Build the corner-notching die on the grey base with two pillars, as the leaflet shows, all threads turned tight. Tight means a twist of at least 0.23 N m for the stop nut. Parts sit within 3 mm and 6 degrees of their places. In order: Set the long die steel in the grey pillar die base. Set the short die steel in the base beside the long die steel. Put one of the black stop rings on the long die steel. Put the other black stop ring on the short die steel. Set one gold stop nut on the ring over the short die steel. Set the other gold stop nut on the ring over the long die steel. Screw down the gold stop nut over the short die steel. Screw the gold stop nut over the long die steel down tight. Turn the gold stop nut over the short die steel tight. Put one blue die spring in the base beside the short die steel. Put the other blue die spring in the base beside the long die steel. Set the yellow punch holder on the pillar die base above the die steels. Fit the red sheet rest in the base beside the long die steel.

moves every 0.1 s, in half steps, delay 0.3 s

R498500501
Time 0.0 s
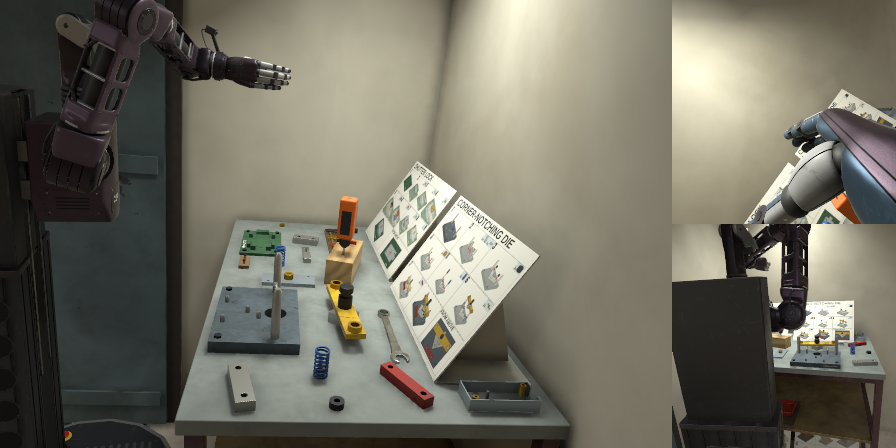C518 R461509570576507565565505424081t513490603i518589604m503590605r489590602l476588586e401488499

hold
Ri501500500r500491501l500498501
Rm501500500r500464495l502480506
Ri502500500m502500500r502447473l505455497
Rr502457456l506449473
Rr502481463l503469461
Rl501490471
Rl501500489
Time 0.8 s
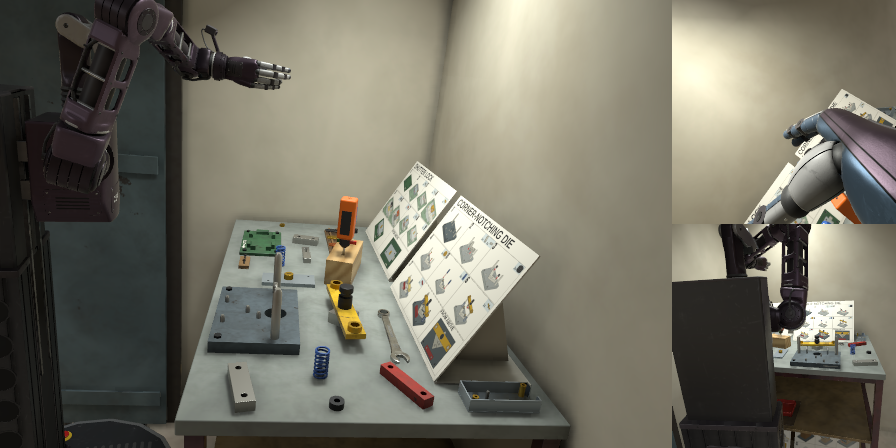C518 R461509570576506565565505424081t513490603i519589604m505590605r490542587l480553589e401488499

Rr500500496l501500495
R500502503r500500498l501500498
R499512506501498507500r500500498l500500498
R502532509505494519500l500500499
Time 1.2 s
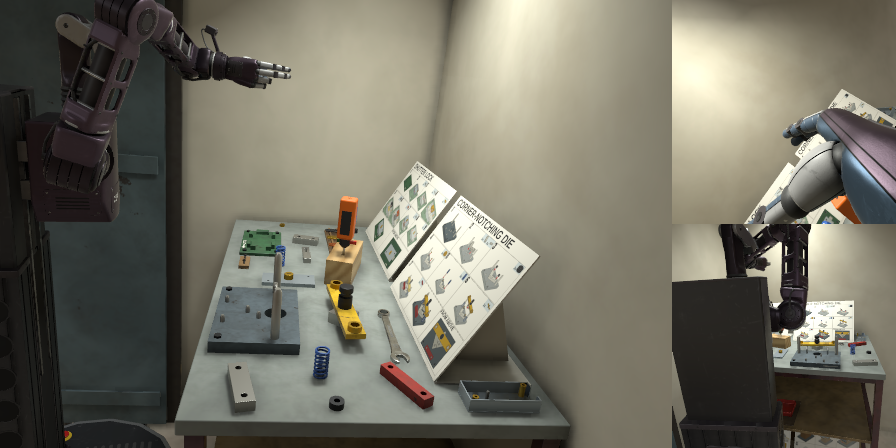C518 R461509570576506565565505424081t513489603i520589604m505590605r491533558l482532553e401488499

R501554514508490535500
R500576518513486547500e538516484
R490594526517480561500e547522479
R476606530523476575500e558530473
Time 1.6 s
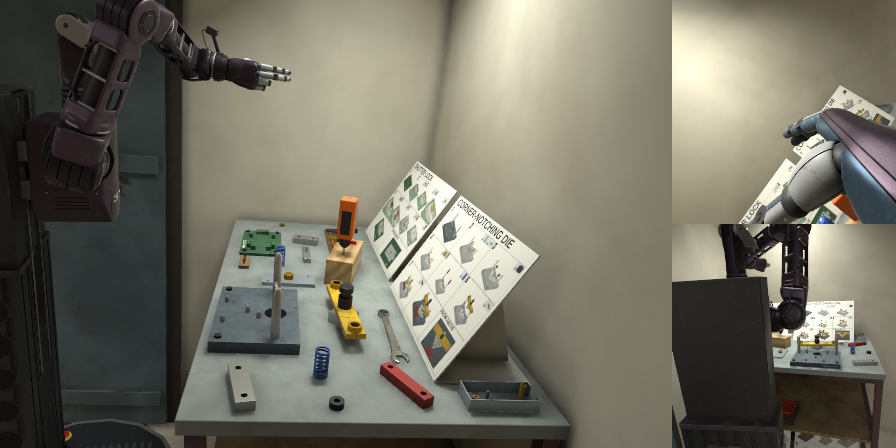C518 R461512571574510567566511426081t513489603i520589604m505590605r491533556l482532551e404489498

R458610537530472587500e570540466
R438604541539472598500e576550460
R420588545549472607500e582562455
R408562545559474615500e583574450
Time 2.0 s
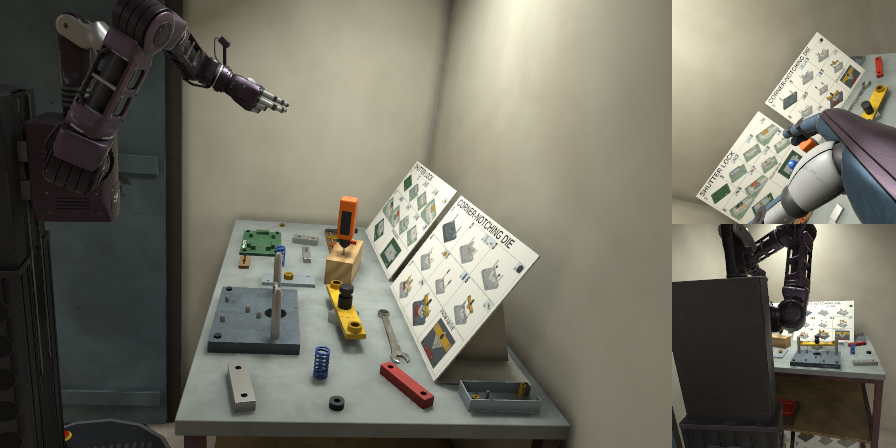C518 R458530576556528578563546437081t513489603i520589604m505590605r491533556l482532551e414494494

R405524539566478621500e582586445
R416484530575486625500e577598439
R442444517581496630500e570608434
R480416501587508631500e562618431
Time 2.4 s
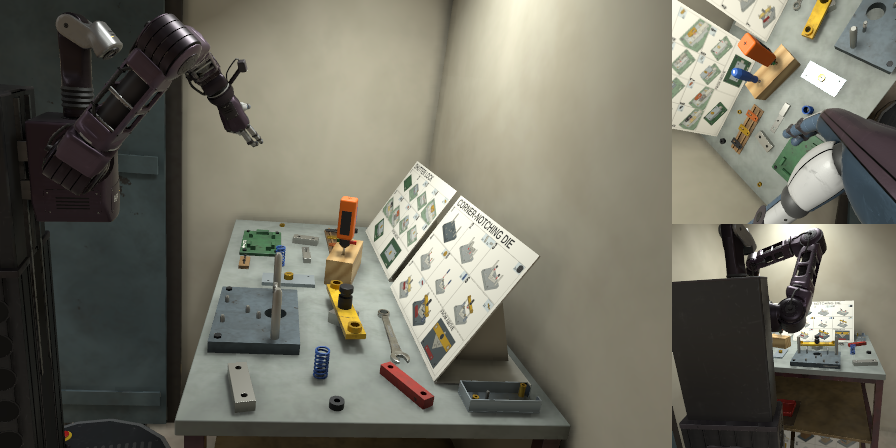C518 R443545585521526594521593469081t513489603i520589604m505590605r491533556l482532551e429506485

R529398476588520632500e550626428
R581402451585532632500e534628425
R631420423581546633500e518628421
R667456398571556630500
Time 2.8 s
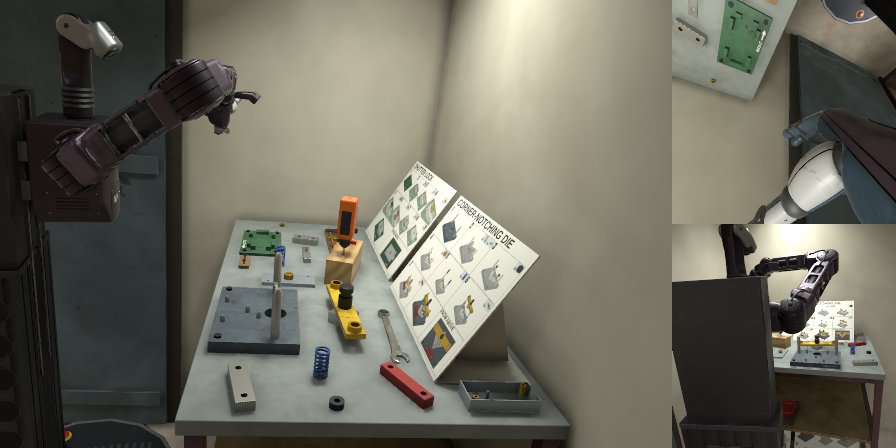C518 R434533587515487598444581519081t513489603i520589604m505590605r491533556l482532551e440526473

R687504374560564629500e486618421
R686554357550568627500e472608422
R671600346538570624500e459594422
R640636340526570619500
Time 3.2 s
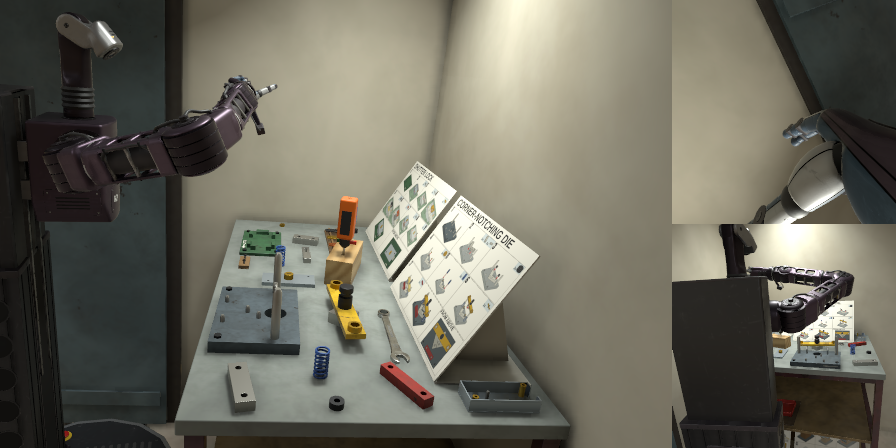C518 R460520571561475575422497563081t513489603i520589604m505590605r491533556l482532550e441548458

R606660340515566615500
R566672344507560609500
R527670356502552602500
R492660371497546593500
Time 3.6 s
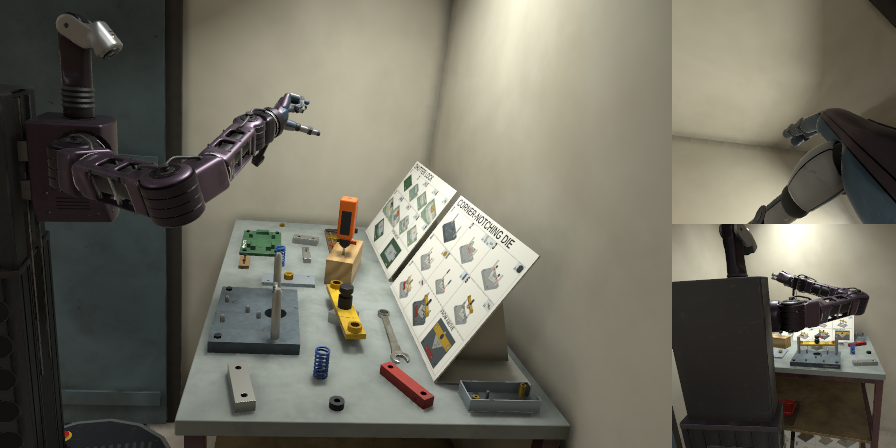C518 R491541542589525539483440578081t513489603i520589604m505590605r491533556l482532550e432560445

R468644386493538586500
R453622402490530576500
R445600418491524567500
R444576435492518556500
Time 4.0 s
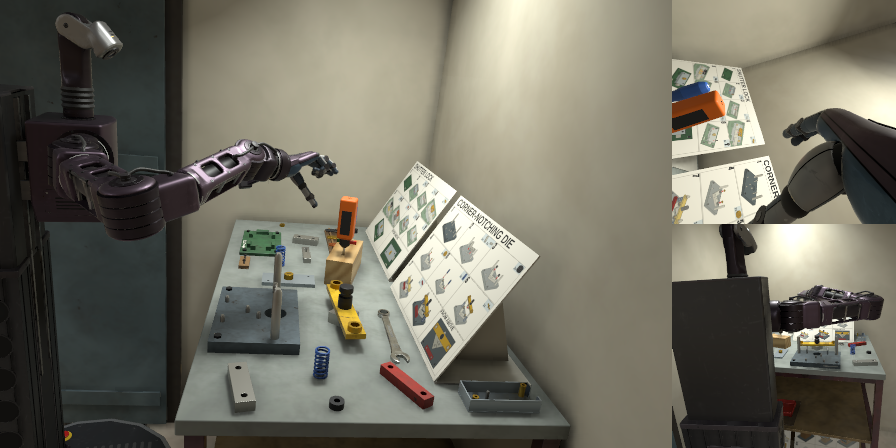C518 R495573515564575514545448572081t513489603i520589604m505590605r491533556l482532550e421561434

R449556454493514545500
R459540466494510534500
R472524479495506522500
R487510490
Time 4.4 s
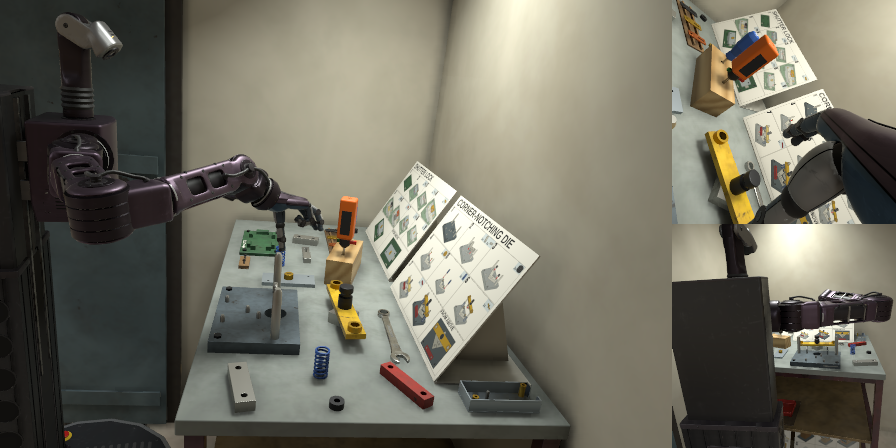C518 R484592499530595502572476566081t513489603i520589604m505590605r491533556l482532550e414561430

R496502498498500504500
R498500501
hold
hold
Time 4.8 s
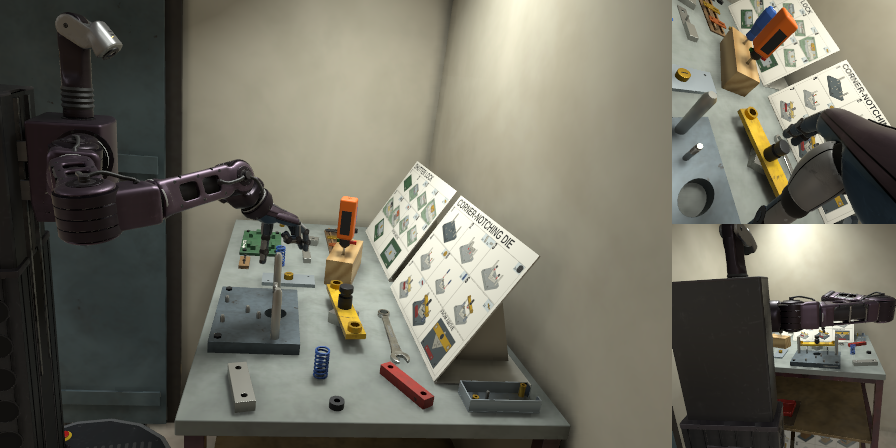C518 R479597495517598499576487563081t513489603i520589604m505590605r491533556l482532550e412561429

hold
hold
R498498504
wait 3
R500498503
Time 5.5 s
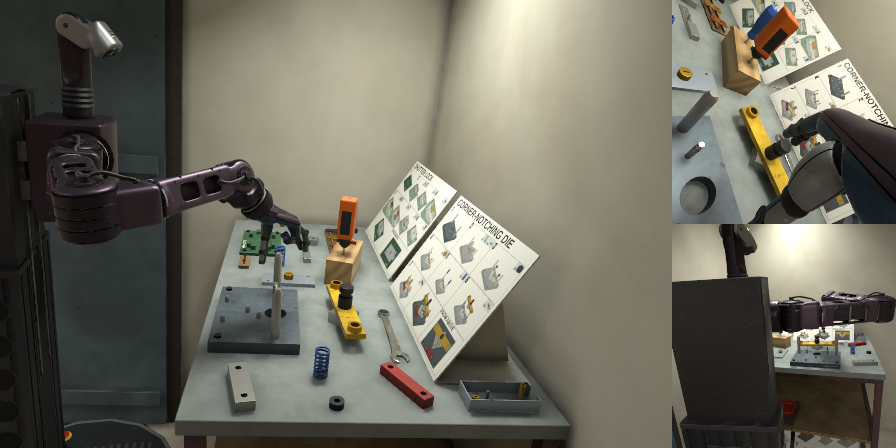C518 R479597495517599499576488564081t513489603i520589604m505590605r491533556l482532550e412561429

R500490503e500492500
R500478503e500478500
R498462501e499462498
R497450503e499454498
R497440503e500450500
R500440503e500450500
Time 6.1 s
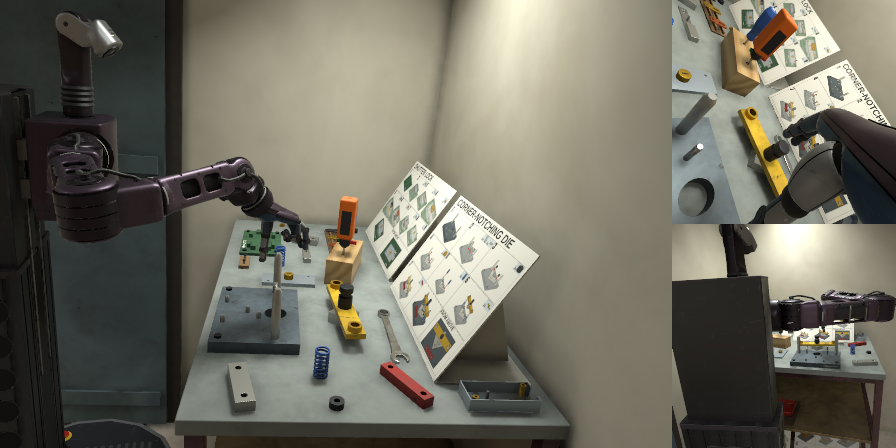C518 R479594495517599499576488564081t513489603i520589604m505590605r491533556l482532550e413558429

R500446503e500450500
R498452501e499452498
R498452501e499452498
R498452501e499452498
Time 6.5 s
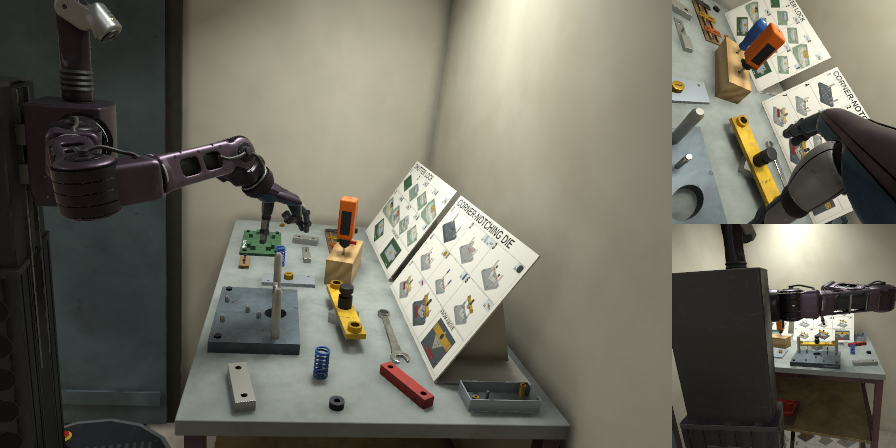C518 R479583495517599499576488564081t513489603i520589604m505590605r491533556l482532550e413548429

R500450503e499452498
R500454503e499452498
R500452503e499452498
R498452501e499452498
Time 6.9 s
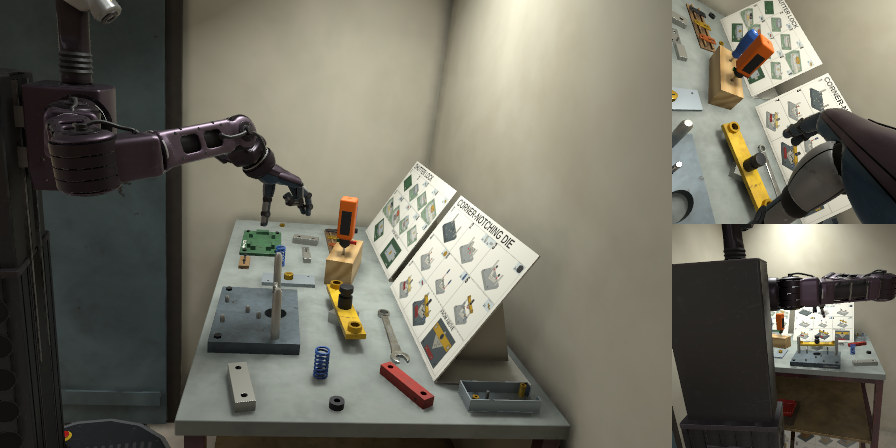C518 R479574495517599499576488564081t513489603i520589604m505590605r491533556l482532550e413539429

R498454501e499452498
R498464501e496454498
R498478501e497468500
hold
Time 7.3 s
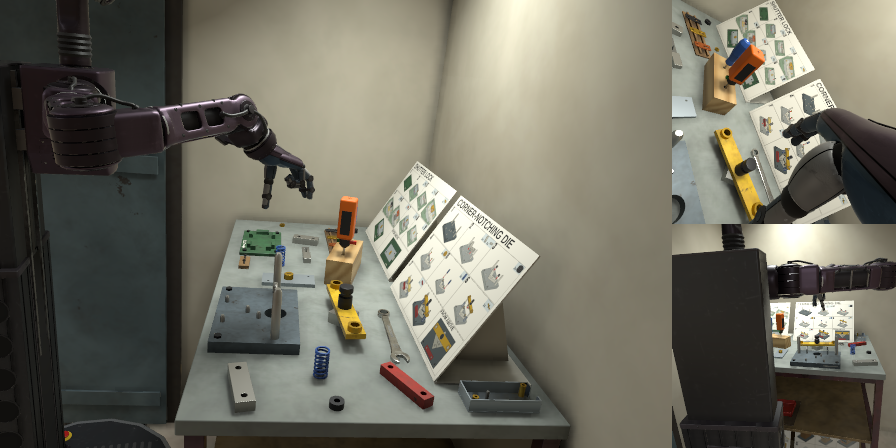C518 R479565495517599499576488564081t513489603i520589604m505590605r491533556l482532550e413530429

hold
hold
hold
R498500501t500501500i500499500m500499500
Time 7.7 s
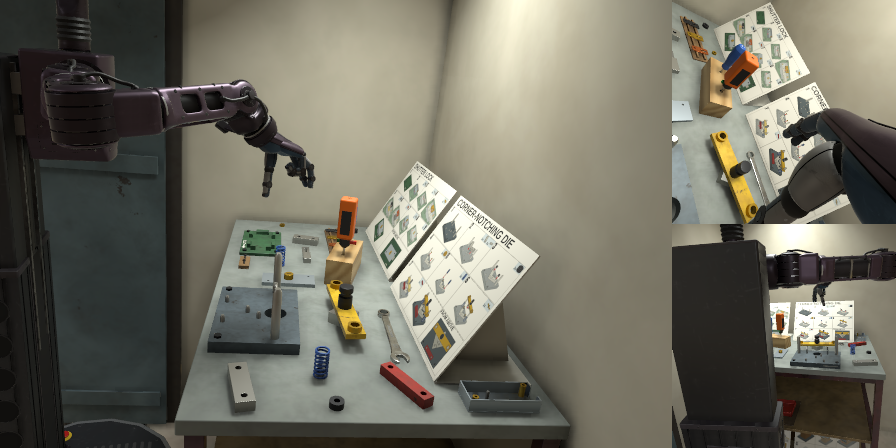C518 R479562495517599499576488564081t513489603i520589604m505590605r491533556l482532550e413526429

R502508493499500498500t500512501i500485501m500488500
R506522482t500511501
R510544468497502497500t500514501i500488500m500488500
R511564460495502497500t500511500m500489500
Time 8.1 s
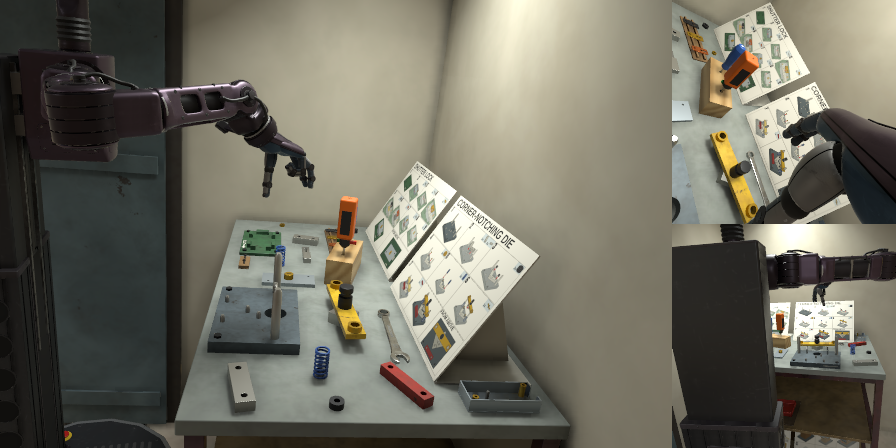C518 R479562495517599499576488564080t513493604i520584605m505586605r491533556l482532550e412527429

R512580451t500506500i500495500m500495500
R512592446496504498500t500504500m500495500
R512598439499508498500t500507500i500496500r500501499l500500499
R506598435498510501500t499500500i500499500m500499500r500501500
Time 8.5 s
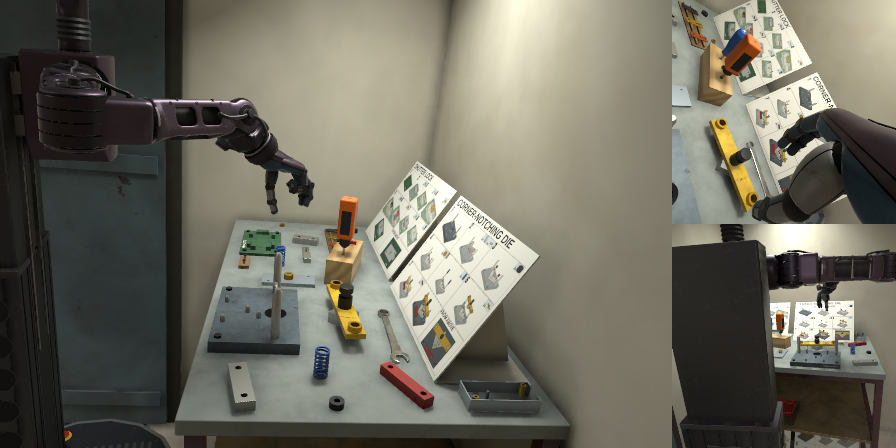C518 R482573488519598496576488563052t513508605i520572605m505572605r491533556l482532550e409528427

R502596431500512503500t500499500m500499500
R499592426501514504500t500498500
R493588423502518506500
R487582418504522507500
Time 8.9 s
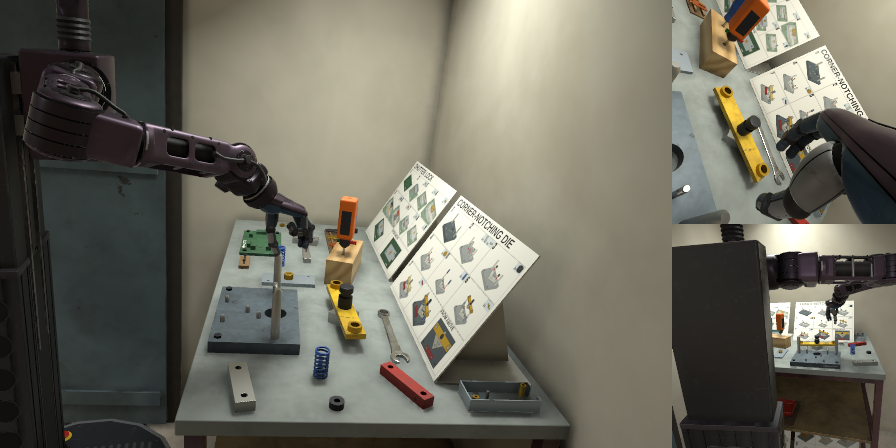C518 R483591475518598495580489559047t512510605i520569605m505570605r492534556l482533550e406530426

R477576413506526511500
R469570409507526515500
R462564412507526515500
R458560418507524515500
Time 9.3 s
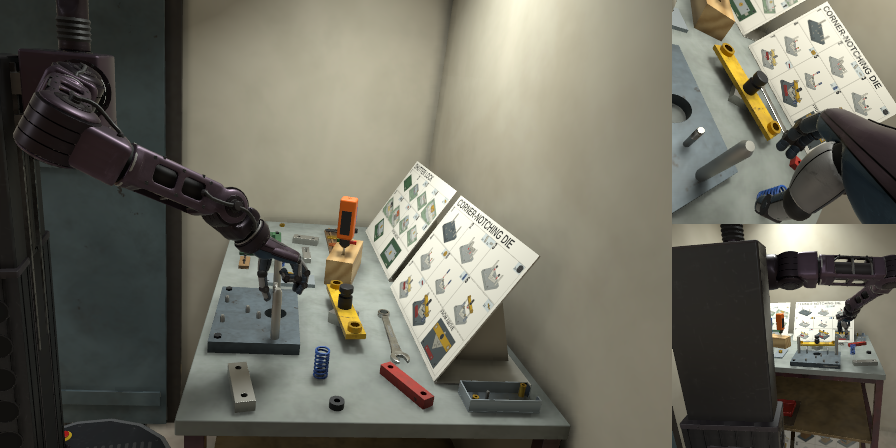C518 R481607460512599495587492548047t512509605i520569605m505569605r492534556l482533550e404532425

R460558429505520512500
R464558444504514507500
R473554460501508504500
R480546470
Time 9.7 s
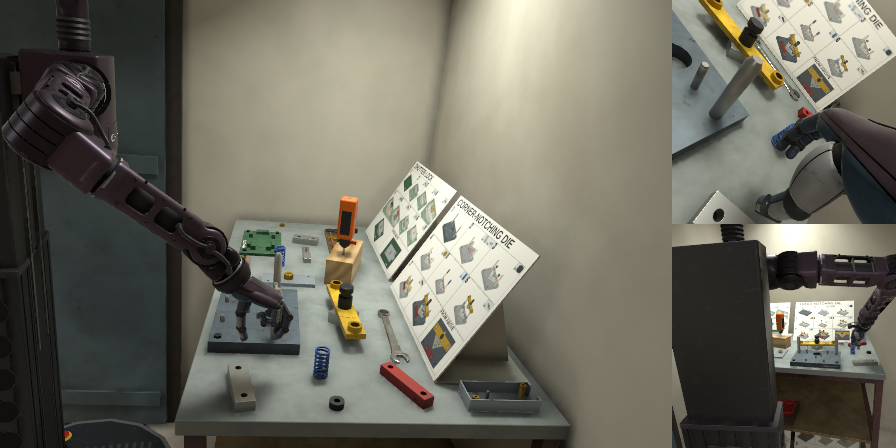C518 R474619444502600499594498533047t512509605i520569605m505569605r492534556l482533550e402532424

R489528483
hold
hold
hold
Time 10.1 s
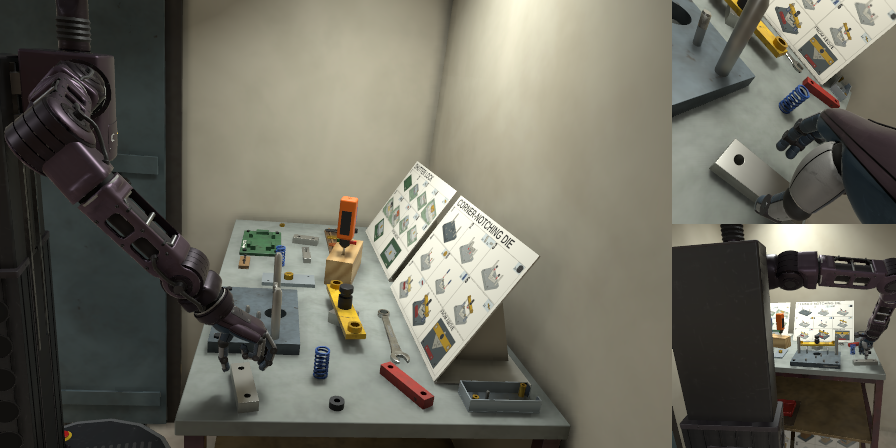C518 R470628437500600500595500530047t512509605i520569605m505569605r492534556l482533550e403535425

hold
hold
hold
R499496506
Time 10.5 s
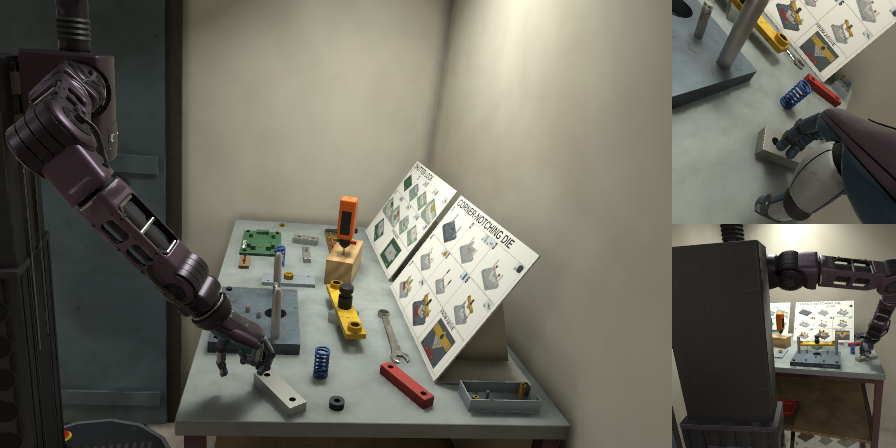C518 R470628437500600500595500530047t512509605i520569605m505569605r492534556l482533550e403535425

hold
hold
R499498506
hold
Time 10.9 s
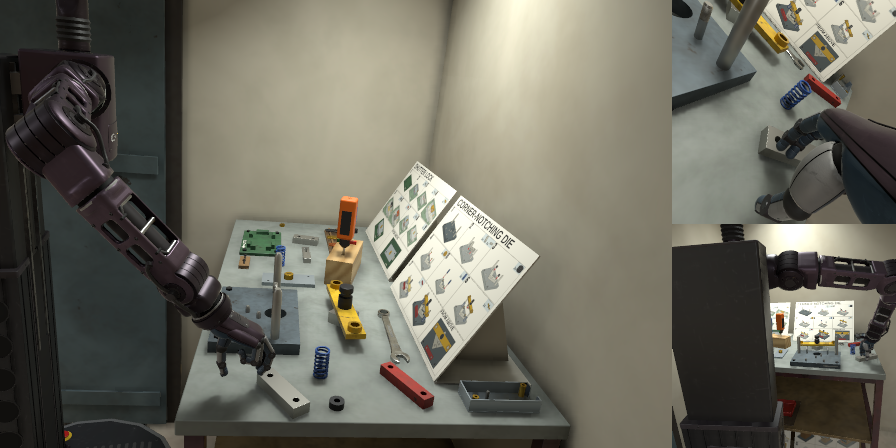C518 R470628437500600500595500530047t512509605i520569605m505569605r492534556l482533550e403535425

hold
R515490503499494498500
R534484503497488497500
R560486500498476494500
R574492499496468493500e543538527
R576498497496462495500e551548536
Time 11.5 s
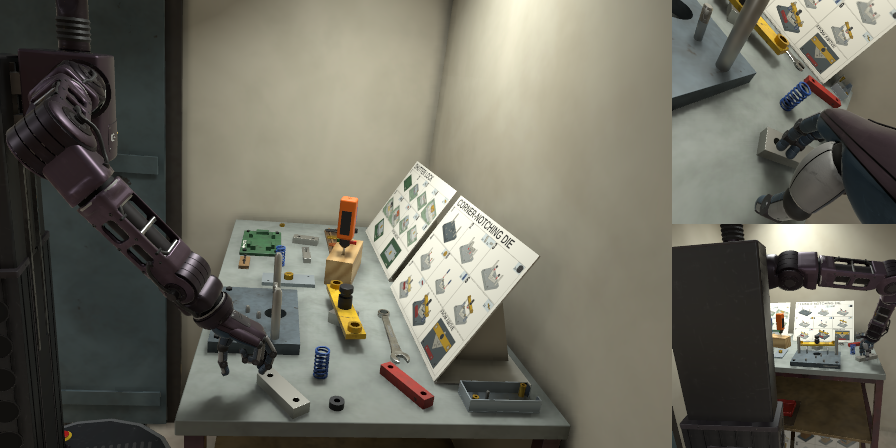C518 R472627437501600499594499533047t512509605i520569605m505569605r492534556l482533550e404536425

R568496498497460497500
R539506497501464504500
R515510496502472509500
R500510497502484509500
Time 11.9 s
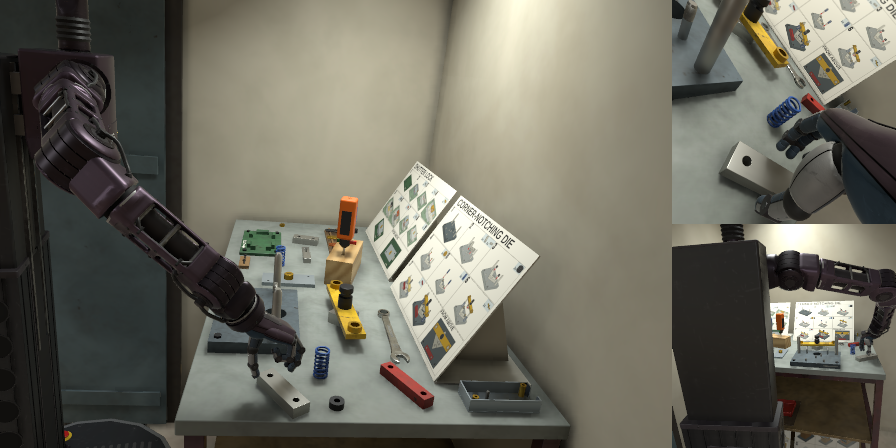C518 R486626436504600498584498554047t512509605i520569605m505569605r492534556l482533550e412544431

hold
hold
hold
hold
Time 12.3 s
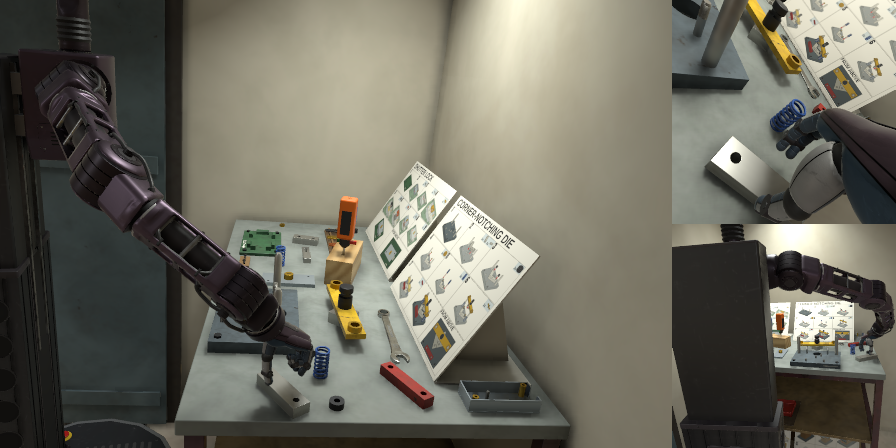C518 R488628436500600500577500564047t512509605i520569605m505569605r492534556l482533550e418550437

hold
hold
R497500500
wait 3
R497512503e499520508
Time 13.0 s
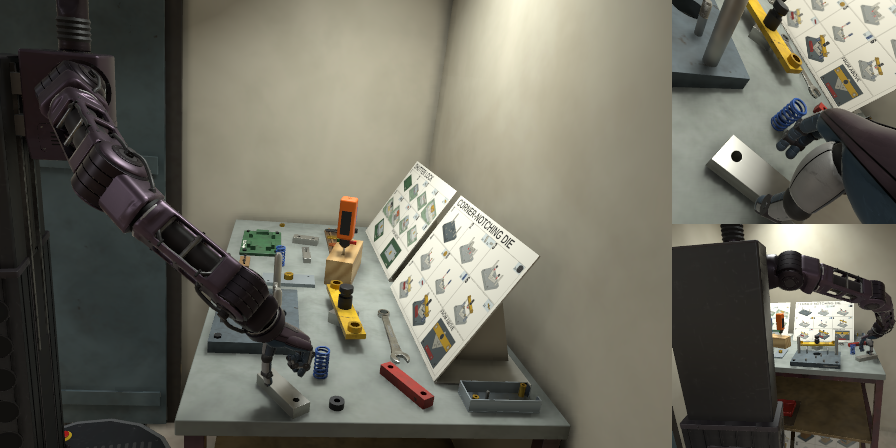C518 R487628435500600500577500564047t512509605i520569605m505569605r492534556l482533550e418550437

R496526501500502500500e501532514
R496534501
R498528501
R500518503
R498510504
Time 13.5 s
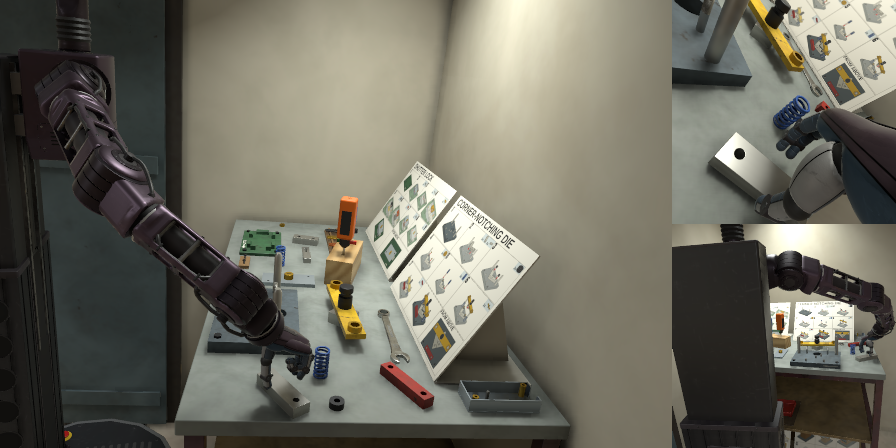C518 R487631435499600500577500563047t512509605i520569605m505569605r492534556l482533550e418554438

R497504503
hold
hold
hold
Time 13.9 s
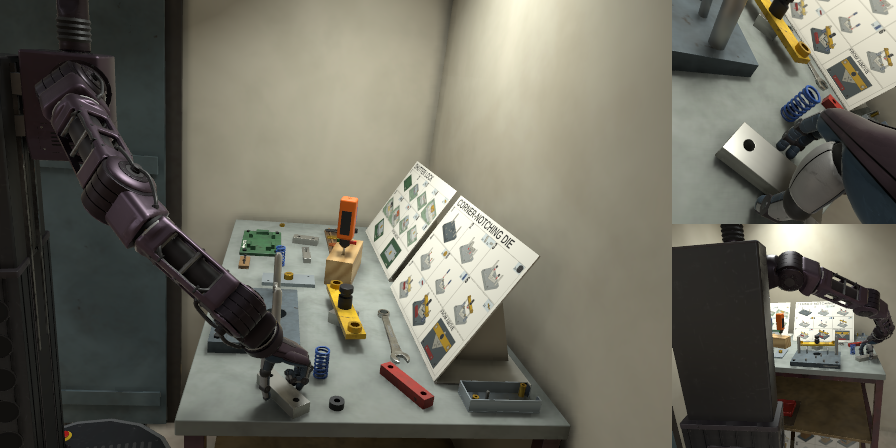C518 R487635435500600500578500563047t512509605i520569605m505569605r492534556l482533550e419557441

Rt500505500i500495500m500495500
hold
Rt500505500i500495500m500495500
Rt500504500i500495500m500495500
Rt500504500i500495500m500495500
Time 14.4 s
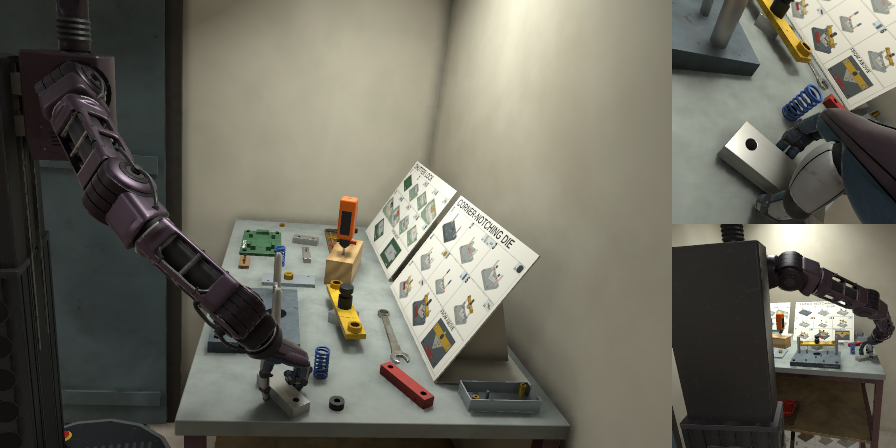C518 R487635435500600500578500563040t513513605i520565605m505566605r492534556l482533550e419557441

Rt500504500i500495500m500495500
Rt500505500i500499500m500497500
Rt500505499i500497499m500497499
Rt501516496i499492498m500492497r500500498l500501499
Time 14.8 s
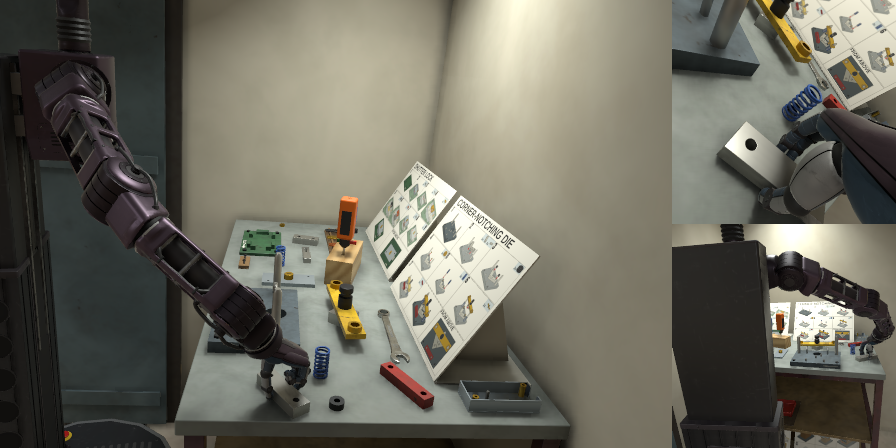C518 R487635435500600500578500563031t513517605i520561606m505560606r492534556l482533550e419557441

Rt502526491i498486496m500487494l501500498
Rt503529490i498485496m499485494r500500497l501500498
Rt503529490i498484496m499484495l501500498
Rr500500498l501500498
Rr500500498l500500498
Rt503529489m500485494r500500498l500500498
R498498501
R498496501r500500498l500501498
R498492501
R498484501
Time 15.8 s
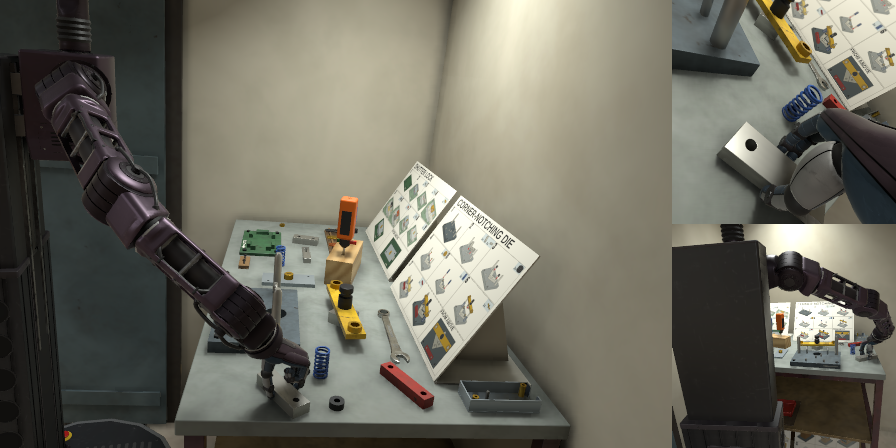C518 R487635435500600500578500563028t513519604i519559605m506559606r492534551l482533545e419557441

R498476501r500501498l500501499
R502460506499506498500
R508440506499514498500
R516430510500524500500
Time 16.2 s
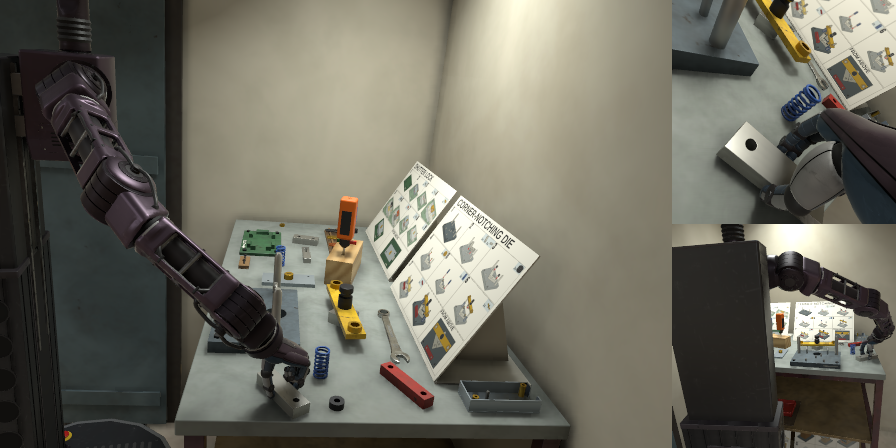C518 R487634435499600500577500563028t513519604i519559605m506559606r492534549l482534544e418555439

R523436512500532500500
R527450514500538500500
R530460514500540500500
R531464513500540500500
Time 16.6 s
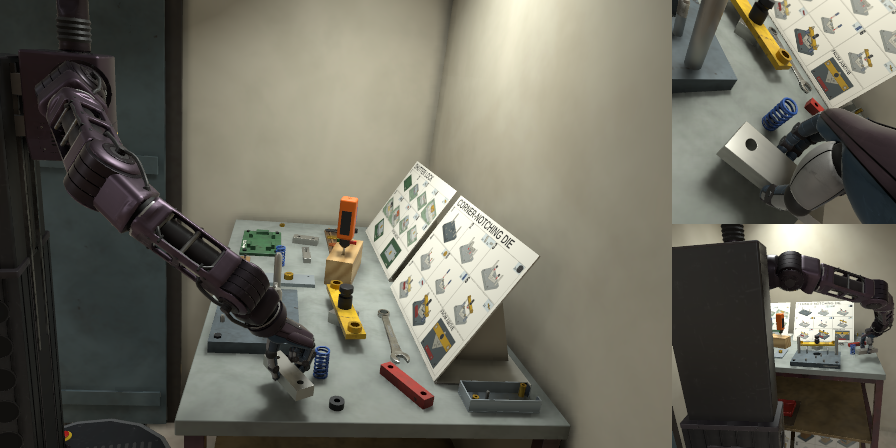C518 R490624436499600500585501553028t513519604i519559605m506559606r492535548l482535543e415547434

R533468512500540500500
R532468510500540500500
R533468509500540500500
R533468509500540500500
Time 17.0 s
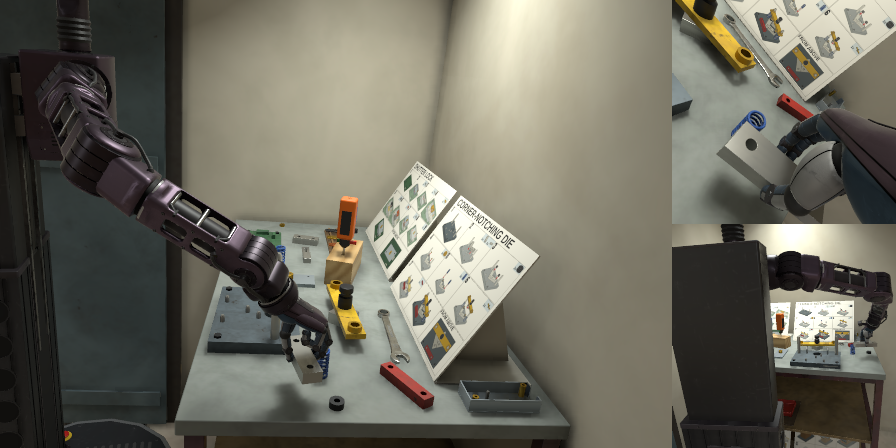C518 R496618438499600500596501530028t513519604i519559605m506559606r492535548l482535543e416542433

R536468506500540500500
R527472504500532500500
R515480503499518498500
hold
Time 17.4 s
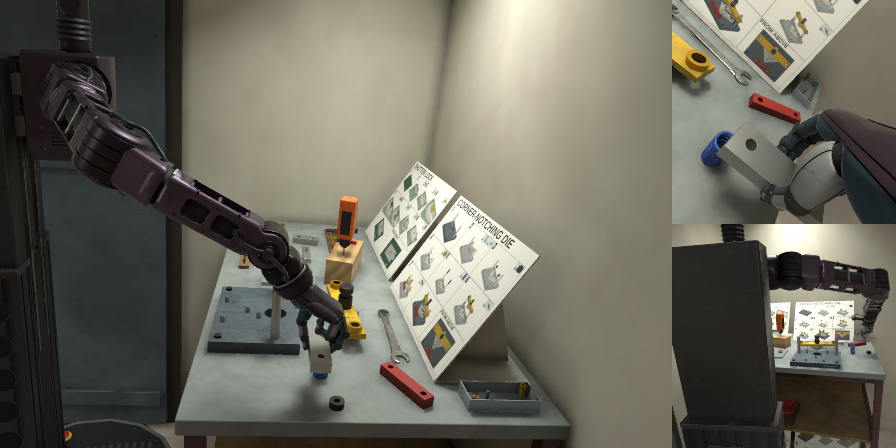C518 R503613439498600500600502504028t513519604i519559605m506559606r492535548l482535543e420540435

hold
hold
hold
R497494503500502500500
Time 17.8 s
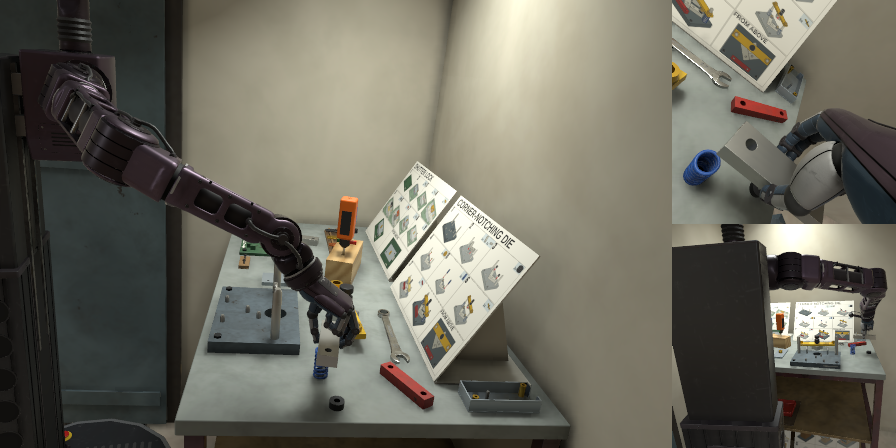C518 R505612439499600500600501497028t513519604i519559605m506559606r492535548l482535543e422539436

B500503501
B499512503
B498526506
B497540509
B496551513
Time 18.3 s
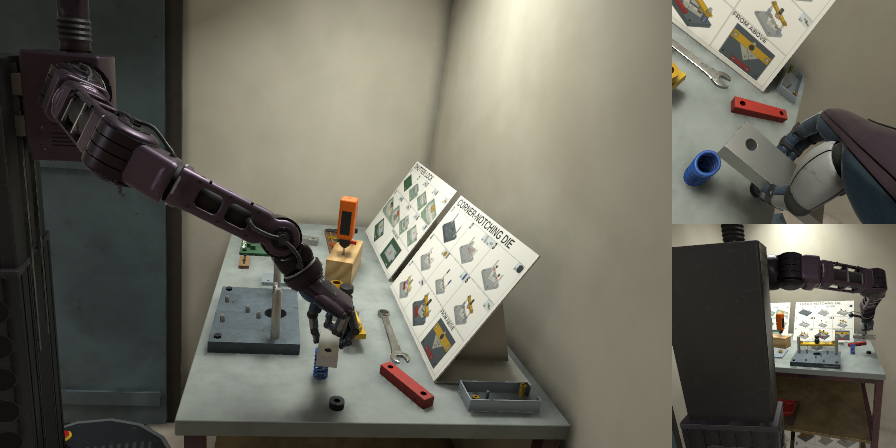C518 R505612440499600500600501496028t513519604i519559605m506559606r492535548l482535543e421539438

B495559515
B494565516
B494567516
B495564515
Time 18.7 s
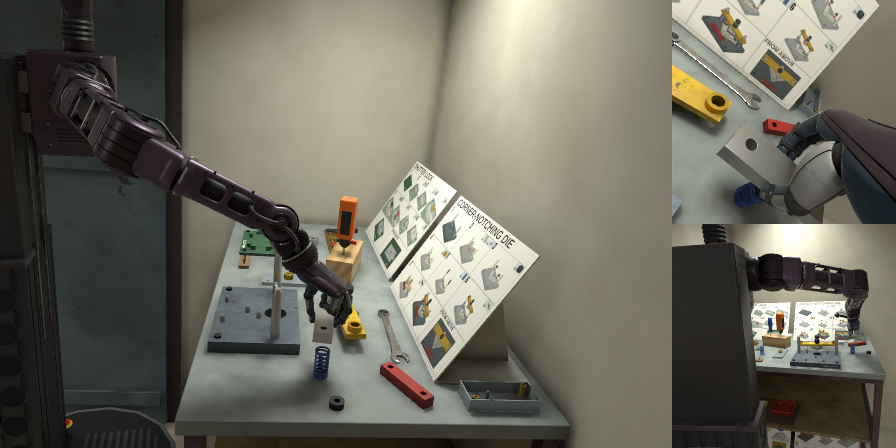C518 R502611465499600500600501499028t513519604i519559605m506559606r492535548l482535543e418539459

B495559514
B496550512
B497539510
B498526507
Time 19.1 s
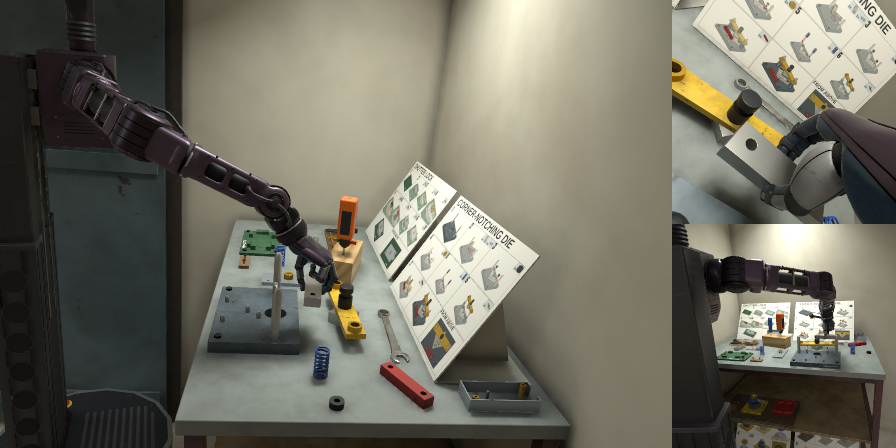C518 R495611496499600500600501504028t513519604i519559605m506559606r492535548l482535543e412539487

B499512503
hold
hold
hold
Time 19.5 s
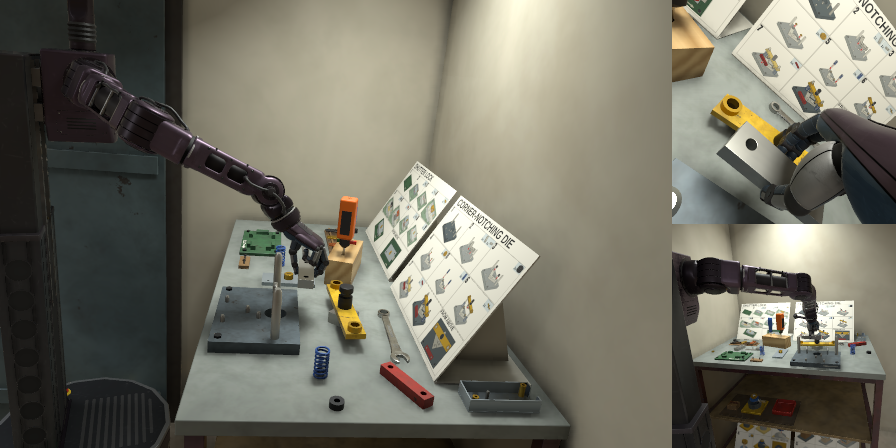C518 R491611511499600499600501506028t513519604i519559605m506559606r492535548l482535543e409539499

hold
hold
hold
hold
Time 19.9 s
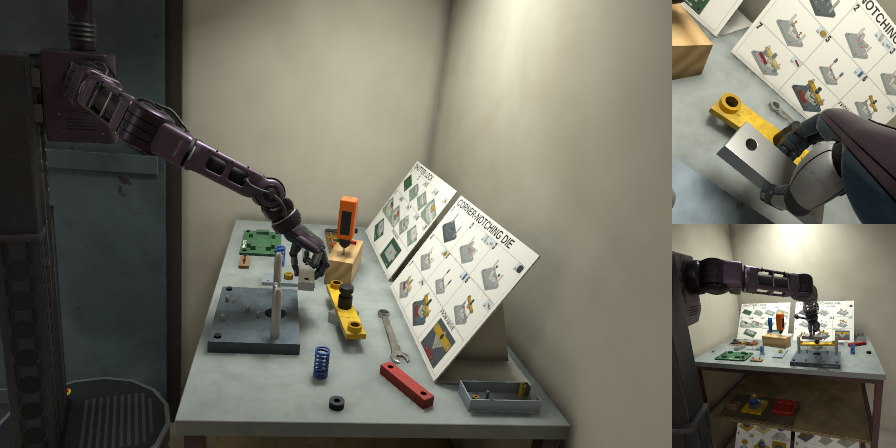C518 R492612509499600500600501506028t513519604i519559605m506559606r492535548l482535543e409539499

hold
hold
hold
R484498493500516500500
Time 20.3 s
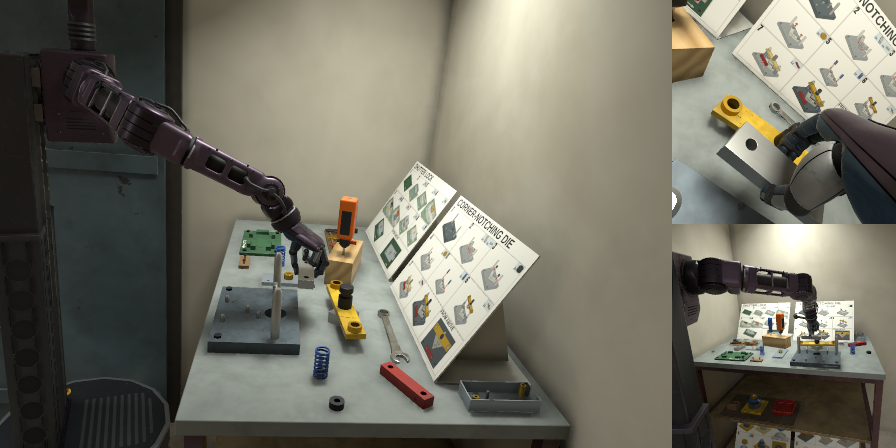C518 R492612510499600500600501506028t513519604i519559605m506559606r492535548l482535543e408539499

R470504483500530500500
R459506479500540500500
R455502483499542498500
R453496487499542498500
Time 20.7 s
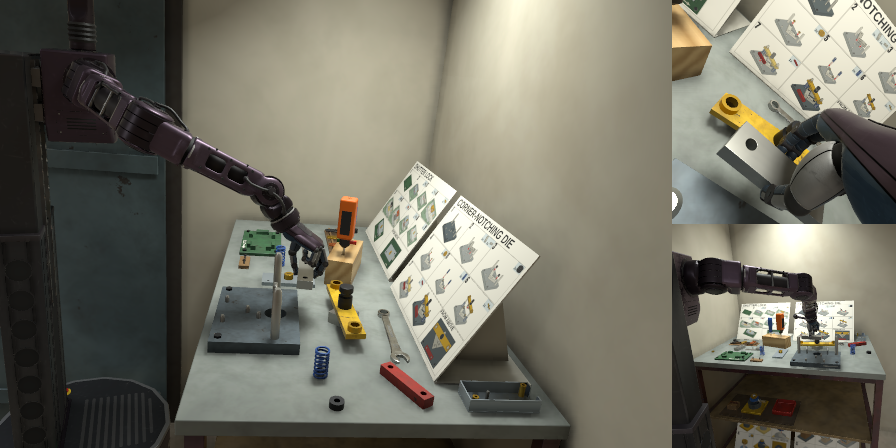C518 R490612508499600500600501497028t513519604i519559605m506559606r492535548l482535543e407539497

R454492491499542498500
R451490494500542500500i500485496m498484493r500501499
R448488496500544500500
R446488500500544500500
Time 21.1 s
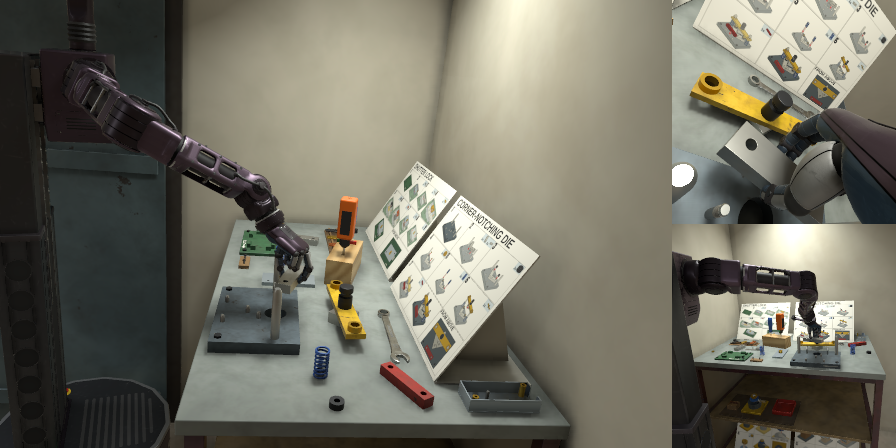C518 R482613505499600499596501471028t513519604i519559605m506559606r492535548l482535543e402537493

R447494502498542501500
R457508504498532501500
R468520505498524501500
R481518505i498486496m501485494
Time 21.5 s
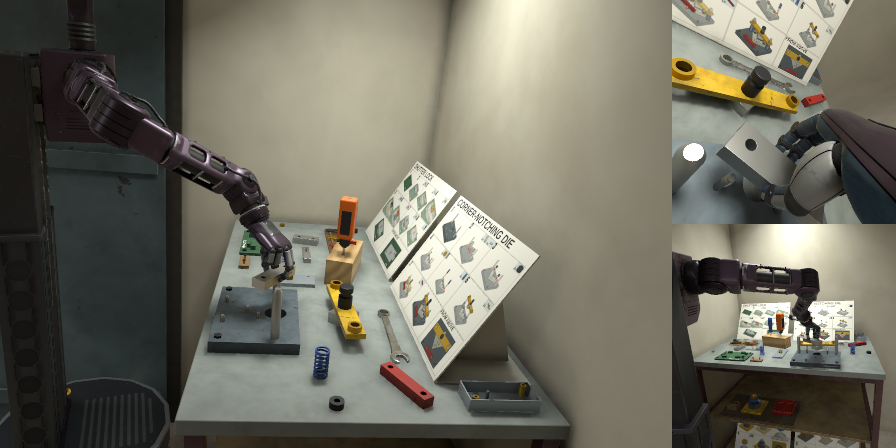C518 R473612504499600499584500446028t513519604i521559605m504559605r492536547l482535543e399536490

R490508503500506500500
hold
hold
hold
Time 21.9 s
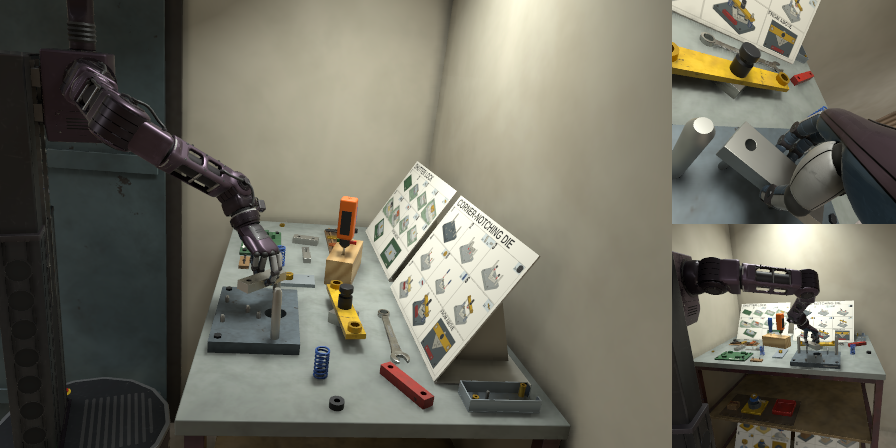C518 R469616505499600499578500437028t513519604i521559605m505559606r492536547l482535543e399537491

R500498503497502500500
R501502502497504500500
R501504502497504500500
R498504501
R498502501
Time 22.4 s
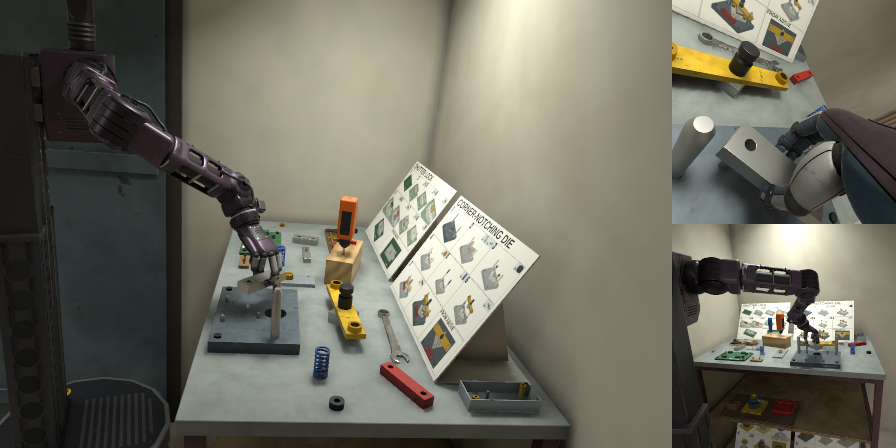C518 R469616505499600498577499436028t513519604i521559605m505559606r492536547l482535543e400537491

R496502501
R498502501
R497502503
hold
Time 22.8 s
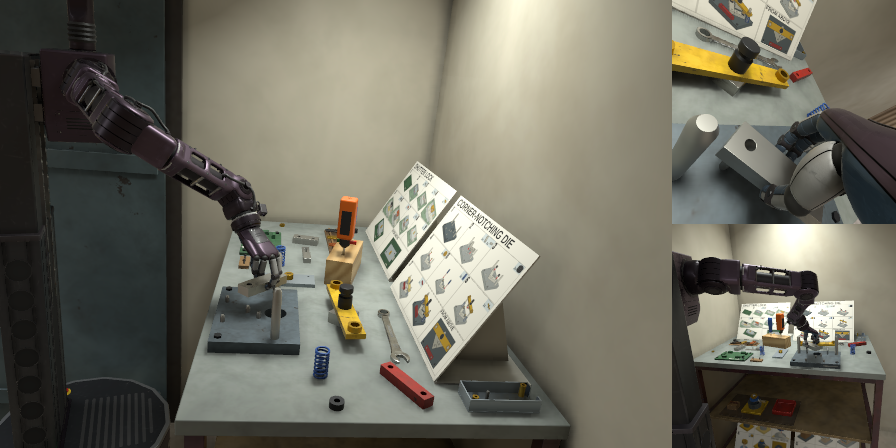C518 R469618505499600498576499435028t513519604i521559605m505559606r492536547l482535543e400538492

hold
hold
R497498500
R497502500
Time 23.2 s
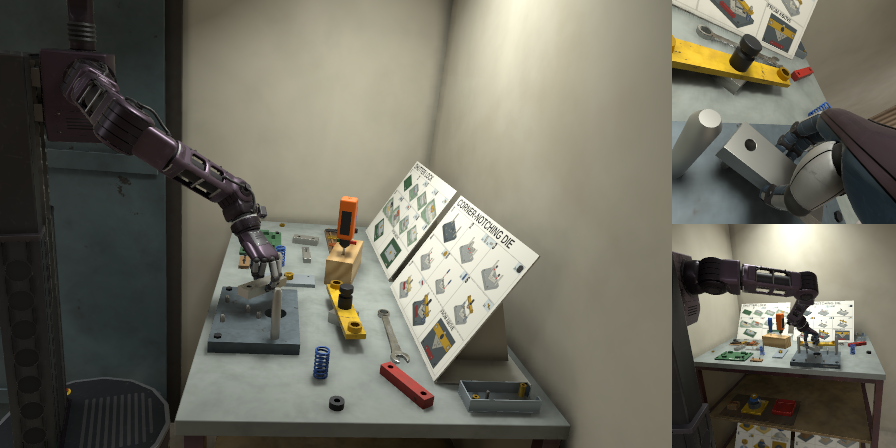C518 R469619505499600498576499435028t513519604i521559605m505559606r492536547l482535543e401539492

R497508500
R497510503
R497508503t504529489
R497506503
R498504501
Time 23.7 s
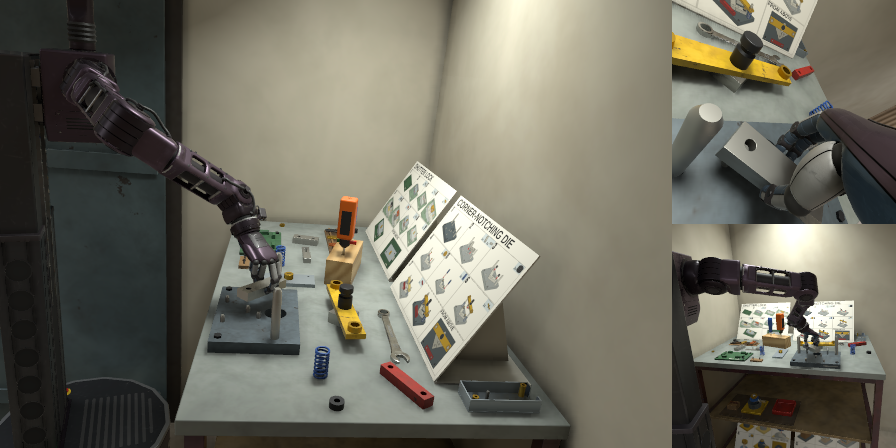C518 R469621504499600498576499435028t513519604i521559605m505559606r492536547l482535543e401540493

R498504501
hold
hold
hold
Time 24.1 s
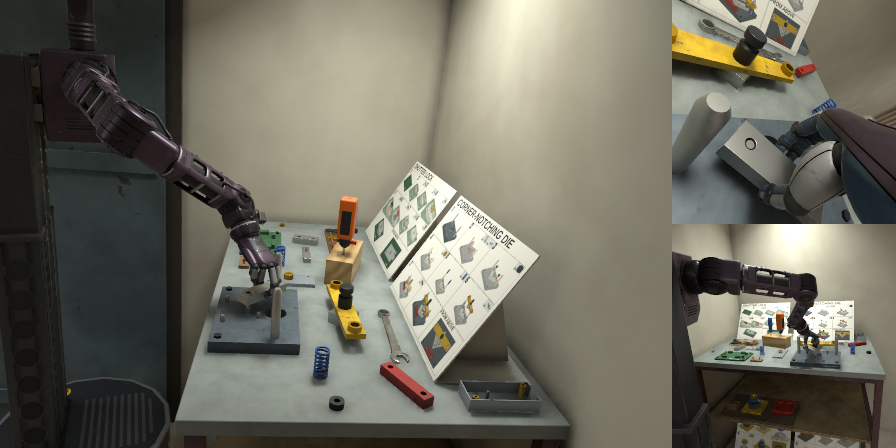C518 R469623505499600498576499435028t514519604i521559605m505559606r492536547l482535543e402540493

R497502503i497485495m499485493
R498508504
R498512504
R500510503
R498510501
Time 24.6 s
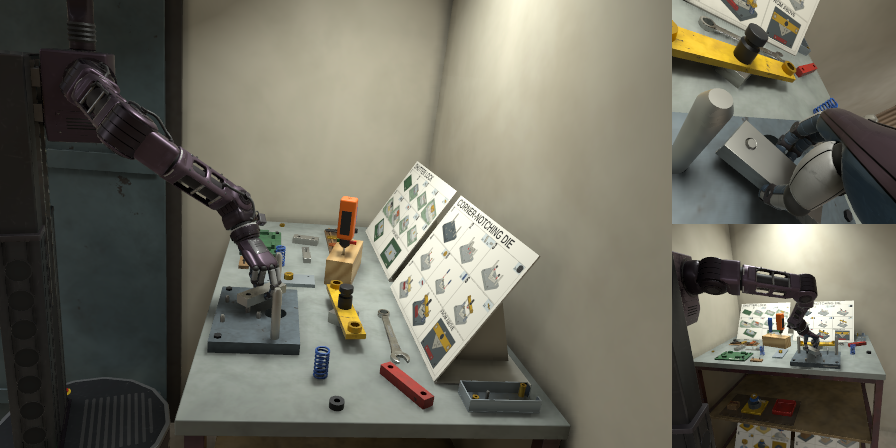C518 R469624505499600498576499435028t514518604i521559605m505559605r492536547l482535543e402541494

R498510501
R497510503
R497510503
R497506503
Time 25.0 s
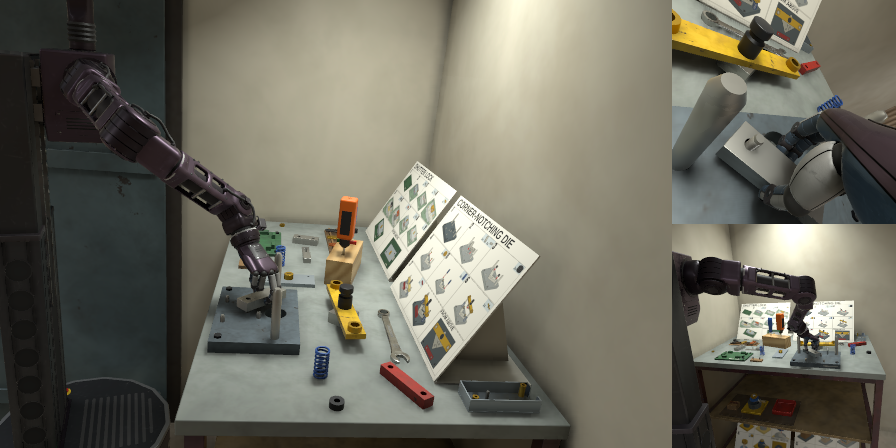C518 R469627505499600498576499436028t513518604i520559605m505559605r492536547l482535543e403543495

R497502503
hold
hold
R498500501t501515496i499492498m500492497
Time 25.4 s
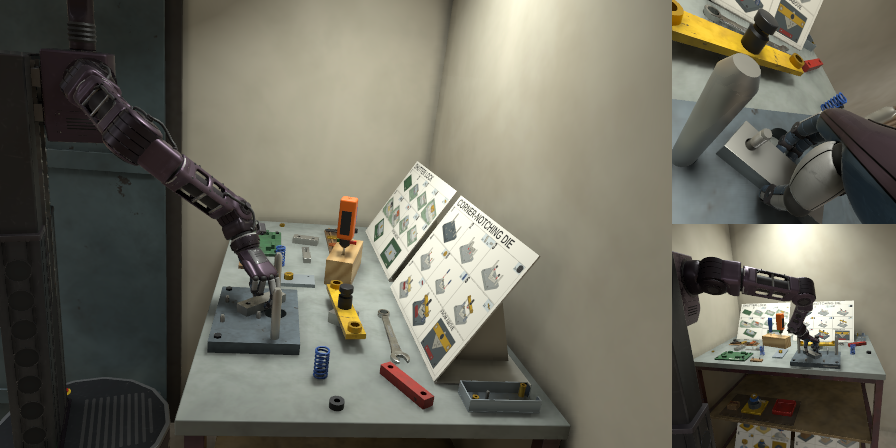C518 R469629505499600498576499436028t513519604i520559605m505559605r492536547l482535543e403544495

Rt500499500i500499500m500499500
Rt500498500i500502500m500502500
Rt500496500i500504500m500504500
Rt500490500i500510500m500510500r500500501l500500501
Ri500511500m500510500r500497503l501498502
Rt500495500i499505500m500506500r500498505l500499504
Rm500501500r500499503l500499503
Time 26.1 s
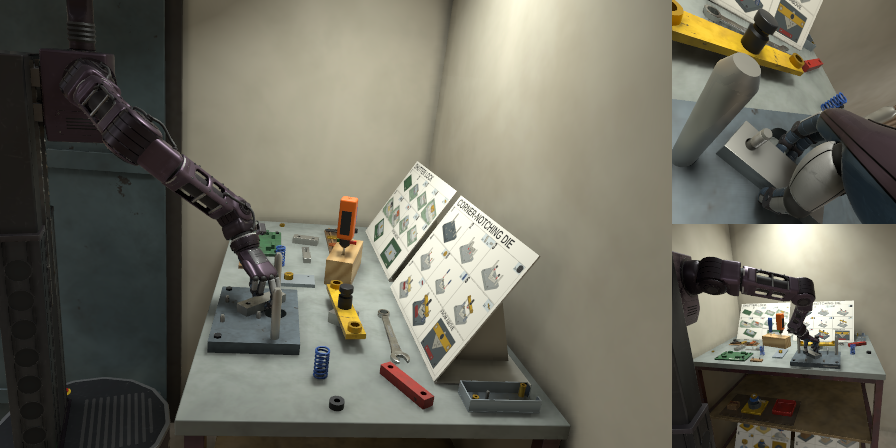C518 R469629505499600498576499435035t513515604i521562605m505562605r492536547l482535543e403544496

Rt500501500r500500502
Rr500500502l500500501
R498496501l500500501
R498488501r500500502l500500501
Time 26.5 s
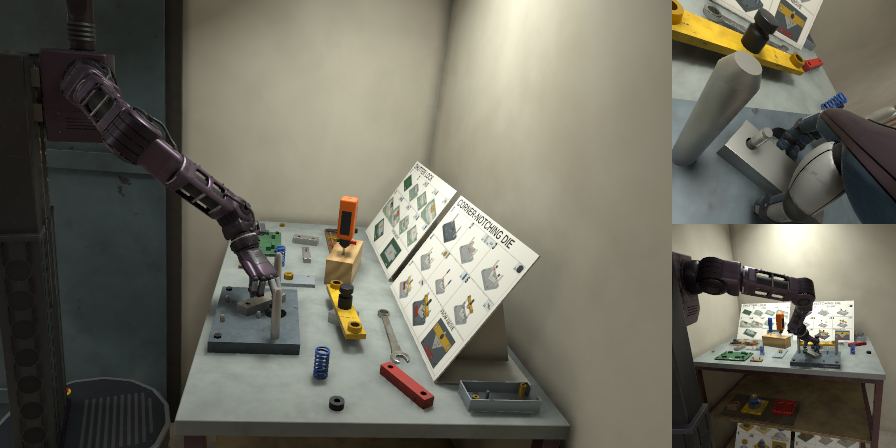C518 R469629505499600498576499435049t513508604i520569605m505570605r492533552l482533547e403544496

R498478501r500500502l500500501
R498468501l500500501
R499454508499494498500r500500502l501500502
R504434520499484496500
R507422533499474493500
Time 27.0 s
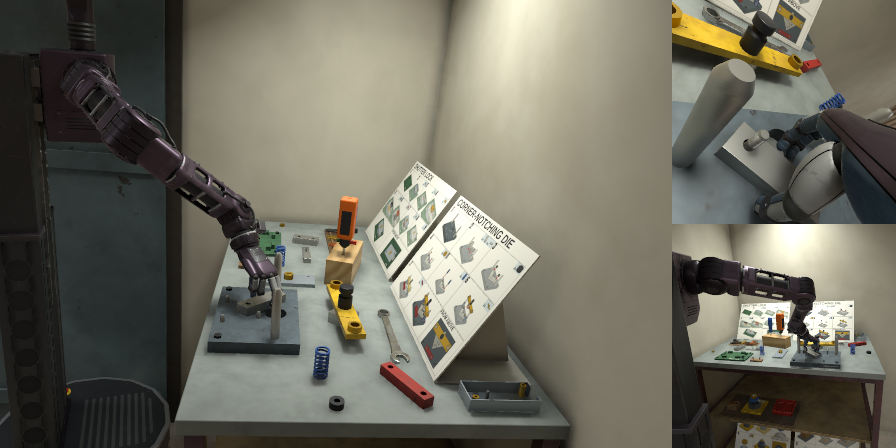C518 R469627505499600498576499435048t513508604i520569605m505569605r492533554l482533548e402542494

R508422545500466490500
R509432552500462490500
R510442556498460488500
R510448559497460490500
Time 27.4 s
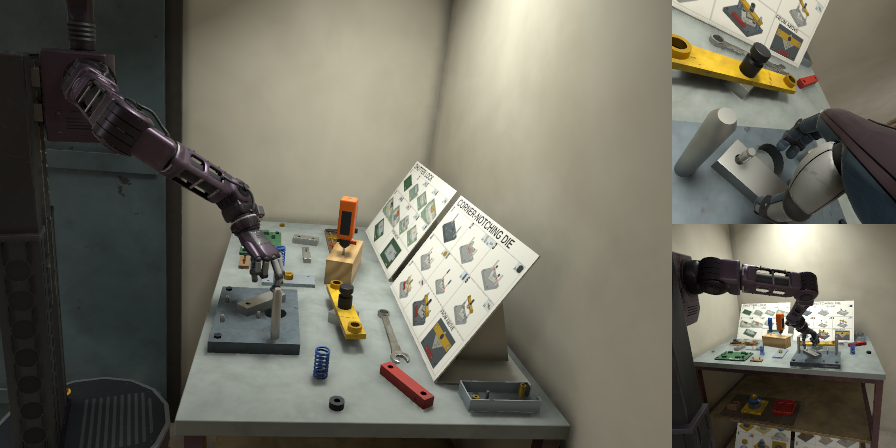C518 R470615509503600497583496444048t513508604i520569605m505569605r492533556l482533550e399537491

R510452562495460488500
R509456565495460488500
R508462569494460489500
R507466572494460489500
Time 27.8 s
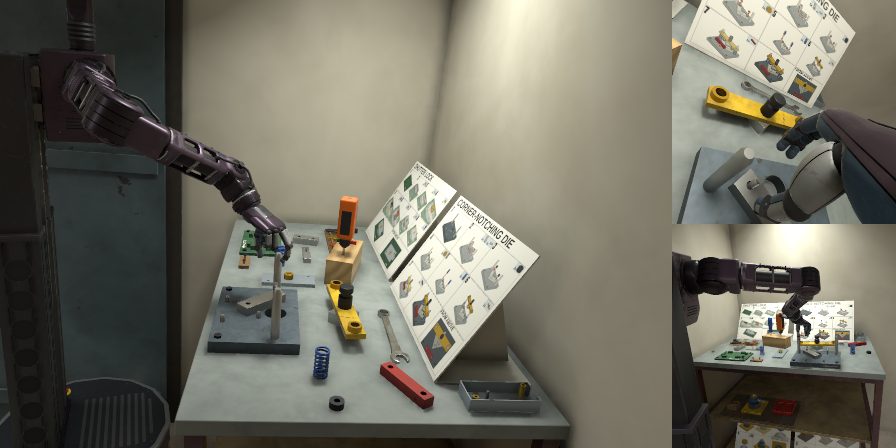C518 R472604519510599497594489467048t513508604i520569605m505569605r492533556l482533550e397534489

R507468575494460489500e515496509
R508472576494462489500
R507476577491462489500
R506480583491460489500
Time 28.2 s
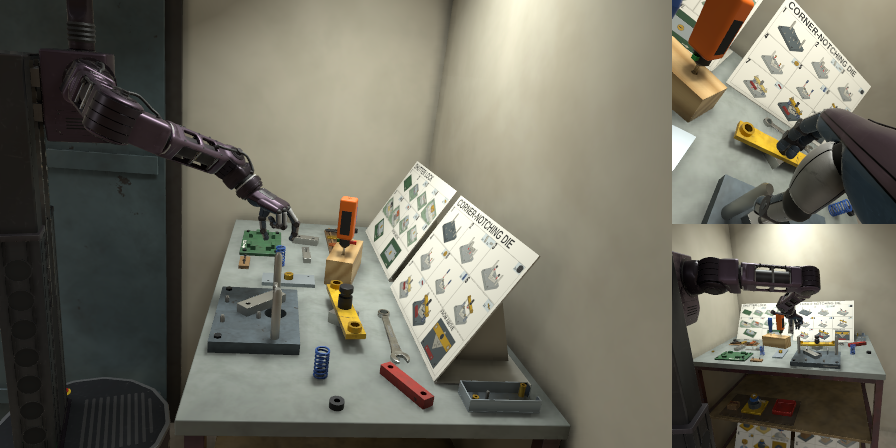C518 R474597531518598497598482493048t513508604i520569605m505569605r492533556l482533550e398534490

R506482583491460489500
R506486589491462489500
R504490590488462489500
R502494594487462487500
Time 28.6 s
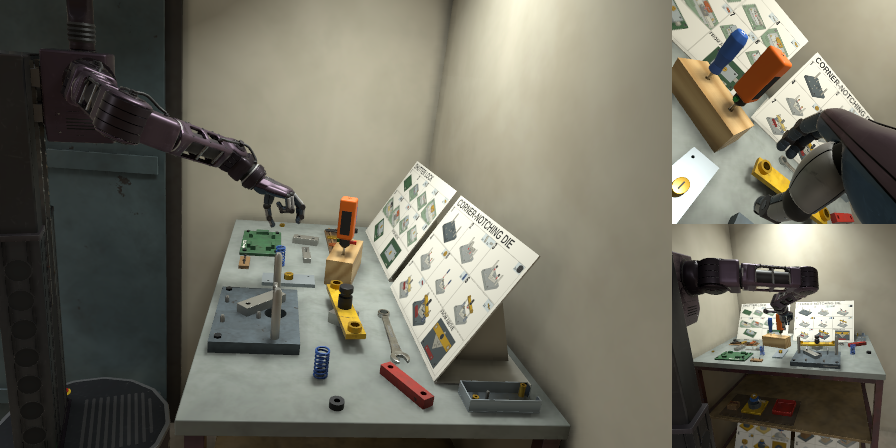C518 R476593546525597497595475519048t513508604i520569605m505569605r492533556l482533550e403535493

R504498596487462487500
R503502598485462489500e544510547
R502506600487464490500e545508551
R501508595487468490500
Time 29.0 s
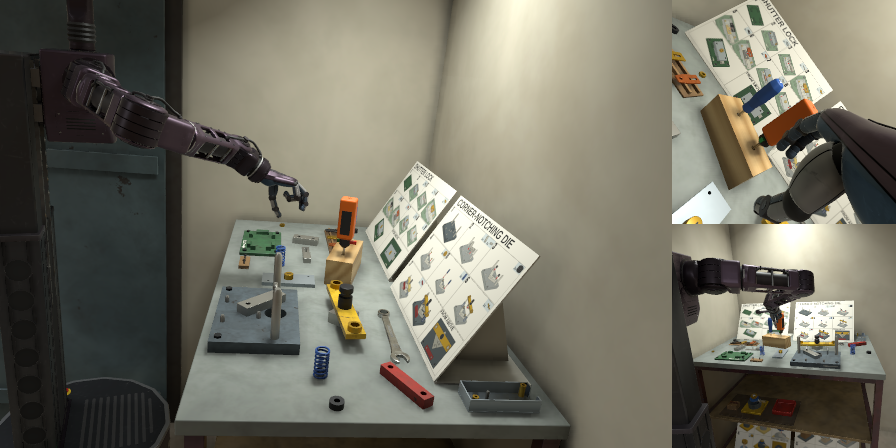C518 R477591562533594497585471543048t513508604i520569605m505569605r492533556l482533550e409538499

R499510584488472492500
R500506562492480494500
R498502533495488497500
R499500511499496498500
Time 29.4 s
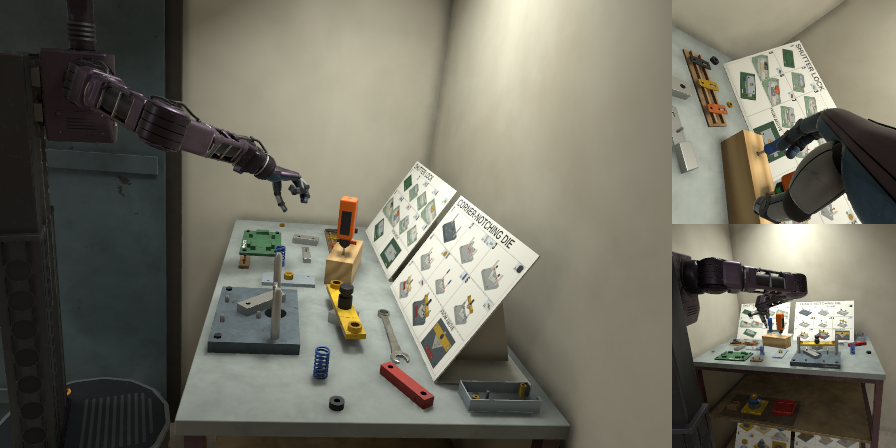C518 R478592580540592497572471563048t513508604i520569605m505569605r492533556l482533550e417540509

hold
hold
hold
R497508503e499506498
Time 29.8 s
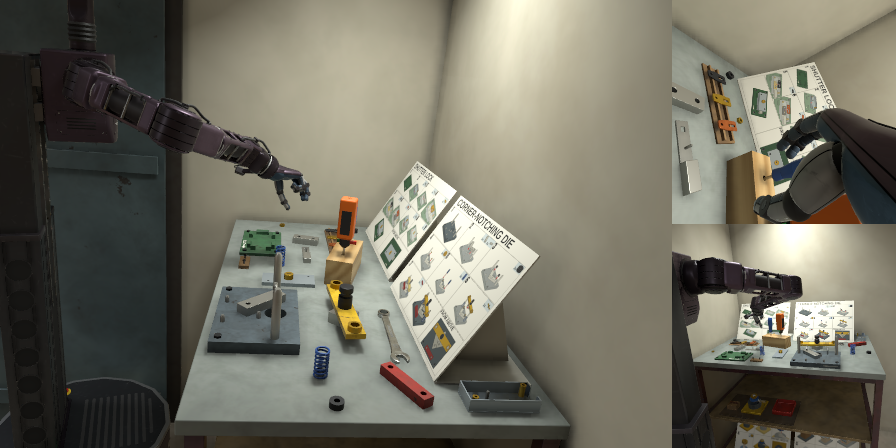C518 R479593586542591497566472569048t513508604i520569605m505569605r492533556l482533550e419540512

R496524501e499520498
R497542500e500538500
R498554501e500550500
R498552501e500552500
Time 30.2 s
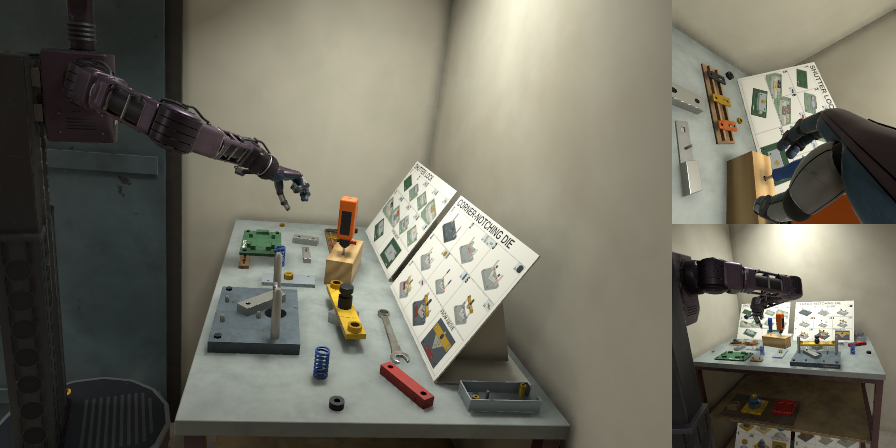C518 R478595586542591497566471569048t513508604i520569605m505569605r492533556l482533550e419542512

R498550501e499550498
R498544501e499548498
R498546501e499548498
R497542503e499546498
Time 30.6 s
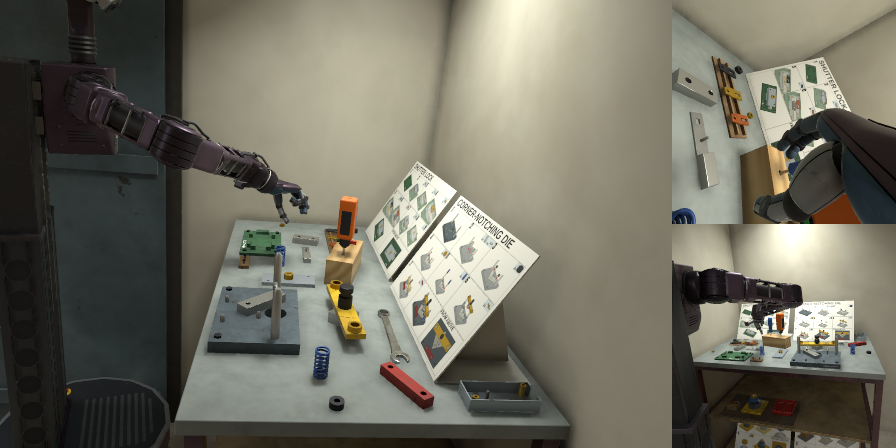C518 R478605586542591497566471569048t513508604i520569605m505569605r492533556l482533550e419551512

R497534503e500538497
R498516501e500522497
hold
hold
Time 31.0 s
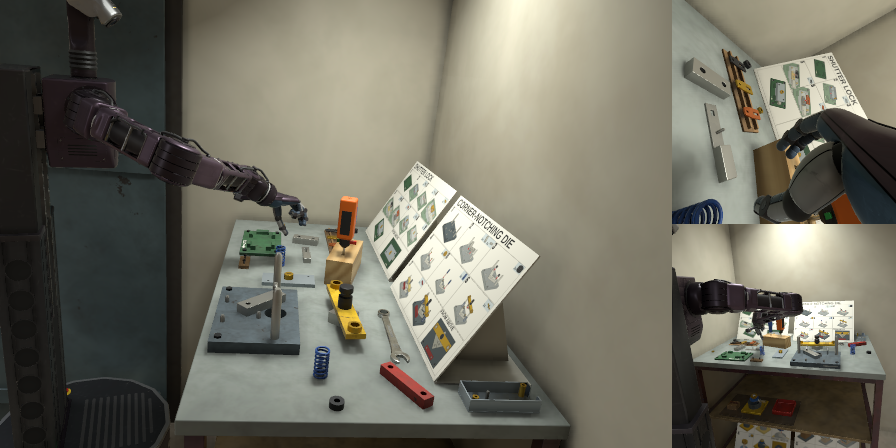C518 R478613586542591497566471569048t513508604i520569605m505569605r492533556l482533550e419559512

hold
hold
R498502504500498500500
R501512523494488502500
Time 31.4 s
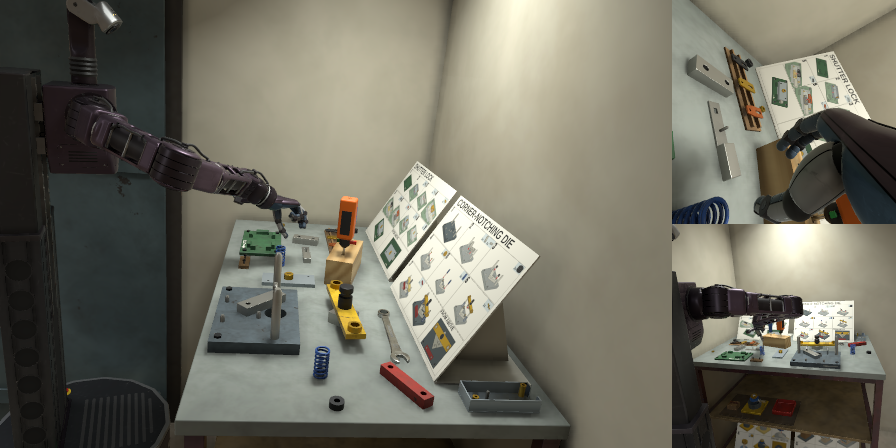C518 R478613586542591497566471569048t513508604i520569605m505569605r492533556l482533550e419560512

R504522543490478503500
R508526563485470504500
R512524571484468506500
R512520578484466506500
R512516584484466506500
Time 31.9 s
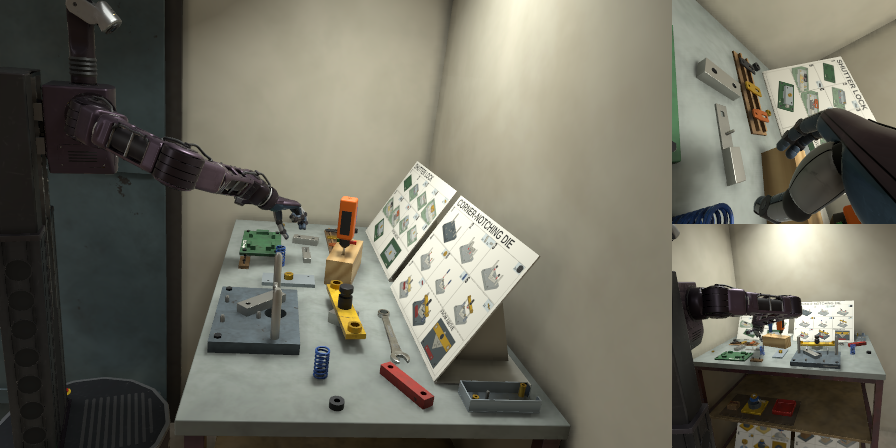C518 R479616591541591497560475576048t513508604i520569605m505569605r492533556l482533550e422560517

R513514591485464504500
R512512594487466506500e532458608
R514512595487466506500
R515508594485468504500e514468621
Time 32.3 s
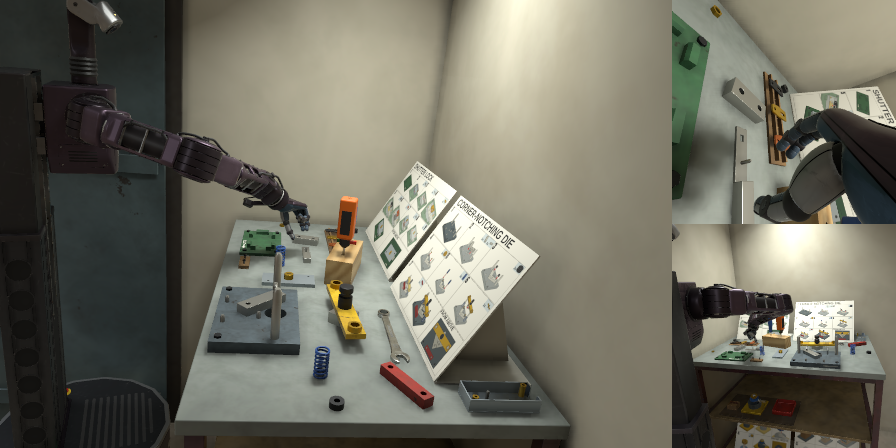C518 R482620605538593496543486589048t513508604i520569605m505569605r492533556l482533550e430556533

R513510588488472502500e504510603
R508514576491476502500
R500526554494482505500
R495530535495486504500
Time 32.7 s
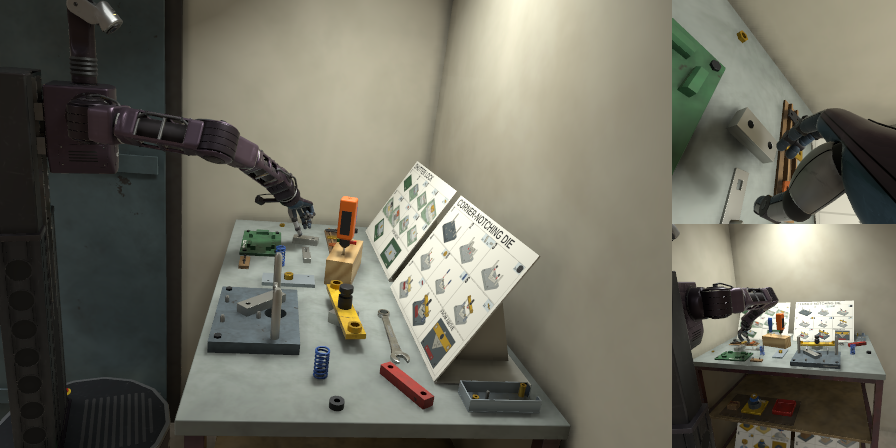C518 R485623622536593496523496597048t513508604i520569605m505569605r492533556l482533550e433552555

R492524519
R494510508499496498500
hold
hold
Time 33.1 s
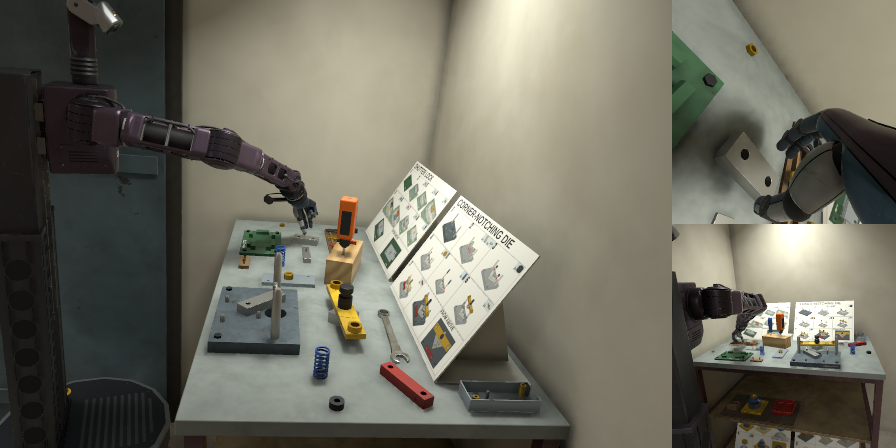C518 R485628632533594496512500599048t513508604i520569605m505569605r492533556l482533550e432560563

hold
R500514500
R500528500
R498534501
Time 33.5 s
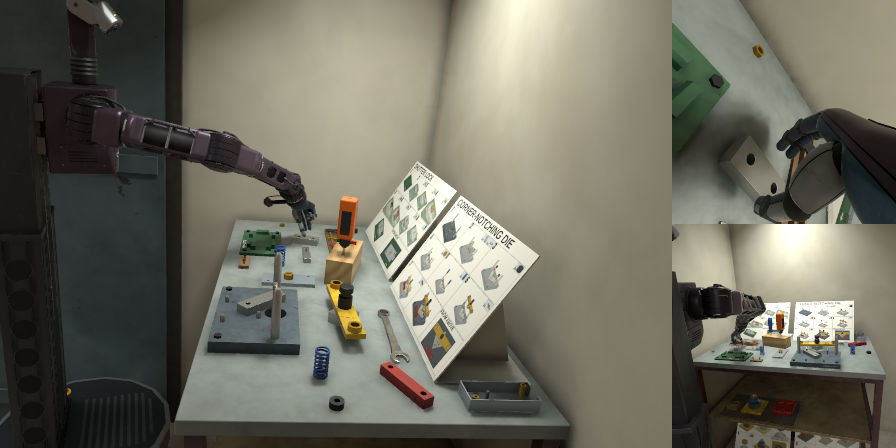C518 R485628632534594496511500599048t513508604i520569605m505569605r492533556l482533550e432560563

R498528501
R497520503
R497512500
hold
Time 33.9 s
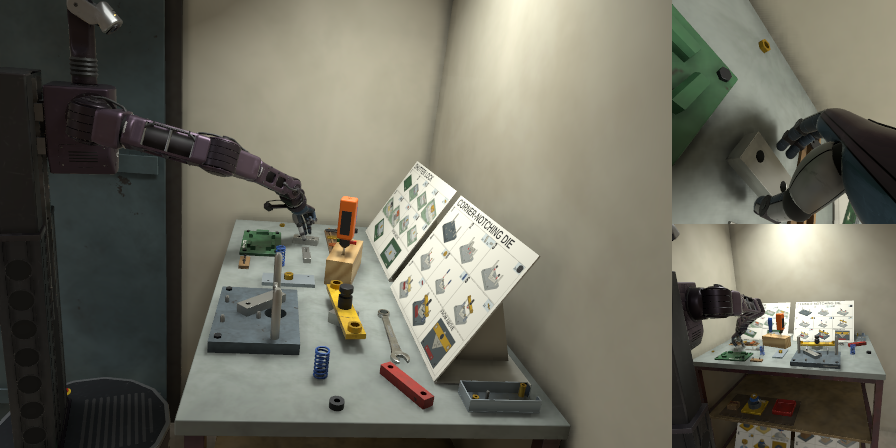C518 R485633632534594496511500599048t513508604i520569605m505569605r492533556l482533550e430565565

hold
hold
Rt499505500i500495500m500495500
hold
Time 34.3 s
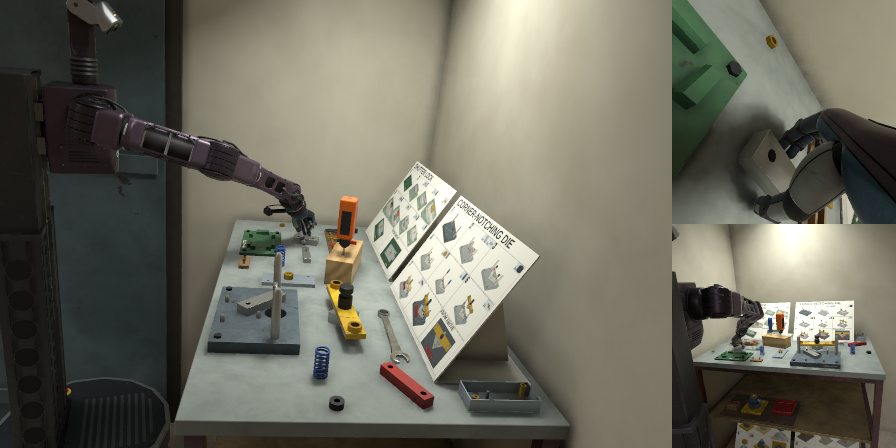C518 R485635632534594496511500599048t513508604i520569605m505569605r492533556l482533550e430566565

Rt500505500i500495500m500495500
Rt500504500i500495500m500495500
Rt500504500i500495500m500495500
Rt500504500i500495500m500495500
Rt500504500i501500500m500499500
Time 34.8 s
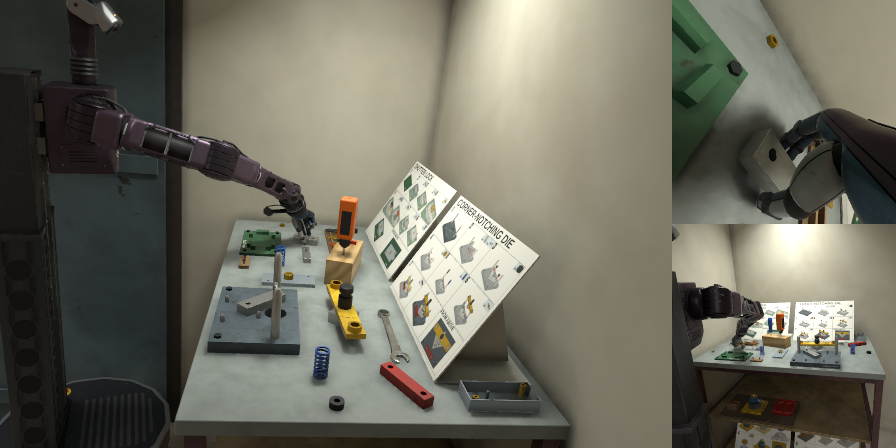C518 R485635632534594496511500599038t513513605i520564605m505564605r492533556l482533550e430566565

Rt500504500i500501500
Rt501509498i500495499m500495498r500500499
Rt501518495i499488497m500489496r500500497l500500498
Rt502525491i498485496m499485494
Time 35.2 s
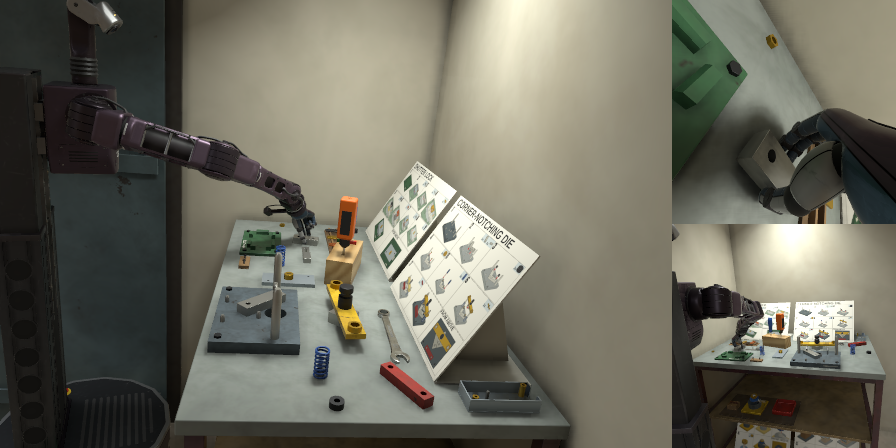C518 R485635632534594496511500599032t513517605i520562606m505561606r492533556l482533550e430566565

hold
Rt502525492i498486497r500500498l500500498
Rm500486495r500500498
Rr500500498l501500498
Ri499486496r500500498l501501498
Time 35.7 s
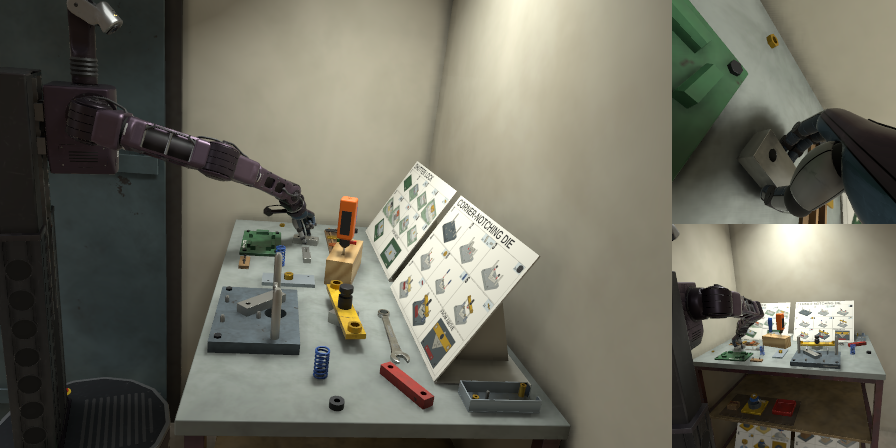C518 R485636632534594496511500599028t512519604i519560605m505560605r492533552l482533547e430566565

hold
R498494501r500500498l500500498
R498490501
R497482503
R496470498r499501499l500501499
R497452477
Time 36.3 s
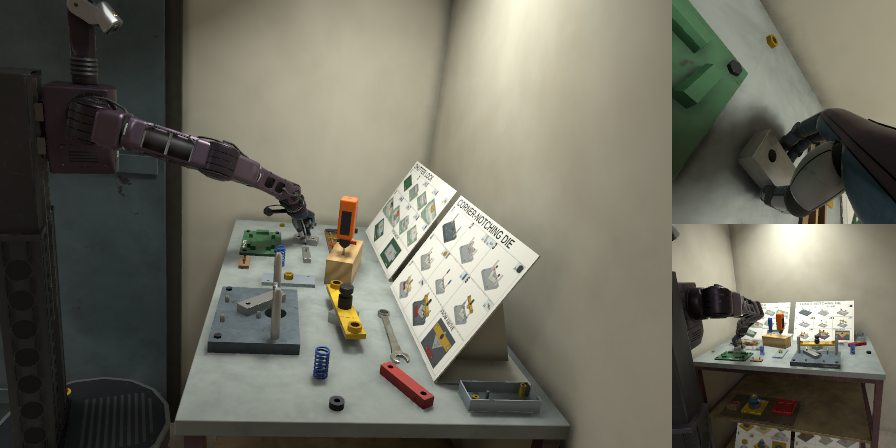C518 R485635632534594496511500599028t513519604i520559605m505559605r492533549l483534544e430566565

R501432450500502503500e516442440
R502424423e512438415
R502426408499504506500r500501499l500501499e505444405
R500432396499504506500
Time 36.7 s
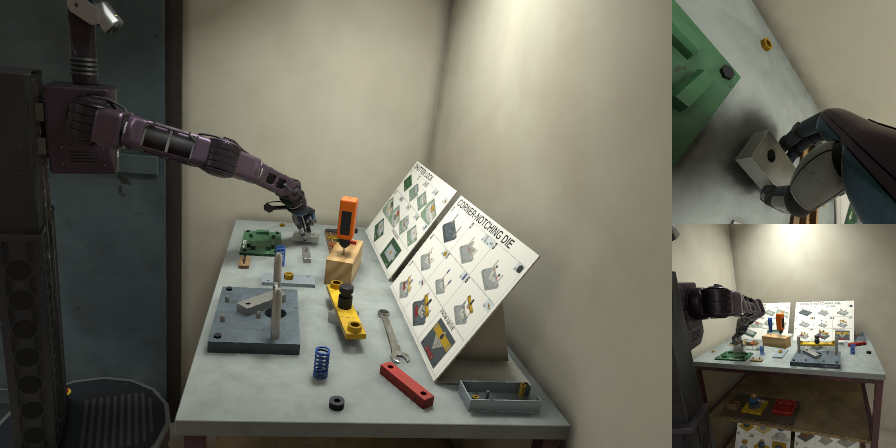C518 R485630630534594496511500599028t513519604i520559605m505559605r491534548l482535543e432559559

R501436391499504506500e490456400
R499440389499504506500
R498444388499506506500
R497448386499506506500
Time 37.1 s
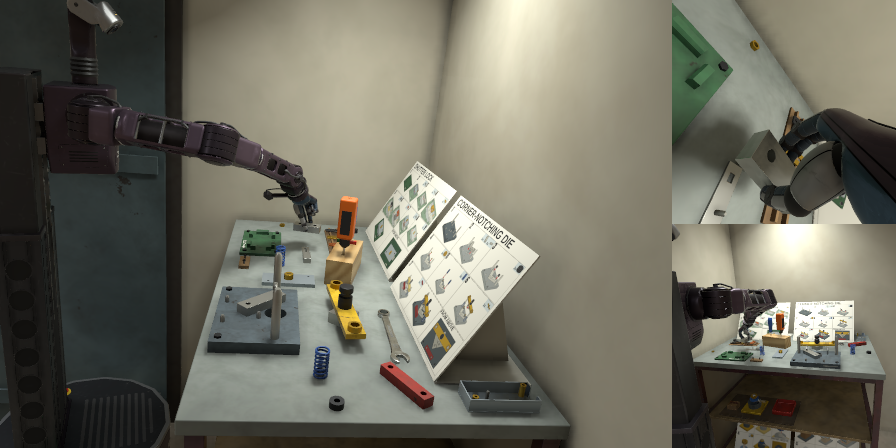C518 R486617613531595495514501599028t513519604i520559605m505559605r492535547l482536542e432550541

R495452384499508506500m499487496r500501500
R494456380498508504500e460482414
R492458380500510503500e458486418
R492464380500510503500e454490422
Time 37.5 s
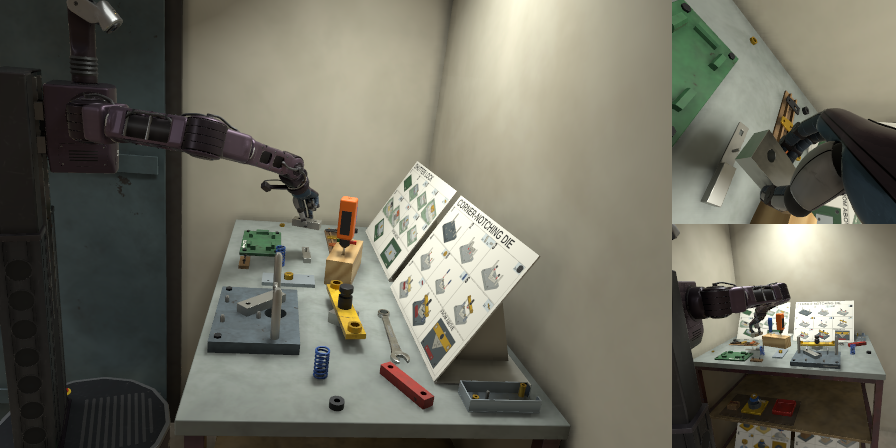C518 R486608592528596494517501599028t513519604i520559605m505559605r492535547l482536542e427546524

R492468380500510503500e450494427
R490472378498512501500
R488478378498512501500
R485482378497514500500
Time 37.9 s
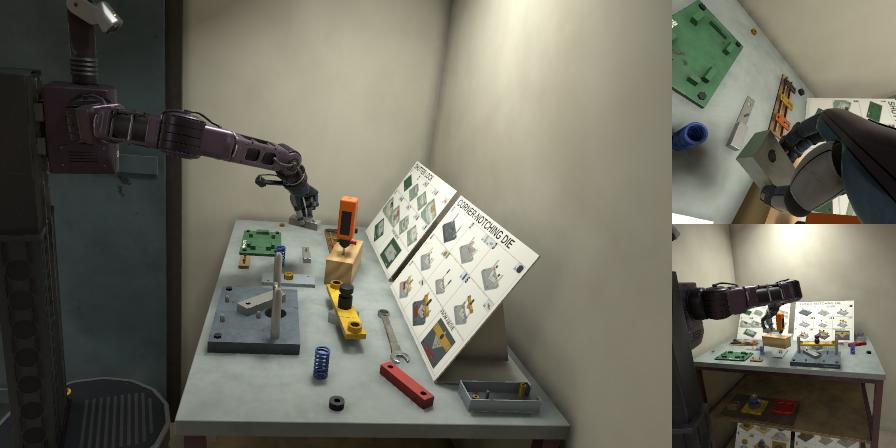C518 R485601569525596492523502597028t513519604i520559605m505559605r492536547l482536542e419543509

R484488381497514500500
R483494379497516500500
R483498379499518498500
R480506379499518498500
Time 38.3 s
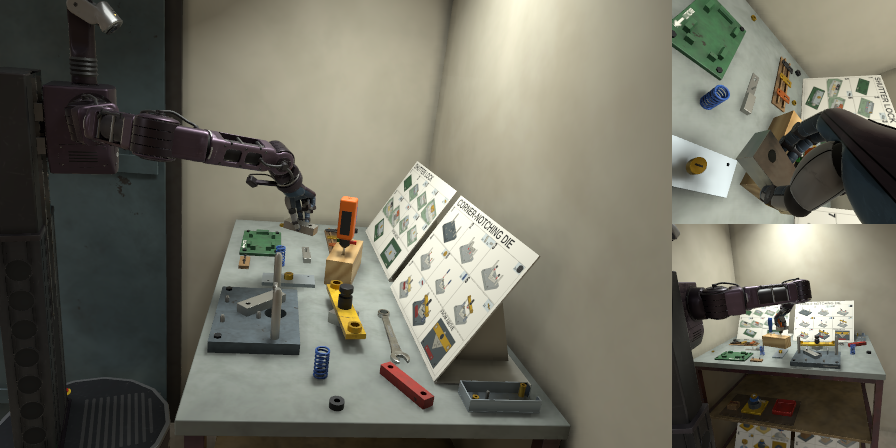C518 R484598546524596489531503595028t513519604i520559605m505559605r492536547l482536542e409544497

R479512380497518497500
R476520383499520496500
R475528385498522494500
R473536392498522494500
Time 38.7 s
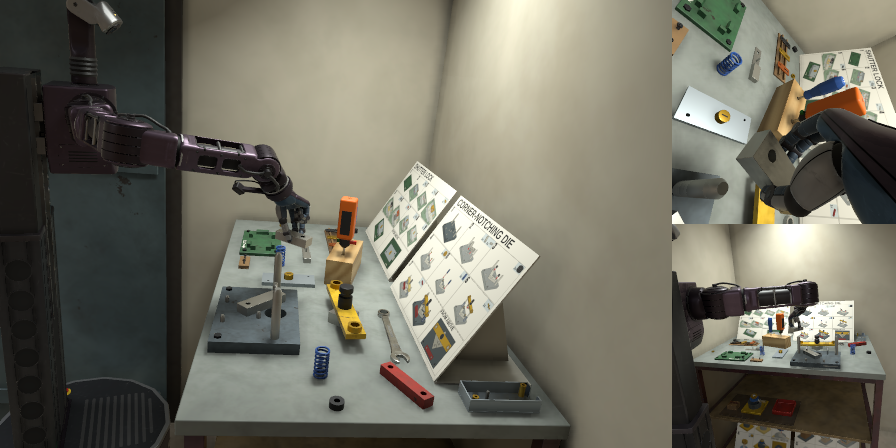C518 R481599523524596486541503591028t513519604i520559605m505559605r492536547l482536542e399547489

R474542402498520494500
R475544417498518494500
R480546431498516494500
R486544452498512494500
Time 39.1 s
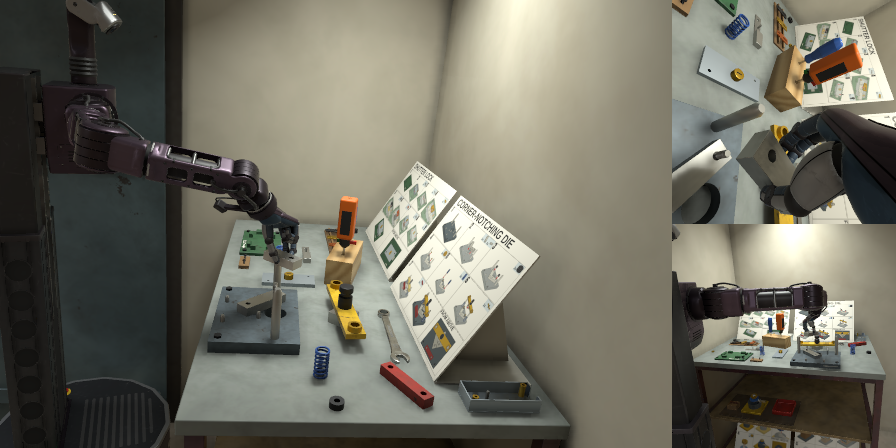C518 R477605502525595482553502585028t513519604i520559605m505559605r492536547l482536542e390549485

R490538469499508496500
R493524485t501526491
hold
hold
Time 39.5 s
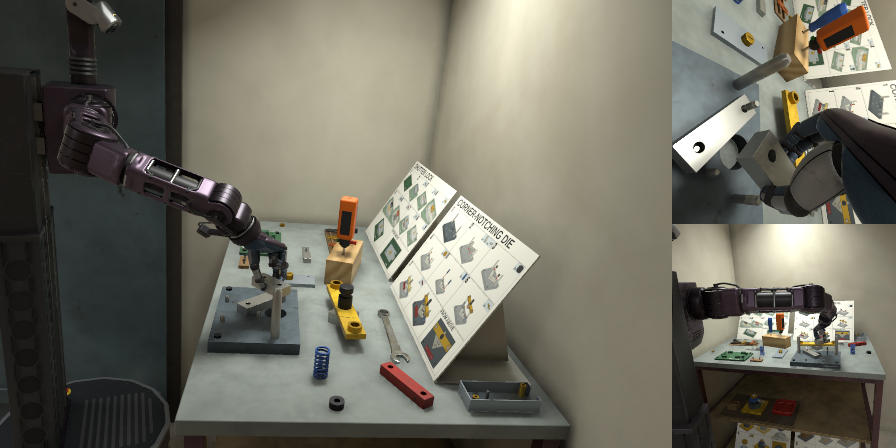C518 R474614489526594479561501579028t513519604i520559605m505559605r492536547l482536542e388549483

hold
hold
hold
R499494506
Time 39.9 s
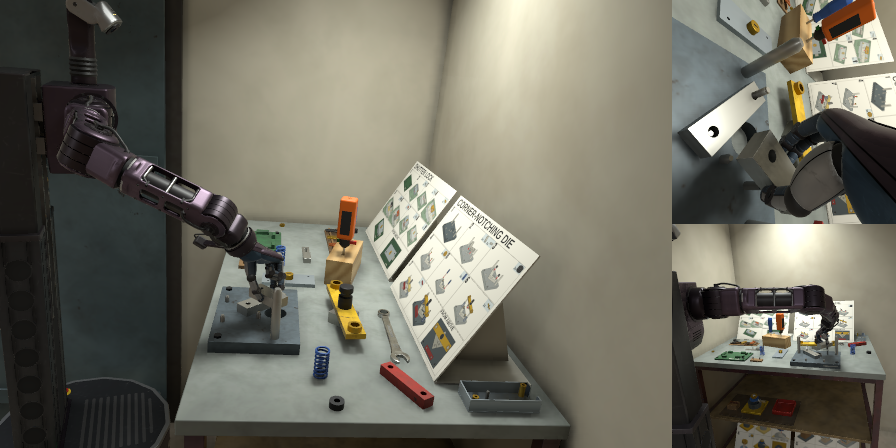C518 R473616488527594479562500579028t512519604i520559605m505559605r492536547l482536542e388550483

R498494507
hold
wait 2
R496496501500502497500
R494494502500504497500
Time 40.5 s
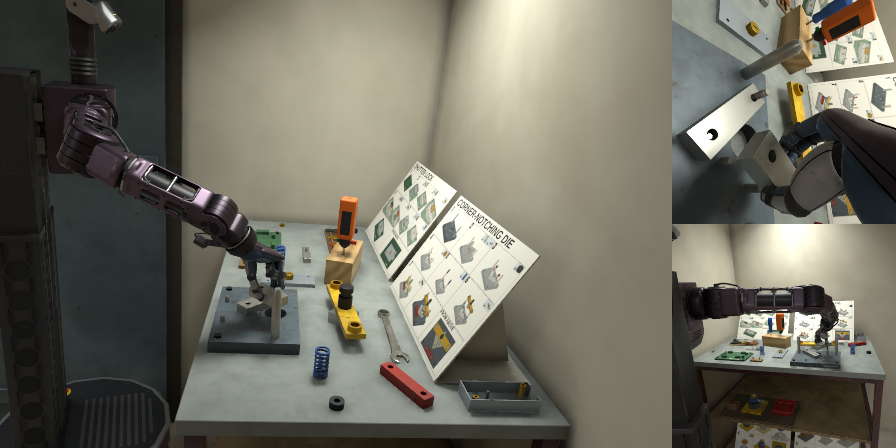C518 R473616488527594479562500579028t512519604i520559605m505559605r492536547l482536542e388550483

R493496504
R495498504499502498500
R497502503
R498504501
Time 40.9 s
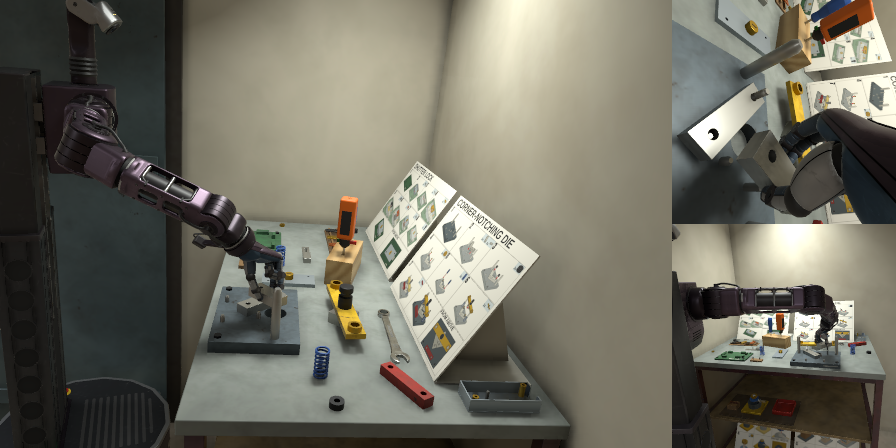C518 R473616488527594478563499578028t512519604i520559605m505559605r492536547l482536542e386550483

R498504501
R497504503
R498504504
R498502504
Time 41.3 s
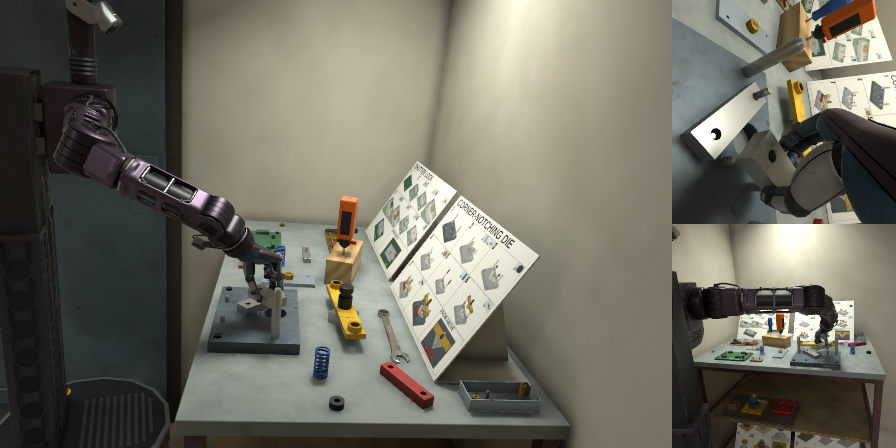C518 R473617488528594478563499577028t512519604i520559605m505559605r492536547l482536542e387550483

hold
hold
hold
R495500504
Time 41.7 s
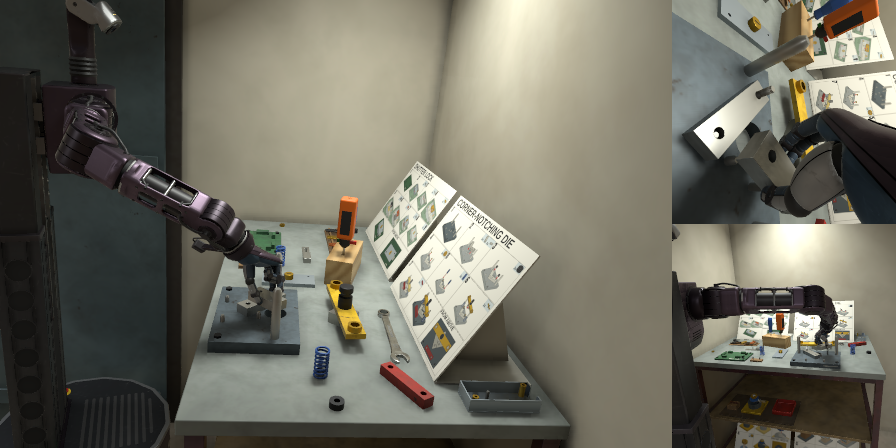C518 R473619488528593478563499577028t512519604i520559605m505559605r492536547l482536542e387550483

R495504504
R495508504
R498510504
R498510504
R497508503
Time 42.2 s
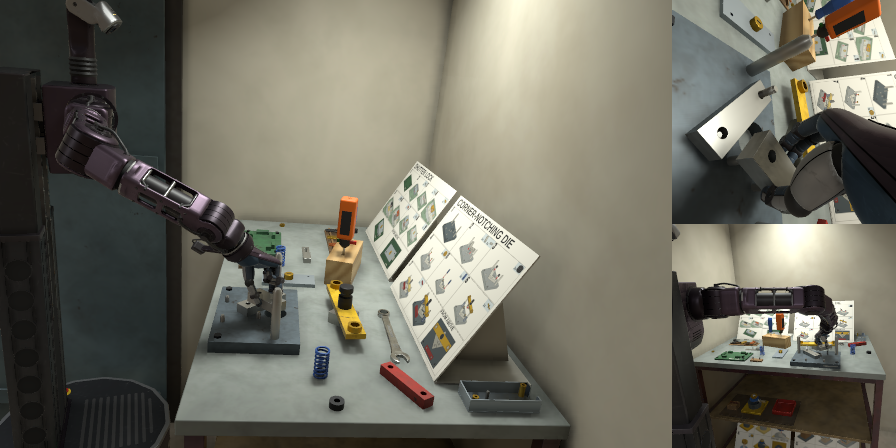C518 R472620488528594478563500577028t512519604i520559605m505559605r492536547l482536542e387550483

R497506503
R497504503
hold
R497498503
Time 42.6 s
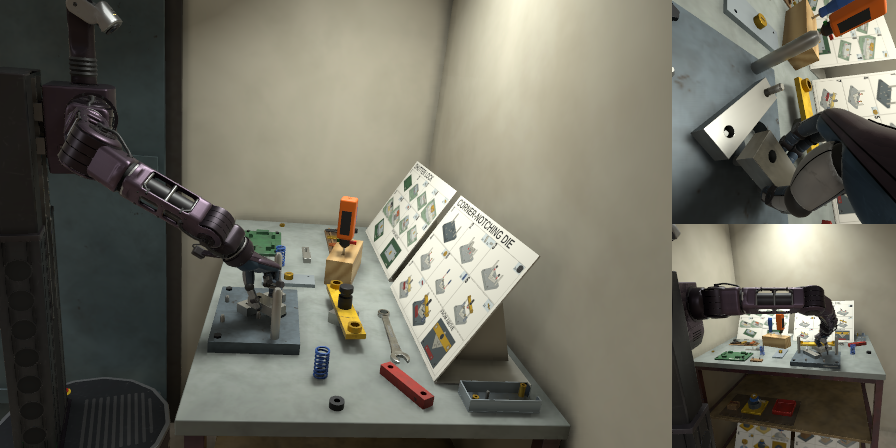C518 R472622488528594478563499577028t512519604i520559605m505559606r492536547l482536542e388550484

hold
hold
R500496503
R501498502
R501502502
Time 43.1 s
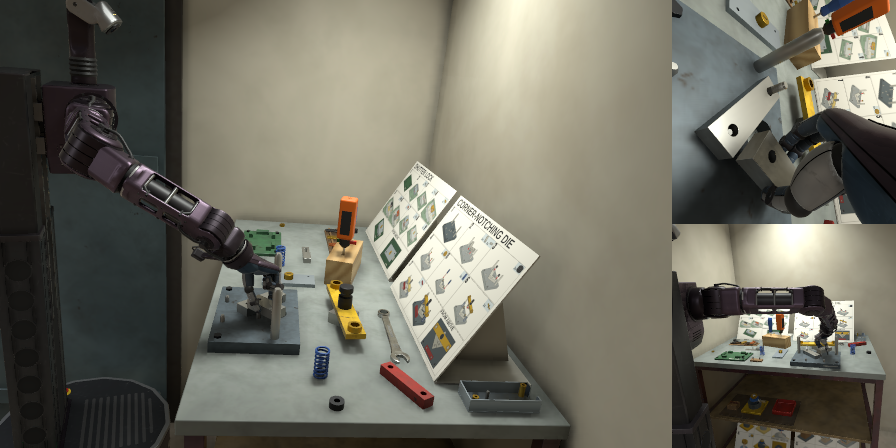C518 R472623488528593478563500577028t512519604i520559605m505559606r492536547l482536542e389550484

R498504501
R498508501
R497510503
R497512503
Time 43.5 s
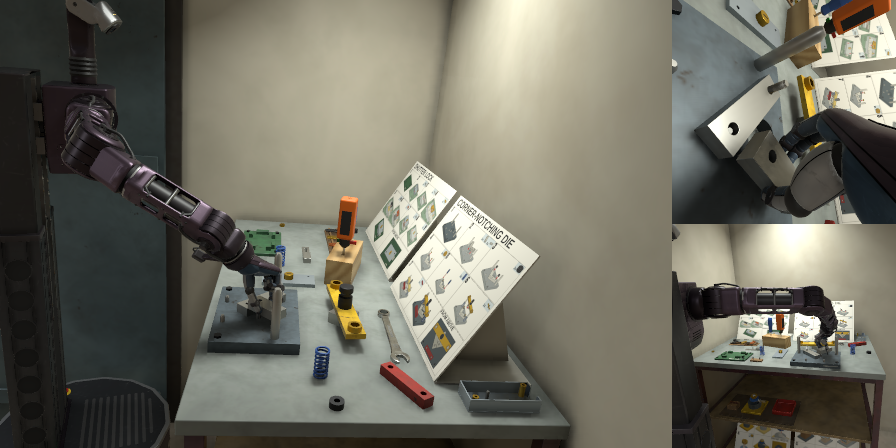C518 R473624488528594478563500578028t512519604i520559605m505559606r492536547l482536542e390551484

R497514503
R497512503
R497510503
R497506503
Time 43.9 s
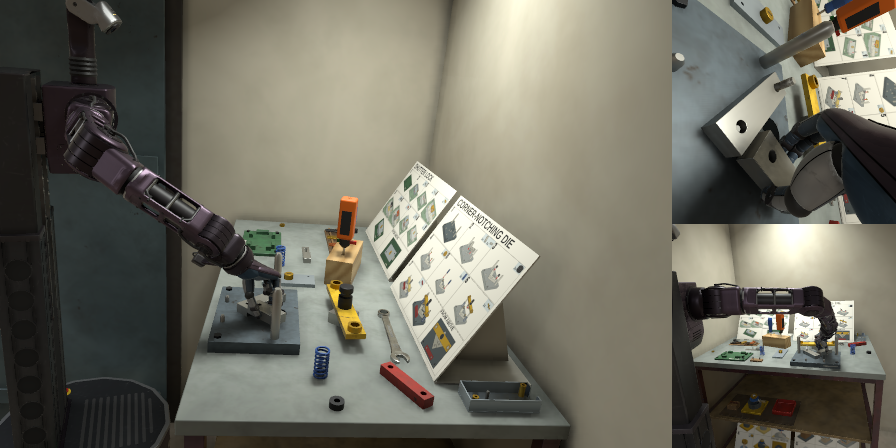C518 R473627488528594478563499577028t512519604i520559605m505559606r492536547l482536542e391551485

hold
hold
R497498503
hold
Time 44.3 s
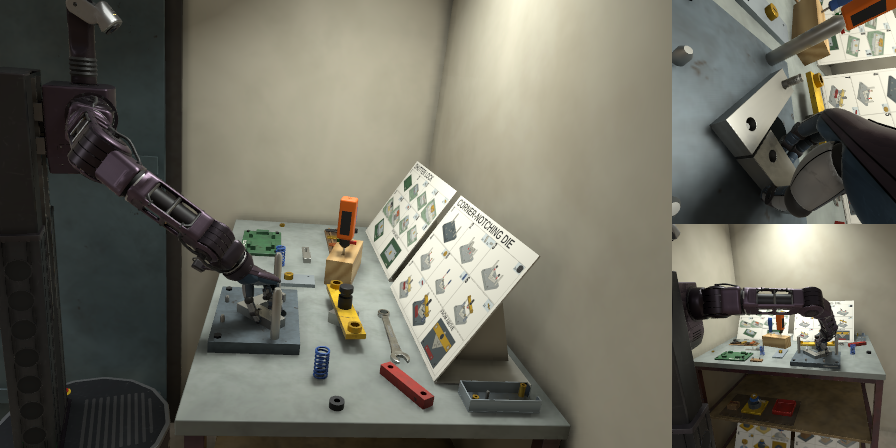C518 R473629488528593478563499577028t512519604i520559605m505559606r492536547l482536542e392552486

hold
R498500501t502520494i499490497m500489496
Rt501507499i500497499m500496499
Rt500499500i500501500m500501500
Rt500497500i500503500m500503500
Rt500495500i500505500m500505500
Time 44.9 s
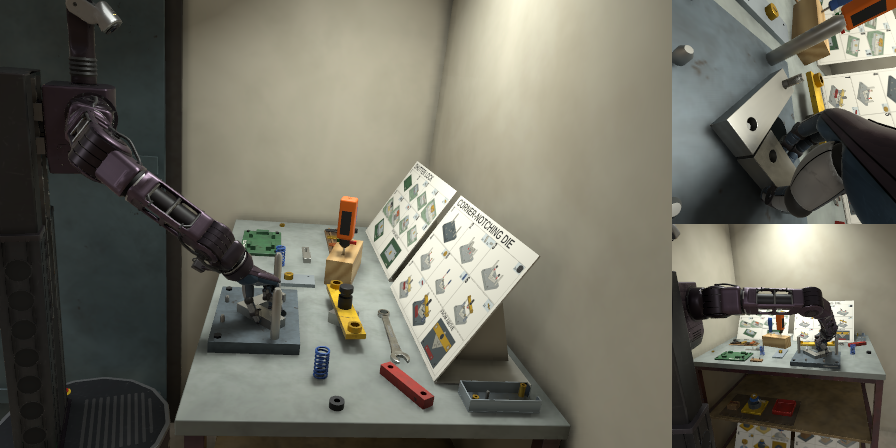C518 R473629488528593478563499577029t512518604i520560605m505560606r492536547l482536542e392552486

Rt500492500i500508500m500508500r500500503l500499503
Rt501495500i500505500m500506499r500499503l501497503
Rm500502499r500499506l500499504
Rt501500500r500499504l501498503
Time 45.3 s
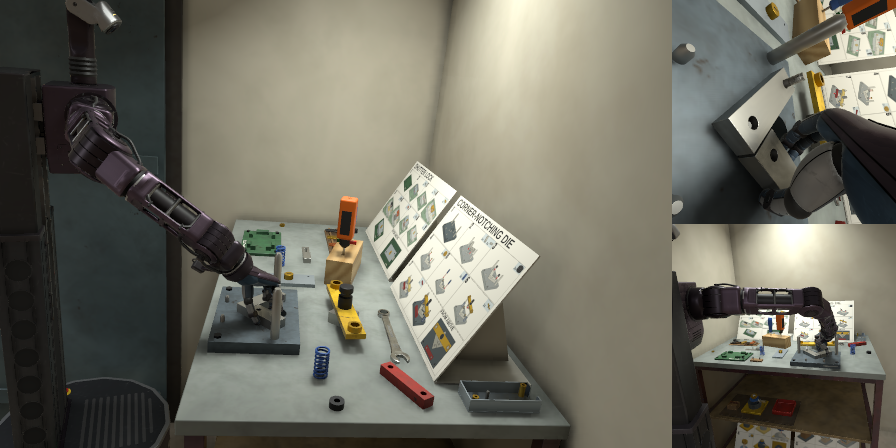C518 R473629488528593478563500577040t512513604i520565605m505565606r492536548l482535543e392552486

Rr500500503
R500496503r500500502l500499502
R498490504
R498482504
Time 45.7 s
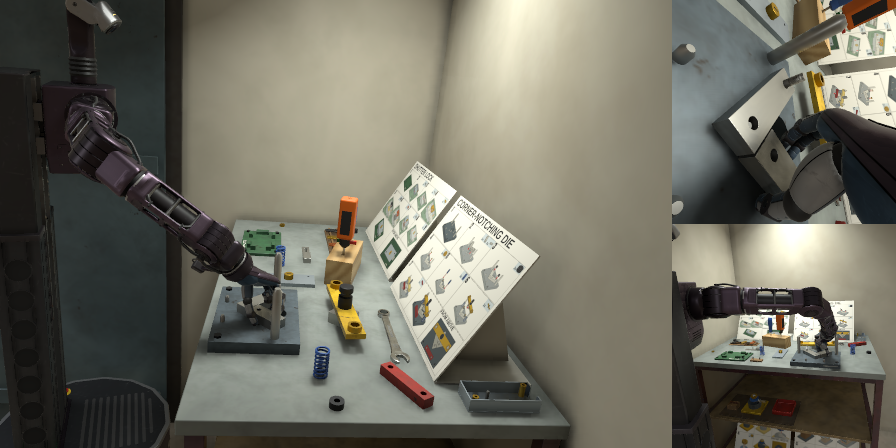C518 R473629488528593478563499577045t513511604i520568605m505568605r492534553l482533547e392552486

R497472503r500499501l500500501
R501460504
R506442516503502500500r500500501
R513424531504504499500l500501501
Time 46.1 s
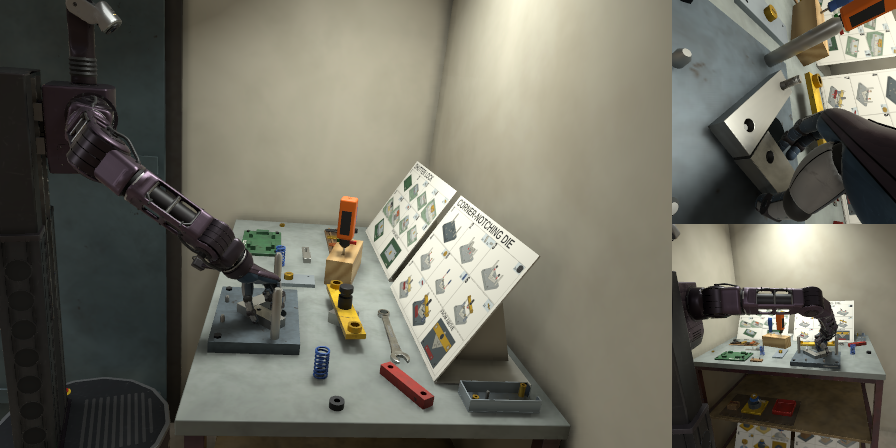C518 R473627488528593478563500578045t513511604i520568605m505568605r492534555l482532549e391551485

R520418556507508496500
R528420578509510495500
R533432597512512495500
R534440607515514496500
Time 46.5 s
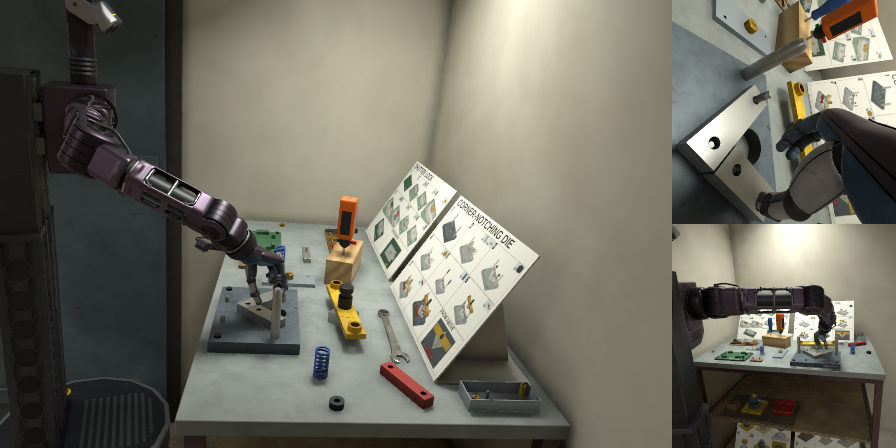C518 R475615493528594479565497576045t513511604i520568605m505568605r492534556l482533550e387549483

R530450612516516494500
R524456617519516495500
R516462619519516495500
R508466620519518495500
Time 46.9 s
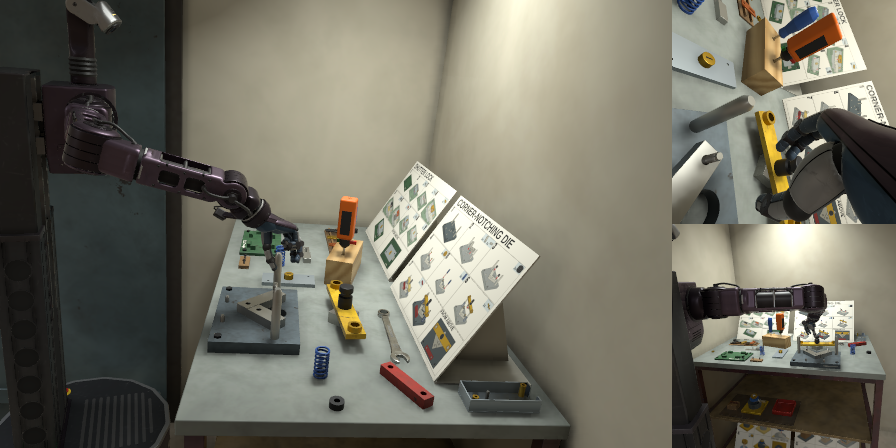C518 R481603511529594485571489570045t513511604i520568605m505568605r492534556l482533550e390549485

R498470621521518493500
R490474620522518495500
R479478613520518496500e531498519
R472482604519518498500e530496517
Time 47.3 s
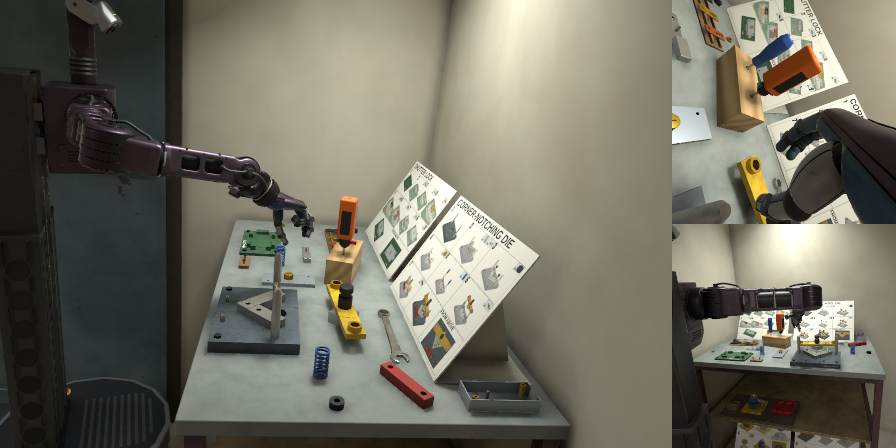C518 R483597533531595493578479560045t513511604i520568605m505568605r492534556l482533550e396548488

R466484590517516496500
R466488572516512497500
R476492543510508500500
hold
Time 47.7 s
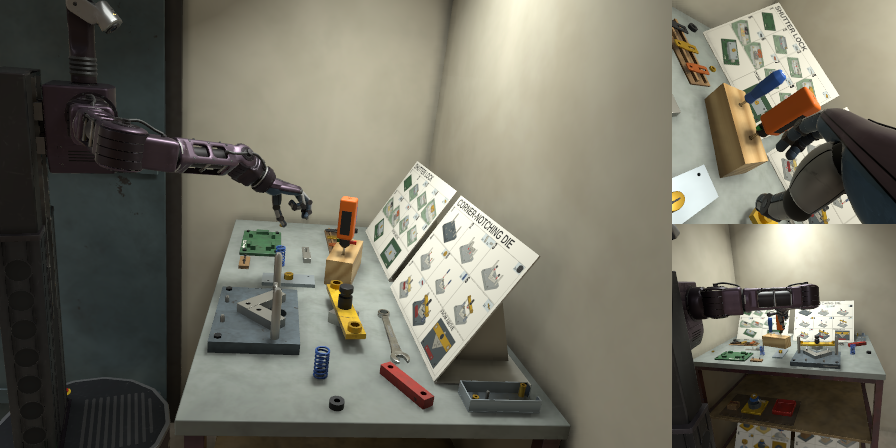C518 R479593553533594500583470548045t513511604i520568605m505568605r492534556l482533550e401548491

hold
hold
R498500501
hold
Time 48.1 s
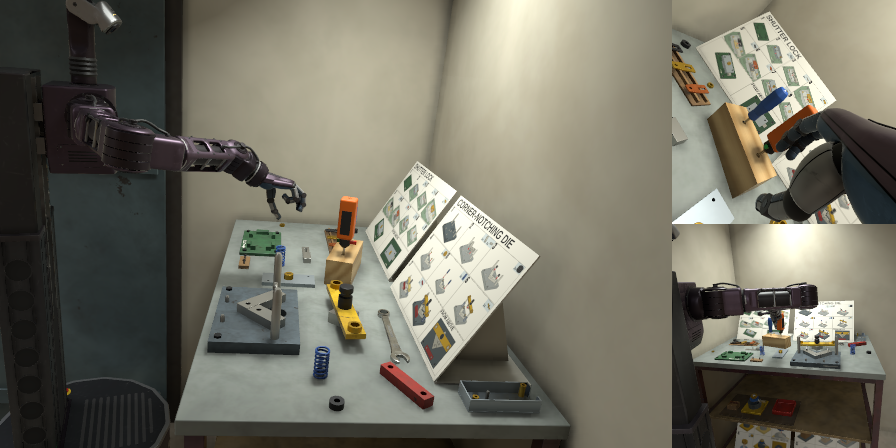C518 R476593558534594503584468543045t513511604i520568605m505568605r492534556l482533550e403549492

R497502500
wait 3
B500500501
B503498508
B510495520
B517491535
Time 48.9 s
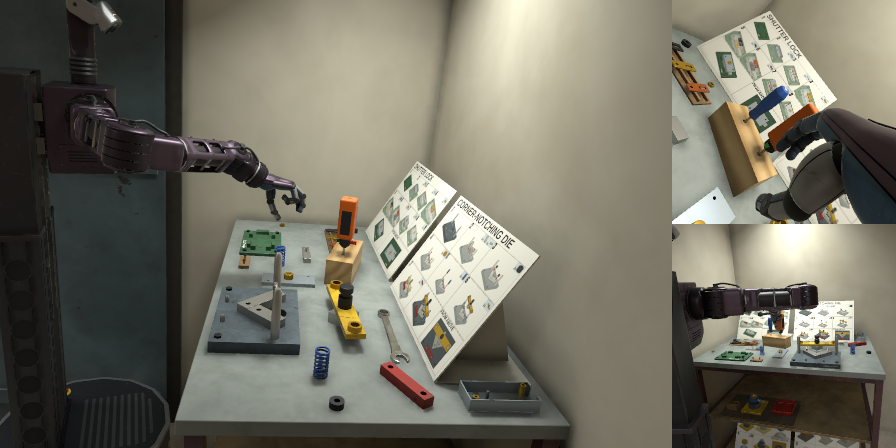C518 R476593558534594503584468543045t513511604i520568605m505568605r492534556l482533550e402549492

B523488550
B529485562
B533483570
B536482575
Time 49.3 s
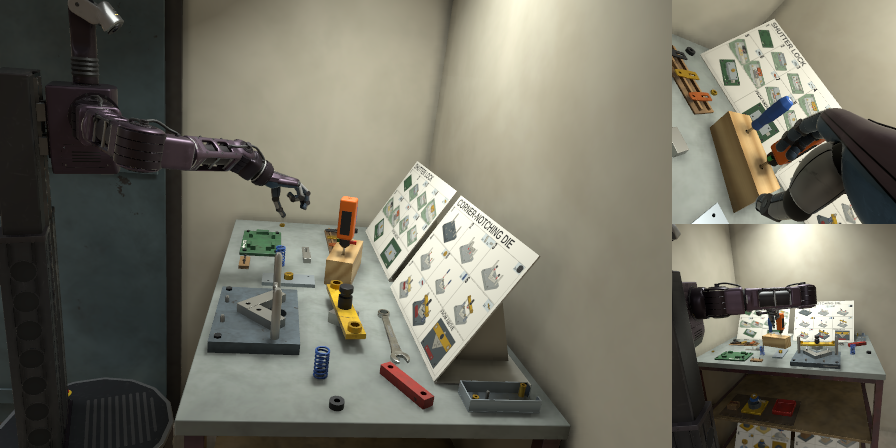C518 R482593568534594506581468549045t513511604i520568605m505568605r492534556l482533550e417549499

B537482578
B537483577
B534484572
B530485563
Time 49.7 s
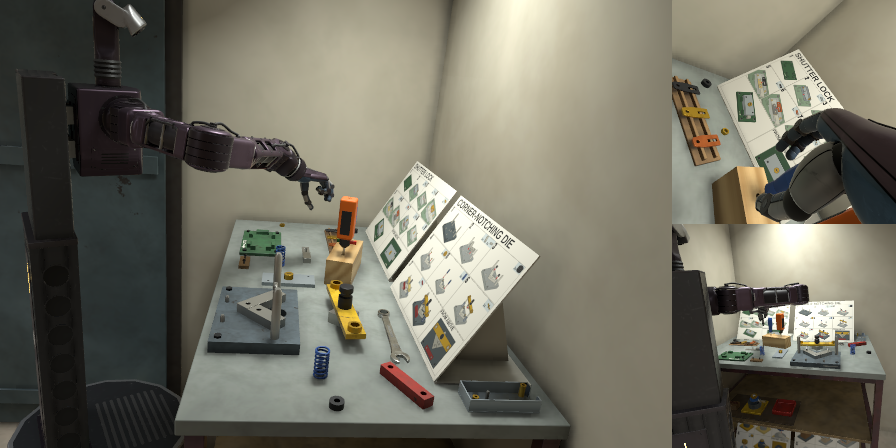C518 R498593599531594512570468564045t513511604i520568605m505568605r492534556l482533550e449549519

B525487553
B518490540
B511494526
B505497511
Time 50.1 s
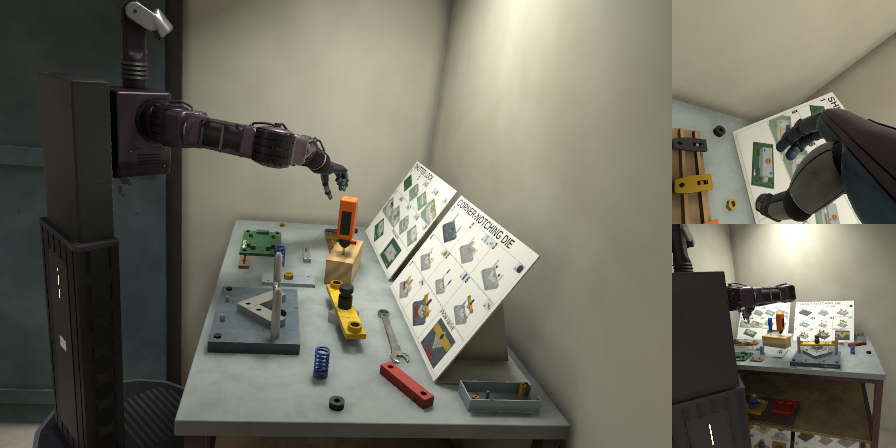C518 R507593632528594518556469577045t513511604i520568605m505568605r492534556l482533550e473549542

hold
hold
hold
hold
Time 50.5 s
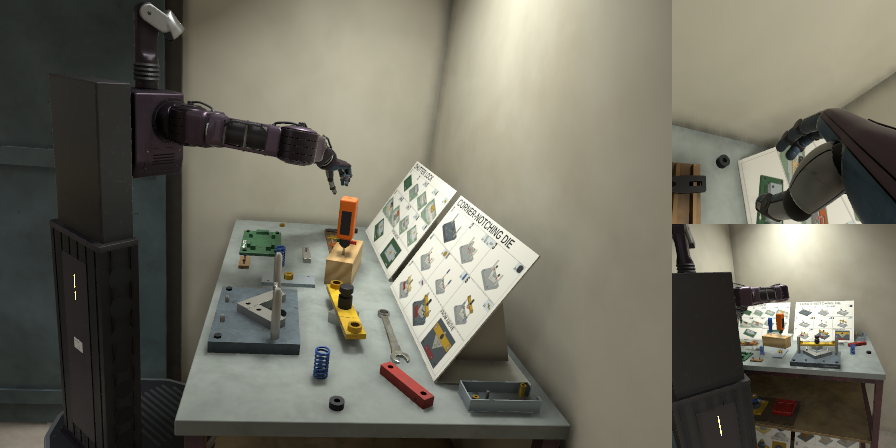C518 R509593643527594520551469580045t513511604i520568605m505568605r492534556l482533550e478549549

hold
hold
hold
R506510526501504507500t500502500i500499500
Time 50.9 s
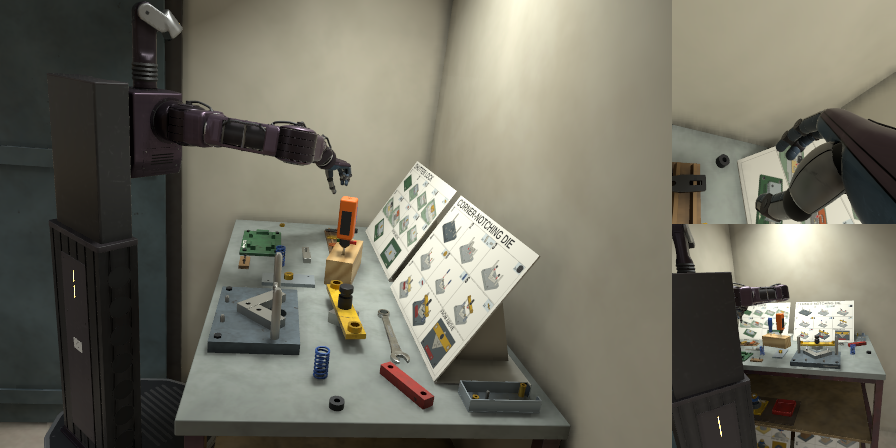C518 R509593642527594520551468580045t513511604i520568605m505568605r492534556l482533550e478549548

R518522553503508513500t500508500i500496500m500497500r500500499l501500499
R531538578503514523500t500501500i500499500m500500501l501500500
R540548589504516527500t500508499i500496500m500496500l500500499
R547560588504520533500t500498500i500501500m500499500l500499500
R552568582504522533500i500501500r500500501
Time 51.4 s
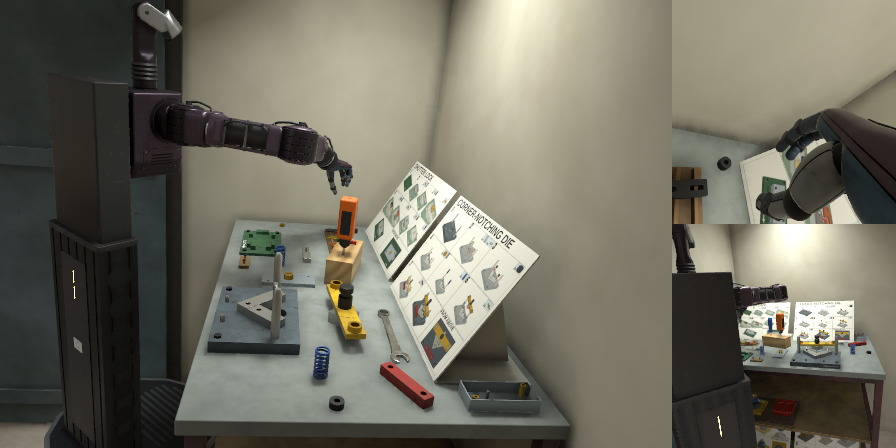C518 R511596648523595520555470578039t513515604i520566605m505566605r492534555l482533550e481550557

R553576568502522534500i500501500m500501500l500500501
R550582555502522534500e496528602
R543586537500520531500
R532584523500518526500
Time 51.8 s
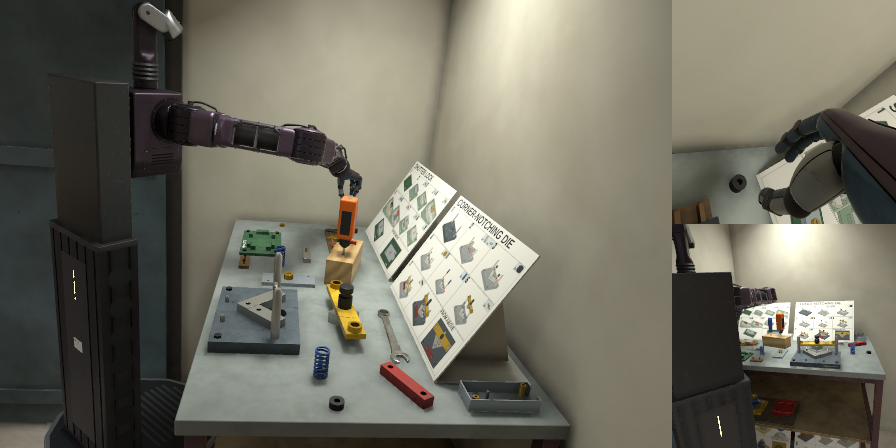C518 R519607664504598520569482570039t513514604i520566605m505565605r492534555l482532550e484554577

R516574510498512517500
R504562505500508510500
R496536501
R496516501500502500500
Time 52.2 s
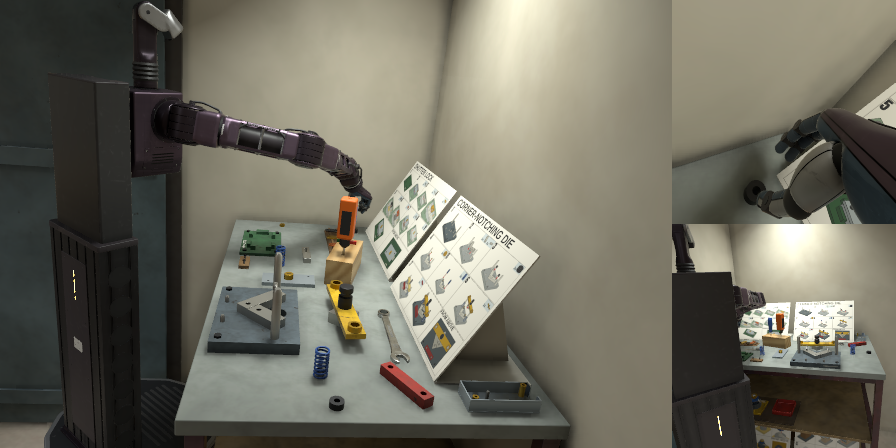C518 R526623671487597521579497561040t513513604i520565605m505565605r492534556l482533550e482561592

hold
hold
hold
hold
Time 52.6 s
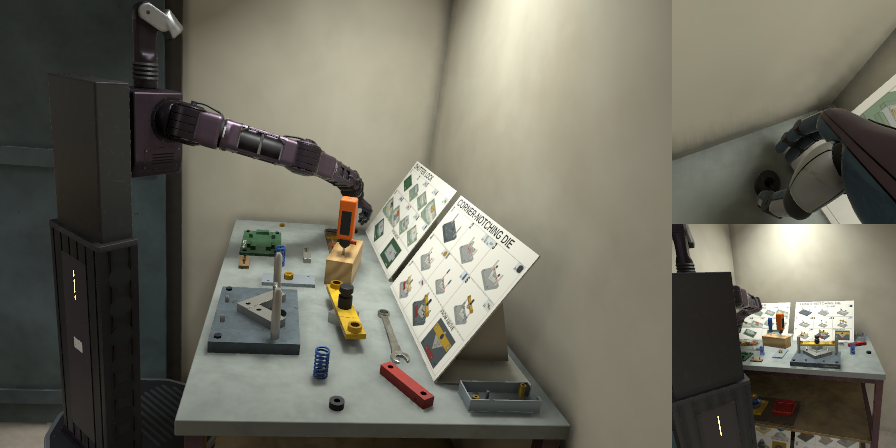C518 R526630671485597521581500559040t513513604i520565605m505565605r492534556l482533550e481564594

hold
R496496498
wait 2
R497496500
hold
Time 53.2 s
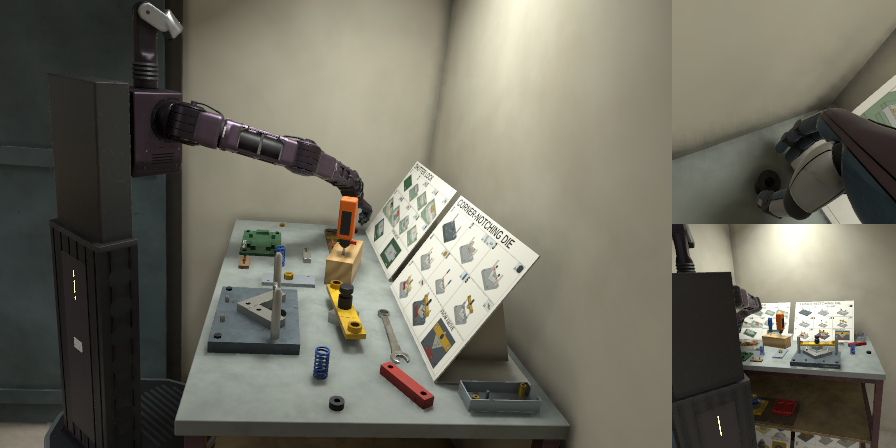C518 R526630671485597521581500559040t513513604i520565605m505565605r492534556l482533550e481564594

hold
R497512500
R497524497
R496528498
R499522498
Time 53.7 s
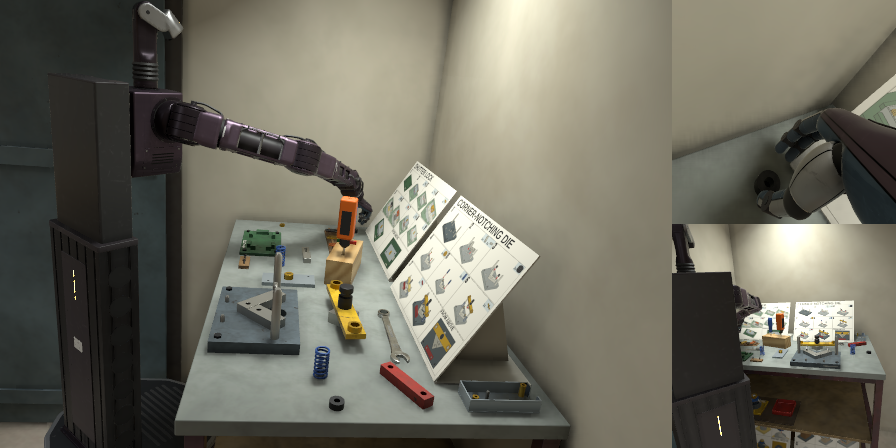C518 R526629671485597521581500559040t513513604i520565605m505565605r492534556l482533550e481564594

R497516500
R497510500
hold
hold
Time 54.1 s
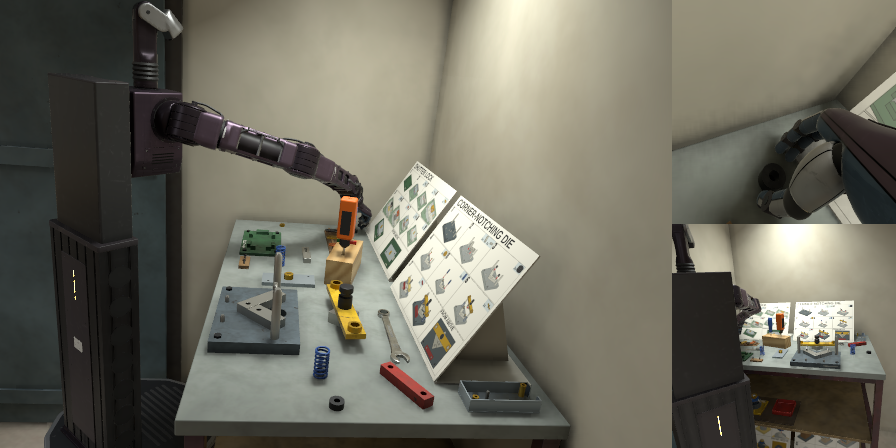C518 R526634671485597521581500559040t513513604i520565605m505565605r492534556l482533550e479567596

hold
Rt500505500i500495500m500495500
hold
Rt500505500i500495500m500495500
Rt500504500i500495500m500495500
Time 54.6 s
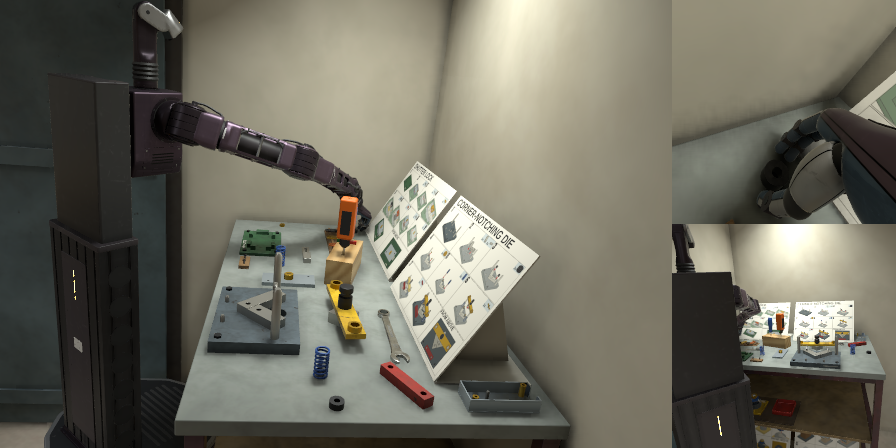C518 R526635671485597521581500559038t513514604i520564605m505564605r492534556l482533550e479568596

Rt500504500i500495500m500495500
Rt500504500i500495500m500495500
Rt500504500i500495500m500495500
Rt500504500i500495500m500495500
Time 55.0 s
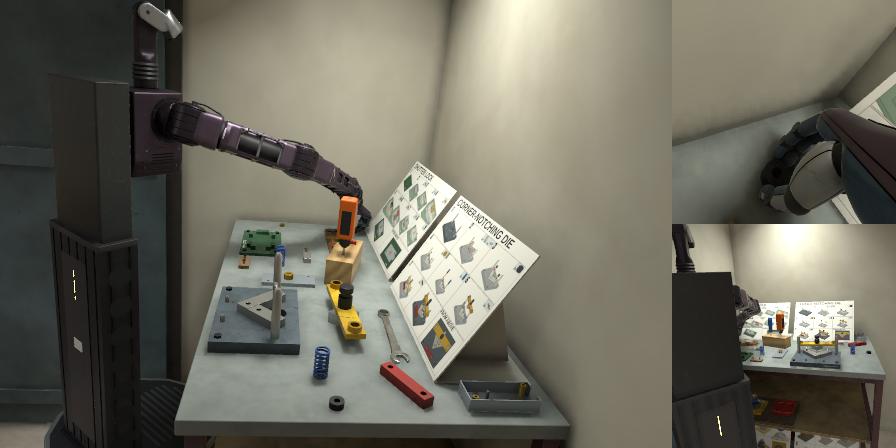C518 R526635671485597521581500559025t513520604i520557605m505557605r492534556l482533550e479568596

Rt500501500i500499500m501500500
Rt500508498i499497499m500497499r500500499l500500499
Rt501515496i499495498m500494497r500500497l500500498
Rt501519494i499492497m499491496l501500498
Rl501500498
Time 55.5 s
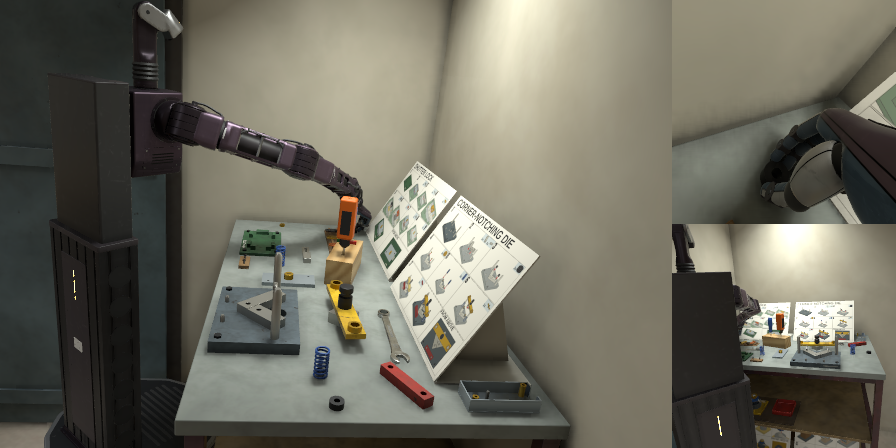C518 R526635671485597521581500559021t513521605i520554606m505555606r492534556l482533550e479568596

Rt501518494i499491497m500490496r500500498l501500498
Rr500500498
Rr500500498l500500498
hold
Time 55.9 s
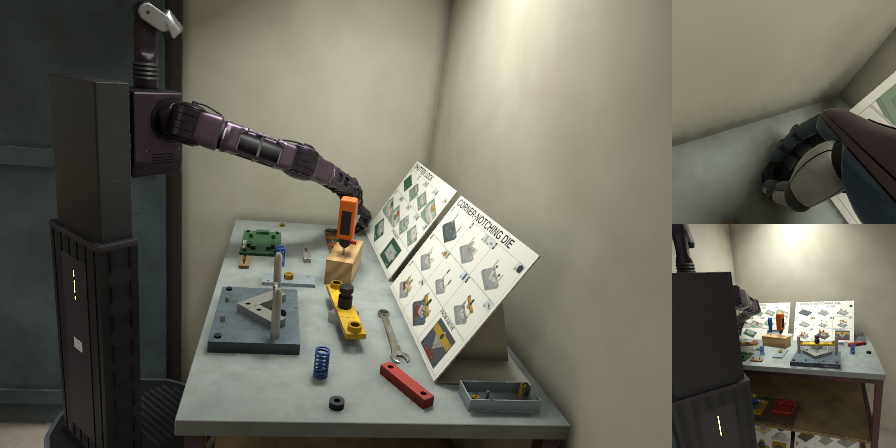C518 R526635671485597521581500559018t513524604i520553605m505554605r492534553l483533548e479568596

Rr500500498l500500498
hold
R497494500r500500498l500501498
R497490500
R497482500
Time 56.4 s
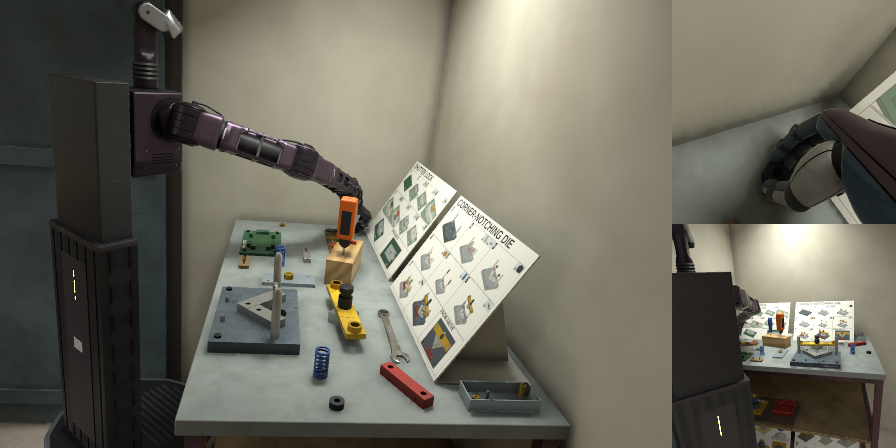C518 R526635671485597521581500559017t513524604i521553605m505554605r492534550l482533545e479568596

R493474498r499501499l500501499
R478458495500494500500
R457444492500484497500
R431436489500474497500e519454438
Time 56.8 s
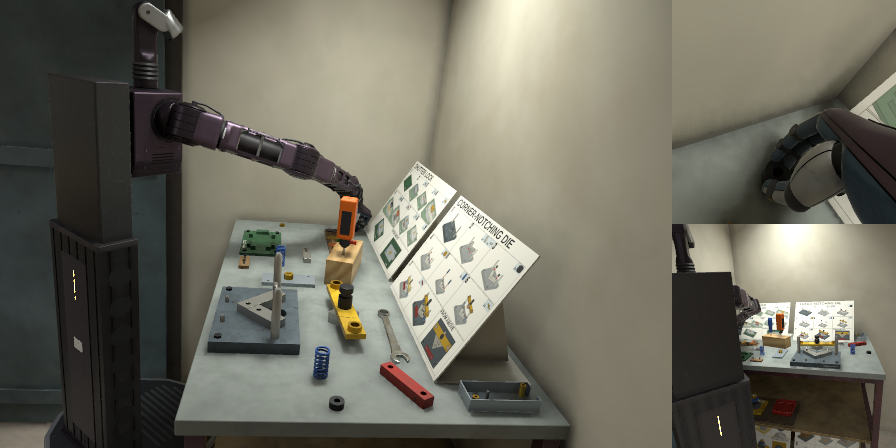C518 R526633671485597521581500559017t513524604i521553605m505554605r492534548l482534544e480566595

R412440484500466497500t502517495r500501499e515456433
R402446482500462497500e512462439
R398452483499460496500
R398454483500460497500
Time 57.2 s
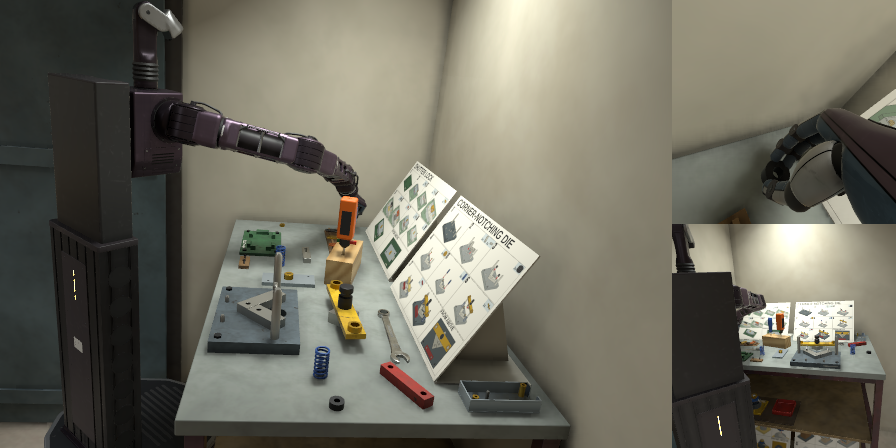C518 R516623669484597519572498569018t513524604i521553605m506554605r491535548l482535543e483559585

R396452484500460497500
R398450483500460500500
R395450486500460500500
R395448486500460500500
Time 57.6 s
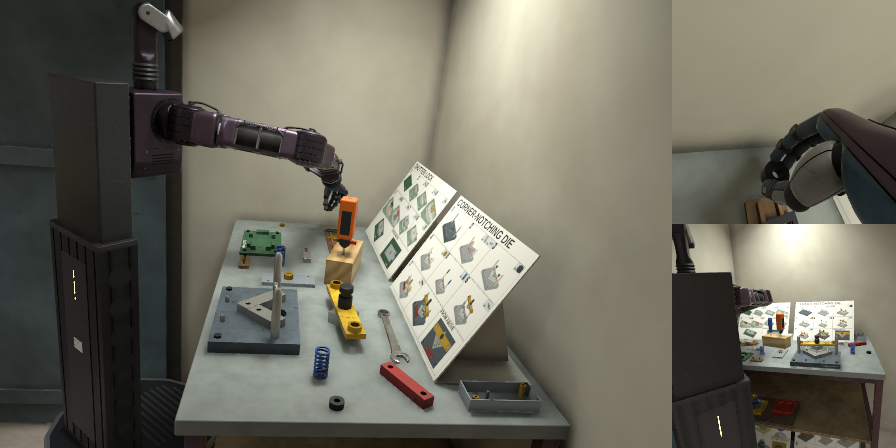C518 R498614666483597515553496585018t514523604i521553605m505554605r491535547l482535543e484554575

R398448486502460499500
R405448485502462499500
R413452489500466500500
R424456490500470500500e502478496
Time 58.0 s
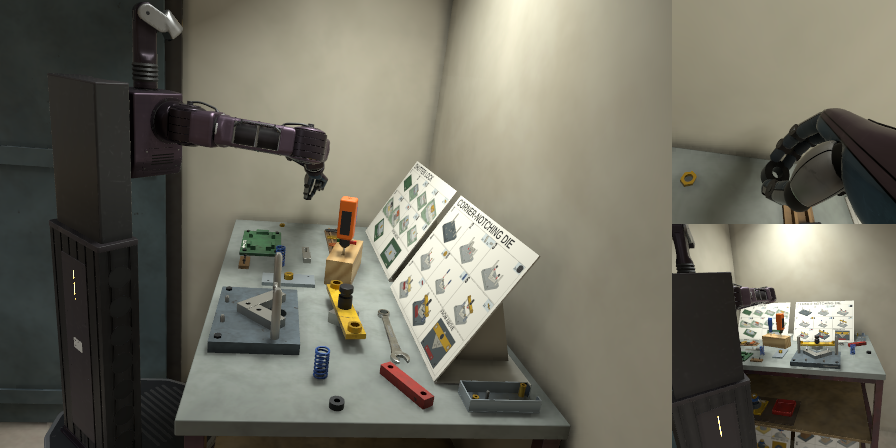C518 R479605663481598511530495595018t514523604i521553605m505554605r491535547l482535543e484551570

R437464493500476500500
R459476495501484502500
R480488498
hold
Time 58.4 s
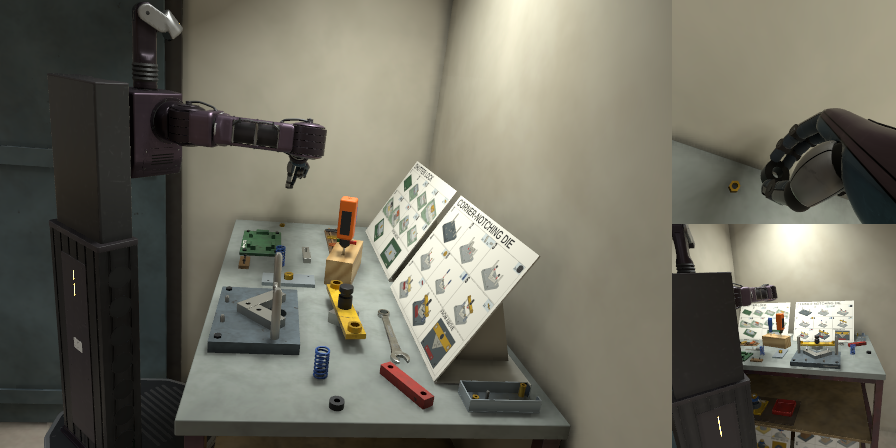C518 R465597660480598508511494599018t514523604i521553605m505554605r491535547l482535543e484547569

hold
hold
hold
hold
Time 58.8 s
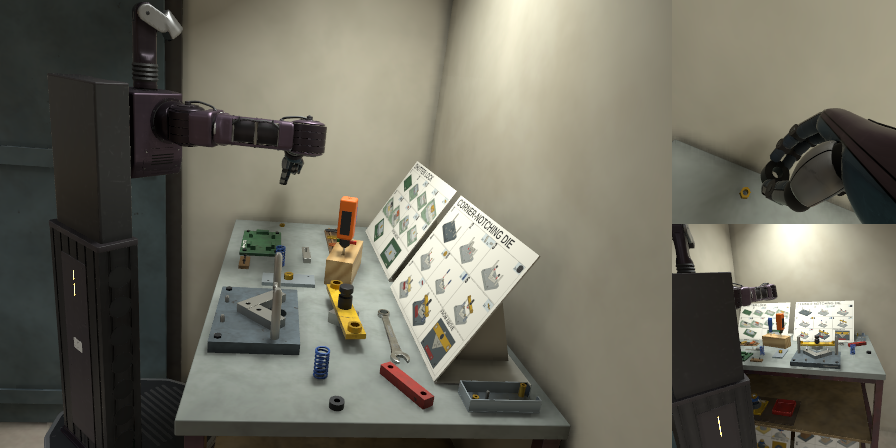C518 R463595660479597507508494600018t514523604i521553605m505554605r491535547l482535543e484547569

R497500503
hold
hold
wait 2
B498497494
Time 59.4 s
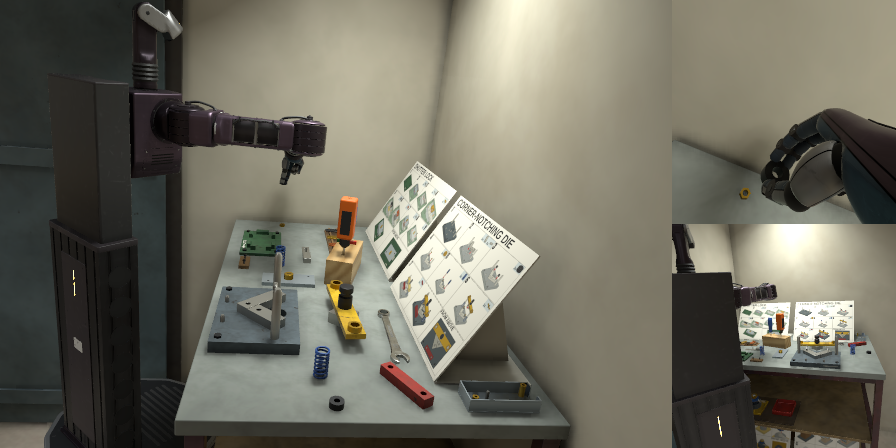C518 R463596660479597507508494600018t514523604i521553605m505554605r491535547l482535543e484547569

B494493484
B488487471
B483483460
B479478449
B476474440
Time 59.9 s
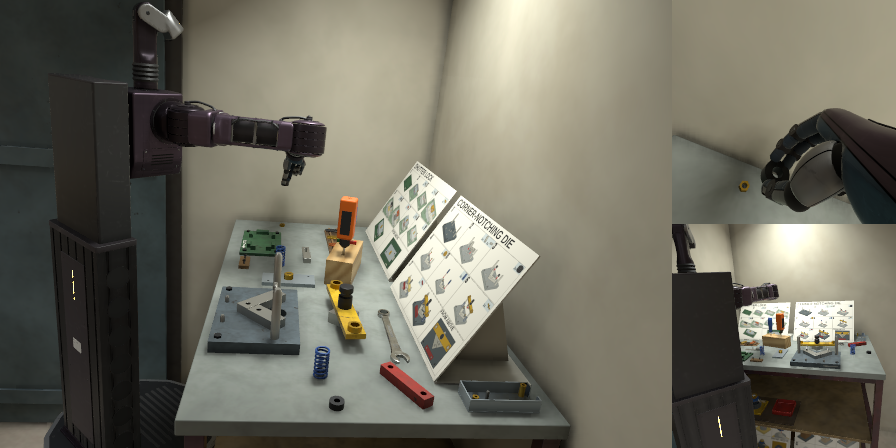C518 R466596654479597508512495599018t514523604i521553605m505554605r491535547l482535543e483547561

B472470432
B468468425
B466467420
B465466417
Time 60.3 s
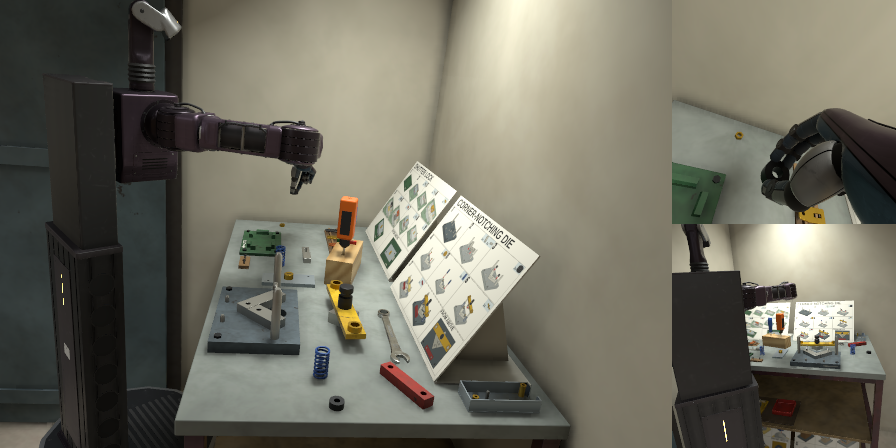C518 R477596622481597511528494596018t514523604i521553605m505554605r491535547l482535543e479547527

B465465416
Rt501518494i498492498r500501500 B466465418
B467466420
R497500503 B468468424
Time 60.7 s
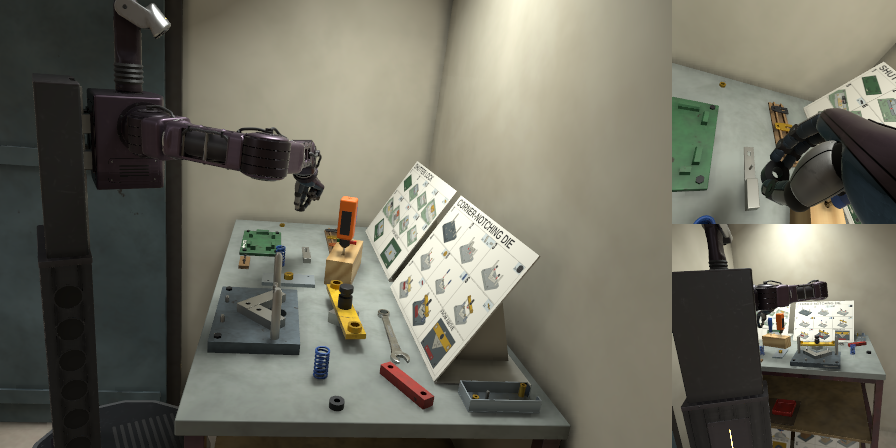C518 R482596575484597516550494587018t514523604i521553605m505554605r491535547l482535543e462547483

B471470430
B475474440
B479478448
B483483459
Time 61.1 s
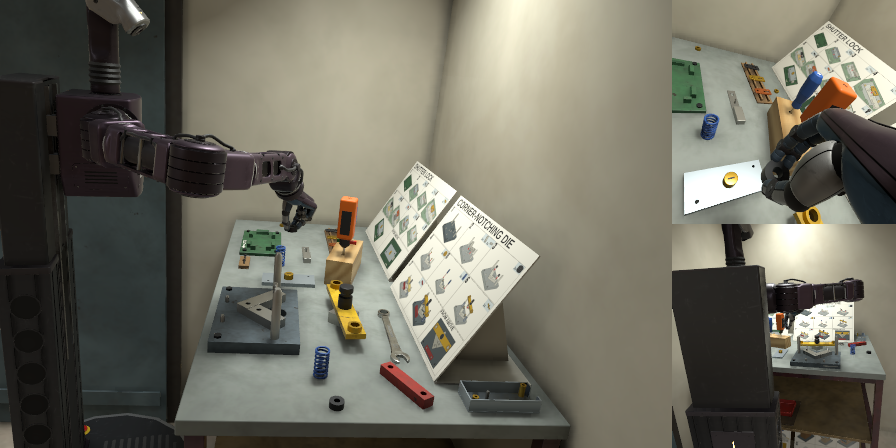C518 R478596531488597519567494574018t514523604i520553605m505554605r492536547l482535543e439547446

B488487470
B493492483
hold
hold
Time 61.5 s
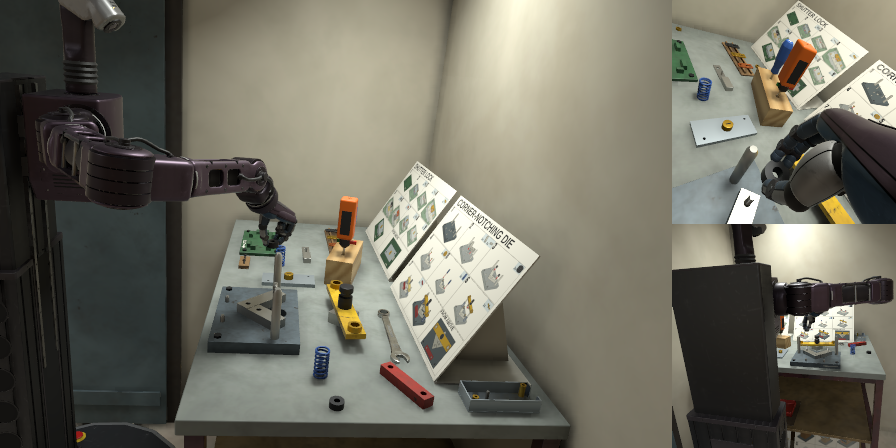C518 R471595507490597520576494565018t514523604i520553605m505554605r492536547l482535543e422547428

hold
hold
hold
hold
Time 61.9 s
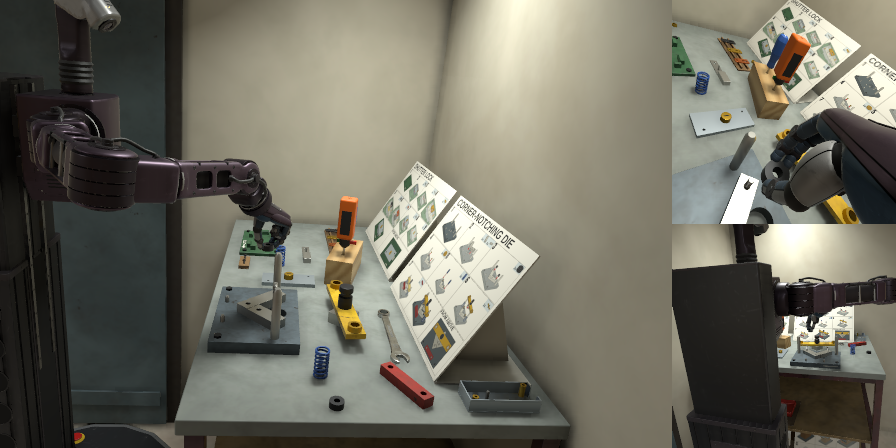C518 R470596506490597520576494564018t514523604i520553605m505554605r492536547l482535543e420547426

hold
hold
R508520504500492503500
R518540506498486504500
R524560517498478507500
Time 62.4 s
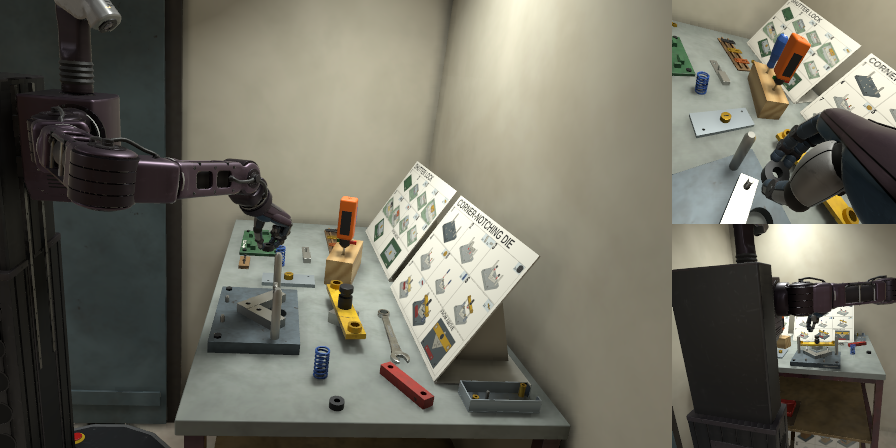C518 R470596505490597520576494564018t514523604i520553605m505554605r492536547l482535543e420547426

R522566526498478507500
R514564533499480506500t500518494
R508558532499486506500
R502548524500492503500
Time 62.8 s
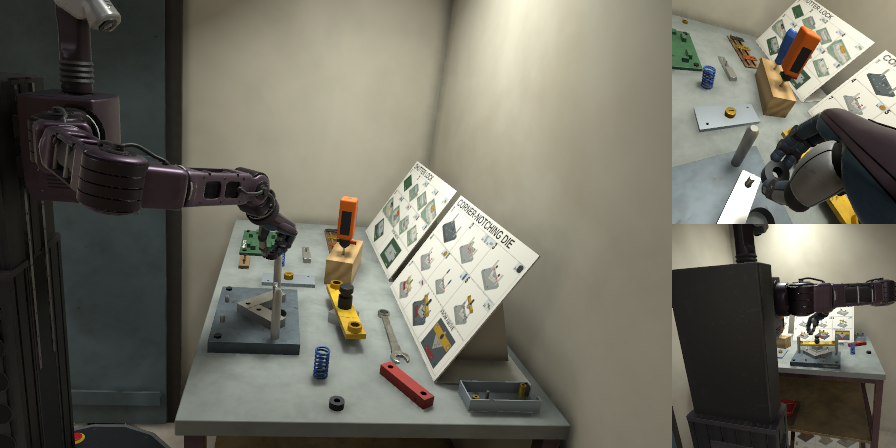C518 R473603507485597518570497572018t514523604i520553605m505554605r492536547l482535543e425551431

R500538516500496500500
R498522510
R498510504
hold
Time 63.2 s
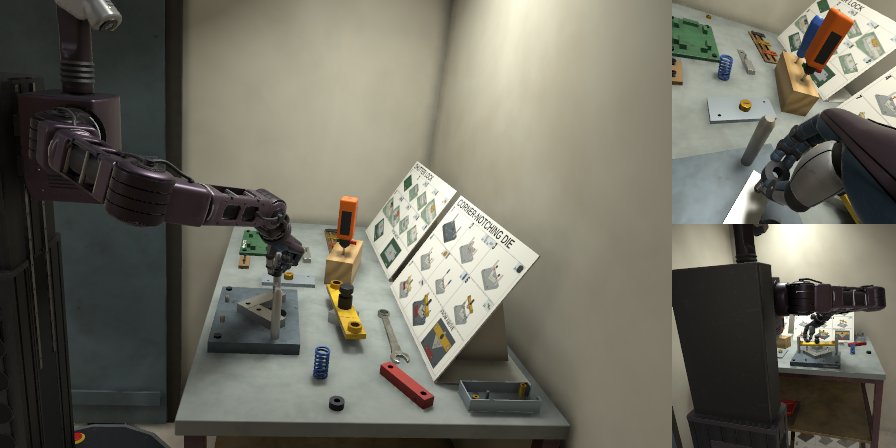C518 R475614512480597517563500577018t513524604i520553605m505554605r492536547l482535543e430556436

hold
hold
hold
hold
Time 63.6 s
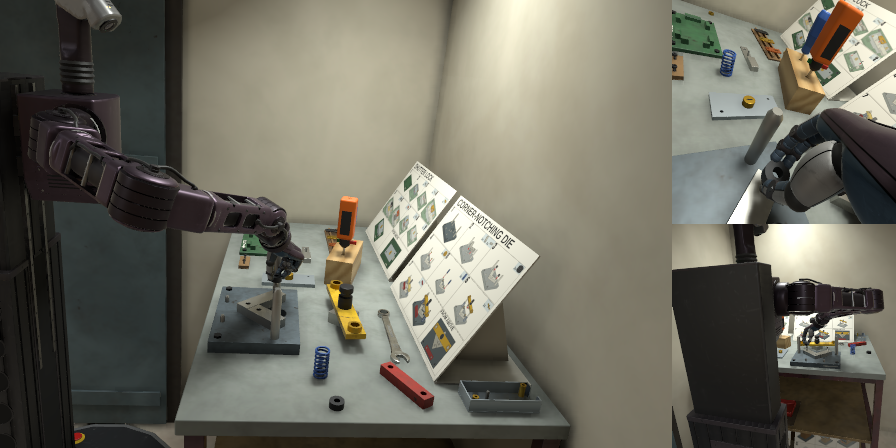C518 R475616512481597517563499578018t513524604i520553605m505554605r492536547l482535543e430557436

R497500503498500501500
R497504503
R497506503
R498508501
R498506501
R498506501
R498506501
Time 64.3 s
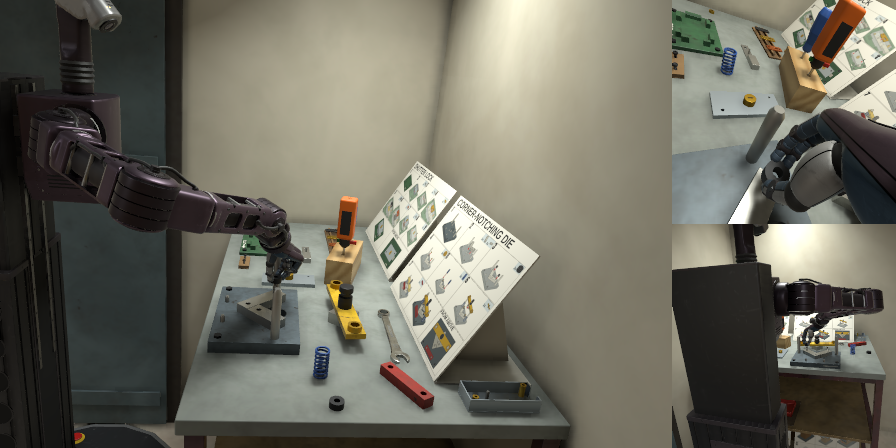C518 R475617512480597516563500578018t513524604i520553605m505554605r492536547l482535543e430557437

hold
hold
hold
R498506501
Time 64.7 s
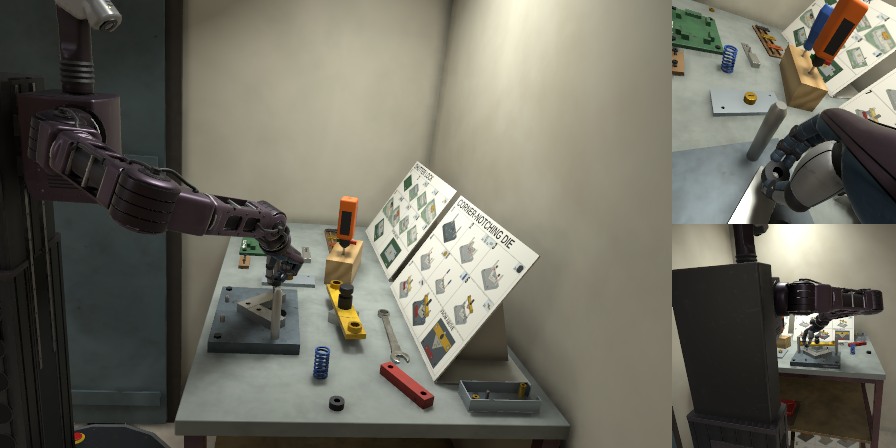C518 R475619512480597516563500578018t513524604i520553605m505554605r492536547l482535543e430558437

R498512501e503500503
R497518503
R497516503
R497516503
R498514501
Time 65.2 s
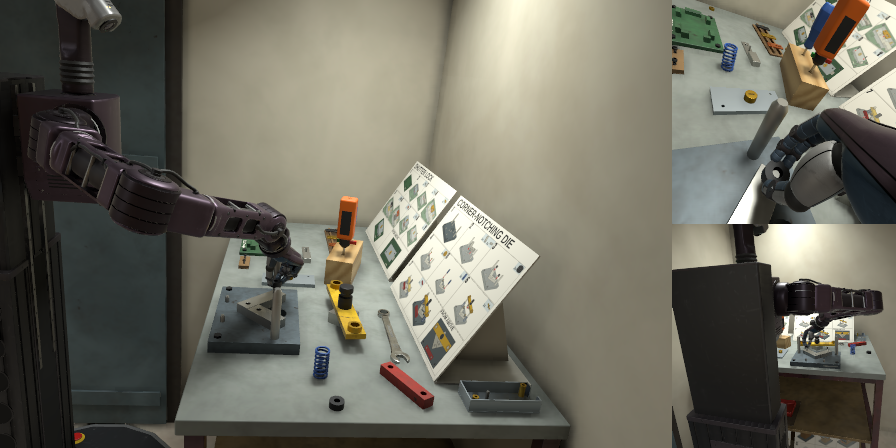C518 R475620512480597516563500578018t513524604i520553605m505554605r492536547l482535543e430558437

R498512501
hold
R498502501
hold
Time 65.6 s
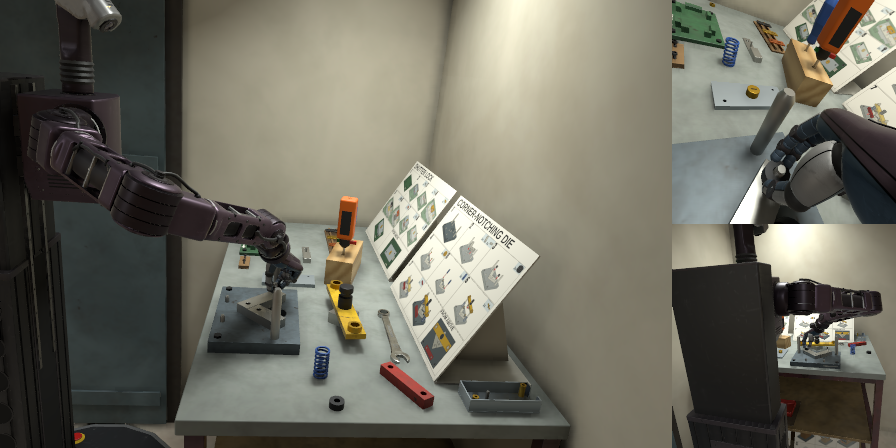C518 R475623512480597516563500578018t513524604i520553605m505554605r492536547l482535543e431559438

hold
Rt500509498i500496499m499495498
Rt501500500i500499500m500499500
Rt500498500i500502500m500502500
Rt500496500i499504500m501504500
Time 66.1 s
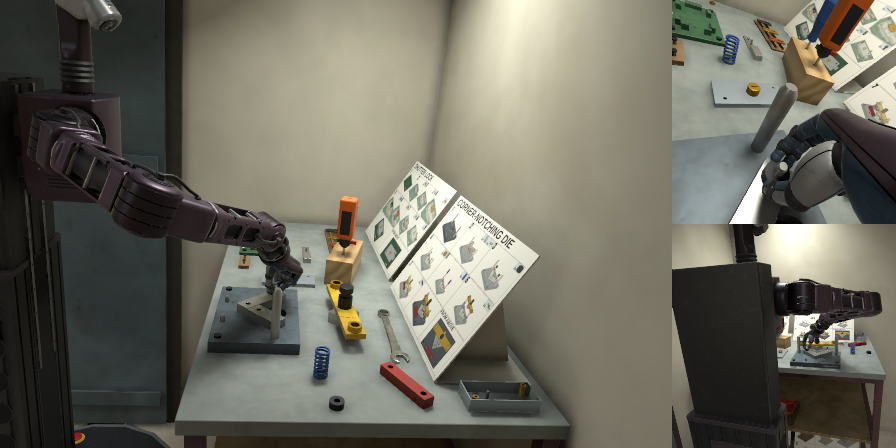C518 R475624512480597516563500578018t513523604i520553605m505554605r492536547l482535543e431560438

Rt500491500i500512500m500511500r500500501l500500501
Rt500490500i500511500m500510500r500500503l501498502
Rt500494500r500499504l500498504
Rt499499500m500502500r500497504l500499503
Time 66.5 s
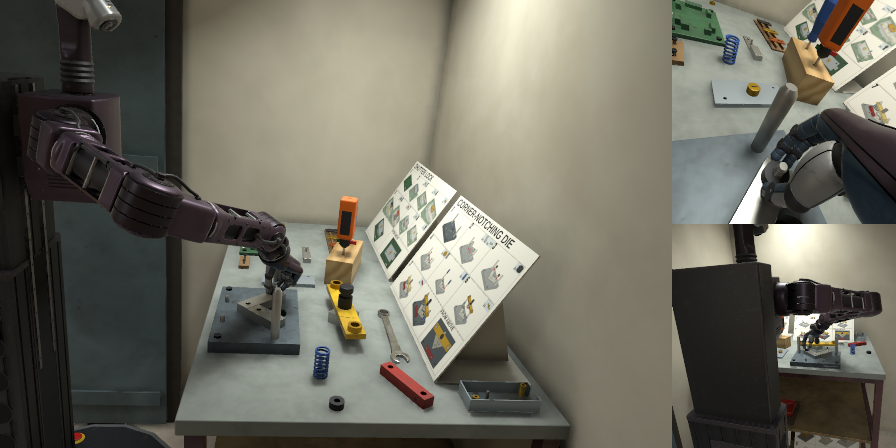C518 R475624512480597516563500578025t513520605i520556605m506557605r492536547l482535543e431560438

Rr500498504
Rr500499504l500500501
Rr500500502l500500501
Rr500500502l500500501
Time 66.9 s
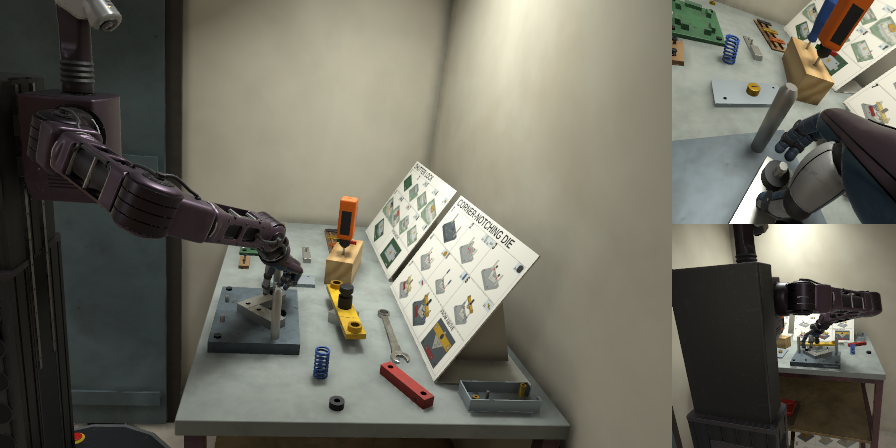C518 R475624512480597516563500578041t513513605i520566605m505566605r492534552l482533547e431560438

R498496501l501500501
R498490501l501500501
R498480501l500500501
R497468503l500500502
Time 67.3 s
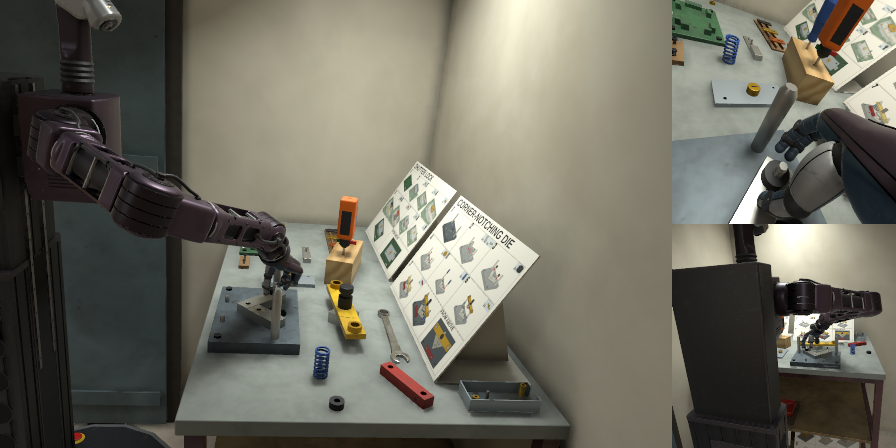C518 R475624512480597516563500578040t512513605i520566605m505566605r492534555l482533548e431560438

R506460492499500496500
R523458471494502487500
R541462446489506478500
R551470427486508470500
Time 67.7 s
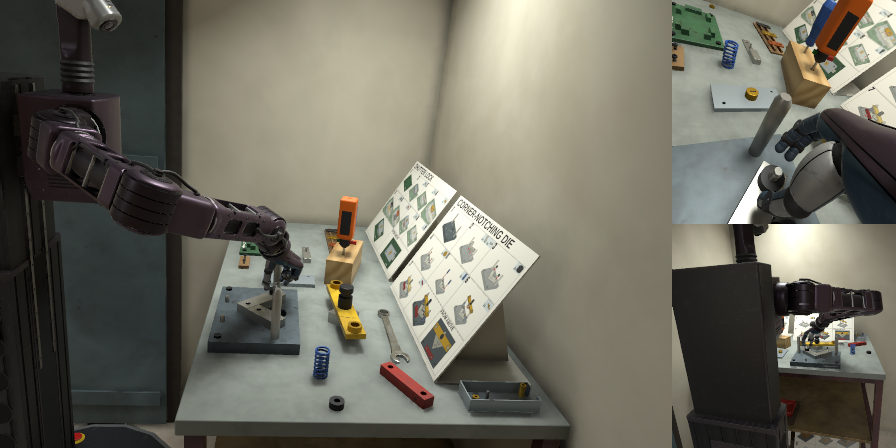C518 R475619512481597516563500578040t512513605i520566605m505566605r492534556l482533550e430557437

R557480415483508467500e473482470
R560488409483508467500e471488472
R559494408485510469500e475492476
R557496406486510470500e478494479
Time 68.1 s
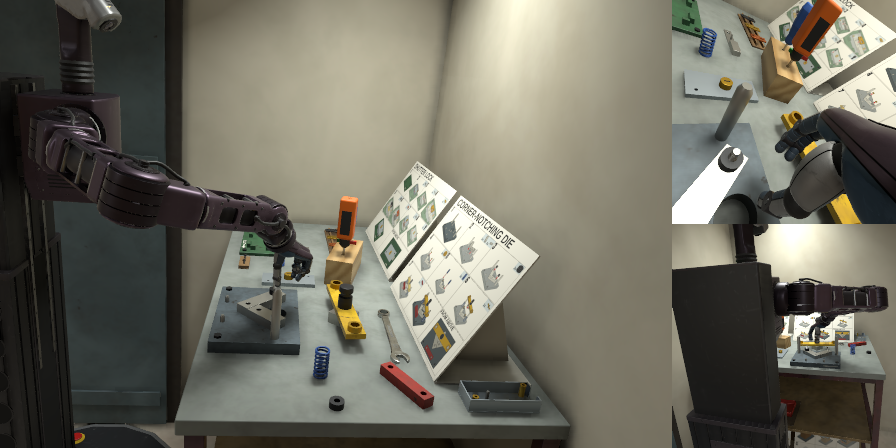C518 R485614499498600509566495575040t512513605i520566605m505566605r492534556l482533550e426554432

R553500404486510473500e480498482
R551504401485510476500
R548510401485512479500
R545512401486512480500
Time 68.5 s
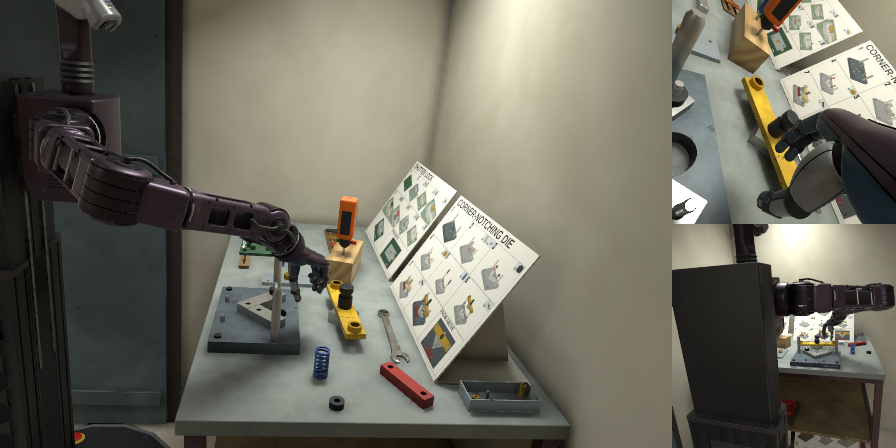C518 R496613481517599499569489572040t512513605i520566605m505566605r492534556l482533550e422553428

R541516399487512485500
R536520395488512492500
R530526398490512498500
R524530400490512503500
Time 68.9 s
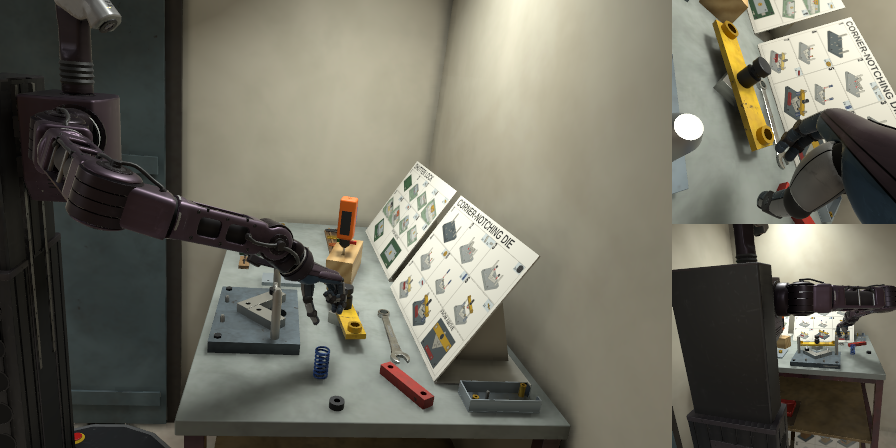C518 R506615462528595489572486568040t512513605i520566605m505566605r492534556l482533550e419555426

R514538410492512509500
R506542422494512515500
R503542441496510517500
R503542456497508515500
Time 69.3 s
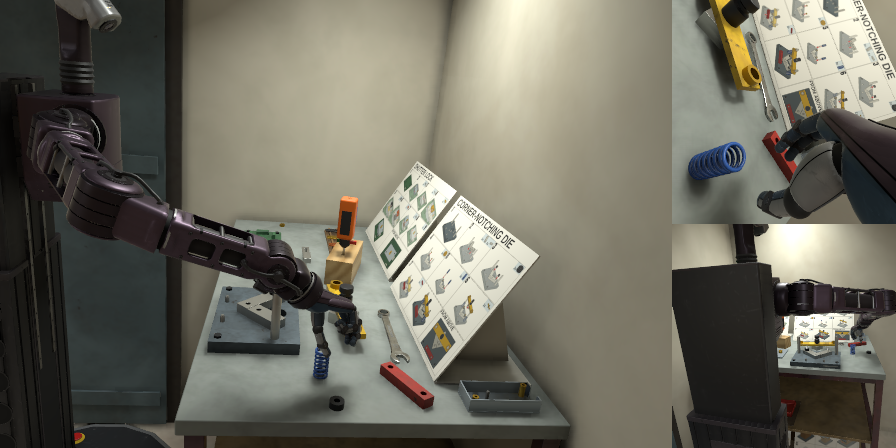C518 R510621443526595482577491563040t512513605i520566605m505566605r492534556l482533550e420559427

R502532475
R501520489
hold
hold
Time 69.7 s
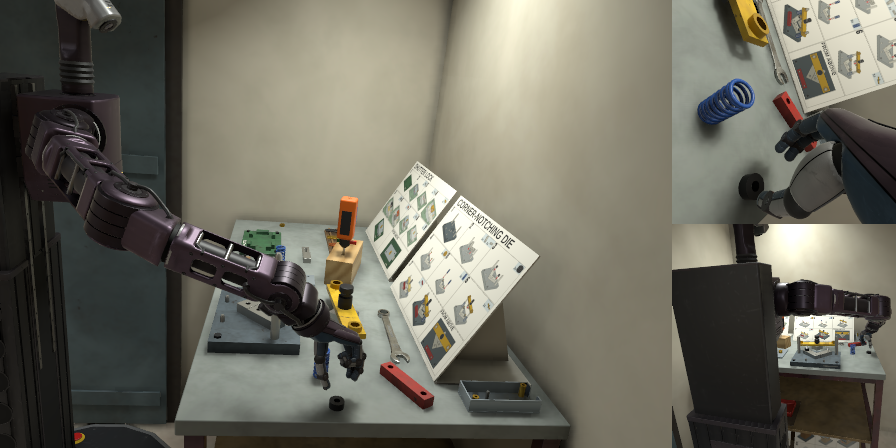C518 R511629433516597479581500559040t512513605i520566605m505566605r492534556l482533550e424564432

R497496503500500500500
hold
hold
hold
hold
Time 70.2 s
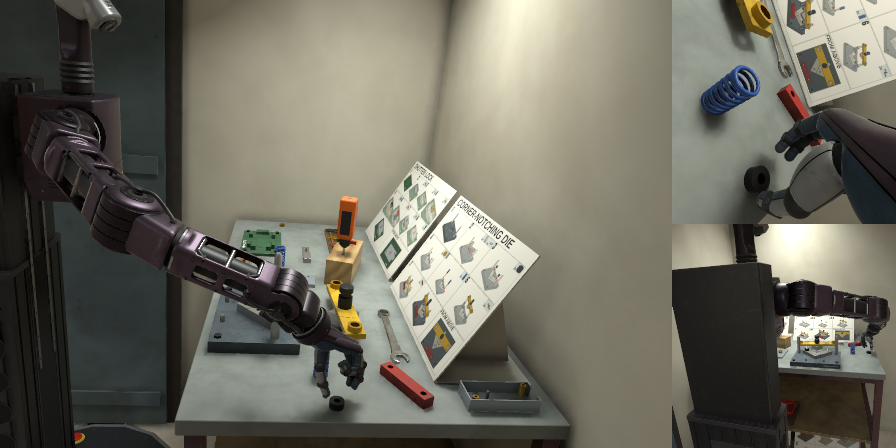C518 R511630433515597479581500559040t512513605i520566605m505566605r492534556l482533550e425564433

hold
R498496501
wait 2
R497498503
hold
R496500501
R496510498
R495522497
R496526498
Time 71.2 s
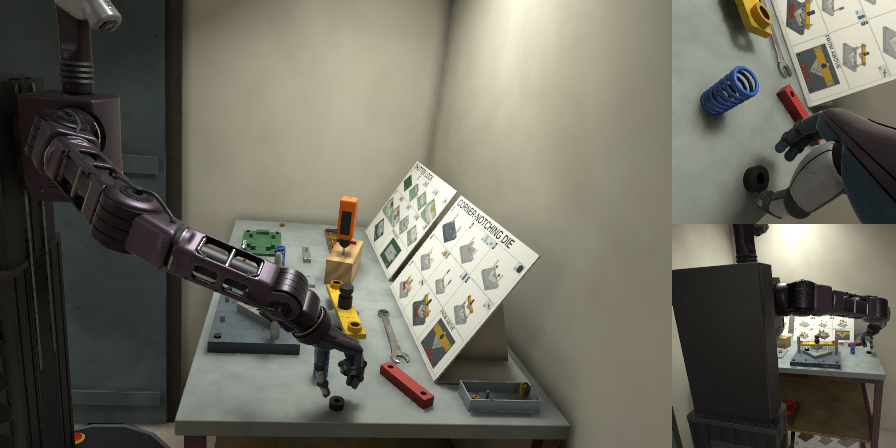C518 R511630432515597479581500559040t512513605i520566605m505566605r492534556l482533550e425564433

R497524500
R498516501
R497510503
hold
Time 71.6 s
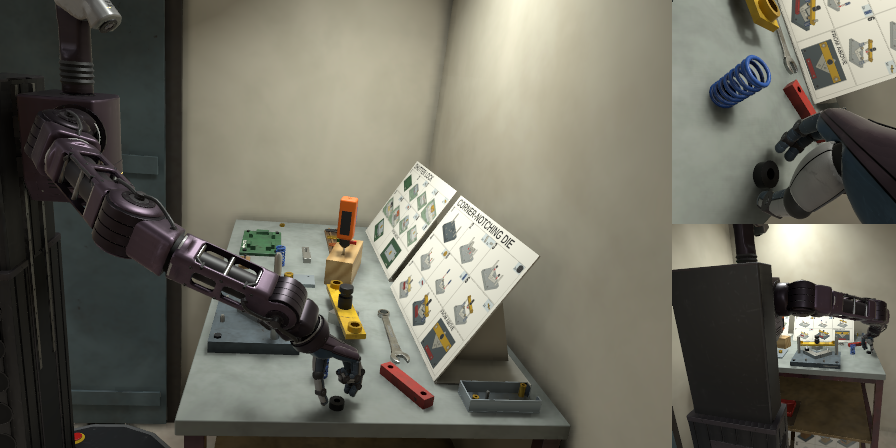C518 R511634432515597479581500559040t512513605i520566605m505566605r492534556l482533550e425567434

R498500501
R498498501
hold
hold
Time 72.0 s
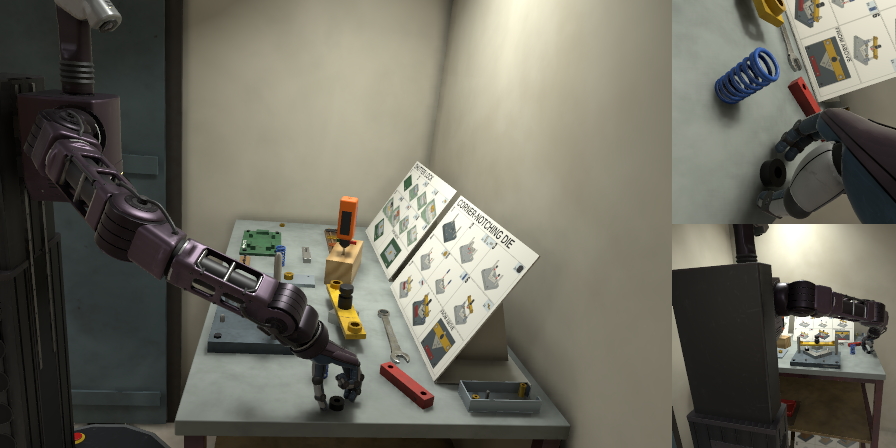C518 R511636432515597479581500559040t512513605i520566605m505566605r492534556l482533550e425568435

Rt500505500i500495500m500495500
hold
Rt500505500i500495500m500495500
Rt500505500i500495500m500495500
Rt500505500i500495500m500495500
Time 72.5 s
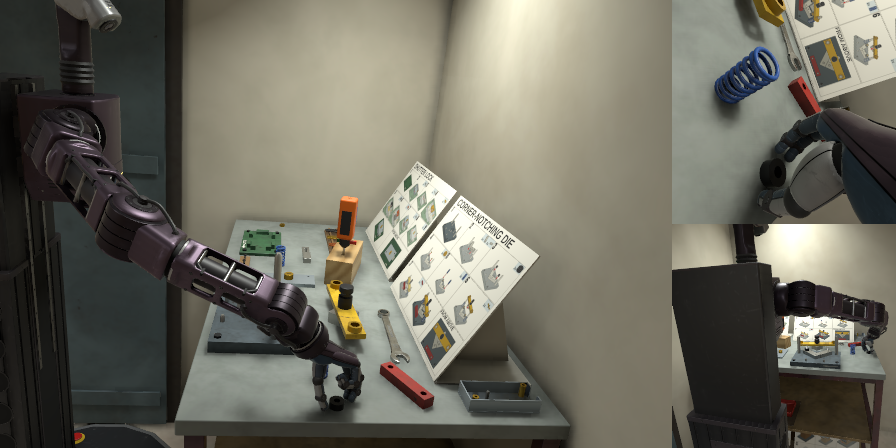C518 R511636432515597479581500559033t512516605i520562605m505562605r492534556l482533550e425568435

Rt500505500i500494500m500495500
Rt500505500i500494500m500495500
Rt500503500i500494500m500495500
Rt500502499i500498499m500499499
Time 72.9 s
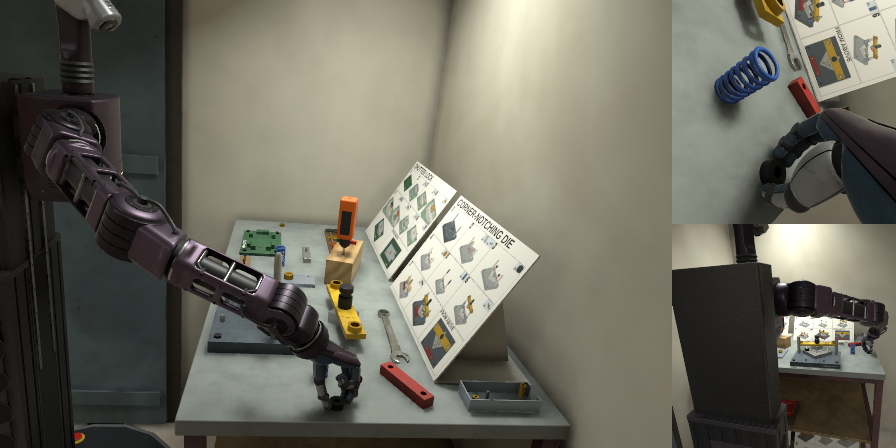C518 R511636432515597479581500559022t512522605i520556606m505556605r492534556l482533550e425568435

Rt501510497i499496498m500497498r500500499l500500499
Rt502517495i498493498m500495497r500500497l500500498
Rt502520494i498491497m499492497l501500498
Rt502518494i498490497l501500498
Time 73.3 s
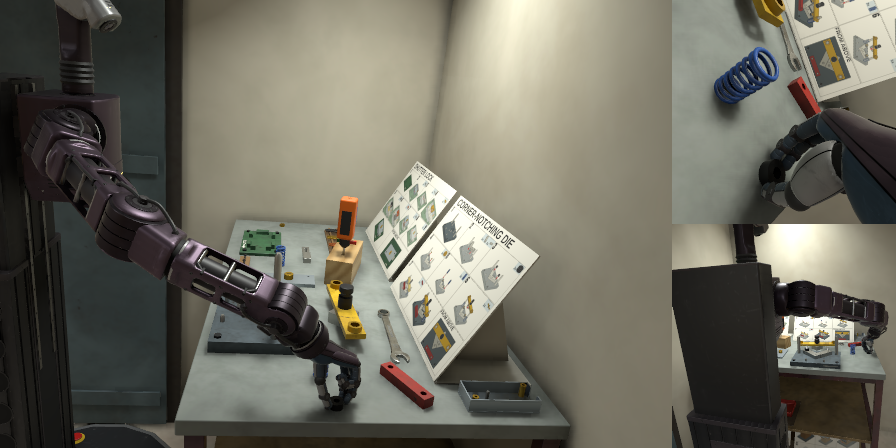C518 R511636432515597479581500559020t512522605i520554605m505554605r492534556l482533550e425568435

Ri499489497r500500498l501501498
Rr500500498
Rr500500498l500500498
hold
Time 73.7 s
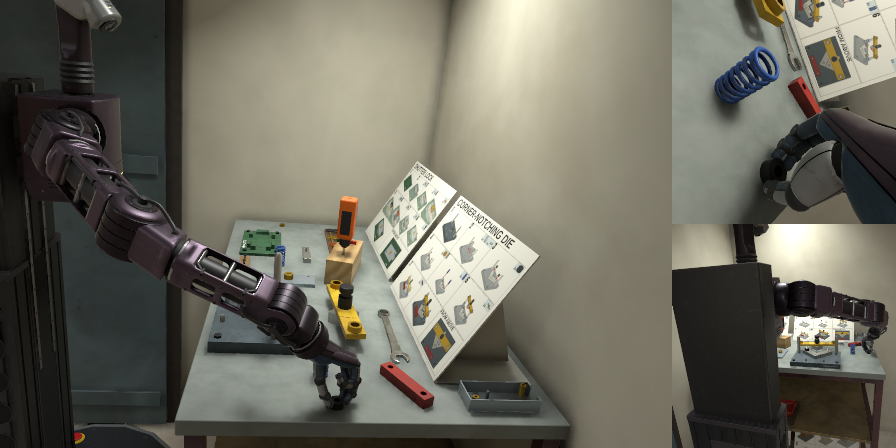C518 R511636432515597479581500559017t512524604i520555606m505553605r492533553l483533547e425568435

Rr500500498l500500498
R497496503
R497492503
R497486503t502517495r500501498l500501498
R498478501e501482494
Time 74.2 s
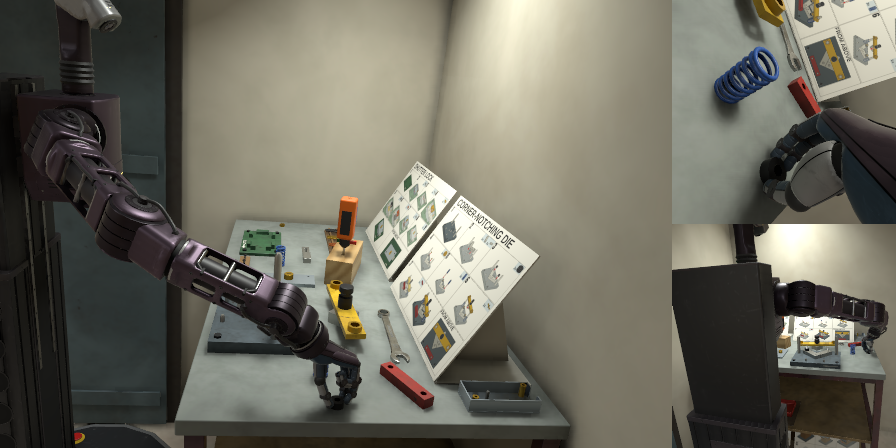C518 R511635432515597479581500559017t512524604i521555606m504553605r492533550l482534545e425568435

R499462508
R497442521
R494428544i497489496r500501499
R491426567
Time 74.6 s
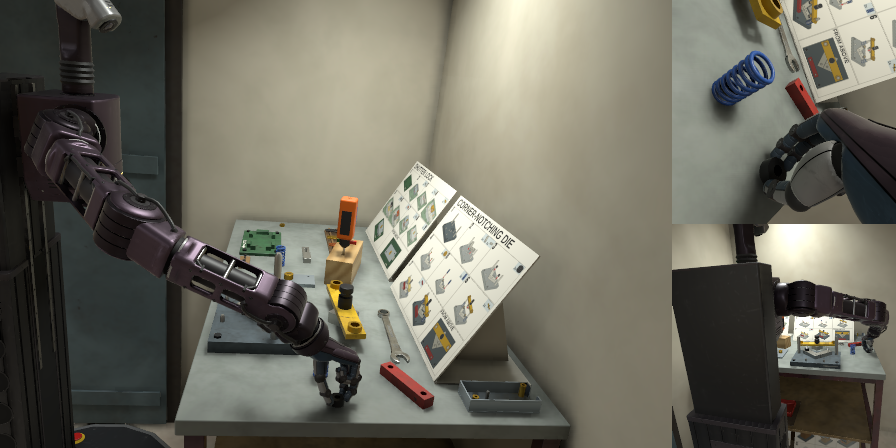C518 R511633431515597479581500559017t512524604i521555606m504553605r492534548l482535543e425565433

R489436590
R483448602
R478458609500502503500e502462499
R472466611e504468502
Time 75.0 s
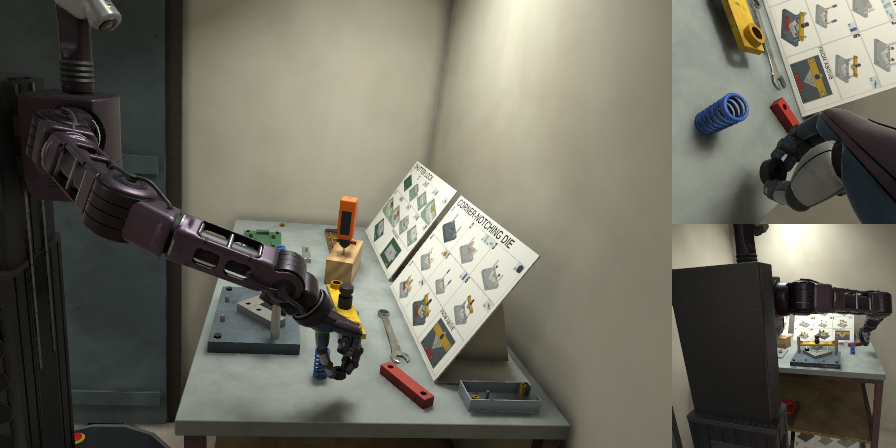C518 R510621440516596479581500559017t512524604i520555605m504553605r492535547l482535543e423556429

R465472609e511476507
R458478610
R449482604
R439488599
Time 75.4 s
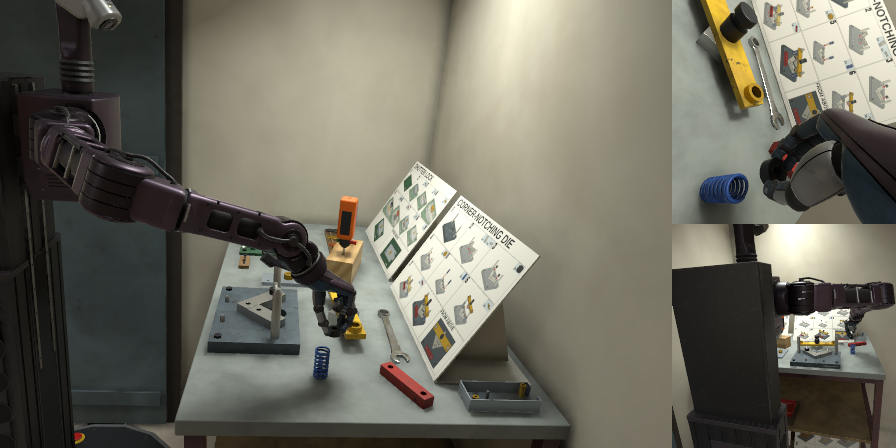C518 R506614459515596478581501558017t512524604i519555605m504553605r492535547l482535543e424550429

R429494587
R421500571502500499500
R419508546
R424516521
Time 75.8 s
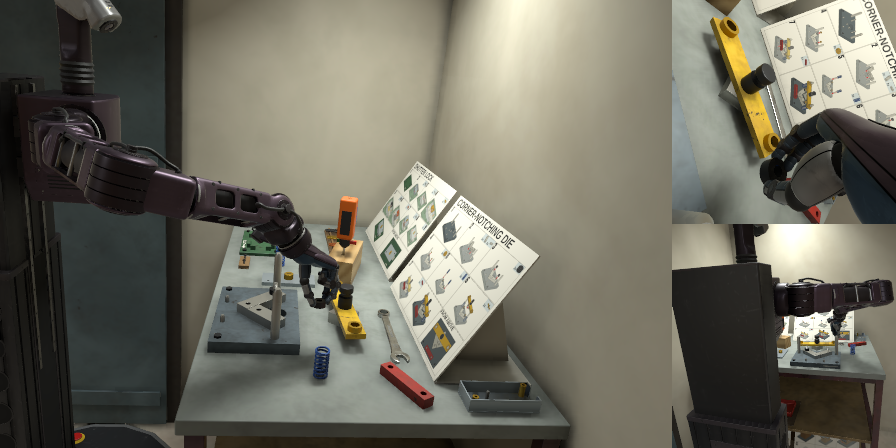C518 R497611478515596478581501558017t512524604i519555605m504553605r492535547l482535543e425549430

R436522504501498502500
R452526493
R471524490
R485514494
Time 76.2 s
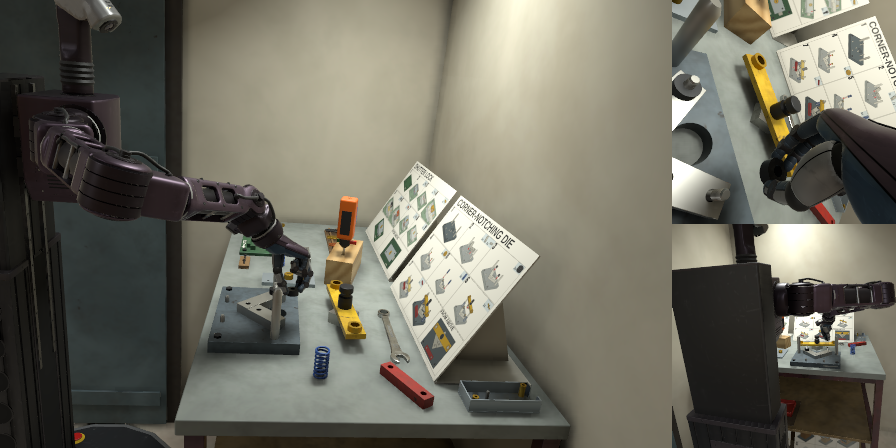C518 R483612486516596479581500558017t512524604i519555605m504553605r492535547l482535543e421552427

hold
hold
hold
hold
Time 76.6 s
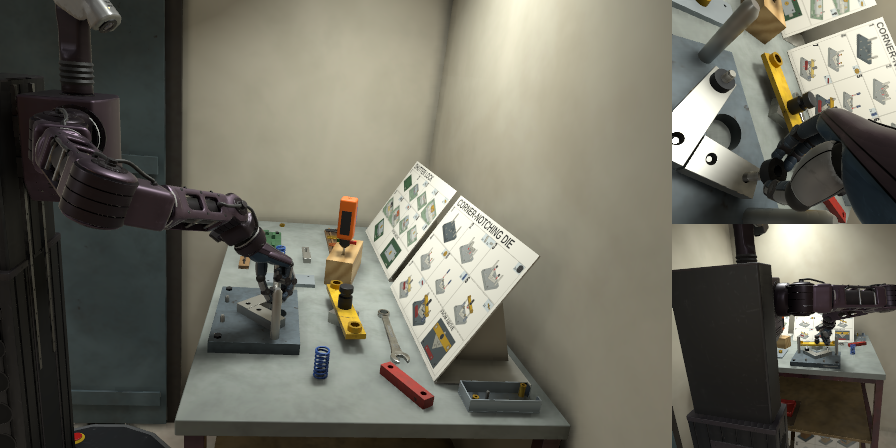C518 R477616484515597479581500559017t512524604i519555605m504553605r492535547l482535543e418553425

hold
R501500502
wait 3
R497500500504500499500
R497500500510500500500
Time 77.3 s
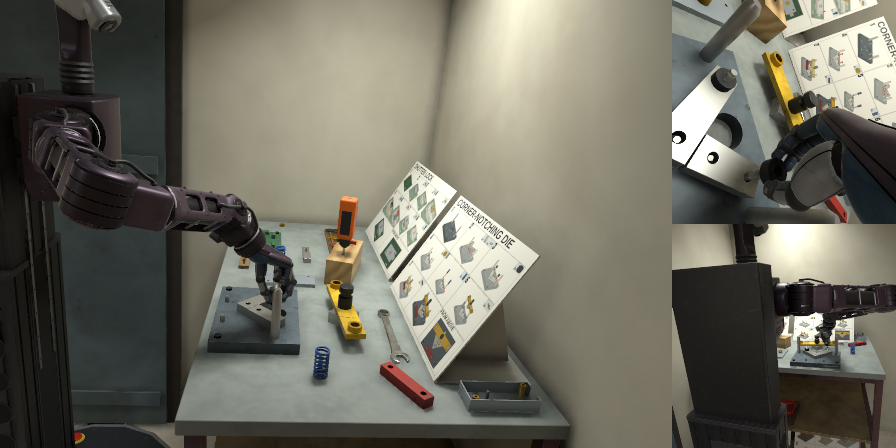C518 R478616484515597479581500559017t512524604i519555605m504553605r492535547l482535543e418553425

hold
R498502501
R498506501501500502500t501517494m501494498r499501500
R498508501
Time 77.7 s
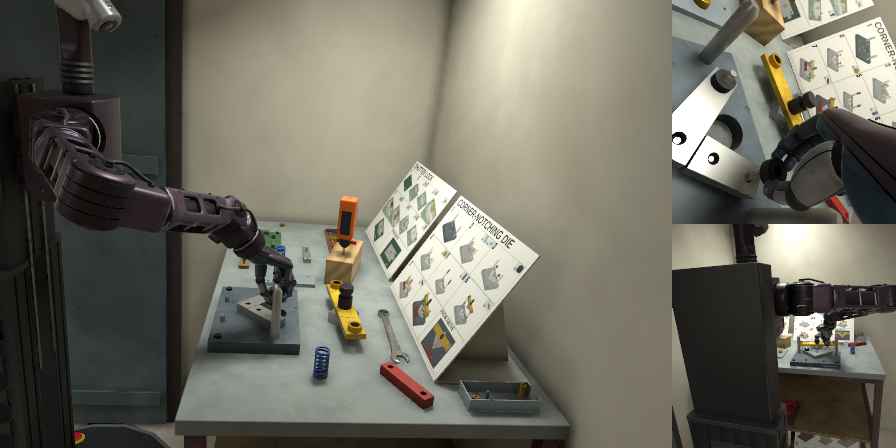C518 R478617484515597483581497559017t512524604i519555605m504553605r492535547l482535543e417554424

R498508501
R498506501
R498506501
R498506501
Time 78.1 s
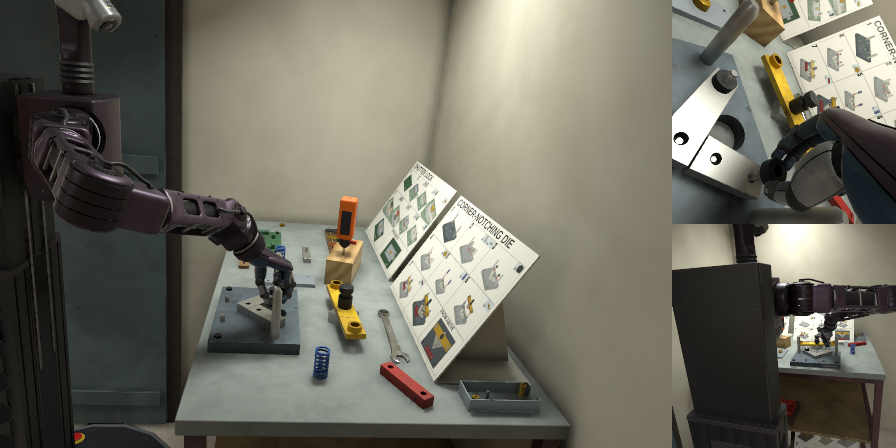C518 R477618484514598484581498559017t511524604i520554605m505553605r491536547l482535543e417554424

hold
hold
hold
R500504503t503517495e504494502
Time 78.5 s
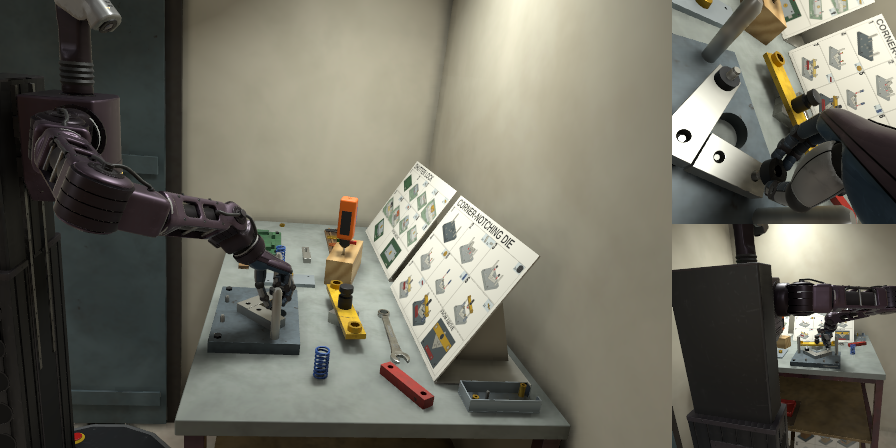C518 R477619484514598484581498559017t511524604i520554605m505554605r491536547l482535543e417555424

R500512503
R500516503
R498518501
R498516501
R498516501
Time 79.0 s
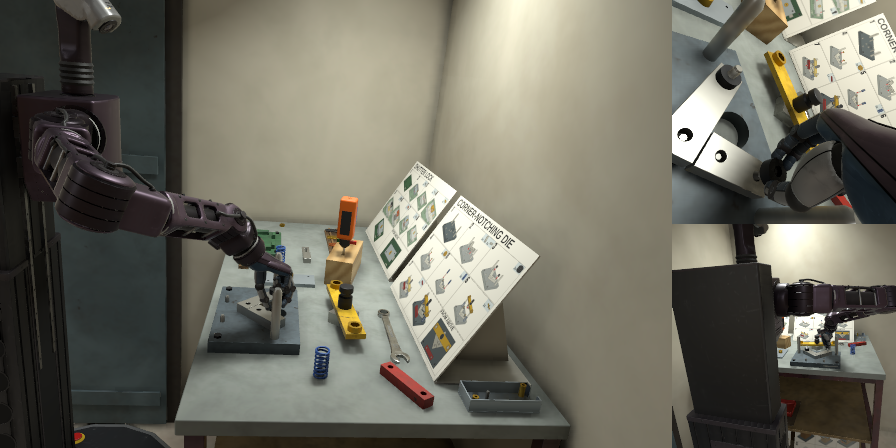C518 R478621484514598484581498559017t511524604i520554605m505553605r491536547l482535543e418554425

R500512503
hold
R498502501
hold
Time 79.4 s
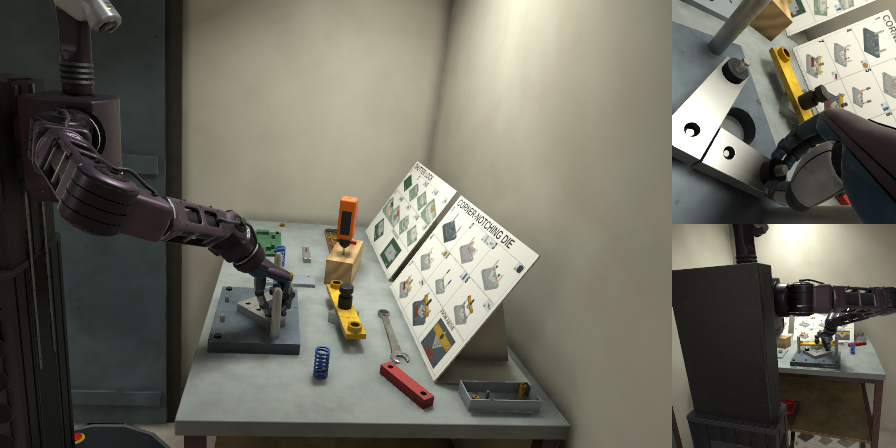C518 R478624484514598484581498559017t511524604i520554605m505553605r491536547l482535543e418556425

hold
Rt504518495
Rt503513496i499492497m500495498
Rt501505499i500497499m500498499
Rt499499500i500501500m500501500
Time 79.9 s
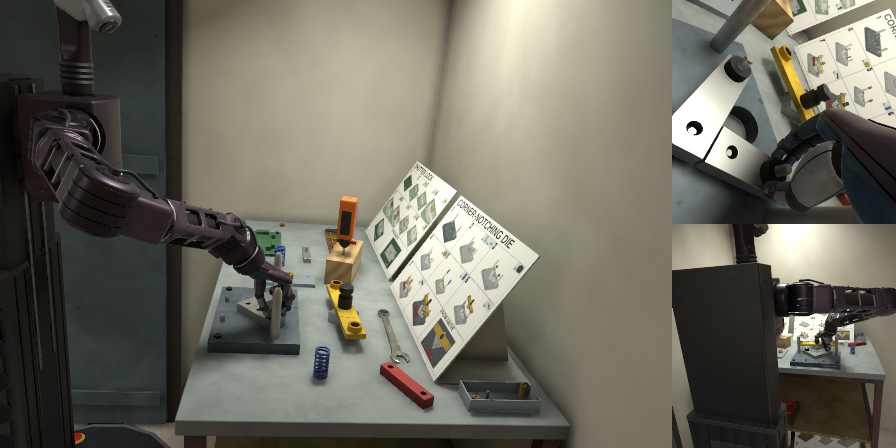C518 R478624484515598484581497559017t511524604i520554605m505553605r491536547l482535543e418556425

Rt499497500i500503500m500503500
Rt500495500i499505500m500505500
Rt501491500i500509500m500510500r500500501l500500502
Rt501494500i500506500m500508500r500498505l500499502
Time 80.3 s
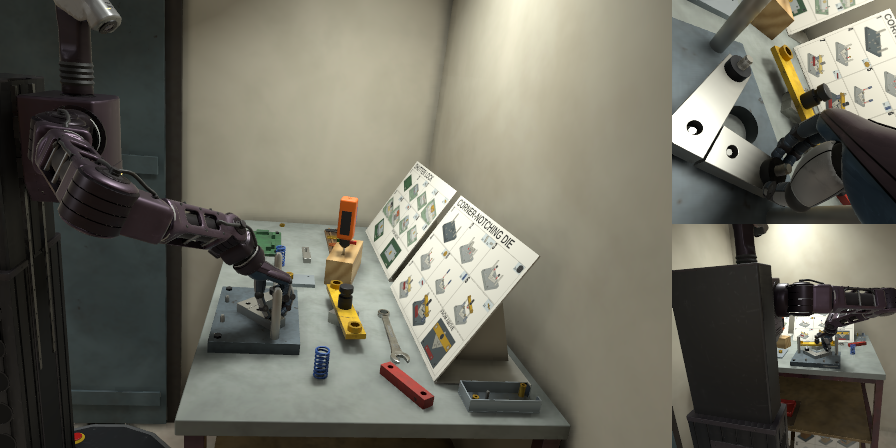C518 R478624484514598484581498559021t511522604i520556605m505555605r491536547l482535543e418556425

Rm500504500r500499504l500498505
Rl500499503
Rr500499503
Rl501500501
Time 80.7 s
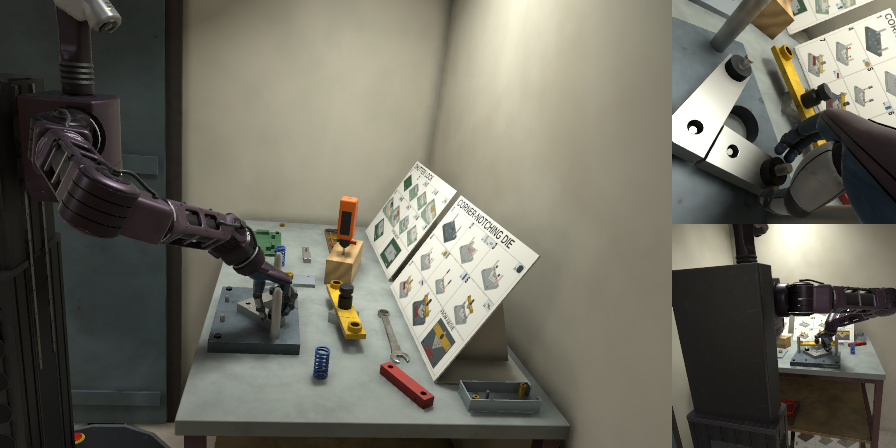C518 R478625484514598484581498559036t512515604i520564605m505564605r491534551l482533545e418556425

Rr500499503l501500501
Rl501500501
R498492501l500500501
R498484501l500500501
R500474503r500500501l500500502
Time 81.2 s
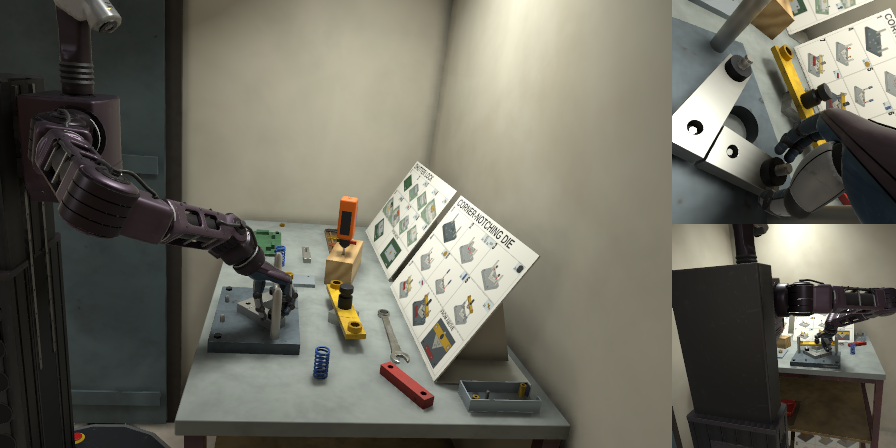C518 R478625484514598484581498559037t512515604i520564605m505564605r491533554l482533548e418556425

R501464504
R518450506502502499500
R538442508503502497500
R567442512506504498500
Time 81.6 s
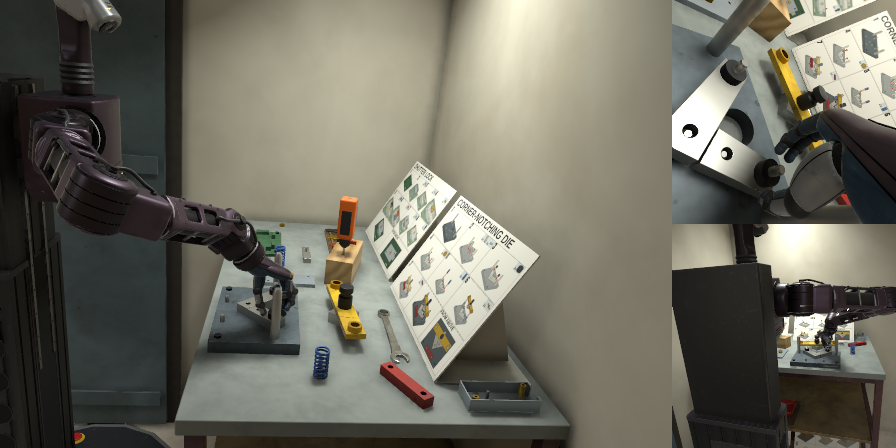C518 R478620484515598484581497559037t512515604i520564605m505564605r491533556l482533550e418555425

R588448513507506496500
R601454513510508497500
R604458510512508495500e548482543
R603458508513508494500
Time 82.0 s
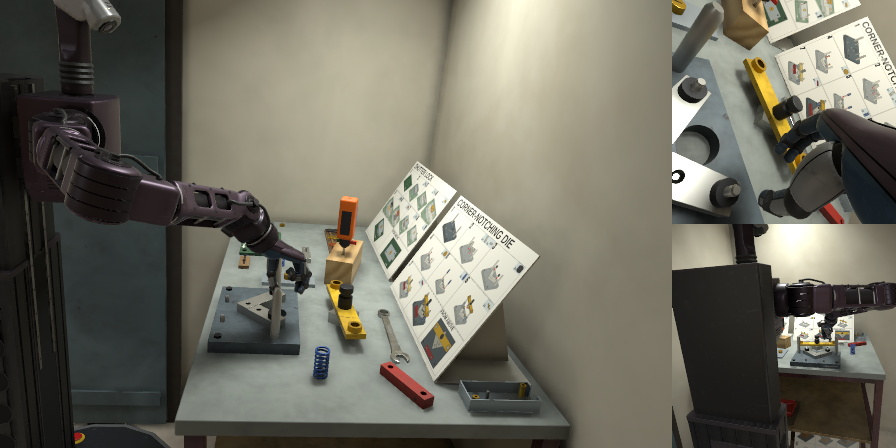C518 R488610486515598487582495557037t512515604i520564605m505564605r491533556l482533550e422551428

R602458504511508494500
R595456502511508494500
R585458500509508495500
R573462497509508495500
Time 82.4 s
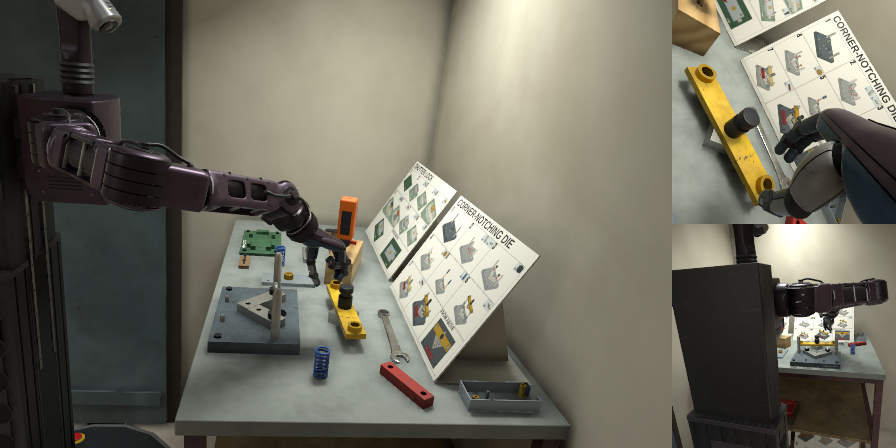C518 R508603487517598494585489552037t512515604i520564605m505564605r491533556l482533550e430548436

R559466496507506496500
R536476496
hold
hold
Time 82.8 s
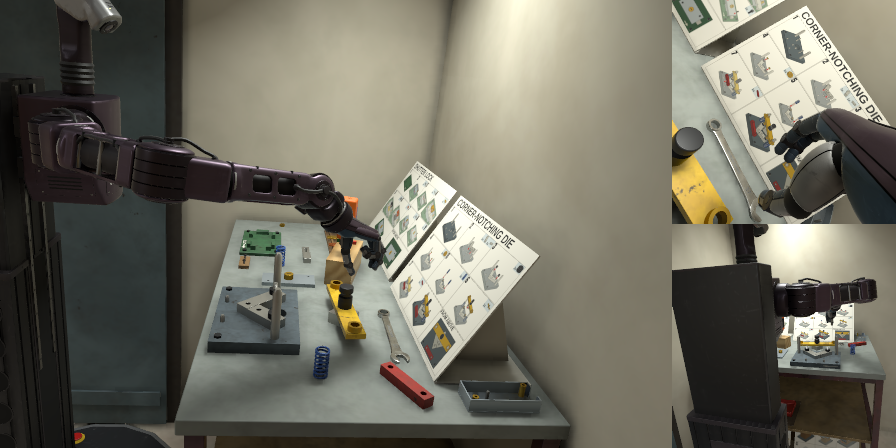C518 R523596487519598499587484547037t512515604i520564605m505564605r491533556l482533550e437547444

hold
hold
hold
B500500501
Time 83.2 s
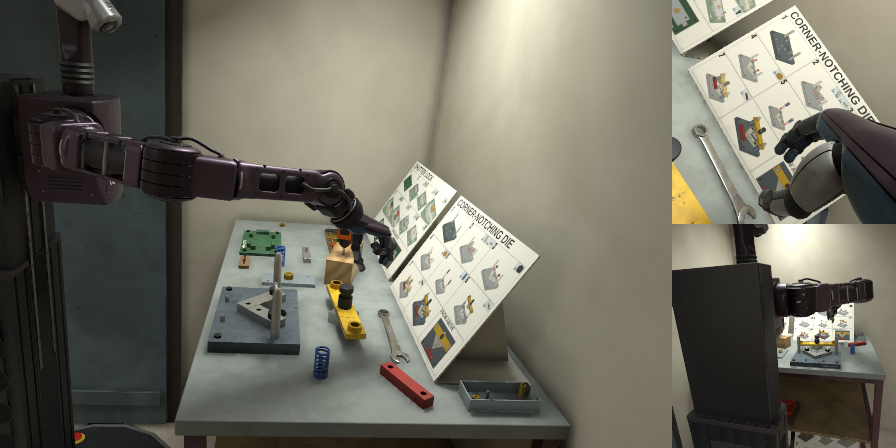C518 R525594486519598499587483547037t512515604i520564605m505564605r491533556l482533550e437547445

B503503508
B508509520
R499500506500500500500 B513516536
B518522550
B522527563
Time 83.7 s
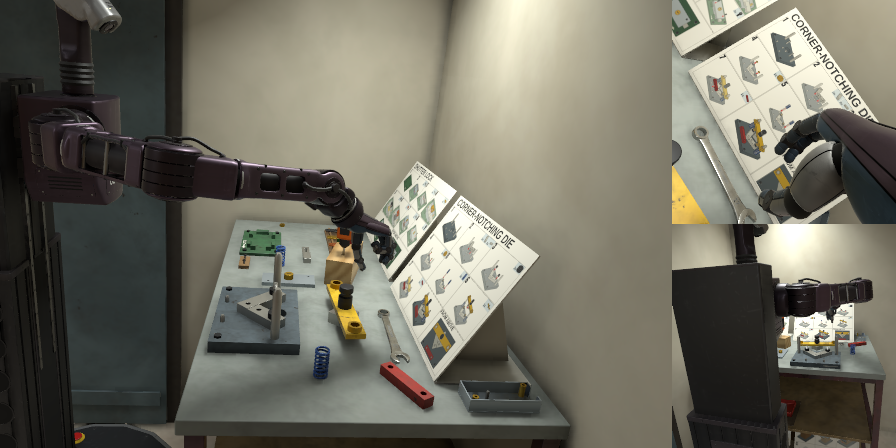C518 R526594491520598500586483548037t512515604i520564605m505564605r491533556l482533550e440547449

B525531570
B526534575
B527535578
B526534577
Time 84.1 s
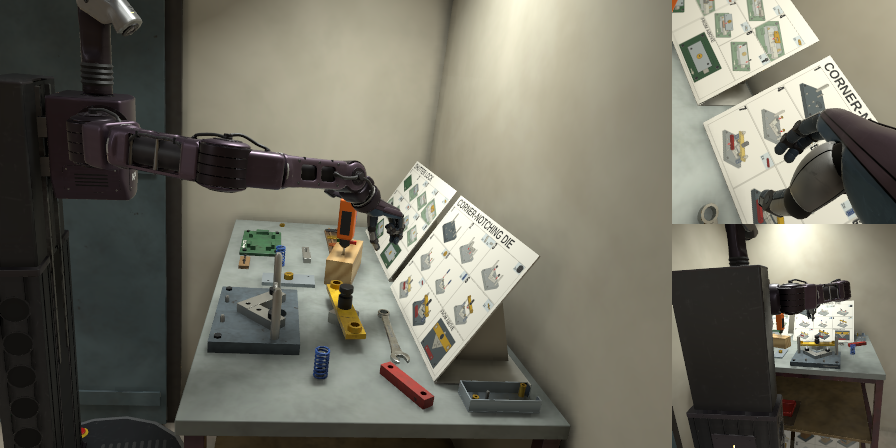C518 R537595533519598503577483562037t512515604i520564605m505564605r491533556l482533550e459547476

B524531572
B522528564
B518523552
B514517539
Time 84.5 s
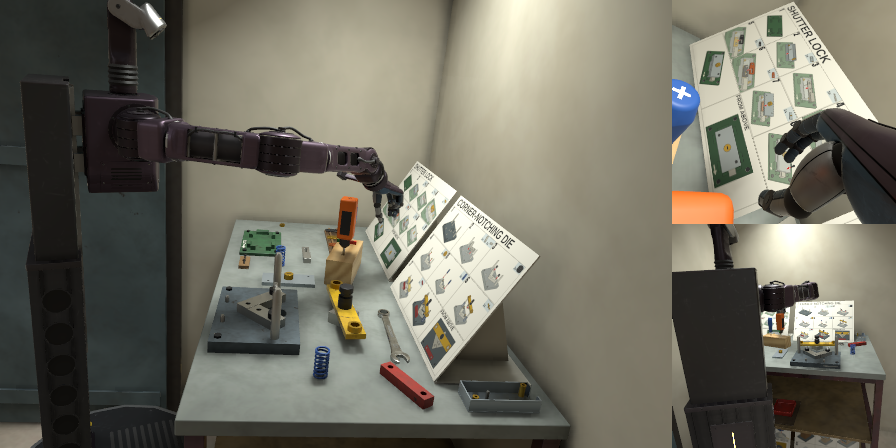C518 R540595588518598507562483577037t512515604i520564605m505564605r491533556l482533550e475547515

B508510524
hold
hold
hold
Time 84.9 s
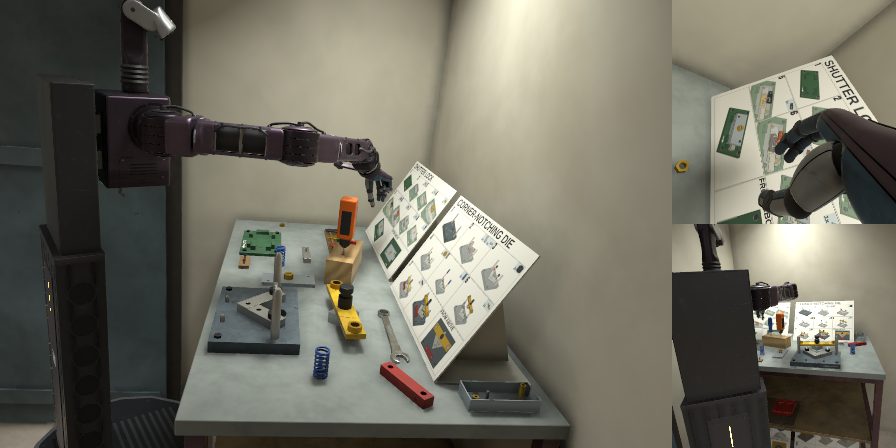C518 R536595619517598509552483584037t512515604i520564605m505564605r491533556l482533550e481547538

hold
hold
hold
hold
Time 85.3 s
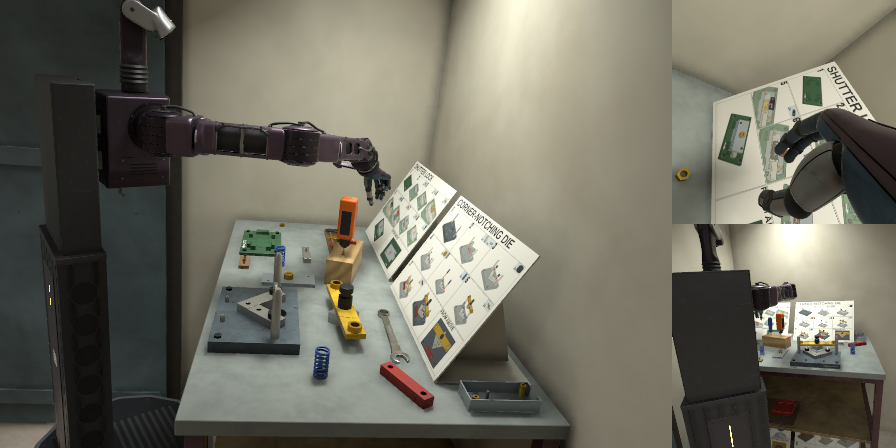C518 R535594618517598510552483584037t512515604i520564605m505564605r491533556l482533550e481547539

hold
hold
Rt500497501i499505501m499494497
Rt500488501i497514501m499482487
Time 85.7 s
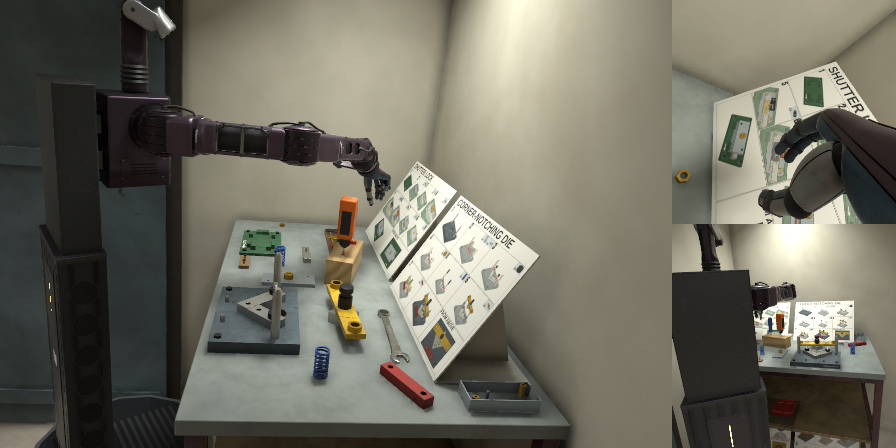C518 R535595618517598509552483584037t512515604i520564605m505564605r491533556l482533550e481547539

Rt501480500i496521500m499475470
Rt501479498i495519498m500481465
Ri496511497m501493474
Rm501498489
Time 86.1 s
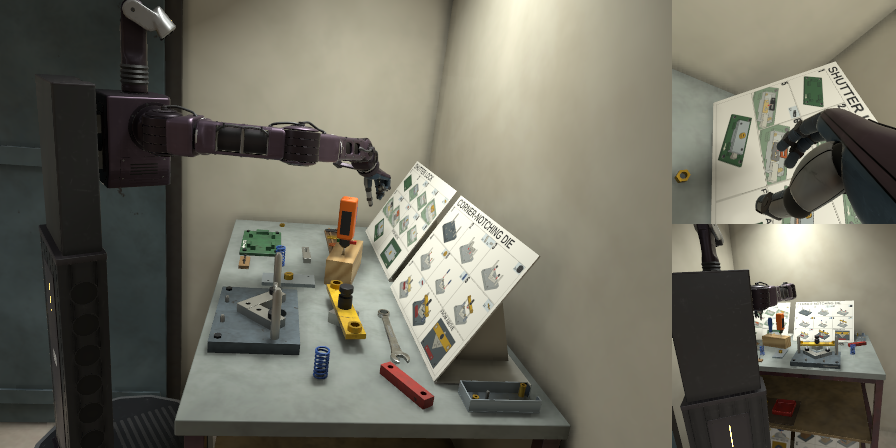C518 R536595618517598509552483584046t512503606i517578607m504545590r491533556l482533550e481547539

Rm501499495
Rm500499497
R494506505500502500500t500507501i499487501m500500498
R486526511498508504500t500511501i500483502
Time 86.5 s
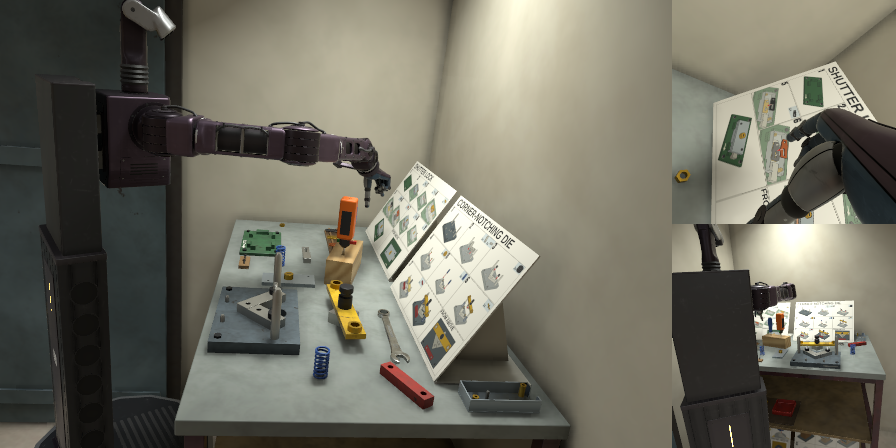C518 R536595618517598509552483584060t513490603i513589604m505537565r491533556l482533550e481547539

R479550522498514510500t500515501i500485501
R476572530496520514500t500512500i500487500
R478588536494524518500t500512500i500489500
R483596540493528516500t500512500i500495500
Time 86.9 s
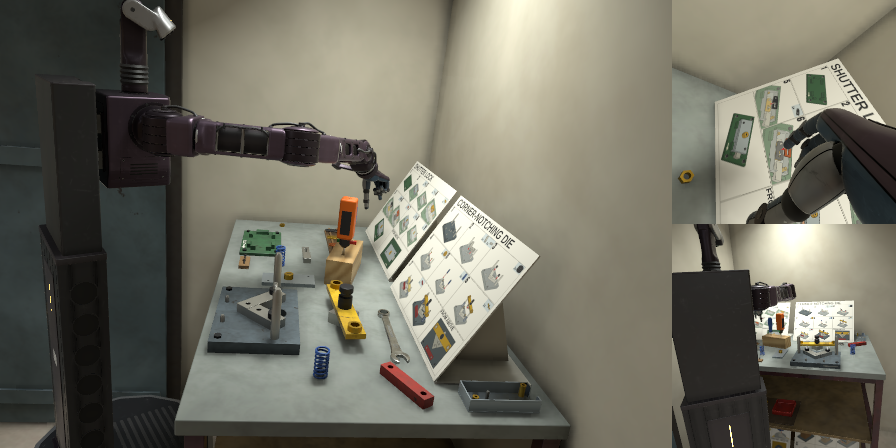C518 R534599620515599508556485582042t513501605i513573605m505536563r491533556l482533550e481549541

R488596539493526516500t500510500i500495500
R490588532495522512500t500502499i500495499m500500499r500500499l500500499
R489578525496514508500t500499500i500499500m500501500r500501500l501500500e485538557
R487564516498508504500t500502500i500497500m499500500
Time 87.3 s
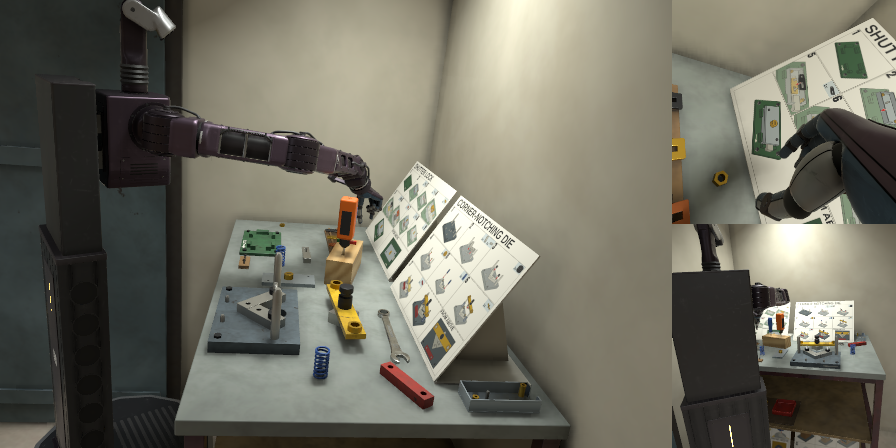C518 R531616627504600502569495572023t513515605i513564605m505536563r491533556l482533550e480557553

R486550511498504501500t501510499i501492499m500500499r500500499l500500499
R491528505t500501500i500499500m500499500r500499500l500499500
Rt499499500i499503500m500500501r500499500
Rm500500501r500500501l500500501
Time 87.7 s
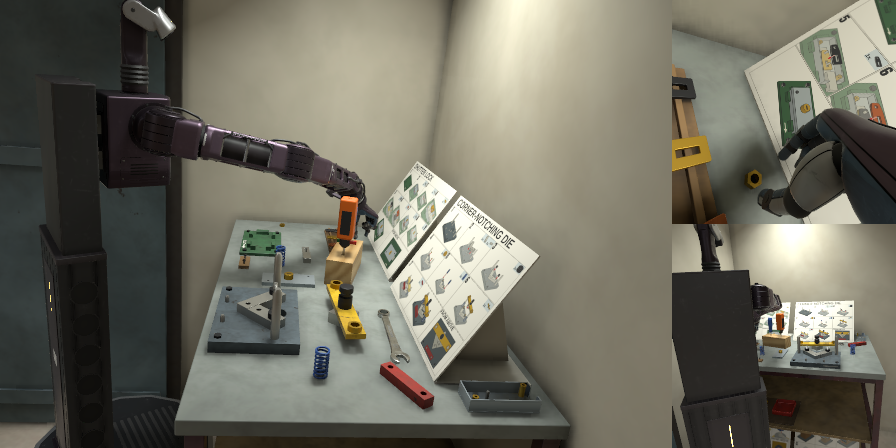C518 R529629630500600500574500567017t513518604i513558605m505537562r491534555l482533550e477563561

Rr500501500
hold
hold
hold
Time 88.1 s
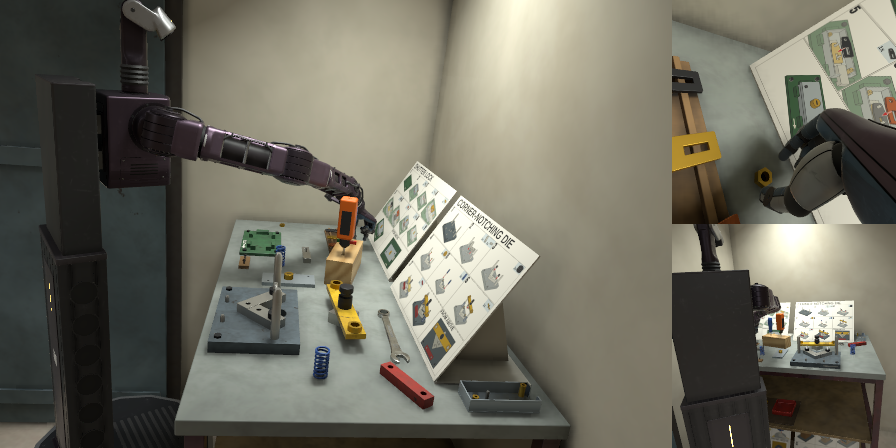C518 R528631631500600500575500567019t512517604i512561605m505536562r492534556l482533550e477564562

R497496500
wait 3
R496510501
R496522501
R496526501
R497522500
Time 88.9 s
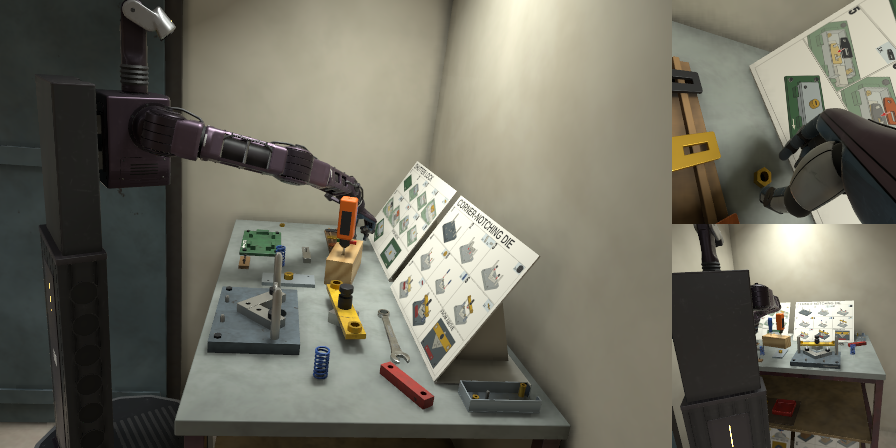C518 R528631630500600500575500567019t512517604i512561605m505536562r492534556l482533550e477564562

R498514501
R498508501
hold
R496500501
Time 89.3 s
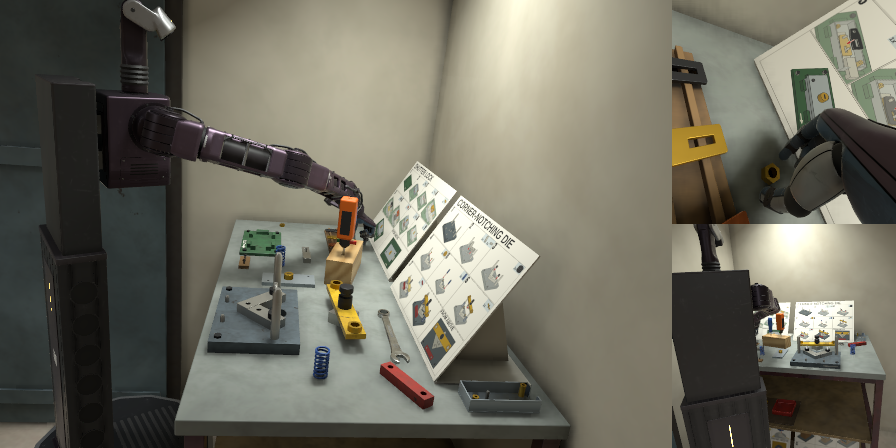C518 R528635630500600500575500567019t512517604i512561605m505536562r492534556l482533550e476567563

hold
hold
hold
Rt500505500i500496500
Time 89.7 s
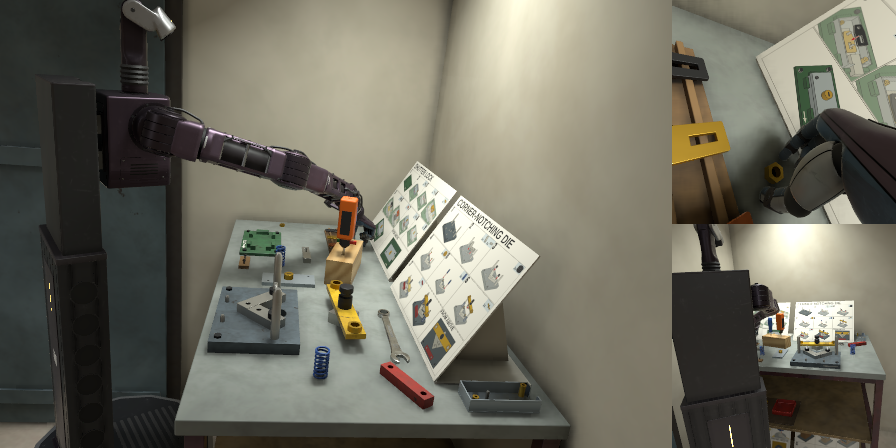C518 R528636631500600500575500567019t512517604i512561605m505536562r492534556l482533550e475567564

hold
Rt500505500i500496500
Rt500504500i500496500
Rt500504500i500496500
Rt500504500i500496500
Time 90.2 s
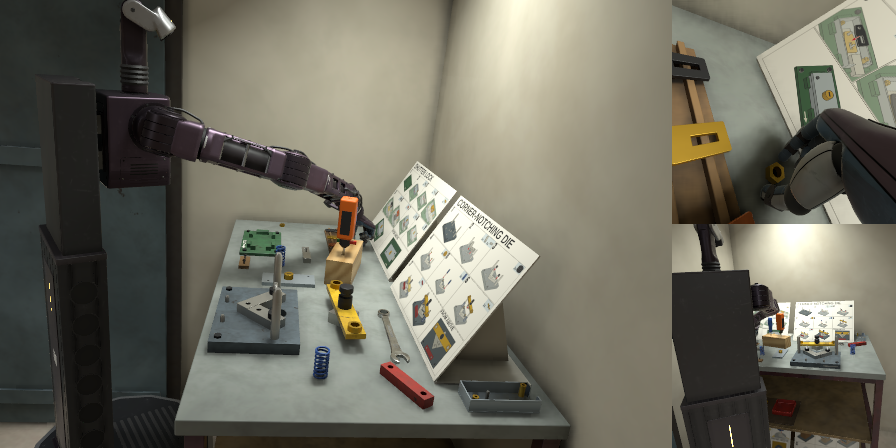C518 R528636631500600500575500567014t513521604i513558605m505536562r492534556l482533550e475567564

Rt500504500i500495500
Rt500504500i500495500
Rt500501500i500499500
Rt501505498i501495498m500500499r500500499l500500499
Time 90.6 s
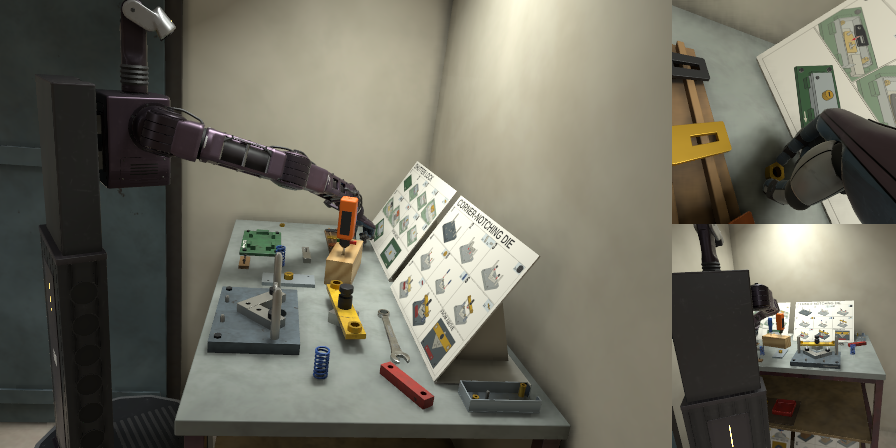C518 R528636631500600500575500567007t513526604i513554605m505536562r492534556l482533550e475567564

R497500500t501510497i502490497m500500497r500500497l501500498
Rt501512496i502489496
Rm500500497l501500498
R497498500i501489496m500500497r500500498l501500498
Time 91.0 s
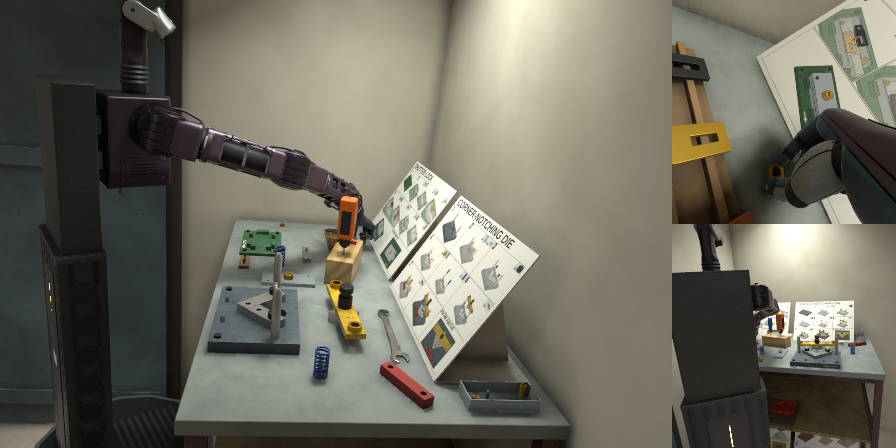C518 R528636631500600500575500567005t513527604i513552605m505537561r492534554l482533549e475567564

Rr500500498
Rm500500497r500500498l500500498
hold
Rm500500497r500500498l500500498
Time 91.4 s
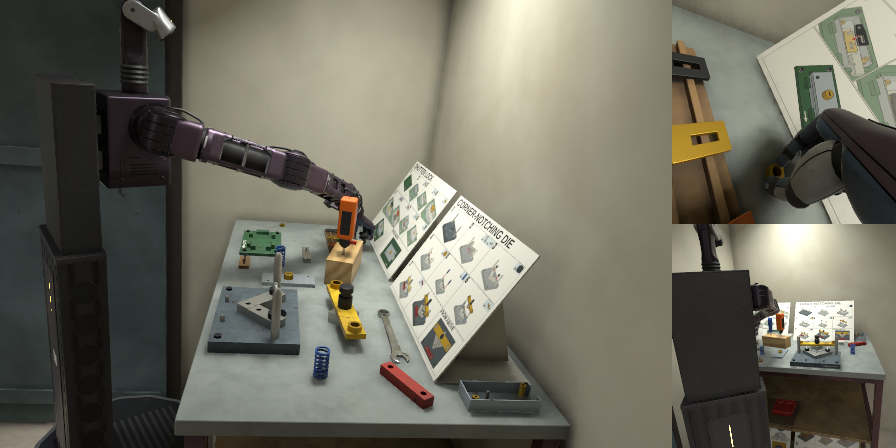C518 R528636631500600500575500567004t513527604i513552605m505537558r492534552l483533547e475567564

R497496500
R497492500
R497486500m500501498r500501498l500501499
R497480500
R489466496500494500500
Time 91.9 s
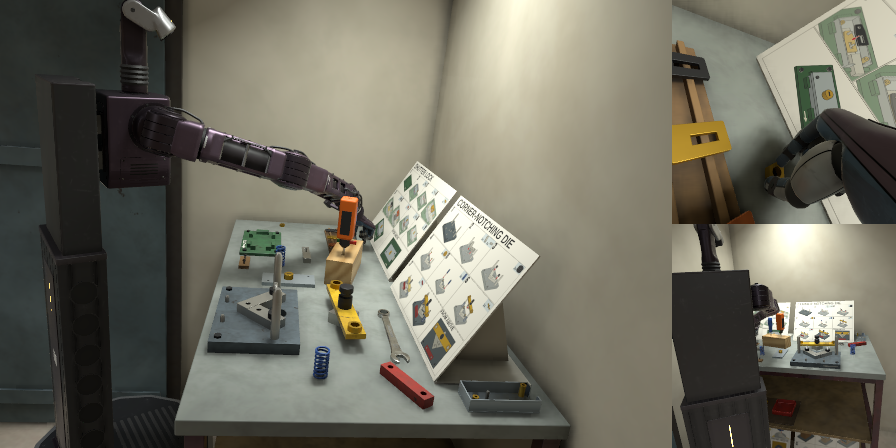C518 R528636631500600500575500567004t513527604i513552605m505537554r492534549l482533545e475567563

R471446487500488500500
R449436470499478498500i501493498r500501499l500501499
R429436455499470498500e521446400
R416440445499462498500t499497503i499504503m500499510r500499508l500499506e514448395
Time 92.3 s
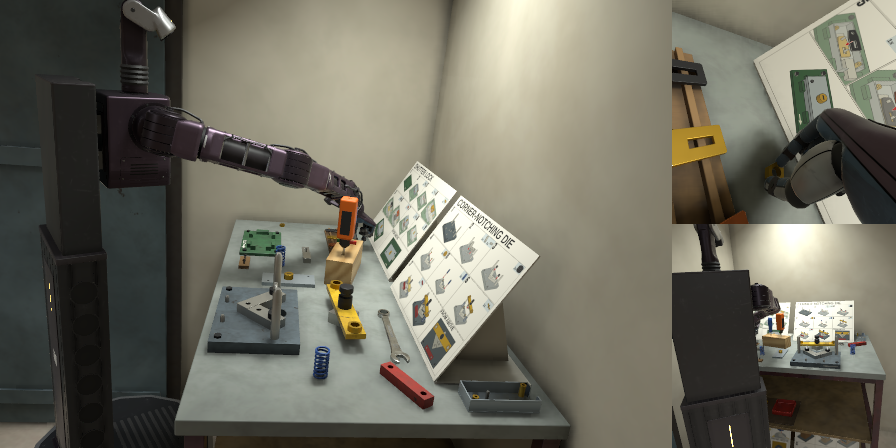C518 R527632630500600500573500568000t513534602i514545603m505538552r492534548l482534544e477563559

R412444443498460501500i499503503
R412448443498458501500t500500502i500501502
R413448445498458501500t500504500i501496500
R429458455498466501500t500502499
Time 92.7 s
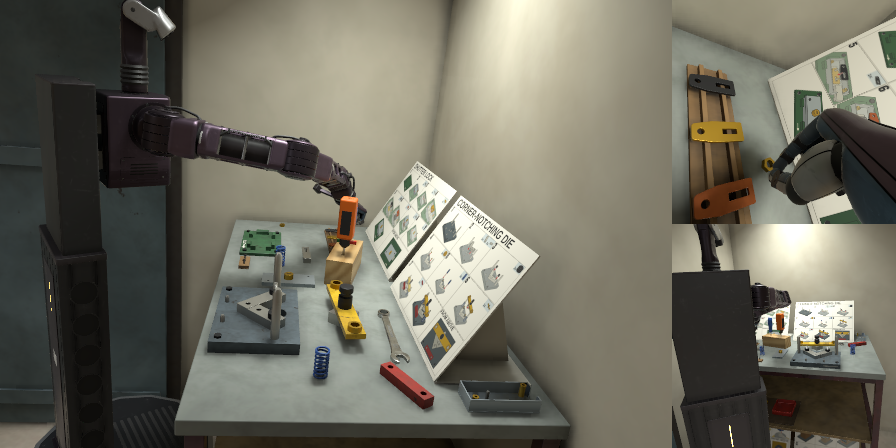C518 R515620622502600500559499581000t513533604i514547605m506536558r492534552l482533546e481554540

R458474475498480501500t501506498i501493498m500500499r500500499
Rt501510496i501489496m500500497r500500497l501500498
hold
Rt500504499i500497499m500500497r500500497
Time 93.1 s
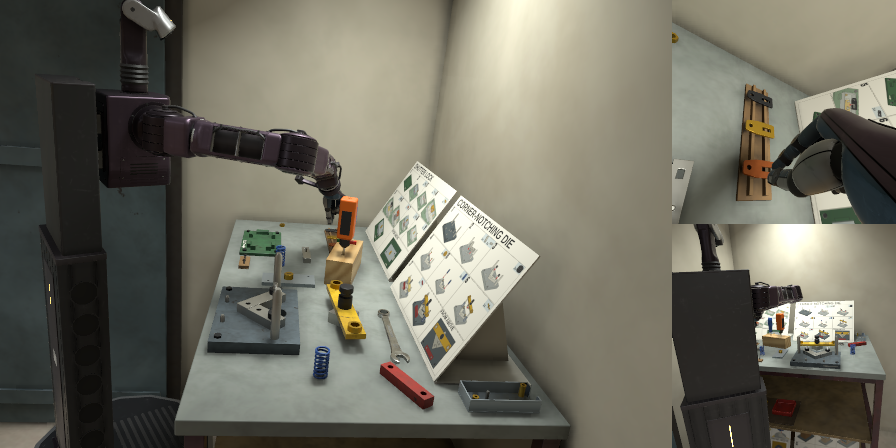C518 R501611612502600500539499592000t513534604i514545606m505537562r492534556l482533550e479550527

R501498502502502499500t501503499l500500499
R509494508503506497500t501495500i500505500m500500501r500500501l500500501
R520500515505512493500t500486500i499513500m500500503
R533516524505520493500t500483500i499517500m500500504r500501503l500499502
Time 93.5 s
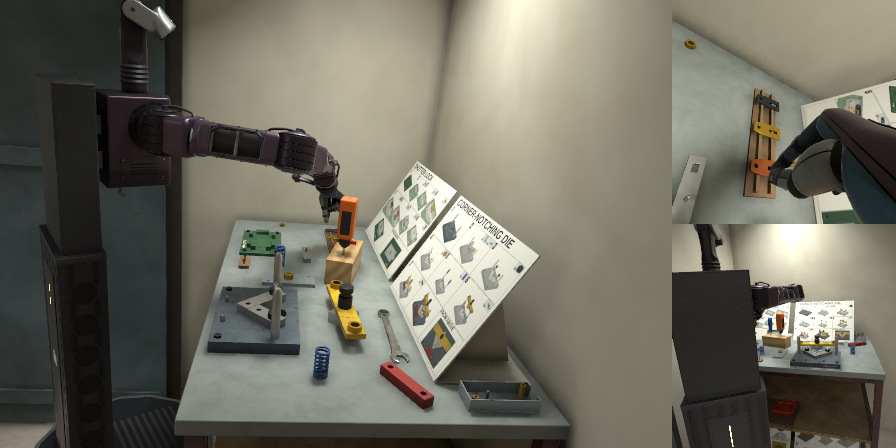C518 R501611612502600499537500593000t512535604i514544605m505537559r492534552l483533548e479550527

R547536531505526493500m500500502r500500502l500500502
R557550538506530495500t500493500m500500501
R565554545506534498500i500502500
R567552546504534502500
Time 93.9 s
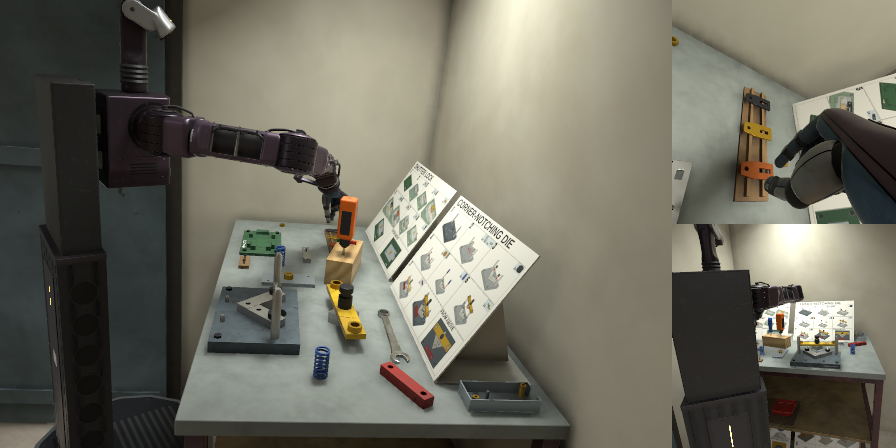C518 R506613615505600502545496589013t513522604i513558605m505537562r492534554l482533549e480552532

R565546547501534504500
R560538544497530505500
R549534537495526507500
R536534528497518505500
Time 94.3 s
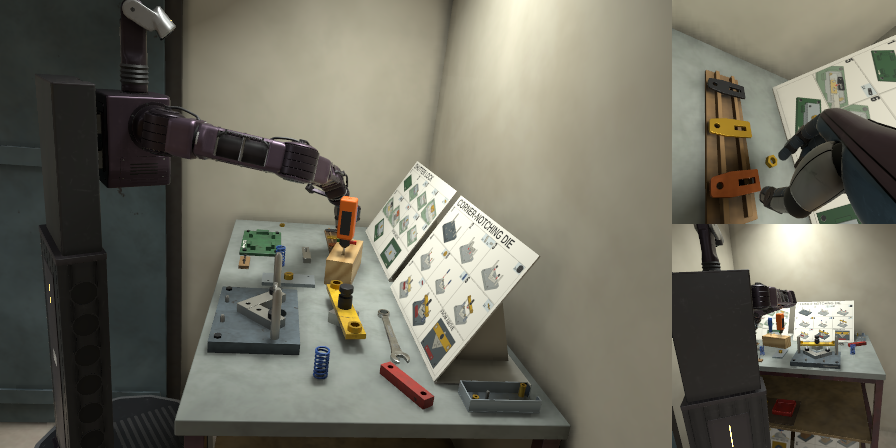C518 R518622623505600503562494578019t513517604i513561605m505537562r492534555l482533550e480560545

R521532516498510504500
R509520508498504501500
hold
hold
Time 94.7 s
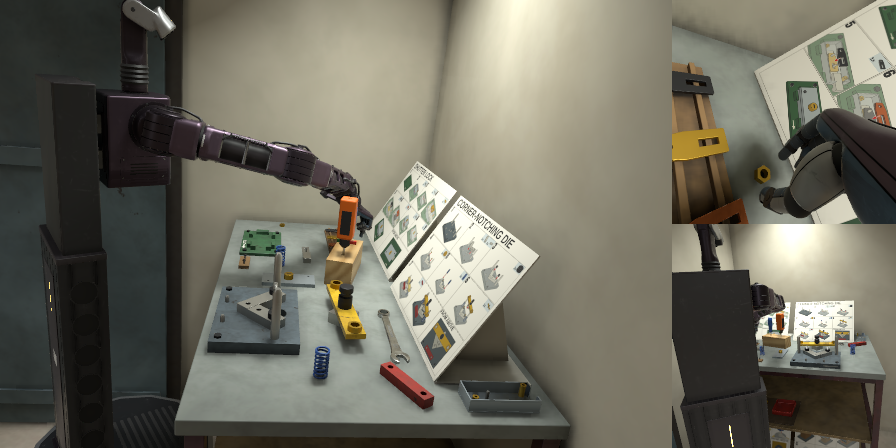C518 R527629630501600501573499568020t513517604i513561605m505537562r492534555l482533550e477565559

R497498500
hold
R498508501500498500500
R498520501500496500500e495508509
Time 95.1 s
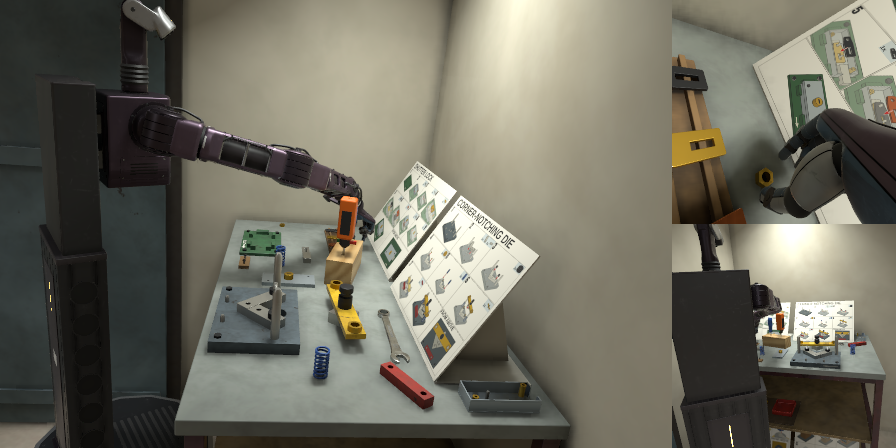C518 R527631630500600500574500567020t513517604i513561605m505537562r492534555l482533550e477565560

R498526501e493510514
R498522501
R497516500500498500500
R496510501
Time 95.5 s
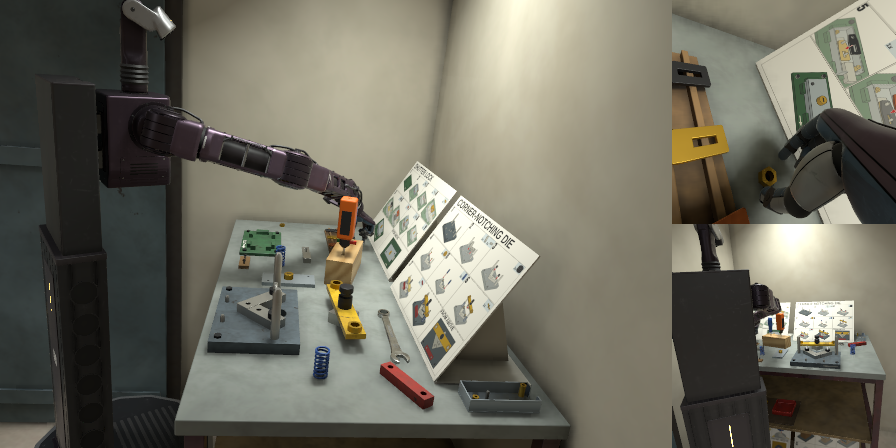C518 R528634630500600500573500568020t513517604i513561605m505537562r492534555l482533550e476567562

R497504500
hold
hold
Rt500505500i500495500
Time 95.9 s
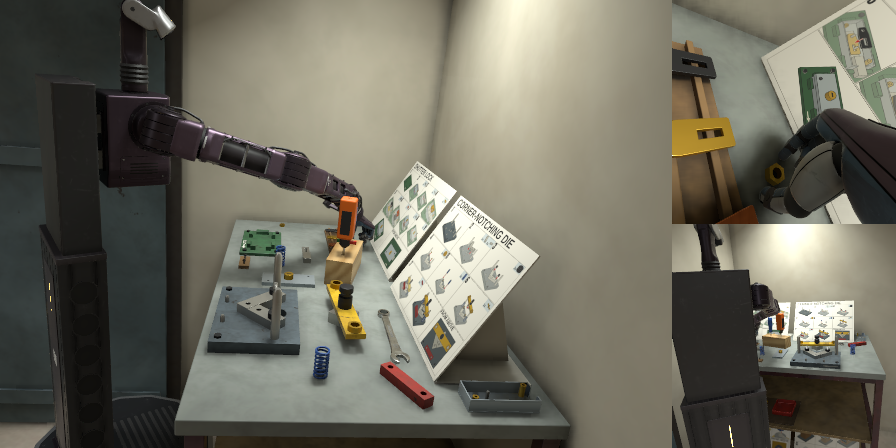C518 R528636630500600500572500569019t513517604i513561605m505537562r492534555l482533550e475568563

hold
hold
Rt500504500i500494499
Ri500494499
Rt500503500i500494500
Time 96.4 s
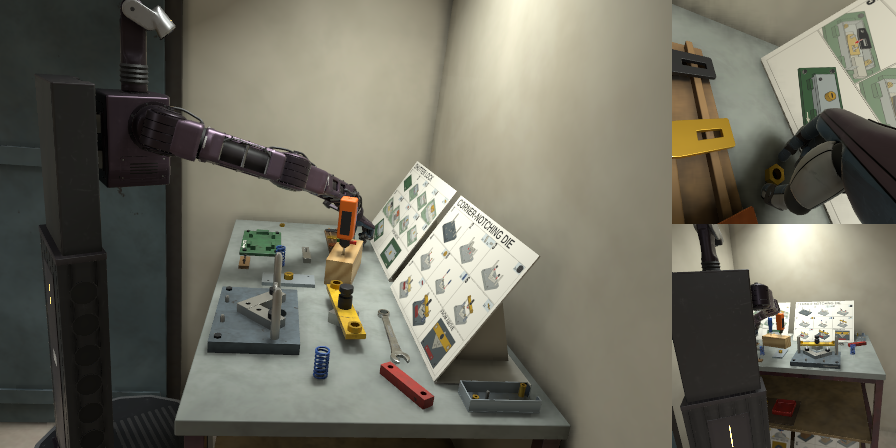C518 R528636631500600501572500569014t513521604i513560606m505537562r492534555l482533550e475568563

Rt500503500
Rt500503500i501496500
Rt500503500i501494500
Rt500504500i501494500
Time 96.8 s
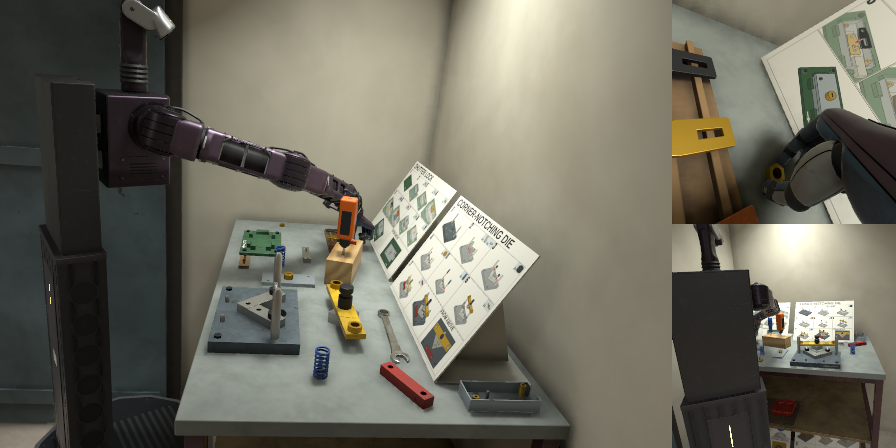C518 R528636630500600500572500569009t513525604i513555606m505537562r492534555l482533550e475568563

Rt499500500i500497499
Rt500504499i501493498l500500499
Rt501509497i502489496m500500497r500500498l500500498
Rt501512496i502487496
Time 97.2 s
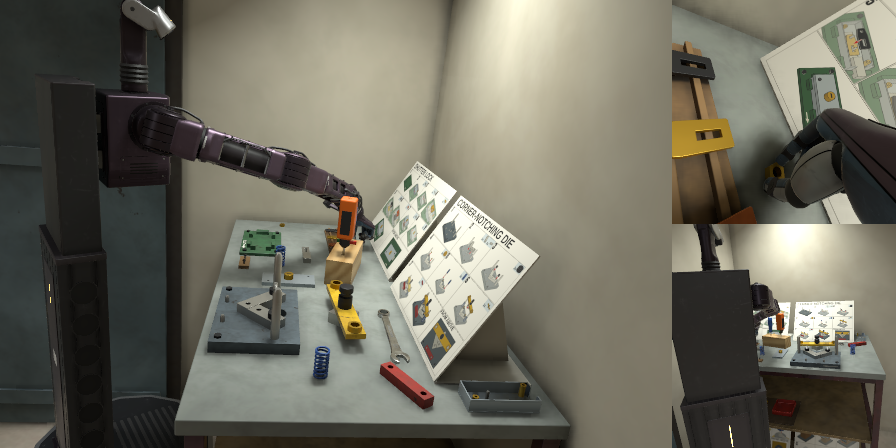C518 R528636630500600501572499569006t513526605i513553606m505537562r492534555l482533550e475568563

Rr500500497l501500498
Ri502487496m500500497l501500498
Rt501511497r500500498
Rm500500497r500500498l500500498
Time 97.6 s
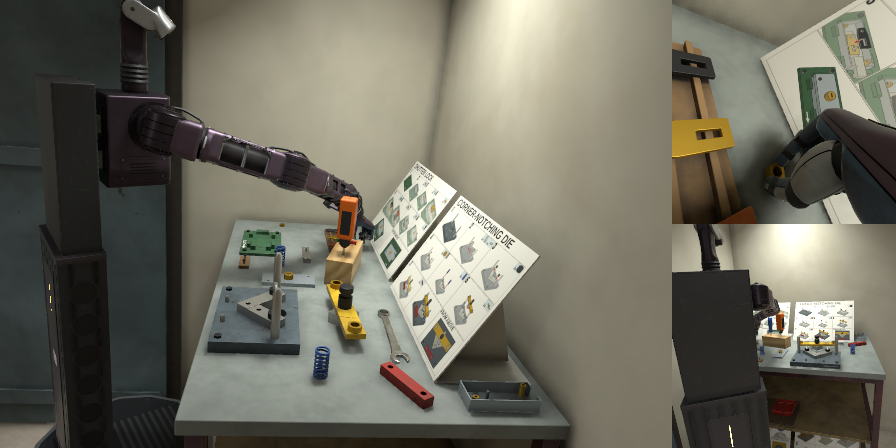C518 R528636630500600500572500569004t513528604i513552606m506537560r492534553l482533548e475568563

Rm500500497r499500498l500500498
hold
Rm500500498r500500498l500500498
R496498498
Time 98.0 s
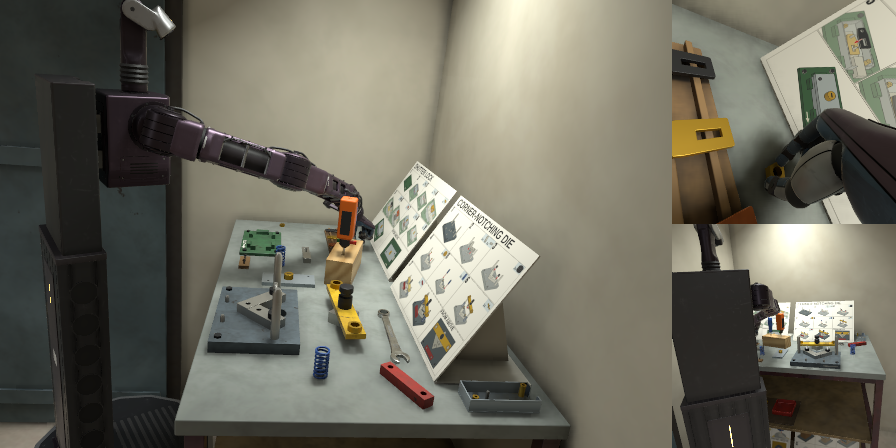C518 R528636630500600500572500569005t513528604i513552606m506537556r492533550l482533546e475568563

R496492498m500501498r500501498l500501499
R497482500
R492468496500498500500
R479450487499492498500
R459438472499482498500t502512496r500501499l500501499
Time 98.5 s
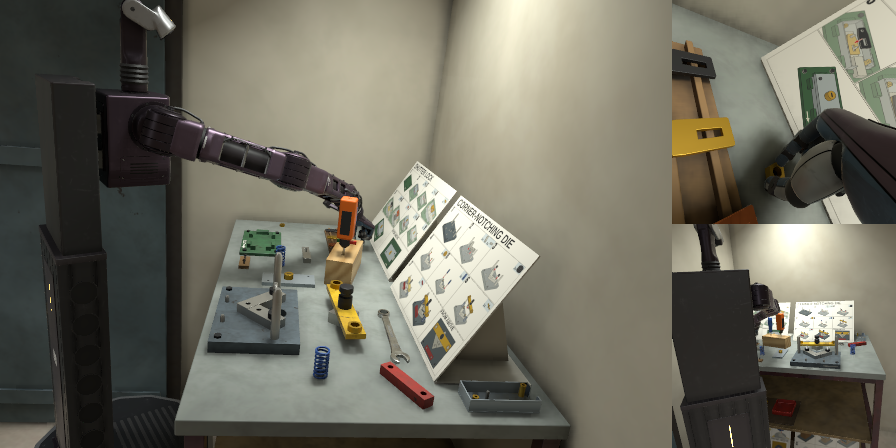C518 R528636630500600500572500569005t513527604i513552606m506537553r492534548l482534544e476567562

R439434457499472498500
R425438447500464500500
R417442444500462500500e508458400
R416444445498460501500e500458406
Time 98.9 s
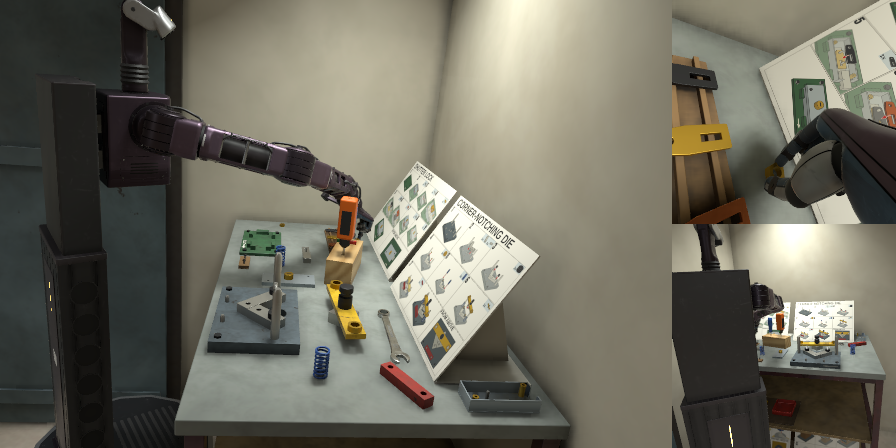C518 R523627627501600500567500574005t513527604i513552606m506538553r492535547l482535543e479560550

R414446446497460500500e494462411
R416444448497460500500e491468420
R417444449497460500500e487468425
R417444452497460500500
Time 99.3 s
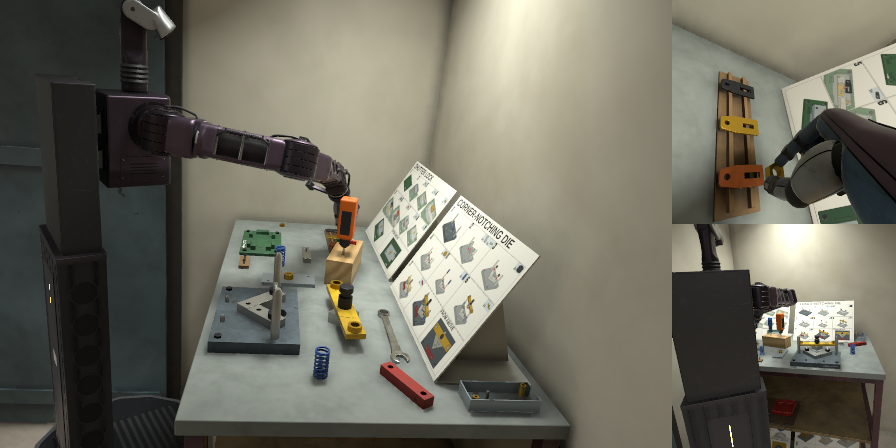C518 R509616617502600500548499588005t513527604i513552606m506538553r492535547l482535543e480553532

R420444457498462501500
R427446462498464501500
R438450468498470501500
R451460478497476500500
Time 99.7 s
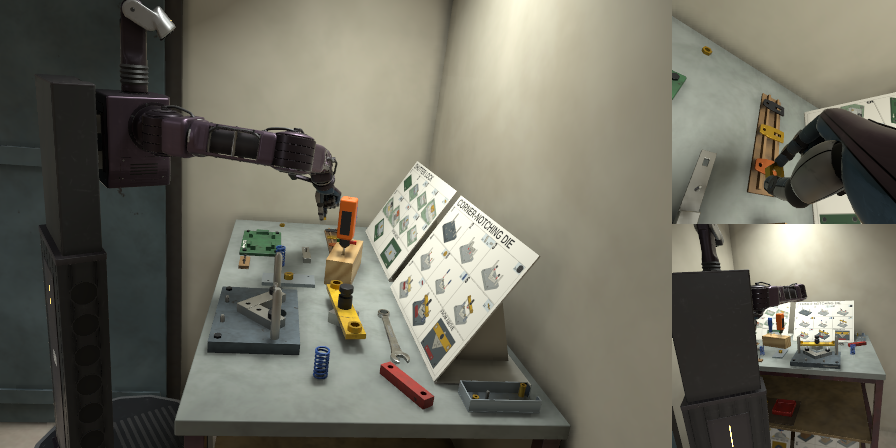C518 R494606608504600499524500597005t513527604i513552606m506538553r492535547l482535543e477548519

R470476489
R487492497498494501500
hold
R498500501
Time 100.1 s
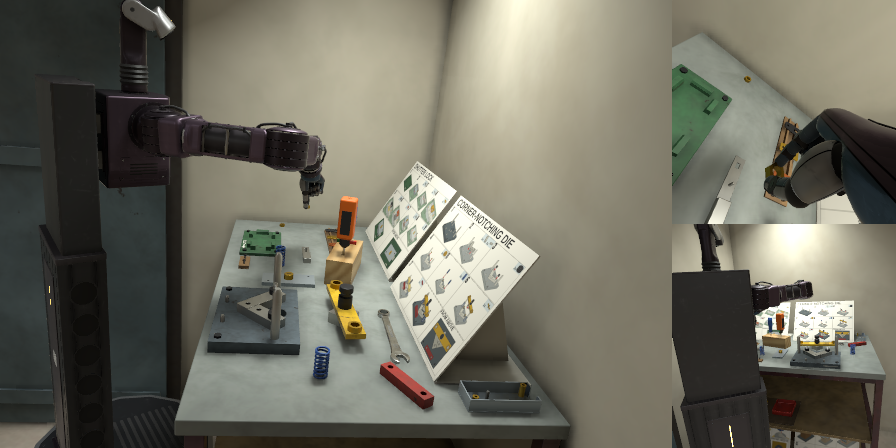C518 R484597602504600499507501600005t513527604i513552606m506538553r492535547l482535543e475545514

hold
B498497494
B493492482
B487486467
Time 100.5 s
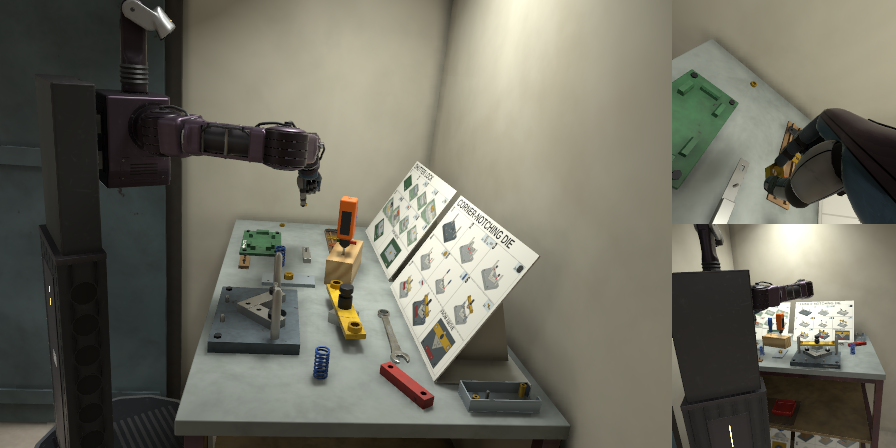C518 R483597602503600499506501600005t513527604i513552606m506538553r492535547l482535543e475545513

B480480452
B475475440
B471471430
B469469425
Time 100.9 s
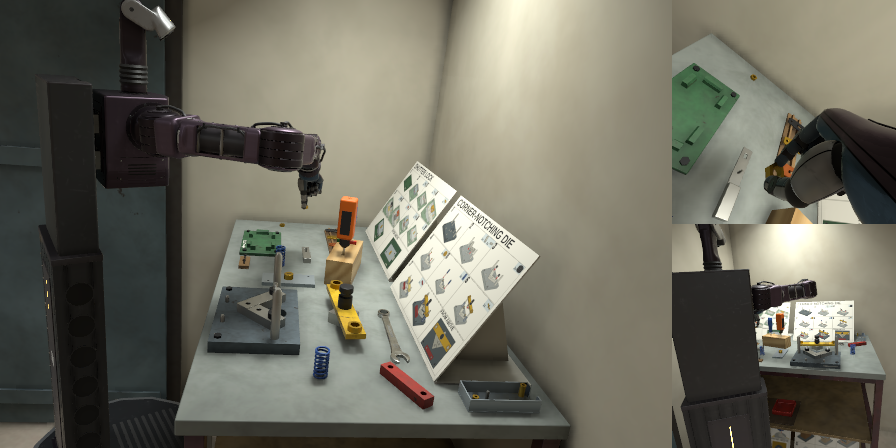C518 R485597590503600498512501599005t513527604i513552606m506538553r492535547l482535543e470545498

B468468423
B469469424
B471471429
B474474437
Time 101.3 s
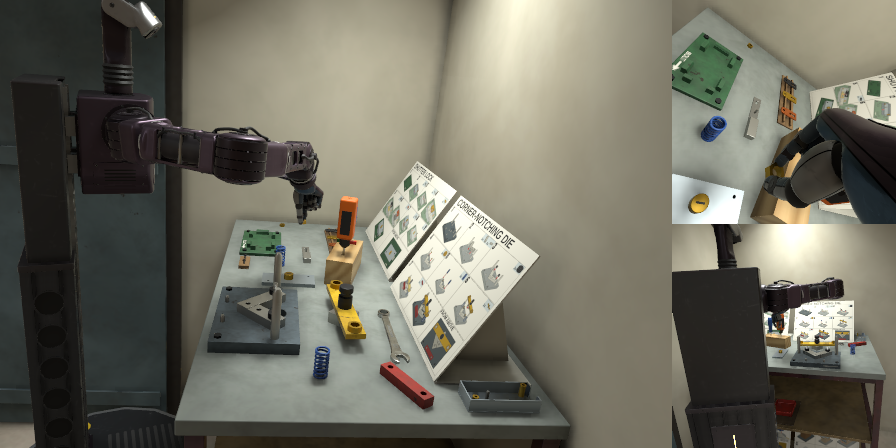C518 R484597548503600498531501595005t513527604i513552606m506538553r492535547l482535543e450545460

B479478448
B485484462
B491490477
hold
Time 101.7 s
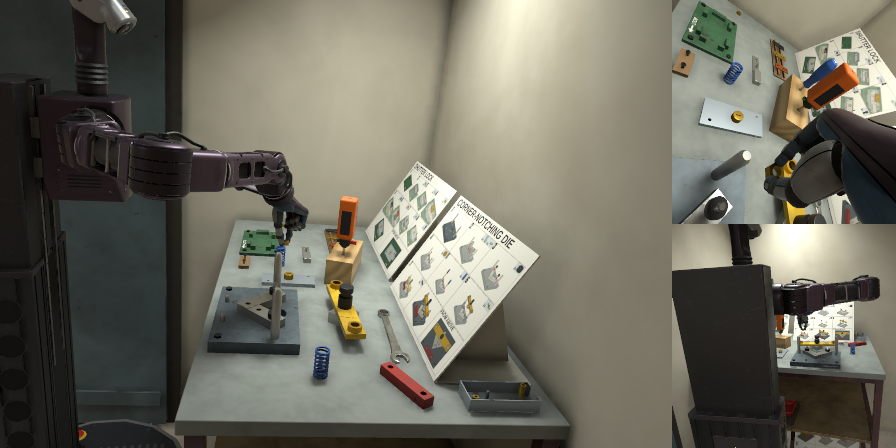C518 R476597510503600498549501587005t513527604i513552606m506538553r492535547l482535543e428545432

hold
hold
hold
hold
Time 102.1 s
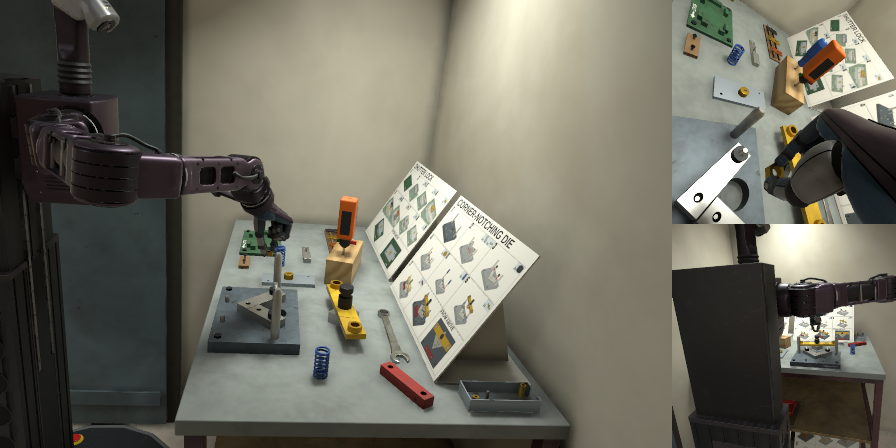C518 R471597499503600498554501584005t513527604i513552606m506538553r492535547l482535543e422545426

hold
hold
hold
R507518486500492500500
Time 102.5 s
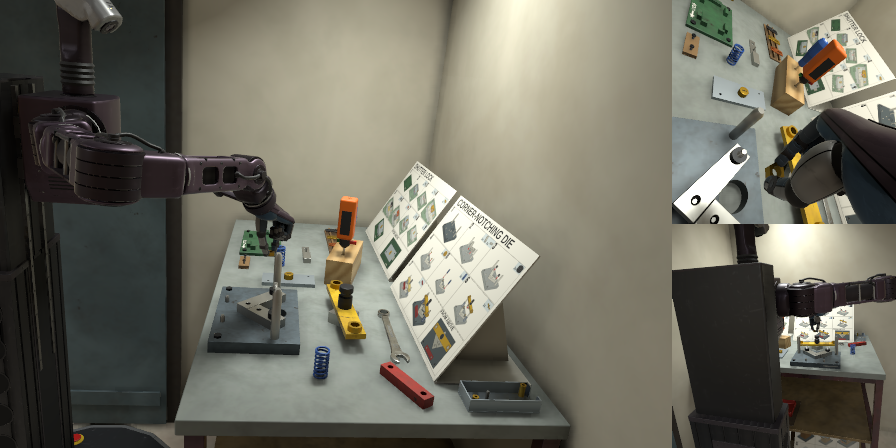C518 R472597499502600497554501584005t513527604i513552606m506538553r492535547l482535543e422545426

R516536469501482502500
R522554451503474503500
R522560445504470505500
R519562448504474505500
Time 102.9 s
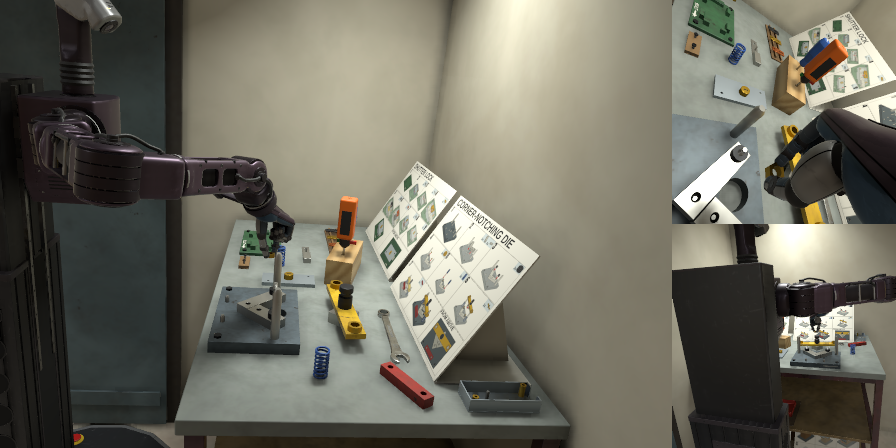C518 R473600497502600498550501587005t513527604i513552606m506538553r492535547l482535543e421547426

R514558457503478503500
R509552470500486500500
R505542481
R502526490
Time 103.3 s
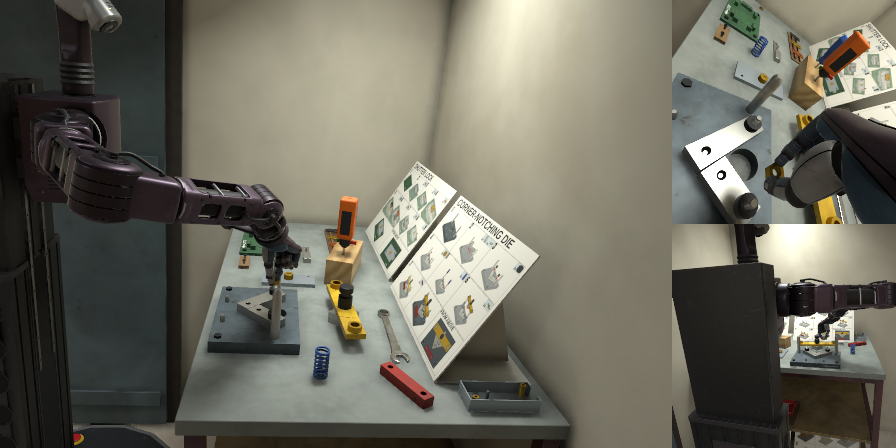C518 R477611487499600500535500594005t513527604i513552606m506538553r492535547l482535543e420552425

hold
R498502501500500500500
hold
hold
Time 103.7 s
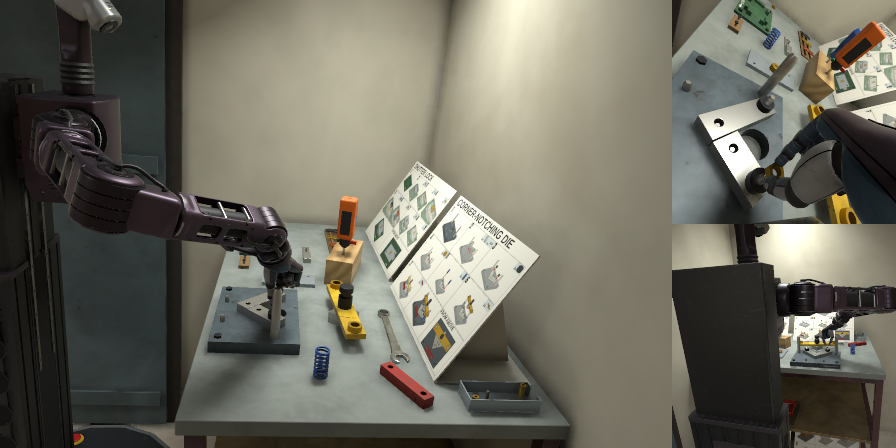C518 R478617484499600500532500595005t513527604i513552606m506538553r492535547l482535543e421555426

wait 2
R497500500503498500500
R497502500
R497506500
R498506501
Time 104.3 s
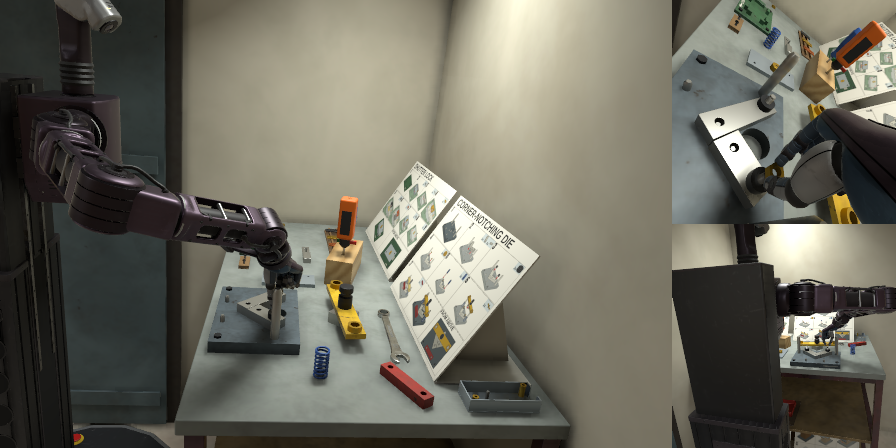C518 R478617484499600501531499595005t513527604i513552606m506538553r492535547l482535543e421555426

R497508503
R498508501
R498508501
R498508501
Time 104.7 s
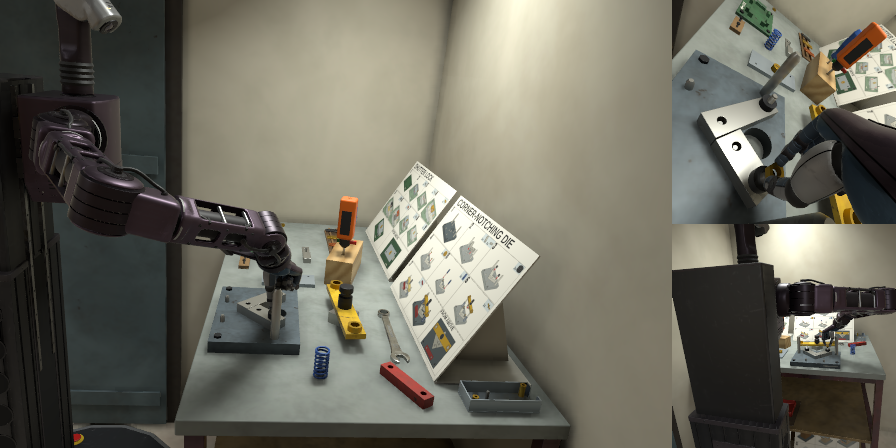C518 R478619484499600502531499595005t513527604i513552606m506538553r492535547l482535543e420556426

R497506503
R497504503
hold
R500500503
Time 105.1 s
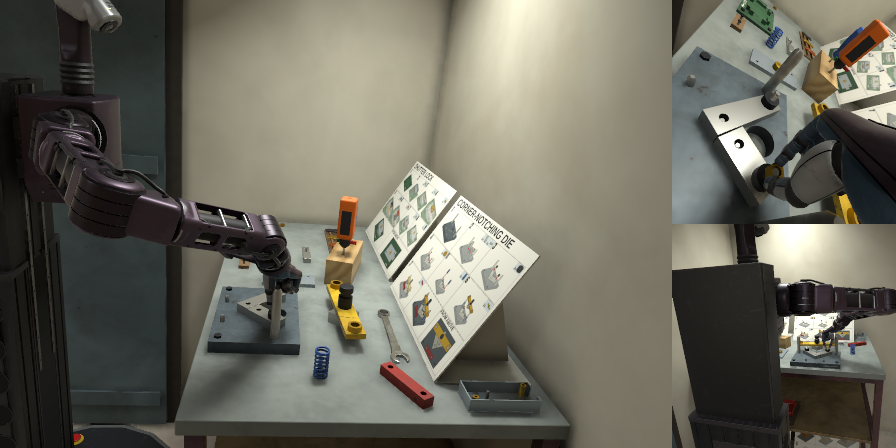C518 R478620484499600502531499595005t513527604i513552606m506538553r492535547l482535543e421557426

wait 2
Rt501506498i501494498
Rt500501500i500501500
Rt500498500i500502500
Rt500496500i500504500
Rt500493500i500507500m500499502r500500501l500500501
Ri499506500m500499506r500499505l501498503
Rt499497500i499503500m500498506r500499504l500499503
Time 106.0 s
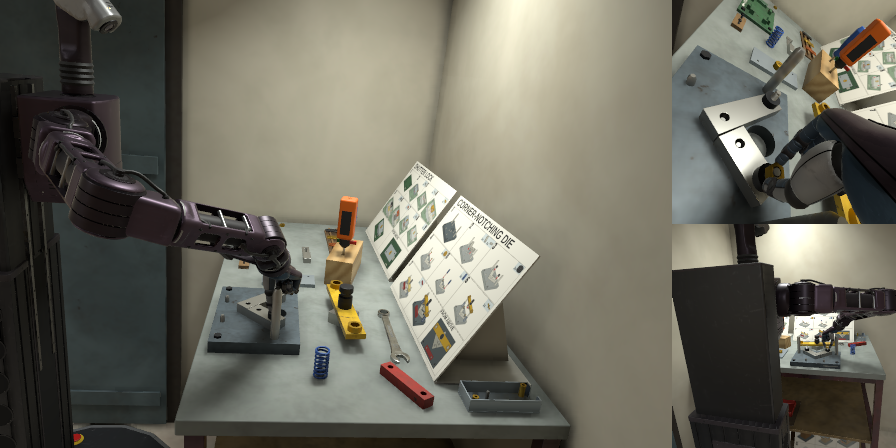C518 R478621484499600502531499595009t513525604i514554606m506538553r492535547l482535543e421557426

Rm500500506l501498503
Rr500500502l500499504
Rm500500502
R498496501m499500502r500500502
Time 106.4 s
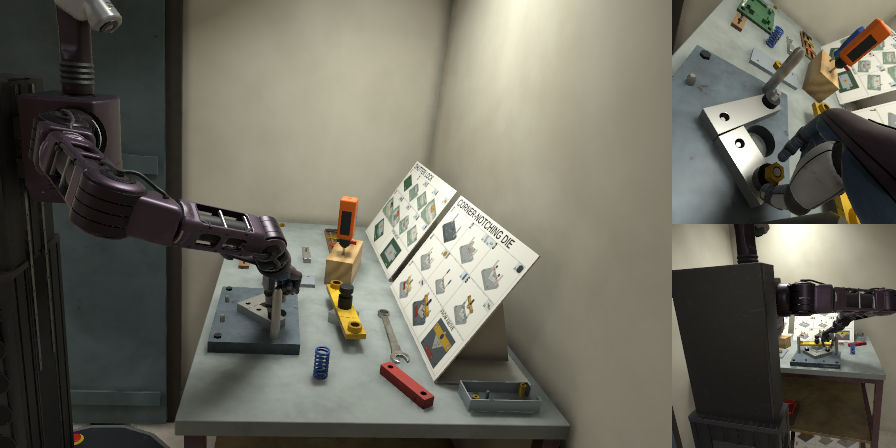C518 R478621484499600502531499595016t513519604i513560606m506536559r492534551l482534546e421557426

R498488501r500500502l500500501
R498478501
R498468501r500500502
R499456508500504497500e495480494
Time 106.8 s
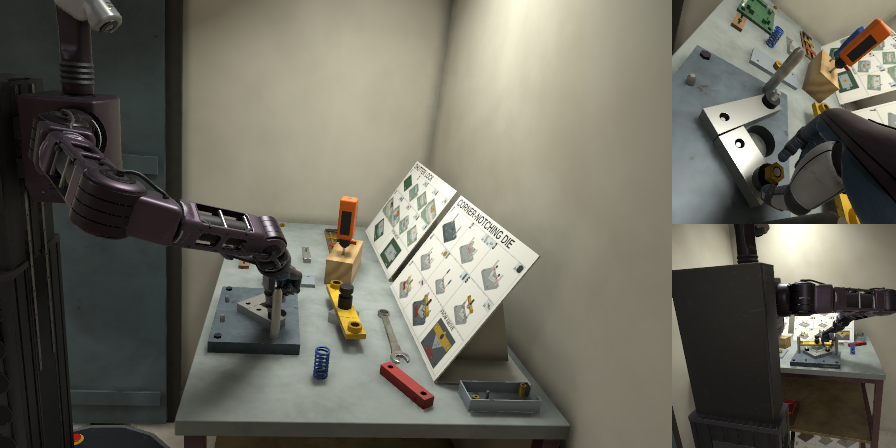C518 R478620484499600502531499595016t512519604i513560606m505536562r492534553l482533549e421557426

R500444518501508494500e494472492
R504444536501516492500
R508454550501522486500
R514464564504526483500
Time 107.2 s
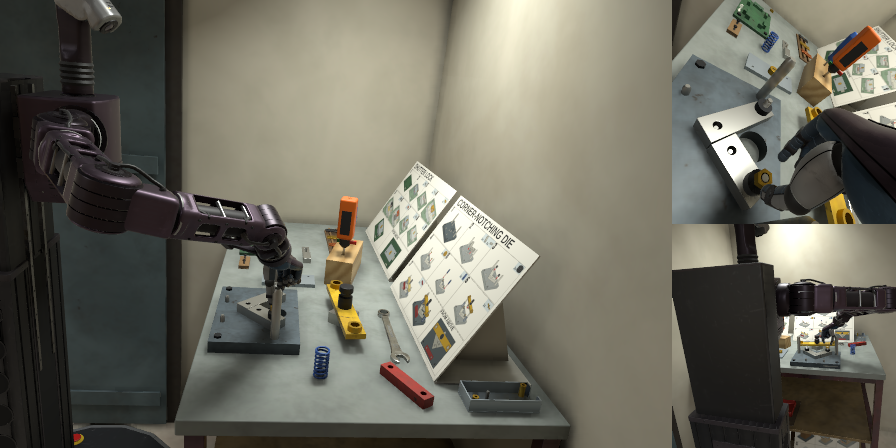C518 R478613485501600502533498594016t512519604i513560606m505536562r492534555l482533549e420553425

R516470567506526482500
R519472564506526482500
R520474559506524485500
R516478544505518488500
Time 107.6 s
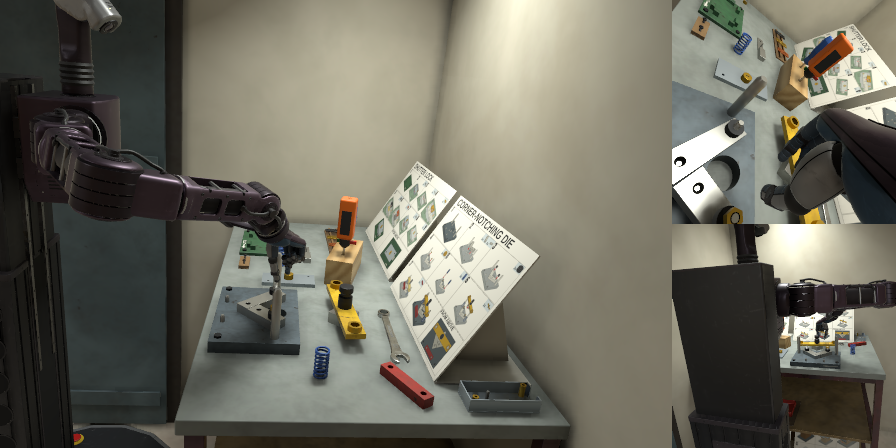C518 R481605495510599503546493588016t512519604i513560606m505536562r492534555l482533549e422550426

hold
R501496507
hold
hold
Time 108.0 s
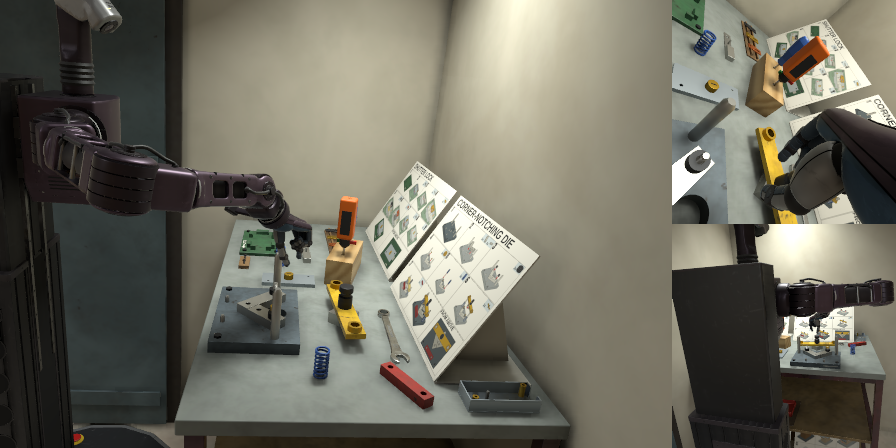C518 R484601503519598504556486582016t512519604i513560606m505536562r492534555l482533549e425549429

B501503503
B503512514
B506524529
B510537544
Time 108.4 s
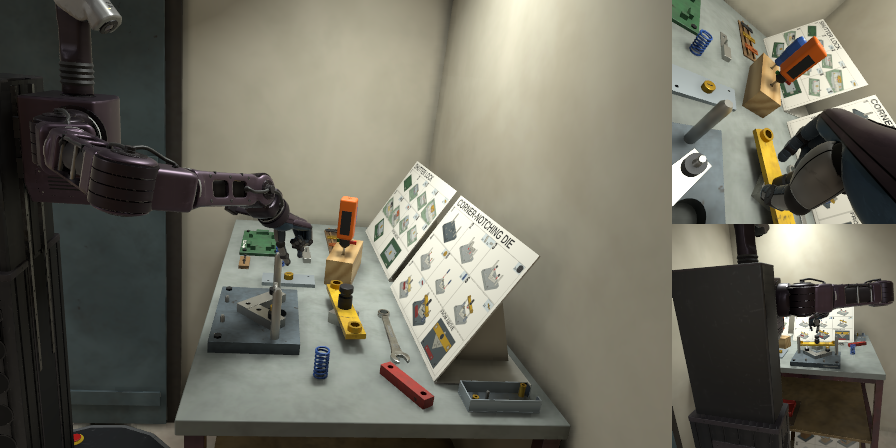C518 R484601504519598504556486582016t512519604i513560606m505536562r492534555l482533549e426549430

B512549557
B514558567
B514563574
B514565576
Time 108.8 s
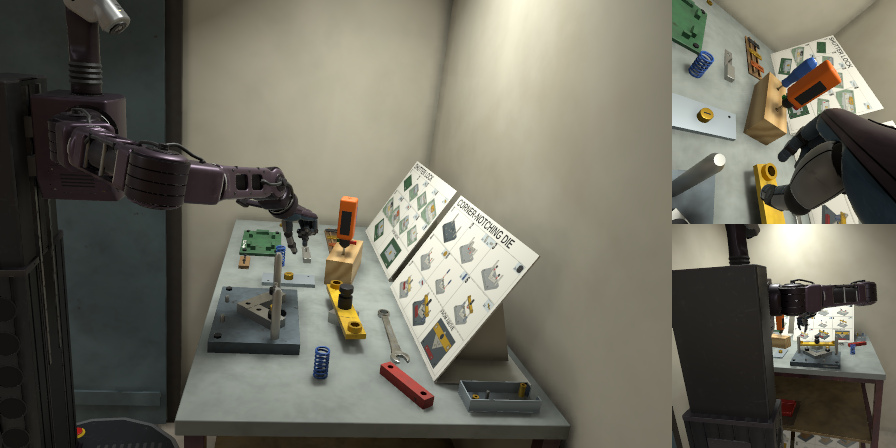C518 R487601532518598507546485588016t512519604i513560606m505536562r492534555l482533549e438549453

B514566577
B514562573
R497498500 B513555565
B511545554
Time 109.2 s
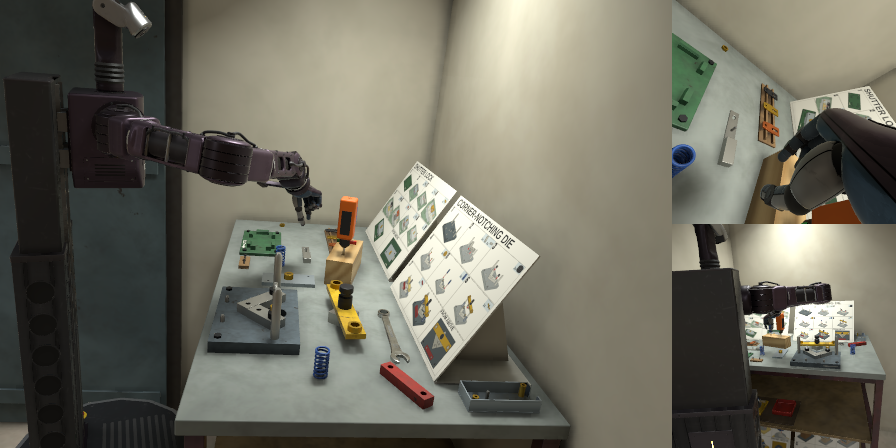C518 R484601589516598510526486595016t512519604i513560606m505536562r492534555l482533549e452549499

B508534541
B506522527
hold
hold
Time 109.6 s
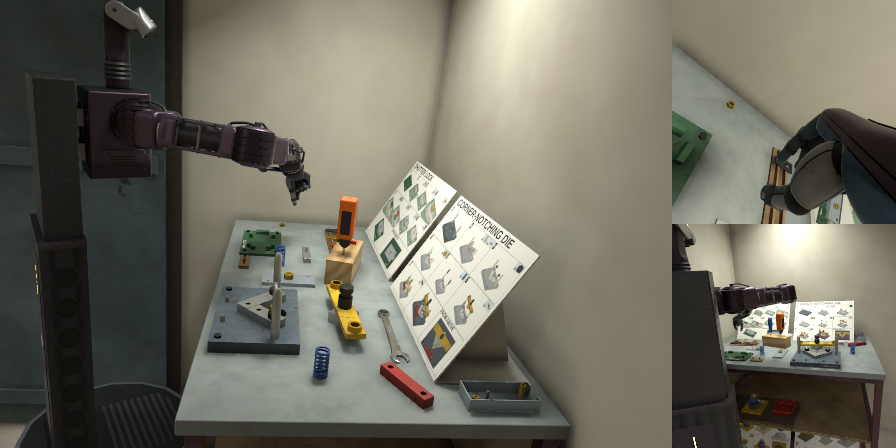C518 R474601629515598512511486598016t512519604i513560606m505536562r492534555l482533549e457549535

hold
hold
hold
R495500509500502500500t500499500
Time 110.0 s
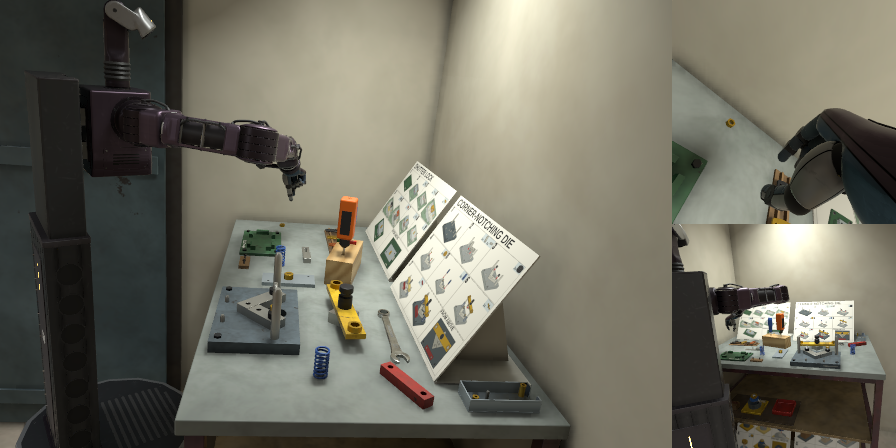C518 R473601633514598513509486599016t512519604i513560606m505536562r492534555l482533549e457549540

R495508525500510503500t500498500i500502500
R494516546498520507500
R489526566496530511500i500501500
R486532574496534511500
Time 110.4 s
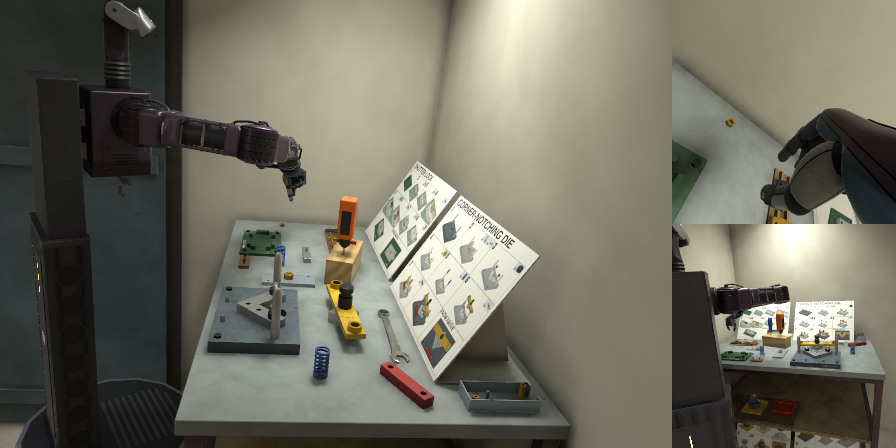C518 R472602635514598513511486598017t512519604i513560606m505536562r492534555l482533549e457550541

R483538574496536511500
R480540571498536510500
R479544569496538508500
R476546569496538508500
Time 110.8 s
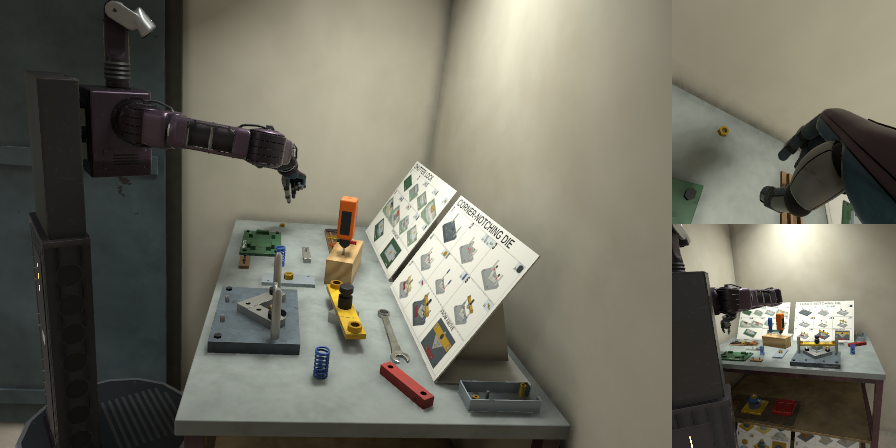C518 R470607647509599508532490594019t512518604i513561606m505536562r492534555l482533549e460554555

R475552567494538508500e489538590
R475556564495536507500e483536589
R477560558495532507500e479534585
R480560551495528504500
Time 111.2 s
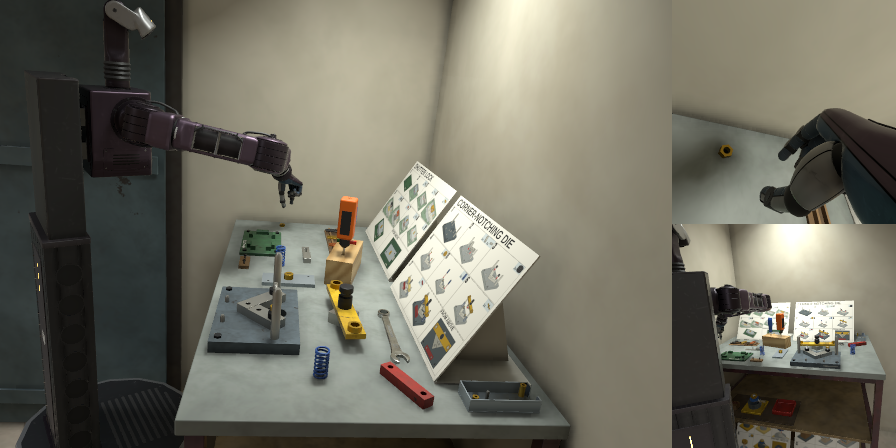C518 R467616660504600503554495584019t512518604i513561606m505536562r492534555l482533549e460561572

R486554537497520503500
R490546526498512501500
R496528514500506500500
hold
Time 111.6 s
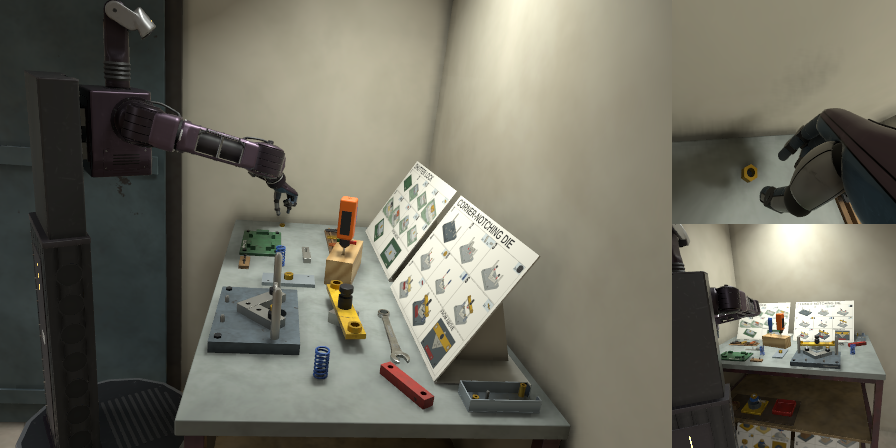C518 R463627669500600500568500573019t512518604i513561606m505536562r492534555l482533549e455568586

hold
hold
R497510500500490500500
R498522501500482500500
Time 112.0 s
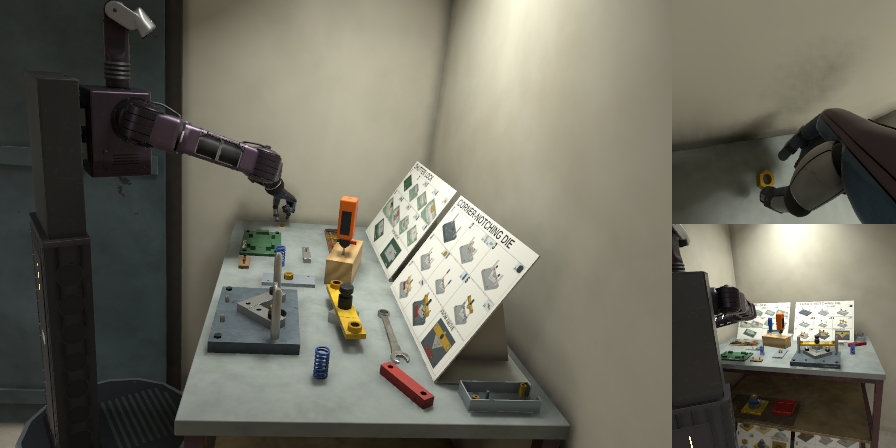C518 R463631671500600500570500571019t512518604i513561606m505536562r492534555l482533549e454570589

R500528500500484500500
R500522500
R497514500
R496508501
hold
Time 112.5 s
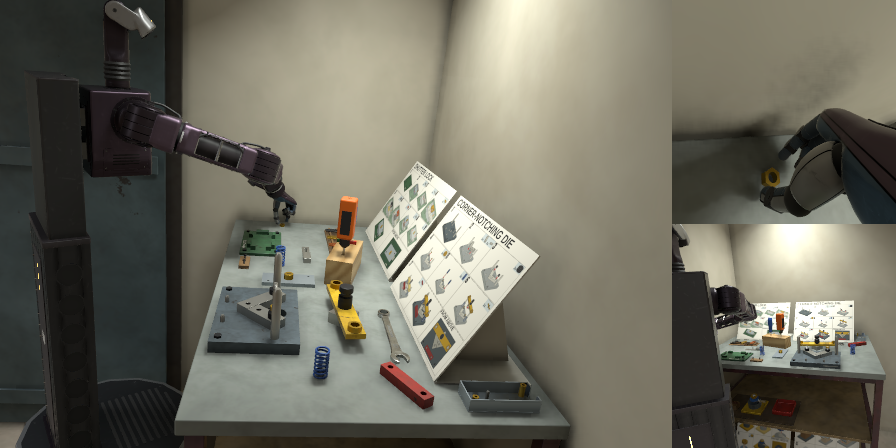C518 R463635671500600500564501577019t512518604i513561606m505536562r492534555l482533549e454572588

hold
Rt500505500i500494500
hold
Rt500505500i500493500
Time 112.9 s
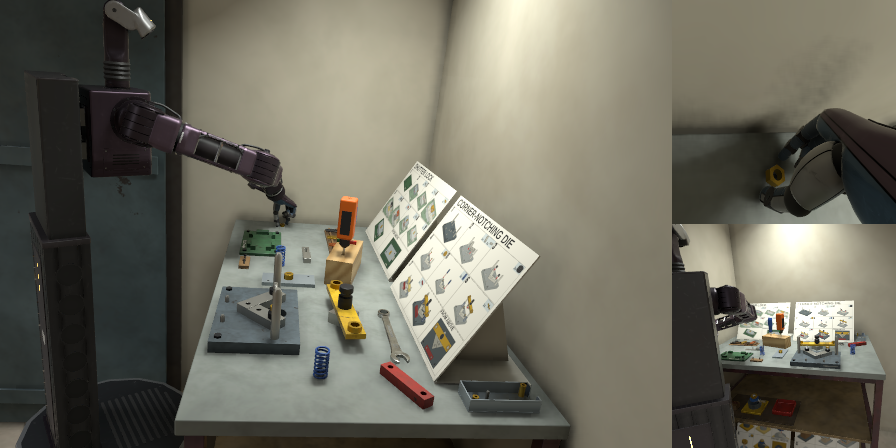C518 R463636671500600500564500577019t512518604i513561606m505536562r492534555l482533549e453573588

Rt500504500i501492499
Rt500504500i501491499
Rt500504500i501491499
Rt500504500
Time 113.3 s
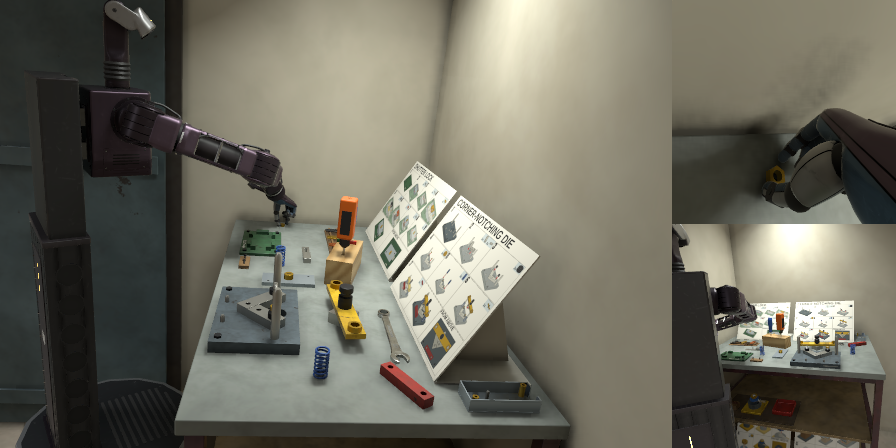C518 R463636671500600500564500577012t513523604i512558606m505536562r492534555l482533549e453573588

Rt500504500i501493500
Ri501495498
Rt501507498i502490497m500500498r500500498l500500499
Rt501511496i502486495m501500497l501500498
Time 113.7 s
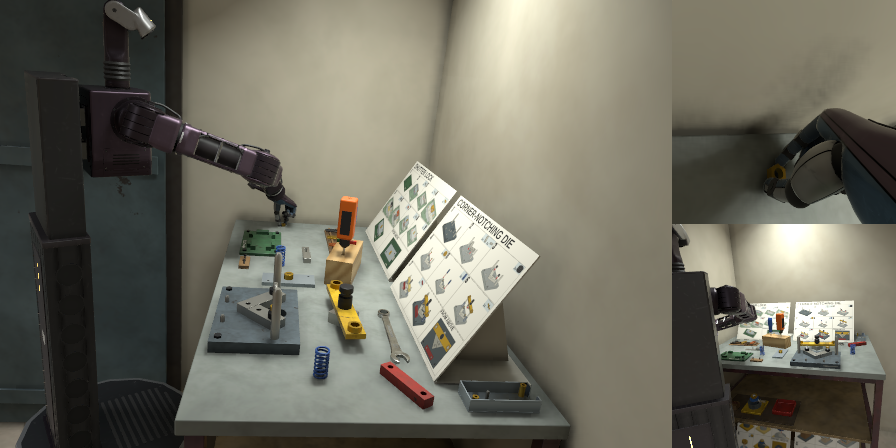C518 R463636671500600500564500577006t513526605i513553606m505536562r492534555l482533549e453573588

Rt501512496i501488496r500500497
Rt501513496i502486496m500500497l501501498
Ri502487496m500500497r500500498l501500498
Rr500500498l500500498
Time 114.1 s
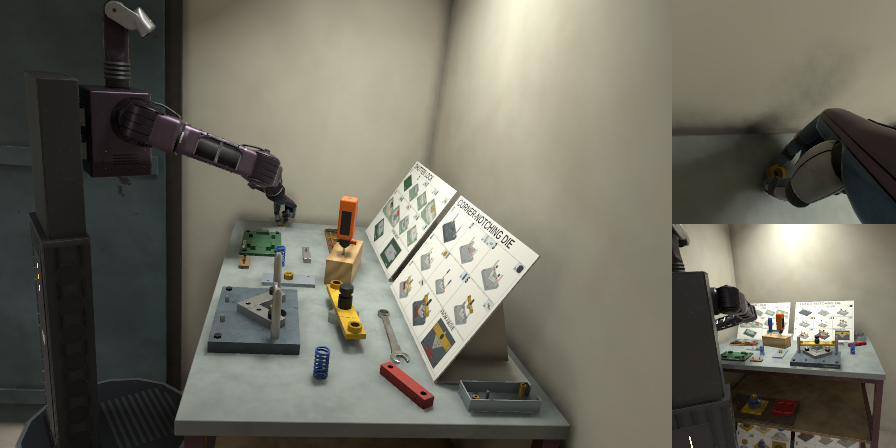C518 R463636671500600500564500577005t513527604i513552605m506537560r492534553l482533548e453573588

Rm500500497r500500498l500500498
hold
Rm500500497r500500498l500501498
hold
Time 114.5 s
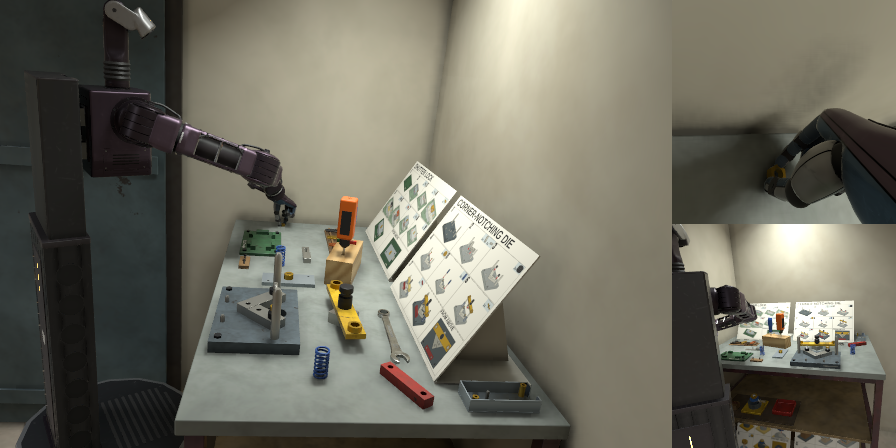C518 R463636671500600500564500577005t512527604i513551606m506537556r492534550l482533545e453573588

R499500498
R499496498m500501499r499501499l500501499
R499486498
R499474498
R504456486t502513496m500500499r500501499
R513440471
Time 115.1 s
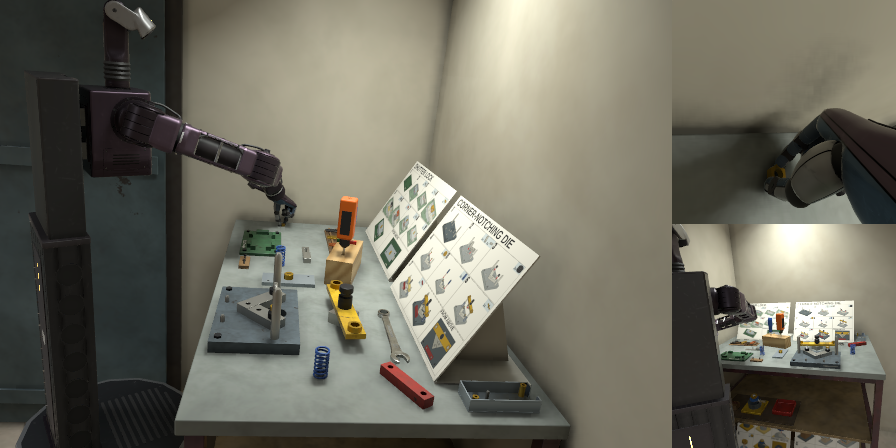C518 R463636671500600500564500577005t512527604i513551606m506538553r491534548l482535543e453572588

R525432448499502498500e527454444
R535430432500504497500e526452432
R540434423500506497500e523452421
R543434420
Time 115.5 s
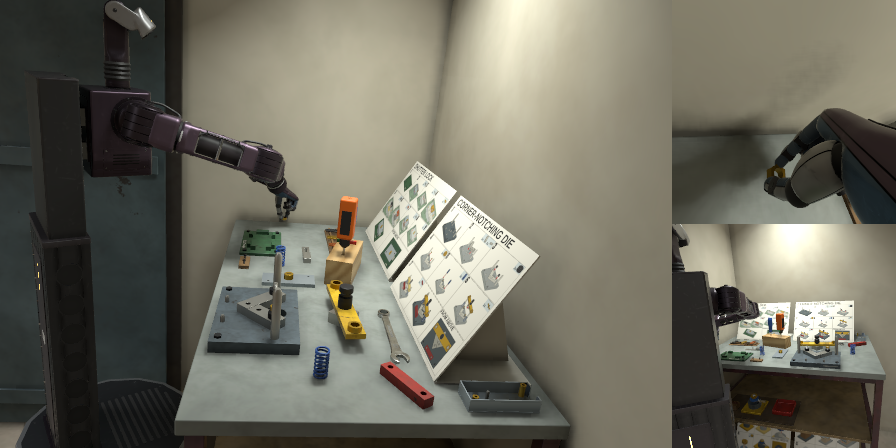C518 R466626666500600500564500576005t513527604i513551606m506538552r492535547l482535543e457567582

R543432423499506498500
R544430427
R540432436499506498500
R537436444
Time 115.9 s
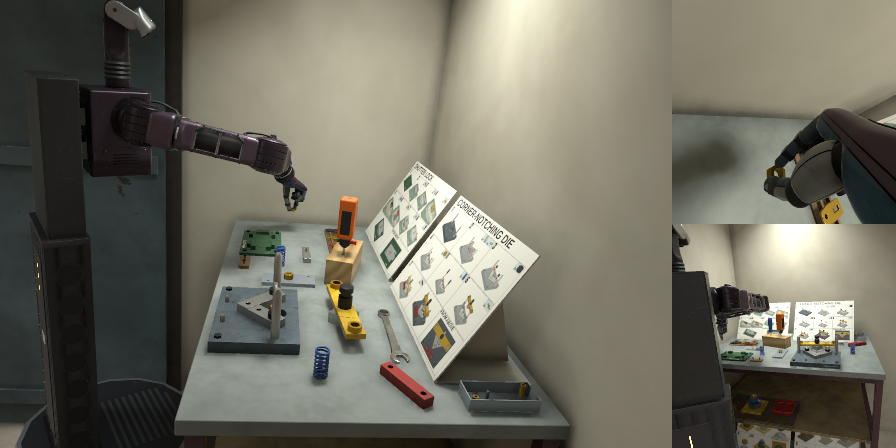C518 R474614652502600500567499574005t513527604i513551606m506537552r492535547l482535543e460559567

R531440456499504498500
R524446467
R513466481500502500500
R504484492
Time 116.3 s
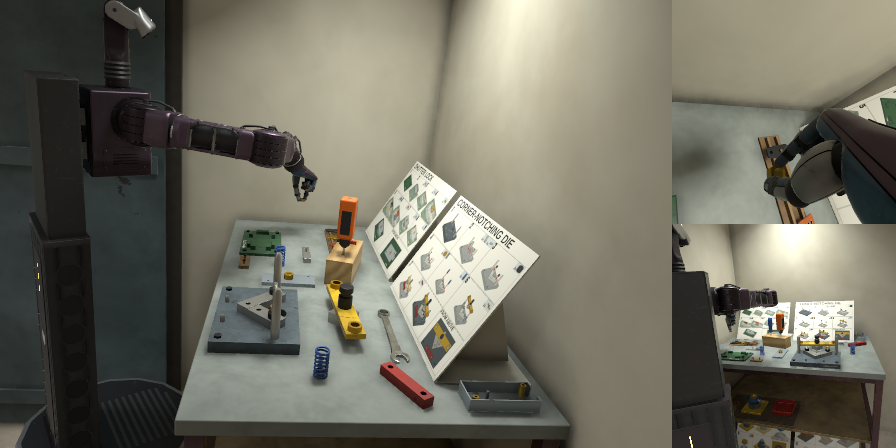C518 R482602641503600500569498572005t513527604i513551606m506537552r492535547l482535543e461552556

hold
hold
R498498501
hold
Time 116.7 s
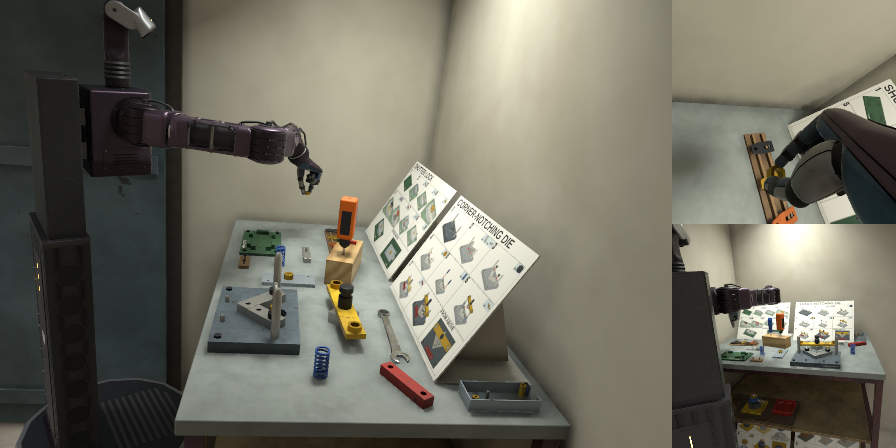C518 R484598638503600500570498572005t513527604i513551606m506537552r492535547l482535543e460551554

B498498497
B494494486
B488488471
B481482456
B475477444
R496498495 B470474434
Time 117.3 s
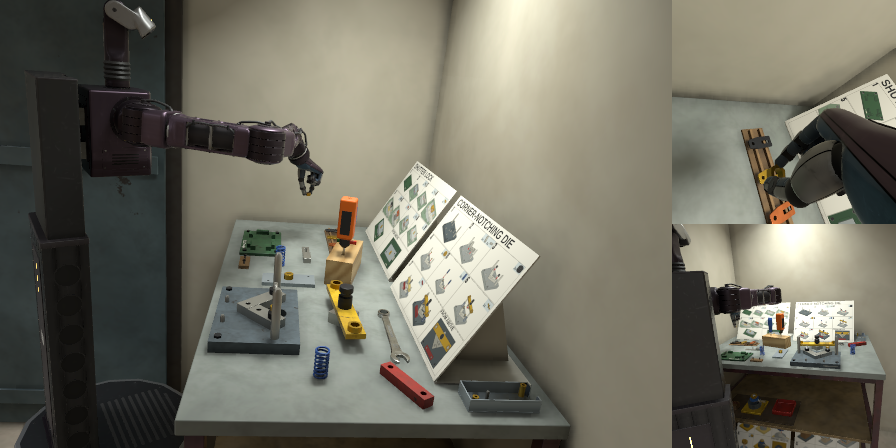C518 R485598631502600499572499569005t513527604i513551606m506537552r492535547l482535543e458550546

B467471426
B466470423
B466470423
B467472427
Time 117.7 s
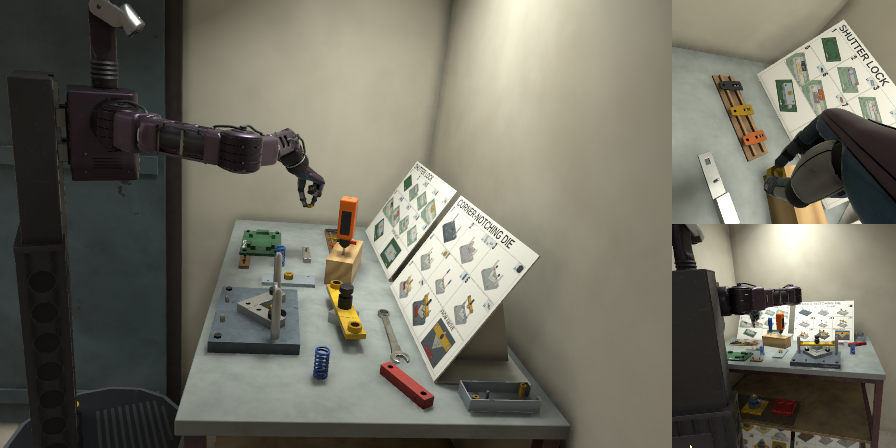C518 R487597589502600499584498555005t513527604i513551606m506537552r492535547l482535543e445550511

B471474435
B475478444
B481483457
B488489472
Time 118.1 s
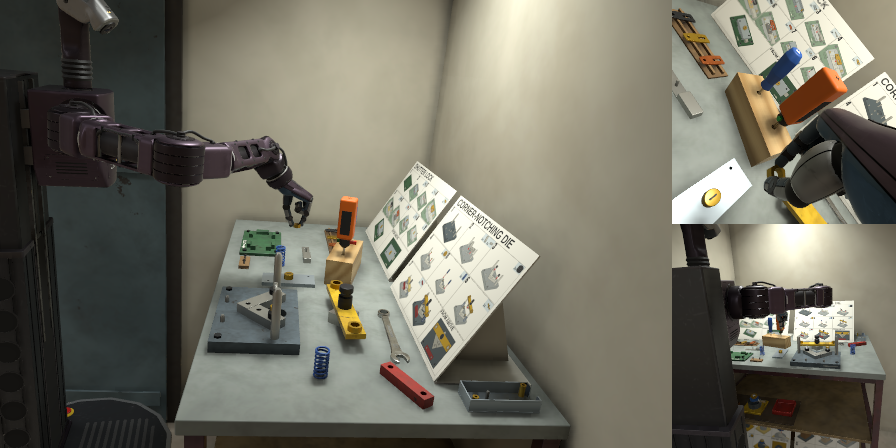C518 R479597543502600499593498537005t513527604i513551606m506537552r492535547l482535543e424551476

hold
hold
hold
R506510479501504502500 B500500499
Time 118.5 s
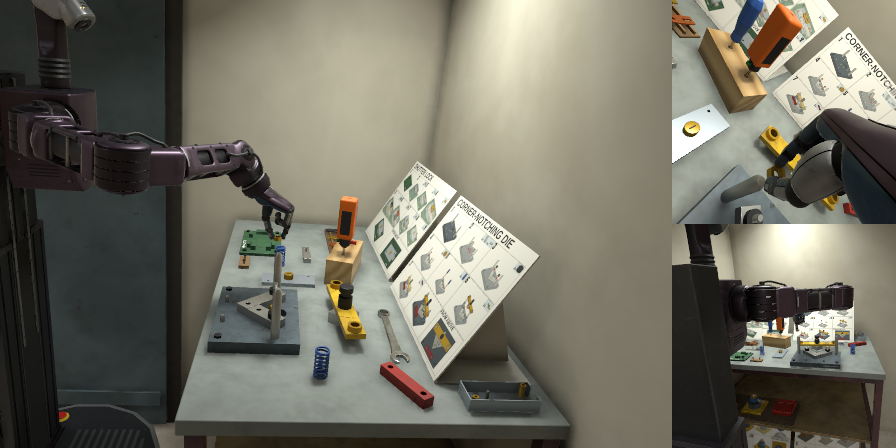C518 R473597524503600499596498528005t513527604i513551606m506537552r492535547l482535543e412551462

R509518454501508502500
R508540441501510502500
R509558451501508502500
R506570466501508502500
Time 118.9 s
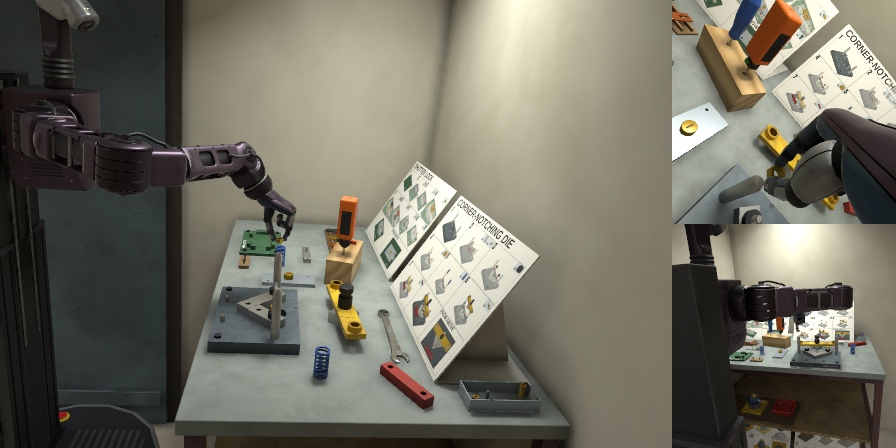C518 R475599521501600499597499526005t513527604i513551606m506537552r492535547l482535543e411551461

R502568480
R495560491
R493548498
R494528502500502500500
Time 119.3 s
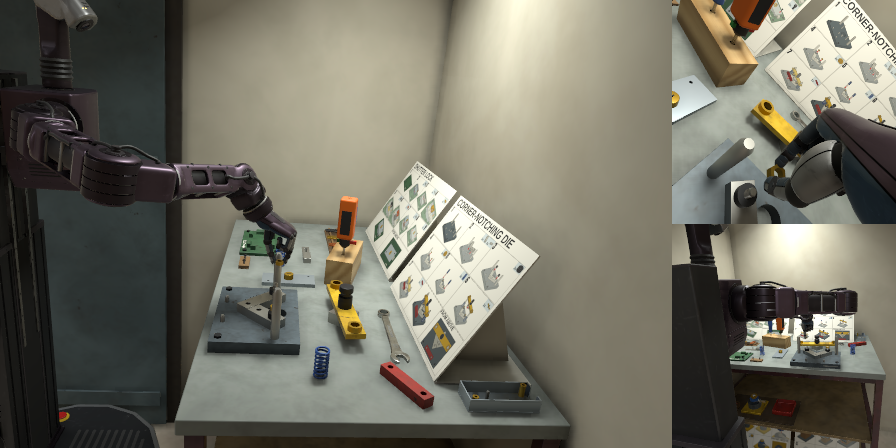C518 R476611513500600500598500521005t513527604i513551606m506537552r492535547l482535543e408557458

hold
hold
hold
R496498501500500497500
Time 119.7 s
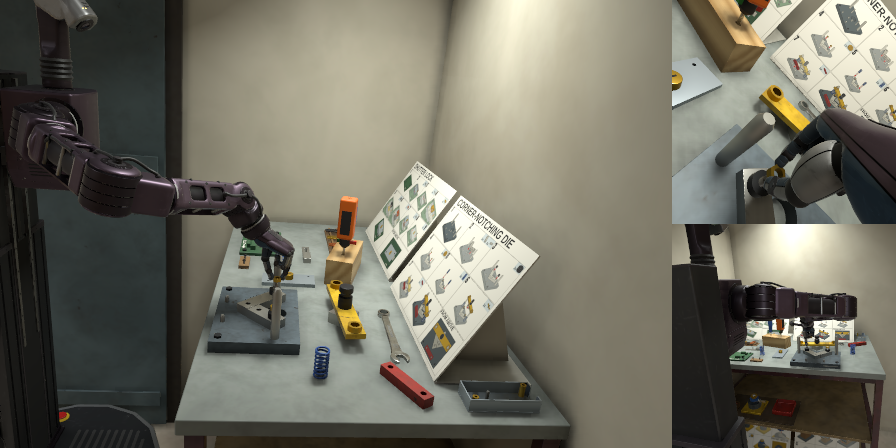C518 R475617513500600500598500520005t513527604i513551606m506537552r492535547l482535543e408560459

R494500502
R494502499500500497500
R497506500
R498506501
R497508503
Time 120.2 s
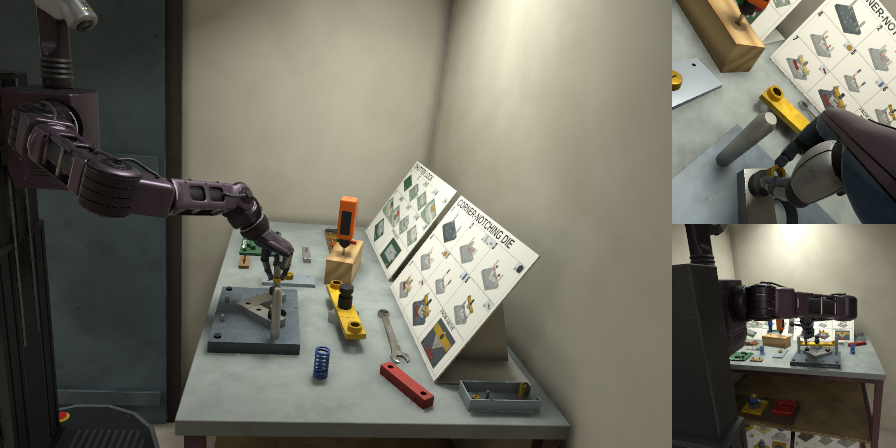C518 R475617513501600500598499520005t513527604i513551606m506537552r492535547l482535543e407560458

R497508503
R498508501
R498506501
R498506501
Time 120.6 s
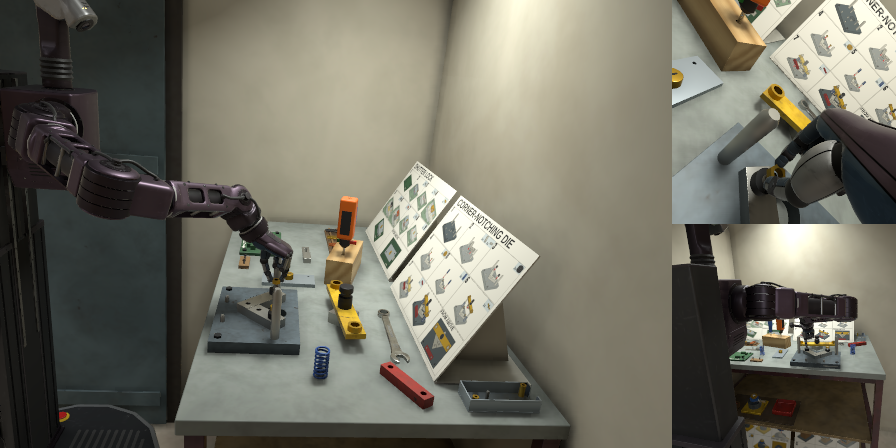C518 R475619513502600500598498520005t513527604i513551606m506537552r492535547l482535543e407561458

hold
hold
Rt500512496r500501499
hold
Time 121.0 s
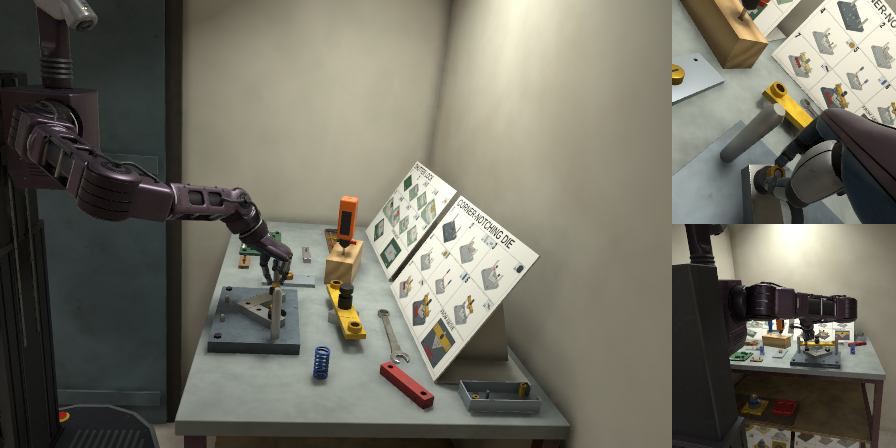C518 R475620513502600500598498520005t513527604i513551606m506537552r492535547l482535543e407562458

hold
hold
hold
R498502501
Re504492502
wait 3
Rt501509497i502490497
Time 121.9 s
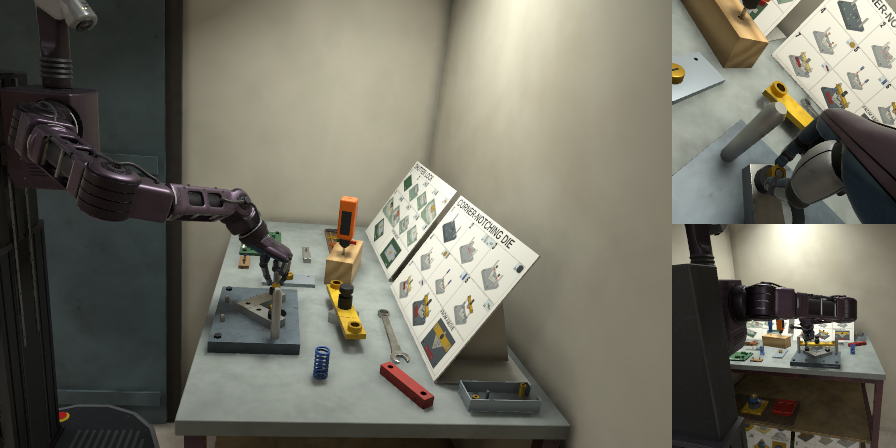C518 R475621513502600500598498520005t512527604i513551606m506537552r492536547l482535543e408560459

Rt500503499i500497499
Rt500499500i500501500
Rt500497500i500503500
Rt500495500i500505500
Rt500483500i500517499m500499504r500499504l500500502
Rt500474500i500526499m500500505r500499503l500499503
Rt500477500i500523499m500500505r500498506l500498505
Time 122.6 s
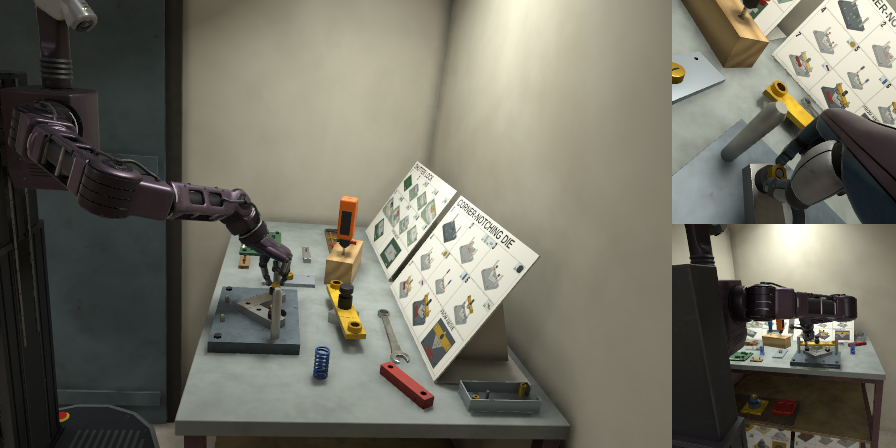C518 R475621513502600500598498520009t512525604i513554606m506537552r492536547l482535543e408560459

Rm500500505r500500503l500499503
Ri500504500m500500505r500500503l500500503
Rr500500502
hold
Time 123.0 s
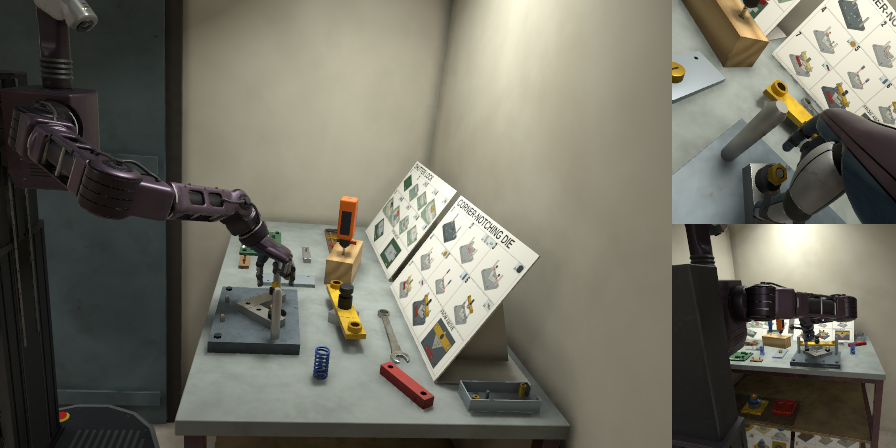C518 R475621513502600500598498520047t512500605i513580605m506537558r492534552l482533547e408560459

hold
R497492503r500500501l500500501
R497484503l501499501
R498472501
R498466501r500499501
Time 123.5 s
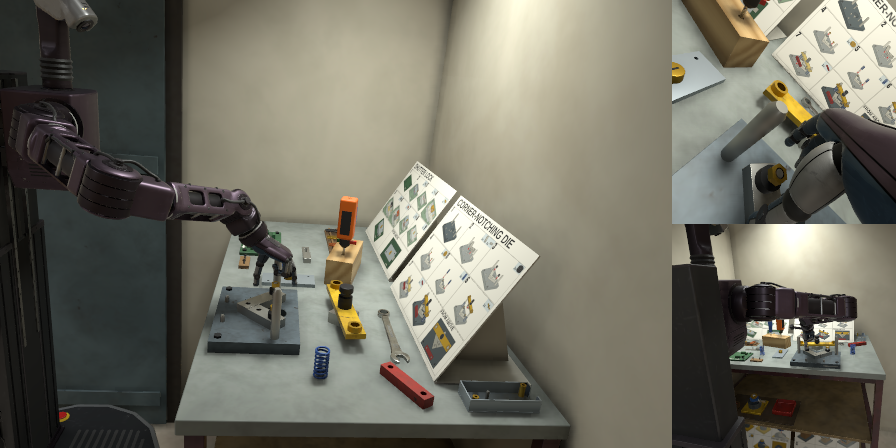C518 R475621513502600500598498520051t512496604i513582605m506537562r492534554l482534549e408560459

R498474501
hold
hold
hold
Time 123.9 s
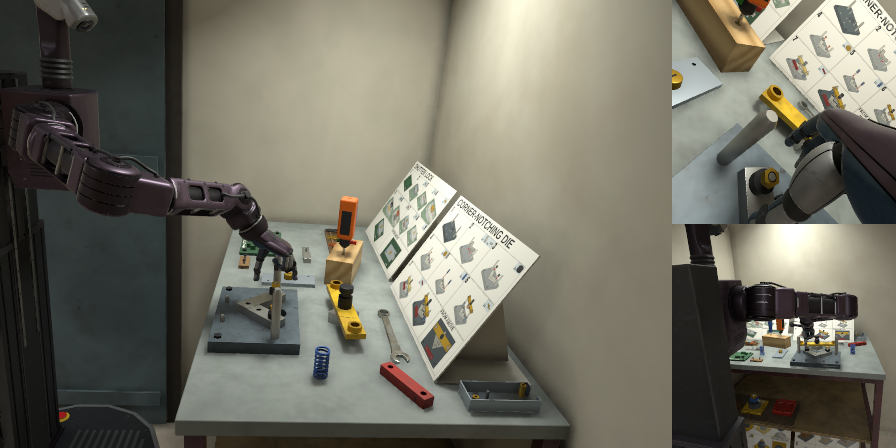C518 R475616513502600500598498520050t512497604i513582605m506537562r492534555l482533550e407558458

hold
Ri500501500
Rt500497500i500503500
Rt500495499i500505499
Rt500494499i500505499
Ri500503499
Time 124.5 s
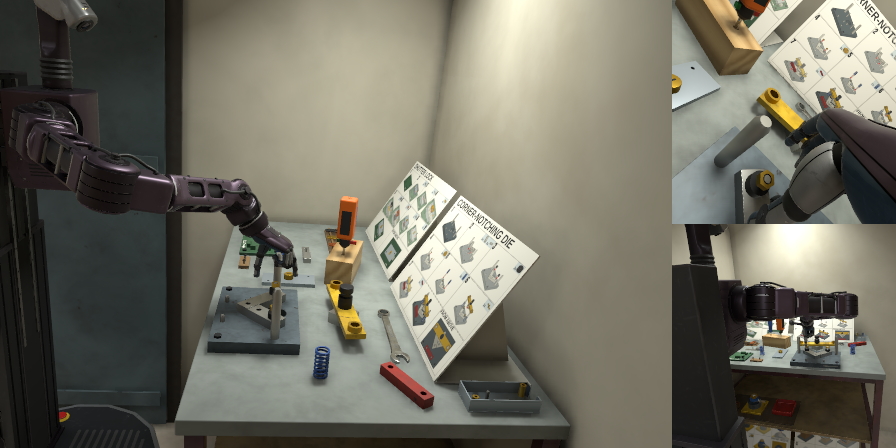C518 R475615513502600500598498520052t512496605i513584605m506537562r492533556l482533550e407558458

hold
hold
hold
R504496486500486500500t500504501i500496501
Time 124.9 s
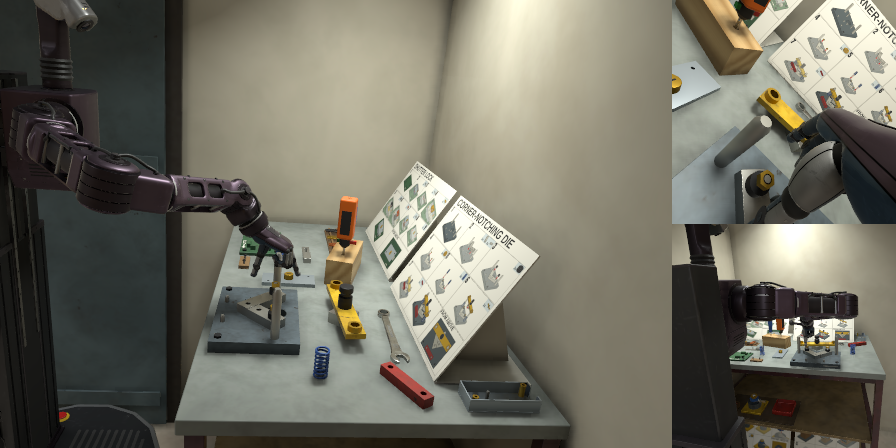C518 R475615513502600500598498520061t512490603i512589604m506537562r492533556l482533550e407558458

R510494468498472501500
R514496454498462501500t500506501i500495501
R513504453500460500500t500505501i500495501r500500499
R513506456500460500500t500510502i500491502m500499498r500500498l500500498
R513504456500458500500t500502501i500497501m500499500r500501500l500501500
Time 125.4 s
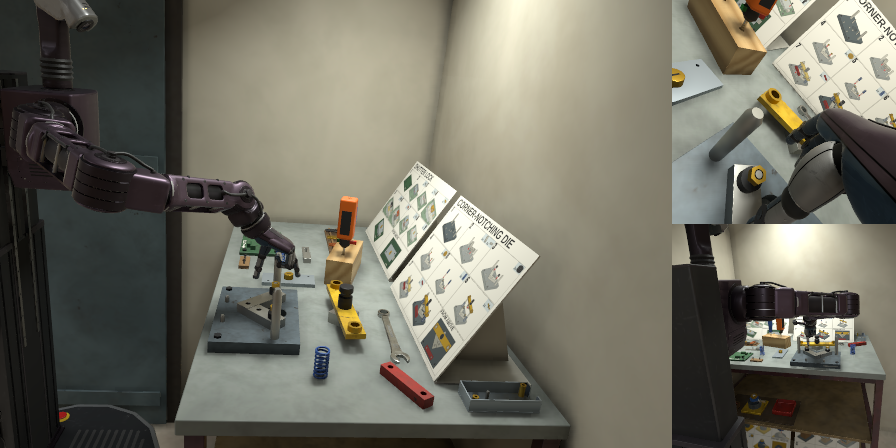C518 R476615508501600500594499534054t512494604i513584605m506537562r492533556l482533550e406557456

R513498459498458501500t500505501i500495501m500500499r500501499l500500499
R513494459500458500500t500508500i500492500m500500498r500500498l500500498
R512492461500458500500t501509500i501491500m500500497
R512492464500458500500m500500497r500500498l501500498
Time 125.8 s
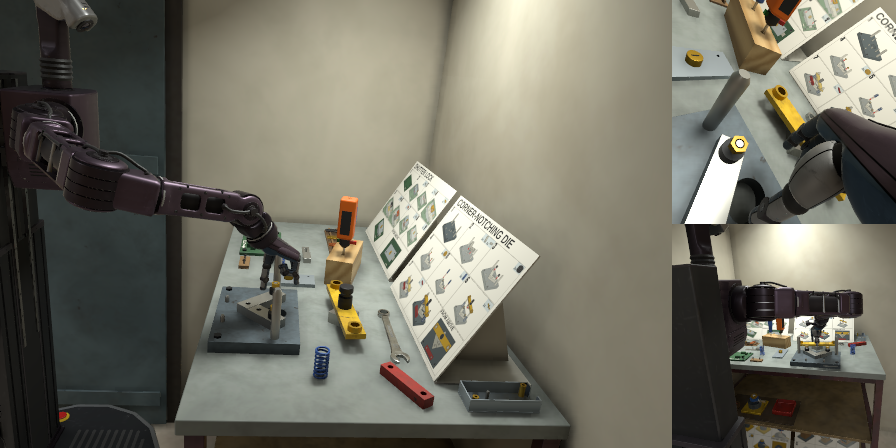C518 R479616499500600500582500557045t512500606i513578607m506536561r492534555l482533549e404557454

R509496470500462500500t500490498i500511498m500500503r500500502l500500501
R508504475497468500500i499512499r500500502l500500503
R503506485497480500500
Rr500500501
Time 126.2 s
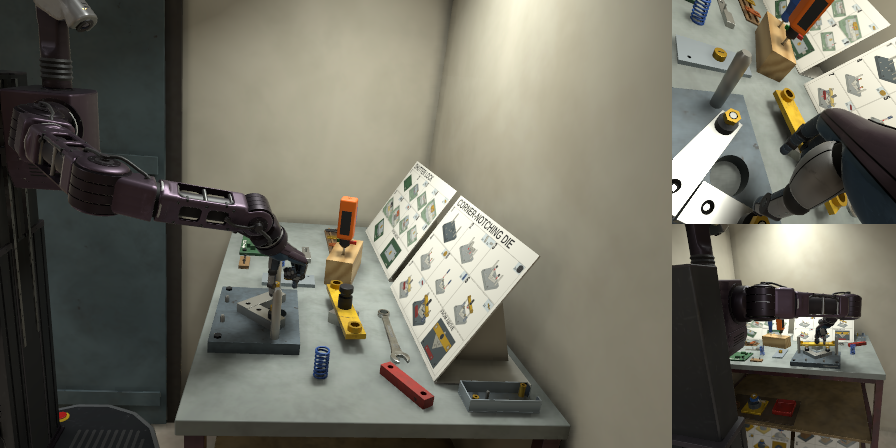C518 R482615492500600501565500576035t513507606i513572606m506536559r492534553l483533547e406559456

R497498500500498500500
hold
R498498501
hold
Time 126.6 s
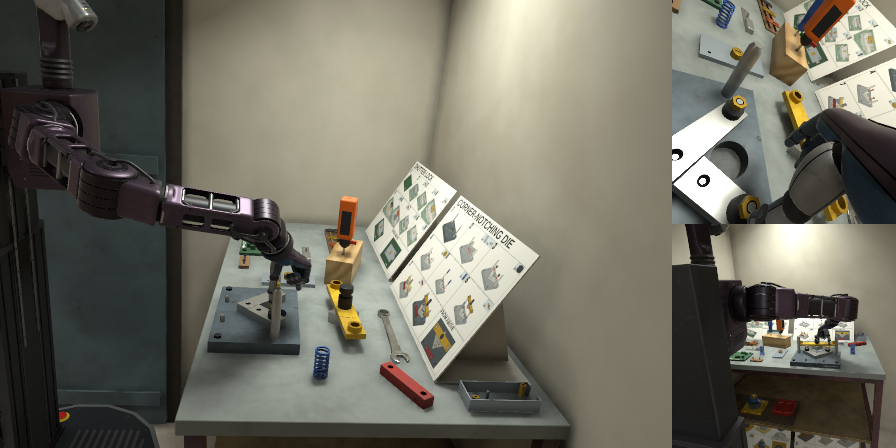C518 R482616490500600500558500582049t513497604i512581606m506536562r492534555l482533550e407560458

R498504501
R496510498
R494518499
R494524499
R496524501
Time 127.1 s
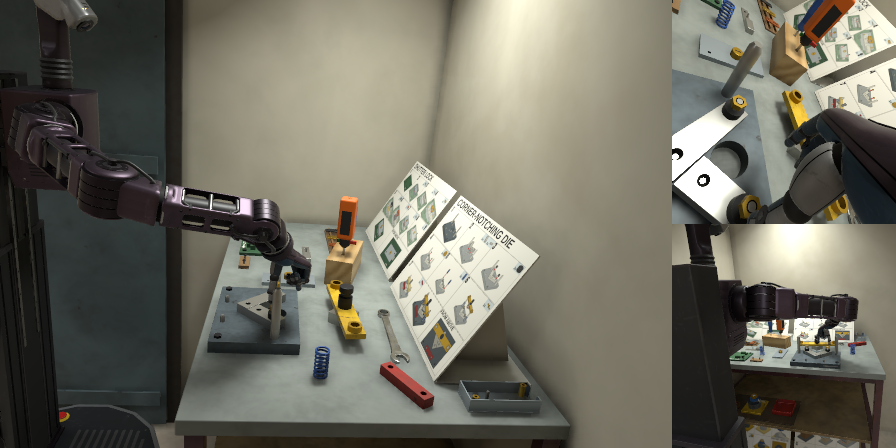C518 R482617490500600500558500582050t513497604i512581606m506536562r492534555l482533550e407561458

R498520501
R499514511
R498508525e508496506
R500502534t500501501
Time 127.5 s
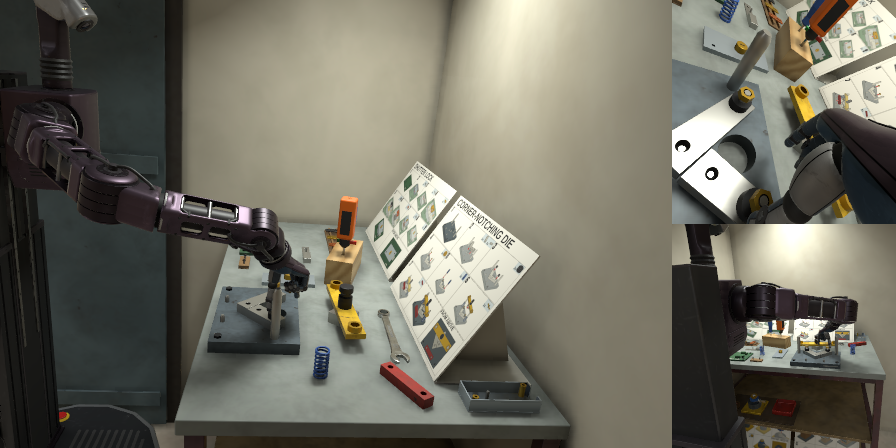C518 R482621490500600500558500582050t512497604i512581606m506536562r492534555l482533550e407563458

R505498537
R514496535t502507502
R523498528t500512503
R529498513t497512502
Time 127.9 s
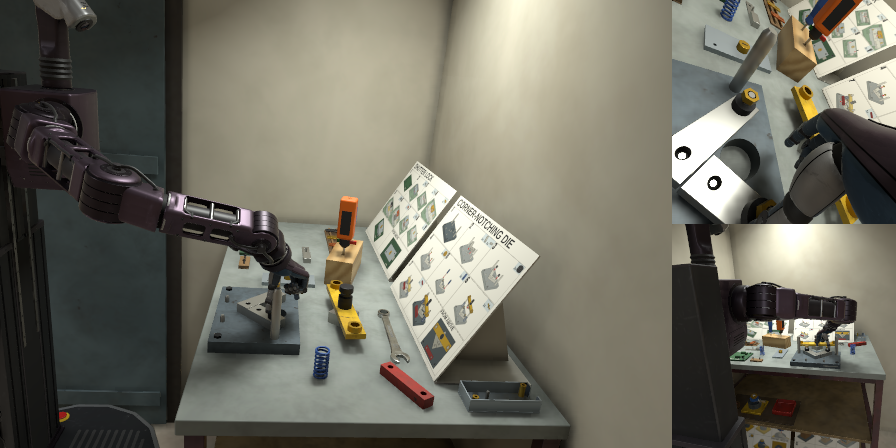C518 R482622493499600500558500582058t513488603i512581606m506536562r492534555l482533550e408562460

R526500497
R515498487t499500500
R506498479t500496499
R494498477
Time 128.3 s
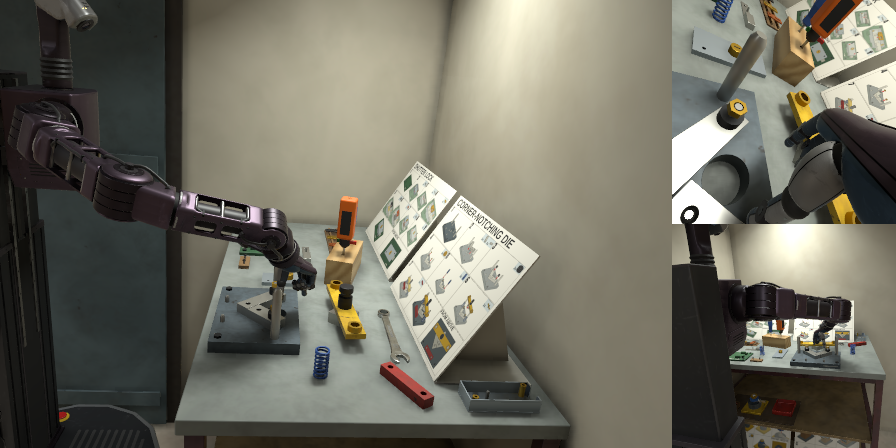C518 R487622497499600500558500582045t513501605i512581606m506536562r492534555l482533550e412563465

R485498476
R478498482
R471498490t501495500
R470498501t503493500
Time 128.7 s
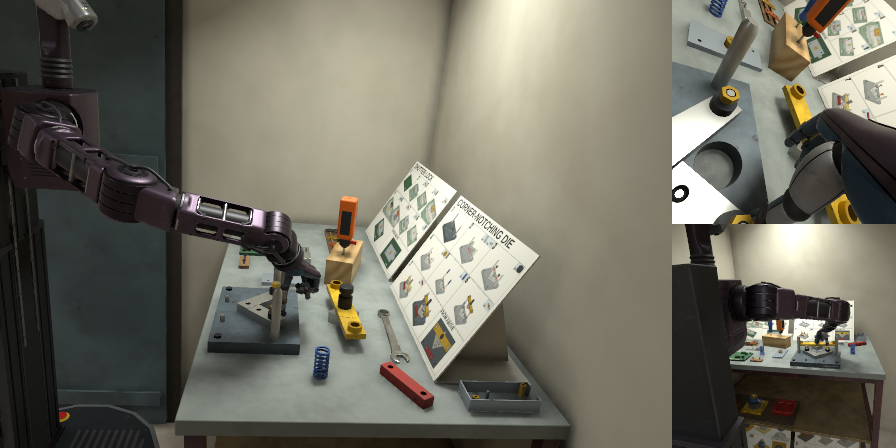C518 R487622493500600500558500582045t512501605i512581606m506536562r492534555l482533550e412564464

R473498514t504491499
R482500525t510491499
R492498535t514495500
R506498536t516501502
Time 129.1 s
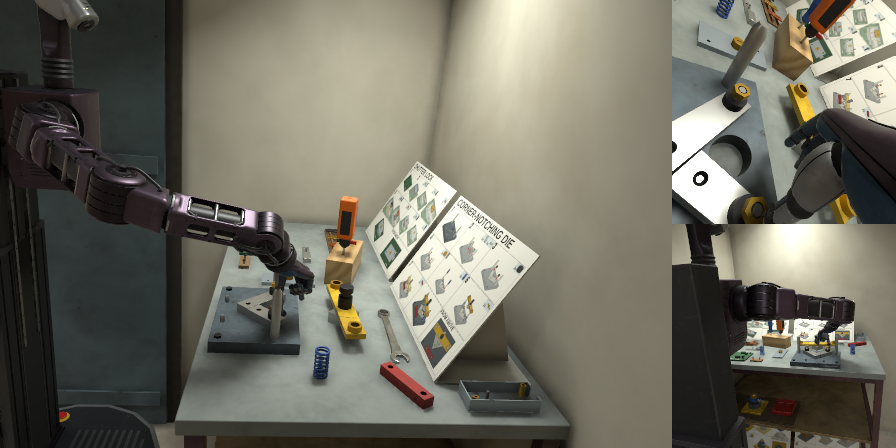C518 R483622491500600500557500582048t502498604i512581606m506536562r492534555l482533550e408563460

R520498533t513507503
R528500521t507511503
R528500503t502511502
R517498486t496506501
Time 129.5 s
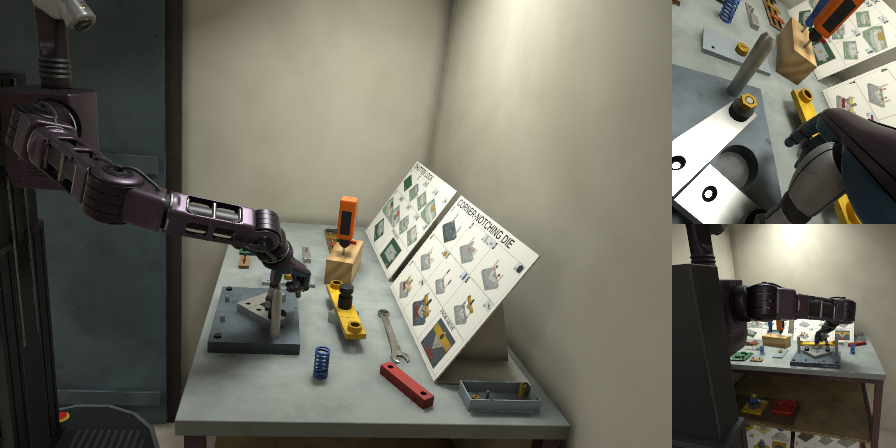C518 R483622496500600500558500582059t518488603i512581606m506536562r492534555l482533550e410563462

R505498478t494502500
R495498475t494500500
R485498476
R478498482t498497500
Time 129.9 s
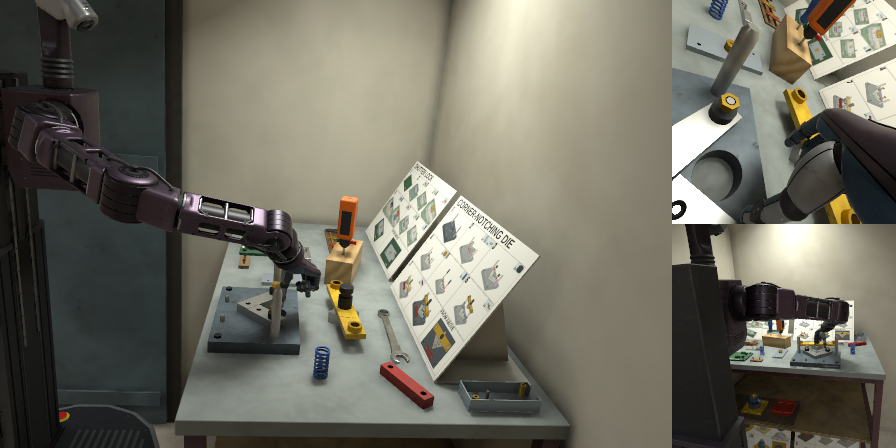C518 R488622495499600500558500582048t516498605i512581606m506536562r492534555l482533550e412564466

R470500489t499494499
R470500501t501491499
R473500514t504490499e488492482
R482500525t506490499
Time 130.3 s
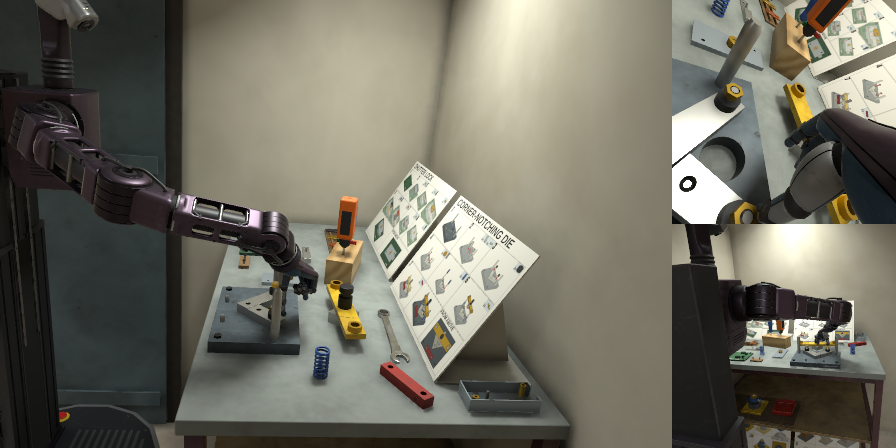C518 R485622491500600500558500582043t508504605i512581606m506536562r492534555l482533550e410564462

R492498535t510493500
R505498535t513499501
R517498530t515505503
R523498522t516512504
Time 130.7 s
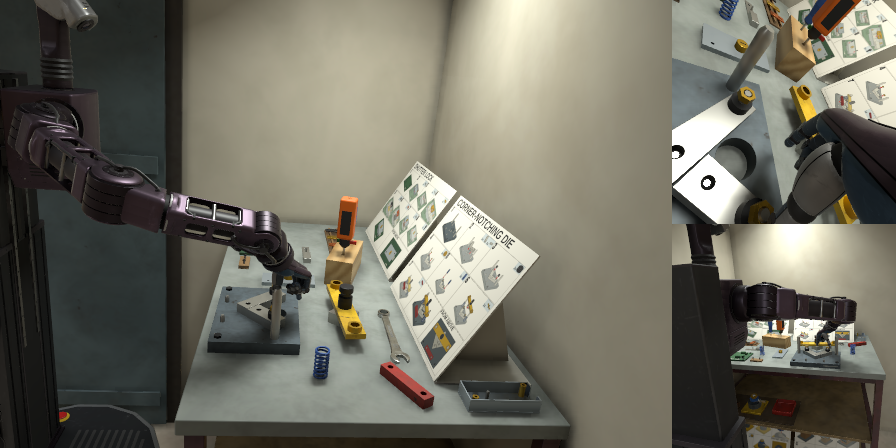C518 R482622493500600500557500582059t501488601i512581606m506536562r492534555l482533550e408563460

R527498517t517515505
R522500511t514518505
R515500503t512522505
R503500497t508526504
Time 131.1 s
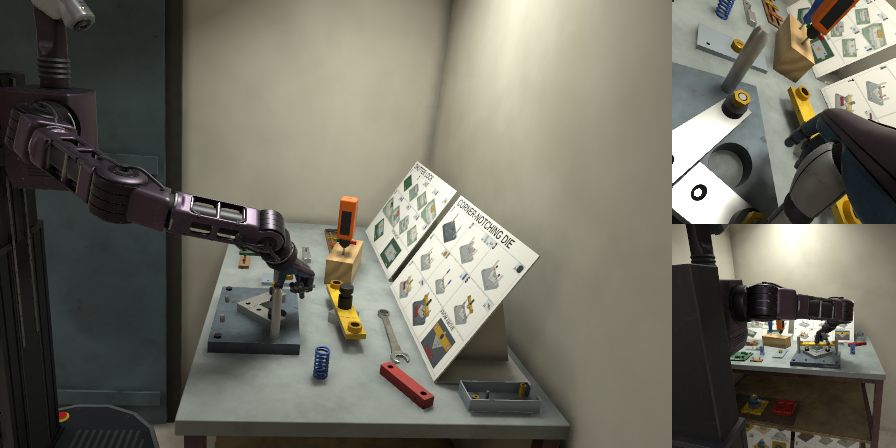C518 R485622493499600499558501582066t512481600i512581606m506536562r492534555l482533550e411563464

R492500494t508526504
R479502494t509520501
R469500494
R467498501t504500500
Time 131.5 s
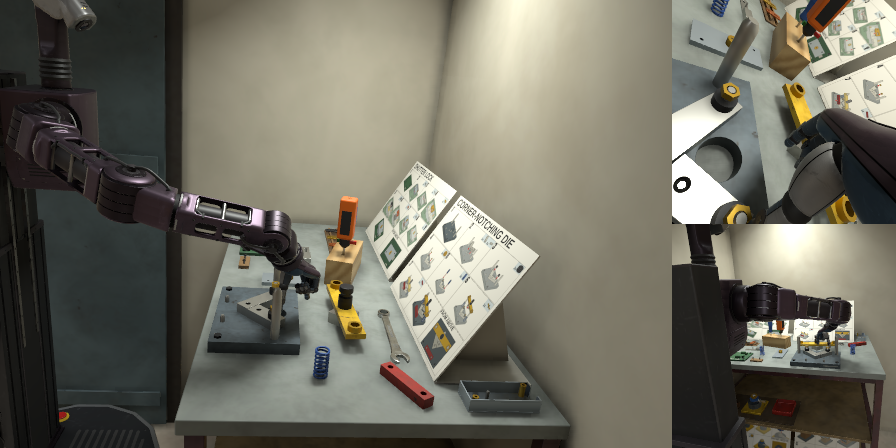C518 R487622492499600500557501582044t515502604i512581606m506536562r492534555l482533550e412564465

R473500512t501493501
R487502521t499490501
R500502526t498489500
R512500527t493490500
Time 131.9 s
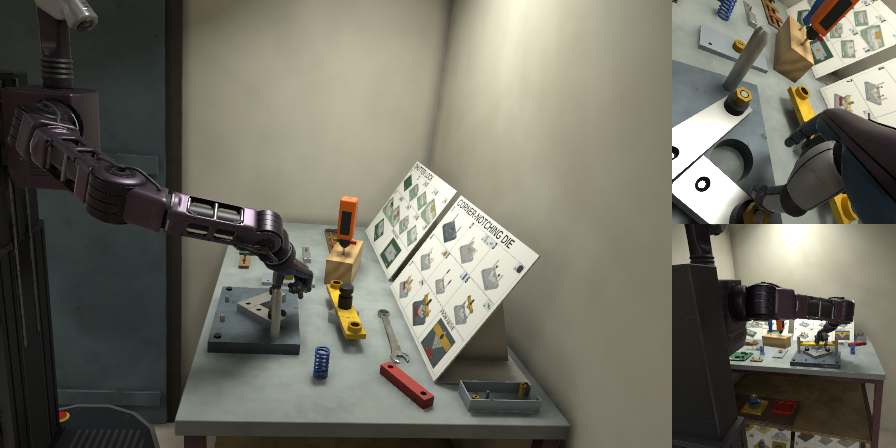C518 R483622493500600500557500582034t522513604i512581606m506536562r492534555l482533550e408563460

R519498523t493492500
R523498512t494495500
R523498499
R515498487
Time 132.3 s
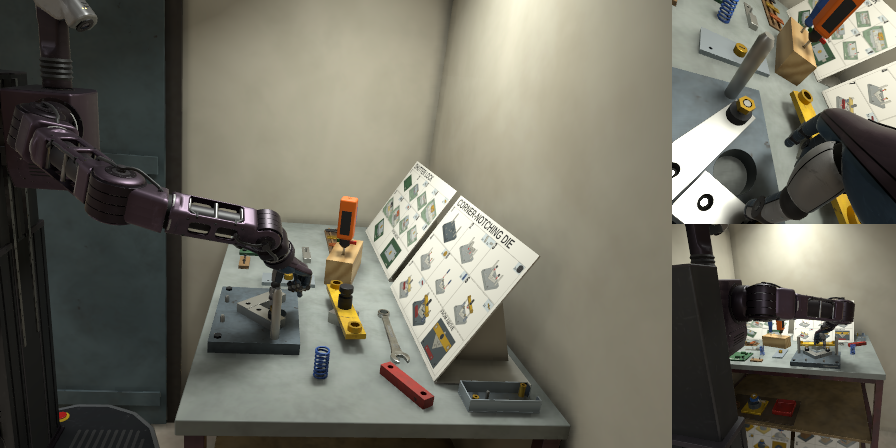C518 R484622496499600500558500582047t516499605i512581606m506536562r492534555l482533550e410564462

R506498479
R495498475
R485498476e488492482
R476500483
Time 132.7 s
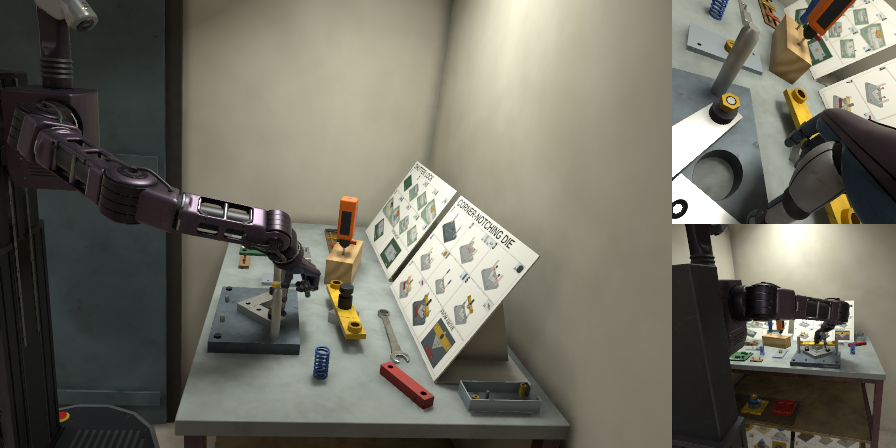C518 R488622495499600500558500582049t513497605i512581606m506536562r492534555l482533550e412564466

R472500492t501496499
R471500503t503493499
R473500514t505491499
R481500524t510489499
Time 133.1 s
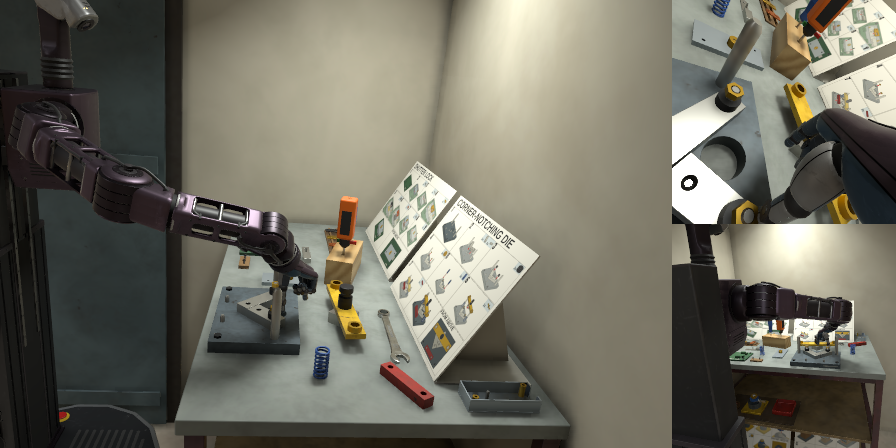C518 R485622491500600500558500582043t508504605i512581606m506536562r492534555l482533550e410563462

R491500530t514488499
R501498530t518488499
R509498526t521491500
R512496518t523494501
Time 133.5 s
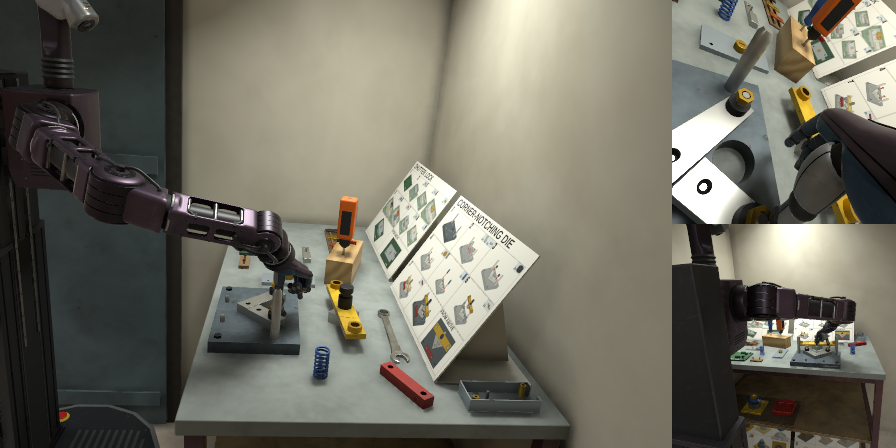C518 R484622494500600500557500582047t498500603i512581606m506536562r492534555l482533550e409563460

R515498506t524496501
R512500490
R508500478t509498499
R498500473t506500499
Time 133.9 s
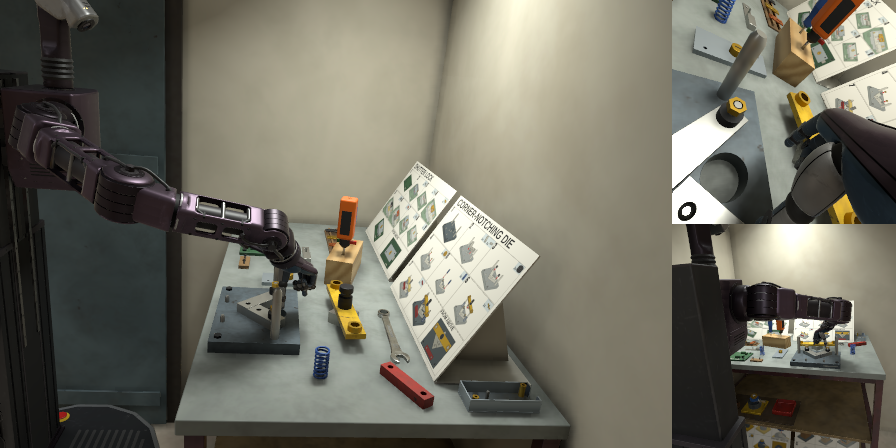C518 R486622497499600500557500582053t518494604i512581606m506536562r492534555l482533550e412563465

R487500472t501498499
R477500478t496496499
R470500486t493492499
R471502496t490488499
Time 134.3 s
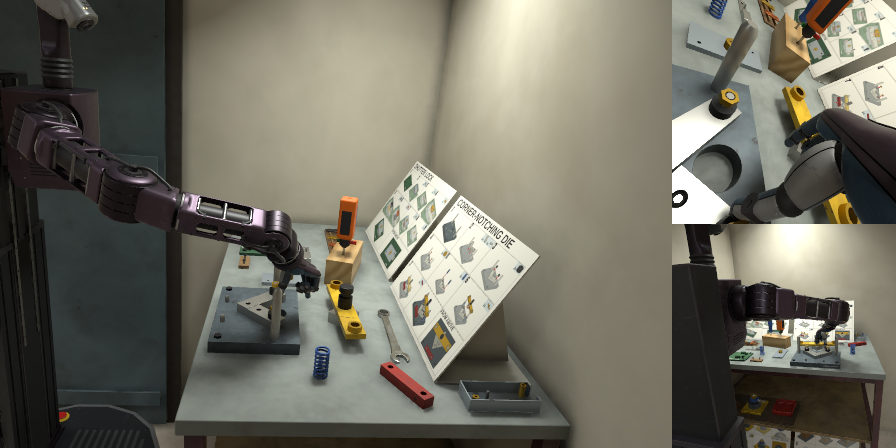C518 R487622493500600500558500582046t531501604i512581606m506536562r492534555l482533550e412564465

R478502508t487487499
R489500522t487492499
R500498531t490501501
R504498527t494505502
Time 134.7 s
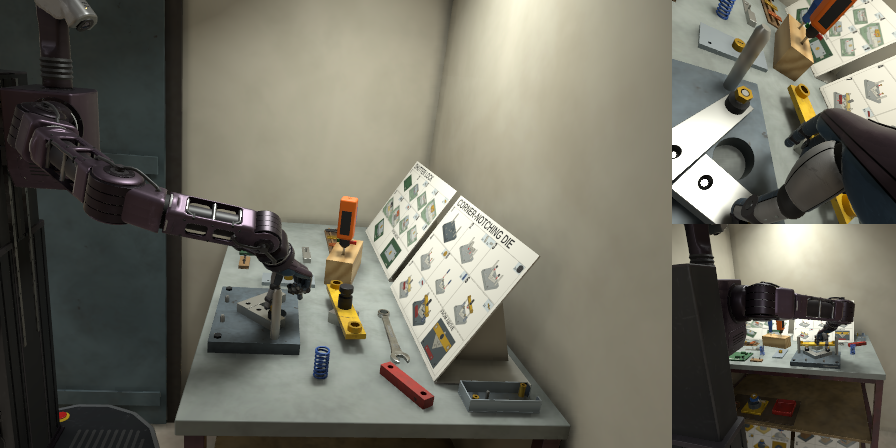C518 R482622492500600500558500581054t523493603i512581606m506536562r492534555l482533550e408563460

R504498517t495509502
Rt496511502
Rt495508501
Rt495505501
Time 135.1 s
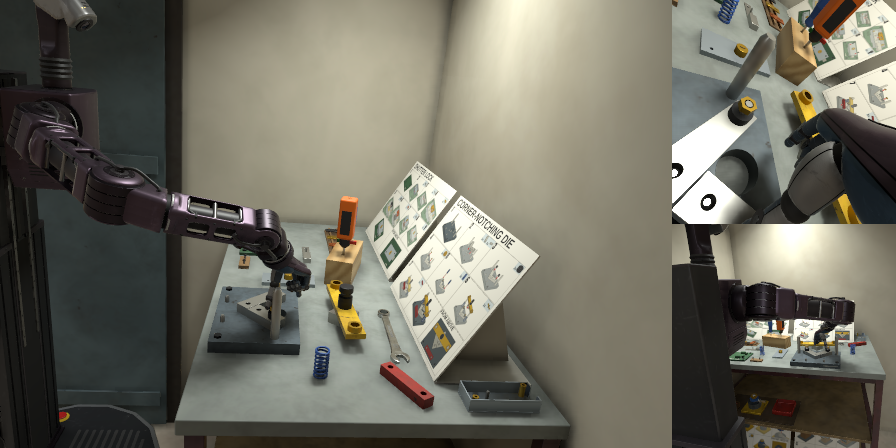C518 R483622496500600500558500581054t516492604i512581606m506536562r492534555l482533550e409564461

R501498502t495503500
R509498505t498500500
R516498507t499499500
R521500503t501497500
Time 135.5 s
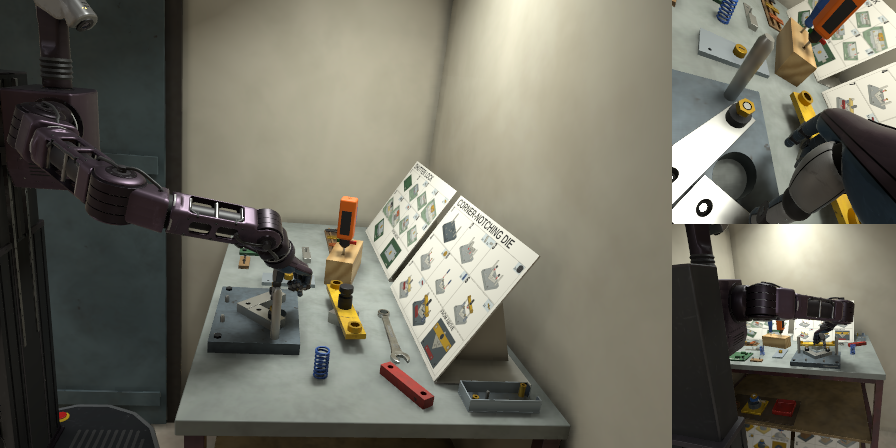C518 R483622496500600500558500582046t511500605i512581606m506536562r492534555l482533550e409564461

R519500495
R512498483t502498500
R502498477
R490498475e494492487
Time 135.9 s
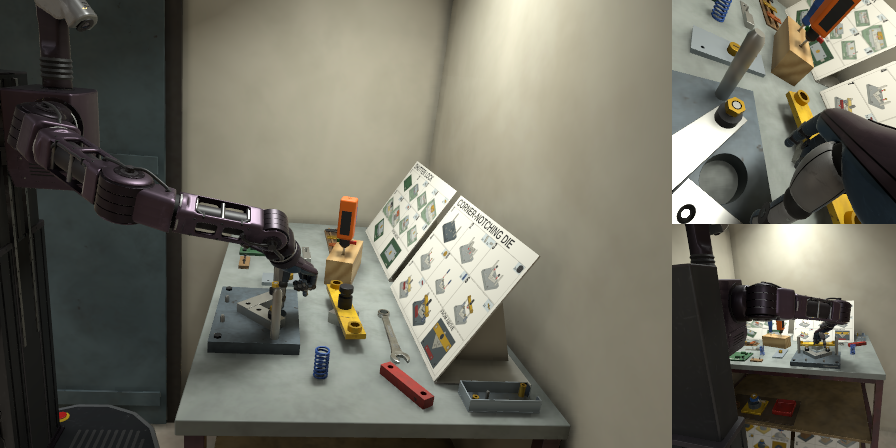C518 R487622496499600500558500582048t511498605i512581606m506536562r492534555l482533550e412564465

R479498478
R474500485t500497499
R471500496t502494498
R472500507t504492498
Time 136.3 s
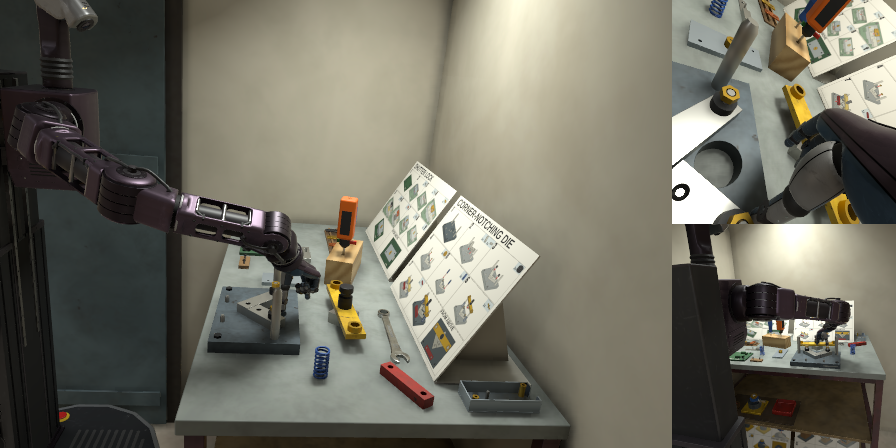C518 R487622492500600500558500582044t511502606i512581606m506536562r492534555l482533550e411563464

R476500518t505489498
R486500527t509487499
R495498532t513487500
R506498529t517488500
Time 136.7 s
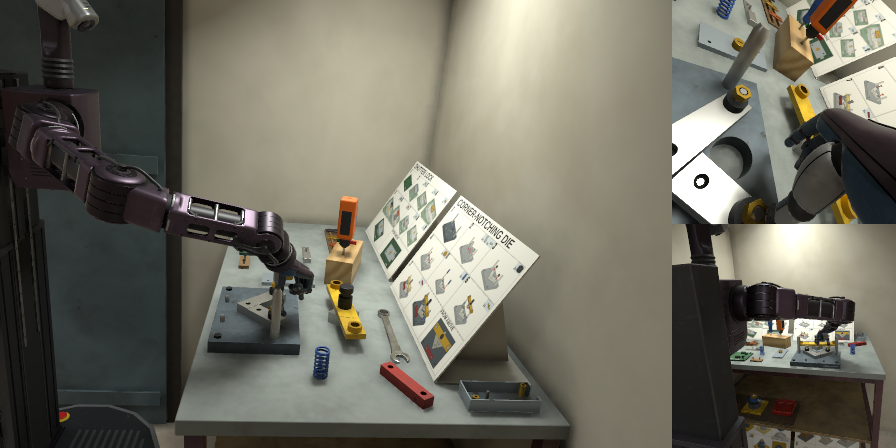C518 R484622492500600500557500582042t501504603i512581606m506536562r492534555l482533550e408563460

R513498523t520491501
R516498510t522494501
R516498497t522496500
R509500482t519497499
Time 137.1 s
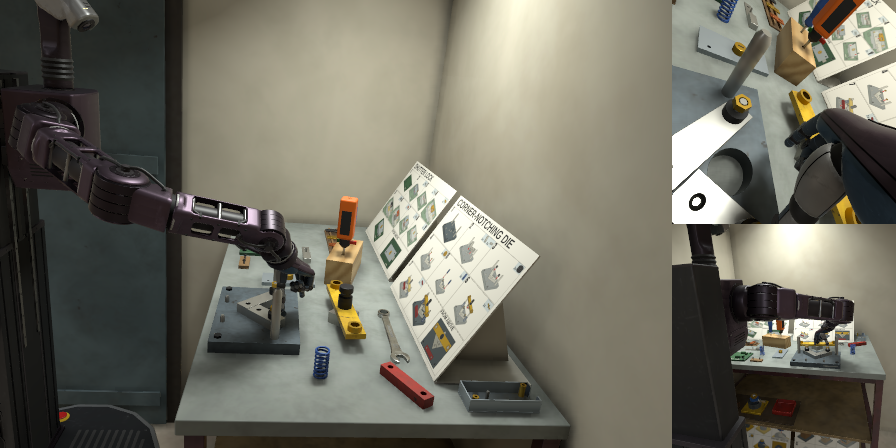C518 R485622496500600500557500582052t501495602i512581606m506536562r492534555l482533550e411563463

R502500475t511498499
R490500472t505498499
R480500475t503496499
R472500482t496492499
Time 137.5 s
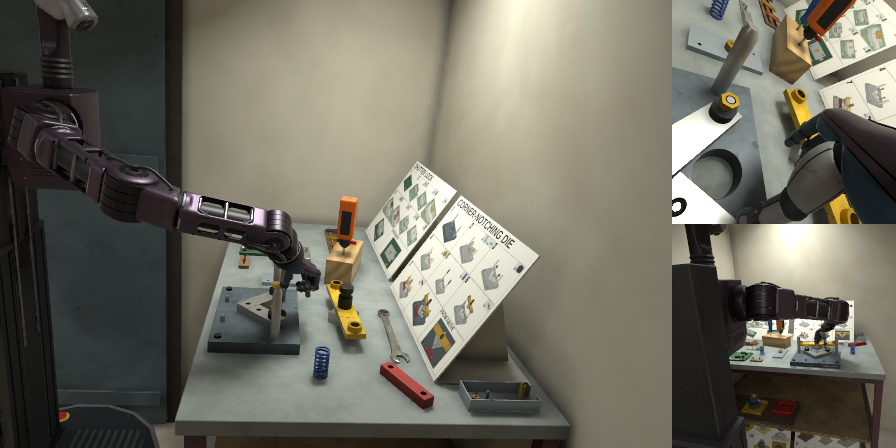C518 R488622495500600500557500582050t525497604i512581606m506536562r492534555l482533550e412564466

R468502490t493488498
R472502500t490484498
R480502511t488484497
R495500525t492490498
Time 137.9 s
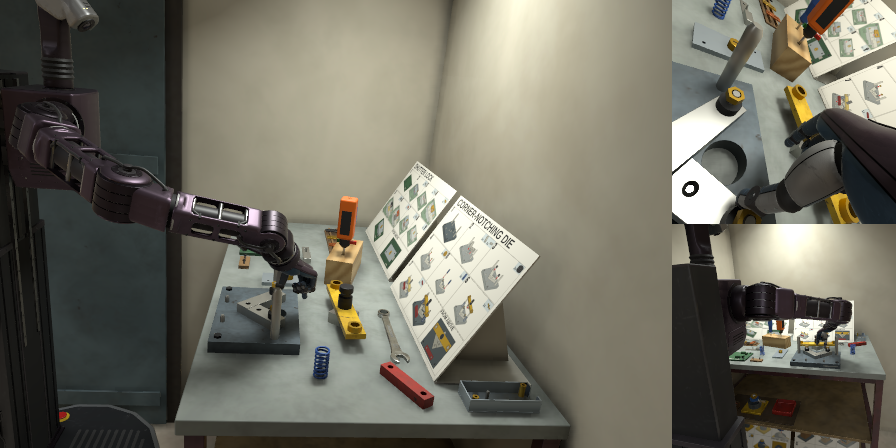C518 R484622492500600500558500582043t529504605i512581606m506536562r492534555l482533550e409563462

R505500532t492502501
R514498527t494507502
R522498518t496509502
R525498502t495508501
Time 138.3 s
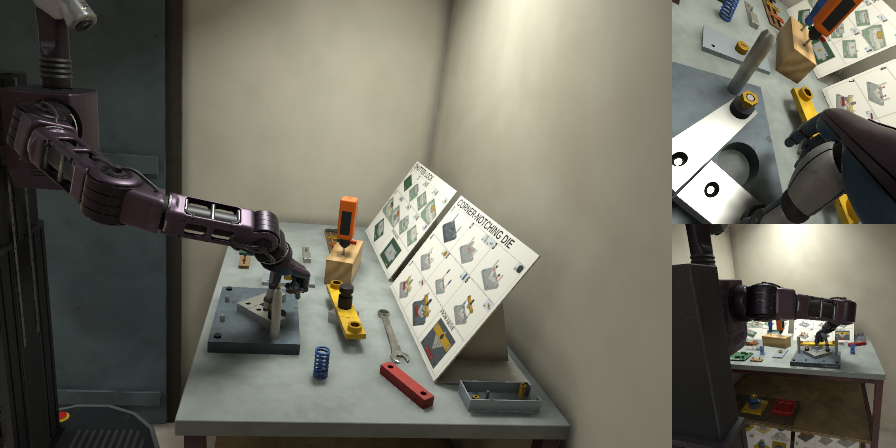C518 R482622495500600500558500582059t518487602i512581606m506536562r492534555l482533550e408563460

R522498492t493506501
R512500483t497502500
R501498479t500499500
R490498475
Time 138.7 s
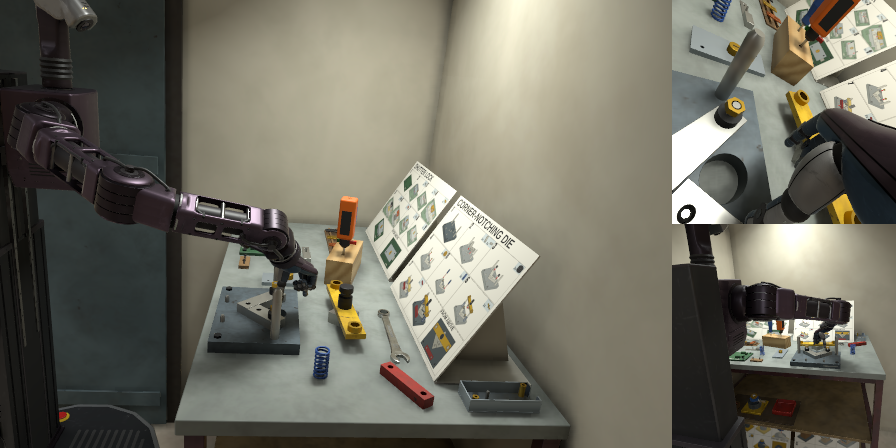C518 R487622496499600500558500582048t512498605i512581606m506536562r492534555l482533550e412564465

R481498477
R474498485t501498500e479492471
R468500495t503496499e476490468
R468500508t505494499
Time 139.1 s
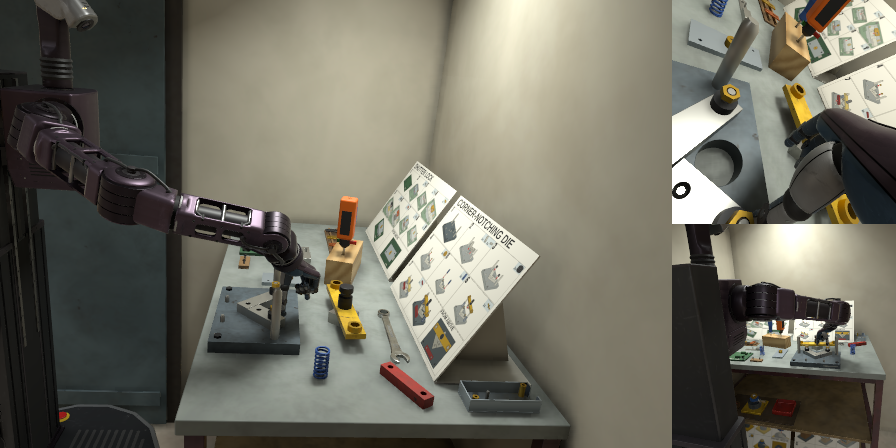C518 R487622492500600500558500582046t510501605i512581606m506536562r492534555l482533550e411564464

R472500523t506494499
R485498536t511496500
R500498544t512501502
R520496543t510505502
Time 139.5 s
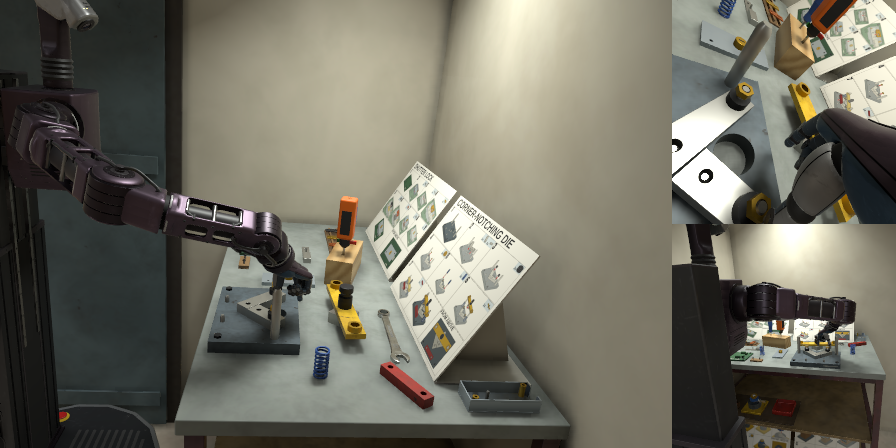C518 R482622491500600500557500582053t505493603i512581606m506536562r492534555l482533550e408563459

R531498529t504507502
R535498508t498504501
R529498491t496502500
R520486489
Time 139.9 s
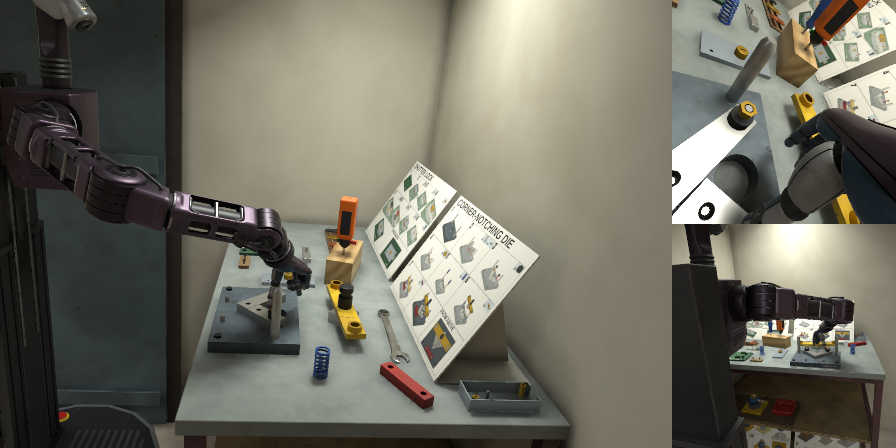C518 R485622498500600500558500582051t517495605i512581606m506536562r492534555l482533550e411563463

R508476494t497500500
R500468500
R494472499t499500500
R487482490
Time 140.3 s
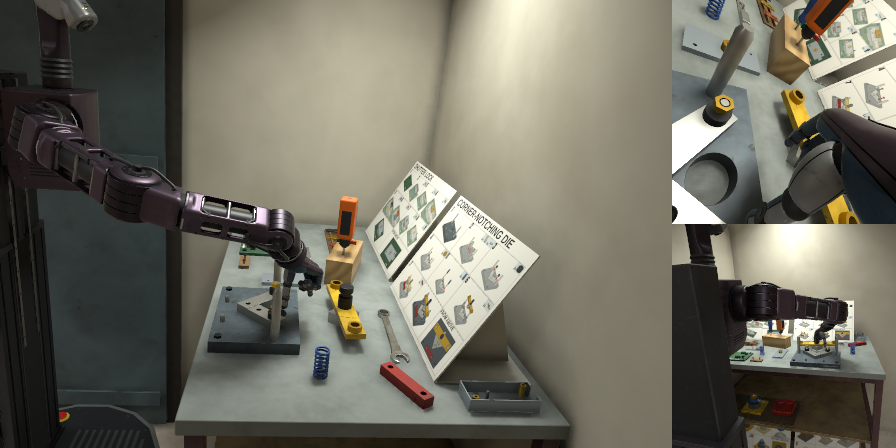C518 R489620497499600500558500582049t513497605i512581606m506536562r492534555l482533550e414563467

R478492479502502499500
R472500469
R469502469503504497500
R469502469
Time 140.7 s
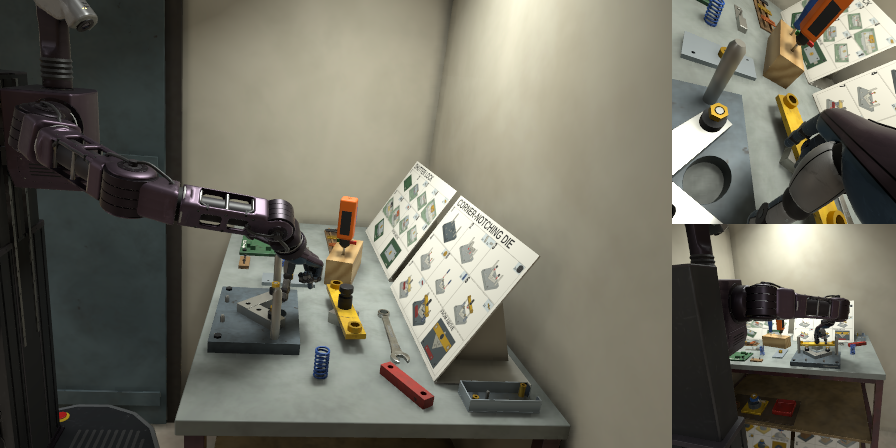C518 R487617495500600500558500581049t512497605i512581606m506536562r492534555l482533550e412562464

R467502470502502499500e468492464
R469500469502502499500
R470500470503502497500
R479500481502502499500
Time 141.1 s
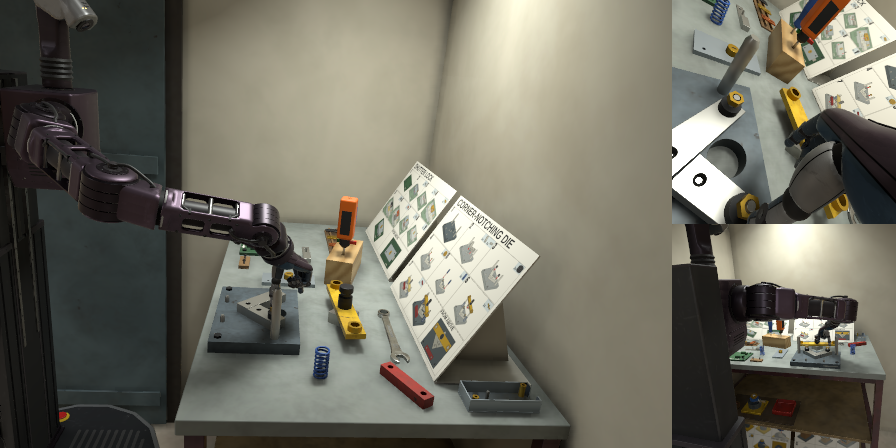C518 R482618488501600501559498580049t512497605i512581606m506536562r492534555l482533550e406561457

R490500490
hold
hold
hold
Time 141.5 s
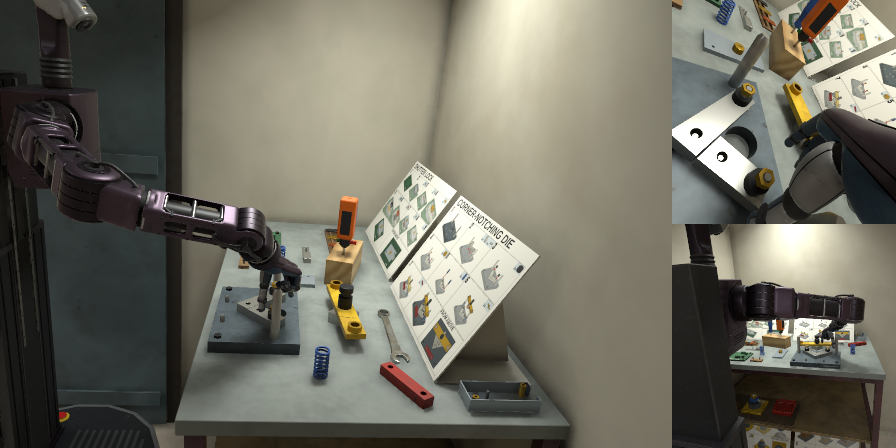C518 R478618484502600503560497580049t512497605i512581606m506536562r492534555l482533550e402561453

R504494515498498501500
R513490525497496503500
R519486536497494503500
R520488533497496503500
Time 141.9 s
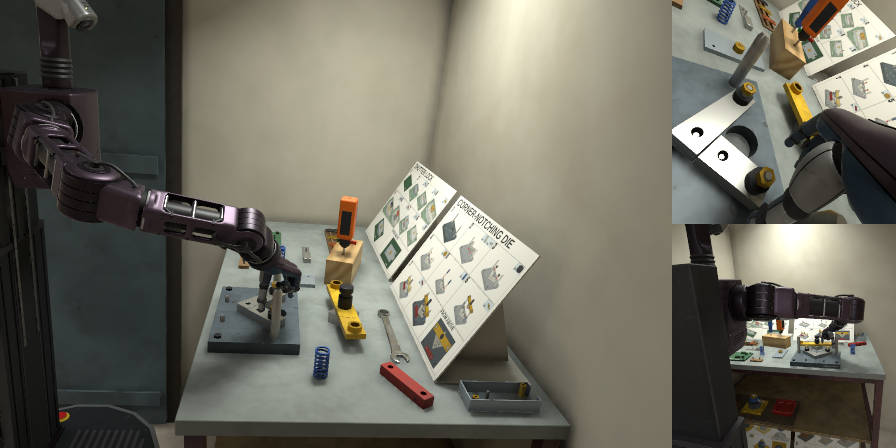C518 R478618484502600502560497580049t512497605i512581606m506536562r492534555l482533550e402561453

R511500522497496503500
R504512507
R497522500
R497526500
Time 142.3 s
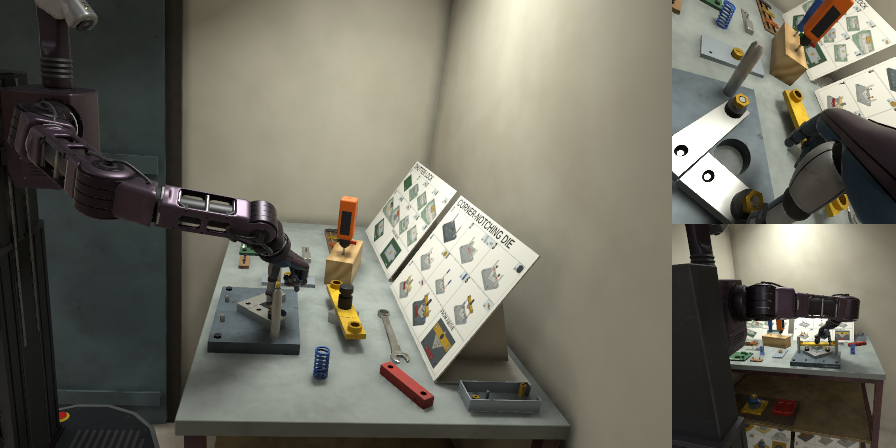C518 R482616490500600500558500582049t512497605i512581606m506536562r492534555l482533550e407560458

R497524503
R498518507
R498508517
R497504528
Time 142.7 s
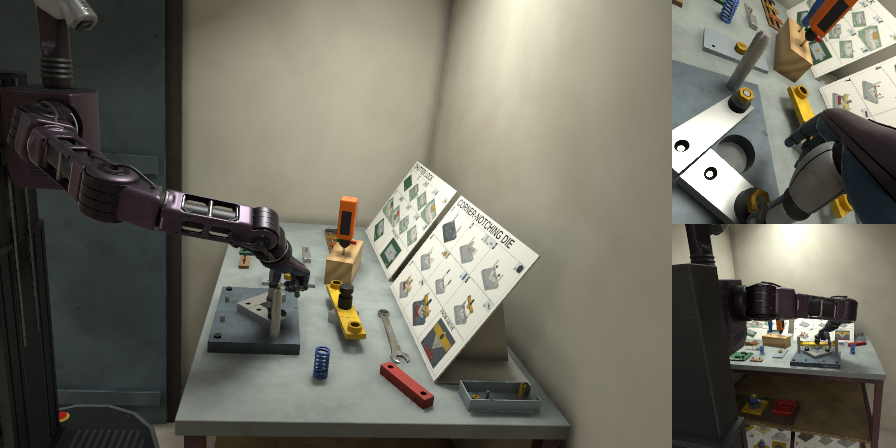C518 R482621490499600500557500582050t512497605i512581606m506536562r492534555l482533550e407563459

R502500537
R508498538t503506501
R518496532t503510502
R526498522t499512502
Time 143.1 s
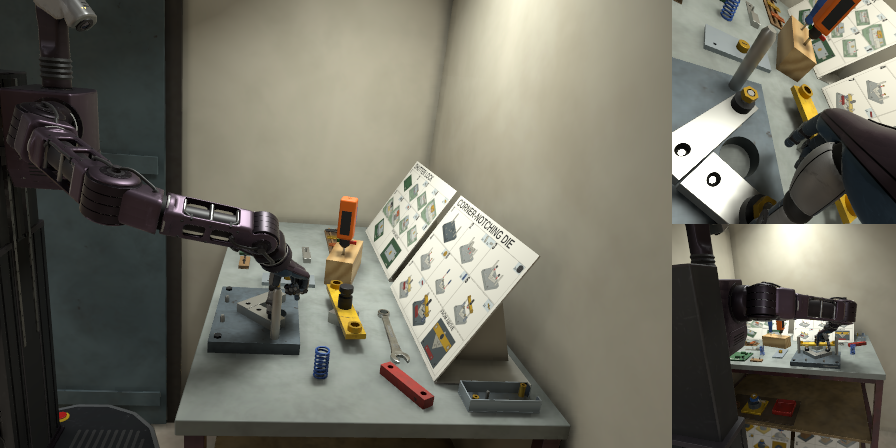C518 R482622493499600500557501582057t511489603i512581606m506536562r492534555l482533550e408563460

R528500506t497509501
R522500492t497502501
R510498481t499498500
R499496477t499497500
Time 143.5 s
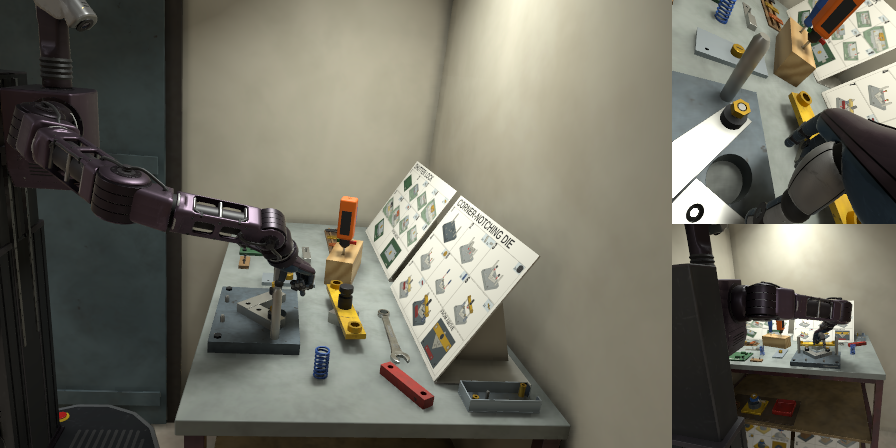C518 R486622497499600500557500582047t514500605i512581606m506536562r492534555l482533550e411564465

R488498476
R481498477t500498500
R474500485
R471500496t502494499e479490471
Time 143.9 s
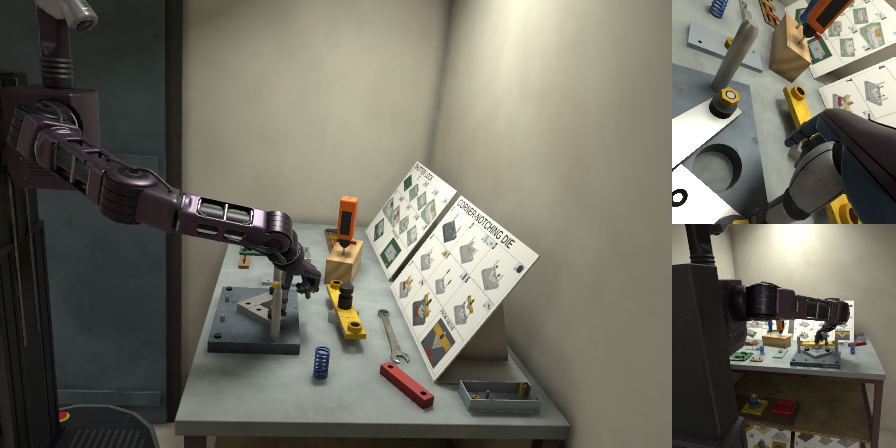C518 R487622493499600500557500582047t512500605i512581606m506536562r492534555l482533550e412564465

R471500509t504492499
R477500519t506489498
R486500527t512488499
R495500532500502500500t516488499
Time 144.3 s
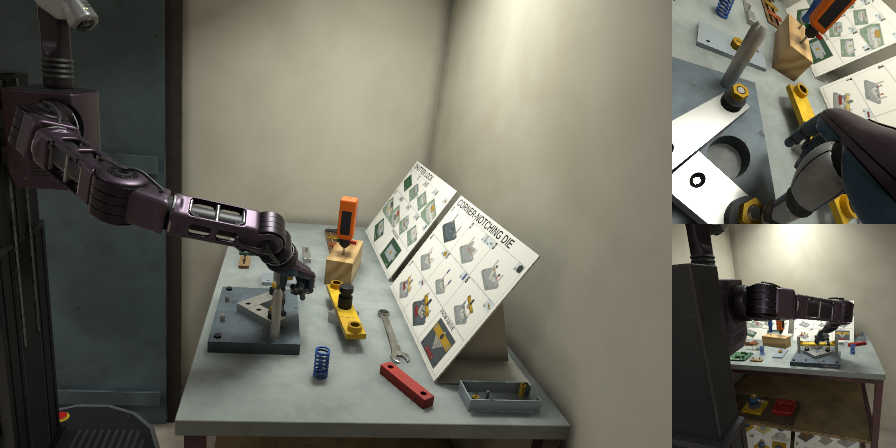C518 R484622491500600500557500582042t503504605i512581606m506536562r492534555l482533550e409563461

R506498529t520490500
R512498524t523493500
R516496513t525496501
R515496503t525499501
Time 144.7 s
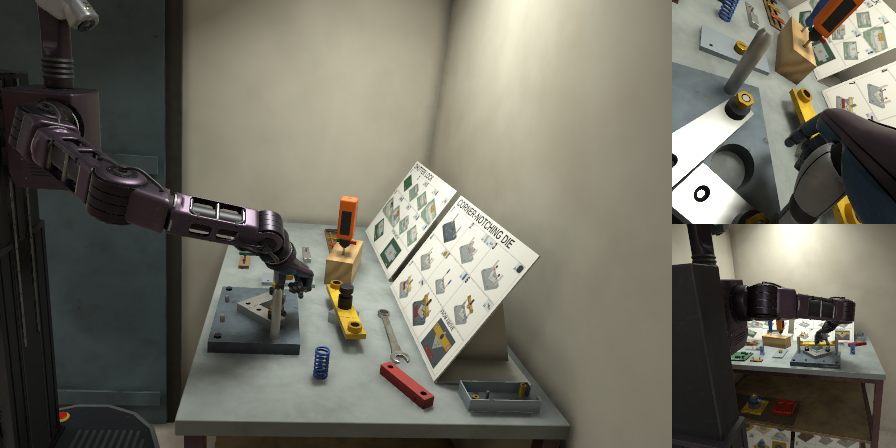C518 R484623495500600500556500583052t498495602i512581606m506536562r492534555l482533550e409563462

R508498488t524501501
R499500477t518500500
R490500472t508500500
R480500475t504497499
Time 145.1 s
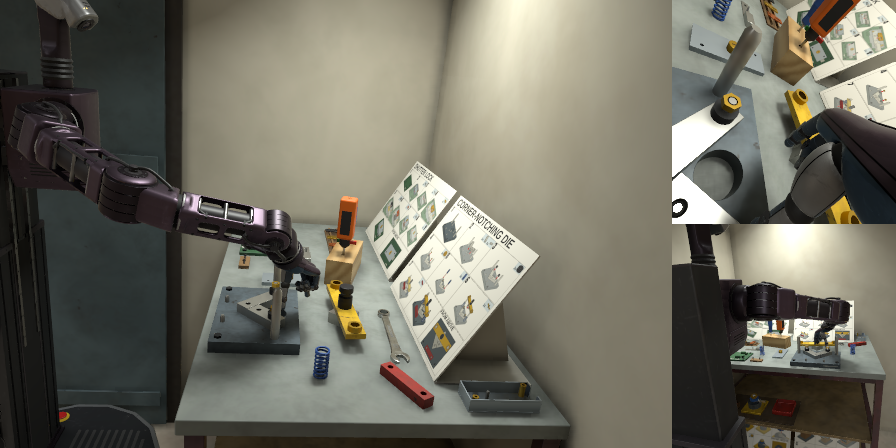C518 R488622496500600500557500582052t520494604i512581606m506536562r492534555l482533550e412564466

R472502482t502493499
R470502491t494489499
R473502502t490486498
R481500515t489489498
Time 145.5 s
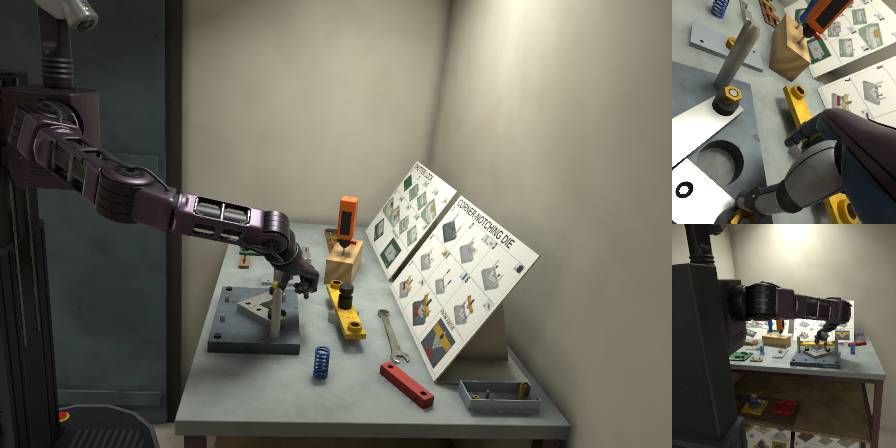C518 R485622492500600500557500582041t531505605i512581606m506536562r492534555l482533550e410564463

R494500528t489496499
R505498532t491503501
R516496526t493506502
R521498516t495507502
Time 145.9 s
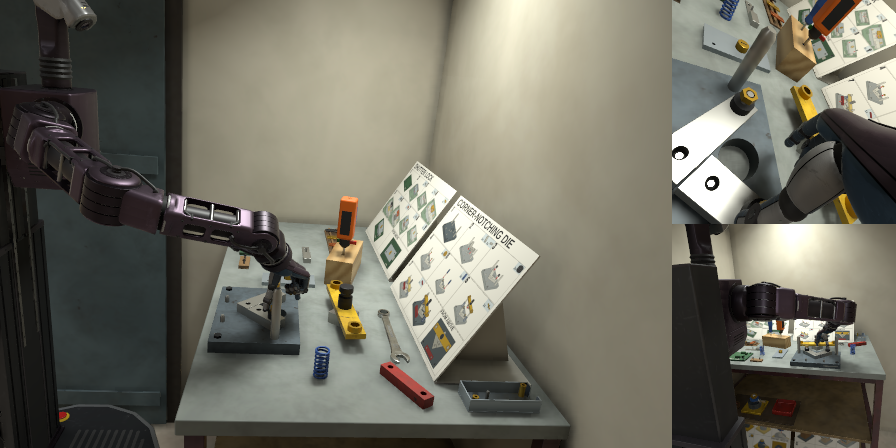C518 R482622493500600500558500582055t520491603i512581606m506536562r492534555l482533550e408563460

R524498504t495505501
R522500492t495503500
R512498483t499500500
R502498477
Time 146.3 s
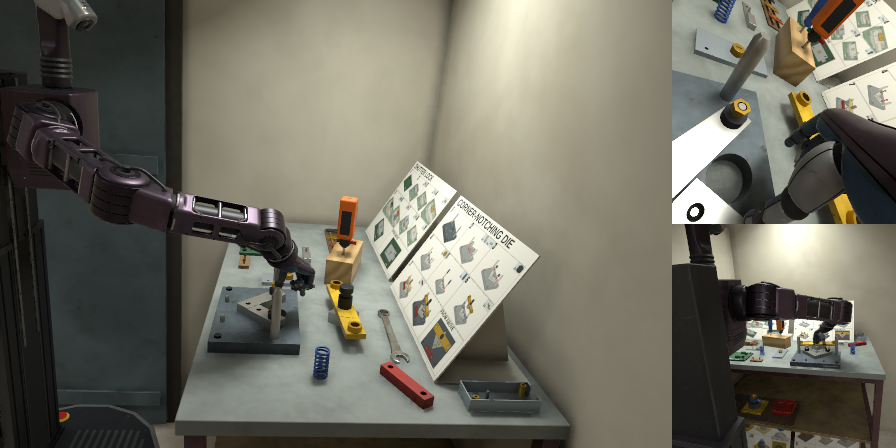C518 R486622497500600500558500582049t513497605i512581606m506536562r492534555l482533550e411564464

R490498475
R479498478
R474498488e481490471
R471500496
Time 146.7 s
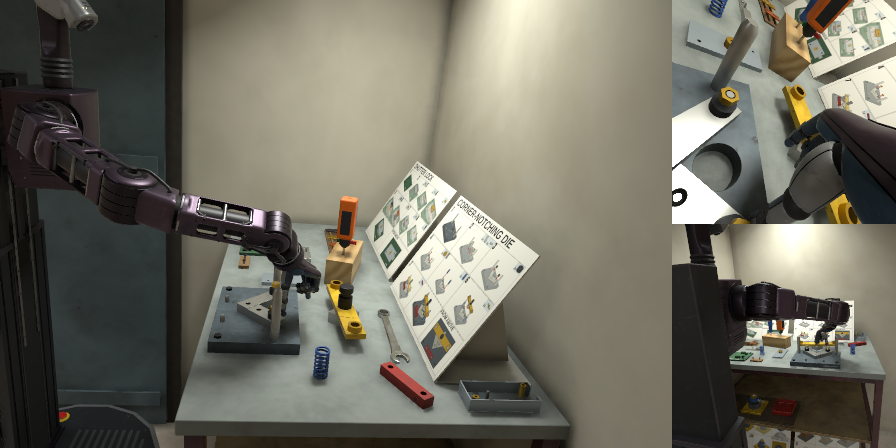C518 R487622493500600500558500582048t512498605i512581606m506536562r492534555l482533550e412565465

R474500509t505493499
R477500519t507492499
R486500530t509491499
R497498534t514494500
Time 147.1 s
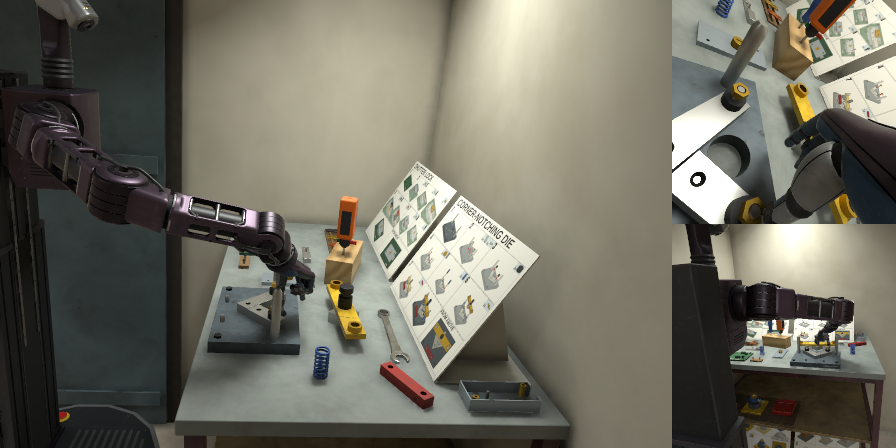C518 R484622491500600499557500582044t503502605i512581606m506536562r492534555l482533550e409563460

R508498535t518498501
R516498529t521503503
R519498520t523505503
R517498504t523505503
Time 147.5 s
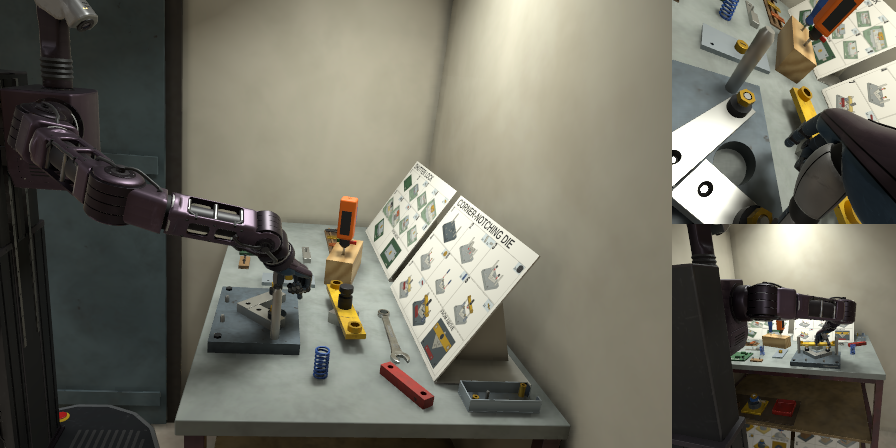C518 R484622494500600499557500582056t498491601i512581606m506536562r492534555l482533550e409563461

R508500488t521505502
R502498475t503502501
R491500474t493501500
R481500477t495498500
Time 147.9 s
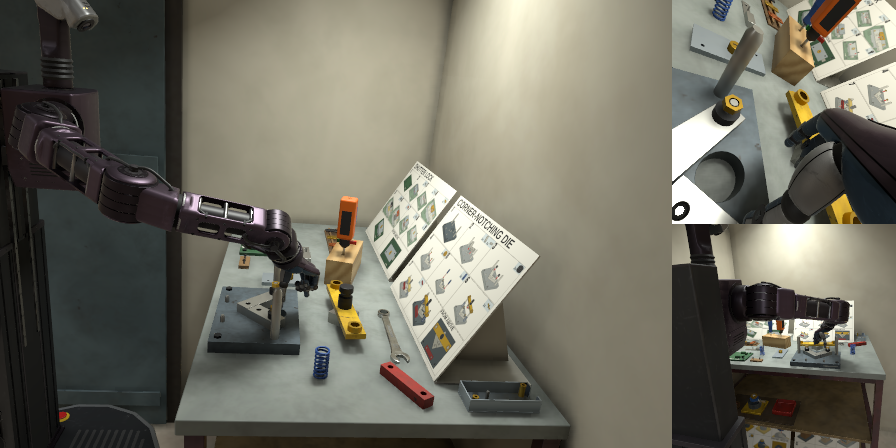C518 R487622496500600500557500582050t521496604i512581606m506536562r492534555l482533550e412564466

R474500485t493494499
R471502490t492489499
R473502502t492484498
R475504510t494480497
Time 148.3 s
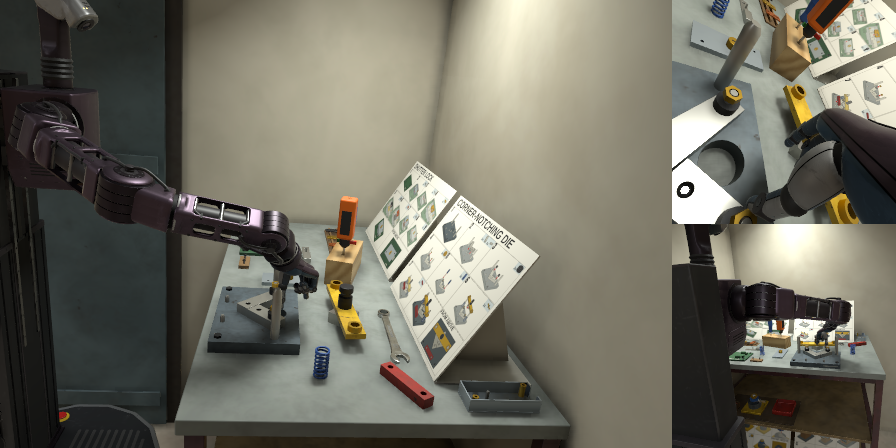C518 R486622493500600500558500582038t517509606i512581606m506536562r492534555l482533550e410564463

R487504519t498478496
R497502521t501478496
R510502518t502476495
R516500513t504478494
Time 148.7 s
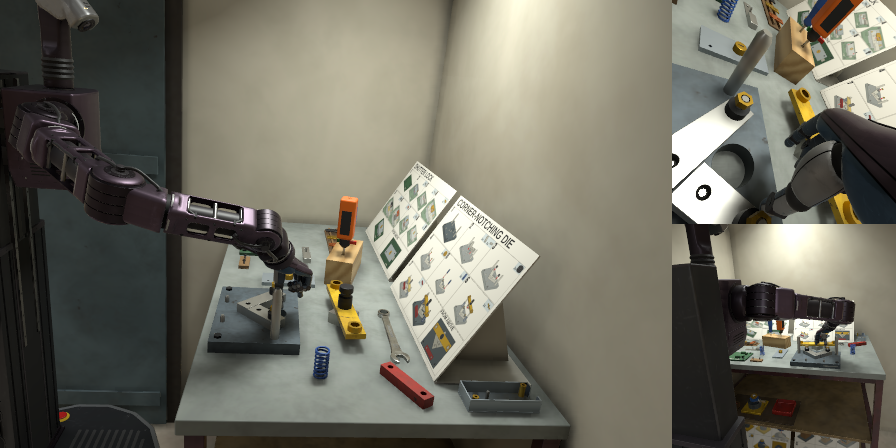C518 R483622494500600500557500582038t506508606i512581606m506536562r492534555l482533550e408563460

R520500502t505481494
R519498492
R512498480t502487495
R501498473
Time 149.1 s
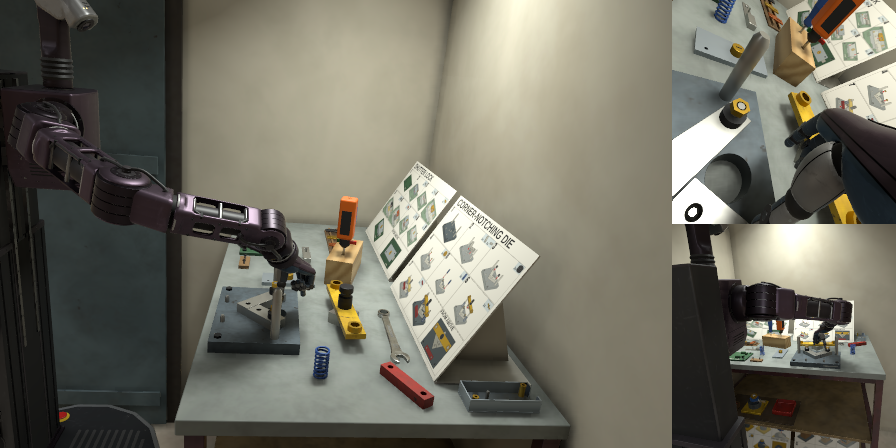C518 R486622497500600500557500582054t511493604i512581606m506536562r492534555l482533550e411564464

R489500468t499489496
R479500468t497489496e485492476
R471502475t496487496
R468504483t494485495
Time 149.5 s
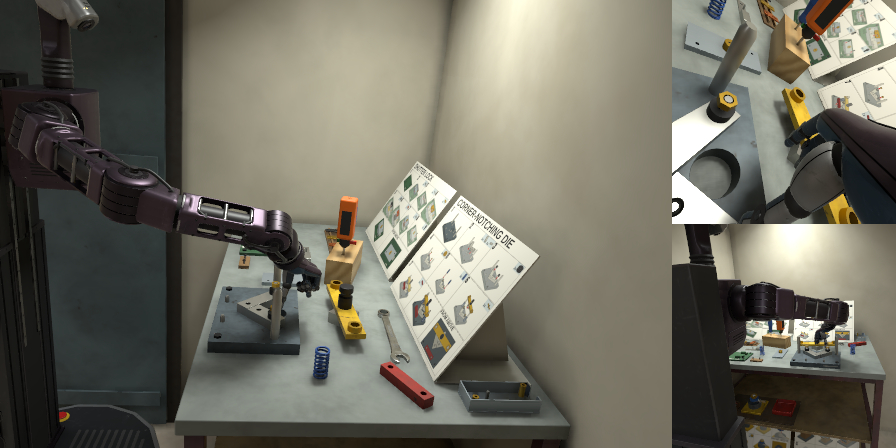C518 R488622495500600500558500582050t519497604i512581606m506536562r492534555l482533550e412565465

R473506486t494483495
Rt498481495
Rt497480496
Rt504477496
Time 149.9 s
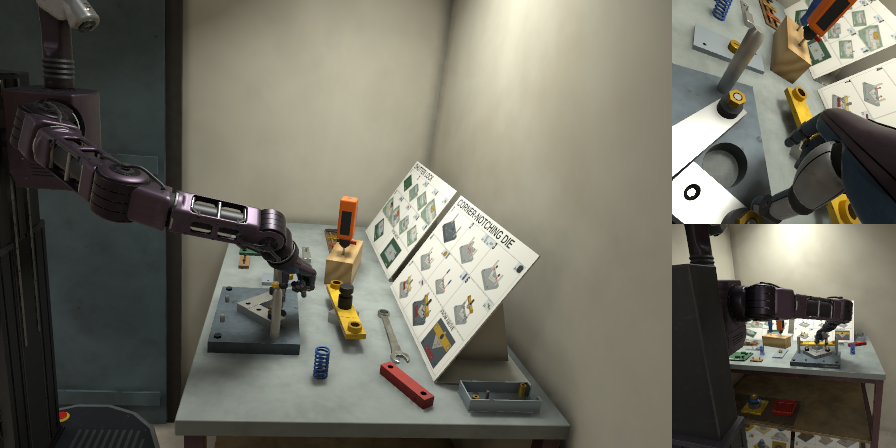C518 R484621493500600500558500582037t512510605i512581606m506536562r492534555l482533550e409563461

Rt504476496
R486506493
R483506501
R483506511
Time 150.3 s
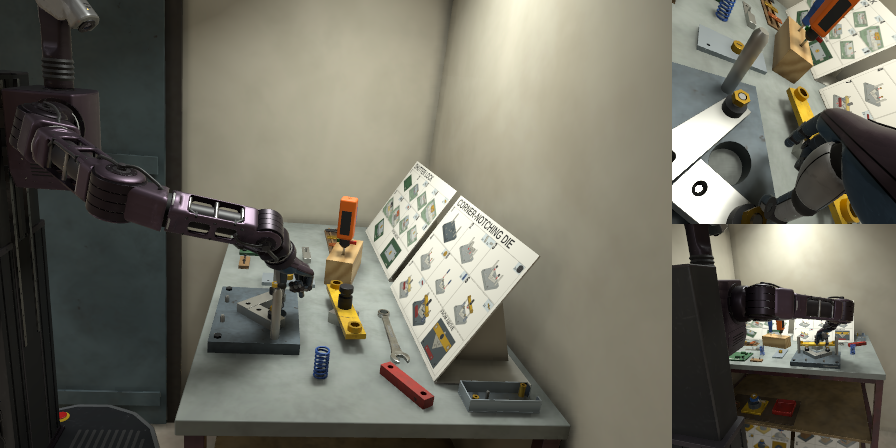C518 R484621493500600500557500582035t510512604i512581606m506536562r492534555l482533550e409563461

R490506519
R499506521
R510504515t506480497
R519502508t501486497
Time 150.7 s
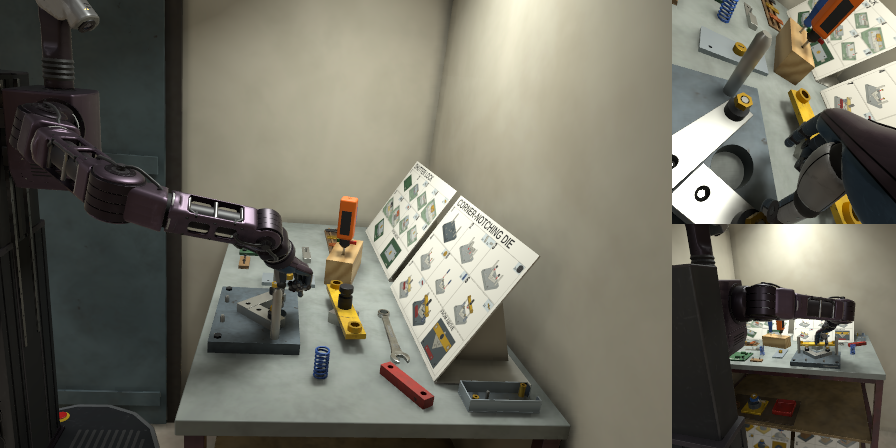C518 R483622495500600500557500582040t508507604i512581606m506536562r492534555l482533550e409563460

R523500497t497489497
R520498489t497493498
R511498478t495492498
R499498470t494493498
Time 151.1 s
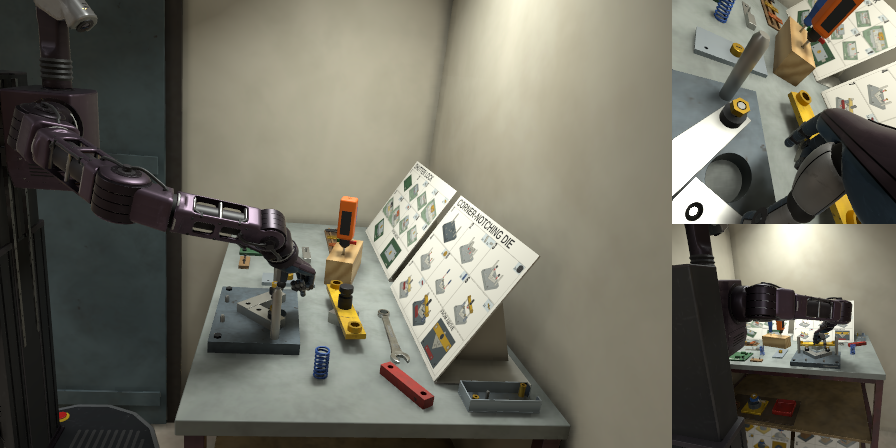C518 R486622497500600500558500582054t519492602i512581606m506536562r492534555l482533550e411564464

R485498469
R474500472
R469502479t495486497
R467504488t496482496
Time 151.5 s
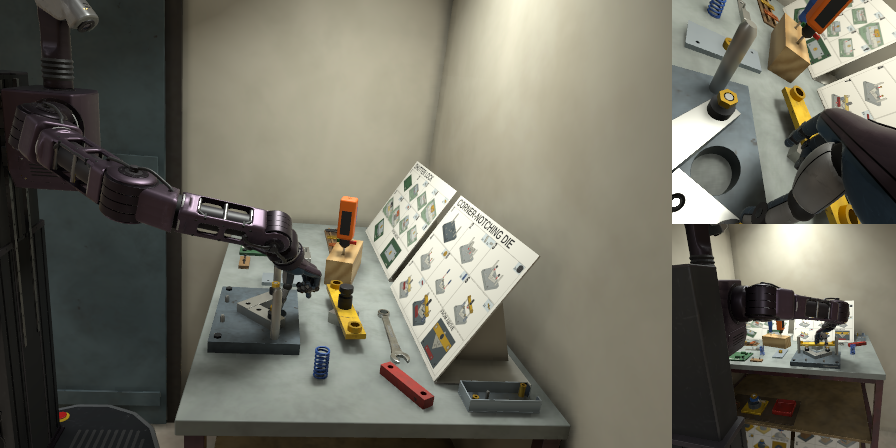C518 R487622494500600500558500582047t520500604i512581606m506536562r492534555l482533550e412564465

R467506501t497480496
R473506512t499478495
R484506521t503477496
R499506524e514498514
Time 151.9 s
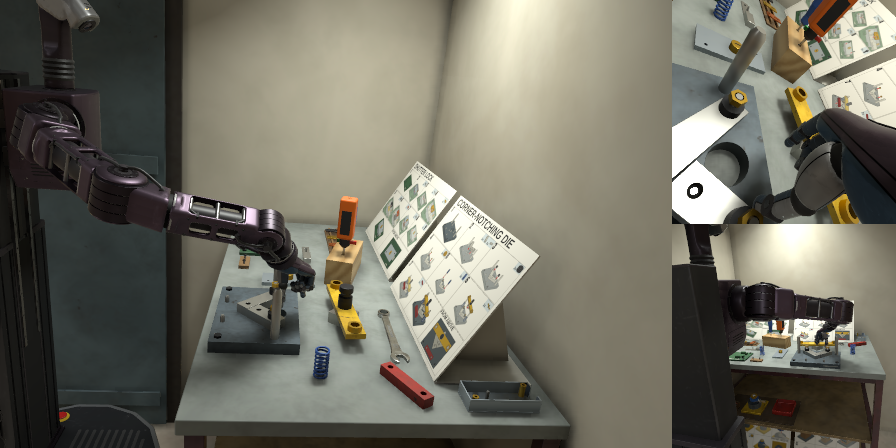C518 R484621493501600500557500582036t511510605i512581606m506536562r492534555l482533550e408563460

R519504523t500483496
R531500516t499491497
R535498502t497495498
R528492493t497498500
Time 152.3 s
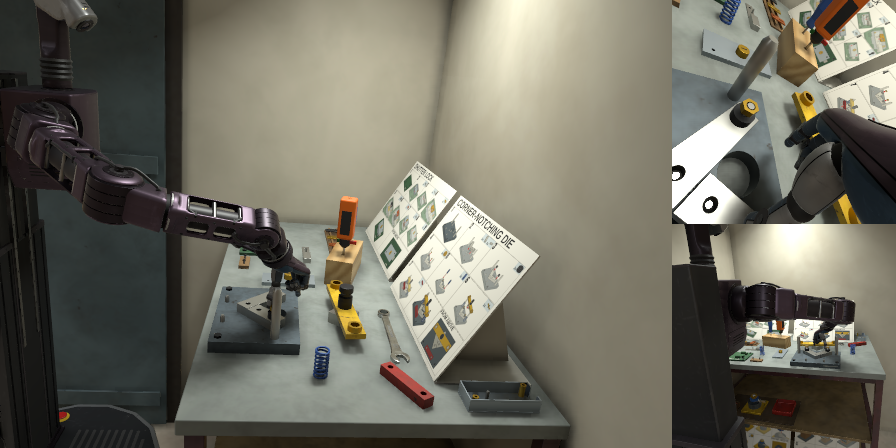C518 R483622497500600500558500582056t516490602i512581606m506536562r492534555l482533550e409563462

R515482490t496499500
R505472493
R499468498t500497499
R493474498t498504502
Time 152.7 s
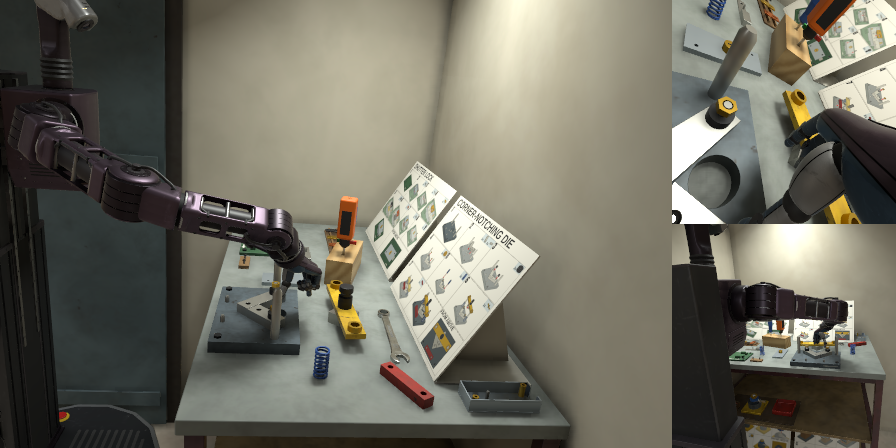C518 R489621497500600500558500582058t516488601i512581606m506536562r492534555l482533550e413564467

R483486488502502499500t497508503
R474496475t497508503
R468502467502502499500t498507502
R468502467502502499500
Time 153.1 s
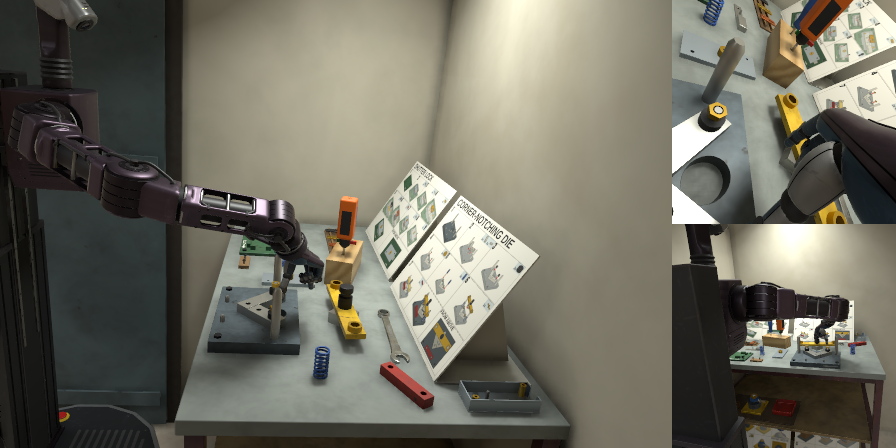C518 R488617495500600500558500582056t514490602i512581606m506536562r492534555l482533550e412561465

R469502469502502499500
R470502470503504497500t500501500
R469502469
R473500473
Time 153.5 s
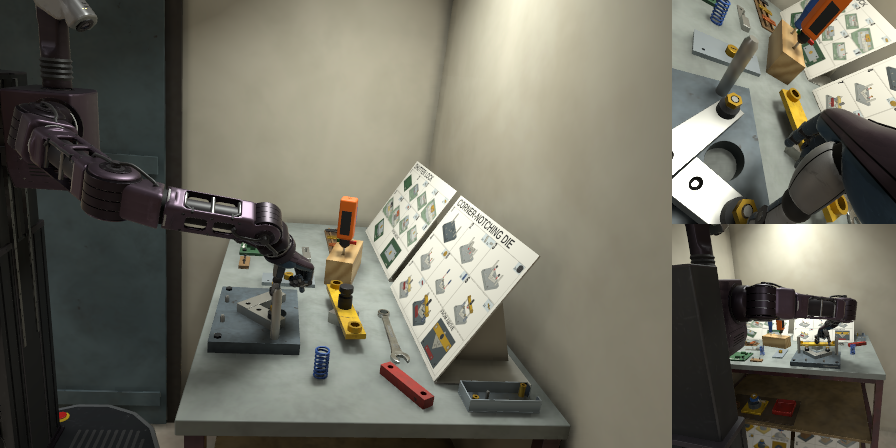C518 R483618489501600501559499581049t512497604i512581606m506536562r492534555l482533550e406561458

hold
hold
hold
hold
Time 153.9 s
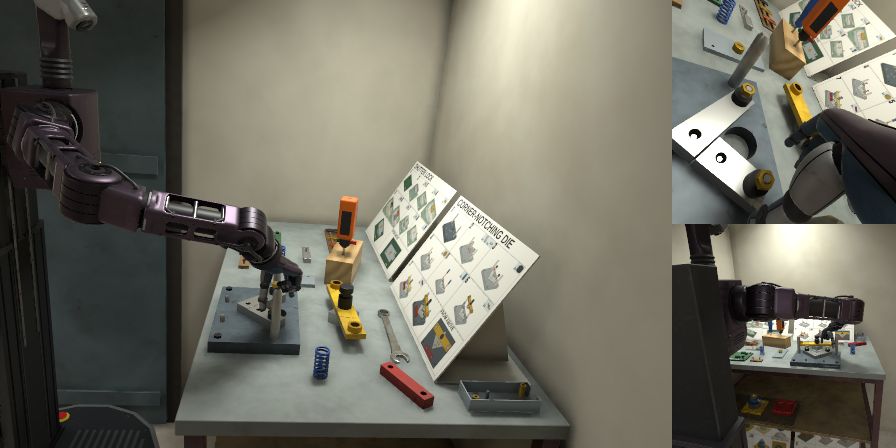C518 R478618484502600502560497580049t512497604i512581606m506536562r492534555l482533550e401561453

hold
R505494512
R513490525497498503500
R518488534495494504500
R518490534495494504500
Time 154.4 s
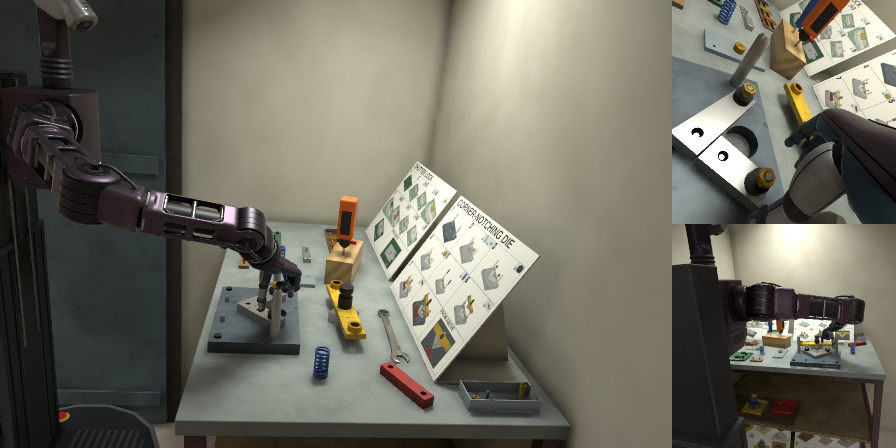C518 R478618484502600502560497580049t512497604i512581606m506536562r492534555l482533550e402561453

R512500521
R504512507e508500509
R497522500
R496524501
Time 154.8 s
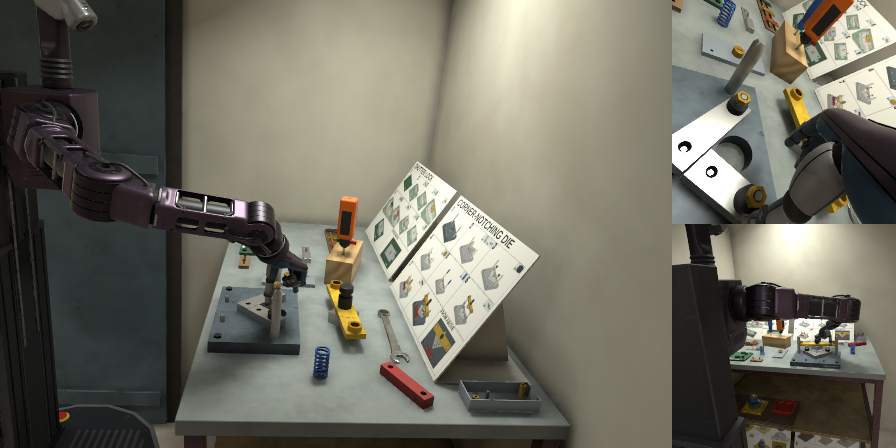C518 R482616489500600500558500582049t512497604i512581606m506536562r492534555l482533550e407561458

R497522503
R498518504
R498510517
R497504531
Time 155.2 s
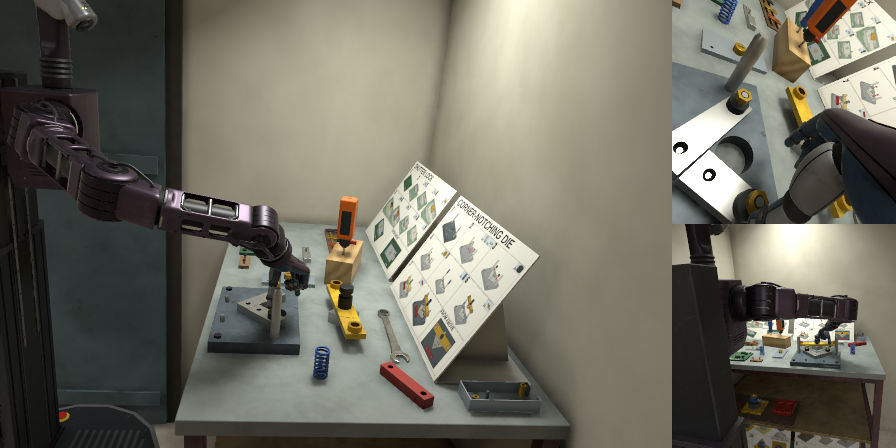C518 R482620490500600500558500581050t512497604i512581606m506536562r492534555l482533550e407562458

R502500537t501502501
R509498539t502505502
R520498533t501508502
R525498521t498511502
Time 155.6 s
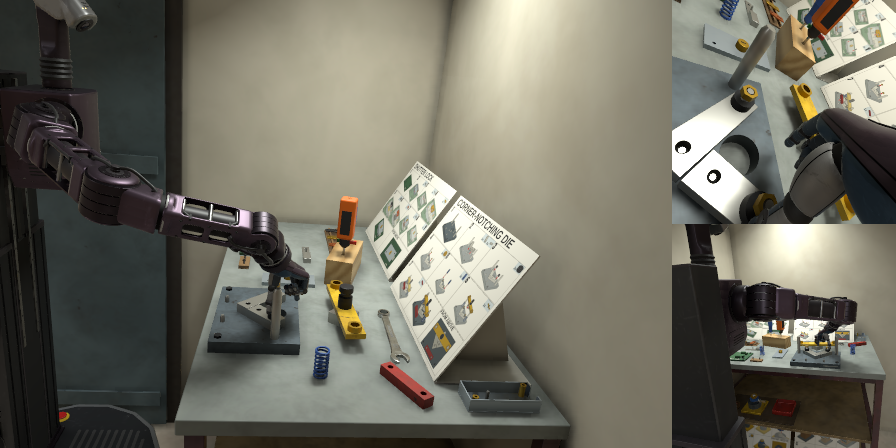C518 R481622492500600500558500581055t511492603i512581606m506536562r492534555l482533550e407563459

R527500504t497508501
R521498491t498502500
R510498481t499498500
R501498476
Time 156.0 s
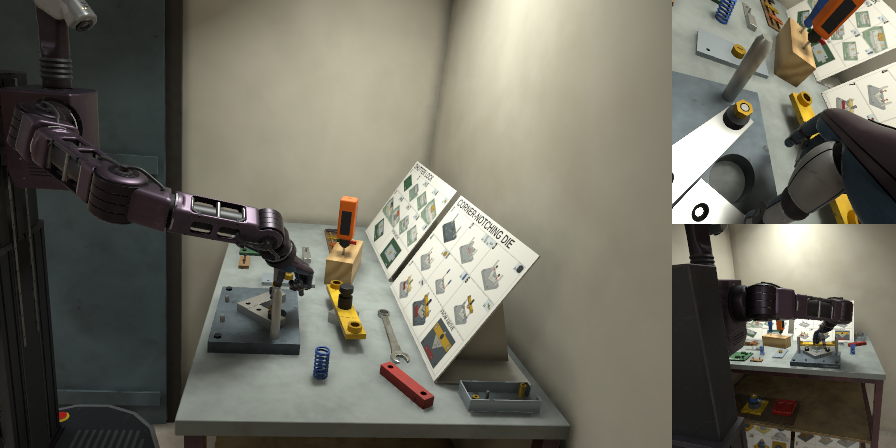C518 R485622497500600500558500582048t514499605i512581606m506536562r492534555l482533550e411564464

R491498476t500498500
R482498478
R474498488t502496499
R469498497
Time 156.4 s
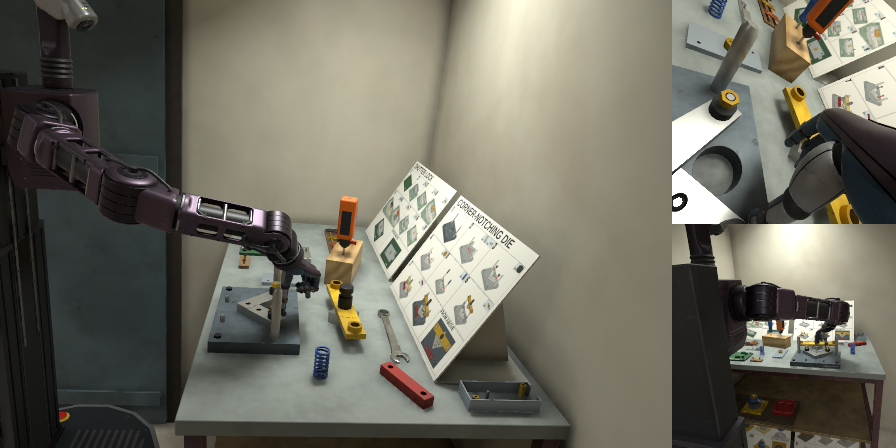C518 R487622493500600500558500582047t512500605i512581606m506536562r492534555l482533550e412564465

R473498512t505496499
R479498522
R490498532t511498500
R502496537e512494511
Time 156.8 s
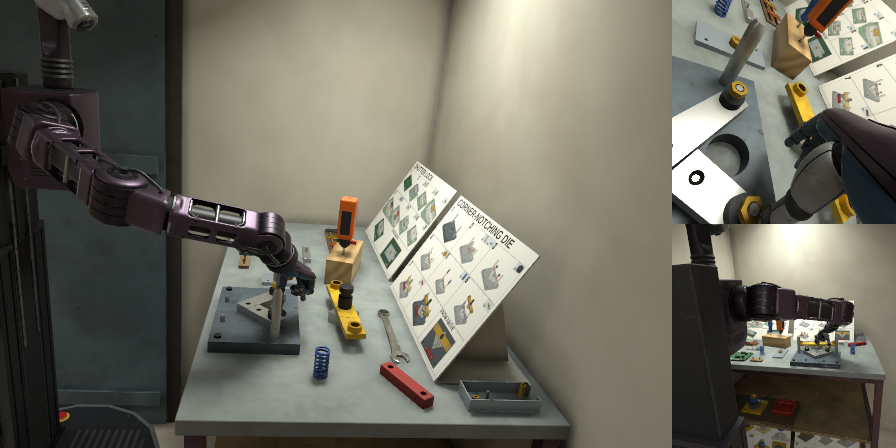C518 R484622491500600500558500582048t505499604i512581606m506536562r492534555l482533550e408564460

R515496537t511506502
R527498530t507509502
R528500508t503507502
R524500491t497503501
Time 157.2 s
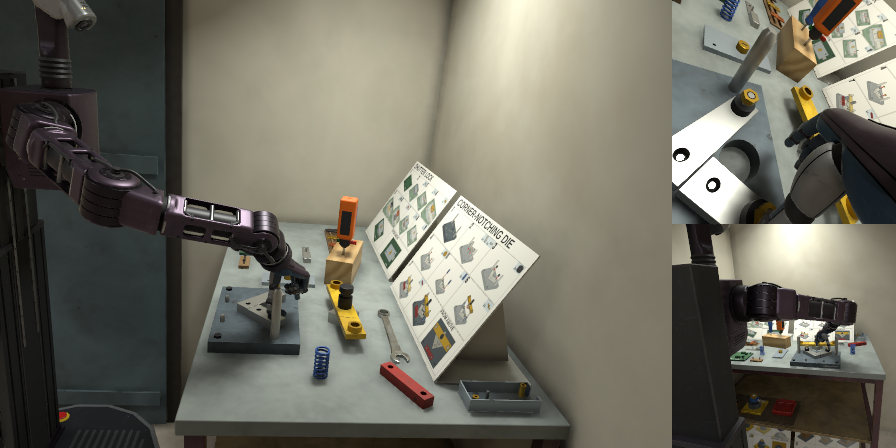C518 R482622494500600500558500582056t516490603i512581606m506536562r492534555l482533550e409563461

R511498478t494500500
R501496476
R491496476
R481498480
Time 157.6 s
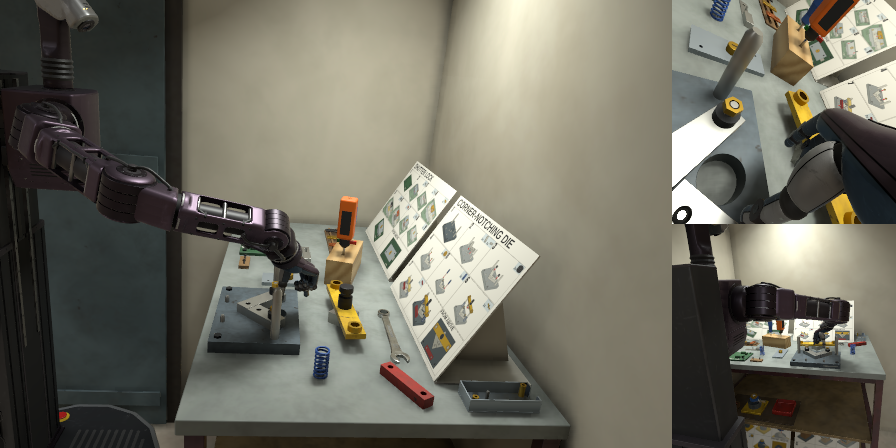C518 R487622496499600500558500582048t517498605i512581606m506536562r492534555l482533550e412564466

R473500486
R469500494t501494499
R471500509t504492499
R477500522t505491499
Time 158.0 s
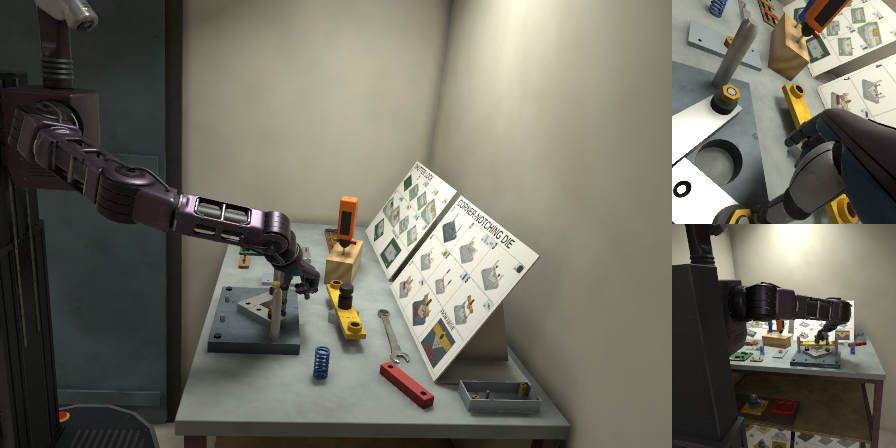C518 R486622492500600500558500582044t510502605i512581606m506536562r492534555l482533550e410564462

R487500531t511491500
R498500535t515496501
R511498532t517503503
R521498529
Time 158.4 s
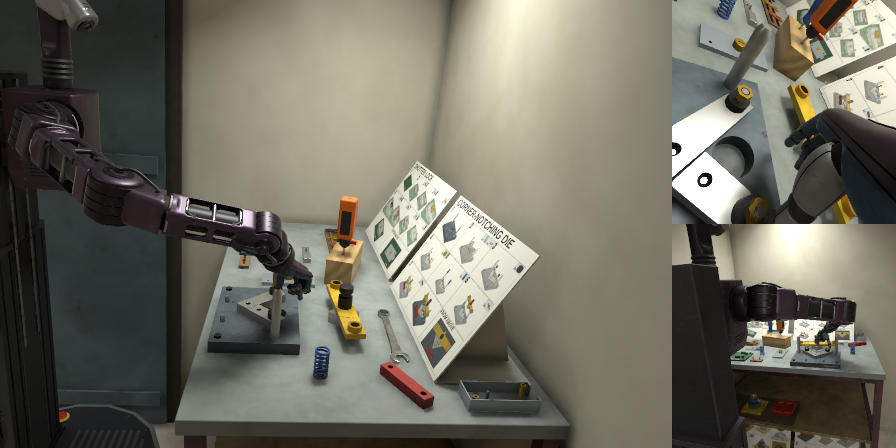C518 R483622492500600500557500582053t501493602i512581606m506536562r492534555l482533550e408563460

R527500517t509512504
R527500498t503513503
R515500480t498510502
R501498476t493504500
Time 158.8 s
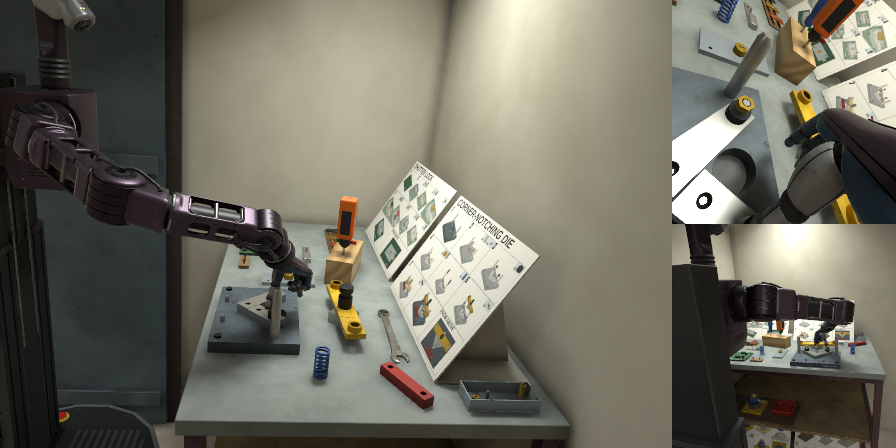C518 R484622497500600500558500582059t520488603i512581606m506536562r492534555l482533550e411564464

R488498476t492500500
R479498478
R474500488t497495499
R471502493t499491499
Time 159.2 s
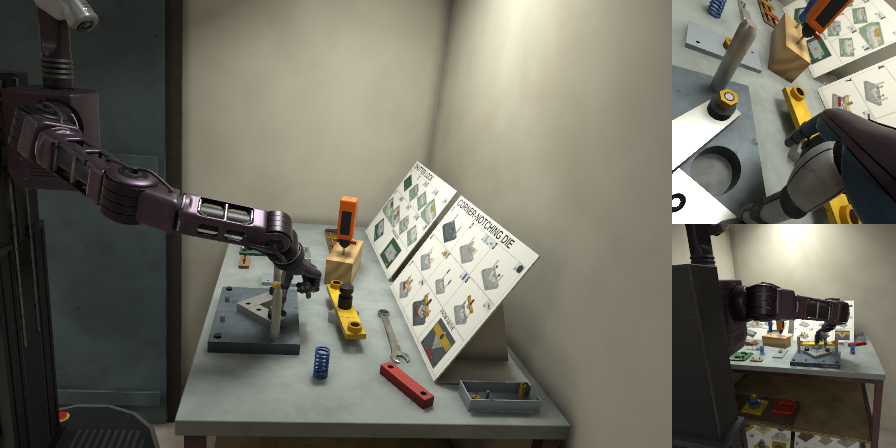C518 R487622494500600500558500582046t516500605i512581606m506536562r492534555l482533550e412564465

R472502507t502488498e485490479
R476502518t504486498
R486500527t507486498
R497498531t512488499
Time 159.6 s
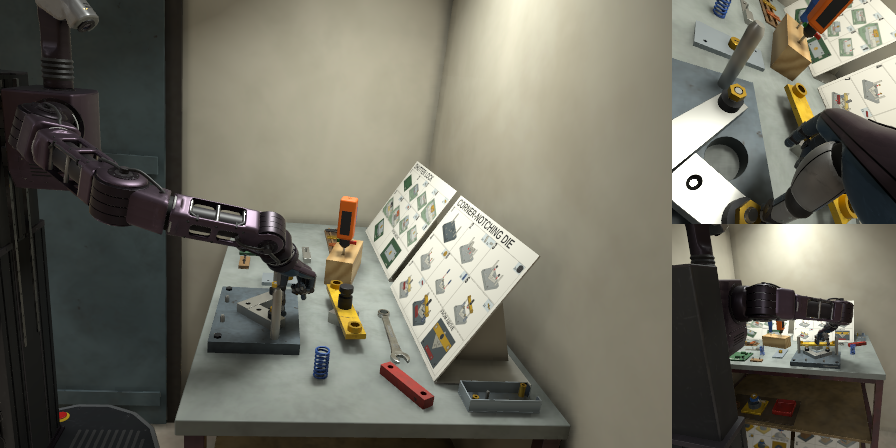C518 R484622491500600500558500582041t505505605i512581606m506536562r492534555l482533550e408564460

R507498528t516490500
R513498523t519493501
R517498512t522496502
R517498502t522500502
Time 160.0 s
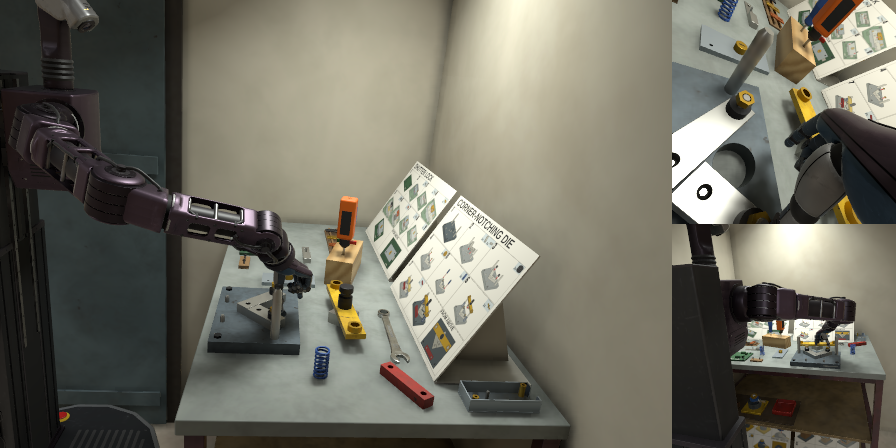C518 R484622495500600500557500582052t496495601i512581606m506536562r492534555l482533550e409563461

R508498488t521502502
R499500480t520503500
R487500475
R478502477t512499499
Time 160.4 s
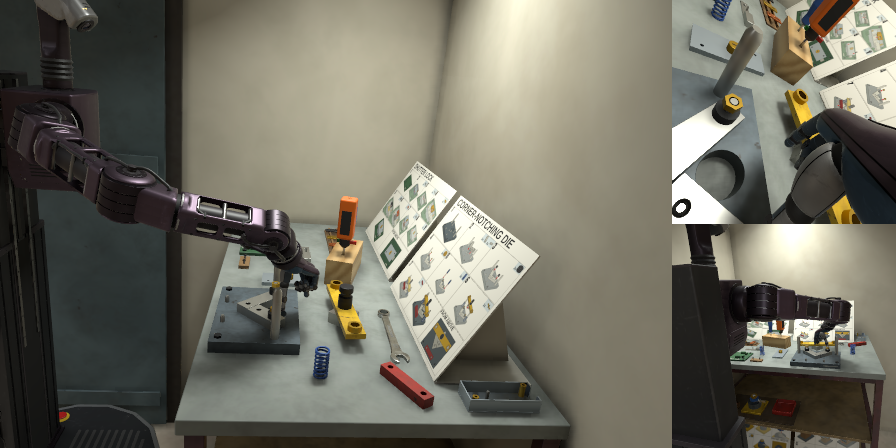C518 R487622496500600500557500582054t510492603i512581606m506536562r492534555l482533550e412564466

R470502486t510494498
R466502494t508488498
R468504503t504483498
R478502511t500481497
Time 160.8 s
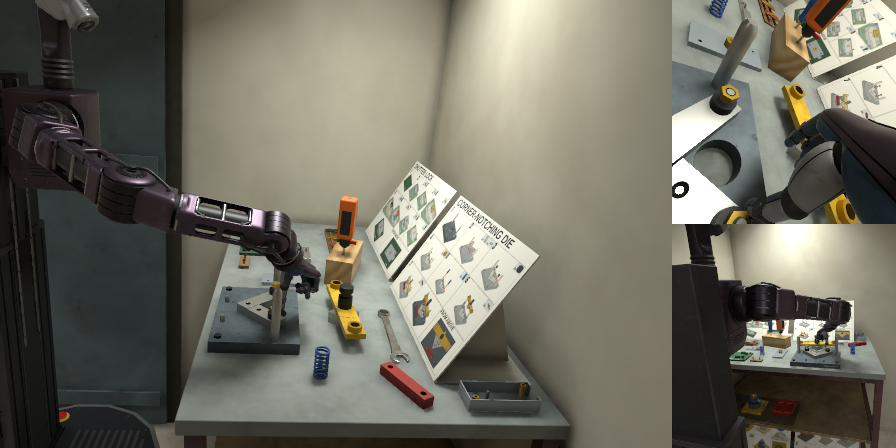C518 R487622492500600500557500582039t521507605i512581606m506536562r492534555l482533550e410564463

R495500525t493490499
R507498531t489501501
R516498529t487506502
R520498518
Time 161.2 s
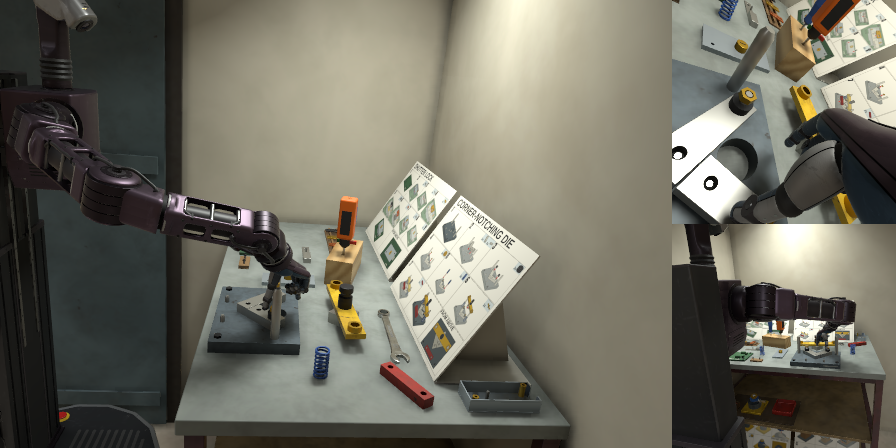C518 R482622492500600500558500581055t527492603i512581606m506536562r492534555l482533550e408563460

R522498505
R522498492t496502500
R512498483t498501500
R502498477t500501500
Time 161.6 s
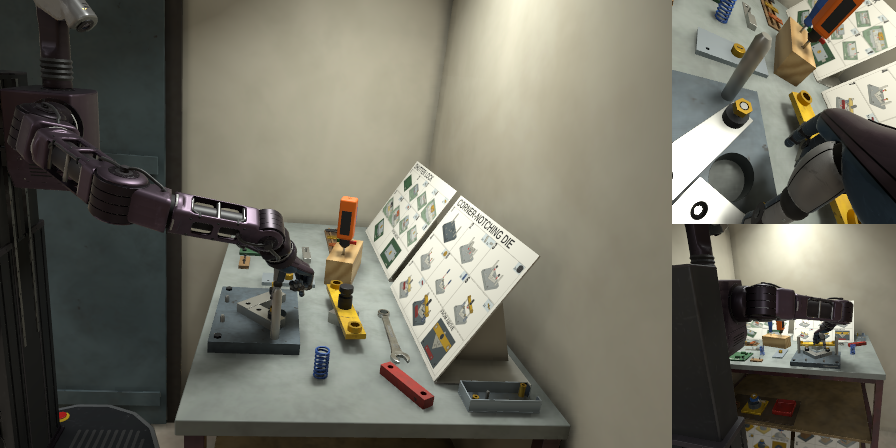C518 R485622497500600500558500581050t515496605i512581606m506536562r492534555l482533550e411564464

R490498475
R479498478
R474500488
R471500496t502497500
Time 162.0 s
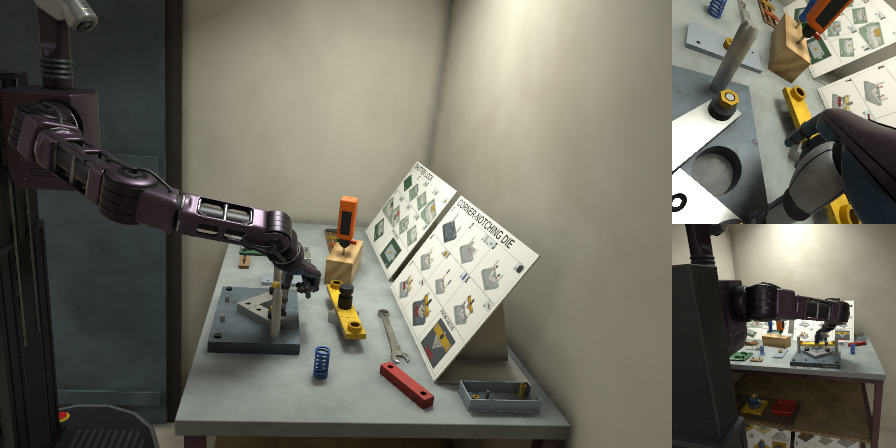C518 R487622493500600500558500582049t512498605i512581606m506536562r492534555l482533550e412564465

Rt504493499
Rt506491499
R490500503t509490499
Rt510494500
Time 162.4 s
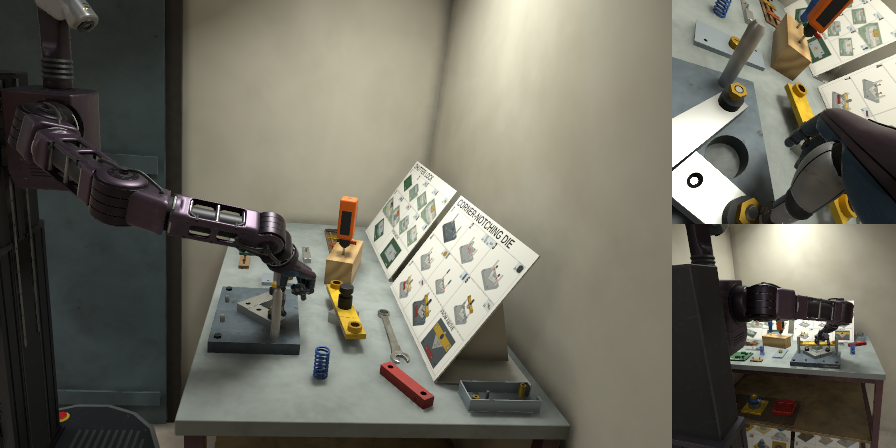C518 R484622491500600500558500582043t505504605i512581606m506536562r492534555l482533550e408564460

Rt511498500
Rt511501501
R498498510t509503501
R492498519t506505501e500492497
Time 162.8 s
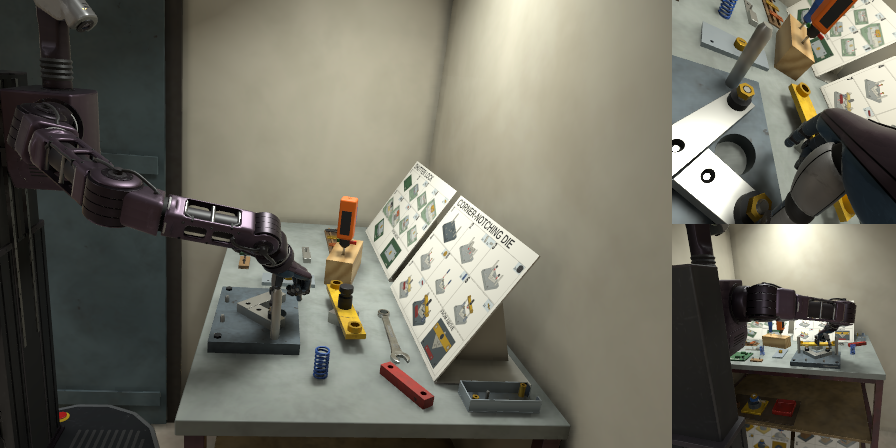C518 R483622491500600500558500582054t509492603i512581606m506536562r492534555l482533550e408564460

R495498525t502506501
R500498528t500506501
R510500525t499506501
R519500520t494502501
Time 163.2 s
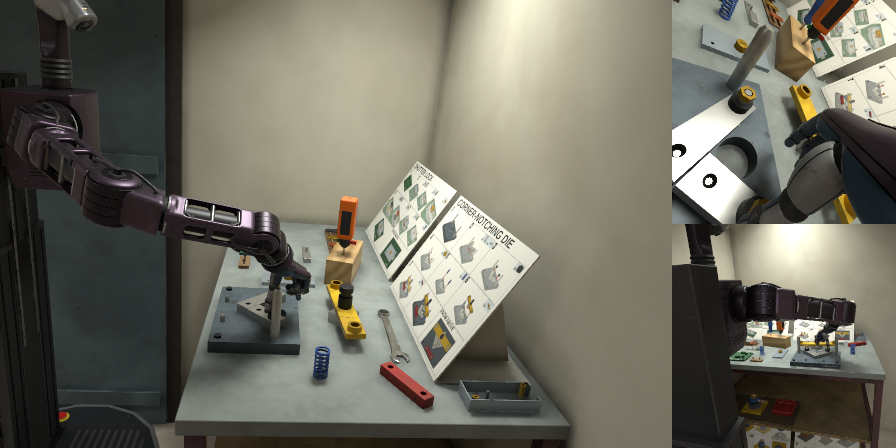C518 R482622493500600500558500582054t520492603i512581606m506536562r492534555l482533550e408563460

R523498509t493500500
R523498499
R515498487
R506498479
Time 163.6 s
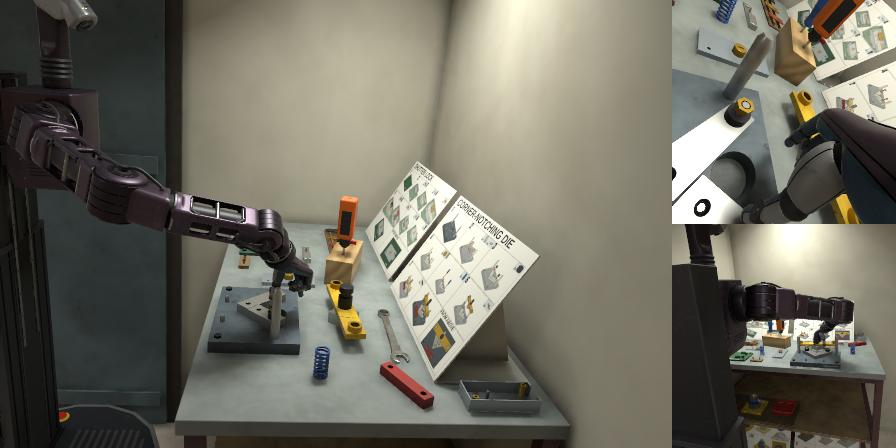C518 R485622497500600500558500582049t516498605i512581606m506536562r492534555l482533550e411564464

R495498475
R485498476
R475498482
R471498493t502497500
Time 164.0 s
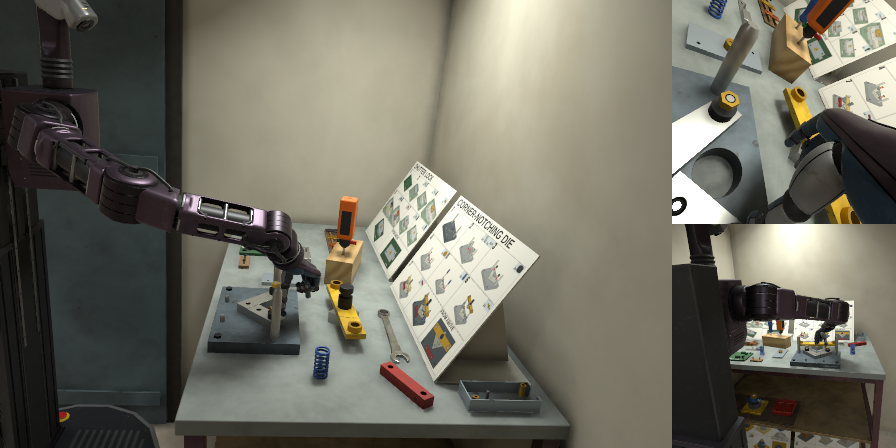C518 R488622494500600500558500582048t513498605i512581606m506536562r492534555l482533550e412564465

R470498504t504495500
R476498518t506496500
R484500528
R495498535t510501501
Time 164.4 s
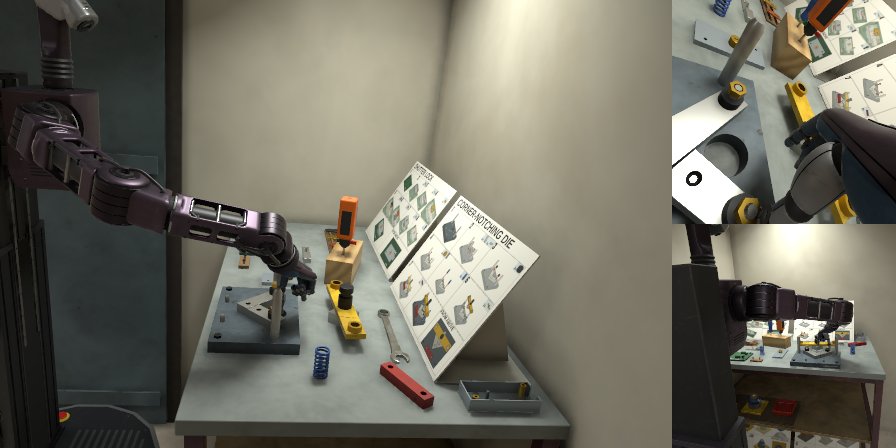C518 R484622491500600500558500582047t506499604i512581606m506536562r492534555l482533550e408564461

R509498536500500500500t511506502
R523498531t511510503
R530500517t504512503
R526500500t499507501
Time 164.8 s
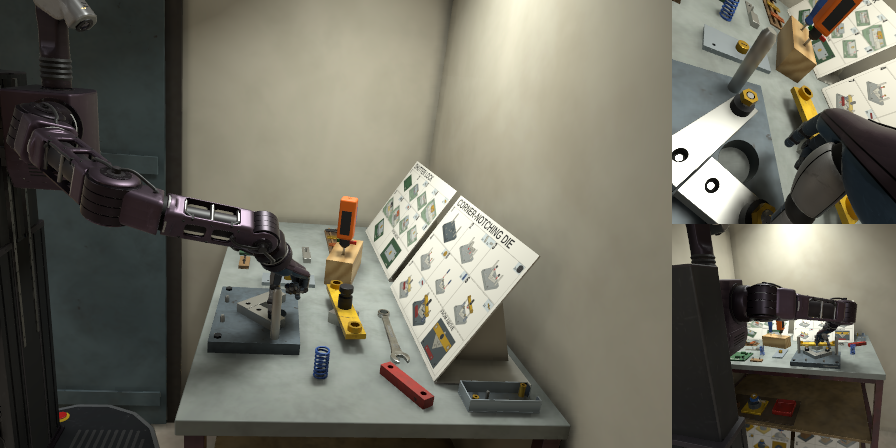C518 R482622494500600500558500582059t511487602i512581606m506536562r492534555l482533550e408564461

R514498486t496502500
R505496478t495499500
R495498475t496498500
R485500476t498498500
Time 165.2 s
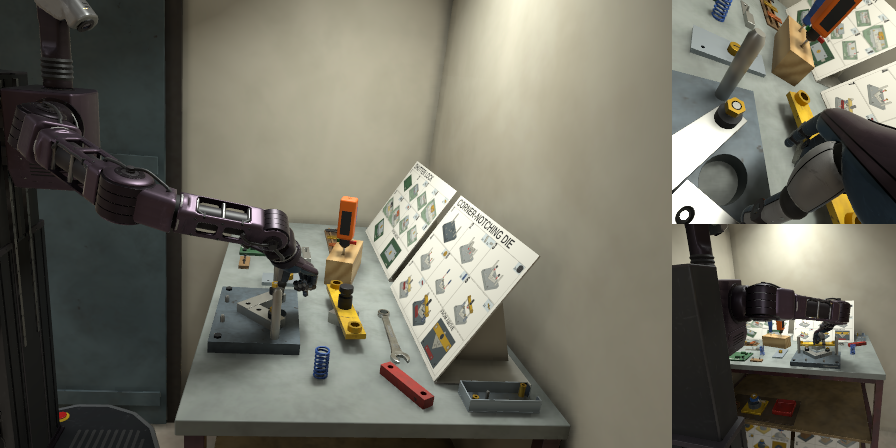C518 R487622496499600500558500582047t518499605i512581606m506536562r492534555l482533550e412565466

R478500482t499497499
R471500487t499494499e477490469
R469500500t502491498
R469500513t504489498
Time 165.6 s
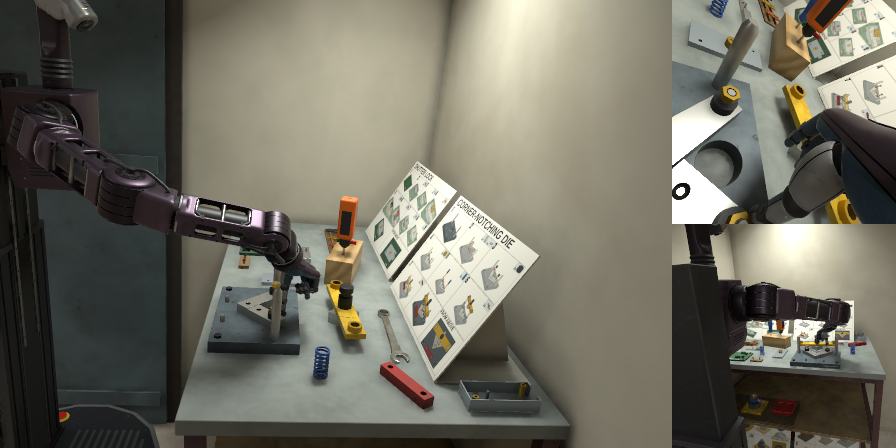C518 R487622492500600500557500582043t512503606i512581606m506536562r492534555l482533550e410564463

R477500529t509488499
R491500539t514492500
R507498543t515499501
R523498538t510506502
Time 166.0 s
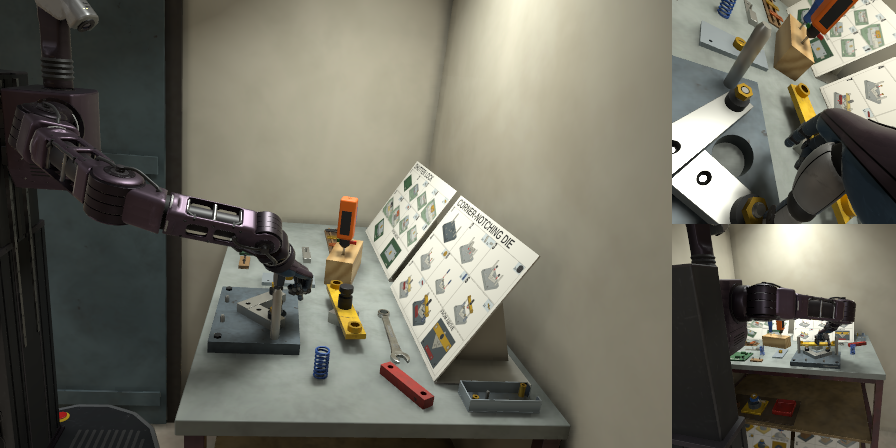C518 R483622491500600500557500582051t501496603i512581606m506536562r492534555l482533550e407563459

R528494524t504507502
R518482509t498506502
R504472502t495504501
R497468500
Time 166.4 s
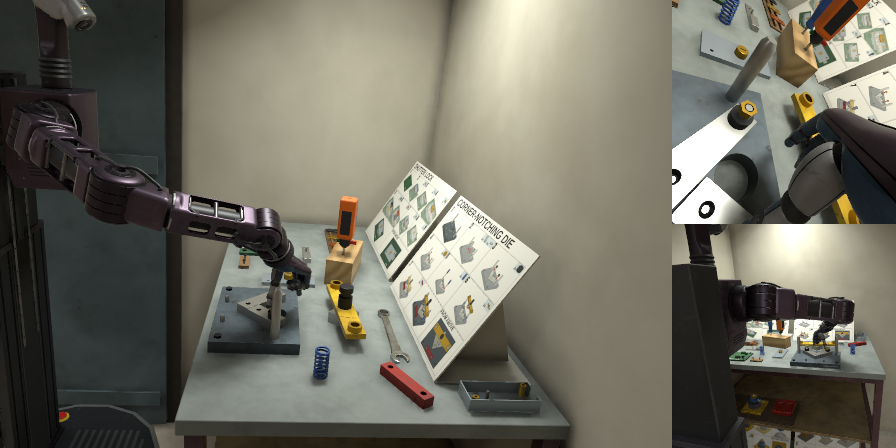C518 R484622498500600500557500582055t517492603i512581606m506536562r492534555l482533550e411564464

R492476494
R488486482502502499500
R482496468
R478502464503504497500
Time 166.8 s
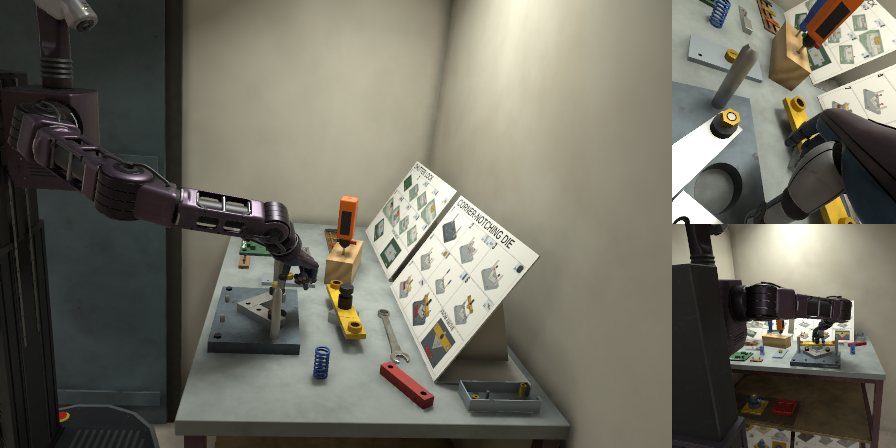C518 R486618498500600500558500582050t513497605i512581606m506536562r492534555l482533550e411562463

R477502462
R475502464502502499500
R477500462502502499500
R478502464
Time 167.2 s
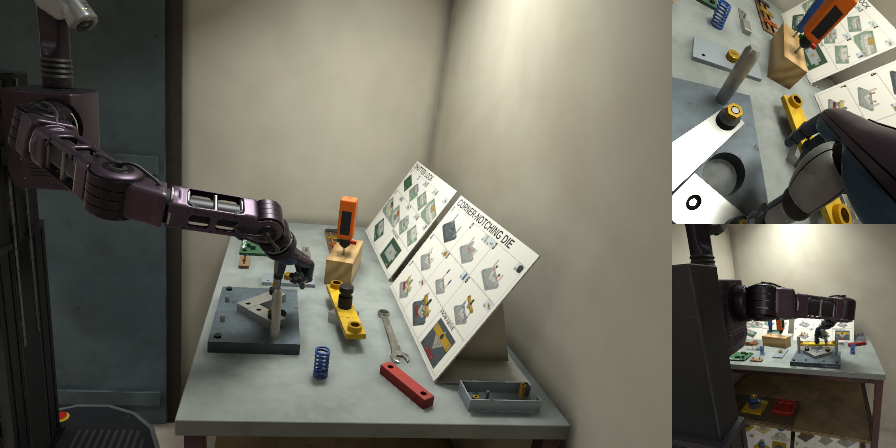C518 R483617493501600501559499581050t513497605i512581606m506536562r492534555l482533550e407562458

R481502471502502499500
R487500485
hold
R498498501
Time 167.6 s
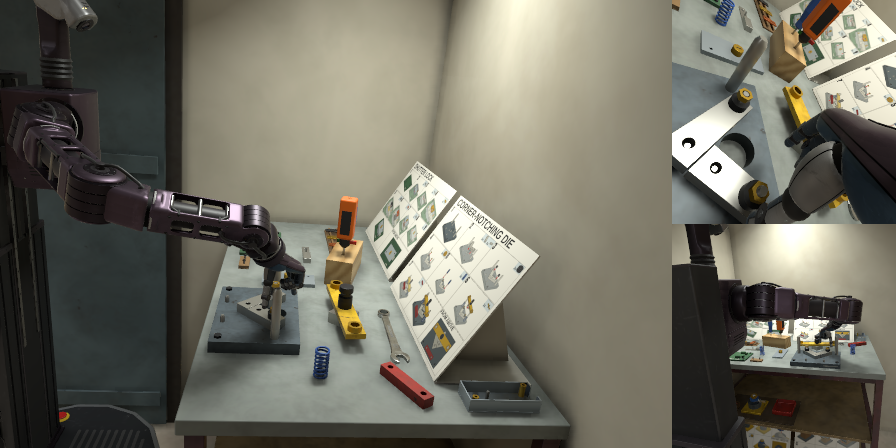C518 R479618485502600502560497580050t513497605i512581606m506536562r492534555l482533550e402562453

hold
Rt500502499i500498498
Rt500507495i500490489
Rt500511488i501489486
Rt500510487i501491488
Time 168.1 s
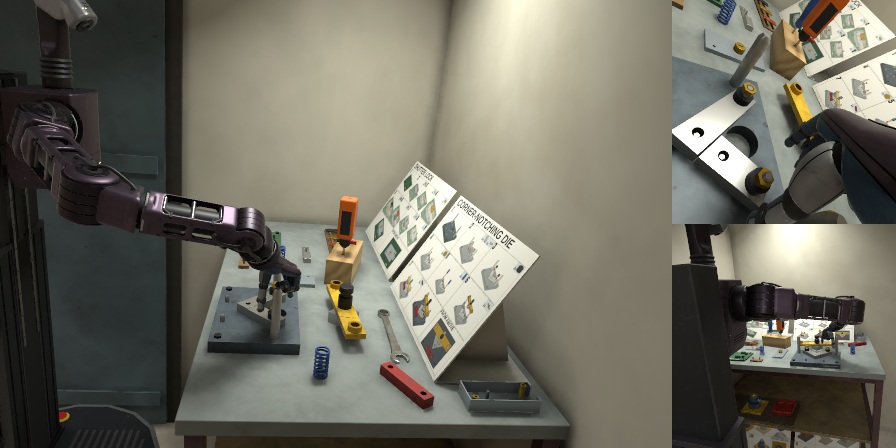C518 R478618484502600502560497580050t513497605i512581606m506536562r492534555l482533550e401562453

Rt500509491i501491495
Rt500509496i500495499
Rt500503499i500495500
Rt500504499i500497500
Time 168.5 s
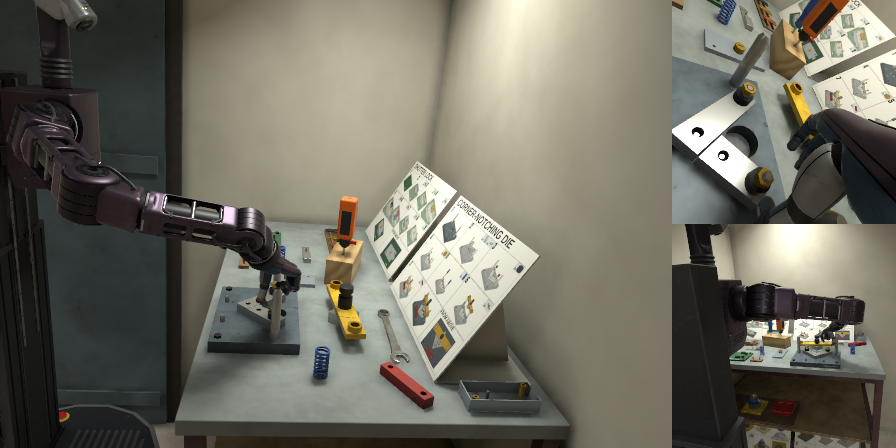C518 R478618484502600502560497580030t513509593i513568592m506536562r492534555l482533550e401562453

hold
hold
Rt500502500
Rt500499500i500497499
Rt501501500i500500501
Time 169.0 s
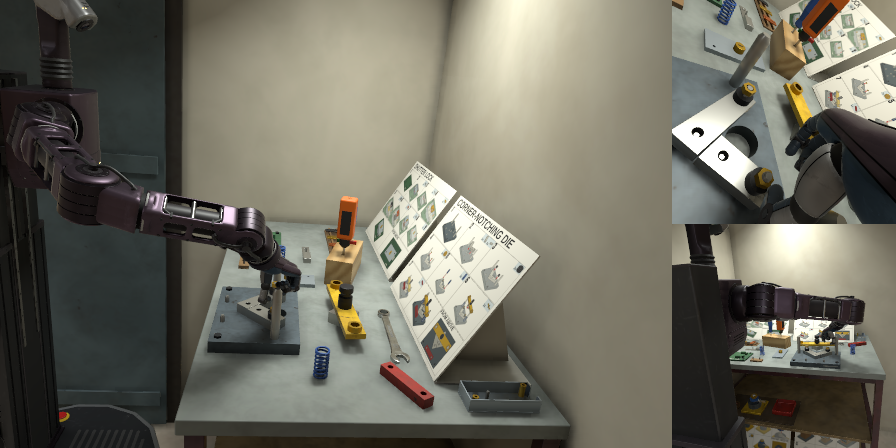C518 R478618484502600502560497580019t513518590i514561591m506536562r492534555l482533550e401562453

Ri500501500
Rt500501500
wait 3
R498500501500498500500
R497504503500488500500
R497508503500474500500e517502517
R498512504500466500500
R500512503500464500500
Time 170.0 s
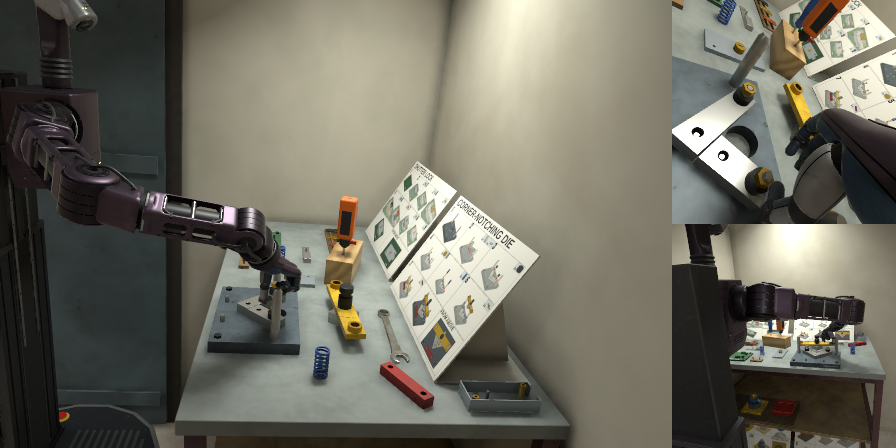C518 R478618484502600502560497580018t514518590i514561591m506536562r492534555l482533550e402562453

R500512503500464500500
R498512501500466500500
R497518503500476500500
R497522503
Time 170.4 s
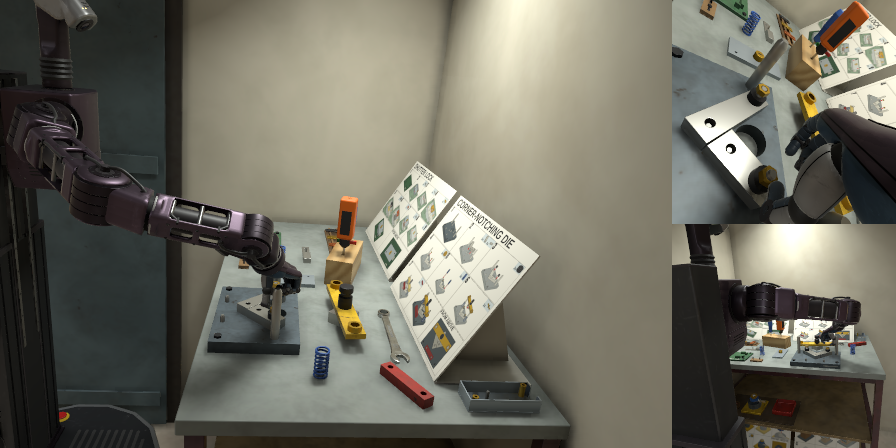C518 R478620484501600503542497591018t514518590i514561591m506536562r492534555l482533550e407564459

R498522501
R498518501
R498510501
hold
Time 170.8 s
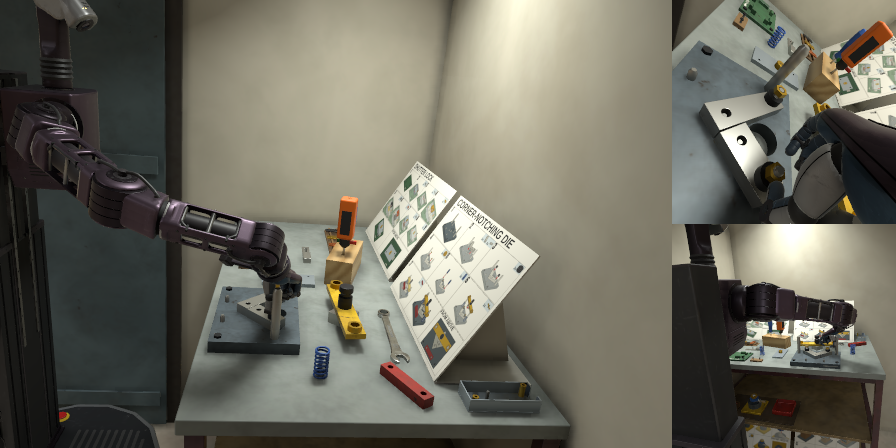C518 R478624484501600503529496596018t514518590i514561591m506536562r492534555l482533550e410566463

hold
Rt500505500i500495500
hold
Ri500495500
Rt500502500i500495500
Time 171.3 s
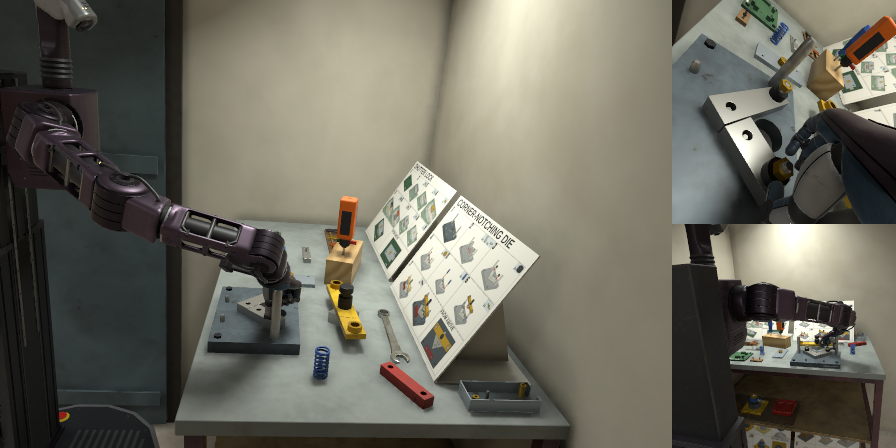C518 R478626484501600503529497596018t514518590i514561591m506536562r492534555l482533550e410567464

Rt500497500i501495500
Rt500498500i500499500
Rt500508497i501493496m500500499r500500499l500500499
Rt501517493i503486491m500500497r500500498l500500498
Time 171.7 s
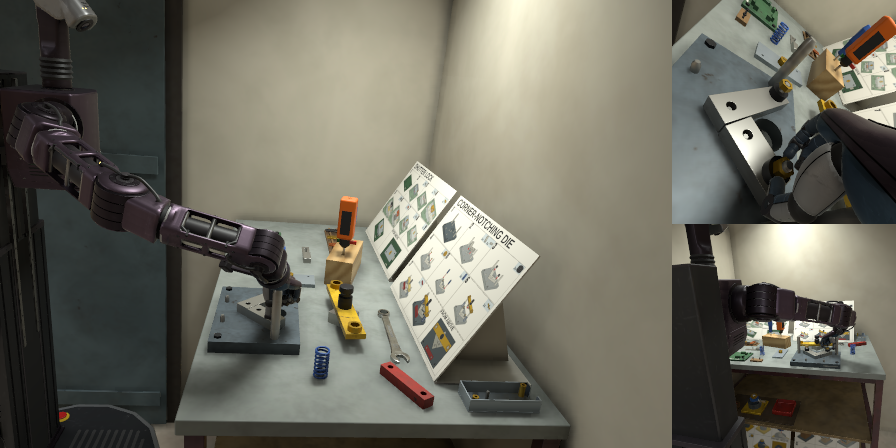C518 R478626484501600503529497596011t514522591i514555592m506536562r492534555l482533550e410567464

Rt502524488i505479486r500500497
Rt501519491i503482489m500500497l501500498
Rt501518491i503482489m500500497r500500498l501501498
R497500503r500500498
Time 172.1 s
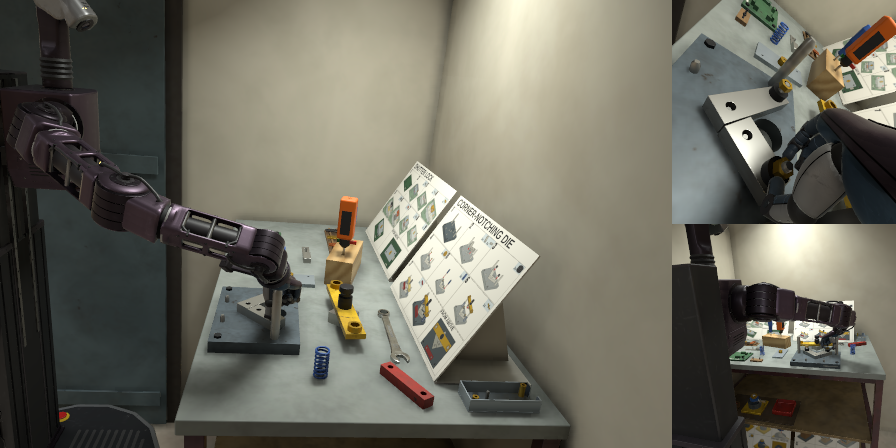C518 R478626484501600503529497596011t515522591i515554592m506537560r492534554l482533549e410567464

R497502503m500500497r500500498l500500498
Rt500517491r500500498l500500498
R498504501500502500500t500514493i503486492m500500497r500500498
R498504501500514500500t500516492i503484490r500500498l500500498
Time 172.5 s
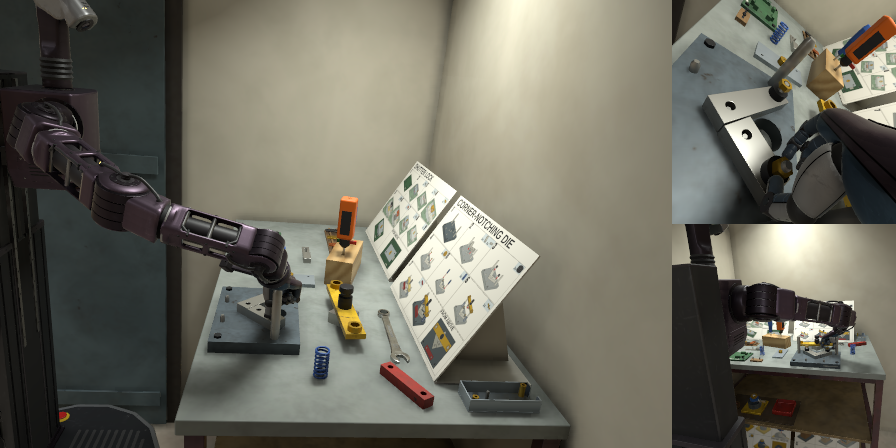C518 R478626484501600503529497596011t516522591i515554592m506537557r492534551l483534546e410567464

R498504501500530500500t501518491i504482489m500501498r499501498
R497504503500540500500t500520490i502480487l500501499
R496504501500544500500t502522488i502478485
R498504501500544500500r500501499l500501499
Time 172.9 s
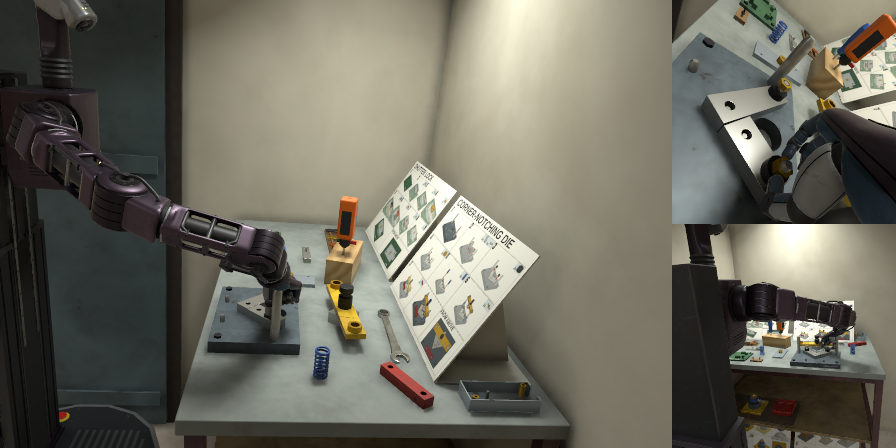C518 R478626484501600503534497594010t516523591i518554592m506537554r492534549l482534544e408567461

R498504501500544500500l500501499
R498504501500544500500r500501500e478482474
R498504501500544500500
R498504501502544499500
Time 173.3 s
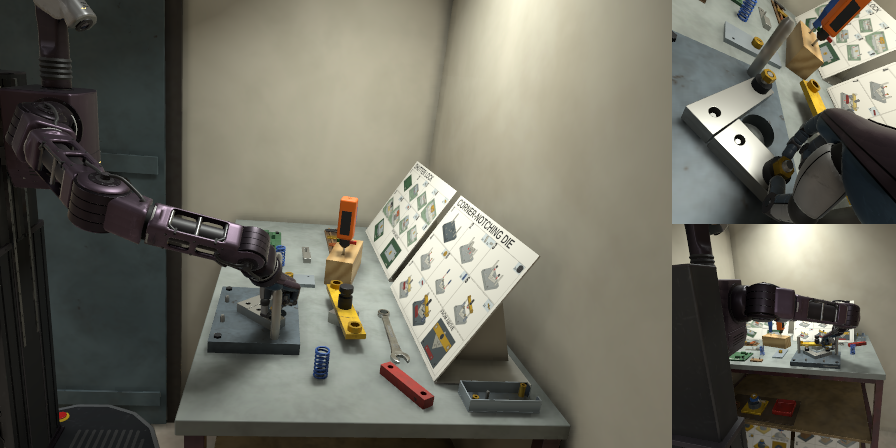C518 R478626484502600502558497581011t514523591i515555592m506538553r492535547l482535543e402565455

R497506503502544499500
R497506503503546497500
R496506501503546497500
R496508501505546496500
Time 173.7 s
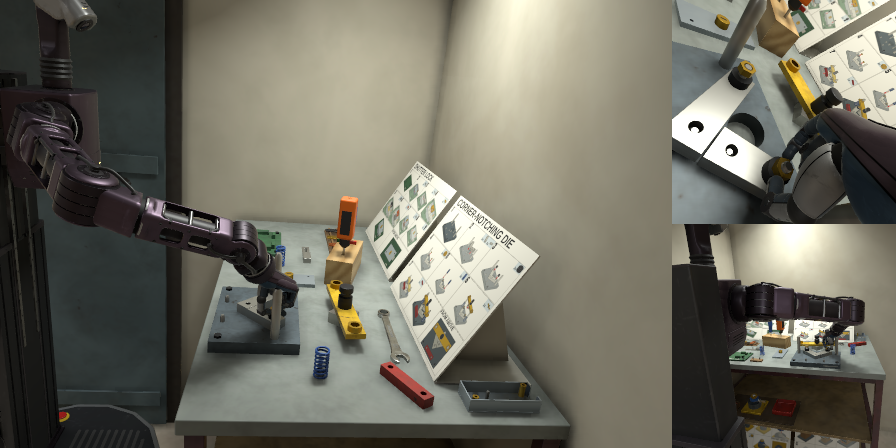C518 R478626484502600500578499563011t515522592i515553592m506538553r492535547l481535543e400561451

R497508500507544496500
R497506500507530496500
hold
hold
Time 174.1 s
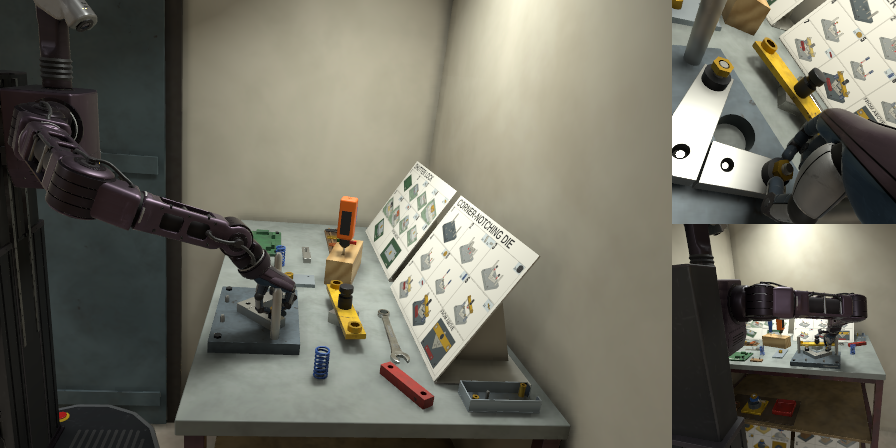C518 R478626484502600498592499539011t514522592i515553592m506538553r492535547l482535543e399559450

hold
Rt503518490i504483490
Rt501507497i501494497
Rt500499500i500501500
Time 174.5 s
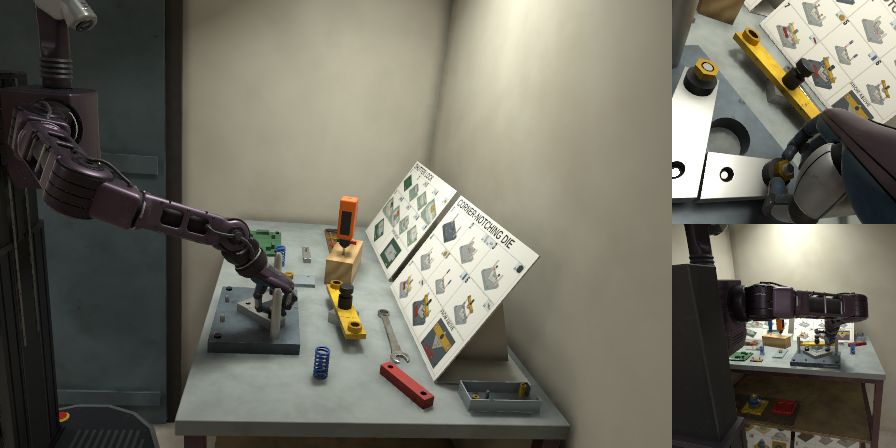C518 R478626484502600499595498531011t514522592i515554592m506538553r492535547l482535543e399559450

Rt500496500i500503500
Rt499494501i499506500
R497506497504502499500t500495499i499507499m500499504r500500501l500499503
Rt500499498m500499506r500499505
Rm500499506r500500504l501498505
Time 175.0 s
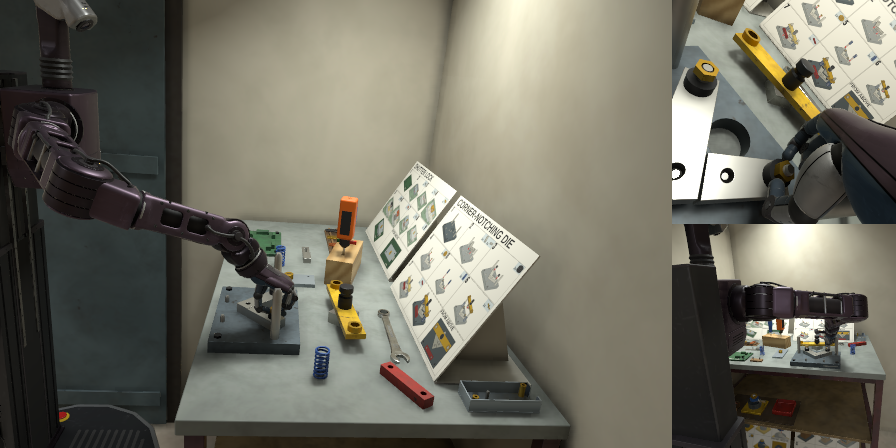C518 R478626484503600499595497531016t513519592i514556592m506538553r492535547l482535543e399559450

Rm500500505r500499502l500500503
Rr500498503l500500502
Rm500500502l500500501
Rr500500503l501500501
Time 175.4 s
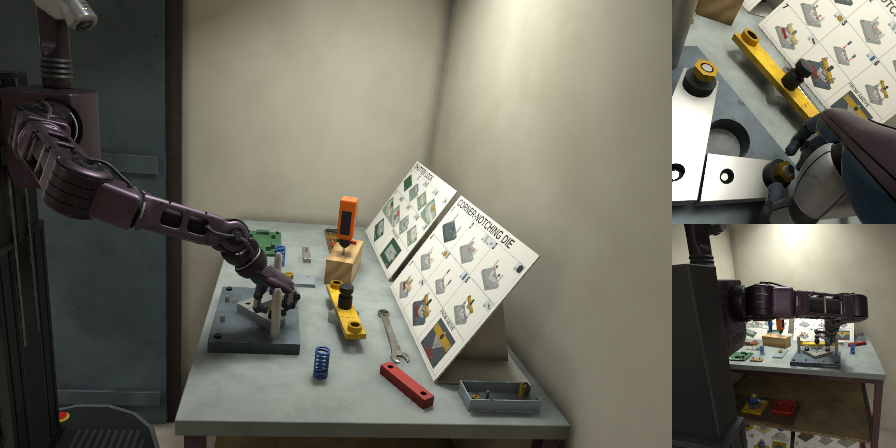C518 R478626484503600499595497530019t513517590i514561591m506536560r492535551l482533547e399559450

Rr500501502l501499502
R497500497t501500500
R497496497
R497486497
R496478498
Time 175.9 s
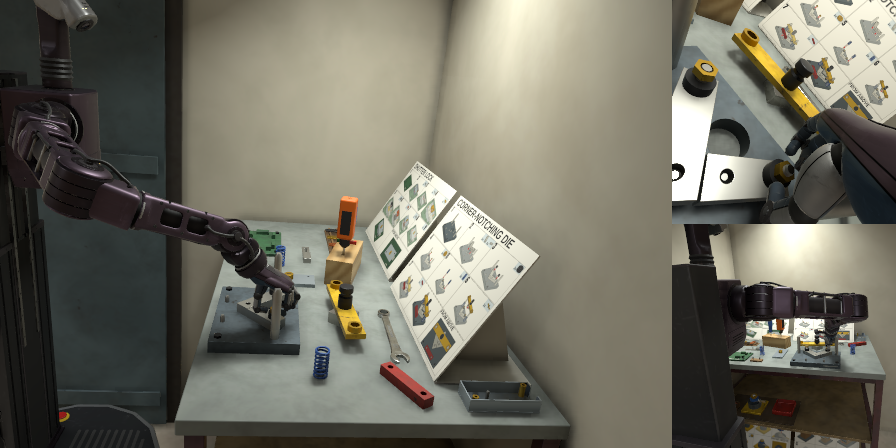C518 R478626484503600499595497530019t513518590i514561591m506536562r492534555l482533549e399559450

R497476500504492499500m500500501
R498478501503480500500
R500480503502472499500
R500482503500472500500e503490500
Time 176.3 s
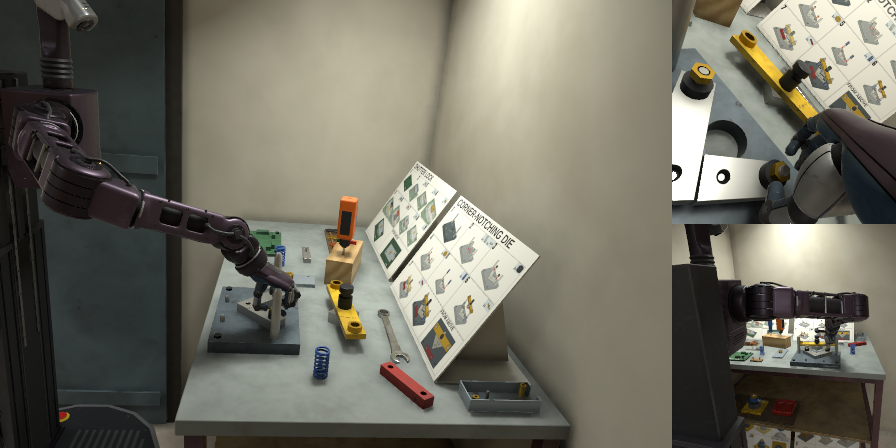C518 R478623484503600500595497530019t514518590i514561591m506536562r492534555l482533550e398558449

R498490504500482500500
R498494504
hold
hold
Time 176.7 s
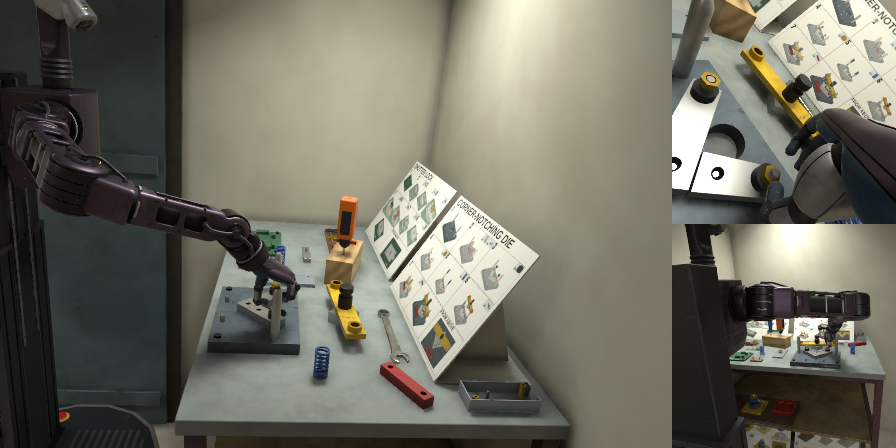C518 R478620484503600501589497545019t514518590i514561591m506536563r492534555l482533550e398556449

hold
R498502501500484500500
R498502501500470500500
R498502501500460500500
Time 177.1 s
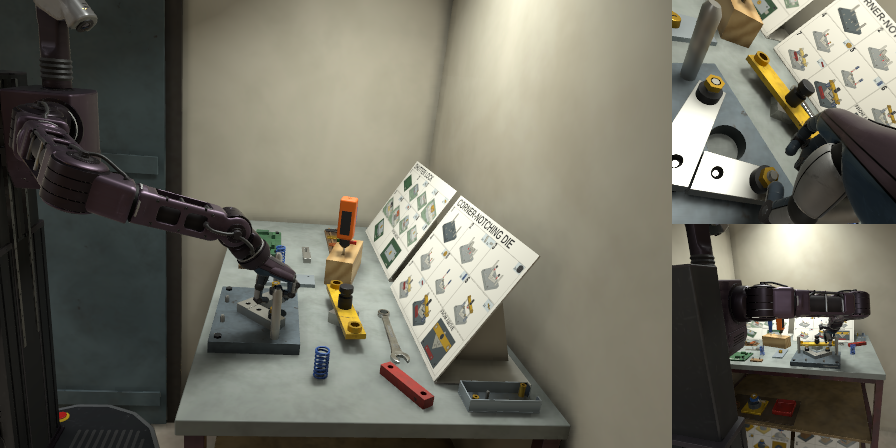C518 R478620484503600501588497547019t514518590i514561591m506536563r492534555l482533550e398556449

R498500501500458500500
R498502501500456500500
R500502503500456500500
R500502503500458500500
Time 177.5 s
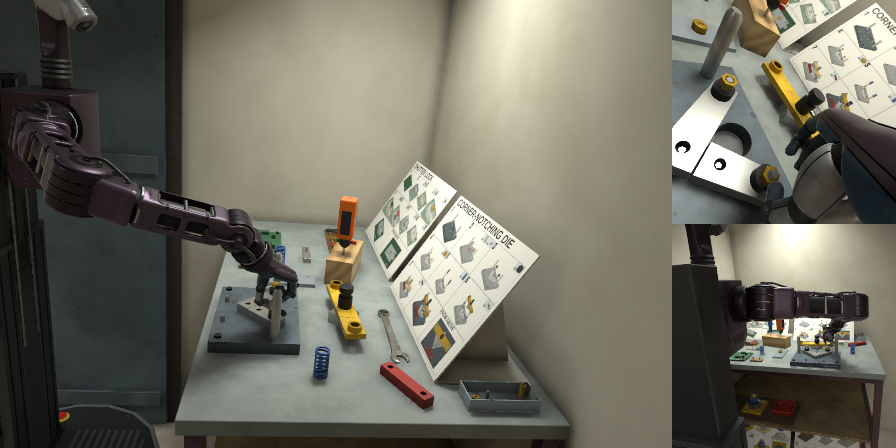C518 R478620484502600502576497564019t514518590i514561591m506536563r492534555l482533550e399559450

R498502504500458500500
R497502503500458500500
R497502503500456500500
R498502501499456498500
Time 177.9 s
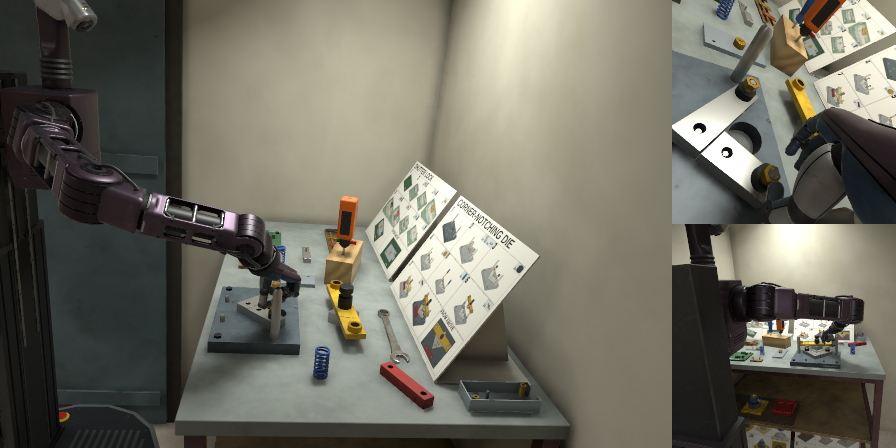C518 R478621484501600503556497583019t514518590i514561591m506536563r492534555l482533550e403562454

R500504503499460498500
R497512503500474500500
R497518503
R497522500
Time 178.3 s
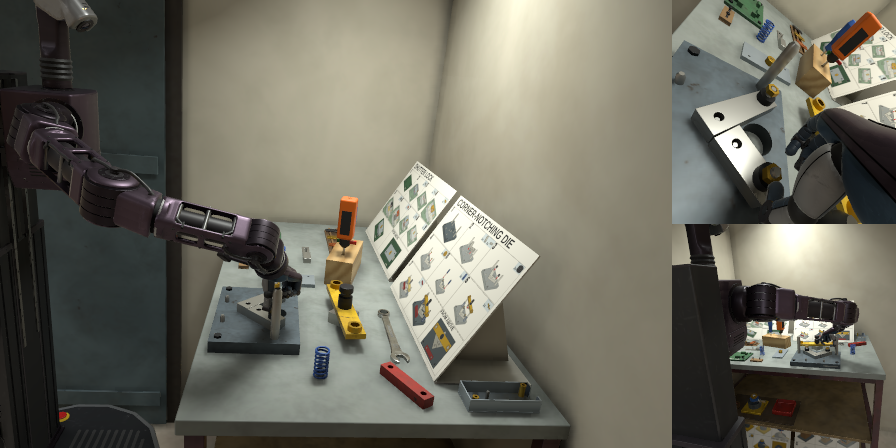C518 R478622484501600503531496595019t514518590i514561591m506536563r492534555l482533550e409564461

R500520500t499501500
hold
hold
Rt498500500
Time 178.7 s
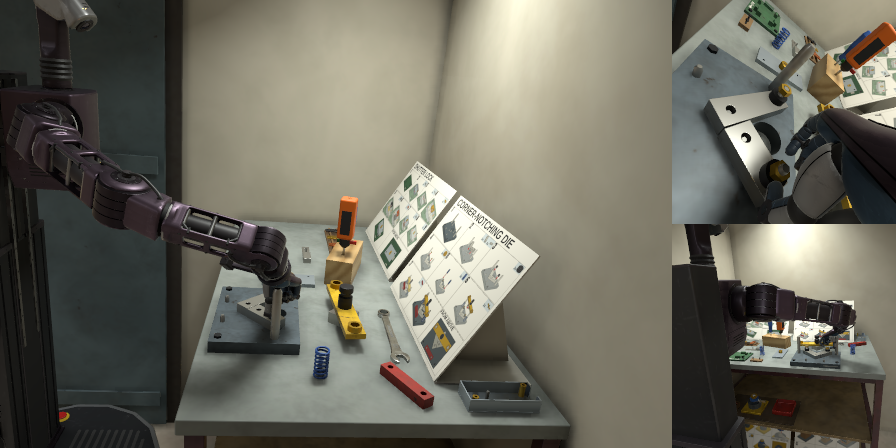C518 R478625484501600504527496596019t515518590i514561591m506536563r492534555l482533550e411567464

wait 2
Rt500505500i501495500
hold
Ri500495500
Ri500495500
Rt499497500i501495500
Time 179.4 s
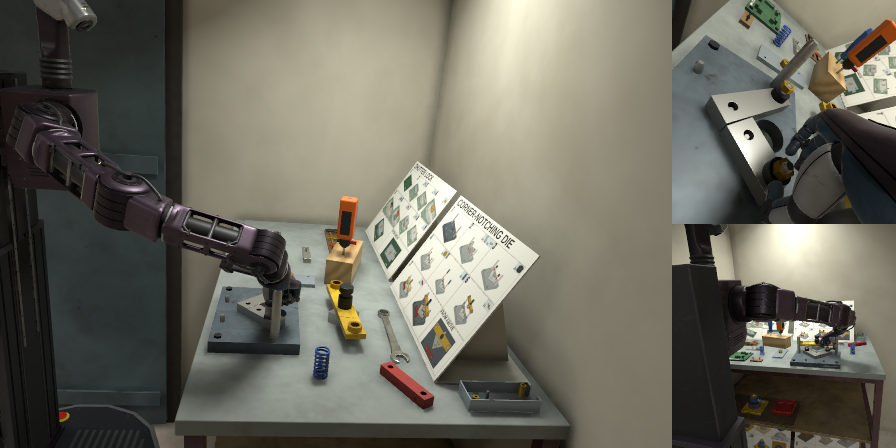C518 R478626484501600503527496596015t515520591i514559591m506536563r492534555l482533550e411567464

Ri501495500
Rt500507497i501493497m500500499r500500499l500500499
Rt501518492i502488492m500500497r500500497l500500498
Rt502525488i504482487l501500498
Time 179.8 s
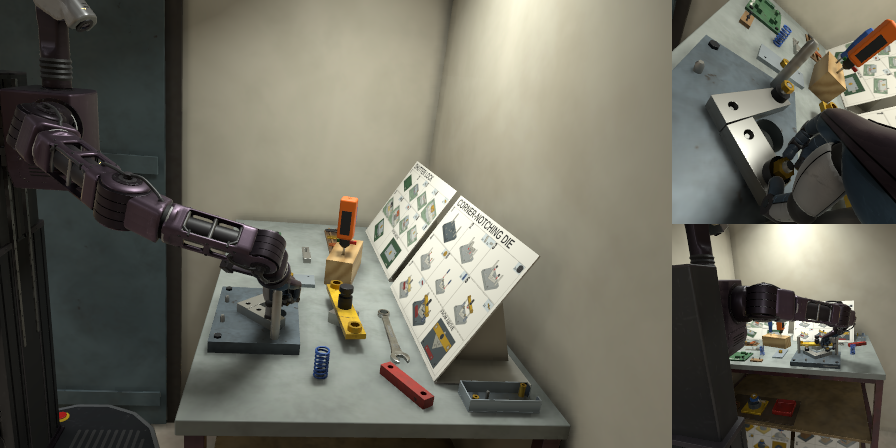C518 R478626484501600503527496596012t515521591i515553592m506536563r492534555l482533550e411567465

Rt502523488m500500497l501500498
Rt502524486i505478485m500500497r500500498l501501498
Rr500500498
R498500501t502524486m500500497r500500498l500500498
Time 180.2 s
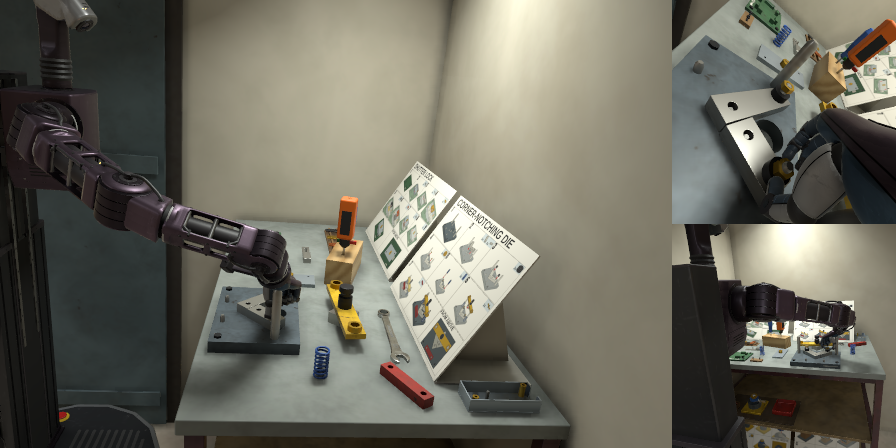C518 R478626484501600503527496596011t515522591i515554592m506536560r492534553l482533548e411567465

hold
R498502501m500500497r500500498l500500498
R498504501
R498504501500508500500
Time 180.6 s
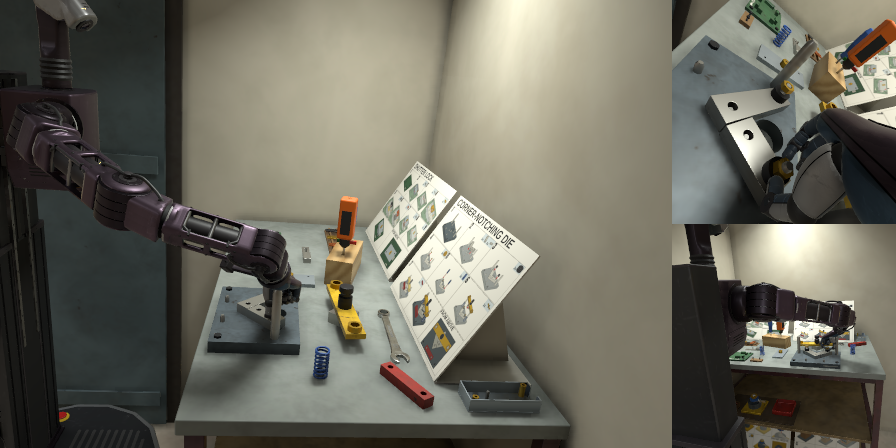C518 R478626484501600503527496596010t515522592i515554592m506536556r492534551l482533546e411567464

R500504500500522500500m500501499r500501498l500501499e482490476
R500504500500536500500
R498504501500542500500
R498504501500544500500
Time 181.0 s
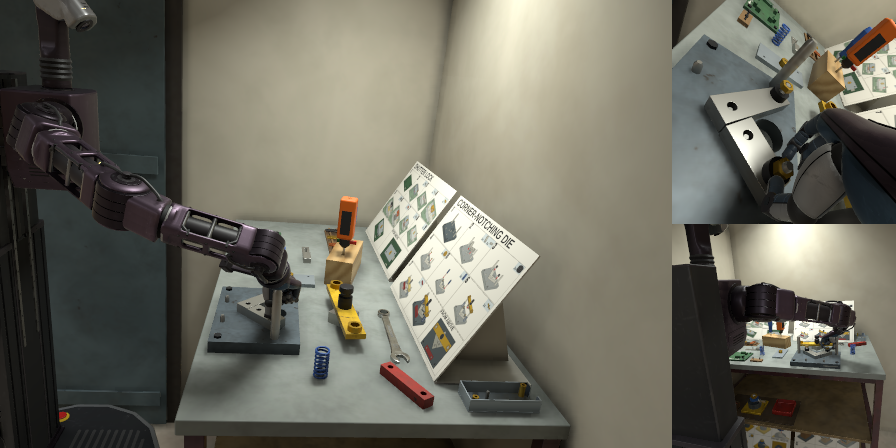C518 R478626484501600503532497595010t515523591i515554592m506537554r492534549l482534544e409566463

R498504501500544500500
R498504501500544500500m500501499r499501499l500501499
R498504501500544500500
R497504503501544502500
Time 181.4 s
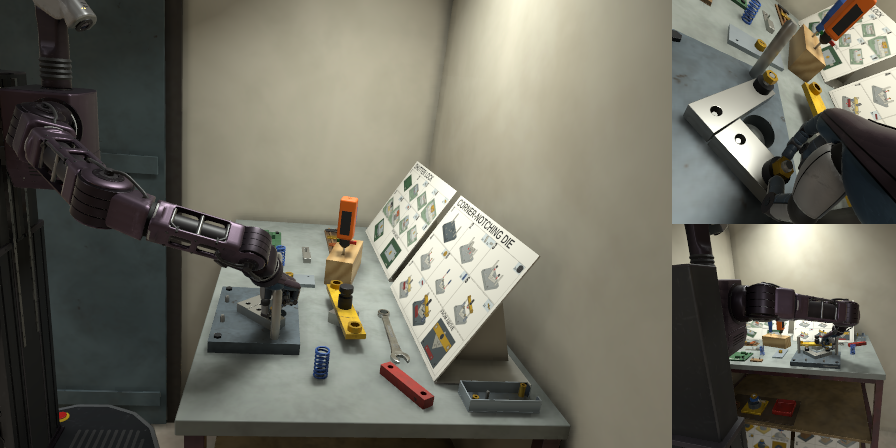C518 R478626484502600502556497583011t515523592i515554592m506537553r492535548l482534543e404564456

R497506503501544502500
R497506503502538499500
R497506503
hold
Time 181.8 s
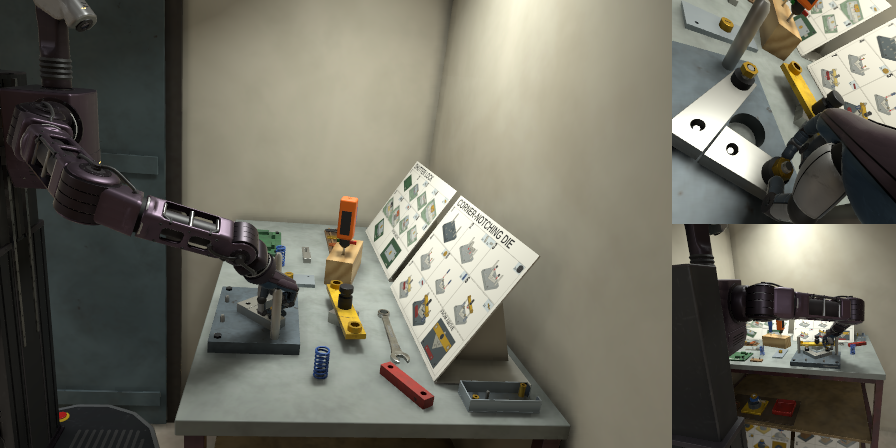C518 R478626484502600501576498565011t515522592i515554592m506538552r491535547l481535543e401561452

R498506501506504498500
hold
hold
Rt502519489i503483489r500501500
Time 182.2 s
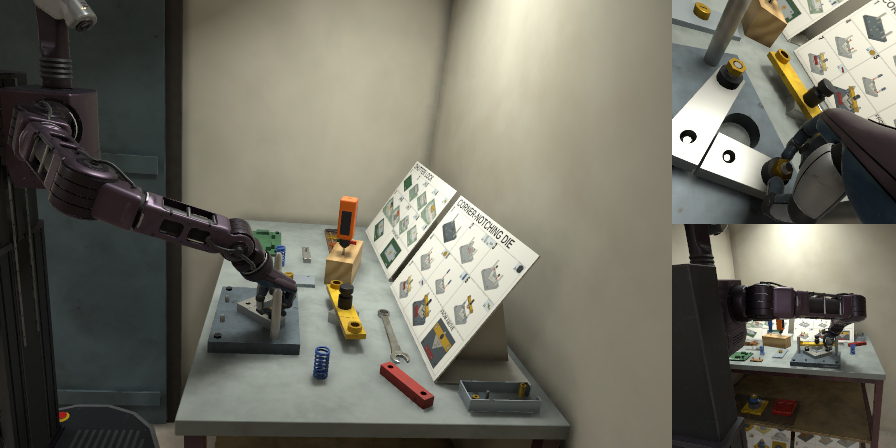C518 R478626484502600499581499558011t515522592i515553592m506538552r491535547l481535543e400559451

Rt501507497i501494497r500501500
Rt500499500i500501500r500499500
Rt500496500i499503500r500499500
Rt499494500i499506500
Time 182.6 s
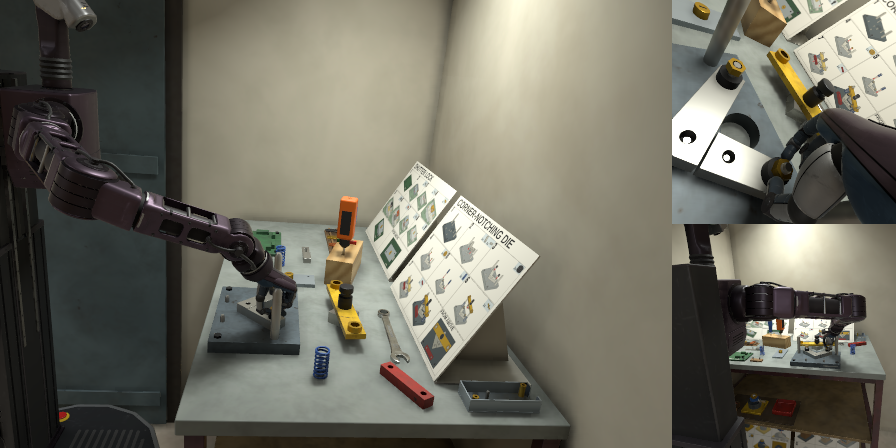C518 R478626484502600499582499558011t515522592i516553592m506538552r491536547l481535543e400559451

Rt499494499i499508499m500499504r500499503l500499503
R494506499t499498498i499505499m500499505
Rt500501499m500500505r500499506l501498505
Rt500502499m500500505l501500503
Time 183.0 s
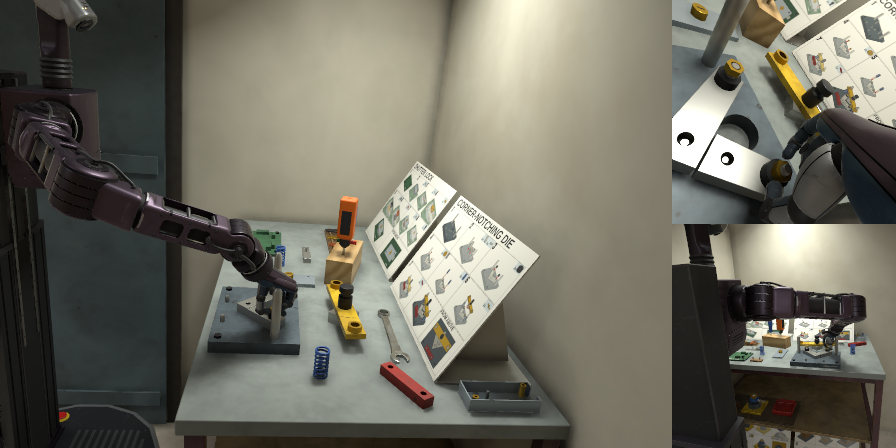C518 R479626484503600500582498557020t514516592i515559592m506538553r491535548l481535543e400559451

Rm500500504
Rt500501500m499499504r500500502l501500501
Rt500501500r500500502l500500501
hold
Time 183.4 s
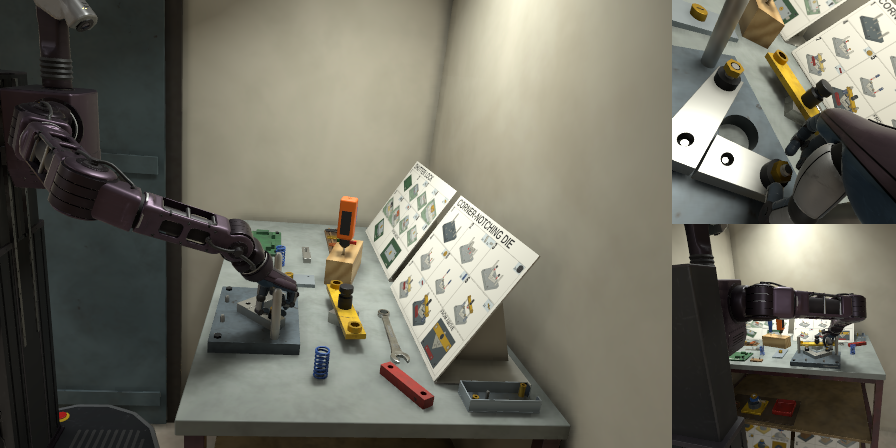C518 R479626484503600500582498557020t514517591i514561591m506537560r491534553l481534548e400559451

R494502499l501500501
R494496499l501499502
R494488499
R494480499
R496472501
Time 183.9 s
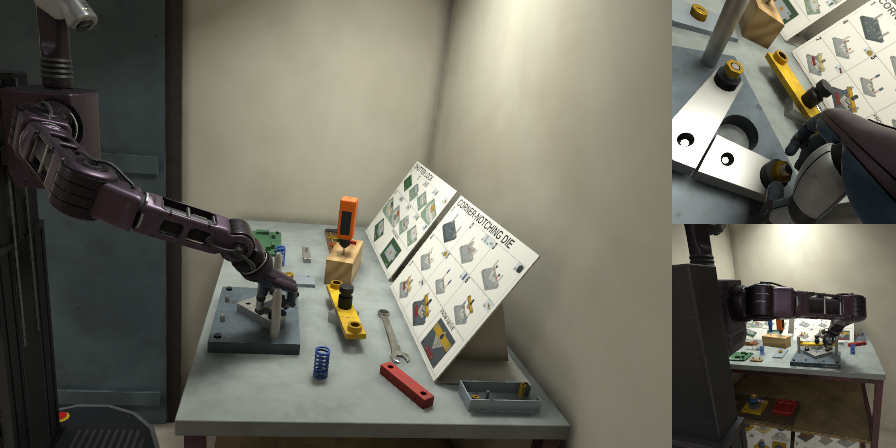C518 R479625484502600500582498557018t514518591i514561591m505536562r491534555l482533549e400559451

R497470503
R498478504
hold
hold
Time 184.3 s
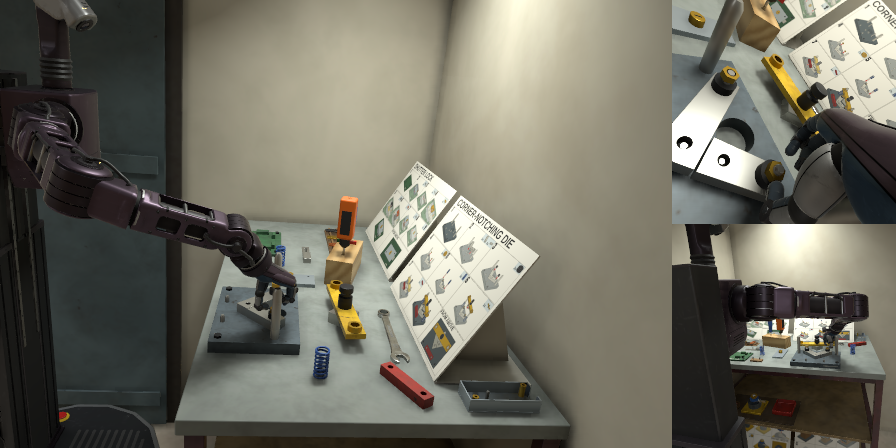C518 R478621484503600502582497557018t514518591i514561591m505536562r491534555l482533550e399558450

R498498501
hold
R498498501500492500500
R498500501500476500500
R498502504500464500500
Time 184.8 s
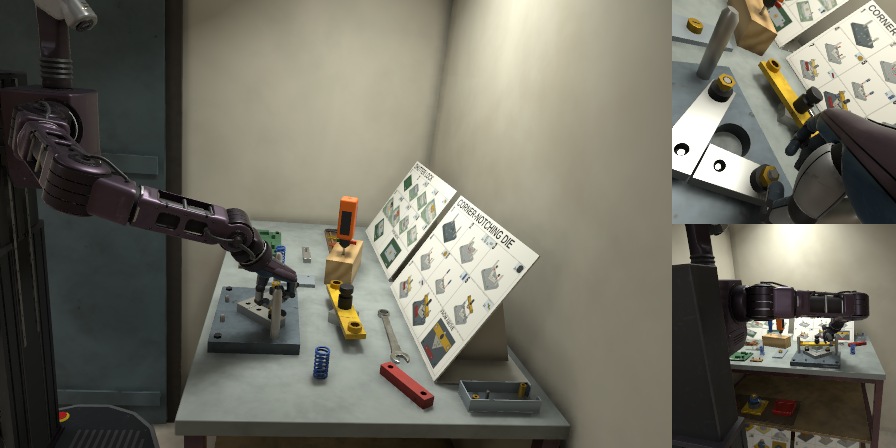C518 R478620484503600502582497557018t514518591i514561591m505536562r491534555l482533550e398557449

R500504503500458500500
R498504504500456500500e523514522
R498502501500456500500
R498500504500456500500
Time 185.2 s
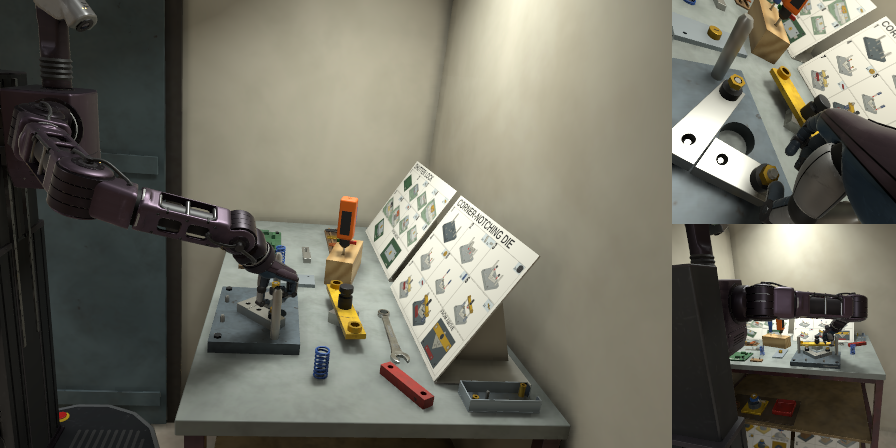C518 R478620484502600502570497571018t514518591i514561591m505536562r491534555l482533550e400560451

R500502503500458500500
R500502503500456500500
R498504501500456500500
R497508503499466498500
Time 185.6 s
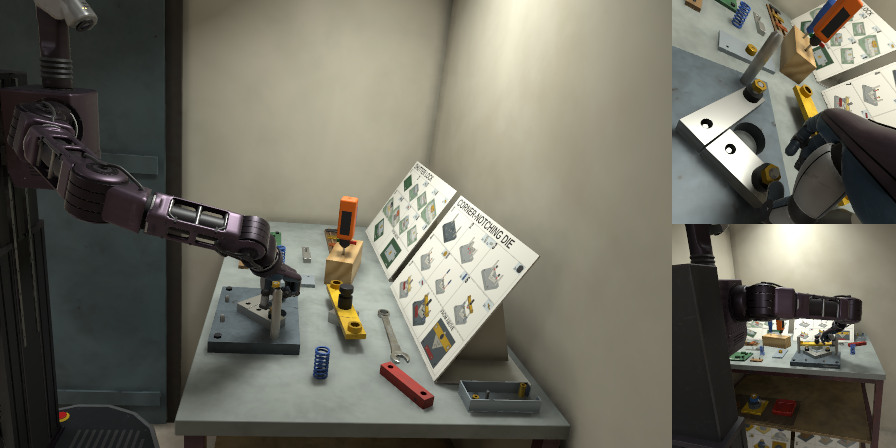C518 R478621484501600503547497588018t514518591i514561591m505536562r491534555l482533550e405562456

R497516503499480498500
R498522501
R498522501
R500516500
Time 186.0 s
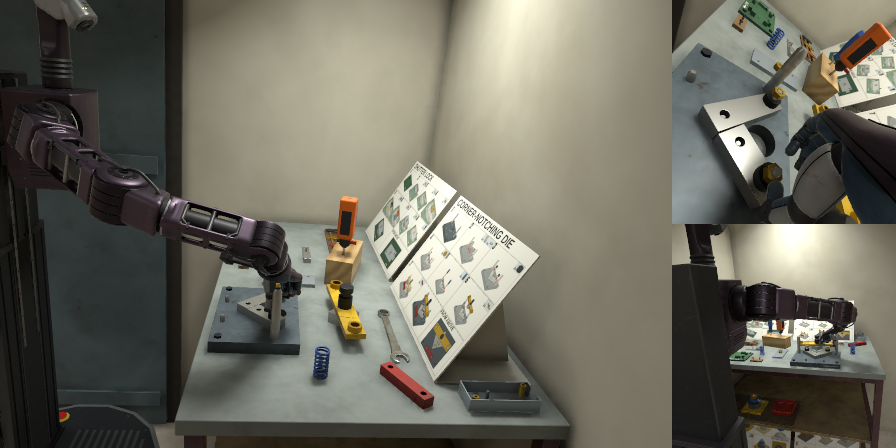C518 R478623484501600504527496596018t514518591i514561591m505536562r491534555l482533550e410564463

Rt499500500
hold
hold
Rt500505500i501495500
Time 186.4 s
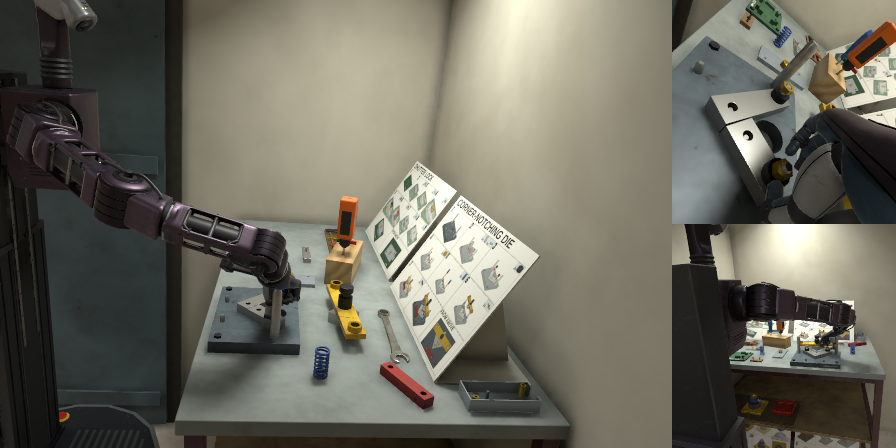C518 R478626484501600503526496596018t515518591i514561591m505536562r491534555l482533550e411566464

hold
Ri501495500
Ri500495500
Rt499497499i500495500
Ri500495500
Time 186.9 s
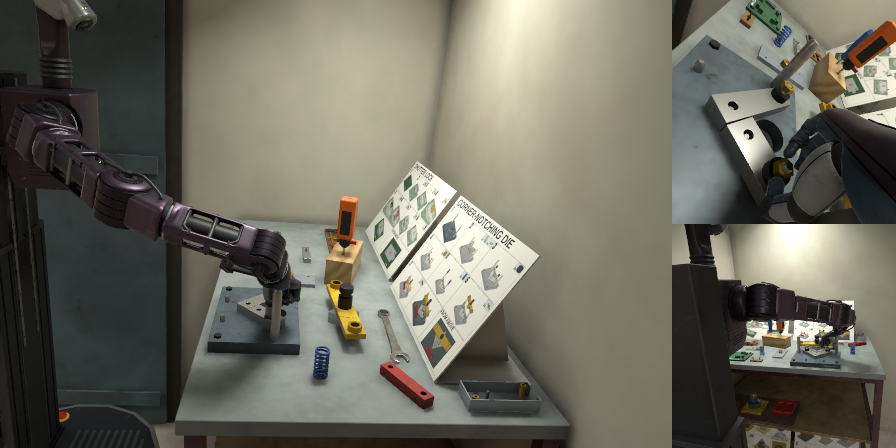C518 R478626484501600503526496596012t515522591i515556591m505536562r491534555l482533550e411566464

Rt499501499i500498499l500500499
Rt499508498i501496497m501500498r500500498l501500498
Rt500512496i502492495m501500497
Rt500511496i502490495r500500497l501500498
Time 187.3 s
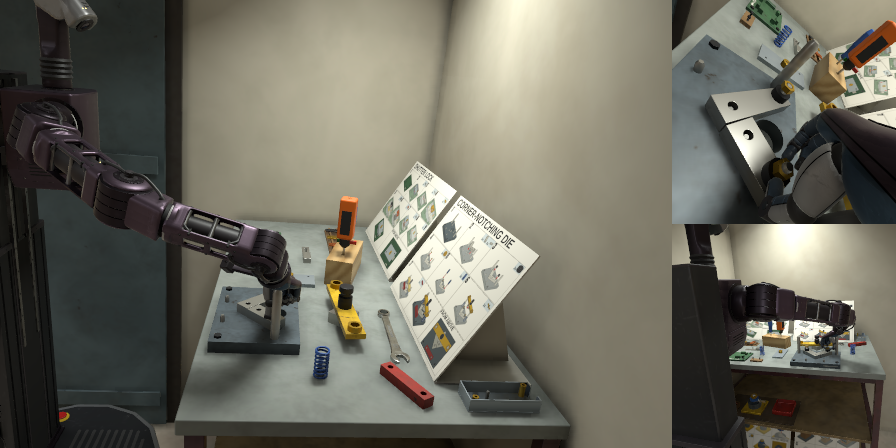C518 R478626485501600503526496596012t515520590i515553592m505536562r491534555l482533550e411566464

Rt500512495i502488494m500500497l501500498
Rm500500497r500500498l501500498
Rr500500498l500500498
R498500501m500500497r500500498l500500498
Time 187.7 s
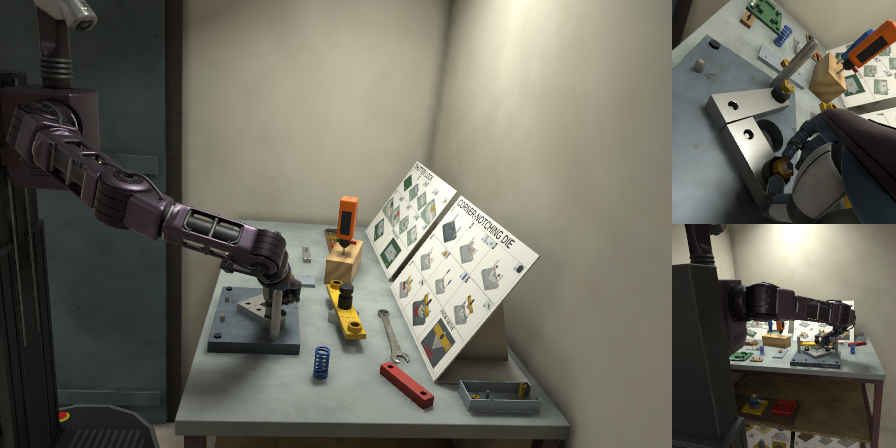C518 R478626484501600503526497596011t516522591i515554592m506536559r491534552l483533548e411566464

R498502501
Rm500500497r500500498l500501498
R498504501500508503500
R498504501500524503500
R498504501500536500500t500511496m500501499r500501499l500501499
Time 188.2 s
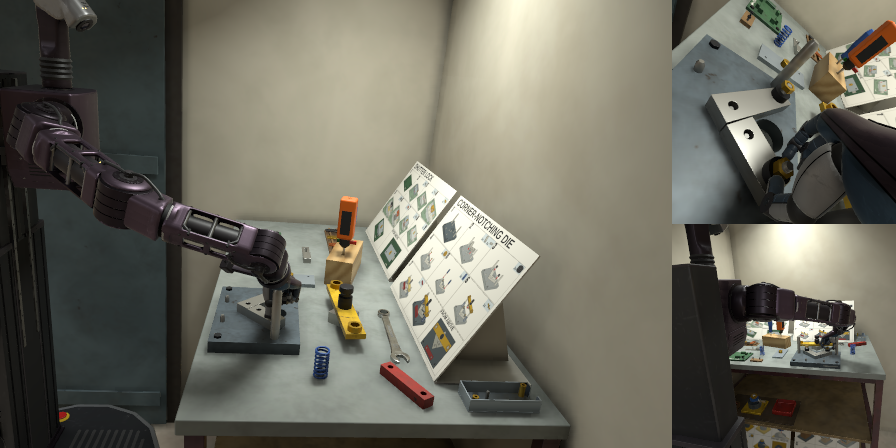C518 R478626484502600503526496596011t515522591i515554592m506536555r492533550l482533545e411566464

R498504501500542500500e467488457
R498504501500544500500
R498504501500544500500
R498504501500536500500r500501499l500501499
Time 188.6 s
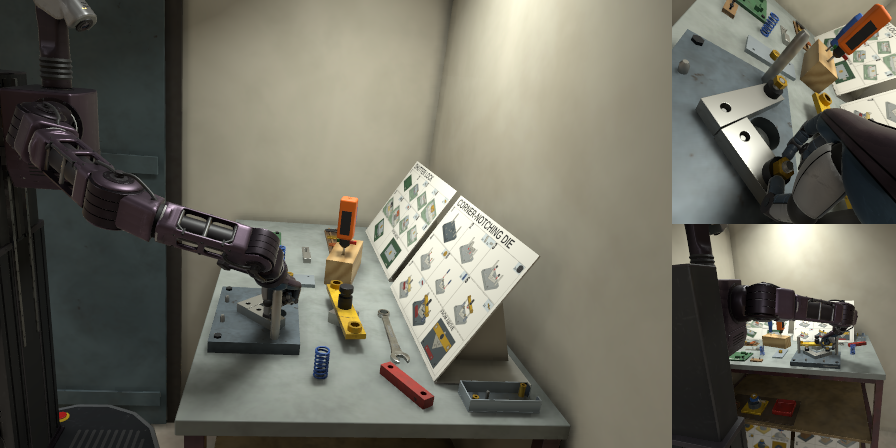C518 R478626484502600503544497590011t515522591i515554592m506537553r492534548l482534543e406565459

R498504501500522500500
hold
hold
hold
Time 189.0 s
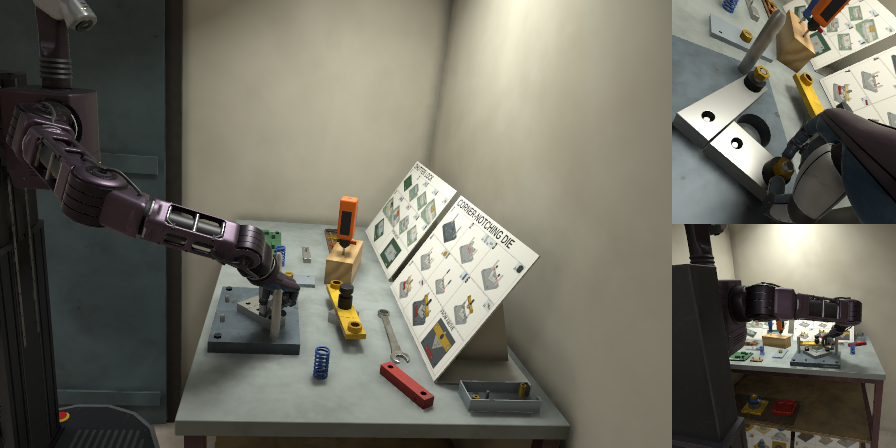C518 R478626484502600502562497578011t515522591i515554592m506537553r492535547l482535543e403563454

Rt500506498i501493497
Rt499500500i500499500
Rt500498500i500502500
Rt500495500i500505500
Rt499493501i499508499m500499502r500500501l500500501
Rt499497500i499505500m500500505r500498503l501498503
Ri499502500m500500506r500499505l500499503
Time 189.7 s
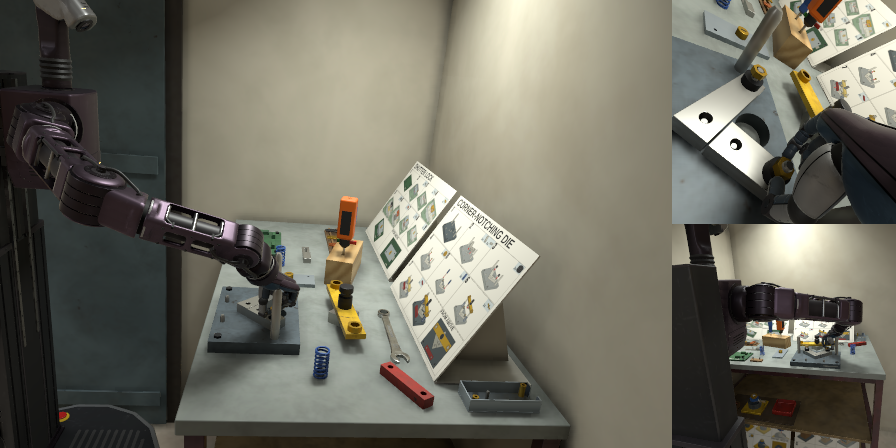C518 R478626484502600502563497578014t515520591i515556592m506537553r492535547l481535542e403563454

Rt500502499m500500505l501498505
Rm500500504r500500502l500500503
Rm500500503r500500502l500500502
Rl500500501
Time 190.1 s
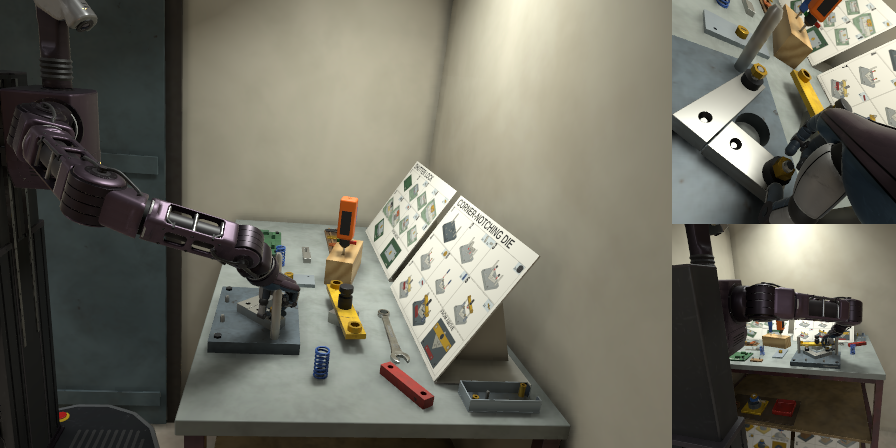C518 R478626484502600502563497578019t514517591i514561592m506537559r492534552l482534546e403563454

Rr500500502l500500501
R497498503r500500502l501499502
R497494503
R497486503
R497478503
R497472503
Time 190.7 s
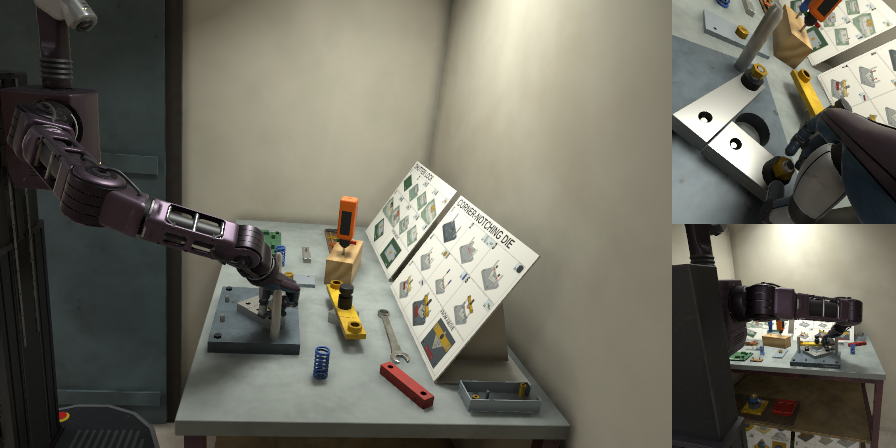C518 R478626484502600502563498578018t514518590i514561592m506537562r492534555l482533550e403563454

R497468503m500500501
R498474501
R498484501
hold
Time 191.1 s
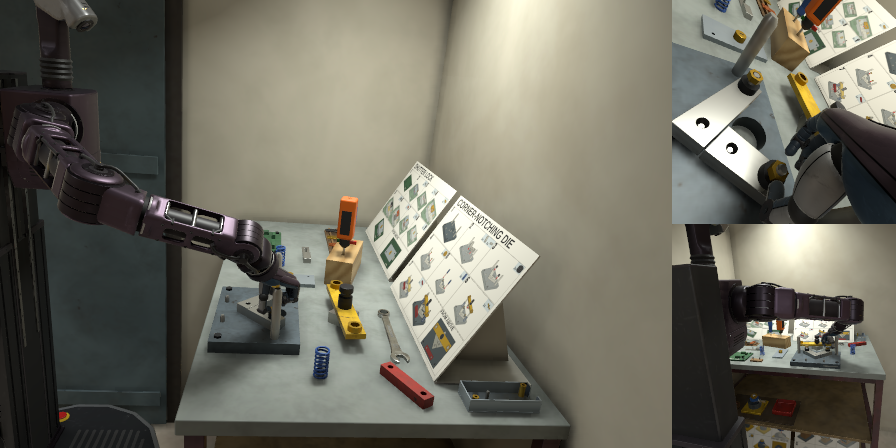C518 R478623484502600502563497577018t514518590i514561592m506537562r492534555l482533550e402561453

hold
hold
R499494514500510500500t499490502i499511503
R502492527500522500500t499485509i499518512
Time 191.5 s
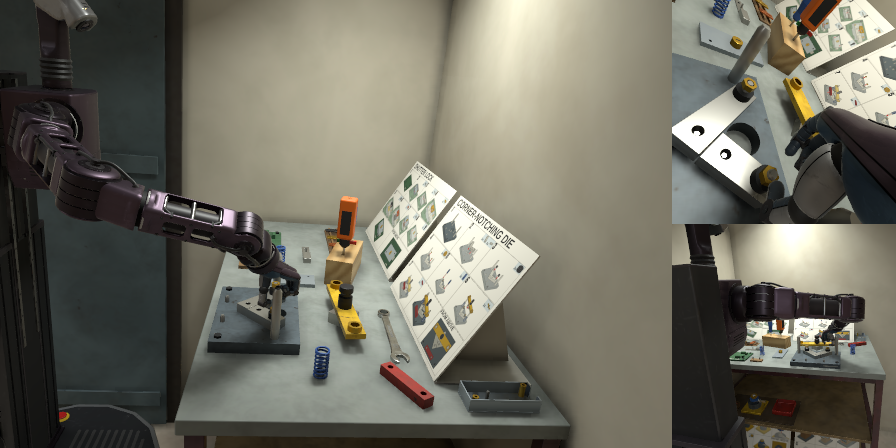C518 R478620484502600502563497577018t514518590i514561592m506537563r492534555l482533550e402560452

R503496542498534501500t499483513i499517513
R504502551498538501500t500487511e509480505
R506502560498540501500i500503502e519474513
R507498565501540502500t500498501e522472518
R506490567501542502500t500499500e526476522
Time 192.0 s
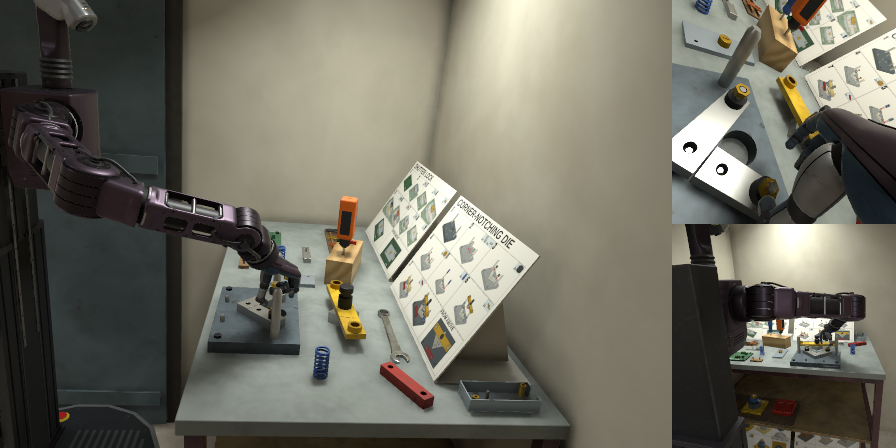C518 R479620489501600501574498567044t513502602i512581605m506537563r492534555l482533550e402557452

R506482570500542503500
R508474569498542501500
R508472566498540501500
R506482557500532500500
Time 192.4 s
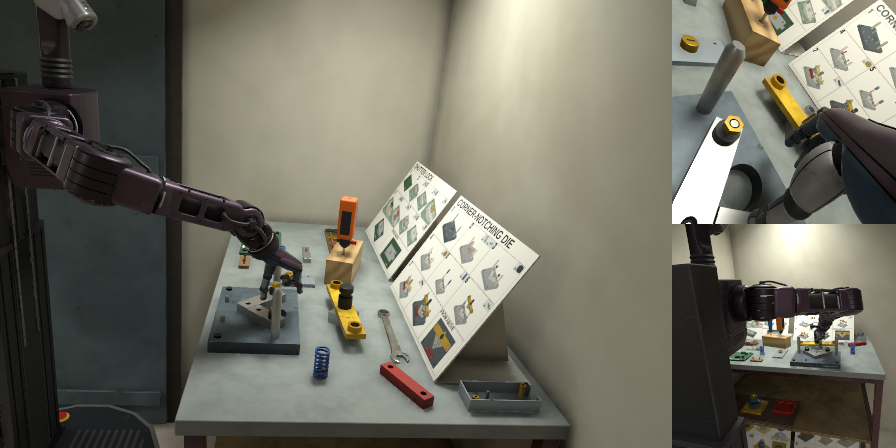C518 R480619500501600501589499546050t513497605i512582606m506537563r492534555l482533550e407553456

R503492544500524500500
R500500526500514500500
hold
hold
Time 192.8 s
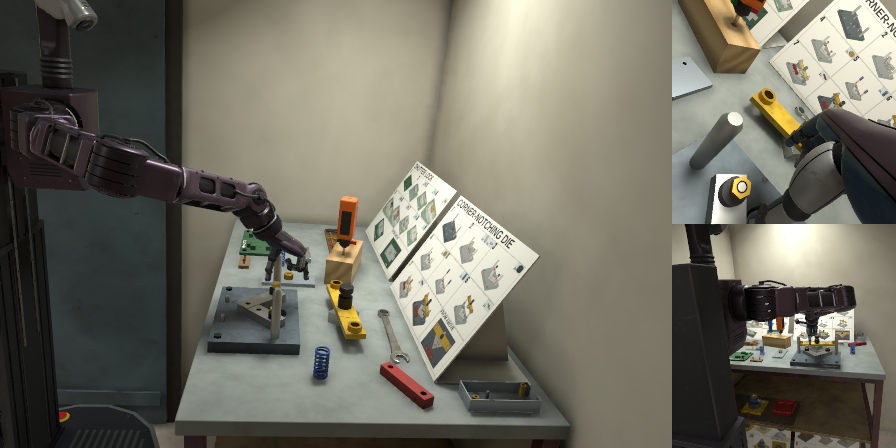C518 R482615512500600500597500525050t513497605i512582606m506537563r492534555l482533550e412552462

R498500501
hold
R497504503
R496510501
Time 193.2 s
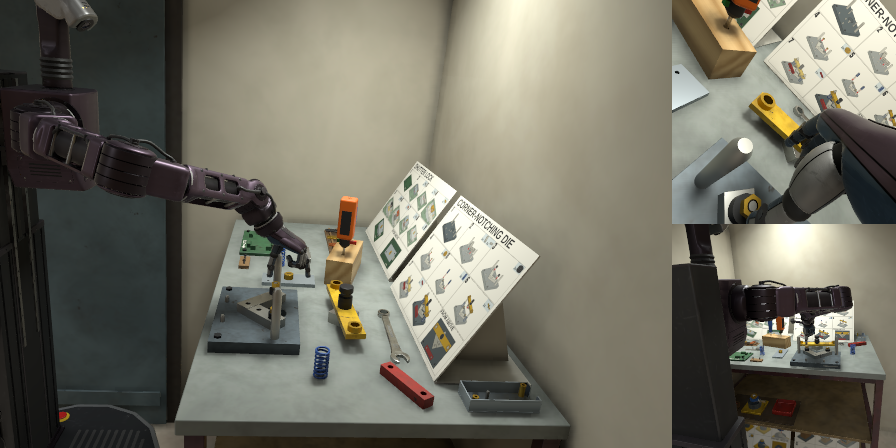C518 R482615514500600500598500520050t513497605i512582606m506537563r492534555l482533550e413552463

R496520501
R497524500
R498524501
R498520501
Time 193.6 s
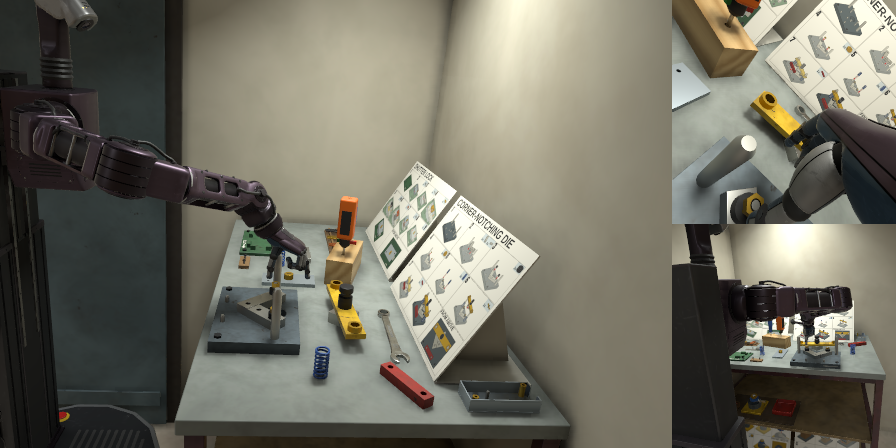C518 R482617514500600500598500520050t513497605i512582606m506537563r492534555l482533550e413553464

R504514507
R512506518
R520502525t500501500
R528498524
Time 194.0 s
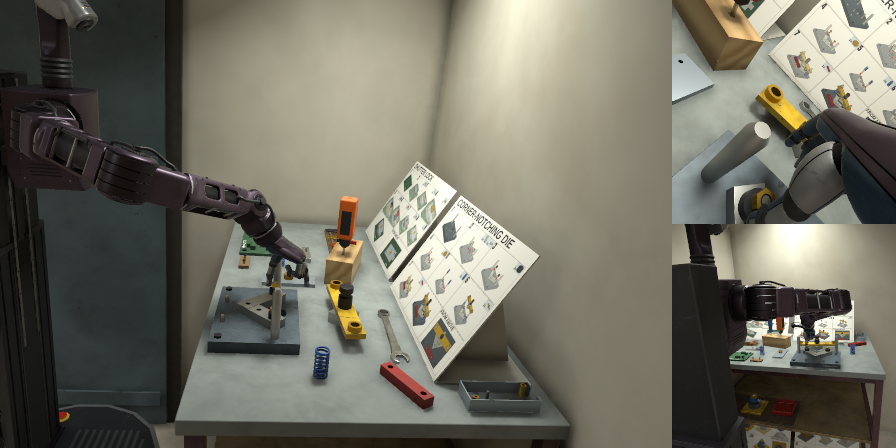C518 R482622514500600500598500520051t513496604i512582606m506537563r492534555l482533550e413556464

R530498514t501507502
R531498500t498509502
R524500488t497508501
R513498481t498503500e500494500
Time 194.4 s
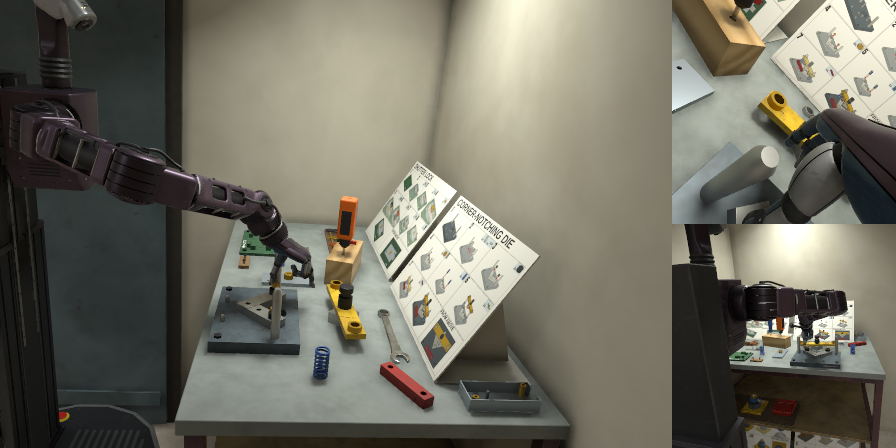C518 R486622518500600500598500520054t515493604i512582606m506537563r492534555l482533550e416556469

R499498480t500499500e495492491
R489498480t500497500
R479498484
R471498490
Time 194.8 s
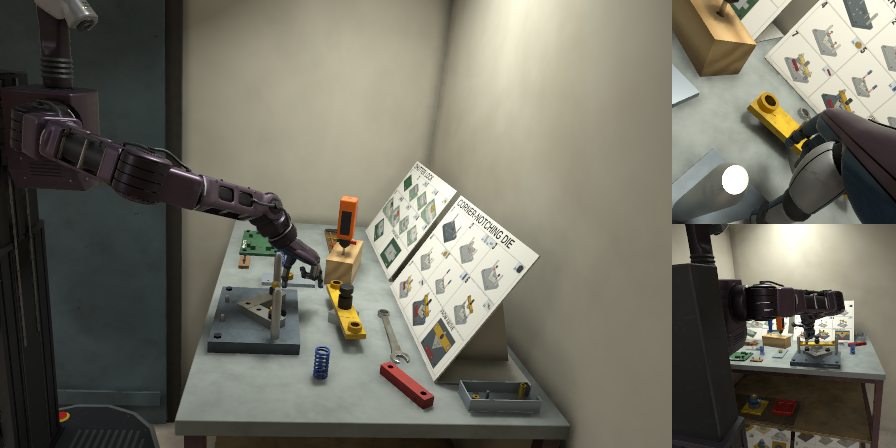C518 R490622514500600500598500520048t513499605i512582606m506537563r492534555l482533550e417556470

R469498500
R470500511t501493499
R479498522t503492498
R490498532t506490498
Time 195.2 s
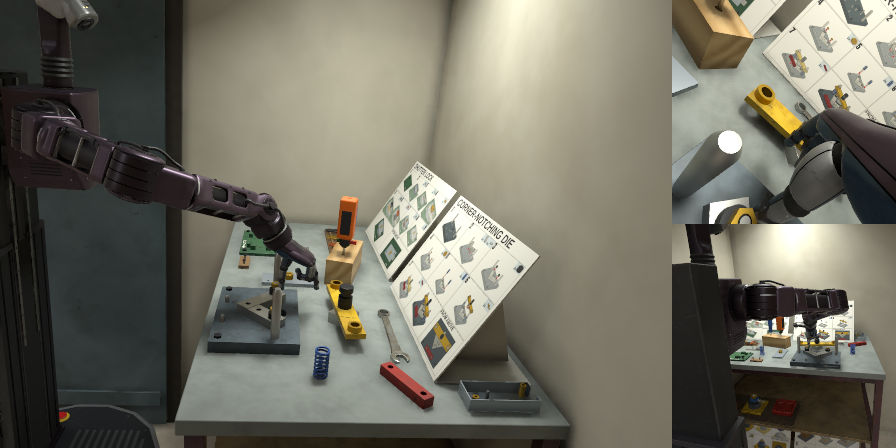C518 R486622512500600500598500520044t510503606i512582606m506537563r492534555l482533550e414555466

R502498534t509492499
R515498531t513496500
R526496522t514502502
R533498509t512508502
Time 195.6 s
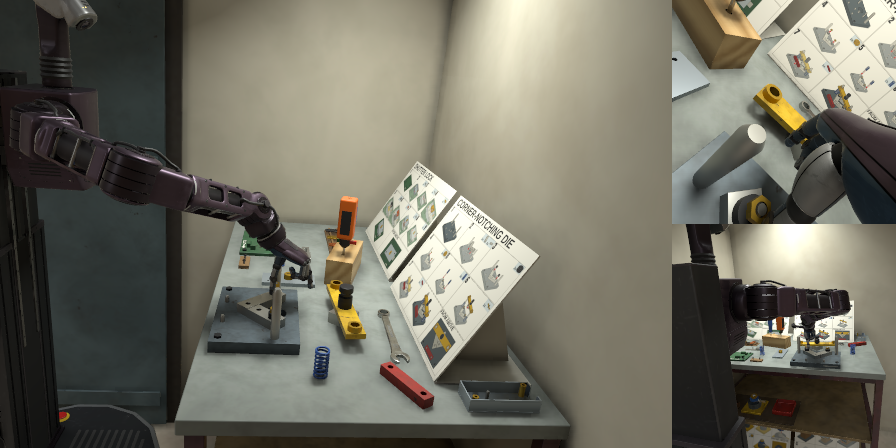C518 R484622515500600500598500521056t504491602i512582606m506537563r492534555l482533550e414556467

R531502493t504509502
R515500480t498506501
R499498477t495503501
R488496479t494501501
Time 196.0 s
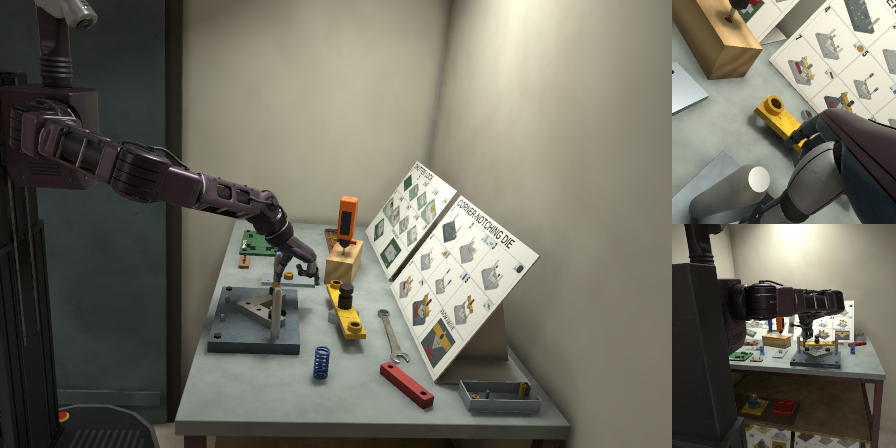C518 R489622517499600500598501521053t519494604i512582606m506537563r492534555l482533550e417556471

R480498485t496500500
R472498492
R469500500e490492482
R469500510t498491498
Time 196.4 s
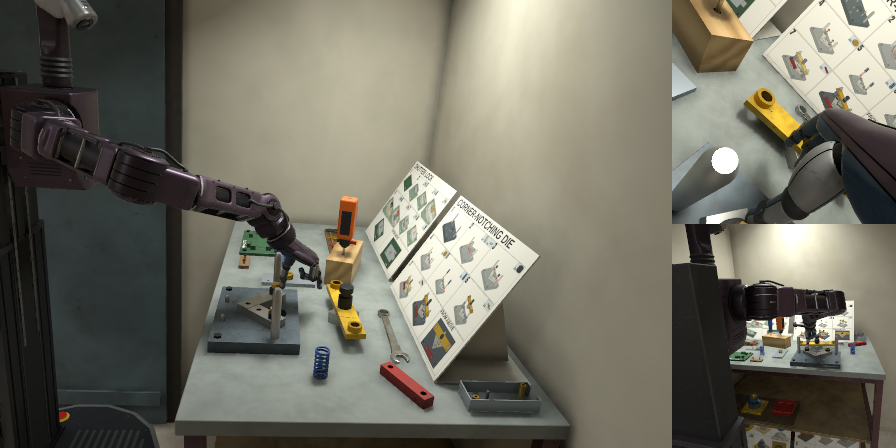C518 R489622513500600500598500520046t515501606i512582606m506537563r492534555l482533550e415556468

R477500522t501488498
R489500530t505487498
R501500533t509488499
R514498530t512494500
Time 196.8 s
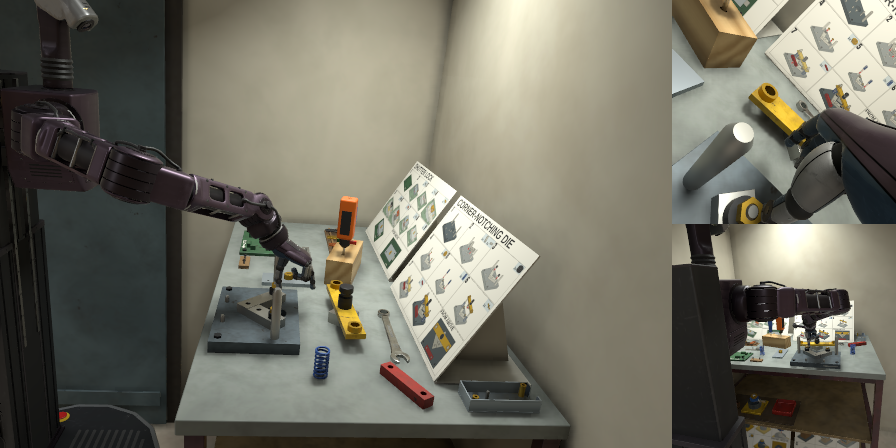C518 R484622513500600500598500520044t505503604i512582606m506537563r492534555l482533550e414555466

R525496521t515500502
R533496509t513506503
R529500494t506510503
R518500480t500509502
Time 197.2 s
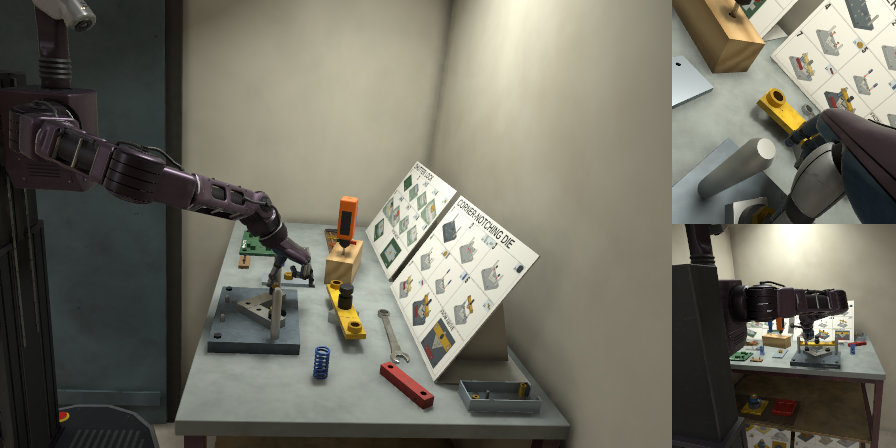C518 R485622517500600500598500521062t514485602i512582606m506537563r492534555l482533550e416556469

R499498477t496505501
R488498479t494503500
R477498485
R472500492
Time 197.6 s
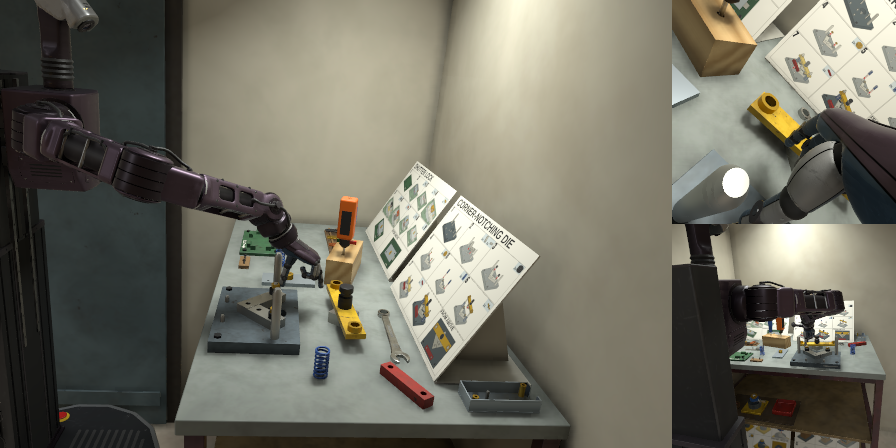C518 R490622514499600500598500520051t517496605i512582606m506537563r492534555l482533550e417556470

R469500500t496495499
R469500510t497490499
R478500521t500487498
R489500530t505488498
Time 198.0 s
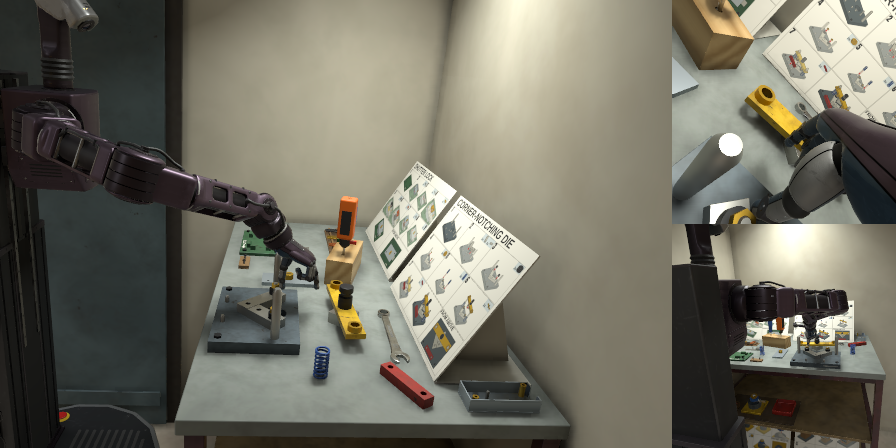C518 R486622512500600500598500520041t511506605i512582606m506537563r492534555l482533550e414556466

R504498533t508490499
R516498529t511496500
R527498520t512502502
R531498506t509509503e512496521
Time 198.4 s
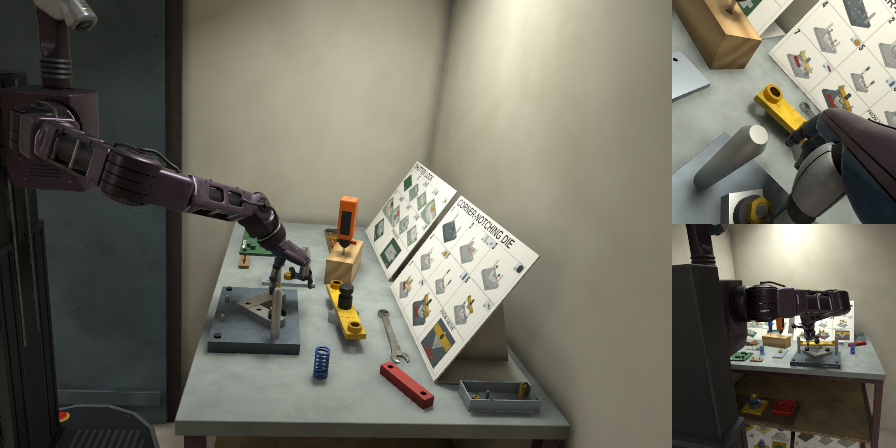C518 R484622515500600500598500521057t505489602i512582606m506537563r492534555l482533550e415556467

R526500491t504511503e507494512
R516498482t499509502
R501498479t496504501
R488496479t495501500
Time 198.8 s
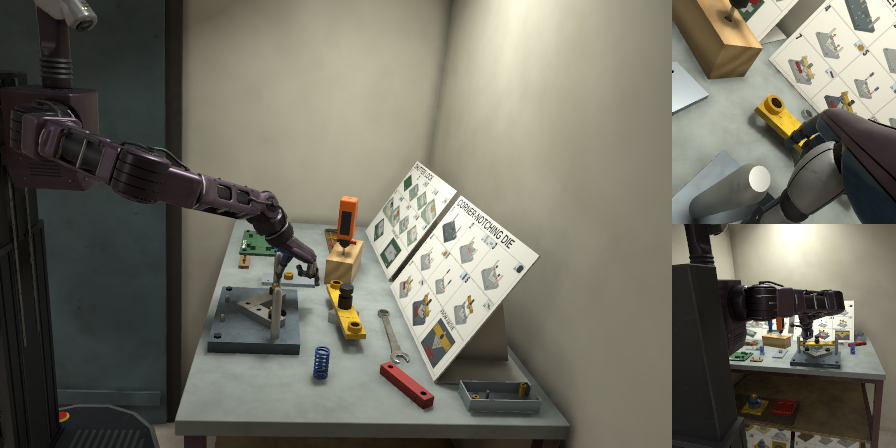C518 R489622517499600500598500520054t518493604i512582606m506537563r492534555l482533550e417556471

R479498484
R472500492
R469500500t497495499
R468500511t498492499
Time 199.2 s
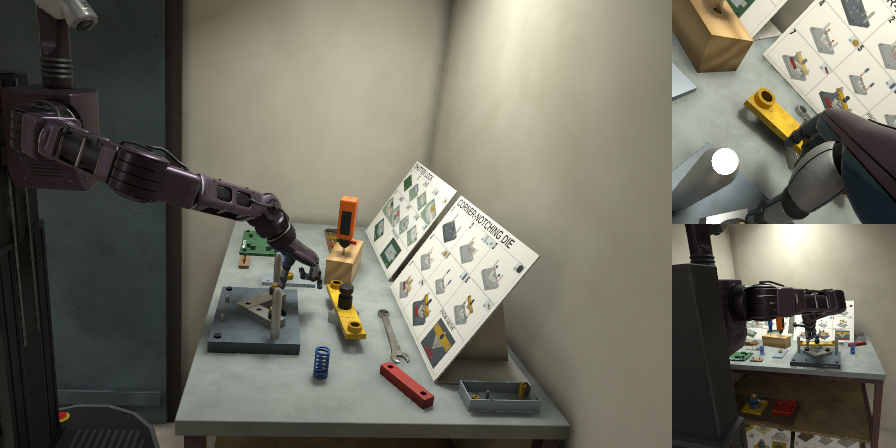C518 R488622513500600500598500520046t515501605i512582606m506537563r492534555l482533550e416555468

R477500522t502490498
R489500530t505490498
R504500533t509491499
R516498529t512496500
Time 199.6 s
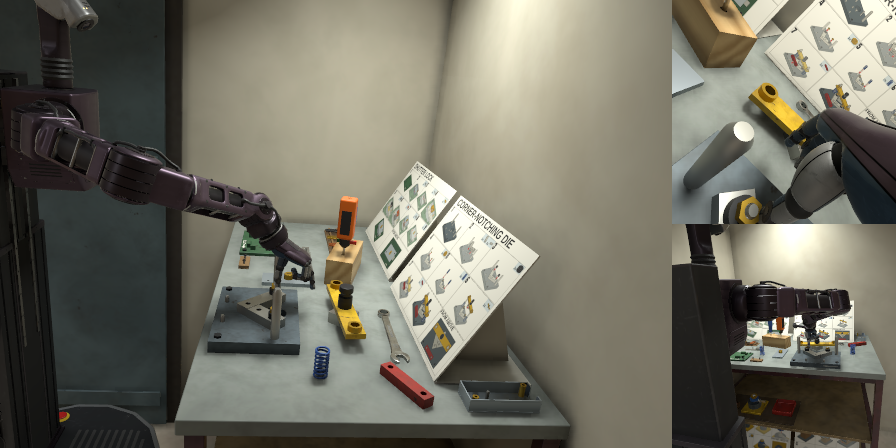C518 R484622513500600500598500520046t505501605i512582606m506537563r492534555l482533550e414555465

R527498520t514502502
R532498507t512508503
R529500494t504510502
R516500482t499507501
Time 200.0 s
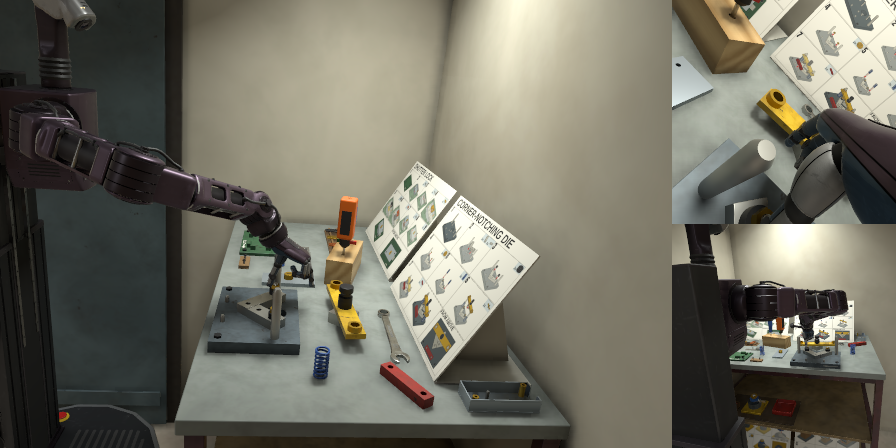C518 R486622517500600500598500521060t515487602i512582606m506537563r492534555l482533550e416556469

R501498479t495503501
R487498477t494501500
R477498485
R472500492e488492479
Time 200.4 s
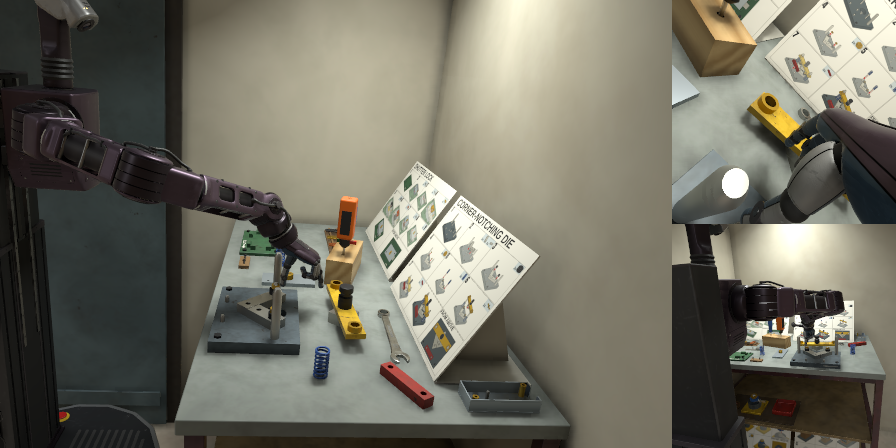C518 R490622515500600500598500520050t517497604i512582606m506537563r492534555l482533550e417556470

R469500500t497495499
R469500510t498491499
R478500521t501488499
R490500529t505488499
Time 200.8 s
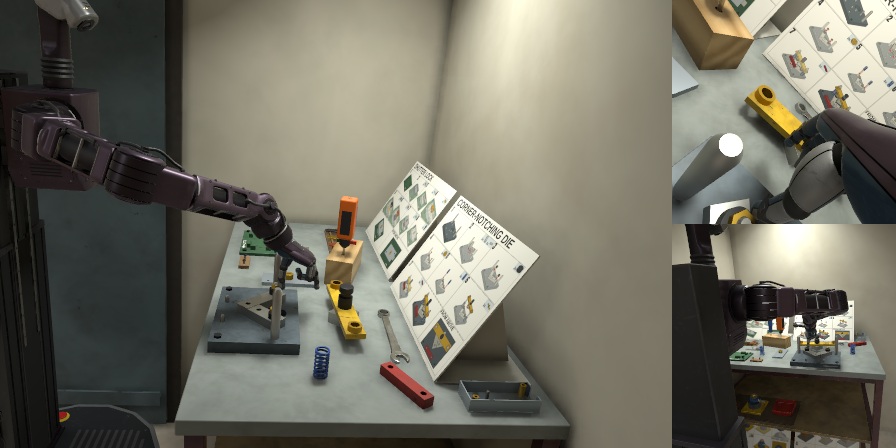C518 R486622512500600500598500520041t511506605i512582606m506537563r492534555l482533550e414555466

R503500532t509490499
R516498529t512496500
R519498523t513502502
R516498513t511508503
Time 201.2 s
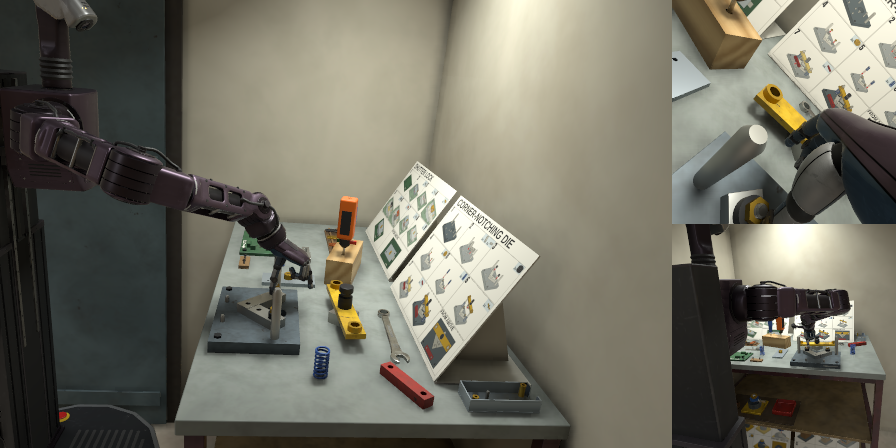C518 R484622515500600500598500521057t504490602i512582606m506537563r492534555l482533550e415556467

Rt504510502
Rt498507501
Rt495504501
Rt495501500
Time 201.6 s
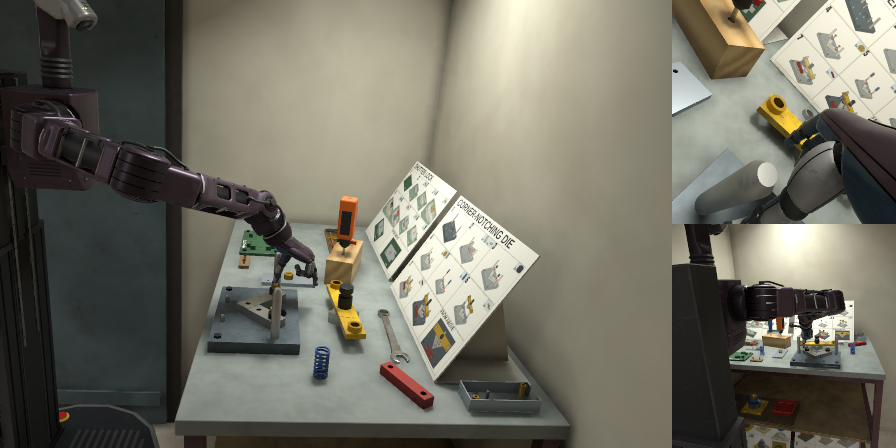C518 R487622518499600500598500520054t518493604i512582606m506537563r492534555l482533550e417556470

hold
R503498500
R513498494t498500500
R517498489
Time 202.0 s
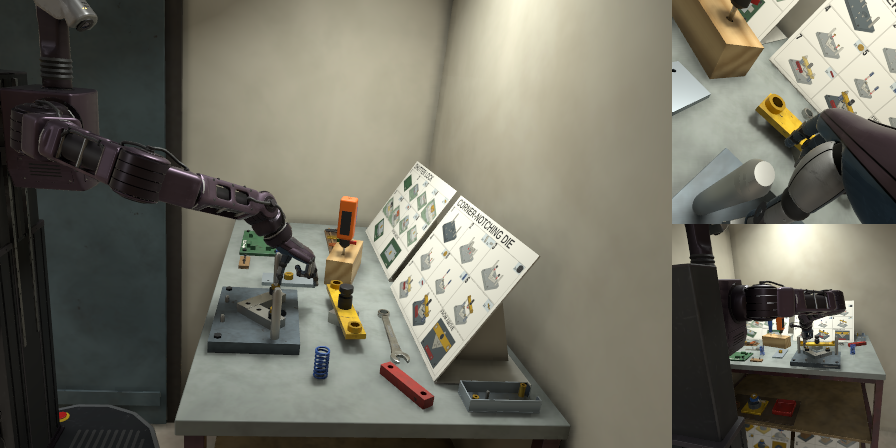C518 R487622518500600500598500520050t514497605i512582606m506537563r492534555l482533550e417556470

R513498481
R502498480
R491498479
R479498484
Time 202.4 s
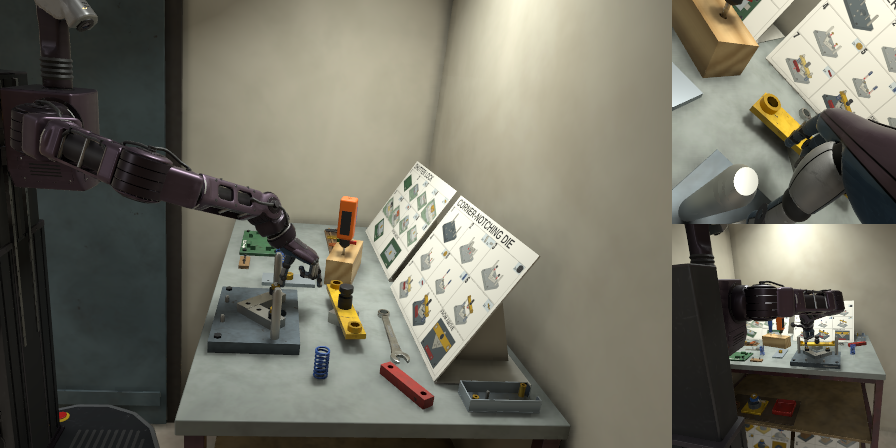C518 R489622516499600500598500520050t512497604i512582606m506537563r492534555l482533550e417556471

R471498493
R468498503t501499500
R472500513
R479500522t505494499
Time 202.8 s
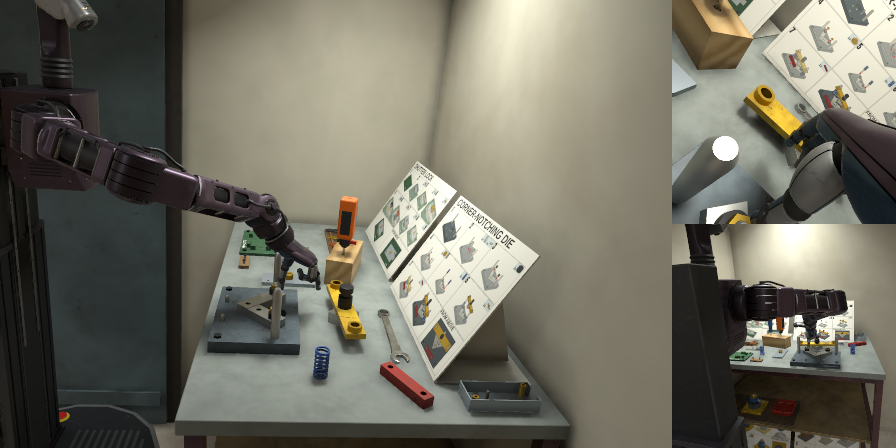C518 R487622512500600500598500520047t510500605i512582606m506537563r492534555l482533550e415556467

R490500529t507493499e511496514
R504498533t510494500e515496521
R517496530t513498501
R527496520t514504502
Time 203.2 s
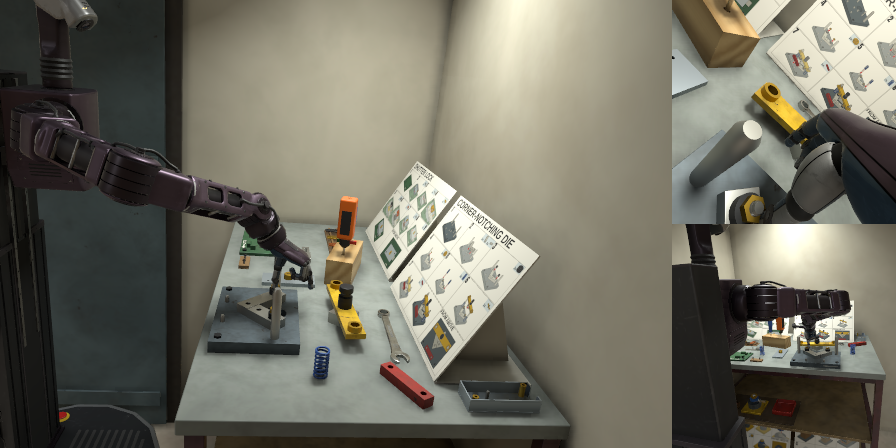C518 R484622514500600500598500521051t504496603i512582606m506537563r492534555l482533550e414556466

R531500506t511510503
R526502491t504510502
R516498482t496504501
R501496479t494501500
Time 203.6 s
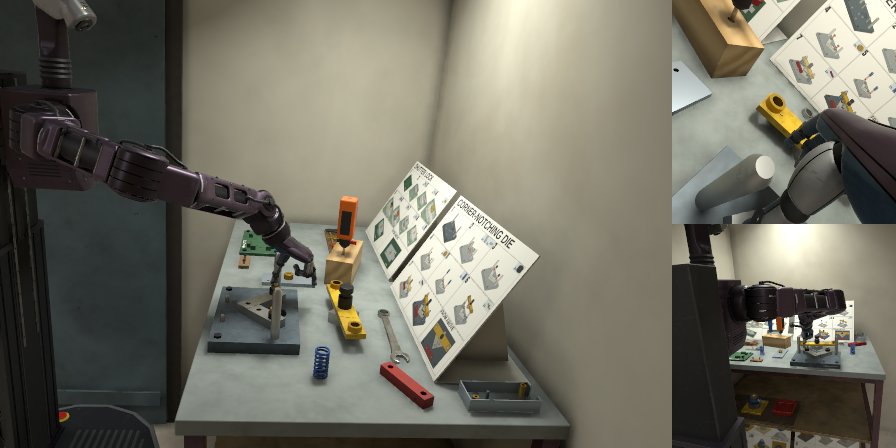C518 R488622517499600500598501521054t518493604i512582606m506537563r492534555l482533550e417556470

R488498479t494500500
R477498485
R471500490
R470498501t499496499
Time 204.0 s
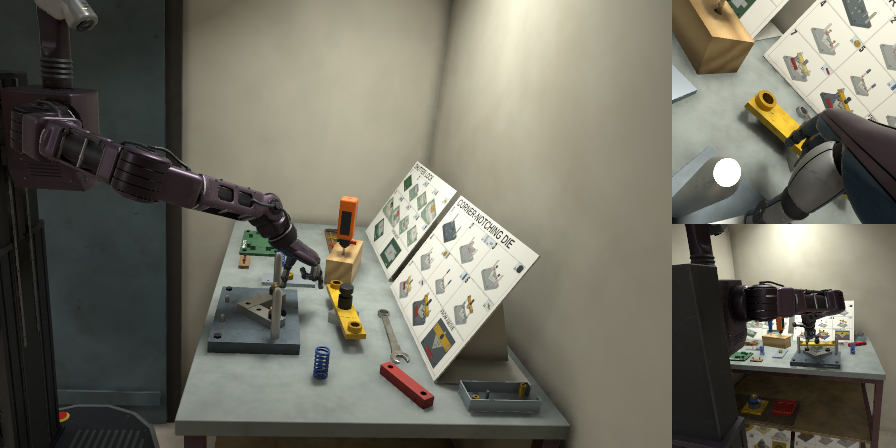C518 R489622514500600500598500520048t515499605i512582606m506537563r492534555l482533550e416556469

R472500513
R479500522t503491499
R489500530t506488499
R500500531t510485498
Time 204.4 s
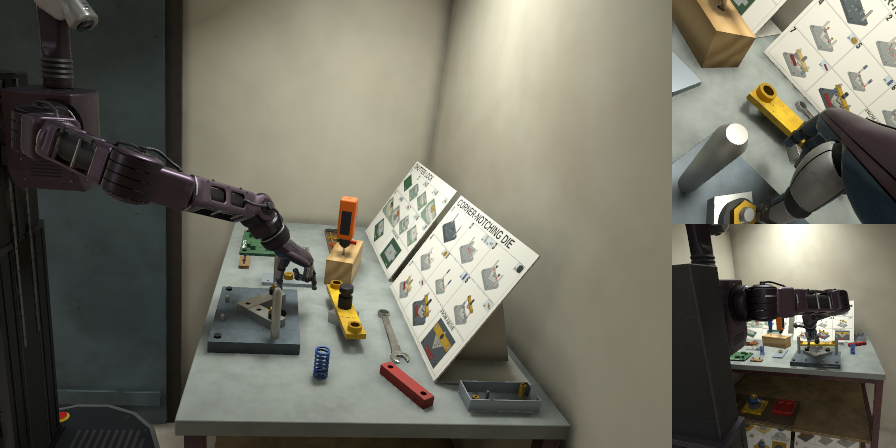C518 R485622512500600500598500520042t507505605i512582606m506537563r492534555l482533550e414556466

R511498530t514486498
R519498523t518488499
R523496515t520490500
R519496505t523495501
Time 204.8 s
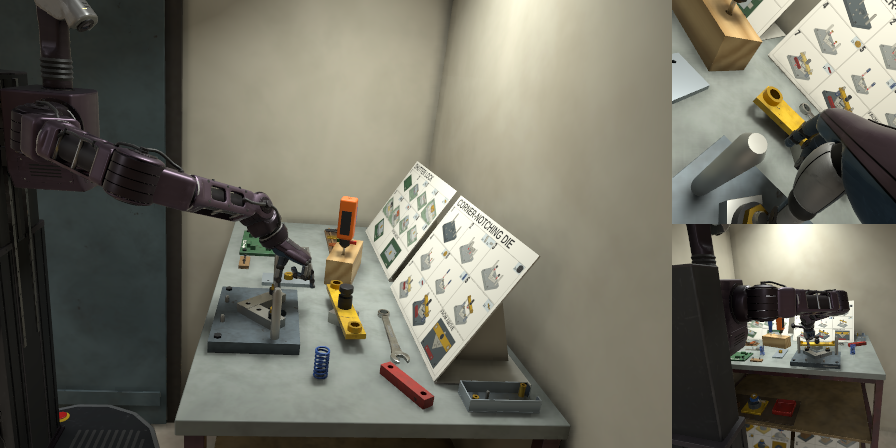C518 R486622515500600500598500521048t499498603i512582606m506537563r492534555l482533550e415556468

R512494495t526500501e504494505
R502496490t526503501
R490498488t524505501
R478500492t520504500
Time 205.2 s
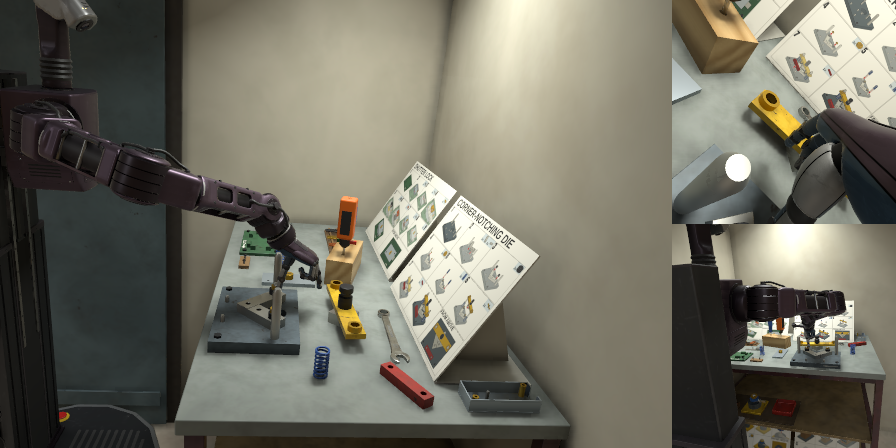C518 R490622514500600500598500522058t505489602i512582606m506537563r492534555l482533550e417556470

R469500497t515502500
R464500506t511498499
R464502516t509493498
R470502527t508487497
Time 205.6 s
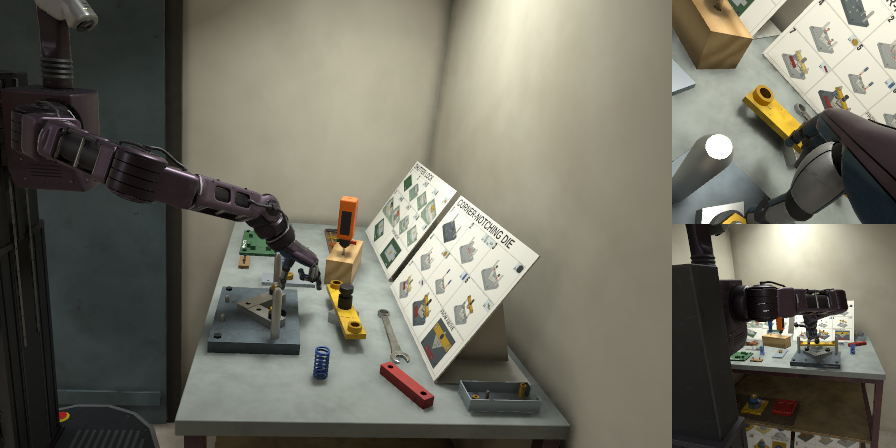C518 R488622512500600500598500521044t517503605i512582606m506537563r492534555l482533550e415555467

R481504537t510481497
R495504541t511475497
R509504539t514471497
R521502522t509471495
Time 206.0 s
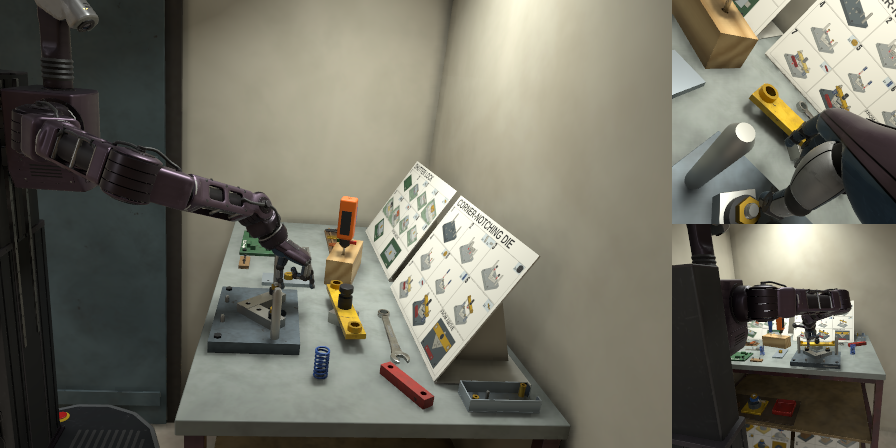C518 R485622513500600500598500521033t509514604i512582606m506537563r492534555l482533550e414555466

R534498500t496495499
R534500485t491507502
R524500475t492510503
R511492475t495507502
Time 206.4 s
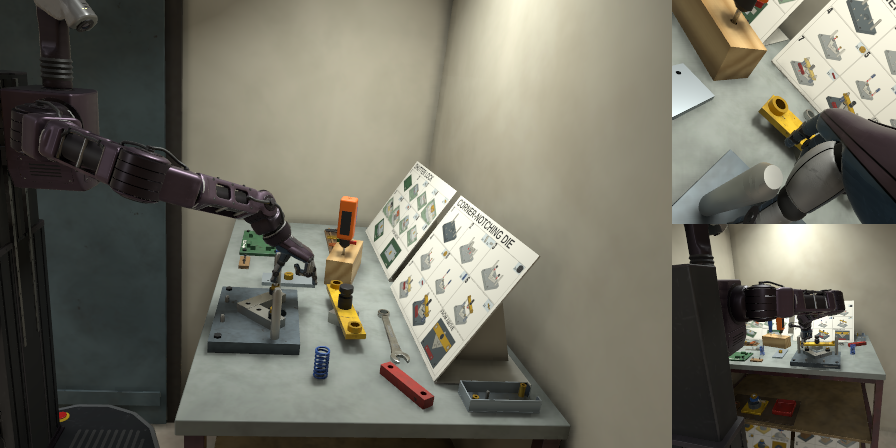C518 R488622518499600500598501521061t521486602i512582606m506537563r492534555l482533550e417556471

R502480483e498486491
R499470496t499502500e496476493
R497468503e498478494
R488476502499498498500
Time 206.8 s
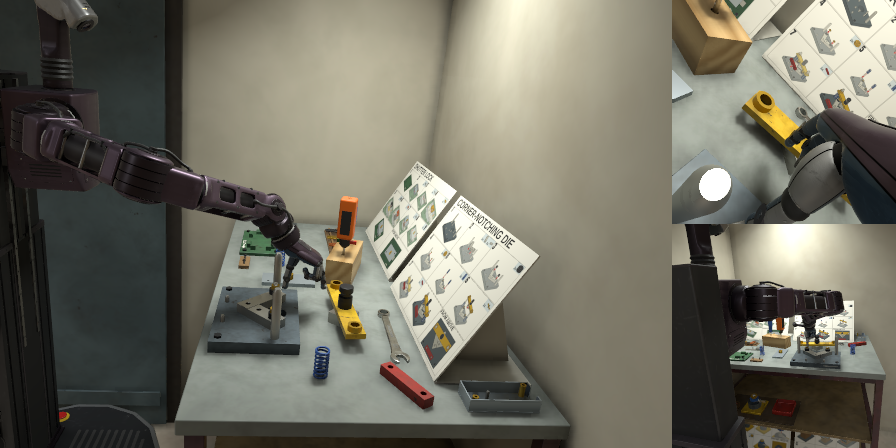C518 R491621514500600500598500520051t513496605i512582606m506537563r492534555l482533550e417556471

R474488500499494498500
R462496498500492497500
R453502497502492499500
R453502497502492499500
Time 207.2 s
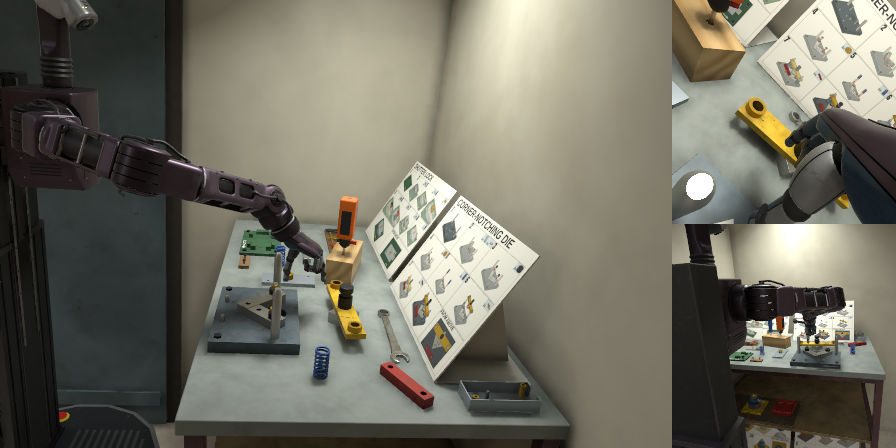C518 R490617514500600500598500522050t513497604i512582606m506537563r492534555l482533550e416553469

R453502497500490497500
R455502498500490497500
R453504497500490497500
R462502498502492499500
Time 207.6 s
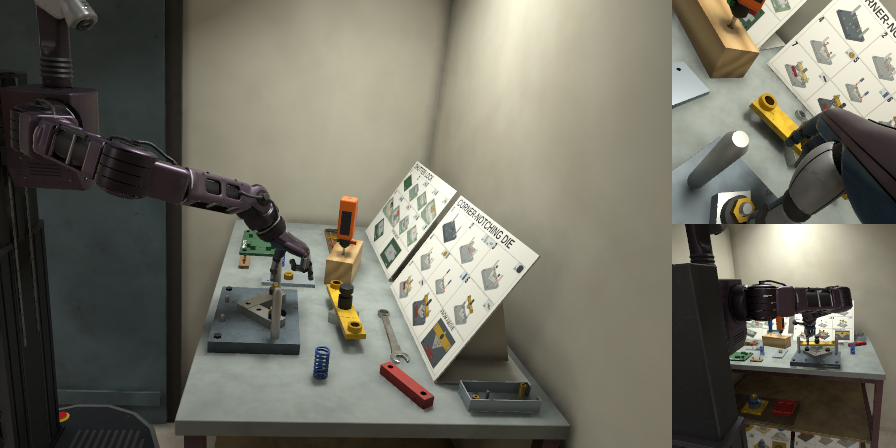C518 R482617513502600501596498527050t513497604i512582606m506537563r492534555l482533550e412553462

hold
hold
hold
hold
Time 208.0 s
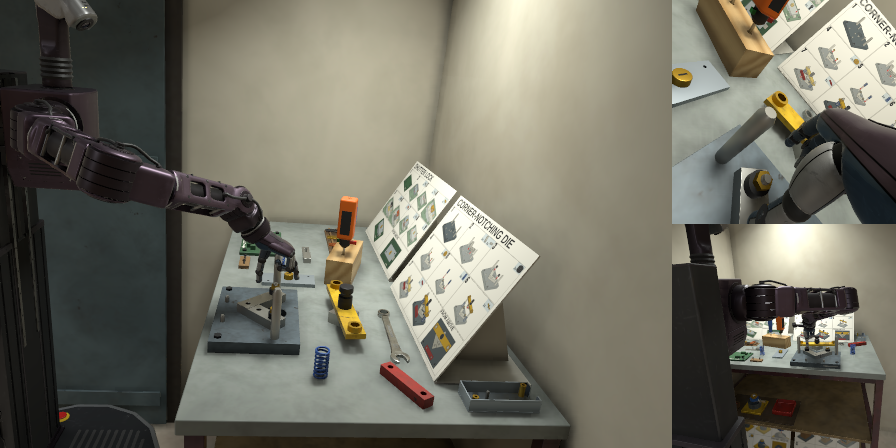C518 R475618512504600501595496532050t513497604i512582606m506537563r492534555l482533550e408553457

Rt500504497i500494494
Rt501510492i501489487
Rt500511487i501490487
Rt500510489i501491491
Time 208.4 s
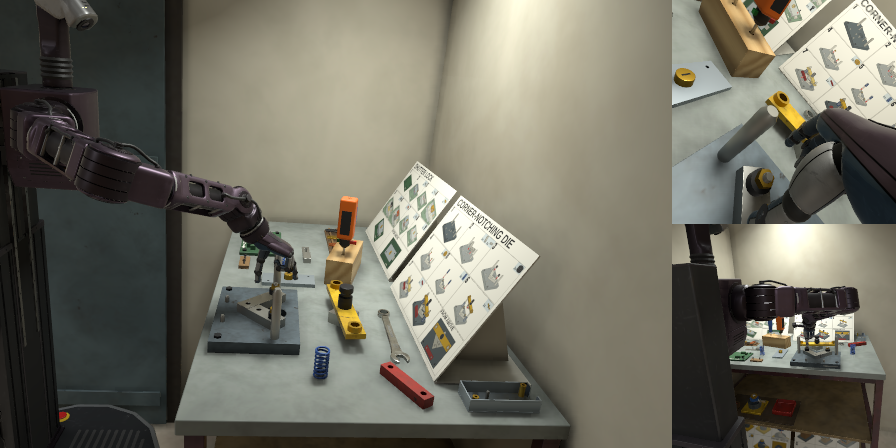C518 R475618512503600501595497532047t513498604i512579605m506537563r492534555l482533550e408553457

Rt500509493i501491497
Rt501508497i500497499
Rt501506499i500496500
Rt500502499i500498499m500500499
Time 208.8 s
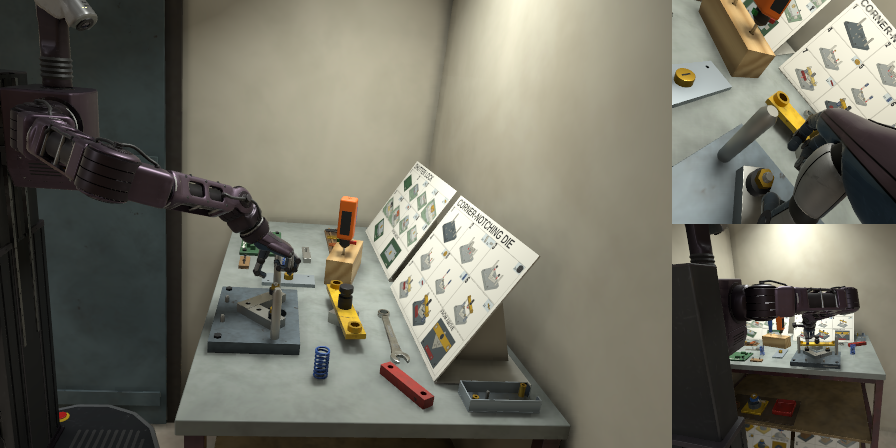C518 R475618512503600501595497532026t513512591i514565592m506537563r492534555l482533550e408553457

Rt500501500i500497500m499500500
hold
Ri501497500
Rt500505499i501492498m500500497r500500498l500500498
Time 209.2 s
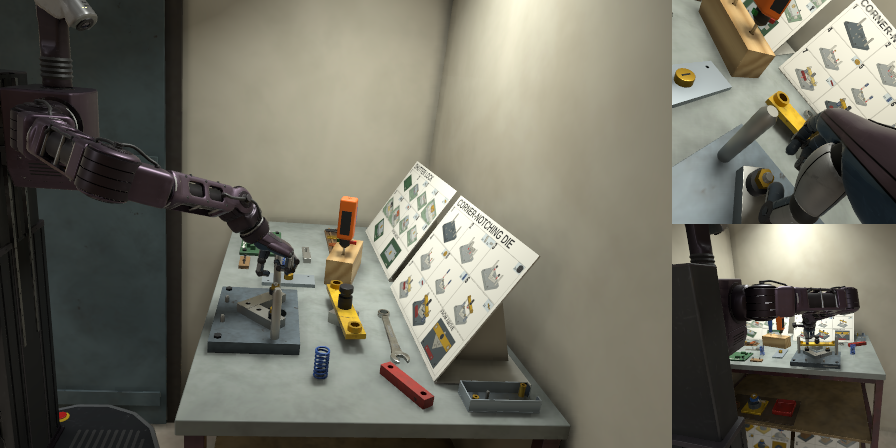C518 R475618512503600501595497532019t514517590i514561591m505537562r492534555l482533550e408553457

R498500501500494500500t500501500i500501500m501500500r500500501l500501500
R498504501500480500500i499503501r500500501
R498506501500470500500t500498501m500500502l500500501
R498506501500466500500
R498506501500464500500
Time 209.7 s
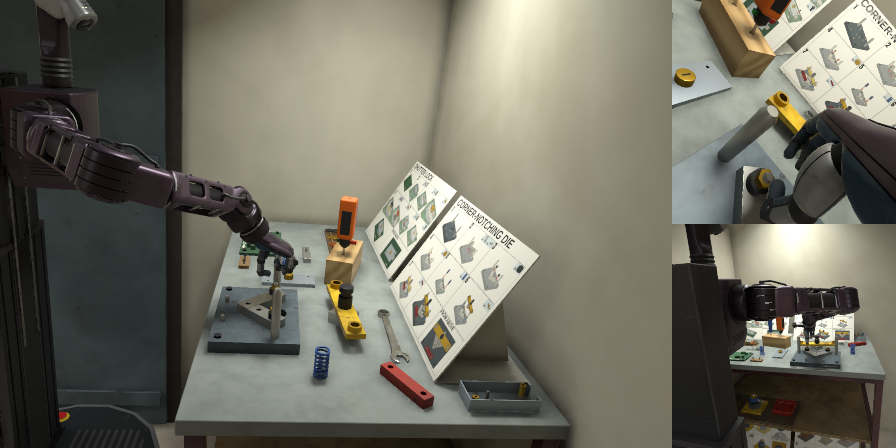C518 R475618512503600502594497534015t514520590i514558591m505537561r492534555l482533549e408553457

R498506501500464500500
R498506501499464498500e508494506
R498506501499464498500
R498506501499464498500
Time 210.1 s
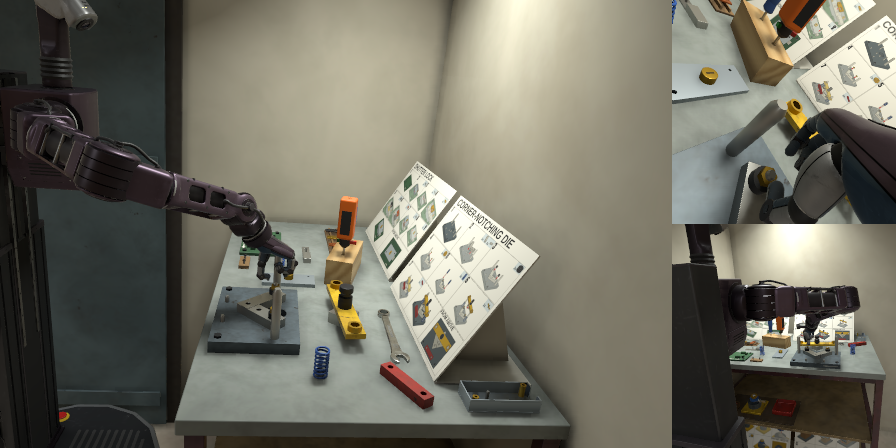C518 R475620512502600502584497554018t514518591i514561592m505537563r492534556l482533550e408553457

R500506503500464500500
R497512503500472500500
R497520503500484500500
R497522503500494500500
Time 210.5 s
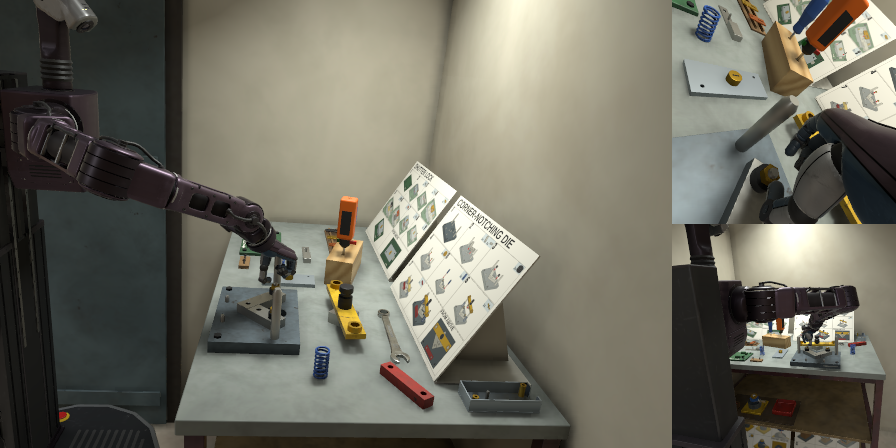C518 R475621512502600502570497572018t514518591i514561592m505537563r492534556l482533550e409554459

R498520501
R498514501
hold
hold
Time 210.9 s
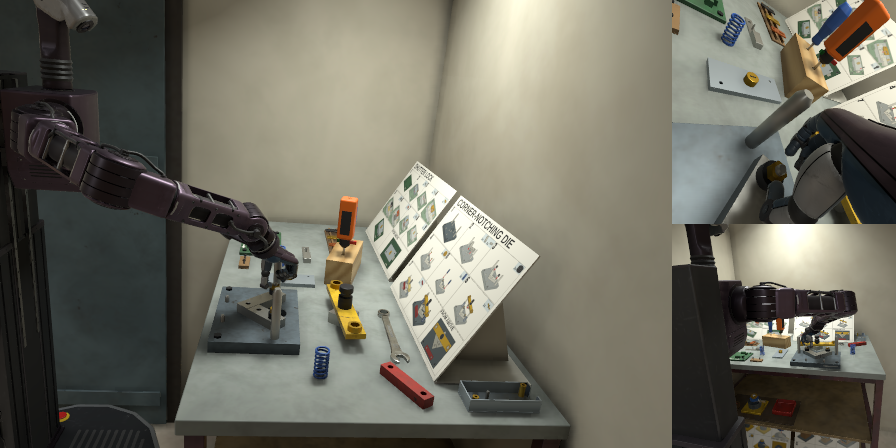C518 R475624512502600503562497578018t514518591i514561592m505537563r492534556l482533550e409557460

hold
Rt501505500i501495500
hold
Ri501495500
Rt500501500i500495500
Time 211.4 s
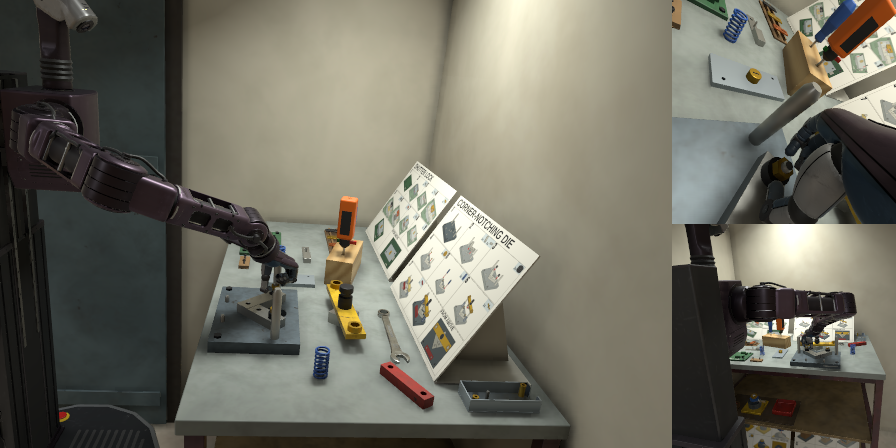C518 R475626512502600503562497578018t514518591i514561592m505537563r492534556l482533550e409558460

Rt499497500i500495500
Rt500498500i500499500
Rt501508497i502493496m500500499r500500499l500500499
Rt502519492i503484490m500500497r500500497l500500498
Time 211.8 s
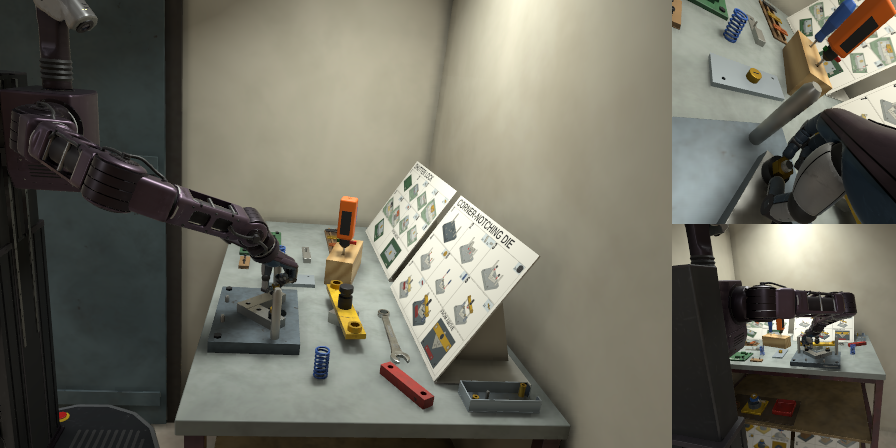C518 R475626512502600503562497578011t514522591i515555592m505537563r492534556l482533550e409558460

Rt503524487i505479485l501500498
Rm500500497l501500498
Rt504524487i503478485m500500497r500500498l501501498
R497500503t504524486r500500498
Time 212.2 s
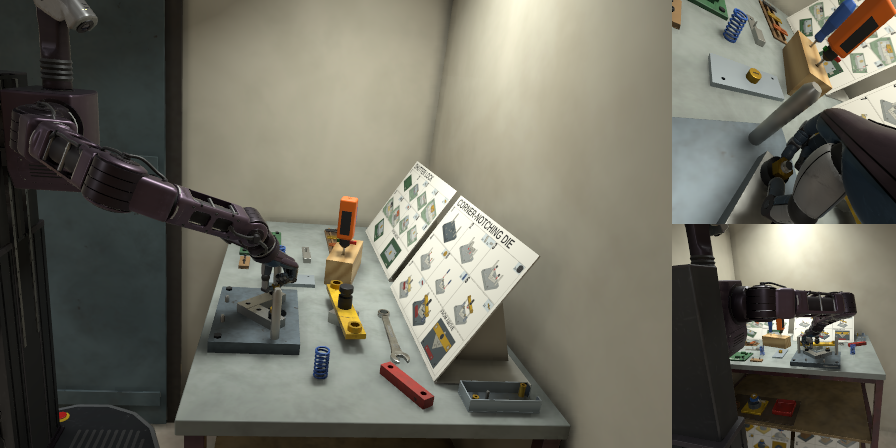C518 R475626512502600503562497578011t513522591i517553592m505537561r492534554l482533549e409558460

Rm500500497r500500498l500500498
R497502503
R497504503i505477484m500500498r500500498l500500498
Rm500500498r500500498
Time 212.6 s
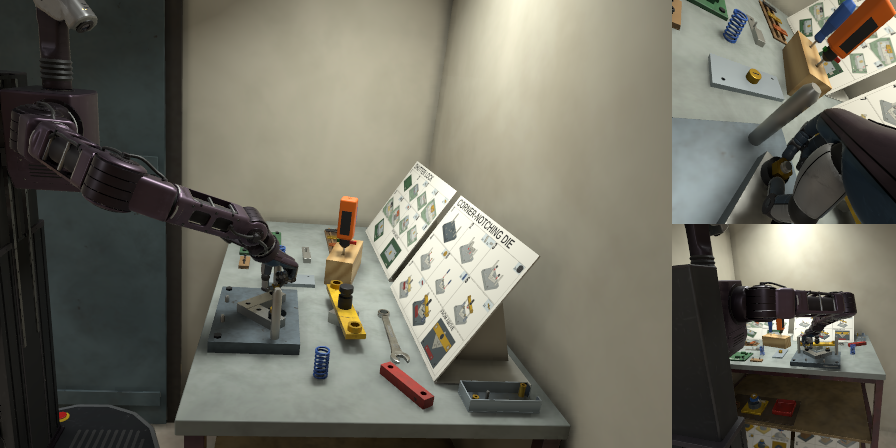C518 R475626512502600503562497578011t514522592i515554592m505537557r492534551l483534546e409558460

R498506501500502500500
R498506501500516500500
R497506503498530501500m500501498r499501499l500501499
R497506503498540501500
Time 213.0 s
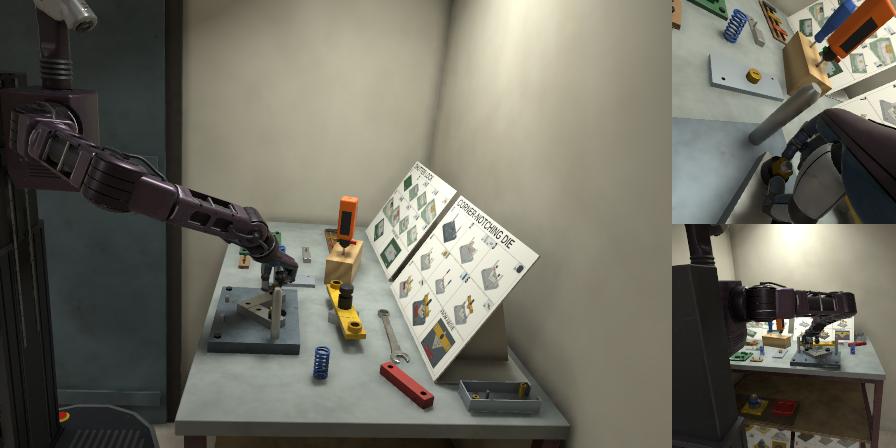C518 R475626512502600503562497578010t514523592i515554593m505537555r492534549l482534544e409558460

R497506503500542500500e504470502
R497506503500544500500
R497506503501544502500r500501499l500501499
R497506503501544502500
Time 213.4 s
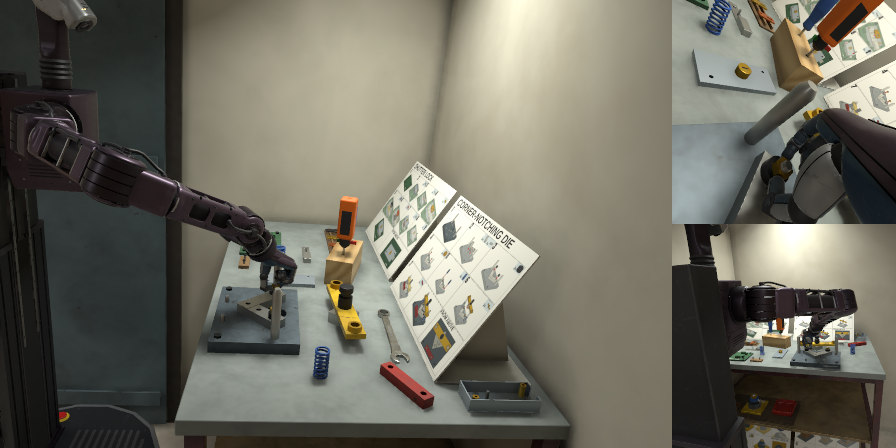C518 R475626512502600502575497566011t514523592i515554593m505538553r491534548l482534544e410553460

R497506503500544500500
R497506503500546500500
R498506504500546500500
R498506504500544500500
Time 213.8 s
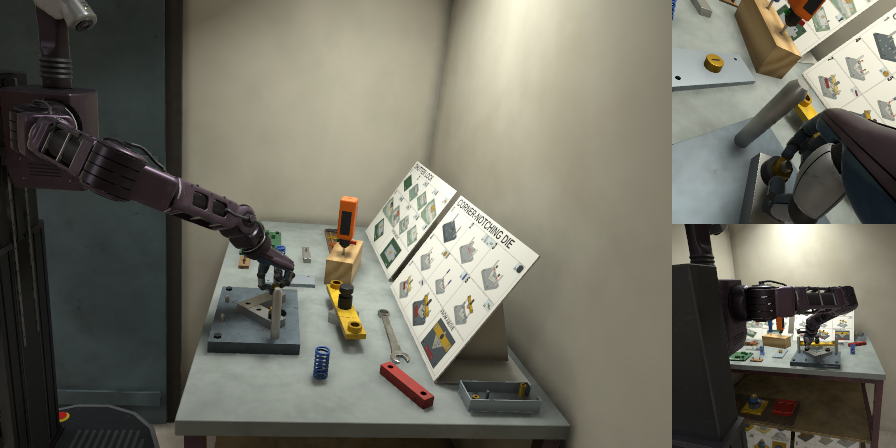C518 R475626512503600502590497543011t514523592i515554593m505538552r491535547l482535543e409554459

R498506504500544500500
R498506504500544500500
R498506504500542500500e511510517
R498506504500528500500
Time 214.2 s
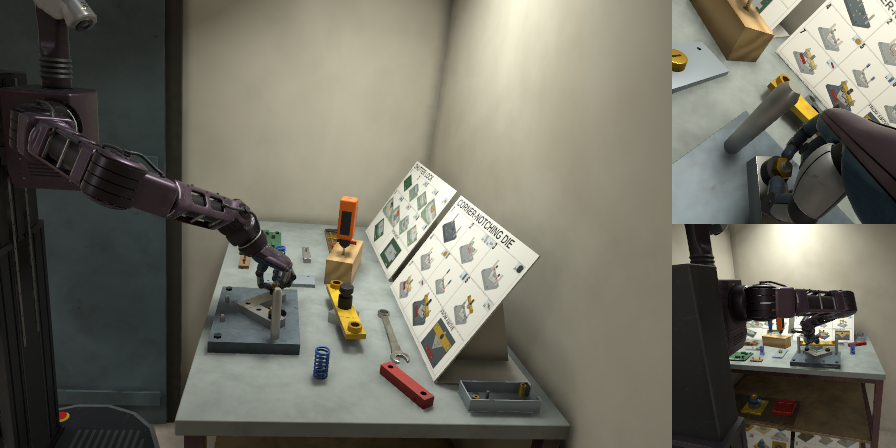C518 R475626512503600501599497516011t514523592i515554593m505538552r491535547l482535543e410558461

R498506504500514500500
hold
hold
hold
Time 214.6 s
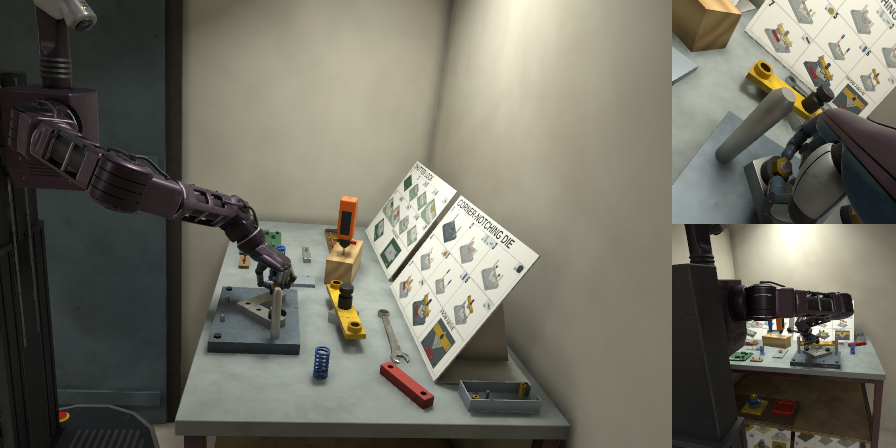C518 R475626512503600500600497493011t514523592i515554593m505538552r491535547l482535543e411559463

Rt501513494i502487493
Rt501500500i500499500
Rt500498500i500502500
Rt500495500i500504500
Rt499493500i499508500m500499502r500500501l500500501
Rt499496499i499507499m500500505r500498503l500498504
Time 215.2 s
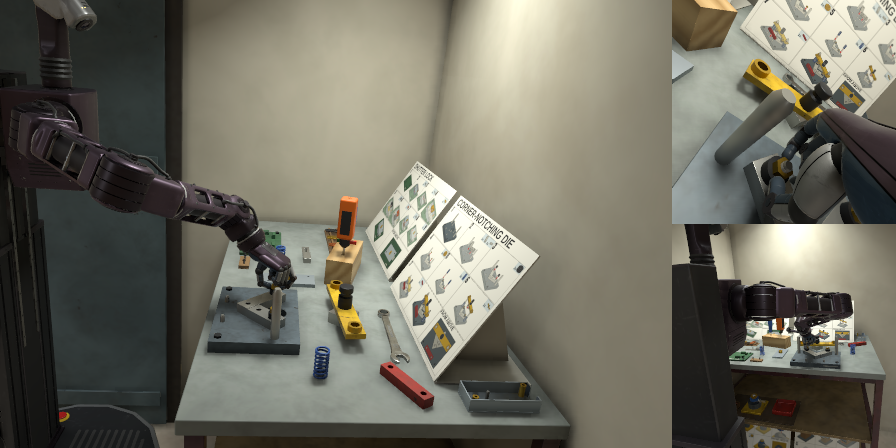C518 R475626512504600500600496493012t514522591i515554592m505538552r491535547l482535543e411559463

Rt500499499i499503499m500500505r500499505l500499503
Rt500501499m500500505l501498504
Ri500499500m500500504r500500502l500500502
Rt500501500m500499504r500500502
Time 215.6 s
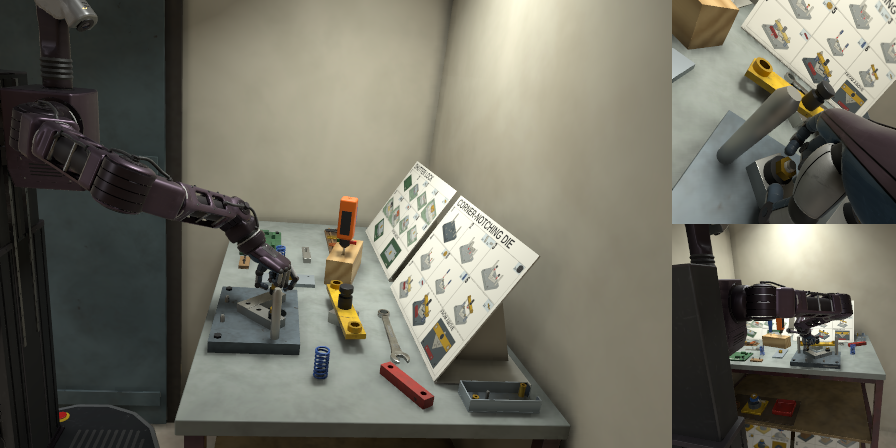C518 R475627512503600500600497493021t513517591i514562592m505537557r492534550l481534546e411559463

Rl500500501
Rr500500502l500500501
R498496501m500500501r500500502
R498490501l500500501
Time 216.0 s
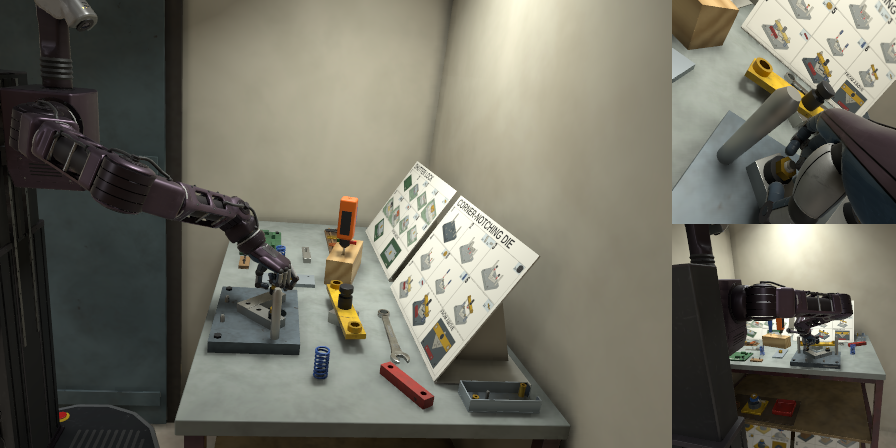C518 R475626512503600500600497492019t514518591i514561592m505536562r492534553l482534548e411559463

R498484501r500500501
R498478501l501500501
R498472501l501499501
R498470501
R497474503
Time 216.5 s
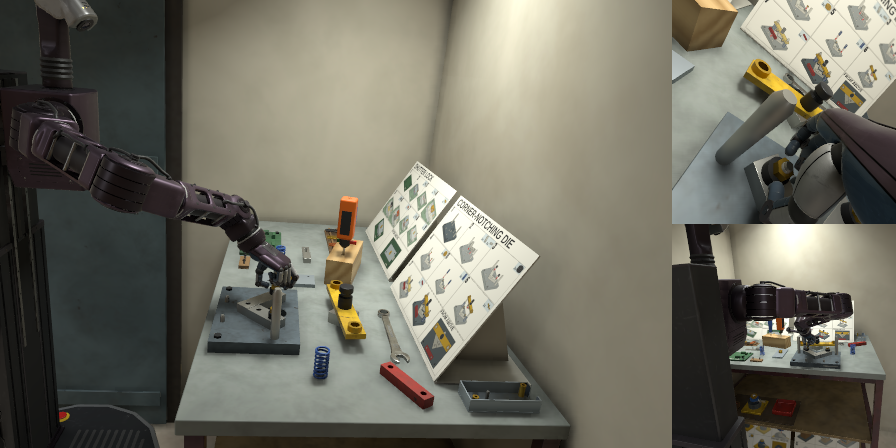C518 R475625512503600500600497492018t514518591i514561592m505536562r492534555l481534549e411558463

hold
hold
hold
R498500501500486500500
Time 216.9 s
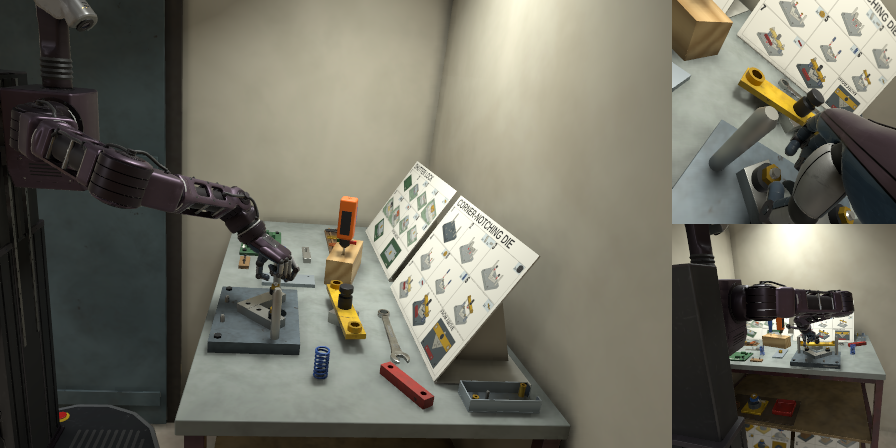C518 R475620512503600500600497493018t514518591i514561592m505537562r492534555l482533550e411556462

R498500501500472500500
R498500501500464500500
R498502501500462500500e491488486
R498502501500462500500
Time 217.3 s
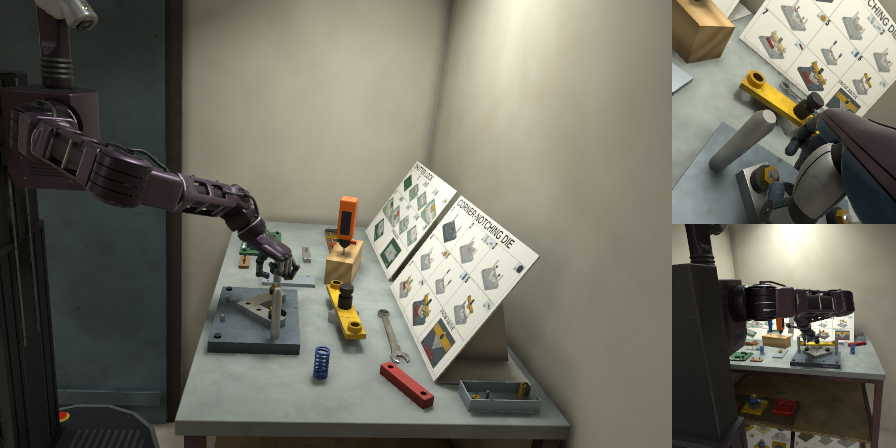C518 R475620512503600500600497500018t514518591i514561592m505537562r492534555l482533550e410556461

R498500501500462500500
R498500501500462500500
R498500501500462500500
R498502501500462500500
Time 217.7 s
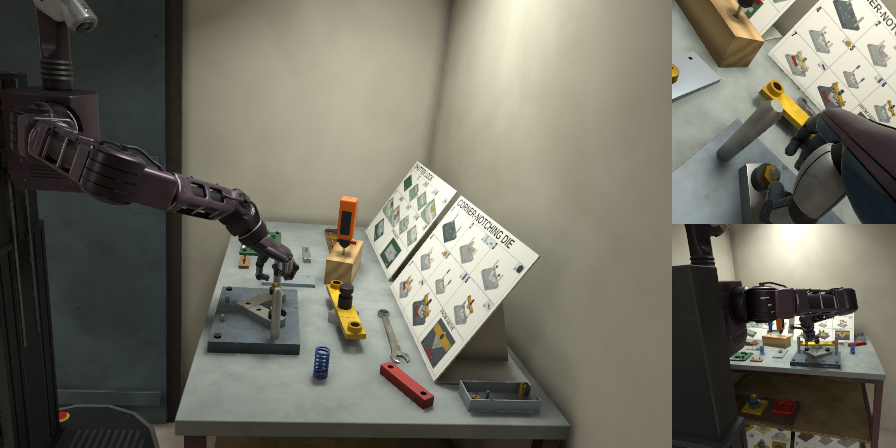C518 R475620512503600501597497524018t514518591i514561592m505536562r492534555l482533550e409554459

R500500503500464500500
R498502501500464500500
R497502503500462500500e503486503
R498502501500462500500
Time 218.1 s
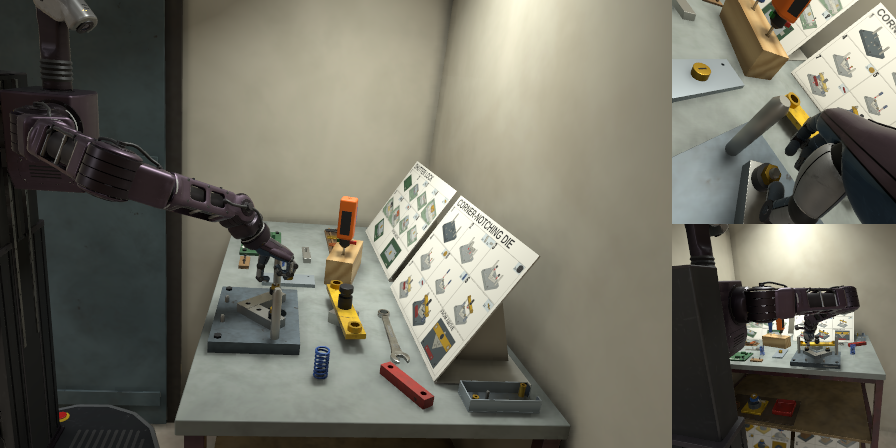C518 R475621512502600501588497547018t514518591i514561592m505536562r492534555l482533550e408552458

R500500503499462498500
R500502503500462500500
R500502503500464500500
R497510503500474500500
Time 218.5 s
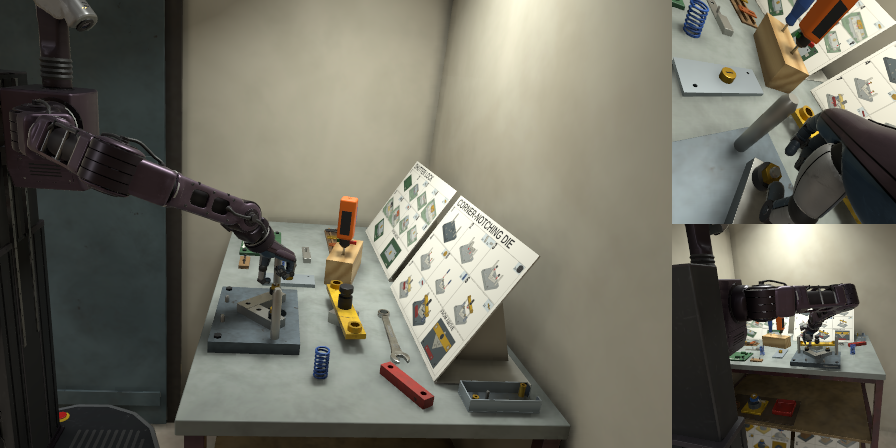C518 R475621512502600502575497567018t514518591i514561592m505536562r492534555l482533550e409551459

R497520503
R497522503
R498518501
hold
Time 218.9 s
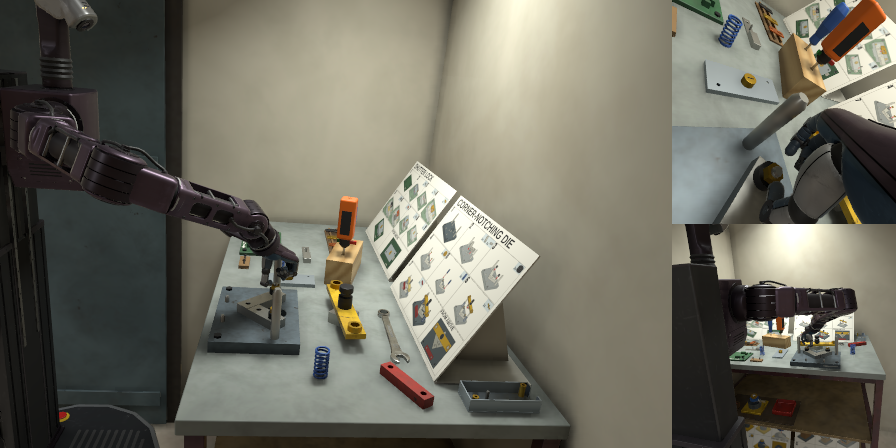C518 R475623512502600502562497579018t514518591i514561592m505536562r492534555l482533550e409555460

R498502501
hold
hold
Rt501505500i501495500
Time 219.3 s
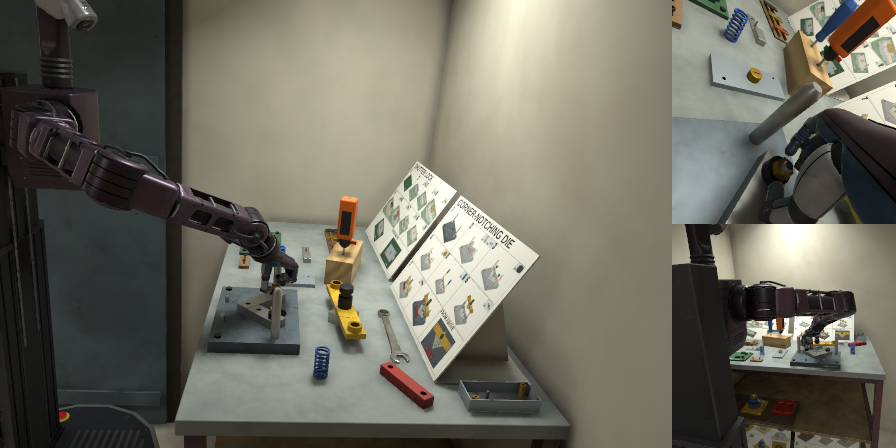C518 R475626512502600502562497579018t514518591i514561592m505536562r492534555l482533550e410557460

hold
Ri500495500
Rt500501500i500495500
Rt499497500i500495500
Rt500498500i500499500
Rt501508497i502493496m500500499r500500499l500500499
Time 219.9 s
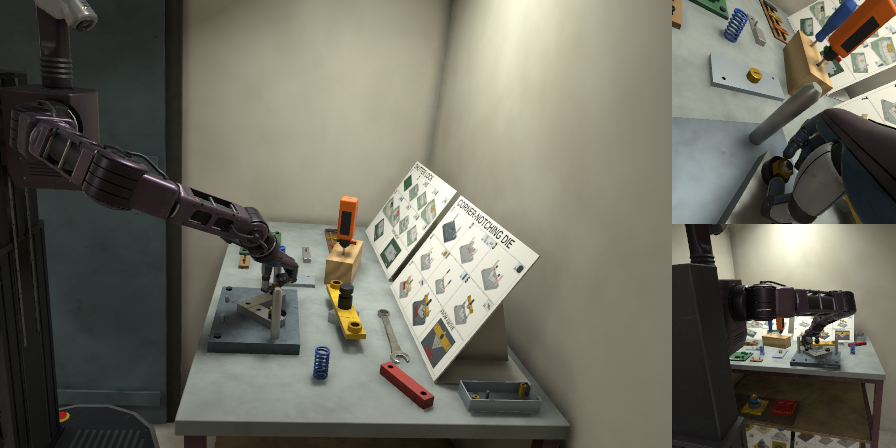C518 R475626512502600502562497578012t514522591i515556592m505536562r492534555l482533550e410557460

Rt502519492i503484490m500500497r500500497l500500498
Rt503524488i505479486l501500498
Rm500500497l501500498
Rt505524487i503478485m500500497r500500498l501500498
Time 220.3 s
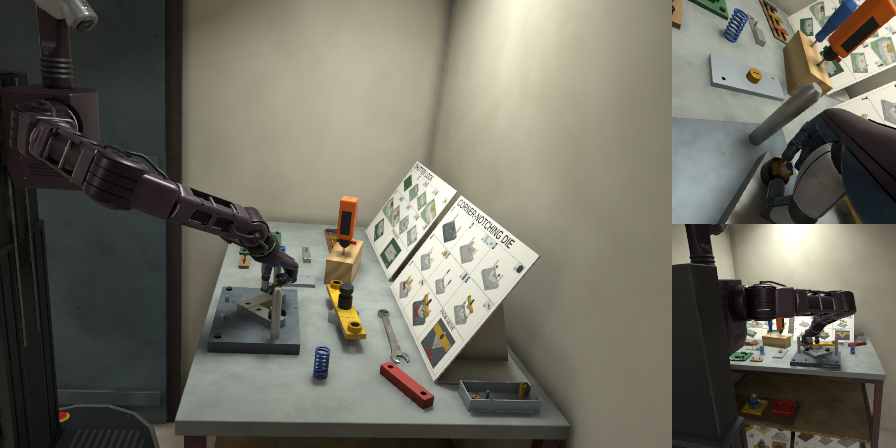C518 R475626512502600502562497578011t514521591i515553592m505536562r492534555l482533549e410557460

Rt503518490i504482489r500500498
Rt501514494i503486493m500500497r500500498l500500498
R497500503t500509496i502490495r500500498l500500498
R497502503t500508496i502491495m500500498r500500498
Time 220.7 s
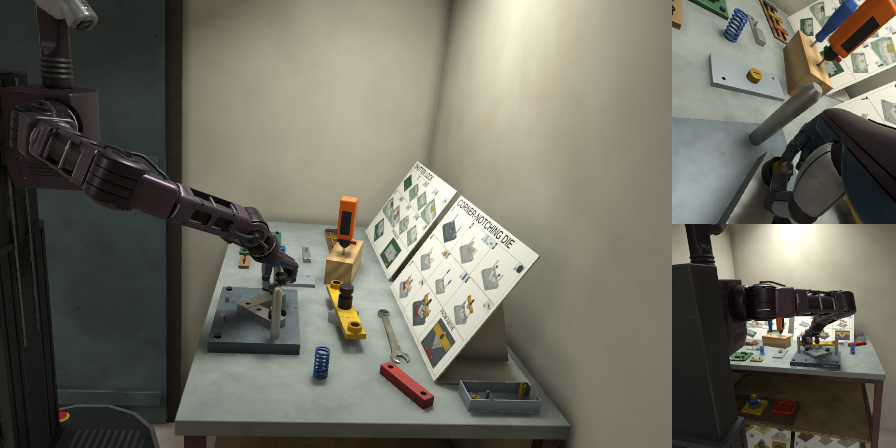C518 R475626512502600502562497579005t515526590i515550590m505537558r492534552l483533547e410557460

R497504503500500500500t500508496m500500498r500500498l500501498
R496504501500508500500t500510495i502490494m500500498r500501498
R497504500500524500500t500512494i502488493m500501498
R497504500498536501500t501514493i503485491l500501499e507468502
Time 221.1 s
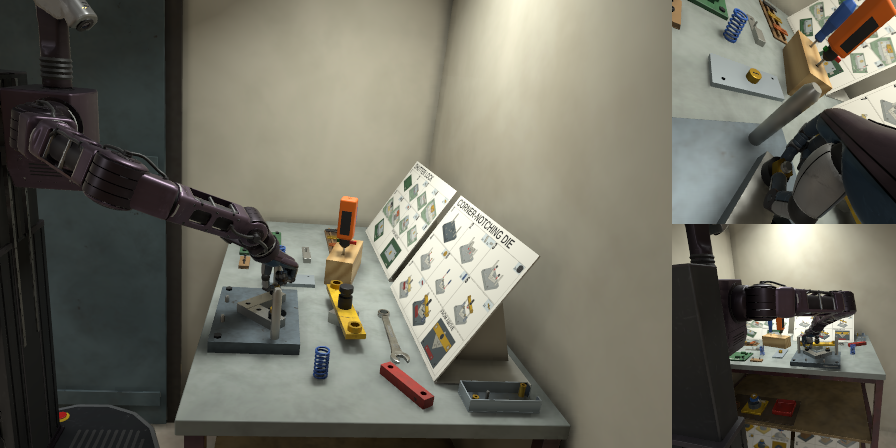C518 R475626512502600503562497578005t514526590i516550591m505537555r492533549l482533545e410557460

R496504501498542501500t502516492i503484490r500501499
R496504501500542500500t502518491i503482488
R496504501500544500500t503520489i505480486l500501500
R496504501500544500500r499501500
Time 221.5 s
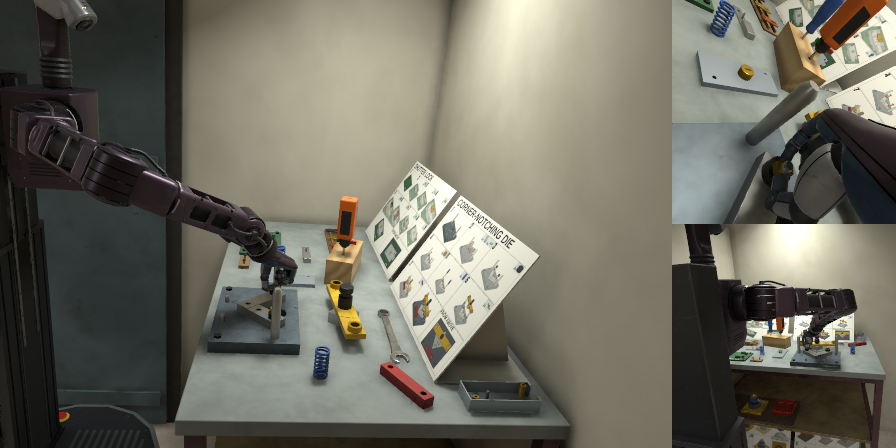C518 R475626512502600502573497568006t513526589i515550591m505538553r492534548l482534543e410552460

R496504501498544501500i504480486
R496504501500544500500
R496504501500544500500
R497504503500546500500
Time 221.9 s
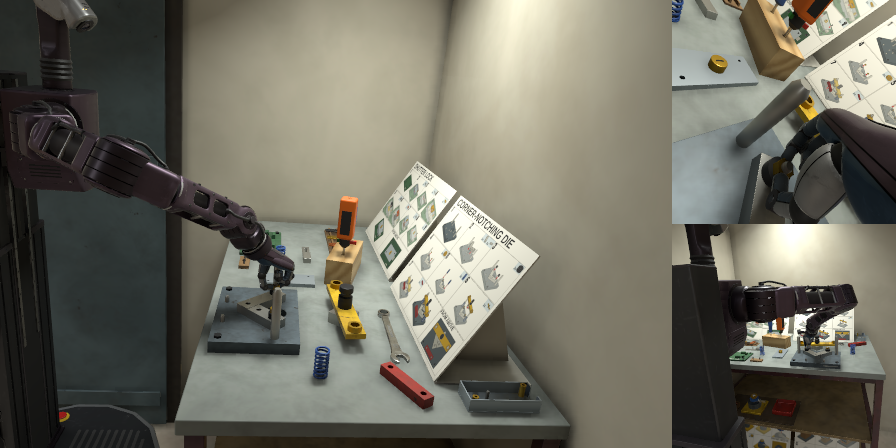C518 R475626512503600502589497546005t513526590i515551591m505538553r492535547l482535543e410553460

R497504503500546500500e507512512
R497504503500544500500
R497504503500544500500
R497504503498536501500
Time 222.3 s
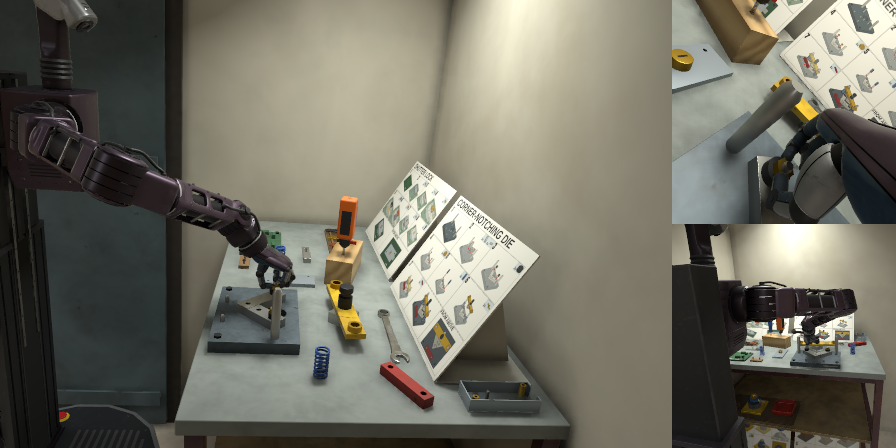C518 R475626512504600501598496519005t513526590i515551591m505538553r491536547l482535543e410556461

hold
hold
hold
Rt502515493i503484490
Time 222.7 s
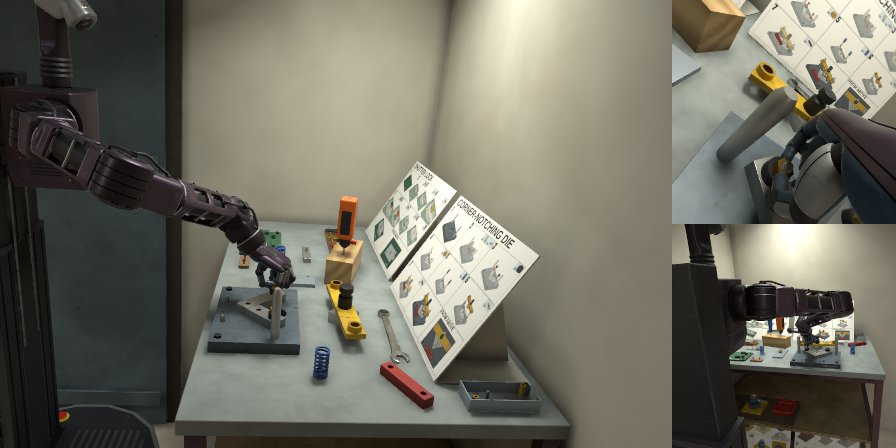C518 R475626512504600500600496494005t513526590i515551591m505538553r491536547l482535543e412558463

Rt500505498i501494497
Rt500499500i500501500
Rt500496500i500503500
Rt500494500i500505500
Rt500490502i498510501m500499504r500500501l501498502
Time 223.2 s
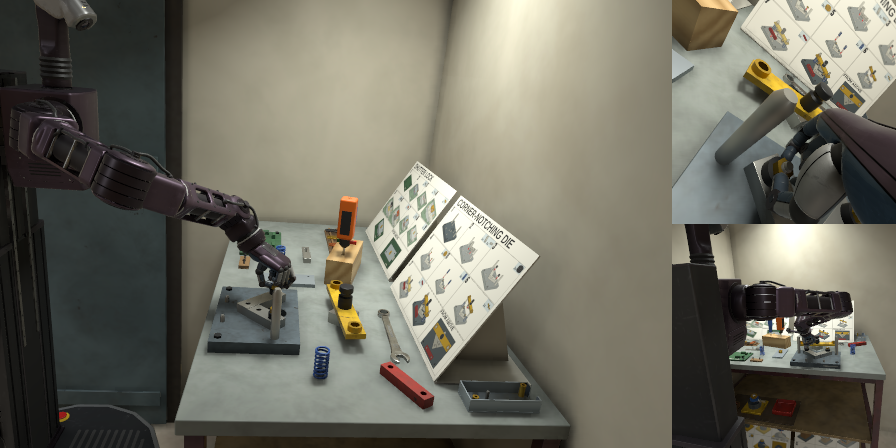C518 R475626512504600499600496493006t513526590i515551591m505538553r491536547l482535543e412558463

Rt501491502i498511501m500498506r500499505l500499502
Rt501492502i499506501m500499507r500500504l500498504
Rt501499500i500501500m500500505r500499502
Rt500502500i500498500m500501504r500500502
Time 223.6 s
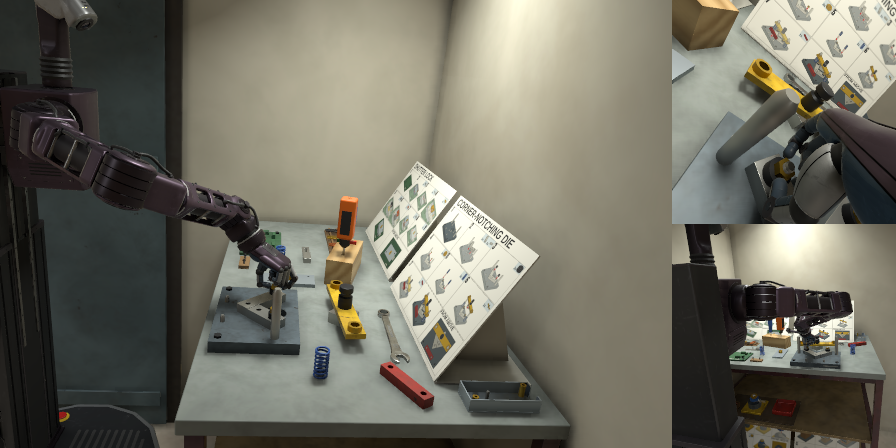C518 R475626512503600499600497493018t513517590i514561591m505536556r491535549l482534544e412558463

Rt500503500l501500501
Rt500502500l501500501
R498498501r500500502l501500501
R498494501l500500501
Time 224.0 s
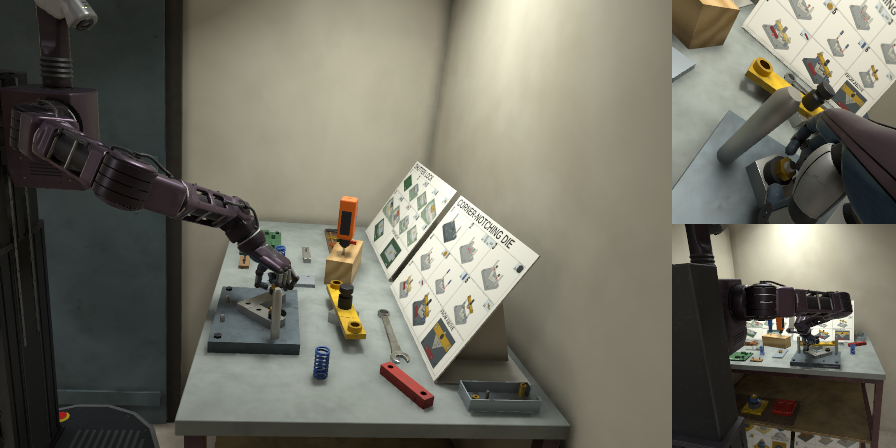C518 R475626512503600499600497493019t514517591i514561592m505537562r491535553l482533548e412558464

R498488501l500500502
R497480503
R497474503r500499501
R498470501
R498470501
R498480501
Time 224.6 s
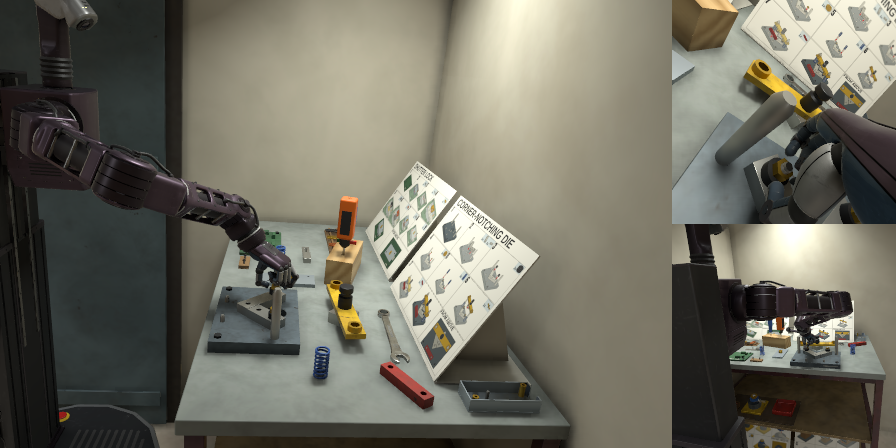C518 R475624512503600499600497493018t514518591i514561591m505537562r491535555l482533550e412556463

hold
hold
hold
R500504503500490500500
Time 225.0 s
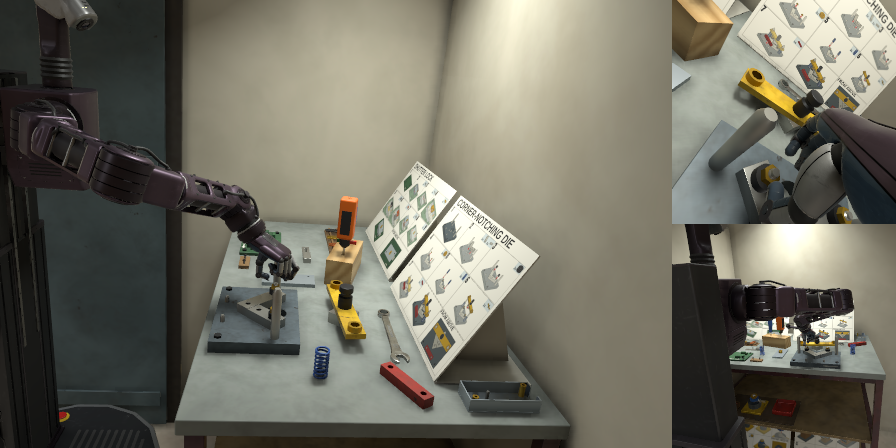C518 R475620512503600499600497493018t514518591i514561591m505537562r491534555l482533550e411555462

R500512503500482500500
R498522501500482500500
R496524501e500506500
R497524503
R498518501
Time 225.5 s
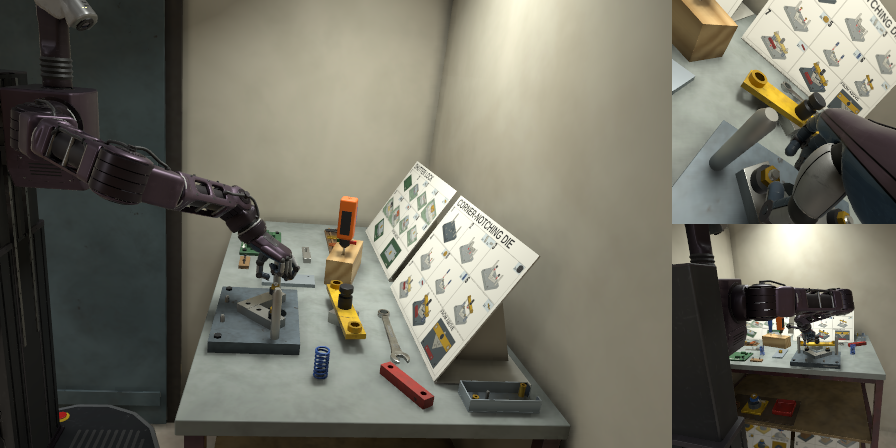C518 R475621512503600500600497500018t514518591i514561591m505537562r491534555l482533550e411555462

hold
hold
R497500503
hold
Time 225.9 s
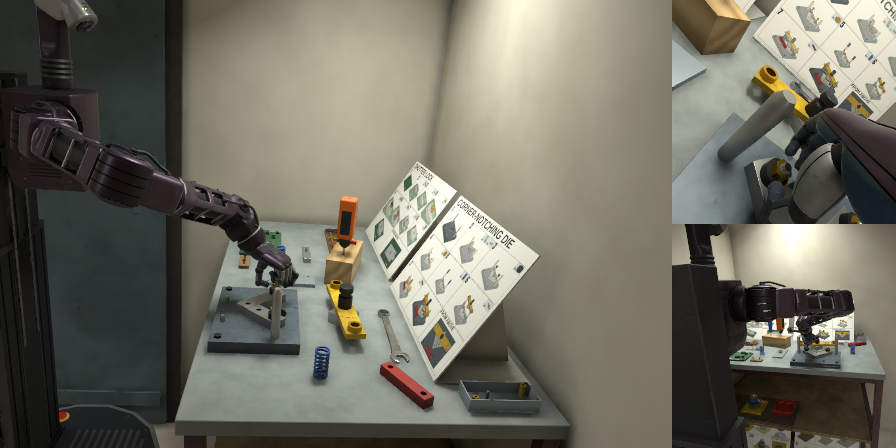C518 R475626512503600500600497502018t514518591i514561591m505537562r491534555l482533550e411557462

hold
Rt501505500i501495500
hold
Ri501495500
Rt500502500i500495500
Rt500502500i500495500
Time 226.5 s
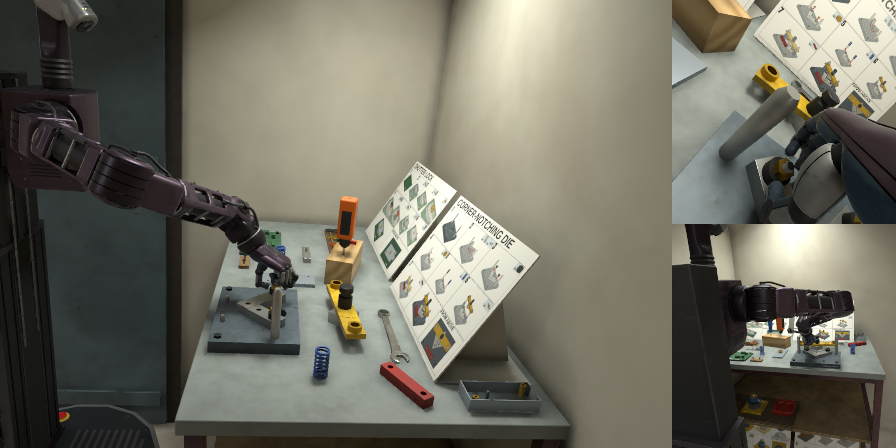C518 R475626512503600500600497502015t514520591i514558592m505537562r491534555l482533550e411557462

Rt500501498i501496498
Rt501511494i503488493m500500498r500500498l500500498
Rt502519490i504482488m500500497l501500498
Rt502522489i504480487r500500497
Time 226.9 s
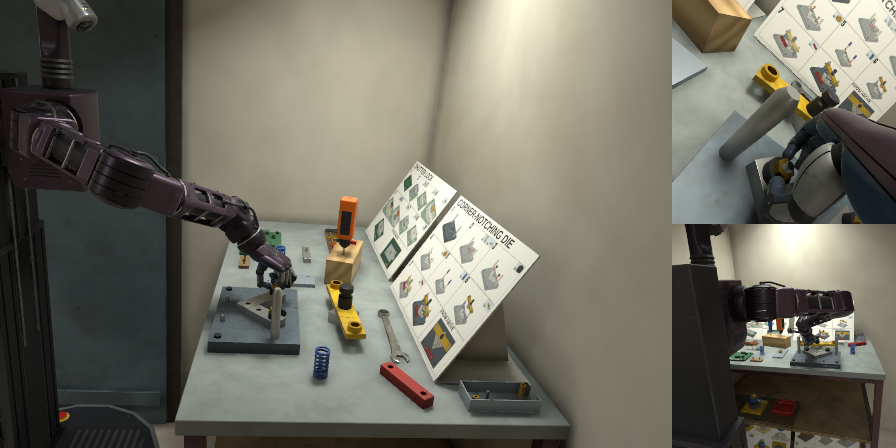C518 R475626512503600500600497502011t514522591i514554592m505537562r491534555l482533550e411557462

Rt502523487i504478485m500500497l501500498
Rt502524487r500500498
R498500501m500500497r500500498l500500498
R498502501r500500498l500500498
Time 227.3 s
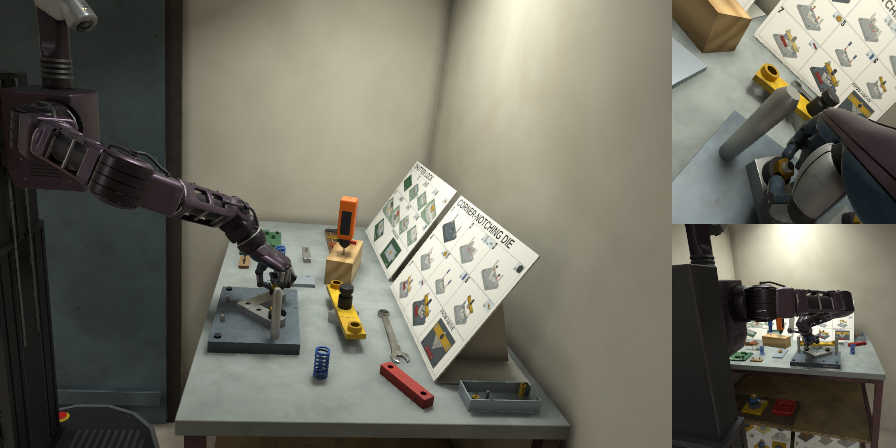C518 R475626512503600500600497502011t515522591i514554592m505537559r491534553l482533548e411557462

R498504501
R498504501500508500500m500500498r500500498l500501498
R498504501500520500500
R498504501500530500500
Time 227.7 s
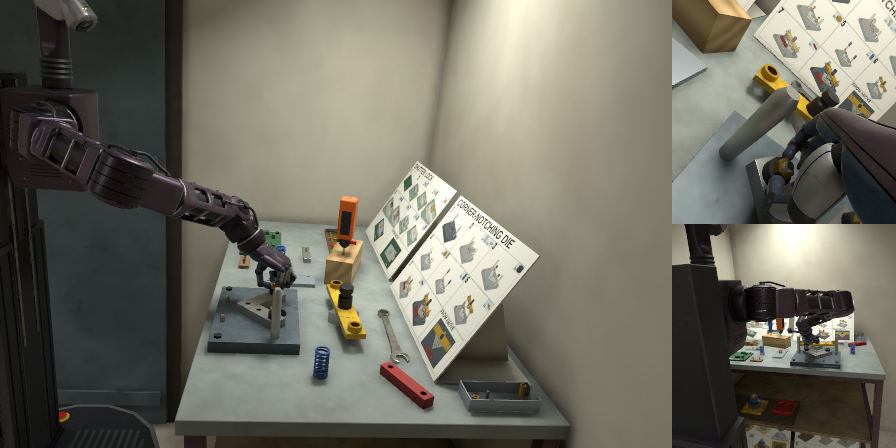C518 R475626512503600500600497502010t515523591i514554592m505537556r492534550l482533545e411557462

R500504503500536500500m500501498r500501499l500501499
R500504503500538500500
R500504503500538500500
R498504501499536498500
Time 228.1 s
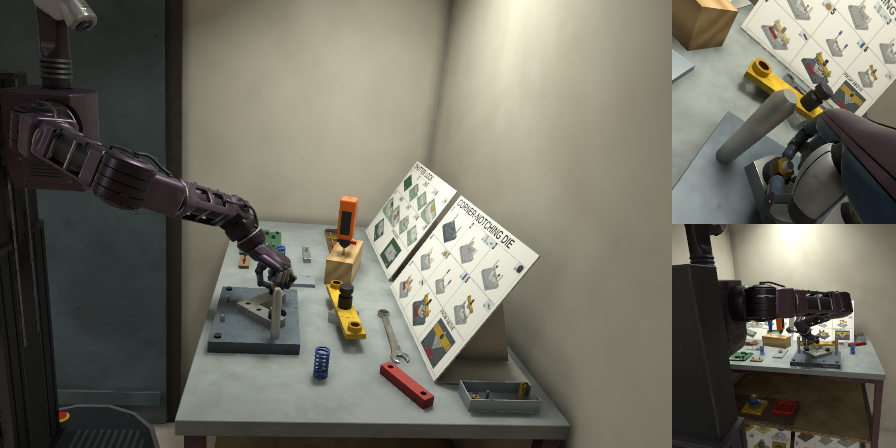C518 R475626512503600500599497487011t514523591i514555592m505537554r492534549l482534544e412558464

R498504501499536498500i505477484r500501499e516504526
R497504503499536498500
R500504503500538500500e520490530
R500504503500530500500
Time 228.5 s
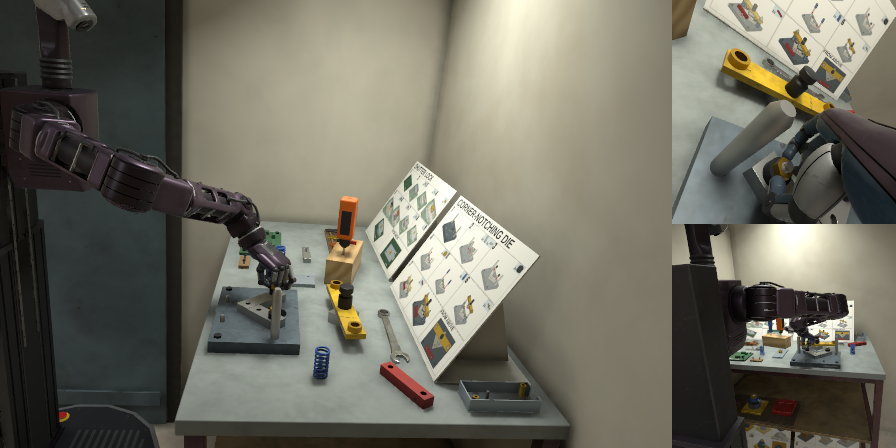C518 R475626512503600499593497464011t514523591i515555592m505538553r492535548l482535543e415559468

R500504503498518501500
hold
R498504501
hold
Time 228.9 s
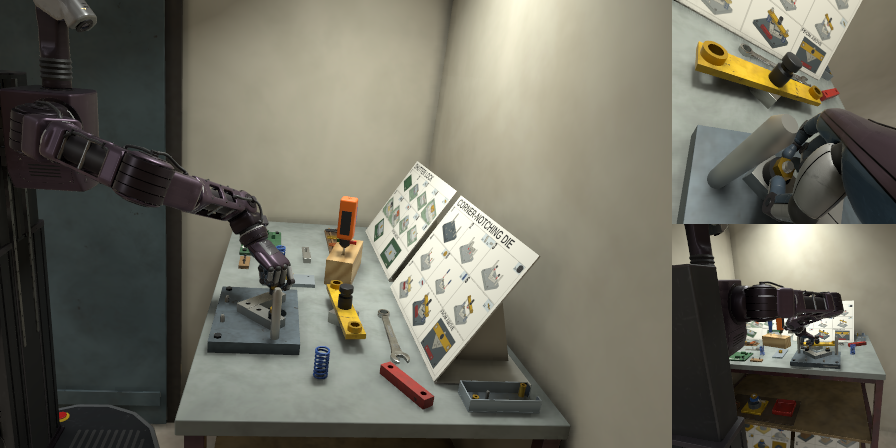C518 R475626512503600498585497448011t514523591i515555592m505538553r492535547l482535543e418558472

Rt502518491i503482489r500501499
Rt501507497i501493497r500501500
Rt500499500i500501500r500499500
Rt499496500i499503500r500499500
Rt499494500i499505500
Rt499494500i499507499m500499504r500499503l500500501
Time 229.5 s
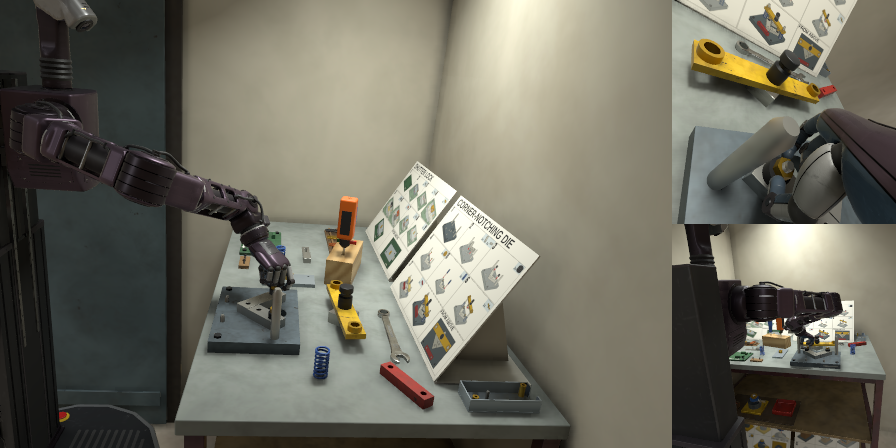C518 R475626512502600498585497447011t514523591i515555592m505538553r492536547l482535543e418558473

Rt500498500i499504500m500500505l500499504
Ri499501500m500500505r499501504
Rm500500505r500500505l500499502
Rt500501500m500499504l500500501
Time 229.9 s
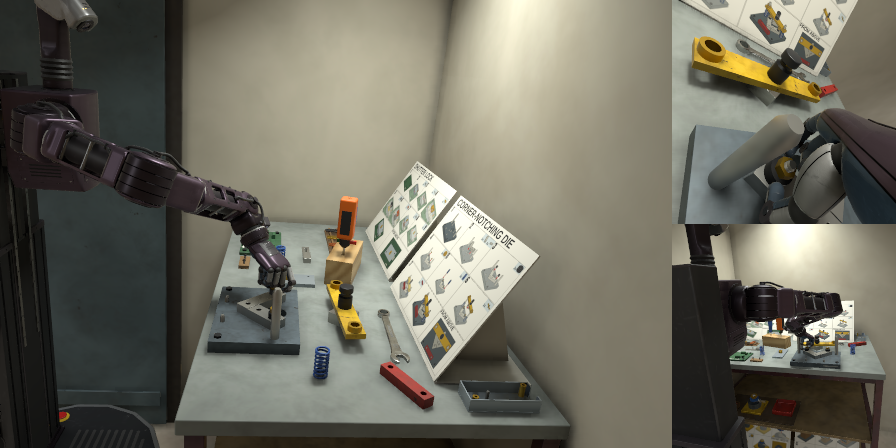C518 R475627512502600498585497447020t513517591i514561592m505537556r492534549l482534545e418559473

Rm500499503r500499503l500500501
hold
Rr500500501l500500501
R498494501l501500501e503490503
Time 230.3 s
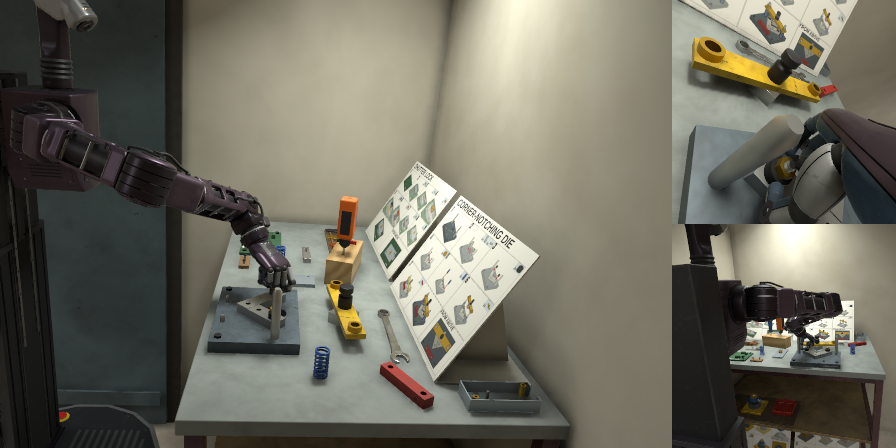C518 R475626512502600498585497447018t514518591i514561592m505536562r492534555l481534548e418559473

R498488501e503480500
R498480501l501499502
R497478503500498500500l500500501
R498478501500488500500l500500501
R498484501500476500500
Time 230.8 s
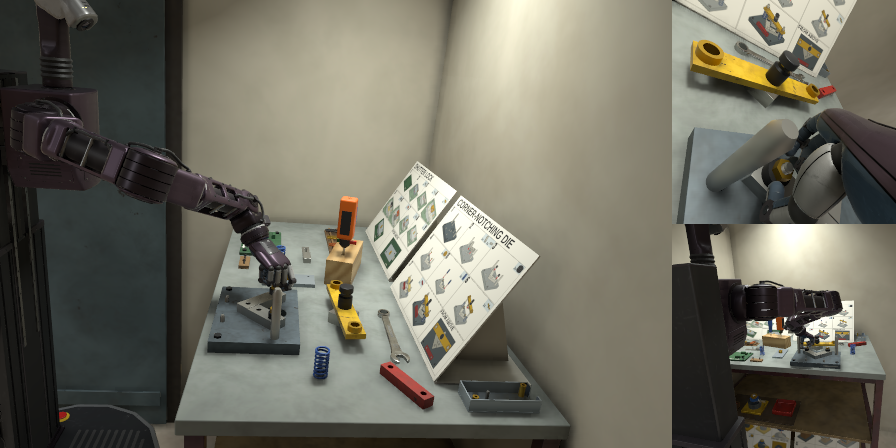C518 R475625512503600498585497447018t514518591i514561592m505536562r492534555l482533549e418556473

R498490501500468500500
R498492501500464500500
R498492501500464500500
R498490501500464500500e485486476
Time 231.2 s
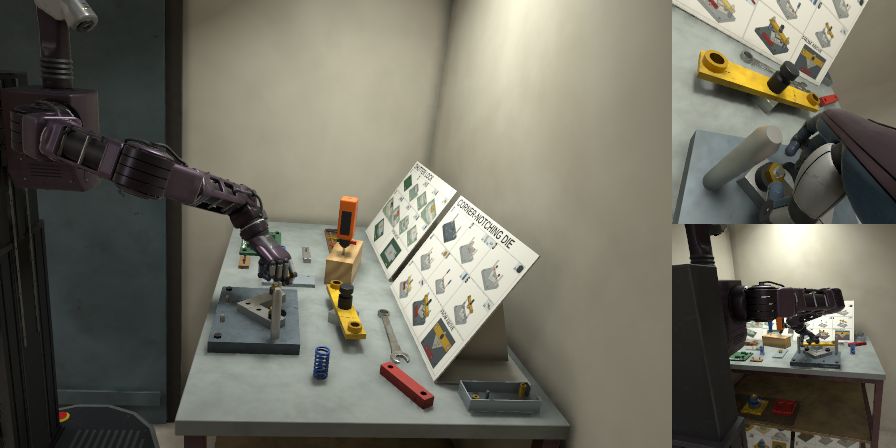C518 R475622512503600498591497458018t514518591i514561592m505536562r492534555l482533550e417554470

R498490501502466499500e484484474
R498490501502468499500
R498494501500478500500
hold
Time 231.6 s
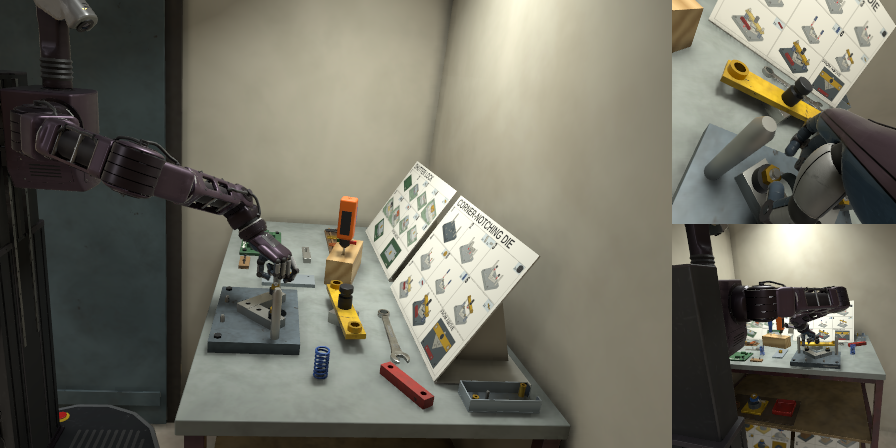C518 R475620512503600499598497479018t514518591i514561592m505536562r492534555l482533550e414552465

R497500503500498500500
hold
hold
R498504501500486500500
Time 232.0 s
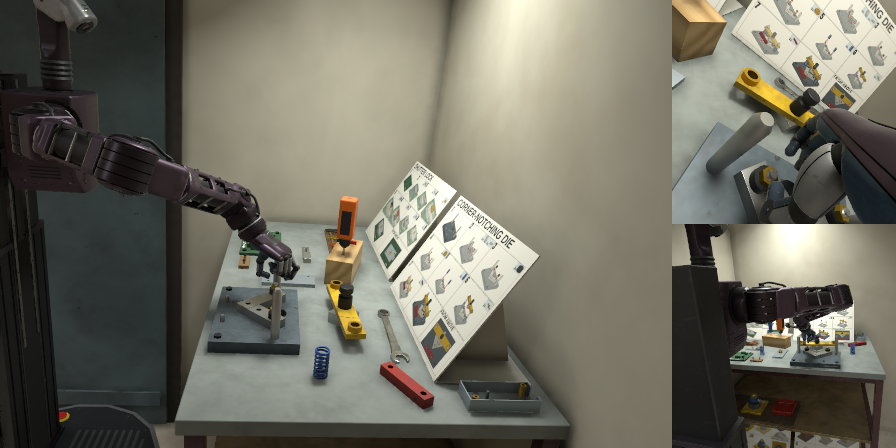C518 R475620512503600499599497489018t514518591i514561592m505536562r492534555l482533550e413551464

R498512501500474500500
R498522501500476500500
R498524501
R498522501
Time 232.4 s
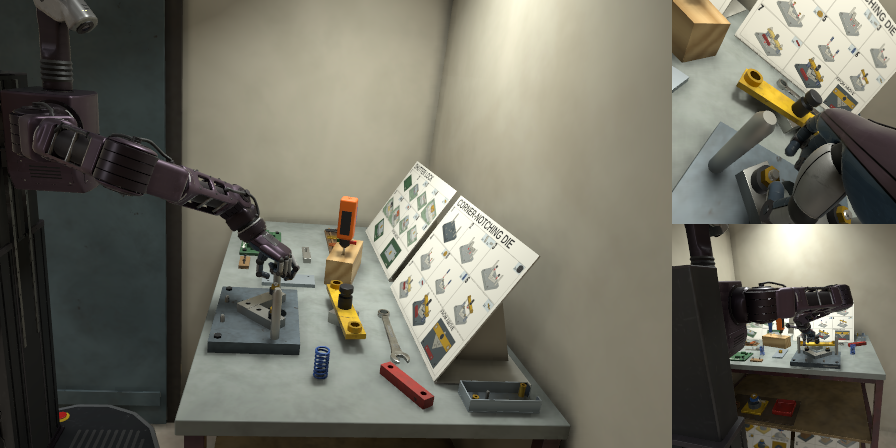C518 R475621512503600500600497497018t514518591i514561592m505536562r492534555l482533550e412552463

R498518501
hold
hold
hold
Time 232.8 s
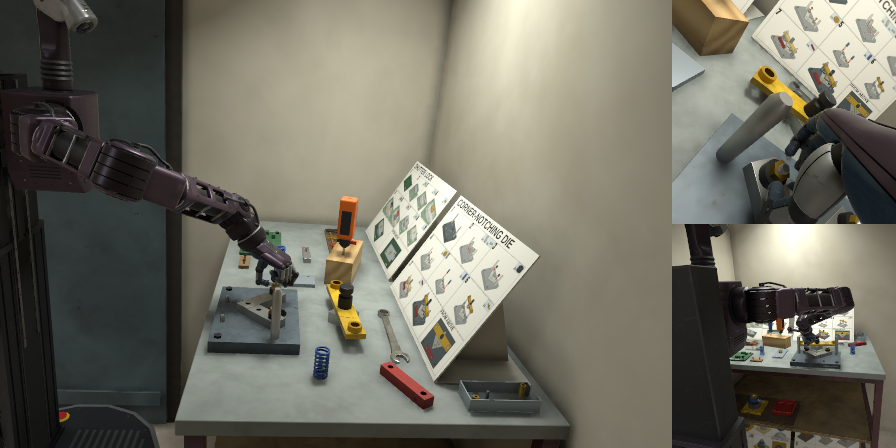C518 R475625512503600500600497502018t514518591i514561592m505536562r492534555l482533550e412554463

Rt501505500i501494500
hold
Ri501494500
Ri500494500
Rt500501499i501496498
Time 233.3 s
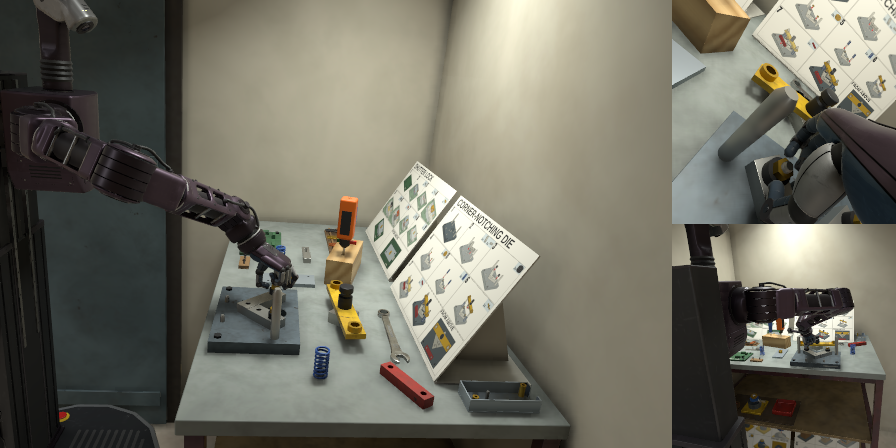C518 R475626512503600500600497501013t514521591i514556592m505536562r492534555l482533550e412554463

Rt500510495i502488493m500500498r500500498l500500499
Rt502519490i504482487m500500497l500500498
R497500503t502522488i505479486r500500497l501500498
Rt502524487i505477485m500500497l501500498
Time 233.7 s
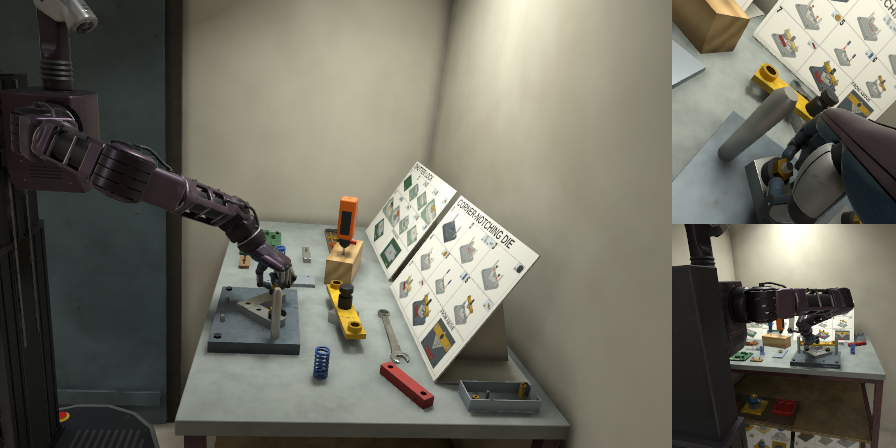C518 R475626512503600500600497501012t514521591i514554592m505536562r492534555l482533550e412554463

Rr500500498l501500498
R498500504i505477484m500500497r500500498l500500498
Rr500500498l500500498
R498502504
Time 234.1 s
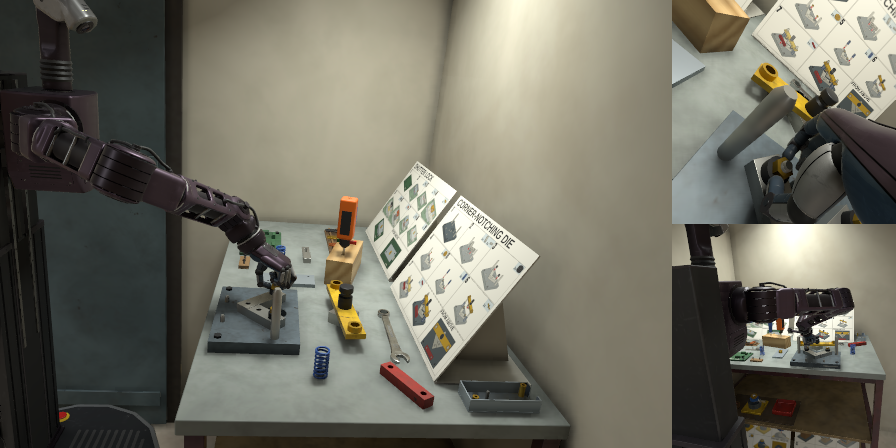C518 R475626512503600500600497501011t515522591i514555593m505536558r492534552l483533547e412554463

R498504504m500500498r500500498l500500498
R498504504500502500500
R498504504500512500500
R498504504500524500500m500501498r500501499l500501499
R498504504500534500500
R498504504498536501500e516502523
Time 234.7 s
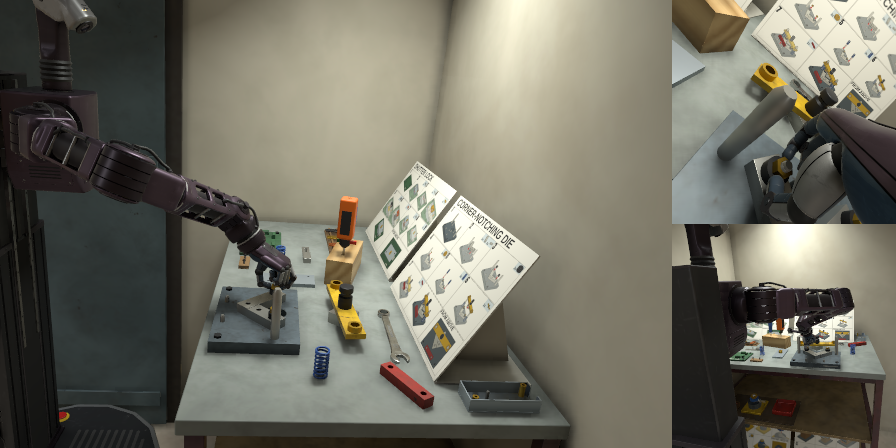C518 R475626512503600500600497500011t515523591i515555593m505536554r492534549l482533544e412555463

R498504504498536501500i505476483r499501499l500501499
R498504504498536501500
R498504504499536498500
R498506504499536498500
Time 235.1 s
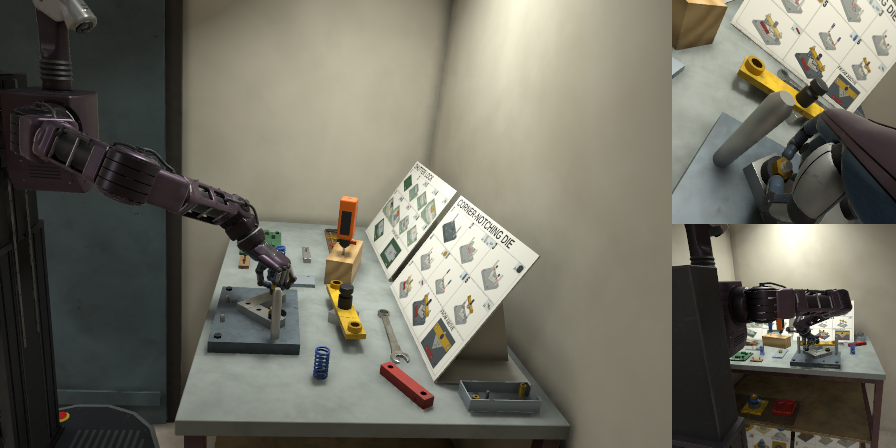C518 R475626512503600500598497480011t515523591i515555593m505537553r492535548l482534543e415555466

R498506504500538500500e518502532
R498506504500536500500e520490533
R498504504498524501500
hold
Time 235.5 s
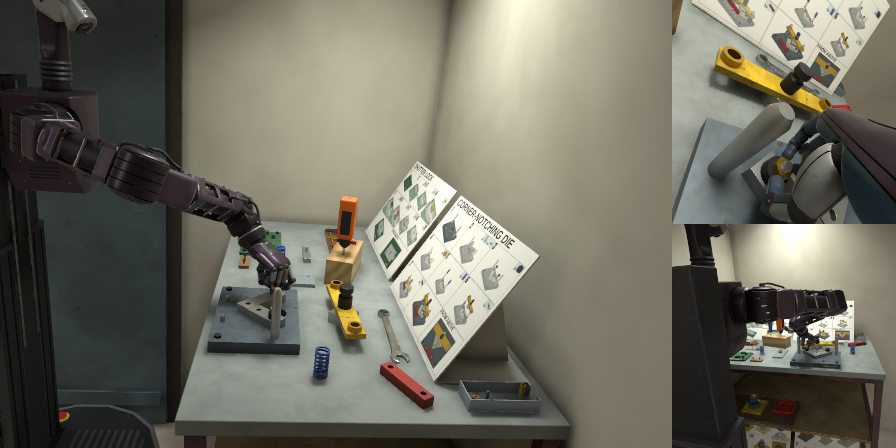C518 R475626512504600499591496459011t515523591i515555593m505537553r491535547l482535543e417556471

hold
hold
Rt500513494i502486493
Rt499500500i500499500
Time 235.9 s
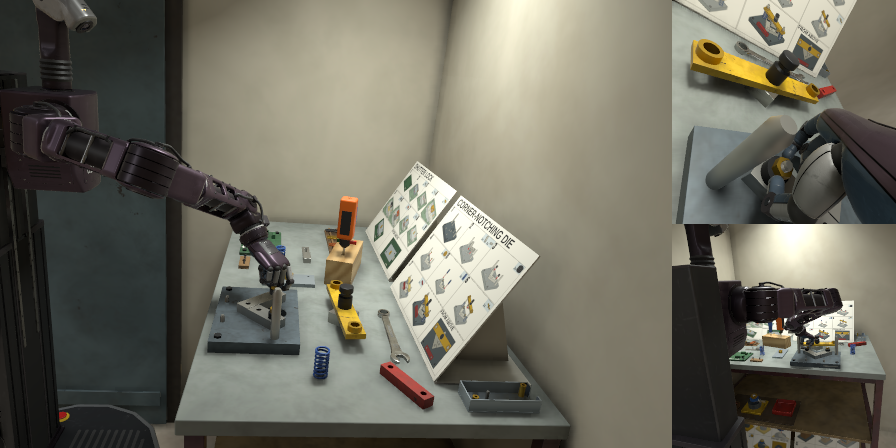C518 R475626512503600498585497447011t515523591i515555593m505537553r491535547l482535543e419555474

Rt500498500i500502500
Rt500495500i500504500
Rt500493500i500508499m500499502r500500501l500500501
Rt499497500i499506499m500500505r500500503l501497502
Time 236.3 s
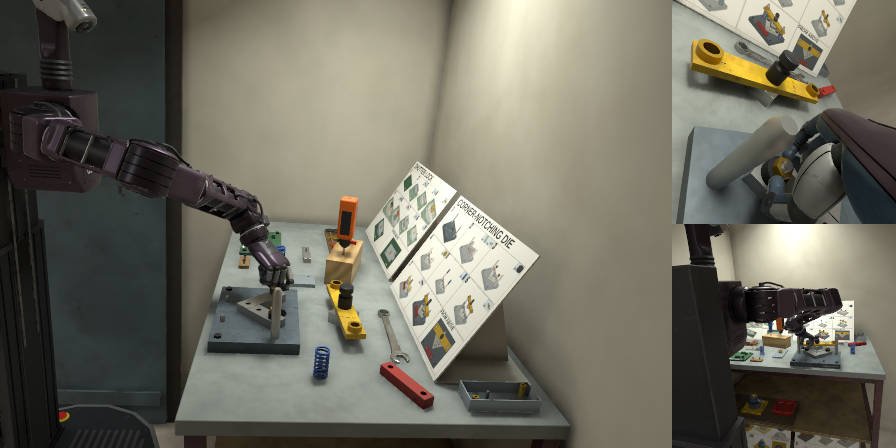C518 R475626512503600498585497447011t514523591i514555593m505537553r491535547l482535543e419555474

Ri499502499m500500506r500499503l500499503
Rm500500505r500499505l501498503
Ri500499500m500500505l500500504
Rr500500504
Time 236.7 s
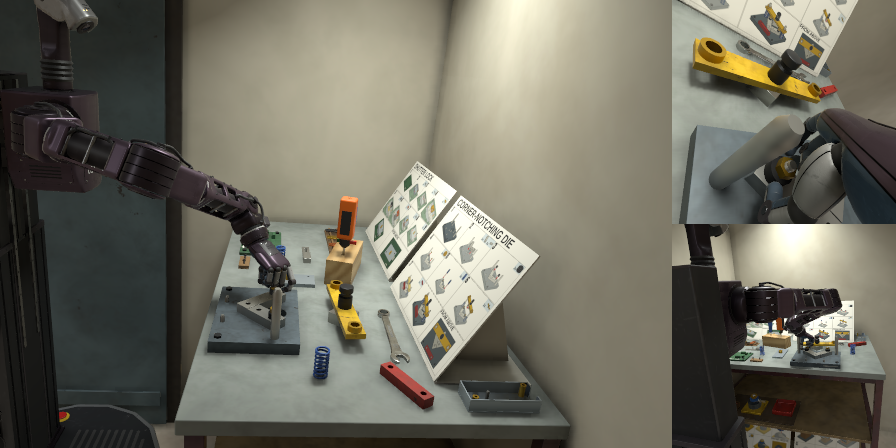C518 R475626512502600498585497447020t514517591i514562592m505537556r491535549l482533544e419555474

R498500501m500500502r500500502l500500502
Rr500500502l500500501
R498496501l500500501
R498490501e503490503
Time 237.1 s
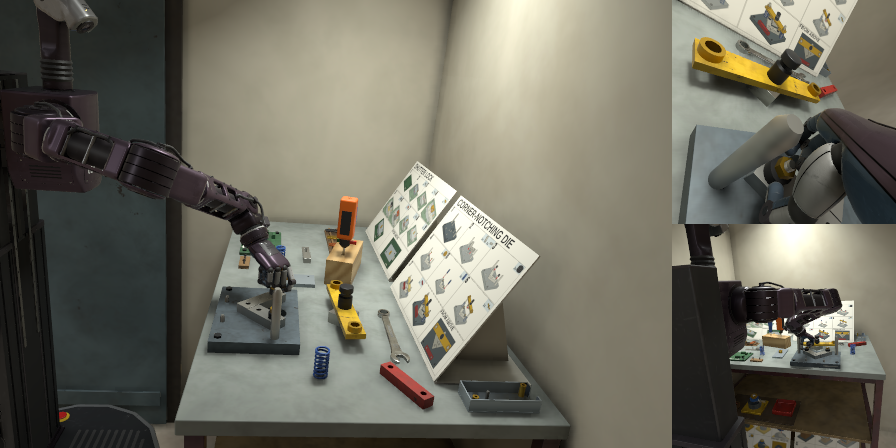C518 R475626512502600498585497447019t514517591i514561592m505537562r491534554l482533548e419555474

R498484501l501500501e503480500
R497478503e501474502
R497478503500494500500e499476496
R498478501500482500500
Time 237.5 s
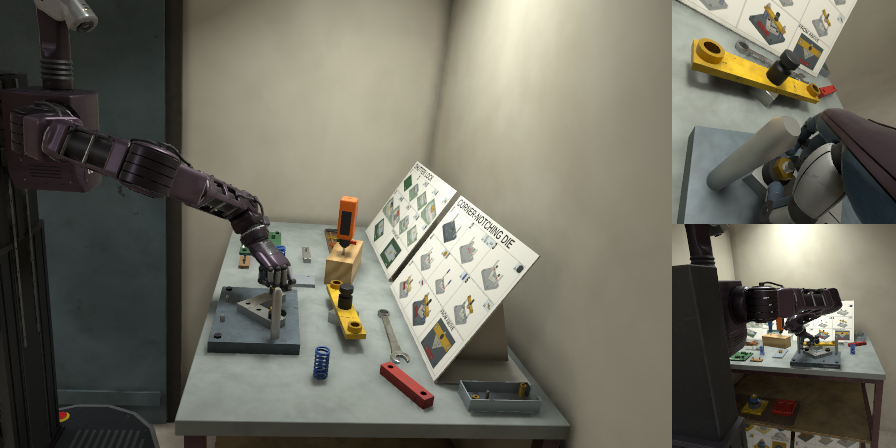C518 R475625512502600498585497447019t514518591i514561592m505537562r491534555l482533550e419553474

R498490501500470500500
R500490500500466500500
R498492501500464500500
R497492503500464500500
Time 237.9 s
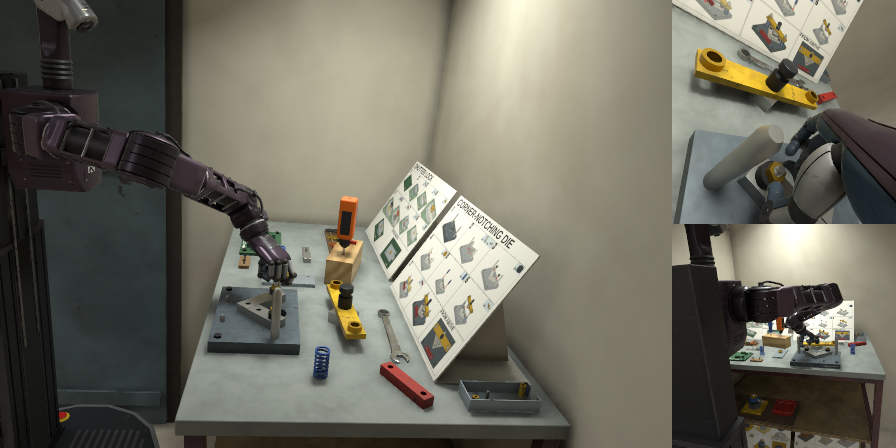C518 R475622512503600498589497455019t514518591i514561592m505537562r491534556l482533550e418550472

R498490501502464499500
R498490501502466499500
R498492501500472500500
R500494503500484500500
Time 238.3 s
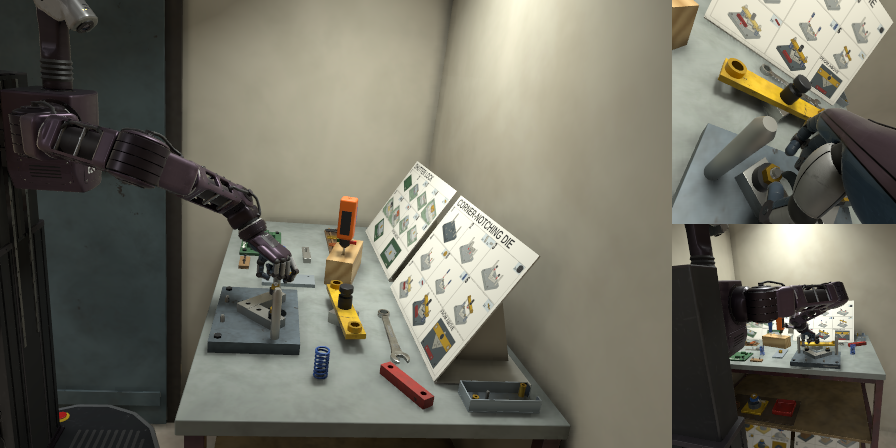C518 R475621512503600499597497477019t514518591i514561592m505537562r491534556l482533550e415549467

hold
R498498501
hold
R497500503500498500500
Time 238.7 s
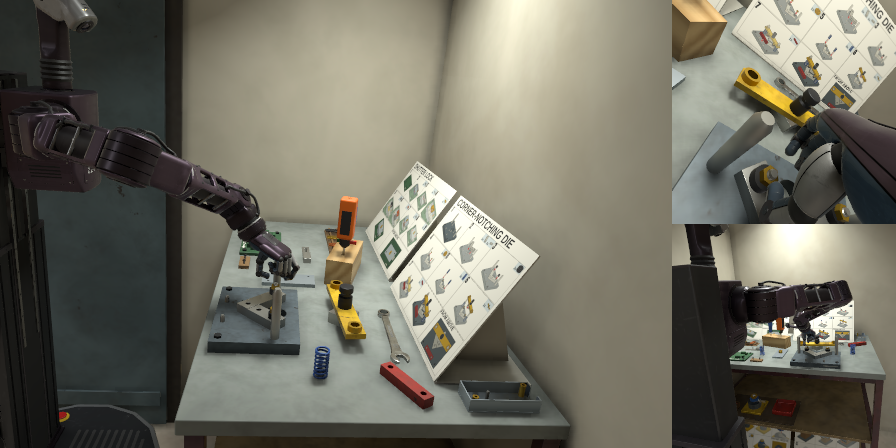C518 R475620512503600500599497489019t514518591i514561592m505537562r491534556l482533550e414548465

R497506503500486500500
R498514501500474500500
R498522501500476500500
R498524501
R498522501
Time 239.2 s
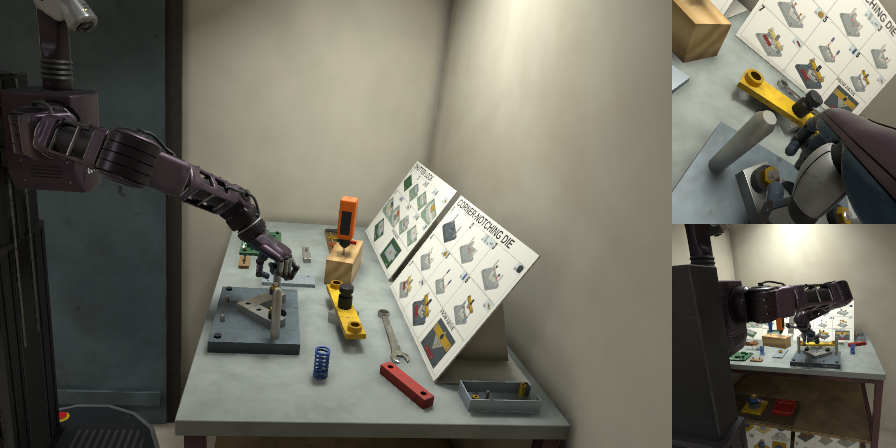C518 R475621512503600500600497497019t514518591i514561592m505537562r491534556l482533550e413548464

R498518501
R498510501
hold
hold
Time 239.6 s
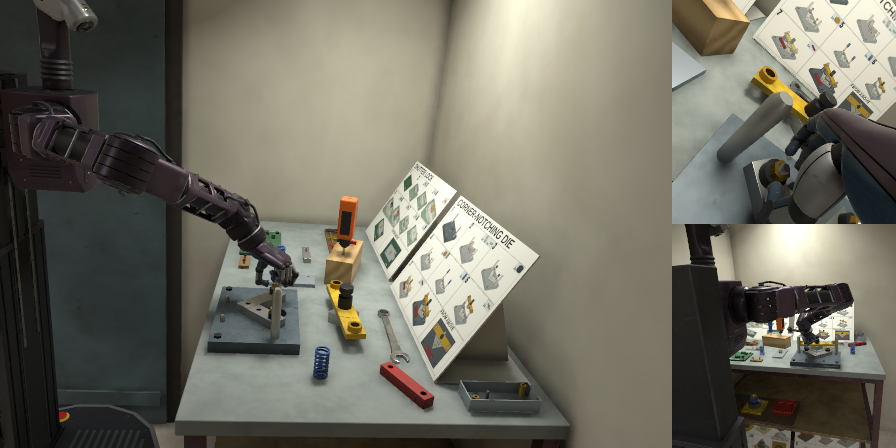C518 R475625512503600500600497502019t514518591i514561592m505537562r491534556l482533550e413551464

hold
Rt501505500i501495500
hold
Ri501495500
Rt500502499i500495500
Rt499497499i500495500
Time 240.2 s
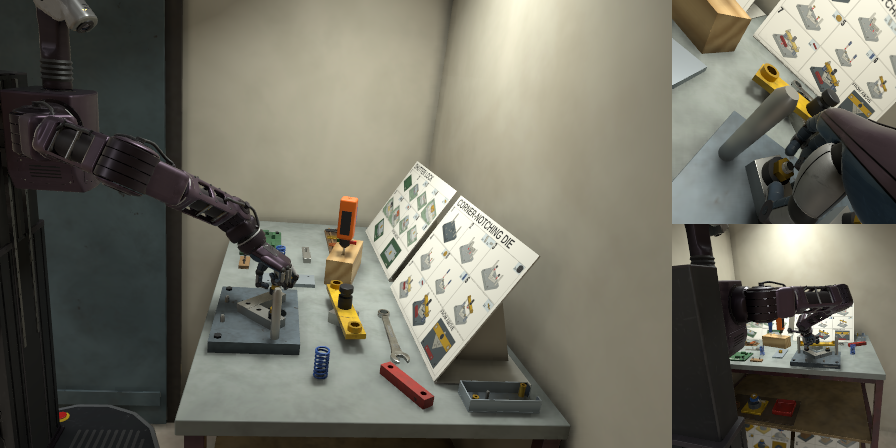C518 R475626512503600500600497502015t514520591i514559592m505537562r491534556l482533550e413551464

Rt500501498i501496498
Rt501512495i502489493m500500498r500500498l500500498
Rt502520491i504482488m500500497
Rt503522489i505479486r500500497
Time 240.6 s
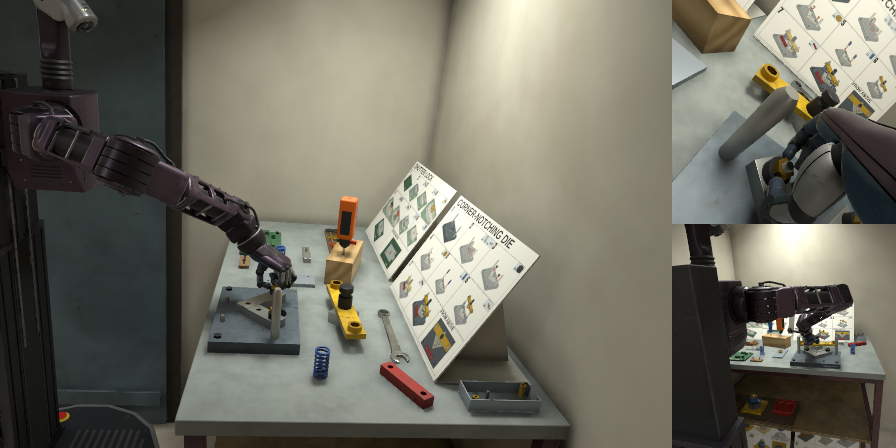C518 R475626512503600500600497502013t514520591i514554592m505537562r491534556l482533550e413551464

Rt503523488i505477485m500500497l501500498
Rr500500498
R498502501m500500497r500500498l501500498
Ri505477484r500500498l500500498
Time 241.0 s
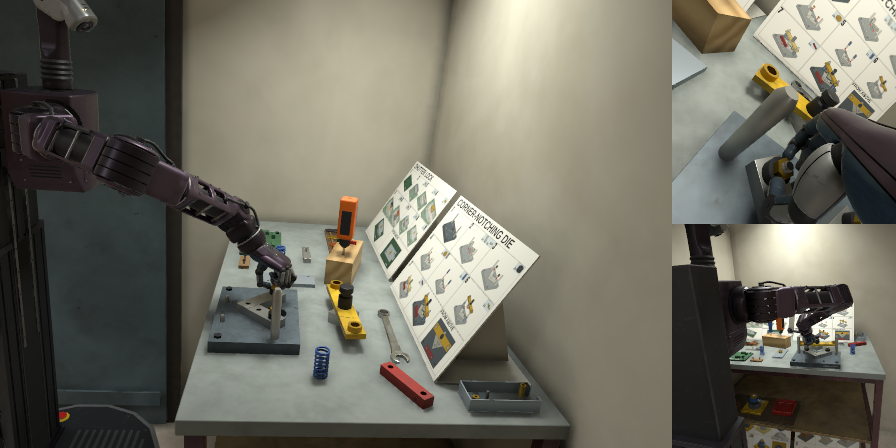C518 R475626512503600500600497502012t514522591i514555592m505537559r491534553l482533548e413551464

R498504501
R498506501500508500500m500500498r500500498l500500498
R498506501500520500500
R498504501499530498500
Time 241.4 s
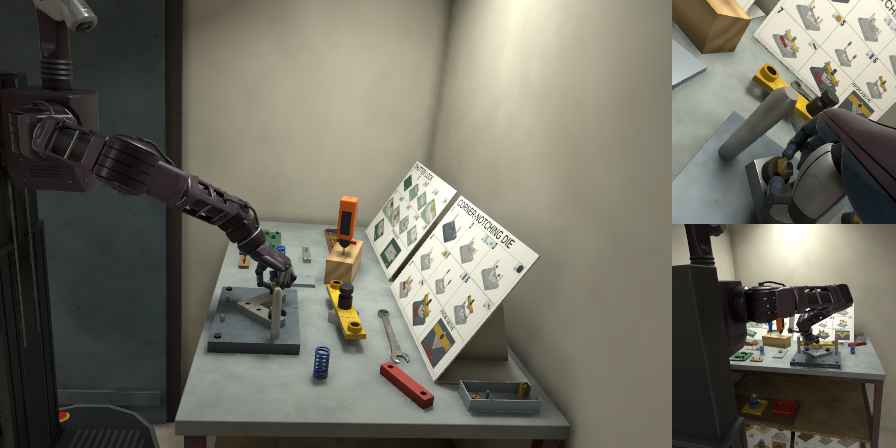C518 R475626512503600500600497502011t514522591i515555593m505537556r492534551l482533545e413551464

R498504504499536498500m500501498r500501498l500501499
R498504504500536500500
R500506503500536500500
R498506501498536501500e517502527
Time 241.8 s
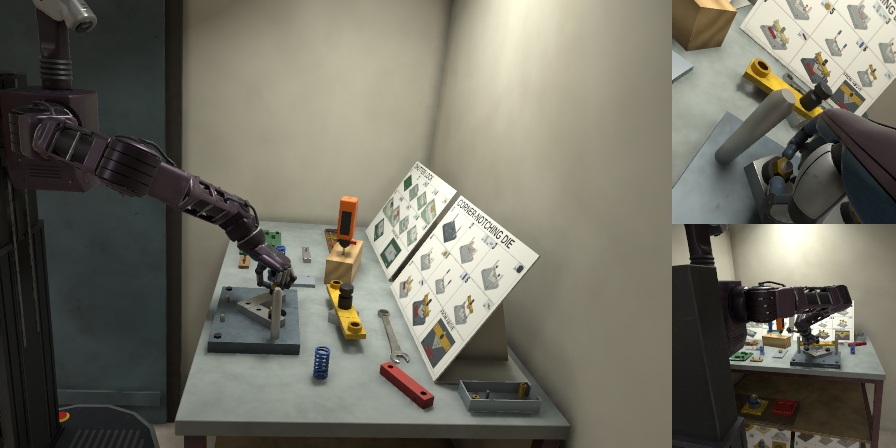C518 R475626512504600500599496487011t514522591i515555593m505537554r492534549l482533544e414552466

R498504501498538501500
R500504503498538501500
R500504503500538500500
R498504501499530498500e514502527
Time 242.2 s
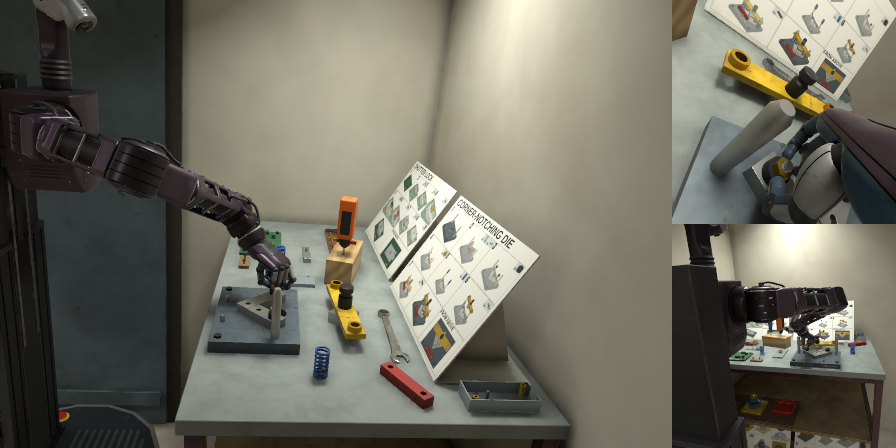C518 R475626512503600499593497464012t514522591i515555593m505538553r492535548l482534543e417553470

R497504503499518498500
hold
hold
hold
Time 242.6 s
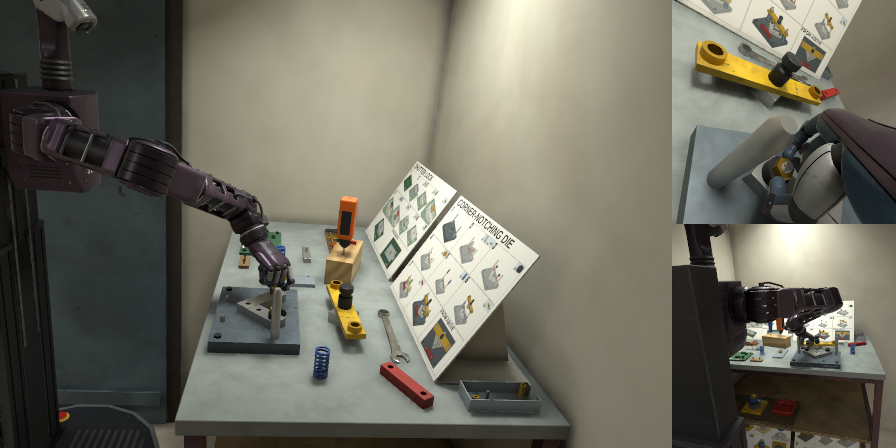C518 R475626512503600498585497447012t514522591i515555593m505538553r492535548l482534543e419553474

Rt501512495i502486493
Rt499500500i500499500
Rt500498500i500502500
Rt500495500i500504500
R498504501t500494500i500507500m500499502r500500502l500500501
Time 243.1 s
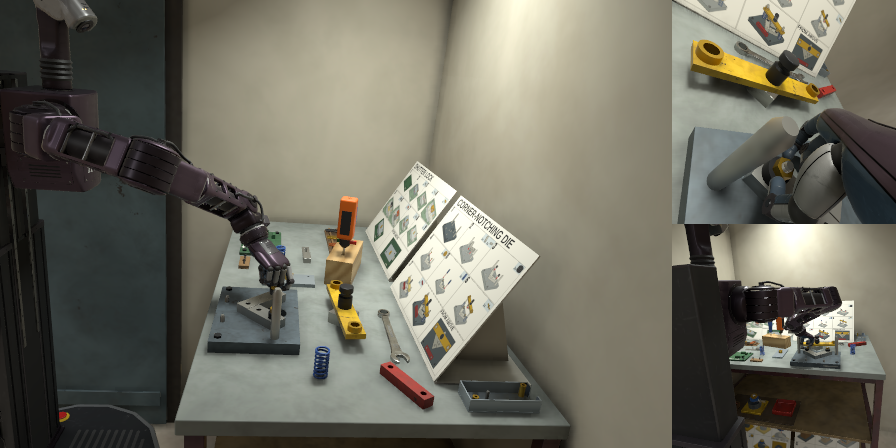C518 R475626512503600498584496447012t514522591i514555593m505538553r492535548l482534543e419553474

Rt500497500i500506499m500499506r500499503
Ri500502499m500498506l500499504
Rm500500506r500499505l500499503
Rt500501500m500500504r500500504
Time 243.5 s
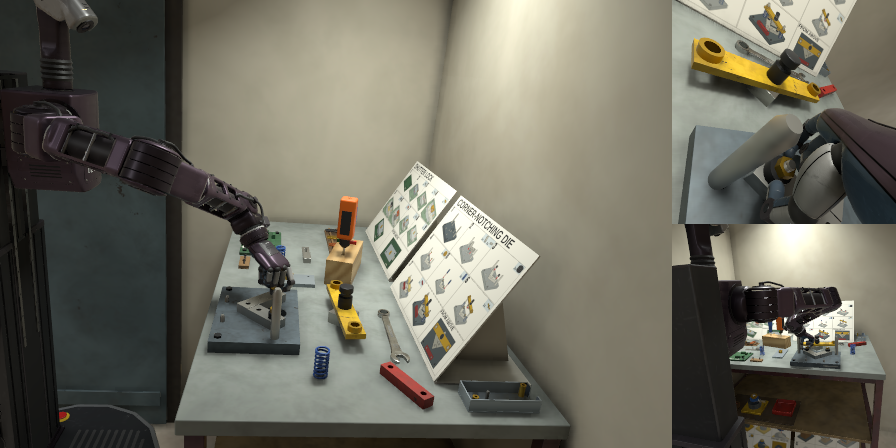C518 R475627512503600498584497447019t514517591i514560593m505537554r492535549l482534544e419553474

Rr500500503l500500501
Rm500500502l501500501
Rr500500501l501500501
R498496501r500500501l500500501
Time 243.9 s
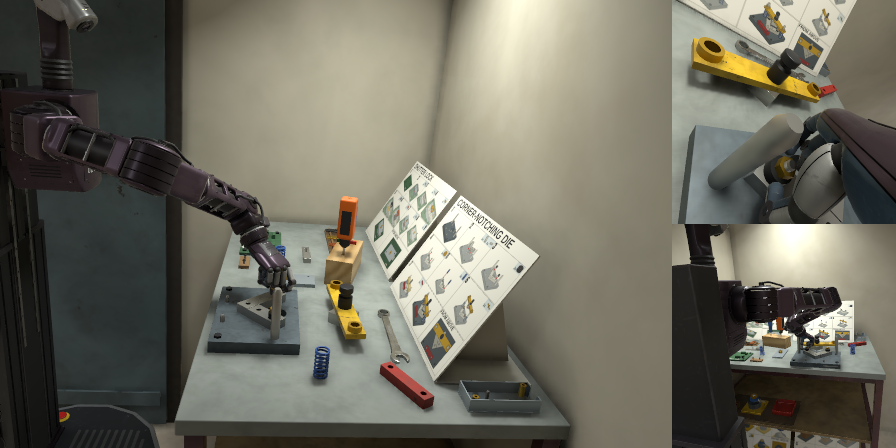C518 R475626512503600498584496447019t514518591i514561592m505536561r492534554l482533547e419553474

R498492501l500500501
R498484501l500500502
R498478501e500482497
R498476501500494500500e500474497
R500482503500480500500
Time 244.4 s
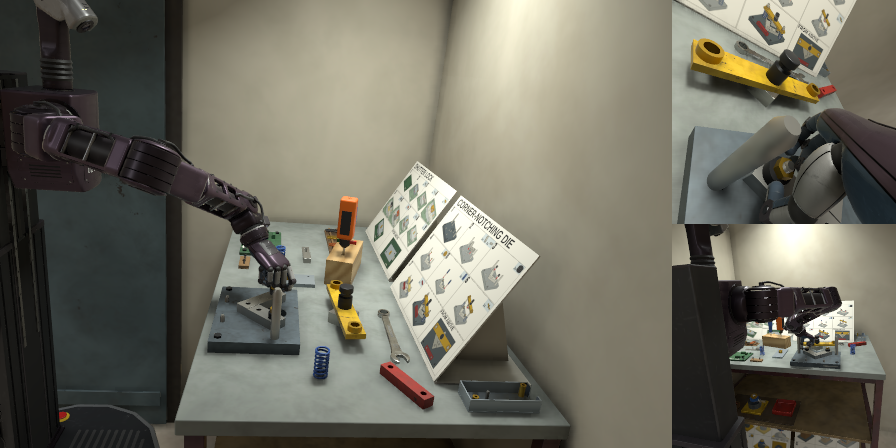C518 R475625512503600498584496447018t514518591i514561592m505536562r492534555l482533549e419553474

R498486501500470500500
R498492501500466500500
R498490501500466500500
R498490501500464500500
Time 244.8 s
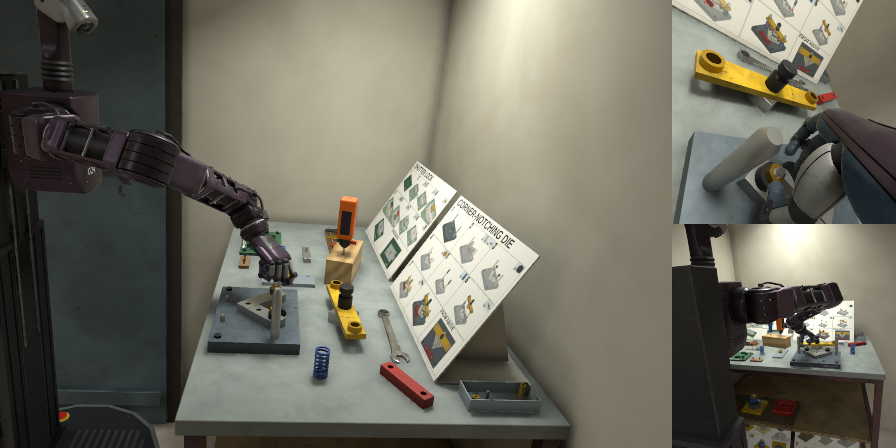C518 R475622512503600498589497455018t514518591i514561592m505536563r492534555l482533550e418549472

R497490503500464500500
R497492503500464500500
R498492501500472500500
hold
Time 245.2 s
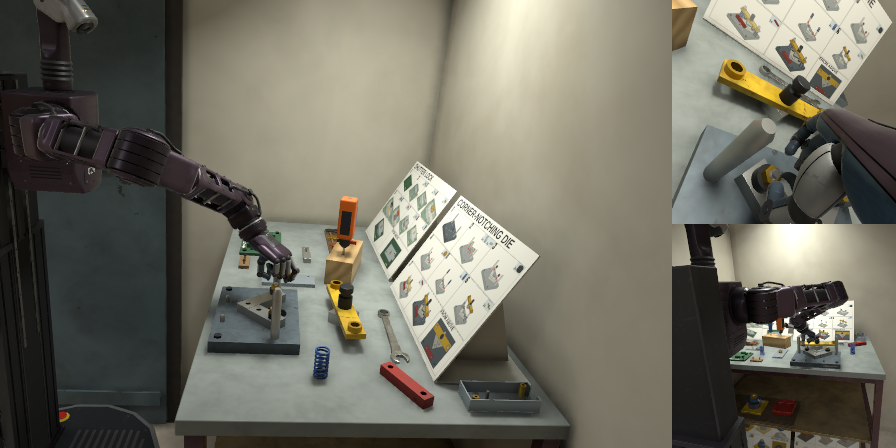C518 R475621512503600499597497477018t514518591i514561592m505536563r492534555l482533550e416548467

hold
hold
R498506501500486500500
R498514501500474500500e494502489
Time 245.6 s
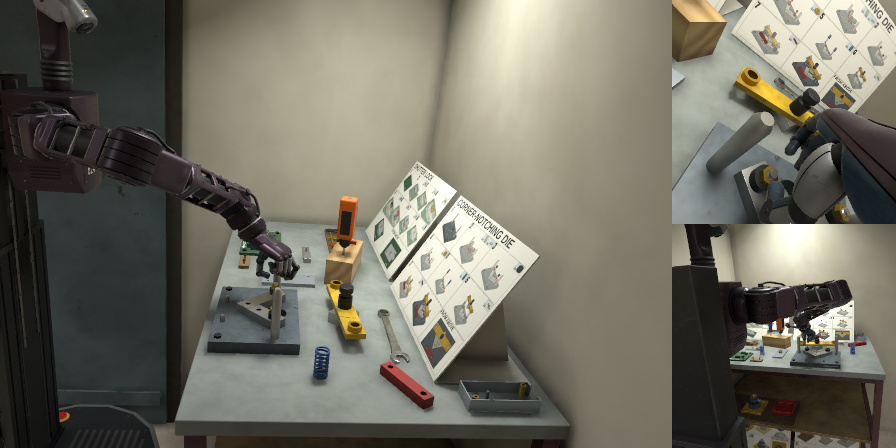C518 R475620512503600499599497489018t514518591i514561592m505536563r492534555l482533550e414547465

R497522500500476500500e496506493
R498524501e500508500
R497526503e504510505
R498518504e504508505
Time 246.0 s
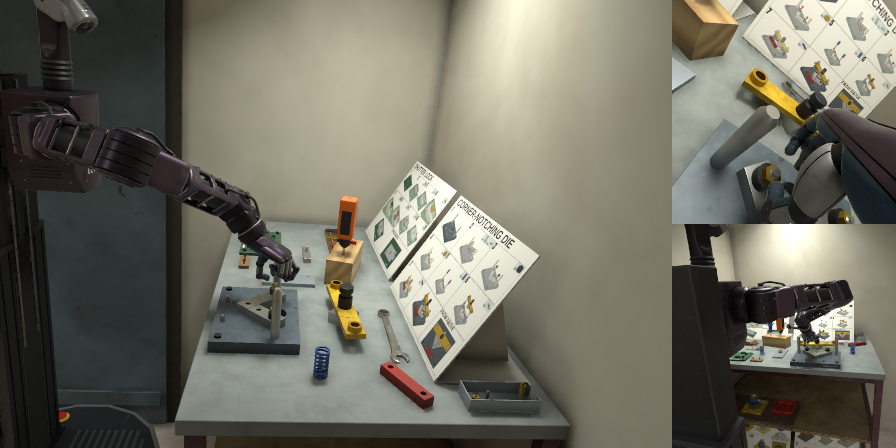C518 R475622512503600500600497500018t514518591i514561592m505536563r492534555l482533550e413548464

Re500506503
R498502501
hold
hold
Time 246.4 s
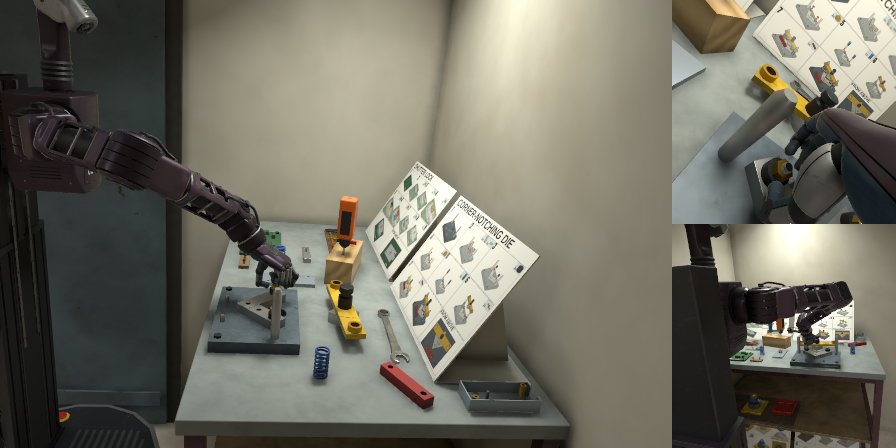C518 R475626512503600500600497502018t514518591i514561592m505536563r492534555l482533550e414549465

hold
Rt501505500i500495500
hold
Ri500495500
Rt500500499i501495500
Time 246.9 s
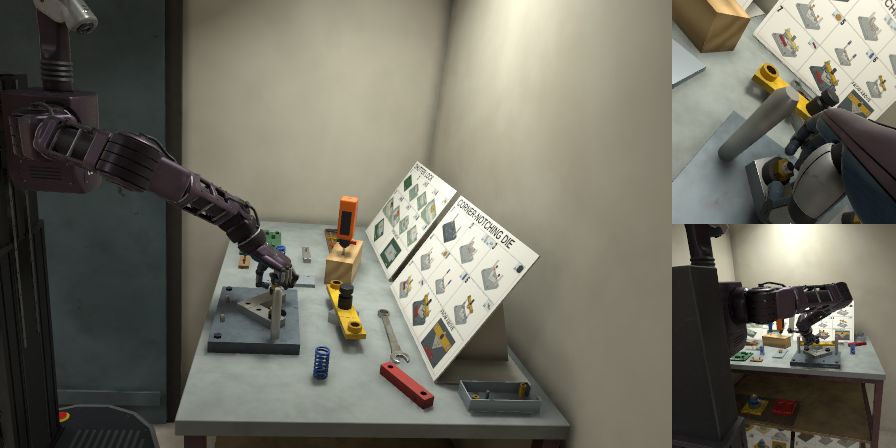C518 R475626512503600500600497502017t514519591i514560592m505536563r492534555l482533550e414550465

Rt500497499i501495500
Ri501495500
Rt500507497i501493496m500500499r500500499l500500499
Rt502517494i503486491m500500497r500500498l500500498
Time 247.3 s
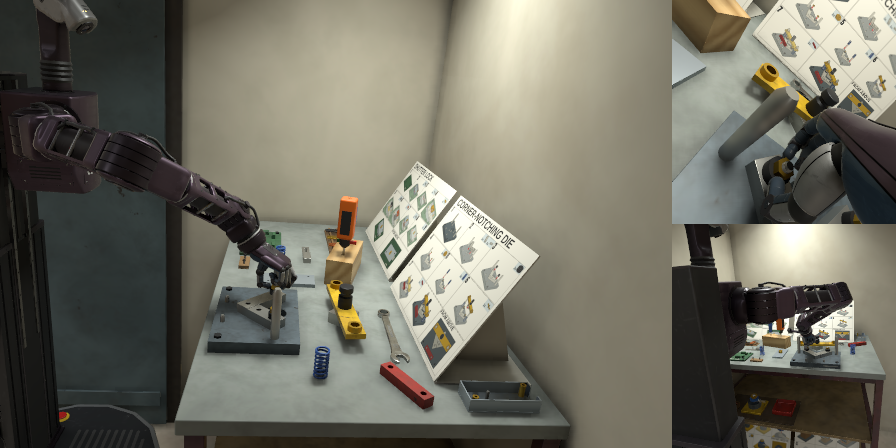C518 R475626512503600500600497501012t514521591i515554592m505536563r492534555l482533550e414550465

Rt502524489i504481485r500500497l501500498
Ri505479485m500500497l501500498
Rt503524487i505477484m500500497r500500498l501501498
Rr500500498l500500498
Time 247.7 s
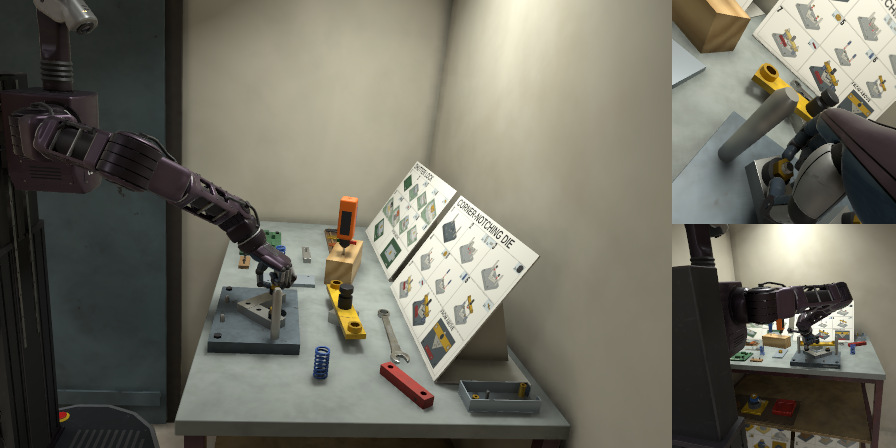C518 R475626512503600500600497502011t514522591i515554592m505536560r492534553l482533548e414549465

R498502501m500500497r500500498l500500498
hold
R498504501i505477483m500500497r500500498l500500498
R498506501
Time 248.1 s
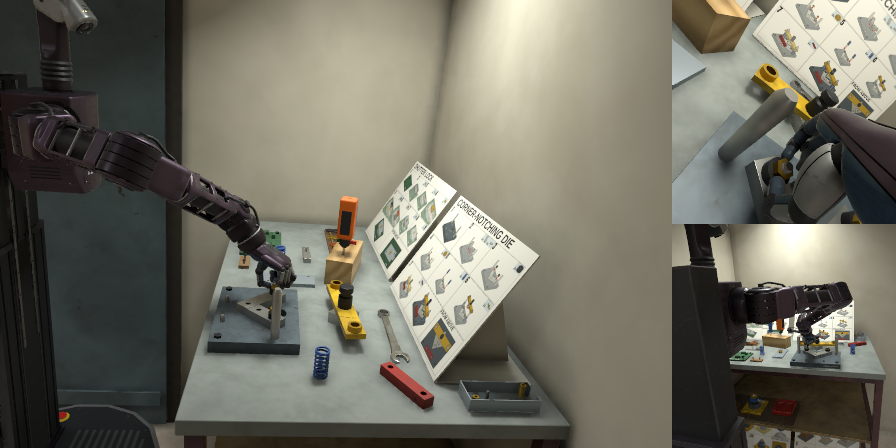C518 R475625512503600500600497501010t514522591i515554593m506536556r492533551l482533545e414549465

R498506501500506500500
R498506501500518500500m500501499r500501499l500501499
R498506501500530500500
R498506501500536500500
R498506501500536500500m500501499r499501499l500501499
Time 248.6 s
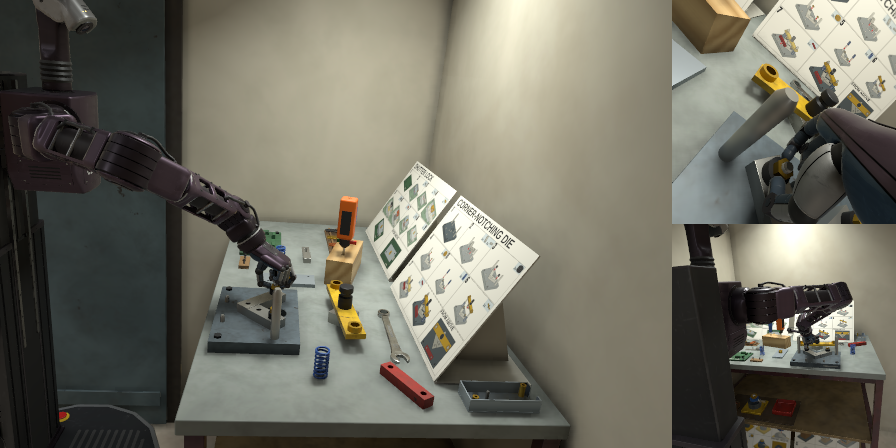C518 R475625512503600500600497499010t514523591i515554593m506536554r492533549l482533544e414550465

R498506501500536500500
R498506501499538498500
R497506503497538500500e517508530
R498506504498538501500r500501499
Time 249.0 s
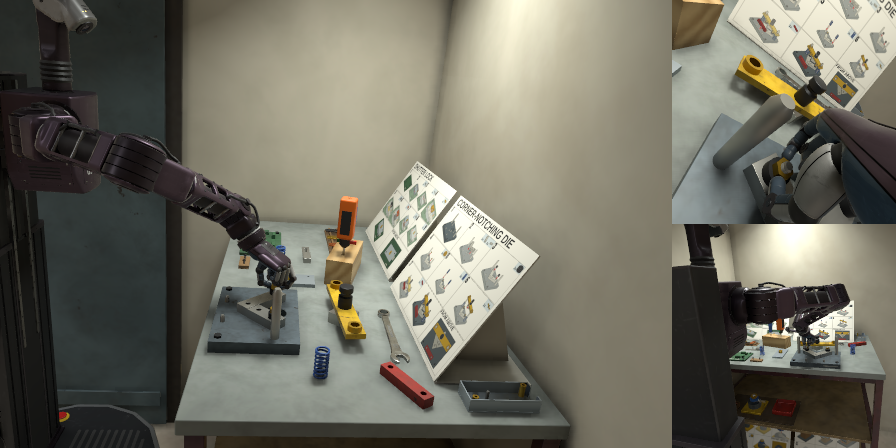C518 R475626512503600500598497478011t514523591i515554593m505538553r492535548l482535543e416551468

R498506504500536500500
R498506501500530500500
hold
R498506501
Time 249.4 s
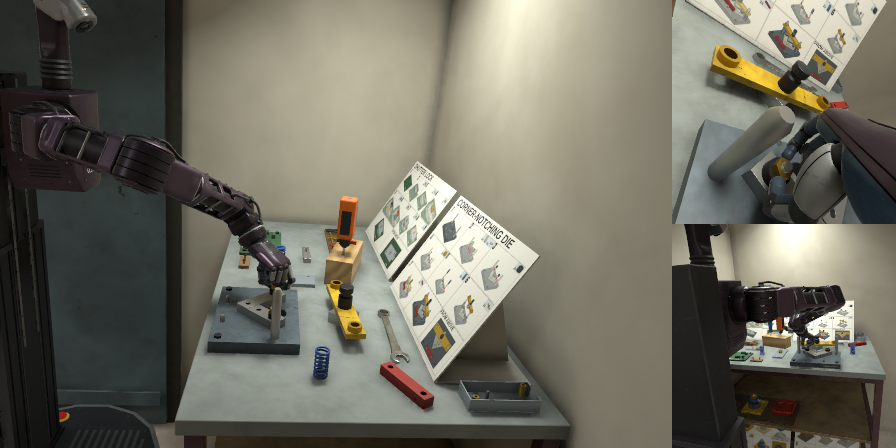C518 R475626512503600498590497456011t514523591i515554593m505538552r491535547l482535542e419552473

hold
hold
Rt501513494i502487493
Rt499500500i500499500
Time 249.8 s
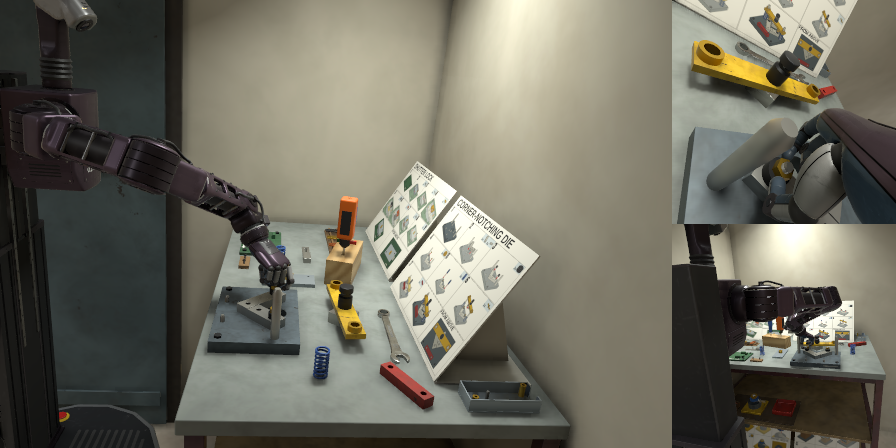C518 R475626512503600498585497447011t514523591i515554593m505538552r491536547l482535542e419553474

Rt500498500i500502500
Rt500495500i500504500
Rt499493500i499509500m500499502r500500501l500500501
Rt500496500i499507499m500500505r500498505l500498504
Rt501500500i500503499m500500505r500499504l500499503
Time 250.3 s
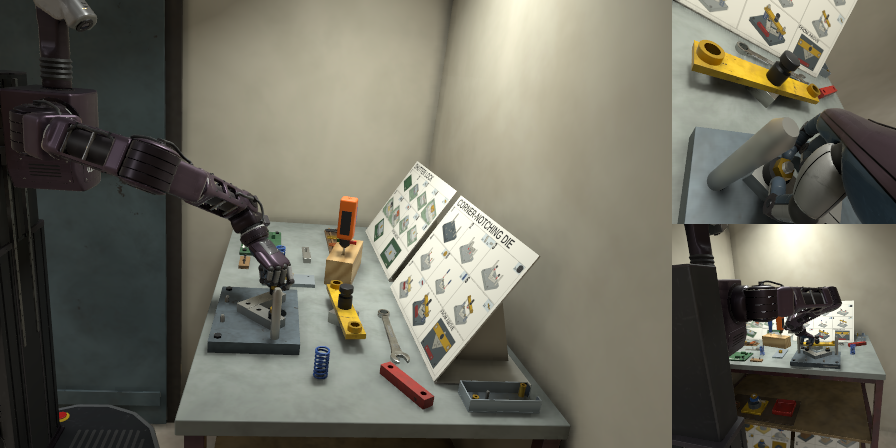C518 R475626512503600498585497447013t513522591i514555593m505538552r491536547l482535542e419553474

Rt501501499i500499499m500500505l501499505
Rm500499504r500500502
Rm500499504l501499503
Rr500500502
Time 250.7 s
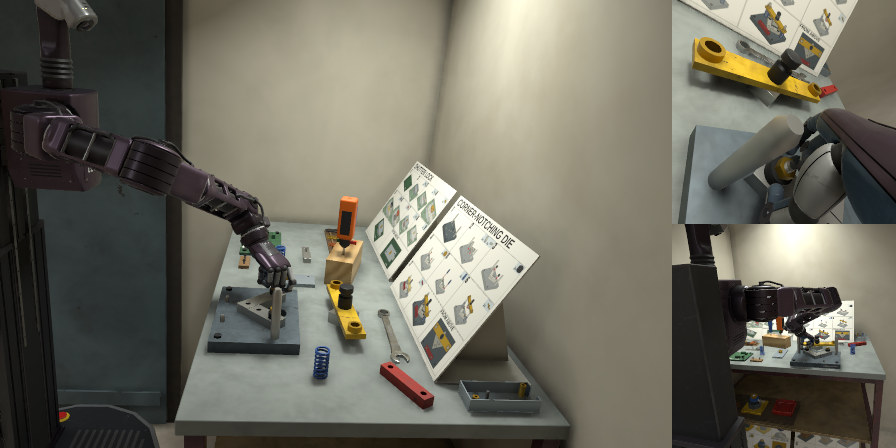C518 R475626512502600498585497447020t514517591i514562592m505538557r491534551l481534546e419553474

Rr500500502l500500501
R498496501l500500501
R498492501r500500502
R498484501e500488497
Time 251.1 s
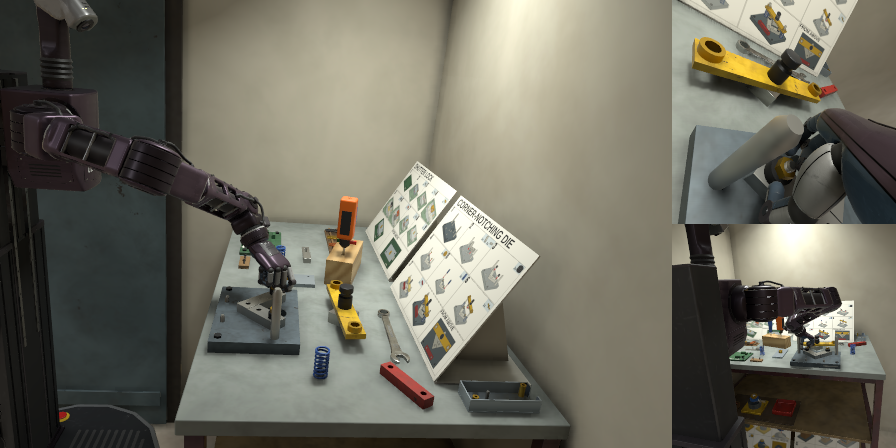C518 R475626512502600498585497447019t514518590i514561592m505537562r492534553l482533549e419553474

R497478503e500476497
R497476503500494500500e499474496
R498480501500482500500e494478487
R498488501500472500500
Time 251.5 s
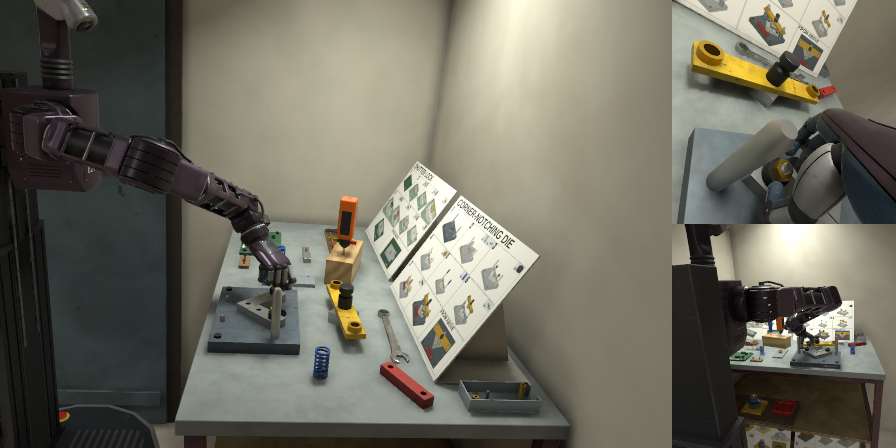C518 R475624512503600498585497447019t514518590i514561592m505537562r492534555l482533550e419552474

R498492501500466500500
R498492501500464500500
R498490501500464500500
R498492501500464500500
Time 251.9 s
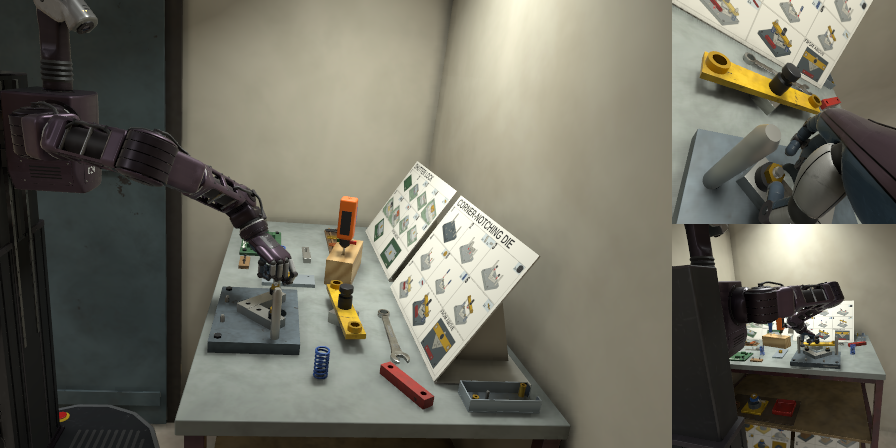C518 R475622512503600499592497460019t514518590i514561592m505537562r492534555l482533550e418548471

R498490501500466500500
R498492501500472500500
hold
R498498501502494499500
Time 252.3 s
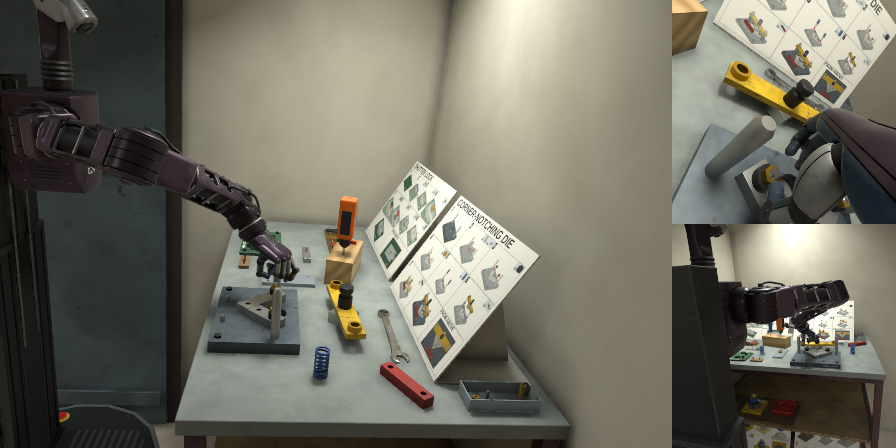C518 R475620512503600499598497482019t514518590i514561592m505537562r492534555l482533550e415547467

hold
hold
R498506501500486500500e497494497
R498512501499474498500
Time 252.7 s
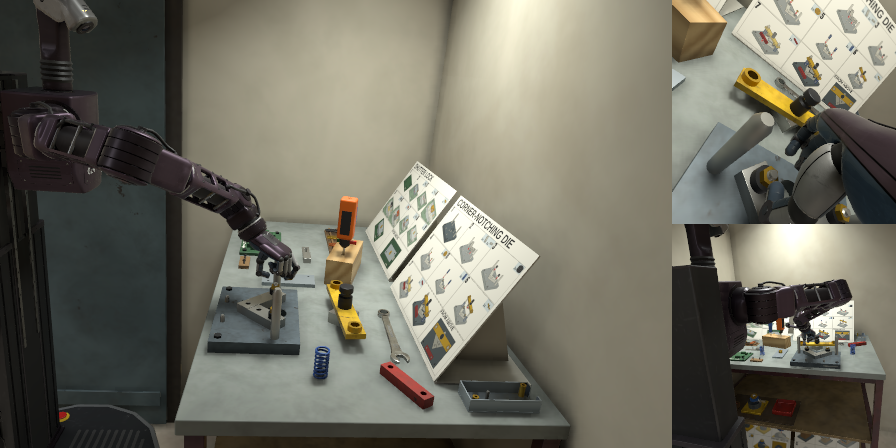C518 R475620512503600500599497489019t514518590i514561592m505537562r492534555l482533550e414547465

R498520501499476498500
R497524503500488500500
R497524503
R498518504
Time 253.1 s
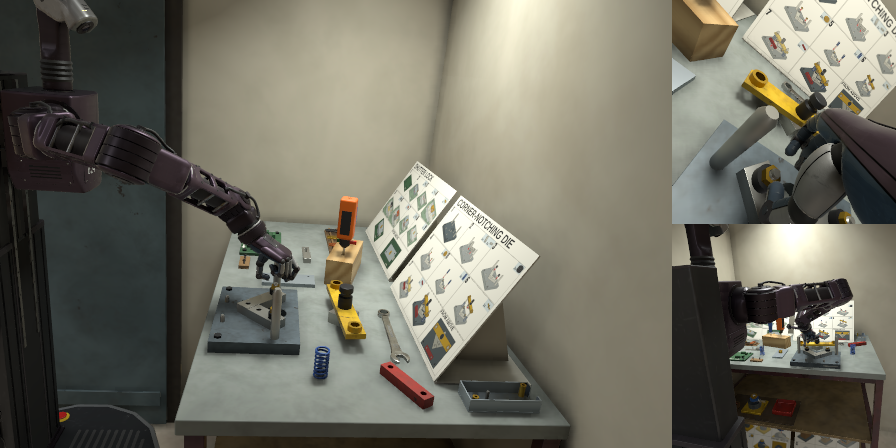C518 R475622512504600500600496501019t514518590i514561592m505537562r492534555l482533550e413547464

R498510501
hold
hold
hold
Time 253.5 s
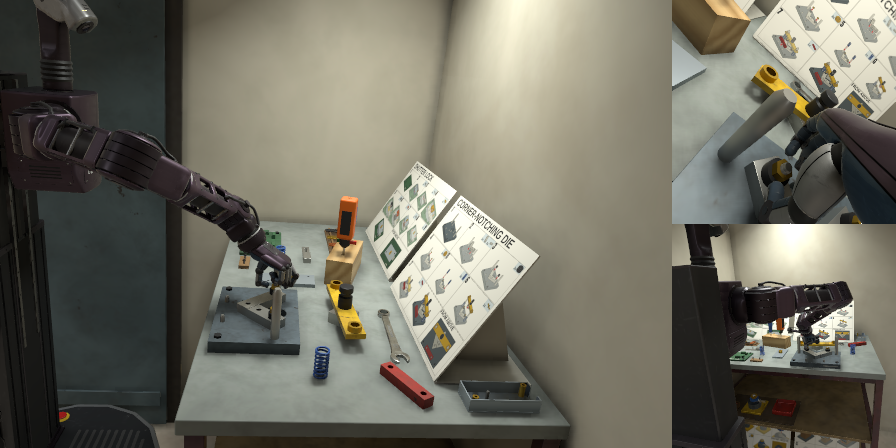C518 R475626512503600500600497502019t514518590i514561592m505537562r492534555l482533550e414549465

hold
Rt501505500i501495500
hold
Rt500504500i500495500
Rt500502500i500495500
Ri501495500
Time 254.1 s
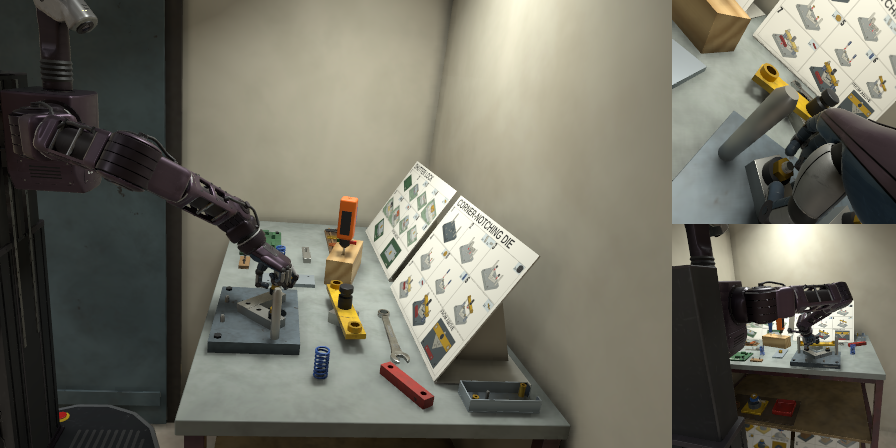C518 R475626512503600500600497502015t514520590i514558592m505537562r492534555l482533550e414549465

Rt500497500i501495500
Rt500499500i500499500
Rt500505499i500496498r500500499l500500499
Rt500507498i500495497m500500498r500500498
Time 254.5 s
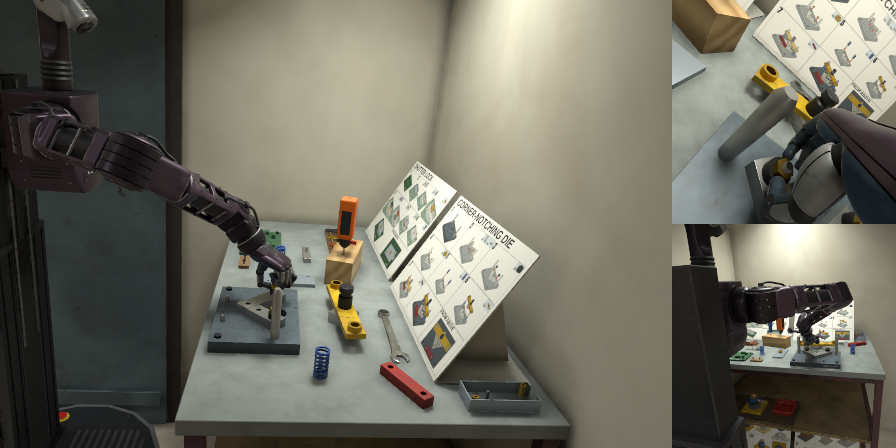C518 R475626512503600500600497502011t514522591i515553592m505537562r492534555l482533550e414549465

Rt500507498i501495498l500500498
Rt500507498i501494498m500500498r500500498
R500500503t500507497i501493497m500500498l500501498
R500502503t501508497i502492497m500500498r500500498
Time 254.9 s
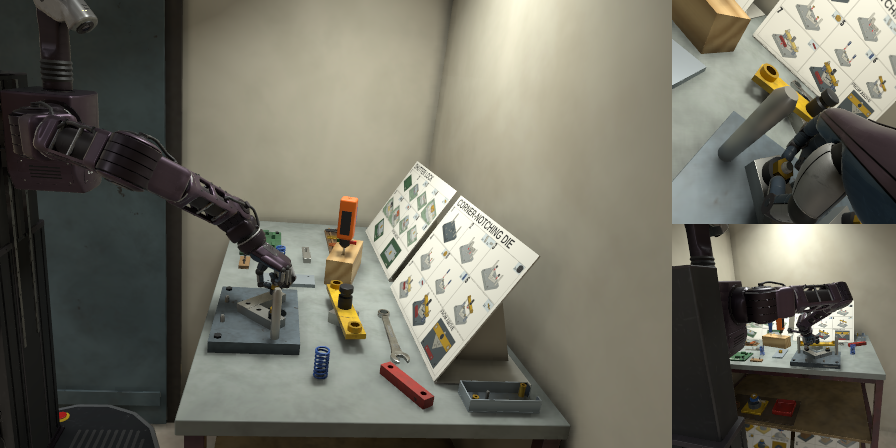C518 R475626512503600500600497502009t514523590i515551591m506537561r492534554l482533549e414549465

R500504503t501509496i502491496m500500498l501501498
R500504503500504500500m500500498r500501498
R500504503500514500500t501510496i501490495
R500504503500518500500t501511495i501489494l500500499
hold
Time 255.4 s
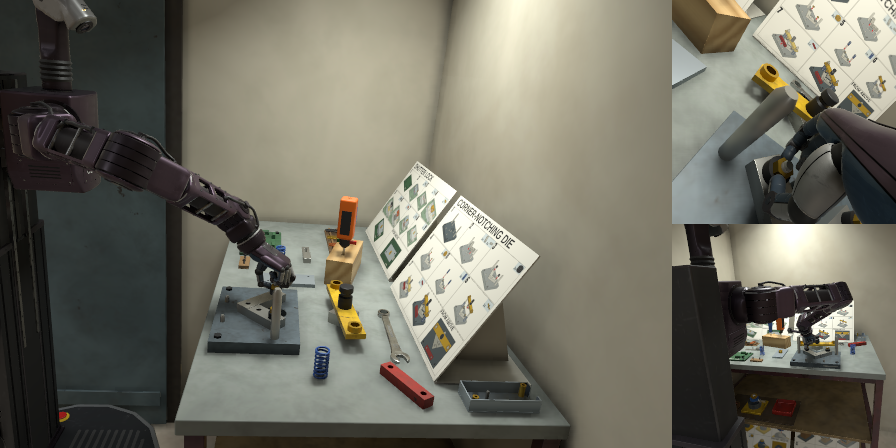C518 R475626512503600500600497502008t514524591i516551592m506537558r492534551l482534546e414549465

Rt502512495i502488494
Rt503513494i503487493
hold
R500504503499502498500t502514493i502486492m500500499
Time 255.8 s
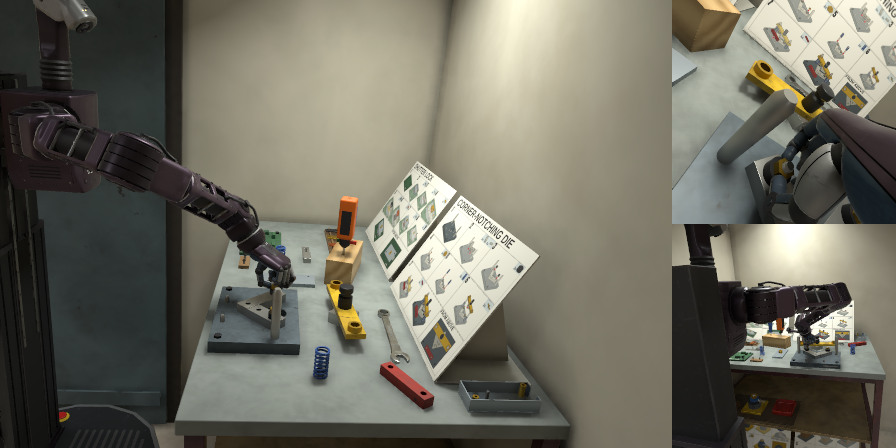C518 R475626512503600500600497494008t514524591i515552592m506537557r492535550l482534545e414550466

R500504503497516500500
R500504500498528501500t504515493i498487492r500500499
R502502496500526500500t505517492i501486492
Rt506517491
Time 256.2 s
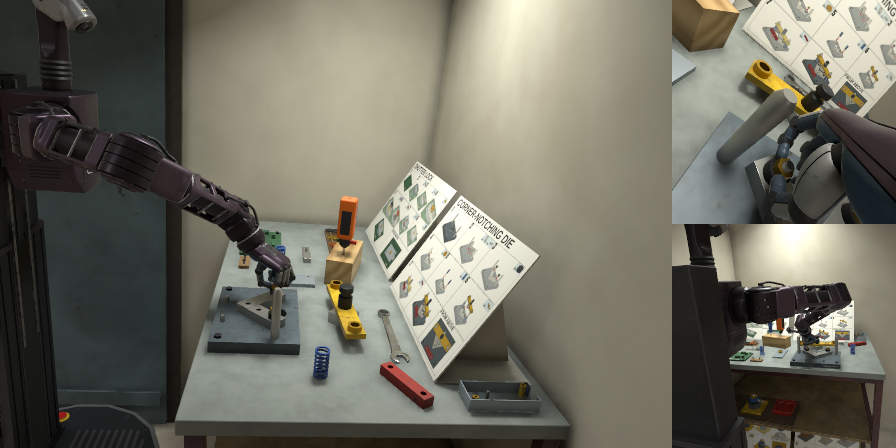C518 R475626513504600500600497493006t513525590i518549591m506537556r492535550l482534545e415550466

R499502493t507518490i503485491m500501499l500500499
Rt507519490r500501499
hold
R501502494497510500500t507520489i503484490m500500499l500501499
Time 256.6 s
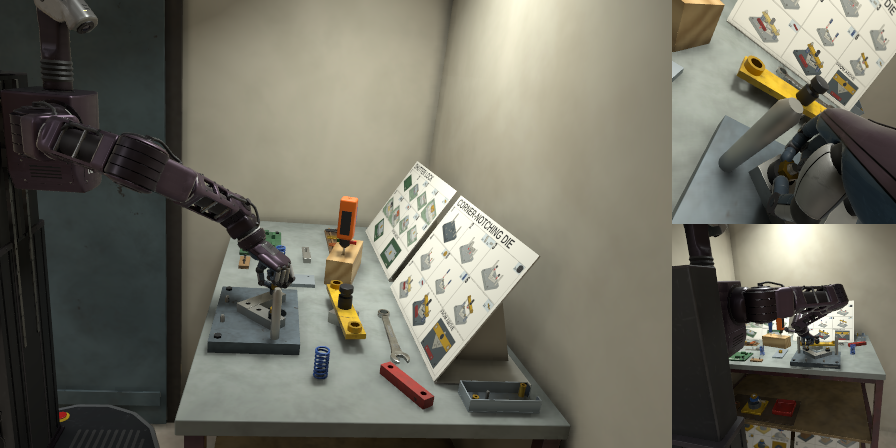C518 R475626513503600500598497481006t512525591i516549591m506537556r492535550l482534545e416551468

R501504494497522500500
R499504493499528498500t507521487i503483488r500500499
hold
Rt508522486i503482488m500500499
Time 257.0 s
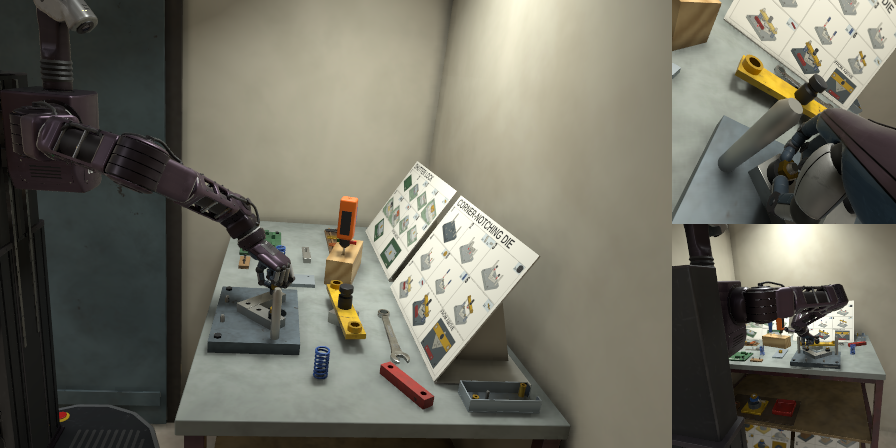C518 R475626513503600500597497476006t511525591i516549591m506538554r492536549l482535544e416551469

hold
Rt509523485i504481487
R501504492497504500500e503492503
R501504492498516501500
R501504492497528500500
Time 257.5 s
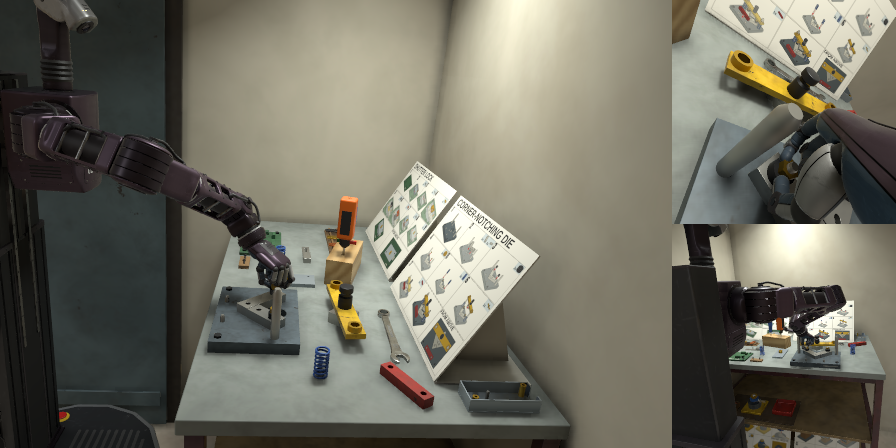C518 R475626513503600500595497469005t511526591i517549591m506538553r492536548l482535543e417552470

R501504492499526498500
hold
hold
R500504490497504500500t511523484i504481487m500500499r500501499l500500499
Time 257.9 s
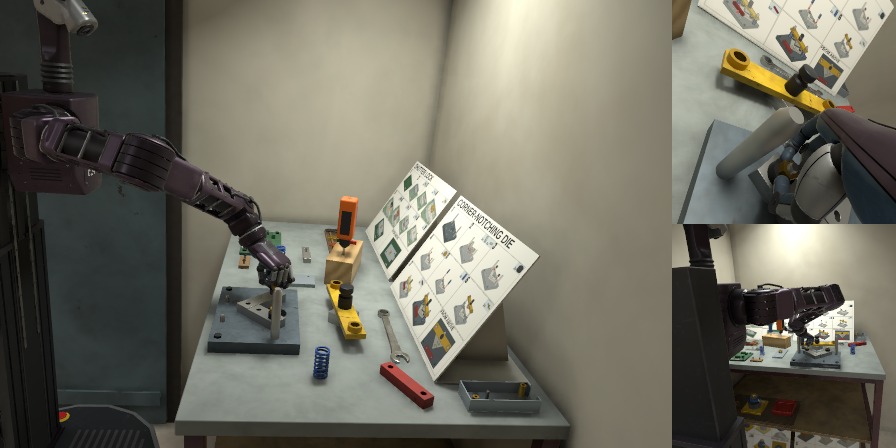C518 R475626513503600499592497460005t510526591i516549591m506538553r492536548l482535543e418552472

hold
hold
R500504490499516498500
R500504490499526498500
hold
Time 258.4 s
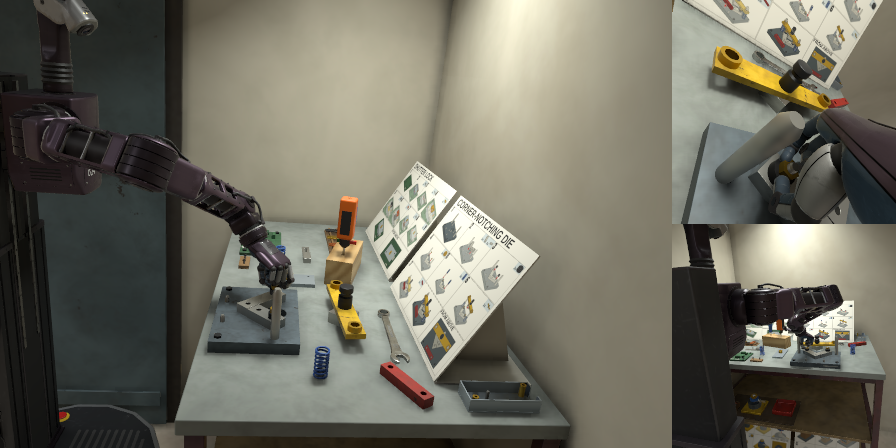C518 R475626513503600499591497458005t511526591i516549591m506538552r492537547l481535543e419552473

R498504491497512500500
R494502492t497516490i504484487
Rt495503500i503488489
Rt496498506
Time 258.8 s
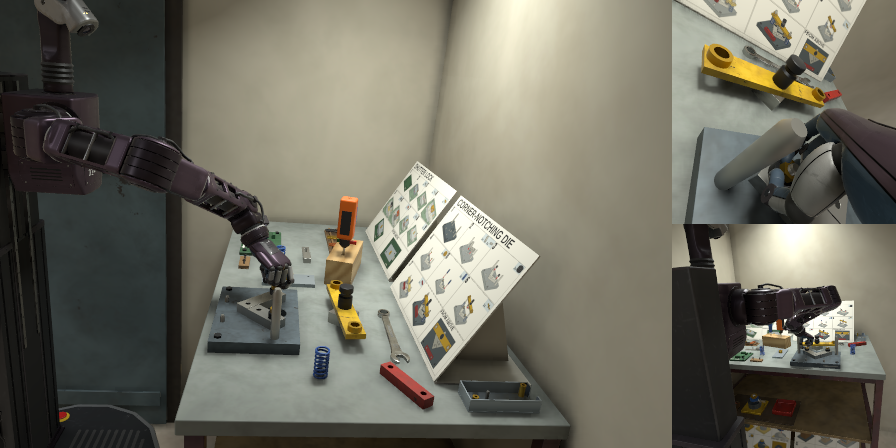C518 R476626513503600499586497449000t522537585i516544590m506538552r492537547l481535542e420553474

Rt497495506i502491490m500500501r500499500l500500501
Rt495488509i500501497m500499504r500498503l501498502
Rt494477511i498513501m500499508r500498506l501499504
Rt494474511i498518501m500500507r500498507l501499506
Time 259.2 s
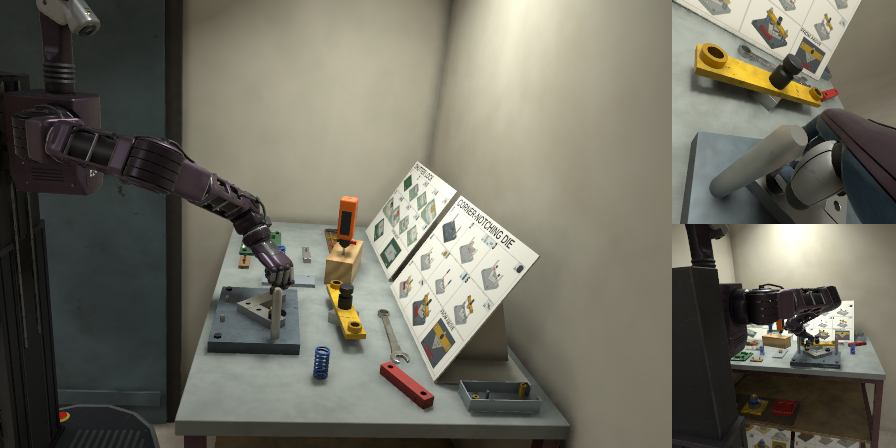C518 R476626513503600498585496448000t521547579i517542590m506537552r492536547l481535543e420552475

Rt494474510i497518500m500500505
Rt493475509i497518501m500500503
Rt497490502i497517501m499500502r500500501l500500501
Rt500499500i496518501l500500501
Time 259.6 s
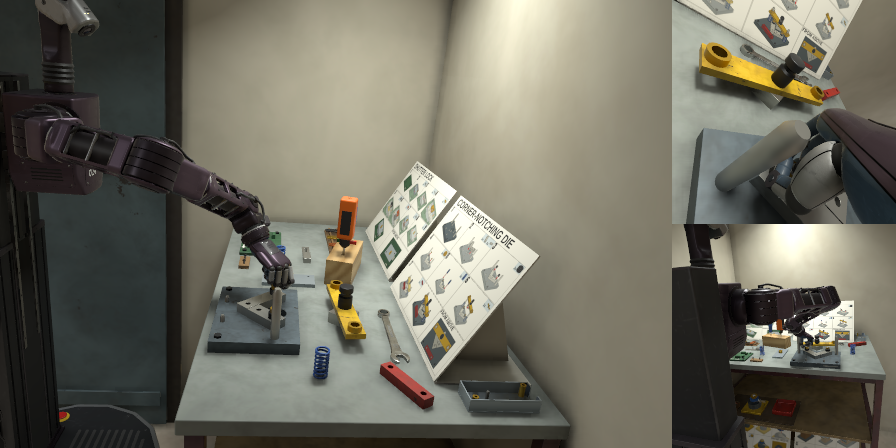C518 R475626514503600498586497448006t516525589i516551589m506537560r492534554l482533549e420553475

Ri496519501m499499504
Ri495520501m500499504
Ri494521501m500499505
R504500486499504498500i494522501
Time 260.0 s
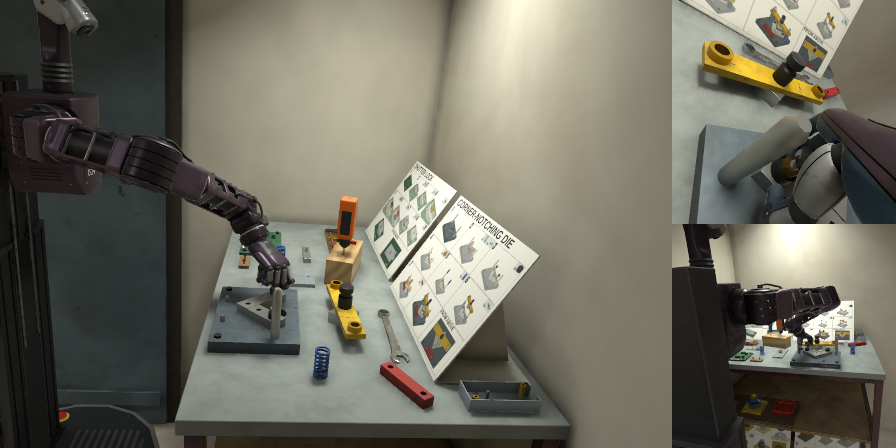C518 R474626514502600499586497449016t514517590i516554589m505537560r492534555l482533550e420553475

Ri493523501
Ri493524501m500499505
R504498486i493525500m500498505
R506492485i492525500
R506486485
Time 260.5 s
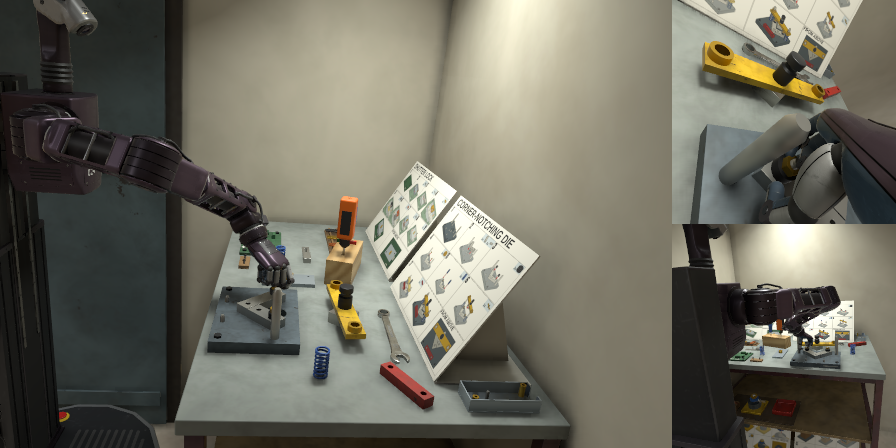C518 R474626514502600499586498448016t514518590i515555590m505537561r492534555l482533550e420553475

R506476485i492525500m501498504
R507472484496496498500i491525500
R507470484496482495500
R509470482495470494500
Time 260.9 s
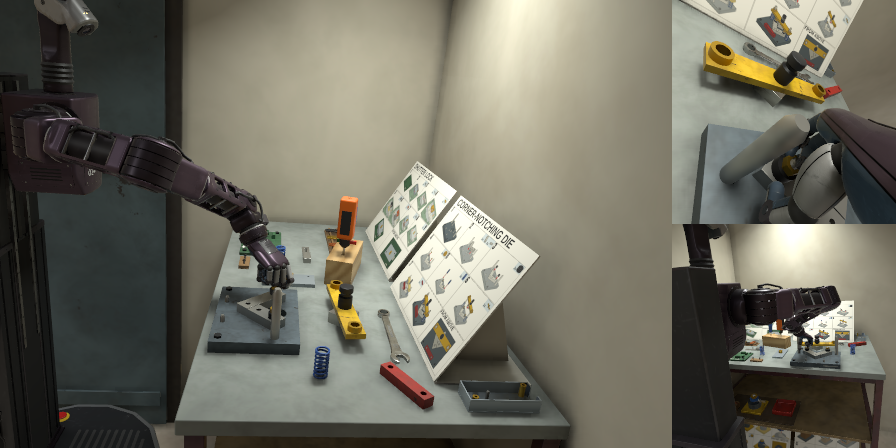C518 R474626514501600500586499448016t514518590i515557591m505537563r492534555l482533550e419552474

R509468482494464492500i491524499m500499502
R510468484494462492500
R511466485494460492500m500500502
R514468486495460494500m499501498
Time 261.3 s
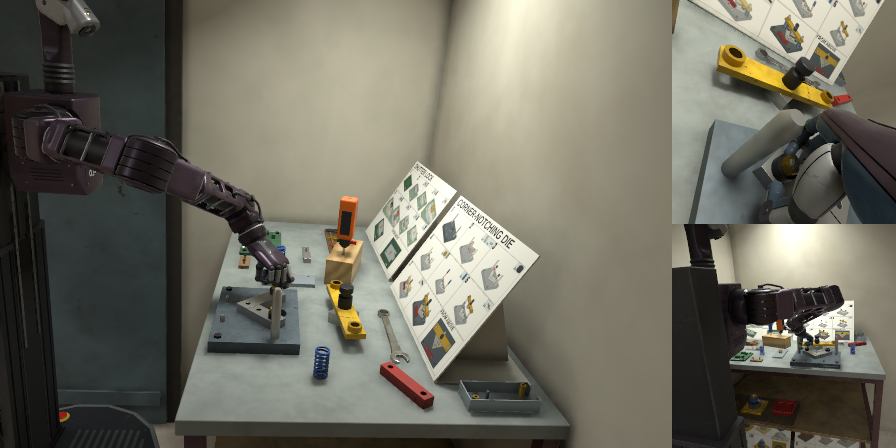C518 R473626514500600502593500463016t514518590i514558592m506535564r492534555l482533550e417552470

R502492499497460500500i501490499
R501496504499460498500i502482500m499502497
R498494504499460498500i502483500e487482485
R497494503499460498500
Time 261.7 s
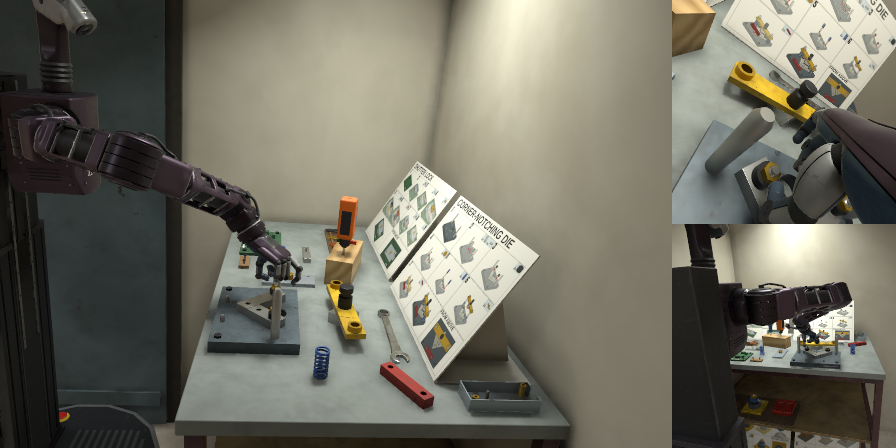C518 R475621511503600500599497488027t514518590i511578592m505536564r492534555l482533550e414549465

R498492501500460500500
R498494501500460500500
R498494501500460500500e489496486
R498496501500468500500
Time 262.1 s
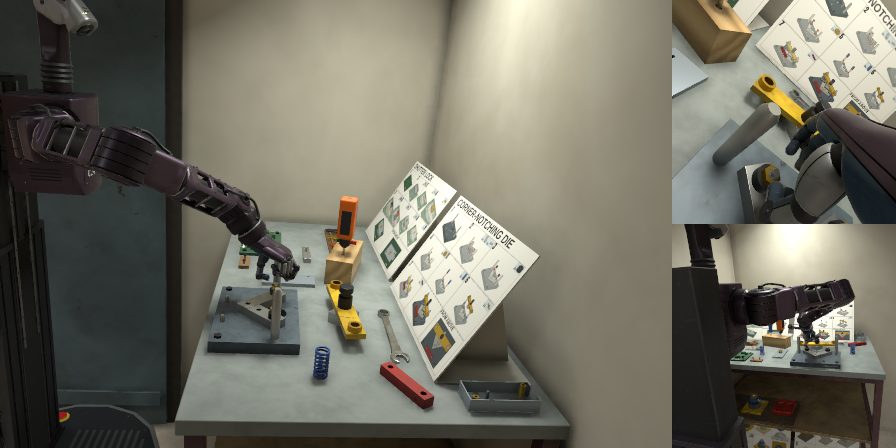C518 R475620512503600500599497514019t514518590i514562592m505537562r492534555l482533550e412547462

R498496501500482500500
hold
hold
hold
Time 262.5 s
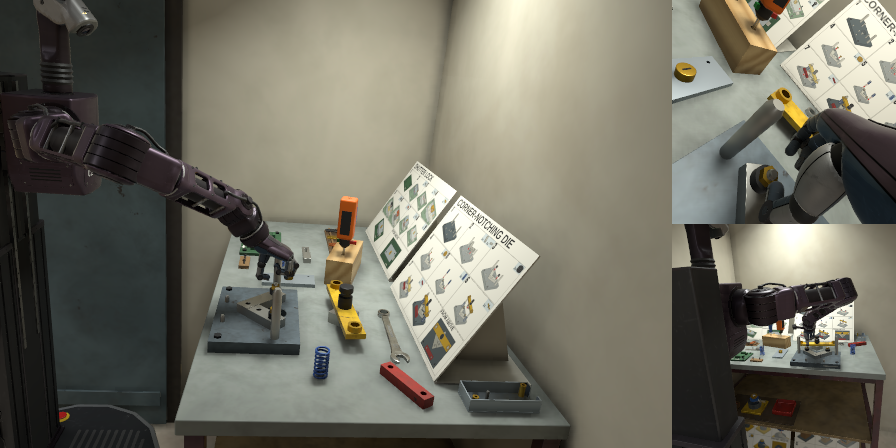C518 R475620512503600501594497534019t514518590i514561592m505537562r492534555l482533550e410546461

R498506501500510500500
R498514501500518500500
R497522503500516500500
R497524503
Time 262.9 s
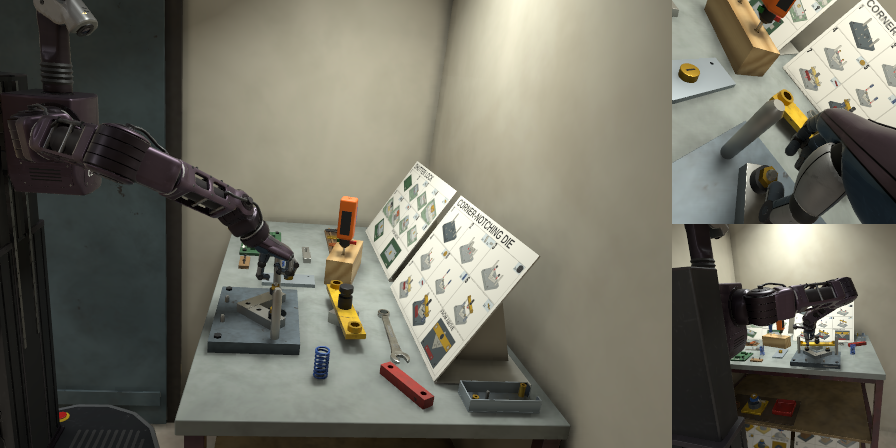C518 R475620512503600501594497533019t514518590i514561592m505537562r492534555l482533550e411546461

R498522501
R498518501
hold
hold
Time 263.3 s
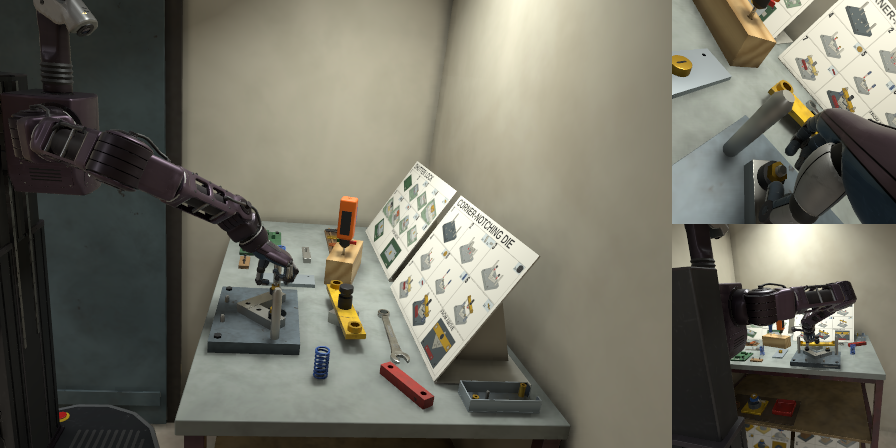C518 R475625512503600501596497526019t514518590i514561592m505537562r492534555l482533550e411549461

hold
Rt500501500i501495499
hold
R498500501t500501500i501495500
Rt500503500i500495500
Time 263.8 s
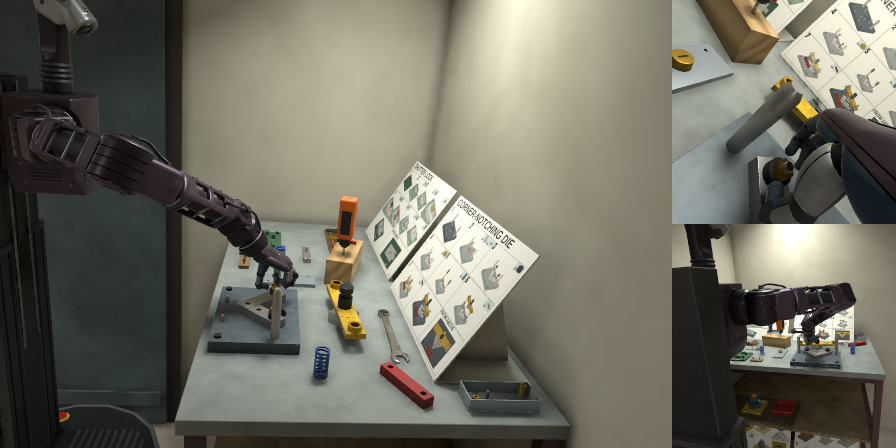C518 R475626512503600501596497526018t514518590i514560592m505537562r492534555l482533550e411550462

Rt500504500
Ri500495500
Rt500499500i500499500
Rt501508497i502491496m500500499r500500499l500500499
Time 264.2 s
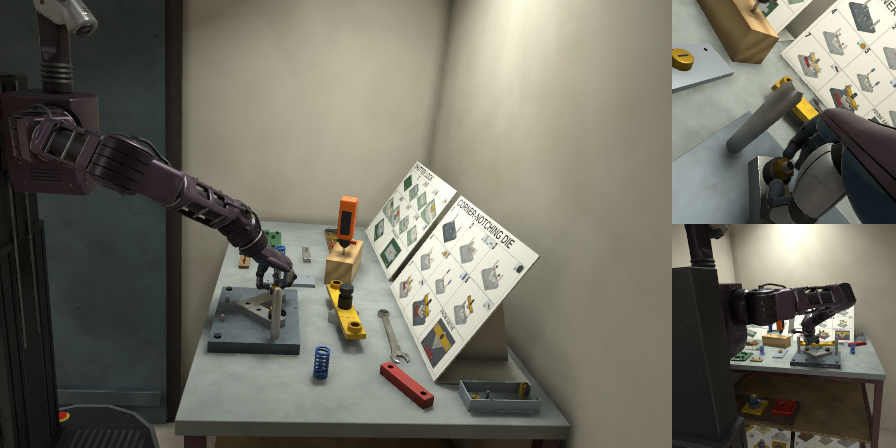C518 R475626512503600501596497526013t514521590i515555592m505537562r492534555l482533550e411550462

Rt502517493i504484490m500500497r500500498l500500498
Rt503523488i505479485r500500497
Rm500500497l501500498
Rt502524487i505477485m500500497r500500498l501500498
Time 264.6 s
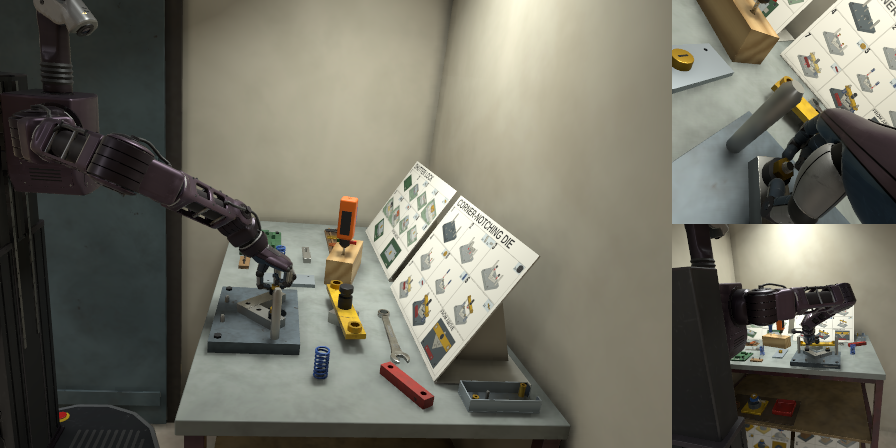C518 R475626512503600501596497526012t514521591i514554592m505537561r492534554l482533549e411550462

Rr500500498
Ri505477484m501500497r500500498l500500498
R498502501
R498504501m500500498r500500498l500500498
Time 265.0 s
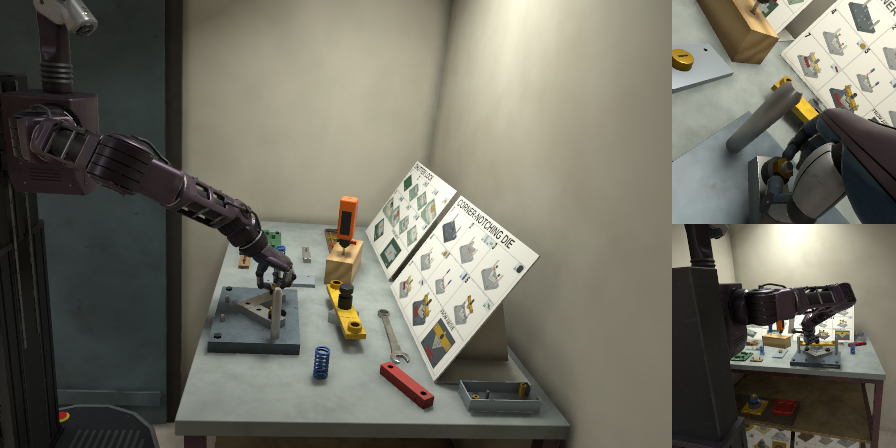C518 R475626512503600501596497526011t516522591i515555593m505537557r492534551l483533547e411550462

R498504501500502500500m500500498r500500498
R500504503500510500500
R500504503500520500500
R498504501500530500500
R498504501500532500500i505476483m500501499r499501499l500501499
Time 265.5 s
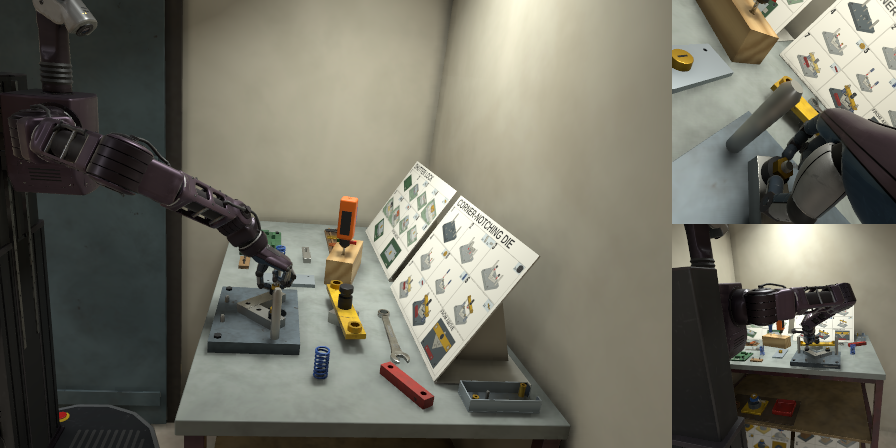C518 R475626512503600501597497525011t516522591i515555593m506537554r492533549l482533544e411551462

R497504503500524500500
R498504504
hold
hold
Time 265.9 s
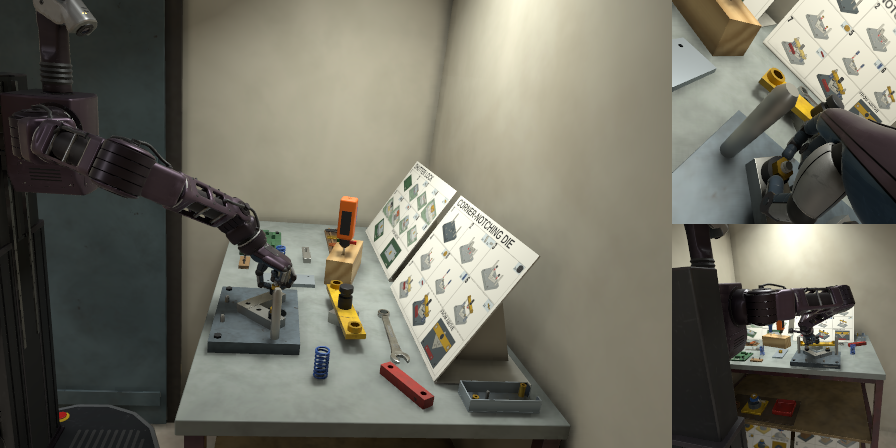C518 R475626512503600500600497507012t516522591i515555593m506538553r492534548l482534544e412552463

R500504503500514500500t500523487r500501499l500501499
R498504501500526500500
R498504501499524498500
hold
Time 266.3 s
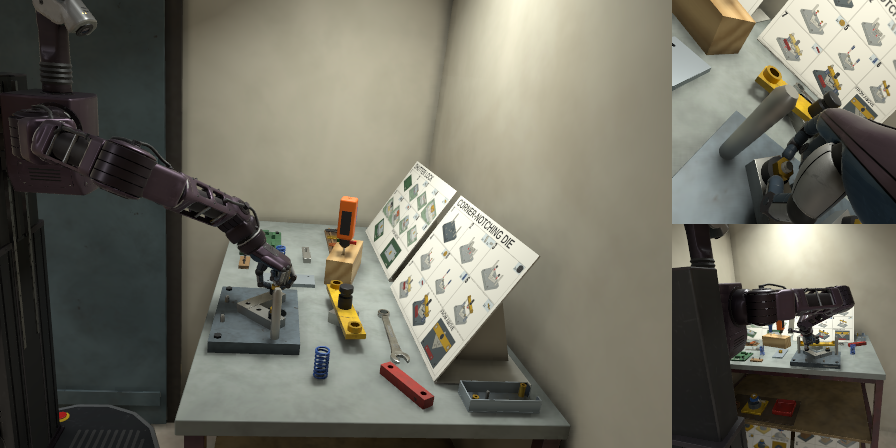C518 R475626512503600500600497504012t516522591i515555593m506538553r491534547l482535543e412553463

hold
hold
R498504501500514500500
R498504501500526500500
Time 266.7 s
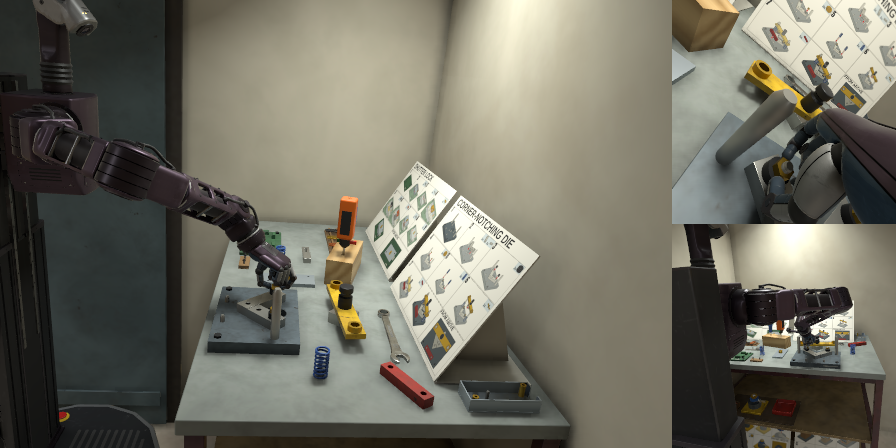C518 R475626512504600500600496494012t514522591i515555593m506538553r492535547l482535543e413554464

R500504503500524500500
hold
hold
hold
Rt501513495i503486493r500501500
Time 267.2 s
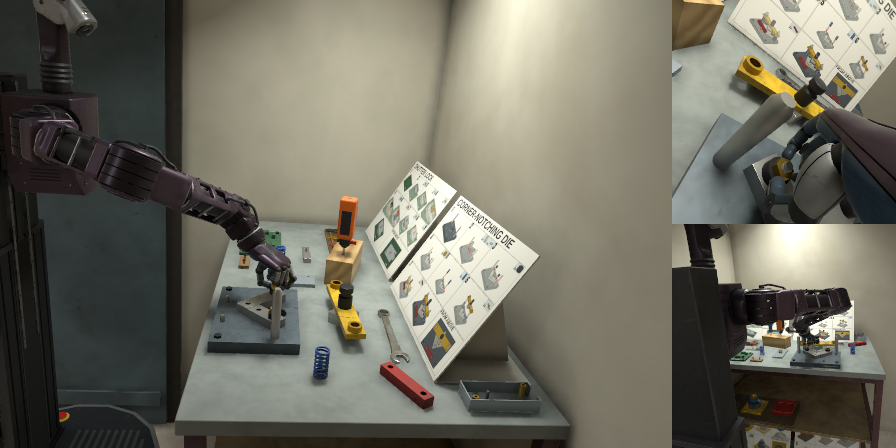C518 R475626512504600500598496482012t514522591i515555593m506538553r492535547l482535543e414554466

Rt500500501i500499500r500500499
Rt500498500i499502500r500499500
Rt500495500i499505500r500499500
R498504501t500493499i499508499m500499502r500500501l500499501
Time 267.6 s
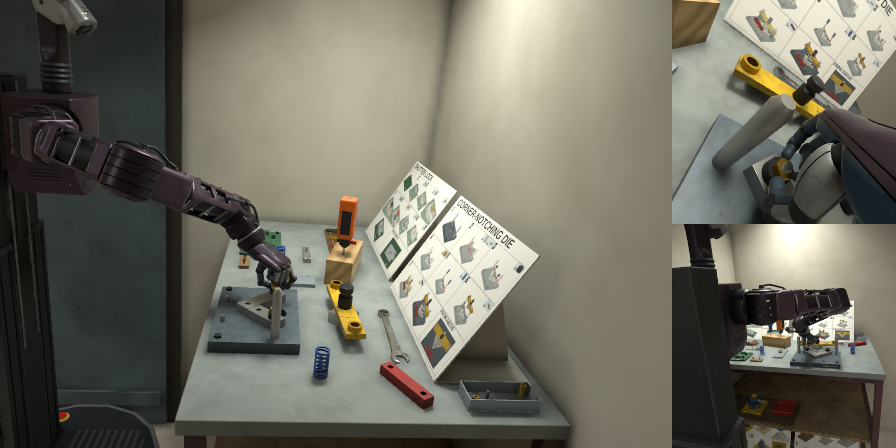C518 R475626512504600500598496481012t514522592i516555593m506538553r492535547l482535543e414554466

Ri499506499m500499506r500500505l500498504
Rt500500499i499502499m500498506l500499503
Rm500499506l501498503
R497496503m500500504r500500504l501499504
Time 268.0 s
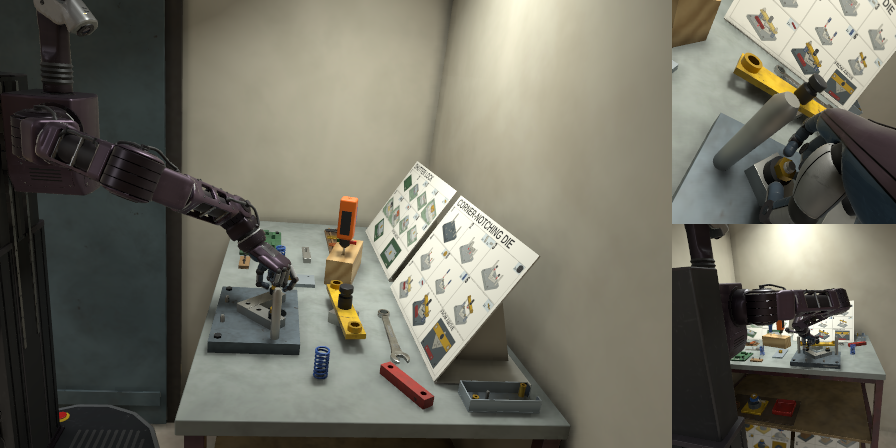C518 R475626512504600499598496481021t513516591i514562592m506537555r492534548l482534544e414555466

R498494501r500499504
R498492501500492500500i500499499m500501502r500499502
R498492501500476500500r500500501
R498494501500464500500i500499500r500500501l500500501
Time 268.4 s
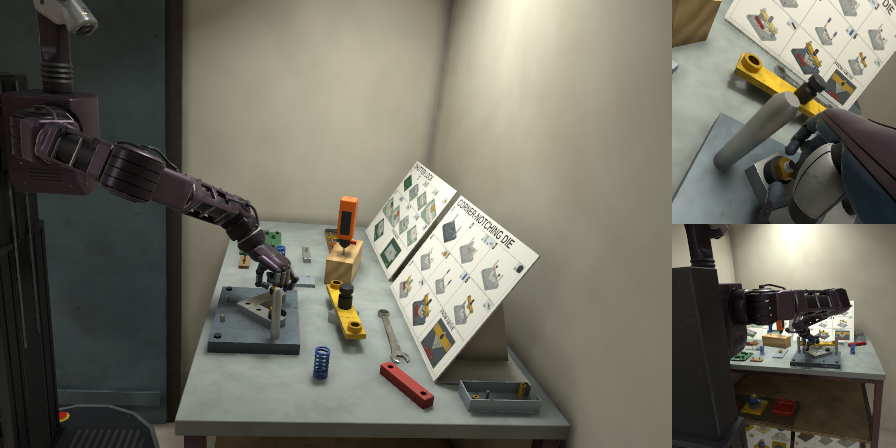C518 R475626512504600499598496481019t514517590i514562592m506536561r492534554l482532549e414555466

R498496501500458500500e488486482
R498498501500458500500
R498498501500460500500
R498500501500466500500
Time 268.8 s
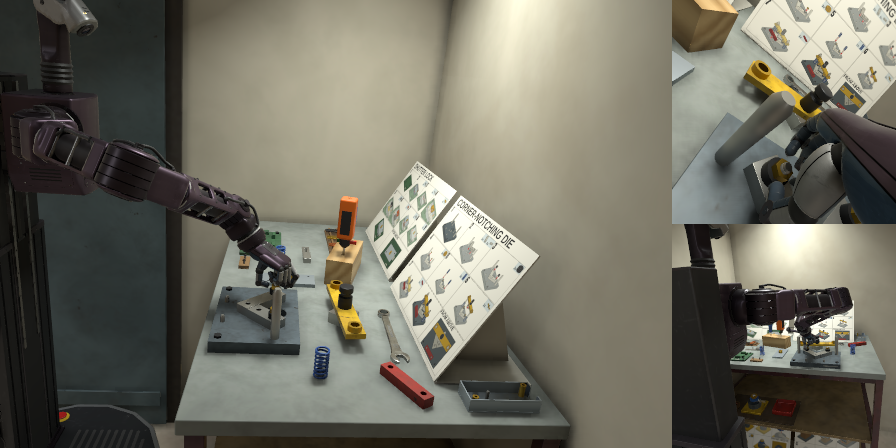C518 R475625512504600500600496500018t514518590i514561592m506537562r492533555l482532550e412553463

R498500501500476500500
hold
R498500501500496500500
hold
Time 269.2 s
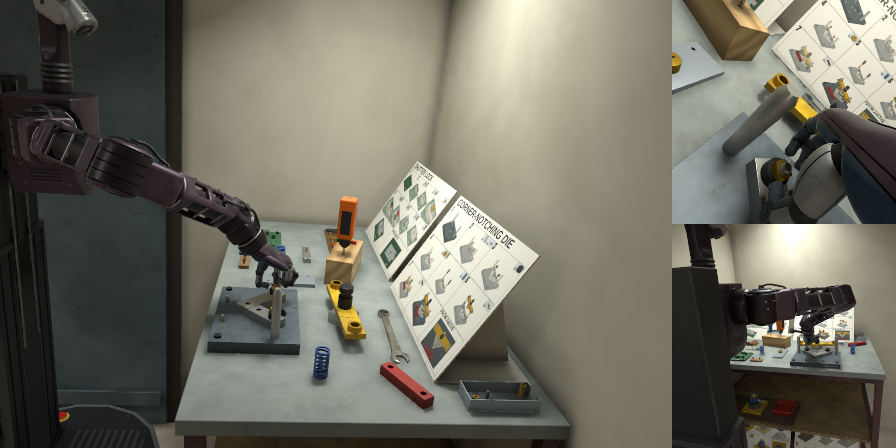C518 R475625512503600501597497522018t514518590i514560592m506537562r492533556l482532550e411551461

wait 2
Rt501505500i501495500
hold
Ri501495500
Rt500502500i500495500
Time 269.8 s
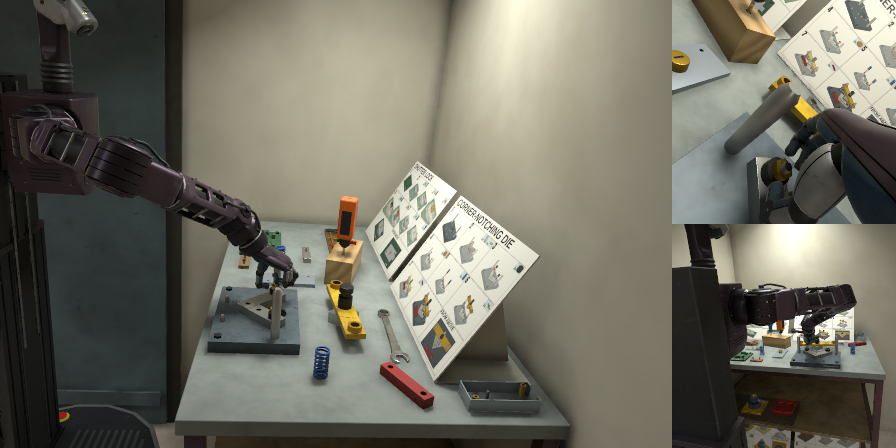C518 R475625512503600501597497524017t514519590i514559592m506537562r492533556l482532550e411551461

Ri500495500
Rt500502500i500495500
Rt500503500i500495500
Rt500504500i500500499
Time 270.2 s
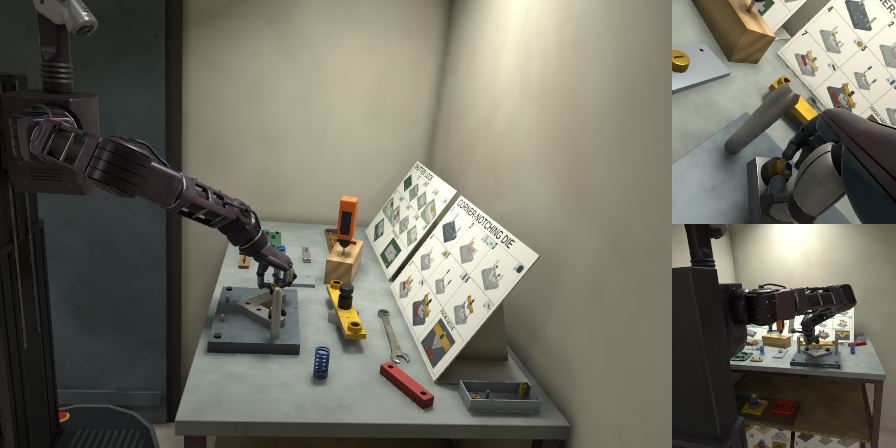C518 R475625512503600501597497524009t514523590i515553592m506537562r492533556l482532550e411551461

Rt501507497i502492496m500500499r500500499l500500499
Rt502515492i504484490m500500497r500500498l500500498
Rt503521487i505479485r500500497l501500498
Rm500500497l501500498
Rt503523487i505479485m500500497r500500498l501500498
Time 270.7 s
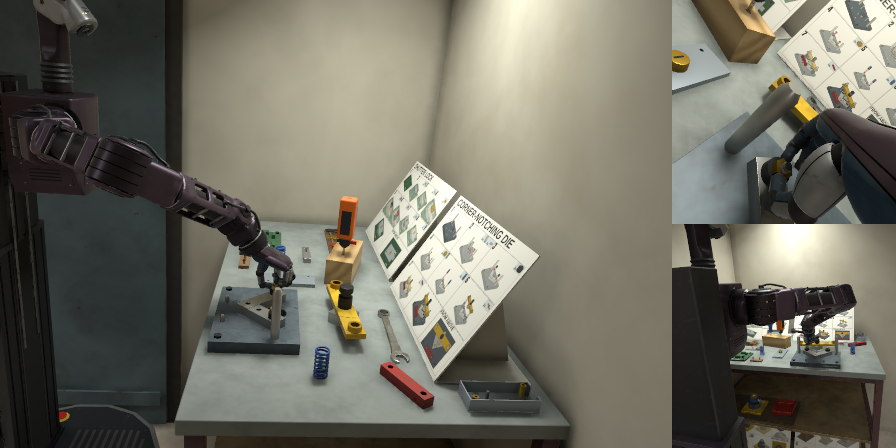C518 R475625512503600501597497524006t514525590i515550592m506537561r492533555l482533549e411551461

Rr500500498
Rt503522486m500500497r500500498l500500498
hold
Ri505478484m500500498r500500498l500500498
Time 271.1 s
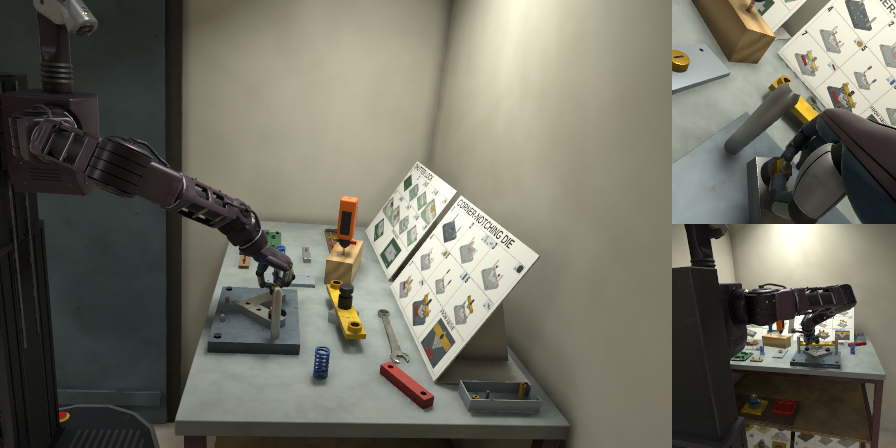C518 R475625512503600501597497524006t514525591i515550592m506537557r492533552l483533547e411551461

Rm500500498r500500498
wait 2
R497502503m500501499r500501499l500501499
R497504503
R497504503500510500500
R498506501500522500500
R498506501500532500500r499501499l500501499
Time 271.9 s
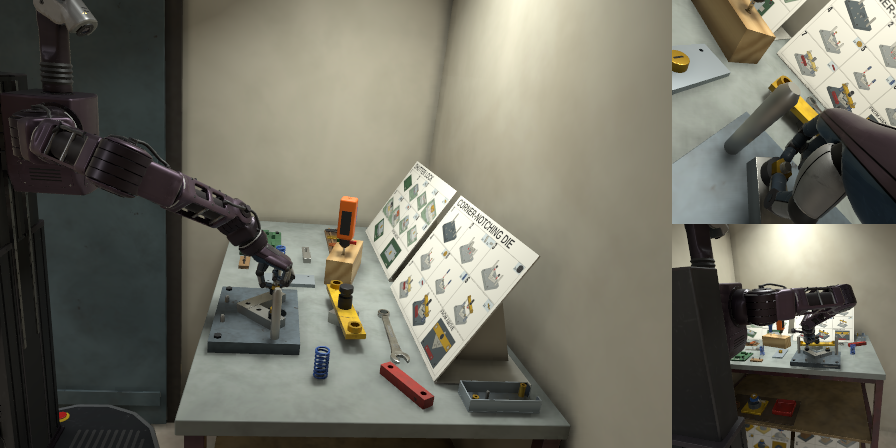C518 R475625512503600501597497524006t514526591i515550592m506538553r492534548l482533544e411551461

R497506503500534500500
R497506503500524500500
hold
R500506503498504501500
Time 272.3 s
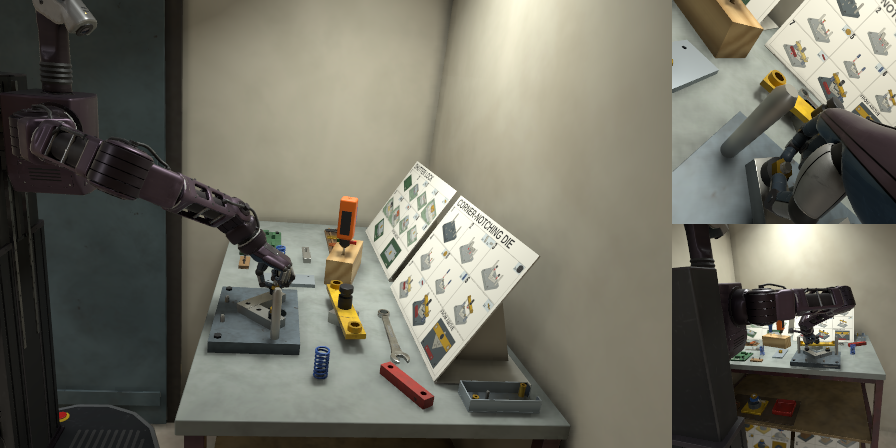C518 R475625512504600501600496508006t514526591i515550592m506538553r492535548l482534543e412553462

hold
hold
hold
R498506501500516500500
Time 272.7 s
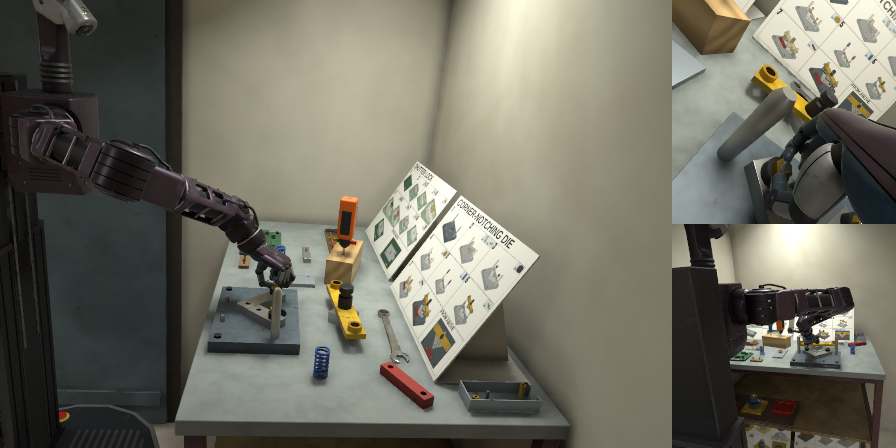C518 R475625512503600500600497502006t514526591i515550592m506538553r491535547l482534543e412554463

R497506503500528500500e511504517
R497506503500526500500
hold
hold
hold
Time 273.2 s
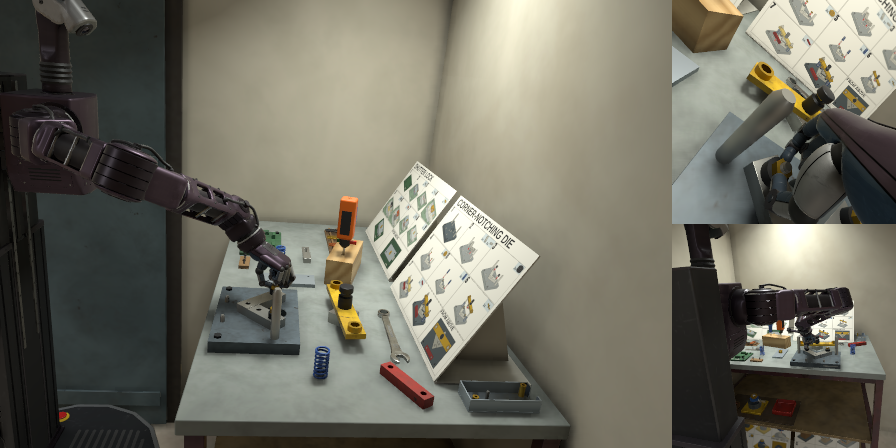C518 R475625512504600500600496491006t514526591i515550592m506538553r491535547l482534543e413554465

R500506503500516500500
R498506504500530500500
R497506503498528501500
hold
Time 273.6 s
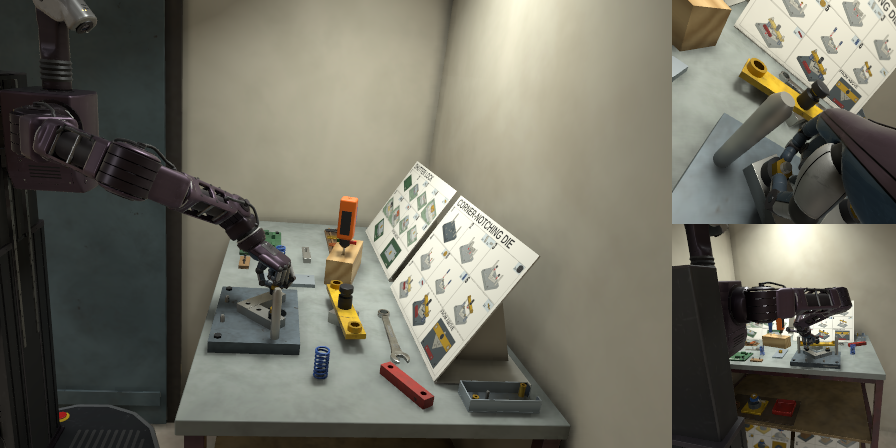C518 R475625512504600500599496488006t514526591i515551592m506538553r491535547l482534543e414554465

hold
hold
R500506503500516500500
R498506504500528500500
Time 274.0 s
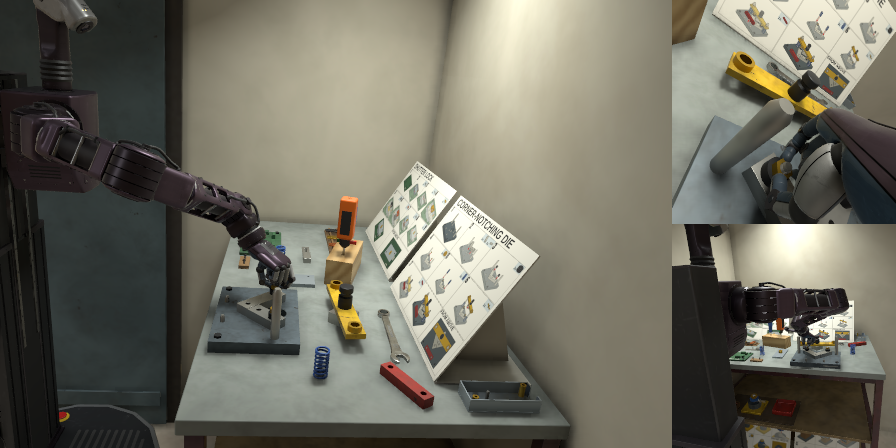C518 R475625512503600499597496474006t514526591i515550592m506538553r491535547l482534543e415555467

R498506504500526500500
hold
hold
Rt505522485r500501499l500501500
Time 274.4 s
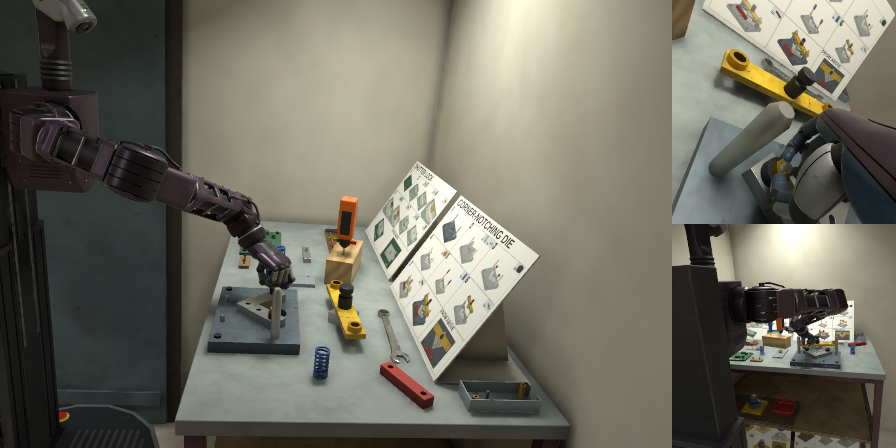C518 R475625512504600498593496464006t513526591i515551592m506538553r491535547l482534543e416556469

hold
R498506501500510500500
R498506504501524502500e512500521
R498506504501528502500
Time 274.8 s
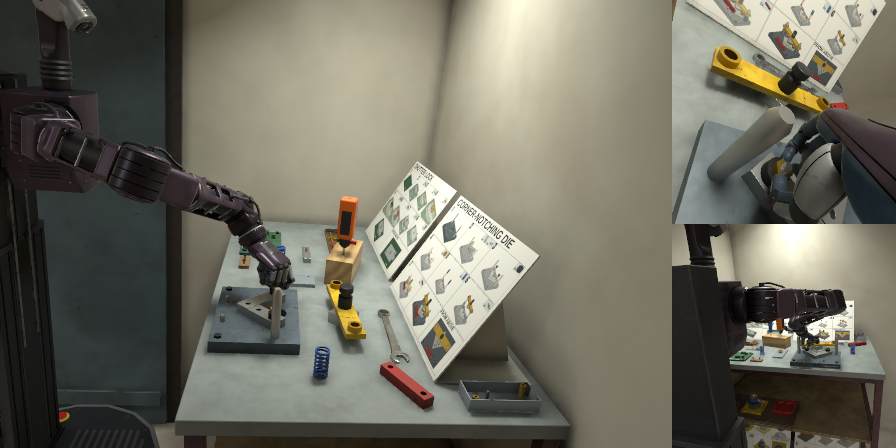C518 R475625512504600498592496461006t513526591i515551592m506538553r491535547l482535543e417556470

R498506504498518501500
Re506500511
hold
hold
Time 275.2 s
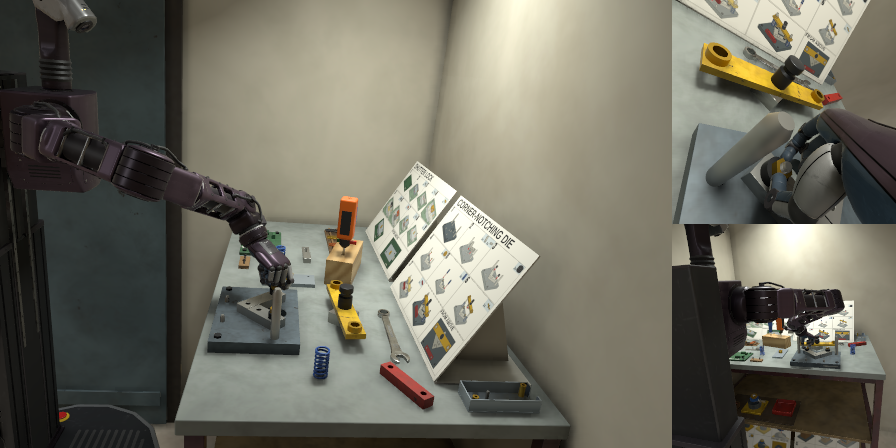C518 R475625512503600499587497450006t514526591i515551592m506538553r491536547l482535543e418555472

hold
Rt503518489i503483489
Rt501506497i501493497
Rt500499500i500501500
Rt500496500i500503500
Rt500494501i500505500
R500504503t499489501i498511500m500499504r500500503l501498502
Rt499489501i498512500m500500505r500499503l500499502
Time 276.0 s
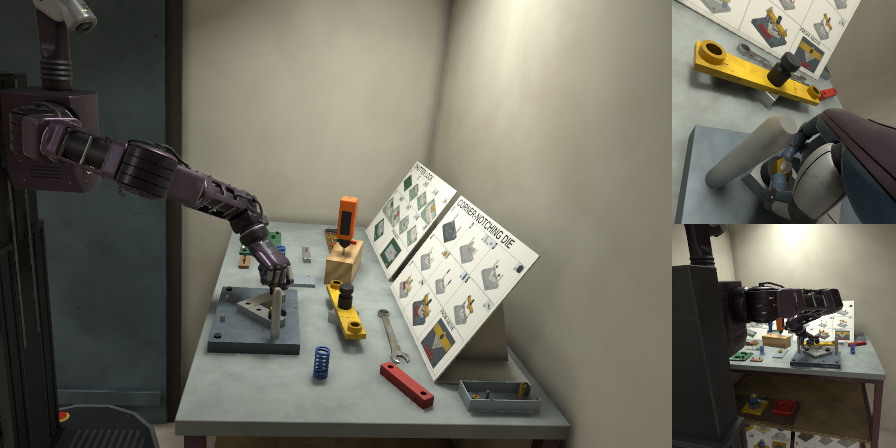C518 R475626512503600498586496449007t514525590i515551592m506538553r491536547l482535543e419555473

Rt499494500i498508500m500500505r500498506l500498505
Rt500501500i499501500m500500505r500500504l500499503
R498496501502490499500t500504500i500498500r500500503
R498494501502478499500i500497500m500499503r500500502l500500501
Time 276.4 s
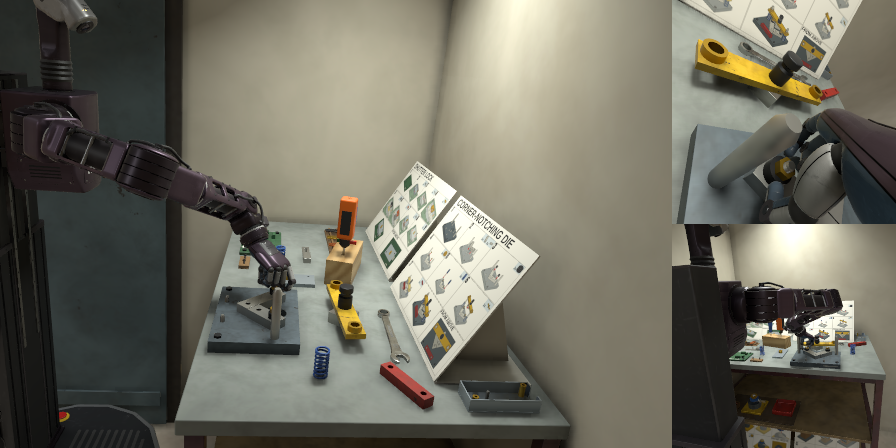C518 R475626512503600498586497449023t513514591i514563592m506537557r492535549l482534545e419555473

R498492501500470500500r500499503
R498492501500470500500i500499500r500500502l501500501
R498494501500470500500r500500501l501500501
R498496501500470500500l500500501e488488479
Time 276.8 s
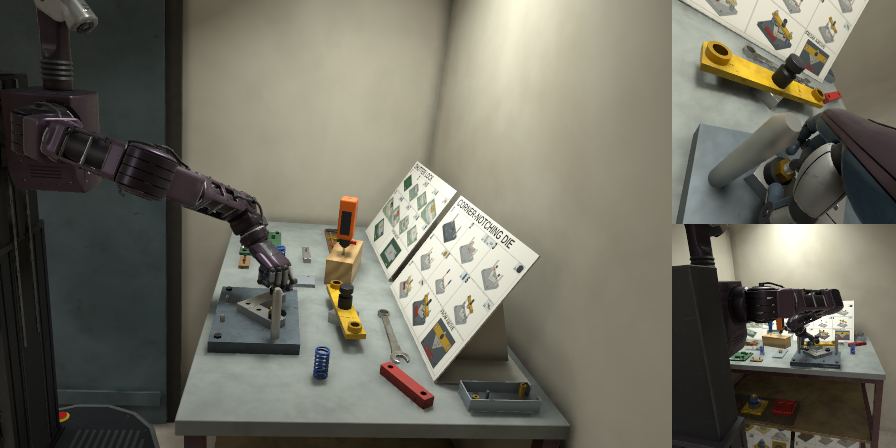C518 R475626512503600499590497456019t513518591i514561592m506537562r492534554l482533548e417555471

R497498503500468500500l500500502
R498498501500470500500
R498500501500470500500
R498498501500470500500
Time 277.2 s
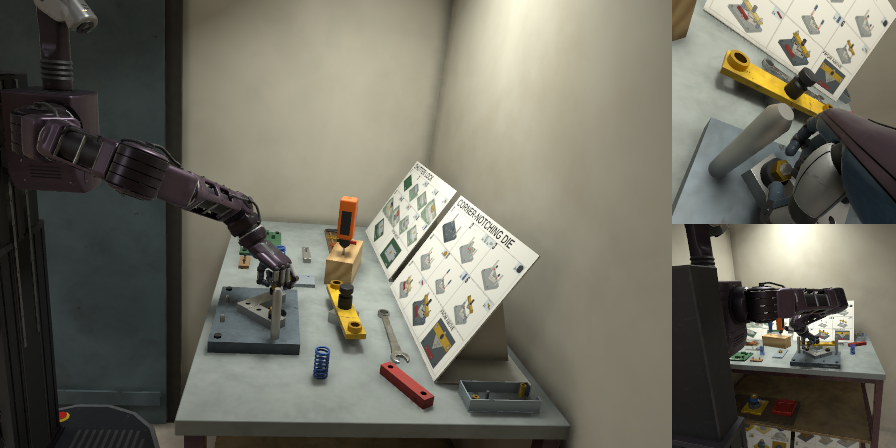C518 R475625512503600499597497475018t513518591i514561592m506536562r492534555l482533549e415553467

R498498501500470500500
R498498501500470500500
R498498501500470500500
R498498501502470499500
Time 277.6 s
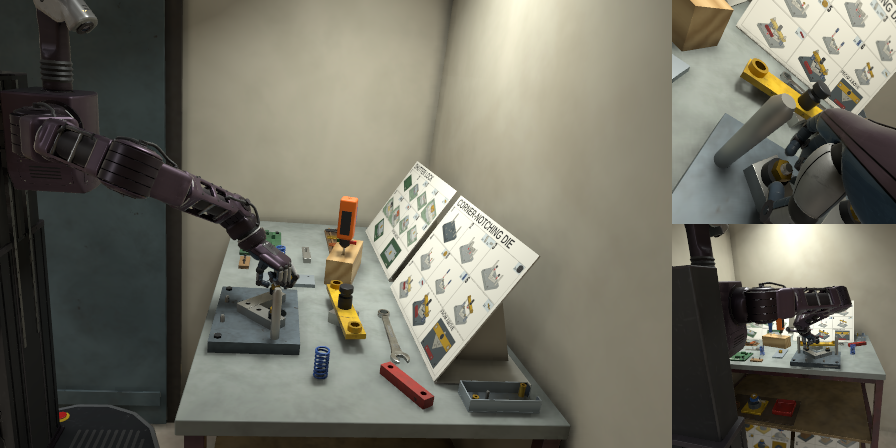C518 R475625512503600499600497494018t513518591i514561592m506536562r492534555l482533550e413552464

R498498501502470499500
R497500503500468500500
R498500501500468500500
R498498501500470500500e502480499
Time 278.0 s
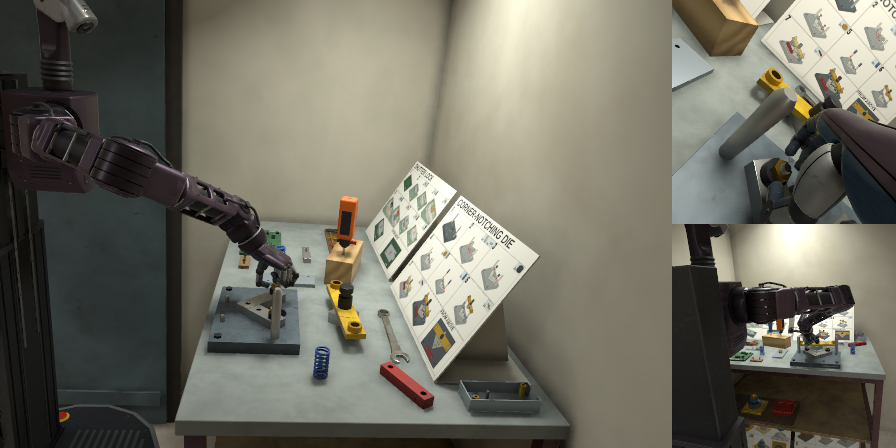C518 R475625512503600500599497514018t513518591i514561592m506536562r492534555l482533550e411552462

R498498501500470500500
R497498503500470500500e500486500
R498500501500470500500
R498500501500470500500e497502497
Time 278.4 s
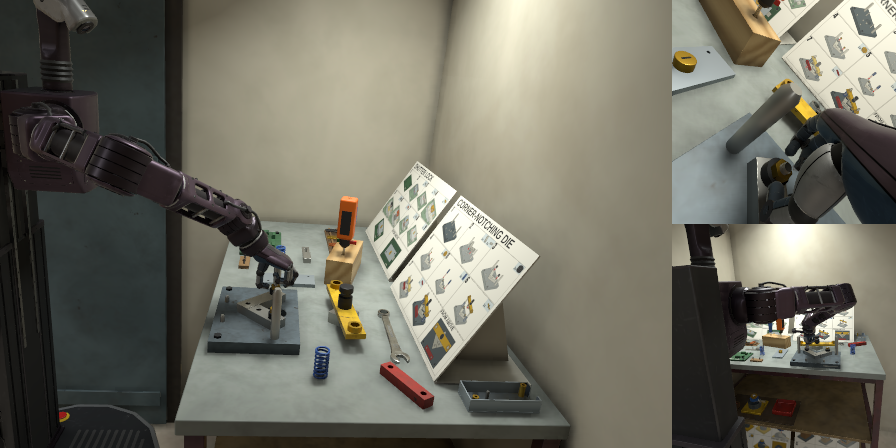C518 R475625512503600501594497533018t513518591i514561592m506536562r492534555l482533550e411549461

R498500501500470500500e500504497
R498502501500472500500e496510495
R498500501500480500500
hold
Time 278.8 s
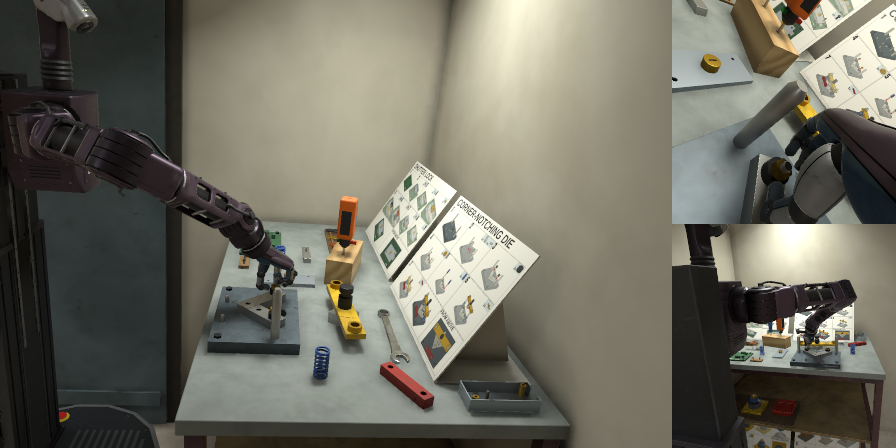C518 R475625512503600502586497551018t513518591i514561592m506536562r492534555l482533550e411548461

hold
hold
Rt501505500i501495500
hold
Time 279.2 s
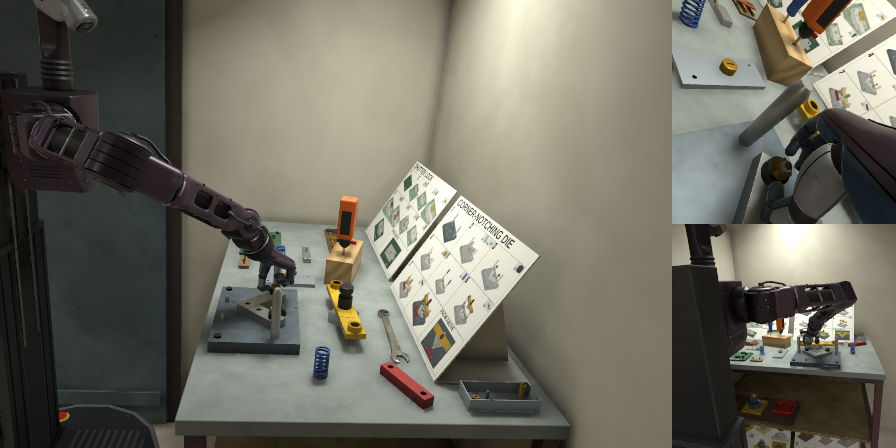C518 R475626512502600502580497560018t513518591i514561592m506536562r492534555l482533550e411549461

Ri501495500
Ri500495500
Rt500497499i500495500
Ri501495500
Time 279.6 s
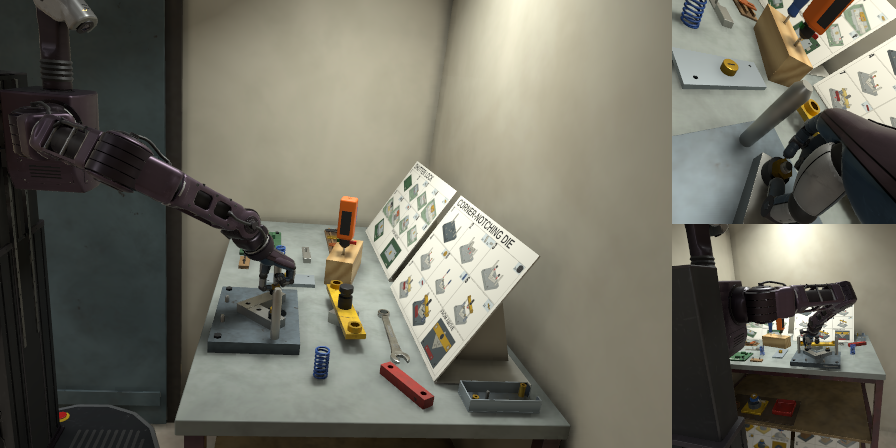C518 R475626512502600502580497560012t514522591i515556592m506536562r492534555l482533550e411549461

Ri501495500
Rt501509498i502493496m500500499r500500499l500500499
Rt502518494i503486491m500500497r500500497l500500498
Rt503523489i504481485l501500498
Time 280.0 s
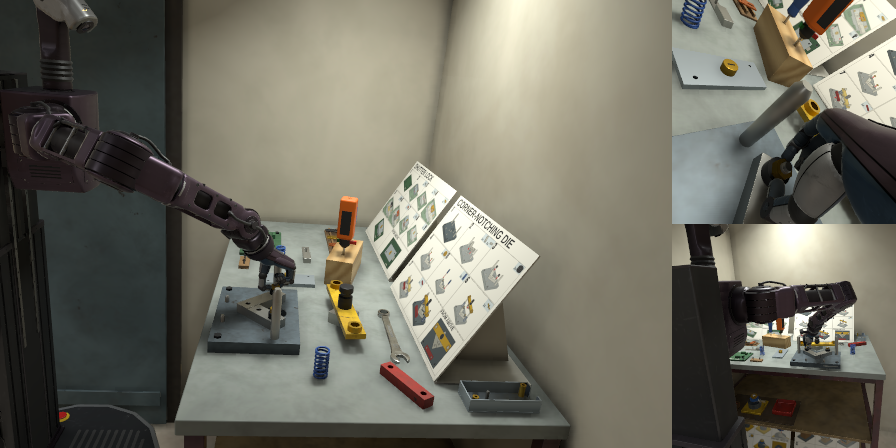C518 R475625512502600502580497560012t514519590i515551592m506536562r492534555l482533550e411549461

Rt503518491i504483488m500500497l501500498
Rt502515493i503485491m500500497r500500498l501501498
Rt501510496i502489494r500500498
R498500501t501509496m500500497r500500498l500500498
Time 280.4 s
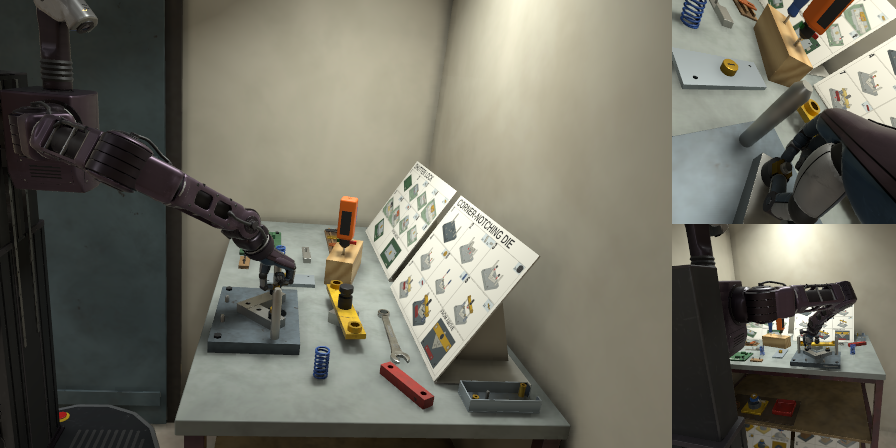C518 R475626512502600502580497560006t514525590i515550591m506536559r492534553l482533548e411549461

R498502501500502500500r500500498l500500498
R498504501500516500500m500500497r500500498
R497506503500530500500t502511494i503487492r500500498l500500498
R497506503500540500500t502514493i503485491m500501498r500501498
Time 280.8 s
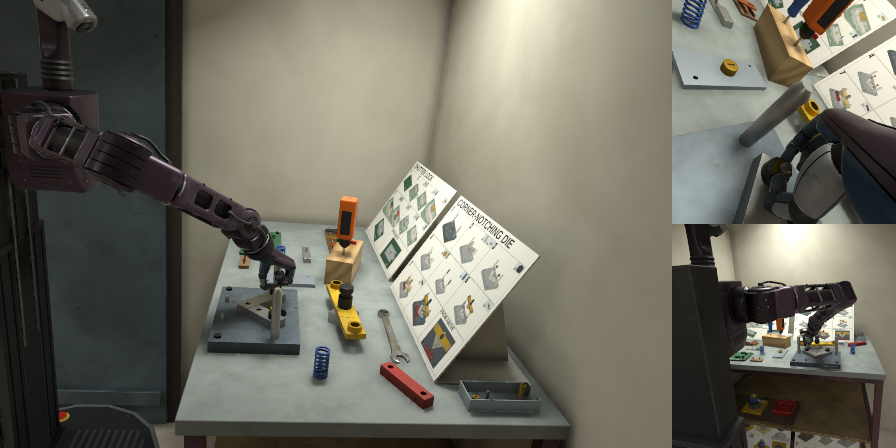C518 R475625512502600502580497560006t514525590i515550592m506537556r492534550l482534546e411549461

R498504501500540500500t503516491i504483489l500501499e488536489
R498504501499528498500t503518490i504481487l500501499
Rt503520489i504480486r500501499
Rt504521488i505479485l500501499
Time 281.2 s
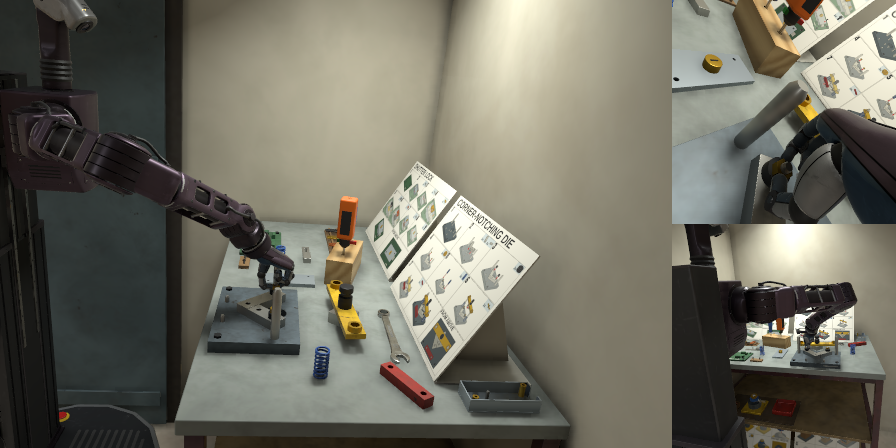C518 R475626512502600502591497542006t513525590i515550592m506537553r492535548l482534544e410551460

R498504501500502500500
Rt504521487r499501500
hold
hold
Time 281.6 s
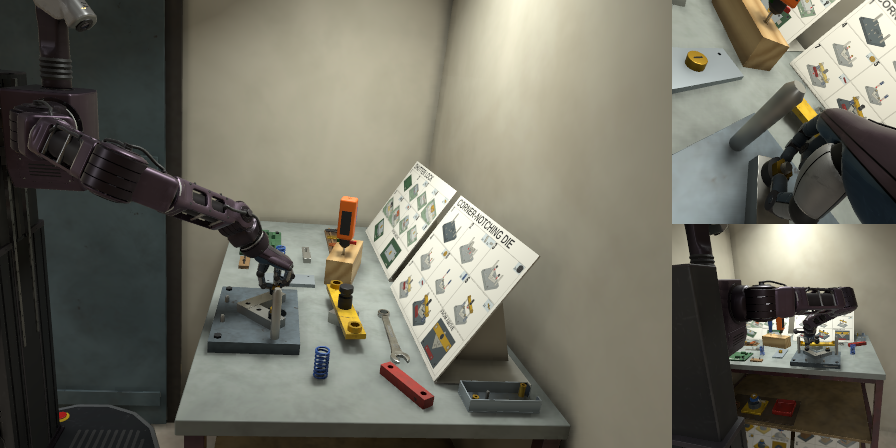C518 R475625512503600501593497536006t513525590i515550592m506538553r492535547l482535543e410554460

R498504501500512500500
R498504501500526500500
R498504501500536500500
R498504501500538500500
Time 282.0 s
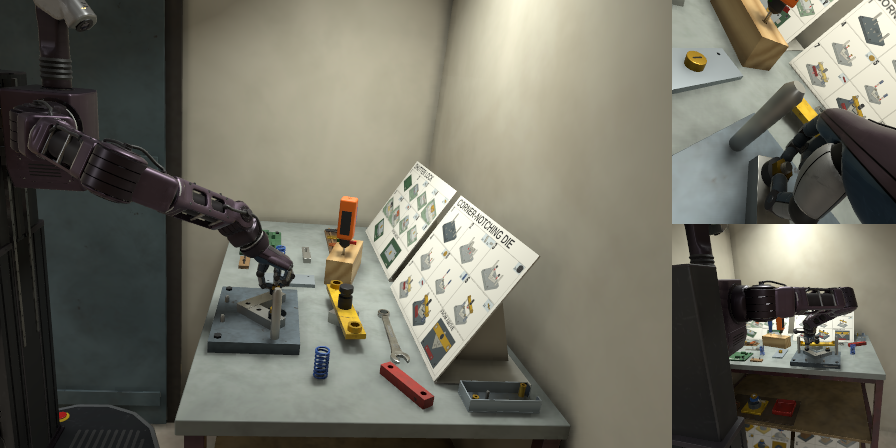C518 R475625512503600501594497534006t514525591i515551592m506538553r491536547l482535543e410554460

R498504501500526500500
hold
hold
hold
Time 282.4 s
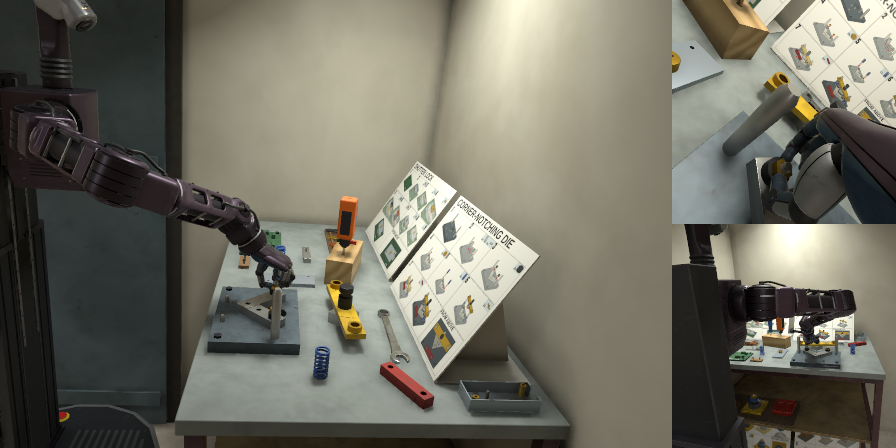C518 R475625512503600500599497513006t514526591i515551592m506538553r491536547l482535543e410556461

R500504503500514500500e504502505
R498504501500526500500
R498504501500536500500
R498504501500536500500
R500504503500526500500
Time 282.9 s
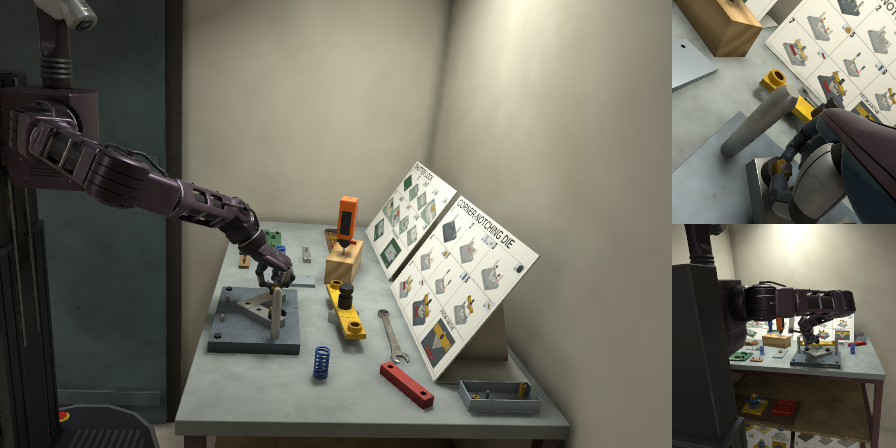C518 R475625512503600500600497508006t514525591i515551592m506538553r491536547l482535543e411557462

hold
hold
hold
R498504501500512500500
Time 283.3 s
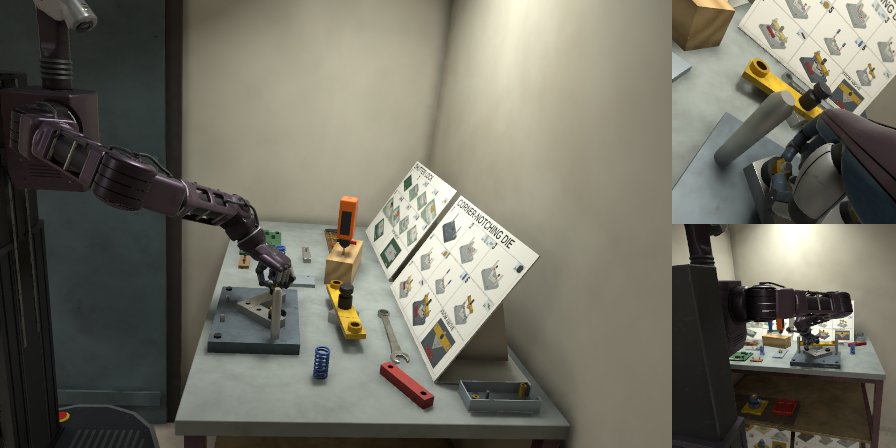C518 R475625512503600500599497488006t514525591i515551592m506538553r491536547l482535543e412558464

R498504501500522500500e510500512
R500504503500532500500
R498504504499530498500
R500504503500522500500
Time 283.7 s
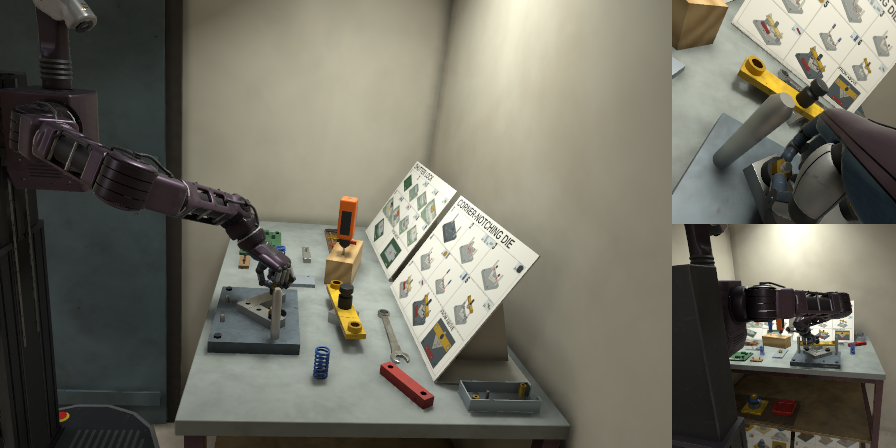C518 R475625512503600500598497482006t514526591i515551592m506538553r491536547l482535543e413558465

hold
hold
hold
R500504503500512500500
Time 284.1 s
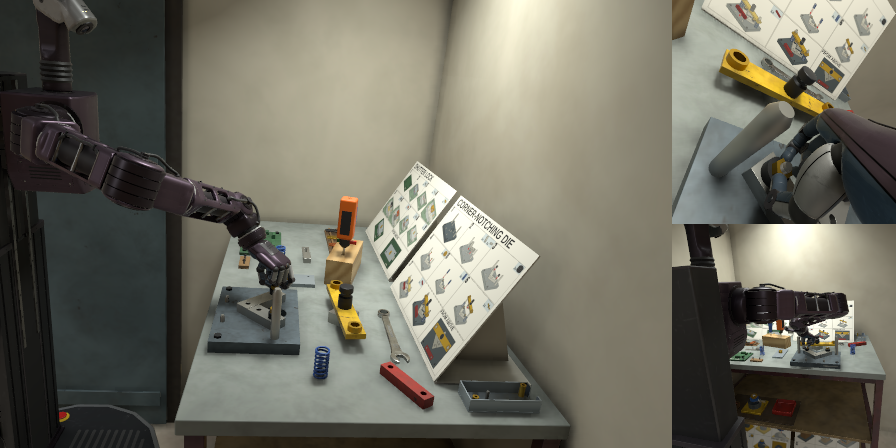C518 R475625512503600499595497468006t514526591i515551592m506538553r491536547l482535543e415559467

R500504503500524500500
R498504504500532500500e515496524
R498504504499530498500
R500504503497520500500e515490524
hold
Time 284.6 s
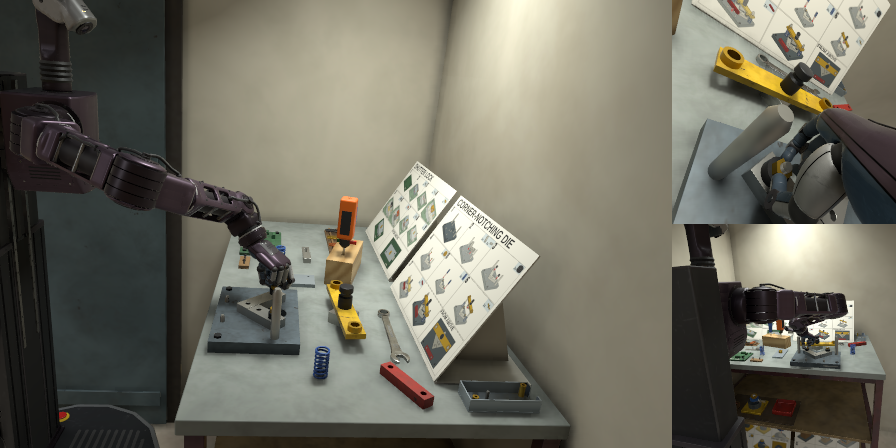C518 R475625512503600499591497459006t514526591i515551592m506538553r491536547l482535543e416559469

hold
hold
Rt502516490i504483489
Rt500506497i501493497
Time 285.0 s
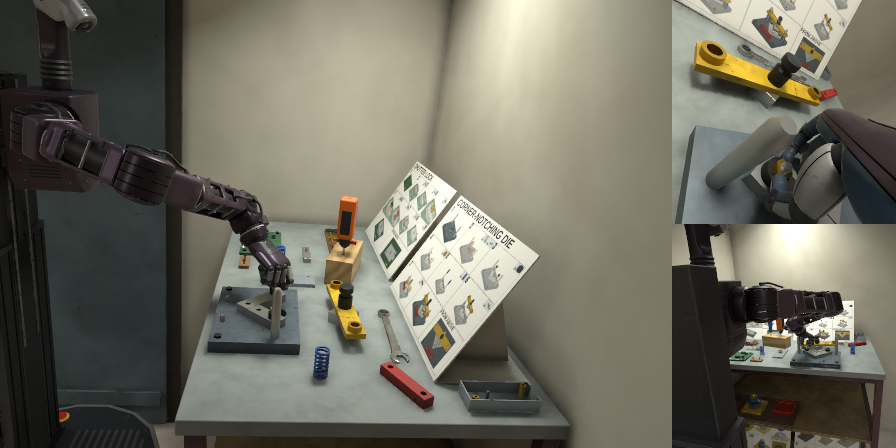C518 R475625512503600498586496449006t514526591i515551592m506538553r491536547l482535543e418557472

Rt500499500i500501500
Rt500496500i500503500
Rt500494500i499505500
Rt500490501i499511500m500499504r500498502l500499503
Rt500490501i498512500m500499506r500499503
Rt500495500i499507500m500499506r500498506l501498505
Rt500501500i500501500m499500505l500499502
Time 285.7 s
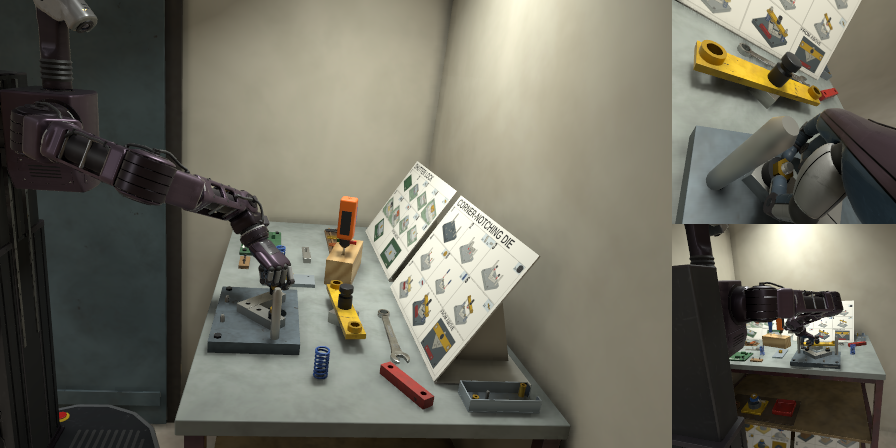C518 R475626512503600498586496449011t513522590i515554591m506537553r491536547l482535543e418557472

R497496503502490499500t500503500i500498500r500500503l501498503e499490496
R497494503502480499500m500500502r500500502l501499502
R498492501500474500500t500502500
R497494500500472500500m500500501r500500502l500500501
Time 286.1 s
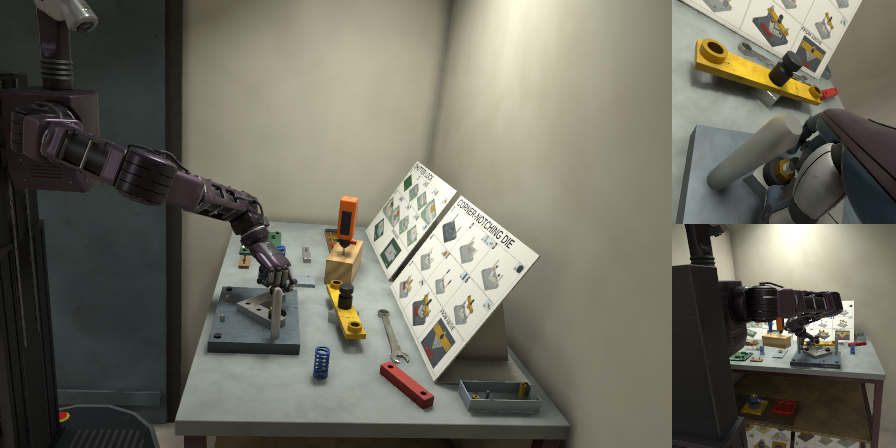C518 R475626512503600498586497449021t513516591i514562592m505536560r491534553l482533547e418557472

R498496501500472500500
R498498501500472500500
R498498501500472500500
R498498501500472500500
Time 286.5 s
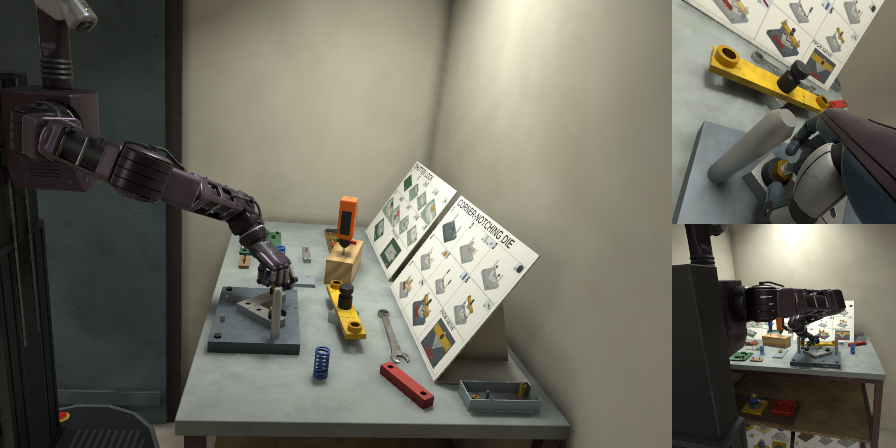C518 R475625512503600499593497464018t513518591i514561592m505536562r491534555l482532549e416555469

R498498501500472500500
R498498501500472500500e493492488
R498498501500472500500
R498498501500472500500
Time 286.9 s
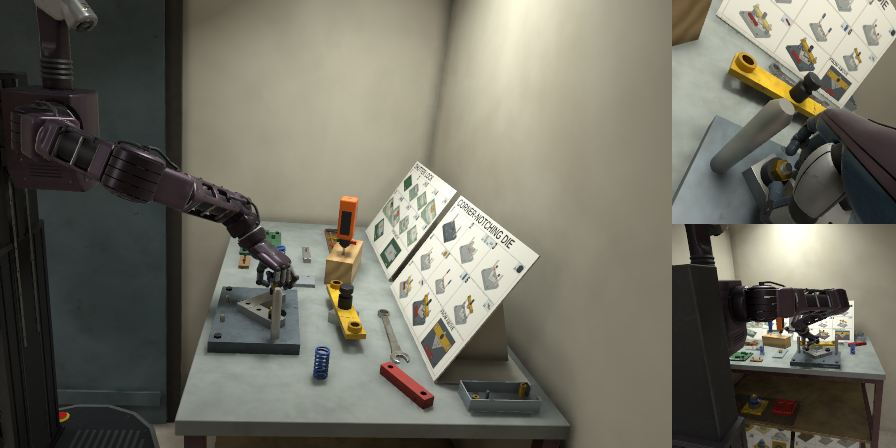C518 R475625512503600499598497481018t513518591i514561592m505536562r491534556l482532549e414555465

R498498501500472500500
R498498501502474499500
R498498501502472499500
R497500503500472500500
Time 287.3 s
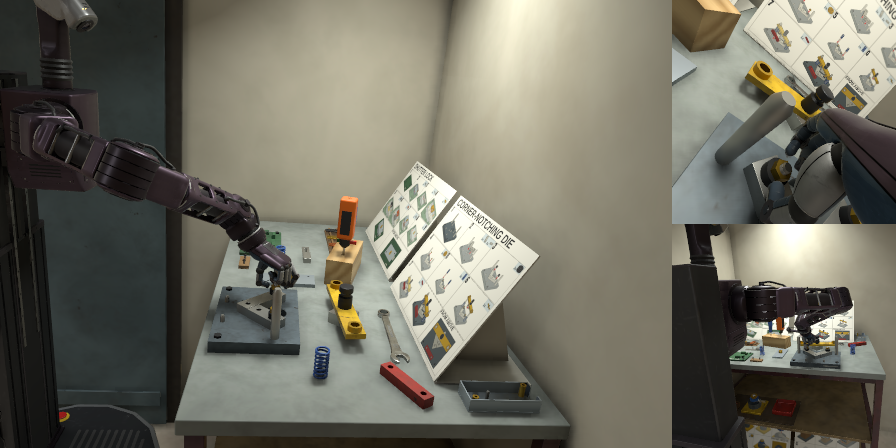C518 R475625512503600500600497499018t513518591i514561592m505536562r491534556l482532549e412553463

R498498501500472500500
R498498501500472500500
R498498501500474500500e500484497
R498500501500472500500
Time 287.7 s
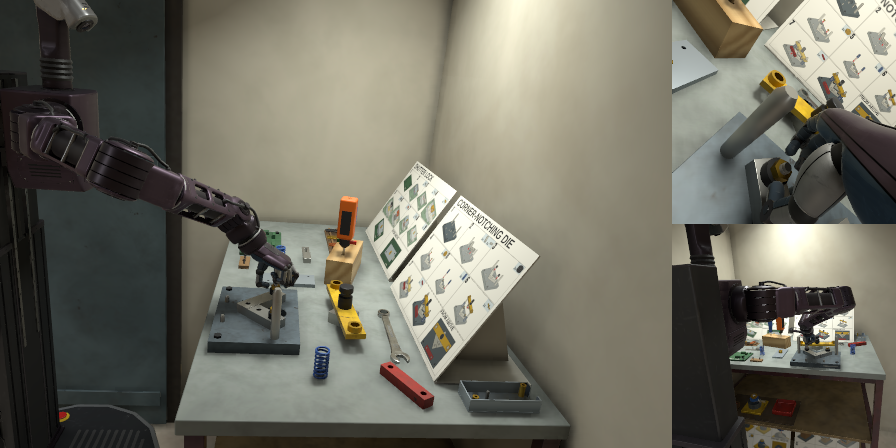C518 R475625512503600500598497517018t513518591i514561592m505536562r491534556l482532549e411552461

R500500503500472500500
R498498501500472500500
R497500503500472500500
R498500501500474500500e502496499
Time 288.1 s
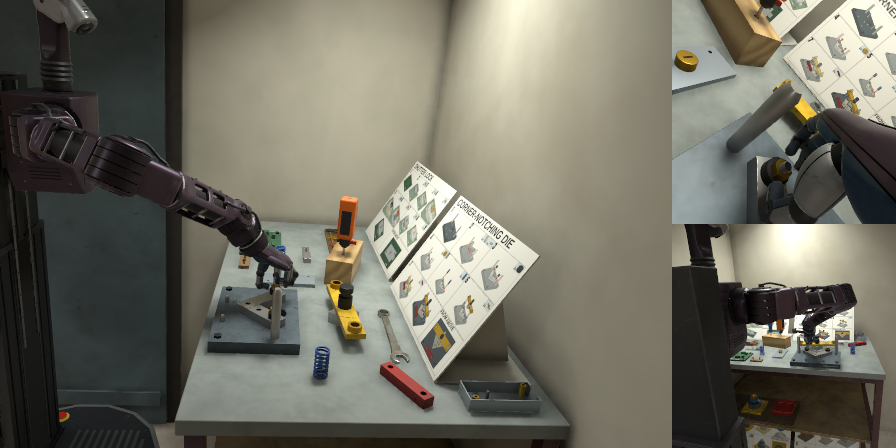C518 R475625512503600501594497535018t513518591i514561592m505536562r491534556l482532549e411550461

R498500501500482500500
R498500501
hold
hold
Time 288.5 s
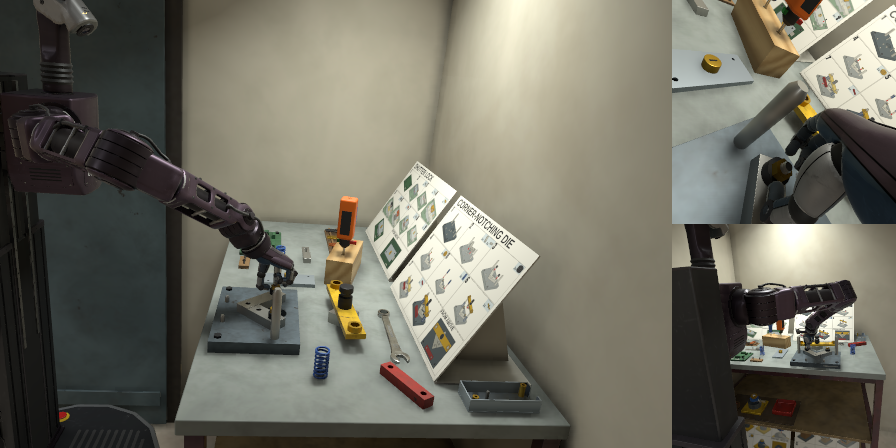C518 R475625512503600502586497550018t513518591i514561592m505536562r491534556l482532549e411548461

hold
Rt501504500i501495500
hold
Ri501495500
Rt500502499i500495500
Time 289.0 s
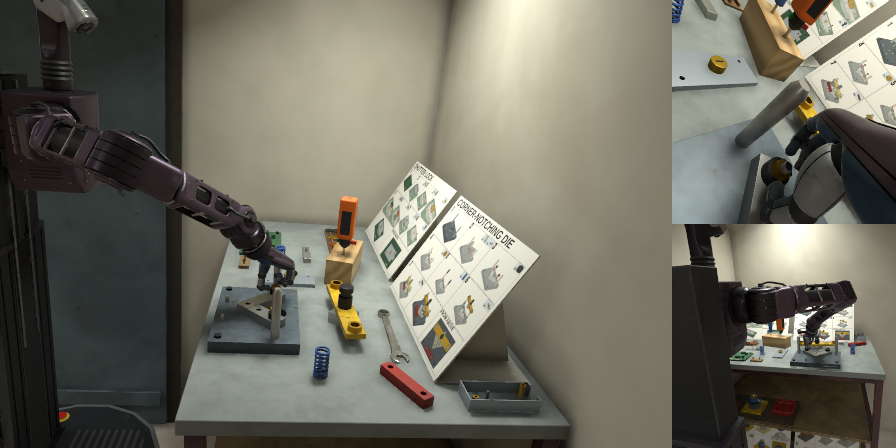C518 R475626512503600502585497552017t513519591i514560592m505536562r491534556l482532550e411549461

Rt500497499i500495500
Ri501495500
Rt500497500i501495500
Ri501495500
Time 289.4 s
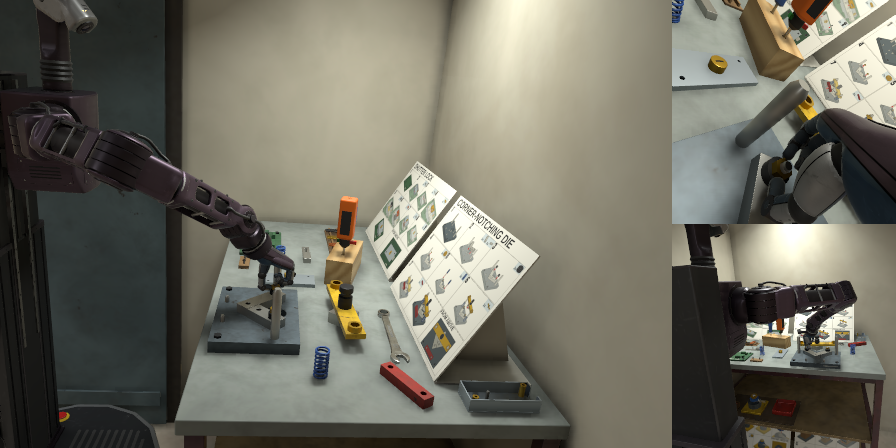C518 R475626512503600502585497552011t514522590i515554592m505536562r491534556l482532549e411549461

Rt500502500i500498499
Rt500510497i501492494m500500498r500500498l501501499
Rt502518493i503485489m500500497l501501498
Rt502521490i504481486r500500497
Rt502519491m500500497l500500498
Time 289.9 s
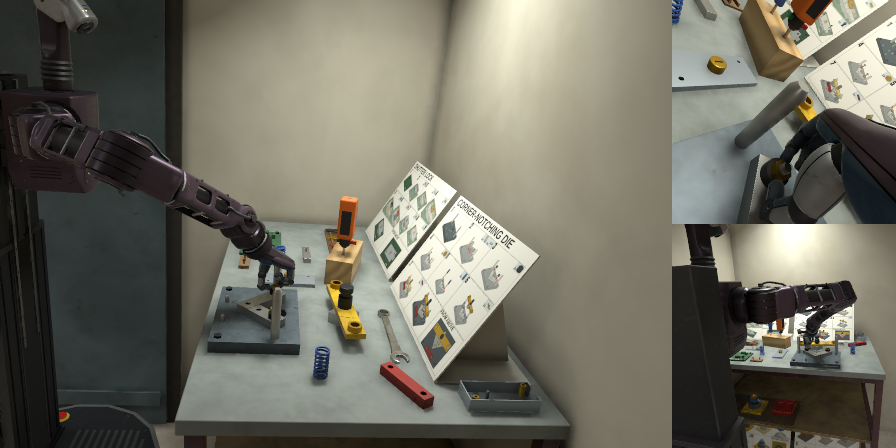C518 R476625512503600502585497552011t514520590i515550592m505536562r491534556l482532549e411549461

Rt503521489i505478485r500500498l500500498
Rm500500497r500500498
Ri504478483r500500498l501501498
Ri505478483m500500497r500500498
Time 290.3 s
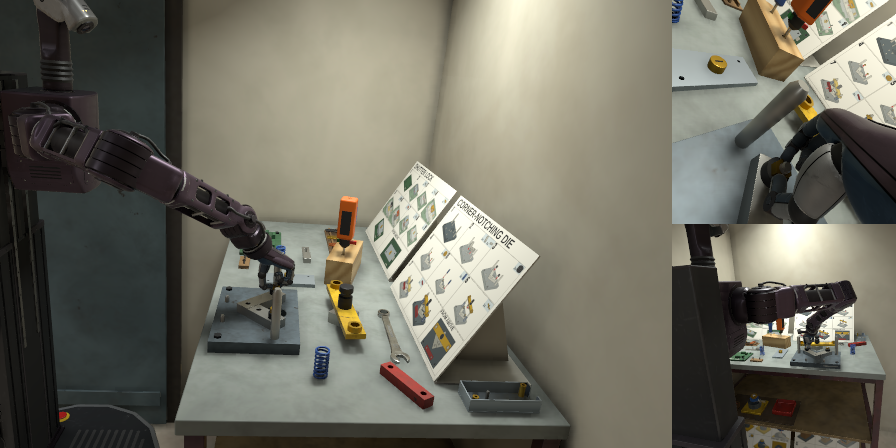C518 R475625512503600502585497552006t514525590i516550592m505536558r491534553l482533547e411548461

R498504501
R497506503500508500500m500500498r500501498l500500498
R497506503500524500500
R497508500500536500500
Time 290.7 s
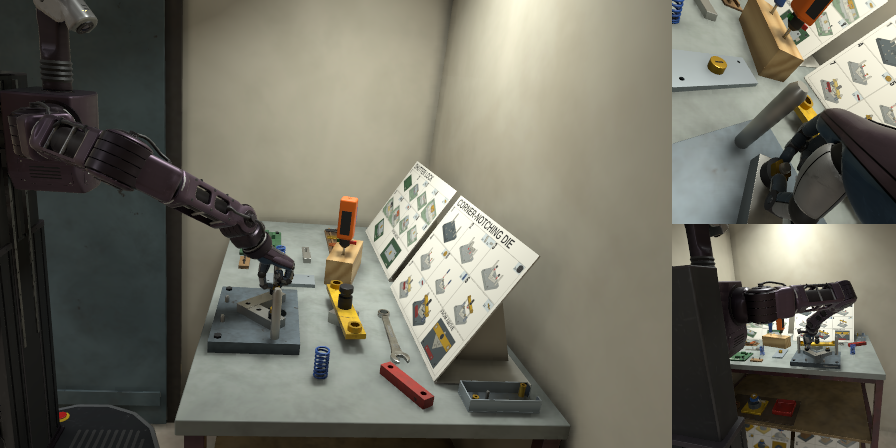C518 R475625512503600502585497552006t514525591i515550592m505536555r492534550l483534545e411548461

R497508500500542500500m500501499r500501498l500501499
R498508501500544500500
R498508501500546500500
R498506501500544500500
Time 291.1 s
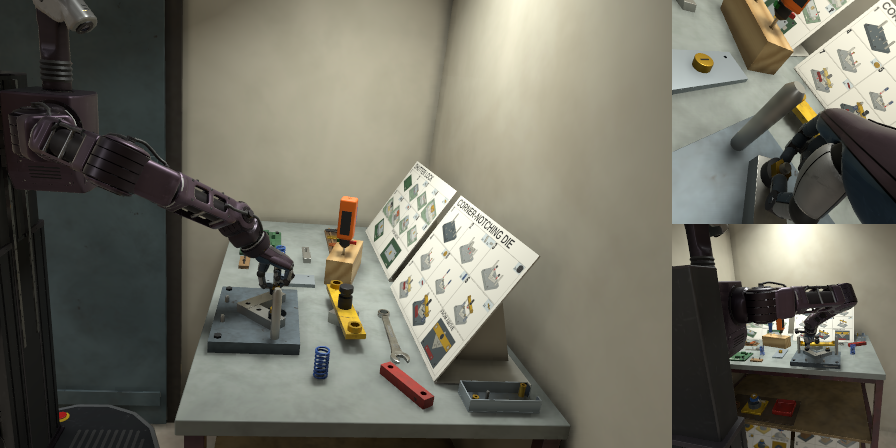C518 R475625512503600501593497535006t513525591i515550592m505537554r492535548l482534543e410552460

R498506501500544500500
R497506503500536500500
hold
hold
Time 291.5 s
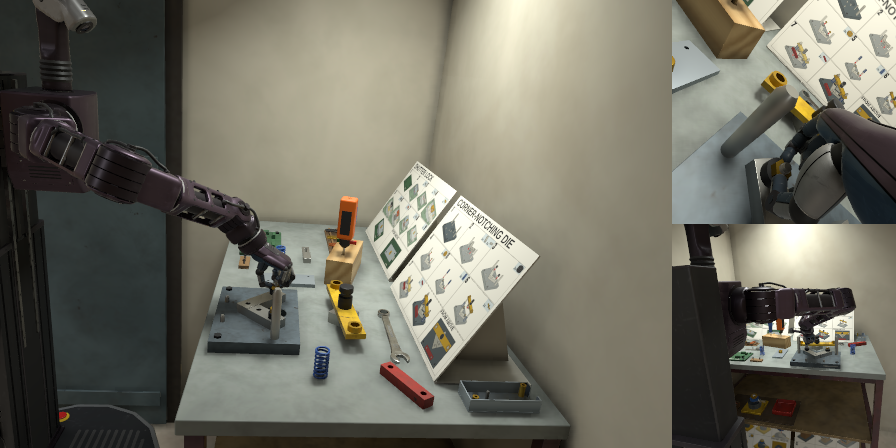C518 R475625512503600500600497508006t513525591i515550592m505537553r492535547l482535543e411555462

hold
R498506501500516500500
R497506503500532500500e514506520
R497506503500542500500
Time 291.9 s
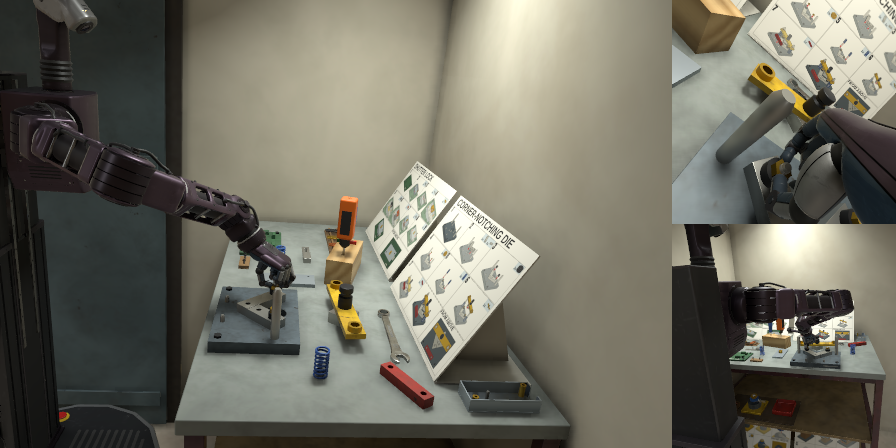C518 R475625512504600500600496499006t513525591i515550592m505537553r492535547l482535543e412556463

R497506503500542500500
R497506503500528500500
hold
hold
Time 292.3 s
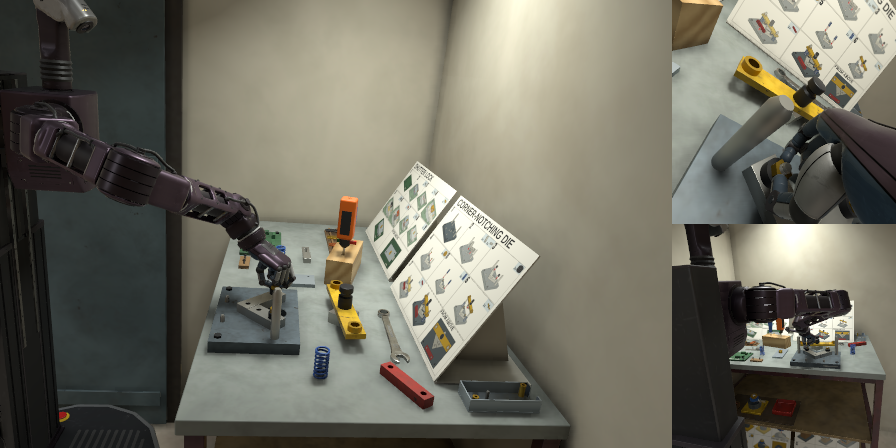C518 R475625512504600499597496477006t513525591i515550592m505537553r492535547l482535543e414557466

hold
R497506503498514501500
R497506503500528503500
R497506503501538502500e519496529
R497506503500536500500t506520487r500501500e520486530
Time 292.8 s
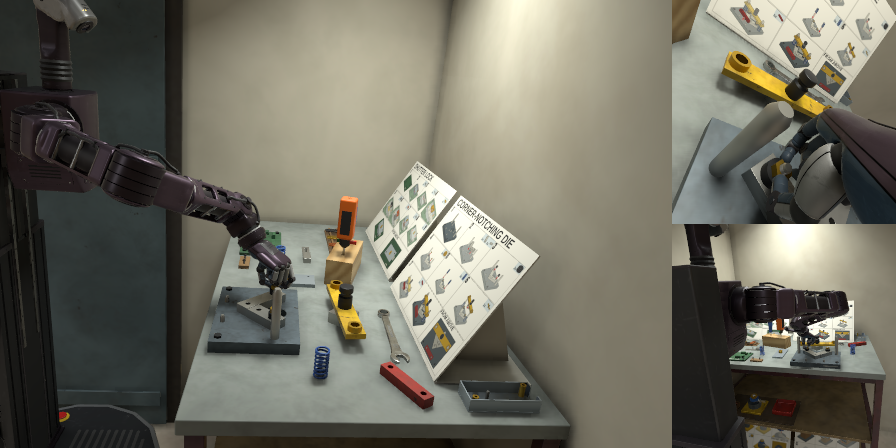C518 R475625512504600499596496471006t512525591i515550592m505537553r492535547l482535543e415557467

R497506503500526500500
hold
hold
hold
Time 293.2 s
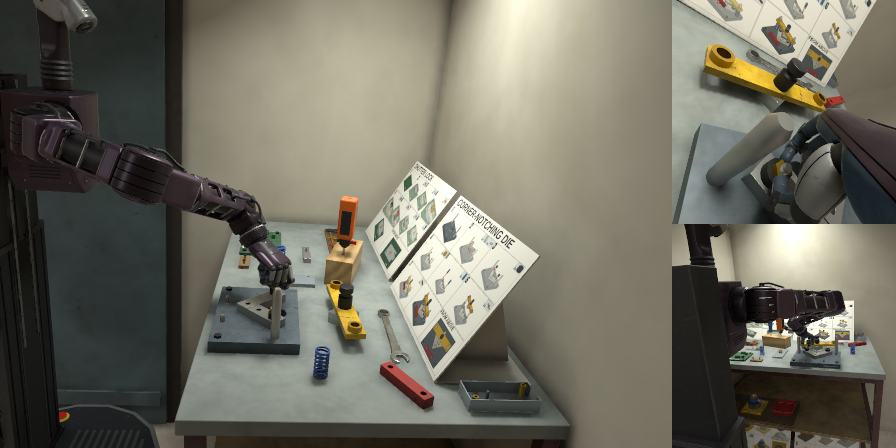C518 R475625512503600498587496452006t512525591i515550592m505537553r492536547l482535543e418556472

Rt503511495i502487493
Rt499500500i500499500
Rt500498500i500502500
Rt499495501i499504500
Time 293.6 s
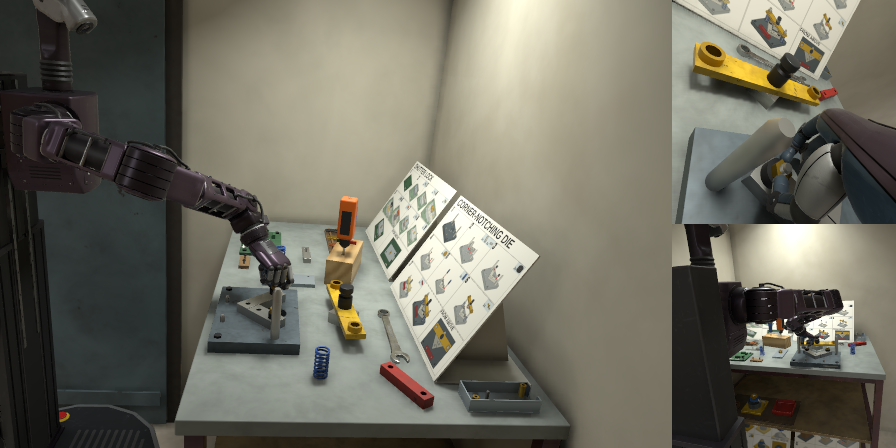C518 R475625512503600498586497449006t512525591i516550592m505537553r492536547l482535543e418556472

Rt500490501i498512500m500500502r500500501l500499501
Rt501489501i498512499m500500505r500500503l500498504
Rt502490500i498510499m500499506r500499504l500499503
Rt502500499i499502499m500499506r500497504
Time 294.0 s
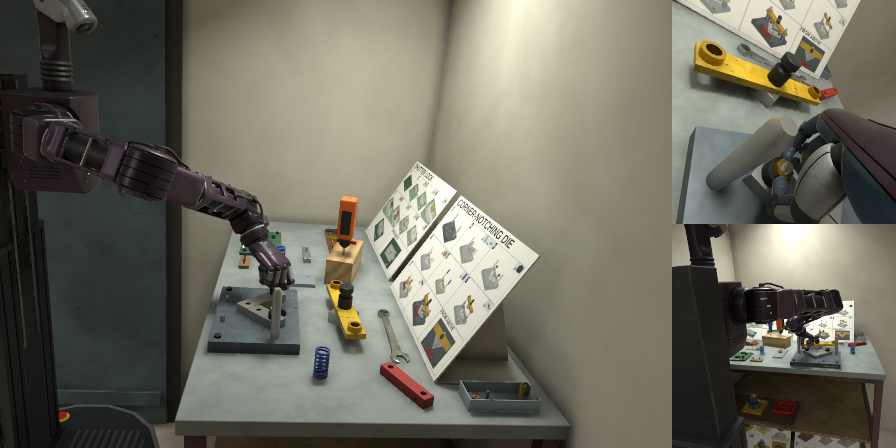C518 R475626512503600498586497449012t511522591i515554592m505537553r492536547l482535543e418556473

R498496501499494498500t501504499i500498500m500500504r500498503l501500504
R498496501500482500500m500500503r500499503
R498494501500472500500
R498494501500468500500r500500502
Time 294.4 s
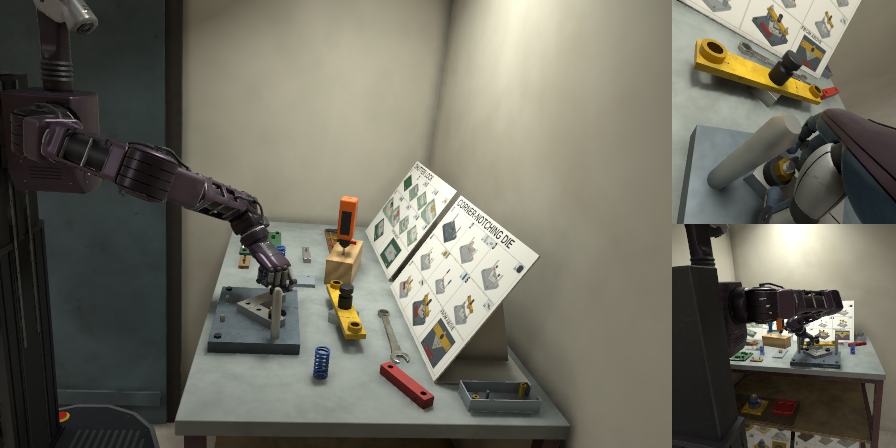C518 R475626512503600498586497449021t513516591i514562591m505536561r492534552l482533547e418556473

R497494503500468500500l500500501
R498496501500468500500
R498498501500468500500
R498498501500466500500e489492483
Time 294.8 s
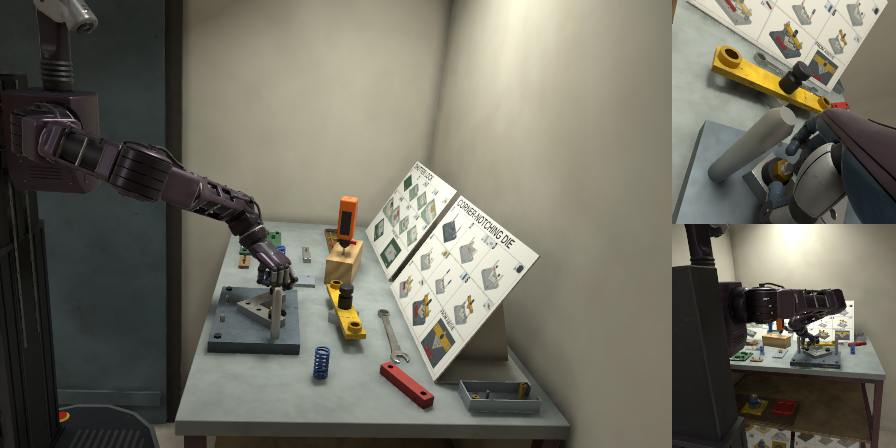C518 R475625512503600499594497466018t513518590i514561591m505536562r492534555l482533550e416555469

R498498501500468500500
R498498501500468500500
R498500501502468499500
R498498501502468499500
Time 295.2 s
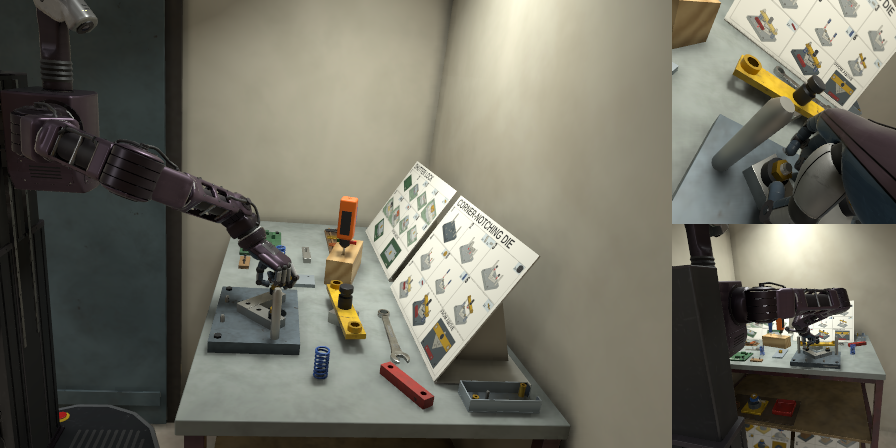C518 R475625512503600499599497487018t513518590i514561591m505536562r492534555l482533550e414553465

R498498501500468500500
R498498501500468500500
R498498501500468500500
R498498501500468500500e498484494
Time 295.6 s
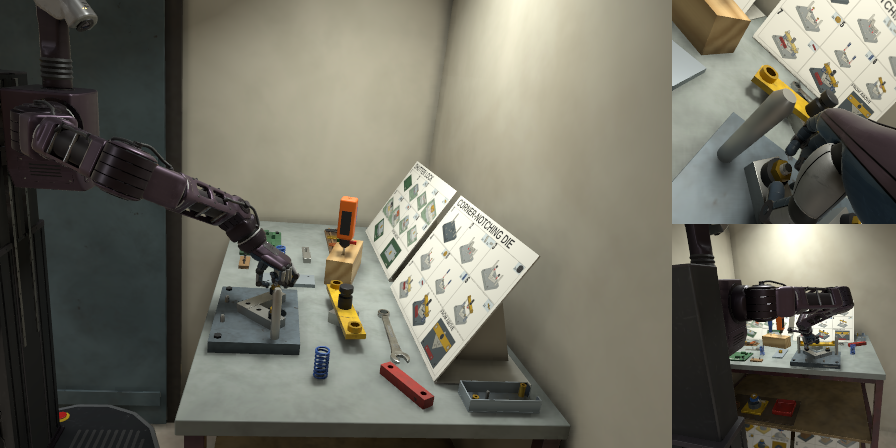C518 R475625512503600500600497507018t513518590i514561591m505536562r492534555l482533550e412553462

R498498501500468500500
R500498503500468500500
R498498501500468500500
R497500503500468500500e499492498
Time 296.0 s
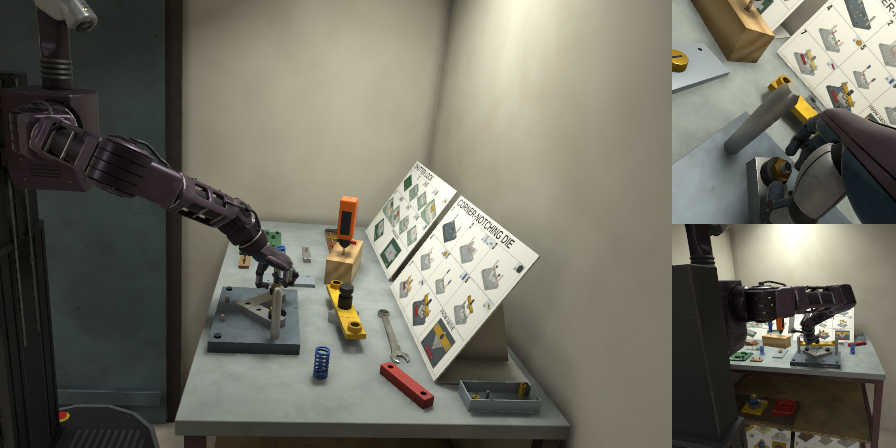C518 R475625512503600501596497528018t513518590i514561591m505536562r492534555l482533550e411551461

R497500503500468500500e496498495
R498500501500468500500e496504495
R498500501500468500500
R498502501500468500500
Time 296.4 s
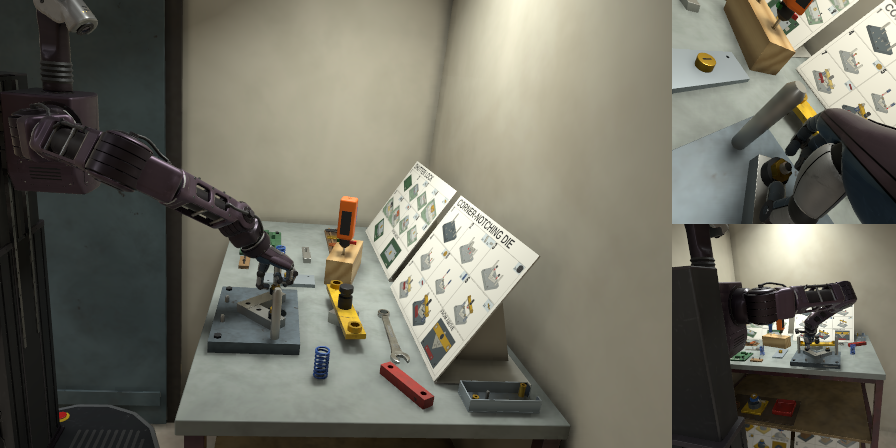C518 R475625512503600501588497547018t513518590i514561591m505536562r492534555l482533550e411549461

R498500501500472500500
hold
hold
R497498503
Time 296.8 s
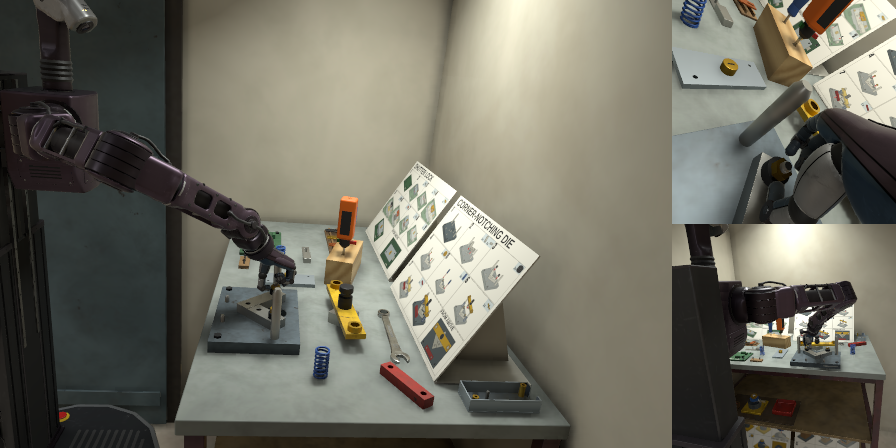C518 R475626512502600502577497564018t513518590i514561591m505536562r492534555l482533550e411549461

hold
Rt501505500i501496500
hold
Ri501495500
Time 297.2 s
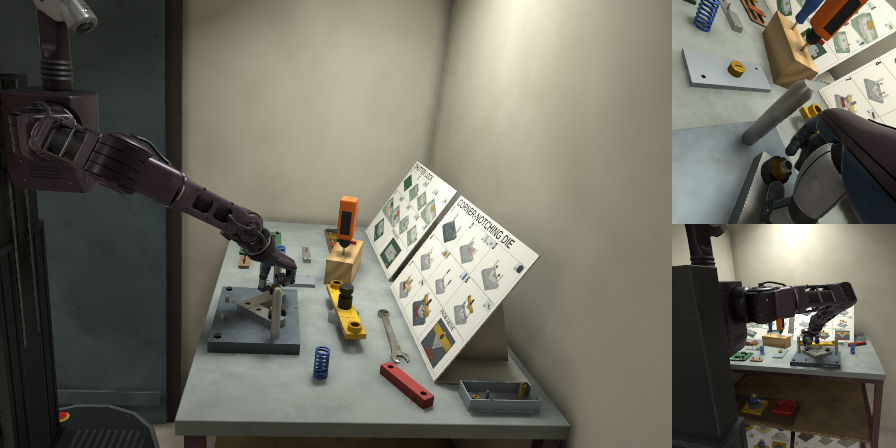C518 R475626512502600502575497566018t513518590i514561591m505536562r492534555l482533550e411550461

Ri500496500
Rt500501500i500496500
Rt500502500i500496500
Rt500503500i500496500
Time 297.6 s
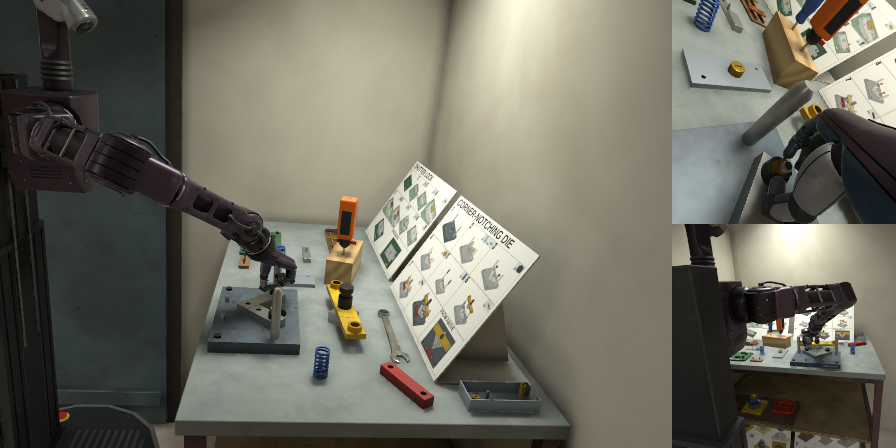C518 R475626512502600502575497566010t514523590i515555591m505536562r492534555l482533550e411550461

Rt500503500i500496500
Rt500499500i500499500
Rt501508496i502492496m500500499r500500499l500500499
Rt502516491i503485490m500500497r500500498l500500498
Rt503522487i504481486r500500497
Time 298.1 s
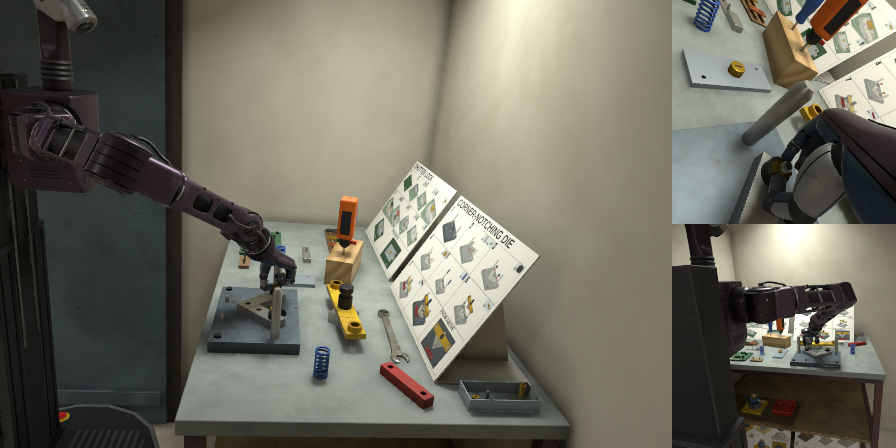C518 R475625512502600502575497566007t514524591i515552592m505536562r492534555l482533550e411550461

Rm500500497l501500498
Rt503522487i503479486m500500497r500500498l501500498
Rr500500498
R500500503m500500497r500500498l500500498
R498502501500502500500
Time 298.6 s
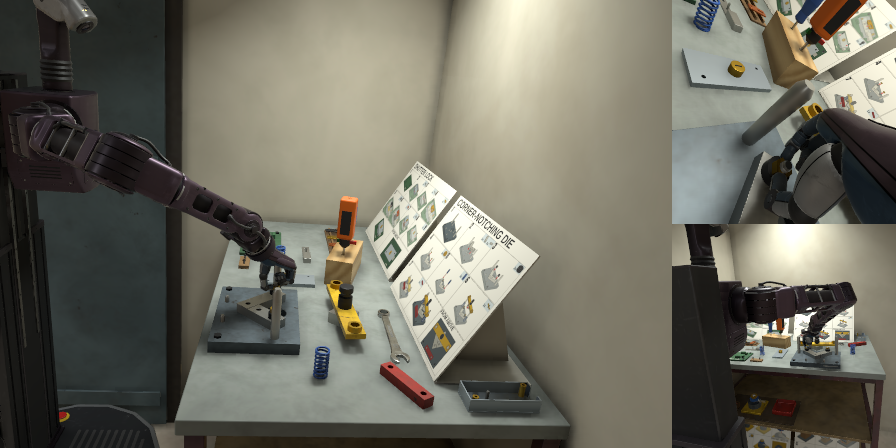C518 R475626512502600502575497566005t514526590i516551591m505536558r492534552l483533548e411550461

R497504503500512500500i504479485m500500498r500500498l500500498
R497506503500524500500
R497506503500534500500t504522486m500501498r500501498l500501498
R498506501500536500500
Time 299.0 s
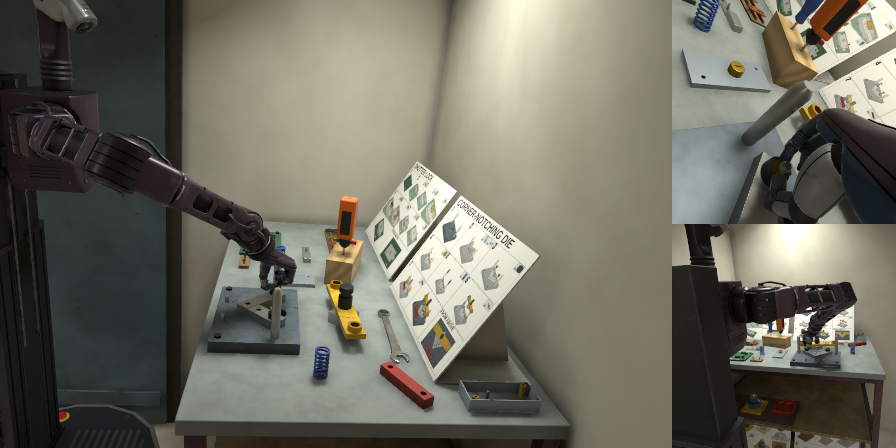C518 R475625512502600502576497565005t514526591i516551592m505536555r492534550l482533545e411549461

R498506501500538500500
R497506500500536500500e487536487
R497504500500524500500i504480485r499501499l500501499
R499504498500512500500
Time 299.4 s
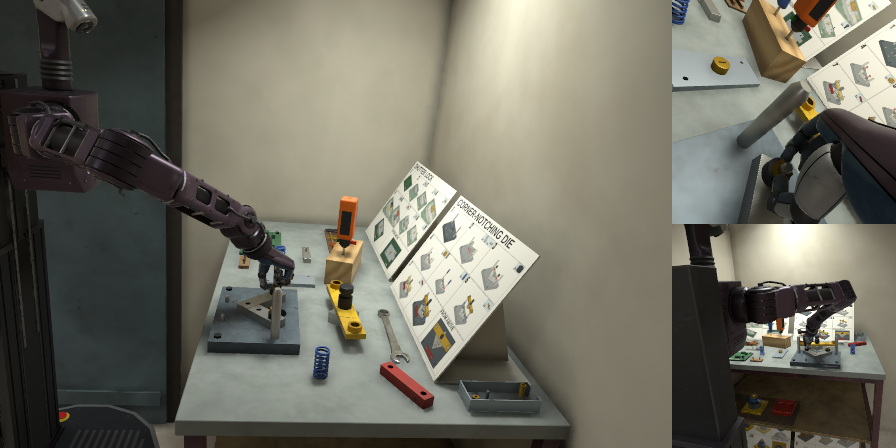C518 R475625512503600502587497549006t512526591i516550592m505537553r492534548l482534543e411550461

hold
hold
hold
R498504501500510500500
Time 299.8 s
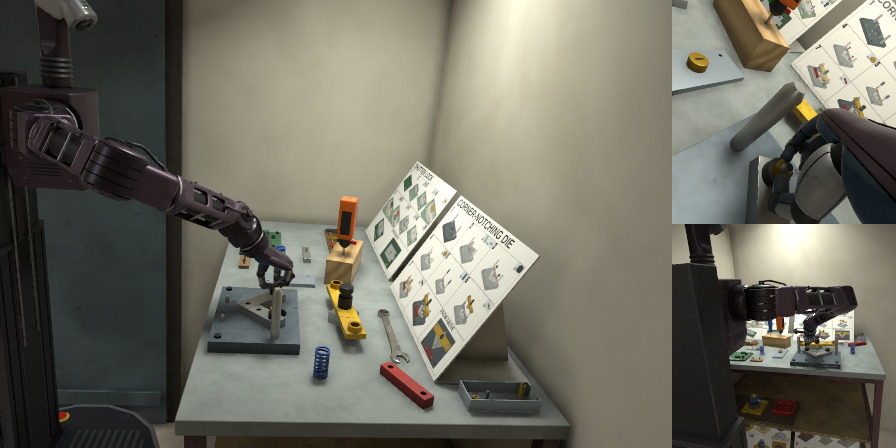C518 R475625512503600502593496537006t511526591i516551592m505537553r491535547l482535543e410553460

R498504501498520501500t507523486r500501500
R498504501498528501500
R498504501498528501500
R498504501500518500500
hold
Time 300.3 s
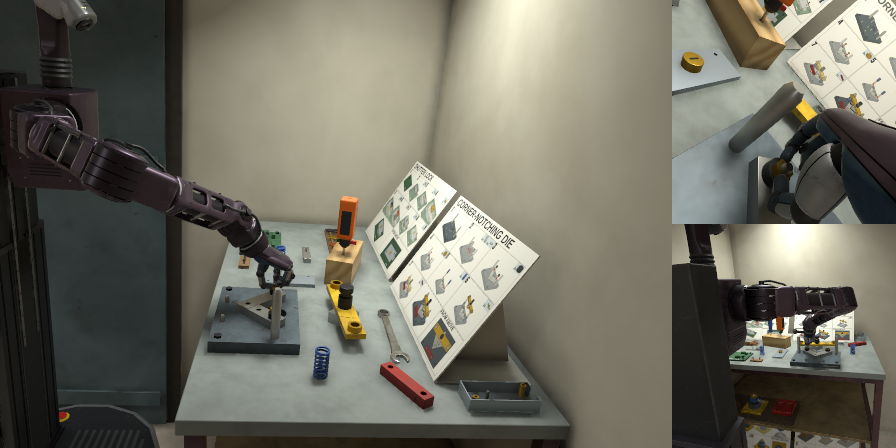C518 R475625512503600501595497530006t511526591i516551592m505537553r491536547l482535543e410554460

hold
Rt508523485i504480485
hold
R497504500500508500500
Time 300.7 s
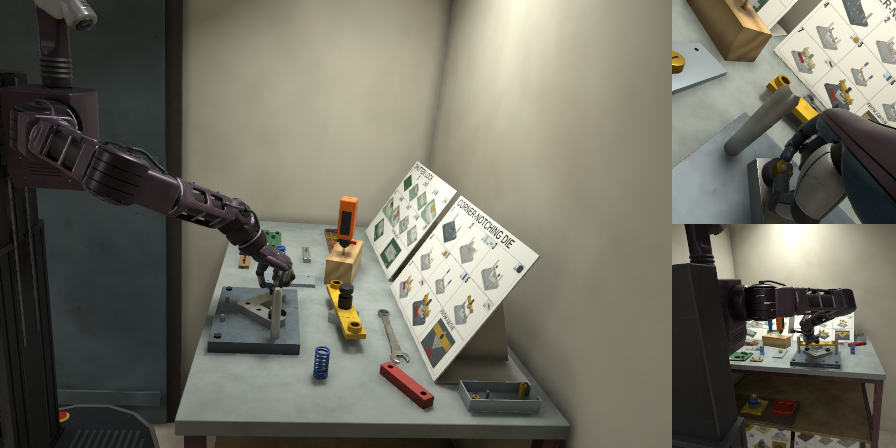C518 R475625512503600501598496520006t511526591i516551592m505537553r491536547l482535542e410555460

R497504500500516500500
R497504500498524501500
R498504501498528501500
R498504501500524500500
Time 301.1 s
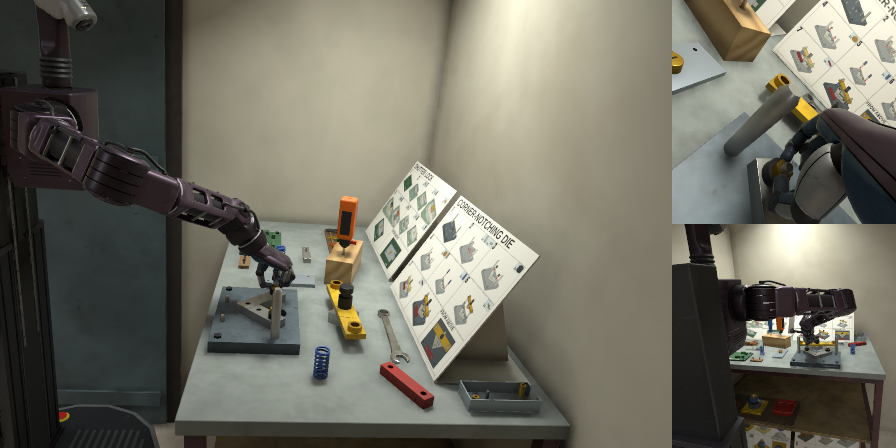C518 R475625512504600501599496517006t511526591i516551592m505537553r491536547l482535542e410555461

Rt509523485
R497504500500506500500
hold
hold
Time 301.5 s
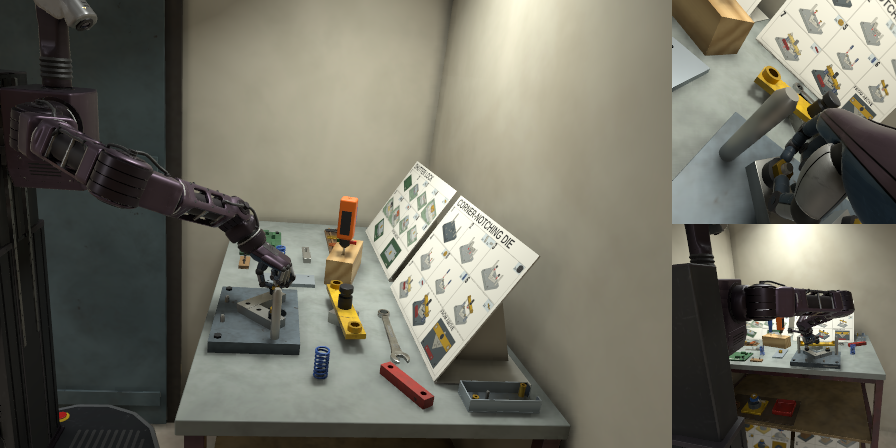C518 R475625512504600501600496503006t511526591i516551592m505537553r491536547l482535542e411557462

R497504500498518501500
R497504500498530501500
R498504501500528500500
R498504501500516500500
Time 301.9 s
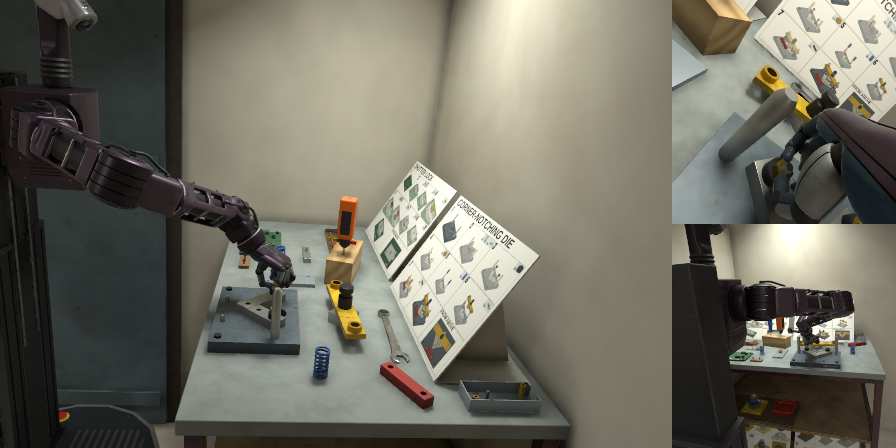C518 R475625512504600500600496501006t512526591i516551592m505537553r491536547l482535542e411557462

hold
Rt511523485
hold
R497504500498510501500
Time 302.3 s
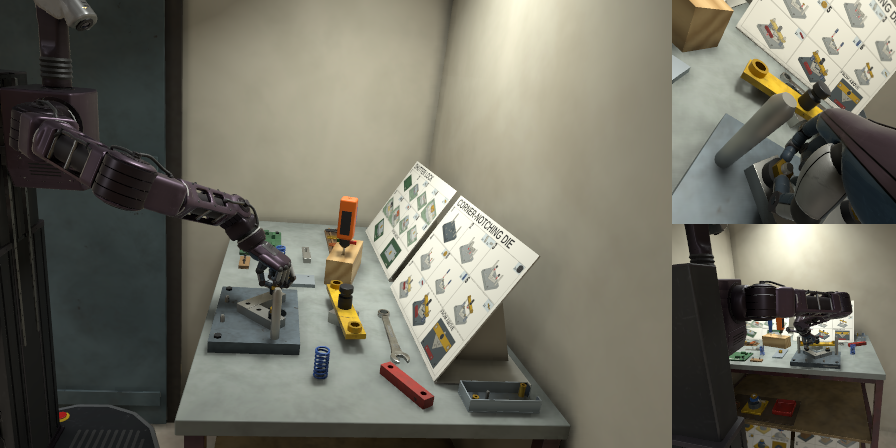C518 R475625512504600500599496489006t511526591i516551592m505537553r491536547l482535542e412558464

R497504500498526501500e510502515
R498504501500530500500
R498504501500522500500
hold
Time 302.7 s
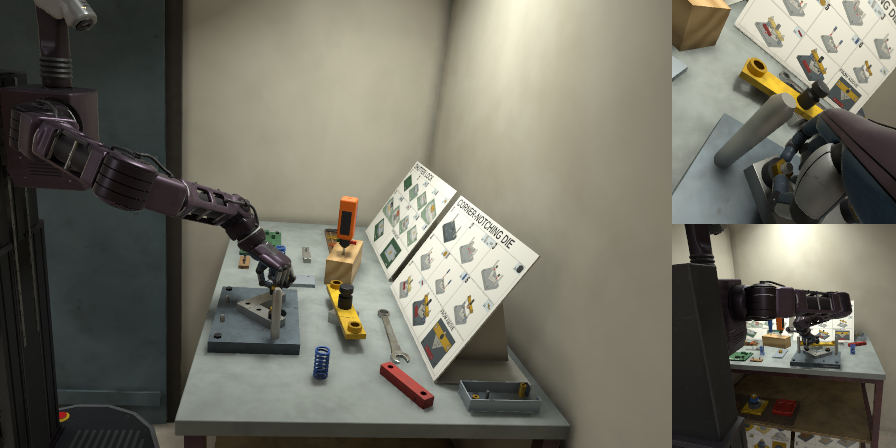C518 R475625512503600499599497484006t512526591i516551592m505537553r491536547l482535542e413558465

hold
hold
Rt506513494i501489494
Rt500501500i500499500
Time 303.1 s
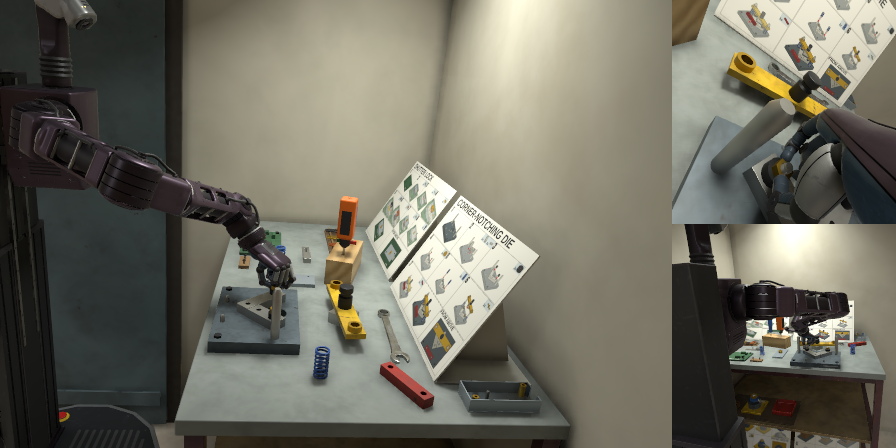C518 R475625512503600499597497475006t511526591i515551592m505537553r491536547l482535542e414558466

Rt500498500i500502500
Rt500495500i500504500
Rt500490501i499511500m500500502r500500501l500499501
Rt502490502i499511500m500500505r500500503l500498504
R497502503t503492500m500499506r500499503l500499503
Rt502499499i499501499m500499506r500498505l501498503
Rt501503499m500500504r500499503l501499504
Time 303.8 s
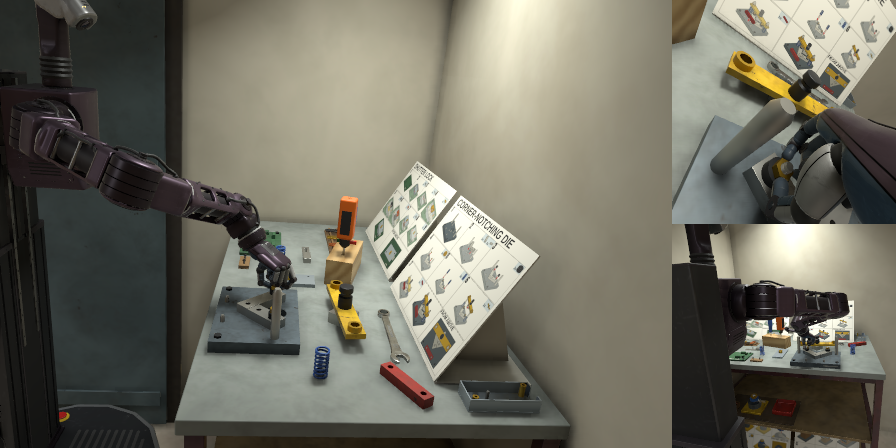C518 R475626512503600499597497474016t511519591i515558592m505537554r491536548l482535543e414558466

Ri500498500m500500503r500501503
R498496501r500500502
R498490501
R498482501l500500501
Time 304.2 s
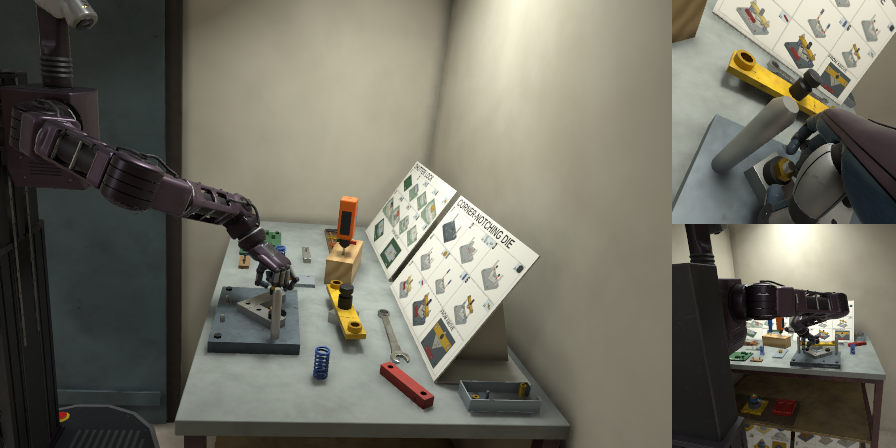C518 R475626512503600499597497474020t514517591i514562591m505536561r492534553l482532548e414559466

R498474501r500499501
R497470497497492500500
R495468488496480501500
R495472481496468501500
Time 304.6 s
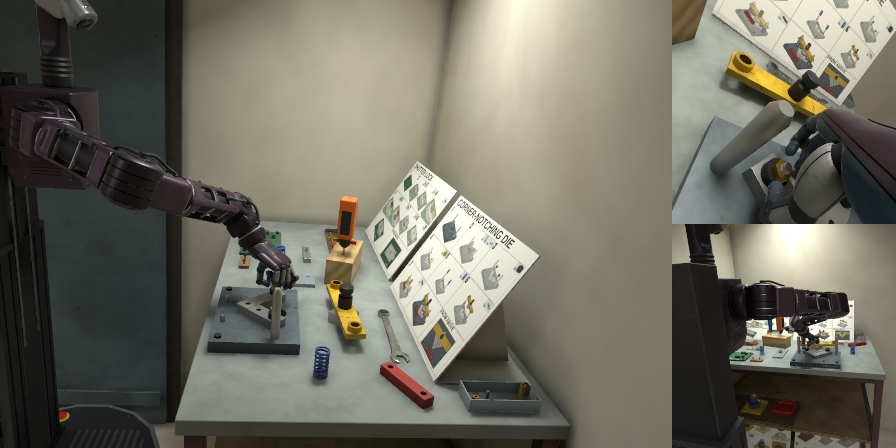C518 R475624512503600499597497474018t514518591i514561591m505536562r492534554l482532550e414557466

R494482477496462501500
R495490475496458501500e475480466
R497494474496458501500
R498496476496458501500
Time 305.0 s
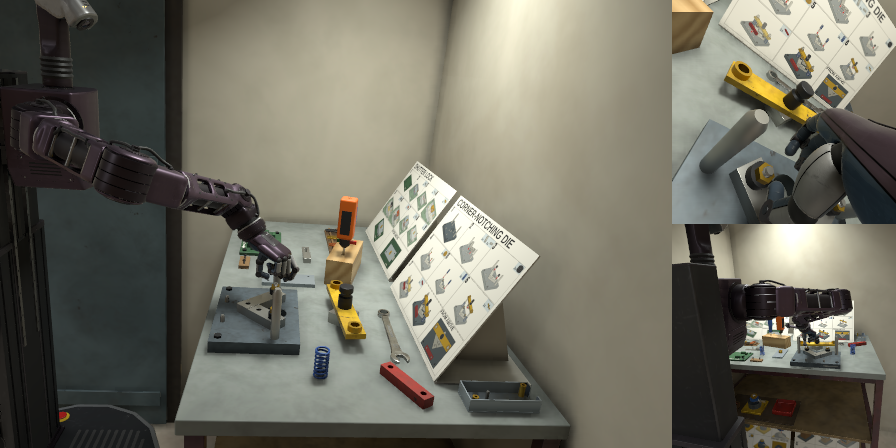C518 R475619509503600497599497488018t514518591i514561591m505536562r492534555l482532550e410554461

R498498476497458503500
R498498476497458503500
R498498476498460504500
R498498476498460504500
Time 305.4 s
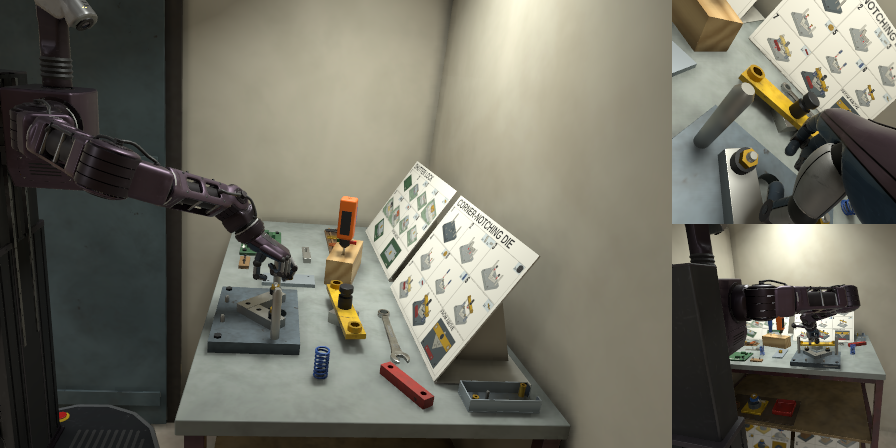C518 R474618505503600495599498515018t514518591i514561591m505536562r492534555l482532550e406551456

R501498476500458503500
R501498476498458501500
R501498476500458500500
R501496476500458503500
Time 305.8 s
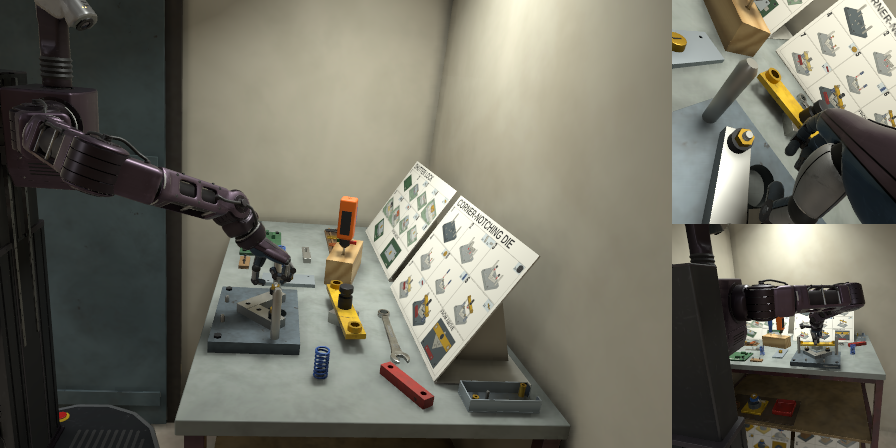C518 R474618500502600495592500540018t514518591i514561591m505536562r492534555l482532550e404549453

R504496476501458502500
R504498476503458503500
R504500476503458503500
R502498477503458503500
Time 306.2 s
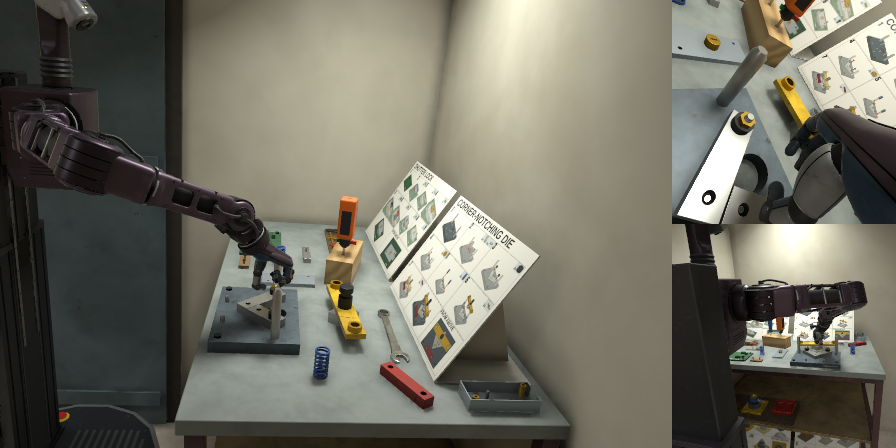C518 R475618495502600495578501563018t514518591i514561591m505536562r492534555l482532550e403550452

R503498479503456500500
R505500478504458499500
R507502476506458501500
R507508476506460501500
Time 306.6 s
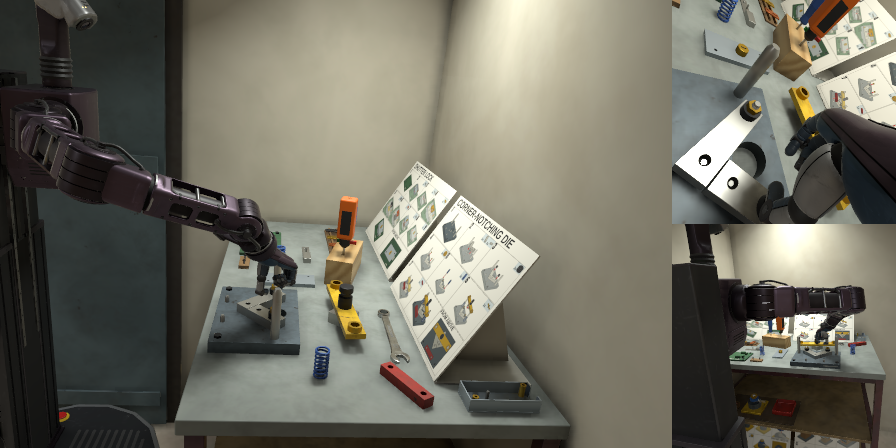C518 R476618490501600498558501581018t514518591i514561591m505536562r492534555l482532550e404554453

R506516479506466501500
R506518485503476500500
R502512493500486500500
hold
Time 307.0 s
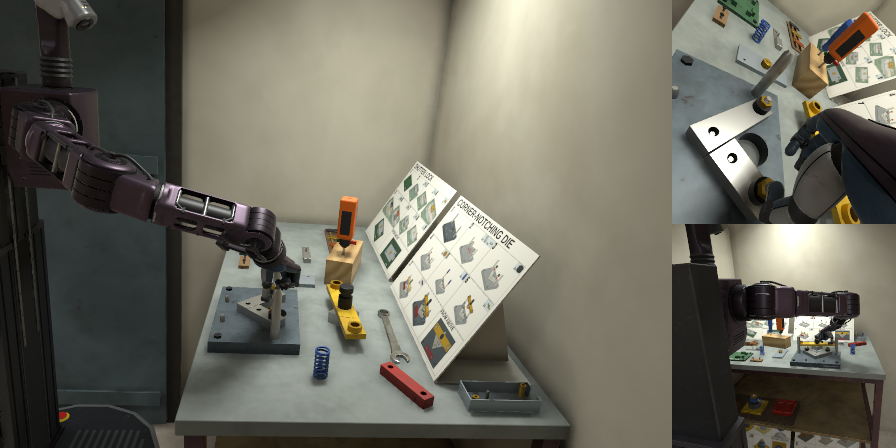C518 R478619486501600502535498594018t514518591i514561591m505536562r492534555l482532550e408559459

hold
Rt499500500
hold
R498504501
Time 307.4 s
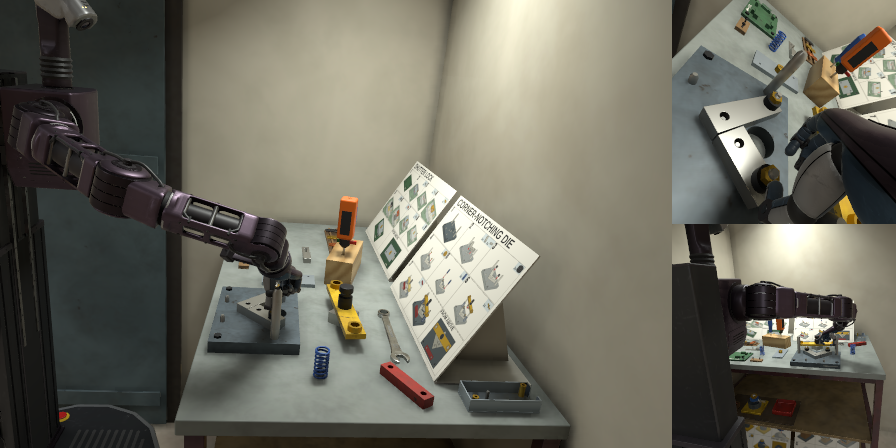C518 R478621484501600503527497596018t515518591i514561591m505536562r492534555l482532550e411561463

R497512500t498500500
R497518500
R498520501
R500516503
R500512503
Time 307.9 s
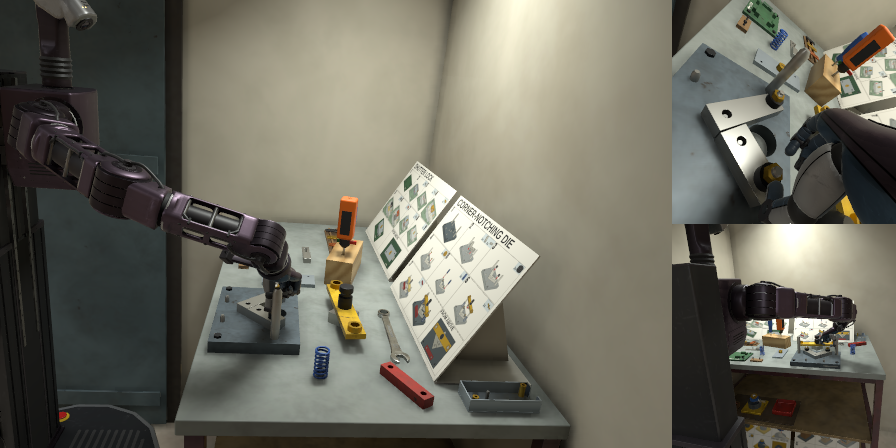C518 R478623484501600503527497596018t514518591i514561591m505536562r492534555l482532550e410562463

R500506500
hold
Rt499500499
hold
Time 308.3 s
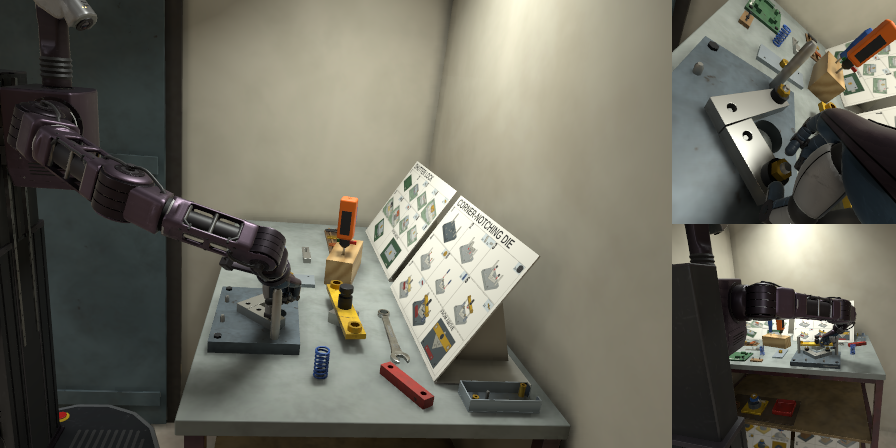C518 R478625484501600503527497596018t514518591i514561591m505536562r492534555l482532550e411563464

hold
Rt500504500i500495500
hold
Ri500495500
Rt500502500i501495500
R500500503501500502500t500502500i501495500
Rt499498500i500495500e504494505
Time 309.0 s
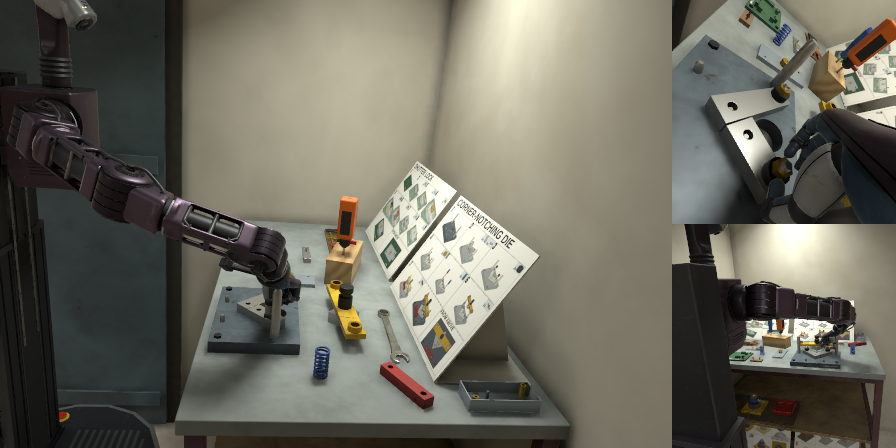C518 R478625484501600502527497596013t514521590i514557592m505536562r492534555l482532550e411564464

Rt499498500i500499500
Rt500505498i501495497m500500499r500500499l500500499
Rt501514495i503488493m500500498r500500498l500500498
Rt502520491i504482488m500500497r500500497l501500498
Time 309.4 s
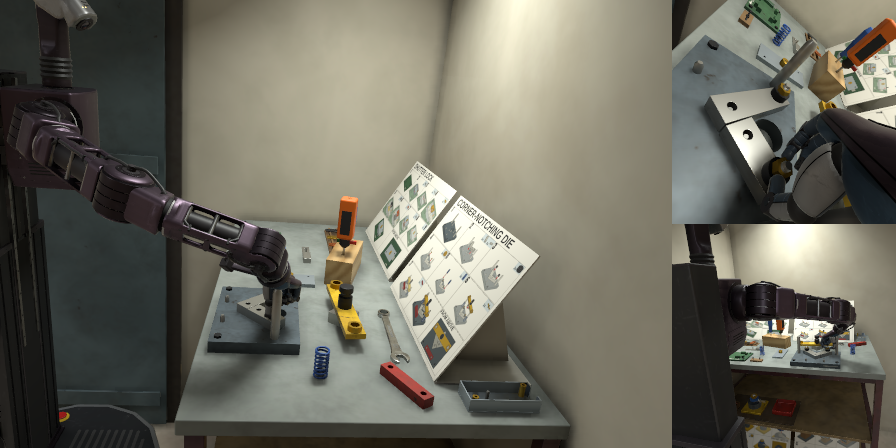C518 R478626484501600503527497596010t515522590i515552592m505536562r492534555l482532550e411563464

Rt502519490i503481487m500500497l501501498
Rt502521489i502480486m500500497r500500498l501501498
Ri504479485m500500497r500500498
Rt502521488r500500498l500500498
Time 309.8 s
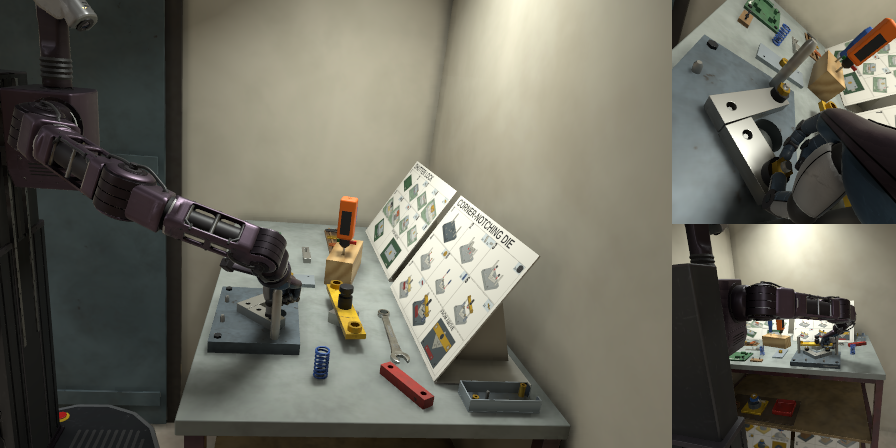C518 R478626484501600503528497596006t515525590i517551591m505536560r492534553l482533548e411563464

Rm500500497r500500498l500500498
hold
R500502500500508500500m500500498r500501498l500500498
R500504500500522500500
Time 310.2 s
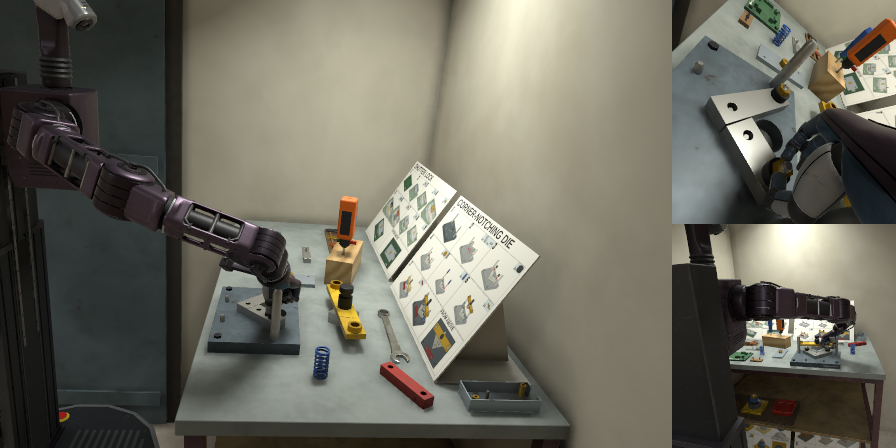C518 R478625484501600503527497596005t515526590i515551592m505536556r492534551l482533546e411563464

R500504500500536500500m500501499l500501499
R500504500500542500500
R500504500500544500500m500501499r500501499
R500504500500544500500
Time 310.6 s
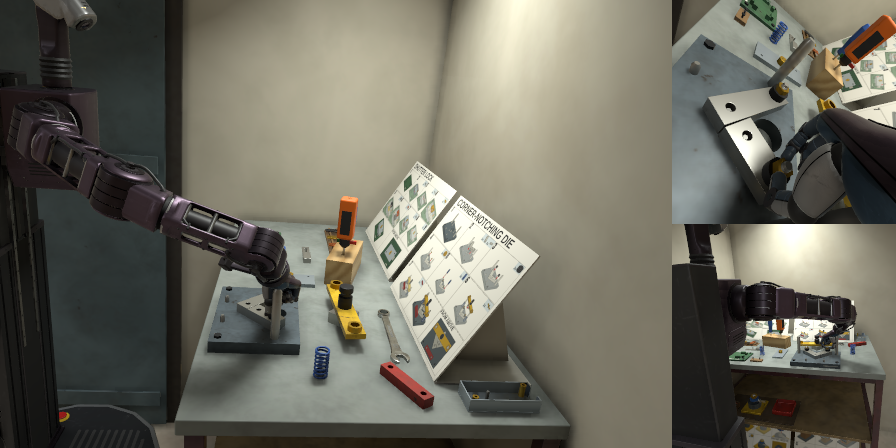C518 R478625484501600503535497594005t515526590i515551592m505536554r492534548l482533544e409562460

R500504500500546500500
R500504500500546500500
R500504500502536499500
R500504500502520499500
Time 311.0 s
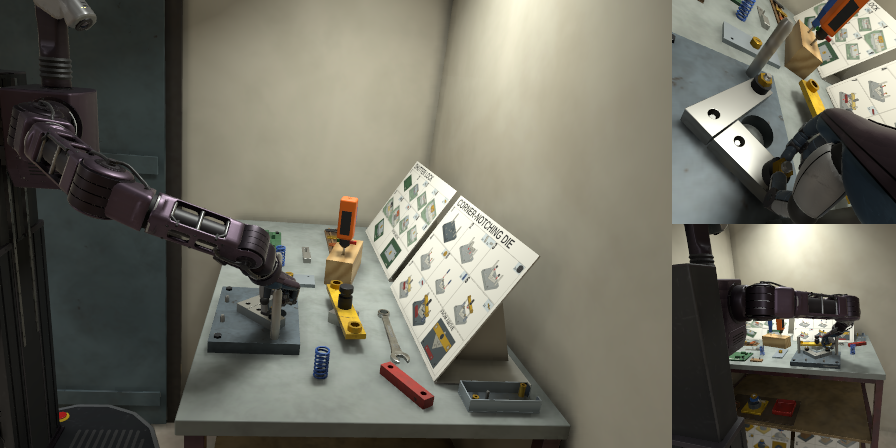C518 R478625484502600502559497581006t515526590i515551592m505538553r492535548l482534543e404559454

hold
hold
hold
R499504498502516499500e499488496
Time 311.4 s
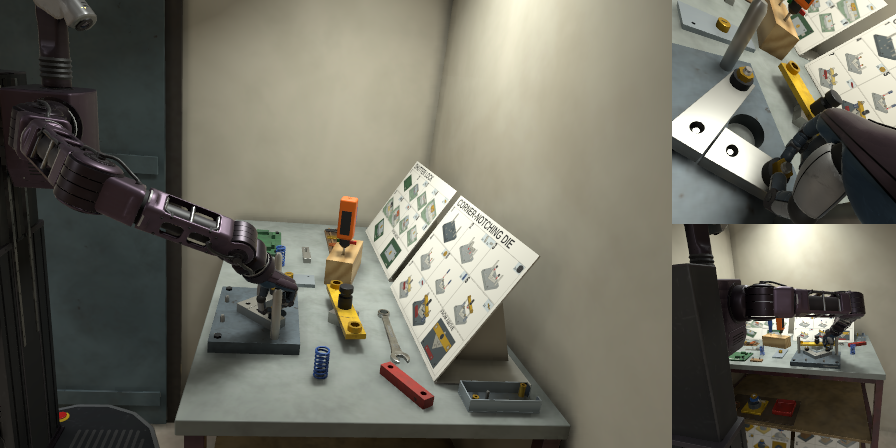C518 R478625484502600501574497568006t515526590i515551592m505538553r492535548l482534543e402557452

R499504498502532499500
R499504498502544499500
R497504500502544499500
R497506500504530499500t503522486r499501499l500501499
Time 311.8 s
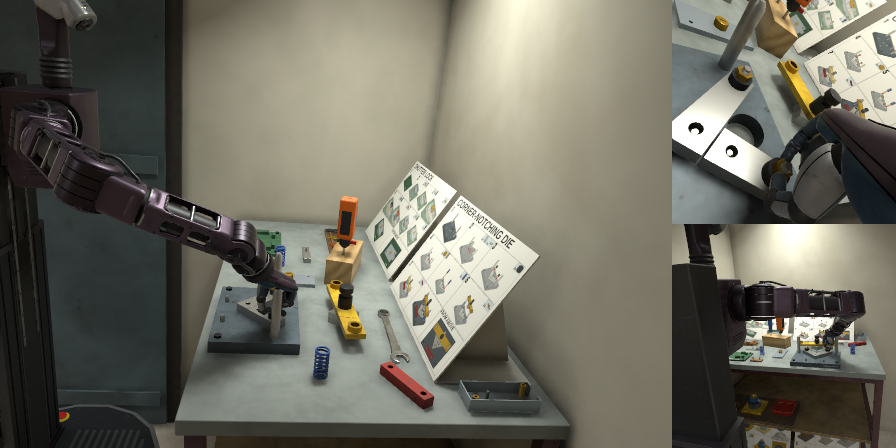C518 R478625484502600501577498564006t515525590i515550592m505538553r492535548l482534543e402554452

R497506500506516498500
hold
hold
hold
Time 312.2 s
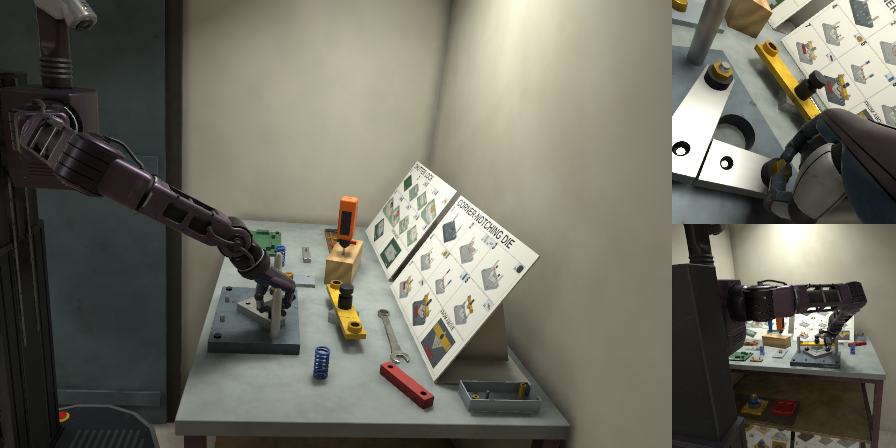C518 R478625484502600499589499546006t515525591i515550592m505538553r491536547l481535543e403549452

R496506498499514496500e497498497
R494506499492526494500
R496506501495536494500
R497506500499536496500
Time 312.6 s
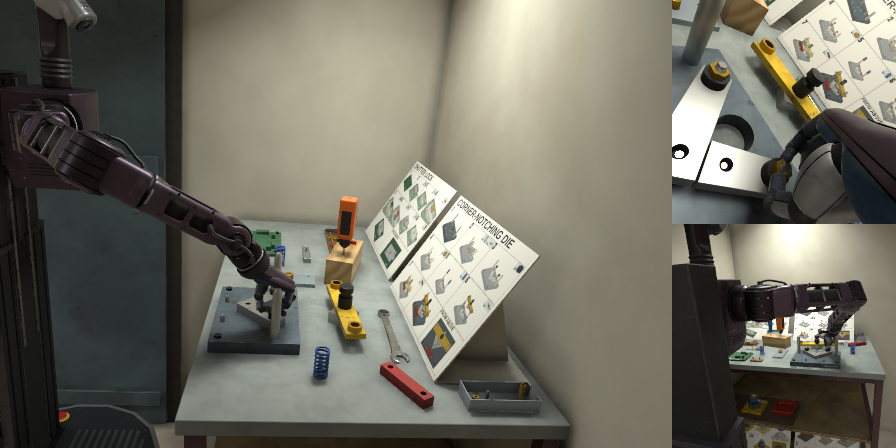C518 R478625484502600498589499545006t515525591i515550592m505538553r491536547l481535543e403549453

R497504500503526497500
hold
hold
hold
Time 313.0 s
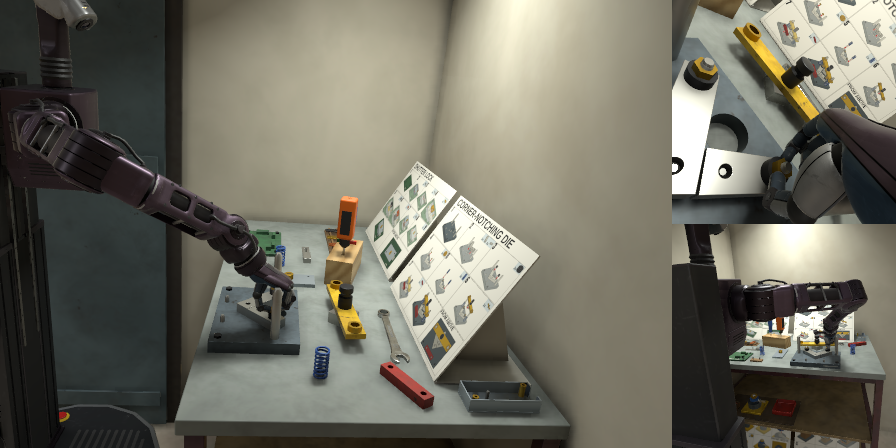C518 R478625484504600493597497526006t516526590i515551592m505538553r491536547l481535543e403549452

Rt501517491i503483489
Rt500506497i501494497
Rt500499500i500501500
Rt500496500i499503500
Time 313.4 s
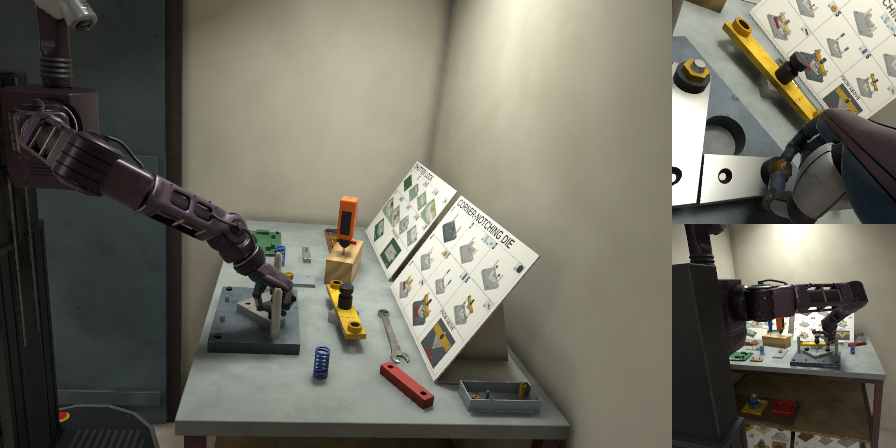C518 R478625484505600494597497523006t516526591i515551592m505538553r491536547l481535543e403549452

Rt500494500i499505500
Rt499490501i498511500m500499504r500499504l500499503
Rt499495500i499512499m500499506r500499503
Ri499507500m500499506r500498505l501498505
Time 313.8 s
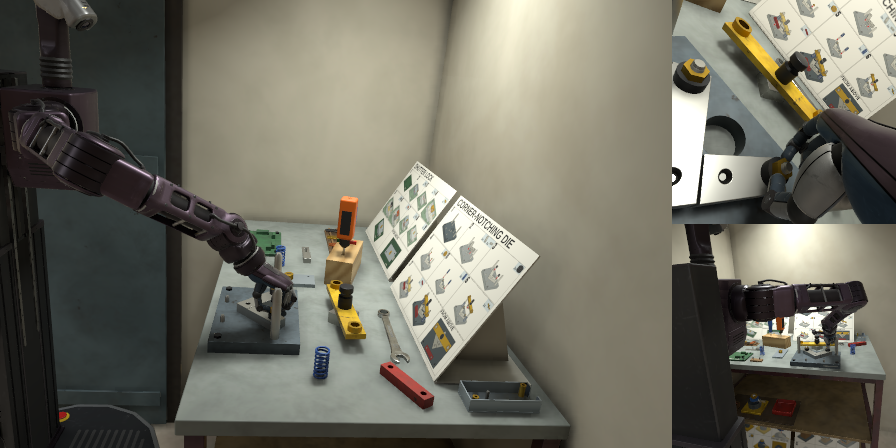C518 R478626484505600494597497523011t515522590i515553592m505538553r491536547l481535543e403549452

R497502500500500500500t499501500i500501500m500500505r500500503l500500503
R497500500500492500500t499501500i500498500r500501503
R497498500500482500500m500500502r500500502l501500501e497504497
R498496501503474500500r500500502l501500501
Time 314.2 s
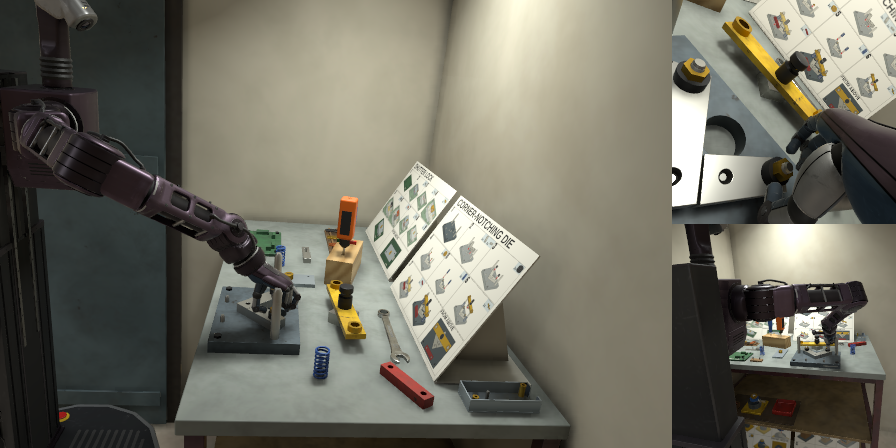C518 R478626484505600493597497523020t514517591i514563592m505536560r491534552l481533547e403549452

R498494501503472500500i500499500m500500501
R500494503502472499500r500500501l500500501
R500496503502472499500r500499501
R498498504502472499500
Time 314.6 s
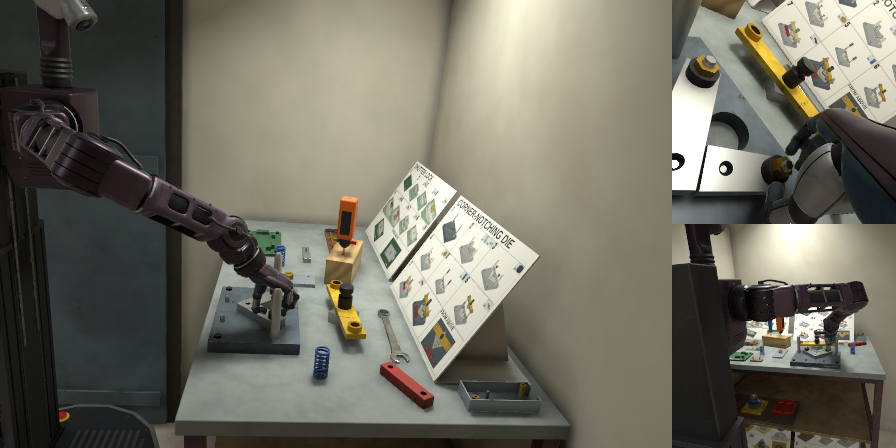C518 R478625483505600494593497536019t514518591i514561591m505536562r491535554l482534549e402549452

R498498504500472500500
R497498503500472500500
R497500503500472500500
R497500503500472500500
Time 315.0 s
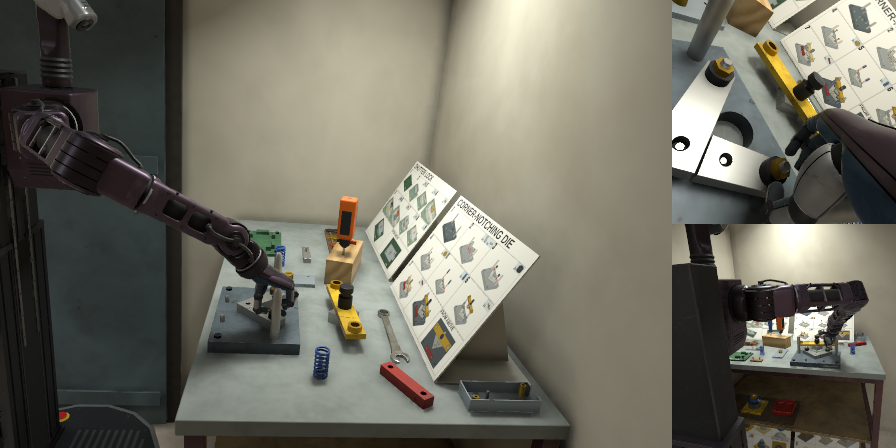C518 R478625483507600496585497552018t514518591i514561591m505536562r491534555l482534549e402549452

R498498504500472500500
R498498504500472500500
R498498501500472500500
R498500501500472500500
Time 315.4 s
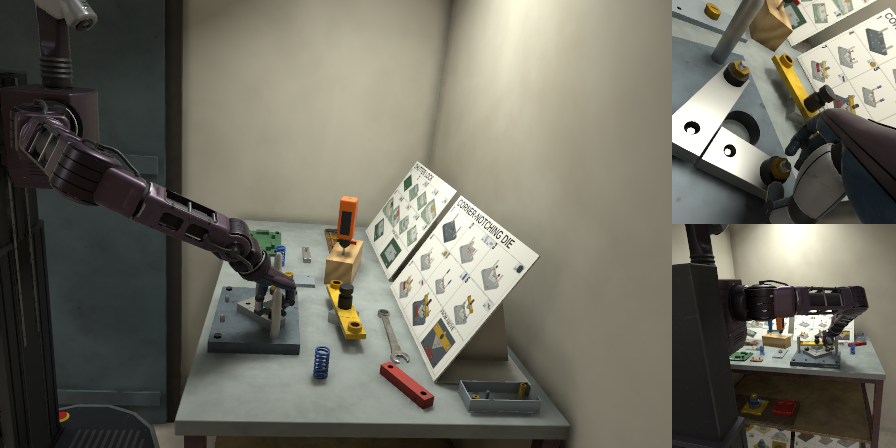C518 R478625484507600497575497566018t514518591i514561591m505536562r491534555l482534549e401554451

R498498501500472500500
R498498504500472500500
R498498501499474498500
R498500501499474498500
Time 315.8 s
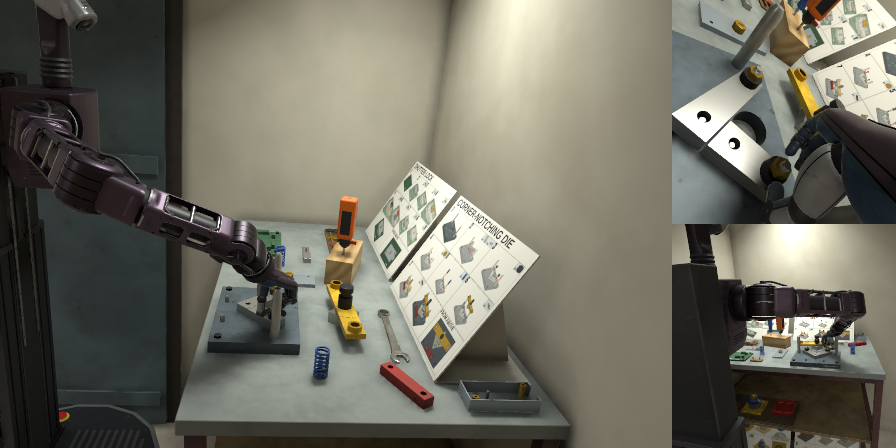C518 R478625484507600499561497579018t514518591i514561591m505536562r491534555l482534549e402558453

R498500501500474500500
R498500501500472500500
R497500503500472500500
R498500504500472500500
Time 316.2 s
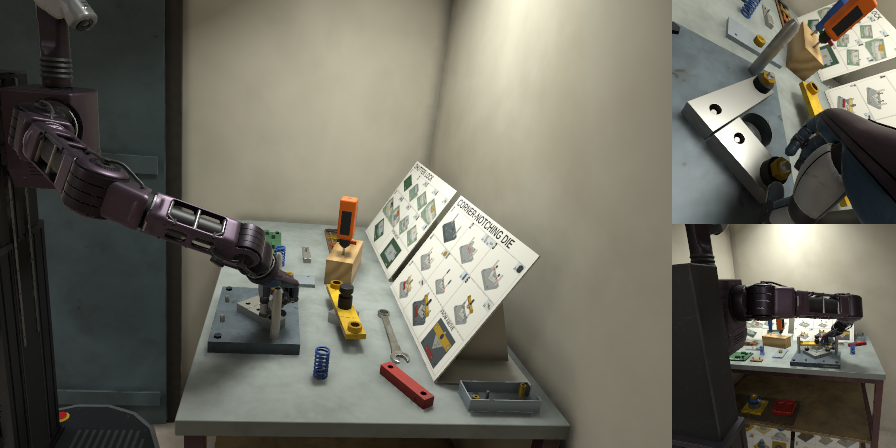C518 R478625484508600500547497588018t514518591i514561591m505536562r491534555l482534549e404560455

R497500503500474500500
R498500501500482500500
hold
R498498501
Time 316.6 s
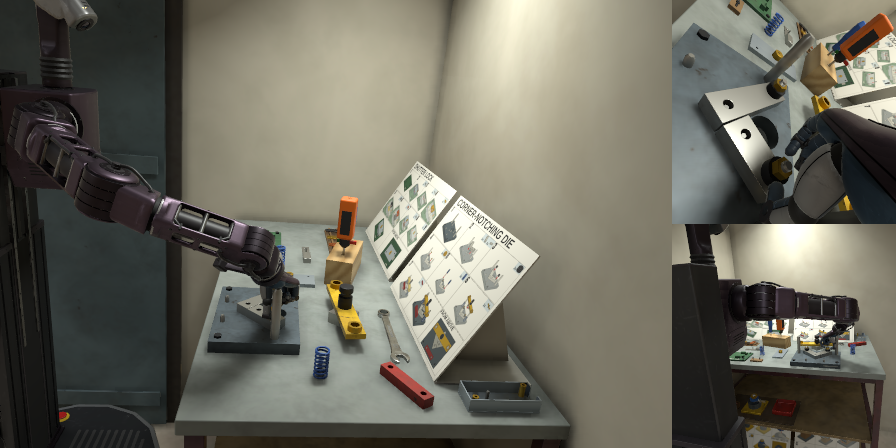C518 R478625484508600501530496595018t514518591i514561591m505536562r491534555l482534549e408562459

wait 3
Rt501505500i501495500l501499501
hold
Ri501495500
Ri500495500
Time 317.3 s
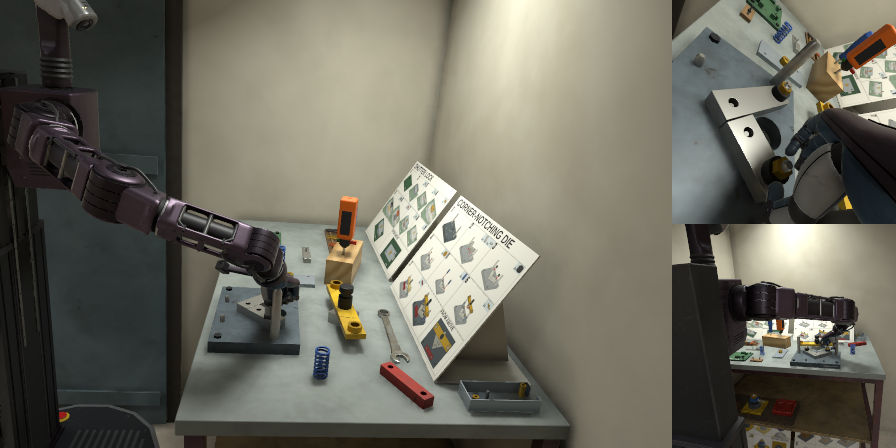C518 R478626484508600502527496596018t514518591i514561591m505536562r491534555l482534549e408563460

Rt500502499i500495500
Ri500495500
Rt500499500i500499500
Rt500507497i501492496m500500499r500500499l500500499
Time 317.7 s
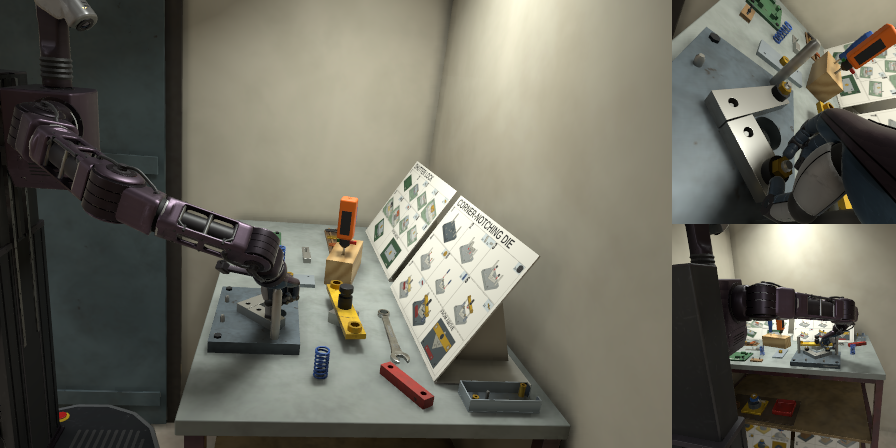C518 R478626484508600502527496596010t514523591i515554591m505536562r491534555l482533550e408563460

Rt501515493i503485490m500500497r500500497l500500498
Rt503521489i505481486
Ri504481487m500500497l501500498
Rt503521489i504479486m500500497r500500498l501501498
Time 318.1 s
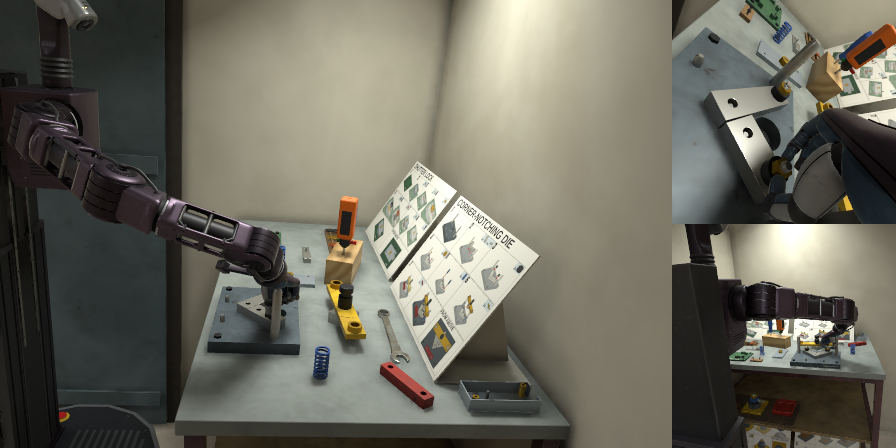C518 R478626484507600502527496596006t514525590i515551591m505536562r491534555l482533550e408563460

Rt503521488r500500498
Ri505478485m500500497r500500498l500500498
R498502501500504500500r500500498l500500498
R498504501500516500500
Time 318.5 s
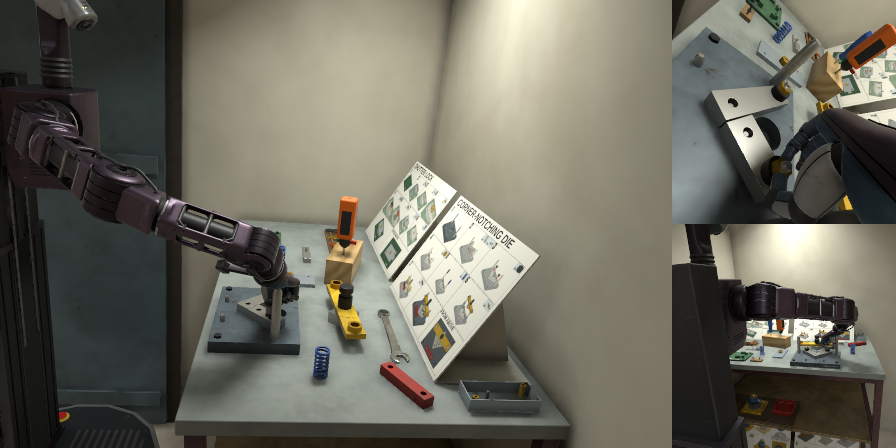C518 R478625484508600502527496596005t514526590i515551592m505537558r491534552l482533547e408563460

R498506501500530500500m500500498r500501498l500501498e484488477
R497506500500540500500
R497506500498544501500
R497506500498544501500i505479484m500501499r500501499l500501499
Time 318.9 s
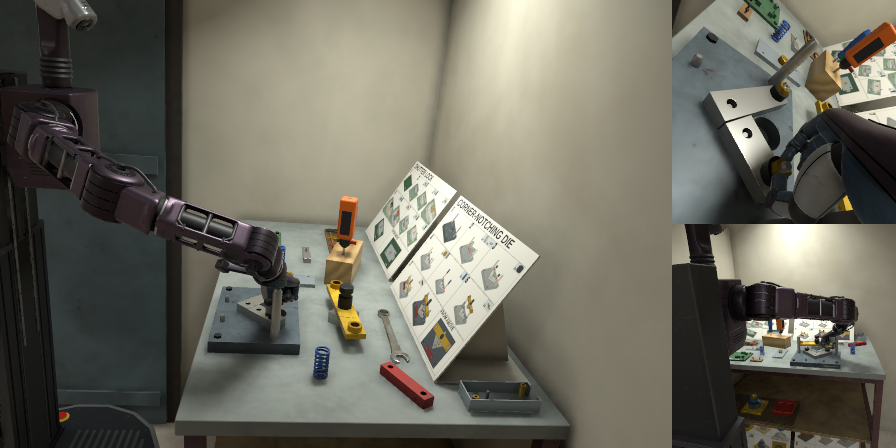C518 R478625484508600501533496594005t514526590i515551592m505537555r492534550l482534545e407562458

R497506500500544500500
R497506500500544500500
R498504501500544500500
R498506501500544500500
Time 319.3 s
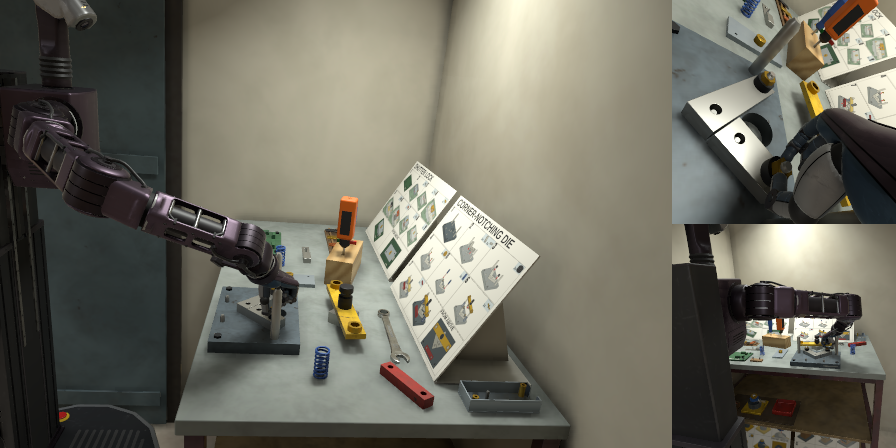C518 R478625484507600498557497582006t514526590i515551592m505537553r492535548l482535543e403558453

R498504501500540500500
R498504501500528500500e503474500
hold
hold
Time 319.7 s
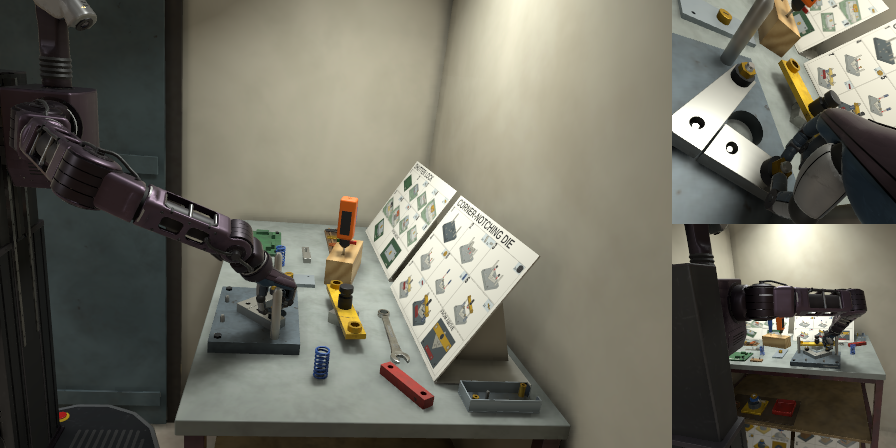C518 R478625484507600496577497563006t514526590i515551592m505538553r492535548l482535543e402553451

hold
R498504501500514500500
R498504501500528500500e501490502
R497506503500536500500
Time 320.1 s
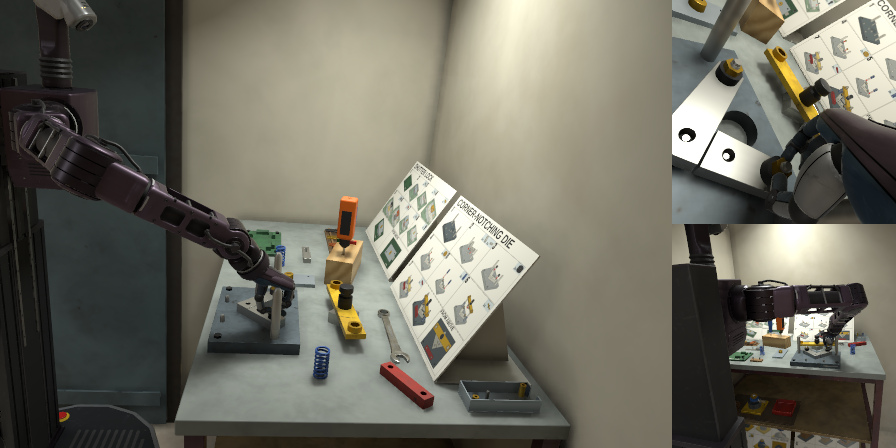C518 R478625484507600496583497556006t514526590i515551592m505538553r492535548l482535543e402551452

R497506503501538502500e493514495
R497504503501538502500
R498504501500536500500
R498504501500526500500
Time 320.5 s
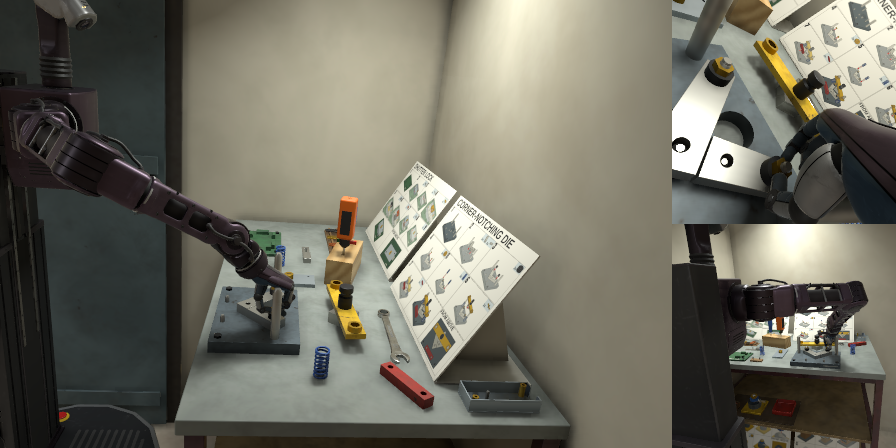C518 R478625484506600495591497542006t514526590i515551592m505538553r492535548l482535543e402549452

hold
hold
hold
Rt504517491i503483489r500501499
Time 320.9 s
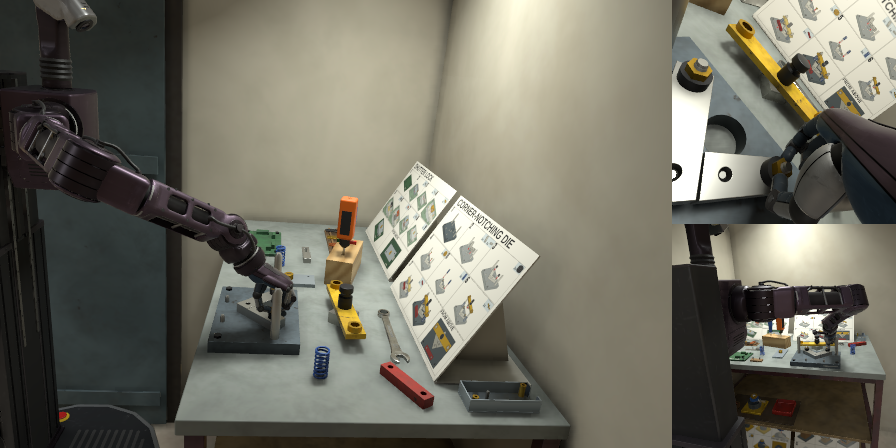C518 R478625484505600494597497523006t513526590i515551592m505538553r492535548l482535543e402552451

Rt501506497i501494497r500500499
Rt500499500i500501500r500499500
Rt499496500i499503500r500500501
Rt499494501i499505500
Rt500491500i498511500m500499504r500500502l500499503
Rt501492500i499511500m500500505r500497503
Rt501497500i499507500m500500505r500499505l501498505
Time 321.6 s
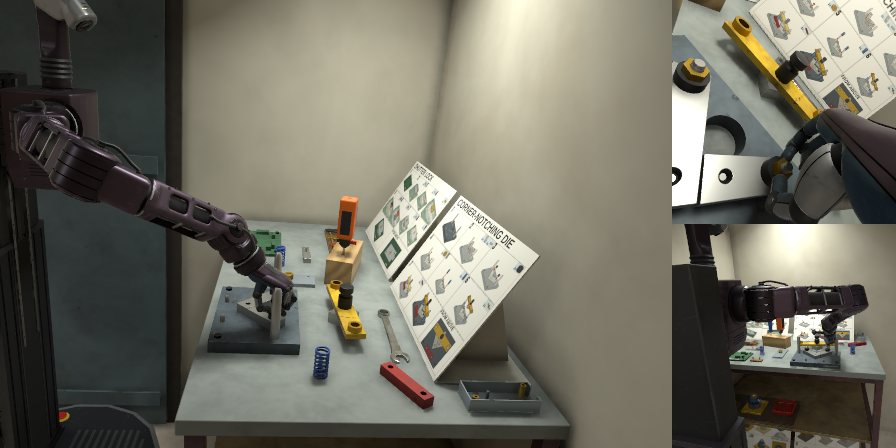C518 R478626484504600494597497523009t513523590i515552591m505538553r492535548l482535543e402552451

R497500500502498499500t501501500i500501500m500500505l500499503
R497498500502490499500i500498500m500499504r500500503l500500502
R497498500502480499500t500502500r500500502l500500501
R498496501500474500500t500501500m500500502r500500502l501500501
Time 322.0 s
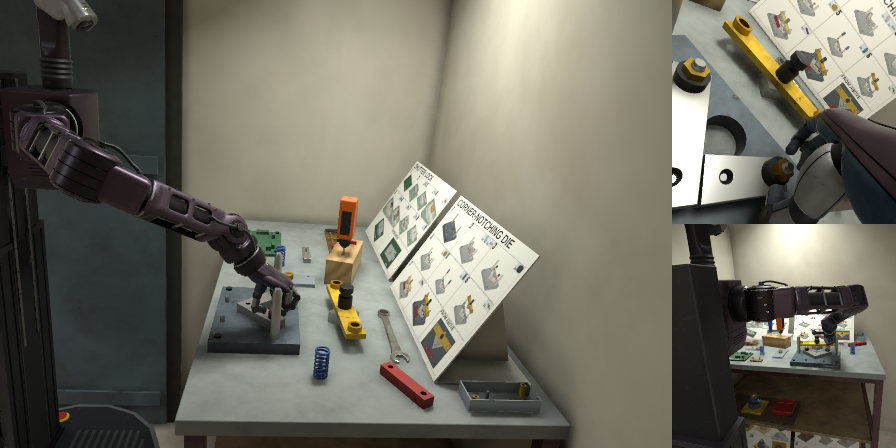C518 R478626484504600493597497523022t513516591i514563591m505537558r492534552l482533547e402552451

R498494501500472500500
R500494503500472500500r500500501l500500501
R498496501502472499500
R500496503502472499500
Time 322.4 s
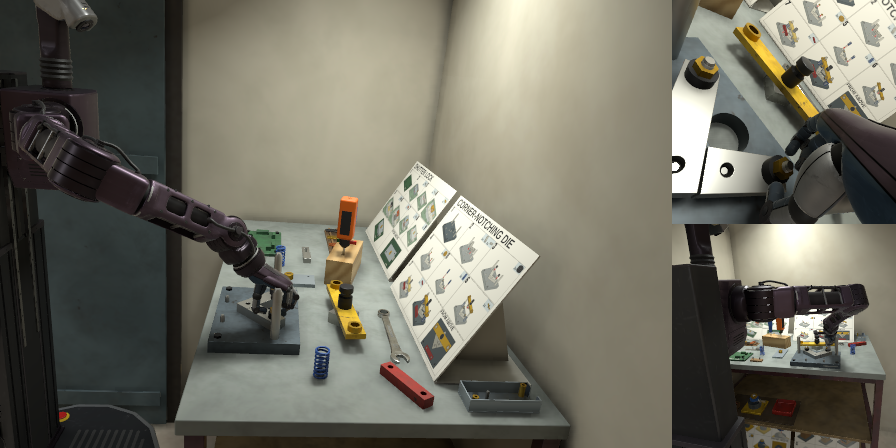C518 R478625483505600494594497535018t513518591i514561591m505536562r492534555l482533549e401551451

R498498501500472500500
R498498504500470500500
R497500503500470500500
R497498503500470500500
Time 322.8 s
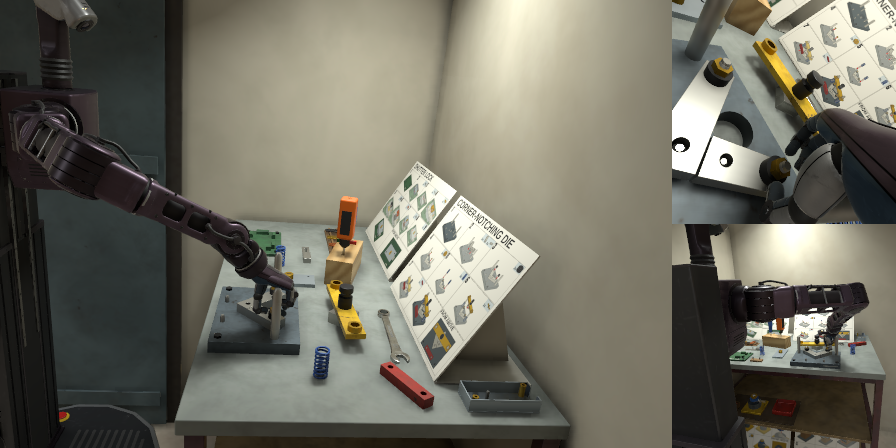C518 R478625483507600496586496551018t513518591i514561591m505537563r492534555l482533550e401551451

R498498501500472500500
R498498504500472500500
R498500504500472500500
R498500504500472500500
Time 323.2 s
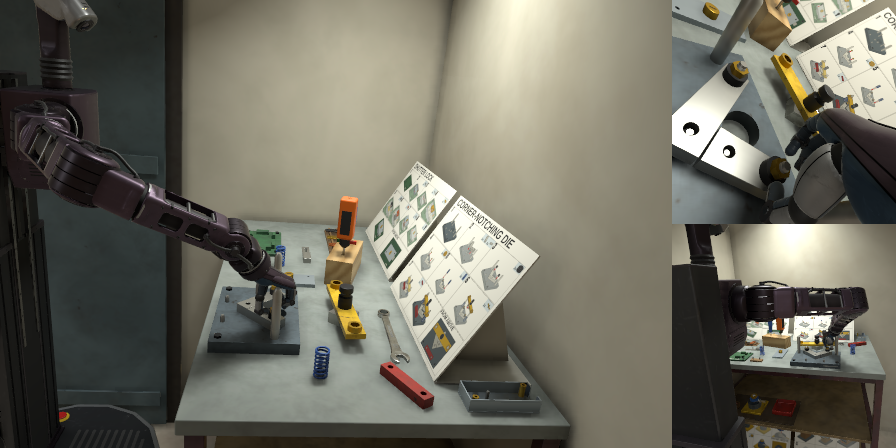C518 R478625484507600497575497566018t513518591i514561591m505537563r492534555l482533550e401555451

R498498501500472500500
R498498501500470500500
R498498501500470500500e514508517
R498500501500472500500
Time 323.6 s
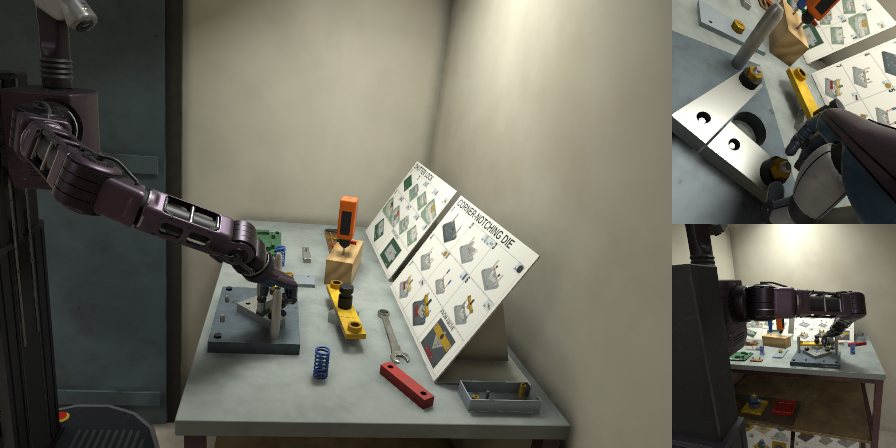C518 R478625484507600498562497578018t513518591i514561591m505537563r492534555l482533550e402559453

R500498503500472500500
R497500503500472500500
R497500503500472500500
R498500501499472498500
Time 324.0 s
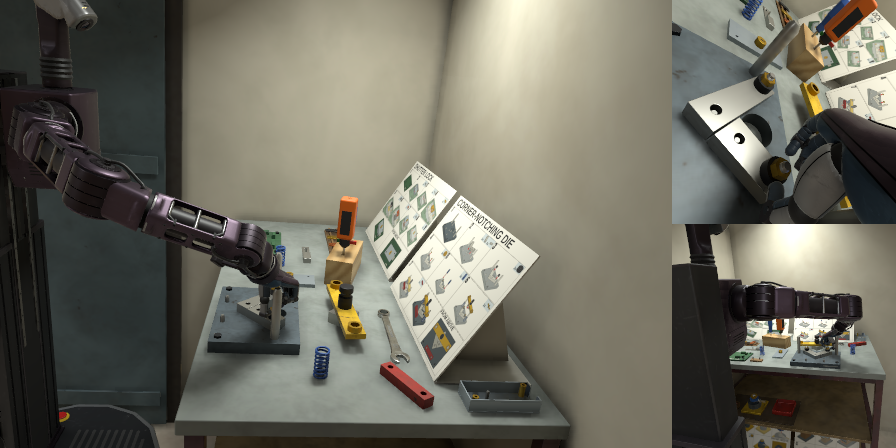C518 R478625484507600500546496589018t513518591i514561591m505537563r492534555l482533550e405560456

R498500501500474500500
R498500504500482500500
hold
hold
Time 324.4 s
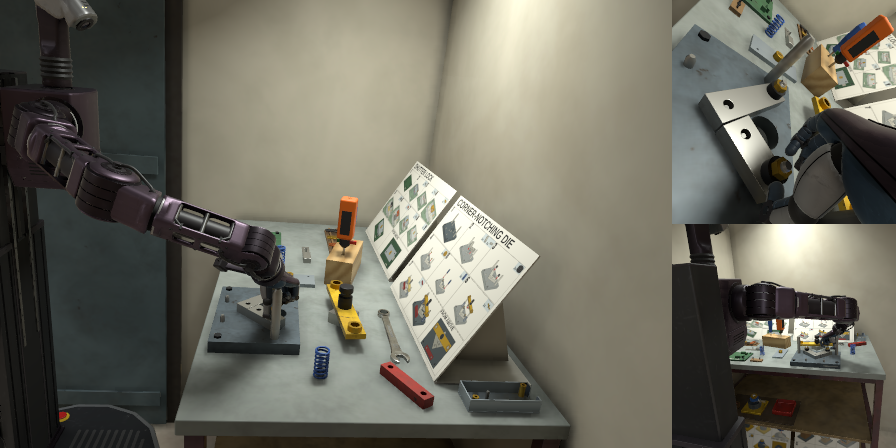C518 R478625484508600502529496596018t513518591i514561591m505537563r492534555l482533550e408562460

hold
Rt501505500i501495500
hold
Ri500495500
Rt500502500i500495500
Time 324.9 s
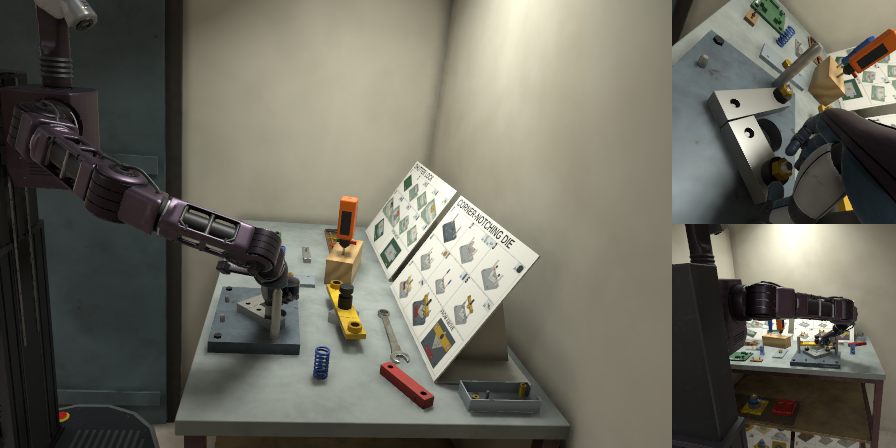C518 R478625484508600502524496597018t514518591i514561591m505537563r492534555l482533550e409563461

Ri501495500
Rt500502500i501495500
Rt500503500i501495500
R497498500t500504500i499500500
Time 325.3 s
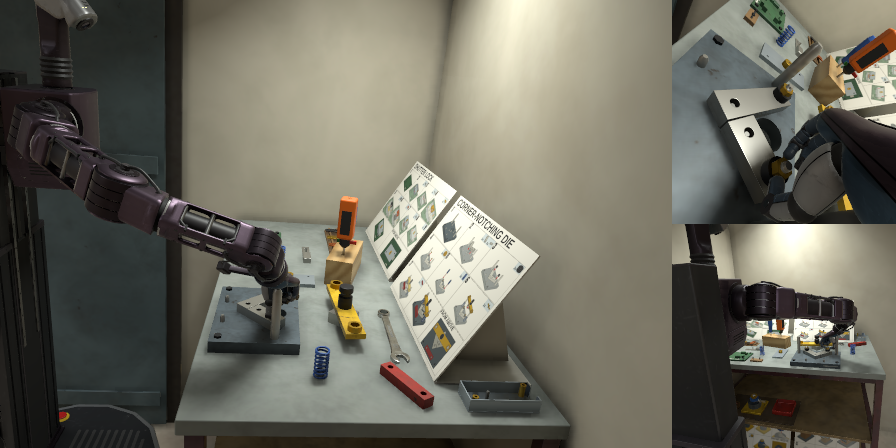C518 R478625484507600502524496597010t515523591i515554592m505537563r492534555l482533550e409563461

Rt500503498i500496498m500500499
Rt501512494i502488493m500500498r500500498l501500499
Rt502519489i505480486m500500497l501500498
Rt502520488i505479485m500500497r500500497
Ri505479486m500500497l501500498
Rt502515492i504483490m500500497r500500498l501500498
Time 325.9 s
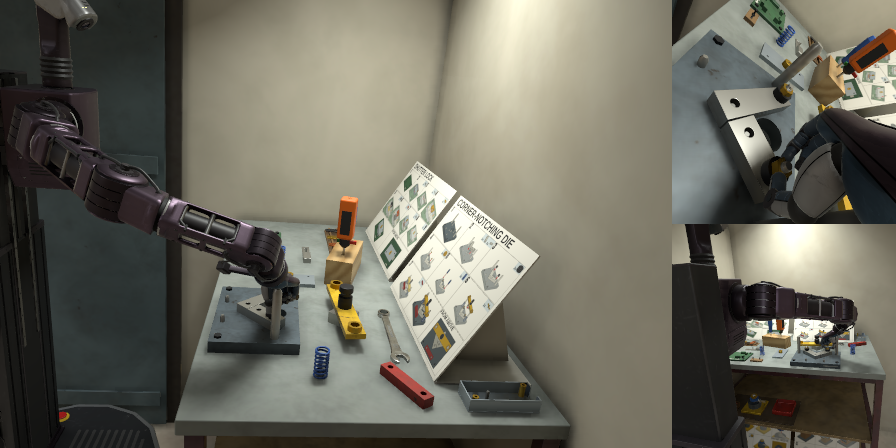C518 R478625484507600502524496597006t515526590i515551592m505537561r492534554l482533549e409563461

Rt501510495i503487493r500500498
R498500501t501509495i503488493m500500497r500500498l500500498
R498502501498502501500t500510494i501487492r500500498l500500498
R496504501498512501500t501513493i498486491m500500498r500500498
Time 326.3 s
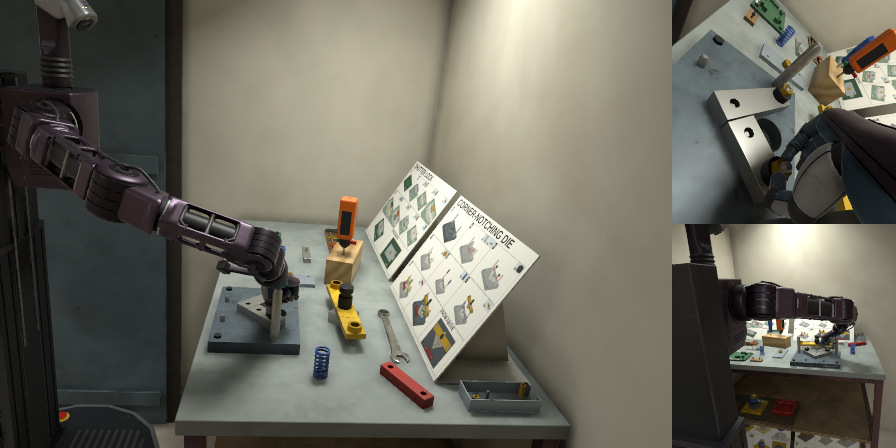C518 R478625484508600502524496597005t515526591i516551592m505537557r492534551l483533546e409563461

R496504501500524500500t502516492i497485490m500500498r500500498l500500498
R497502500500532500500t504518490i497483489m500501498l500501499
R499502498500534500500t504520489i502481487r499501499
R500502500500534500500t505522487i504479485
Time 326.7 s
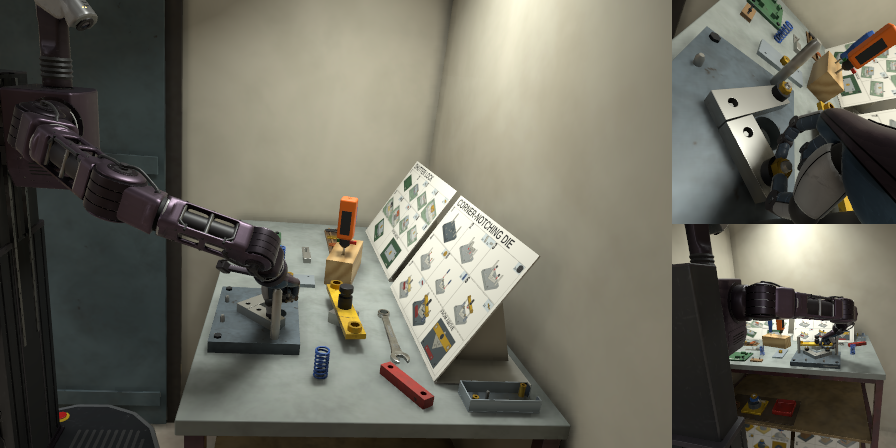C518 R478626484508600501531497595005t514526590i518550592m505537554r492534549l482533544e408562459

R500502500500536500500r500501499l500501499e485482479
R499504498500536500500r500501499
R499504498502534499500
R499504498502524499500
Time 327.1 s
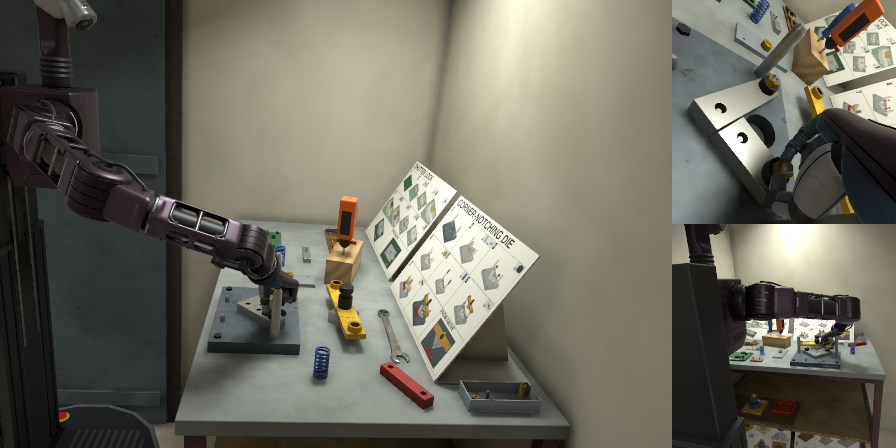C518 R478625484508600499551497586006t515525591i515551592m505538553r492535548l482534543e404560455

hold
hold
hold
R499504498498516501500
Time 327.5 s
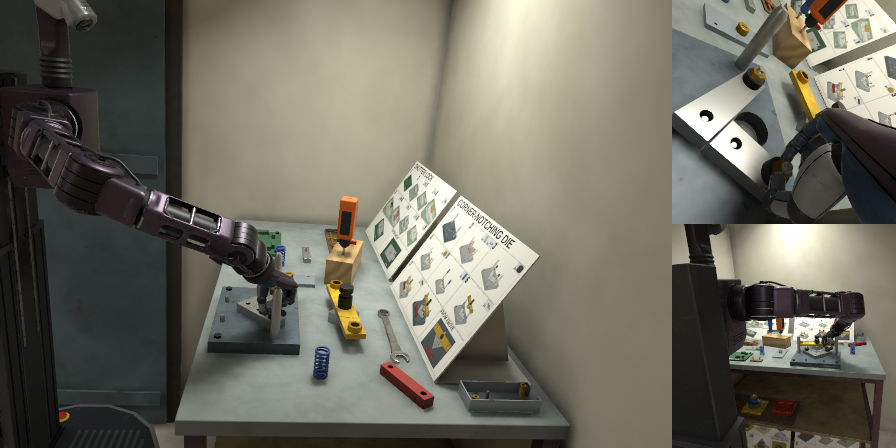C518 R478625484508600498564496577006t516526590i515551592m505538553r492535547l482535543e402558452

R499504498498532501500
R499504498498542501500
R499504498500540500500
R497504500502528499500
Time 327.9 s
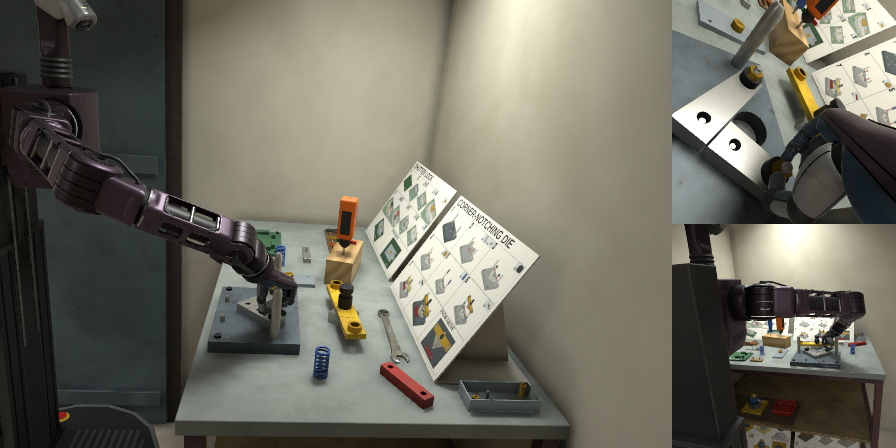C518 R478625484507600497570497571006t516525591i515551592m505538553r492535547l482535543e402556452

hold
hold
hold
R497504500498514501500
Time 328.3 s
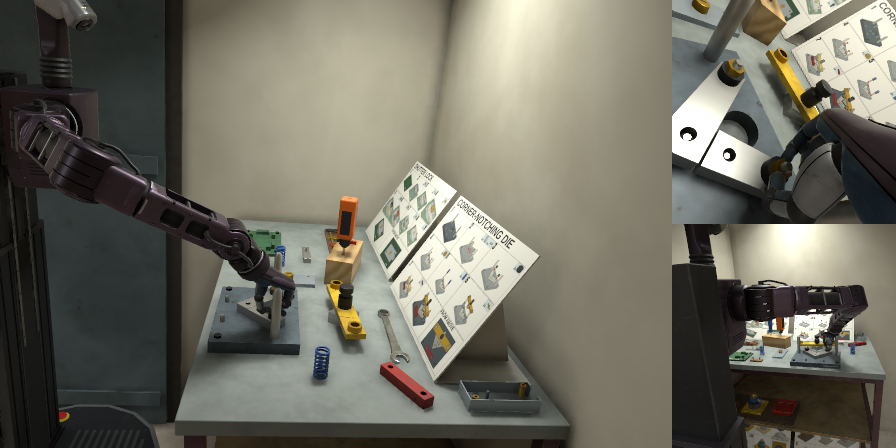C518 R478625484507600496583496556006t516525591i515551592m505538553r492535547l482535543e401552451

R497504500498528501500
R497504500500536500500
R497504500500538500500
R497504500500538500500
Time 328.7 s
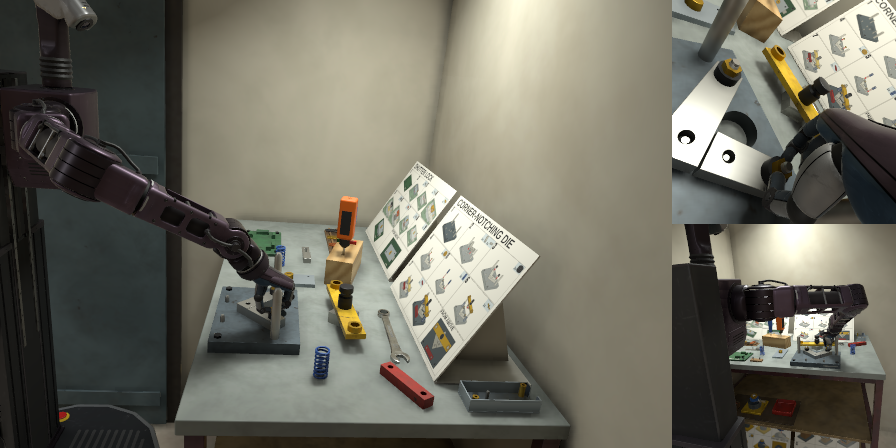C518 R478626484506600495587497550006t516525591i515550592m505538553r492535547l482535543e402550452

R497504500500538500500
R497504500502526499500t501522487i505479484r500501499
hold
hold
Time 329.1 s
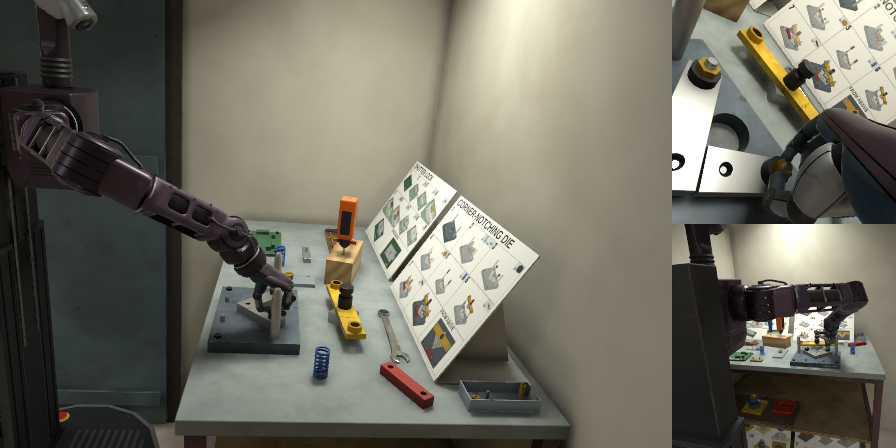C518 R478626484505600494596497528006t516525591i515550592m505538553r492535547l482535543e402550452

hold
Rt501517491i503483489
Rt500506497i501493497
Rt500499500i500501500
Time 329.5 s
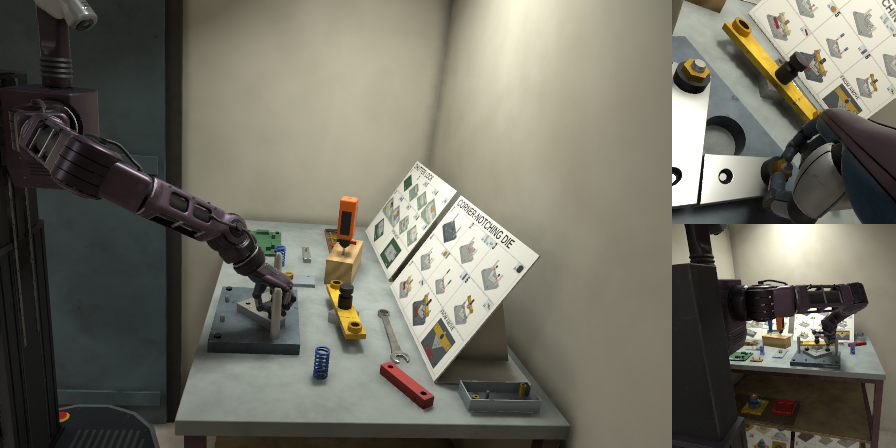C518 R478625484505600494597497523006t515525591i515550592m505538553r492536547l482535543e402550452

Rt500496500i499503500
Rt500494500i499505500
Rt499490501i498511500m500499504r500499503l500499503
Rt498491501i498512500m500499506
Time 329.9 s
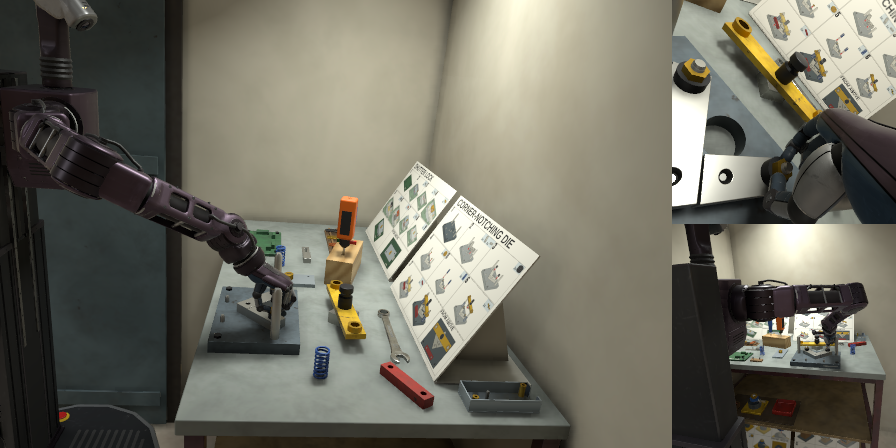C518 R478626484505600494597497523008t515524590i515552592m505538553r492536547l482535543e402550452

Rt499498500i499508500m500499506r500498506l500498505
R497502500500500500500t500502499i500501500m500500505r500499503l500499502
R497500500500492500500i500498500l500500501
R498498501501482502500i500497500m500500502r500500502l501500501
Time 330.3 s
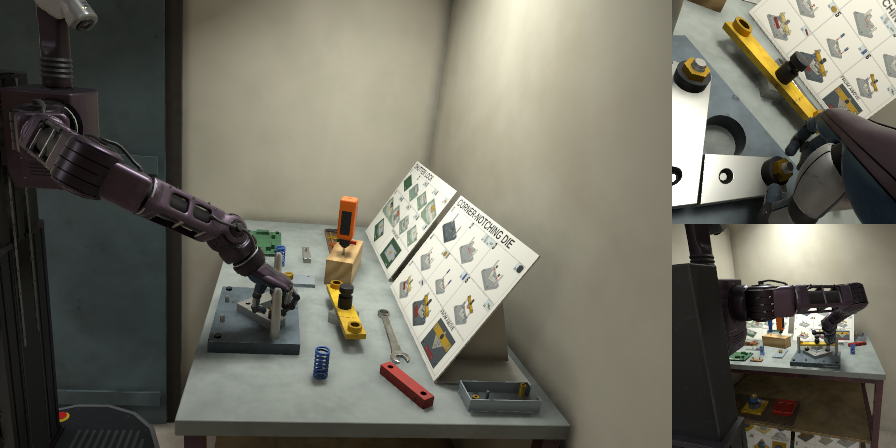C518 R478626484505600494597497523023t514515591i513563592m505536558r492534550l482534546e402551452

R498494501503474500500t500501500
R498494501503472500500m500500501
R498494501502472499500r500500502l500500501e493504495
R500496503500472500500l500500502
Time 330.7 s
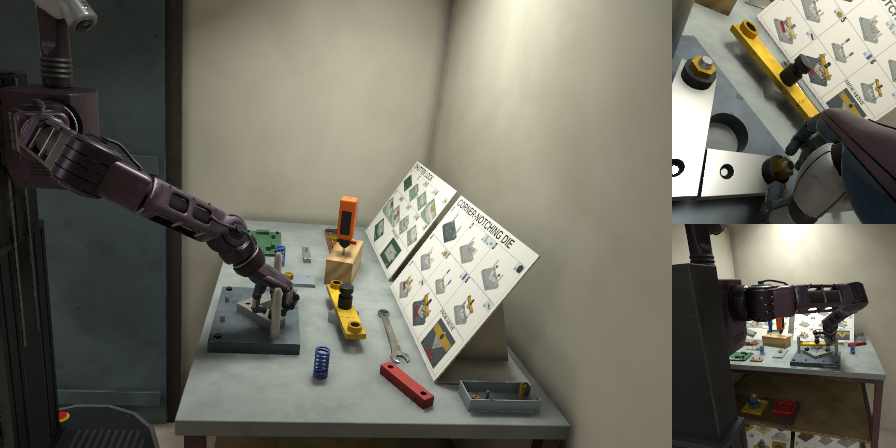C518 R478626483505600494595497532019t514517590i514561592m505536562r492534553l482533548e402549452

R500498503500472500500
R500498503500472500500
R498498504502472499500
R497500503500472500500
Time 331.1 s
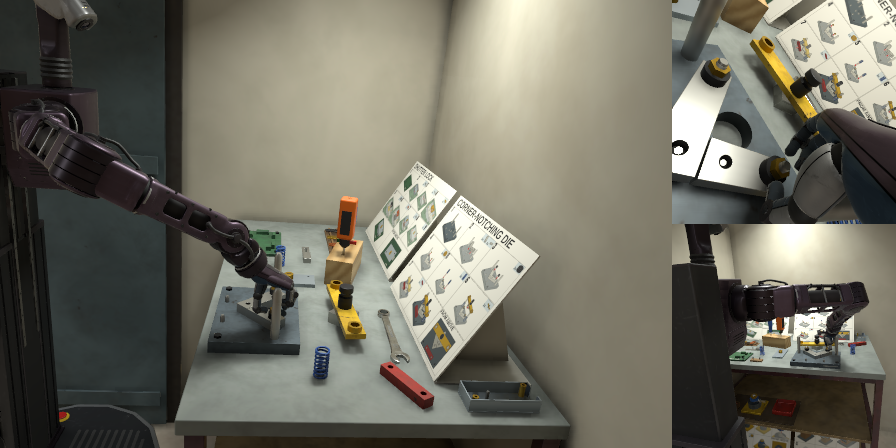C518 R478625483506600495587497549018t514518590i514560592m505536562r492534555l482533550e402550451

R497500503500472500500
R498498501500474500500
R497498503500472500500
R497498503500472500500
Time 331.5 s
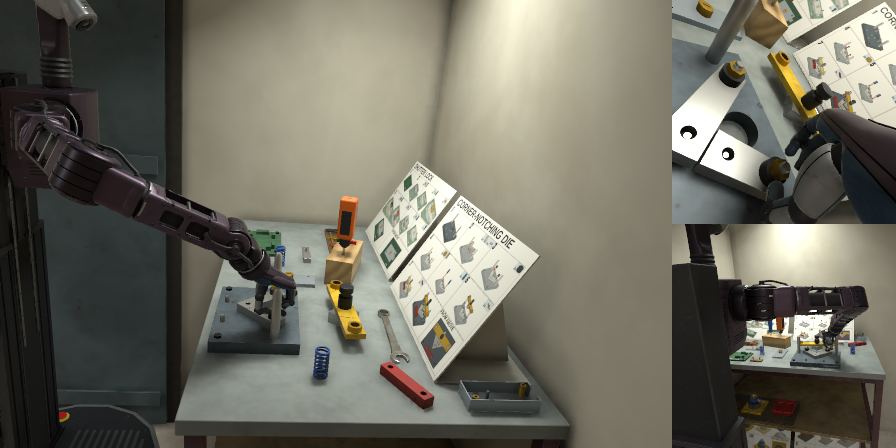C518 R478625484507600497577497563018t514518590i514560592m505536562r492534555l482533550e401554451

R497500503499472498500
R498500501499474498500
R498500501500472500500
R500498503500472500500
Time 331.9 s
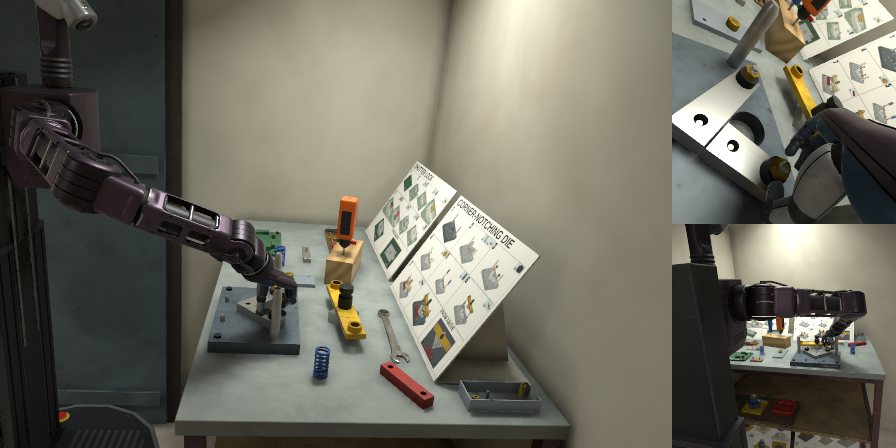C518 R478625484507600498565497576018t514518590i514560592m505536562r492534555l482533550e402557452

R498498504500472500500
R498498504500474500500
R498500501500474500500
R498500501500472500500
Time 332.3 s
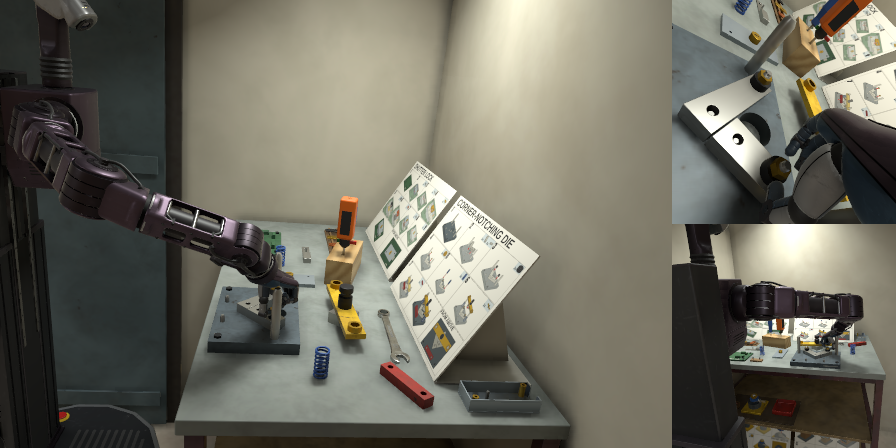C518 R478625484508600500551496586018t514518590i514560592m505536562r492534555l482533550e404560454

R498500501500472500500
R497500503500474500500
R498498501500484500500
hold
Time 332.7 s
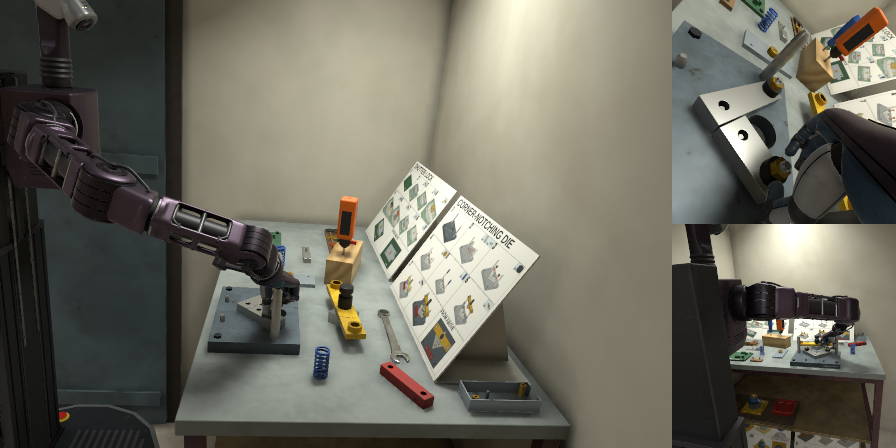C518 R478625484508600501534496594018t514518590i514560592m505536562r492534555l482533550e407562458

hold
hold
hold
Rt501505500i501495500
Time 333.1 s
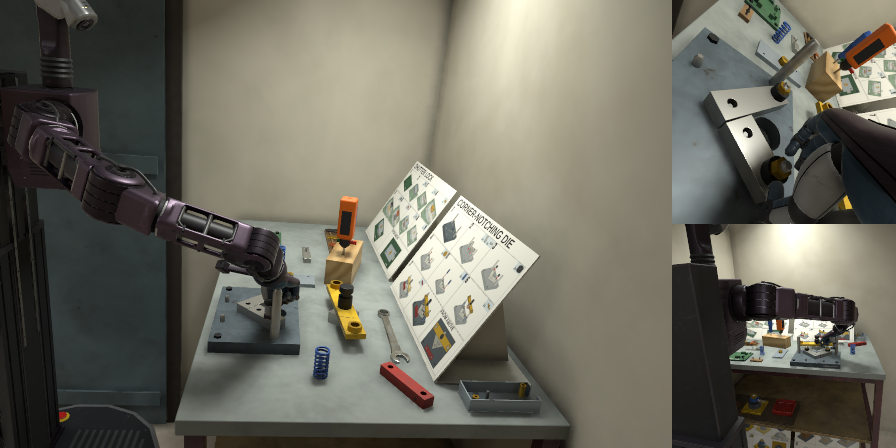C518 R478625484507600502528496596018t514518590i514560592m505536562r492534555l482533550e408563460

hold
Rt500504500i500495500
Rt500502500i500495500
Ri501495500
Rt500502500i501495500
Rt500503500i500499500
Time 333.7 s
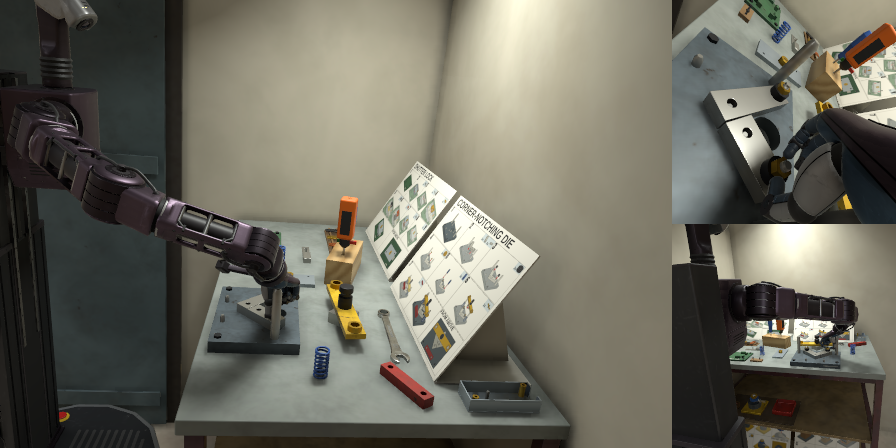C518 R478625484507600502528496596011t514523590i514555592m505536562r492534555l482533550e408563460

Rt500504500
Rt500503499i500495498
Rt501511494i503486492m500500498r500500498l500500498
Rt502518489i504480486m500500497
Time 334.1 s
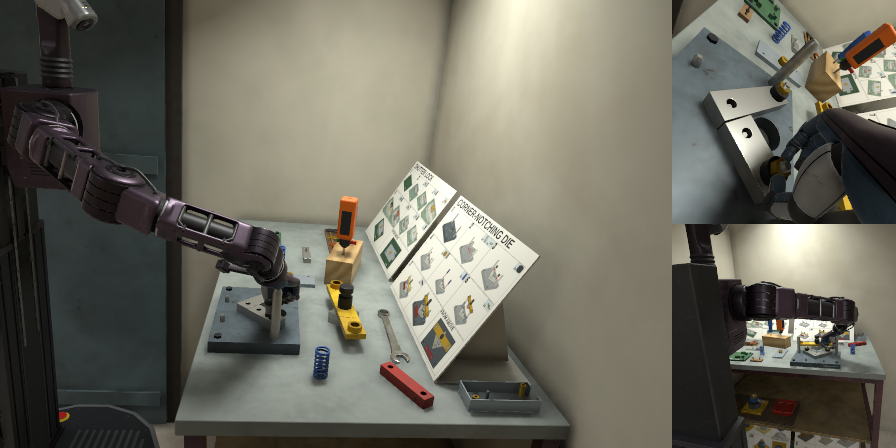C518 R478625484507600502528496596007t514525591i515552592m505536562r492534555l482533550e408563460

Rt503521487i505479484r500500497l501500498
Rt503522487i504478485m500500497l501501498
Rr500500498
Ri505478484m500500497r500500498l500500498
R498502501r500500498l500500498
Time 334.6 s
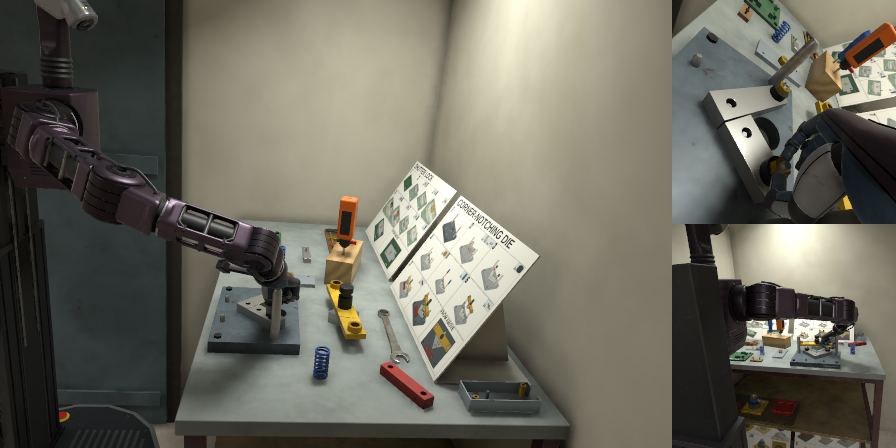C518 R478625484507600502528496596005t514526590i516551592m505537559r492534553l482533548e408563460

R498504501499502498500
R498506501497514500500m500500498r500500498l500500498
R497506500498530501500e482488476
R497506500500540500500
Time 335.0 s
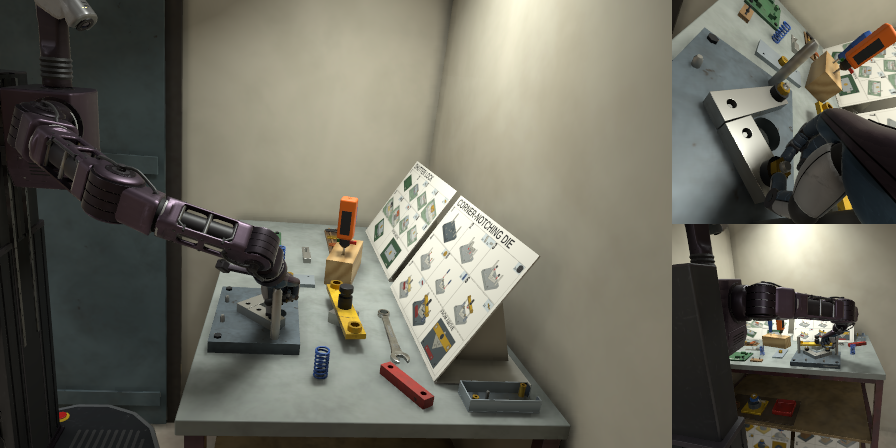C518 R478625484508600502528496596005t514526591i515551592m505537556r492534550l482534545e408563460

R497506500500544500500m500501498r500501499l500501499
R497506500500544500500
R498506501501544502500
R498506501501544502500r499501499l500501499
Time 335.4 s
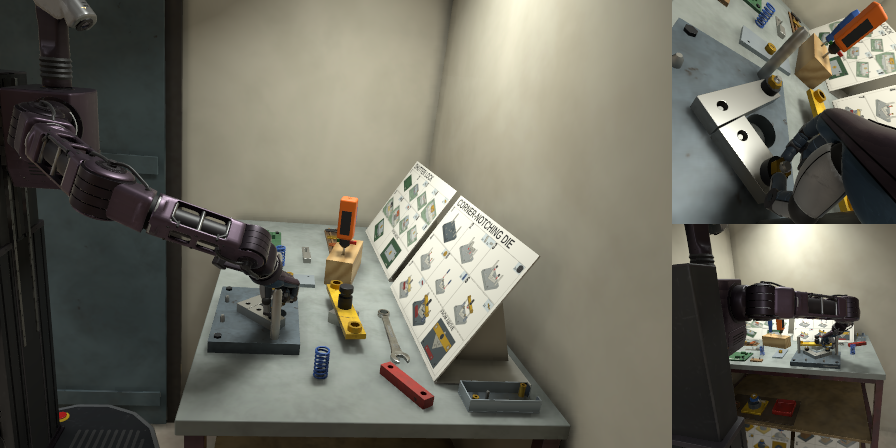C518 R478625484508600499548497588005t514526591i515551592m505537554r492534549l482534544e404560455

R498506501500544500500
R498506501500544500500e496464493
R498506501500542500500
R498506501500528500500
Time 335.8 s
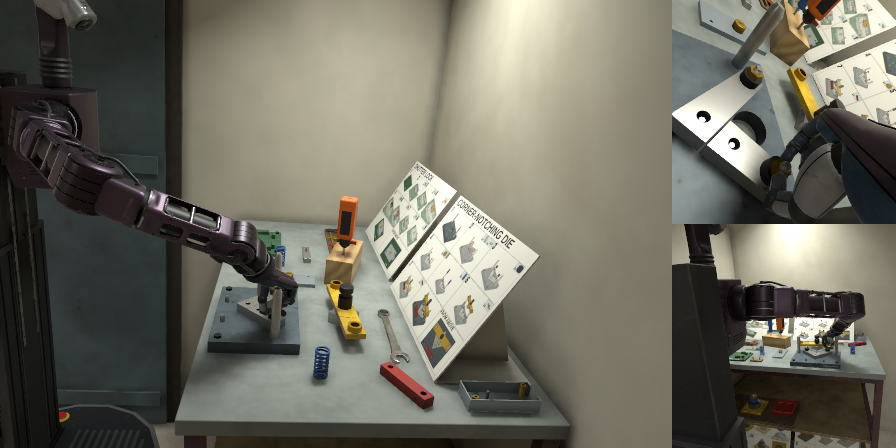C518 R478625484507600497570497571006t514526591i515551592m505538553r491535547l482535543e402557452

hold
hold
hold
R498506501501514502500
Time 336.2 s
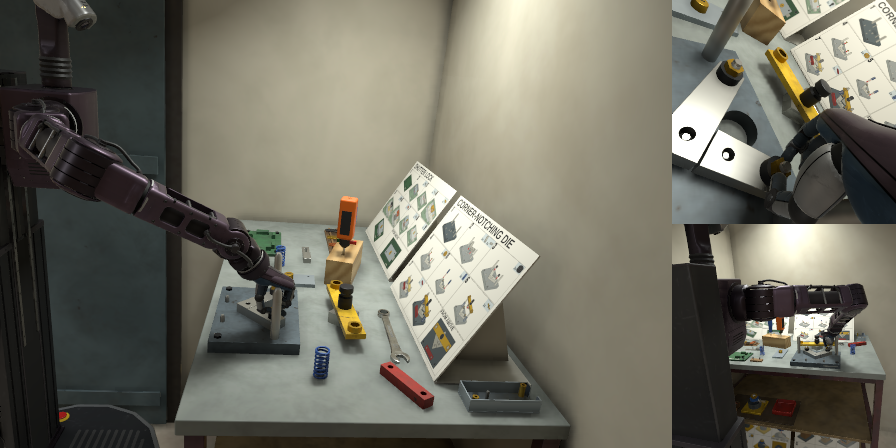C518 R478625484507600496583497556006t514526591i515551592m505538553r491535547l482535542e402551452

R497506503501528502500e500492500
R497506503500536500500
R497506503500538500500
R497506503500538500500
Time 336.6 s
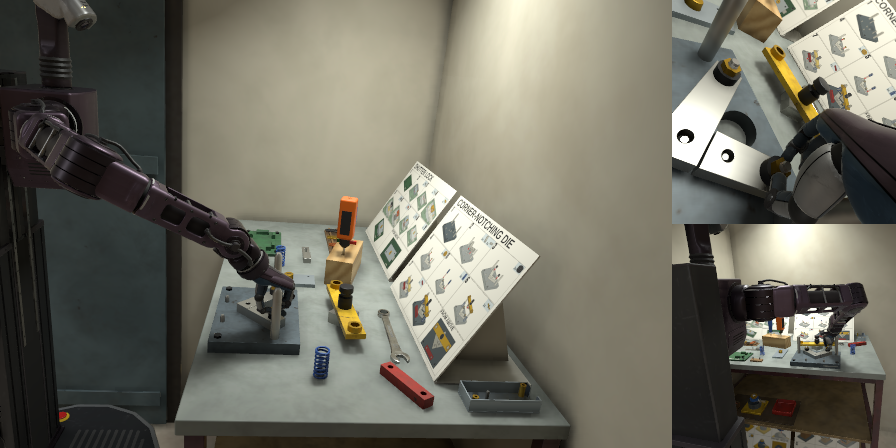C518 R478625484506600495587497550006t514526591i515551592m505538553r491535547l482535542e402550452

R498506501501538502500
R498506501500526500500
hold
hold
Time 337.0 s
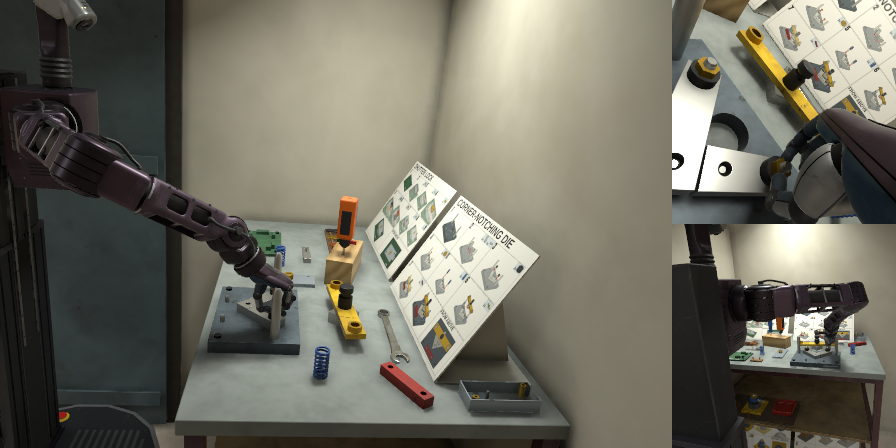C518 R478625483505600494596497528006t514526591i515551592m505538553r491535547l482535542e402550451

hold
Rt503518490i504483489r500501500
Rt501506497i501493497
Rt500499500i500501500r500499500
Rt500497500i500503500r500499500
Rt499495500i499506500
Rt500490501i499512500m500499504r500500503l500499503
Rt500490501i498512500m500499506r500499503
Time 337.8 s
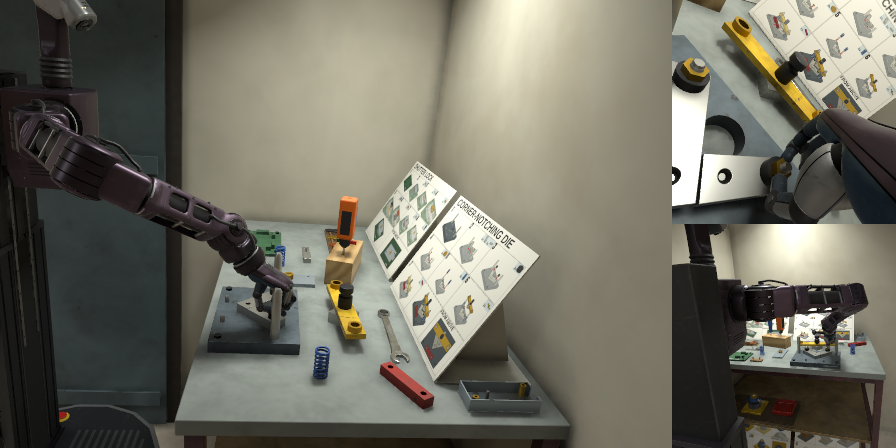C518 R478625484505600493597497523007t513525591i515551592m505538553r491535547l482535542e402551452

Rt501496500i499506500m500499506r500499506l501498505
R497500500503500500500t501502499i500500499m500500505l500499502
R497498500503490500500i500498500l500500501
R497496500503480500500i500498500m500500502r500500502l500500501
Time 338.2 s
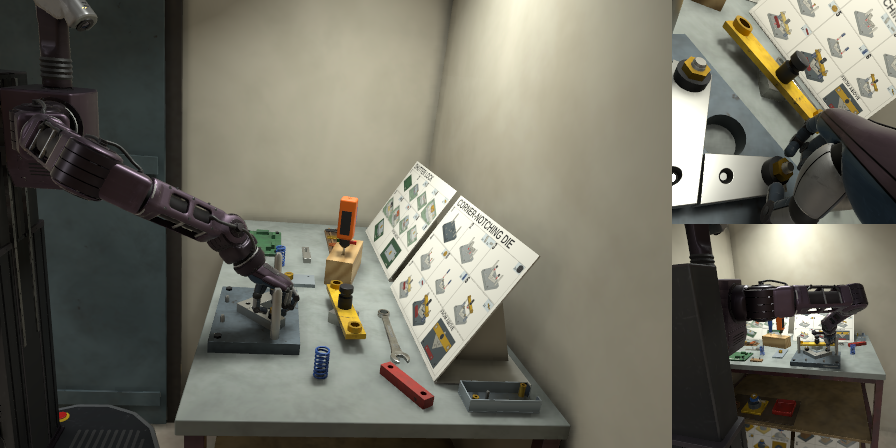C518 R478626484505600493597497523023t513515591i513563592m505536558r492534550l481534545e402551452

R498494501500474500500r500500502
R498494501500472500500m500500501
R500494503500472500500l500500501e495502497
R500496503502472499500l500500501
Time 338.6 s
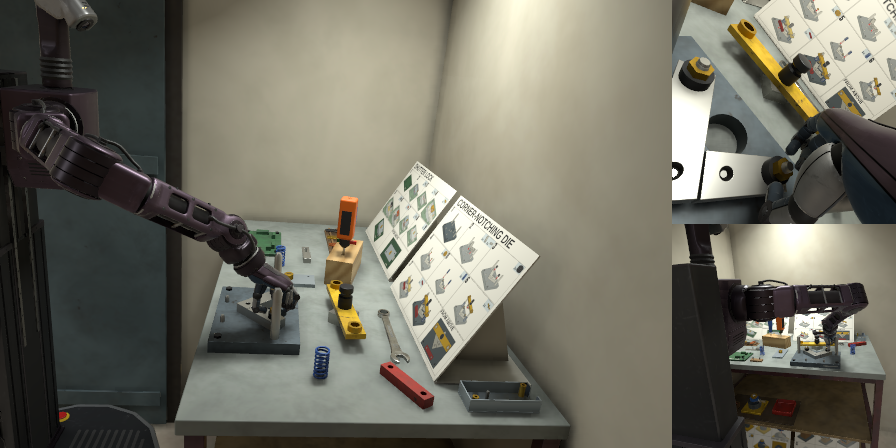C518 R478626483505600494595497531019t514518590i514561592m505536561r492534554l482533547e402550451

R498498504502472499500l500500501
R498498501502472499500l501500501
R497498503500470500500
R497500503500470500500
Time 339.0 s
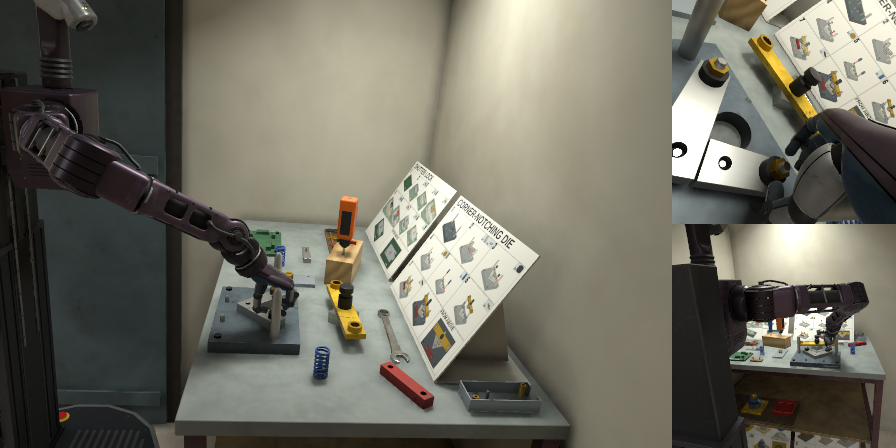C518 R478625483506600495588497547018t514518590i514561591m505536562r492534556l482533549e401551451

R497500503500470500500l500500501
R498500501500472500500
R500498503500472500500
R500498503500472500500
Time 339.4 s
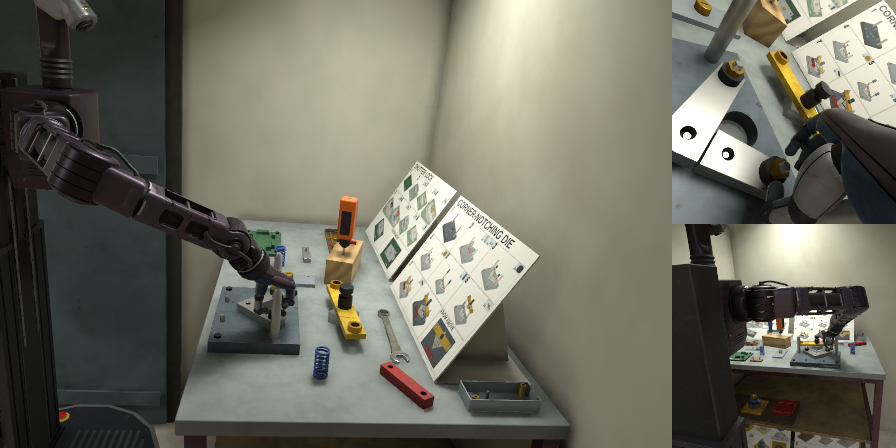C518 R478625484507600497578497563018t514518590i514561591m505536562r492534556l482533549e401554451

R498498504500472500500
R497498503500470500500
R497500503500472500500
R498500501500472500500
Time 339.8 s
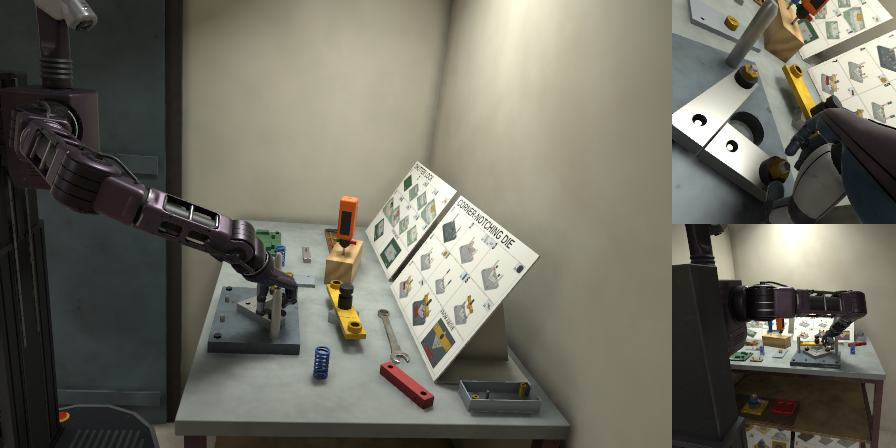C518 R478625484507600498565497575018t514518590i514561591m505536562r492534556l482533550e402558452

R498498501499472498500
R498498501499472498500
R498498501500472500500
R498500504500472500500
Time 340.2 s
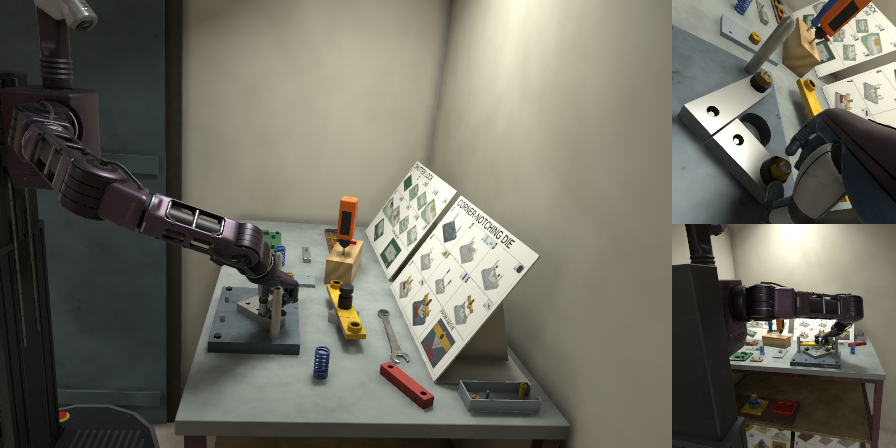C518 R478625484507600500550496586018t514518590i514561591m505536562r492534556l482533550e404561455

R497500503500472500500
R497502503500474500500e522504526
R498500501498482501500
hold
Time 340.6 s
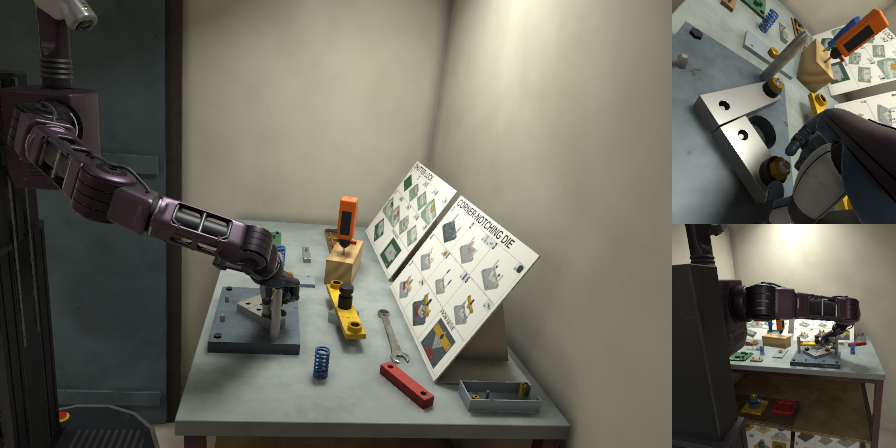C518 R478625484508600501534496594018t514518590i514561591m505536562r492534556l482533550e407563458

hold
R498498501500500500500
Rt499500500
hold
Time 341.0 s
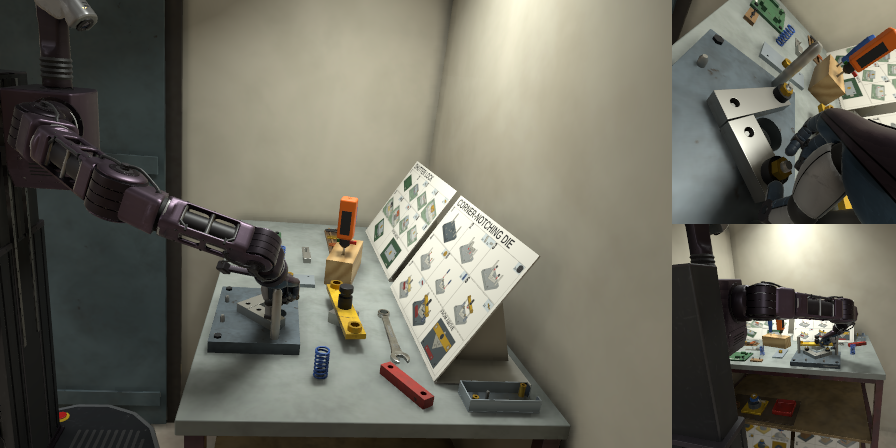C518 R478625484507600502524497597018t514518590i514561591m505536562r492534556l482533550e409563461

Rt500505500i501495500
hold
Ri501495500
Rt500502500i500495500
Ri500495500
Rt500502500i501495500
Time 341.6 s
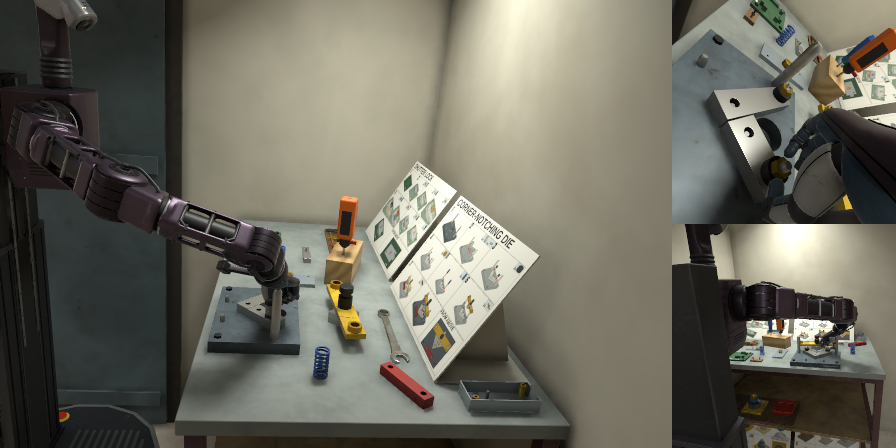C518 R478625484507600502524496597012t515522590i515557592m505536562r492534556l482533550e409563461

Rt500503500i501495500
Rt500503500i500500499
Rt500503499i501496498
Rt500511494i502488493m500500498r500500498l500500498
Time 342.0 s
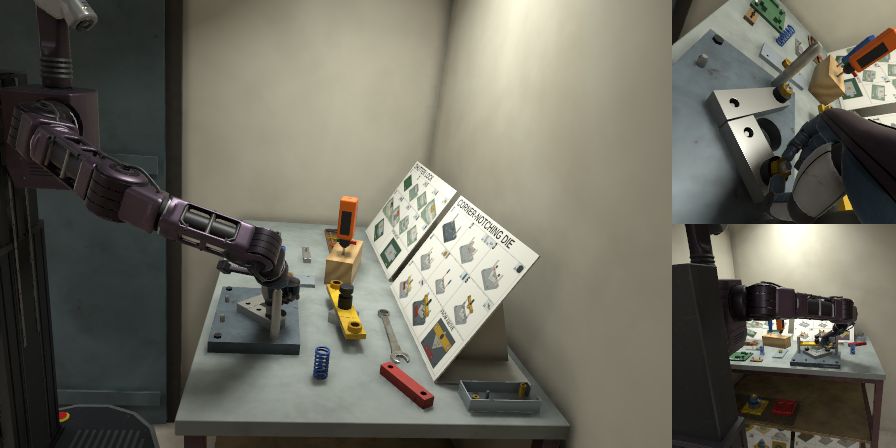C518 R478625484507600502524497597007t515524591i515551592m505536562r492534556l482533550e409563461

Rt502519489i504480487m500500497
Rt502521487i504479485r500500497l501500498
Rt502520489i504480487m500500497l501501498
Rt501517491i503483489r500500498
Rt502519489i504481487m500500497r500500498l500500498
R497502500t502521487i504479485r500500498l500500498
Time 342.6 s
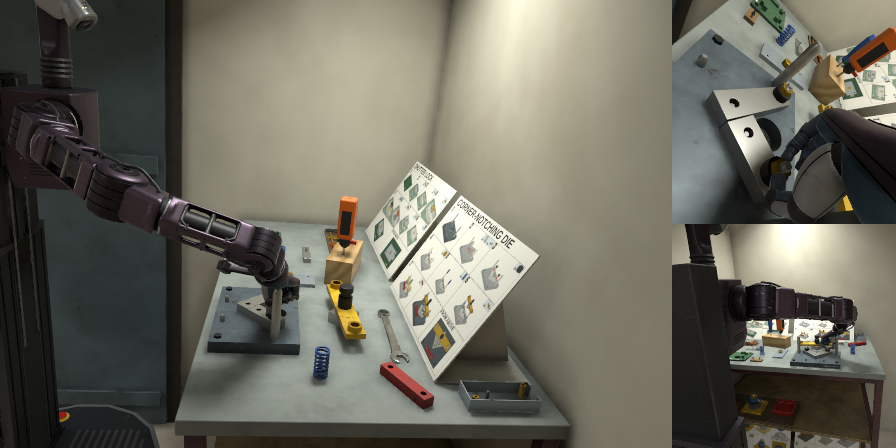C518 R478625484507600502524497597005t515526590i516551592m506536559r492534553l482533548e409563461

R497504500500506500500t502522486i504478484m500500497r500500498
R497504500500520500500t502520488i504480486r500500498l500500498
R497504500500532500500t503522486i505478484m500500498r500500498
R497506500500536500500m500501498r500501498l500501498
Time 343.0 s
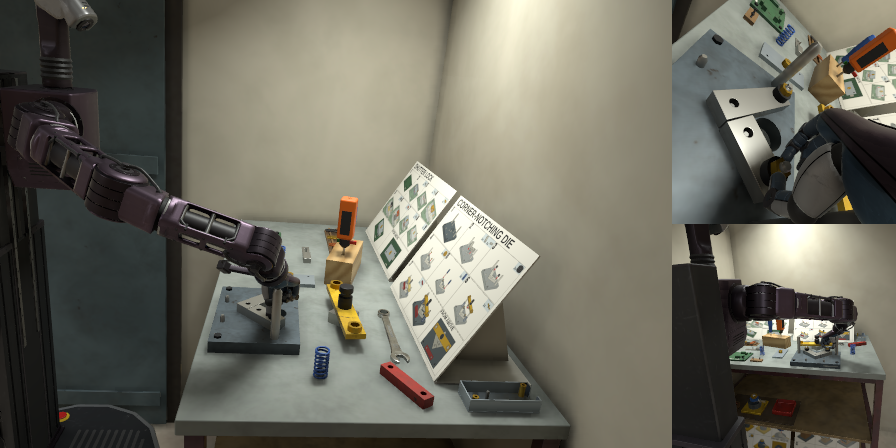C518 R478625484508600502524496597005t515526591i515551592m506537556r492534551l482534546e409563461

R497506500500538500500t503521486
R498506501500538500500r500501499
R497506500498538501500
R497504500498538501500
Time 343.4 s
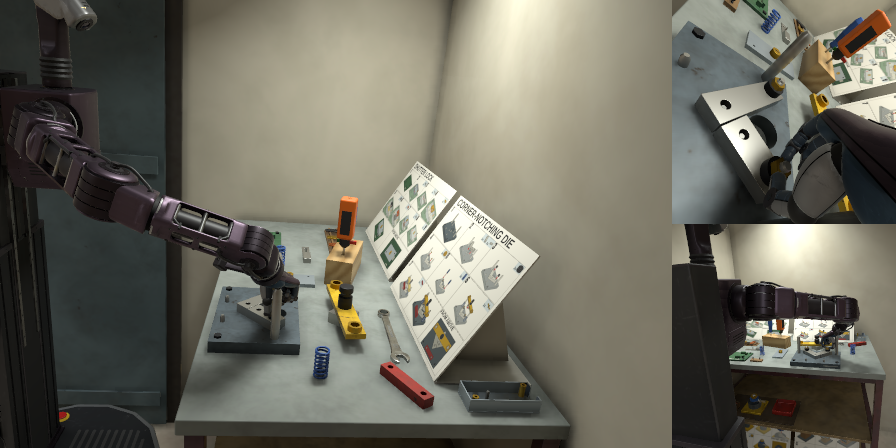C518 R478625484508600500542496591006t515526591i515551592m506537553r492534548l482534543e405561456

R497504500500538500500e487474485
R497504500500538500500r500501499
R497504500500538500500
R498504501501540502500
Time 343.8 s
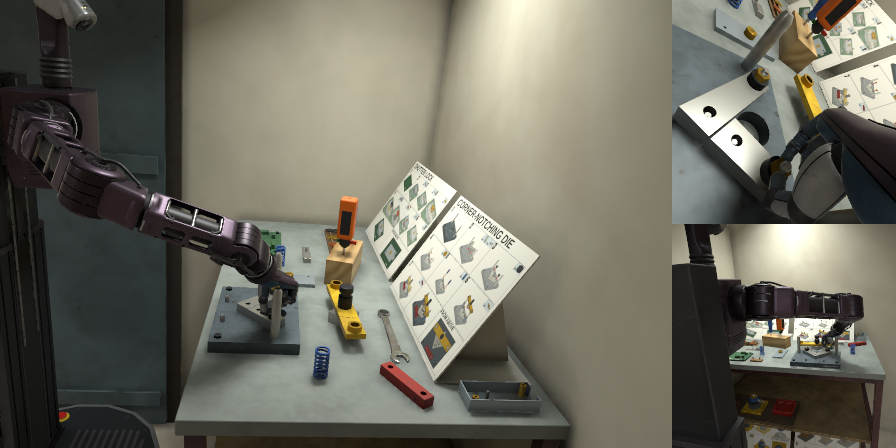C518 R478625484508600498563497578006t515526590i515551592m506538553r492535548l482535543e402558452

R498504501501532502500
R498504501500518500500
R498504501500506500500
hold
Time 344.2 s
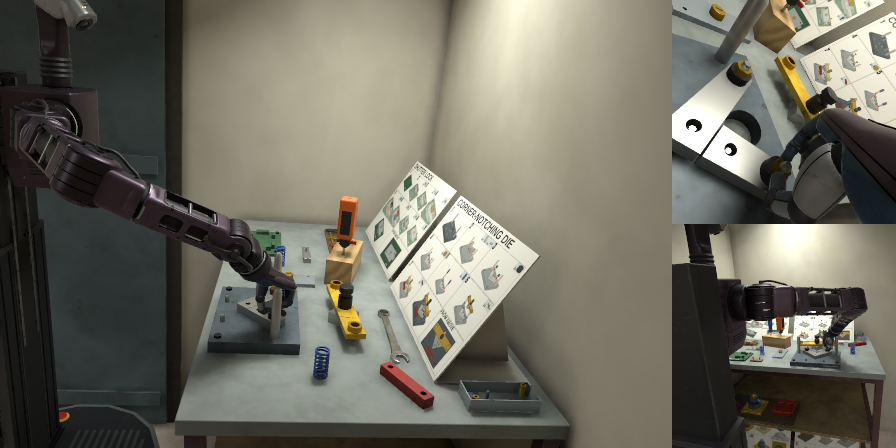C518 R478625484507600496580497560006t515526591i515551592m506538553r492536547l482535543e402552451

hold
R497504500498514501500
R497506500498528501500
R497506500500538500500e500492500
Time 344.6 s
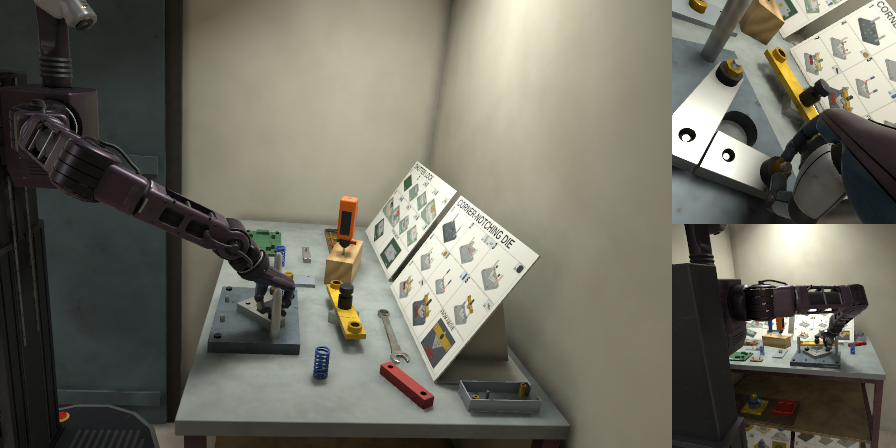C518 R478625484507600496582496556006t514526591i515551592m506538553r492536547l482535543e402552451

R497506500501540502500
R497506500501540502500
R497504500500536500500
R498504501500526500500
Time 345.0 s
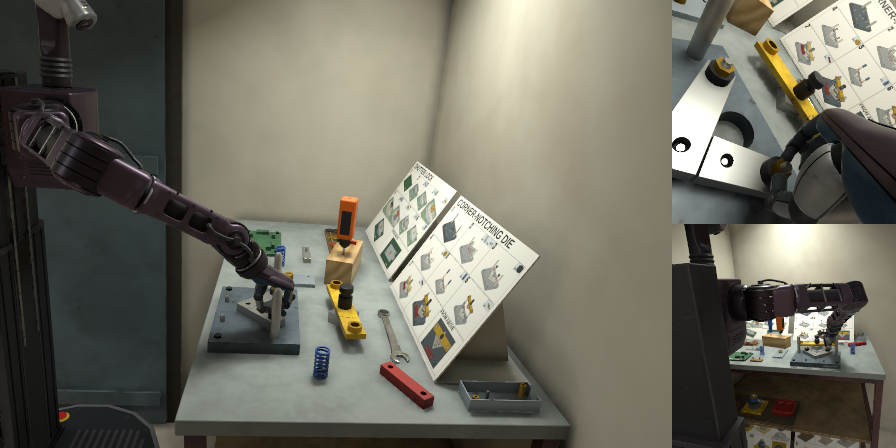C518 R478625484506600495591496542006t514526591i515551592m506538553r492536547l482535543e402550451

hold
hold
hold
Rt504517490i503483489
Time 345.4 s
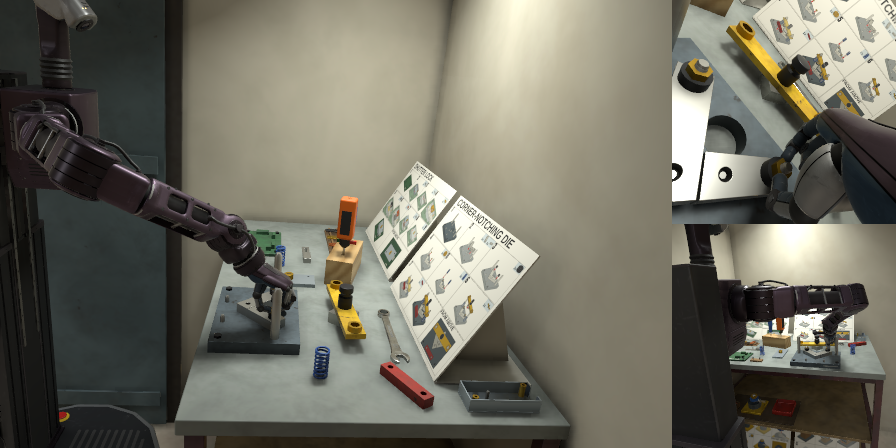C518 R478625484505600494597496524006t513526591i515551592m506538553r492536547l482535543e402551451

Rt501506497i501493497
Rt500499500i500501500
Rt500497500i499503500
Rt500494500i499505500
Rt500490501i498511500m500499504r500500503l500500502
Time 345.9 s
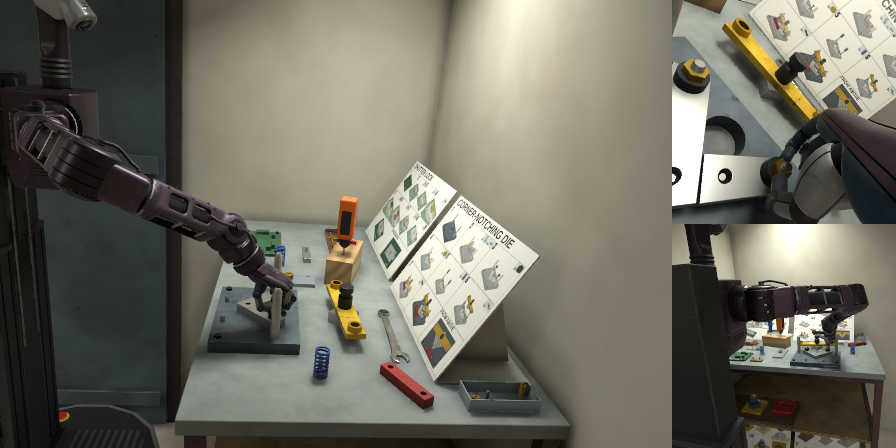C518 R478625484505600494597497523006t513526591i515551592m506538553r492536547l482535543e402551451

Rt501491501i499511500m500499506r500499503l500499503
R497502500t501497500i499506500m500499507r500498506l500498505
R497500500500498500500t501501499i500500499m500500505r500499504
R497498500500490500500t500503499i500498500m500500503r500500503l500500502
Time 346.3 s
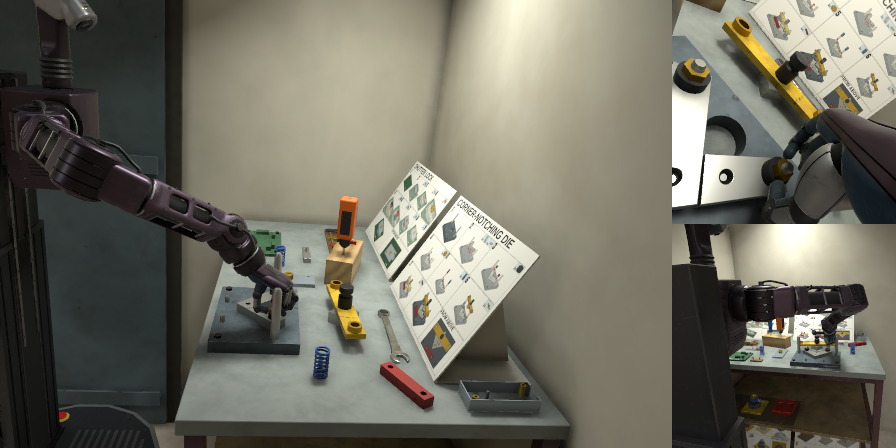C518 R478626484505600494597497523020t513516591i514561592m506536556r492535549l482535545e402551451

R497496500500480500500m500500502r500500503l501500502
R498496501503472500500t500501500
R498494501503470500500
R500494503502470499500l500500501
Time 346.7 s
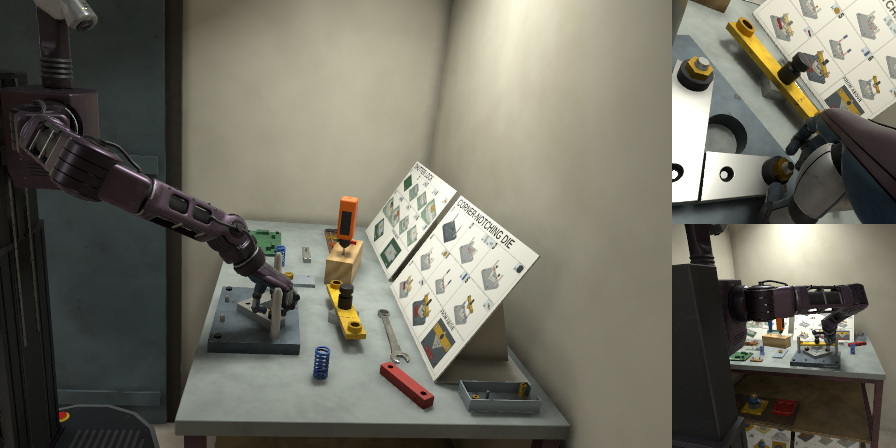C518 R478626484505600493596497529019t513518590i514561592m506536561r492534554l482533548e402551451

R500496503500472500500
R500498503500470500500
R500498503500470500500
R497498503502470499500
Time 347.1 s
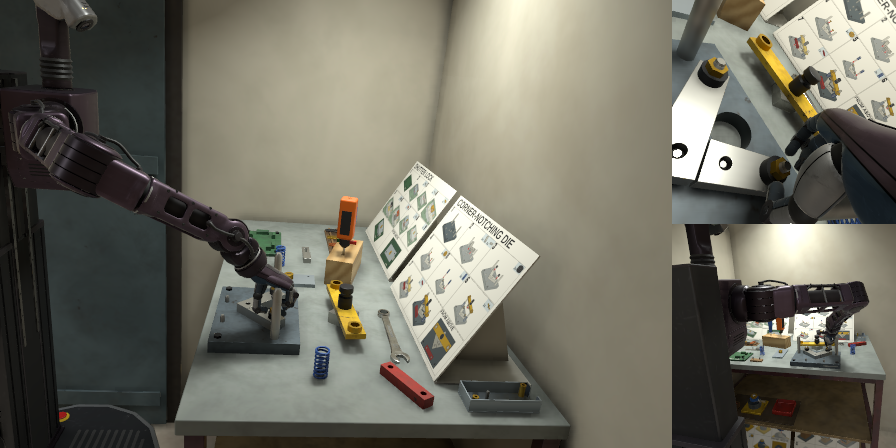C518 R478625483506600495589497546018t514518591i514561592m506536562r492534555l482533550e402550451

R497498503502470499500
R497500503500470500500
R498500501500470500500
R498500504500470500500
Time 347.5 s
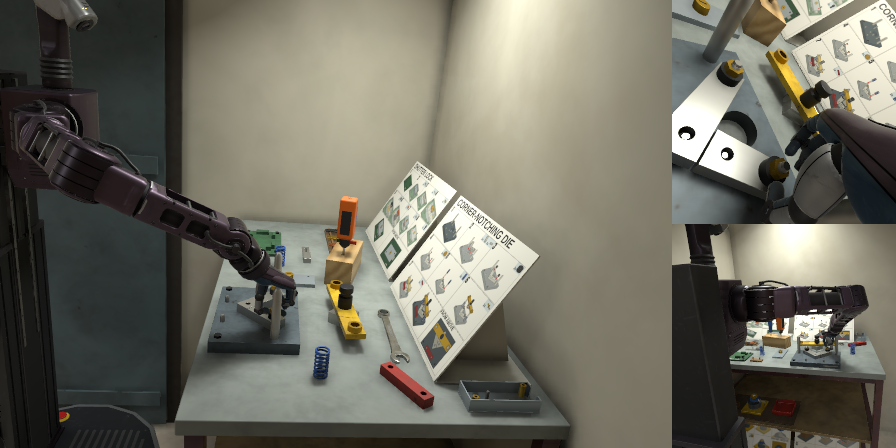C518 R478625484507600497578496562018t514518591i514561592m506536562r492534555l482533550e401553451

R497498503500470500500
R497498503499470498500
R498498501499470498500
R498500501500470500500
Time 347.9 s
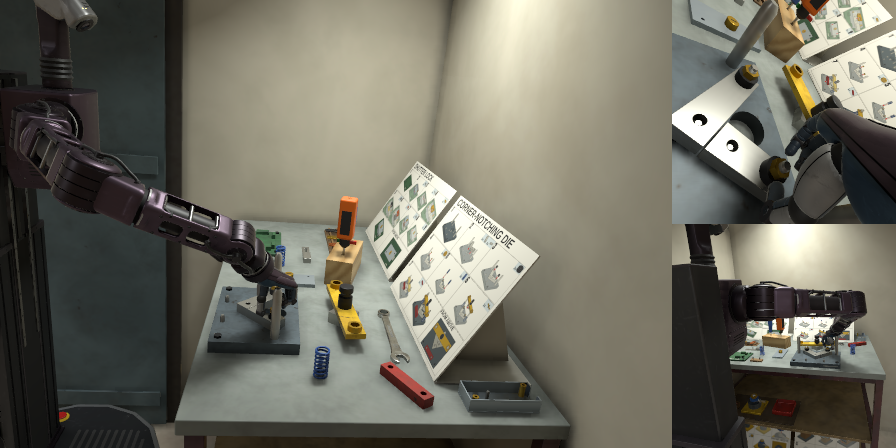C518 R478625484507600499565496576018t514518591i514561592m506536562r492534555l482533550e402557452

R498500501500470500500
R498498504500470500500
R497498503500470500500
R498498504500470500500
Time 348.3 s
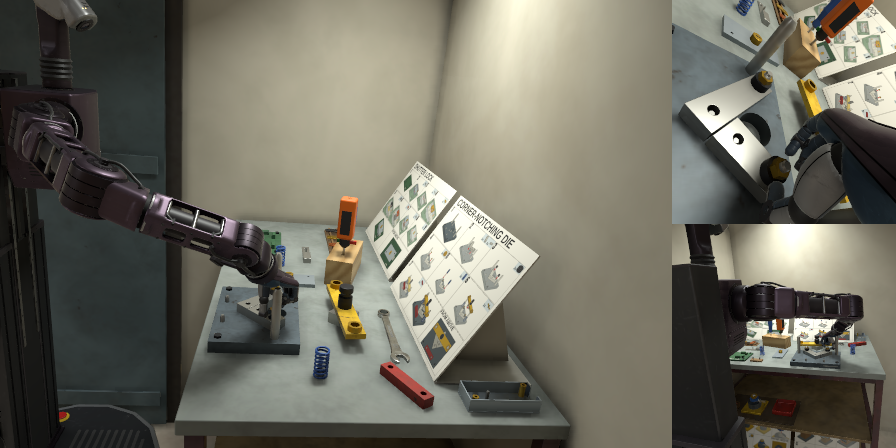C518 R478625484508600500549496587018t514518591i514561592m506536562r492534555l482533550e404560455

R498500501498470501500
R498502501498470501500
R498500501500472500500
R498500501500482500500
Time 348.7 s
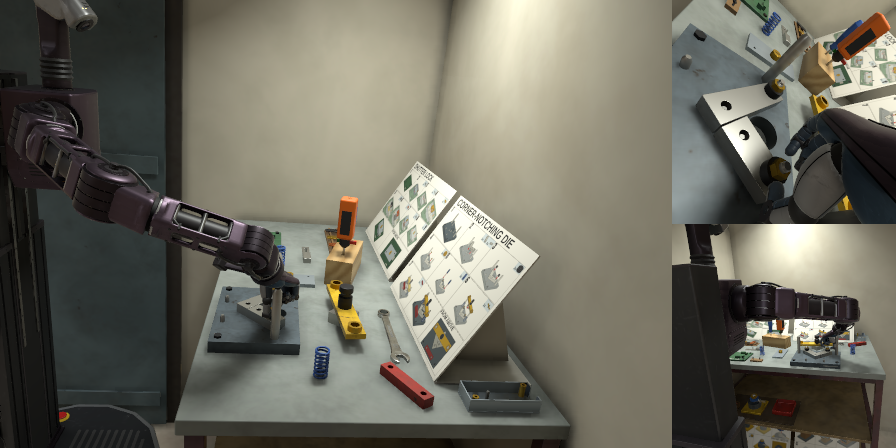C518 R478625484508600502531496595018t514518591i514561592m506536562r492534555l482533550e407562459

hold
hold
hold
Rt500505500i501495500
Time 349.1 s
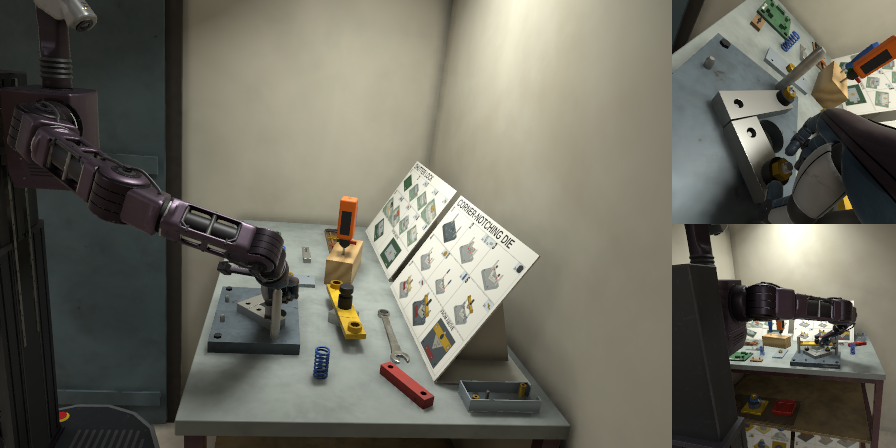C518 R478625484507600502519496598018t515518591i514561592m506536562r492534555l482533550e410564463

R501498502500500500500
Ri500495500
R500498503i500495500
Rt499502500i501495500
Rt499502500i501495500
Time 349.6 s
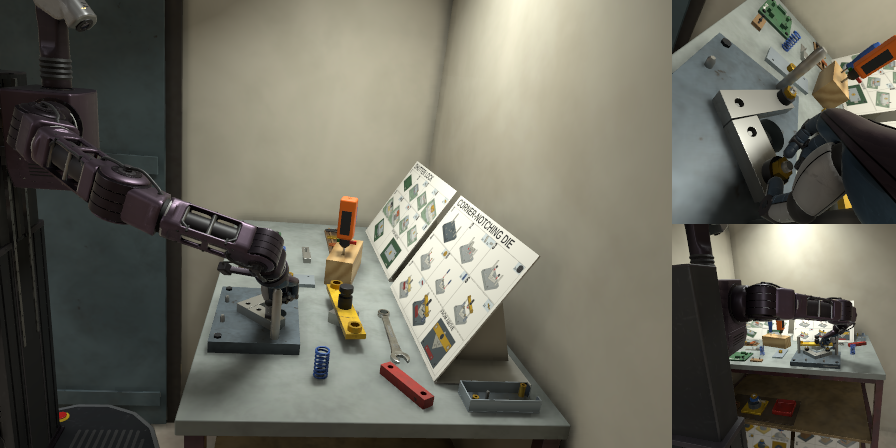C518 R478625484508600502519496598012t516522591i514556592m506536562r492534555l482533550e410564463

Rt499503500
Rt499503500i500500499
Rt499502498i500495497
Rt500511494i502487493m500500498r500500498l500500498
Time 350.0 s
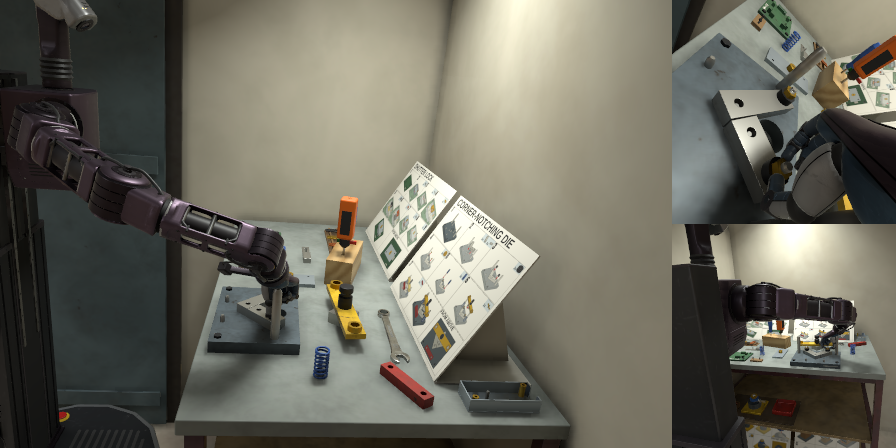C518 R478625484508600502519496598006t516525591i515552592m506536562r492534555l482533550e410564463

Rt501518489i504480488m500500497
R500498500t502521488i505479486r500500497l501500498
Rt502522487i505479485m500500497l501500498
Rr500500498
R500500500t502522486m500500497r500500498l500500498
R500502500r500500498l500500498
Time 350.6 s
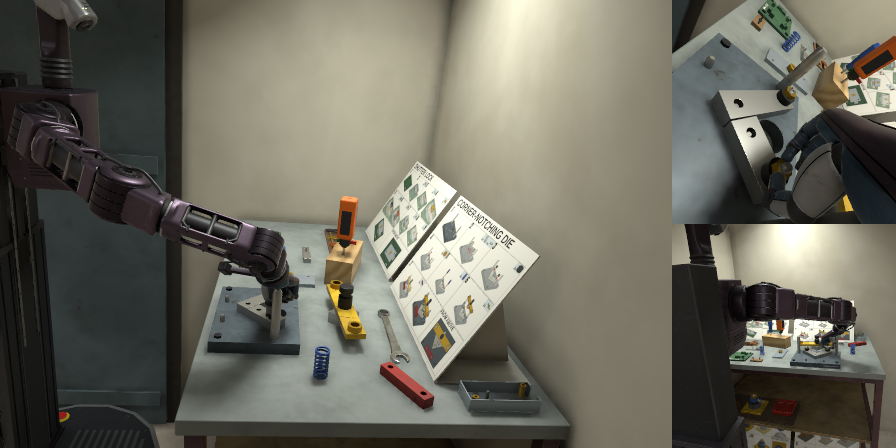C518 R478625484508600502519496598005t516526591i515551592m506536558r492534552l483533547e410564463

R500504500498508501500
R500504500498522501500m500500497r500500498l500500498
R500504500500534500500e476488468
R500504500500540500500
R502504499500540500500i505478485m500501499r499501499l500501499
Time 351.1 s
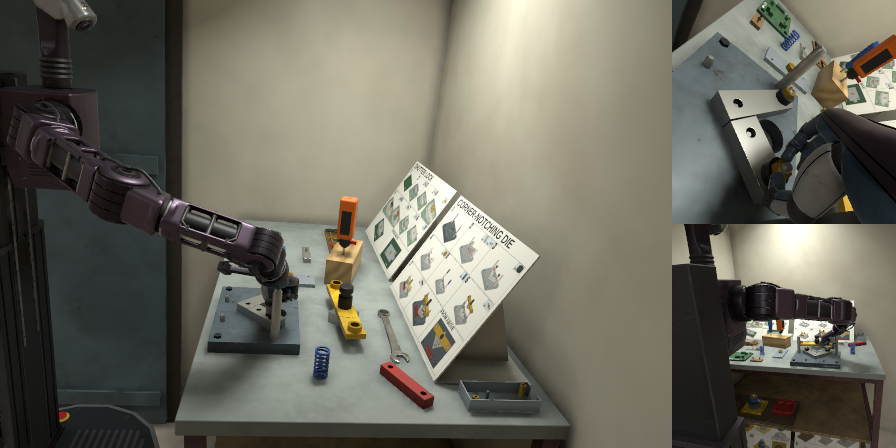C518 R478625484508600502523497597005t515526591i515551592m506536555r492534550l482533545e409563461

R502504499500542500500
R502506499500534500500
R502506499500522500500
Rm500501500r500501499l500501499
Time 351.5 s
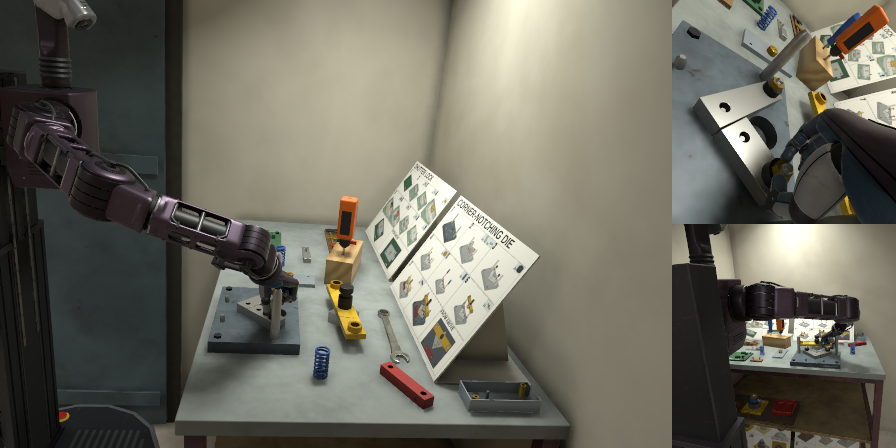C518 R478625484508600500546497589006t513525591i515551592m506537553r492534548l482534544e405561456

R503506497
hold
R503506497498506501500
R503506497498518501500
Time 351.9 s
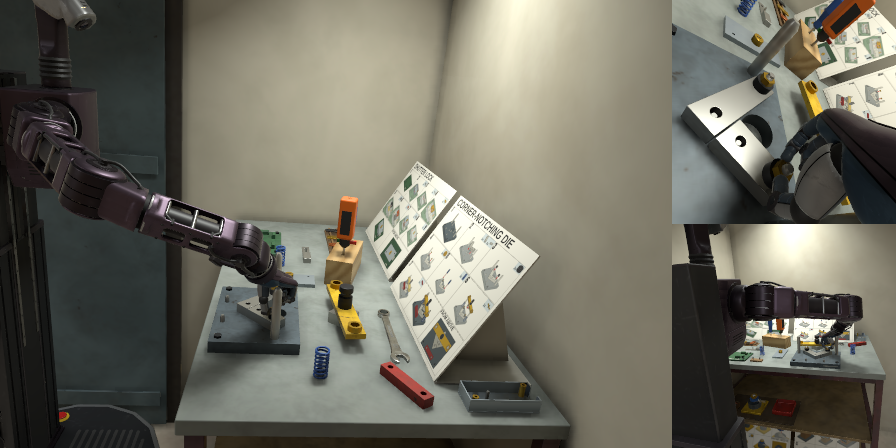C518 R478625484508600499553496585007t512525591i515551592m506538553r491535547l482535543e403560454

R503506497500530500500
R503506497500528500500t507523485r500501499
hold
hold
hold
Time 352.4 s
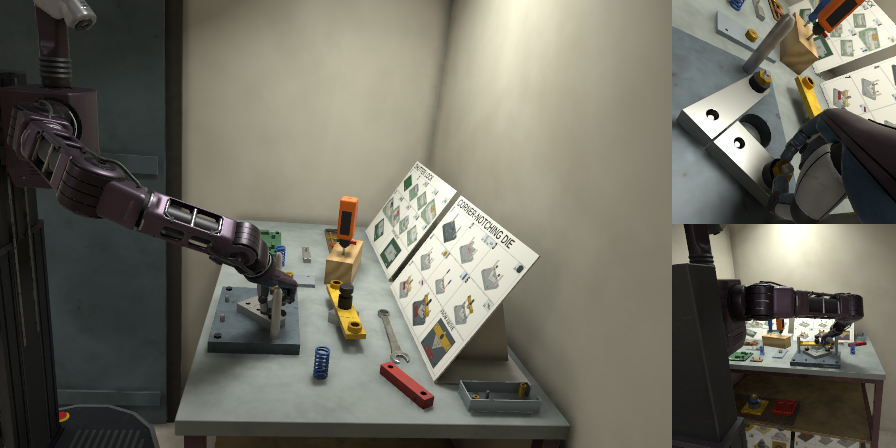C518 R478625484508600498562496578007t511525591i515551592m506538553r492535547l482535543e402558452

Rt507518489i503483489
Rt503507497i501493497
Rt500499500i500501500
Rt499496500i499503500
Rt499494501i499505500
Rt500490500i498510500m500499504r500499503l500499503
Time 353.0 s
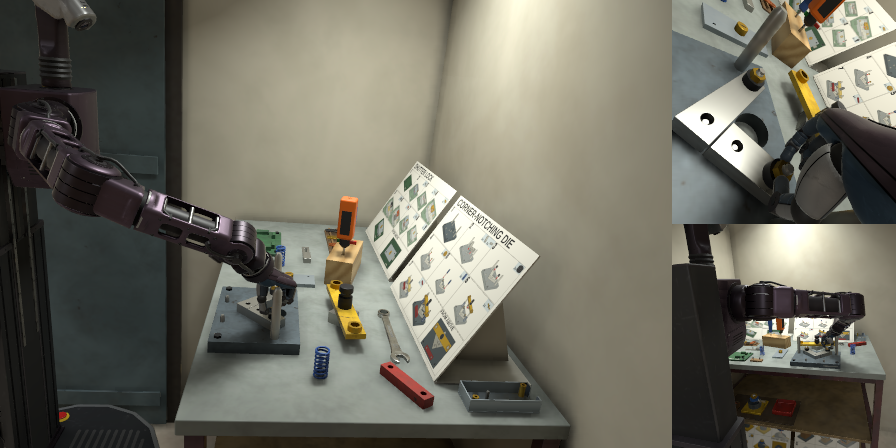C518 R478625484508600498564497576007t511525591i516551592m506538553r492536547l482535542e402558452

Rt502492500i498511500m500498506
Rt503498499m500499506r500498506l500498505
R497498503500500500500i499501500m500500505r500499503l500499502
R497496503500492500500i500498500l500500501
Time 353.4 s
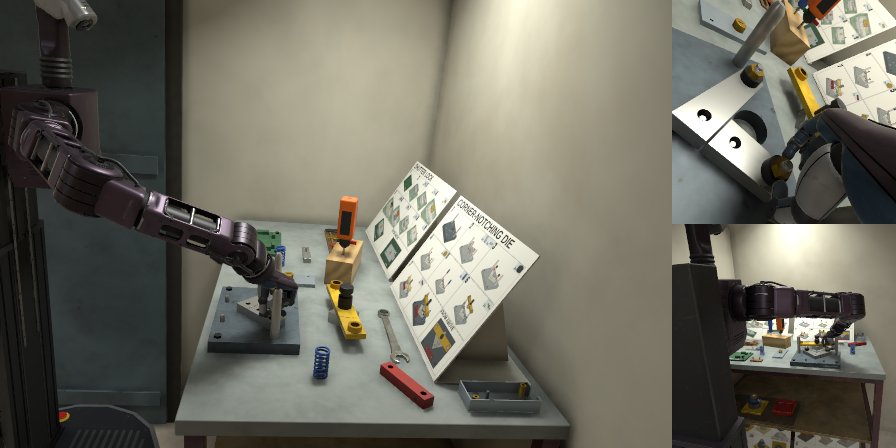C518 R478626484507600498565497576018t511518591i514559592m506537555r492535548l482534544e402558452

R497494503500484500500i500497500m500500502r500500502l501500501
R498494501500478500500l501500502
R498492501500476500500t500501500i500499500m500500501
R498494501500476500500r500500502
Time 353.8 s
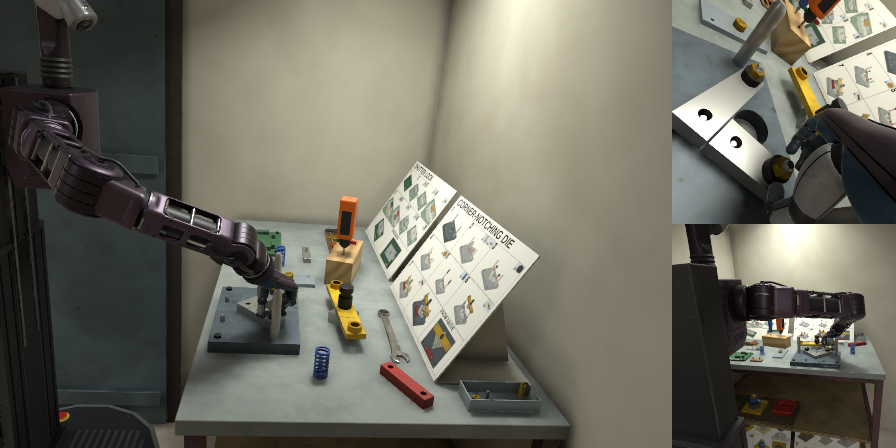C518 R478626484507600498563497578020t513517590i514562591m506537561r492534552l481533547e402559453

R498496504500476500500l500500501
R498498504500478500500l500500501e511504514
R498500501500478500500
R498500501500476500500
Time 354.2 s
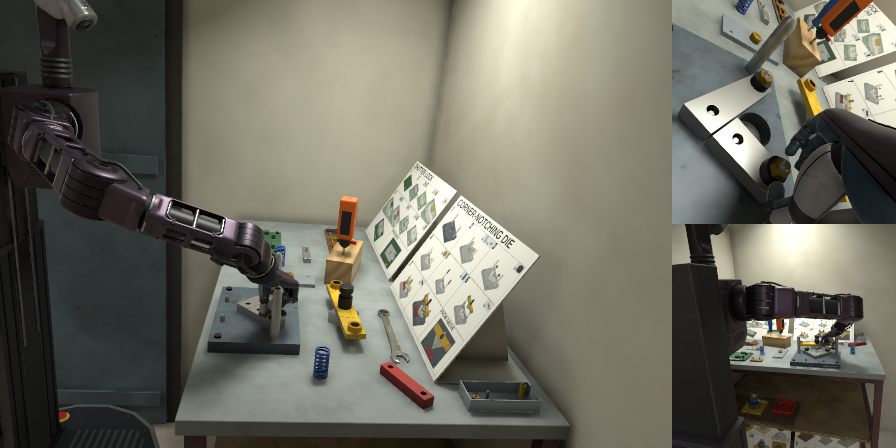C518 R478625484507600499551497586018t513518590i514561591m506537562r492534555l482533549e404561455

R498500501500476500500
R497500503500476500500
R497500503500478500500
hold
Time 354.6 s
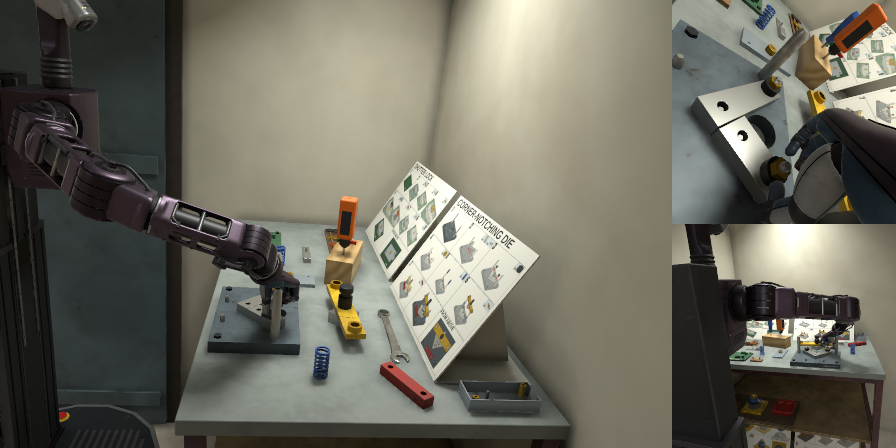C518 R478625484507600500537497593018t513518590i514561591m506537562r492534555l482533550e407562458

R498498501500494500500
R498498501
hold
hold
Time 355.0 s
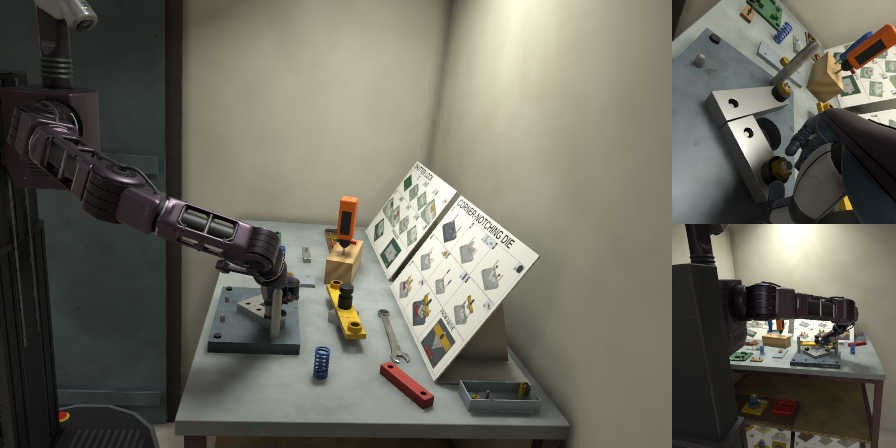C518 R478625484507600502526496597018t513518590i514561591m506537562r492534555l482533550e409563461

Rt501505500i501495500
hold
Ri501495500
Ri500495500
Rt500501500i500495500
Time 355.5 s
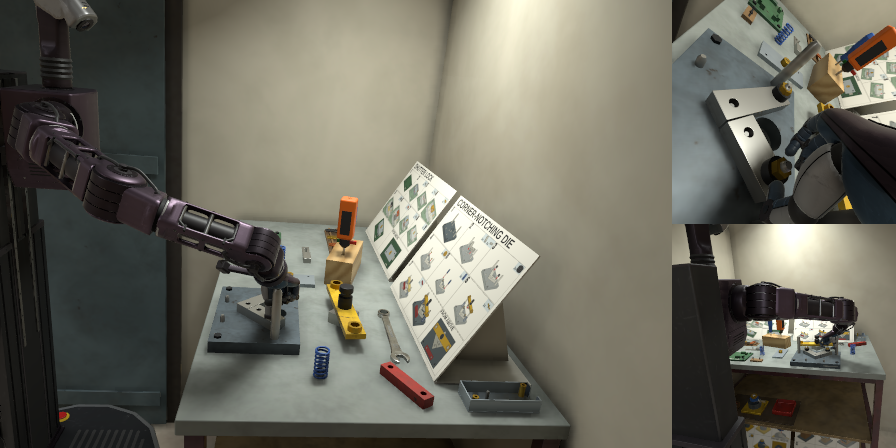C518 R478625484507600502526496597014t514521590i514558591m506537562r492534555l482533550e409563461

Rt500502500i500495500
Rt500503500i500499500
Rt500503500i500501500
Rt500503499i501495498
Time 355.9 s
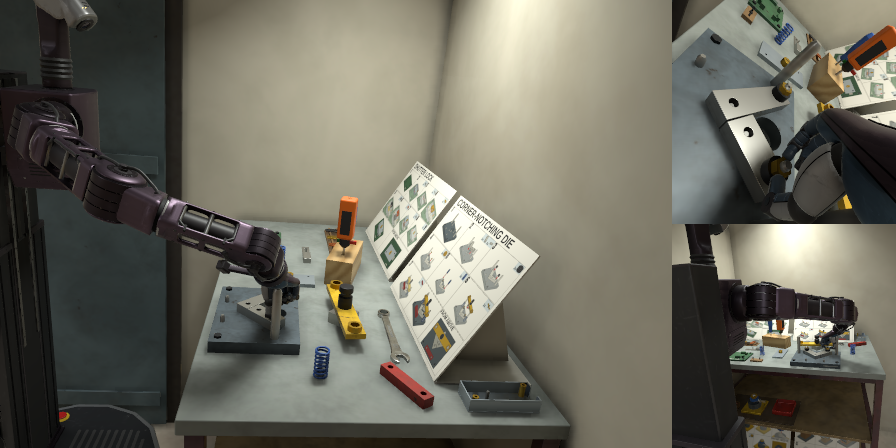C518 R478625484507600502526496597008t515524590i515553592m506537562r492534555l482533550e409563461

Rt501511495i503486493m500500498r500500498l500500499
Rt502518490i504480487m500500497l500500498
Rt502520488i503479485r500500497l501500498
Rt502522487i502478484m500500497l501501498
Rr500500498l501501498
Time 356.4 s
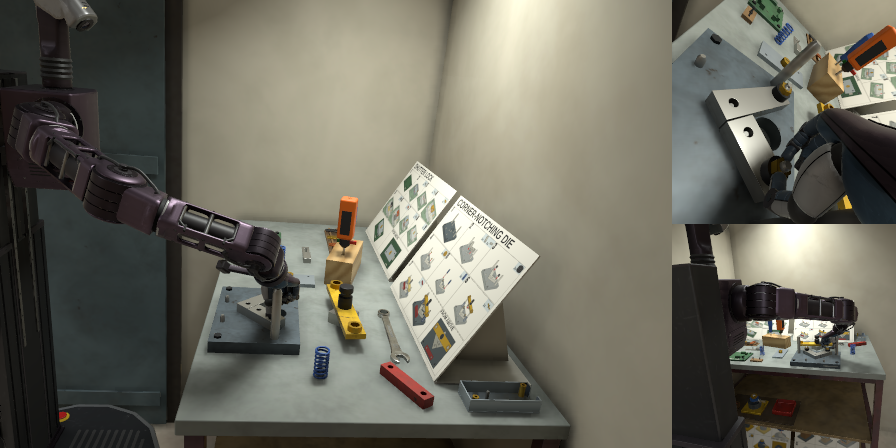C518 R478625484507600502526496597006t515526590i517551592m506537561r492534554l482533549e409563461

R498500501m500500497r500500498l500500498
R498502501i504478484r500500498l500500498
R498504501500508500500
R498506501500520500500t503521486m500500498r500500498l500500498
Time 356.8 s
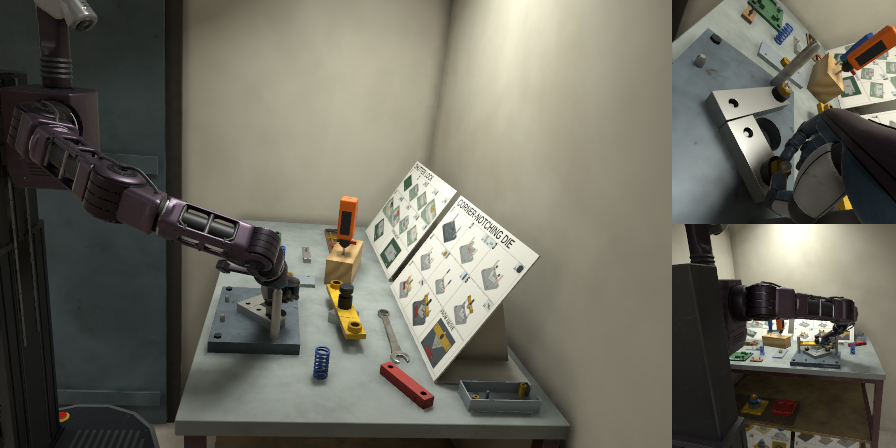C518 R478625484507600502526497597005t515526591i516551592m506537557r492534551l483534546e409563461

R498506501500532500500
R498506501500538500500e476484471
R500504500500540500500t505522486m500501498r500501498l500501499
R499504498500542500500
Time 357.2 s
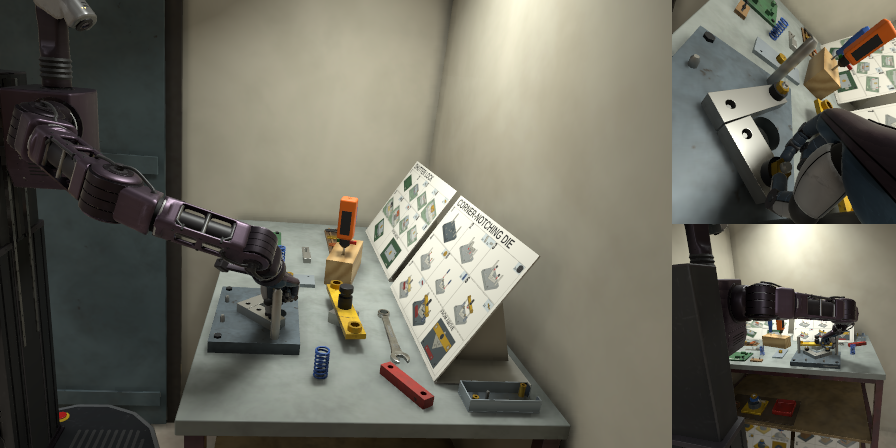C518 R478625484507600501536497593005t513526590i516551592m506537555r492534549l482534544e407562458

R500504497500534500500
hold
R502506499500508500500i504479485r499501500
hold
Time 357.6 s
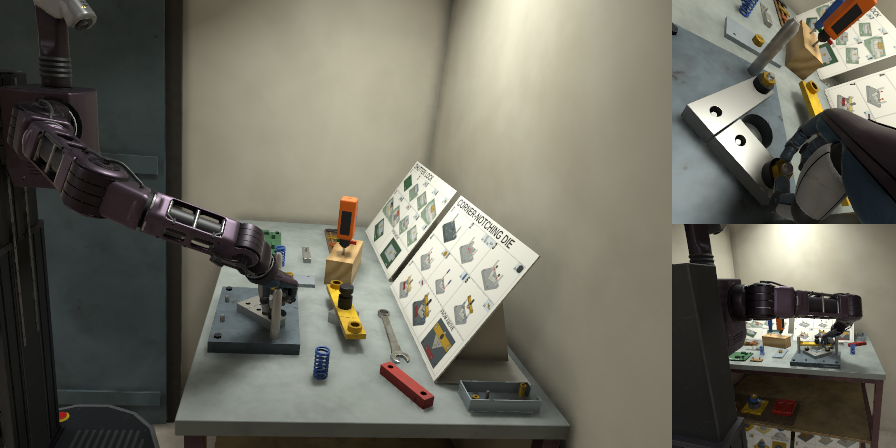C518 R478625484508600499557496582006t510526591i516551592m506538553r492535547l482535543e403559454

Rt510522485
R502506499498506501500
R503506497498518501500
R502506496500530500500
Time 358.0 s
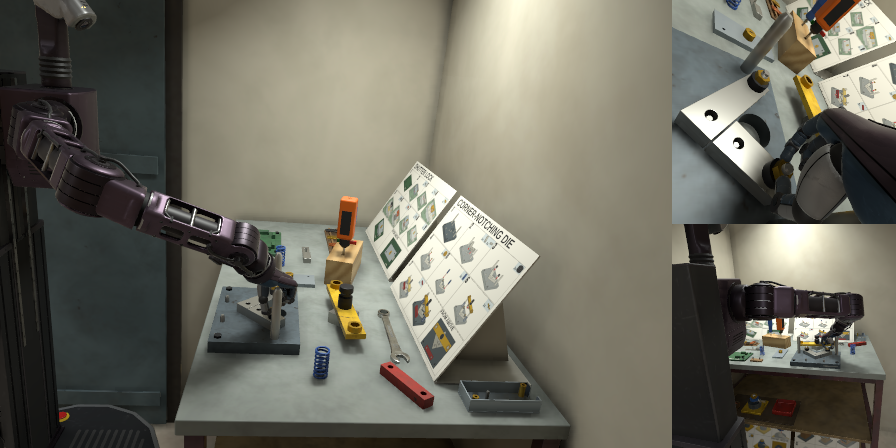C518 R478625484508600499559496581006t509526591i516551592m506538553r491535547l482535543e402559453

R500506497500528500500
hold
hold
Rt511523484r500501499
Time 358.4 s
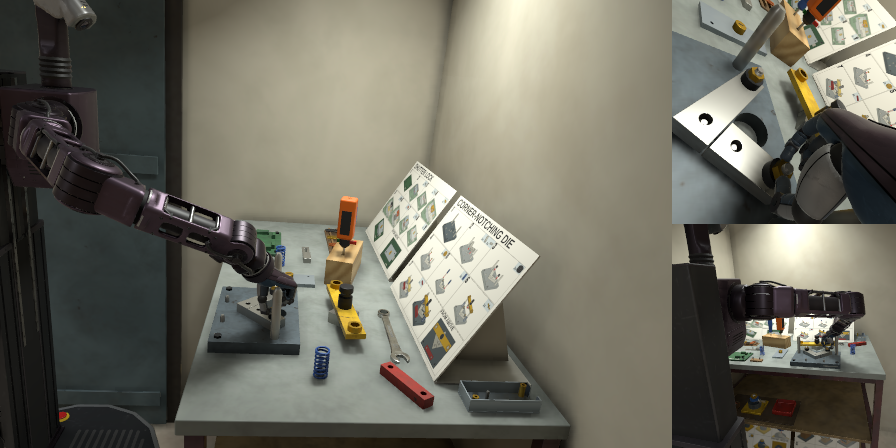C518 R478625484507600498569496573006t509526591i516551592m506538553r491535547l482535543e401557452

hold
Rt507513494i501488494
Rt500499500i500499500r500499500
Rt500498500i500502500
Rt500495500i501504500
Rt501492500i500509500m500499502r500500501l500500501
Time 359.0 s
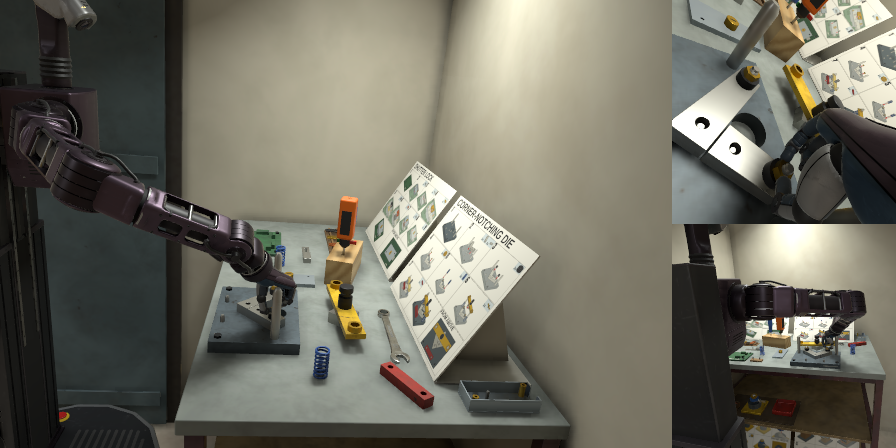C518 R478625484507600498570497571006t509526591i515552592m506538553r491536547l482535543e401556452

R500502500t503492501i499509500m500499506r500499503l501498502
Rt504497500i498509500m500498506l500498504
Ri498502500m500500505r500499506l500499503
Rt502502500i499498500m500500504
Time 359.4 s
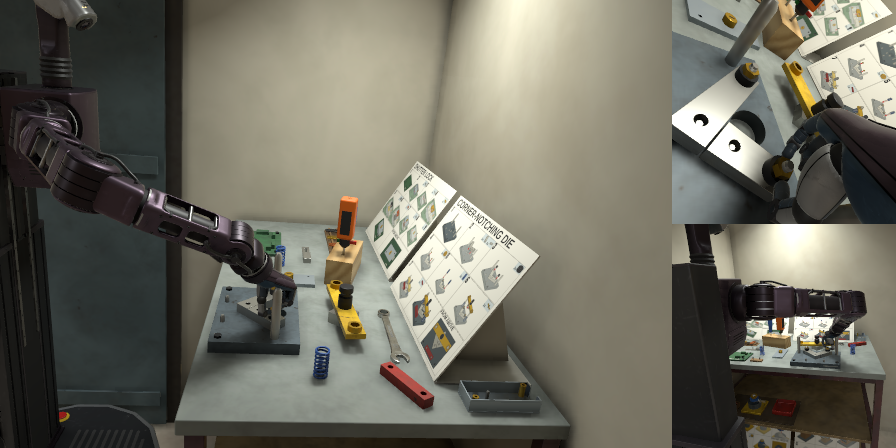C518 R478626484507600498571497571017t510519591i515559591m506537555r491535548l482534544e401557452

Rl501500501
R498496501r500500502l501500501
R498492501l500500501
R498482501l500500501
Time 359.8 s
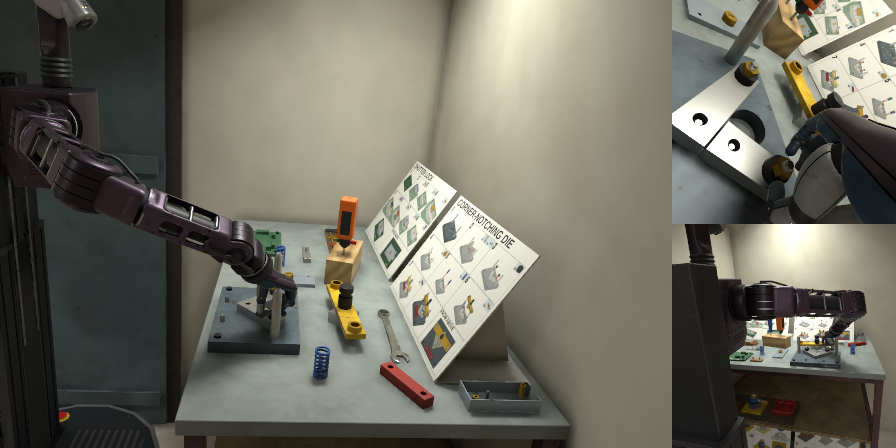C518 R478626484507600497571497571016t513519591i514560591m506536561r491534554l482533547e402556452

R497474503l500500501
R493458511501502494500l500500501
R488442526500506487500l500500501
R485442533502508483500l501500501
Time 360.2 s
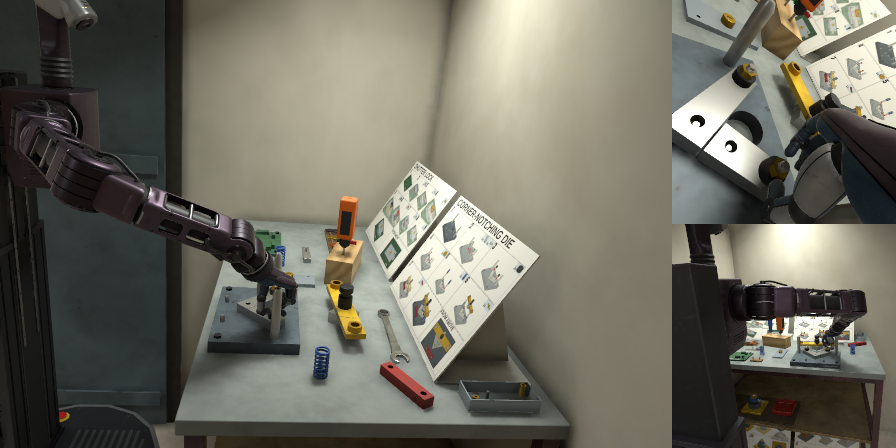C518 R478624484507600497571497571016t514520591i514559591m506536562r492534555l482533548e401555451

R489462525l501500501
Re496484495
hold
hold
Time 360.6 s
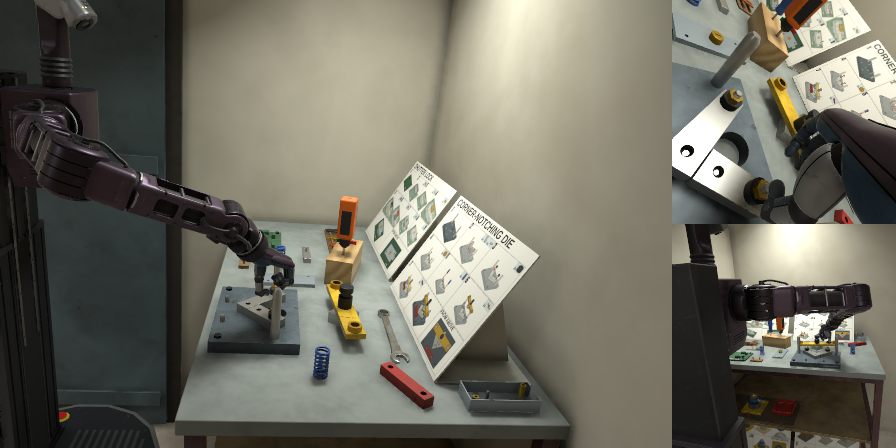C518 R477614488515599498573491568016t514520591i514559591m506536562r492534555l482533549e397550448

hold
hold
hold
Ri500501502m500500501
Rt501495506i500507508m499501510
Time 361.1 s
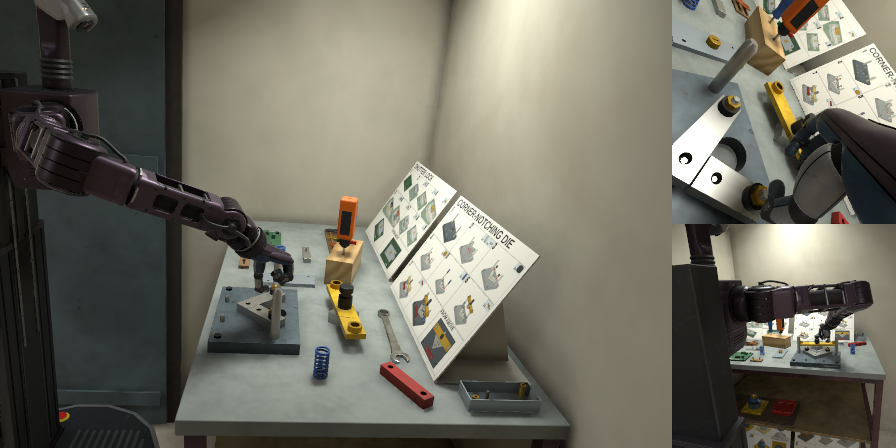C518 R477614488515599498573491568016t514520591i514559591m506536562r492534555l482533550e398549448

Rt500484513i501518513m498512530
Rt499475512i504525510m499531539
Rt499476506i505518505m500549531
Rt499485500i505508501m501537515
Ri503504499m501524501
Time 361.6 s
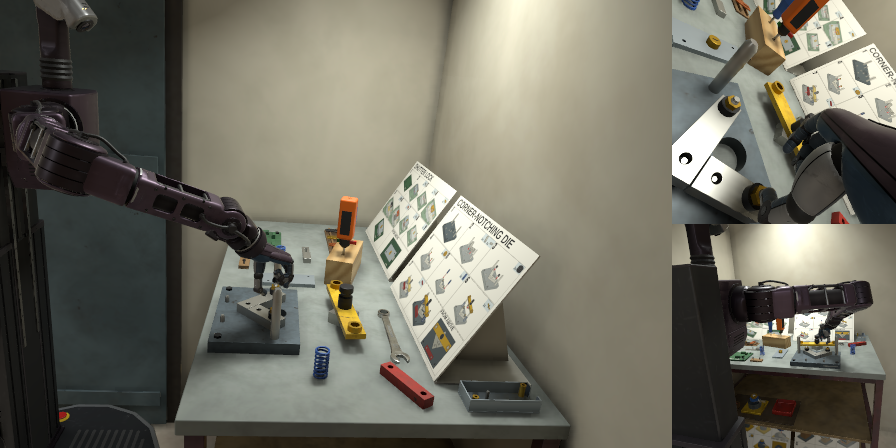C518 R477614488515599498573491568046t514505603i515578605m504547592r492534555l482533550e398549448

hold
Rm501505499
R493488516501504494500t500511501i500489500m500488500
R486470543504510486500m500487500
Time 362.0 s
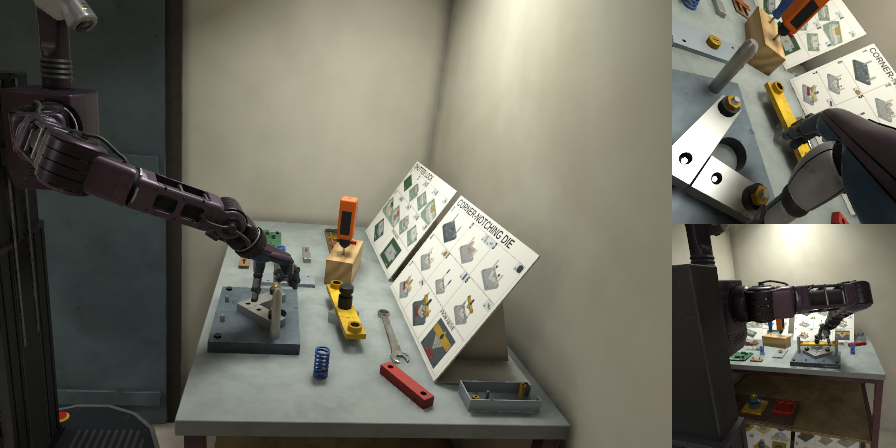C518 R477614488515599498573491568081t513490603i520587605m505587605r492534555l482533550e398549448

R478454570508514478500t500514501i500490500m500489500
R474450594514518476500t500511500i500491500m500488500
R474454607519520476500t500511500i500491500m500493500
R479462613525522480500t500510499i500495499m500495499r500500499
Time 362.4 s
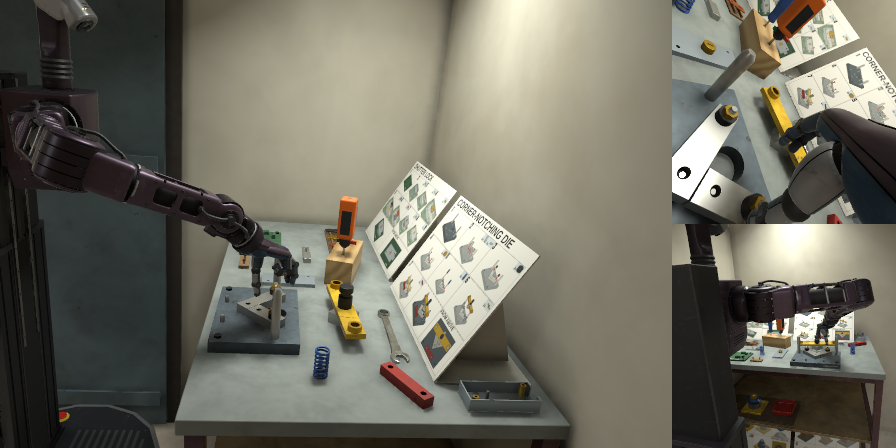C518 R475610494521598499575484564062t513501605i520575605m505576605r492534555l482533550e396546447

R483470615527520483500t500504500i500497500m500497500r500500501
R487482617530518489500t500510499i500494499m500493499r500500499
R489490618532516495500t502522495i499487498m500487497r500500498l500500498
R491500619531516500500t500498500i501500500m500500501r500501500l500500501
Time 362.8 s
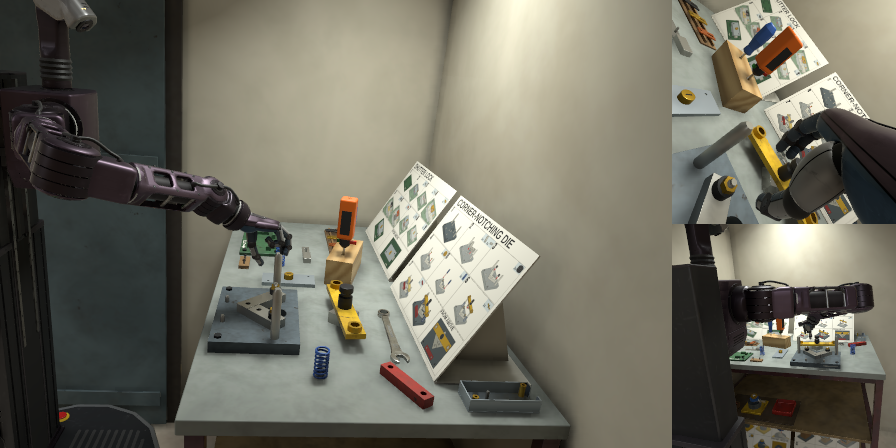C518 R471603514534594508579466551042t513513604i520568605m505568605r492534555l482533550e397553448

R494506619532514505500i501505501m500505501r500500501l500500501
R497514616533512509500e547550570
R497520616534510513500e543550574
R499528615535510518500e538552578
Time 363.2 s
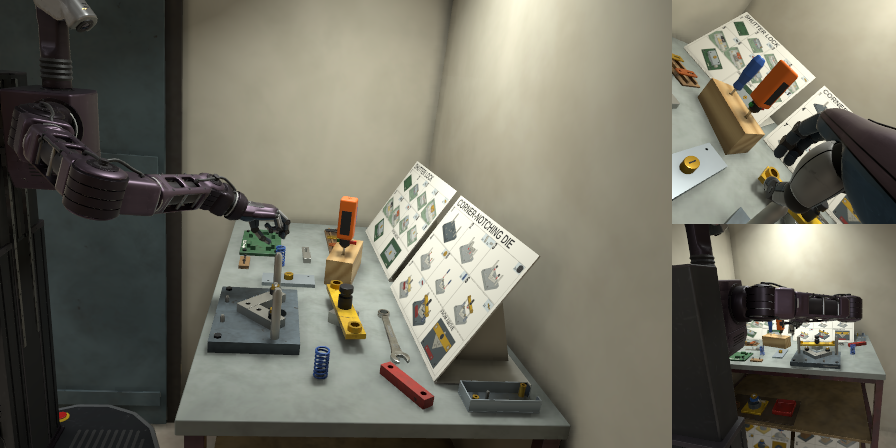C518 R470602536537590523583457535033t513518604i520564605m505564605r492534555l482533550e406563457

R500534614534508519500e532556580
R503538607533506522500e524554579
R502540600531504521500e517548574
R503544588528502521500
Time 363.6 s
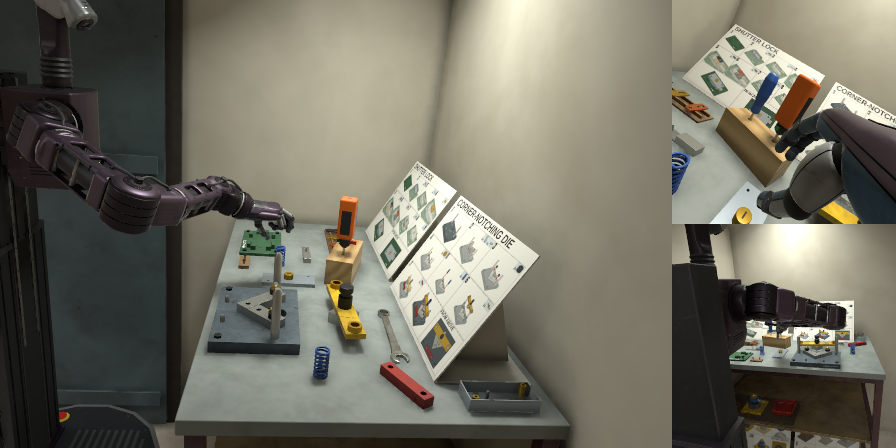C518 R470607558530587540590460519041t513513604i520566605m505567605r492534555l482533550e414572472

R503544576522502518500
R500542560517500514500
R496536542510500510500
R495524522
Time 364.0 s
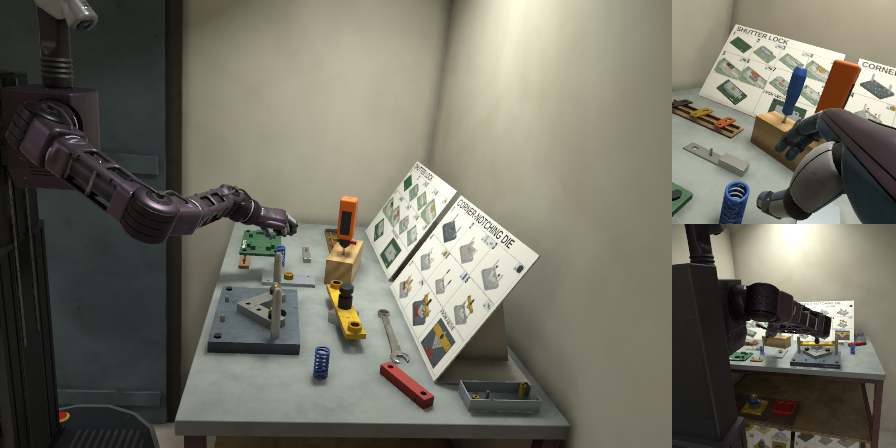C518 R471615575519581555595470511041t513513604i520566605m505567605r492534555l482533550e416581485

R496510508501500502500
hold
hold
R498502501
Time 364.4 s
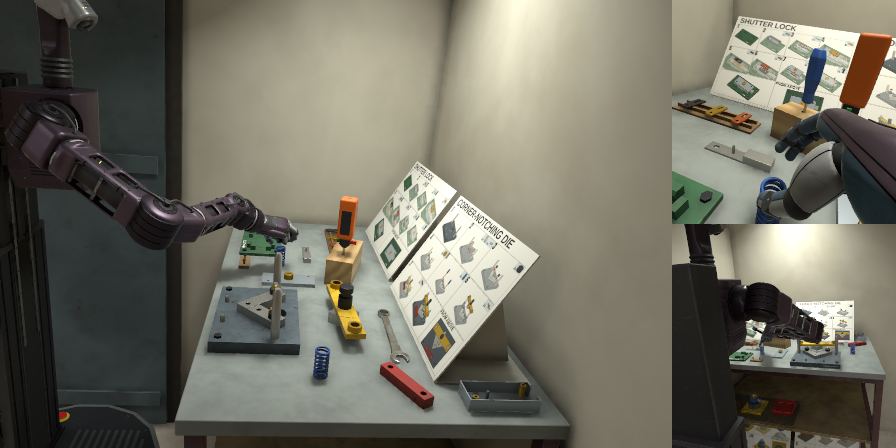C518 R470620581515579559596474510041t513513604i520566605m505567605r492534555l482533550e416585490

R500518503
R500536503
R500542503
R498536501
R498524501
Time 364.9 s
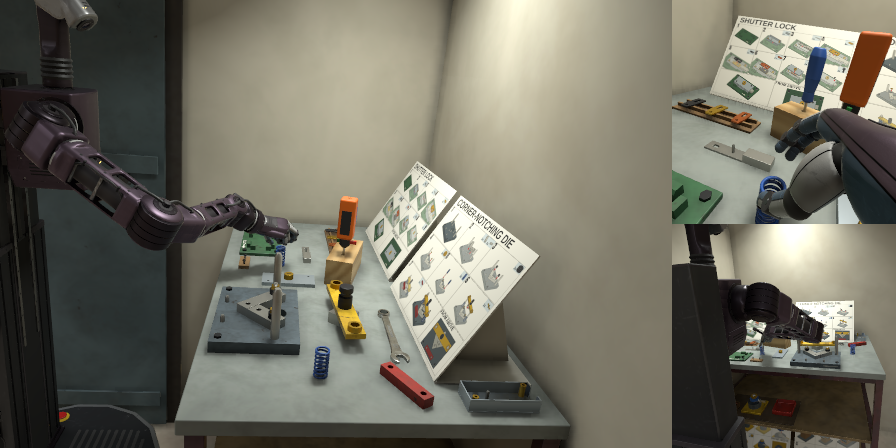C518 R471621581515579559596474510041t513513604i520566605m505567605r492534555l482533550e415586491

R498516501
hold
hold
hold
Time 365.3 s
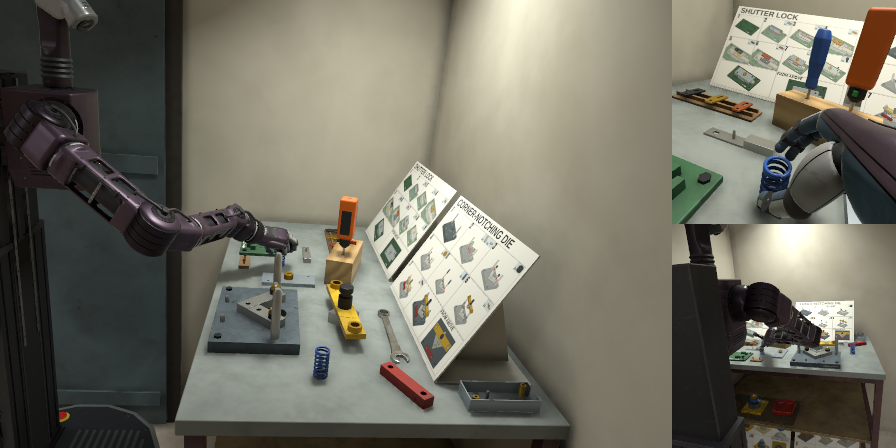C518 R471628581515579559596474510041t513513604i520566605m505567605r492534555l482533550e413589492

Rt500506500i500495500m500495500
hold
Ri500494500
Rt500504500i500494500m500496500
Rt500504500i500494500m500496500
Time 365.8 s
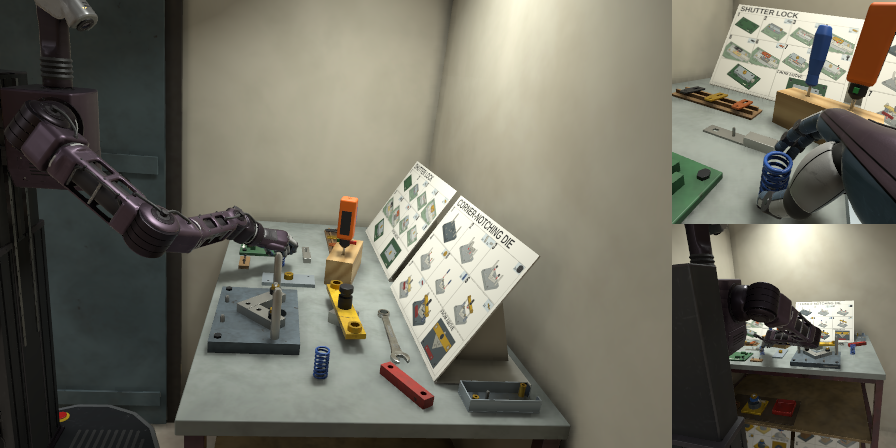C518 R471628581515579559596474510036t513515604i520564606m505564605r492534555l482533550e413590492

Rt500504500i500494500m500496500
Rt500499500i499499500m500496501
Rm500496500
Rm500495500
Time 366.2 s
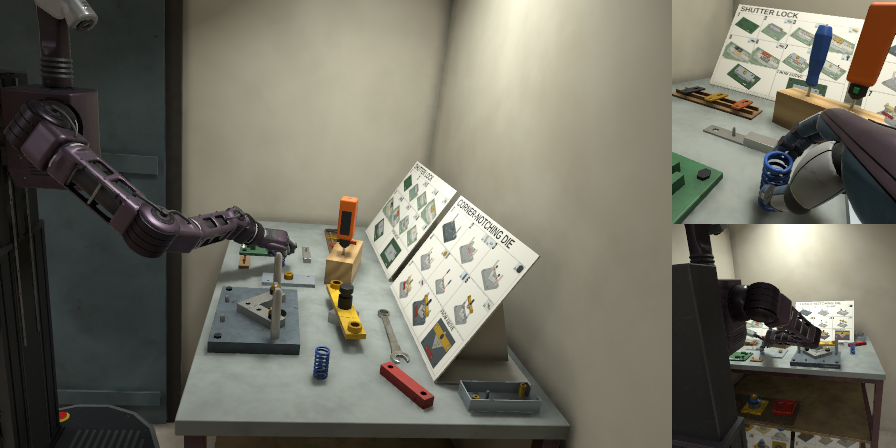C518 R471628581515579559596474510027t513519605i521558606m505559605r492534555l482533550e413590492

Rm500494500
Rt500506499i500496499m500499499
Rt500512497i500493498m500497498r500500498l500500498
Rt501517496i499492498m500495497l501500498
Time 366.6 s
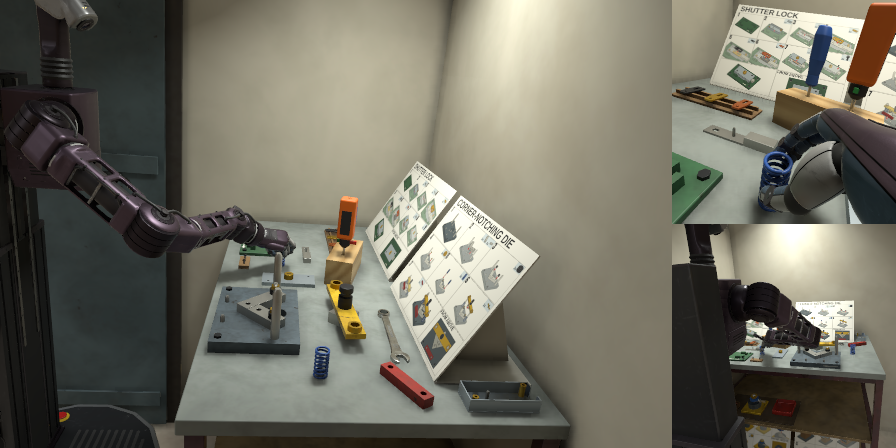C518 R471628581515579559596474510026t513517605i520557606m505555606r492534555l482533550e413590492

Rt501514497r500500497
Rt501511498i499494499m500496498l501500498
Rr500500498
Rr500500498l500500498
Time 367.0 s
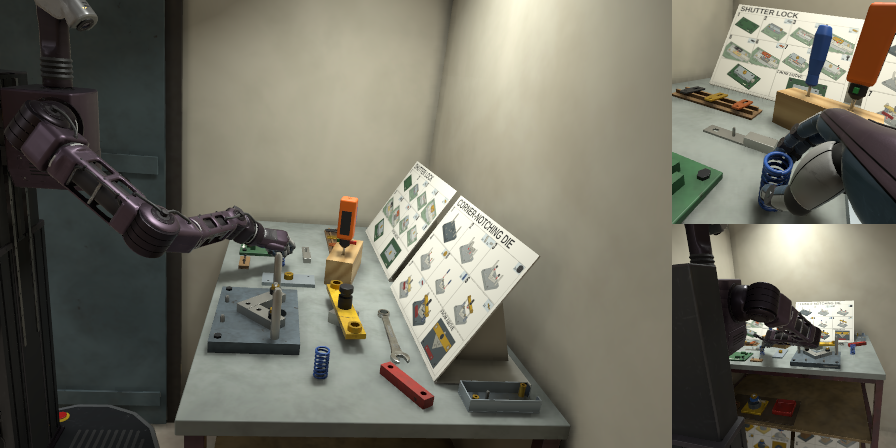C518 R471628581515579559596474510023t513520604i520556605m505554605r492534554l482533548e413590492

Rr500500498l500500498
hold
Rr500500498l500501498
hold
R498496501
R498490501r500501498l500501499e506490498
R498482501e509484495
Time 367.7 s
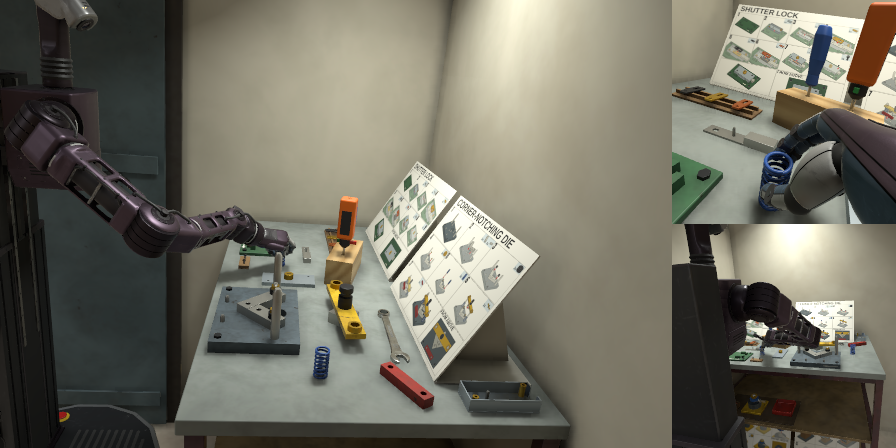C518 R471628581515579559596474510023t513520604i520556606m505555605r492533549l482534544e413590492

R499474498
R508460481502502499500
R518448456502504499500
R530444429500508500500r500501499l500500499
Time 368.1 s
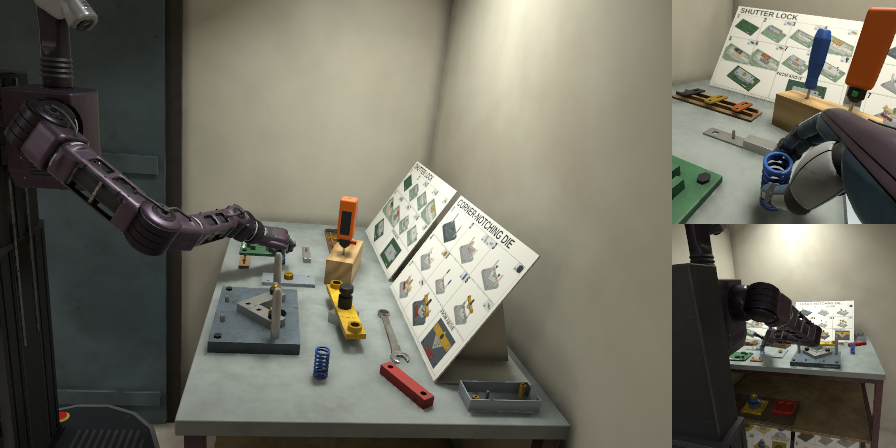C518 R471626580515579559596474510023t513520604i520555606m505555605r492534548l482535543e414587491

R534446410499510498500
R532452401499514498500e491454430
R530454398500514500500
R527456395498516501500
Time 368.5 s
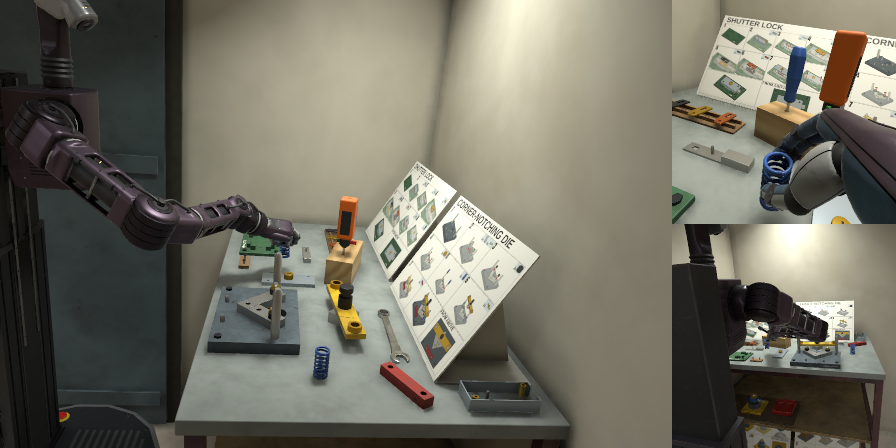C518 R476617569518579558596474506023t513520604i520555606m505555605r492535547l482535543e415581482

R523460393498518501500
R521460390497520500500
R516464391497520500500
R513462390498522501500e466464440
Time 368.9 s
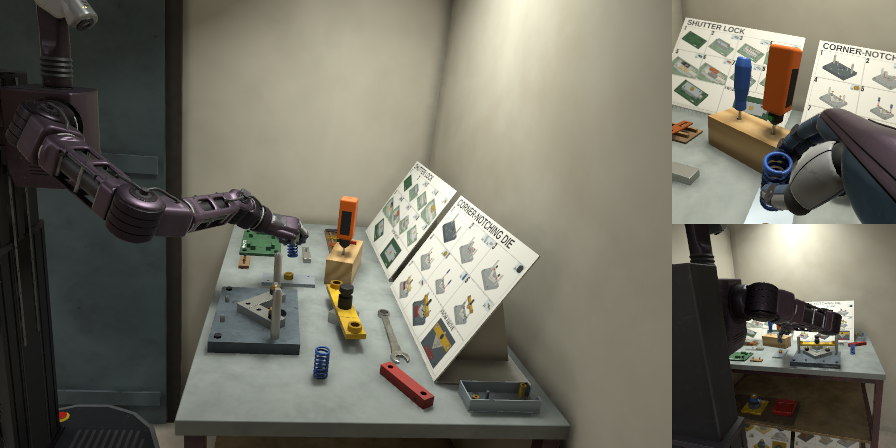C518 R481608549524579556596474496023t513520604i520555606m505555605r492535547l482535542e411573469

R509464389498524501500e463464442
R505466390498524501500e460466445
R501468388498526501500e458468449
R498470390500526500500
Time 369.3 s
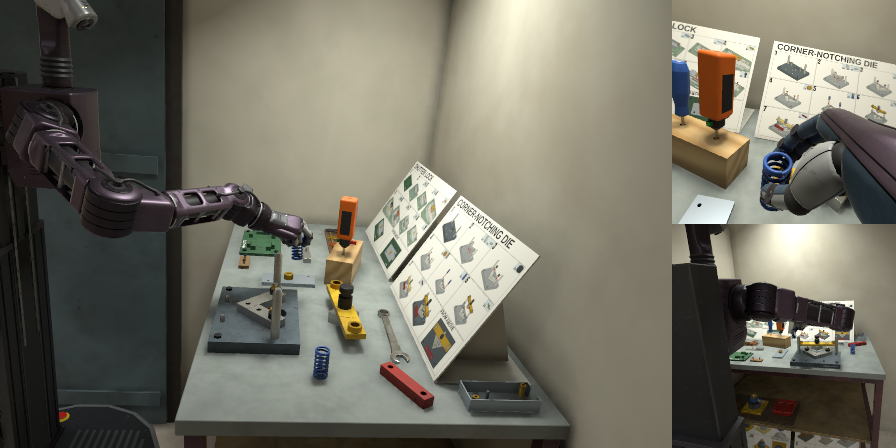C518 R485602528531580551595474483023t513520604i520555606m505555605r492535547l482535542e405567458

R494470389500528500500
R490474387500530500500
R485474388500530500500
R481480392500530500500
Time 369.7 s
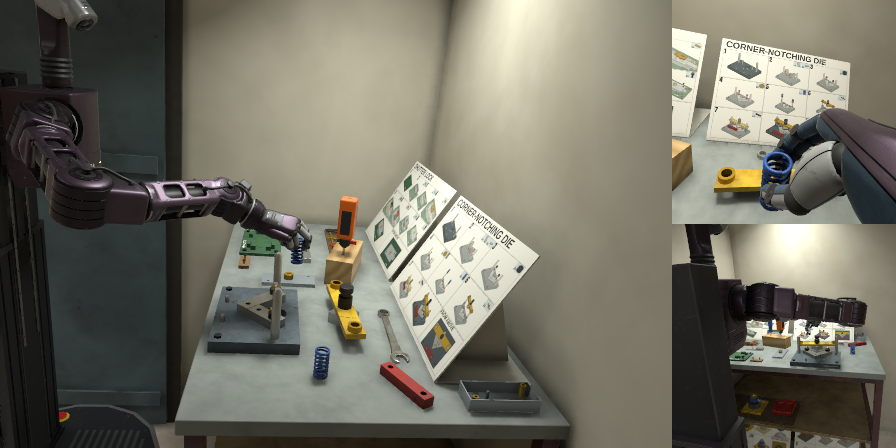C518 R485596507539580545591475467023t513520604i520555606m505555605r492535547l482535542e397562449

R478482398502530499500
R477492410502528499500
R479498421502524499500
R482508440499518498500
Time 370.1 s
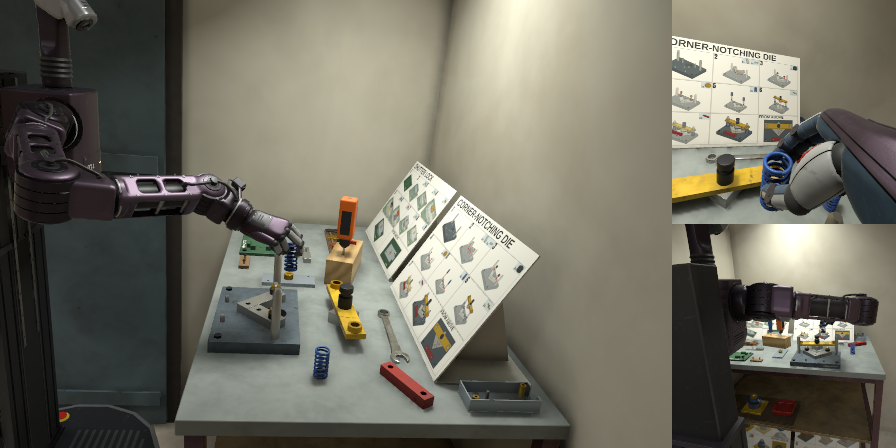C518 R482593486547580537583475450023t513520604i520555606m505555605r492535547l482535542e387559442

R486514457499512498500
R491512479
R495506491
hold
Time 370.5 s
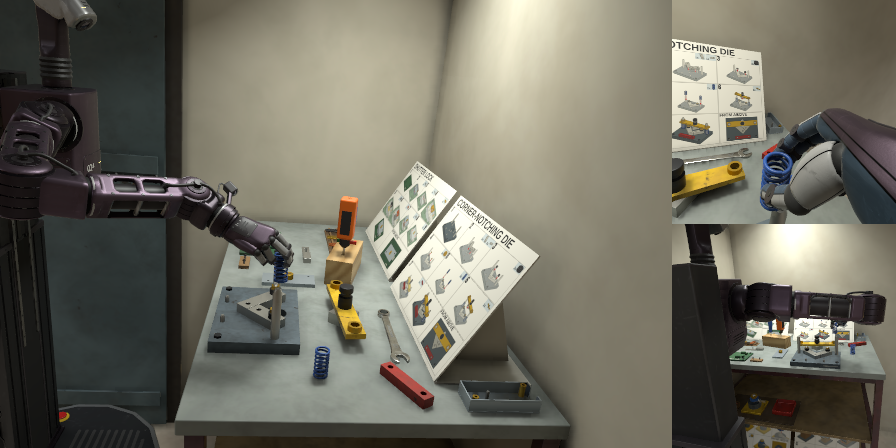C518 R479594473552579531576474440023t513520604i520555606m505555605r492535547l482535542e381557439

hold
hold
R503500503508500506500
R504502502513500513500
R504504502512500511500
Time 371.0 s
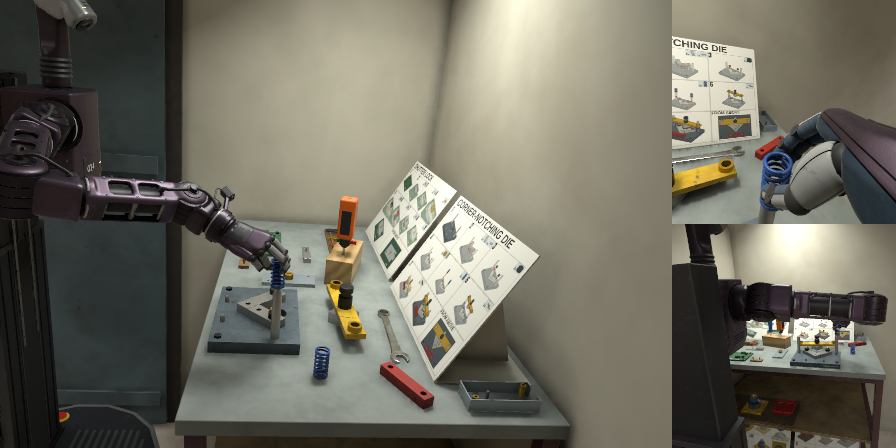C518 R479594472552579531575474439023t513520604i520555606m505555605r492535547l482535542e380557438

R501504502
R498508501t502511498i499494498m500497500r499501500
R498512501
R498514501
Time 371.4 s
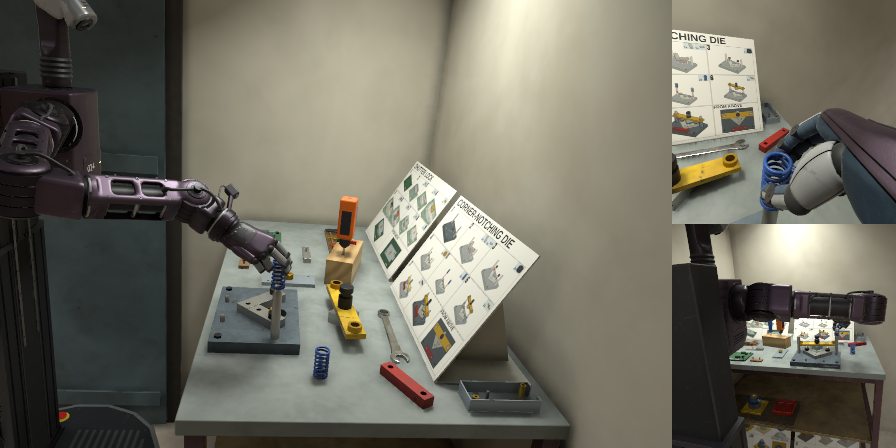C518 R479595472548580536577482438023t513520604i520555606m505555605r492535547l482535542e381557439

R500516503m500496498
R500520503
R500526503e504502502
R498536501
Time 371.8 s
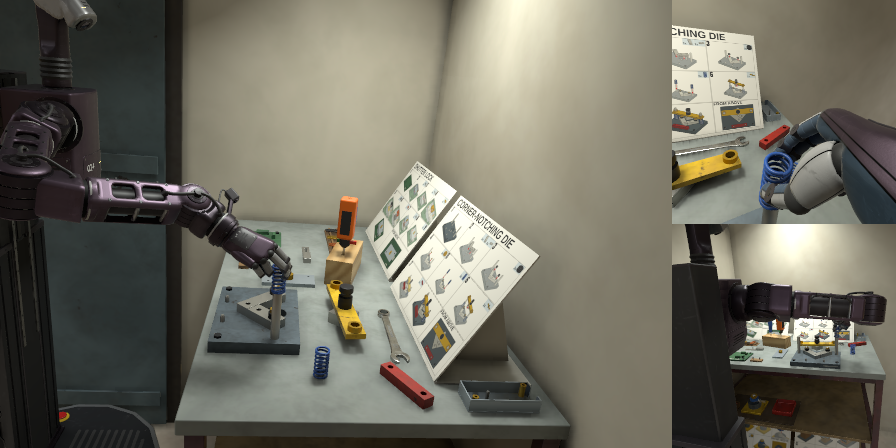C518 R479598472548580536577482438023t513520604i520555605m505555605r491536547l482535542e381558439

R498544501
R497554503
R497560503
R498564501
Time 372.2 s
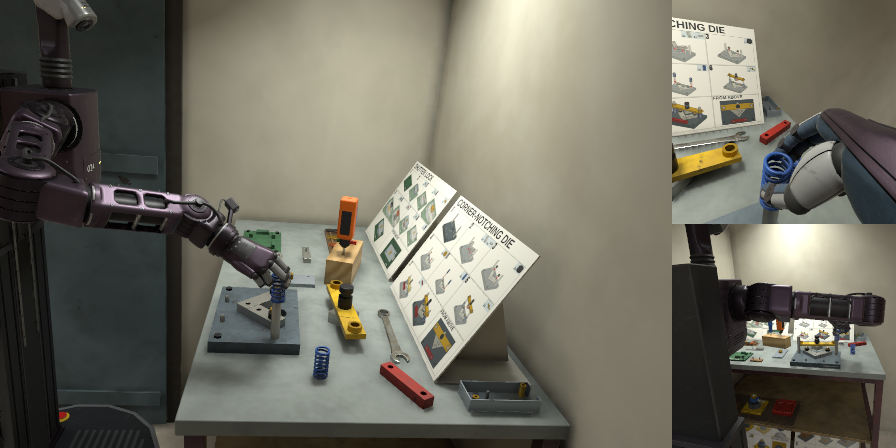C518 R479604472548580536577482438023t513520605i520555605m506555605r491536547l482535542e382559440

R498566501
R498554501
R498536501
R500520503
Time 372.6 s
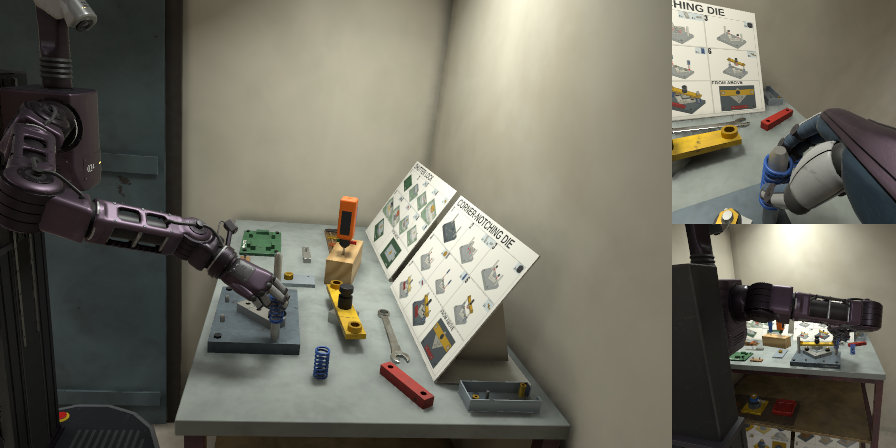C518 R479616472548580536577482438023t513520605i520555605m506555605r491536547l482535542e384564441

R498514501
hold
R498504501
hold
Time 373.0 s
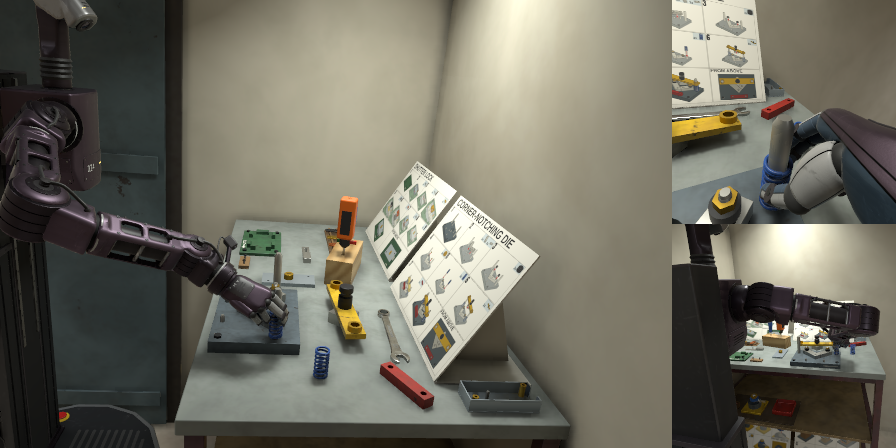C518 R479622472548580536577482438023t513520605i520555605m506555605r491536547l482535542e384567442

hold
hold
Rt500505499i500497499m500498500
R500500503t499500500i500499500m500500501
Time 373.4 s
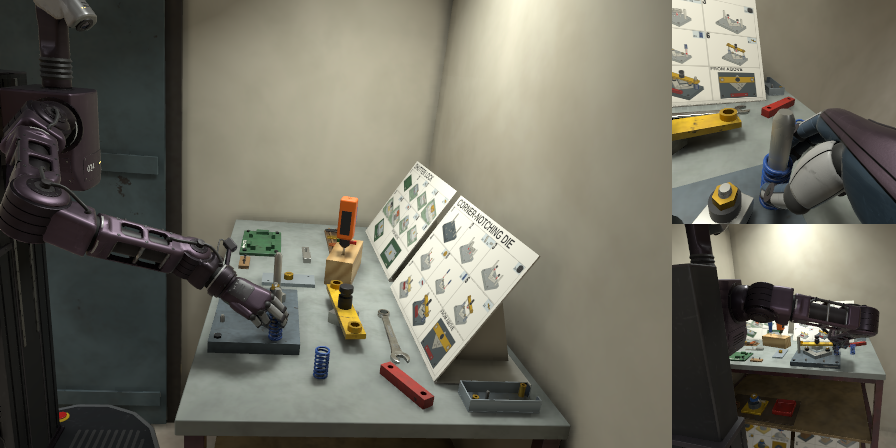C518 R479622472548580536577482438023t514520605i520555605m506555605r491536547l482535542e384567443

Rt500498500i500502500m500502500
Rt500496500i500504500m500504499
Rt500491500i500510500m500511499r500500501l500500501
Rt499493500r501497503l500499502
Rt499497500r500498505l501498505
Rr500499503l501499503
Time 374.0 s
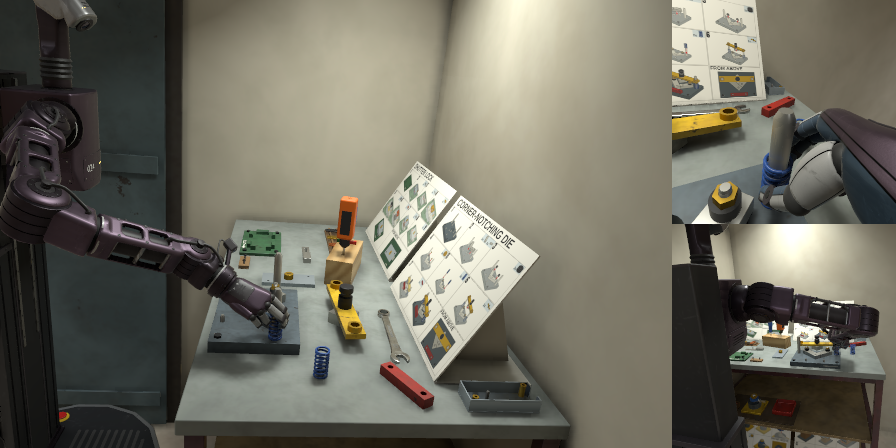C518 R479623472548580536577482438033t514515605i520561605m506560605r491536547l481535543e384567443

Rm500500501r500500502
Rr500501503l500500501
R498494501
R498484501l500500501
R498470501r500500502l500500501
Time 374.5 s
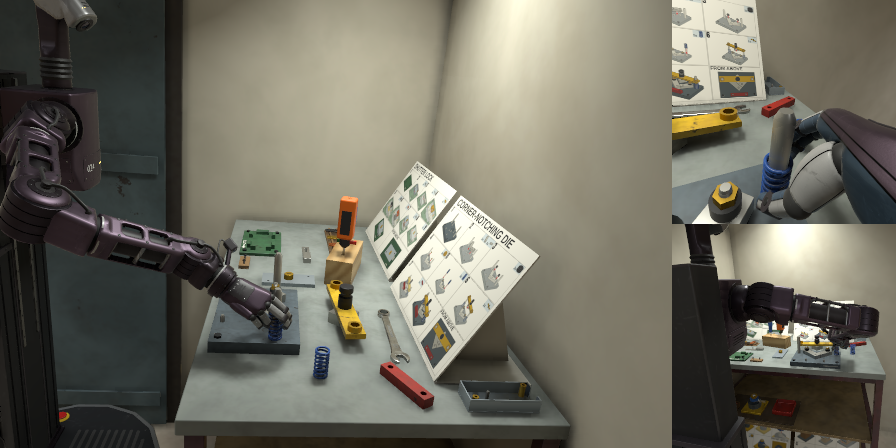C518 R479623472548580536577482438042t513512605i520566605m506567605r492534552l482533546e385567443

R498454501l500500501
R498442501l500500501
R498430501r500499501l501500501
R496426508l501500501
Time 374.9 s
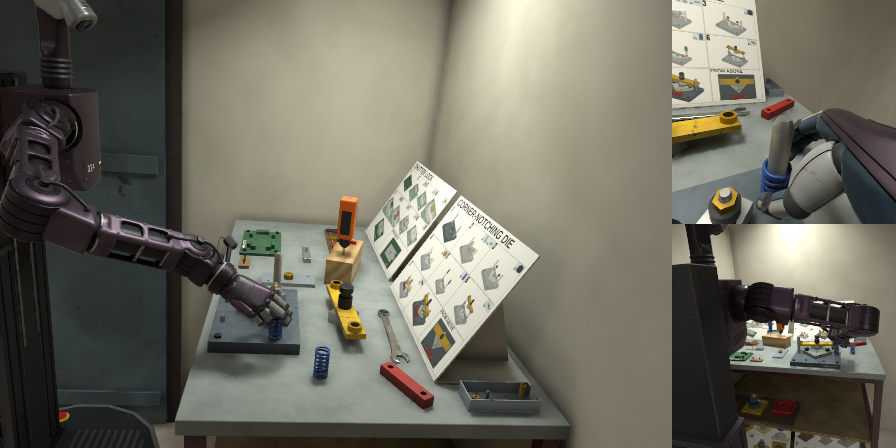C518 R479619472548580536577482438042t513512605i520566605m506566606r492535555l482533548e384565442

R490424516494500499500
R482432528489498499500l500500501e494472492
R474442534480498498500
R476460533483498498500
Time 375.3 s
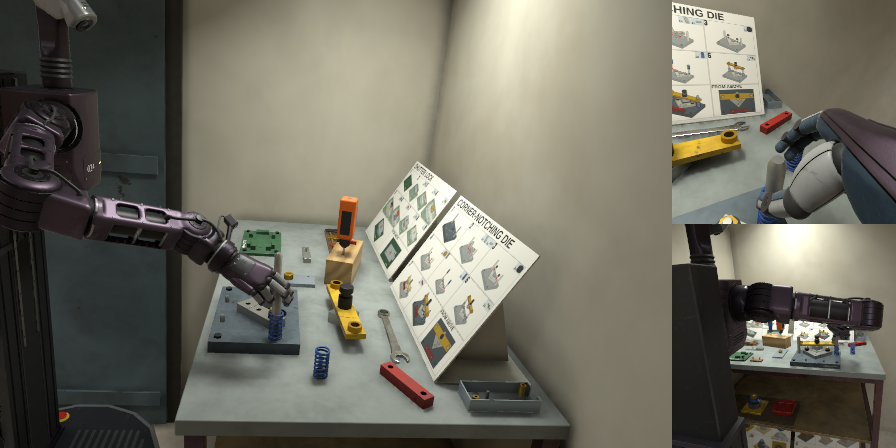C518 R479607472548580536576482438042t513512605i520566605m506566606r492534556l482533549e382560440

R484480521489500499500
hold
hold
hold
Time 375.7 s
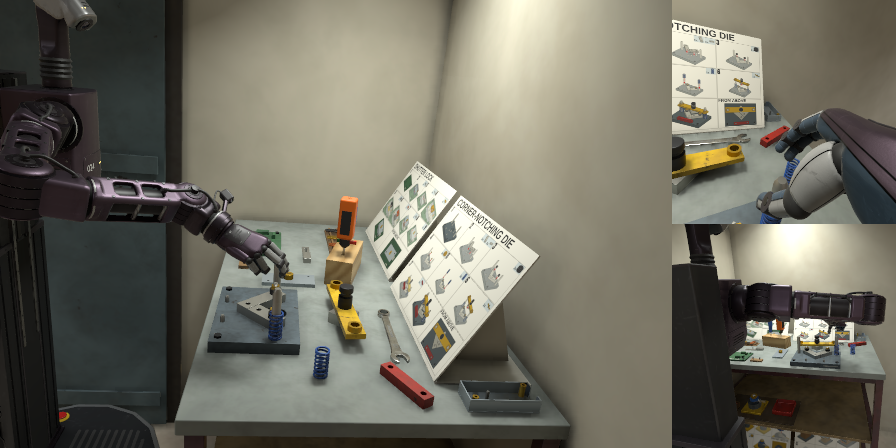C518 R475597477548583528577475441042t513512605i520566605m506566606r492534556l482533550e382557439

hold
hold
R500498503
hold
R501498504
R500500503
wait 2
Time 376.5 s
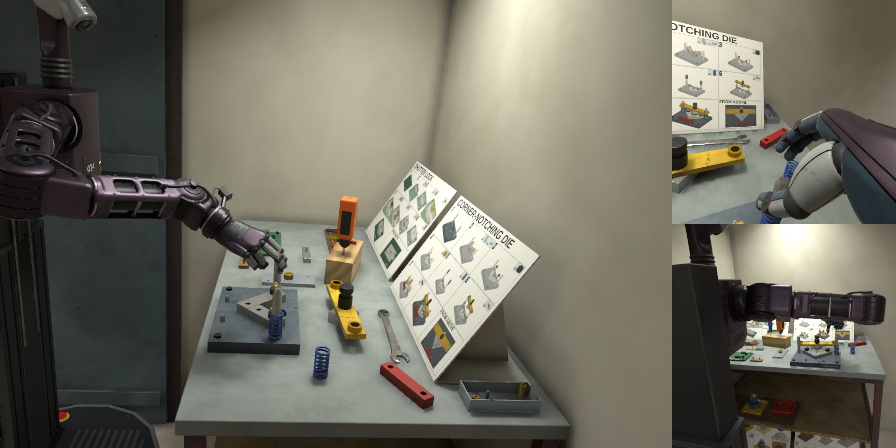C518 R475597478548583527577475441042t513512605i520566605m506566606r492534556l482533550e382557439

B500499500
B500495502
B502487506
B504477511
B505467516
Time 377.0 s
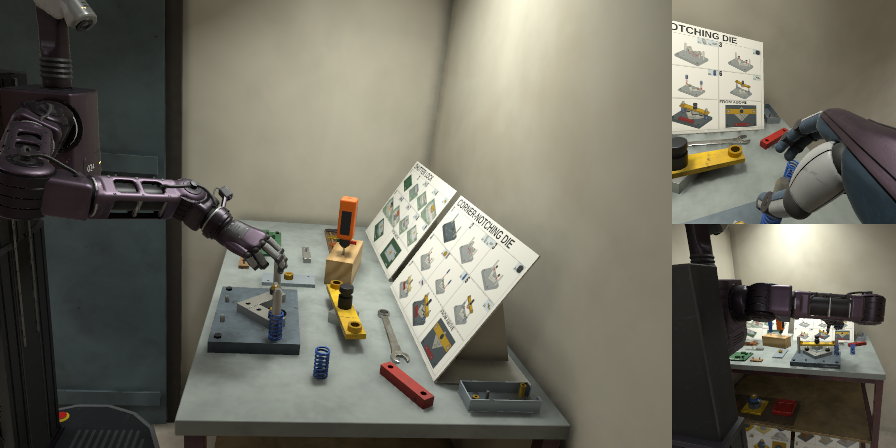C518 R475597478548583527577475441042t513512605i520566605m506566606r492534556l482533550e382557439

B506459520
B508452523
B510447525
B510442527
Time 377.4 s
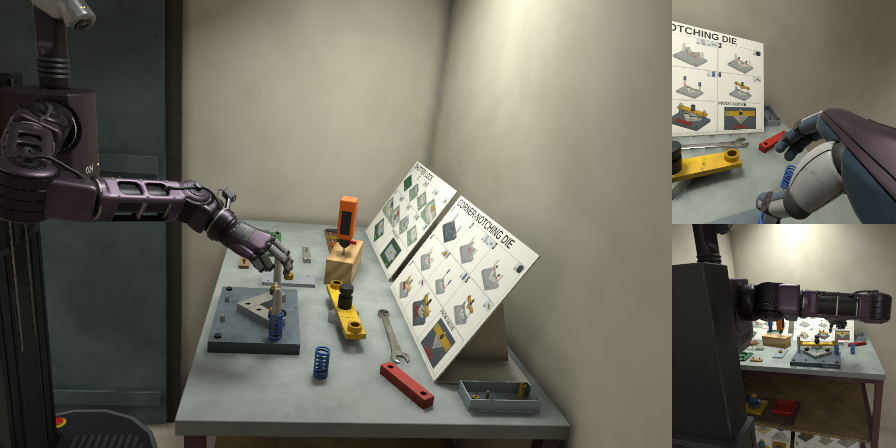C518 R480597473547583529579475444042t513512605i520566605m506566606r492534556l482533550e390557429

B510439529
B510439529
B511440529
B510443527
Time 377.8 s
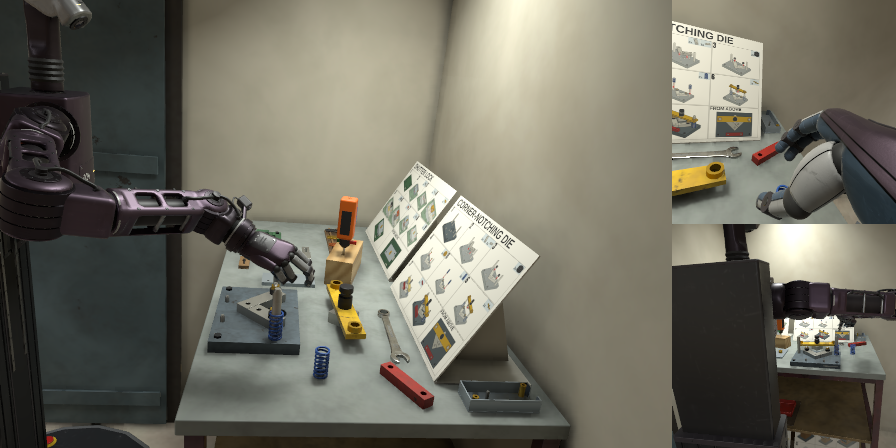C518 R492597463545583532582475449042t513512605i520566605m506566606r492534556l482533550e406557412

B509447525
B508452523
B507460520
R498498504 B505468515
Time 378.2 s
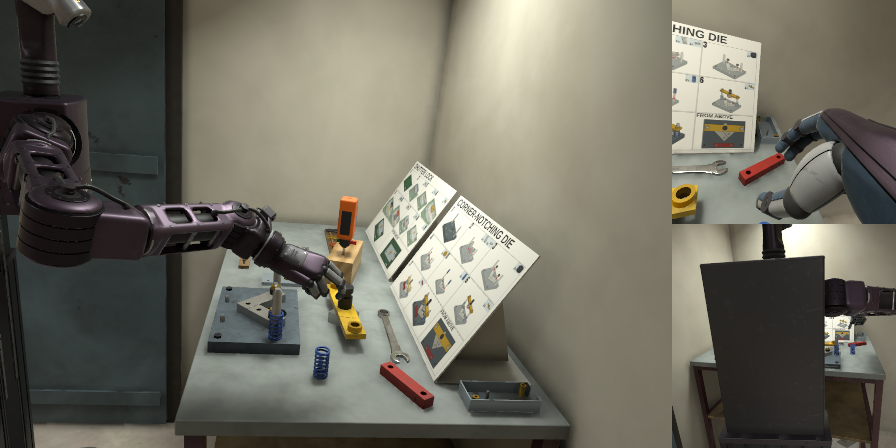C518 R505597452542583536586475456042t513512605i520566605m506566606r492534556l482533550e423557396

B504477511
B502487506
hold
hold
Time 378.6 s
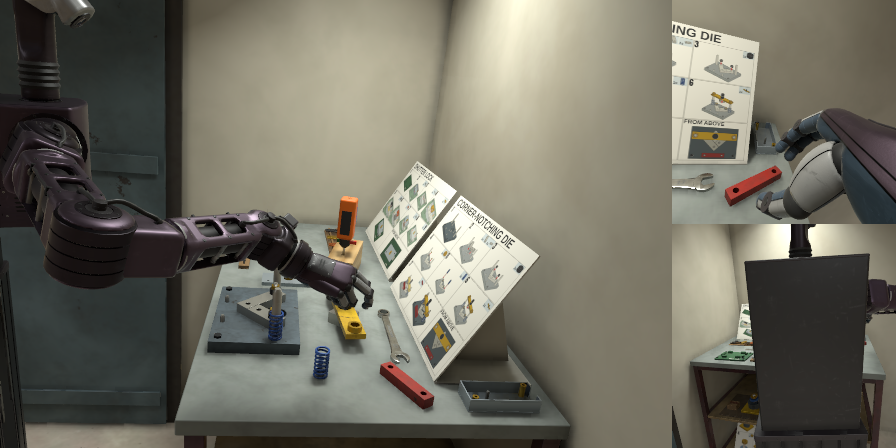C518 R515597446540583538588475461042t513512605i520566605m506566606r492534556l482533550e434557387

hold
hold
hold
hold
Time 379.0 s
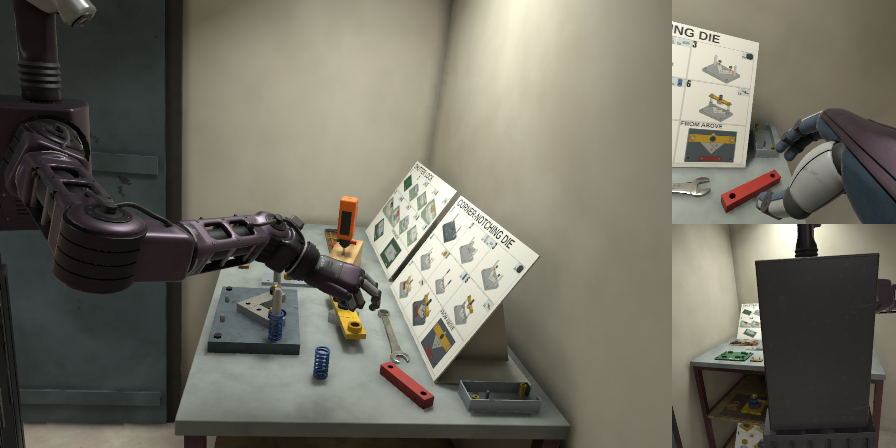C518 R516597446540583538589475462042t513512605i520566605m506566606r492534556l482533550e435557386

hold
hold
R487520506502492499500
R476544509504482499500
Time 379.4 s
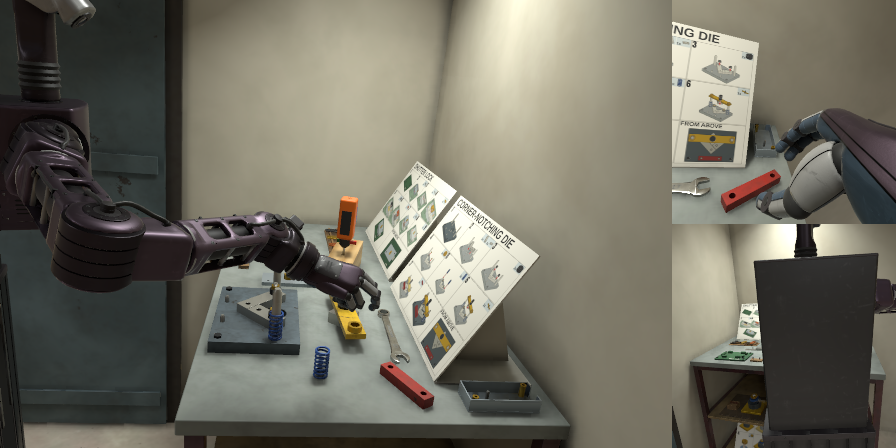C518 R516597446540583538589475461042t513512605i520566605m506566606r492534556l482533550e435557386

R462564516506474498500
R453566521507470496500
R447566523507470496500
R453562521506474498500
R463556515504482499500
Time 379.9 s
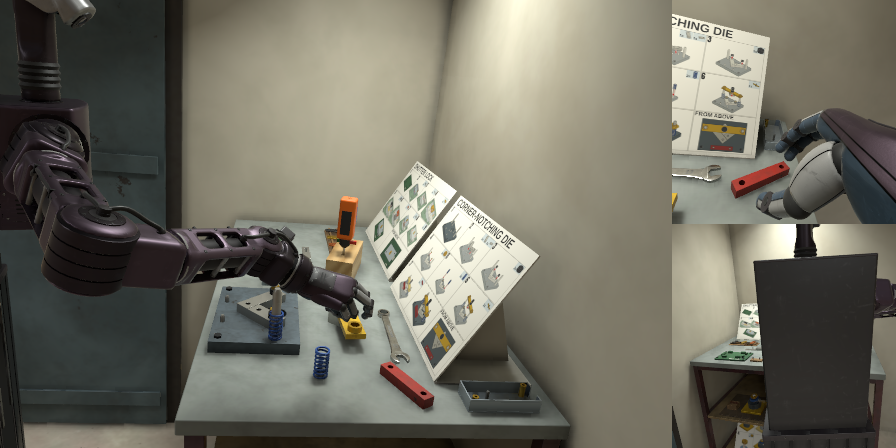C518 R511605448536582545592475471042t513512605i520566605m506566606r492534556l482533550e432559384

R478548511
R488532505503496500500
hold
hold
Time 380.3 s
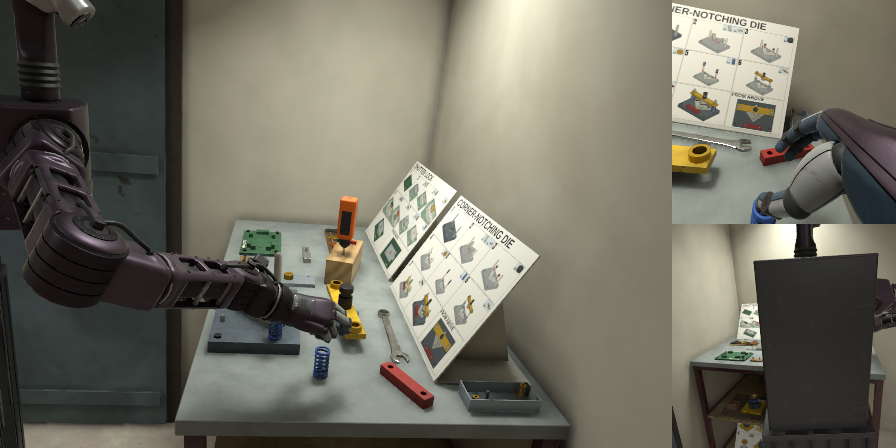C518 R503616451530579553595474484042t513512605i520566605m506566606r492534556l482533550e430562383

hold
hold
hold
R500498503
hold
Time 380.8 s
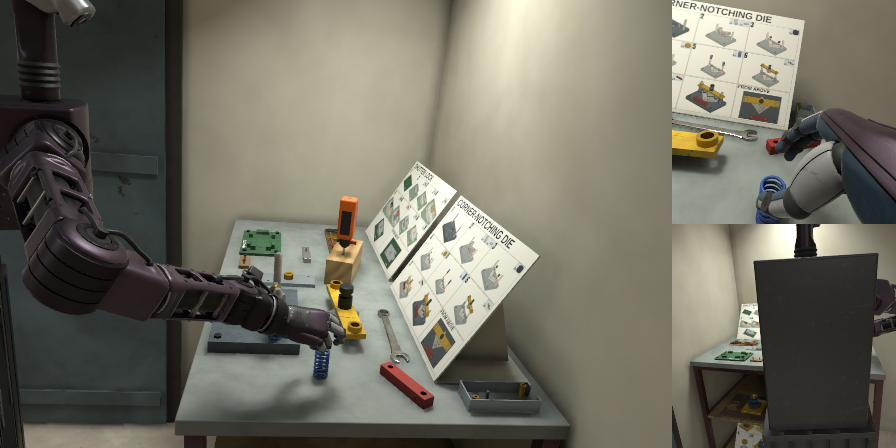C518 R502619452530579554595474485042t513512605i520566605m506566606r492534556l482533550e430563383

R500498503
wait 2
R500518503
R500536503
R500544503
R498536501
R498526501
R498516501
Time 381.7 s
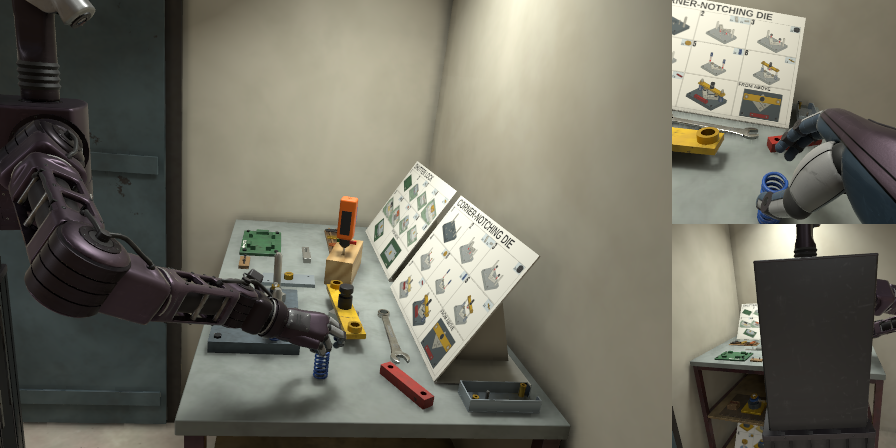C518 R502623452530579554595474485042t513512605i520566605m506566606r492534556l482533550e431566385

hold
hold
hold
Rt500505500i500495500m500494500
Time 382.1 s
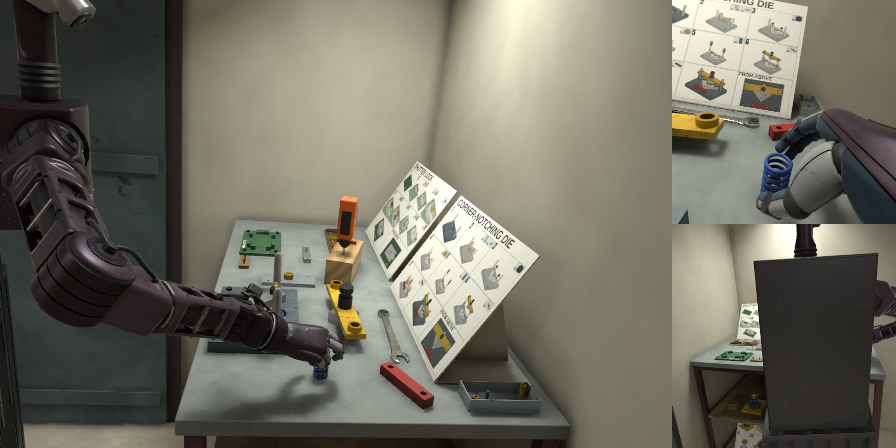C518 R502628452530579554595474485042t513512605i520566605m506566606r492534556l482533550e431568385

hold
Rt500505500i500495500m500494500
Rt500505500i500495500m500494500
Rt500505500i500495500m500494500
Rt500505500i500494500m500494500
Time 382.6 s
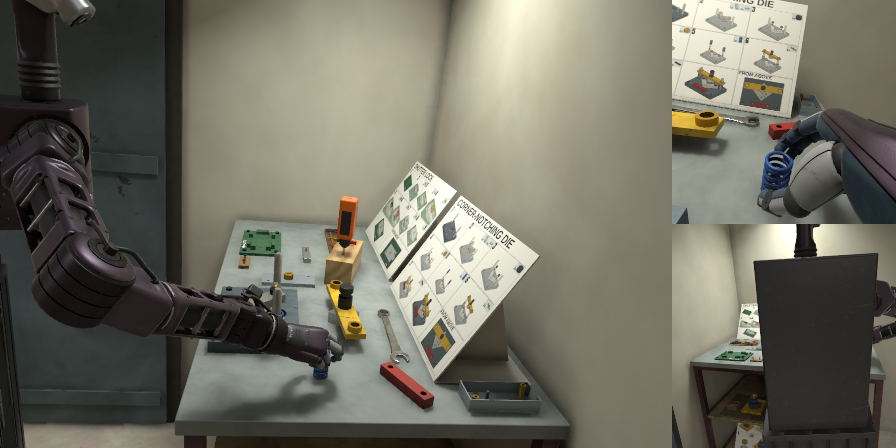C518 R502628452530579554595474485033t513516605i520562605m506561606r492534556l482533550e431568385

Rt500501500i500494500m500498500
Rt500504499i500498500m499497499r500500499
Rt501511497i499497498m499495497r500500498l500500499
Rt501516496i499495498m499493497r500500497l501500498
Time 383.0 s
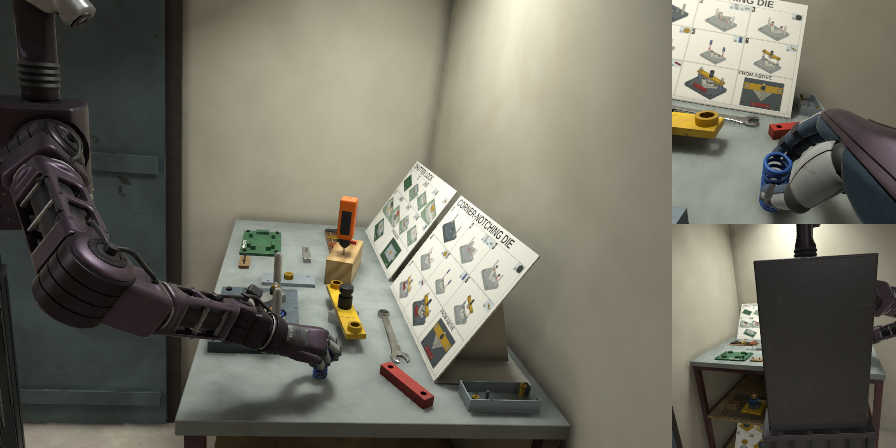C518 R502628452530579554595474485025t513519605i520557606m506556606r492534556l482533550e431568385

Rt501512497i499496499m500495498
Ri499495499m500494498r500500497l501500498
Rt500511498l500500498
Rr500500498l500500498
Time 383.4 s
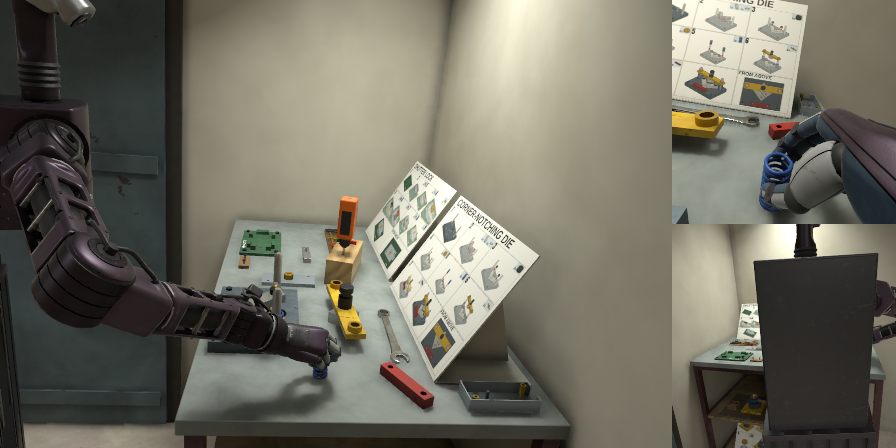C518 R502628452530579554595474485023t513521604i520557605m505555605r492534554l482533548e431568385

Rr500500498l500500498
hold
Rt500511497r500500498l500501498
R498496501
R498492501
R498482501r500501499l500501499
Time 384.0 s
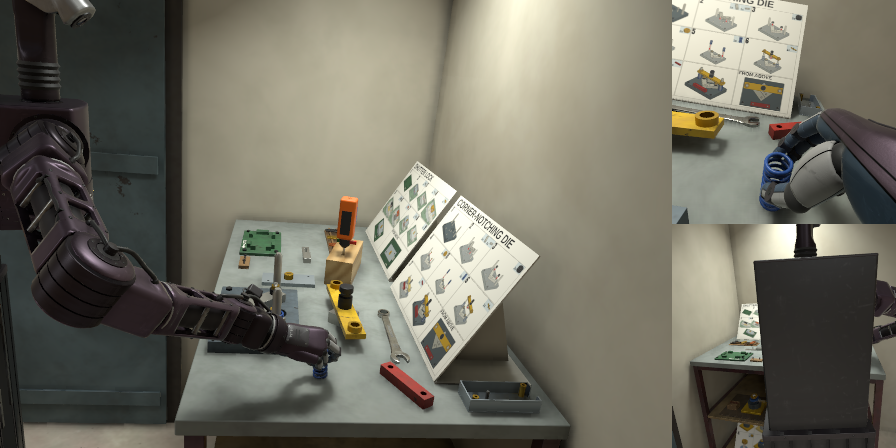C518 R502628452530579554595474485023t513521605i520557605m505555605r492533550l482533545e431568385

R499474506
R498458525498490501500
R498446551498482504500
R494442578497470505500r500501499e528478516
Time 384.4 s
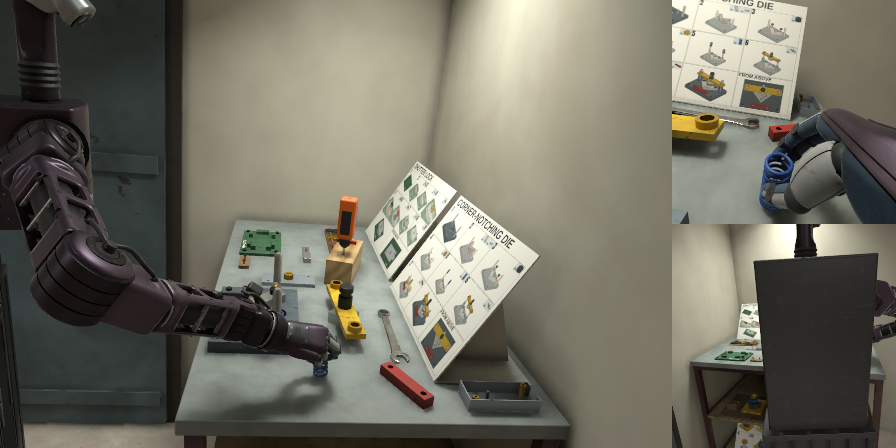C518 R502625452530579554595474485023t512521604i520556605m505555605r492534548l482535543e431567385

R486448597497464505500e539478525
R480450607497462505500t500513497i500494499m500493498
R474452610499462506500t501514496r499501499
R468452606501462504500t501516496i499493498m500492497
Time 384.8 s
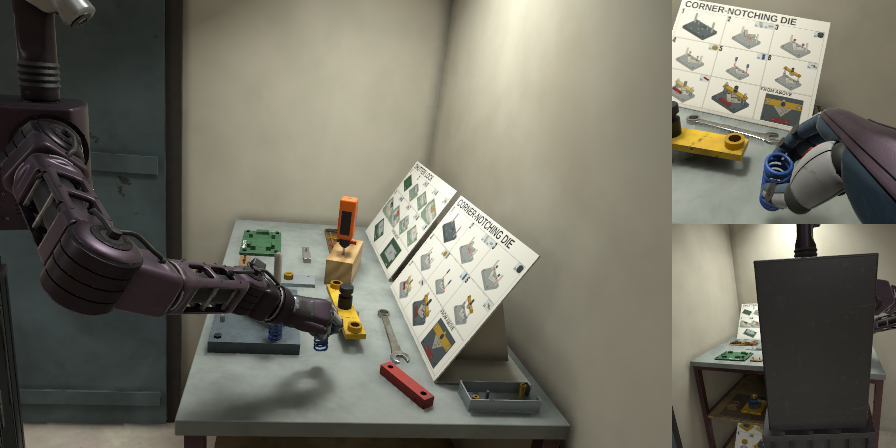C518 R501616464519581556597477501023t512521604i520556605m505555605r492535548l482535543e435563387

R466454603501464502500
R460454603502466499500m500491497
R457454602503468500500
R452454602504468499500e541478547
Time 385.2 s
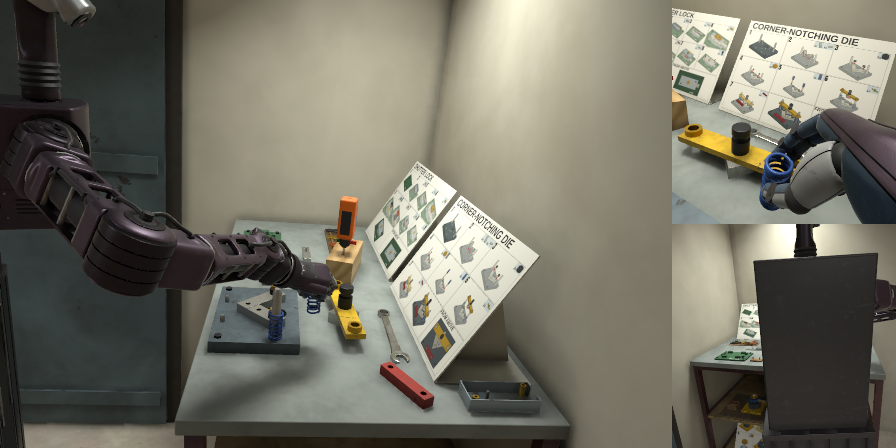C518 R495607484503581559595480524022t512521604i520556605m505555606r491536547l482535543e443560394

R451452600503470497500e542478554
R448456594503472497500
R449460589503476497500
R451468576503480497500
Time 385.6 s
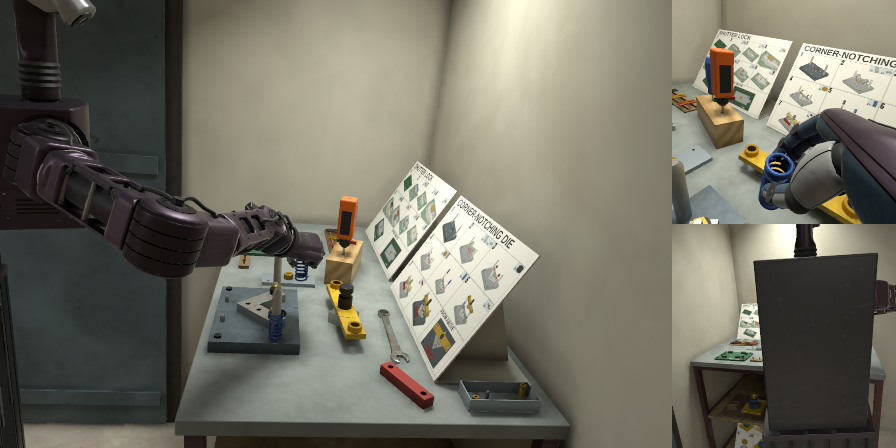C518 R487599503491580560588478542022t512521604i520555605m506555606r491536547l482535543e451557403

R457476567503482495500
R465490555502486496500
R473504543
R485508526502496499500
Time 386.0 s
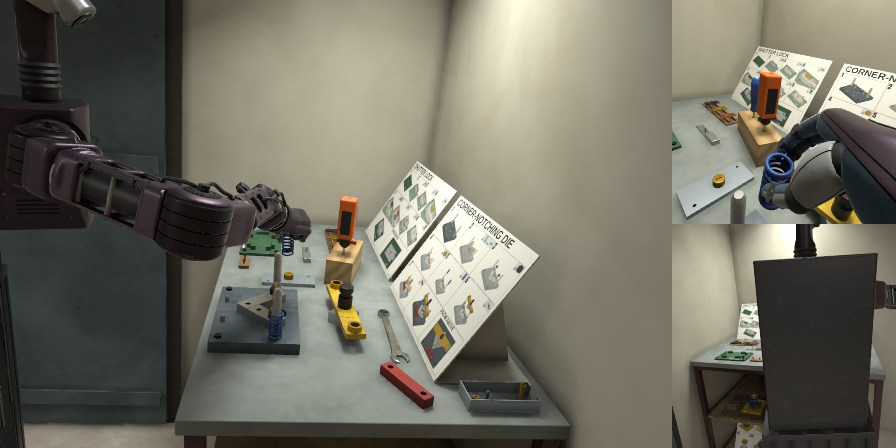C518 R478593518485579559581476554022t512521604i520555605m506555606r491536547l482535543e457556413

hold
hold
R497498500t503516496
hold
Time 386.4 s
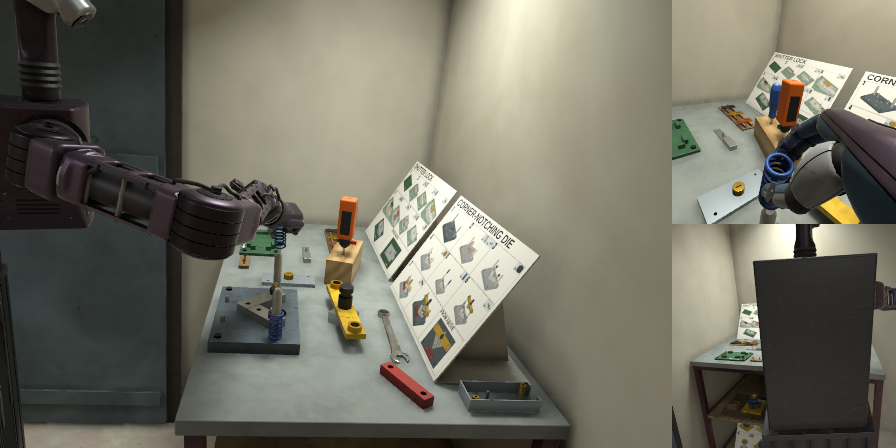C518 R475594523483579559578474557022t512521604i520555605m506555606r491536547l482535543e458559417

hold
hold
R496500501
hold
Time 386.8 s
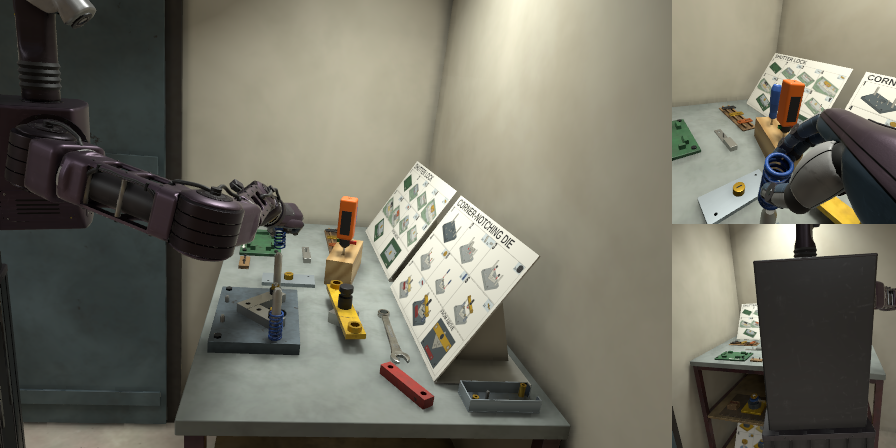C518 R475594523483579559578474557022t513521605i520556605m506555606r491536547l482535543e458559417

hold
hold
R500506503488500502500
R500512503477500503500e513462523
R500512503480500504500e512464521
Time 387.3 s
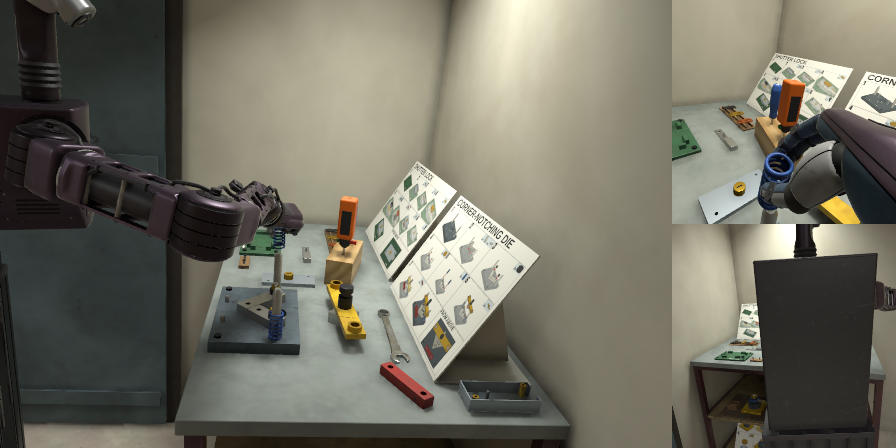C518 R475594523483579559578474557022t513521605i520556605m506555606r491536547l482535543e458559417

R497510503
R498510501497500500500
R497512500
R498514501
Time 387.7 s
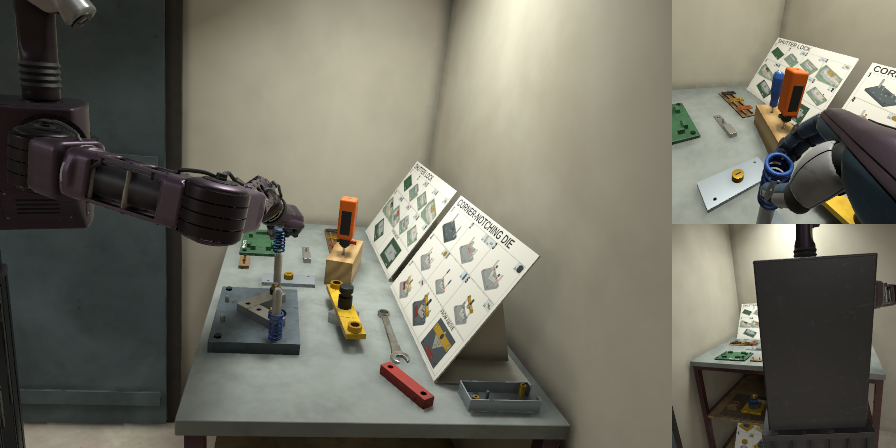C518 R475596523482584551579482559022t513521605i520556605m506555606r491536547l482535543e460554420

R497516503t500516496
R497520503
R496526501
R497536500
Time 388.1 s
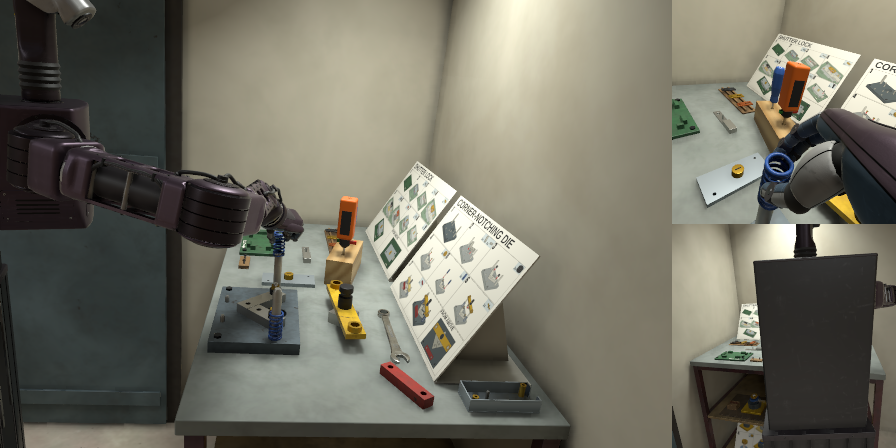C518 R475599523482584550579482559022t513521605i520556605m506555606r491536547l482535543e460556421

R498544501
R498548501
R498548501
R497556500
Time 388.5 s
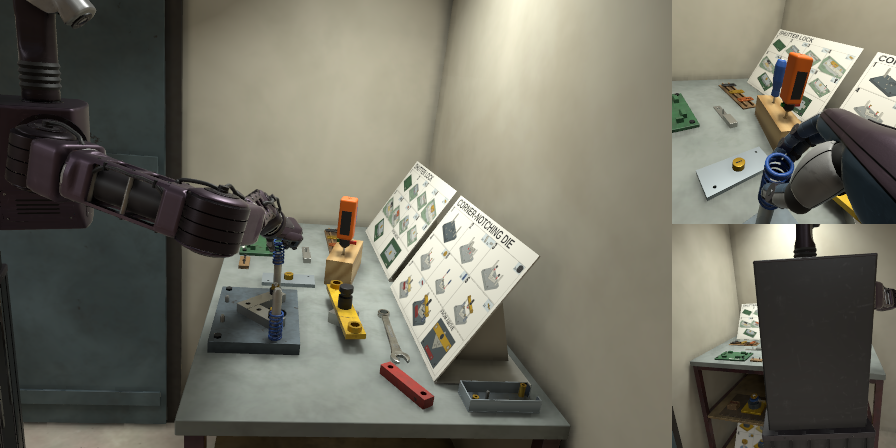C518 R475605523482584550578482559022t512521605i520555605m506555606r491536547l482535543e459560421

R498562501
R497554500
R497536500
R497520500
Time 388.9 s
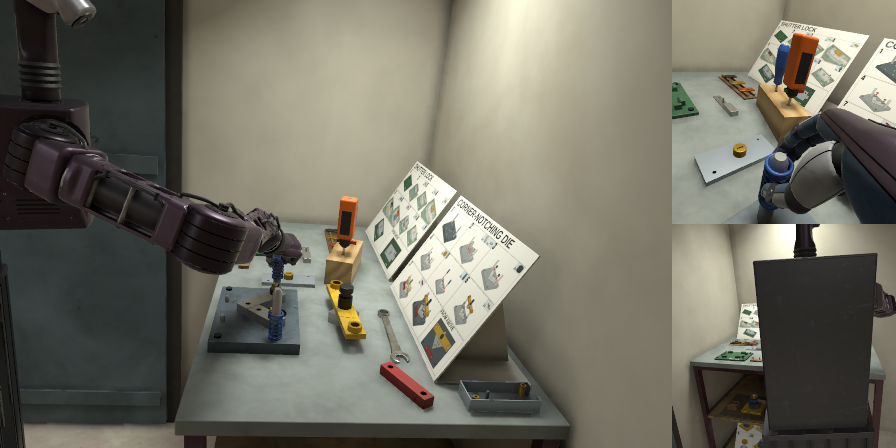C518 R475615523482584550578482559022t512521605i520556605m506555606r491536547l482535543e458568422

R498514501e500504503
R498510501
hold
hold
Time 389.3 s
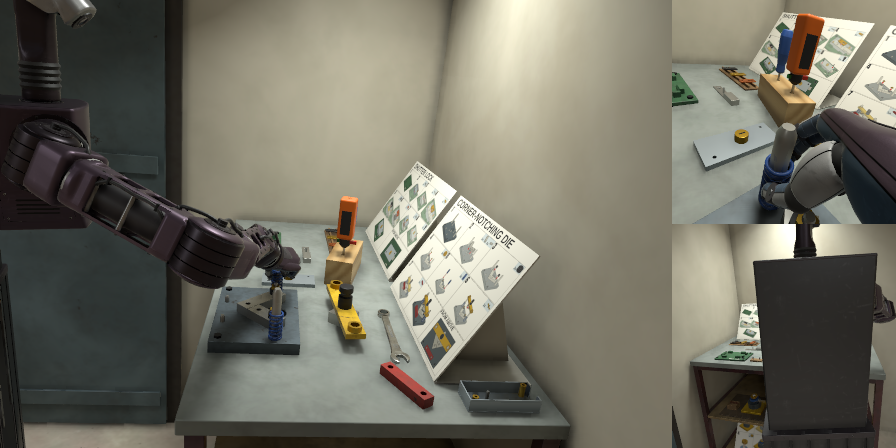C518 R475621523482584550579482559022t512521605i520556605m506555606r491536547l482535543e457571422

hold
Rt502512497i500496499m499493497
Rt501504499i500499500m500498499
Rt500499500i500501500m500501500
Rt499497500i500503500m500503500
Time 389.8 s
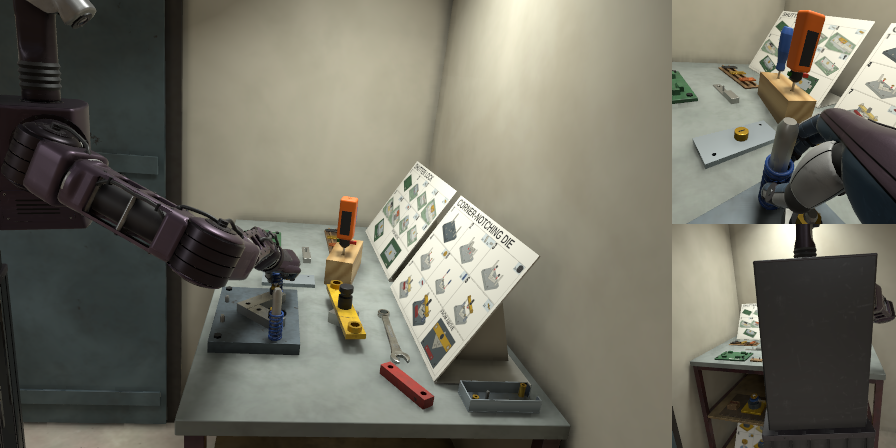C518 R475622523482584550579482559022t512521605i520556605m505555606r491536547l482535543e457571423

Rt500495500i500505500m500505500
Rt500489500i500512500m500514499r500500503l500500501
Rt500492500i500509500m500511500r500499503l500498505
Rt500496500m500506500r500498506l500499503
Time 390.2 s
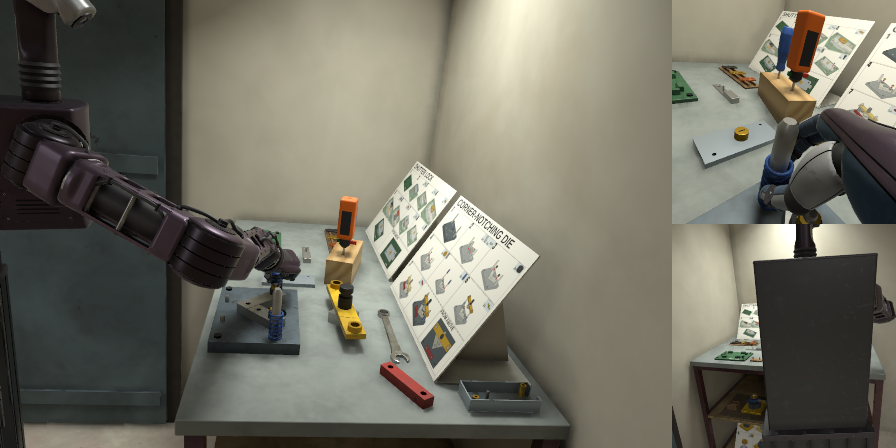C518 R475622523482584550579482559029t512518605i520559605m505558606r491536547l482535543e457571423

Rm500501500r500500503
Rr500500503l501499502
Rl501499503
Rr500500502
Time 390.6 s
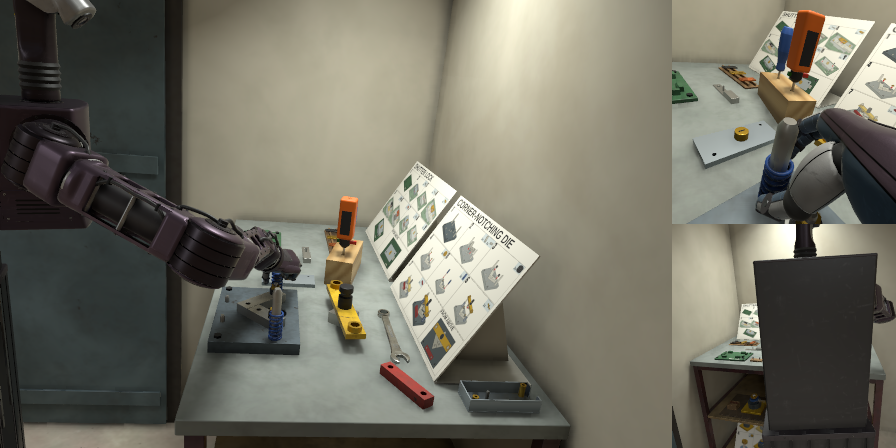C518 R475622523482584550579482559046t512510605i520568605m505568606r491534552l481534547e457571423

hold
Rr500500501l500500501e492518496
Re482538491
Rr500499501e474554490
Re471558493
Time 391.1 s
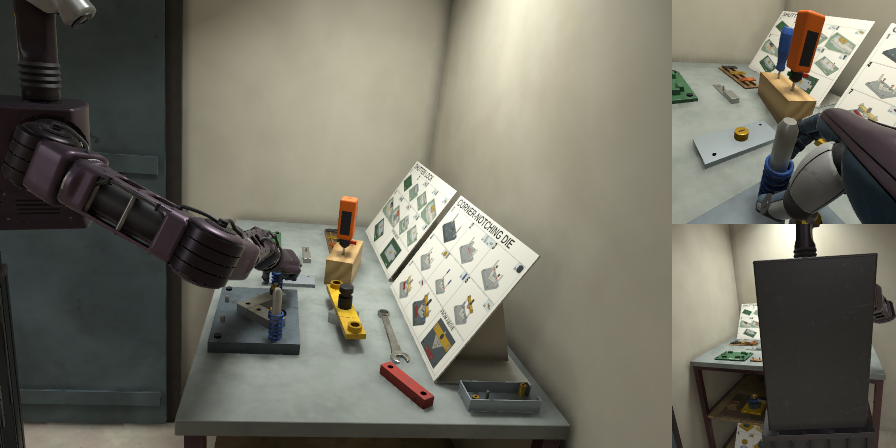C518 R475622523482584550578482559045t512510605i520568605m505568606r491534555l482533550e457572423

Re469560497
Re466562500
R497500503e463562505
Re461562509
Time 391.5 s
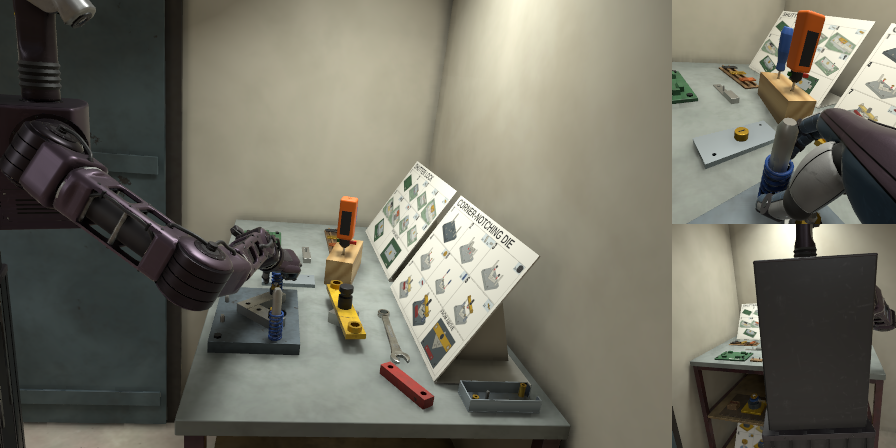C518 R475622523482584550579482559045t512510605i520568605m505568606r491534556l482533550e452582421

R498492501
R498482501e490518503
R498464501
R497452503
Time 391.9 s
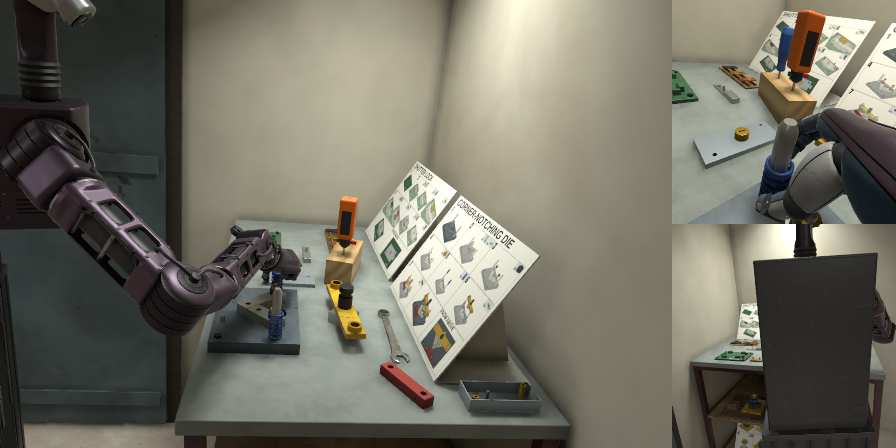C518 R475621523482584550579482559045t512510605i520568605m505568606r491534556l482533550e446592422

R498438501
R498432501
R502438496496494493500
R506454492490486482500
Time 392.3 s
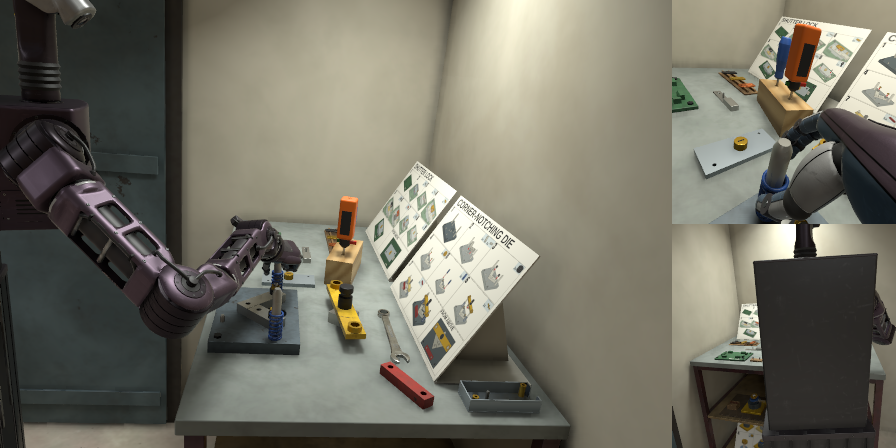C518 R475614523482584551579482559045t512510605i520568605m505568606r491534556l482533550e447591422

R511474488487480475500
R515488487484476471500
R520498486484474471500
R520500486483474473500
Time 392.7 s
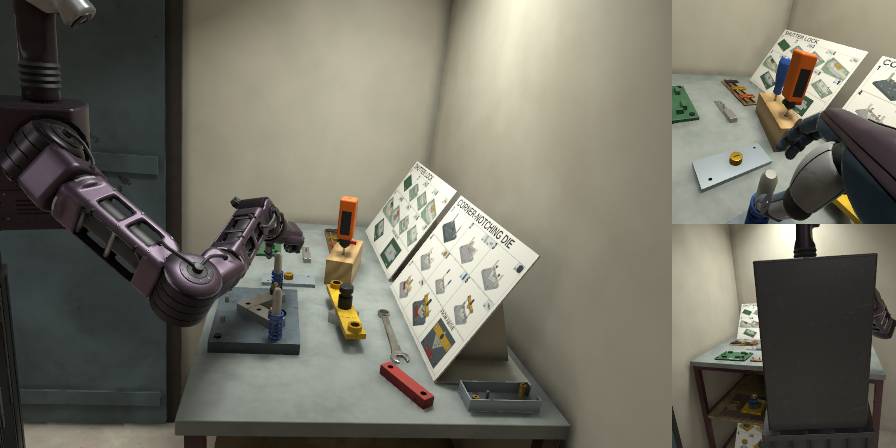C518 R476604521486588545572478565045t512510605i520568605m505568606r491534556l482533550e451585422

R523502487484474474500
R523504487482474476500
R527504486482474476500
R527504486481472474500
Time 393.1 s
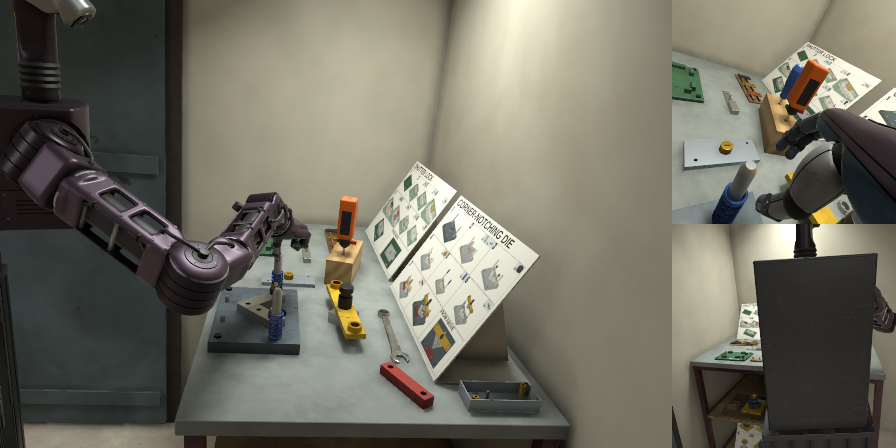C518 R480605518496594534556474579045t512510605i520568605m505568606r491534556l482533550e453579421

R531504485482472476500
R533504486482472476500
R535504486481472477500
R538502487481470477500
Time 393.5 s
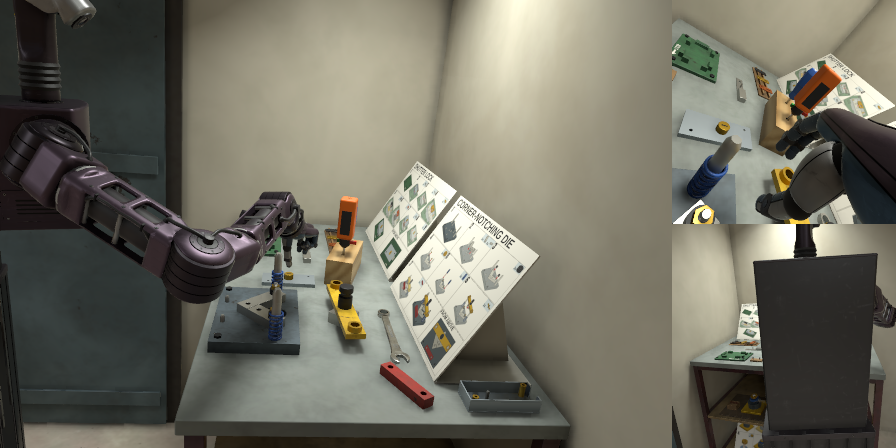C518 R486606515506597524537476590045t512510605i520568605m505568606r491534556l482533550e455574421

R543504486481470480500
R547502485481470480500
R551504484481470480500
R555504485482470478500
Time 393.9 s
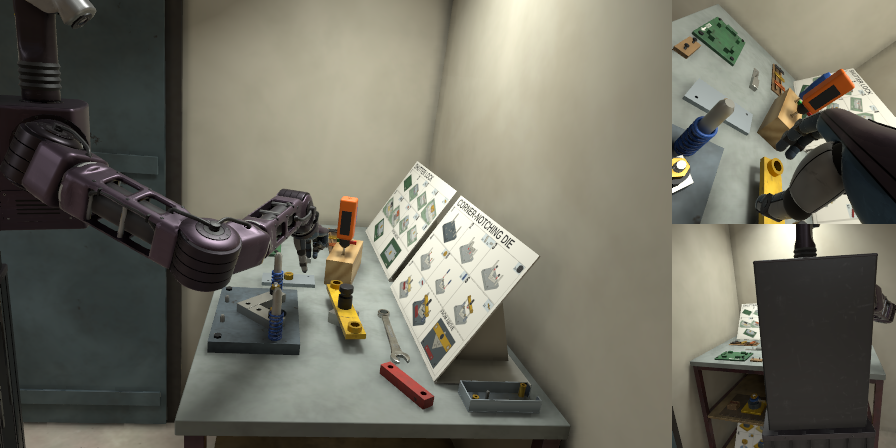C518 R494607512516598514516483597045t512510605i520568605m505568606r491534556l482533550e457570423

R561504486483470480500
R564504486483470480500
R555514488489474483500
R540524493493480488500
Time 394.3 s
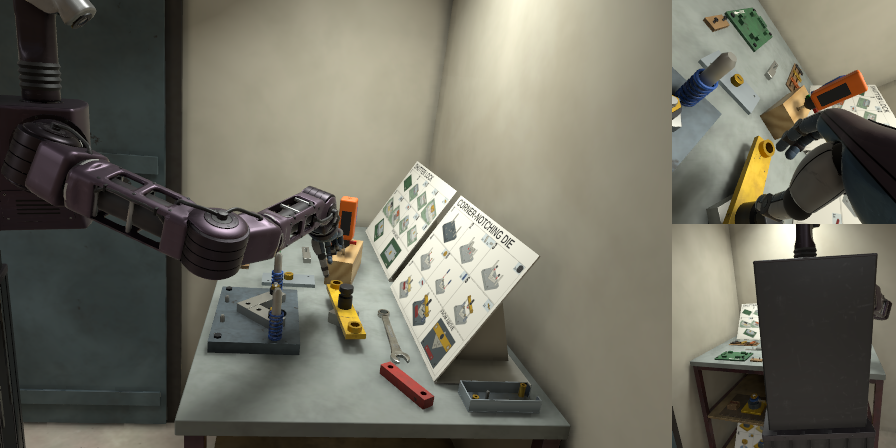C518 R505608509527596507496493600045t512510605i520568605m505568606r491534556l482533550e460568428

R520522496496488493500
R507510499
hold
hold
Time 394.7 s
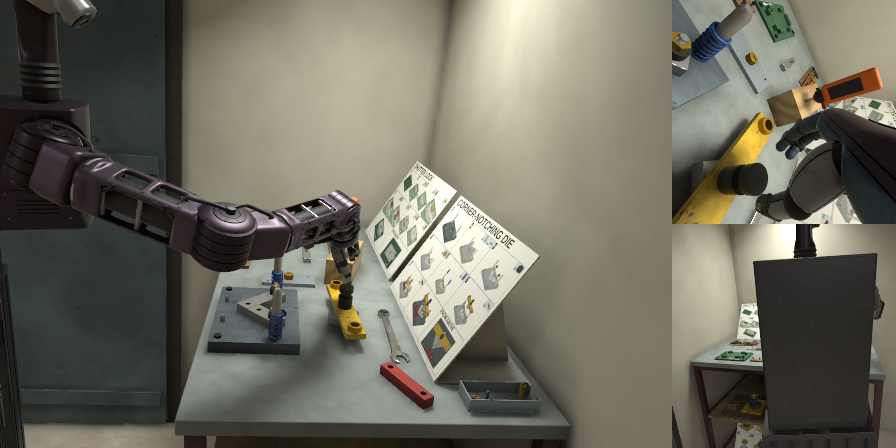C518 R514611507533594506481500598045t512510605i520568605m505568606r491534556l482533550e461568434

R497518500
R497536497e496510498
R497544497
R496536498
R496526501
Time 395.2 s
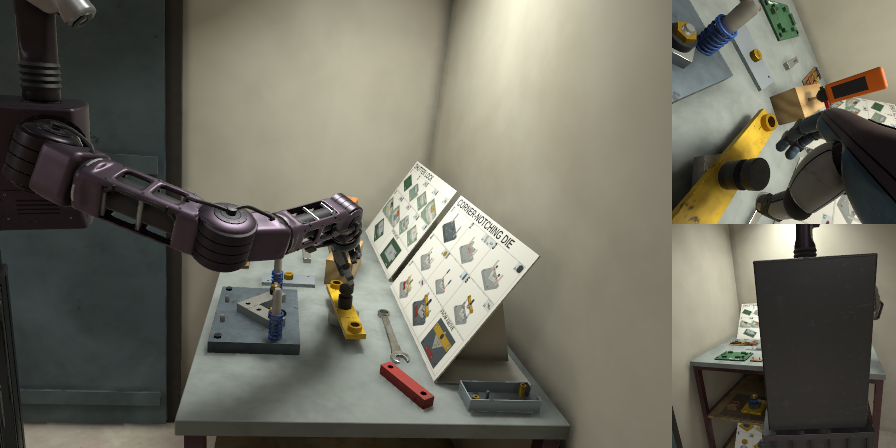C518 R514613507534594506481500598045t512510605i520568605m505568606r491534556l482533550e460570434

R496516501
R498506501
hold
hold
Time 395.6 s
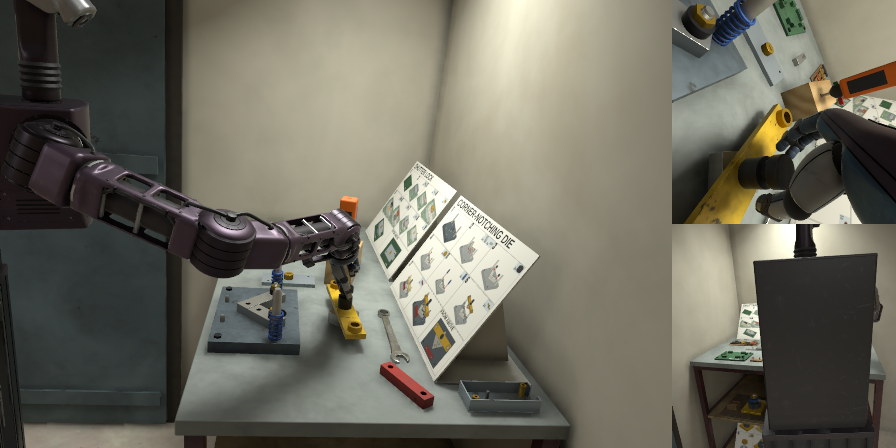C518 R514620506534594506481500598045t512510605i520568605m505568606r491534556l482533550e460572435

hold
Rt500505500i500495500m500495500
hold
Rt500505500i500495500m500494500
Rt500505500i500495500m500494500
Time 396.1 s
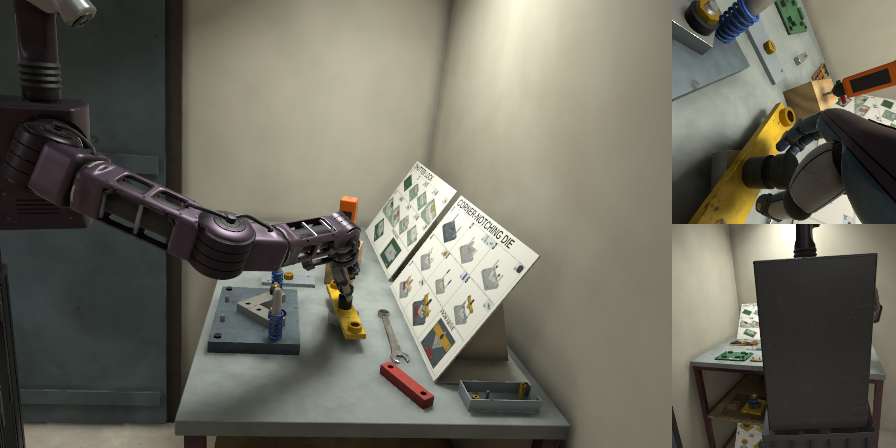C518 R514621506534594506481500598044t512511605i520567605m505567606r491534556l482533550e460572435

Rt500504500i500495500m500494500
Rt500505500i500495500m500494500
Rt500505500i500495500m500494500
Rt500505500i500499500m500500499
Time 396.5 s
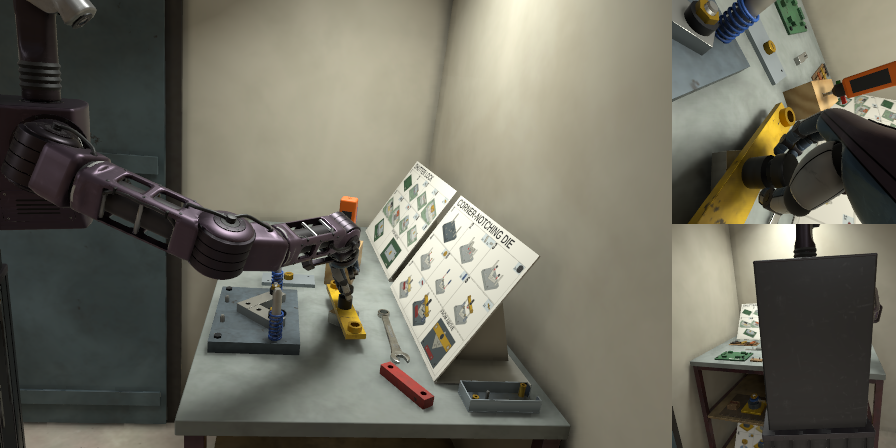C518 R514620506534594506481500598030t512518605i520560605m505560606r491534556l482533550e460572435

Rt501507498i499496499m500496498
Rt502522493i498488497m499490496r500500498l501501498
Rt503528488i498484495m499486494
Rt502526489r500500497
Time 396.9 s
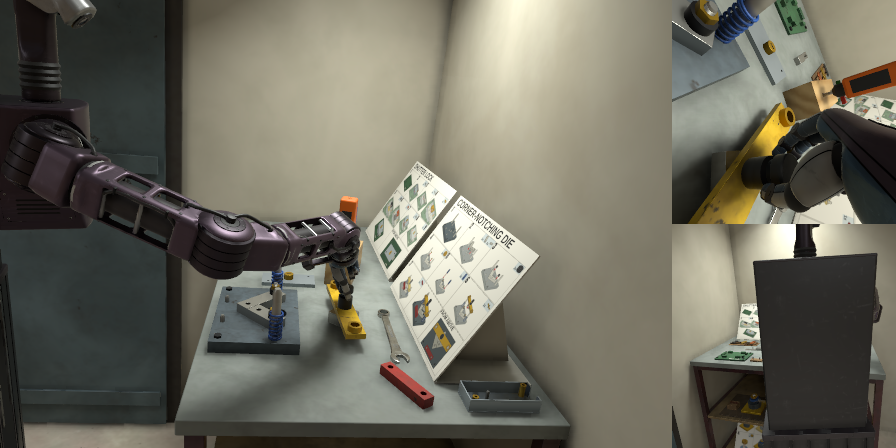C518 R514620506534594506481500598024t513521605i520559606m505556605r491534556l482533550e460572435

Rt502527489i499485495m500486494l500500498
Rr500500498
Rt502528488r500500498l500500498
Rt502532485i497484494m499483492r500500498
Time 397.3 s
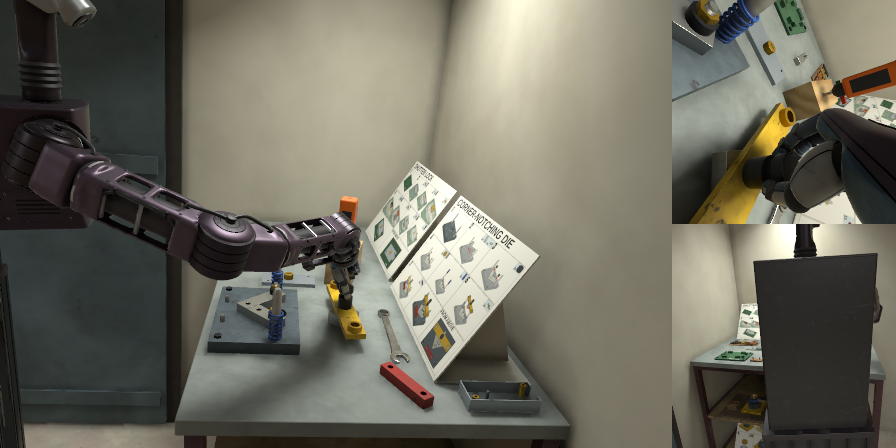C518 R514621506534594507481500598020t514523604i520556605m505555605r491534552l482533547e460572435

Rt502535483i497482494m499481491r500500498l501501498
Rt503537481i497481493m498480490r500500498
R496496501t502537481r500501498l500501498
R496494501r500501498
R497484503
R498476501
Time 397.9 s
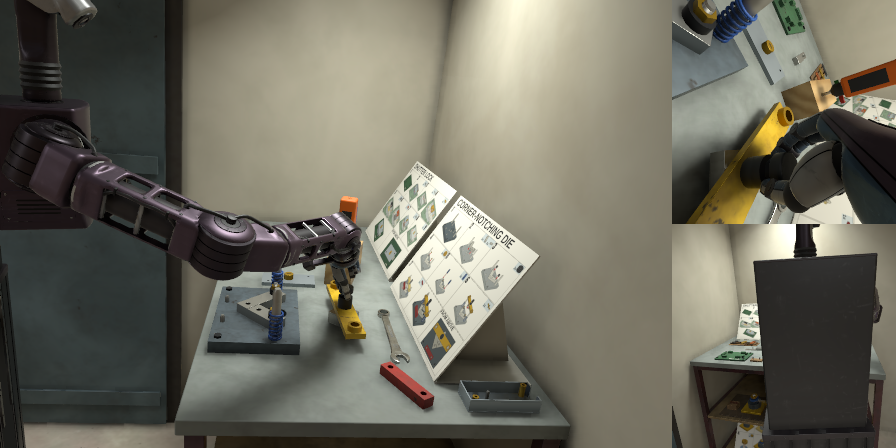C518 R514621506534594507481499598019t515523604i521555605m505554605r492534550l482534545e460572435

R490456500
R476430496
R451408491500502497500
R426392486
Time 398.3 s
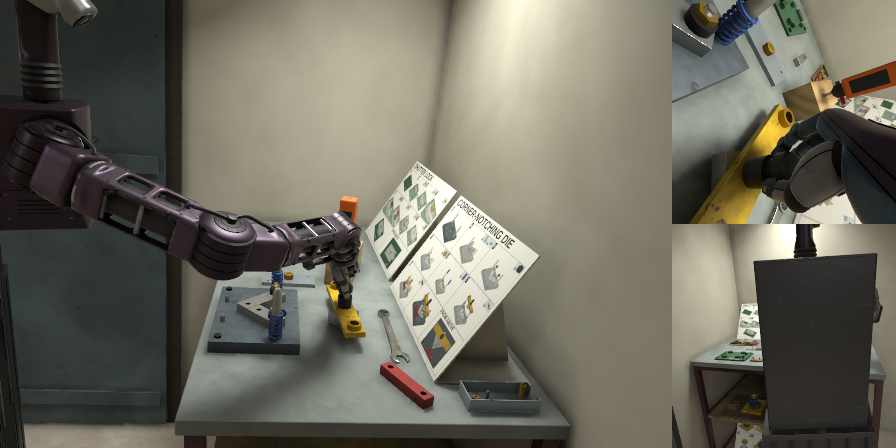C518 R514620506533594506481500598017t514525604i521556605m503553605r492534548l482535543e460571434

R411398480499504498500
R407404478500504500500
R407418478500506500500
R411424480500506500500e485466447
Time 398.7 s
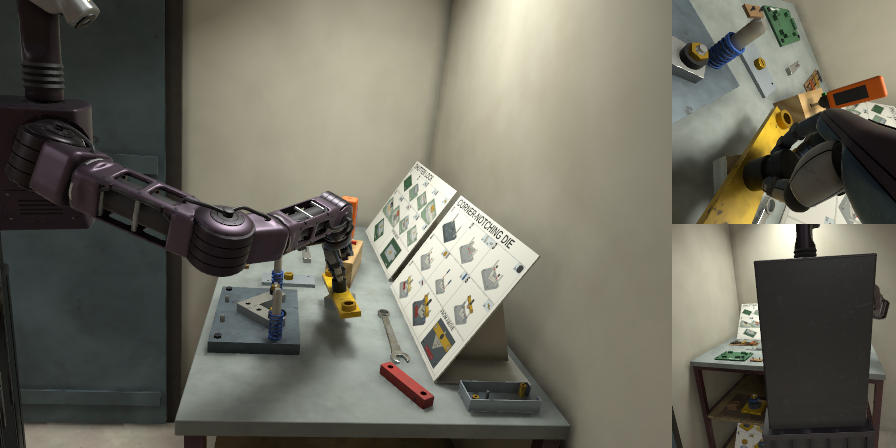C518 R506606504534594506482501598017t514525604i522556605m502554606r492534548l482535543e459565423

R416436483500508500500e487470459
R422448487500508500500e489474468
R433468491e490488475
R445488496500504500500e493498485
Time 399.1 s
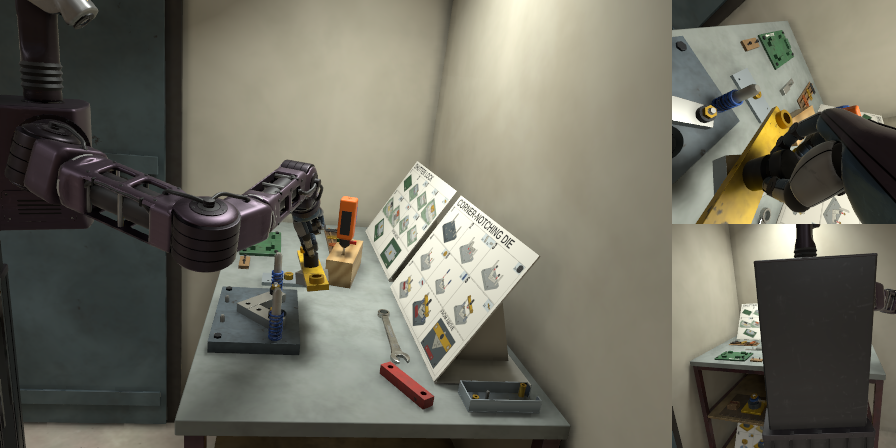C518 R489593500534594504486501599017t515525604i522556605m502554606r492534548l482535543e456559413

R462500501e495504491
Re498502494
R490492503
R496488501502500499500
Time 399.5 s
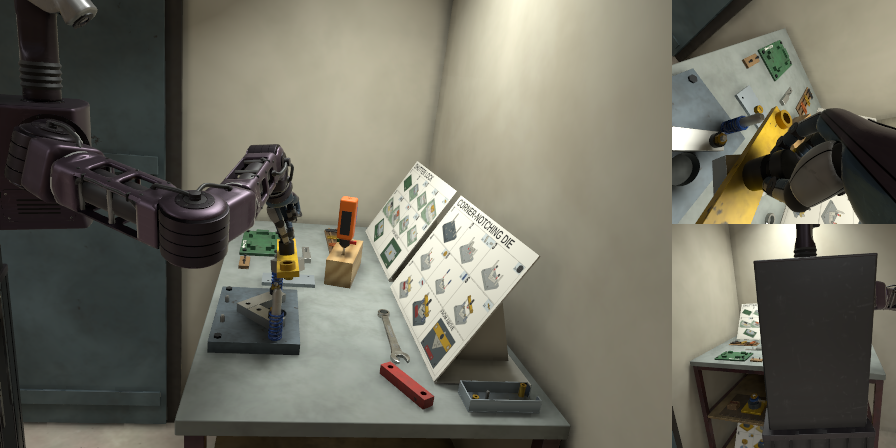C518 R478589498534594503489501599017t515526603i522556605m502554606r492534548l482535543e455559410

hold
hold
hold
Rt503534481m502481489r500501499l500500499
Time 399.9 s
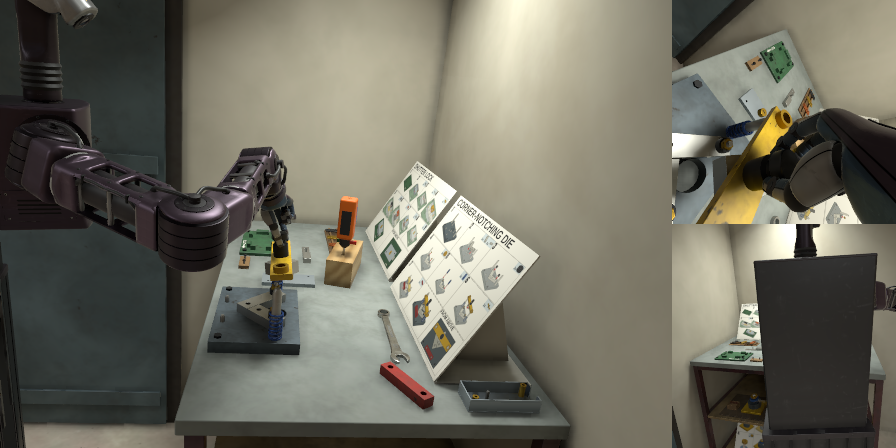C518 R477590498534594503489500599017t515526604i522556605m502554606r492534548l482535543e455559410

hold
R491488502
hold
hold
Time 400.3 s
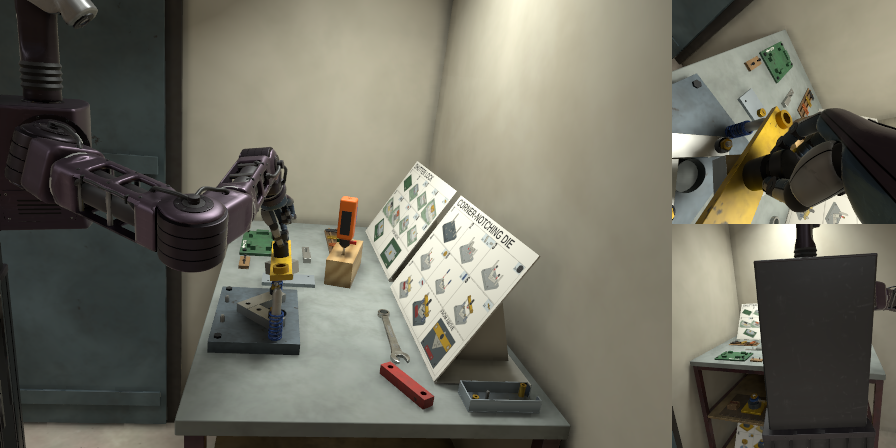C518 R477590498534594503489500599017t515526603i522556605m501554606r492535547l482535543e455559410

hold
hold
R496492498502498506500t501533483r500501500
R499496496506496513500
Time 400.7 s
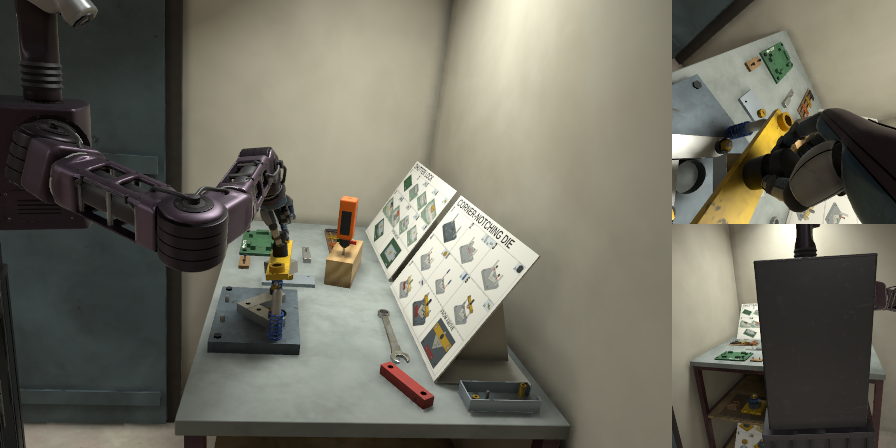C518 R477590498534594503489500599017t516526603i522557605m501554606r492535547l482535543e455559410

R499498493510494518500
R498496494511492517500
R497498497506494511500
R494500499
R494502502
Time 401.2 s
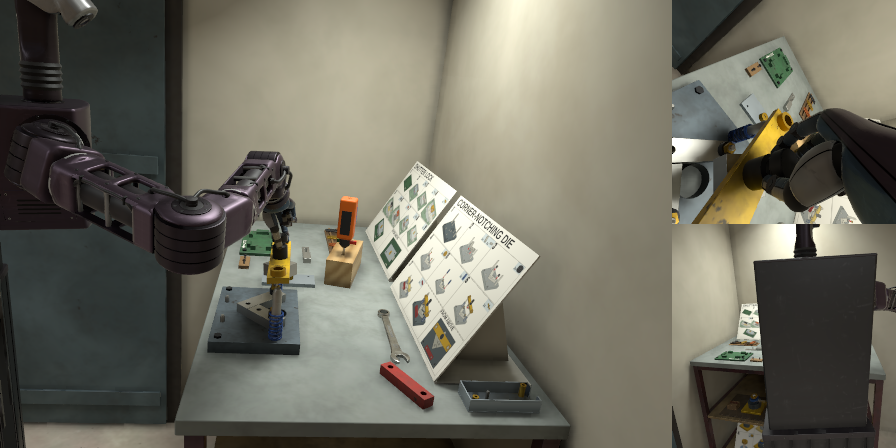C518 R477592497526596508487495599017t516526603i522557605m501554606r492536547l482535543e453560408

R494502502e498498494
R496500501e498498494
R494500499e499500498
R494500499t502534482e499502498
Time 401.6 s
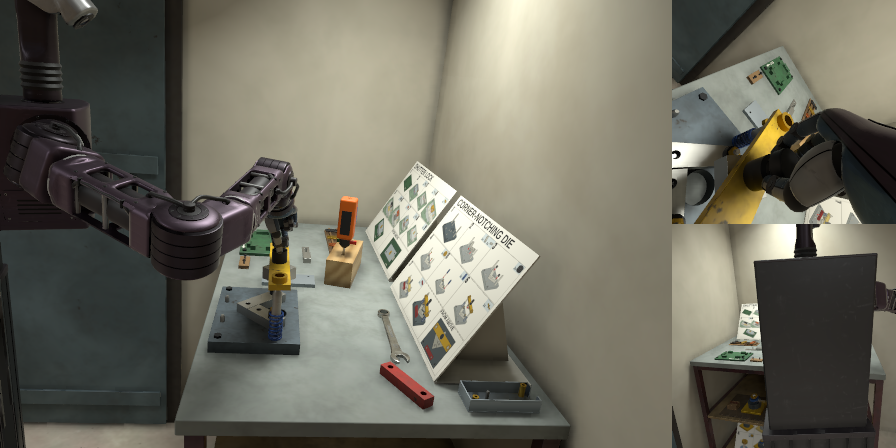C518 R477594497522597510485493599017t516526603i522556605m501554606r492536547l482535543e453561408

R494500499e499502498
R494502499e497502497
R494508499e497504497
R496510501e497506497
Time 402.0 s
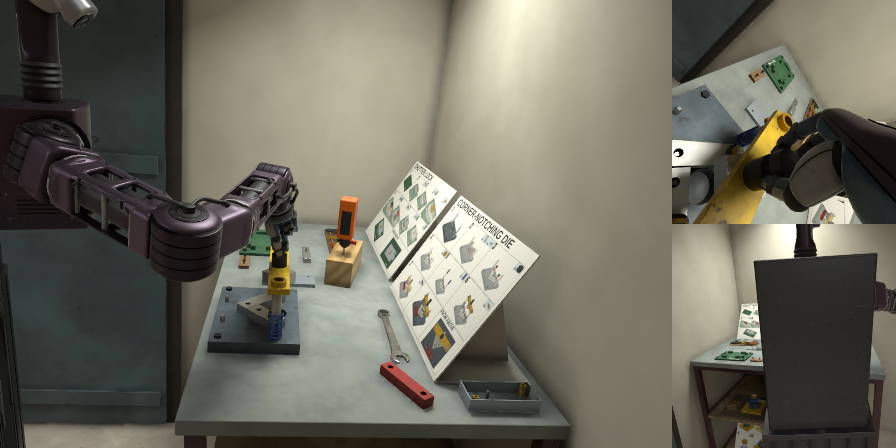C518 R477596497522597510485493599016t516527603i522557605m501554606r492536547l482535543e453562408

R496512501e497506497
R496512501e497504497
R494514499e497508500
R494512499e497508500
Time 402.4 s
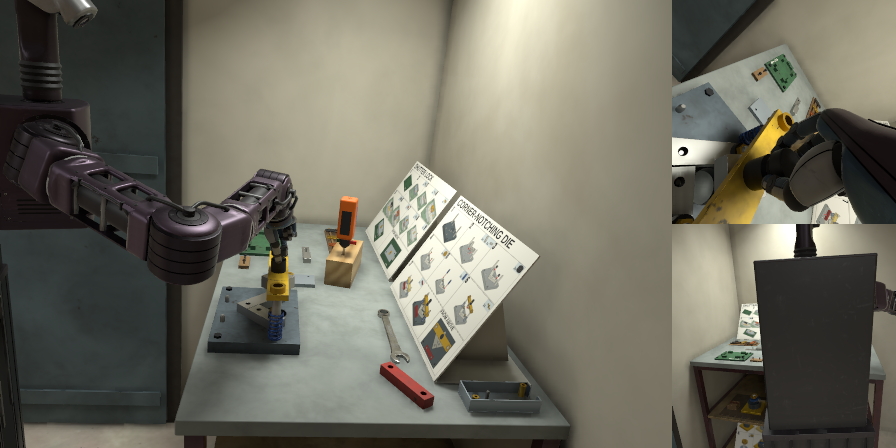C518 R477600497522597510485493599016t516527603i522557605m501554606r492536547l482535543e452564408

R494510499e497508500
R496506501e499502498
R496504501e499502498
R496498501e499500498
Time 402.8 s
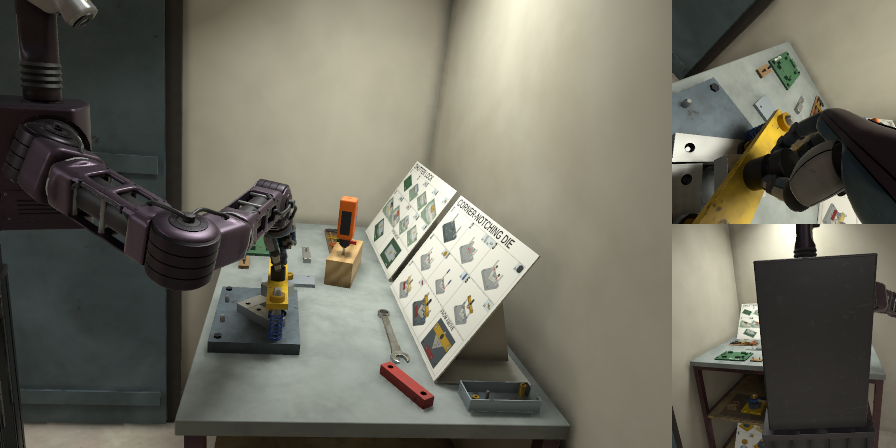C518 R477604497522597510485493599016t516527603i522557605m501554606r492536547l482535543e452566408

R496494501e500498500
Re500496497
R496490501500500500500
hold
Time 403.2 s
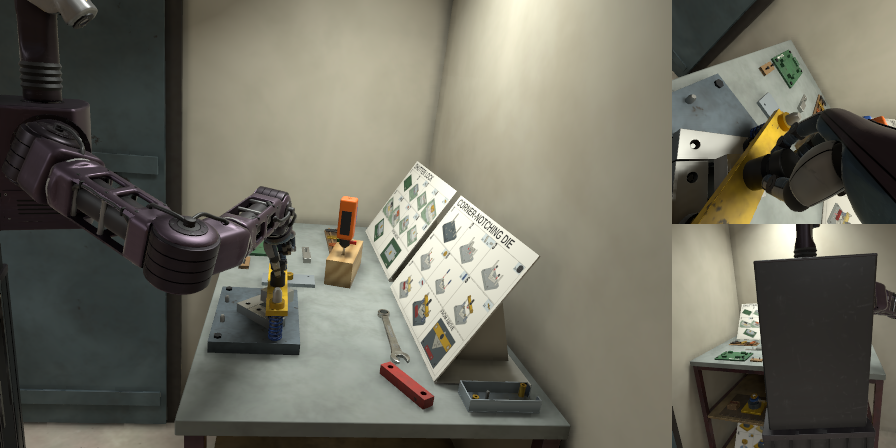C518 R477607497522597510485493599016t516526603i522557605m501554606r492536547l482535543e452566408

hold
R496500501t501526488i497485495m503485492
Rt500509497i499495499m502495498
Rt500499500i500501500m500501500
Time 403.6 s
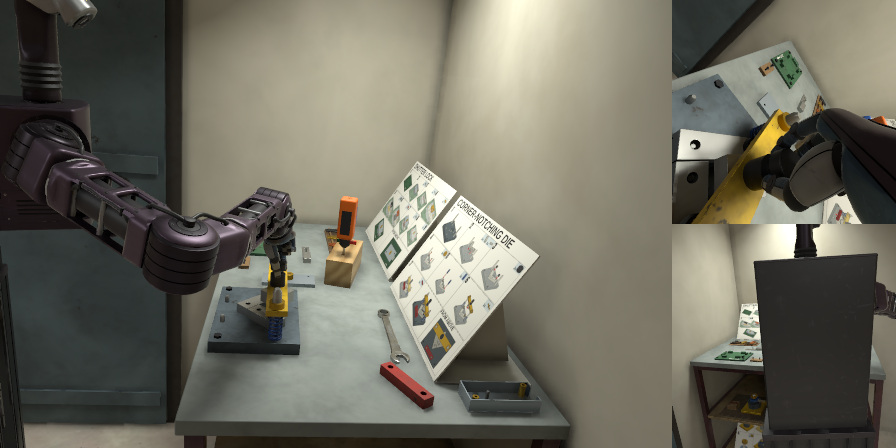C518 R477607497522597510485493599016t516526603i522557605m501554606r492536547l482535543e452566408

Rt500497500i500503500m499503500
Rt500496500i500505500m498504499
Rt498488501i500511500m500511499r500498502l500500502
Rt497486501i499509500m503512499r500497503l500499503
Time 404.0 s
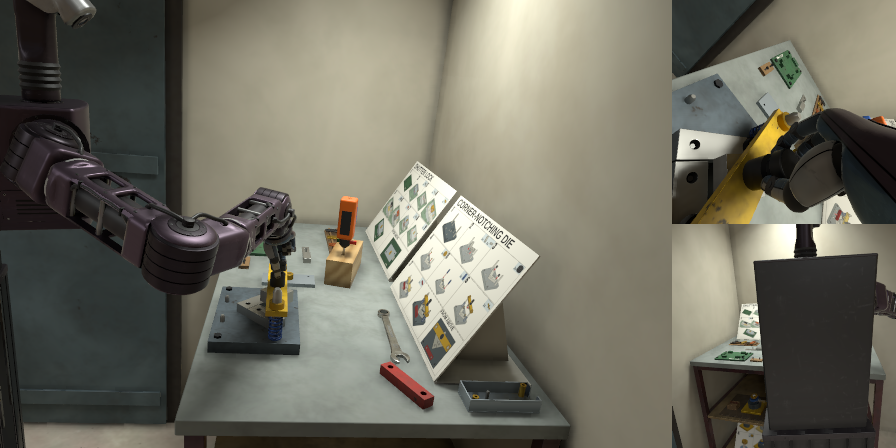C518 R477607497522597511485493599020t516524604i522558605m501556607r492536547l482535543e452566408

Rt498492501i498503500m504507499r500499505l501498505
Rt498498500m504501500r500500504l500499502
Rm502498500r500499503l500500501
Rr500499502l500500501
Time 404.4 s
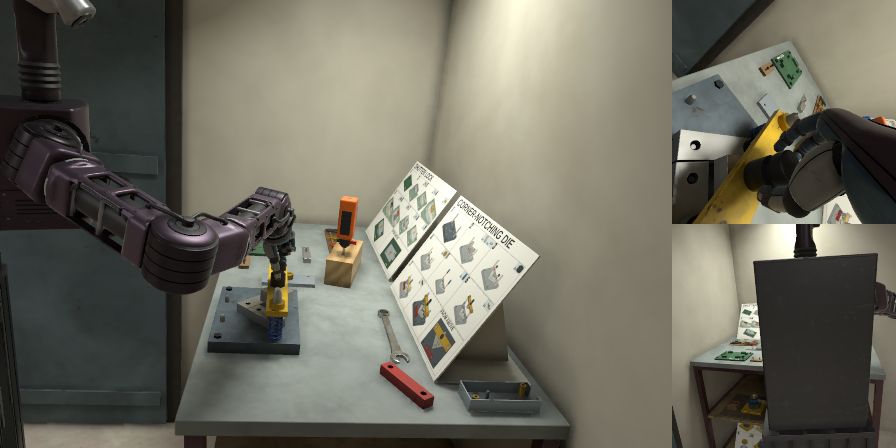C518 R477607497522597510485493599043t514512604i521568605m502568606r492534550l481534545e452566408

Rr500500502
R498498501
R498492501l500500501
R498482501r500500501l500500501
R498468501l500500501
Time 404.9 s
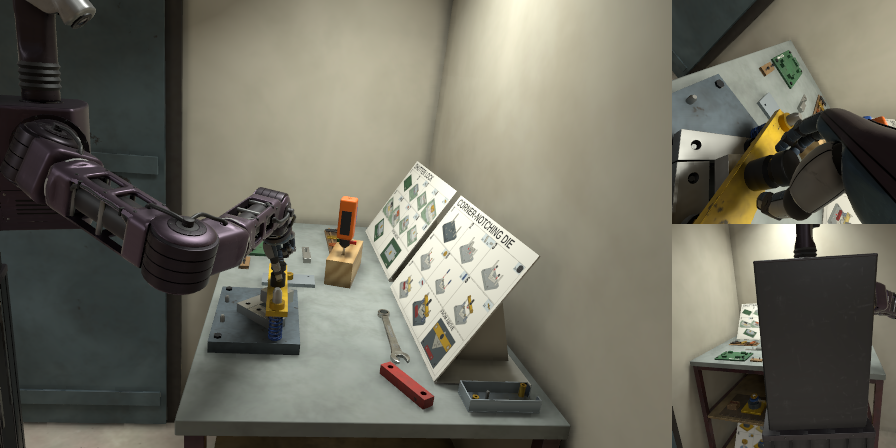C518 R477607497522597510485493599042t513512604i520566605m505566605r492533554l482533548e452566408

R498460501l501500502
R498470501
hold
R497496503
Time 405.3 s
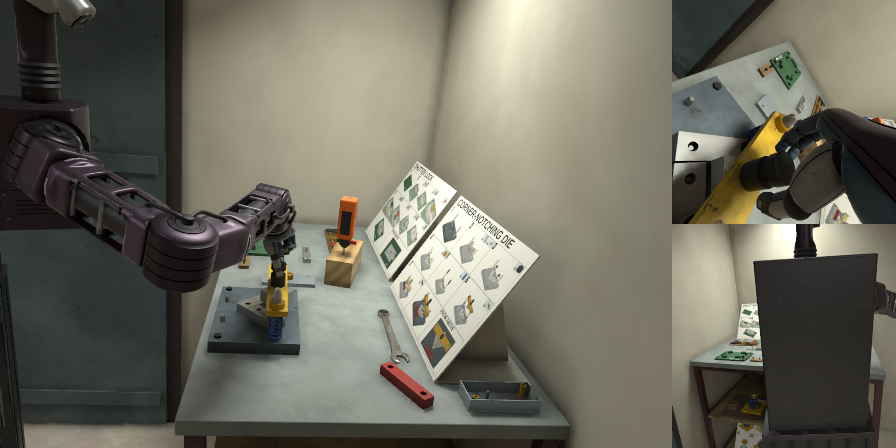C518 R477603497522597510485493599042t513512604i520566605m505566605r492534555l482533549e452565408

hold
hold
R511490494500506497500t500503500i500498500m501498500
R524482485502512493500t501509499i500495499m500496499r500500499l500500499
R545488470502520490500t500504500i500498500m500498500r499500500
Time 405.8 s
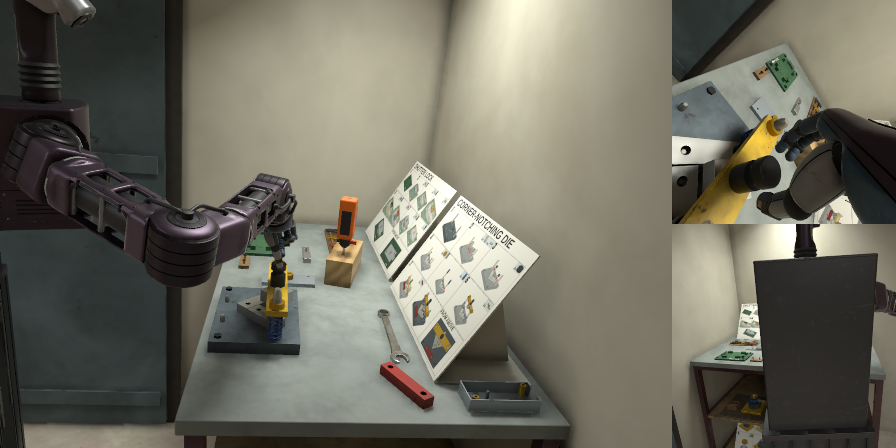C518 R477601497522597510485493599042t513512604i520566605m505566605r492534555l482533550e452564408

R559504459502526490500t500499500l500499500
R576520448502534490500i500502500m500501500r500500501l500500501
R585528440502540493500i500501500
R590530436501542494500e486498480
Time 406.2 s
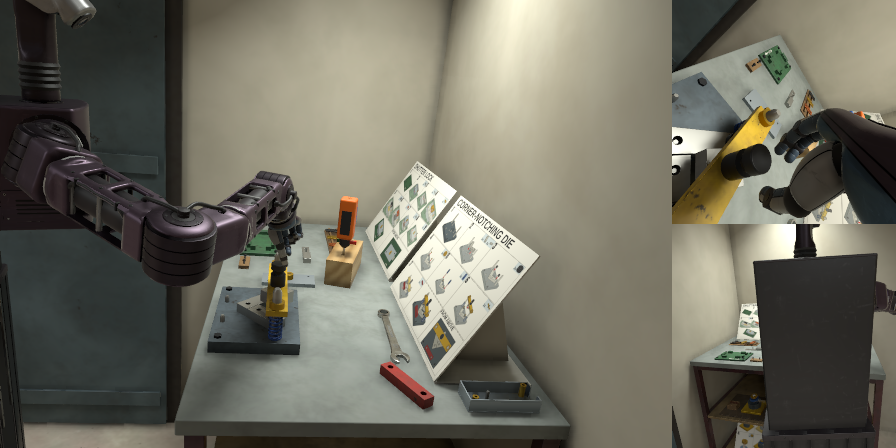C518 R483599494527596509493492599033t513518604i520563605m505564605r491533555l482533549e451563405

R590532436500542497500
R588532437499542498500
R586534437499542498500
R584532436497542500500
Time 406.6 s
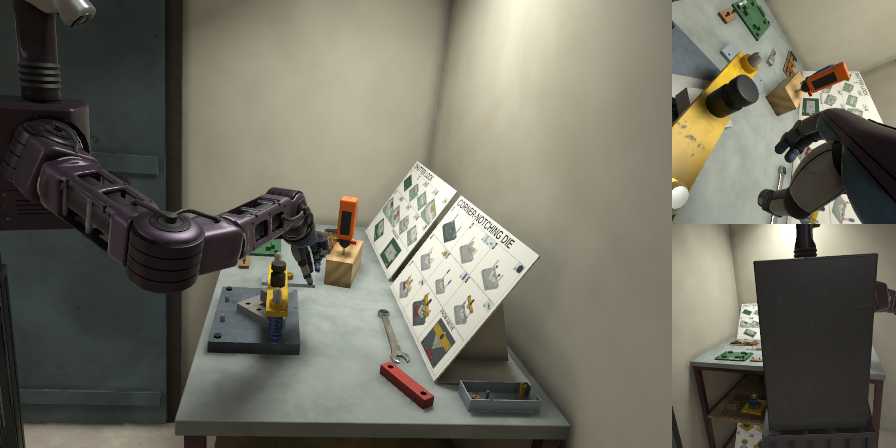C518 R499604482532595503517491598038t513514604i520565605m505564605r492533556l482533550e448563401

R583532437497542500500
R581534438496542501500
R580534439496542501500
R578536441494542502500
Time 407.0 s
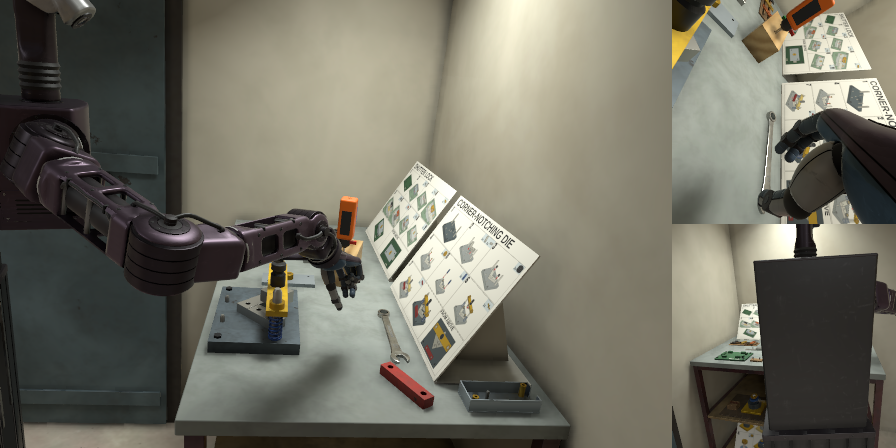C518 R515610470531595494543492590038t513514604i520565605m505564605r492533556l482533550e449565403

R577536442493542501500
R570536447491540502500
R563536453491536502500
R547538466493530501500
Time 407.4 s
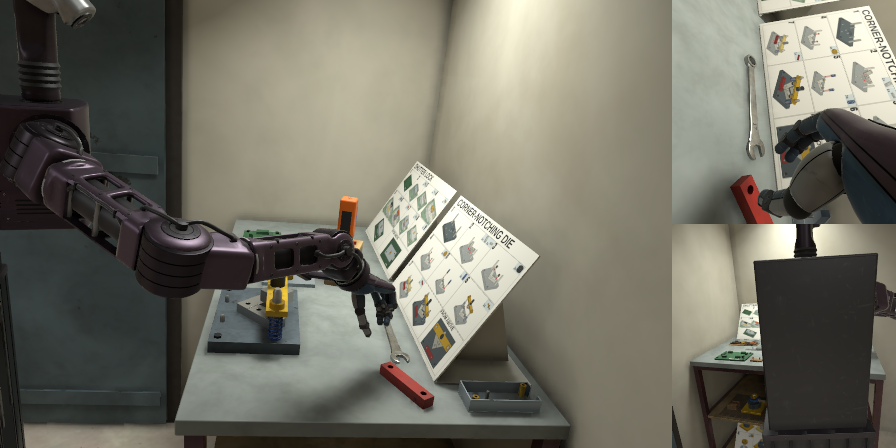C518 R530617458526595483565495576038t513514604i520565605m505564605r492533556l482533550e452568409

R532538479494522499500
R514526491496512498500
hold
R498500501499502498500
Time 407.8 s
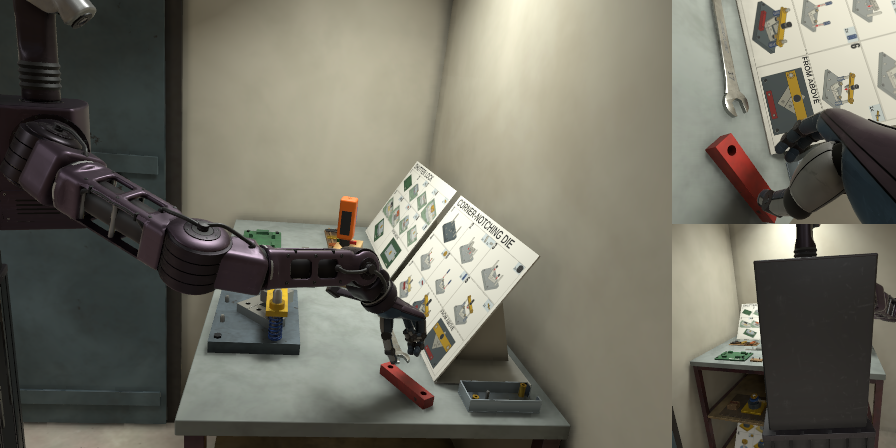C518 R541624449520594474580500560038t513514604i520565605m505564605r492533556l482533550e456571418

hold
hold
R494512502
R491526502
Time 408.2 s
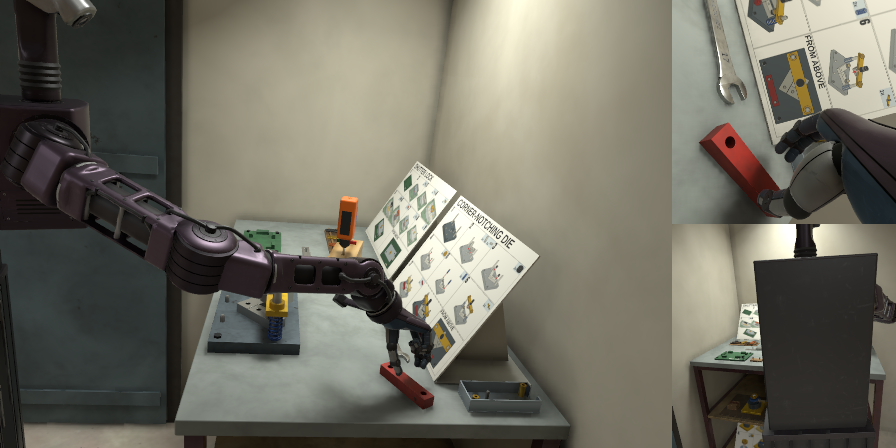C518 R543627448519594472582500557038t513514604i520565605m505564605r492533556l482533550e456571420

R490532500
R494528499
R498518501
R497512503
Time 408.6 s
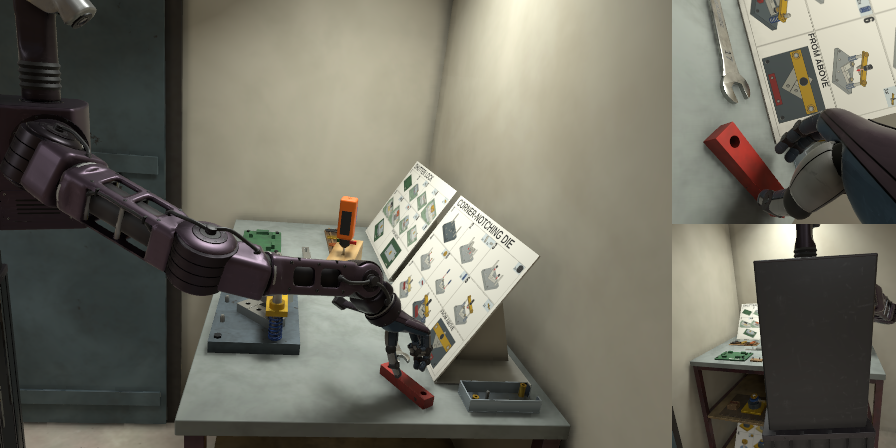C518 R542630448519594472583500557038t513514604i520565605m505564605r492533556l482533550e455573420

hold
R497500500
hold
R498498501
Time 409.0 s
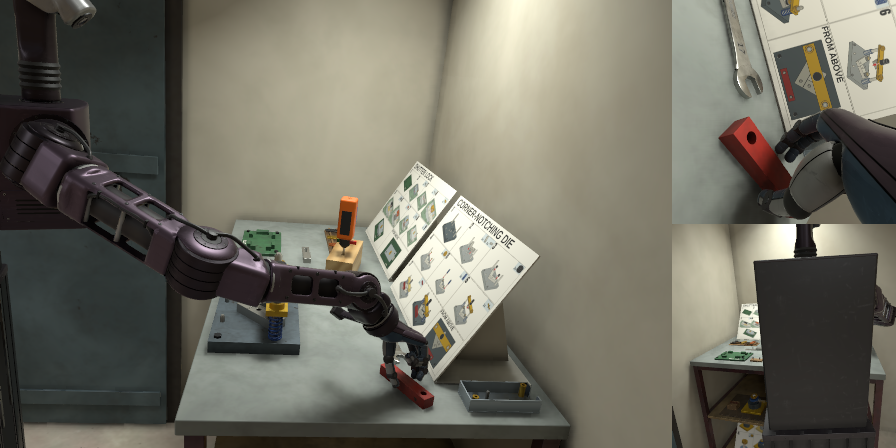C518 R542634448519594472583500556038t513514604i520565605m505564605r492533556l482533550e455575421

hold
hold
Rt500505500i500495500m500496500
hold
Rt500505500i500495500m500496500
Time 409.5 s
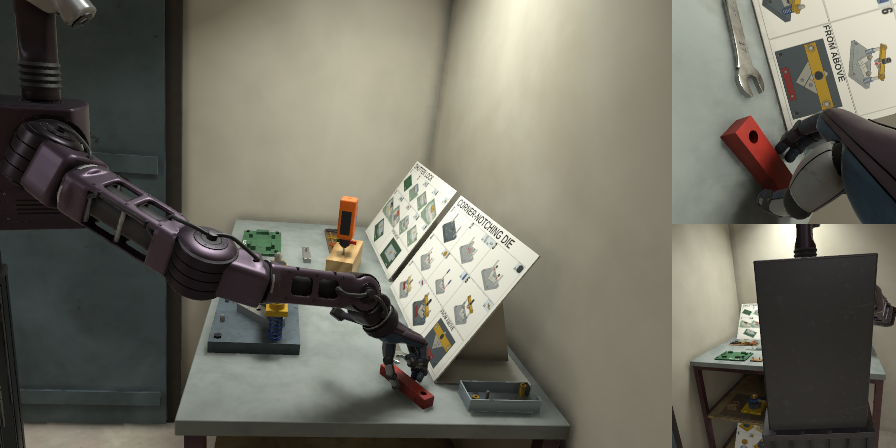C518 R542634448519594472583500556038t513514604i520565605m505564605r492533556l482533550e455575422

Rt500504500i500495500m500496500
Rt500503500i500495500m500496500
Rt500503500i500495500m500496500
Rt500504500i500499500m500496500
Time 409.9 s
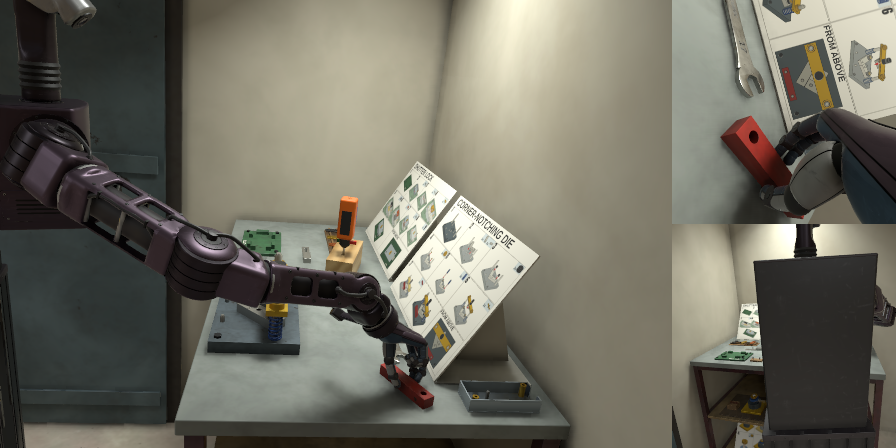C518 R542634448519594472583500556027t513520604i520559605m505560605r492533556l482533550e455575422

Rt500504500m500496500
Rt500504499i500496499m500499499r500500499l500500499
Rt501513496i499491497m500495497r500500498l500500498
Rt502521493i498487496m500490496r500500497
Rt502522492i498487496m500489496l501500498
Ri498487496r500500498l501500498
Rt502522492r500500498
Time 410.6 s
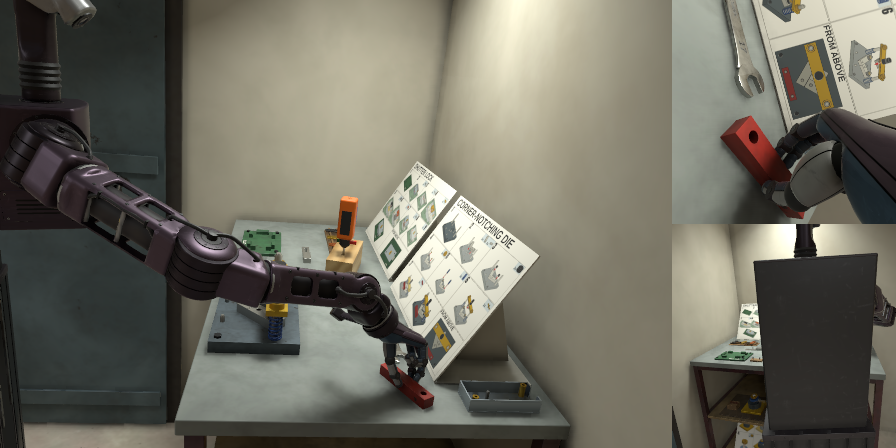C518 R542634448519594472583500556019t513524604i520555605m505555605r492533553l482533548e455575422

Rr500500498l500500498
Rr500500498l500500498
hold
Rr500500498l500501498
hold
R496494501
R496488501r500501499l500501499
R498480501
R497470503
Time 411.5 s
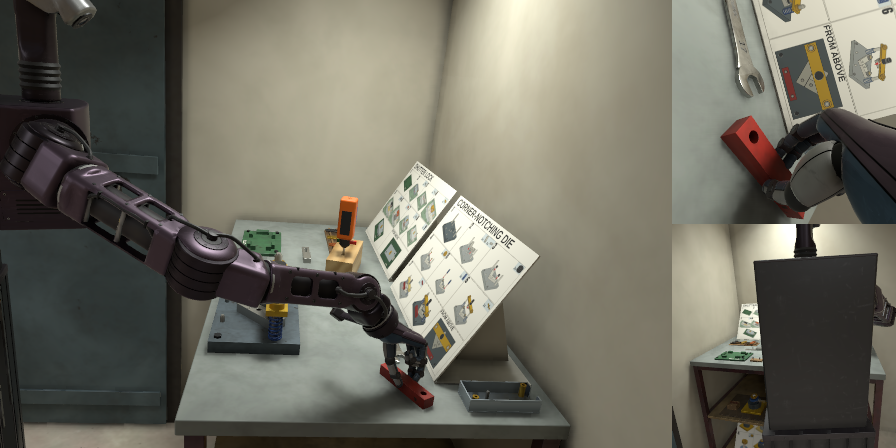C518 R542634448519594472583500556019t513524604i520555605m506555605r492533549l482534544e455575421

R486458514500494500500e501478479
R470448527503488500500r499501499l500500499e496472464
R454454545504480502500
R442468561507474502500
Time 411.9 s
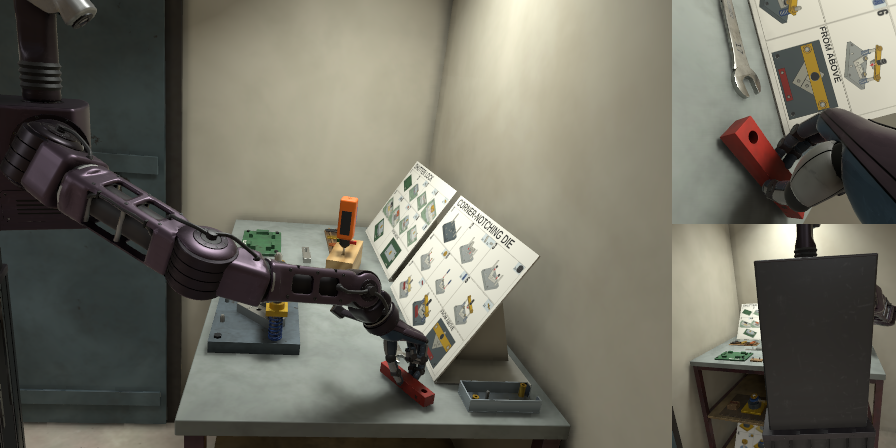C518 R542631448519594472582500557019t513524604i520555605m506555605r492534548l482535544e455573419

R441478567504472502500
R447476565504476502500r500501499
R456474557503480500500
R464474548503484500500
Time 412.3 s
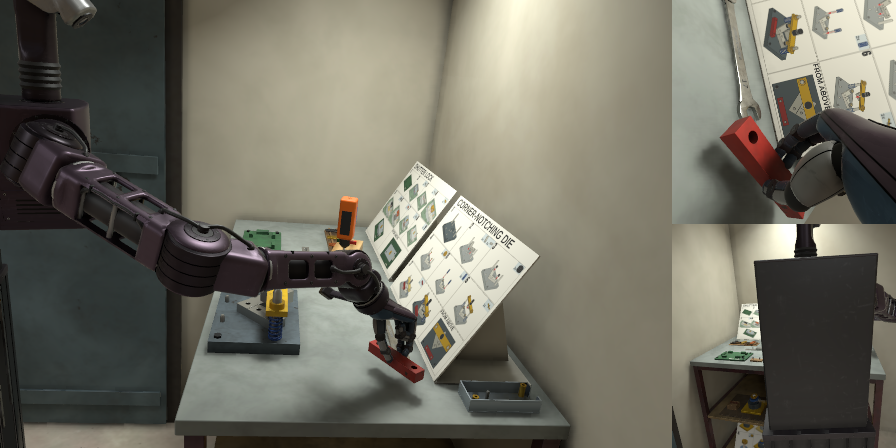C518 R534624457522595477574499567019t513524604i520555605m506555605r491535547l482535543e453570413

R476480530503490500500
hold
hold
hold
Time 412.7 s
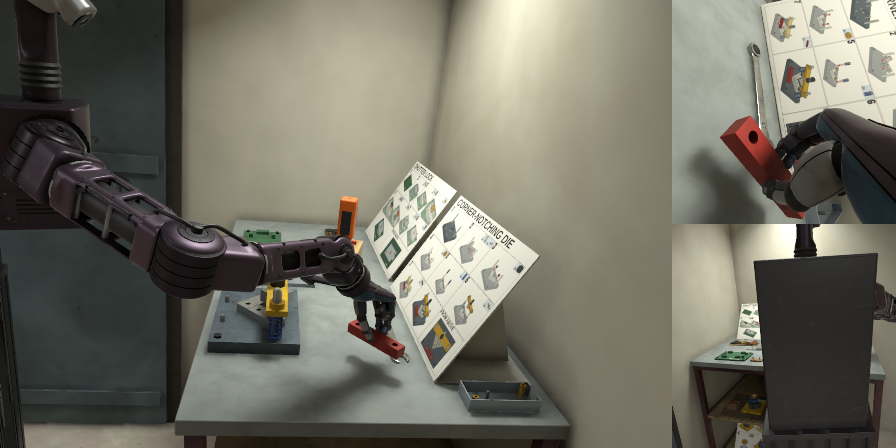C518 R527621466525595481565498576019t513524604i520555605m506555605r491536547l482535543e453569412

R497496503
hold
B500502498
B498506492
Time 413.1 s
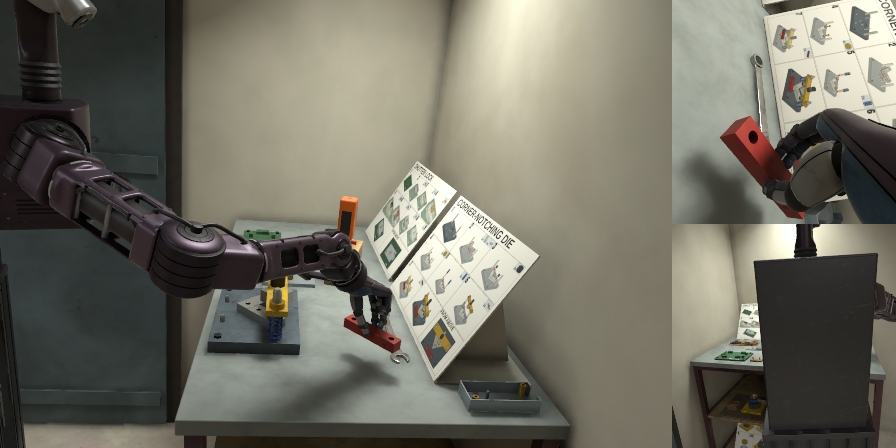C518 R526620467524595482565498576019t513524604i520555605m506555605r491536547l482535543e453569412

B496514482
B495521472
B494529462
B492536453
B491542445
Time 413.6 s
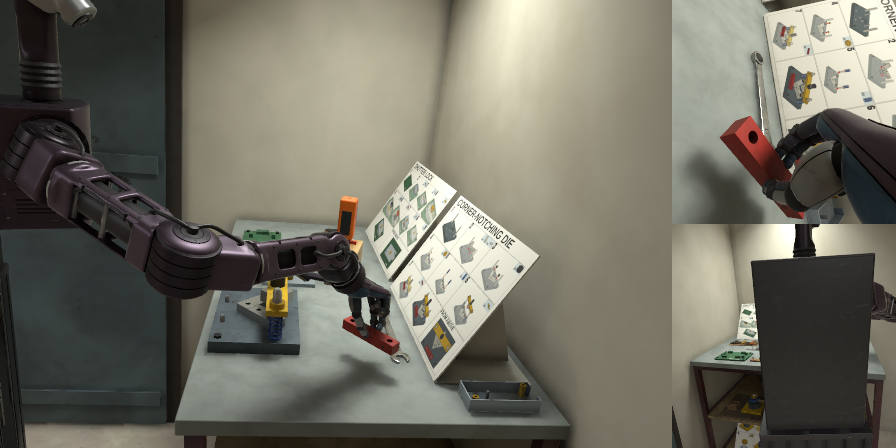C518 R524620464523595481567498574019t513524604i520555605m506555605r491536547l482535543e447569411

B490548437
B489553431
B489558425
B489561420
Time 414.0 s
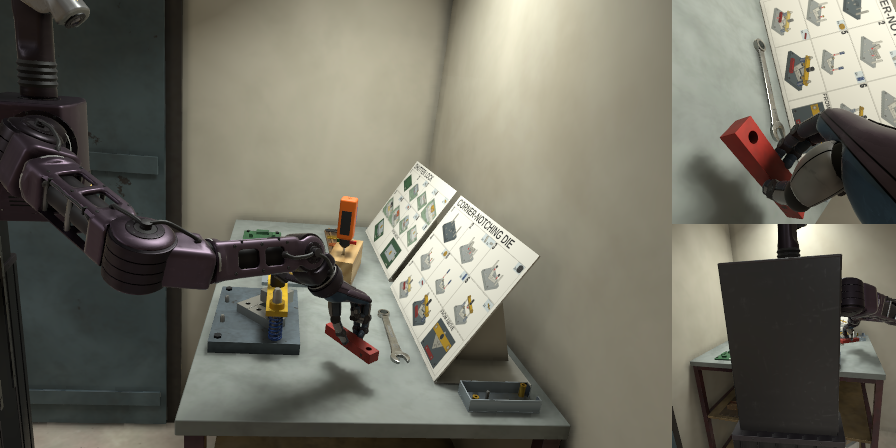C518 R512620455521595478577498564019t513524604i520555605m506555605r491536547l482535543e428569413

B488563417
B488565415
B488567413
B488567413
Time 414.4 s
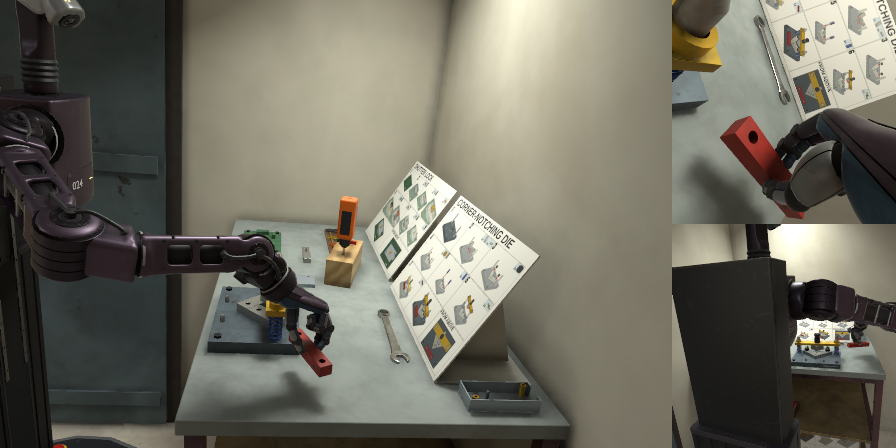C518 R492620443516595474589498546019t513524604i520555605m506555605r491536547l482535543e399569421

B488565415
B488564417
B489561421
B489557425
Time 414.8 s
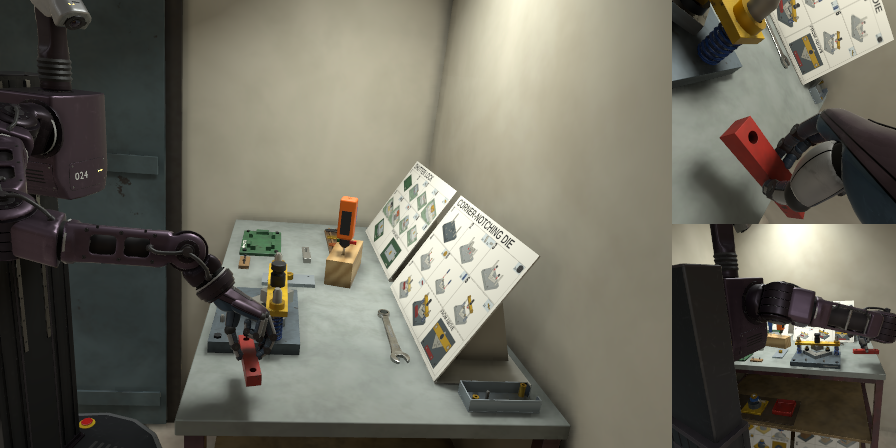C518 R466620436509595471597498523019t513524604i520555605m506555605r491536547l482535543e371569436

B490552431
B490547438
B491542445
B492536453
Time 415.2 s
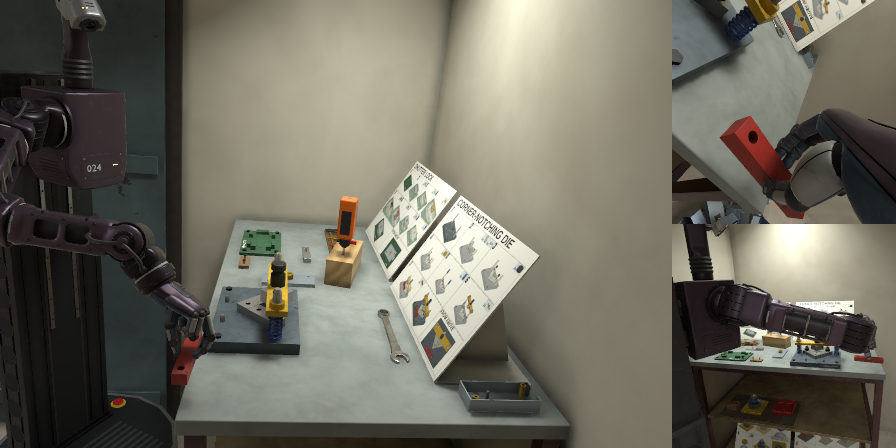C518 R442620434502595470600498501019t513524604i520555605m506555605r491536547l482535543e350569455

B493529462
B495521472
B497514482
B499506492
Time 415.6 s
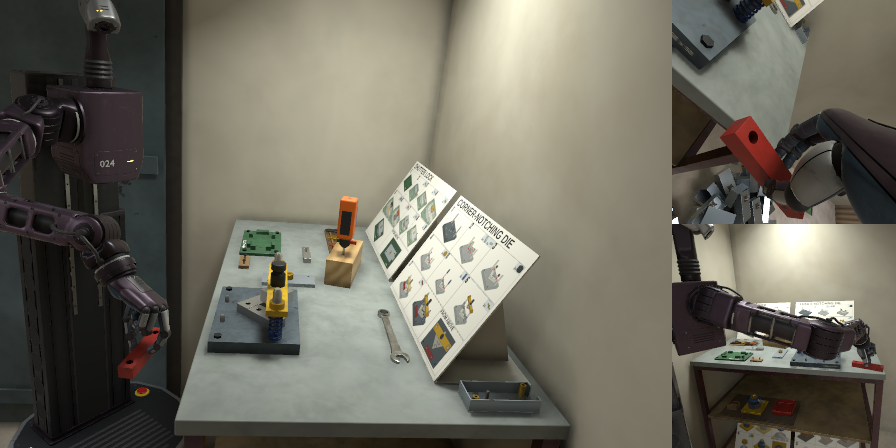C518 R426620436498595470599498486019t513524604i520555605m506555605r491536547l482535543e339569469

hold
hold
hold
hold
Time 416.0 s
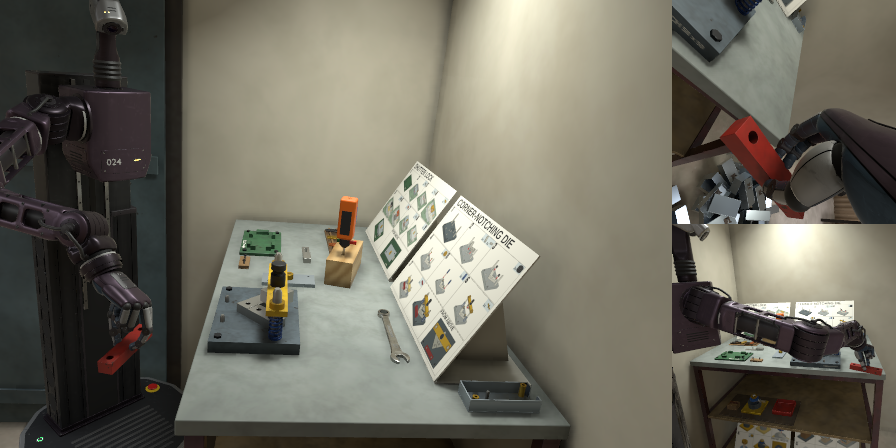C518 R421620437496595470598498481019t513524604i520555605m506555605r491536547l482535543e336569473

R510492528498496501500
R524490551498490501500
R535488574498486501500
R541486588498484501500i499488497m499489496
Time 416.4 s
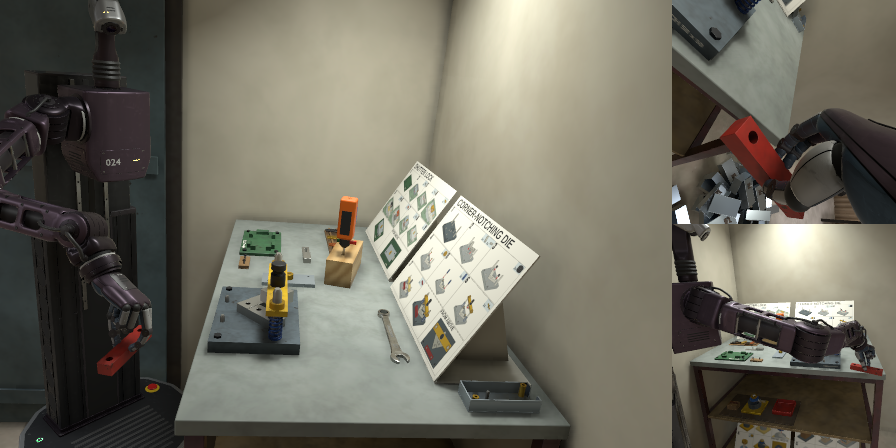C518 R421620437496595470598498481019t513524604i520555605m506555605r491536547l482535543e337569473

R546488600498484501500
R548488605498484501500
R549488607498486501500
R551488606498486501500
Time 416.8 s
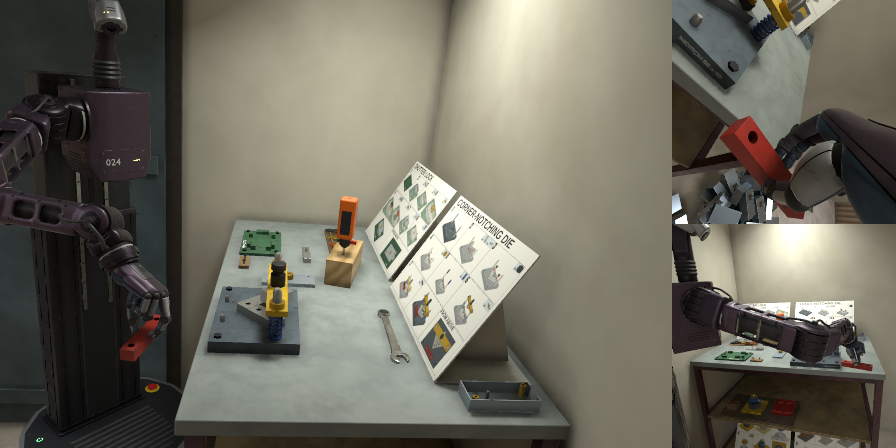C518 R428619450498595469599499490019t513524604i520555606m505555605r491536547l482535543e340571473

R551490606498488501500e553510514
R551492606498488501500e557508515
R547496601498488501500e556510518
R544498594498488501500e556512521
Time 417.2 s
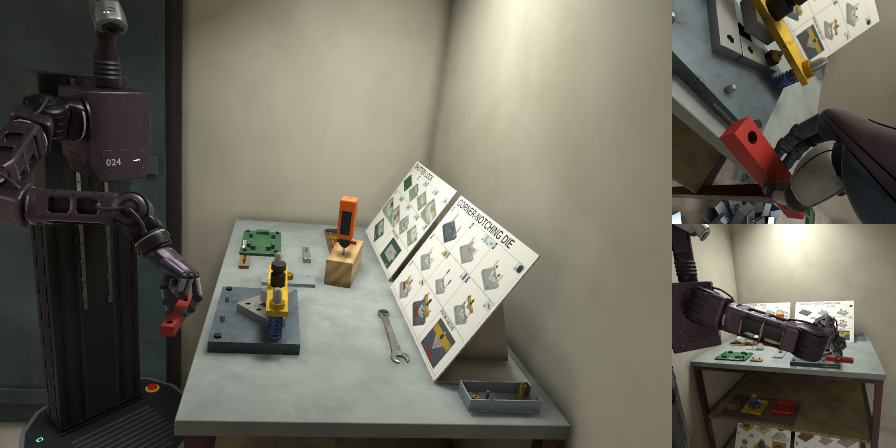C518 R437617469500595468600499499019t513524604i521555606m505555605r491536547l482535543e349573476

R537504583498490501500e550514523
R532508570e543512521
R523518553500494500500
R515522534
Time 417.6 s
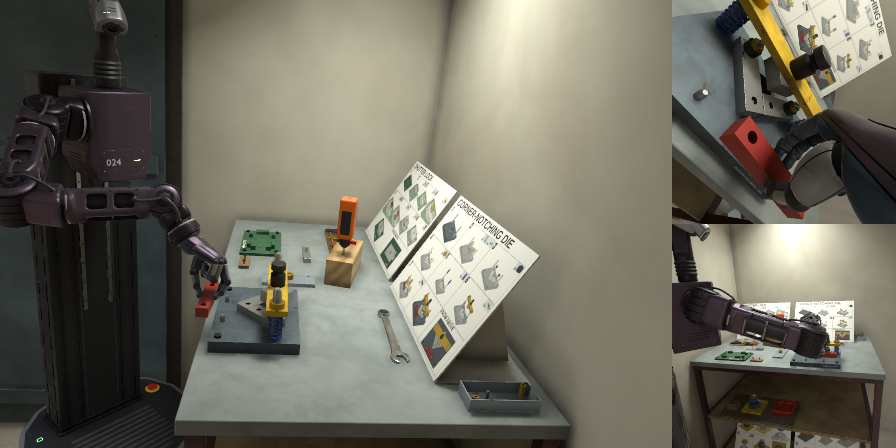C518 R446617487502594467600500507019t513524604i521555606m505555605r491536547l482535543e359576479

R507516518
R502506509
hold
hold
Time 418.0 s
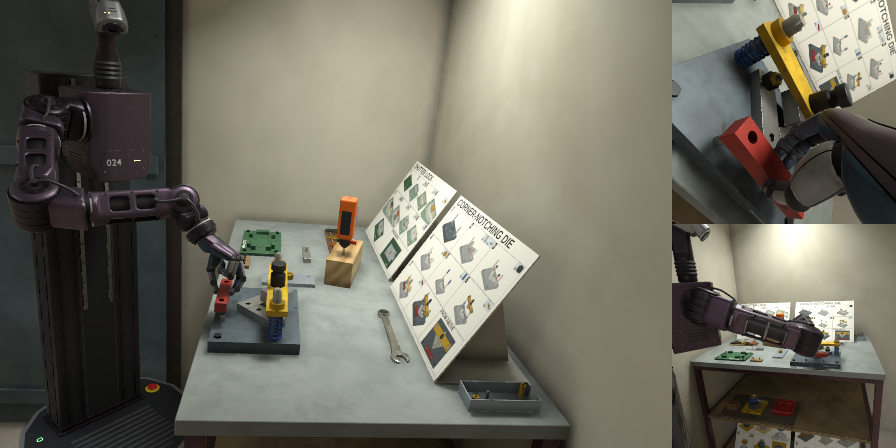C518 R450621495503594467600501510019t513524604i521555606m505555605r491536547l482535543e364578482

R500496503497500500500
hold
hold
R498496504500500500500
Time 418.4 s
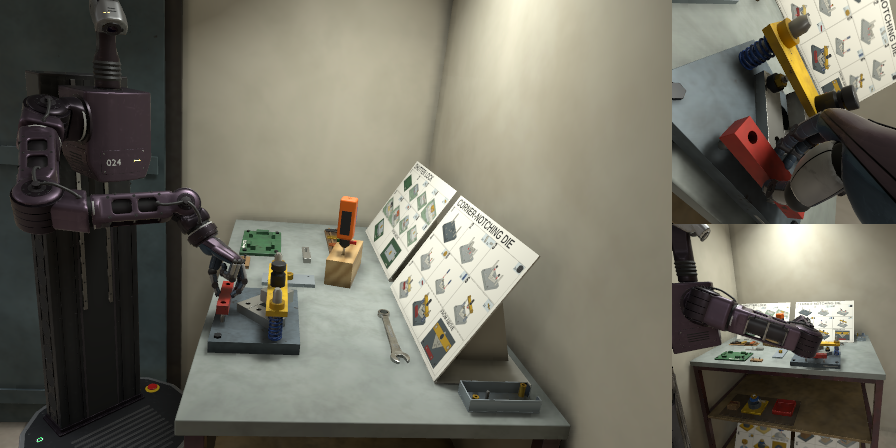C518 R450622496503594467600500510019t513524604i521555606m505555605r491536547l482535543e364578483

R498498504502500499500
R498500504503500497500
R498502504
R498504504500500497500t503522492i498488496
R500506503
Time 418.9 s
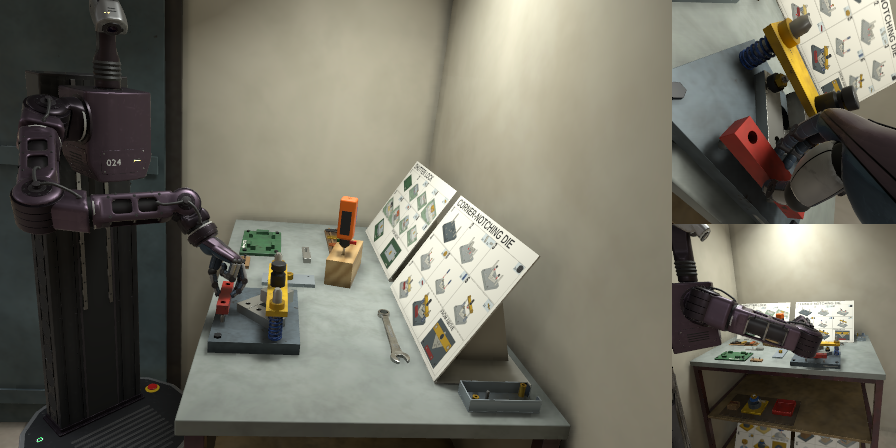C518 R450622496503594467599500510019t513524604i521555606m505555605r491536547l482535543e363579483

R500506503
R500506503
R498508504
R498510504
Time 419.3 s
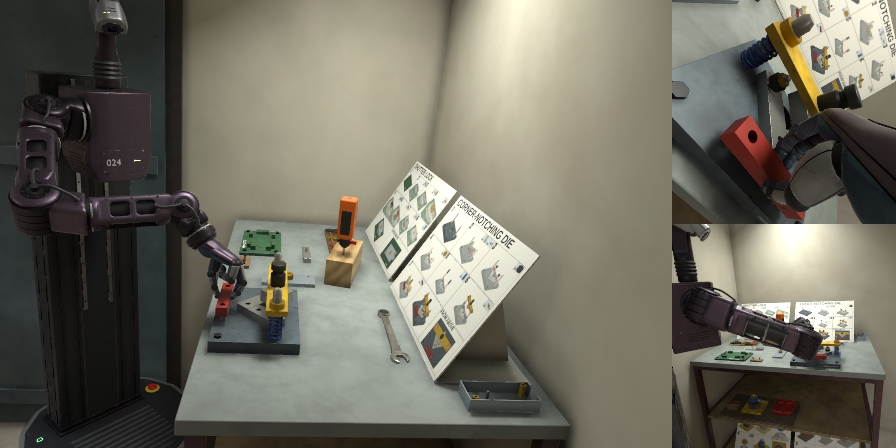C518 R450623496505594467599499510019t514524604i521555606m505555605r491536547l482535543e363580483

R500510503
R500510503
R500508503
R498506504
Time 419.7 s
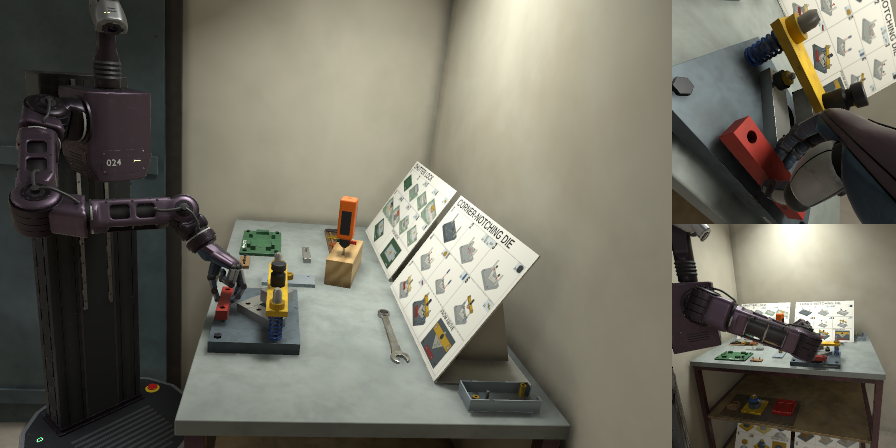C518 R450626496505594467599499510019t514524604i521555606m505555605r491536547l482535543e362581483

hold
hold
hold
R500500503t501512497i499494498m500495498
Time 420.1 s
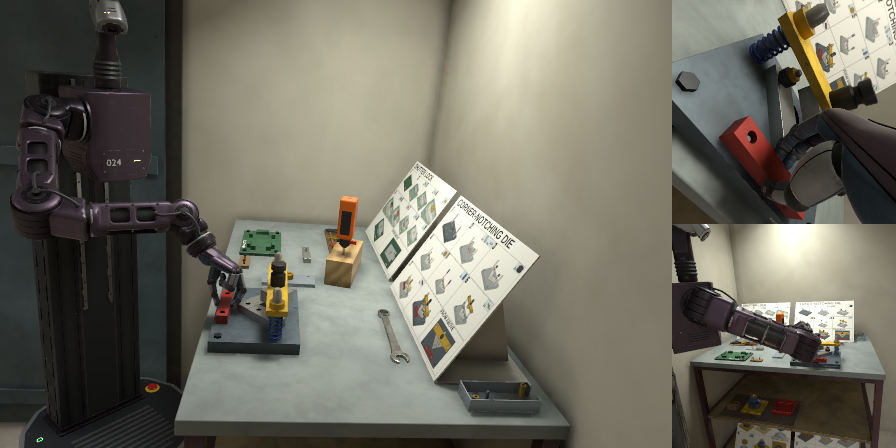C518 R450628496505594467599499510019t514524604i521555606m505555605r491536547l482535543e362582484

Rt501500500i500499500m500499500
Rt500498500i500502500m500502500
Rt500496500i500504500m500504500
Rt500496500i500505500m500505500
Rm500504500
Rm500504500
R500500503
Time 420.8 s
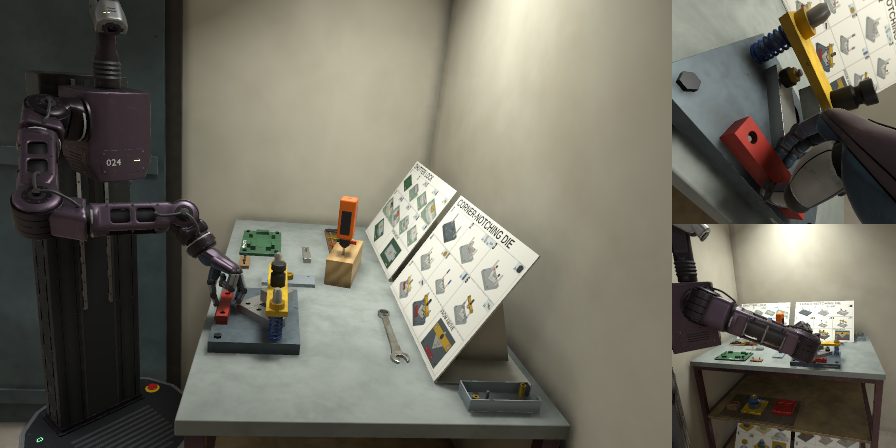C518 R450628496505594467599499510025t513520605i521558606m505557605r491536547l482535543e362582484

Rm500503501
Rm500503501
R500496503m500503501
R501490502m500503501
R501480502
R501468502m501500500r500499501l500500501
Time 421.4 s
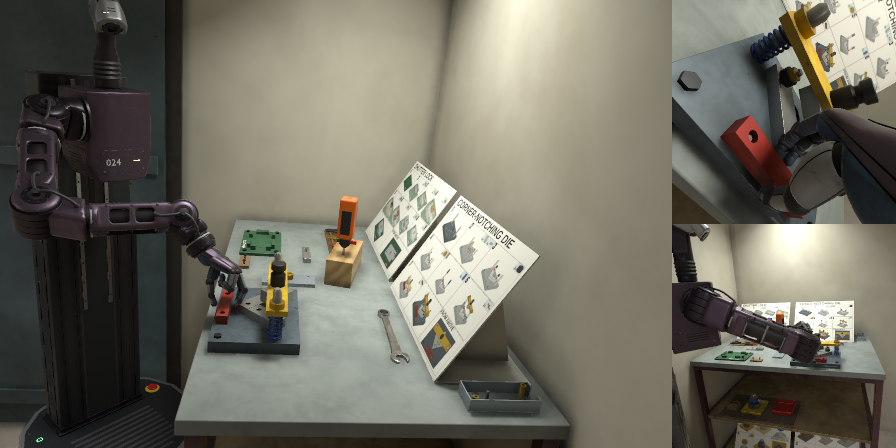C518 R450628496505594467599498510030t513518605i521561606m505560605r491536547l482535543e362582484

R500468503i499500500m500498500r500498503
Rt499500500r500499505l500499503
Rl501498505
Rt499501500i500499500r500500502
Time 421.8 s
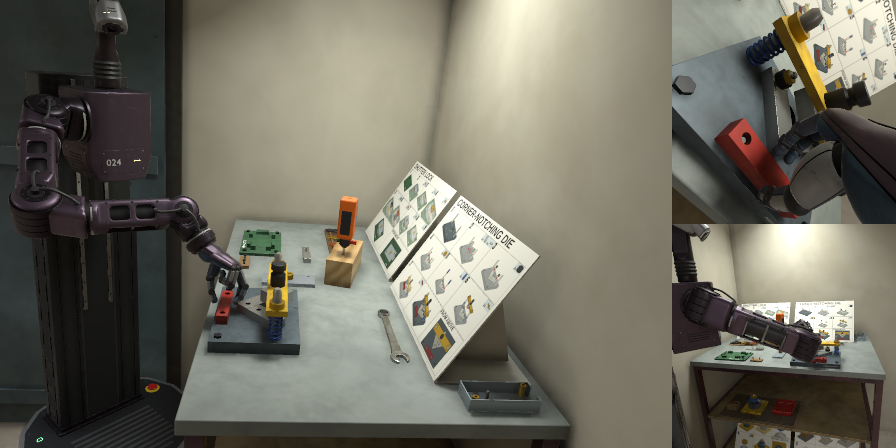C518 R450624496505594467599498510031t513518605i521561606m505562606r491535547l481535543e363580483

Rr500500502l500500503
R500498503l500500501
Rr500500502l500500501
R501498502r500500502l501500501
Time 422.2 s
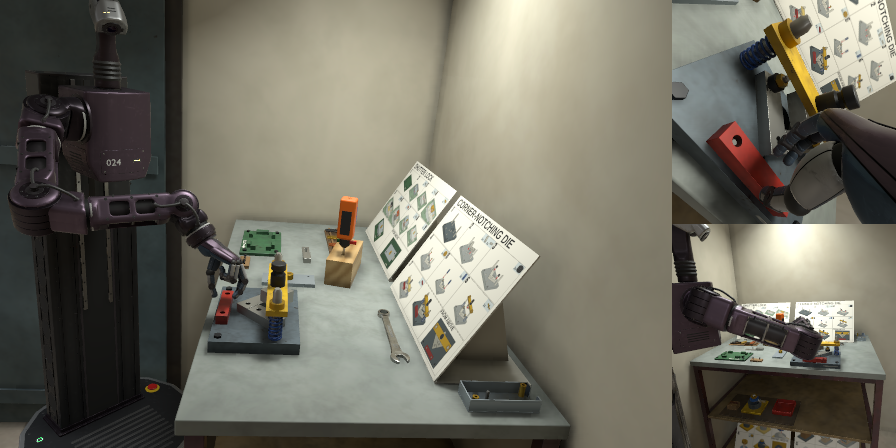C518 R450622496505594467599499510029t512518605i520560606m505560606r491534552l482533548e363580483

hold
R501498502l500500501
Rr500500501l500500501
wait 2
R498494501508498494500t500494500i500506500m500505500
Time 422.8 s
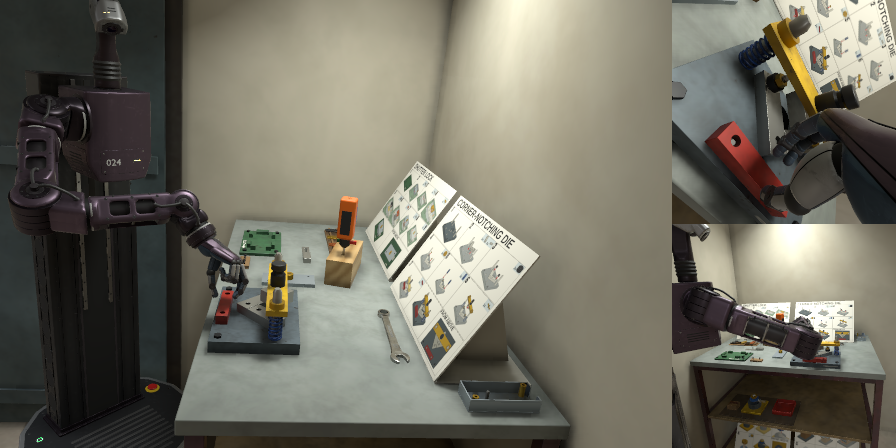C518 R450622496505594467599499510029t512519605i520560606m505560606r491534555l482533550e363579483

R496488501514496486500
R491484502520496481500
R488486505522496477500
R486480509524496475500
R485476510524496475500
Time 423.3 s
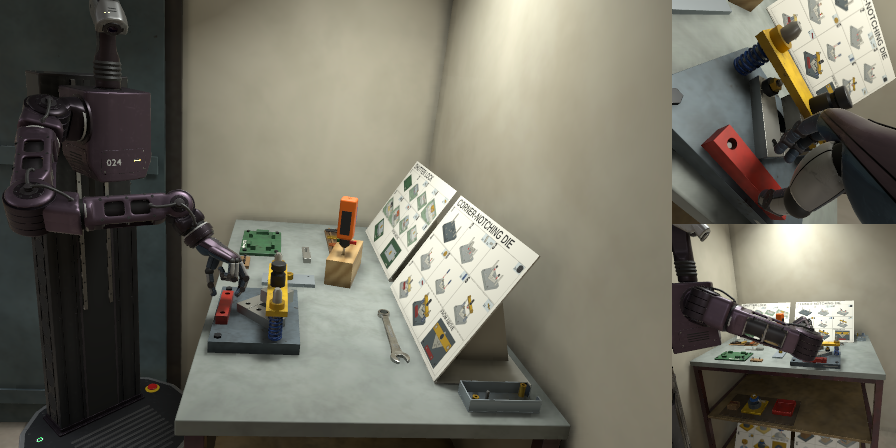C518 R450621496512596474599491511039t512513605i520566606m505565606r491534555l482533550e359580481

R482466512525494477500
R480462514525494477500
R479462515524494475500
R480470517521496478500
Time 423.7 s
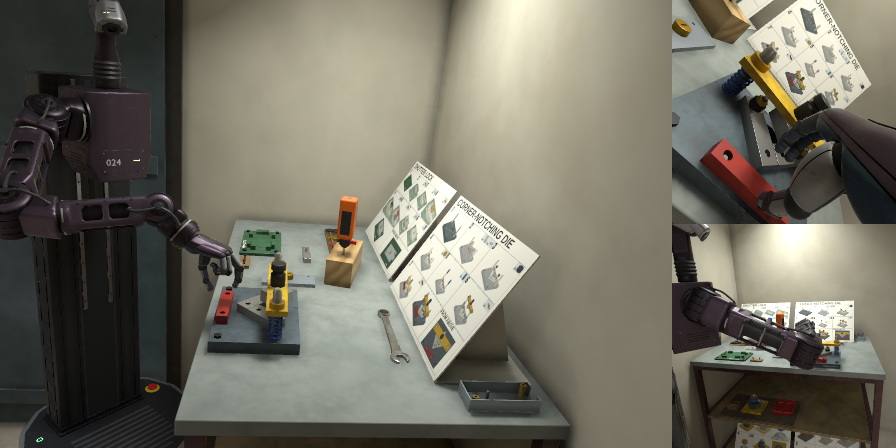C518 R447616498527596490596474511040t512513605i520566606m505565606r491534555l482533550e350582479

R486480511514498486500
hold
hold
hold
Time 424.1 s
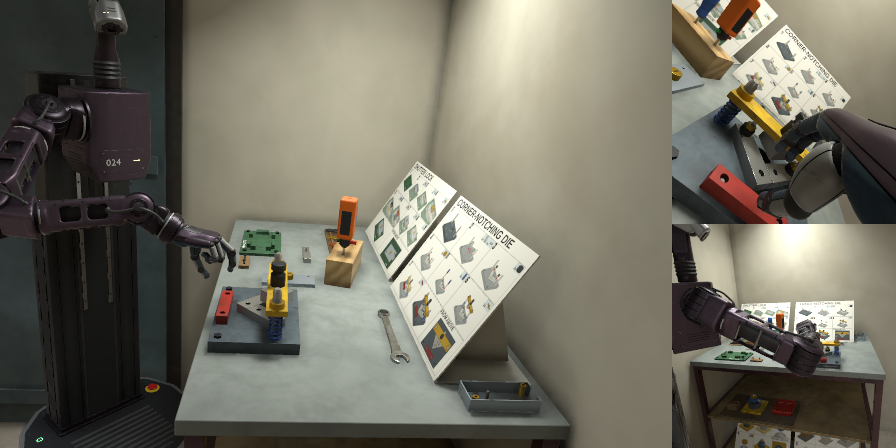C518 R444610501540592503591460510040t512513605i520566606m505565606r491534555l482533550e342582478

hold
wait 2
Re500492497
R503502503
hold
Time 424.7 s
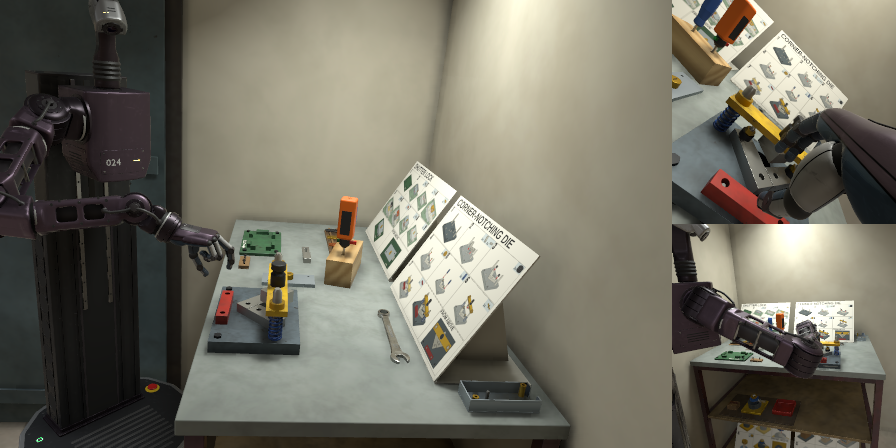C518 R444610501540591504591459509040t512513605i520566606m505565606r491534555l482533550e341582478

hold
R500498503
hold
hold
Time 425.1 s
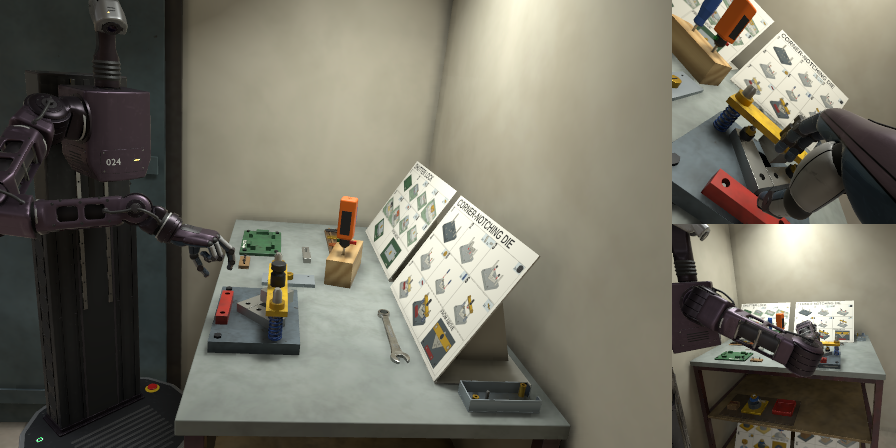C518 R444610501540591504591459509040t512513605i520566606m505565606r491534555l482533550e342582478

hold
hold
hold
hold
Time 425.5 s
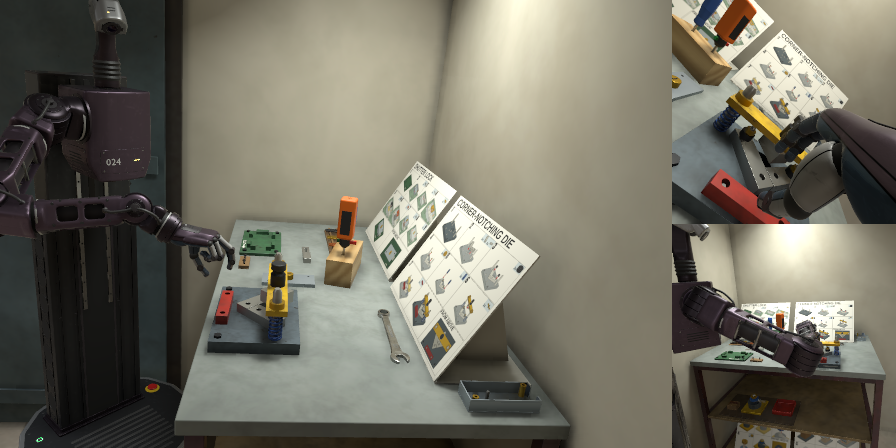C518 R444610501540591504591459509040t512513605i520566606m505565606r491534555l482533550e342582478

hold
hold
hold
hold
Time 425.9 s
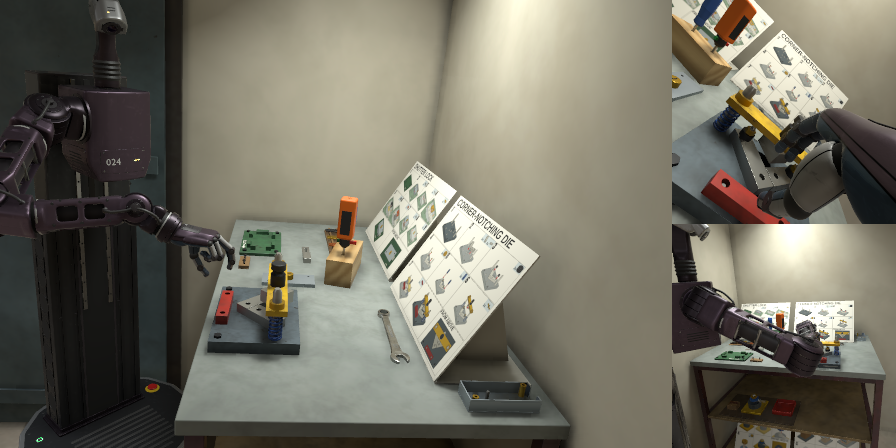C518 R444610501540591504591459509040t512513605i520566606m505565606r491534555l482533550e342582478

done
